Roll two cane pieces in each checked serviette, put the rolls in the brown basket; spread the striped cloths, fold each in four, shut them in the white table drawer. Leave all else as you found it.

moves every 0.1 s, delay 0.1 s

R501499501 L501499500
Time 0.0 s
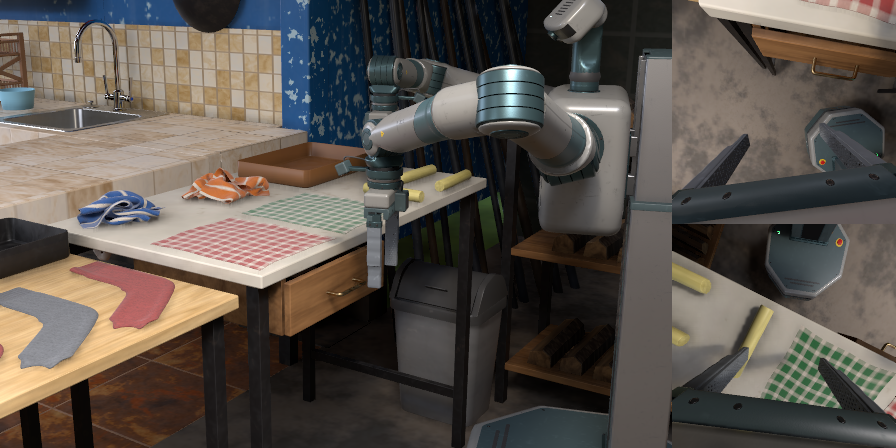C515 R532620786500600500473500404128e568565862 L526637657500600500527500596128e571544590

R501497501 L501496500
R501490500e500492500 L501490500e498490501
R501481500e500483500 L501481501e498480502
R501471500e500474499 L501471501e499472502
R502468501e500472499 L501467501e500470502
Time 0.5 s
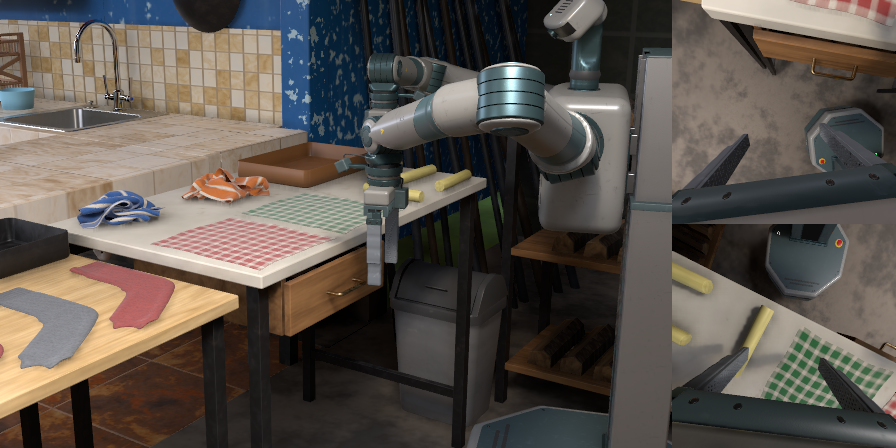C515 R531618786500600500473500404128e568563861 L526635657500600500527500596128e571542590

R502469501e500473500 L501468500e500472501
R502471501e500474500 L501471500e499472501
R501473501e500474500 L502472500e498472501
R501473500e499474500 L502473500e498471501
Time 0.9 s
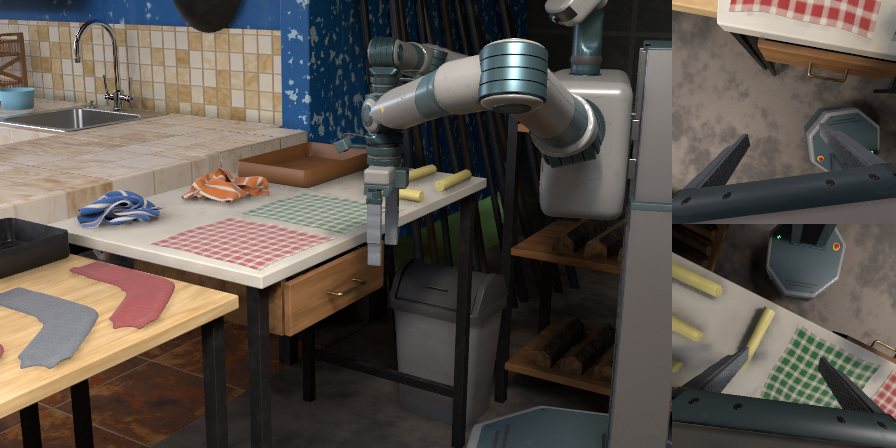C515 R532608786500600500473500404128e568554861 L526625657500600500527500596128e572533590

R501477500e499475500 L502476501e496472501
R501484500 L501483501e495480502
L501491501e496488502
R501497501
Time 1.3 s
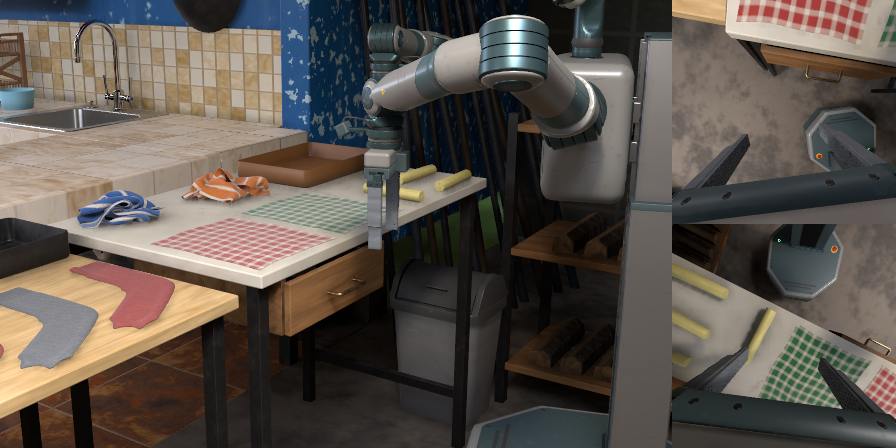C515 R532601786500600500473500404128e568546861 L526618657500600500527500596128e571525590

hold
hold
hold
hold
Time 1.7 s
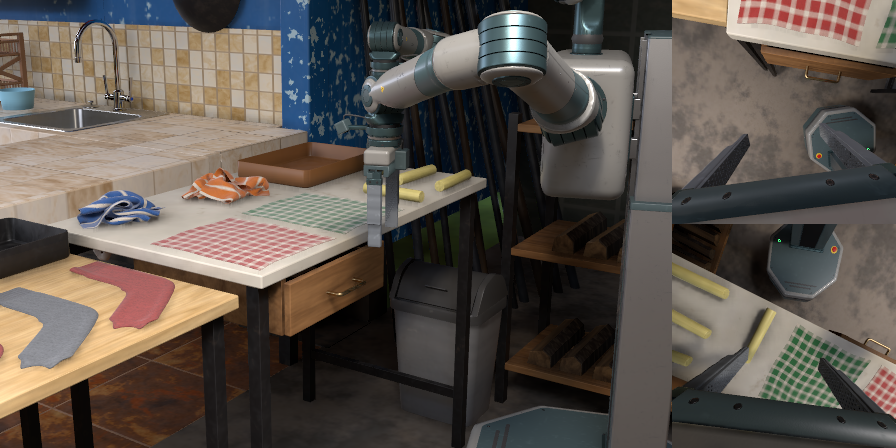C515 R531600786500600500473500404128e568546861 L526618657500600500527500596128e571524590

hold
B502504497
B508512492
B515522485
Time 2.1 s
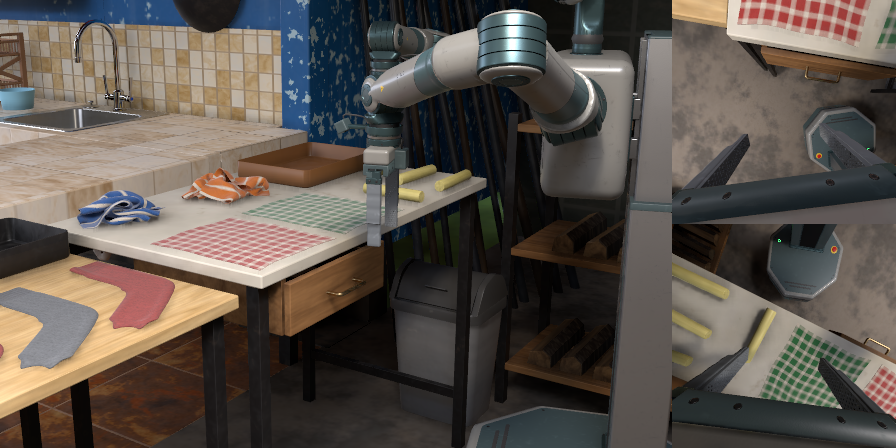C515 R531600786500600500472500404128e568545861 L525617657500600500528500596128e570524590

B521532479
B527540473
B532547468
B536552465
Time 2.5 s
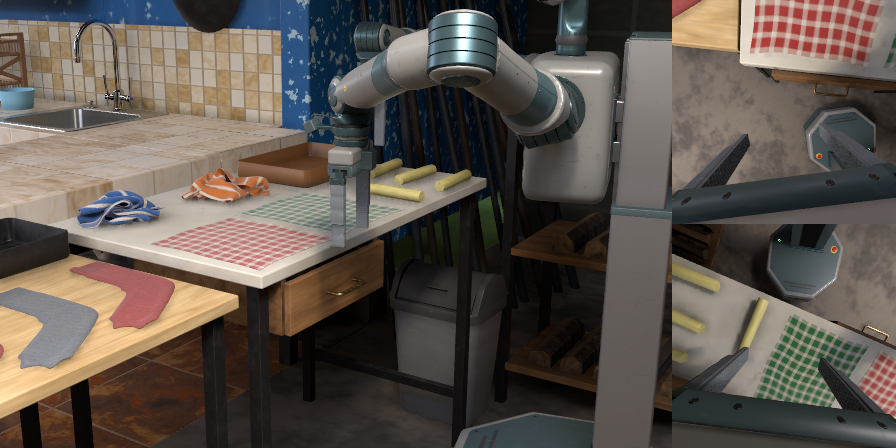C515 R522600783500600500466500406128e564546857 L507617655500600500534500594128e551524586

B538555462
B539557461
B539556461
B537553463
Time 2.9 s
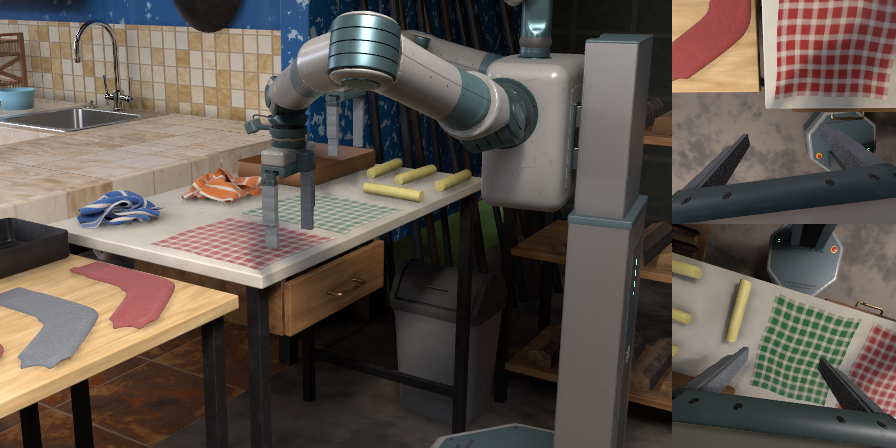C515 R506600779500600500456500410128e557546848 L478617654500600500544500590128e515524580

B534549467
B529543471
B524536476
B517526482
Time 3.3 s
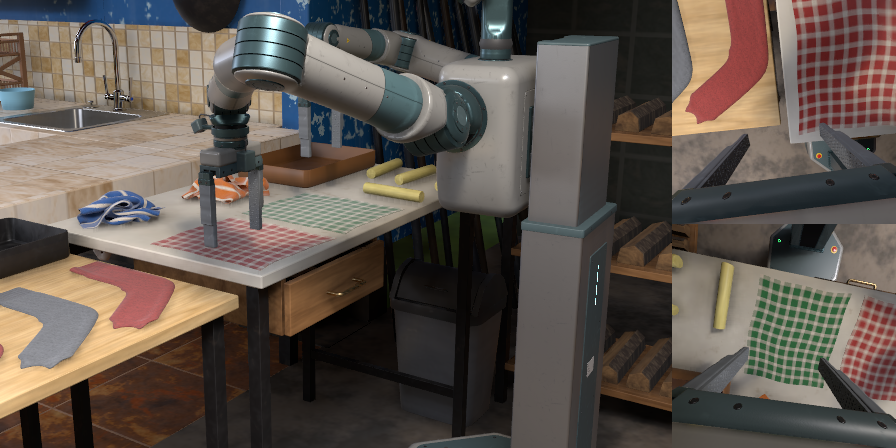C515 R492600778501600500448500415128e549545841 L452618655500600500552500585128e481524578

B511517488
hold
hold
hold
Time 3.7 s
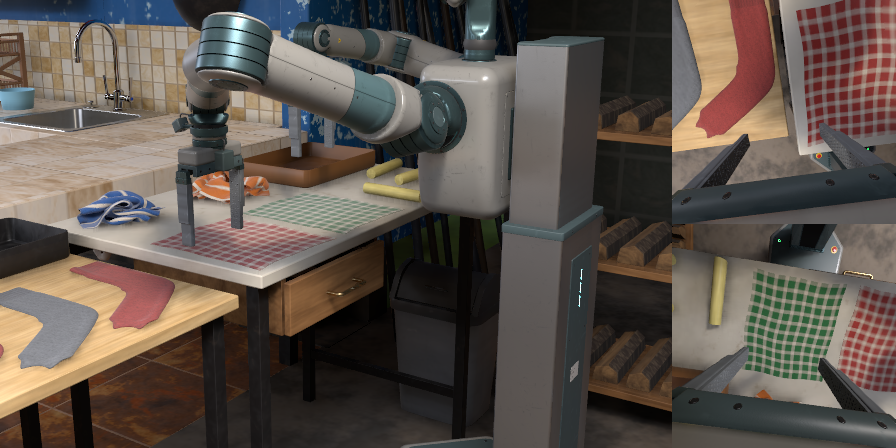C515 R489600778500600500445500416128e546545839 L445618656500600500555500584128e468524579

hold
hold
hold
hold
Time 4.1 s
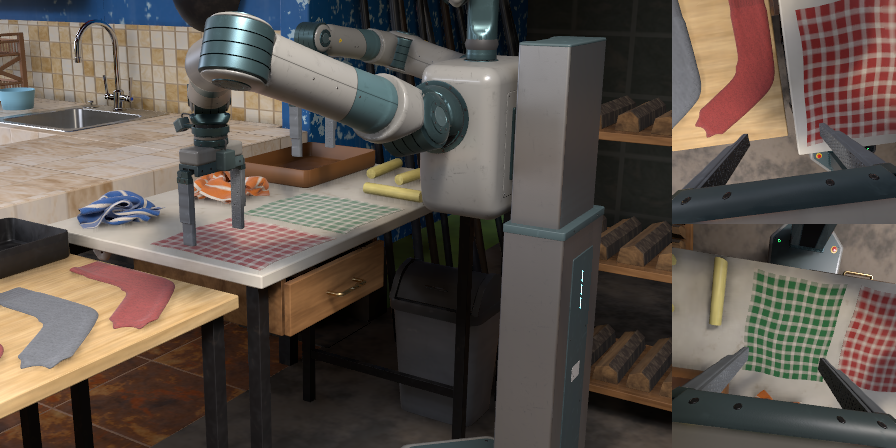C515 R489600778500600500445500416128e546545839 L445618656500600500555500584128e468524579

hold
R512500506500500500495
R524500512
R540502521500501500495
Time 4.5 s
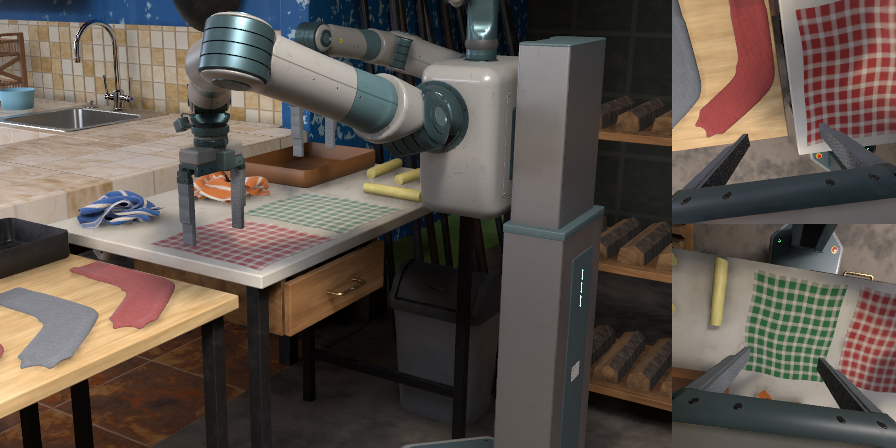C515 R490600778500600500445500416123e546545839 L445617656500600500555500584128e468524579

R552504527
R558507530500501500495
R559510530500501500500
R556512529500501500495e560510523
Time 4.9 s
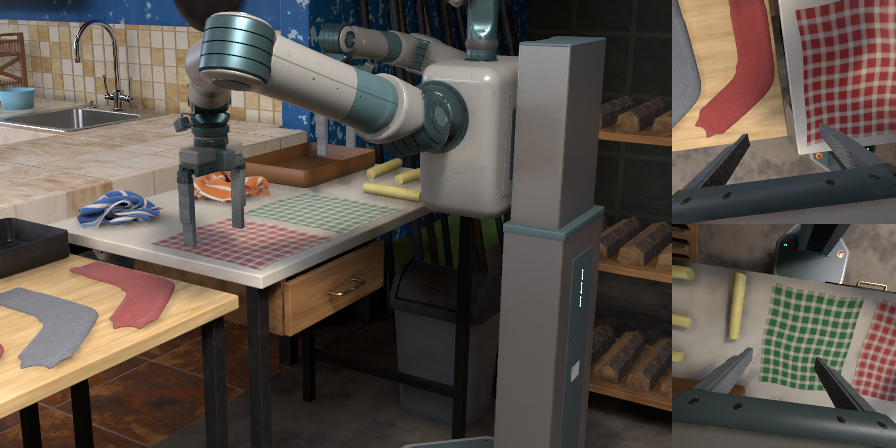C515 R505602786500600500445500417113e559548847 L445617656500600500555500584128e468524579

R552515527500502500500e559512520
R548518524500502499495e554513516
R544520522e551514513
R540522520500501499495
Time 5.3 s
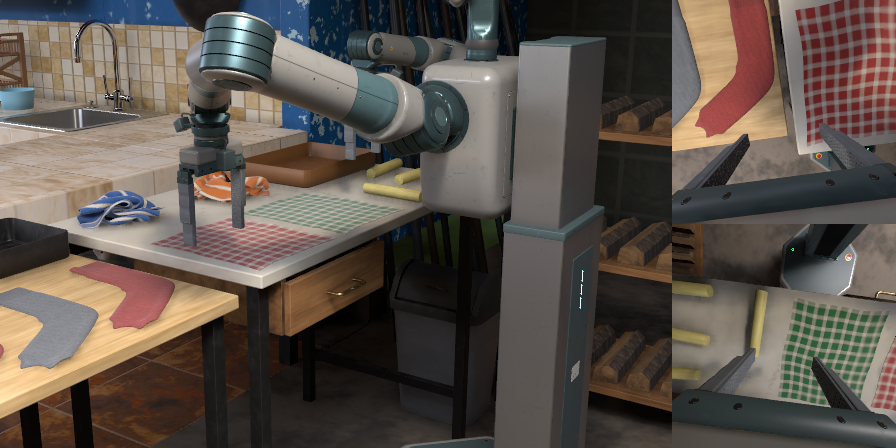C515 R521607795499600500443500418103e578551854 L445617656500600500555500584128e469524579

R536523518
R531525515500501500495
R527526513
R522529510500501500495
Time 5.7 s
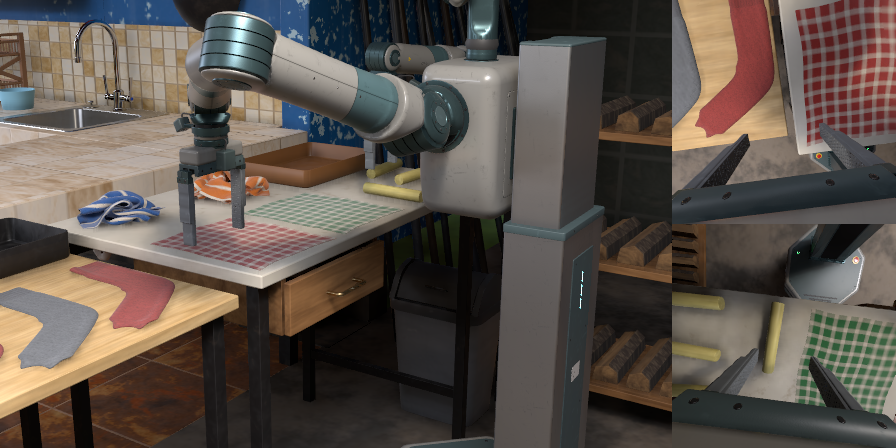C515 R532614801500600500442500418093e593556857 L445617656500600500555500584128e468524579

R518532508500501500500
R514536506500501500495
R510538505
R507535503500500500495
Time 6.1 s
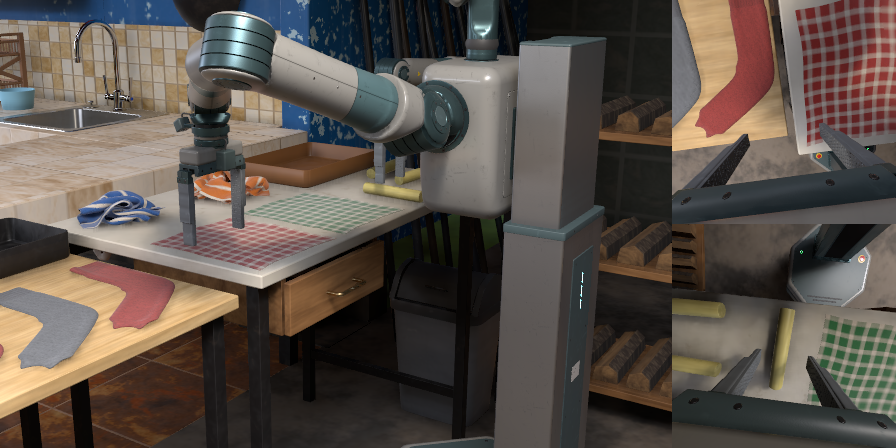C515 R537625804500600500441500419083e602562858 L445617656500600500555500584128e468524579

R505529502
R503519501500500500495
hold
R501503500501500500495
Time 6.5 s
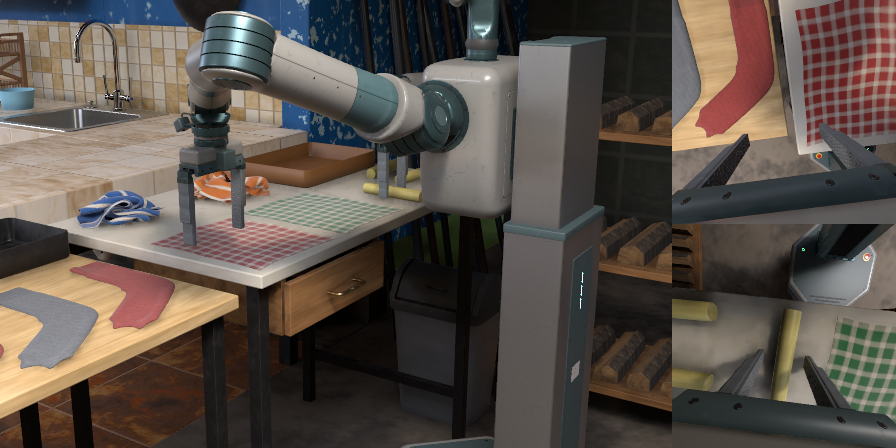C515 R538634804500600500441500419073e604568858 L445617657500600500555500584128e468524579

hold
R501499499500500500495
hold
R501499500500500500497
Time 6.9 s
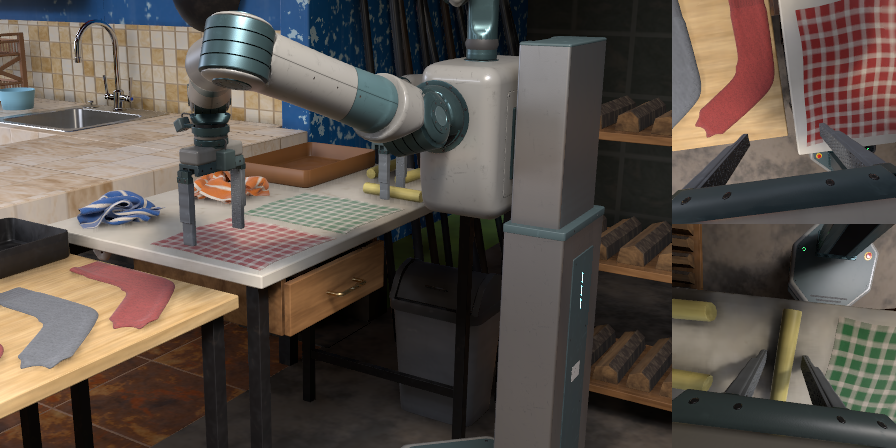C515 R538634804500600500441500419063e604568858 L445617656500600500555500584128e468524579

hold
R501500500500500500495
hold
R501499500500500501495
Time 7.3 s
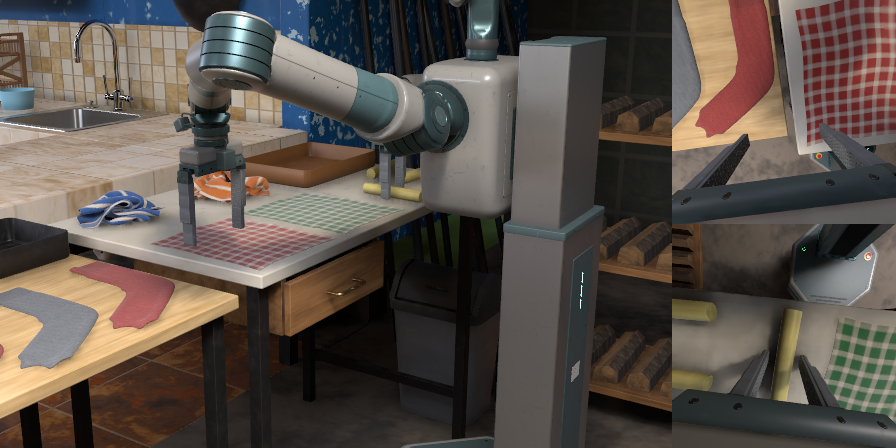C515 R538634804500600500441500419055e604568858 L445617656500600500555500584128e468524579

R501499500
R501499500500500500495e499497500
R501499499500500500500e498496500
R501499499500500500495
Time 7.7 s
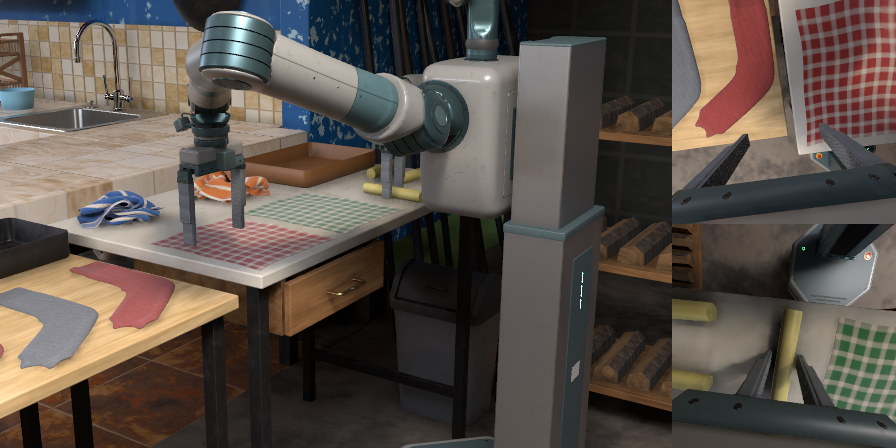C515 R539634804500600500441500419045e605568858 L445617656500600500555500584128e468524579

hold
R501500500500500500495
hold
R501500500500500500495
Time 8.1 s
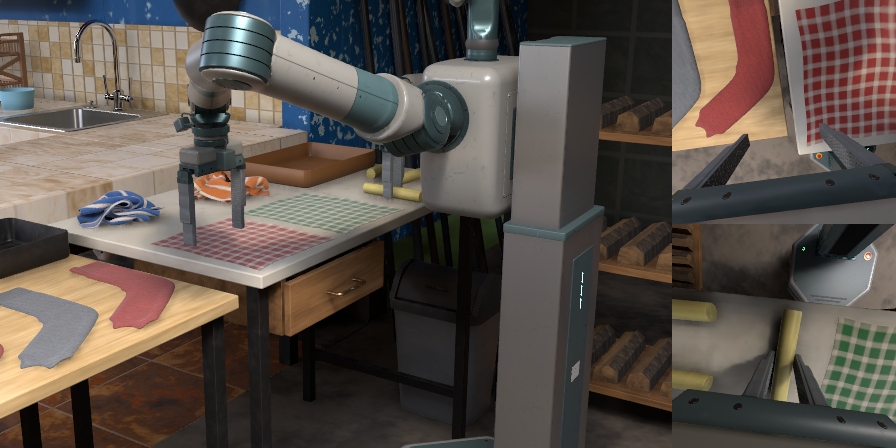C515 R538634804500600500441500419035e604567858 L445617656500600500555500584128e468524579

hold
R501499500500500500495
hold
hold
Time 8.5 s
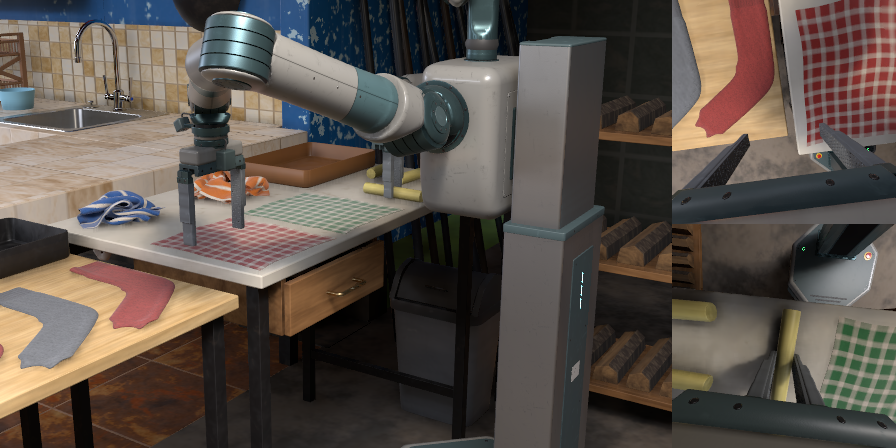C515 R538634804500600500441500419029e604567858 L445617656500600500555500584128e468524579

hold
R501499499500500500495
R500498499500501500500
R497490498500504500500
R493480497500507500500
R487467494500513500500
R482460492500518500500
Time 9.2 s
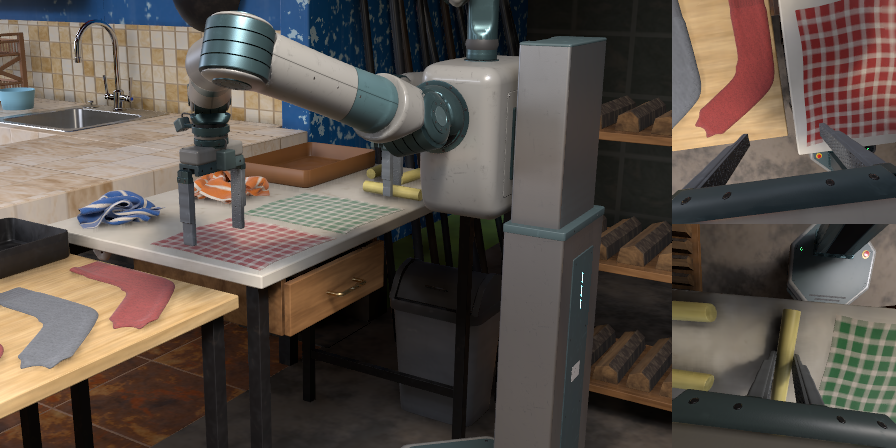C515 R538632804500600500439500421028e603566858 L445617657500600500555500584128e468524579

R478467490500521500500
R476479489500522500500
R474491488500522500500
R473496488500523501500
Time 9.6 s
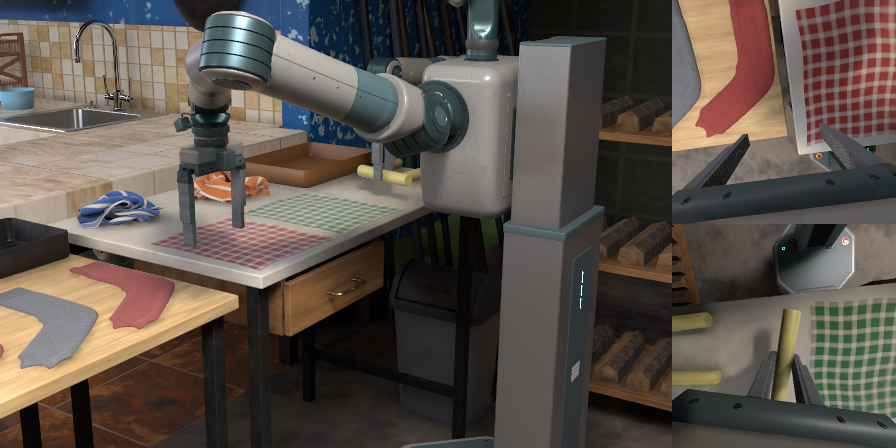C515 R531622801500600500424500435028e594561857 L445617656500600500555500584128e468524579

R472498488500523501500e465496494
R472499488500523501500e467497494
R471499487500523500500e465496493
R470499487500523500500
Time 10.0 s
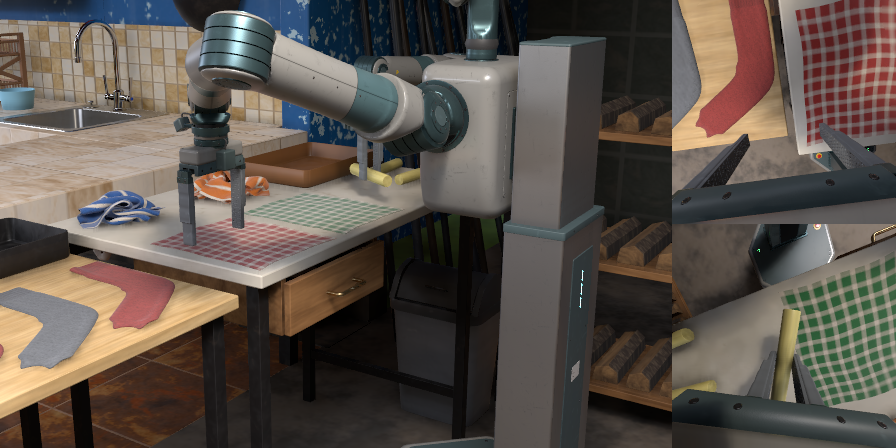C515 R522621798500600500410500456028e583560856 L445617656500600500555500584128e468524579

R470498486500523501500
R469498487500523501500
R469499486500523501500
R469499486500522501500
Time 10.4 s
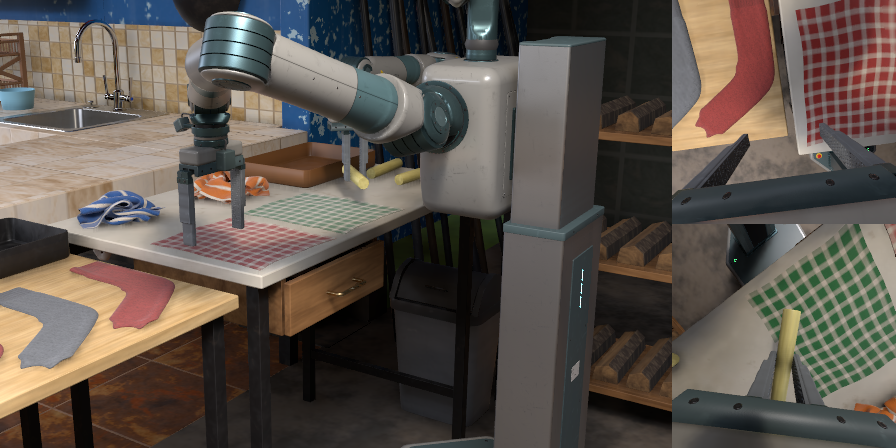C515 R513621793500600500402500480028e572560853 L445617656500600500555500584128e468524579

R469499486500522501500
R469499486500523501500
R469499486500523500500
R469499486500523500500
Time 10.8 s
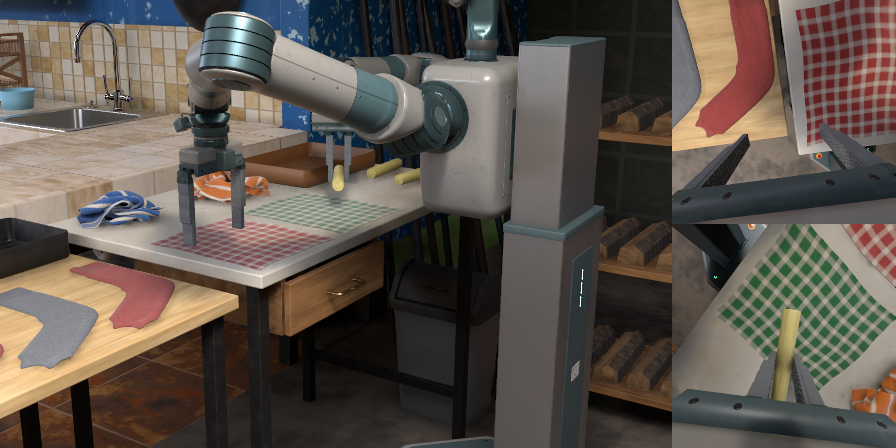C515 R503621789500600500400500505028e562560849 L445617656500600500555500584128e468524579

R468498486500523501500
R468499486500523501500e469497483
R466503485500523501500e471499484
R466509485500522501500
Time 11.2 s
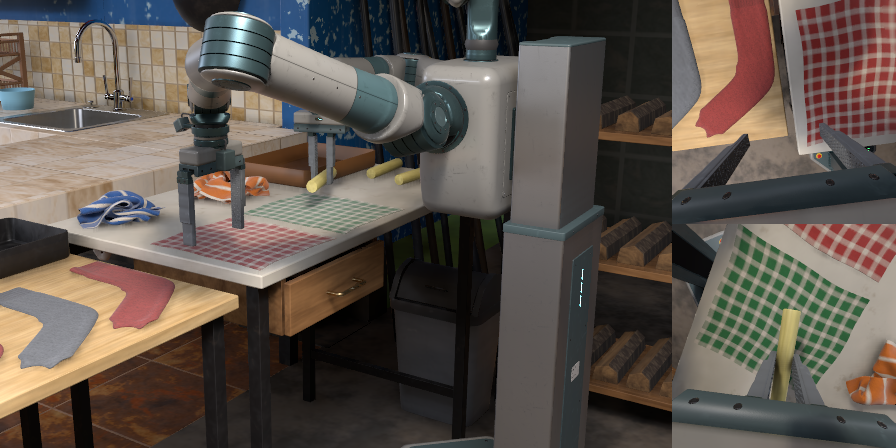C515 R492621784500600500404500530028e552559844 L445617656500600500555500584128e468524579

R471518487500520501500
R479525490500516501500
R488529494500511501500
R495527497
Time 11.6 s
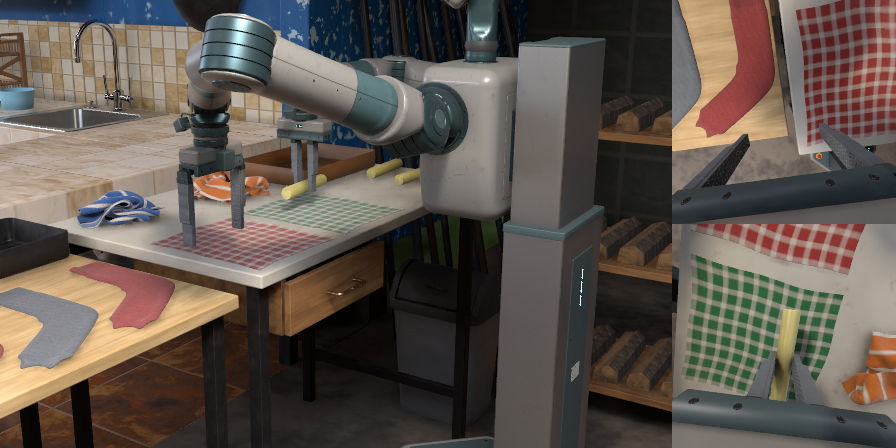C515 R483626780500600500414500550028e544561839 L445617656500600500555500584128e469525579

R499520500
hold
hold
hold
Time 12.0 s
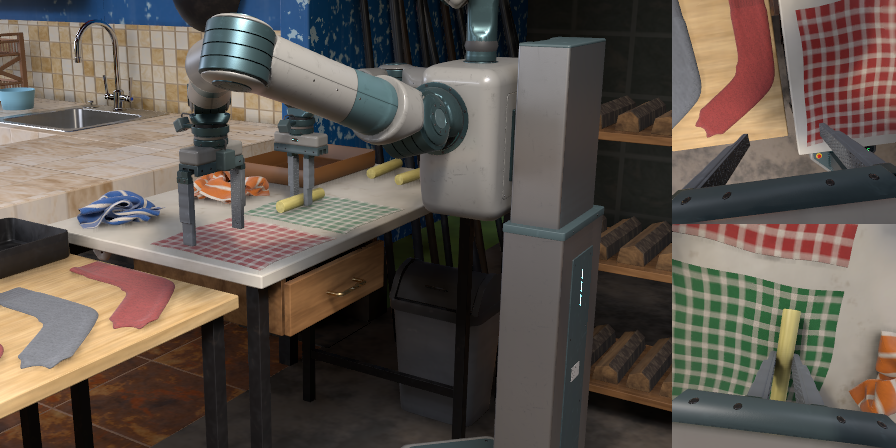C515 R481633779500600500416500555028e542566838 L445617656500600500555500584128e469525579

R502499500
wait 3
R502498500
hold
hold
R502499501500500500520
hold
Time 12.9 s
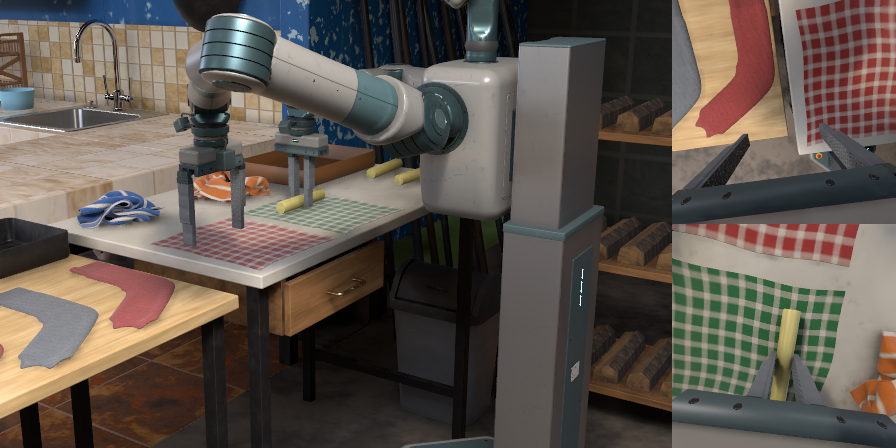C515 R481633779500600500416500555028e543566838 L445617656500600500555500584128e469525578

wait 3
R501499500
hold
hold
R503487500500500500503
R505476501500500500507
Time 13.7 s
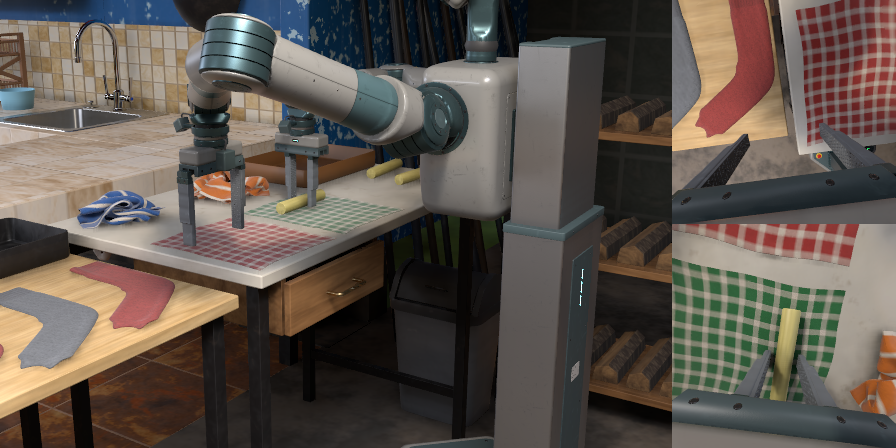C515 R481633779500600500416500555048e543566838 L445617656500600500555500584128e469525579

R509466504
R514464507
R523470511
R530479515
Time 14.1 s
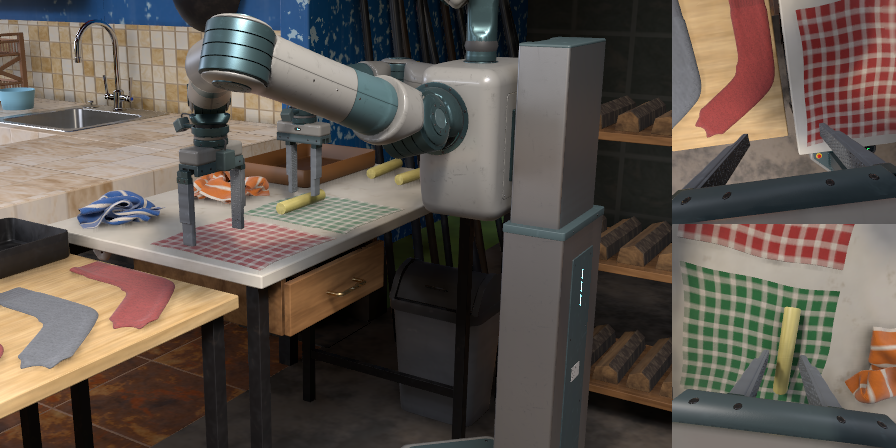C515 R483625780500600500416500555055e544561839 L445617656500600500555500584128e469525579

R540486521
R548490526500500500503e546495524
R556492531e556495526
R561493534e565497527
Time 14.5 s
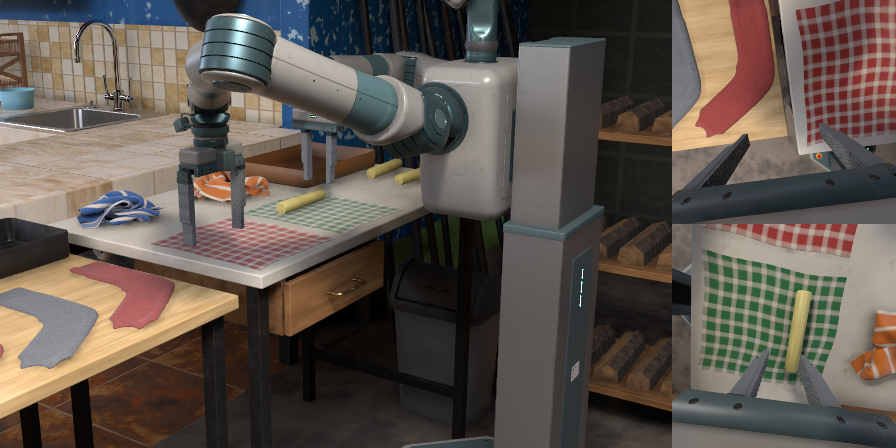C515 R494619786499600500416499555057e554558845 L445617656500600500555500584128e469525579

R565495536e571500525
R566496537e576500522
R566497537
R566498537
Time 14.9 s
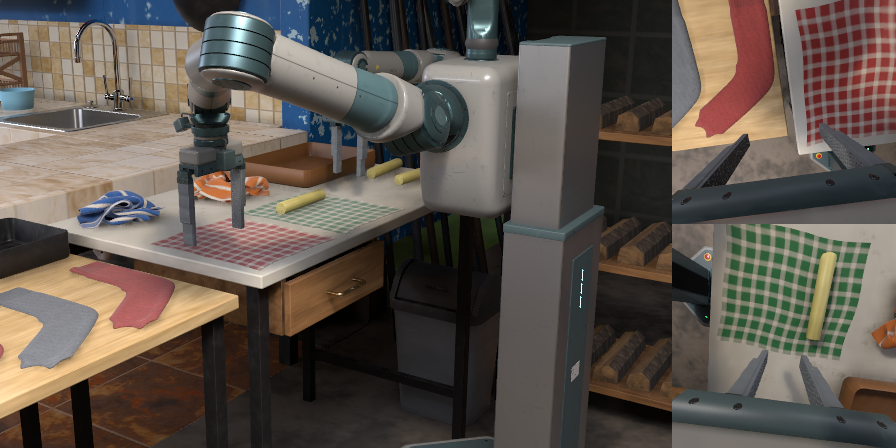C515 R513618797499600500416499555058e576557854 L445617656500600500555500584128e468524579

R564498535
R562499535
R562500535
R563501536500500499500
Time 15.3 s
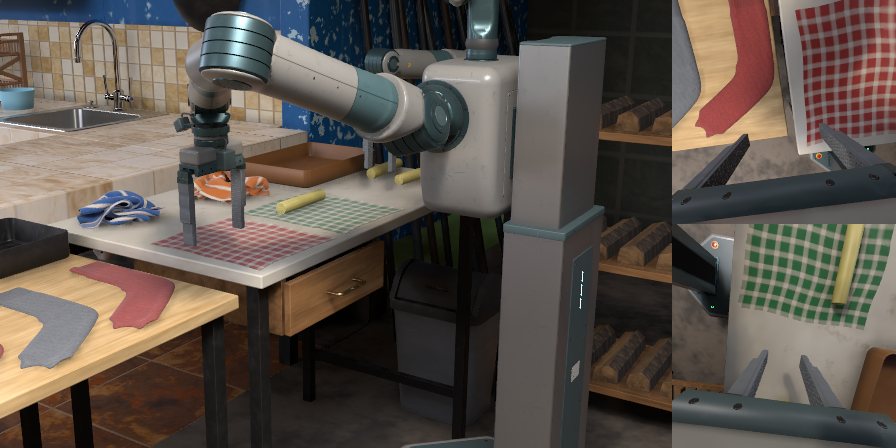C515 R532617809499600500416499554058e602558858 L445617656500600500555500584128e468524579

R566502537
R567503538
R566503537
R564504536
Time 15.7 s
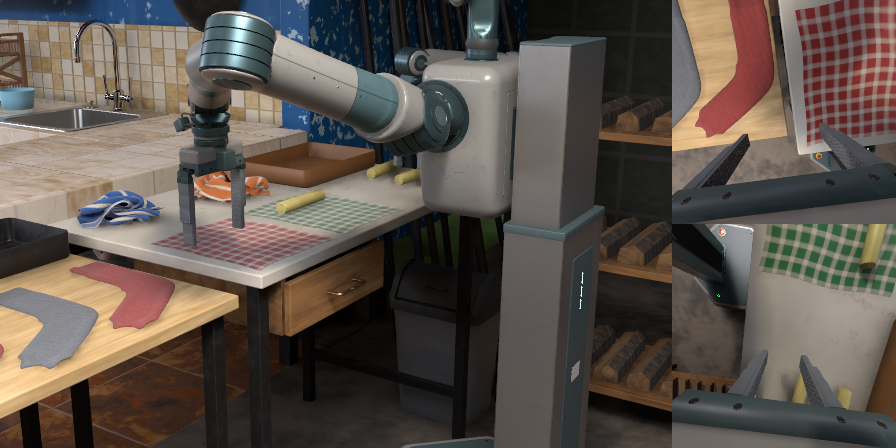C515 R552618821499600500416499554058e630560855 L445617657500600500555500584128e468524579

R559506533
R553507531
R544508526
R536511521
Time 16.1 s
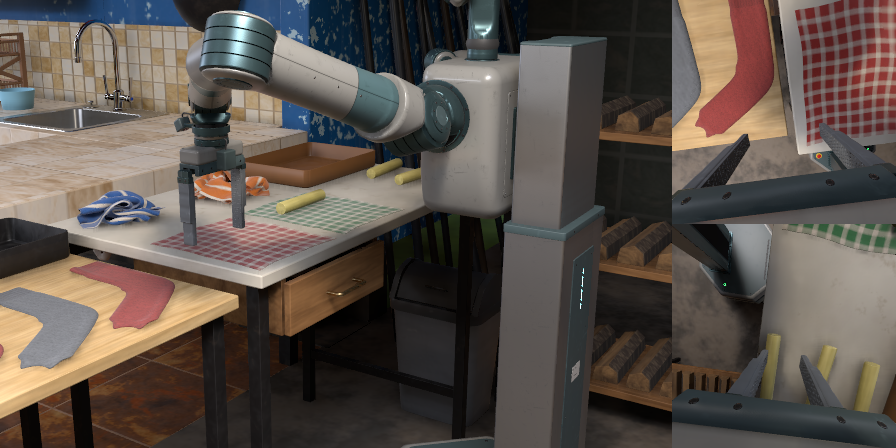C515 R571620832499600500416499554058e655561845 L445617657500600500555500584128e468524579

R526520515e526503484
R518529511e517503489
R512534506e510504494
R507531503e505502498
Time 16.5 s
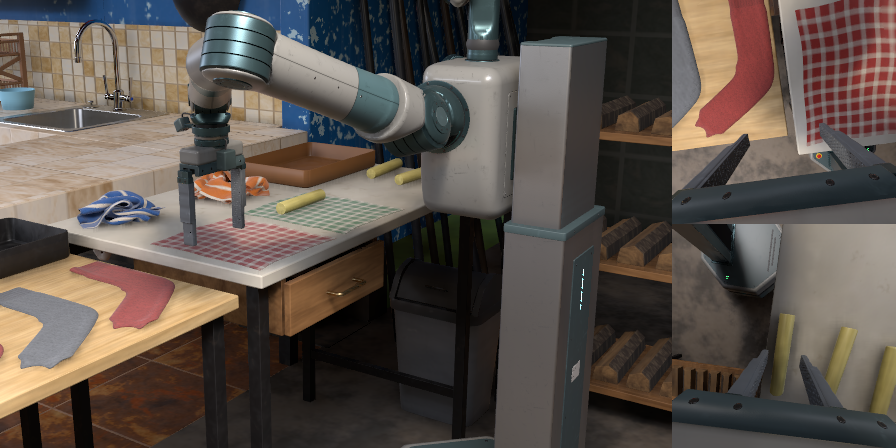C515 R580625838500600500416500554058e666561839 L445617657500600500555500584128e468524579

R504522501500499500500e502502499
hold
hold
hold
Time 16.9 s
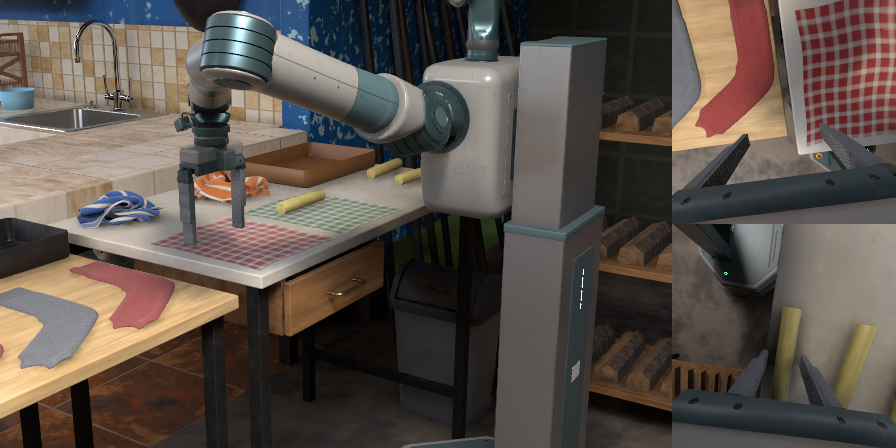C515 R582634839500600500416500554058e667562838 L445617657500600500555500584128e468524579

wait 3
R500499499
hold
R499499499
hold
R500499499
hold
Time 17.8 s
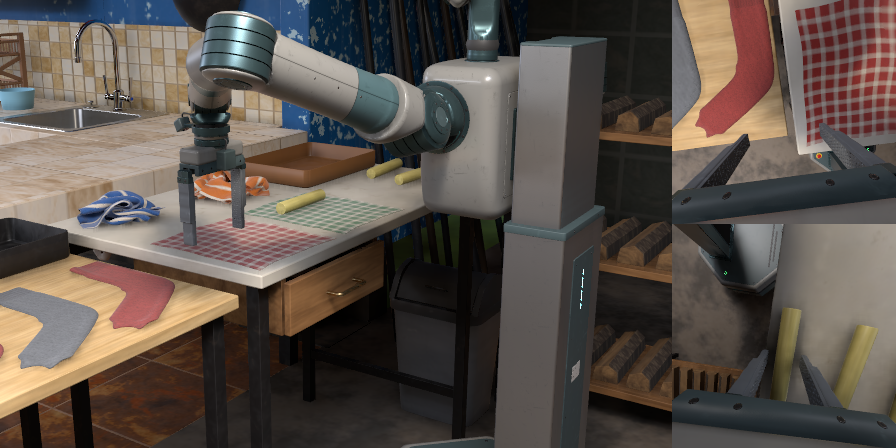C515 R582634839500600500416500554058e667562838 L445617657500600500555500584128e468524579

hold
R501499499500500500495
hold
R501500499500500500495
hold
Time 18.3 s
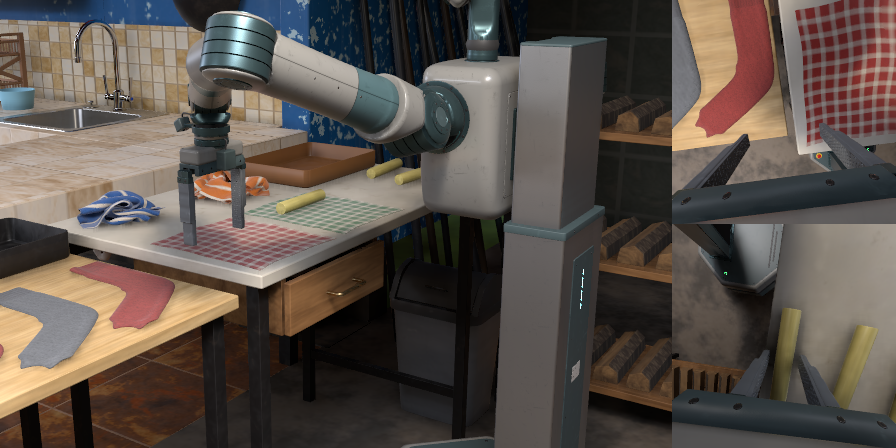C515 R582634839500600500416500554053e667562838 L445617657500600500555500584128e468524579

R500500499500500500495
R500499500
R500499500500500500495
hold
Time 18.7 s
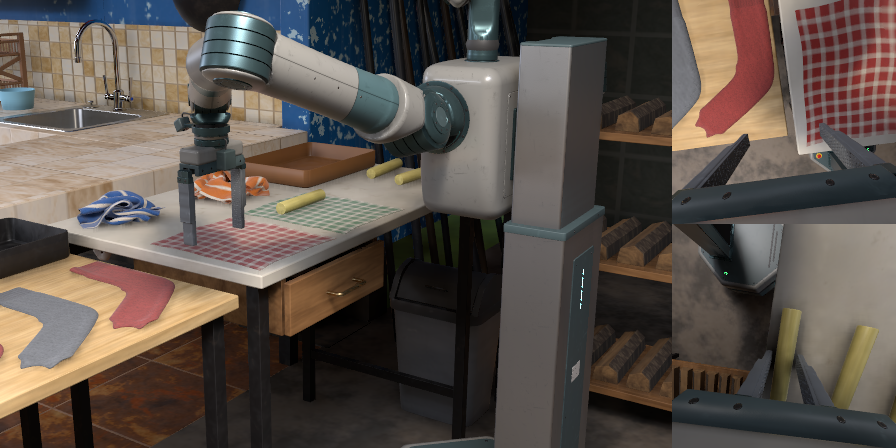C515 R582634839500600500416500554044e667562838 L445617657500600500555500584128e468524579

R501499499501500500495
hold
R501499499500500500495
hold
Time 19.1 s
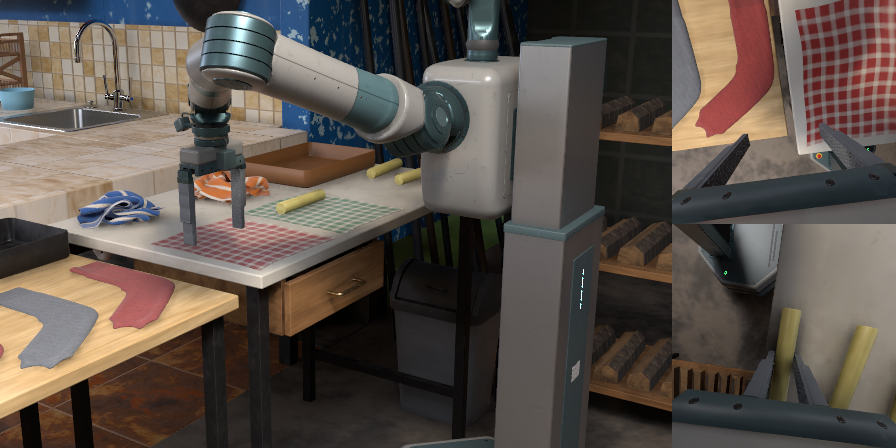C515 R582634839500600500416500554034e667562838 L445617657500600500555500584128e468524579

R501499500500500500495
hold
hold
hold
R498488498500500500495
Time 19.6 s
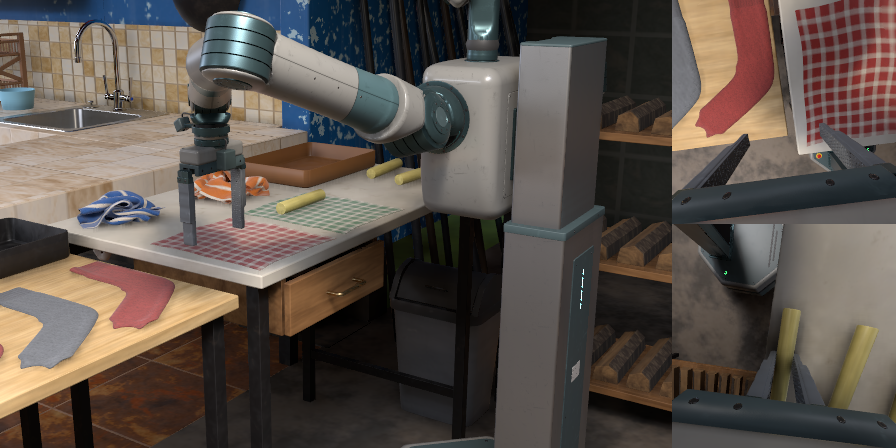C515 R582634839500600500416500554028e667562838 L445617657500600500555500584128e468524579

R496476496
R489465492
R484462488
R476468482500500500500
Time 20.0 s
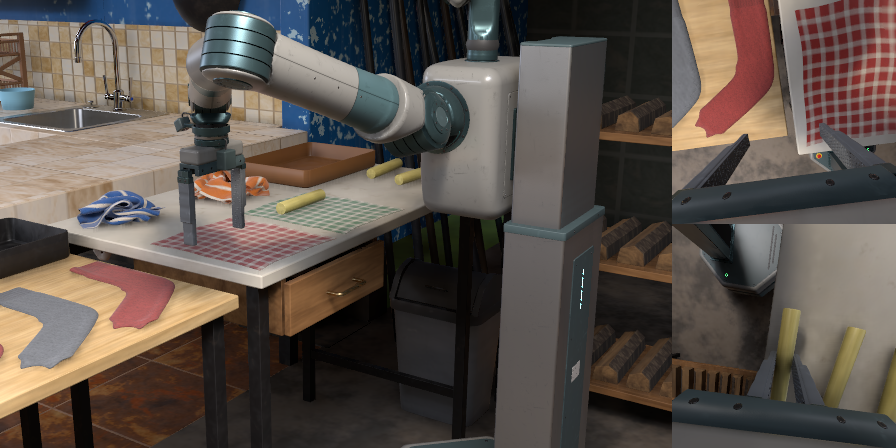C515 R580627838500600500416500554028e666562839 L445617657500600500555500584128e468524579

R468477477
R459485471
R452489467e438497530
R447491463e428493530
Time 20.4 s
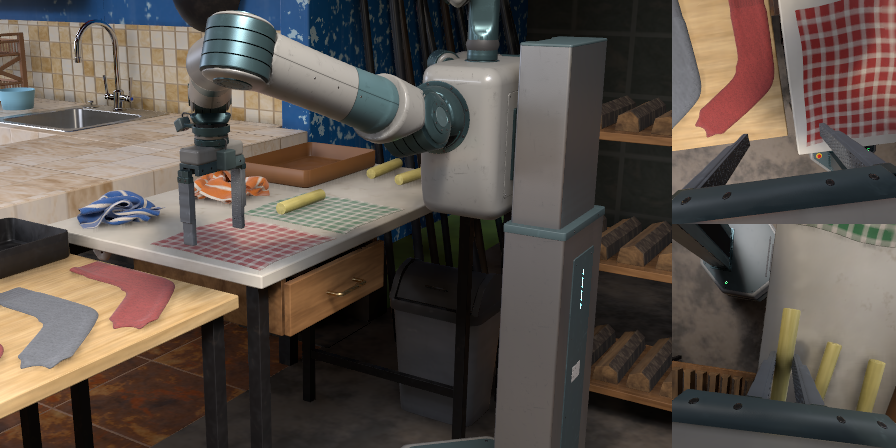C515 R570620831500600500416500554028e655561845 L445617657500600500555500584128e468524579

R443492460e420493529
R441494458e414493525
R440495457e411493520
R440496457
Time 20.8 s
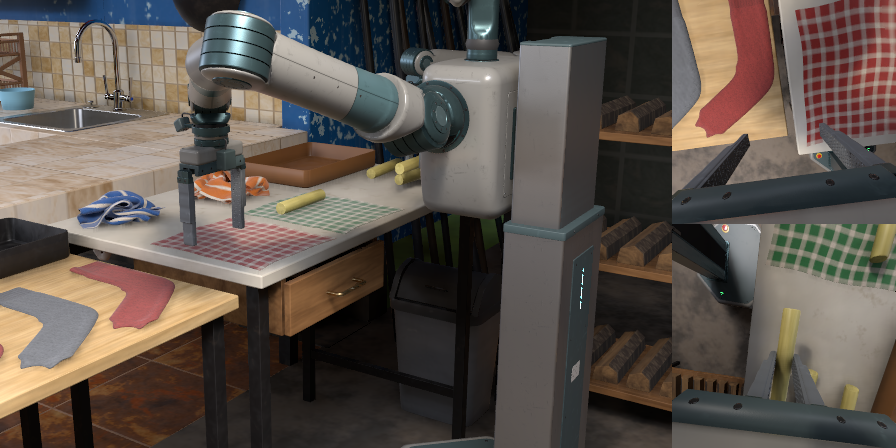C515 R552618818500600500416500554028e631559855 L445617657500600500555500584128e468524579

R442497458
R443498458
R443499458
R442500456
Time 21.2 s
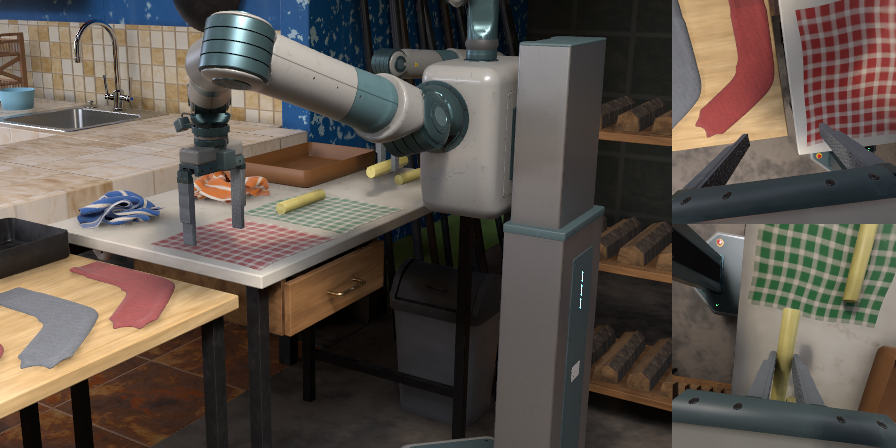C515 R533617805500600500416500554028e603558858 L445617657500600500555500584128e468524579

R441501455e415496485
R440502454
R441504455500501501500
R444505457
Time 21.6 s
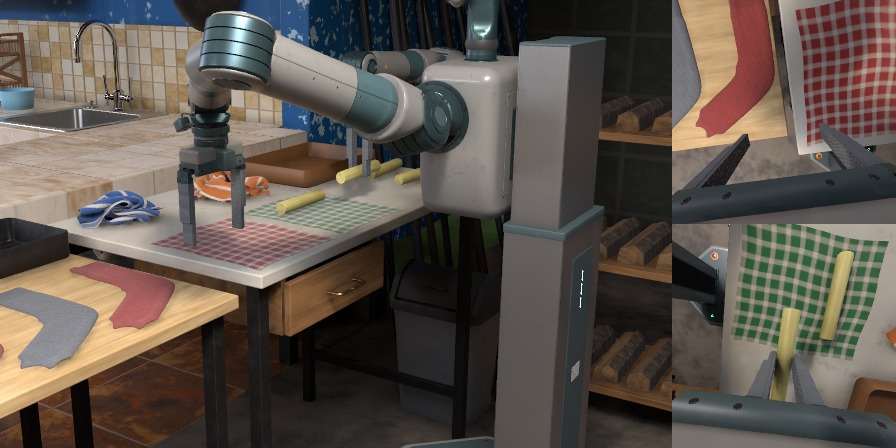C515 R514618791501600500416500554028e575557854 L445617656500600500555500584128e468524579

R449507461
R456508466
R463511471
R472519478
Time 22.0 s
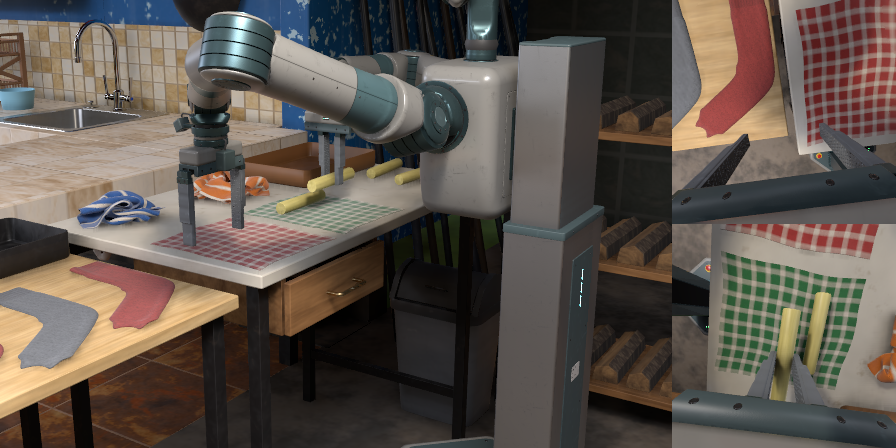C515 R498621779501600500416500555028e554558845 L445617656500600500555500584128e468524579

R480527484
R488532490
R493531493
R497522497
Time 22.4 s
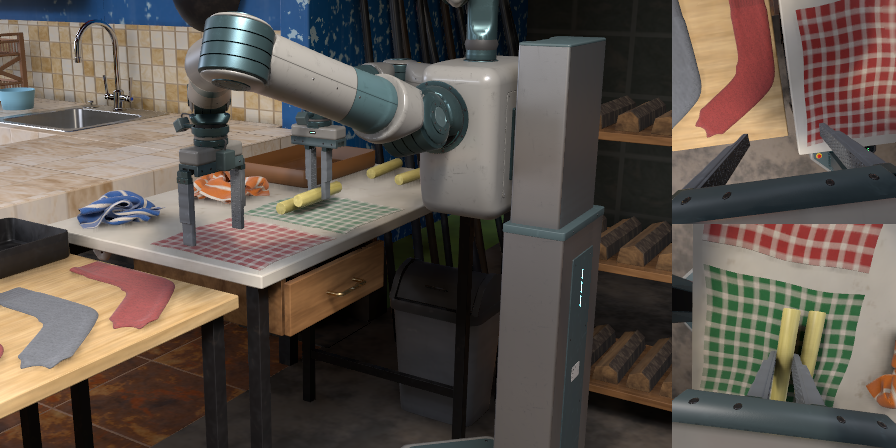C515 R492629774500600500416500555028e545562840 L445617656500600500555500584128e468524579

Re498506498
hold
hold
hold
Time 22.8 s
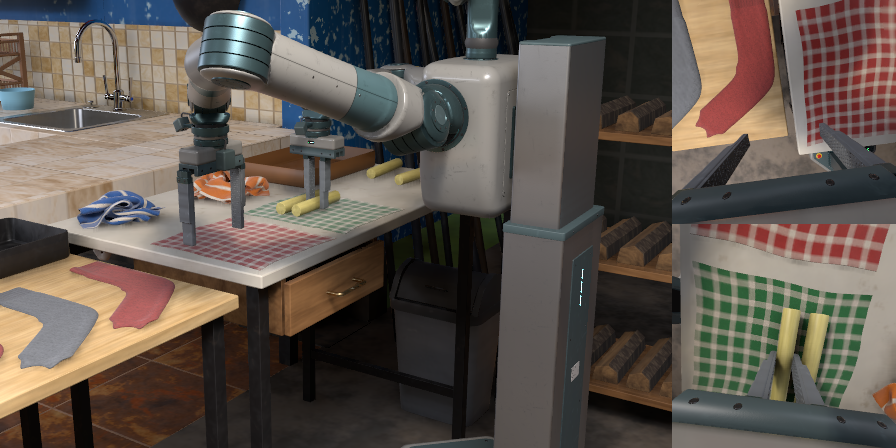C515 R491633773500600500416500555028e544566839 L445617656500600500555500584128e468524579

R501499500
hold
hold
hold
R502499501
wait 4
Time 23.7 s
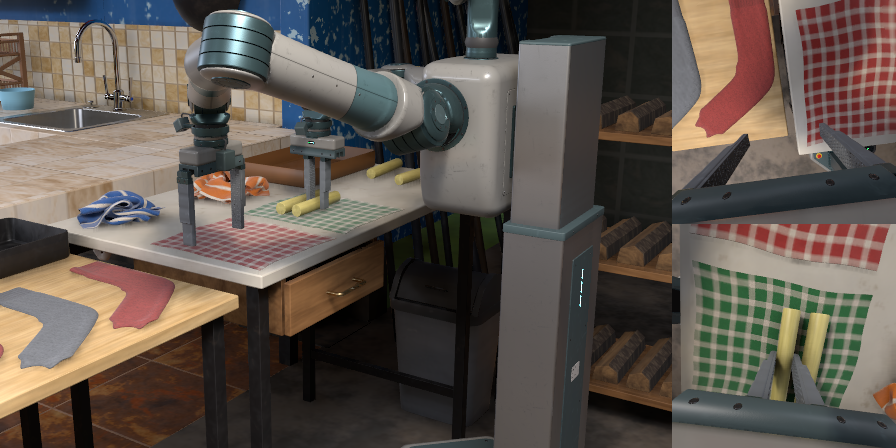C515 R491633773500600500416500555028e544566839 L445617656500600500555500584128e468523579

R501499500500500500510
hold
hold
hold
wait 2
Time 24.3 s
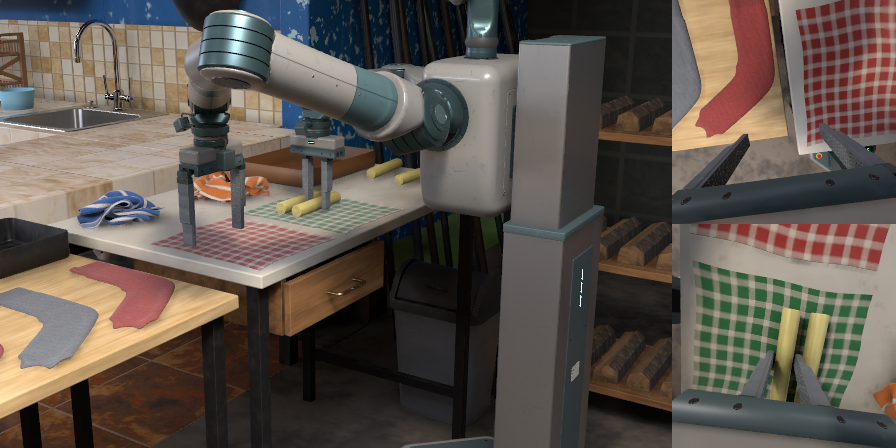C515 R491633773500600500416500555038e544566839 L445617656500600500555500584128e468523579

R501491500
R501484500
R501477500
R501476500500500500520
R499482502
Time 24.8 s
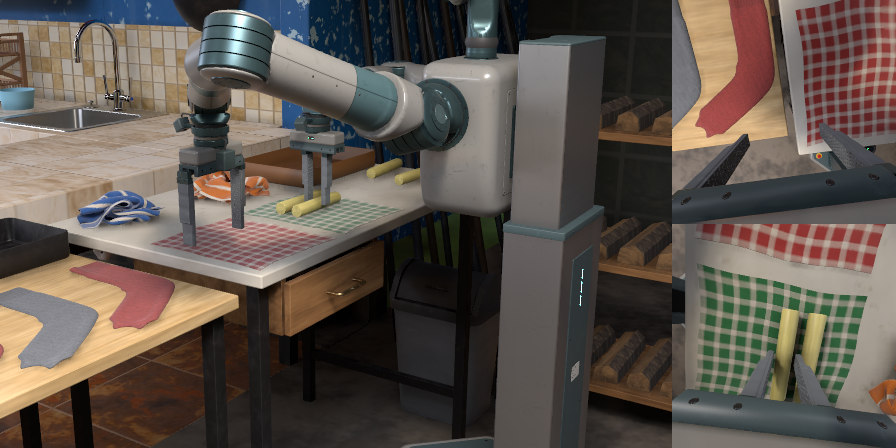C515 R491630773500600500416500555038e544564839 L445617656500600500555500584128e468523579

R496489504500500500529
R494495506
R493498506500500500521
R492499507
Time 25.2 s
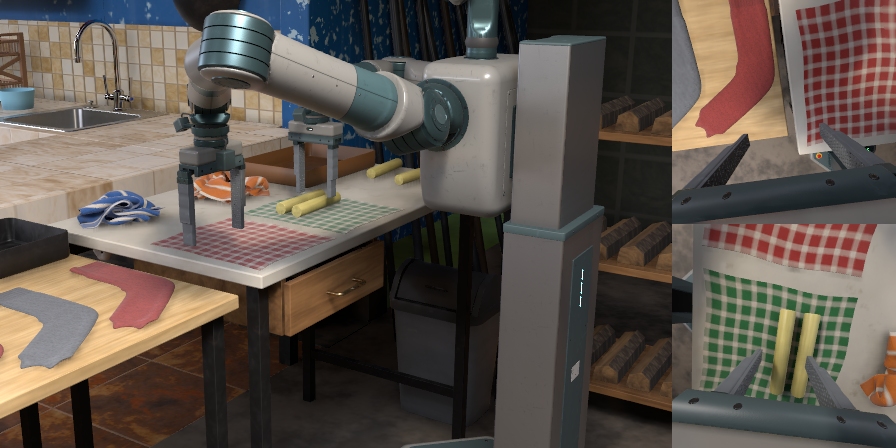C515 R490625774500600500416500554079e544561839 L445617656500600500555500584128e468523579

R492499506
R495504504
R497509503
R500514501
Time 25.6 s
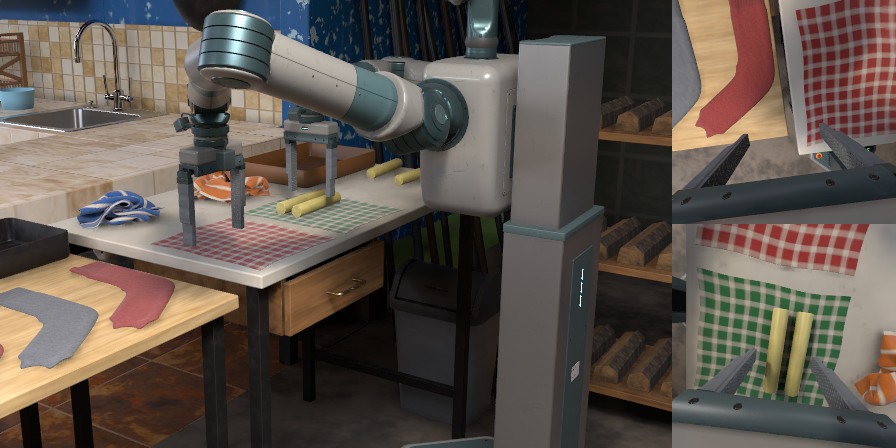C515 R487625776500600500416500555100e543561839 L445617656500600500555500584128e468523579

R501515501
R501516500
R501516500500500501497
R501512501
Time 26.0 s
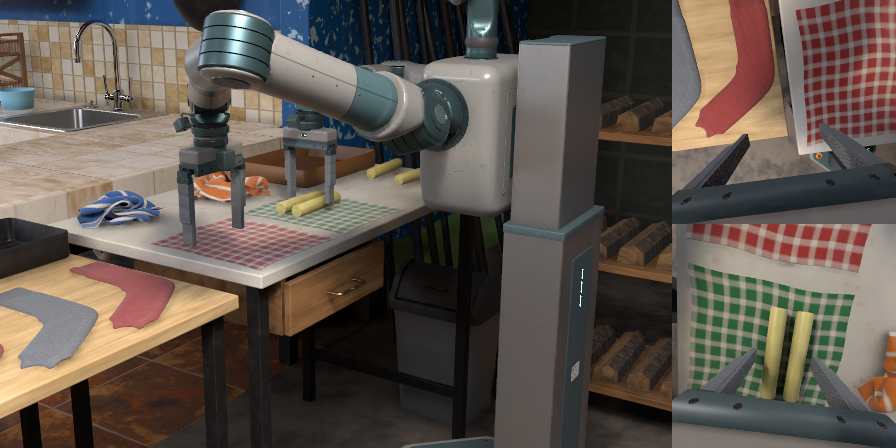C515 R487630776500600500416500555100e543564839 L445617656500600500555500584128e468523579

R500506501
R499501502500500500497
hold
R499499501500500500497
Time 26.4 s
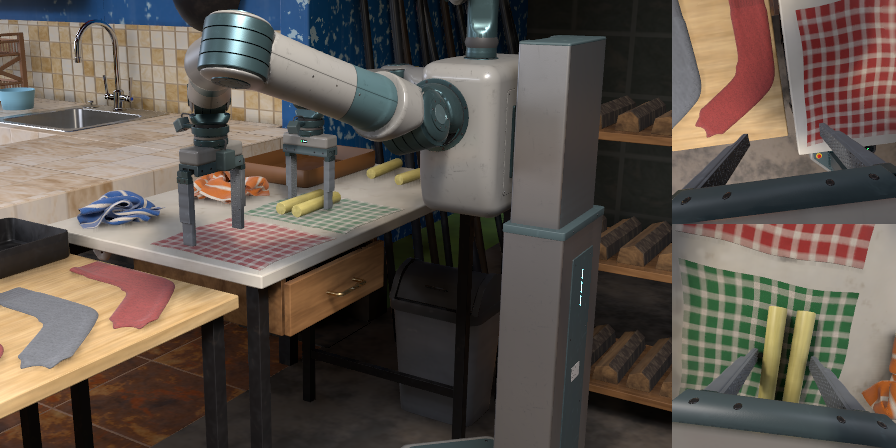C515 R486633776500600500416500555094e544566839 L445617656500600500555500584128e468523579

R499499502
R499499502500500500497
R499499502
R499499502500500500497
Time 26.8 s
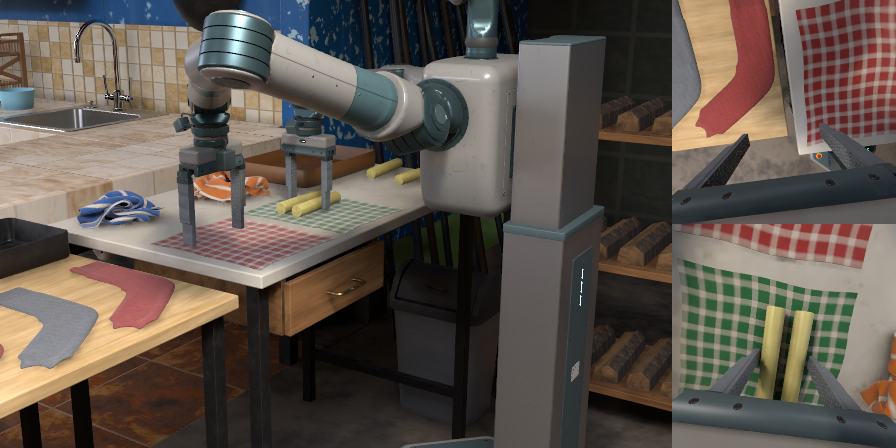C515 R486633777500600500416500555088e543566839 L445617656500600500555500584128e468523579

hold
R499499502500500500497
hold
R499500501500500500497
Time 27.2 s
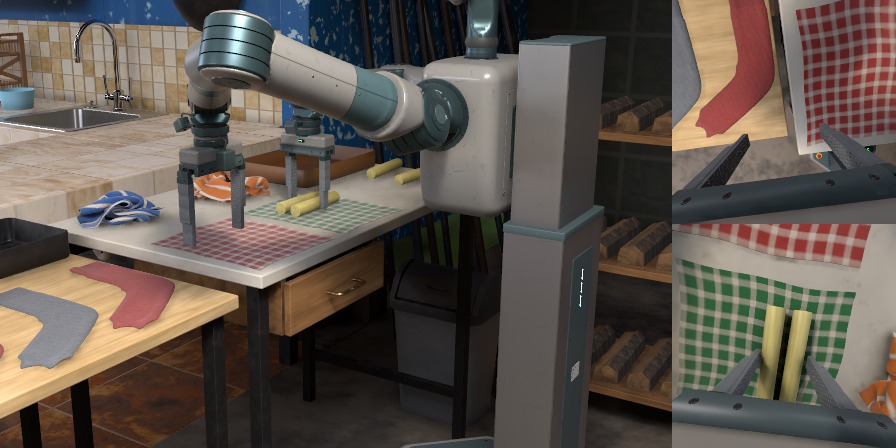C515 R485633777500600500416500555082e543566839 L445617656500600500555500584128e468523579

hold
R501500500500500501497
hold
R502499501500500501497
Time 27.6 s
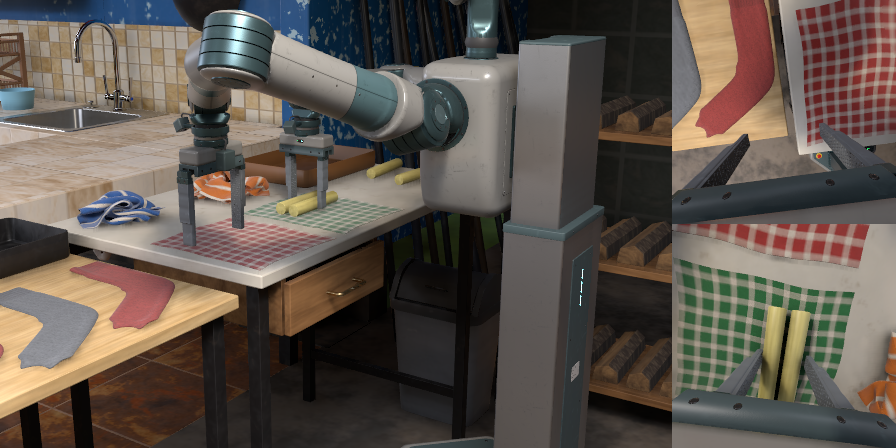C515 R484633777500600500416500555076e543566838 L445617656500600500555500584128e468523579

hold
R501499500500500500497
hold
R501499500500500500497
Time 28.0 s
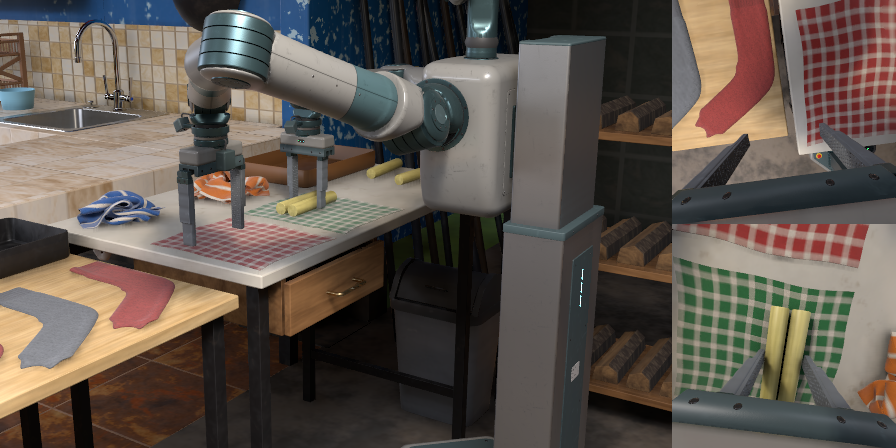C515 R485633777500600500416500555070e544566839 L445617656500600500555500584128e468523579

hold
R501499500500500500497
hold
R501499500500500500497
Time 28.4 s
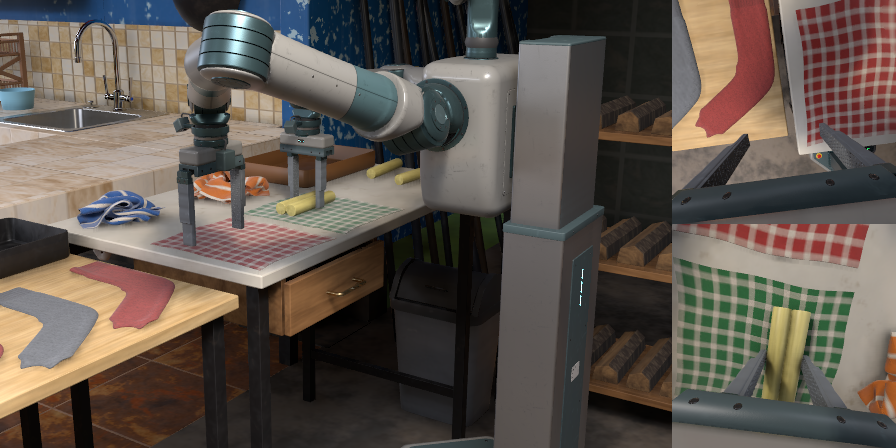C515 R485633777500600500416500555064e543566839 L445617656500600500555500584128e468523579

hold
R501499500500500500497
R501499500500500500515
hold
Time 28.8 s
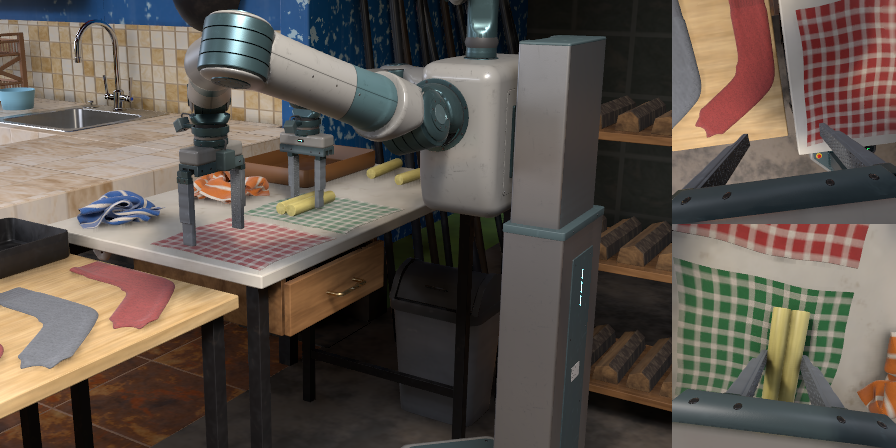C515 R485633777500600500416500555060e543566839 L445617656500600500555500584128e468523579

hold
hold
hold
hold
R502489501 L501494500500502500490
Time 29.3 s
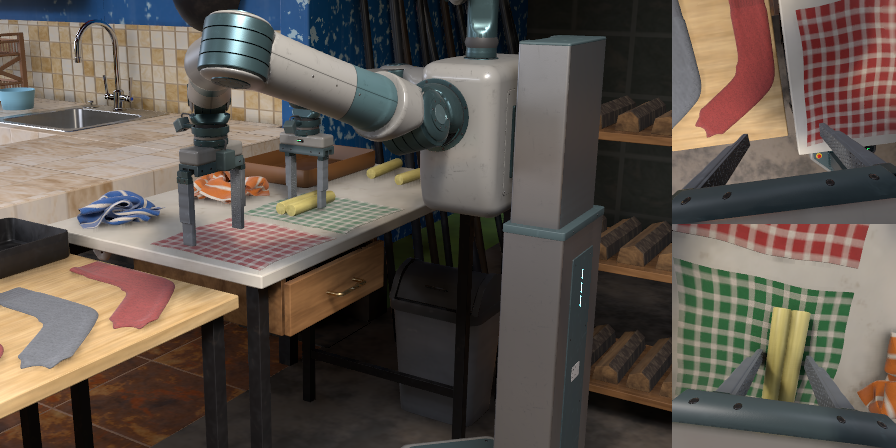C515 R484633777500600500416500555076e543566838 L445617656500600500555500584128e468523579

R502479502500500500491 L501487500500505500469
R502472507 L501478500500508500500
R502472514500500500477 L501471500500511500479
R501479530 L501466501500512500500
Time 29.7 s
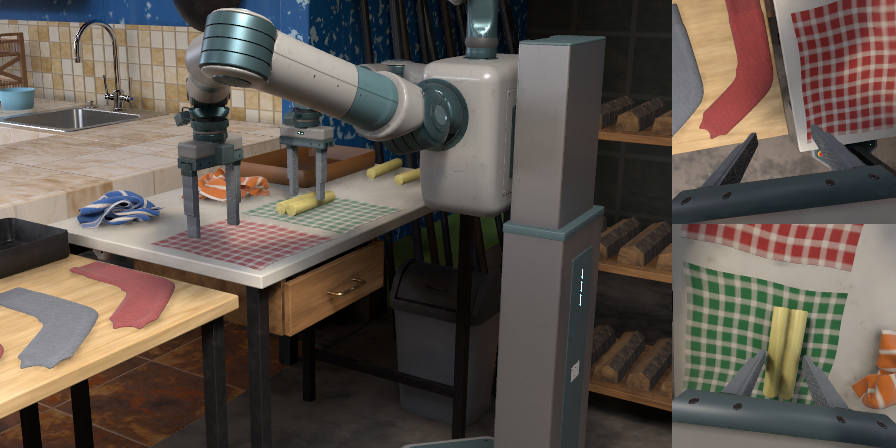C515 R485627778500600500416500555054e543563839 L445614656500600500559500581082e469523578

R500485545500500500485e525489515 L501464501500513500479e508491500
R499491559 L501463501500514501500e508491500
R498495564500500500494 L501464501500514501484e507492501
R498500557 L501465500499513500500
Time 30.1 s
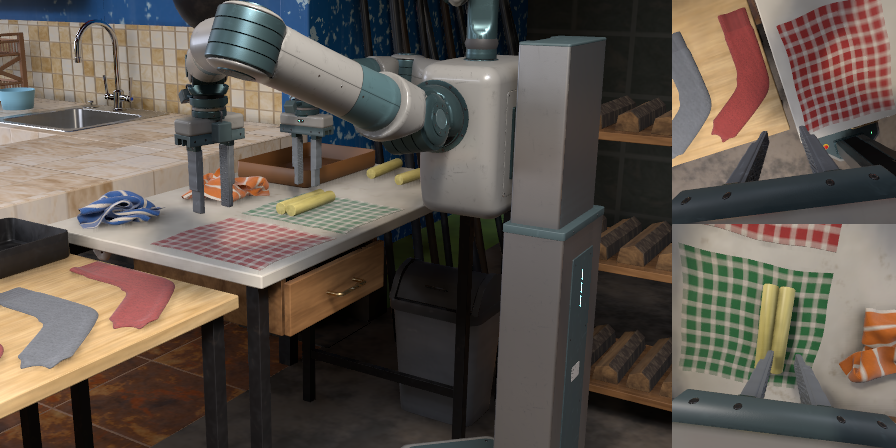C515 R484623792500600500416500555032e550560843 L445603657500600500570500571043e472520577

R498506545 L501469500499512500492
R499514531 L501474500500510500500
R499518519 L501480500500507500500
R500515510 L501487500
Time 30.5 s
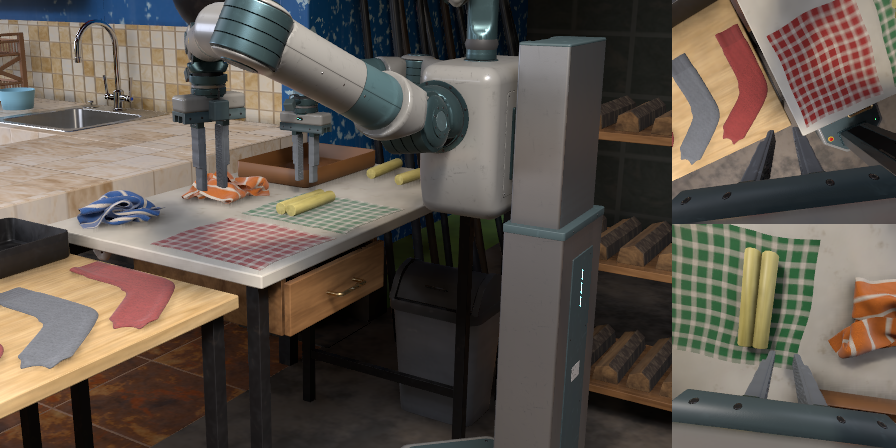C515 R483625806500600500416500554032e557560847 L445593657500600500578500562032e474517577

R500509505
L501497500500501500500
hold
hold
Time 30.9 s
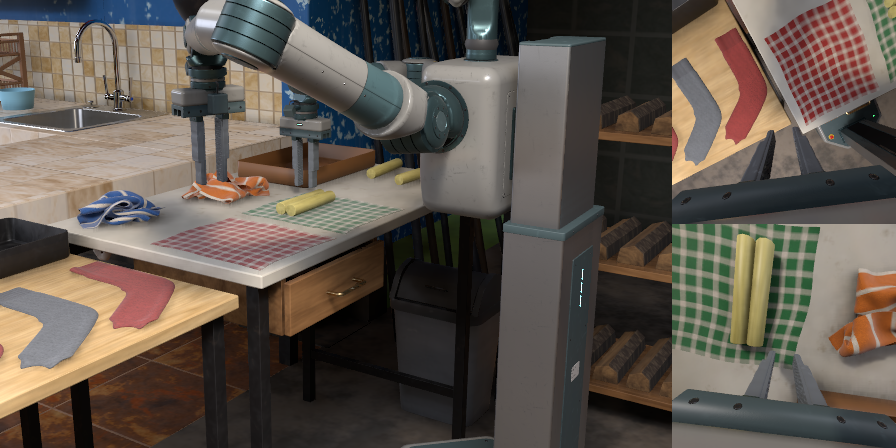C515 R483628808500600500416500554032e558562847 L445591657500600500580500560032e475516577

hold
hold
hold
L502498500
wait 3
L502499500
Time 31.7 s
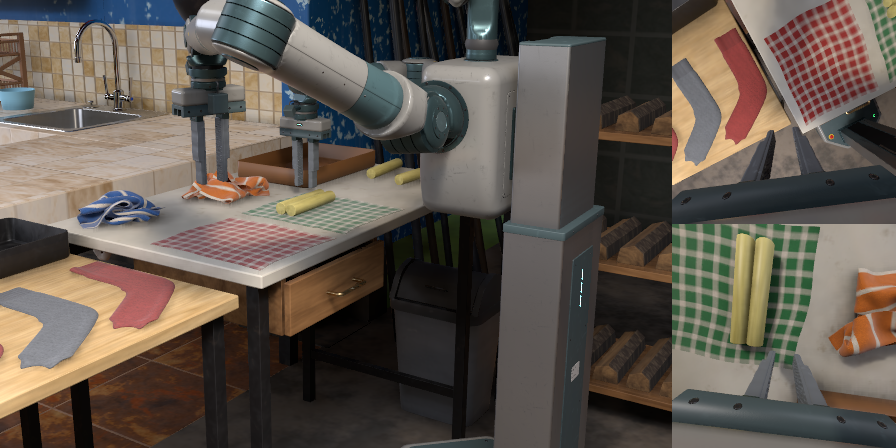C515 R483628808500600500416500555032e558563847 L445591657500600500580500560032e475516577

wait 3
L501499499
hold
L500500497501499500500
L499501495502499499500
L499502494503498499500e502511492
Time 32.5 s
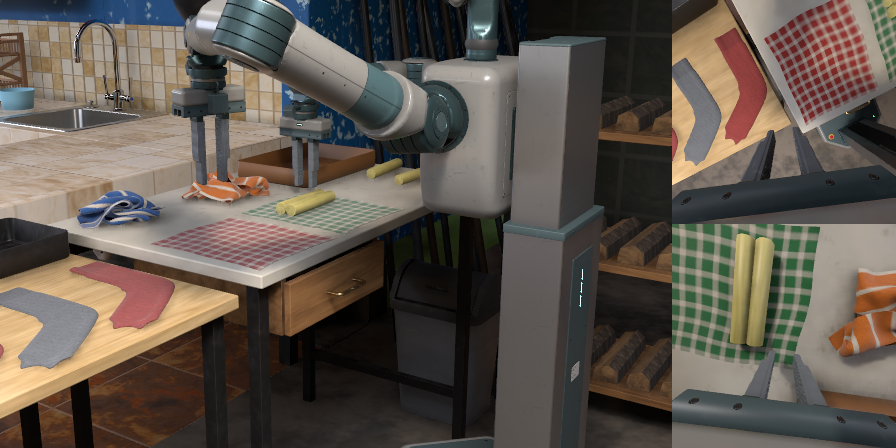C515 R483628808500600500416500555032e558562847 L445591656500600501580500560032e475517577

L498503492504498498500e504512490
L498504492504498498500
L498505491505498498500
L498506492505499498500e503522487
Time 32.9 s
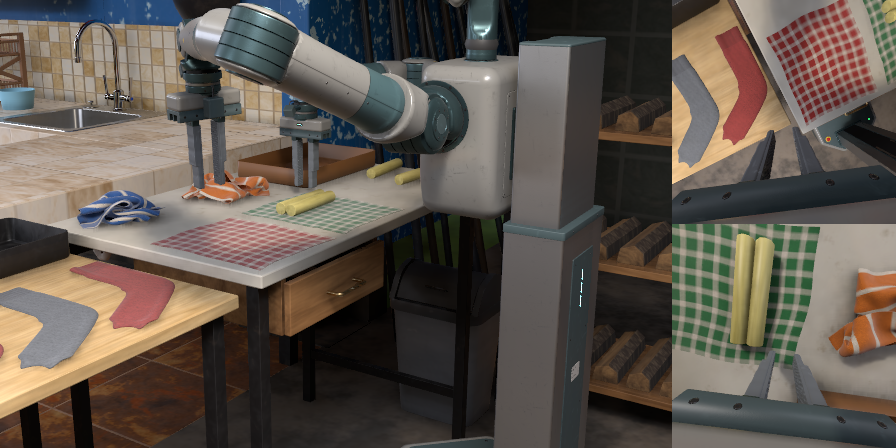C515 R483628808500600500416500554032e558563847 L444592654502600505579495562032e476521573

L497508492506499497500e503525486
L497510493507499497500e503526487
L497512494507499496500e502531486
L498514496508500496500e500534489
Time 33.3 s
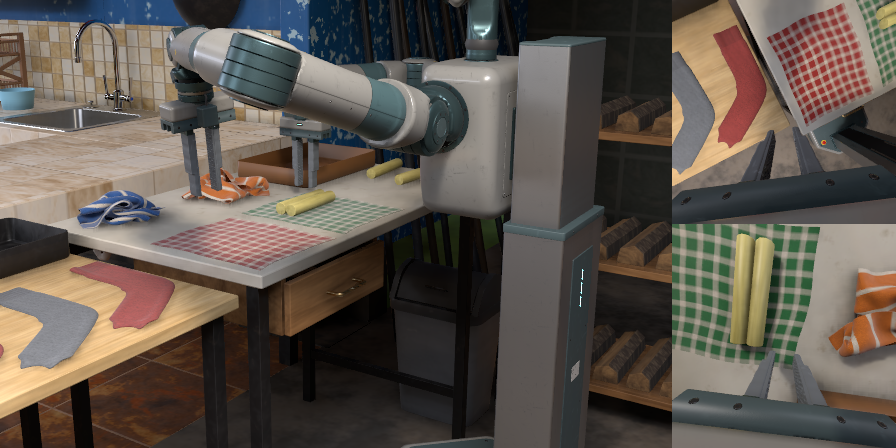C515 R483628808500600500416500555032e558563847 L443595652505599512578488562032e478530568

L499515498508501495500
L499517502509502495500
L499518505509502495500
L500520510510504495500e492547498
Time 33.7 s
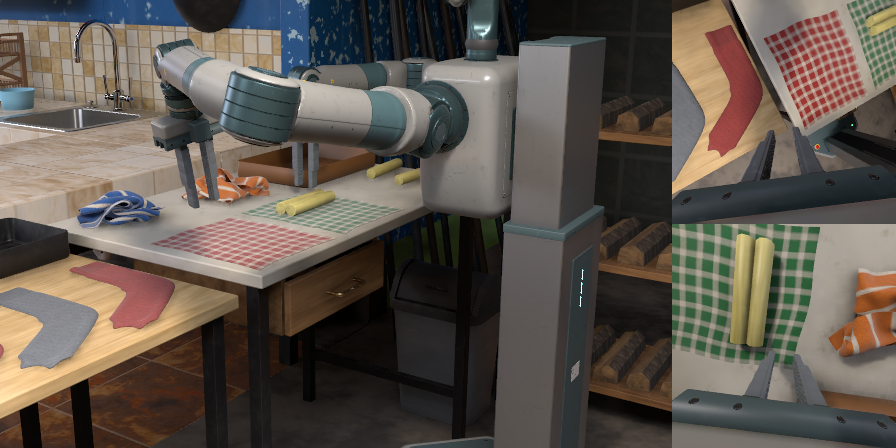C515 R483628808500600500416500555032e558563847 L442600651511597521577478560032e478542564

L501520514510505495500e489548502
L502521520510507494500e485553506
L502521525510508494500e480554512
L502520530510510495500e478555518
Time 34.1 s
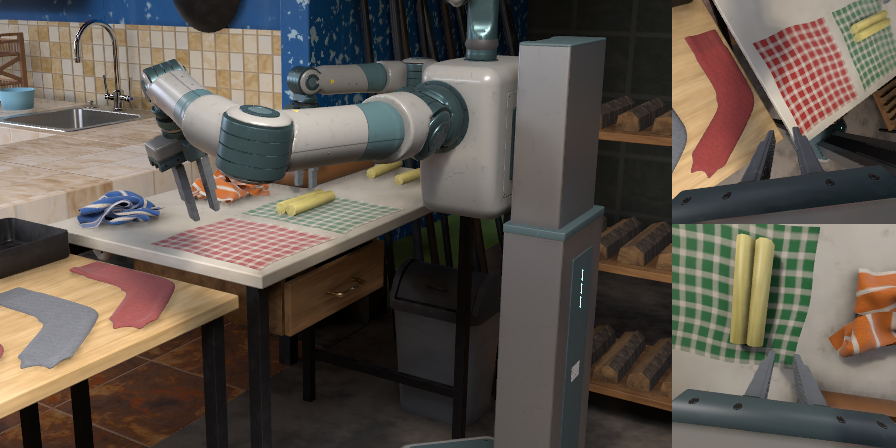C515 R483628808500600500416500555032e558563847 L441607656518593531579467552032e475556564

L503519535510512495500e475554524
L505516541510514496500e472549530
L506514546509515496500e470543534
L507511550508516497500e467539541
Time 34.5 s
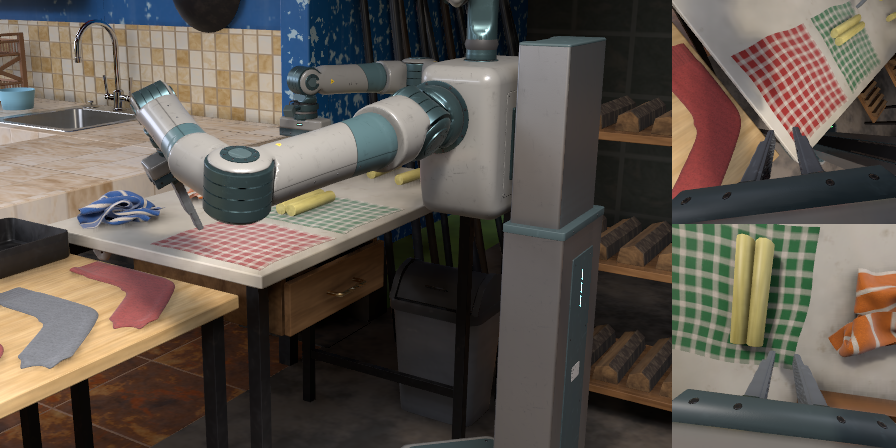C515 R483628808500600500416500555032e558563847 L442613667528588538582458538032e468572570

L508508553508517498500e465533547
L509505555507518499500e465528550
L510503556506519500500e465521553
L511500557505520502500e464514558
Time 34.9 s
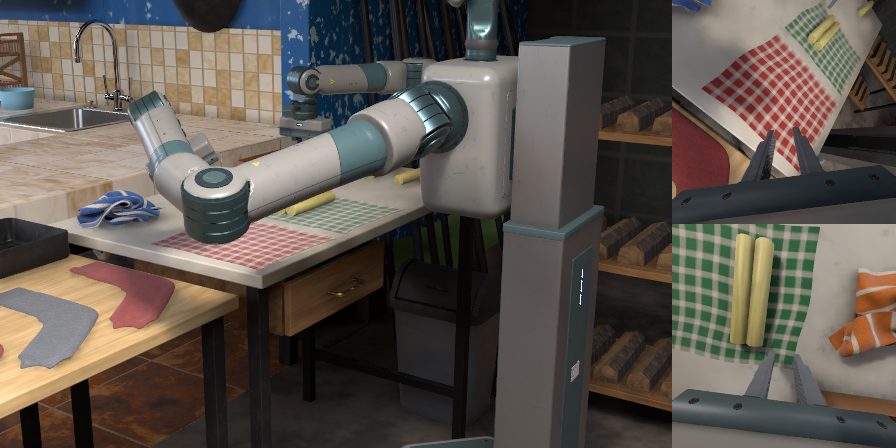C515 R482628808500600500416500555032e558563847 L443616683537584539586453518032e458583583

L512498558504520503500e465507560
L513496559503520504500e466502563
L514494560502520505500e467495567
L514493560501520506500e469489568
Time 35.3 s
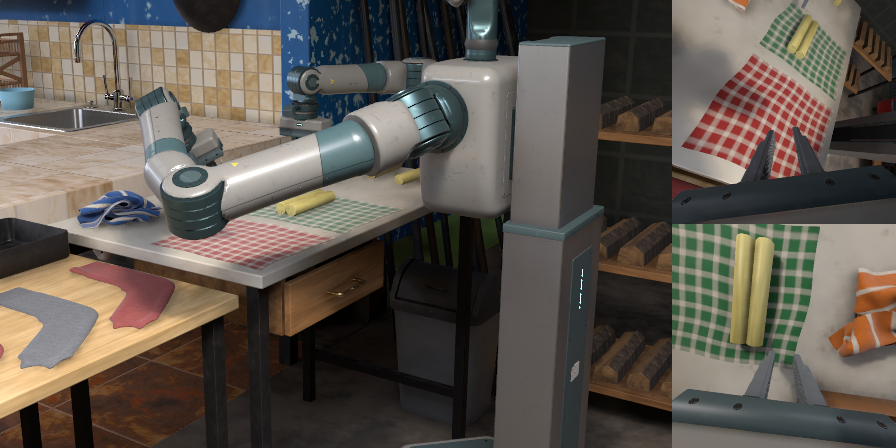C515 R483628808500600500416500555032e558562847 L447616702543584534589455497032e447586601

L514492560500519508500e472483569
L513492559499518509500e475477570
L513492558499516510500e479472570
L512492556498515511500e483469568
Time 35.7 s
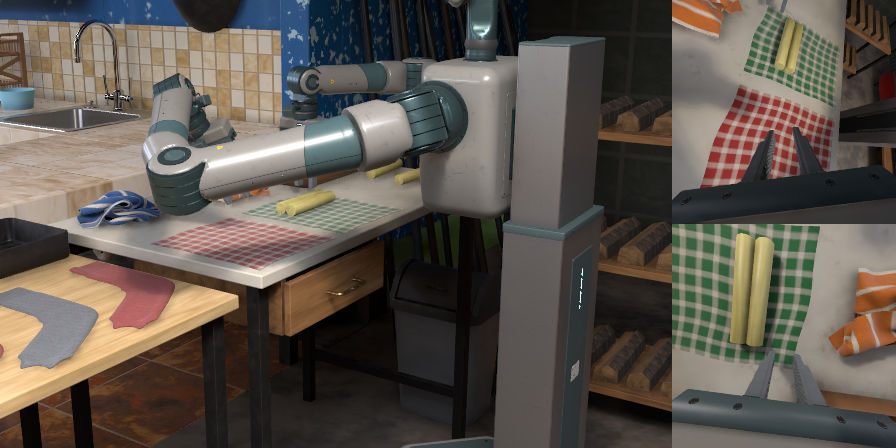C515 R483628808500600500416500555032e558562847 L450614721543587524590462478032e437582622

L512493553498514512500e488468565
L510493550497513514500e491465563
L510492546497513514500e495462558
L508493542497512514500e498461555
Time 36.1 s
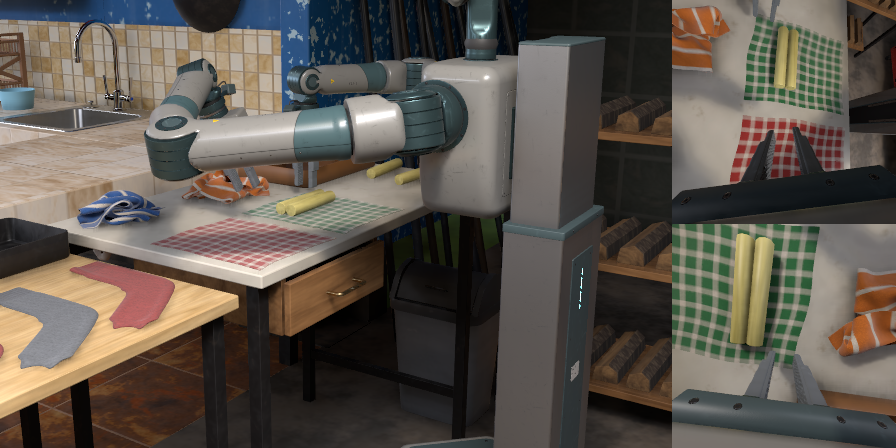C515 R483628808500600500416500555032e558562847 L454612737535593515589472465032e432572643

L507491538497511514500e502461553
R501499499 L505492533497509514500e504464546
L503493529497508514500e506467543
L502492526497507513500e508466540
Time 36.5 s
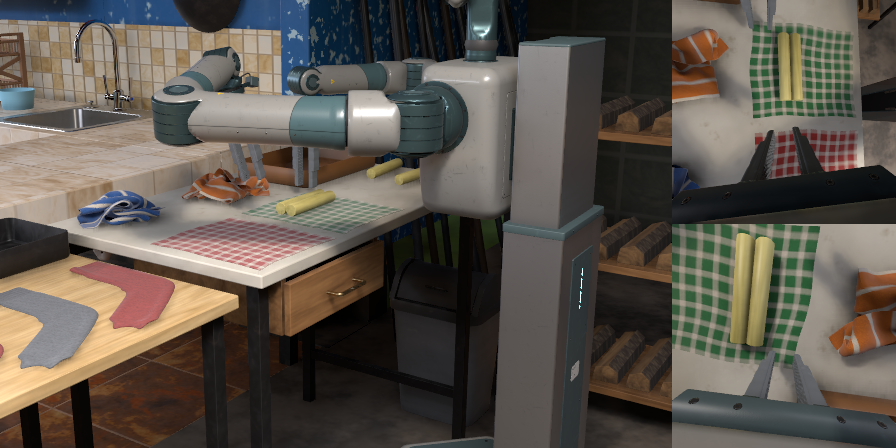C515 R483628808500600500416500555032e558563847 L455610749522597508588484455032e432560659

L501493523497507512500e509468536
L500493520497506511500e509472531
L500493516498505510500e509475527
L500493513498504509500e508480522
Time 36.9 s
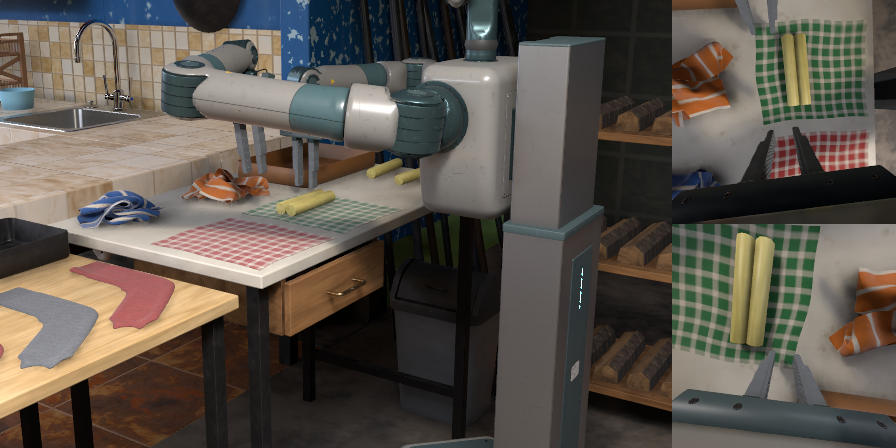C515 R483628808500600500416500555032e558563847 L455608757510600503586493449032e434549671

L500494510498503508500e507484517
L499495508499503506500e506487514
L499497505499502504500
L500497503
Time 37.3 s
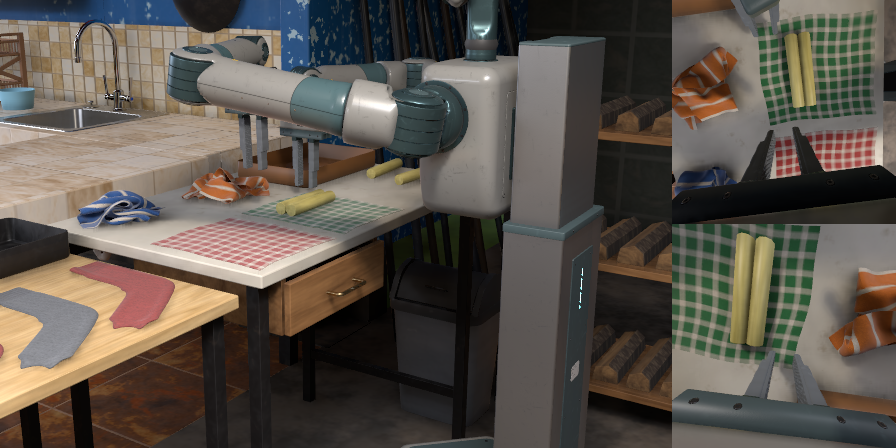C515 R483629808500600500416500555032e558562847 L455606761502600500584499446032e437543677

hold
L501499500
hold
hold
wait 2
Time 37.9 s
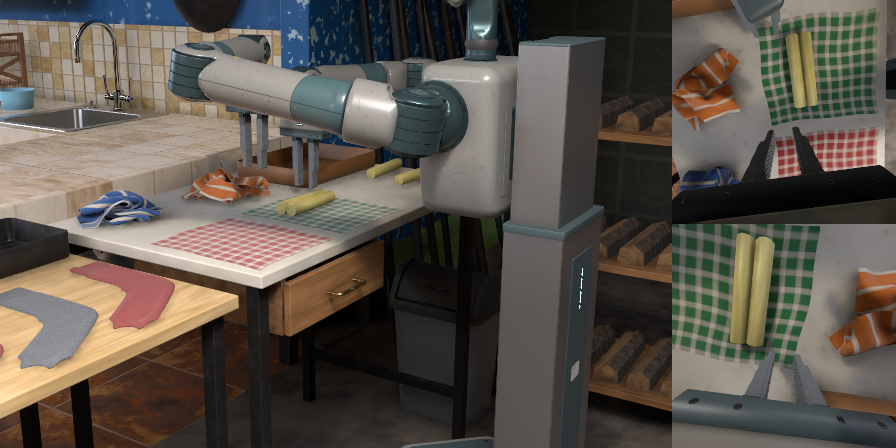C515 R483628808500600500416500555032e558562847 L455606761500600500584500445032e437542678

L500499498
hold
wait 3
R501500499 L501506502
R501501499 L501514505
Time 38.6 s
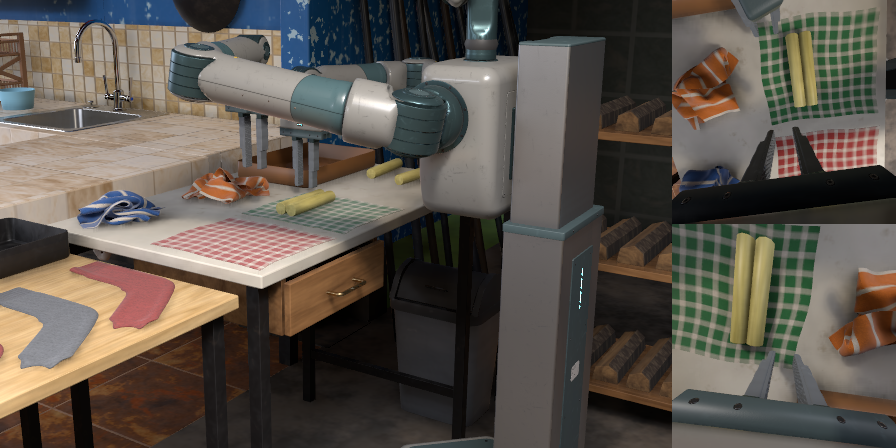C515 R483628808500600500416500555032e558562847 L455606761500600500584500445032e437542678

R501503499 L502527509
R500505499 L502536512
R500506499 L502542512
R500507499 L502544511e501525513
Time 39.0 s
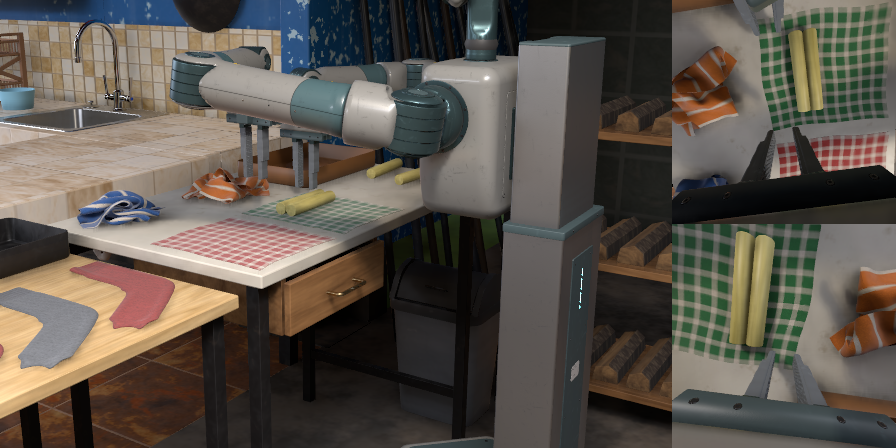C515 R483630808500600500416500555032e558563847 L455614764501600500584499445032e437546680

R501507499 L501542509
R501506499 L501539507
R501505500 L501532504
R501504500 L501525502
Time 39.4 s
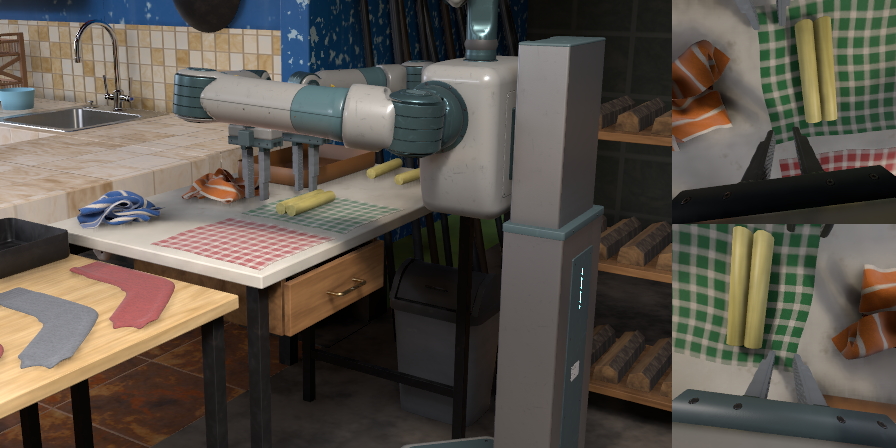C515 R483632808500600500416500555032e558564847 L455628767501600499584499445032e437553684

R501504499 L501517500
R501504499 L501511500
R501504499 L501506500
R500504499 L501504500
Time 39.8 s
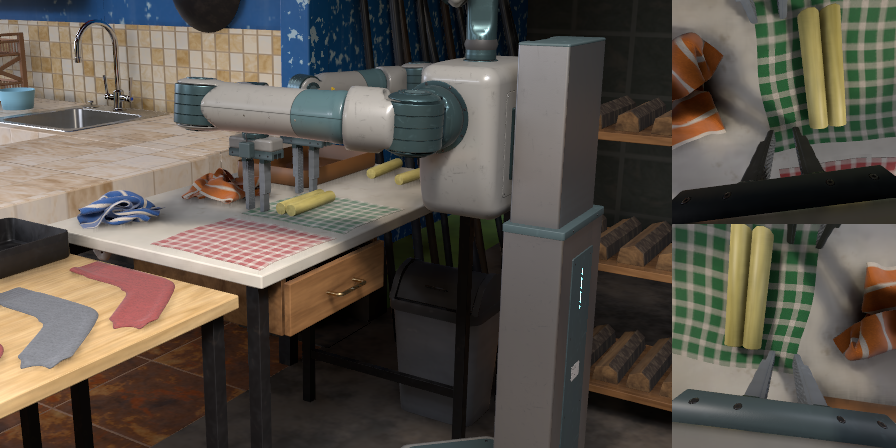C515 R483634808500600500416500555032e558565847 L455634767501600500584499445032e437558685

R500504499 L501504499
R500504499 L501504499
hold
hold
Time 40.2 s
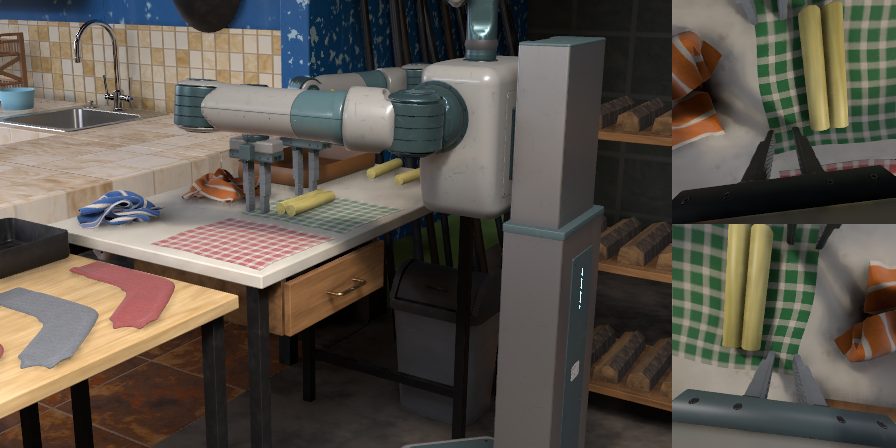C515 R483635808500600500416500555032e558566847 L455635768500600500584500445032e437559685

R502501499500500500490 L501502498500500500490
R503501498 L502502498
R503501498500500500491 L503502497500500500497
R504501497500500500490 L504501496500500500490
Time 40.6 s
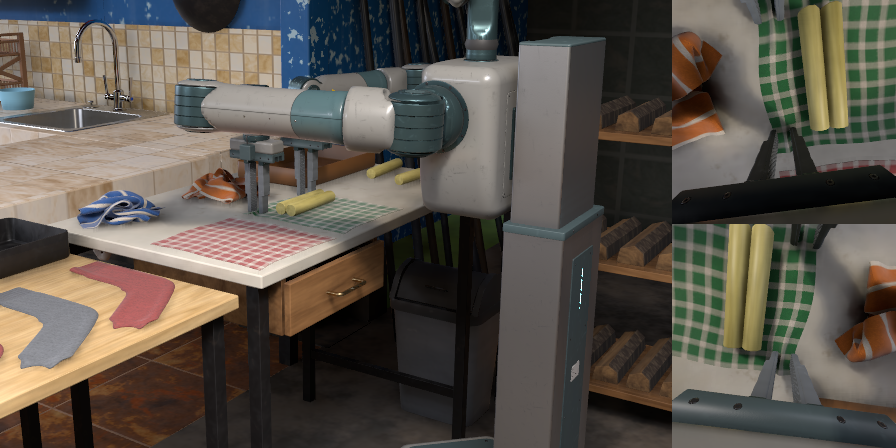C515 R483635808500600500416500555018e558566847 L455635768500600500584500445020e437559685

R504501497 L504501496
R504501497500500500497 L504501496499500500497
R504501497 L504501496
R504501498500500500497 L504501496499500500497
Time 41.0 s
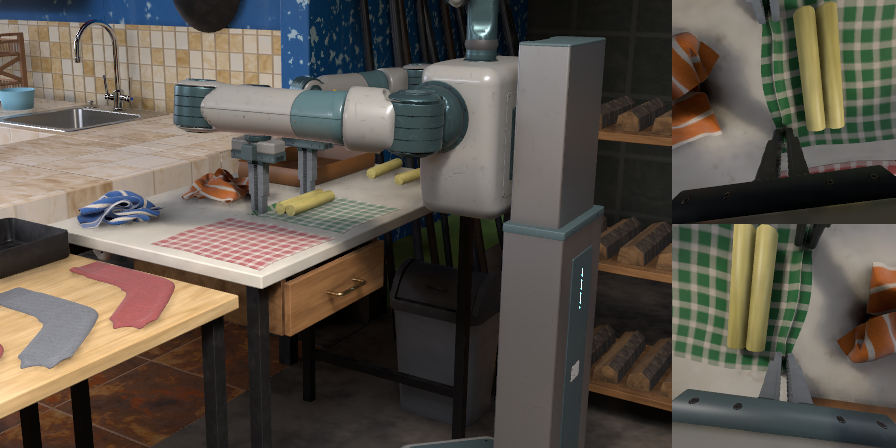C515 R484635807499600500416499554010e559566848 L456635767500600500584500445010e437559684

R505501497 L504501496
R504501498500500500495 L504502497500500500495
R505501497 L504502497
L504502497
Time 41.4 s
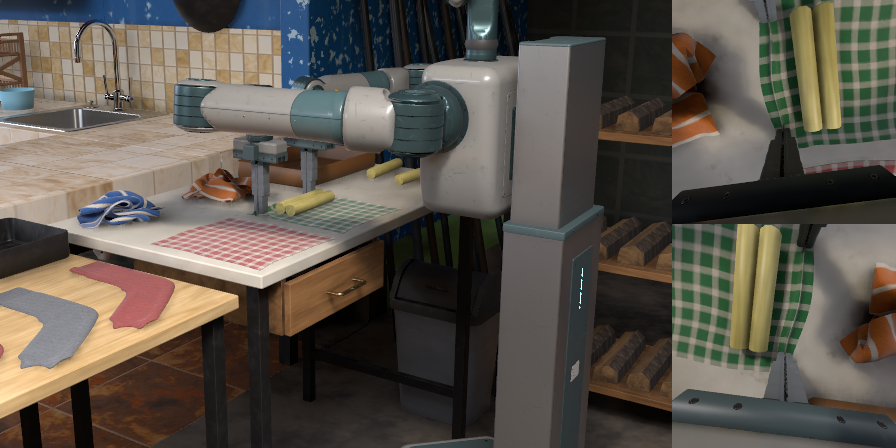C515 R485635806499600500416499554002e559566848 L457635766499600500584501445002e437558684

hold
hold
R502501499
hold
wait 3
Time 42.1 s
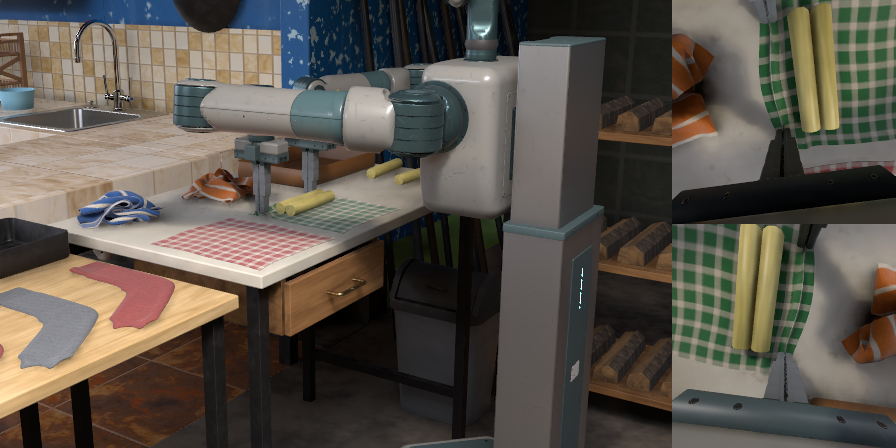C515 R485635806499600500416499554002e560566848 L458635766499600500584501445002e437558684

hold
R501496499 L501497498
R502491499 L502492498
R502484499 L503485497
R504479498 L506479496e500487498
R508478495 L510478493e500484497
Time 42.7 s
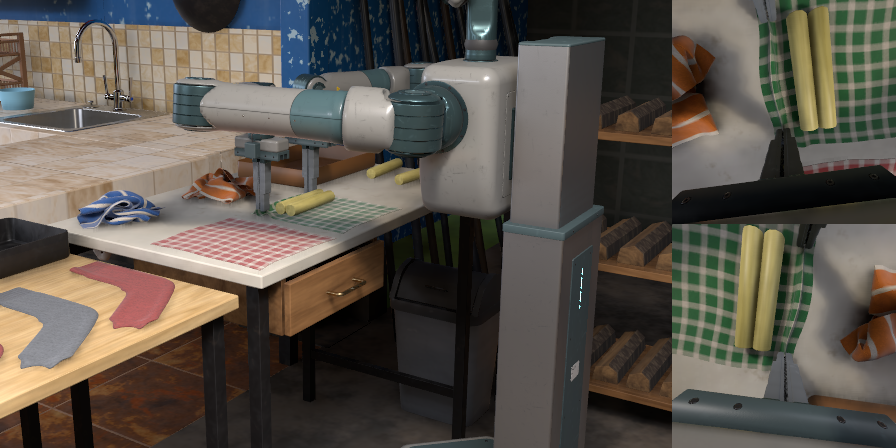C515 R486632806499600500416499554002e560565848 L458632766500600500584500445002e437558684

R513480491 L514480490e500486497
R516485489 L516485488
R517489488 L517490488
R516494489 L515494489
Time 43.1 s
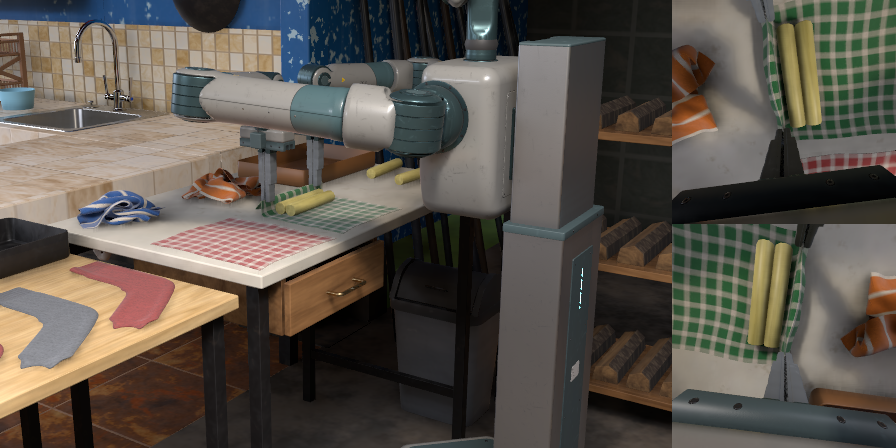C515 R489626804499600500416499554002e561562849 L462627763499600500584501445002e437553682

R513497491 L513498491
hold
hold
L502499498
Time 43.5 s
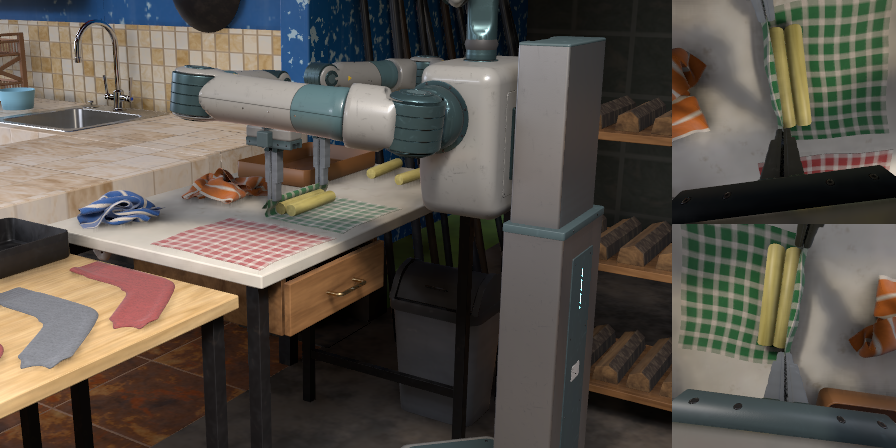C515 R493626801499600500416499554002e563562850 L466626761500600500584500445002e437552681

R501499499500500499500
hold
hold
hold
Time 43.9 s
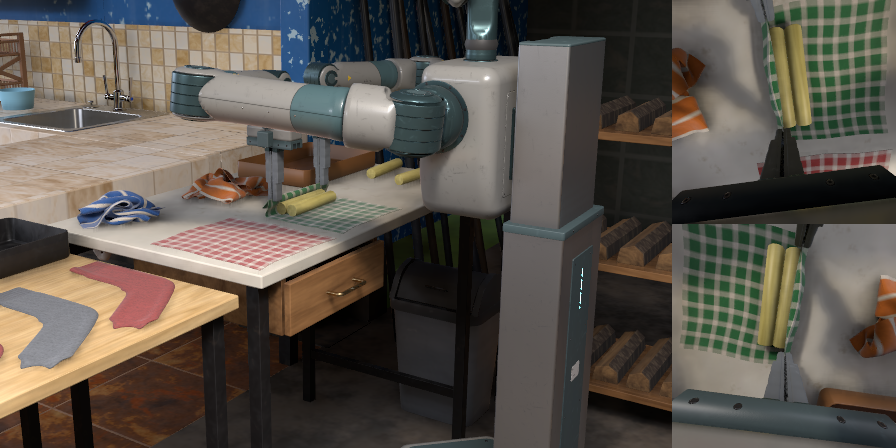C515 R493625801500600500416500554002e563561849 L466626760500600500584500445002e437552681

hold
hold
hold
hold
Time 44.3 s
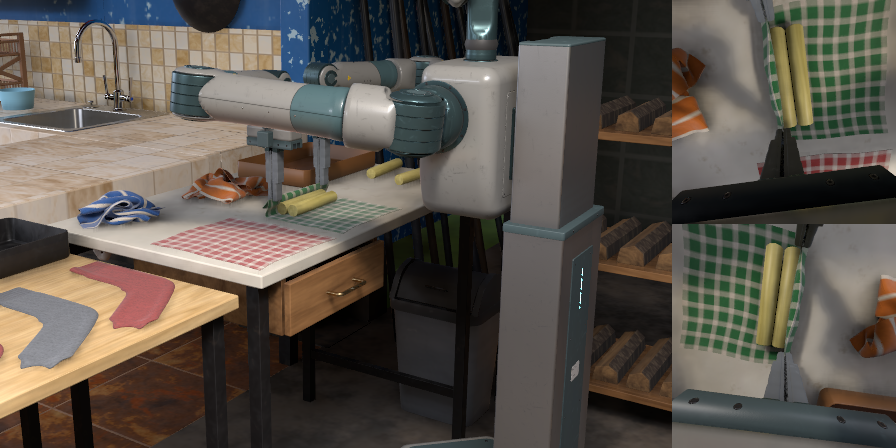C515 R493625801500600500416500554002e563561849 L466626760500600500584500445002e437552681

hold
hold
hold
hold
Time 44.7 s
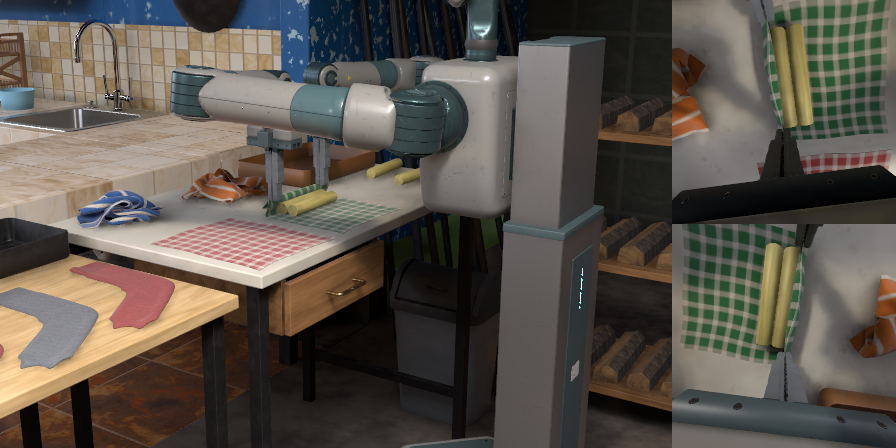C515 R493625801500600500416500554002e563561849 L466626760500600500584500445002e437552681

R501500499500500500511 L501499499500500500511
hold
hold
hold
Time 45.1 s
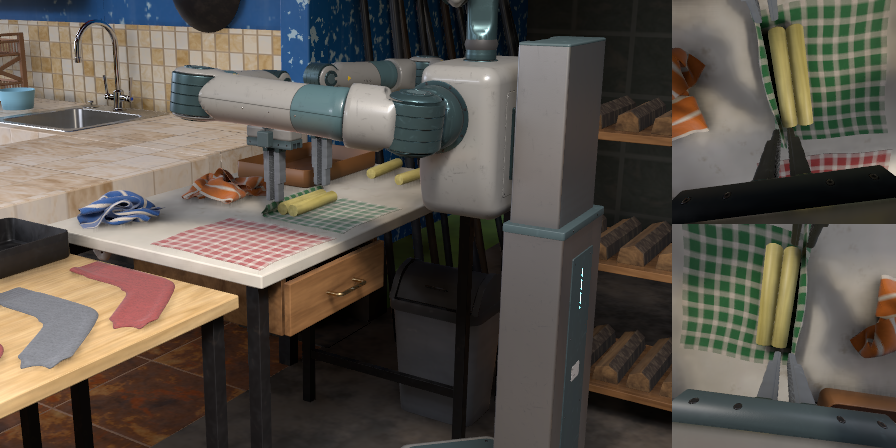C515 R493626801500600500416500554013e563562849 L466626760500600500584500445013e437552681

hold
R502499498 L502499498
R504499496 L504499497
R507498494 L508499496
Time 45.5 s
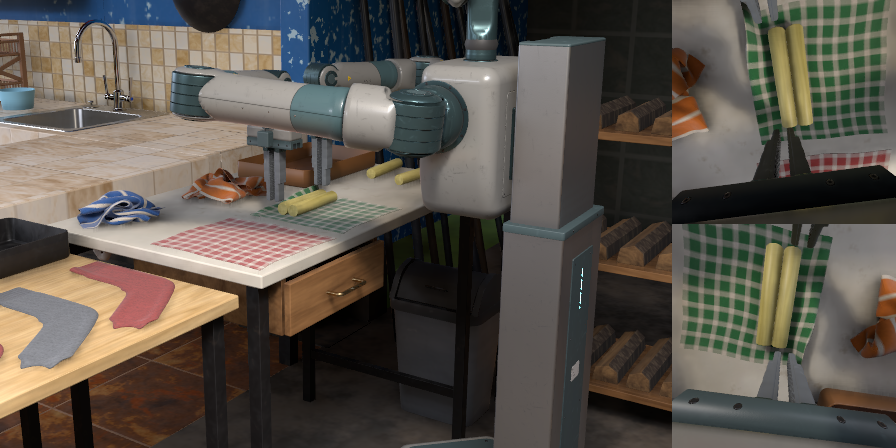C515 R493626801500600500416500554013e563562849 L467626760500600500584500445013e437552681

R510498491 L511499494
R512499490 L513499493
R513499490 L514499492
R513499490 L514499491
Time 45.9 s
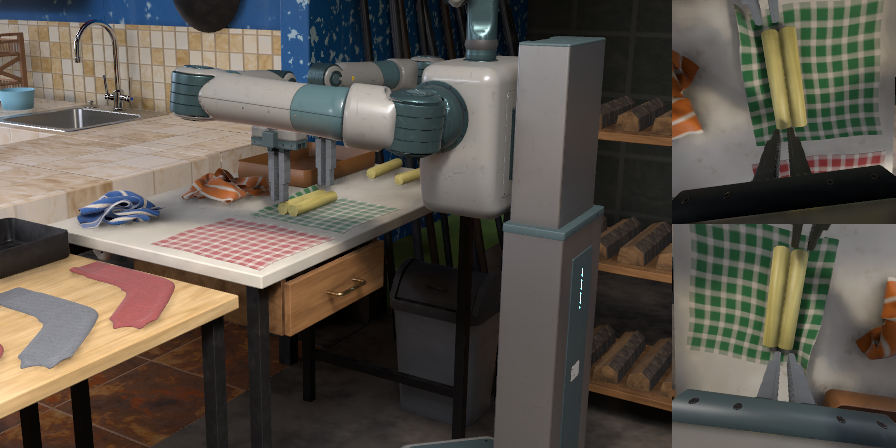C515 R496625799500600500416500554013e564562850 L470626759500600500584500445013e437552681

R514499490 L514499491
R514499490e503498501 L514500490
R514500490e503498501 L514500490
R513500491 L514500490
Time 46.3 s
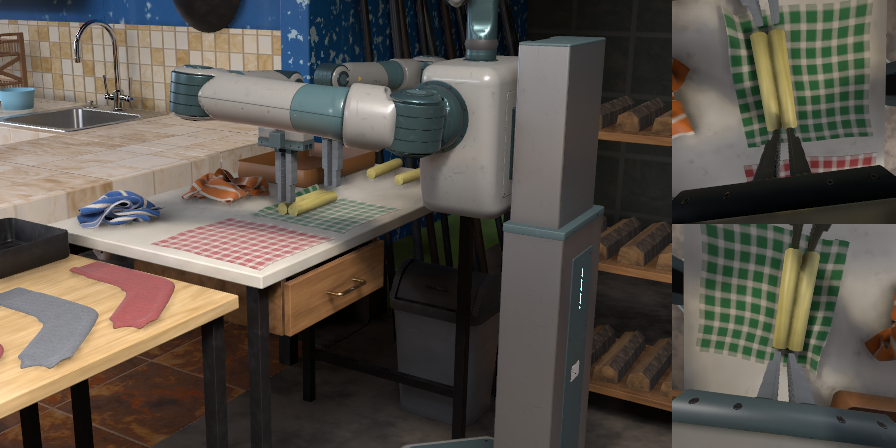C515 R500625796500600500416500555013e565562850 L474626756500600500584500445013e436552681

R512500491 L513500491
R510500493 L511500493
R508499494 L508499494
R506499496 L506499496
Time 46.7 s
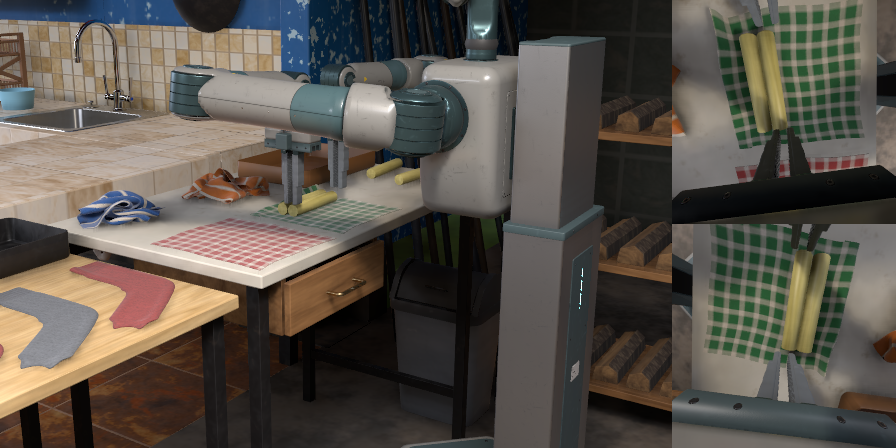C515 R504626794500600500416500554013e566561851 L478626754500600500584500445013e436552680

hold
hold
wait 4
R500500498
hold
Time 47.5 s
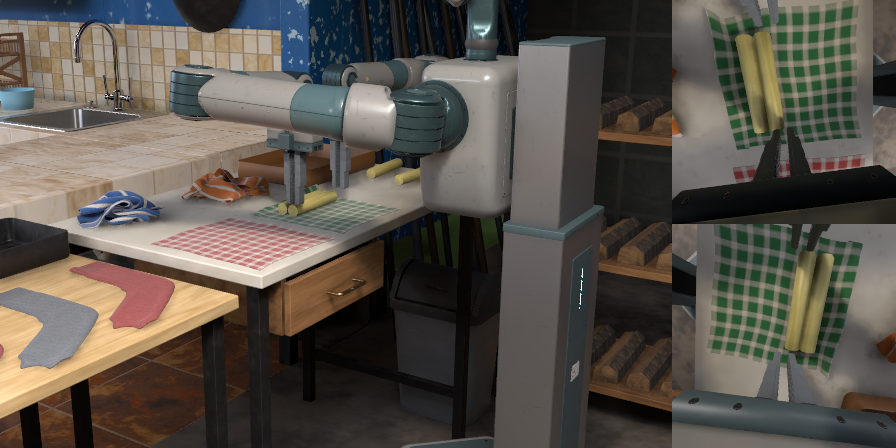C515 R505626793500600500416500554013e566561851 L479626753500600500584500445013e436552680

hold
hold
hold
R496495502500500500506 L495496503500500500504
R491492506500500500514 L490492507500500500508
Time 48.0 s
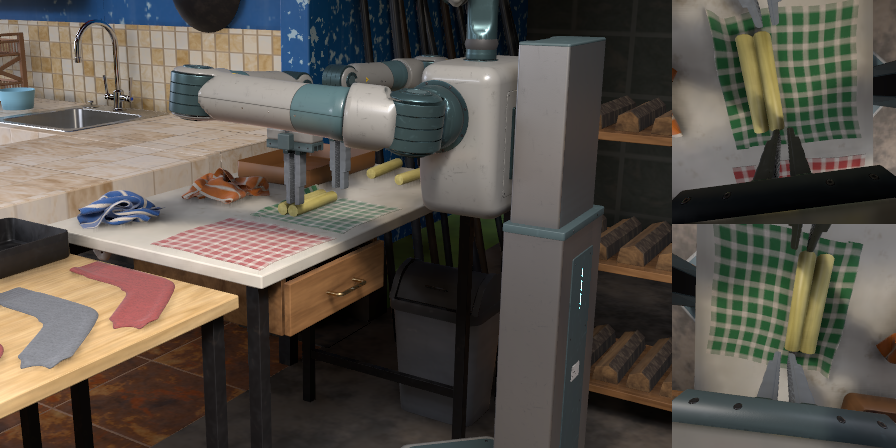C515 R505626793500600500416500554013e566561851 L479626753500600500584500445013e436552680

R482490513 L480491514499500498500
R475492518500500501505 L473492519498500497500
R467495523 L465497524497500495500e503503510
R464498525500500501505 L462500526496500494503
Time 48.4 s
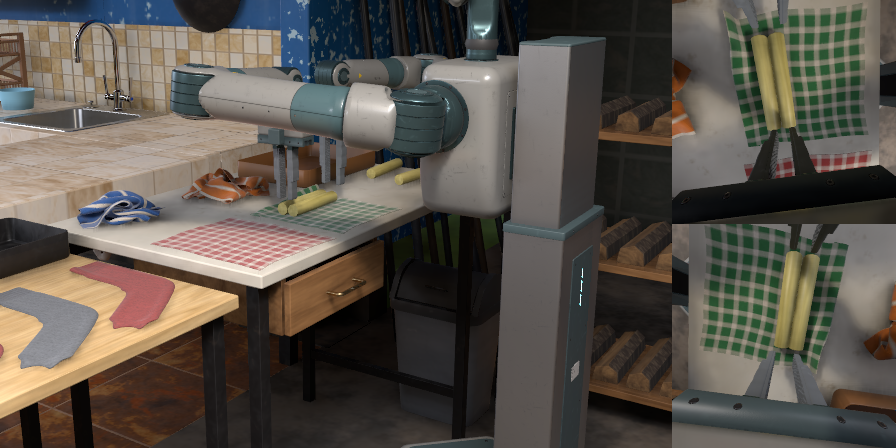C515 R499623797500600500416500554032e565560850 L472623758502600498584497445021e437551681

R465500524 L463504525496500494500
R470503522 L467506523496500494500
R478508516 L475511518497500495500
R487515510 L482515513498500497500
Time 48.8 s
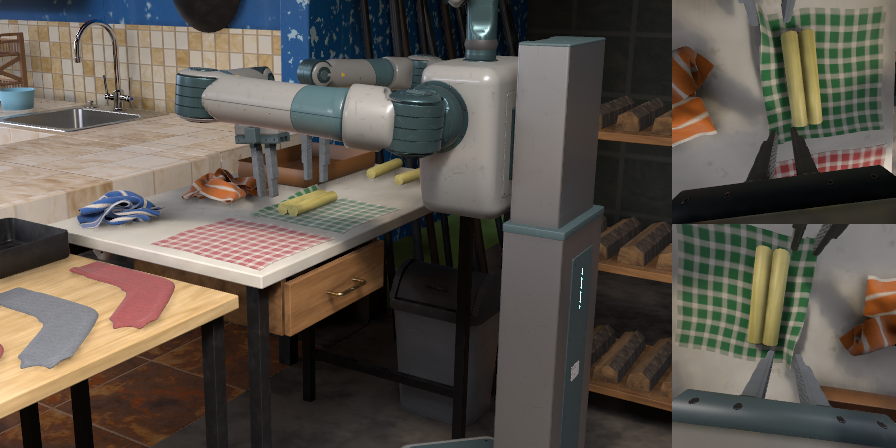C515 R488624804500600499416500555037e561561849 L461625766510599493583488446024e438553686

R494519505 L490519507
R497520502e498509499 L495520504
R499514501 L498517502
R500508500 L499512501
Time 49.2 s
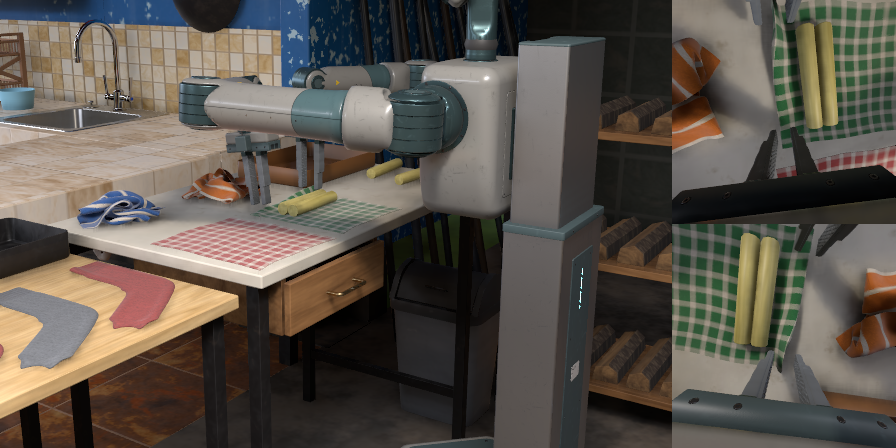C515 R485630806500600499416500554037e560564848 L457631768512599492583486446024e439558689

L500508499
R501502499 L501506499
L501505499
R501501499 L501505499
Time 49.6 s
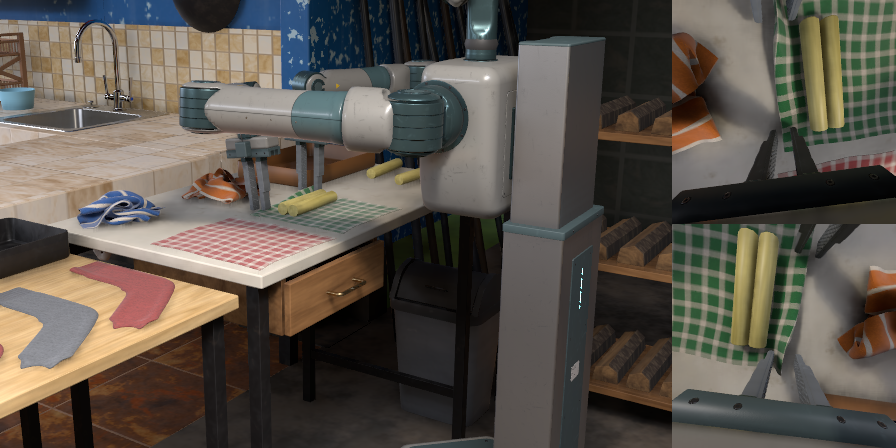C515 R485631806499600500416500554037e560564848 L457634768511599492583486446024e439560689

hold
hold
hold
R500499500500500500492 L501502499500500499494
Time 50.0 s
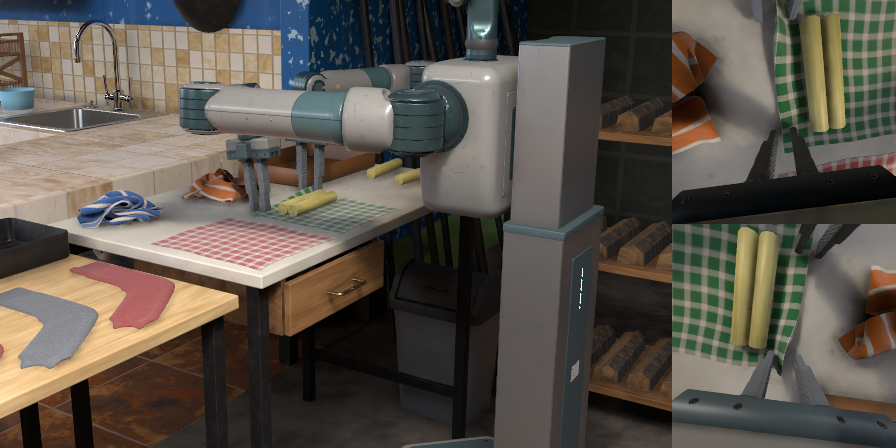C515 R486632806499600500416500554037e560564848 L457634768511599492583487446024e439560689

R500499499500500500482 L502502498500500499488
R500499499 L504502497
R500499499500500500491 L505501496500500500496
L506501496
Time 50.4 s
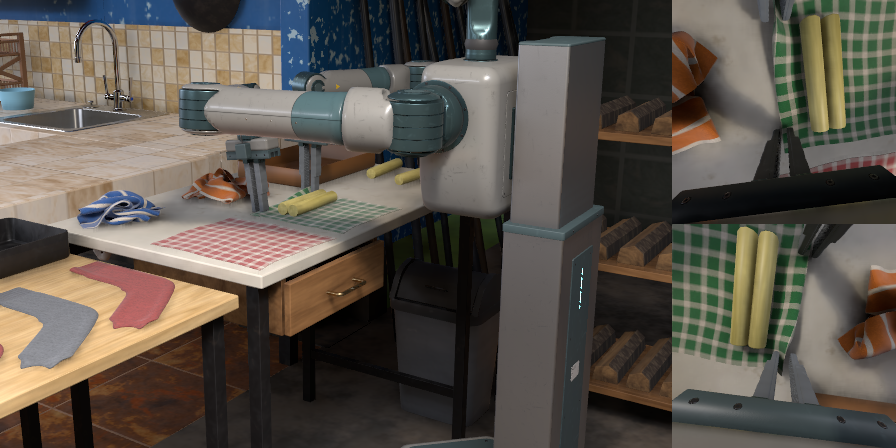C515 R485632806499600500416500555010e560564848 L457635768512599493583486446006e439561689

R501499499500500500495 L505501496500500500495
R501499499500500500495 L505501496
L504504496
hold
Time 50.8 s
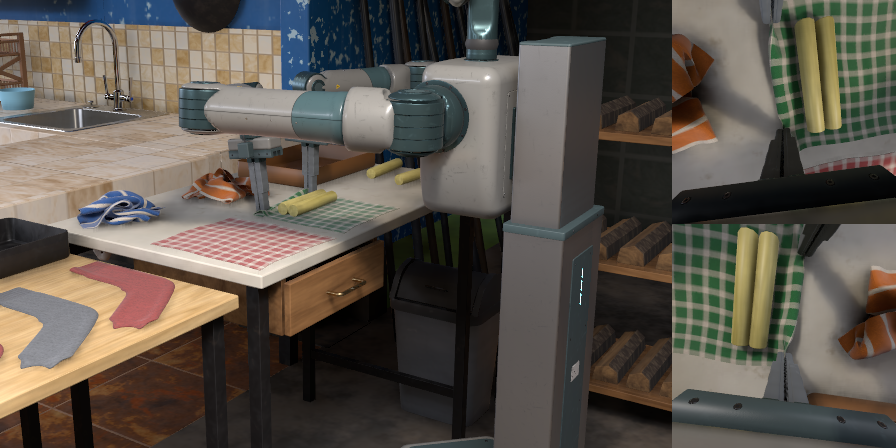C515 R486632806499600500416500554002e560564848 L458634768511599493583487446002e439560688

hold
hold
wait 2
R501497499 L501500497
R502494498 L502496497
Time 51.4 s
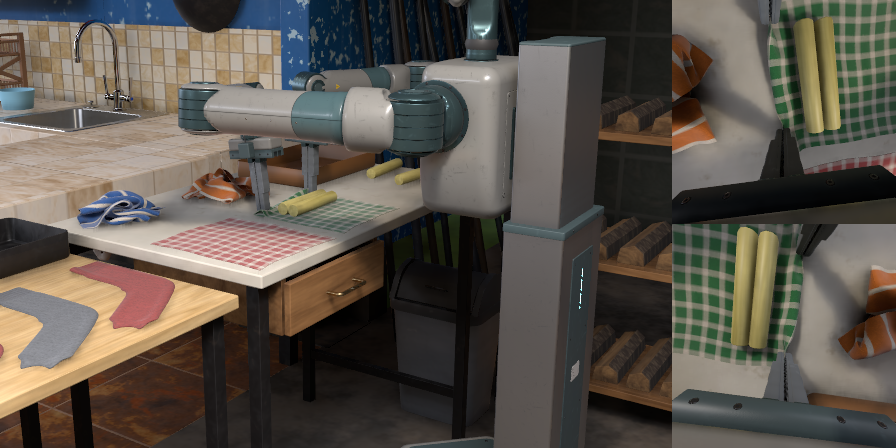C515 R486632806500600499416500555002e560564848 L459634768512599493583487446002e439560688

R505490496 L503490496500500502500e500490499
R507488495 L504484496502500504500
R508487494 L506481496504500506500
R508487494 L508482495505500508500
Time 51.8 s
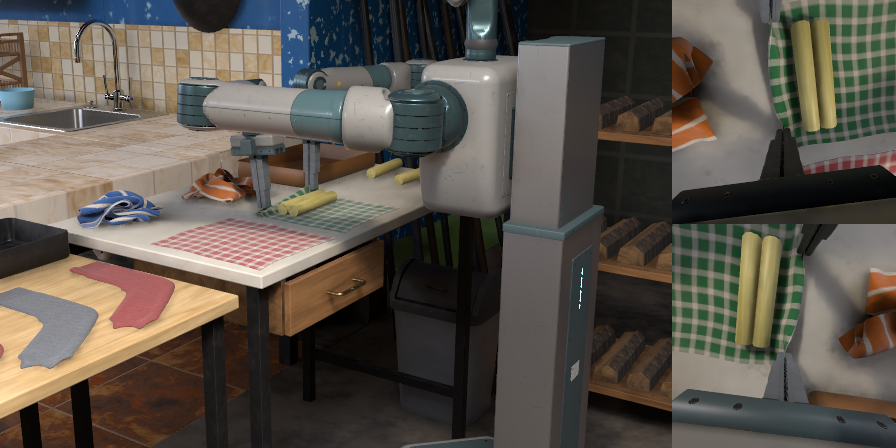C515 R487629806499600500416500555002e560563848 L459631767509599494583489446002e438558688

R507489495 L508486494505500508500
R505491496 L507490494504500506500
L505494496503500504500
R502497498
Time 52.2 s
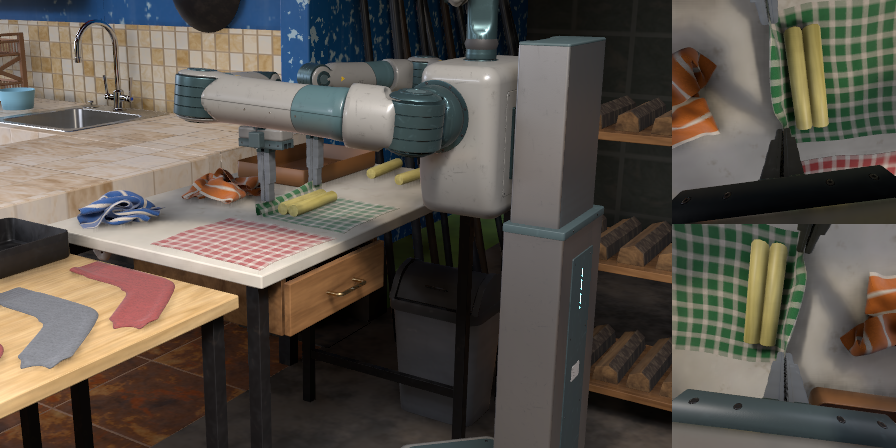C515 R489626804499600500416500555002e562562849 L462627765501600499584498445002e438554685

hold
hold
L501499499
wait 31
R503498498 L503495498
R505496496 L505492496
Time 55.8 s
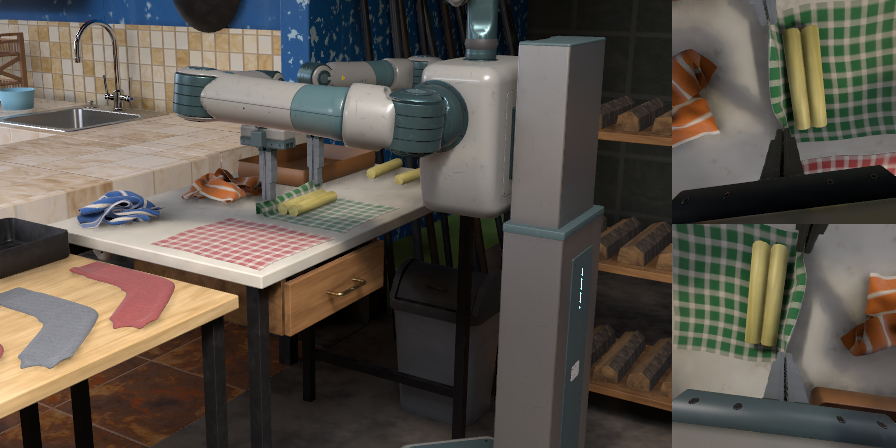C515 R489626804500600499416500555002e562561849 L462626765500600500584500445002e437553684

R509495494 L509488493
R511494492 L513488490
R513496491 L517490488
R514497490 L520494486
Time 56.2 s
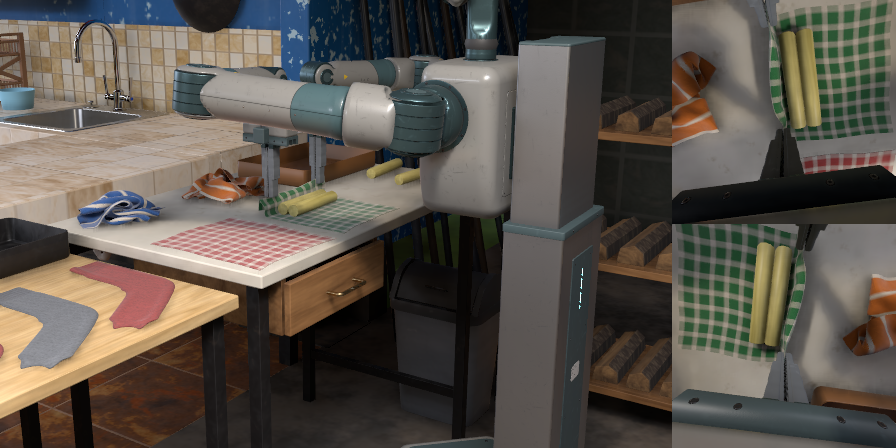C515 R491625803499600500416500555002e562561849 L464624764500600500584500445002e437551683

R515500490 L521498486
R515501490 L521502486
R514503490500500499500 L520506487
R513503491 L518508488e500502500
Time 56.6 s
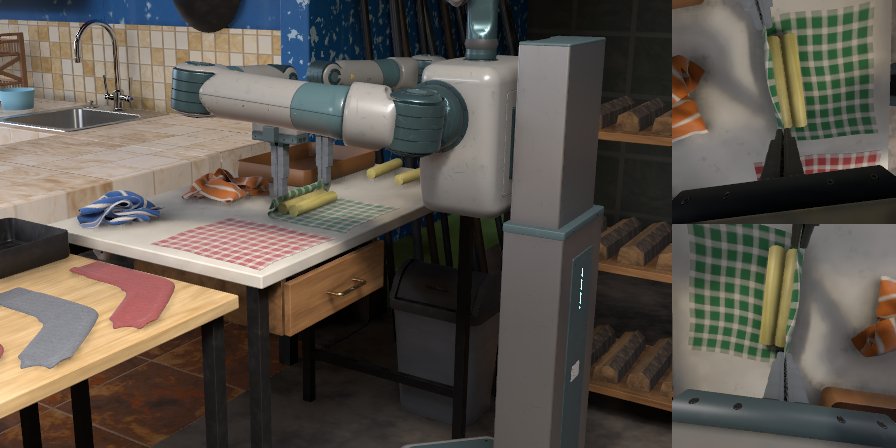C515 R495625800499600500416500554002e564561850 L470623760500600500584500445002e437550682

R511503492 L514508490
R508503494 L510506492
L507504495
hold
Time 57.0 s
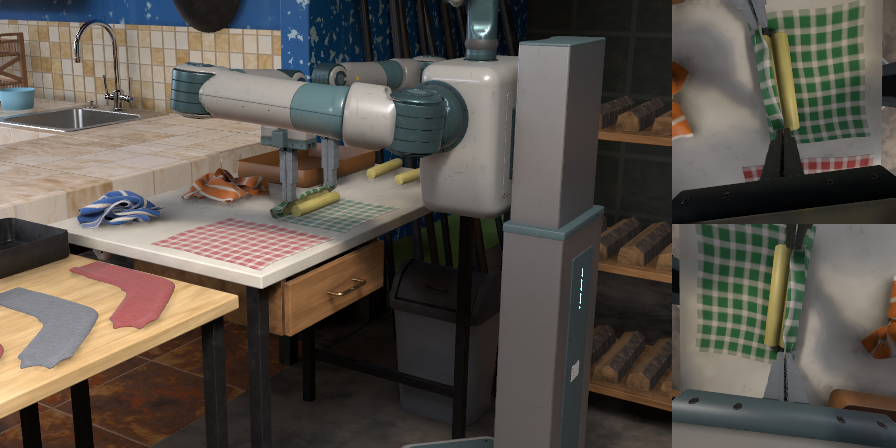C515 R499626798500600500416500555002e565562850 L475625757500600500584500445002e437551681

hold
R501499499
hold
hold
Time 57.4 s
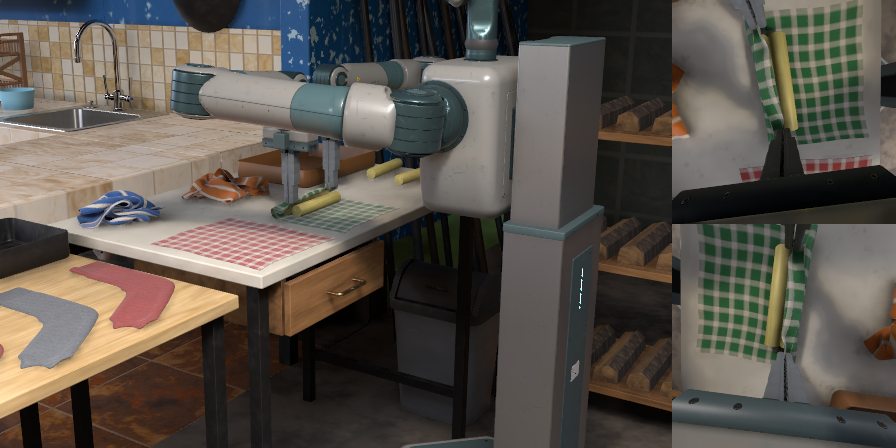C515 R499626798500600500416500555002e565562850 L476626756500600500584500445002e437551681

L500499499
hold
hold
hold
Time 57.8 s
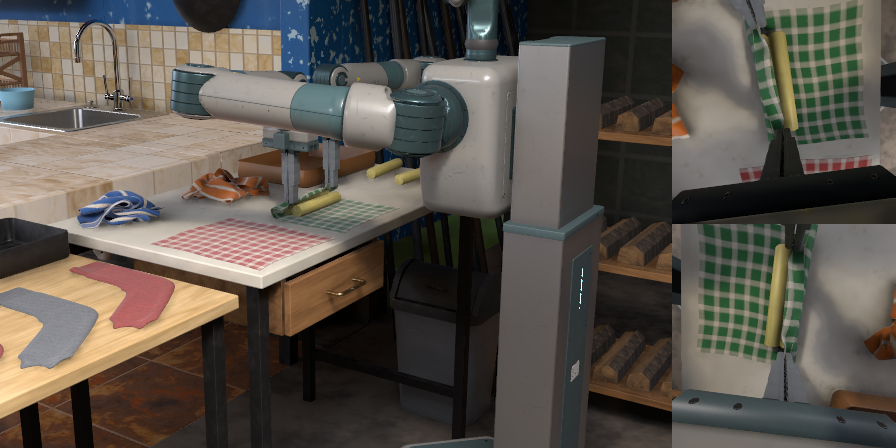C515 R499626797500600500416500555002e565562850 L476626756500600500584500445002e437551681

hold
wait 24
R501499499500500500511 L501499499500500500512
hold
hold
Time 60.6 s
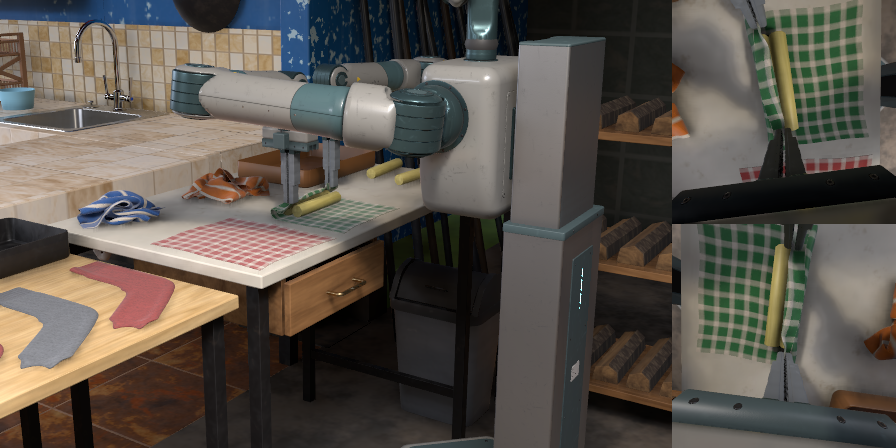C515 R499626797500600500416500555011e565562850 L476626756500600500584500445014e437551681

hold
hold
R501496499 L501497499
R502493498 L502494499500500500505
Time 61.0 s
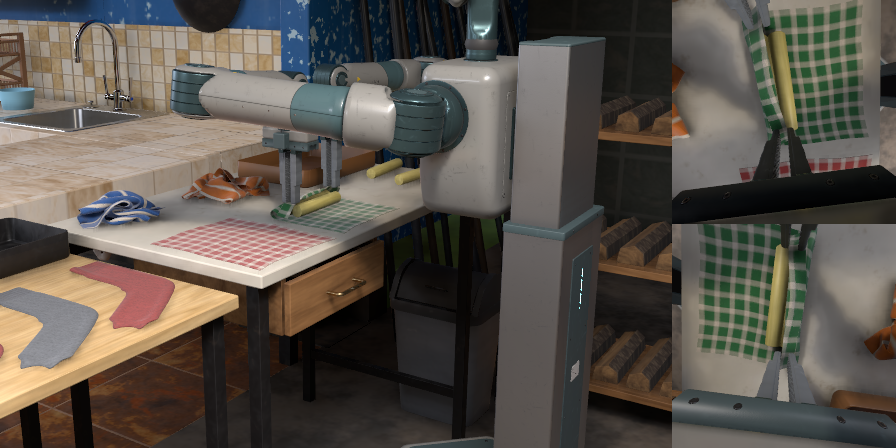C515 R499626797500600500416500555013e565562850 L476626756500600500584500445014e437551681

R503489497501500501503 L502491499
R503488495501500501518 L502489500500500500517
R502488494 L501490501
R499490492500500500508 L501491503500500500507
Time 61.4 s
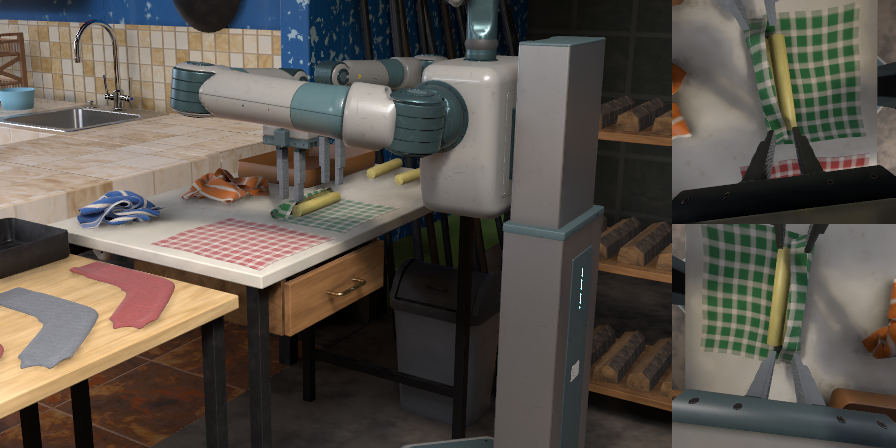C515 R500624797500600500416500554031e566560851 L476624756500600500584500445033e437550681

R497493492 L500494504
R497495492 L500496504
R498497495
hold
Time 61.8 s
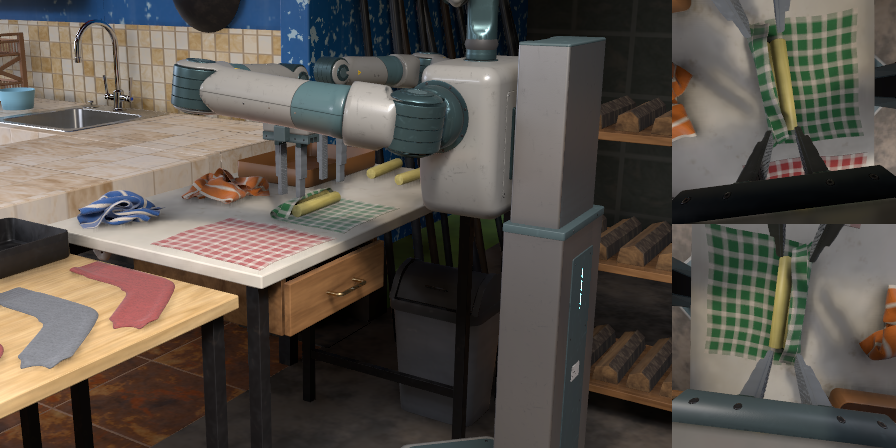C515 R499621795500600500416500554039e564559850 L476622757500600500584500445040e437549682

R500499498
hold
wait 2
R503501505500500500481 L496500494500500500483
R504503511500500500460 L493502488500500500460
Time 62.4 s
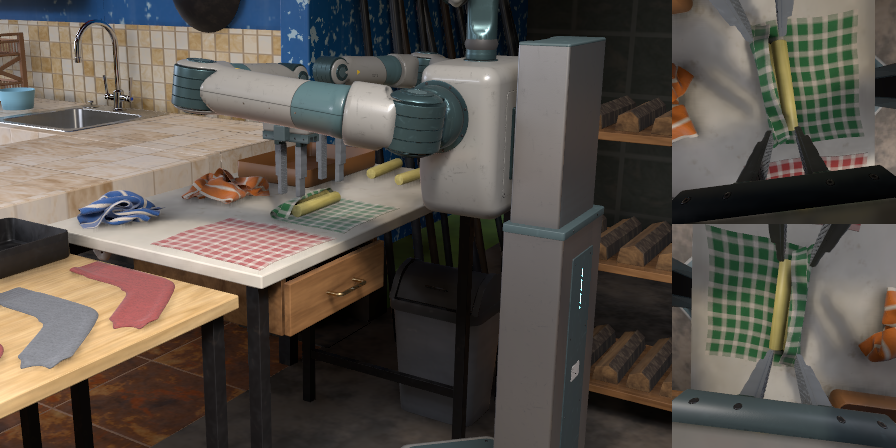C515 R499621794500600500416500554039e563559849 L476622758500600500584500445040e437549683

R505510515 L490508484
R505516515e513506505 L490514485
R504522510e508510504 L493521489
R502525506 L496525493
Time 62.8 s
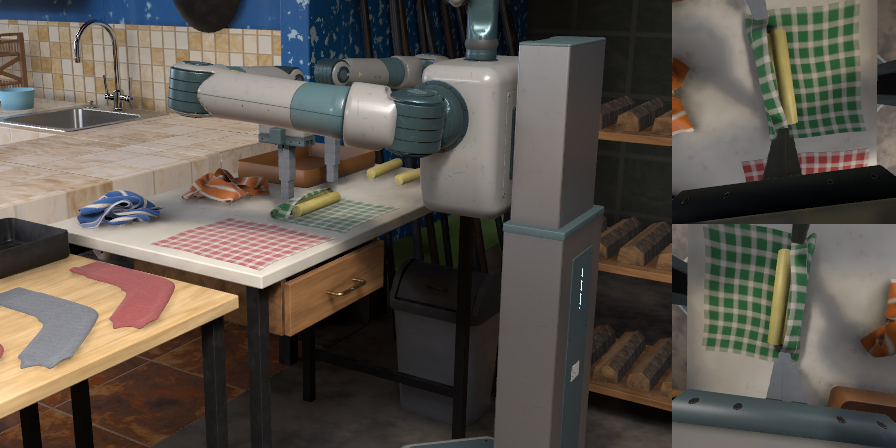C515 R500624798500600500416500554000e566561851 L474624754500600500584500445000e436550678

R501523501 L499523497
R499519499 L501519499
R499512498 L501512501
R500508498 L502508501
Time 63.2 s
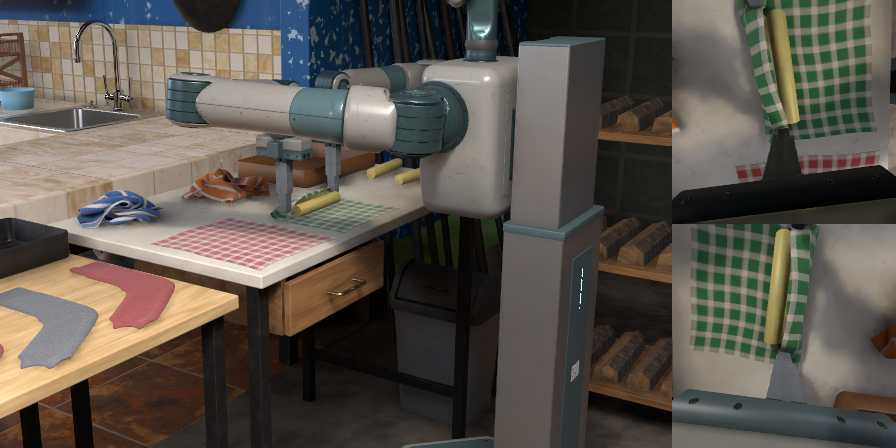C515 R500631799500600500416500554000e568564851 L473631753500600499584499445000e435555677

R500505498 L501505500
R501504498 L501504499
hold
hold
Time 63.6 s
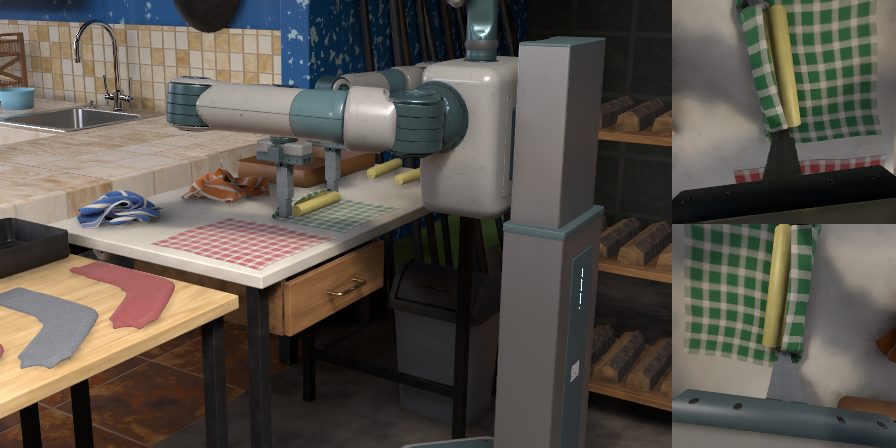C515 R500633799500600500416500554000e567566851 L473633753500600500584499445000e435557678

hold
R500500500
L500501500
R498500501 L499501501
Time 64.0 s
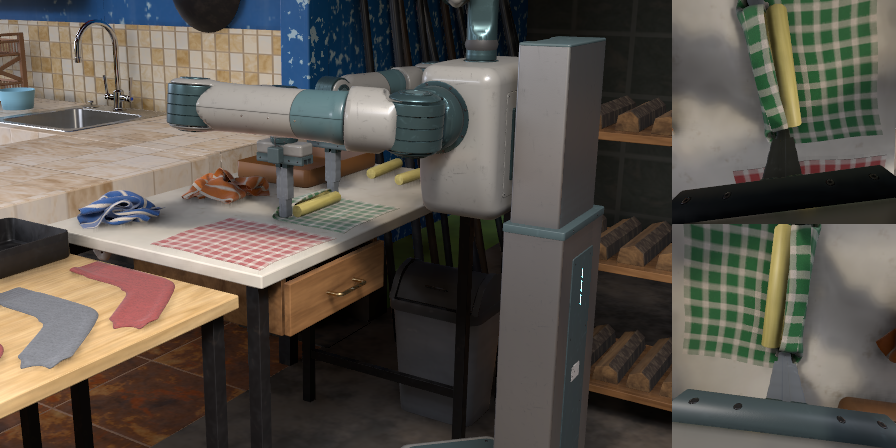C515 R500634799500600500416500554000e567566851 L473634753500600500584500445000e435557678

R496500502 L497500503
R493500503 L494500505
R491500505 L491500507
R489499506 L489501508
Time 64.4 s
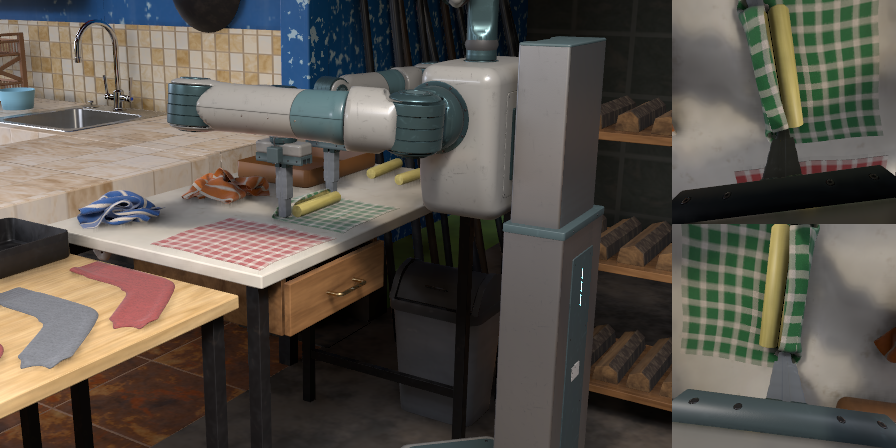C515 R499634800500600500416500555000e567566851 L472634754500600500584499445000e435557678

R488499507 L489501508
R488500507 L489500508e501500504
R489500506 L490500507e501497503
R492500505 L492500506e501497503
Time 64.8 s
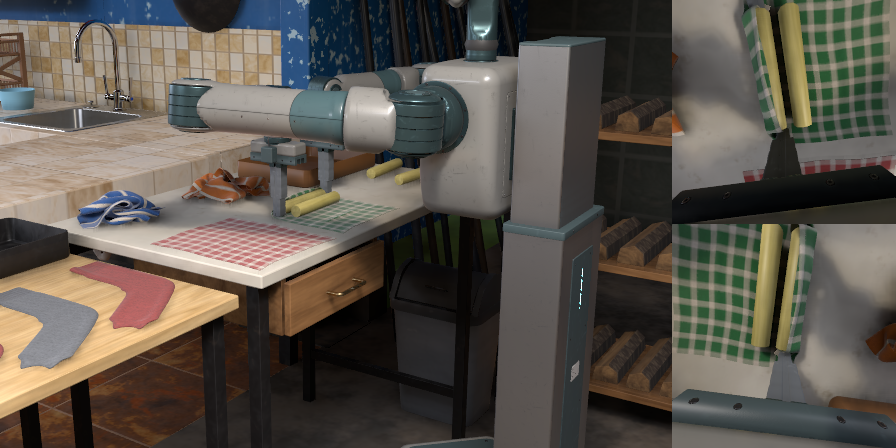C515 R495634802500600500416500555000e565566850 L469634756501600499584499445000e436557679

R494500504 L493500504e501499503
L496500502e500503501
R498500501 Le500504501
hold
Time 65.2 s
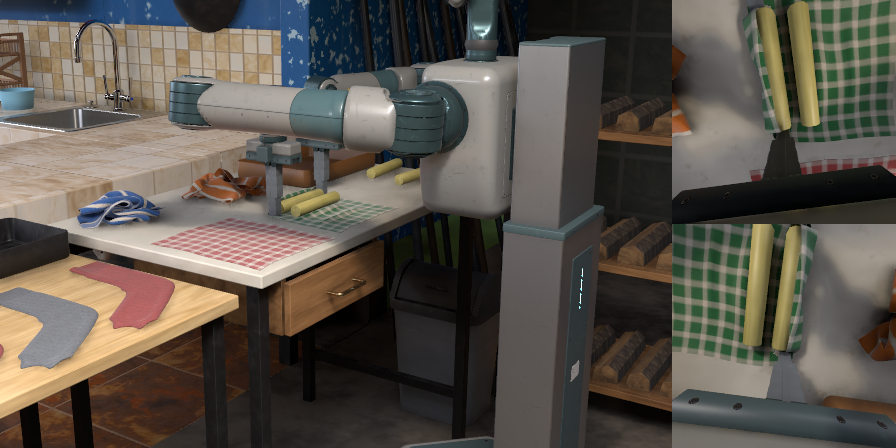C515 R493634803500600500416500555000e564566850 L466634758500600499584499445000e436556680

hold
hold
hold
R501491500 L500492499
R502484501500500500514 L499484498501500500514
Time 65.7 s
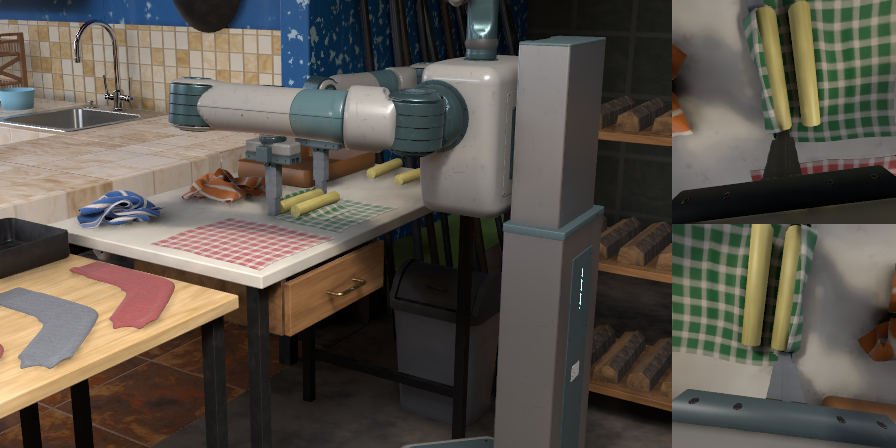C515 R492634804500600500416500554000e564566850 L466634758500600500584499445000e436557680

R501477502 L498477498
R500474501500500500516 L498474498500500500530
R498474501 L496474500
R497475502 L495476502
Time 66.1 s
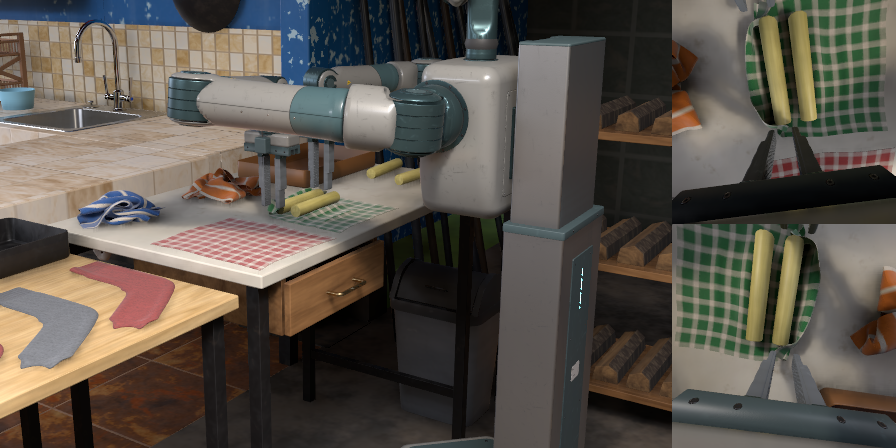C515 R493628804500600500416500554030e564563850 L465628758500600500584500445030e436554678

R497481502 L496482502
hold
L500495500
R501498499
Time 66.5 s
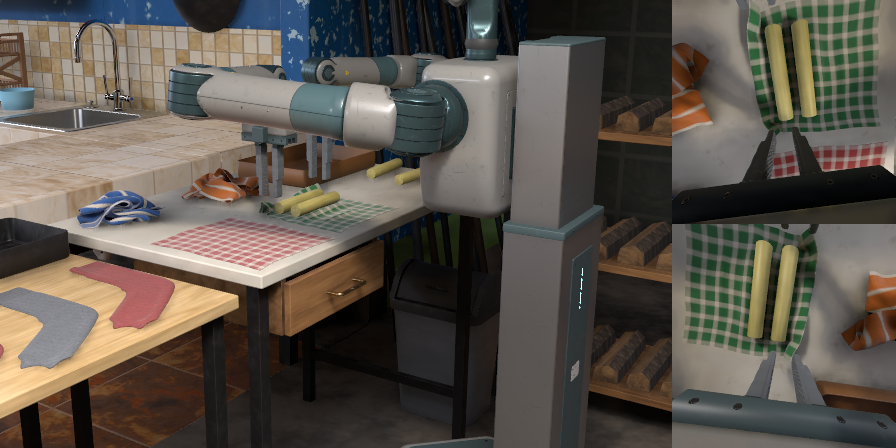C515 R491622805500600500416500555030e564560850 L464623759500600500584499445030e436551679

hold
hold
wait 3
R502499507500500500497 L495501498501500500497
R504499515500500500496 L490502496501500500493
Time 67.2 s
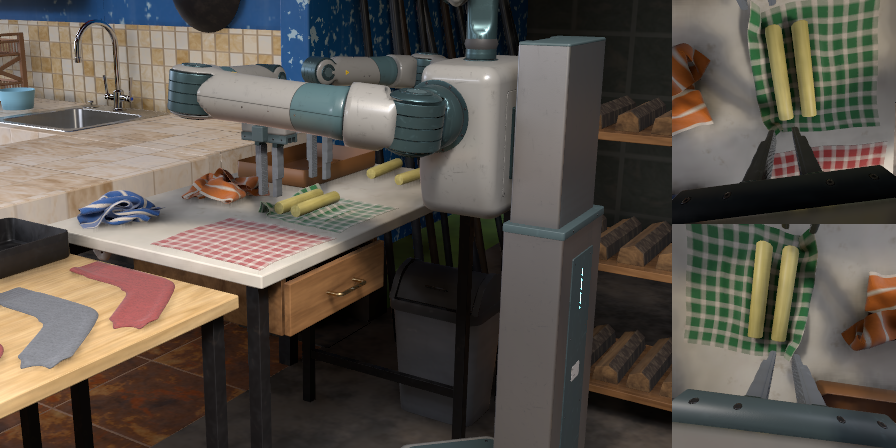C515 R492622805500600500416500554030e564560850 L464622759500600500584499445030e436551679

R506499522 L486503495
R506500524 L485503495500500501497e498499492
R507500525 L484503495e498501493
R506499524 L485502495e499500495
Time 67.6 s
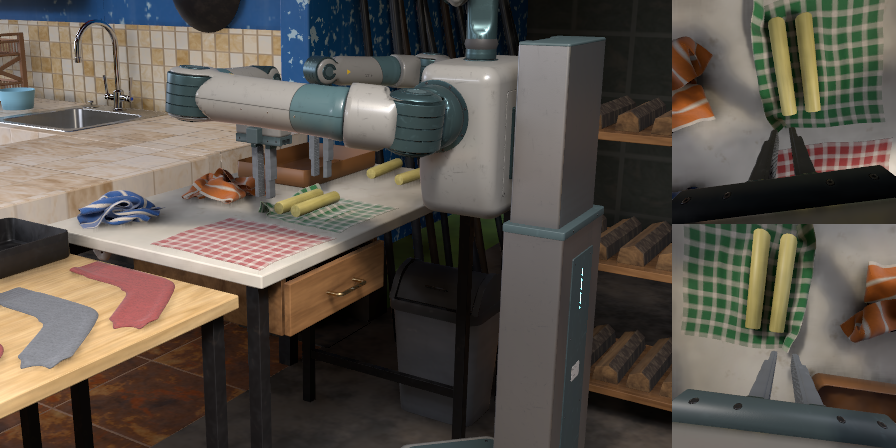C515 R493622810500600500416500554026e567560851 L460623758500600500584500445020e435551676

R505499517 L489501496500500500500
R503499510501500500497
hold
hold
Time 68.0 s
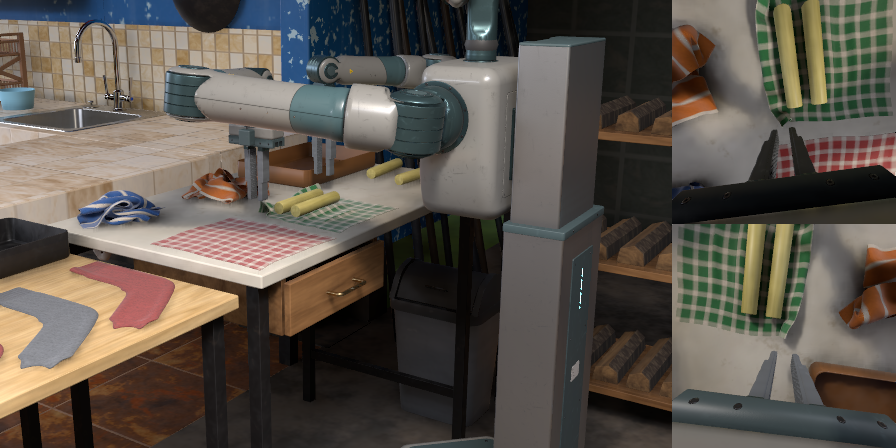C515 R494622817500600500416500554023e571560853 L456624756500600500584500445020e435551674

hold
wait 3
R498499494 L501502499
R495499489500500500503 L501505499
R491500483e485497495 L501509499
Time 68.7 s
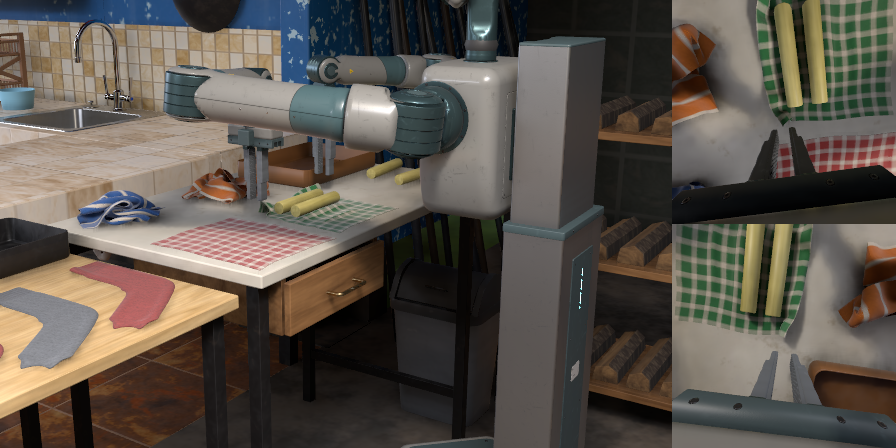C515 R494622817500600500416500554023e571560853 L456624756500600500584500445020e435551674

R489501480 L501512499
R489502481 L501515499
R492504483 L501515499
R494509487 L501515499
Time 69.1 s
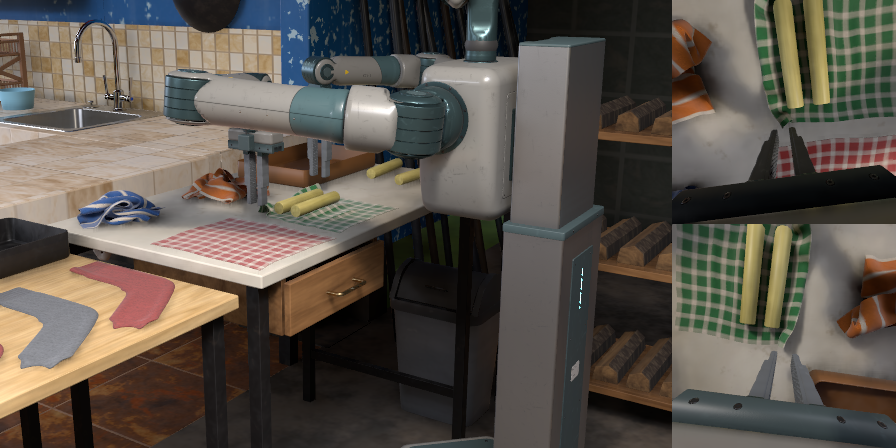C515 R491623812500600500416500554026e566559851 L456628756500600500584500445020e435554674

R497514491 L501513500
R498515494 L501511500
R499514497 L501508500
R500509498
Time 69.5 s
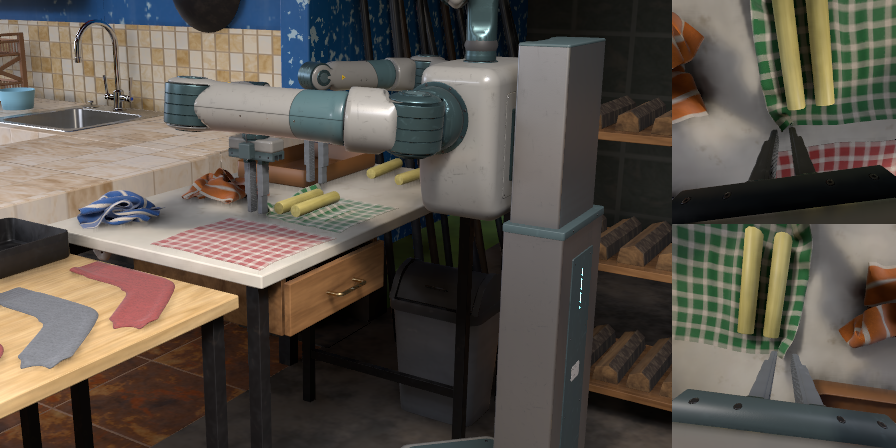C515 R489626808500600500416500554026e563561850 L456632756500600500584500445020e435556675

L501502499
hold
R501500499
hold
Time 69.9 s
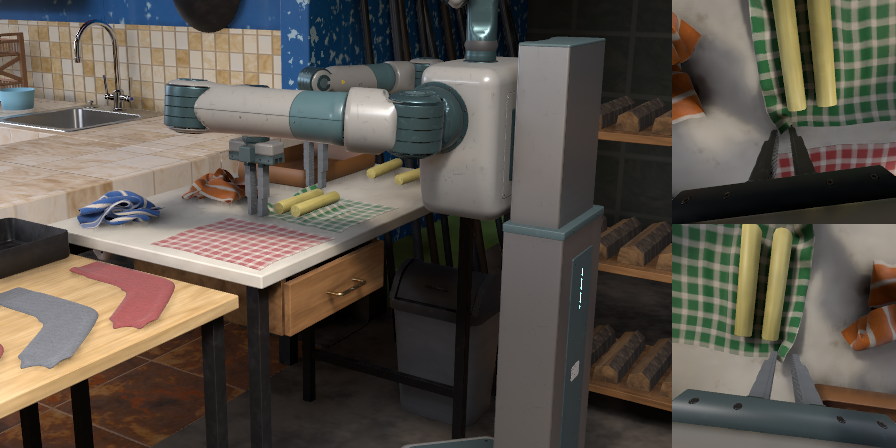C515 R489629808500600500416500554026e563563850 L456634756500600500584500445020e435557675

hold
R501499499500500500474 L501499499500500500480
hold
hold
hold
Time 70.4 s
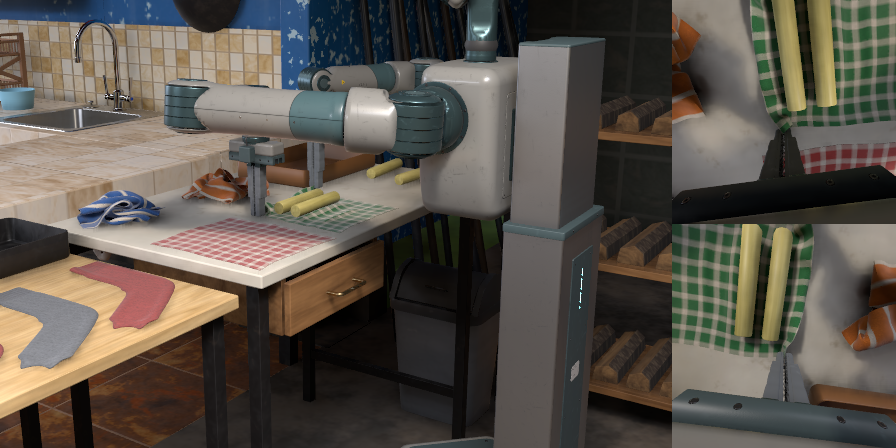C515 R489629808500600500416500554002e563563850 L456634756500600500584500445002e435557675

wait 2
R499497501 L498496502502500503500
R497495503 L494493504504500505500
R494493505 L489490508507500510500
R492492506 L485489510509500513500
R490494507 L481491512510500516500
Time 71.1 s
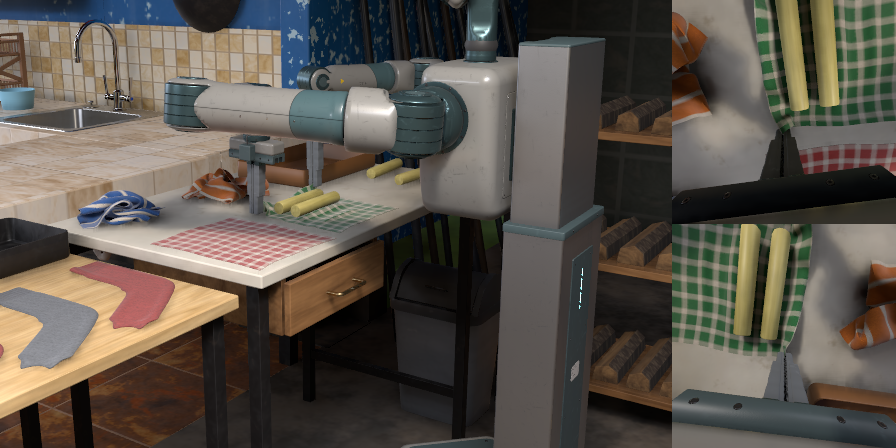C515 R488628809500600500416500554002e563562849 L455632758496600503584505445002e435556674

R488496508 L479493513511500517500e500492498
R488498508 L479495514512500517500
R488499508 L481496513512500517500
R491500507 L485497511510500514500
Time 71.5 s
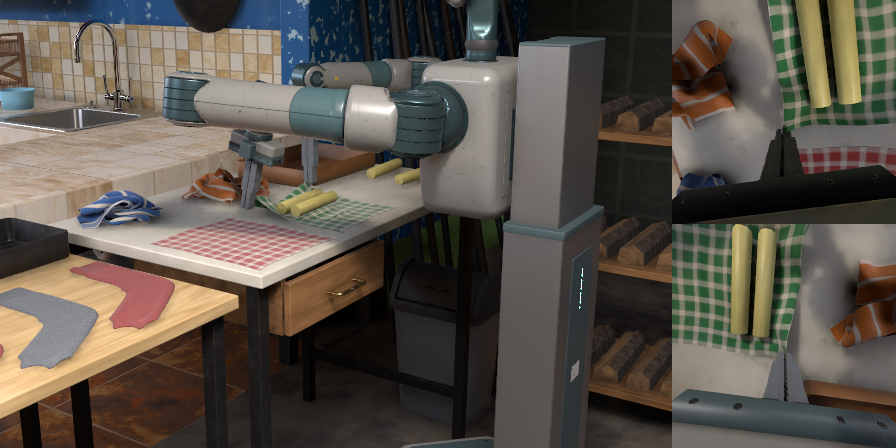C515 R485627811500600500416500555002e561561849 L448630762478597514581526447002e434553673

R493500505 L488498508508500511500
R496500503 L493498505505500507500
hold
hold
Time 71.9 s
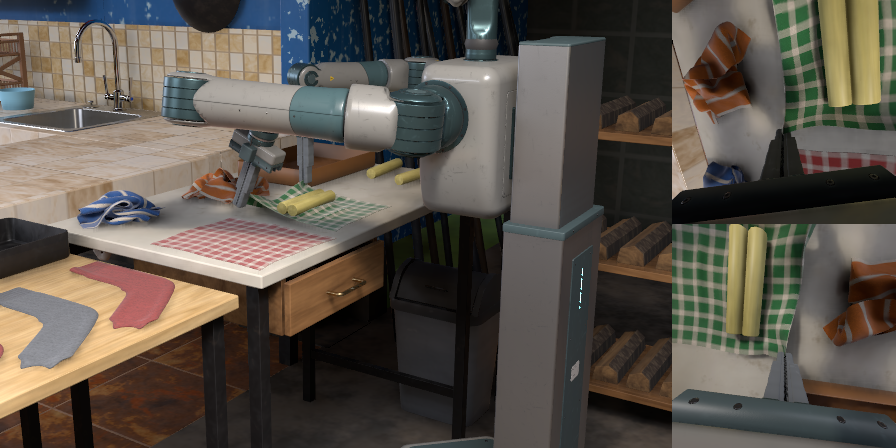C515 R482627813500600500416500554002e560562848 L444630765466591523577541450002e434554672

L500499500
hold
hold
hold
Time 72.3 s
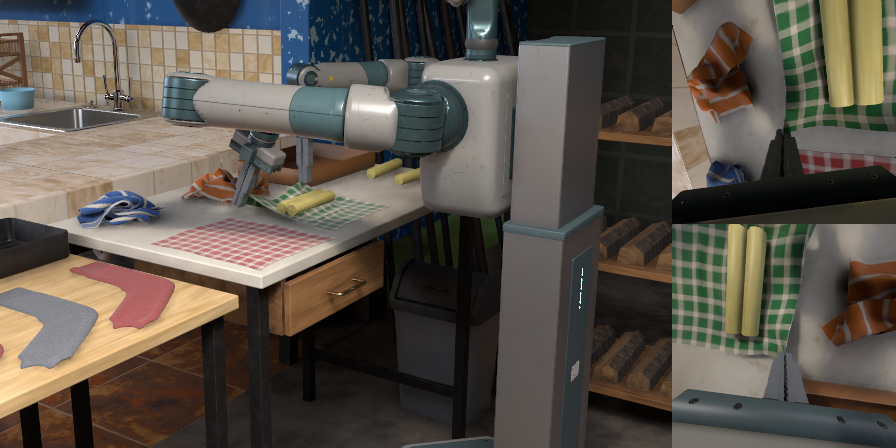C515 R482627814500600500416500554002e560562848 L443630765465591523576542451002e434554672

R500501499 L501500499501500502500
R501503499 L501501499502500504500
R501506499 L502502499504500507500
R503509498 L502503498506500509500
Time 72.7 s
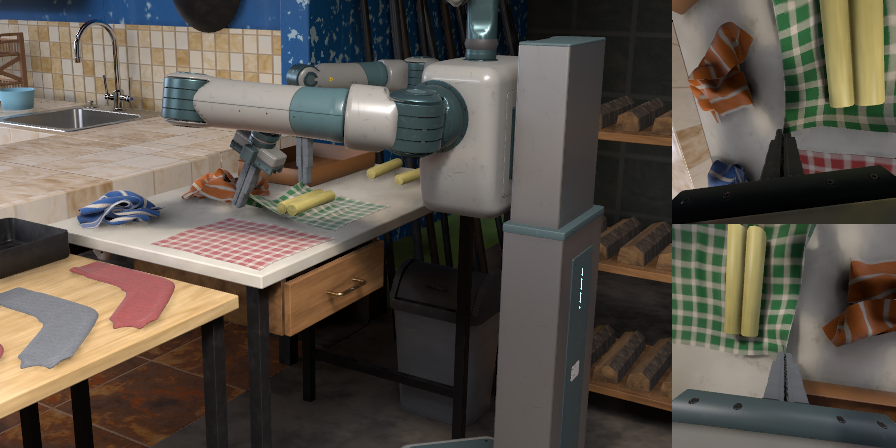C515 R482628814500600500416500554002e559562848 L444630765463590524575544451002e434554673

R504510497 L502503498507500510500
R506510496 L502503498508500511500
R507509495 L502503498508500511500
R508508495 L503504498508500512500
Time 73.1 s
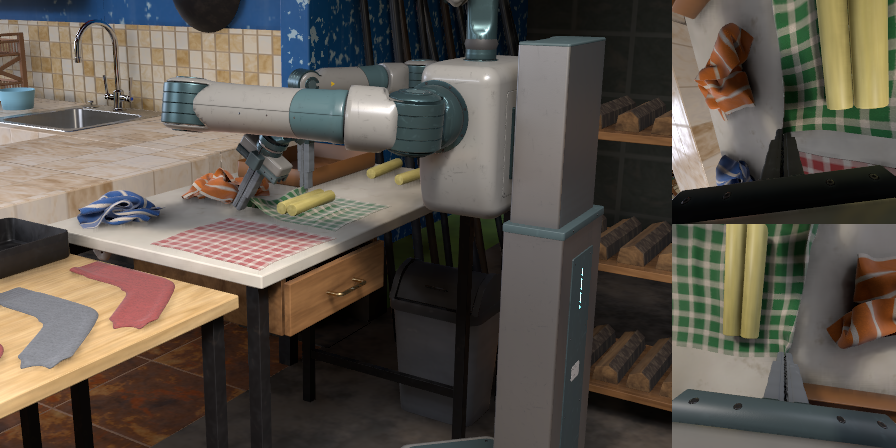C515 R483631813500600500416500554002e560564848 L444631765453583530570556455001e434556672

R508507494 L503503498507500511500
R508506494 L503503498506500510500
R507504495 L502501498505500508500
R506503496 L503501498504500506500e501507504
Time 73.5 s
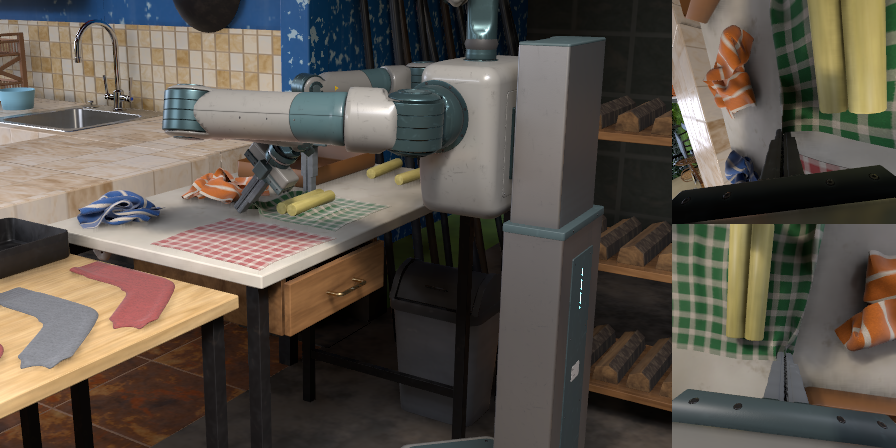C515 R485633811500600500416500555002e561565849 L444632764444575536562567459001e434560673

L502500499503500504500
R503502498
hold
hold
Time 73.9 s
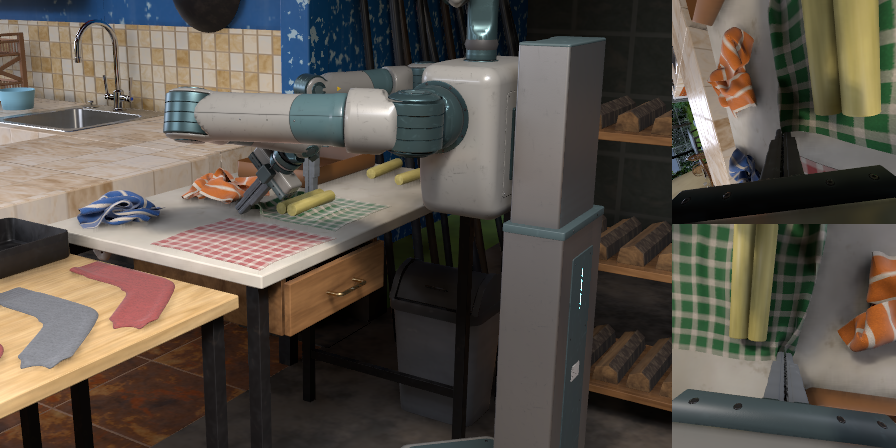C515 R486634811499600500416499554002e562565849 L445633764441571538560570461001e434562674

hold
R501502500500500500510 L498499500
R499502501500500500509 L497499501
R496500502 L494499503
R494498503500500500506 L492499504
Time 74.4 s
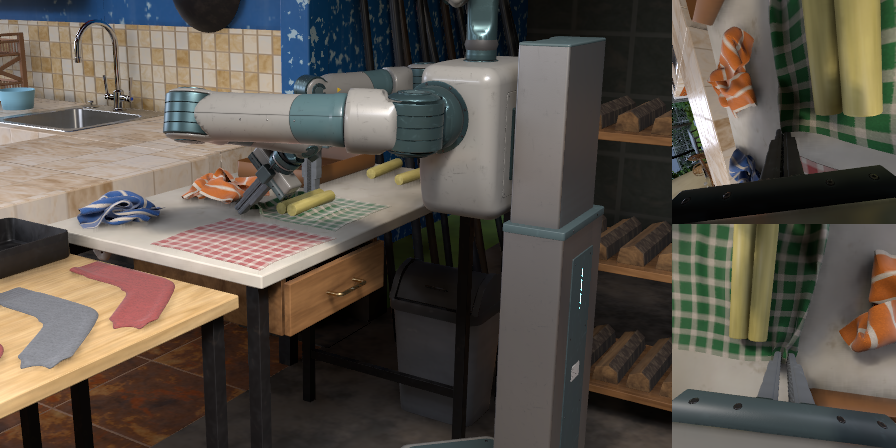C515 R486634811500600500416500555011e562566849 L444633764441571538559570461001e434562674

R493498504 L491499505
R493499504500500500504 L491500505
R494499503 L493500504
R496499502 L495499503500500500510
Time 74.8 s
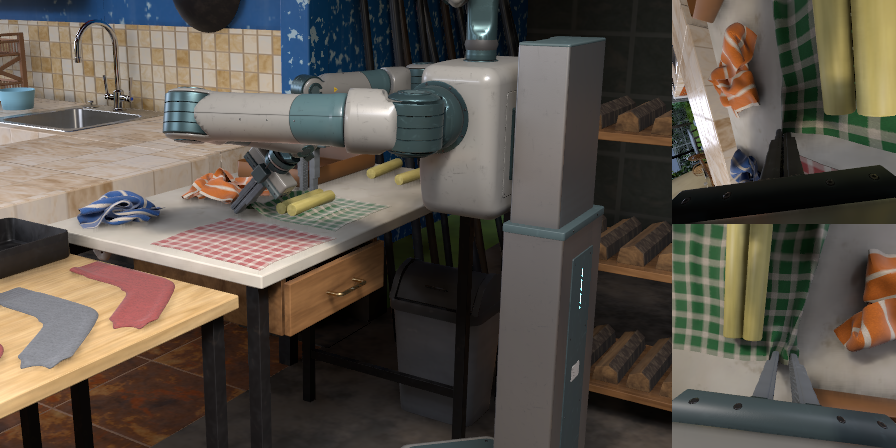C515 R484634812500600500416500554020e561566849 L442633766441571538560570461001e434562674

L497499501500500500509
hold
R500499500
R500498500 L500501498
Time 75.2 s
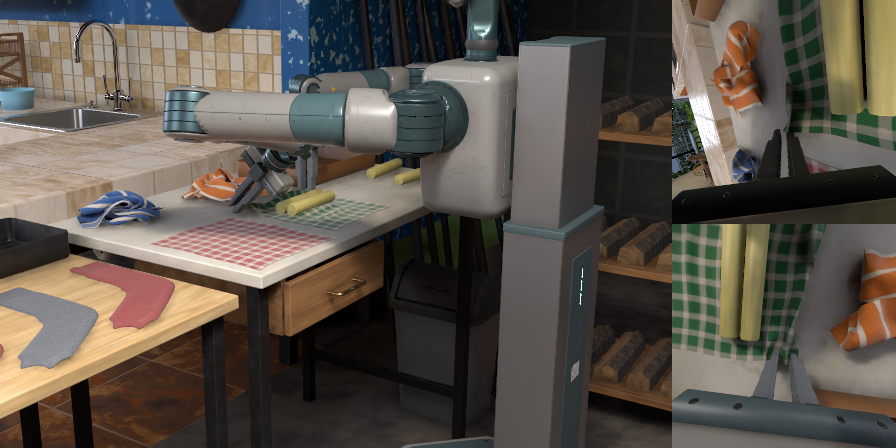C515 R483634813500600500416500555020e560566848 L440632767441571538559570461010e434561673

R500494500 L497498494
R501488500500501500503e499498500 L494495489500499499505e497493488
R501483499500502500500e499491500 L494490487498497495500
R501481499500504500500 L498487490497494489507
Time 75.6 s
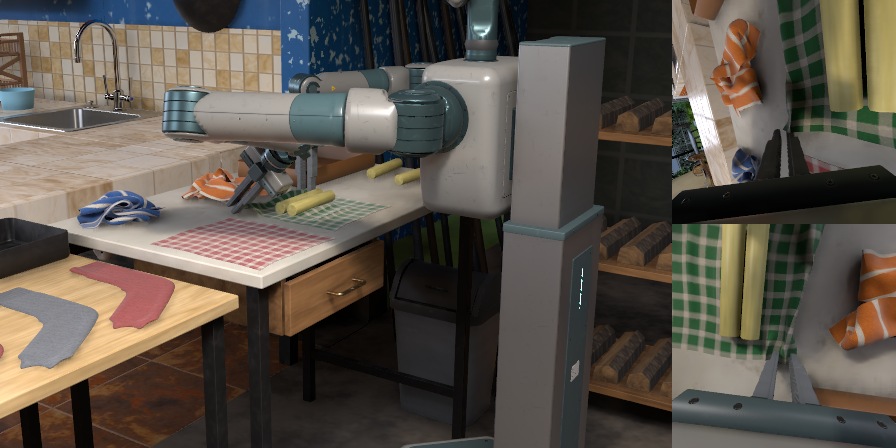C515 R483633813500600500416500555021e560565848 L440632766441571538560570461010e434561672

R501482499500507500500 L501485494495492485500
R501485501500509500500 L503486496494491483503
R501486501500510500500 L504486498494491483500
R501488501500511500503 L505487498494491483500
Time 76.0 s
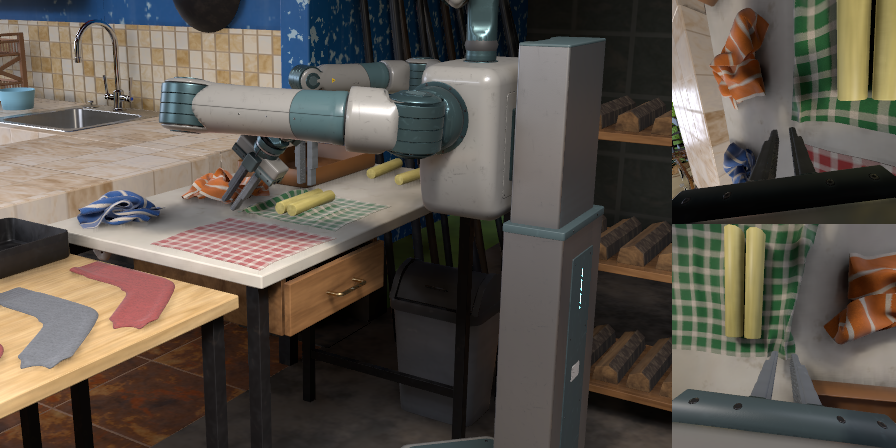C515 R483628813500600500420500560023e560562848 L439628763449580531571560463020e434556670

R502489501500511500500 L506488497494491483500
R502490502500511500500 L506489497494491483505
R501491503500511500500 L506490498494491482500
R501492503500511500500 L506492498495491483500
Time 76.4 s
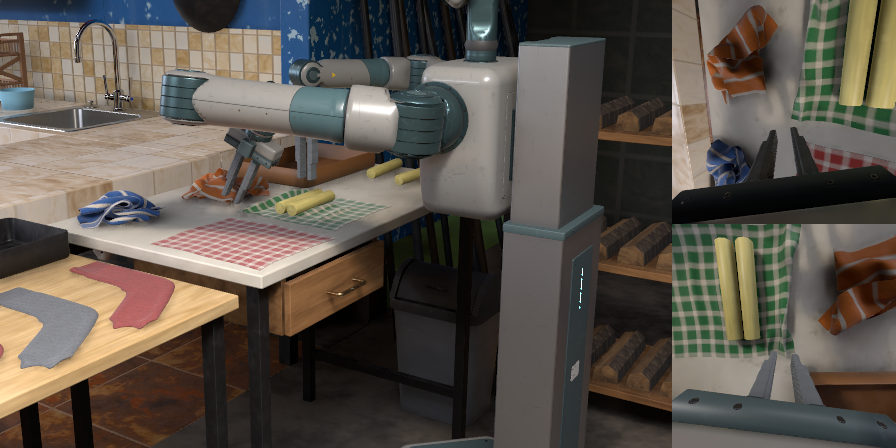C515 R483624814500600500427500569026e561560849 L440625762462590521584543468025e434552670

R501494503500510500500 L506493499495491483500
R502496502500509500500 L506495499495492485503
R502498502500508500500 L505496499496494488500
R502499502500506500500 L504498499497495491500
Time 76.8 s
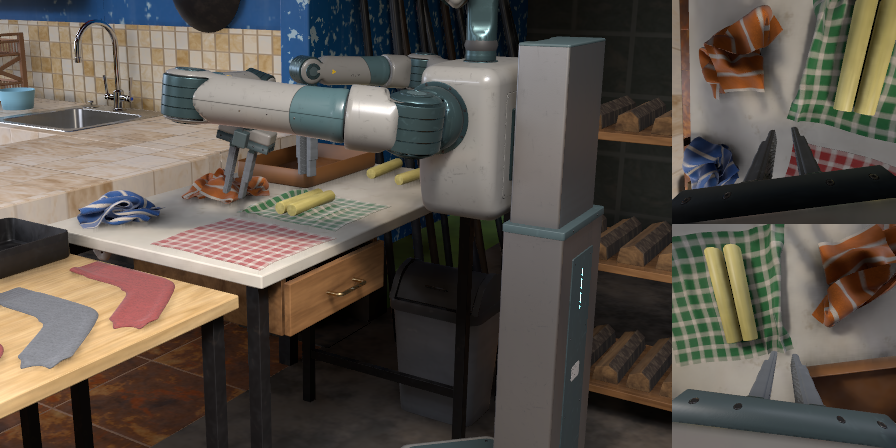C515 R483622815500600500436500577026e561560849 L442622762478597513593525474028e434552672

hold
R501499500 L502499499499498497500
hold
hold
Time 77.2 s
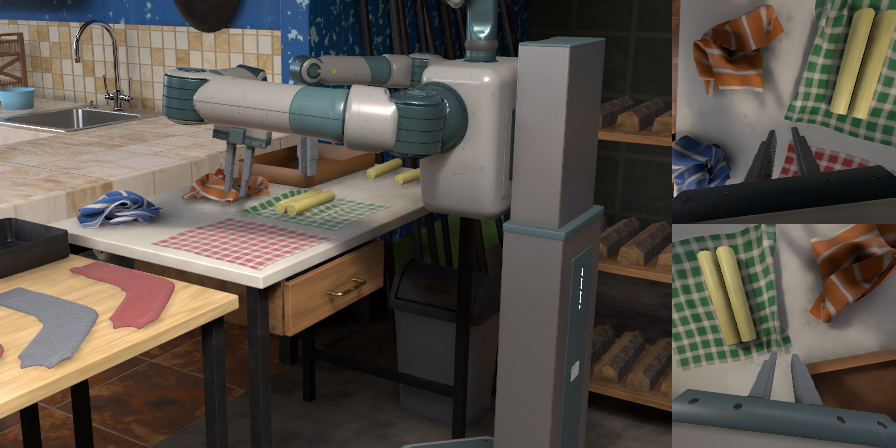C515 R483622816500600500440500580026e562560849 L443622762485598510596517478028e434552673

hold
R499499499500504500500 L501500501500497499500e501498504
R498500498500507500500 L503501503499494498500
R496502498500512500500 L504502505498488496500
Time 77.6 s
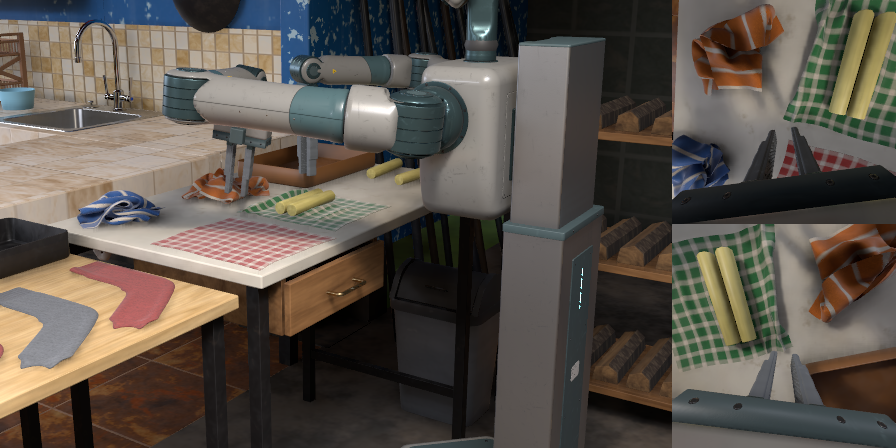C515 R483622815500600500441500581026e562559849 L443622762486599509597516479028e435552673

R494504497500516500500 L506504507498484494497
R493506497500519500500 L507506508497481493500
R493508496500521500500 L507509509497480492500
R493511496500521500500 L507511509497479492500
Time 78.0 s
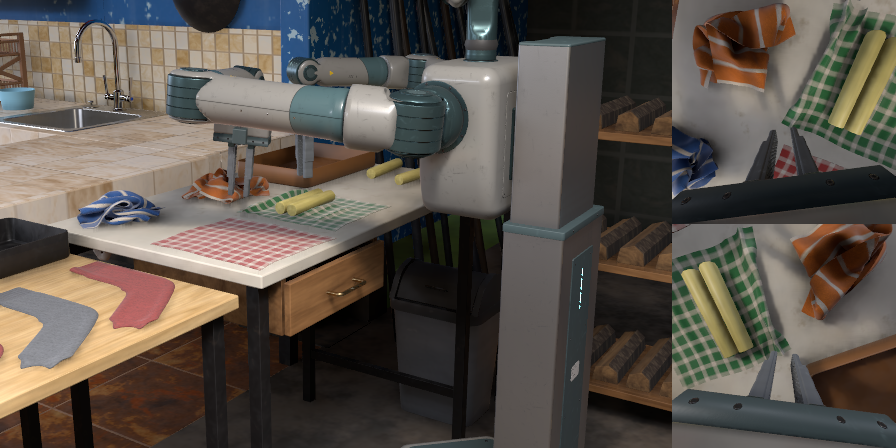C515 R481624815500600500456500590026e560560848 L444624765491599504599509496025e435553677

R494513496500520500500 L507513509498480493500
R494514496500516500500 L506514508498483494500
R495515496501512500500 L505516507498488496500
R497515496 L504515506499493497500
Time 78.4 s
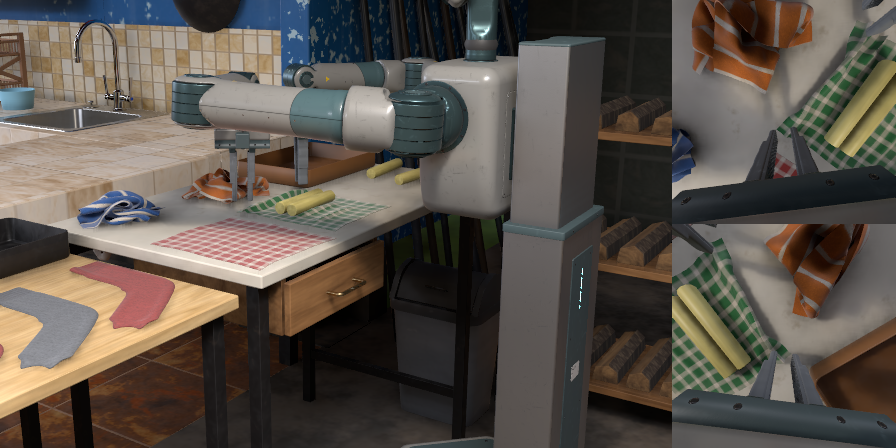C515 R479628814500600499475501597026e558562847 L446628768498600501599501516025e437556682

R498514497 L503514504
R499511498 L501511502
R500508498 L501508500
R500506499 L500506500
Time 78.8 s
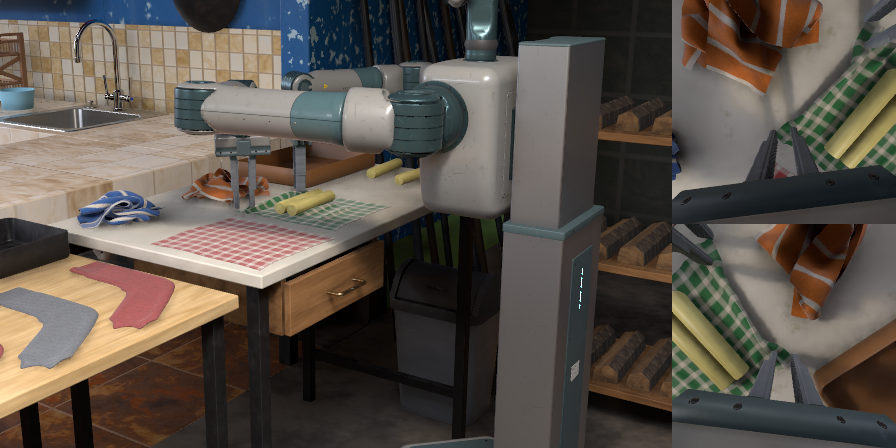C515 R478632813500600500479500598026e556565846 L447633769500600500598500520025e437560685

R500505499 L501505500
R500505499 L501505500
R501506499 L501505500500500501497
R501505500
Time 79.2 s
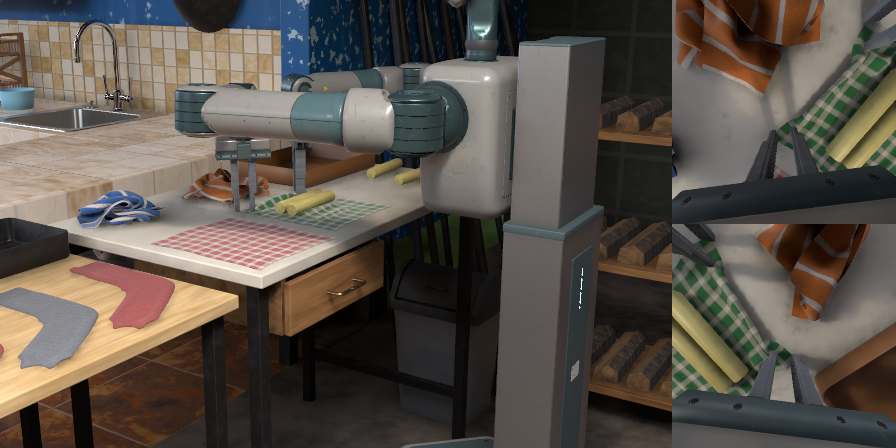C515 R478634813500600500479500598026e556566846 L447635769500600500598500520025e437561685

R501501500500500501497
L500501499500500500500
hold
hold
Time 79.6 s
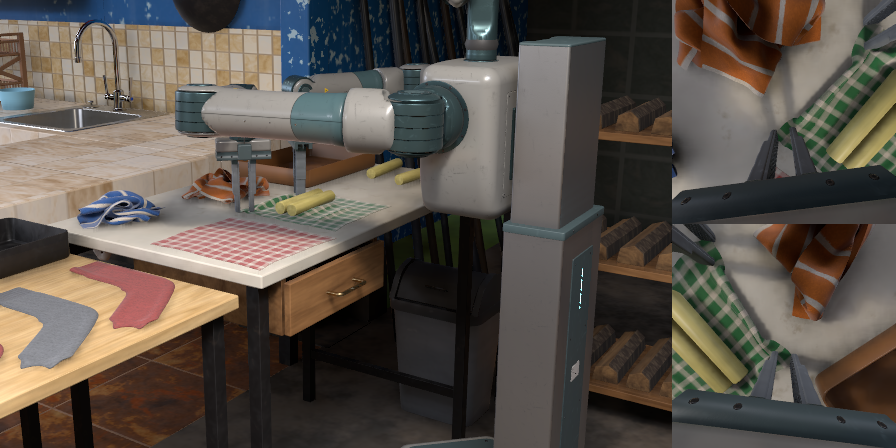C515 R478635813499600500479500598023e557566847 L447635769500600500598500520022e437561685

L500501499500500500503
hold
hold
L501501499500500500497
hold
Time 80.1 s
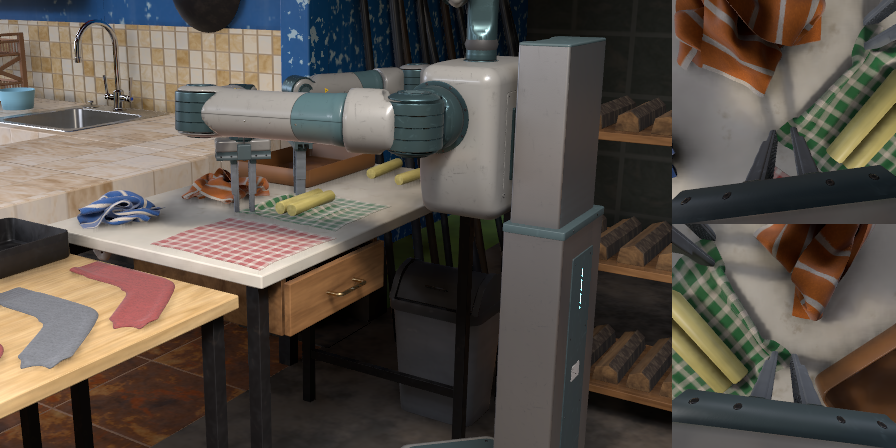C515 R478635813499600500479500598023e557566847 L447635769500600500598500520025e437561685

hold
hold
R501501499500500500493 L501501499500500500493
R501501498500500500490 L502501499500500500490
L503501499
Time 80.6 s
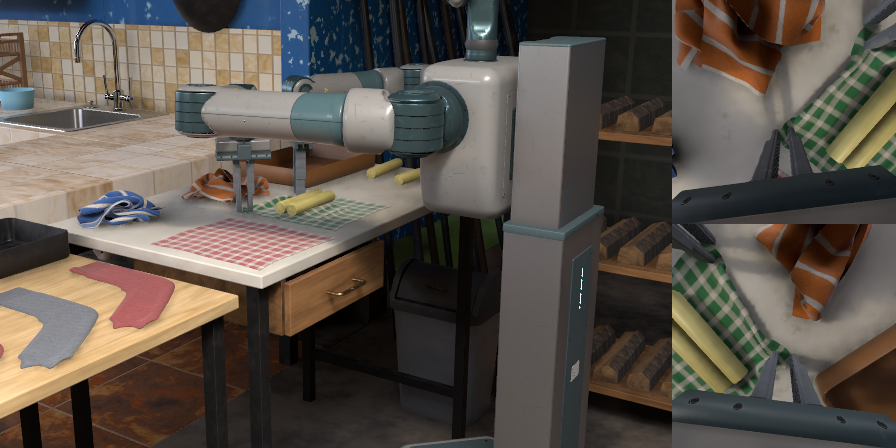C515 R478635813499600500479500598016e557566847 L447635769500600500598500520015e437561685

R501501497501500499495 L504501499500500500496
L504501500
R502501497501500500497 L504501500500500500497
R502501496 L504501500
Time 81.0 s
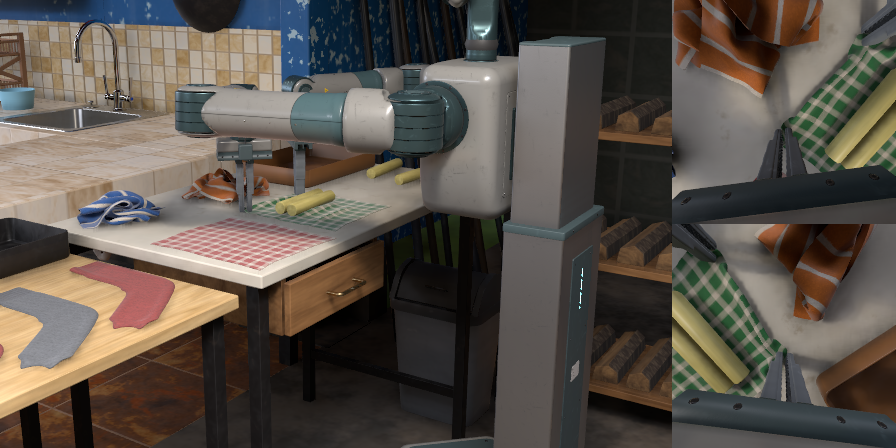C515 R478635812500600500479500598007e556566846 L448635770500600500598500520007e437561685

R502501497500500500500 L504501499
R502501496 L504501499
L504501499
R501501497
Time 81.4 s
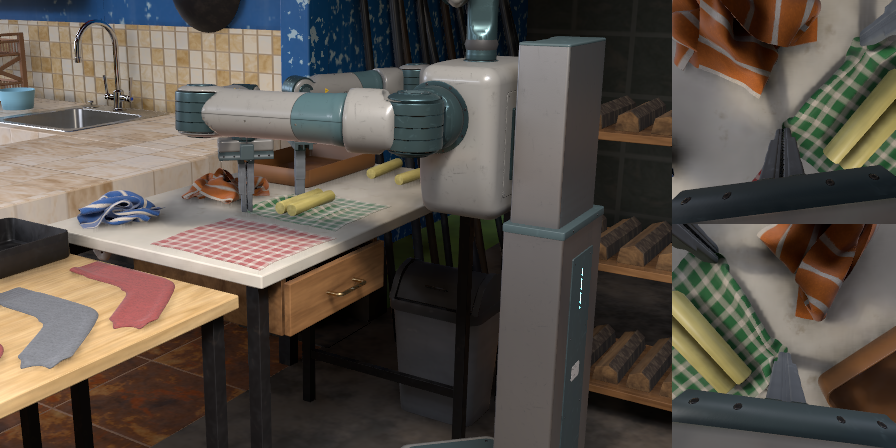C515 R479635811500600500479500598000e556566846 L448635770499600500598500521002e438561685

hold
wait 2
R501498499
R501494499500500500508
R501489499
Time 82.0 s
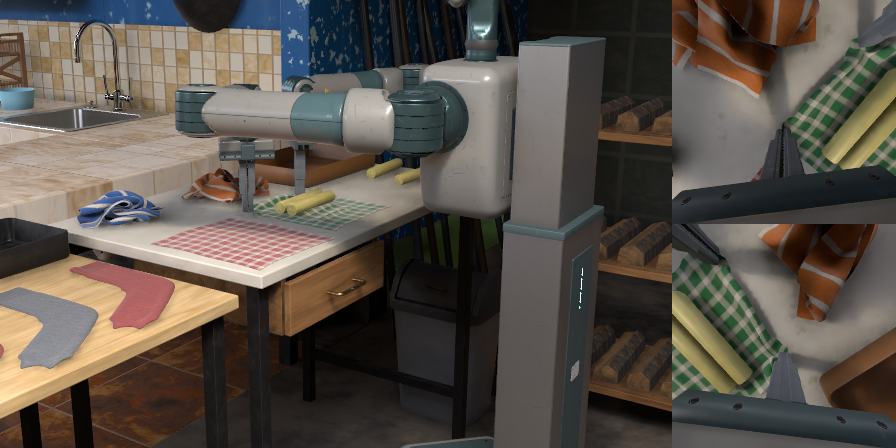C515 R479635811500600500479500598000e556566846 L449635770499600500598500521002e438561686

R501484500500500500518
R501483502
R501485504500500500507
R501488506
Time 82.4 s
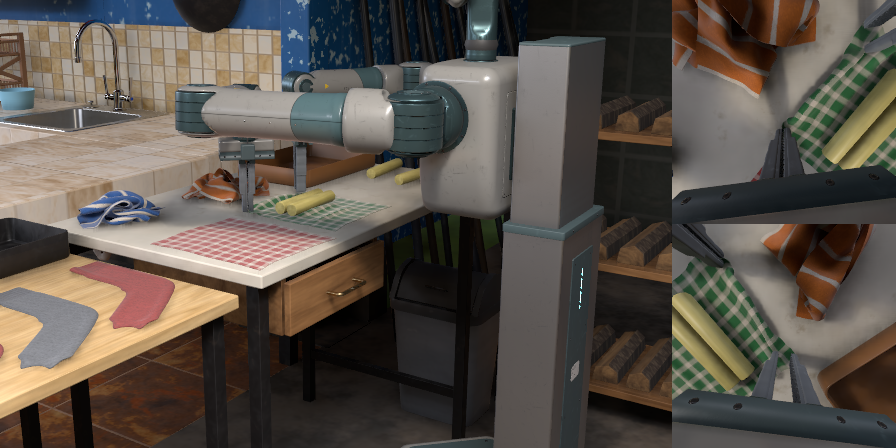C515 R479631811500600500479500598022e556564846 L449635770500600500598500521002e438561685

R501490506
hold
R500496502
hold
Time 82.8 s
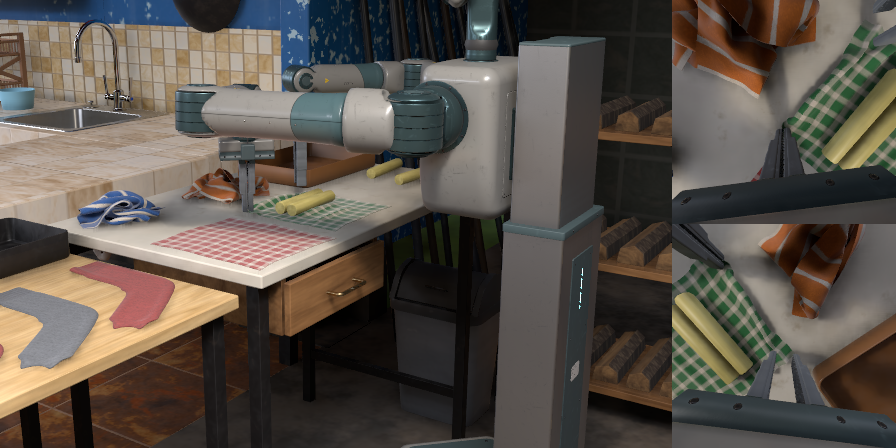C515 R479628813500600500479500598029e557563847 L449635770499600500598500521002e438561685

hold
hold
R500504498
R499508497
R499512496
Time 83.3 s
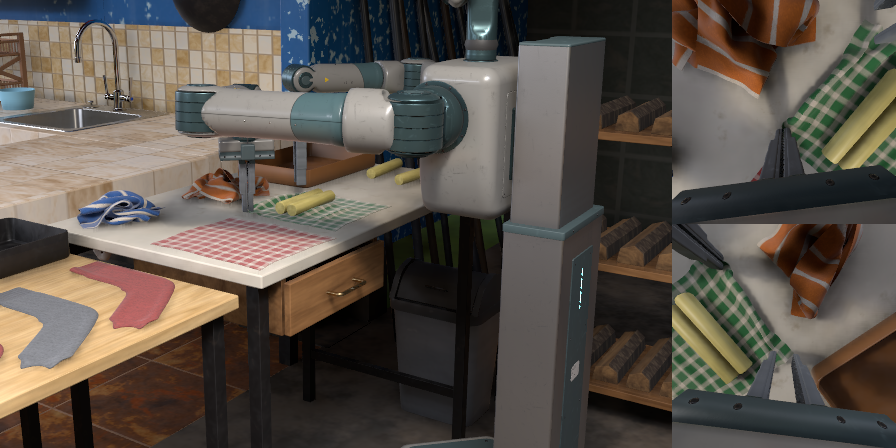C515 R479628813500600500479500598029e557563847 L449635770499600500598500521002e438561685

R498512496
R499511497
R499509498
R500507499
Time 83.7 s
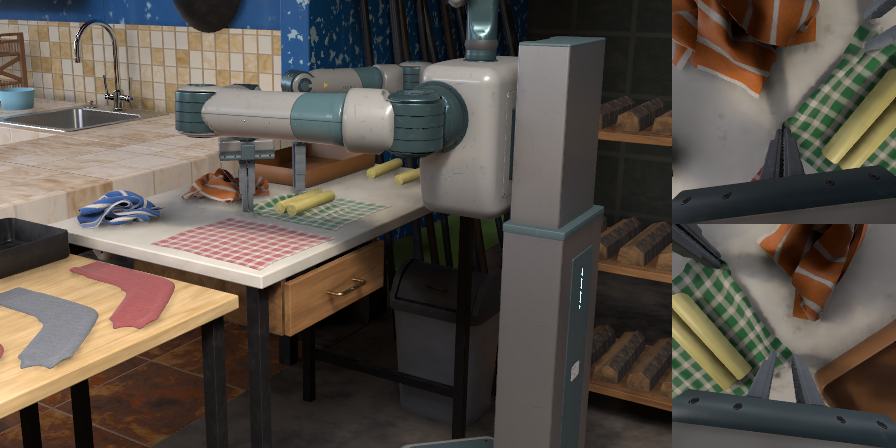C515 R478632812500600500479500598029e556565846 L449635770500600500598500521002e438561685

R500506499
R501506499
R501506499
R501506499
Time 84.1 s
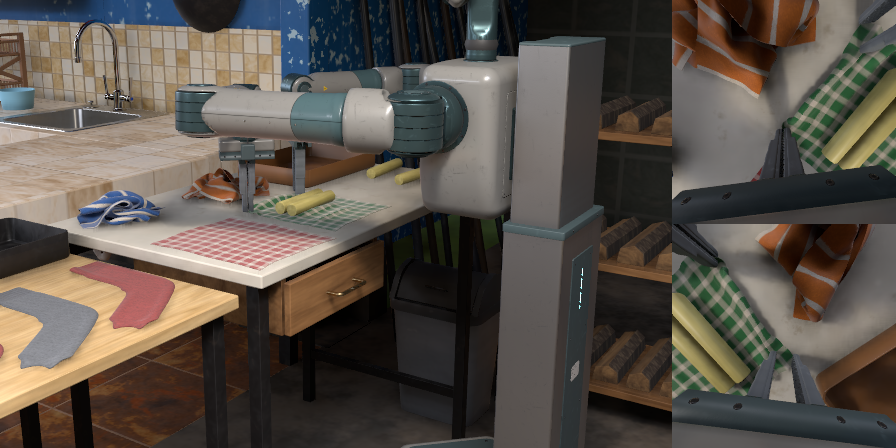C515 R478634812500600500479500598029e556566846 L449635770499600500598500521002e438561686

R501505500
hold
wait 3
R501501499501500500493
R501501498501500500490
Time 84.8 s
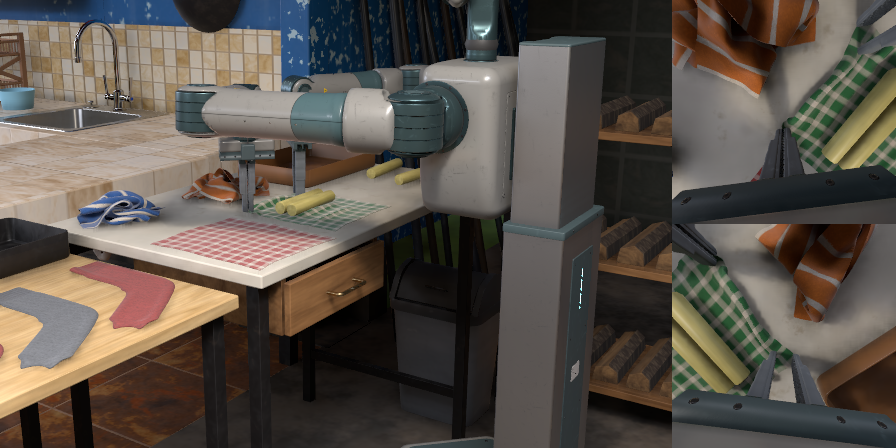C515 R478635812500600500479500598029e556567846 L449635770500600500598500521002e438561686

R501501497
R501501497500500500493
R501501497
R501501497500500500497e498499499
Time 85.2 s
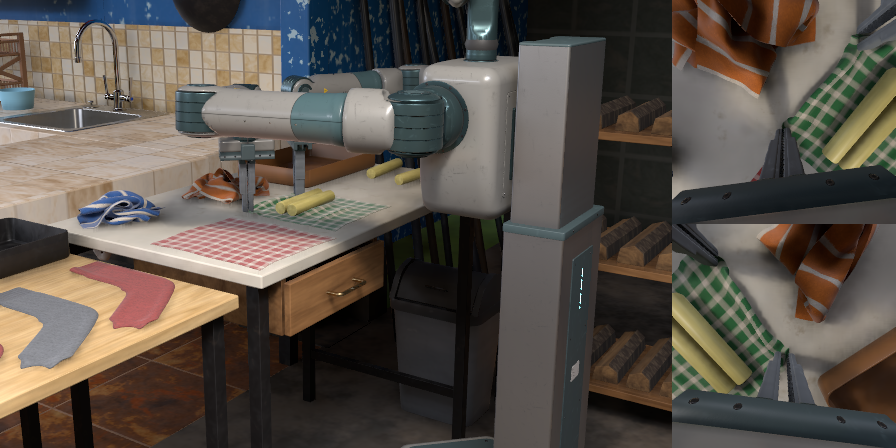C515 R478635811500600500479500598012e556567846 L449635770500600500598500521002e438561686

R502501496e498499499
R502501497501500500497e498499499
R502501496e498500499
R501501497
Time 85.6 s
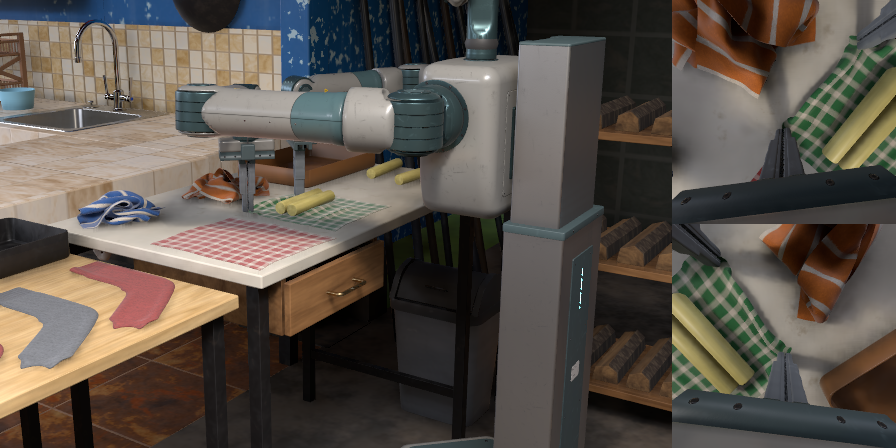C515 R478635810500600500479500598001e556566846 L449635770500600500598500521002e438561686

R501501497
R501501497
R501501497
hold
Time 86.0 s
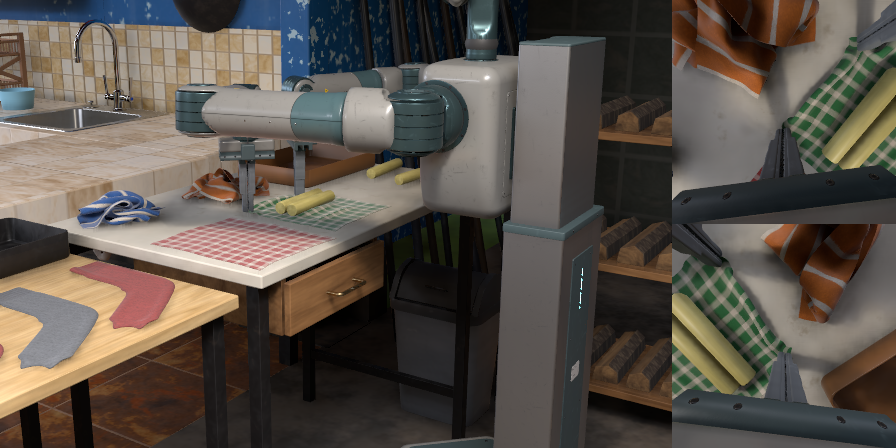C515 R478635810499600500479500598000e556566846 L449635770500600500598500521002e438561686

hold
hold
R502496499 L502497499
R503492498 L503492498
R504487499 L504488497e500491499
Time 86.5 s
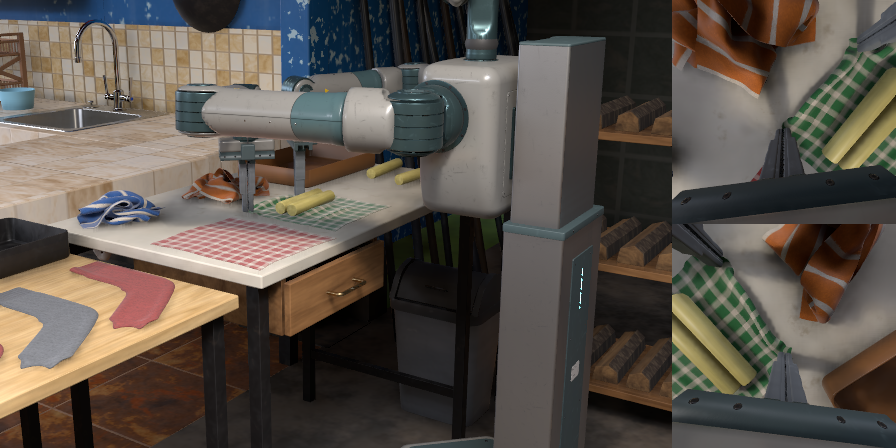C515 R478635809500600500479500598000e555566846 L449635770500600500598500521002e438561686

R504485498 L504485497
R503488499
hold
L501497499
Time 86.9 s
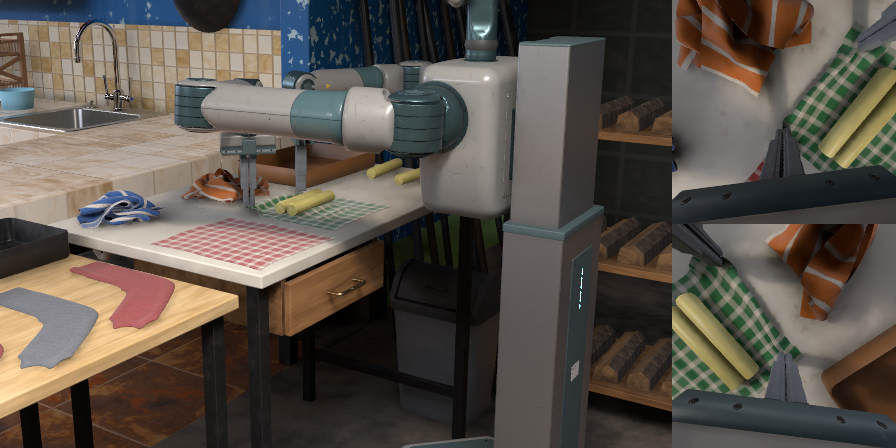C515 R479631809499600500479500598000e556564846 L450631769500600500598500520002e437558685

hold
hold
hold
R500499500500504500500
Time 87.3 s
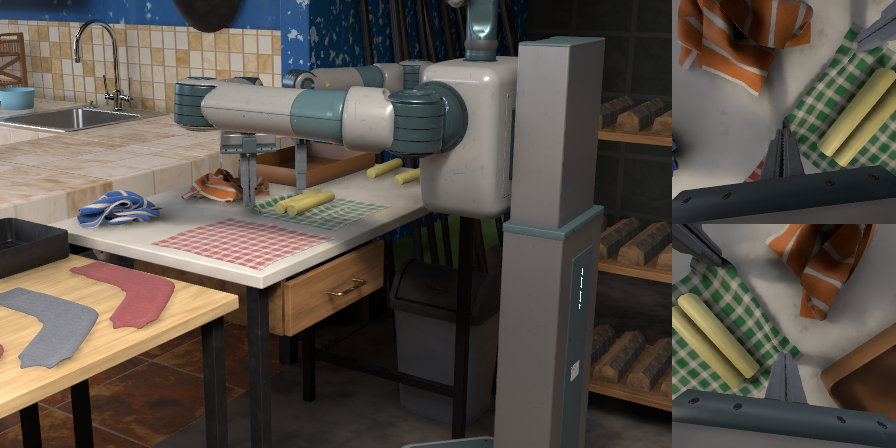C515 R479631809500600500479500598000e556564846 L450631769500600500598500520002e437558685

R498500501500509500508
R496500502500515500500
R495500503500520500505
R494500504500523500500
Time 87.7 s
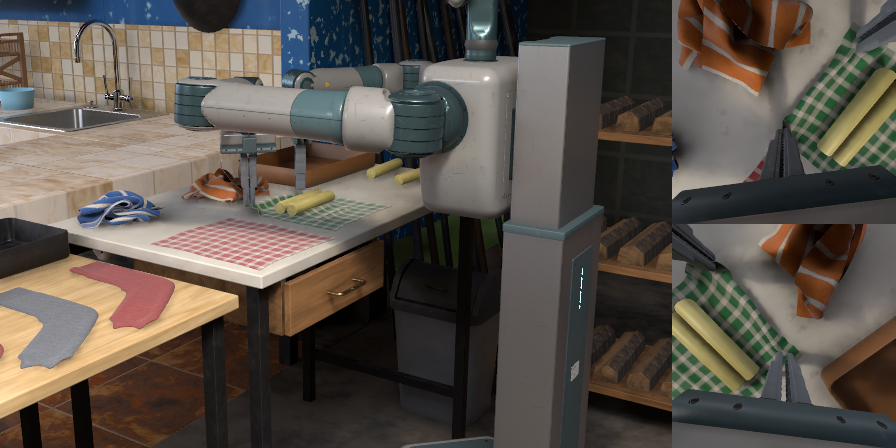C515 R479631810500600500487500599007e556564846 L450631769500600500598500520002e437558685

R493501505500524500505
R493501505500525500500
R493501505500525500505
R493500505500525500500
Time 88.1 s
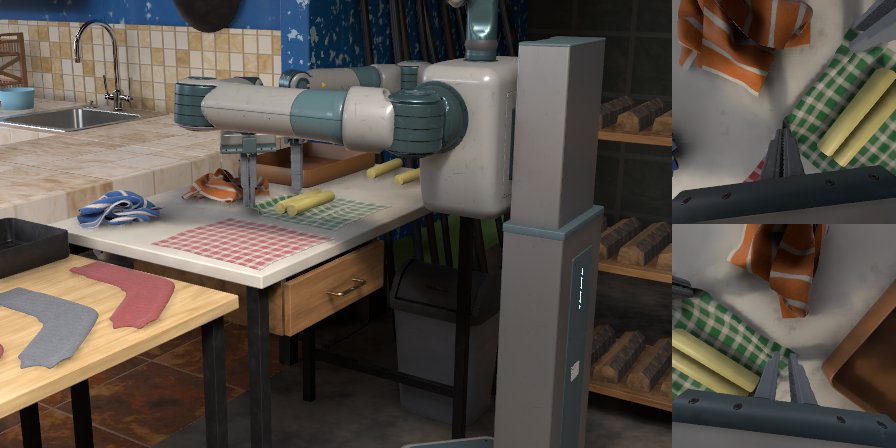C515 R477631811500600500512500599017e554564845 L450631769500600500598500520002e437558685

R493500505500525500504
R494500505500524500500
R494500504500522500500
R495500503500518501500
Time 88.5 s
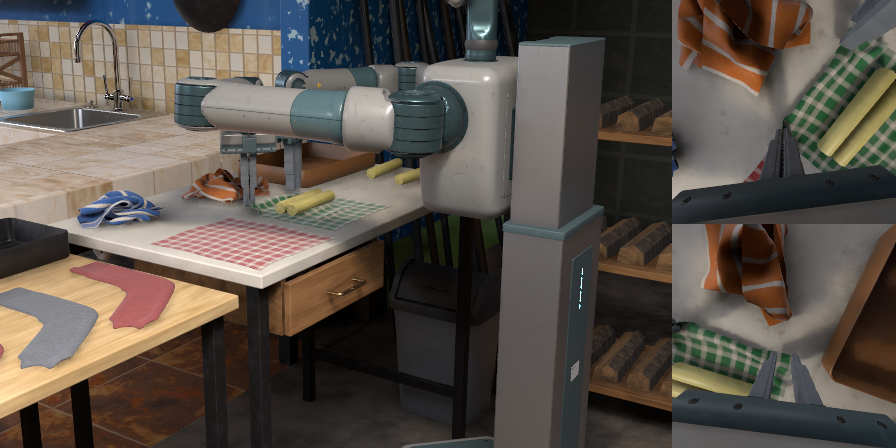C515 R474631813500600500538500592026e553565845 L450631769500600500598500520002e437558685

R496500502500513501500
R498500501500508501500
R500500500500504500503
hold
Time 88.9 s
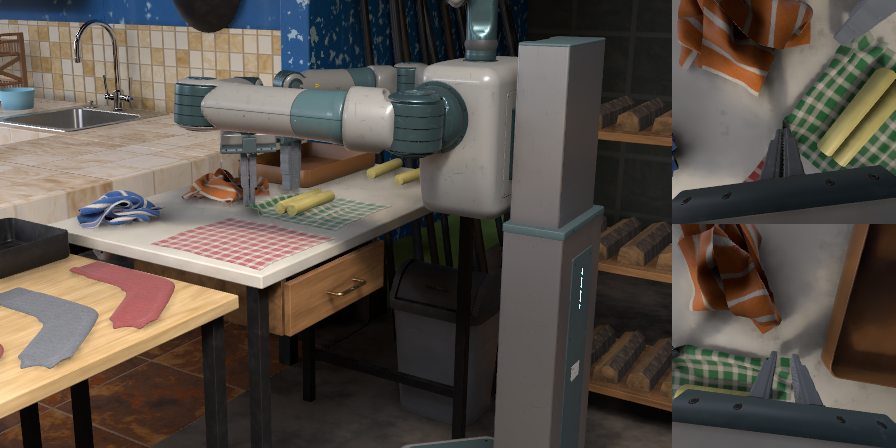C515 R473632814500600500553501585026e553565844 L450631769500600500598500520002e437558685

hold
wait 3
R500501500
R500503500e498498499
R500505499e498499499
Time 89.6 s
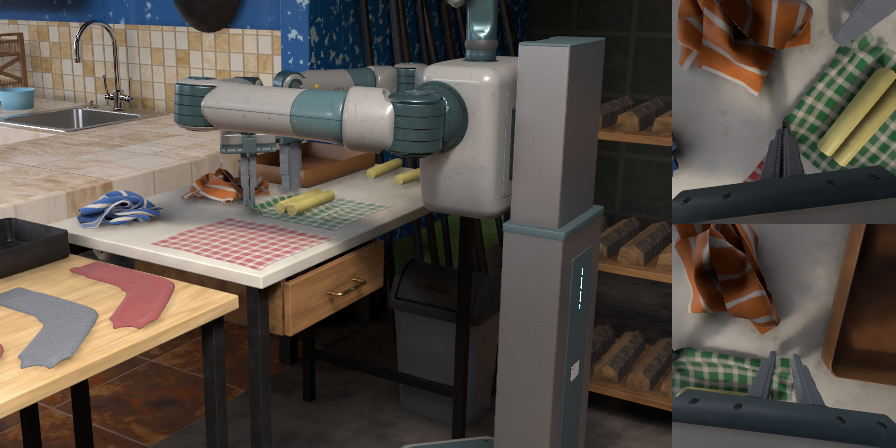C515 R473632814500600500555500584029e553565844 L450631769500600500598500520002e437558685

R501506499e498500499
R501507499e499506499
R501506500e499506499
hold
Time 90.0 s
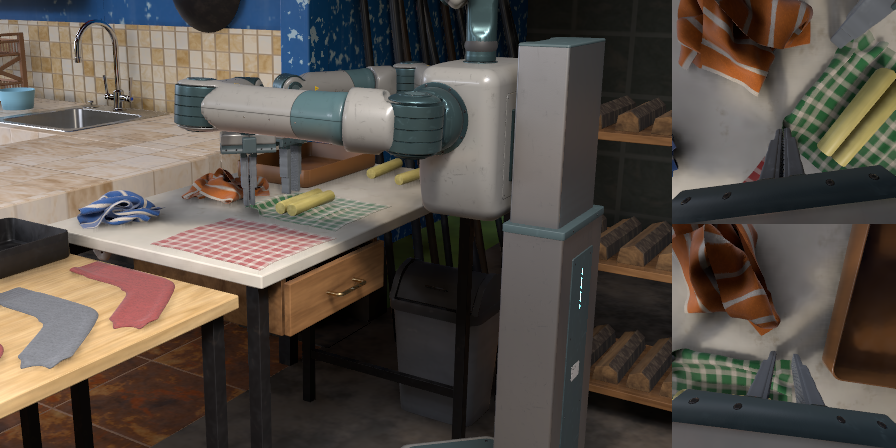C515 R473634814500600500554500584029e552565844 L450631769500600500598500520002e438558685

hold
R501501499501500500497
hold
hold
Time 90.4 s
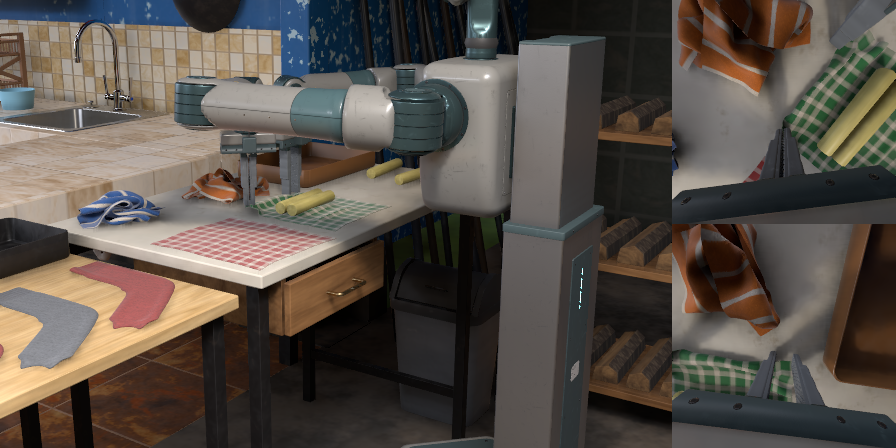C515 R473635814500600500555500584026e552566844 L450631769500600500598500520002e437557685

hold
hold
hold
R500501498500500500492
R500501497500500500490
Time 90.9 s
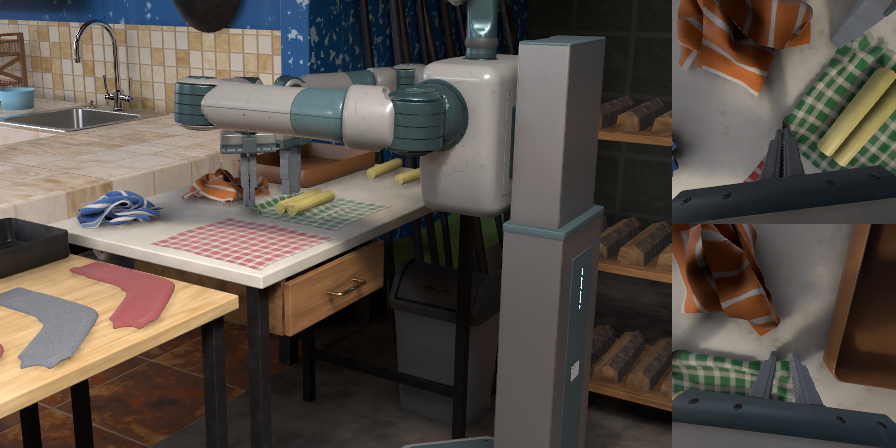C515 R473635814500600500555500584025e552566844 L450631769500600500598500520002e437557685

R499501497500500500496
R499501497500500500493
R499500497
R499500496500500500497
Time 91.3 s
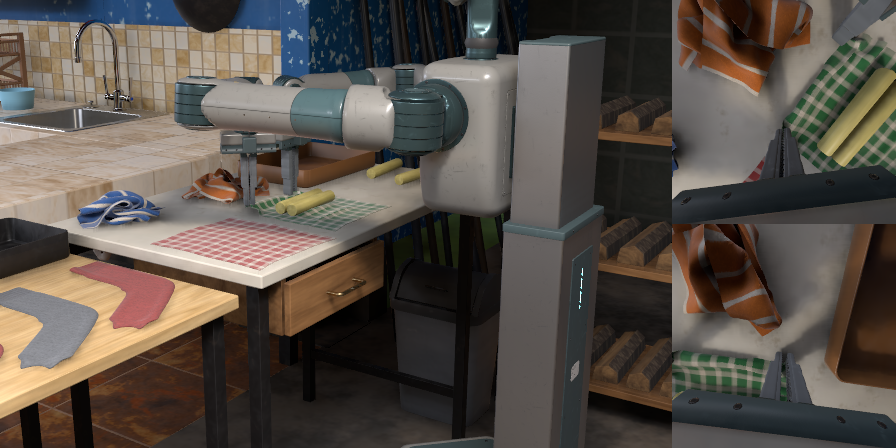C515 R472635814500600500554500584008e552566844 L450631769500600500598500520002e438557685

R499500496
R499501496
R499501496
R499501497
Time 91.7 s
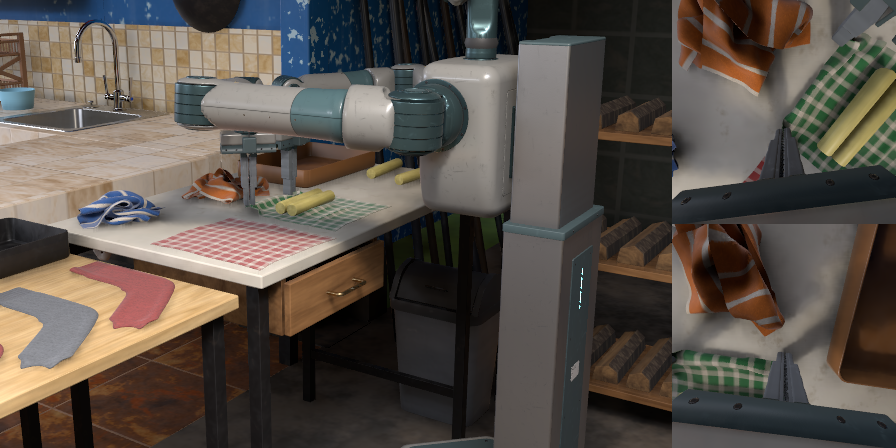C515 R472635813500600500554500584003e551566843 L450631769500600500598500520002e438557685

R499501497
hold
hold
hold
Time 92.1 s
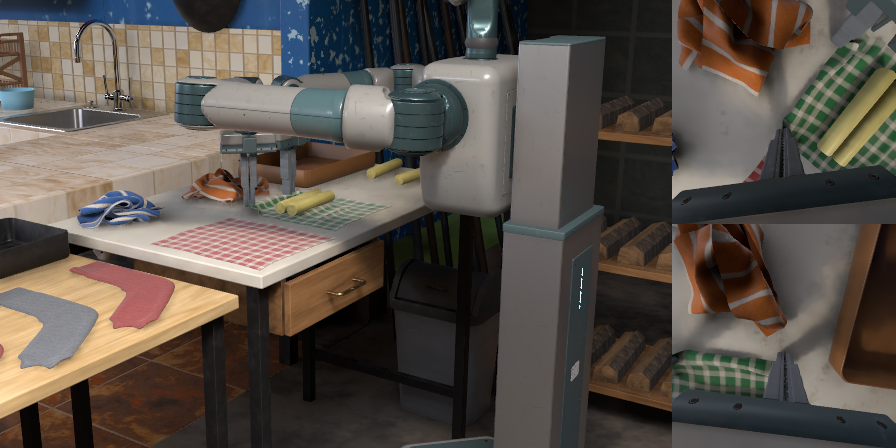C515 R471635812500600500554500584003e550566843 L450631769500600500598500520002e437557685

R501495499501500501500 L501496499501500501500
R502489499501500502500 L501492497501500502500
R504481498502500504500 L503486496503500504500
R507474498503500505500 L504481494503500505500
R510470497504500506500 L506479492505500506500
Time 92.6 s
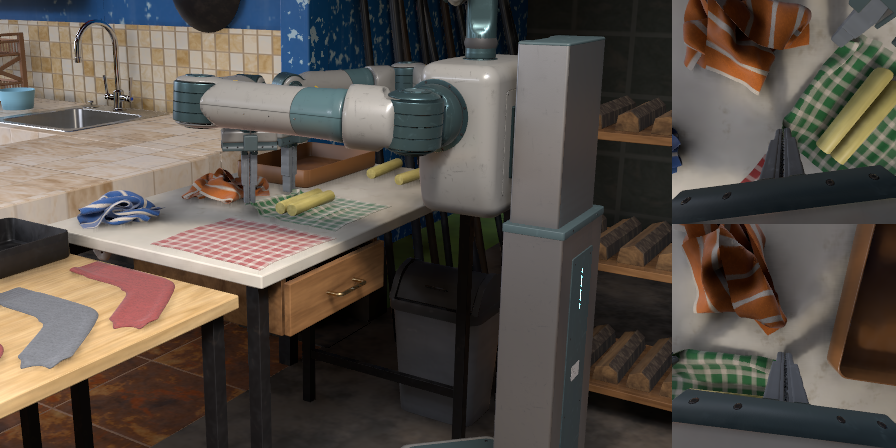C515 R472632812498600501554500584003e551565844 L450628769497600502598502520002e437556684

R511470495504501506500 L508479491505500507500
R513470493504500507500 L510481490505500508500
R515472492505500507500 L512482489505500508500
R518474491505500508500 L514485488505500508500
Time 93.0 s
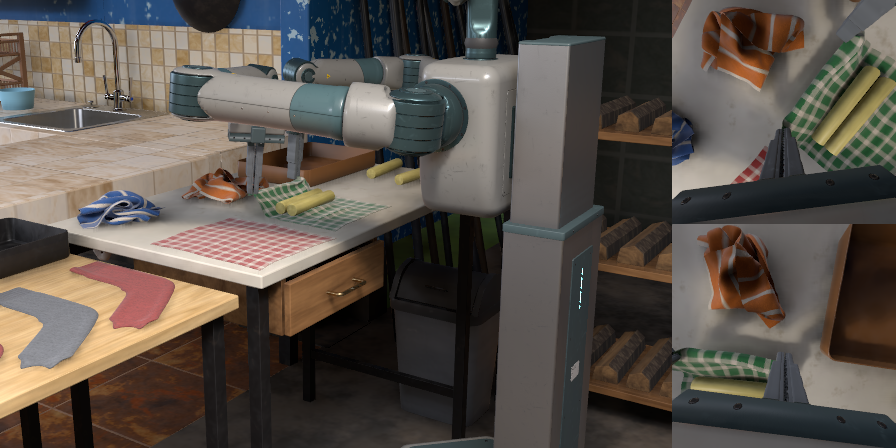C515 R475622811491599506555500584003e556560846 L453622766489599507597509521002e436552680

R520477490506500508500 L515487488506500508500
R521481488506500509500 L515489488506500509500
R522484487507500510500 L515491487506500510500
R522487487507500510500 L514493487506500510500
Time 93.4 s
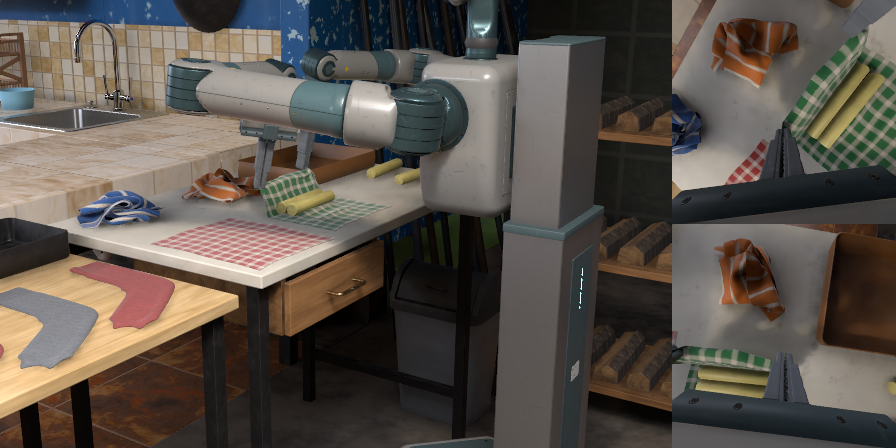C515 R481616807481597512554500584003e561556849 L457618763480597514596517522002e436548677

R521489487507500510500e514494505 L514494488506500509500
R518493489506500508500e511495504 L512496490505500507500
R515495491504500506500 L509497491503500506500
L506498494
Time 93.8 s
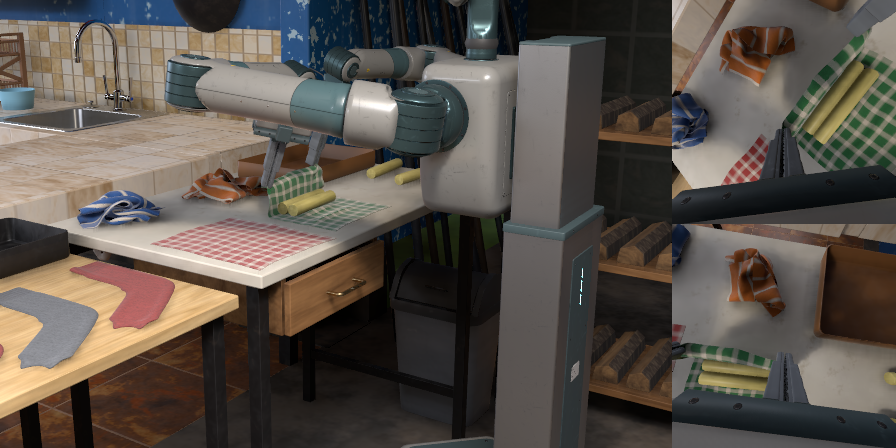C515 R487613804470594519554501584003e566555851 L462616760471594520594524523002e436547675

L503499496
R503500500501500500500
R502500500
hold
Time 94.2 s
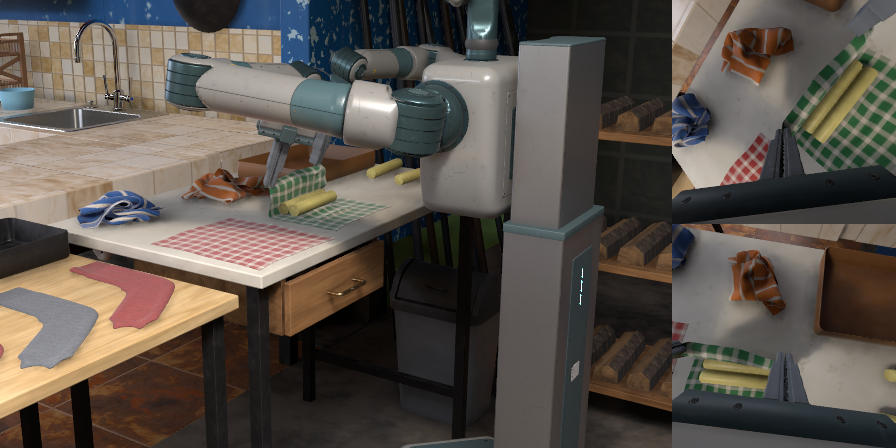C515 R489612803468593519554501584003e568554851 L463616759469593521594526523002e436546675

hold
R505500498502501502500 L503500496501499502500
R509500495504501504500 L506501494503499504500
R516503490506501507500 L511502491505499508500e501498504
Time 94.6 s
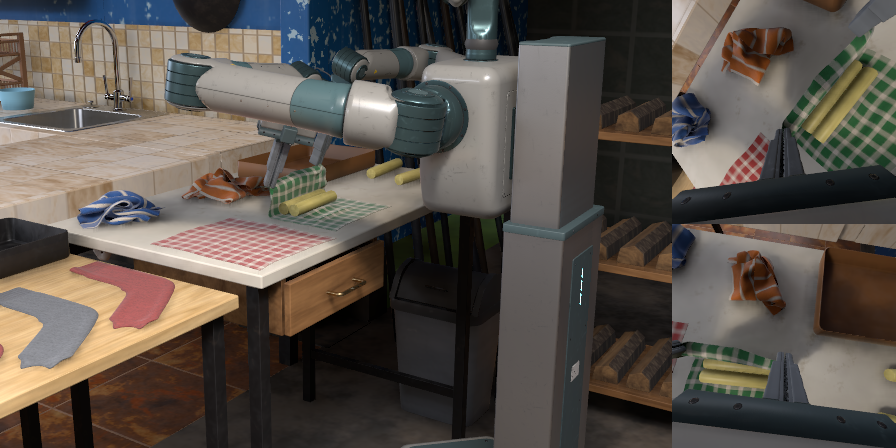C515 R489612802467592520555501584003e568554851 L463616759468592521594526523002e436546675

R521505487508500509500 L515504488506500510500
R523509485509500511500 L517507487507500512500
R522510486509500512500 L518509487507500513500
R517509489507500509500 L516512487508499514500
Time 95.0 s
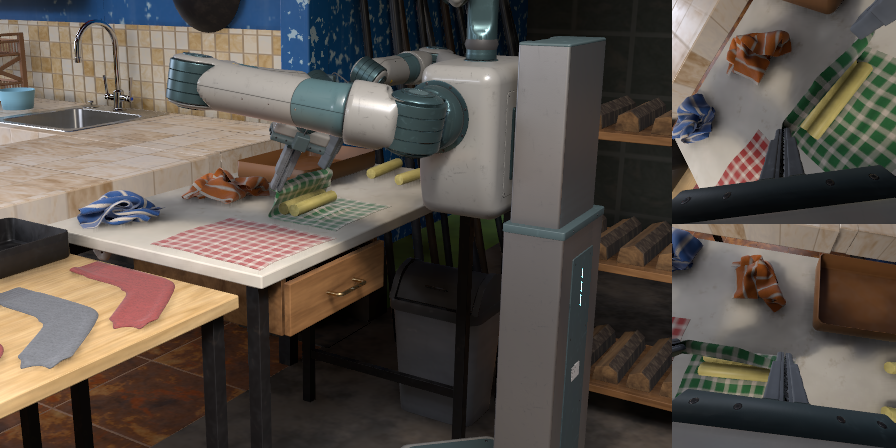C515 R495614798457586527555500584003e569556851 L468618756459587528590534525002e436546677

L515513489508499513500
L511511491
L506506495503500506500
L502502497
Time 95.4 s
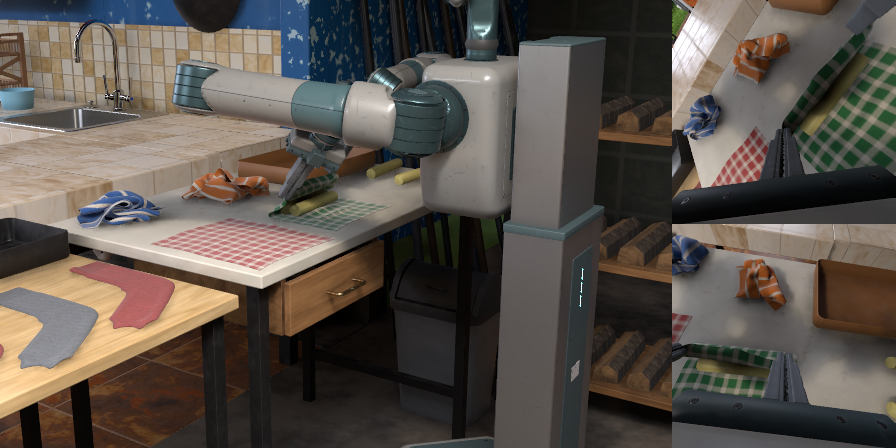C515 R498616796452582531555501584003e568559851 L472621753449579534586543529002e438550684

hold
hold
L500500498499499500500
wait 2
R504504499498500496500 L501502498497499497500
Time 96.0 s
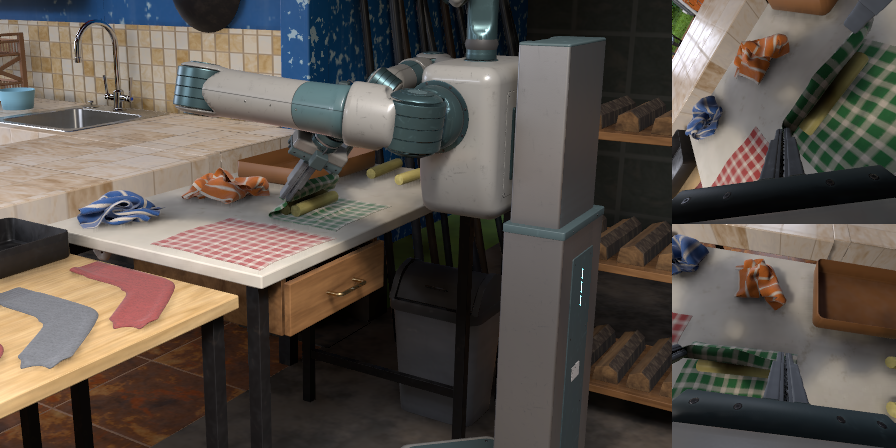C515 R498616796452582531554501584003e567559851 L472622753448578535585544529002e438551685

R507507497496500492500 L501504497495499494500
R509510495494501489500 L502505497493499491500
R509511495493501488500e501496500 L502505497493499490500
R507508496e500498500 L501504497494499493500
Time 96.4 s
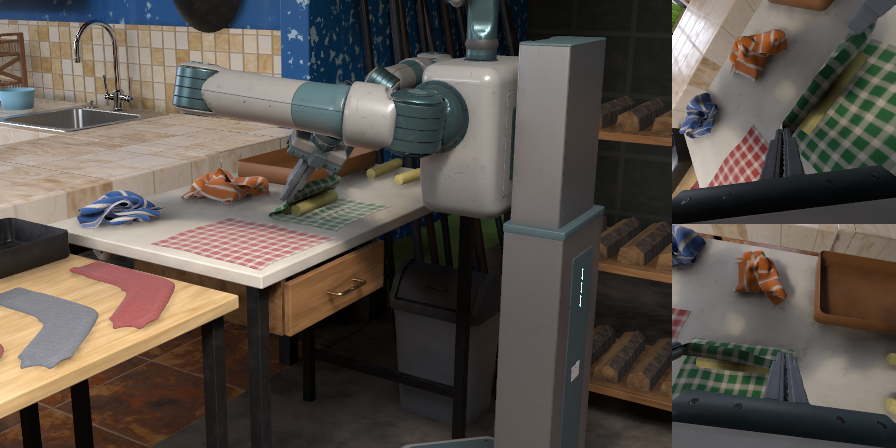C515 R499617796456586528554500584003e568559851 L473623752452581532587541528002e438551684

R505504498497500494500
R503501499
hold
hold
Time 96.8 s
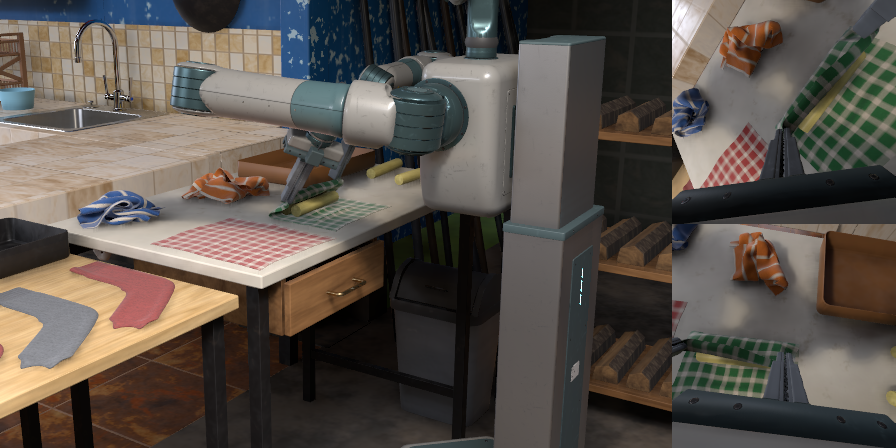C515 R501619795463590524555500584003e568558851 L473624752457586528589537526002e437550682

hold
hold
hold
hold
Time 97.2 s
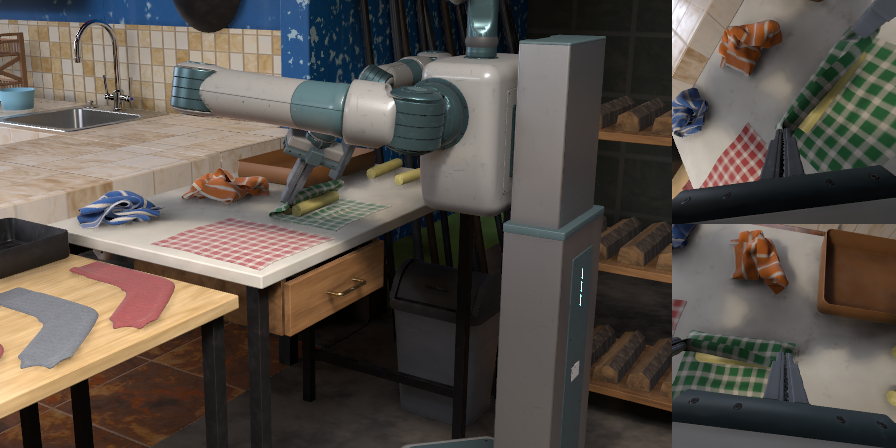C515 R501620794463590523555500584003e568559851 L473624752457586528589536526002e437550682

hold
hold
hold
R504505499500500498500 L501501497498500498500
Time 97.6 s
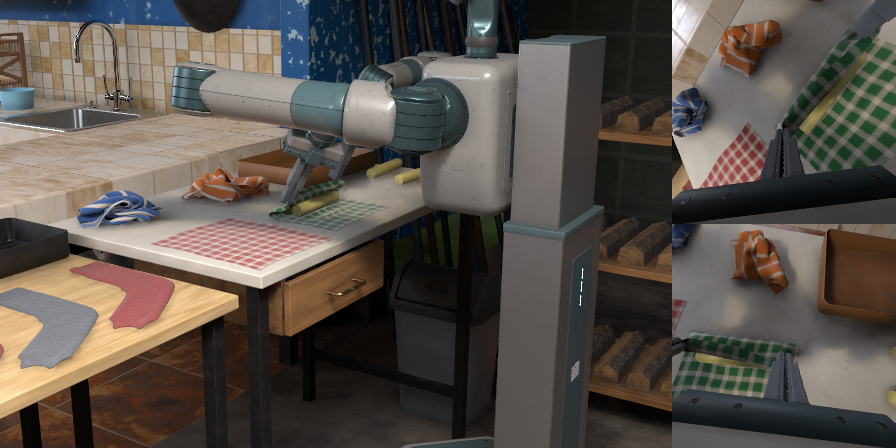C515 R501620794463590523555500584003e568559852 L473624752457586528589536526002e437550682

R506511497499500496500 L502503496497500496500
R508516496498500495500 L504505496496499494500
R508516495497500494500 L504506496495499494500
R507512497
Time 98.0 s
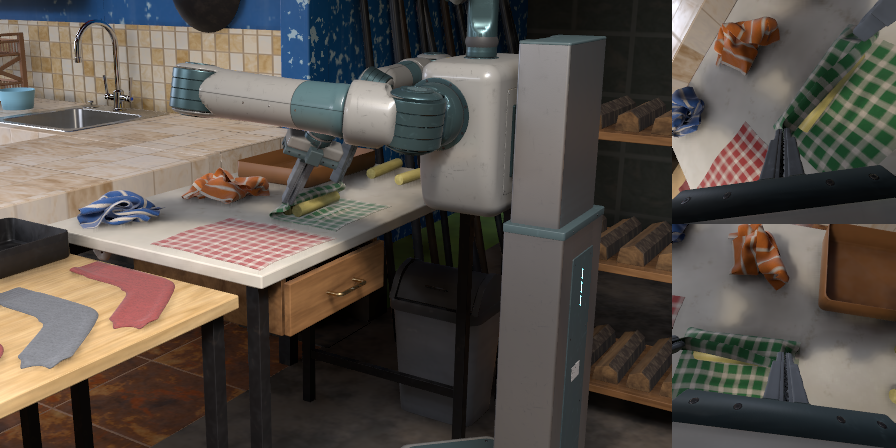C515 R502622794465591522555500584003e568560851 L474625751460588526591534525002e437551681

hold
R503503500
L500500497
hold
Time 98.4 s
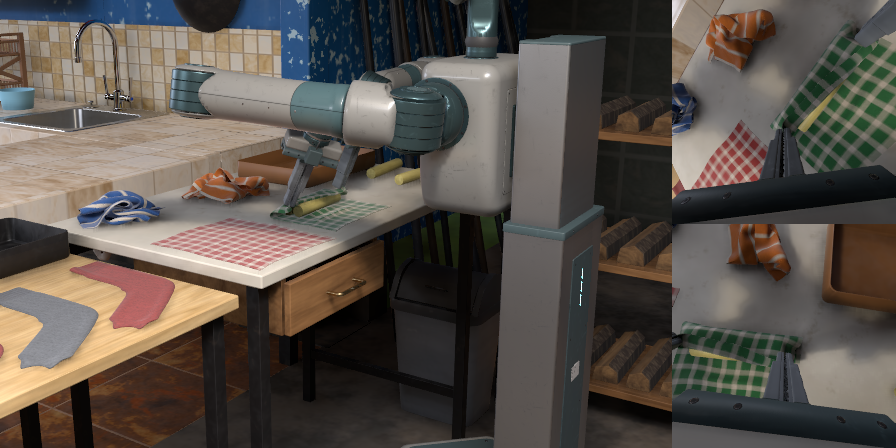C515 R503625793468593520555500584003e568562852 L475626751463590524592531525002e437551681

hold
hold
R501500500501501499511 L499500498500500500511
hold
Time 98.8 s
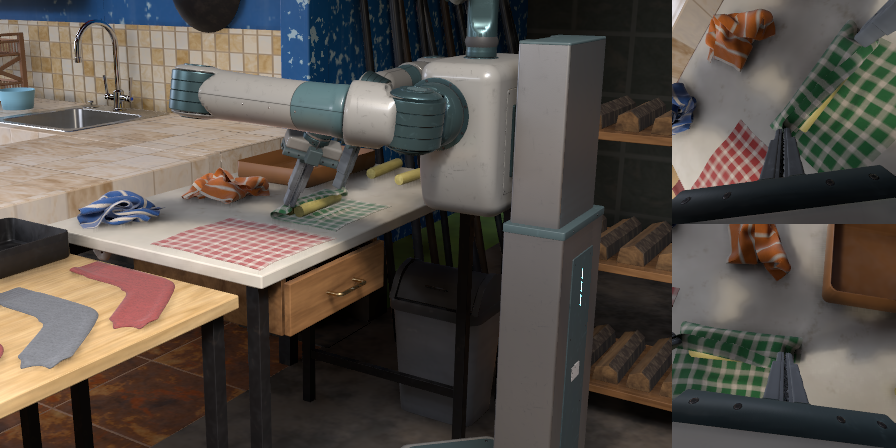C515 R503625793468593520555501584003e568562852 L475626751463590524592531525002e436551681

L500500499
hold
R501499499499500499500 L501498499498500499500
R503497498498500497500 L501495498497500496500
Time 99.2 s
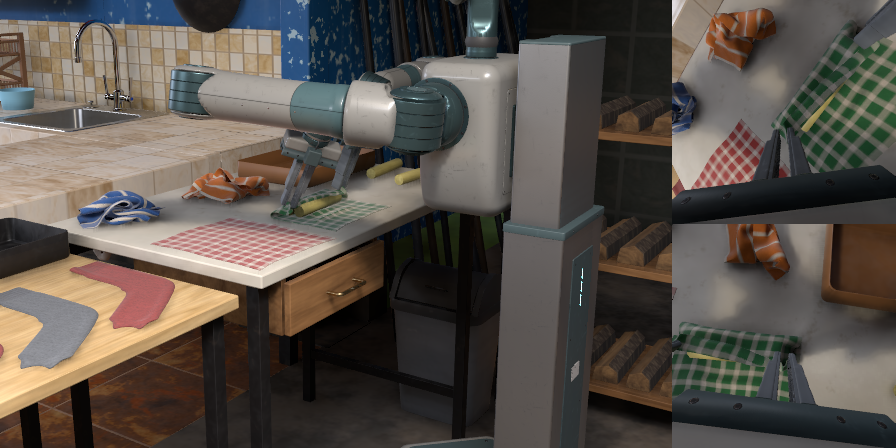C515 R504625793469593521555499583014e568562851 L474626751463590524592531525013e436551680

R506495497496500495500 L502491497495499493504
R508493496495500492503 L502488497493499489500
R510492495493500490505 L502486497492497487507
R511491495492500488500 L502486498492495485500
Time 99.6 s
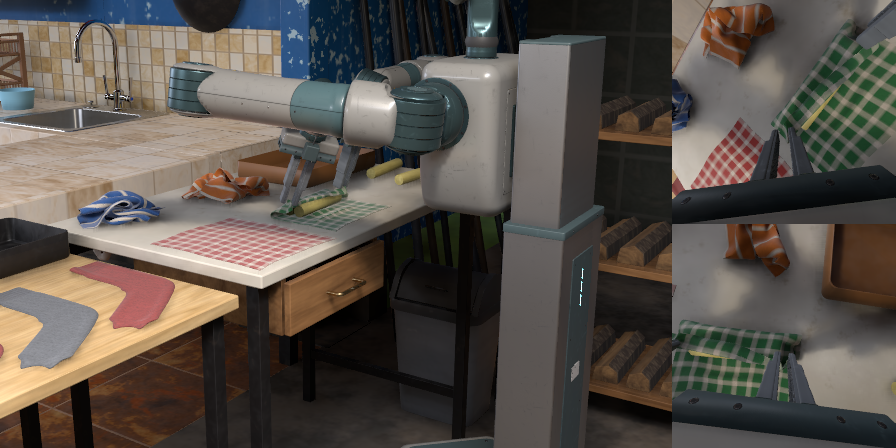C515 R505624793474595518555500583014e568561852 L475624750469593519593527524017e436550679

R513491495491500487509 L501487499492493485507
R513490495491500487500 L500488500492491485500
R513490495492500488510 L499489502492491485506
R512491496493500489500e501491500 L498491503493491486500
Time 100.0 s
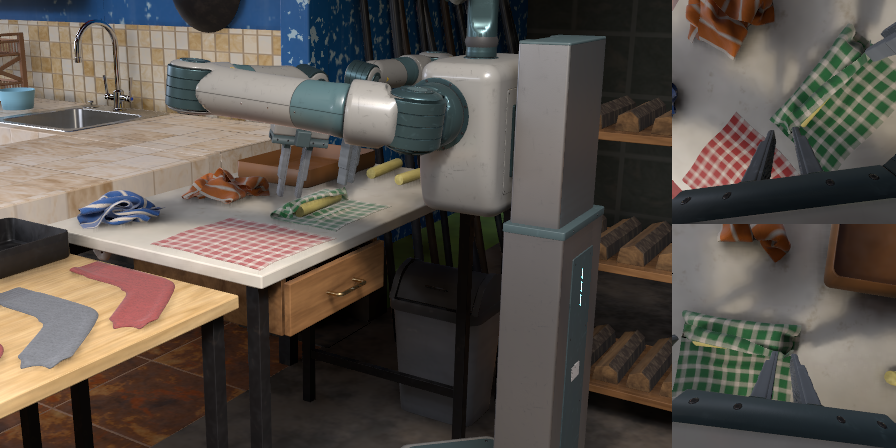C515 R508622791487599509555500583023e569559852 L475620750483598509595514528031e436548676

R511492497494500490500e502494501 L498494503494493488503
R509493498495500492500e501495500 L498496502495494491500e500502501
R506495498496500494500 L499497502496496494500
hold
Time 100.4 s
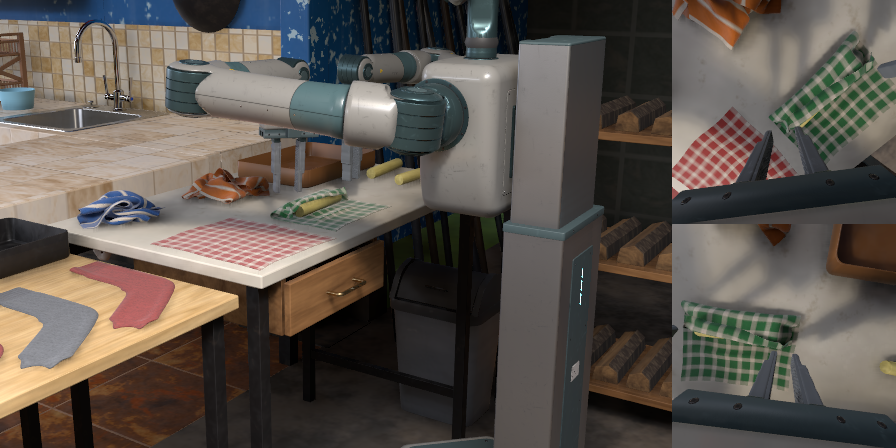C515 R512620790498600502555499583026e570556852 L474618751497600501593502536040e435549676

R502498499499500499503 L500499500499499498500
hold
hold
hold
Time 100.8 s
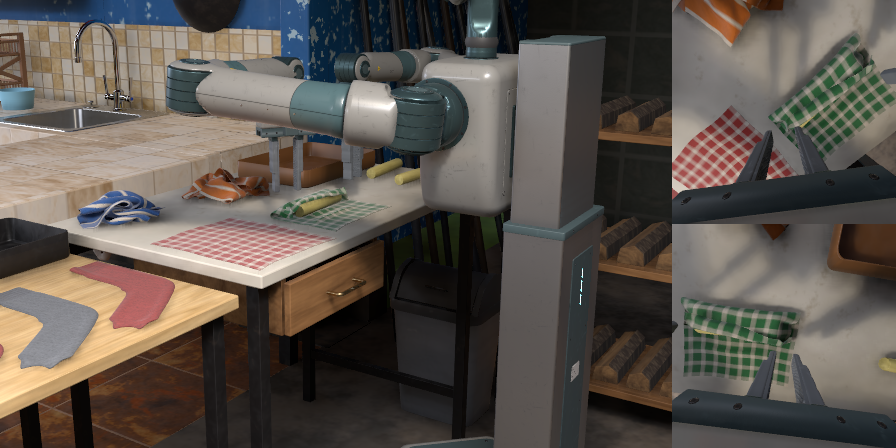C515 R513619790501600500555500583029e570556852 L474618751500600499593500538040e436549676

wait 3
R501500499
Re499500500 Le500500501
L501500499
Re499497500 Le499497501
Re499496500 Le499496501
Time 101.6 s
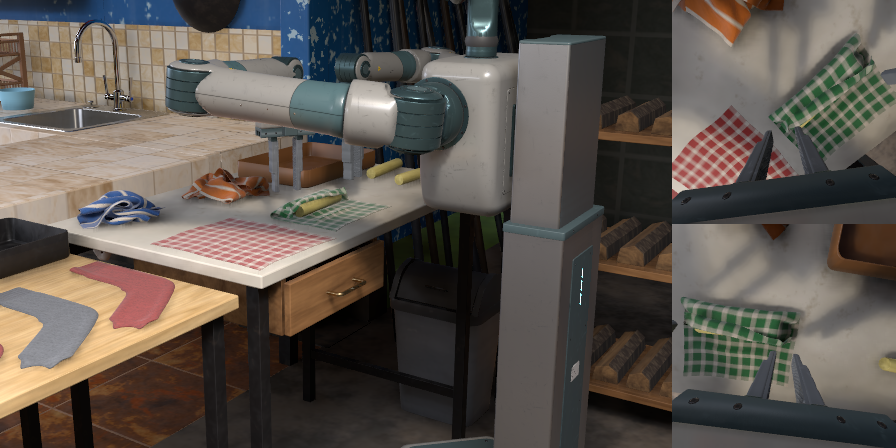C515 R513619790500600500555500583029e570556852 L474618751500600499593500538040e435549676

Re499494500 Le499493501
R501501499e499493500 Le499493501
Re500492500 Le499493501
Re500490500 Le499491501
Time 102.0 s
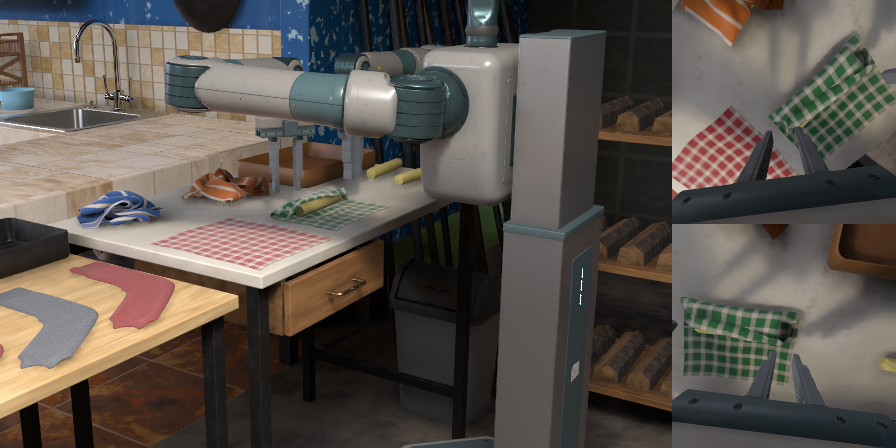C515 R513619790501600500555499583029e570554852 L474618751500600499593500538040e435547676

Re500490500 Le499491502
Re500489499 Le500490501
Re500489499 Le500490501
Re500489499 Le500490501
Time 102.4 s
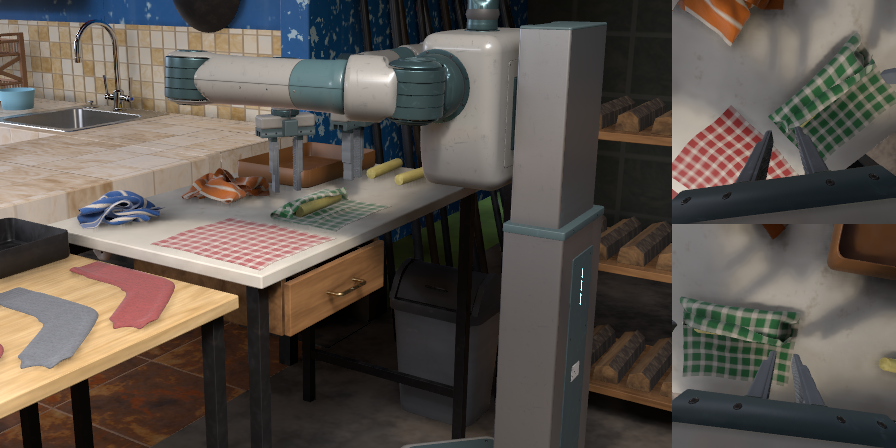C515 R513619790501600500555499583029e570551852 L474618751500600499593500538040e435544677

R501499499e500491499 Le501492501
Re500491499 Le501492501
Re500491499 Le501492501
Re500491498 Le501492501
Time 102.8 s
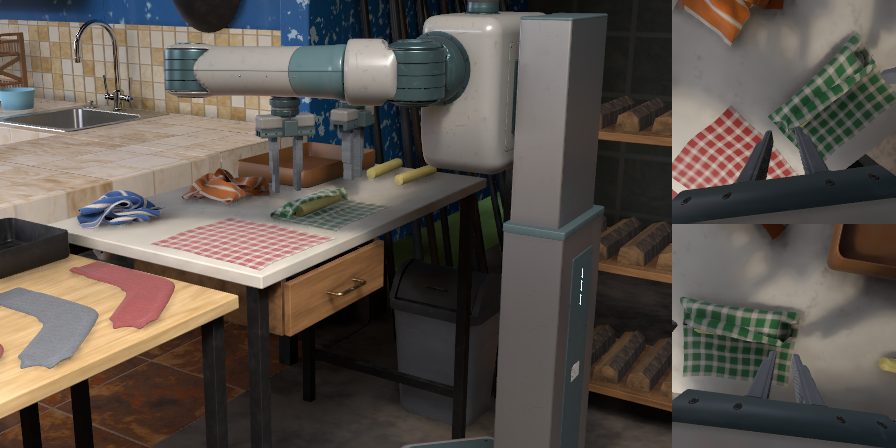C515 R513619790501600500555500583029e570547852 L474618751500600499593500538040e435540677

Re500491498 Le501492501
L501498499
R500498499e500495499 Le501496501
hold
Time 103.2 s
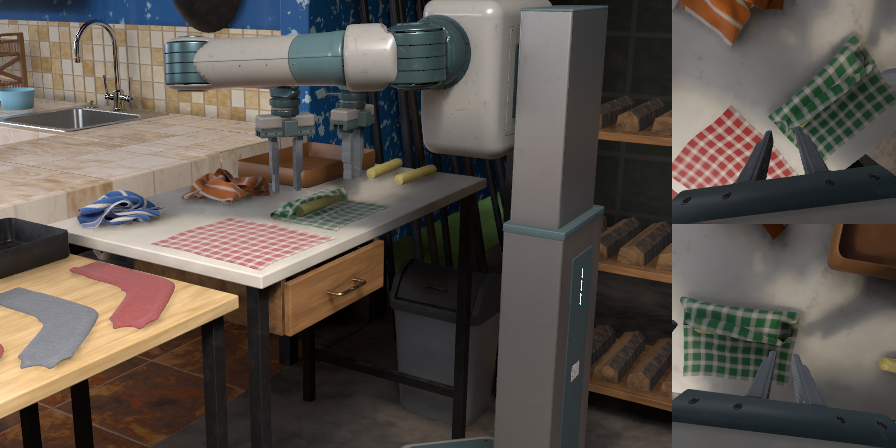C515 R513619790501600500555500584029e570544851 L474618751500600499593500538040e435538677

R501498499
R501499499
hold
hold
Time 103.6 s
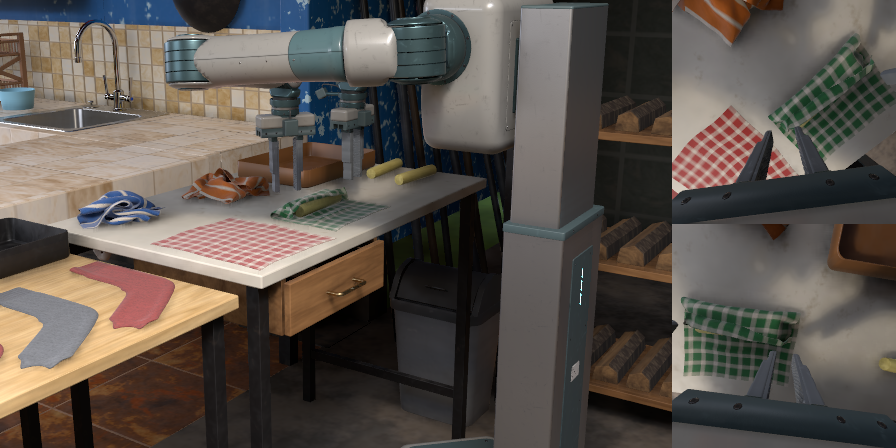C515 R513619790500600500555500583029e570544851 L474618751500600499593500538040e435537677

R507499500 L500499504500496500503
R514500500 L501499509500491500511
R525501500 L502500518501485501500
R533502498 L505501525501479501507
R537502496 L508502531501476501500
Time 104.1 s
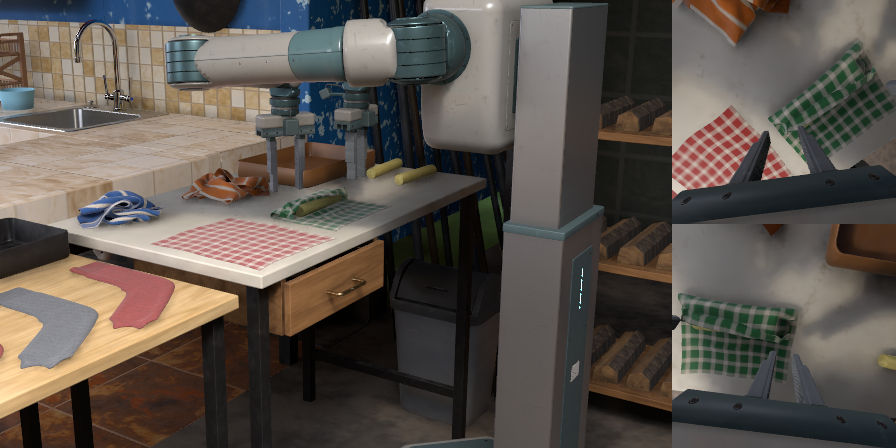C515 R516619791500600500555500583029e573544852 L474618754500600499590500544051e436538679

R538503493 L510503534501474500506
R536503490 L513505538501474500500
R534504486e514504502 L515507540501475500500e517508540
R531504484 L518509540501477500500
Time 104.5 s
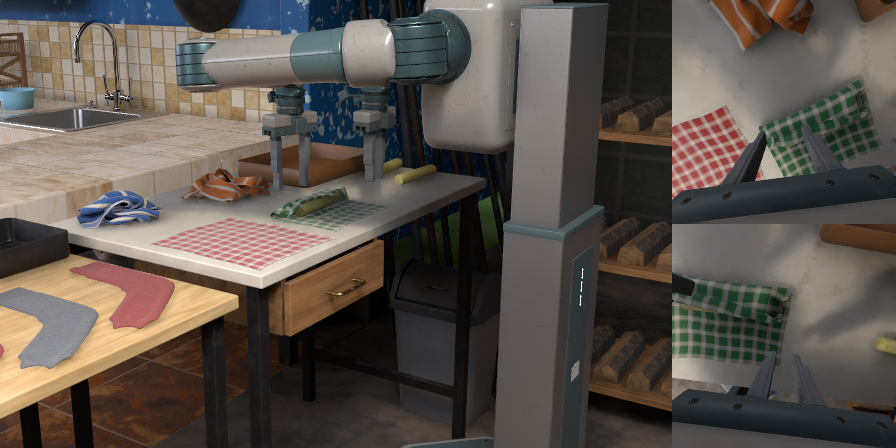C515 R527620789500600500555500584029e581546854 L476619764500600500574500567064e439540689

R528504483 L519512537501480500500
R523504485 L516515526501486500500
R516503488500500499500 L511516515
R510502492 L506512505
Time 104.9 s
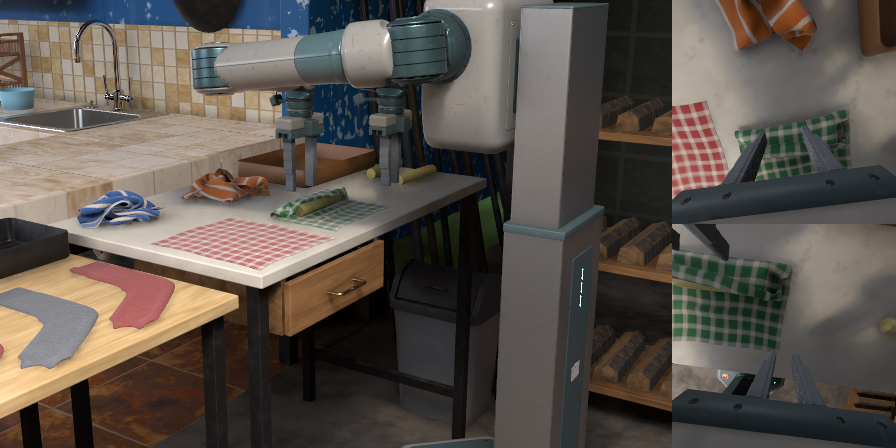C515 R536622785500600500555500583029e583547854 L481623776500600500557500582064e445543700

hold
L501502499500499500500
hold
hold
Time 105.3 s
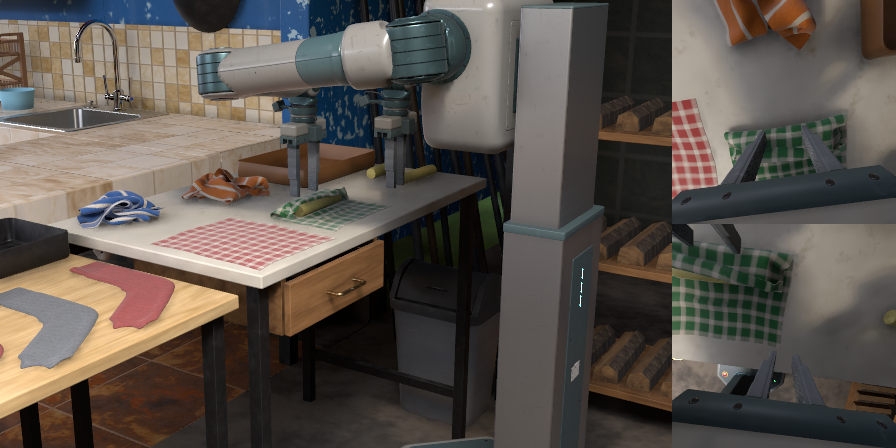C515 R539623783501600500555499583029e583549854 L483626778500600500555500584064e446545702

hold
R500499499 L500499498
hold
hold
L499499498
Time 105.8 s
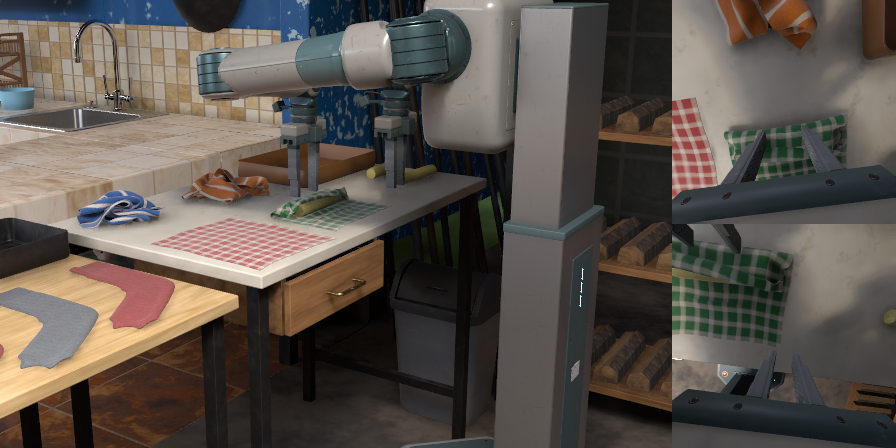C515 R539623783501600500555499583029e583549854 L483626778500600500554500584064e446545702

hold
L500499498
hold
hold
L503499496
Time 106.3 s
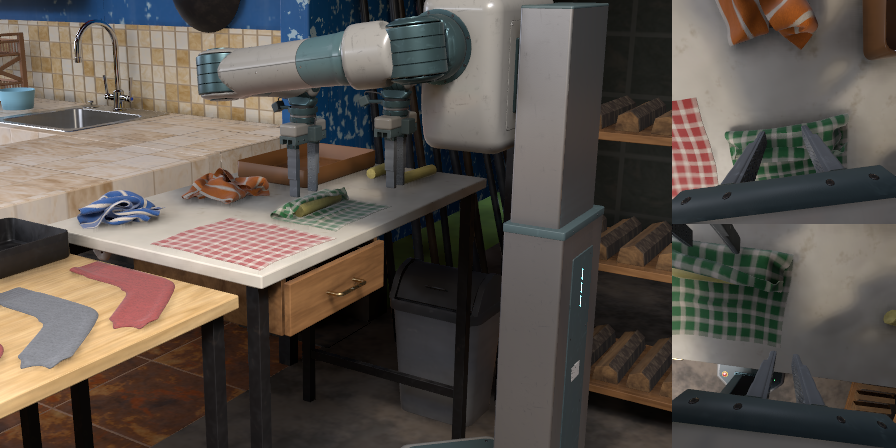C515 R539623783501600500555499583029e583549854 L483626778500600500554500584064e446545702

L506499494
L511499491
L515499489
L518499488
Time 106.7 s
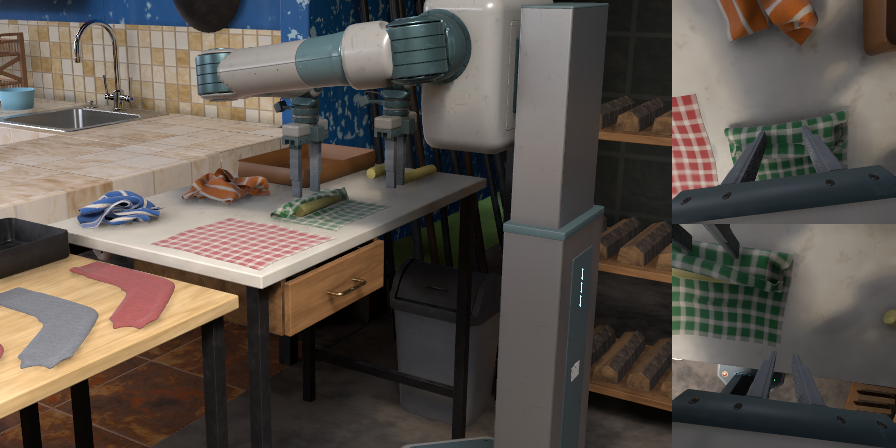C515 R539623783501600500555499583029e583549854 L485626776500600500554500584064e446546702

L519500487
L519500486
L519500486e500500500
L519500486
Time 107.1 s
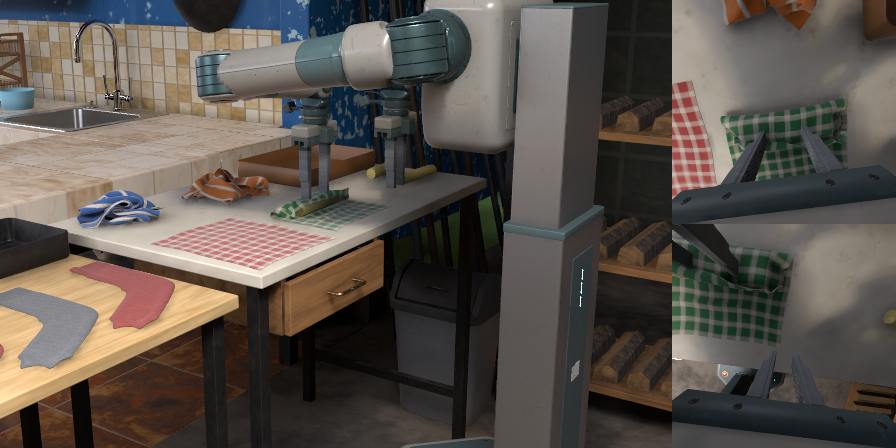C515 R539623783501600500555499583029e583549854 L490626772500600500554500584064e446546701

L519501487
L517503488
L515506489
L511507492
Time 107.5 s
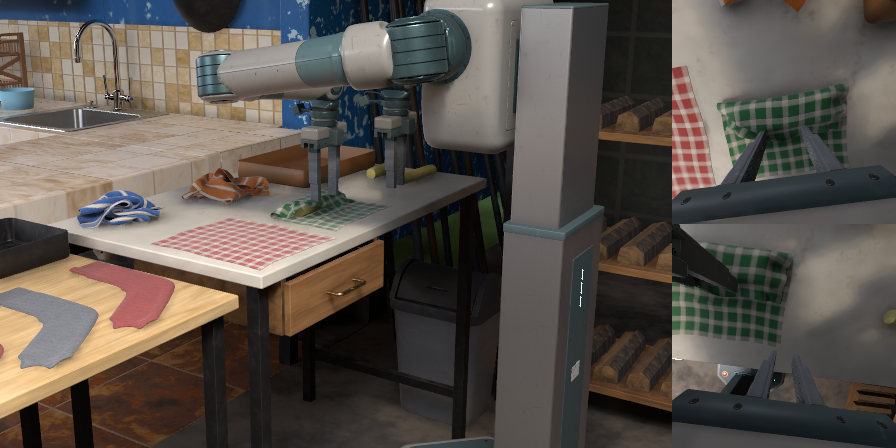C515 R539623783501600500555499583029e583549854 L496627769500600500554500584064e446547701

L508508494
L505505496
hold
hold
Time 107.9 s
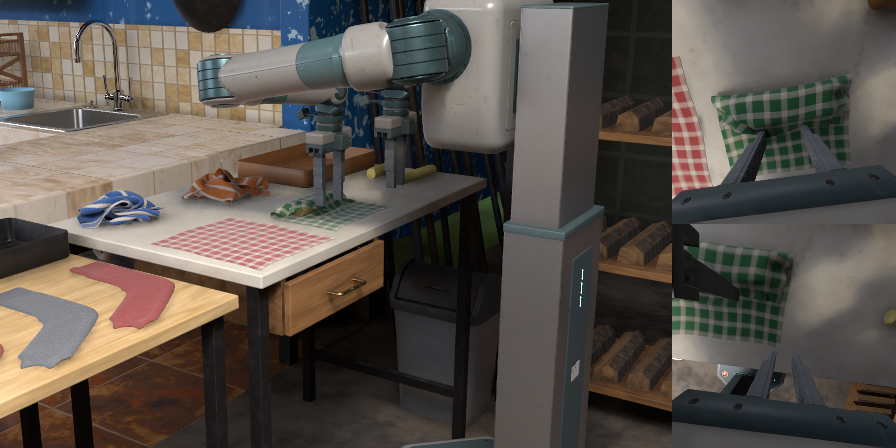C515 R539623783501600500555499583029e583549854 L498629767500600500554500584064e447549701

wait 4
L500499500
hold
hold
hold
L504499498500500501506
L508499497500500501517
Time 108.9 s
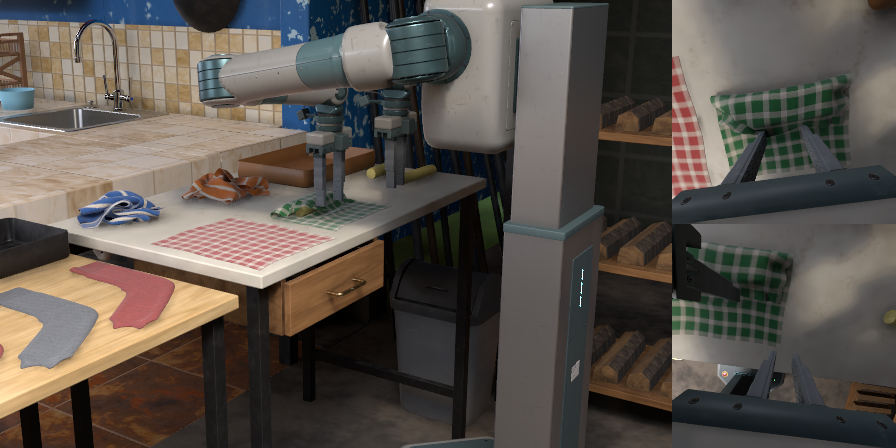C515 R539623783501600500555499583029e583549854 L499629767500600500554500584064e447549702

L513499497
L516499497501500500507
L519502497
L519506497
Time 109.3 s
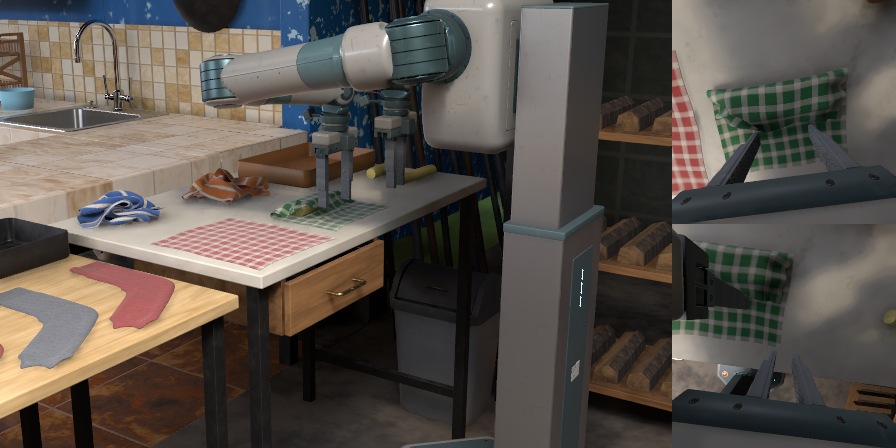C515 R539623783501600500555499583029e583549854 L502629767499600500554500584088e448549703

L514511498
L507513500
L497510504
L489506507
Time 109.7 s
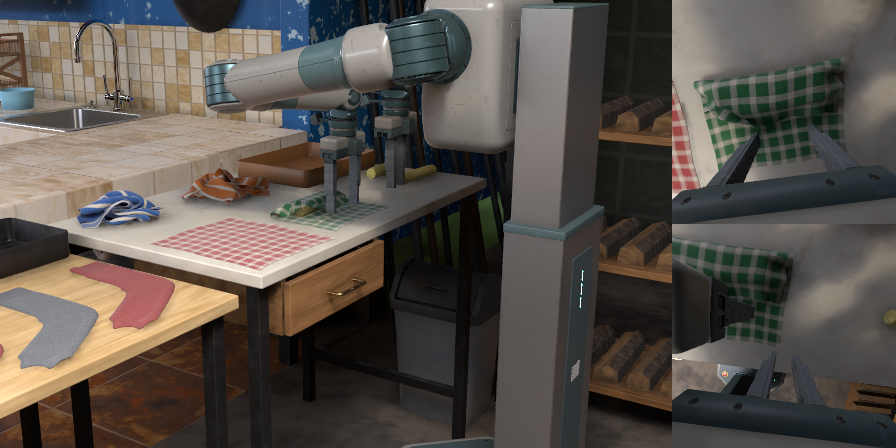C515 R539623783501600500555499583029e583549854 L506632767500600501554500584088e449552705

L485502509500500500500
L485500508
L488499507
L491499505
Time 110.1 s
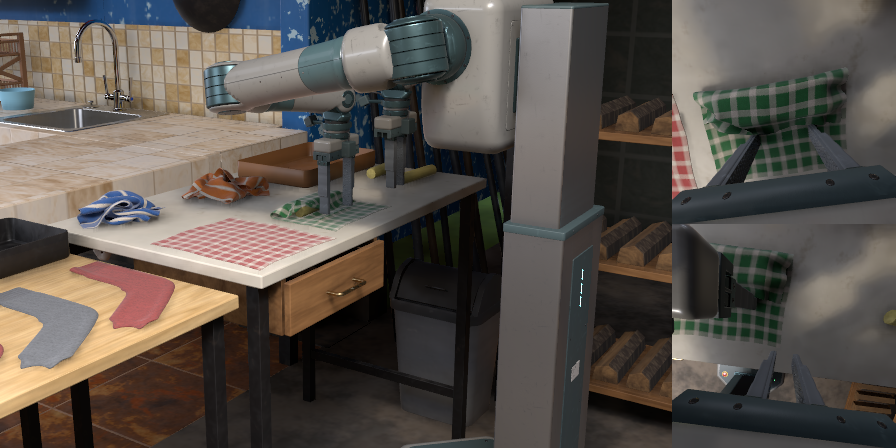C515 R539623783501600500555499583029e583549854 L502634770500600500555500584088e449553705

L494499503
L497499501
hold
hold
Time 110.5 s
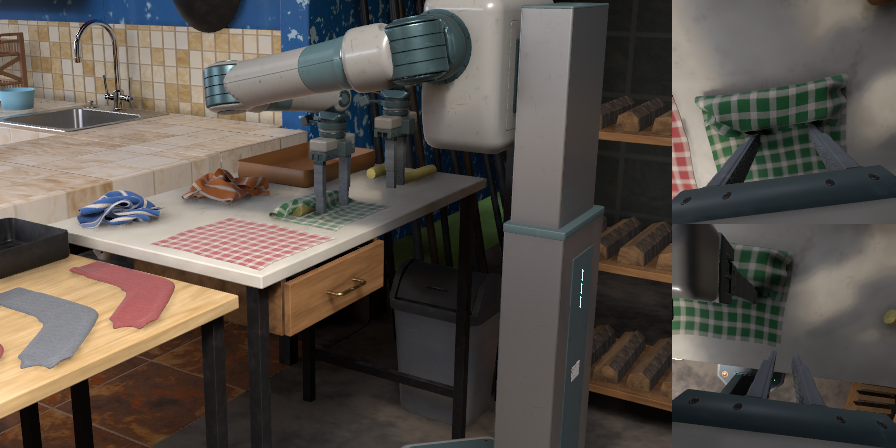C515 R539622783501600500555499583029e583549854 L500634771500600500554500584088e449552705

hold
hold
R499500497 L504493494500500500492e498495499
R498501496 L507488489500500500490e497490499
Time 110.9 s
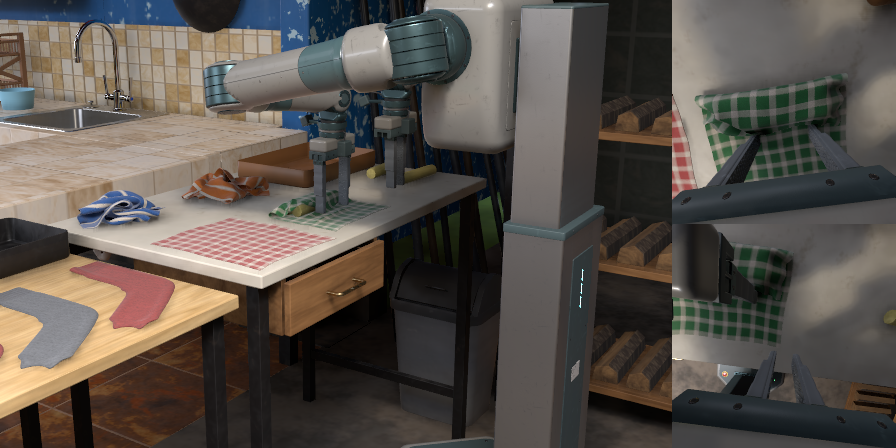C515 R539623783501600500555499583029e583549854 L500634771500600500554500584088e449552705

R496503494 L510485479500500500490
R494505492 L510487470500500500490
R493506492 L508490460500500500482
R493508492 L504492454500500500477
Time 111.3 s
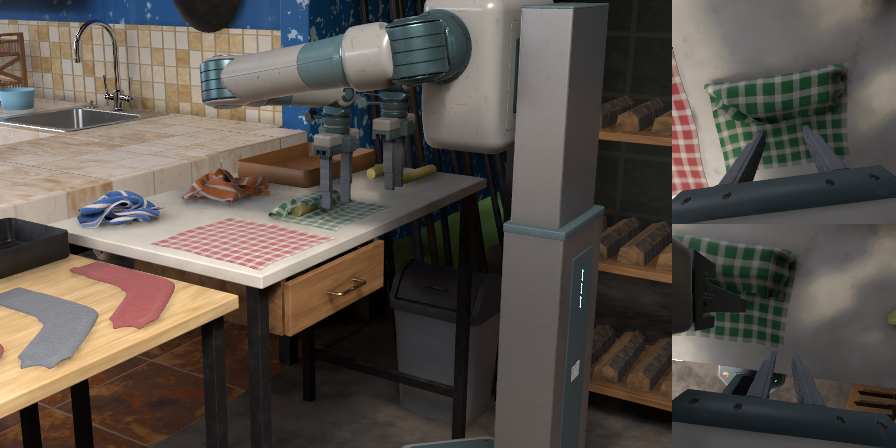C515 R537624782501600500555499583029e581550853 L503630765499600501554500584058e448549703

R494509492 L500494449
R495510492 L498495447499500500488
R496510493 L498497446
R496510494 L499498448499500500495
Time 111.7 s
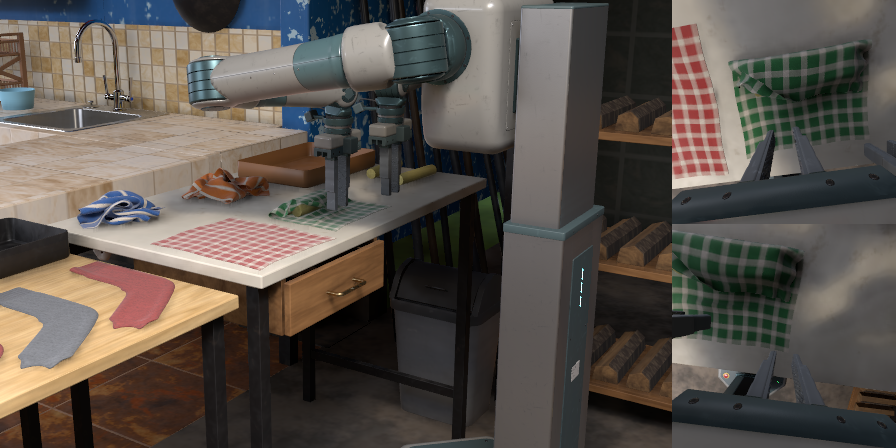C515 R535627780501600500555499583029e578552852 L503628750499600501554500584033e443549694

R497511494 L501503454
R497511495 L503507461
R498509496e496504498 L504512470
R499507498 L505514478
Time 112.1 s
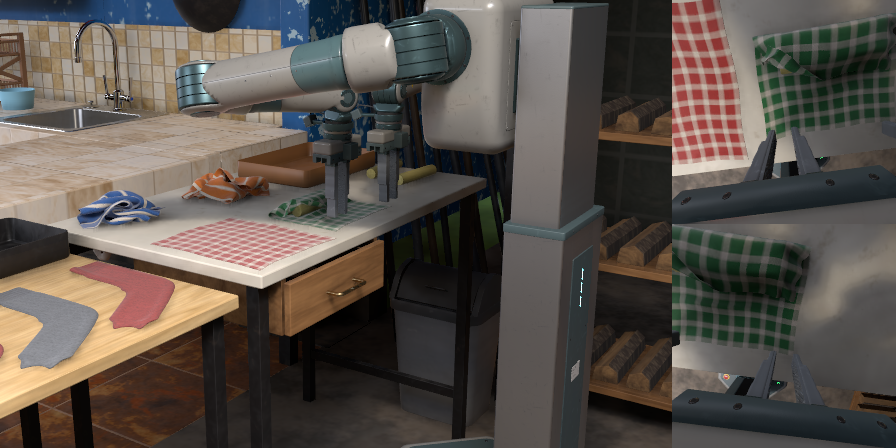C515 R534630778501600500555499583029e576555851 L503629736499600501554500584028e439550683

R500506498 L503512487
R500506499 L503510493
R500506499 L501508497
R500506499 L501507499
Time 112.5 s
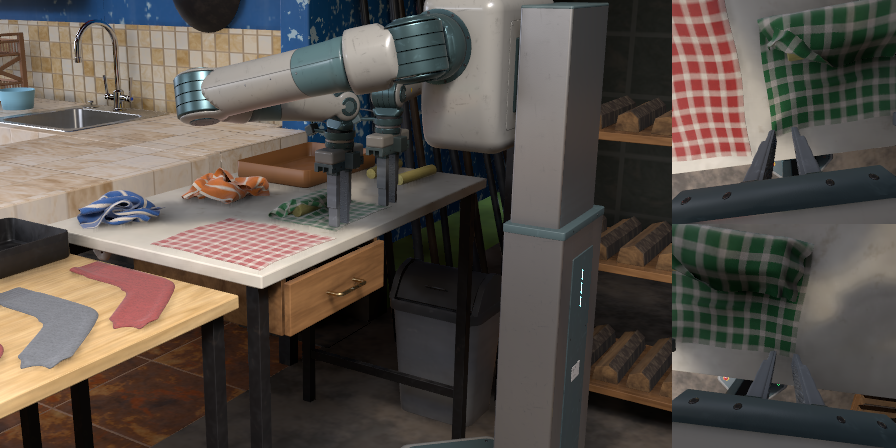C515 R534633778501600500555499583029e575556850 L504633731499600500555500584028e439554680

R501506499 L500506500e500501500
R501506499 L501505499
L501504499
hold
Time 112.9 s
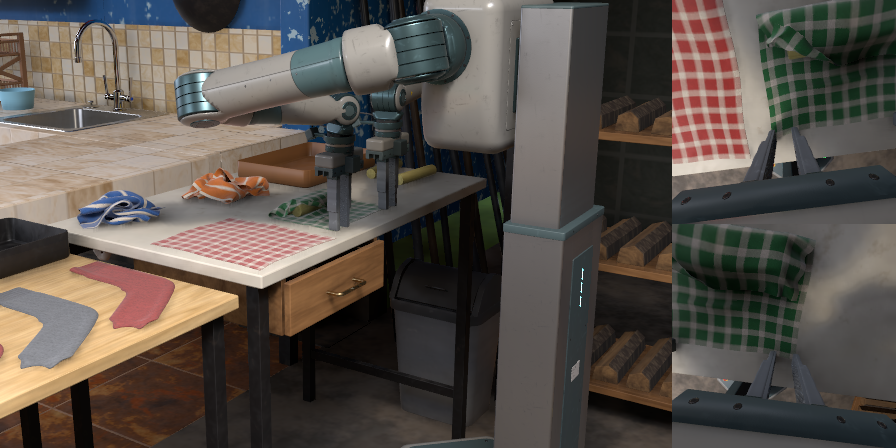C515 R534635778501600500555499583029e575558850 L504635731499600500554500584028e439555680

R500501499500500500497
hold
hold
hold
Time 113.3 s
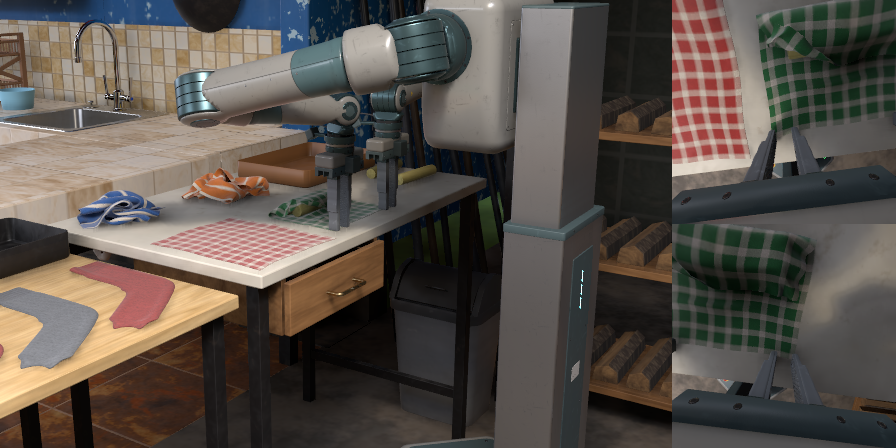C515 R534635777501600500555500584026e576558850 L504635731499600500554500584028e439555680

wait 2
R500500499500500500492 L501502500500500499490
R499500498500500500490 L502502501500500499490
R499500498500500500496 L502502502500500500496
R499500497501500500492 L503502502500500500491
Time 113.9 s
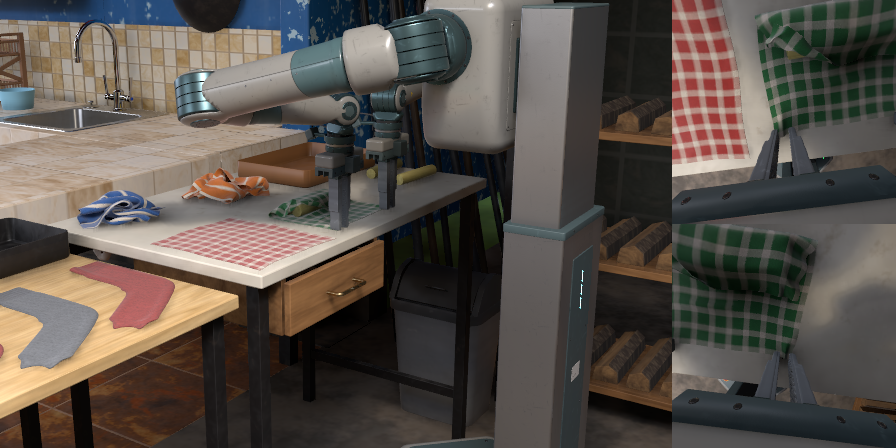C515 R533635777500600500555500584014e576558850 L504635732500600500554500584019e439555680

R499500497501500500495 L503502502500500500491
R499500496500500500497 L503502502500500500497
R499500496500500500500 L503502502
R498500496 L503502503500500500495
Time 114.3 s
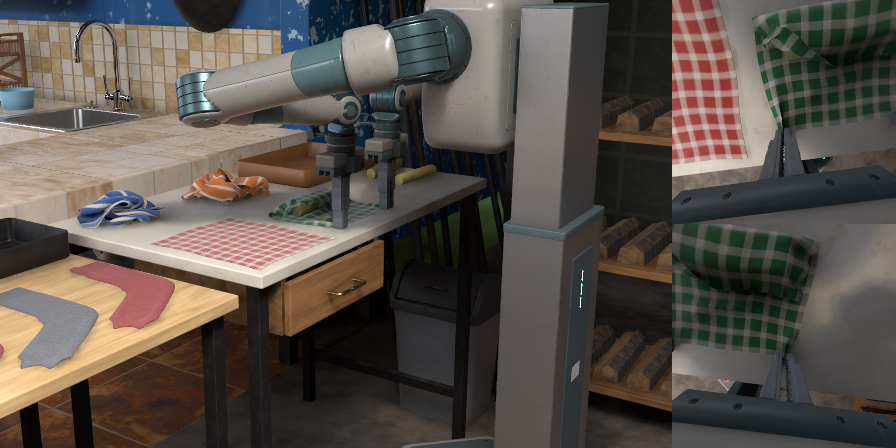C515 R533635776500600500555500584002e574558849 L505635733499600501555500584003e439555681

L503502503
R498500497 L503502503
R499500497
hold
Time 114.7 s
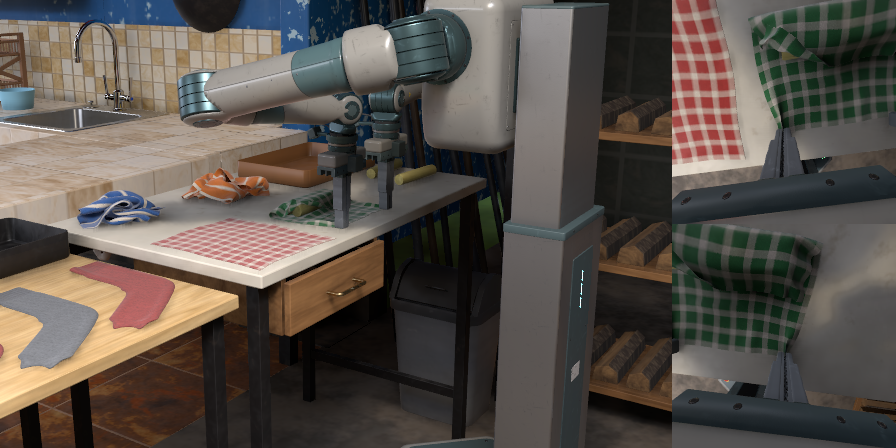C515 R532635776500600500555499584002e573559849 L506635734499600500555500584002e440555683

hold
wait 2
R500493499 L501495500
R500485500 L500487500
R498474501 L499475501
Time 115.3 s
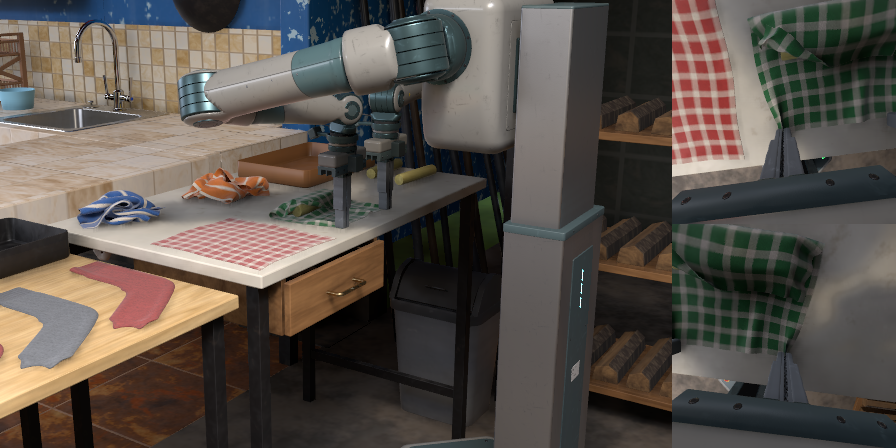C515 R532635775501600500555500584002e572559849 L506635734499600500554500584002e440555683

R497465502e495475505 L496465502
R493461504499500499500e494469505 L493460504499500498500
R489460507498500498500 L488460507498500497500
R483462510497500496500 L483462510497500496500
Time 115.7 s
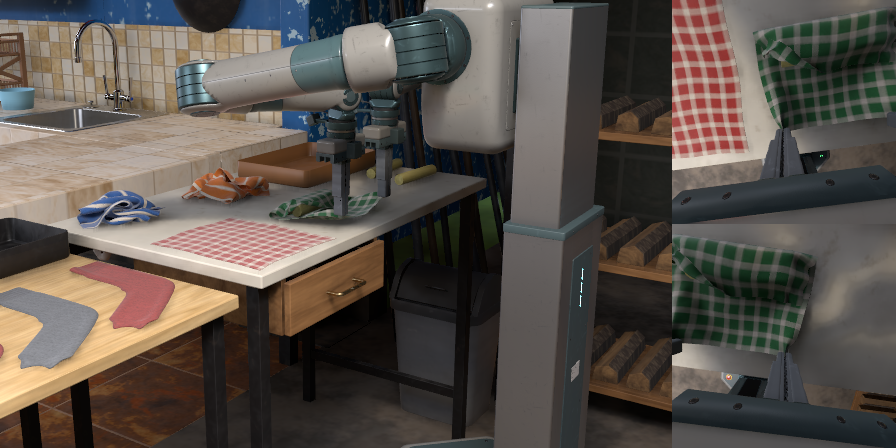C515 R531625776500600500555500584002e571552850 L505626735500600501555500584002e439549683

R479465513497500495500 L479465513496500495500
R476468515496500493500 L476468516495500494500
R474471517495500492500 L474471517495500492500
R472475518494500491500 L472476518495500491500
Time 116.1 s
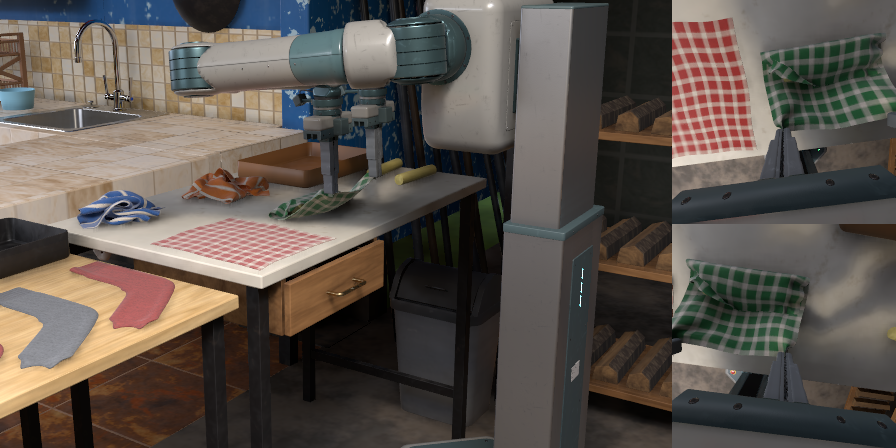C515 R525614780505600497555500584002e570543851 L499615739505600497555500584002e437540681

R470480519494500491500 L471481519494500491500
R469485520494500491500 L469485521494500491500
R468489521493500491500 L468488522494500491500
R467493522493500490500 L467492522494500490500e502499507
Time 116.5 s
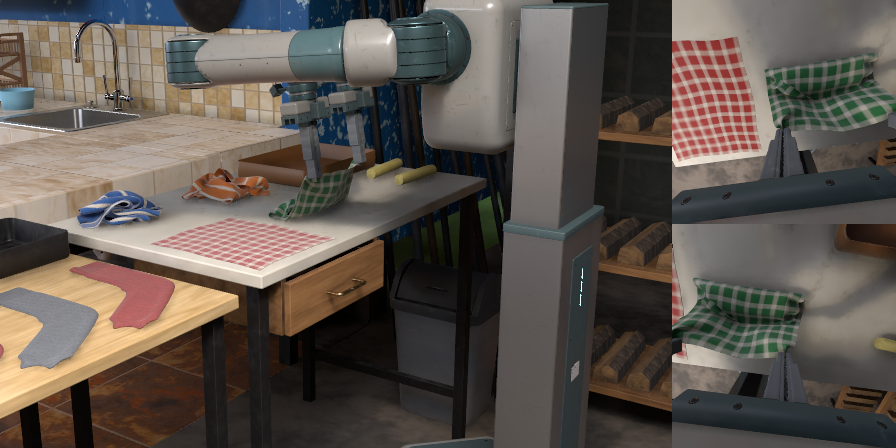C515 R516608786516598490555499584002e567539851 L489608745515598490555500584002e436537679

R467496522493500490500 L467496522493500490500
R467500521493500490500 L467500521493500489500
R467504521493500490500 L467504521493500489500
R468508521494500490500 L468508521494500490500
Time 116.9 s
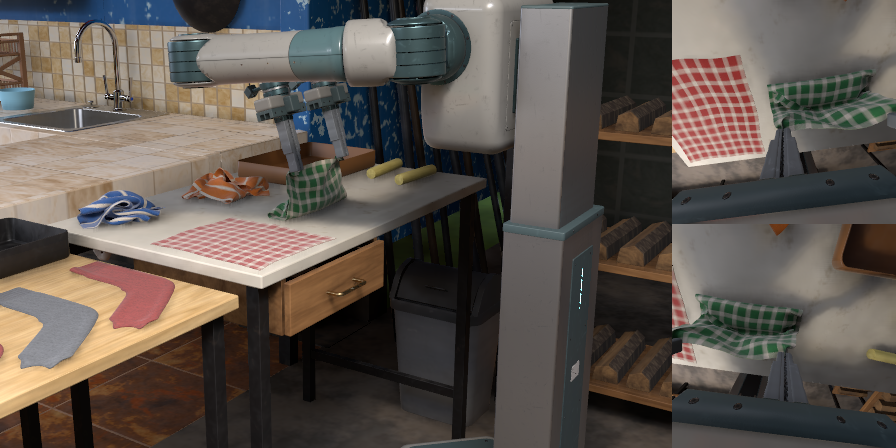C515 R505606793527595482555500584002e560539848 L479606752526595483555500584002e437537682

R470511520494500490500 L470511520494500491500
R473514518494500491500 L473515518494500492500
R476517516495500492500 L476517515495500493500
R481516512496500494500 L481516512496500494500
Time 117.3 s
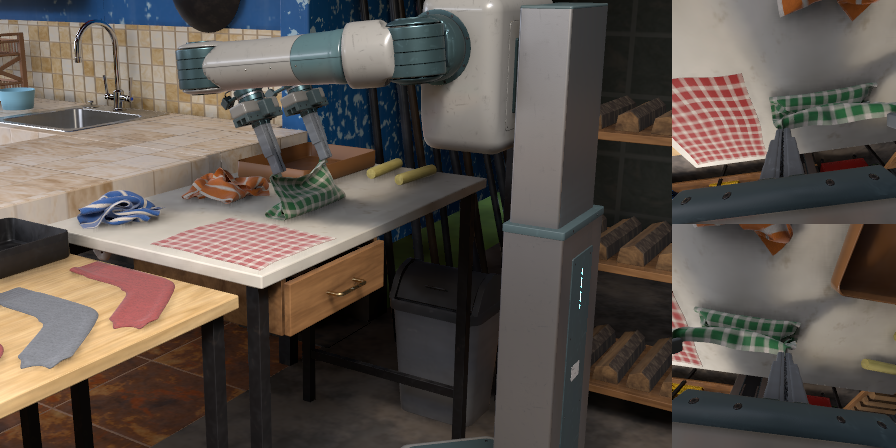C515 R495609800537589475555500584002e551542843 L469609758537590476554500584002e440541689

R486514509498500496500 L486514509497500496500
R492509505499500498500 L492509505
hold
hold
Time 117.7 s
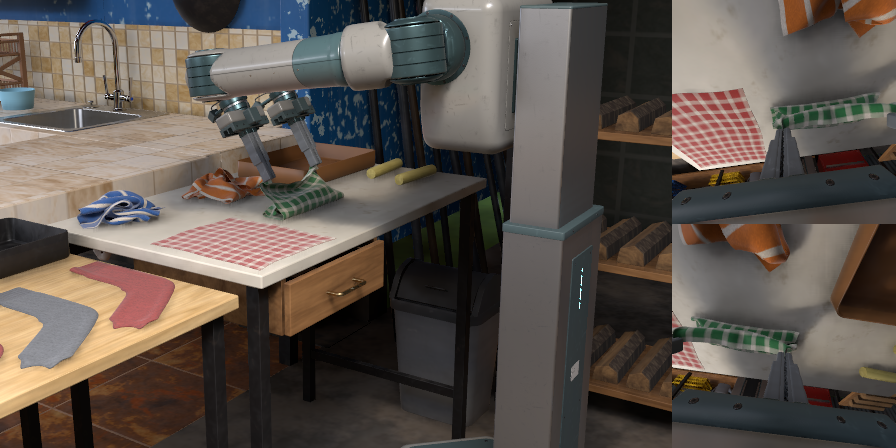C515 R489614803543586472555500584002e544545838 L463614762543586473554500584002e443545696

L500500499500500500500
hold
hold
hold
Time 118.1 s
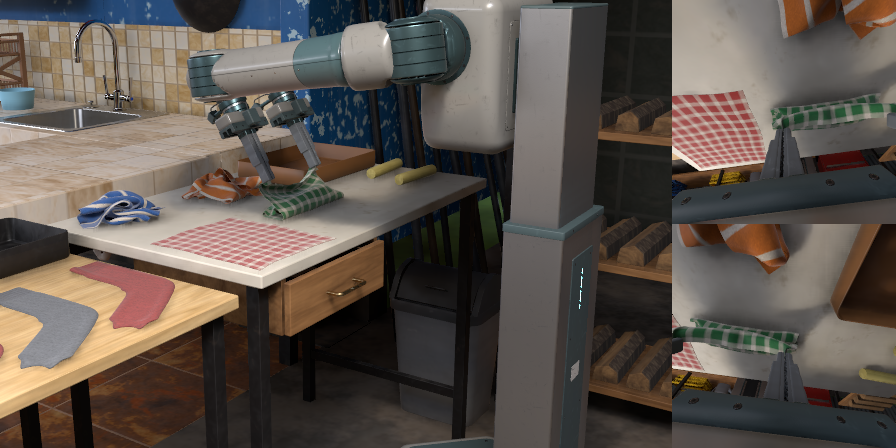C515 R489614803543586472555500584002e544546838 L463615762543586472555500584002e443545697

hold
hold
hold
hold
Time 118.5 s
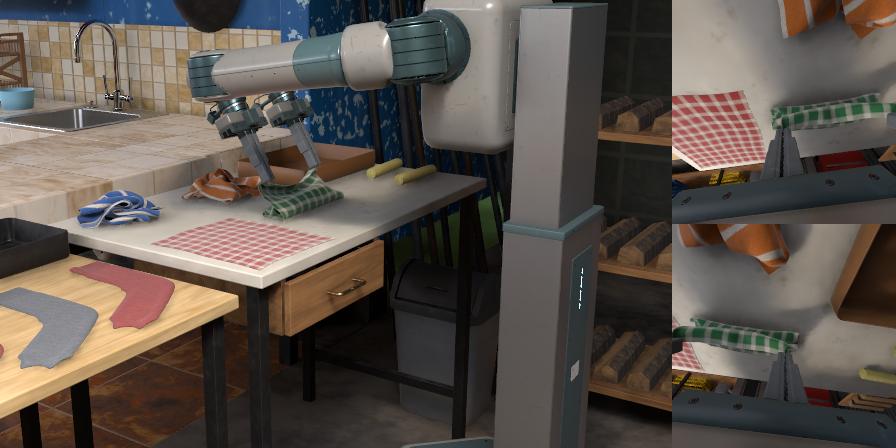C515 R489614803543586472555500584002e544546838 L463615762543586472554500584002e443545697

R498501502499500499500e491496495 L497501500499500499500
R495504505498500497500e487495491 L493504502498500497500
R491508508497500495500e477496484 L489508505497500495500
R487512510496500494500 L486512507496500494500
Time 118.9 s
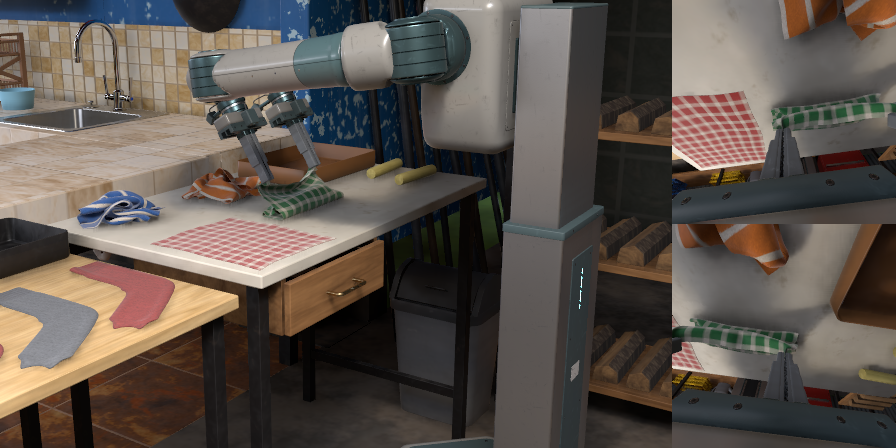C515 R489615804544585471555500584002e543545837 L462615762544585472554500584002e444546698

R486516511495500493500 L484516508495500493500
R487518510495500492500e463513466 L485518508495500493500
R490519508495500492500e462512463 L488519506495501493500
R492519506496499493500 L491519505496501494500
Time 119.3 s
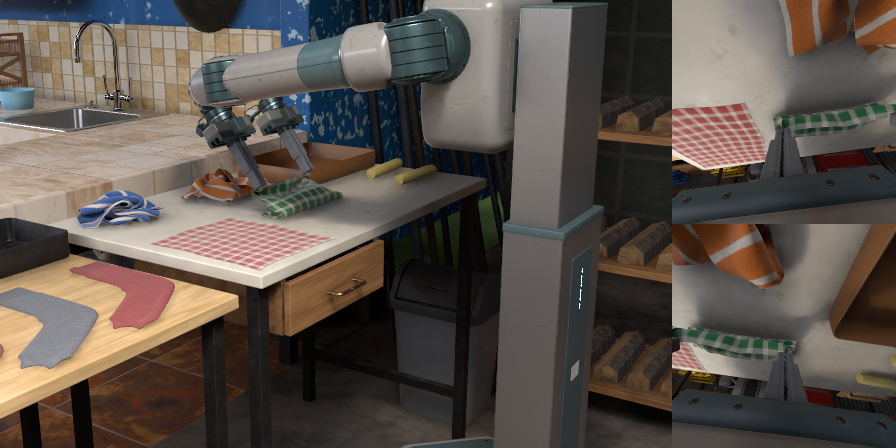C515 R484619807550580467555500583002e534546830 L457620765551580468554500584002e450550707

R494516504 L494516503497501496500
R496512502499499497500 L498512501497500498500
R499507501 L501507498498500499500
R501503500500500499500
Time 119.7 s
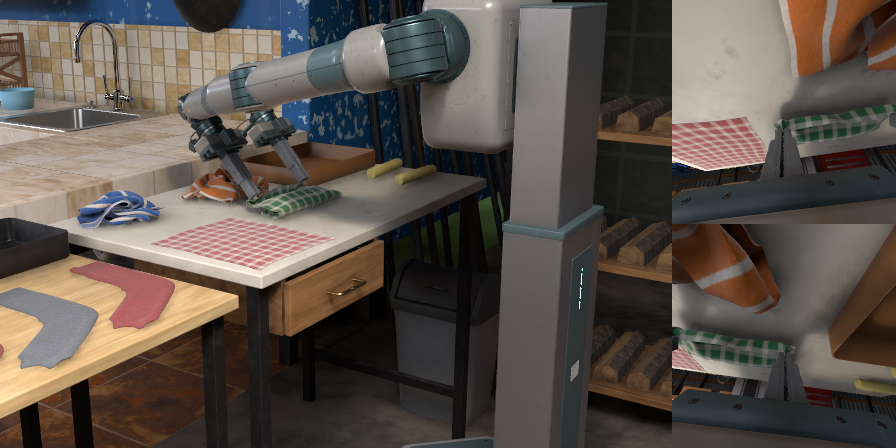C515 R482625809555575464555500584002e525550820 L454625767556575465554499584002e463554722

hold
R501500499
hold
hold
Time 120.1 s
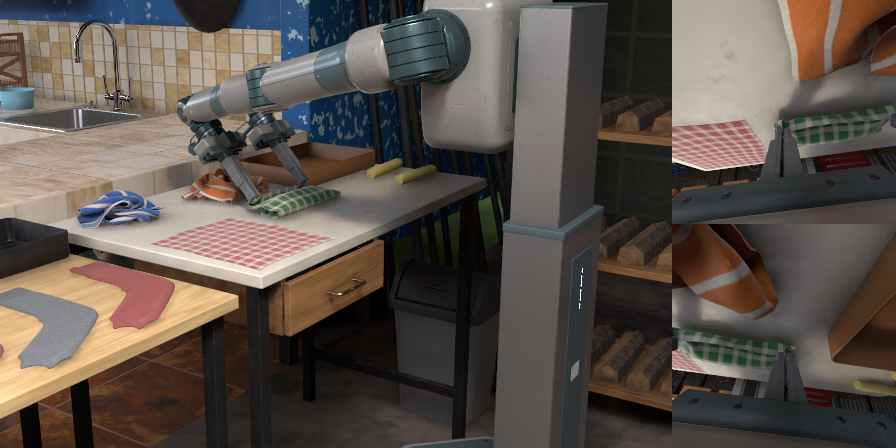C515 R481626810556574464555500584002e524551818 L454626767556574464554500584002e469555728

hold
hold
hold
R502498498
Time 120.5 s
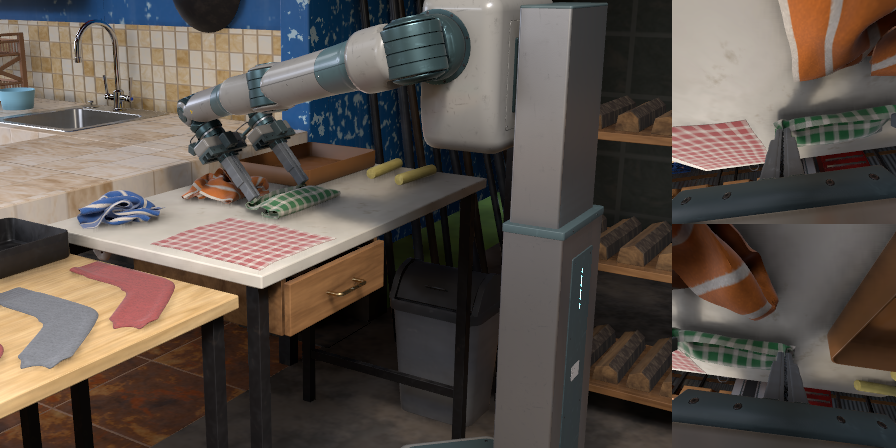C515 R481626810556574464555500584002e524551818 L454626767556574464554500584002e469555728

hold
hold
R502499498
hold
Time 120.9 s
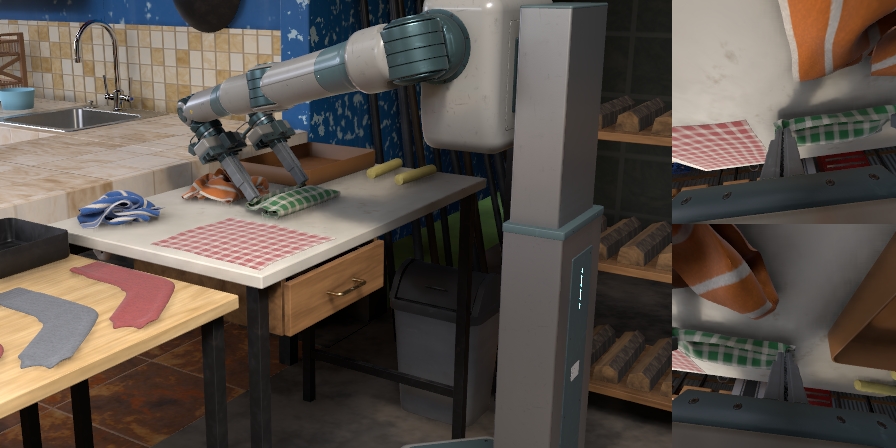C515 R481626810556574464555500584002e524551819 L454626767556574464554500584002e469555728

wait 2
R500500500502500503500 L500500498502500503500
R498501502504500506500 L498501500504500506500
R496502503506500508500 L496502500506500508500
R494503503507500511500 L495502501508500510500
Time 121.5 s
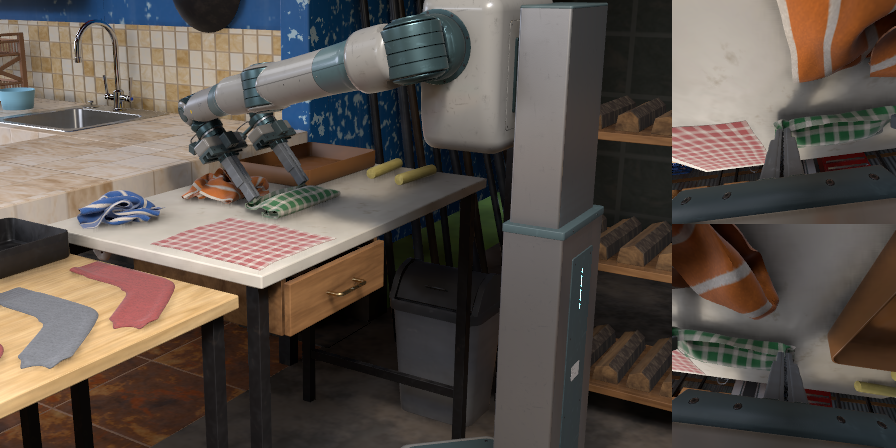C515 R481627810554576465555500584002e526550820 L453627768554576464555501584002e465555723

R493503504508500512500 L494503503509500512500
R494502504506500510500 Le479491477
L499501502505499506500
L500500500
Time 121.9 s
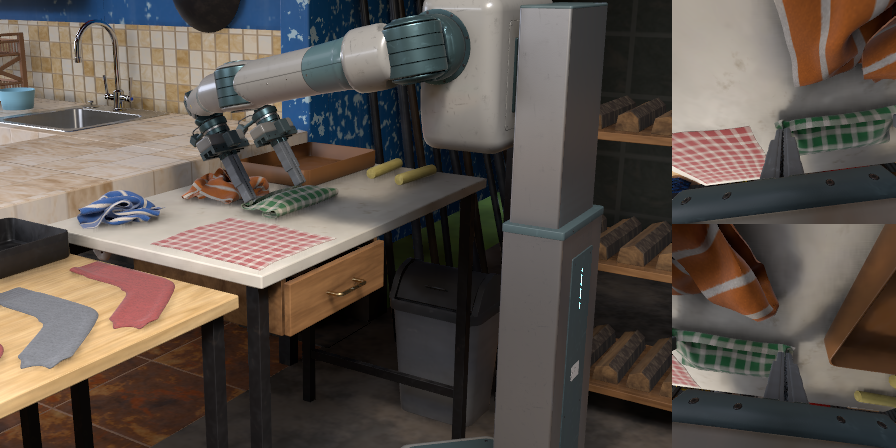C515 R479628811545584471554499584002e531547827 L451628768544585470555501584002e454552711

hold
hold
hold
hold
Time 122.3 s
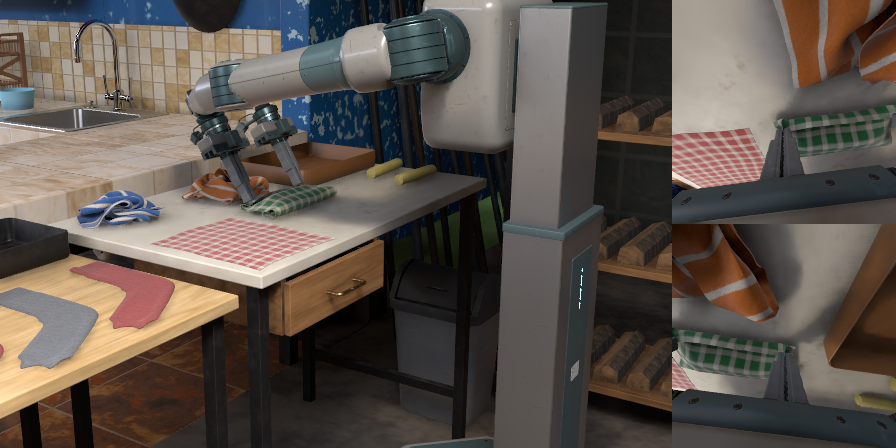C515 R478628812544586472555500584002e531546827 L451628769543586472554500584002e452552709

hold
R501499498500500500512 L501499499500501500512
hold
hold
L501499498500500500500
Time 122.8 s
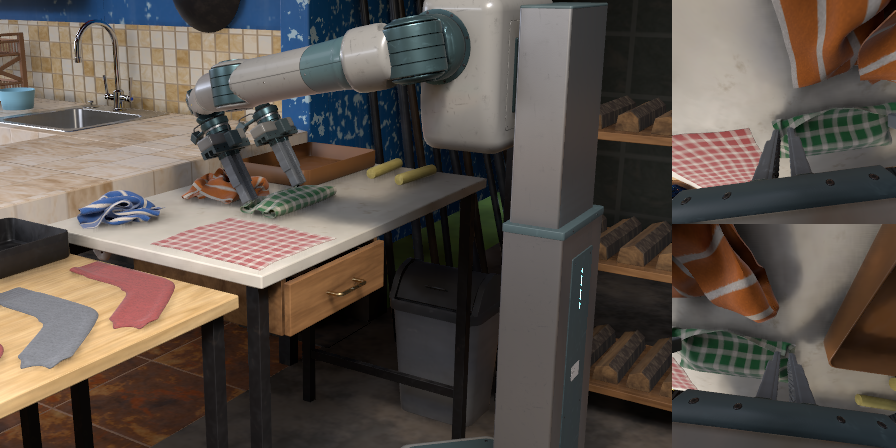C515 R478628811544586472555500584014e531546827 L451628769543586472555500584014e452552710

R500497501501500502500 L499497499501500501500
R496493504503500505500 L496494501502500503500
R493487506505498509510 L493490502504500506503e493488494
R493482505506493512500 L492486502506500510500e486483483
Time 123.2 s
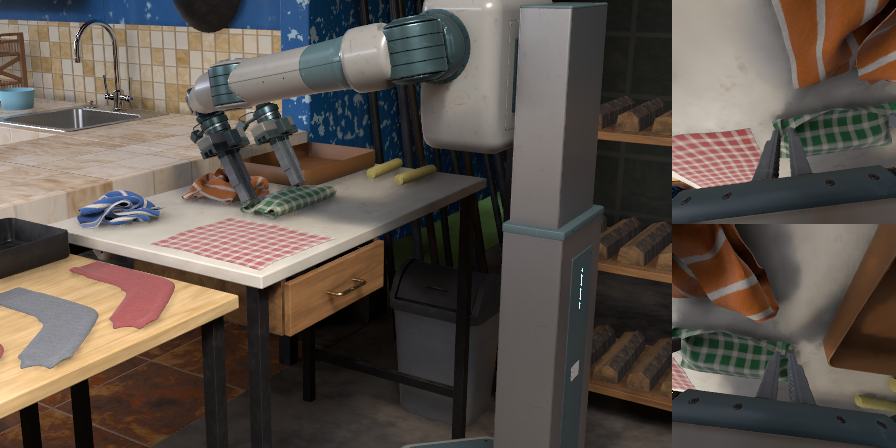C515 R478627812541587473555500584014e532546828 L450628769541587473555500584014e452551709

R495479503506488514519 L492483498508500512506e479478473
R498478499505484515500 L491481492509500514500
R499477497505482516511 L491480487510500514509
R501478494505482516500 L491480481510499514500
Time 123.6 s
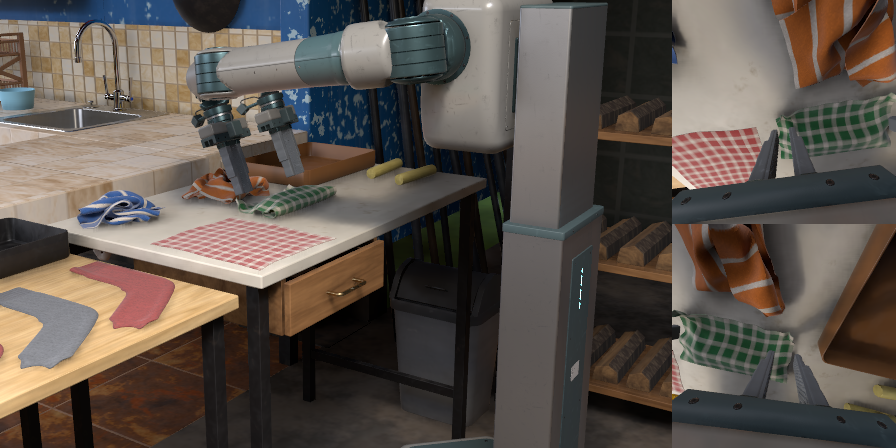C515 R476621813531594483543502590046e537539834 L447623769529594480555501583023e446545701

R503480491505482516511 L493481475510500513503
R507482487505482516500 L494481469510500513500
R510484482505482515508 L495482464510500513503
R513487478505483515500 L497483460509500513500
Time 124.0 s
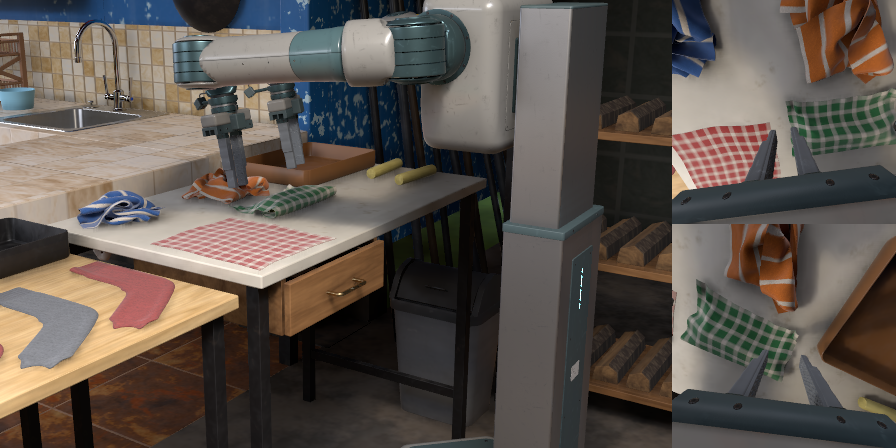C515 R477615811516599494524503597065e545533840 L444617761514599490555500584029e438538686

R514489477504486513505 L499486461508500511500
R514493479503489510500 L501489465506500509500e491489458
R512495484502492507500 L502492474504500506500e494490468
R507498490 L502495484
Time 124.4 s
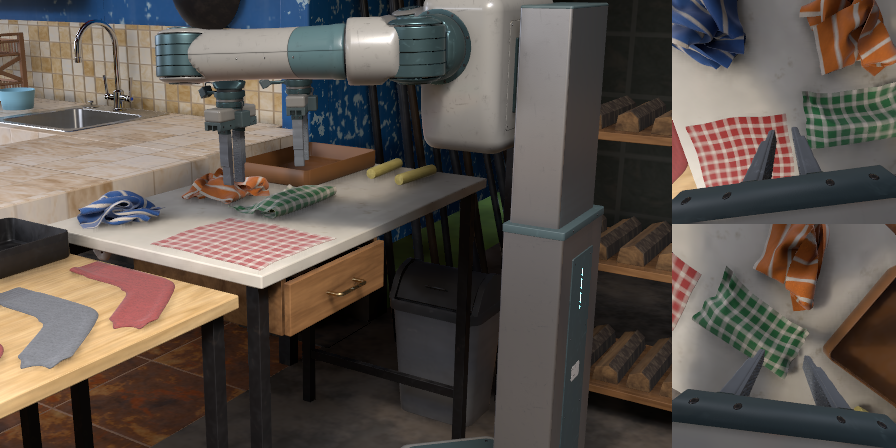C515 R481612804502600500509500600070e552530844 L444613750501600499555500584029e433533668

hold
R502499498
L501499499
hold
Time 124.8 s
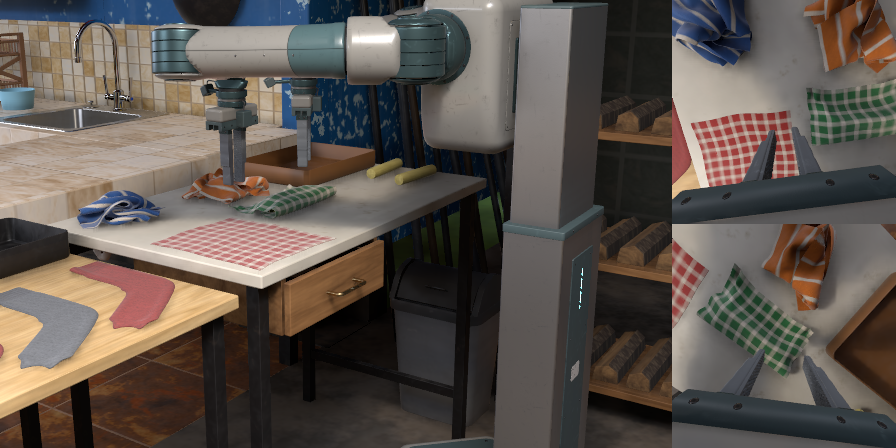C515 R482612803500600500506500600070e554530845 L444612747500600500555500584029e432531663

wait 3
R500500500
hold
hold
R501499500
R501499500
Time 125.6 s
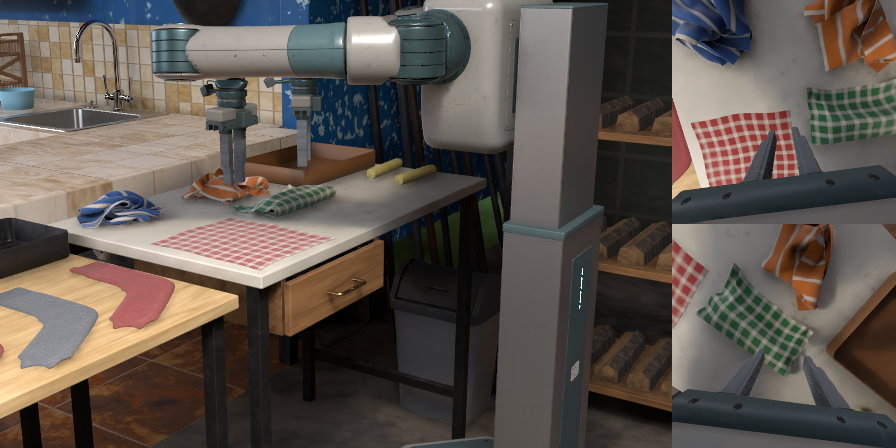C515 R482612803500600500506500600070e554530845 L444612747500600500555500584029e432531663

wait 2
R500499497500496500503 L500499498
R499499494500491500506 L500499496
R498500489500485500500 L499499492
R498500486500480500505 L498500489
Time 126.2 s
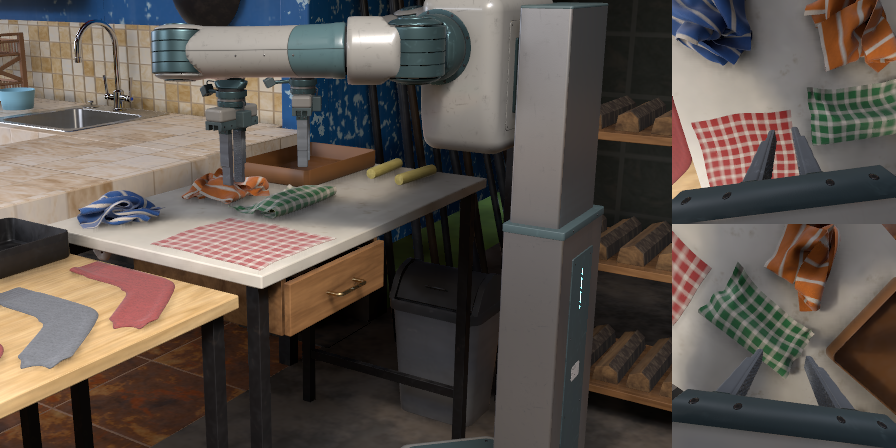C515 R482612802500600500501500600076e554530845 L444612746500600500555500584029e432531663

R498501483500477500500e488500494 L497500487
R497501482500476500504e488499493 L496500487
R497502482500476500500 L496499487
R497503483500475500504 L497499487
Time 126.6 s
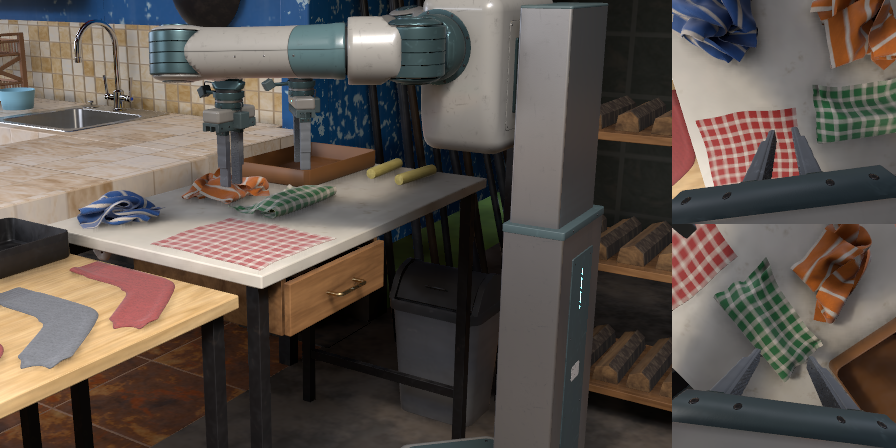C515 R481613797500600500477500597085e551530843 L443612743500600500555500584029e432531660

R497504483500475500500 L497499487
R497505483500475500505 L497499487
R497506483500475500500 L497499487
R497507482500475500504 L497499487
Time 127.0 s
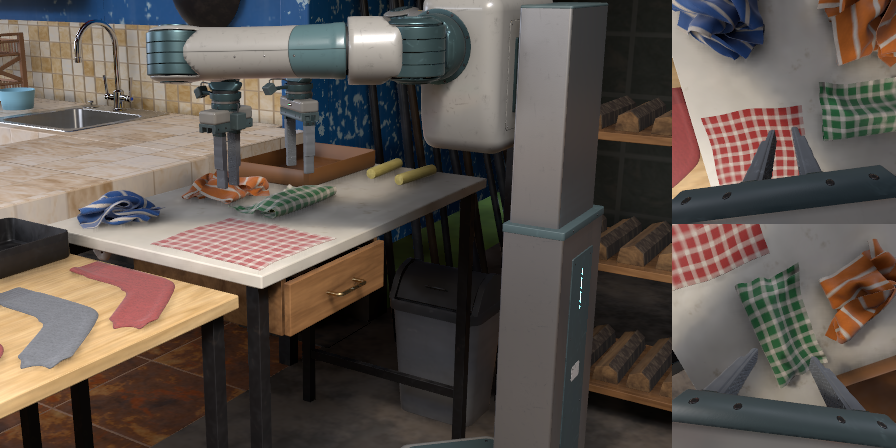C515 R480614792500600500451500587094e547530841 L441612739500600500555500584029e432531656

R497508482500475500500 L497499486
R497510482500475500500 L497499486
R497518482500475500500 L497499487
R497526483500477500500 L497499487
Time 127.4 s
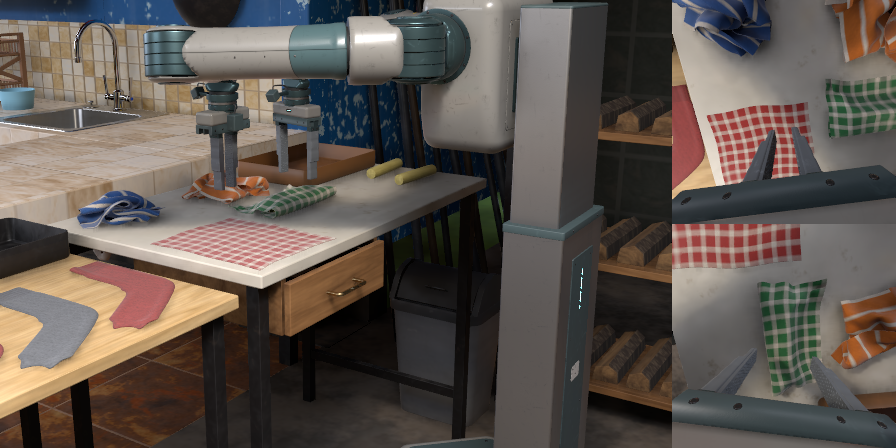C515 R478617786500600501429500571098e543532839 L440612735500600500555500584029e432531651

R499533487500482500500 L497499488
R499536492499488501500e494520494 L498499489
R501533496 L498499491
R501528499 L499499493
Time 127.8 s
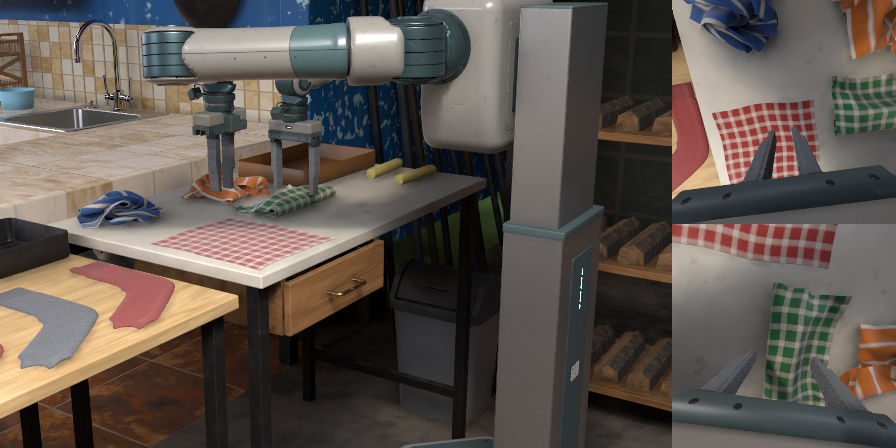C515 R477627782500600500417500556098e540537836 L439612731500600500555500584029e432531648

R501518499500499500500 L500499495
hold
hold
hold
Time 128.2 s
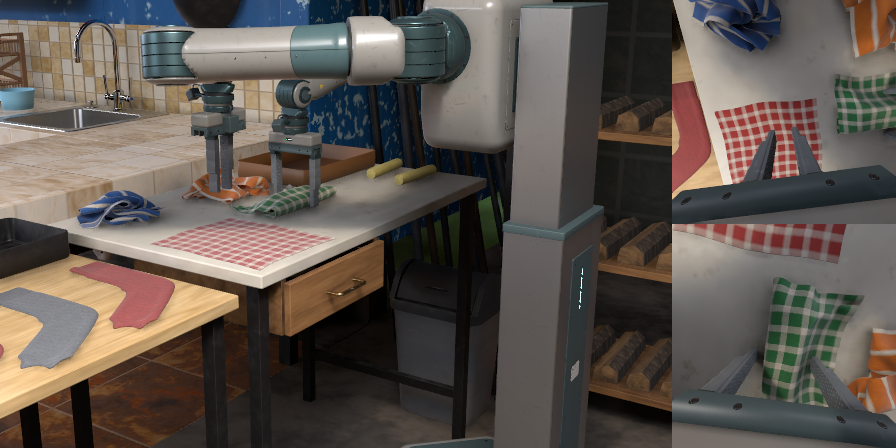C515 R477633782500600500416500555098e539541835 L439612729500600500555500584029e432531646

L501499500
hold
R501499500500500500496
hold
R501499500500500500496
R501499500500500501496
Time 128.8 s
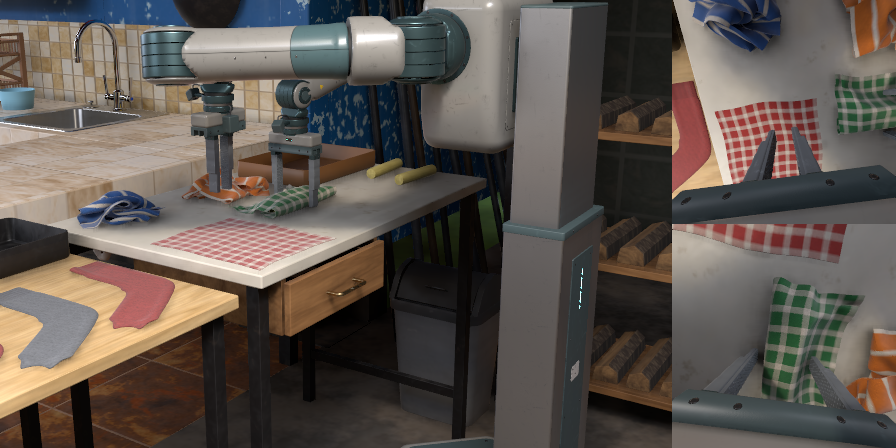C515 R477633782501600500416500555094e539541835 L439612729500600500555500584029e432531646

R501499499500500501496
R501499499500500500496
R501499499500500500496
R501499500500500500496
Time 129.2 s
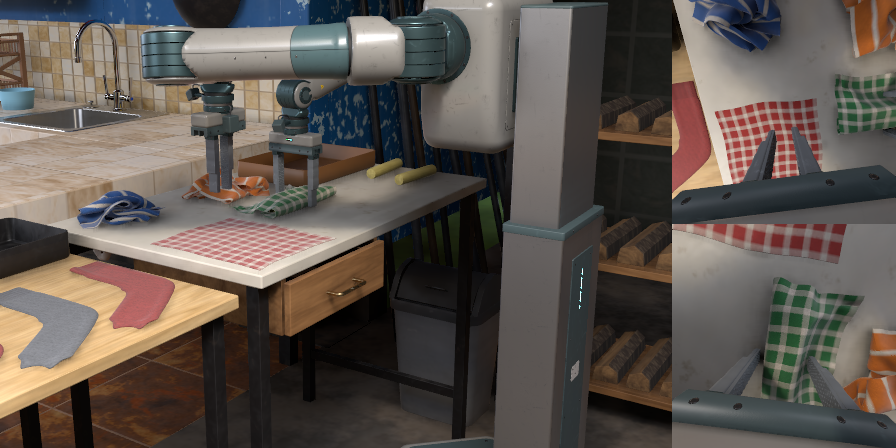C515 R478633782500600500416500555086e539541835 L439612730500600500555500584029e432531646

R501499500500500500496
R501499500500500500496
R501499500500500500496
R501499500500500500496
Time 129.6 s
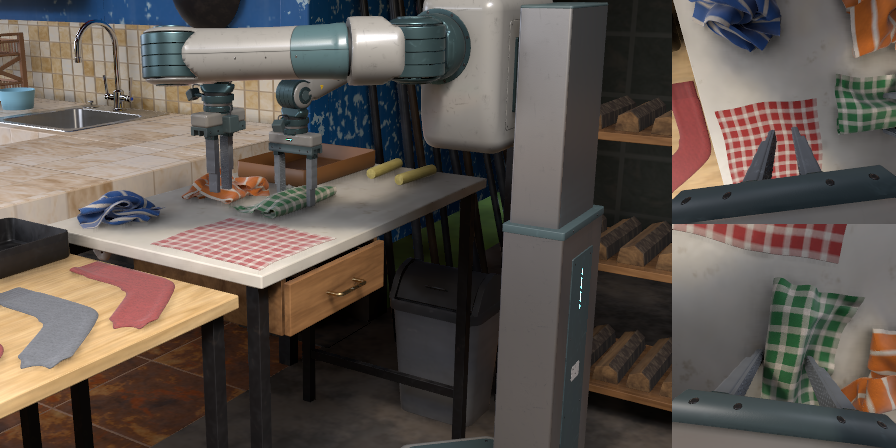C515 R478633782500600500416500555078e539541835 L439612730500600500555500584029e432531646

R501499500500500500496
R501499500500500500496
R501499500500500500496
R501499499500500500496
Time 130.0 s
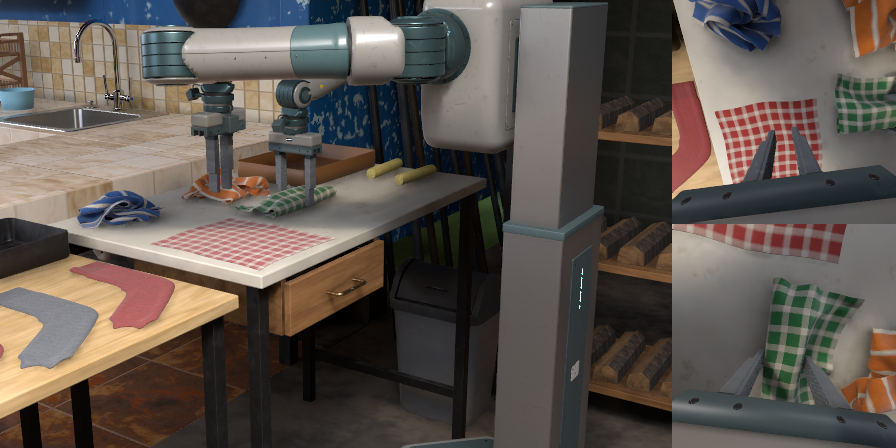C515 R477633782500600500416500555070e539541835 L439612730500600500555500584029e432531646

R501499499500500500496
R501499499500500500496
R501499500500500500496
hold
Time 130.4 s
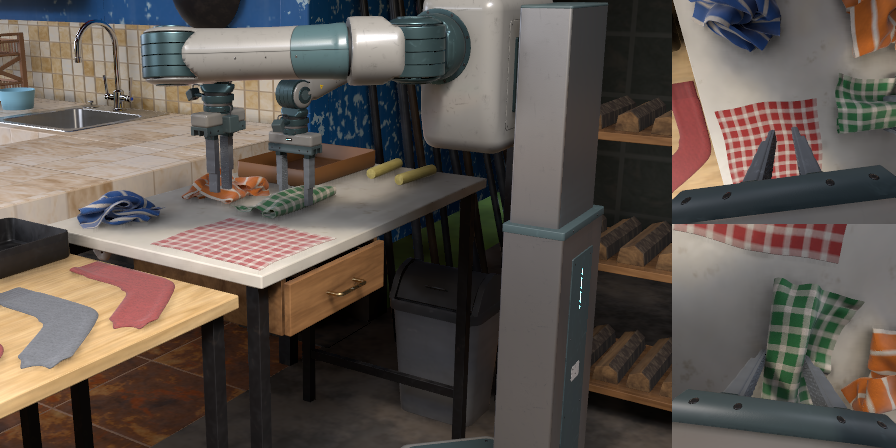C515 R478633782501600500416500555064e539541835 L439612730500600500555500584029e432531646

R501500500500500501496
hold
hold
hold
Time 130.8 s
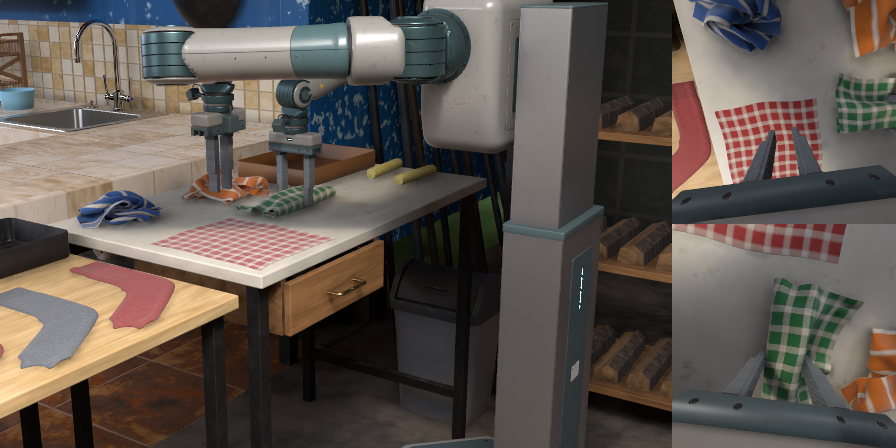C515 R478633782500600500416500554064e540541835 L439612729500600500555500584029e432531646

R501494500
R501487501
R501477503
R502469505500500500505
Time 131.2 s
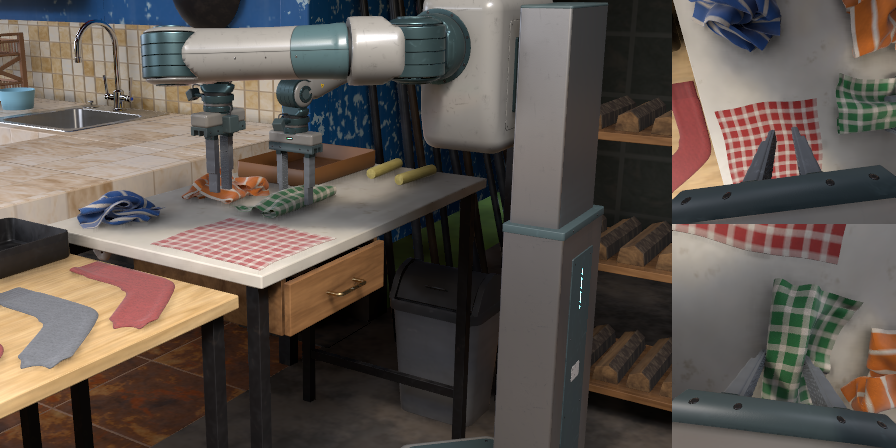C515 R478632782500600500416500555064e540541835 L439612730500600500555500584029e432531646

R504464508
R506464511
R508466515
R510468519
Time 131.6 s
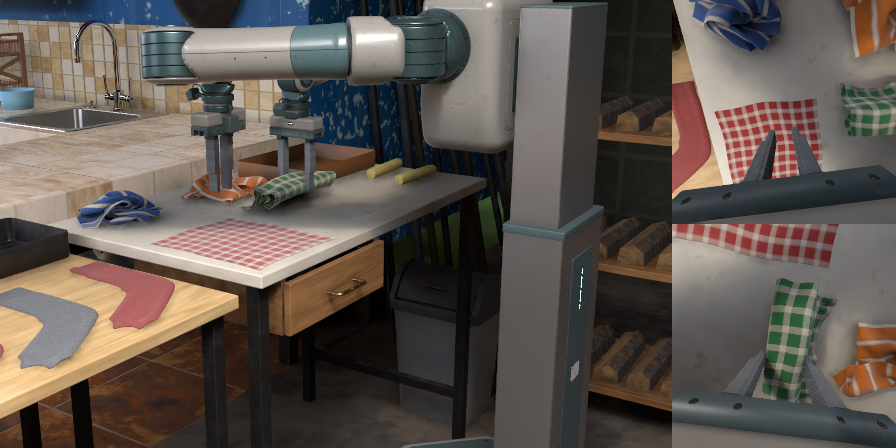C515 R478623785500600500416500555064e542535838 L439612730500600500555500584029e432531646

R512472522
R512475523
R512481521
R510485518
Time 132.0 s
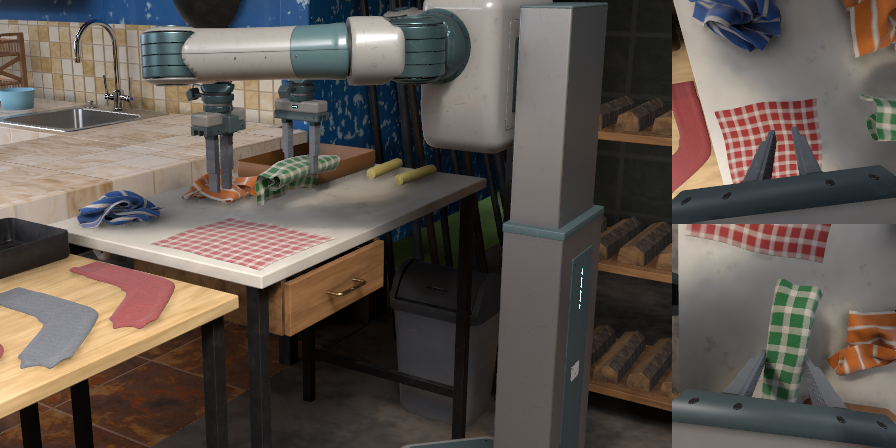C515 R481614791500600500416500554064e548530842 L439612730500600500555500584029e432531646

hold
hold
hold
R501498500
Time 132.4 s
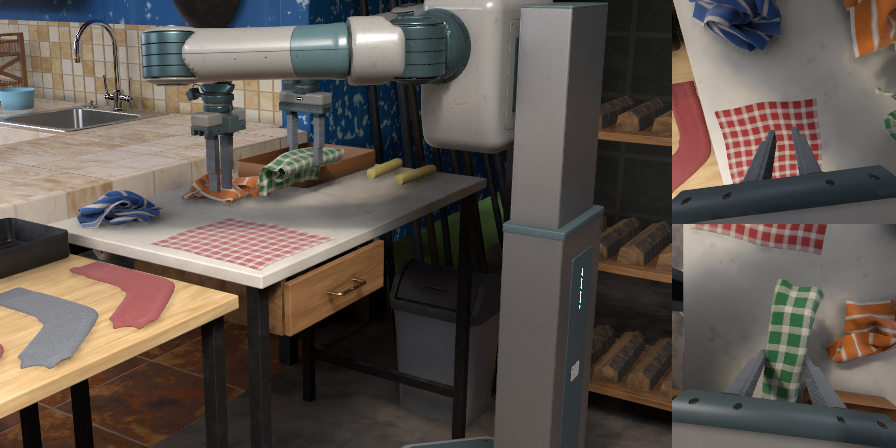C515 R483610796500600500416500555064e552528844 L439612730500600500555500584029e432531646

hold
hold
hold
hold
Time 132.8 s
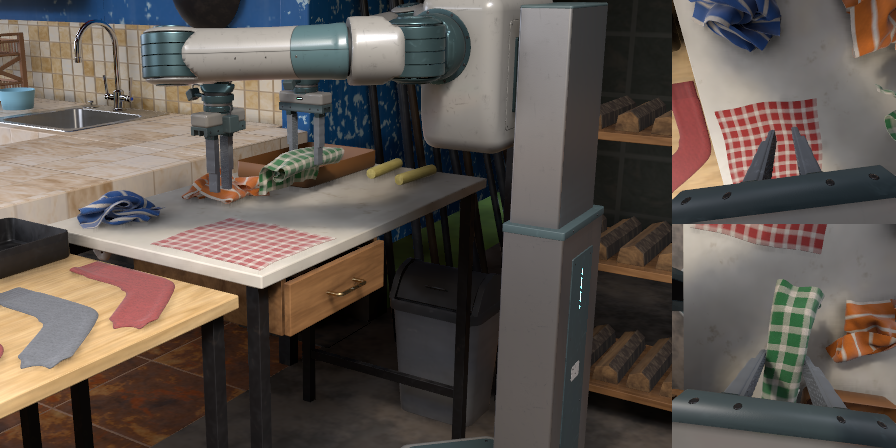C515 R483610796500600500416500555064e552528844 L439612730500600500555500584029e432531646

hold
hold
hold
hold
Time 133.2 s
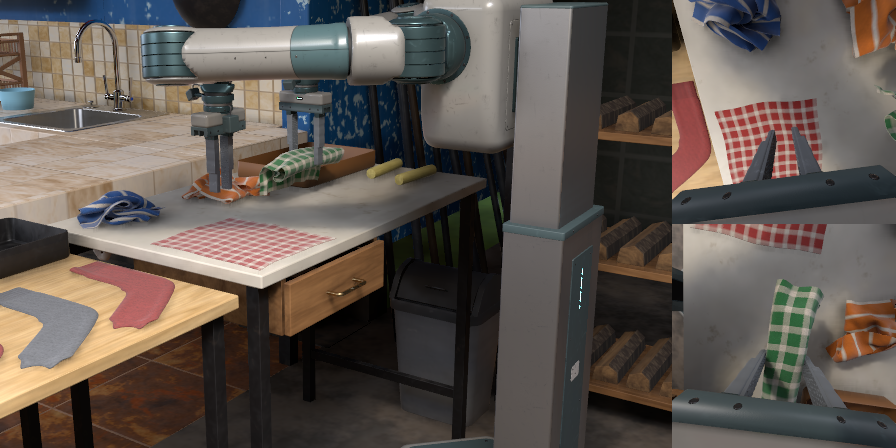C515 R483610796500600500416500555064e552528844 L439612730500600500555500584029e432531646

hold
hold
hold
hold
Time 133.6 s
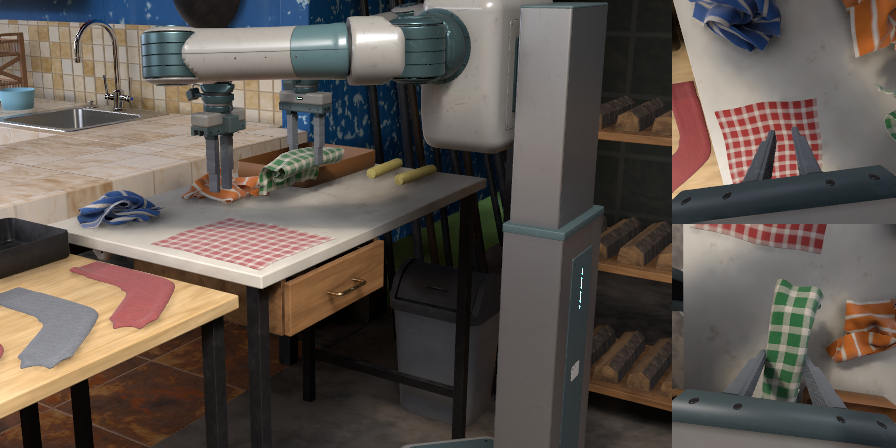C515 R483610796500600500416500555064e552528844 L439612730500600500555500584029e432531646

hold
hold
hold
hold
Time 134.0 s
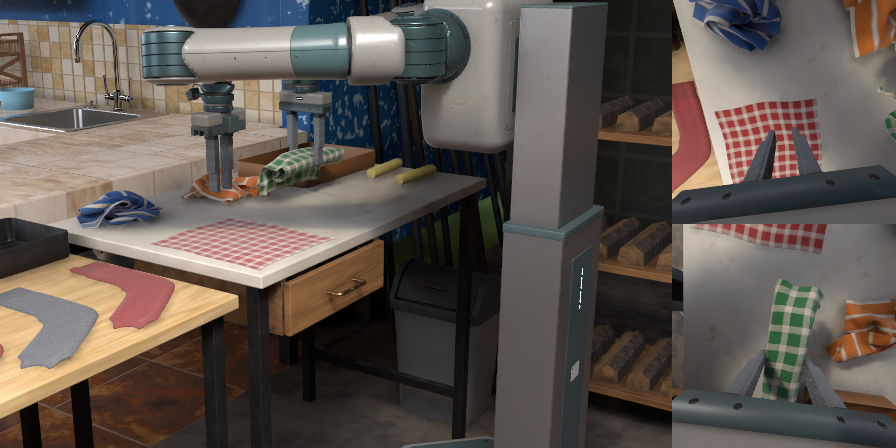C515 R483610796500600500416500555064e552528844 L439612730500600500555500584029e432531646

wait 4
R505497506
R510496514
R517494525
R522493533e530493514
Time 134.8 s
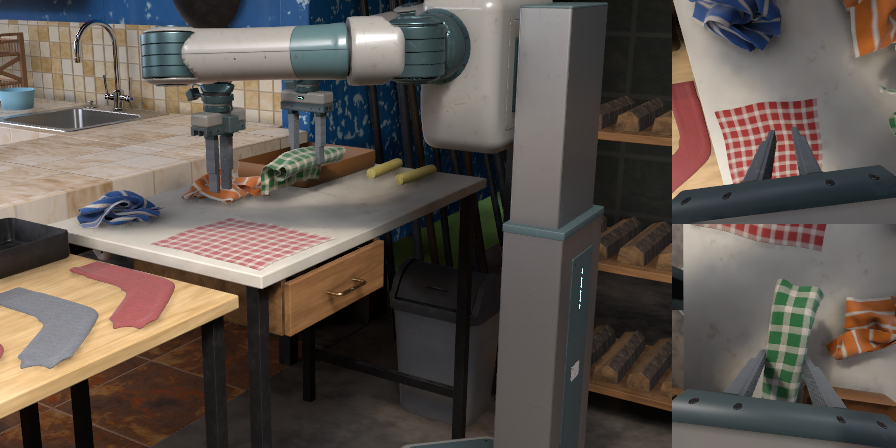C515 R485610798500600500416500555064e553528845 L439612729500600500555500584029e432531646

R525492539
R526493541
R525493541
R524494541
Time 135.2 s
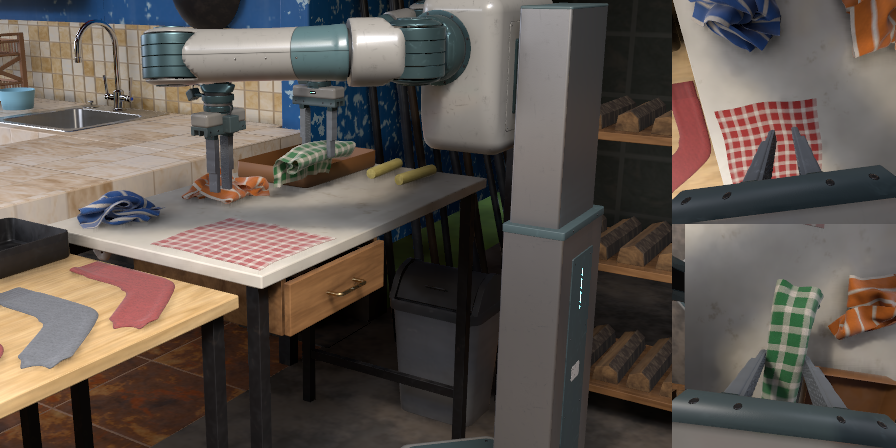C515 R492608810500600500416500555064e564526850 L439612730500600500555500584029e432532646

R523494541
R522495541
R521496540
R520496540
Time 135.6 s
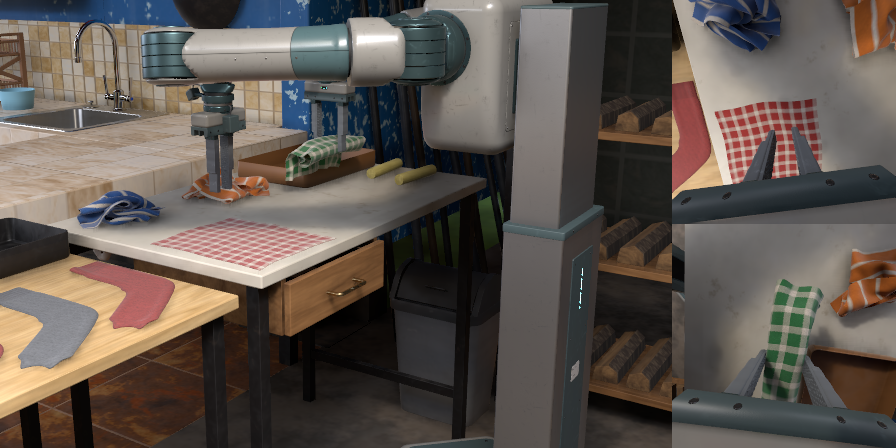C515 R499607823500600500416500554064e576526854 L439612730500600500555500584029e432532646

R519497540e525497505
R519497541501500500500e523497504
R517498543
R515498546502500501500
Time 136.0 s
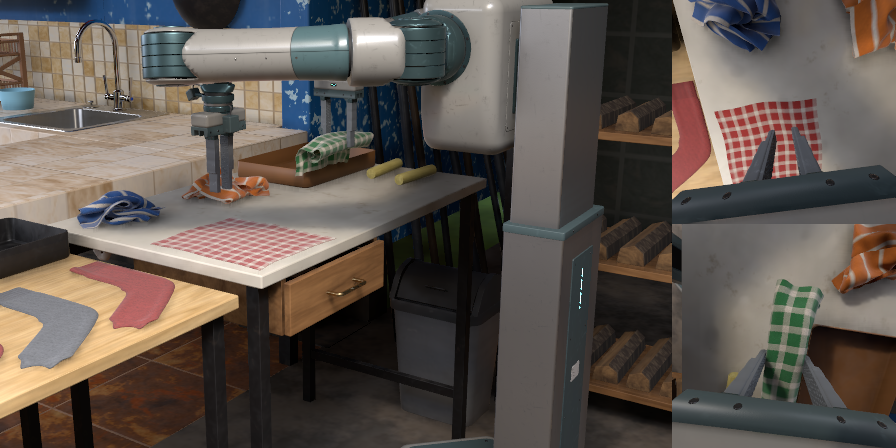C515 R504607836500600500416500554064e585525856 L439612730500600500555500584029e432532646

R512499550502500502500
R508500552503500503500
R502501550
R495502544503500503500
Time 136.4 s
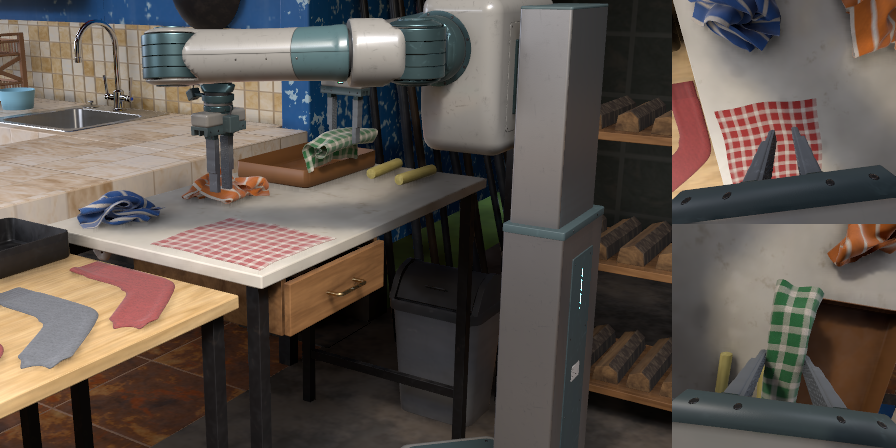C515 R507607852498600501416497554064e592526857 L439612730500600500555500584029e432532646

R486503536502501503500
R478505530503500503500
R471509526503500503500
R466513525503500504500e467508496
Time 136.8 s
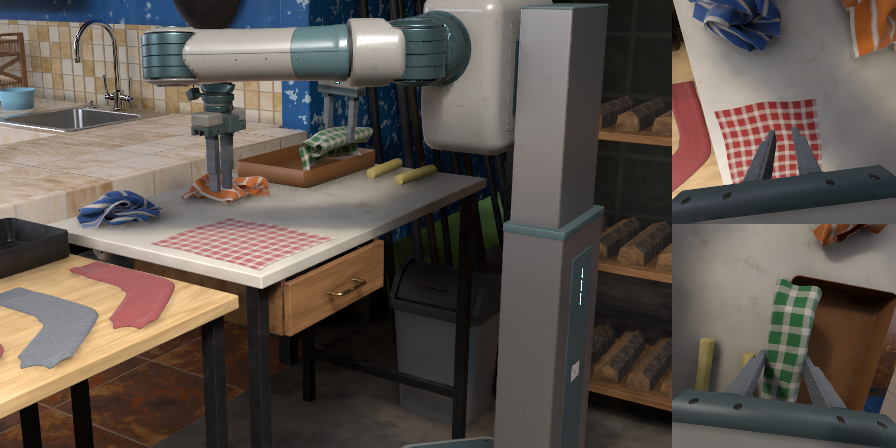C515 R503609864495600503416494555064e592528857 L439612730500600500555500584029e432532646

R463516526503500504500e463508494
R462518526503500504500
R463520525503500504500
R464521523503500504500
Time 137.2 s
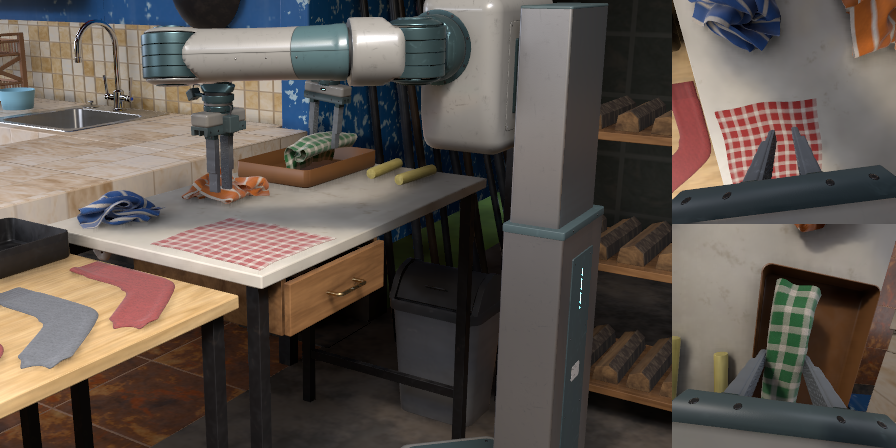C515 R491615872491599506417490554064e581530855 L439612730500600500555500584029e432532646

R466522522503500504500
R467523521
R467524521503500503500
R467523521
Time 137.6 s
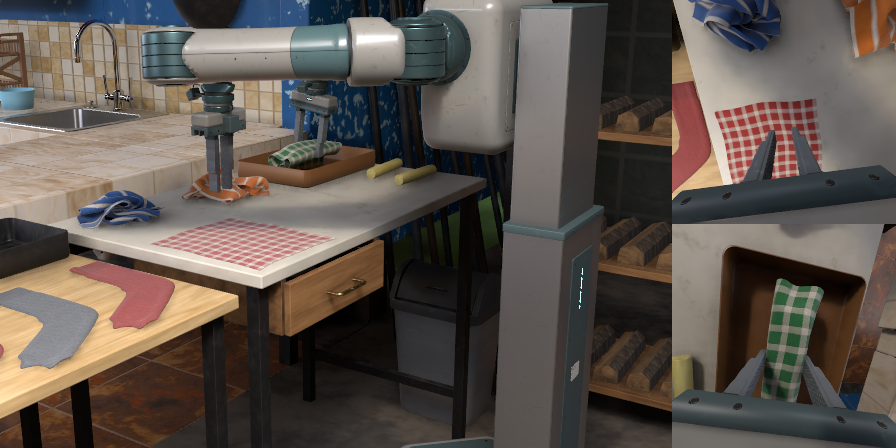C515 R480622880488599508417486554064e570535852 L439612730500600500555500584029e432532646

R468520520502500502500
R470516519
R475511516
R481506512
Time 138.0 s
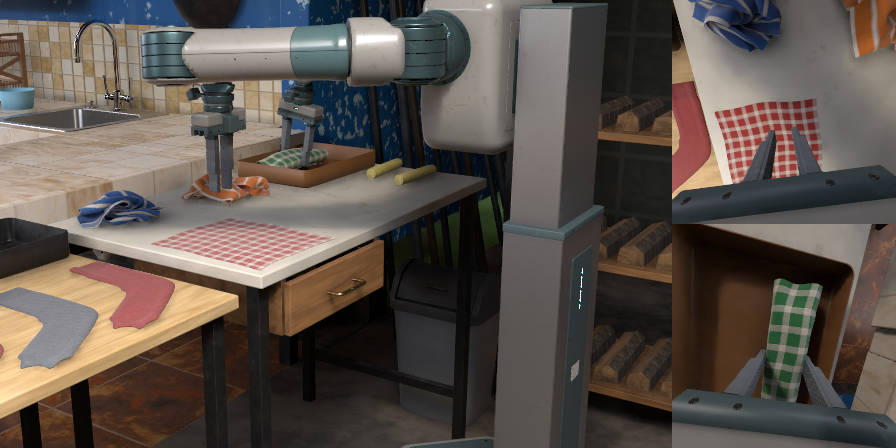C515 R470629886486599509417484554064e557542846 L439612730500600500555500584029e432532646

R488503506
hold
R499498500
R501498499501500501500
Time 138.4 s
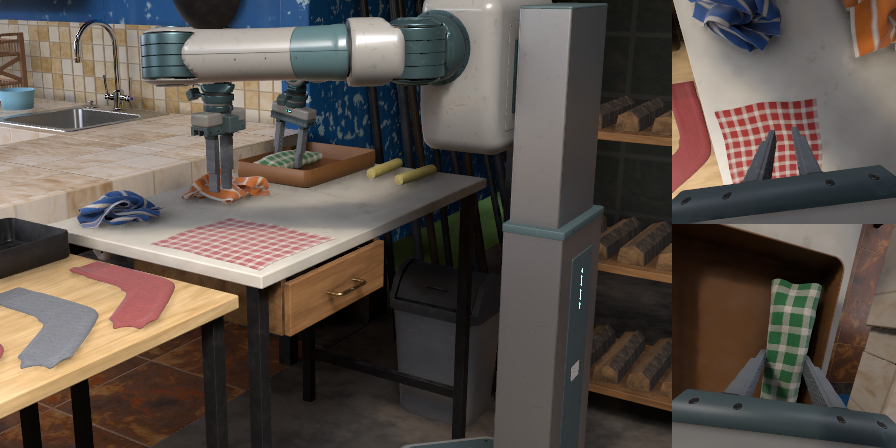C515 R466631889486599509417483554064e548545840 L439612730500600500555500584029e432532646

hold
hold
hold
R501498499
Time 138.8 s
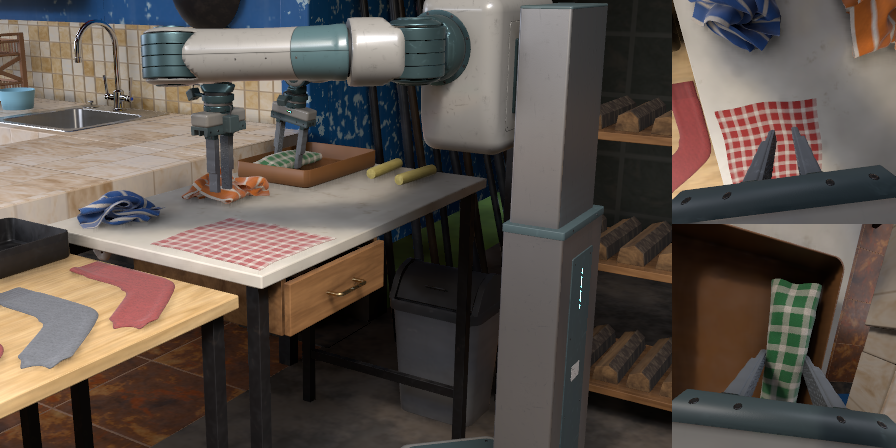C515 R466631889486598510417482554064e548545841 L439612730500600500555500584029e432532646

R501500499
hold
hold
hold
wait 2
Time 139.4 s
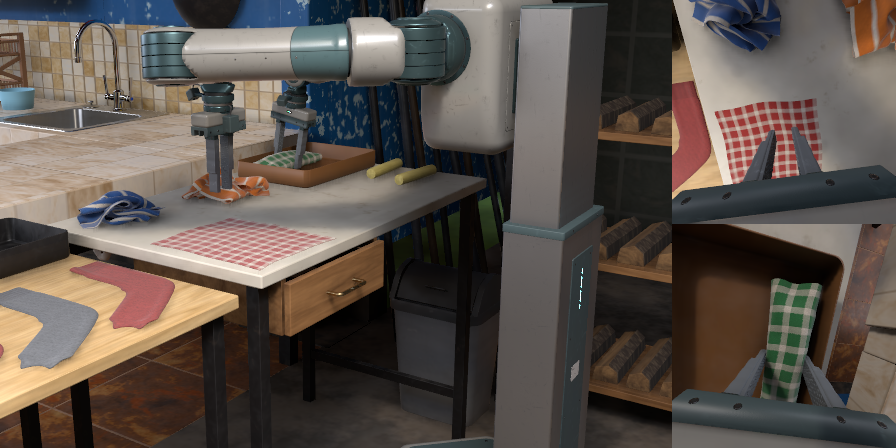C515 R466631889486598510417482554064e548545841 L439612730500600500555500584029e432532646

R501499498500500500516
hold
hold
hold
R502499499
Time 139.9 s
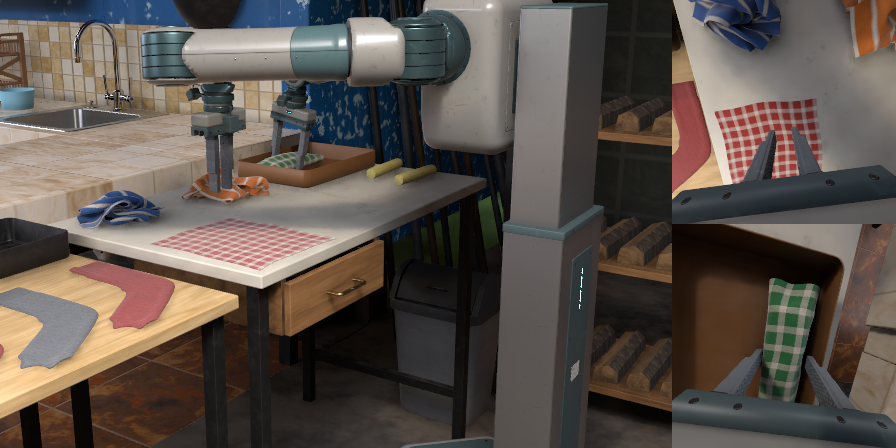C515 R466631889486598510417483554080e548545840 L439612730500600500555500584029e432532646

hold
hold
hold
hold
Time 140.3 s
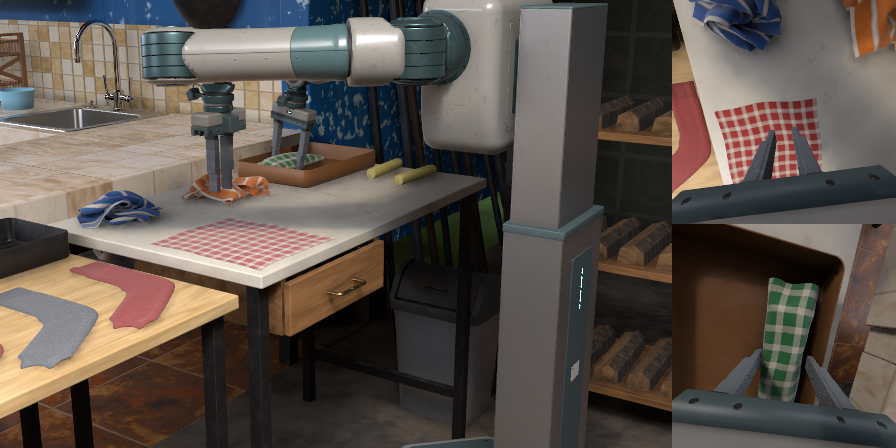C515 R466631889486598510417483554080e548545840 L439612730500600500555500584029e432532646

R502498498
hold
hold
hold
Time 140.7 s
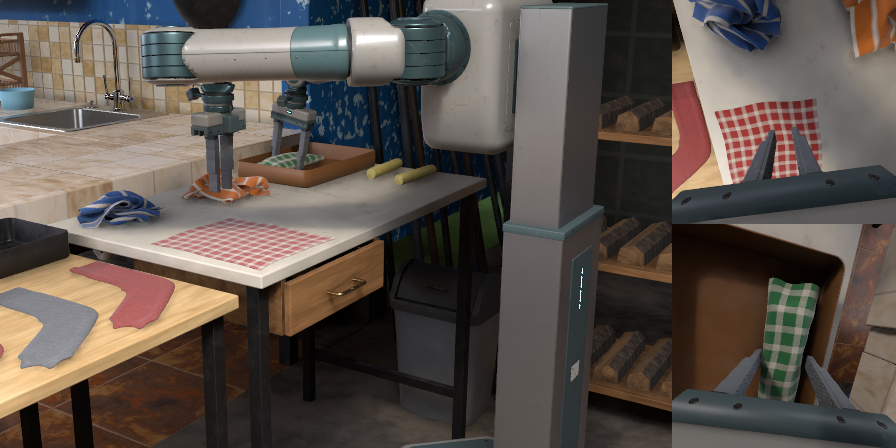C515 R466631889486598510417483554080e548545841 L439612730500600500555500584029e432532646

R502486498
R504473497500500500497
R510458495499500499500
R519452492498500497496
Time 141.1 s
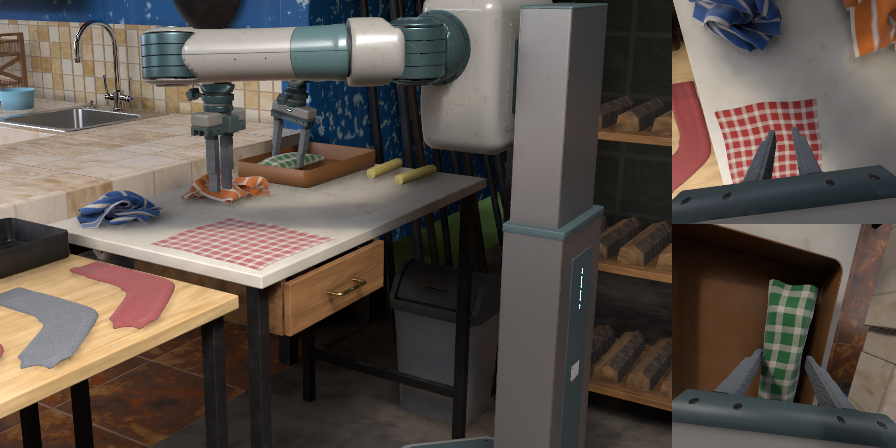C515 R466628888486598510417482554077e549543842 L439612730500600500555500584029e432532646

R533455489496499495500
R544463488495499494497
R549475489495499494500
R545485491496499495500
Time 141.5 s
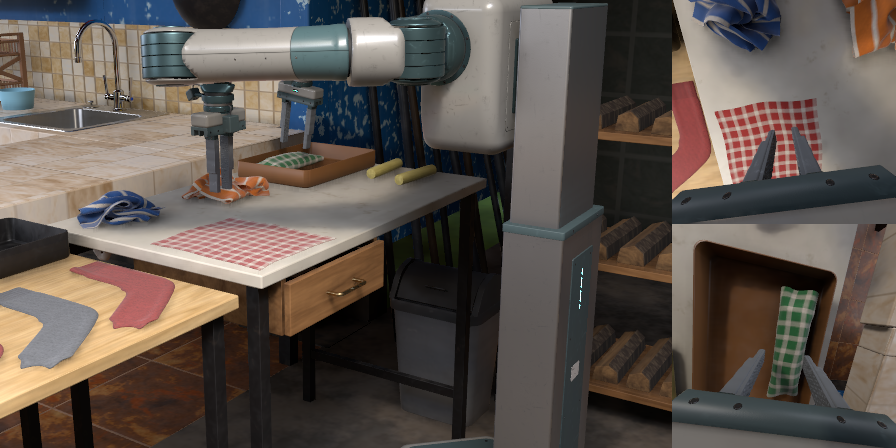C515 R474615886489599508417487553070e559535848 L439612730500600500555500584029e432532646

R532493494497499496500
R518496496
hold
hold
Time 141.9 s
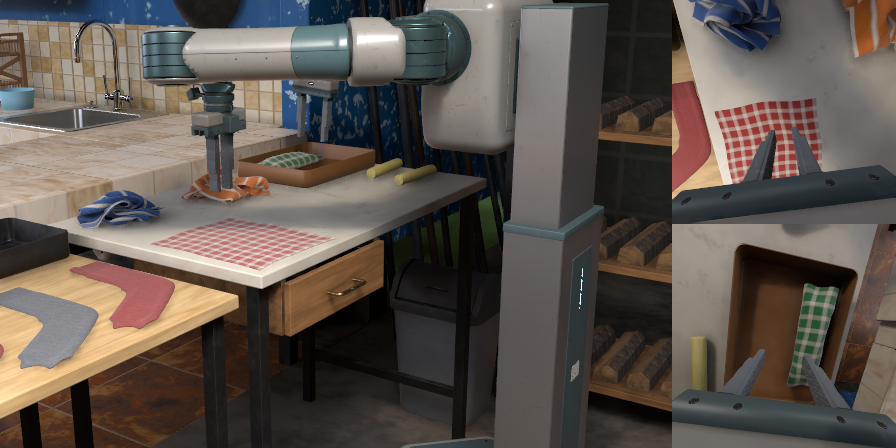C515 R485611884494600504416492553070e569532852 L439612730500600500555500584029e432532646

hold
hold
R513499499
R528500498500500499496
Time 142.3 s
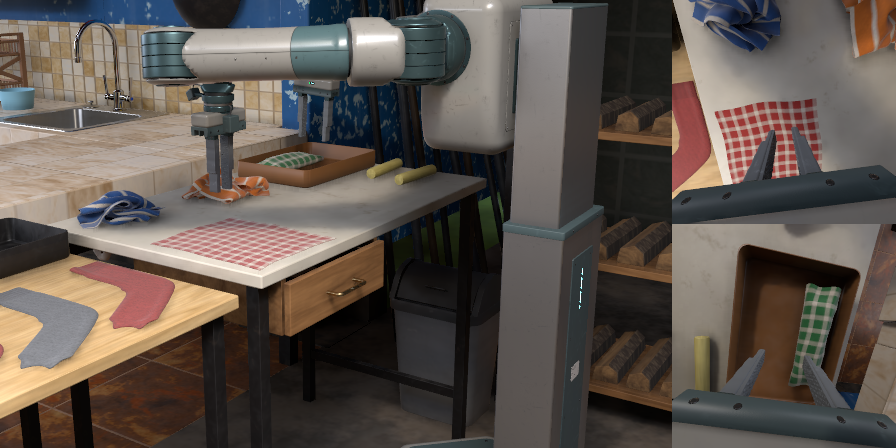C515 R486611884494600504415493553070e569532852 L439612730500600500555500584029e432532646

R548501497499499498500e541495512
R563501496498499498497
R571503494498499497500
R573504492498499497497
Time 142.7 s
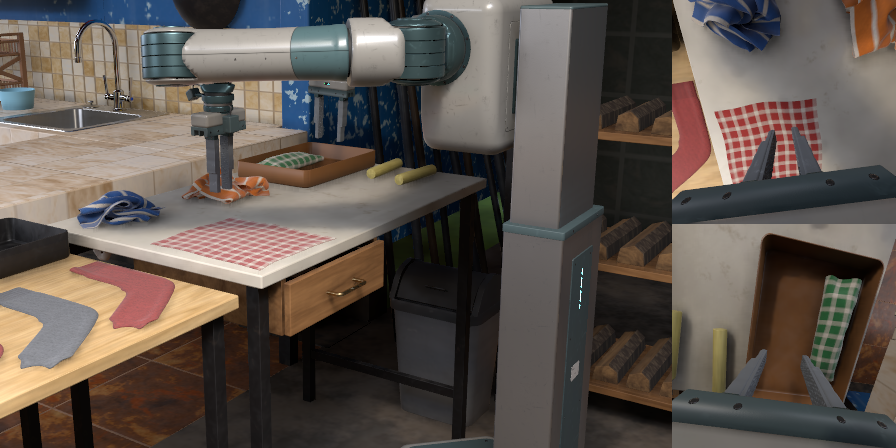C515 R500612884496600503415495553063e580530855 L439612730500600500555500584029e432532646

R570507489497498497500
R568510488497499497500
R566518486
R563528485
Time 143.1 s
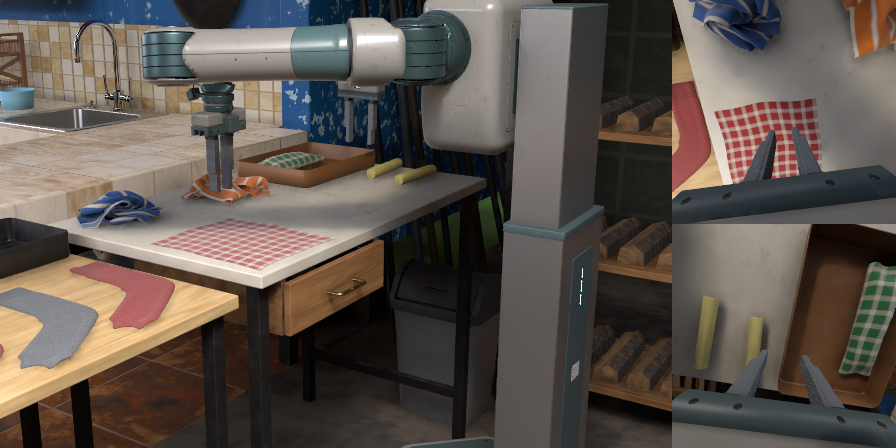C515 R521614881499600501414498551060e601530858 L439612730500600500555500584029e432532646

R549537487
R533543490499499499500e518513498
R517541495e503512499
R507536497e494510500
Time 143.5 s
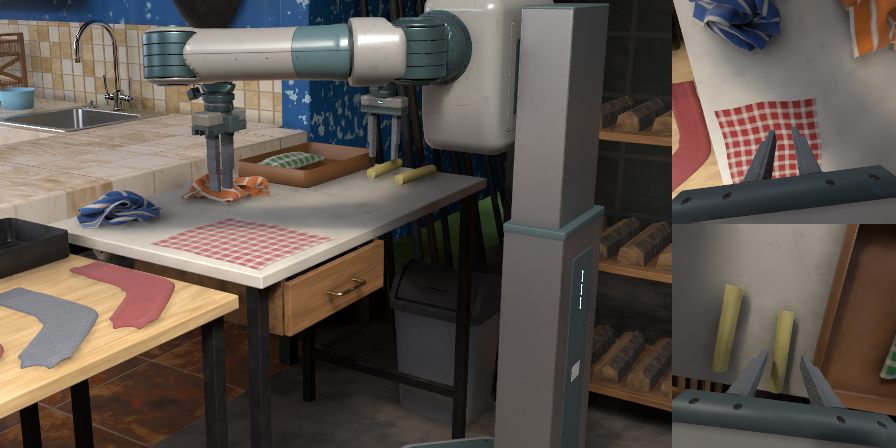C515 R536626878500600500414499551060e616534857 L439612730500600500555500584029e432532646

R503524498
hold
hold
hold
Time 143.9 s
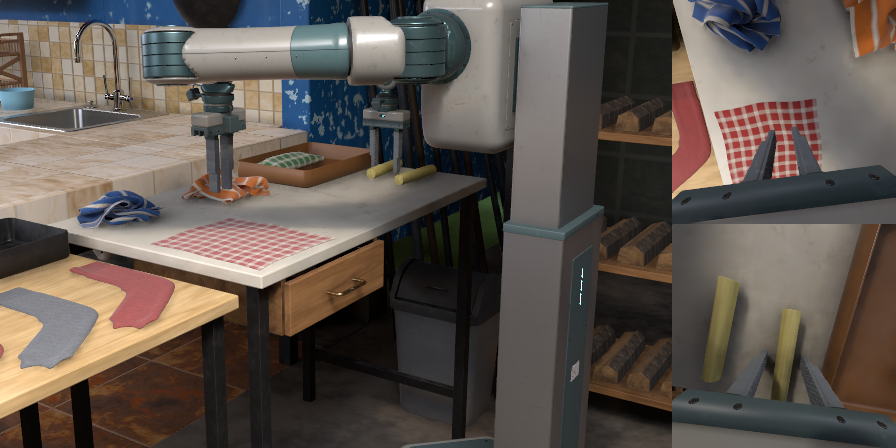C515 R537634878500600500414500551060e615536857 L439612730500600500555500584029e432531646

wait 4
R499499499
hold
hold
hold
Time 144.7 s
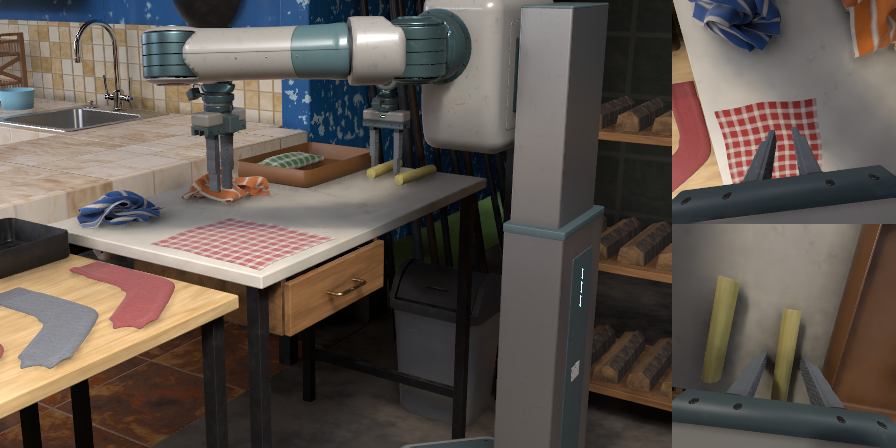C515 R537634878500600500414500551060e615536857 L439612730500600500555500584029e432531646

hold
R500498499500500500495
hold
R500498499500500500495
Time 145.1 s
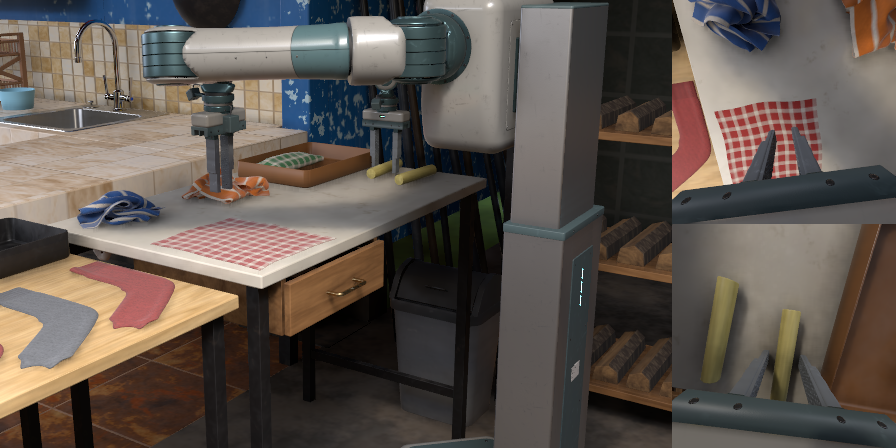C515 R537634878500600500414500551055e615536857 L439612730500600500555500584029e432531646

hold
R501499499500500500495
hold
R501499499501500500495
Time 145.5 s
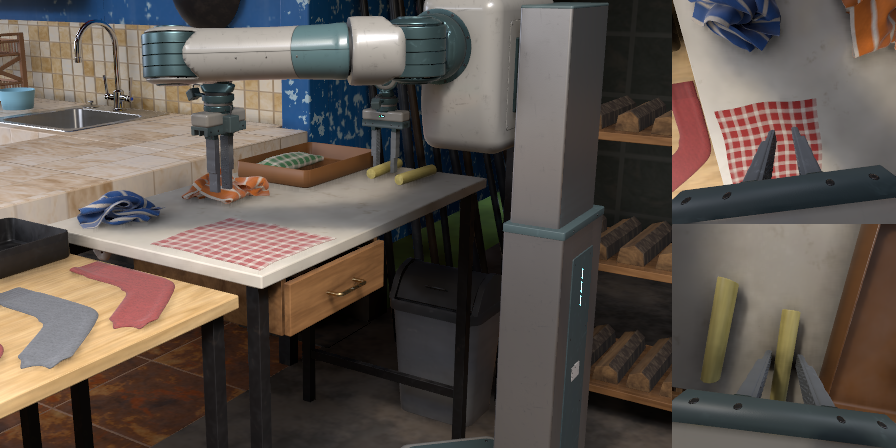C515 R537634878500600500414500551045e614536857 L439612730500600500555500584029e432531646

hold
R500499499500500500495
hold
R500499499500500500495
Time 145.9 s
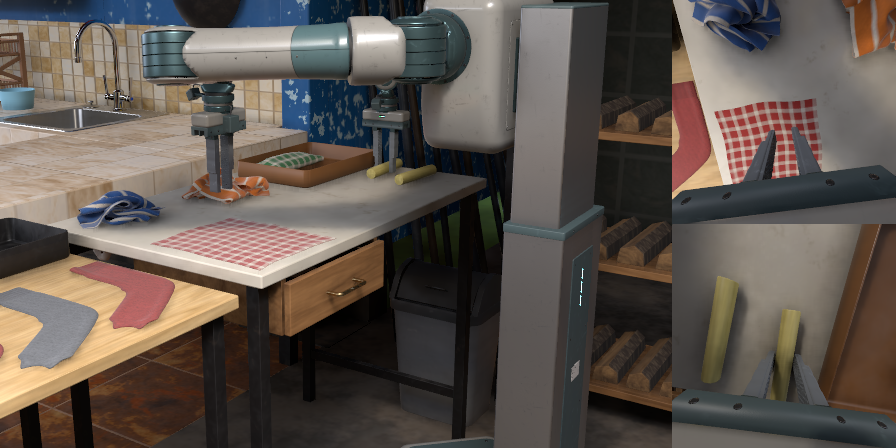C515 R537634878500600500414500551035e615536857 L439612730500600500555500584029e432531646

hold
R501499499500500500495
hold
hold
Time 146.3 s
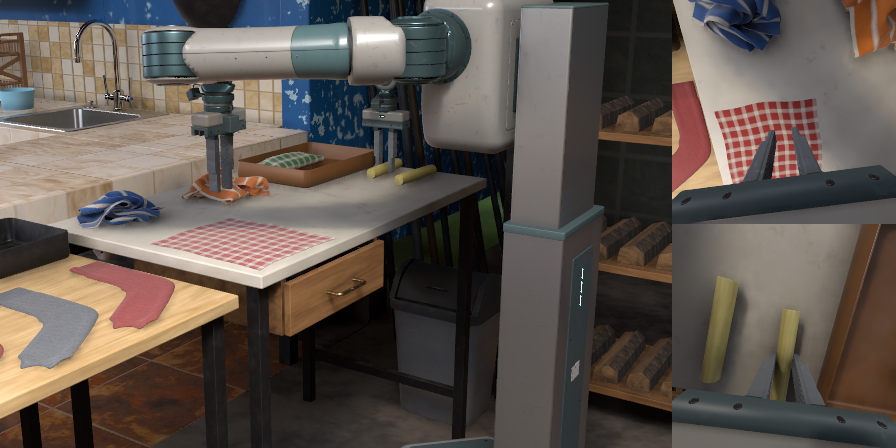C515 R537634878500600500414500551029e614536857 L439612730500600500555500584029e432531646

hold
R501499499500500500495
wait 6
R501488497 L497499495
R500476494 L493499490
R497465489 L487499484
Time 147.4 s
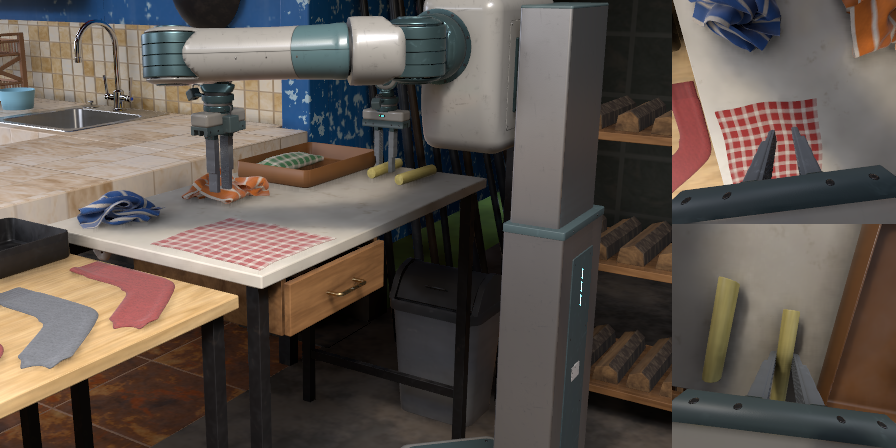C515 R537633877500600500414500551028e615536857 L438612729500600500555500584029e432531646

R494462482 L483499478
R491468475500501500500 L480500475
R488478470 L479500474e502497476
R484486463500501500500 L478500474
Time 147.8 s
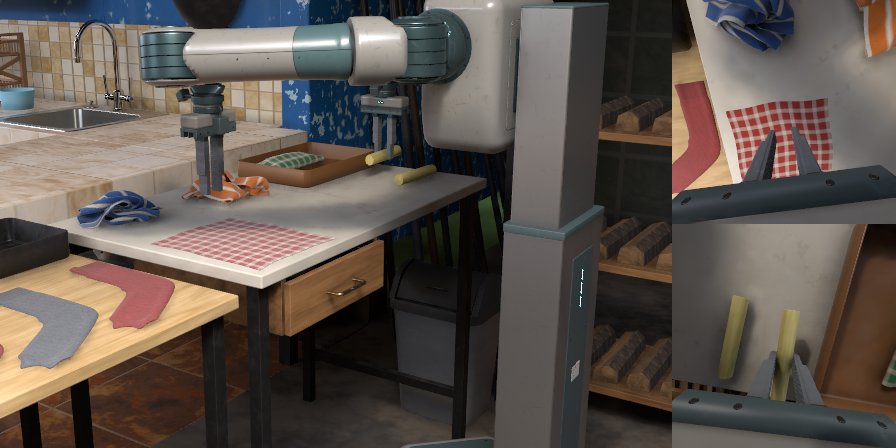C515 R535622872500600500414500551028e617533857 L433612723500600500555500584029e432532640

R481491458500501500500e483496502 L478499474
R477492451e478497502 L478499473
R474493447500501500500e471497502 L478499473
R471494442e466498502 L478500473
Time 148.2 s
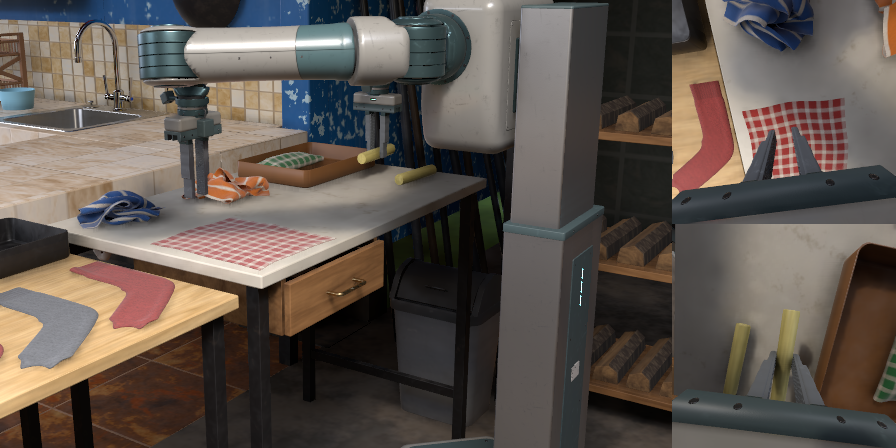C515 R529619859500600501415500552028e613532857 L426612715500600500555500584029e433530632

R469495439500501500500e460500501 L478500473
R468495437e456500500 L479500473
R466495435499501500500e450501498 L479499473
R465496434499501500500e445499496 L479499474
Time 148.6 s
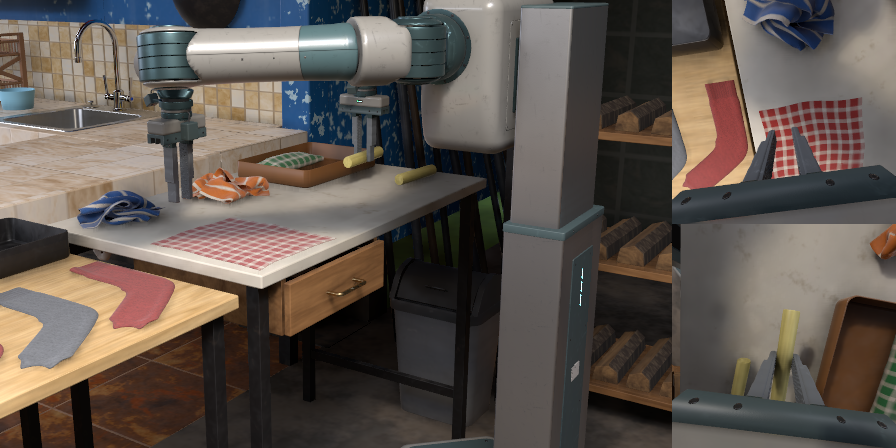C515 R520618840500600501415500553028e602531858 L419613707500600500555500584029e435530625

R464497433 L479499474
R464497434 L479499474
R464497435500501501500 L478498474
R465498437 L479499474
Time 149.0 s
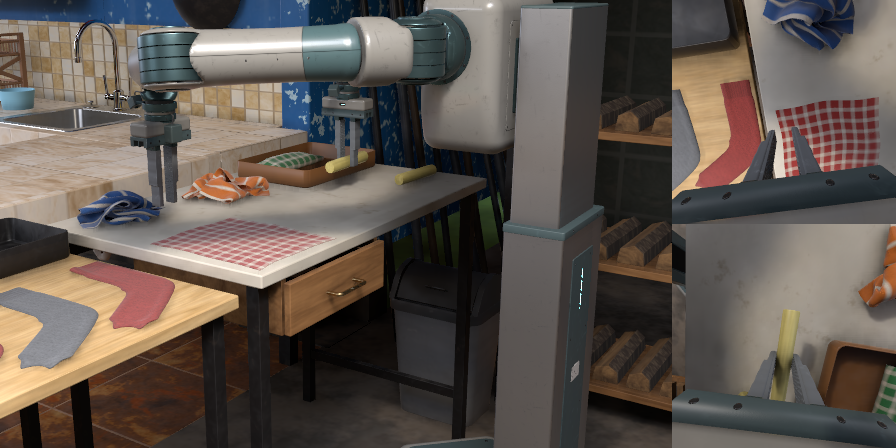C515 R508617820501600501416500554028e585531856 L412612699500600500555500584029e436530619

R466499440 L479499474
R465499442499501500500e440503479 L479499474
R465499443e440501476 L479499474
R464499442 L478499474
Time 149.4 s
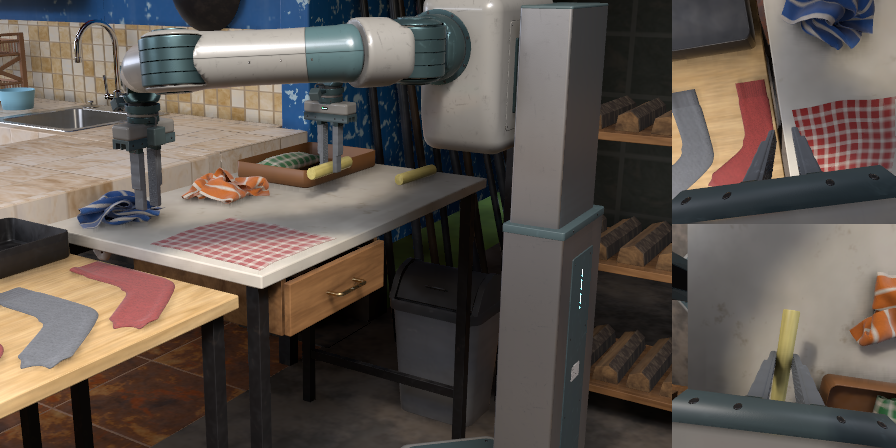C515 R497617801501600501416500555028e566533851 L405612691500600500555500584029e438531613

R464499441500500501500 L479499474e504498489
R463499440 L478499474
R462499439 L479499474
R461500438 L479499474
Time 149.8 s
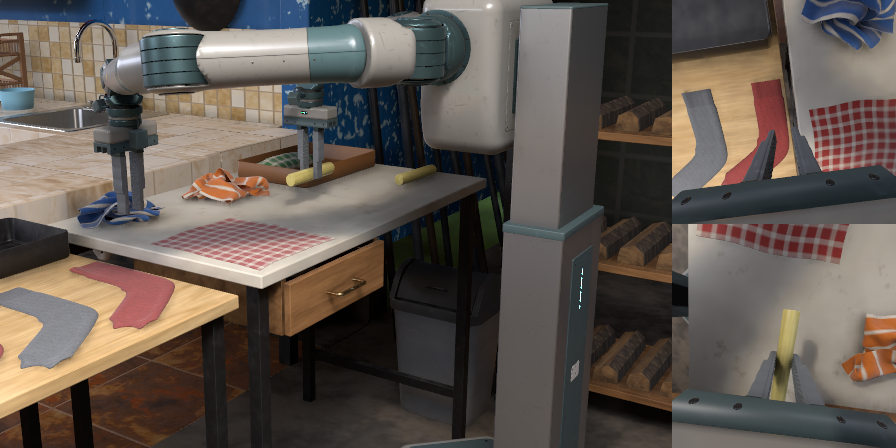C515 R485617782501600501416500555028e547533841 L398613682500600500555500584029e440531609

R461501437 L479499474
R461501437 L481499476
R462501438 L483499478
R462501440 L486498482
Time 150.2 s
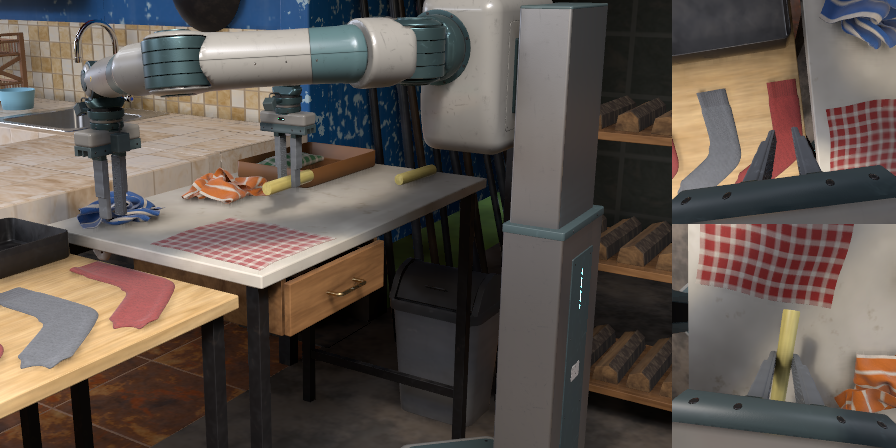C515 R473618763501600500416500555028e530535827 L392613674500600500555500584029e441531606

R463502441 L489498486
R464502443
R465503445
R467503448
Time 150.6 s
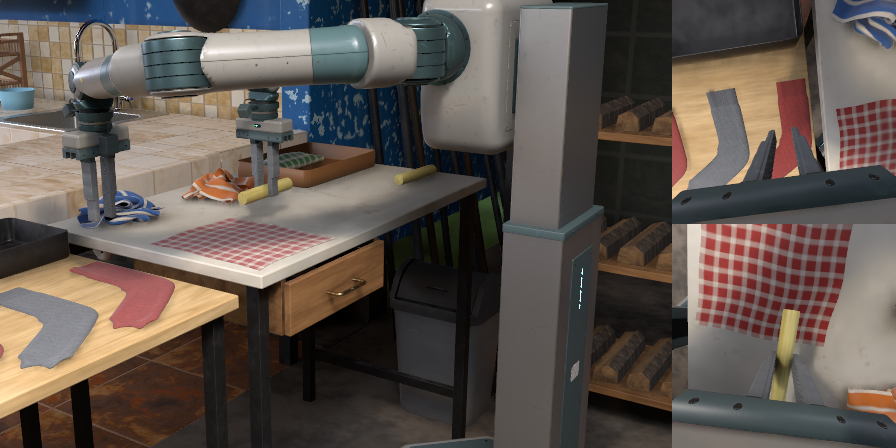C515 R461619744501600501416500555028e516538810 L388613670500600500555500584029e442531605

R469503450
R471503454
R474504458
R477505463
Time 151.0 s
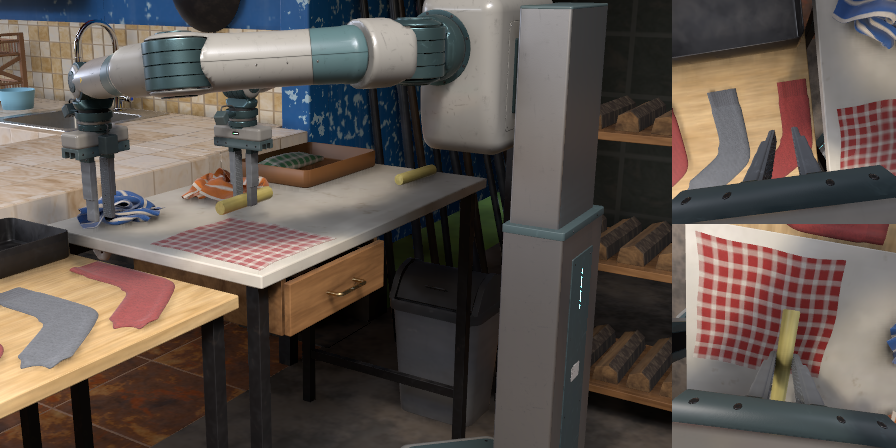C515 R451621728501600501416500555028e507540793 L388613670500600500555500584029e442531605

R480507468
R484516474
R487526480
R491531486
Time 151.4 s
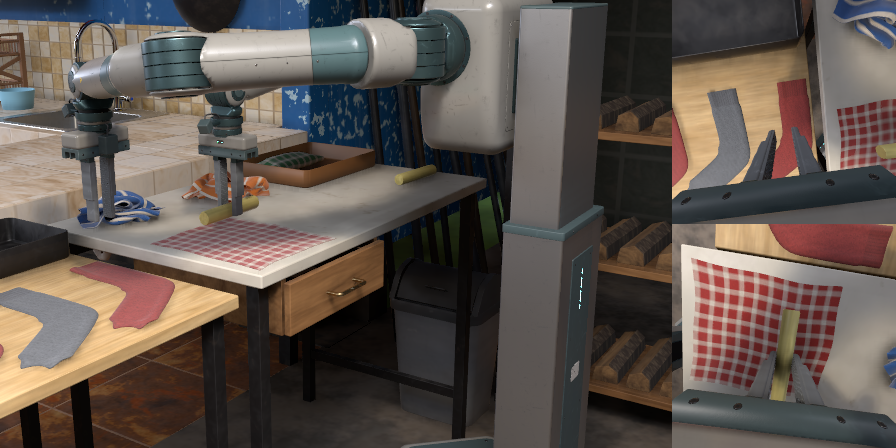C515 R444624718501600500416500555028e502542780 L388613670500600500555500584029e442531605

R494530491
R498520495
hold
hold
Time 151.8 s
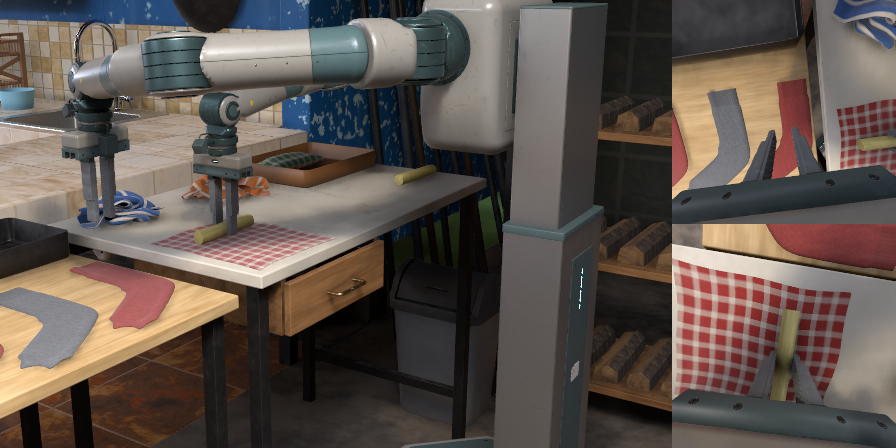C515 R442633715500600500416500555028e501548774 L388613670500600500555500584029e442531605

R501500500
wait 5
L502498501
hold
hold
hold
R501500500500500500520
hold
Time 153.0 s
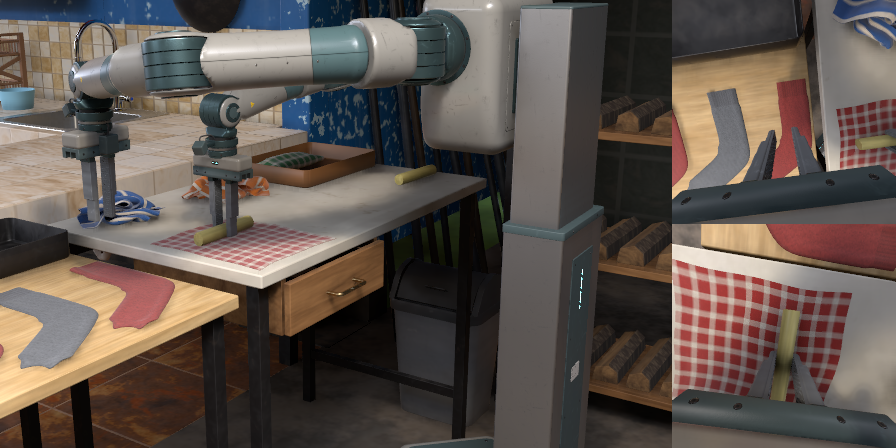C515 R442634715500600500416500555028e501549774 L388612670500600500555500584029e442531605

hold
hold
hold
R502498501
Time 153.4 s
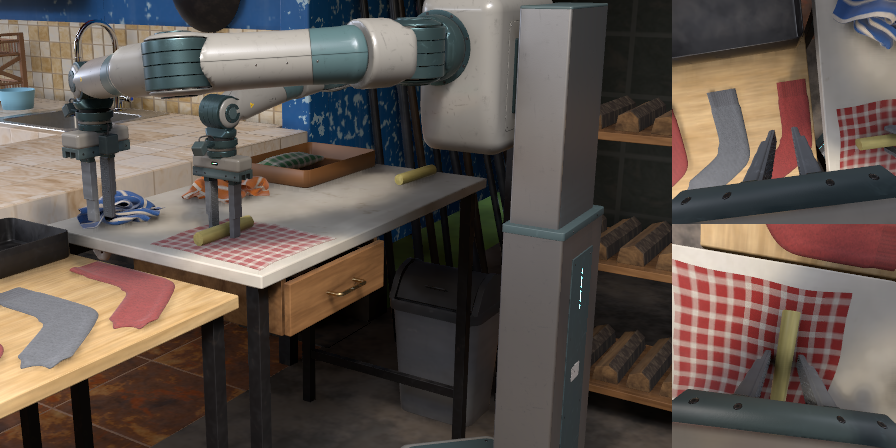C515 R442634715500600500416500555048e501549773 L388612670500600500555500584029e442531605

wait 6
R502499501
hold
hold
R501499501
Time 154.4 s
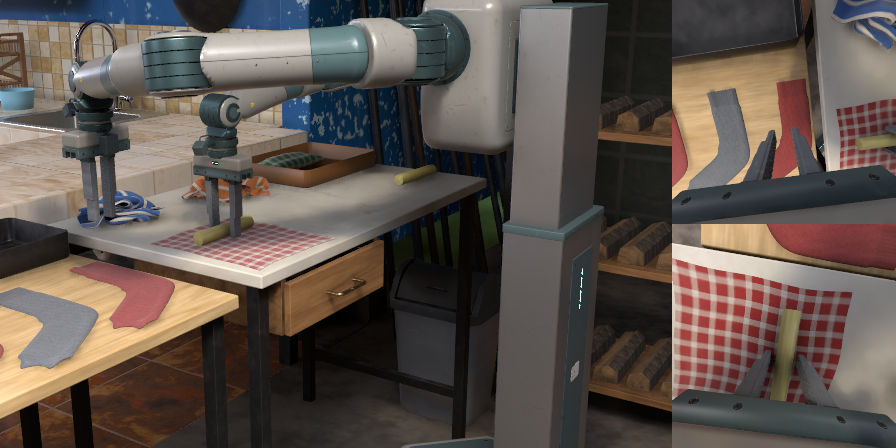C515 R442634715500600500416500555048e501549774 L388612670500600500555500584029e442531605

hold
hold
R503488501500500500503
R506476503500500500507
R509466506
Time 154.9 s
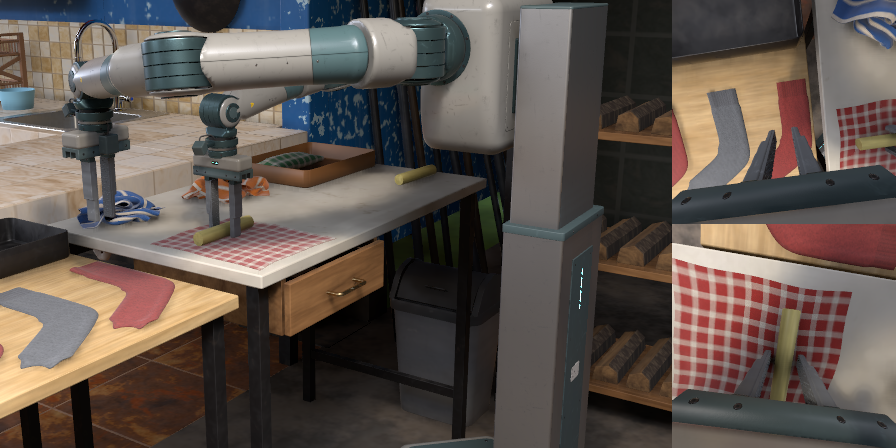C515 R442633715500600500416500555050e501548774 L388612670500600500555500584029e442531605

R513465510
R518472514
R522481519
R527488525
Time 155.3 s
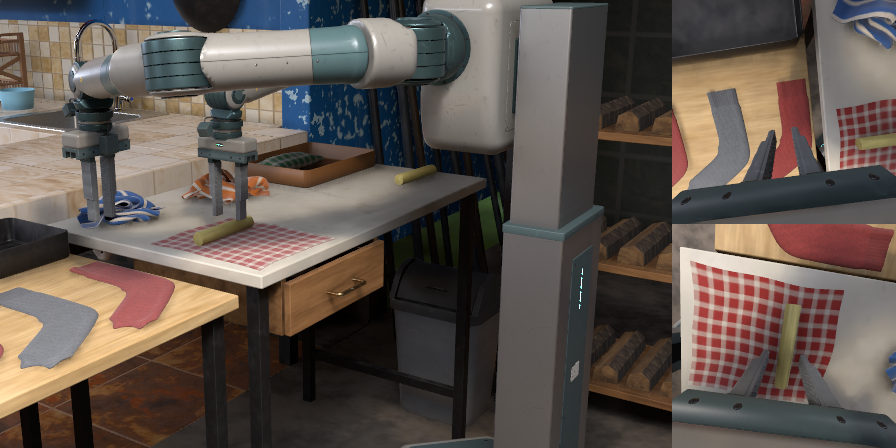C515 R445623718500600500416500555055e502542780 L388612670500600500555500584029e442531605

R531491530
R535493535
R538494539500500499503
R541495543e526492551
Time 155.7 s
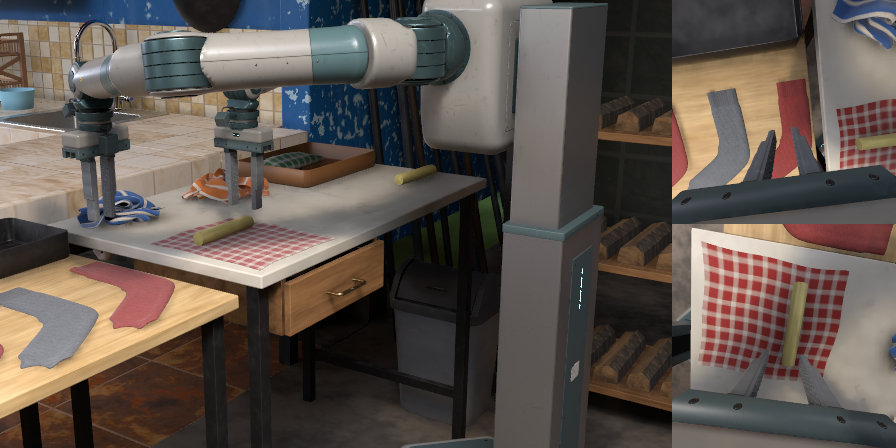C515 R454620726499600500416499555055e506540792 L388612670500600500555500584029e442531605

R544495546
R546495549
R548496551
R550497554
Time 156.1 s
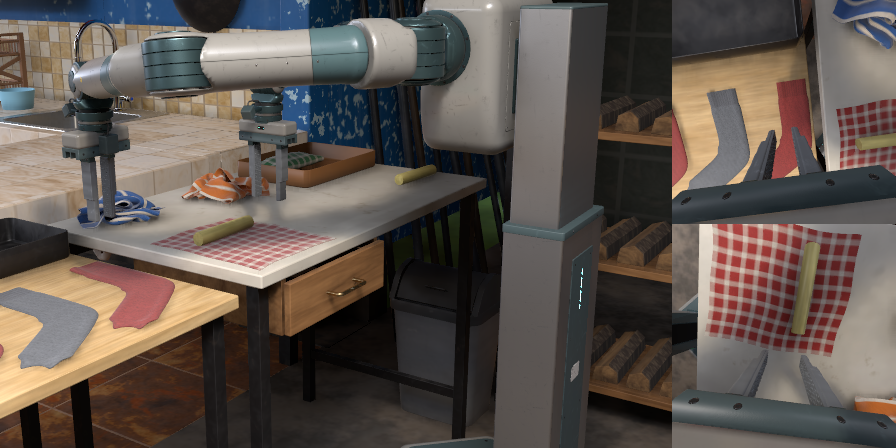C515 R466619740499600500416499555058e515537809 L388612670500600500555500584029e442531605

R551497555
R551497556
R550497557
R550498557e557494547
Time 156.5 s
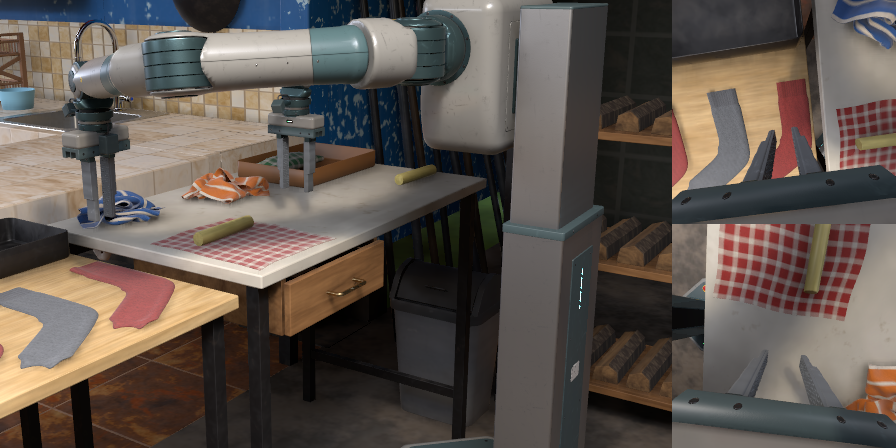C515 R481618757500600500416500555058e529536826 L388612670500600500555500584029e442531605

R549498557e560492545
R548498555 Le498499504
R547499554500500500503
R545498552
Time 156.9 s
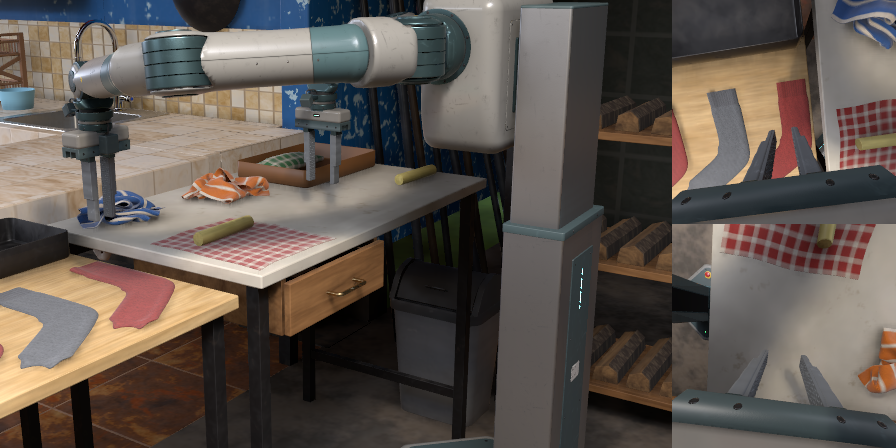C515 R496618775500600500416500555058e547533841 L388613670500600500555500584029e442531605

R543499551
R543500552500501499500
R542500553
R543500555500502499500
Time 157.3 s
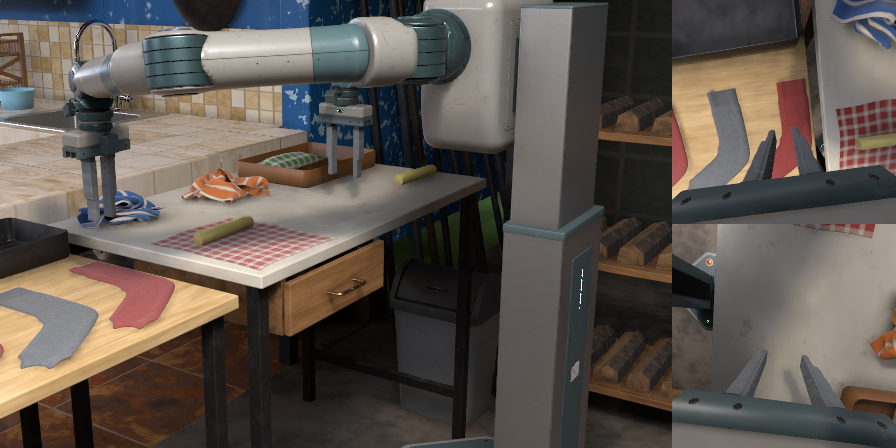C515 R509617792499600500416500555061e568532851 L388612670500600500555500584029e442531605

R544500556e570496514
R545501557501502500500e573495511
R545501558
R545502558501502500500
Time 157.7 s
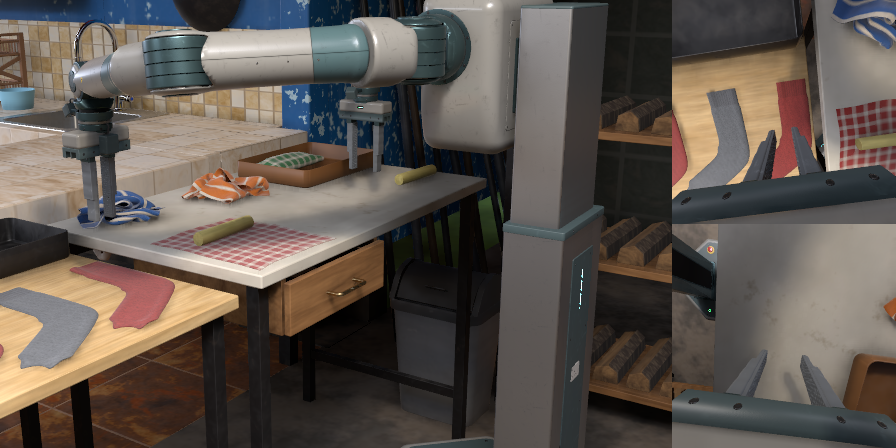C515 R522617809500600500417500556061e591531857 L388612670500600500555500584029e442531605

R544502558
R543503556500502499500
R542503554
R540504552500502500500
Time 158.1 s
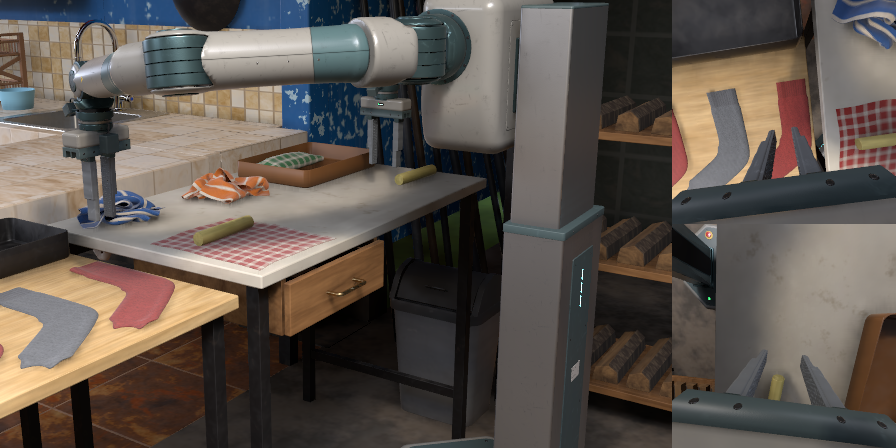C515 R536618828500600500418500558061e613531857 L388612670500600500555500584029e442531605

R538504549
R535505545501502500500
R532505540e530498493
R528506534
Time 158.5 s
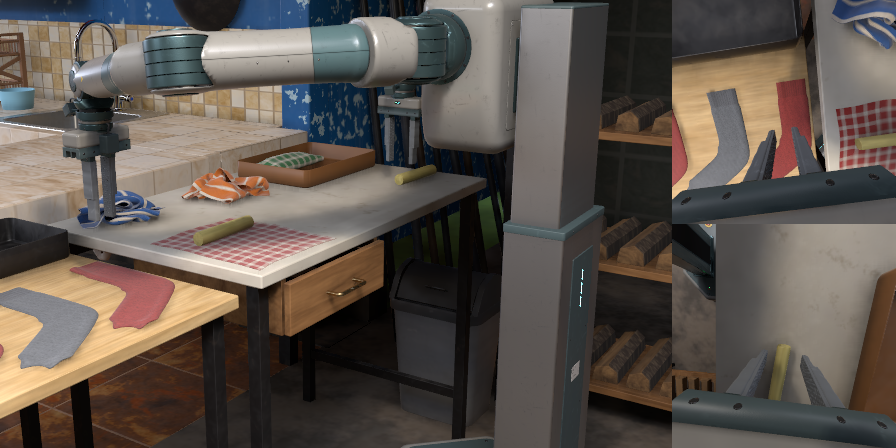C515 R547620844500600499419500559061e630532855 L388612670500600500555500584029e442531605

R524509529501501500500
R519518523
R515529517
R511534511
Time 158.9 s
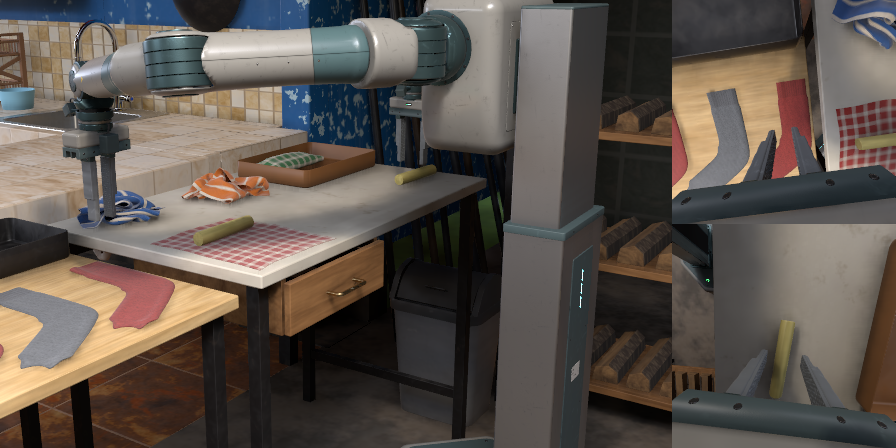C515 R555623854500600500420500560061e637532853 L388612670500600500555500584029e442531605

R508532507
R505521503
hold
hold
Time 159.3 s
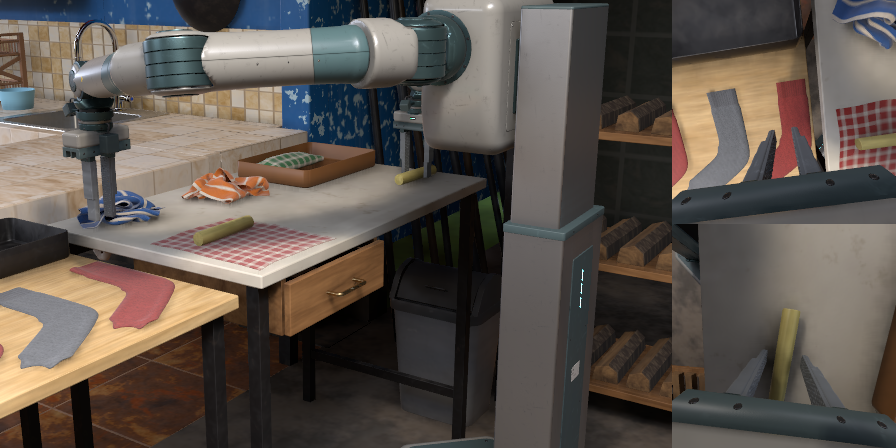C515 R558633857500600500420500560061e637534853 L388612670500600500555500584029e442531605

R501500500
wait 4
R500500499
hold
hold
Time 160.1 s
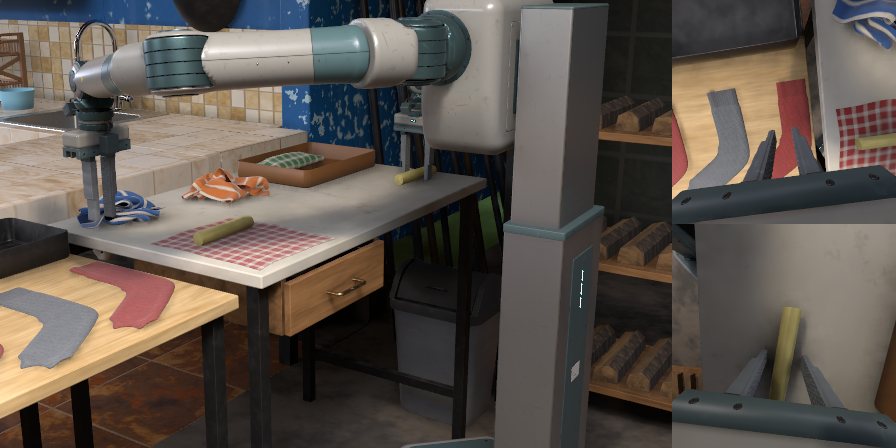C515 R558634857500600500420500560061e637534853 L388612670500600500555500584029e442531605

R500499499500500500495
hold
R500499499500500500495
hold
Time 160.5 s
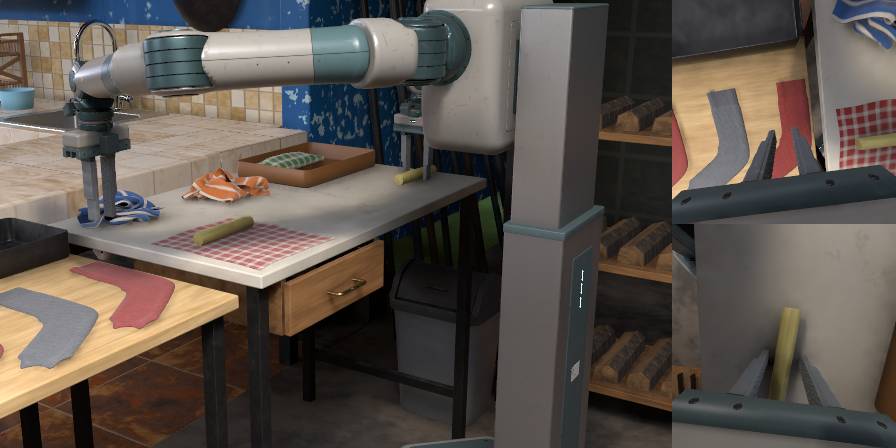C515 R558634857500600500420500560056e637535853 L388612670500600500555500584029e442531605

R501499499500500500495
hold
R501499499500501500495
hold
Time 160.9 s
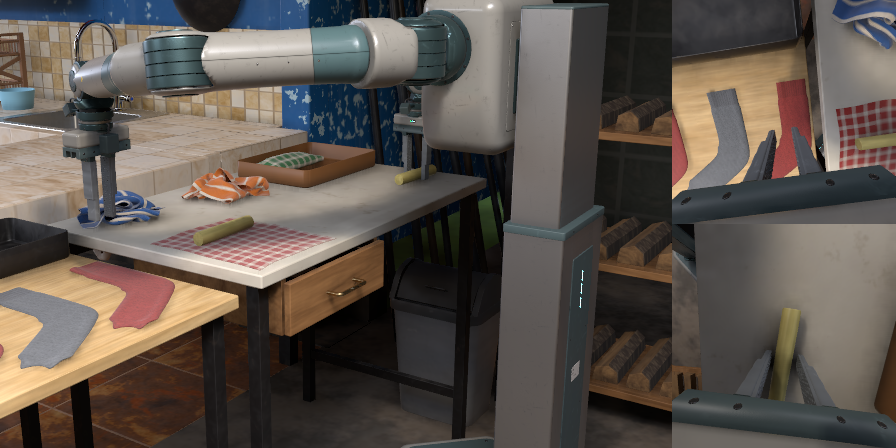C515 R558634857500600500420500560046e637535853 L388612670500600500555500584029e442531605

R501499500500500500495
hold
R501499500500500500495
hold
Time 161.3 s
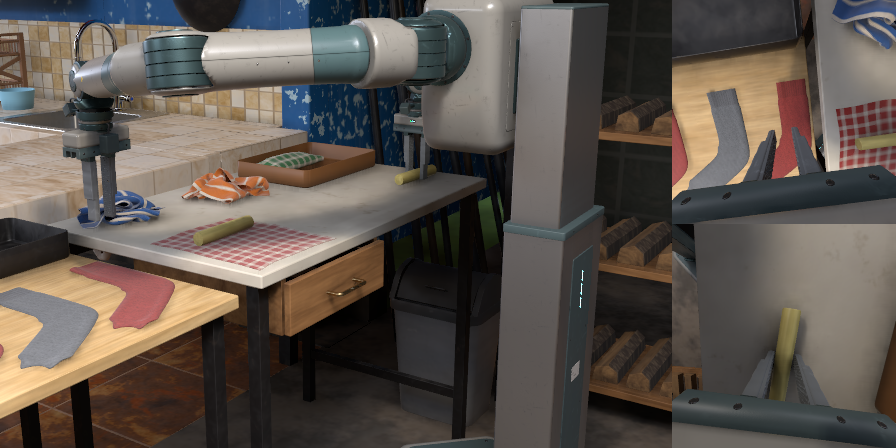C515 R558634857500600500420500560036e637535853 L388612670500600500555500584029e442531605

R500499499500500500495
hold
R500499499500500500495
hold
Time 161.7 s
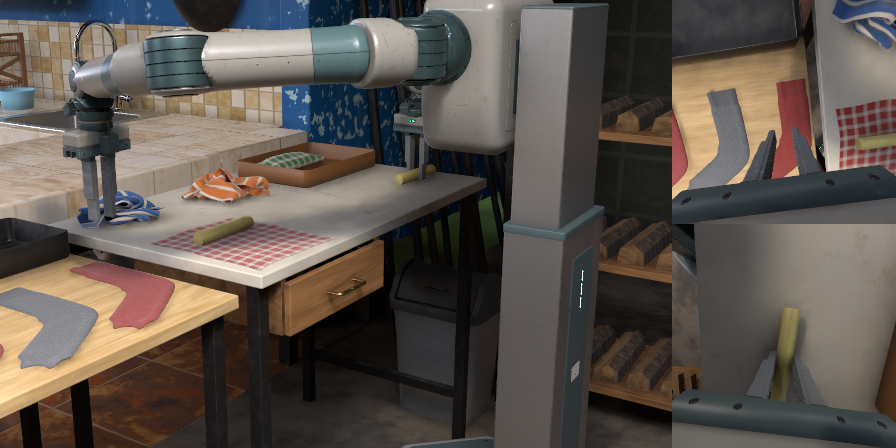C515 R558634857500600500420500560029e637535853 L388612670500600500555500584029e442531605

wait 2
R499488498500500500505
R497476496
R493465491
R489462486
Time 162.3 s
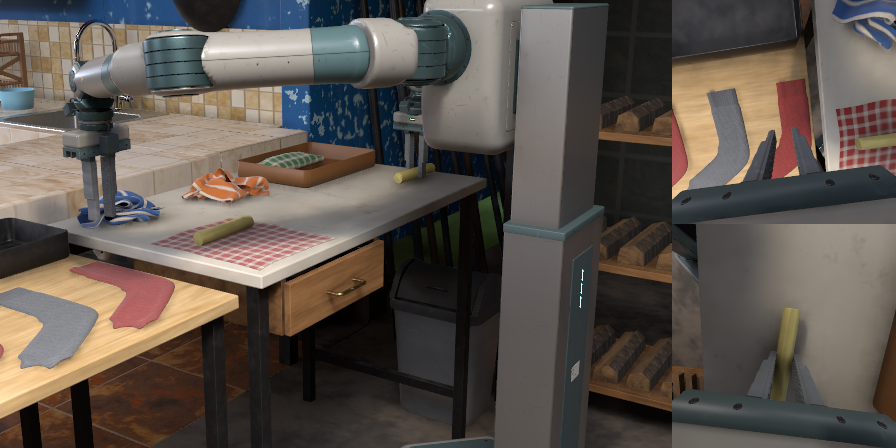C515 R557632857500600500420500560028e637534853 L388612670500600500555500584029e442531605

R484469479500499500500
R480478473e480492507
R475487467500498500500
R472490461
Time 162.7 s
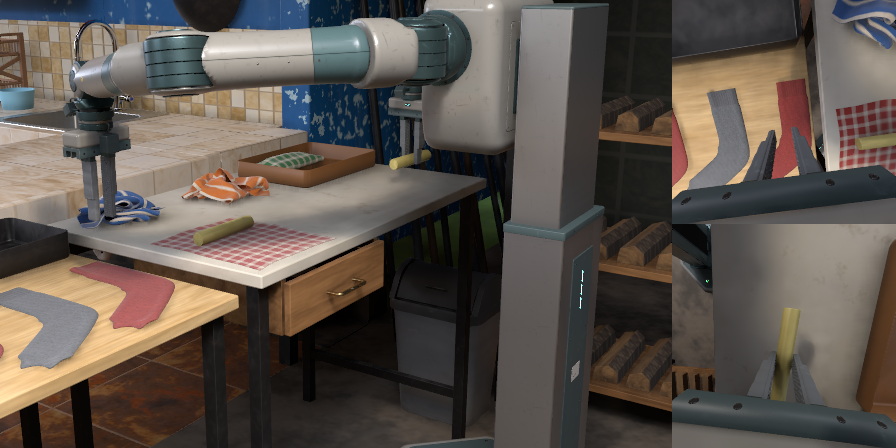C515 R553622851500600500420500560028e635532853 L388612670500600500555500584029e442531605

R468492455500498500500
R465493450
R462494446
R460495443499498500500
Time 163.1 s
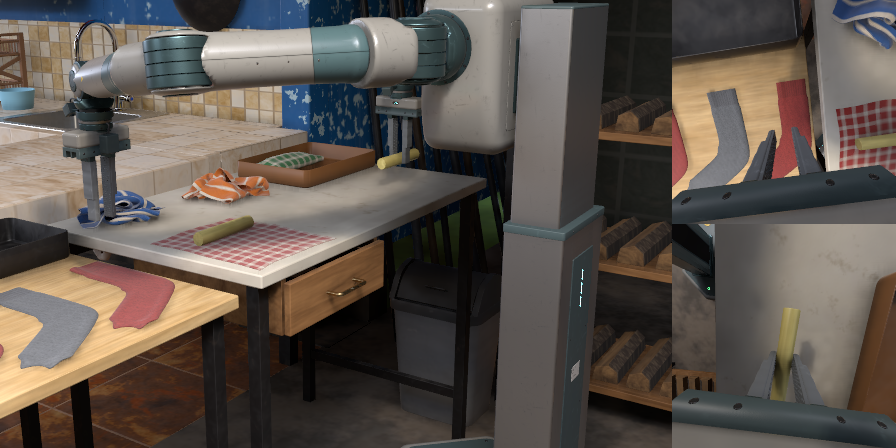C515 R543619838500600501419500559028e624531856 L388612670500600500555500584029e442531605

R459496440e432498505
R458496438499498501500
R457496437500498501500
R457497437
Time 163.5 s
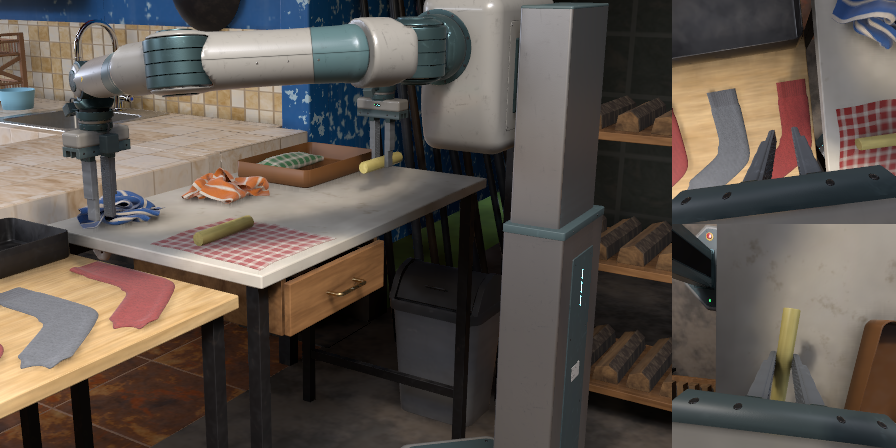C515 R531618820501600500418500557028e604531858 L388612670500600500555500584029e442531605

R457497438500498500500
R458498439e421503484
R459498441e424503480
R460498443499499501500e428502476
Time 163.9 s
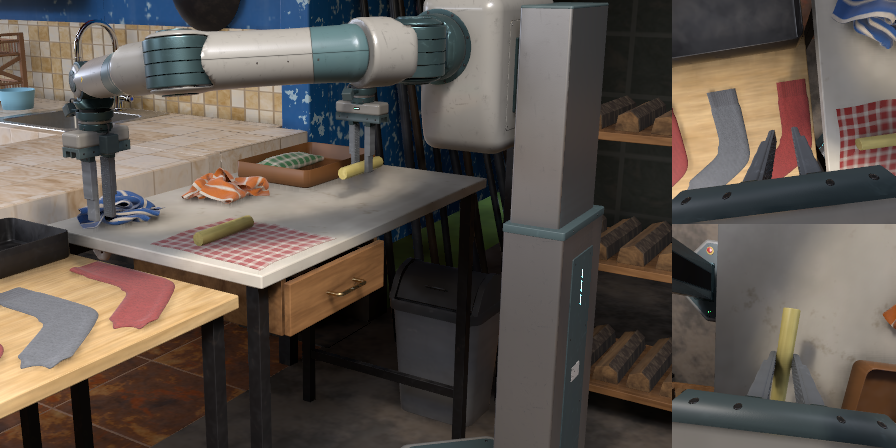C515 R517617801501600501417500556028e579532855 L388612670500600500555500584029e442531605

R461499444
R461499444
R460499443
R460500441
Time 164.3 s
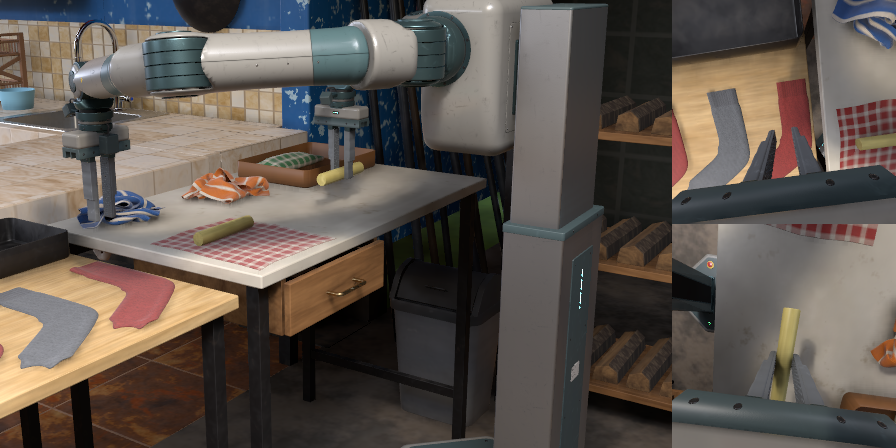C515 R504617783500600500417500555028e557533847 L388612670500600500555500584029e442531605

R459500439e435505455
R458500439e438505452
R458501438e441505449
R458502438e446507448
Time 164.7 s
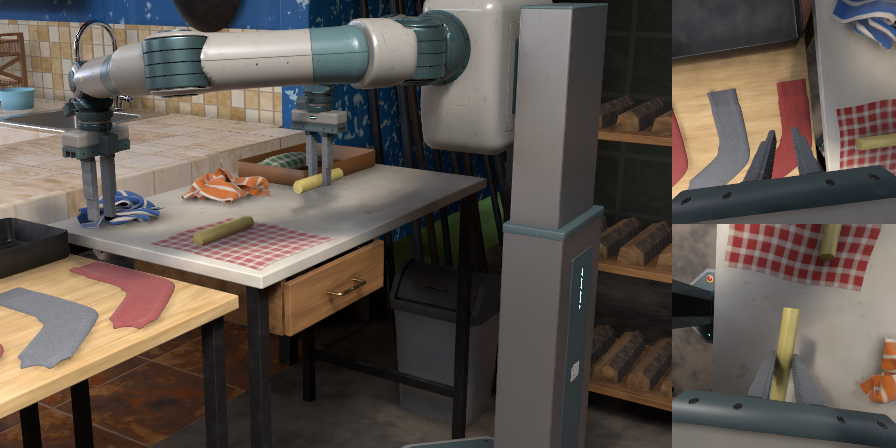C515 R491618764501600500416500555028e537534833 L388612670500600500555500584029e442531605

R458501439
R458501441
R460502442
R461503444
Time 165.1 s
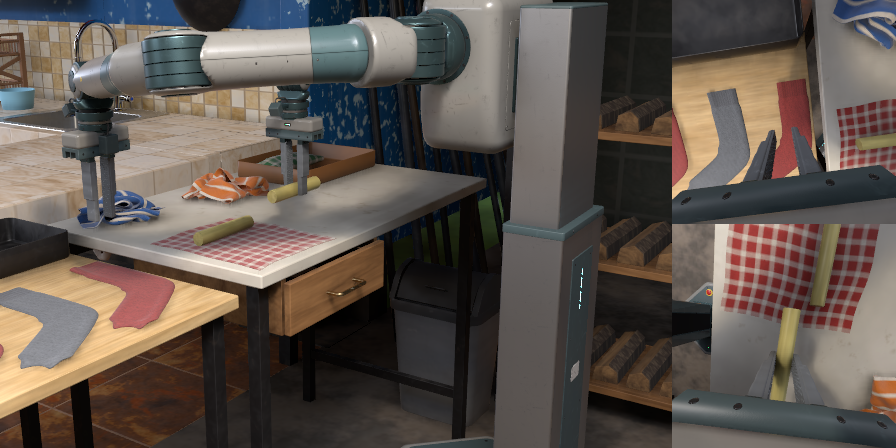C515 R478619745501600500416501555028e520536816 L388612670500600500555500584029e442531605

R463503446
R465503450
R468504454
R471504458
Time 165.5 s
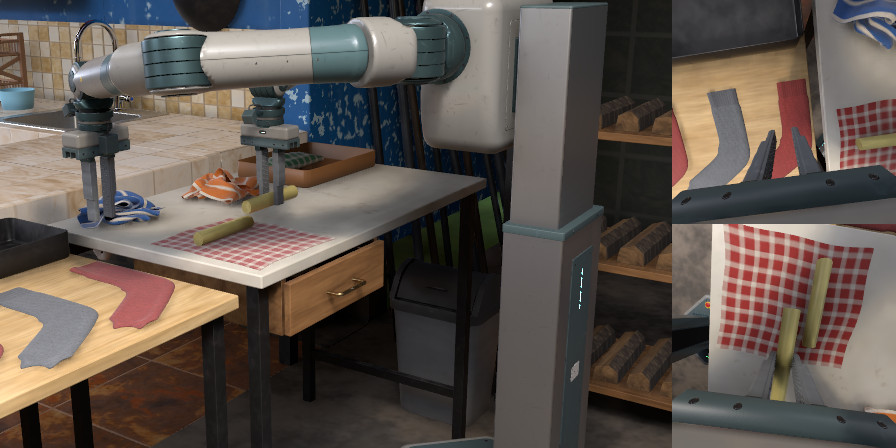C515 R465620727501600500416501555028e509539799 L388612670500600500555500584029e442531605

R474505463
R477507468
R482517475
R486526481
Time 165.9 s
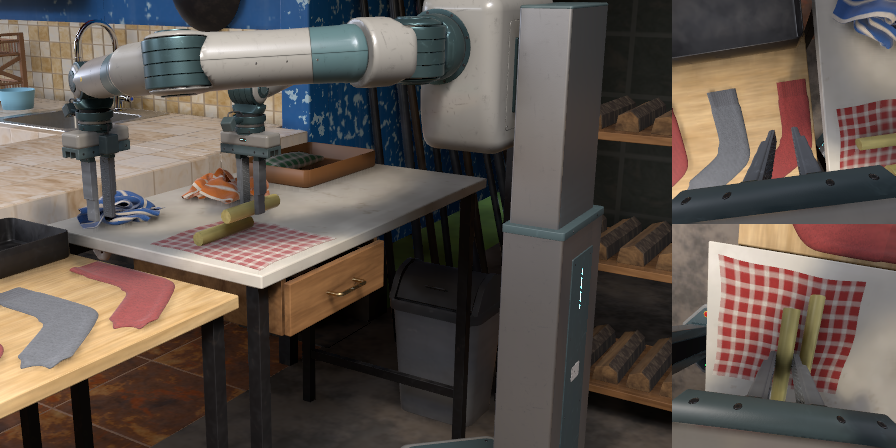C515 R457622715501600500417501555028e503541784 L388612670500600500555500584029e442530605

R491531487
R494530491
R497521495
hold
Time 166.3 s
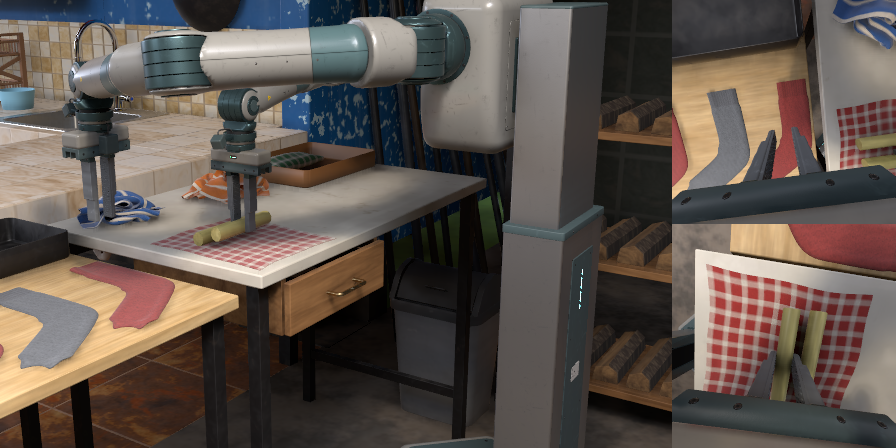C515 R452631709500600500416500555028e502547777 L388612670500600500555500584029e442530605

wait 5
R502499501
hold
hold
hold
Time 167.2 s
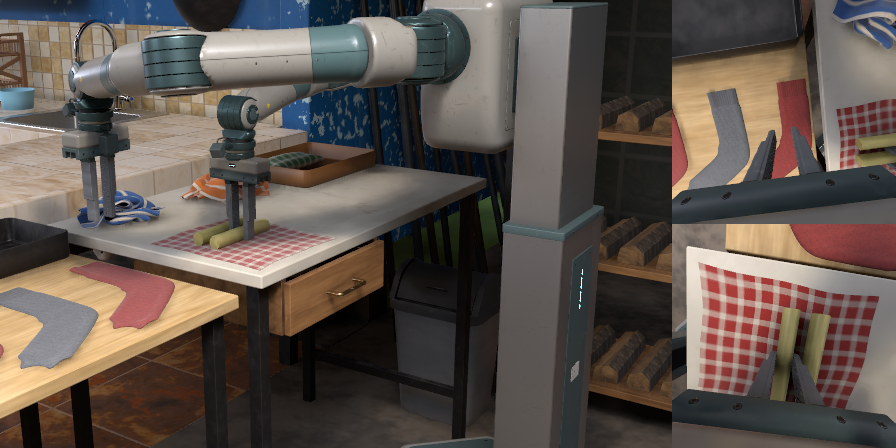C515 R452634709500600500416500555028e502549775 L388612670500600500555500584029e442531605

hold
R501499501500500500510
hold
hold
R502499500
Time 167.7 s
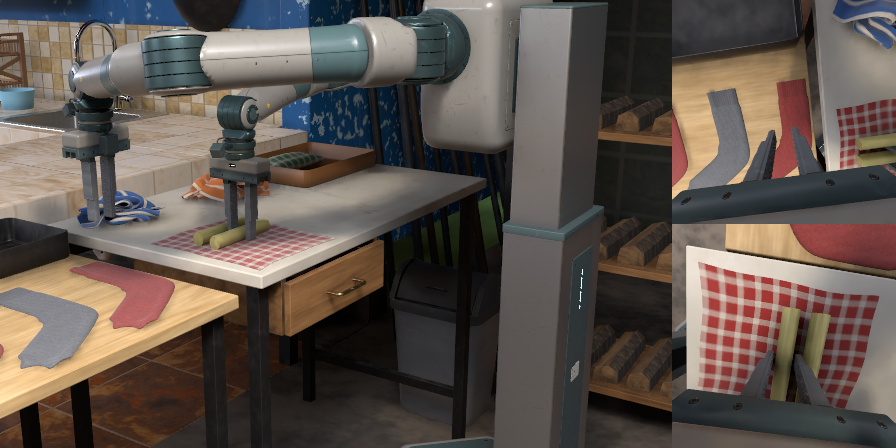C515 R452634709500600500416500555038e502549776 L388612670500600500555500584029e442531605

hold
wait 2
R501492500
R501484500
R501477500
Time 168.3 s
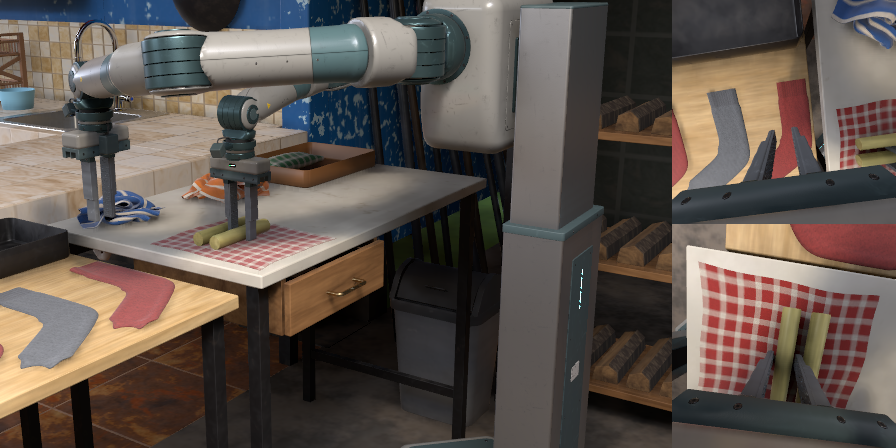C515 R452634709500600500416500555038e502548776 L388612670500600500555500584029e442531605

R501476501500500500520
R499482502
R496489504500500500532
R494494505
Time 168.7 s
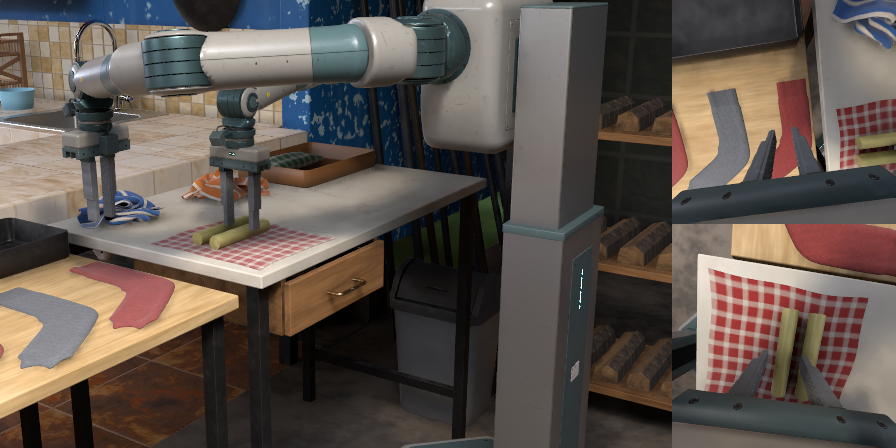C515 R452627709500600500416500555058e501544777 L388612670500600500555500584029e442530605

R492497506500500500521
R492498506
R493499506
R495504505
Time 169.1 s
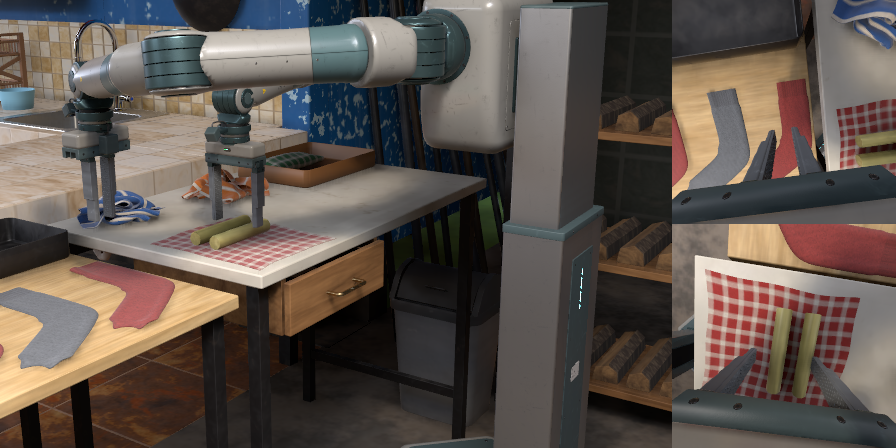C515 R449626711500600500416500555100e501544776 L388612670500600500555500584029e442531605

R498509503
R500514502
R501515500
R501515500
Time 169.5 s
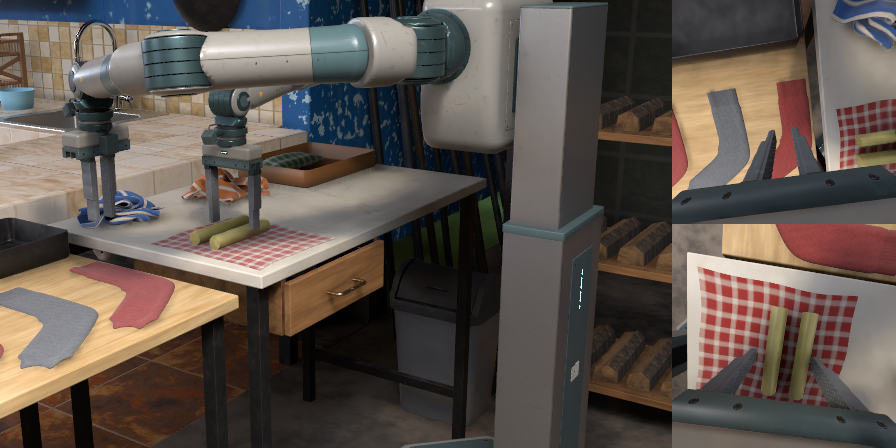C515 R448628712500600500416500555100e501545776 L388612670500600500555500584029e442531605

R501514500500500500492
R501511501
R500506502500500500492
R499502502
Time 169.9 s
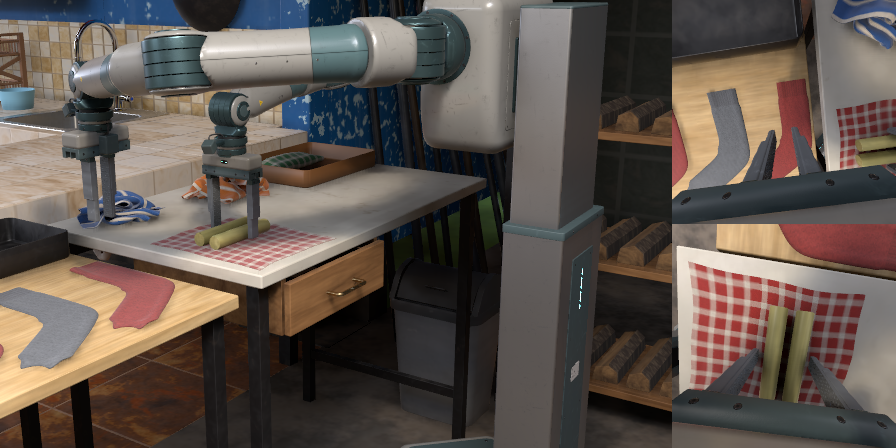C515 R448633712501600500416500555092e502548775 L388612670500600500555500584029e442531605

R498500502500500501492
R498499502
R498499503500500501493
hold
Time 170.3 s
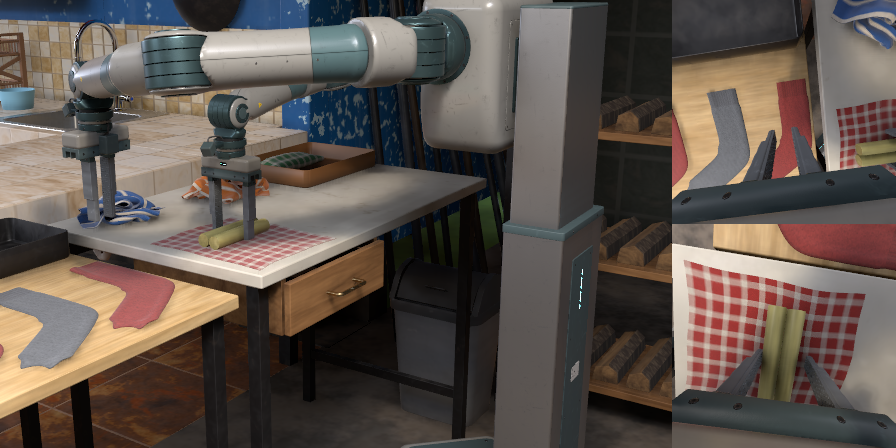C515 R447634712500600500416500555076e502548775 L388612670500600500555500584029e442530605

R499499503500500500492
R499499502
R499499502
R499499501
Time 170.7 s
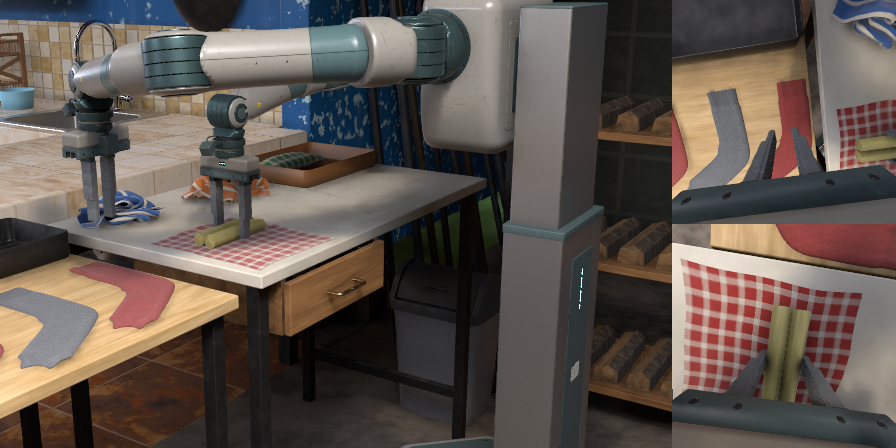C515 R446634713500600500416500555061e502548775 L388612670500600500555500584029e442531605

hold
hold
hold
R501499500500500500515
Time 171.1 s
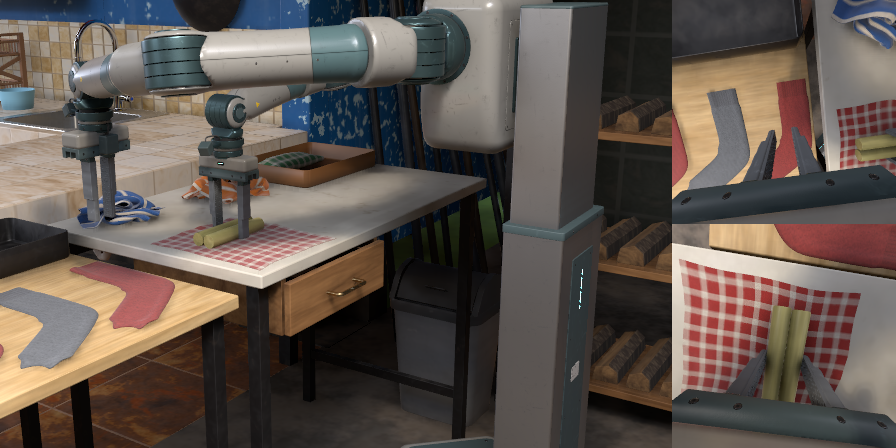C515 R446634713500600500416500555061e502548775 L388612670500600500555500584029e442531605

hold
hold
hold
R502499501
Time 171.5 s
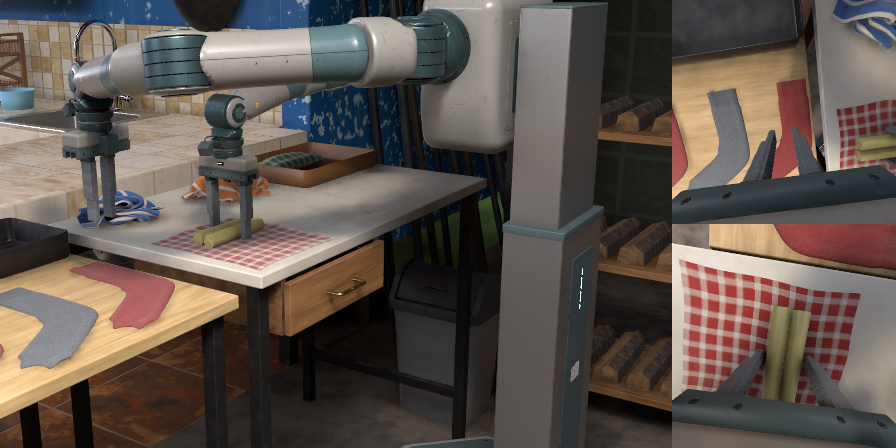C515 R445634713500600500416500555076e502548774 L388612670500600500555500584029e442531605

hold
hold
hold
hold
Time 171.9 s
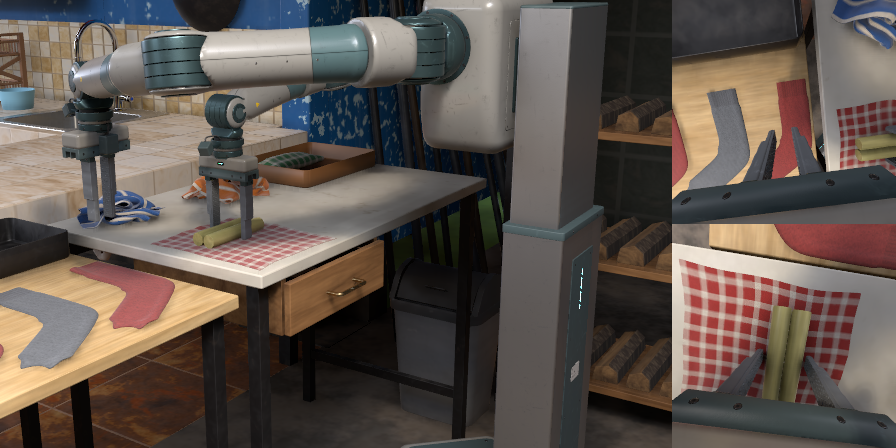C515 R446634713500600500416500555076e502548775 L388612670500600500555500584029e442530605

R501489501 L502499503
R501479501500500500497 L503500507
R501471503500502500500 L506500513
R501471505500506500493 L508501517
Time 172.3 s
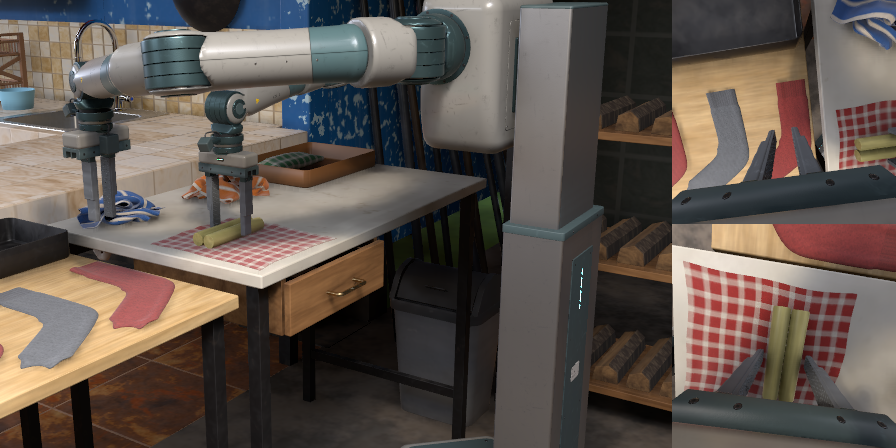C515 R445630713500600500416500555073e501547775 L388613671500600500555500584029e441531605

R500477509500512500500 L509502519
R499484514500518500494 L510503520
R499490518500521500500 L511504519
R498493522500523500494 L511504519
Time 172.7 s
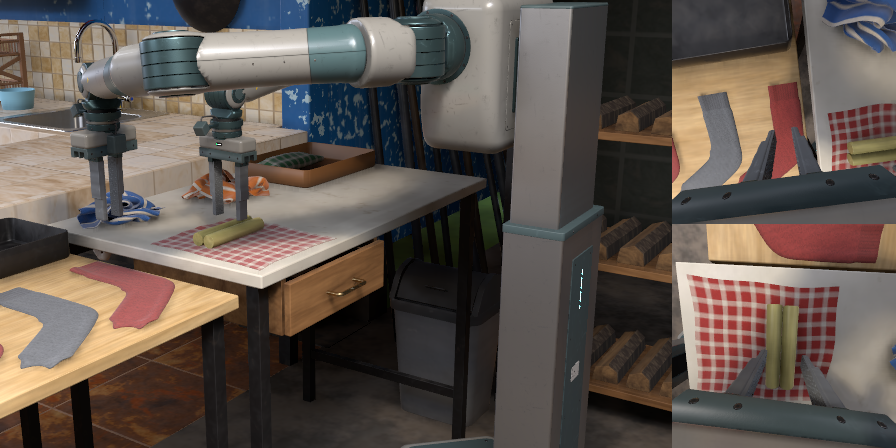C515 R445624716500600500424500565062e501542778 L391614677500600500555500584029e440531608

R498494526500524500500 L511505519
R498495528500524500494 L511505519
R498496530500524500500 L512506519
R497497530500524500494 L512506518
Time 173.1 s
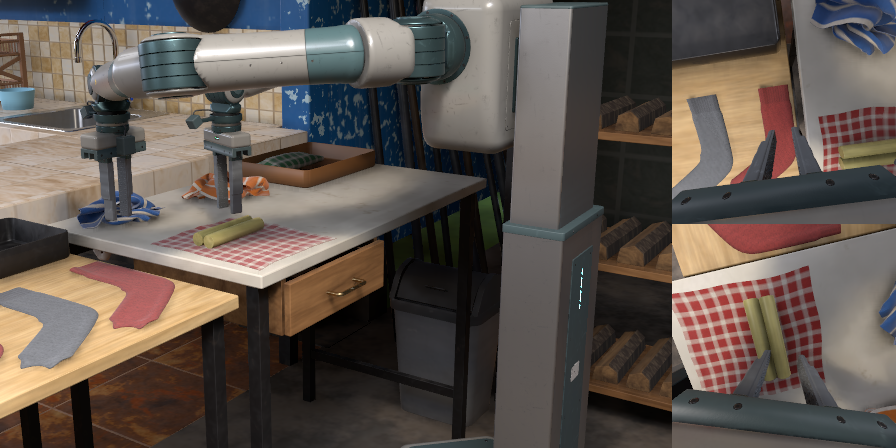C515 R444622724500600500444500583050e503542783 L393616683500600500555500584029e439532612

R497497529500524501500 L512506519
R497498528500524501495 L512506518e495500514
R497498525500524500500 L512507518e495500515
R497499523500524500500 L512507518e496501513
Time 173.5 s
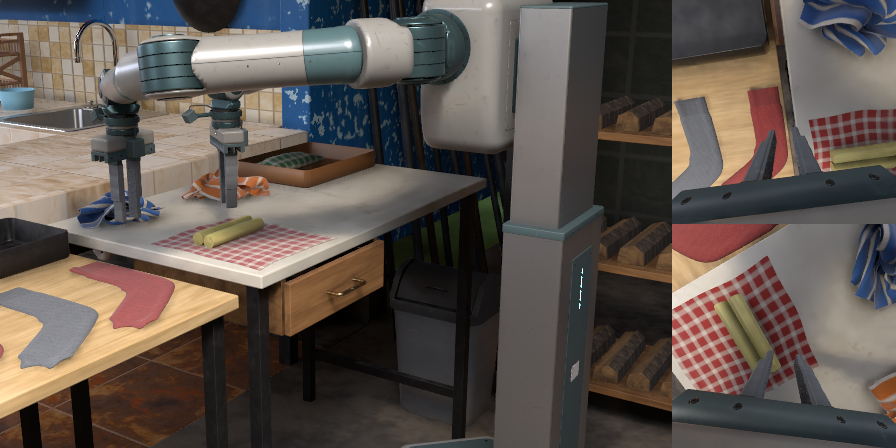C515 R442622733500600500467500594039e505541789 L397618689500600500555500584029e438533615

R497499519500524500500 L512507519
R497500518501524500496 L513507519
R497501517500524500500 L513507520
R497502516500524500500 L514507521
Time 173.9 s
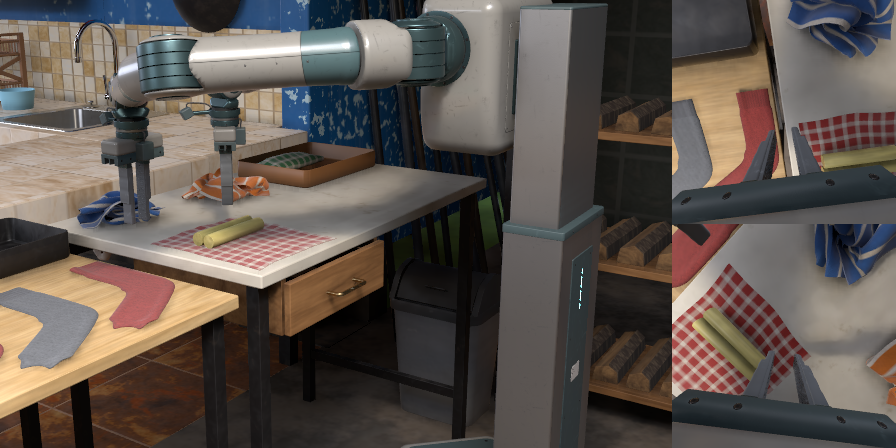C515 R441622739500600500493500600035e506542792 L400621694500600500555500584029e436534619

R497503515500524500500 L514507521
R497504515500524500496 L513507520
R497505514500524500500 L512508519
R498506514500524501500 L511509517
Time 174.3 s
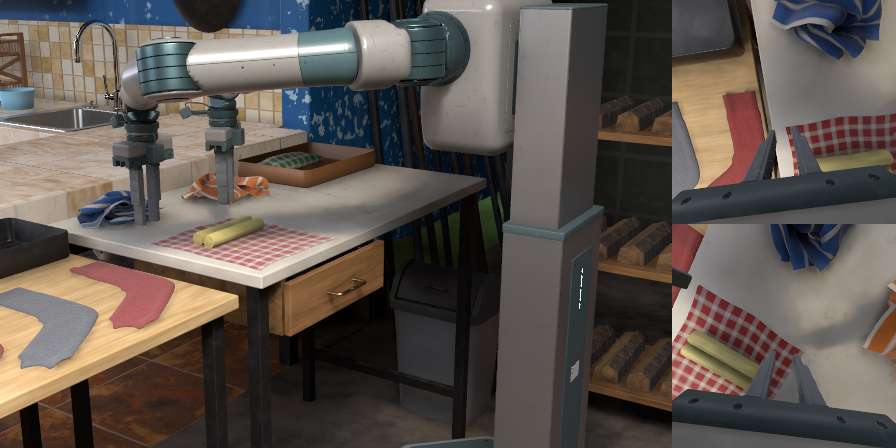C515 R439623744501600500519500598031e507543794 L404623701500600500555500584029e435535623

R498508513501523501500 L510511513
R498509513501523500497 L508512510
R498511511500521500500 L506514507
R498513509500517500500 L504514504
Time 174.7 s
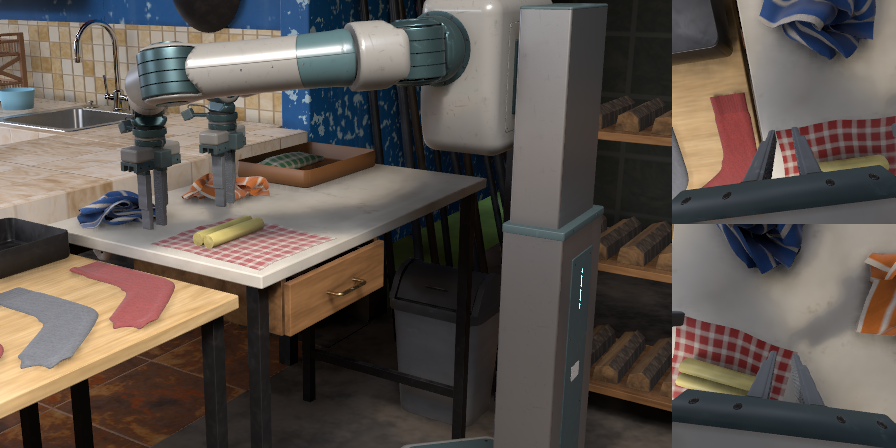C515 R438626748500600500543500590028e508544795 L406627705500600500555500584029e434537627

R499516506500511501500 L502513502
R500518505 L502511501
R501514503
R501508502500501500500
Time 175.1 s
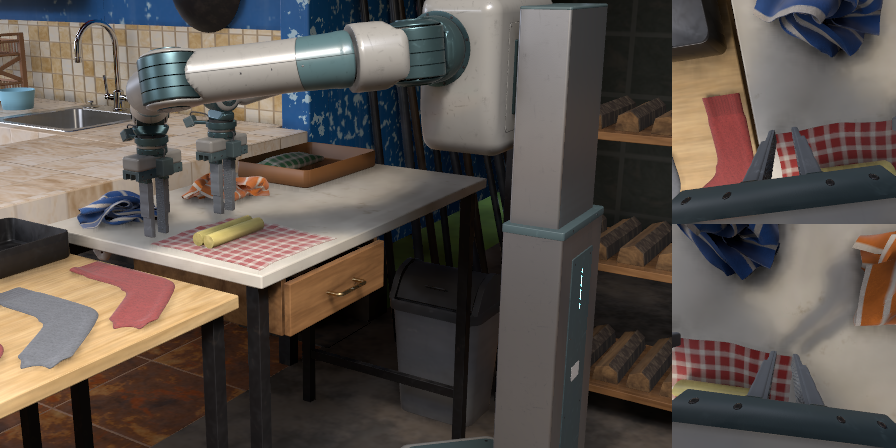C515 R437631750500600500554500584028e508547795 L407631706500600500555500584029e434540628

hold
R501500500
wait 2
R502501500 L501501500
R502503500 L501503500
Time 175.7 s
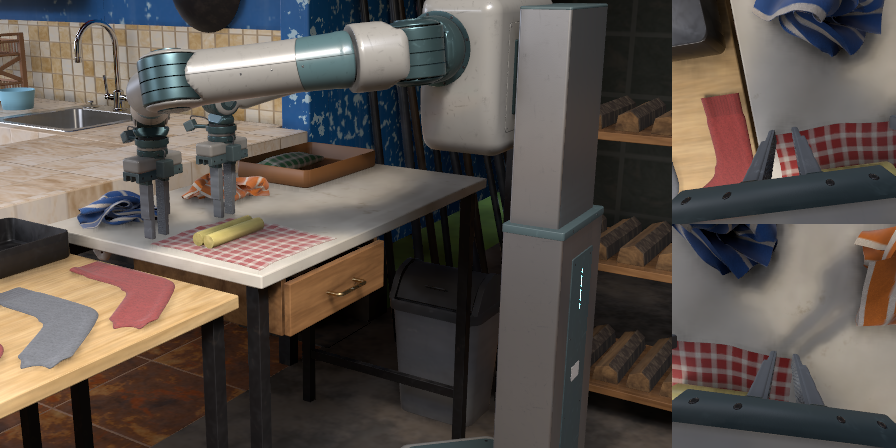C515 R437632750500600500555500584028e508549795 L407632706500600500555500584029e434540629

R502504500 L501505501
R501505500 L501506501
R501505500 L501506501
R501505501 L501506500
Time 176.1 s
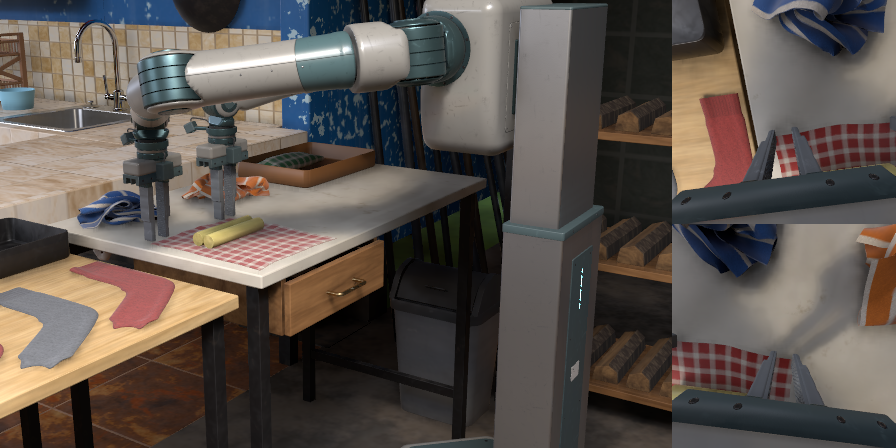C515 R437634750500600500555500584028e508549795 L407633706500600500555500584029e434541629

hold
hold
L501501500500500500497
hold
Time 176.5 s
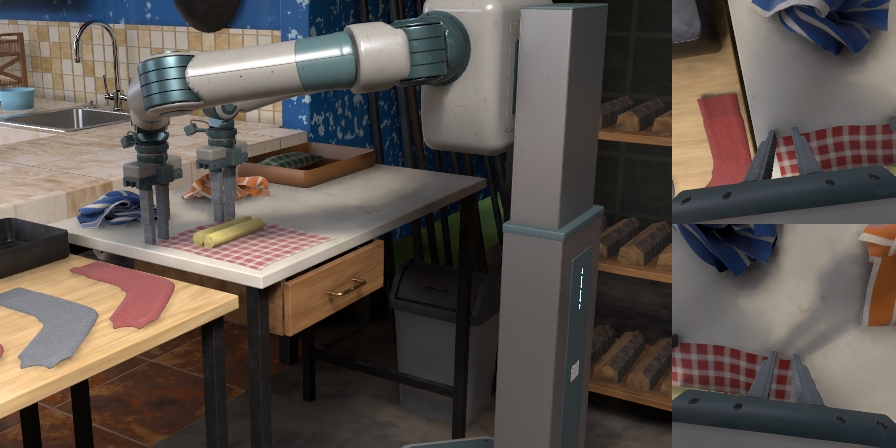C515 R437635750500600500555500584028e508550794 L407635706500600500555500584029e434542629

hold
hold
hold
R501501500500500500491 L502501501500500500492
R500501499500500500490 L503501501500500500490
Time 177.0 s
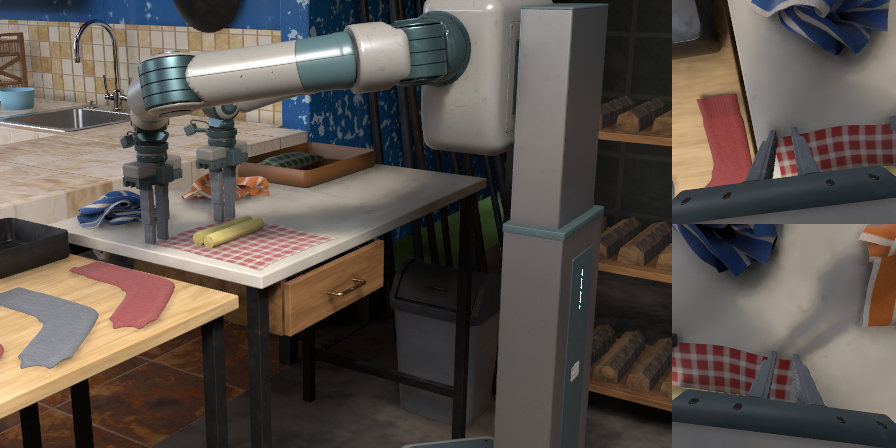C515 R437635750500600500555500584028e508550794 L407635706500600500555500584026e434542629

R500501498500500500495 L503501502500500501496
R500501497501500500491 L503501502500500501492
R500501497 L503501502
R500501498501500500497 L503501502500500500497
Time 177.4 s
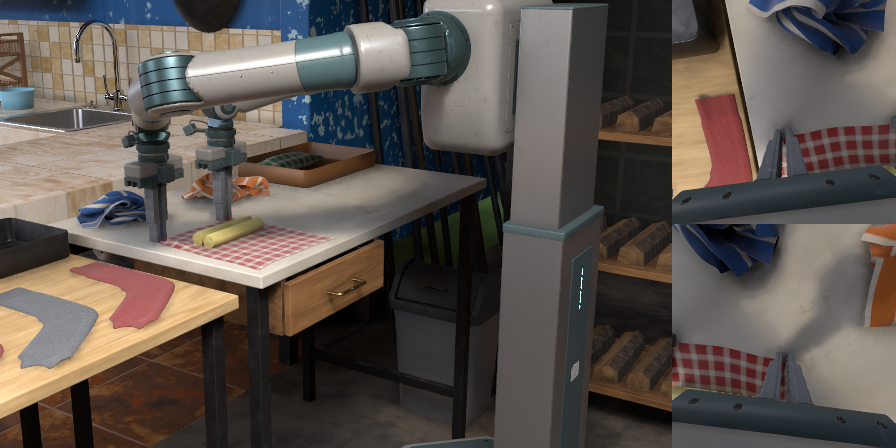C515 R437635750500600500555500584009e508550793 L407635707500600501555500584007e434542630

R499501497500500500500 L503501502e499498506
R500501498 L503501501e499497505
R499501497 L503501502e499499506
hold
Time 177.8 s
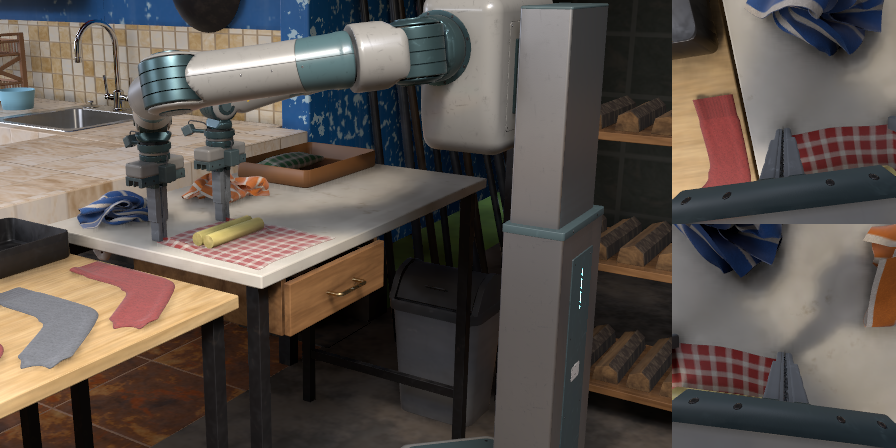C515 R436635749500600500555500584003e508550792 L408635708500600501555499584002e434541630

L503501502
hold
R501501499
hold
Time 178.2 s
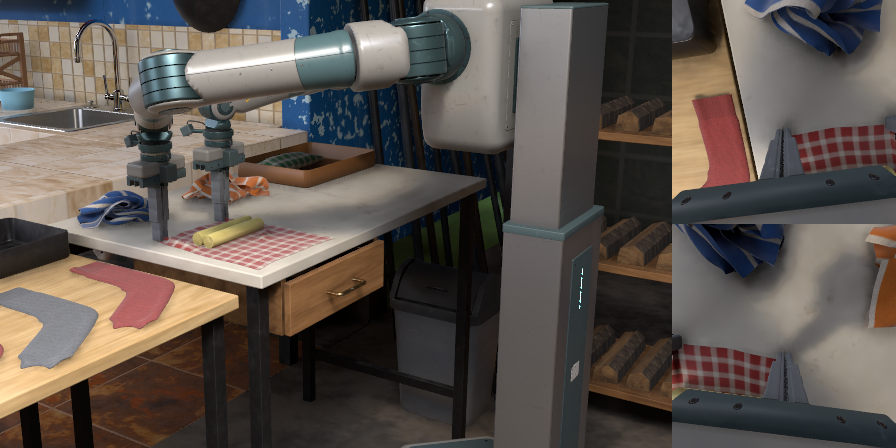C515 R436635748500600500555500584003e507550791 L408635708500600501555500584002e434541631

hold
R502496499500500501500 L502495500500500501500
R503489499501500502500 L503488499
R504480499502500503500 L504479498501500502500
R506471498503500504500 L506470496502499504500
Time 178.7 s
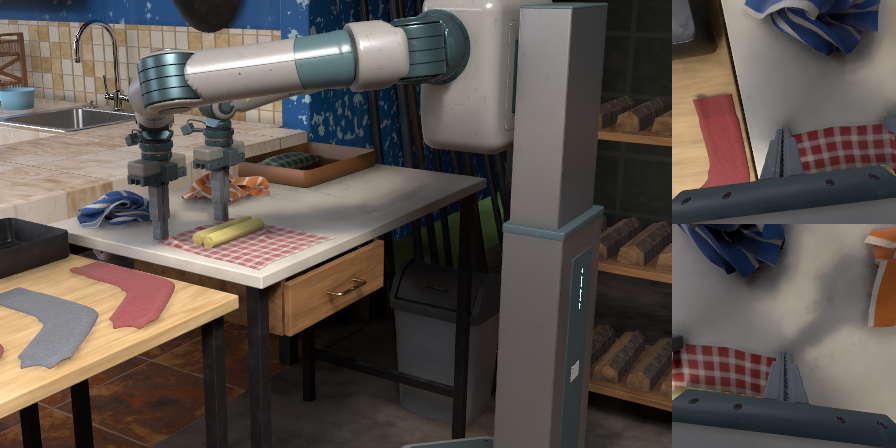C515 R436634748499600501555500584003e507549792 L408633708499600501555500584002e434541631

R510468495504500506500 L510467493504500506500
R514468493505500507500 L513467491505500508500
R517470491506500509500 L516470488506500509500
R520472489506500509500 L519472488507500510500
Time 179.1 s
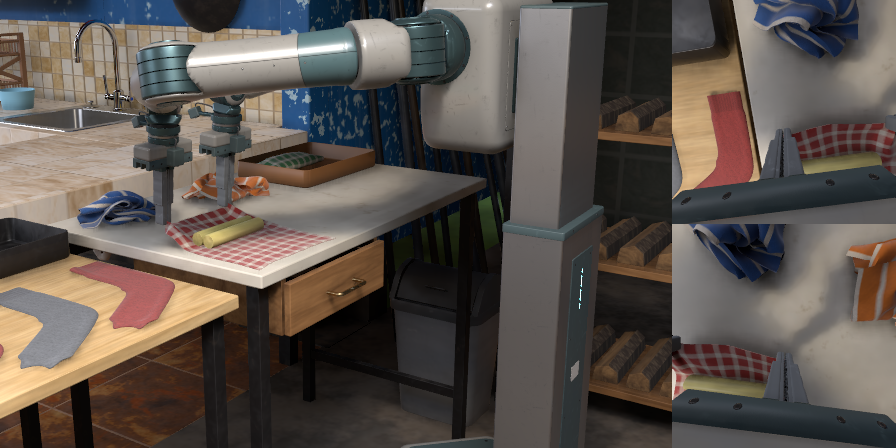C515 R439624747493600505555500584003e508543796 L411624706493600505555500584002e435537624

R521474488506500510500 L520474486507500510500
R523477487507500511500 L523477485508500511500
R525482486508500512500 L524482484508500512500e514495462
R526488485509500513500e498485498 L526488483509500513500
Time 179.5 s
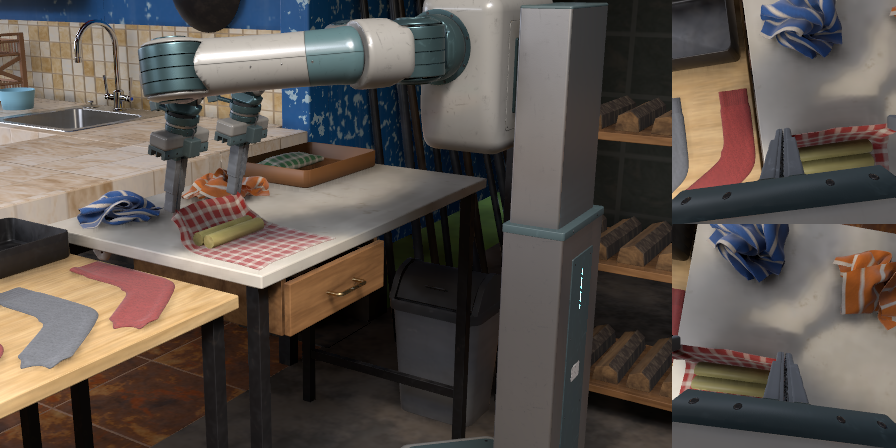C515 R445616743481597512555500584003e509537800 L417616702481597512555500584002e439534612

R526494484509500513500 L526494483509500514500
R526499484509500514500 L527499484509500514500
R525506485509500513500 L525506484509500514500
R524513486509500513500 L524513486509500513500e516515474
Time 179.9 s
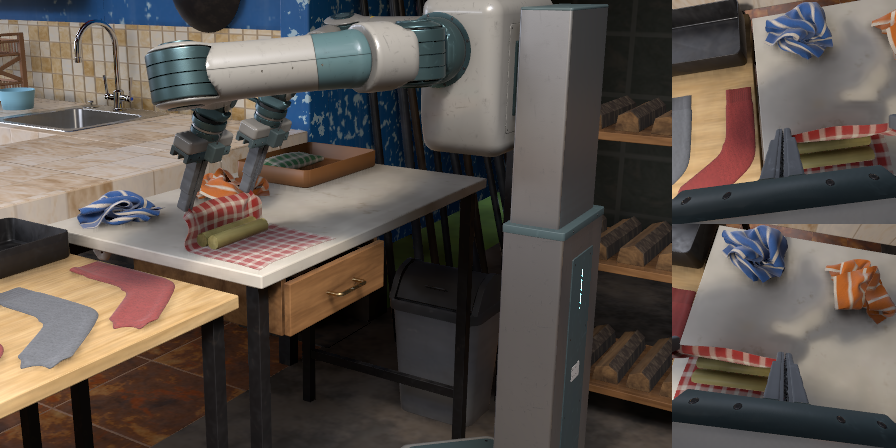C515 R452615738467592522555500584003e509533799 L425614696466592521555501584002e444535600

R520517488509500512500 L521518488509500512500e514514479
R517519490508500511500 L517519491508500511500e512516482
R512517493506500509500 L513517493507500509500e510516488
R509514495505500506500 L509514495505500507500e507513492
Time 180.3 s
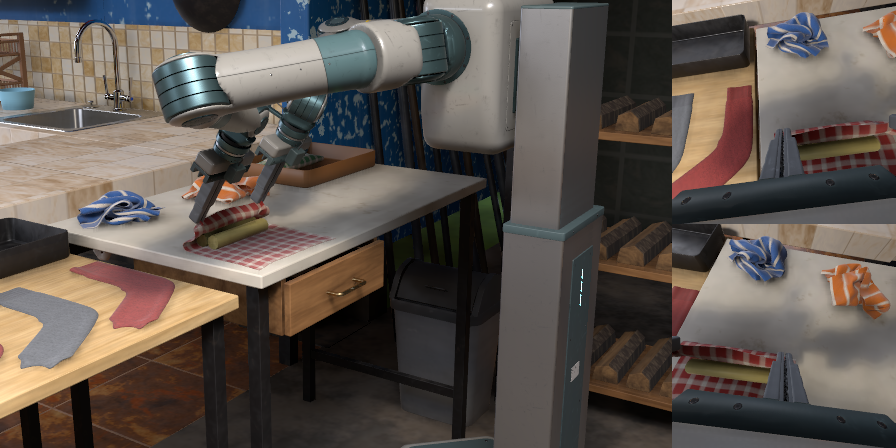C515 R458620734455584530555500584003e506535793 L431620693455584530554500584002e449540593

R506509498503500504500 L506508497e504508496
hold
hold
hold
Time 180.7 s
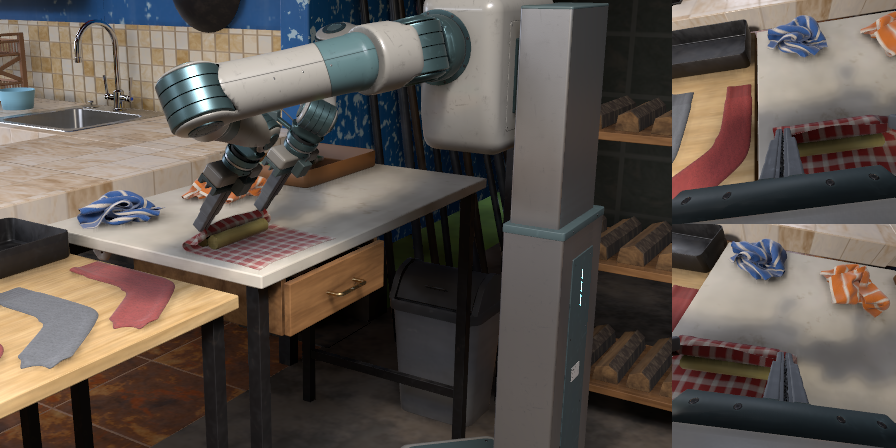C515 R460623733451581532555500584003e505538790 L432623692451581532554500584002e451543591

hold
R502500499 L502500500
R503501499 L504501499
R504502498 L505502498
R505502498 L506502497
R505502498 L505502497
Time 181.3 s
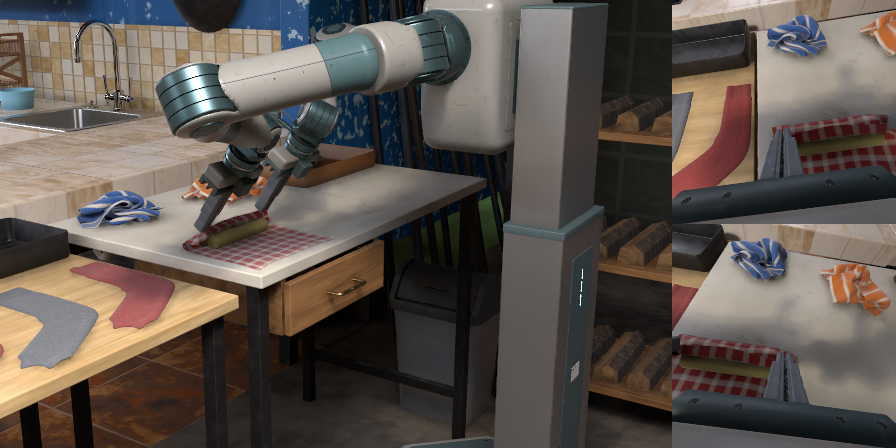C515 R460623733451581532555500584003e505539789 L433623691451581532555500584002e451543590

R505502498500500500511 L505502498500500500512
L504501498
hold
hold
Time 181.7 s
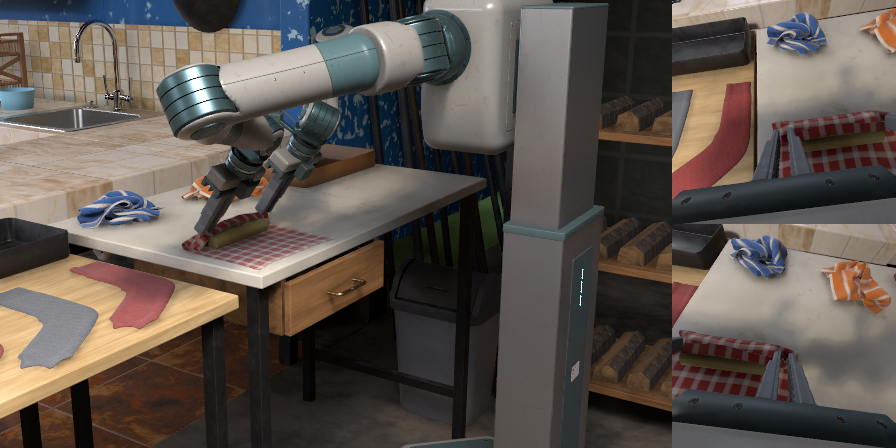C515 R461624732451581533555499584014e505540789 L434624690451581532555500584014e451544590

R502499500 L502499500
R505499499499500499500 L504499498499500499500
R508500497497500497503 L506500496497500497503
R513499495494500492500 L511499492494500492500
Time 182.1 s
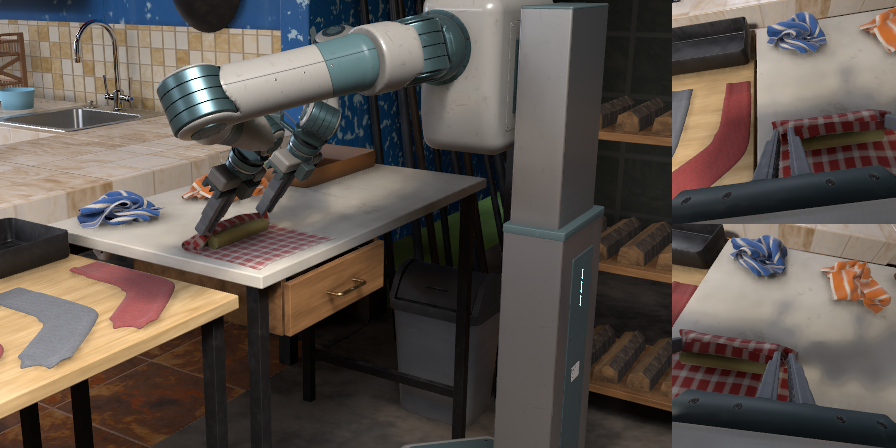C515 R462625732451581532555499584014e505540789 L434624690451581532555500584014e451544590

R517499492491500487505 L515498489491500487505
R520496490489500483500 L518496486489500483500
R520493489488500482503 L518493486488500482500
R519490490488500483500 L517491486488500483500
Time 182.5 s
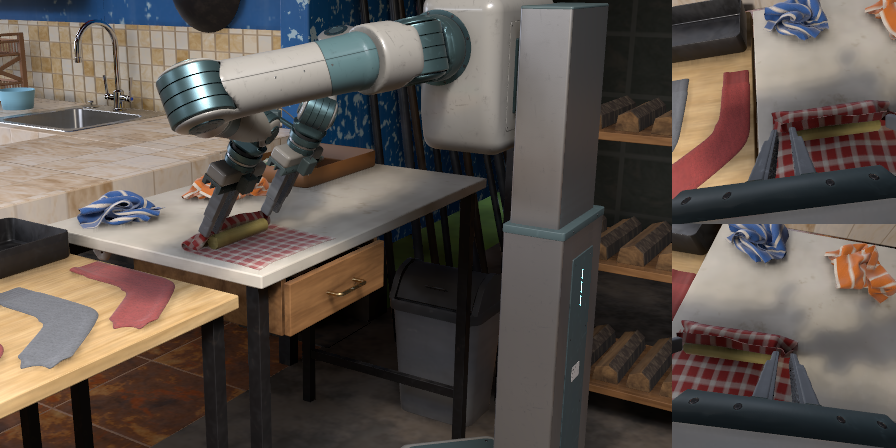C515 R466624730461588526555500584020e506540792 L438624687460588526555500584020e451541590

R516489490489500485500 L516489488489500484504
R513490493491500488500 L513490490491500487500
R510491494493500490500 L510491493494500490500
L506493496496500494500
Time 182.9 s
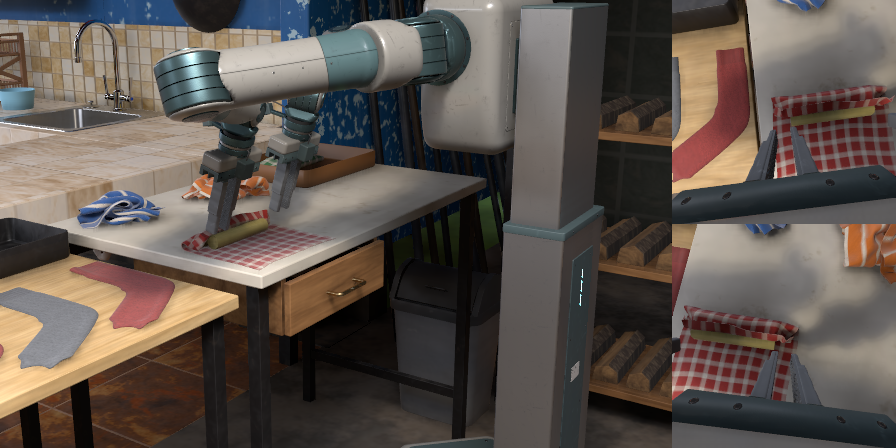C515 R471622727477596515555500584023e508540797 L443622683477596515555500584024e450537591

R504496498
hold
L502499500
R502499501
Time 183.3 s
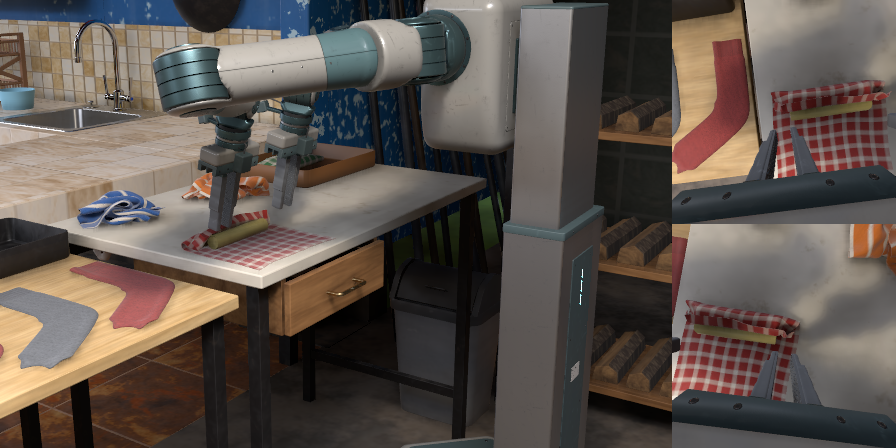C515 R472620726483598512555500584023e509540798 L444620682482598512555500584024e449536592

hold
R503499500 L502499499
R507500496499500499500 L506499496499500499500
R512500492498500498503e499500497 L512500492498500498500e501497496
R520501485497500496500 L520501486497500496500e503495493
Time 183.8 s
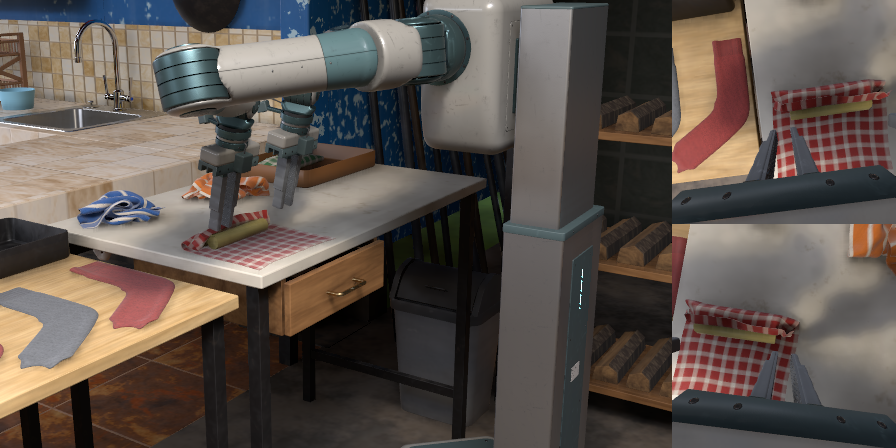C515 R473620726483598512555500584023e509540798 L444620682482598512555500584024e449536592

R527502481497500495500 L526502481497500495503e506496492
R531504478496500494500 L529504478496500494500e507499489
R532505477496500494500 L529505477496500493500
R531507478496500493500 L529507478495500493500
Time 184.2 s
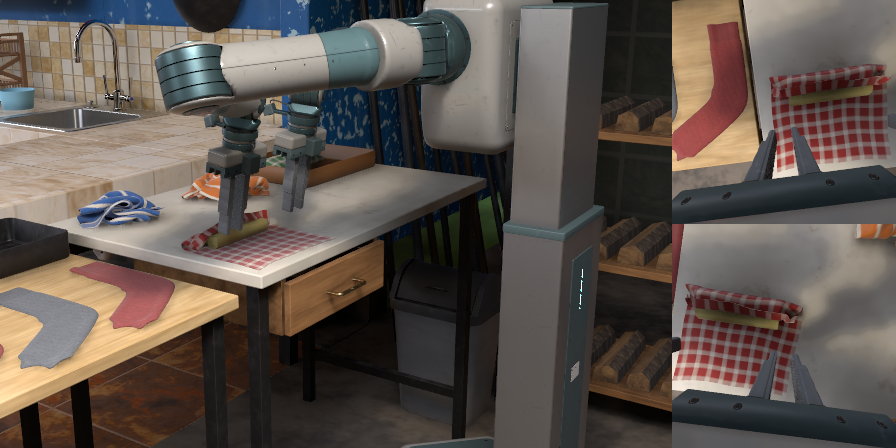C515 R480621721487599508555500584026e508541796 L451621677487599509555500584027e451535589

R530508479496500493500 L528508479495500493500
R529509481495500493503 L527509480495500493500
R528511482495500494500 L526511481496500494500
R527514482496500495500 L525514482497500495500
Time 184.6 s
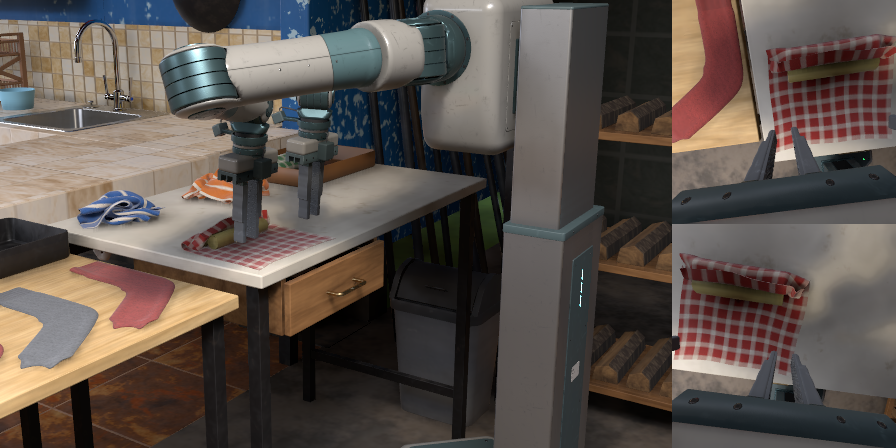C515 R489624714495600504555499584028e507545794 L460624670495600504555500584027e453536586

R526518483 L524518483
R521521486499500498500 L519521486498500498500
R516523491499500498500 L514522490
R509521495 L508520495
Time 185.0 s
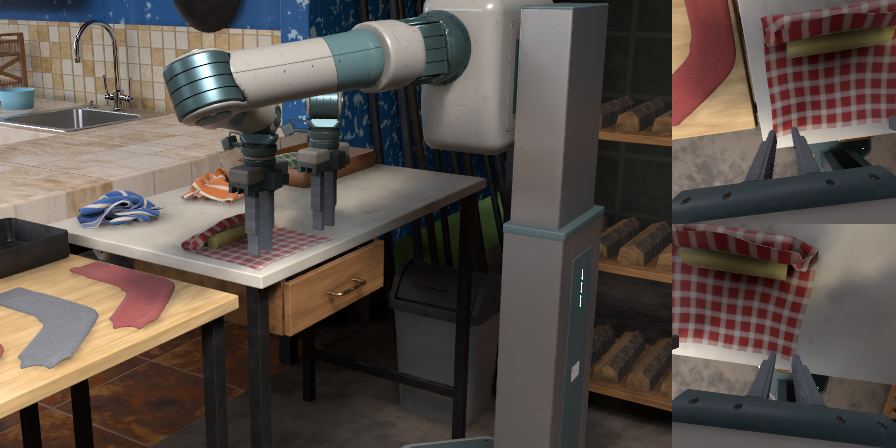C515 R497629709499600501555500584029e508552791 L467629664499600501555500584027e455538583

R505517498 L504517498
R503511500
L502505500
R502502500500500501497
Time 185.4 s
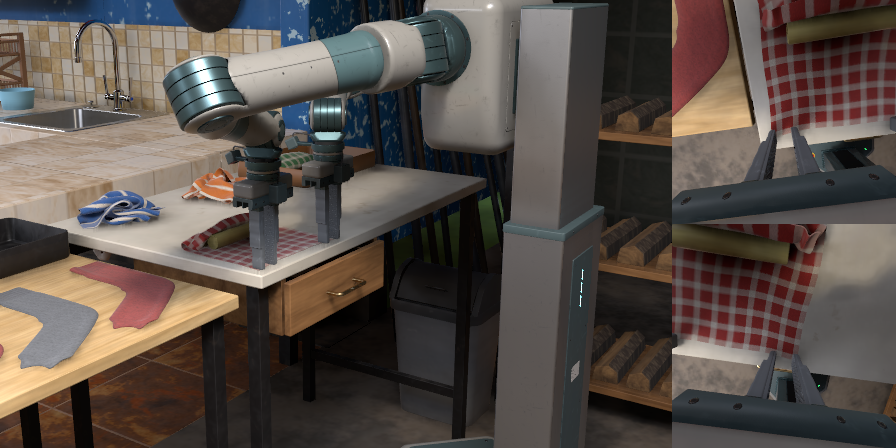C515 R499635707501600500555500584029e508556790 L468635663499600500555500584027e455540584

hold
hold
hold
hold
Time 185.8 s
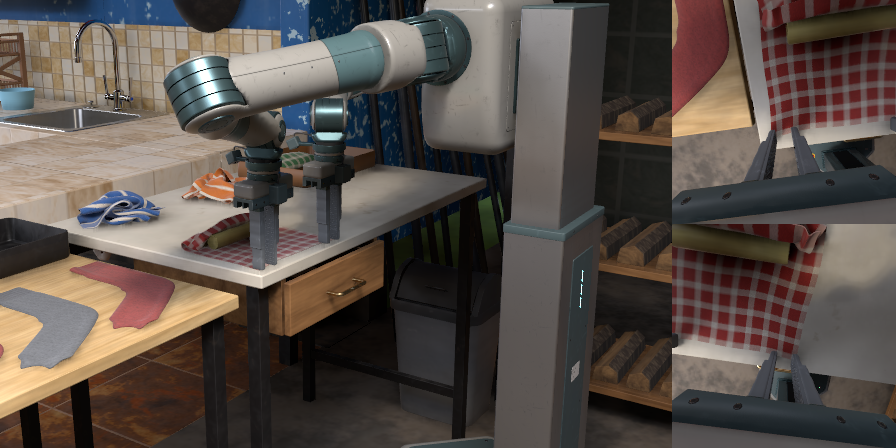C515 R499635707499600500555500584026e508556790 L468635663499600500555500584027e455540584

hold
R501502500500500499494 L502502501500500499492
R500502499500500499490 L503502501500500499490
R499501498 L503502502500500499494
R499501498500500500493 L503501503500500500491
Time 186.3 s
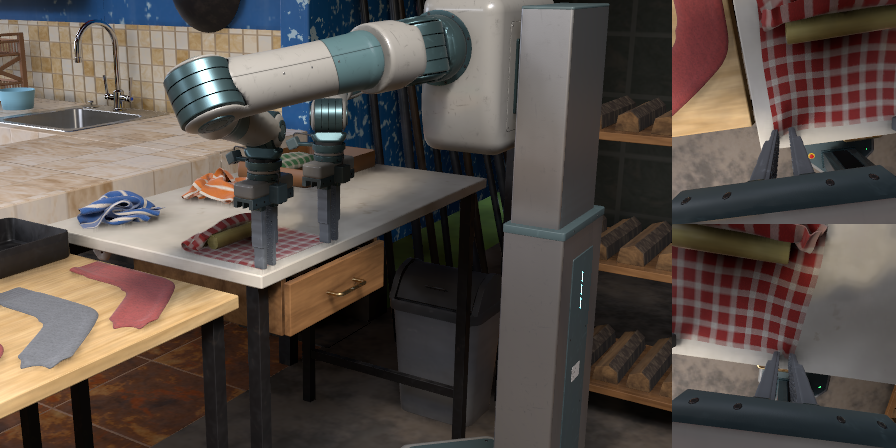C515 R499635707500600500555500584016e508556790 L468635663499600501555500584015e455540584

R499501497 L504501503
R499501497500500500497 L504501503500500500497
R499501497 L504501503
R499502497 L504501503
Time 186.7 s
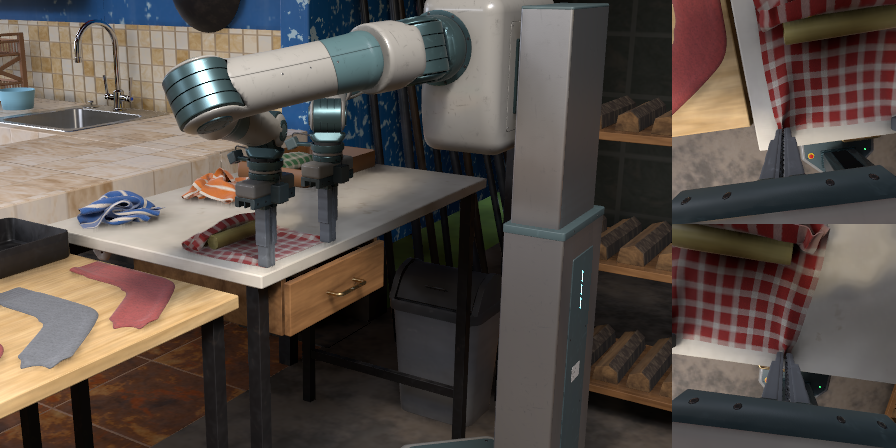C515 R498635706500600501555499584005e508556789 L469635664499600501555500584003e454541585

R499502497 L504501504
R499502497
L503501503
hold
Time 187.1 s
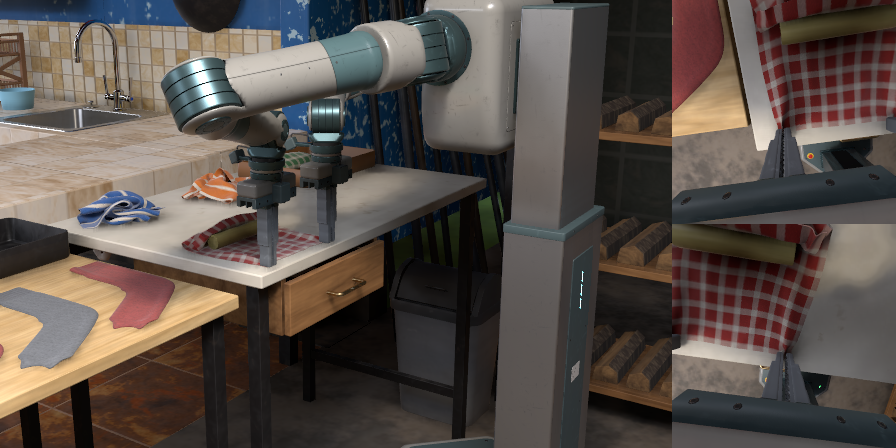C515 R498635705500600501555499584005e507556788 L470635665499600501555500584003e454541586

hold
hold
R500500499 L501500501
R500498500 L501497500
R500494500499500500500 L501494500
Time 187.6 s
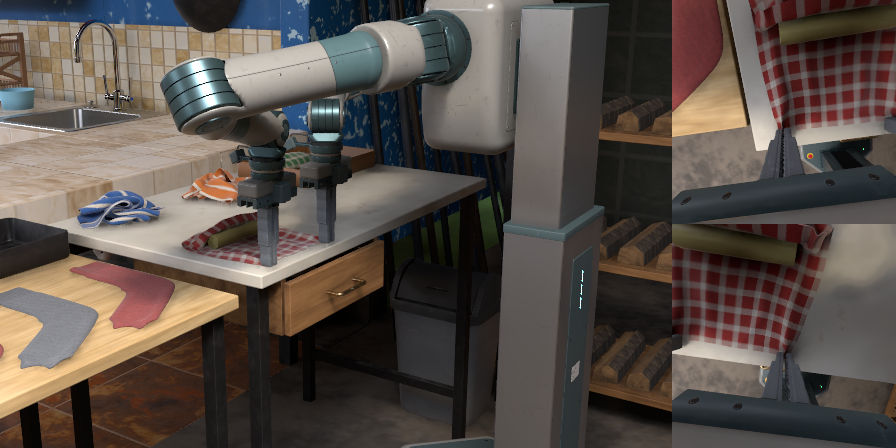C515 R498635705500600501555499584005e507556788 L470635665499600501555500584003e453541586

R501491500499500499500 L501490500499500499500
R501488500498500499500 L501488501499500498500
R501487501498500498495 L501487501498500498500
R500488501498500498500e500491505 L500488501498500497500
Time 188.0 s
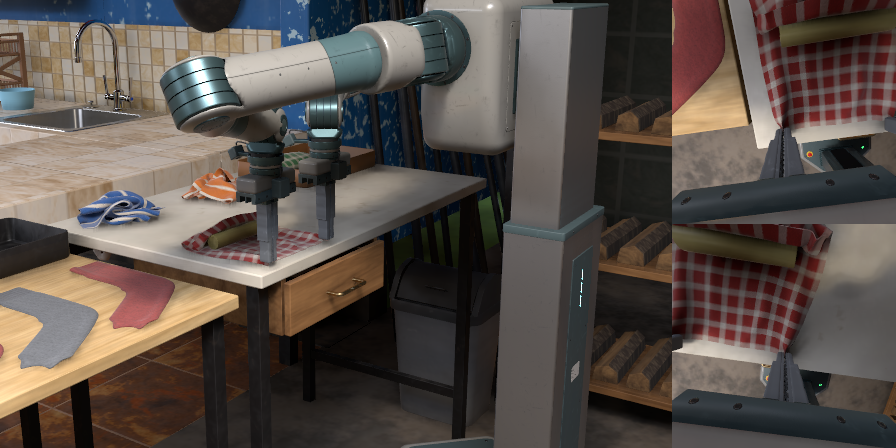C515 R497632705501600500555500584002e507555789 L470632665501600500555500584003e453540586

R499489501498500498500 L500489502
R499491501499500498500 L499491502498500498500
R499493502499500498500 L500493501
L500495501499500499500
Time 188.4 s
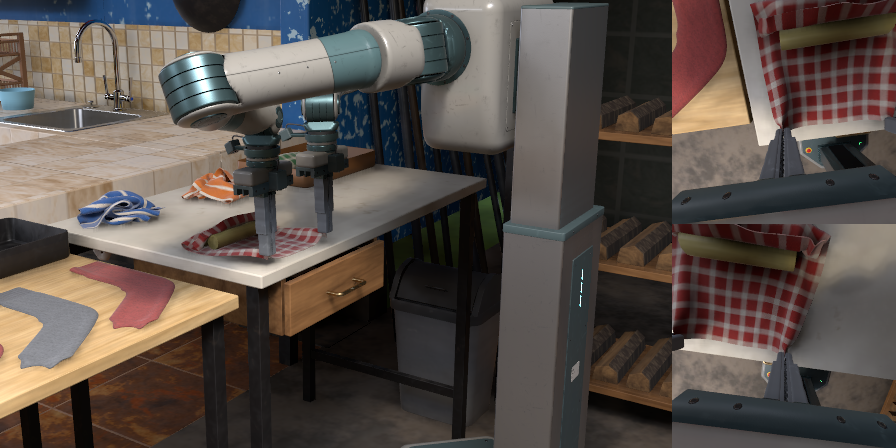C515 R497629705504600498555500584002e507553790 L469629666503600498555500584003e453539587

hold
hold
hold
hold
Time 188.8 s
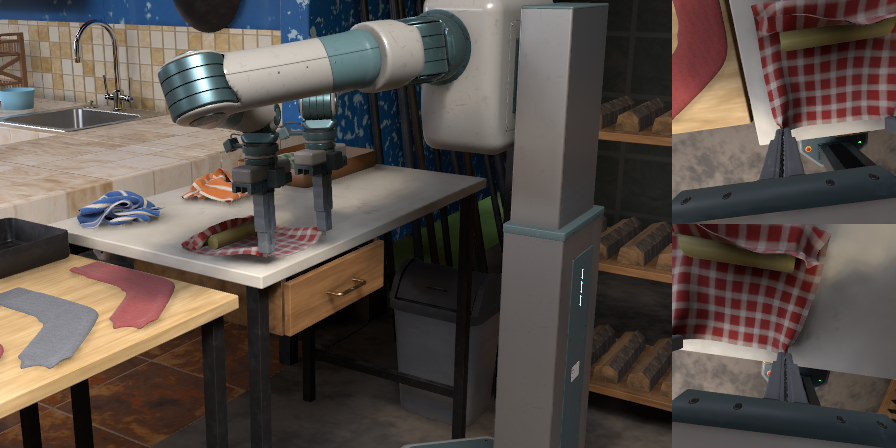C515 R497628706505600497555500584002e507552790 L469628666504600497555500584003e452538587

hold
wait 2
R500494501500500499500 L500494501500500499500
R498488503499500498500 L498488502499500498500
R495479506498500497500 L494480503498500497500e496488505
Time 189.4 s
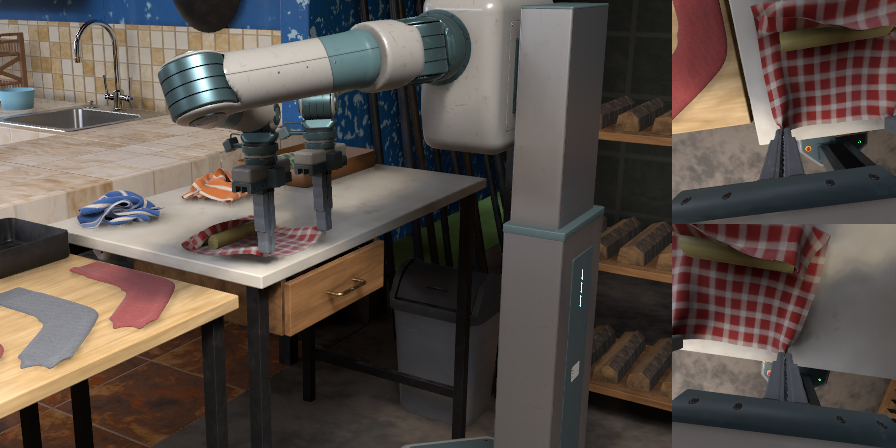C515 R496628706505600497555499584002e507552791 L469628666505600497555500584003e452538587

R493473508497500496500 L492474505497500496500
R491470510496500495500 L489470507496500495500
R488469510496500495500 L488468509496500494500
R486469511496500494500 L486469509496500494500
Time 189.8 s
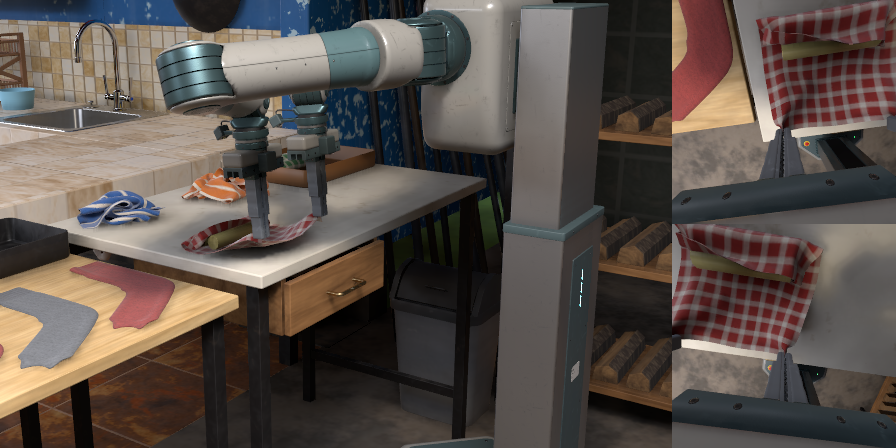C515 R494620708509599494555500584002e508548794 L466620667509599494554500584003e451535589

R485469511496500494500 L485470511496500494500
R483470512496500494500 L484471512496500495500
R482472513496500495500 L483472513496500495500
R481474515496500495500 L481475514496500495500
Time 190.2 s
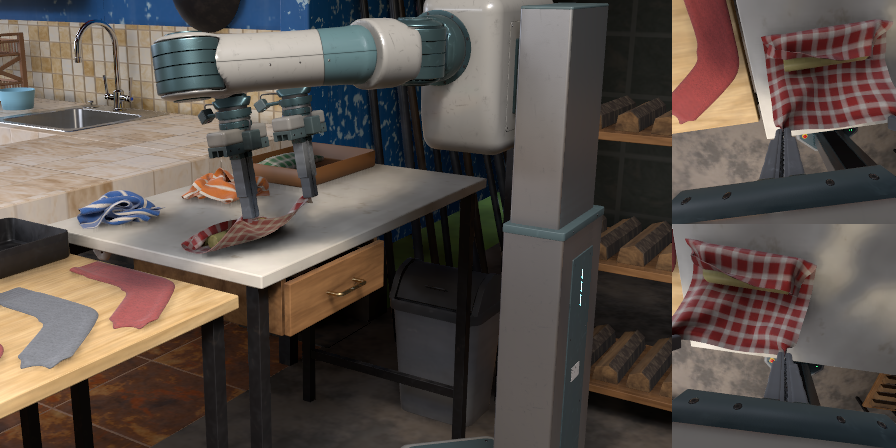C515 R489610711516598490555500584002e509544797 L461611671516598490554500584003e448531593

R480477515496500495500 L480477515496500495500
R478479516496500496500 L478479516496500495500
R476481516496500496500 L477481517496500495500
R475483518495500497500 L476483517497500495500
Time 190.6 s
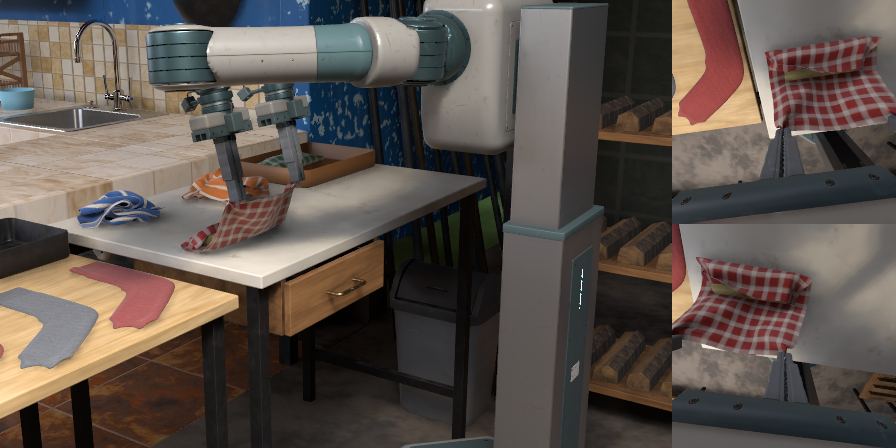C515 R481603716521597485555501584002e509541799 L454604675521597486554500584003e444528600

R474485519495500497500 L475486518497500495500
R473489520495500497500 L474490518497500496500e488493529
R473494520495500498500 L474494519496500496500
R472497520495500498500 L473497519496500496500
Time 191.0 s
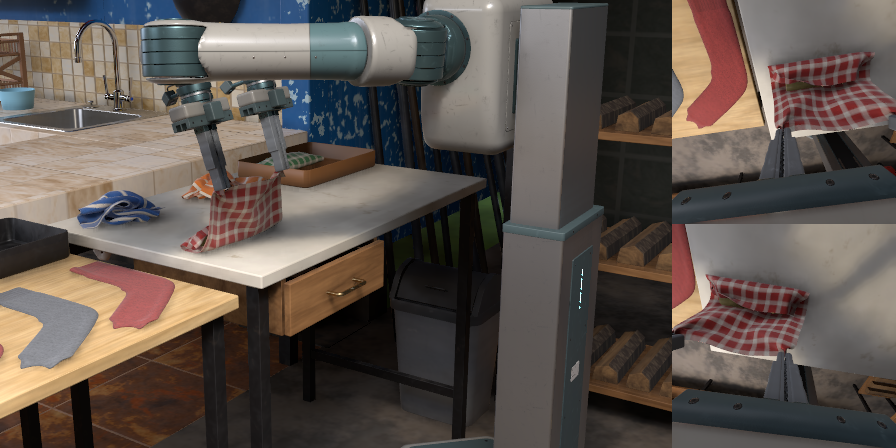C515 R473599722525595480555503584002e510540801 L446600681527595483554500584003e441526607

R472500520495500499500 L473499519497500495500
R472501520495500500500 L473501519497500495500
R473502520495500500500 L474502519497500496500
R473504519495500501500 L474504519497501497500
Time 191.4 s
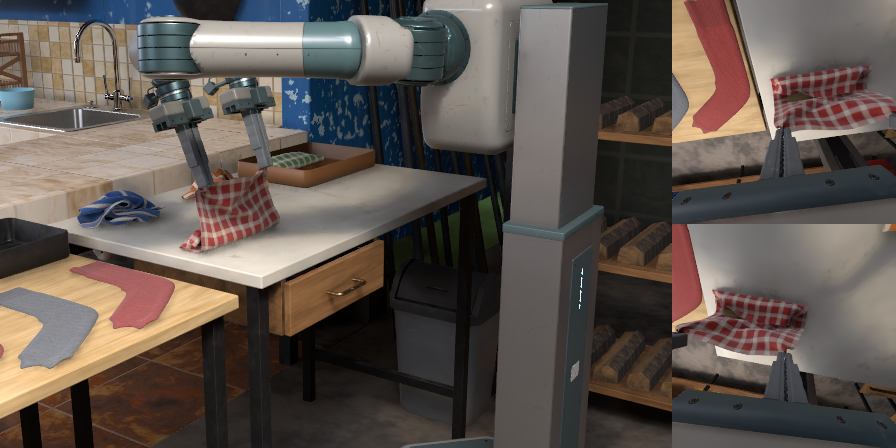C515 R463599728527593475555507583002e510541800 L436600686533592480554499584003e437526617

R473508519496500501500 L475507519497500497500
R474513519496500502500 L475512518497500497500
R475517518496500502500 L476515517498500497500
R476519517496500502500 L477518516498500498500
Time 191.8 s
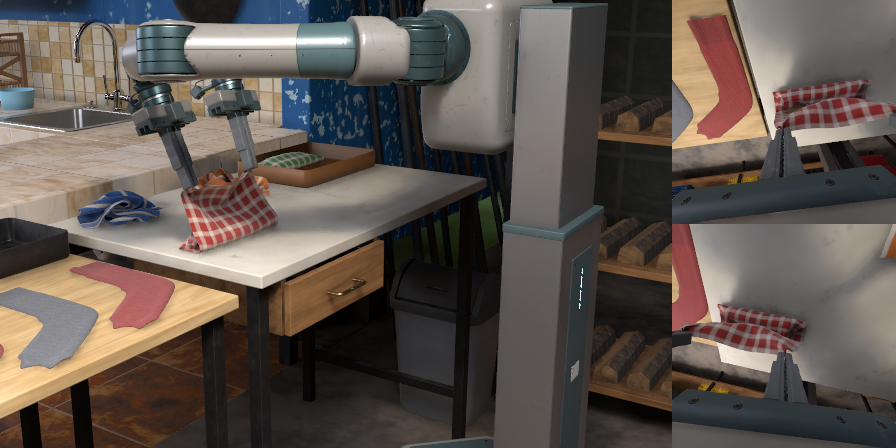C515 R455602734527592470555511583002e509542799 L428603692537590477554500584003e434528628

R478521516496500502500 L479521515498500498500
R480524515497500503500 L481523514e496512534
R482527514497500503500 L483526512499500499500
R484530512497500503500 L485527511499500499500
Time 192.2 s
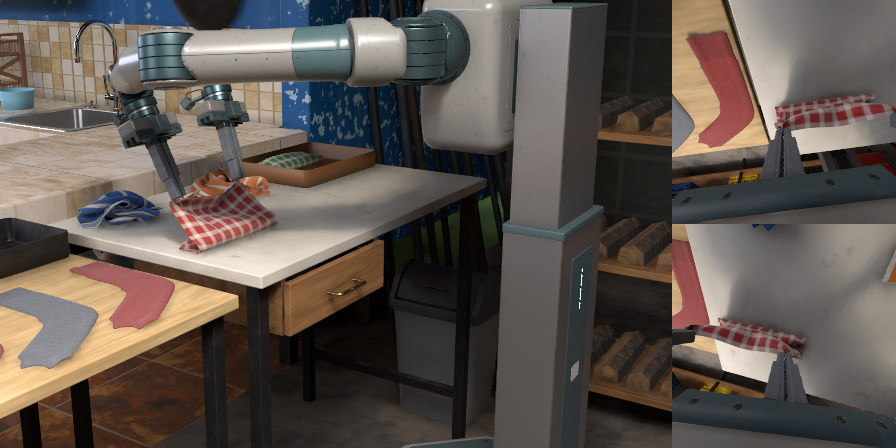C515 R447609739525591466554516583002e508546796 L421609697539588475554500584003e432532638

R486530510497500503500 L487528510499500499500
R489530508497500503500 L489528508499501499500
R492528507 L491527507499501499500
R495523505498500502500 L494523505
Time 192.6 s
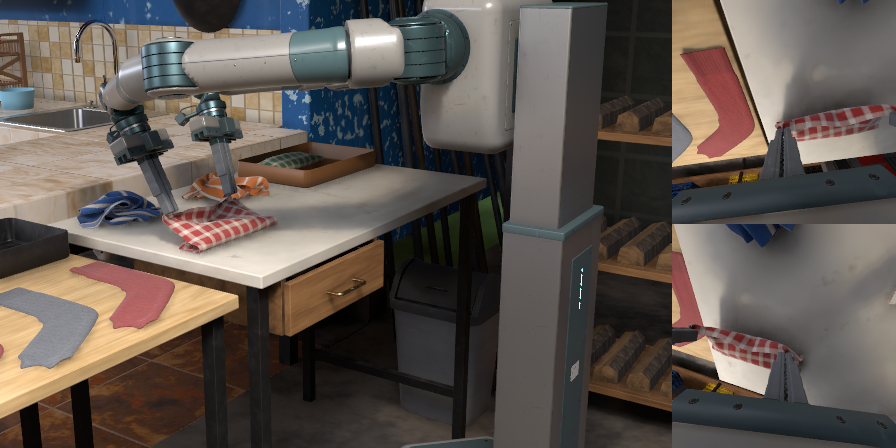C515 R442619742523590463554520582002e508551793 L416618700541587474554500584003e432537646

R497518504 L497518503
R499511502499500502500 L499511502
hold
hold
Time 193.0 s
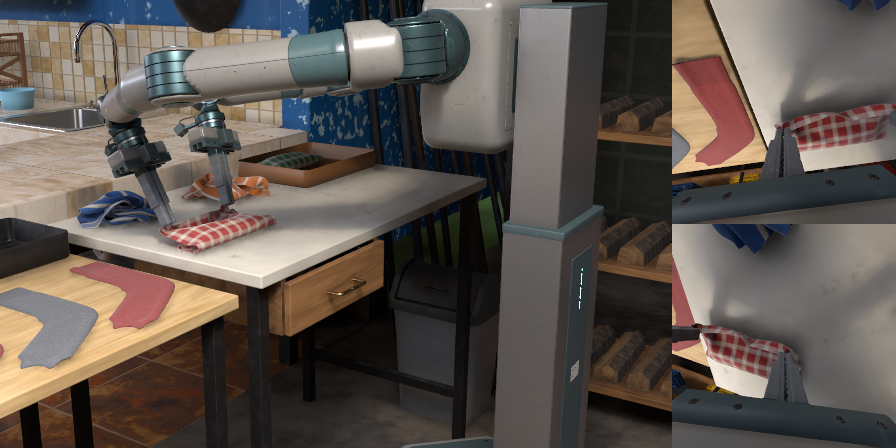C515 R441625743522590462553522582002e508554791 L415624701542587473555500584003e432541651

hold
hold
hold
R501502500 L501502500
R500505501 L500505501
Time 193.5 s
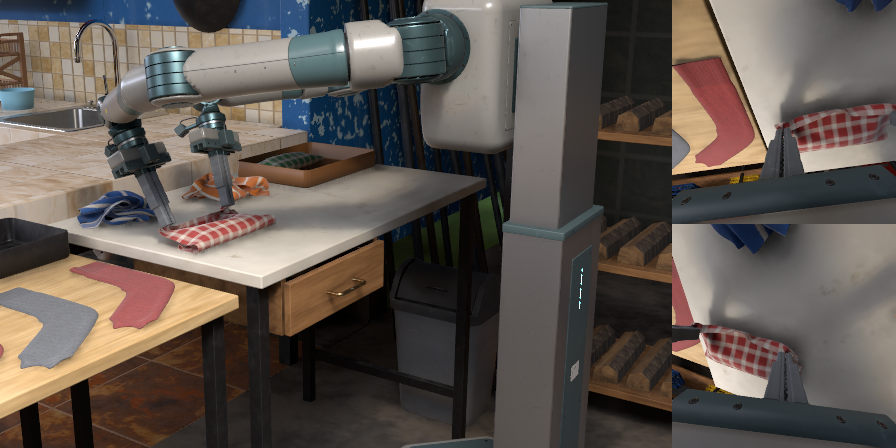C515 R441625743521590462553522582002e508555791 L414625701541587473555500584003e432541651

R500508501 L500507501
R499509502 L499508502
R499509502 L499509502
R499508502500500500512 L499508502500500500511
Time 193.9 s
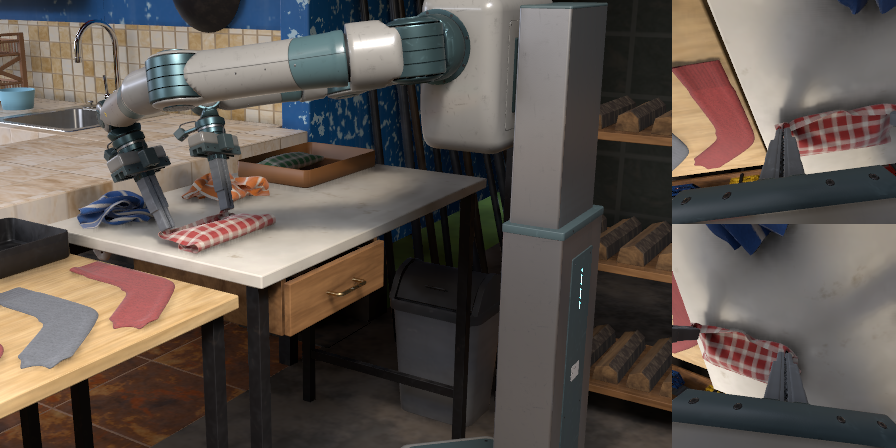C515 R440628743522590462553522582002e508556790 L414627701541587473555500584003e432542652

R500506501 L500506501
hold
hold
hold
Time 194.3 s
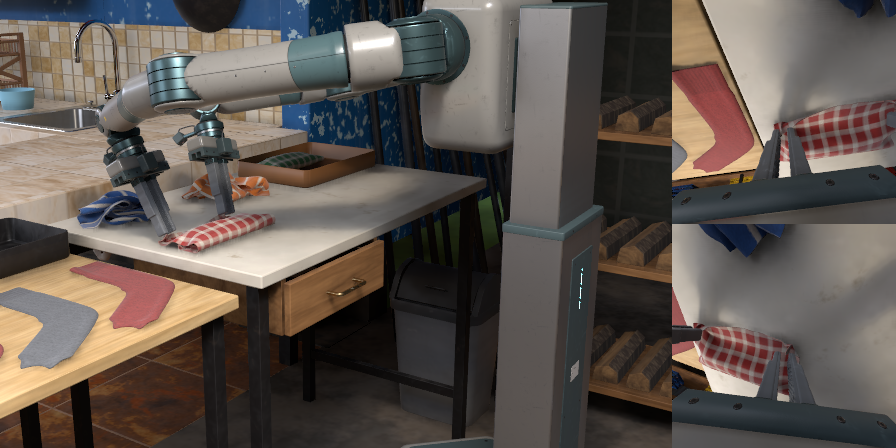C515 R440630744522590462553522582014e508557788 L413629702542587473555500584014e433544653

hold
R499495503500500501503 L497496502500500501503
R495491506501499502509 L493492505501500501506
R490482509504497504500 L487484508502500504500e499489509
R488475510506494506510 L484477510504500507505
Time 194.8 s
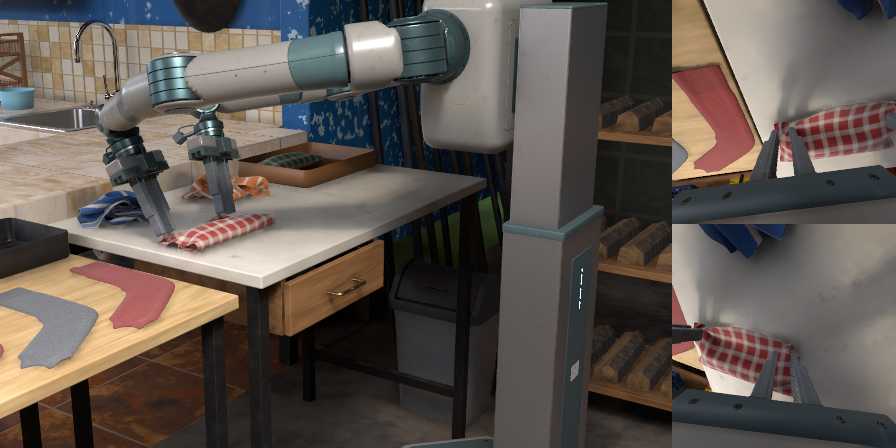C515 R439629744521590462553522582023e507556788 L412629702541587473555500584020e433544654

R490472507508491508500 L484472508506500510500
R495472504509487510512 L487469504508500512505
R499474499510485511500 L489468501509500513500
R502475495510483511511 L491467499509500513504
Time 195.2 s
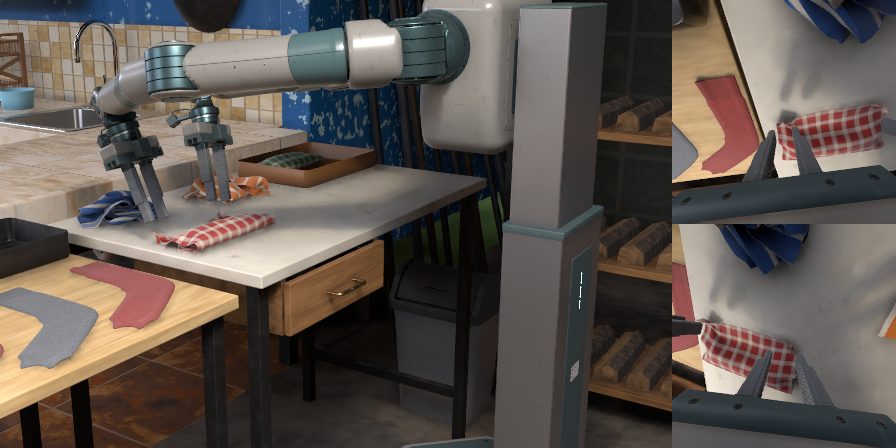C515 R435621747517594470544520587045e506550788 L407622704533592478555500584030e432538651

R505477490509482511500 L491466497509500513500
R507479487509482510510e500489504 L490465495509500513504e502478467
R510483484509483510500e500486505 L490466493508500512500e503479468
R512485481508484509504 L491468493508500511500
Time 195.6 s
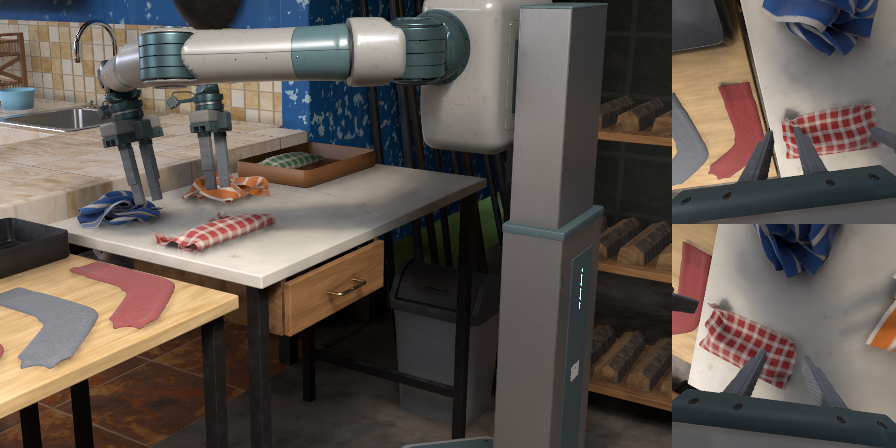C515 R436614744510598483525514596066e506543792 L404611704519597487555500584038e432531639

R512489482506487508500 L493473494506499509500
R512492485505490506500 L495479495505500507500
R508495490503494503500 L497486497
L499492498502500502503
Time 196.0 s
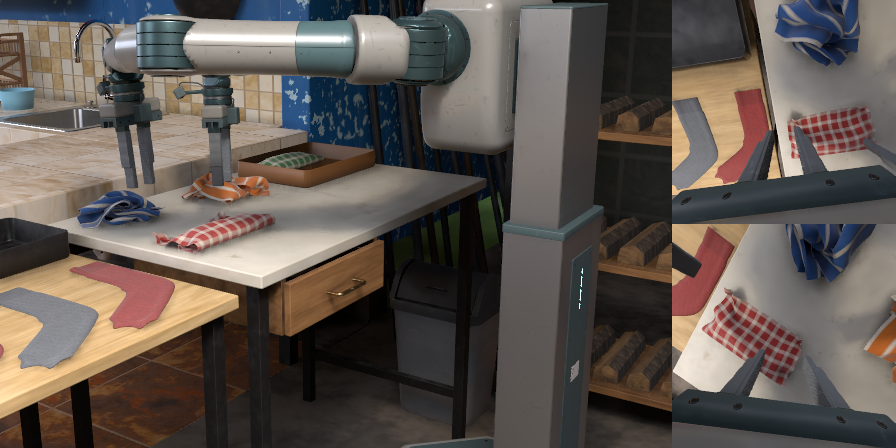C515 R439610739502600492509508599070e507540794 L401603701509599494555500584038e434525630

L500496500
hold
R502499500
hold
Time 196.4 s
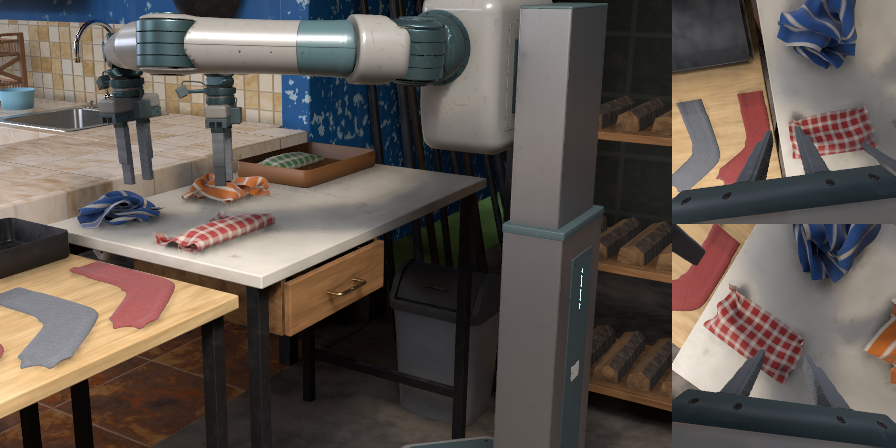C515 R440610737502600493506507600070e506539793 L400601701507600496555500584041e434525628

hold
hold
R502499497500496501503
R502499494500492501507
R502500489501486501500
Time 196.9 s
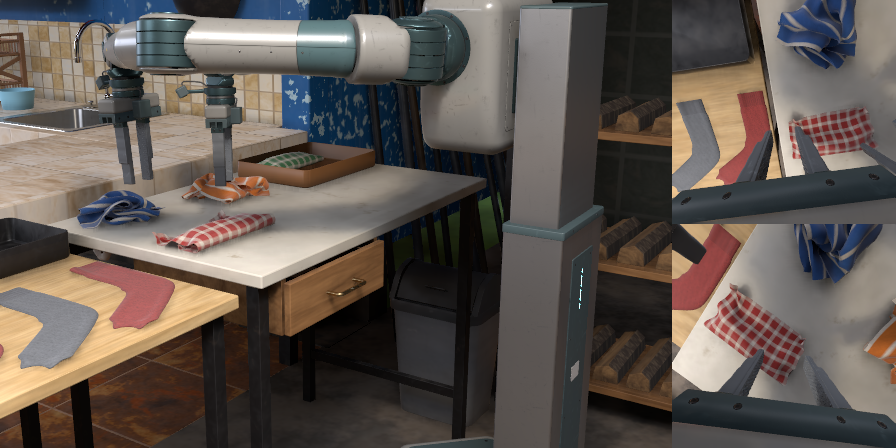C515 R440610737502600493504507600077e506539793 L400601701507600496555499584041e434525628

R502501485501482501505
R502502483502478501500
R502503482502477501504
R502503482502477501500
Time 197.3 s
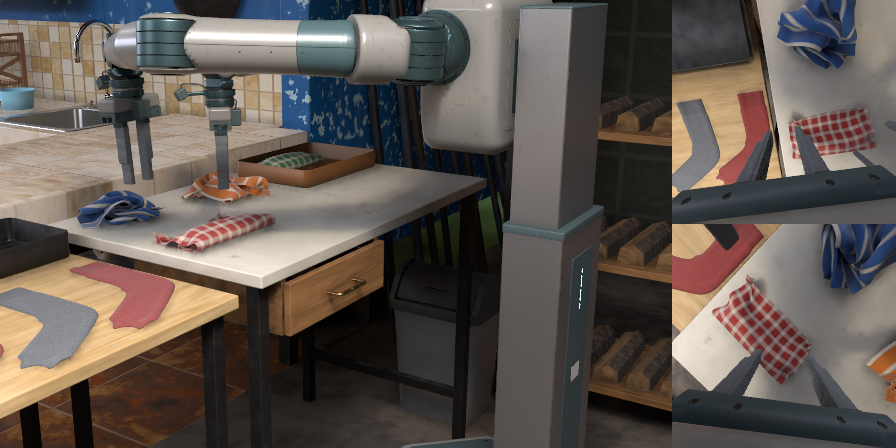C515 R440611733502600495485505599086e505539790 L400601701507600496555500584041e434525628

R503504482502477502505
R503506483502477502500
R504507483502476502504
R504508483502477501500
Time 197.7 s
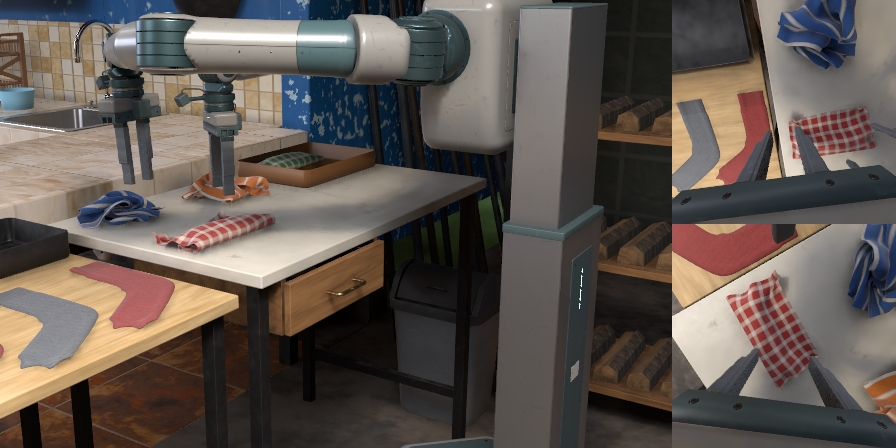C515 R440613727501600498460503592095e503539785 L400601701507600496555500584041e434525628

R504508483501477501503
R504510482501477501500
R504512482501477501500
R505516482501477501500
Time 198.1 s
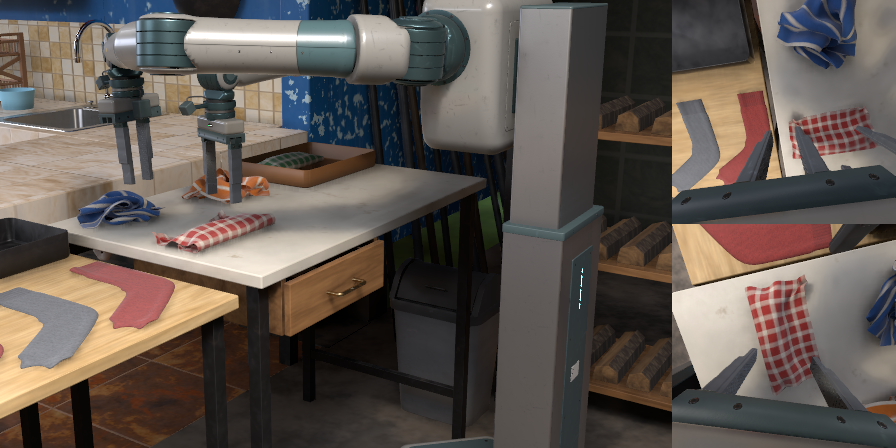C515 R441616721501600500438501579098e502540781 L400601701507600496555500584041e434525628

R505520481500477501500
R505525485500479500500
R504528489500482500500
R503530494500488500500
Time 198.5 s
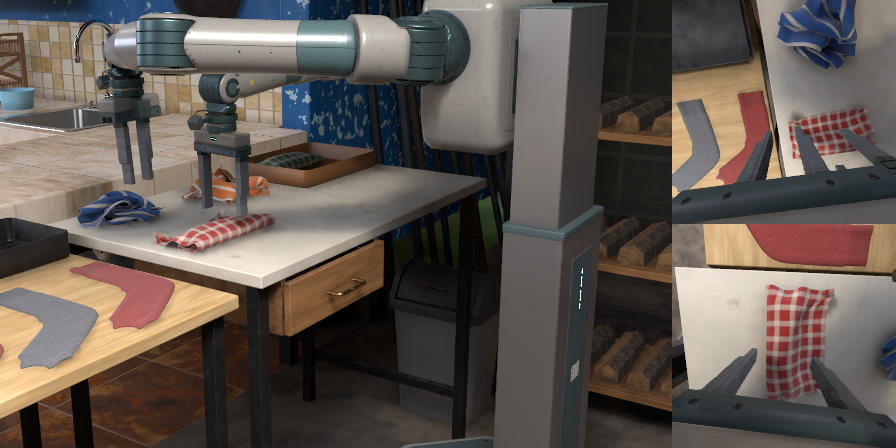C515 R442622716500600500421500561098e501543777 L400601701507600496555500584041e434525628

R502528497
R502524500
R502520500
R501512500
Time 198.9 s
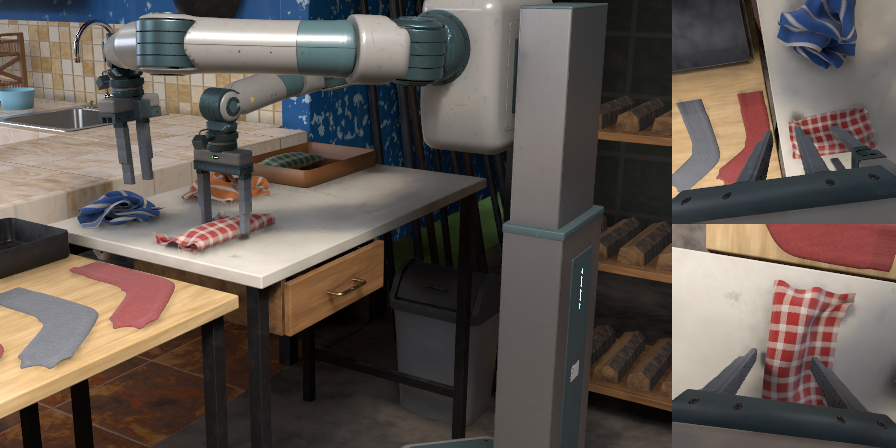C515 R443631715500600500417500555098e501548774 L400601701507600496555500584041e434525628

hold
hold
hold
hold
R502499501500499500496
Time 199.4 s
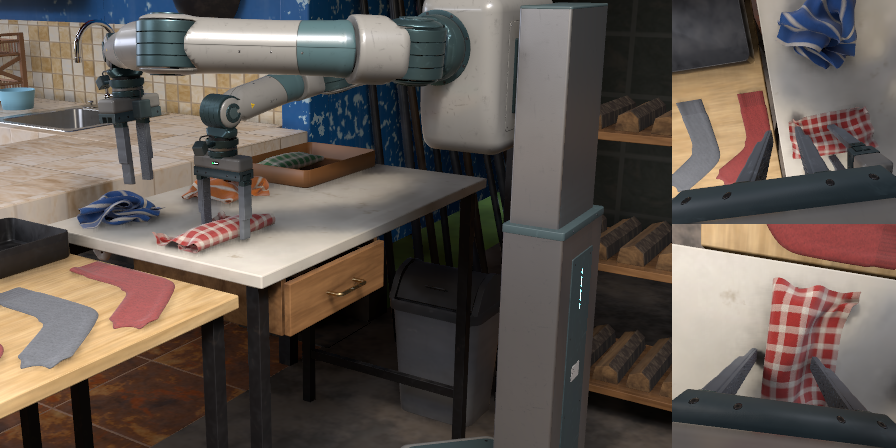C515 R443634715500600500417500555098e502550774 L400601701507600496555500584041e434525628

hold
R502499500500500500496
R501499500
R501499500500500500496
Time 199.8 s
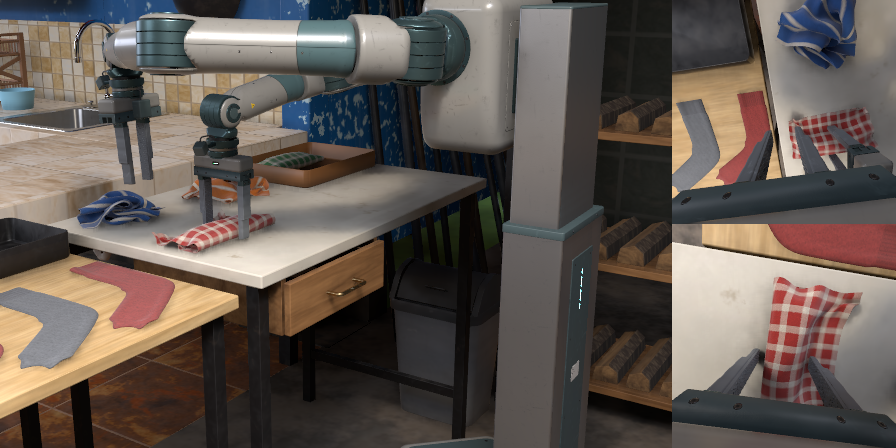C515 R443634715500600500416500554090e502550774 L400601701507600496555500584041e434525628

hold
R502499500500500500496
hold
R502499500500500501496
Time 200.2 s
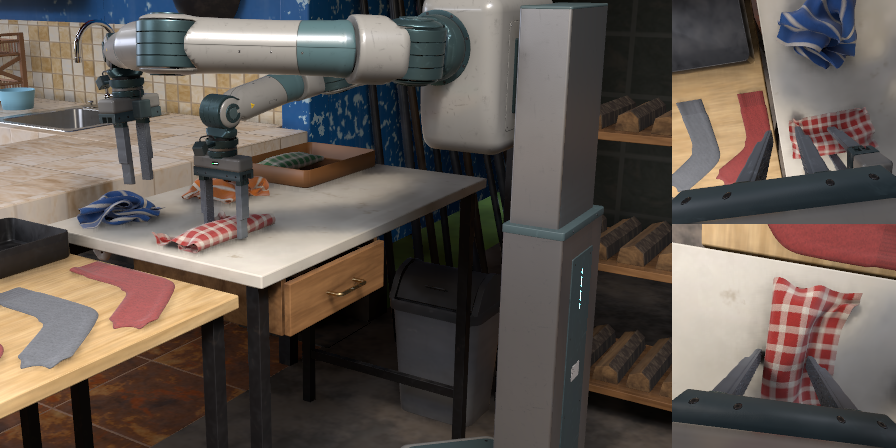C515 R443634715501600500416500555082e502550774 L400601701507600496555500584041e434525628

hold
R501499501500500501496
R501499501500500500500
R501499501500500500496
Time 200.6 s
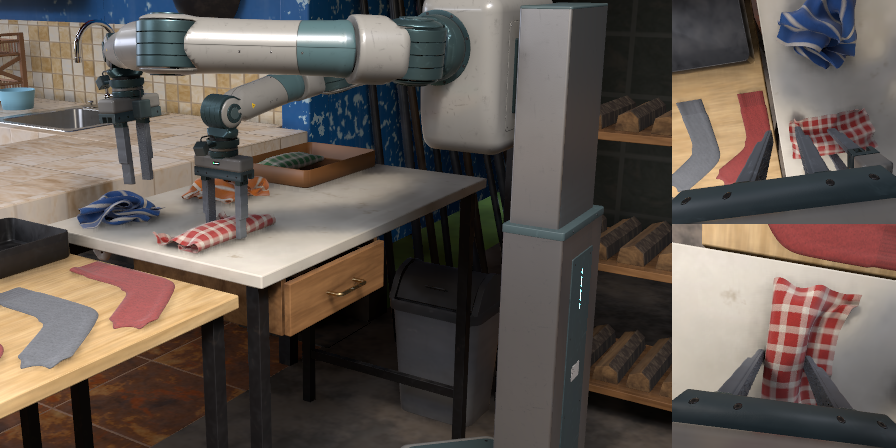C515 R443634715500600500416500555074e502550774 L400601701507600496555500584041e434525628

hold
R501499500500500500496
hold
R501499500500500500496
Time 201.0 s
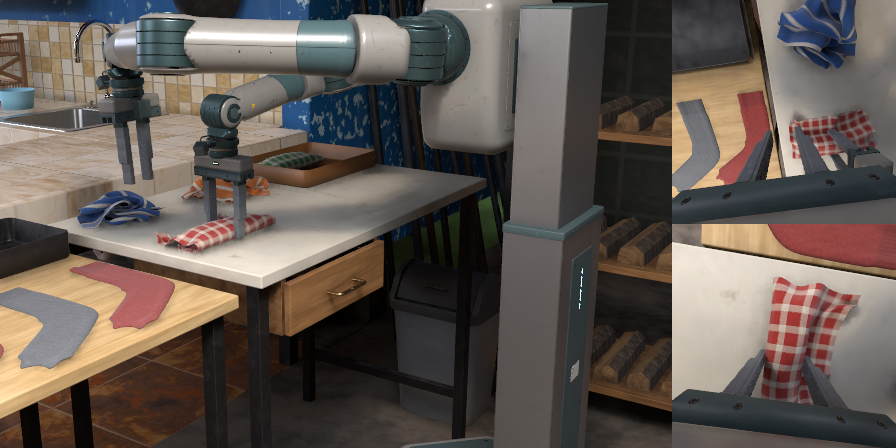C515 R443634715500600500416500555066e502550774 L400601701507600496555500584041e434525628

hold
R501499500500500500496
hold
R502499500500500500496
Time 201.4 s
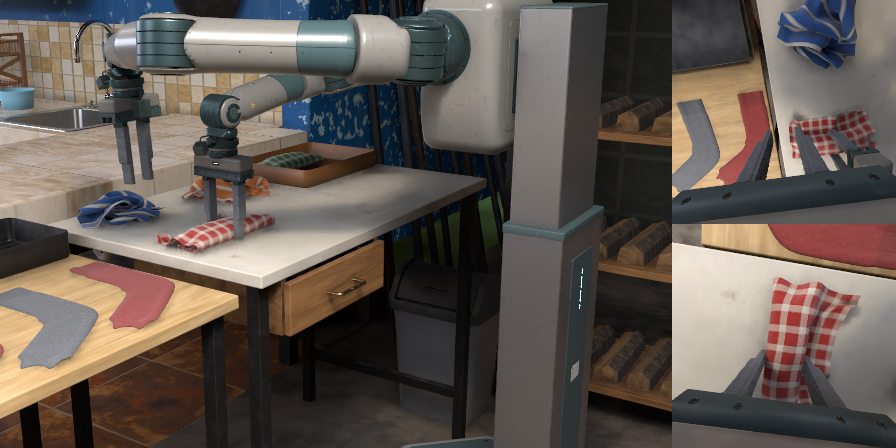C515 R443634715500600500416500555064e502550774 L400601701507600496555500584041e434525628

hold
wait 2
R502489501
R503479503
R506466507
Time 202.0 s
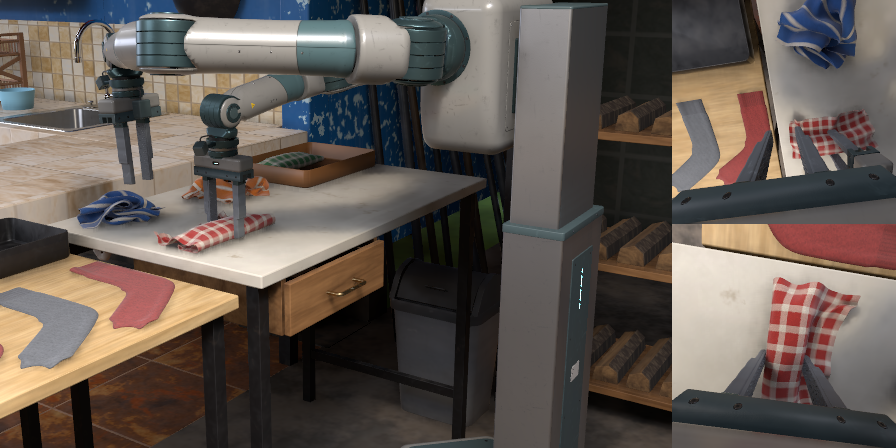C515 R443633715500600500416500555064e502550774 L400601701507600496555500584041e434525628

R510458514
R516454524
R523456533
R527465540
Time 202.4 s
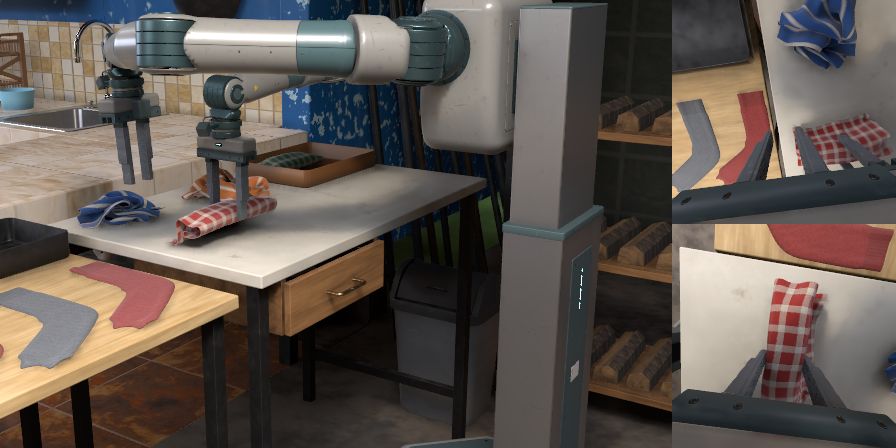C515 R445623718500600501416500555064e502543780 L400601701507600496555499584041e434525628

R530475544
R531485546
R531491546
R531494546
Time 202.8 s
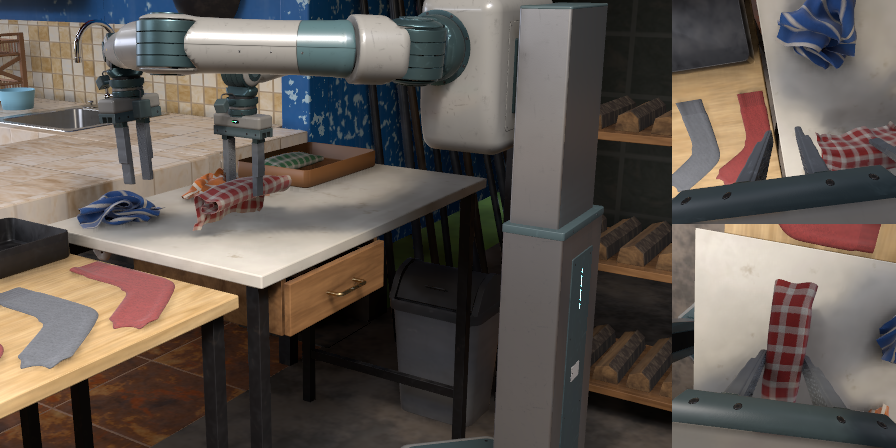C515 R453614731500600500416500555064e508538796 L400601701507600496555499584041e434525628

R532496547
R532496548
R533497549
R533497550
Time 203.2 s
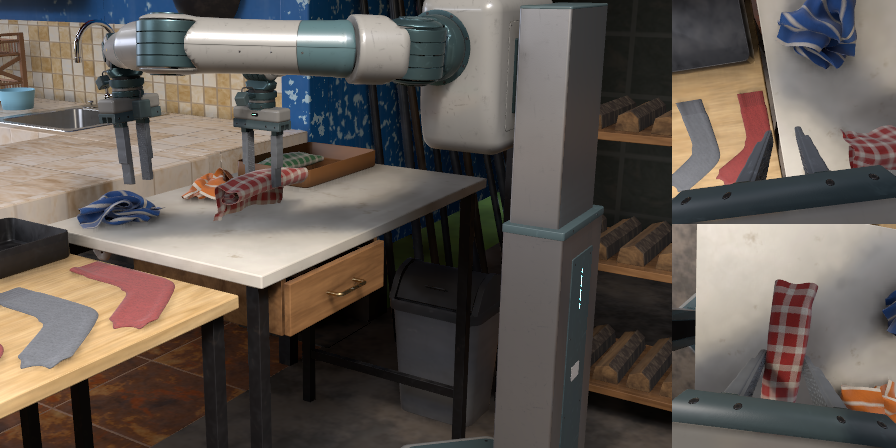C515 R462612746500600500416500555064e516537811 L400601701507600496555499584041e434525628

R533497551
R533497551
R533497551500500500500
R534497551
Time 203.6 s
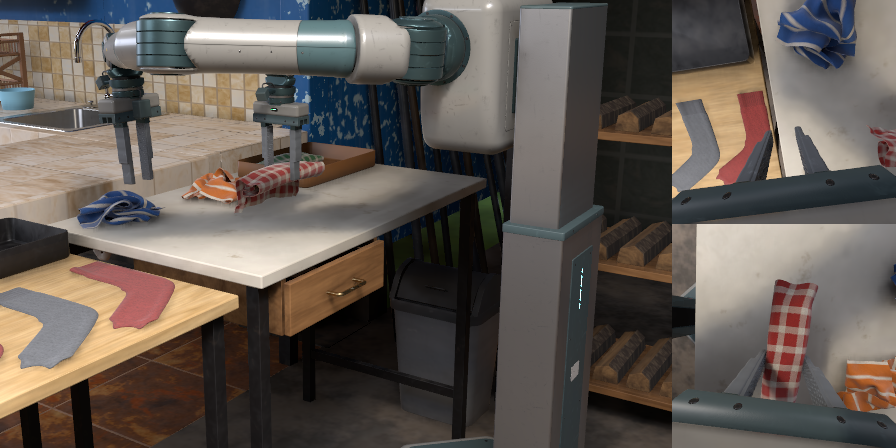C515 R472612762500600500416500555064e528536825 L400601701507600496555499584041e434525628

R534498552
R533498552
R533498552
R532498551
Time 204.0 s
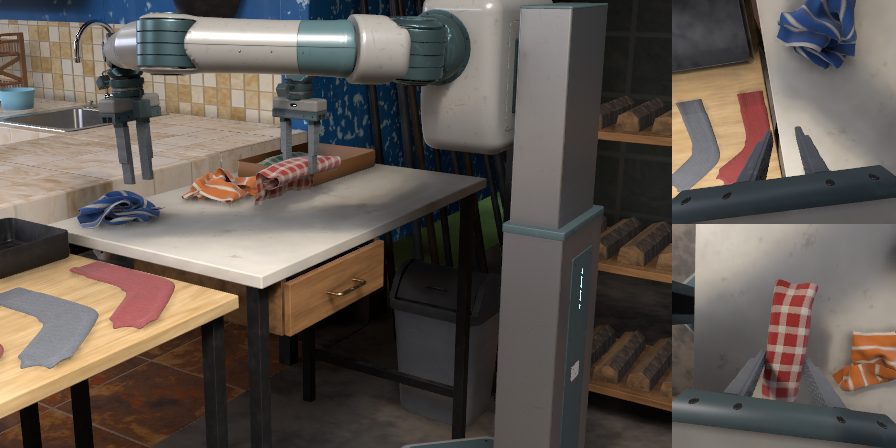C515 R482612778500600500416500555064e542535838 L400601701507600496555499584041e434525628

R532498550
R531498550
R531498550e547496521
R531498551e549494520
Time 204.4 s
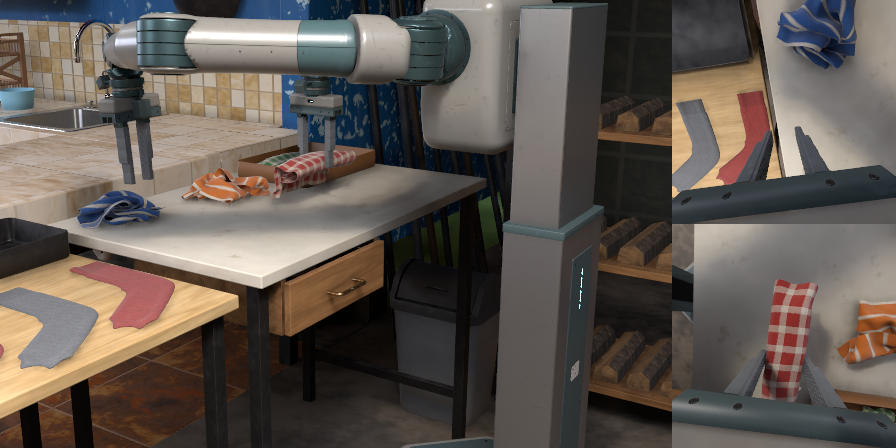C515 R491612794500600500416500555064e558535847 L400601701507600496555499584041e434525628

R531498552
R531498552
R530498552
R530499552
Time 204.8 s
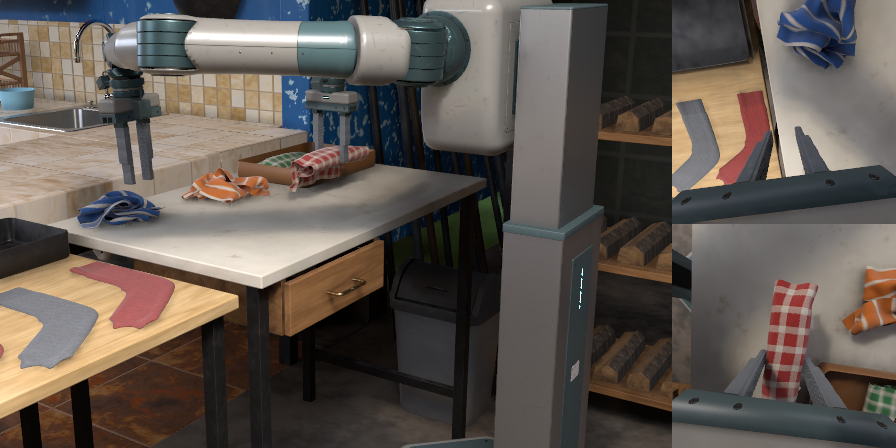C515 R500612811500600500416500555064e574534853 L400601701507600496555500584041e434525628

R529499552
R528499552
R526498551e538495505
R524498551
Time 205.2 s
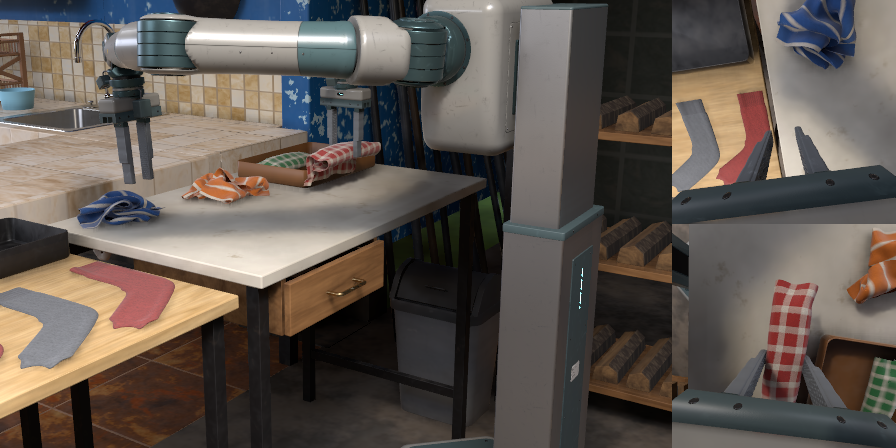C515 R509612827500600500416500555064e589534857 L400601701507600496555500584041e434525628

R522498551
R516499549502500502500
R510500547503500503500
R504500540503500504500
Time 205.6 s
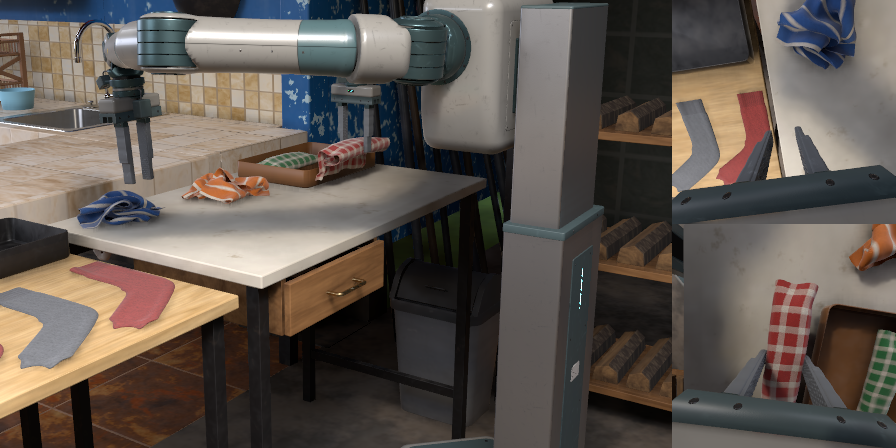C515 R516612844500600500416500555064e599533858 L400601701507600496555500584041e434525628

R501500532503500503500
R500499520
hold
R501498503
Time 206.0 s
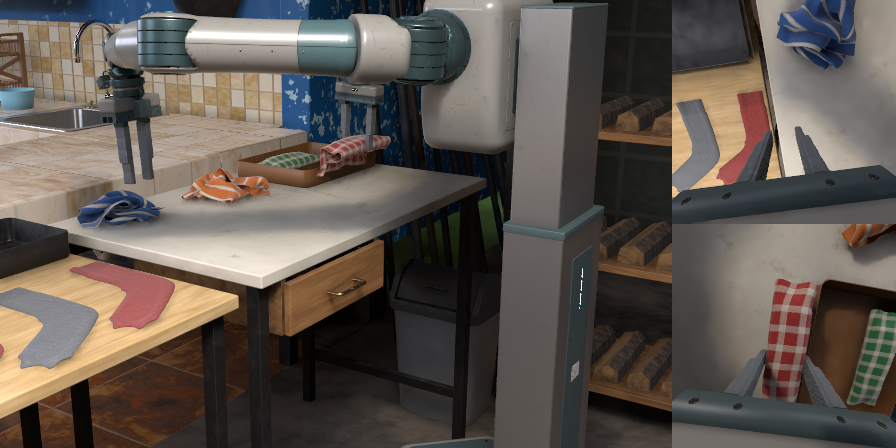C515 R516612855496600503416495554064e603533858 L400601701507600496555500584041e434525628

hold
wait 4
R500498498
hold
hold
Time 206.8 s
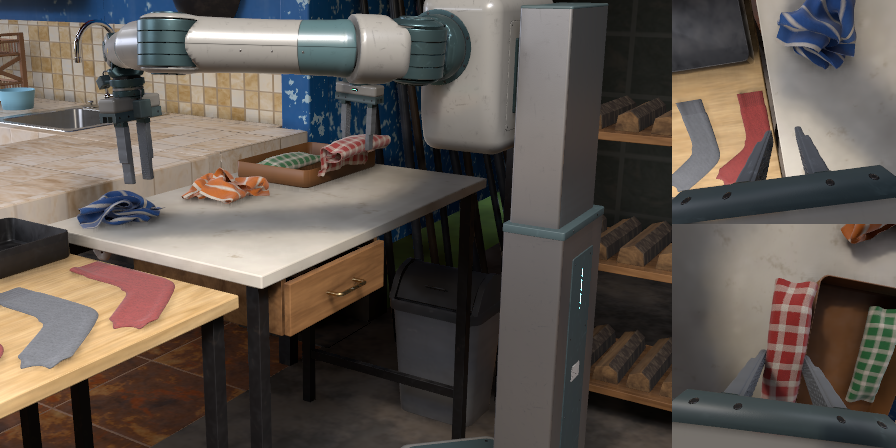C515 R516612856496600503416495555064e604533858 L400601701507600496555500584041e434525628

hold
hold
R499500501
R498503503
R495507507499500500500
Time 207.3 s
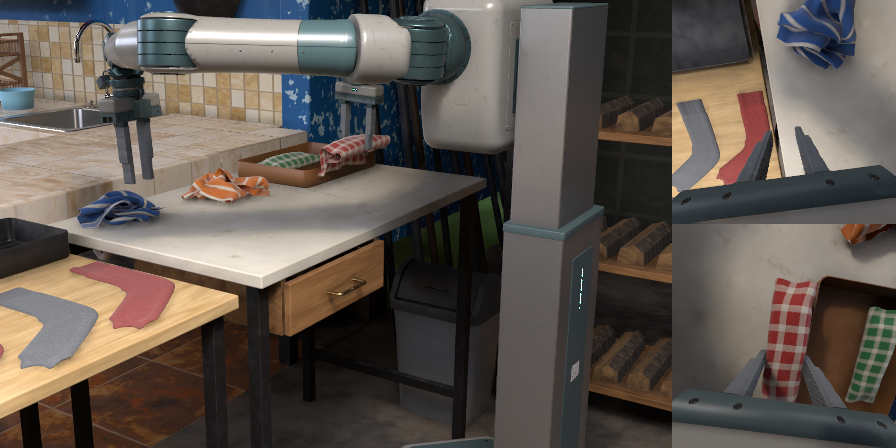C515 R516612856496600503416495554064e603533858 L400601701507600496555500584041e434525628

R493509510499500499500
R490508512
R488506512499500499500
R487504512500500499500
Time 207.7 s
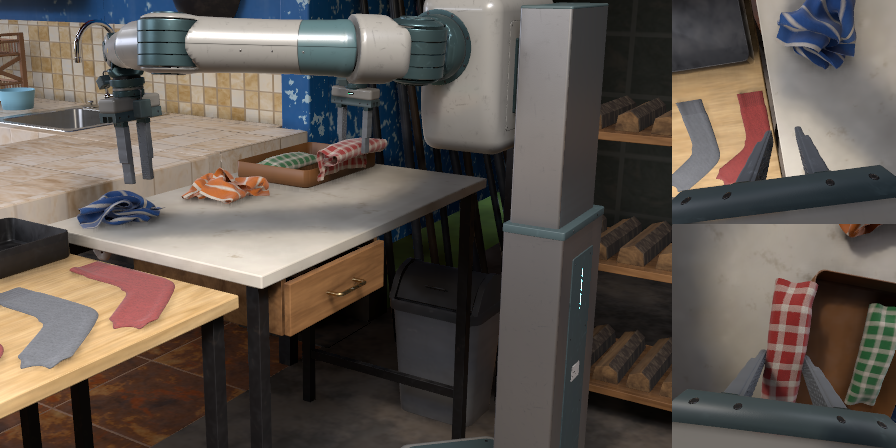C515 R513616859497600502416496555064e600534858 L400601701507600496555500584041e434525628

R486502513500500499500
R485501513500500499500
R485501513499500499500
R485501513499500499500
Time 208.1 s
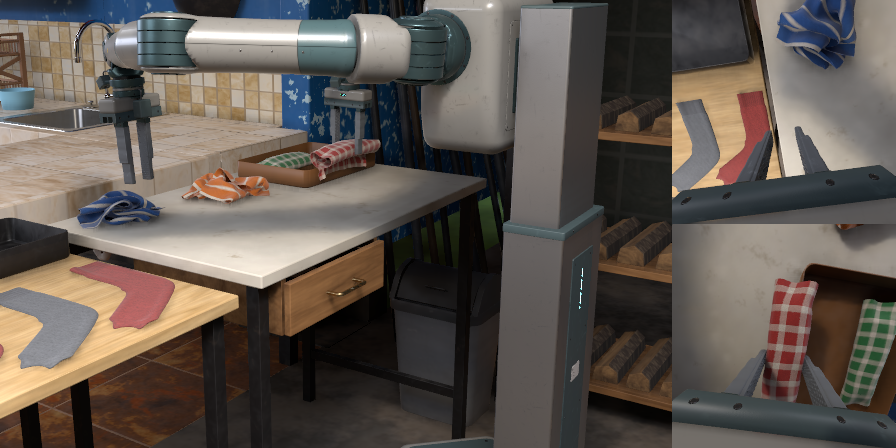C515 R509617863499600501416498555064e595535857 L400601701507600496555500584041e434525628

R485501512
R484502512500500499500
R484502512e476501496
R484504512e475501496
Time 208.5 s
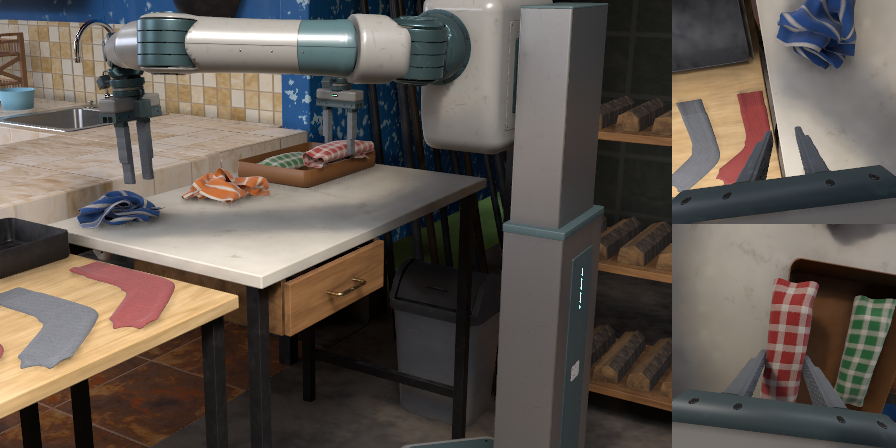C515 R504618867500600500416500555064e588536856 L400601701507600496555500584041e434525628

R484504511
R485506511
R485506510
R486509510
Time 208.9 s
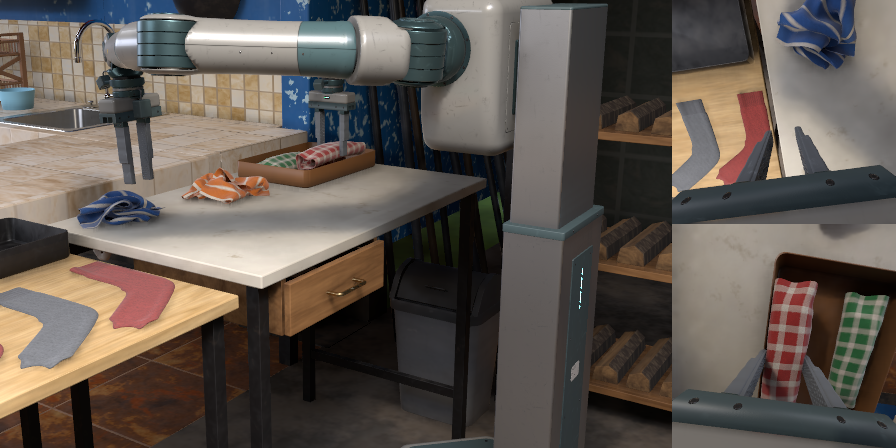C515 R498620871500600500416500555064e582537855 L400601701507600496555500584041e434525628

R486510509
R487512509
R487512508
R488513507
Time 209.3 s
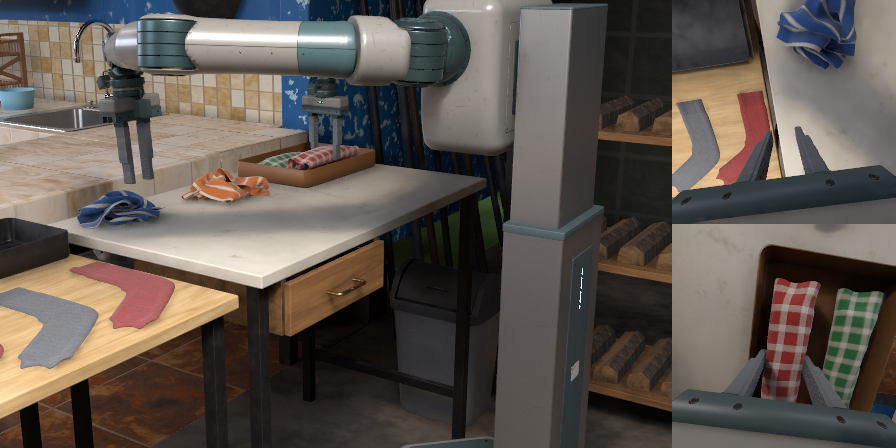C515 R494624874500600500416500555064e576539854 L400601701507600496555500584041e434525628

R488513507
R490513507
R491512506
R493510505
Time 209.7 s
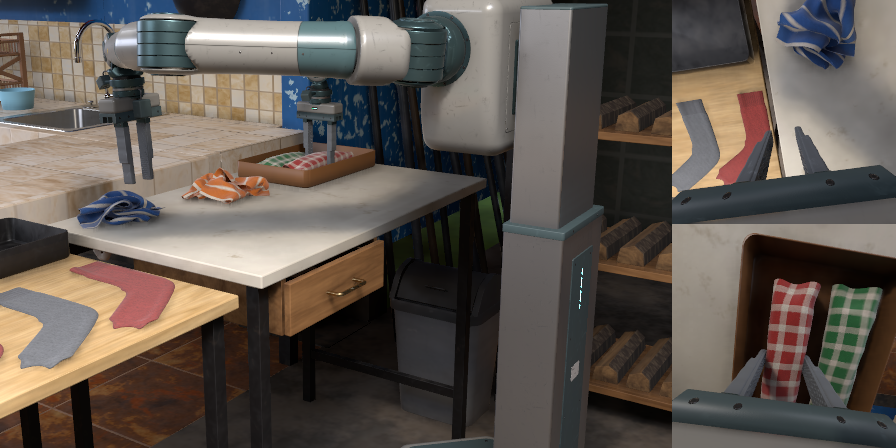C515 R490629877500600500416500555064e570542852 L400601701507600496555500584041e434525628

R494506503
R497503502
R499500501
hold
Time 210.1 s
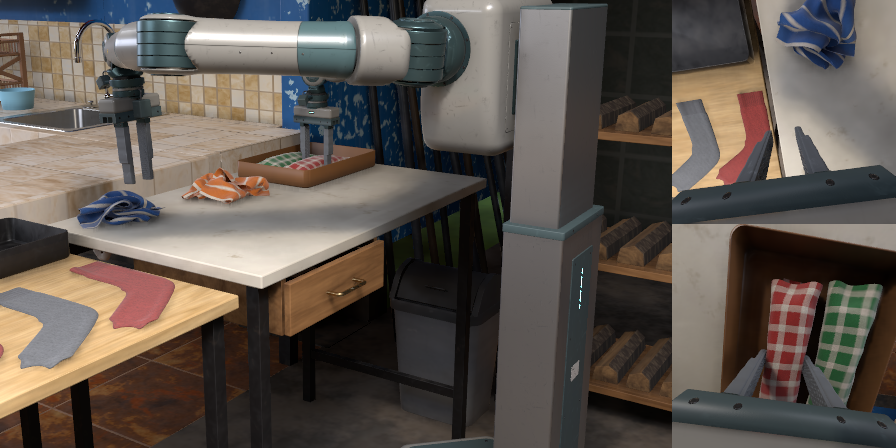C515 R488631878500600500416500555064e566544850 L400601701507600496555500584041e434525628

hold
hold
R501499499500500500515
hold
hold
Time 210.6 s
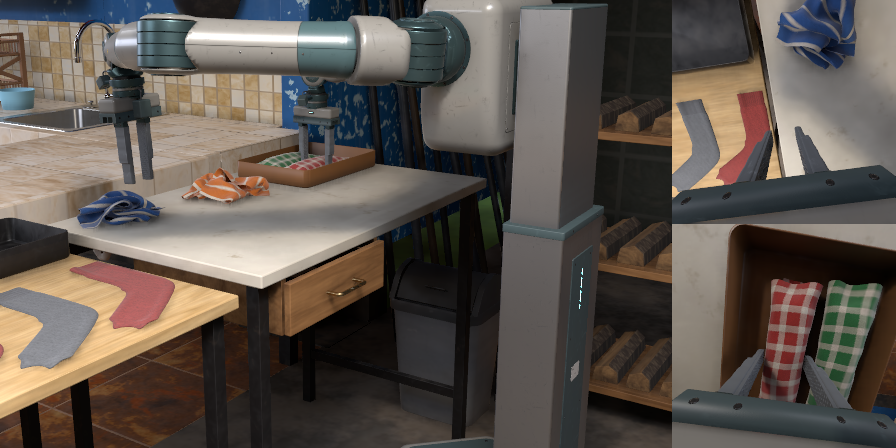C515 R488631878500600500416500555079e566544850 L400601701507600496555500584041e434525628

hold
hold
hold
R501492499
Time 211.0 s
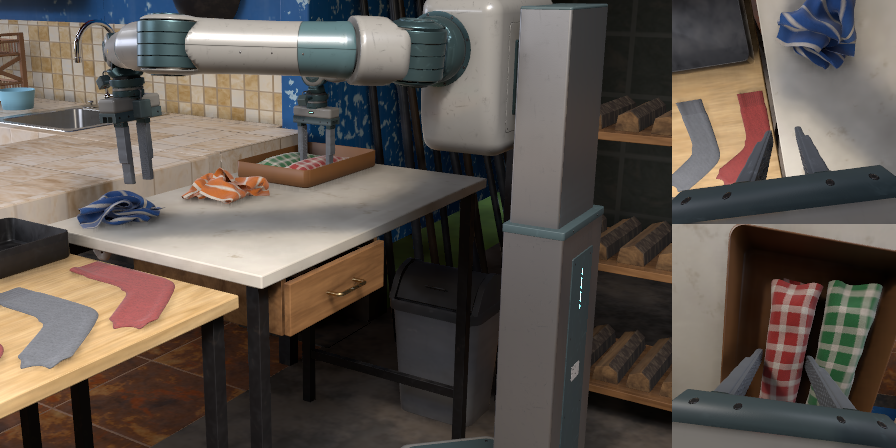C515 R488631878500600500416500555079e566544850 L400601701507600496555500584041e434525628

R501483499
R501471499
R501462499500500500496
R500458495500498500500
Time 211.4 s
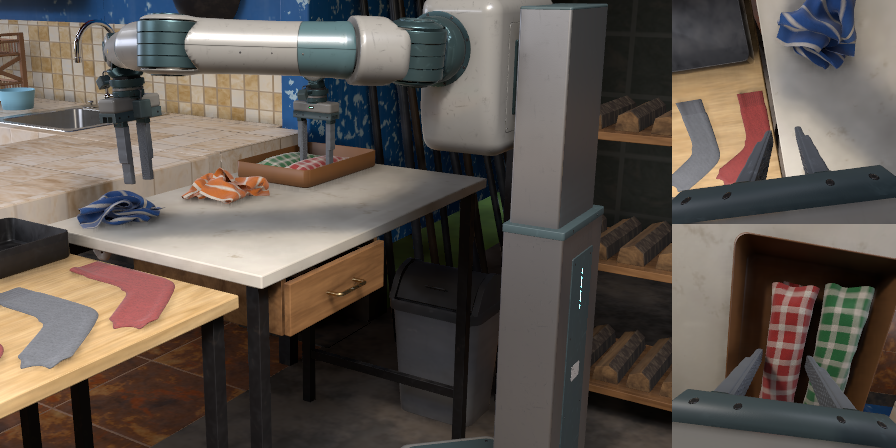C515 R488626878500600500416500555079e567542850 L400601701507600496555500584041e434525628

R499458491500496500497
R496461484500494500500
R495466479500494500500
R495473478500495500500
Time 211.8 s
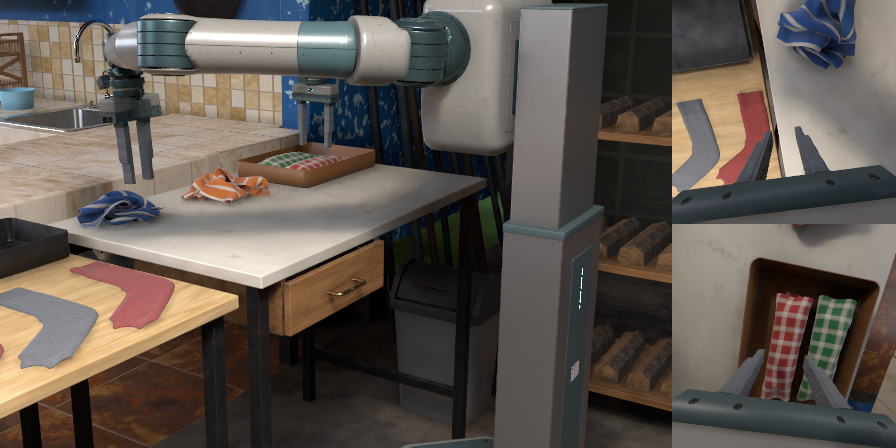C515 R487614875500600501414500551072e569536852 L400601701507600496555500584041e434525628

R496479480500496500500
R497487487
R499493493499499500497
R500497497499500500497
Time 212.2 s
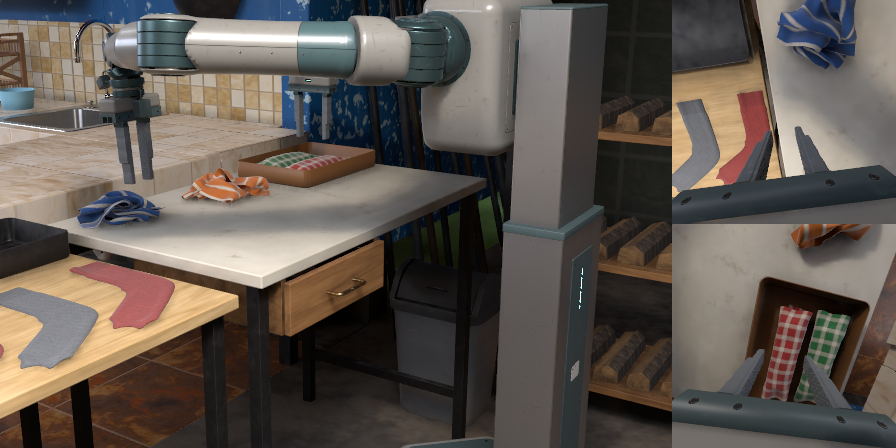C515 R485608870500600501412499547072e569532852 L400601701507600496555500584041e434525628

hold
R501499499500500500500
hold
hold
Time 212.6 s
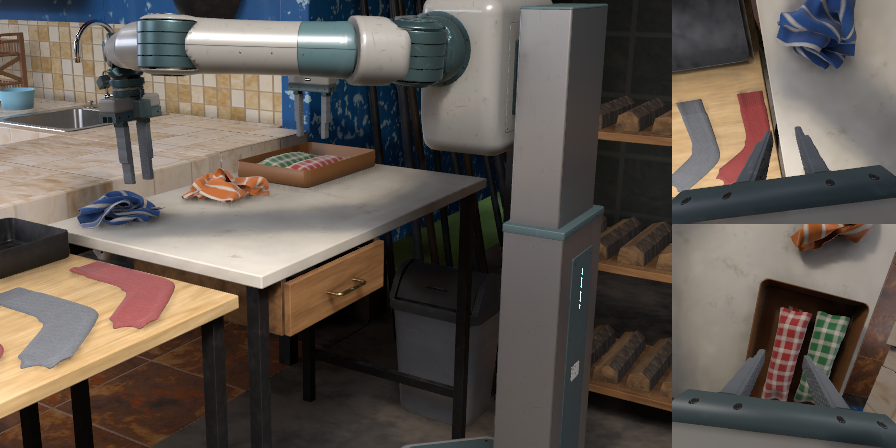C515 R485607869500600500412500548069e569532852 L400601701507600496555500584041e434525628

hold
R499499494500504500500
R497499489500508500494
R494499480500514500500
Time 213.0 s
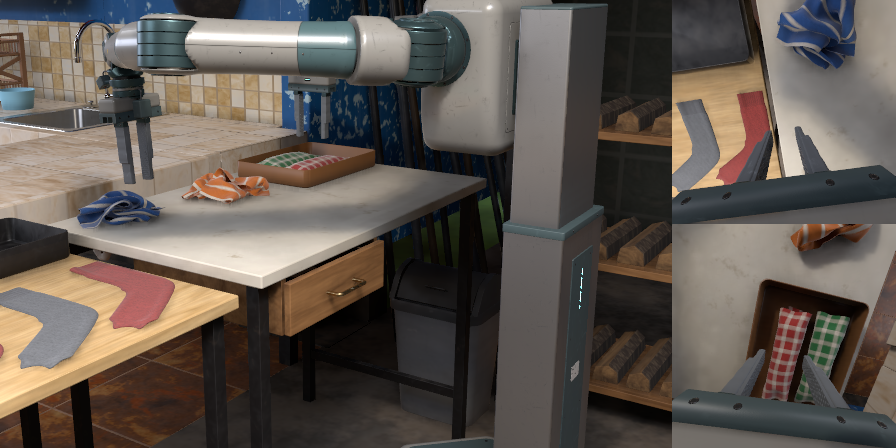C515 R485607869500600500413500549067e569532852 L400601701507600496555500584041e434525628

R492499474500519500495
R491499469500523500500
R490499467500525500495
R489499466500525500500e487497495
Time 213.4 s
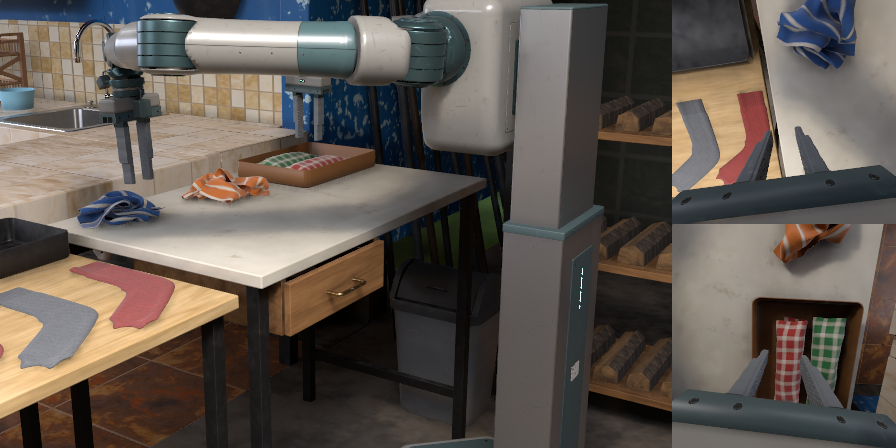C515 R482607861500600500424500566053e567532851 L400601701507600496555500584041e434525628

R489499466500525500495
R489499465500525500500
R489499464500525500495
R489500464500525500500
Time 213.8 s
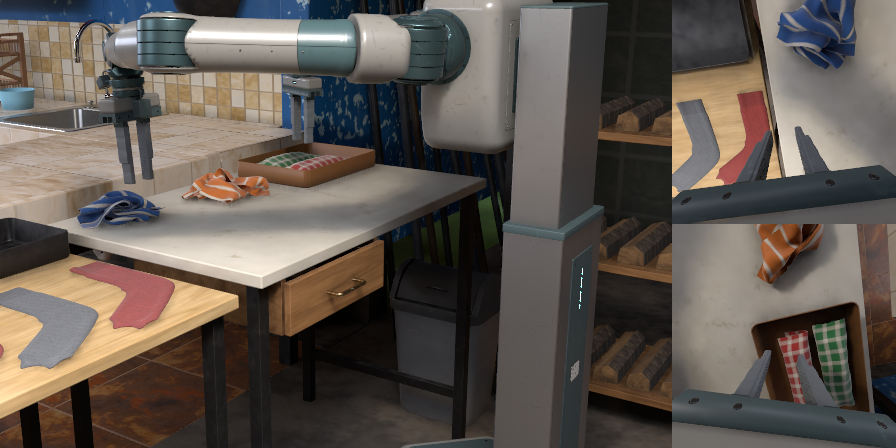C515 R479607850500600501445500584043e564531850 L400601701507600496555500584041e434525628

R489500464500526500496
R488503463499526501500
R488506463499525501497
R488509464499523501500
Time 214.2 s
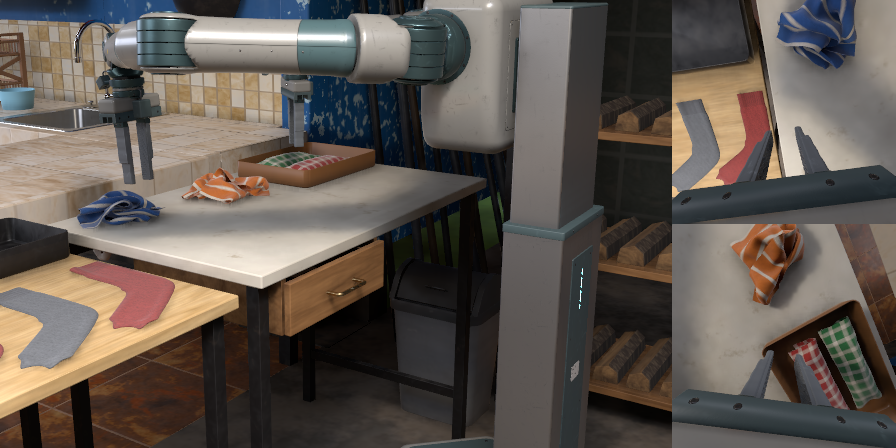C515 R475608839500600501471500596036e560531848 L400601701507600496555500584041e434525628

R489511467500521500500
R491510472500518500500
R494508478500514500500
R497505486500509500500
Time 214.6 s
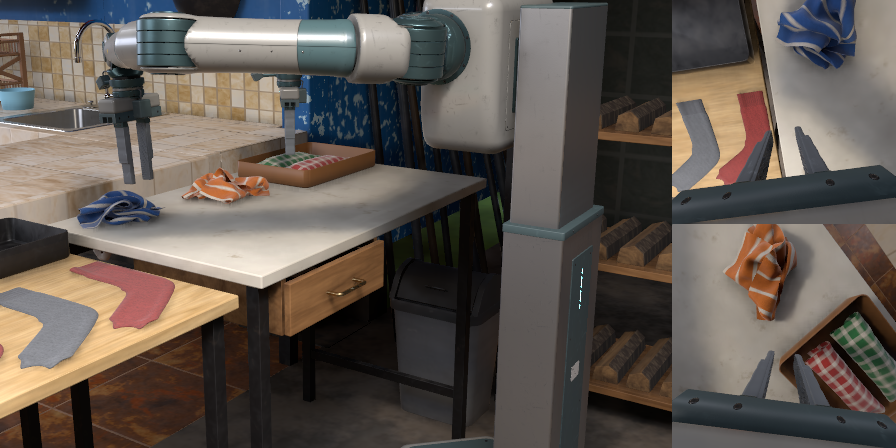C515 R471611829500600500493500600036e555533846 L400601701507600496555500584041e434525628

R499502493500505500497
R500500497500502500497
hold
hold
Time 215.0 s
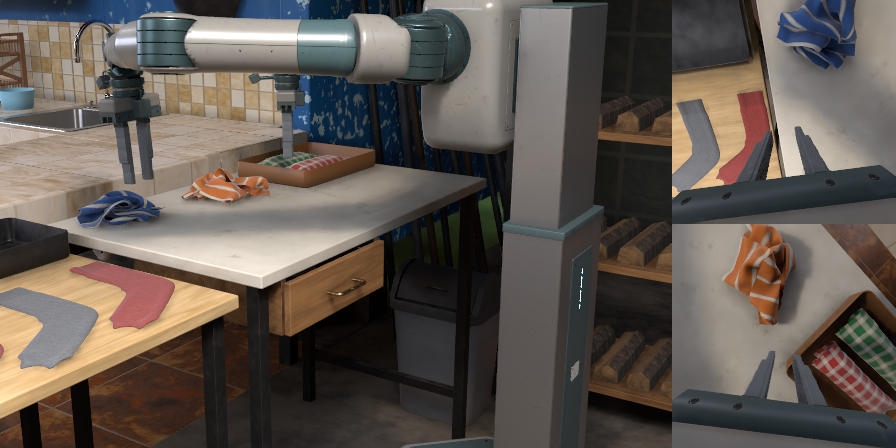C515 R470612827500600500499500600033e553534845 L400601701507600496555500584041e434525628

R501499500
hold
hold
hold
hold
R502499501
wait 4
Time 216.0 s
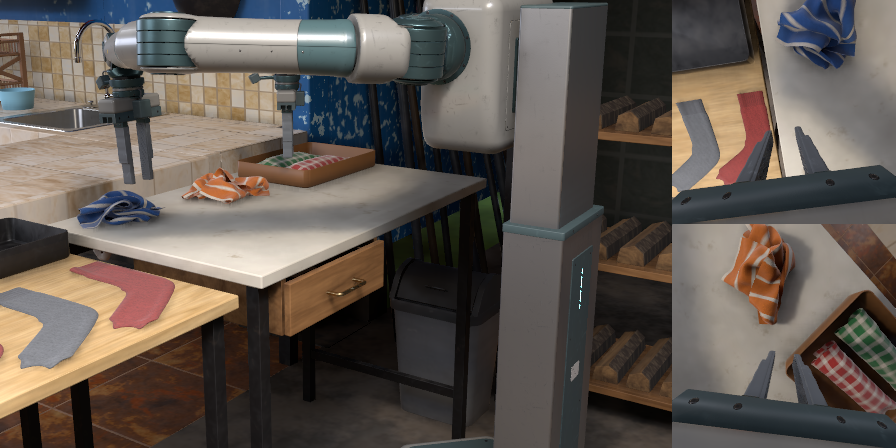C515 R471612827500600500499500600033e553534845 L400601701507600496555500584041e434525628

L502498510502500499500
L503497522505500499500
L504497539509499498500
L505497552513499498500
L507496561515499497500e496509527
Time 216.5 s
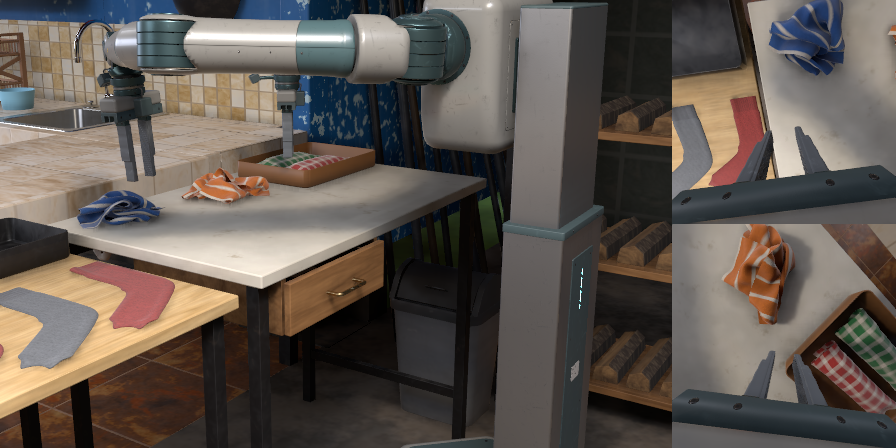C515 R471612827500600500499500600033e553534845 L401600708508600502554494584041e434525630

L507496564516499497500e496510529
L508496565517499497500e497510528
L509497564517499497500e498511527
L509497563517498497500
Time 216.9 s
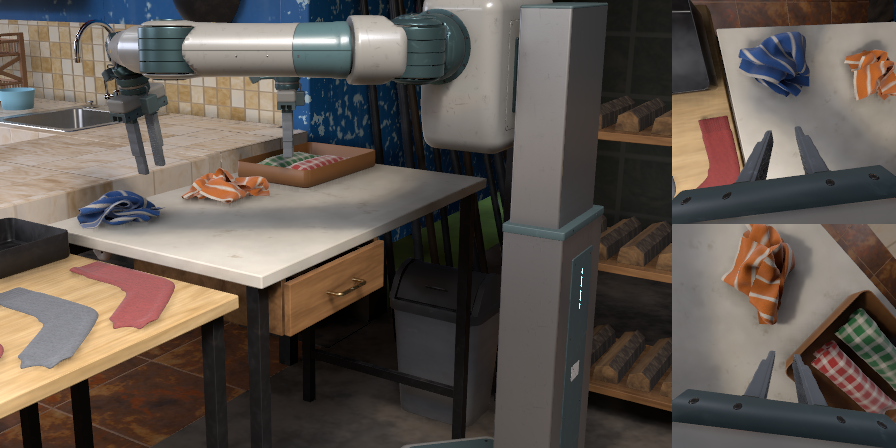C515 R471612827500600500499500600033e553534845 L402600728512598518553478582041e432528638

L510496562517498497500
L511500561517498496500
L511503561518498495500
L511509561518498494500
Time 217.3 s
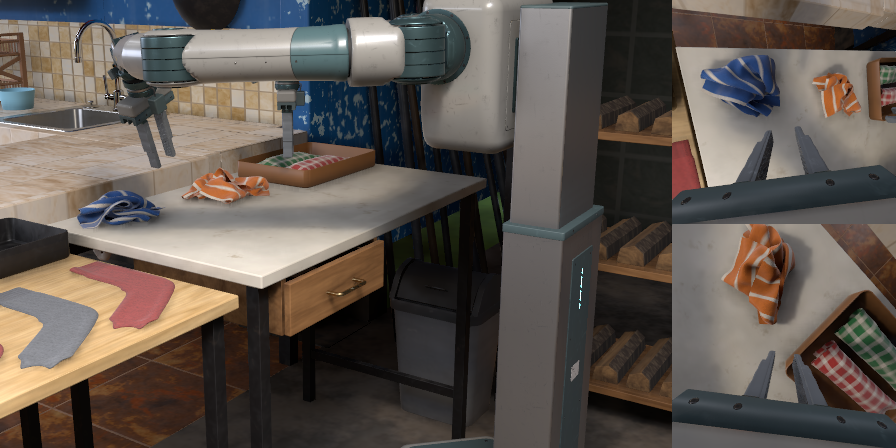C515 R471612827500600500499500600033e553534845 L405599748515592536550462578041e432532646

L511515561518497494500e503531529
L512521560517497494500e505534530
L513525558517497494500e507537530
L515529555517497494500e509542529
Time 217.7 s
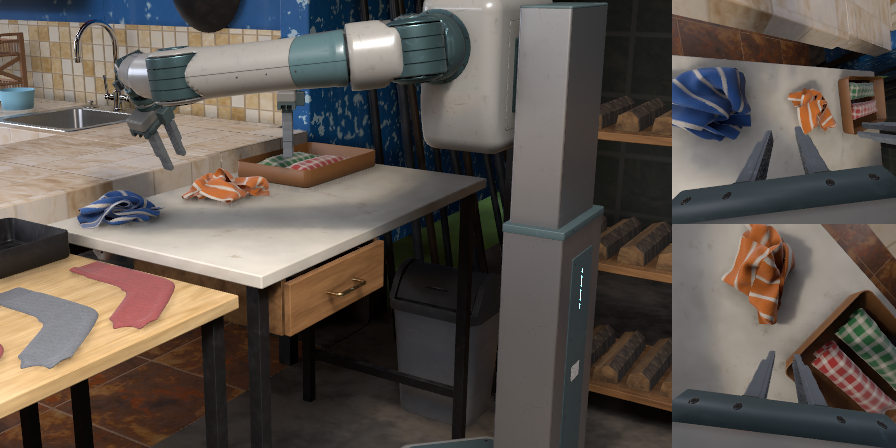C515 R471612827500600500499500600033e553534845 L408604767520583552545445570041e432541654

L516530552517497494500e511544528
L518533547514498495500e513542528
L518534543
L519536537505499499500
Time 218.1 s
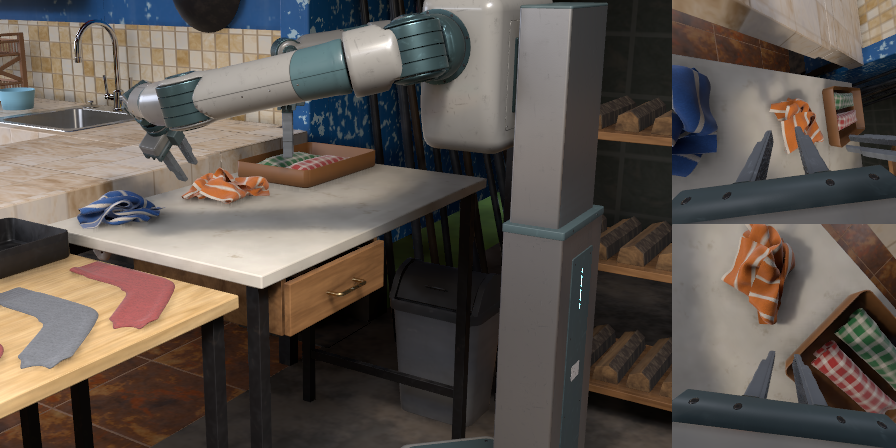C515 R471612827500600500499500600033e553534845 L412614784523572566540431561041e435553663

L518535532
L515531525
L512525518
L507516510
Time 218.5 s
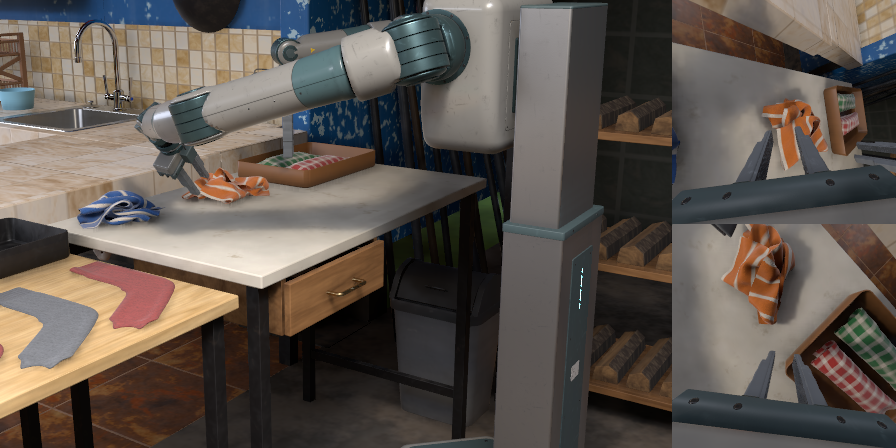C515 R471612827500600500499500600033e553534845 L417625794524570568539429559041e439562672

hold
hold
hold
hold
hold
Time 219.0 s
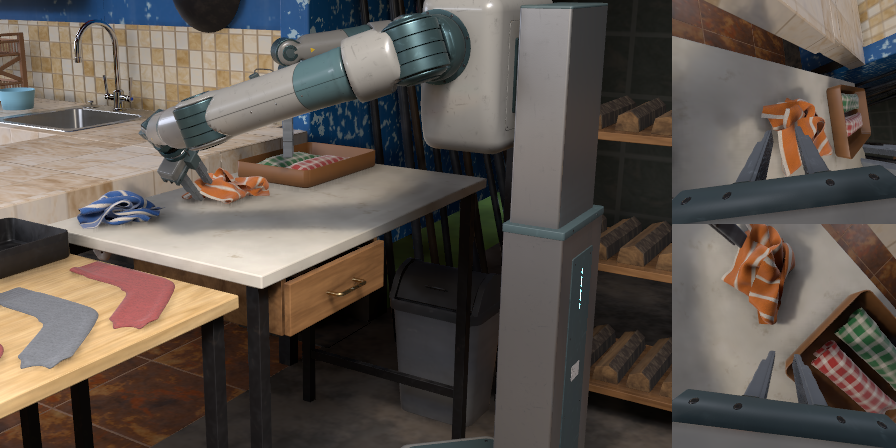C515 R471612827500600500499500600033e553534845 L418628796523570568539429559041e440564675

hold
hold
L501499498
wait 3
L502500501
L503501503
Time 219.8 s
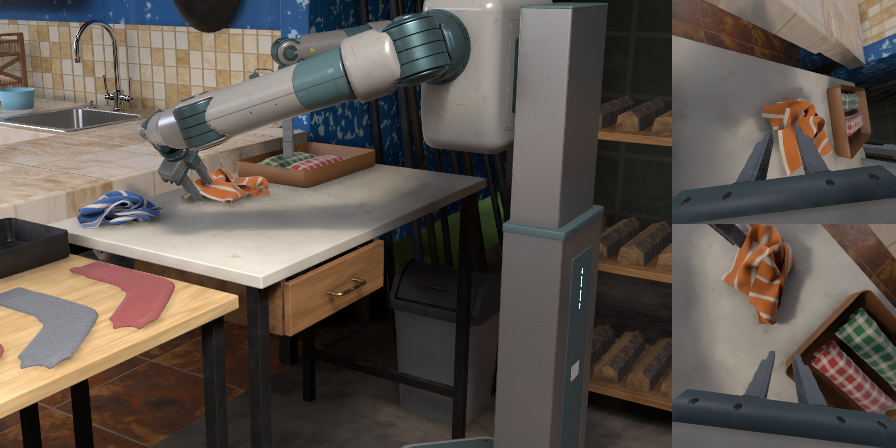C515 R471612827500600500499500600033e553534845 L418628796523570568539429559041e440564675

L505502506
L507502508
L508501510
L508500510
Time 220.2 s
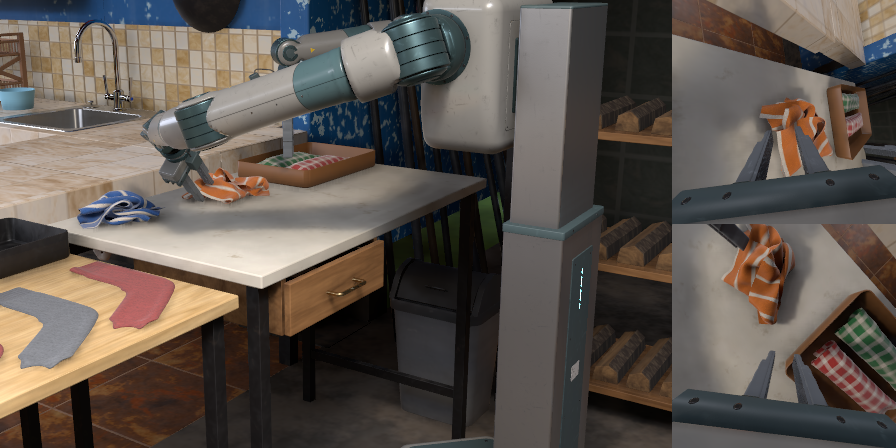C515 R471612827500600500499500600033e553534845 L419629797523570568539429559041e441565676

L507500508
L505500506
L504500504500500500497
hold
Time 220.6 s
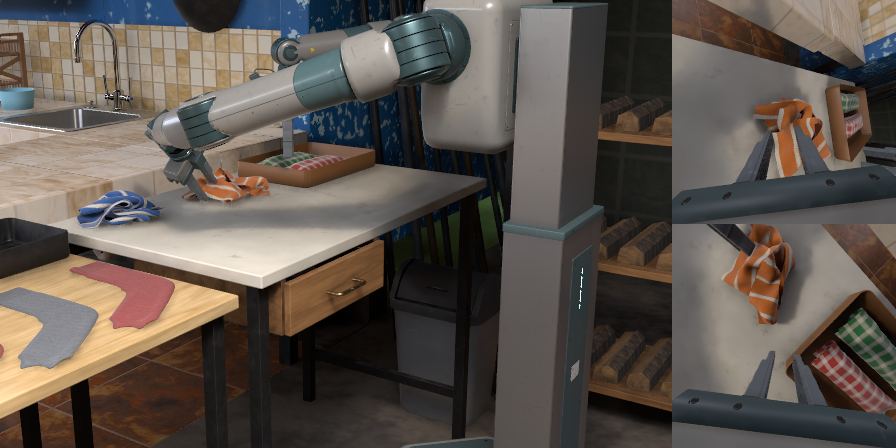C515 R471612827500600500499500600033e553534845 L421629800523570568539430559041e442565679

hold
hold
hold
hold
L501499499501500500503
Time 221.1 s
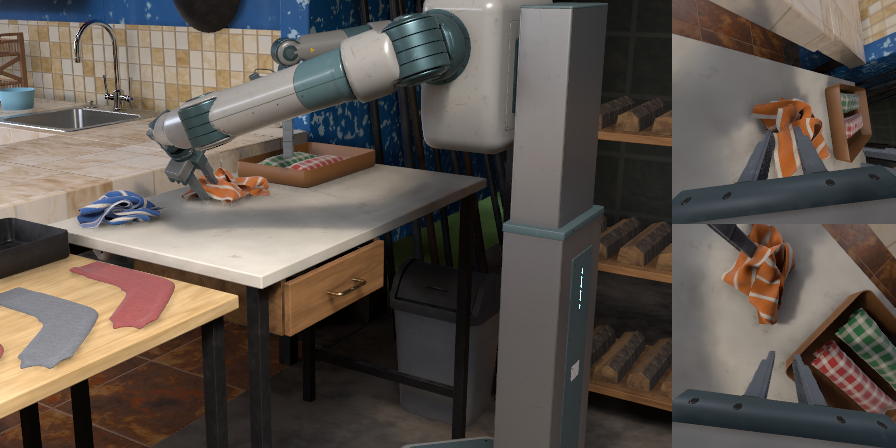C515 R471612827500600500499500600033e553534845 L421629801523570568539430559038e442565680

hold
hold
hold
hold
L500501498500500500490
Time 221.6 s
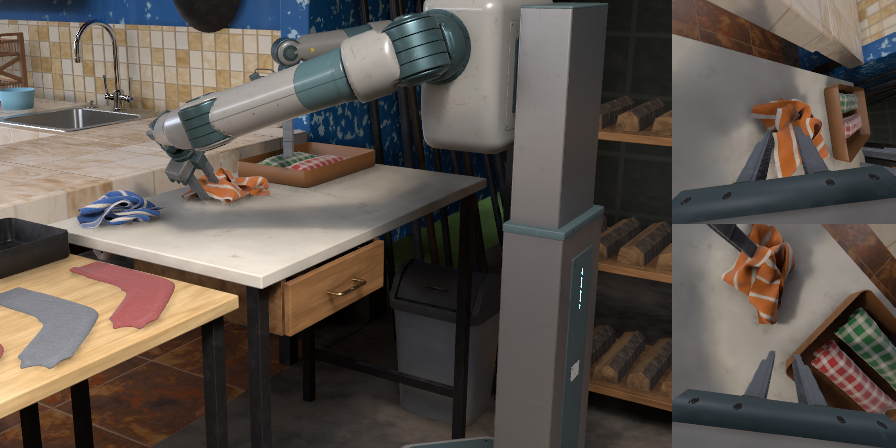C515 R471612827500600500499500600033e553534845 L422629801523569568539429559040e442566679

L500502497500500500490
L499502496500500500494
L499501496500500500490
L499501496500500500493
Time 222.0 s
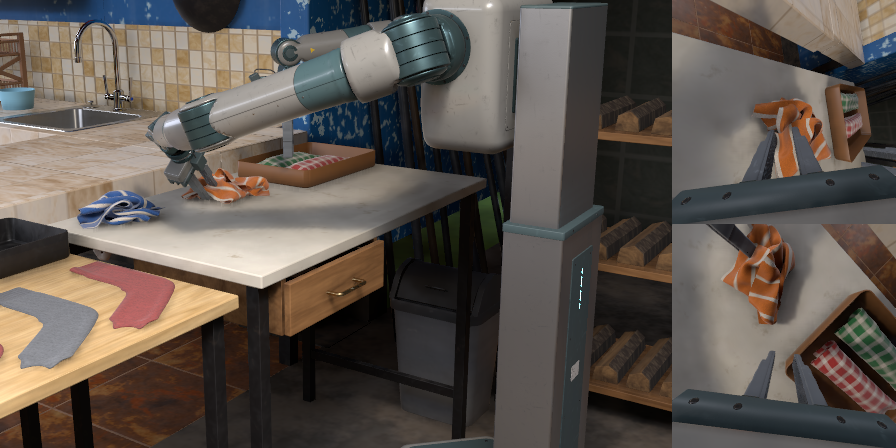C515 R471612827500600500499500600033e553534845 L421630801523569568539429559025e442566679

L499501496500500500490
L499502496
L499502496500500500497
L499502497
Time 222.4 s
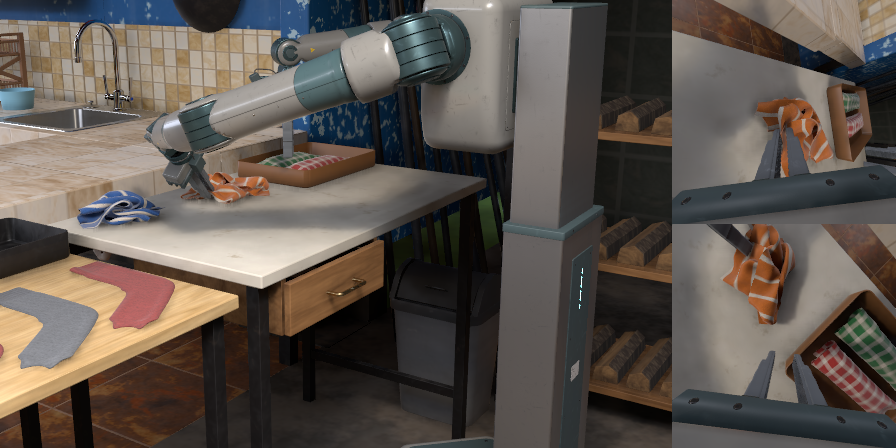C515 R471612827500600500499500600033e553534845 L421631800524569568539429559010e442567678

L499502497500500500495
L499502497e501499503
L499502496
hold
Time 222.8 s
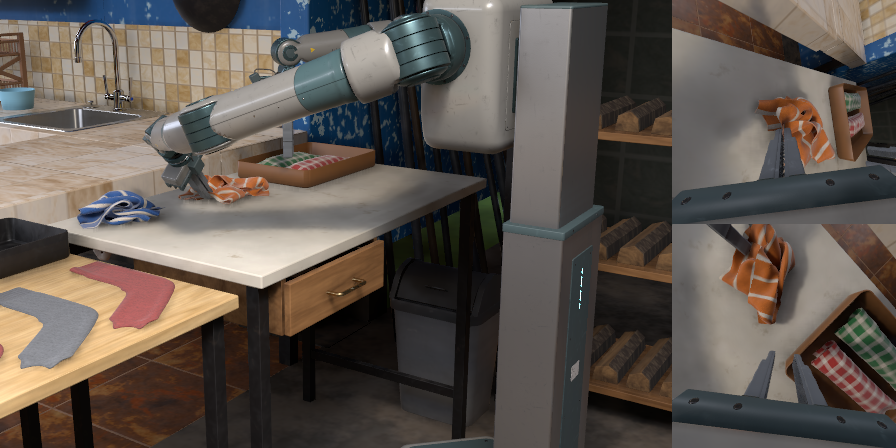C515 R471612827500600500499500600033e553534845 L420632799524569568539429559003e442567678

hold
hold
hold
hold
L501494498
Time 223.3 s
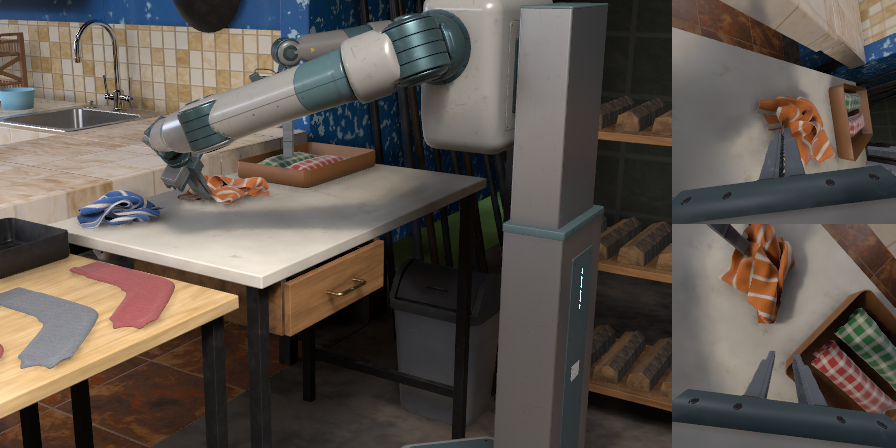C515 R471612827500600500499500600033e553534845 L420632798524569568538429559003e442567678

L502485497
L503472496
L504461495
R501499499 L506455493
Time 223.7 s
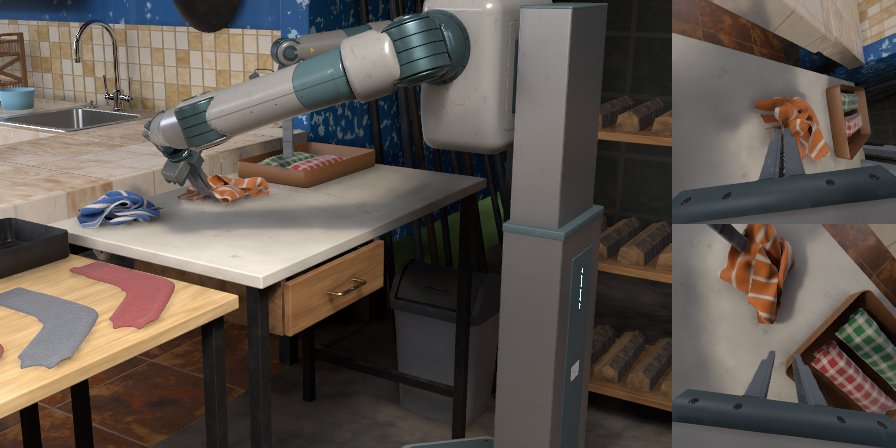C515 R471612827500600500499500600033e553534845 L420628798523569568539429559003e441565676

L507453491499501500500
L508454488498501500500e489471487
L509455486498502500500e490470487
L510456483497502500500
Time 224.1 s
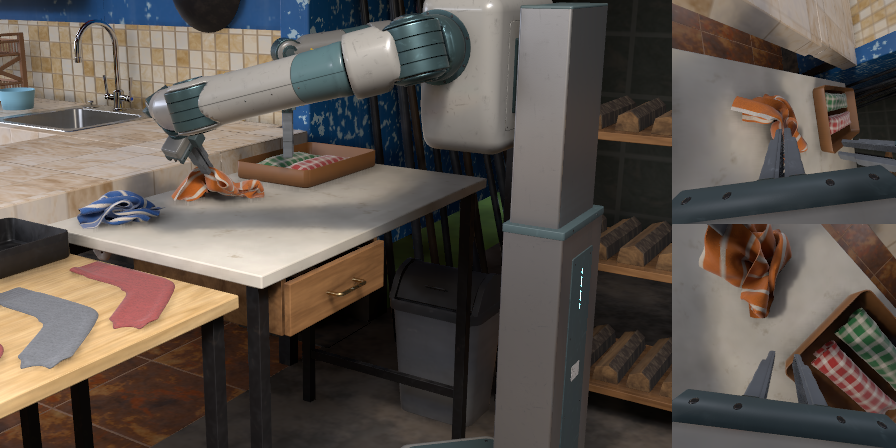C515 R471612827500600500499500600033e553534845 L422613795523570567539430560003e437557671

L511456481
L512457479497502500500
L512457478
L513457477497502499500
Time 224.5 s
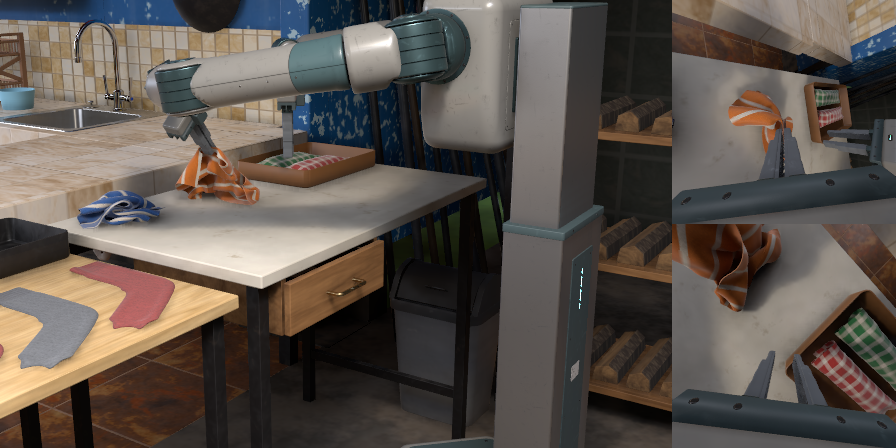C515 R471612827500600500499500600033e553534845 L425600790524572565540432561003e434547665

L512458477497502499500
L513457477497502499500e496474485
L512458477496502499500e497473485
L513458477496502500500e497471488
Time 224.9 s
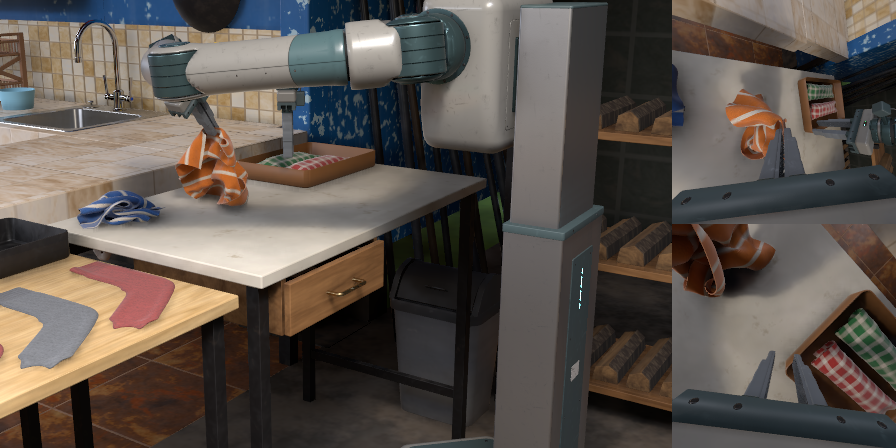C515 R471612827500600500499500600033e553534845 L429587783526574562541433562003e432539658

Re498501499 L512459476496502500500e499474487
Re499500499 L513460476496503500500e499475488
L513460475496503499500
L513463476496502499500
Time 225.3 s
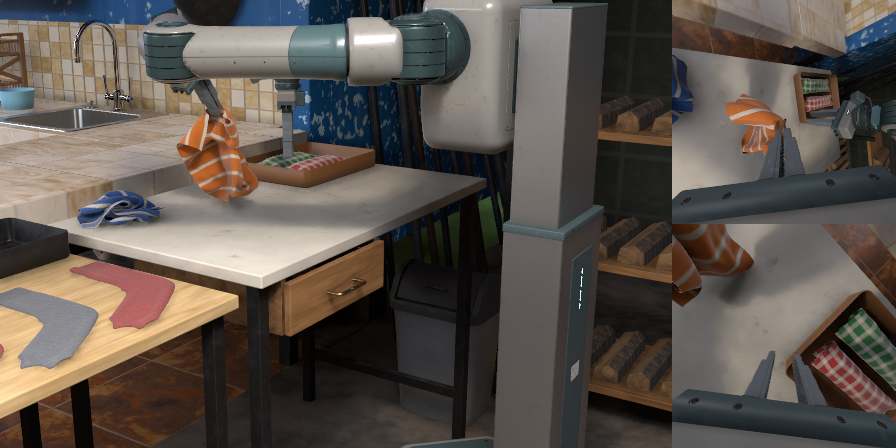C515 R470612827500600500499500600033e553534845 L432574775527576559542436564003e432530653

L512466478497502499500
L510471481497502500500
L507478485
L505486491
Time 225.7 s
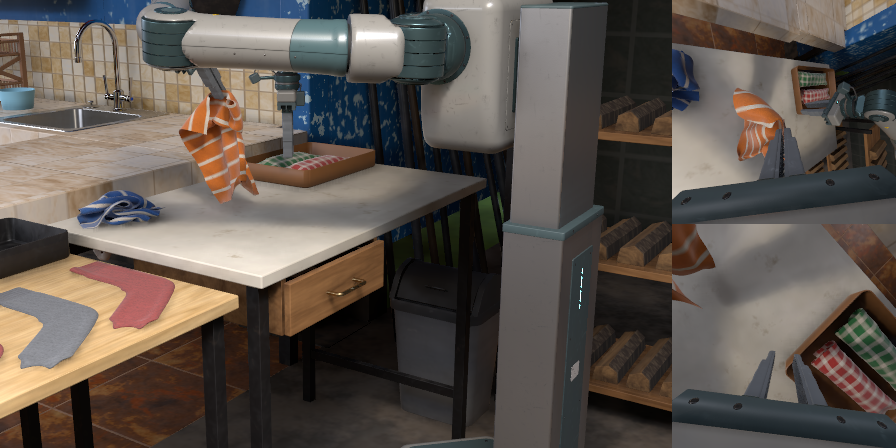C515 R471612827500600500499500600033e553534845 L435564769529578556543438565003e432524649

L503492495
hold
hold
L501499499
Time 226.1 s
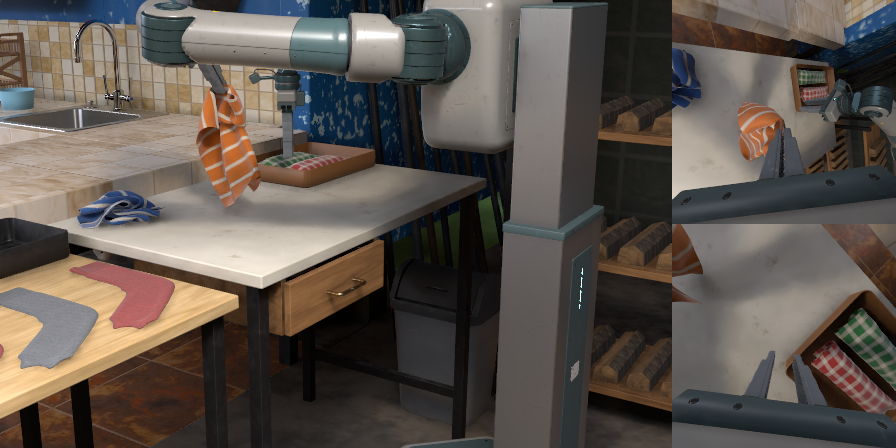C515 R471612827500600500499500600033e553534845 L436562767529578555543438566003e432522647

hold
hold
hold
hold
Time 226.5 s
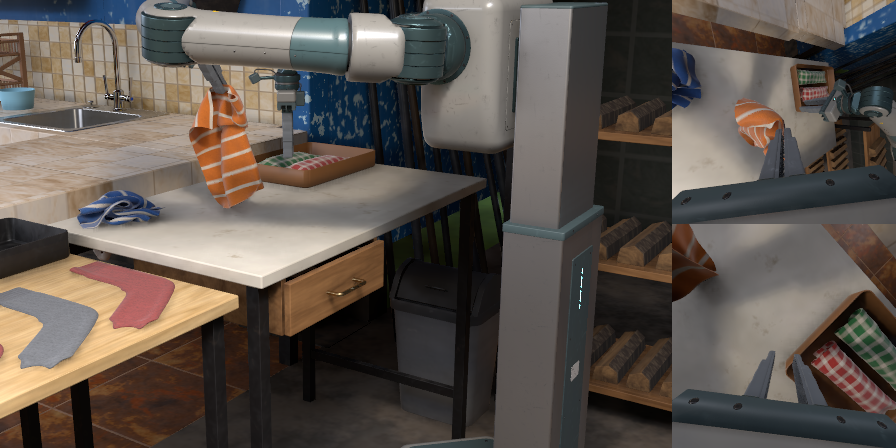C515 R471612827500600500499500600033e553534845 L436561767529578555543438566003e432522647

hold
hold
hold
hold
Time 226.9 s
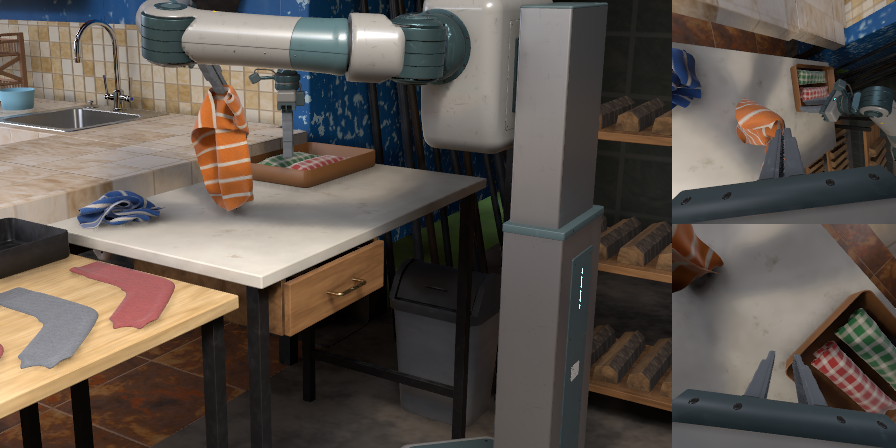C515 R471612827500600500499500600033e553534845 L436562767529578555543438566003e432522647

hold
hold
hold
hold
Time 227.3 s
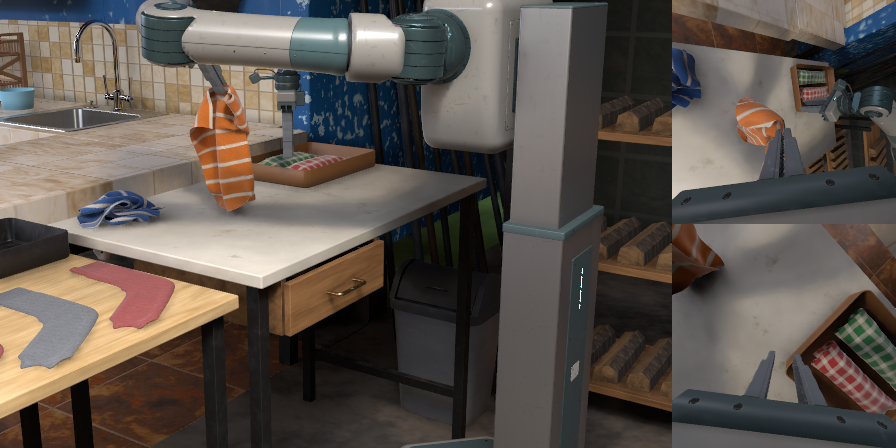C515 R471612827500600500499500600033e553534845 L436562767529578555543438566003e432522647

hold
hold
hold
hold
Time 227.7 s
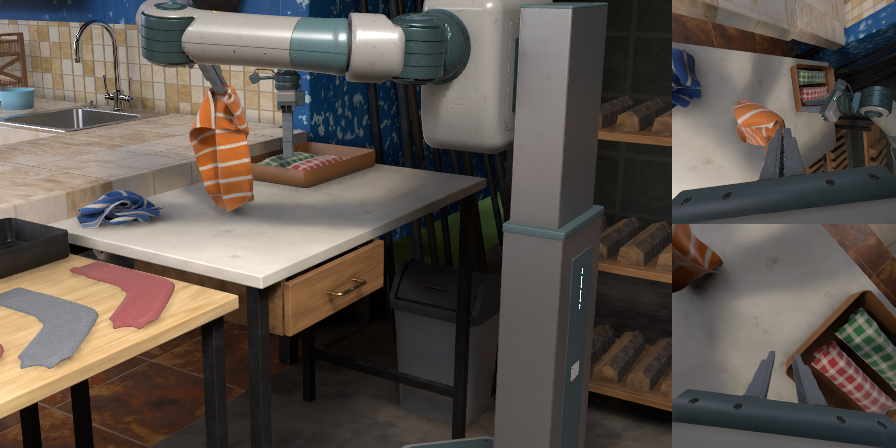C515 R471612827500600500499500600033e553534845 L436562767529578555543438566003e432522647

hold
hold
hold
hold
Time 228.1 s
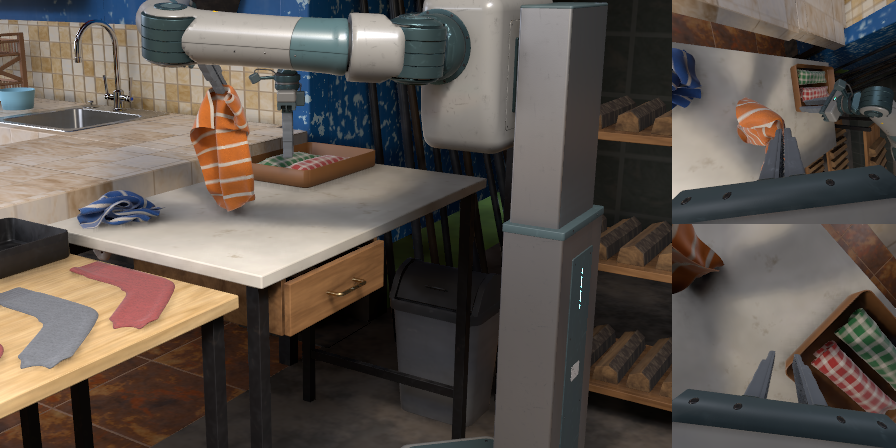C515 R471612827500600500499500600033e553534845 L436562767529578555543438566003e432522647

hold
hold
R498499498498497502500
R495499496497494505500
R490500494494489508500
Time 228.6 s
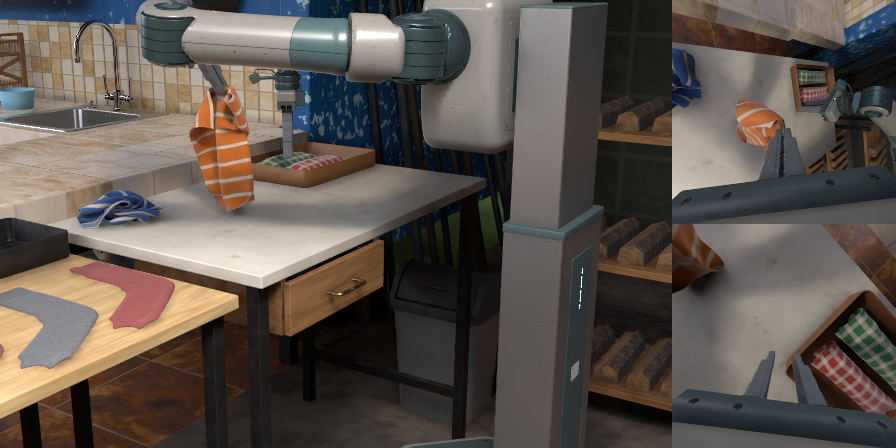C515 R470612827500600500498500600033e553534845 L436562767529578555543438566003e432522647

R487500491492486511500
R484500490490483513500
R484501489490482513500
R483501488489482514500
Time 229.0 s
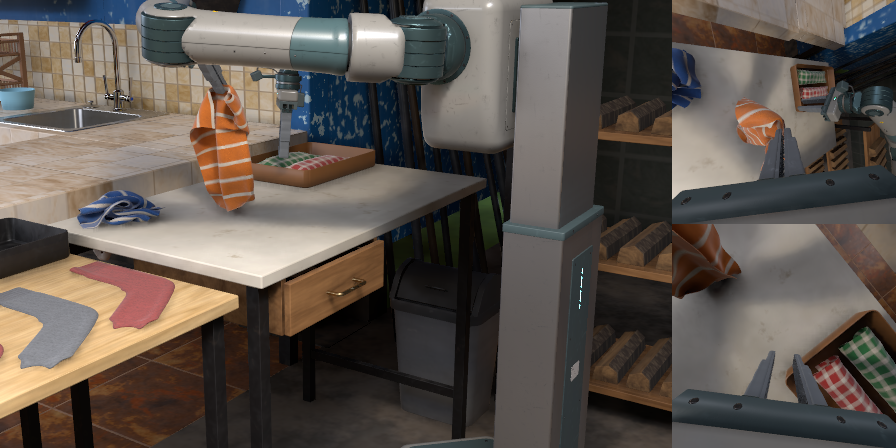C515 R467613825491599492485507599033e556536846 L436562767529578555543438566003e432522647

R483501487490482514500
R483501486489482514500
R484501486490482514500
R484502486489482513500
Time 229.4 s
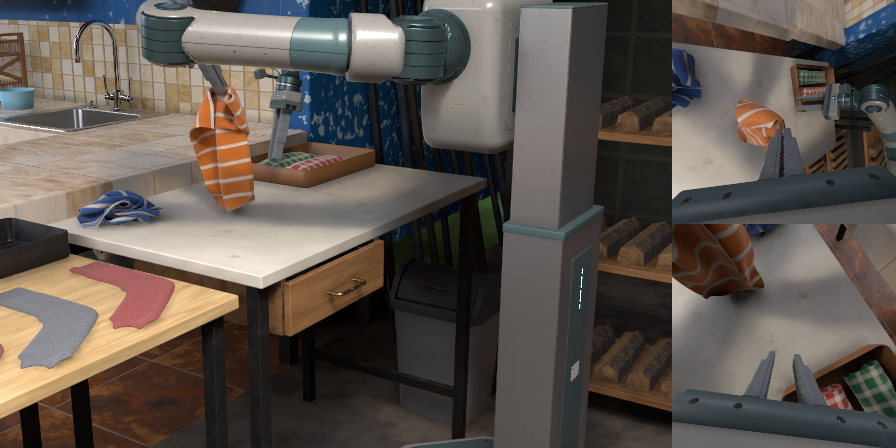C515 R461613821480595477464514592033e559542847 L436562767529578555543438566003e432522647

R484502485489482514500
R484501485489482514500
R484502484489483515500
R484501484489484515500
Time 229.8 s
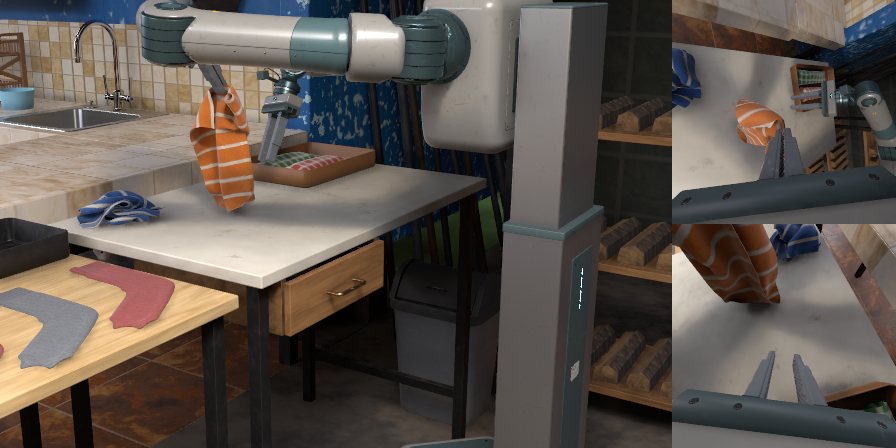C515 R456614816473588462444518581033e559548846 L436562767529579555543438566003e432522647

R484502484489485516500
R484503484489485516500
R484504483488485516500
R484504483488485516500
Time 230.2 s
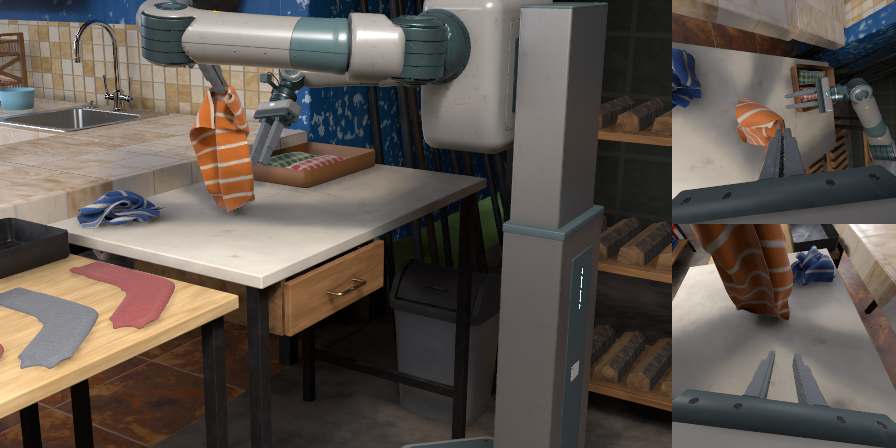C515 R450615811468578446428517568033e558556843 L436562767529579555543438566003e432522647

R485504482488485516500
R485505482488485516500
R485505481489485516500
R486505482489486515500
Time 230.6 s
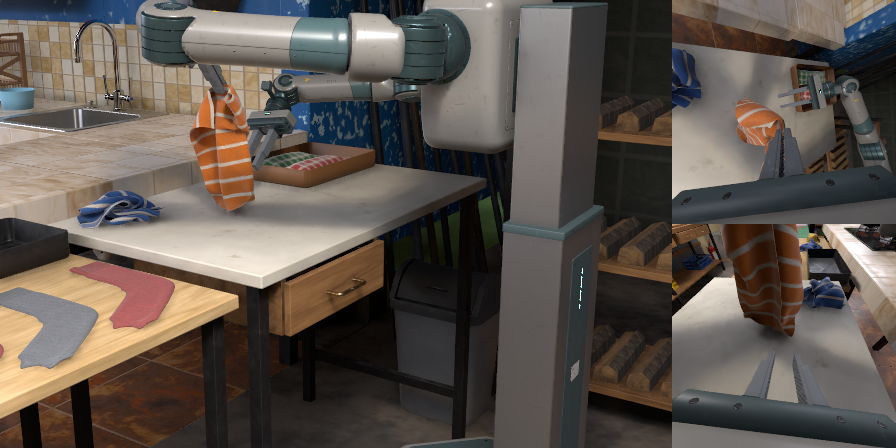C515 R445617806466564431416512552033e552565837 L436562767529579555543438566003e432522647

R487505483490487514500
R490504486492490512500
R493503488494492509500
R497501492496495506500
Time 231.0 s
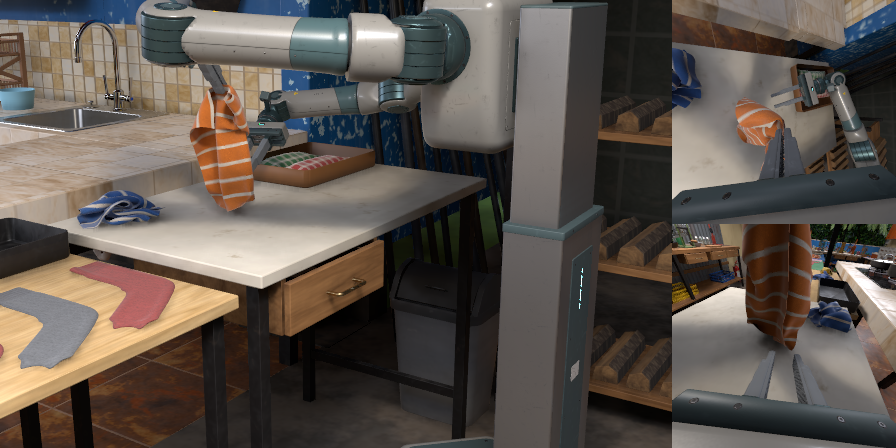C515 R441618801468550419408503538033e542570828 L436562767529579555543438566003e432522647

hold
R501499498
hold
hold
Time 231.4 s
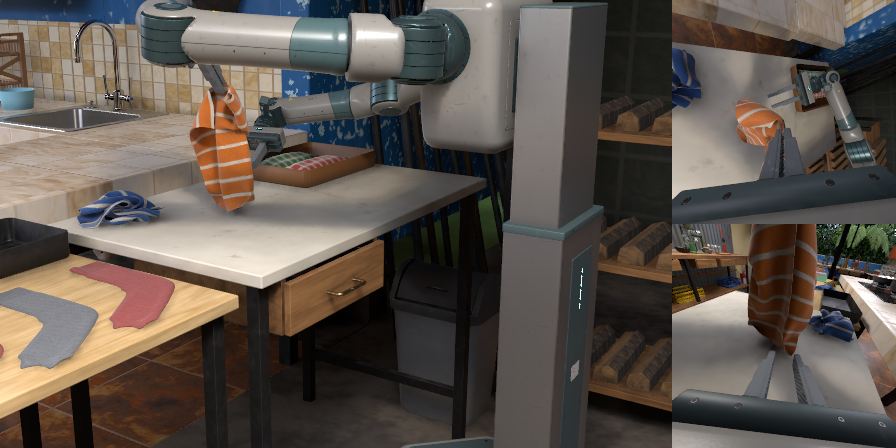C515 R440619800469545416406500534033e538570824 L436562767529578555543438566003e432522647

hold
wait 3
R502498498
hold
hold
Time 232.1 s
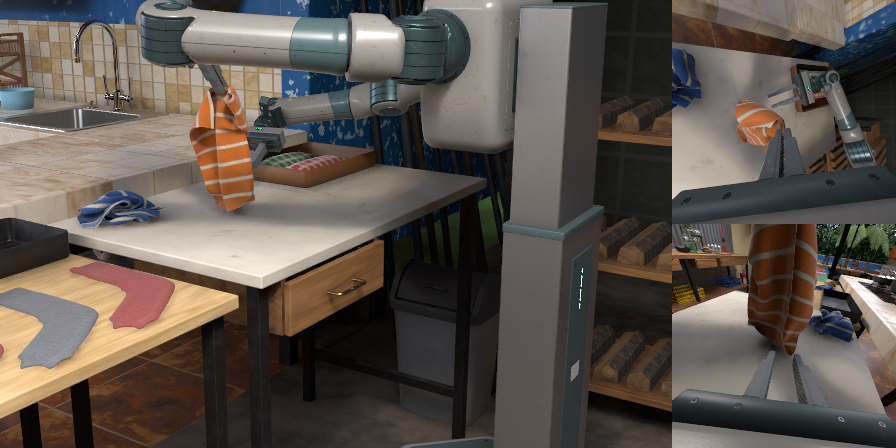C515 R440619799469545416406500534033e538570824 L436562767529578555543438566003e432522647

R502499499
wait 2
R500499495
R498499490500500500497
R495500482
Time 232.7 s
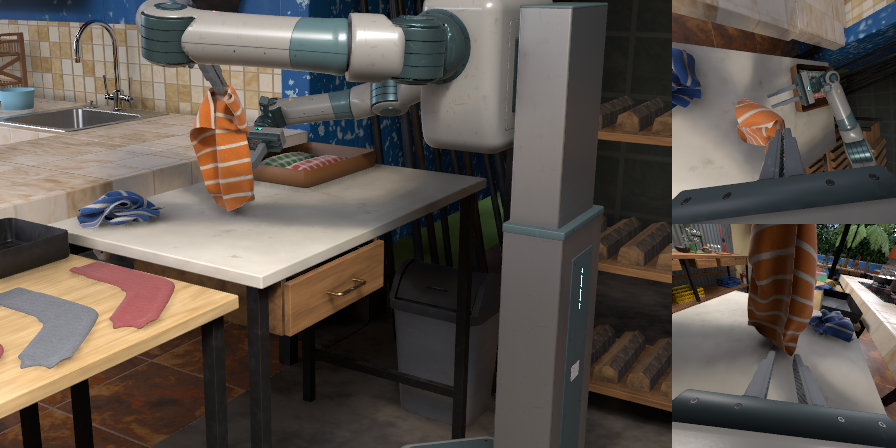C515 R439619799469545416406500534033e538571824 L436562767529578555543438566003e432522647

R493501477
R492503473
R491505473
R493507474
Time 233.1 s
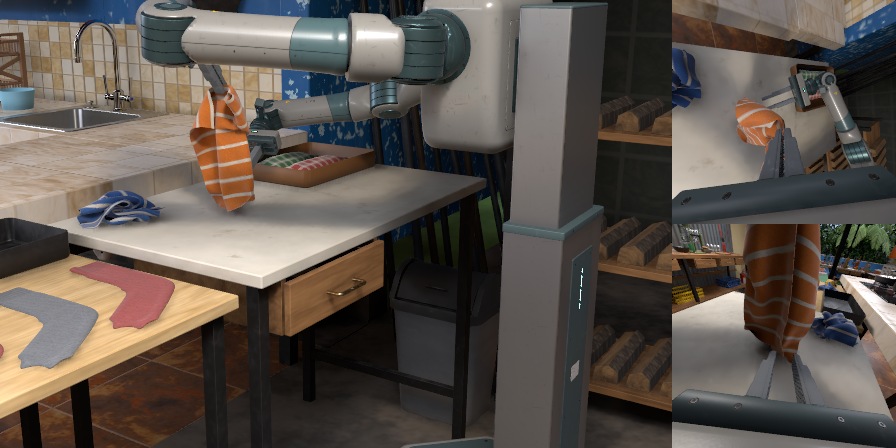C515 R437620792470546416406500534030e537572823 L436562767529578555543438566003e432522647

R494508477
R496509481
R497507485
R499505491
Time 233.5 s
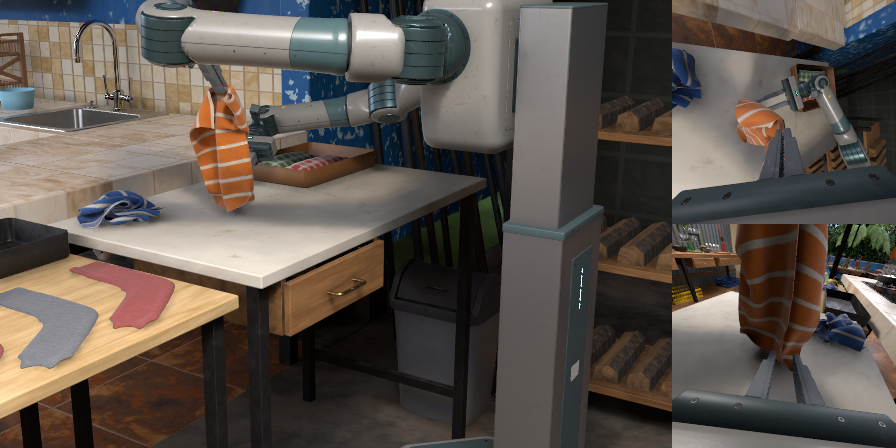C515 R435623785470545416406500534030e536575820 L436562767529578555543438566003e432522647

hold
R501500498
hold
hold
R502498499500500500470
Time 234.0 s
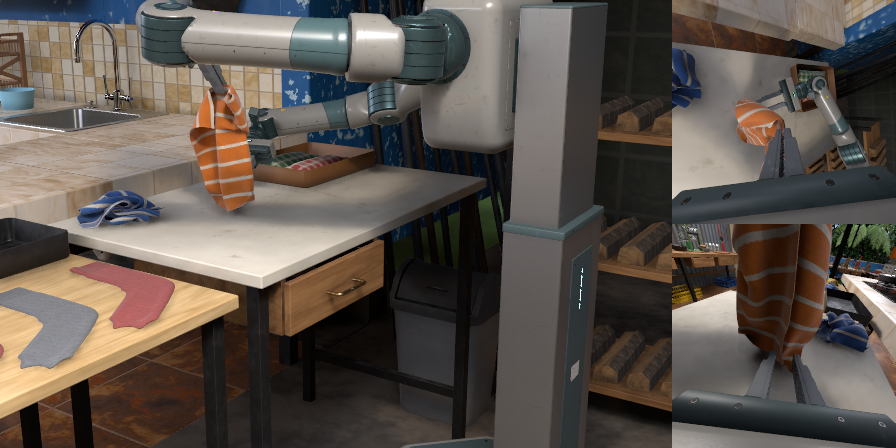C515 R434624784470545416406500534030e536575819 L436562767529578555543438566003e432522647

hold
hold
R501499500
hold
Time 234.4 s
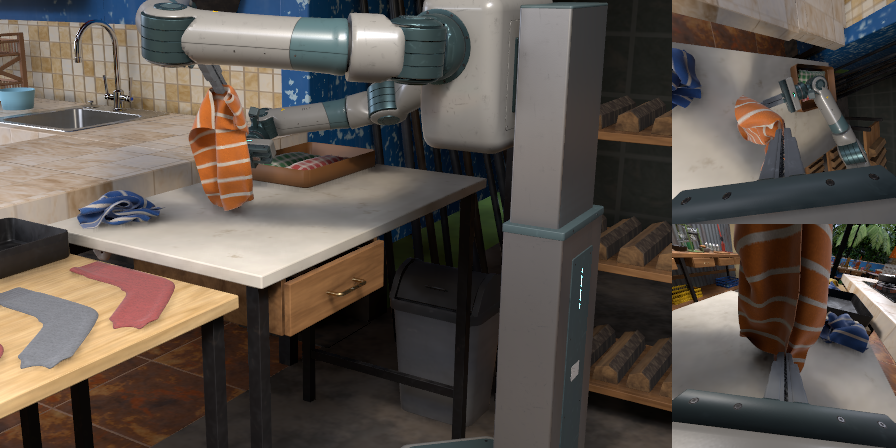C515 R434624783470545416406500534002e536575819 L436562767529578555543438566003e432522647

hold
hold
hold
hold
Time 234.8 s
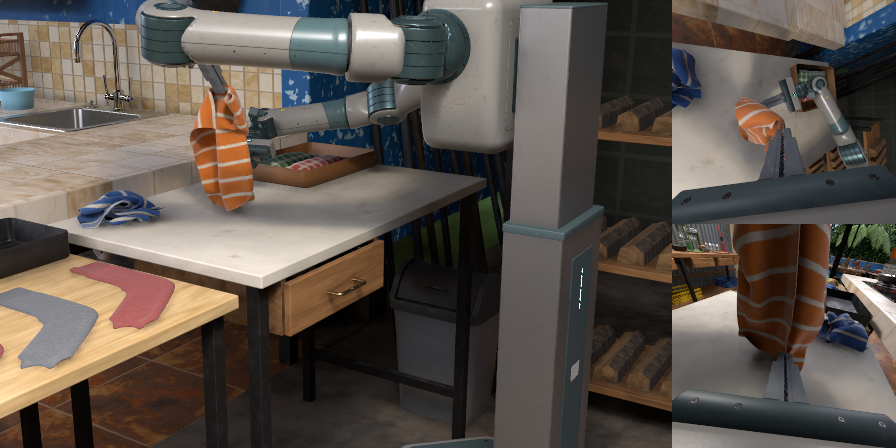C515 R434624784470545416406500534002e536575819 L436562767529578555543438566003e432522647

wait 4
R502499499
hold
R503496500502501499500 L501500499
R506492503505502497500 L501500498
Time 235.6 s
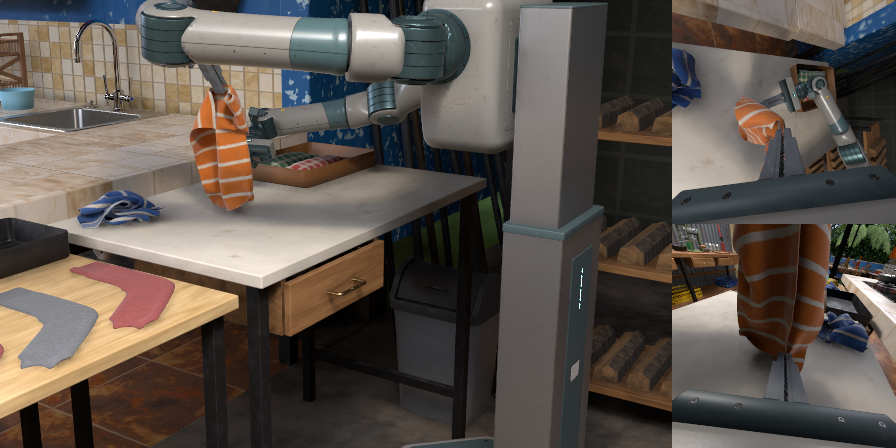C515 R434624784470545416406500534002e536575819 L436562767529578555543438566003e432522647

R510484506510504494500 L501501496
R516476510514506492500 L500502494501500499500
R520470511518507490500 L500503493
R523466513520508488500e520454537 L499504492
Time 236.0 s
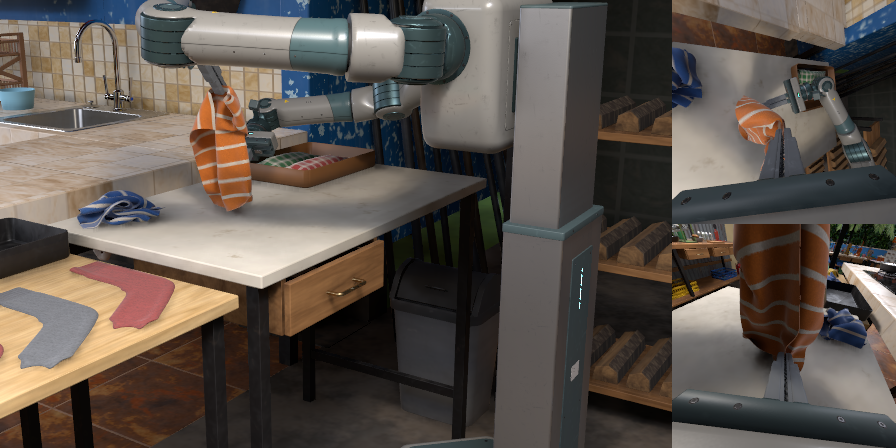C515 R436620785469554422407502538002e541572826 L436562766529578555543438565003e432523646

R523463513520507488500e514448531 L499504492501500499500
R524461513520507488500 L499504492
R524460513519505489500 L499504492502500499500
R525458512518504490500 L499504492
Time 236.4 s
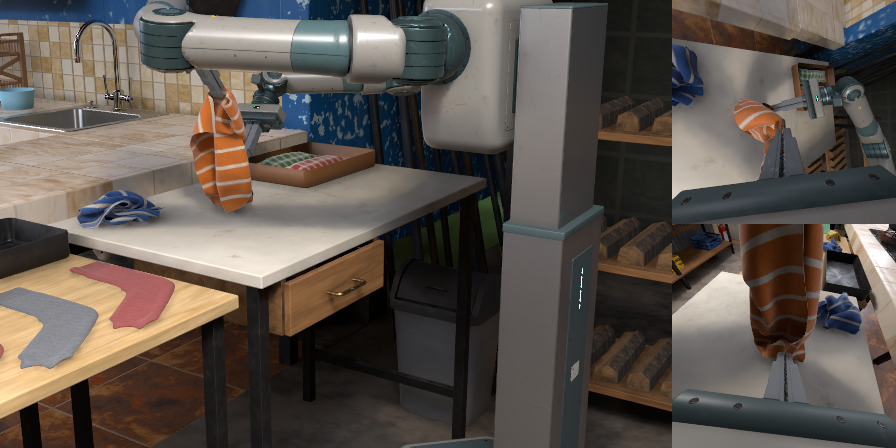C515 R443610789471573438411503546002e548557837 L435564764530577556542437565003e432525644

R525457513517503490500 L499504492502500499500
R525455512517503491500 L499503492
R525453512517503491500 L499503492501500499500
R526452512518503491500 L499503492501500499500
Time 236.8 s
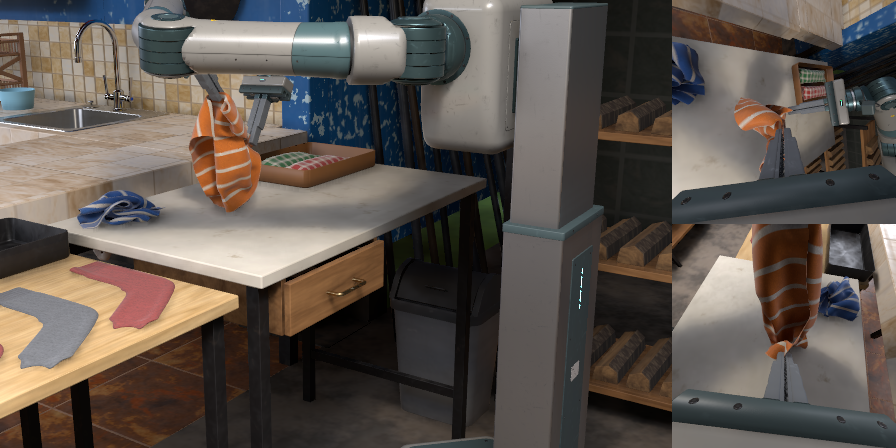C515 R450597793477586455414503550002e549541842 L435565762531576557542435563003e432527641

R526451511517503491500 L500504492
R525453510516502492500 L500504493501500499500
R521459509513502493500 L500503494
R517466507511501494500 L500502495501500500500
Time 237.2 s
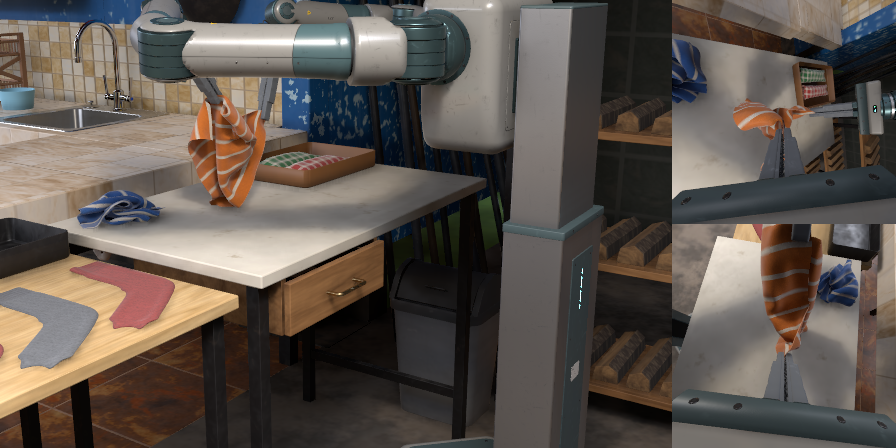C515 R458582797484595472415501553002e549526843 L434567759532575558541434563003e432528638

R512476505508501495500 L500501496501500500500e501501497
Le500500499
R504493501
hold
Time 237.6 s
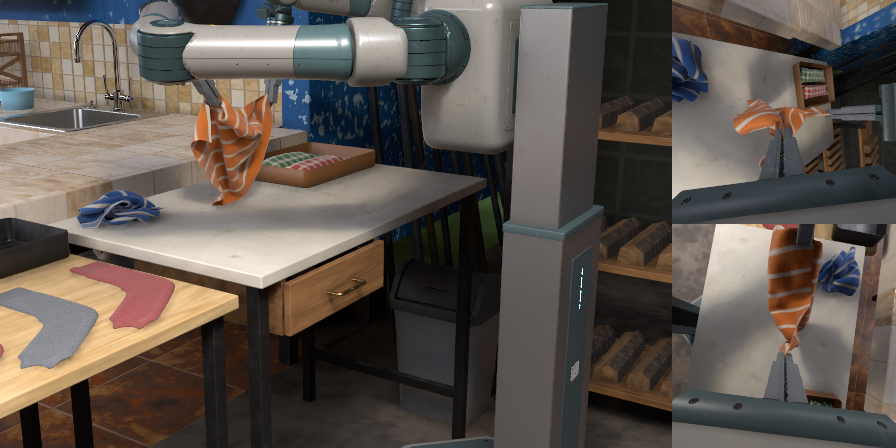C515 R462573799489598482416500554002e548518841 L434567758532574559541433562003e433529636

hold
hold
hold
hold
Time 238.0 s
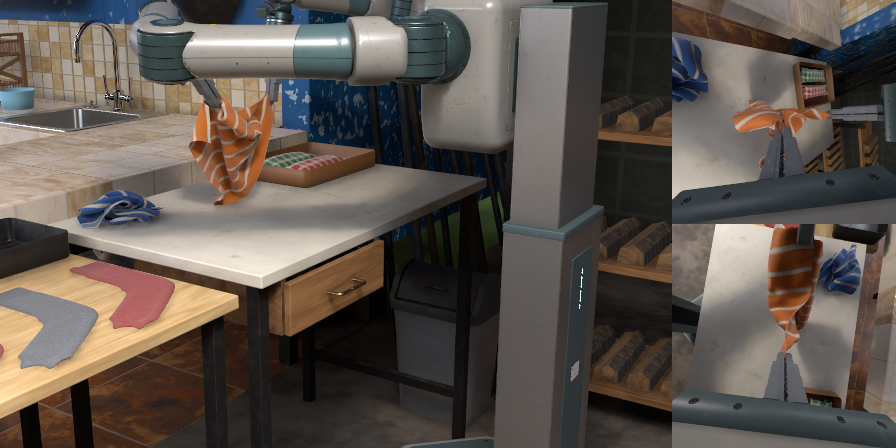C515 R462572799489598483416500554002e548517841 L434567758532574559541433562003e433529636

hold
hold
hold
hold
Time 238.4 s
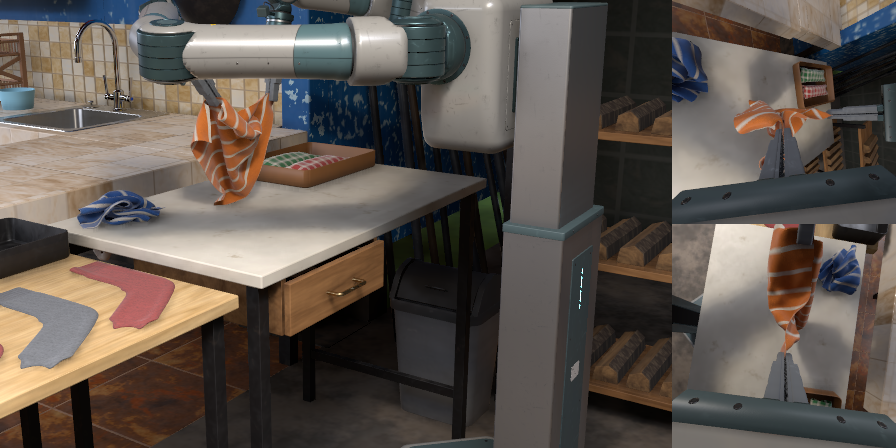C515 R462572799489598483416500554002e548517841 L434567758532574559541433562003e433529636

hold
hold
hold
hold
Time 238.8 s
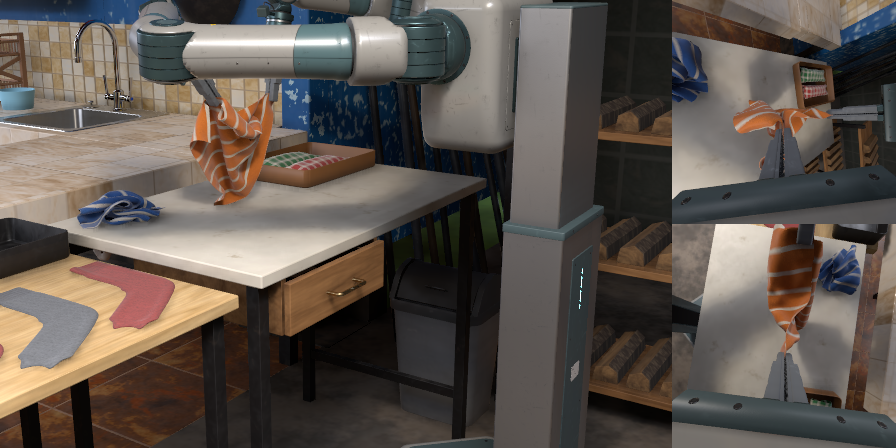C515 R462572799489598483416500554002e548517841 L434567758532574559541433562003e433529636

hold
hold
hold
hold
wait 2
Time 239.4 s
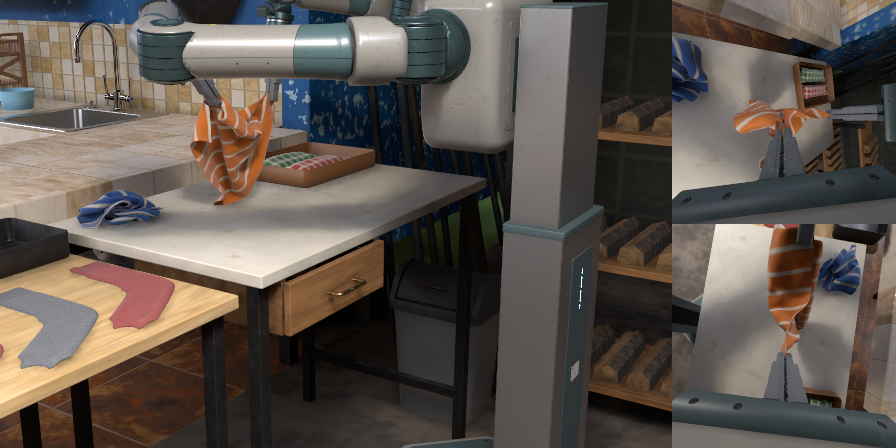C515 R462572799489598483416500554002e548517841 L434567758532574559541433562003e433529636

L501499500500500500527
hold
hold
hold
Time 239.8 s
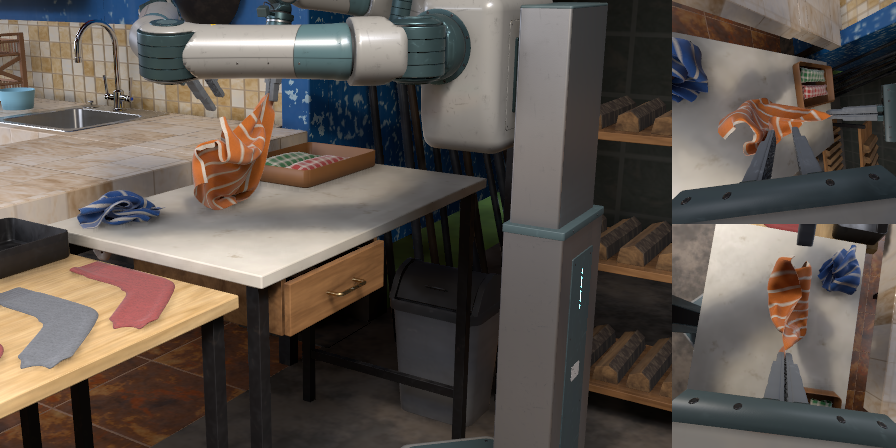C515 R462572799489598483416500554002e548517841 L434567758532574559541433562030e433529636

hold
R502496499 L500499497500498498500
R504491498502501499500 L498499493499495495507
R505484496503501498500 L494500487498491490500
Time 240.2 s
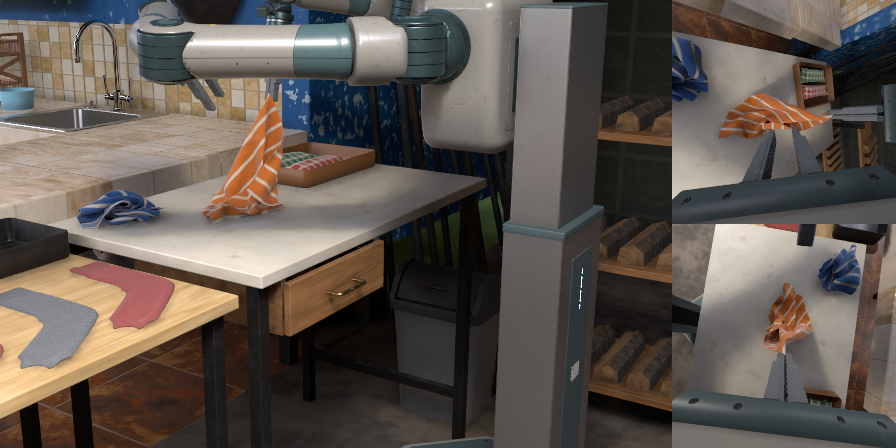C515 R462572799489598483416500554002e548517841 L434567758532574559540433562030e433529636

R507477493505500497500 L492500482497487486505
R507474492505500496500 L490501479496485483500
R507472491506500496500 L490502479496484481503
R507472491506500496500 L492503481495484480500
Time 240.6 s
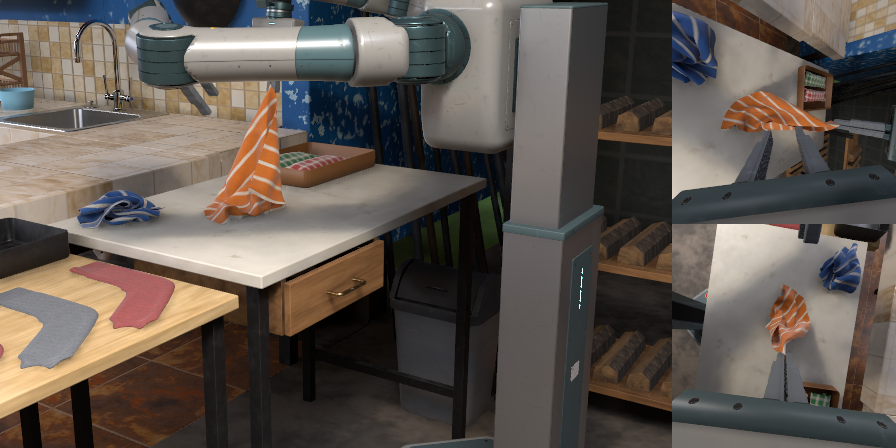C515 R464566797492599488416500555002e547513840 L431568753535571561521430569045e433530631

R507471491506500496500 L494503483495484480500
R506471490506500496500e489475485 L497503485495485480500e503505488
R505471490506500496500 L498504486495486479500e503506488
R505472490506500496500 L499506486495488478500e502507492
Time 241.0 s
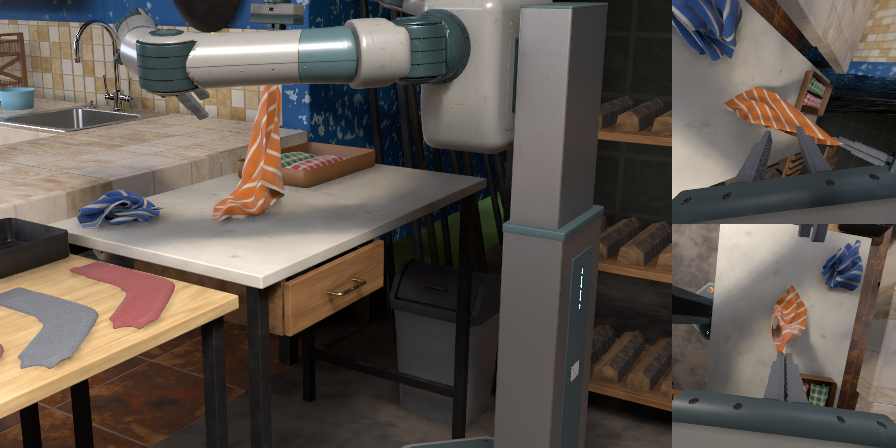C515 R465557795496600494416500555002e544505836 L429569747539566564493432573045e434532626

R505472489506500496500 L500506487495488477497
R504473490506500496500 L500508487495489477497
R504473489506500496500e489474481 L502509487495489477500
R503473489505500496500e491468479 L502510487495489478500
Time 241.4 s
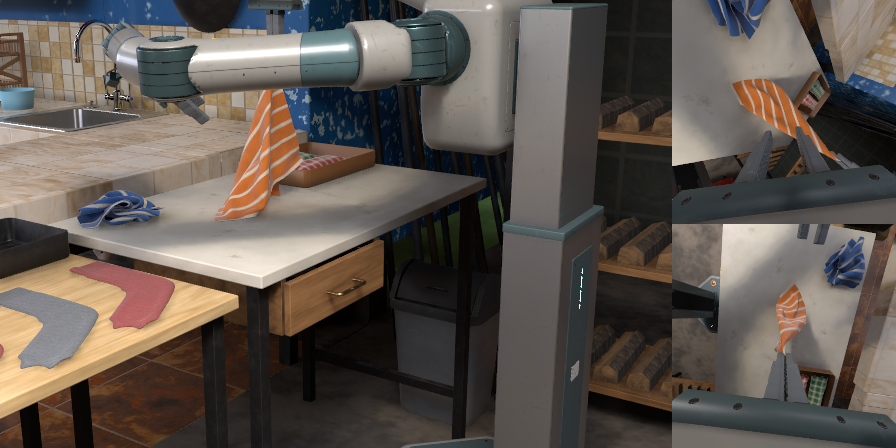C515 R466548792500600501416500555002e541498831 L428571743546559567467441574042e435534622

R503472489505500497500e492467478 L503511487495488478500
R502473488505500497500e492468476 L503512488495488478500
R501473487505500497500e493468474 L504513489495488477500
R500473486505500497500e491470472 L505514490496488477500
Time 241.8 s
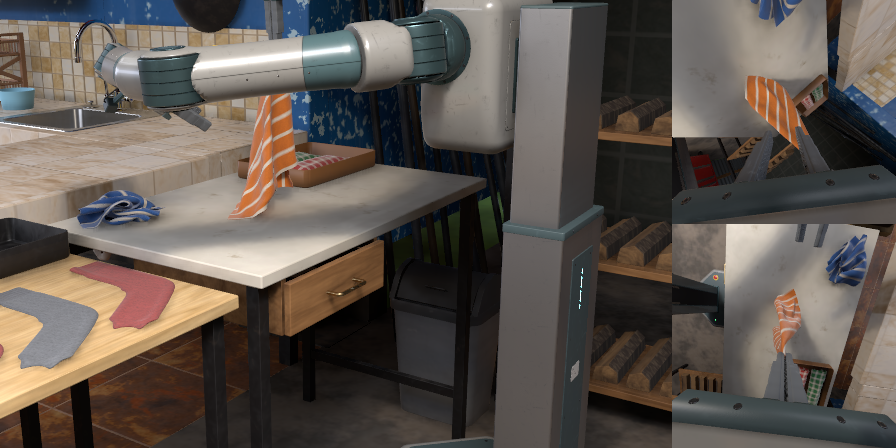C515 R467540788504600506416500554002e538488824 L429575739551550570445456571042e437538618

R499474486505500497500e491471471 L505516489496488477500
R499474485505501497500e492470468 L506517490495488478500e507522488
R499474485505501497500e492469466 L507518491495489478500e508529489
R499475485505500497500e492473467 L508517492495489479500e509532490
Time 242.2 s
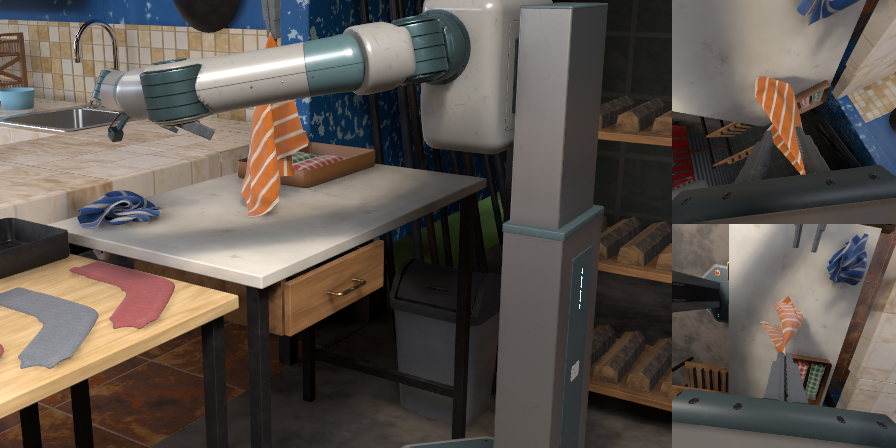C515 R466532783508599512416500555002e536478815 L430580736553541575428475565042e439543614

R498477486505500498500e492476468 L508517493496490480497e510531490
R498481489504500498500e493480471 L508514495497492483500e509526492
R499485491e495484475 L507512497497493487500e508521495
R500490495502500499500e496490483 L505507498498496491500
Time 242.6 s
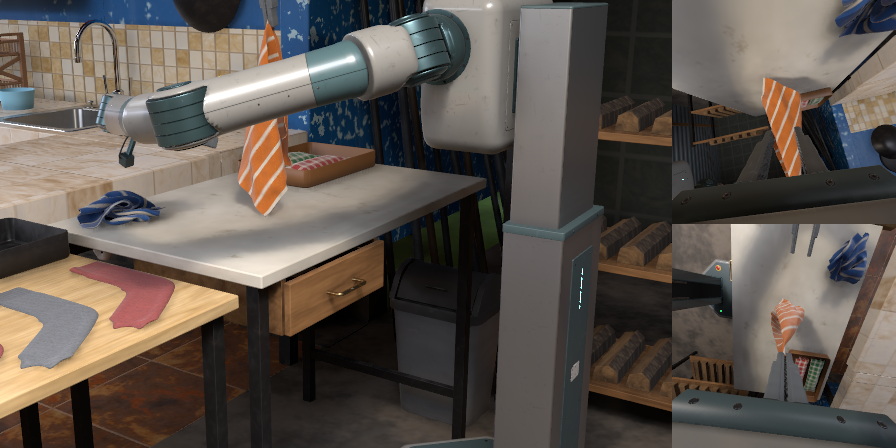C515 R465526779511598517416500555002e535469805 L432586734552533579418494557039e442552610

hold
L502501500
hold
hold
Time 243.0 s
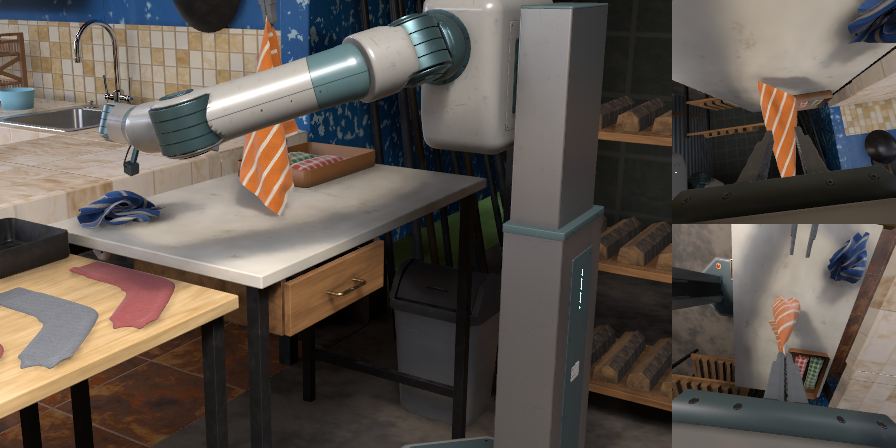C515 R464524778511598518416500555002e534466801 L432587733552531580416500555039e443555609

hold
hold
hold
hold
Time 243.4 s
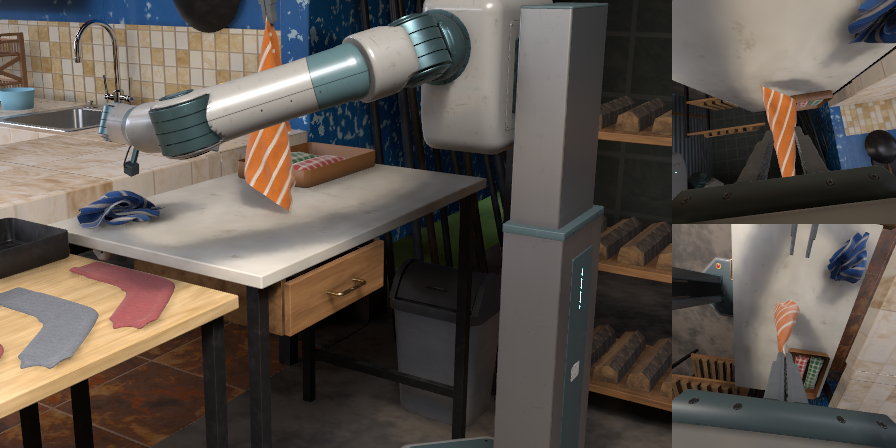C515 R464524778511598518416500555002e534466801 L432588733552531580416500555039e443555609

R502500501 L502499501
hold
hold
R502499501
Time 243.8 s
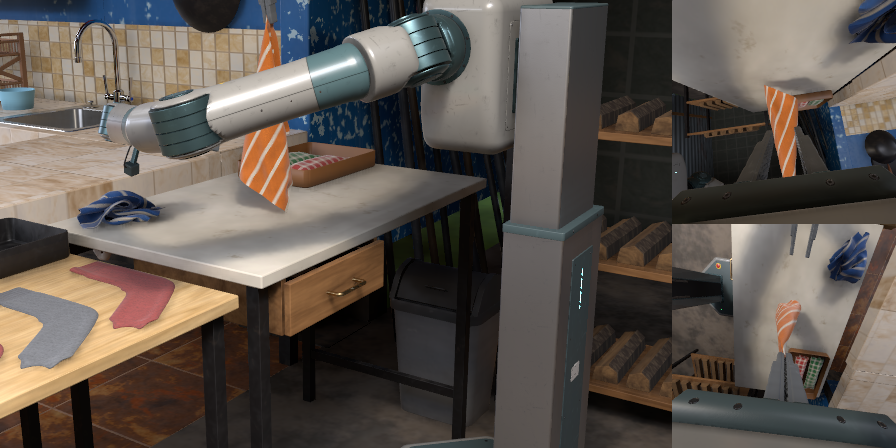C515 R464524778511598518416500555002e534466801 L433588733552531580416500555039e443556609

hold
hold
hold
hold
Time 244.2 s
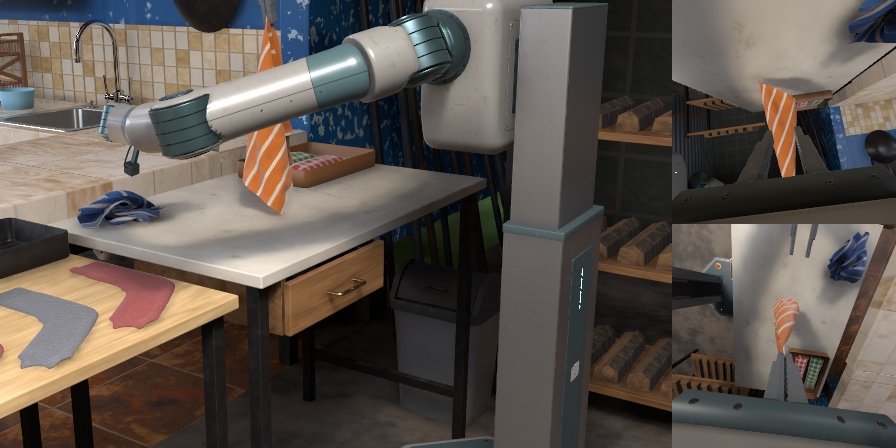C515 R464524778511598518416500555002e534466801 L433588734552531580416500555039e443556609

hold
hold
hold
hold
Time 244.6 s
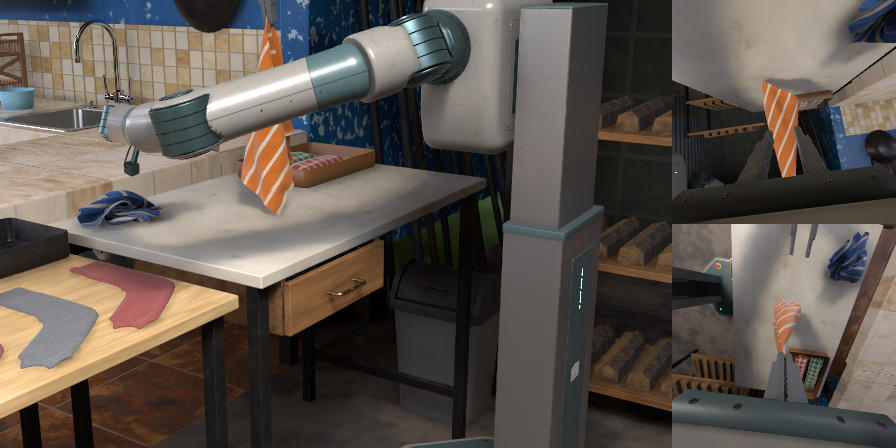C515 R464524778511598518416500555002e534466801 L433588734552531580416500555039e443556609

hold
hold
hold
hold
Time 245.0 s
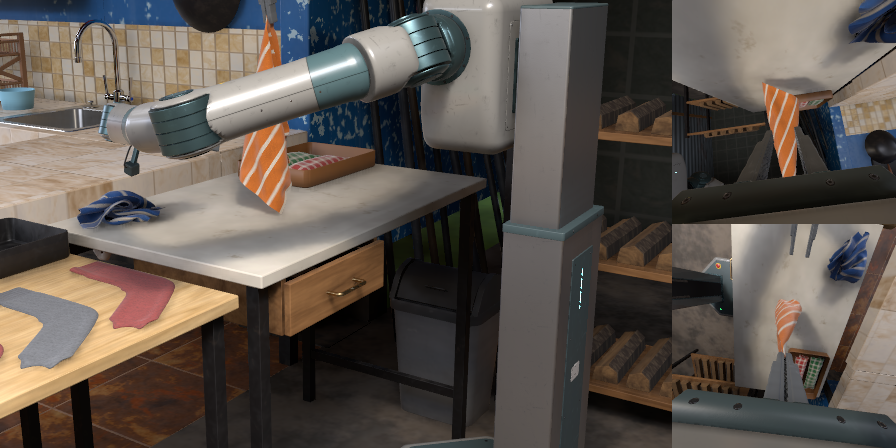C515 R464524778511598518416500555002e534466801 L433588734552531580416500555039e443556609

hold
hold
hold
hold
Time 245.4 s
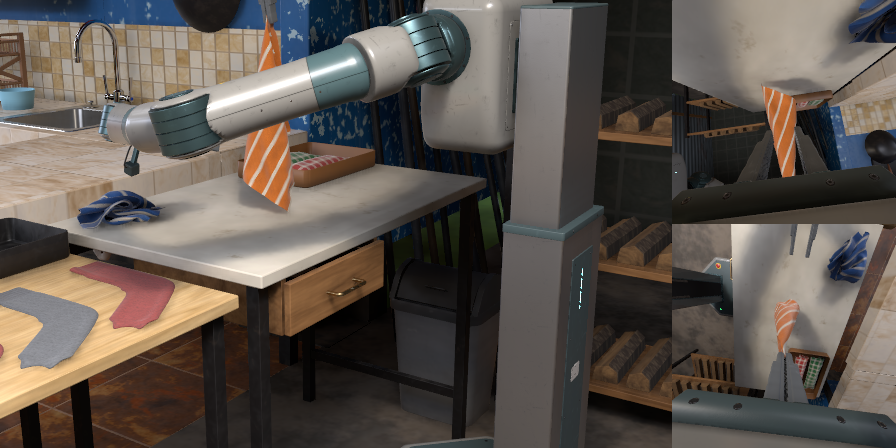C515 R464524778511598518416500555002e534466801 L433588734552531580416500555039e443556609

hold
hold
hold
hold
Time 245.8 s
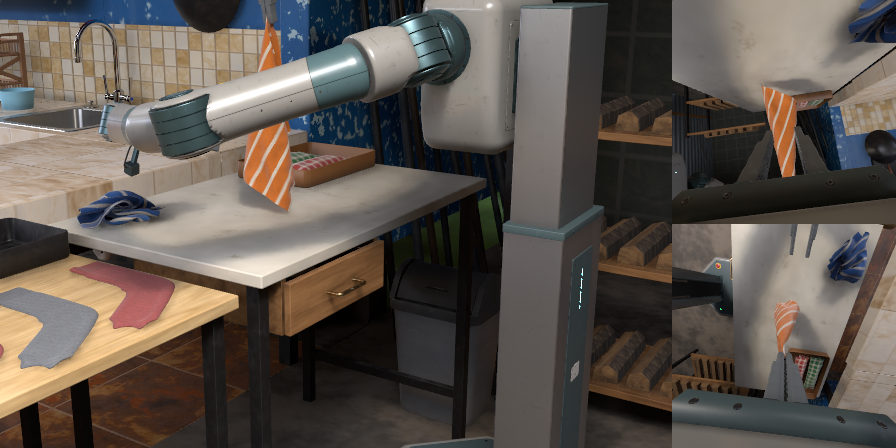C515 R464524778511598518416500555002e534466801 L433588734552531580416500555039e443556609

hold
hold
hold
hold
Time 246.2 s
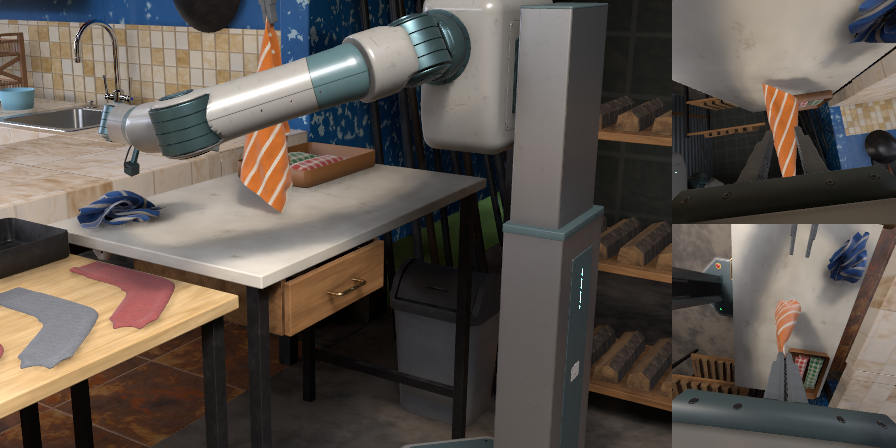C515 R464524778511598518416500555002e534466801 L433588734552531580416500555039e443556609

hold
hold
hold
hold
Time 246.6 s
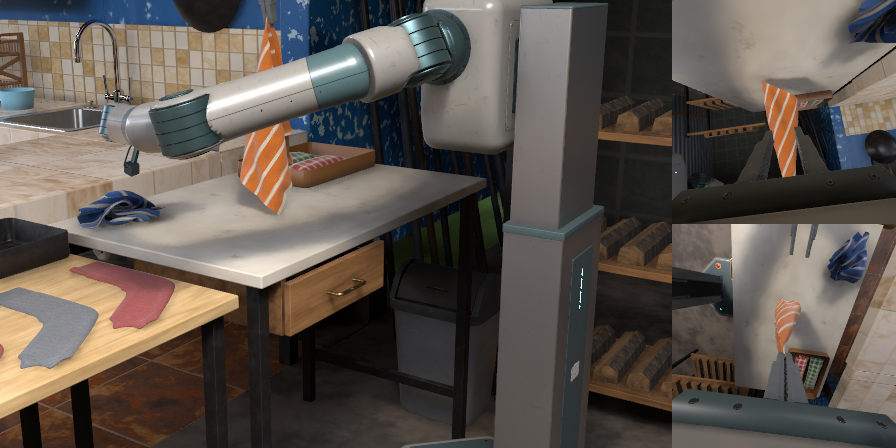C515 R464524778511598518416500555002e534466801 L433588734552531580416500555039e443556609

hold
hold
hold
hold
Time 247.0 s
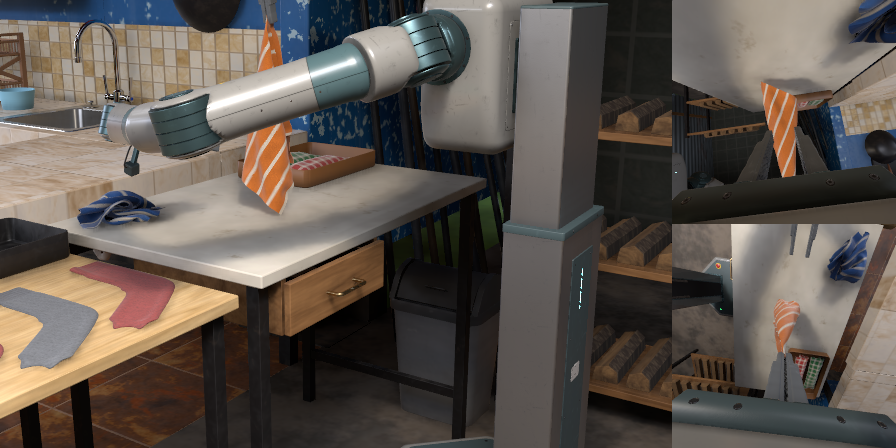C515 R464524778511598518416500555002e534466801 L433588734552531580416500555039e443556609

hold
hold
hold
hold
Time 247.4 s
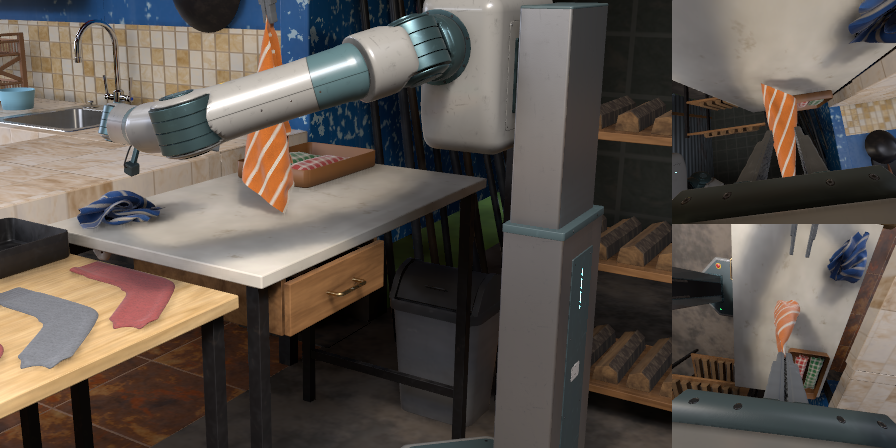C515 R464524778511598518416500555002e534466801 L433588734552531580416500555039e443556609

hold
hold
hold
hold
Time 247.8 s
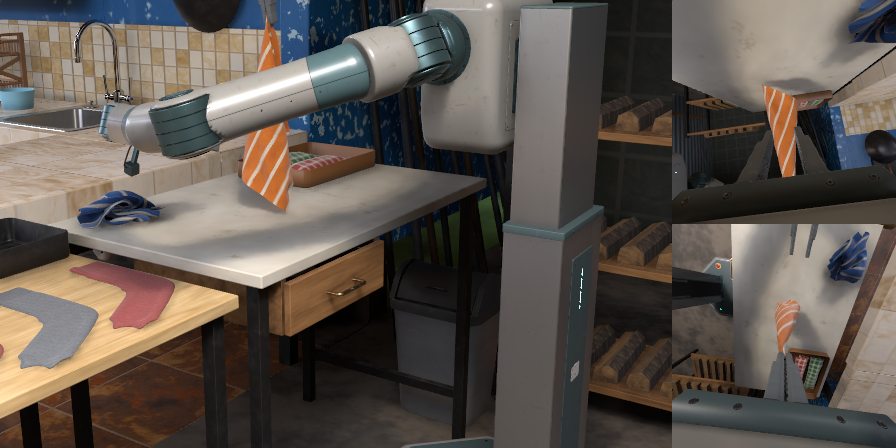C515 R464524778511598518416500555002e534466801 L433588734552531580416500555039e443556609

hold
R502499500500504501500
R502499500500508502500
R502498500500515503500
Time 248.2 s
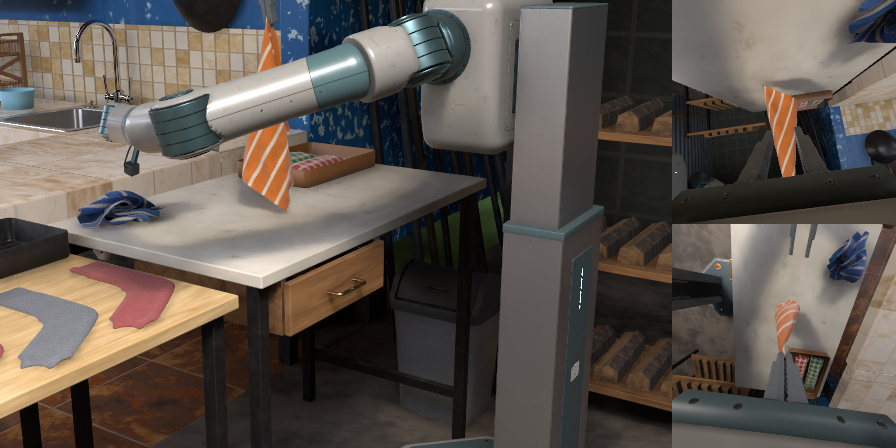C515 R464524778511598518417500556002e534466801 L433588734552531580416500555039e443556609

R502498500500520504500
R502498500500523504500
R502498501500525505500
R502498501500525505500
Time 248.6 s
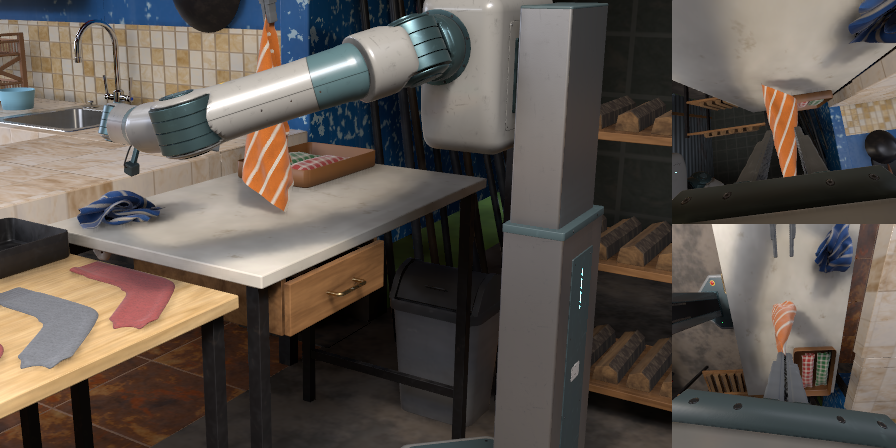C515 R464524778511598515431497572002e535465801 L433588734552531580416500555039e443556609

R502498500500525505500
R502498500500525505500e504494497
R502497500500525505500
R502497500500525505500
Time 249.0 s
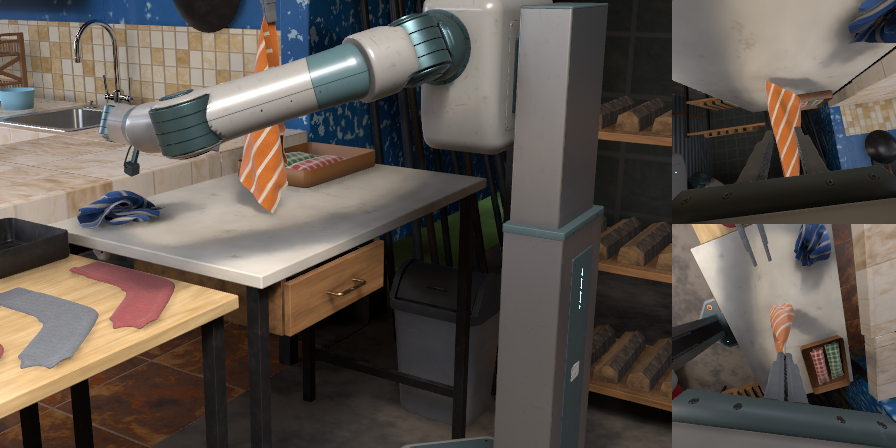C515 R464523778510599513453494588002e537464802 L433588734552531580416500555039e443556609

R502498500500525505500
R502498500500525505500
R502498501501525505500
R502498501501525504500
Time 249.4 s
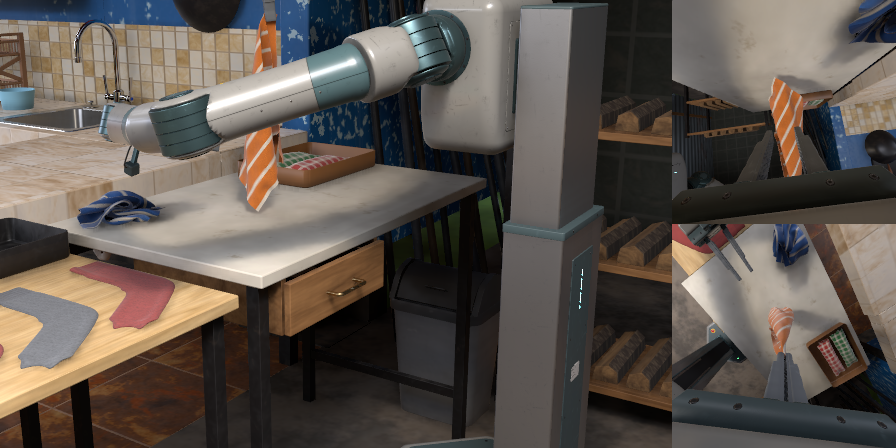C515 R464523778508599510479492597002e539461801 L433588733552531580416500555039e443556609

R502499500500525504500
R502499500500525504500 L502499500
R502499501499526504500
R502499501499526503500
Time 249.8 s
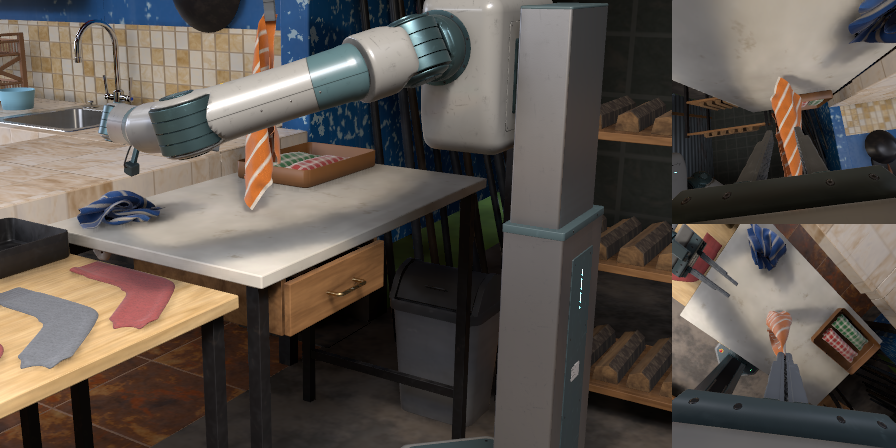C515 R464523778506599509506491599002e541460801 L433588733552531580416500555039e443556609

R502499500499526503500
R502499500499525502500e501494495
R502499500499525502500
R502499500499525502500
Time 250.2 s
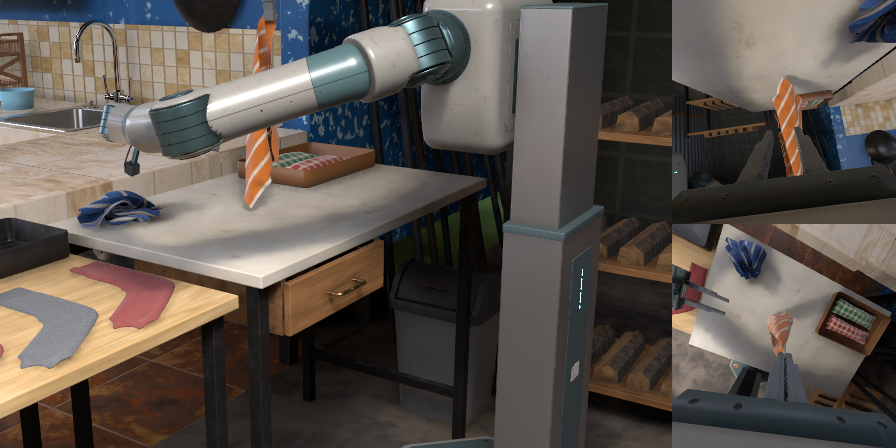C515 R464523778506600506534492594002e542458800 L433588734552531580416500555039e443556609

R502499500499525503500
R502499501499525503500
R502499500499526503500
R502499500499526502500
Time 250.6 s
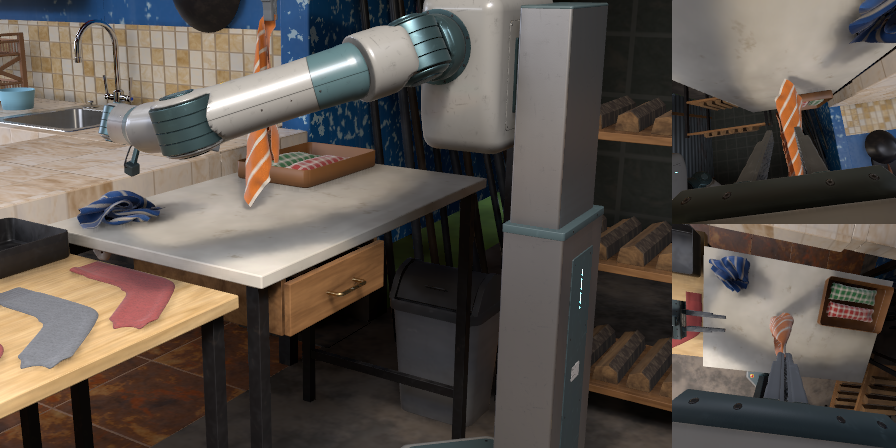C515 R465523778504600504558495581002e544456799 L433588733552531580416500555039e443555609

R502499500499526502500
R502499500499525502500
R502499501499525503500
R502499501499524503500
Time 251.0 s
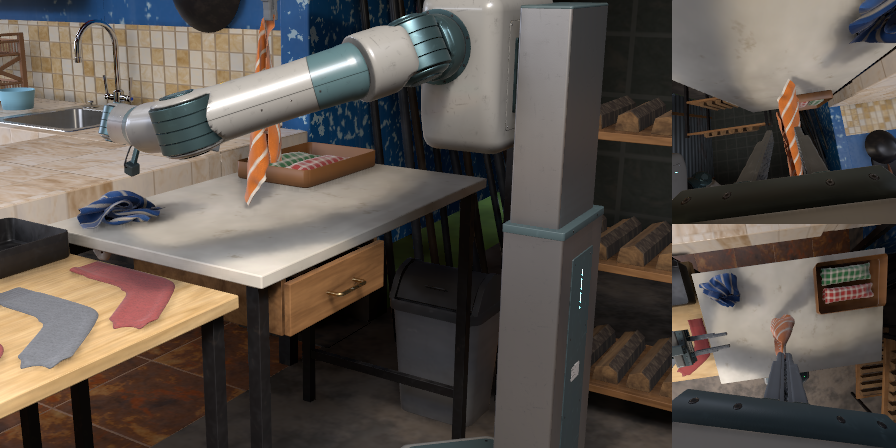C515 R464523778503600502578497562002e545454799 L433588733552531580416500555039e443555609

R502499501499522502500
R501499501500518502500
R501499500500514501500
R502499500500509501500
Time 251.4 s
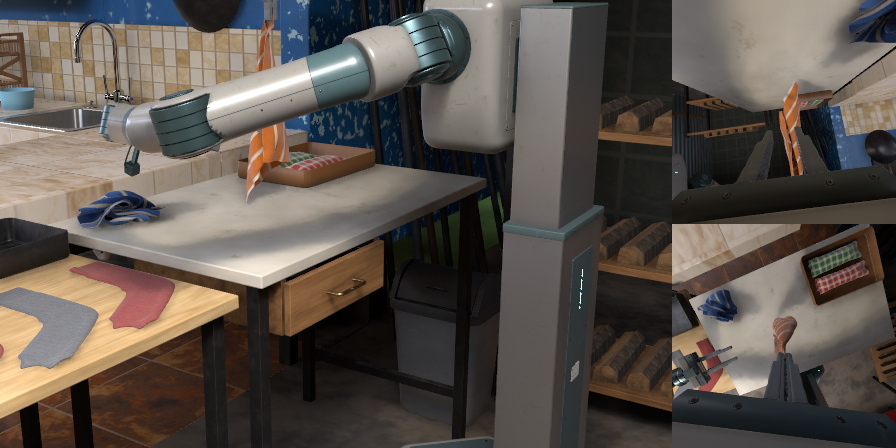C515 R464523778501600500591499542002e547452798 L433588734552531580416500555039e443555609

R502499500
hold
hold
hold
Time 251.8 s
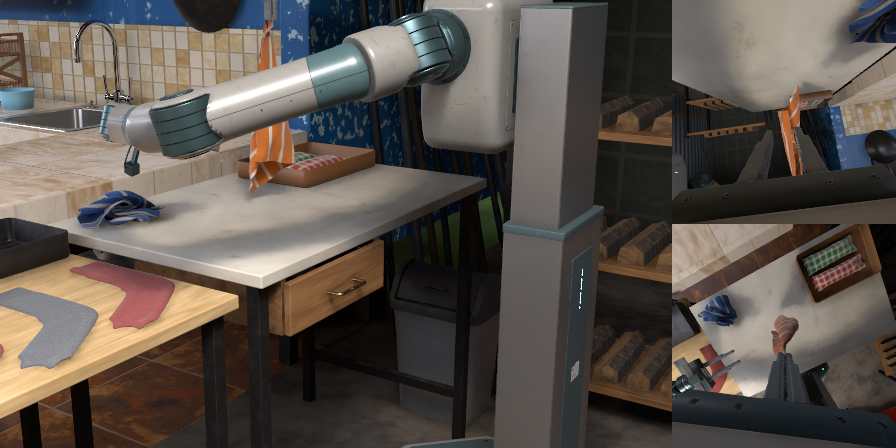C515 R464523778500600500593500537002e548451797 L433588733552531580416500555039e443555609

hold
hold
hold
hold
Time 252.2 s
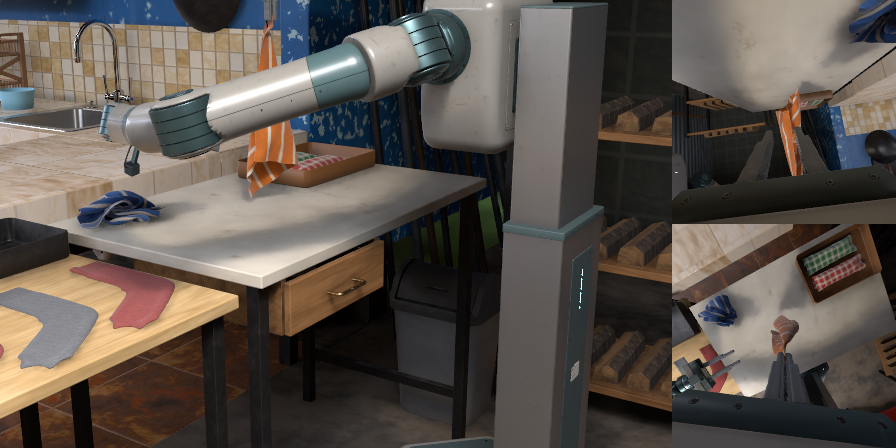C515 R464523778500600500593500537002e548451797 L433588733552531580416500555039e443555609

hold
hold
hold
hold
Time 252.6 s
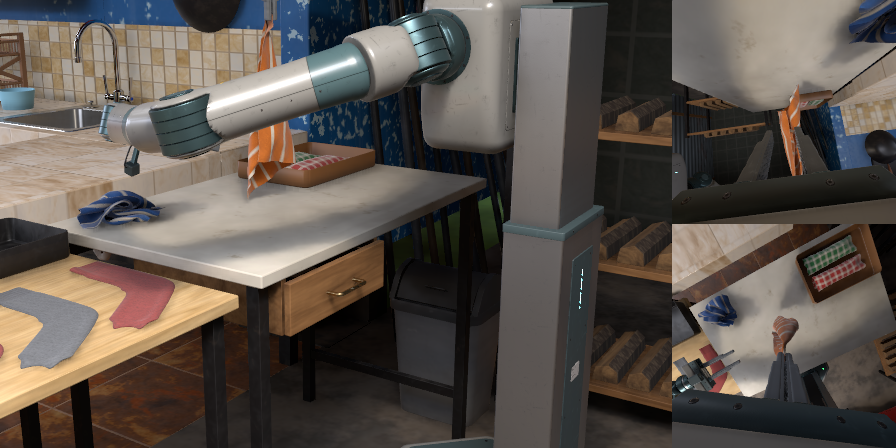C515 R464523778500600500593500537002e548451797 L433588733552531580416500555039e443555609

hold
hold
hold
hold
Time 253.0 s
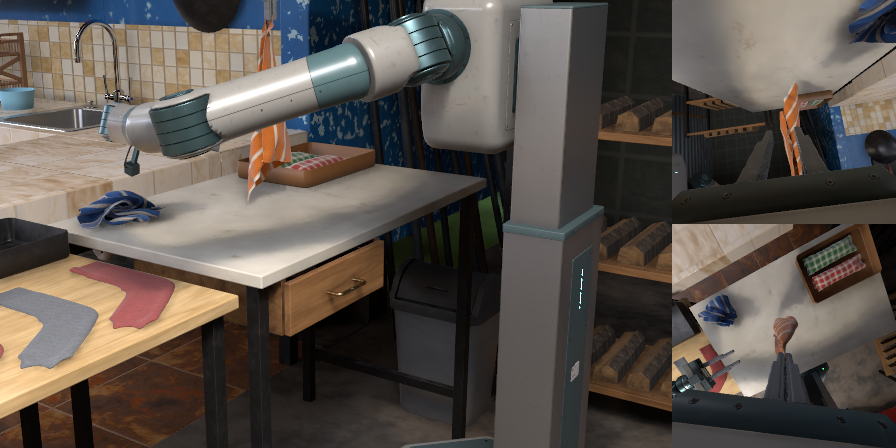C515 R464523778500600500593500537002e548451797 L433588733552531580416500555039e443555609

hold
hold
hold
hold
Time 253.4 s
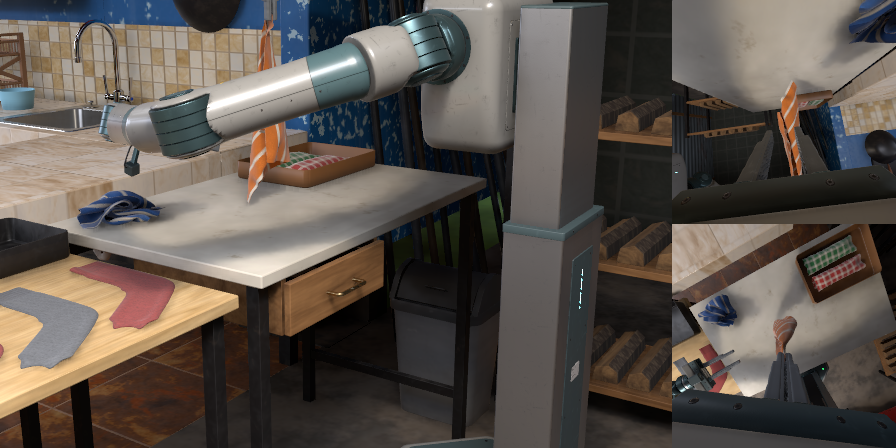C515 R464523778500600500593500537002e548451797 L433588733552531580416500555039e443555609

hold
hold
hold
hold
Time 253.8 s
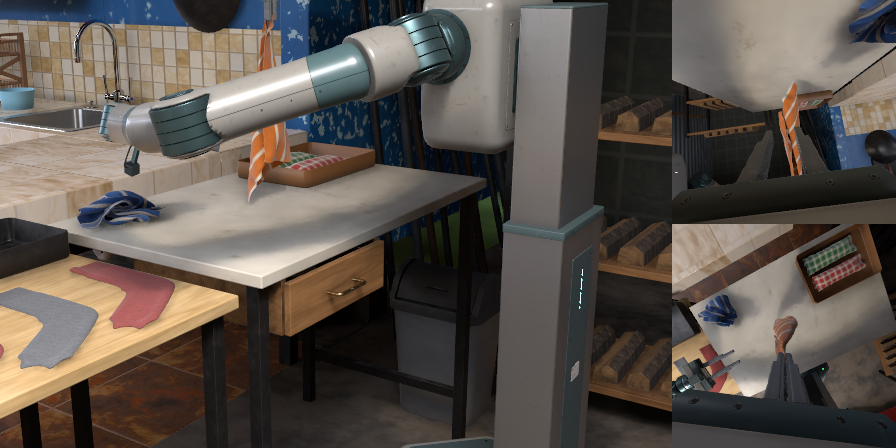C515 R464523778500600500593500537002e548451797 L433588733552531580416500555039e443555609

hold
hold
hold
hold
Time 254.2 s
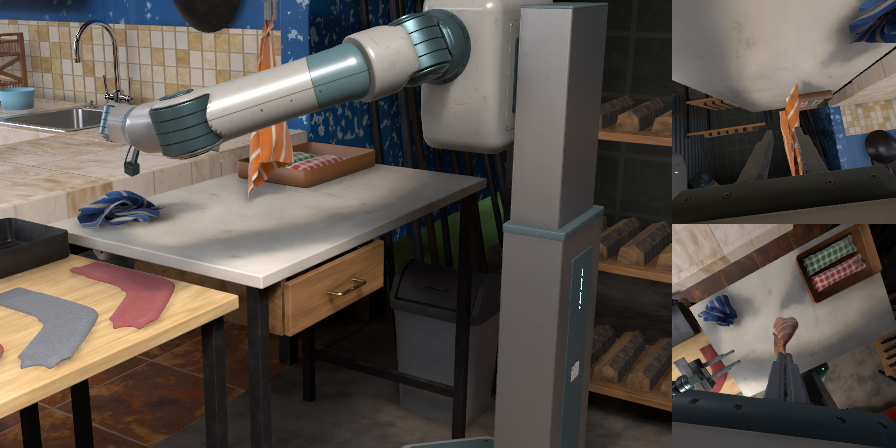C515 R464523778500600500593500537002e548451797 L433588733552531580416500555039e443555609

hold
hold
hold
hold
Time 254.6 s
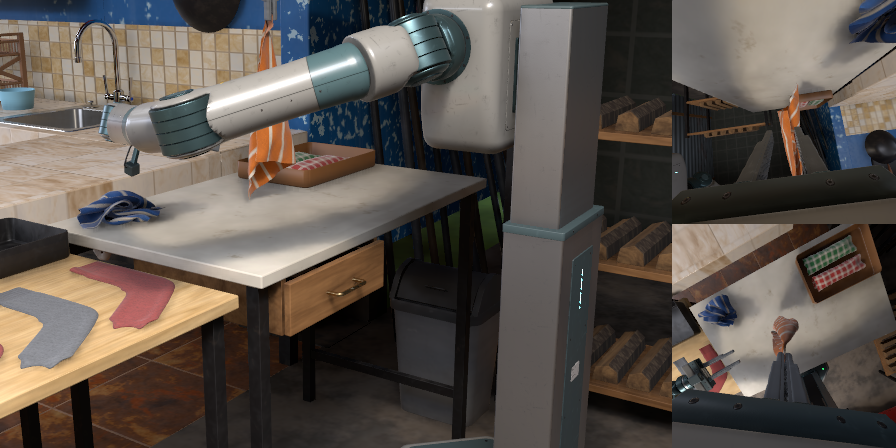C515 R464523778500600500593500537002e548451797 L433588733552531580416500555039e443555609

hold
hold
hold
L500500509501502500500e497509514
L499502518501505500494e493517530
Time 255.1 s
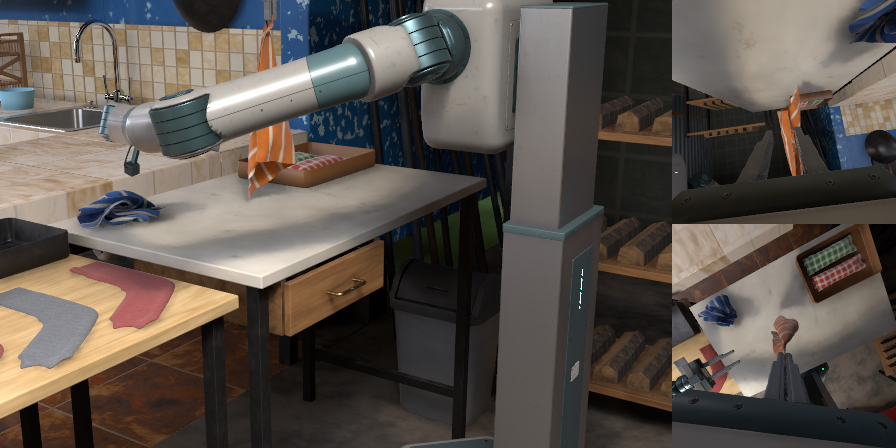C515 R464523778500600500593500537002e548451797 L433588733552531580416500555039e443555609

Re498501497 L499505532501510499500
L500507542502514498496
L504509546502516498500e488523580
L508510546502517498496e493523584
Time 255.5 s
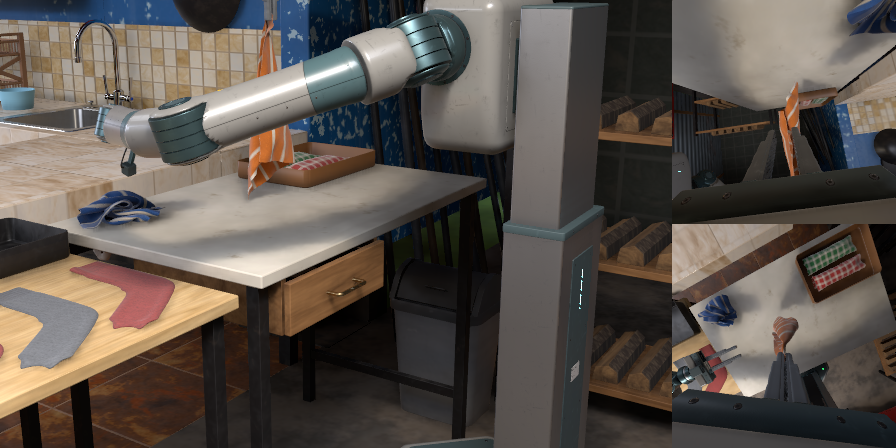C515 R464523778500600500593500537002e548451797 L432589741559529575421500562029e440561621

L514511543502517498500e497519582
L519512540502517498500e501513579
L524512537502515498500e504510570
L529513534502513498497e506508560
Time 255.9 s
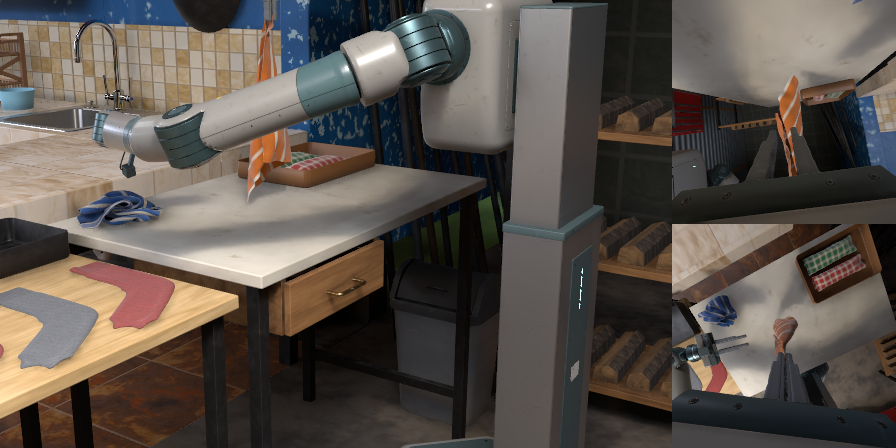C515 R464523778500600500593500537002e548451797 L434593755573525563434500576025e438567646

L532514530502510498500
L532513525502508498500
L529511519501506499500
L524508514501505499500
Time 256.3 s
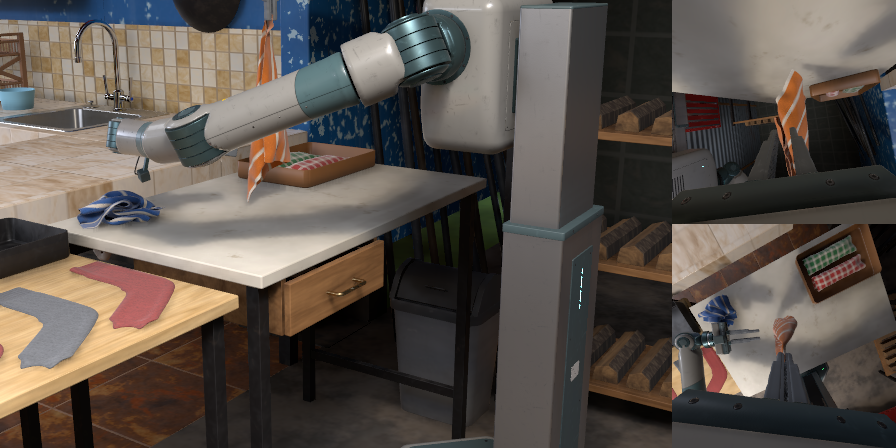C515 R464523778500600500593500537002e548451797 L443597765581522554445500583022e440570662

L516505508
hold
hold
hold
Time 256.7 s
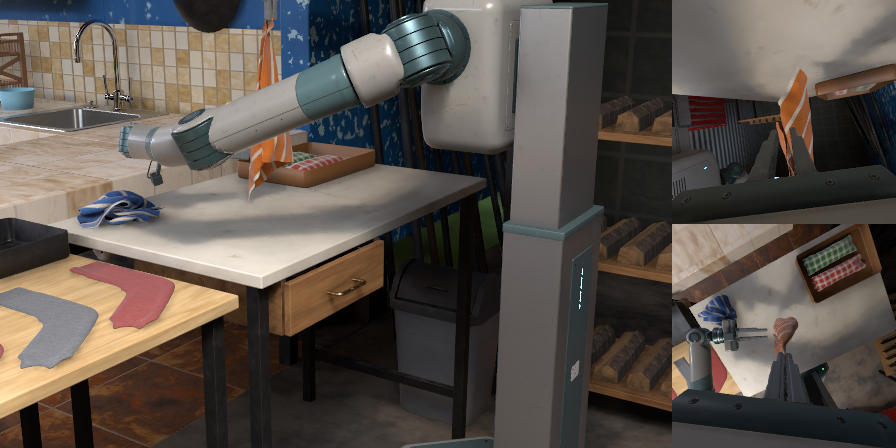C515 R465523778500600500593500537002e548451797 L449600769584521551448500586022e442572666

hold
hold
hold
hold
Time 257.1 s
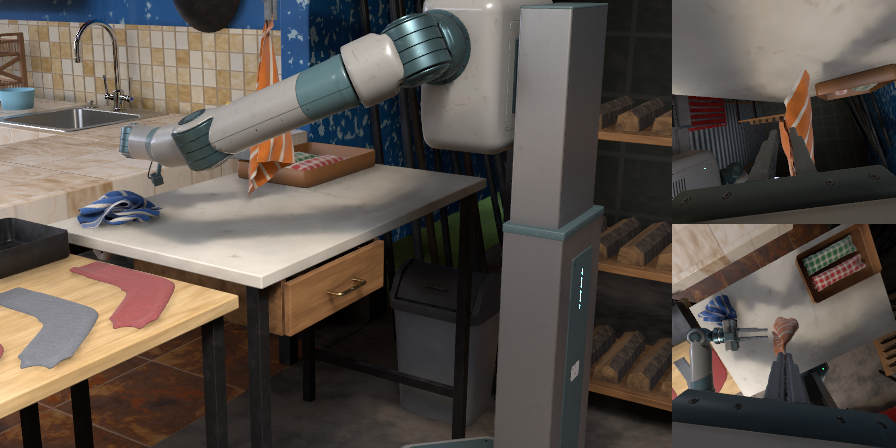C515 R464523778500600500593500537002e548451797 L449600769584521551448499586022e442572666

hold
hold
hold
R502505500500498500500 L501502497499499501500
R502511499500496500500 L500505495499498502500
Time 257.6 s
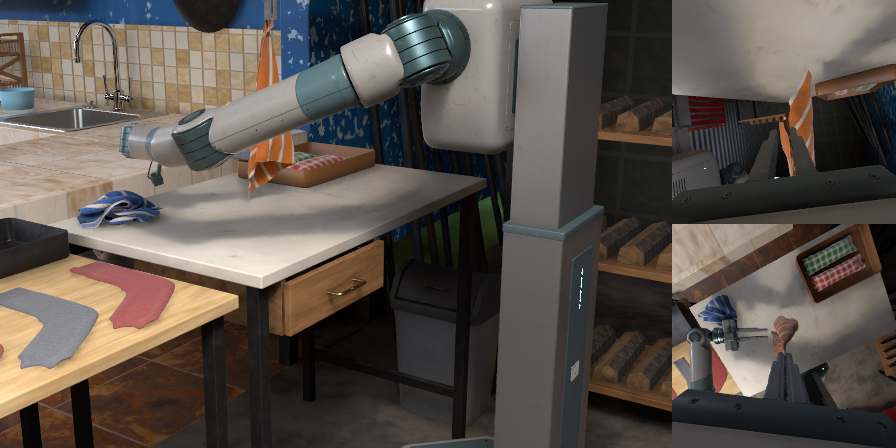C515 R464523778500600500593500537002e548451797 L449600769584521551448499586022e442572666

R503519499500494500500 L499510490498497502500
R504524498500492500500 L498512488498496503503
R505525498500490500500 L499513486498495503500
R506523497500489500500 L501513486498494503500
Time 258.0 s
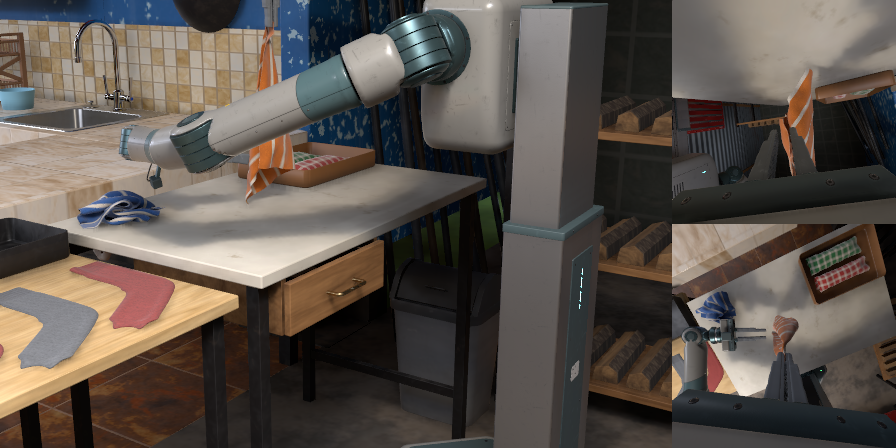C515 R465527778500600500591500542002e548452798 L448602767582523552446500584025e441573662

R507519496500489500500 L504512486498494503500
R509514495500490500500 L506511486499495502500
R512511493500491500500 L509509486499495502500
R516509491500491501500 L511509485499495502500
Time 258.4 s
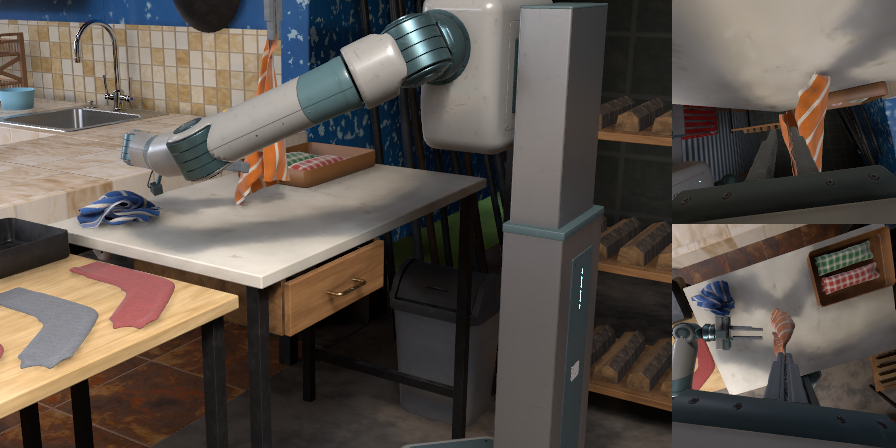C515 R466534777501600501585499553002e547454801 L449606762578527557441500581025e441575653

R520507489500492500500 L513508485499495502500
R524506486499492500500 L515507485499495502500
R525504485499492500500e511494503 L516506485499496501500e503501473
R525503485499493500500e512493502 L516505486499496501500
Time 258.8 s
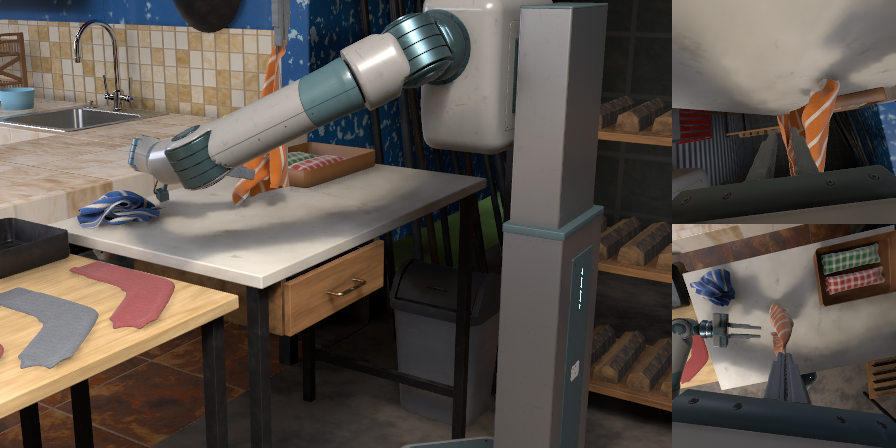C515 R472537774500600501580500560002e550453803 L452610758574529561437499577025e443576643

R522501487500494500500e510494501 L515504488499497501500
R519500489500495500500 L512502491
R513499493 L508500495
L505499498500499500500
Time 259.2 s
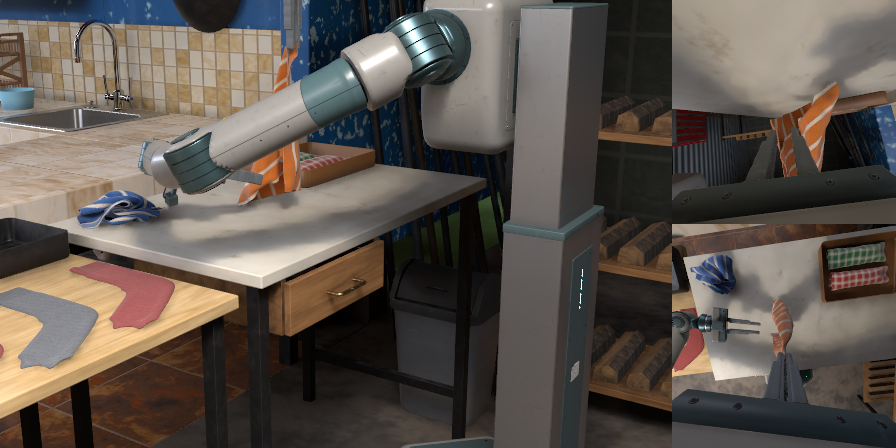C515 R478538770500600500576500566002e554451804 L457611754571531563434500575025e443576635

L503499499
hold
hold
hold
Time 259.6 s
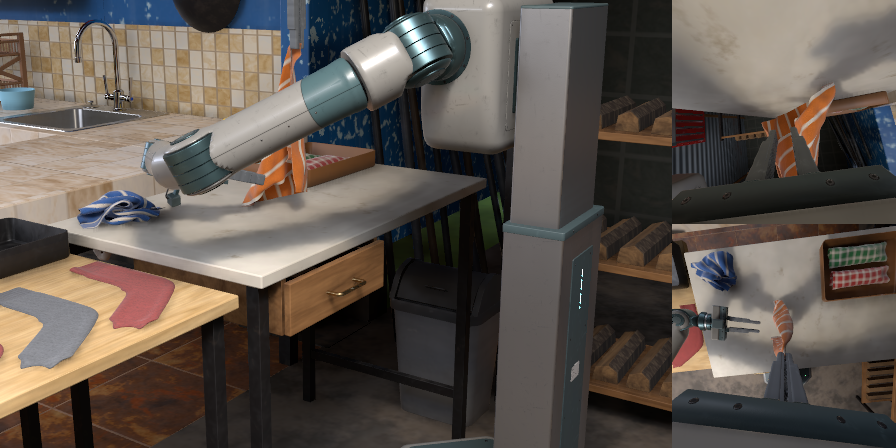C515 R480538769500600500575500567002e555451804 L457611753571531564433500574025e444576633

hold
L501500500
L500500500
hold
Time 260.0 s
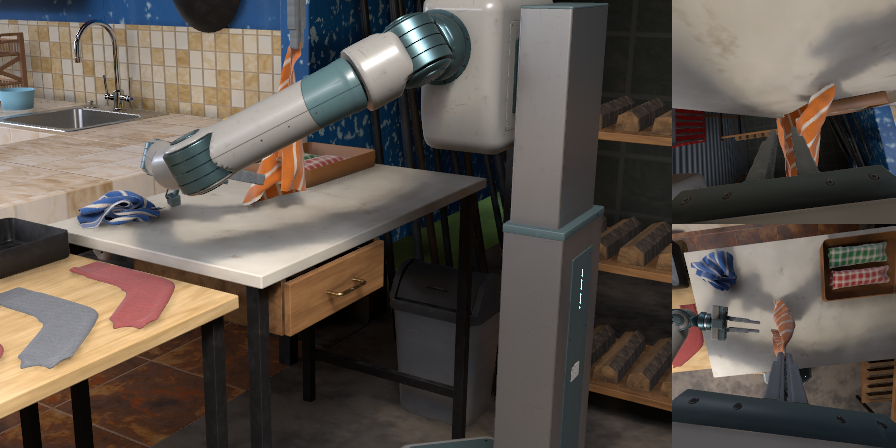C515 R480538769500600500575500567002e555451804 L457611753571531564433500574025e444576633

hold
hold
hold
hold
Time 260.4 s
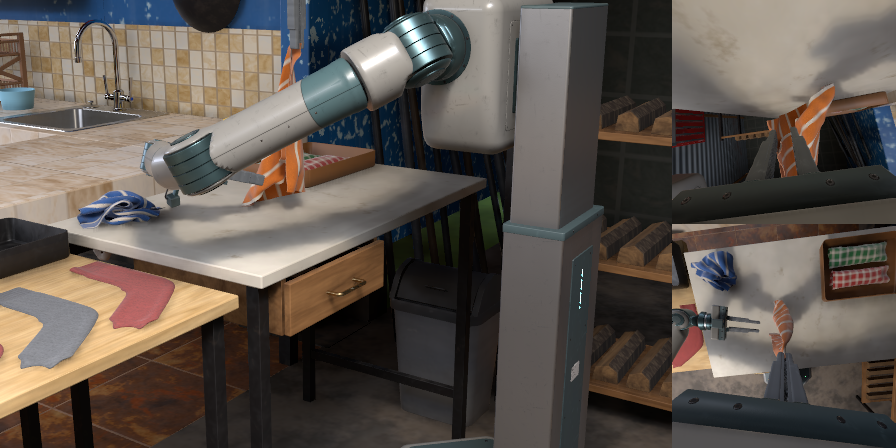C515 R480538769500600500575500567002e555451804 L457611753571531564433500574025e444576633

hold
hold
hold
hold
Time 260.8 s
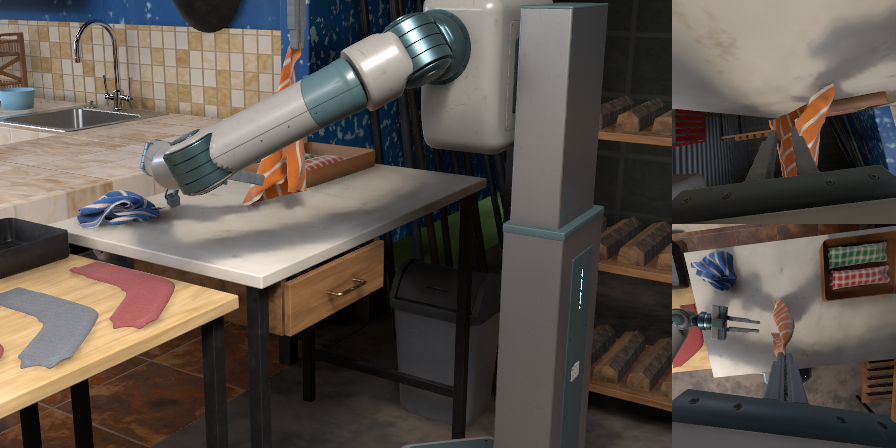C515 R480538769500600500575500567002e555451804 L457611753571531564433500574025e444576633

hold
hold
hold
hold
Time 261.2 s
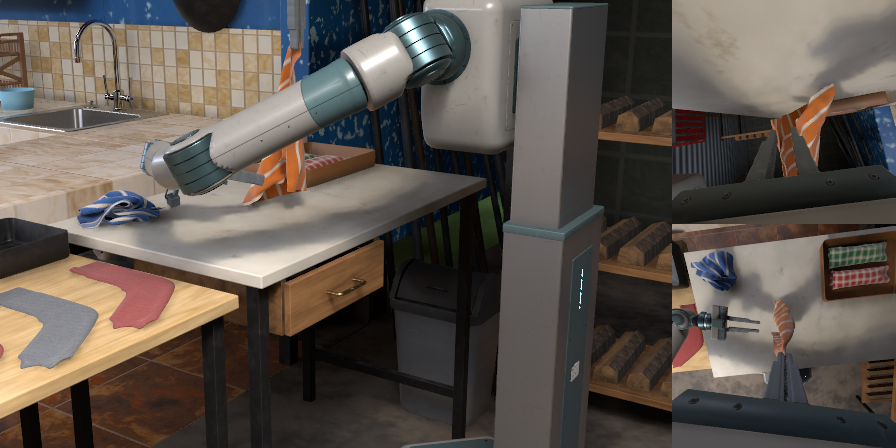C515 R480538769500600500575500567002e555451804 L457611753571531564433500574025e444576633

hold
hold
hold
hold
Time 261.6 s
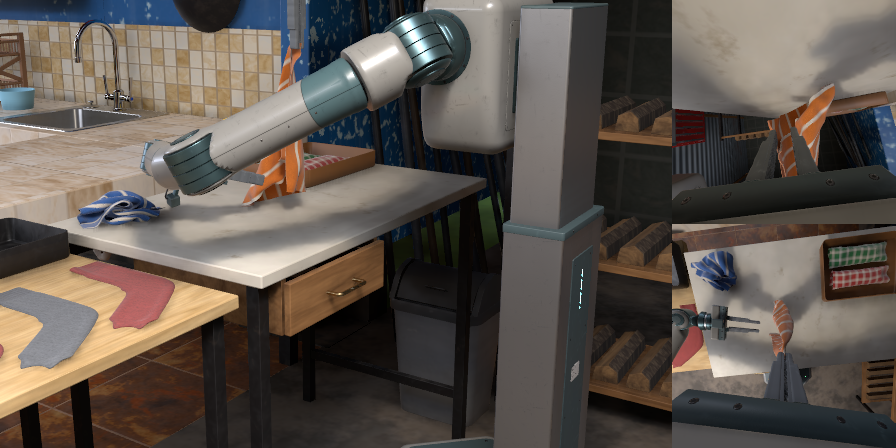C515 R480538769500600500575500567002e555451804 L457611753571531564433500574025e444576633

hold
hold
hold
hold
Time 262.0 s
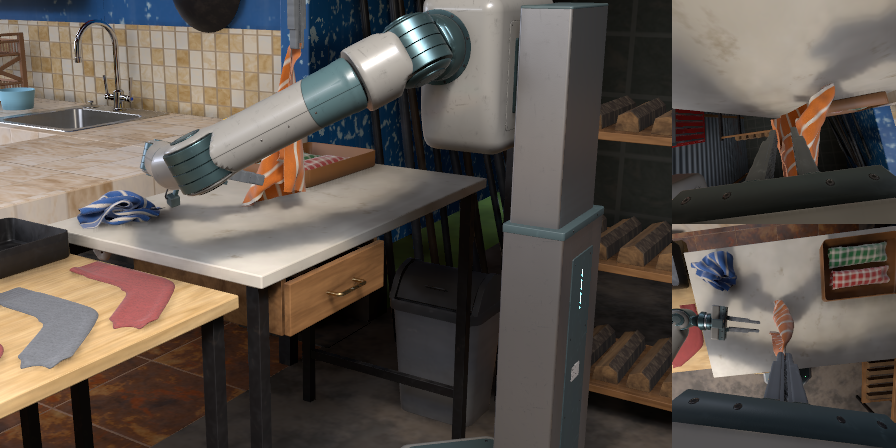C515 R480538769500600500575500567002e555451804 L457611753571531564433500574025e444576633

hold
hold
hold
hold
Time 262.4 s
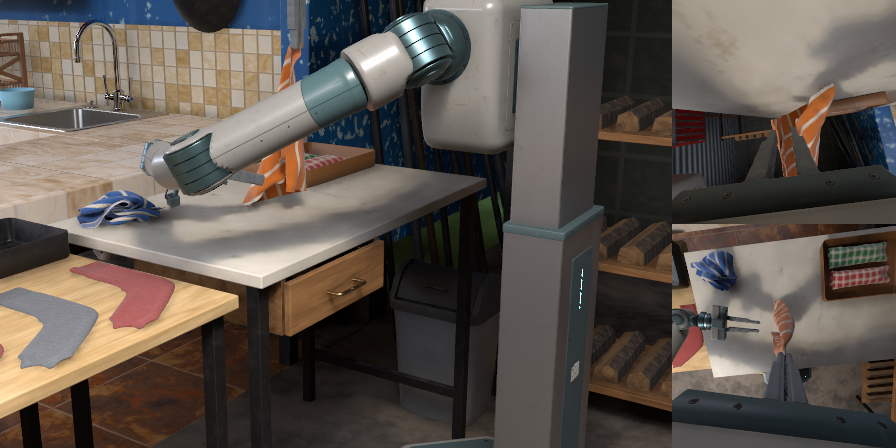C515 R480538769500600500575500567002e555451804 L457611753571531564433500574025e444576633

hold
hold
hold
hold
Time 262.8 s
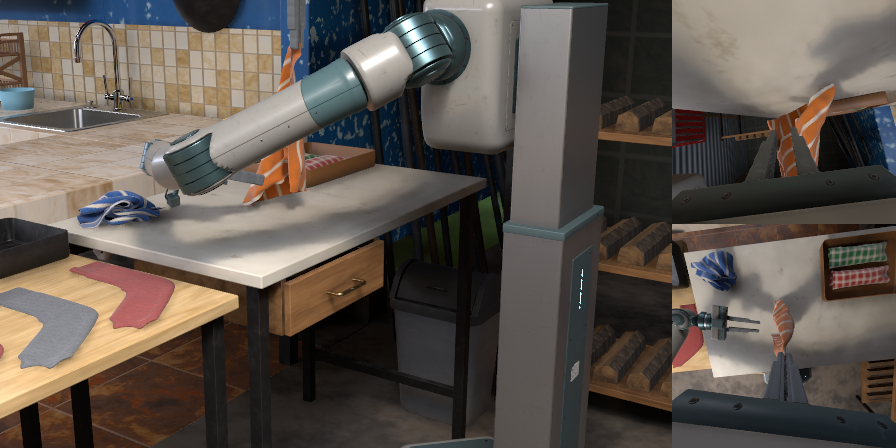C515 R480538769500600500575500567002e555451804 L457611753571531564433500574025e444576633

L507500498500499500500
L512501496501498500500
L520503494501496499500
L526504493502494498503
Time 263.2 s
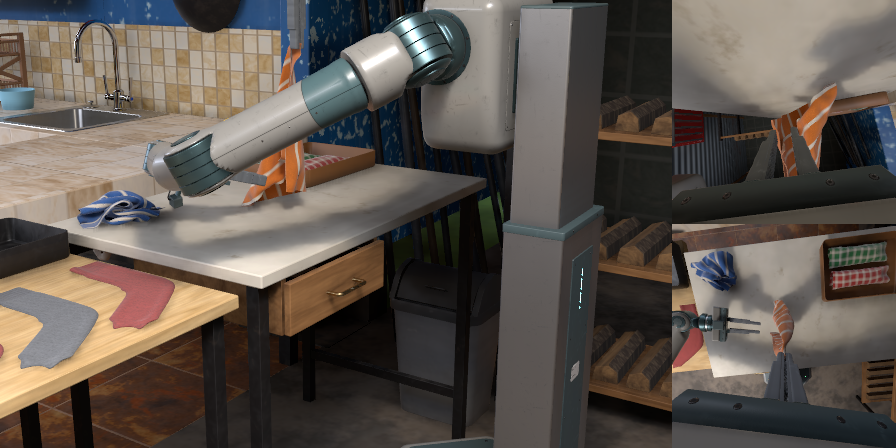C515 R480538769500600500575500567002e555451804 L459612753570530565432499574025e444577632

L529505496502493498500
L529505499502493498500
L525505503502494498500
L522506507502495498500
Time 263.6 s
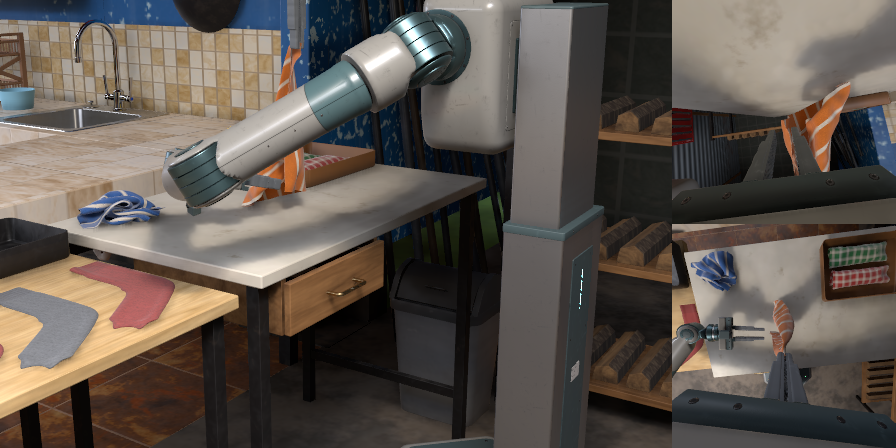C515 R480538769500600500575500567002e555451804 L467613752566528570427499568028e447579625

L521507511
L520506515
L520506518
L519505519
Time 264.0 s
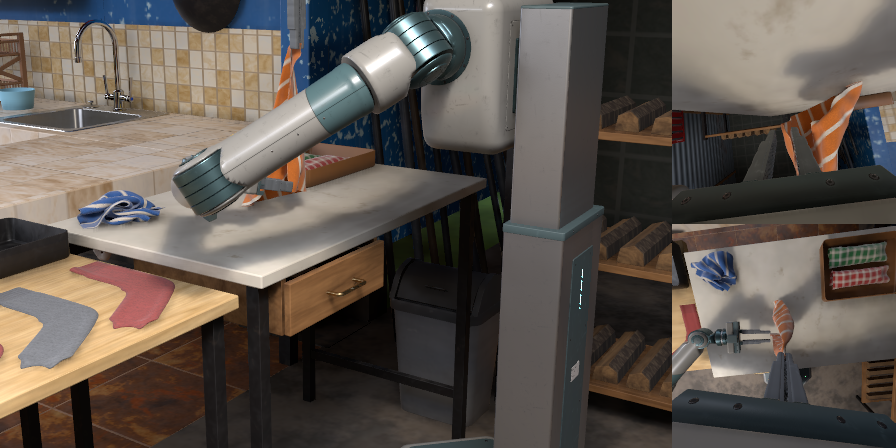C515 R480538769500600500575500567002e555451804 L473616755564526573425500566028e449583624

L516504517
L512503514e498502513
L508502509e498500509
Le498499506
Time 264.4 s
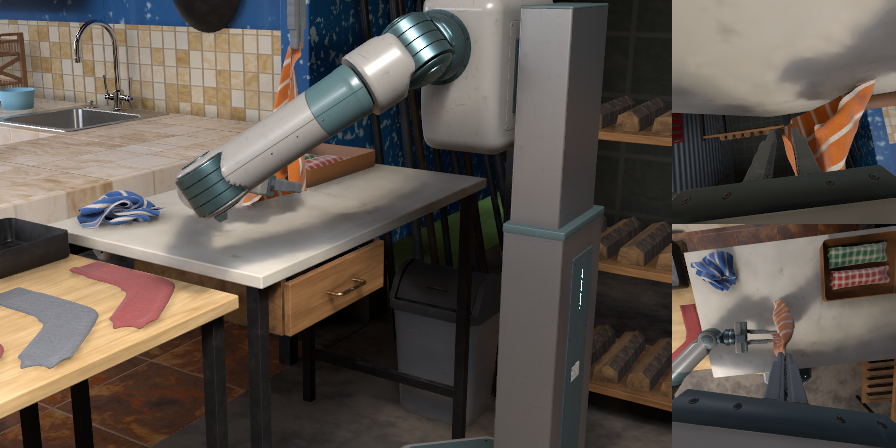C515 R480538769500600500575500567002e555451804 L478617761564525573425500566028e450585628

hold
hold
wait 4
L501499500500500500472
hold
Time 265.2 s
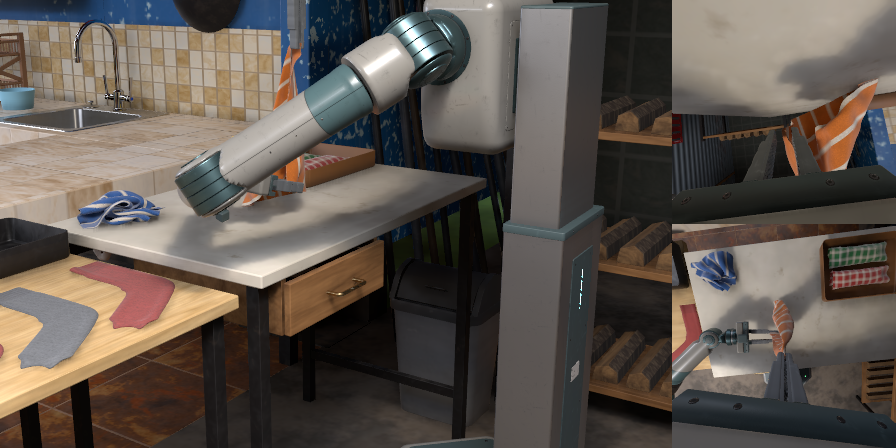C515 R480538769500600500575500567002e555451804 L479618761564526573425500566028e449585630

hold
hold
hold
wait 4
R503500504498499501500 L497496495497499503500
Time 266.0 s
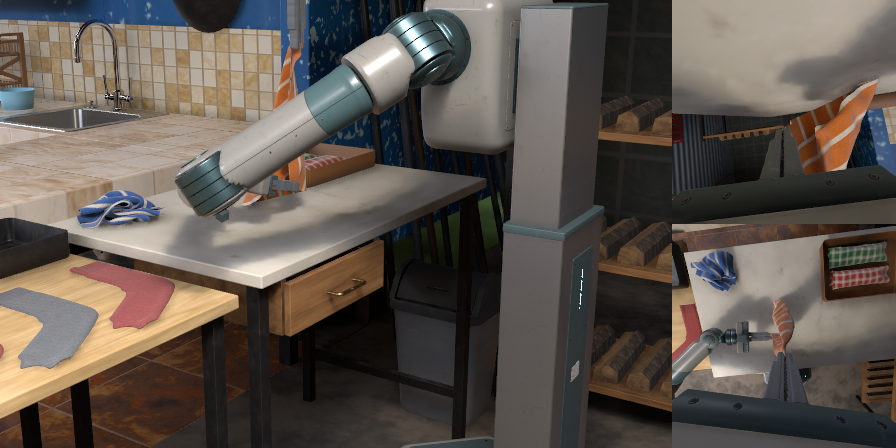C515 R480538769500600500575500567002e555451804 L478618761564525573425500566002e449585630

R506500509496497503500 L491493489494497505500
R509501516494496505500 L484487482490496509500
R512502522491494507500 L479482477487495511500
R513503526490494508500 L476478476485494514500
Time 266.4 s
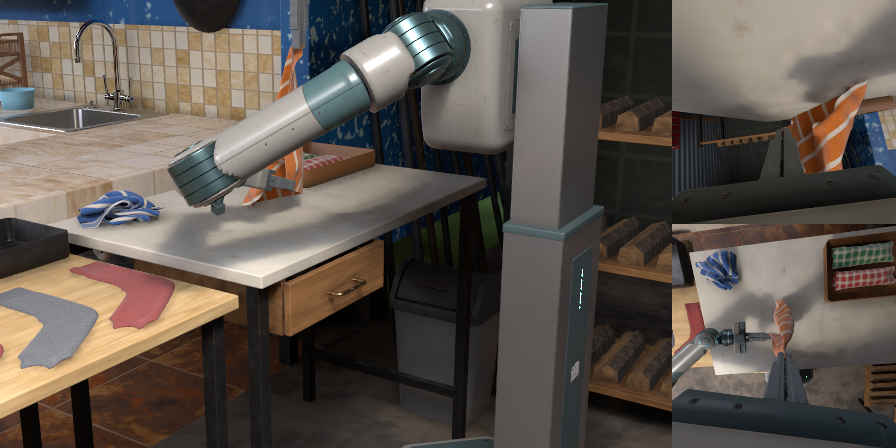C515 R481539772497600496573505568002e558452808 L475616758560534573423500564002e447580627

R513504528489494508500 L475475476484493515500
R512505528490494508500 L476472479484493515500
R511507529491495507500 L477469481484493515500
R510508529492496507500 L477466483484494515500
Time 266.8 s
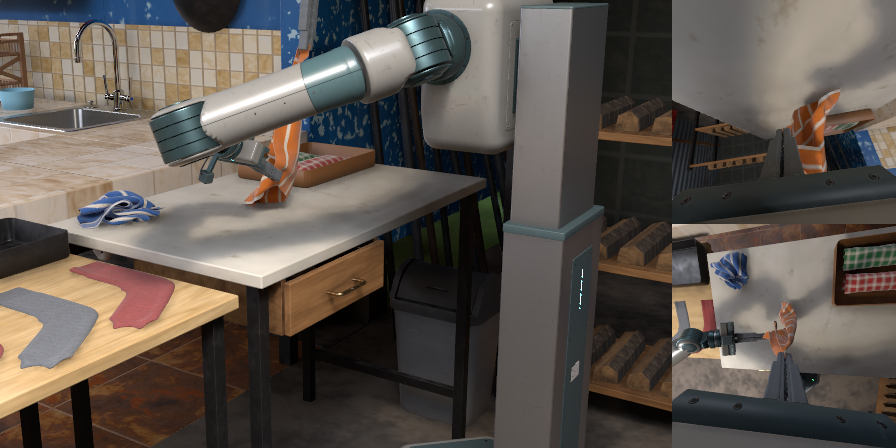C515 R485540781489598484567519572002e568458822 L468608751548554569419498558002e441561620

R509509530492496507500 L477463485484494515500
R508510530492496507500 L477461487484494515500
R507510530491496507500e525530530 L478460490484494515500
R505511529491496507500 L479460494484494515500
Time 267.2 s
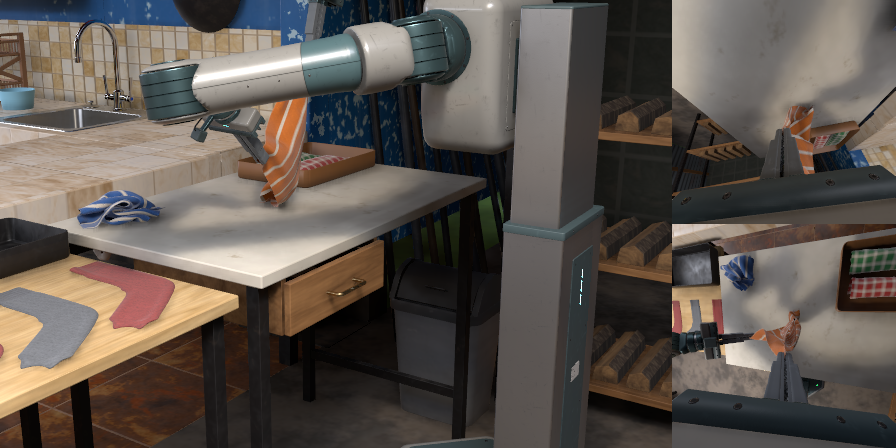C515 R487543790483595475562530572002e577467834 L460597746534572561416494553002e437544620

R504511528492497508500 L481460497484494515500
R502513527492497508500 L482460501485495515500e493452532
R500513526493497508500e516533521 L483459504487496515500
R498515525492497507500e513532519 L483459506488497515500
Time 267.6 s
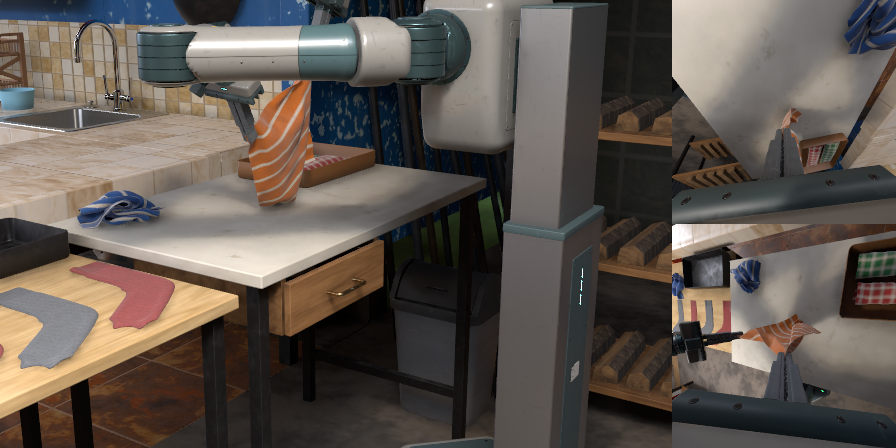C515 R488547799477591465557542571002e585477842 L454585745518585549414490550002e434529626

R497515525492497508500 L482458507489497515500
R495517525492497508500 L481460507489497516500
R494518525493497508500 L481460509489497516500
R493517524493497507500 L482461510489498515500
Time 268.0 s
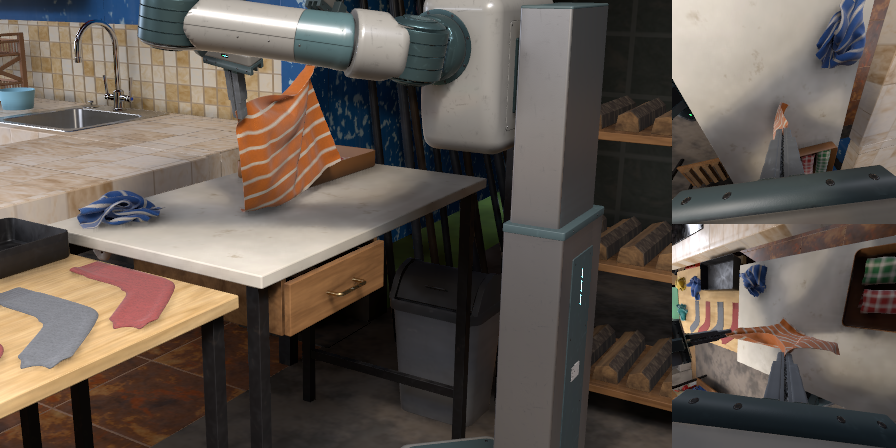C515 R486552807471585456550552569002e590487848 L448572747502592538415482549002e434515636

R492517521494497507500 L484464510490498513500
R493514517495498506500 L486470508492498511500
R494511512496499505500 L490476506494499509500
R497506507 L494485504
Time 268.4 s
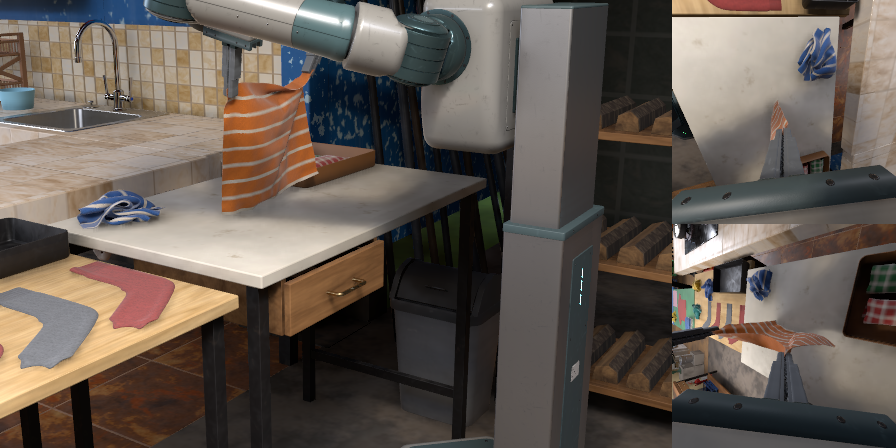C515 R483558814467580450544560567002e591496851 L443562750489595528416476549002e435503647

L497491501
hold
L500498499
hold
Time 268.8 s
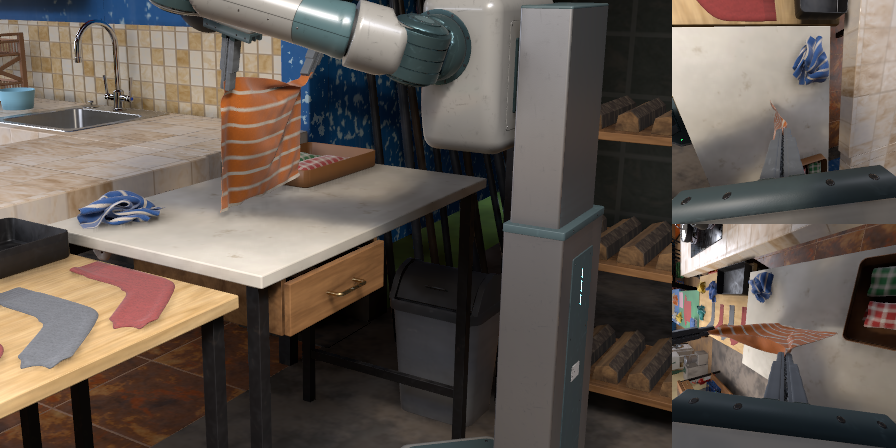C515 R483559815466579449543562566002e591499852 L441559751486596525417474550002e436500650

hold
hold
hold
R500499498500499500500
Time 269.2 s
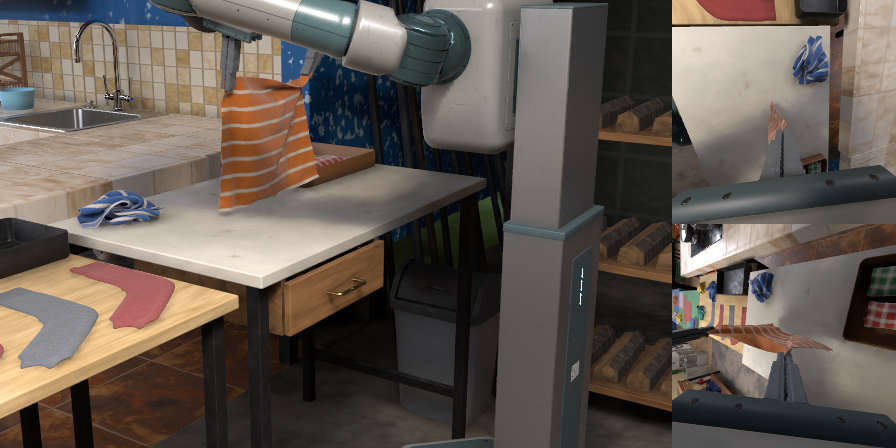C515 R483559815466579449543562566002e591499852 L441559751486596526417474550002e436500651

R499499497 L500500498
hold
hold
hold
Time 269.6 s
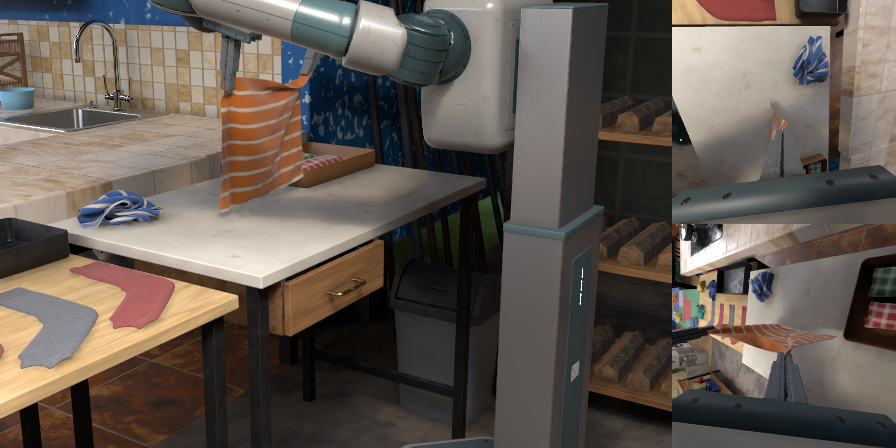C515 R482559815466579449543561566002e590499852 L441559751486596526417474550002e436500650

hold
hold
hold
hold
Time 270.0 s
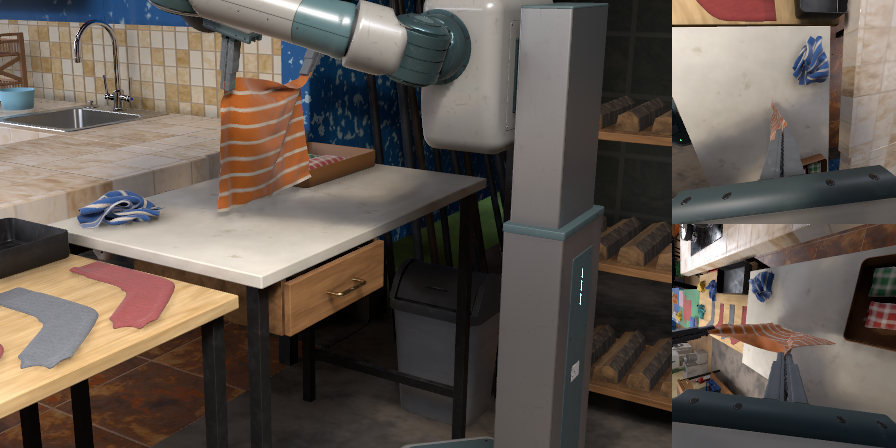C515 R482559815466579449543562566002e590499852 L441559751486596526417474550002e436500650

hold
hold
hold
hold
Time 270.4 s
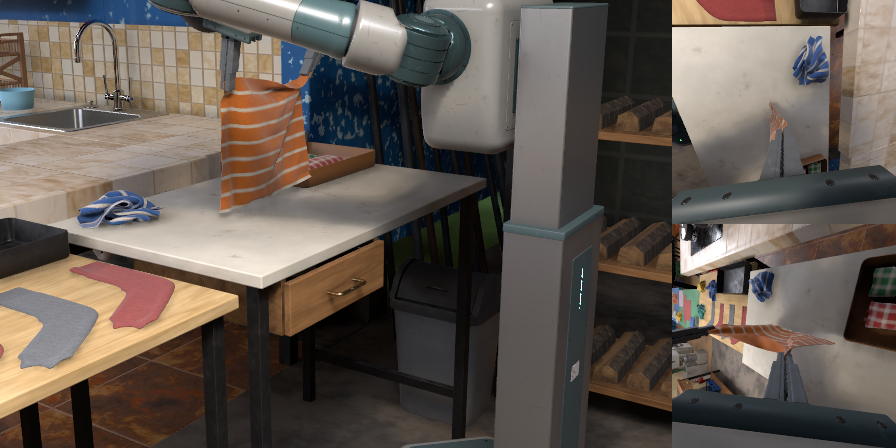C515 R482559815466579449543562566002e590499852 L441559751486596526417474550002e436500650

hold
hold
hold
hold
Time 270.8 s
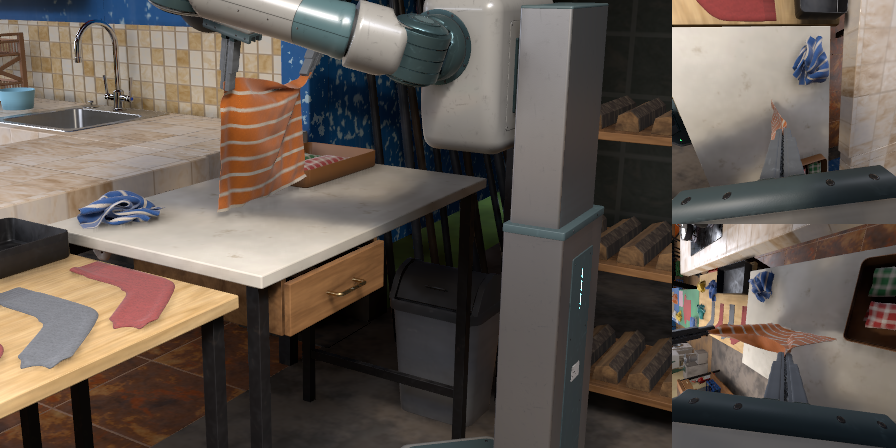C515 R482559815466579449543562566002e590499852 L441559751486596526417474550002e436500650

hold
hold
hold
hold
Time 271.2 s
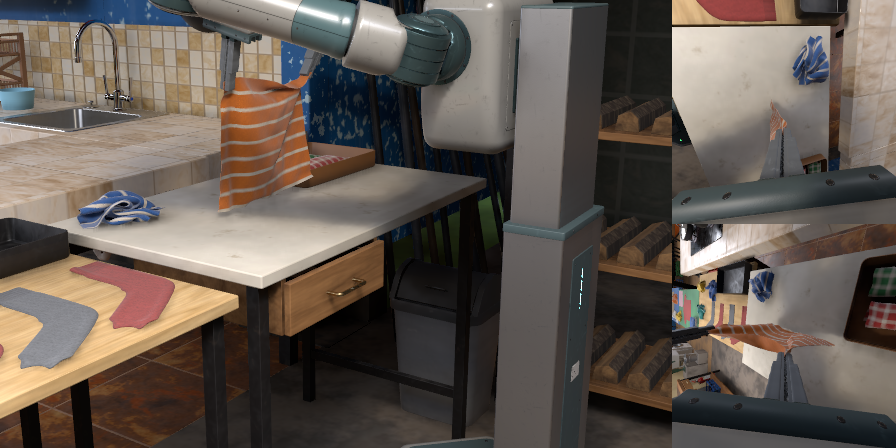C515 R482559815466579449543562566002e590499852 L441559751486596526417474550002e436500650

hold
hold
hold
hold
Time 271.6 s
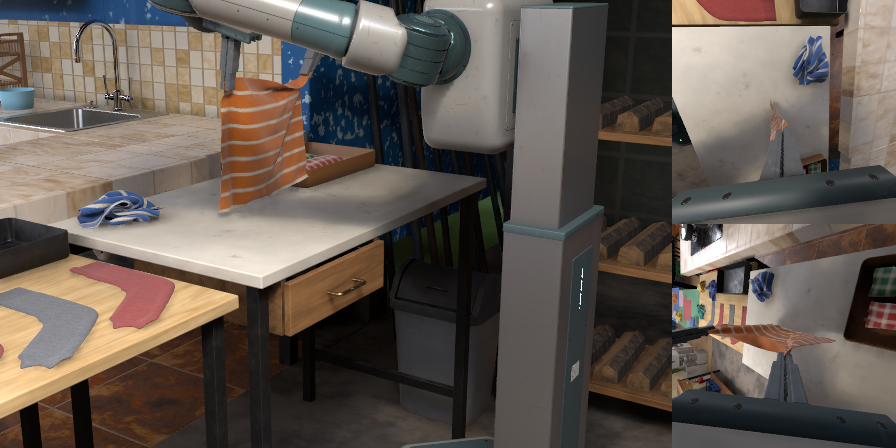C515 R482559815466579449543562566002e590499852 L441559751486596526417474550002e436500650

hold
hold
hold
hold
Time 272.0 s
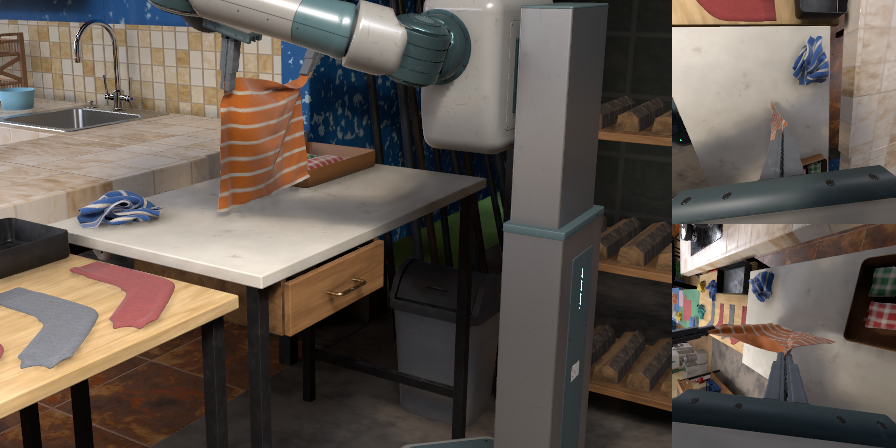C515 R482559815466579449543562566002e590499852 L441559751486596526417474550002e436500650

hold
hold
hold
hold
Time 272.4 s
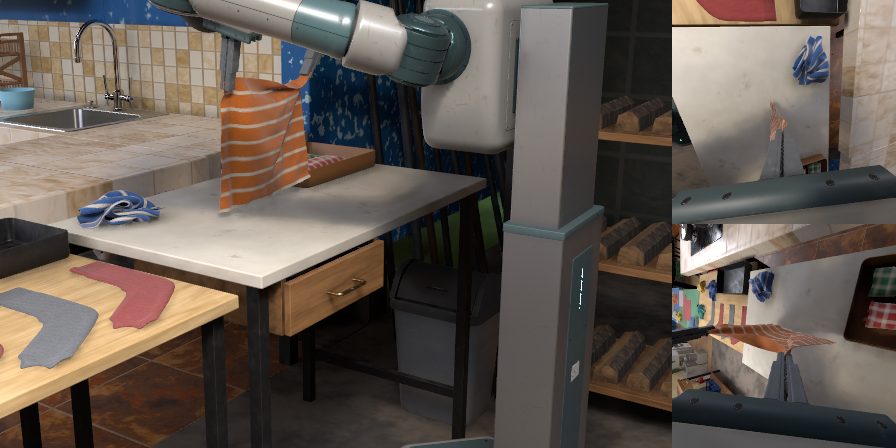C515 R482559815466579449543562566002e590499852 L441559751486596526417474550002e436500650

hold
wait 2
R495498503501501501500 L495499503501500502500
R488498508501502502500 L488499508501500503500
R479498515502504504500 L478499515501500506500
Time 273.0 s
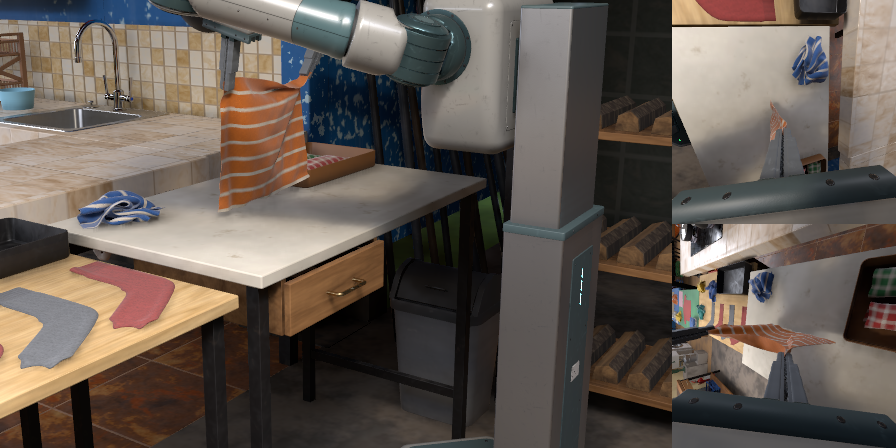C515 R482559815466579449543561566002e590499852 L441559752485595526418473550002e436500650

R471499521503505505500 L470499520501501507500
R466499525504506506500 L465499523501501509500
R463499527505506506500e476501496 L463499525501501510500
R462499528504505506500e473502495 L461499526502501511500
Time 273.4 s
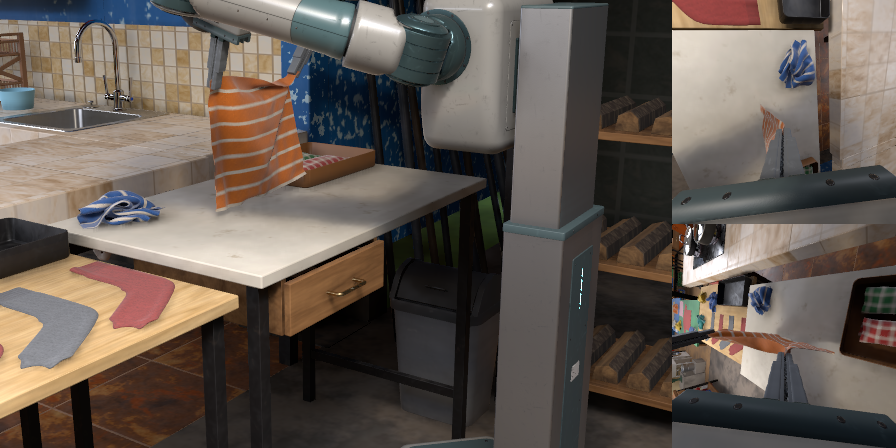C515 R473559822460579453543562566002e586499852 L431559758479594527420468551002e436501655

R461500529504505506500 L460500527502501511500
R460503529503505505500 L460503528502502511500
R462507526503505505500 L462507526502502511500e501507522
R474513517503504505500 L474513517502503510500e500507515
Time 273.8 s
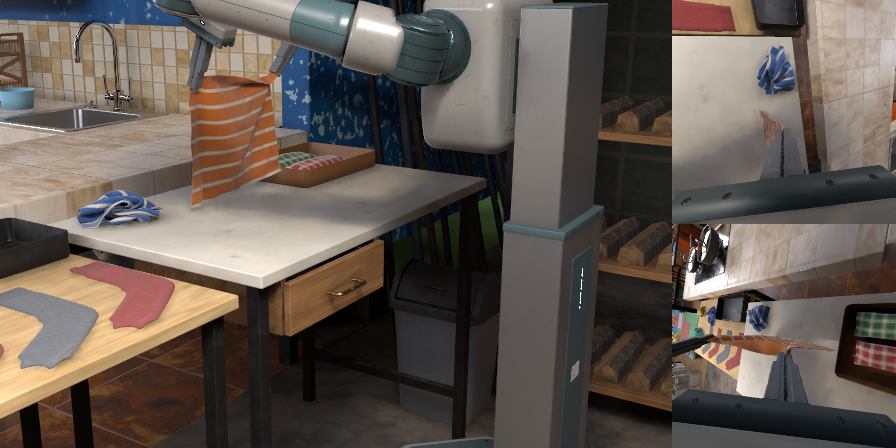C515 R460559831453578458543562566002e578500850 L419559767469591528425459551002e436502662

R489518507502504505500 L489519506501503509500
R506525496502503505500 L506525495501503508500
R517529488500503504500 L517530487500503507500
R523532484 L523532484
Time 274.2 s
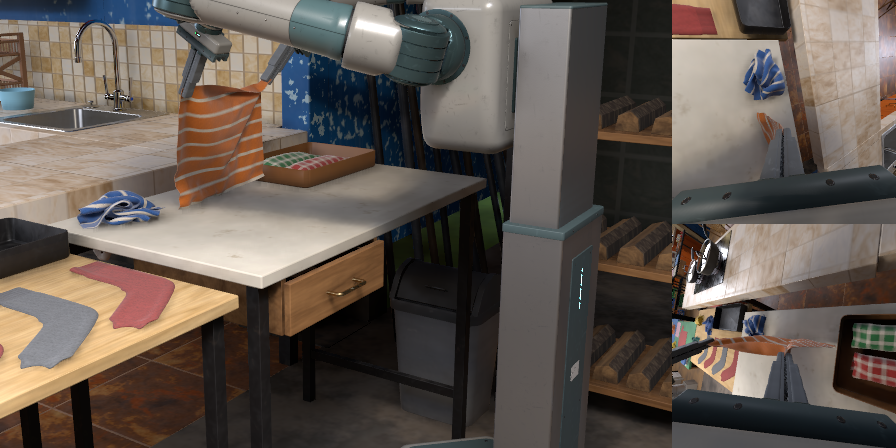C515 R456566834448576462543562566002e575503850 L415566769461587530431451553002e436504664

R524533482499501502500 L524533482499502502500
R525532481 L525533482
R525531481498500501500 L526532481498501500500e497512495
R527529480498500501500 L527530480
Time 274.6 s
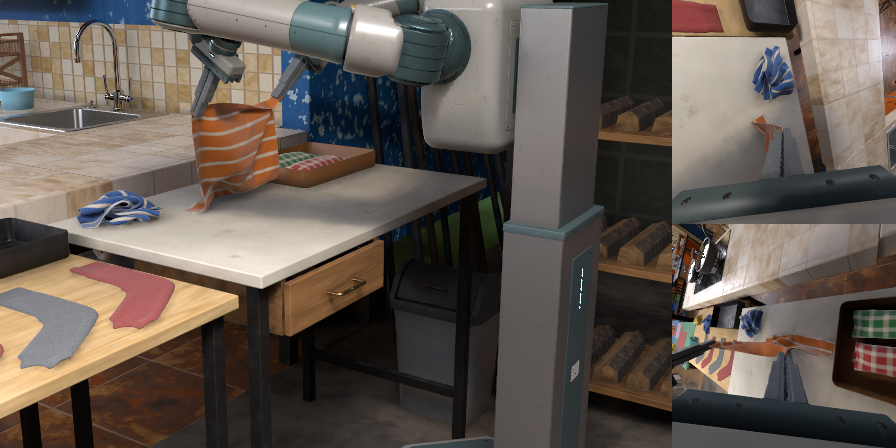C515 R463576828446575462542563565002e583507853 L422576764459586530433449555002e434509661

R528528480 L527529480
R528528480498499501500 L527529480499500501500
R527529480 L527529480499500501500e496530497
R527529480498499501500e515510503 L527530479498501501500e494549494
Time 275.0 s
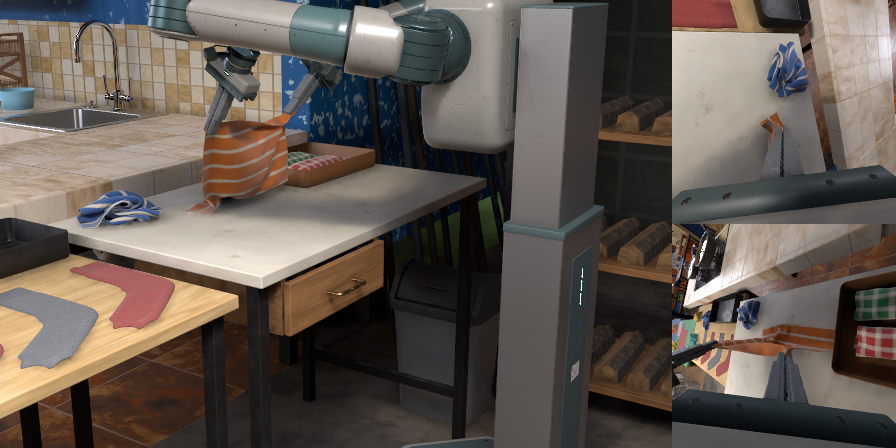C515 R472585823445574461542565564002e590511855 L430586758459586529434450556002e433512659

R527529480e515509503 L528530480e495564493
R528528480498500501500 L527529479e498569493
R528528480 L526529480499500501500e500565493
R528529481498499500500 L526530480499501501500e503562492
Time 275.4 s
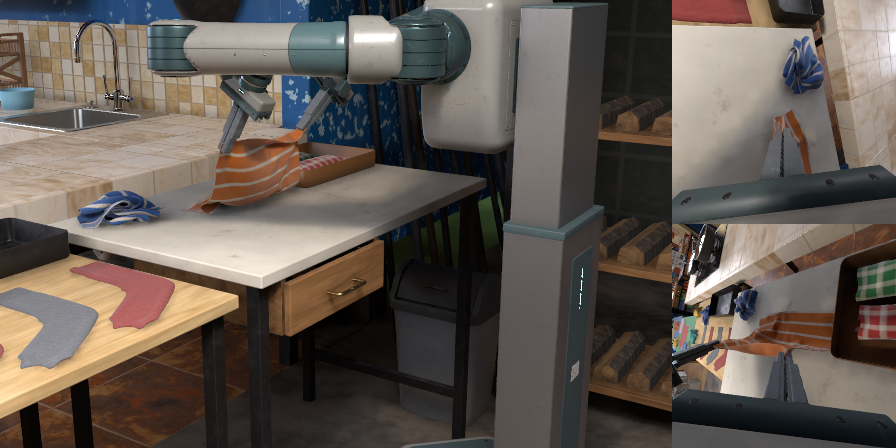C515 R480595817445572459541566563002e595514856 L439595752459587528434451557002e432529657

R527530481498498500500 L526531481e506557494
R526532481497498499500 L526532481499501500500e508554494
R527533480497498499500e510522502 L526533481499501500500e509550493
R526532481497498499500e512526502 L526533480498501500500e510547493
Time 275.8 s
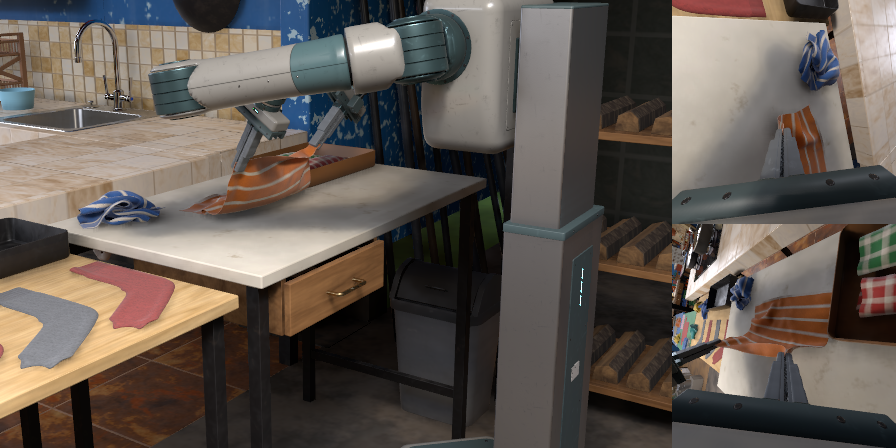C515 R488605812445572457540568562002e600518857 L447605746459587527435451558002e433547654

R527532481e512525502 L526532480498502500500e511545492
R527531481498498500500 L527531480e513544492
R528530480498498500500 L528530480e513541491
R528528480497498499500 L528529480499501500500e514540490
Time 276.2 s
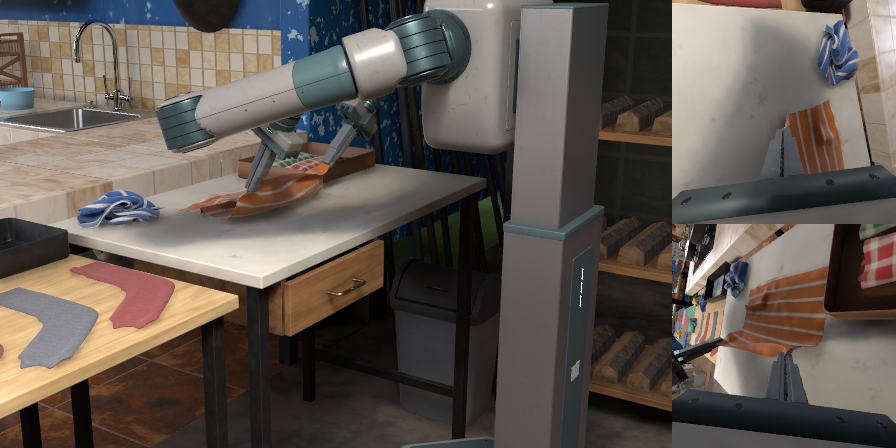C515 R497615806447571454539569561002e604525858 L455616741459587526436452560002e436562652

R529526479497498499500e514523500 L528526479499501499500e515537490
R530523478497497498500e515523499 L530524478498501499500e515537490
R531521477497496498500 L531521478498501498500e517536490
R533518477497495496500 L532519477e519536491
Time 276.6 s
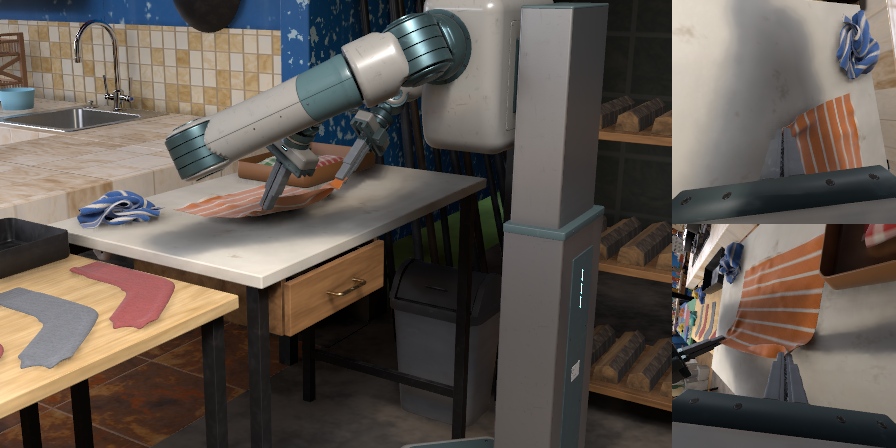C515 R506624800449570450539570560002e608531858 L464624734460588526436453561002e441574649

R534516475496494495500 L533517476498501498500e520536491
R534514475496493494500 L533515476498500498500e520535492
R533512477496493494500 L531512478498500498500e518531493
R527508480497494496500 L526509481e517526495
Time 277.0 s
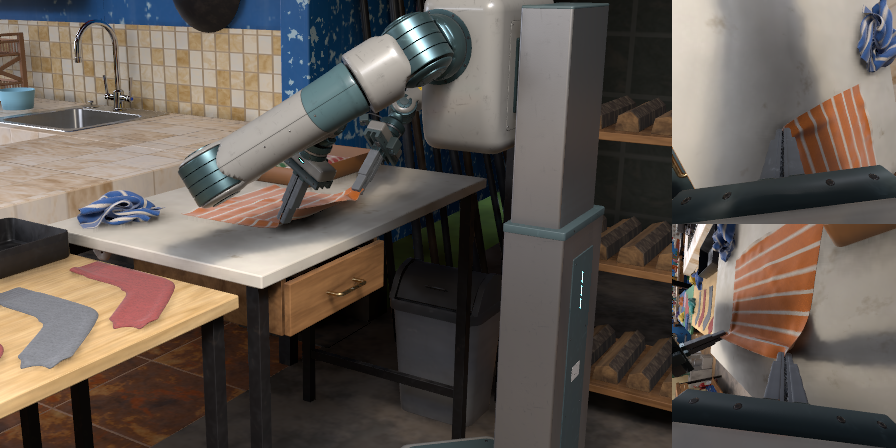C515 R516629793456571445539571559002e612535857 L474630727463589524436456563002e447585646

R522506484497496497500 L520507485499500498500e514519495
R514503489498497498500 L513504490499500499500
hold
hold
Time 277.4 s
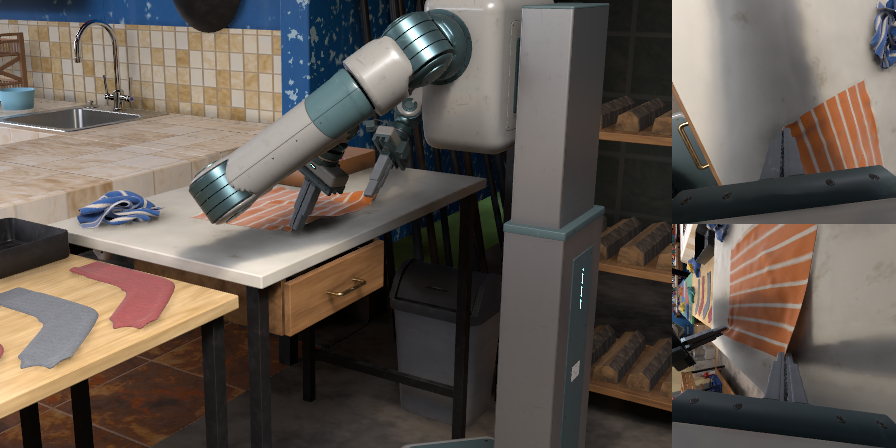C515 R523631788461571441539571559002e614537857 L480632723464590523435458563002e452592645

hold
hold
R500498499501500500513 L500499499500500500513
R501497500501500500515 L501498499500501499514
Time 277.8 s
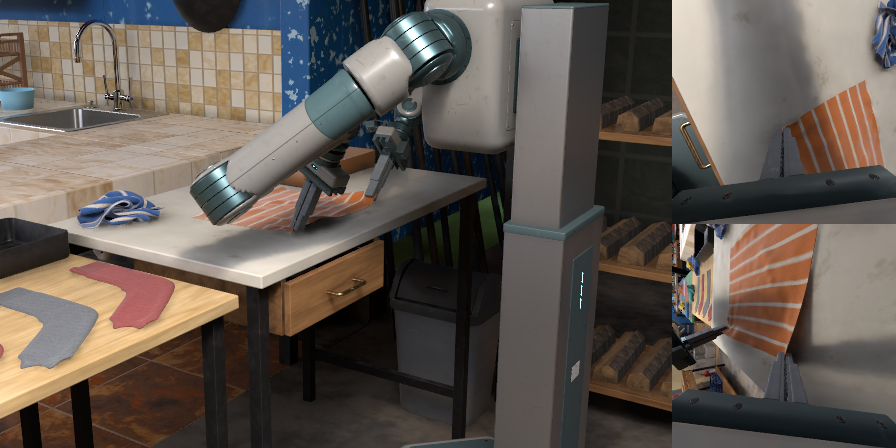C515 R523631788462571440539571559002e614537857 L481632723464590523435458563002e452593645

R503494504502500499500e505500499 L502496498498502498500
R507491508503501498500e513497499 L504492495495505495500
R509483513506501496500e515490499 L506484493491508492500
R510476515509500494504 L506478492488512489505
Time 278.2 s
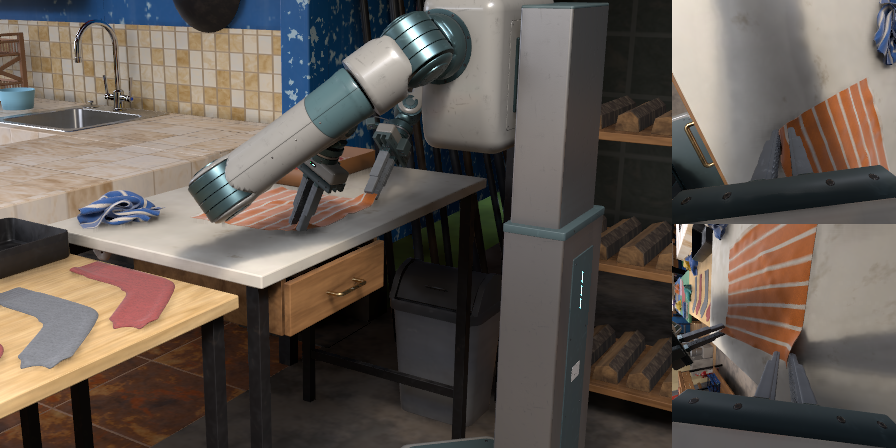C515 R524630790462572442540569561017e616537857 L481631722467592521435462566016e452592645

R504470514512500492500e503479501 L505471493487516488500
R498468512513500491500e492480501 L502468495487518489500e476459512
R490468510514500491500 L495466501488521491500e470444512
R482468509515500491504 L486465508490522492504e468433510
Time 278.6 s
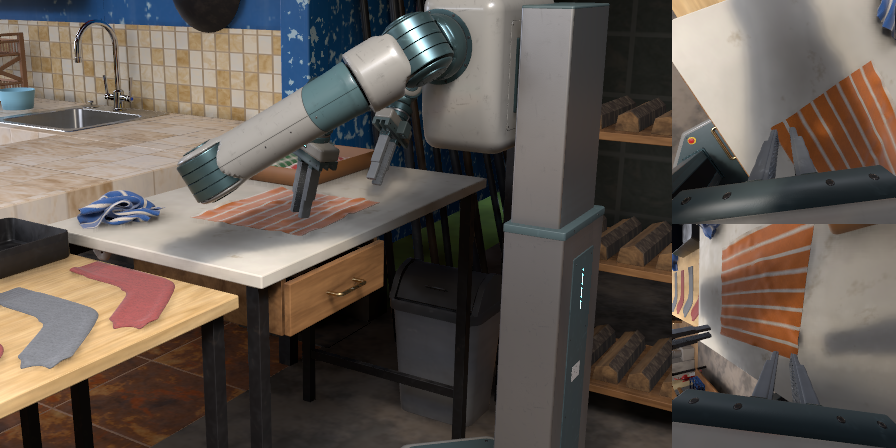C515 R525621794468581451545558568021e618531857 L483622721482597513444479580021e446584648

R475470510515500490500 L476466515491524493500e471432507
R471472509515500490500 L469469520492524494500e476434506
R469477510514500490500 L465475522493525495500e483447505
R468482511514500491500 L464481523494524495500
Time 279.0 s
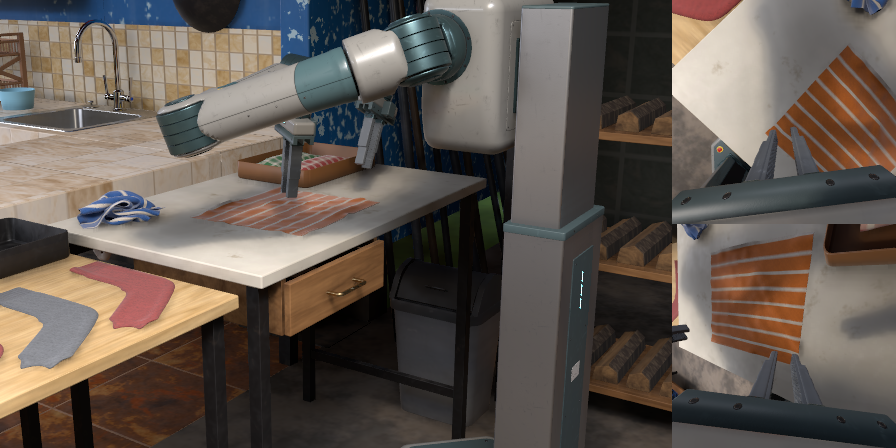C515 R518612798477591465550542576025e606523858 L475613725491599506466491594025e437563651

R469489512512500492500 L466488522496525497500
R469493512511500493503 L467492523498525498503
R469496512510500494500 L467495522499526499500
R468496513510500494500 L468496523499526499500
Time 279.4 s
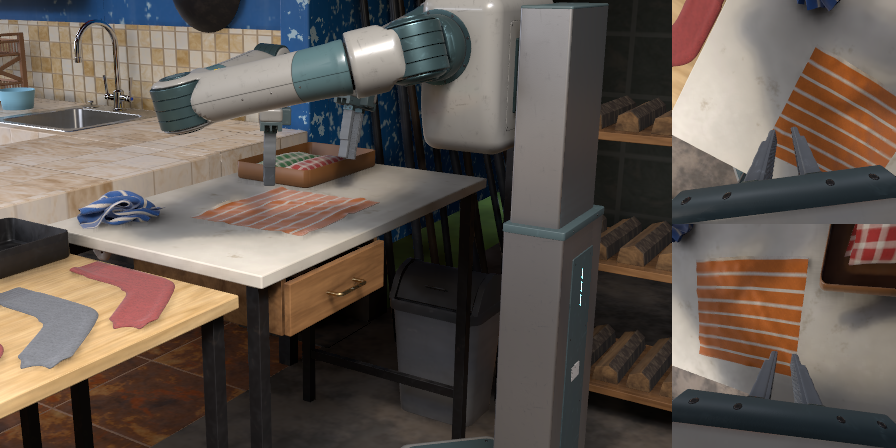C515 R508609801486596477553527581025e589515856 L464609733496600503492497600028e434553653

R467497514509500494500 L468497523499526499500
R466497515509500494500 L468497523499526500500
R465498516509500495500e454489484 L468498524499526500500
R464498516509500495500 L469498524499526500500
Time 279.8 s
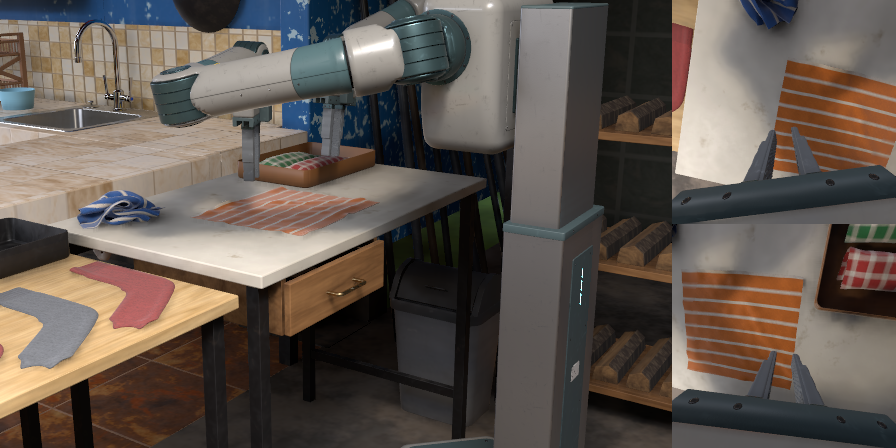C515 R497608806492599487554515583028e575512852 L454608740499600502520499598028e434550656

R465498516509500495500 L470498523499525500500
R468498516509500495500 L473498521499523500500
R473498513507500496500 L477499517499519500500
R479498510506500497500 L483499513500514500500
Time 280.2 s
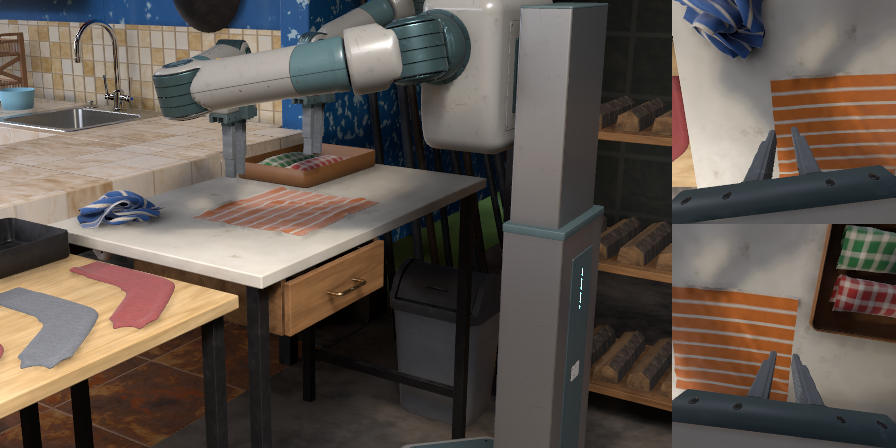C515 R486608811498600496555504584028e561509846 L444608747500600500546500589028e434548662

R487499506 L490499507500509500500
R494499503
L499498501
hold
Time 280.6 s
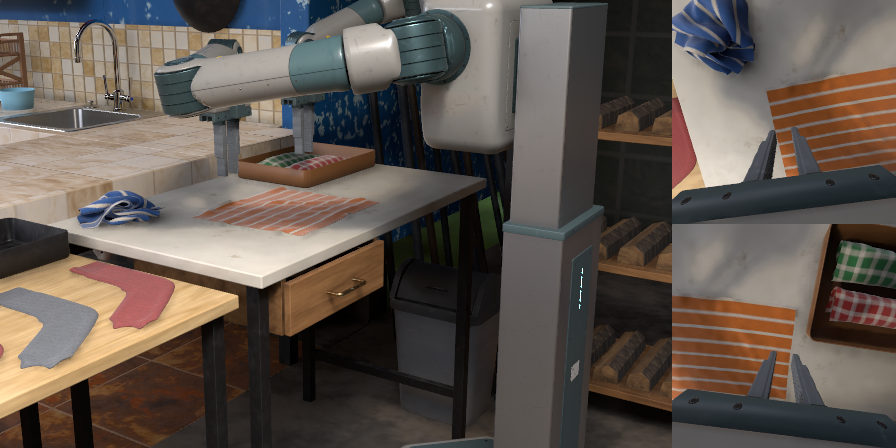C515 R481607813500600500555500584028e555509843 L440608750500600500554500584028e434547665

hold
hold
R501499499
hold
hold
R501499500
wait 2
R501500500 L501500499
Re498500499 Le500496501
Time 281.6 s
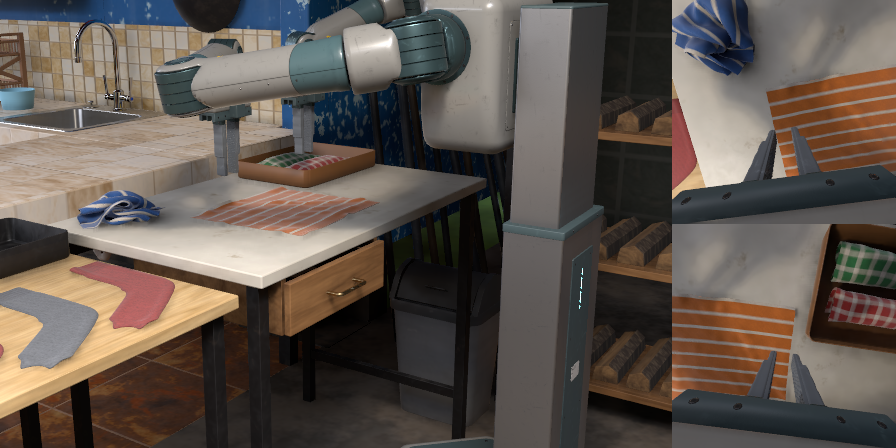C515 R481607813500600500555500584028e555508843 L440608750500600500555500584028e434547665

Re497499500 Le500495501
R501500499e496496499 L501500500e501493501
Re495495500 Le502493501
Re494494500 Le502492501
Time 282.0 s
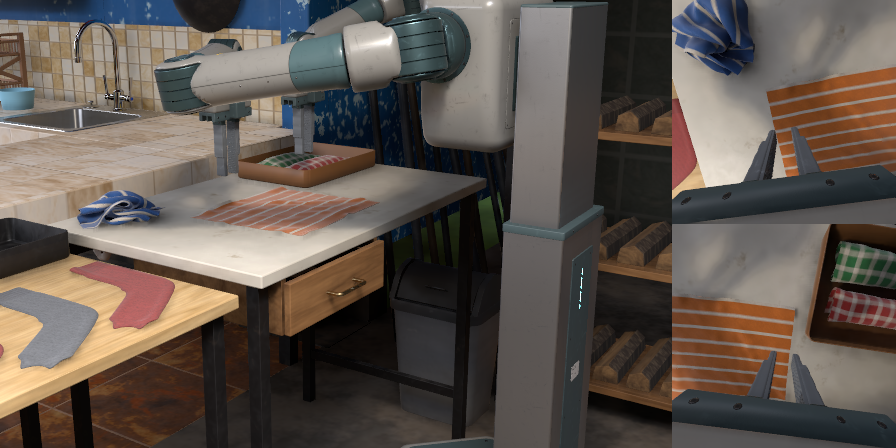C515 R481608814500600500555500584028e555508843 L440608750500600500555500584028e434546665

Re493492500 Le503490501
Re493491499 Le503489501
Re493490499 L501500499e503489501
Re493491499 Le503489501
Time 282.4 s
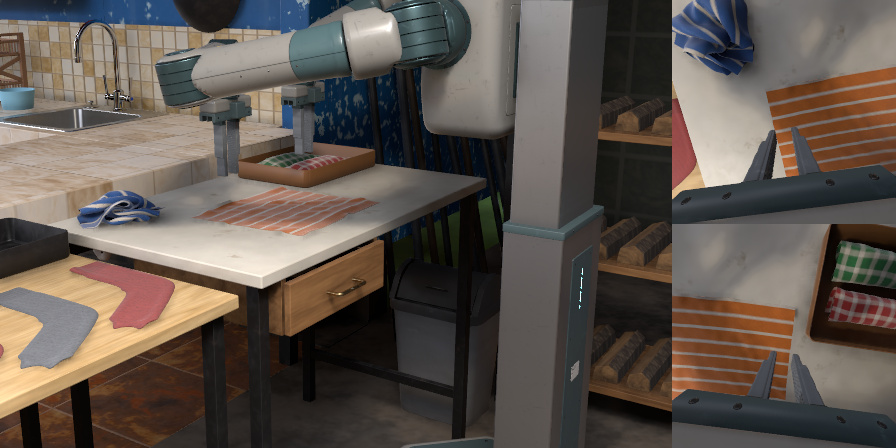C515 R481608814500600500555500584028e553505843 L440608750500600500555500584028e435543665

Re494491499 Le504489501
Re493491499 Le504488501
R501499499e493491498 Le504487501
Re493491498 L501499499e504487501
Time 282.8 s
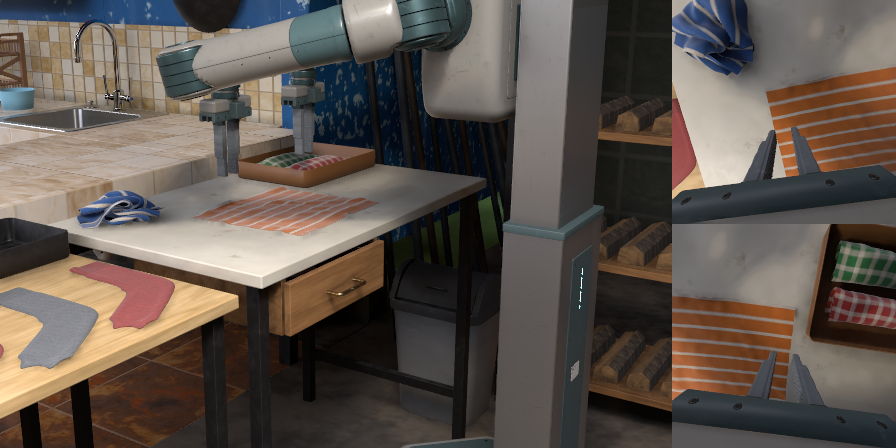C515 R481608814500600500555500584028e551501843 L440608750500600500555500584028e436539665

Re494492498 Le504488502
Re494493498 Le504490502
L501498499
R501498499e497497499 Le502495502
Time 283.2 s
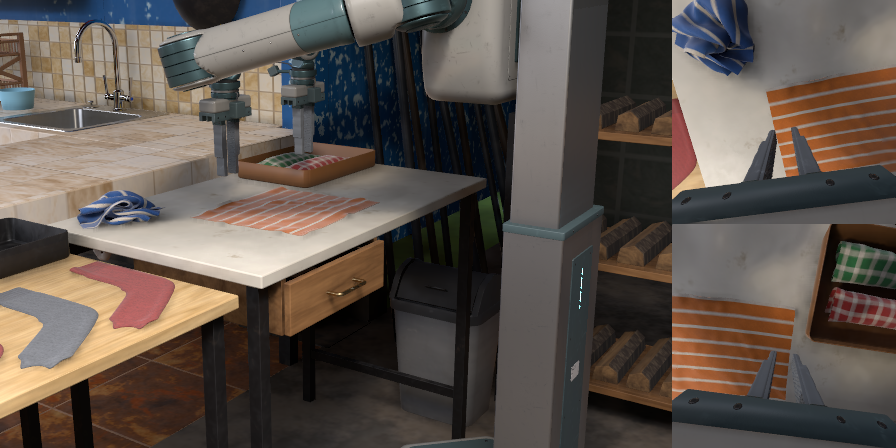C515 R481608814500600500555500584028e550498843 L440608750500600500555500584028e437535665

Re498498499
hold
hold
hold
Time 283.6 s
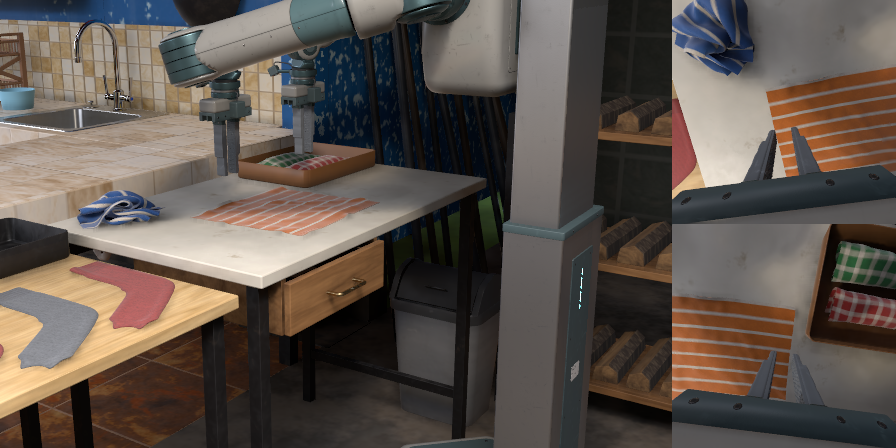C515 R481608813500600500555500584028e549497842 L440608750500600500555500584028e437533665

R496502503 L496502502
R490506506 L490506505500499501500
R481512511 L482513509
R474518514 L476518511
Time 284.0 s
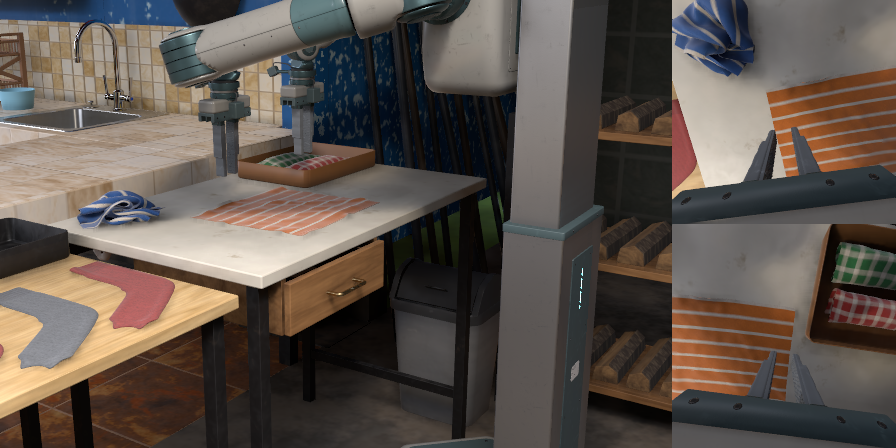C515 R480608814500600500555500584028e549498842 L439608751500600500554500584028e437534666

R471522516 L473523512500498500500
R471525516 L473525512
R473526516 L474527512
R475527515 L476527512500499501500
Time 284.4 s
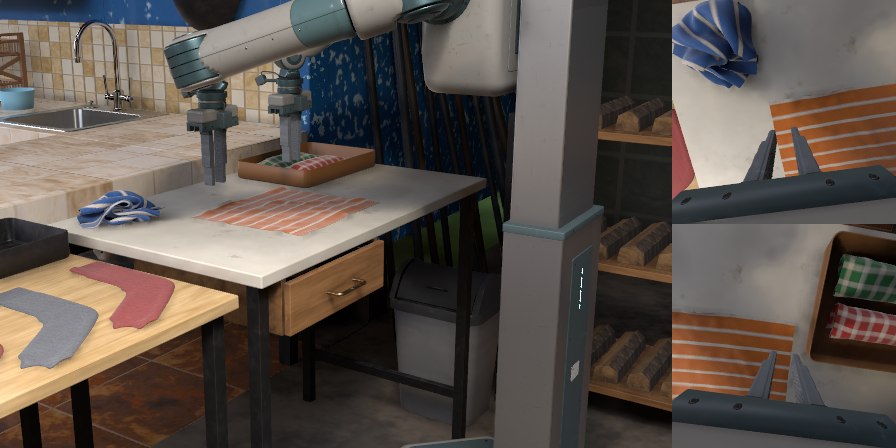C515 R472615819501600500555500584028e543505838 L431615754500600500553500585028e439536670

R476530516 L477529511500499501500
R476531515 L478531511
R480532513 L482532508
R486531509 L487530507
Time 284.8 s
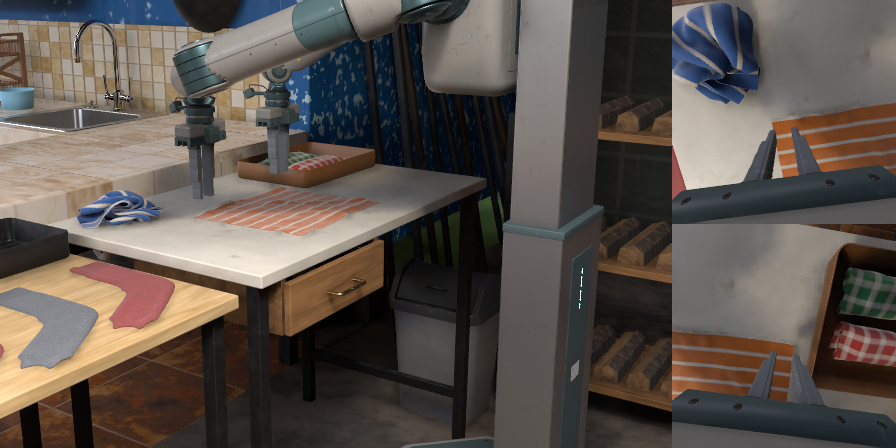C515 R464624824501600500555500584028e537514833 L423625758500600499552500585028e442540677

R493527505 L493525503
R497521502 L497520501
L500512500
R500506499
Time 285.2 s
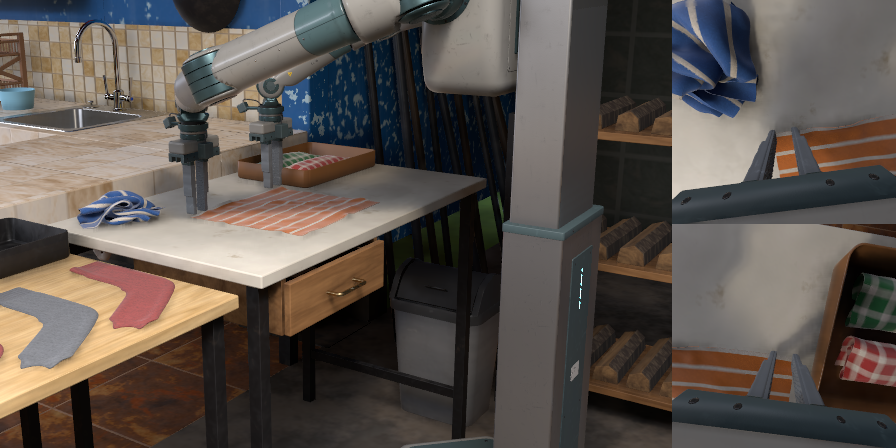C515 R460633826501600500555500584028e533522828 L420633760500600499552501585028e445544681

hold
L501501499
hold
hold
R500500499500500501492 L501501500500500500492
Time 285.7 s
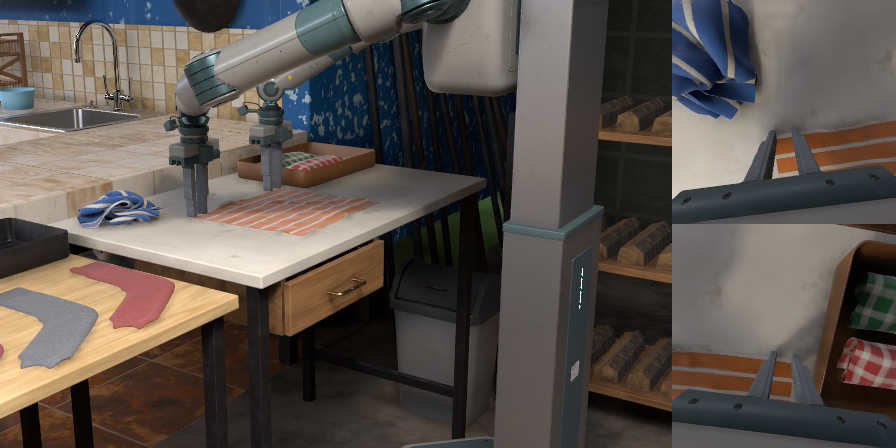C515 R460635826500600500555500584028e533524828 L420635760500600500552500585028e446545682

R500500498500500501490 L502500501500500500490
R499500497500500500495 L503500502
R499500497500500500491 L503500502500499500491e501498506
R499500496 L503500502500499500491
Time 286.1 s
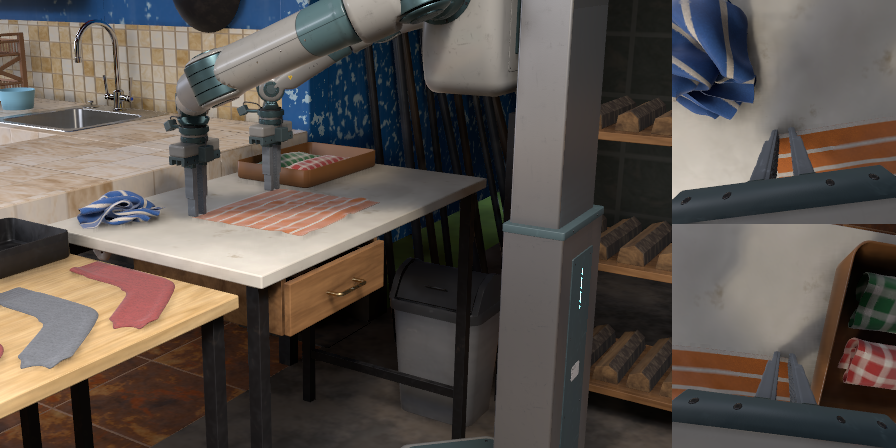C515 R459635826500600500555500584015e533523828 L420635760500600500552500585018e446545682

R499500496500500500497 L503500502500500500497
R499500495 L503500502
R499500496 L503500502
R499500496 L503500503
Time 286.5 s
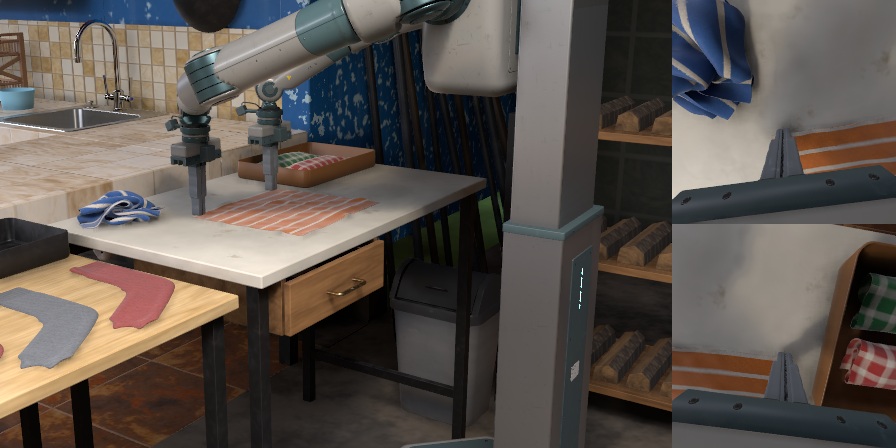C515 R459635825500600500555500584001e532524827 L420635761500600500552500585001e446544683

R499500496 L503500503
L503500502
hold
hold
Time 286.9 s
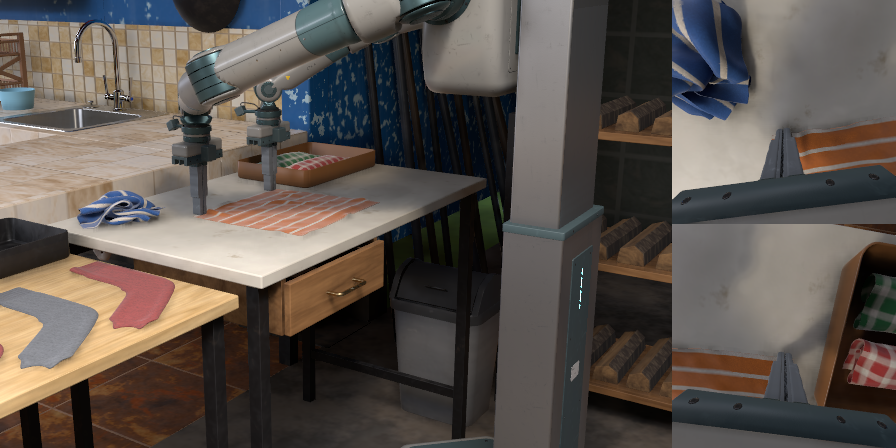C515 R458635824500600500555500584001e532524826 L421635762500600500552500585001e446544684

hold
hold
R501497499500500500506 L501498500500500500505
R501495499500500500514 L501496500500500500508
R500491498 L501493500
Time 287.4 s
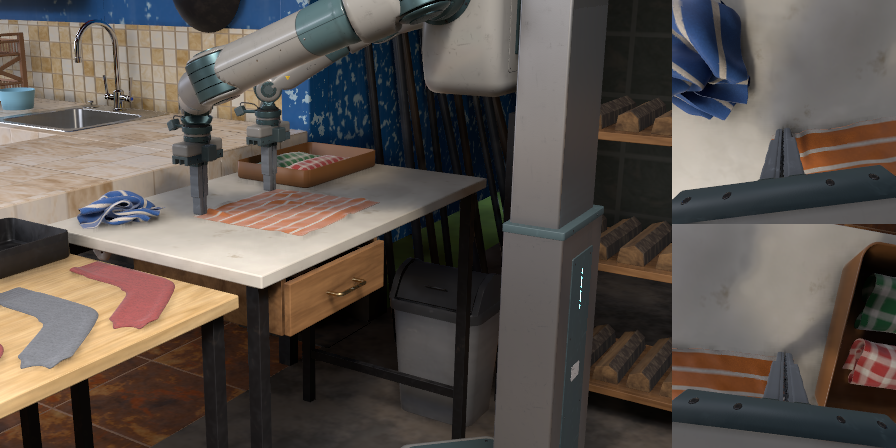C515 R458635824500600500555500584015e532524826 L421635762500600500552500585008e446544684

R500489498500500501523 L502490500500500500526
R499488496 L502489500
R498490494500500500512 L503490501500500500516
R497493493 L503492502
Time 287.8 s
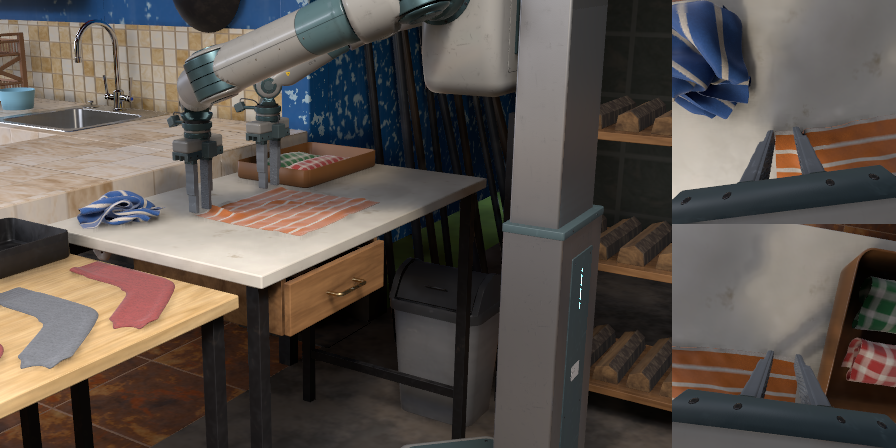C515 R458632823500600500555500584050e532522827 L421632763500600500552500585048e445543683

R497496493 L503494502
R498497495 L502496501
hold
hold
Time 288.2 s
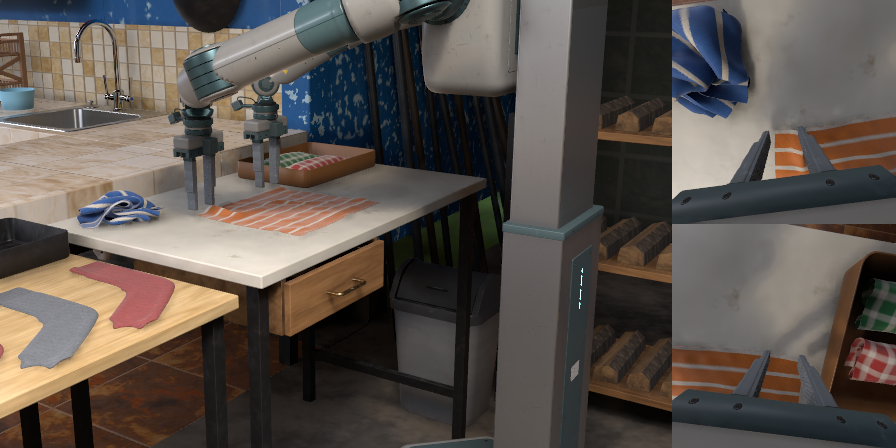C515 R456631822500600500555500584050e531521827 L422631763500600500552500585050e445542684

hold
hold
hold
R502500501500500500497 L503500502500500500497
R504502503500500500494 L505501505500500500494
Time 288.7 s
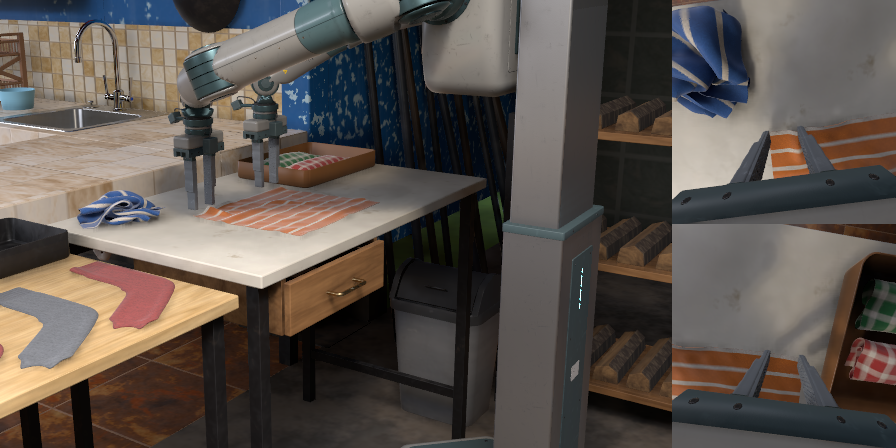C515 R456630822500600500555500584050e531521826 L422631763500600500552500585050e445542684

R505505504 L507503508
R506507504 L507505509
R505508503 L506508507
R503509502 L503509503
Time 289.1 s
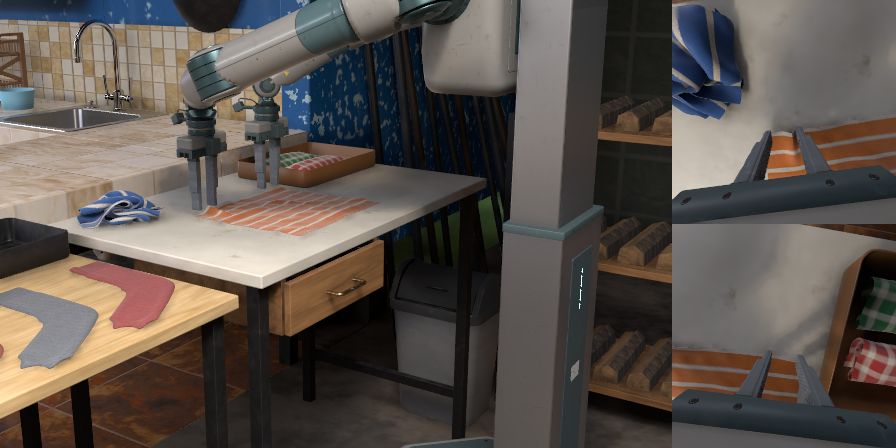C515 R457632823500600500555500584044e531522827 L424632766500600500552500585044e446543686

R502508500 L502509500
R501507499 L501508500
hold
hold
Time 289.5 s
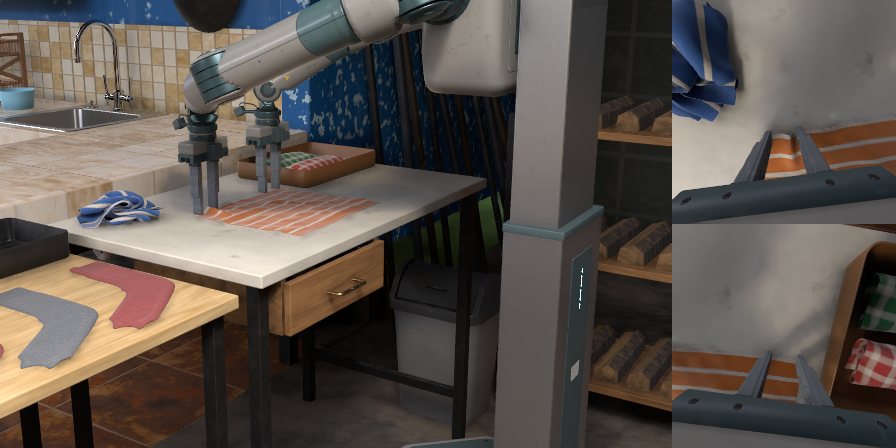C515 R458635823500600500555500584044e531524826 L424635767500600500552500585044e448545688

hold
hold
R500501498500500500490 L501502500500500501492
R500501497 L502501501500500501490
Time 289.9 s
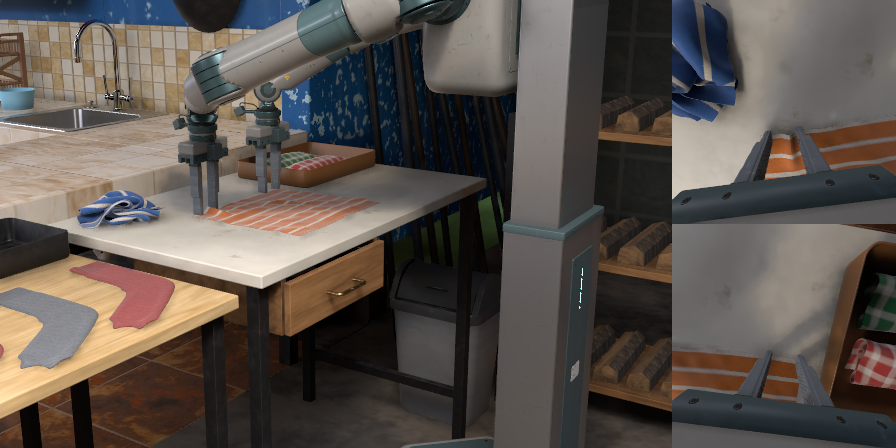C515 R458635823500600500555500584039e531524826 L424635767500600500552500585044e448545688

R499501496500500500497 L503501502
R499501496501500500490 L503501502500499500490
R499500496 L503501502500499500490
R499500496500500500496 L503501502500500500497
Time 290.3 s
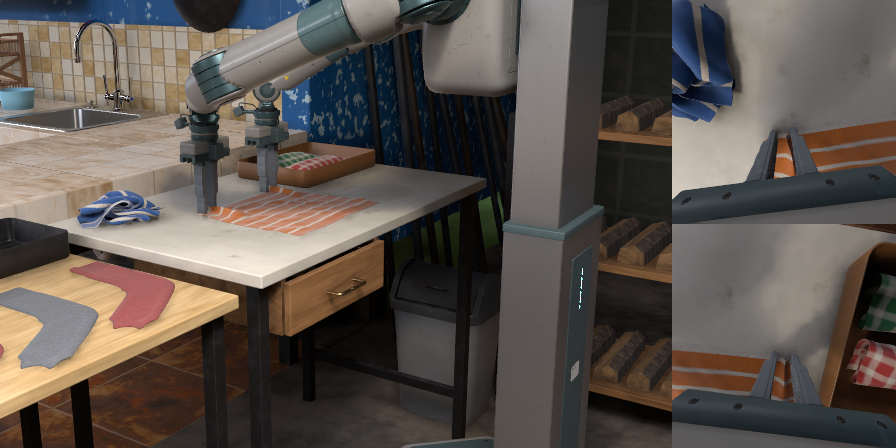C515 R457635822500600500555500584024e531524826 L424635768499600500552500585024e448545688

R499501495 L503501502500500500500
R499501496500500500494 L503501502500500500493
R499501495 L503501502
R499501496500500500495 L503501502500500500495
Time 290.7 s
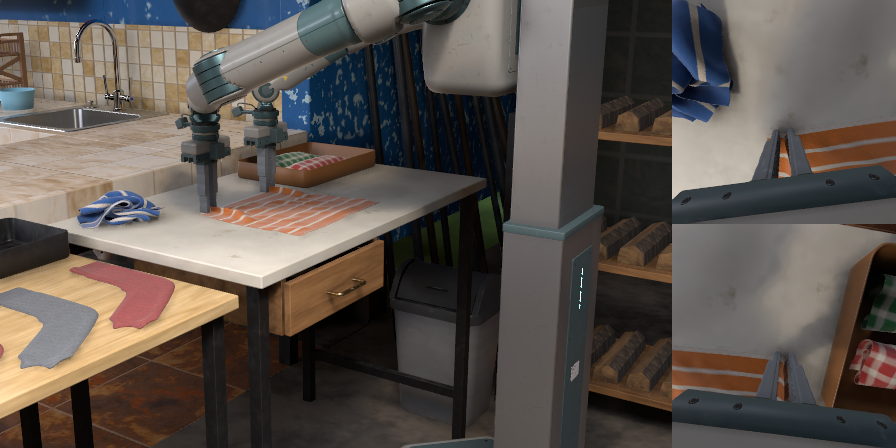C515 R457635821500600500555500584014e530524825 L425635769500600500552500586014e449545689

R499501495 L503501503
R499501496500500500497 L503501502500500500497
R499501495 L504501503
R499501496500500500495 L504501502500500500495
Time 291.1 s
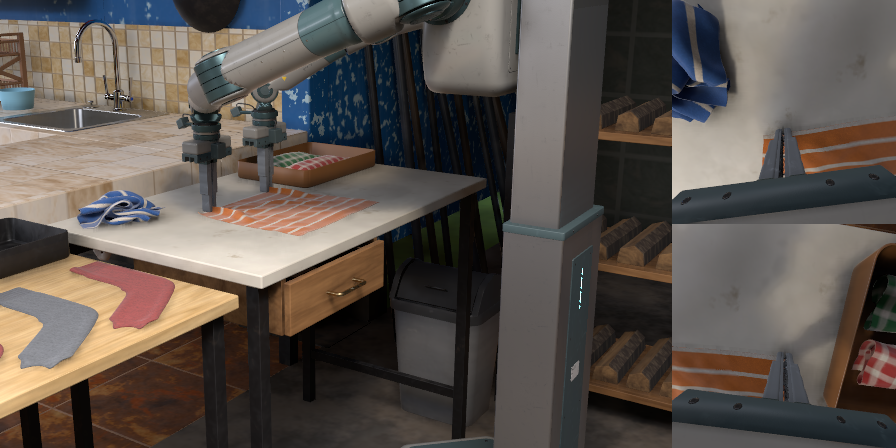C515 R456635820500600500555500584003e530524824 L426635769500600500552500586003e449545690

R499501495 L504501503
R499501495 L503501503
L503501502
hold
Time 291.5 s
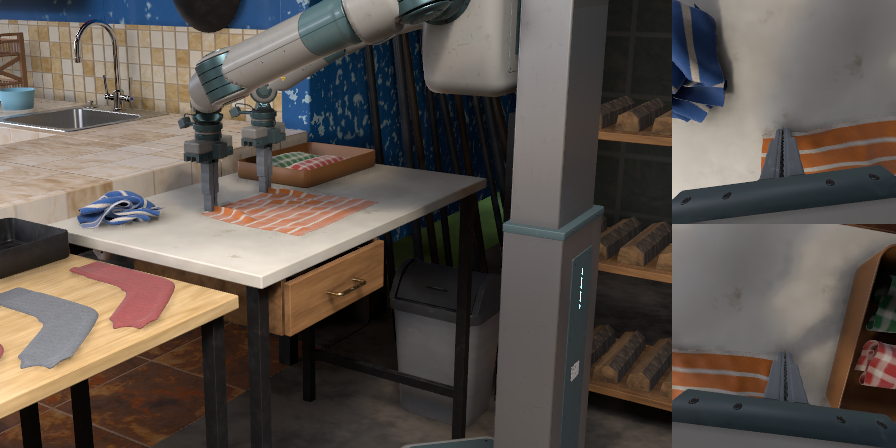C515 R455635819500600500555500584002e529524824 L426635771500600500552500586002e450545691

hold
hold
R502495498501500501500e499494500 L502495498501500501500
R504488496502500502500 L504489497502500502500
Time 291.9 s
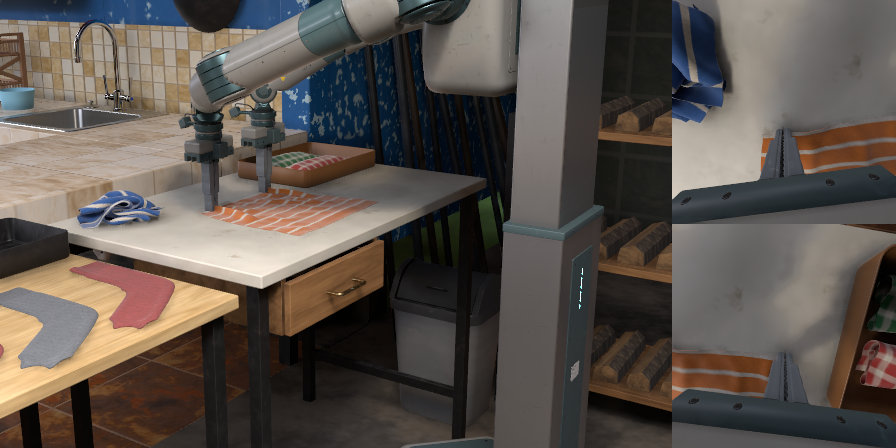C515 R455635819500600500555500584002e529524824 L427635771500600500552500586002e450545692

R509480494504500504500 L509481494503500504500
R515473491505500505500 L515474491505500506500e484490473
R521471488506500506500 L520471487506500507500
R524471485506500506500 L523471486507500507500
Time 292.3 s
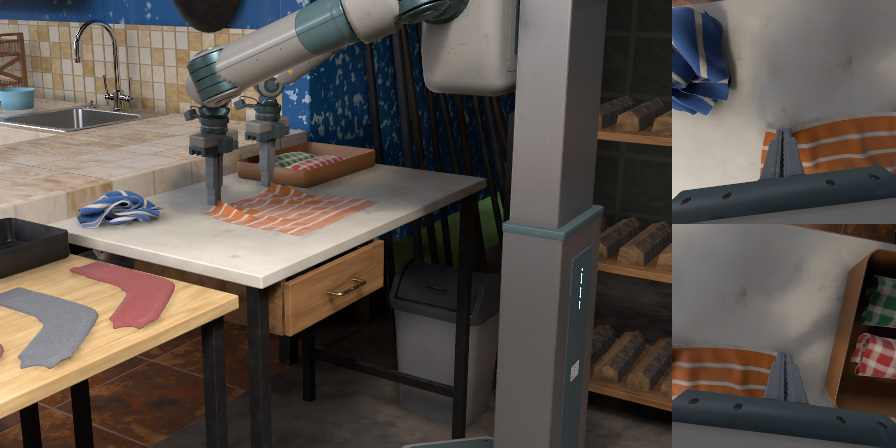C515 R457629818496600504555499584002e531517827 L429629769494600503552500586002e447544686

R525472485506499506500 L525472484506500506500
R526473484506499505500e518475516 L525472485506500506500
R525473485506499505500e518483515 L525472485506500506500
R525473485506500505500e519485515 L525473485506500506500
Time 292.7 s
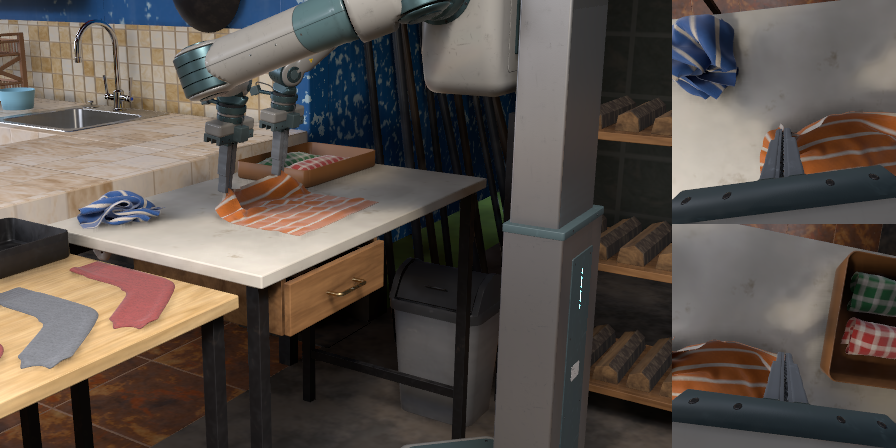C515 R465621813489599511554497584002e536506833 L436621765487599510552498586002e442541675

R526474485506500506500 L526474484506500506500
R526475484506500506500 L527476484506500506500
R528476483507500506500 L527476483506500507500
R528476483507500506500 L528477483506499507500
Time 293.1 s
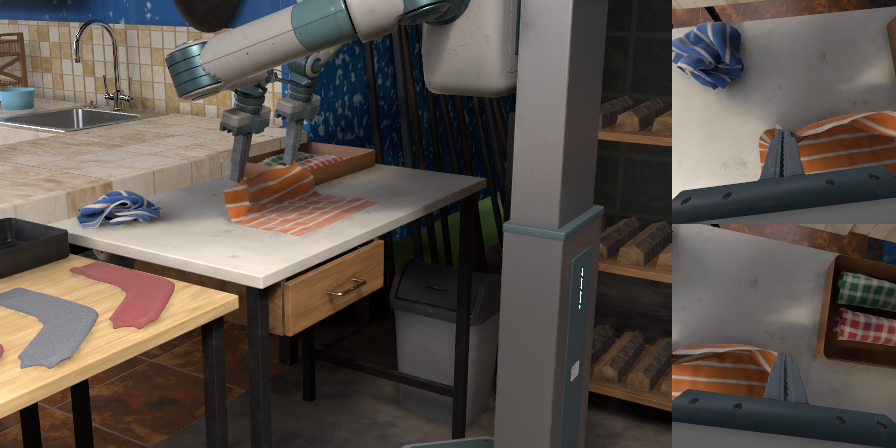C515 R473613809482597517555495584002e542501838 L445613760480596517552496585002e440539667

R529478482507499506500 L529478483506499507500e498498486
R529479482507499506500 L529480483507499507500e499499488
R530484482507499506500 L530484482507500507500
R531490481507499506500e499499499 L531490481507500507500
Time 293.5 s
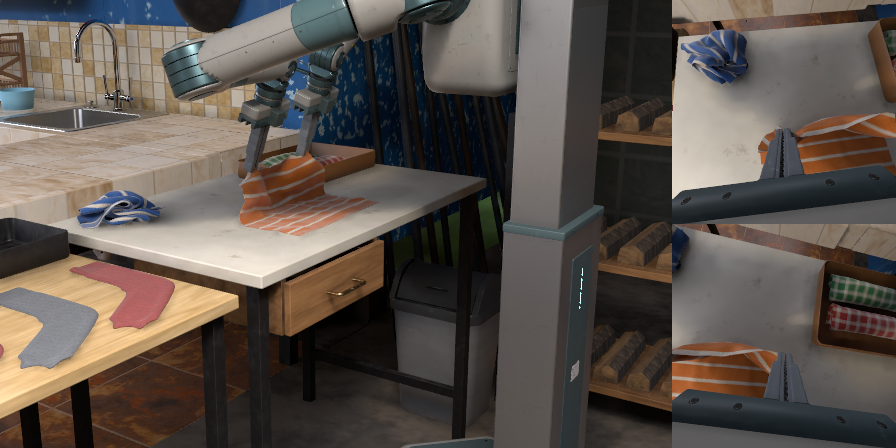C515 R482606803475594525554493584002e546497840 L453606755472593523552494585002e439539662

R531496481507499506500e496507497 L531496481506500507500
R531502481507499505500 L531502481506499507500
R532508481507499505500 L531507481506499507500
R532512481507499505500e498540498 L532511481507499506500
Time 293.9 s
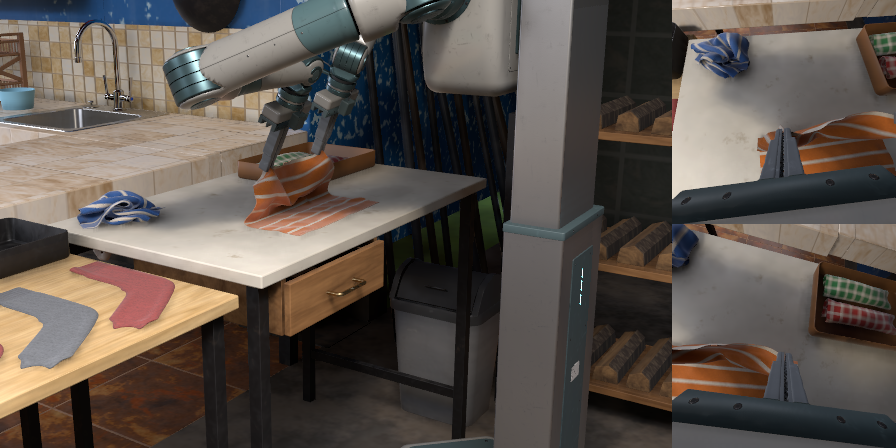C515 R491605798469590531554490584002e546498840 L463605749465589529552492585002e440542659

R531514481507499506500e498545497 L531514482506500506500
R529516482507500506500 L529517482506500506500
R527519483507500505500 L528519484505499506500e513527497
R525522484506499505500 L526522485505499505500e515527496
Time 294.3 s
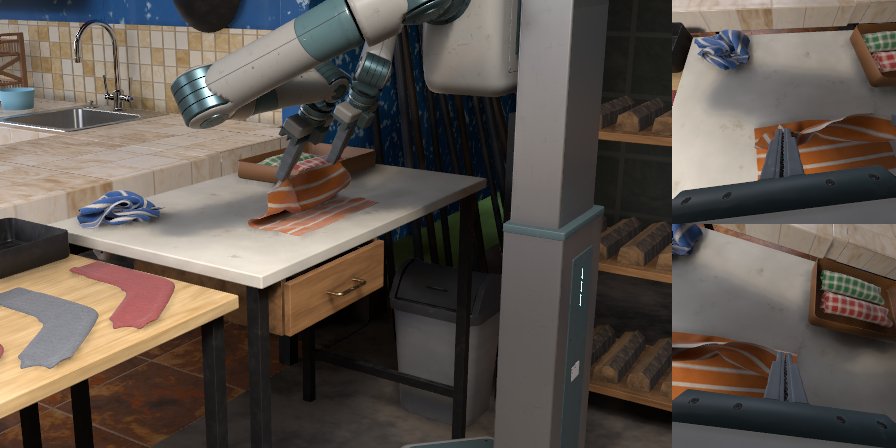C515 R501609792463585537554487583002e545510839 L472609744459584535552491585002e443551657

R524525485506499504500 L524525485505499505500e516528495
R523527486505499504500 L524527486505500505500e517529493
R522526487505499503500 L523526487505500505500e517527493
R521523487504499503500 L521523488504500504500
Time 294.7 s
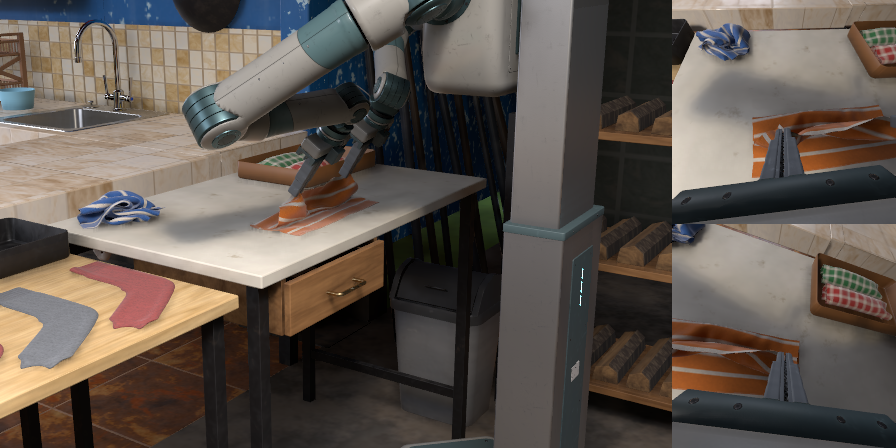C515 R508617788459581542554484583002e542523835 L479617740454580539552489585002e448560656

R517519490504500502500 L517519490503500503500
R513515492503500502500 L513515491
R508509495 L508509494502500501500
hold
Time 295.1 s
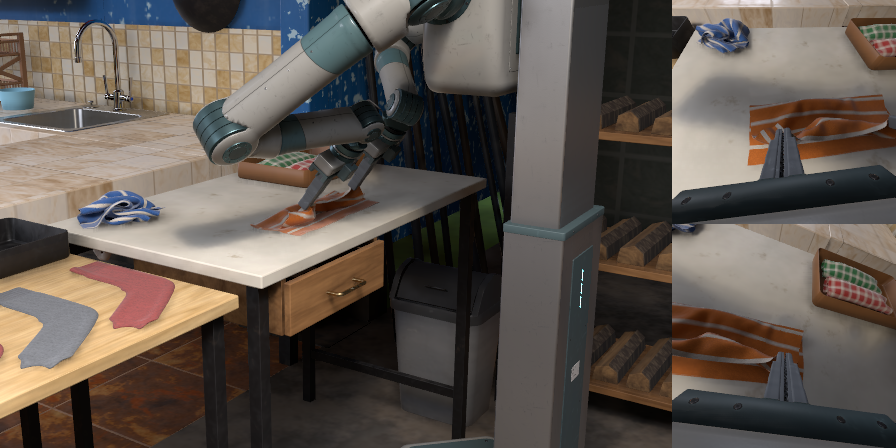C515 R513624785457578545554483582002e541533831 L485624737451577541552488584002e453567654

hold
hold
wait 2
R499496501499500500500 L499496502499500499500
R496491503498500499500 L495491504
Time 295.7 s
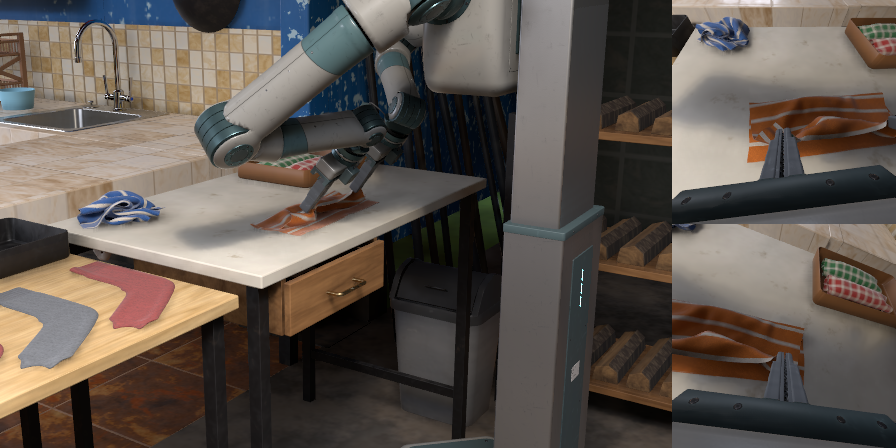C515 R514624784457578545554483582002e541535830 L485624736451576542552487584002e454568653

R491485506497500498500 L490485507497500498500
R486481509496500497500 L486481509496500497500
R483479511496501497500e504464514 L483479510496500496500e483475507
R481479512495501497500e505463513 L482479511496500495500
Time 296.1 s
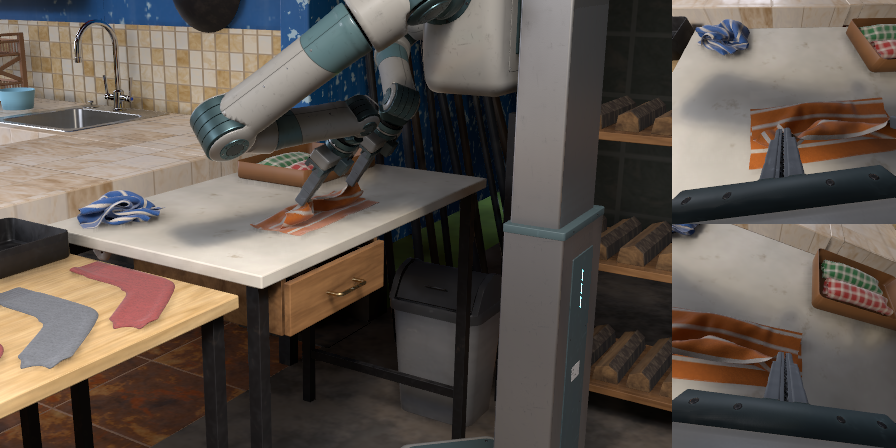C515 R511620786458580542554484583002e542530833 L482620738453579540552489585002e452565655

R481480512495501497500 L481480512496501495500
R480482512495501496500 L480482513495501495500
R479483513494501496500 L479483513495501495500
R478484514494501495500 L478484514495500495500
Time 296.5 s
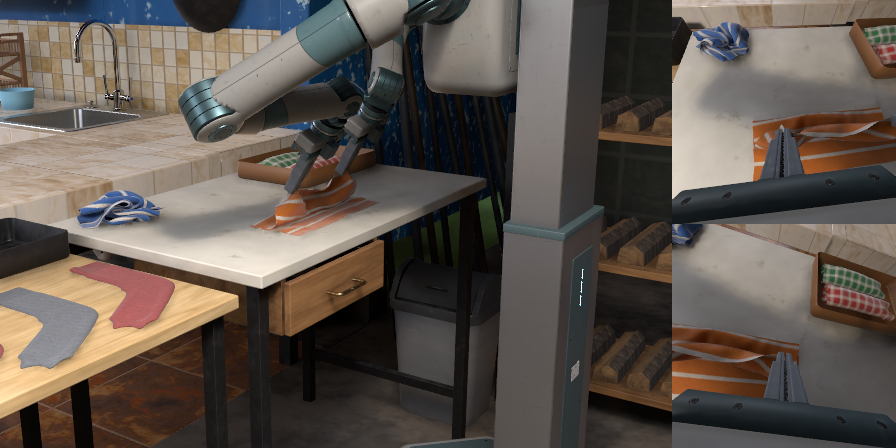C515 R504614791462584539554486583002e543519837 L476614742457583536552490585002e447557657

R477485514494500495500e509468510 L477485514495500495500
R477487514494500495500e508471508 L477486515495500494500
R476489514494500496500e506472506 L476488515495501494500
R476491515494501496500e506478505 L475490515495501494500
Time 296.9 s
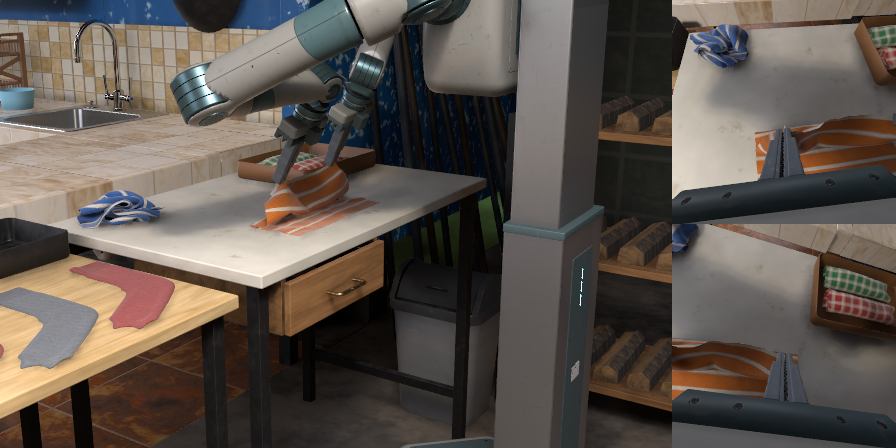C515 R497610795467588533554489583002e546510840 L468610747462587531552492585002e443550658

R474494516494501496500e504483503 L474494515495501494500
R473497516494501495500e502486502 L472497516495500494500
R471499517494501495500e499490500 L472500517495500494500
R472501517494501495500e496492497 L473502517495500494500
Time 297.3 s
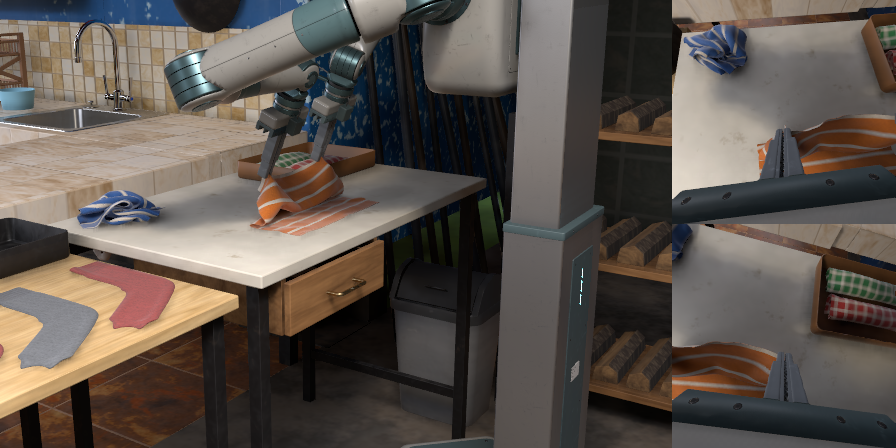C515 R489609800472592528554491583002e548504842 L459609752468591526552494585002e440544660

R480503512 L480503512
R490503506499500500500 L490504506500500499500
R506504496504499503500 L505504497503500504500
R518505489507499506500 L518505489506500507500
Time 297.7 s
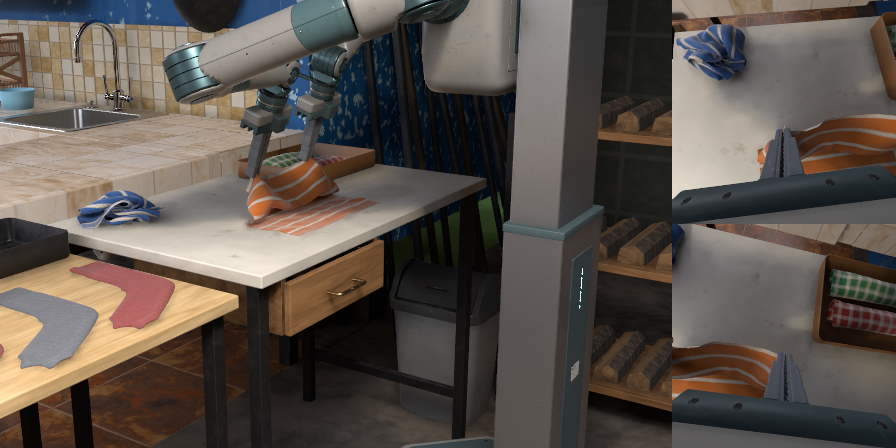C515 R482610804476594524555493583002e547501841 L453610755472593523552494585002e439540662

R525506484509499508500 L525506485508500509500e506517490
R527508483509499508500 L527508483509499509500
R525510484509499508500e493525494 L525510484509499509500
R523513485508499507500e491525492 L524513485508499508500
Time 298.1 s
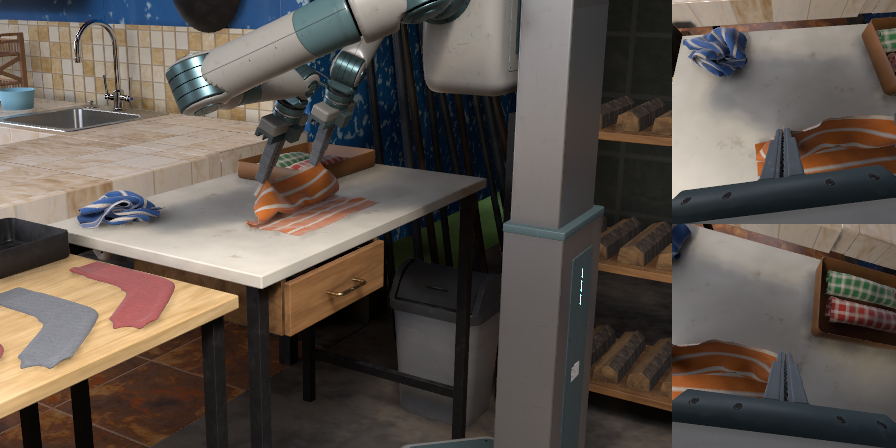C515 R489612800468589532554489583002e547507841 L460612751464588530552492585002e441545659

R522515486508499507500 L522515486507499508500
R522516486508499507500 L522516487507499508500
R522516487508499507500 L522516487507499508500
R521516487508498506500 L522516487507499507500
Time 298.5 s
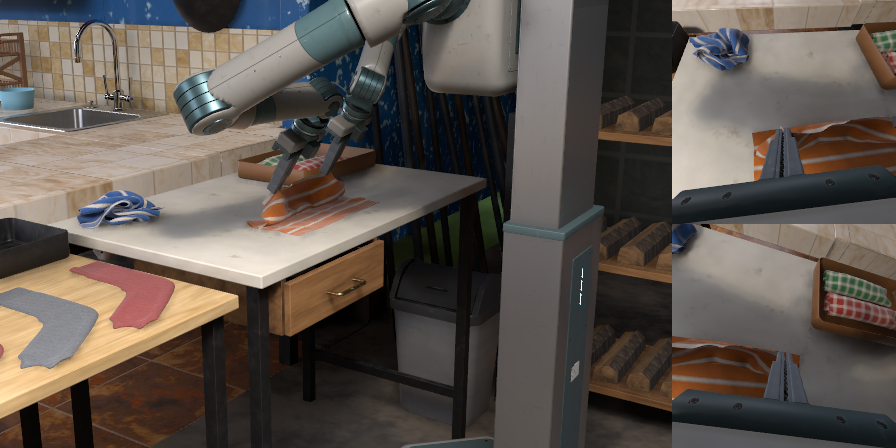C515 R496617795461583539554487583002e544515838 L467617747456582536552490585002e445553656

R520516487507498505500 L521516488507499507500e514523494
R518515488506499505500 L519515489506500506500e513520495
R515513490505499504500 L515513491505500505500
R512510493504500503500 L512510493
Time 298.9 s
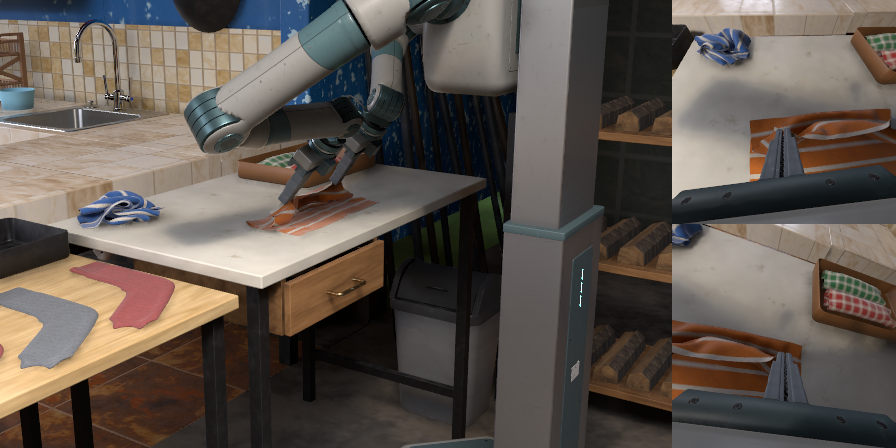C515 R502622792455578544554484583002e542526835 L473622744450576542552488585002e450561654

L508506495
L504502497501500501500
R502500499 L502500499
hold
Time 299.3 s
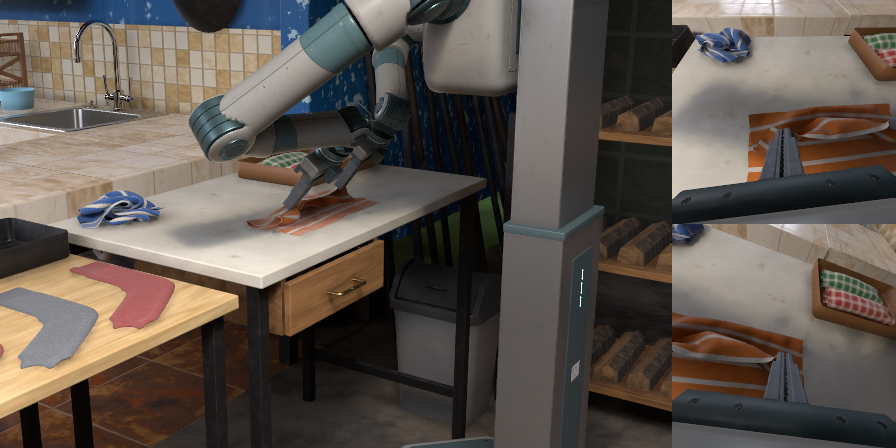C515 R504624791454576546554483582002e542531833 L475624742448574543552488584002e452565653

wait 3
R504500498e498499499 L504500497
R507501496e498502498 L507501496
R510501494e498503498 L510501494
R511501493500500499500 L510501494
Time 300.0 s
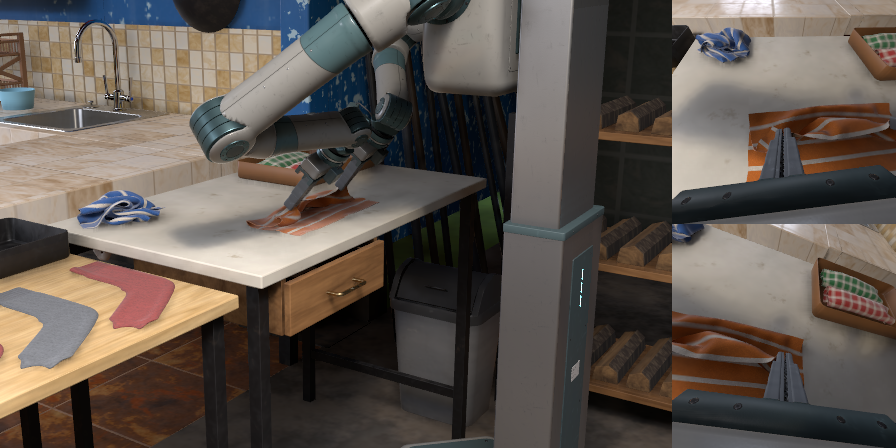C515 R505624790454576546554483582002e541532832 L476625742448574543552488584002e452565653

R511501493 L510501493
R510501494500500499522 L510501494500500500522
R507501495 L508500495
R504500497
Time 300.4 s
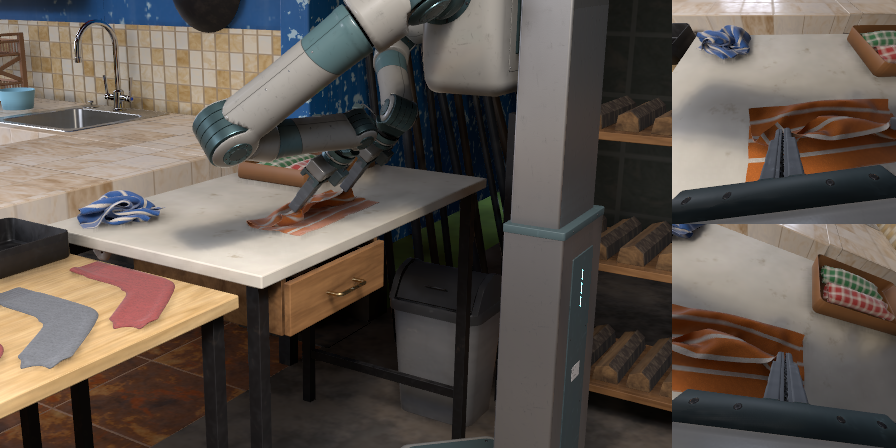C515 R508625788455576546554482582011e541534831 L479625740448574543552488584014e454567652

hold
R502499499500500500506 L502500499500500500505
R505500499498500498500 L503501497499500499500
R509502497496501496510 L506502493498500497511
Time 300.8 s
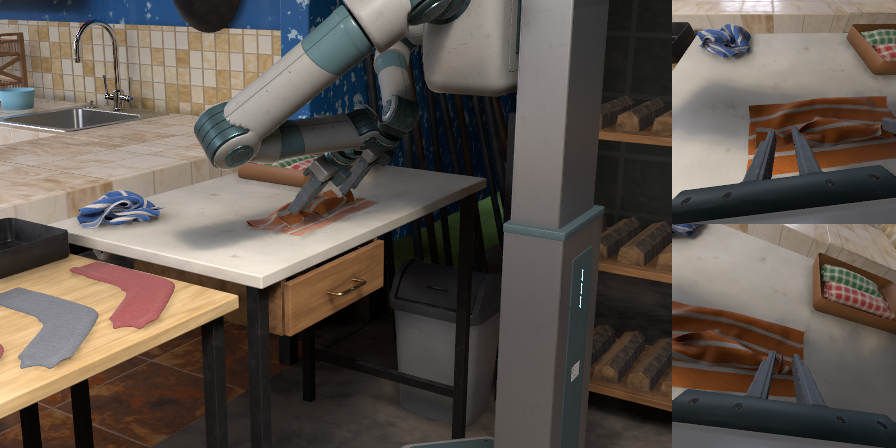C515 R509625788455576546554482582030e541534831 L480625739448574543552488584029e454568652

R515503495494502494500 L510503488496500494500e496496495
R520505492491502491503 L514504485494501491503e495494494
R524505491490502490500 L517504482493501490500e495494494
R525505490489502490503e520494516 L519505481492501489503e495494494
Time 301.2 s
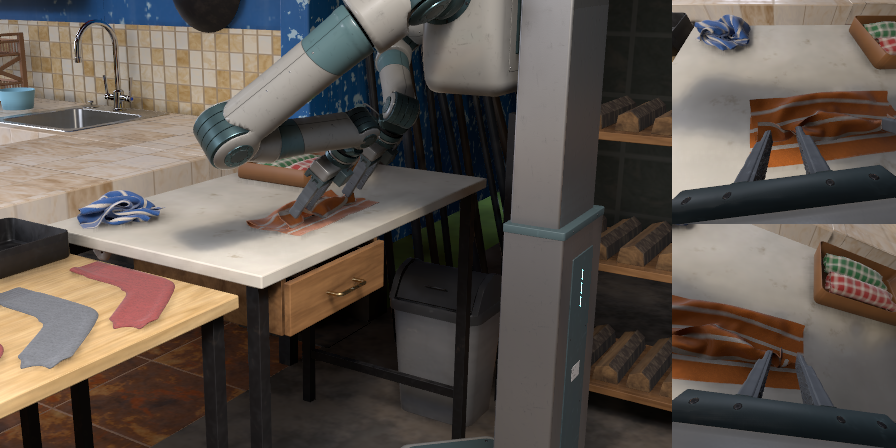C515 R513626786460581542554484583043e543533833 L483626737452578541552488585043e454567651

R525504489488502490500e523497516 L520505480491501489500e496495496
R525503488488502490500e528501518 L520504481490502488500
R523500489488502490500e530501518 L519500483490502488500
R521496490488501490500e528496517 L518495485490502487500
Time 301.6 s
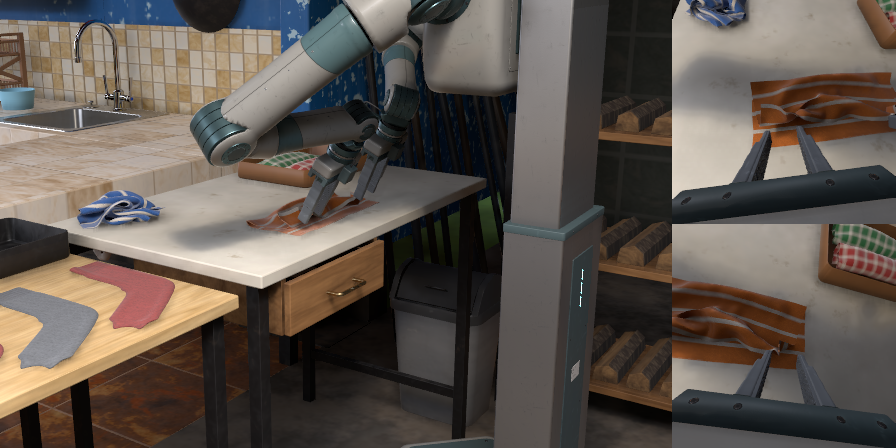C515 R520628783470590533554488583046e550532838 L488628731463586534552489585046e453566650

R518490490488501491500 L516490488490501488500
R515487491489501492500 L514486490491501489500
R512486492491501493500 L511486492492501491500
R509487494494501495500 L508487494494501493500
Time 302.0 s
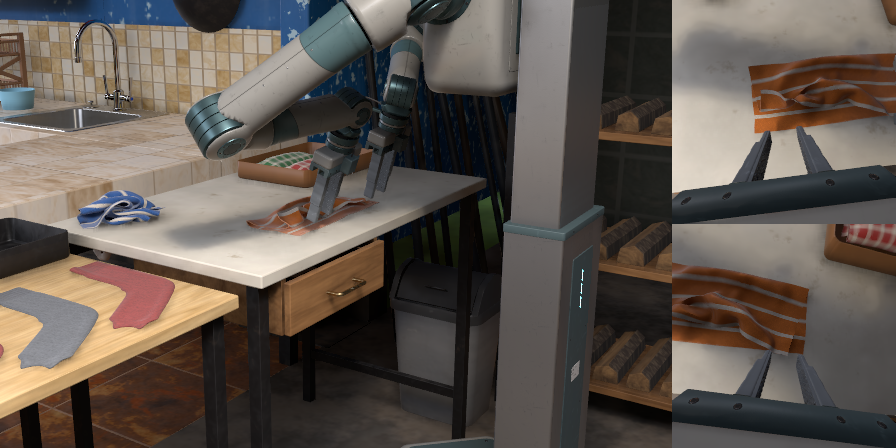C515 R526626780480596521554493584046e557531843 L493626727475594525552491585046e451563650

R506491496496500496500
R503495498498500498500 L503495497
L502498498499500499500
hold
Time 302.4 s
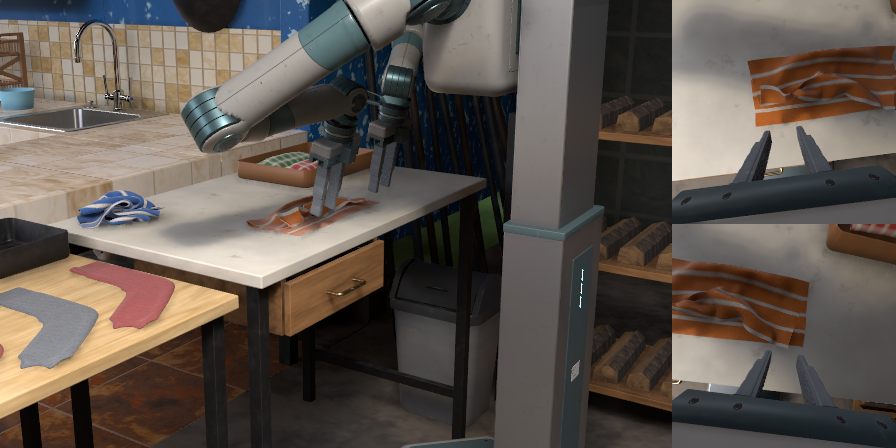C515 R528623779485598516554495584046e559527845 L495623725481596520552492585046e449561651

hold
hold
R501499499 L499497501499503499500
L496495502497507498495
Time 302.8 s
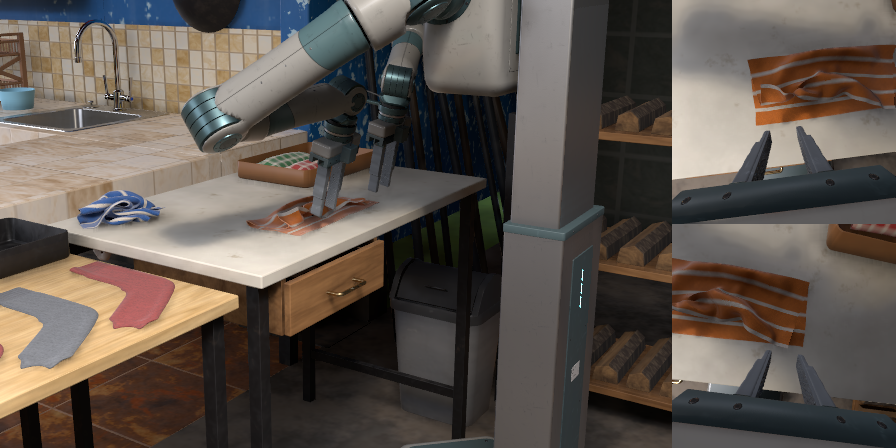C515 R528623779485598516555495584046e559527845 L495623725482596520552493585046e449561651

L493491503495513495500
L490489504494518494494
L488487504493521492500
L488487505492522492497
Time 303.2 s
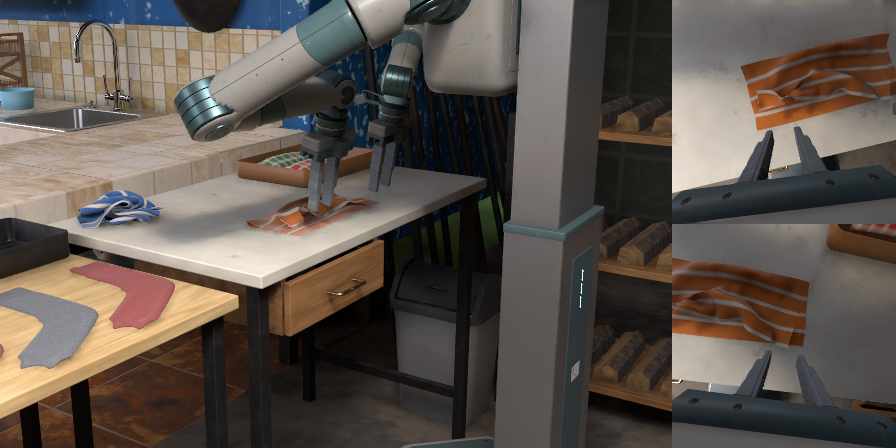C515 R528623779485598516555495584046e559527845 L493621726489598517563494577038e446556651

L488488505492522492500
L488489505492522492496
L487490504492523492500e488470509
L487491504492523492497
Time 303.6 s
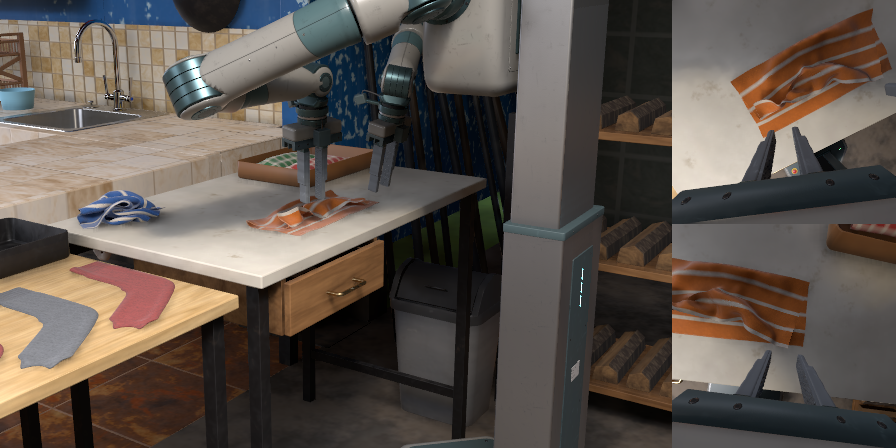C515 R528623779485598516555495584046e559527845 L489617728501600509579494560031e441546652

L487492504492523492500
L487493504491522492497
L487494505492522491500
L487495505492522491500
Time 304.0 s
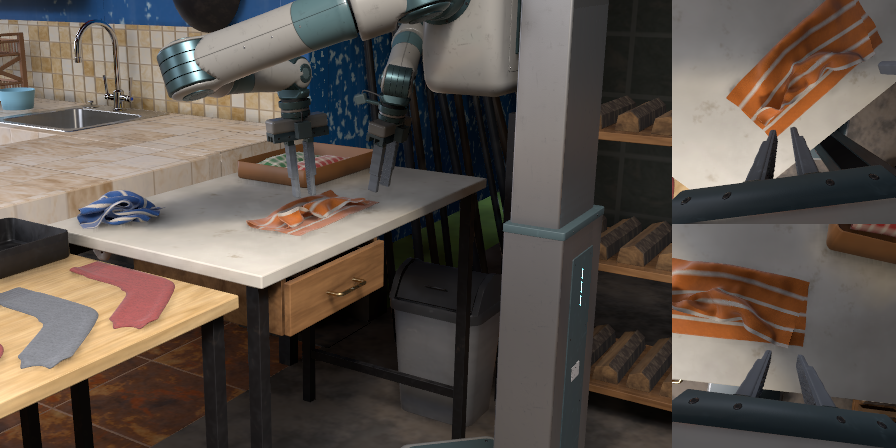C515 R528623779485598516555495584046e559527845 L485615729511599499591491540025e438538655

L487497505494522490500
L487498506496522489497
L486499507499521487500
L485500508501521486500
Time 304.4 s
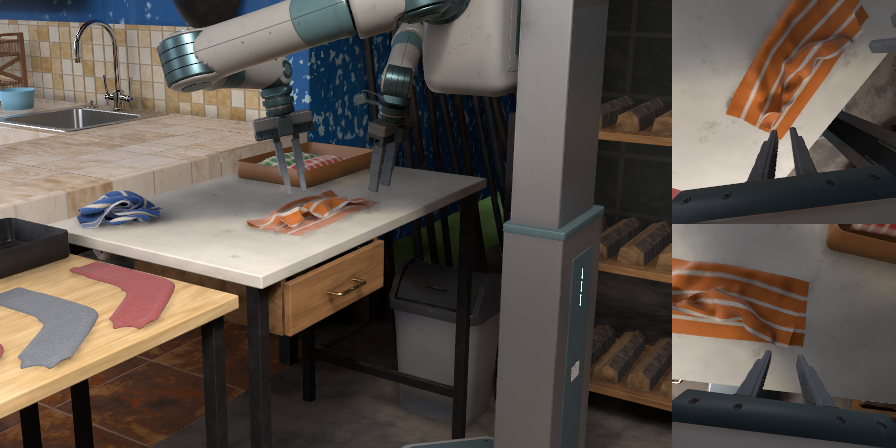C515 R528623779485598516555495584046e559527845 L480614731520597489597482518022e437535660

L484502508501520485500
L483503508502520485500
L483505508502520485500
L483506509502520485497
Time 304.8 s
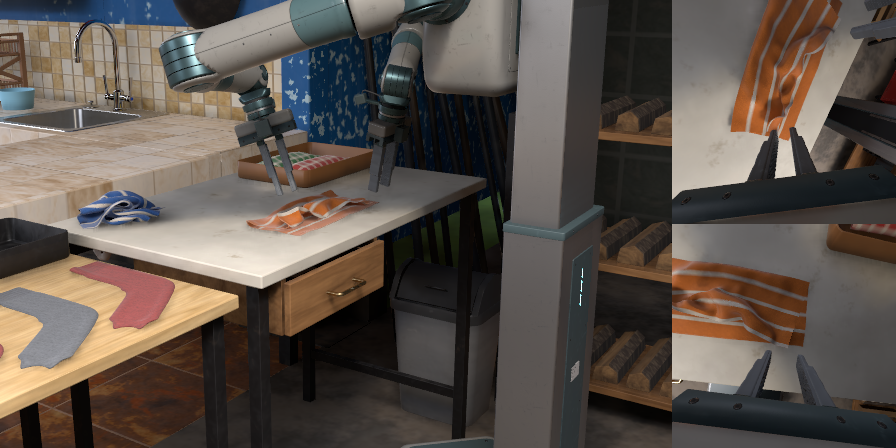C515 R528623779485598516555495584046e559527845 L475615734533593484594466496022e438535662

L484506508502520485500
L485507508502520485500
L487508506501520485500
L489509504501520485500
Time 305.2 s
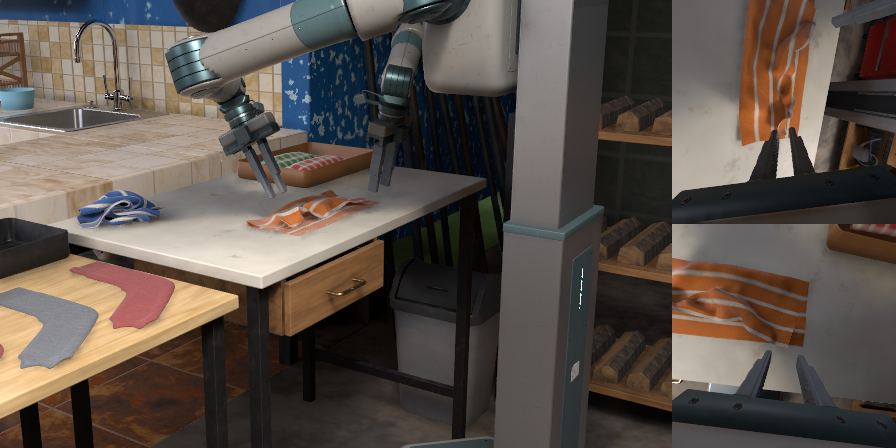C515 R528623779485598516555495584046e559527845 L469617736544587477584451476019e439538668

L492509503501520485500
L495509501502519486500
L499510498502515489500e510507524
L504513495501511493500e509509515
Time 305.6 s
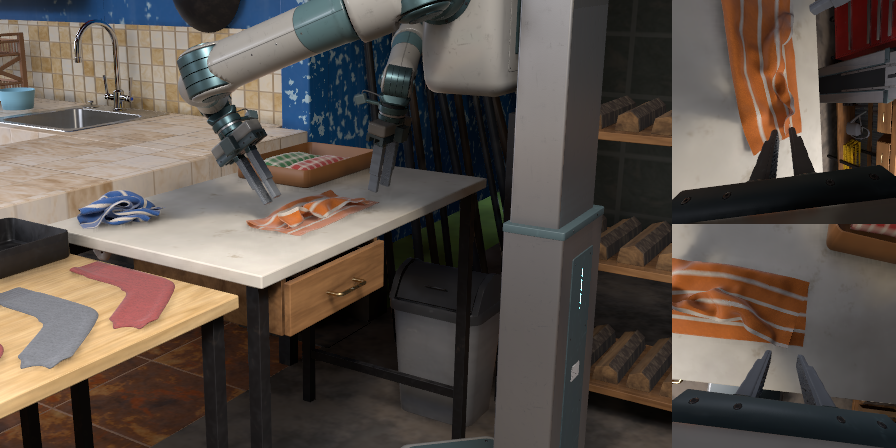C515 R528623779485598516555495584046e559527845 L467620738552579468567439459019e443542677

L509516493e506508506
L513518490
L514518490
L513516491
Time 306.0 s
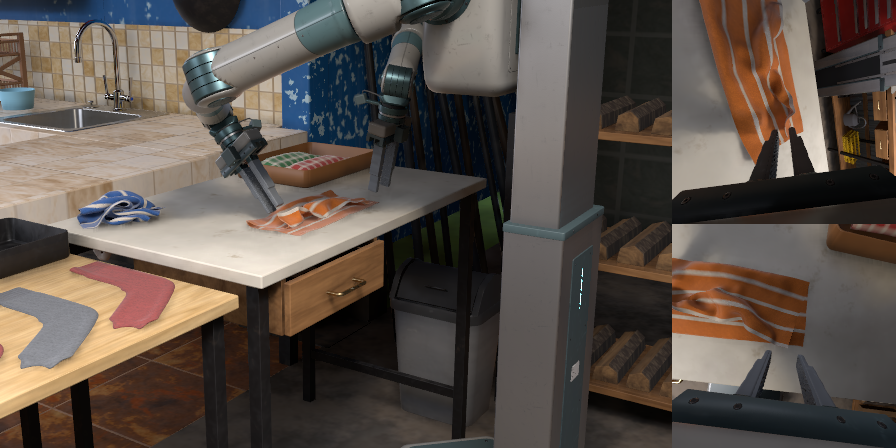C515 R528623779485598516555495584046e559527845 L469625736554577464561436454019e445544680

L510513493
L508510494
L505506496
hold
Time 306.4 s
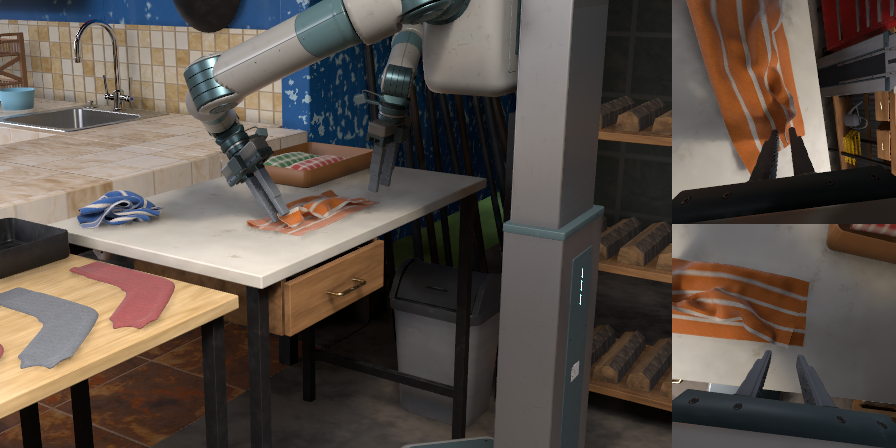C515 R528623779485598516555495584046e559527845 L472630734553577464561436454019e446547678

hold
hold
L501499499500500500481
hold
hold
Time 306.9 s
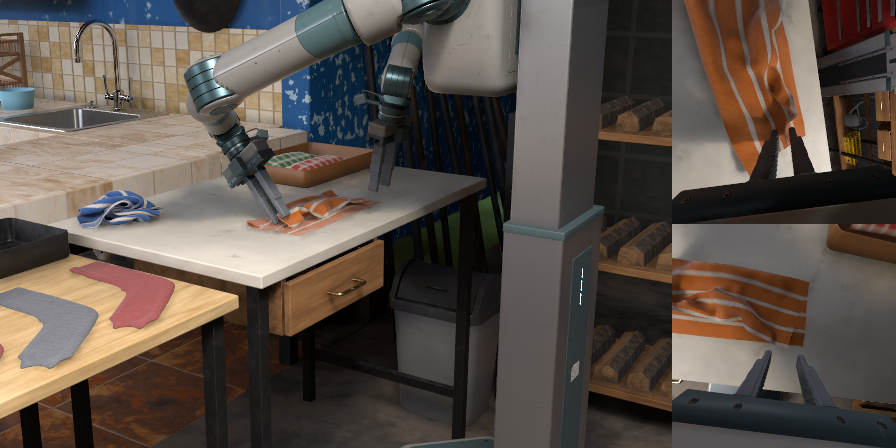C515 R528623779485598516555495584046e559527845 L473630733553577464561436454007e446548678

hold
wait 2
L500496499502500503500
L500492499504500506500
L500486498507499511500
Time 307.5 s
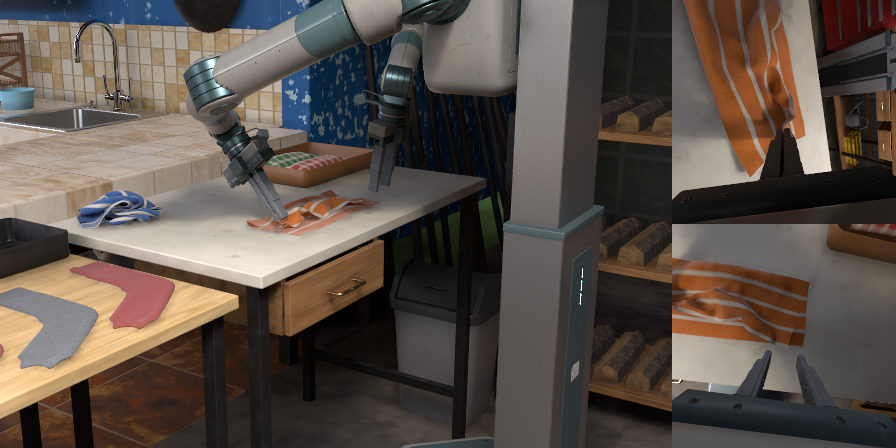C515 R528623779485598516555495584046e559527845 L473630733552578465562437453002e446548678

L501481497509499514500
L501480495511499516500
L502482495512499517500
L502487494512499517500
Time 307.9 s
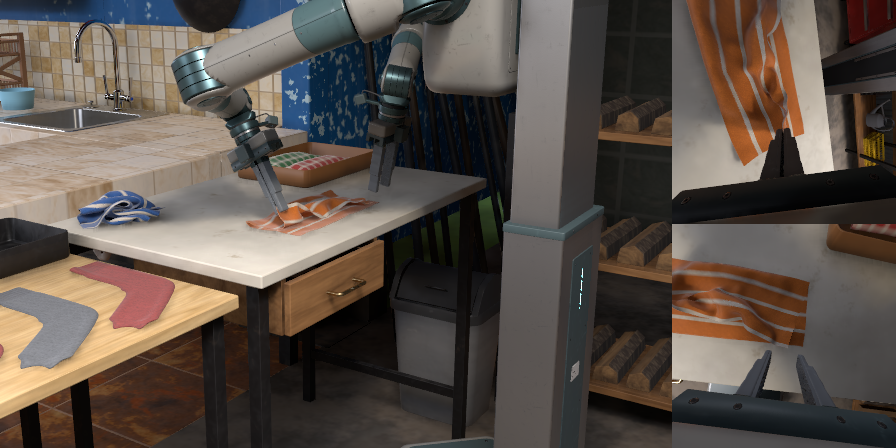C515 R528623779485598516555495584046e559527845 L472625732540588473571452449002e442543670

L503492493512499518500e491486475
L504496492512499518500
L505498491513499519500
L508500489513499519500
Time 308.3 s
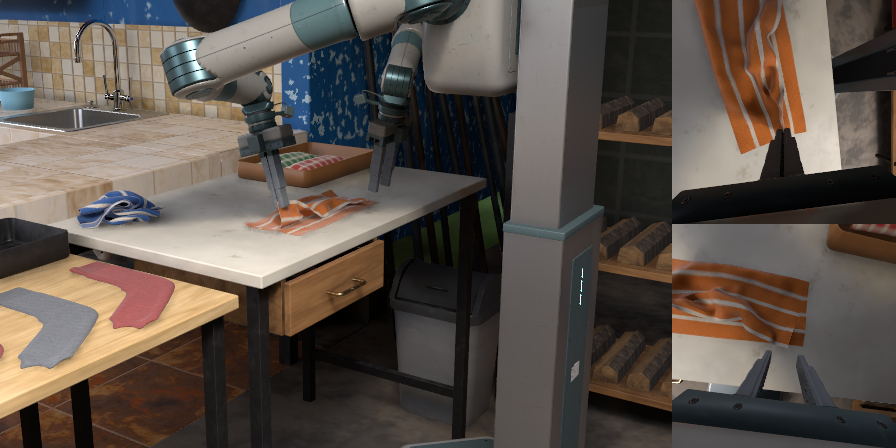C515 R528623779485598516555495584046e559527845 L473622730521597485579474445002e438538661

L509501487513500520500
L510501486513500520500
L511501487514500520500
L510501489514499519500
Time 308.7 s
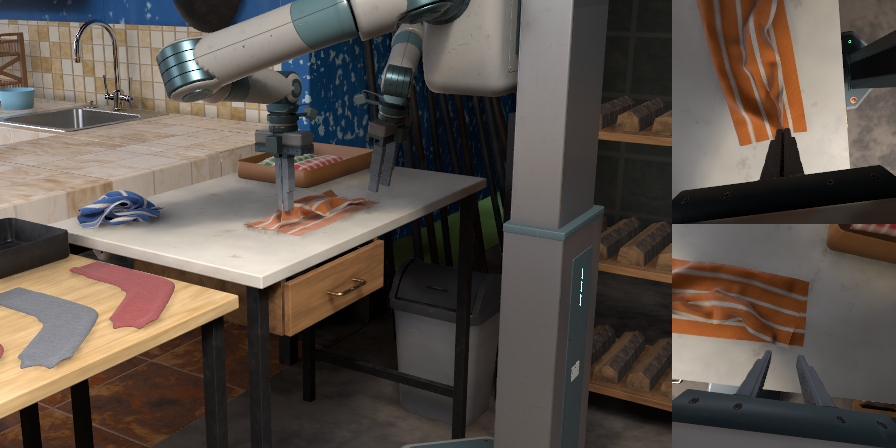C515 R528623779485598516555495584046e559527845 L475623727500600499582500443002e438538654

L509502490513499519500
L508504491513499518500
L507506491513499518500
L507509492513499518500e513527495
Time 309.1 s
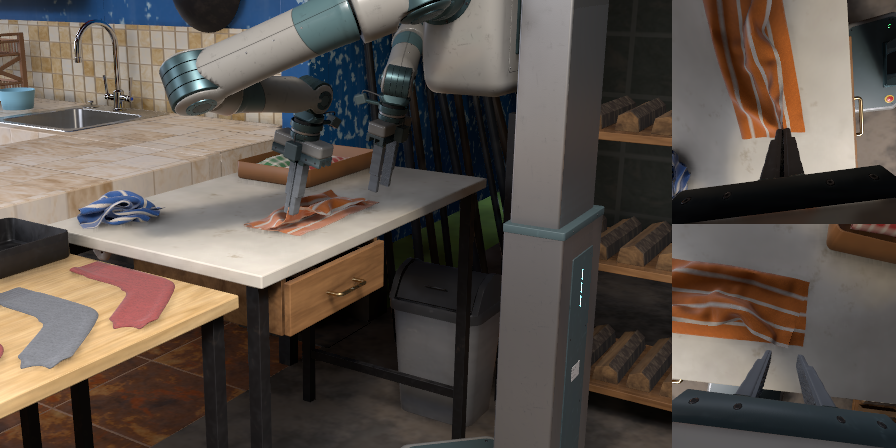C515 R528623779485598516555495584046e559527845 L478624723479597513580524445002e440543650

L507511493513499518500
L506512494512499517500
L506512495511499516500
L505511496509500513500
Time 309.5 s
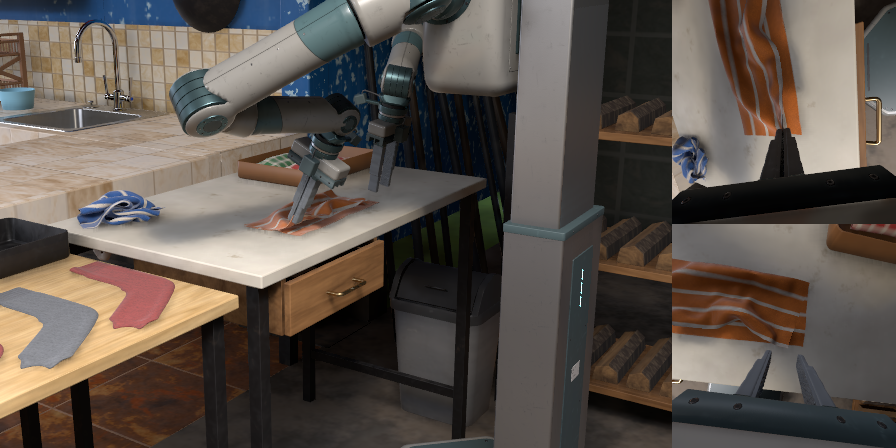C515 R528623779485598516555495584046e559527845 L480628721462589525574546451002e444552648

L504508497507500510500
L503505497
L501502498502500504500
hold
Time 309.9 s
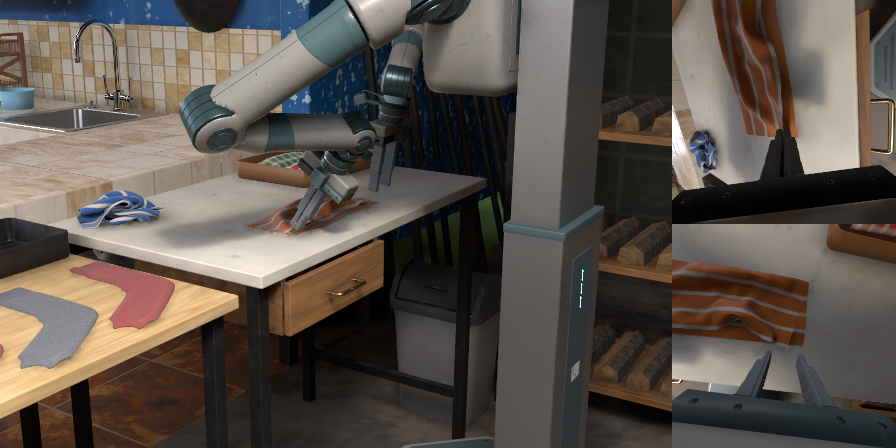C515 R528623779485598516555495584046e559527845 L481631720453582531569557455002e448560647

hold
hold
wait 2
R497497497500496500500
R493495495500492499505
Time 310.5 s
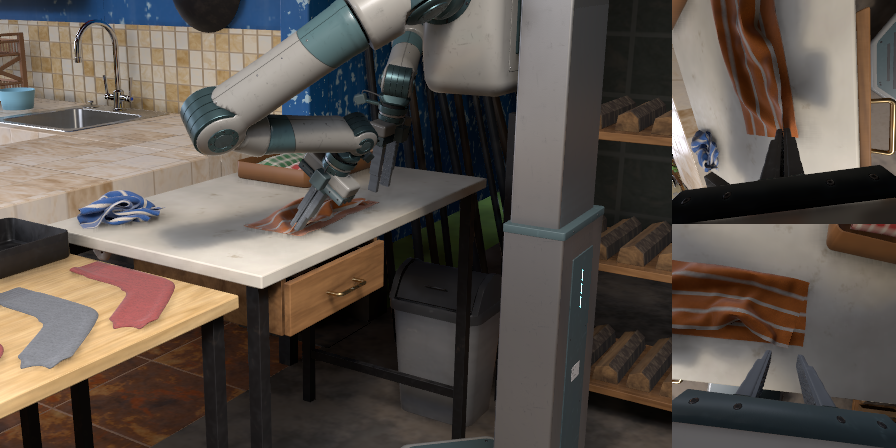C515 R528623779485598516555495584046e559527845 L481631720452582531568558455002e449560647

R486492491500486497500e481483495
R481491487500481496503e475479493
R477490485499477495500e471474490
R476490483499475495503e470474488
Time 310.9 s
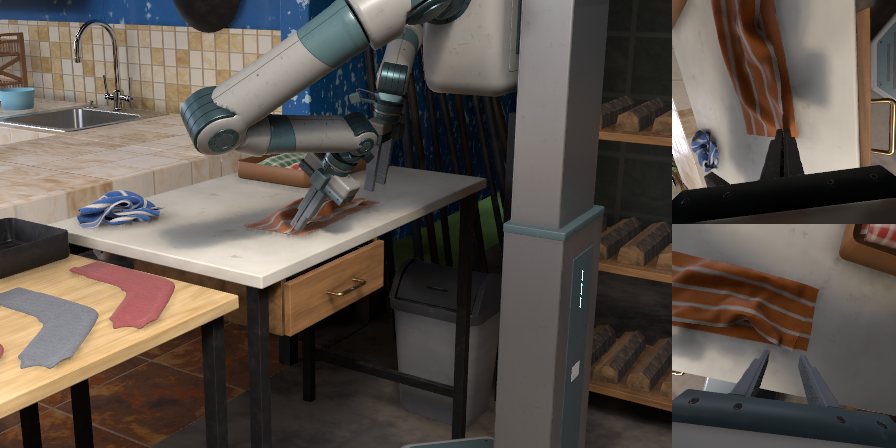C515 R525621777486598514544494590054e555523843 L481631720452582531568558455002e449560647

R475490483499475495500e471475487
R475491482499475496503e471476485
R475493482499475496500
R475494482499475496503
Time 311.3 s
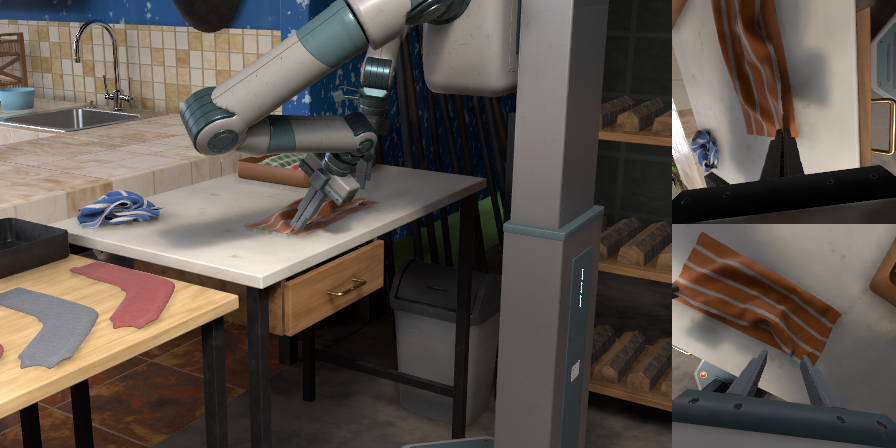C515 R517618772488599510518493598060e545516839 L481631720452582531568558455002e449560647

R475495482499475495500
R475496482499475495503
R475497482499475495500e473483479
R475498481499475496500e473485477
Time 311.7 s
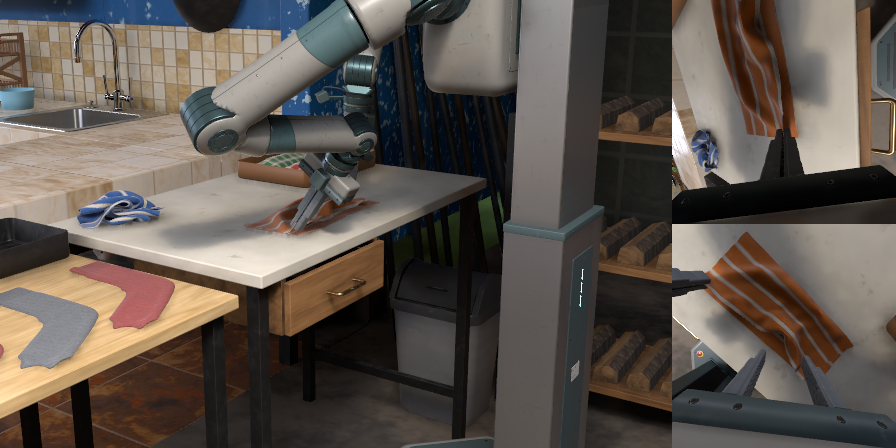C515 R509617766491599506490493599066e537510833 L481631720452582531568558455002e449560647

R473499481499475496500e473485476
R472499480499475497500
R470501479499475497500
R469502478499475498504
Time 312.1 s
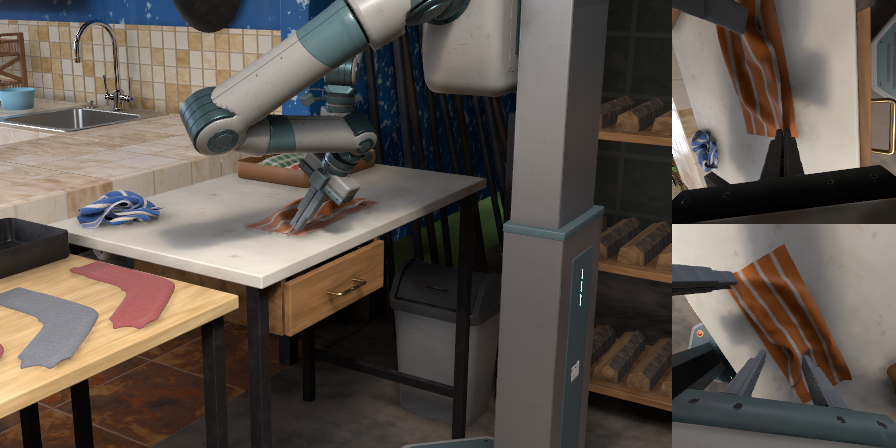C515 R500617760495600503463495593066e528505826 L481631720452582531568558455002e449560647

R468503478500475498500
R469505478499475498500
R471506479499475498500e478502472
R474508479499475498500
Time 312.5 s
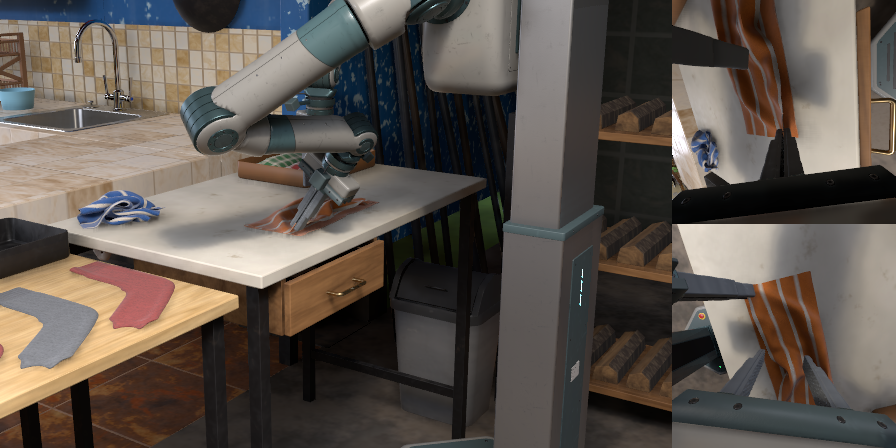C515 R490618753497600502439497579070e521504817 L481631720452582531568558455002e449560647

R478509480499476499500
R483511482500478499503
R488516484500485499500
R491522487
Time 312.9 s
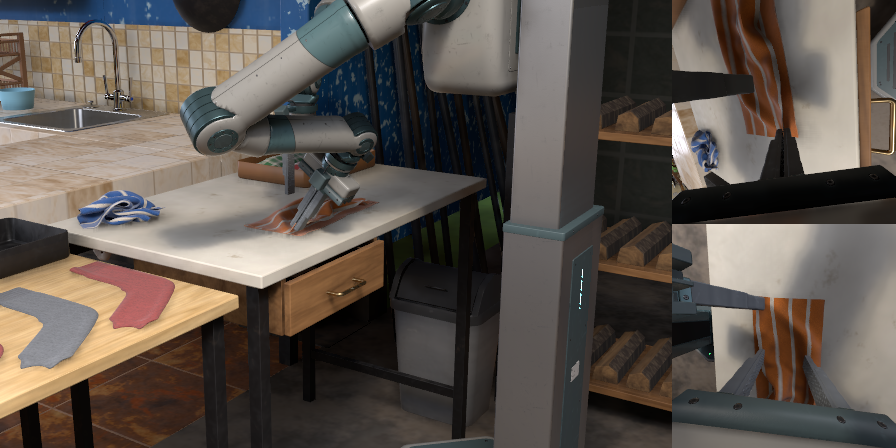C515 R483621747499600500421499561073e515505809 L481631720452582531568558455002e449560647

R494524490
R496522494
R500518498
R503515503
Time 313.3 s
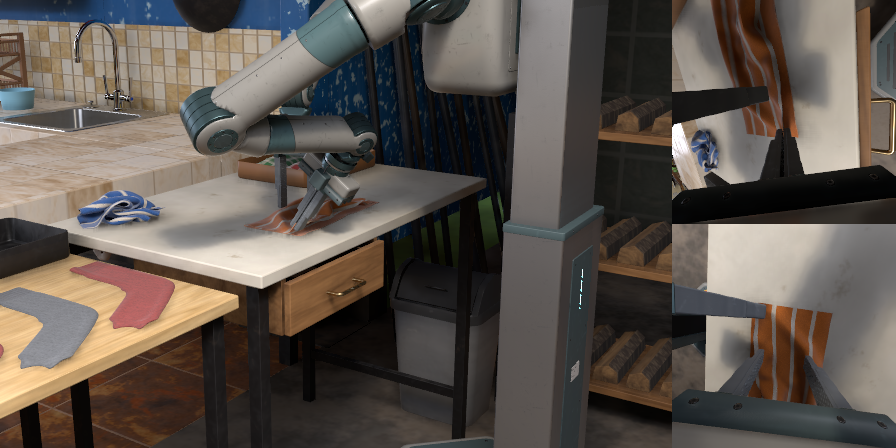C515 R480628743501600500416500555073e512512805 L481631720452582531568558455002e449560647

R508512509
R511508515e507502511
R514505521500500501497
R516502524500499500496
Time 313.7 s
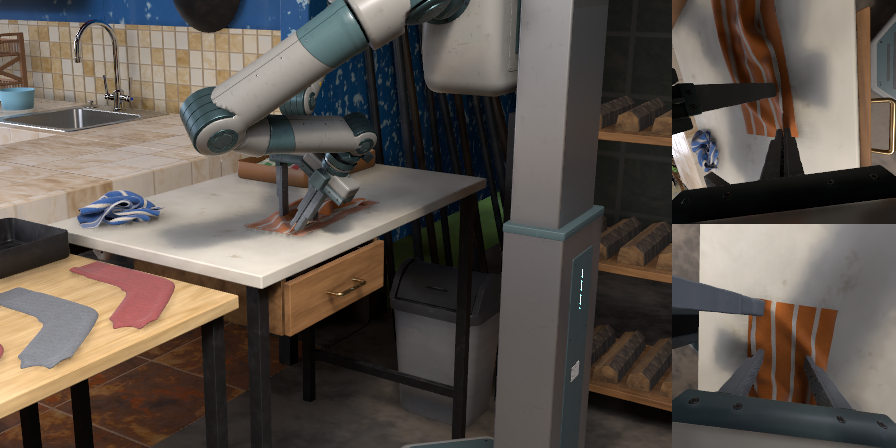C515 R481632745500600500417500555073e513515806 L481631720452582531568558455002e449560647

R518500525e519503527
R518499526500500500503e523509530
R518500526e524509530
R517499526
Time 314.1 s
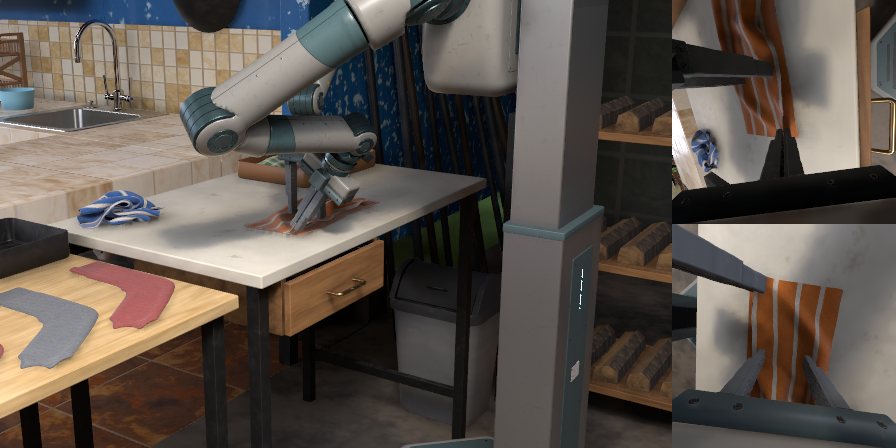C515 R486633753500600500416500554072e518515813 L481631720452582531568558455002e449561647

R517499526
R517499525
R517500525
R517500525e523503523
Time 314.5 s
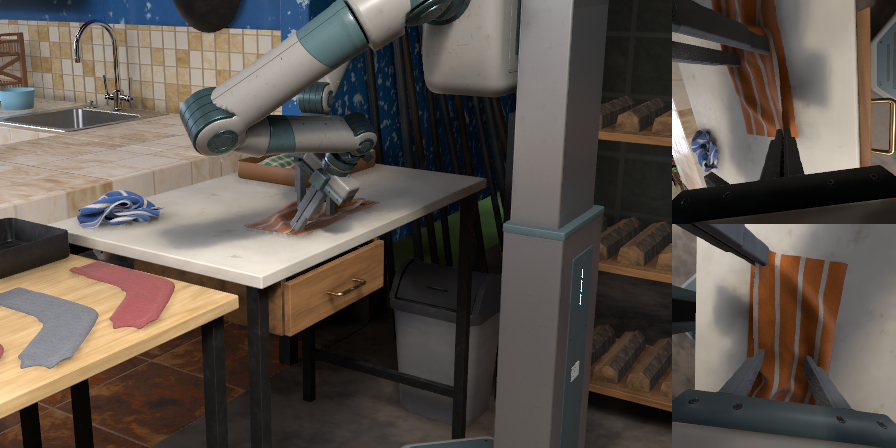C515 R491633761500600500416500555072e525515821 L481631720452582531568558455002e449561647

R517499525e527510524
R517499525
R518499525
R518500525
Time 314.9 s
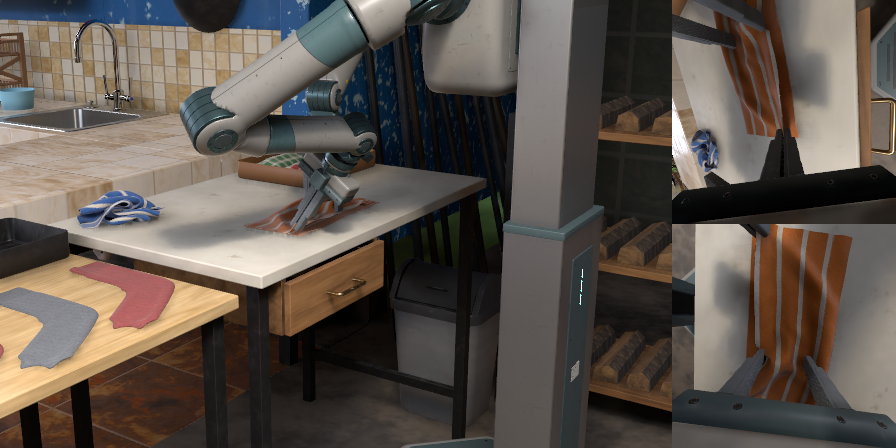C515 R496633769500600500416500555072e532517829 L481631720452582531568558455002e449560647

R517500525
R517499525e525501519
R517499525e531508521
R517499525
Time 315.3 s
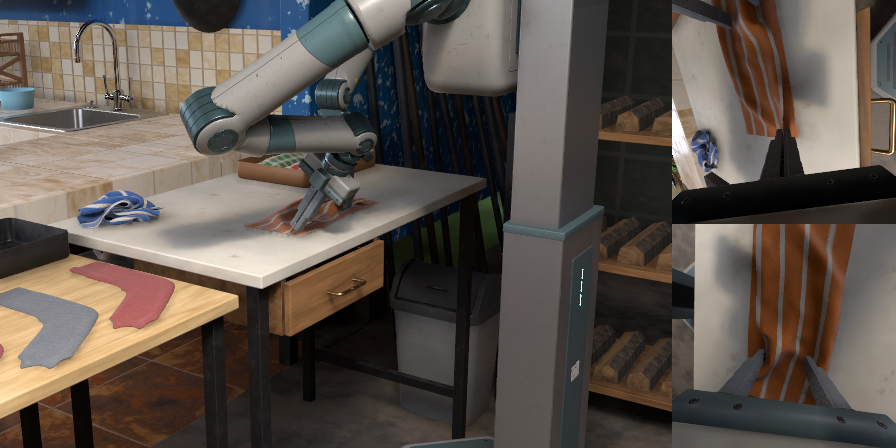C515 R501633777500600500416500555072e540517835 L481631720452582531568558455002e449560647

R517499525
R517499525
R517500525
R517500526
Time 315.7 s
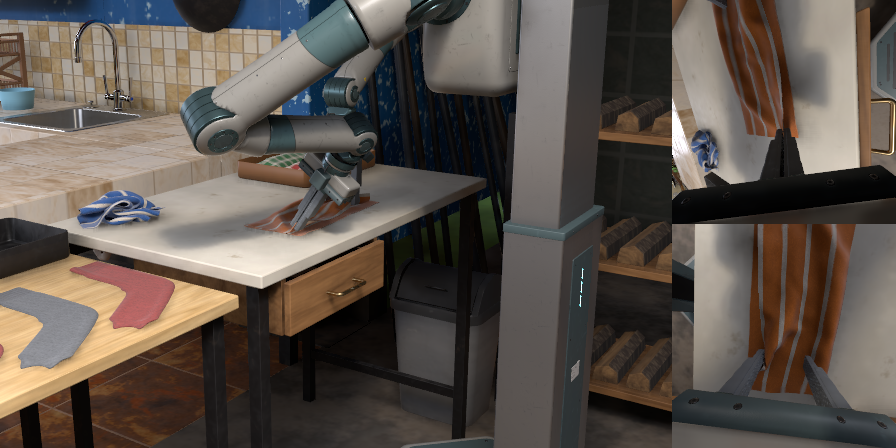C515 R506633785500600500416500555072e549518841 L481631720452582531568558455002e449560647

R517499525
R517498524e528499514
R516495523e531503514
R515492521
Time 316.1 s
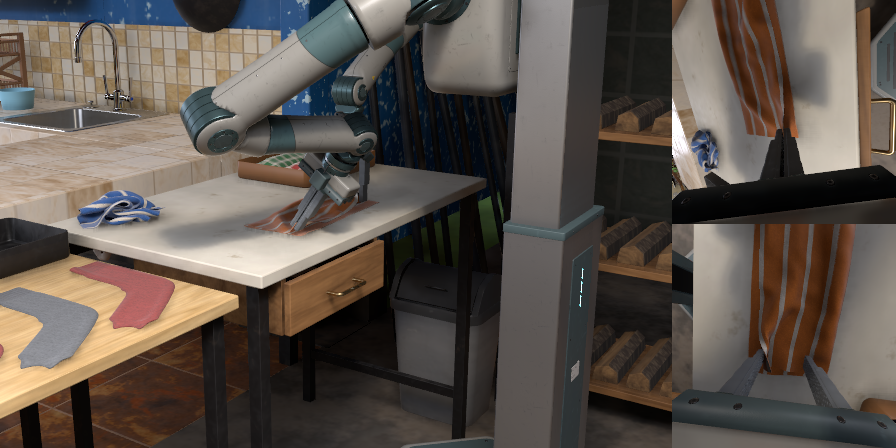C515 R511633794500600500416500555072e557517846 L481631720452582531568558455002e449560647

R514488519
R512485516
R509484512
R507485509
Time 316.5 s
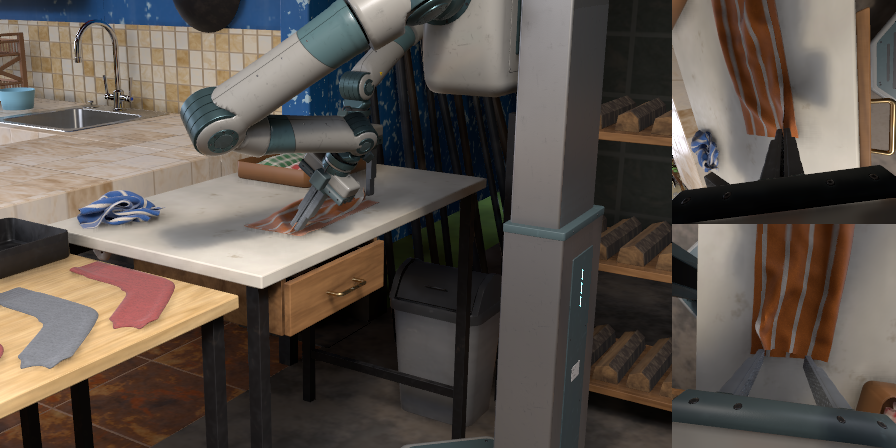C515 R515630800500600500416500555072e566516850 L481631720452582531568558455002e449561647

hold
hold
hold
hold
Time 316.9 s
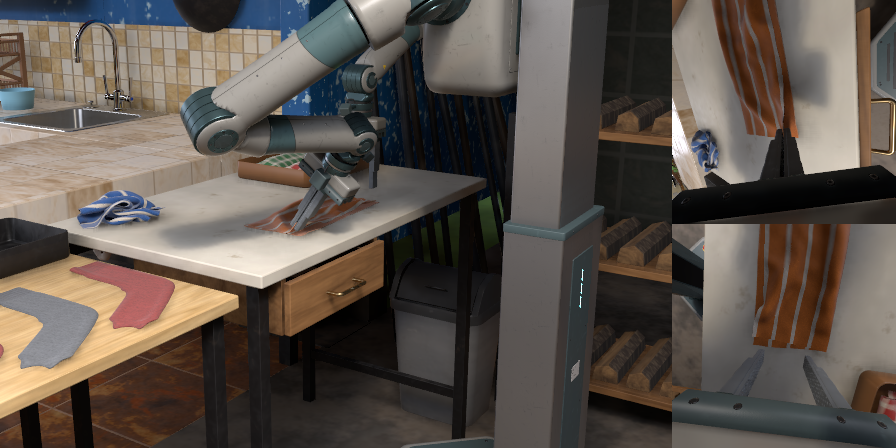C515 R517627803500600500416500555072e569514851 L481631720452582531568558455002e449561647

R502497501 L501499499500500500512
R503495502500500500495 L502498499500500500514
R504493504 L507496495499500497500
R505492505500500500497 L512493491497499494504
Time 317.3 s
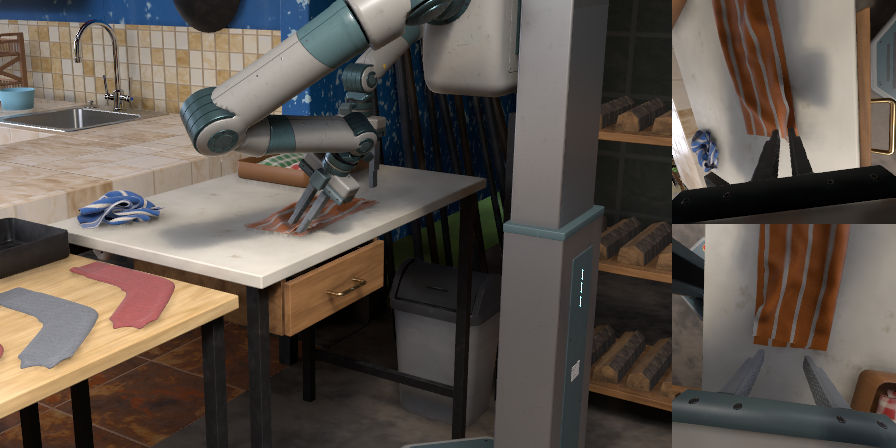C515 R517626803500600500416500555067e570513851 L481631720452582531568558455016e449561647

R505491507 L516486488495496489500e494489500
R506490507500500500497 L517478488494492484506
R506490508 L514473492494488482500
R506491508500500500497 L511473497496485483508
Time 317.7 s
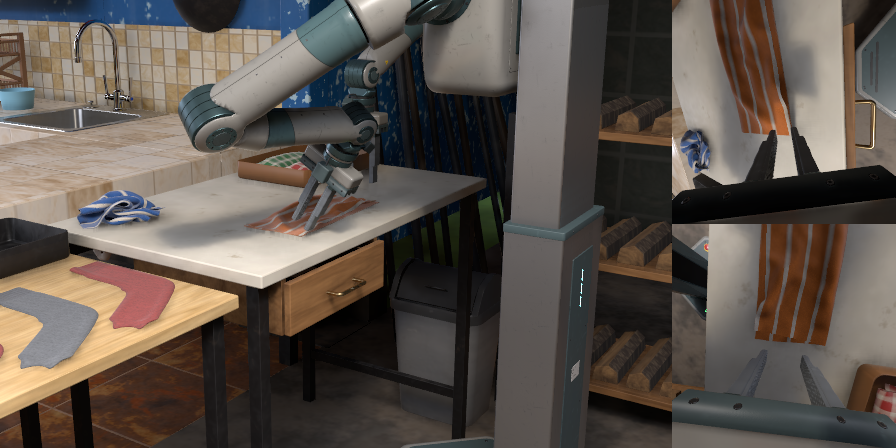C515 R518624805500600500416500555061e572511853 L485627718459587526575549455026e448558647

R506491508 L508475504497481485500
R506491508500500500497 L506478511499479487507
R506491508 L505480519499477488500
R506492508500500500497 L503482524500477489507
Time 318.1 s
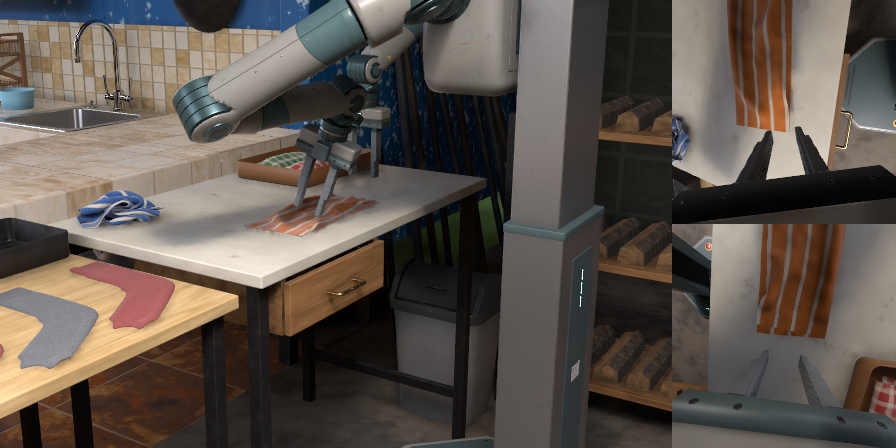C515 R520621808500600500416500555055e576509854 L488619718471594517589533469041e446555649

R506492509 L503483530500477489500
R506492509500500500497 L503485532500477489508
R506492509 L504487534500477489500e501497531
R506493509 L504490534500477489506e497488532
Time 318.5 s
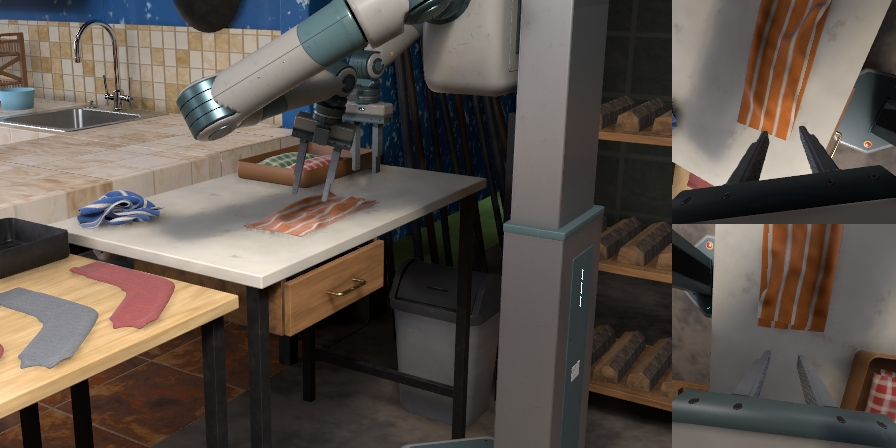C515 R522619811500600500416500555049e580507855 L488614727480597510597521493056e446556656

R506493509 L503493532500476490500e497488529
R506494509500500500497 L503495531500476491506
R506494509 L503497528500475493500
R506494509 L503498527500475495505e506502524
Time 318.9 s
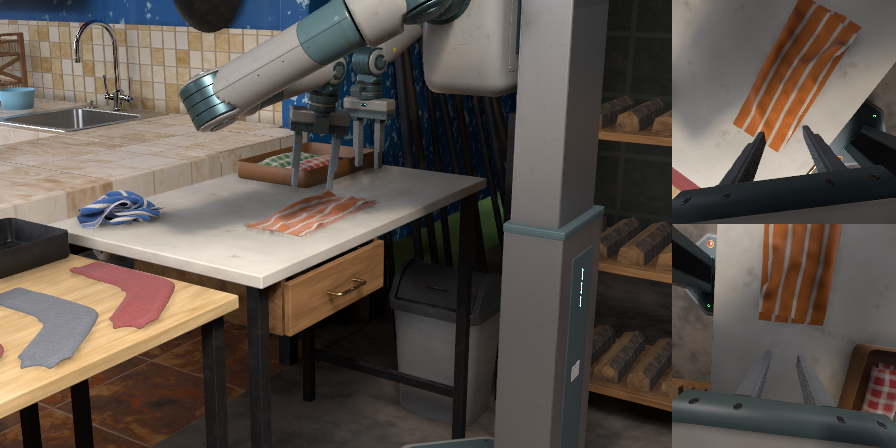C515 R523617814500600500416500555046e583506856 L489612737489599506598510518068e446554666

R506493510 L502499526500475496500e506502523
R505493510500500500497e507493501 L502500526500475496505e506501523
R505494510 L502500526500475496500e504494524
R505495510 L501500526500475497506e503492524
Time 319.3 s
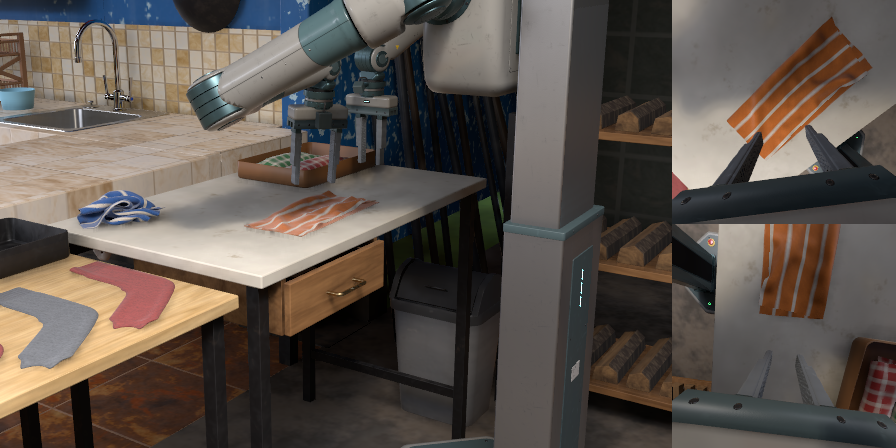C515 R525615817500600500416500555043e587504856 L489612746493600503590505544078e448555674

R505495510 L501500525500475497500e505495523
R505495511 L502501524500475497504
R504495510 L502501523500476497500
R504495509501500500497 L502502521500478497500
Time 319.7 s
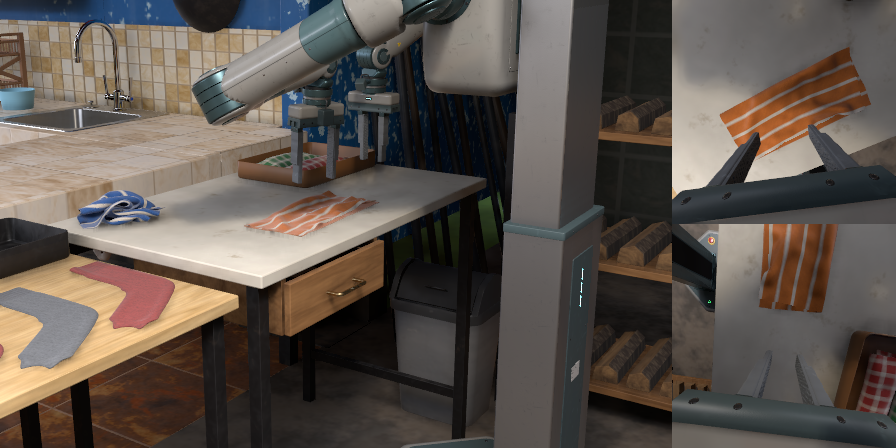C515 R526614821500600500416500555043e590503857 L490612754496600501574502567088e450553681

R503496507 L502502517500482498500
R503497505e505503501 L501501513500486498500
R502498503e505505500 L501500508500491499500
L500500503501495500503
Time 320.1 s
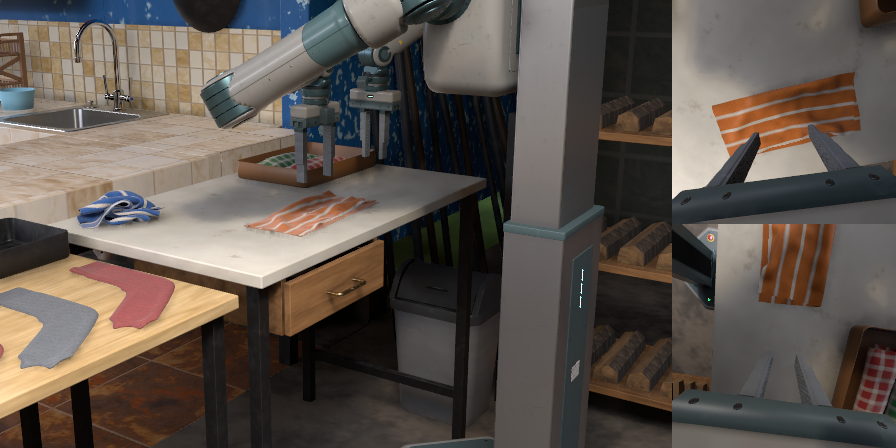C515 R527613824500600500416500555040e593502857 L490613761499600500558501581088e453556686

hold
L501499499
L500499499500500500500
hold
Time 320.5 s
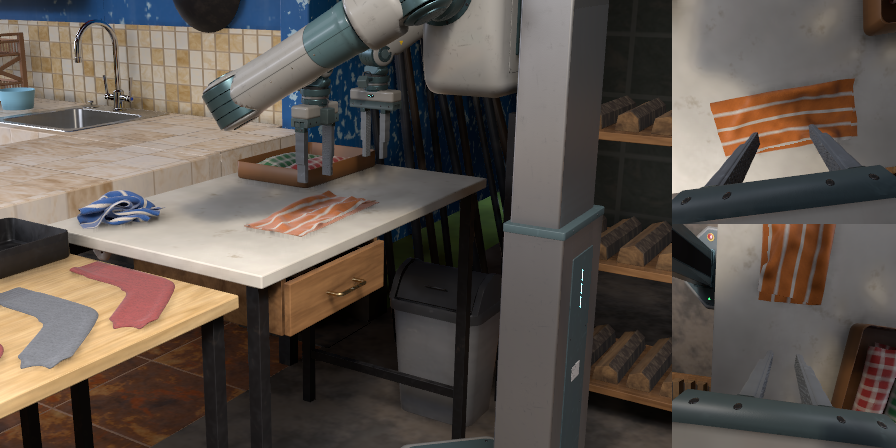C515 R527613824500600500416500555040e594503857 L490613762499600500555500584091e453556686

L500499499
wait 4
R500499498
L500499498
hold
hold
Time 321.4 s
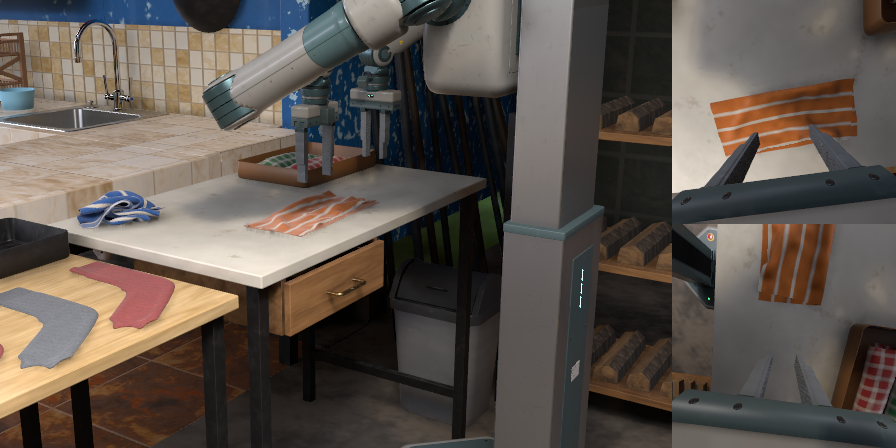C515 R527613824500600500416500555040e594503857 L490613762499600500555501584091e453556686

hold
L500504499
L501509499
L501517500500499500500
L501523500
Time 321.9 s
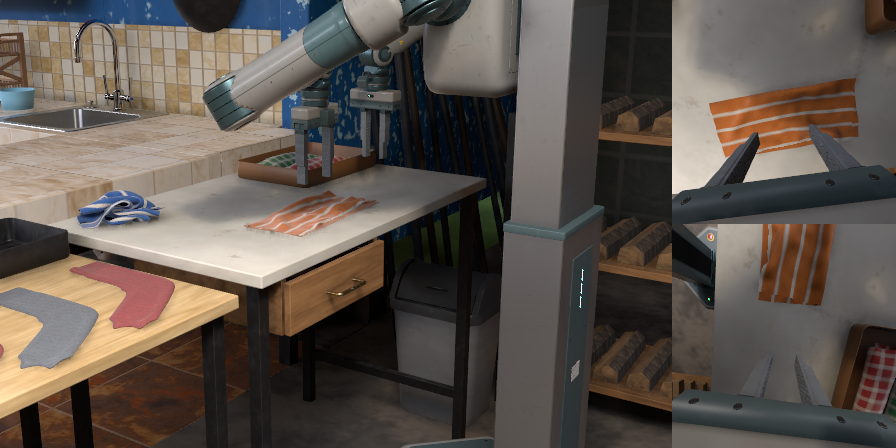C515 R527613824500600500416500555040e594503857 L490614762499600500555501584091e453557686

R500498499 L501527500500498500500
L501529500
L501529500501498500500
L501530499e507510496
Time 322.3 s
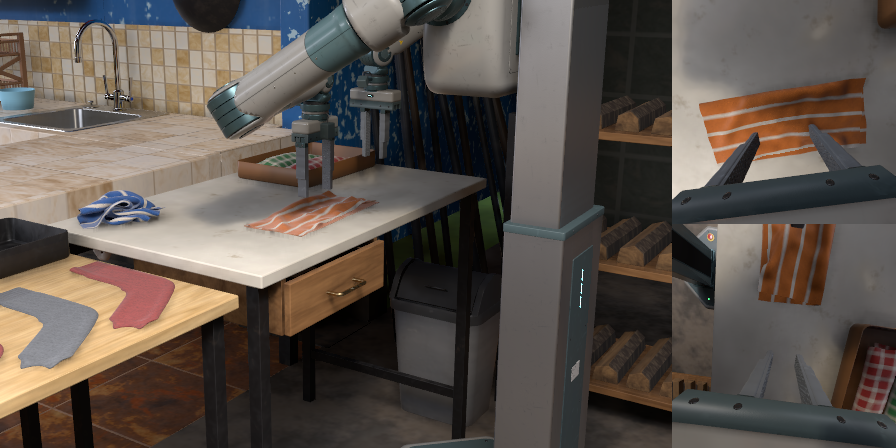C515 R527612824500600500416500555040e594503857 L490623762500600499553501585091e456561685

L501528499
L500525499
L500521498
L500515499
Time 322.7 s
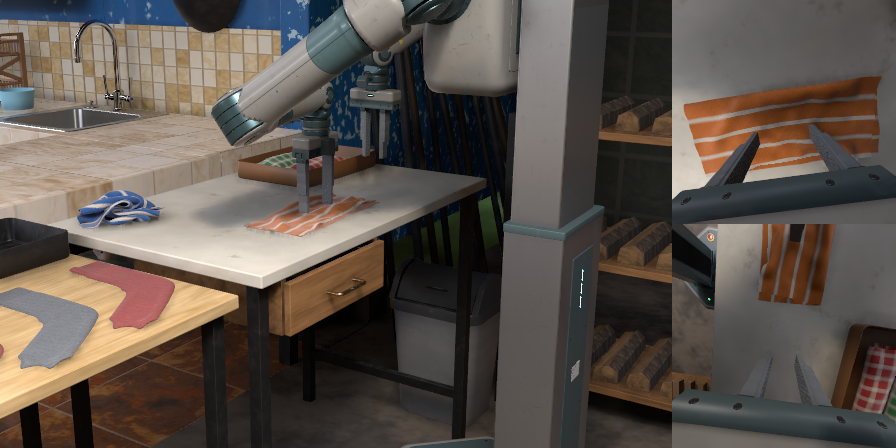C515 R527612824500600500416500555040e593503857 L490632762500600500552500585091e458564684

L500509499
R500499498 L500504499500499500497
hold
hold
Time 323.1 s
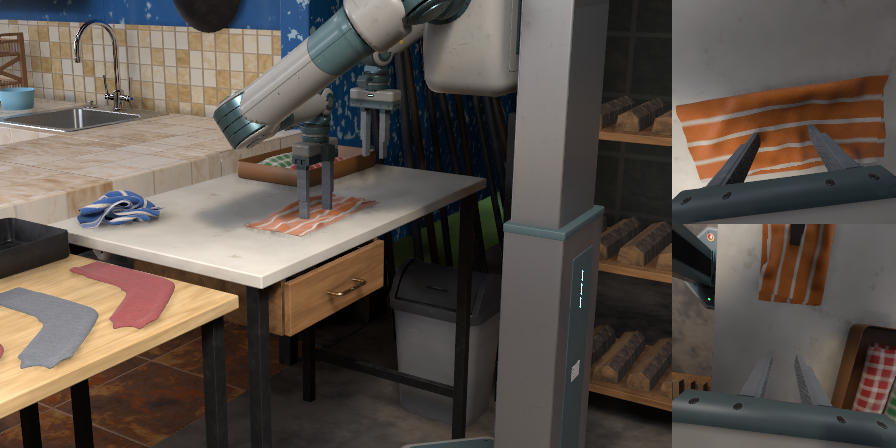C515 R527612824500600500416500555040e593503857 L490635762500600500552500585088e459565683

hold
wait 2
L500502498500500501492
hold
hold
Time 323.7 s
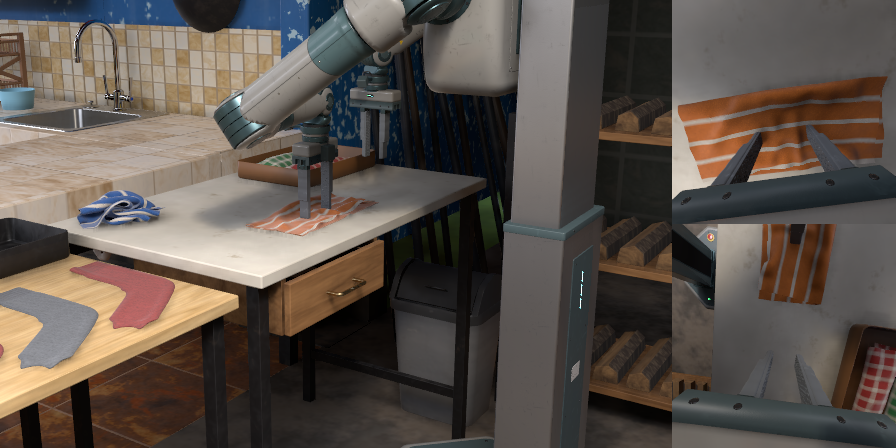C515 R527612824500600500416500555040e593503857 L490635762500600500552500586080e459565683

L500502498500500500500
L500502498500500500492
hold
L501501498
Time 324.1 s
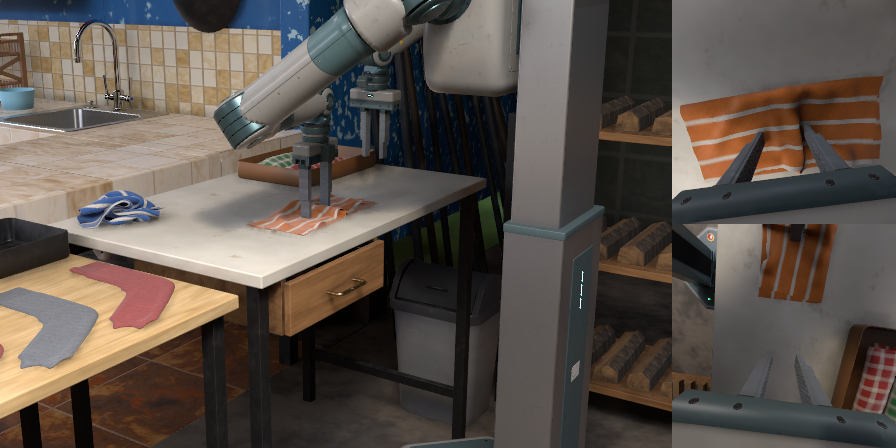C515 R527612824500600500416500555040e593503857 L490635762500600500552500586072e459565683

L501501498500500500492
hold
L500501498500500500503
hold
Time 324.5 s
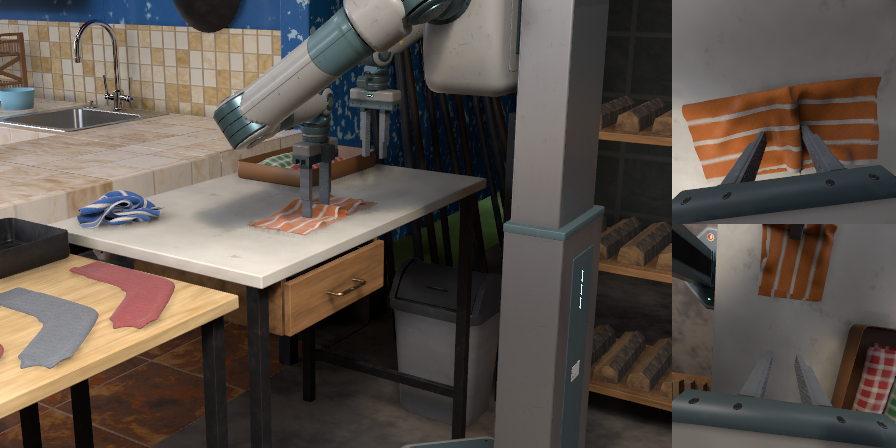C515 R527612824500600500416500555040e593503857 L490635762500600500552500586067e459565683

L500501498500500500490
L500501498500500500490
hold
hold
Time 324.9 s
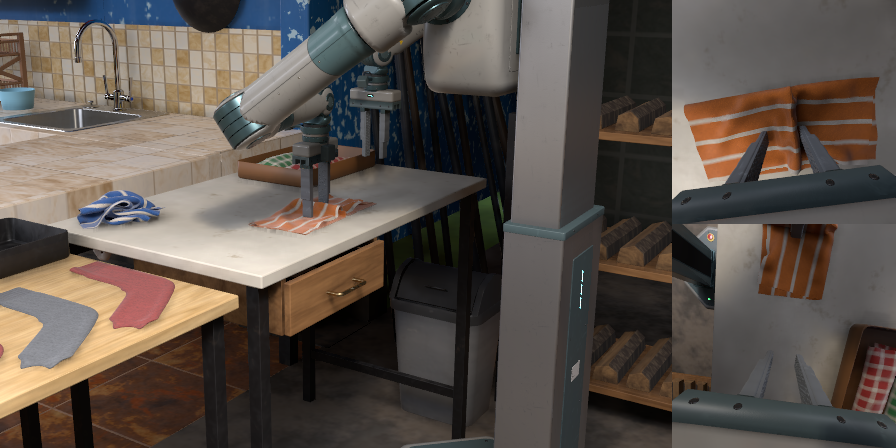C515 R527612824500600500416500555040e593503857 L490635762500600500552500585058e459565683

L501501498500500500492
hold
hold
hold
L501501498500500500492
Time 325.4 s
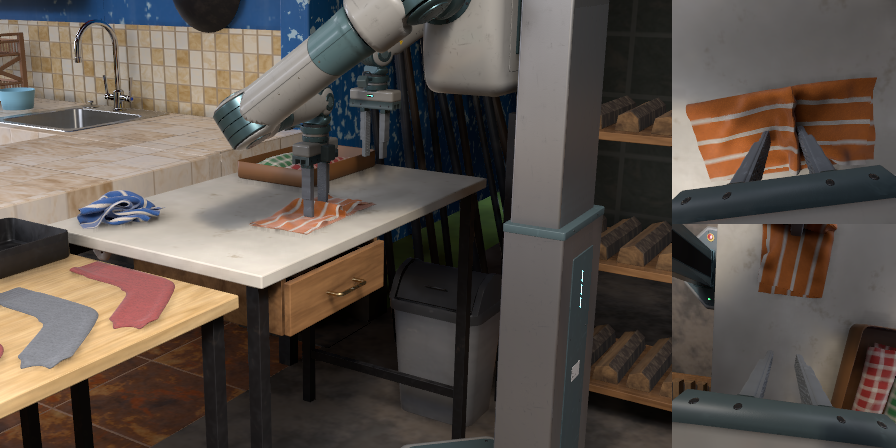C515 R527612824500600500416500555040e593503857 L490635762500600500552500585050e459565683

hold
L500501498500500500503
hold
L500501499500500500490
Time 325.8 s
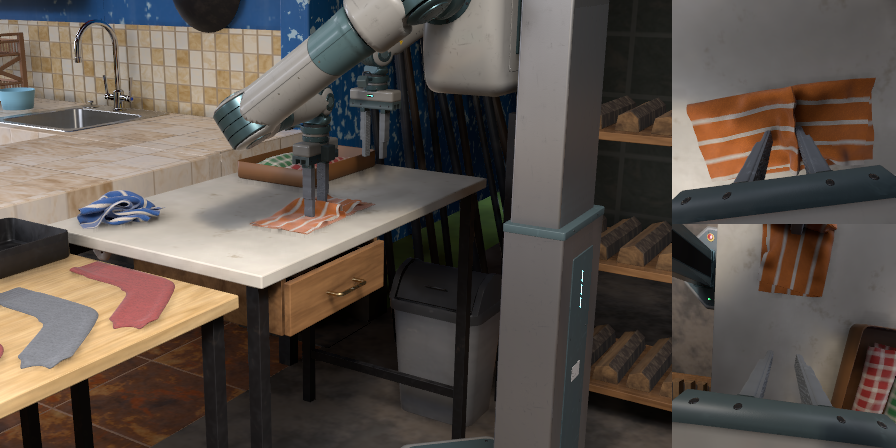C515 R527612824500600500416500555040e593503857 L490635762500600500552500585045e459566683

L500501499500500500490
hold
hold
L501501498500500500492
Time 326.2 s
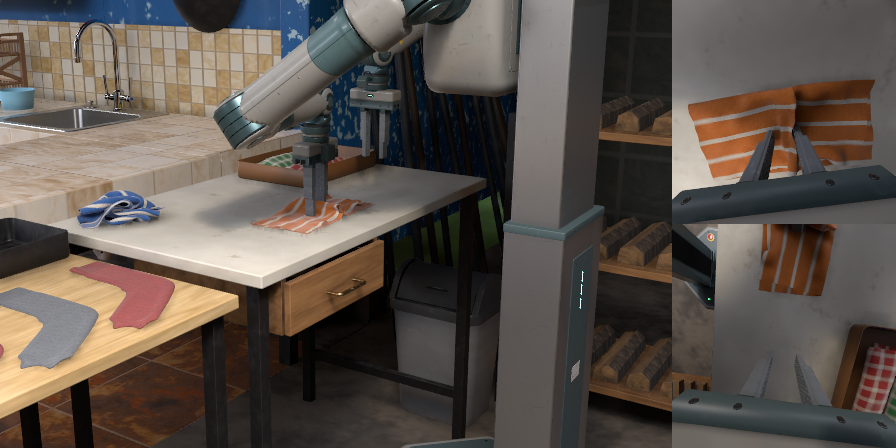C515 R527612824500600500416500555040e593503857 L490635762500600500552500585035e459565683

hold
hold
hold
L500501498500500500492
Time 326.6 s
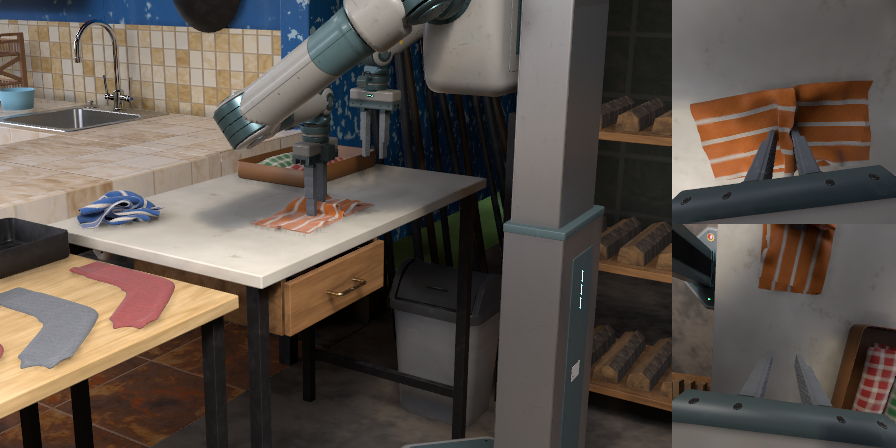C515 R527612824500600500416500555040e593503857 L490635762500600500552500585028e459565683

hold
L500501499500500500503
hold
L500501499500500500490
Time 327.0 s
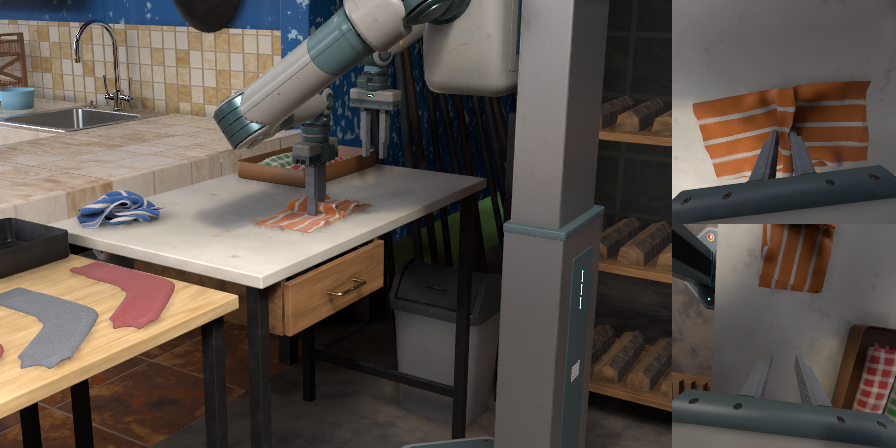C515 R527612824500600500416500555040e593503857 L490635762500600500552500585022e459565683

L500501498500500500490
hold
hold
L501501498500500500493
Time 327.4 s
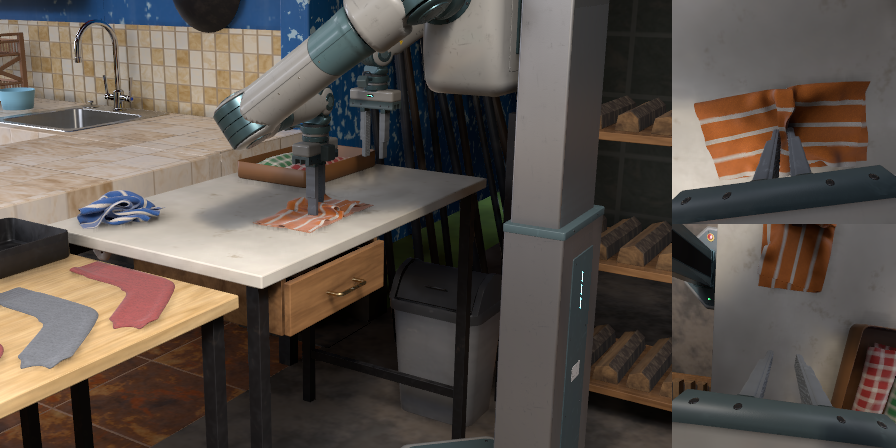C515 R527612824500600500416500555040e593503857 L490635762500600500552500585013e459565683

L501501498500500500493
hold
L500501498500500500504
L500501498500500500495
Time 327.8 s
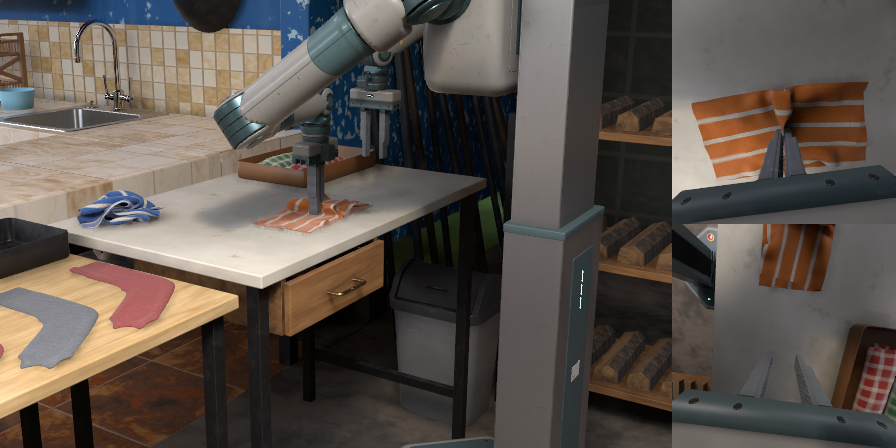C515 R527612824500600500416500555040e593503857 L490635762500600500552500585004e459566683

hold
hold
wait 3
L500497498
L500491498
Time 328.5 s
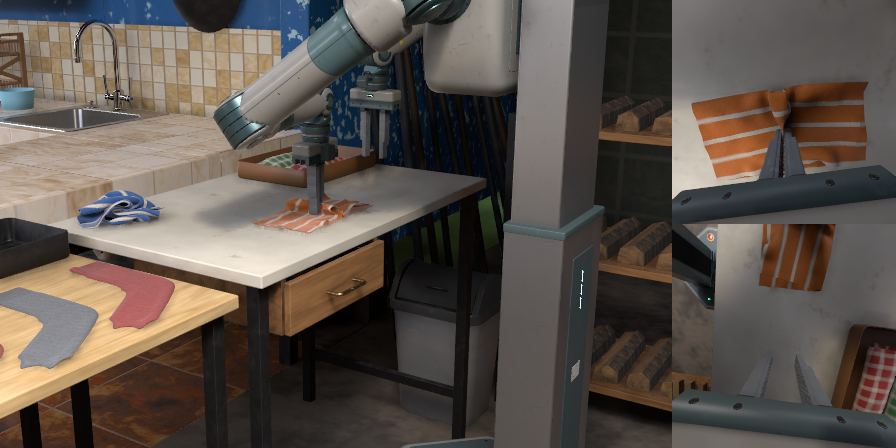C515 R527612824500600500416500555040e593503857 L490635762500600500552500585004e459566683

L501482498
L501474499
L501470499
L500469499
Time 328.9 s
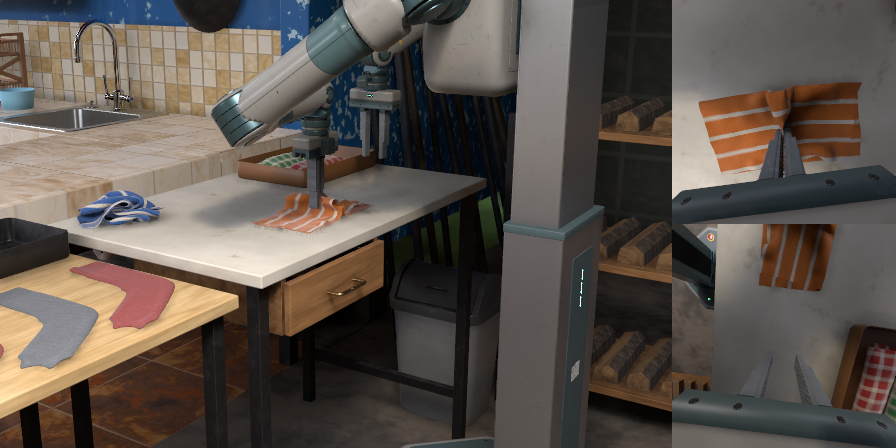C515 R527612824500600500416500555040e593503857 L490629762500600500552500586004e458564683

L500469499
L500468499
L500468499e492484507
L500468498e491482507
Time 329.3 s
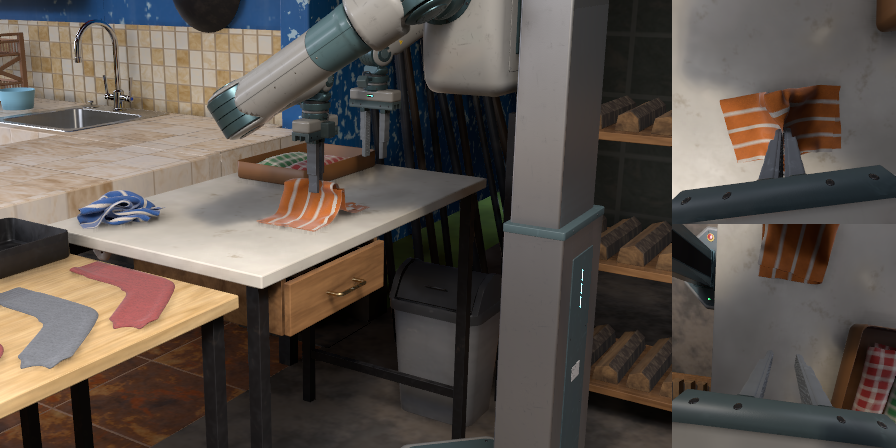C515 R527612824500600500416500555040e593503857 L490620762500600500552500586004e456561685

L500468498e488476508
L500468498e486470508
L500468498e487471508
L500468498e489474507
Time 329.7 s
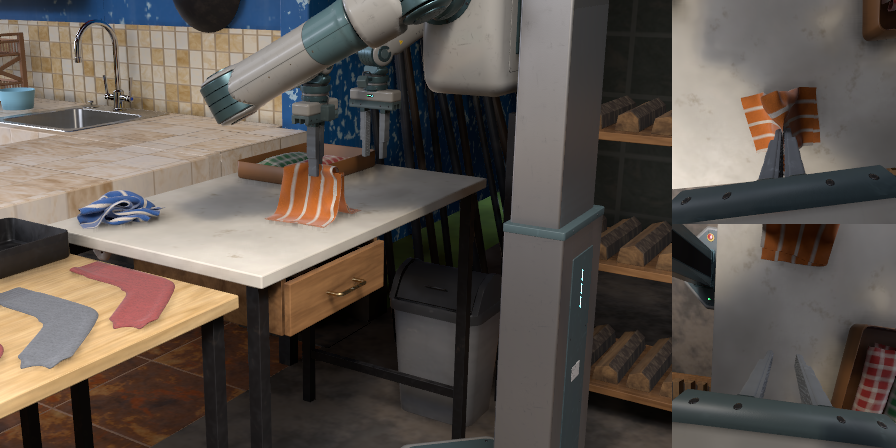C515 R527612824500600500416500555040e593503857 L490610762499600500552500585004e452554687

L500468498e489473507
L499468498e487467507
L499470498e489469507
L499473498e491475505
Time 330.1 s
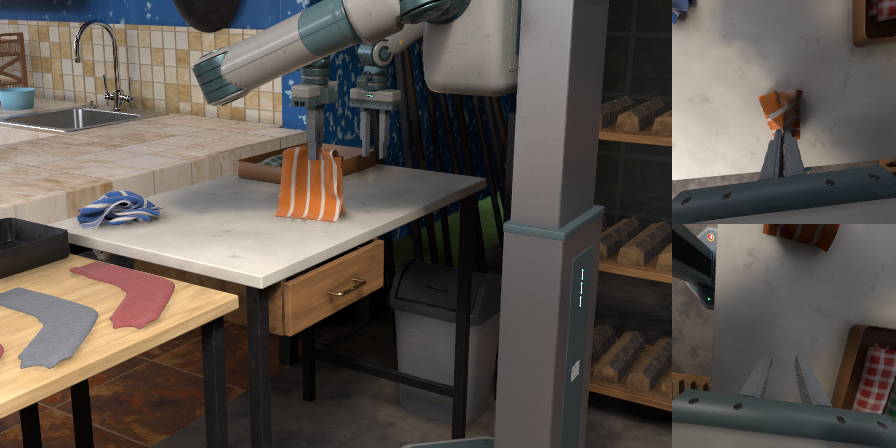C515 R527612824500600500416500555040e593503857 L490600762499600500552500585004e448545689

L500477498e494480504
L500482498e494481503
L500488498
hold
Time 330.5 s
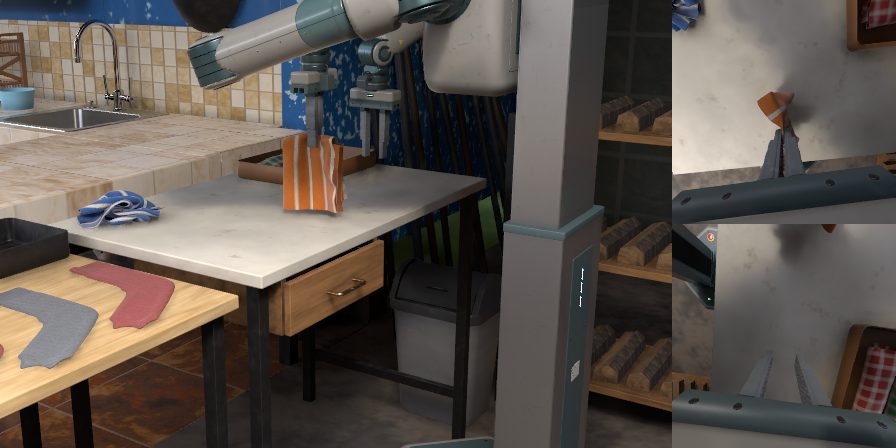C515 R527612824500600500416500555040e593503857 L490593762500600500552500585004e446537690

hold
L500499499
hold
hold
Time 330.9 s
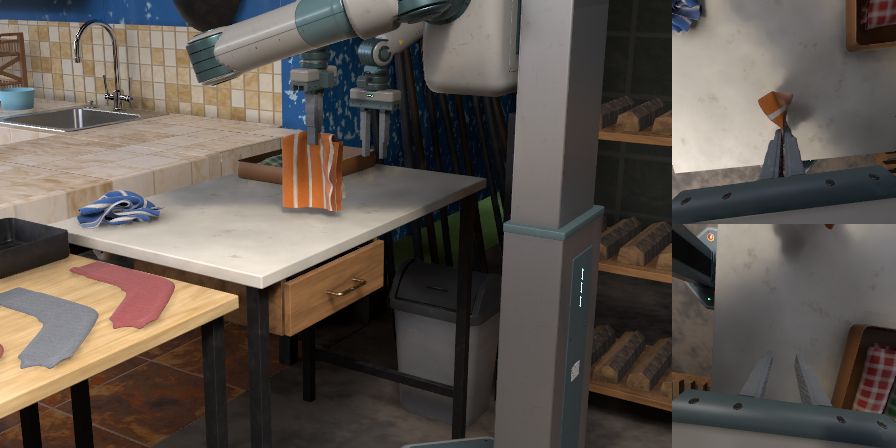C515 R527612824500600500416500555040e593503857 L490592762500600500552500585004e445535691

hold
hold
hold
hold
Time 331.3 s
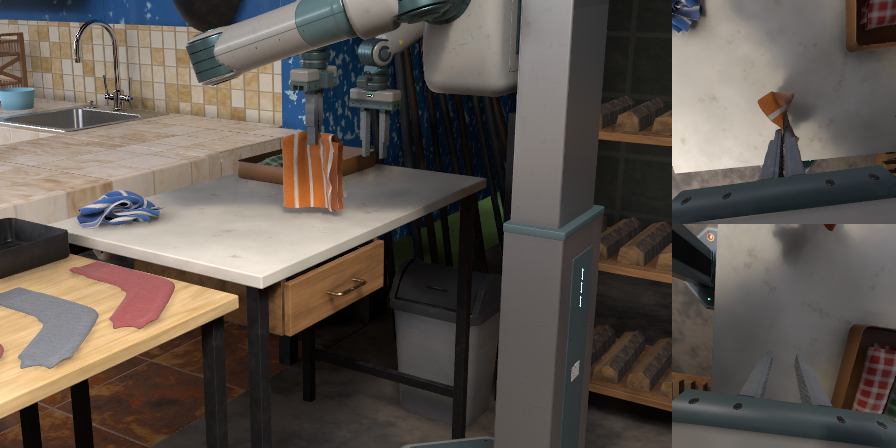C515 R527612824500600500416500555040e593503857 L490593762500600500552500585004e445535691

hold
hold
hold
hold
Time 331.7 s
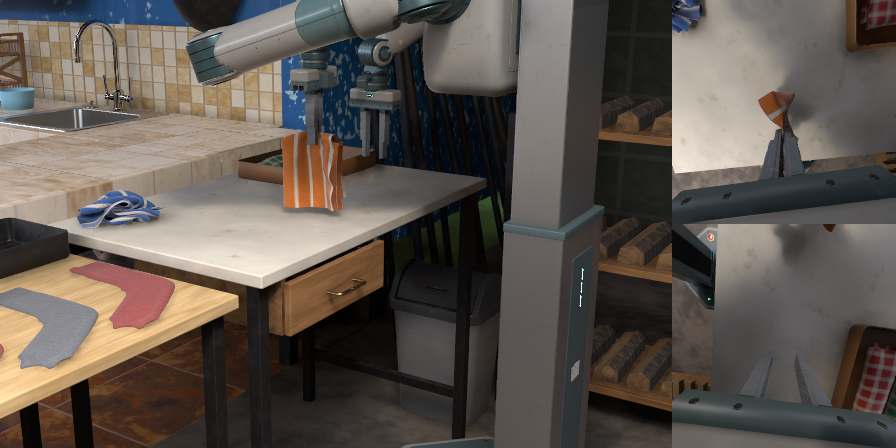C515 R527612824500600500416500555040e593503857 L490593762500600500552500585004e445535691

hold
hold
hold
hold
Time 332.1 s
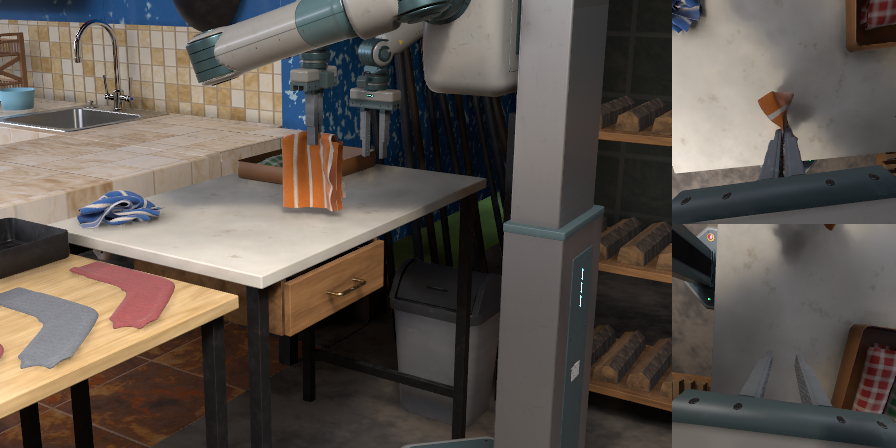C515 R527612824500600500416500555040e593503857 L490593762500600500552500585004e445535691

hold
hold
hold
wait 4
L495499497500503501500
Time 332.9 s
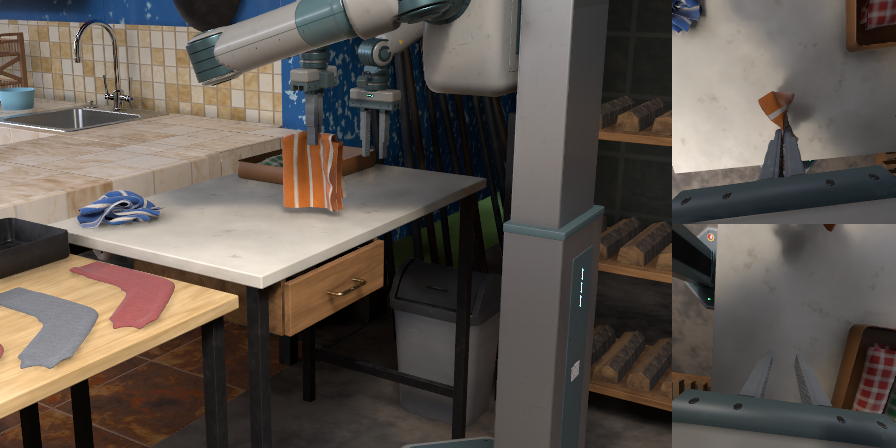C515 R527612824500600500416500555040e593503857 L490593762500600500552500585004e445535691

L488498494500508501500
L478497491500514502500
L470496488500519502500
L466496486501522503500
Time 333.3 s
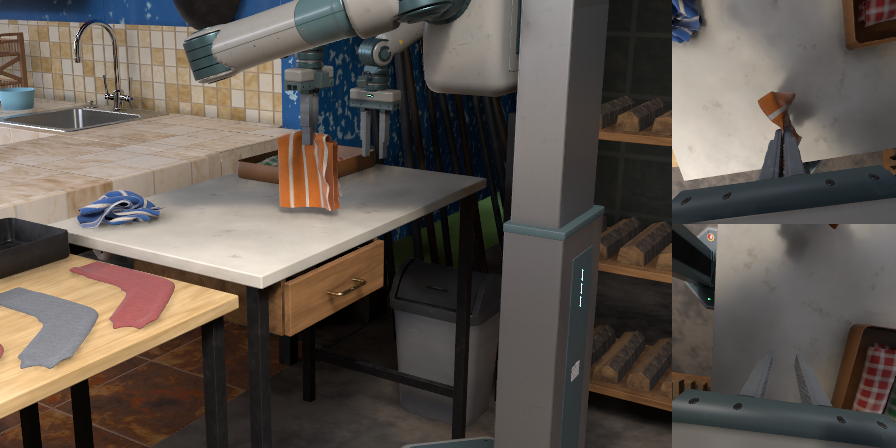C515 R527612824500600500416500555040e593503857 L486592761499600500559501580004e444534689

L464497485501523503500
L464497484501523503500
L464496484500524503500
L464496483500524503500
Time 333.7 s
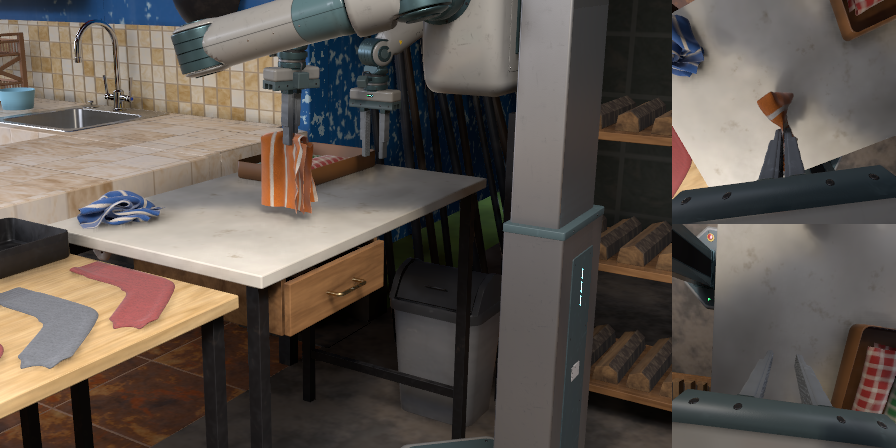C515 R527612824500600500416500555040e593503857 L474591756496600502577502564004e440531680

L465497483500524503500
L465498482500524503500
L466498482501523503500
L465498480500523504500
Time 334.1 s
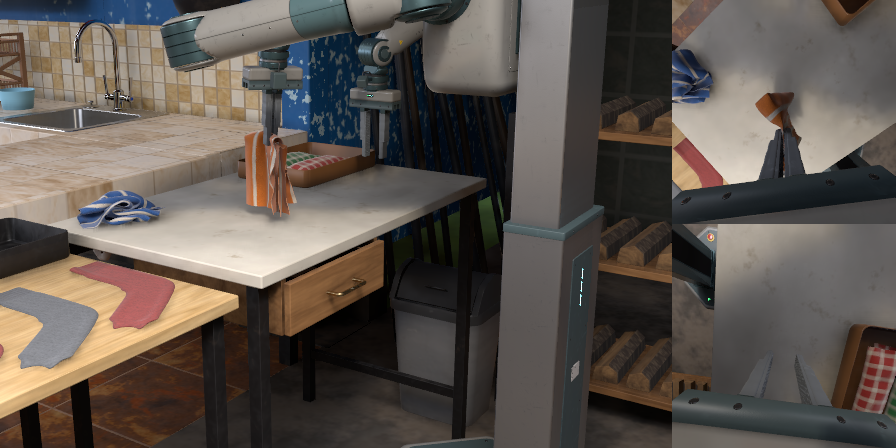C515 R527612824500600500416500555040e593503857 L463591751494600503591505541004e437527671

L466498480500522504500
L465499478500522505500
L464499477500521505500e494487467
L462499476500521505500
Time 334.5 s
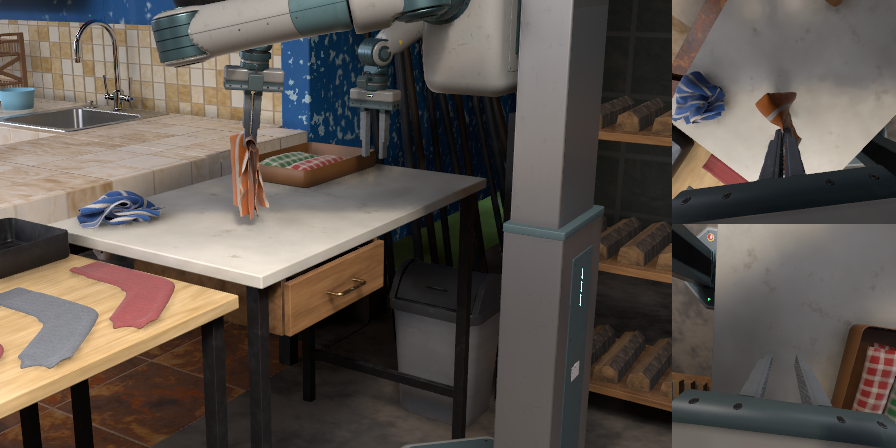C515 R527612824500600500416500555040e593503857 L452591745490599505598509518004e434524661

L461498475499521506500
L461499474499520506500
L462499474499520506500
L464499474499520506500
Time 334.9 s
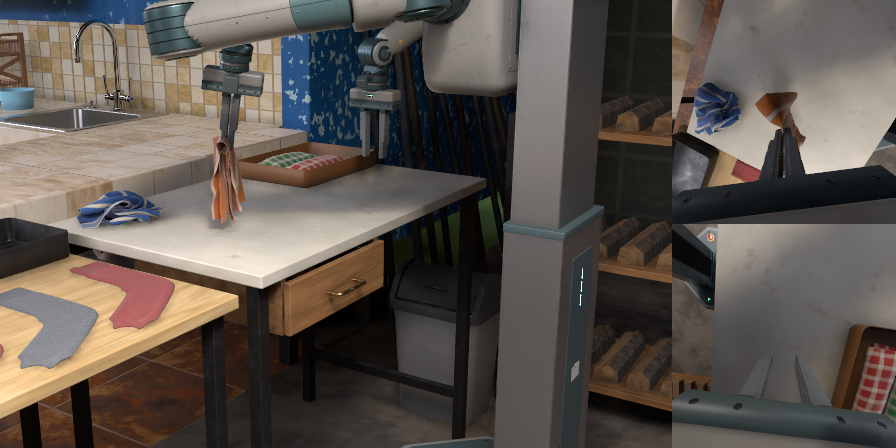C515 R527612824500600500416500555040e593503857 L440591737486599507599514496004e433520651

L466499475500521506500
L469500476500521506500
L472500478500521506500
L477500480499520506500
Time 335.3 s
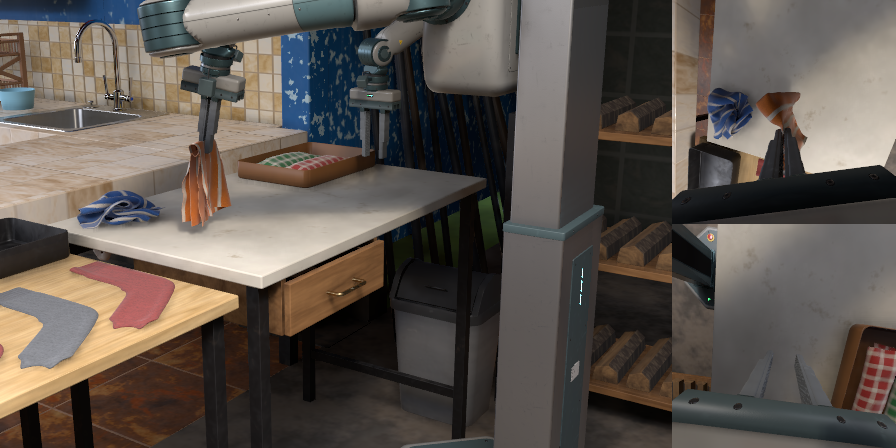C515 R527612824500600500416500555040e593503857 L429591730482598510594520474004e433518639

L482500481500519507500
L492503479502516509500
L503507476504513512500
L514511474505511514500
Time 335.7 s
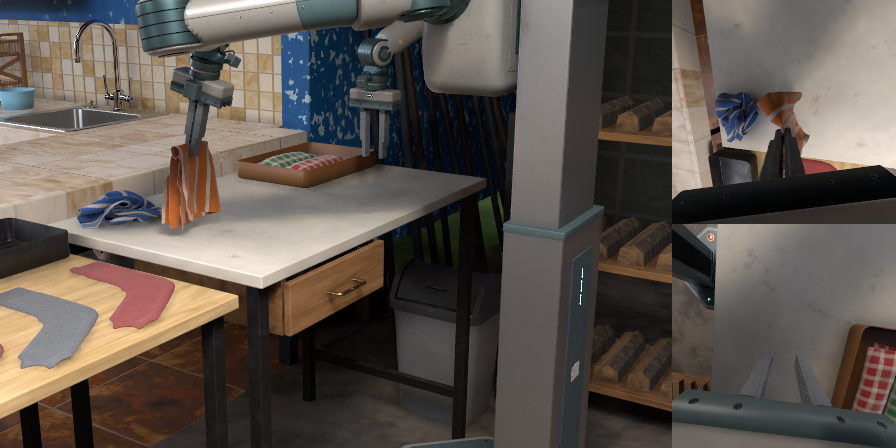C515 R527612824500600500416500555040e593503857 L424591723477596515586527456004e434517630

L521514474506509515500
L524516477506506513500
L525518480506503511500
L525519483506501510500
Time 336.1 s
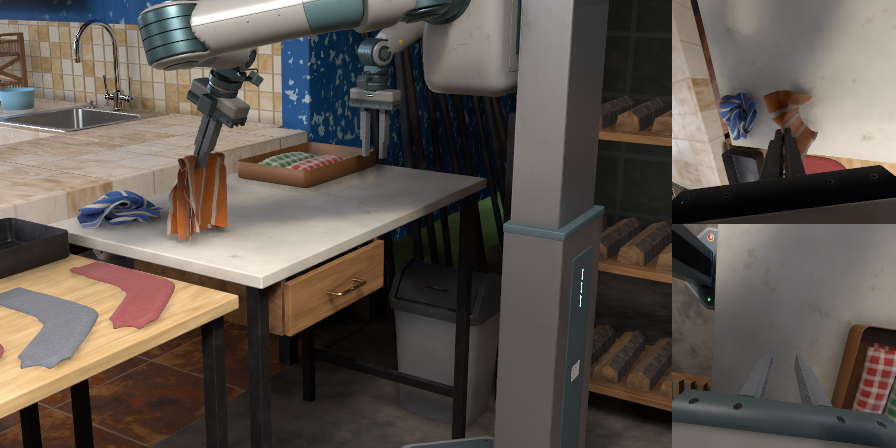C515 R527612824500600500416500555040e593503857 L430596716464590523576543451004e438521619

L525521484506501509500e510520483
L524521484507500509500e511521485
L524522484507500509500
L524522484506500509500
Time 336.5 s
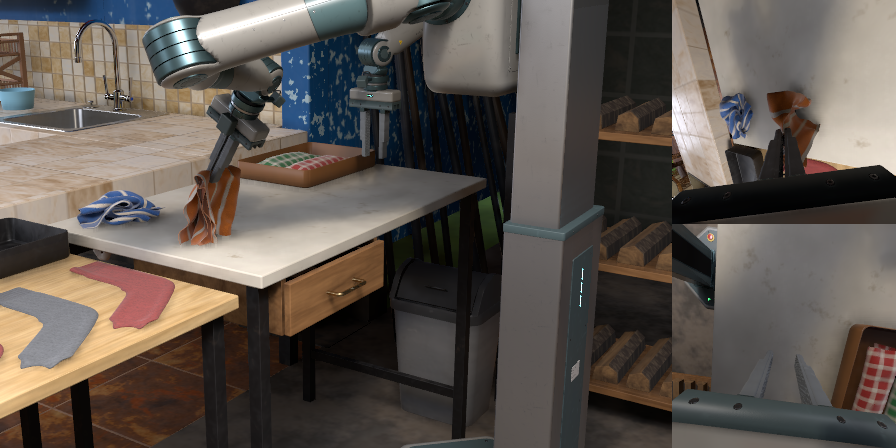C515 R527612824500600500416500555040e593503857 L437603711455585529571553453004e441527613

L524523485506500508500
L523523485506500508500
L522524485505500508500
L522524485505500508500
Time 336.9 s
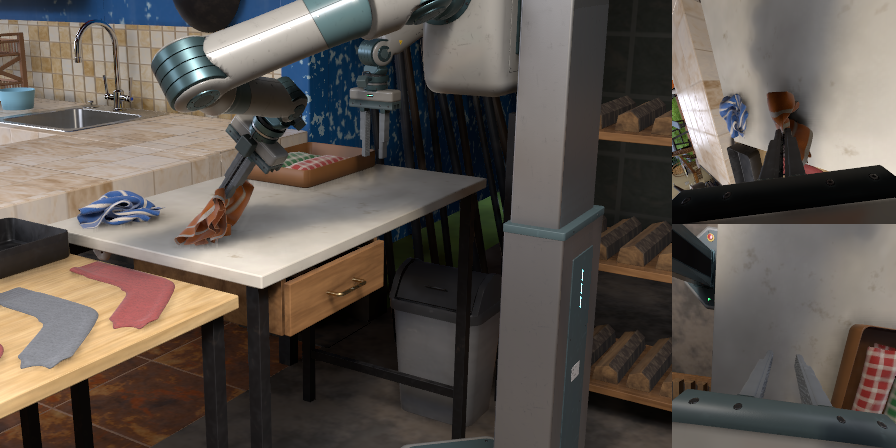C515 R527612824500600500416500555040e593503857 L444610706448578534565562457004e446535609

L523524485505500508500
L523525485506500508500
L523525485505500508500
L523524484505500508500
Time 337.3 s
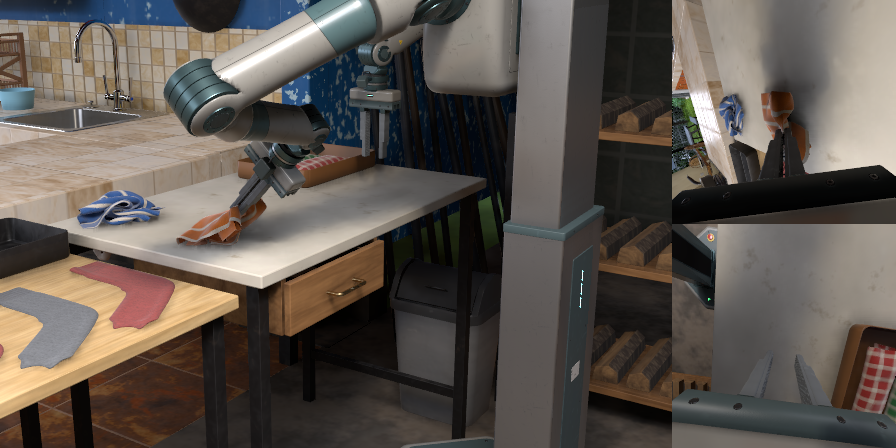C515 R527612824500600500416500555040e593503857 L451618702441572538560570461004e451544605

L523523484505500507500e517523494
L525522483504501506500
L526521483503501504500
L528520482
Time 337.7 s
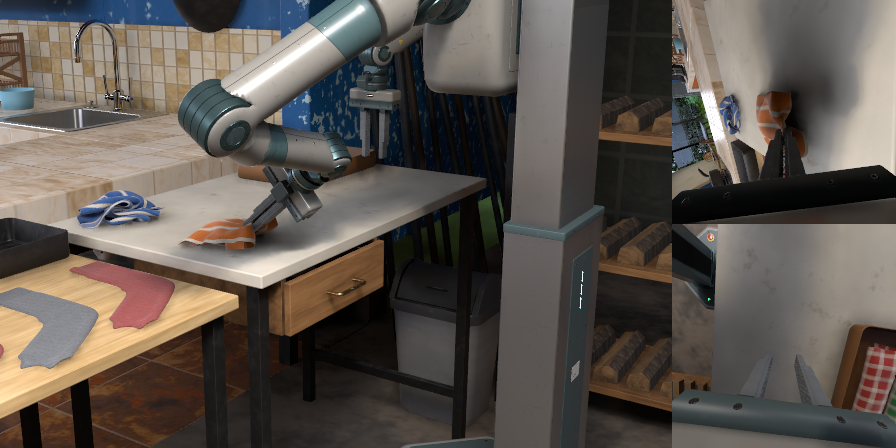C515 R527612824500600500416500555040e593503857 L458626697436565541554576464004e457552603

L530517481501500501500
L530512480
L531507479e512511493
L531504479
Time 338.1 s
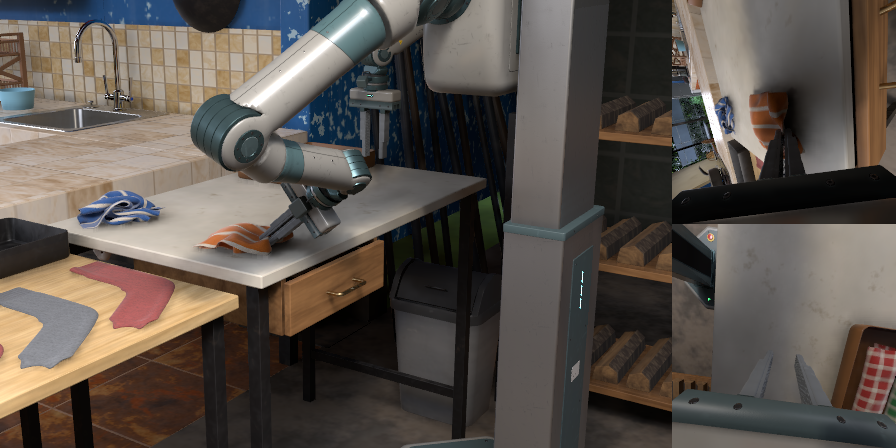C515 R527612824500600500416500555040e593503857 L467631691436564542553577465004e462558600

L532502479
L532501478
L533501478
L531501478
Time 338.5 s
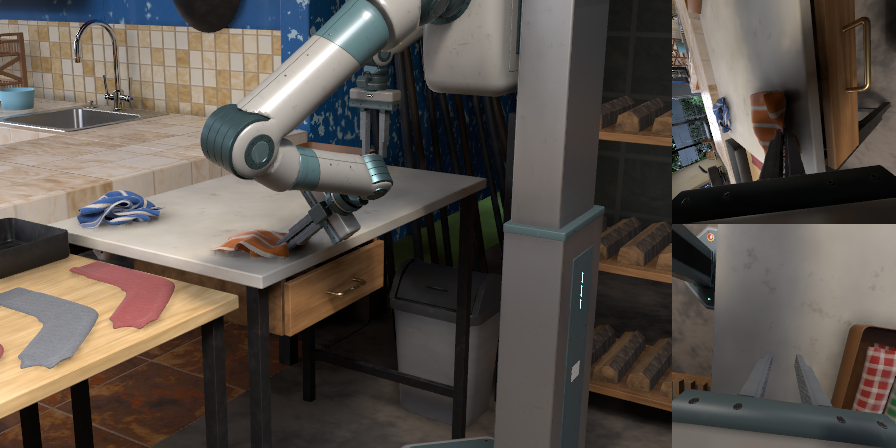C515 R527612824500600500416500555040e593503857 L477632685436564542553577465004e466561597

L529501480e513509493
L525501483e510507495
L520501487
L513501491
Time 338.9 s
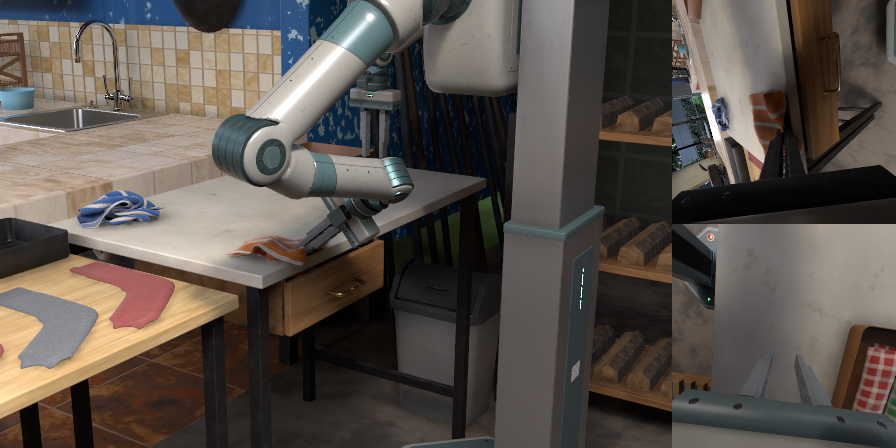C515 R527612824500600500416500555040e593503857 L486632679435564542553577465004e471564595

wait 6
L500500500
hold
hold
L498498508498500497500
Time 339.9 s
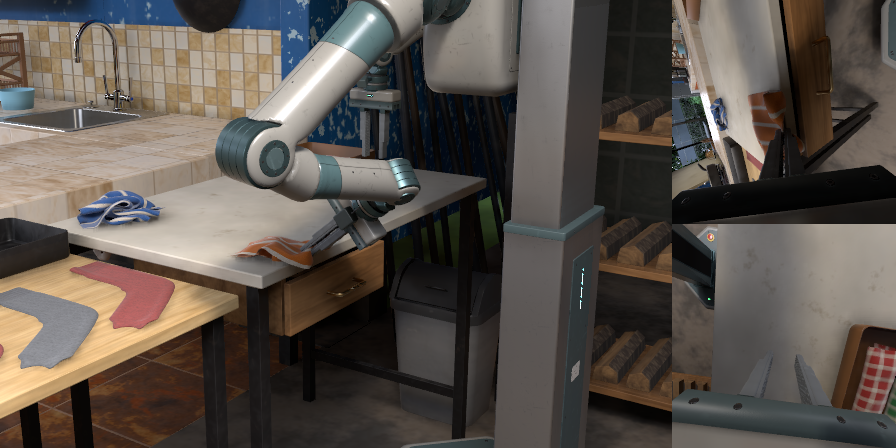C515 R527612824500600500416500555040e593503857 L488632678436564542553577465004e472565594

L495496517496500494500
L490493530493500490500
L487491539491500487500
L483488545489500484500e465492544
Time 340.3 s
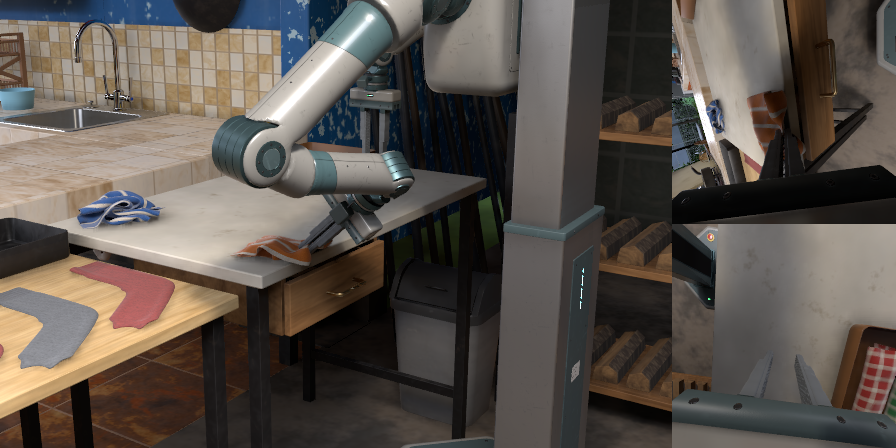C515 R527612824500600500416500555040e593503857 L486632682439568540557573462004e470565597

L481485546489500483500e460485548
L478483545488500482500
L477481543488500482500
L475479540488500481500
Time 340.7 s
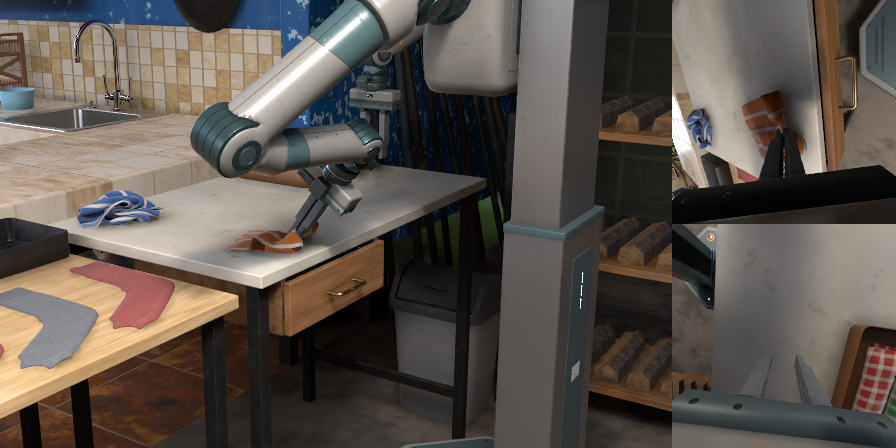C515 R527612824500600500416500555040e593503857 L480628696452582531569557455004e459561611

L473477535488500481500
L470473529489500483500
L468469524490500485500
L466465519492500486500
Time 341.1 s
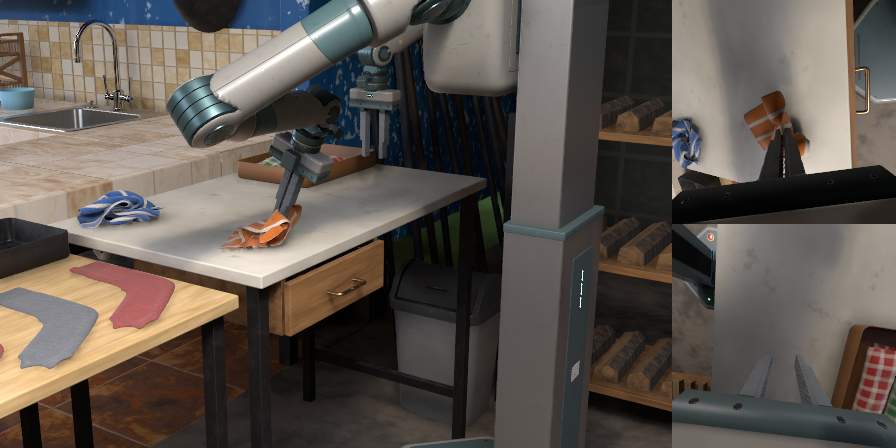C515 R527612824500600500416500555040e593503857 L471622708469593519578537449004e447551623

L464463516492500487500
L462462513492500487500
L461462512492500488500
L460463511493500489500
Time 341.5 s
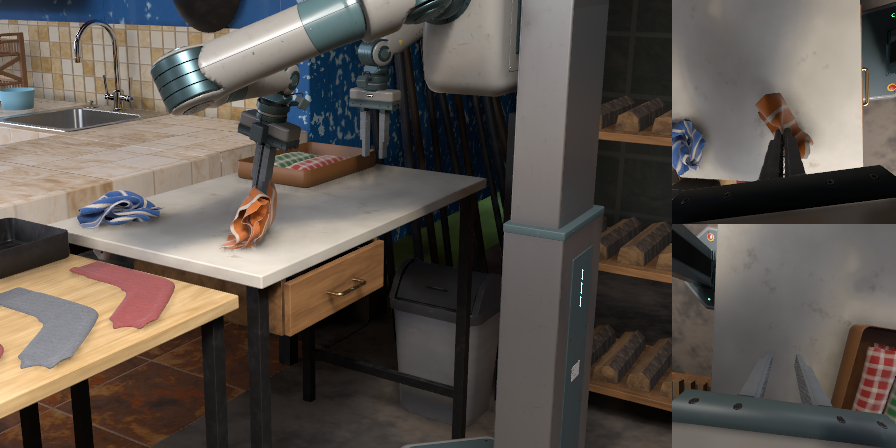C515 R527612824500600500416500555040e593503857 L459611713483598511582520446004e441539627

L459464510494500491500e488468511
L457466509496500493500
L456467508497500495500
L457470506497500496500
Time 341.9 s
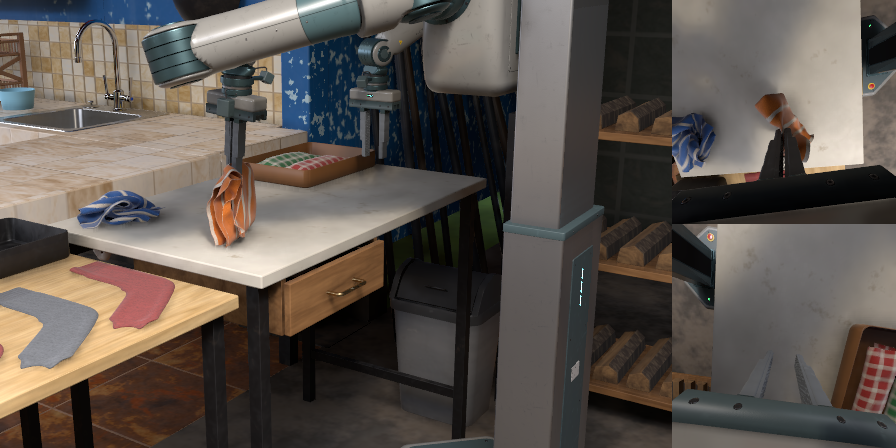C515 R527612824500600500416500555040e593503857 L446600717494600504583507445004e437528630

L459473504497500497500
L466478501498500497500
L473483500
L484489499499499499500
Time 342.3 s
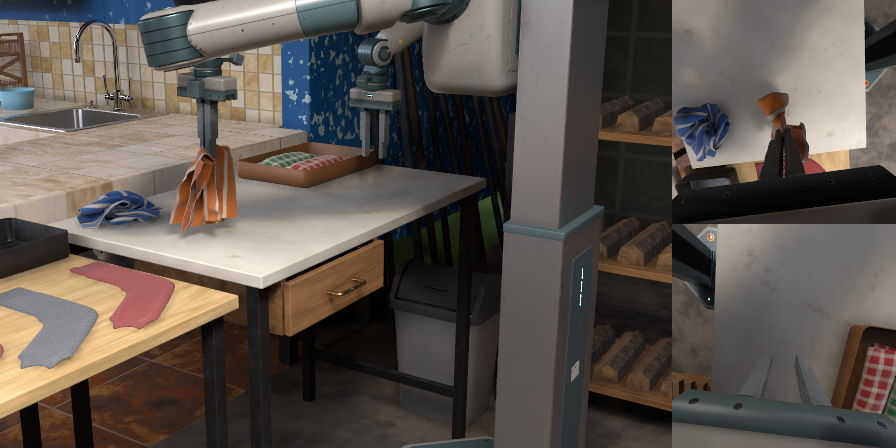C515 R527612824500600500416500555040e593503857 L433591718498600501583502445004e435522633

L492494499
hold
hold
hold
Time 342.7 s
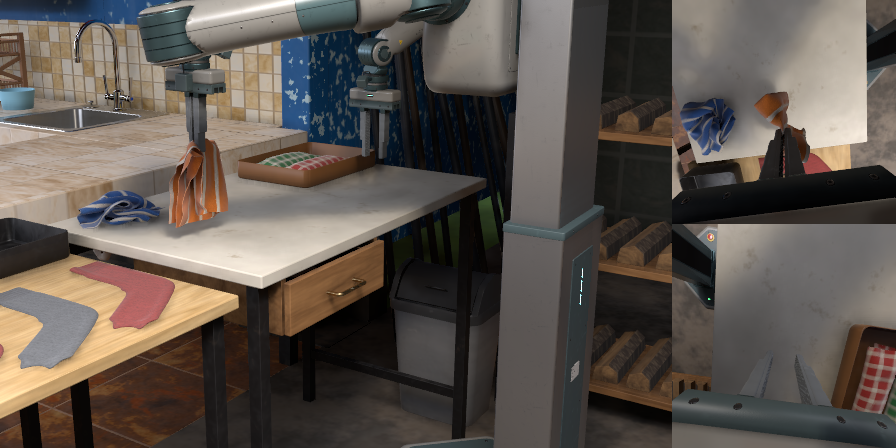C515 R527612824500600500416500555040e593503857 L428589718499600500584501446004e435521633

hold
hold
hold
hold
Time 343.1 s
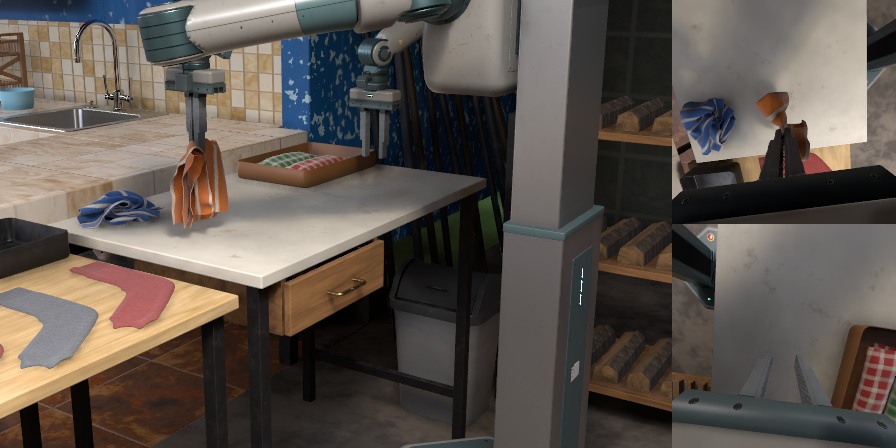C515 R527612824500600500416500555040e593503857 L428589718499600500584501446004e435521633

L501499499500501499500
hold
hold
L501499499500500500500
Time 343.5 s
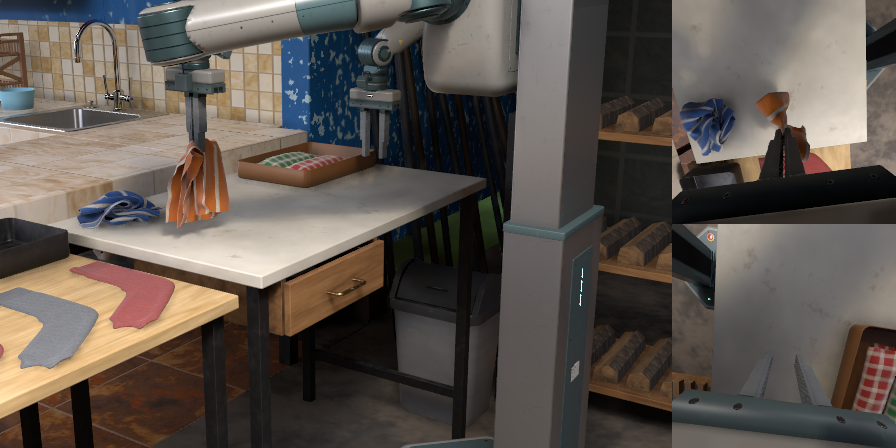C515 R527612824500600500416500555040e593503857 L428589718500600500584500445004e435521633

hold
hold
hold
hold
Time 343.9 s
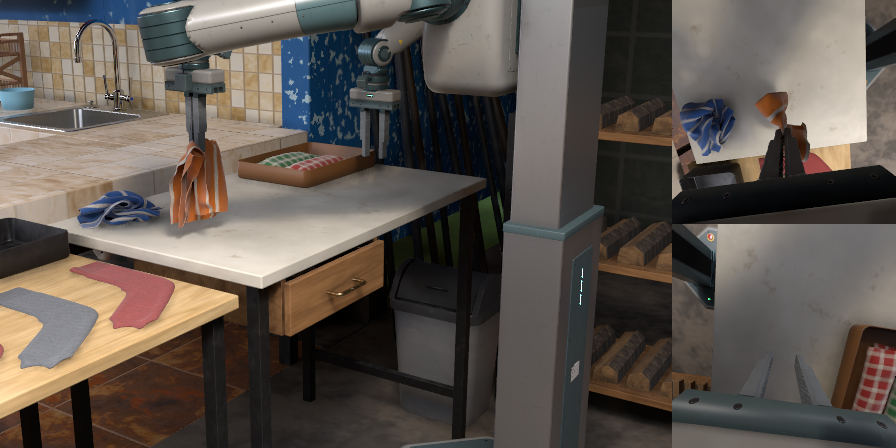C515 R527612824500600500416500555040e593503857 L428589718499600500584500445004e435521633

hold
hold
hold
hold
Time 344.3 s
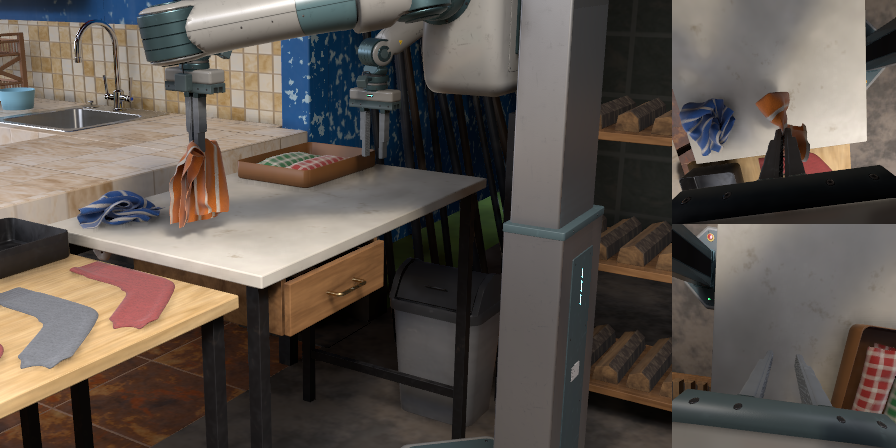C515 R527612824500600500416500555040e593503857 L428589718499600500584500445004e435521633

hold
hold
hold
hold
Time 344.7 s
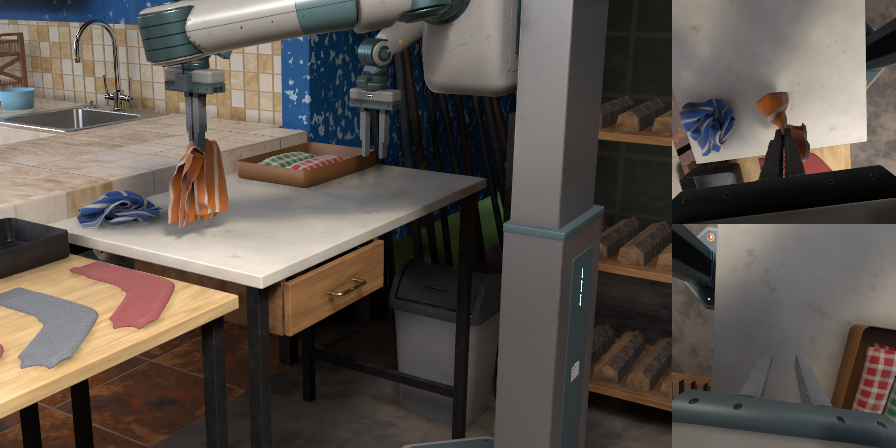C515 R527612824500600500416500555040e593503857 L428589718499600500584500445004e435521633

hold
hold
hold
hold
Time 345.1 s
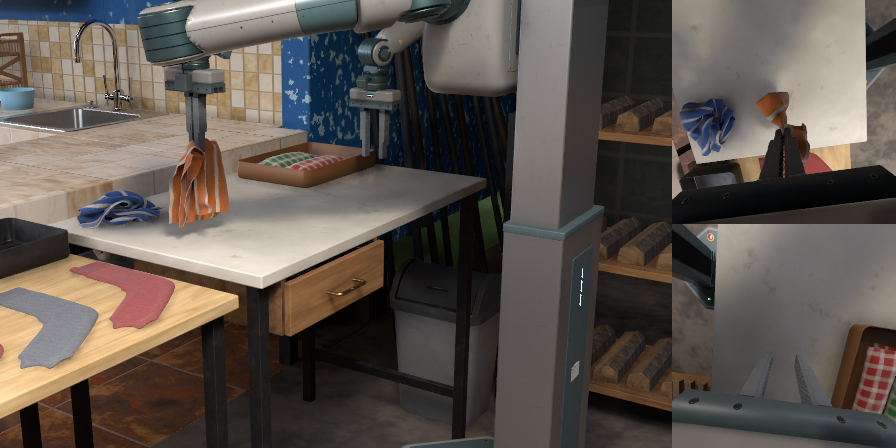C515 R527612824500600500416500555040e593503857 L428589718499600500584500445004e435521633

hold
L499500501500503500500
L497500502500507500500
L496501503500513500500
L495501504500518500500
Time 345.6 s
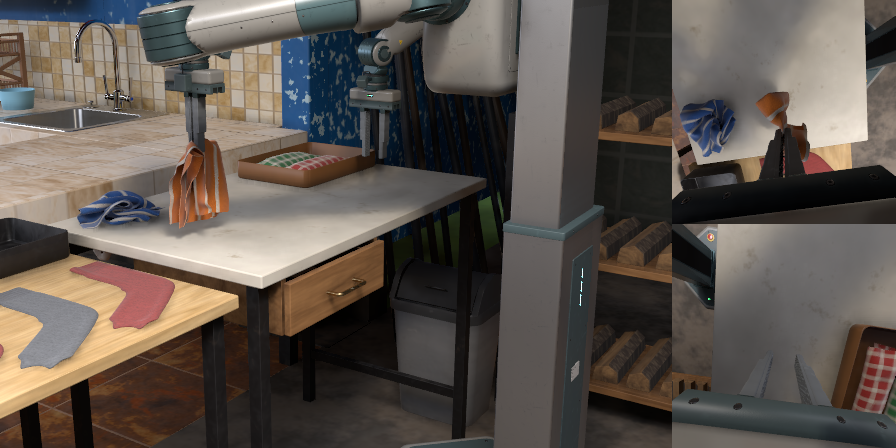C515 R527612824500600500416500555040e593503857 L428589719499600500582500443004e435521634

L496503503500521500500
L497504503500523500500
L499505502500523500500
L500506501500523500500
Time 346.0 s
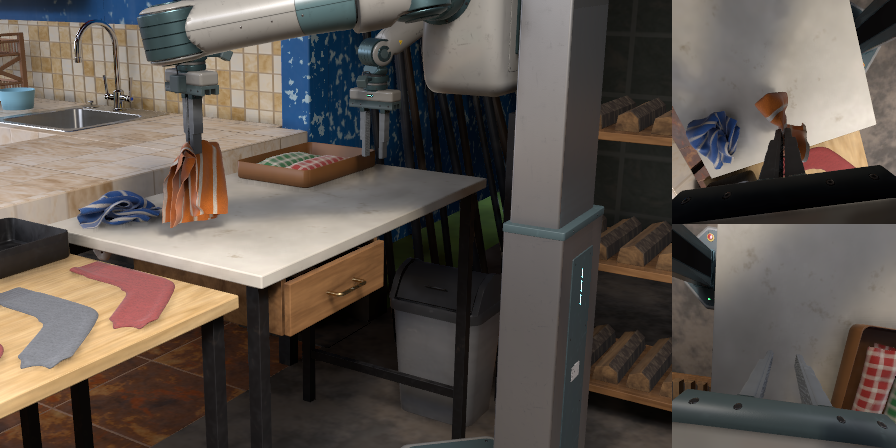C515 R527612824500600500416500555040e593503857 L426590720500600500569500427004e434521635

L503507500500520500500
L507508497500516500500
L516510492500512500500
L525512486500508500500e503505486
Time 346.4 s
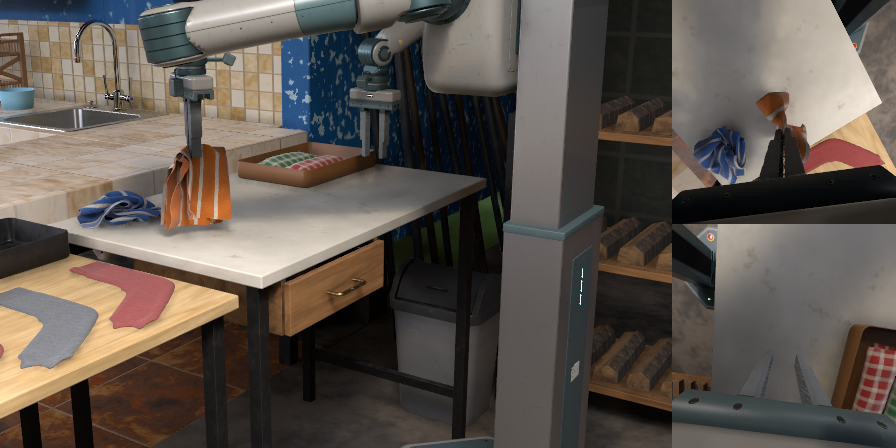C515 R527612824500600500416500555040e593503857 L427592720500600500551500414004e434522636

L533514481500506500500e504506482
L537515479e504506482
L537515479500499500500
L535514480500494500500
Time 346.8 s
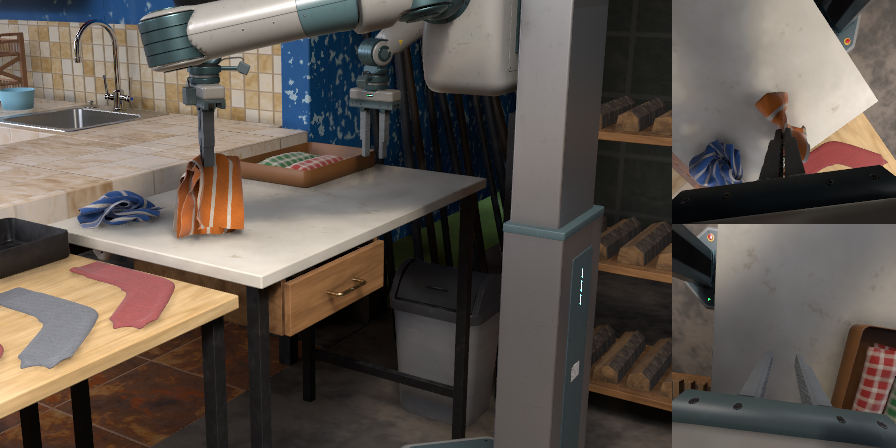C515 R527612824500600500416500555040e593503857 L435597716499600500544500410004e436523631

L534514480500490499500
L533514481500488499500
L532515481500486499500
L531515482500484500500
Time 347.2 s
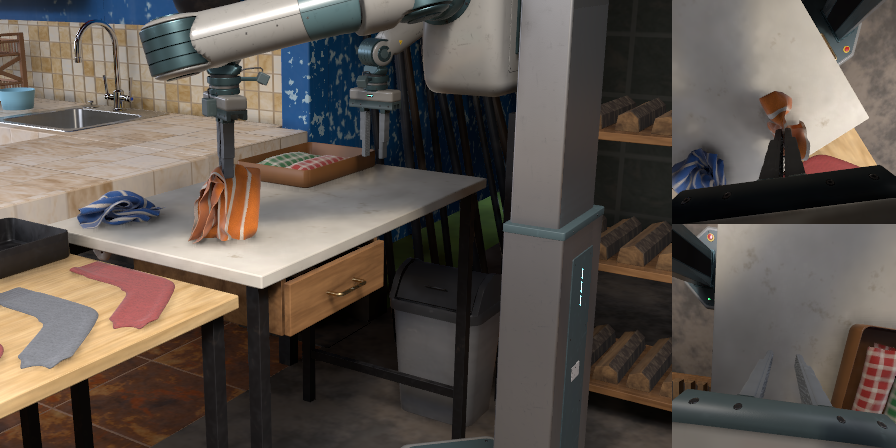C515 R527612824500600500416500555040e593503857 L446601710499600500551500414004e437527625

L529515483500483500500
L527515485500483500500
L522513487500486499500
L517510490500489499500
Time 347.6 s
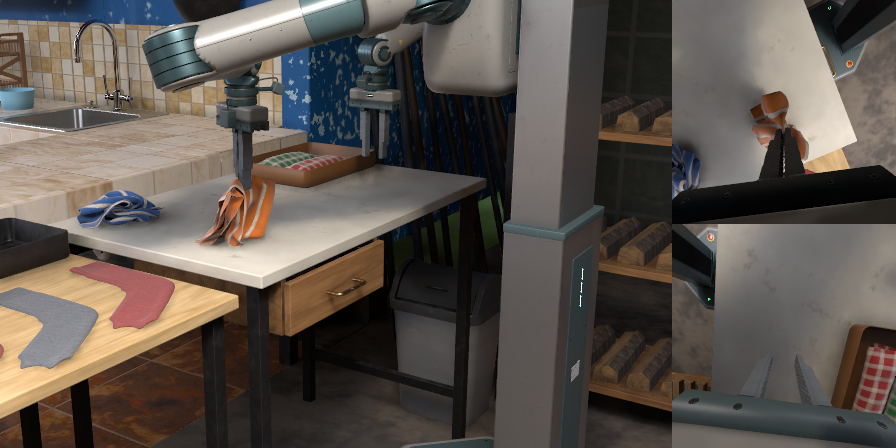C515 R527612824500600500416500555040e593503857 L455606705499600500565501424004e439531622

L511506494500493500500
L506503496500496500500
hold
L501499499
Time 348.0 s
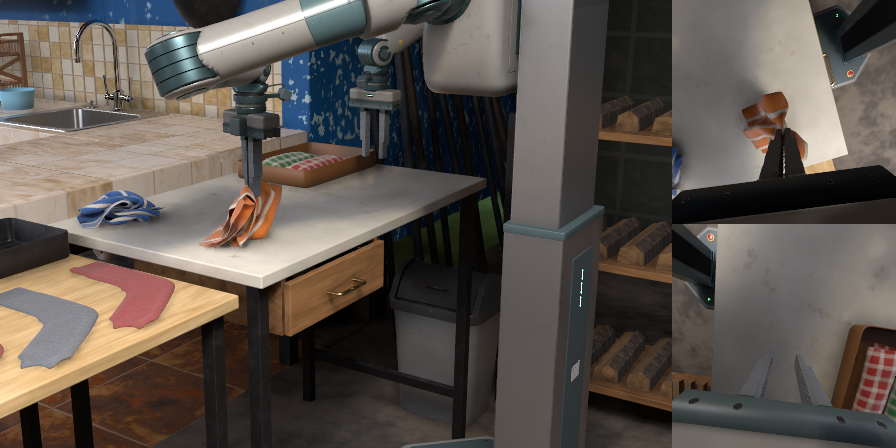C515 R527612824500600500416500555040e593503857 L459609702500600500572500431004e441533620

hold
L501499500
hold
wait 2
L496493502500498500500
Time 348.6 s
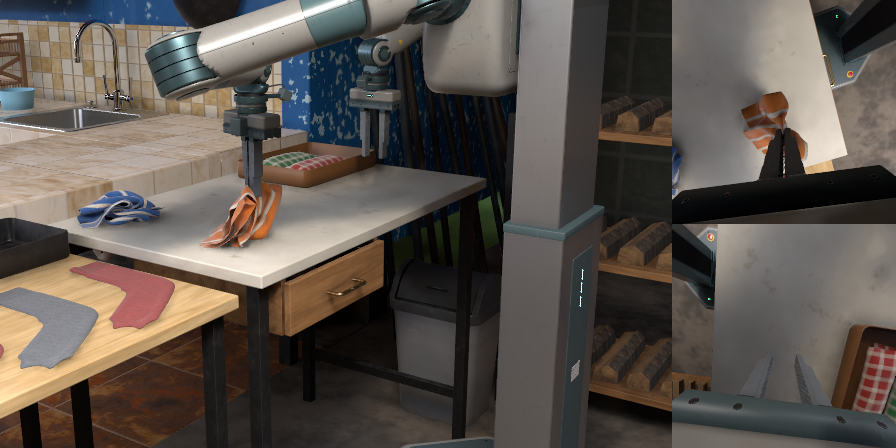C515 R527612824500600500416500555040e593503857 L459609702500600500573500431004e441533620

L491486505500497500500
L484476511500495500500
L479469515500493500500
L475466517500488500500
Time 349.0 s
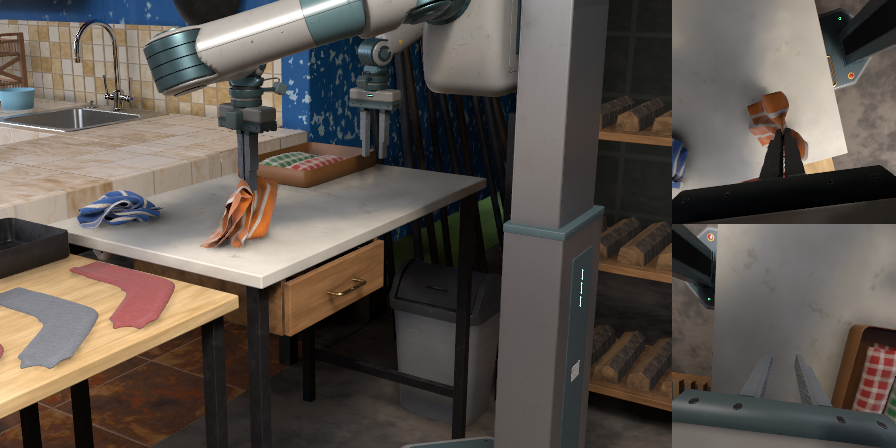C515 R527612824500600500416500555040e593503857 L456605704500600500575500434004e440532621

L473465518500483500500
L473467518500479501500
L473469518500477501500
L474476518500476501500e493487517
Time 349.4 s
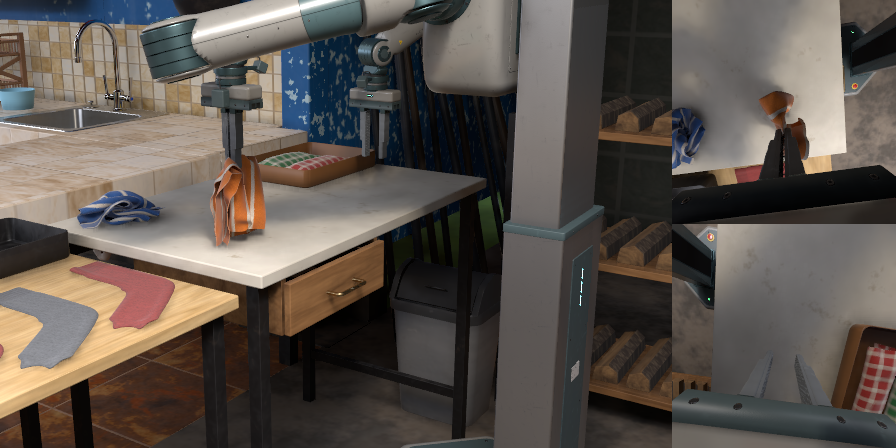C515 R527612824500600500416500555040e593503857 L448594710500600500586500448004e438527625

L475484517500476500500
L475491517500476500500
L476495516500476500500
L476497515501476501500
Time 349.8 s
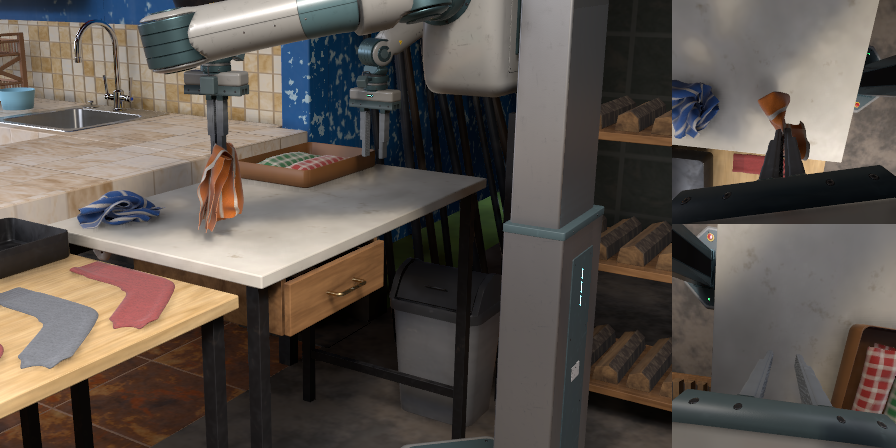C515 R527612824500600500416500555040e593503857 L439590716500600500596500472004e436524630

L478498515501476501500
L479498513501477501500
L482499512500479501500
L485499510500483501500
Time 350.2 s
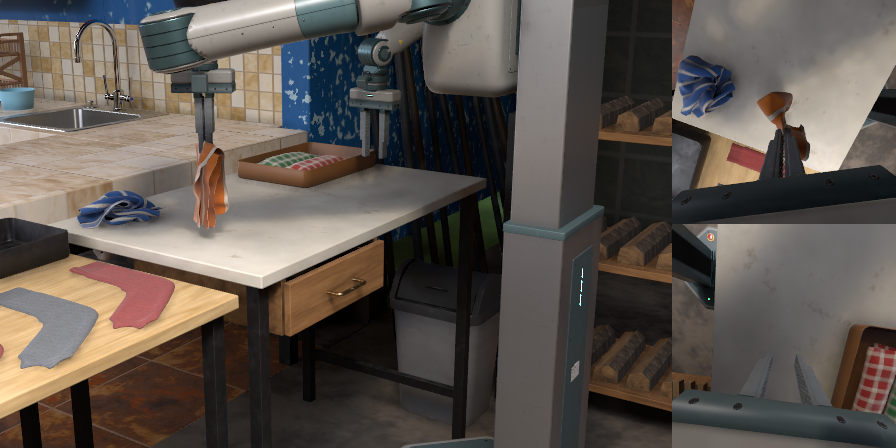C515 R527612824500600500416500555040e593503857 L432589720500600500600500497004e435524635

L489499507500485501500
L493499504500480500500
L497499502501472500500
L500499500501461500500
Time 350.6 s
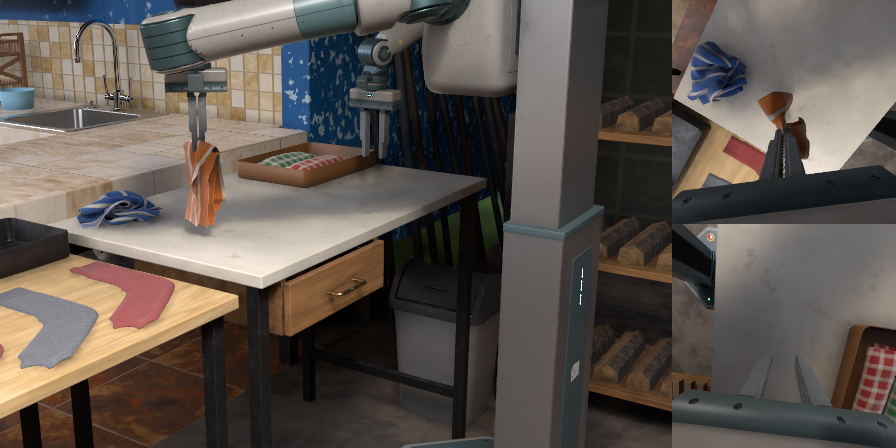C515 R527612824500600500416500555040e593503857 L428589723499600500599501517004e435524638

L501499499501452500500
L501499499500444500500e501505503
L501499499500439500500
L501499499500436500500
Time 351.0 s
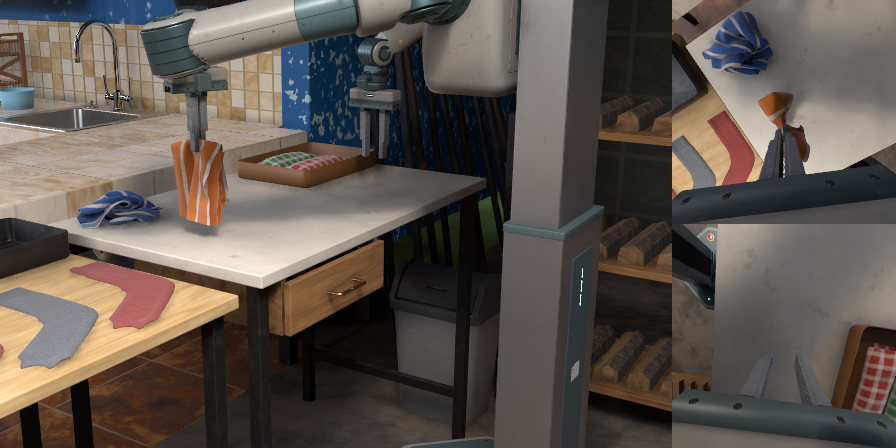C515 R527612824500600500416500555040e593503857 L428589723499600500577500563004e435526638

L501499499500434500500
L501499500501433500500
L501500499501433500500e502508503
L501499499501434500500
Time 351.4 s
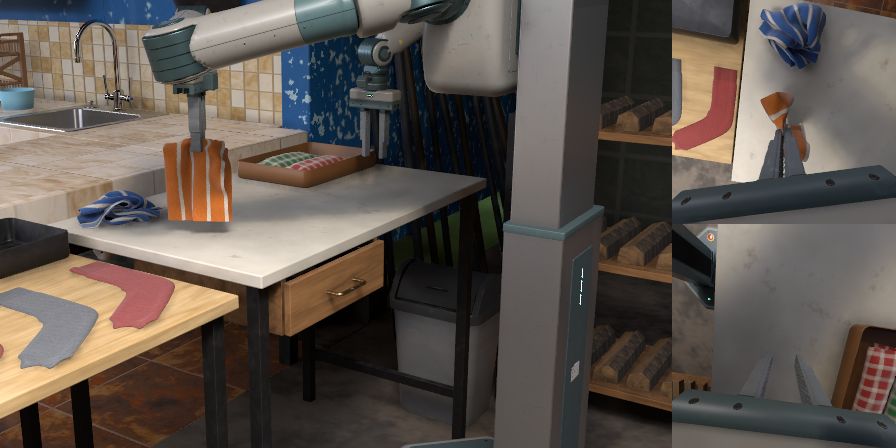C515 R527612824500600500416500555040e593503857 L428589723499600500517500599004e436529638

L501499499500435500500
L501499499500438500500
L501499499500442500500
L500499499500449500500
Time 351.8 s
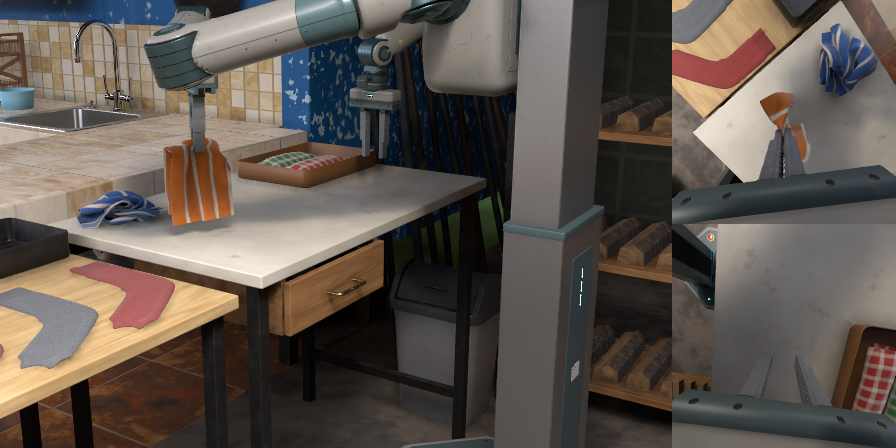C515 R527612824500600500416500555040e593503857 L428589723500600500450500587004e436531639

L501499500501458500500
L501500499500472500500
L501499500
L501499499500494501500
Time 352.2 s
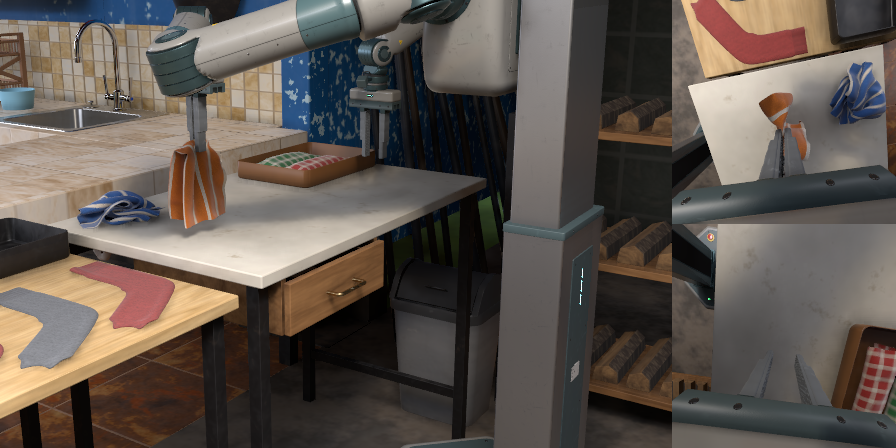C515 R527612824500600500416500555040e593503857 L428589723500600500418500557004e437534639

hold
hold
hold
hold
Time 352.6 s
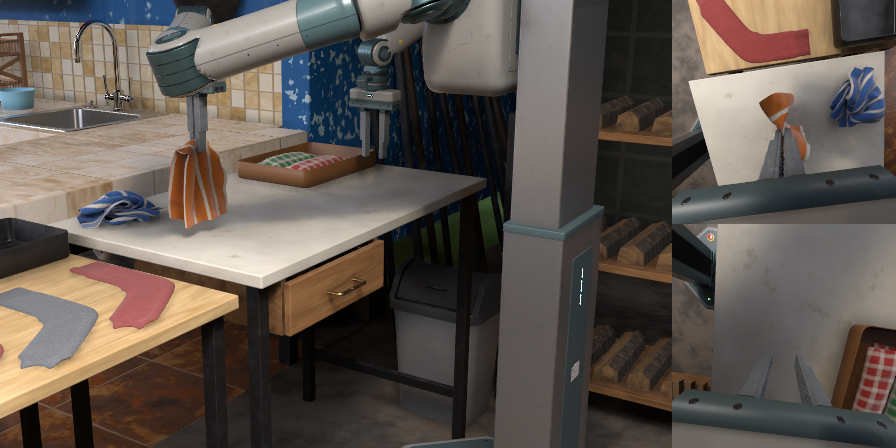C515 R527612824500600500416500555040e593503857 L428589723499600500417499555004e437534639

hold
hold
hold
hold
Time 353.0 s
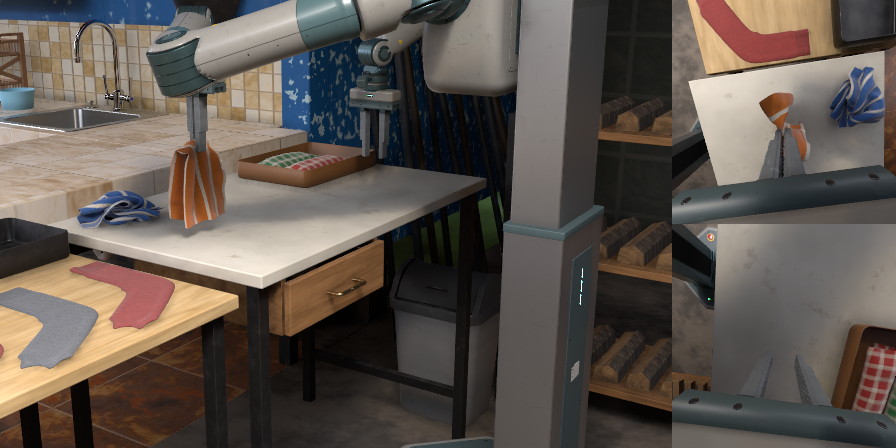C515 R527612824500600500416500555040e593503857 L428589723499600500417499555004e437534639

hold
hold
hold
hold
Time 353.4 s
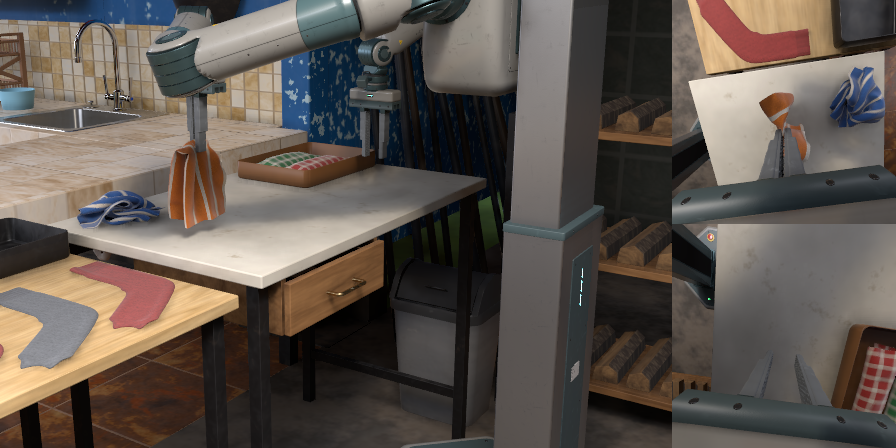C515 R527612824500600500416500555040e593503857 L428589723499600500417499555004e437534639

hold
hold
hold
hold
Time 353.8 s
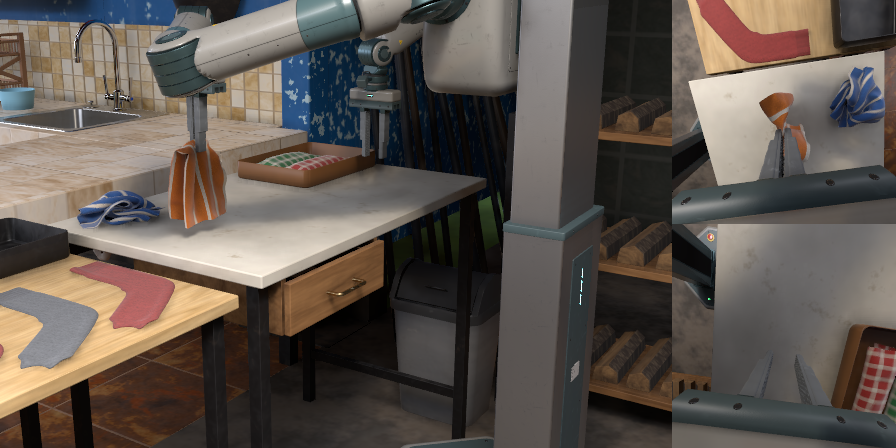C515 R527612824500600500416500555040e593503857 L428589723499600500417499555004e437534639

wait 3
L505503497e500499498
L510507493
L517513488
L523516484
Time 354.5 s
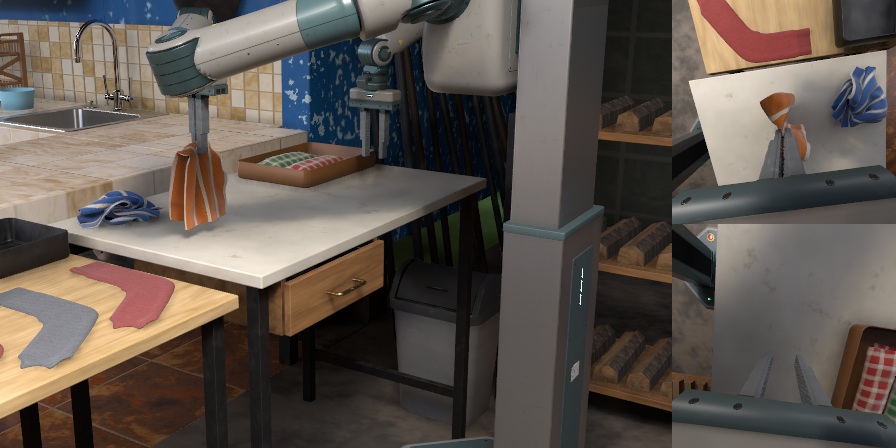C515 R527612824500600500416500555040e593503857 L430590722499600500417499555004e437534638

L528516481500499499500
L531515479
L533513478
L533512478
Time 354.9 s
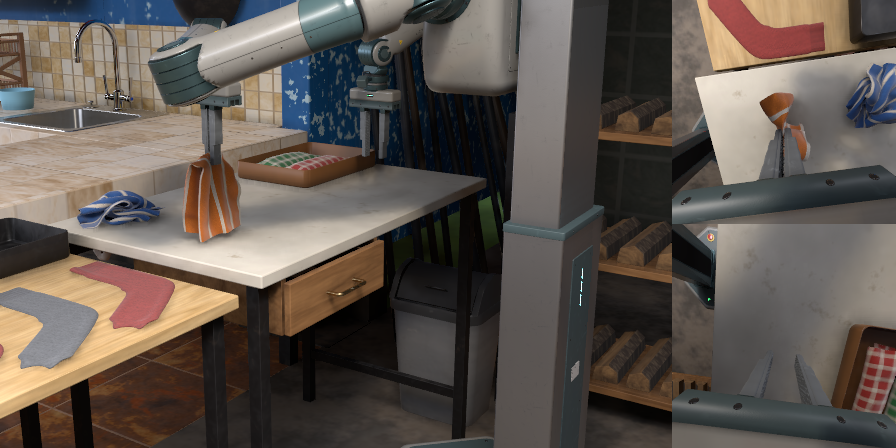C515 R527612824500600500416500555040e593503857 L438596716499600500416499555004e439537633

L533512478
L532513478
L532515478
L532516478e507507482
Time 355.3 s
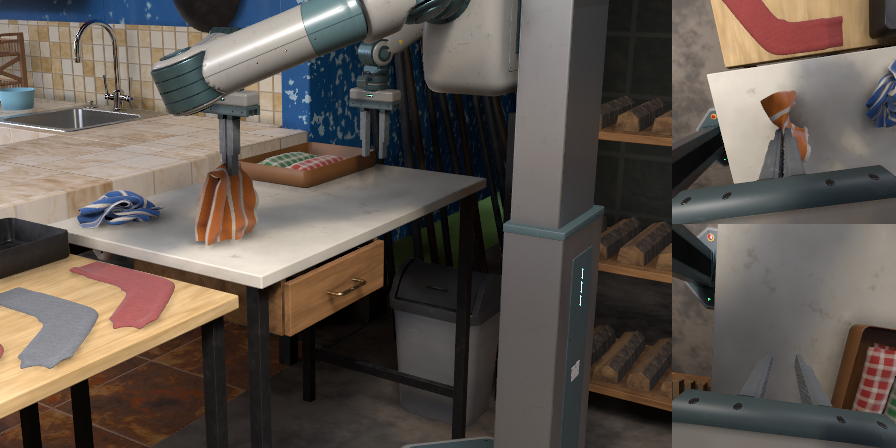C515 R527612824500600500416500555040e593503857 L448600710499600500416499554004e442540626

L531518479
L530519479
L529520480
L528522480
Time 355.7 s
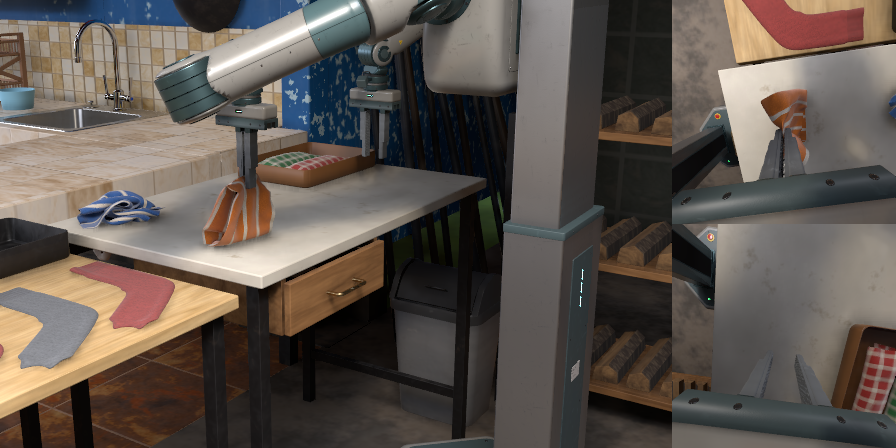C515 R527612824500600500416500555040e593503857 L457606704499600500416500555004e444543621

L528524481
L527525483
L526526483
L525527483
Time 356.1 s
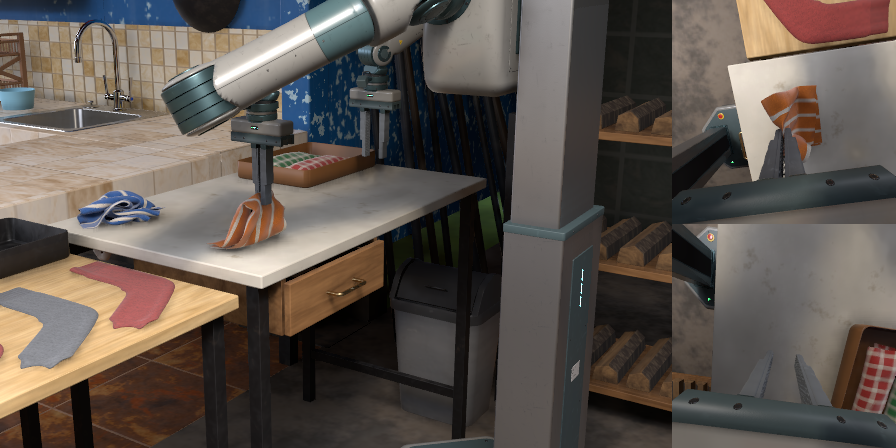C515 R527612824500600500416500555040e593503857 L466613698500600500416500555004e448547616

L524529483
L524529484
L524529484
L525527484e512512489
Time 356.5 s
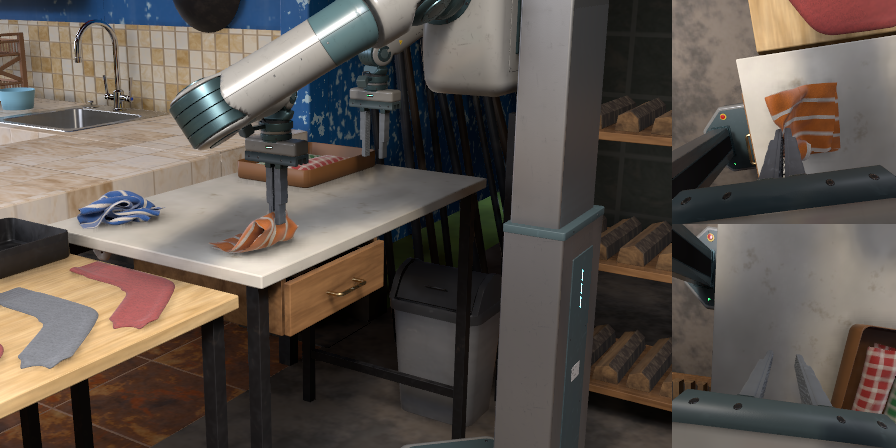C515 R527612824500600500416500555040e593503857 L473623693500600500416500554004e452552612

L525523483e511509489
L524518483
L521513485
L518509488
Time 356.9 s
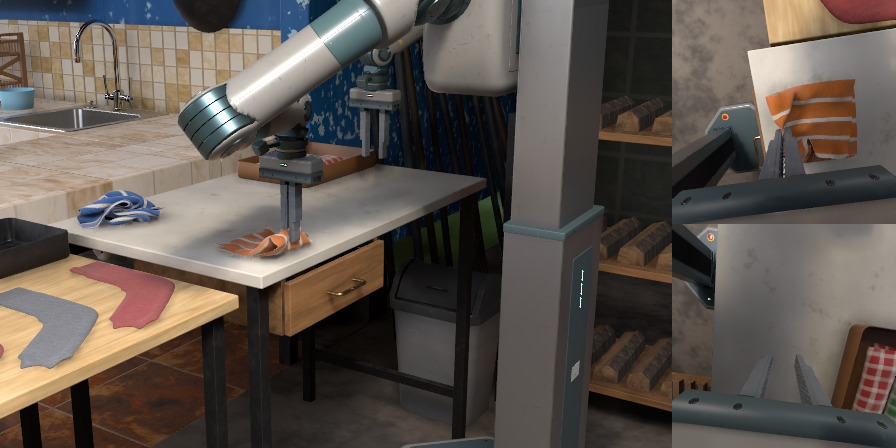C515 R527612824500600500416500555040e593503857 L481630688500600500416500555004e456555608

hold
L507502496
hold
hold
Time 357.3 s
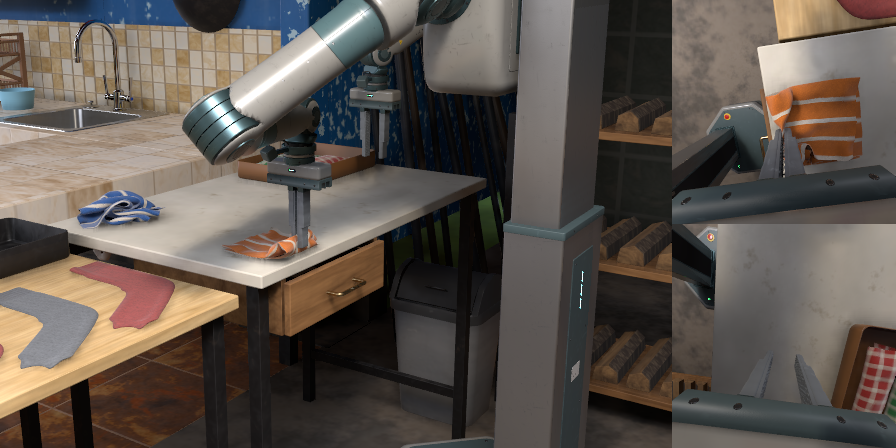C515 R527612824500600500416500555040e593503857 L484632686500600500416500554004e458557606

hold
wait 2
R501500489
R501501476500500501497
R502503458501500502500
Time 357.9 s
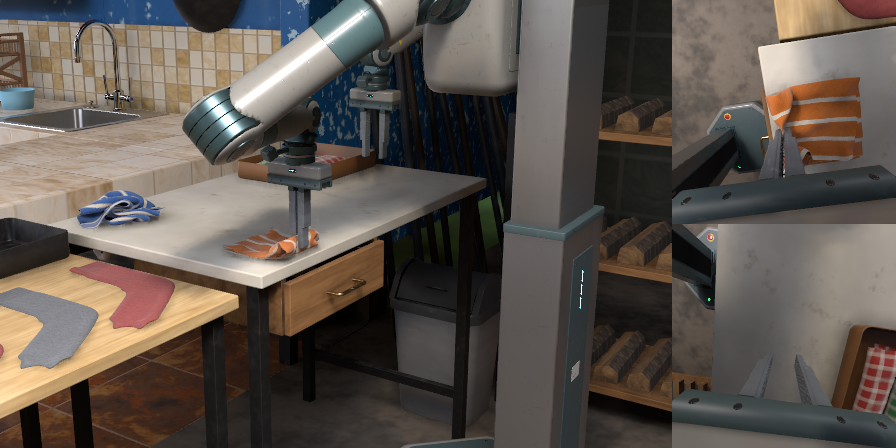C515 R527613823500600500416500555040e593503857 L484632686500600500416500554004e458557606

R502505443502500503500
R503507434502500503500
R503507429502500503500
R503508429502500504500e452527487
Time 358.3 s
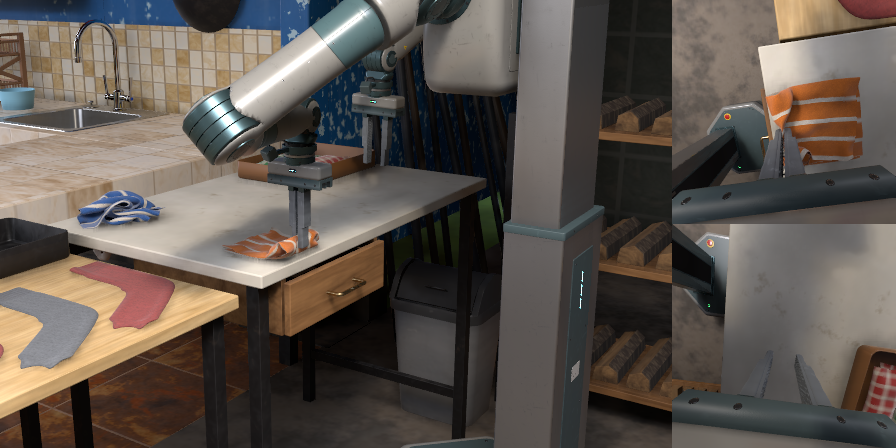C515 R528614806497600503416496555040e586507856 L484632686500600500416500554004e458557606

R503508428502500504493e446529483
R503509429502500504500e443534478
R502509429501500504500e441537472
R503510428501500504500e441543467
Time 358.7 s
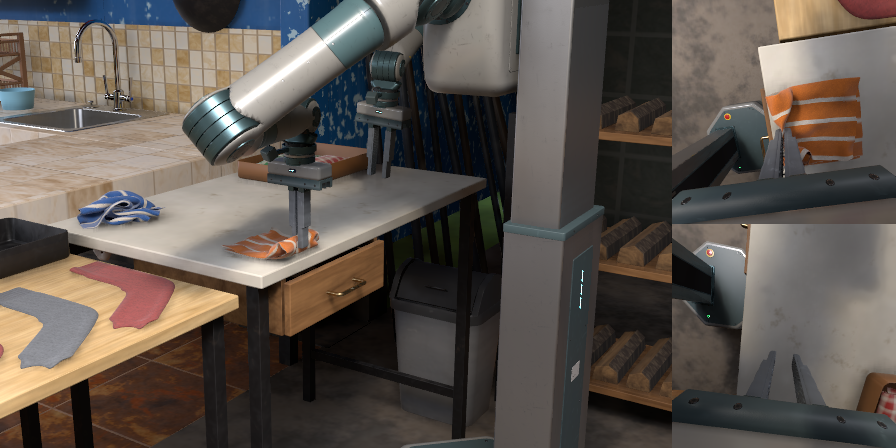C515 R529617784493600505417491555030e570516851 L484632686500600500416500555004e458557606

R504510427500500504500e442545462
R506510425499500504500e445549456
R506510425499500504497e447551450
R507511425499500504500e451553444
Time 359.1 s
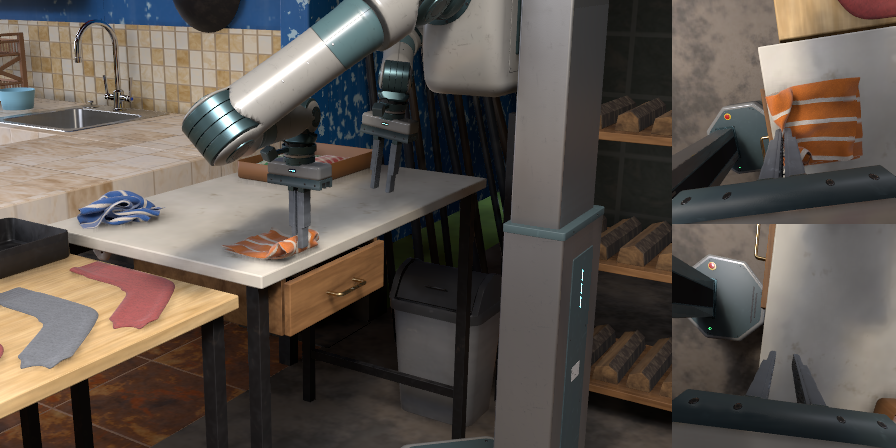C515 R530621761489599506417488555030e552530840 L484632686500600500416500555004e458557606

R506512426499500505500e455552439
R503514428499500505500e461550437
R500516432499500505500e467546437
R495522436498500504500e475541441
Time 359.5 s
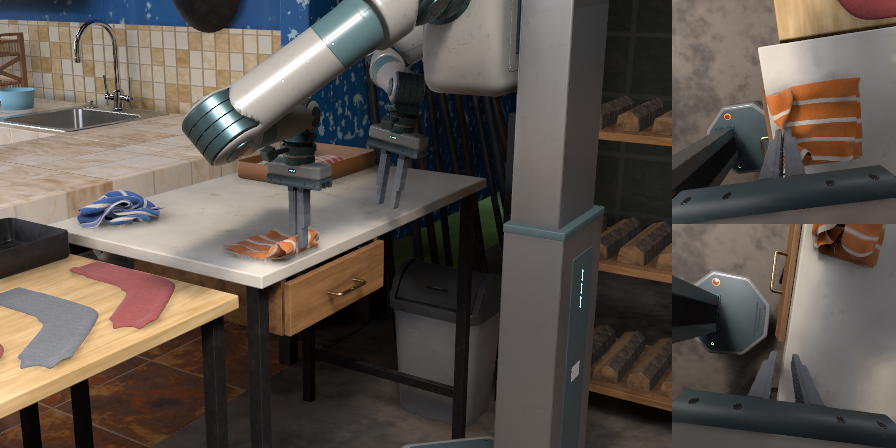C515 R531625738485599505418484555027e537546821 L484632686500600500416500554004e458557606

R491527441497500504500
R488537445496500504500
R485545448496500504500
R481547449496500503500
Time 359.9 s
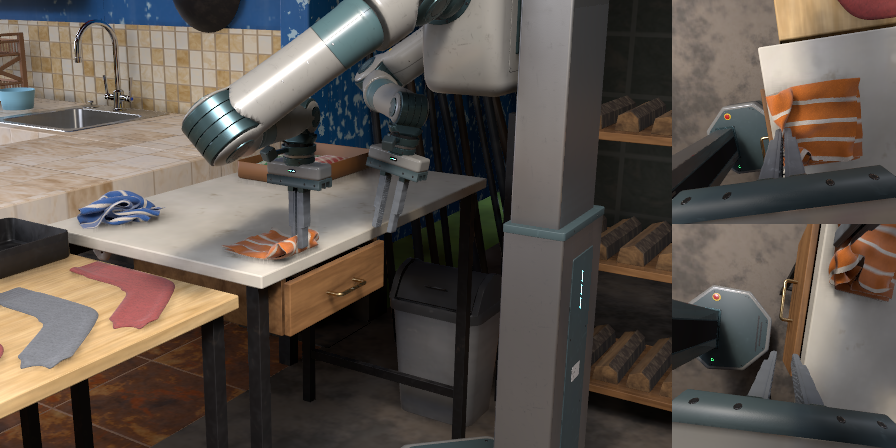C515 R528634719481598502419483555027e530559803 L484632686500600500416500554004e458557606

R477543450496500503500e497525459
R472535452
R470526456
R472517463
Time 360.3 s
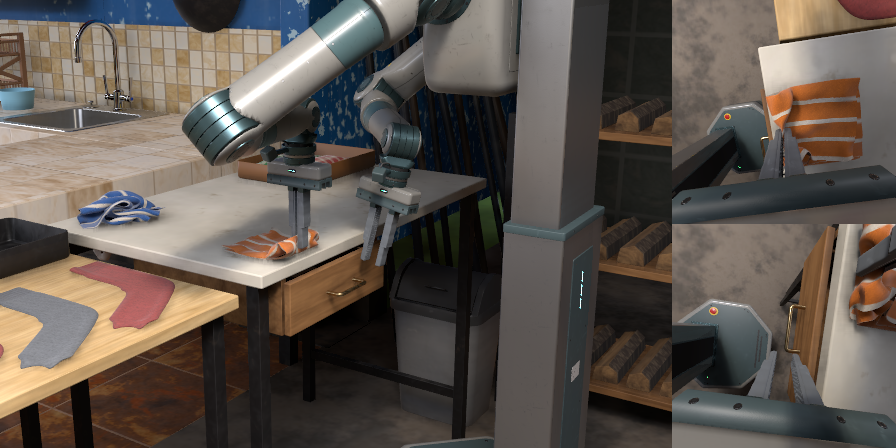C515 R521648704478598499419482556027e529568789 L484632686500600500416500554004e458557606

R476511471
R482512481
R487515488
R490519495
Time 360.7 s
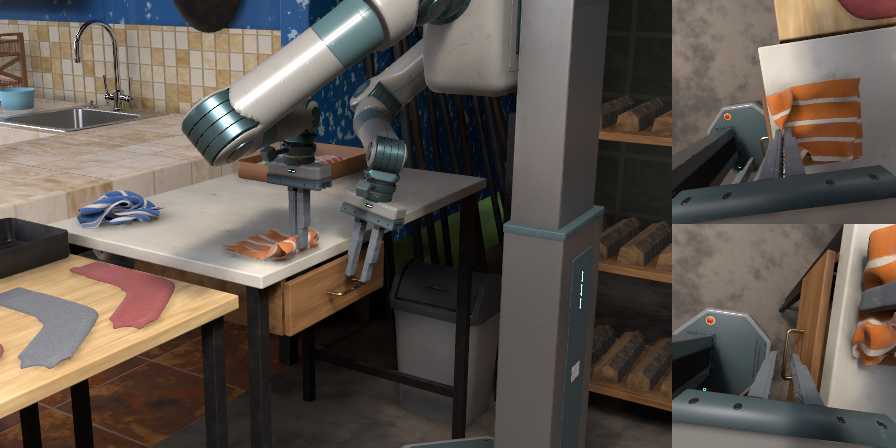C515 R513652694478598499419483556027e527571779 L484632686500600500416500555004e458557606

R493521498
R495522500
R496521501
R498515501
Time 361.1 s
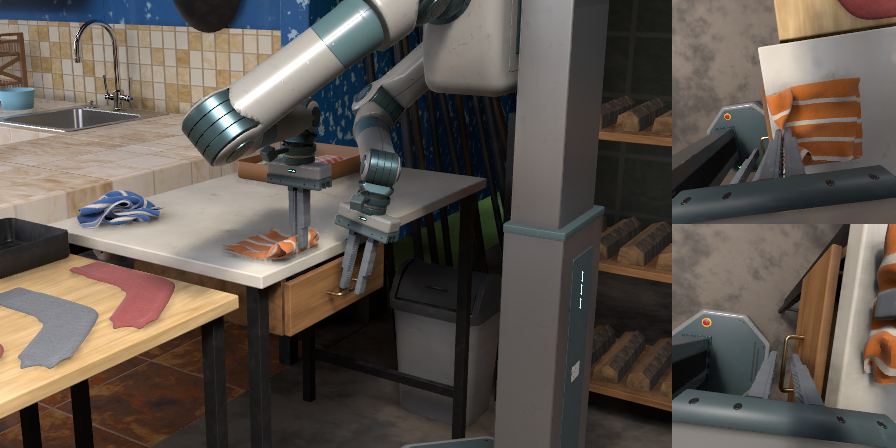C515 R511659693478598499419483556027e528573777 L484632686500600500416500555004e458557606

hold
hold
hold
R501500500
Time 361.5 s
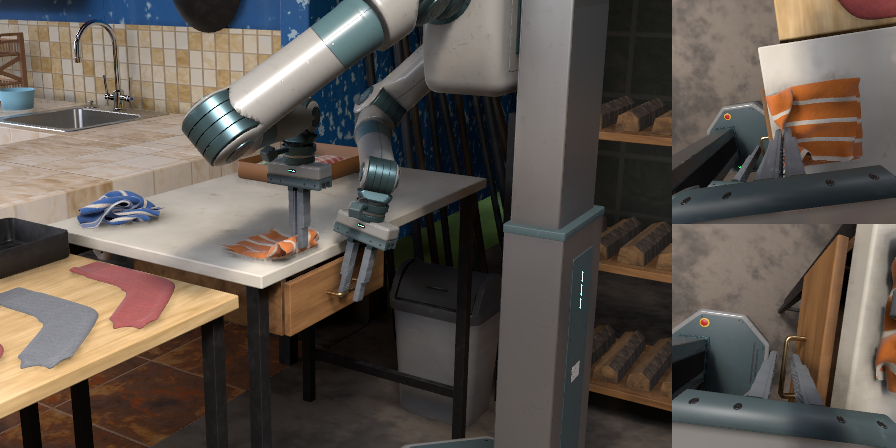C515 R510662694478598499419483556027e529574776 L484632686500600500416500554004e458557606

hold
R501500500500500500473
hold
hold
hold
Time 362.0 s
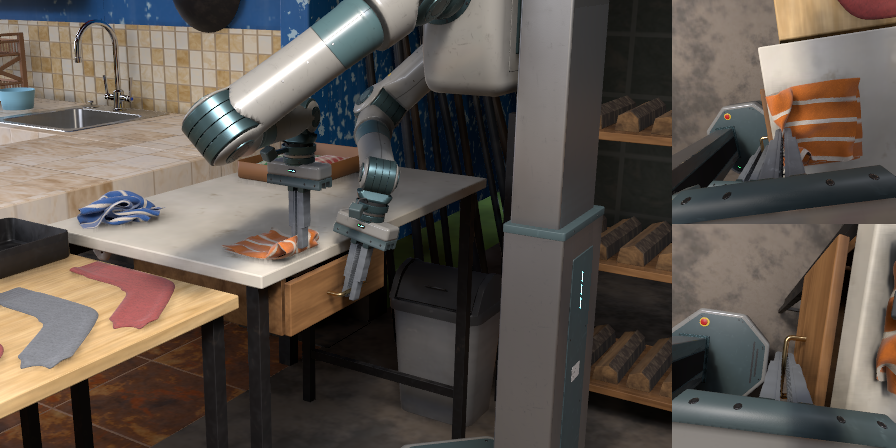C515 R510662694478598499418483555009e529574776 L484632686500600500416500554004e458557606

hold
R501499500
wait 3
Re514513503
Re524522504
R501499500499502501500e532529504
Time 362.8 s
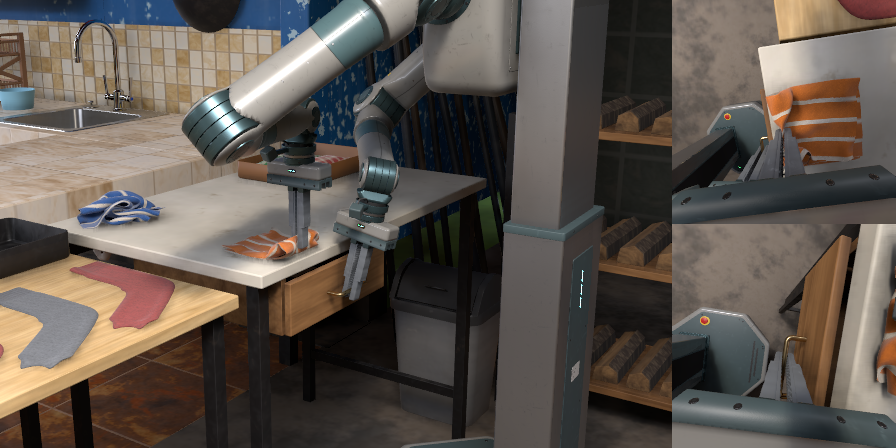C515 R510662694478598498418483554009e529574776 L484632686500600500416500554004e458557606

Re534530502
R503499499e531526500
R507499496499502500500e520517498
R514499491498502499500e510509497
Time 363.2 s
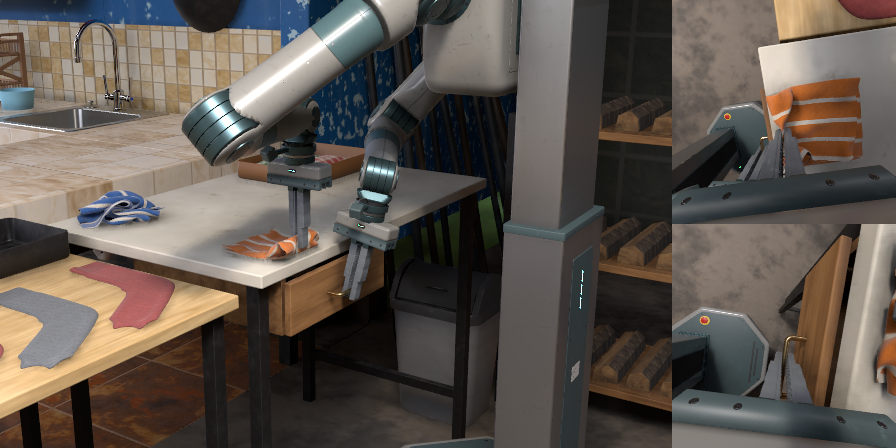C515 R510662694478598499418482554009e538582777 L484632686500600500416500555004e458557606

R523499485497502497500
R529499481496502496500
R533499478495501495500
R535499477494501494500
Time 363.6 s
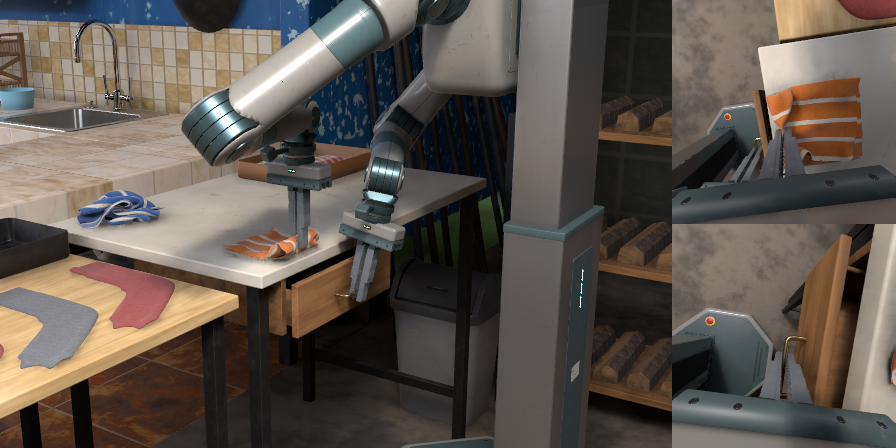C515 R515662691480598498417485554009e541585775 L484632686500600500416500555004e458557606

R536499477494501494500
R536499477494501494500
R535500477
R535500477496501496500
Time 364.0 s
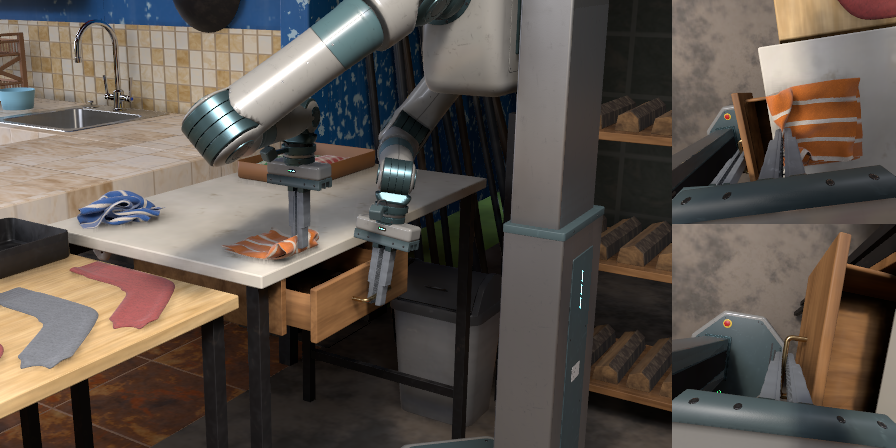C515 R525662684486599493416492554009e544588772 L484632686500600500416500554004e458557606

R535500478
R535500478497500497500
R535500478497500497500
R535500478
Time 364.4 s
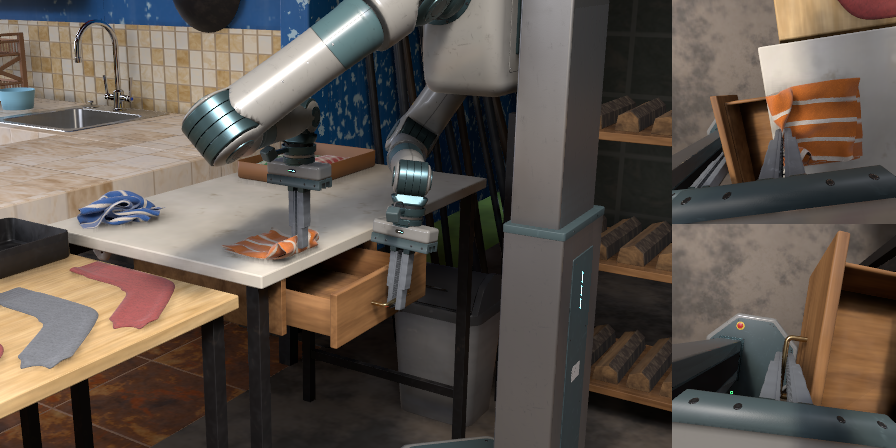C515 R535662678489599491416496555009e548592768 L484632686500600500416500555004e458557606

R535500478498500497500
R535500478498500497500
R535500478498500497500
R535500478497500497500
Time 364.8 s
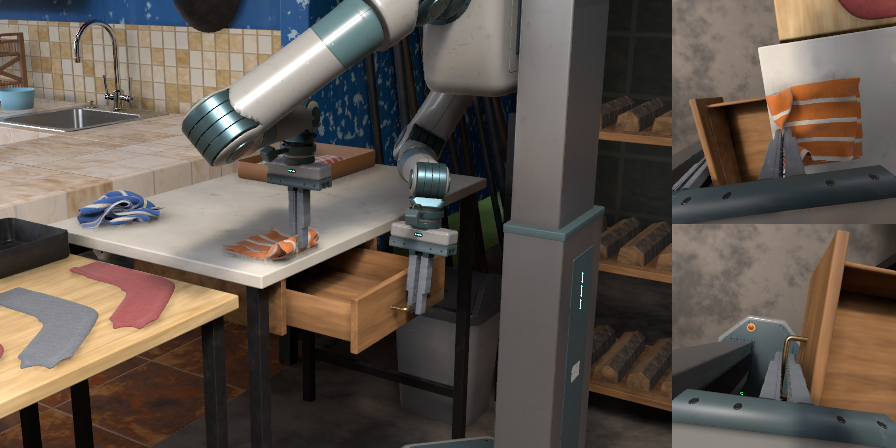C515 R544662671492599489416499554009e552595763 L484632686500600500416500554004e458557606

R535500478
R534500479498500497500
R532500480498500497500e523512484
R529500482e529514486
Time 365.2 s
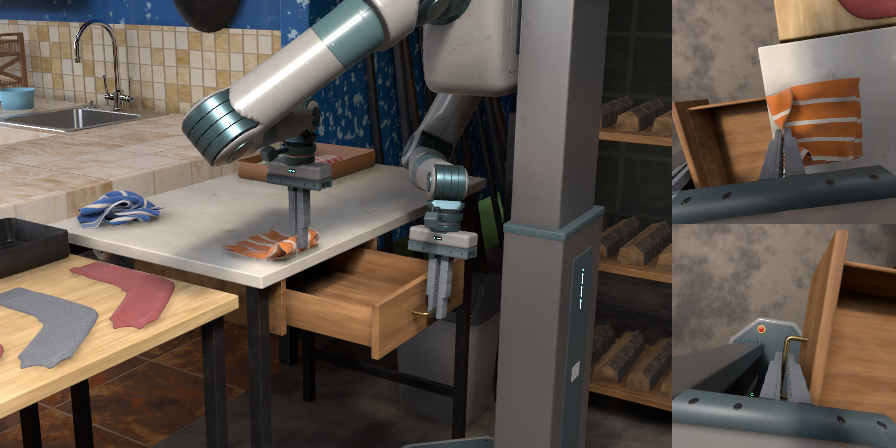C515 R554662665494599488416501554009e557598757 L484632686500600500416500554004e458557606

R525500485498500498500e531514489
R519500489e525511492
Re516506496
R508500497499500499500
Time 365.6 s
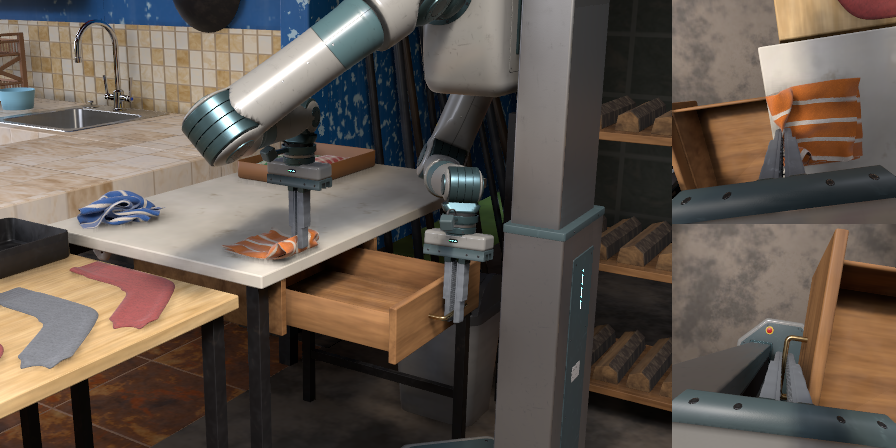C515 R562662660496599486416504554009e565602753 L484632686500600500416500554004e458557606

hold
hold
hold
R503500500499500499510
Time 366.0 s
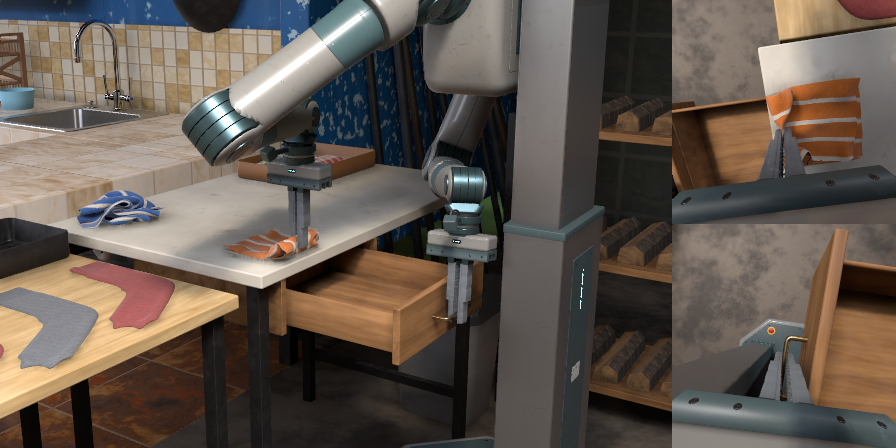C515 R563662659496599486416504554009e567603753 L484632686500600500416500554004e458557606

hold
R503500500
R502500500500500500500
R501499500
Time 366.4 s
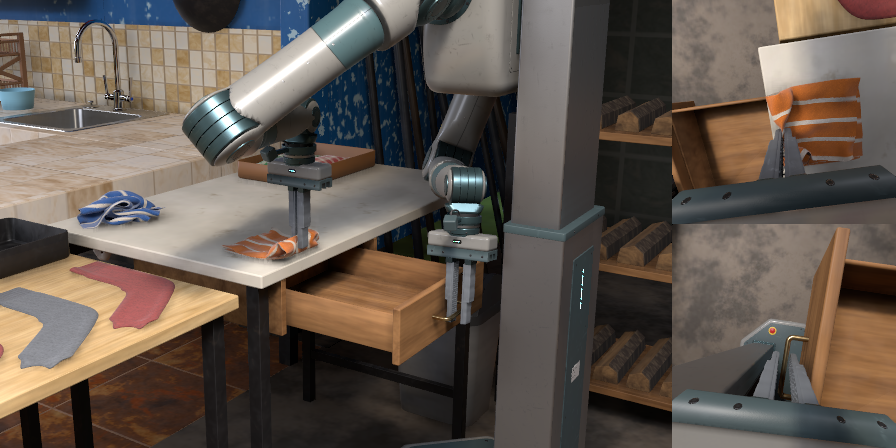C515 R563662659497599485416505554019e567603753 L484632686500600500416500554004e458557606

R502489501
R503475501501500501500e502501496
R503463501e506503494
R502457501e510504491
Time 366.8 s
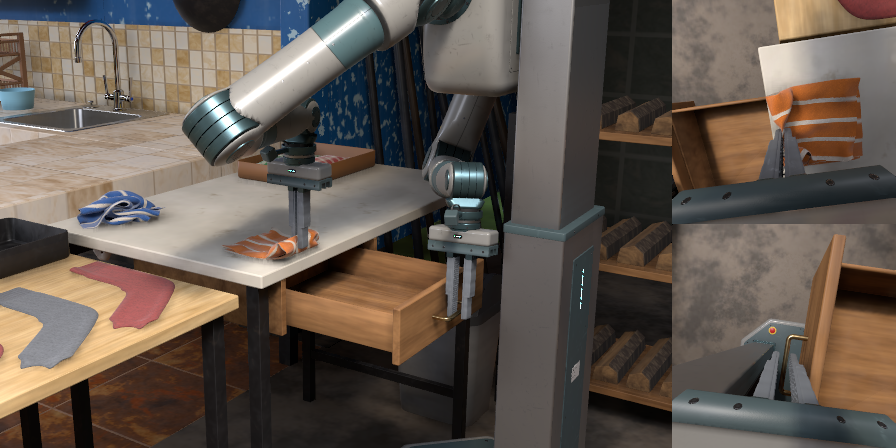C515 R564658659496599486416505554019e567603753 L484632686500600500416500554004e458557606

R501455502500500500500e512504489
R499456503e512504489
R494464509499500499500e501501498
R487475517499500498500e484494512
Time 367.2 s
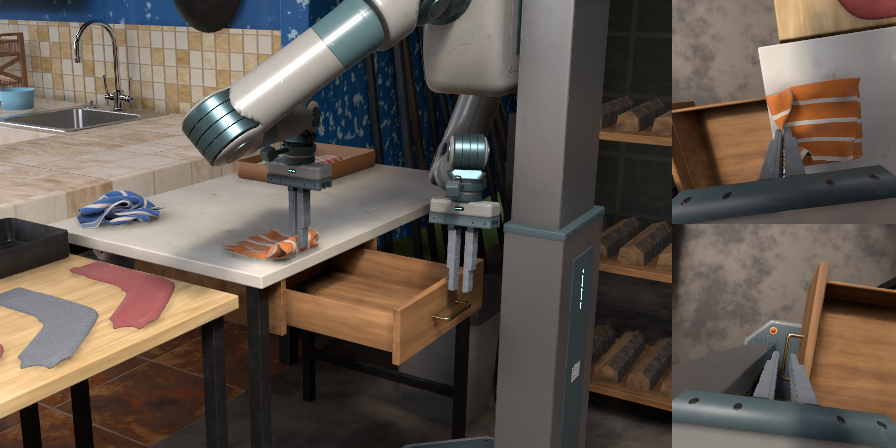C515 R564644660496599486416505554019e571604750 L484632686500600500416500554004e458557606

R476487530e460484533
R466493543500500499503e442471551
R463496553e433460564
R465497559e433451571
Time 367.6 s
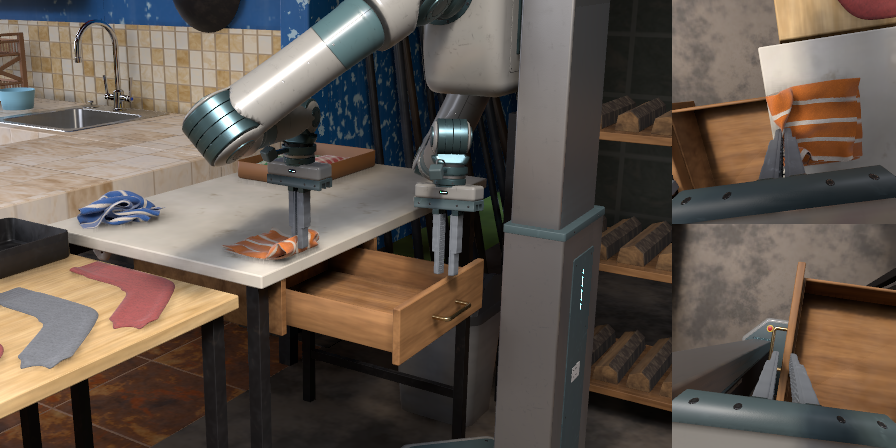C515 R556640669498599485416506554022e562601757 L484632686500600500416500554004e458557606

R472496564e451453574
R478496568e473459576
R484494571
R487493572500500500503
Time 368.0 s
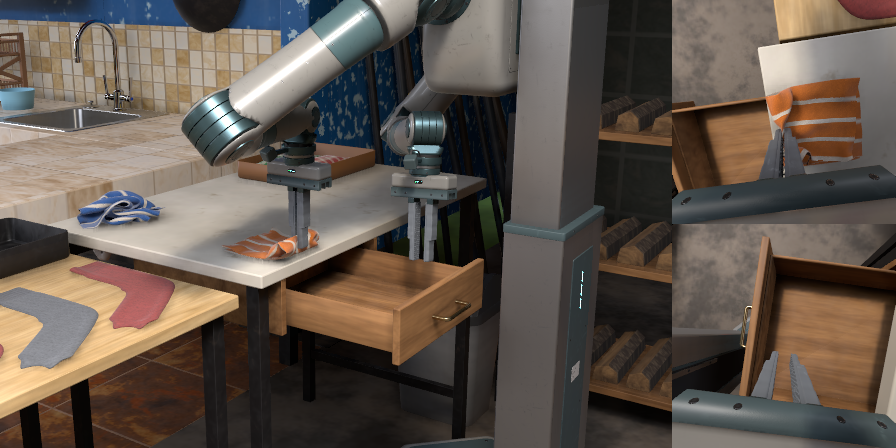C515 R546639689498599485416506554022e545587779 L484632686500600500416500555004e458557606

R490490572501500500500
R492487571502500500500
R494482570503500499500
R496477569504500499503
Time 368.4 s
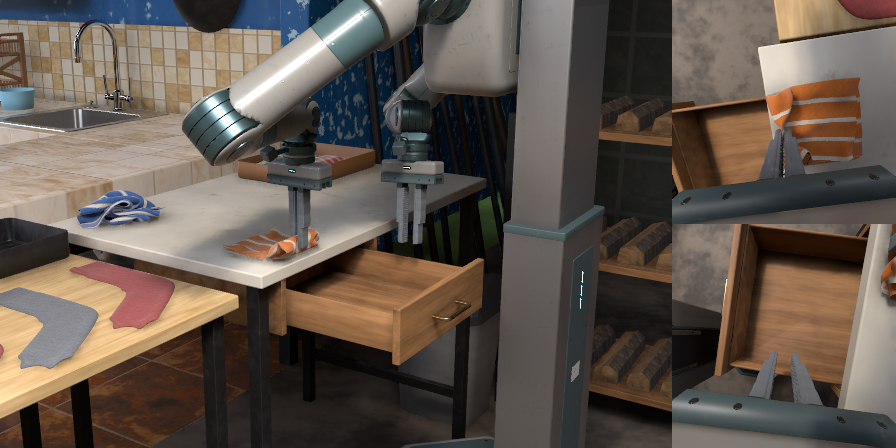C515 R542636711498599486416506554025e548577802 L484632686500600500416500554004e458557606

R498473569504500499500
R499470569505500499500e517452556
R498470569505500500500e521449555
R497472569505500500500e524448552
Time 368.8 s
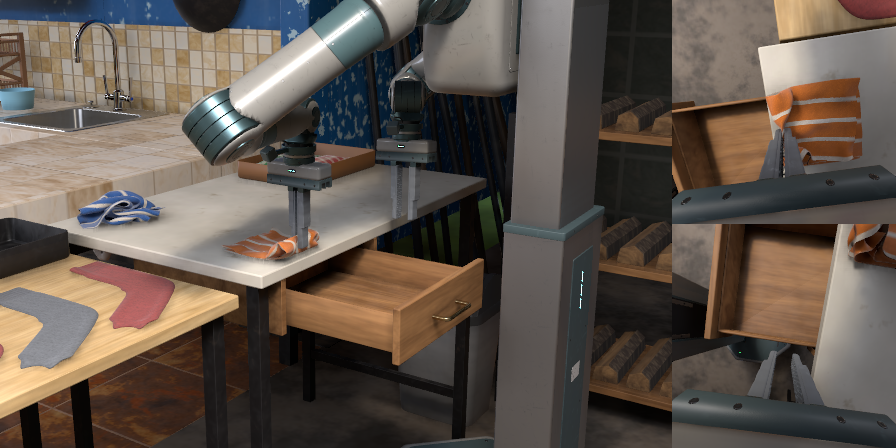C515 R541628733499599490416505554028e553564821 L484632686500600500416500554004e458557606

R495474568504500499500
R494475568504500499500
R492475569504500499500
R492476569504500500500
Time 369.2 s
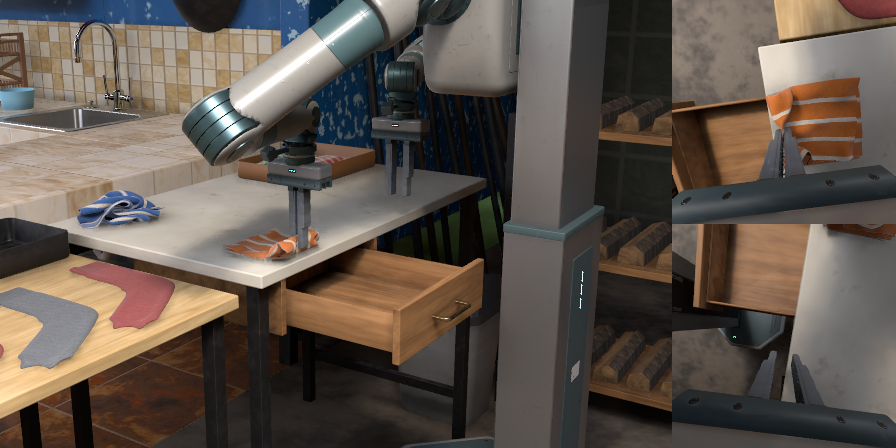C515 R539620755499600494416503554028e562548838 L484632686500600500416500555004e458557606

R491478566504500500500
R491480561504500500500e537457526
R492483551e529464518
R493487540503500500500
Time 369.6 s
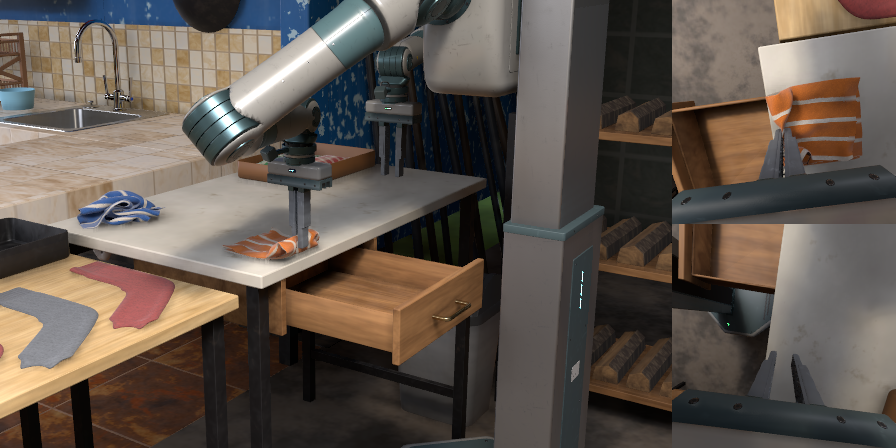C515 R535613775499600498416501554028e575533849 L484632686500600500416500554004e458557606

R495491526
hold
hold
hold
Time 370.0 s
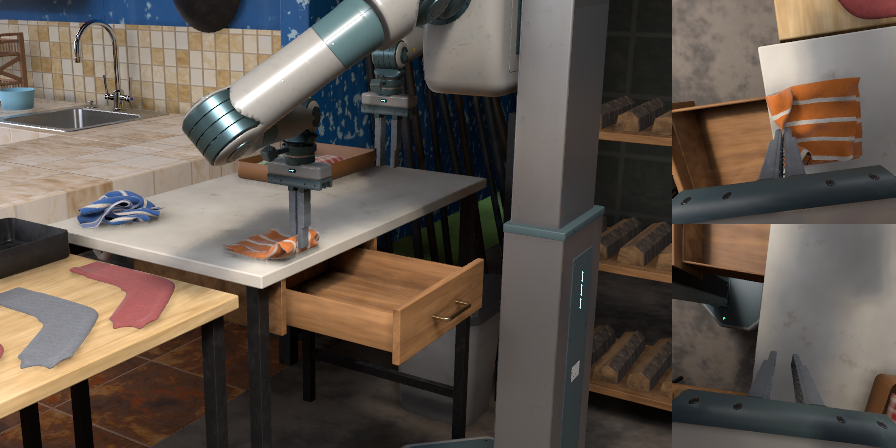C515 R534610784499600500416500554028e581526852 L484632686500600500416500554004e458557606

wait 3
R502500500
hold
hold
R501500500
hold
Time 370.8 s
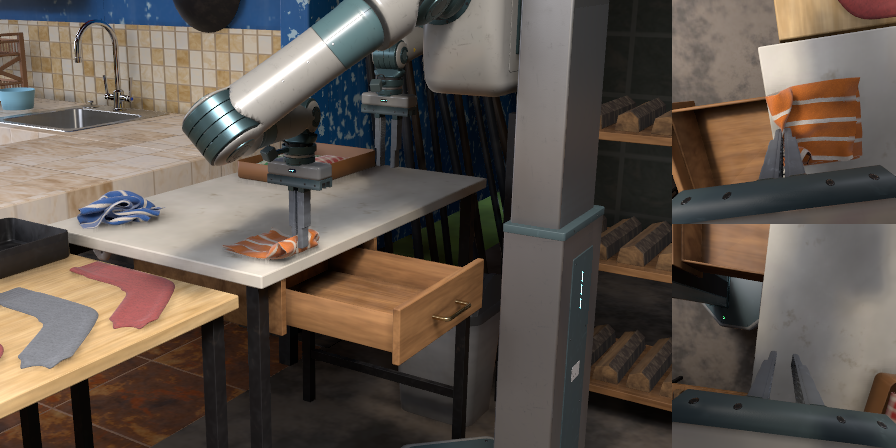C515 R534610784499600500416500554028e581526852 L484632686500600500416500554004e458557606

hold
L507500501
L514500502e506512505
L524501502e513522506
L531502501e518528506
L536505498e524532503
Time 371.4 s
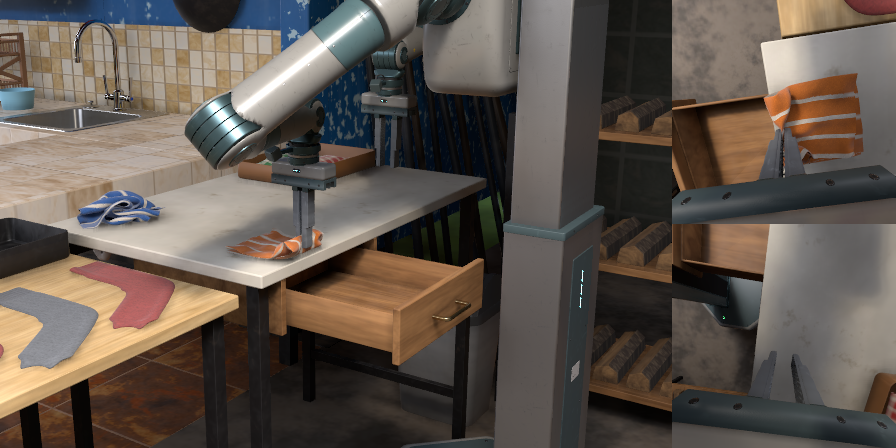C515 R534610784499600500416500554028e581526852 L487632686500600500416500554004e459559607

L537509494e527531498
L532514491501500501500e528526493
L526517489502500502500e525519489
L518517490502500503500e522515488
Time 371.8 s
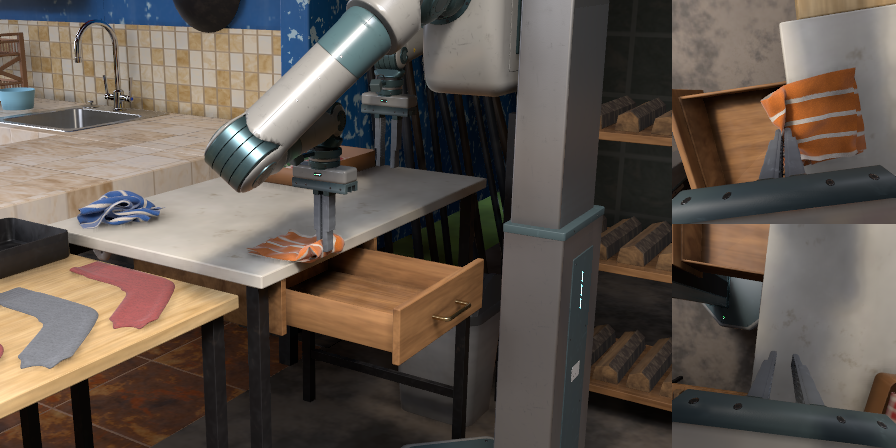C515 R534610784499600500416500554028e581526852 L498634685500600500416500555004e467569607

L513515492e519512489
L508510495501500502500
hold
hold
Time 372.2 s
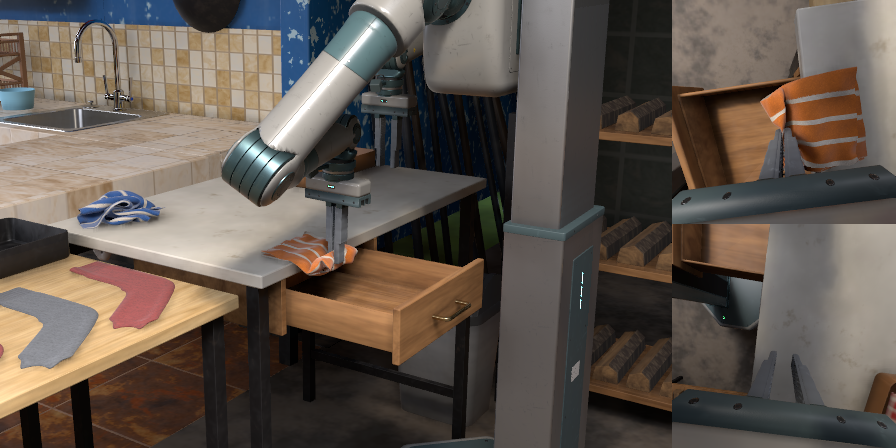C515 R534610784499600500416500554028e581526852 L503639683497600501416497555004e473573603

hold
hold
L503505498501500501500e510505495
L506512497502500502500e521510490
L510521494503500504500e535516482
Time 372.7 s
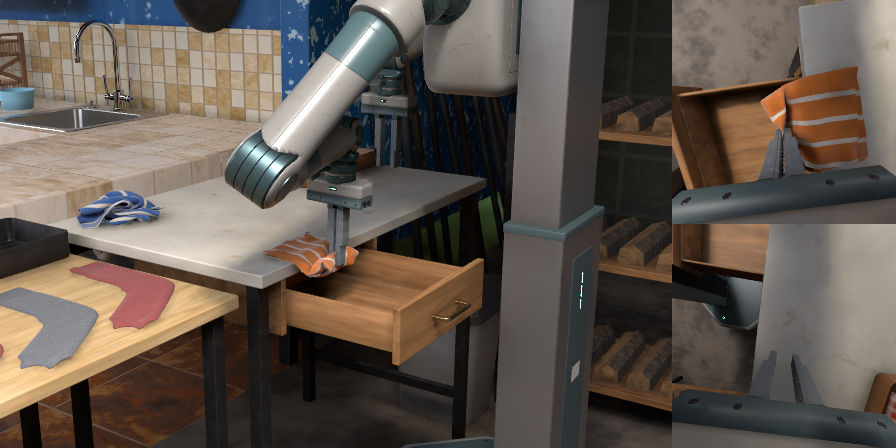C515 R534610784499600500416500554028e581526852 L503640683496600502416496555004e475574603

L514527492504500505500e546519477
L516530489504500507500e554519473
L518531488505500508500e559517470
L519531486505500509500e562513469
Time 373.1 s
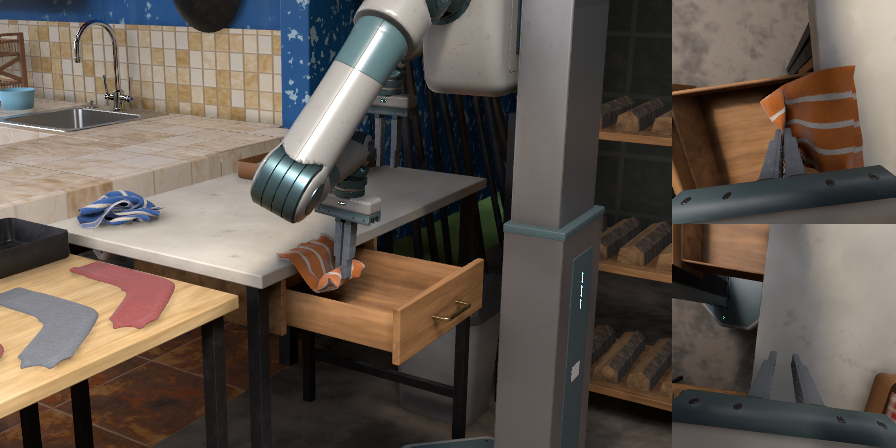C515 R534610784499600500416500554028e581526852 L507648681493600505417491555004e487579596

L521529485506500509500e564508468
L522526483506500510500e567503466
L524522481507500510500e569498466
L526517480507500511500e573493465
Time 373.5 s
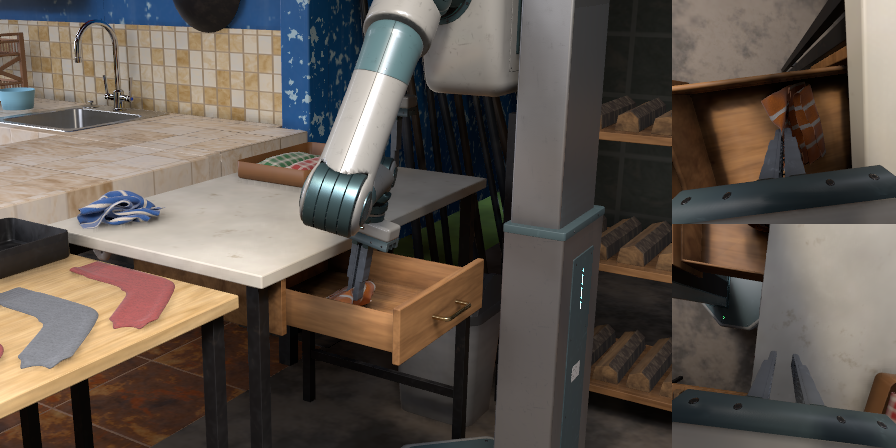C515 R534610784499600500416500554028e581526852 L513657677484598510418481554004e507583587

L526513479508500513500e575486465
L524510480510499515500e575481467
L522507482511500516500e571478470
L518504485510500515500e561479476
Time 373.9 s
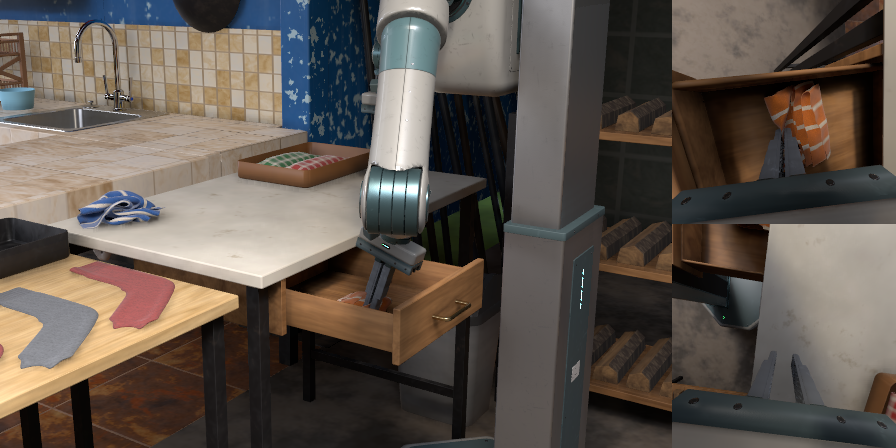C515 R534610784499600500416500554028e581526852 L521662671472594518421467552004e529580577

L514502488508500512500e548482483
L509500493505500508500e531488491
L505500496
hold
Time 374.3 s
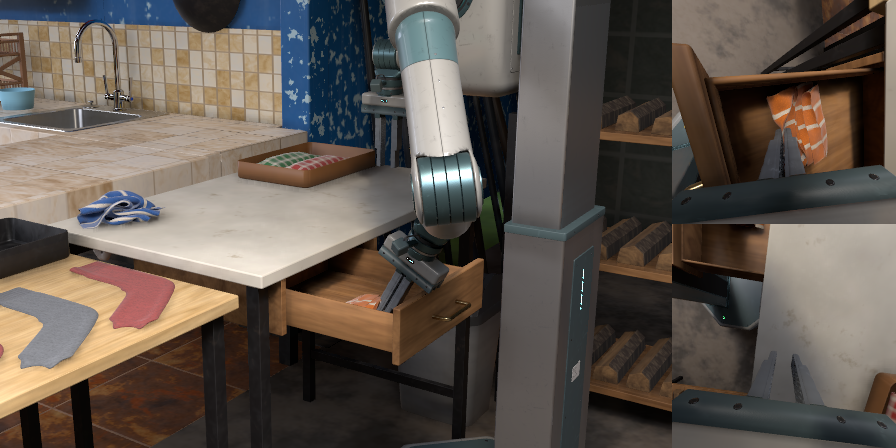C515 R534610784499600500416499554028e581526852 L525664667459587526427451548004e546574570

hold
hold
L500496500498500497500
L499491500496500494500e497502502
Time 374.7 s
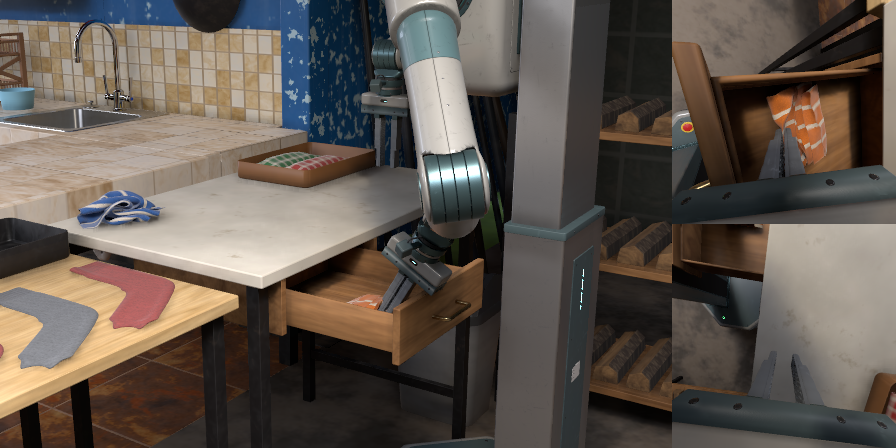C515 R534610784499600500416500554028e581526852 L526664666458587527428450548004e548573570

L496483502492500489500e493506505
L494477503490500485500e486512510
L493473506488500482500e475519517
L491471507487500480500
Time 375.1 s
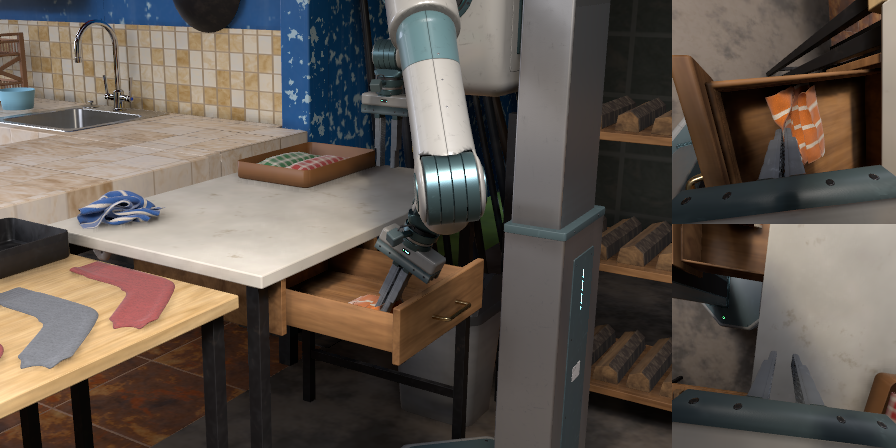C515 R534610784499600500416499554028e581526852 L525660667466592521423460550004e546574571

L490469509487500480500
L487467510487500480500
L485466512487501480500
L482465513487501480500e448534552
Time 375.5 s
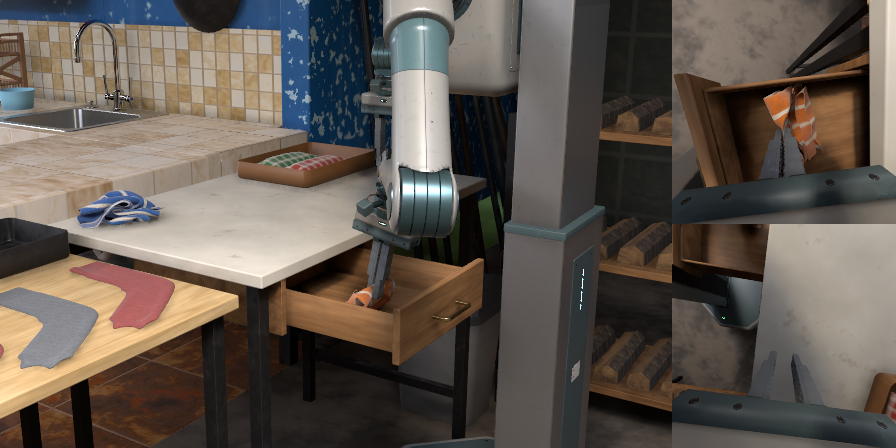C515 R534610784499600500416500554028e581526852 L521651669486599509417484553004e535582579

L480465514488501482500e446530554
L478465515490500485500e437520550
L477466516492500489500e426505542
L475467516e416491535
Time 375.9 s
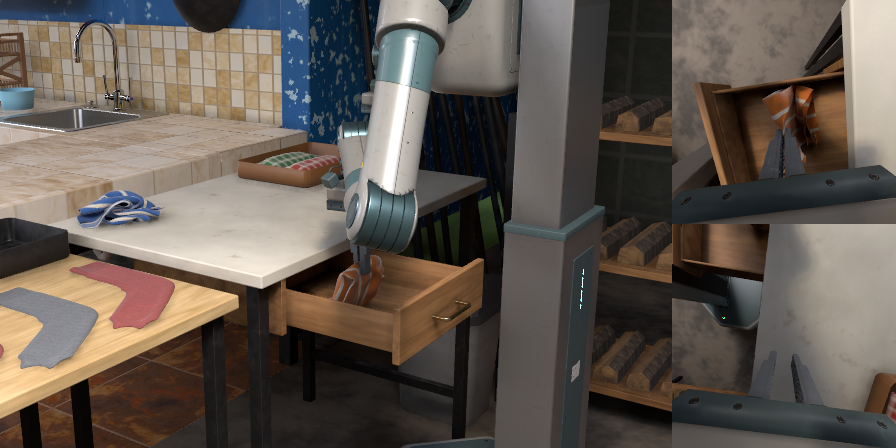C515 R534610784499600500416500554028e581526852 L515640674506600497417507555004e520591593

L473469516496500495500e415482530
L473470516497500496500e422478528
L474472516e434477526
L476474515498499497500e445478524
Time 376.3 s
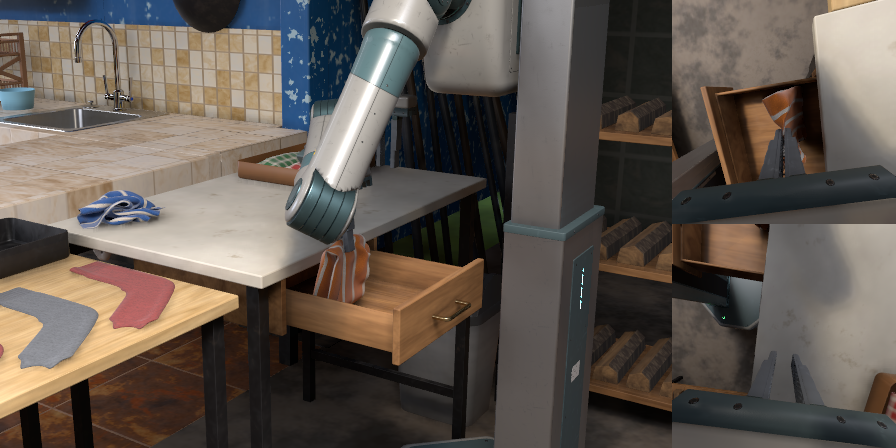C515 R534610784499600500416500554028e581526852 L507631679512599492417515555004e495588603

L481479513e459482520
L485484510499500498500e470486516
L491490506499500498500
hold
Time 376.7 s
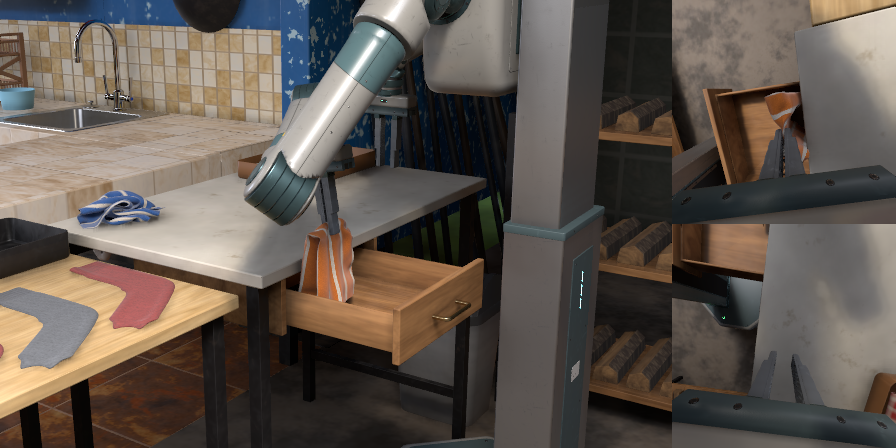C515 R534610784499600500416500554028e581526852 L500624683514598490418518554004e480582610

hold
hold
hold
hold
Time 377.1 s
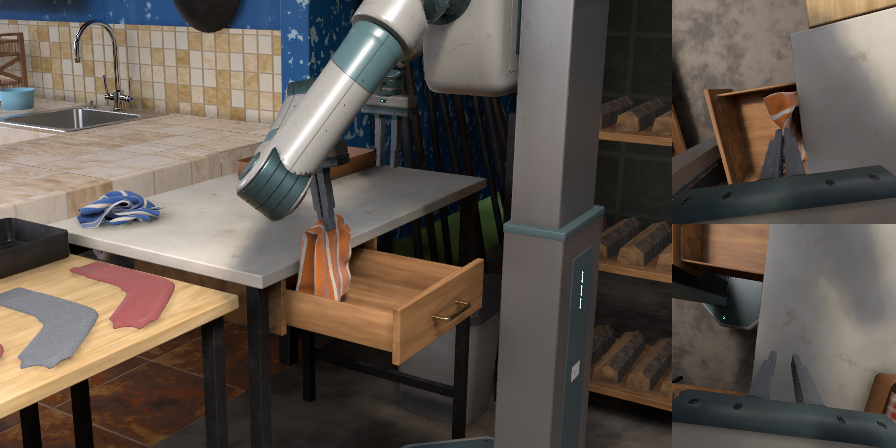C515 R534610784499600500416500554028e581526852 L499622684516598489418519554004e478581611

hold
hold
hold
hold
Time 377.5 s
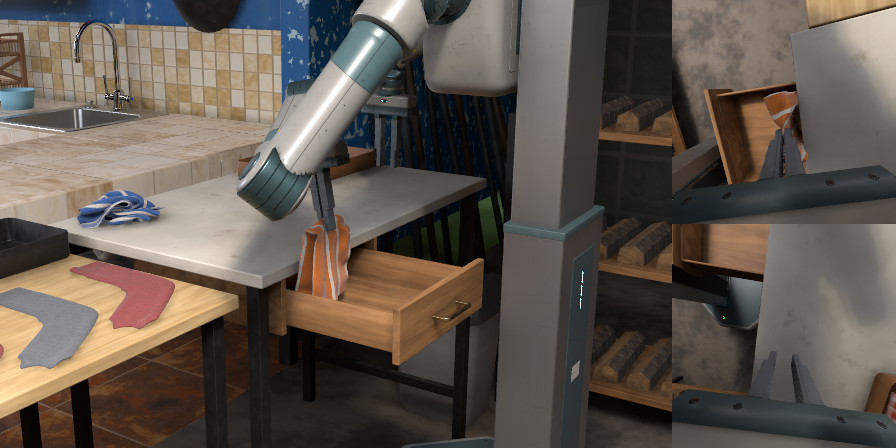C515 R534610784499600500416500554028e581526852 L499622684516598489418519554004e478581611

hold
hold
hold
hold
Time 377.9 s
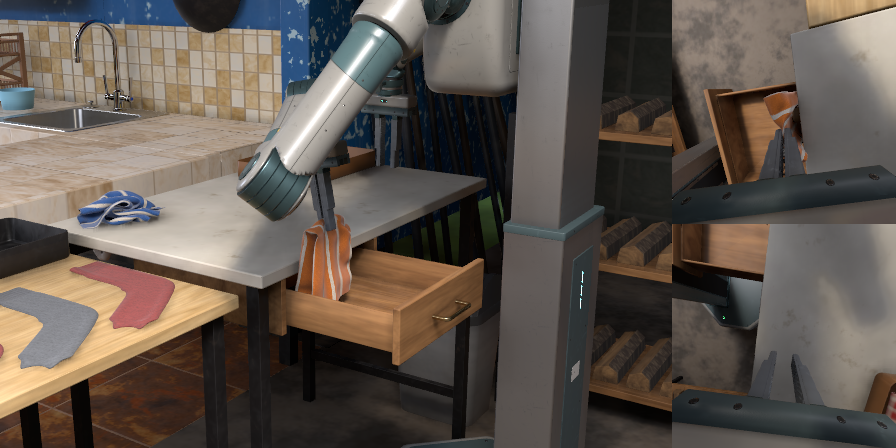C515 R534610784499600500416500554028e581526852 L499622684516598489418519554004e478581611

hold
hold
hold
hold
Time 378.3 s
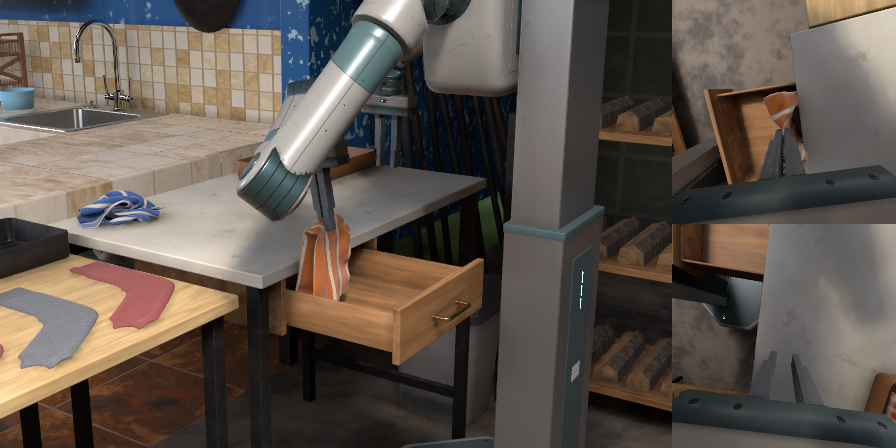C515 R534610784499600500416500554028e581526852 L499622684516598489418519554004e478581611

hold
hold
hold
hold
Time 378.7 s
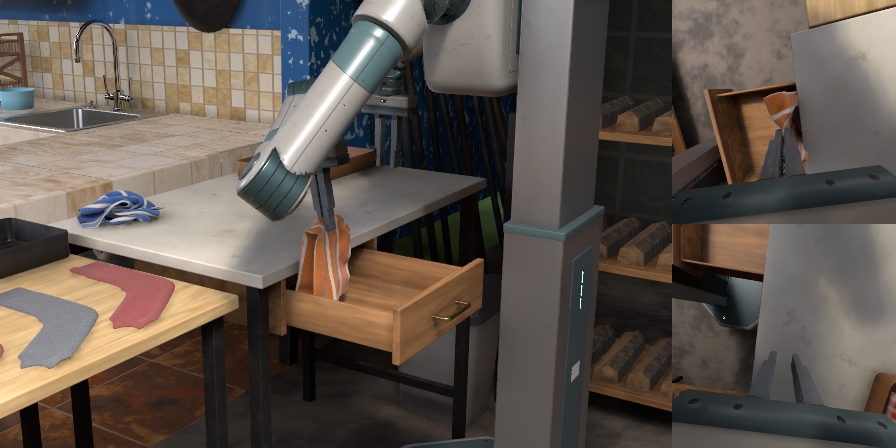C515 R534610784499600500416500554028e581526852 L499622684516598489418519554004e478581611

hold
hold
hold
hold
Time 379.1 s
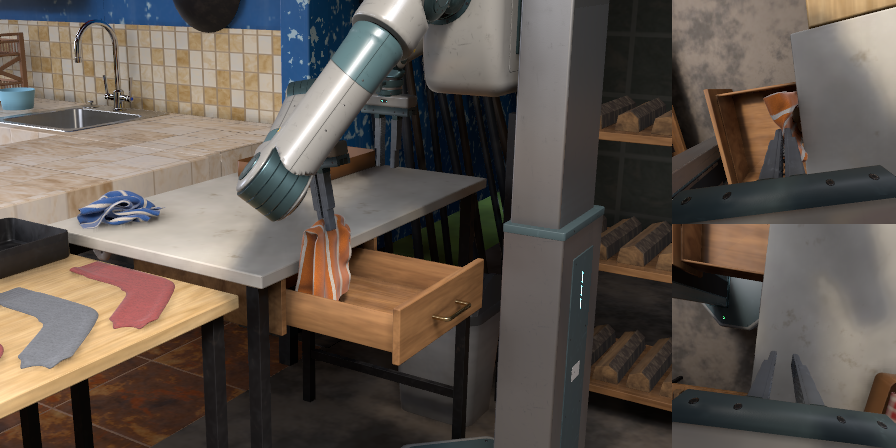C515 R534610784499600500416500554028e581526852 L499622684516598489418519554004e478581611

L501505500500500501500
L501511499
L504516498
L507517495
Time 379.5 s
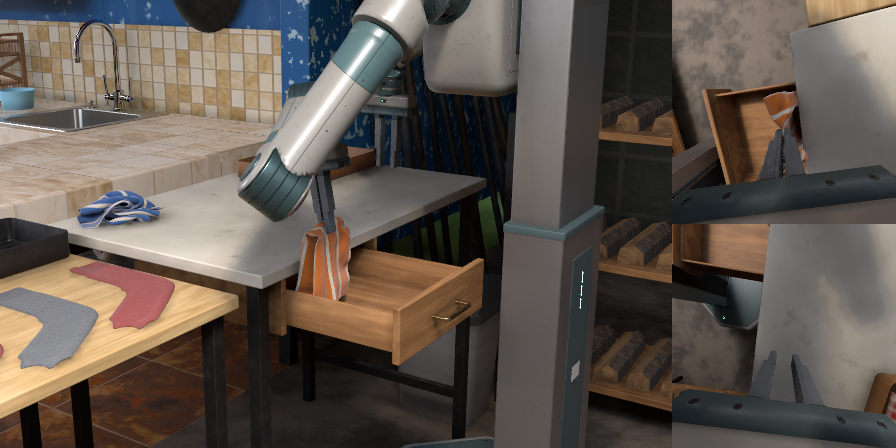C515 R534610784499600500416500554028e581526852 L499624684515598489418518554004e478581611

L514515490
L521512486500500499500
L527511482
L529510480499500498500
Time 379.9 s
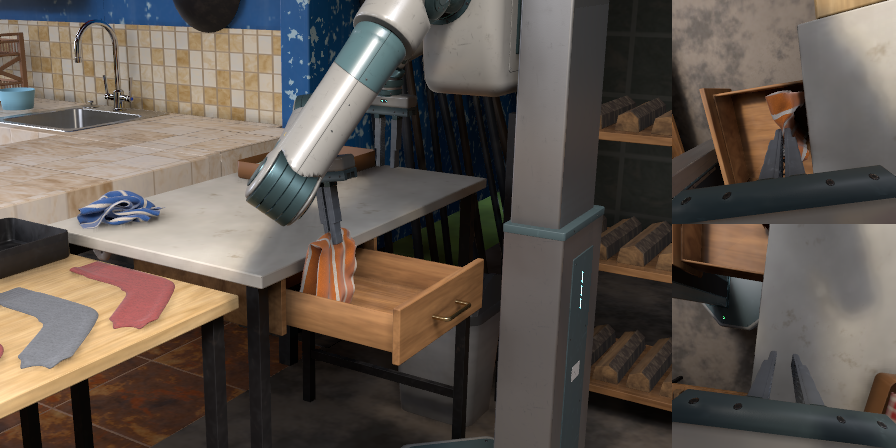C515 R534610784499600500416500554028e581526852 L503629681515598489418519554004e482582607

L529511480
L527511481
L526513483
L525514484
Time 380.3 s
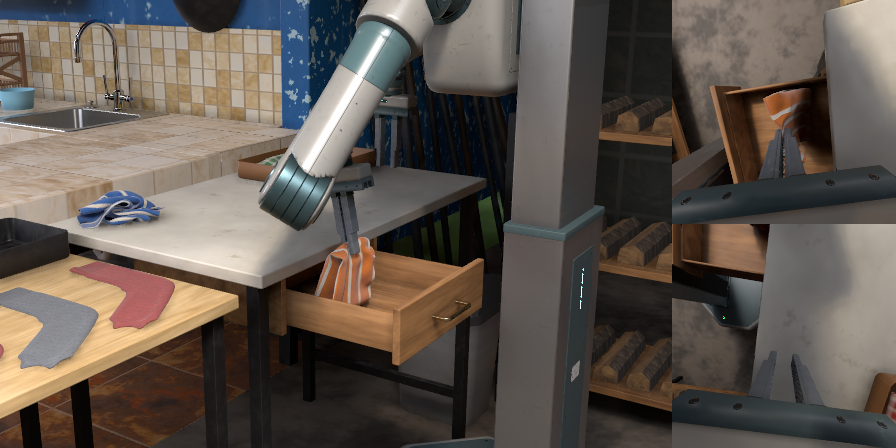C515 R534610784499600500416500554028e581526852 L512633675517598488418520554004e487583602

L524516484e514498483
L523517484501500501500e514496482
L521518485502500502500
L520520486502500503500
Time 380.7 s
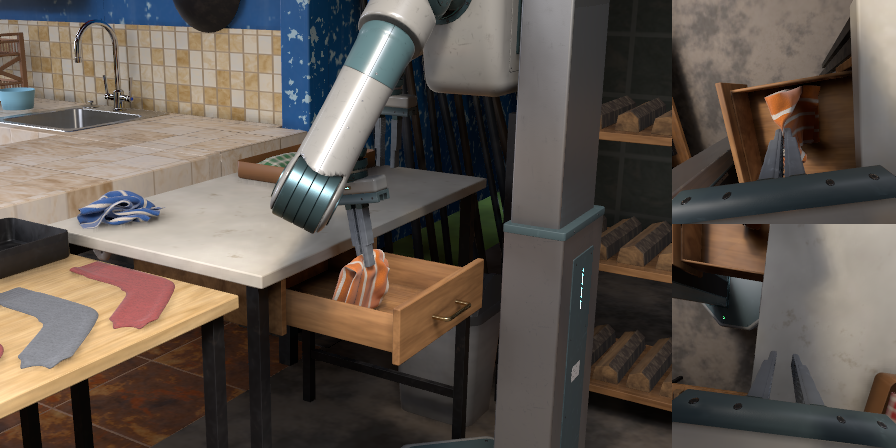C515 R534610784499600500416500554028e581526852 L519638671516598489418520554004e492583596

L519521487503500503500
L519523488503500504500
L517524489503500504500
L516525489503500505500e525499483
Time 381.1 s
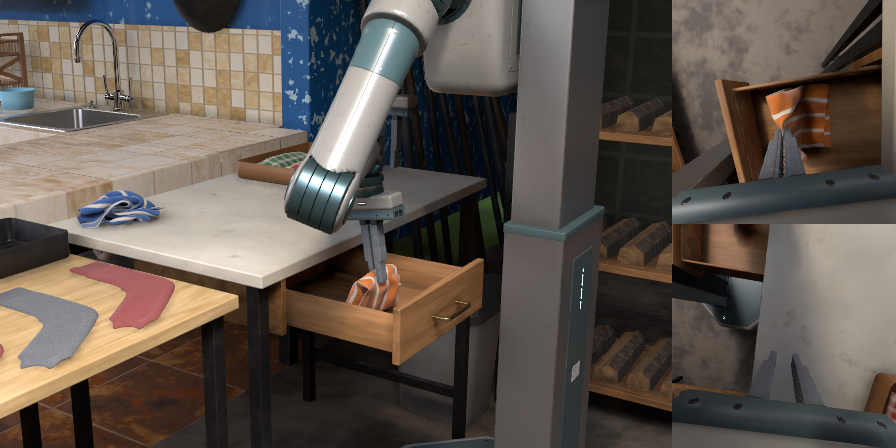C515 R534610784499600500416500554028e581526852 L525645667513599491417515554004e498581590

L514525490504500506500e531500481
L514526491504500506500e538500480
L513526491505500507500e542499479
L513526491505500507500e545498480
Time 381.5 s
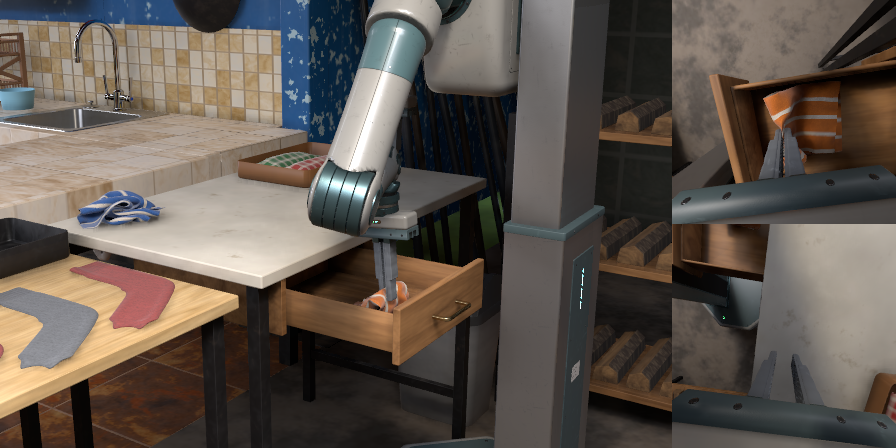C515 R534610784499600500416500554028e581526852 L529653664507600495417508555004e507581585

L513524491505500508500e546496480
L513521492505500508500e545495482
L511517493504500507500e539495485
L509513494503500505500e531496488
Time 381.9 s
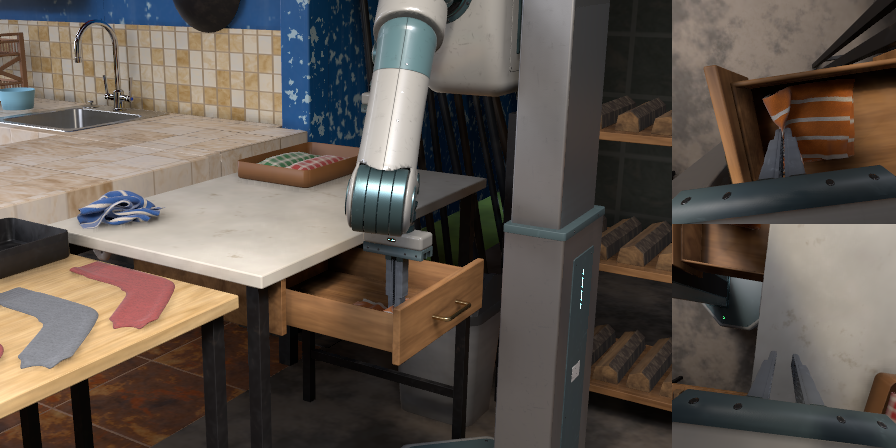C515 R534610784499600500416500554028e581526852 L533661661499600500416499555004e521580579

L506507496
L503504497501500502500
hold
hold
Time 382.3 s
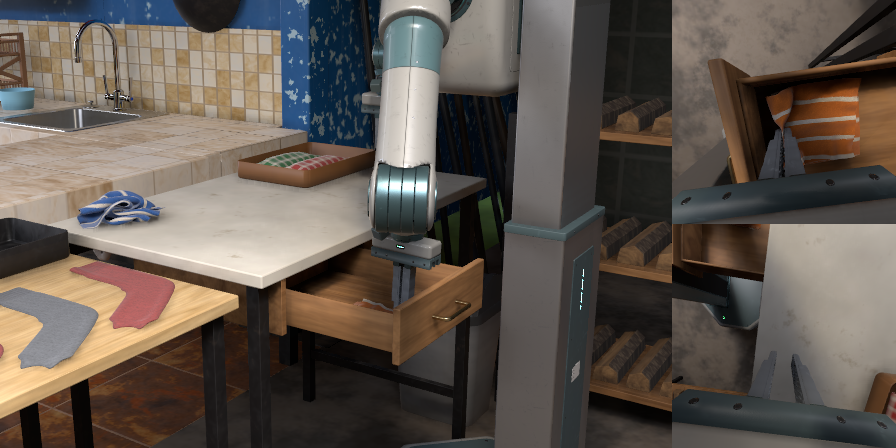C515 R534610784499600500416500554028e581526852 L535663661496600503416495555004e529579576

L500503498500500500500
hold
hold
L500503499500500500510
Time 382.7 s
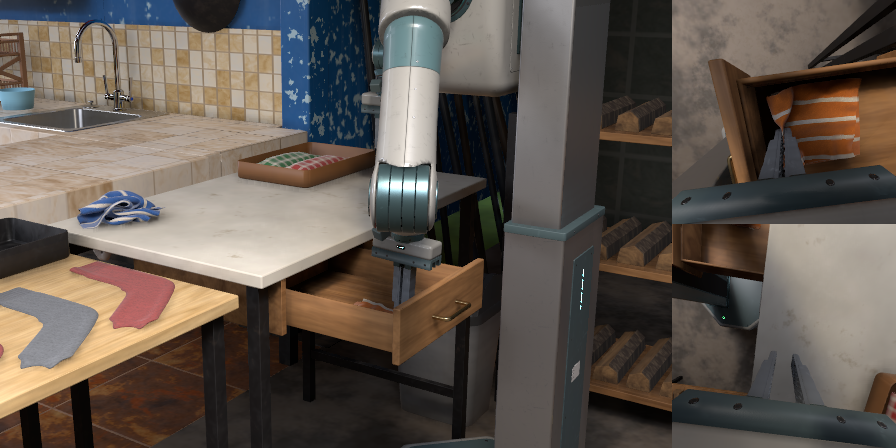C515 R534610784499600500416500554028e581526852 L535663660495600503416494555004e529579576

hold
hold
hold
L501498499
L501494499499500499500
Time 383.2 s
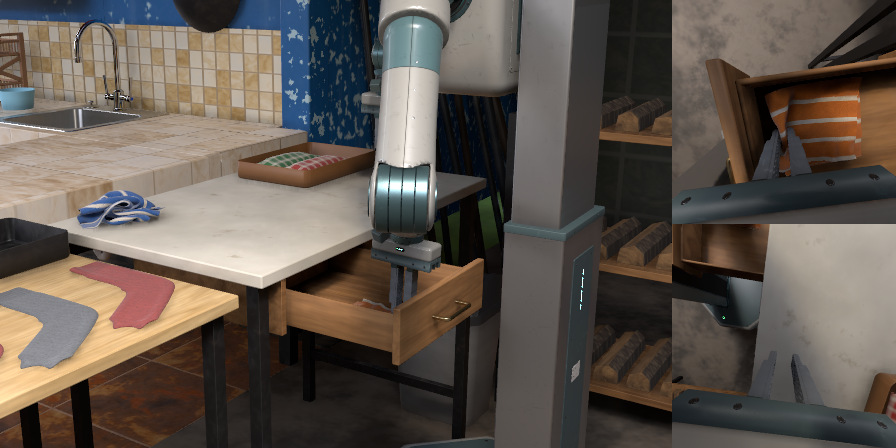C515 R534610784499600500416500554028e581526852 L535664660495600503416495555014e529579576

L502489499498500498500
L502482499497500496500
L502477499496500495500
L501474499496500494500
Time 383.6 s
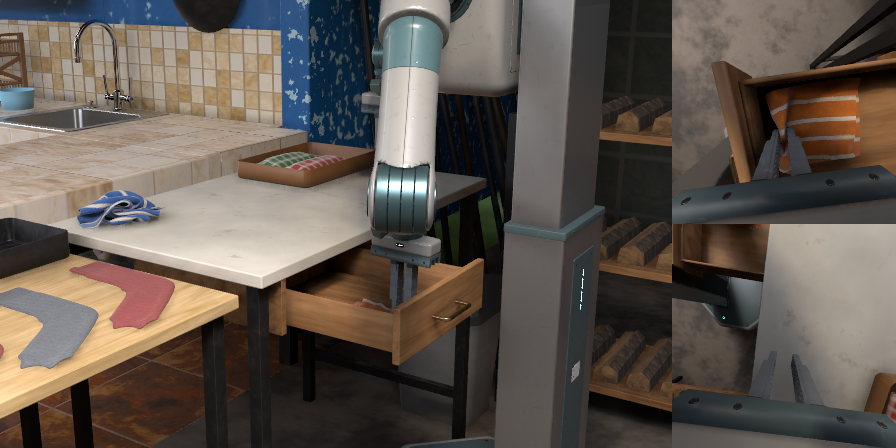C515 R534610784499600500416499554028e581526852 L535661660497600502416497555014e529579576

L500475500496500494500
L499479500
L499483500497500497500
L500489500498500498500e493503505
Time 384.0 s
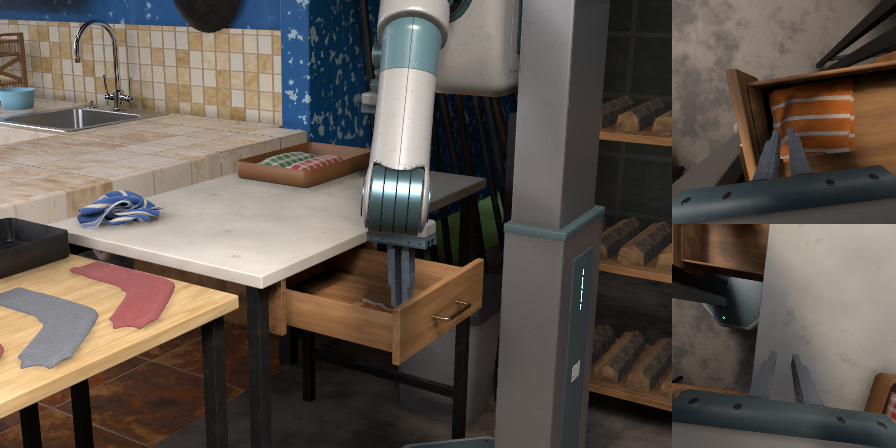C515 R534610784499600500416500554028e581526852 L535654660504600498416504555014e527580577

hold
hold
hold
hold
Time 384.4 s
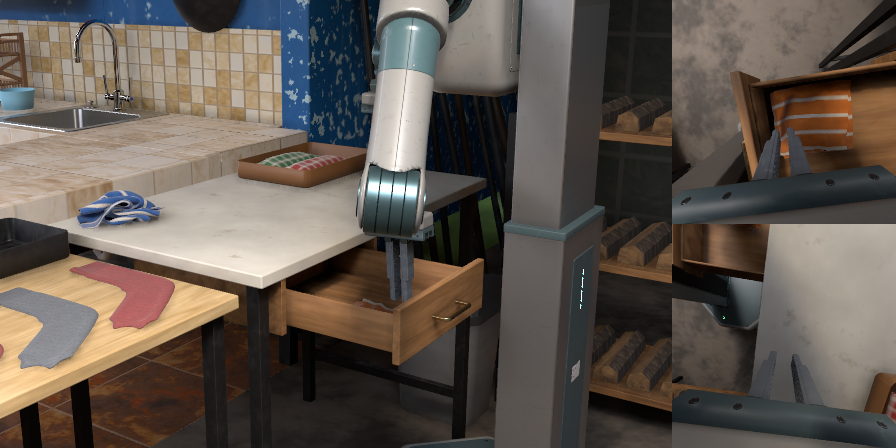C515 R534610784499600500416500554028e581526852 L535651660505600496416507555014e525581578

L499504499500500499495
L497508498499500498486
L495512497
L495514497498500498500
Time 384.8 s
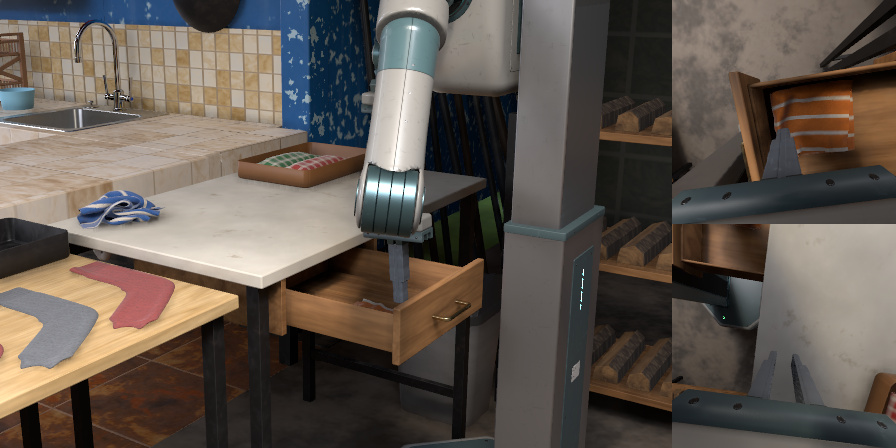C515 R534610784499600500416500554028e581526852 L535652660507600495417508555000e524581579

L497513497
L501513497
L505515496
L507517495
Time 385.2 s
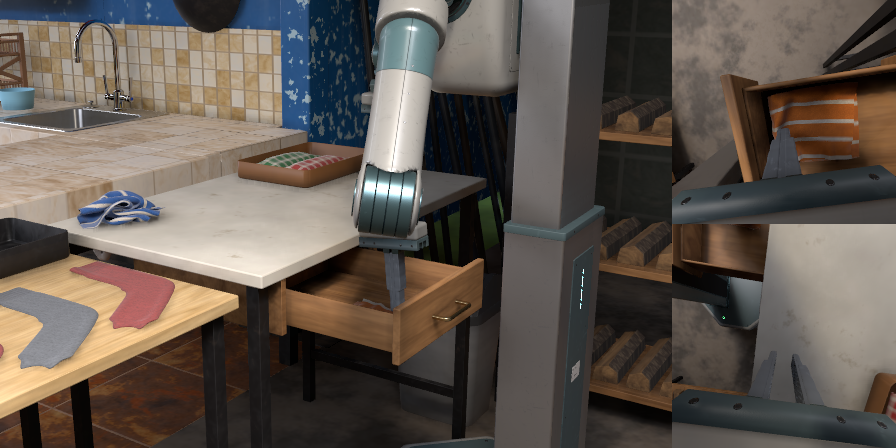C515 R534610784499600500416500554028e581526852 L534657659508599494417510554000e524581579

L509518494
L509517494
L509514494
L506510495
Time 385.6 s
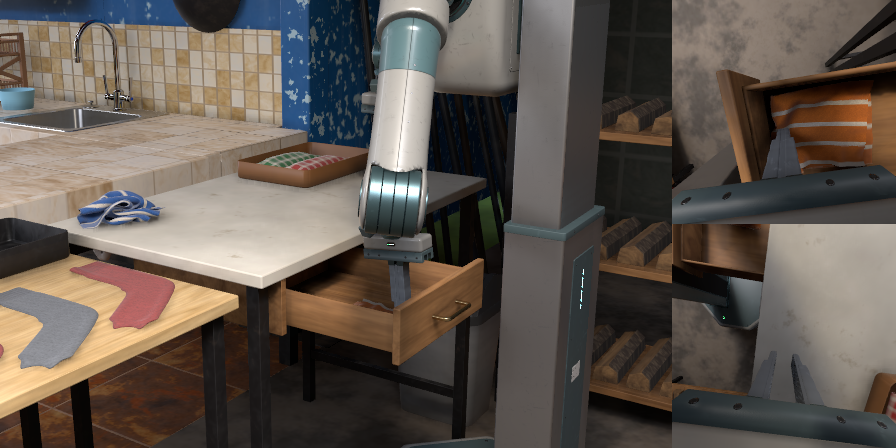C515 R534610784499600500416500554028e581526852 L536662658508599494417510554000e526581578

L503500497e497498498
L500489500
L496477503500500499500
L493470506
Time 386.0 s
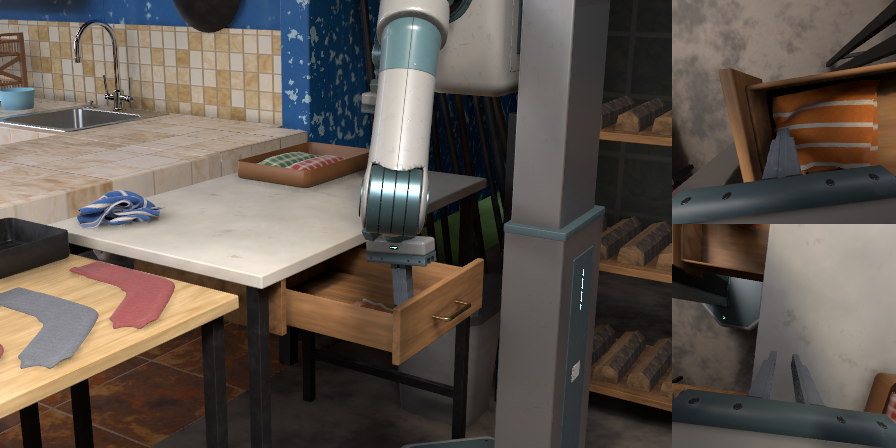C515 R534610784499600500416500554028e581526852 L537662657508599494417510554000e526580578

L488468509499500498500
L485470511
L484476512498500498500
L486482511
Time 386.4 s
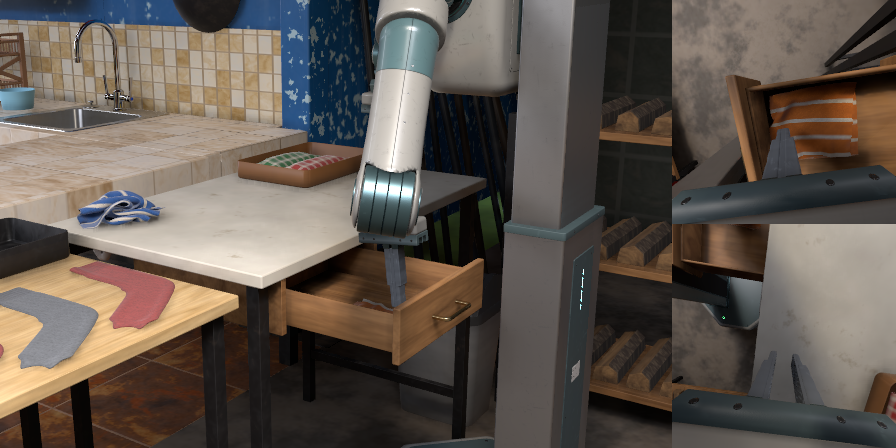C515 R534610784499600500416500554028e581526852 L533653660510599493417512554000e523581579

L491489507
hold
hold
hold
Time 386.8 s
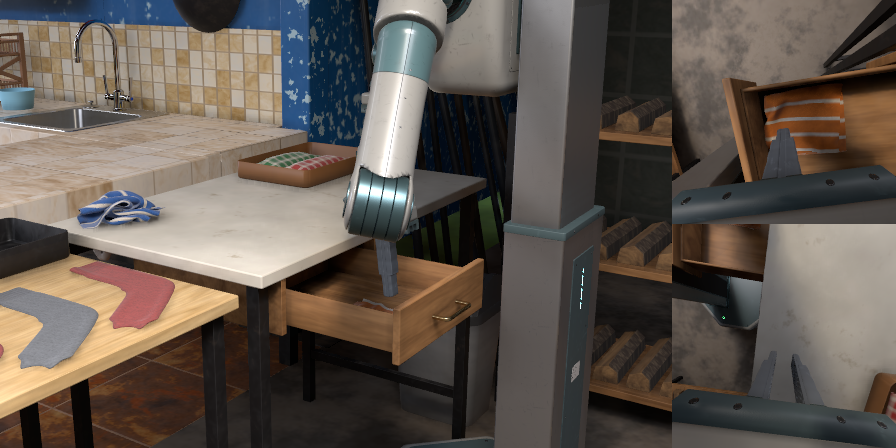C515 R534610784499600500416500554028e581526852 L530649662511599492417513554000e520583582

hold
R489499498501498502500
R475500497503495505500
R454500494505491510500
R438500493507488514500
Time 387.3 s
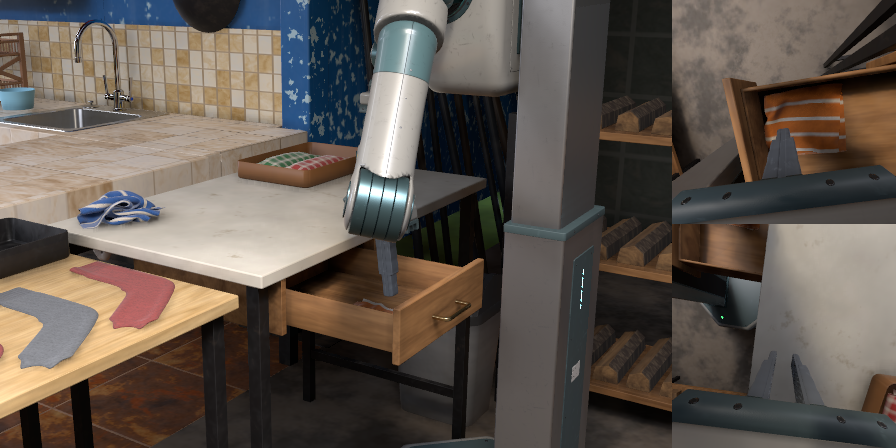C515 R531610784498600501415498553028e579526852 L530649662511599492417513554000e520583583

R427500491507486516500e456505484
R423501490508485517500e456505483
R422501490508485518500e458504482
R423502489508485518500
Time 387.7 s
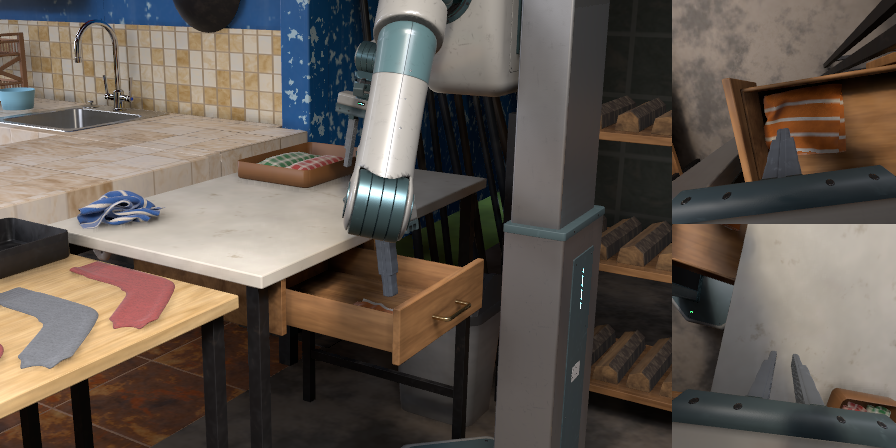C515 R510611781482598506410481540028e566528847 L530649662511599492417513554000e520583583

R423502489506485519500
R424504488505485519500
R424507488504484519500
R425511487503484519500e480516483
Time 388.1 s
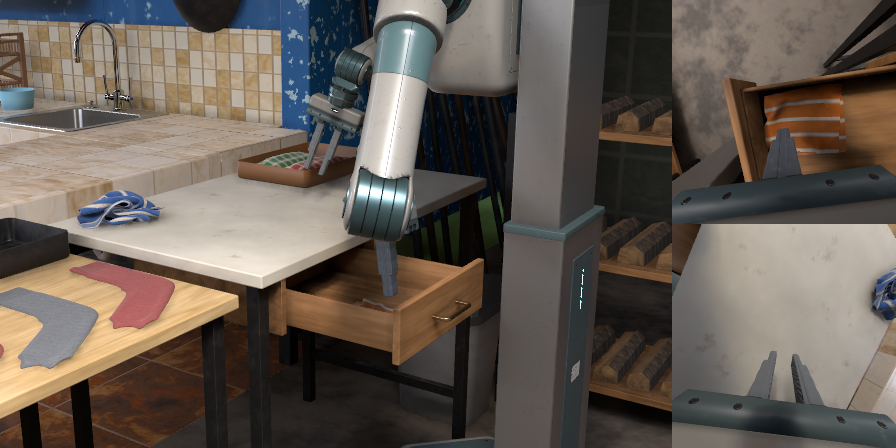C515 R486612778463592509411462523028e555530841 L530649662511599492417513554000e520583583

R425514486502484520500e482518483
R425516486502484520500
R426518486502484520500
R427517486502484519500
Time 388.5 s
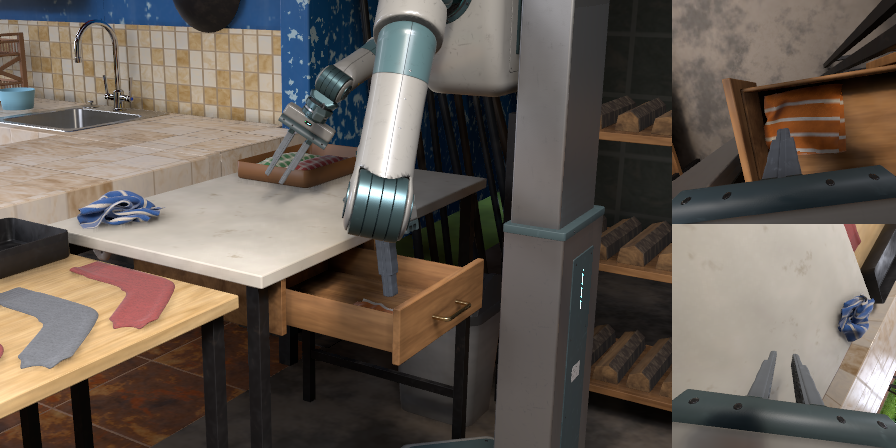C515 R462616773444583503417444507028e548536836 L530649662511599492417513554000e520584583

R428517487501486517500
R428516487500488514500
R428516487499490512500e469515466
R429515487499491510500e466512462
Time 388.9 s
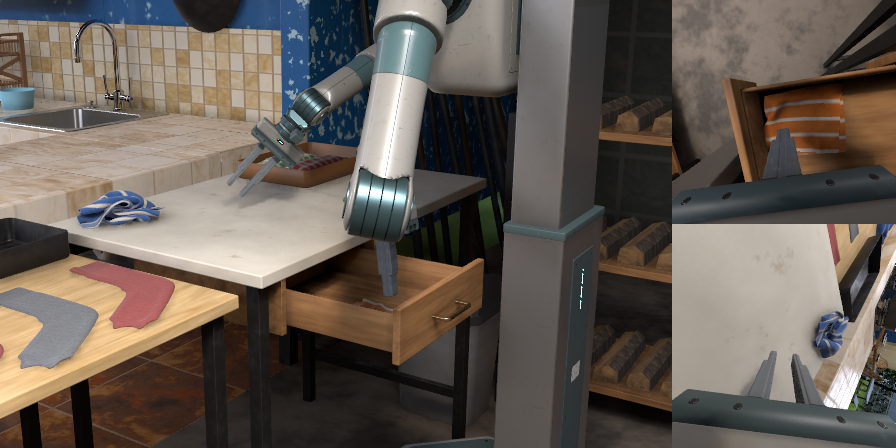C515 R439622768430572495429430494028e542543828 L530649662511599492417513554000e520584582

R433514488499492508500e466509460
R440512490499493507500e468510459
R451510492499495506500e475511463
R462507494499496505500e482513469
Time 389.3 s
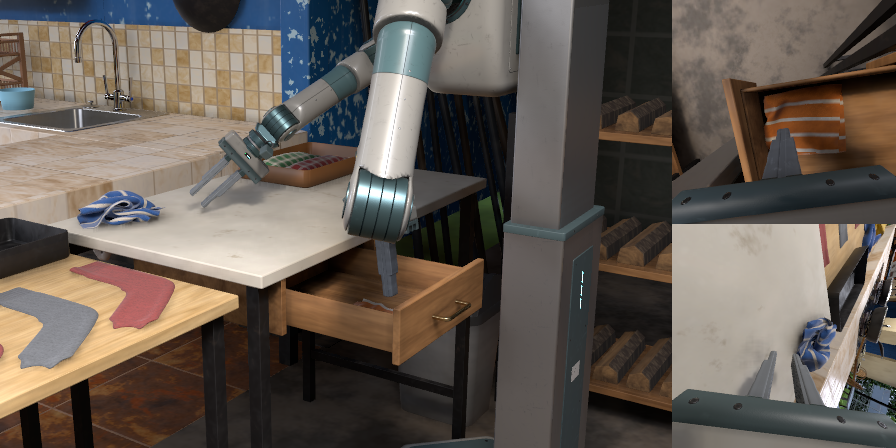C515 R417627764425565487436424489028e531546815 L530649662511599492417513554000e520583583

R477504496
hold
hold
hold
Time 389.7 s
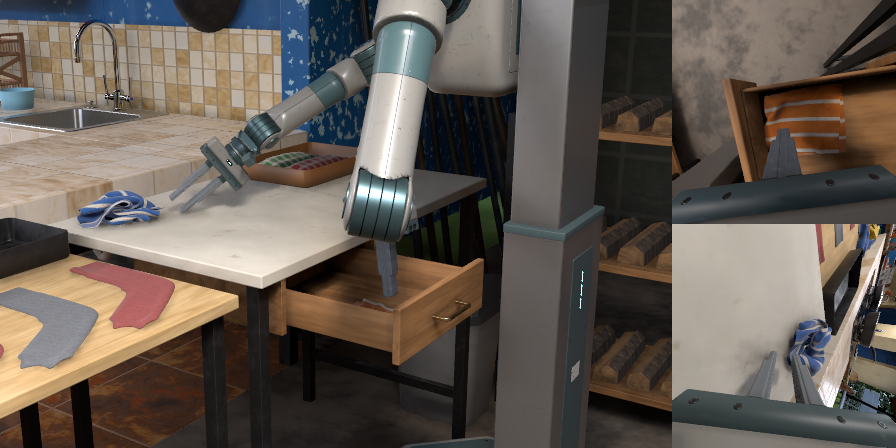C515 R407629762423562484439422487028e527549808 L530649662511599492417513554000e520584582

R501499501
hold
R500499500
R497499499500501500500
R493500497
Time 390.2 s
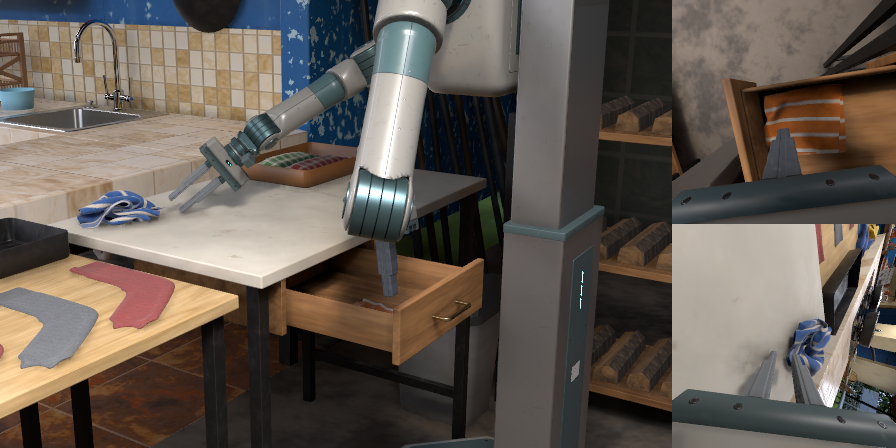C515 R406629762423562484440421487028e527549807 L530649662511599492417513554000e520584582

R486500496500503500500
R481500495500503501500
R479500495
R479500496
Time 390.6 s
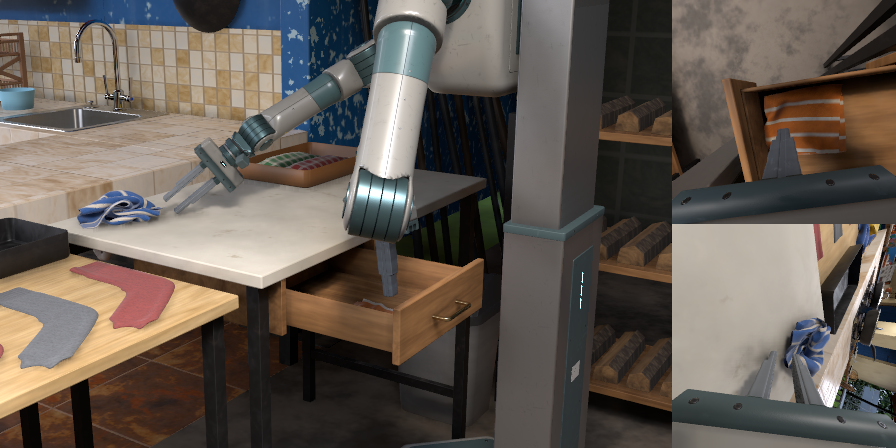C515 R402630761423562485439421489028e524550803 L530649662511599492417513554000e520584582

R483499497500501500500
R487498499
R492498499
hold
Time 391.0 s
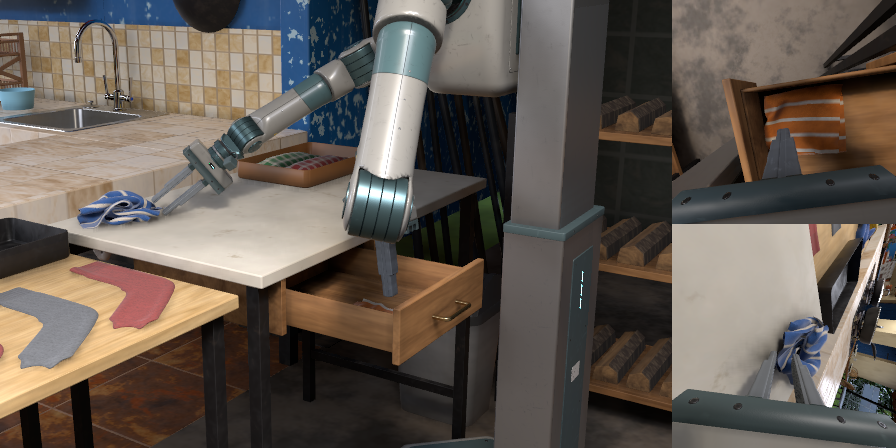C515 R396630760422561486439421490028e519549796 L530649662511599492417513554000e520584583

hold
R501498501500500500490
hold
hold
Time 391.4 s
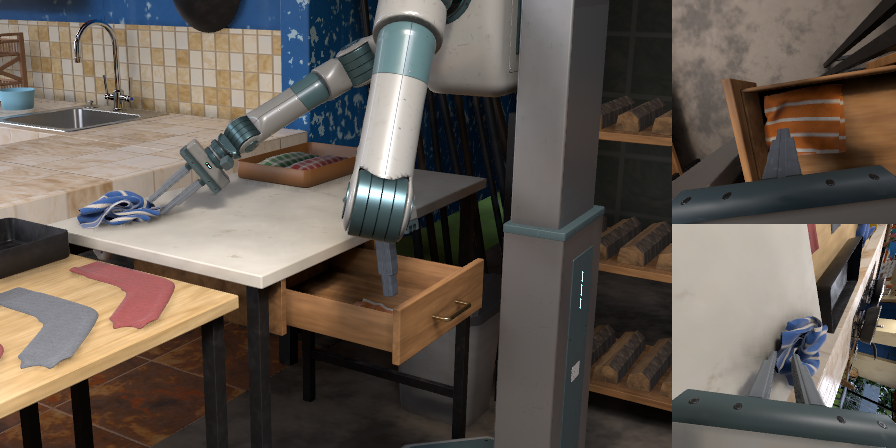C515 R395630760422562486439421490022e518548795 L530649662511599492417513554000e520584583

R502498500
hold
R502498500500500500491
hold
hold
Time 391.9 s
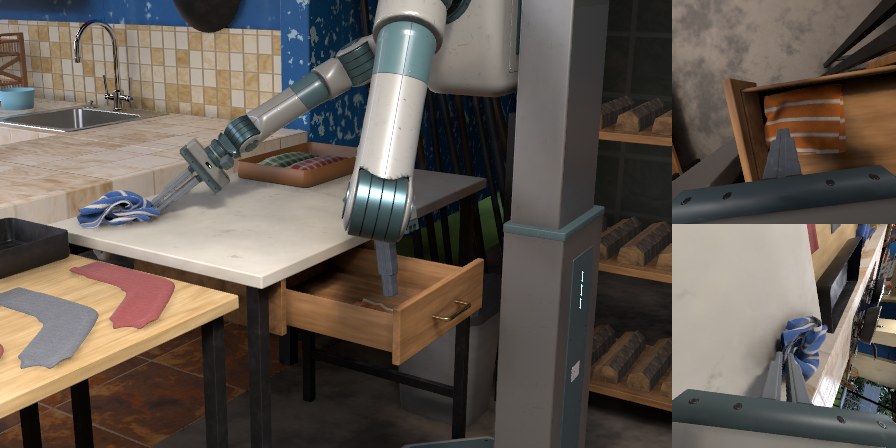C515 R395630760423562486439421490007e518548795 L530649662511599492417513554000e520584583

hold
R501499500500500501493
hold
R502499500
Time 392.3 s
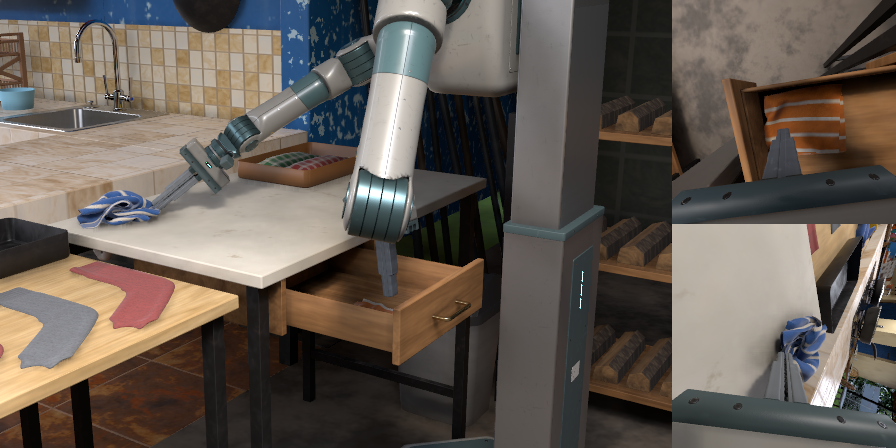C515 R395630760422562486439421489002e518548795 L530649662511599492417513554000e520584583

hold
hold
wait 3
R502498501
hold
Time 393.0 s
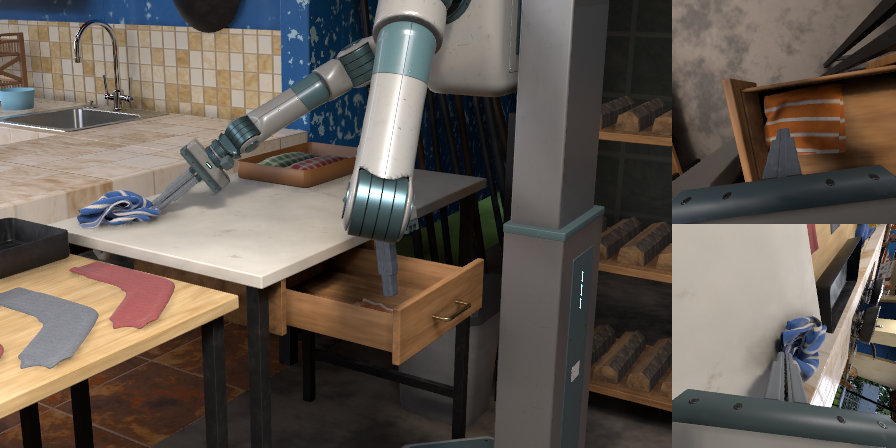C515 R395630760422561486440421489002e518548795 L530649662511599492417513554000e520584583

hold
hold
hold
R512498502500500499500
R524497505501500498500
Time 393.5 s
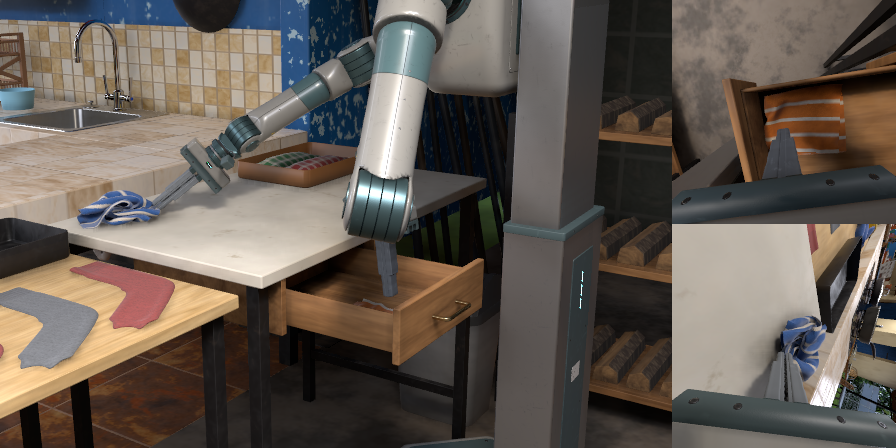C515 R395629760422561486440421489002e519548796 L530649662511599492417513554000e520584583

R540494508501500497500
R553491510501500497500e531497548
R560487510500500496500
R563484510500500496500
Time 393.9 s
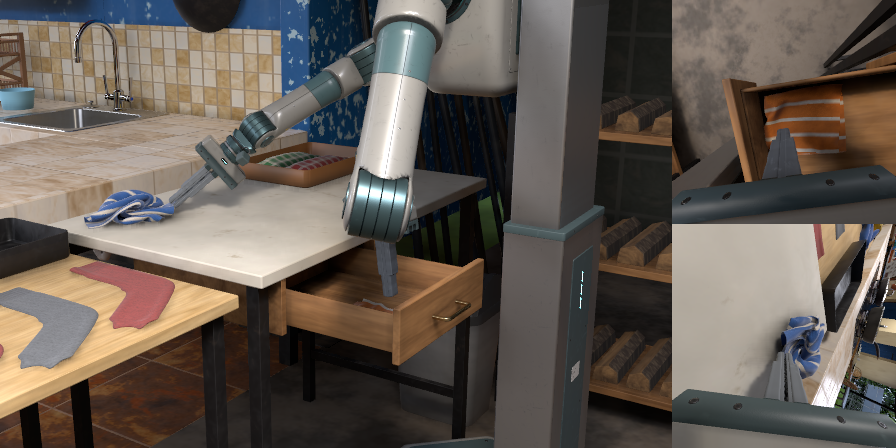C515 R407628763424564488437423489002e525548805 L530649662511599492417513554000e520584583

R563481508500500494500
R563479508501500492500
R563476506501499490500
R564473505502499488500e518461535
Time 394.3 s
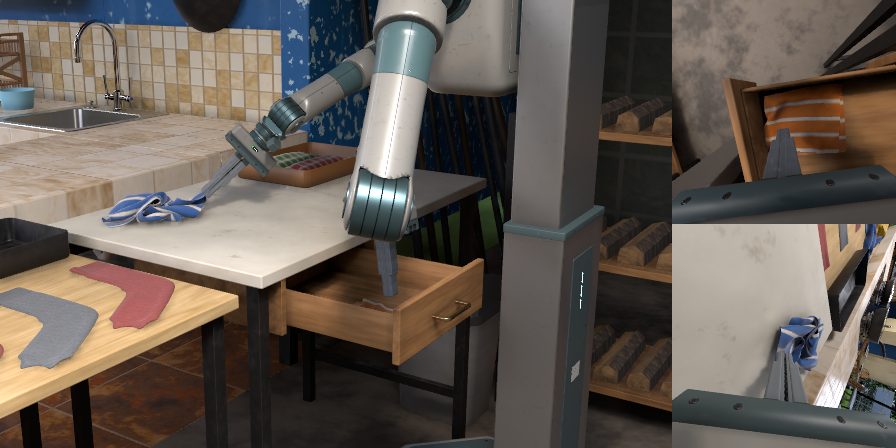C515 R426622766428568488433427489002e536545821 L530649662511599492417513554000e520583582

R562468505502499488500e515455532
R560464504502500487500
R553460503502500487500
R547458502502500486500
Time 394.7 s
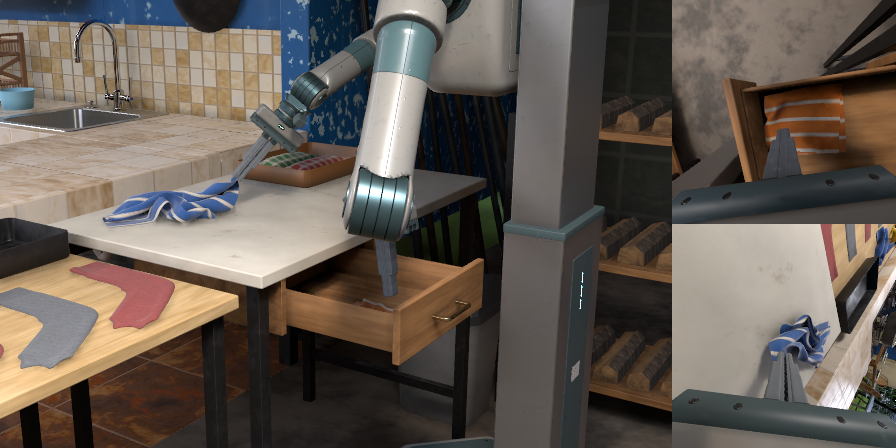C515 R445612767436576489425436487002e542533832 L530649662511599492417513554000e520583582

R540454502502499485500
R535450502502500484500
R532445501503500483500e492431504
R529441500503500483500 Le495500501
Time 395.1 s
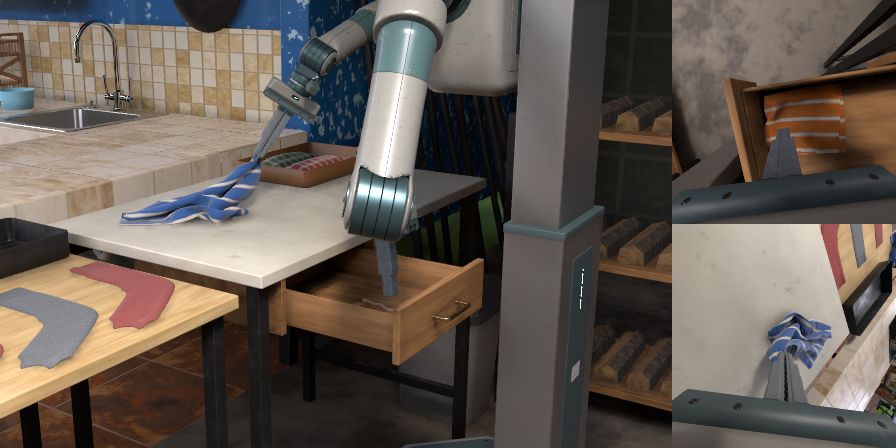C515 R457598769448585491416448486002e543517837 L530649662511599492417514554000e520583582

R526437500503500483500
R523435500503500483500
R520434500502499483500
R516434500502499484500
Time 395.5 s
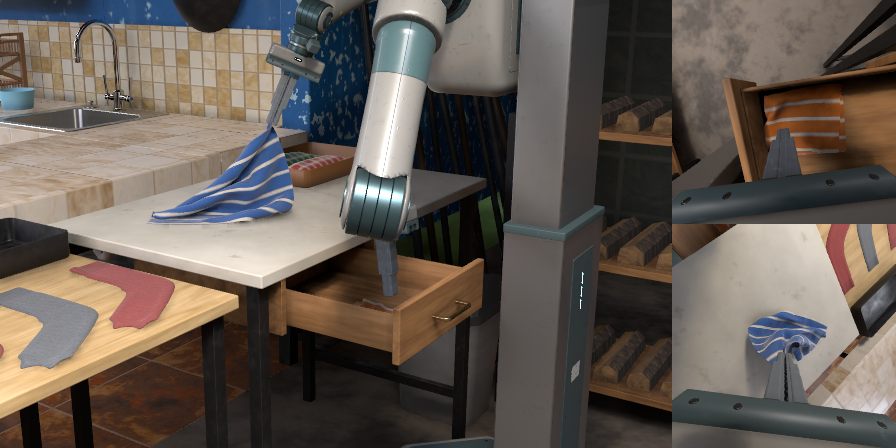C515 R465579769464593495408463484002e541496837 L530649662511599492417513554000e519583583

R512435500502500485500
R509435500502500487500
R508435500502500488500
R508435500502500488500e497459484
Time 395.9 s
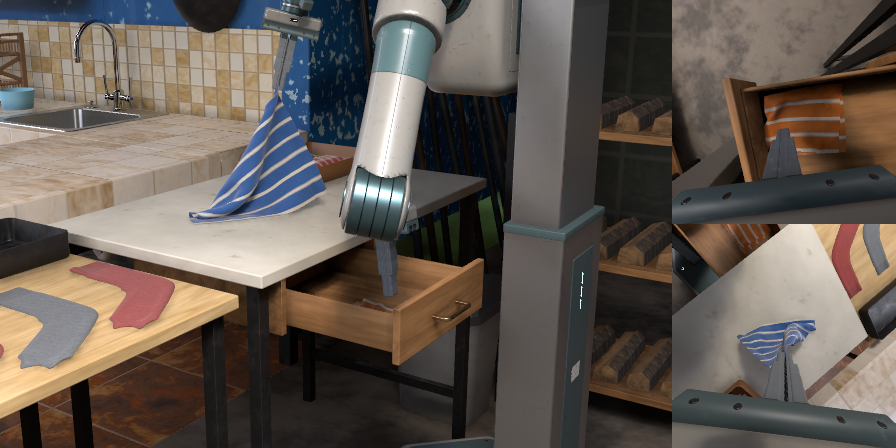C515 R468559769479598497404478483002e540480833 L530649662511599492417513554000e519583583

R507434500501500489500e497459482
R507435500501500489500
R506438500501500490500
R505443500502500491500
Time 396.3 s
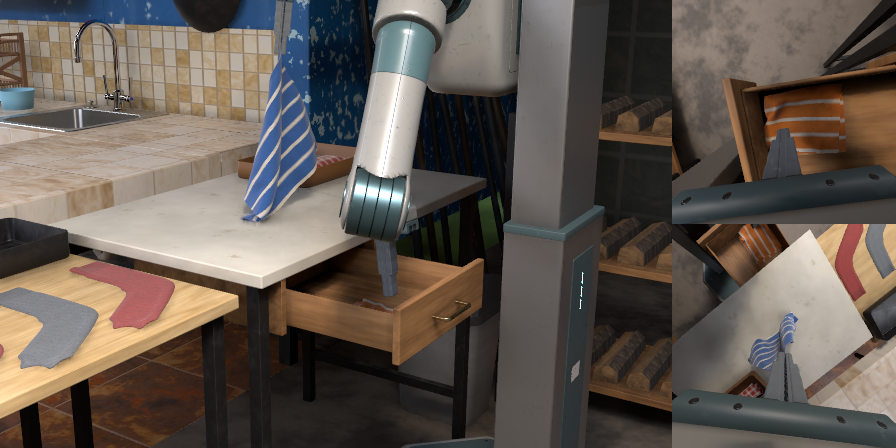C515 R470539770490600498402490483002e539467828 L530649662511599492417513554000e519583583

R504453500502500492500
R504463500501500494500
R503477500501500496500
hold
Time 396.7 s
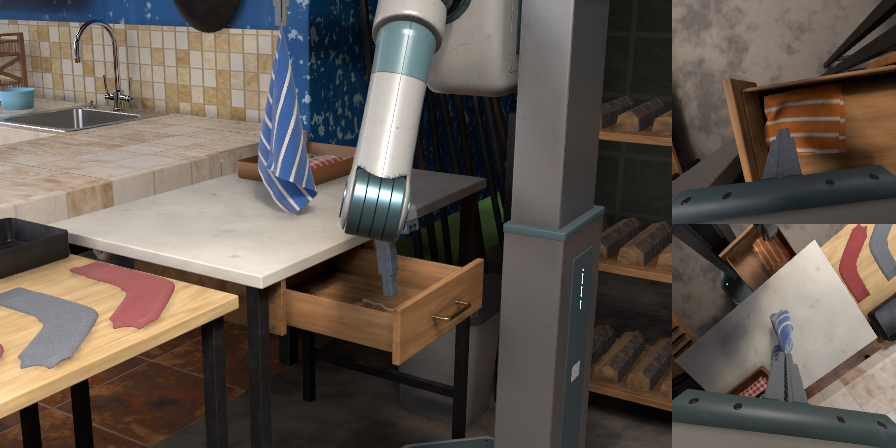C515 R471524770499600500401499483002e538459823 L530649662511599492417513554000e519583583

hold
hold
hold
hold
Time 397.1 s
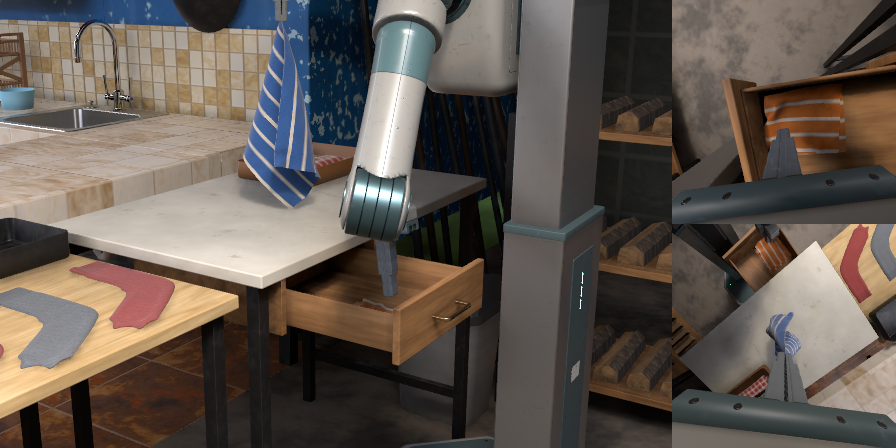C515 R471523770500600500401500483002e538458822 L530649662511599492417513554000e519583583

hold
hold
hold
hold
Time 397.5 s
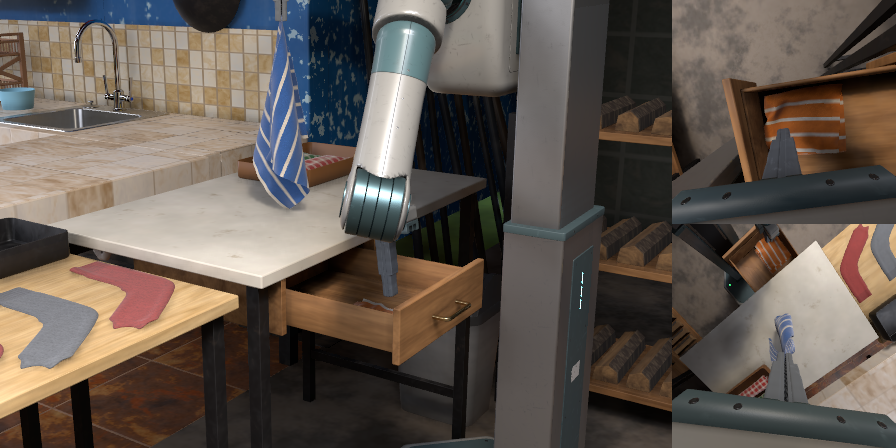C515 R471523770500600500401500483002e538458822 L530649662511599492417513554000e519583583

hold
hold
hold
hold
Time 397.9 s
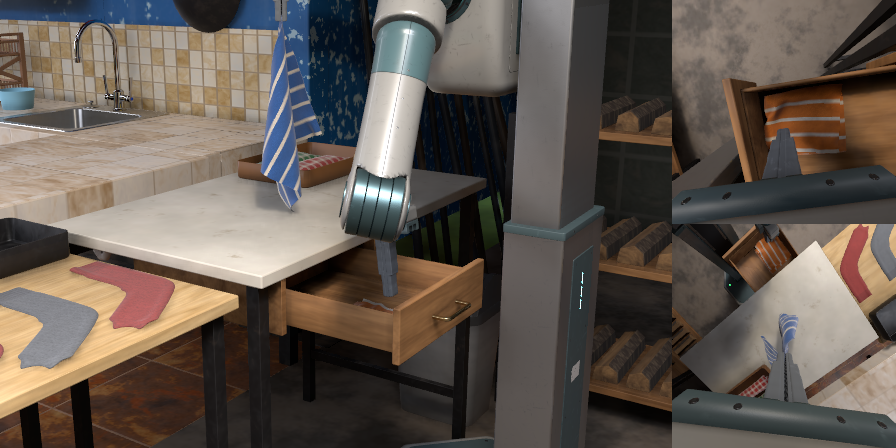C515 R471523770500600500401500483002e538458822 L530649662511599492417513554000e519583583

hold
hold
hold
hold
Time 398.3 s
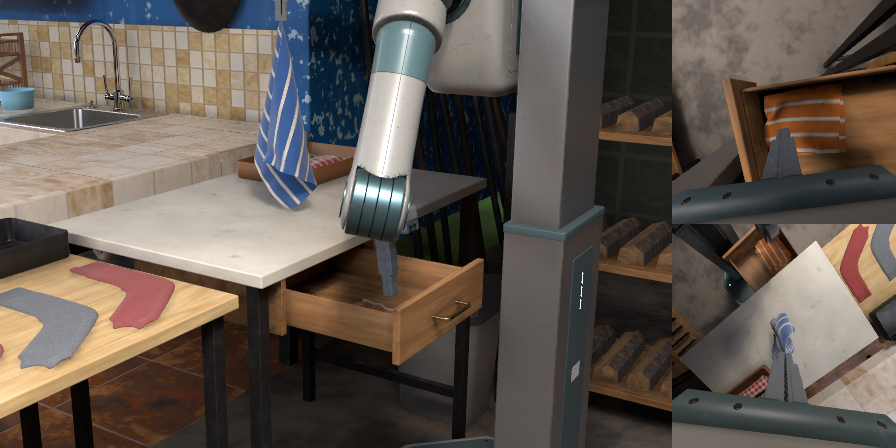C515 R471523770500600500401500483002e538458822 L530649662511599492417513554000e519583583

hold
hold
hold
hold
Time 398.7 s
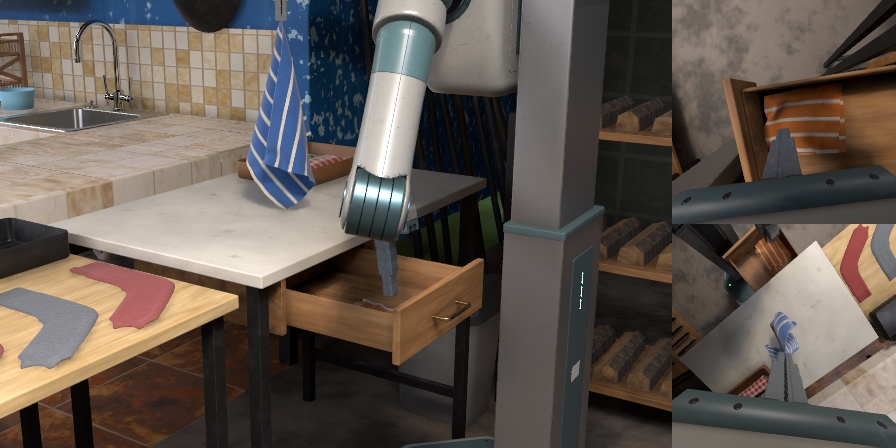C515 R471523770500600500401500483002e538458822 L530649662511599492417513554000e519583583

hold
hold
hold
hold
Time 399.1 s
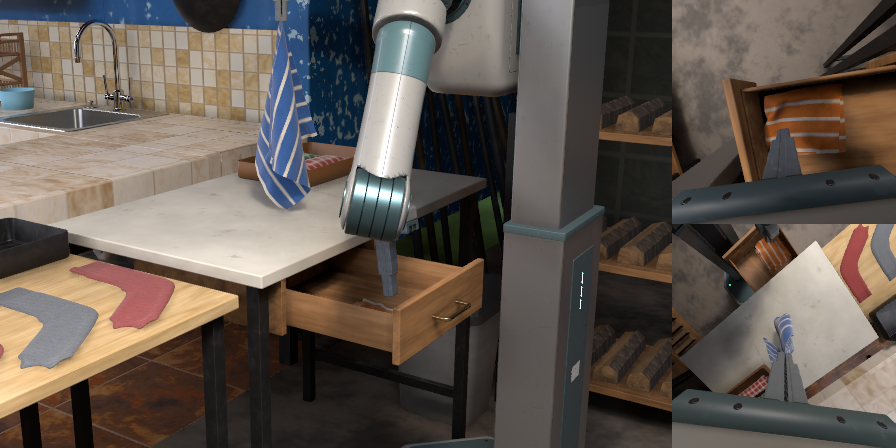C515 R471523770500600500401500483002e538458822 L530649662511599492417513554000e519583583

hold
hold
hold
hold
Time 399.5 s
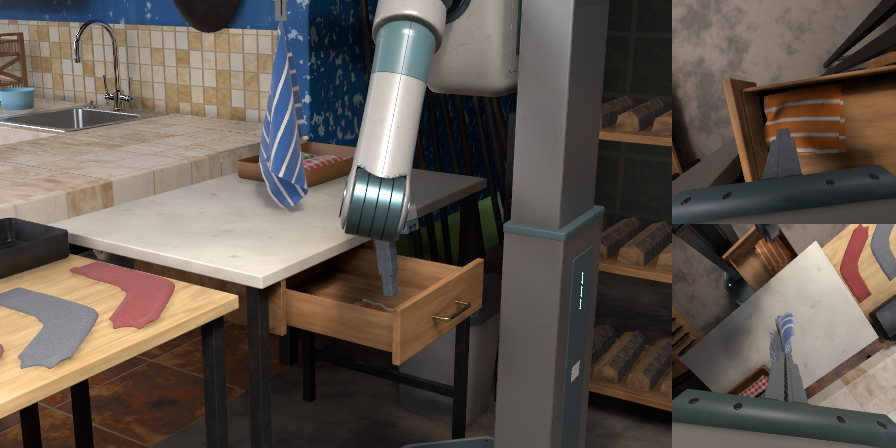C515 R471523770500600500401500483002e538458822 L530649662511599492417513554000e519583583

hold
hold
hold
hold
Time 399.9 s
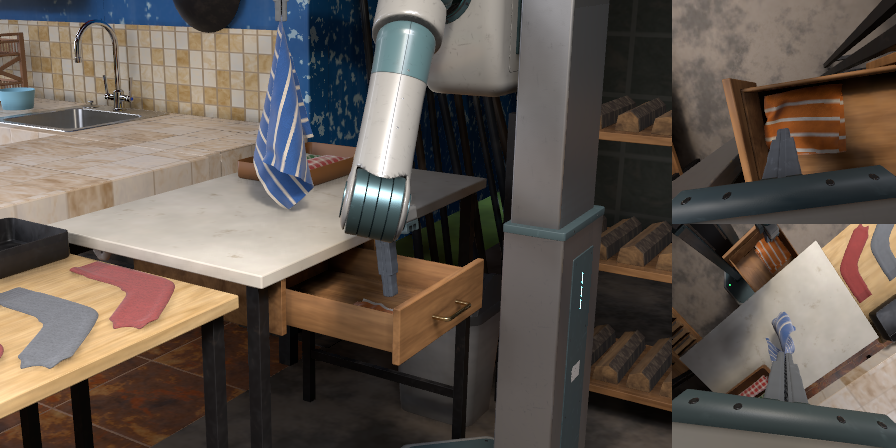C515 R471523770500600500401500483002e538458822 L530649662511599492417513554000e519583583

hold
hold
hold
hold
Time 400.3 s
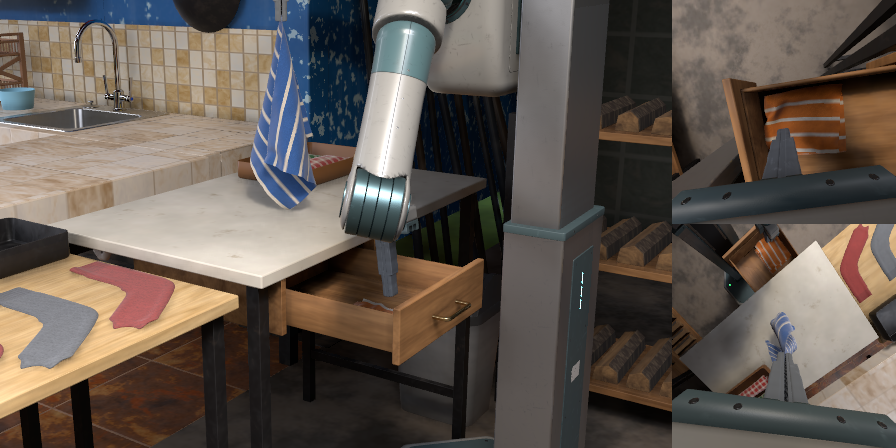C515 R471523770500600500401500483002e538458822 L530649662511599492417513554000e519583583

hold
hold
hold
hold
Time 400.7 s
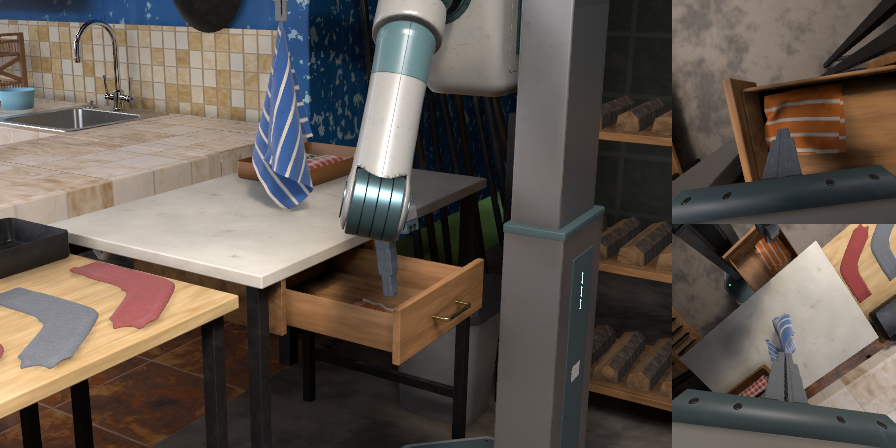C515 R471523770500600500401500483002e538458822 L530649662511599492417513554000e519583583

hold
hold
hold
hold
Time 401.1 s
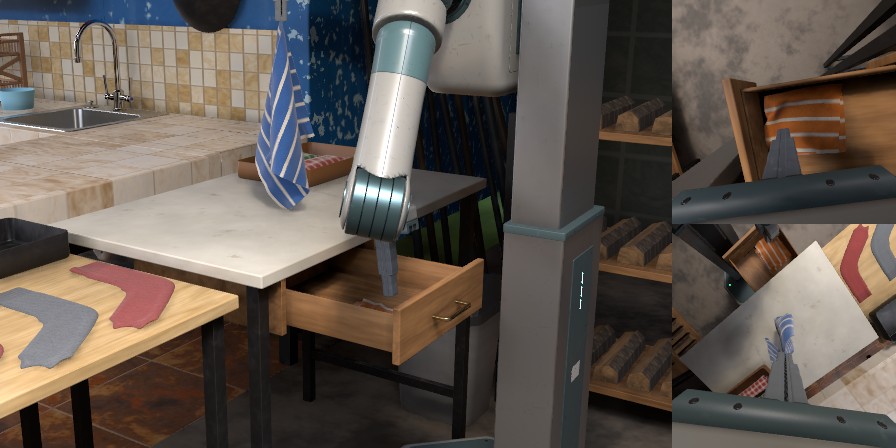C515 R471523770500600500401500483002e538458822 L530649662511599492417513554000e519583583

hold
hold
hold
hold
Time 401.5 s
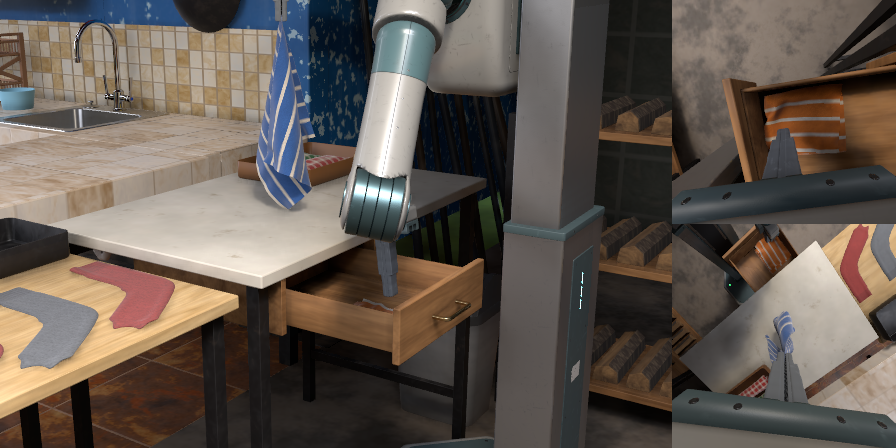C515 R471523770500600500401500483002e538458822 L530649662511599492417513554000e519583583

hold
hold
hold
hold
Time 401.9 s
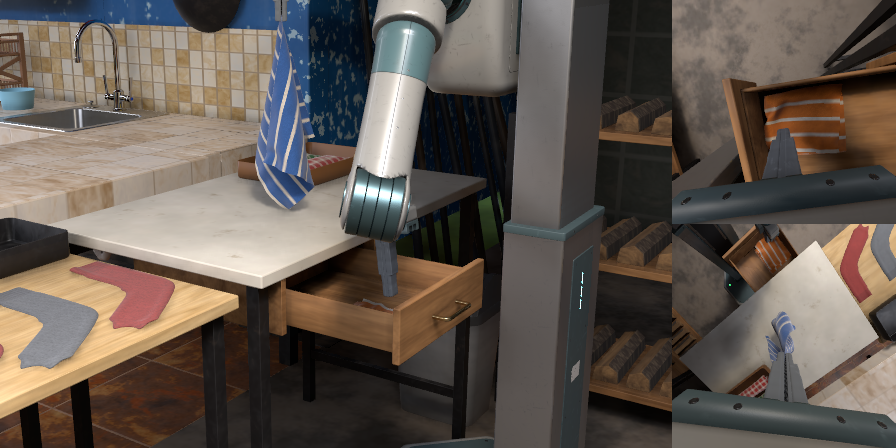C515 R471523770500600500401500483002e538458822 L530649662511599492417513554000e519583583

hold
hold
hold
hold
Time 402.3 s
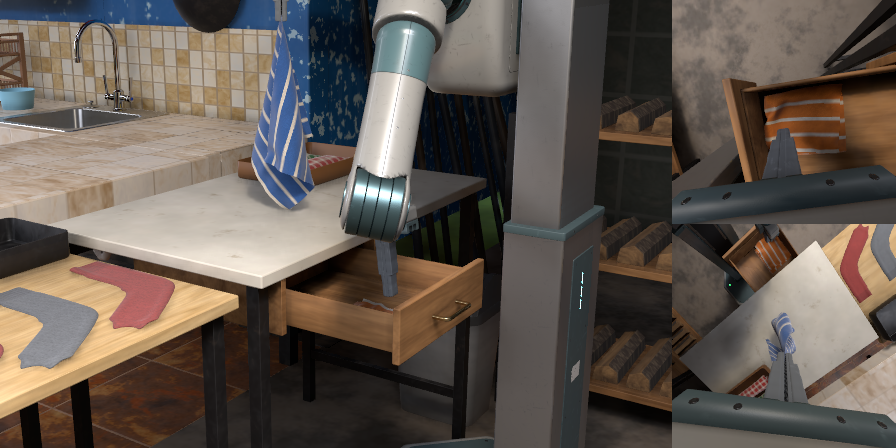C515 R471523770500600500401500483002e538458822 L530649662511599492417513554000e519583583

hold
hold
hold
hold
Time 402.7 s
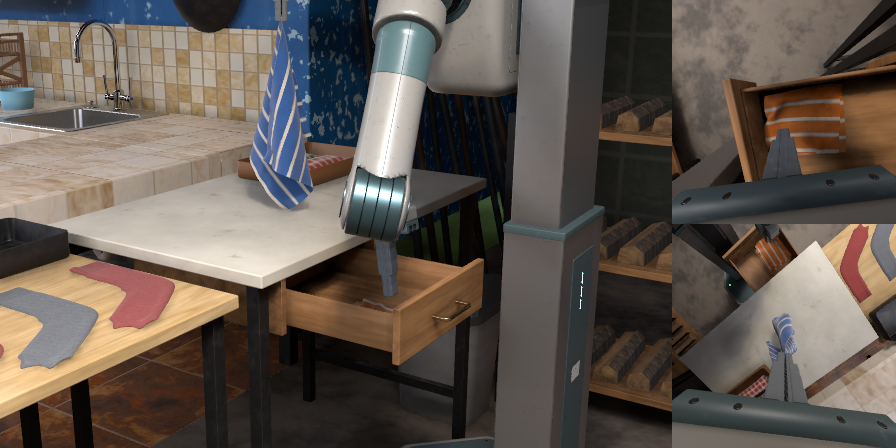C515 R471523770500600500401500483002e538458822 L530649662511599492417513554000e519583583

hold
hold
hold
hold
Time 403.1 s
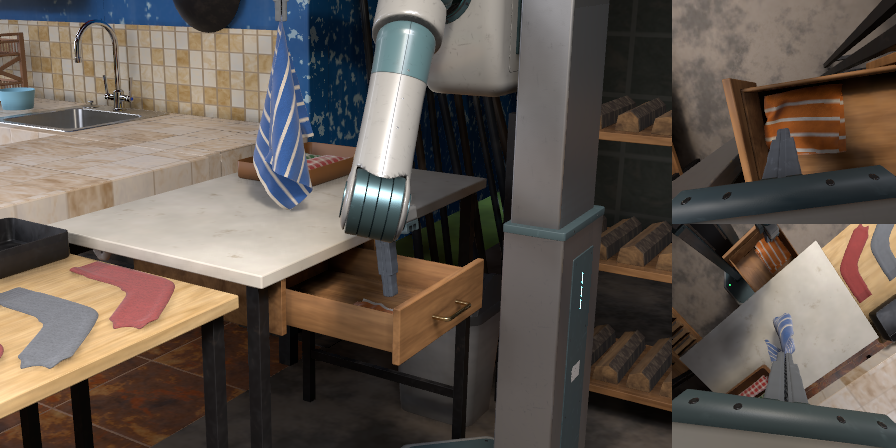C515 R471523770500600500401500483002e538458822 L530649662511599492417513554000e519583583

hold
hold
hold
hold
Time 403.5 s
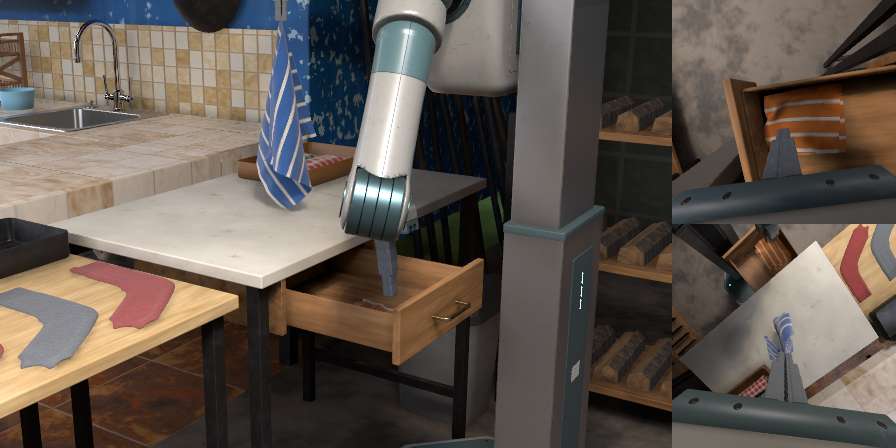C515 R471523770500600500401500483002e538458822 L530649662511599492417513554000e519583583

hold
hold
hold
hold
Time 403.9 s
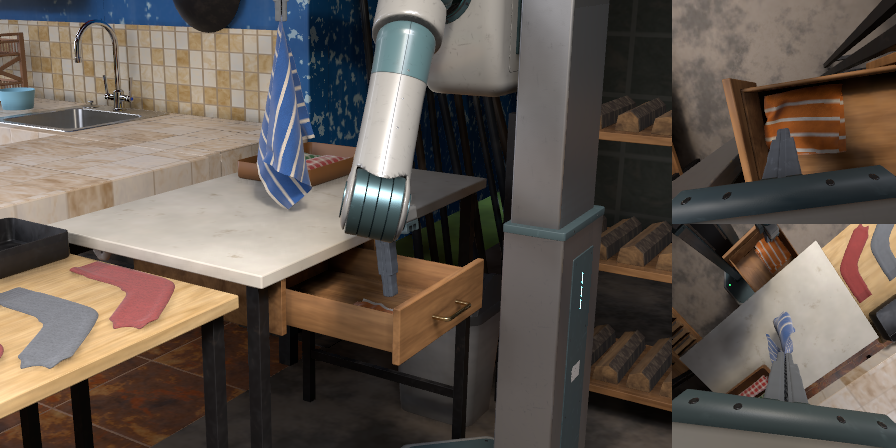C515 R471523770500600500401500483002e538458822 L530649662511599492417513554000e519583583

hold
hold
hold
hold
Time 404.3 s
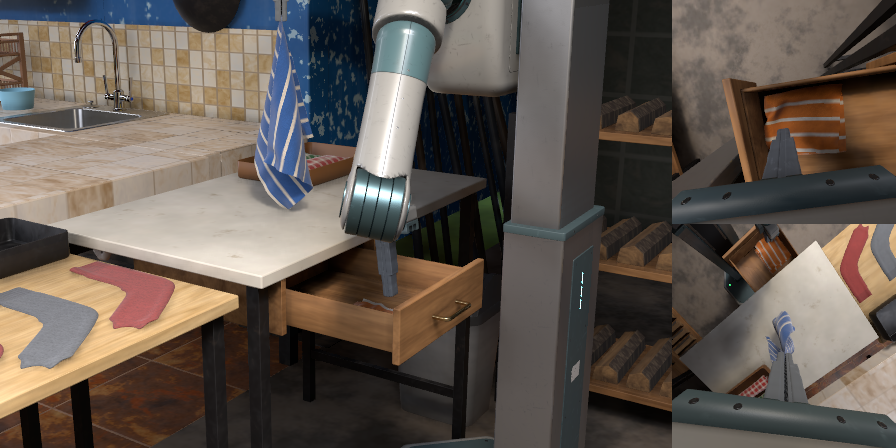C515 R471523770500600500401500483002e538458822 L530649662511599492417513554000e519583583

hold
hold
hold
hold
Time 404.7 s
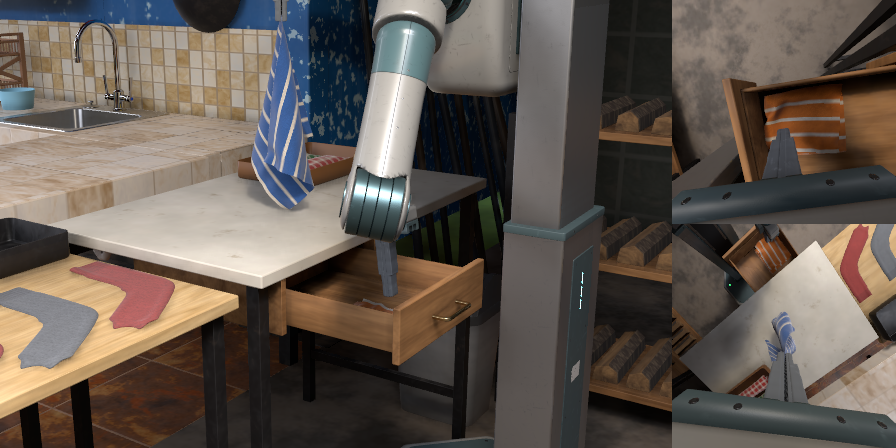C515 R471523770500600500401500483002e538458822 L530649662511599492417513554000e519583583

hold
hold
hold
hold
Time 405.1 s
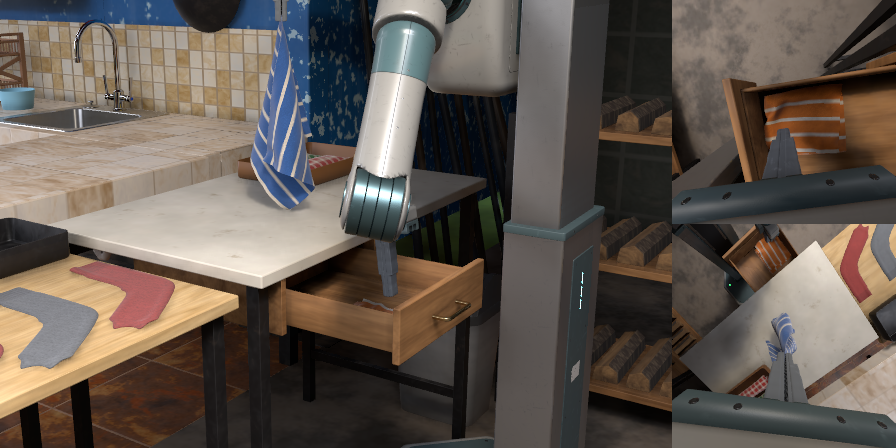C515 R471523770500600500401500483002e538458822 L530649662511599492417513554000e519583583

hold
hold
hold
hold
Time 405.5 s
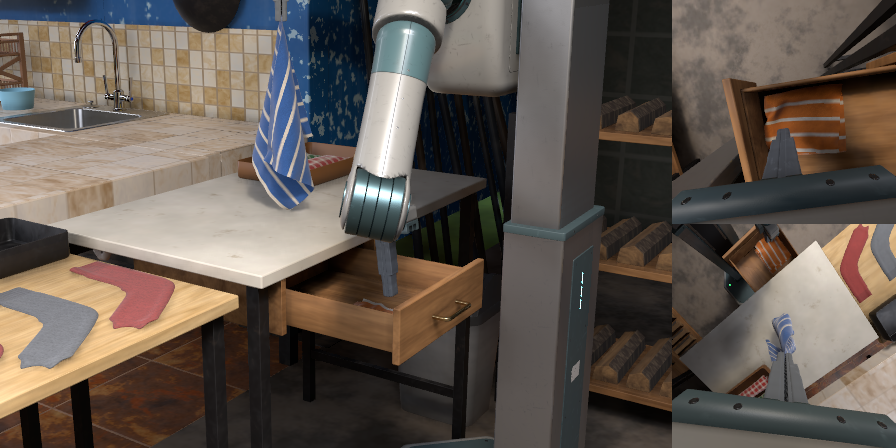C515 R471523770500600500401500483002e538458822 L530649662511599492417513554000e519583583

hold
hold
hold
hold
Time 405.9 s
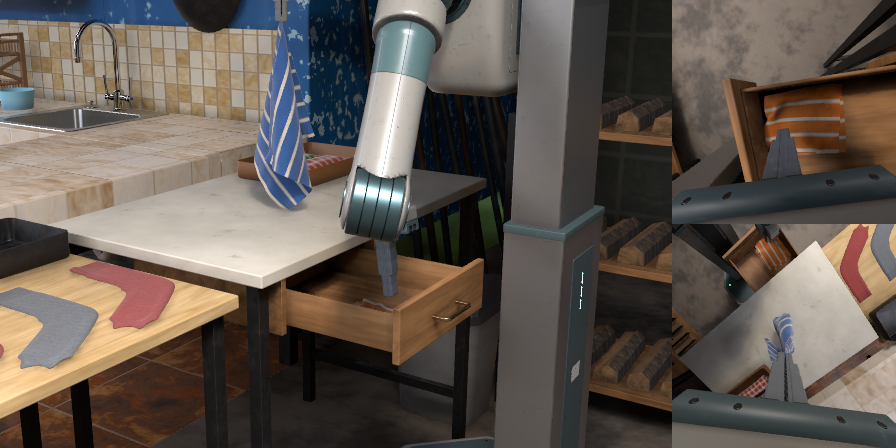C515 R471523770500600500401500483002e538458822 L530649662511599492417513554000e519583583

hold
hold
hold
hold
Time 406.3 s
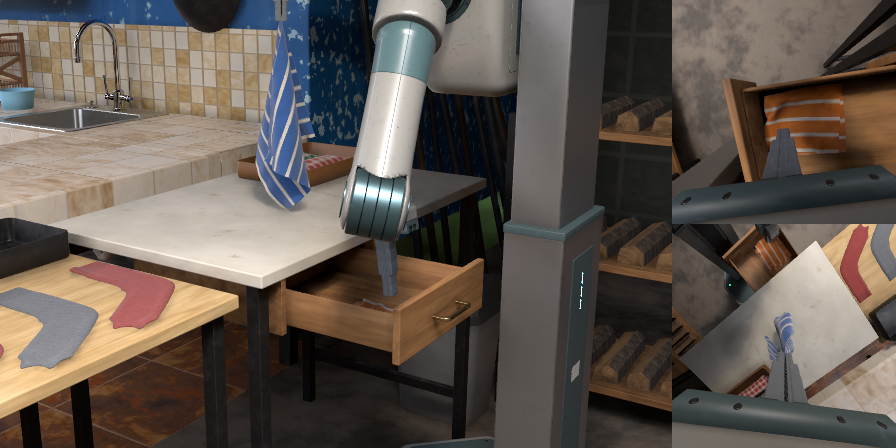C515 R471523770500600500401500483002e538458822 L530649662511599492417513554000e519583583

hold
hold
hold
hold
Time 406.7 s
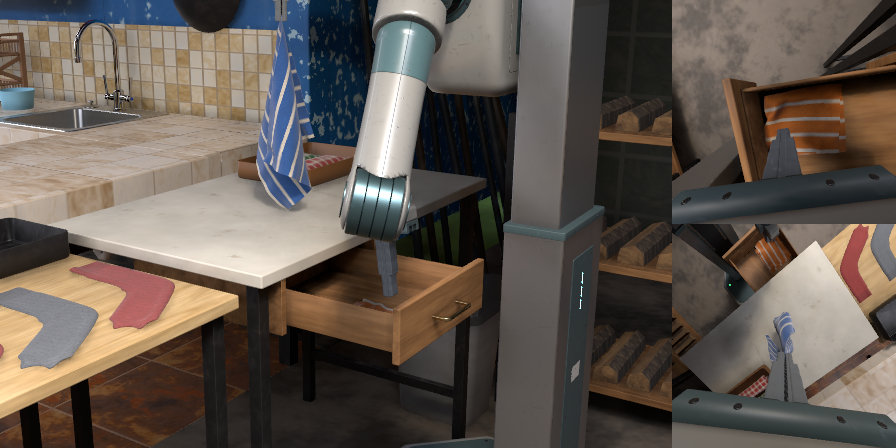C515 R471523770500600500401500483002e538458822 L530649662511599492417513554000e519583583

hold
hold
hold
hold
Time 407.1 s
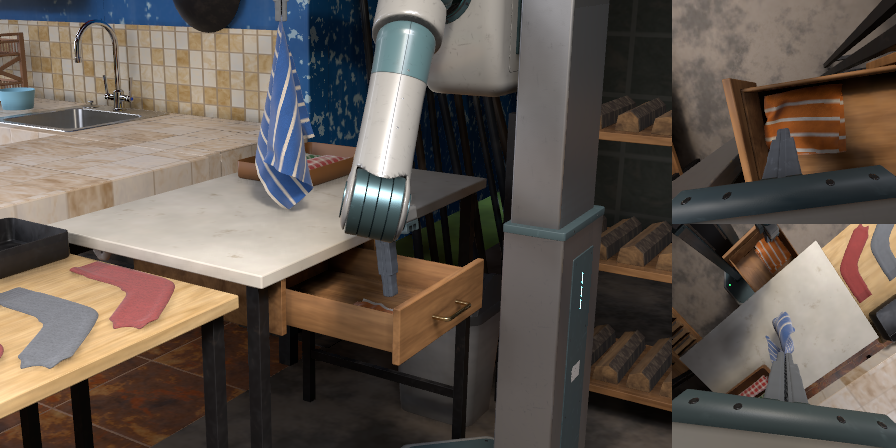C515 R471523770500600500401500483002e538458822 L530649662511599492417513554000e519583583

hold
hold
hold
hold
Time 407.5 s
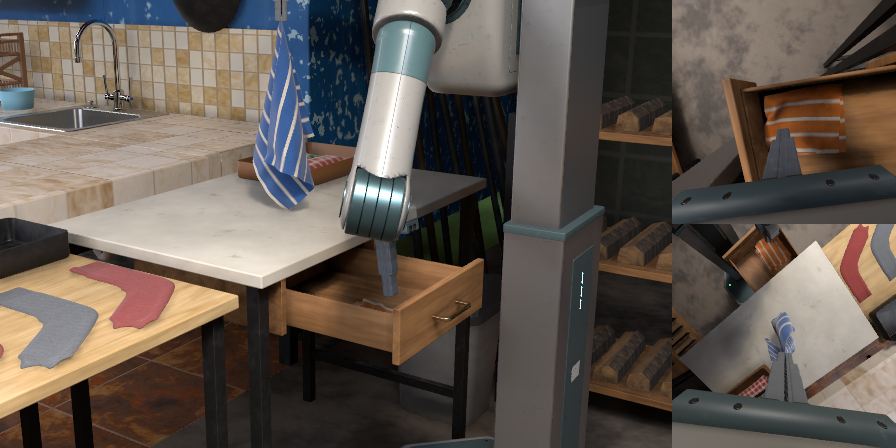C515 R471523770500600500401500483002e538458822 L530649662511599492417513554000e519583583

hold
hold
hold
hold
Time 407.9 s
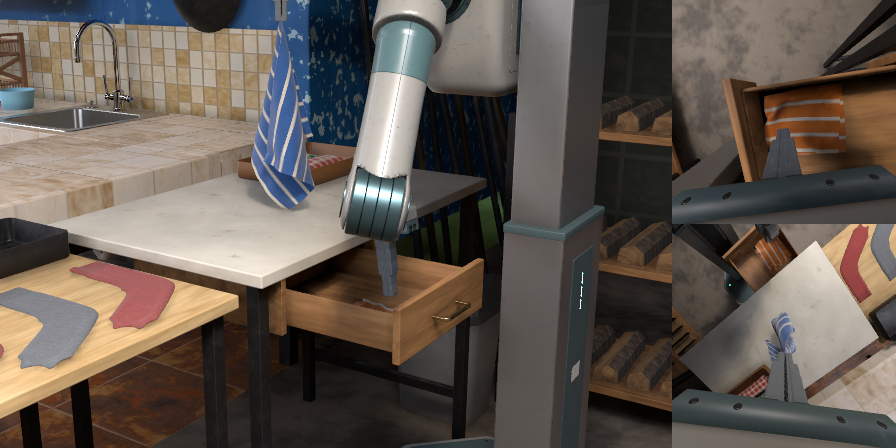C515 R471523770500600500401500483002e538458822 L530649662511599492417513554000e519583583

hold
hold
hold
hold
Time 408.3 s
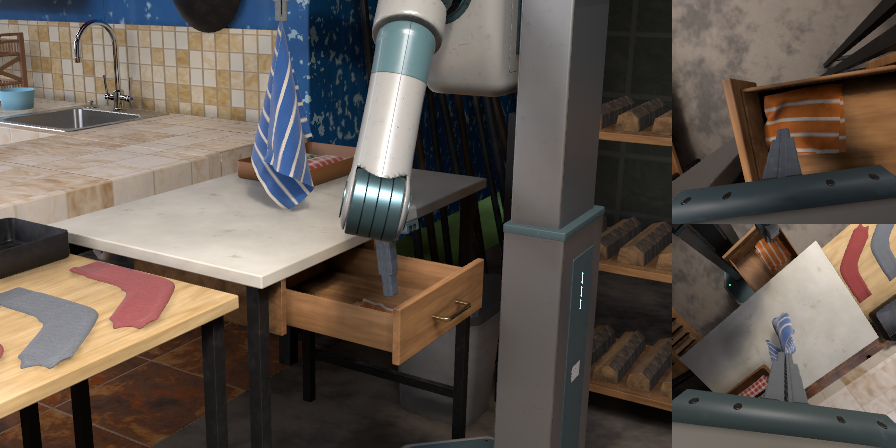C515 R471523770500600500401500483002e538458822 L530649662511599492417513554000e519583583

hold
hold
hold
hold
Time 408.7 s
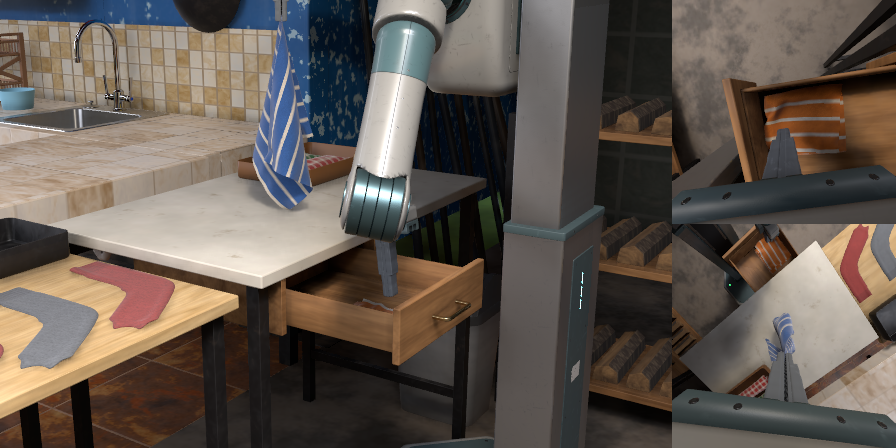C515 R471523770500600500401500483002e538458822 L530649662511599492417513554000e519583583

hold
hold
hold
hold
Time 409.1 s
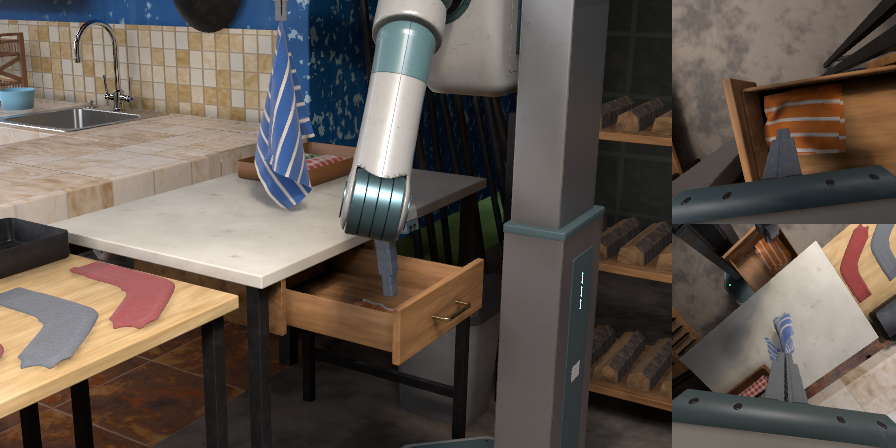C515 R471523770500600500401500483002e538458822 L530649662511599492417513554000e519583583

hold
hold
hold
hold
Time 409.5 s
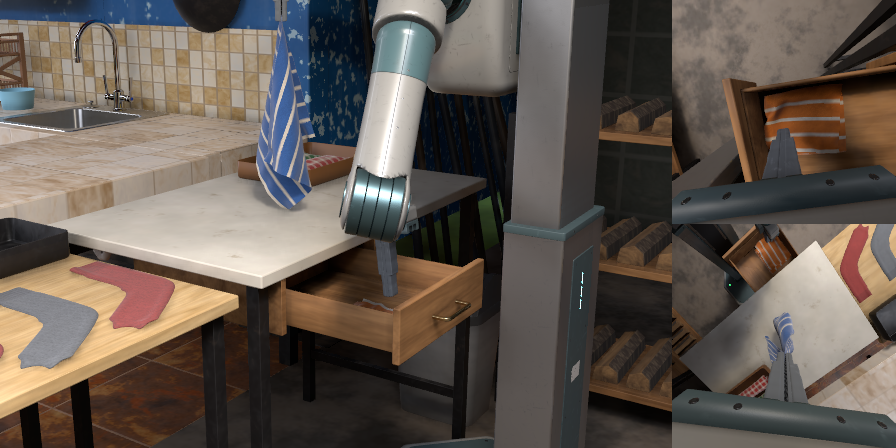C515 R471523770500600500401500483002e538458822 L530649662511599492417513554000e519583583

hold
hold
hold
hold
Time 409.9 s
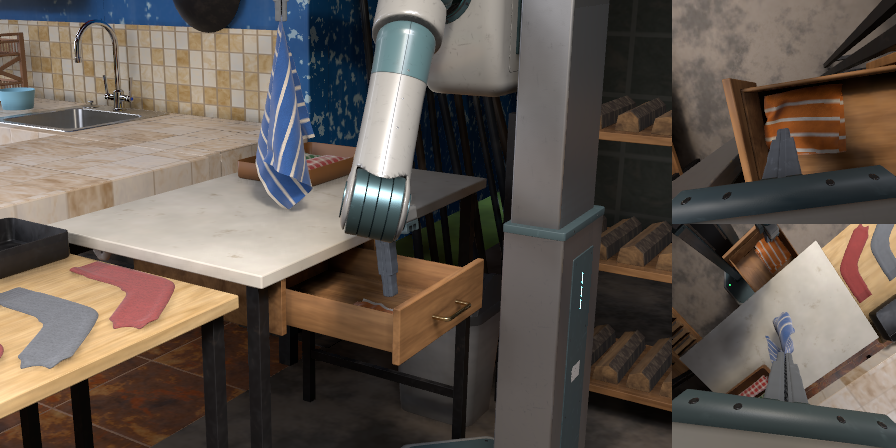C515 R471523770500600500401500483002e538458822 L530649662511599492417513554000e519583583

hold
hold
hold
hold
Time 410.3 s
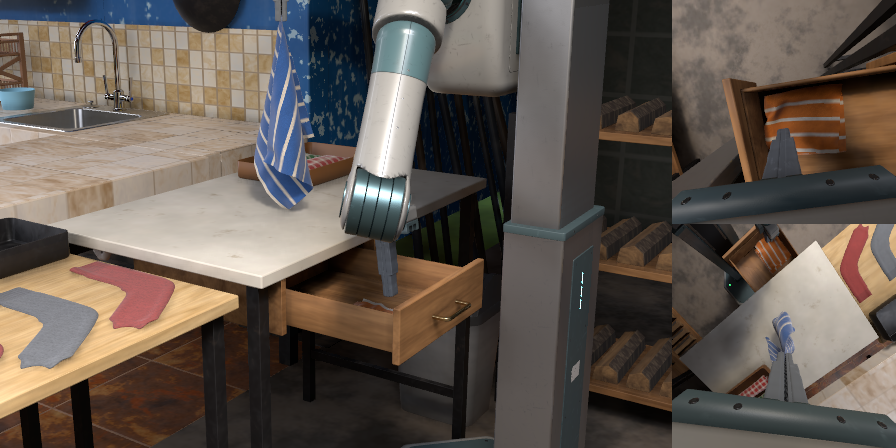C515 R471523770500600500401500483002e538458822 L530649662511599492417513554000e519583583

hold
hold
hold
hold
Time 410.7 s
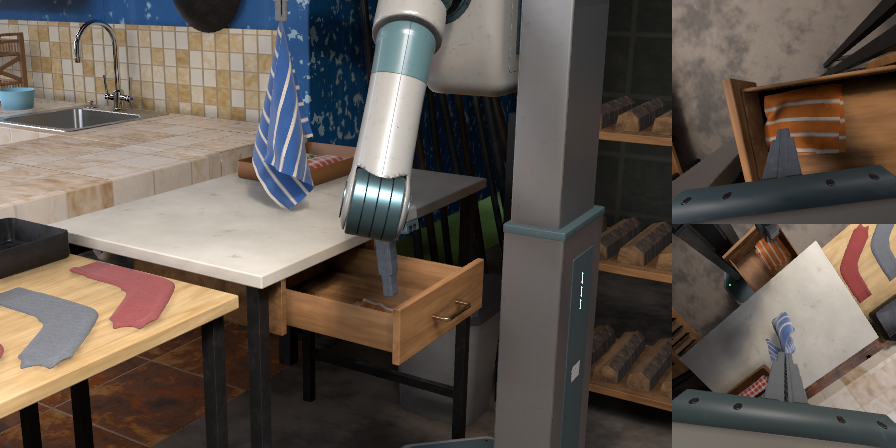C515 R471523770500600500401500483002e538458822 L530649662511599492417513554000e519583583

hold
hold
hold
hold
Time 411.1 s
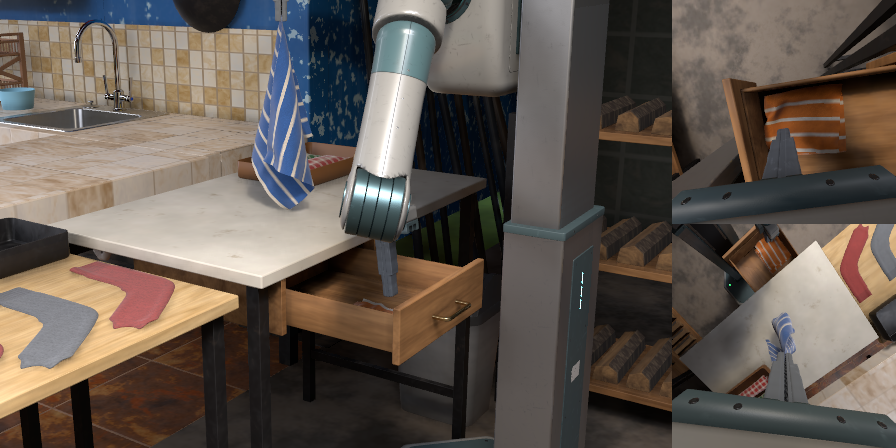C515 R471523770500600500401500483002e538458822 L530649662511599492417513554000e519583583

hold
hold
hold
hold
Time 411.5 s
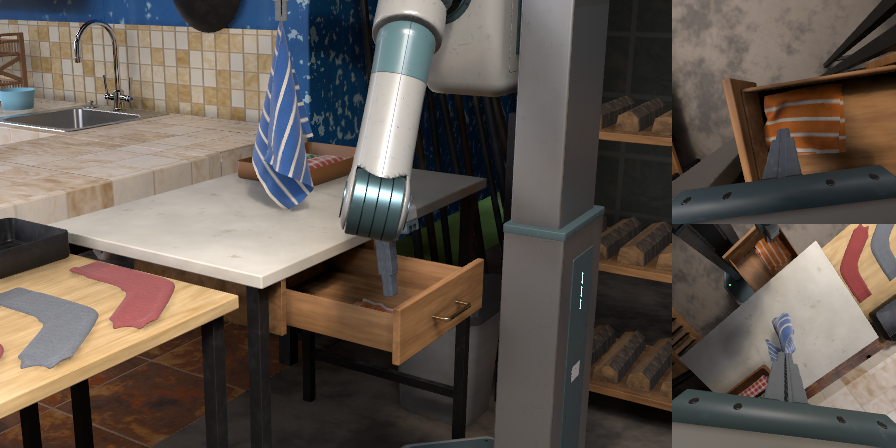C515 R471523770500600500401500483002e538458822 L530649662511599492417513554000e519583583

hold
hold
hold
hold
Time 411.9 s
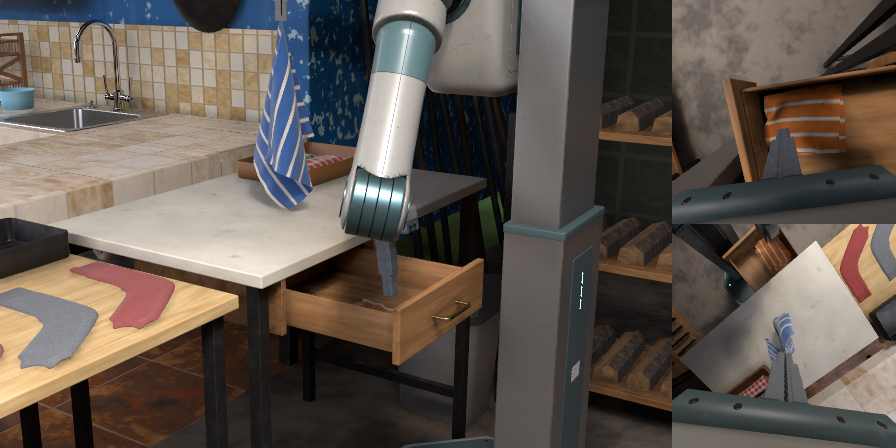C515 R471523770500600500401500483002e538458822 L530649662511599492417513554000e519583583

hold
hold
hold
hold
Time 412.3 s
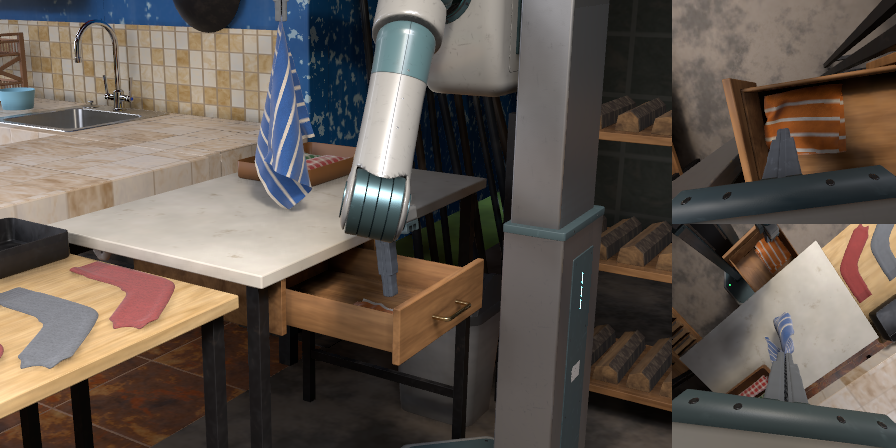C515 R471523770500600500401500483002e538458822 L530649662511599492417513554000e519583583

hold
hold
hold
hold
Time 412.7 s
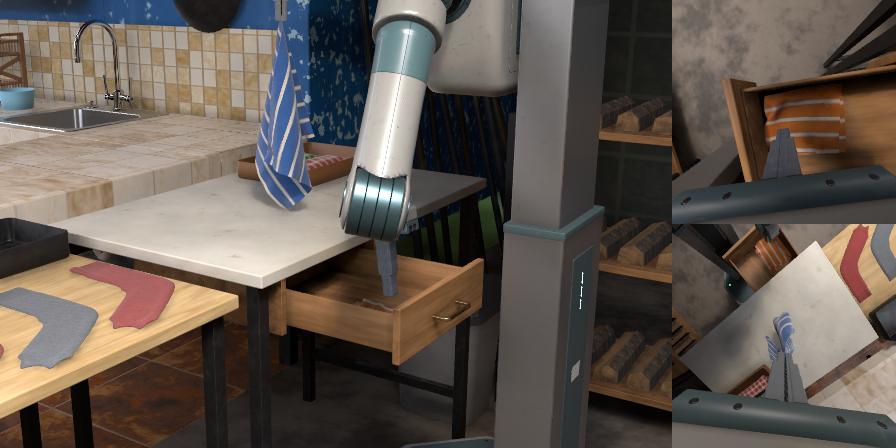C515 R471523770500600500401500483002e538458822 L530649662511599492417513554000e519583583

hold
hold
hold
hold
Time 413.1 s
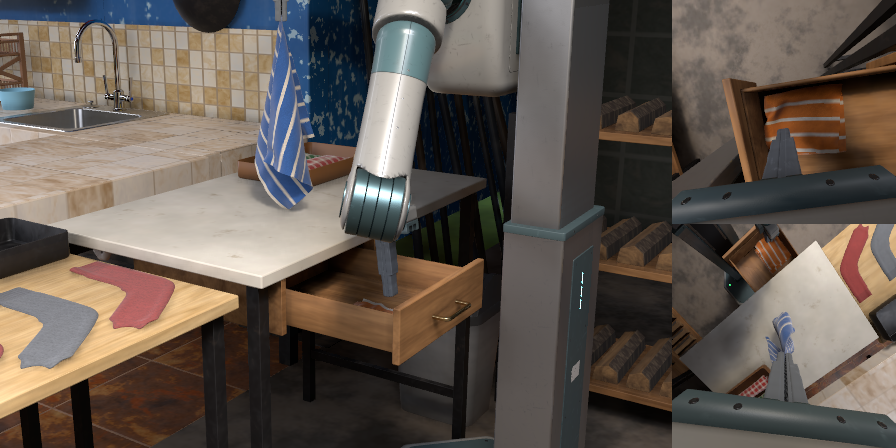C515 R471523770500600500401500483002e538458822 L530649662511599492417513554000e519583583

hold
hold
hold
hold
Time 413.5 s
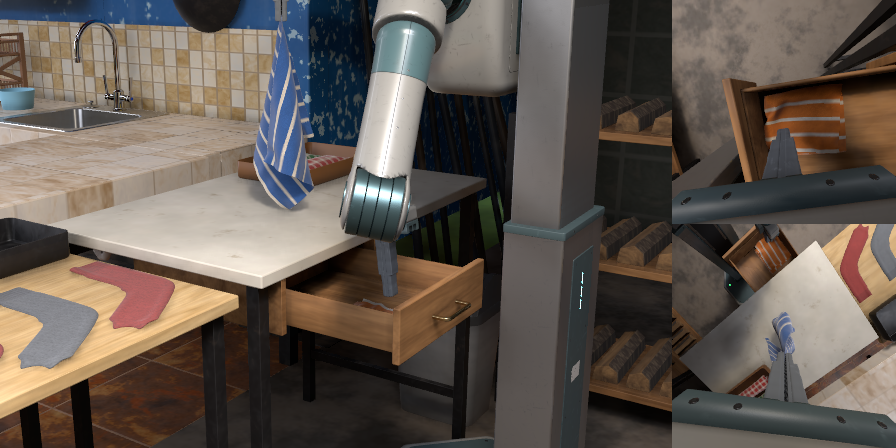C515 R471523770500600500401500483002e538458822 L530649662511599492417513554000e519583583

hold
hold
hold
hold
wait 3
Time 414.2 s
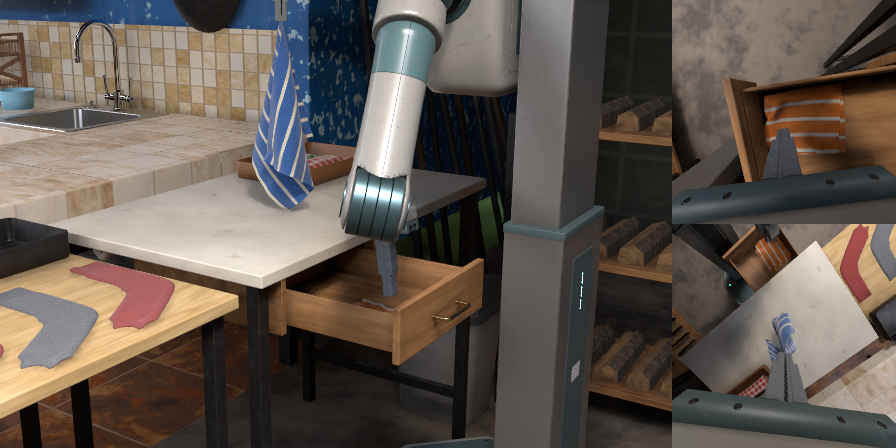C515 R471523770500600500401500483002e538458822 L530649662511599492417513554000e519583583

hold
hold
hold
hold
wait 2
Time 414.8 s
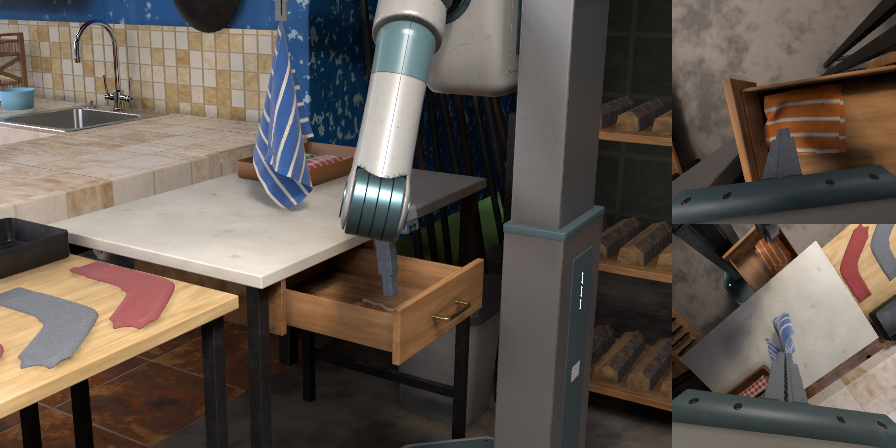C515 R471523770500600500401500483002e538458822 L530649662511599492417513554000e519583583

hold
hold
hold
hold
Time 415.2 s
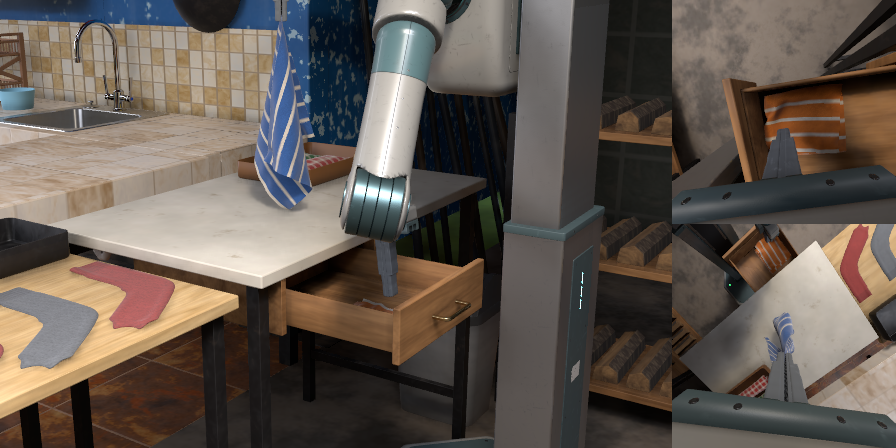C515 R471523770500600500401500483002e538458822 L530649662511599492417513554000e519583583

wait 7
R502499501500497500500 L494495505
R502500501500494500500 L487490511500500499510
R502500501500491500500 L475482520500500499508
R501500500500489500500 L467476526500500499511
R501500500500487500500 L461471531501500498500
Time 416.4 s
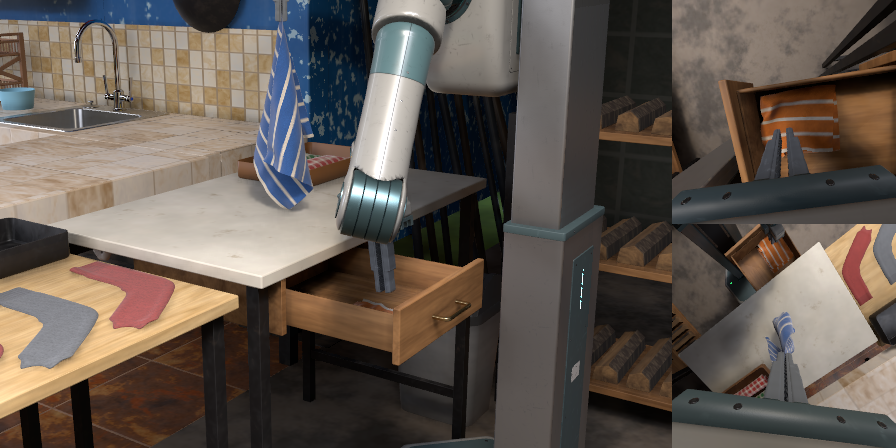C515 R471523770500600500402500478002e538459823 L527647664512599492417514554006e517585585

R501500500500485500500 L459468532503501497507
R502500500500484500500 L458466533507501495500e462502524
R502500500500483500500 L459464534512502493507e461493513
R502500500500482500500 L460464534516502491500
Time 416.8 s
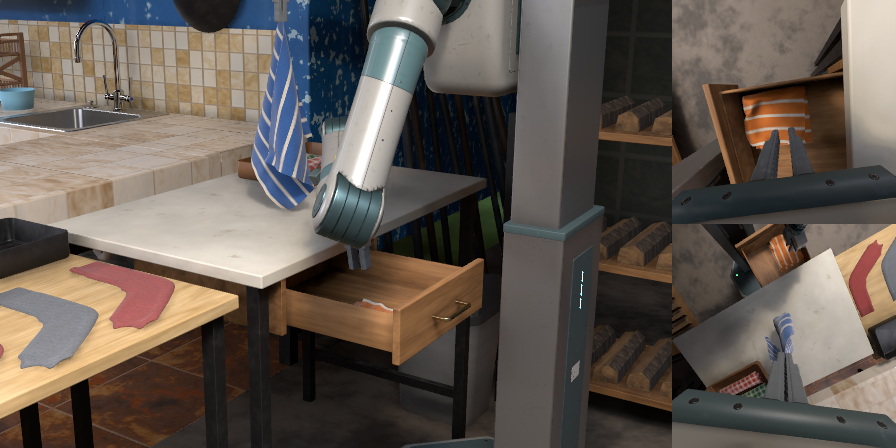C515 R471523770500600500407500464002e537460823 L514638674515599495418515555017e507588595

R502500499500481500500 L461464535518502489504
R502500499500480500500 L462467534520501489500
R502500500500479500500e498504500 L462470534520501489500
R502500500500478500500 L464474534520500490500
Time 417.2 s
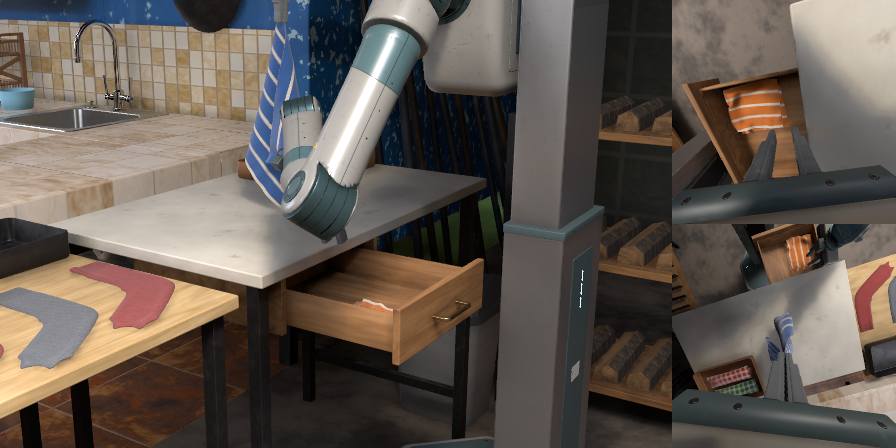C515 R471523770500600500416500446002e537462824 L501627685525596512421513559028e496584596

R502500500500477500500 L465476534520499490500
R502500500500477500500 L467479535520498490500
R502500500500477500500 L468480535520498490500
R502501500500477500500 L470481536520498491500
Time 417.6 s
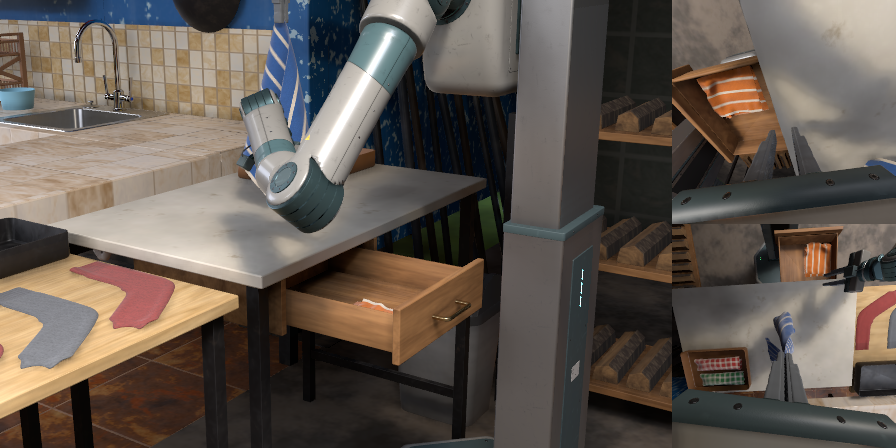C515 R471524770500600500431500427002e537463824 L489619695536588532422509562028e492582596

R501501500500477500500 L471482535520498491500
R502501500500477500500 L473484535520497491500
R502500500500477500500 L474485535520497490500
R502500500500477500500 L476487535520497490500
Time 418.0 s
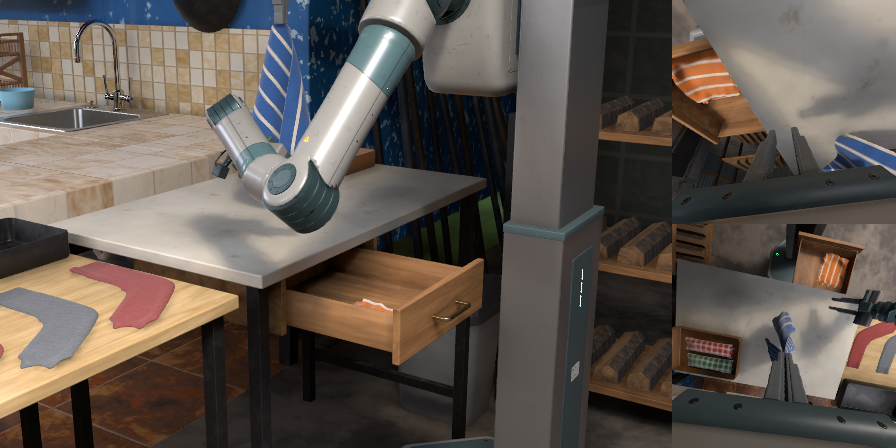C515 R471524770500600500452500412002e536466824 L479614706543575550421505561028e490583600

R502500500500477500500 L478488534520498490500e504517528
R502500501500478500500 L480489534519498489500
R501500501500479500500 L483491534518498489500
R501500500500481500500e498504500 L485491534518498488500
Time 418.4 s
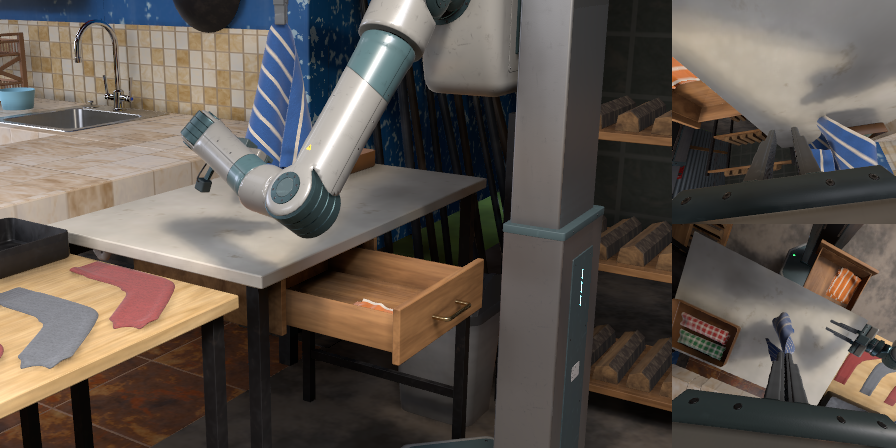C515 R471525770500600500475500403002e535468825 L472610717550557565420500560028e491588608

R501500500500482500500 L487492535518498488500
R502500500500483500500 L489491535518499487500
R502500500500483500500 L491492536517499487500
R502500500500485500500 L493492535516499488500
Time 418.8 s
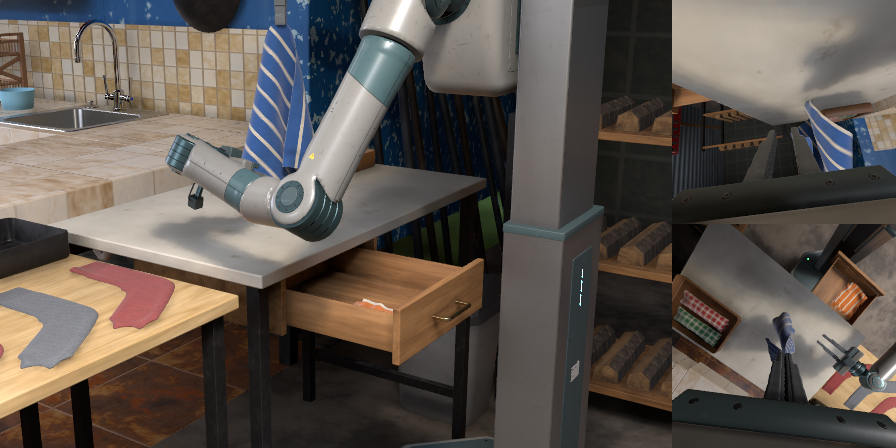C515 R471525770500600500495500400002e535469825 L467608727555536575419500559028e492593619

R502500500500486500500 L495493532515498489500
R502500500500488501500 L497494526513498491500
R502500499500489501500 L499495519510499493500
L500497512
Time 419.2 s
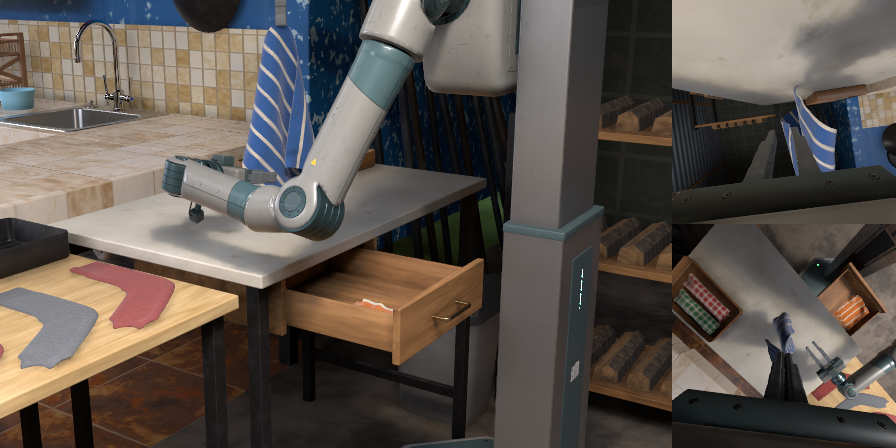C515 R471525770500600500511500401002e534470825 L464606738557515580419500558028e493597630

hold
R501499500
hold
hold
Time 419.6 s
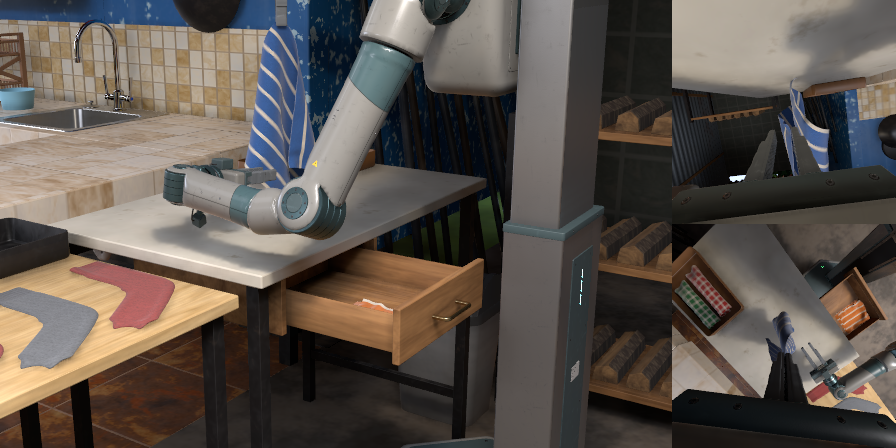C515 R471525770500600500517500401002e534471826 L464605741558509581419500558028e493598634

hold
hold
hold
hold
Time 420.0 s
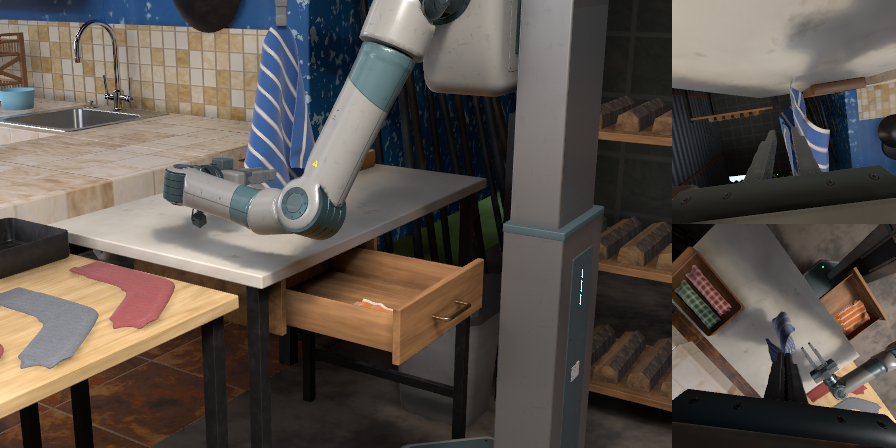C515 R471525770500600500517500401002e534471825 L464605741558509581418500558028e493598634

hold
hold
hold
hold
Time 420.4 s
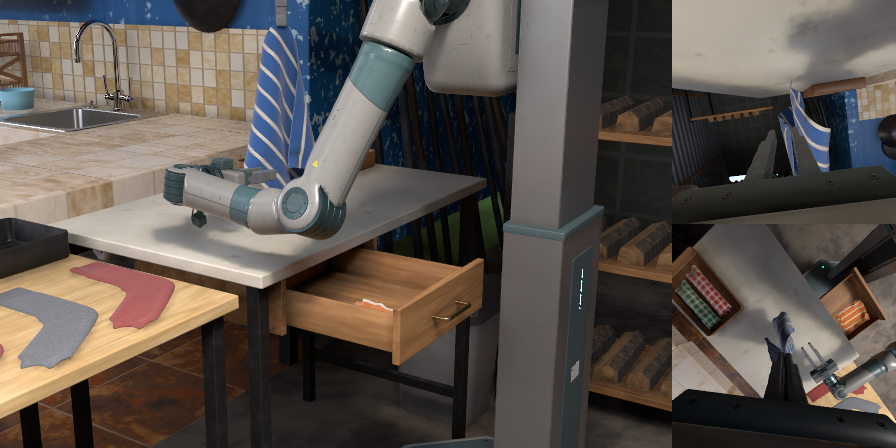C515 R471525770500600500517500401002e534471825 L464605741558509581418500558028e493598634

hold
hold
hold
hold
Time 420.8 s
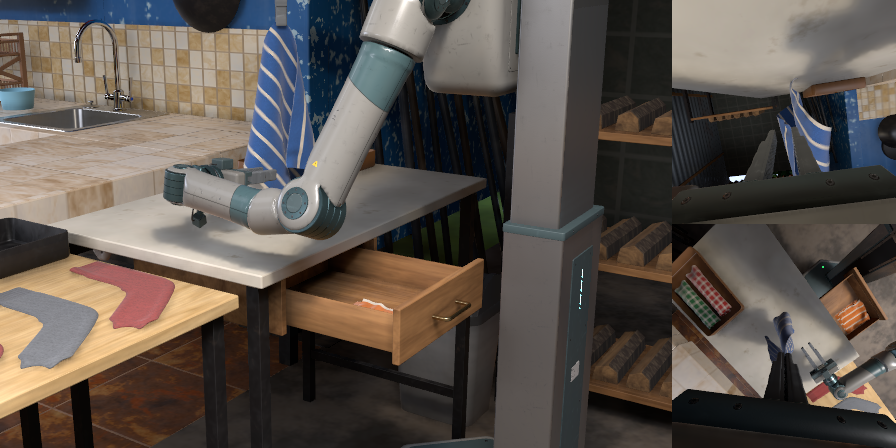C515 R471525770500600500517500401002e534471825 L464605741558509581418500558028e493598634

hold
hold
hold
hold
hold
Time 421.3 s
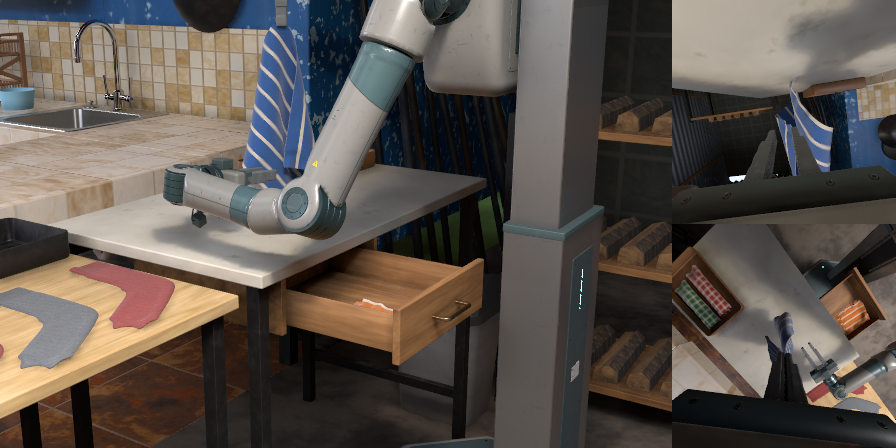C515 R471525770500600500517500401002e534471825 L464605741558509581418500558028e493598634

hold
hold
hold
hold
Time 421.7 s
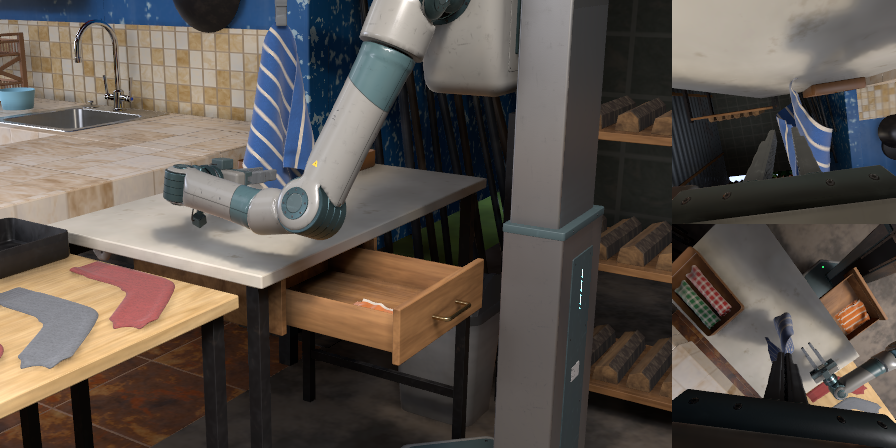C515 R471525770500600500517500401002e534471825 L464605741558509581418500558028e493598634

hold
hold
hold
hold
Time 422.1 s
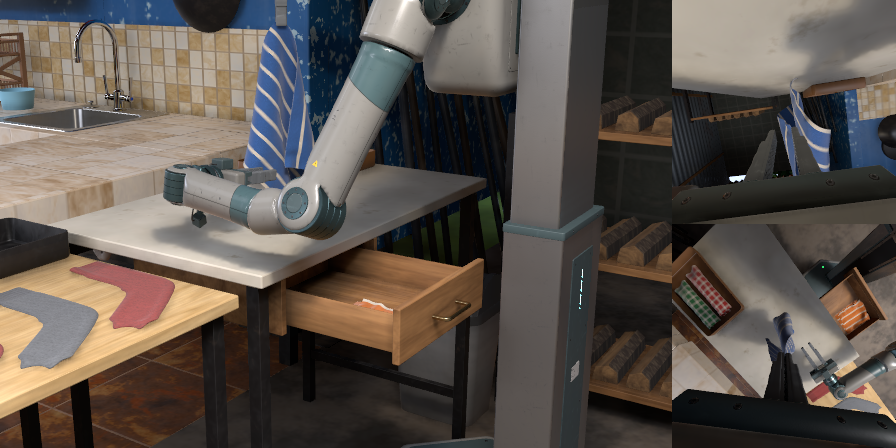C515 R471525770500600500517500401002e534471825 L464605741558509581418500558028e493598634

hold
hold
hold
hold
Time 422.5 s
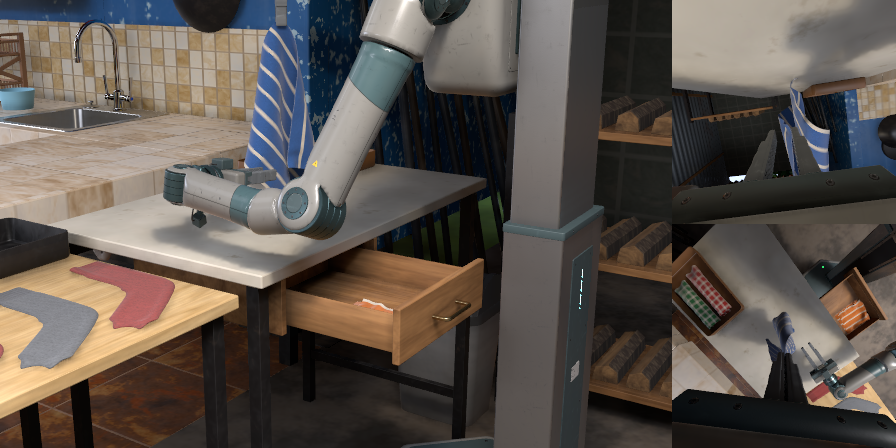C515 R471525770500600500517500401002e534471825 L464605741558509581418500558028e493598634

hold
hold
hold
hold
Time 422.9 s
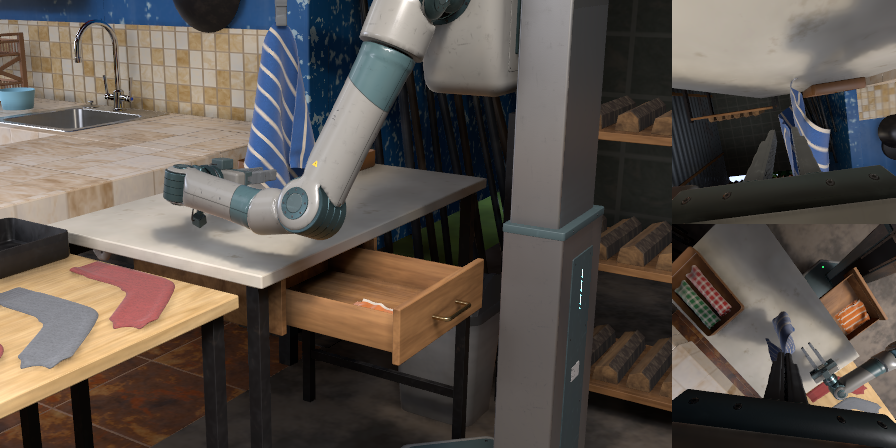C515 R471525770500600500517500401002e534471825 L464605741558509581418500558028e493598634

hold
hold
hold
hold
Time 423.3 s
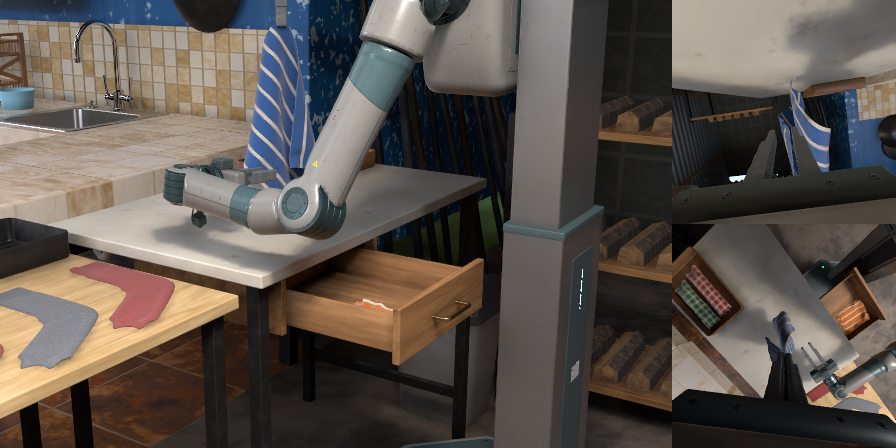C515 R471525770500600500517500401002e534471825 L464605741558509581418500558028e493598634

hold
hold
hold
hold
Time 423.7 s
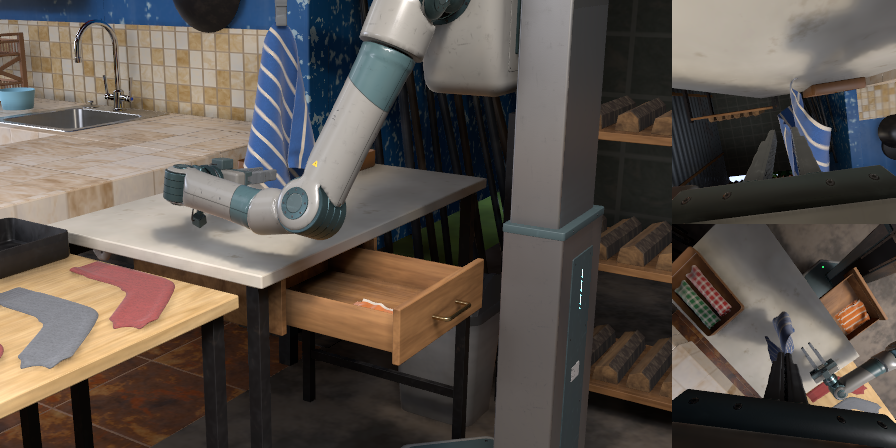C515 R471525770500600500517500401002e534471825 L464605741558509581418500558028e493598634

hold
hold
hold
hold
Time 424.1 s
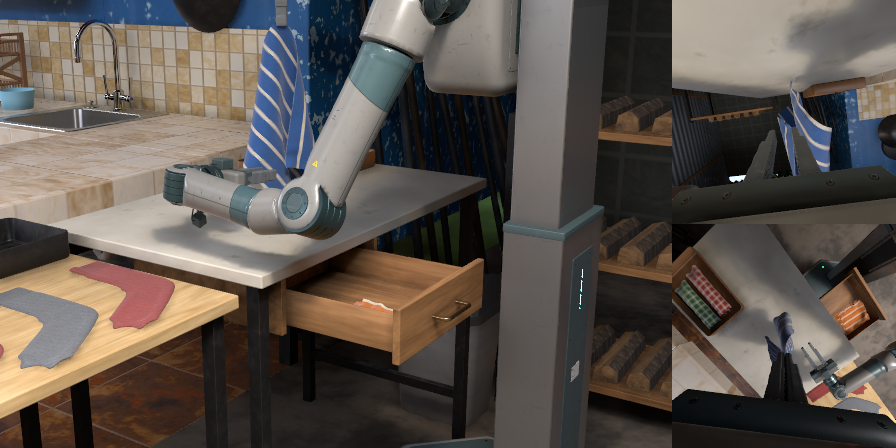C515 R471525770500600500517500401002e534471825 L464605741558509581418500558028e493598634

hold
hold
hold
hold
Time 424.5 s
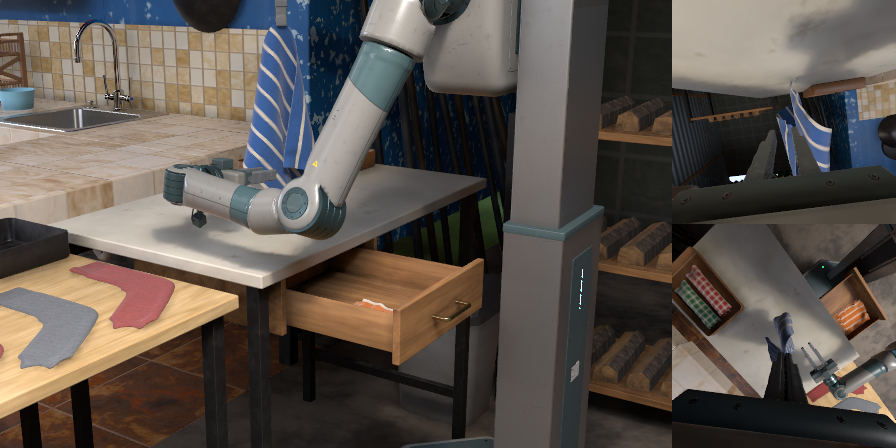C515 R471525770500600500517500401002e534471825 L464605741558509581418500558028e493598634

hold
hold
hold
hold
hold
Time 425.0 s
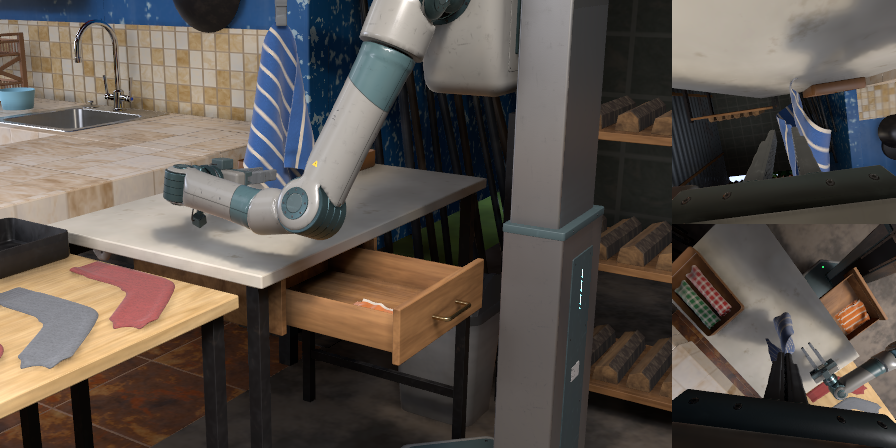C515 R471525770500600500517500401002e534471825 L464605741558509581418500558028e493598634

hold
hold
hold
hold
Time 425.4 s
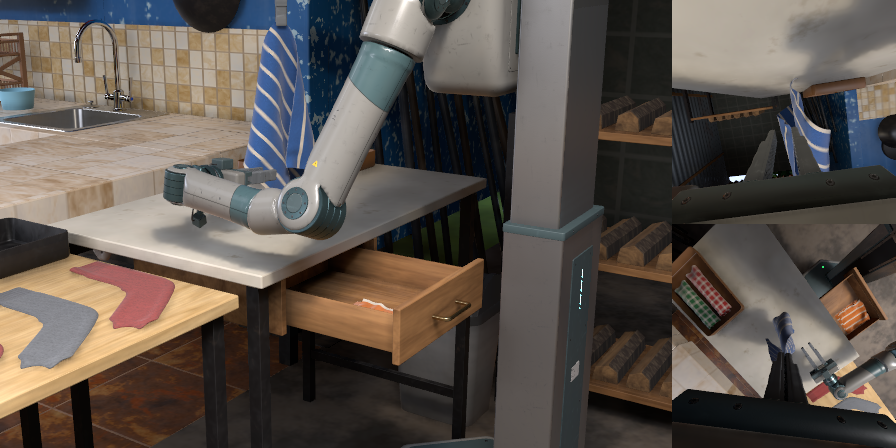C515 R471525770500600500517500401002e534471825 L464605741558509581418500558028e493598634

hold
hold
hold
hold
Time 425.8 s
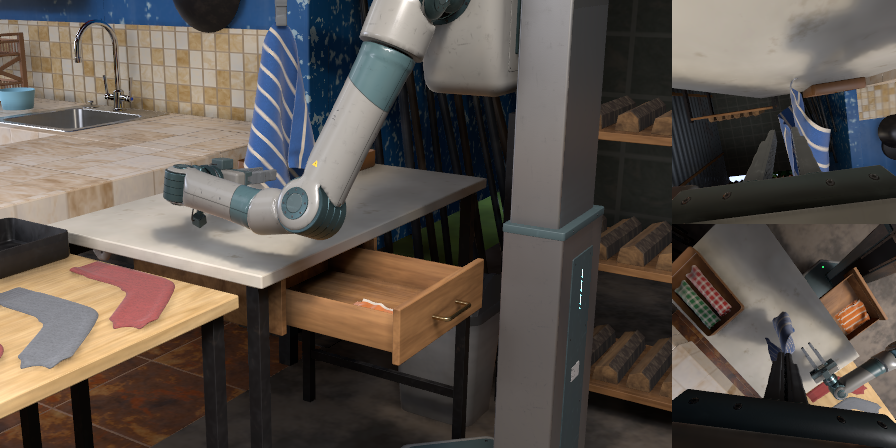C515 R471525770500600500517500401002e534471825 L464605741558509581418500558028e493598634

hold
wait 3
L506497503500497500500
L512495506501494500500
L519494512501490500500
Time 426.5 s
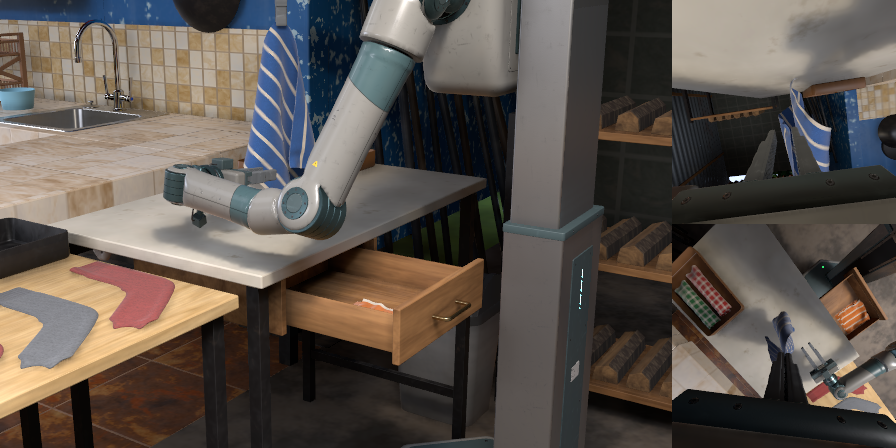C515 R471525770500600500517500401002e534471825 L464605741557509582418500557028e493598634

L523493517501487500500
L523494523501486499500
L522496526502488499500
L519498530
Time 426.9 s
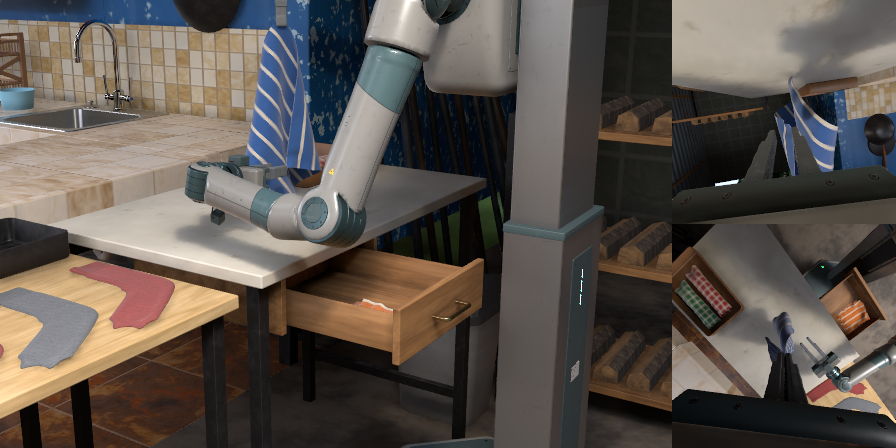C515 R471525770500600500517500401002e534471825 L470604746547509588412499547028e504602632

L517500532501496500500
L515501532e509506524
L514501529
L512501524
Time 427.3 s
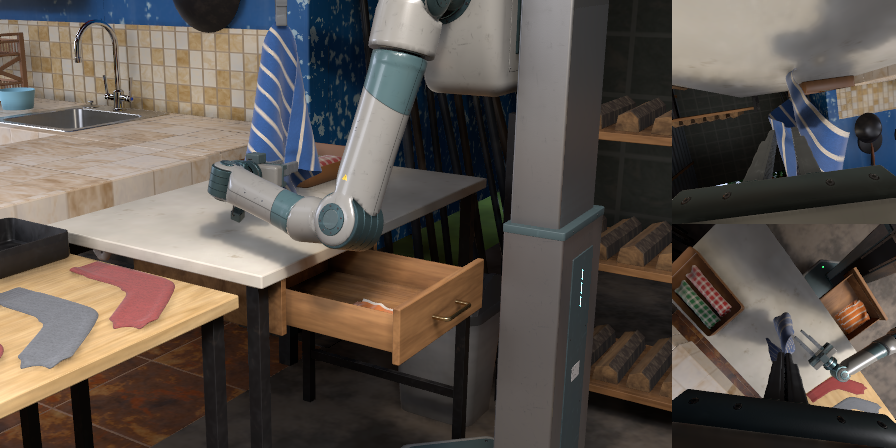C515 R471525770500600500517500401002e534471825 L475604756541507591409499541028e510605636

L510500518
hold
L504500505
hold
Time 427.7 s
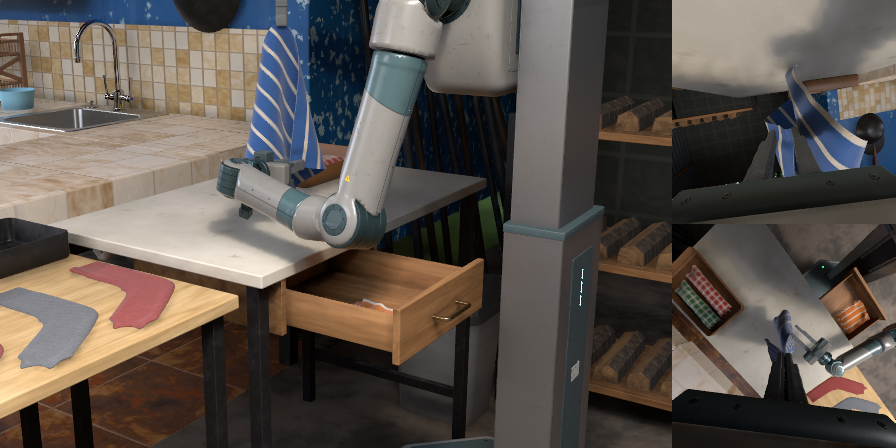C515 R471525770500600500517500401002e534471825 L478604762541507591409499541028e512606641

hold
hold
hold
hold
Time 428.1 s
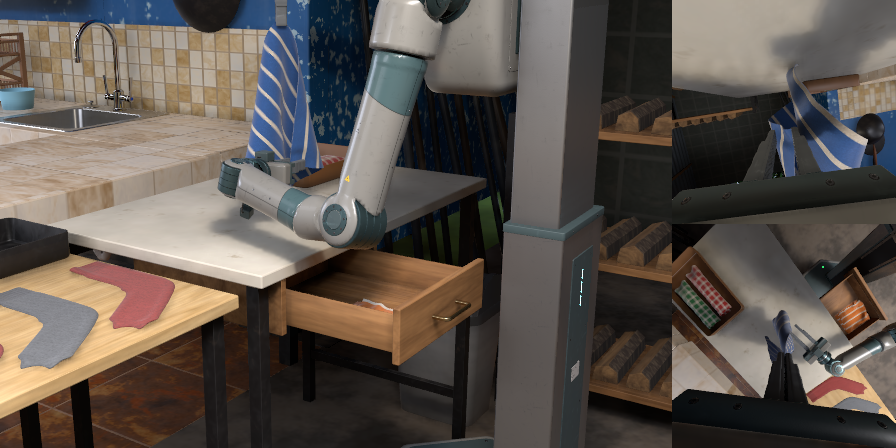C515 R471525770500600500517500401002e534471825 L479604763541507591409499541028e512606642

hold
hold
hold
hold
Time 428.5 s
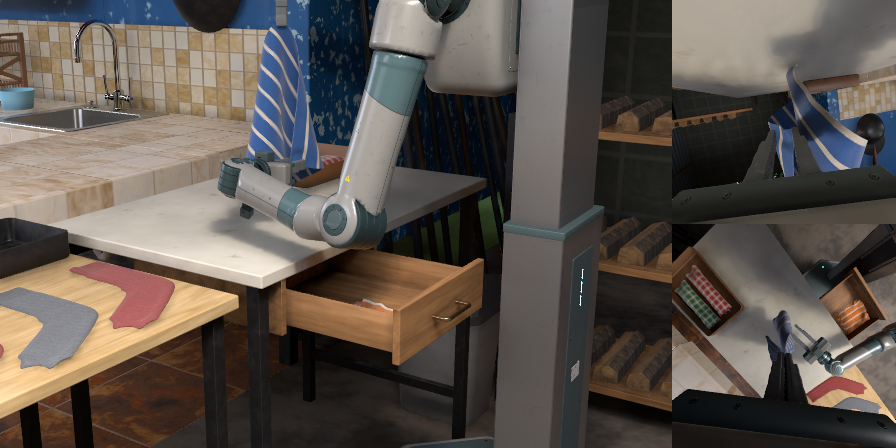C515 R471525770500600500517500401002e534471825 L479604763541507591409499541028e512606642

hold
hold
hold
hold
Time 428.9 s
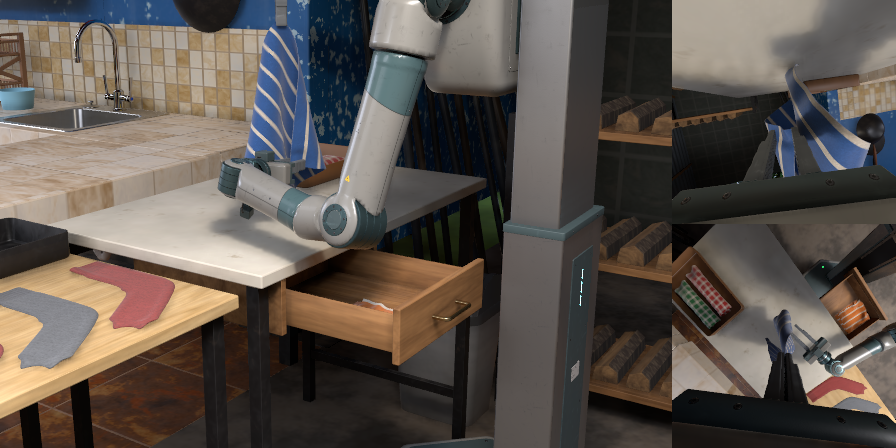C515 R471525770500600500517500401002e534471825 L479604763541507591409499541028e512606642

hold
hold
hold
hold
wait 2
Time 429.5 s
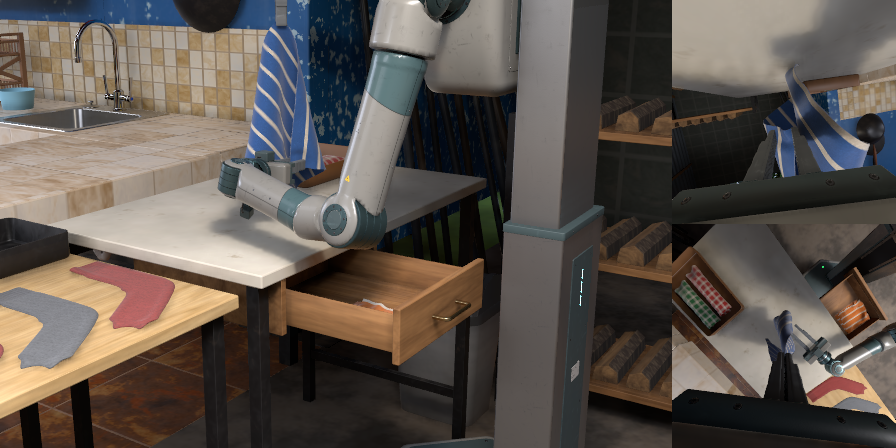C515 R471525770500600500517500401002e534471826 L479604763541507591409499541028e512606642

hold
hold
hold
hold
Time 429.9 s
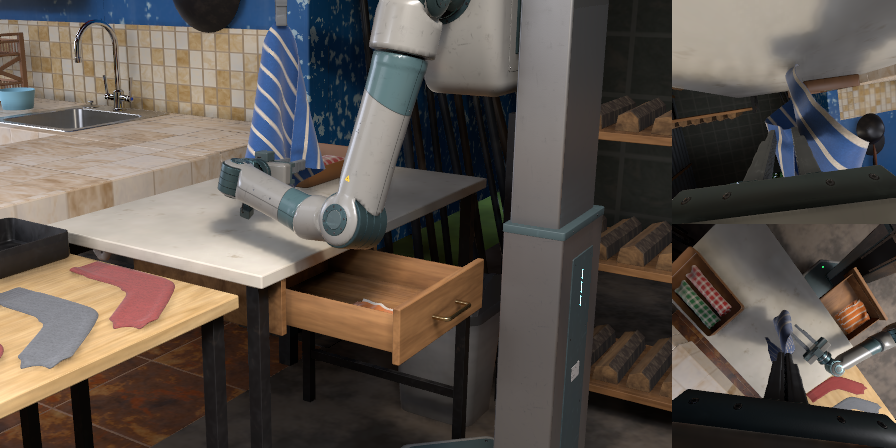C515 R471525770500600500517500401002e534471825 L479604763541507591409499541028e512606642

hold
hold
hold
hold
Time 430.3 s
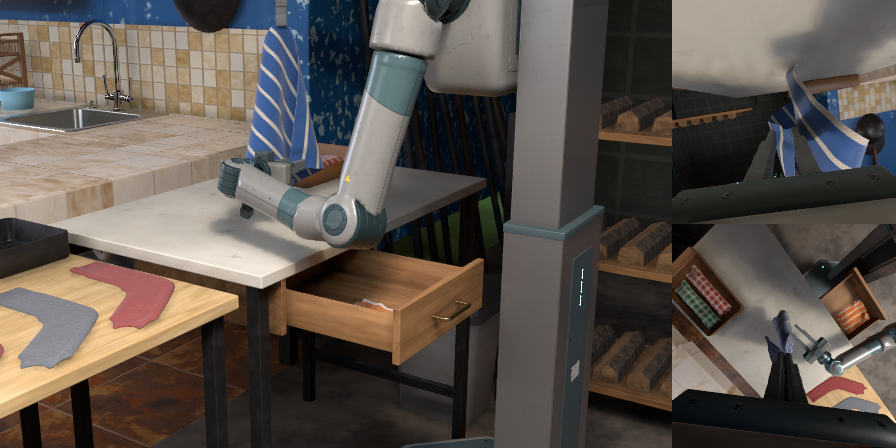C515 R471525770500600500517500401002e534471825 L479604763541507591409499541028e512606642

hold
L499500496500500500504
L497501492500500500506
L496502488
L496502487
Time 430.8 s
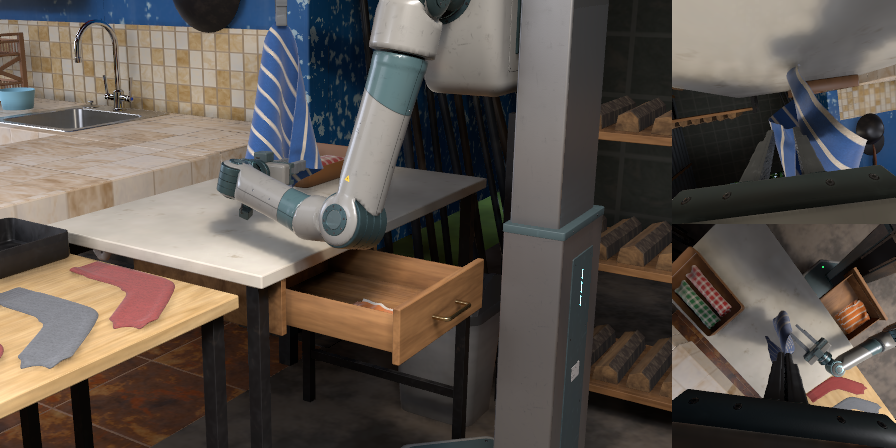C515 R471525770500600500517500401002e534471825 L478604762541507591409499541034e511606641

L495502487
L495502488
hold
L499500495500500500503
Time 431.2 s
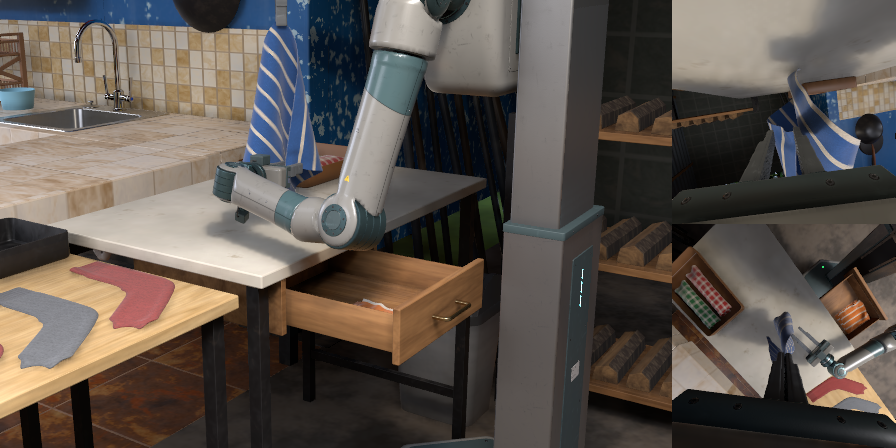C515 R471525770500600500517500401002e534471825 L476605758541507591409499541034e511605638

L500499498500500500503
hold
hold
hold
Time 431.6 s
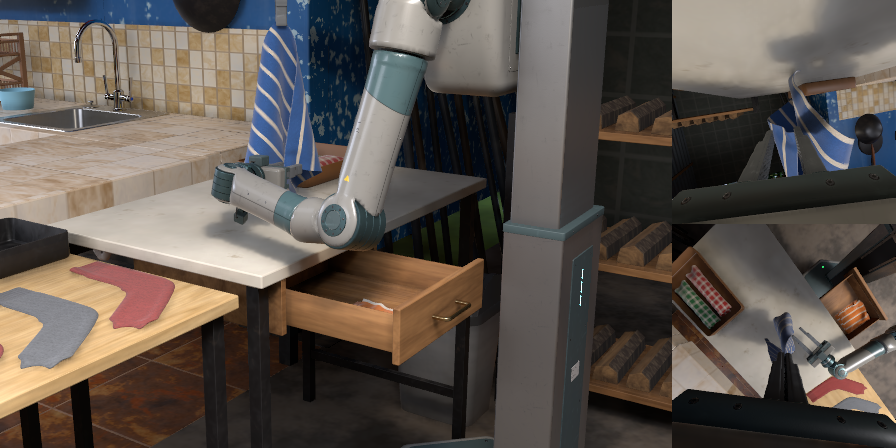C515 R471525770500600500517500401002e534471825 L476605757541507591409500541037e511605638

hold
hold
hold
hold
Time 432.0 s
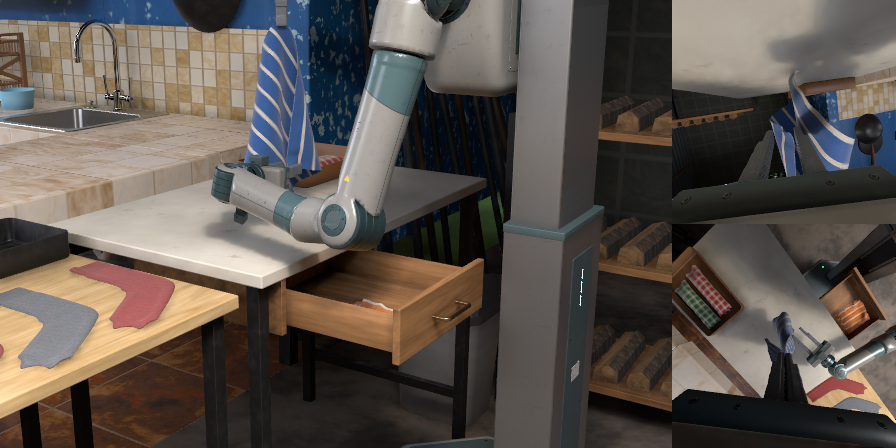C515 R471525770500600500517500401002e534471826 L476605757541507591409500541037e511605638

hold
hold
hold
hold
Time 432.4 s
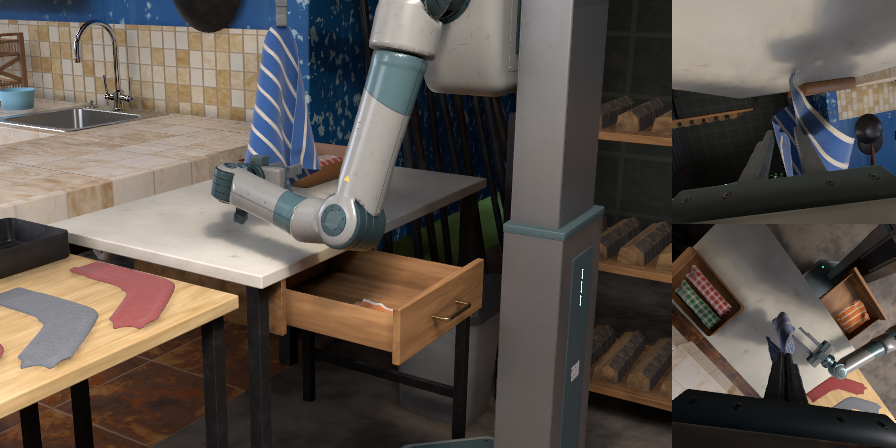C515 R471525770500600500517500401002e534471825 L476605757541507591409500541037e511605638

hold
hold
L503499501
L504499503
L507498506
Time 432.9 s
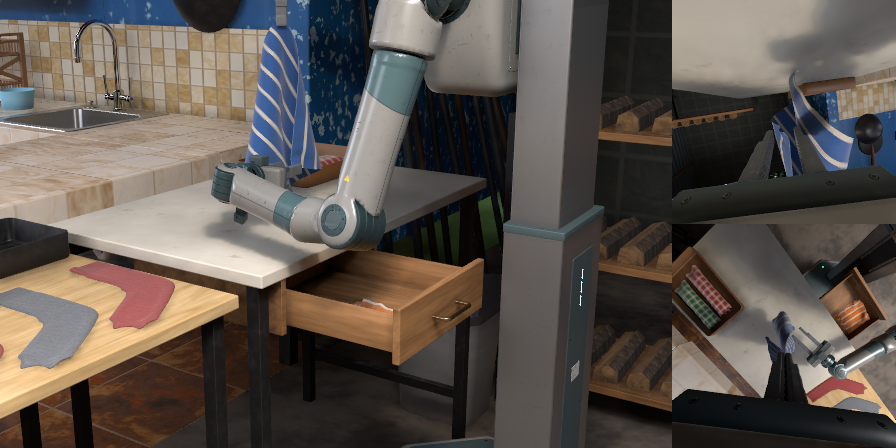C515 R471525770500600500517500401002e534471825 L476605757541507591409500541037e511605638

L508498509
L509497510
L509498509
L508498507
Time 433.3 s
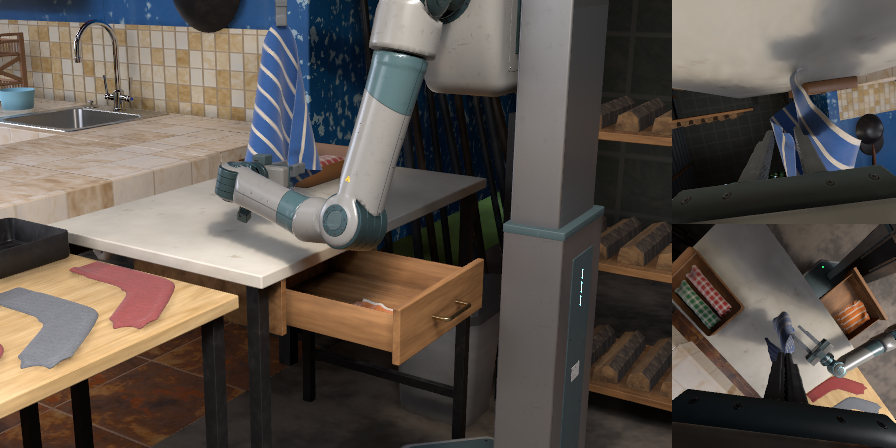C515 R471525770500600500517500401002e534471825 L478605759541507591409500541037e512605639

L507498505
L505498503
hold
hold
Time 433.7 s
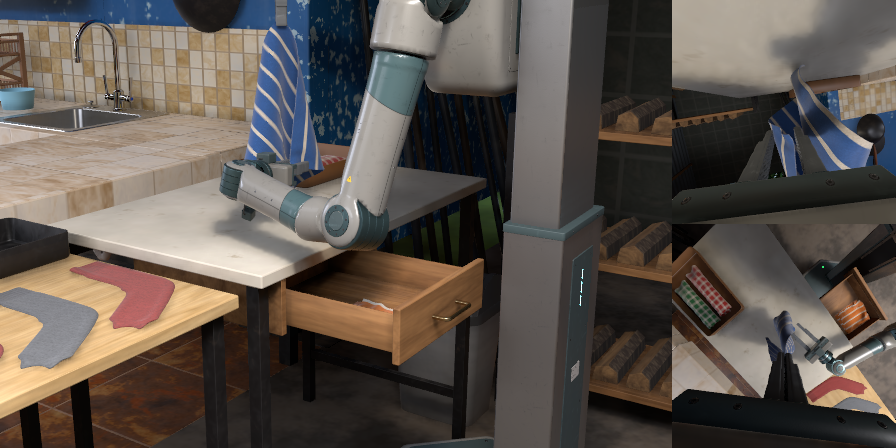C515 R471525770500600500517500401002e534471825 L480605761541507591409500541037e513606640

L501499500500500500483
hold
hold
hold
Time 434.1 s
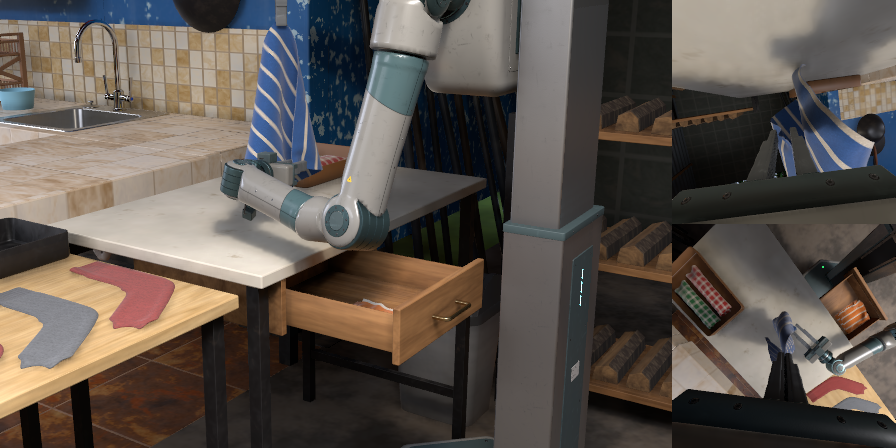C515 R471525770500600500517500401002e534471825 L480605762541507591409500541020e513606640

hold
hold
L501499500500500500490
L501499500500500500488
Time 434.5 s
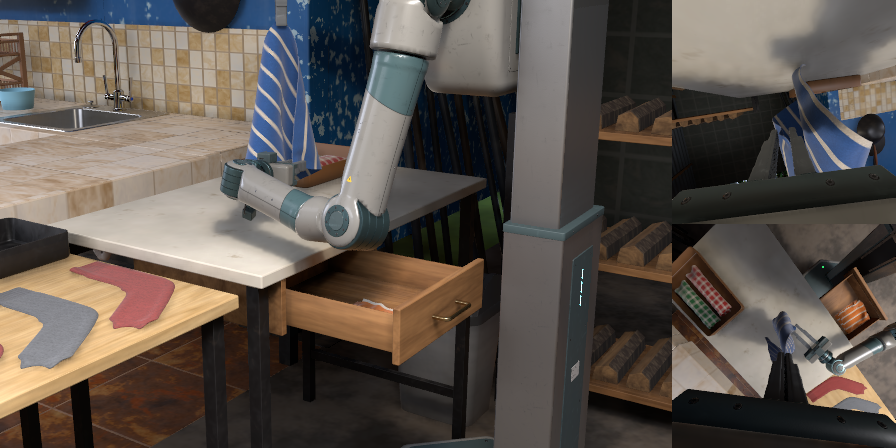C515 R471525770500600500517500401002e534471825 L480605762541507591409500541020e513606640

L501499500500500500497
hold
L501499499500500500495
hold
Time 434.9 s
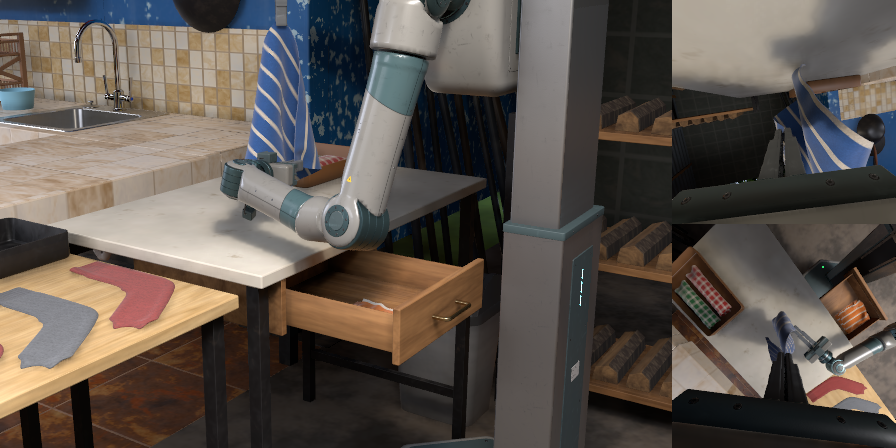C515 R471525770500600500517500401002e534471826 L480605762541507591409500541004e513606640

hold
hold
L501500500
hold
hold
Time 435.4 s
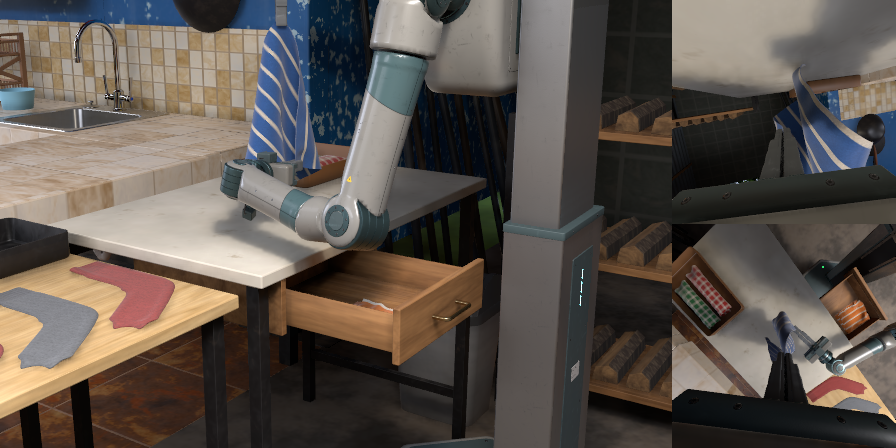C515 R471525770500600500517500401002e534471826 L480605762541507591409500541002e513606640

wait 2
R503498501500502500500 L499497498499500501500
R505497503500505500500 L496496496497500502500
R508496507499510501500 L493493494494500504500
R509495510498514501500 L490492492492501505500
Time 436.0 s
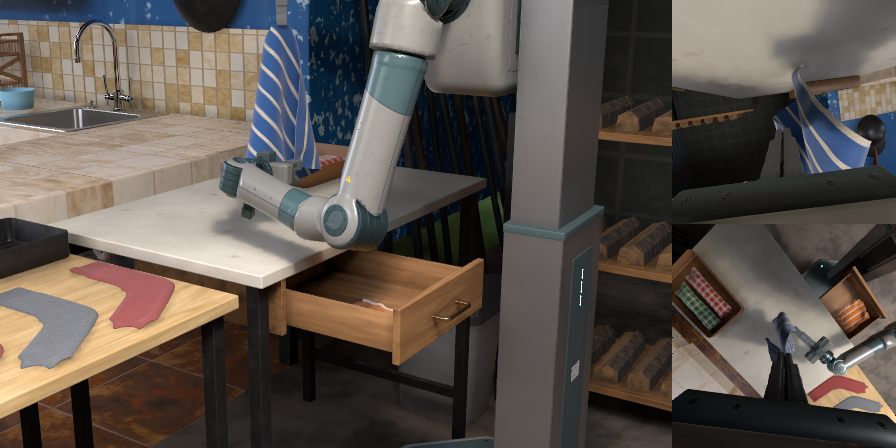C515 R472525771500600500514500401002e535471826 L479604761541509591409500541002e512606640

R511495513497517501500 L487489490490501506500
R511495516496519501500e520497515 L485488489489502506500
R511495517496521502500e522498516 L483486489488502507500
R510496517495522502500e523499517 L482485489488502507500
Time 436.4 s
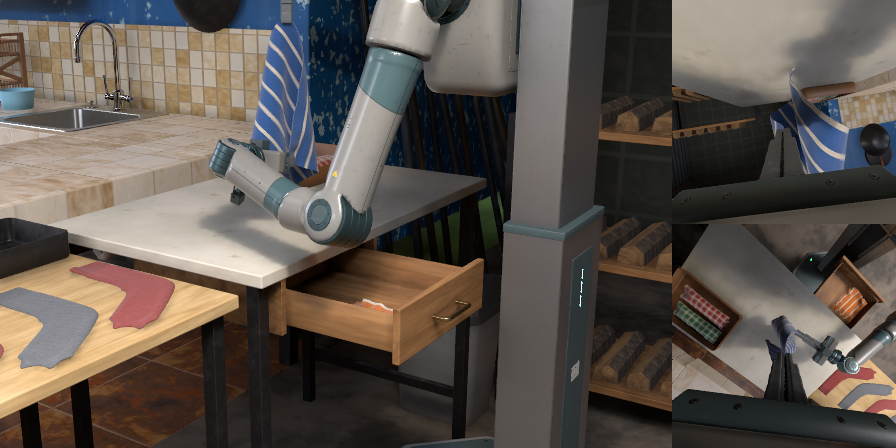C515 R474524775498600497496497400002e539470830 L475601758541521589409498542002e505603636

R510497517495522502500 L482484490488501508500
R509498517494522501500 L482484490488501507500
R508499518494522501500 L482484491488501508500
R507500518493522501500 L482483492488502507500
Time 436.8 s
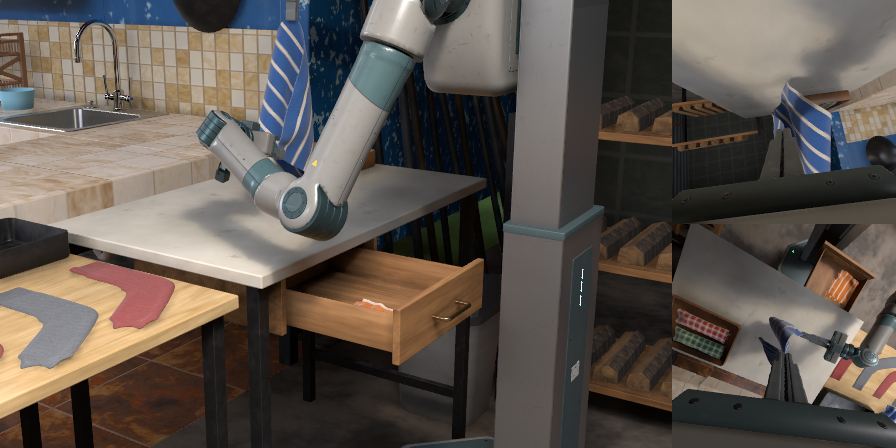C515 R477523780495600492472491404002e547470835 L469597755540536584410497544002e494598634

R506501518493522501500 L481483492487502507500e463481507
R506502518492522501500 L481483492487502507500
R505503518492522501500 L481483492487502508500
R505503518492522501500 L481482493488502508500
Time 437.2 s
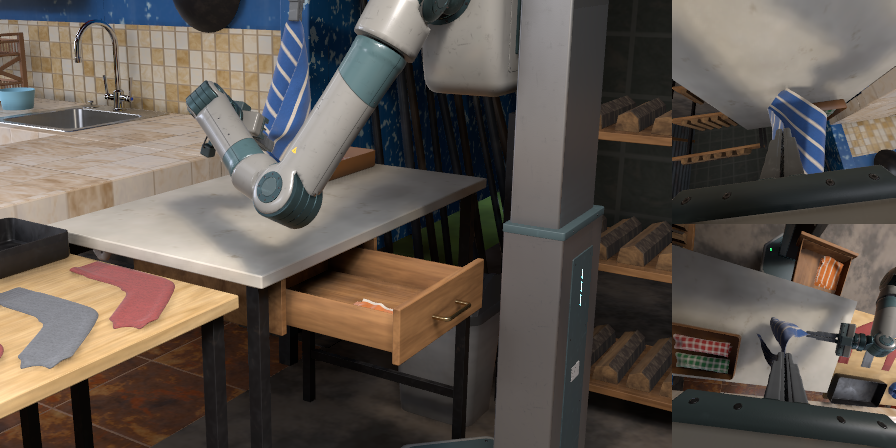C515 R478524786491599486450484415002e554472840 L463592753538550577411497546002e482592635

R504504518492522501500 L481482494488501508500
R503505517491522500500 L481482494488501507500
R502507517491522500500 L482482495487501507500
R501508517490521499500e519511511 L481482495487502507500
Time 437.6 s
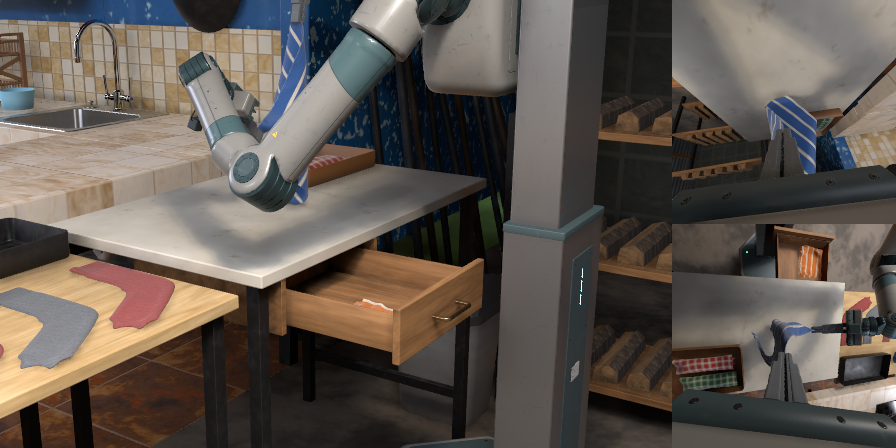C515 R479525792487597480432476431002e561476845 L457586751535563570412496548002e471585638

R501509517490521499500 L481482496487502507500
R501510518490521499500 L481482496488502508500
R500511517490521499500 L482483496488501508500
R499512517489521499500 L482483497488501508500
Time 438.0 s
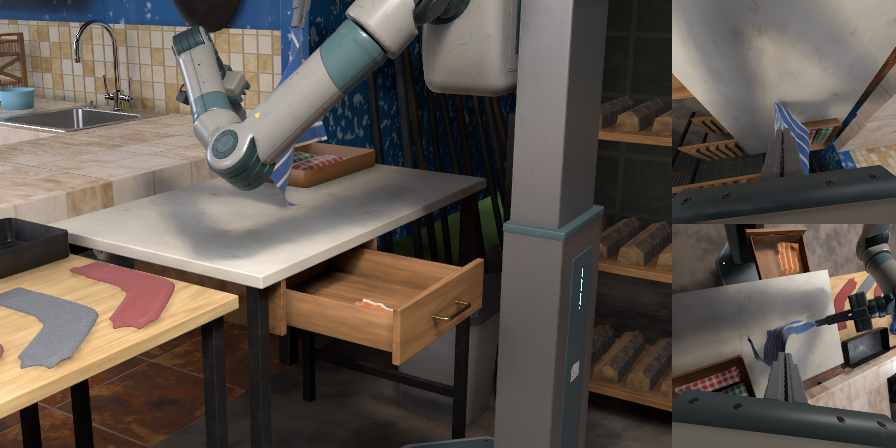C515 R479528798482595473418471451002e567479848 L451581750531574559413496550002e461576643

R499513516489521498500 L482482497488501507500
R498514516488521498500 L482482498487502507500e472465519
R497515516488520497500 L482482499487502507500e470459516
R496515516488520497500 L482482499487502508500e469454512
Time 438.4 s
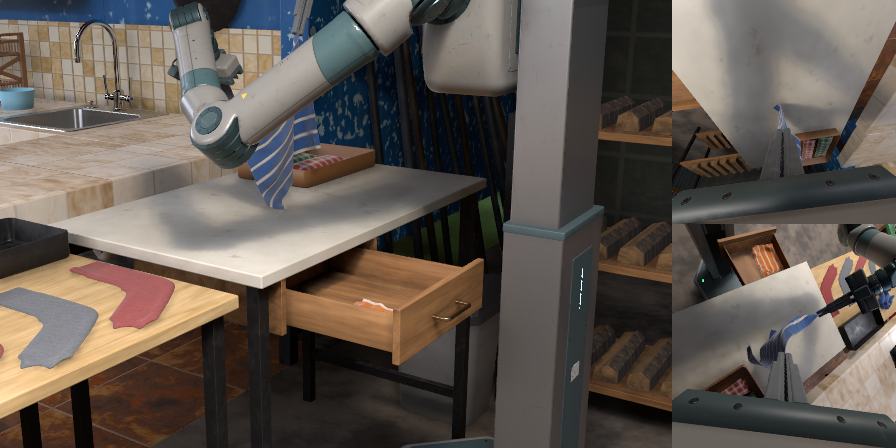C515 R478533803478591466409468475002e573484851 L445576749526584548414496552002e453567649

R496516516487520497500 L482483500488501508500e471452511
R496517516487520497500 L482483500488501508500e474451512
R495518515487520496500 L482483500488501507500e477452514
R494519515487519496500 L482482501488502507500e479451516
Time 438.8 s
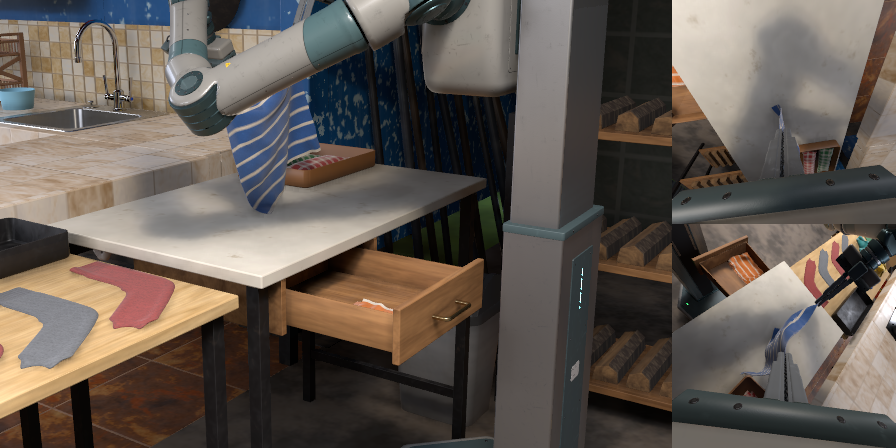C515 R476538808473587459405470499002e577490854 L439571749519591536416497553002e444552652

R493520514486519495500 L482482501488502507500e481451518
R492521514486518495500 L483482502488502508500e484452519
R492521514485518495500 L483483503488501508500e486450521
R492521514485518495500 L484483504488501508500e489451523
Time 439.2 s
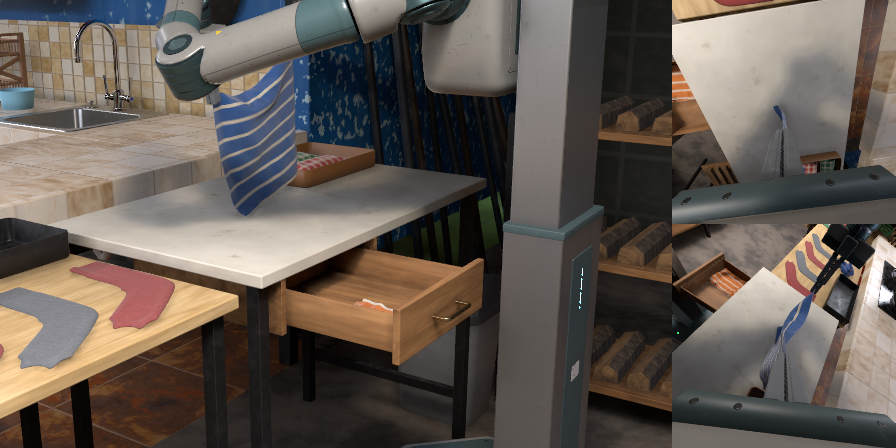C515 R474545813469582452405477523002e580495855 L433566750512597523417498555002e438537657

R491522513485518494500 L484482504488501508500e491451525
R490522513485517494500 L484482505488502507500e494453526
R490521511486515494500 L485484505489501507500e497460526
R491518509488513495500 L487486504490501506500e499465524
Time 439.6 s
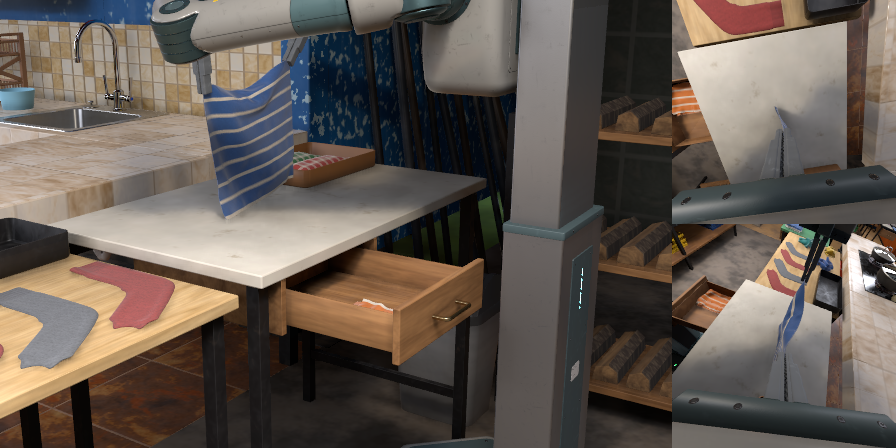C515 R471552818464576445410489543002e580501855 L428561752505599509418499557002e434522664

R493514506490511496500 L491489503493501505500e500472519
R495510504493508497500 L494490502495501504500e501479515
R497505502 L497493501497501502500e501487510
R499502500498503499500 Le501493507
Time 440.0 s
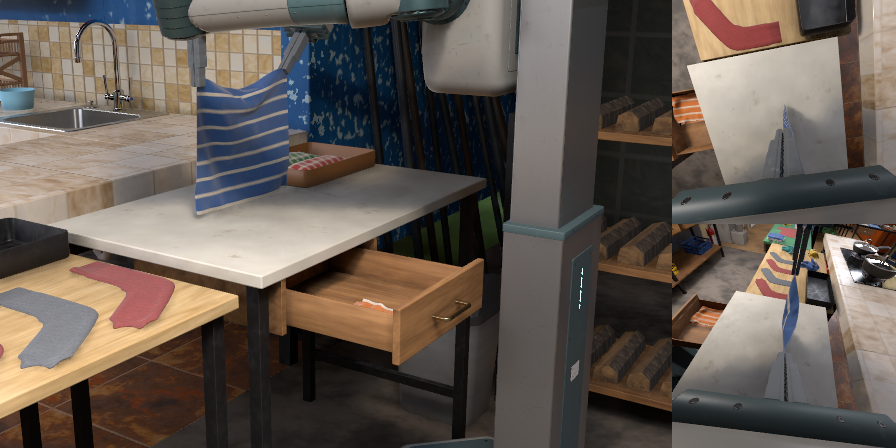C515 R468557820461571441416499554002e580506855 L425557753500600501418499558002e434512670

hold
hold
R501499499500500500500
hold
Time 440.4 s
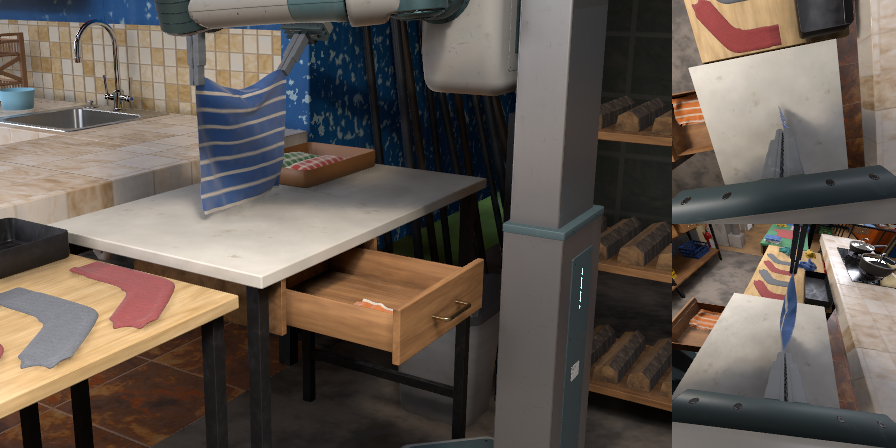C515 R468557820461571441417500555002e580506855 L424557753500600500418500558002e434510671

hold
hold
hold
R500499498
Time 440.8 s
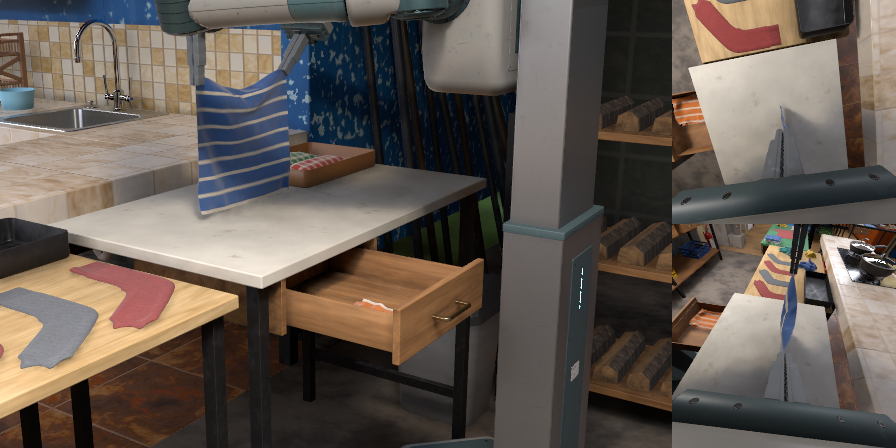C515 R468557820461571441416500555002e580506855 L424557753500600500418500558002e434510671

R500498497 L501499498
hold
hold
hold
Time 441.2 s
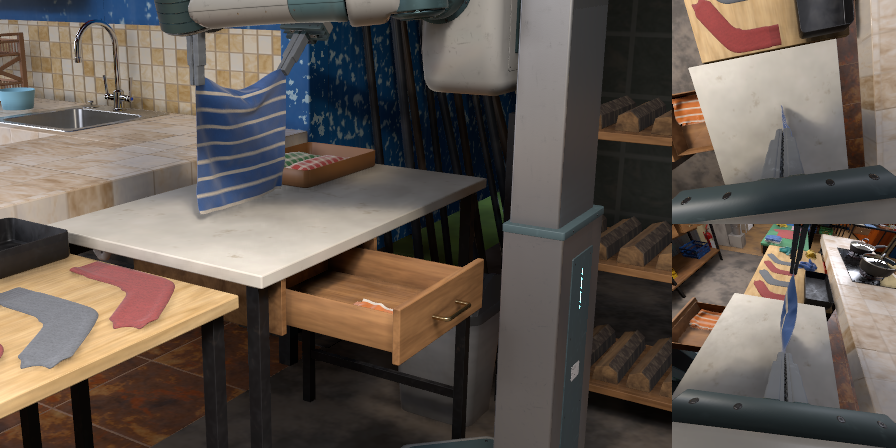C515 R468557820461571441416500555002e580506855 L424557753500600500418500558002e434510671

hold
hold
hold
hold
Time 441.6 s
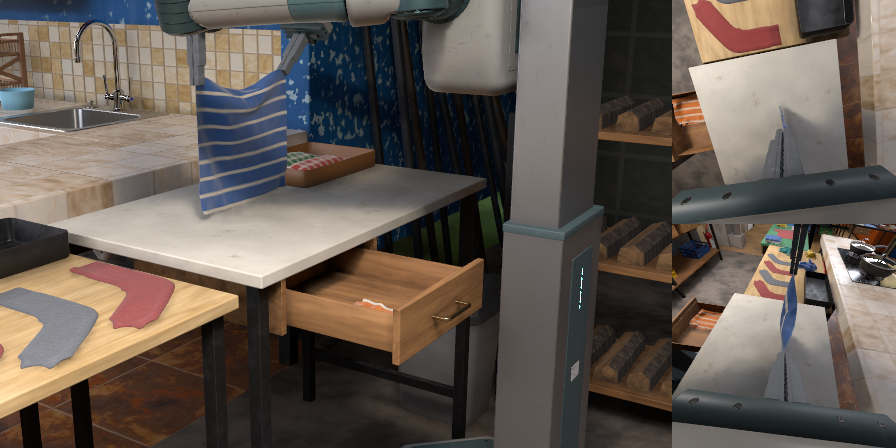C515 R468557820461571441416500555002e580506855 L424557753500600500418500558002e434510671

hold
hold
hold
hold
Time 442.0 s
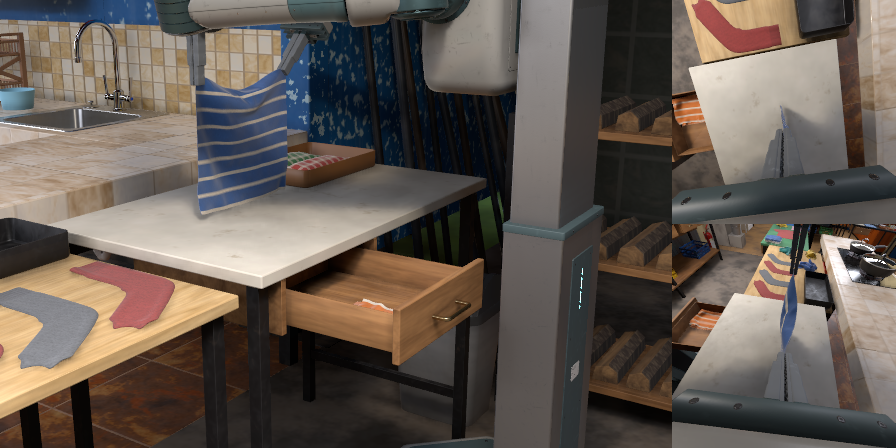C515 R468557820461571441416500555002e580506855 L424557753500600500418500558002e434510671

hold
hold
hold
hold
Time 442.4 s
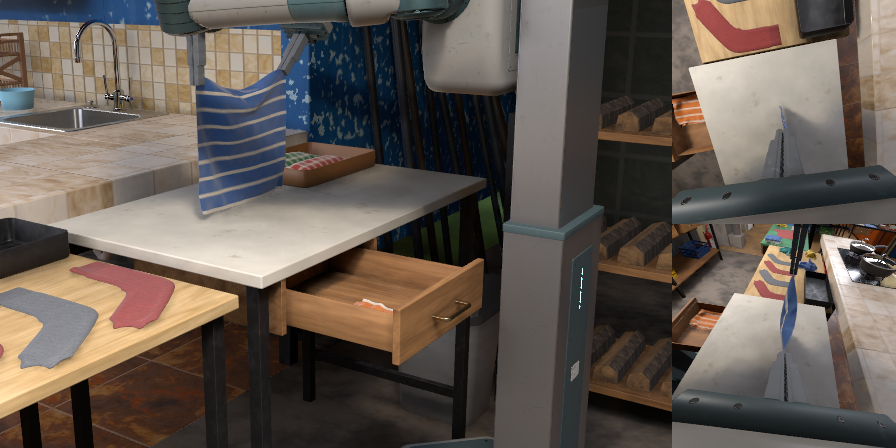C515 R468557820461571441416500555002e580506855 L424557753500600500418500558002e434510671

hold
hold
hold
hold
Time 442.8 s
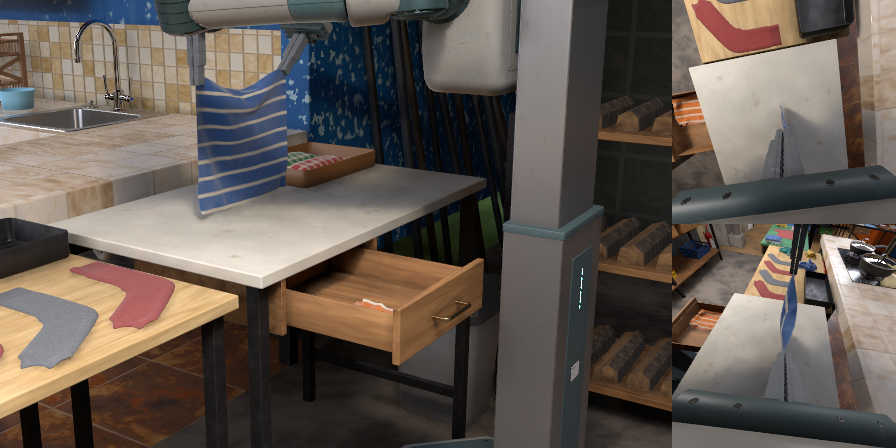C515 R468557820461571441416500555002e580506855 L424557753500600500418500558002e434510671

hold
hold
hold
hold
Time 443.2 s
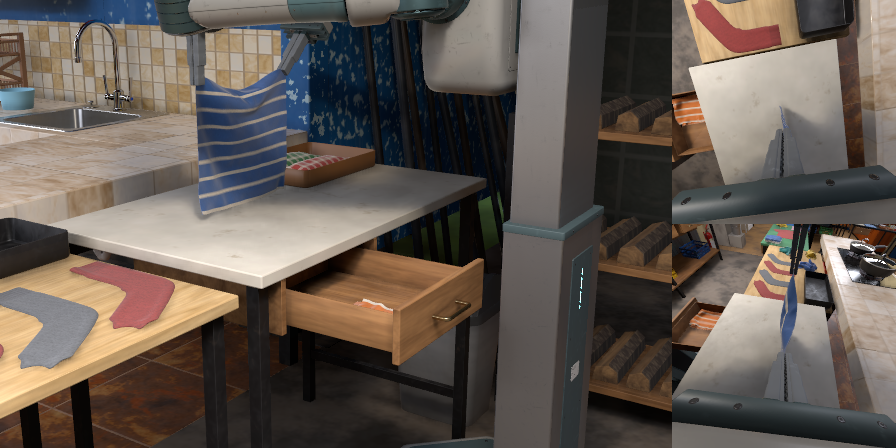C515 R468557820461571441416500555002e580506855 L424557753500600500418500558002e434510671

hold
hold
R507503503 L506503501e500496503
R514507506 L513506503e500494502
R524511503 L522511499e499495497
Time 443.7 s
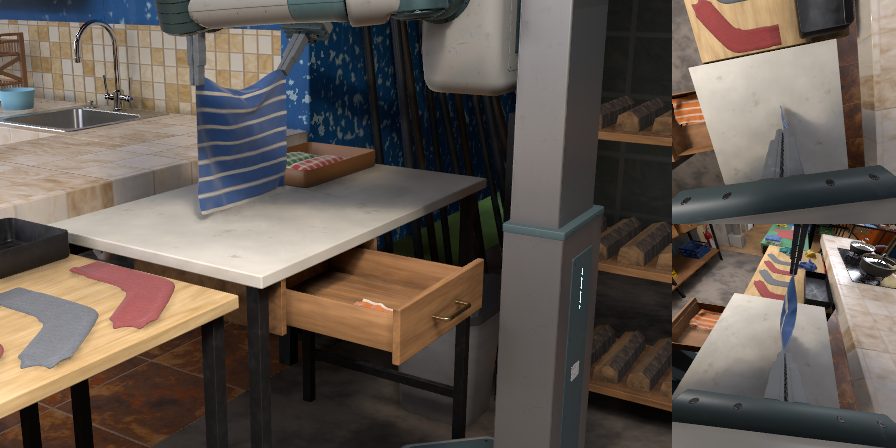C515 R468557820461571441416500555002e580506855 L425557753500600500418500558002e434510671

R531512496501499501500 L529512493e499504493
R538513486502499502500 L535514483e498510486
R541513478503498502500 L540514476e498514482
R543514473504498503500 L541514472e498514480
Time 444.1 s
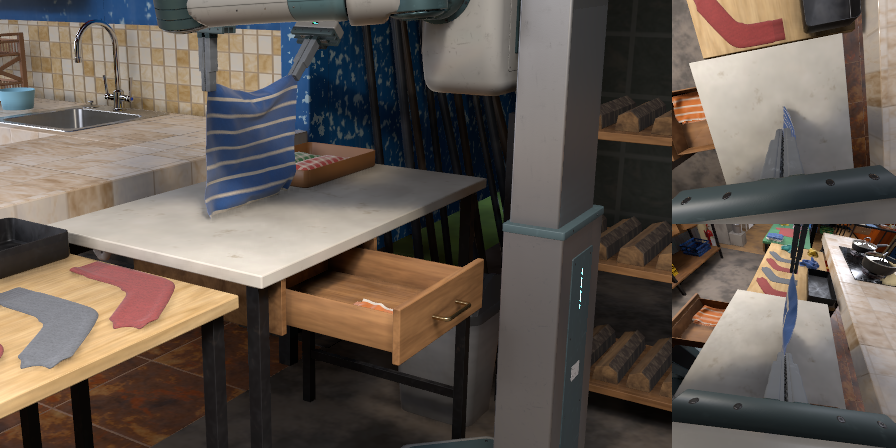C515 R476561820461571442416498554002e588508856 L432561752499600500418499558002e433510668

R542515473505498503500 L541515471e498513478
R540517473506497505500 L540518472500500500500
R539520474507496506500 L538521474
R537523475508496506500 L537524475
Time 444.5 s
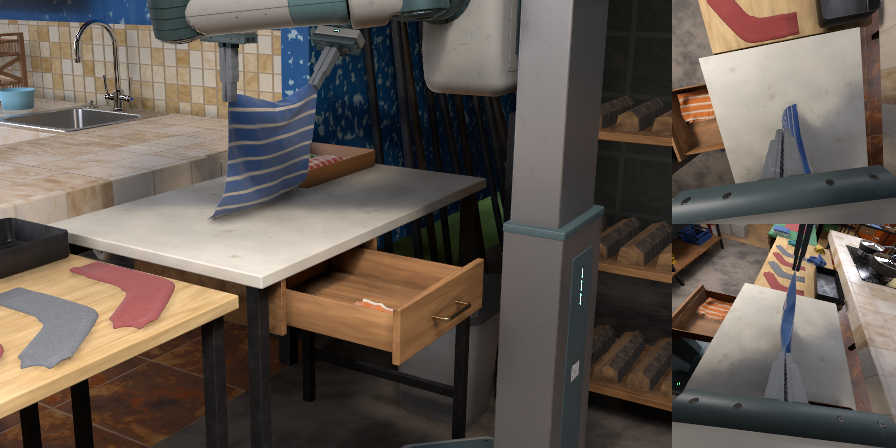C515 R489566812459572445415492553002e602509858 L445566744499600500418499558002e433514661

R536526475509496506500 L535527475500500500500
R535528476510496507500e530502498 L534528476501500501500
R534529477511495508500 L533529476502500501500
R532529478511495509500 L531529478502500502500e507537487
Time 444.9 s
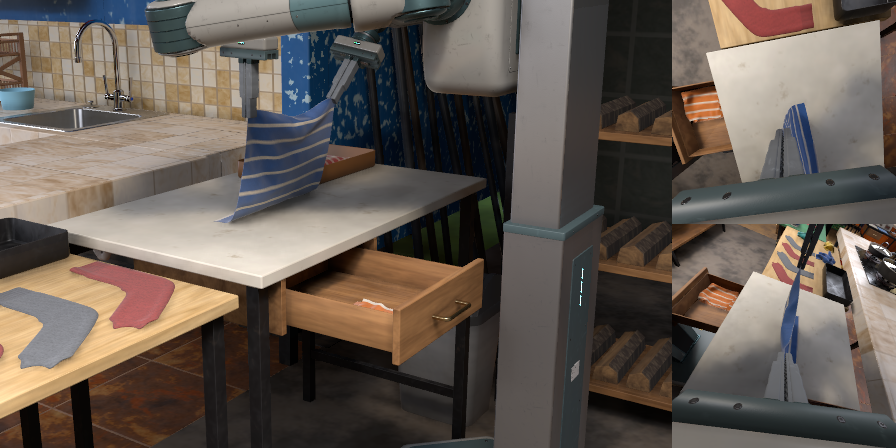C515 R501574805456575450414481548002e612510857 L456574737498600501418498558002e433520656

R530528480511495509500 L529529479503501503500e516561490
R529530480512495509500 L528531480503500504500e525582492
R528532480513494510500 L527533480503500505500e532586492
R528534480514494510500 L527535480503500506500e534578490
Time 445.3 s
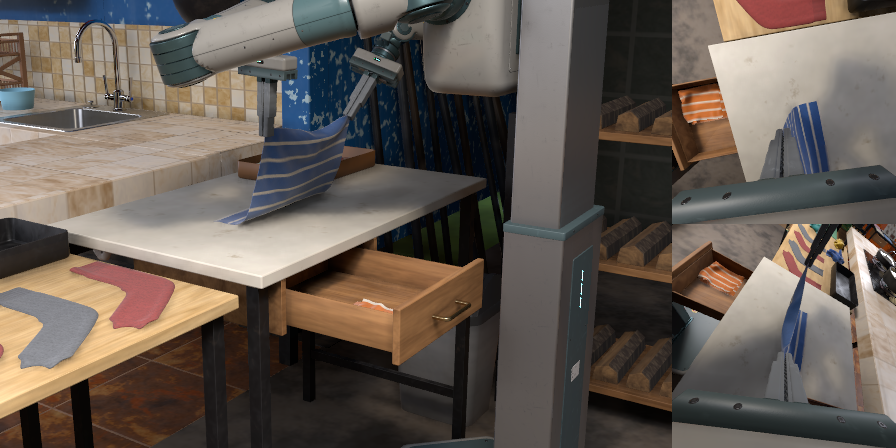C515 R510584799451576457414467540002e621512856 L465583731495600504419494558002e437535652

R528535480514494511500 L527536481504500506500e534566487
R528537481514494511500 L527538481505500507500e533556483
R527539481514494511500 L526539482506500508500e531549478
R526540481514494511500 L526541482506500509500e530542475
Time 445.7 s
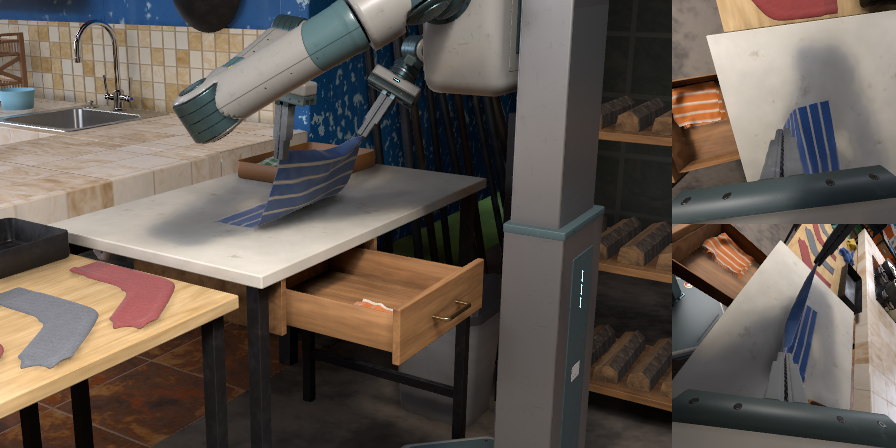C515 R519595794445576465417453529002e627516854 L474595725489599508419487558002e447558648

R525541482514494511500 L524542482507500510500e532540472
R521535485512495509500 L521536485506500508500e530533474
R515526488510496507500 L515527489505500506500
R510517491507497505500e509520492 L511518492504500505500
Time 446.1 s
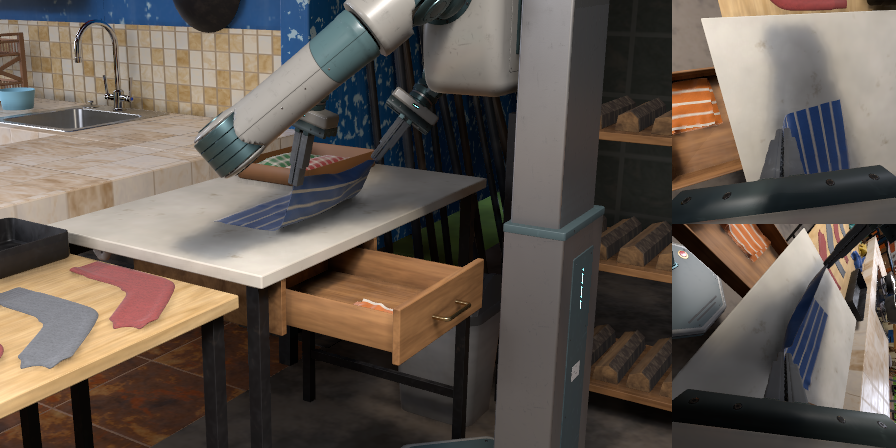C515 R527608788438573472421440516002e633525851 L481608720480597514421475556002e457571640

R507514493506498504500e512521491 L508514494
R506513494505498504500e517525487 L507513494502501503500
R507512495505499504500e521527484 L507512495502501503500
R507512495505499504500e525529481 L507513494503500504500
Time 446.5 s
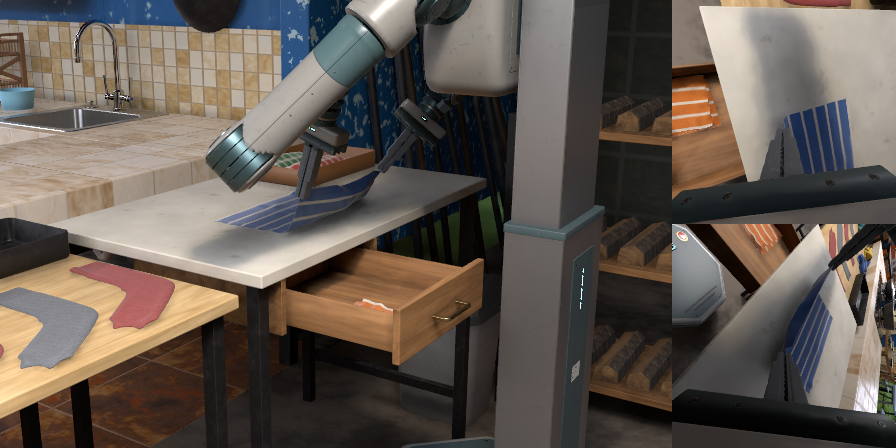C515 R530614786435572475424435509002e636532849 L484614718475595517422470555002e462575636

R508512494505498504500e527530478 L507512495504500505500e515512487
R508512494505498504500e528531475 L508513494504500505500e520515484
R508512494505498504500e528530473 L508513494504500506500e524518483
R509512495505499504500e528529472 L508513493505500506500e526518481
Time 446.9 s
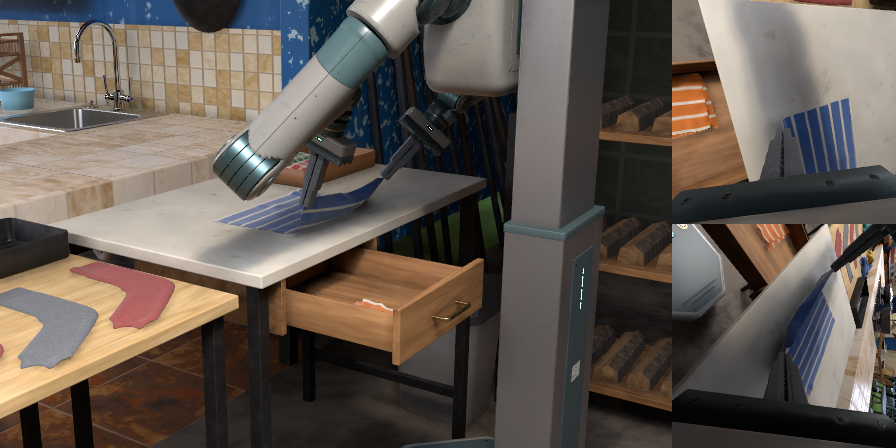C515 R532618784433571477427432504002e644541842 L486618717471594521424465555002e466579632

R510515494506499504500e530531467 L509515493506500508500e530519477
R511518493506498505500e533533462 L510518492508500510500e536520470
R513520491507498505500e535534455 L512520491510500513500e543521465
R514521491508498506500e537533451 L514520489511501515500e548519459
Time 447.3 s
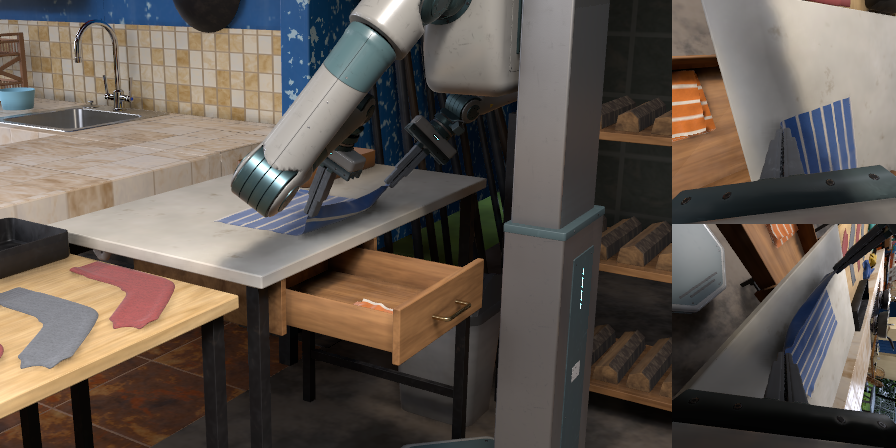C515 R534622783430569479430429499002e654550833 L489623715464590526427456552002e475585625

R516519490508498505500e536529450 L515518489512501517500e552517457
R516517490507498505500e533523453 L516516488512501517500e553513456
R516513490506498504500e529517458 L515512489512501516500e553509458
R515509490505499503500e524511465 L514509489511501515500e550506461
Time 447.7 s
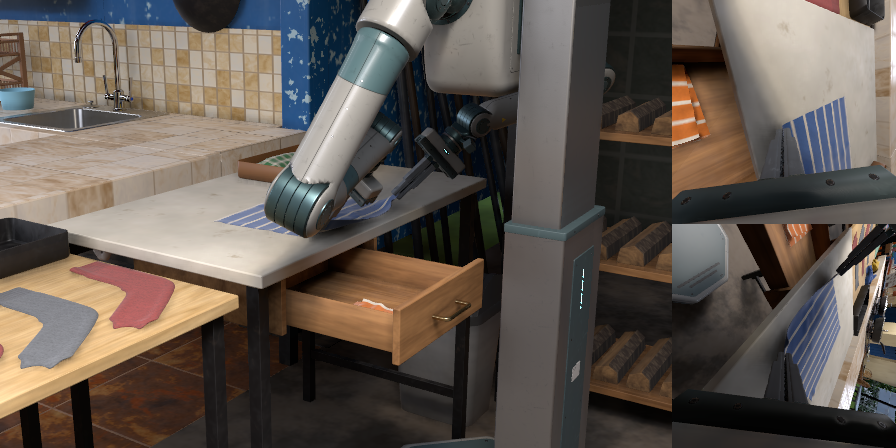C515 R539629780427566482434425492002e665559818 L493629712450579536436439546002e490590613

R512506492504499502500e519507473 L512506491509501512500e545503467
R510504493e514504480 L510503493507500510500e537501474
R507502495502499501500e509502486 L508501495505500507500e526500482
R504501497e506501492 Le515500490
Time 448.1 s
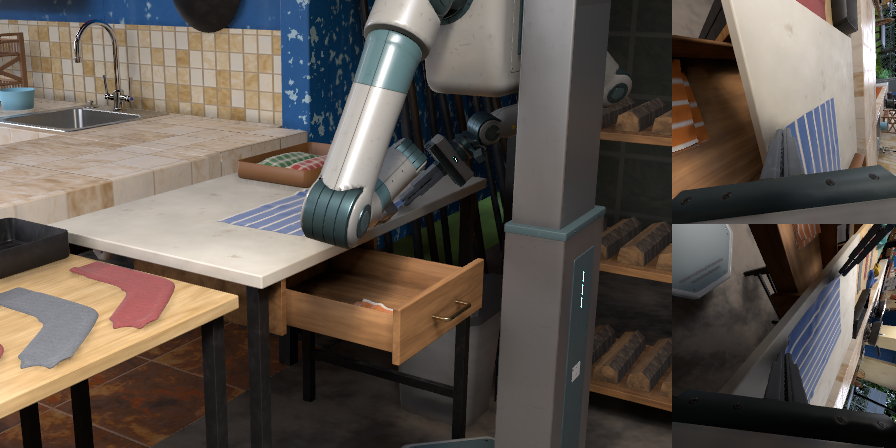C515 R543631777425565484437424487002e671562809 L497632709440567543446426540002e505592602

Re503500496 L502500498502500502500
hold
hold
hold
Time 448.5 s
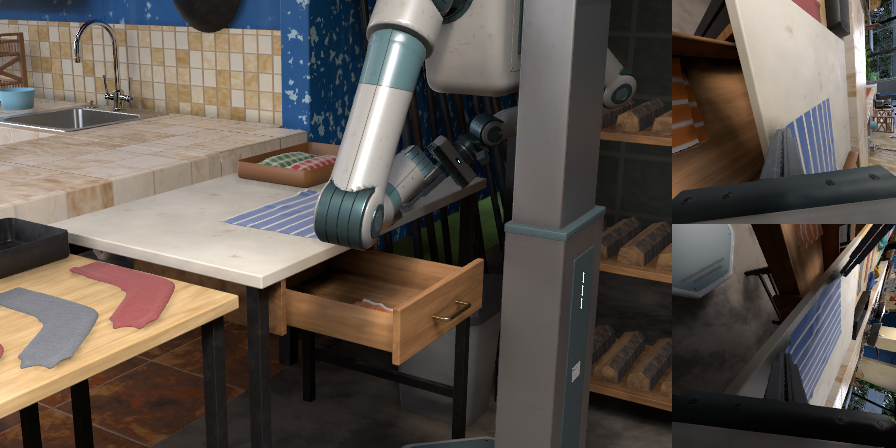C515 R544632777425564484437423486002e673562807 L498632709438564545449423538002e509592600

R501499498 L502499498e505501498
R502499497 L503499498e510502496
R503498497e505502492 L504499497e514502494
R504498497500500500510e506502490 L503498497500500500510e515501494
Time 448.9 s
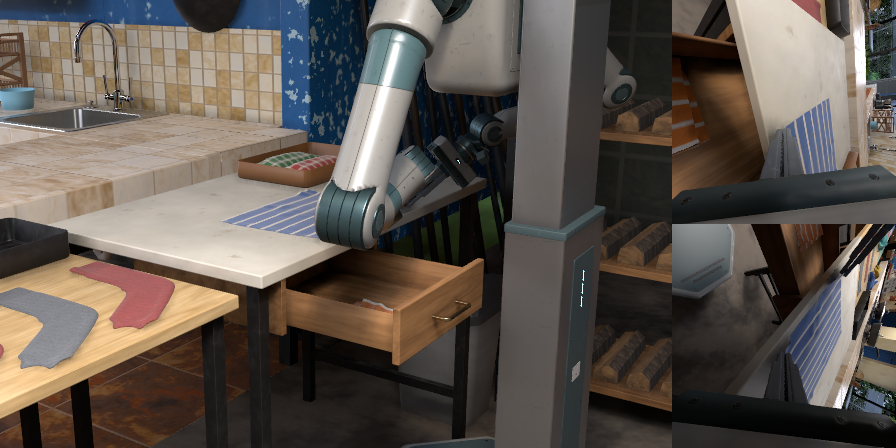C515 R544632777425564484437423486002e673563807 L499632708438564545448423538002e510592599

R503497498500500500507e506502489 L502497498500500500507e515501494
R502496498500500500505e505502491 L501496498500500500511e515501495
R500495499e504502492 L500495499e514501495
R500495499e504502492 L501495499e514501495
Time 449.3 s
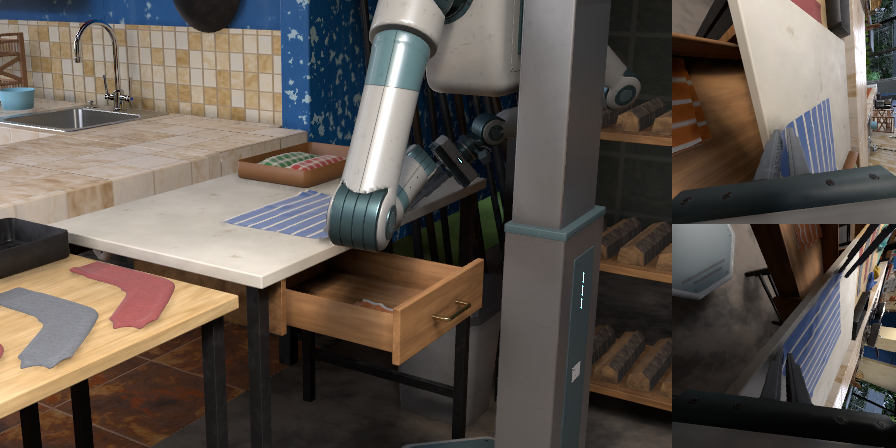C515 R545631776425564484437423487010e675563804 L499631708438564545448423538012e514592597

Re504503492 Le514501496
R501498499 L502498499e515501495
R505499500500502500500e508501487 L504499497e517500494
R509499502500503500500e513499482 L507499494e518499491
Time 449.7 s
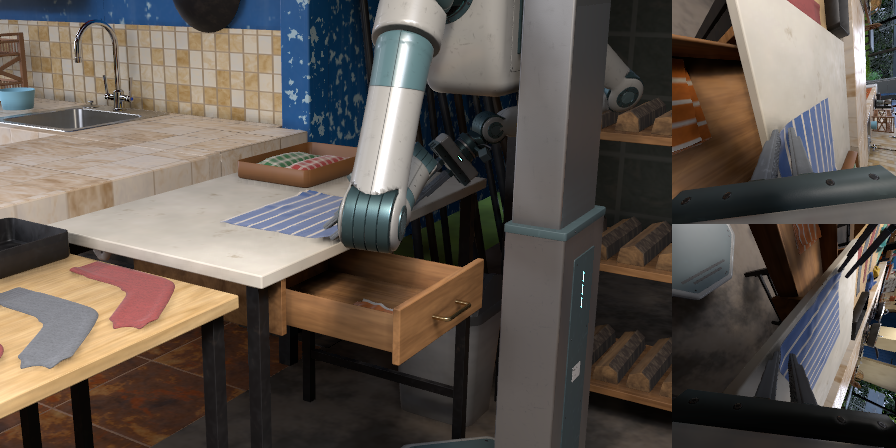C515 R545630776425564484437423487016e676564801 L500630708438564545448423538016e519593596

R515499503500506500500e520499470 L511499491
R518498503500508501508e524499459 L514499489500500500508
R518498500500511501500e525505441 L515499489
R516498497500513500508e523512423 L514499489500499500508
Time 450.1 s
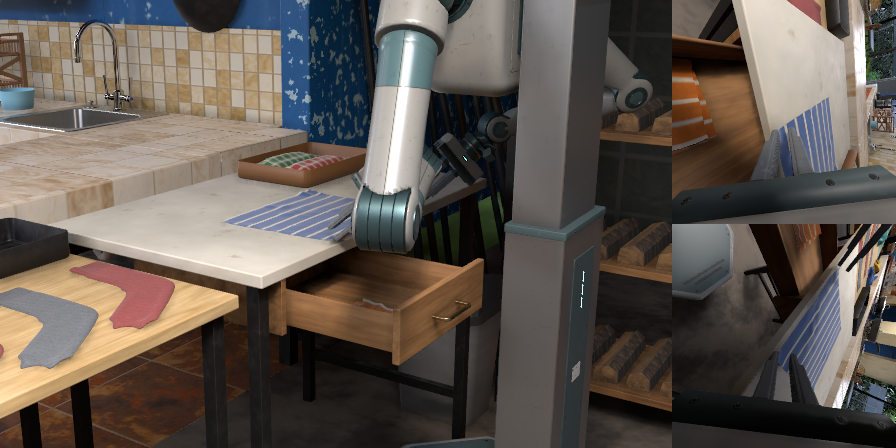C515 R549630777424564487437423490024e681564794 L502630706438564545448423538024e524592593

R513499494501516500500e517518406 L513499491
R511499492501518500508e511519395 L512498492500498501508
R510500492501519500500e503516389 L512499493500498500500
R510499492500519499508e494513386 L512499494500498500508
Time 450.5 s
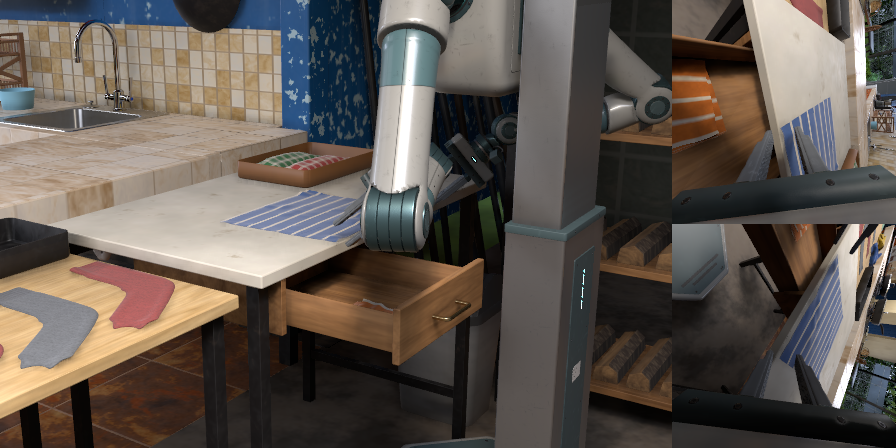C515 R553630776423564499436423500040e688568769 L507630703438564544448423538040e528591591

R508499491500519499500e485509386 L511499496500498500500
R507499490500519499505e477505388 L510499498500498500505
R504499490500518500500e473501399 L509499500500498500500
R503499491500516500503e472497413 L507499501500498500503
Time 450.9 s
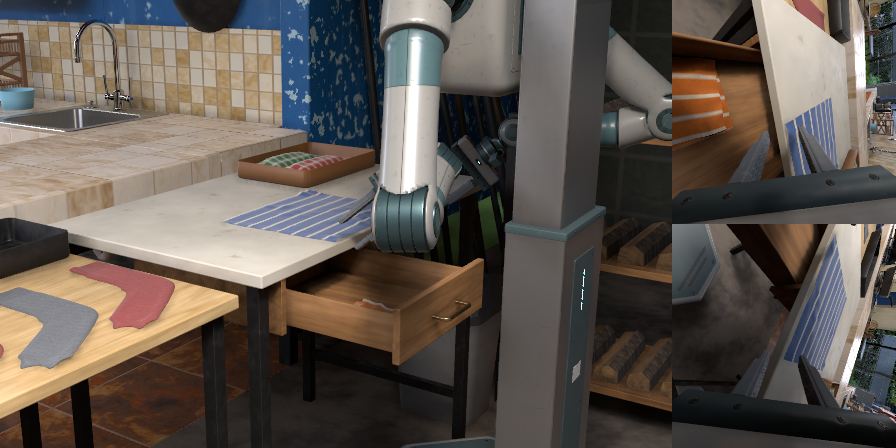C515 R556629773425564515437423512053e685571734 L511629701437564543447423537053e532591591

R501500493500512500500e473496432 L505499501
R501500495500509500500e477495448 L503500501
R500500497 L502500501
hold
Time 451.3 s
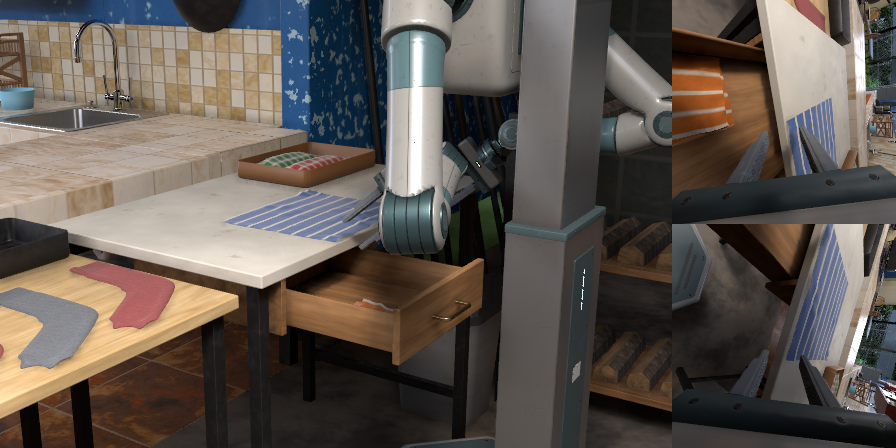C515 R557629770428564526440423522056e677570710 L512629702436564542447423536056e534592592

hold
hold
hold
hold
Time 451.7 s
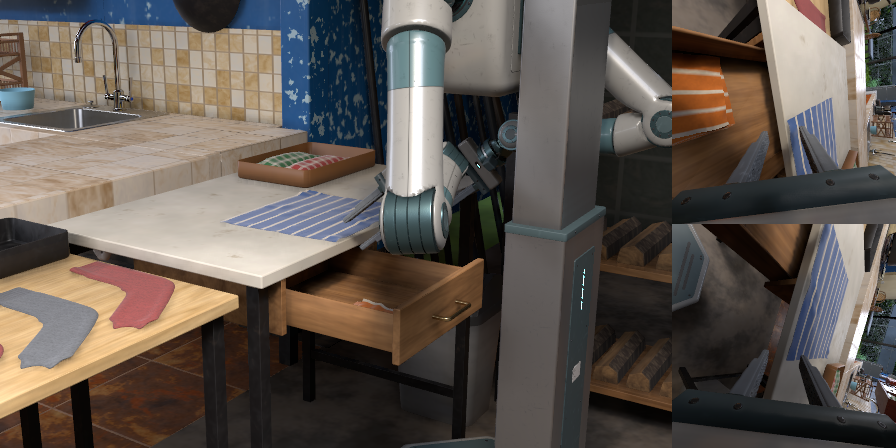C515 R557629770428564527440423523056e675570706 L513629702436564542447423536056e535592592

hold
R499501501 L499500502
hold
hold
R499500501
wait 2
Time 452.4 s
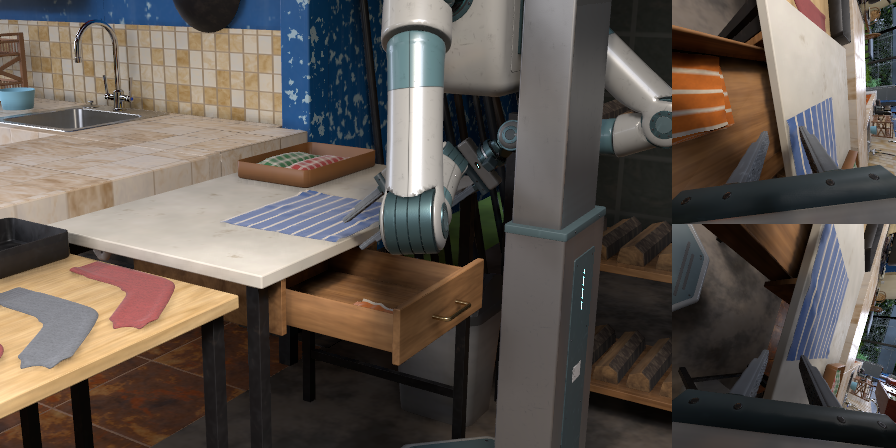C515 R557629770428564527440423523056e675570707 L513629702436564542447423536056e535592592

R500500501 L500501501
R500501501e499497499 Le501496500
Re499494500 Le501492499
Re498489502 Le500486499
Re498486504 Le499481499
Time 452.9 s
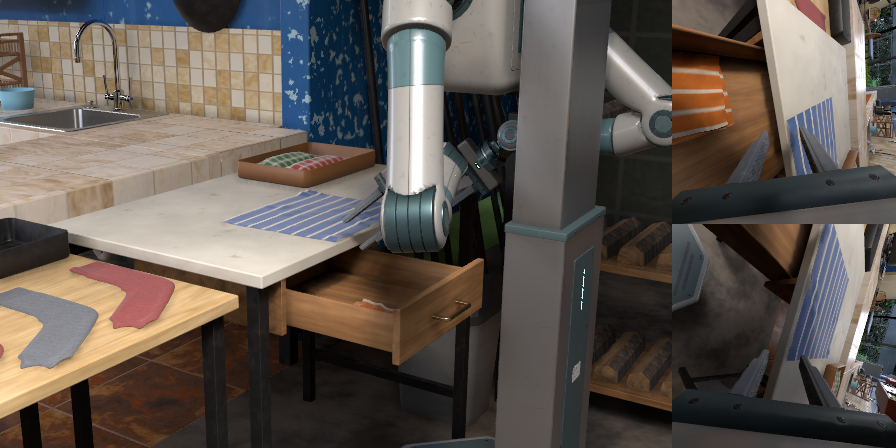C515 R557630770428564527440423523056e675570706 L513630702436564542447423536056e535592592

Re498483505 Le498478500
Re498481506 Le497475500
Re498480506 Le497474501
Re497480507 Le498474501
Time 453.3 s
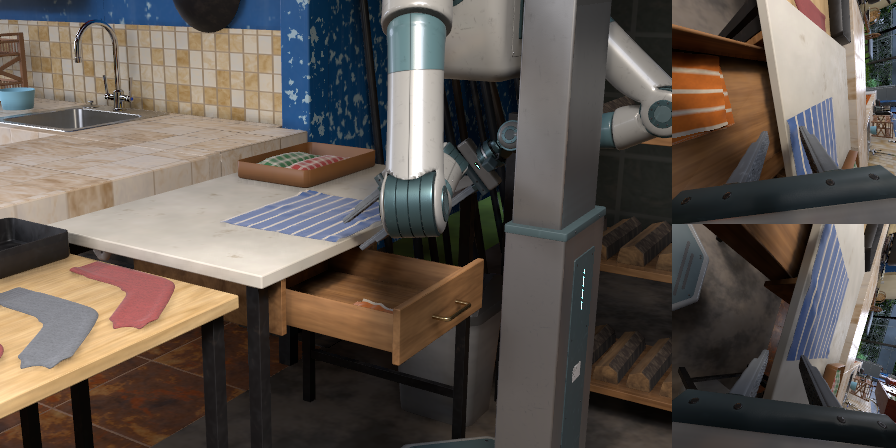C515 R557630770428564527440423523056e674565708 L513630702436564542447423536056e535585592

Re497480506 Le499475502
Re497482506 Le499477502
R500499500e497485505 Le499480502
Re498488505 L499499500e499484502
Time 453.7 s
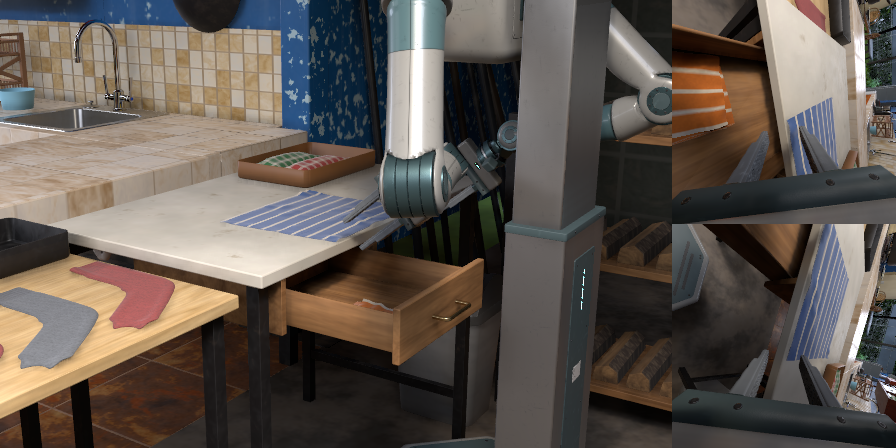C515 R557630770428564527440423523056e673559710 L513630702436564542447423535056e534577593

Le499489501
hold
hold
hold
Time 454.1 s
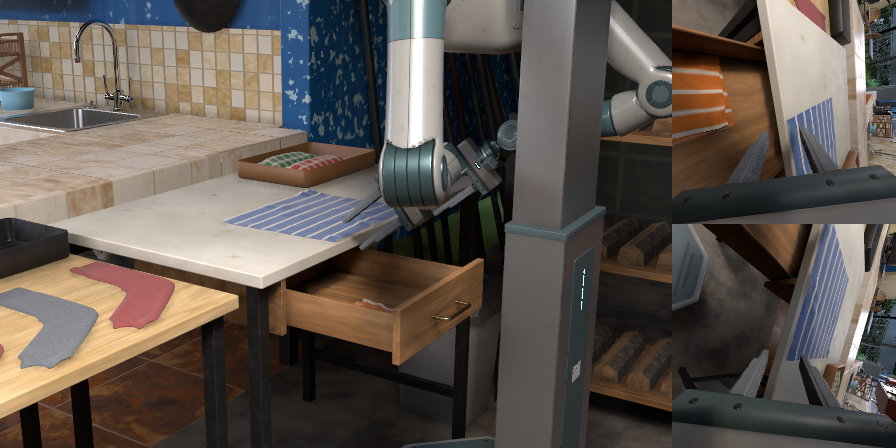C515 R557629770428564527440423523056e673555711 L512630702436564542447423536056e534573593

R499500501 L499500501
R495504505500495500500 L495504504e506501502
R490509509500489500500e506513541 L490509508501499499500e511502503
R486514513500484500500e507518559 L487513510e517503505
R484516514500482500500e505519566 L485515512e518504506
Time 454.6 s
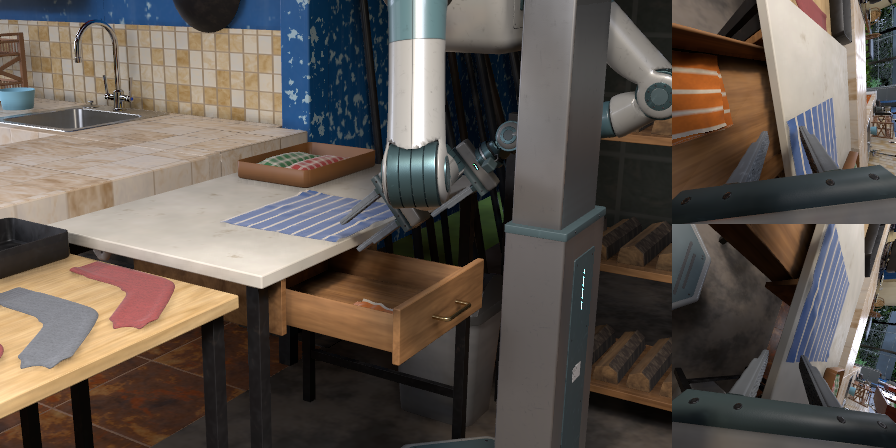C515 R555631771427564523439423519056e674557716 L511631703436564542446423535056e535573594

R483516514500481499500e504517575 L485516512500500500500e520505507
R484516513500481499500e502513578 L484516511e519505508
R487516511500486499500e499510563 L487516508e517504508
R491516508 L490516505e515503507
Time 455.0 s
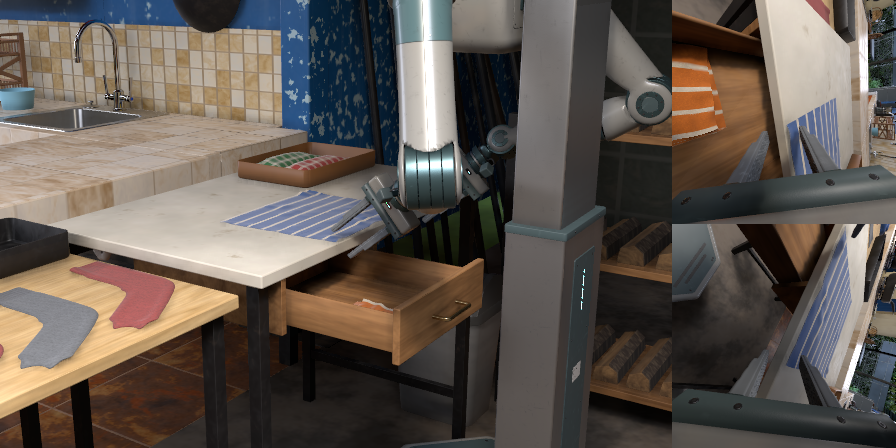C515 R550636775424564508436423506056e675562737 L506636707436564542446423535056e541575596

R495513505 L495513503e514502505
R498509501 L497509501e514501503
R499504500
L500502499
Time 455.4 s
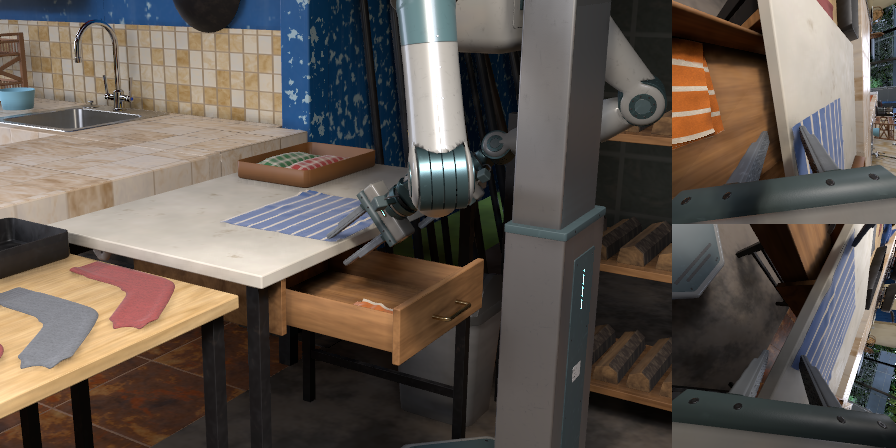C515 R548640777424564505436423504057e673564748 L504640708436564542446423535056e545576598

R502501498 L502501498e508499499
R504501497 L504501497e513498498
R507501495 L507501495e518496497
R509501494 L510501493e520495496
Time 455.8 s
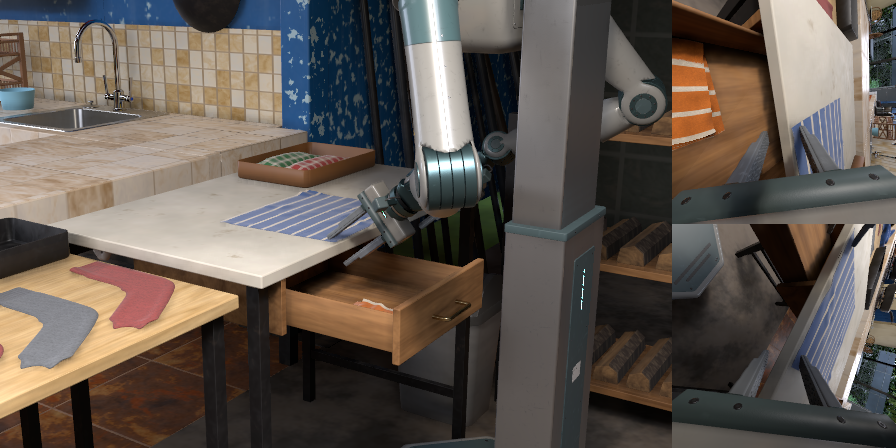C515 R549640777423564505436423504057e674564748 L504640708435564542447423535057e548575598

R511501492 L512501492e522494495
R511501492 L511501492e522494495
R511501492 L511501493e522494496
R509501494 L509501494e520494497
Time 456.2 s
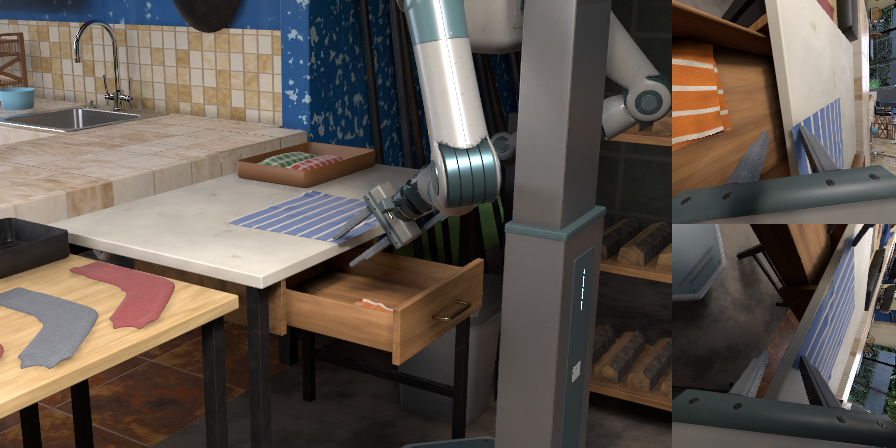C515 R552640775423564505436423504057e676562747 L508640706435564542447423535057e555574596

R507501495 Le514496498
R504501497 L504501497
hold
hold
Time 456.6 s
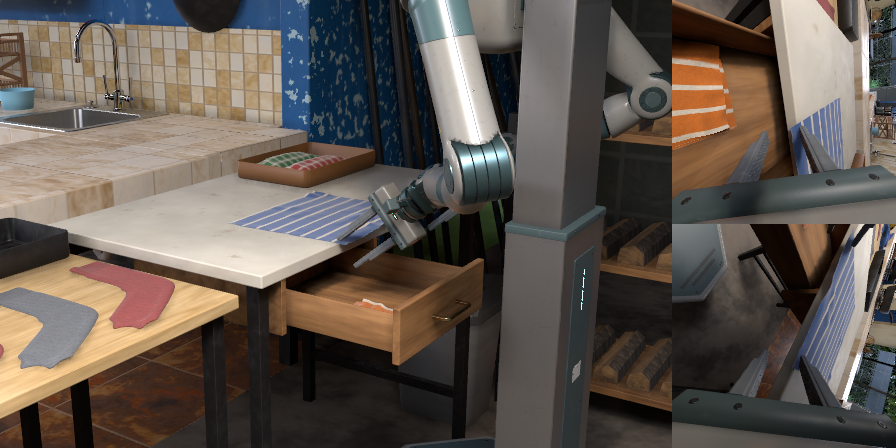C515 R554640773423564505436423504057e678561747 L510640704435564542447423535056e560572596

L499501500
hold
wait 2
R497497500 L496496502e502500502
R493494501500500499495 L493493504500500500496e505501503
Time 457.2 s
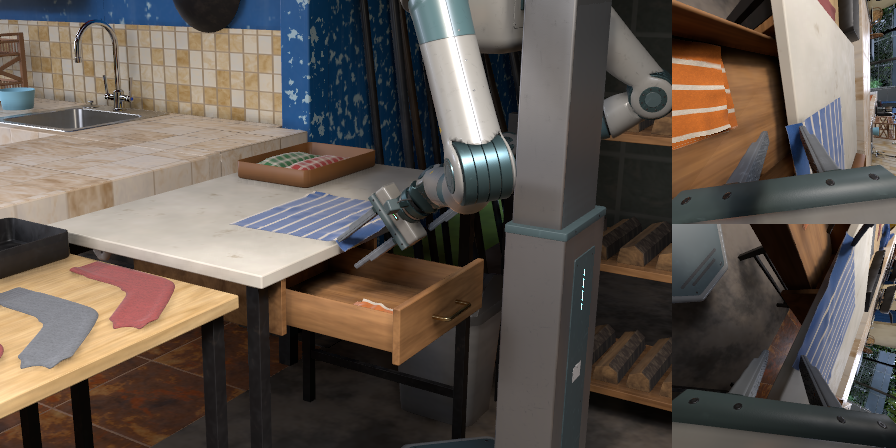C515 R554640773423564505436423504057e678561747 L510641704436564542446423535056e560572595

R488492502 L488492508e510502508
R485493502500500500486 L485493510500500500484e512504511
R487494500 L486494509e509503510
R491495499500500500484 L490495507500500500484e504503507
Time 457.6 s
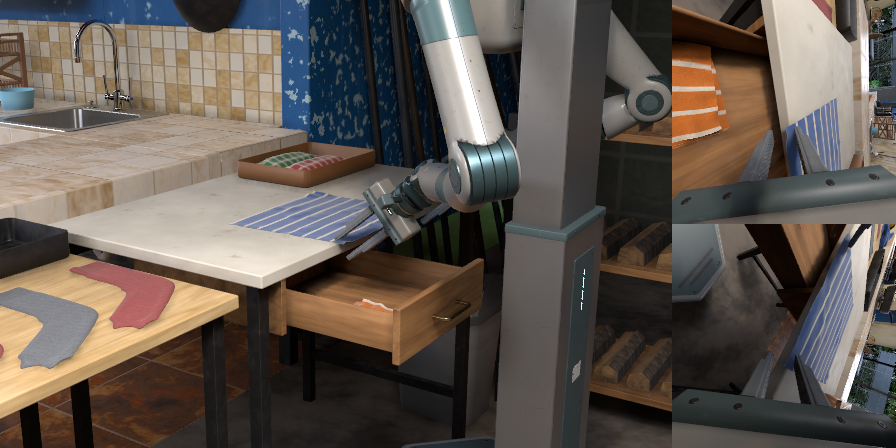C515 R550638774424564505436423504038e676562745 L506638706436564542446423535038e563573597

R496493498 L495493503e502501502
R499494498500500500485 L500495499499500499487
R501492498 L502493498
R499494500501500501494 L503495497499500499495
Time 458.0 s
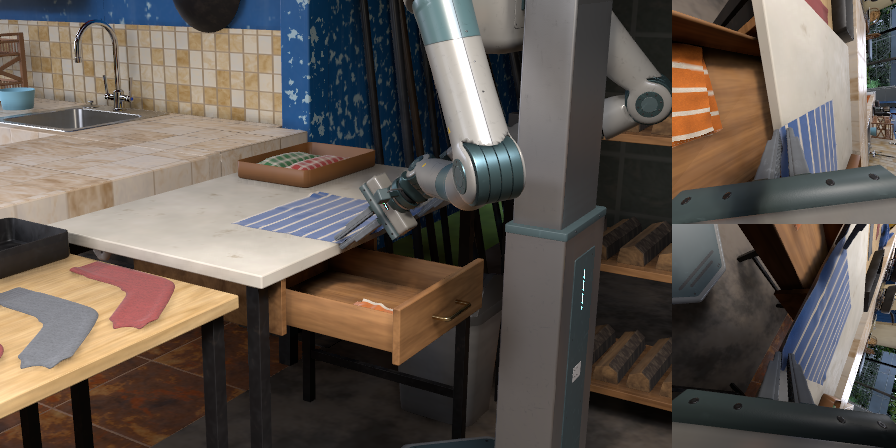C515 R550636773424565504435424504010e675563743 L505636707435564542447423535010e564573599

R499493500501500501495 L503494498500500499495
R498494501 L503496498
hold
hold
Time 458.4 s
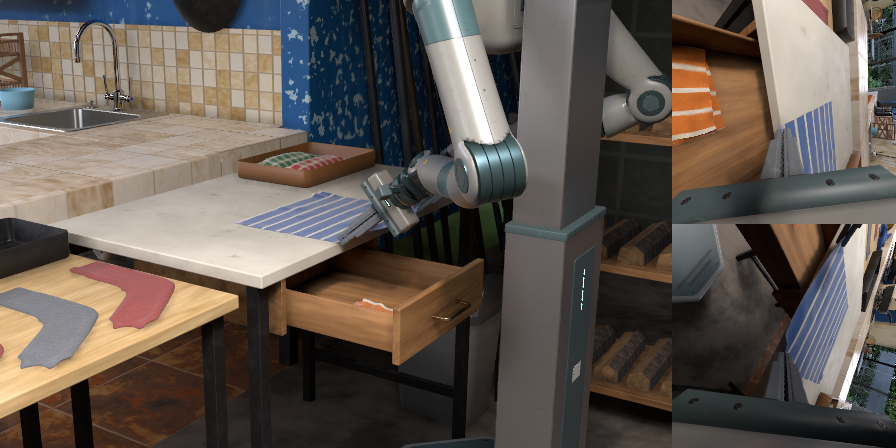C515 R550634773424565505435424503002e676562742 L506634707436564542446423535002e565572598

hold
R500499500
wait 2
Le492501498
Le479502496
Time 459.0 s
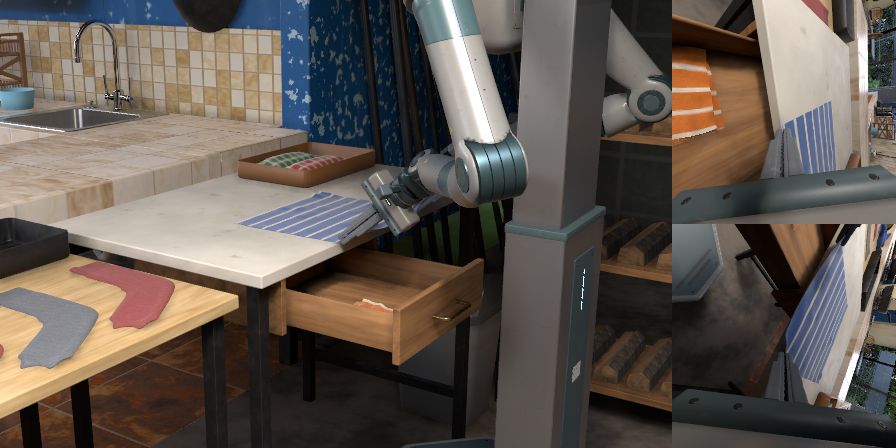C515 R550634773424564505436424503002e676562742 L506634707436564542446423535002e565572597

Le466504495
Le458505495
Le455505496
R499496500499500499500 L499497500499500499500e456505498
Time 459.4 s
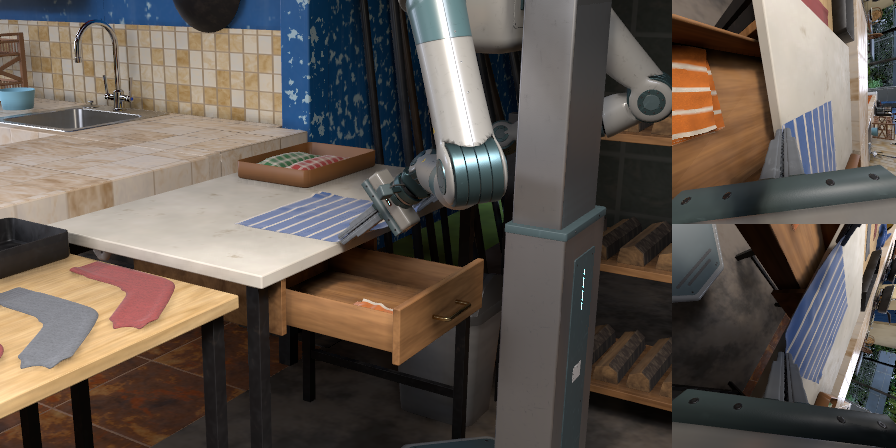C515 R550634773424564505436424503002e676562742 L506634707436564542446423535002e557573596

R500491500497501498500 L499491499498500497500e464504499
R499484501495502495500 L498485500495500494500e473504502
R498480501492504492500 L498481500493500490500
R495479503489505489500 L496479503491500487500
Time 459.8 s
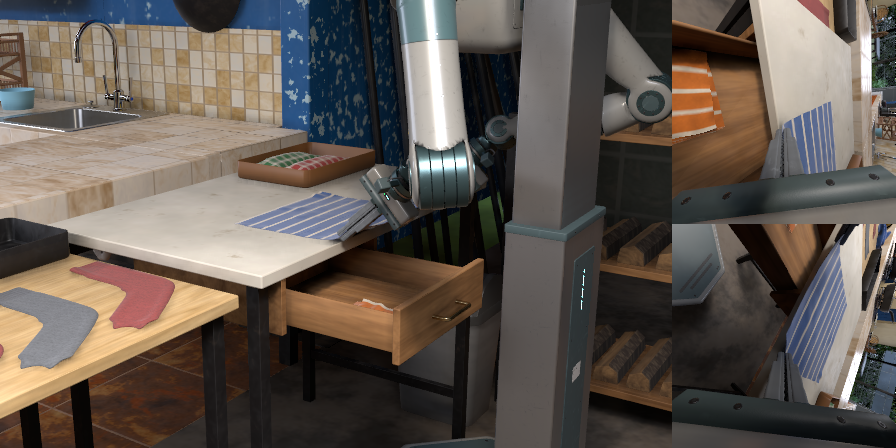C515 R550631773426567504434426507002e676562741 L506631706438567540443426537002e545574595

R493480505488506487500 L494480504491500485500
R490482506487506486500 L491482506490500485500
R489483508487506486500 L489483507490500485500e476515530
R487483508487506487500 L488483508490500485500e473516535
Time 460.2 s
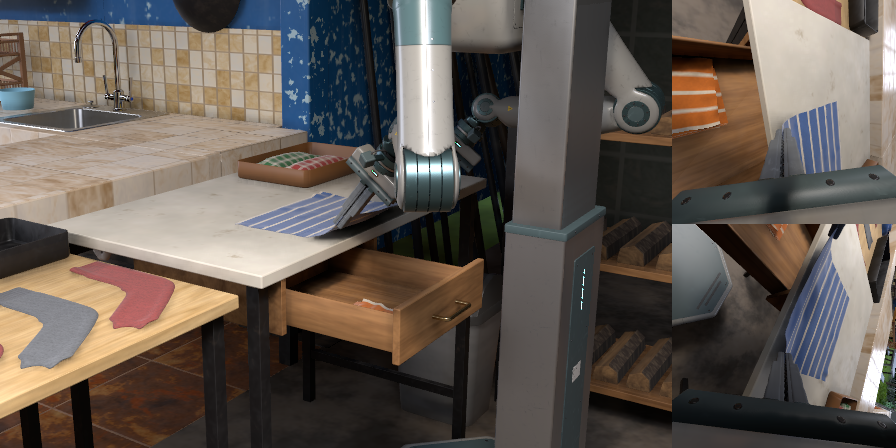C515 R548624774435576499425437520002e669567739 L504625708449580533433440543002e540577600

R486483510487505487500 L487483509490500485500
R484483510487505487500 L486483510490501485500
R483484511487505486500 L484484511490501485500
R482485512487506486500 L483484512490500485500
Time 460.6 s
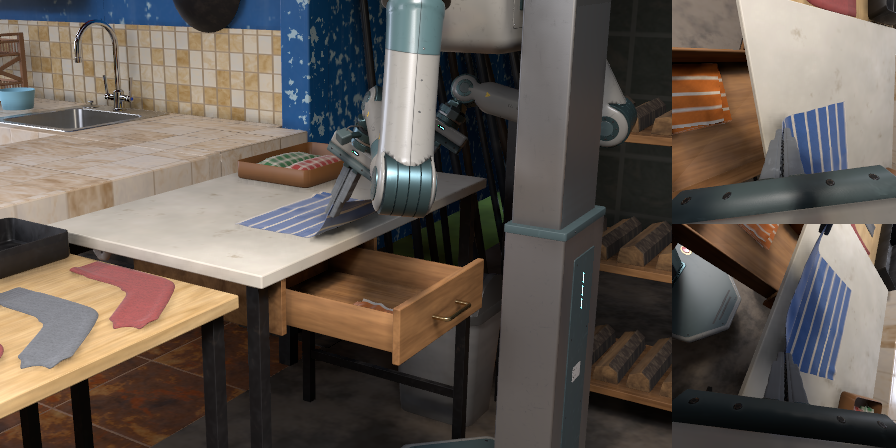C515 R543619777446584491419452533002e656576746 L500620710463590524425456549002e532582611

R481485512487506486500 L482485512490500485500
R481487512487505487500e449515548 L482487511490500486500
R482489511489504488500e457509551 L484488512491501487500e459501543
R484491511490504489500e463504551 L486490511492501488500e427487529
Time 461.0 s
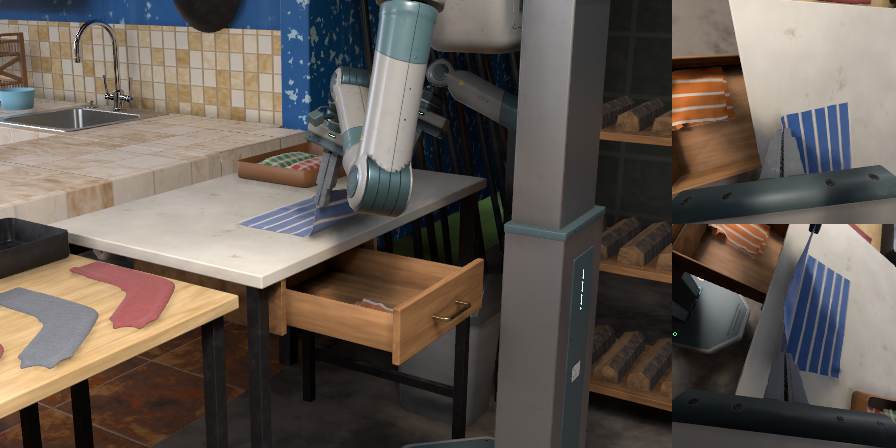C515 R537615781458589482415469543002e639583758 L494616714478597514419474553002e522586627

R483491511491504488500e462501552 L484490511492500488500e406475522
R480490512490504487500e458498555 L480491509490500486500e401466522
R477490514489504486500e453494558 L476491510489499485500e413464526
R475490516488504486500e451491557 L475491512489499484500e429466529
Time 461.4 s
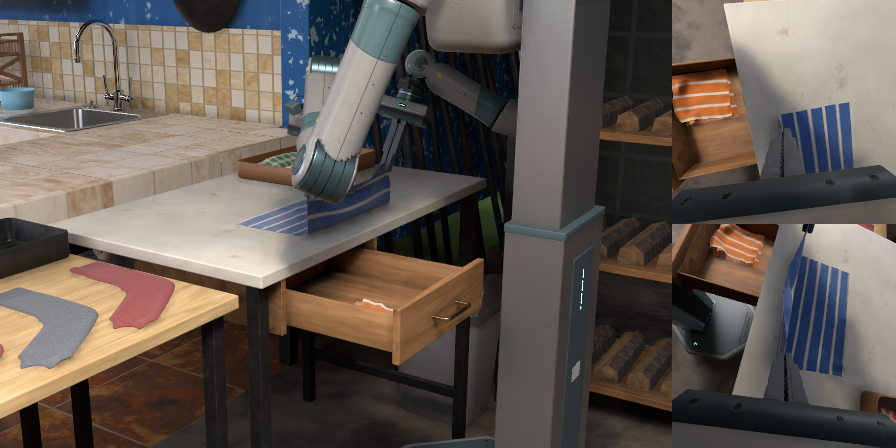C515 R531613785469592474414485549002e627584774 L488613718491599506417490555002e498580635

R475492517489504486500e452487554 L475492514490499484500e442468530
R474494517490504486500e454485551 L475494515491500484500e452470529
R474496518492503488500e457482547 L475496516492500486500e458471527
R472499518494502490500e461480544 L474499516493500488500e462471526
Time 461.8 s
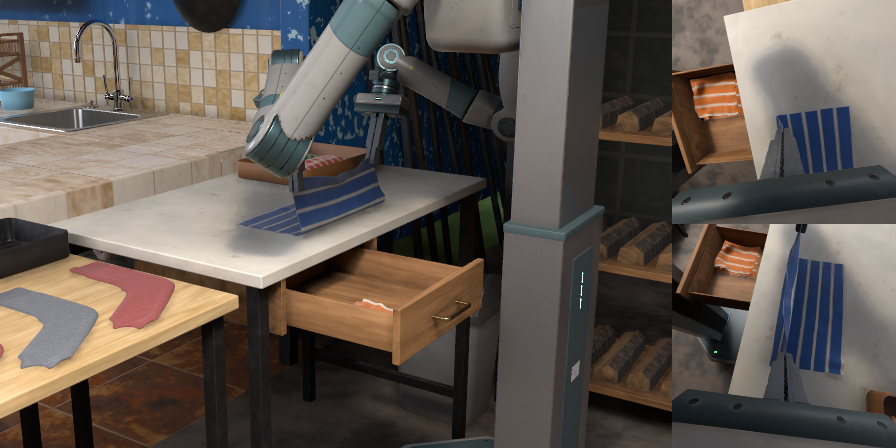C515 R522611790483592464416505554002e612581791 L480611723508599494417510555002e478570644

R471503519496501492500e465477543 L473503517494500490500e466471525
R470506519497500493500e467474543 L472506517494500491500e469472525
R471508519497500493500e467473540 L472508517495499491500e472472526
R472509519497500493500e465474535 L472509517495499492500e475473527
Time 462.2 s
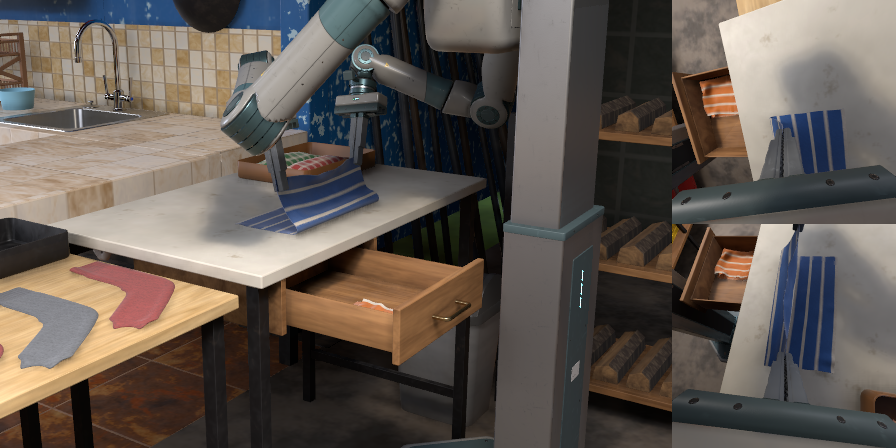C515 R513612796492591460417516554002e600574805 L472612728520597487419524553002e467561652

R473511518497500493500e464475529 L474511516495499492500e478473528
R474513517498500493500e463476524 L475513515496500493500e484478530
R476516516498500493500e463477520 L476517514496500494500e491484531
R477520515498500493500e462478517 L477521514497500494500
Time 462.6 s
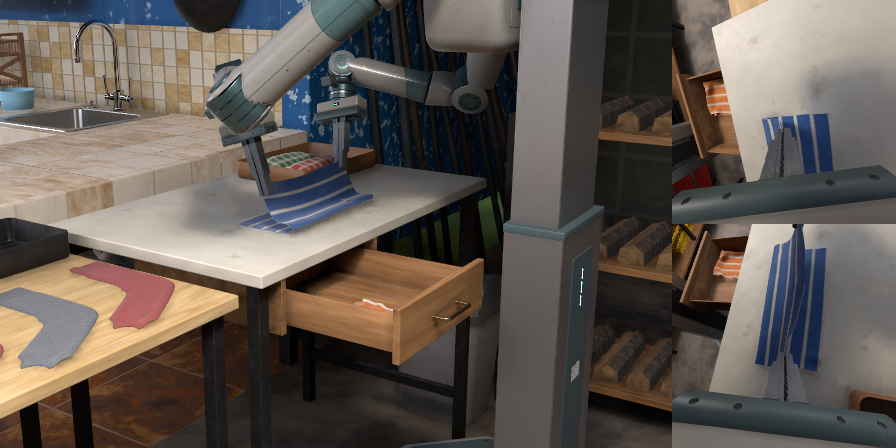C515 R504616802500590457419525553002e589566815 L463616733529594481421534551002e459553661

R479523514498500493500e461481510 L480525513497500495500
R481526513498500494500 L482527511497500495500
R485525510499500495500 L486527509
R489524508 L488525506
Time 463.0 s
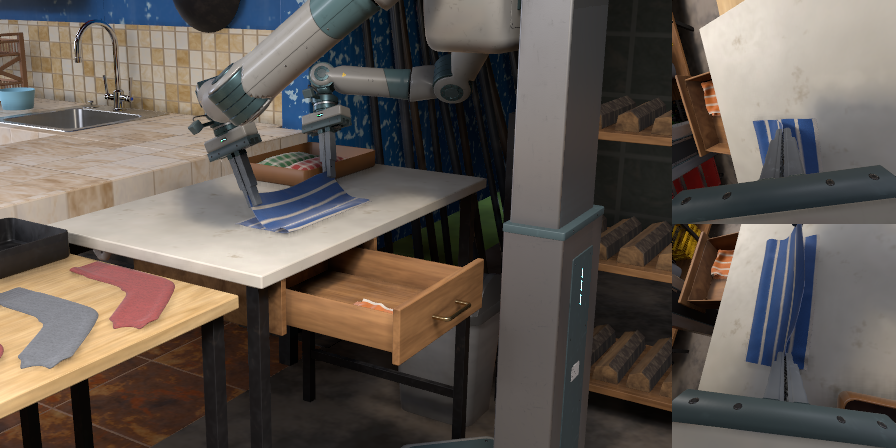C515 R497624806507589454421533552002e577560819 L456624737535591478424542550002e459551671

R492520505 L492521504
R495516503 L495516502
R497510501 L497510501
R499505500
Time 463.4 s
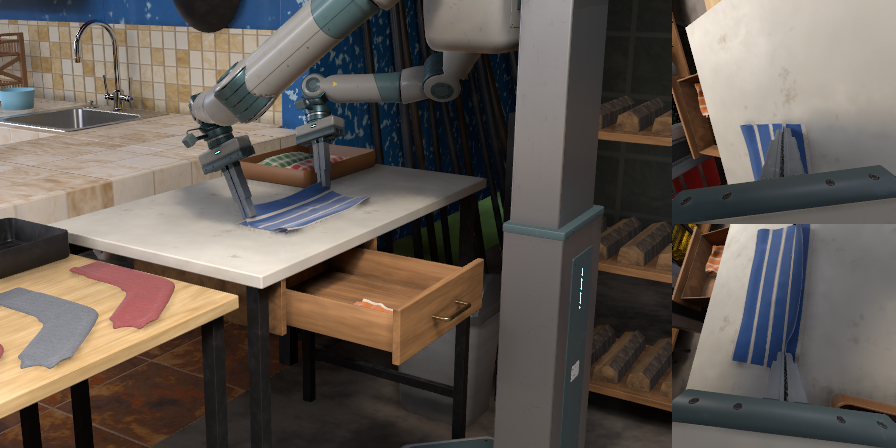C515 R495630808509588454422535552002e571559817 L453631739536590477424543549002e461551677

hold
hold
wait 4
R502498499 L502499498
hold
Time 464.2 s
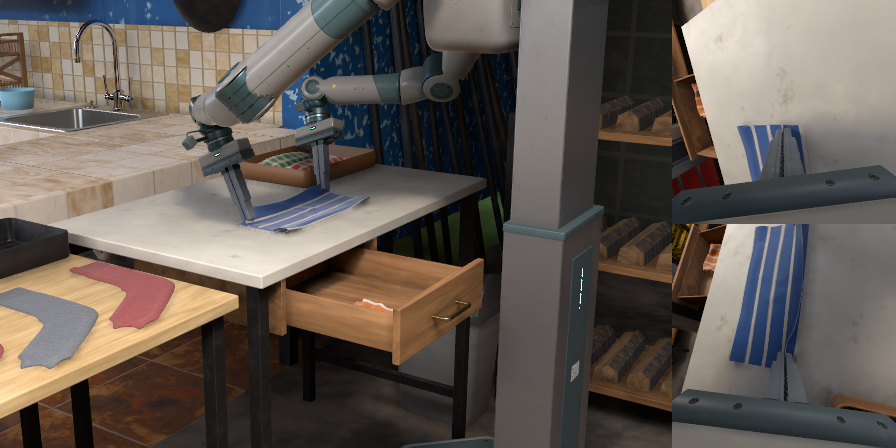C515 R494631808508589454422534552002e570559817 L453632739535591477424542550002e461551678

hold
hold
hold
R500498499500500500514 L500498500500500500514
R499497500 L499497500
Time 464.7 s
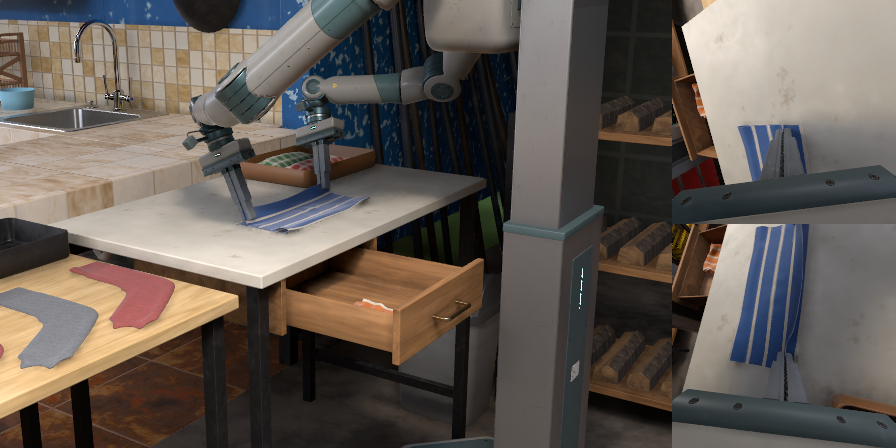C515 R495631808508589454422534552002e571559817 L453632739535591477424542550002e461551677

R498496501 L498496501
R497496502 L497495502
R494495503 L494494504
R492492505500500500504 L491492506500500500504
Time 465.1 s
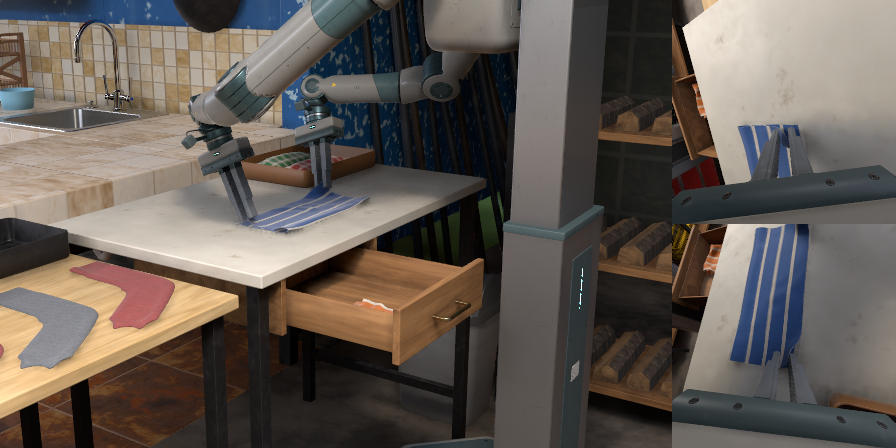C515 R494630808508589454422534552016e570559817 L453631739535591477424542550016e461551678

R489488506 L487489509
R489485507 L484486509
R491484504502502500500 L486484507501500502500
R494482500505504499508 L488482503502500503508
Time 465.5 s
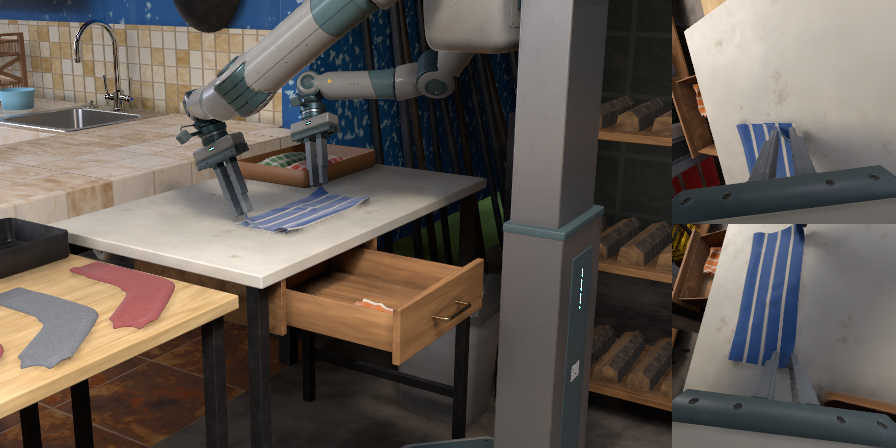C515 R491628810509588454422534552020e567557818 L449629742536591477424542549020e460548682

R496479494509508498500 L489478498504500506500
R496476490511510496505 L489475495505500508504
R496478487512513496500e501504496 L489473491506501508500
R495482486511515496505e498506493 L491474490506502507500
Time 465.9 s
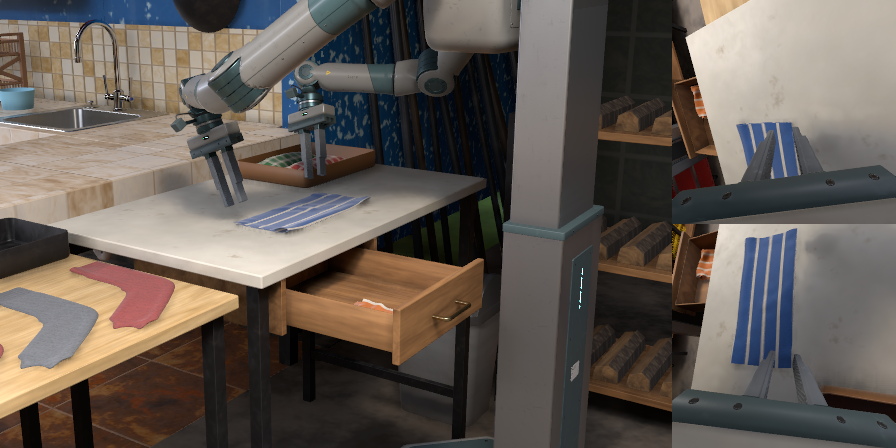C515 R489622810507592460426532559033e568556819 L445623743531593480422537551032e457546678

R495487484509517496500 L491474488505504506500e487492474
R496490484508518496506 L492475487504505505505e487490476
R496492482507518497500e499504495 L492475485504506504500
R497494481507519497505e500501499 L493476484504506504500
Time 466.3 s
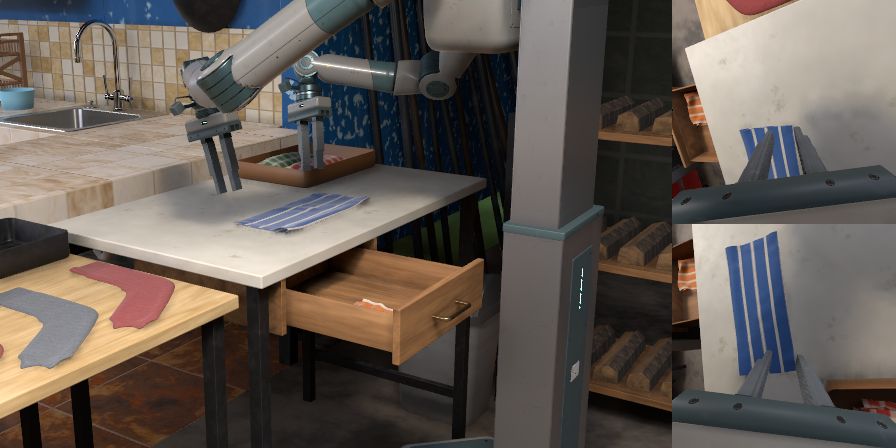C515 R487617805506595470439527574044e568558817 L442615739523596485421527555037e453544669

R497494479506519497500e499501499 L494477483504506504500
R498495478506519497505e498501498 L494477483504506504505
R498495478506519497500e496502495 L494478483504507504500
R498496477506519497506e495501496 L493479483504507504503
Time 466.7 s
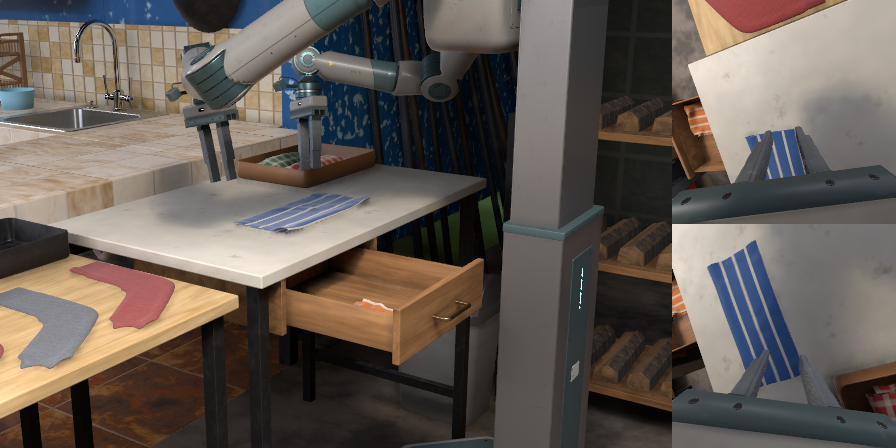C515 R486615799503597476457523587054e569559816 L439607734517598488424521561042e450542660

R498496477506519497500e494498498 L493480483504506504500
R498496476506519498505e492497500 L493481483504506504500
R498496477506519498500e491498497 L494481483504506504500
R499498477506519497505e490498496 L494483483504506504505
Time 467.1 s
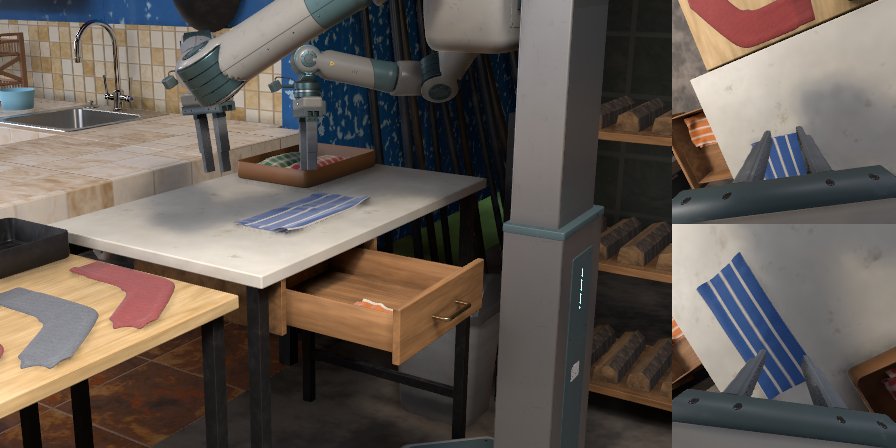C515 R485614792502598483476517596065e567559815 L437601729512599491428515568045e448539652

R499498478506519497500e488497497 L495484484504507504500
R499499478506519497503e487494499 L495485485504507503500
R498500479505519498500e488494500 L495486485503508503500
R498501480504519499503e489494500 L496486486503508502504
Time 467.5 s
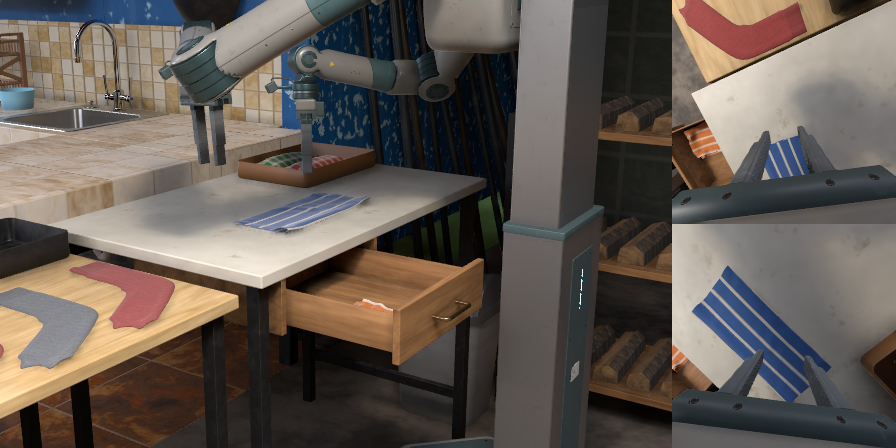C515 R484614785502599489497511599073e565559815 L435596724507600495432508573050e447537644

R499504481504519499500e491500495 L496487486502509502500
R499506481504520500500e493504490 L497488487502509502500
R499508480503520500500e493505489 L496489487501509502500
R499510480503520500505e492503491 L497489488502509502504
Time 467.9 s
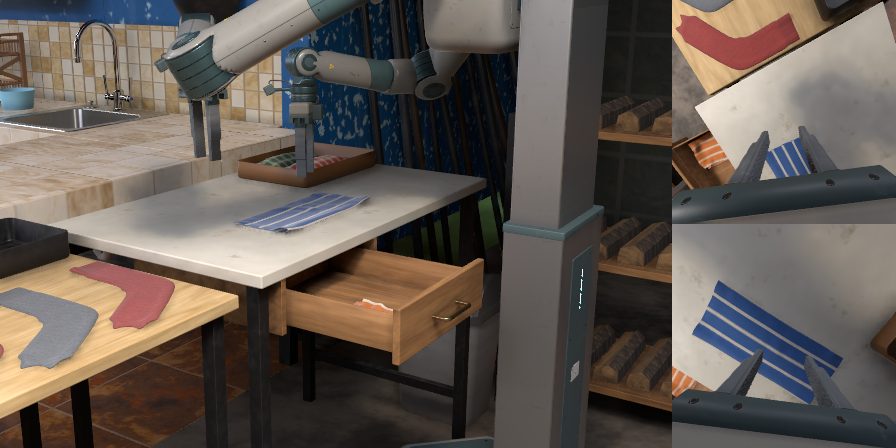C515 R484615779501600494518506598076e562558814 L433592720504600497439504579054e446534638

R499512481503520500500e492504490 L497490488501509502500
R499513482504519500500e492503490 L497490489502509502500
R499512483503518500500e492504489 L497492490501508501500
R500511485503515500503e492502492 L498493491501507501500
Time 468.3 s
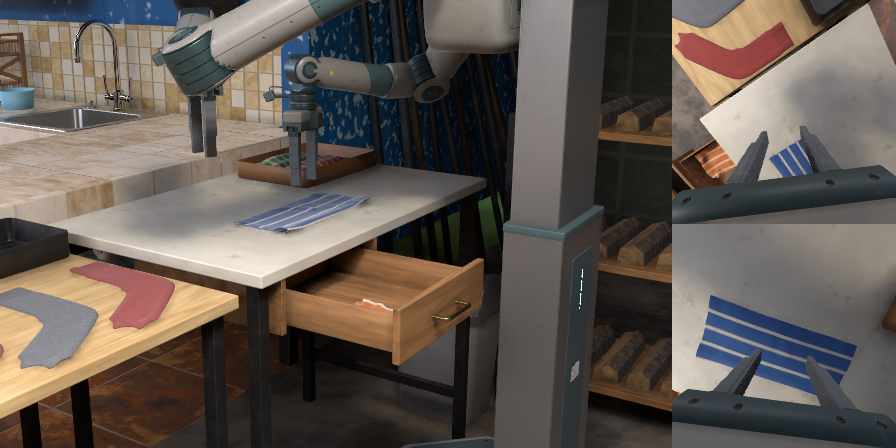C515 R483619773500600497539502592081e560559810 L432589716502600499448502585058e445532634

R500509489502512500500e494502493 L499495493501506501500
R501507492502509500500e496502494 L500496494
R501503495501506500500 L500497496500503501500
hold
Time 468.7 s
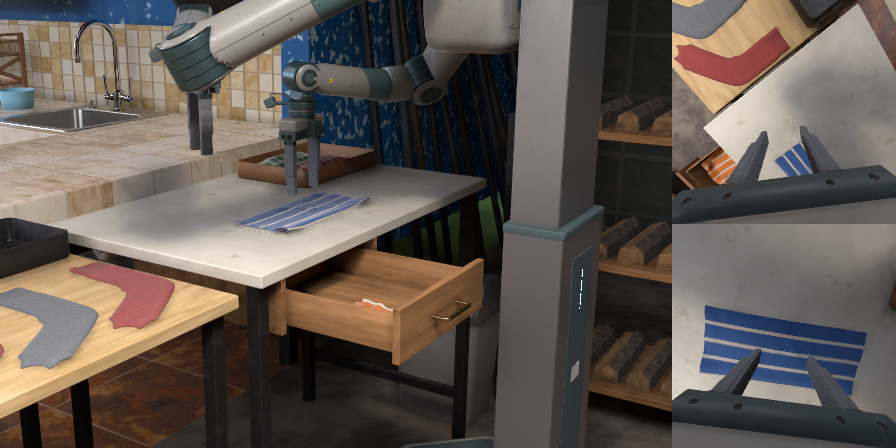C515 R483622769500600500553500585084e558560808 L431588714500600500454500589058e445530630

R501500499 L501499500500501500500
hold
hold
L502499500
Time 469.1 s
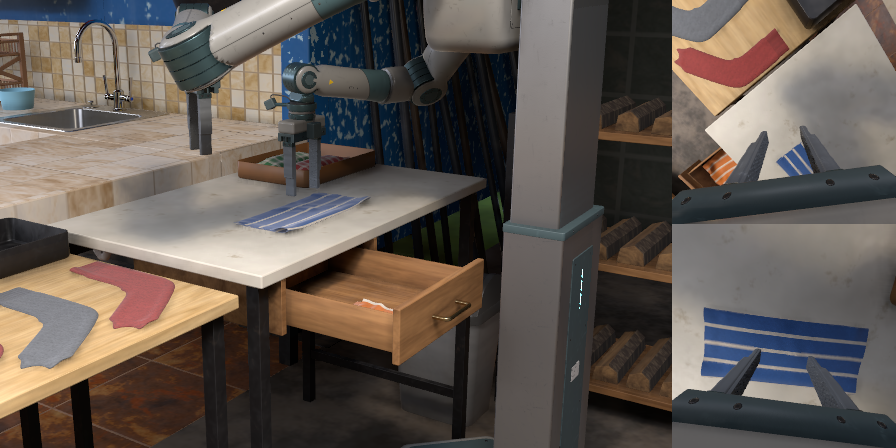C515 R483623769500600500555499583084e558561807 L431588713500600500455500589058e445530630

hold
hold
hold
L502498500
hold
hold
R502499500
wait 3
R502506501
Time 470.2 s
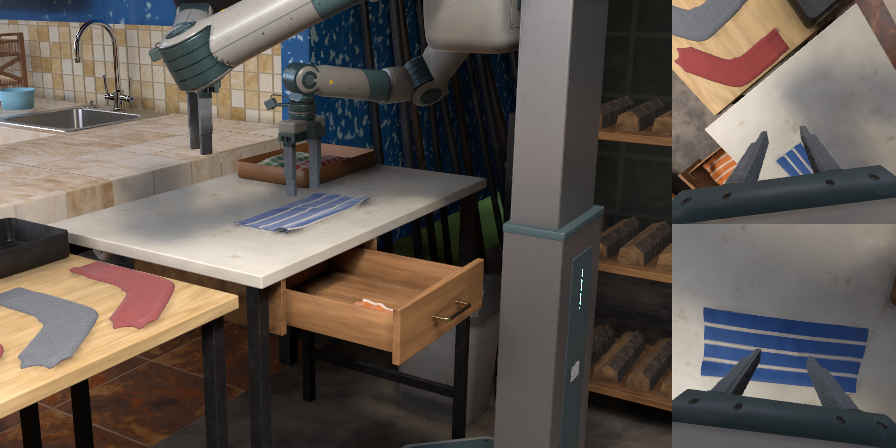C515 R483623769500600500555499584084e558561807 L431587713500600500455500589058e445530630

R502512501
R503518501500499500500
R503520501
R503520501
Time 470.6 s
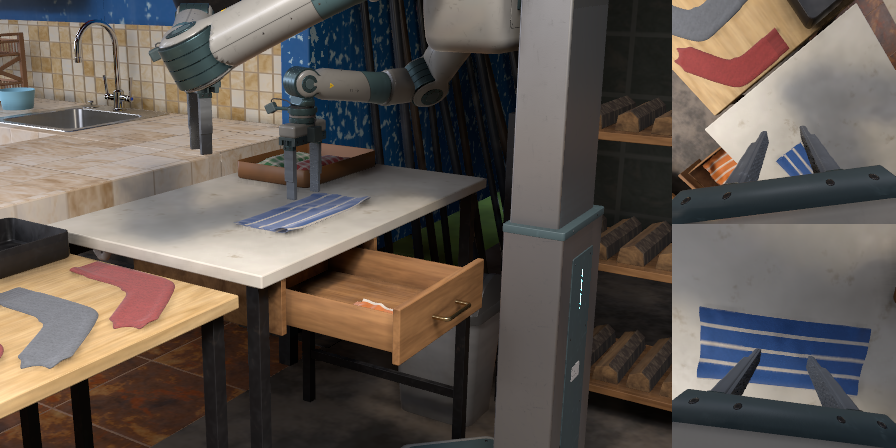C515 R483626769501600500555499584084e559561807 L431587713500600500455500589058e445530630

R503519501
R502517501500499501500
R502514500
R501511500
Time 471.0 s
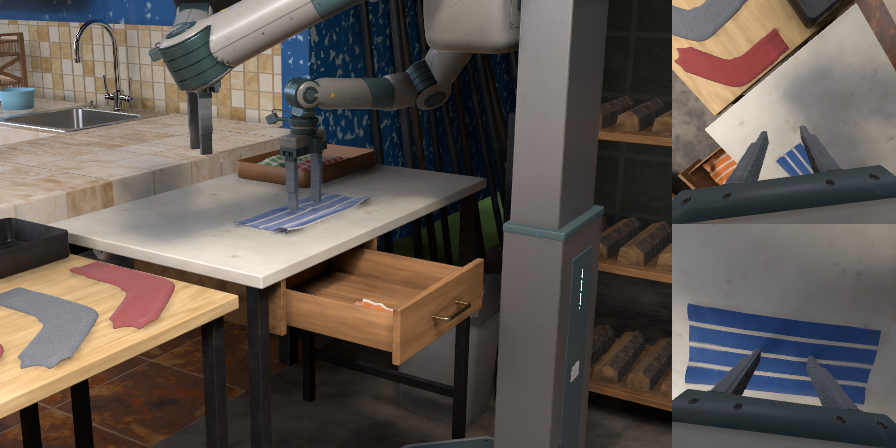C515 R484632769501600500554499584084e560563806 L431587713500600500455500589058e445530630

R502508500500500500500
hold
hold
R501502500
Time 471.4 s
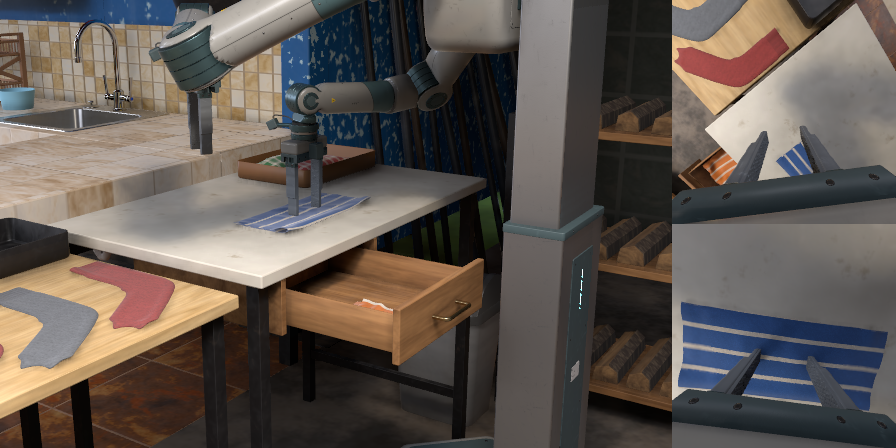C515 R484635769500600500554500584084e561563805 L431587713500600500455500589058e445530630

R501502500500500500490
R501502500500500500490
hold
R502502500500500500503
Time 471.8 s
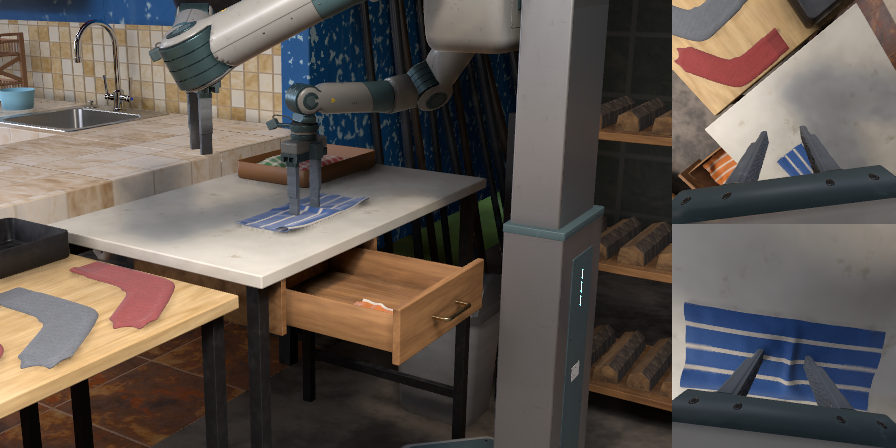C515 R483635769500600500554500584074e560563805 L431587713500600500455500589058e445530630

R502502500500500500493
R502502500500500500490
hold
R502502500500500500503
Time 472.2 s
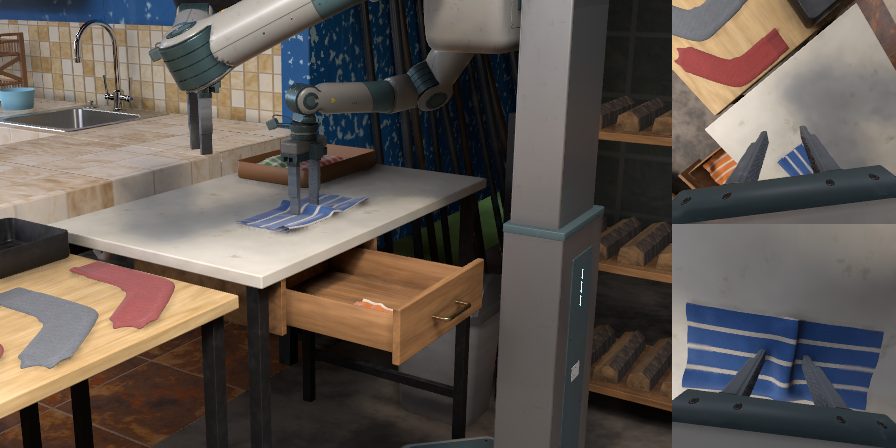C515 R483635769500600500554500584067e560563805 L431587713500600500455500589058e445530630

R502502500500500500493
R502502501500500500490
R502502501500500500490
R502502501500500500503
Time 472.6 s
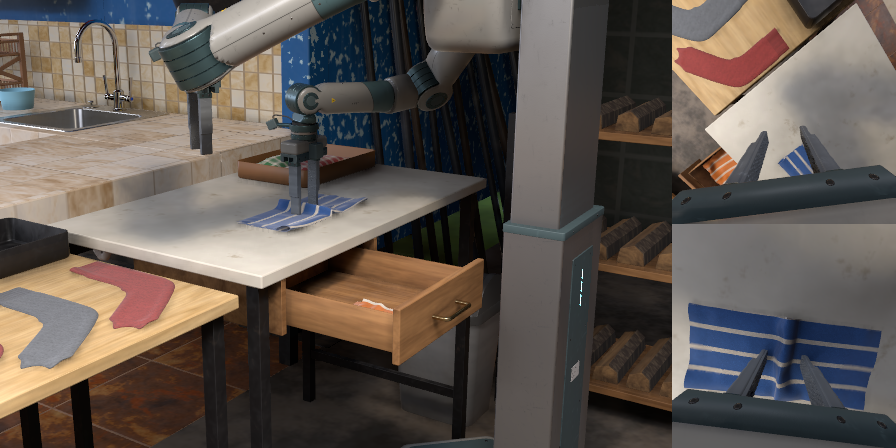C515 R483635769500600500554500584060e560563805 L431587713500600500455500589058e445530630

R502502500500500500494
R502502500500500500490
hold
R502502500500500500503
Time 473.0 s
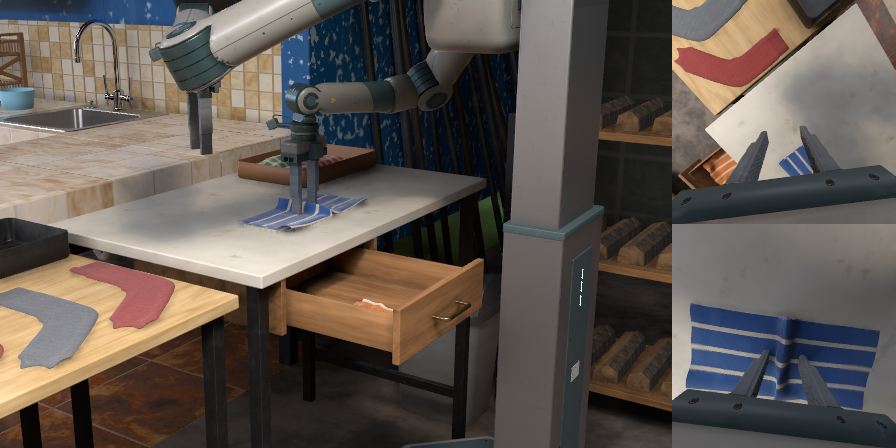C515 R483635769500600500554500584053e561563805 L431587713500600500455500589058e445530630

R502502500500500500493
R502502500500500500490
hold
R502502500500500499503
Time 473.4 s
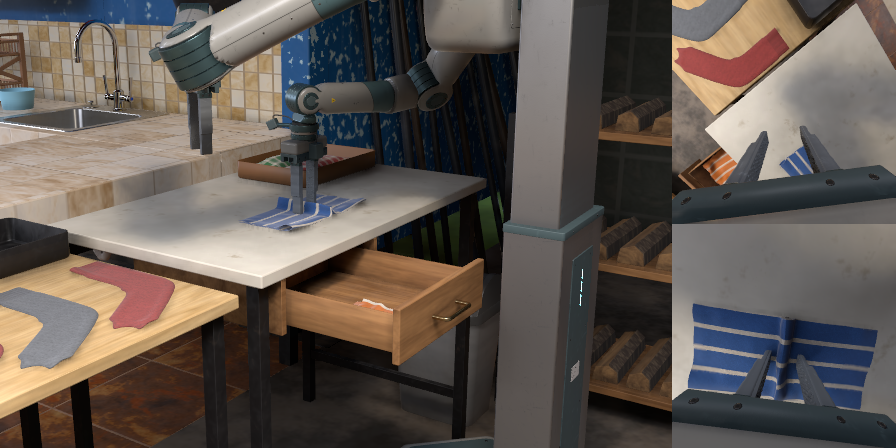C515 R483635769500600500554500584046e561563805 L431587713500600500455500589058e445530630

R502502500500500499493
R502502500500500500490
hold
R503502501500500500504
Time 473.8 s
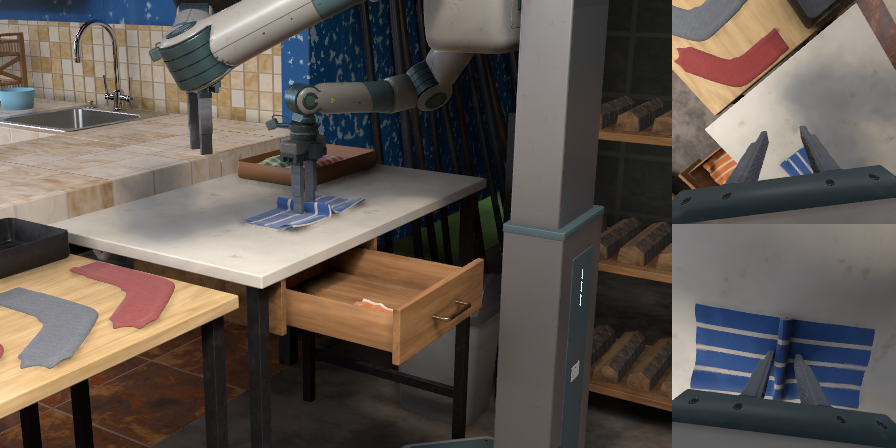C515 R483635769500600500554500584038e560563805 L431587713500600500455500589058e445530630

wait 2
R502502501500500500490
R502502501500500500490
R502502501500500500490
hold
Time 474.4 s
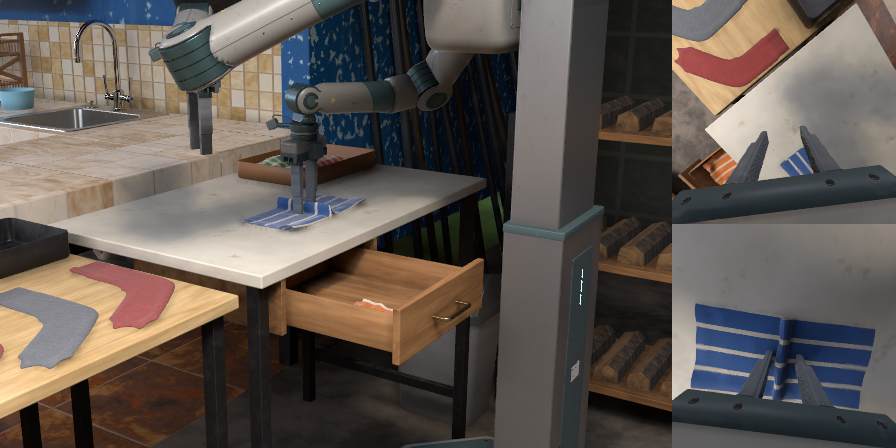C515 R483635769500600500554500584042e561563805 L431587713500600500455500589058e445530630

hold
R502502500500500500503
R502502500500500500494
R502502500500500500490
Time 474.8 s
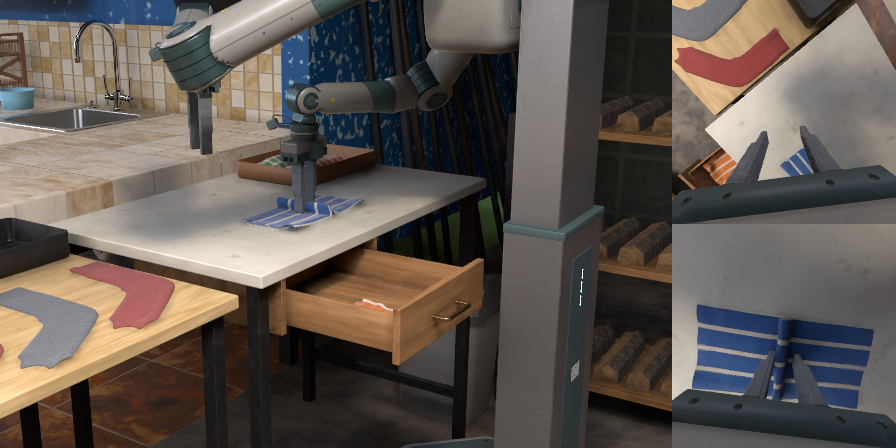C515 R483635769500600500554500584035e561563805 L431587713500600500455500589058e445530630

hold
R502502500500500500503
R502502500500500500494
R502502500500500500490
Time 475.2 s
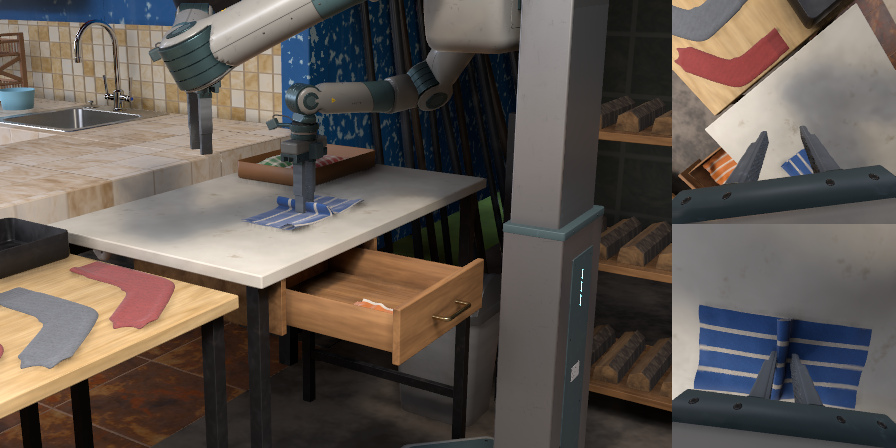C515 R483635769500600500554500584028e561563805 L431587713500600500455500589058e445530630

hold
hold
R502502500500500500493
hold
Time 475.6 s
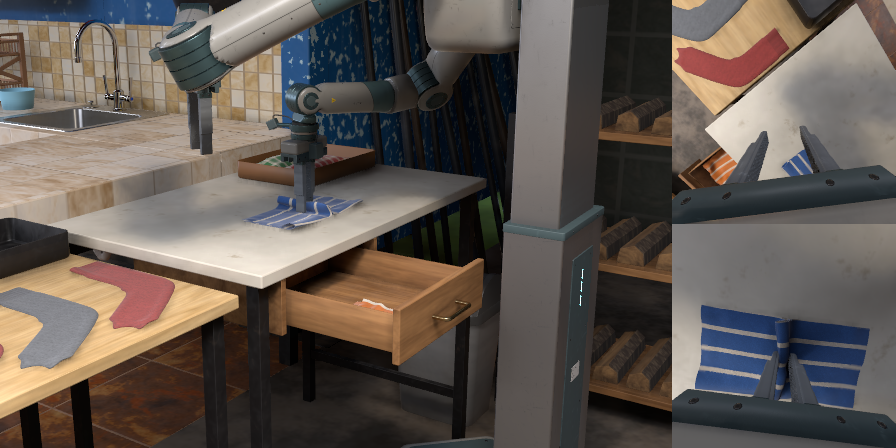C515 R483635769500600500554500584018e561563805 L431587713500600500455500589058e445530630

R502502500500500500495
hold
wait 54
R502496500
R502490500
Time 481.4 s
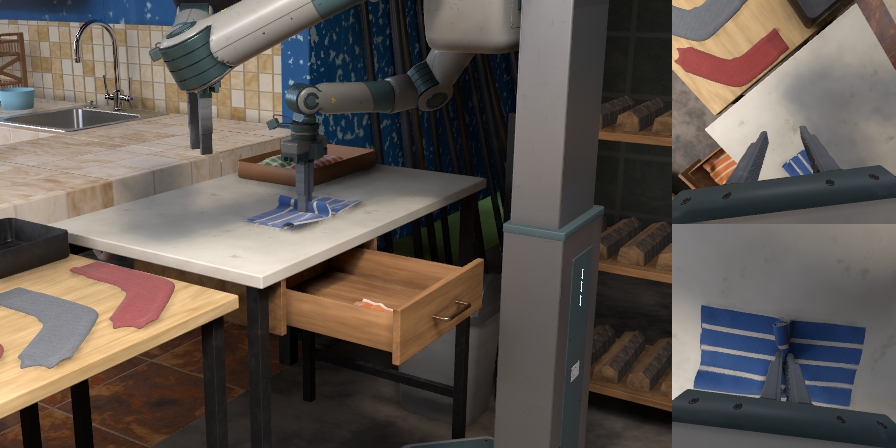C515 R484635769500600500554500584007e561563805 L431587713500600500455500589058e445530630

R502480500
R501471499
R502465499 L502499500
R502463499
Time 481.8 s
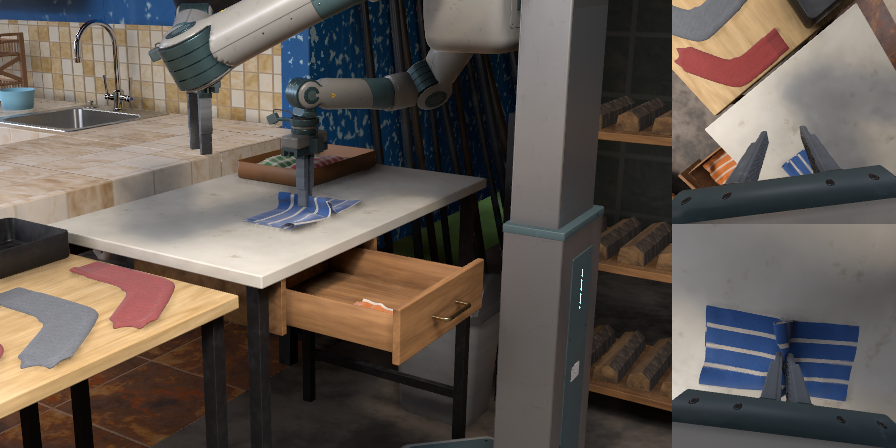C515 R484630769500600500554500584007e560562807 L431587713500600500455500589058e445530630

R502462499e490485512
R502462499e487480515
R503463499e487479516
R503463499e486476517
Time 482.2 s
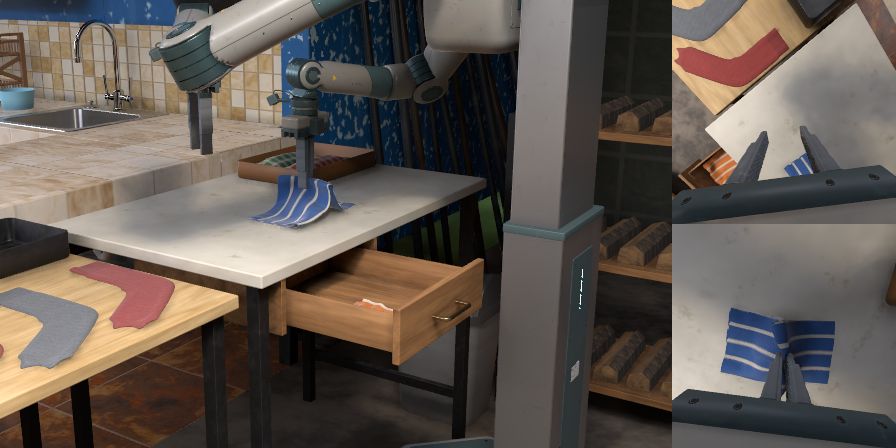C515 R484619769499600500554500584007e558558810 L431587713500600500455500589058e445530630

R504463498e485474518
R504463497500500499500e483470519
R504463497e483467520
R504463497e483466519
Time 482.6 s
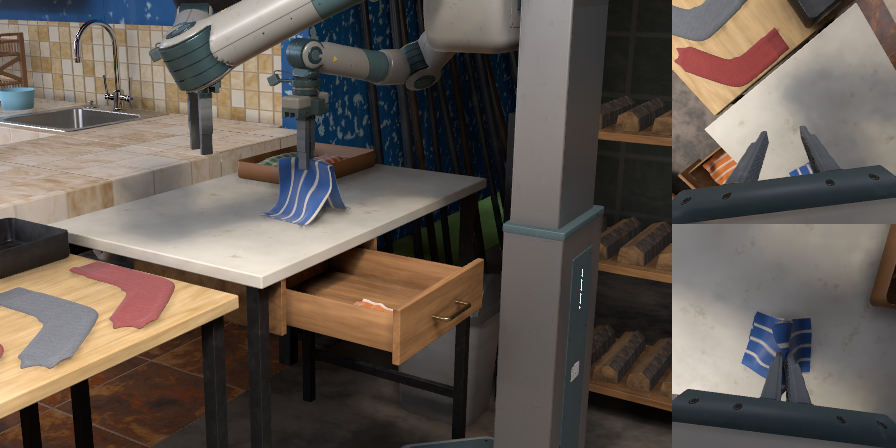C515 R485607768499600501554500584007e554551816 L431587713500600500455500589058e445530630

R504465497e484465519
R504468496e485466517
R504473496e487470514
R503479497e490475511
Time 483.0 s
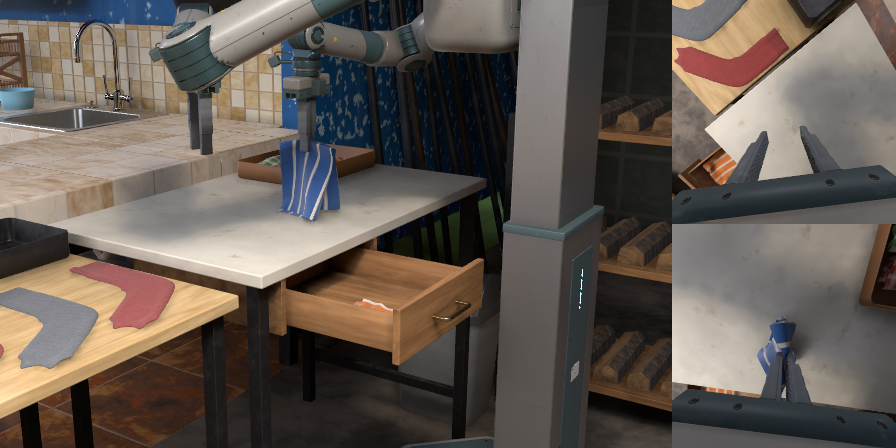C515 R485596767500600501554500584007e549540822 L431587713500600500455500589058e445530630

R503487499
R502493500
hold
hold
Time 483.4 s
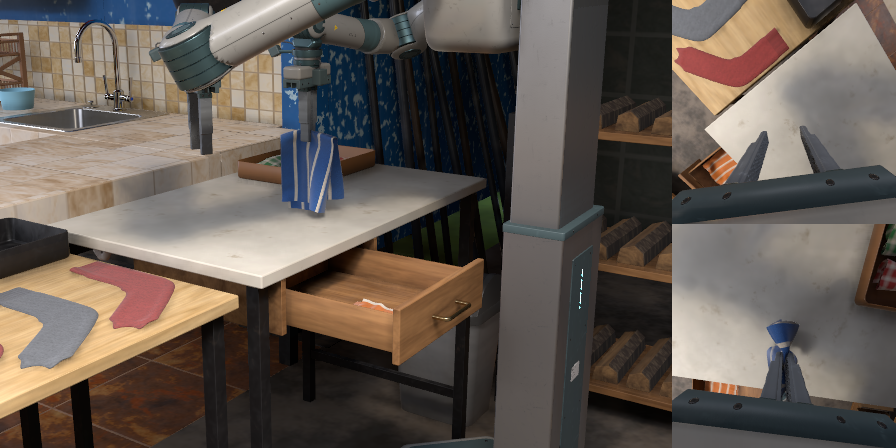C515 R486591767500600501554499584007e547534825 L431587713500600500455500589058e445530630

hold
hold
hold
hold
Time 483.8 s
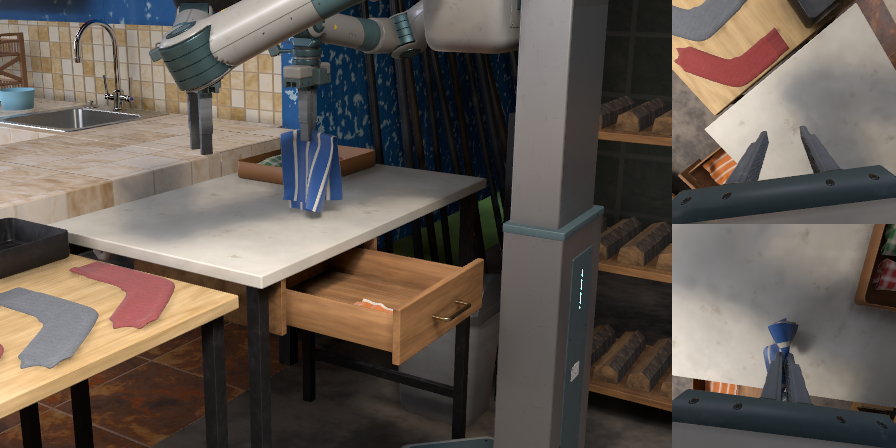C515 R486591767500600500554499584007e547534825 L431587713500600500455500589058e445530630

hold
hold
hold
hold
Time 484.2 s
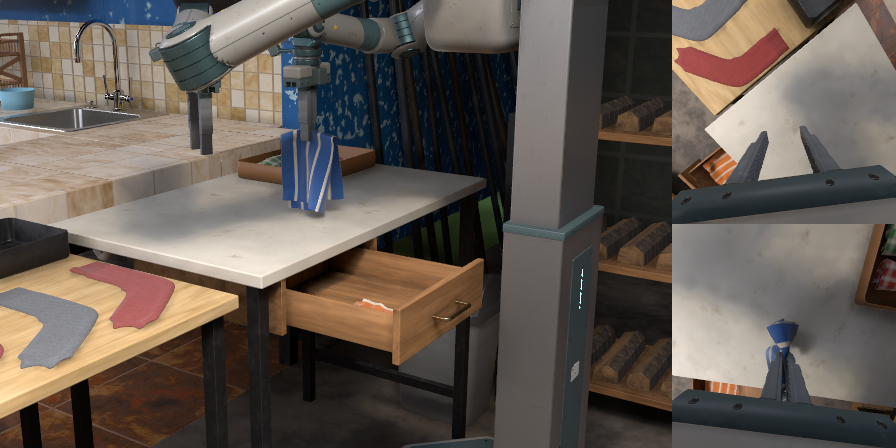C515 R486591767500600500554499584007e547534825 L431587713500600500455500589058e445530630

hold
hold
hold
hold
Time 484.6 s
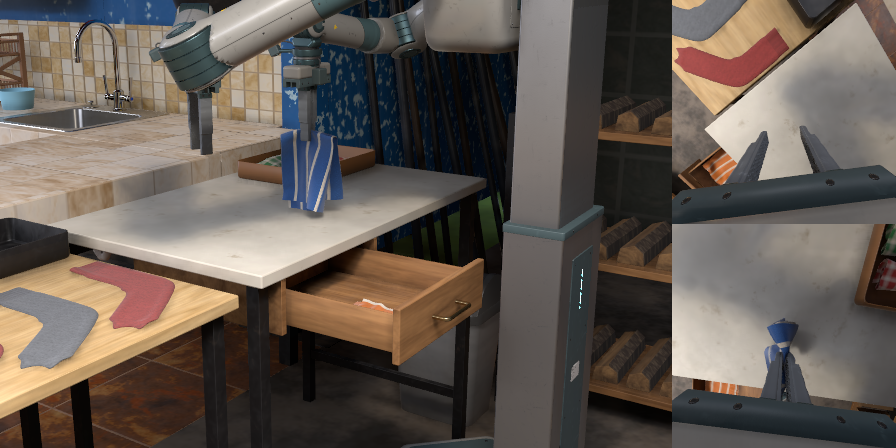C515 R486591767500600500554499584007e547534825 L431587713500600500455500589058e445530630

hold
hold
hold
hold
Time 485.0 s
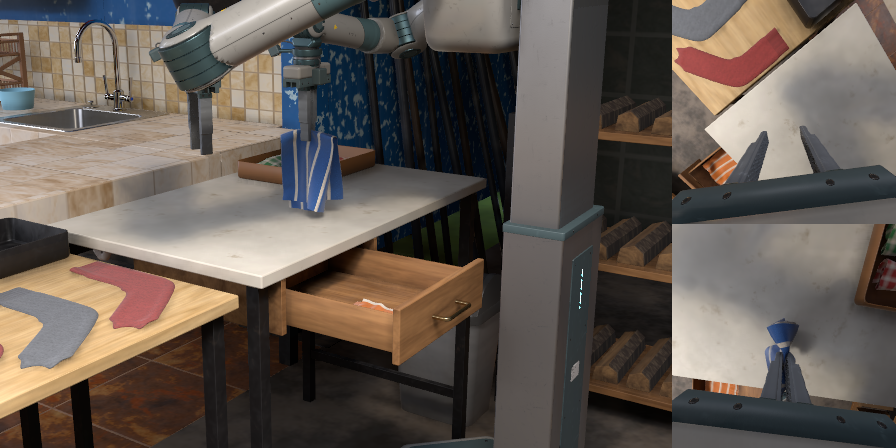C515 R486591767500600500554499584007e547534825 L431587713500600500455500589058e445530630

hold
hold
Re495485506
R501499499e491471512
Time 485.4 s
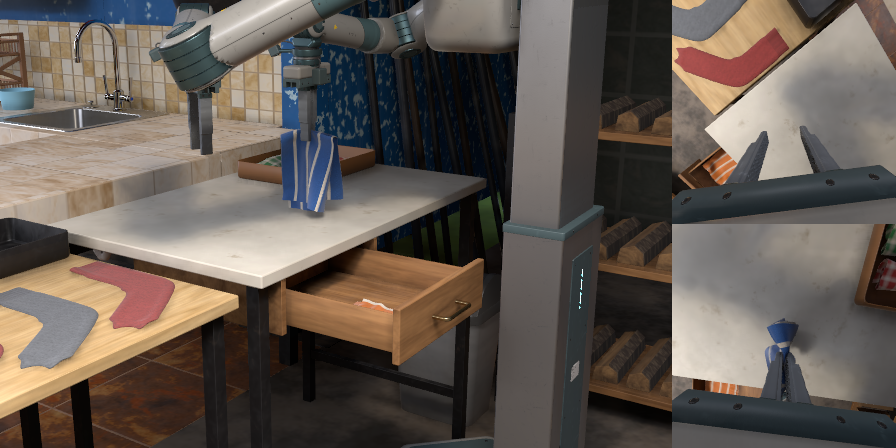C515 R486591767500600500554500584007e547534825 L431587713500600500455500589058e445530630

Re487458515
Re486454515
Re485452512
Re485451510
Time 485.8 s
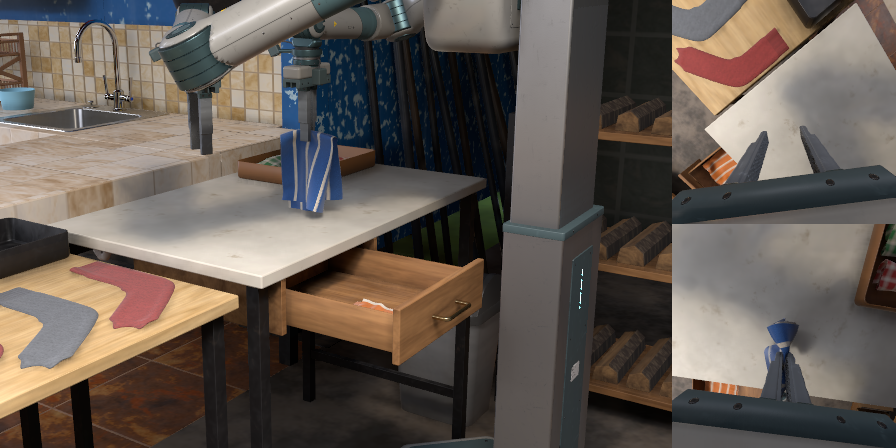C515 R486591767500600501554499584007e543524828 L431587713500600500455500589058e445530630

Re484450507
Re484451504
Re483450501
Re483451498
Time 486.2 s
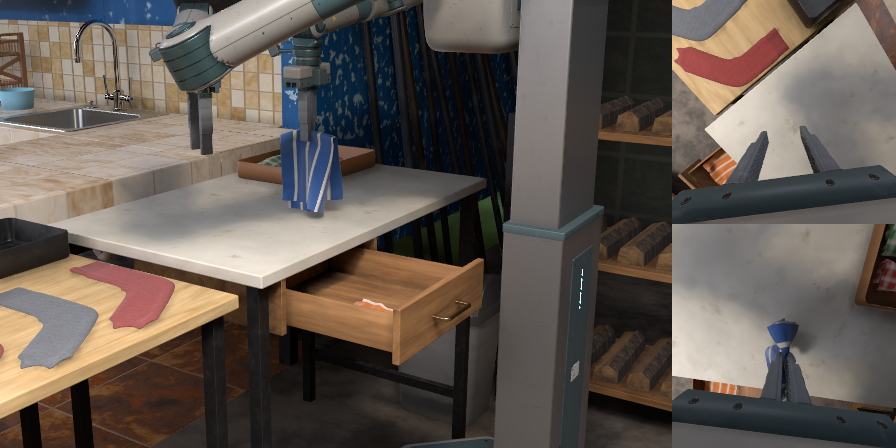C515 R486591766500600501554499584007e538508831 L431587713500600500455500589058e445530630

Re482448495
Re481448491
Re481450488
R501498499500499500500e482458487
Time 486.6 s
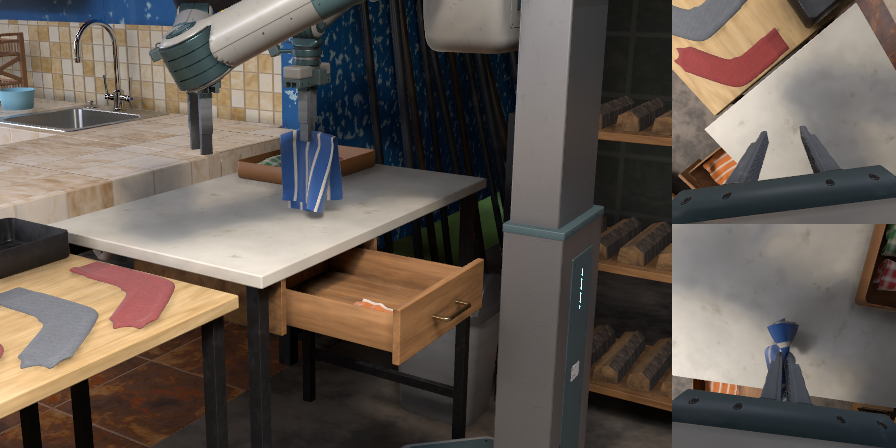C515 R486591766500600501554500584007e533492830 L431587713500600500455500589058e445530630

R499498495500495500500e485473486
R495498491500490500500e486487486
R491498485500484500500e486495486
R487497481500479500500e484499483
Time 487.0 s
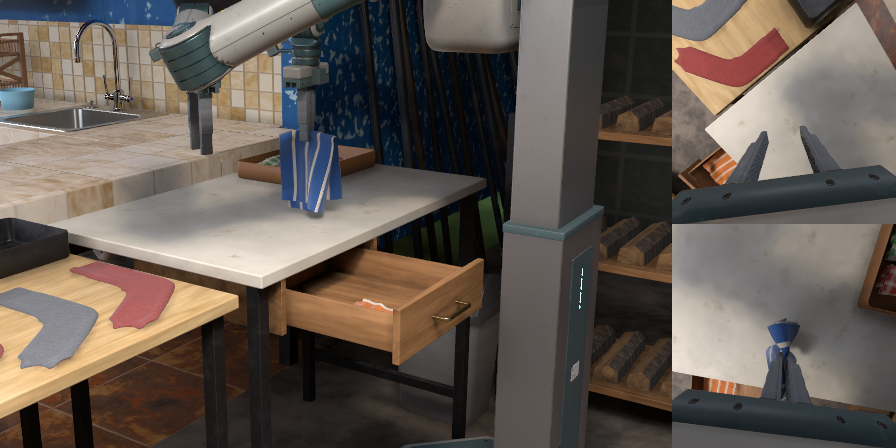C515 R485591765500600501548499587007e528481825 L431588713500600500455500589058e445530630

R486496477500476500500e481499479
R486496476500475500500
R486496476500475500500
R486496476499475500500
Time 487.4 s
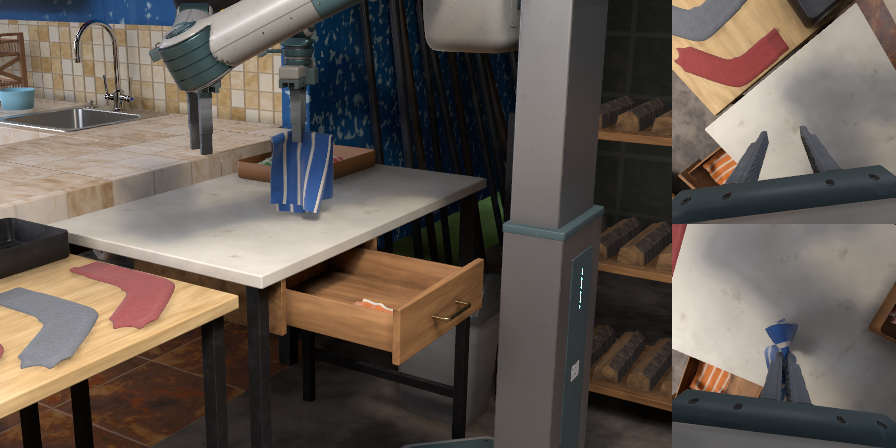C515 R480590758500600501525499597007e522481819 L431587713500600500455500589058e445530630

R486497476499476500500
R486496477499476500500
R486497479500478501500
R489497481500480501500
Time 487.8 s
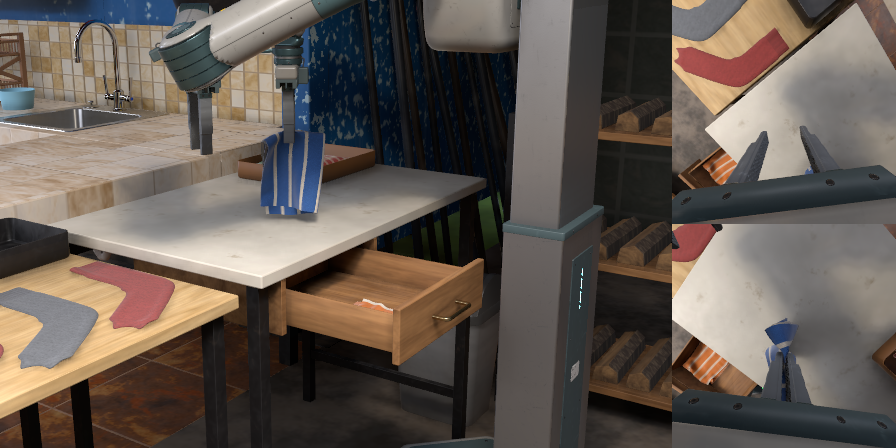C515 R475589751501600500498500600007e517481813 L431587713500600500455500589058e445530630

R491497484500484501500
R494498489500483500500
R497498494500476500500
R500499497500465500500
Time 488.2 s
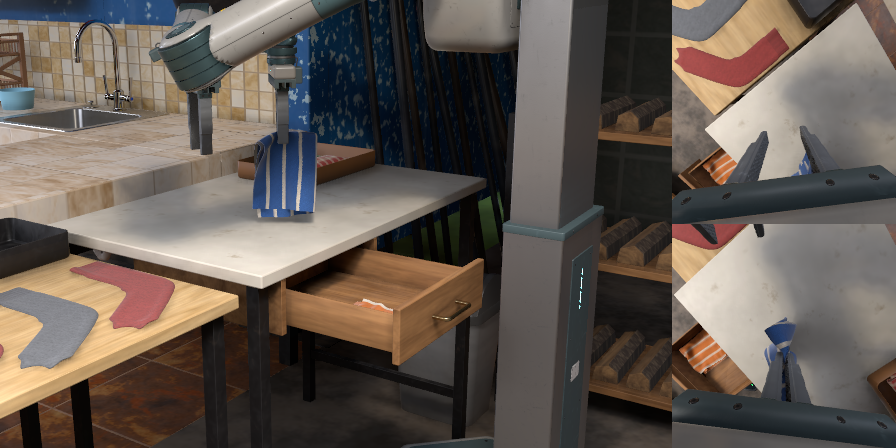C515 R472589746500600500479500598006e514481808 L431587713500600500455500589058e445530630

R501499499500454500500e499498498
R502499500500445500500
R502499501500439500500
R501499500500435500500
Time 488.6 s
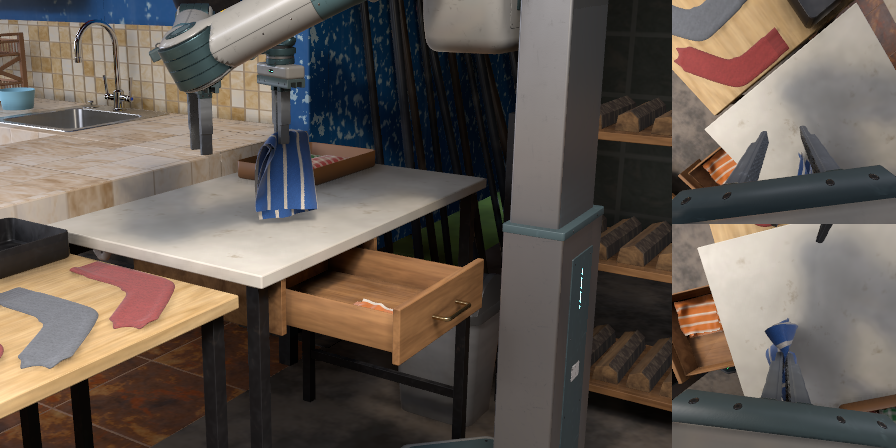C515 R472589745500600500435500576006e513481807 L431588713500600500455500589058e445530630

R501499500500432500500e500498500
R501499500500431500500
R502499500500430500500
R502499500500430500495
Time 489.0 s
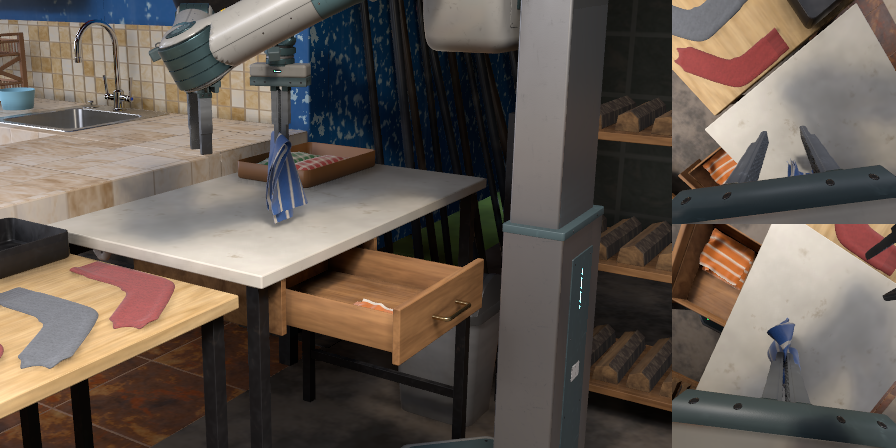C515 R472589745500600500401500513005e513480807 L431587713500600500455500589058e445530630

R502499500500429499500
R501499501500429499500e499498498
R501499501500429500500
R501499500500429500500
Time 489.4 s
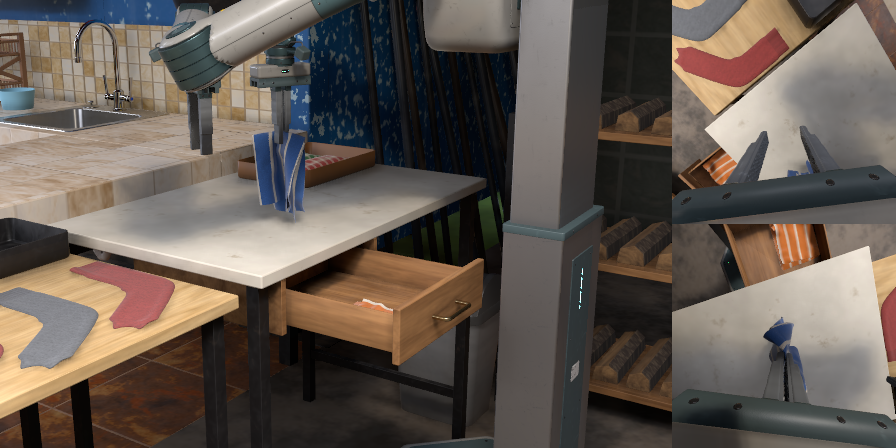C515 R472589745500600500419501441003e513480807 L431588713500600500455500589058e445530630

R502499500500429500500
R502499500500430500500e500500500
R502499501500431500500
R502499501500433500500
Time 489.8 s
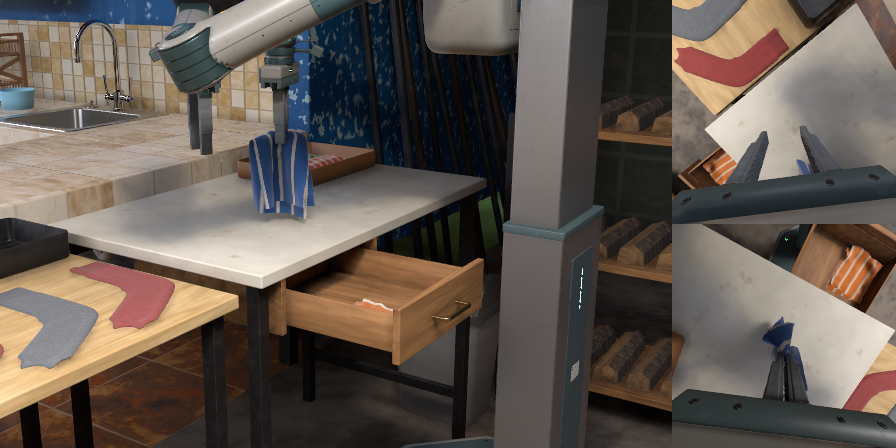C515 R472589745500600500483500401003e513480807 L431587713500600500455500589058e445531630

R502499500500435500500
R502499500500439500500e498500497
R502499500500444500500
R501499500500452500500
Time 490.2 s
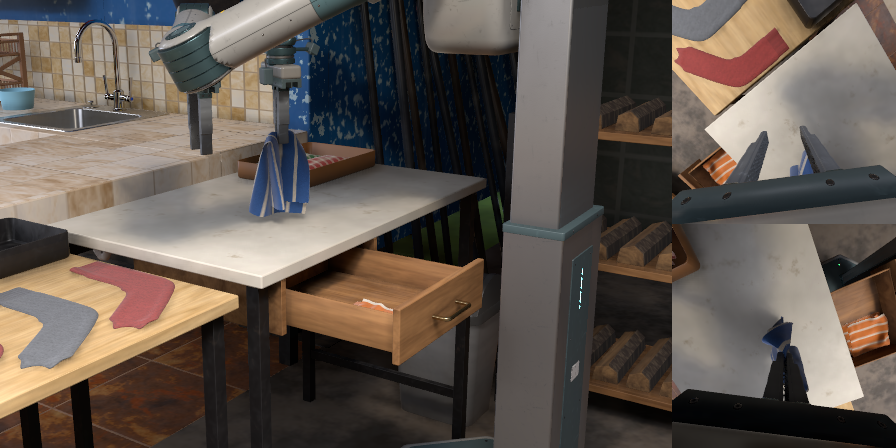C515 R472589745500600500550500413003e513479807 L431587713500600500455500589058e445530630

R501499501501461500500e501506502
R502499501501473501500
R502499501501484501500e503508505
hold
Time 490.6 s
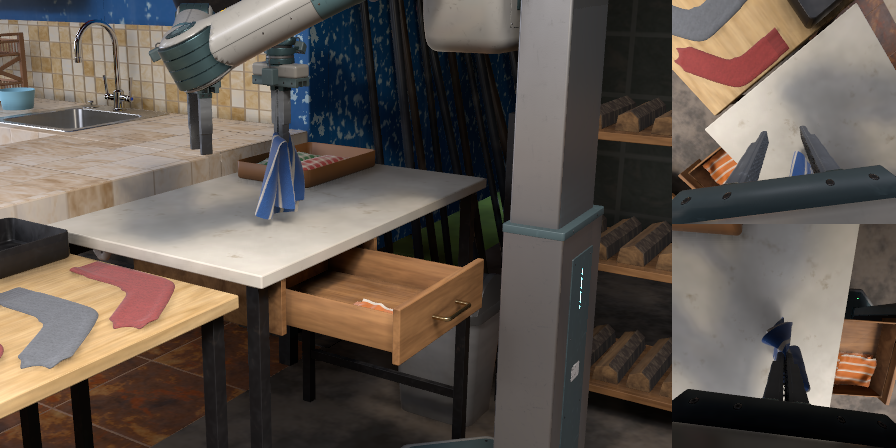C515 R472589745500600501581501441003e513480807 L431587713500600500455500589058e445530630

hold
hold
hold
hold
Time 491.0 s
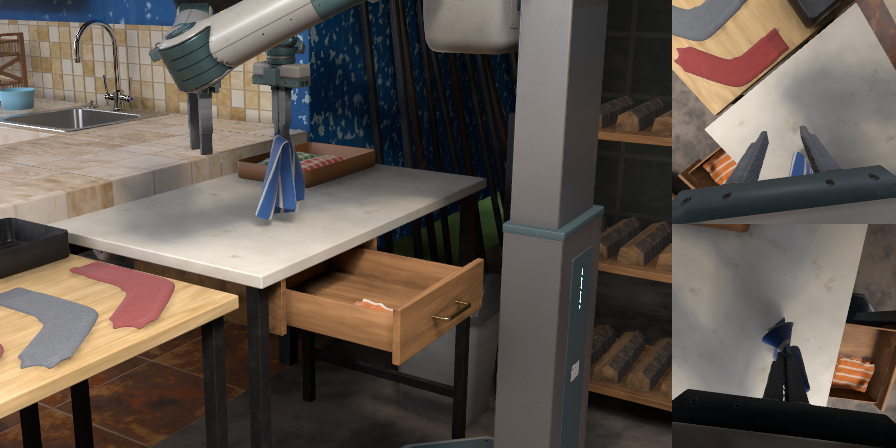C515 R472589745499600501583501444003e513481807 L431587713500600500455500589058e445530630

hold
hold
hold
hold
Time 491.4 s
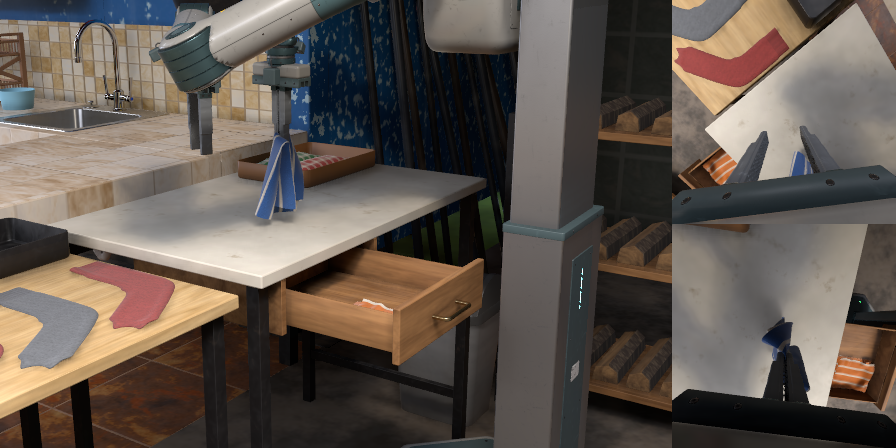C515 R472589745499600501583501444003e513481807 L431587713500600500455500589058e445530630

hold
hold
hold
R509499494499498499500
R518498488
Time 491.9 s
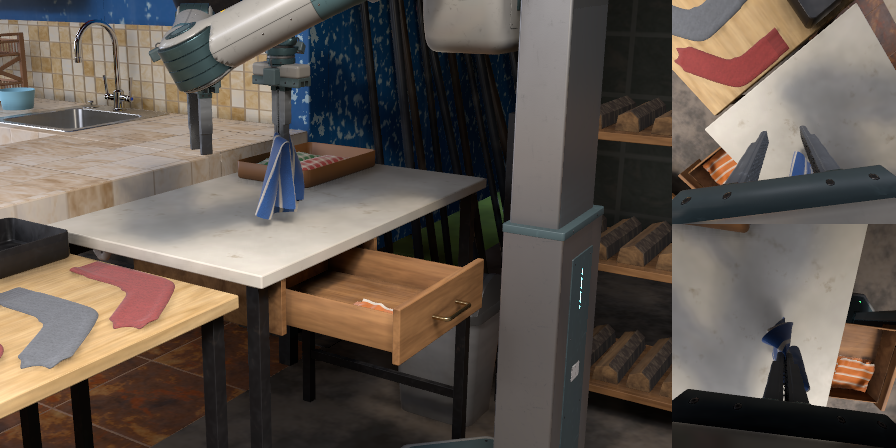C515 R472589745499600501583501444003e513481807 L431587713500600500455500589058e445530630

R532497479
R542497472
R549497467
R552497465
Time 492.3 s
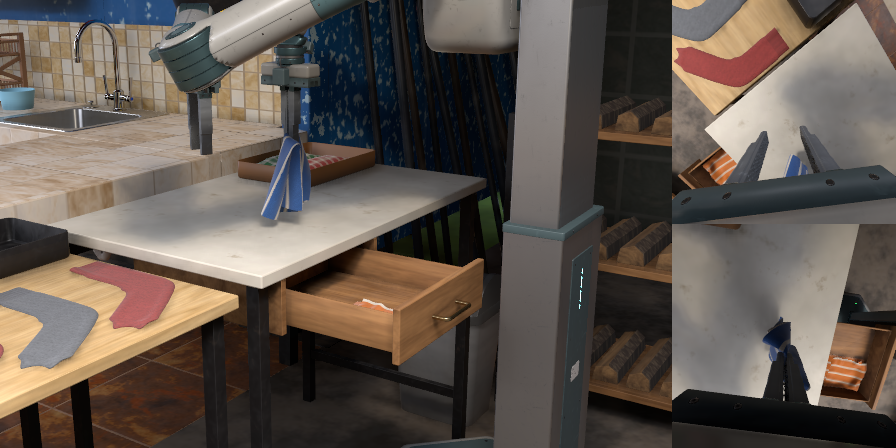C515 R479588740500600500584500445003e513480807 L431588713500600500455500589058e445530630

R553498465
R553499464
R553500464501500501500
R554500463501500502500
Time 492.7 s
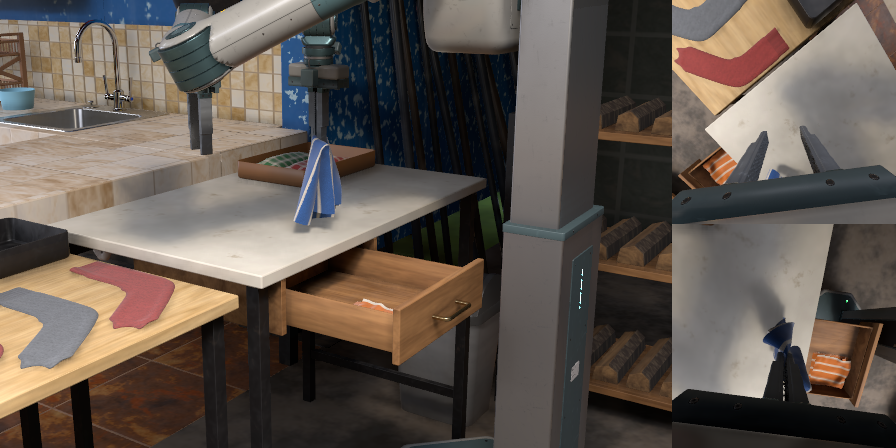C515 R495588730500600500584500445003e511481803 L431587713500600500455500589058e445530630

R554501463502500503500
R553503463502500503500
R549506465503500504500
R544513469504500506500e486536453
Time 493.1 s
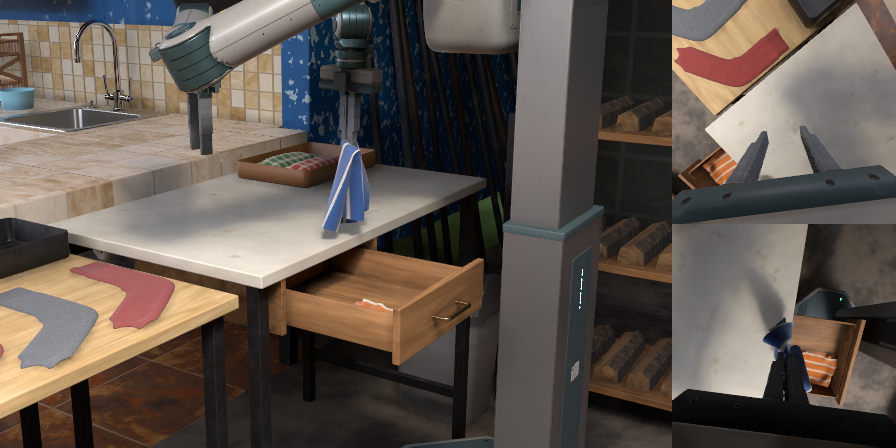C515 R512588718497600502583504445003e506485792 L431587713500600500455500589058e445530630

R534527475506499508500e494562461
R524541483506499510500e507586472
R509551493507500511500e520598488
R498556502507500511500e526588497
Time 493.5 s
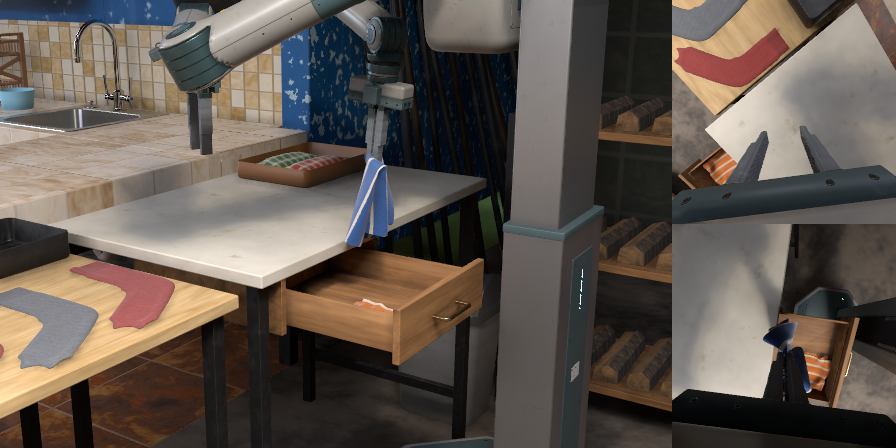C515 R523595709490599508583513446003e503502779 L431587713500600500455500589058e445530630

R490554509506500510500e524564500
R486549513506500509500e522548504
R486539513504500507500e520536508
R488529511503500506500e516527509
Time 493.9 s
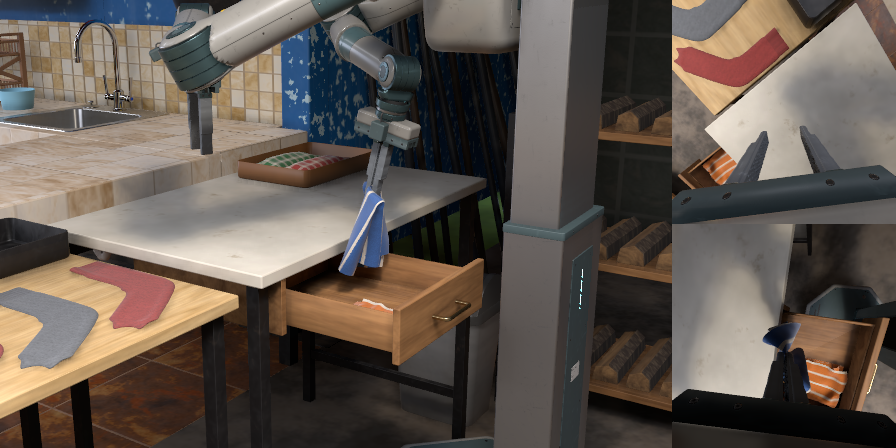C515 R521612711479597514581525447003e510525778 L431587713500600500455500589058e445530630

R493517508e511516506
hold
hold
R500500501
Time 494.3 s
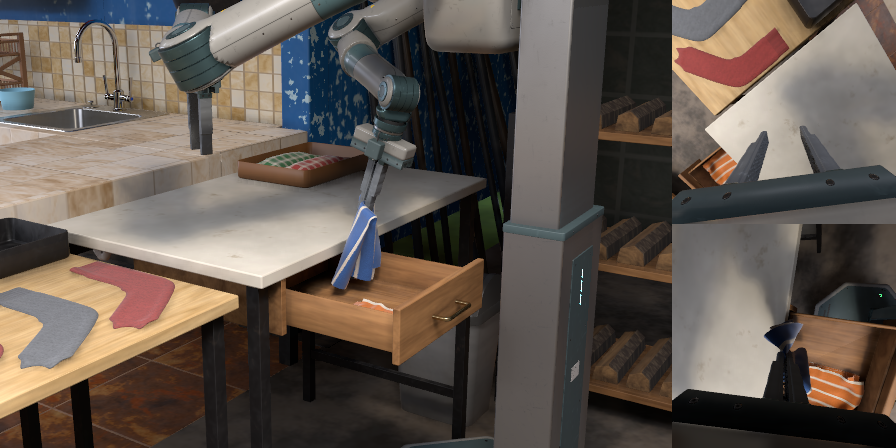C515 R518620713475595517580530448003e514532780 L431587713500600500455500589058e445530630

hold
hold
hold
R501500500500504501500
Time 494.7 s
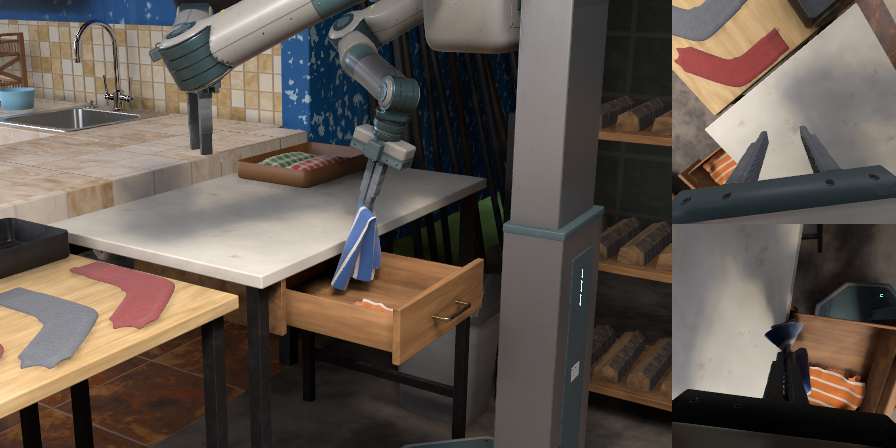C515 R517620714475595517580530448003e514532781 L431587713500600500455500589058e445530630

R500501500499508502500
R499503499497514503500
R498504499495519504500
R498505498494522505500
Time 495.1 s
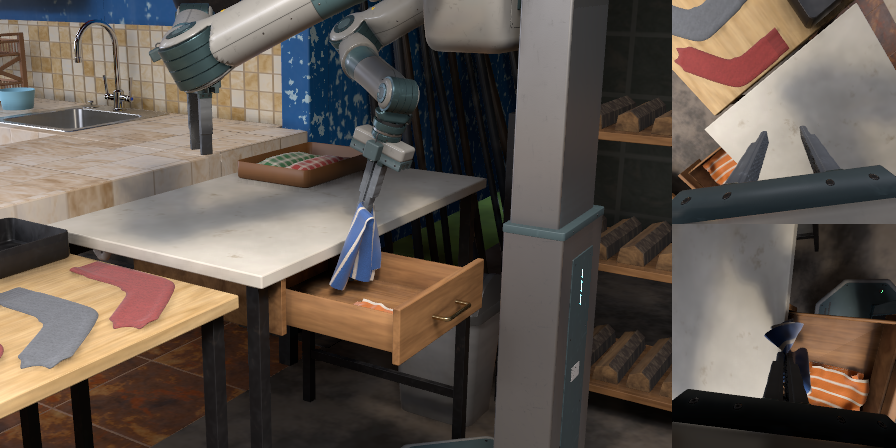C515 R517621714475595518575531442003e515534781 L431587713500600500455500589058e445530630

R498506498494524505500
R499507498493524505500
R499507498493524505500e519524506
R501508497493524505500
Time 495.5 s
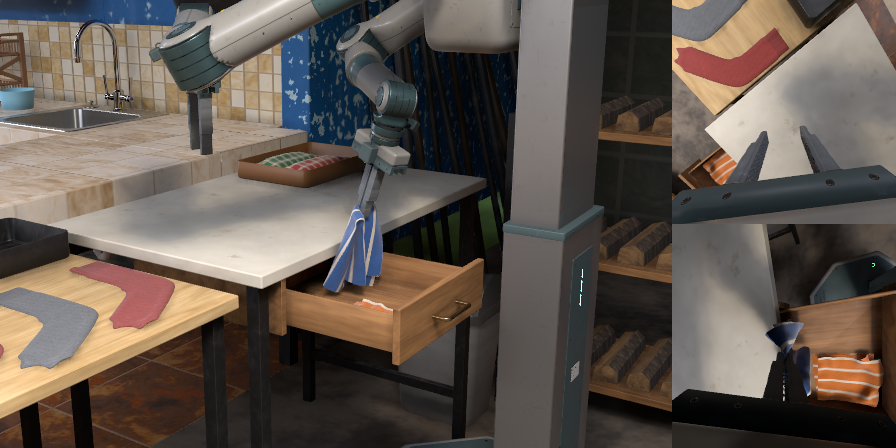C515 R516623713475595518557529423003e520540782 L431587713500600500455500589058e445530630

R503510497494524505500
R505511495494523505500
R508512494495520504500
R512512492496515504500
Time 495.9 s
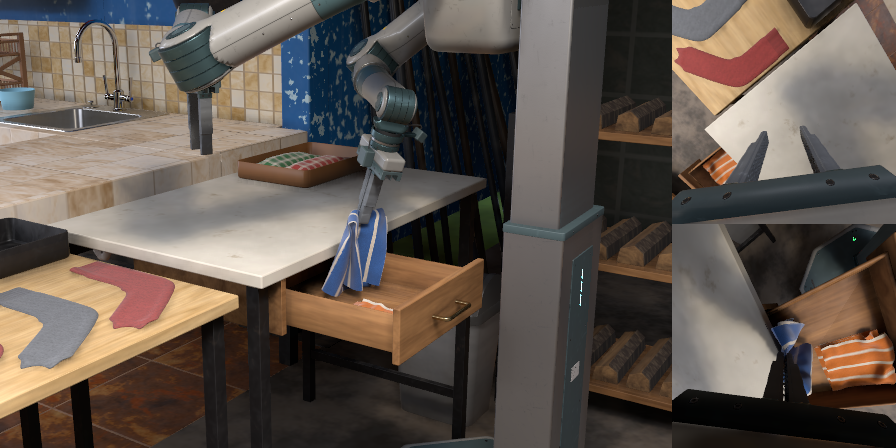C515 R516626712475595517534526410003e526548783 L431587713500600500455500589058e445530630

R518513490497510502500
R523513489
R525512488499501499500
R525510489499498498500e510512492
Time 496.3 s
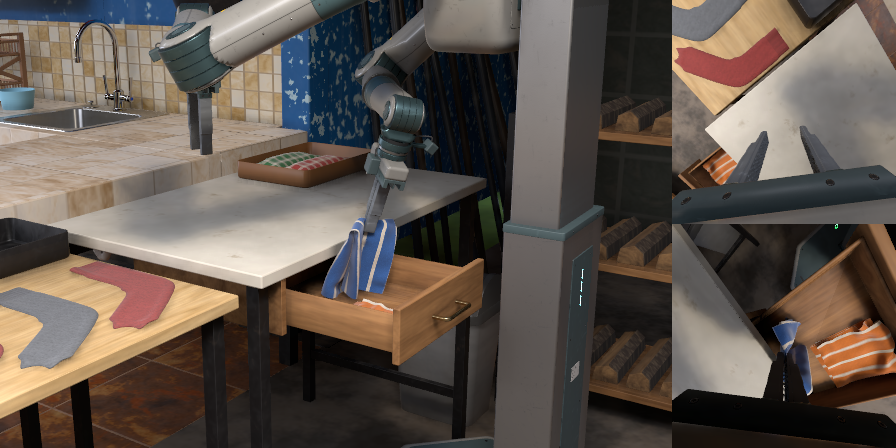C515 R521630709474595517521523405003e530554780 L431587713500600500455500589058e445530630

R524508490499496497500e508510494
R520506492499496497500e506507496
R516504494500496498500e503504497
hold
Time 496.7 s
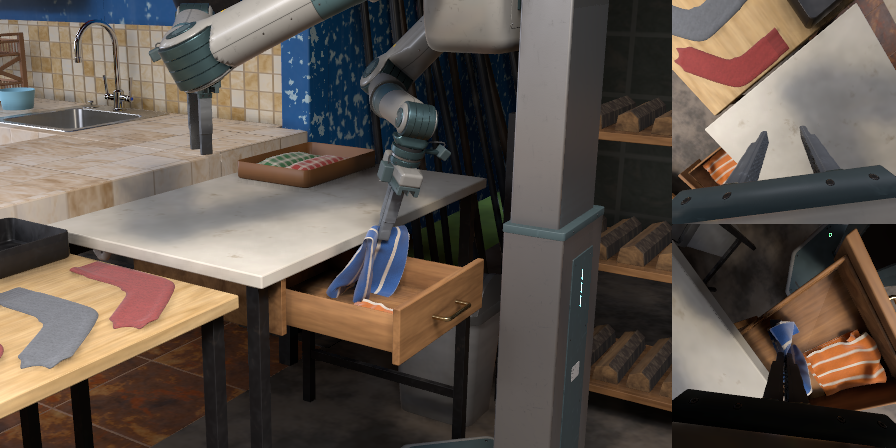C515 R528633706476596516524522405003e533558778 L431587713500600500455500589058e445530630

R506501498500499499500
hold
hold
hold
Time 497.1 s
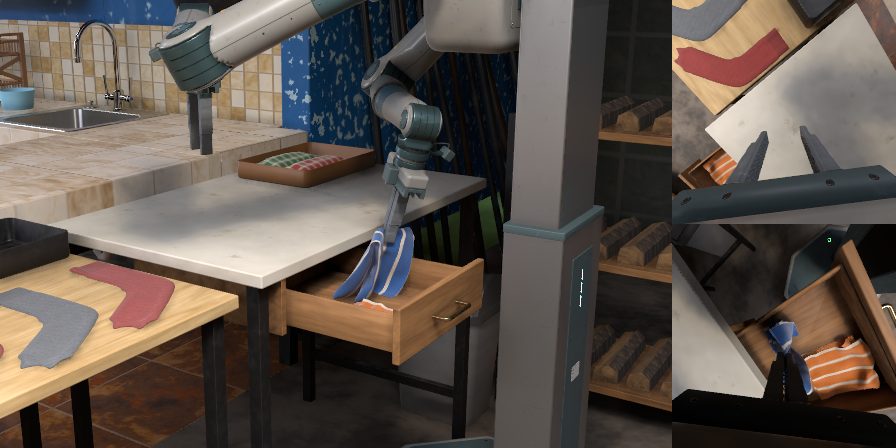C515 R530634705477596516526521406003e534558777 L431587713500600500455500589058e445530630

R501499500
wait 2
R501498500501497498500
R500497500503494495500
R499496499505490492500
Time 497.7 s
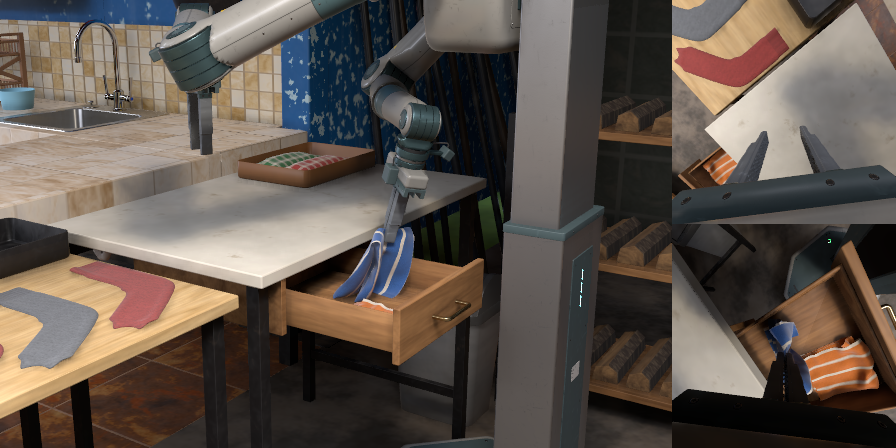C515 R530634705478596516528522406003e533558777 L431587713500600500455500589058e445530630

R498496499507487488500
R497495499508484486500
R497494499508483485500
R498494500508482485500
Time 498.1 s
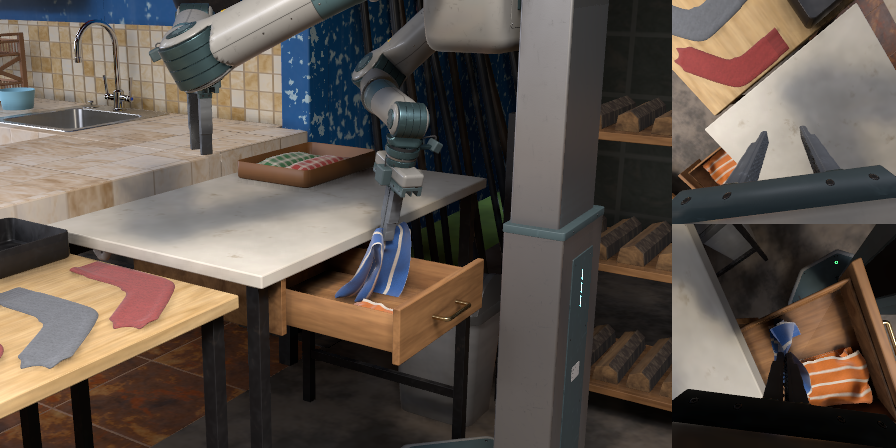C515 R529633704487597520543524413003e528554774 L431588713500600500455500589058e445530630

R498495500508482485500e483485485
R498496500506482484500
R498496499505482484500
R498496499503482483500
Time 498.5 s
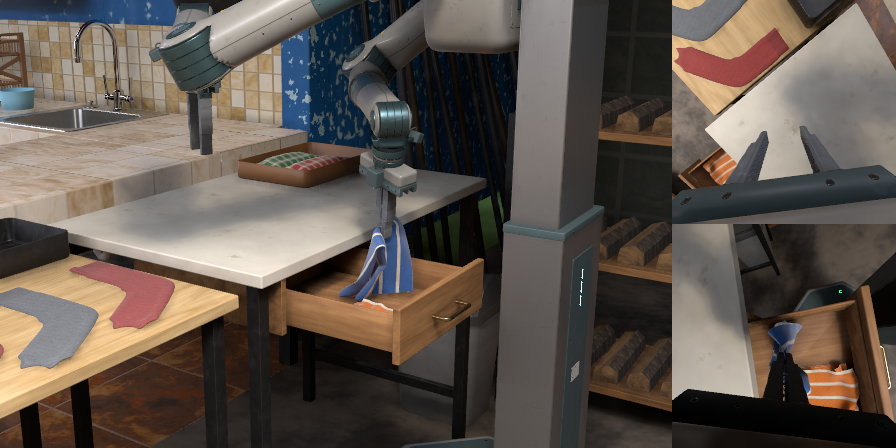C515 R528631704499596527563522426003e523549769 L431587713500600500455500589058e445530630

R498496499503482483500
R498496500503483484500
R499496499502484486500
R499497499502487488500
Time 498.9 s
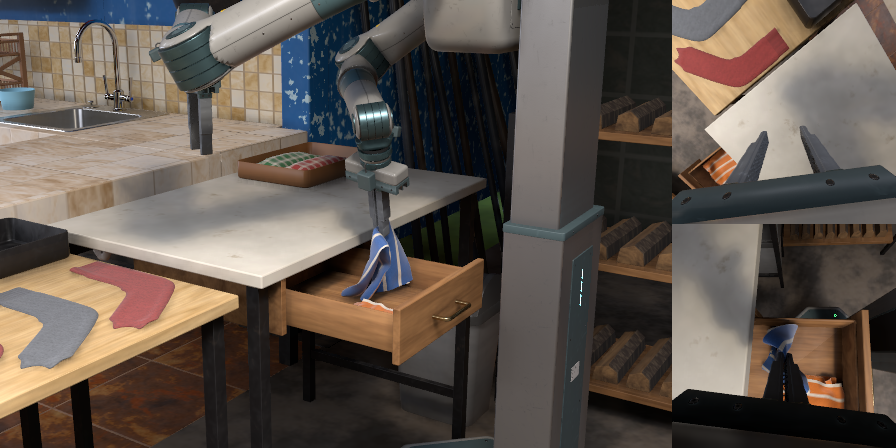C515 R527630704511594531579511440003e518545765 L431587713500600500455500589058e445530630

R500498499501490491500
hold
hold
R501499501500498499500
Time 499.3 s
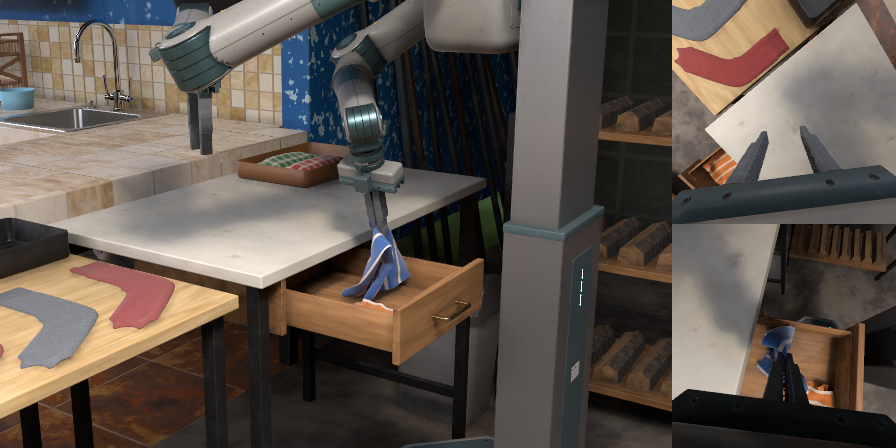C515 R527630704516593534586504449003e517543762 L431587713500600500455500589058e445530630

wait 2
R501499500500500500500
hold
R498500502501497502500
R496500505502493505500
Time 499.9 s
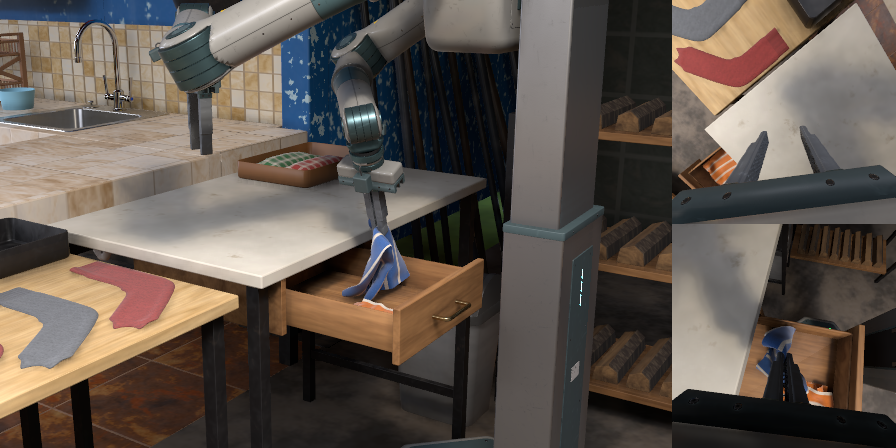C515 R527630704516592534586503450003e516542761 L431587713500600500455500589058e445530630

R493501507504487509500
R493502508504484512500e496496492
R498504506500485515500e503505502
R504506504495489516500e512515517
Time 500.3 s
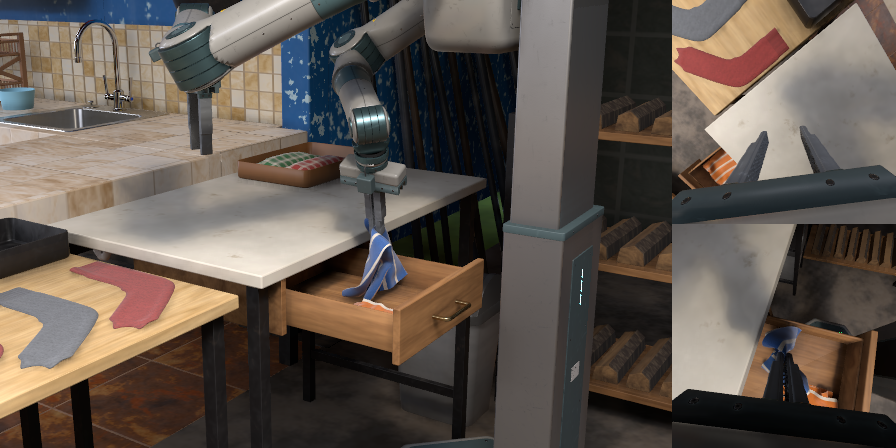C515 R524630705506592538591511459003e515541759 L431588713500600500455500589058e445530630

R512508500489495517500e518519527
R518509497485500516500e520519530
R523510493483505514500e521519529
R526510490483509510500e523521525
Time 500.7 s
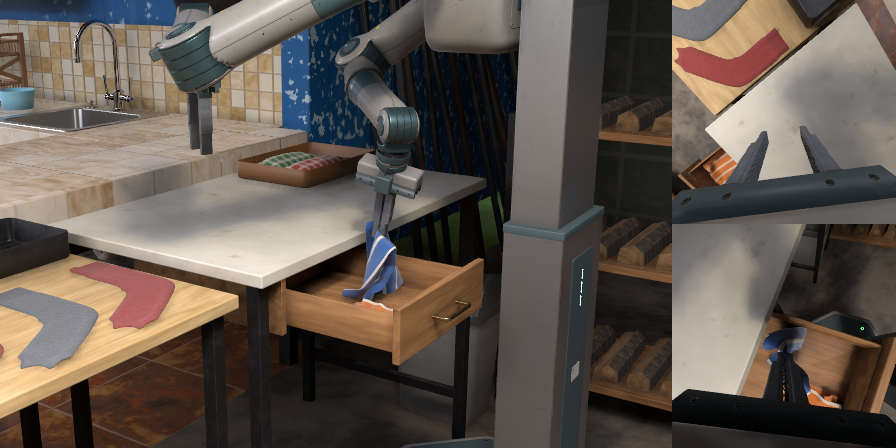C515 R526633706486594530591524465003e519546765 L431587713500600500455500589058e445530630

R526511488485512507500
R526512487488513504500
R524513488491513502500
R522513489494512500500
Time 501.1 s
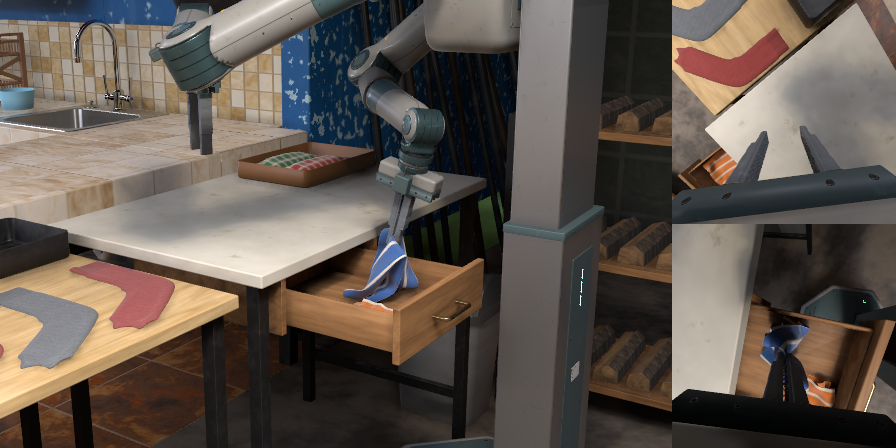C515 R534636703480597516584525451003e527553772 L431587713500600500455500589058e445530630

R517512491495511499500
R513509493497509499500
R509506495
hold
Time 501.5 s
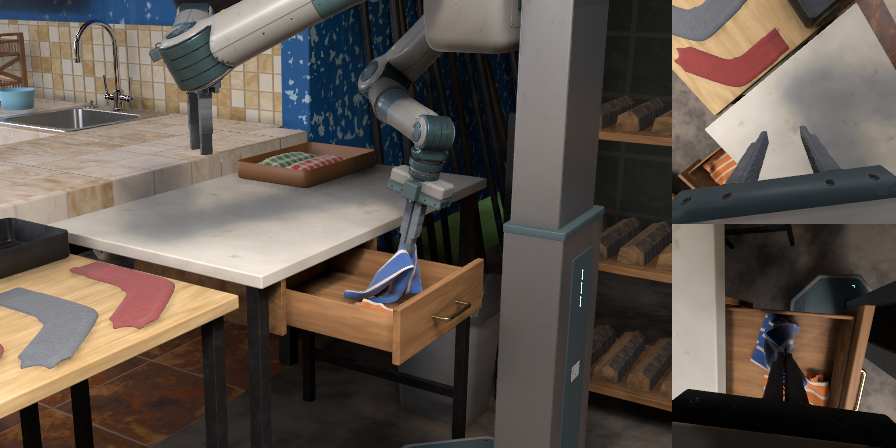C515 R540640700482598512577522440003e532558772 L431587713500600500455500589058e445530630

R502501499499501500500
R501500500
hold
hold
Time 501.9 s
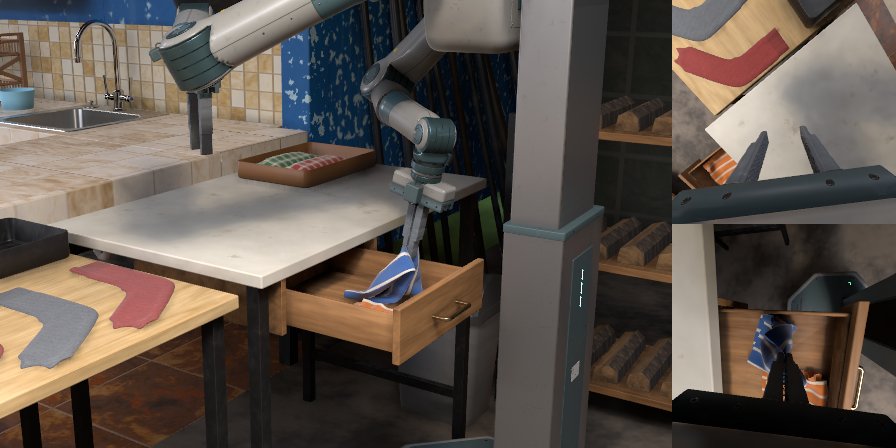C515 R541641699483598512576521438003e533559772 L431587713500600500455500589058e445530630

R498493503499502498500
R494486505497504496500
R487477508494508493500e496487528
R482470511492511490500e496482537
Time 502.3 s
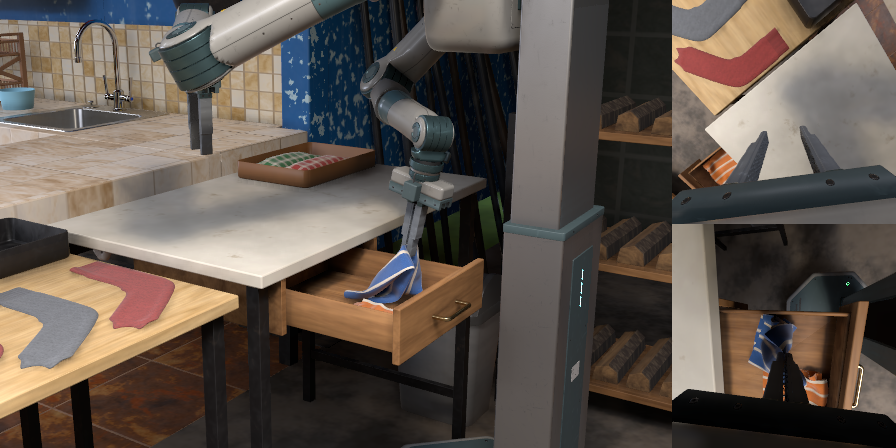C515 R540640699484598511575519437003e532558773 L431587713500600500455500589058e445530630

R478466514490513488500e496478542
R475464516490514487500e496475543
R474464517490515486500e498475543
R473466517490515485500
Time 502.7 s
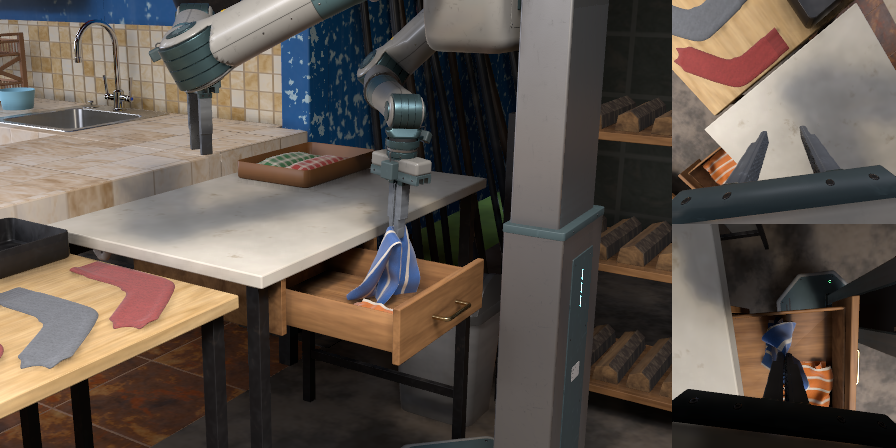C515 R533630703497600503568504427003e531552785 L431588713500600500455500589058e445530630

R472473518490515483500
R472481518490515483500
R473489518491514482500
R475493518492513484500
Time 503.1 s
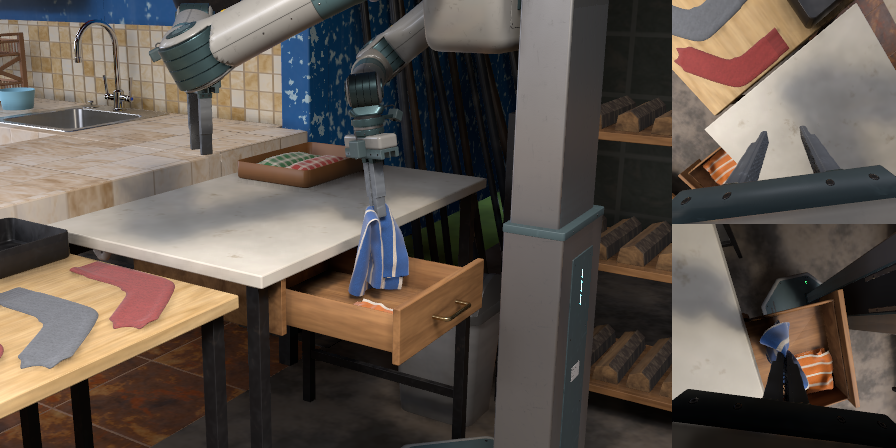C515 R525621709515599492554485417003e531545797 L431587713500600500455500589058e445530630

R479496515494511486500
R484497511495509489500
R491498507
hold
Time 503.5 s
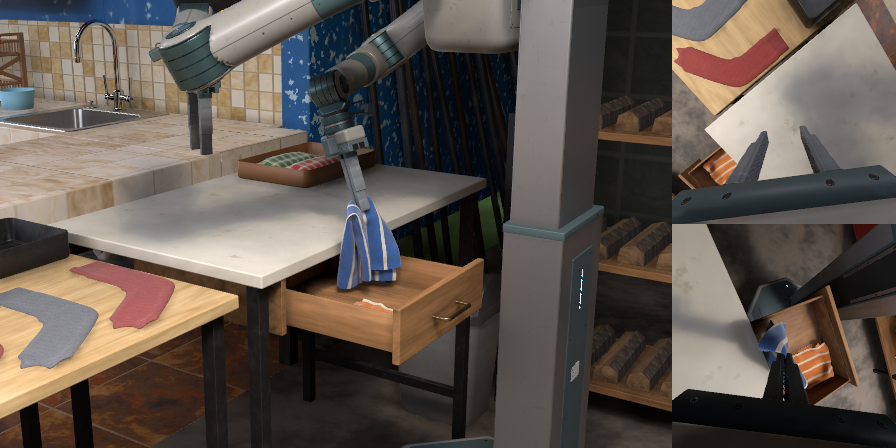C515 R517620714529594482539471413003e532543802 L431587713500600500455500589058e445530630

hold
hold
hold
hold
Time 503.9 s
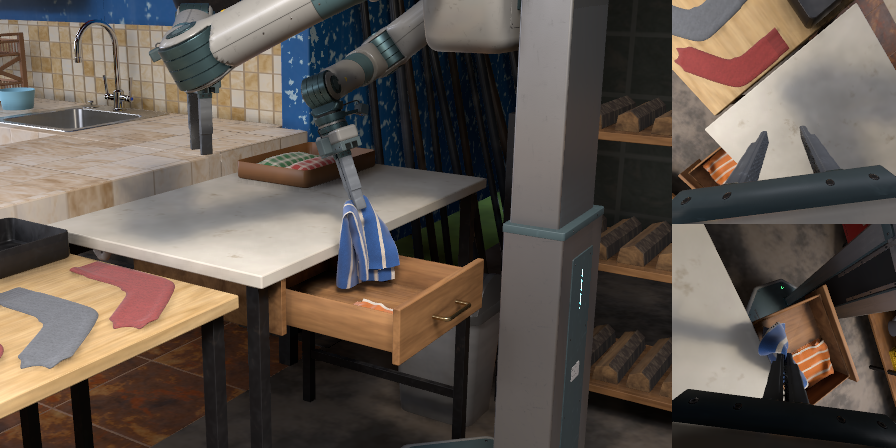C515 R516619714531593480537469412003e533543802 L431587713500600500455500589058e445530630

hold
R501499500
hold
hold
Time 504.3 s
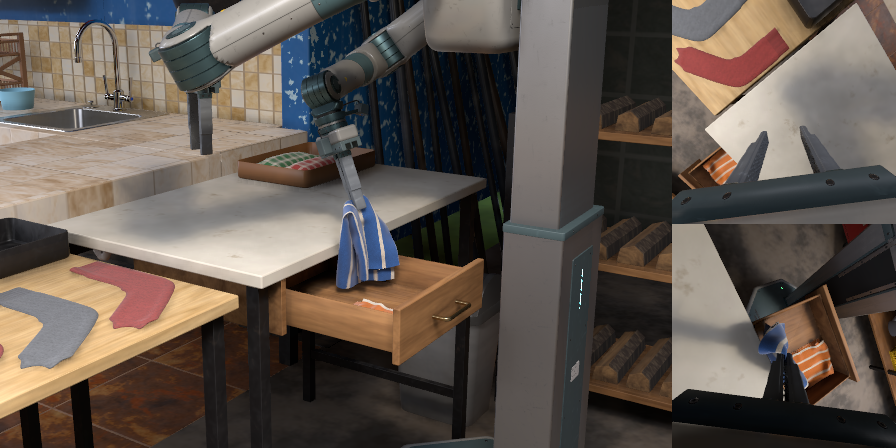C515 R516619715531593480537469412003e533543802 L431587713500600500455500589058e445530630

hold
hold
hold
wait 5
R503498496502502502500
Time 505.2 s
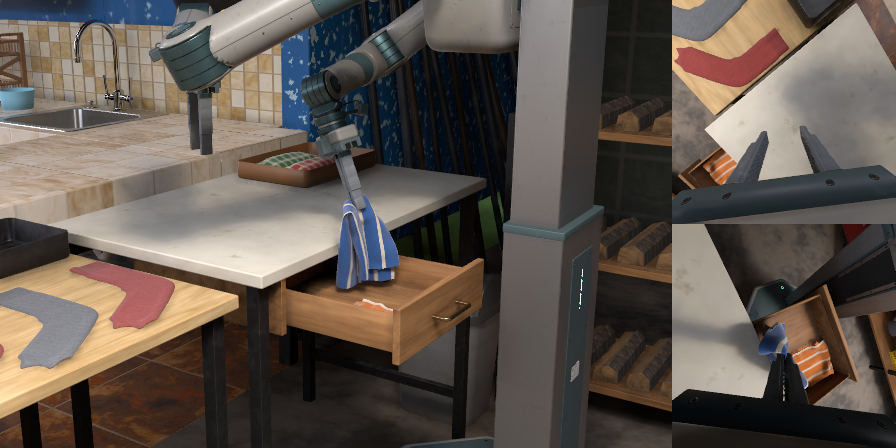C515 R516619714531593480537469412003e533543802 L431587713500600500455500589058e445530630

R505495491504504505500
R509492484508507509500
R511490479511509512500
R513489475513511514500
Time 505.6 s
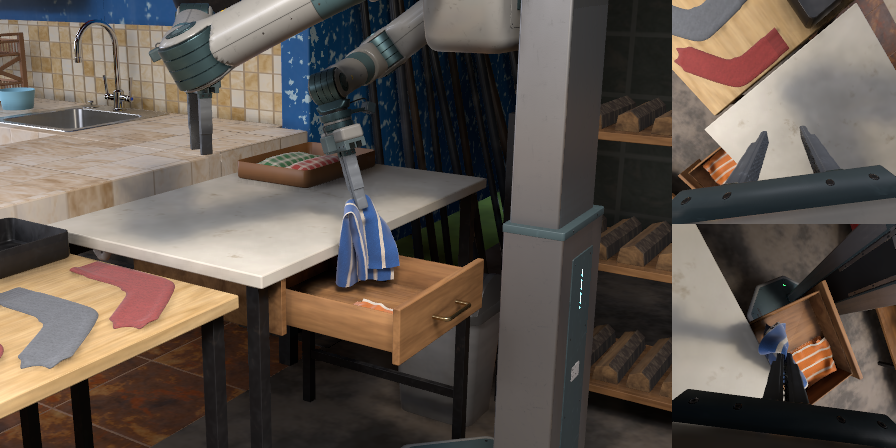C515 R517618712525595484534476409003e532543801 L431588713500600500455500589058e445530630

R514489474513512515500
R514490475512513515500e490512465
R513492478511513514500
R512493483509511512500
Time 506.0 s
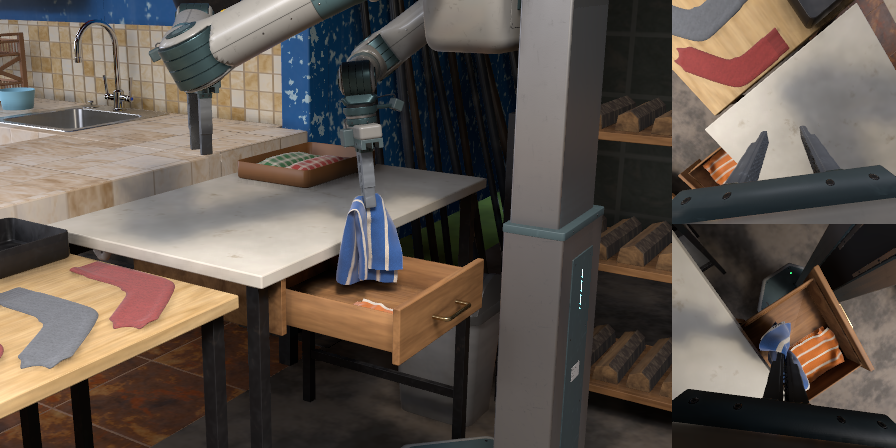C515 R521615704508600495525493403003e528545792 L431587713500600500455500589058e445530630

R509495487507510509500
R506496492504515506500
R504498496502523504500
R502499498500533502500e506508497
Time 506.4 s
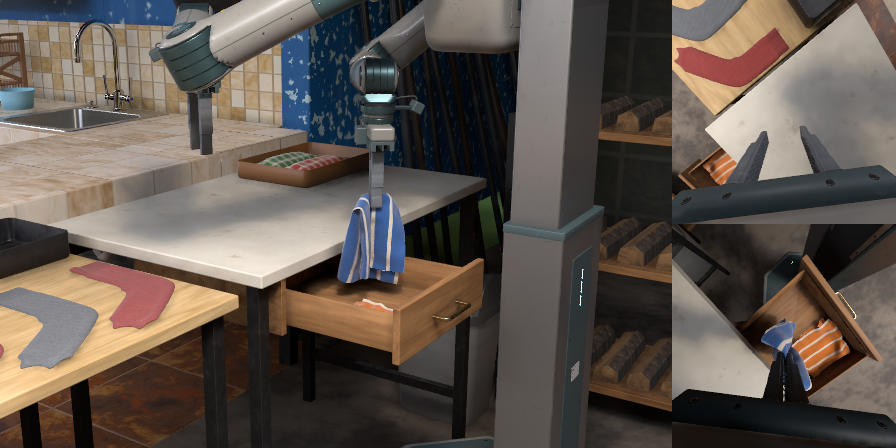C515 R523614700498600502511502401003e527548783 L431587713500600500455500589058e445530630

R502500500499541502500e506507500
R501499500499547502500e501501501
R501499500499552501500e499499502
R501499500498554501500e499498501
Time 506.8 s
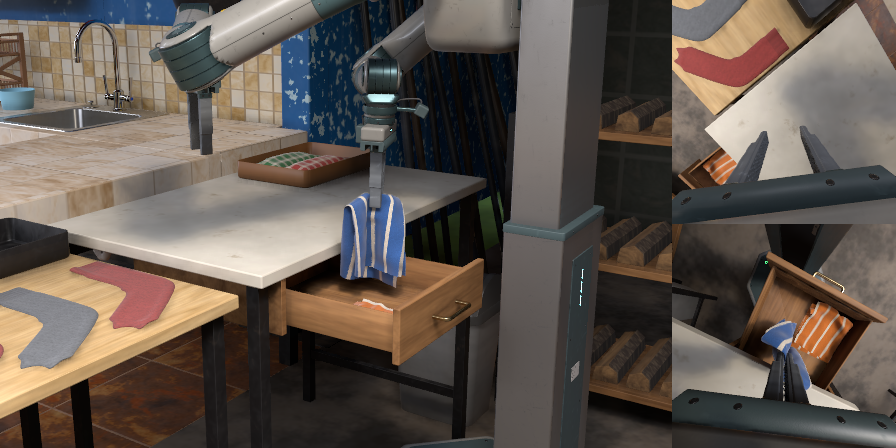C515 R524614699497600502468501405003e529551782 L431587713500600500455500589058e445530630

R501499500498555501500e501500502
R502500501498556502500e501500502
R502499501498556502500e503503501
R502499500498556501500e501500501
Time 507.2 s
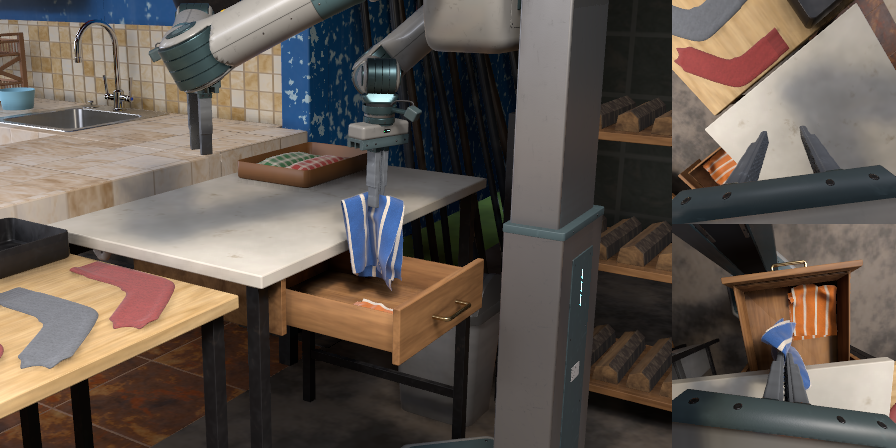C515 R524614699497600502420499440003e529551782 L431587713500600500455500589058e445530630

R501499500498556501500e498497501
R501499500498556501500e499498501
R501500500499556501500e500500500
R502500500499556501500e500500501
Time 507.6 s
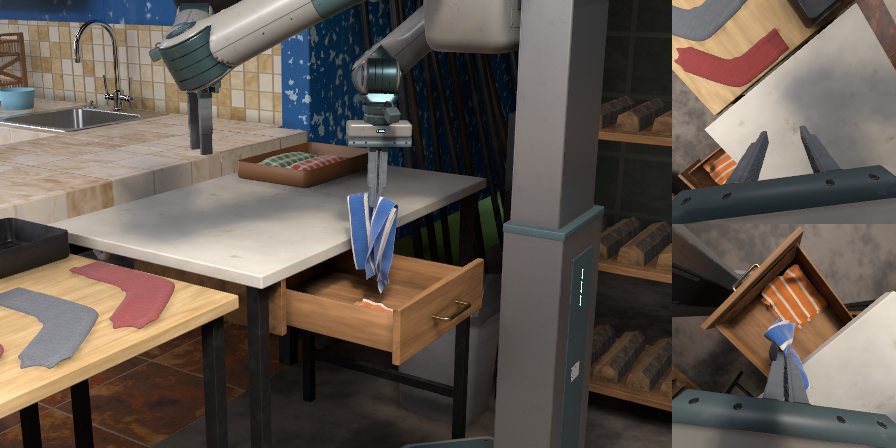C515 R524614699497600502400498496003e528551782 L431587713500600500455500589058e445530630

R502499500499556502500e502502500
R501499500499556502500e500500501
R501499500498556502500e498498502
R501499501498554501500e501500502
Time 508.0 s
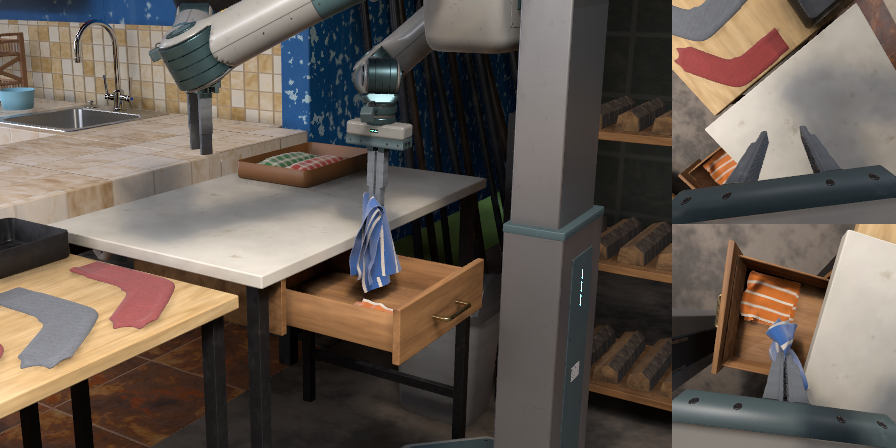C515 R524614699497600502416496554003e529552782 L431587713500600500455500589058e445530630

R501499500498551501500e499498502
R502499500499545501500
R501500501499537501500e501501500
R500503505501525503500e498497503
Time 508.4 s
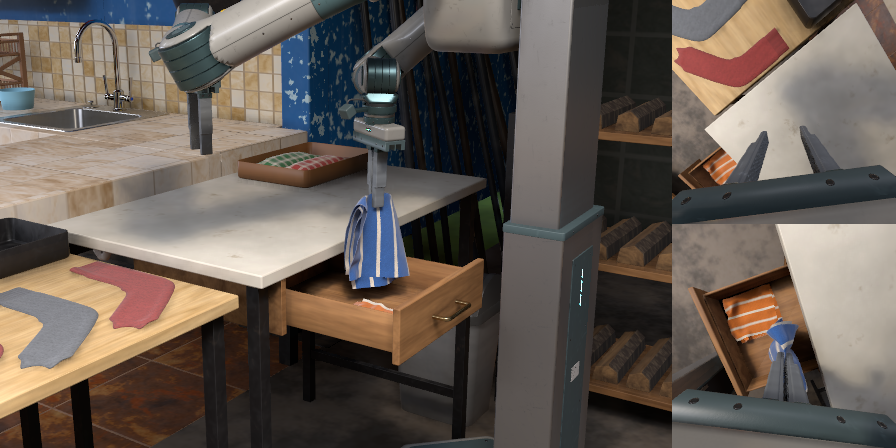C515 R524614699497600502456497590003e529552782 L431587713500600500455500589058e445530630

R497508510502514504500e494491506
R494514517504505507500e496491509
R491518523505502508500
R487520527506500510500
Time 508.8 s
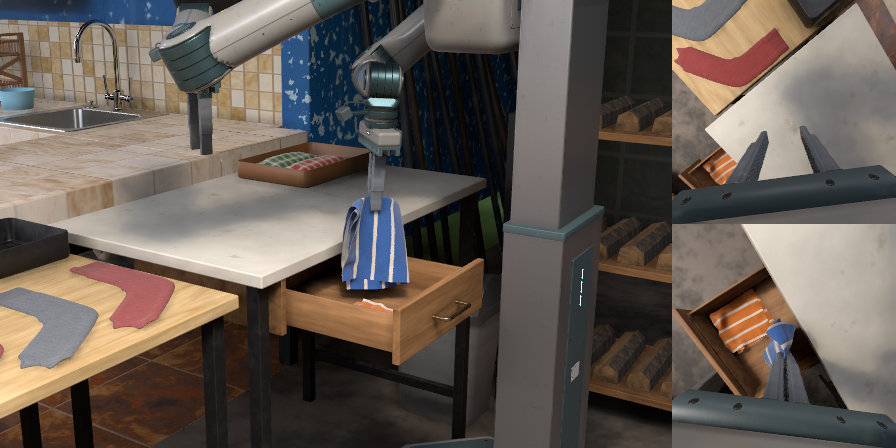C515 R522617702493600505471493596003e528550783 L431587713500600500455500589058e445530630

R484521528507500510500
R483521528506500509500
R481520526505500508500
R479518525504500506500
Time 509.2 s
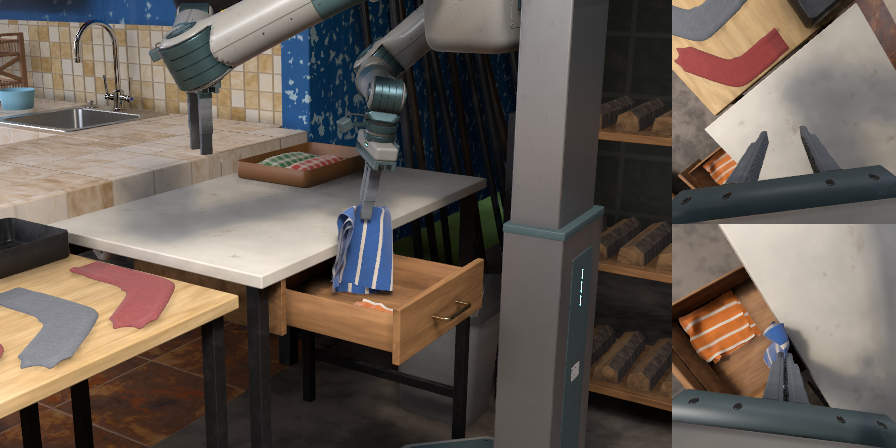C515 R517623711483598512472484595003e529550787 L431587713500600500455500589058e445530630

R477517525503500505500
R476515524
R474513523500500501500
R473510522499500499500
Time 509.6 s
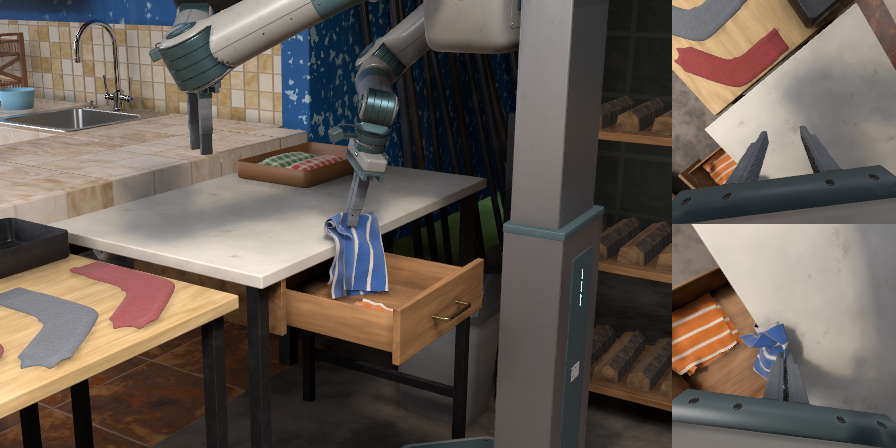C515 R510629718479597515473480594003e530549791 L431587713500600500455500589058e445530630

R474508521498501497500e498486517
R481505515
R490502509498500499500
R497500503499500500500
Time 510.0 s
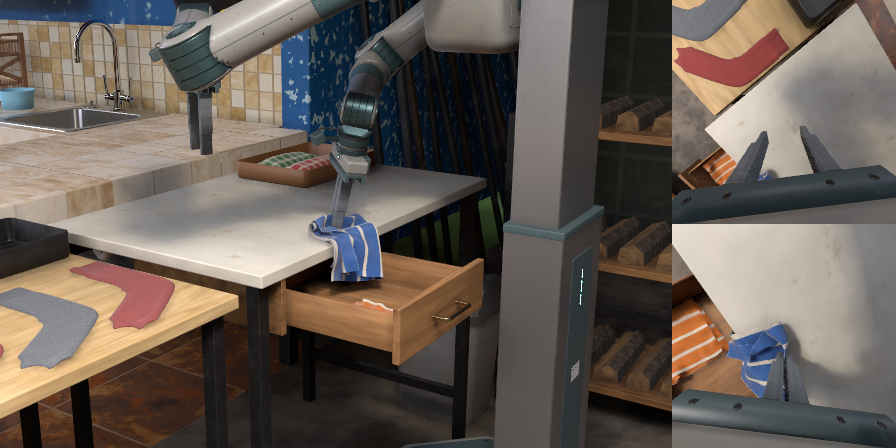C515 R502632724482597513473482595003e530545795 L431588713500600500455500589058e445530630

hold
hold
hold
hold
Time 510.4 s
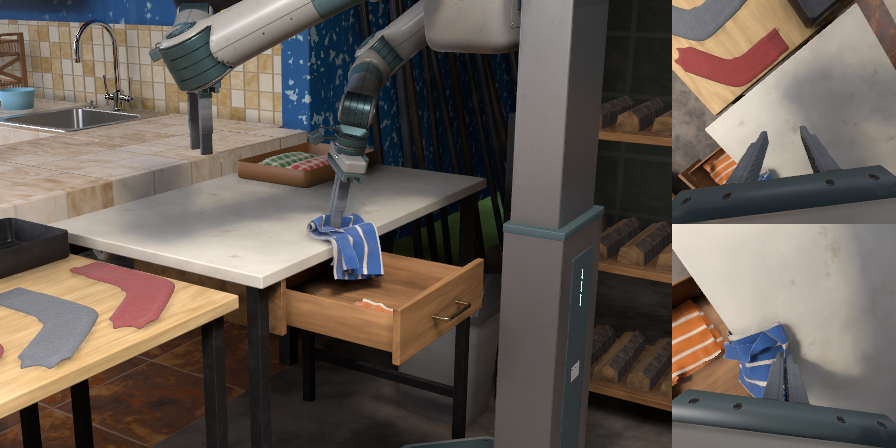C515 R501632725482598512473483595003e530545796 L431587713500600500455500589058e445530630

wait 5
R499500502500496499500
R496500504501492498500
R491500507501486497500
R487500510501481496500
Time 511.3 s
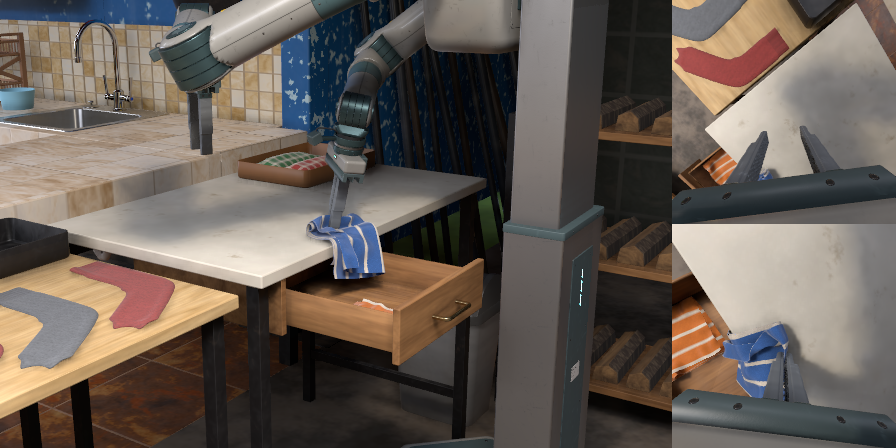C515 R500632725483598512468483593003e530544797 L431587713500600500455500589058e445530630

R484501512501477495500
R483501513501476494500
R481500514502475494500
R480499515501476495500
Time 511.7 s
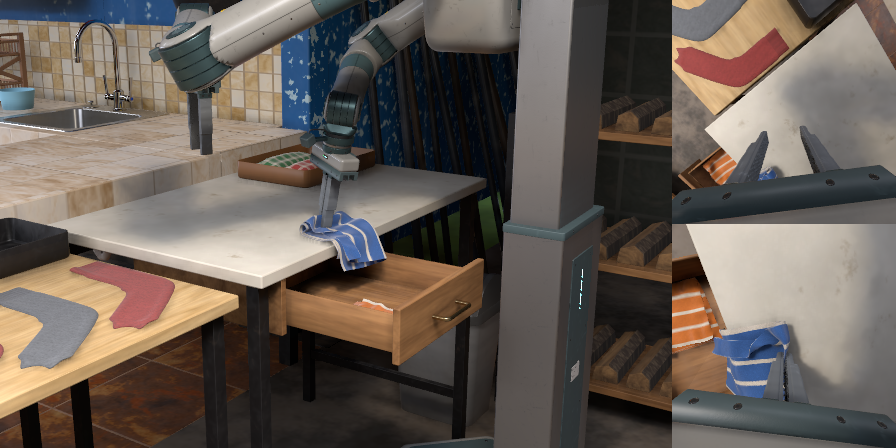C515 R495632729486598510446484583003e526538799 L431587713500600500455500589058e445530630

R479500516501478495500
R477500517500481495500e489477505
R475500518499484495500e490479504
R473499519498487495500e492481504
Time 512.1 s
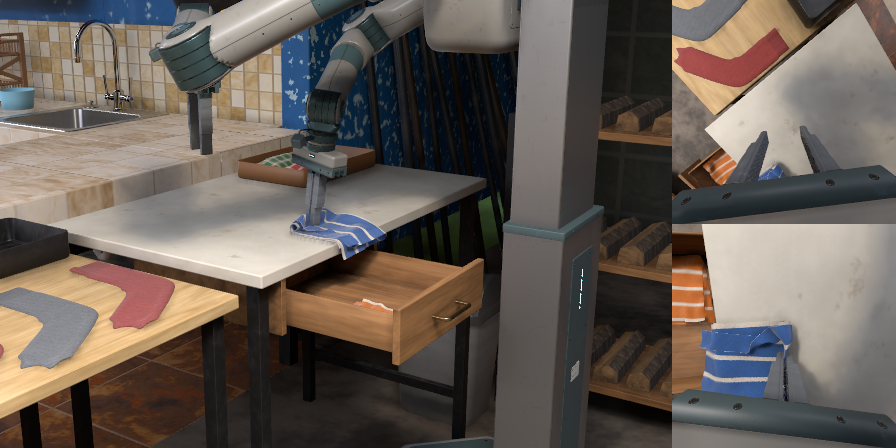C515 R488633733489599508427487568003e522531800 L431587713500600500455500589058e445530630

R471499520497489495500e494484504
R470499521497490495500
R470499521498492496500
R471499520498494497500
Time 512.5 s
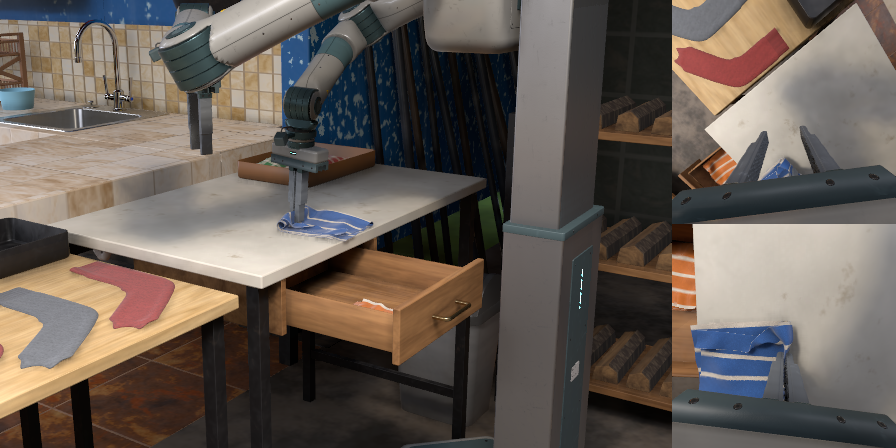C515 R479633740495600504419493558003e520525801 L431587713500600500455500589058e445530630

R471499520498496497500
R471499520498498498500
R473499520498499498500
R475499518
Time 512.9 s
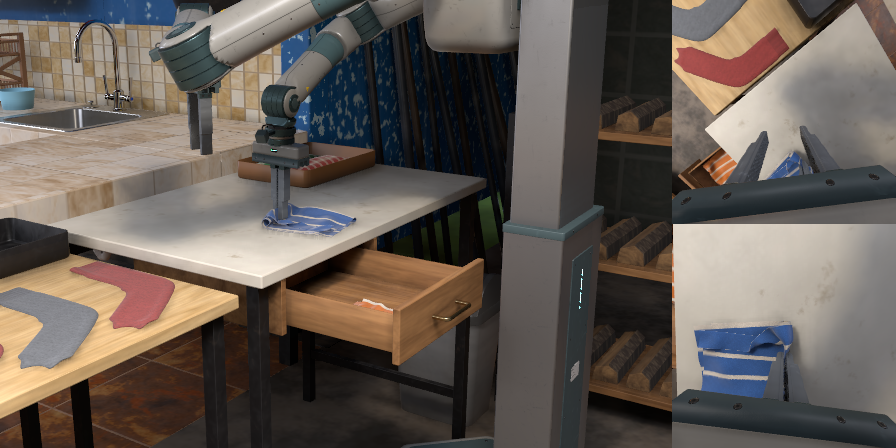C515 R469633746498600502416498555003e519523801 L431587713500600500455500589058e445530630

R480500515499500499500
R485500511499500499500
R491499507
hold
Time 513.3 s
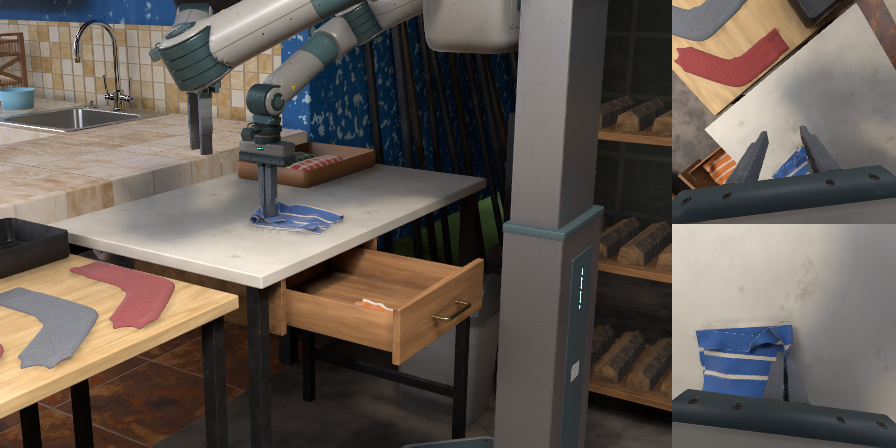C515 R463633750500600500416500555003e518523799 L431587713500600500455500589058e445530630

hold
hold
hold
R502492500501500501500
R503483499502500502500
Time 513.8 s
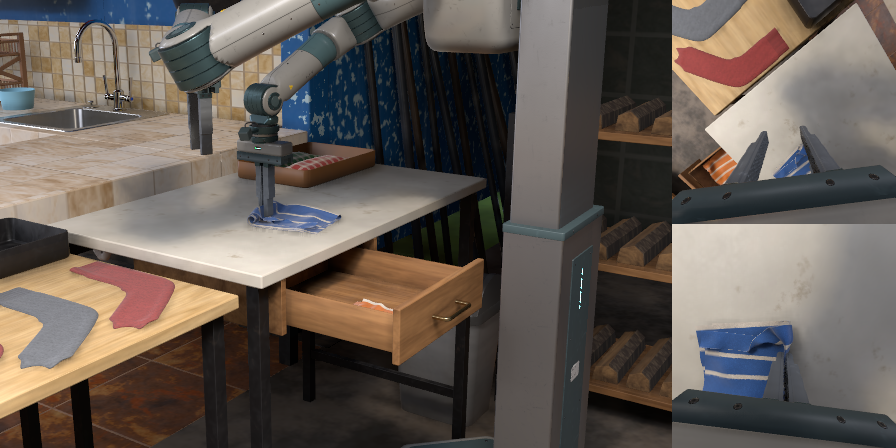C515 R462633751500600500416500555003e518523799 L431587713500600500455500589058e445530630

R506470498503500504500
R509461495503500505500
R512455493503500505500
R515454491503500504500
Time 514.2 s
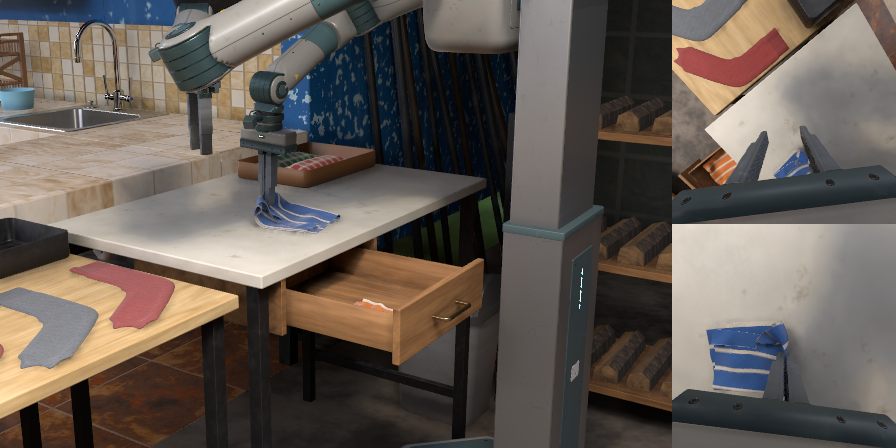C515 R463624750496600503417494555003e517518802 L431588713500600500455500589058e445530630

R517454489503500504500e496467511
R520455488503500503500e496468509
R523456486503500503500
R525458484502500503500
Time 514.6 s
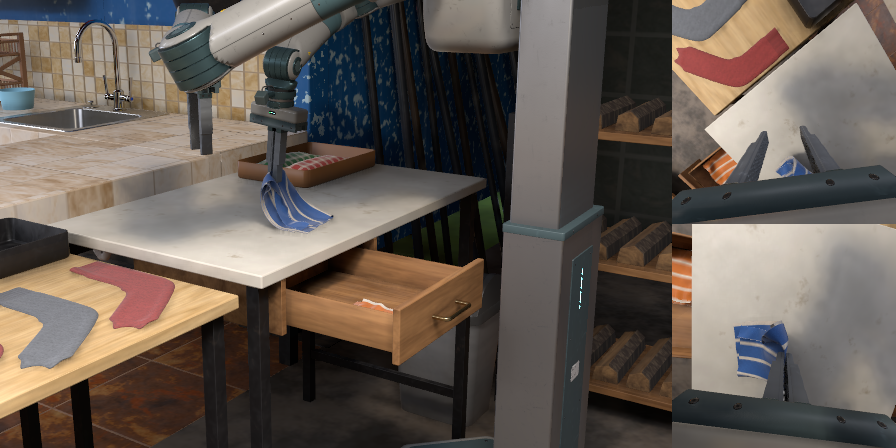C515 R468610746491599506417489555003e516508806 L431587713500600500455500589058e445530630

R527458483502500503500
R528459482
R530461480502499502500
R531465479
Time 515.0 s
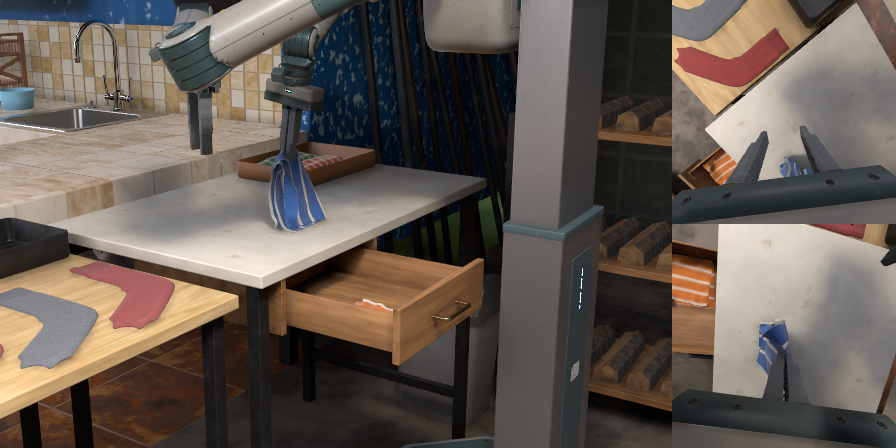C515 R476597741487599508418485555003e516500808 L431587713500600500455500589058e445530630

R533474477502500501500
R535482475501500501500
R536489474
R534492475
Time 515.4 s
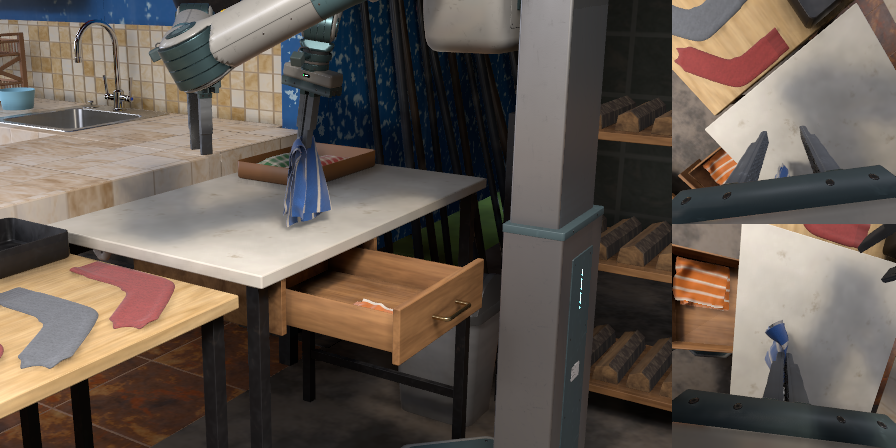C515 R486589734486598510418483554003e514496806 L431587713500600500455500589058e445530630

R530495478e492502486
R524497483
R516499489
hold
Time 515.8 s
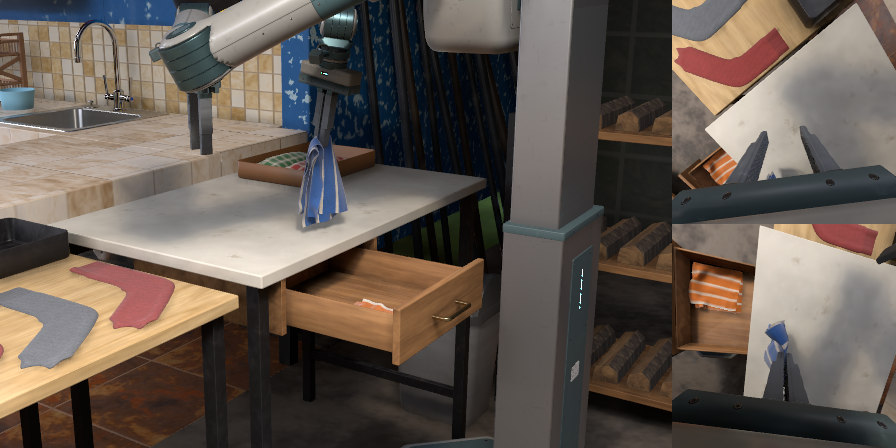C515 R495587727485598510418482554003e511496802 L431587713500600500455500589058e445530630

hold
hold
hold
hold
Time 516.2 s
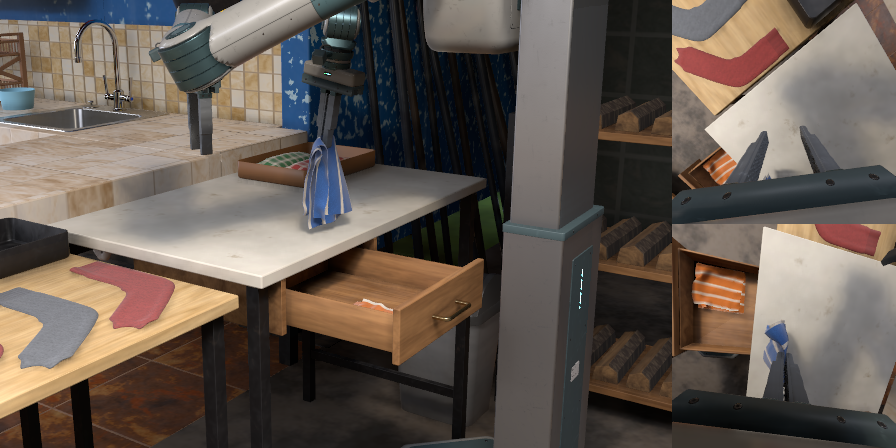C515 R496587726486598510418483554003e510497800 L431587713500600500455500589058e445530630

hold
hold
hold
hold
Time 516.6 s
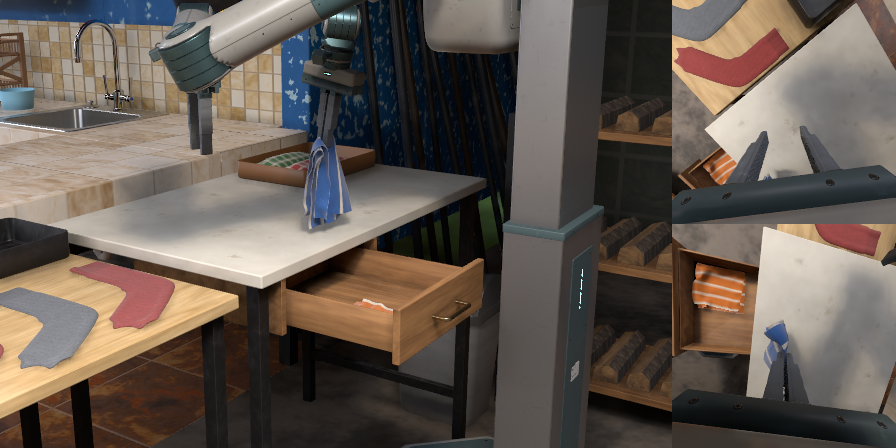C515 R496587726486598510418483554003e510497800 L431587713500600500455500589058e445530630

hold
hold
hold
hold
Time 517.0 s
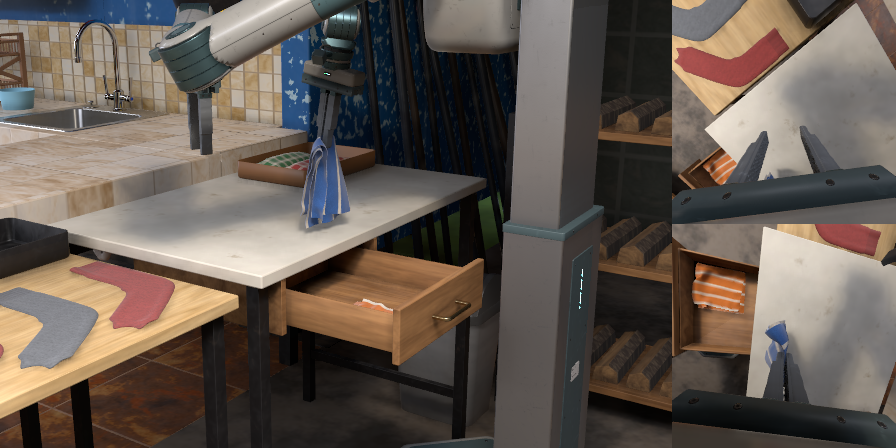C515 R496587726486598510418483554003e510497800 L431587713500600500455500589058e445530630

hold
hold
hold
hold
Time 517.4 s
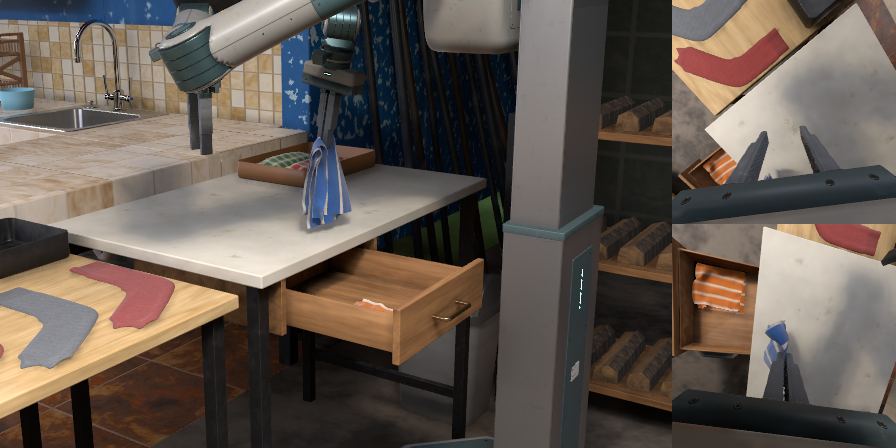C515 R496587726486598510418483554003e510497800 L431587713500600500455500589058e445530630

hold
hold
hold
hold
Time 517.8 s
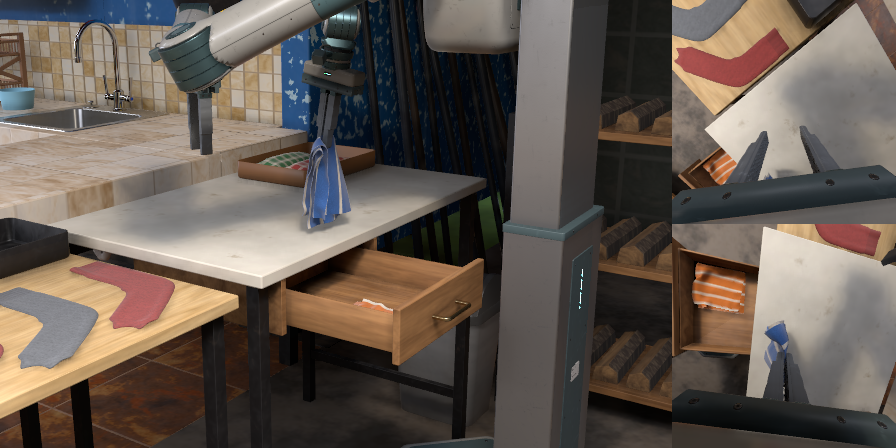C515 R496587726486598510418483554003e510497800 L431587713500600500455500589058e445530630

hold
hold
hold
hold
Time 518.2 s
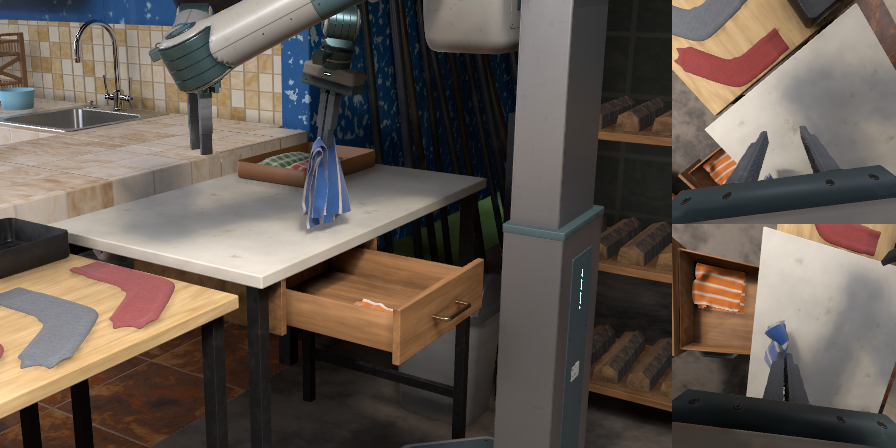C515 R496587726486598510418483554003e510497800 L431587713500600500455500589058e445530630

hold
hold
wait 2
R509499495
R516499488500501500500
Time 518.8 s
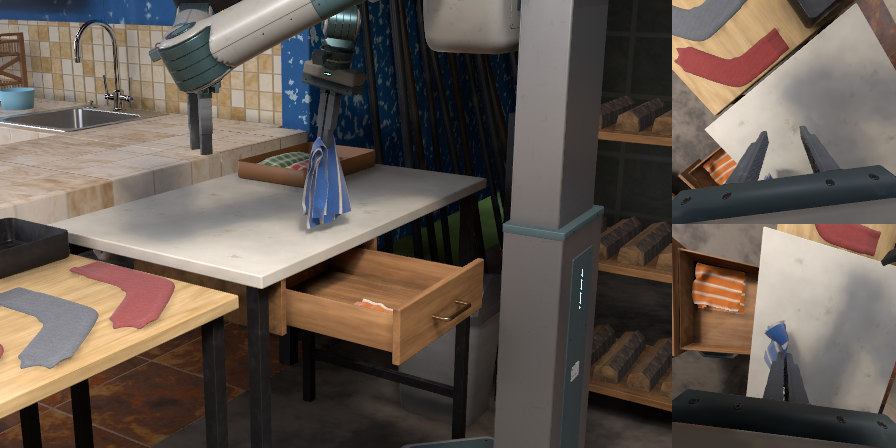C515 R496587726486598510418483554003e510497800 L431587713500600500455500589058e445530630

R527499479
R534499471500502500500
R539501466500503501500
R539504463500504501500
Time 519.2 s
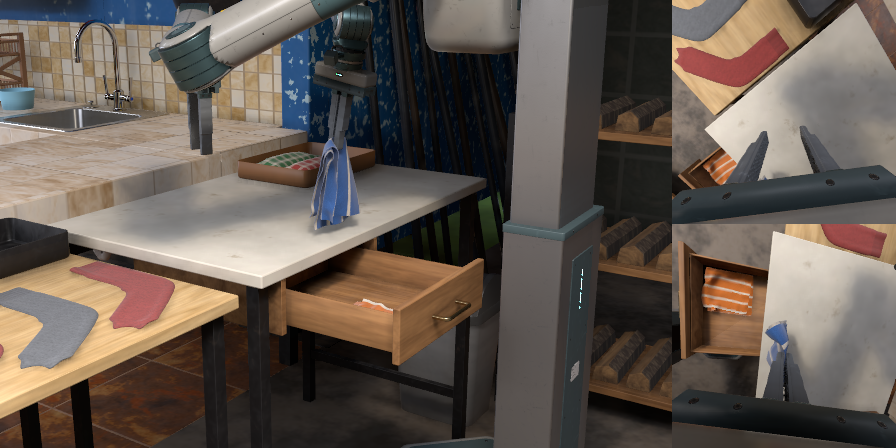C515 R503587720486599510419483555003e509499796 L431587713500600500455500589058e445530630

R535512465500505502500e490525460
R530522469500506502500e493528462
R518534478501506503500e498531470
R508543488501506504500
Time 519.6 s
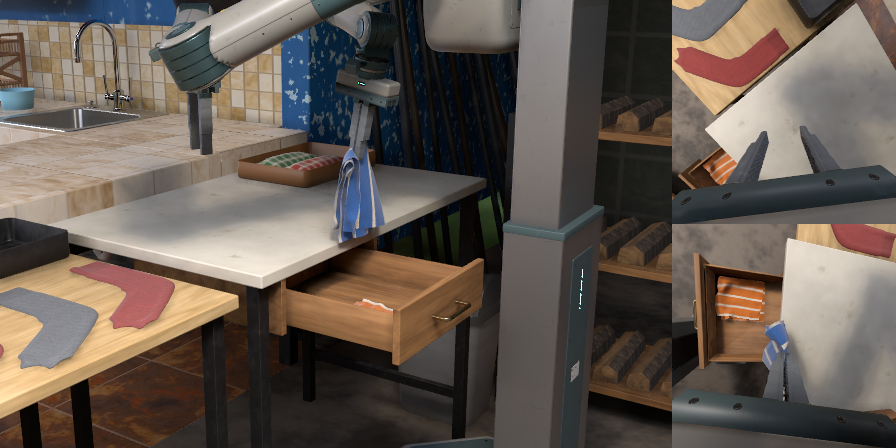C515 R514592709484598511422481560003e505507783 L431587713500600500455500589058e445530630

R500549495501505505500
R497553499501505505500e515545494
R495551502501506506500e520550499
R495546503502506506500e520546500
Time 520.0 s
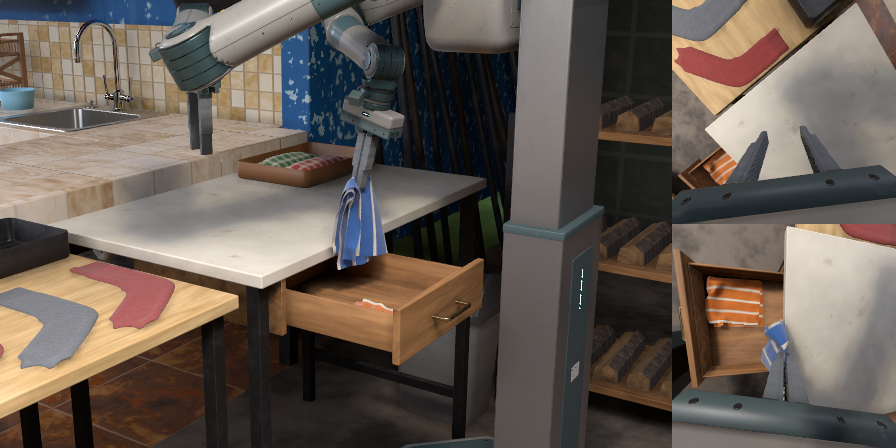C515 R514607707481597513427477564003e507519777 L431588713500600500455500589058e445530630

R495537504501506506500
R496528504501505505500
R499521502500504503500
R502518500499504501500
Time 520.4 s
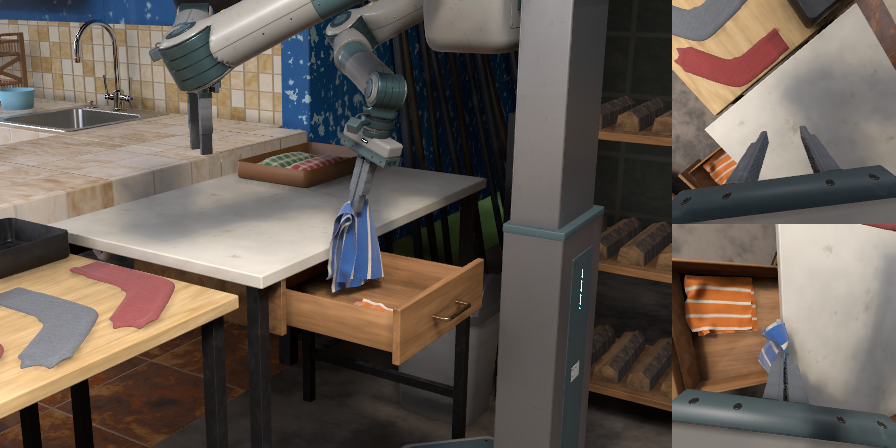C515 R512619708477596516433472568003e513531777 L431587713500600500455500589058e445530630

R508518498498505500500
R512520496498506500500
R517520496498505500500
R522519496498503499500
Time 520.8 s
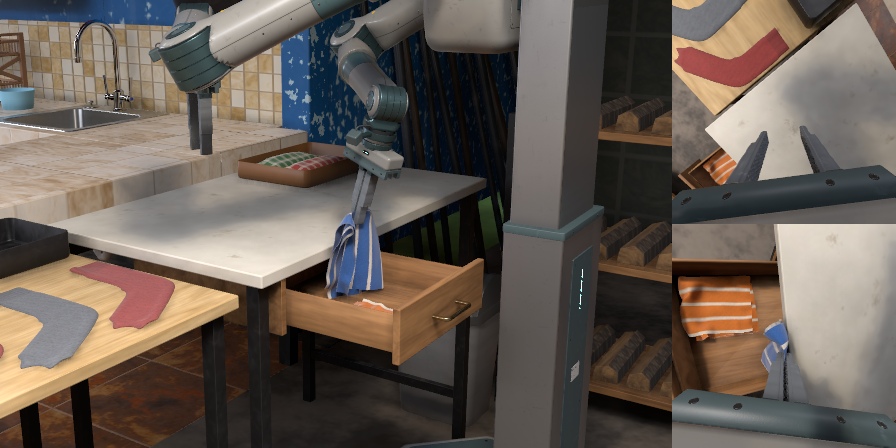C515 R514625707477596516436473572003e515536777 L431588713500600500455500589058e445530630

R524518497498501498500
R526517496498499497500
R525517494498497497500
R525517493499495496500e512517498
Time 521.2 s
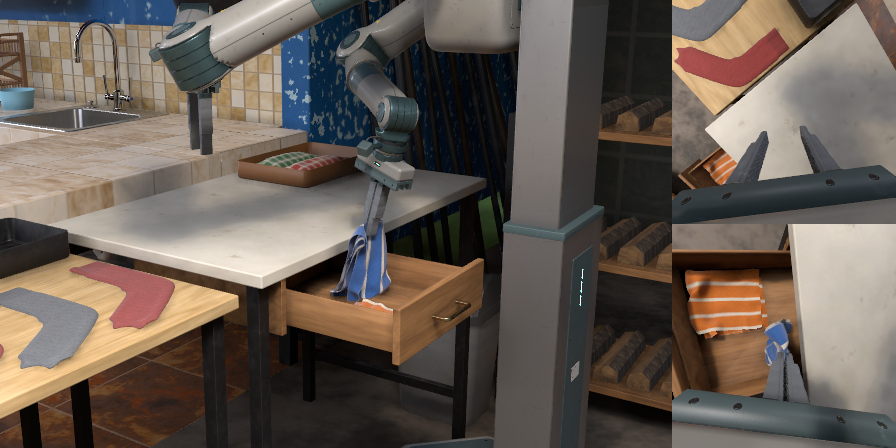C515 R521631706480597514436476573003e519542776 L431587713500600500455500589058e445530630

R523517491499493496500e516521499
R520516491499493496500e515519499
R516513492499493497500
R513510494499495498500
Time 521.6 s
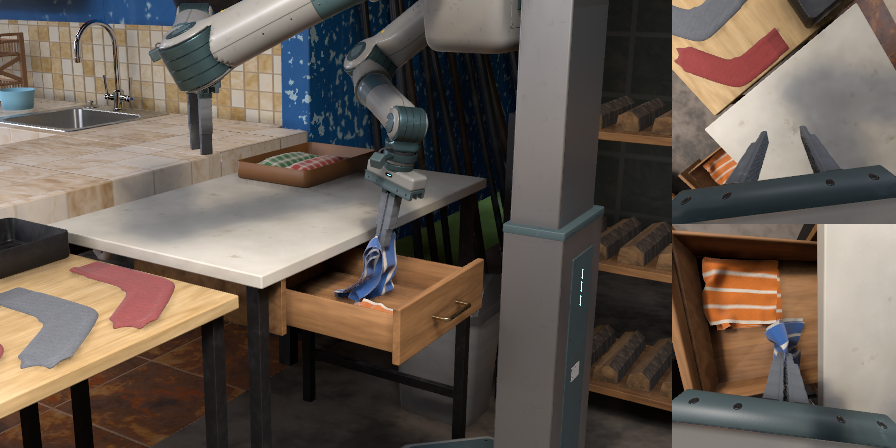C515 R528637703483598512431480569003e523548776 L431587713500600500455500589058e445530630

R508506496
R505503498500498499500
hold
hold
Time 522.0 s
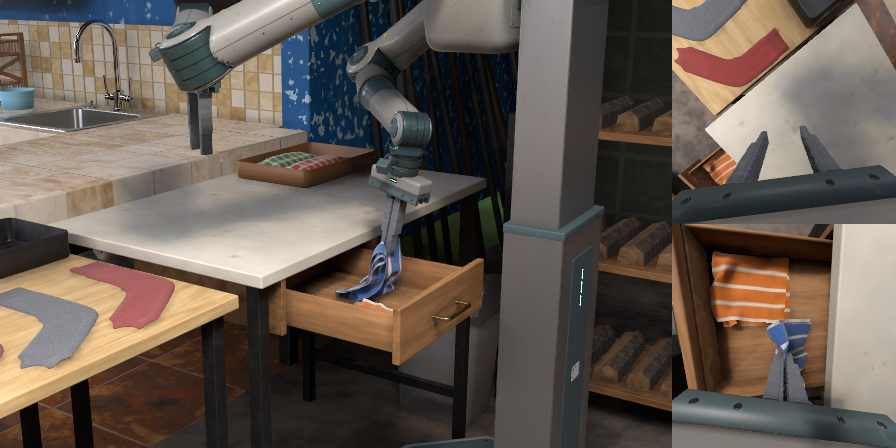C515 R530639702484598511428481566003e525550775 L431587713500600500455500589058e445530630

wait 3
R505503497
R509507494499500499500
R515513490498500497500
R519517487497500495500
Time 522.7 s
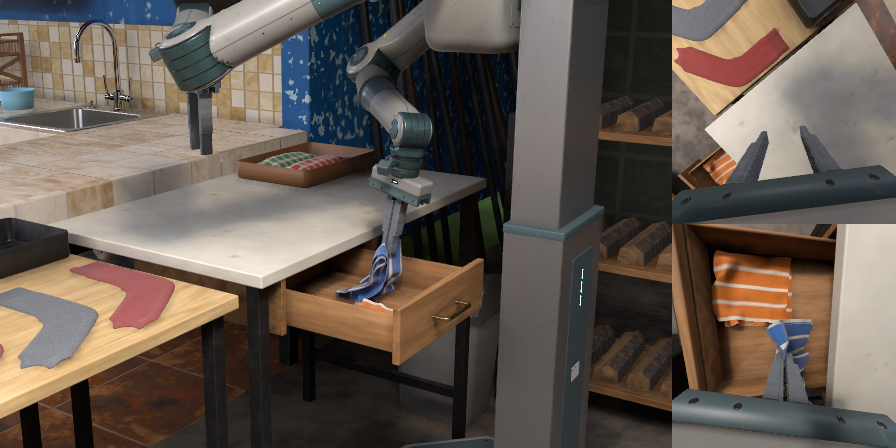C515 R531640702485598511427482566003e525551774 L431588713500600500455500589058e445530630

R522520485496500495500
R523522484496500494500
R524523483495500494500e520521497
R523524484495500494500e527526499
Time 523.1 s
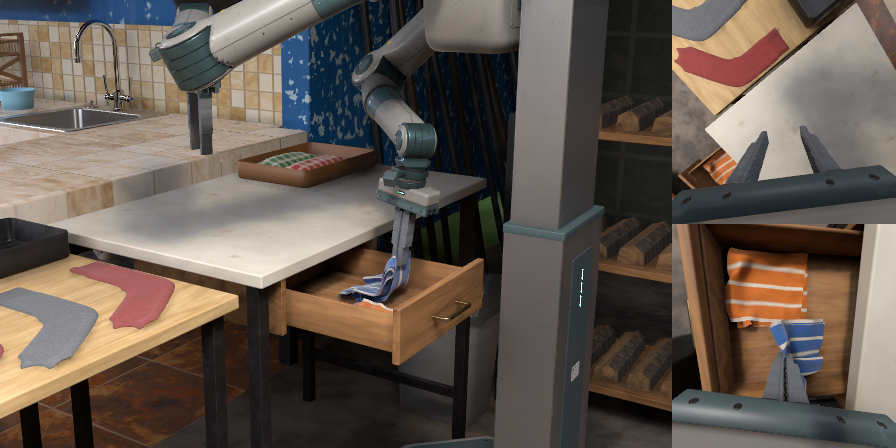C515 R537646697490599507427488567003e529555772 L431587713500600500455500589058e445530630

R523525484495500494500e527525499
R522525485495500494500
R522525484495499494500
R522525484495499493500
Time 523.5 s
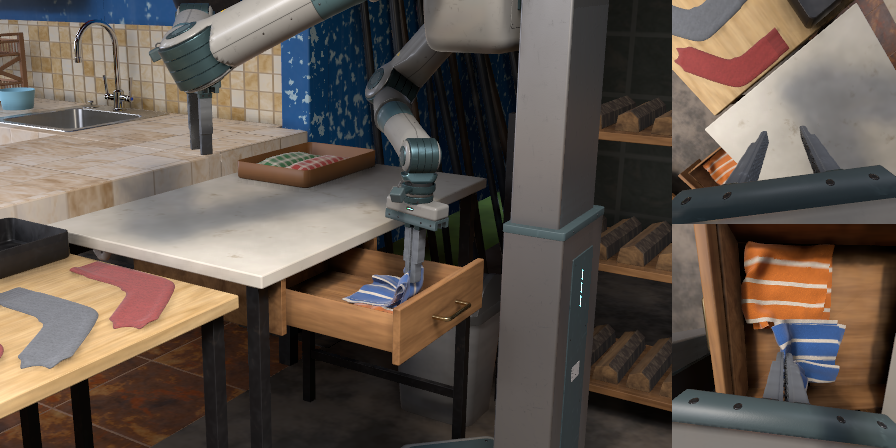C515 R544654692497600503426496567003e537563771 L431587713500600500455500589058e445530630

R522522485495498493500
R522518486495498493500
R520513488495498494500
R517509490496498496500
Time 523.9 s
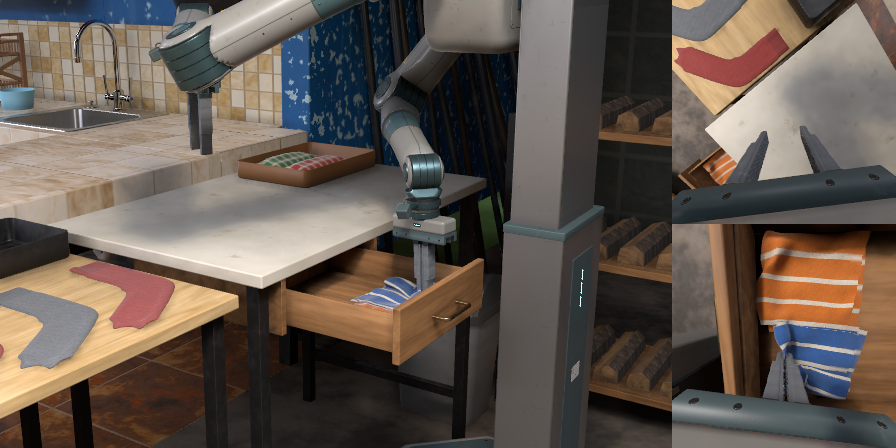C515 R550661687505600498425505566003e541567769 L431587713500600500455500589058e445530630

R511505493497499497500
hold
hold
hold
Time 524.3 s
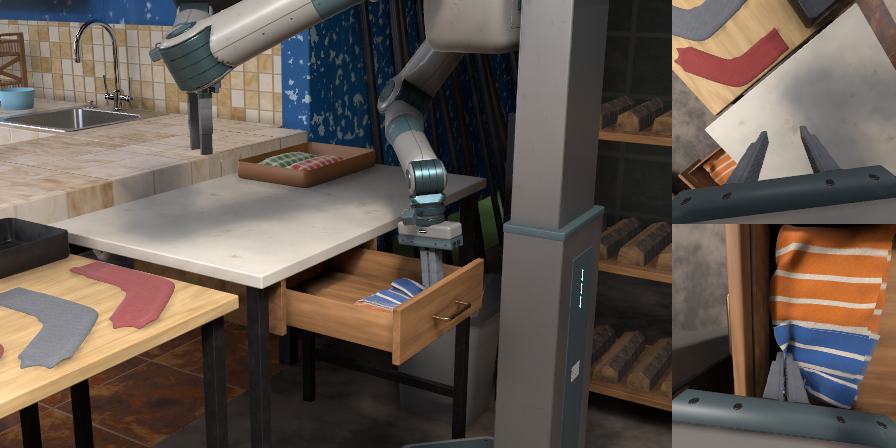C515 R554663685509599495424510564003e543568768 L431587713500600500455500589058e445530630

hold
R501500501500500500510
R500500502500500500512
R499500503
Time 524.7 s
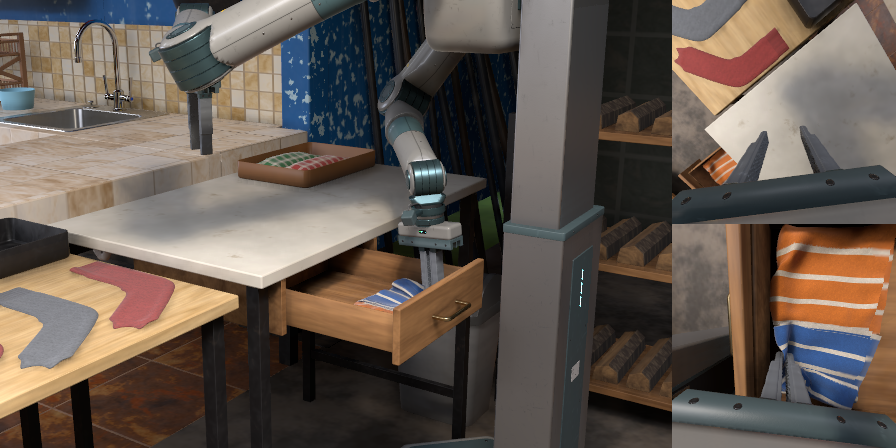C515 R554663685509599494424511564015e543568768 L431588713500600500455500589058e445530630

R498500503
hold
R499498501
R500492501
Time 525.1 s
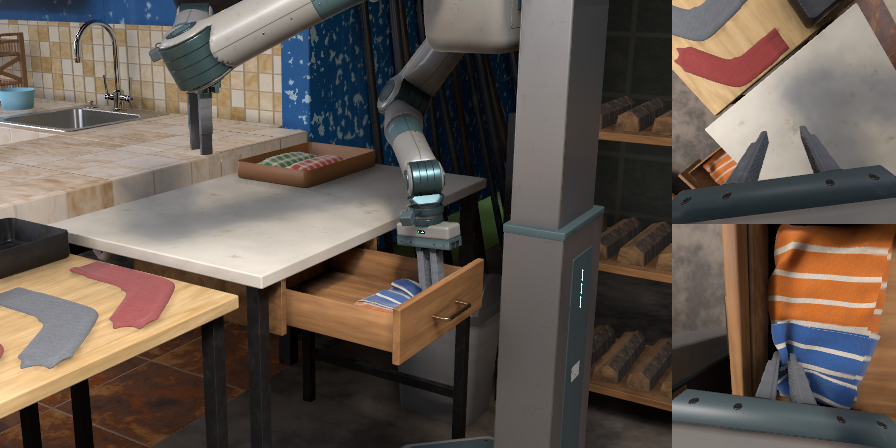C515 R554664685509599494424511564015e543568769 L431587713500600500455500589058e445530630

R500484501501499501500
R499474501
R498467502501498502500e485487504
R496465505501497502500
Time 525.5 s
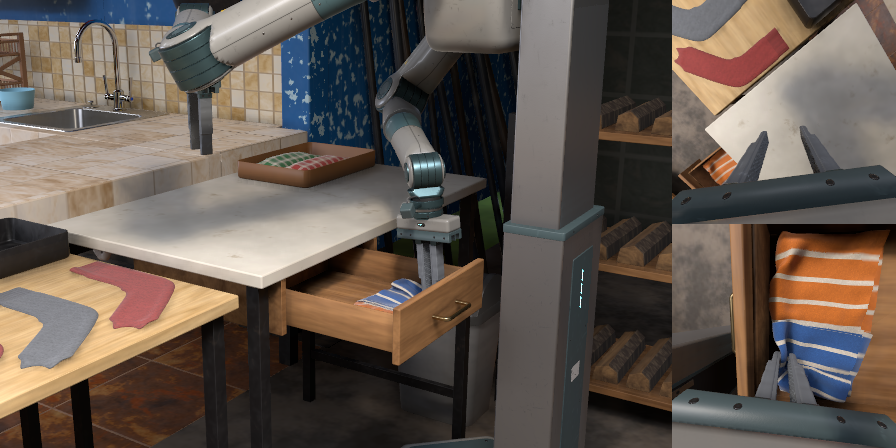C515 R553658686508600495424510564015e541567769 L431587713500600500455500589058e445530630

R495468510502496503500
R491473518502495503500
R489478524502495503500
R488484526502496503500
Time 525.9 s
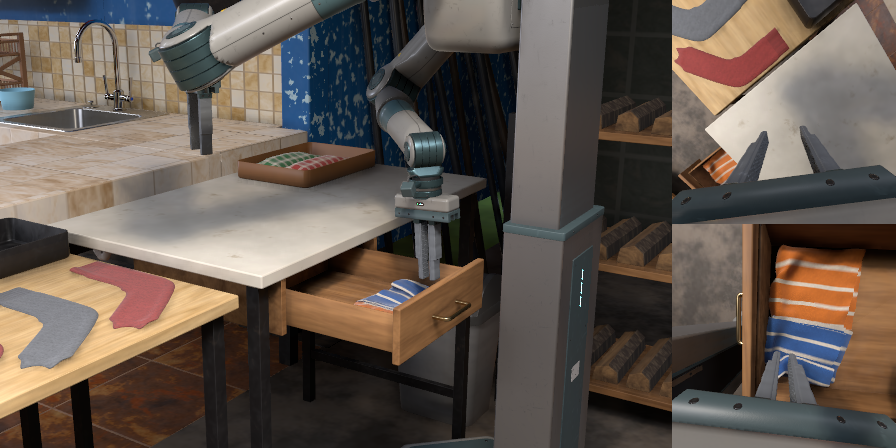C515 R551649689505600497421506561015e536562772 L431587713500600500455500589058e445530630

R490490523502497502500
R494494516501498501500
hold
hold
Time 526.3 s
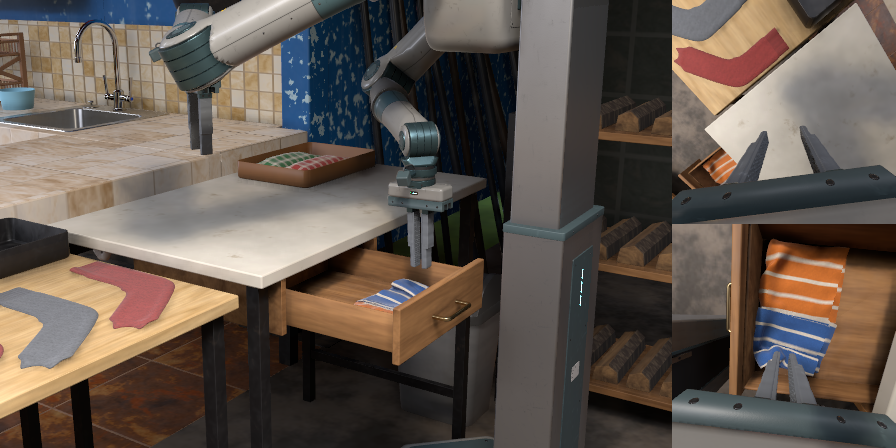C515 R547645696503600498419504558015e534558777 L431587713500600500455500589058e445530630

hold
hold
R496504499500499501510
R491508498501499501531
R486515497501498502500
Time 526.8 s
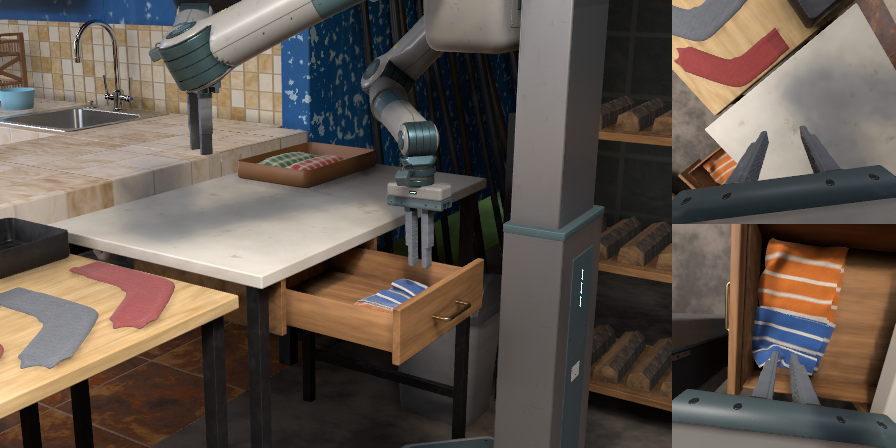C515 R547646696503600498418504558036e533558778 L431587713500600500455500589058e445530630

R483521497501498502514
R485526498501498502500
R489528499501498502500e501505490
R494528500e503506492
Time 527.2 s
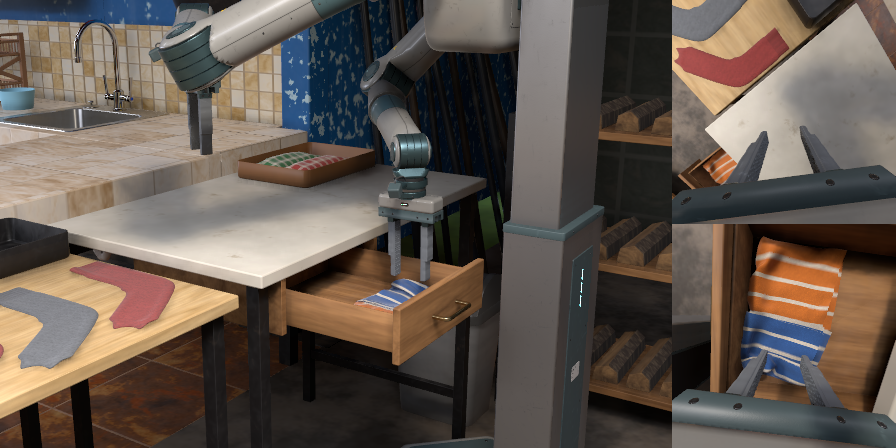C515 R542652695502600500417501556060e533558775 L431587713500600500455500589058e445530630

R498527501e505507493
R500523501
R501518502
R503512504
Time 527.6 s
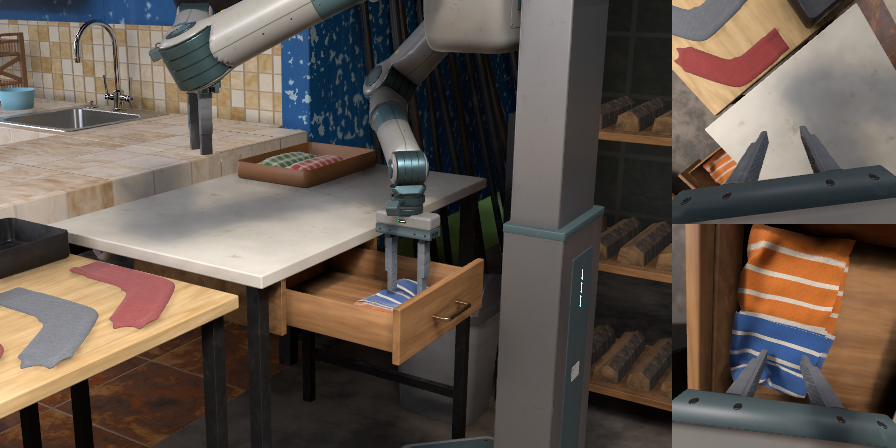C515 R540661695501600501417500555060e535561773 L431587713500600500455500589058e445530630

R506506507
R510503512
R514501516
R516500519
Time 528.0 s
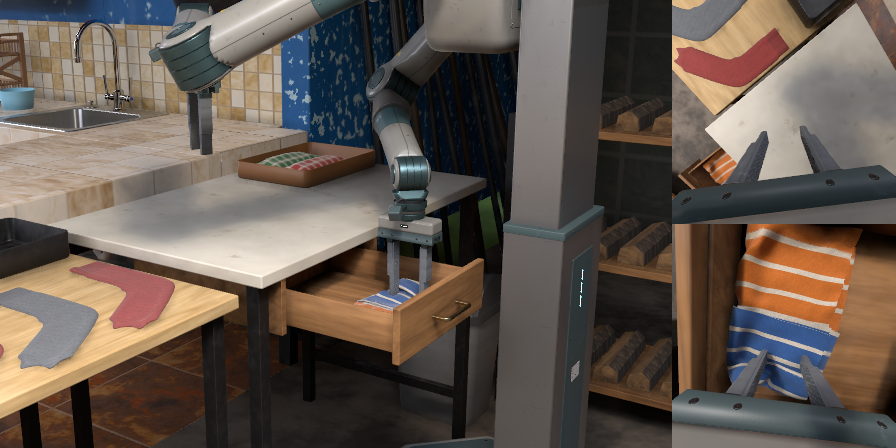C515 R542663697501600500417500555060e536562774 L431587713500600500455500589058e445530630

R517499519
R519499519
R520499518
R521500515
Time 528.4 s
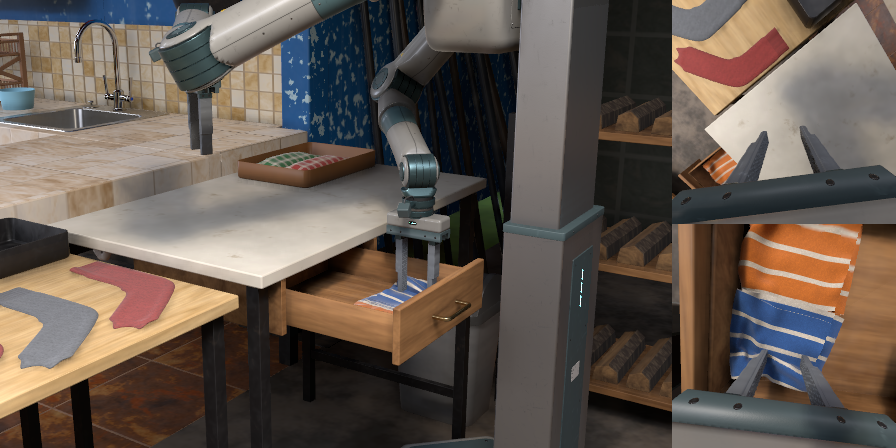C515 R547663703500600500417500555060e539562780 L431587713500600500455500589058e445530630

R521500510e515506513
R521500504e520511510
R521499499499500499500e520512506
R518499495
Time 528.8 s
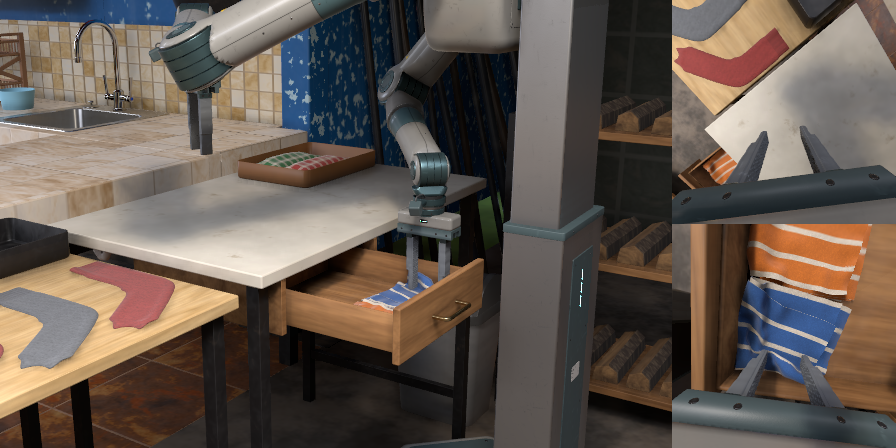C515 R553663706501600500417500555060e543564784 L431587713500600500455500589058e445530630

R515500495
R510500496
hold
hold
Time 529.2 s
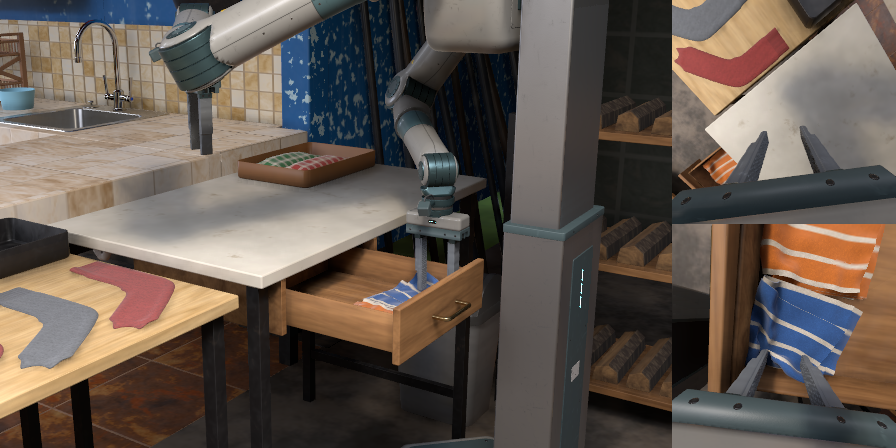C515 R557663705501600499417502555060e548567784 L431587713500600500455500589058e445530630

hold
hold
R501491499500500499494
R500482499500500499490
R497470496499500499490
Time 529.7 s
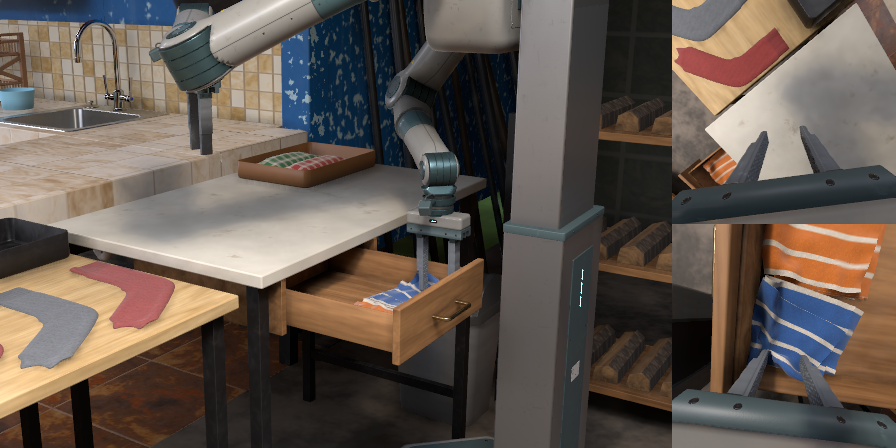C515 R558662705502600499417502555050e548567784 L431587713500600500455500589058e445530630

R495462494499500499487
R492457488
R490457483500500499491e478487491
R487461478500500500500e476489484
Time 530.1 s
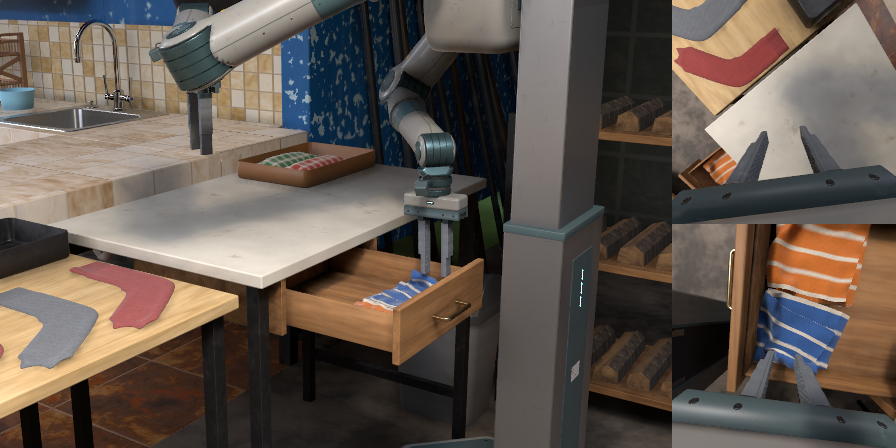C515 R556651702503600498417503555028e544564785 L431587713500600500455500589058e445530630

R487466476500500500496
R487473477
R490480481
R494488488
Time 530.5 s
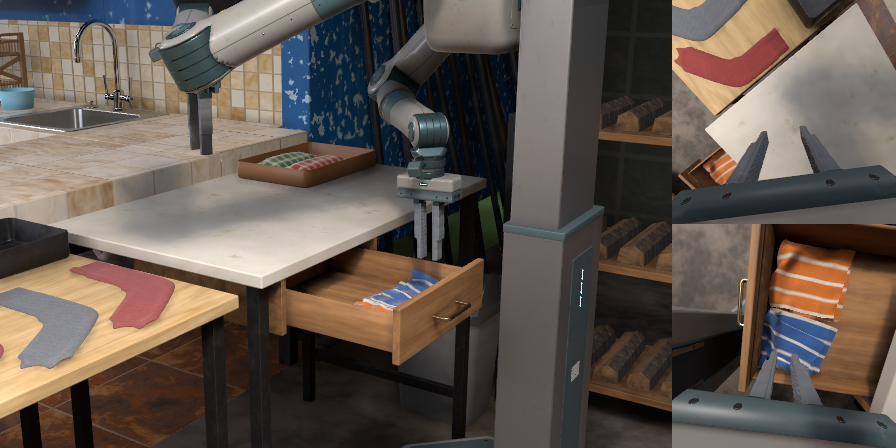C515 R551640695503600498417504555024e537561780 L431588713500600500455500589058e445530630

R497494493
hold
hold
hold
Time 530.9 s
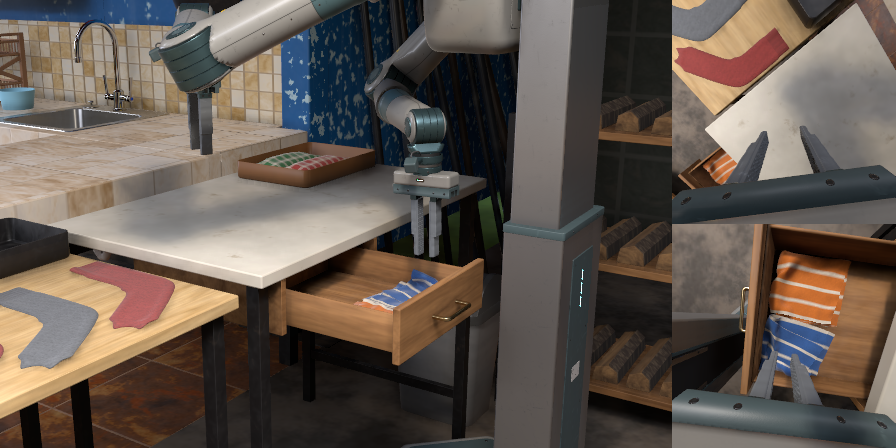C515 R550638693503600498417504555024e535560777 L431587713500600500455500589058e445530630

R498504505500500500496
R494509510501500501489
R489517518
R485524522501500502495
R484529525501500502500
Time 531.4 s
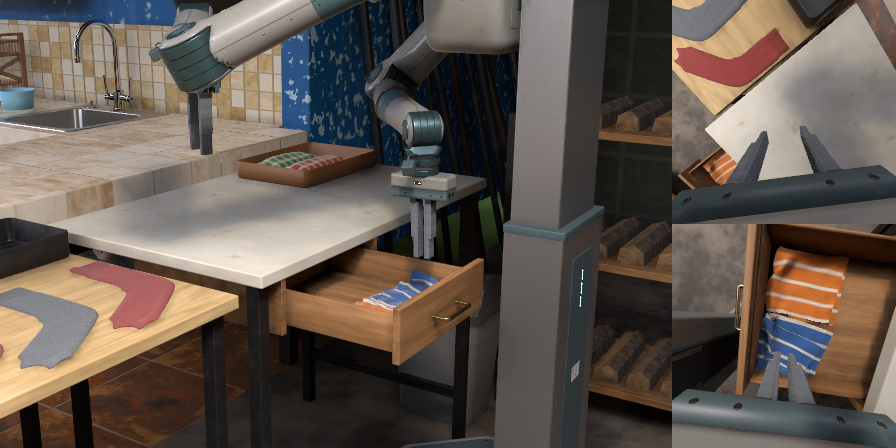C515 R548640695503600499417503555013e536560778 L431587713500600500455500589058e445530630

R485532524
R488534523501500502500
R490536521501500502493
R493536517e508503506
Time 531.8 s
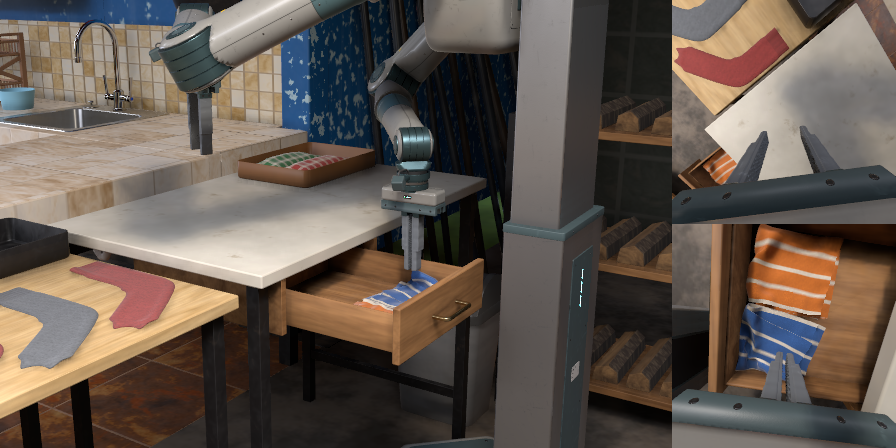C515 R543650702501600500417501555006e538560783 L431587713500600500455500589058e445530630

R495534513
R498529508
R499522504
R497514499
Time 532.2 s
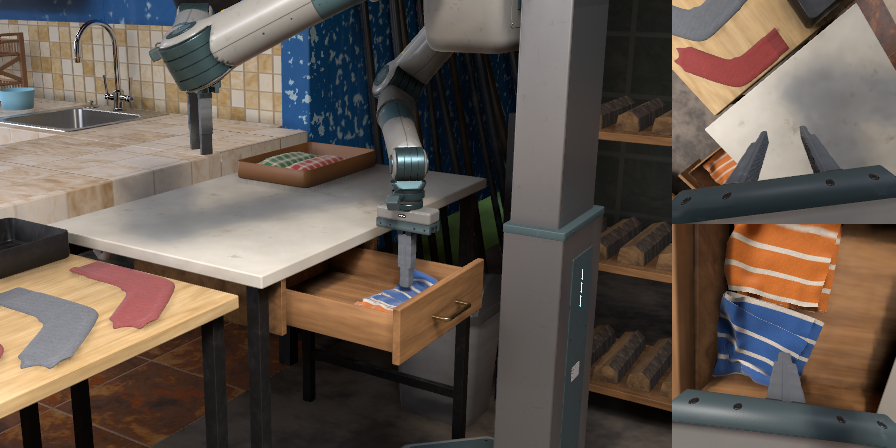C515 R541661707500600501417500555000e541562784 L431587713500600500455500589058e445530630

R494507495
R492502492
R491500491
R491500491
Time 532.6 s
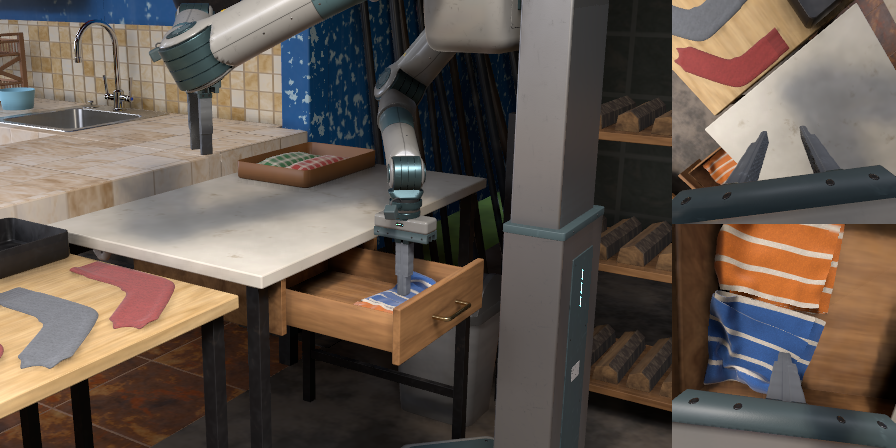C515 R539665706500600501417500555000e541563782 L431587713500600500455500589058e445530630

R491500491
hold
hold
hold
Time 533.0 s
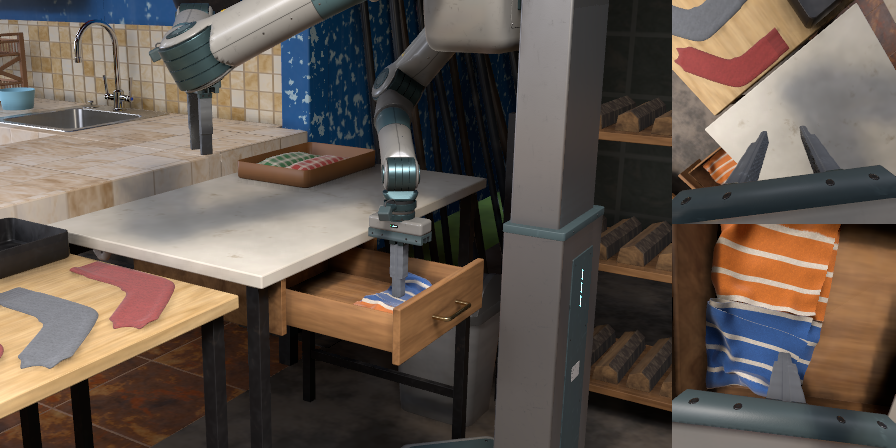C515 R536665703500600501417500555000e540563780 L431587713500600500455500589058e445530630

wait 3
R501499500
hold
R499499499
R498499497
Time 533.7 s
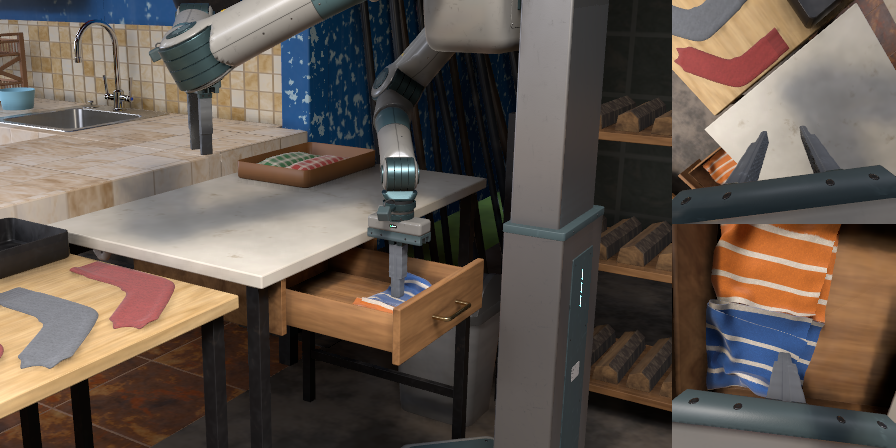C515 R536665703500600501417500555000e540563779 L431587713500600500455500589058e445530630

R496499496
R496499496
R496500496
R497500496
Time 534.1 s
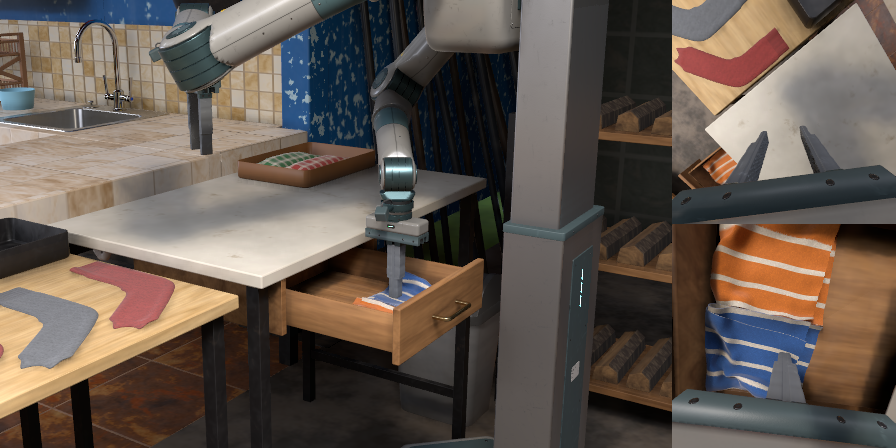C515 R535665702500600501417500555000e539563778 L431587713500600500455500589058e445530630

R498499497
R499499498
hold
hold
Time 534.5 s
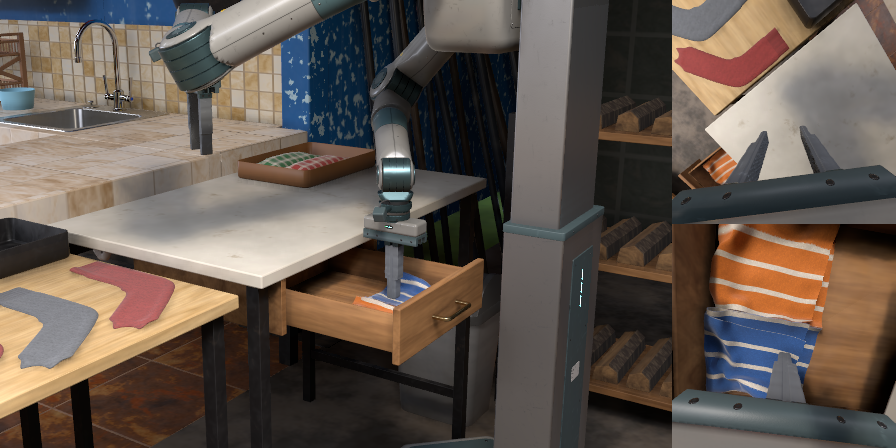C515 R534665701500600501417500555000e539562777 L431587713500600500455500589058e445530630

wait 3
R501499499
R499499497
R498499495
R496499494
R496499494
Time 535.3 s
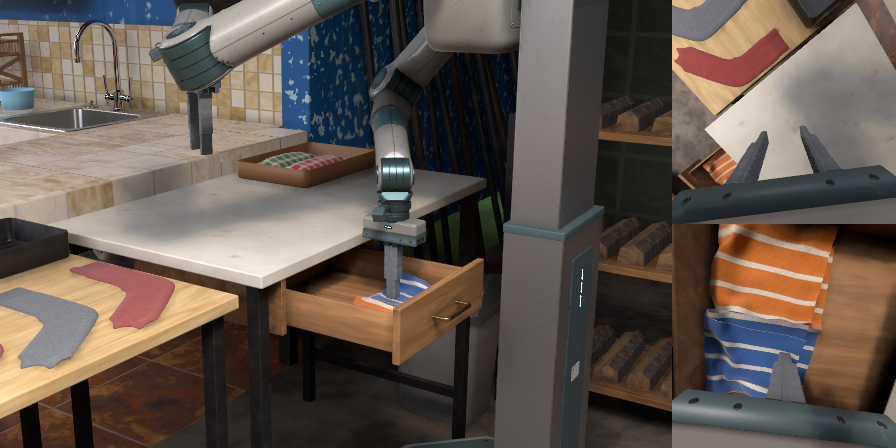C515 R533665700500600501417500555000e538562777 L431587713500600500455500589058e445530630

R496500495
R496500495
hold
R499499497
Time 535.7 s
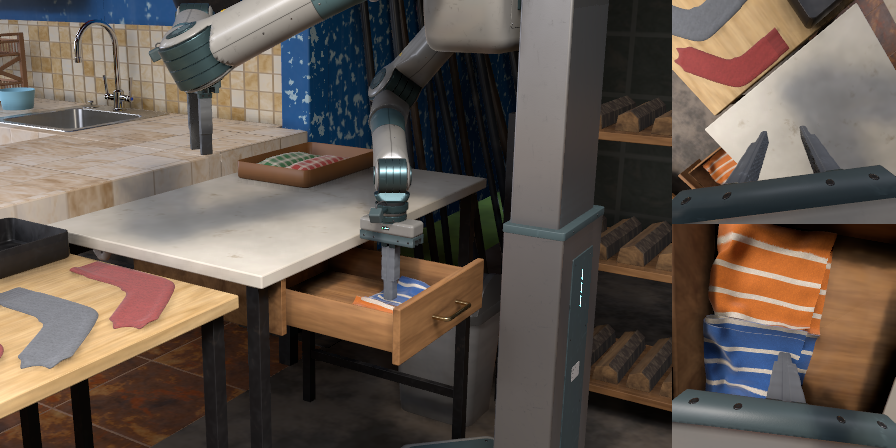C515 R532665698500600501417500555000e538563775 L431587713500600500455500589058e445530630

hold
hold
hold
R499499499
R497499498
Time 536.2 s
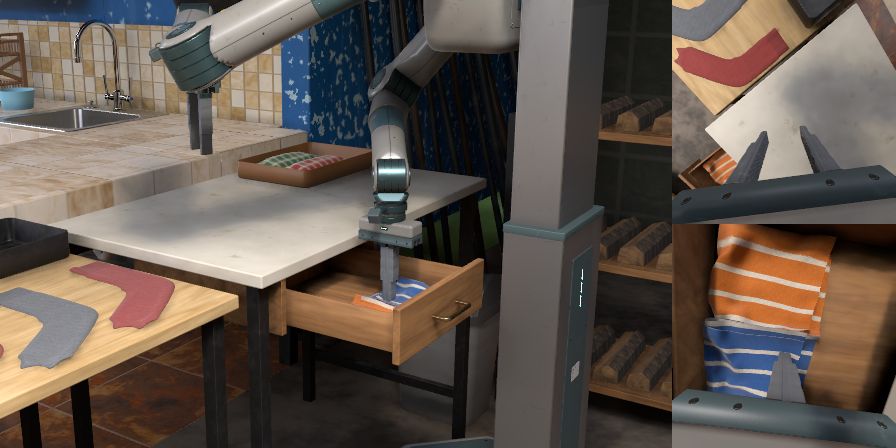C515 R531665698500600501417500555000e537563774 L431587713500600500455500589058e445530630

R495499498
R494499498
R493500498
R494500498
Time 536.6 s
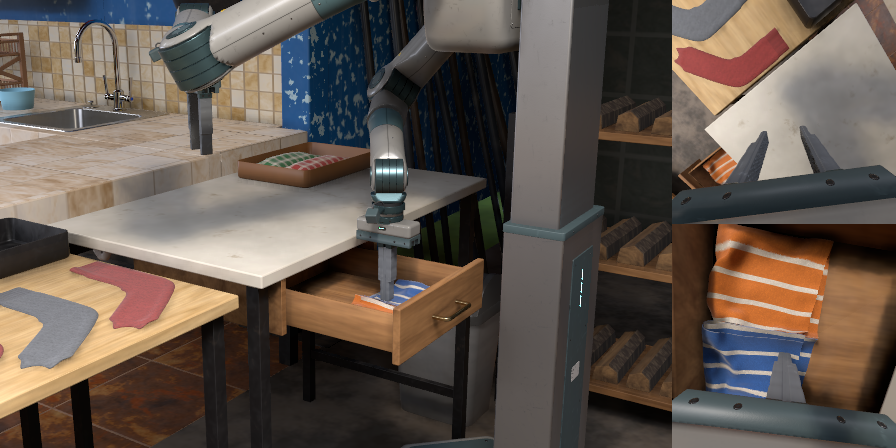C515 R530664697500600501417500555000e537562773 L431587713500600500455500589058e445530630

R496499499
R499496499
R502487498
R505475496e490490504
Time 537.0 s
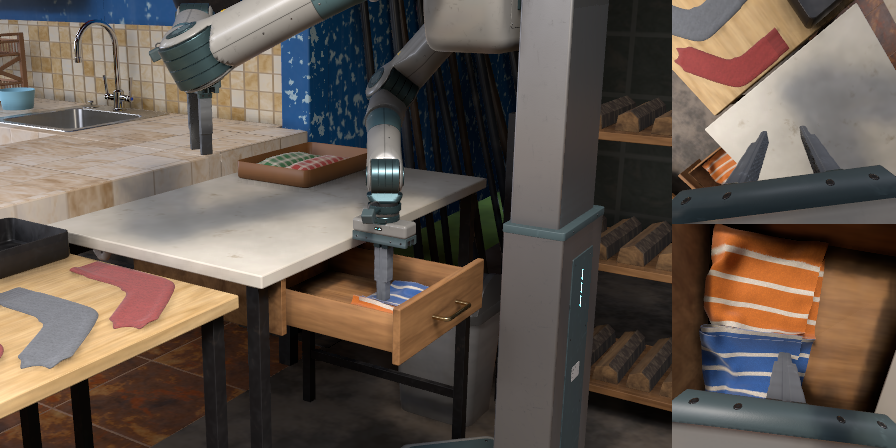C515 R528664696500600501417500555000e536562773 L431587713500600500455500589058e445530630

R507461492
R508452490
R508455489
R507464491
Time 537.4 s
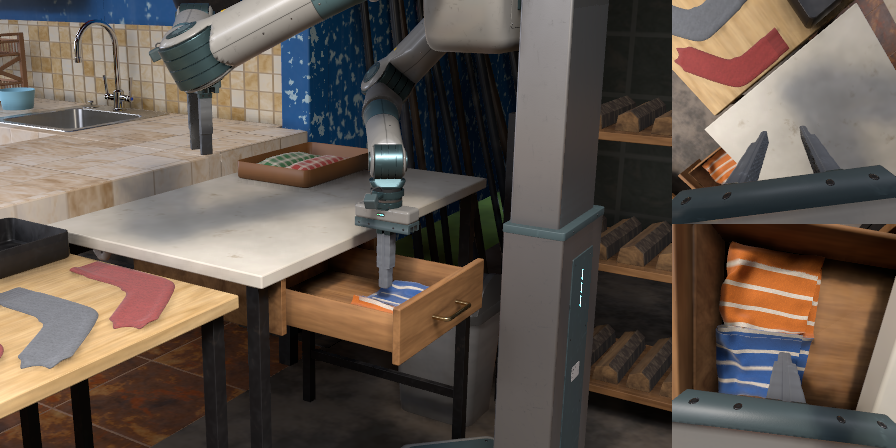C515 R529655694500600500417500555000e533559774 L431587713500600500455500589058e445530630

R505478495
hold
hold
R501498500
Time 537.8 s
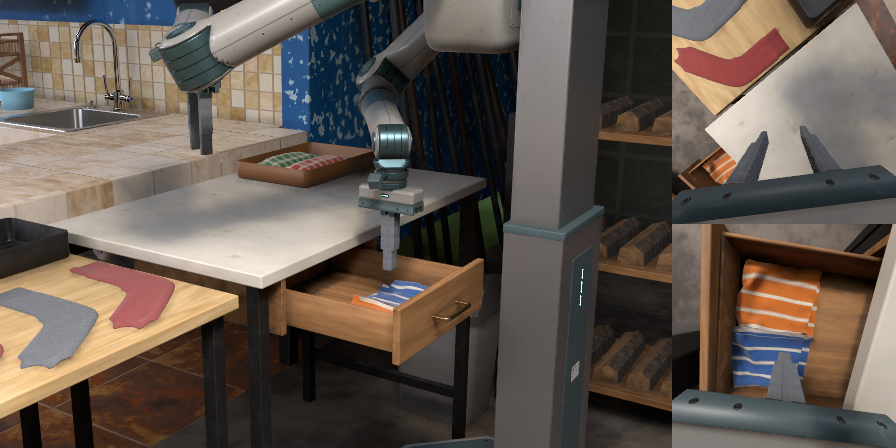C515 R531646692500600501417500555000e530556773 L431587713500600500455500589058e445530630

hold
hold
R502504502
R503510505
R504519509
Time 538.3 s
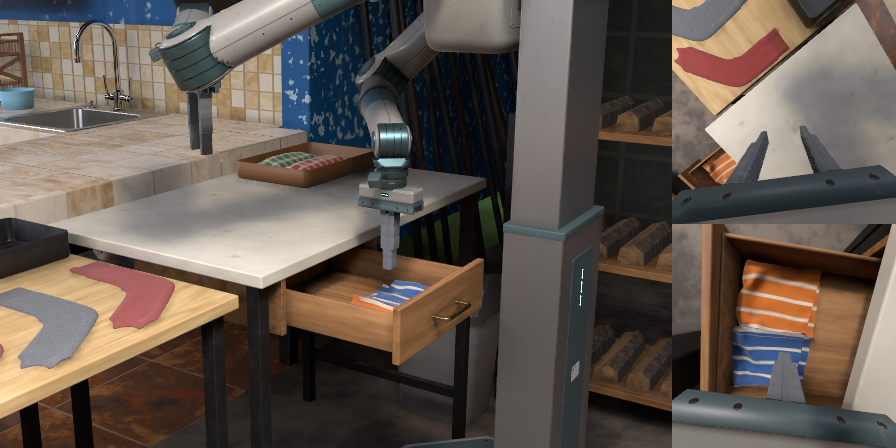C515 R531646692500600501417500555000e530556773 L431587713500600500455500589058e445530630

R504526511
R505531512
R505533511
R503532509
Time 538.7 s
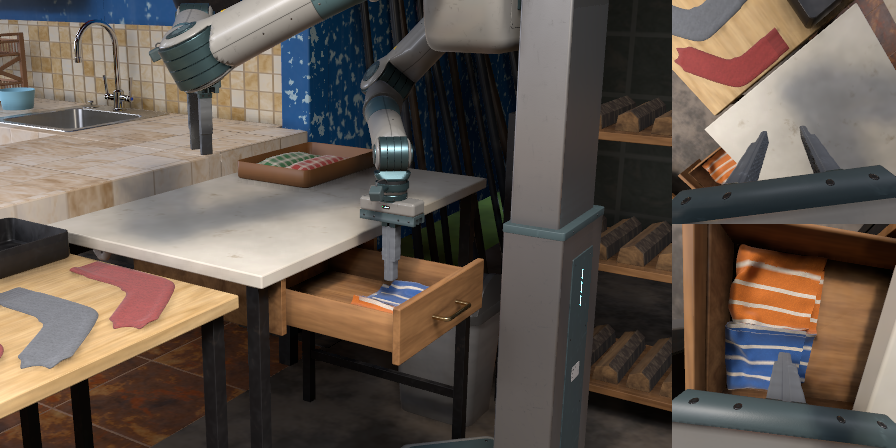C515 R532654695500600501417500555000e533559775 L431587713500600500455500589058e445530630

R502529507
R502524505
R502518504
R502511502
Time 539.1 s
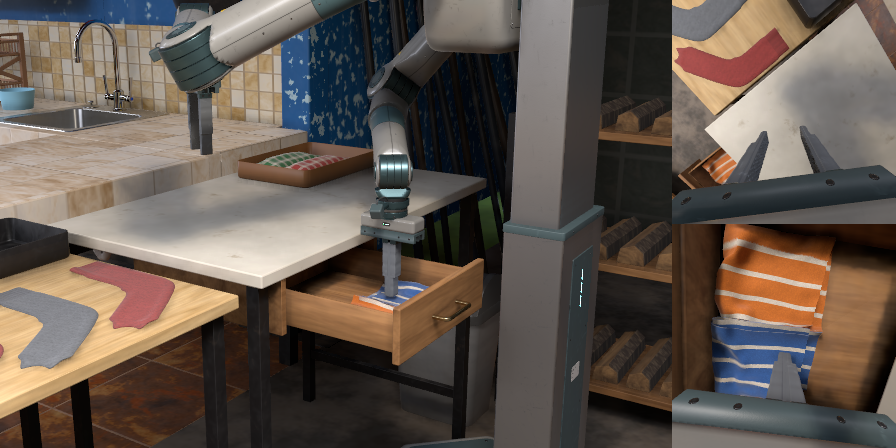C515 R532663698500600501417500555000e537562775 L431587713500600500455500589058e445530630

hold
R502502502
R503500505
R504500507
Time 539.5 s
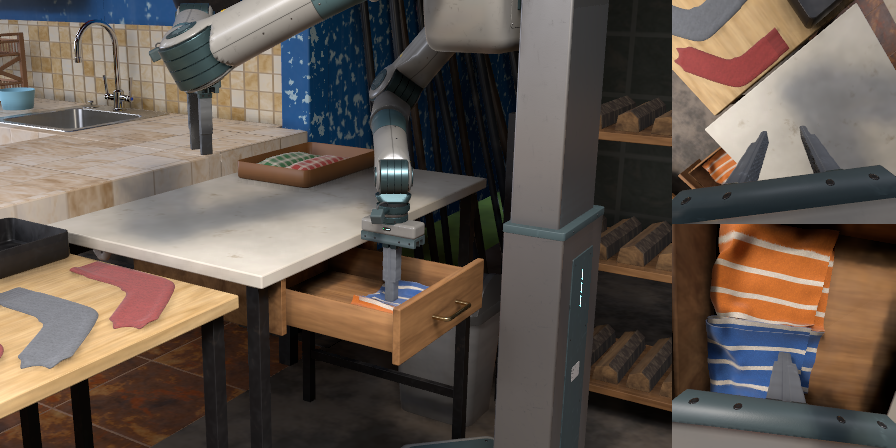C515 R533665698500600501417500555000e538563775 L431587713500600500455500589058e445530630

R505500508
R505500507
R504500506e498497506
R503500504
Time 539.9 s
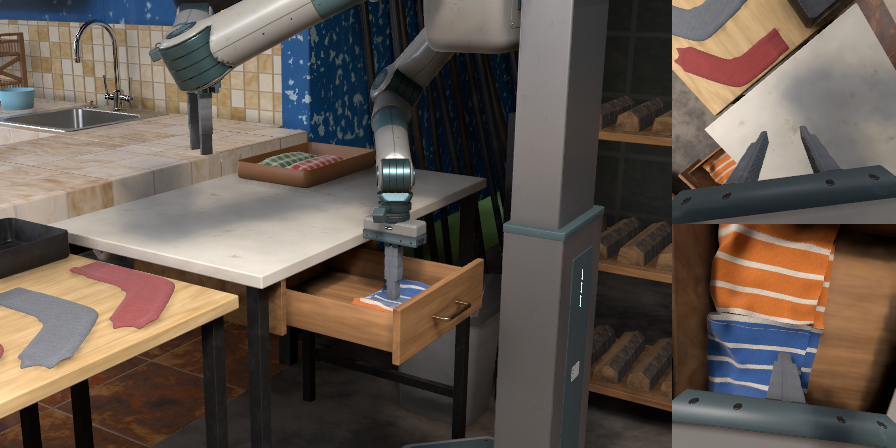C515 R534665700500600501417500555000e539563777 L431587713500600500455500589058e445530630

R502498502
R502490501
R502481500
R503468497
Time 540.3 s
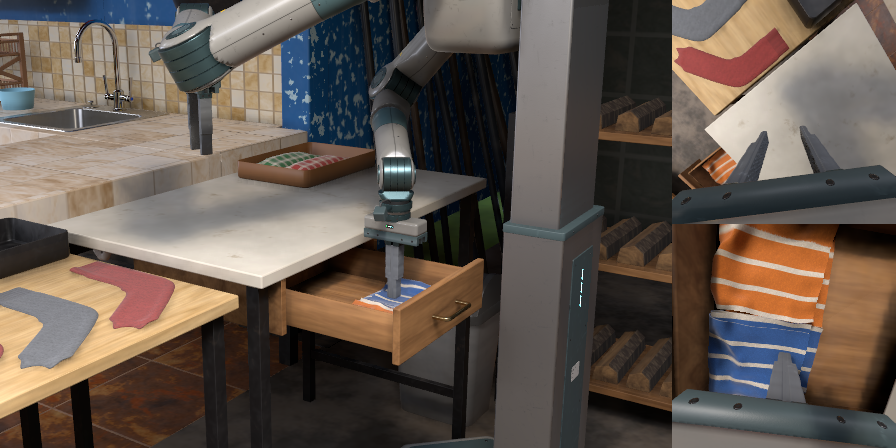C515 R534664701500600501417500555000e538562778 L431588713500600500455500589058e445530630

R505459493
R507455486
R508455479
R509460474
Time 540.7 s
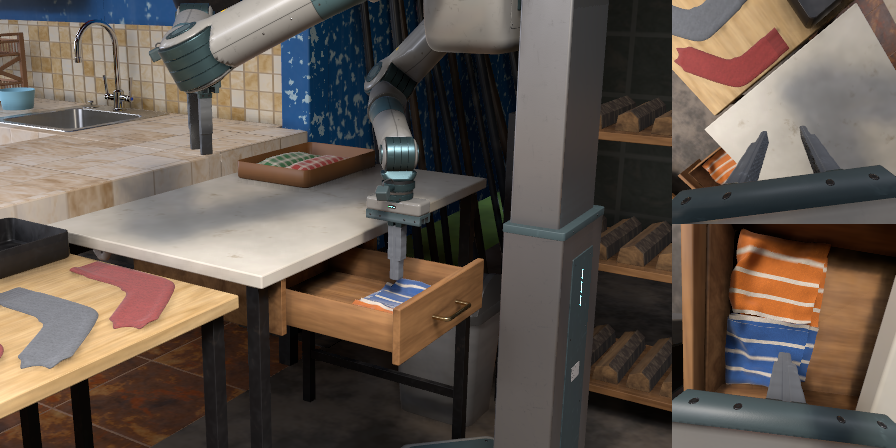C515 R535652698500600500417500555000e535559779 L431587713500600500455500589058e445530630

R509465470e486494477
R509473471
R508480475
R506488484
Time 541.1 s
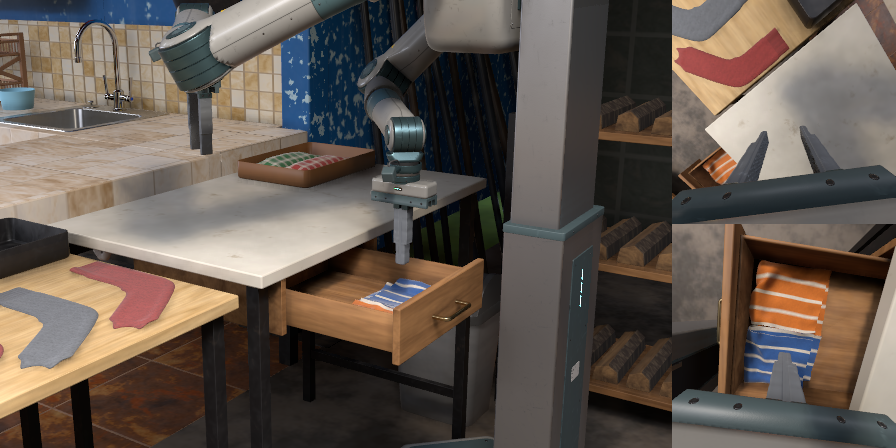C515 R538641690500600501417499555000e531558773 L431587713500600500455500589058e445530630

hold
hold
hold
hold
R505499494498499499500
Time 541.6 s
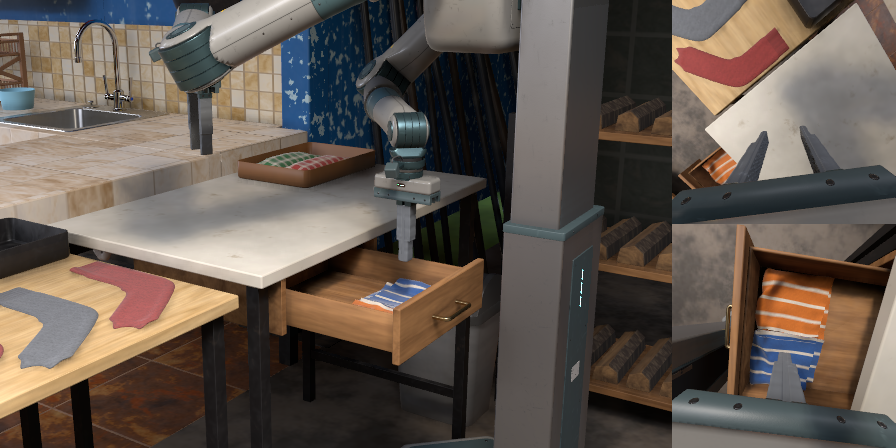C515 R539639687500600501417500555000e530558769 L431588713500600500455500589058e445530630

R510499487497499498500
R517500477494500497500
R523500470493500497500
R528500467492500497500
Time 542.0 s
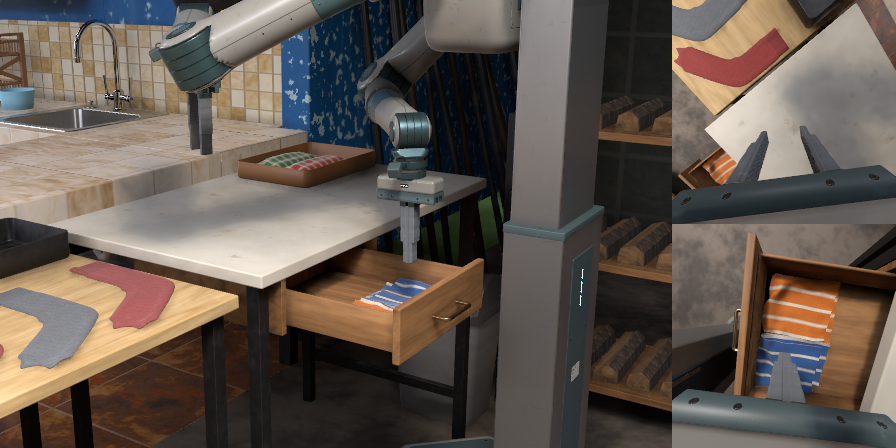C515 R542639682502600497416504555000e531559768 L431587713500600500455500589058e445530630

R532500467492500497500
R535501467492500497500
R537502469493500497500
R536504471494499498500
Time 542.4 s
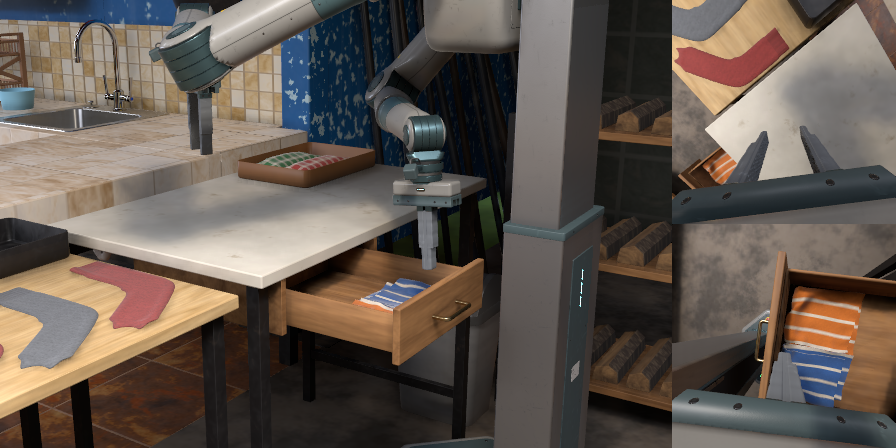C515 R551639672506599489417511554000e536564764 L431587713500600500455500589058e445530630

R533506475495499499500
R524515482e522517492
R517523489498500500500e527519497
R509526496e525517500
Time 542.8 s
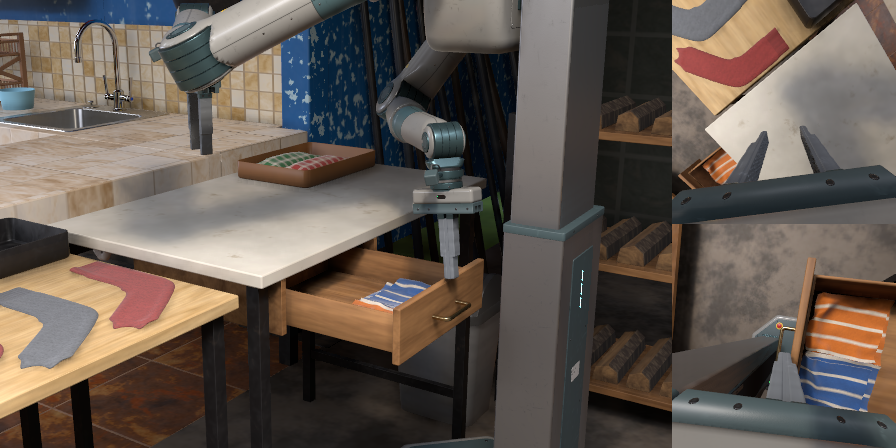C515 R561642665507598484416515553000e542569759 L431587713500600500455500589058e445530630

R505522499
R502514500
hold
hold
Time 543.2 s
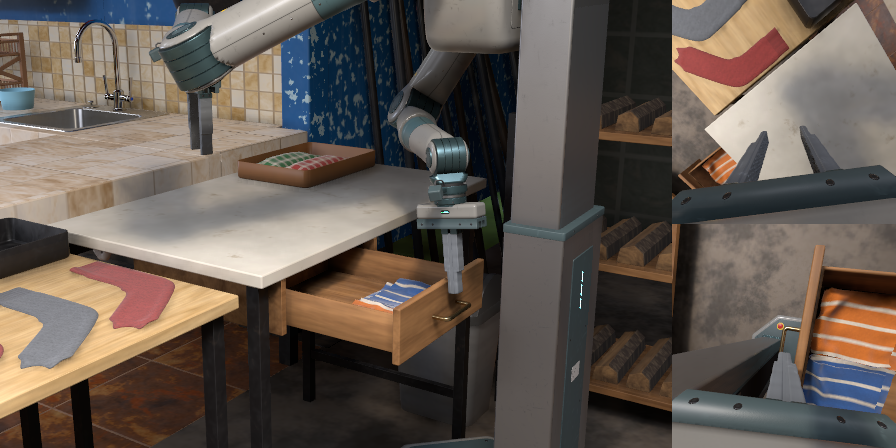C515 R562649664507598484417515553000e548573758 L431587713500600500455500589058e445530630

R501501500
hold
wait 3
R495499504
R489499508501500501500
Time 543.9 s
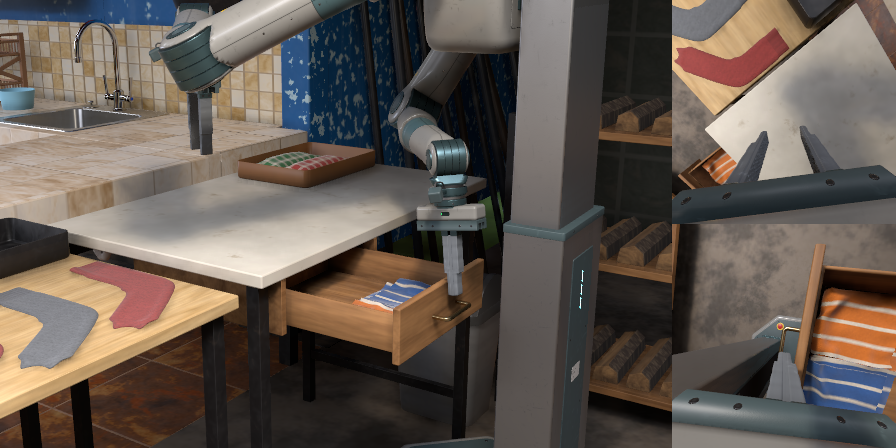C515 R562650664507598483417515553000e548573758 L431587713500600500455500589058e445530630

R479499515501500503500
R472499520502501504500
R465499525504501505500
R462499527505501506500
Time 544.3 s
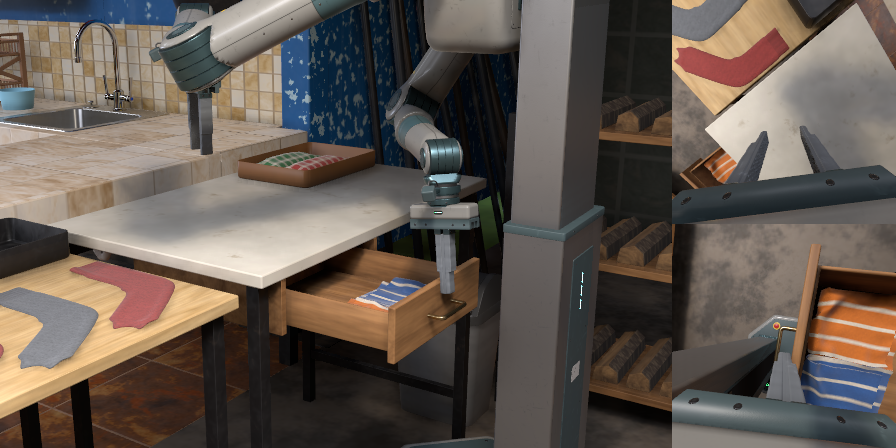C515 R557650667505599484416513553000e547572761 L431587713500600500455500589058e445530630

R461499528506501507500
R460499528507501507500
R461499528508501508500
R460499528508501508500e482485506
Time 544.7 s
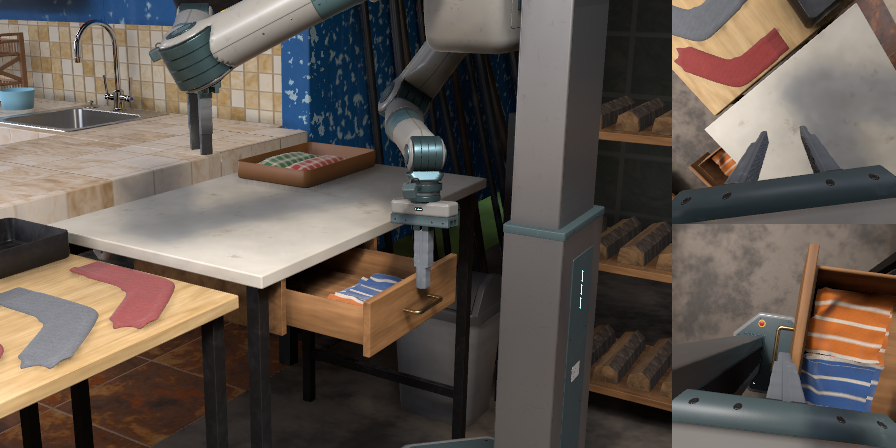C515 R545650675499599489416505555000e542569765 L431587713500600500455500589058e445530630

R461499527508500508500
R460498527508500508500
R461498527508500507500
R461498527508501506500
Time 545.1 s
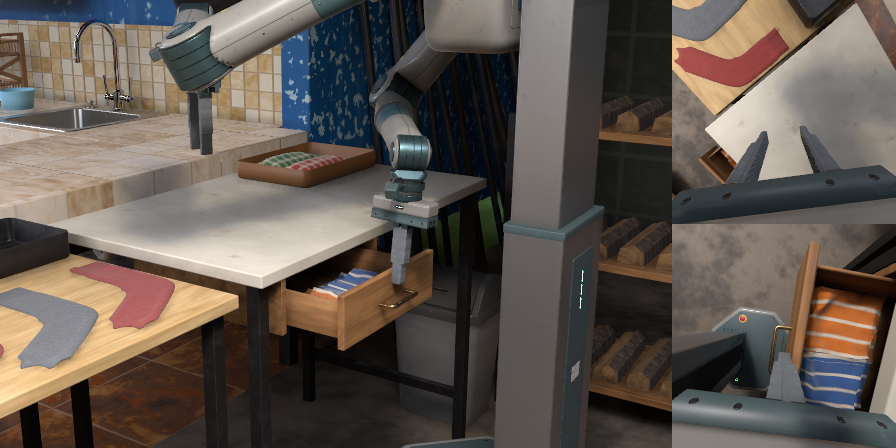C515 R533650683491600498417494555000e537564767 L431587713500600500455500589058e445530630

R462498526507501505500
R462498526507500505500
R464498525507500505500
R467498523506500504500
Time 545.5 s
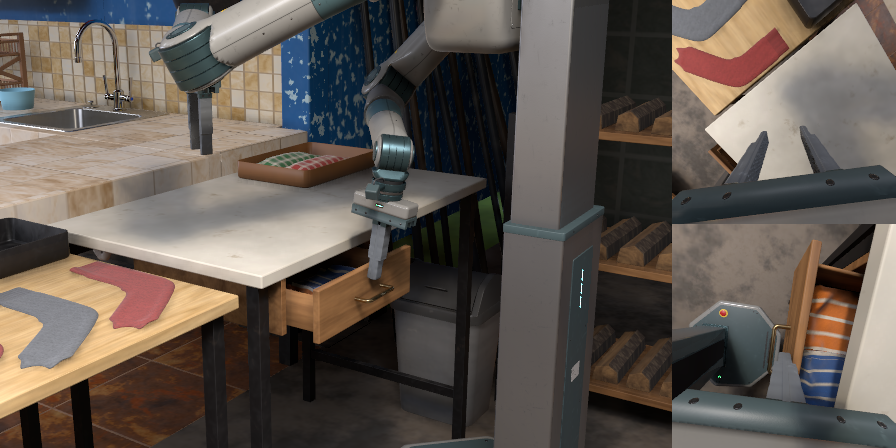C515 R521650691486599505418485555000e533560769 L431587713500600500455500589058e445530630

R472498519505500504500
R479498515504500503540
R485498511503500503540
R488498508502500502540
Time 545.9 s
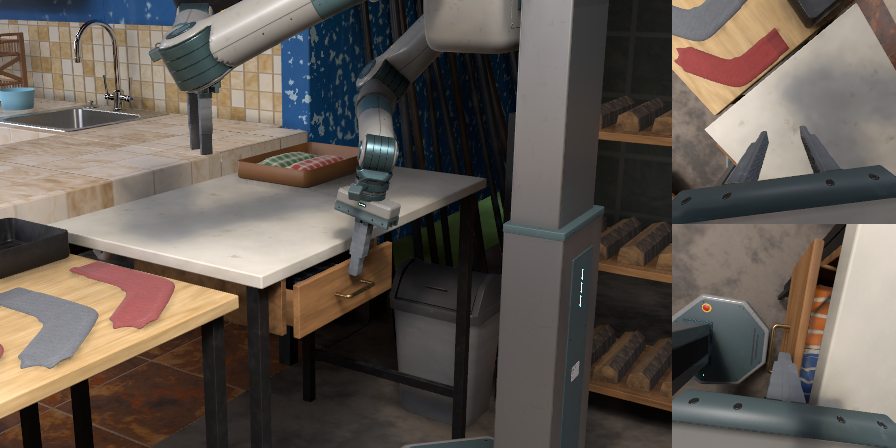C515 R512650697483598511418480554002e530557770 L431587713500600500455500589058e445530630

R489498508502500502532
R486497510
R479496514
R479496514
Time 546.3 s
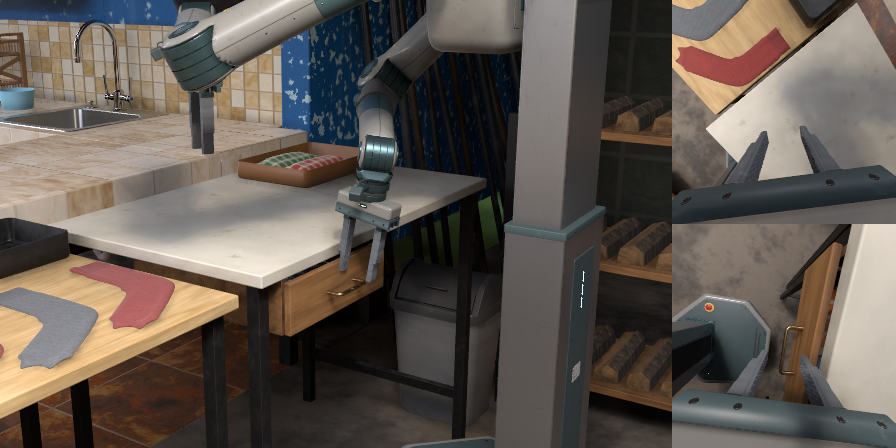C515 R514650696485598510417482553059e530557770 L432587713500600500455500589058e445530630

hold
hold
R479497514
hold
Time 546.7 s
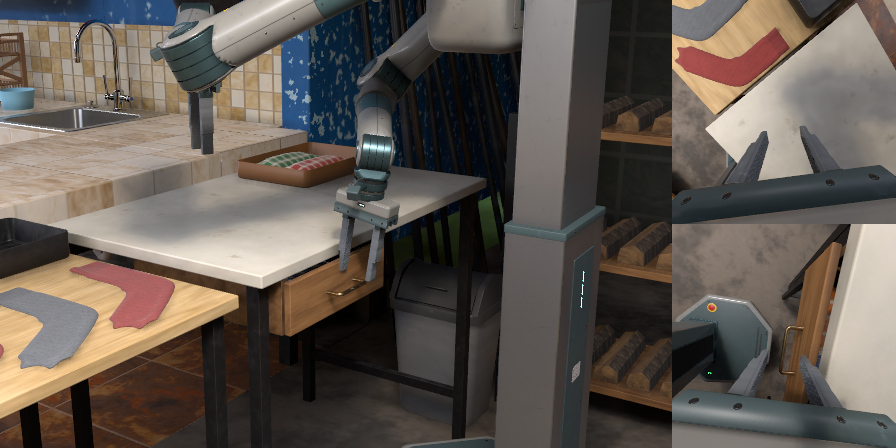C515 R513650696487599509417484554058e530557770 L432587713500600500455500589058e445530631

hold
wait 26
R486497510
R493498505
R503498498
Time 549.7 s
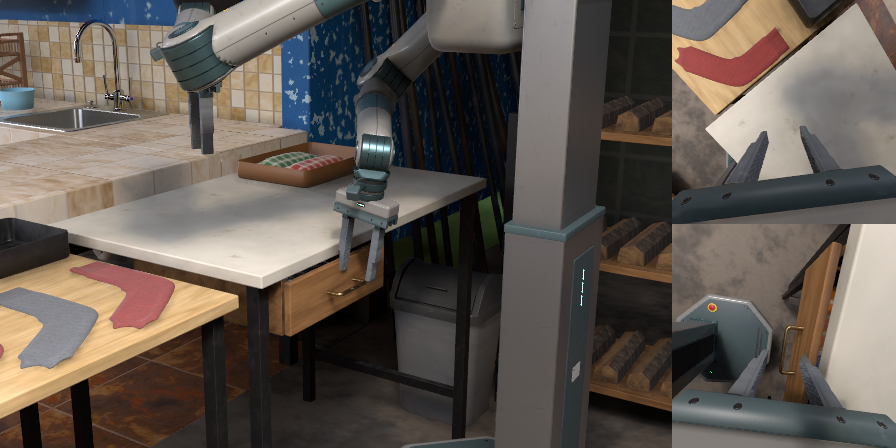C515 R513650696487599509417484554058e530557770 L432587713500600500455500589058e445530631

R511496493
R518492488503500505497
R523487485e500504485
R524480485
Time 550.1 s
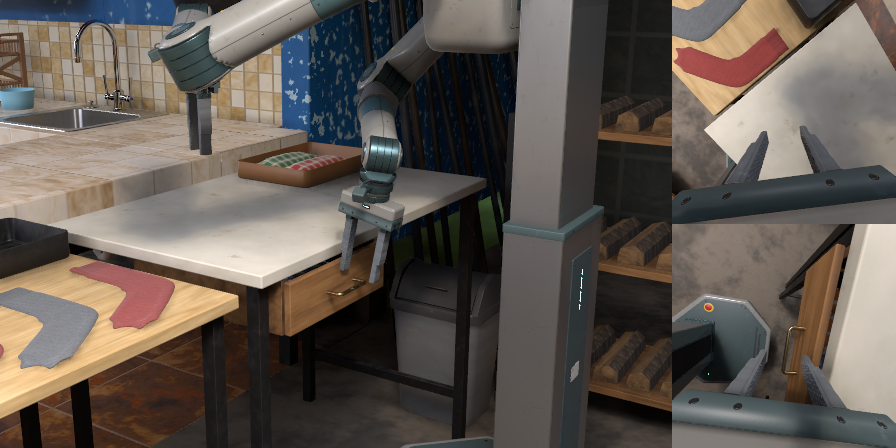C515 R515650695483598512418479554058e531559767 L431588714500600500455500589058e445530631

R518474488
R511478493
hold
hold
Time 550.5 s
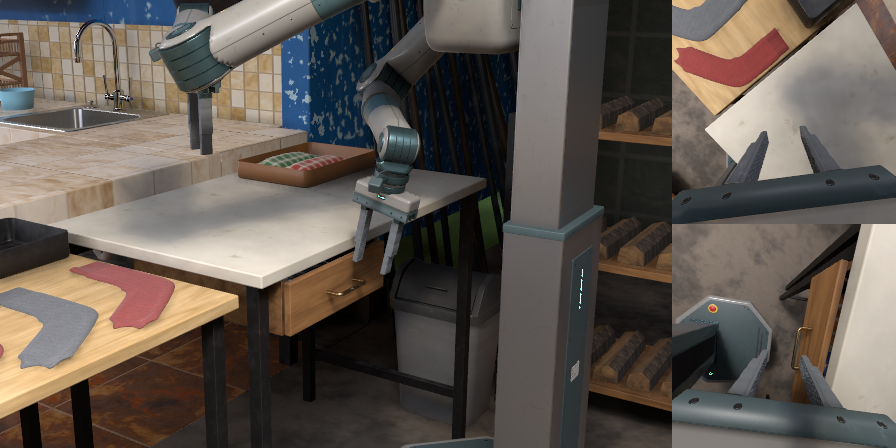C515 R521643690481597512419477553058e530559764 L431587713500600500455500589058e445530630

hold
hold
hold
R504490500499499498507 L501499500500500500512
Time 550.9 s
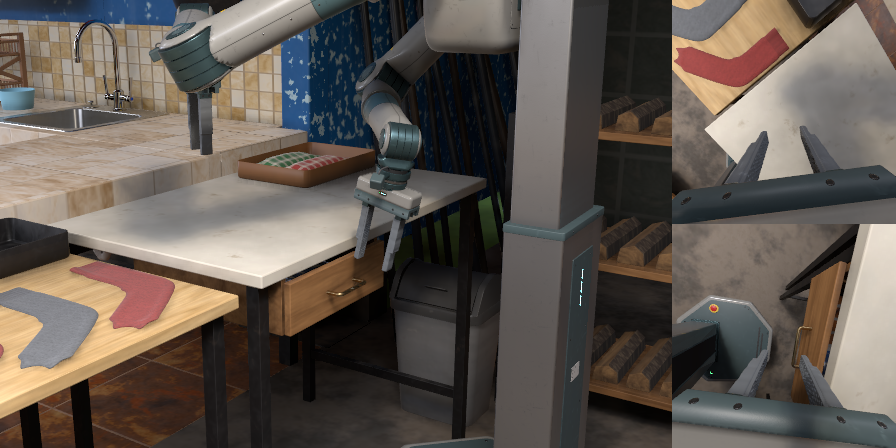C515 R522642690481597513419477553058e530559764 L431588713500600500455500589058e445530630

R507480501498499497521 L501499500500500500522
R511465504497498495500
R514456507496497493513 L502499501500500500510
R515449511496496492500
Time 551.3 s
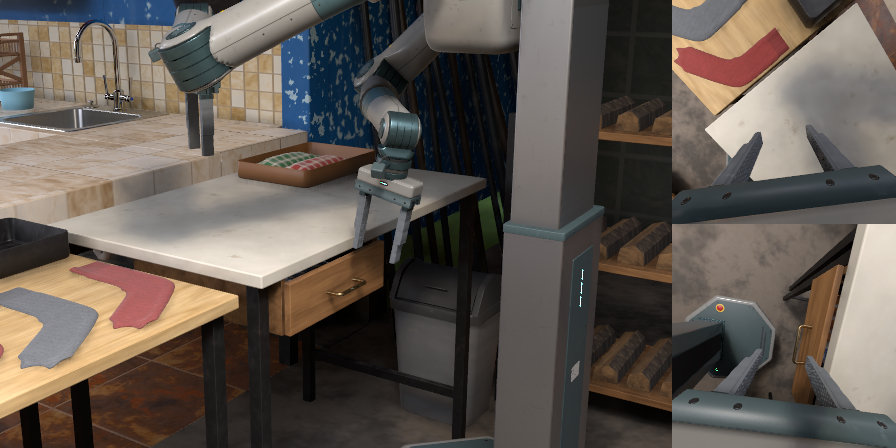C515 R524636691484598510417481553091e529557766 L431588713500600500455500589090e445530630

R516448514495495492513 L502498500500500500510
R516448519496493492500
R516449523496492493510 L501498500500500501510
R516453525497491493500
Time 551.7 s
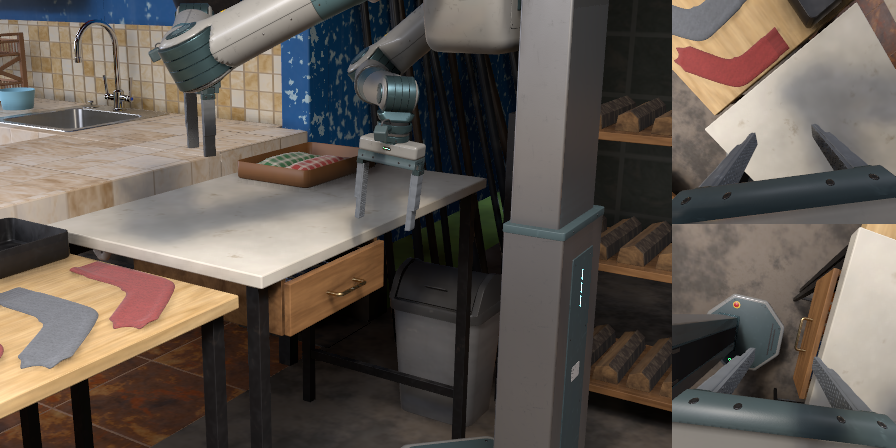C515 R528619695492600505413491548115e526551775 L431587713501600500455500589110e445530630

R515458525497492494505 L501499500500500500510
R512466523498493495500 L502499500500500500500
R510474519498495496500
R507483513499497497500
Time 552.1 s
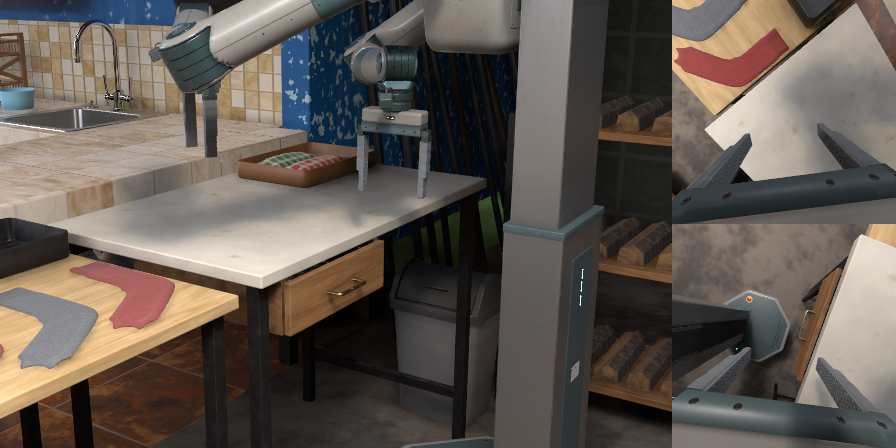C515 R532607703498600501409498541120e523544785 L431587713500600500455500589120e445530630

hold
hold
hold
hold
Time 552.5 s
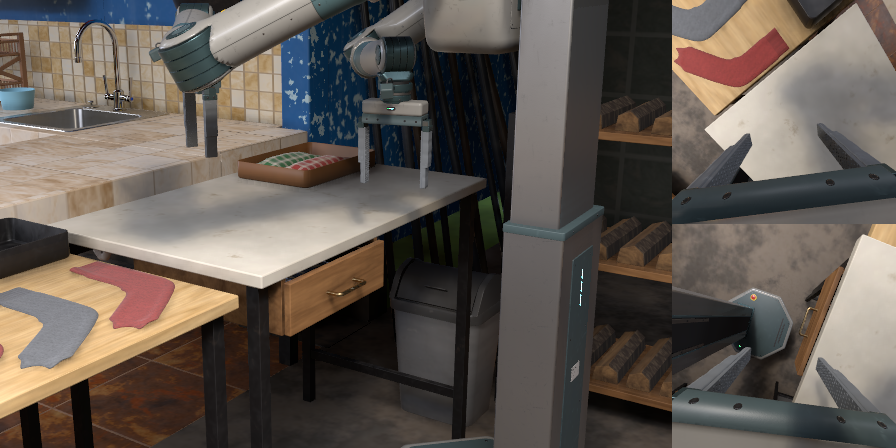C515 R533604705500600500408500539120e523541789 L431587713500600500455500589120e445530630

hold
hold
L501499501
hold
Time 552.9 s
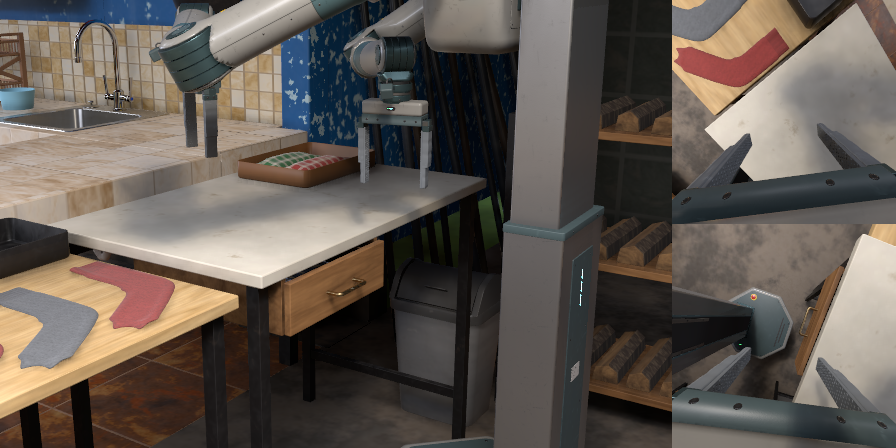C515 R533604705500600500408500539120e523541788 L431587713500600500455500589120e445530630

L501499501
hold
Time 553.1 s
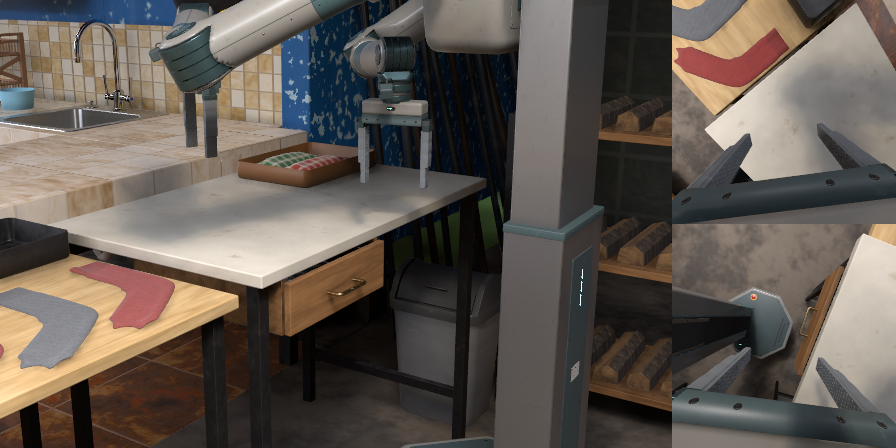C515 R533604705500600500408500539120e523541788 L431588713500600500455500589120e445530630

hold
hold
hold
hold
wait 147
done
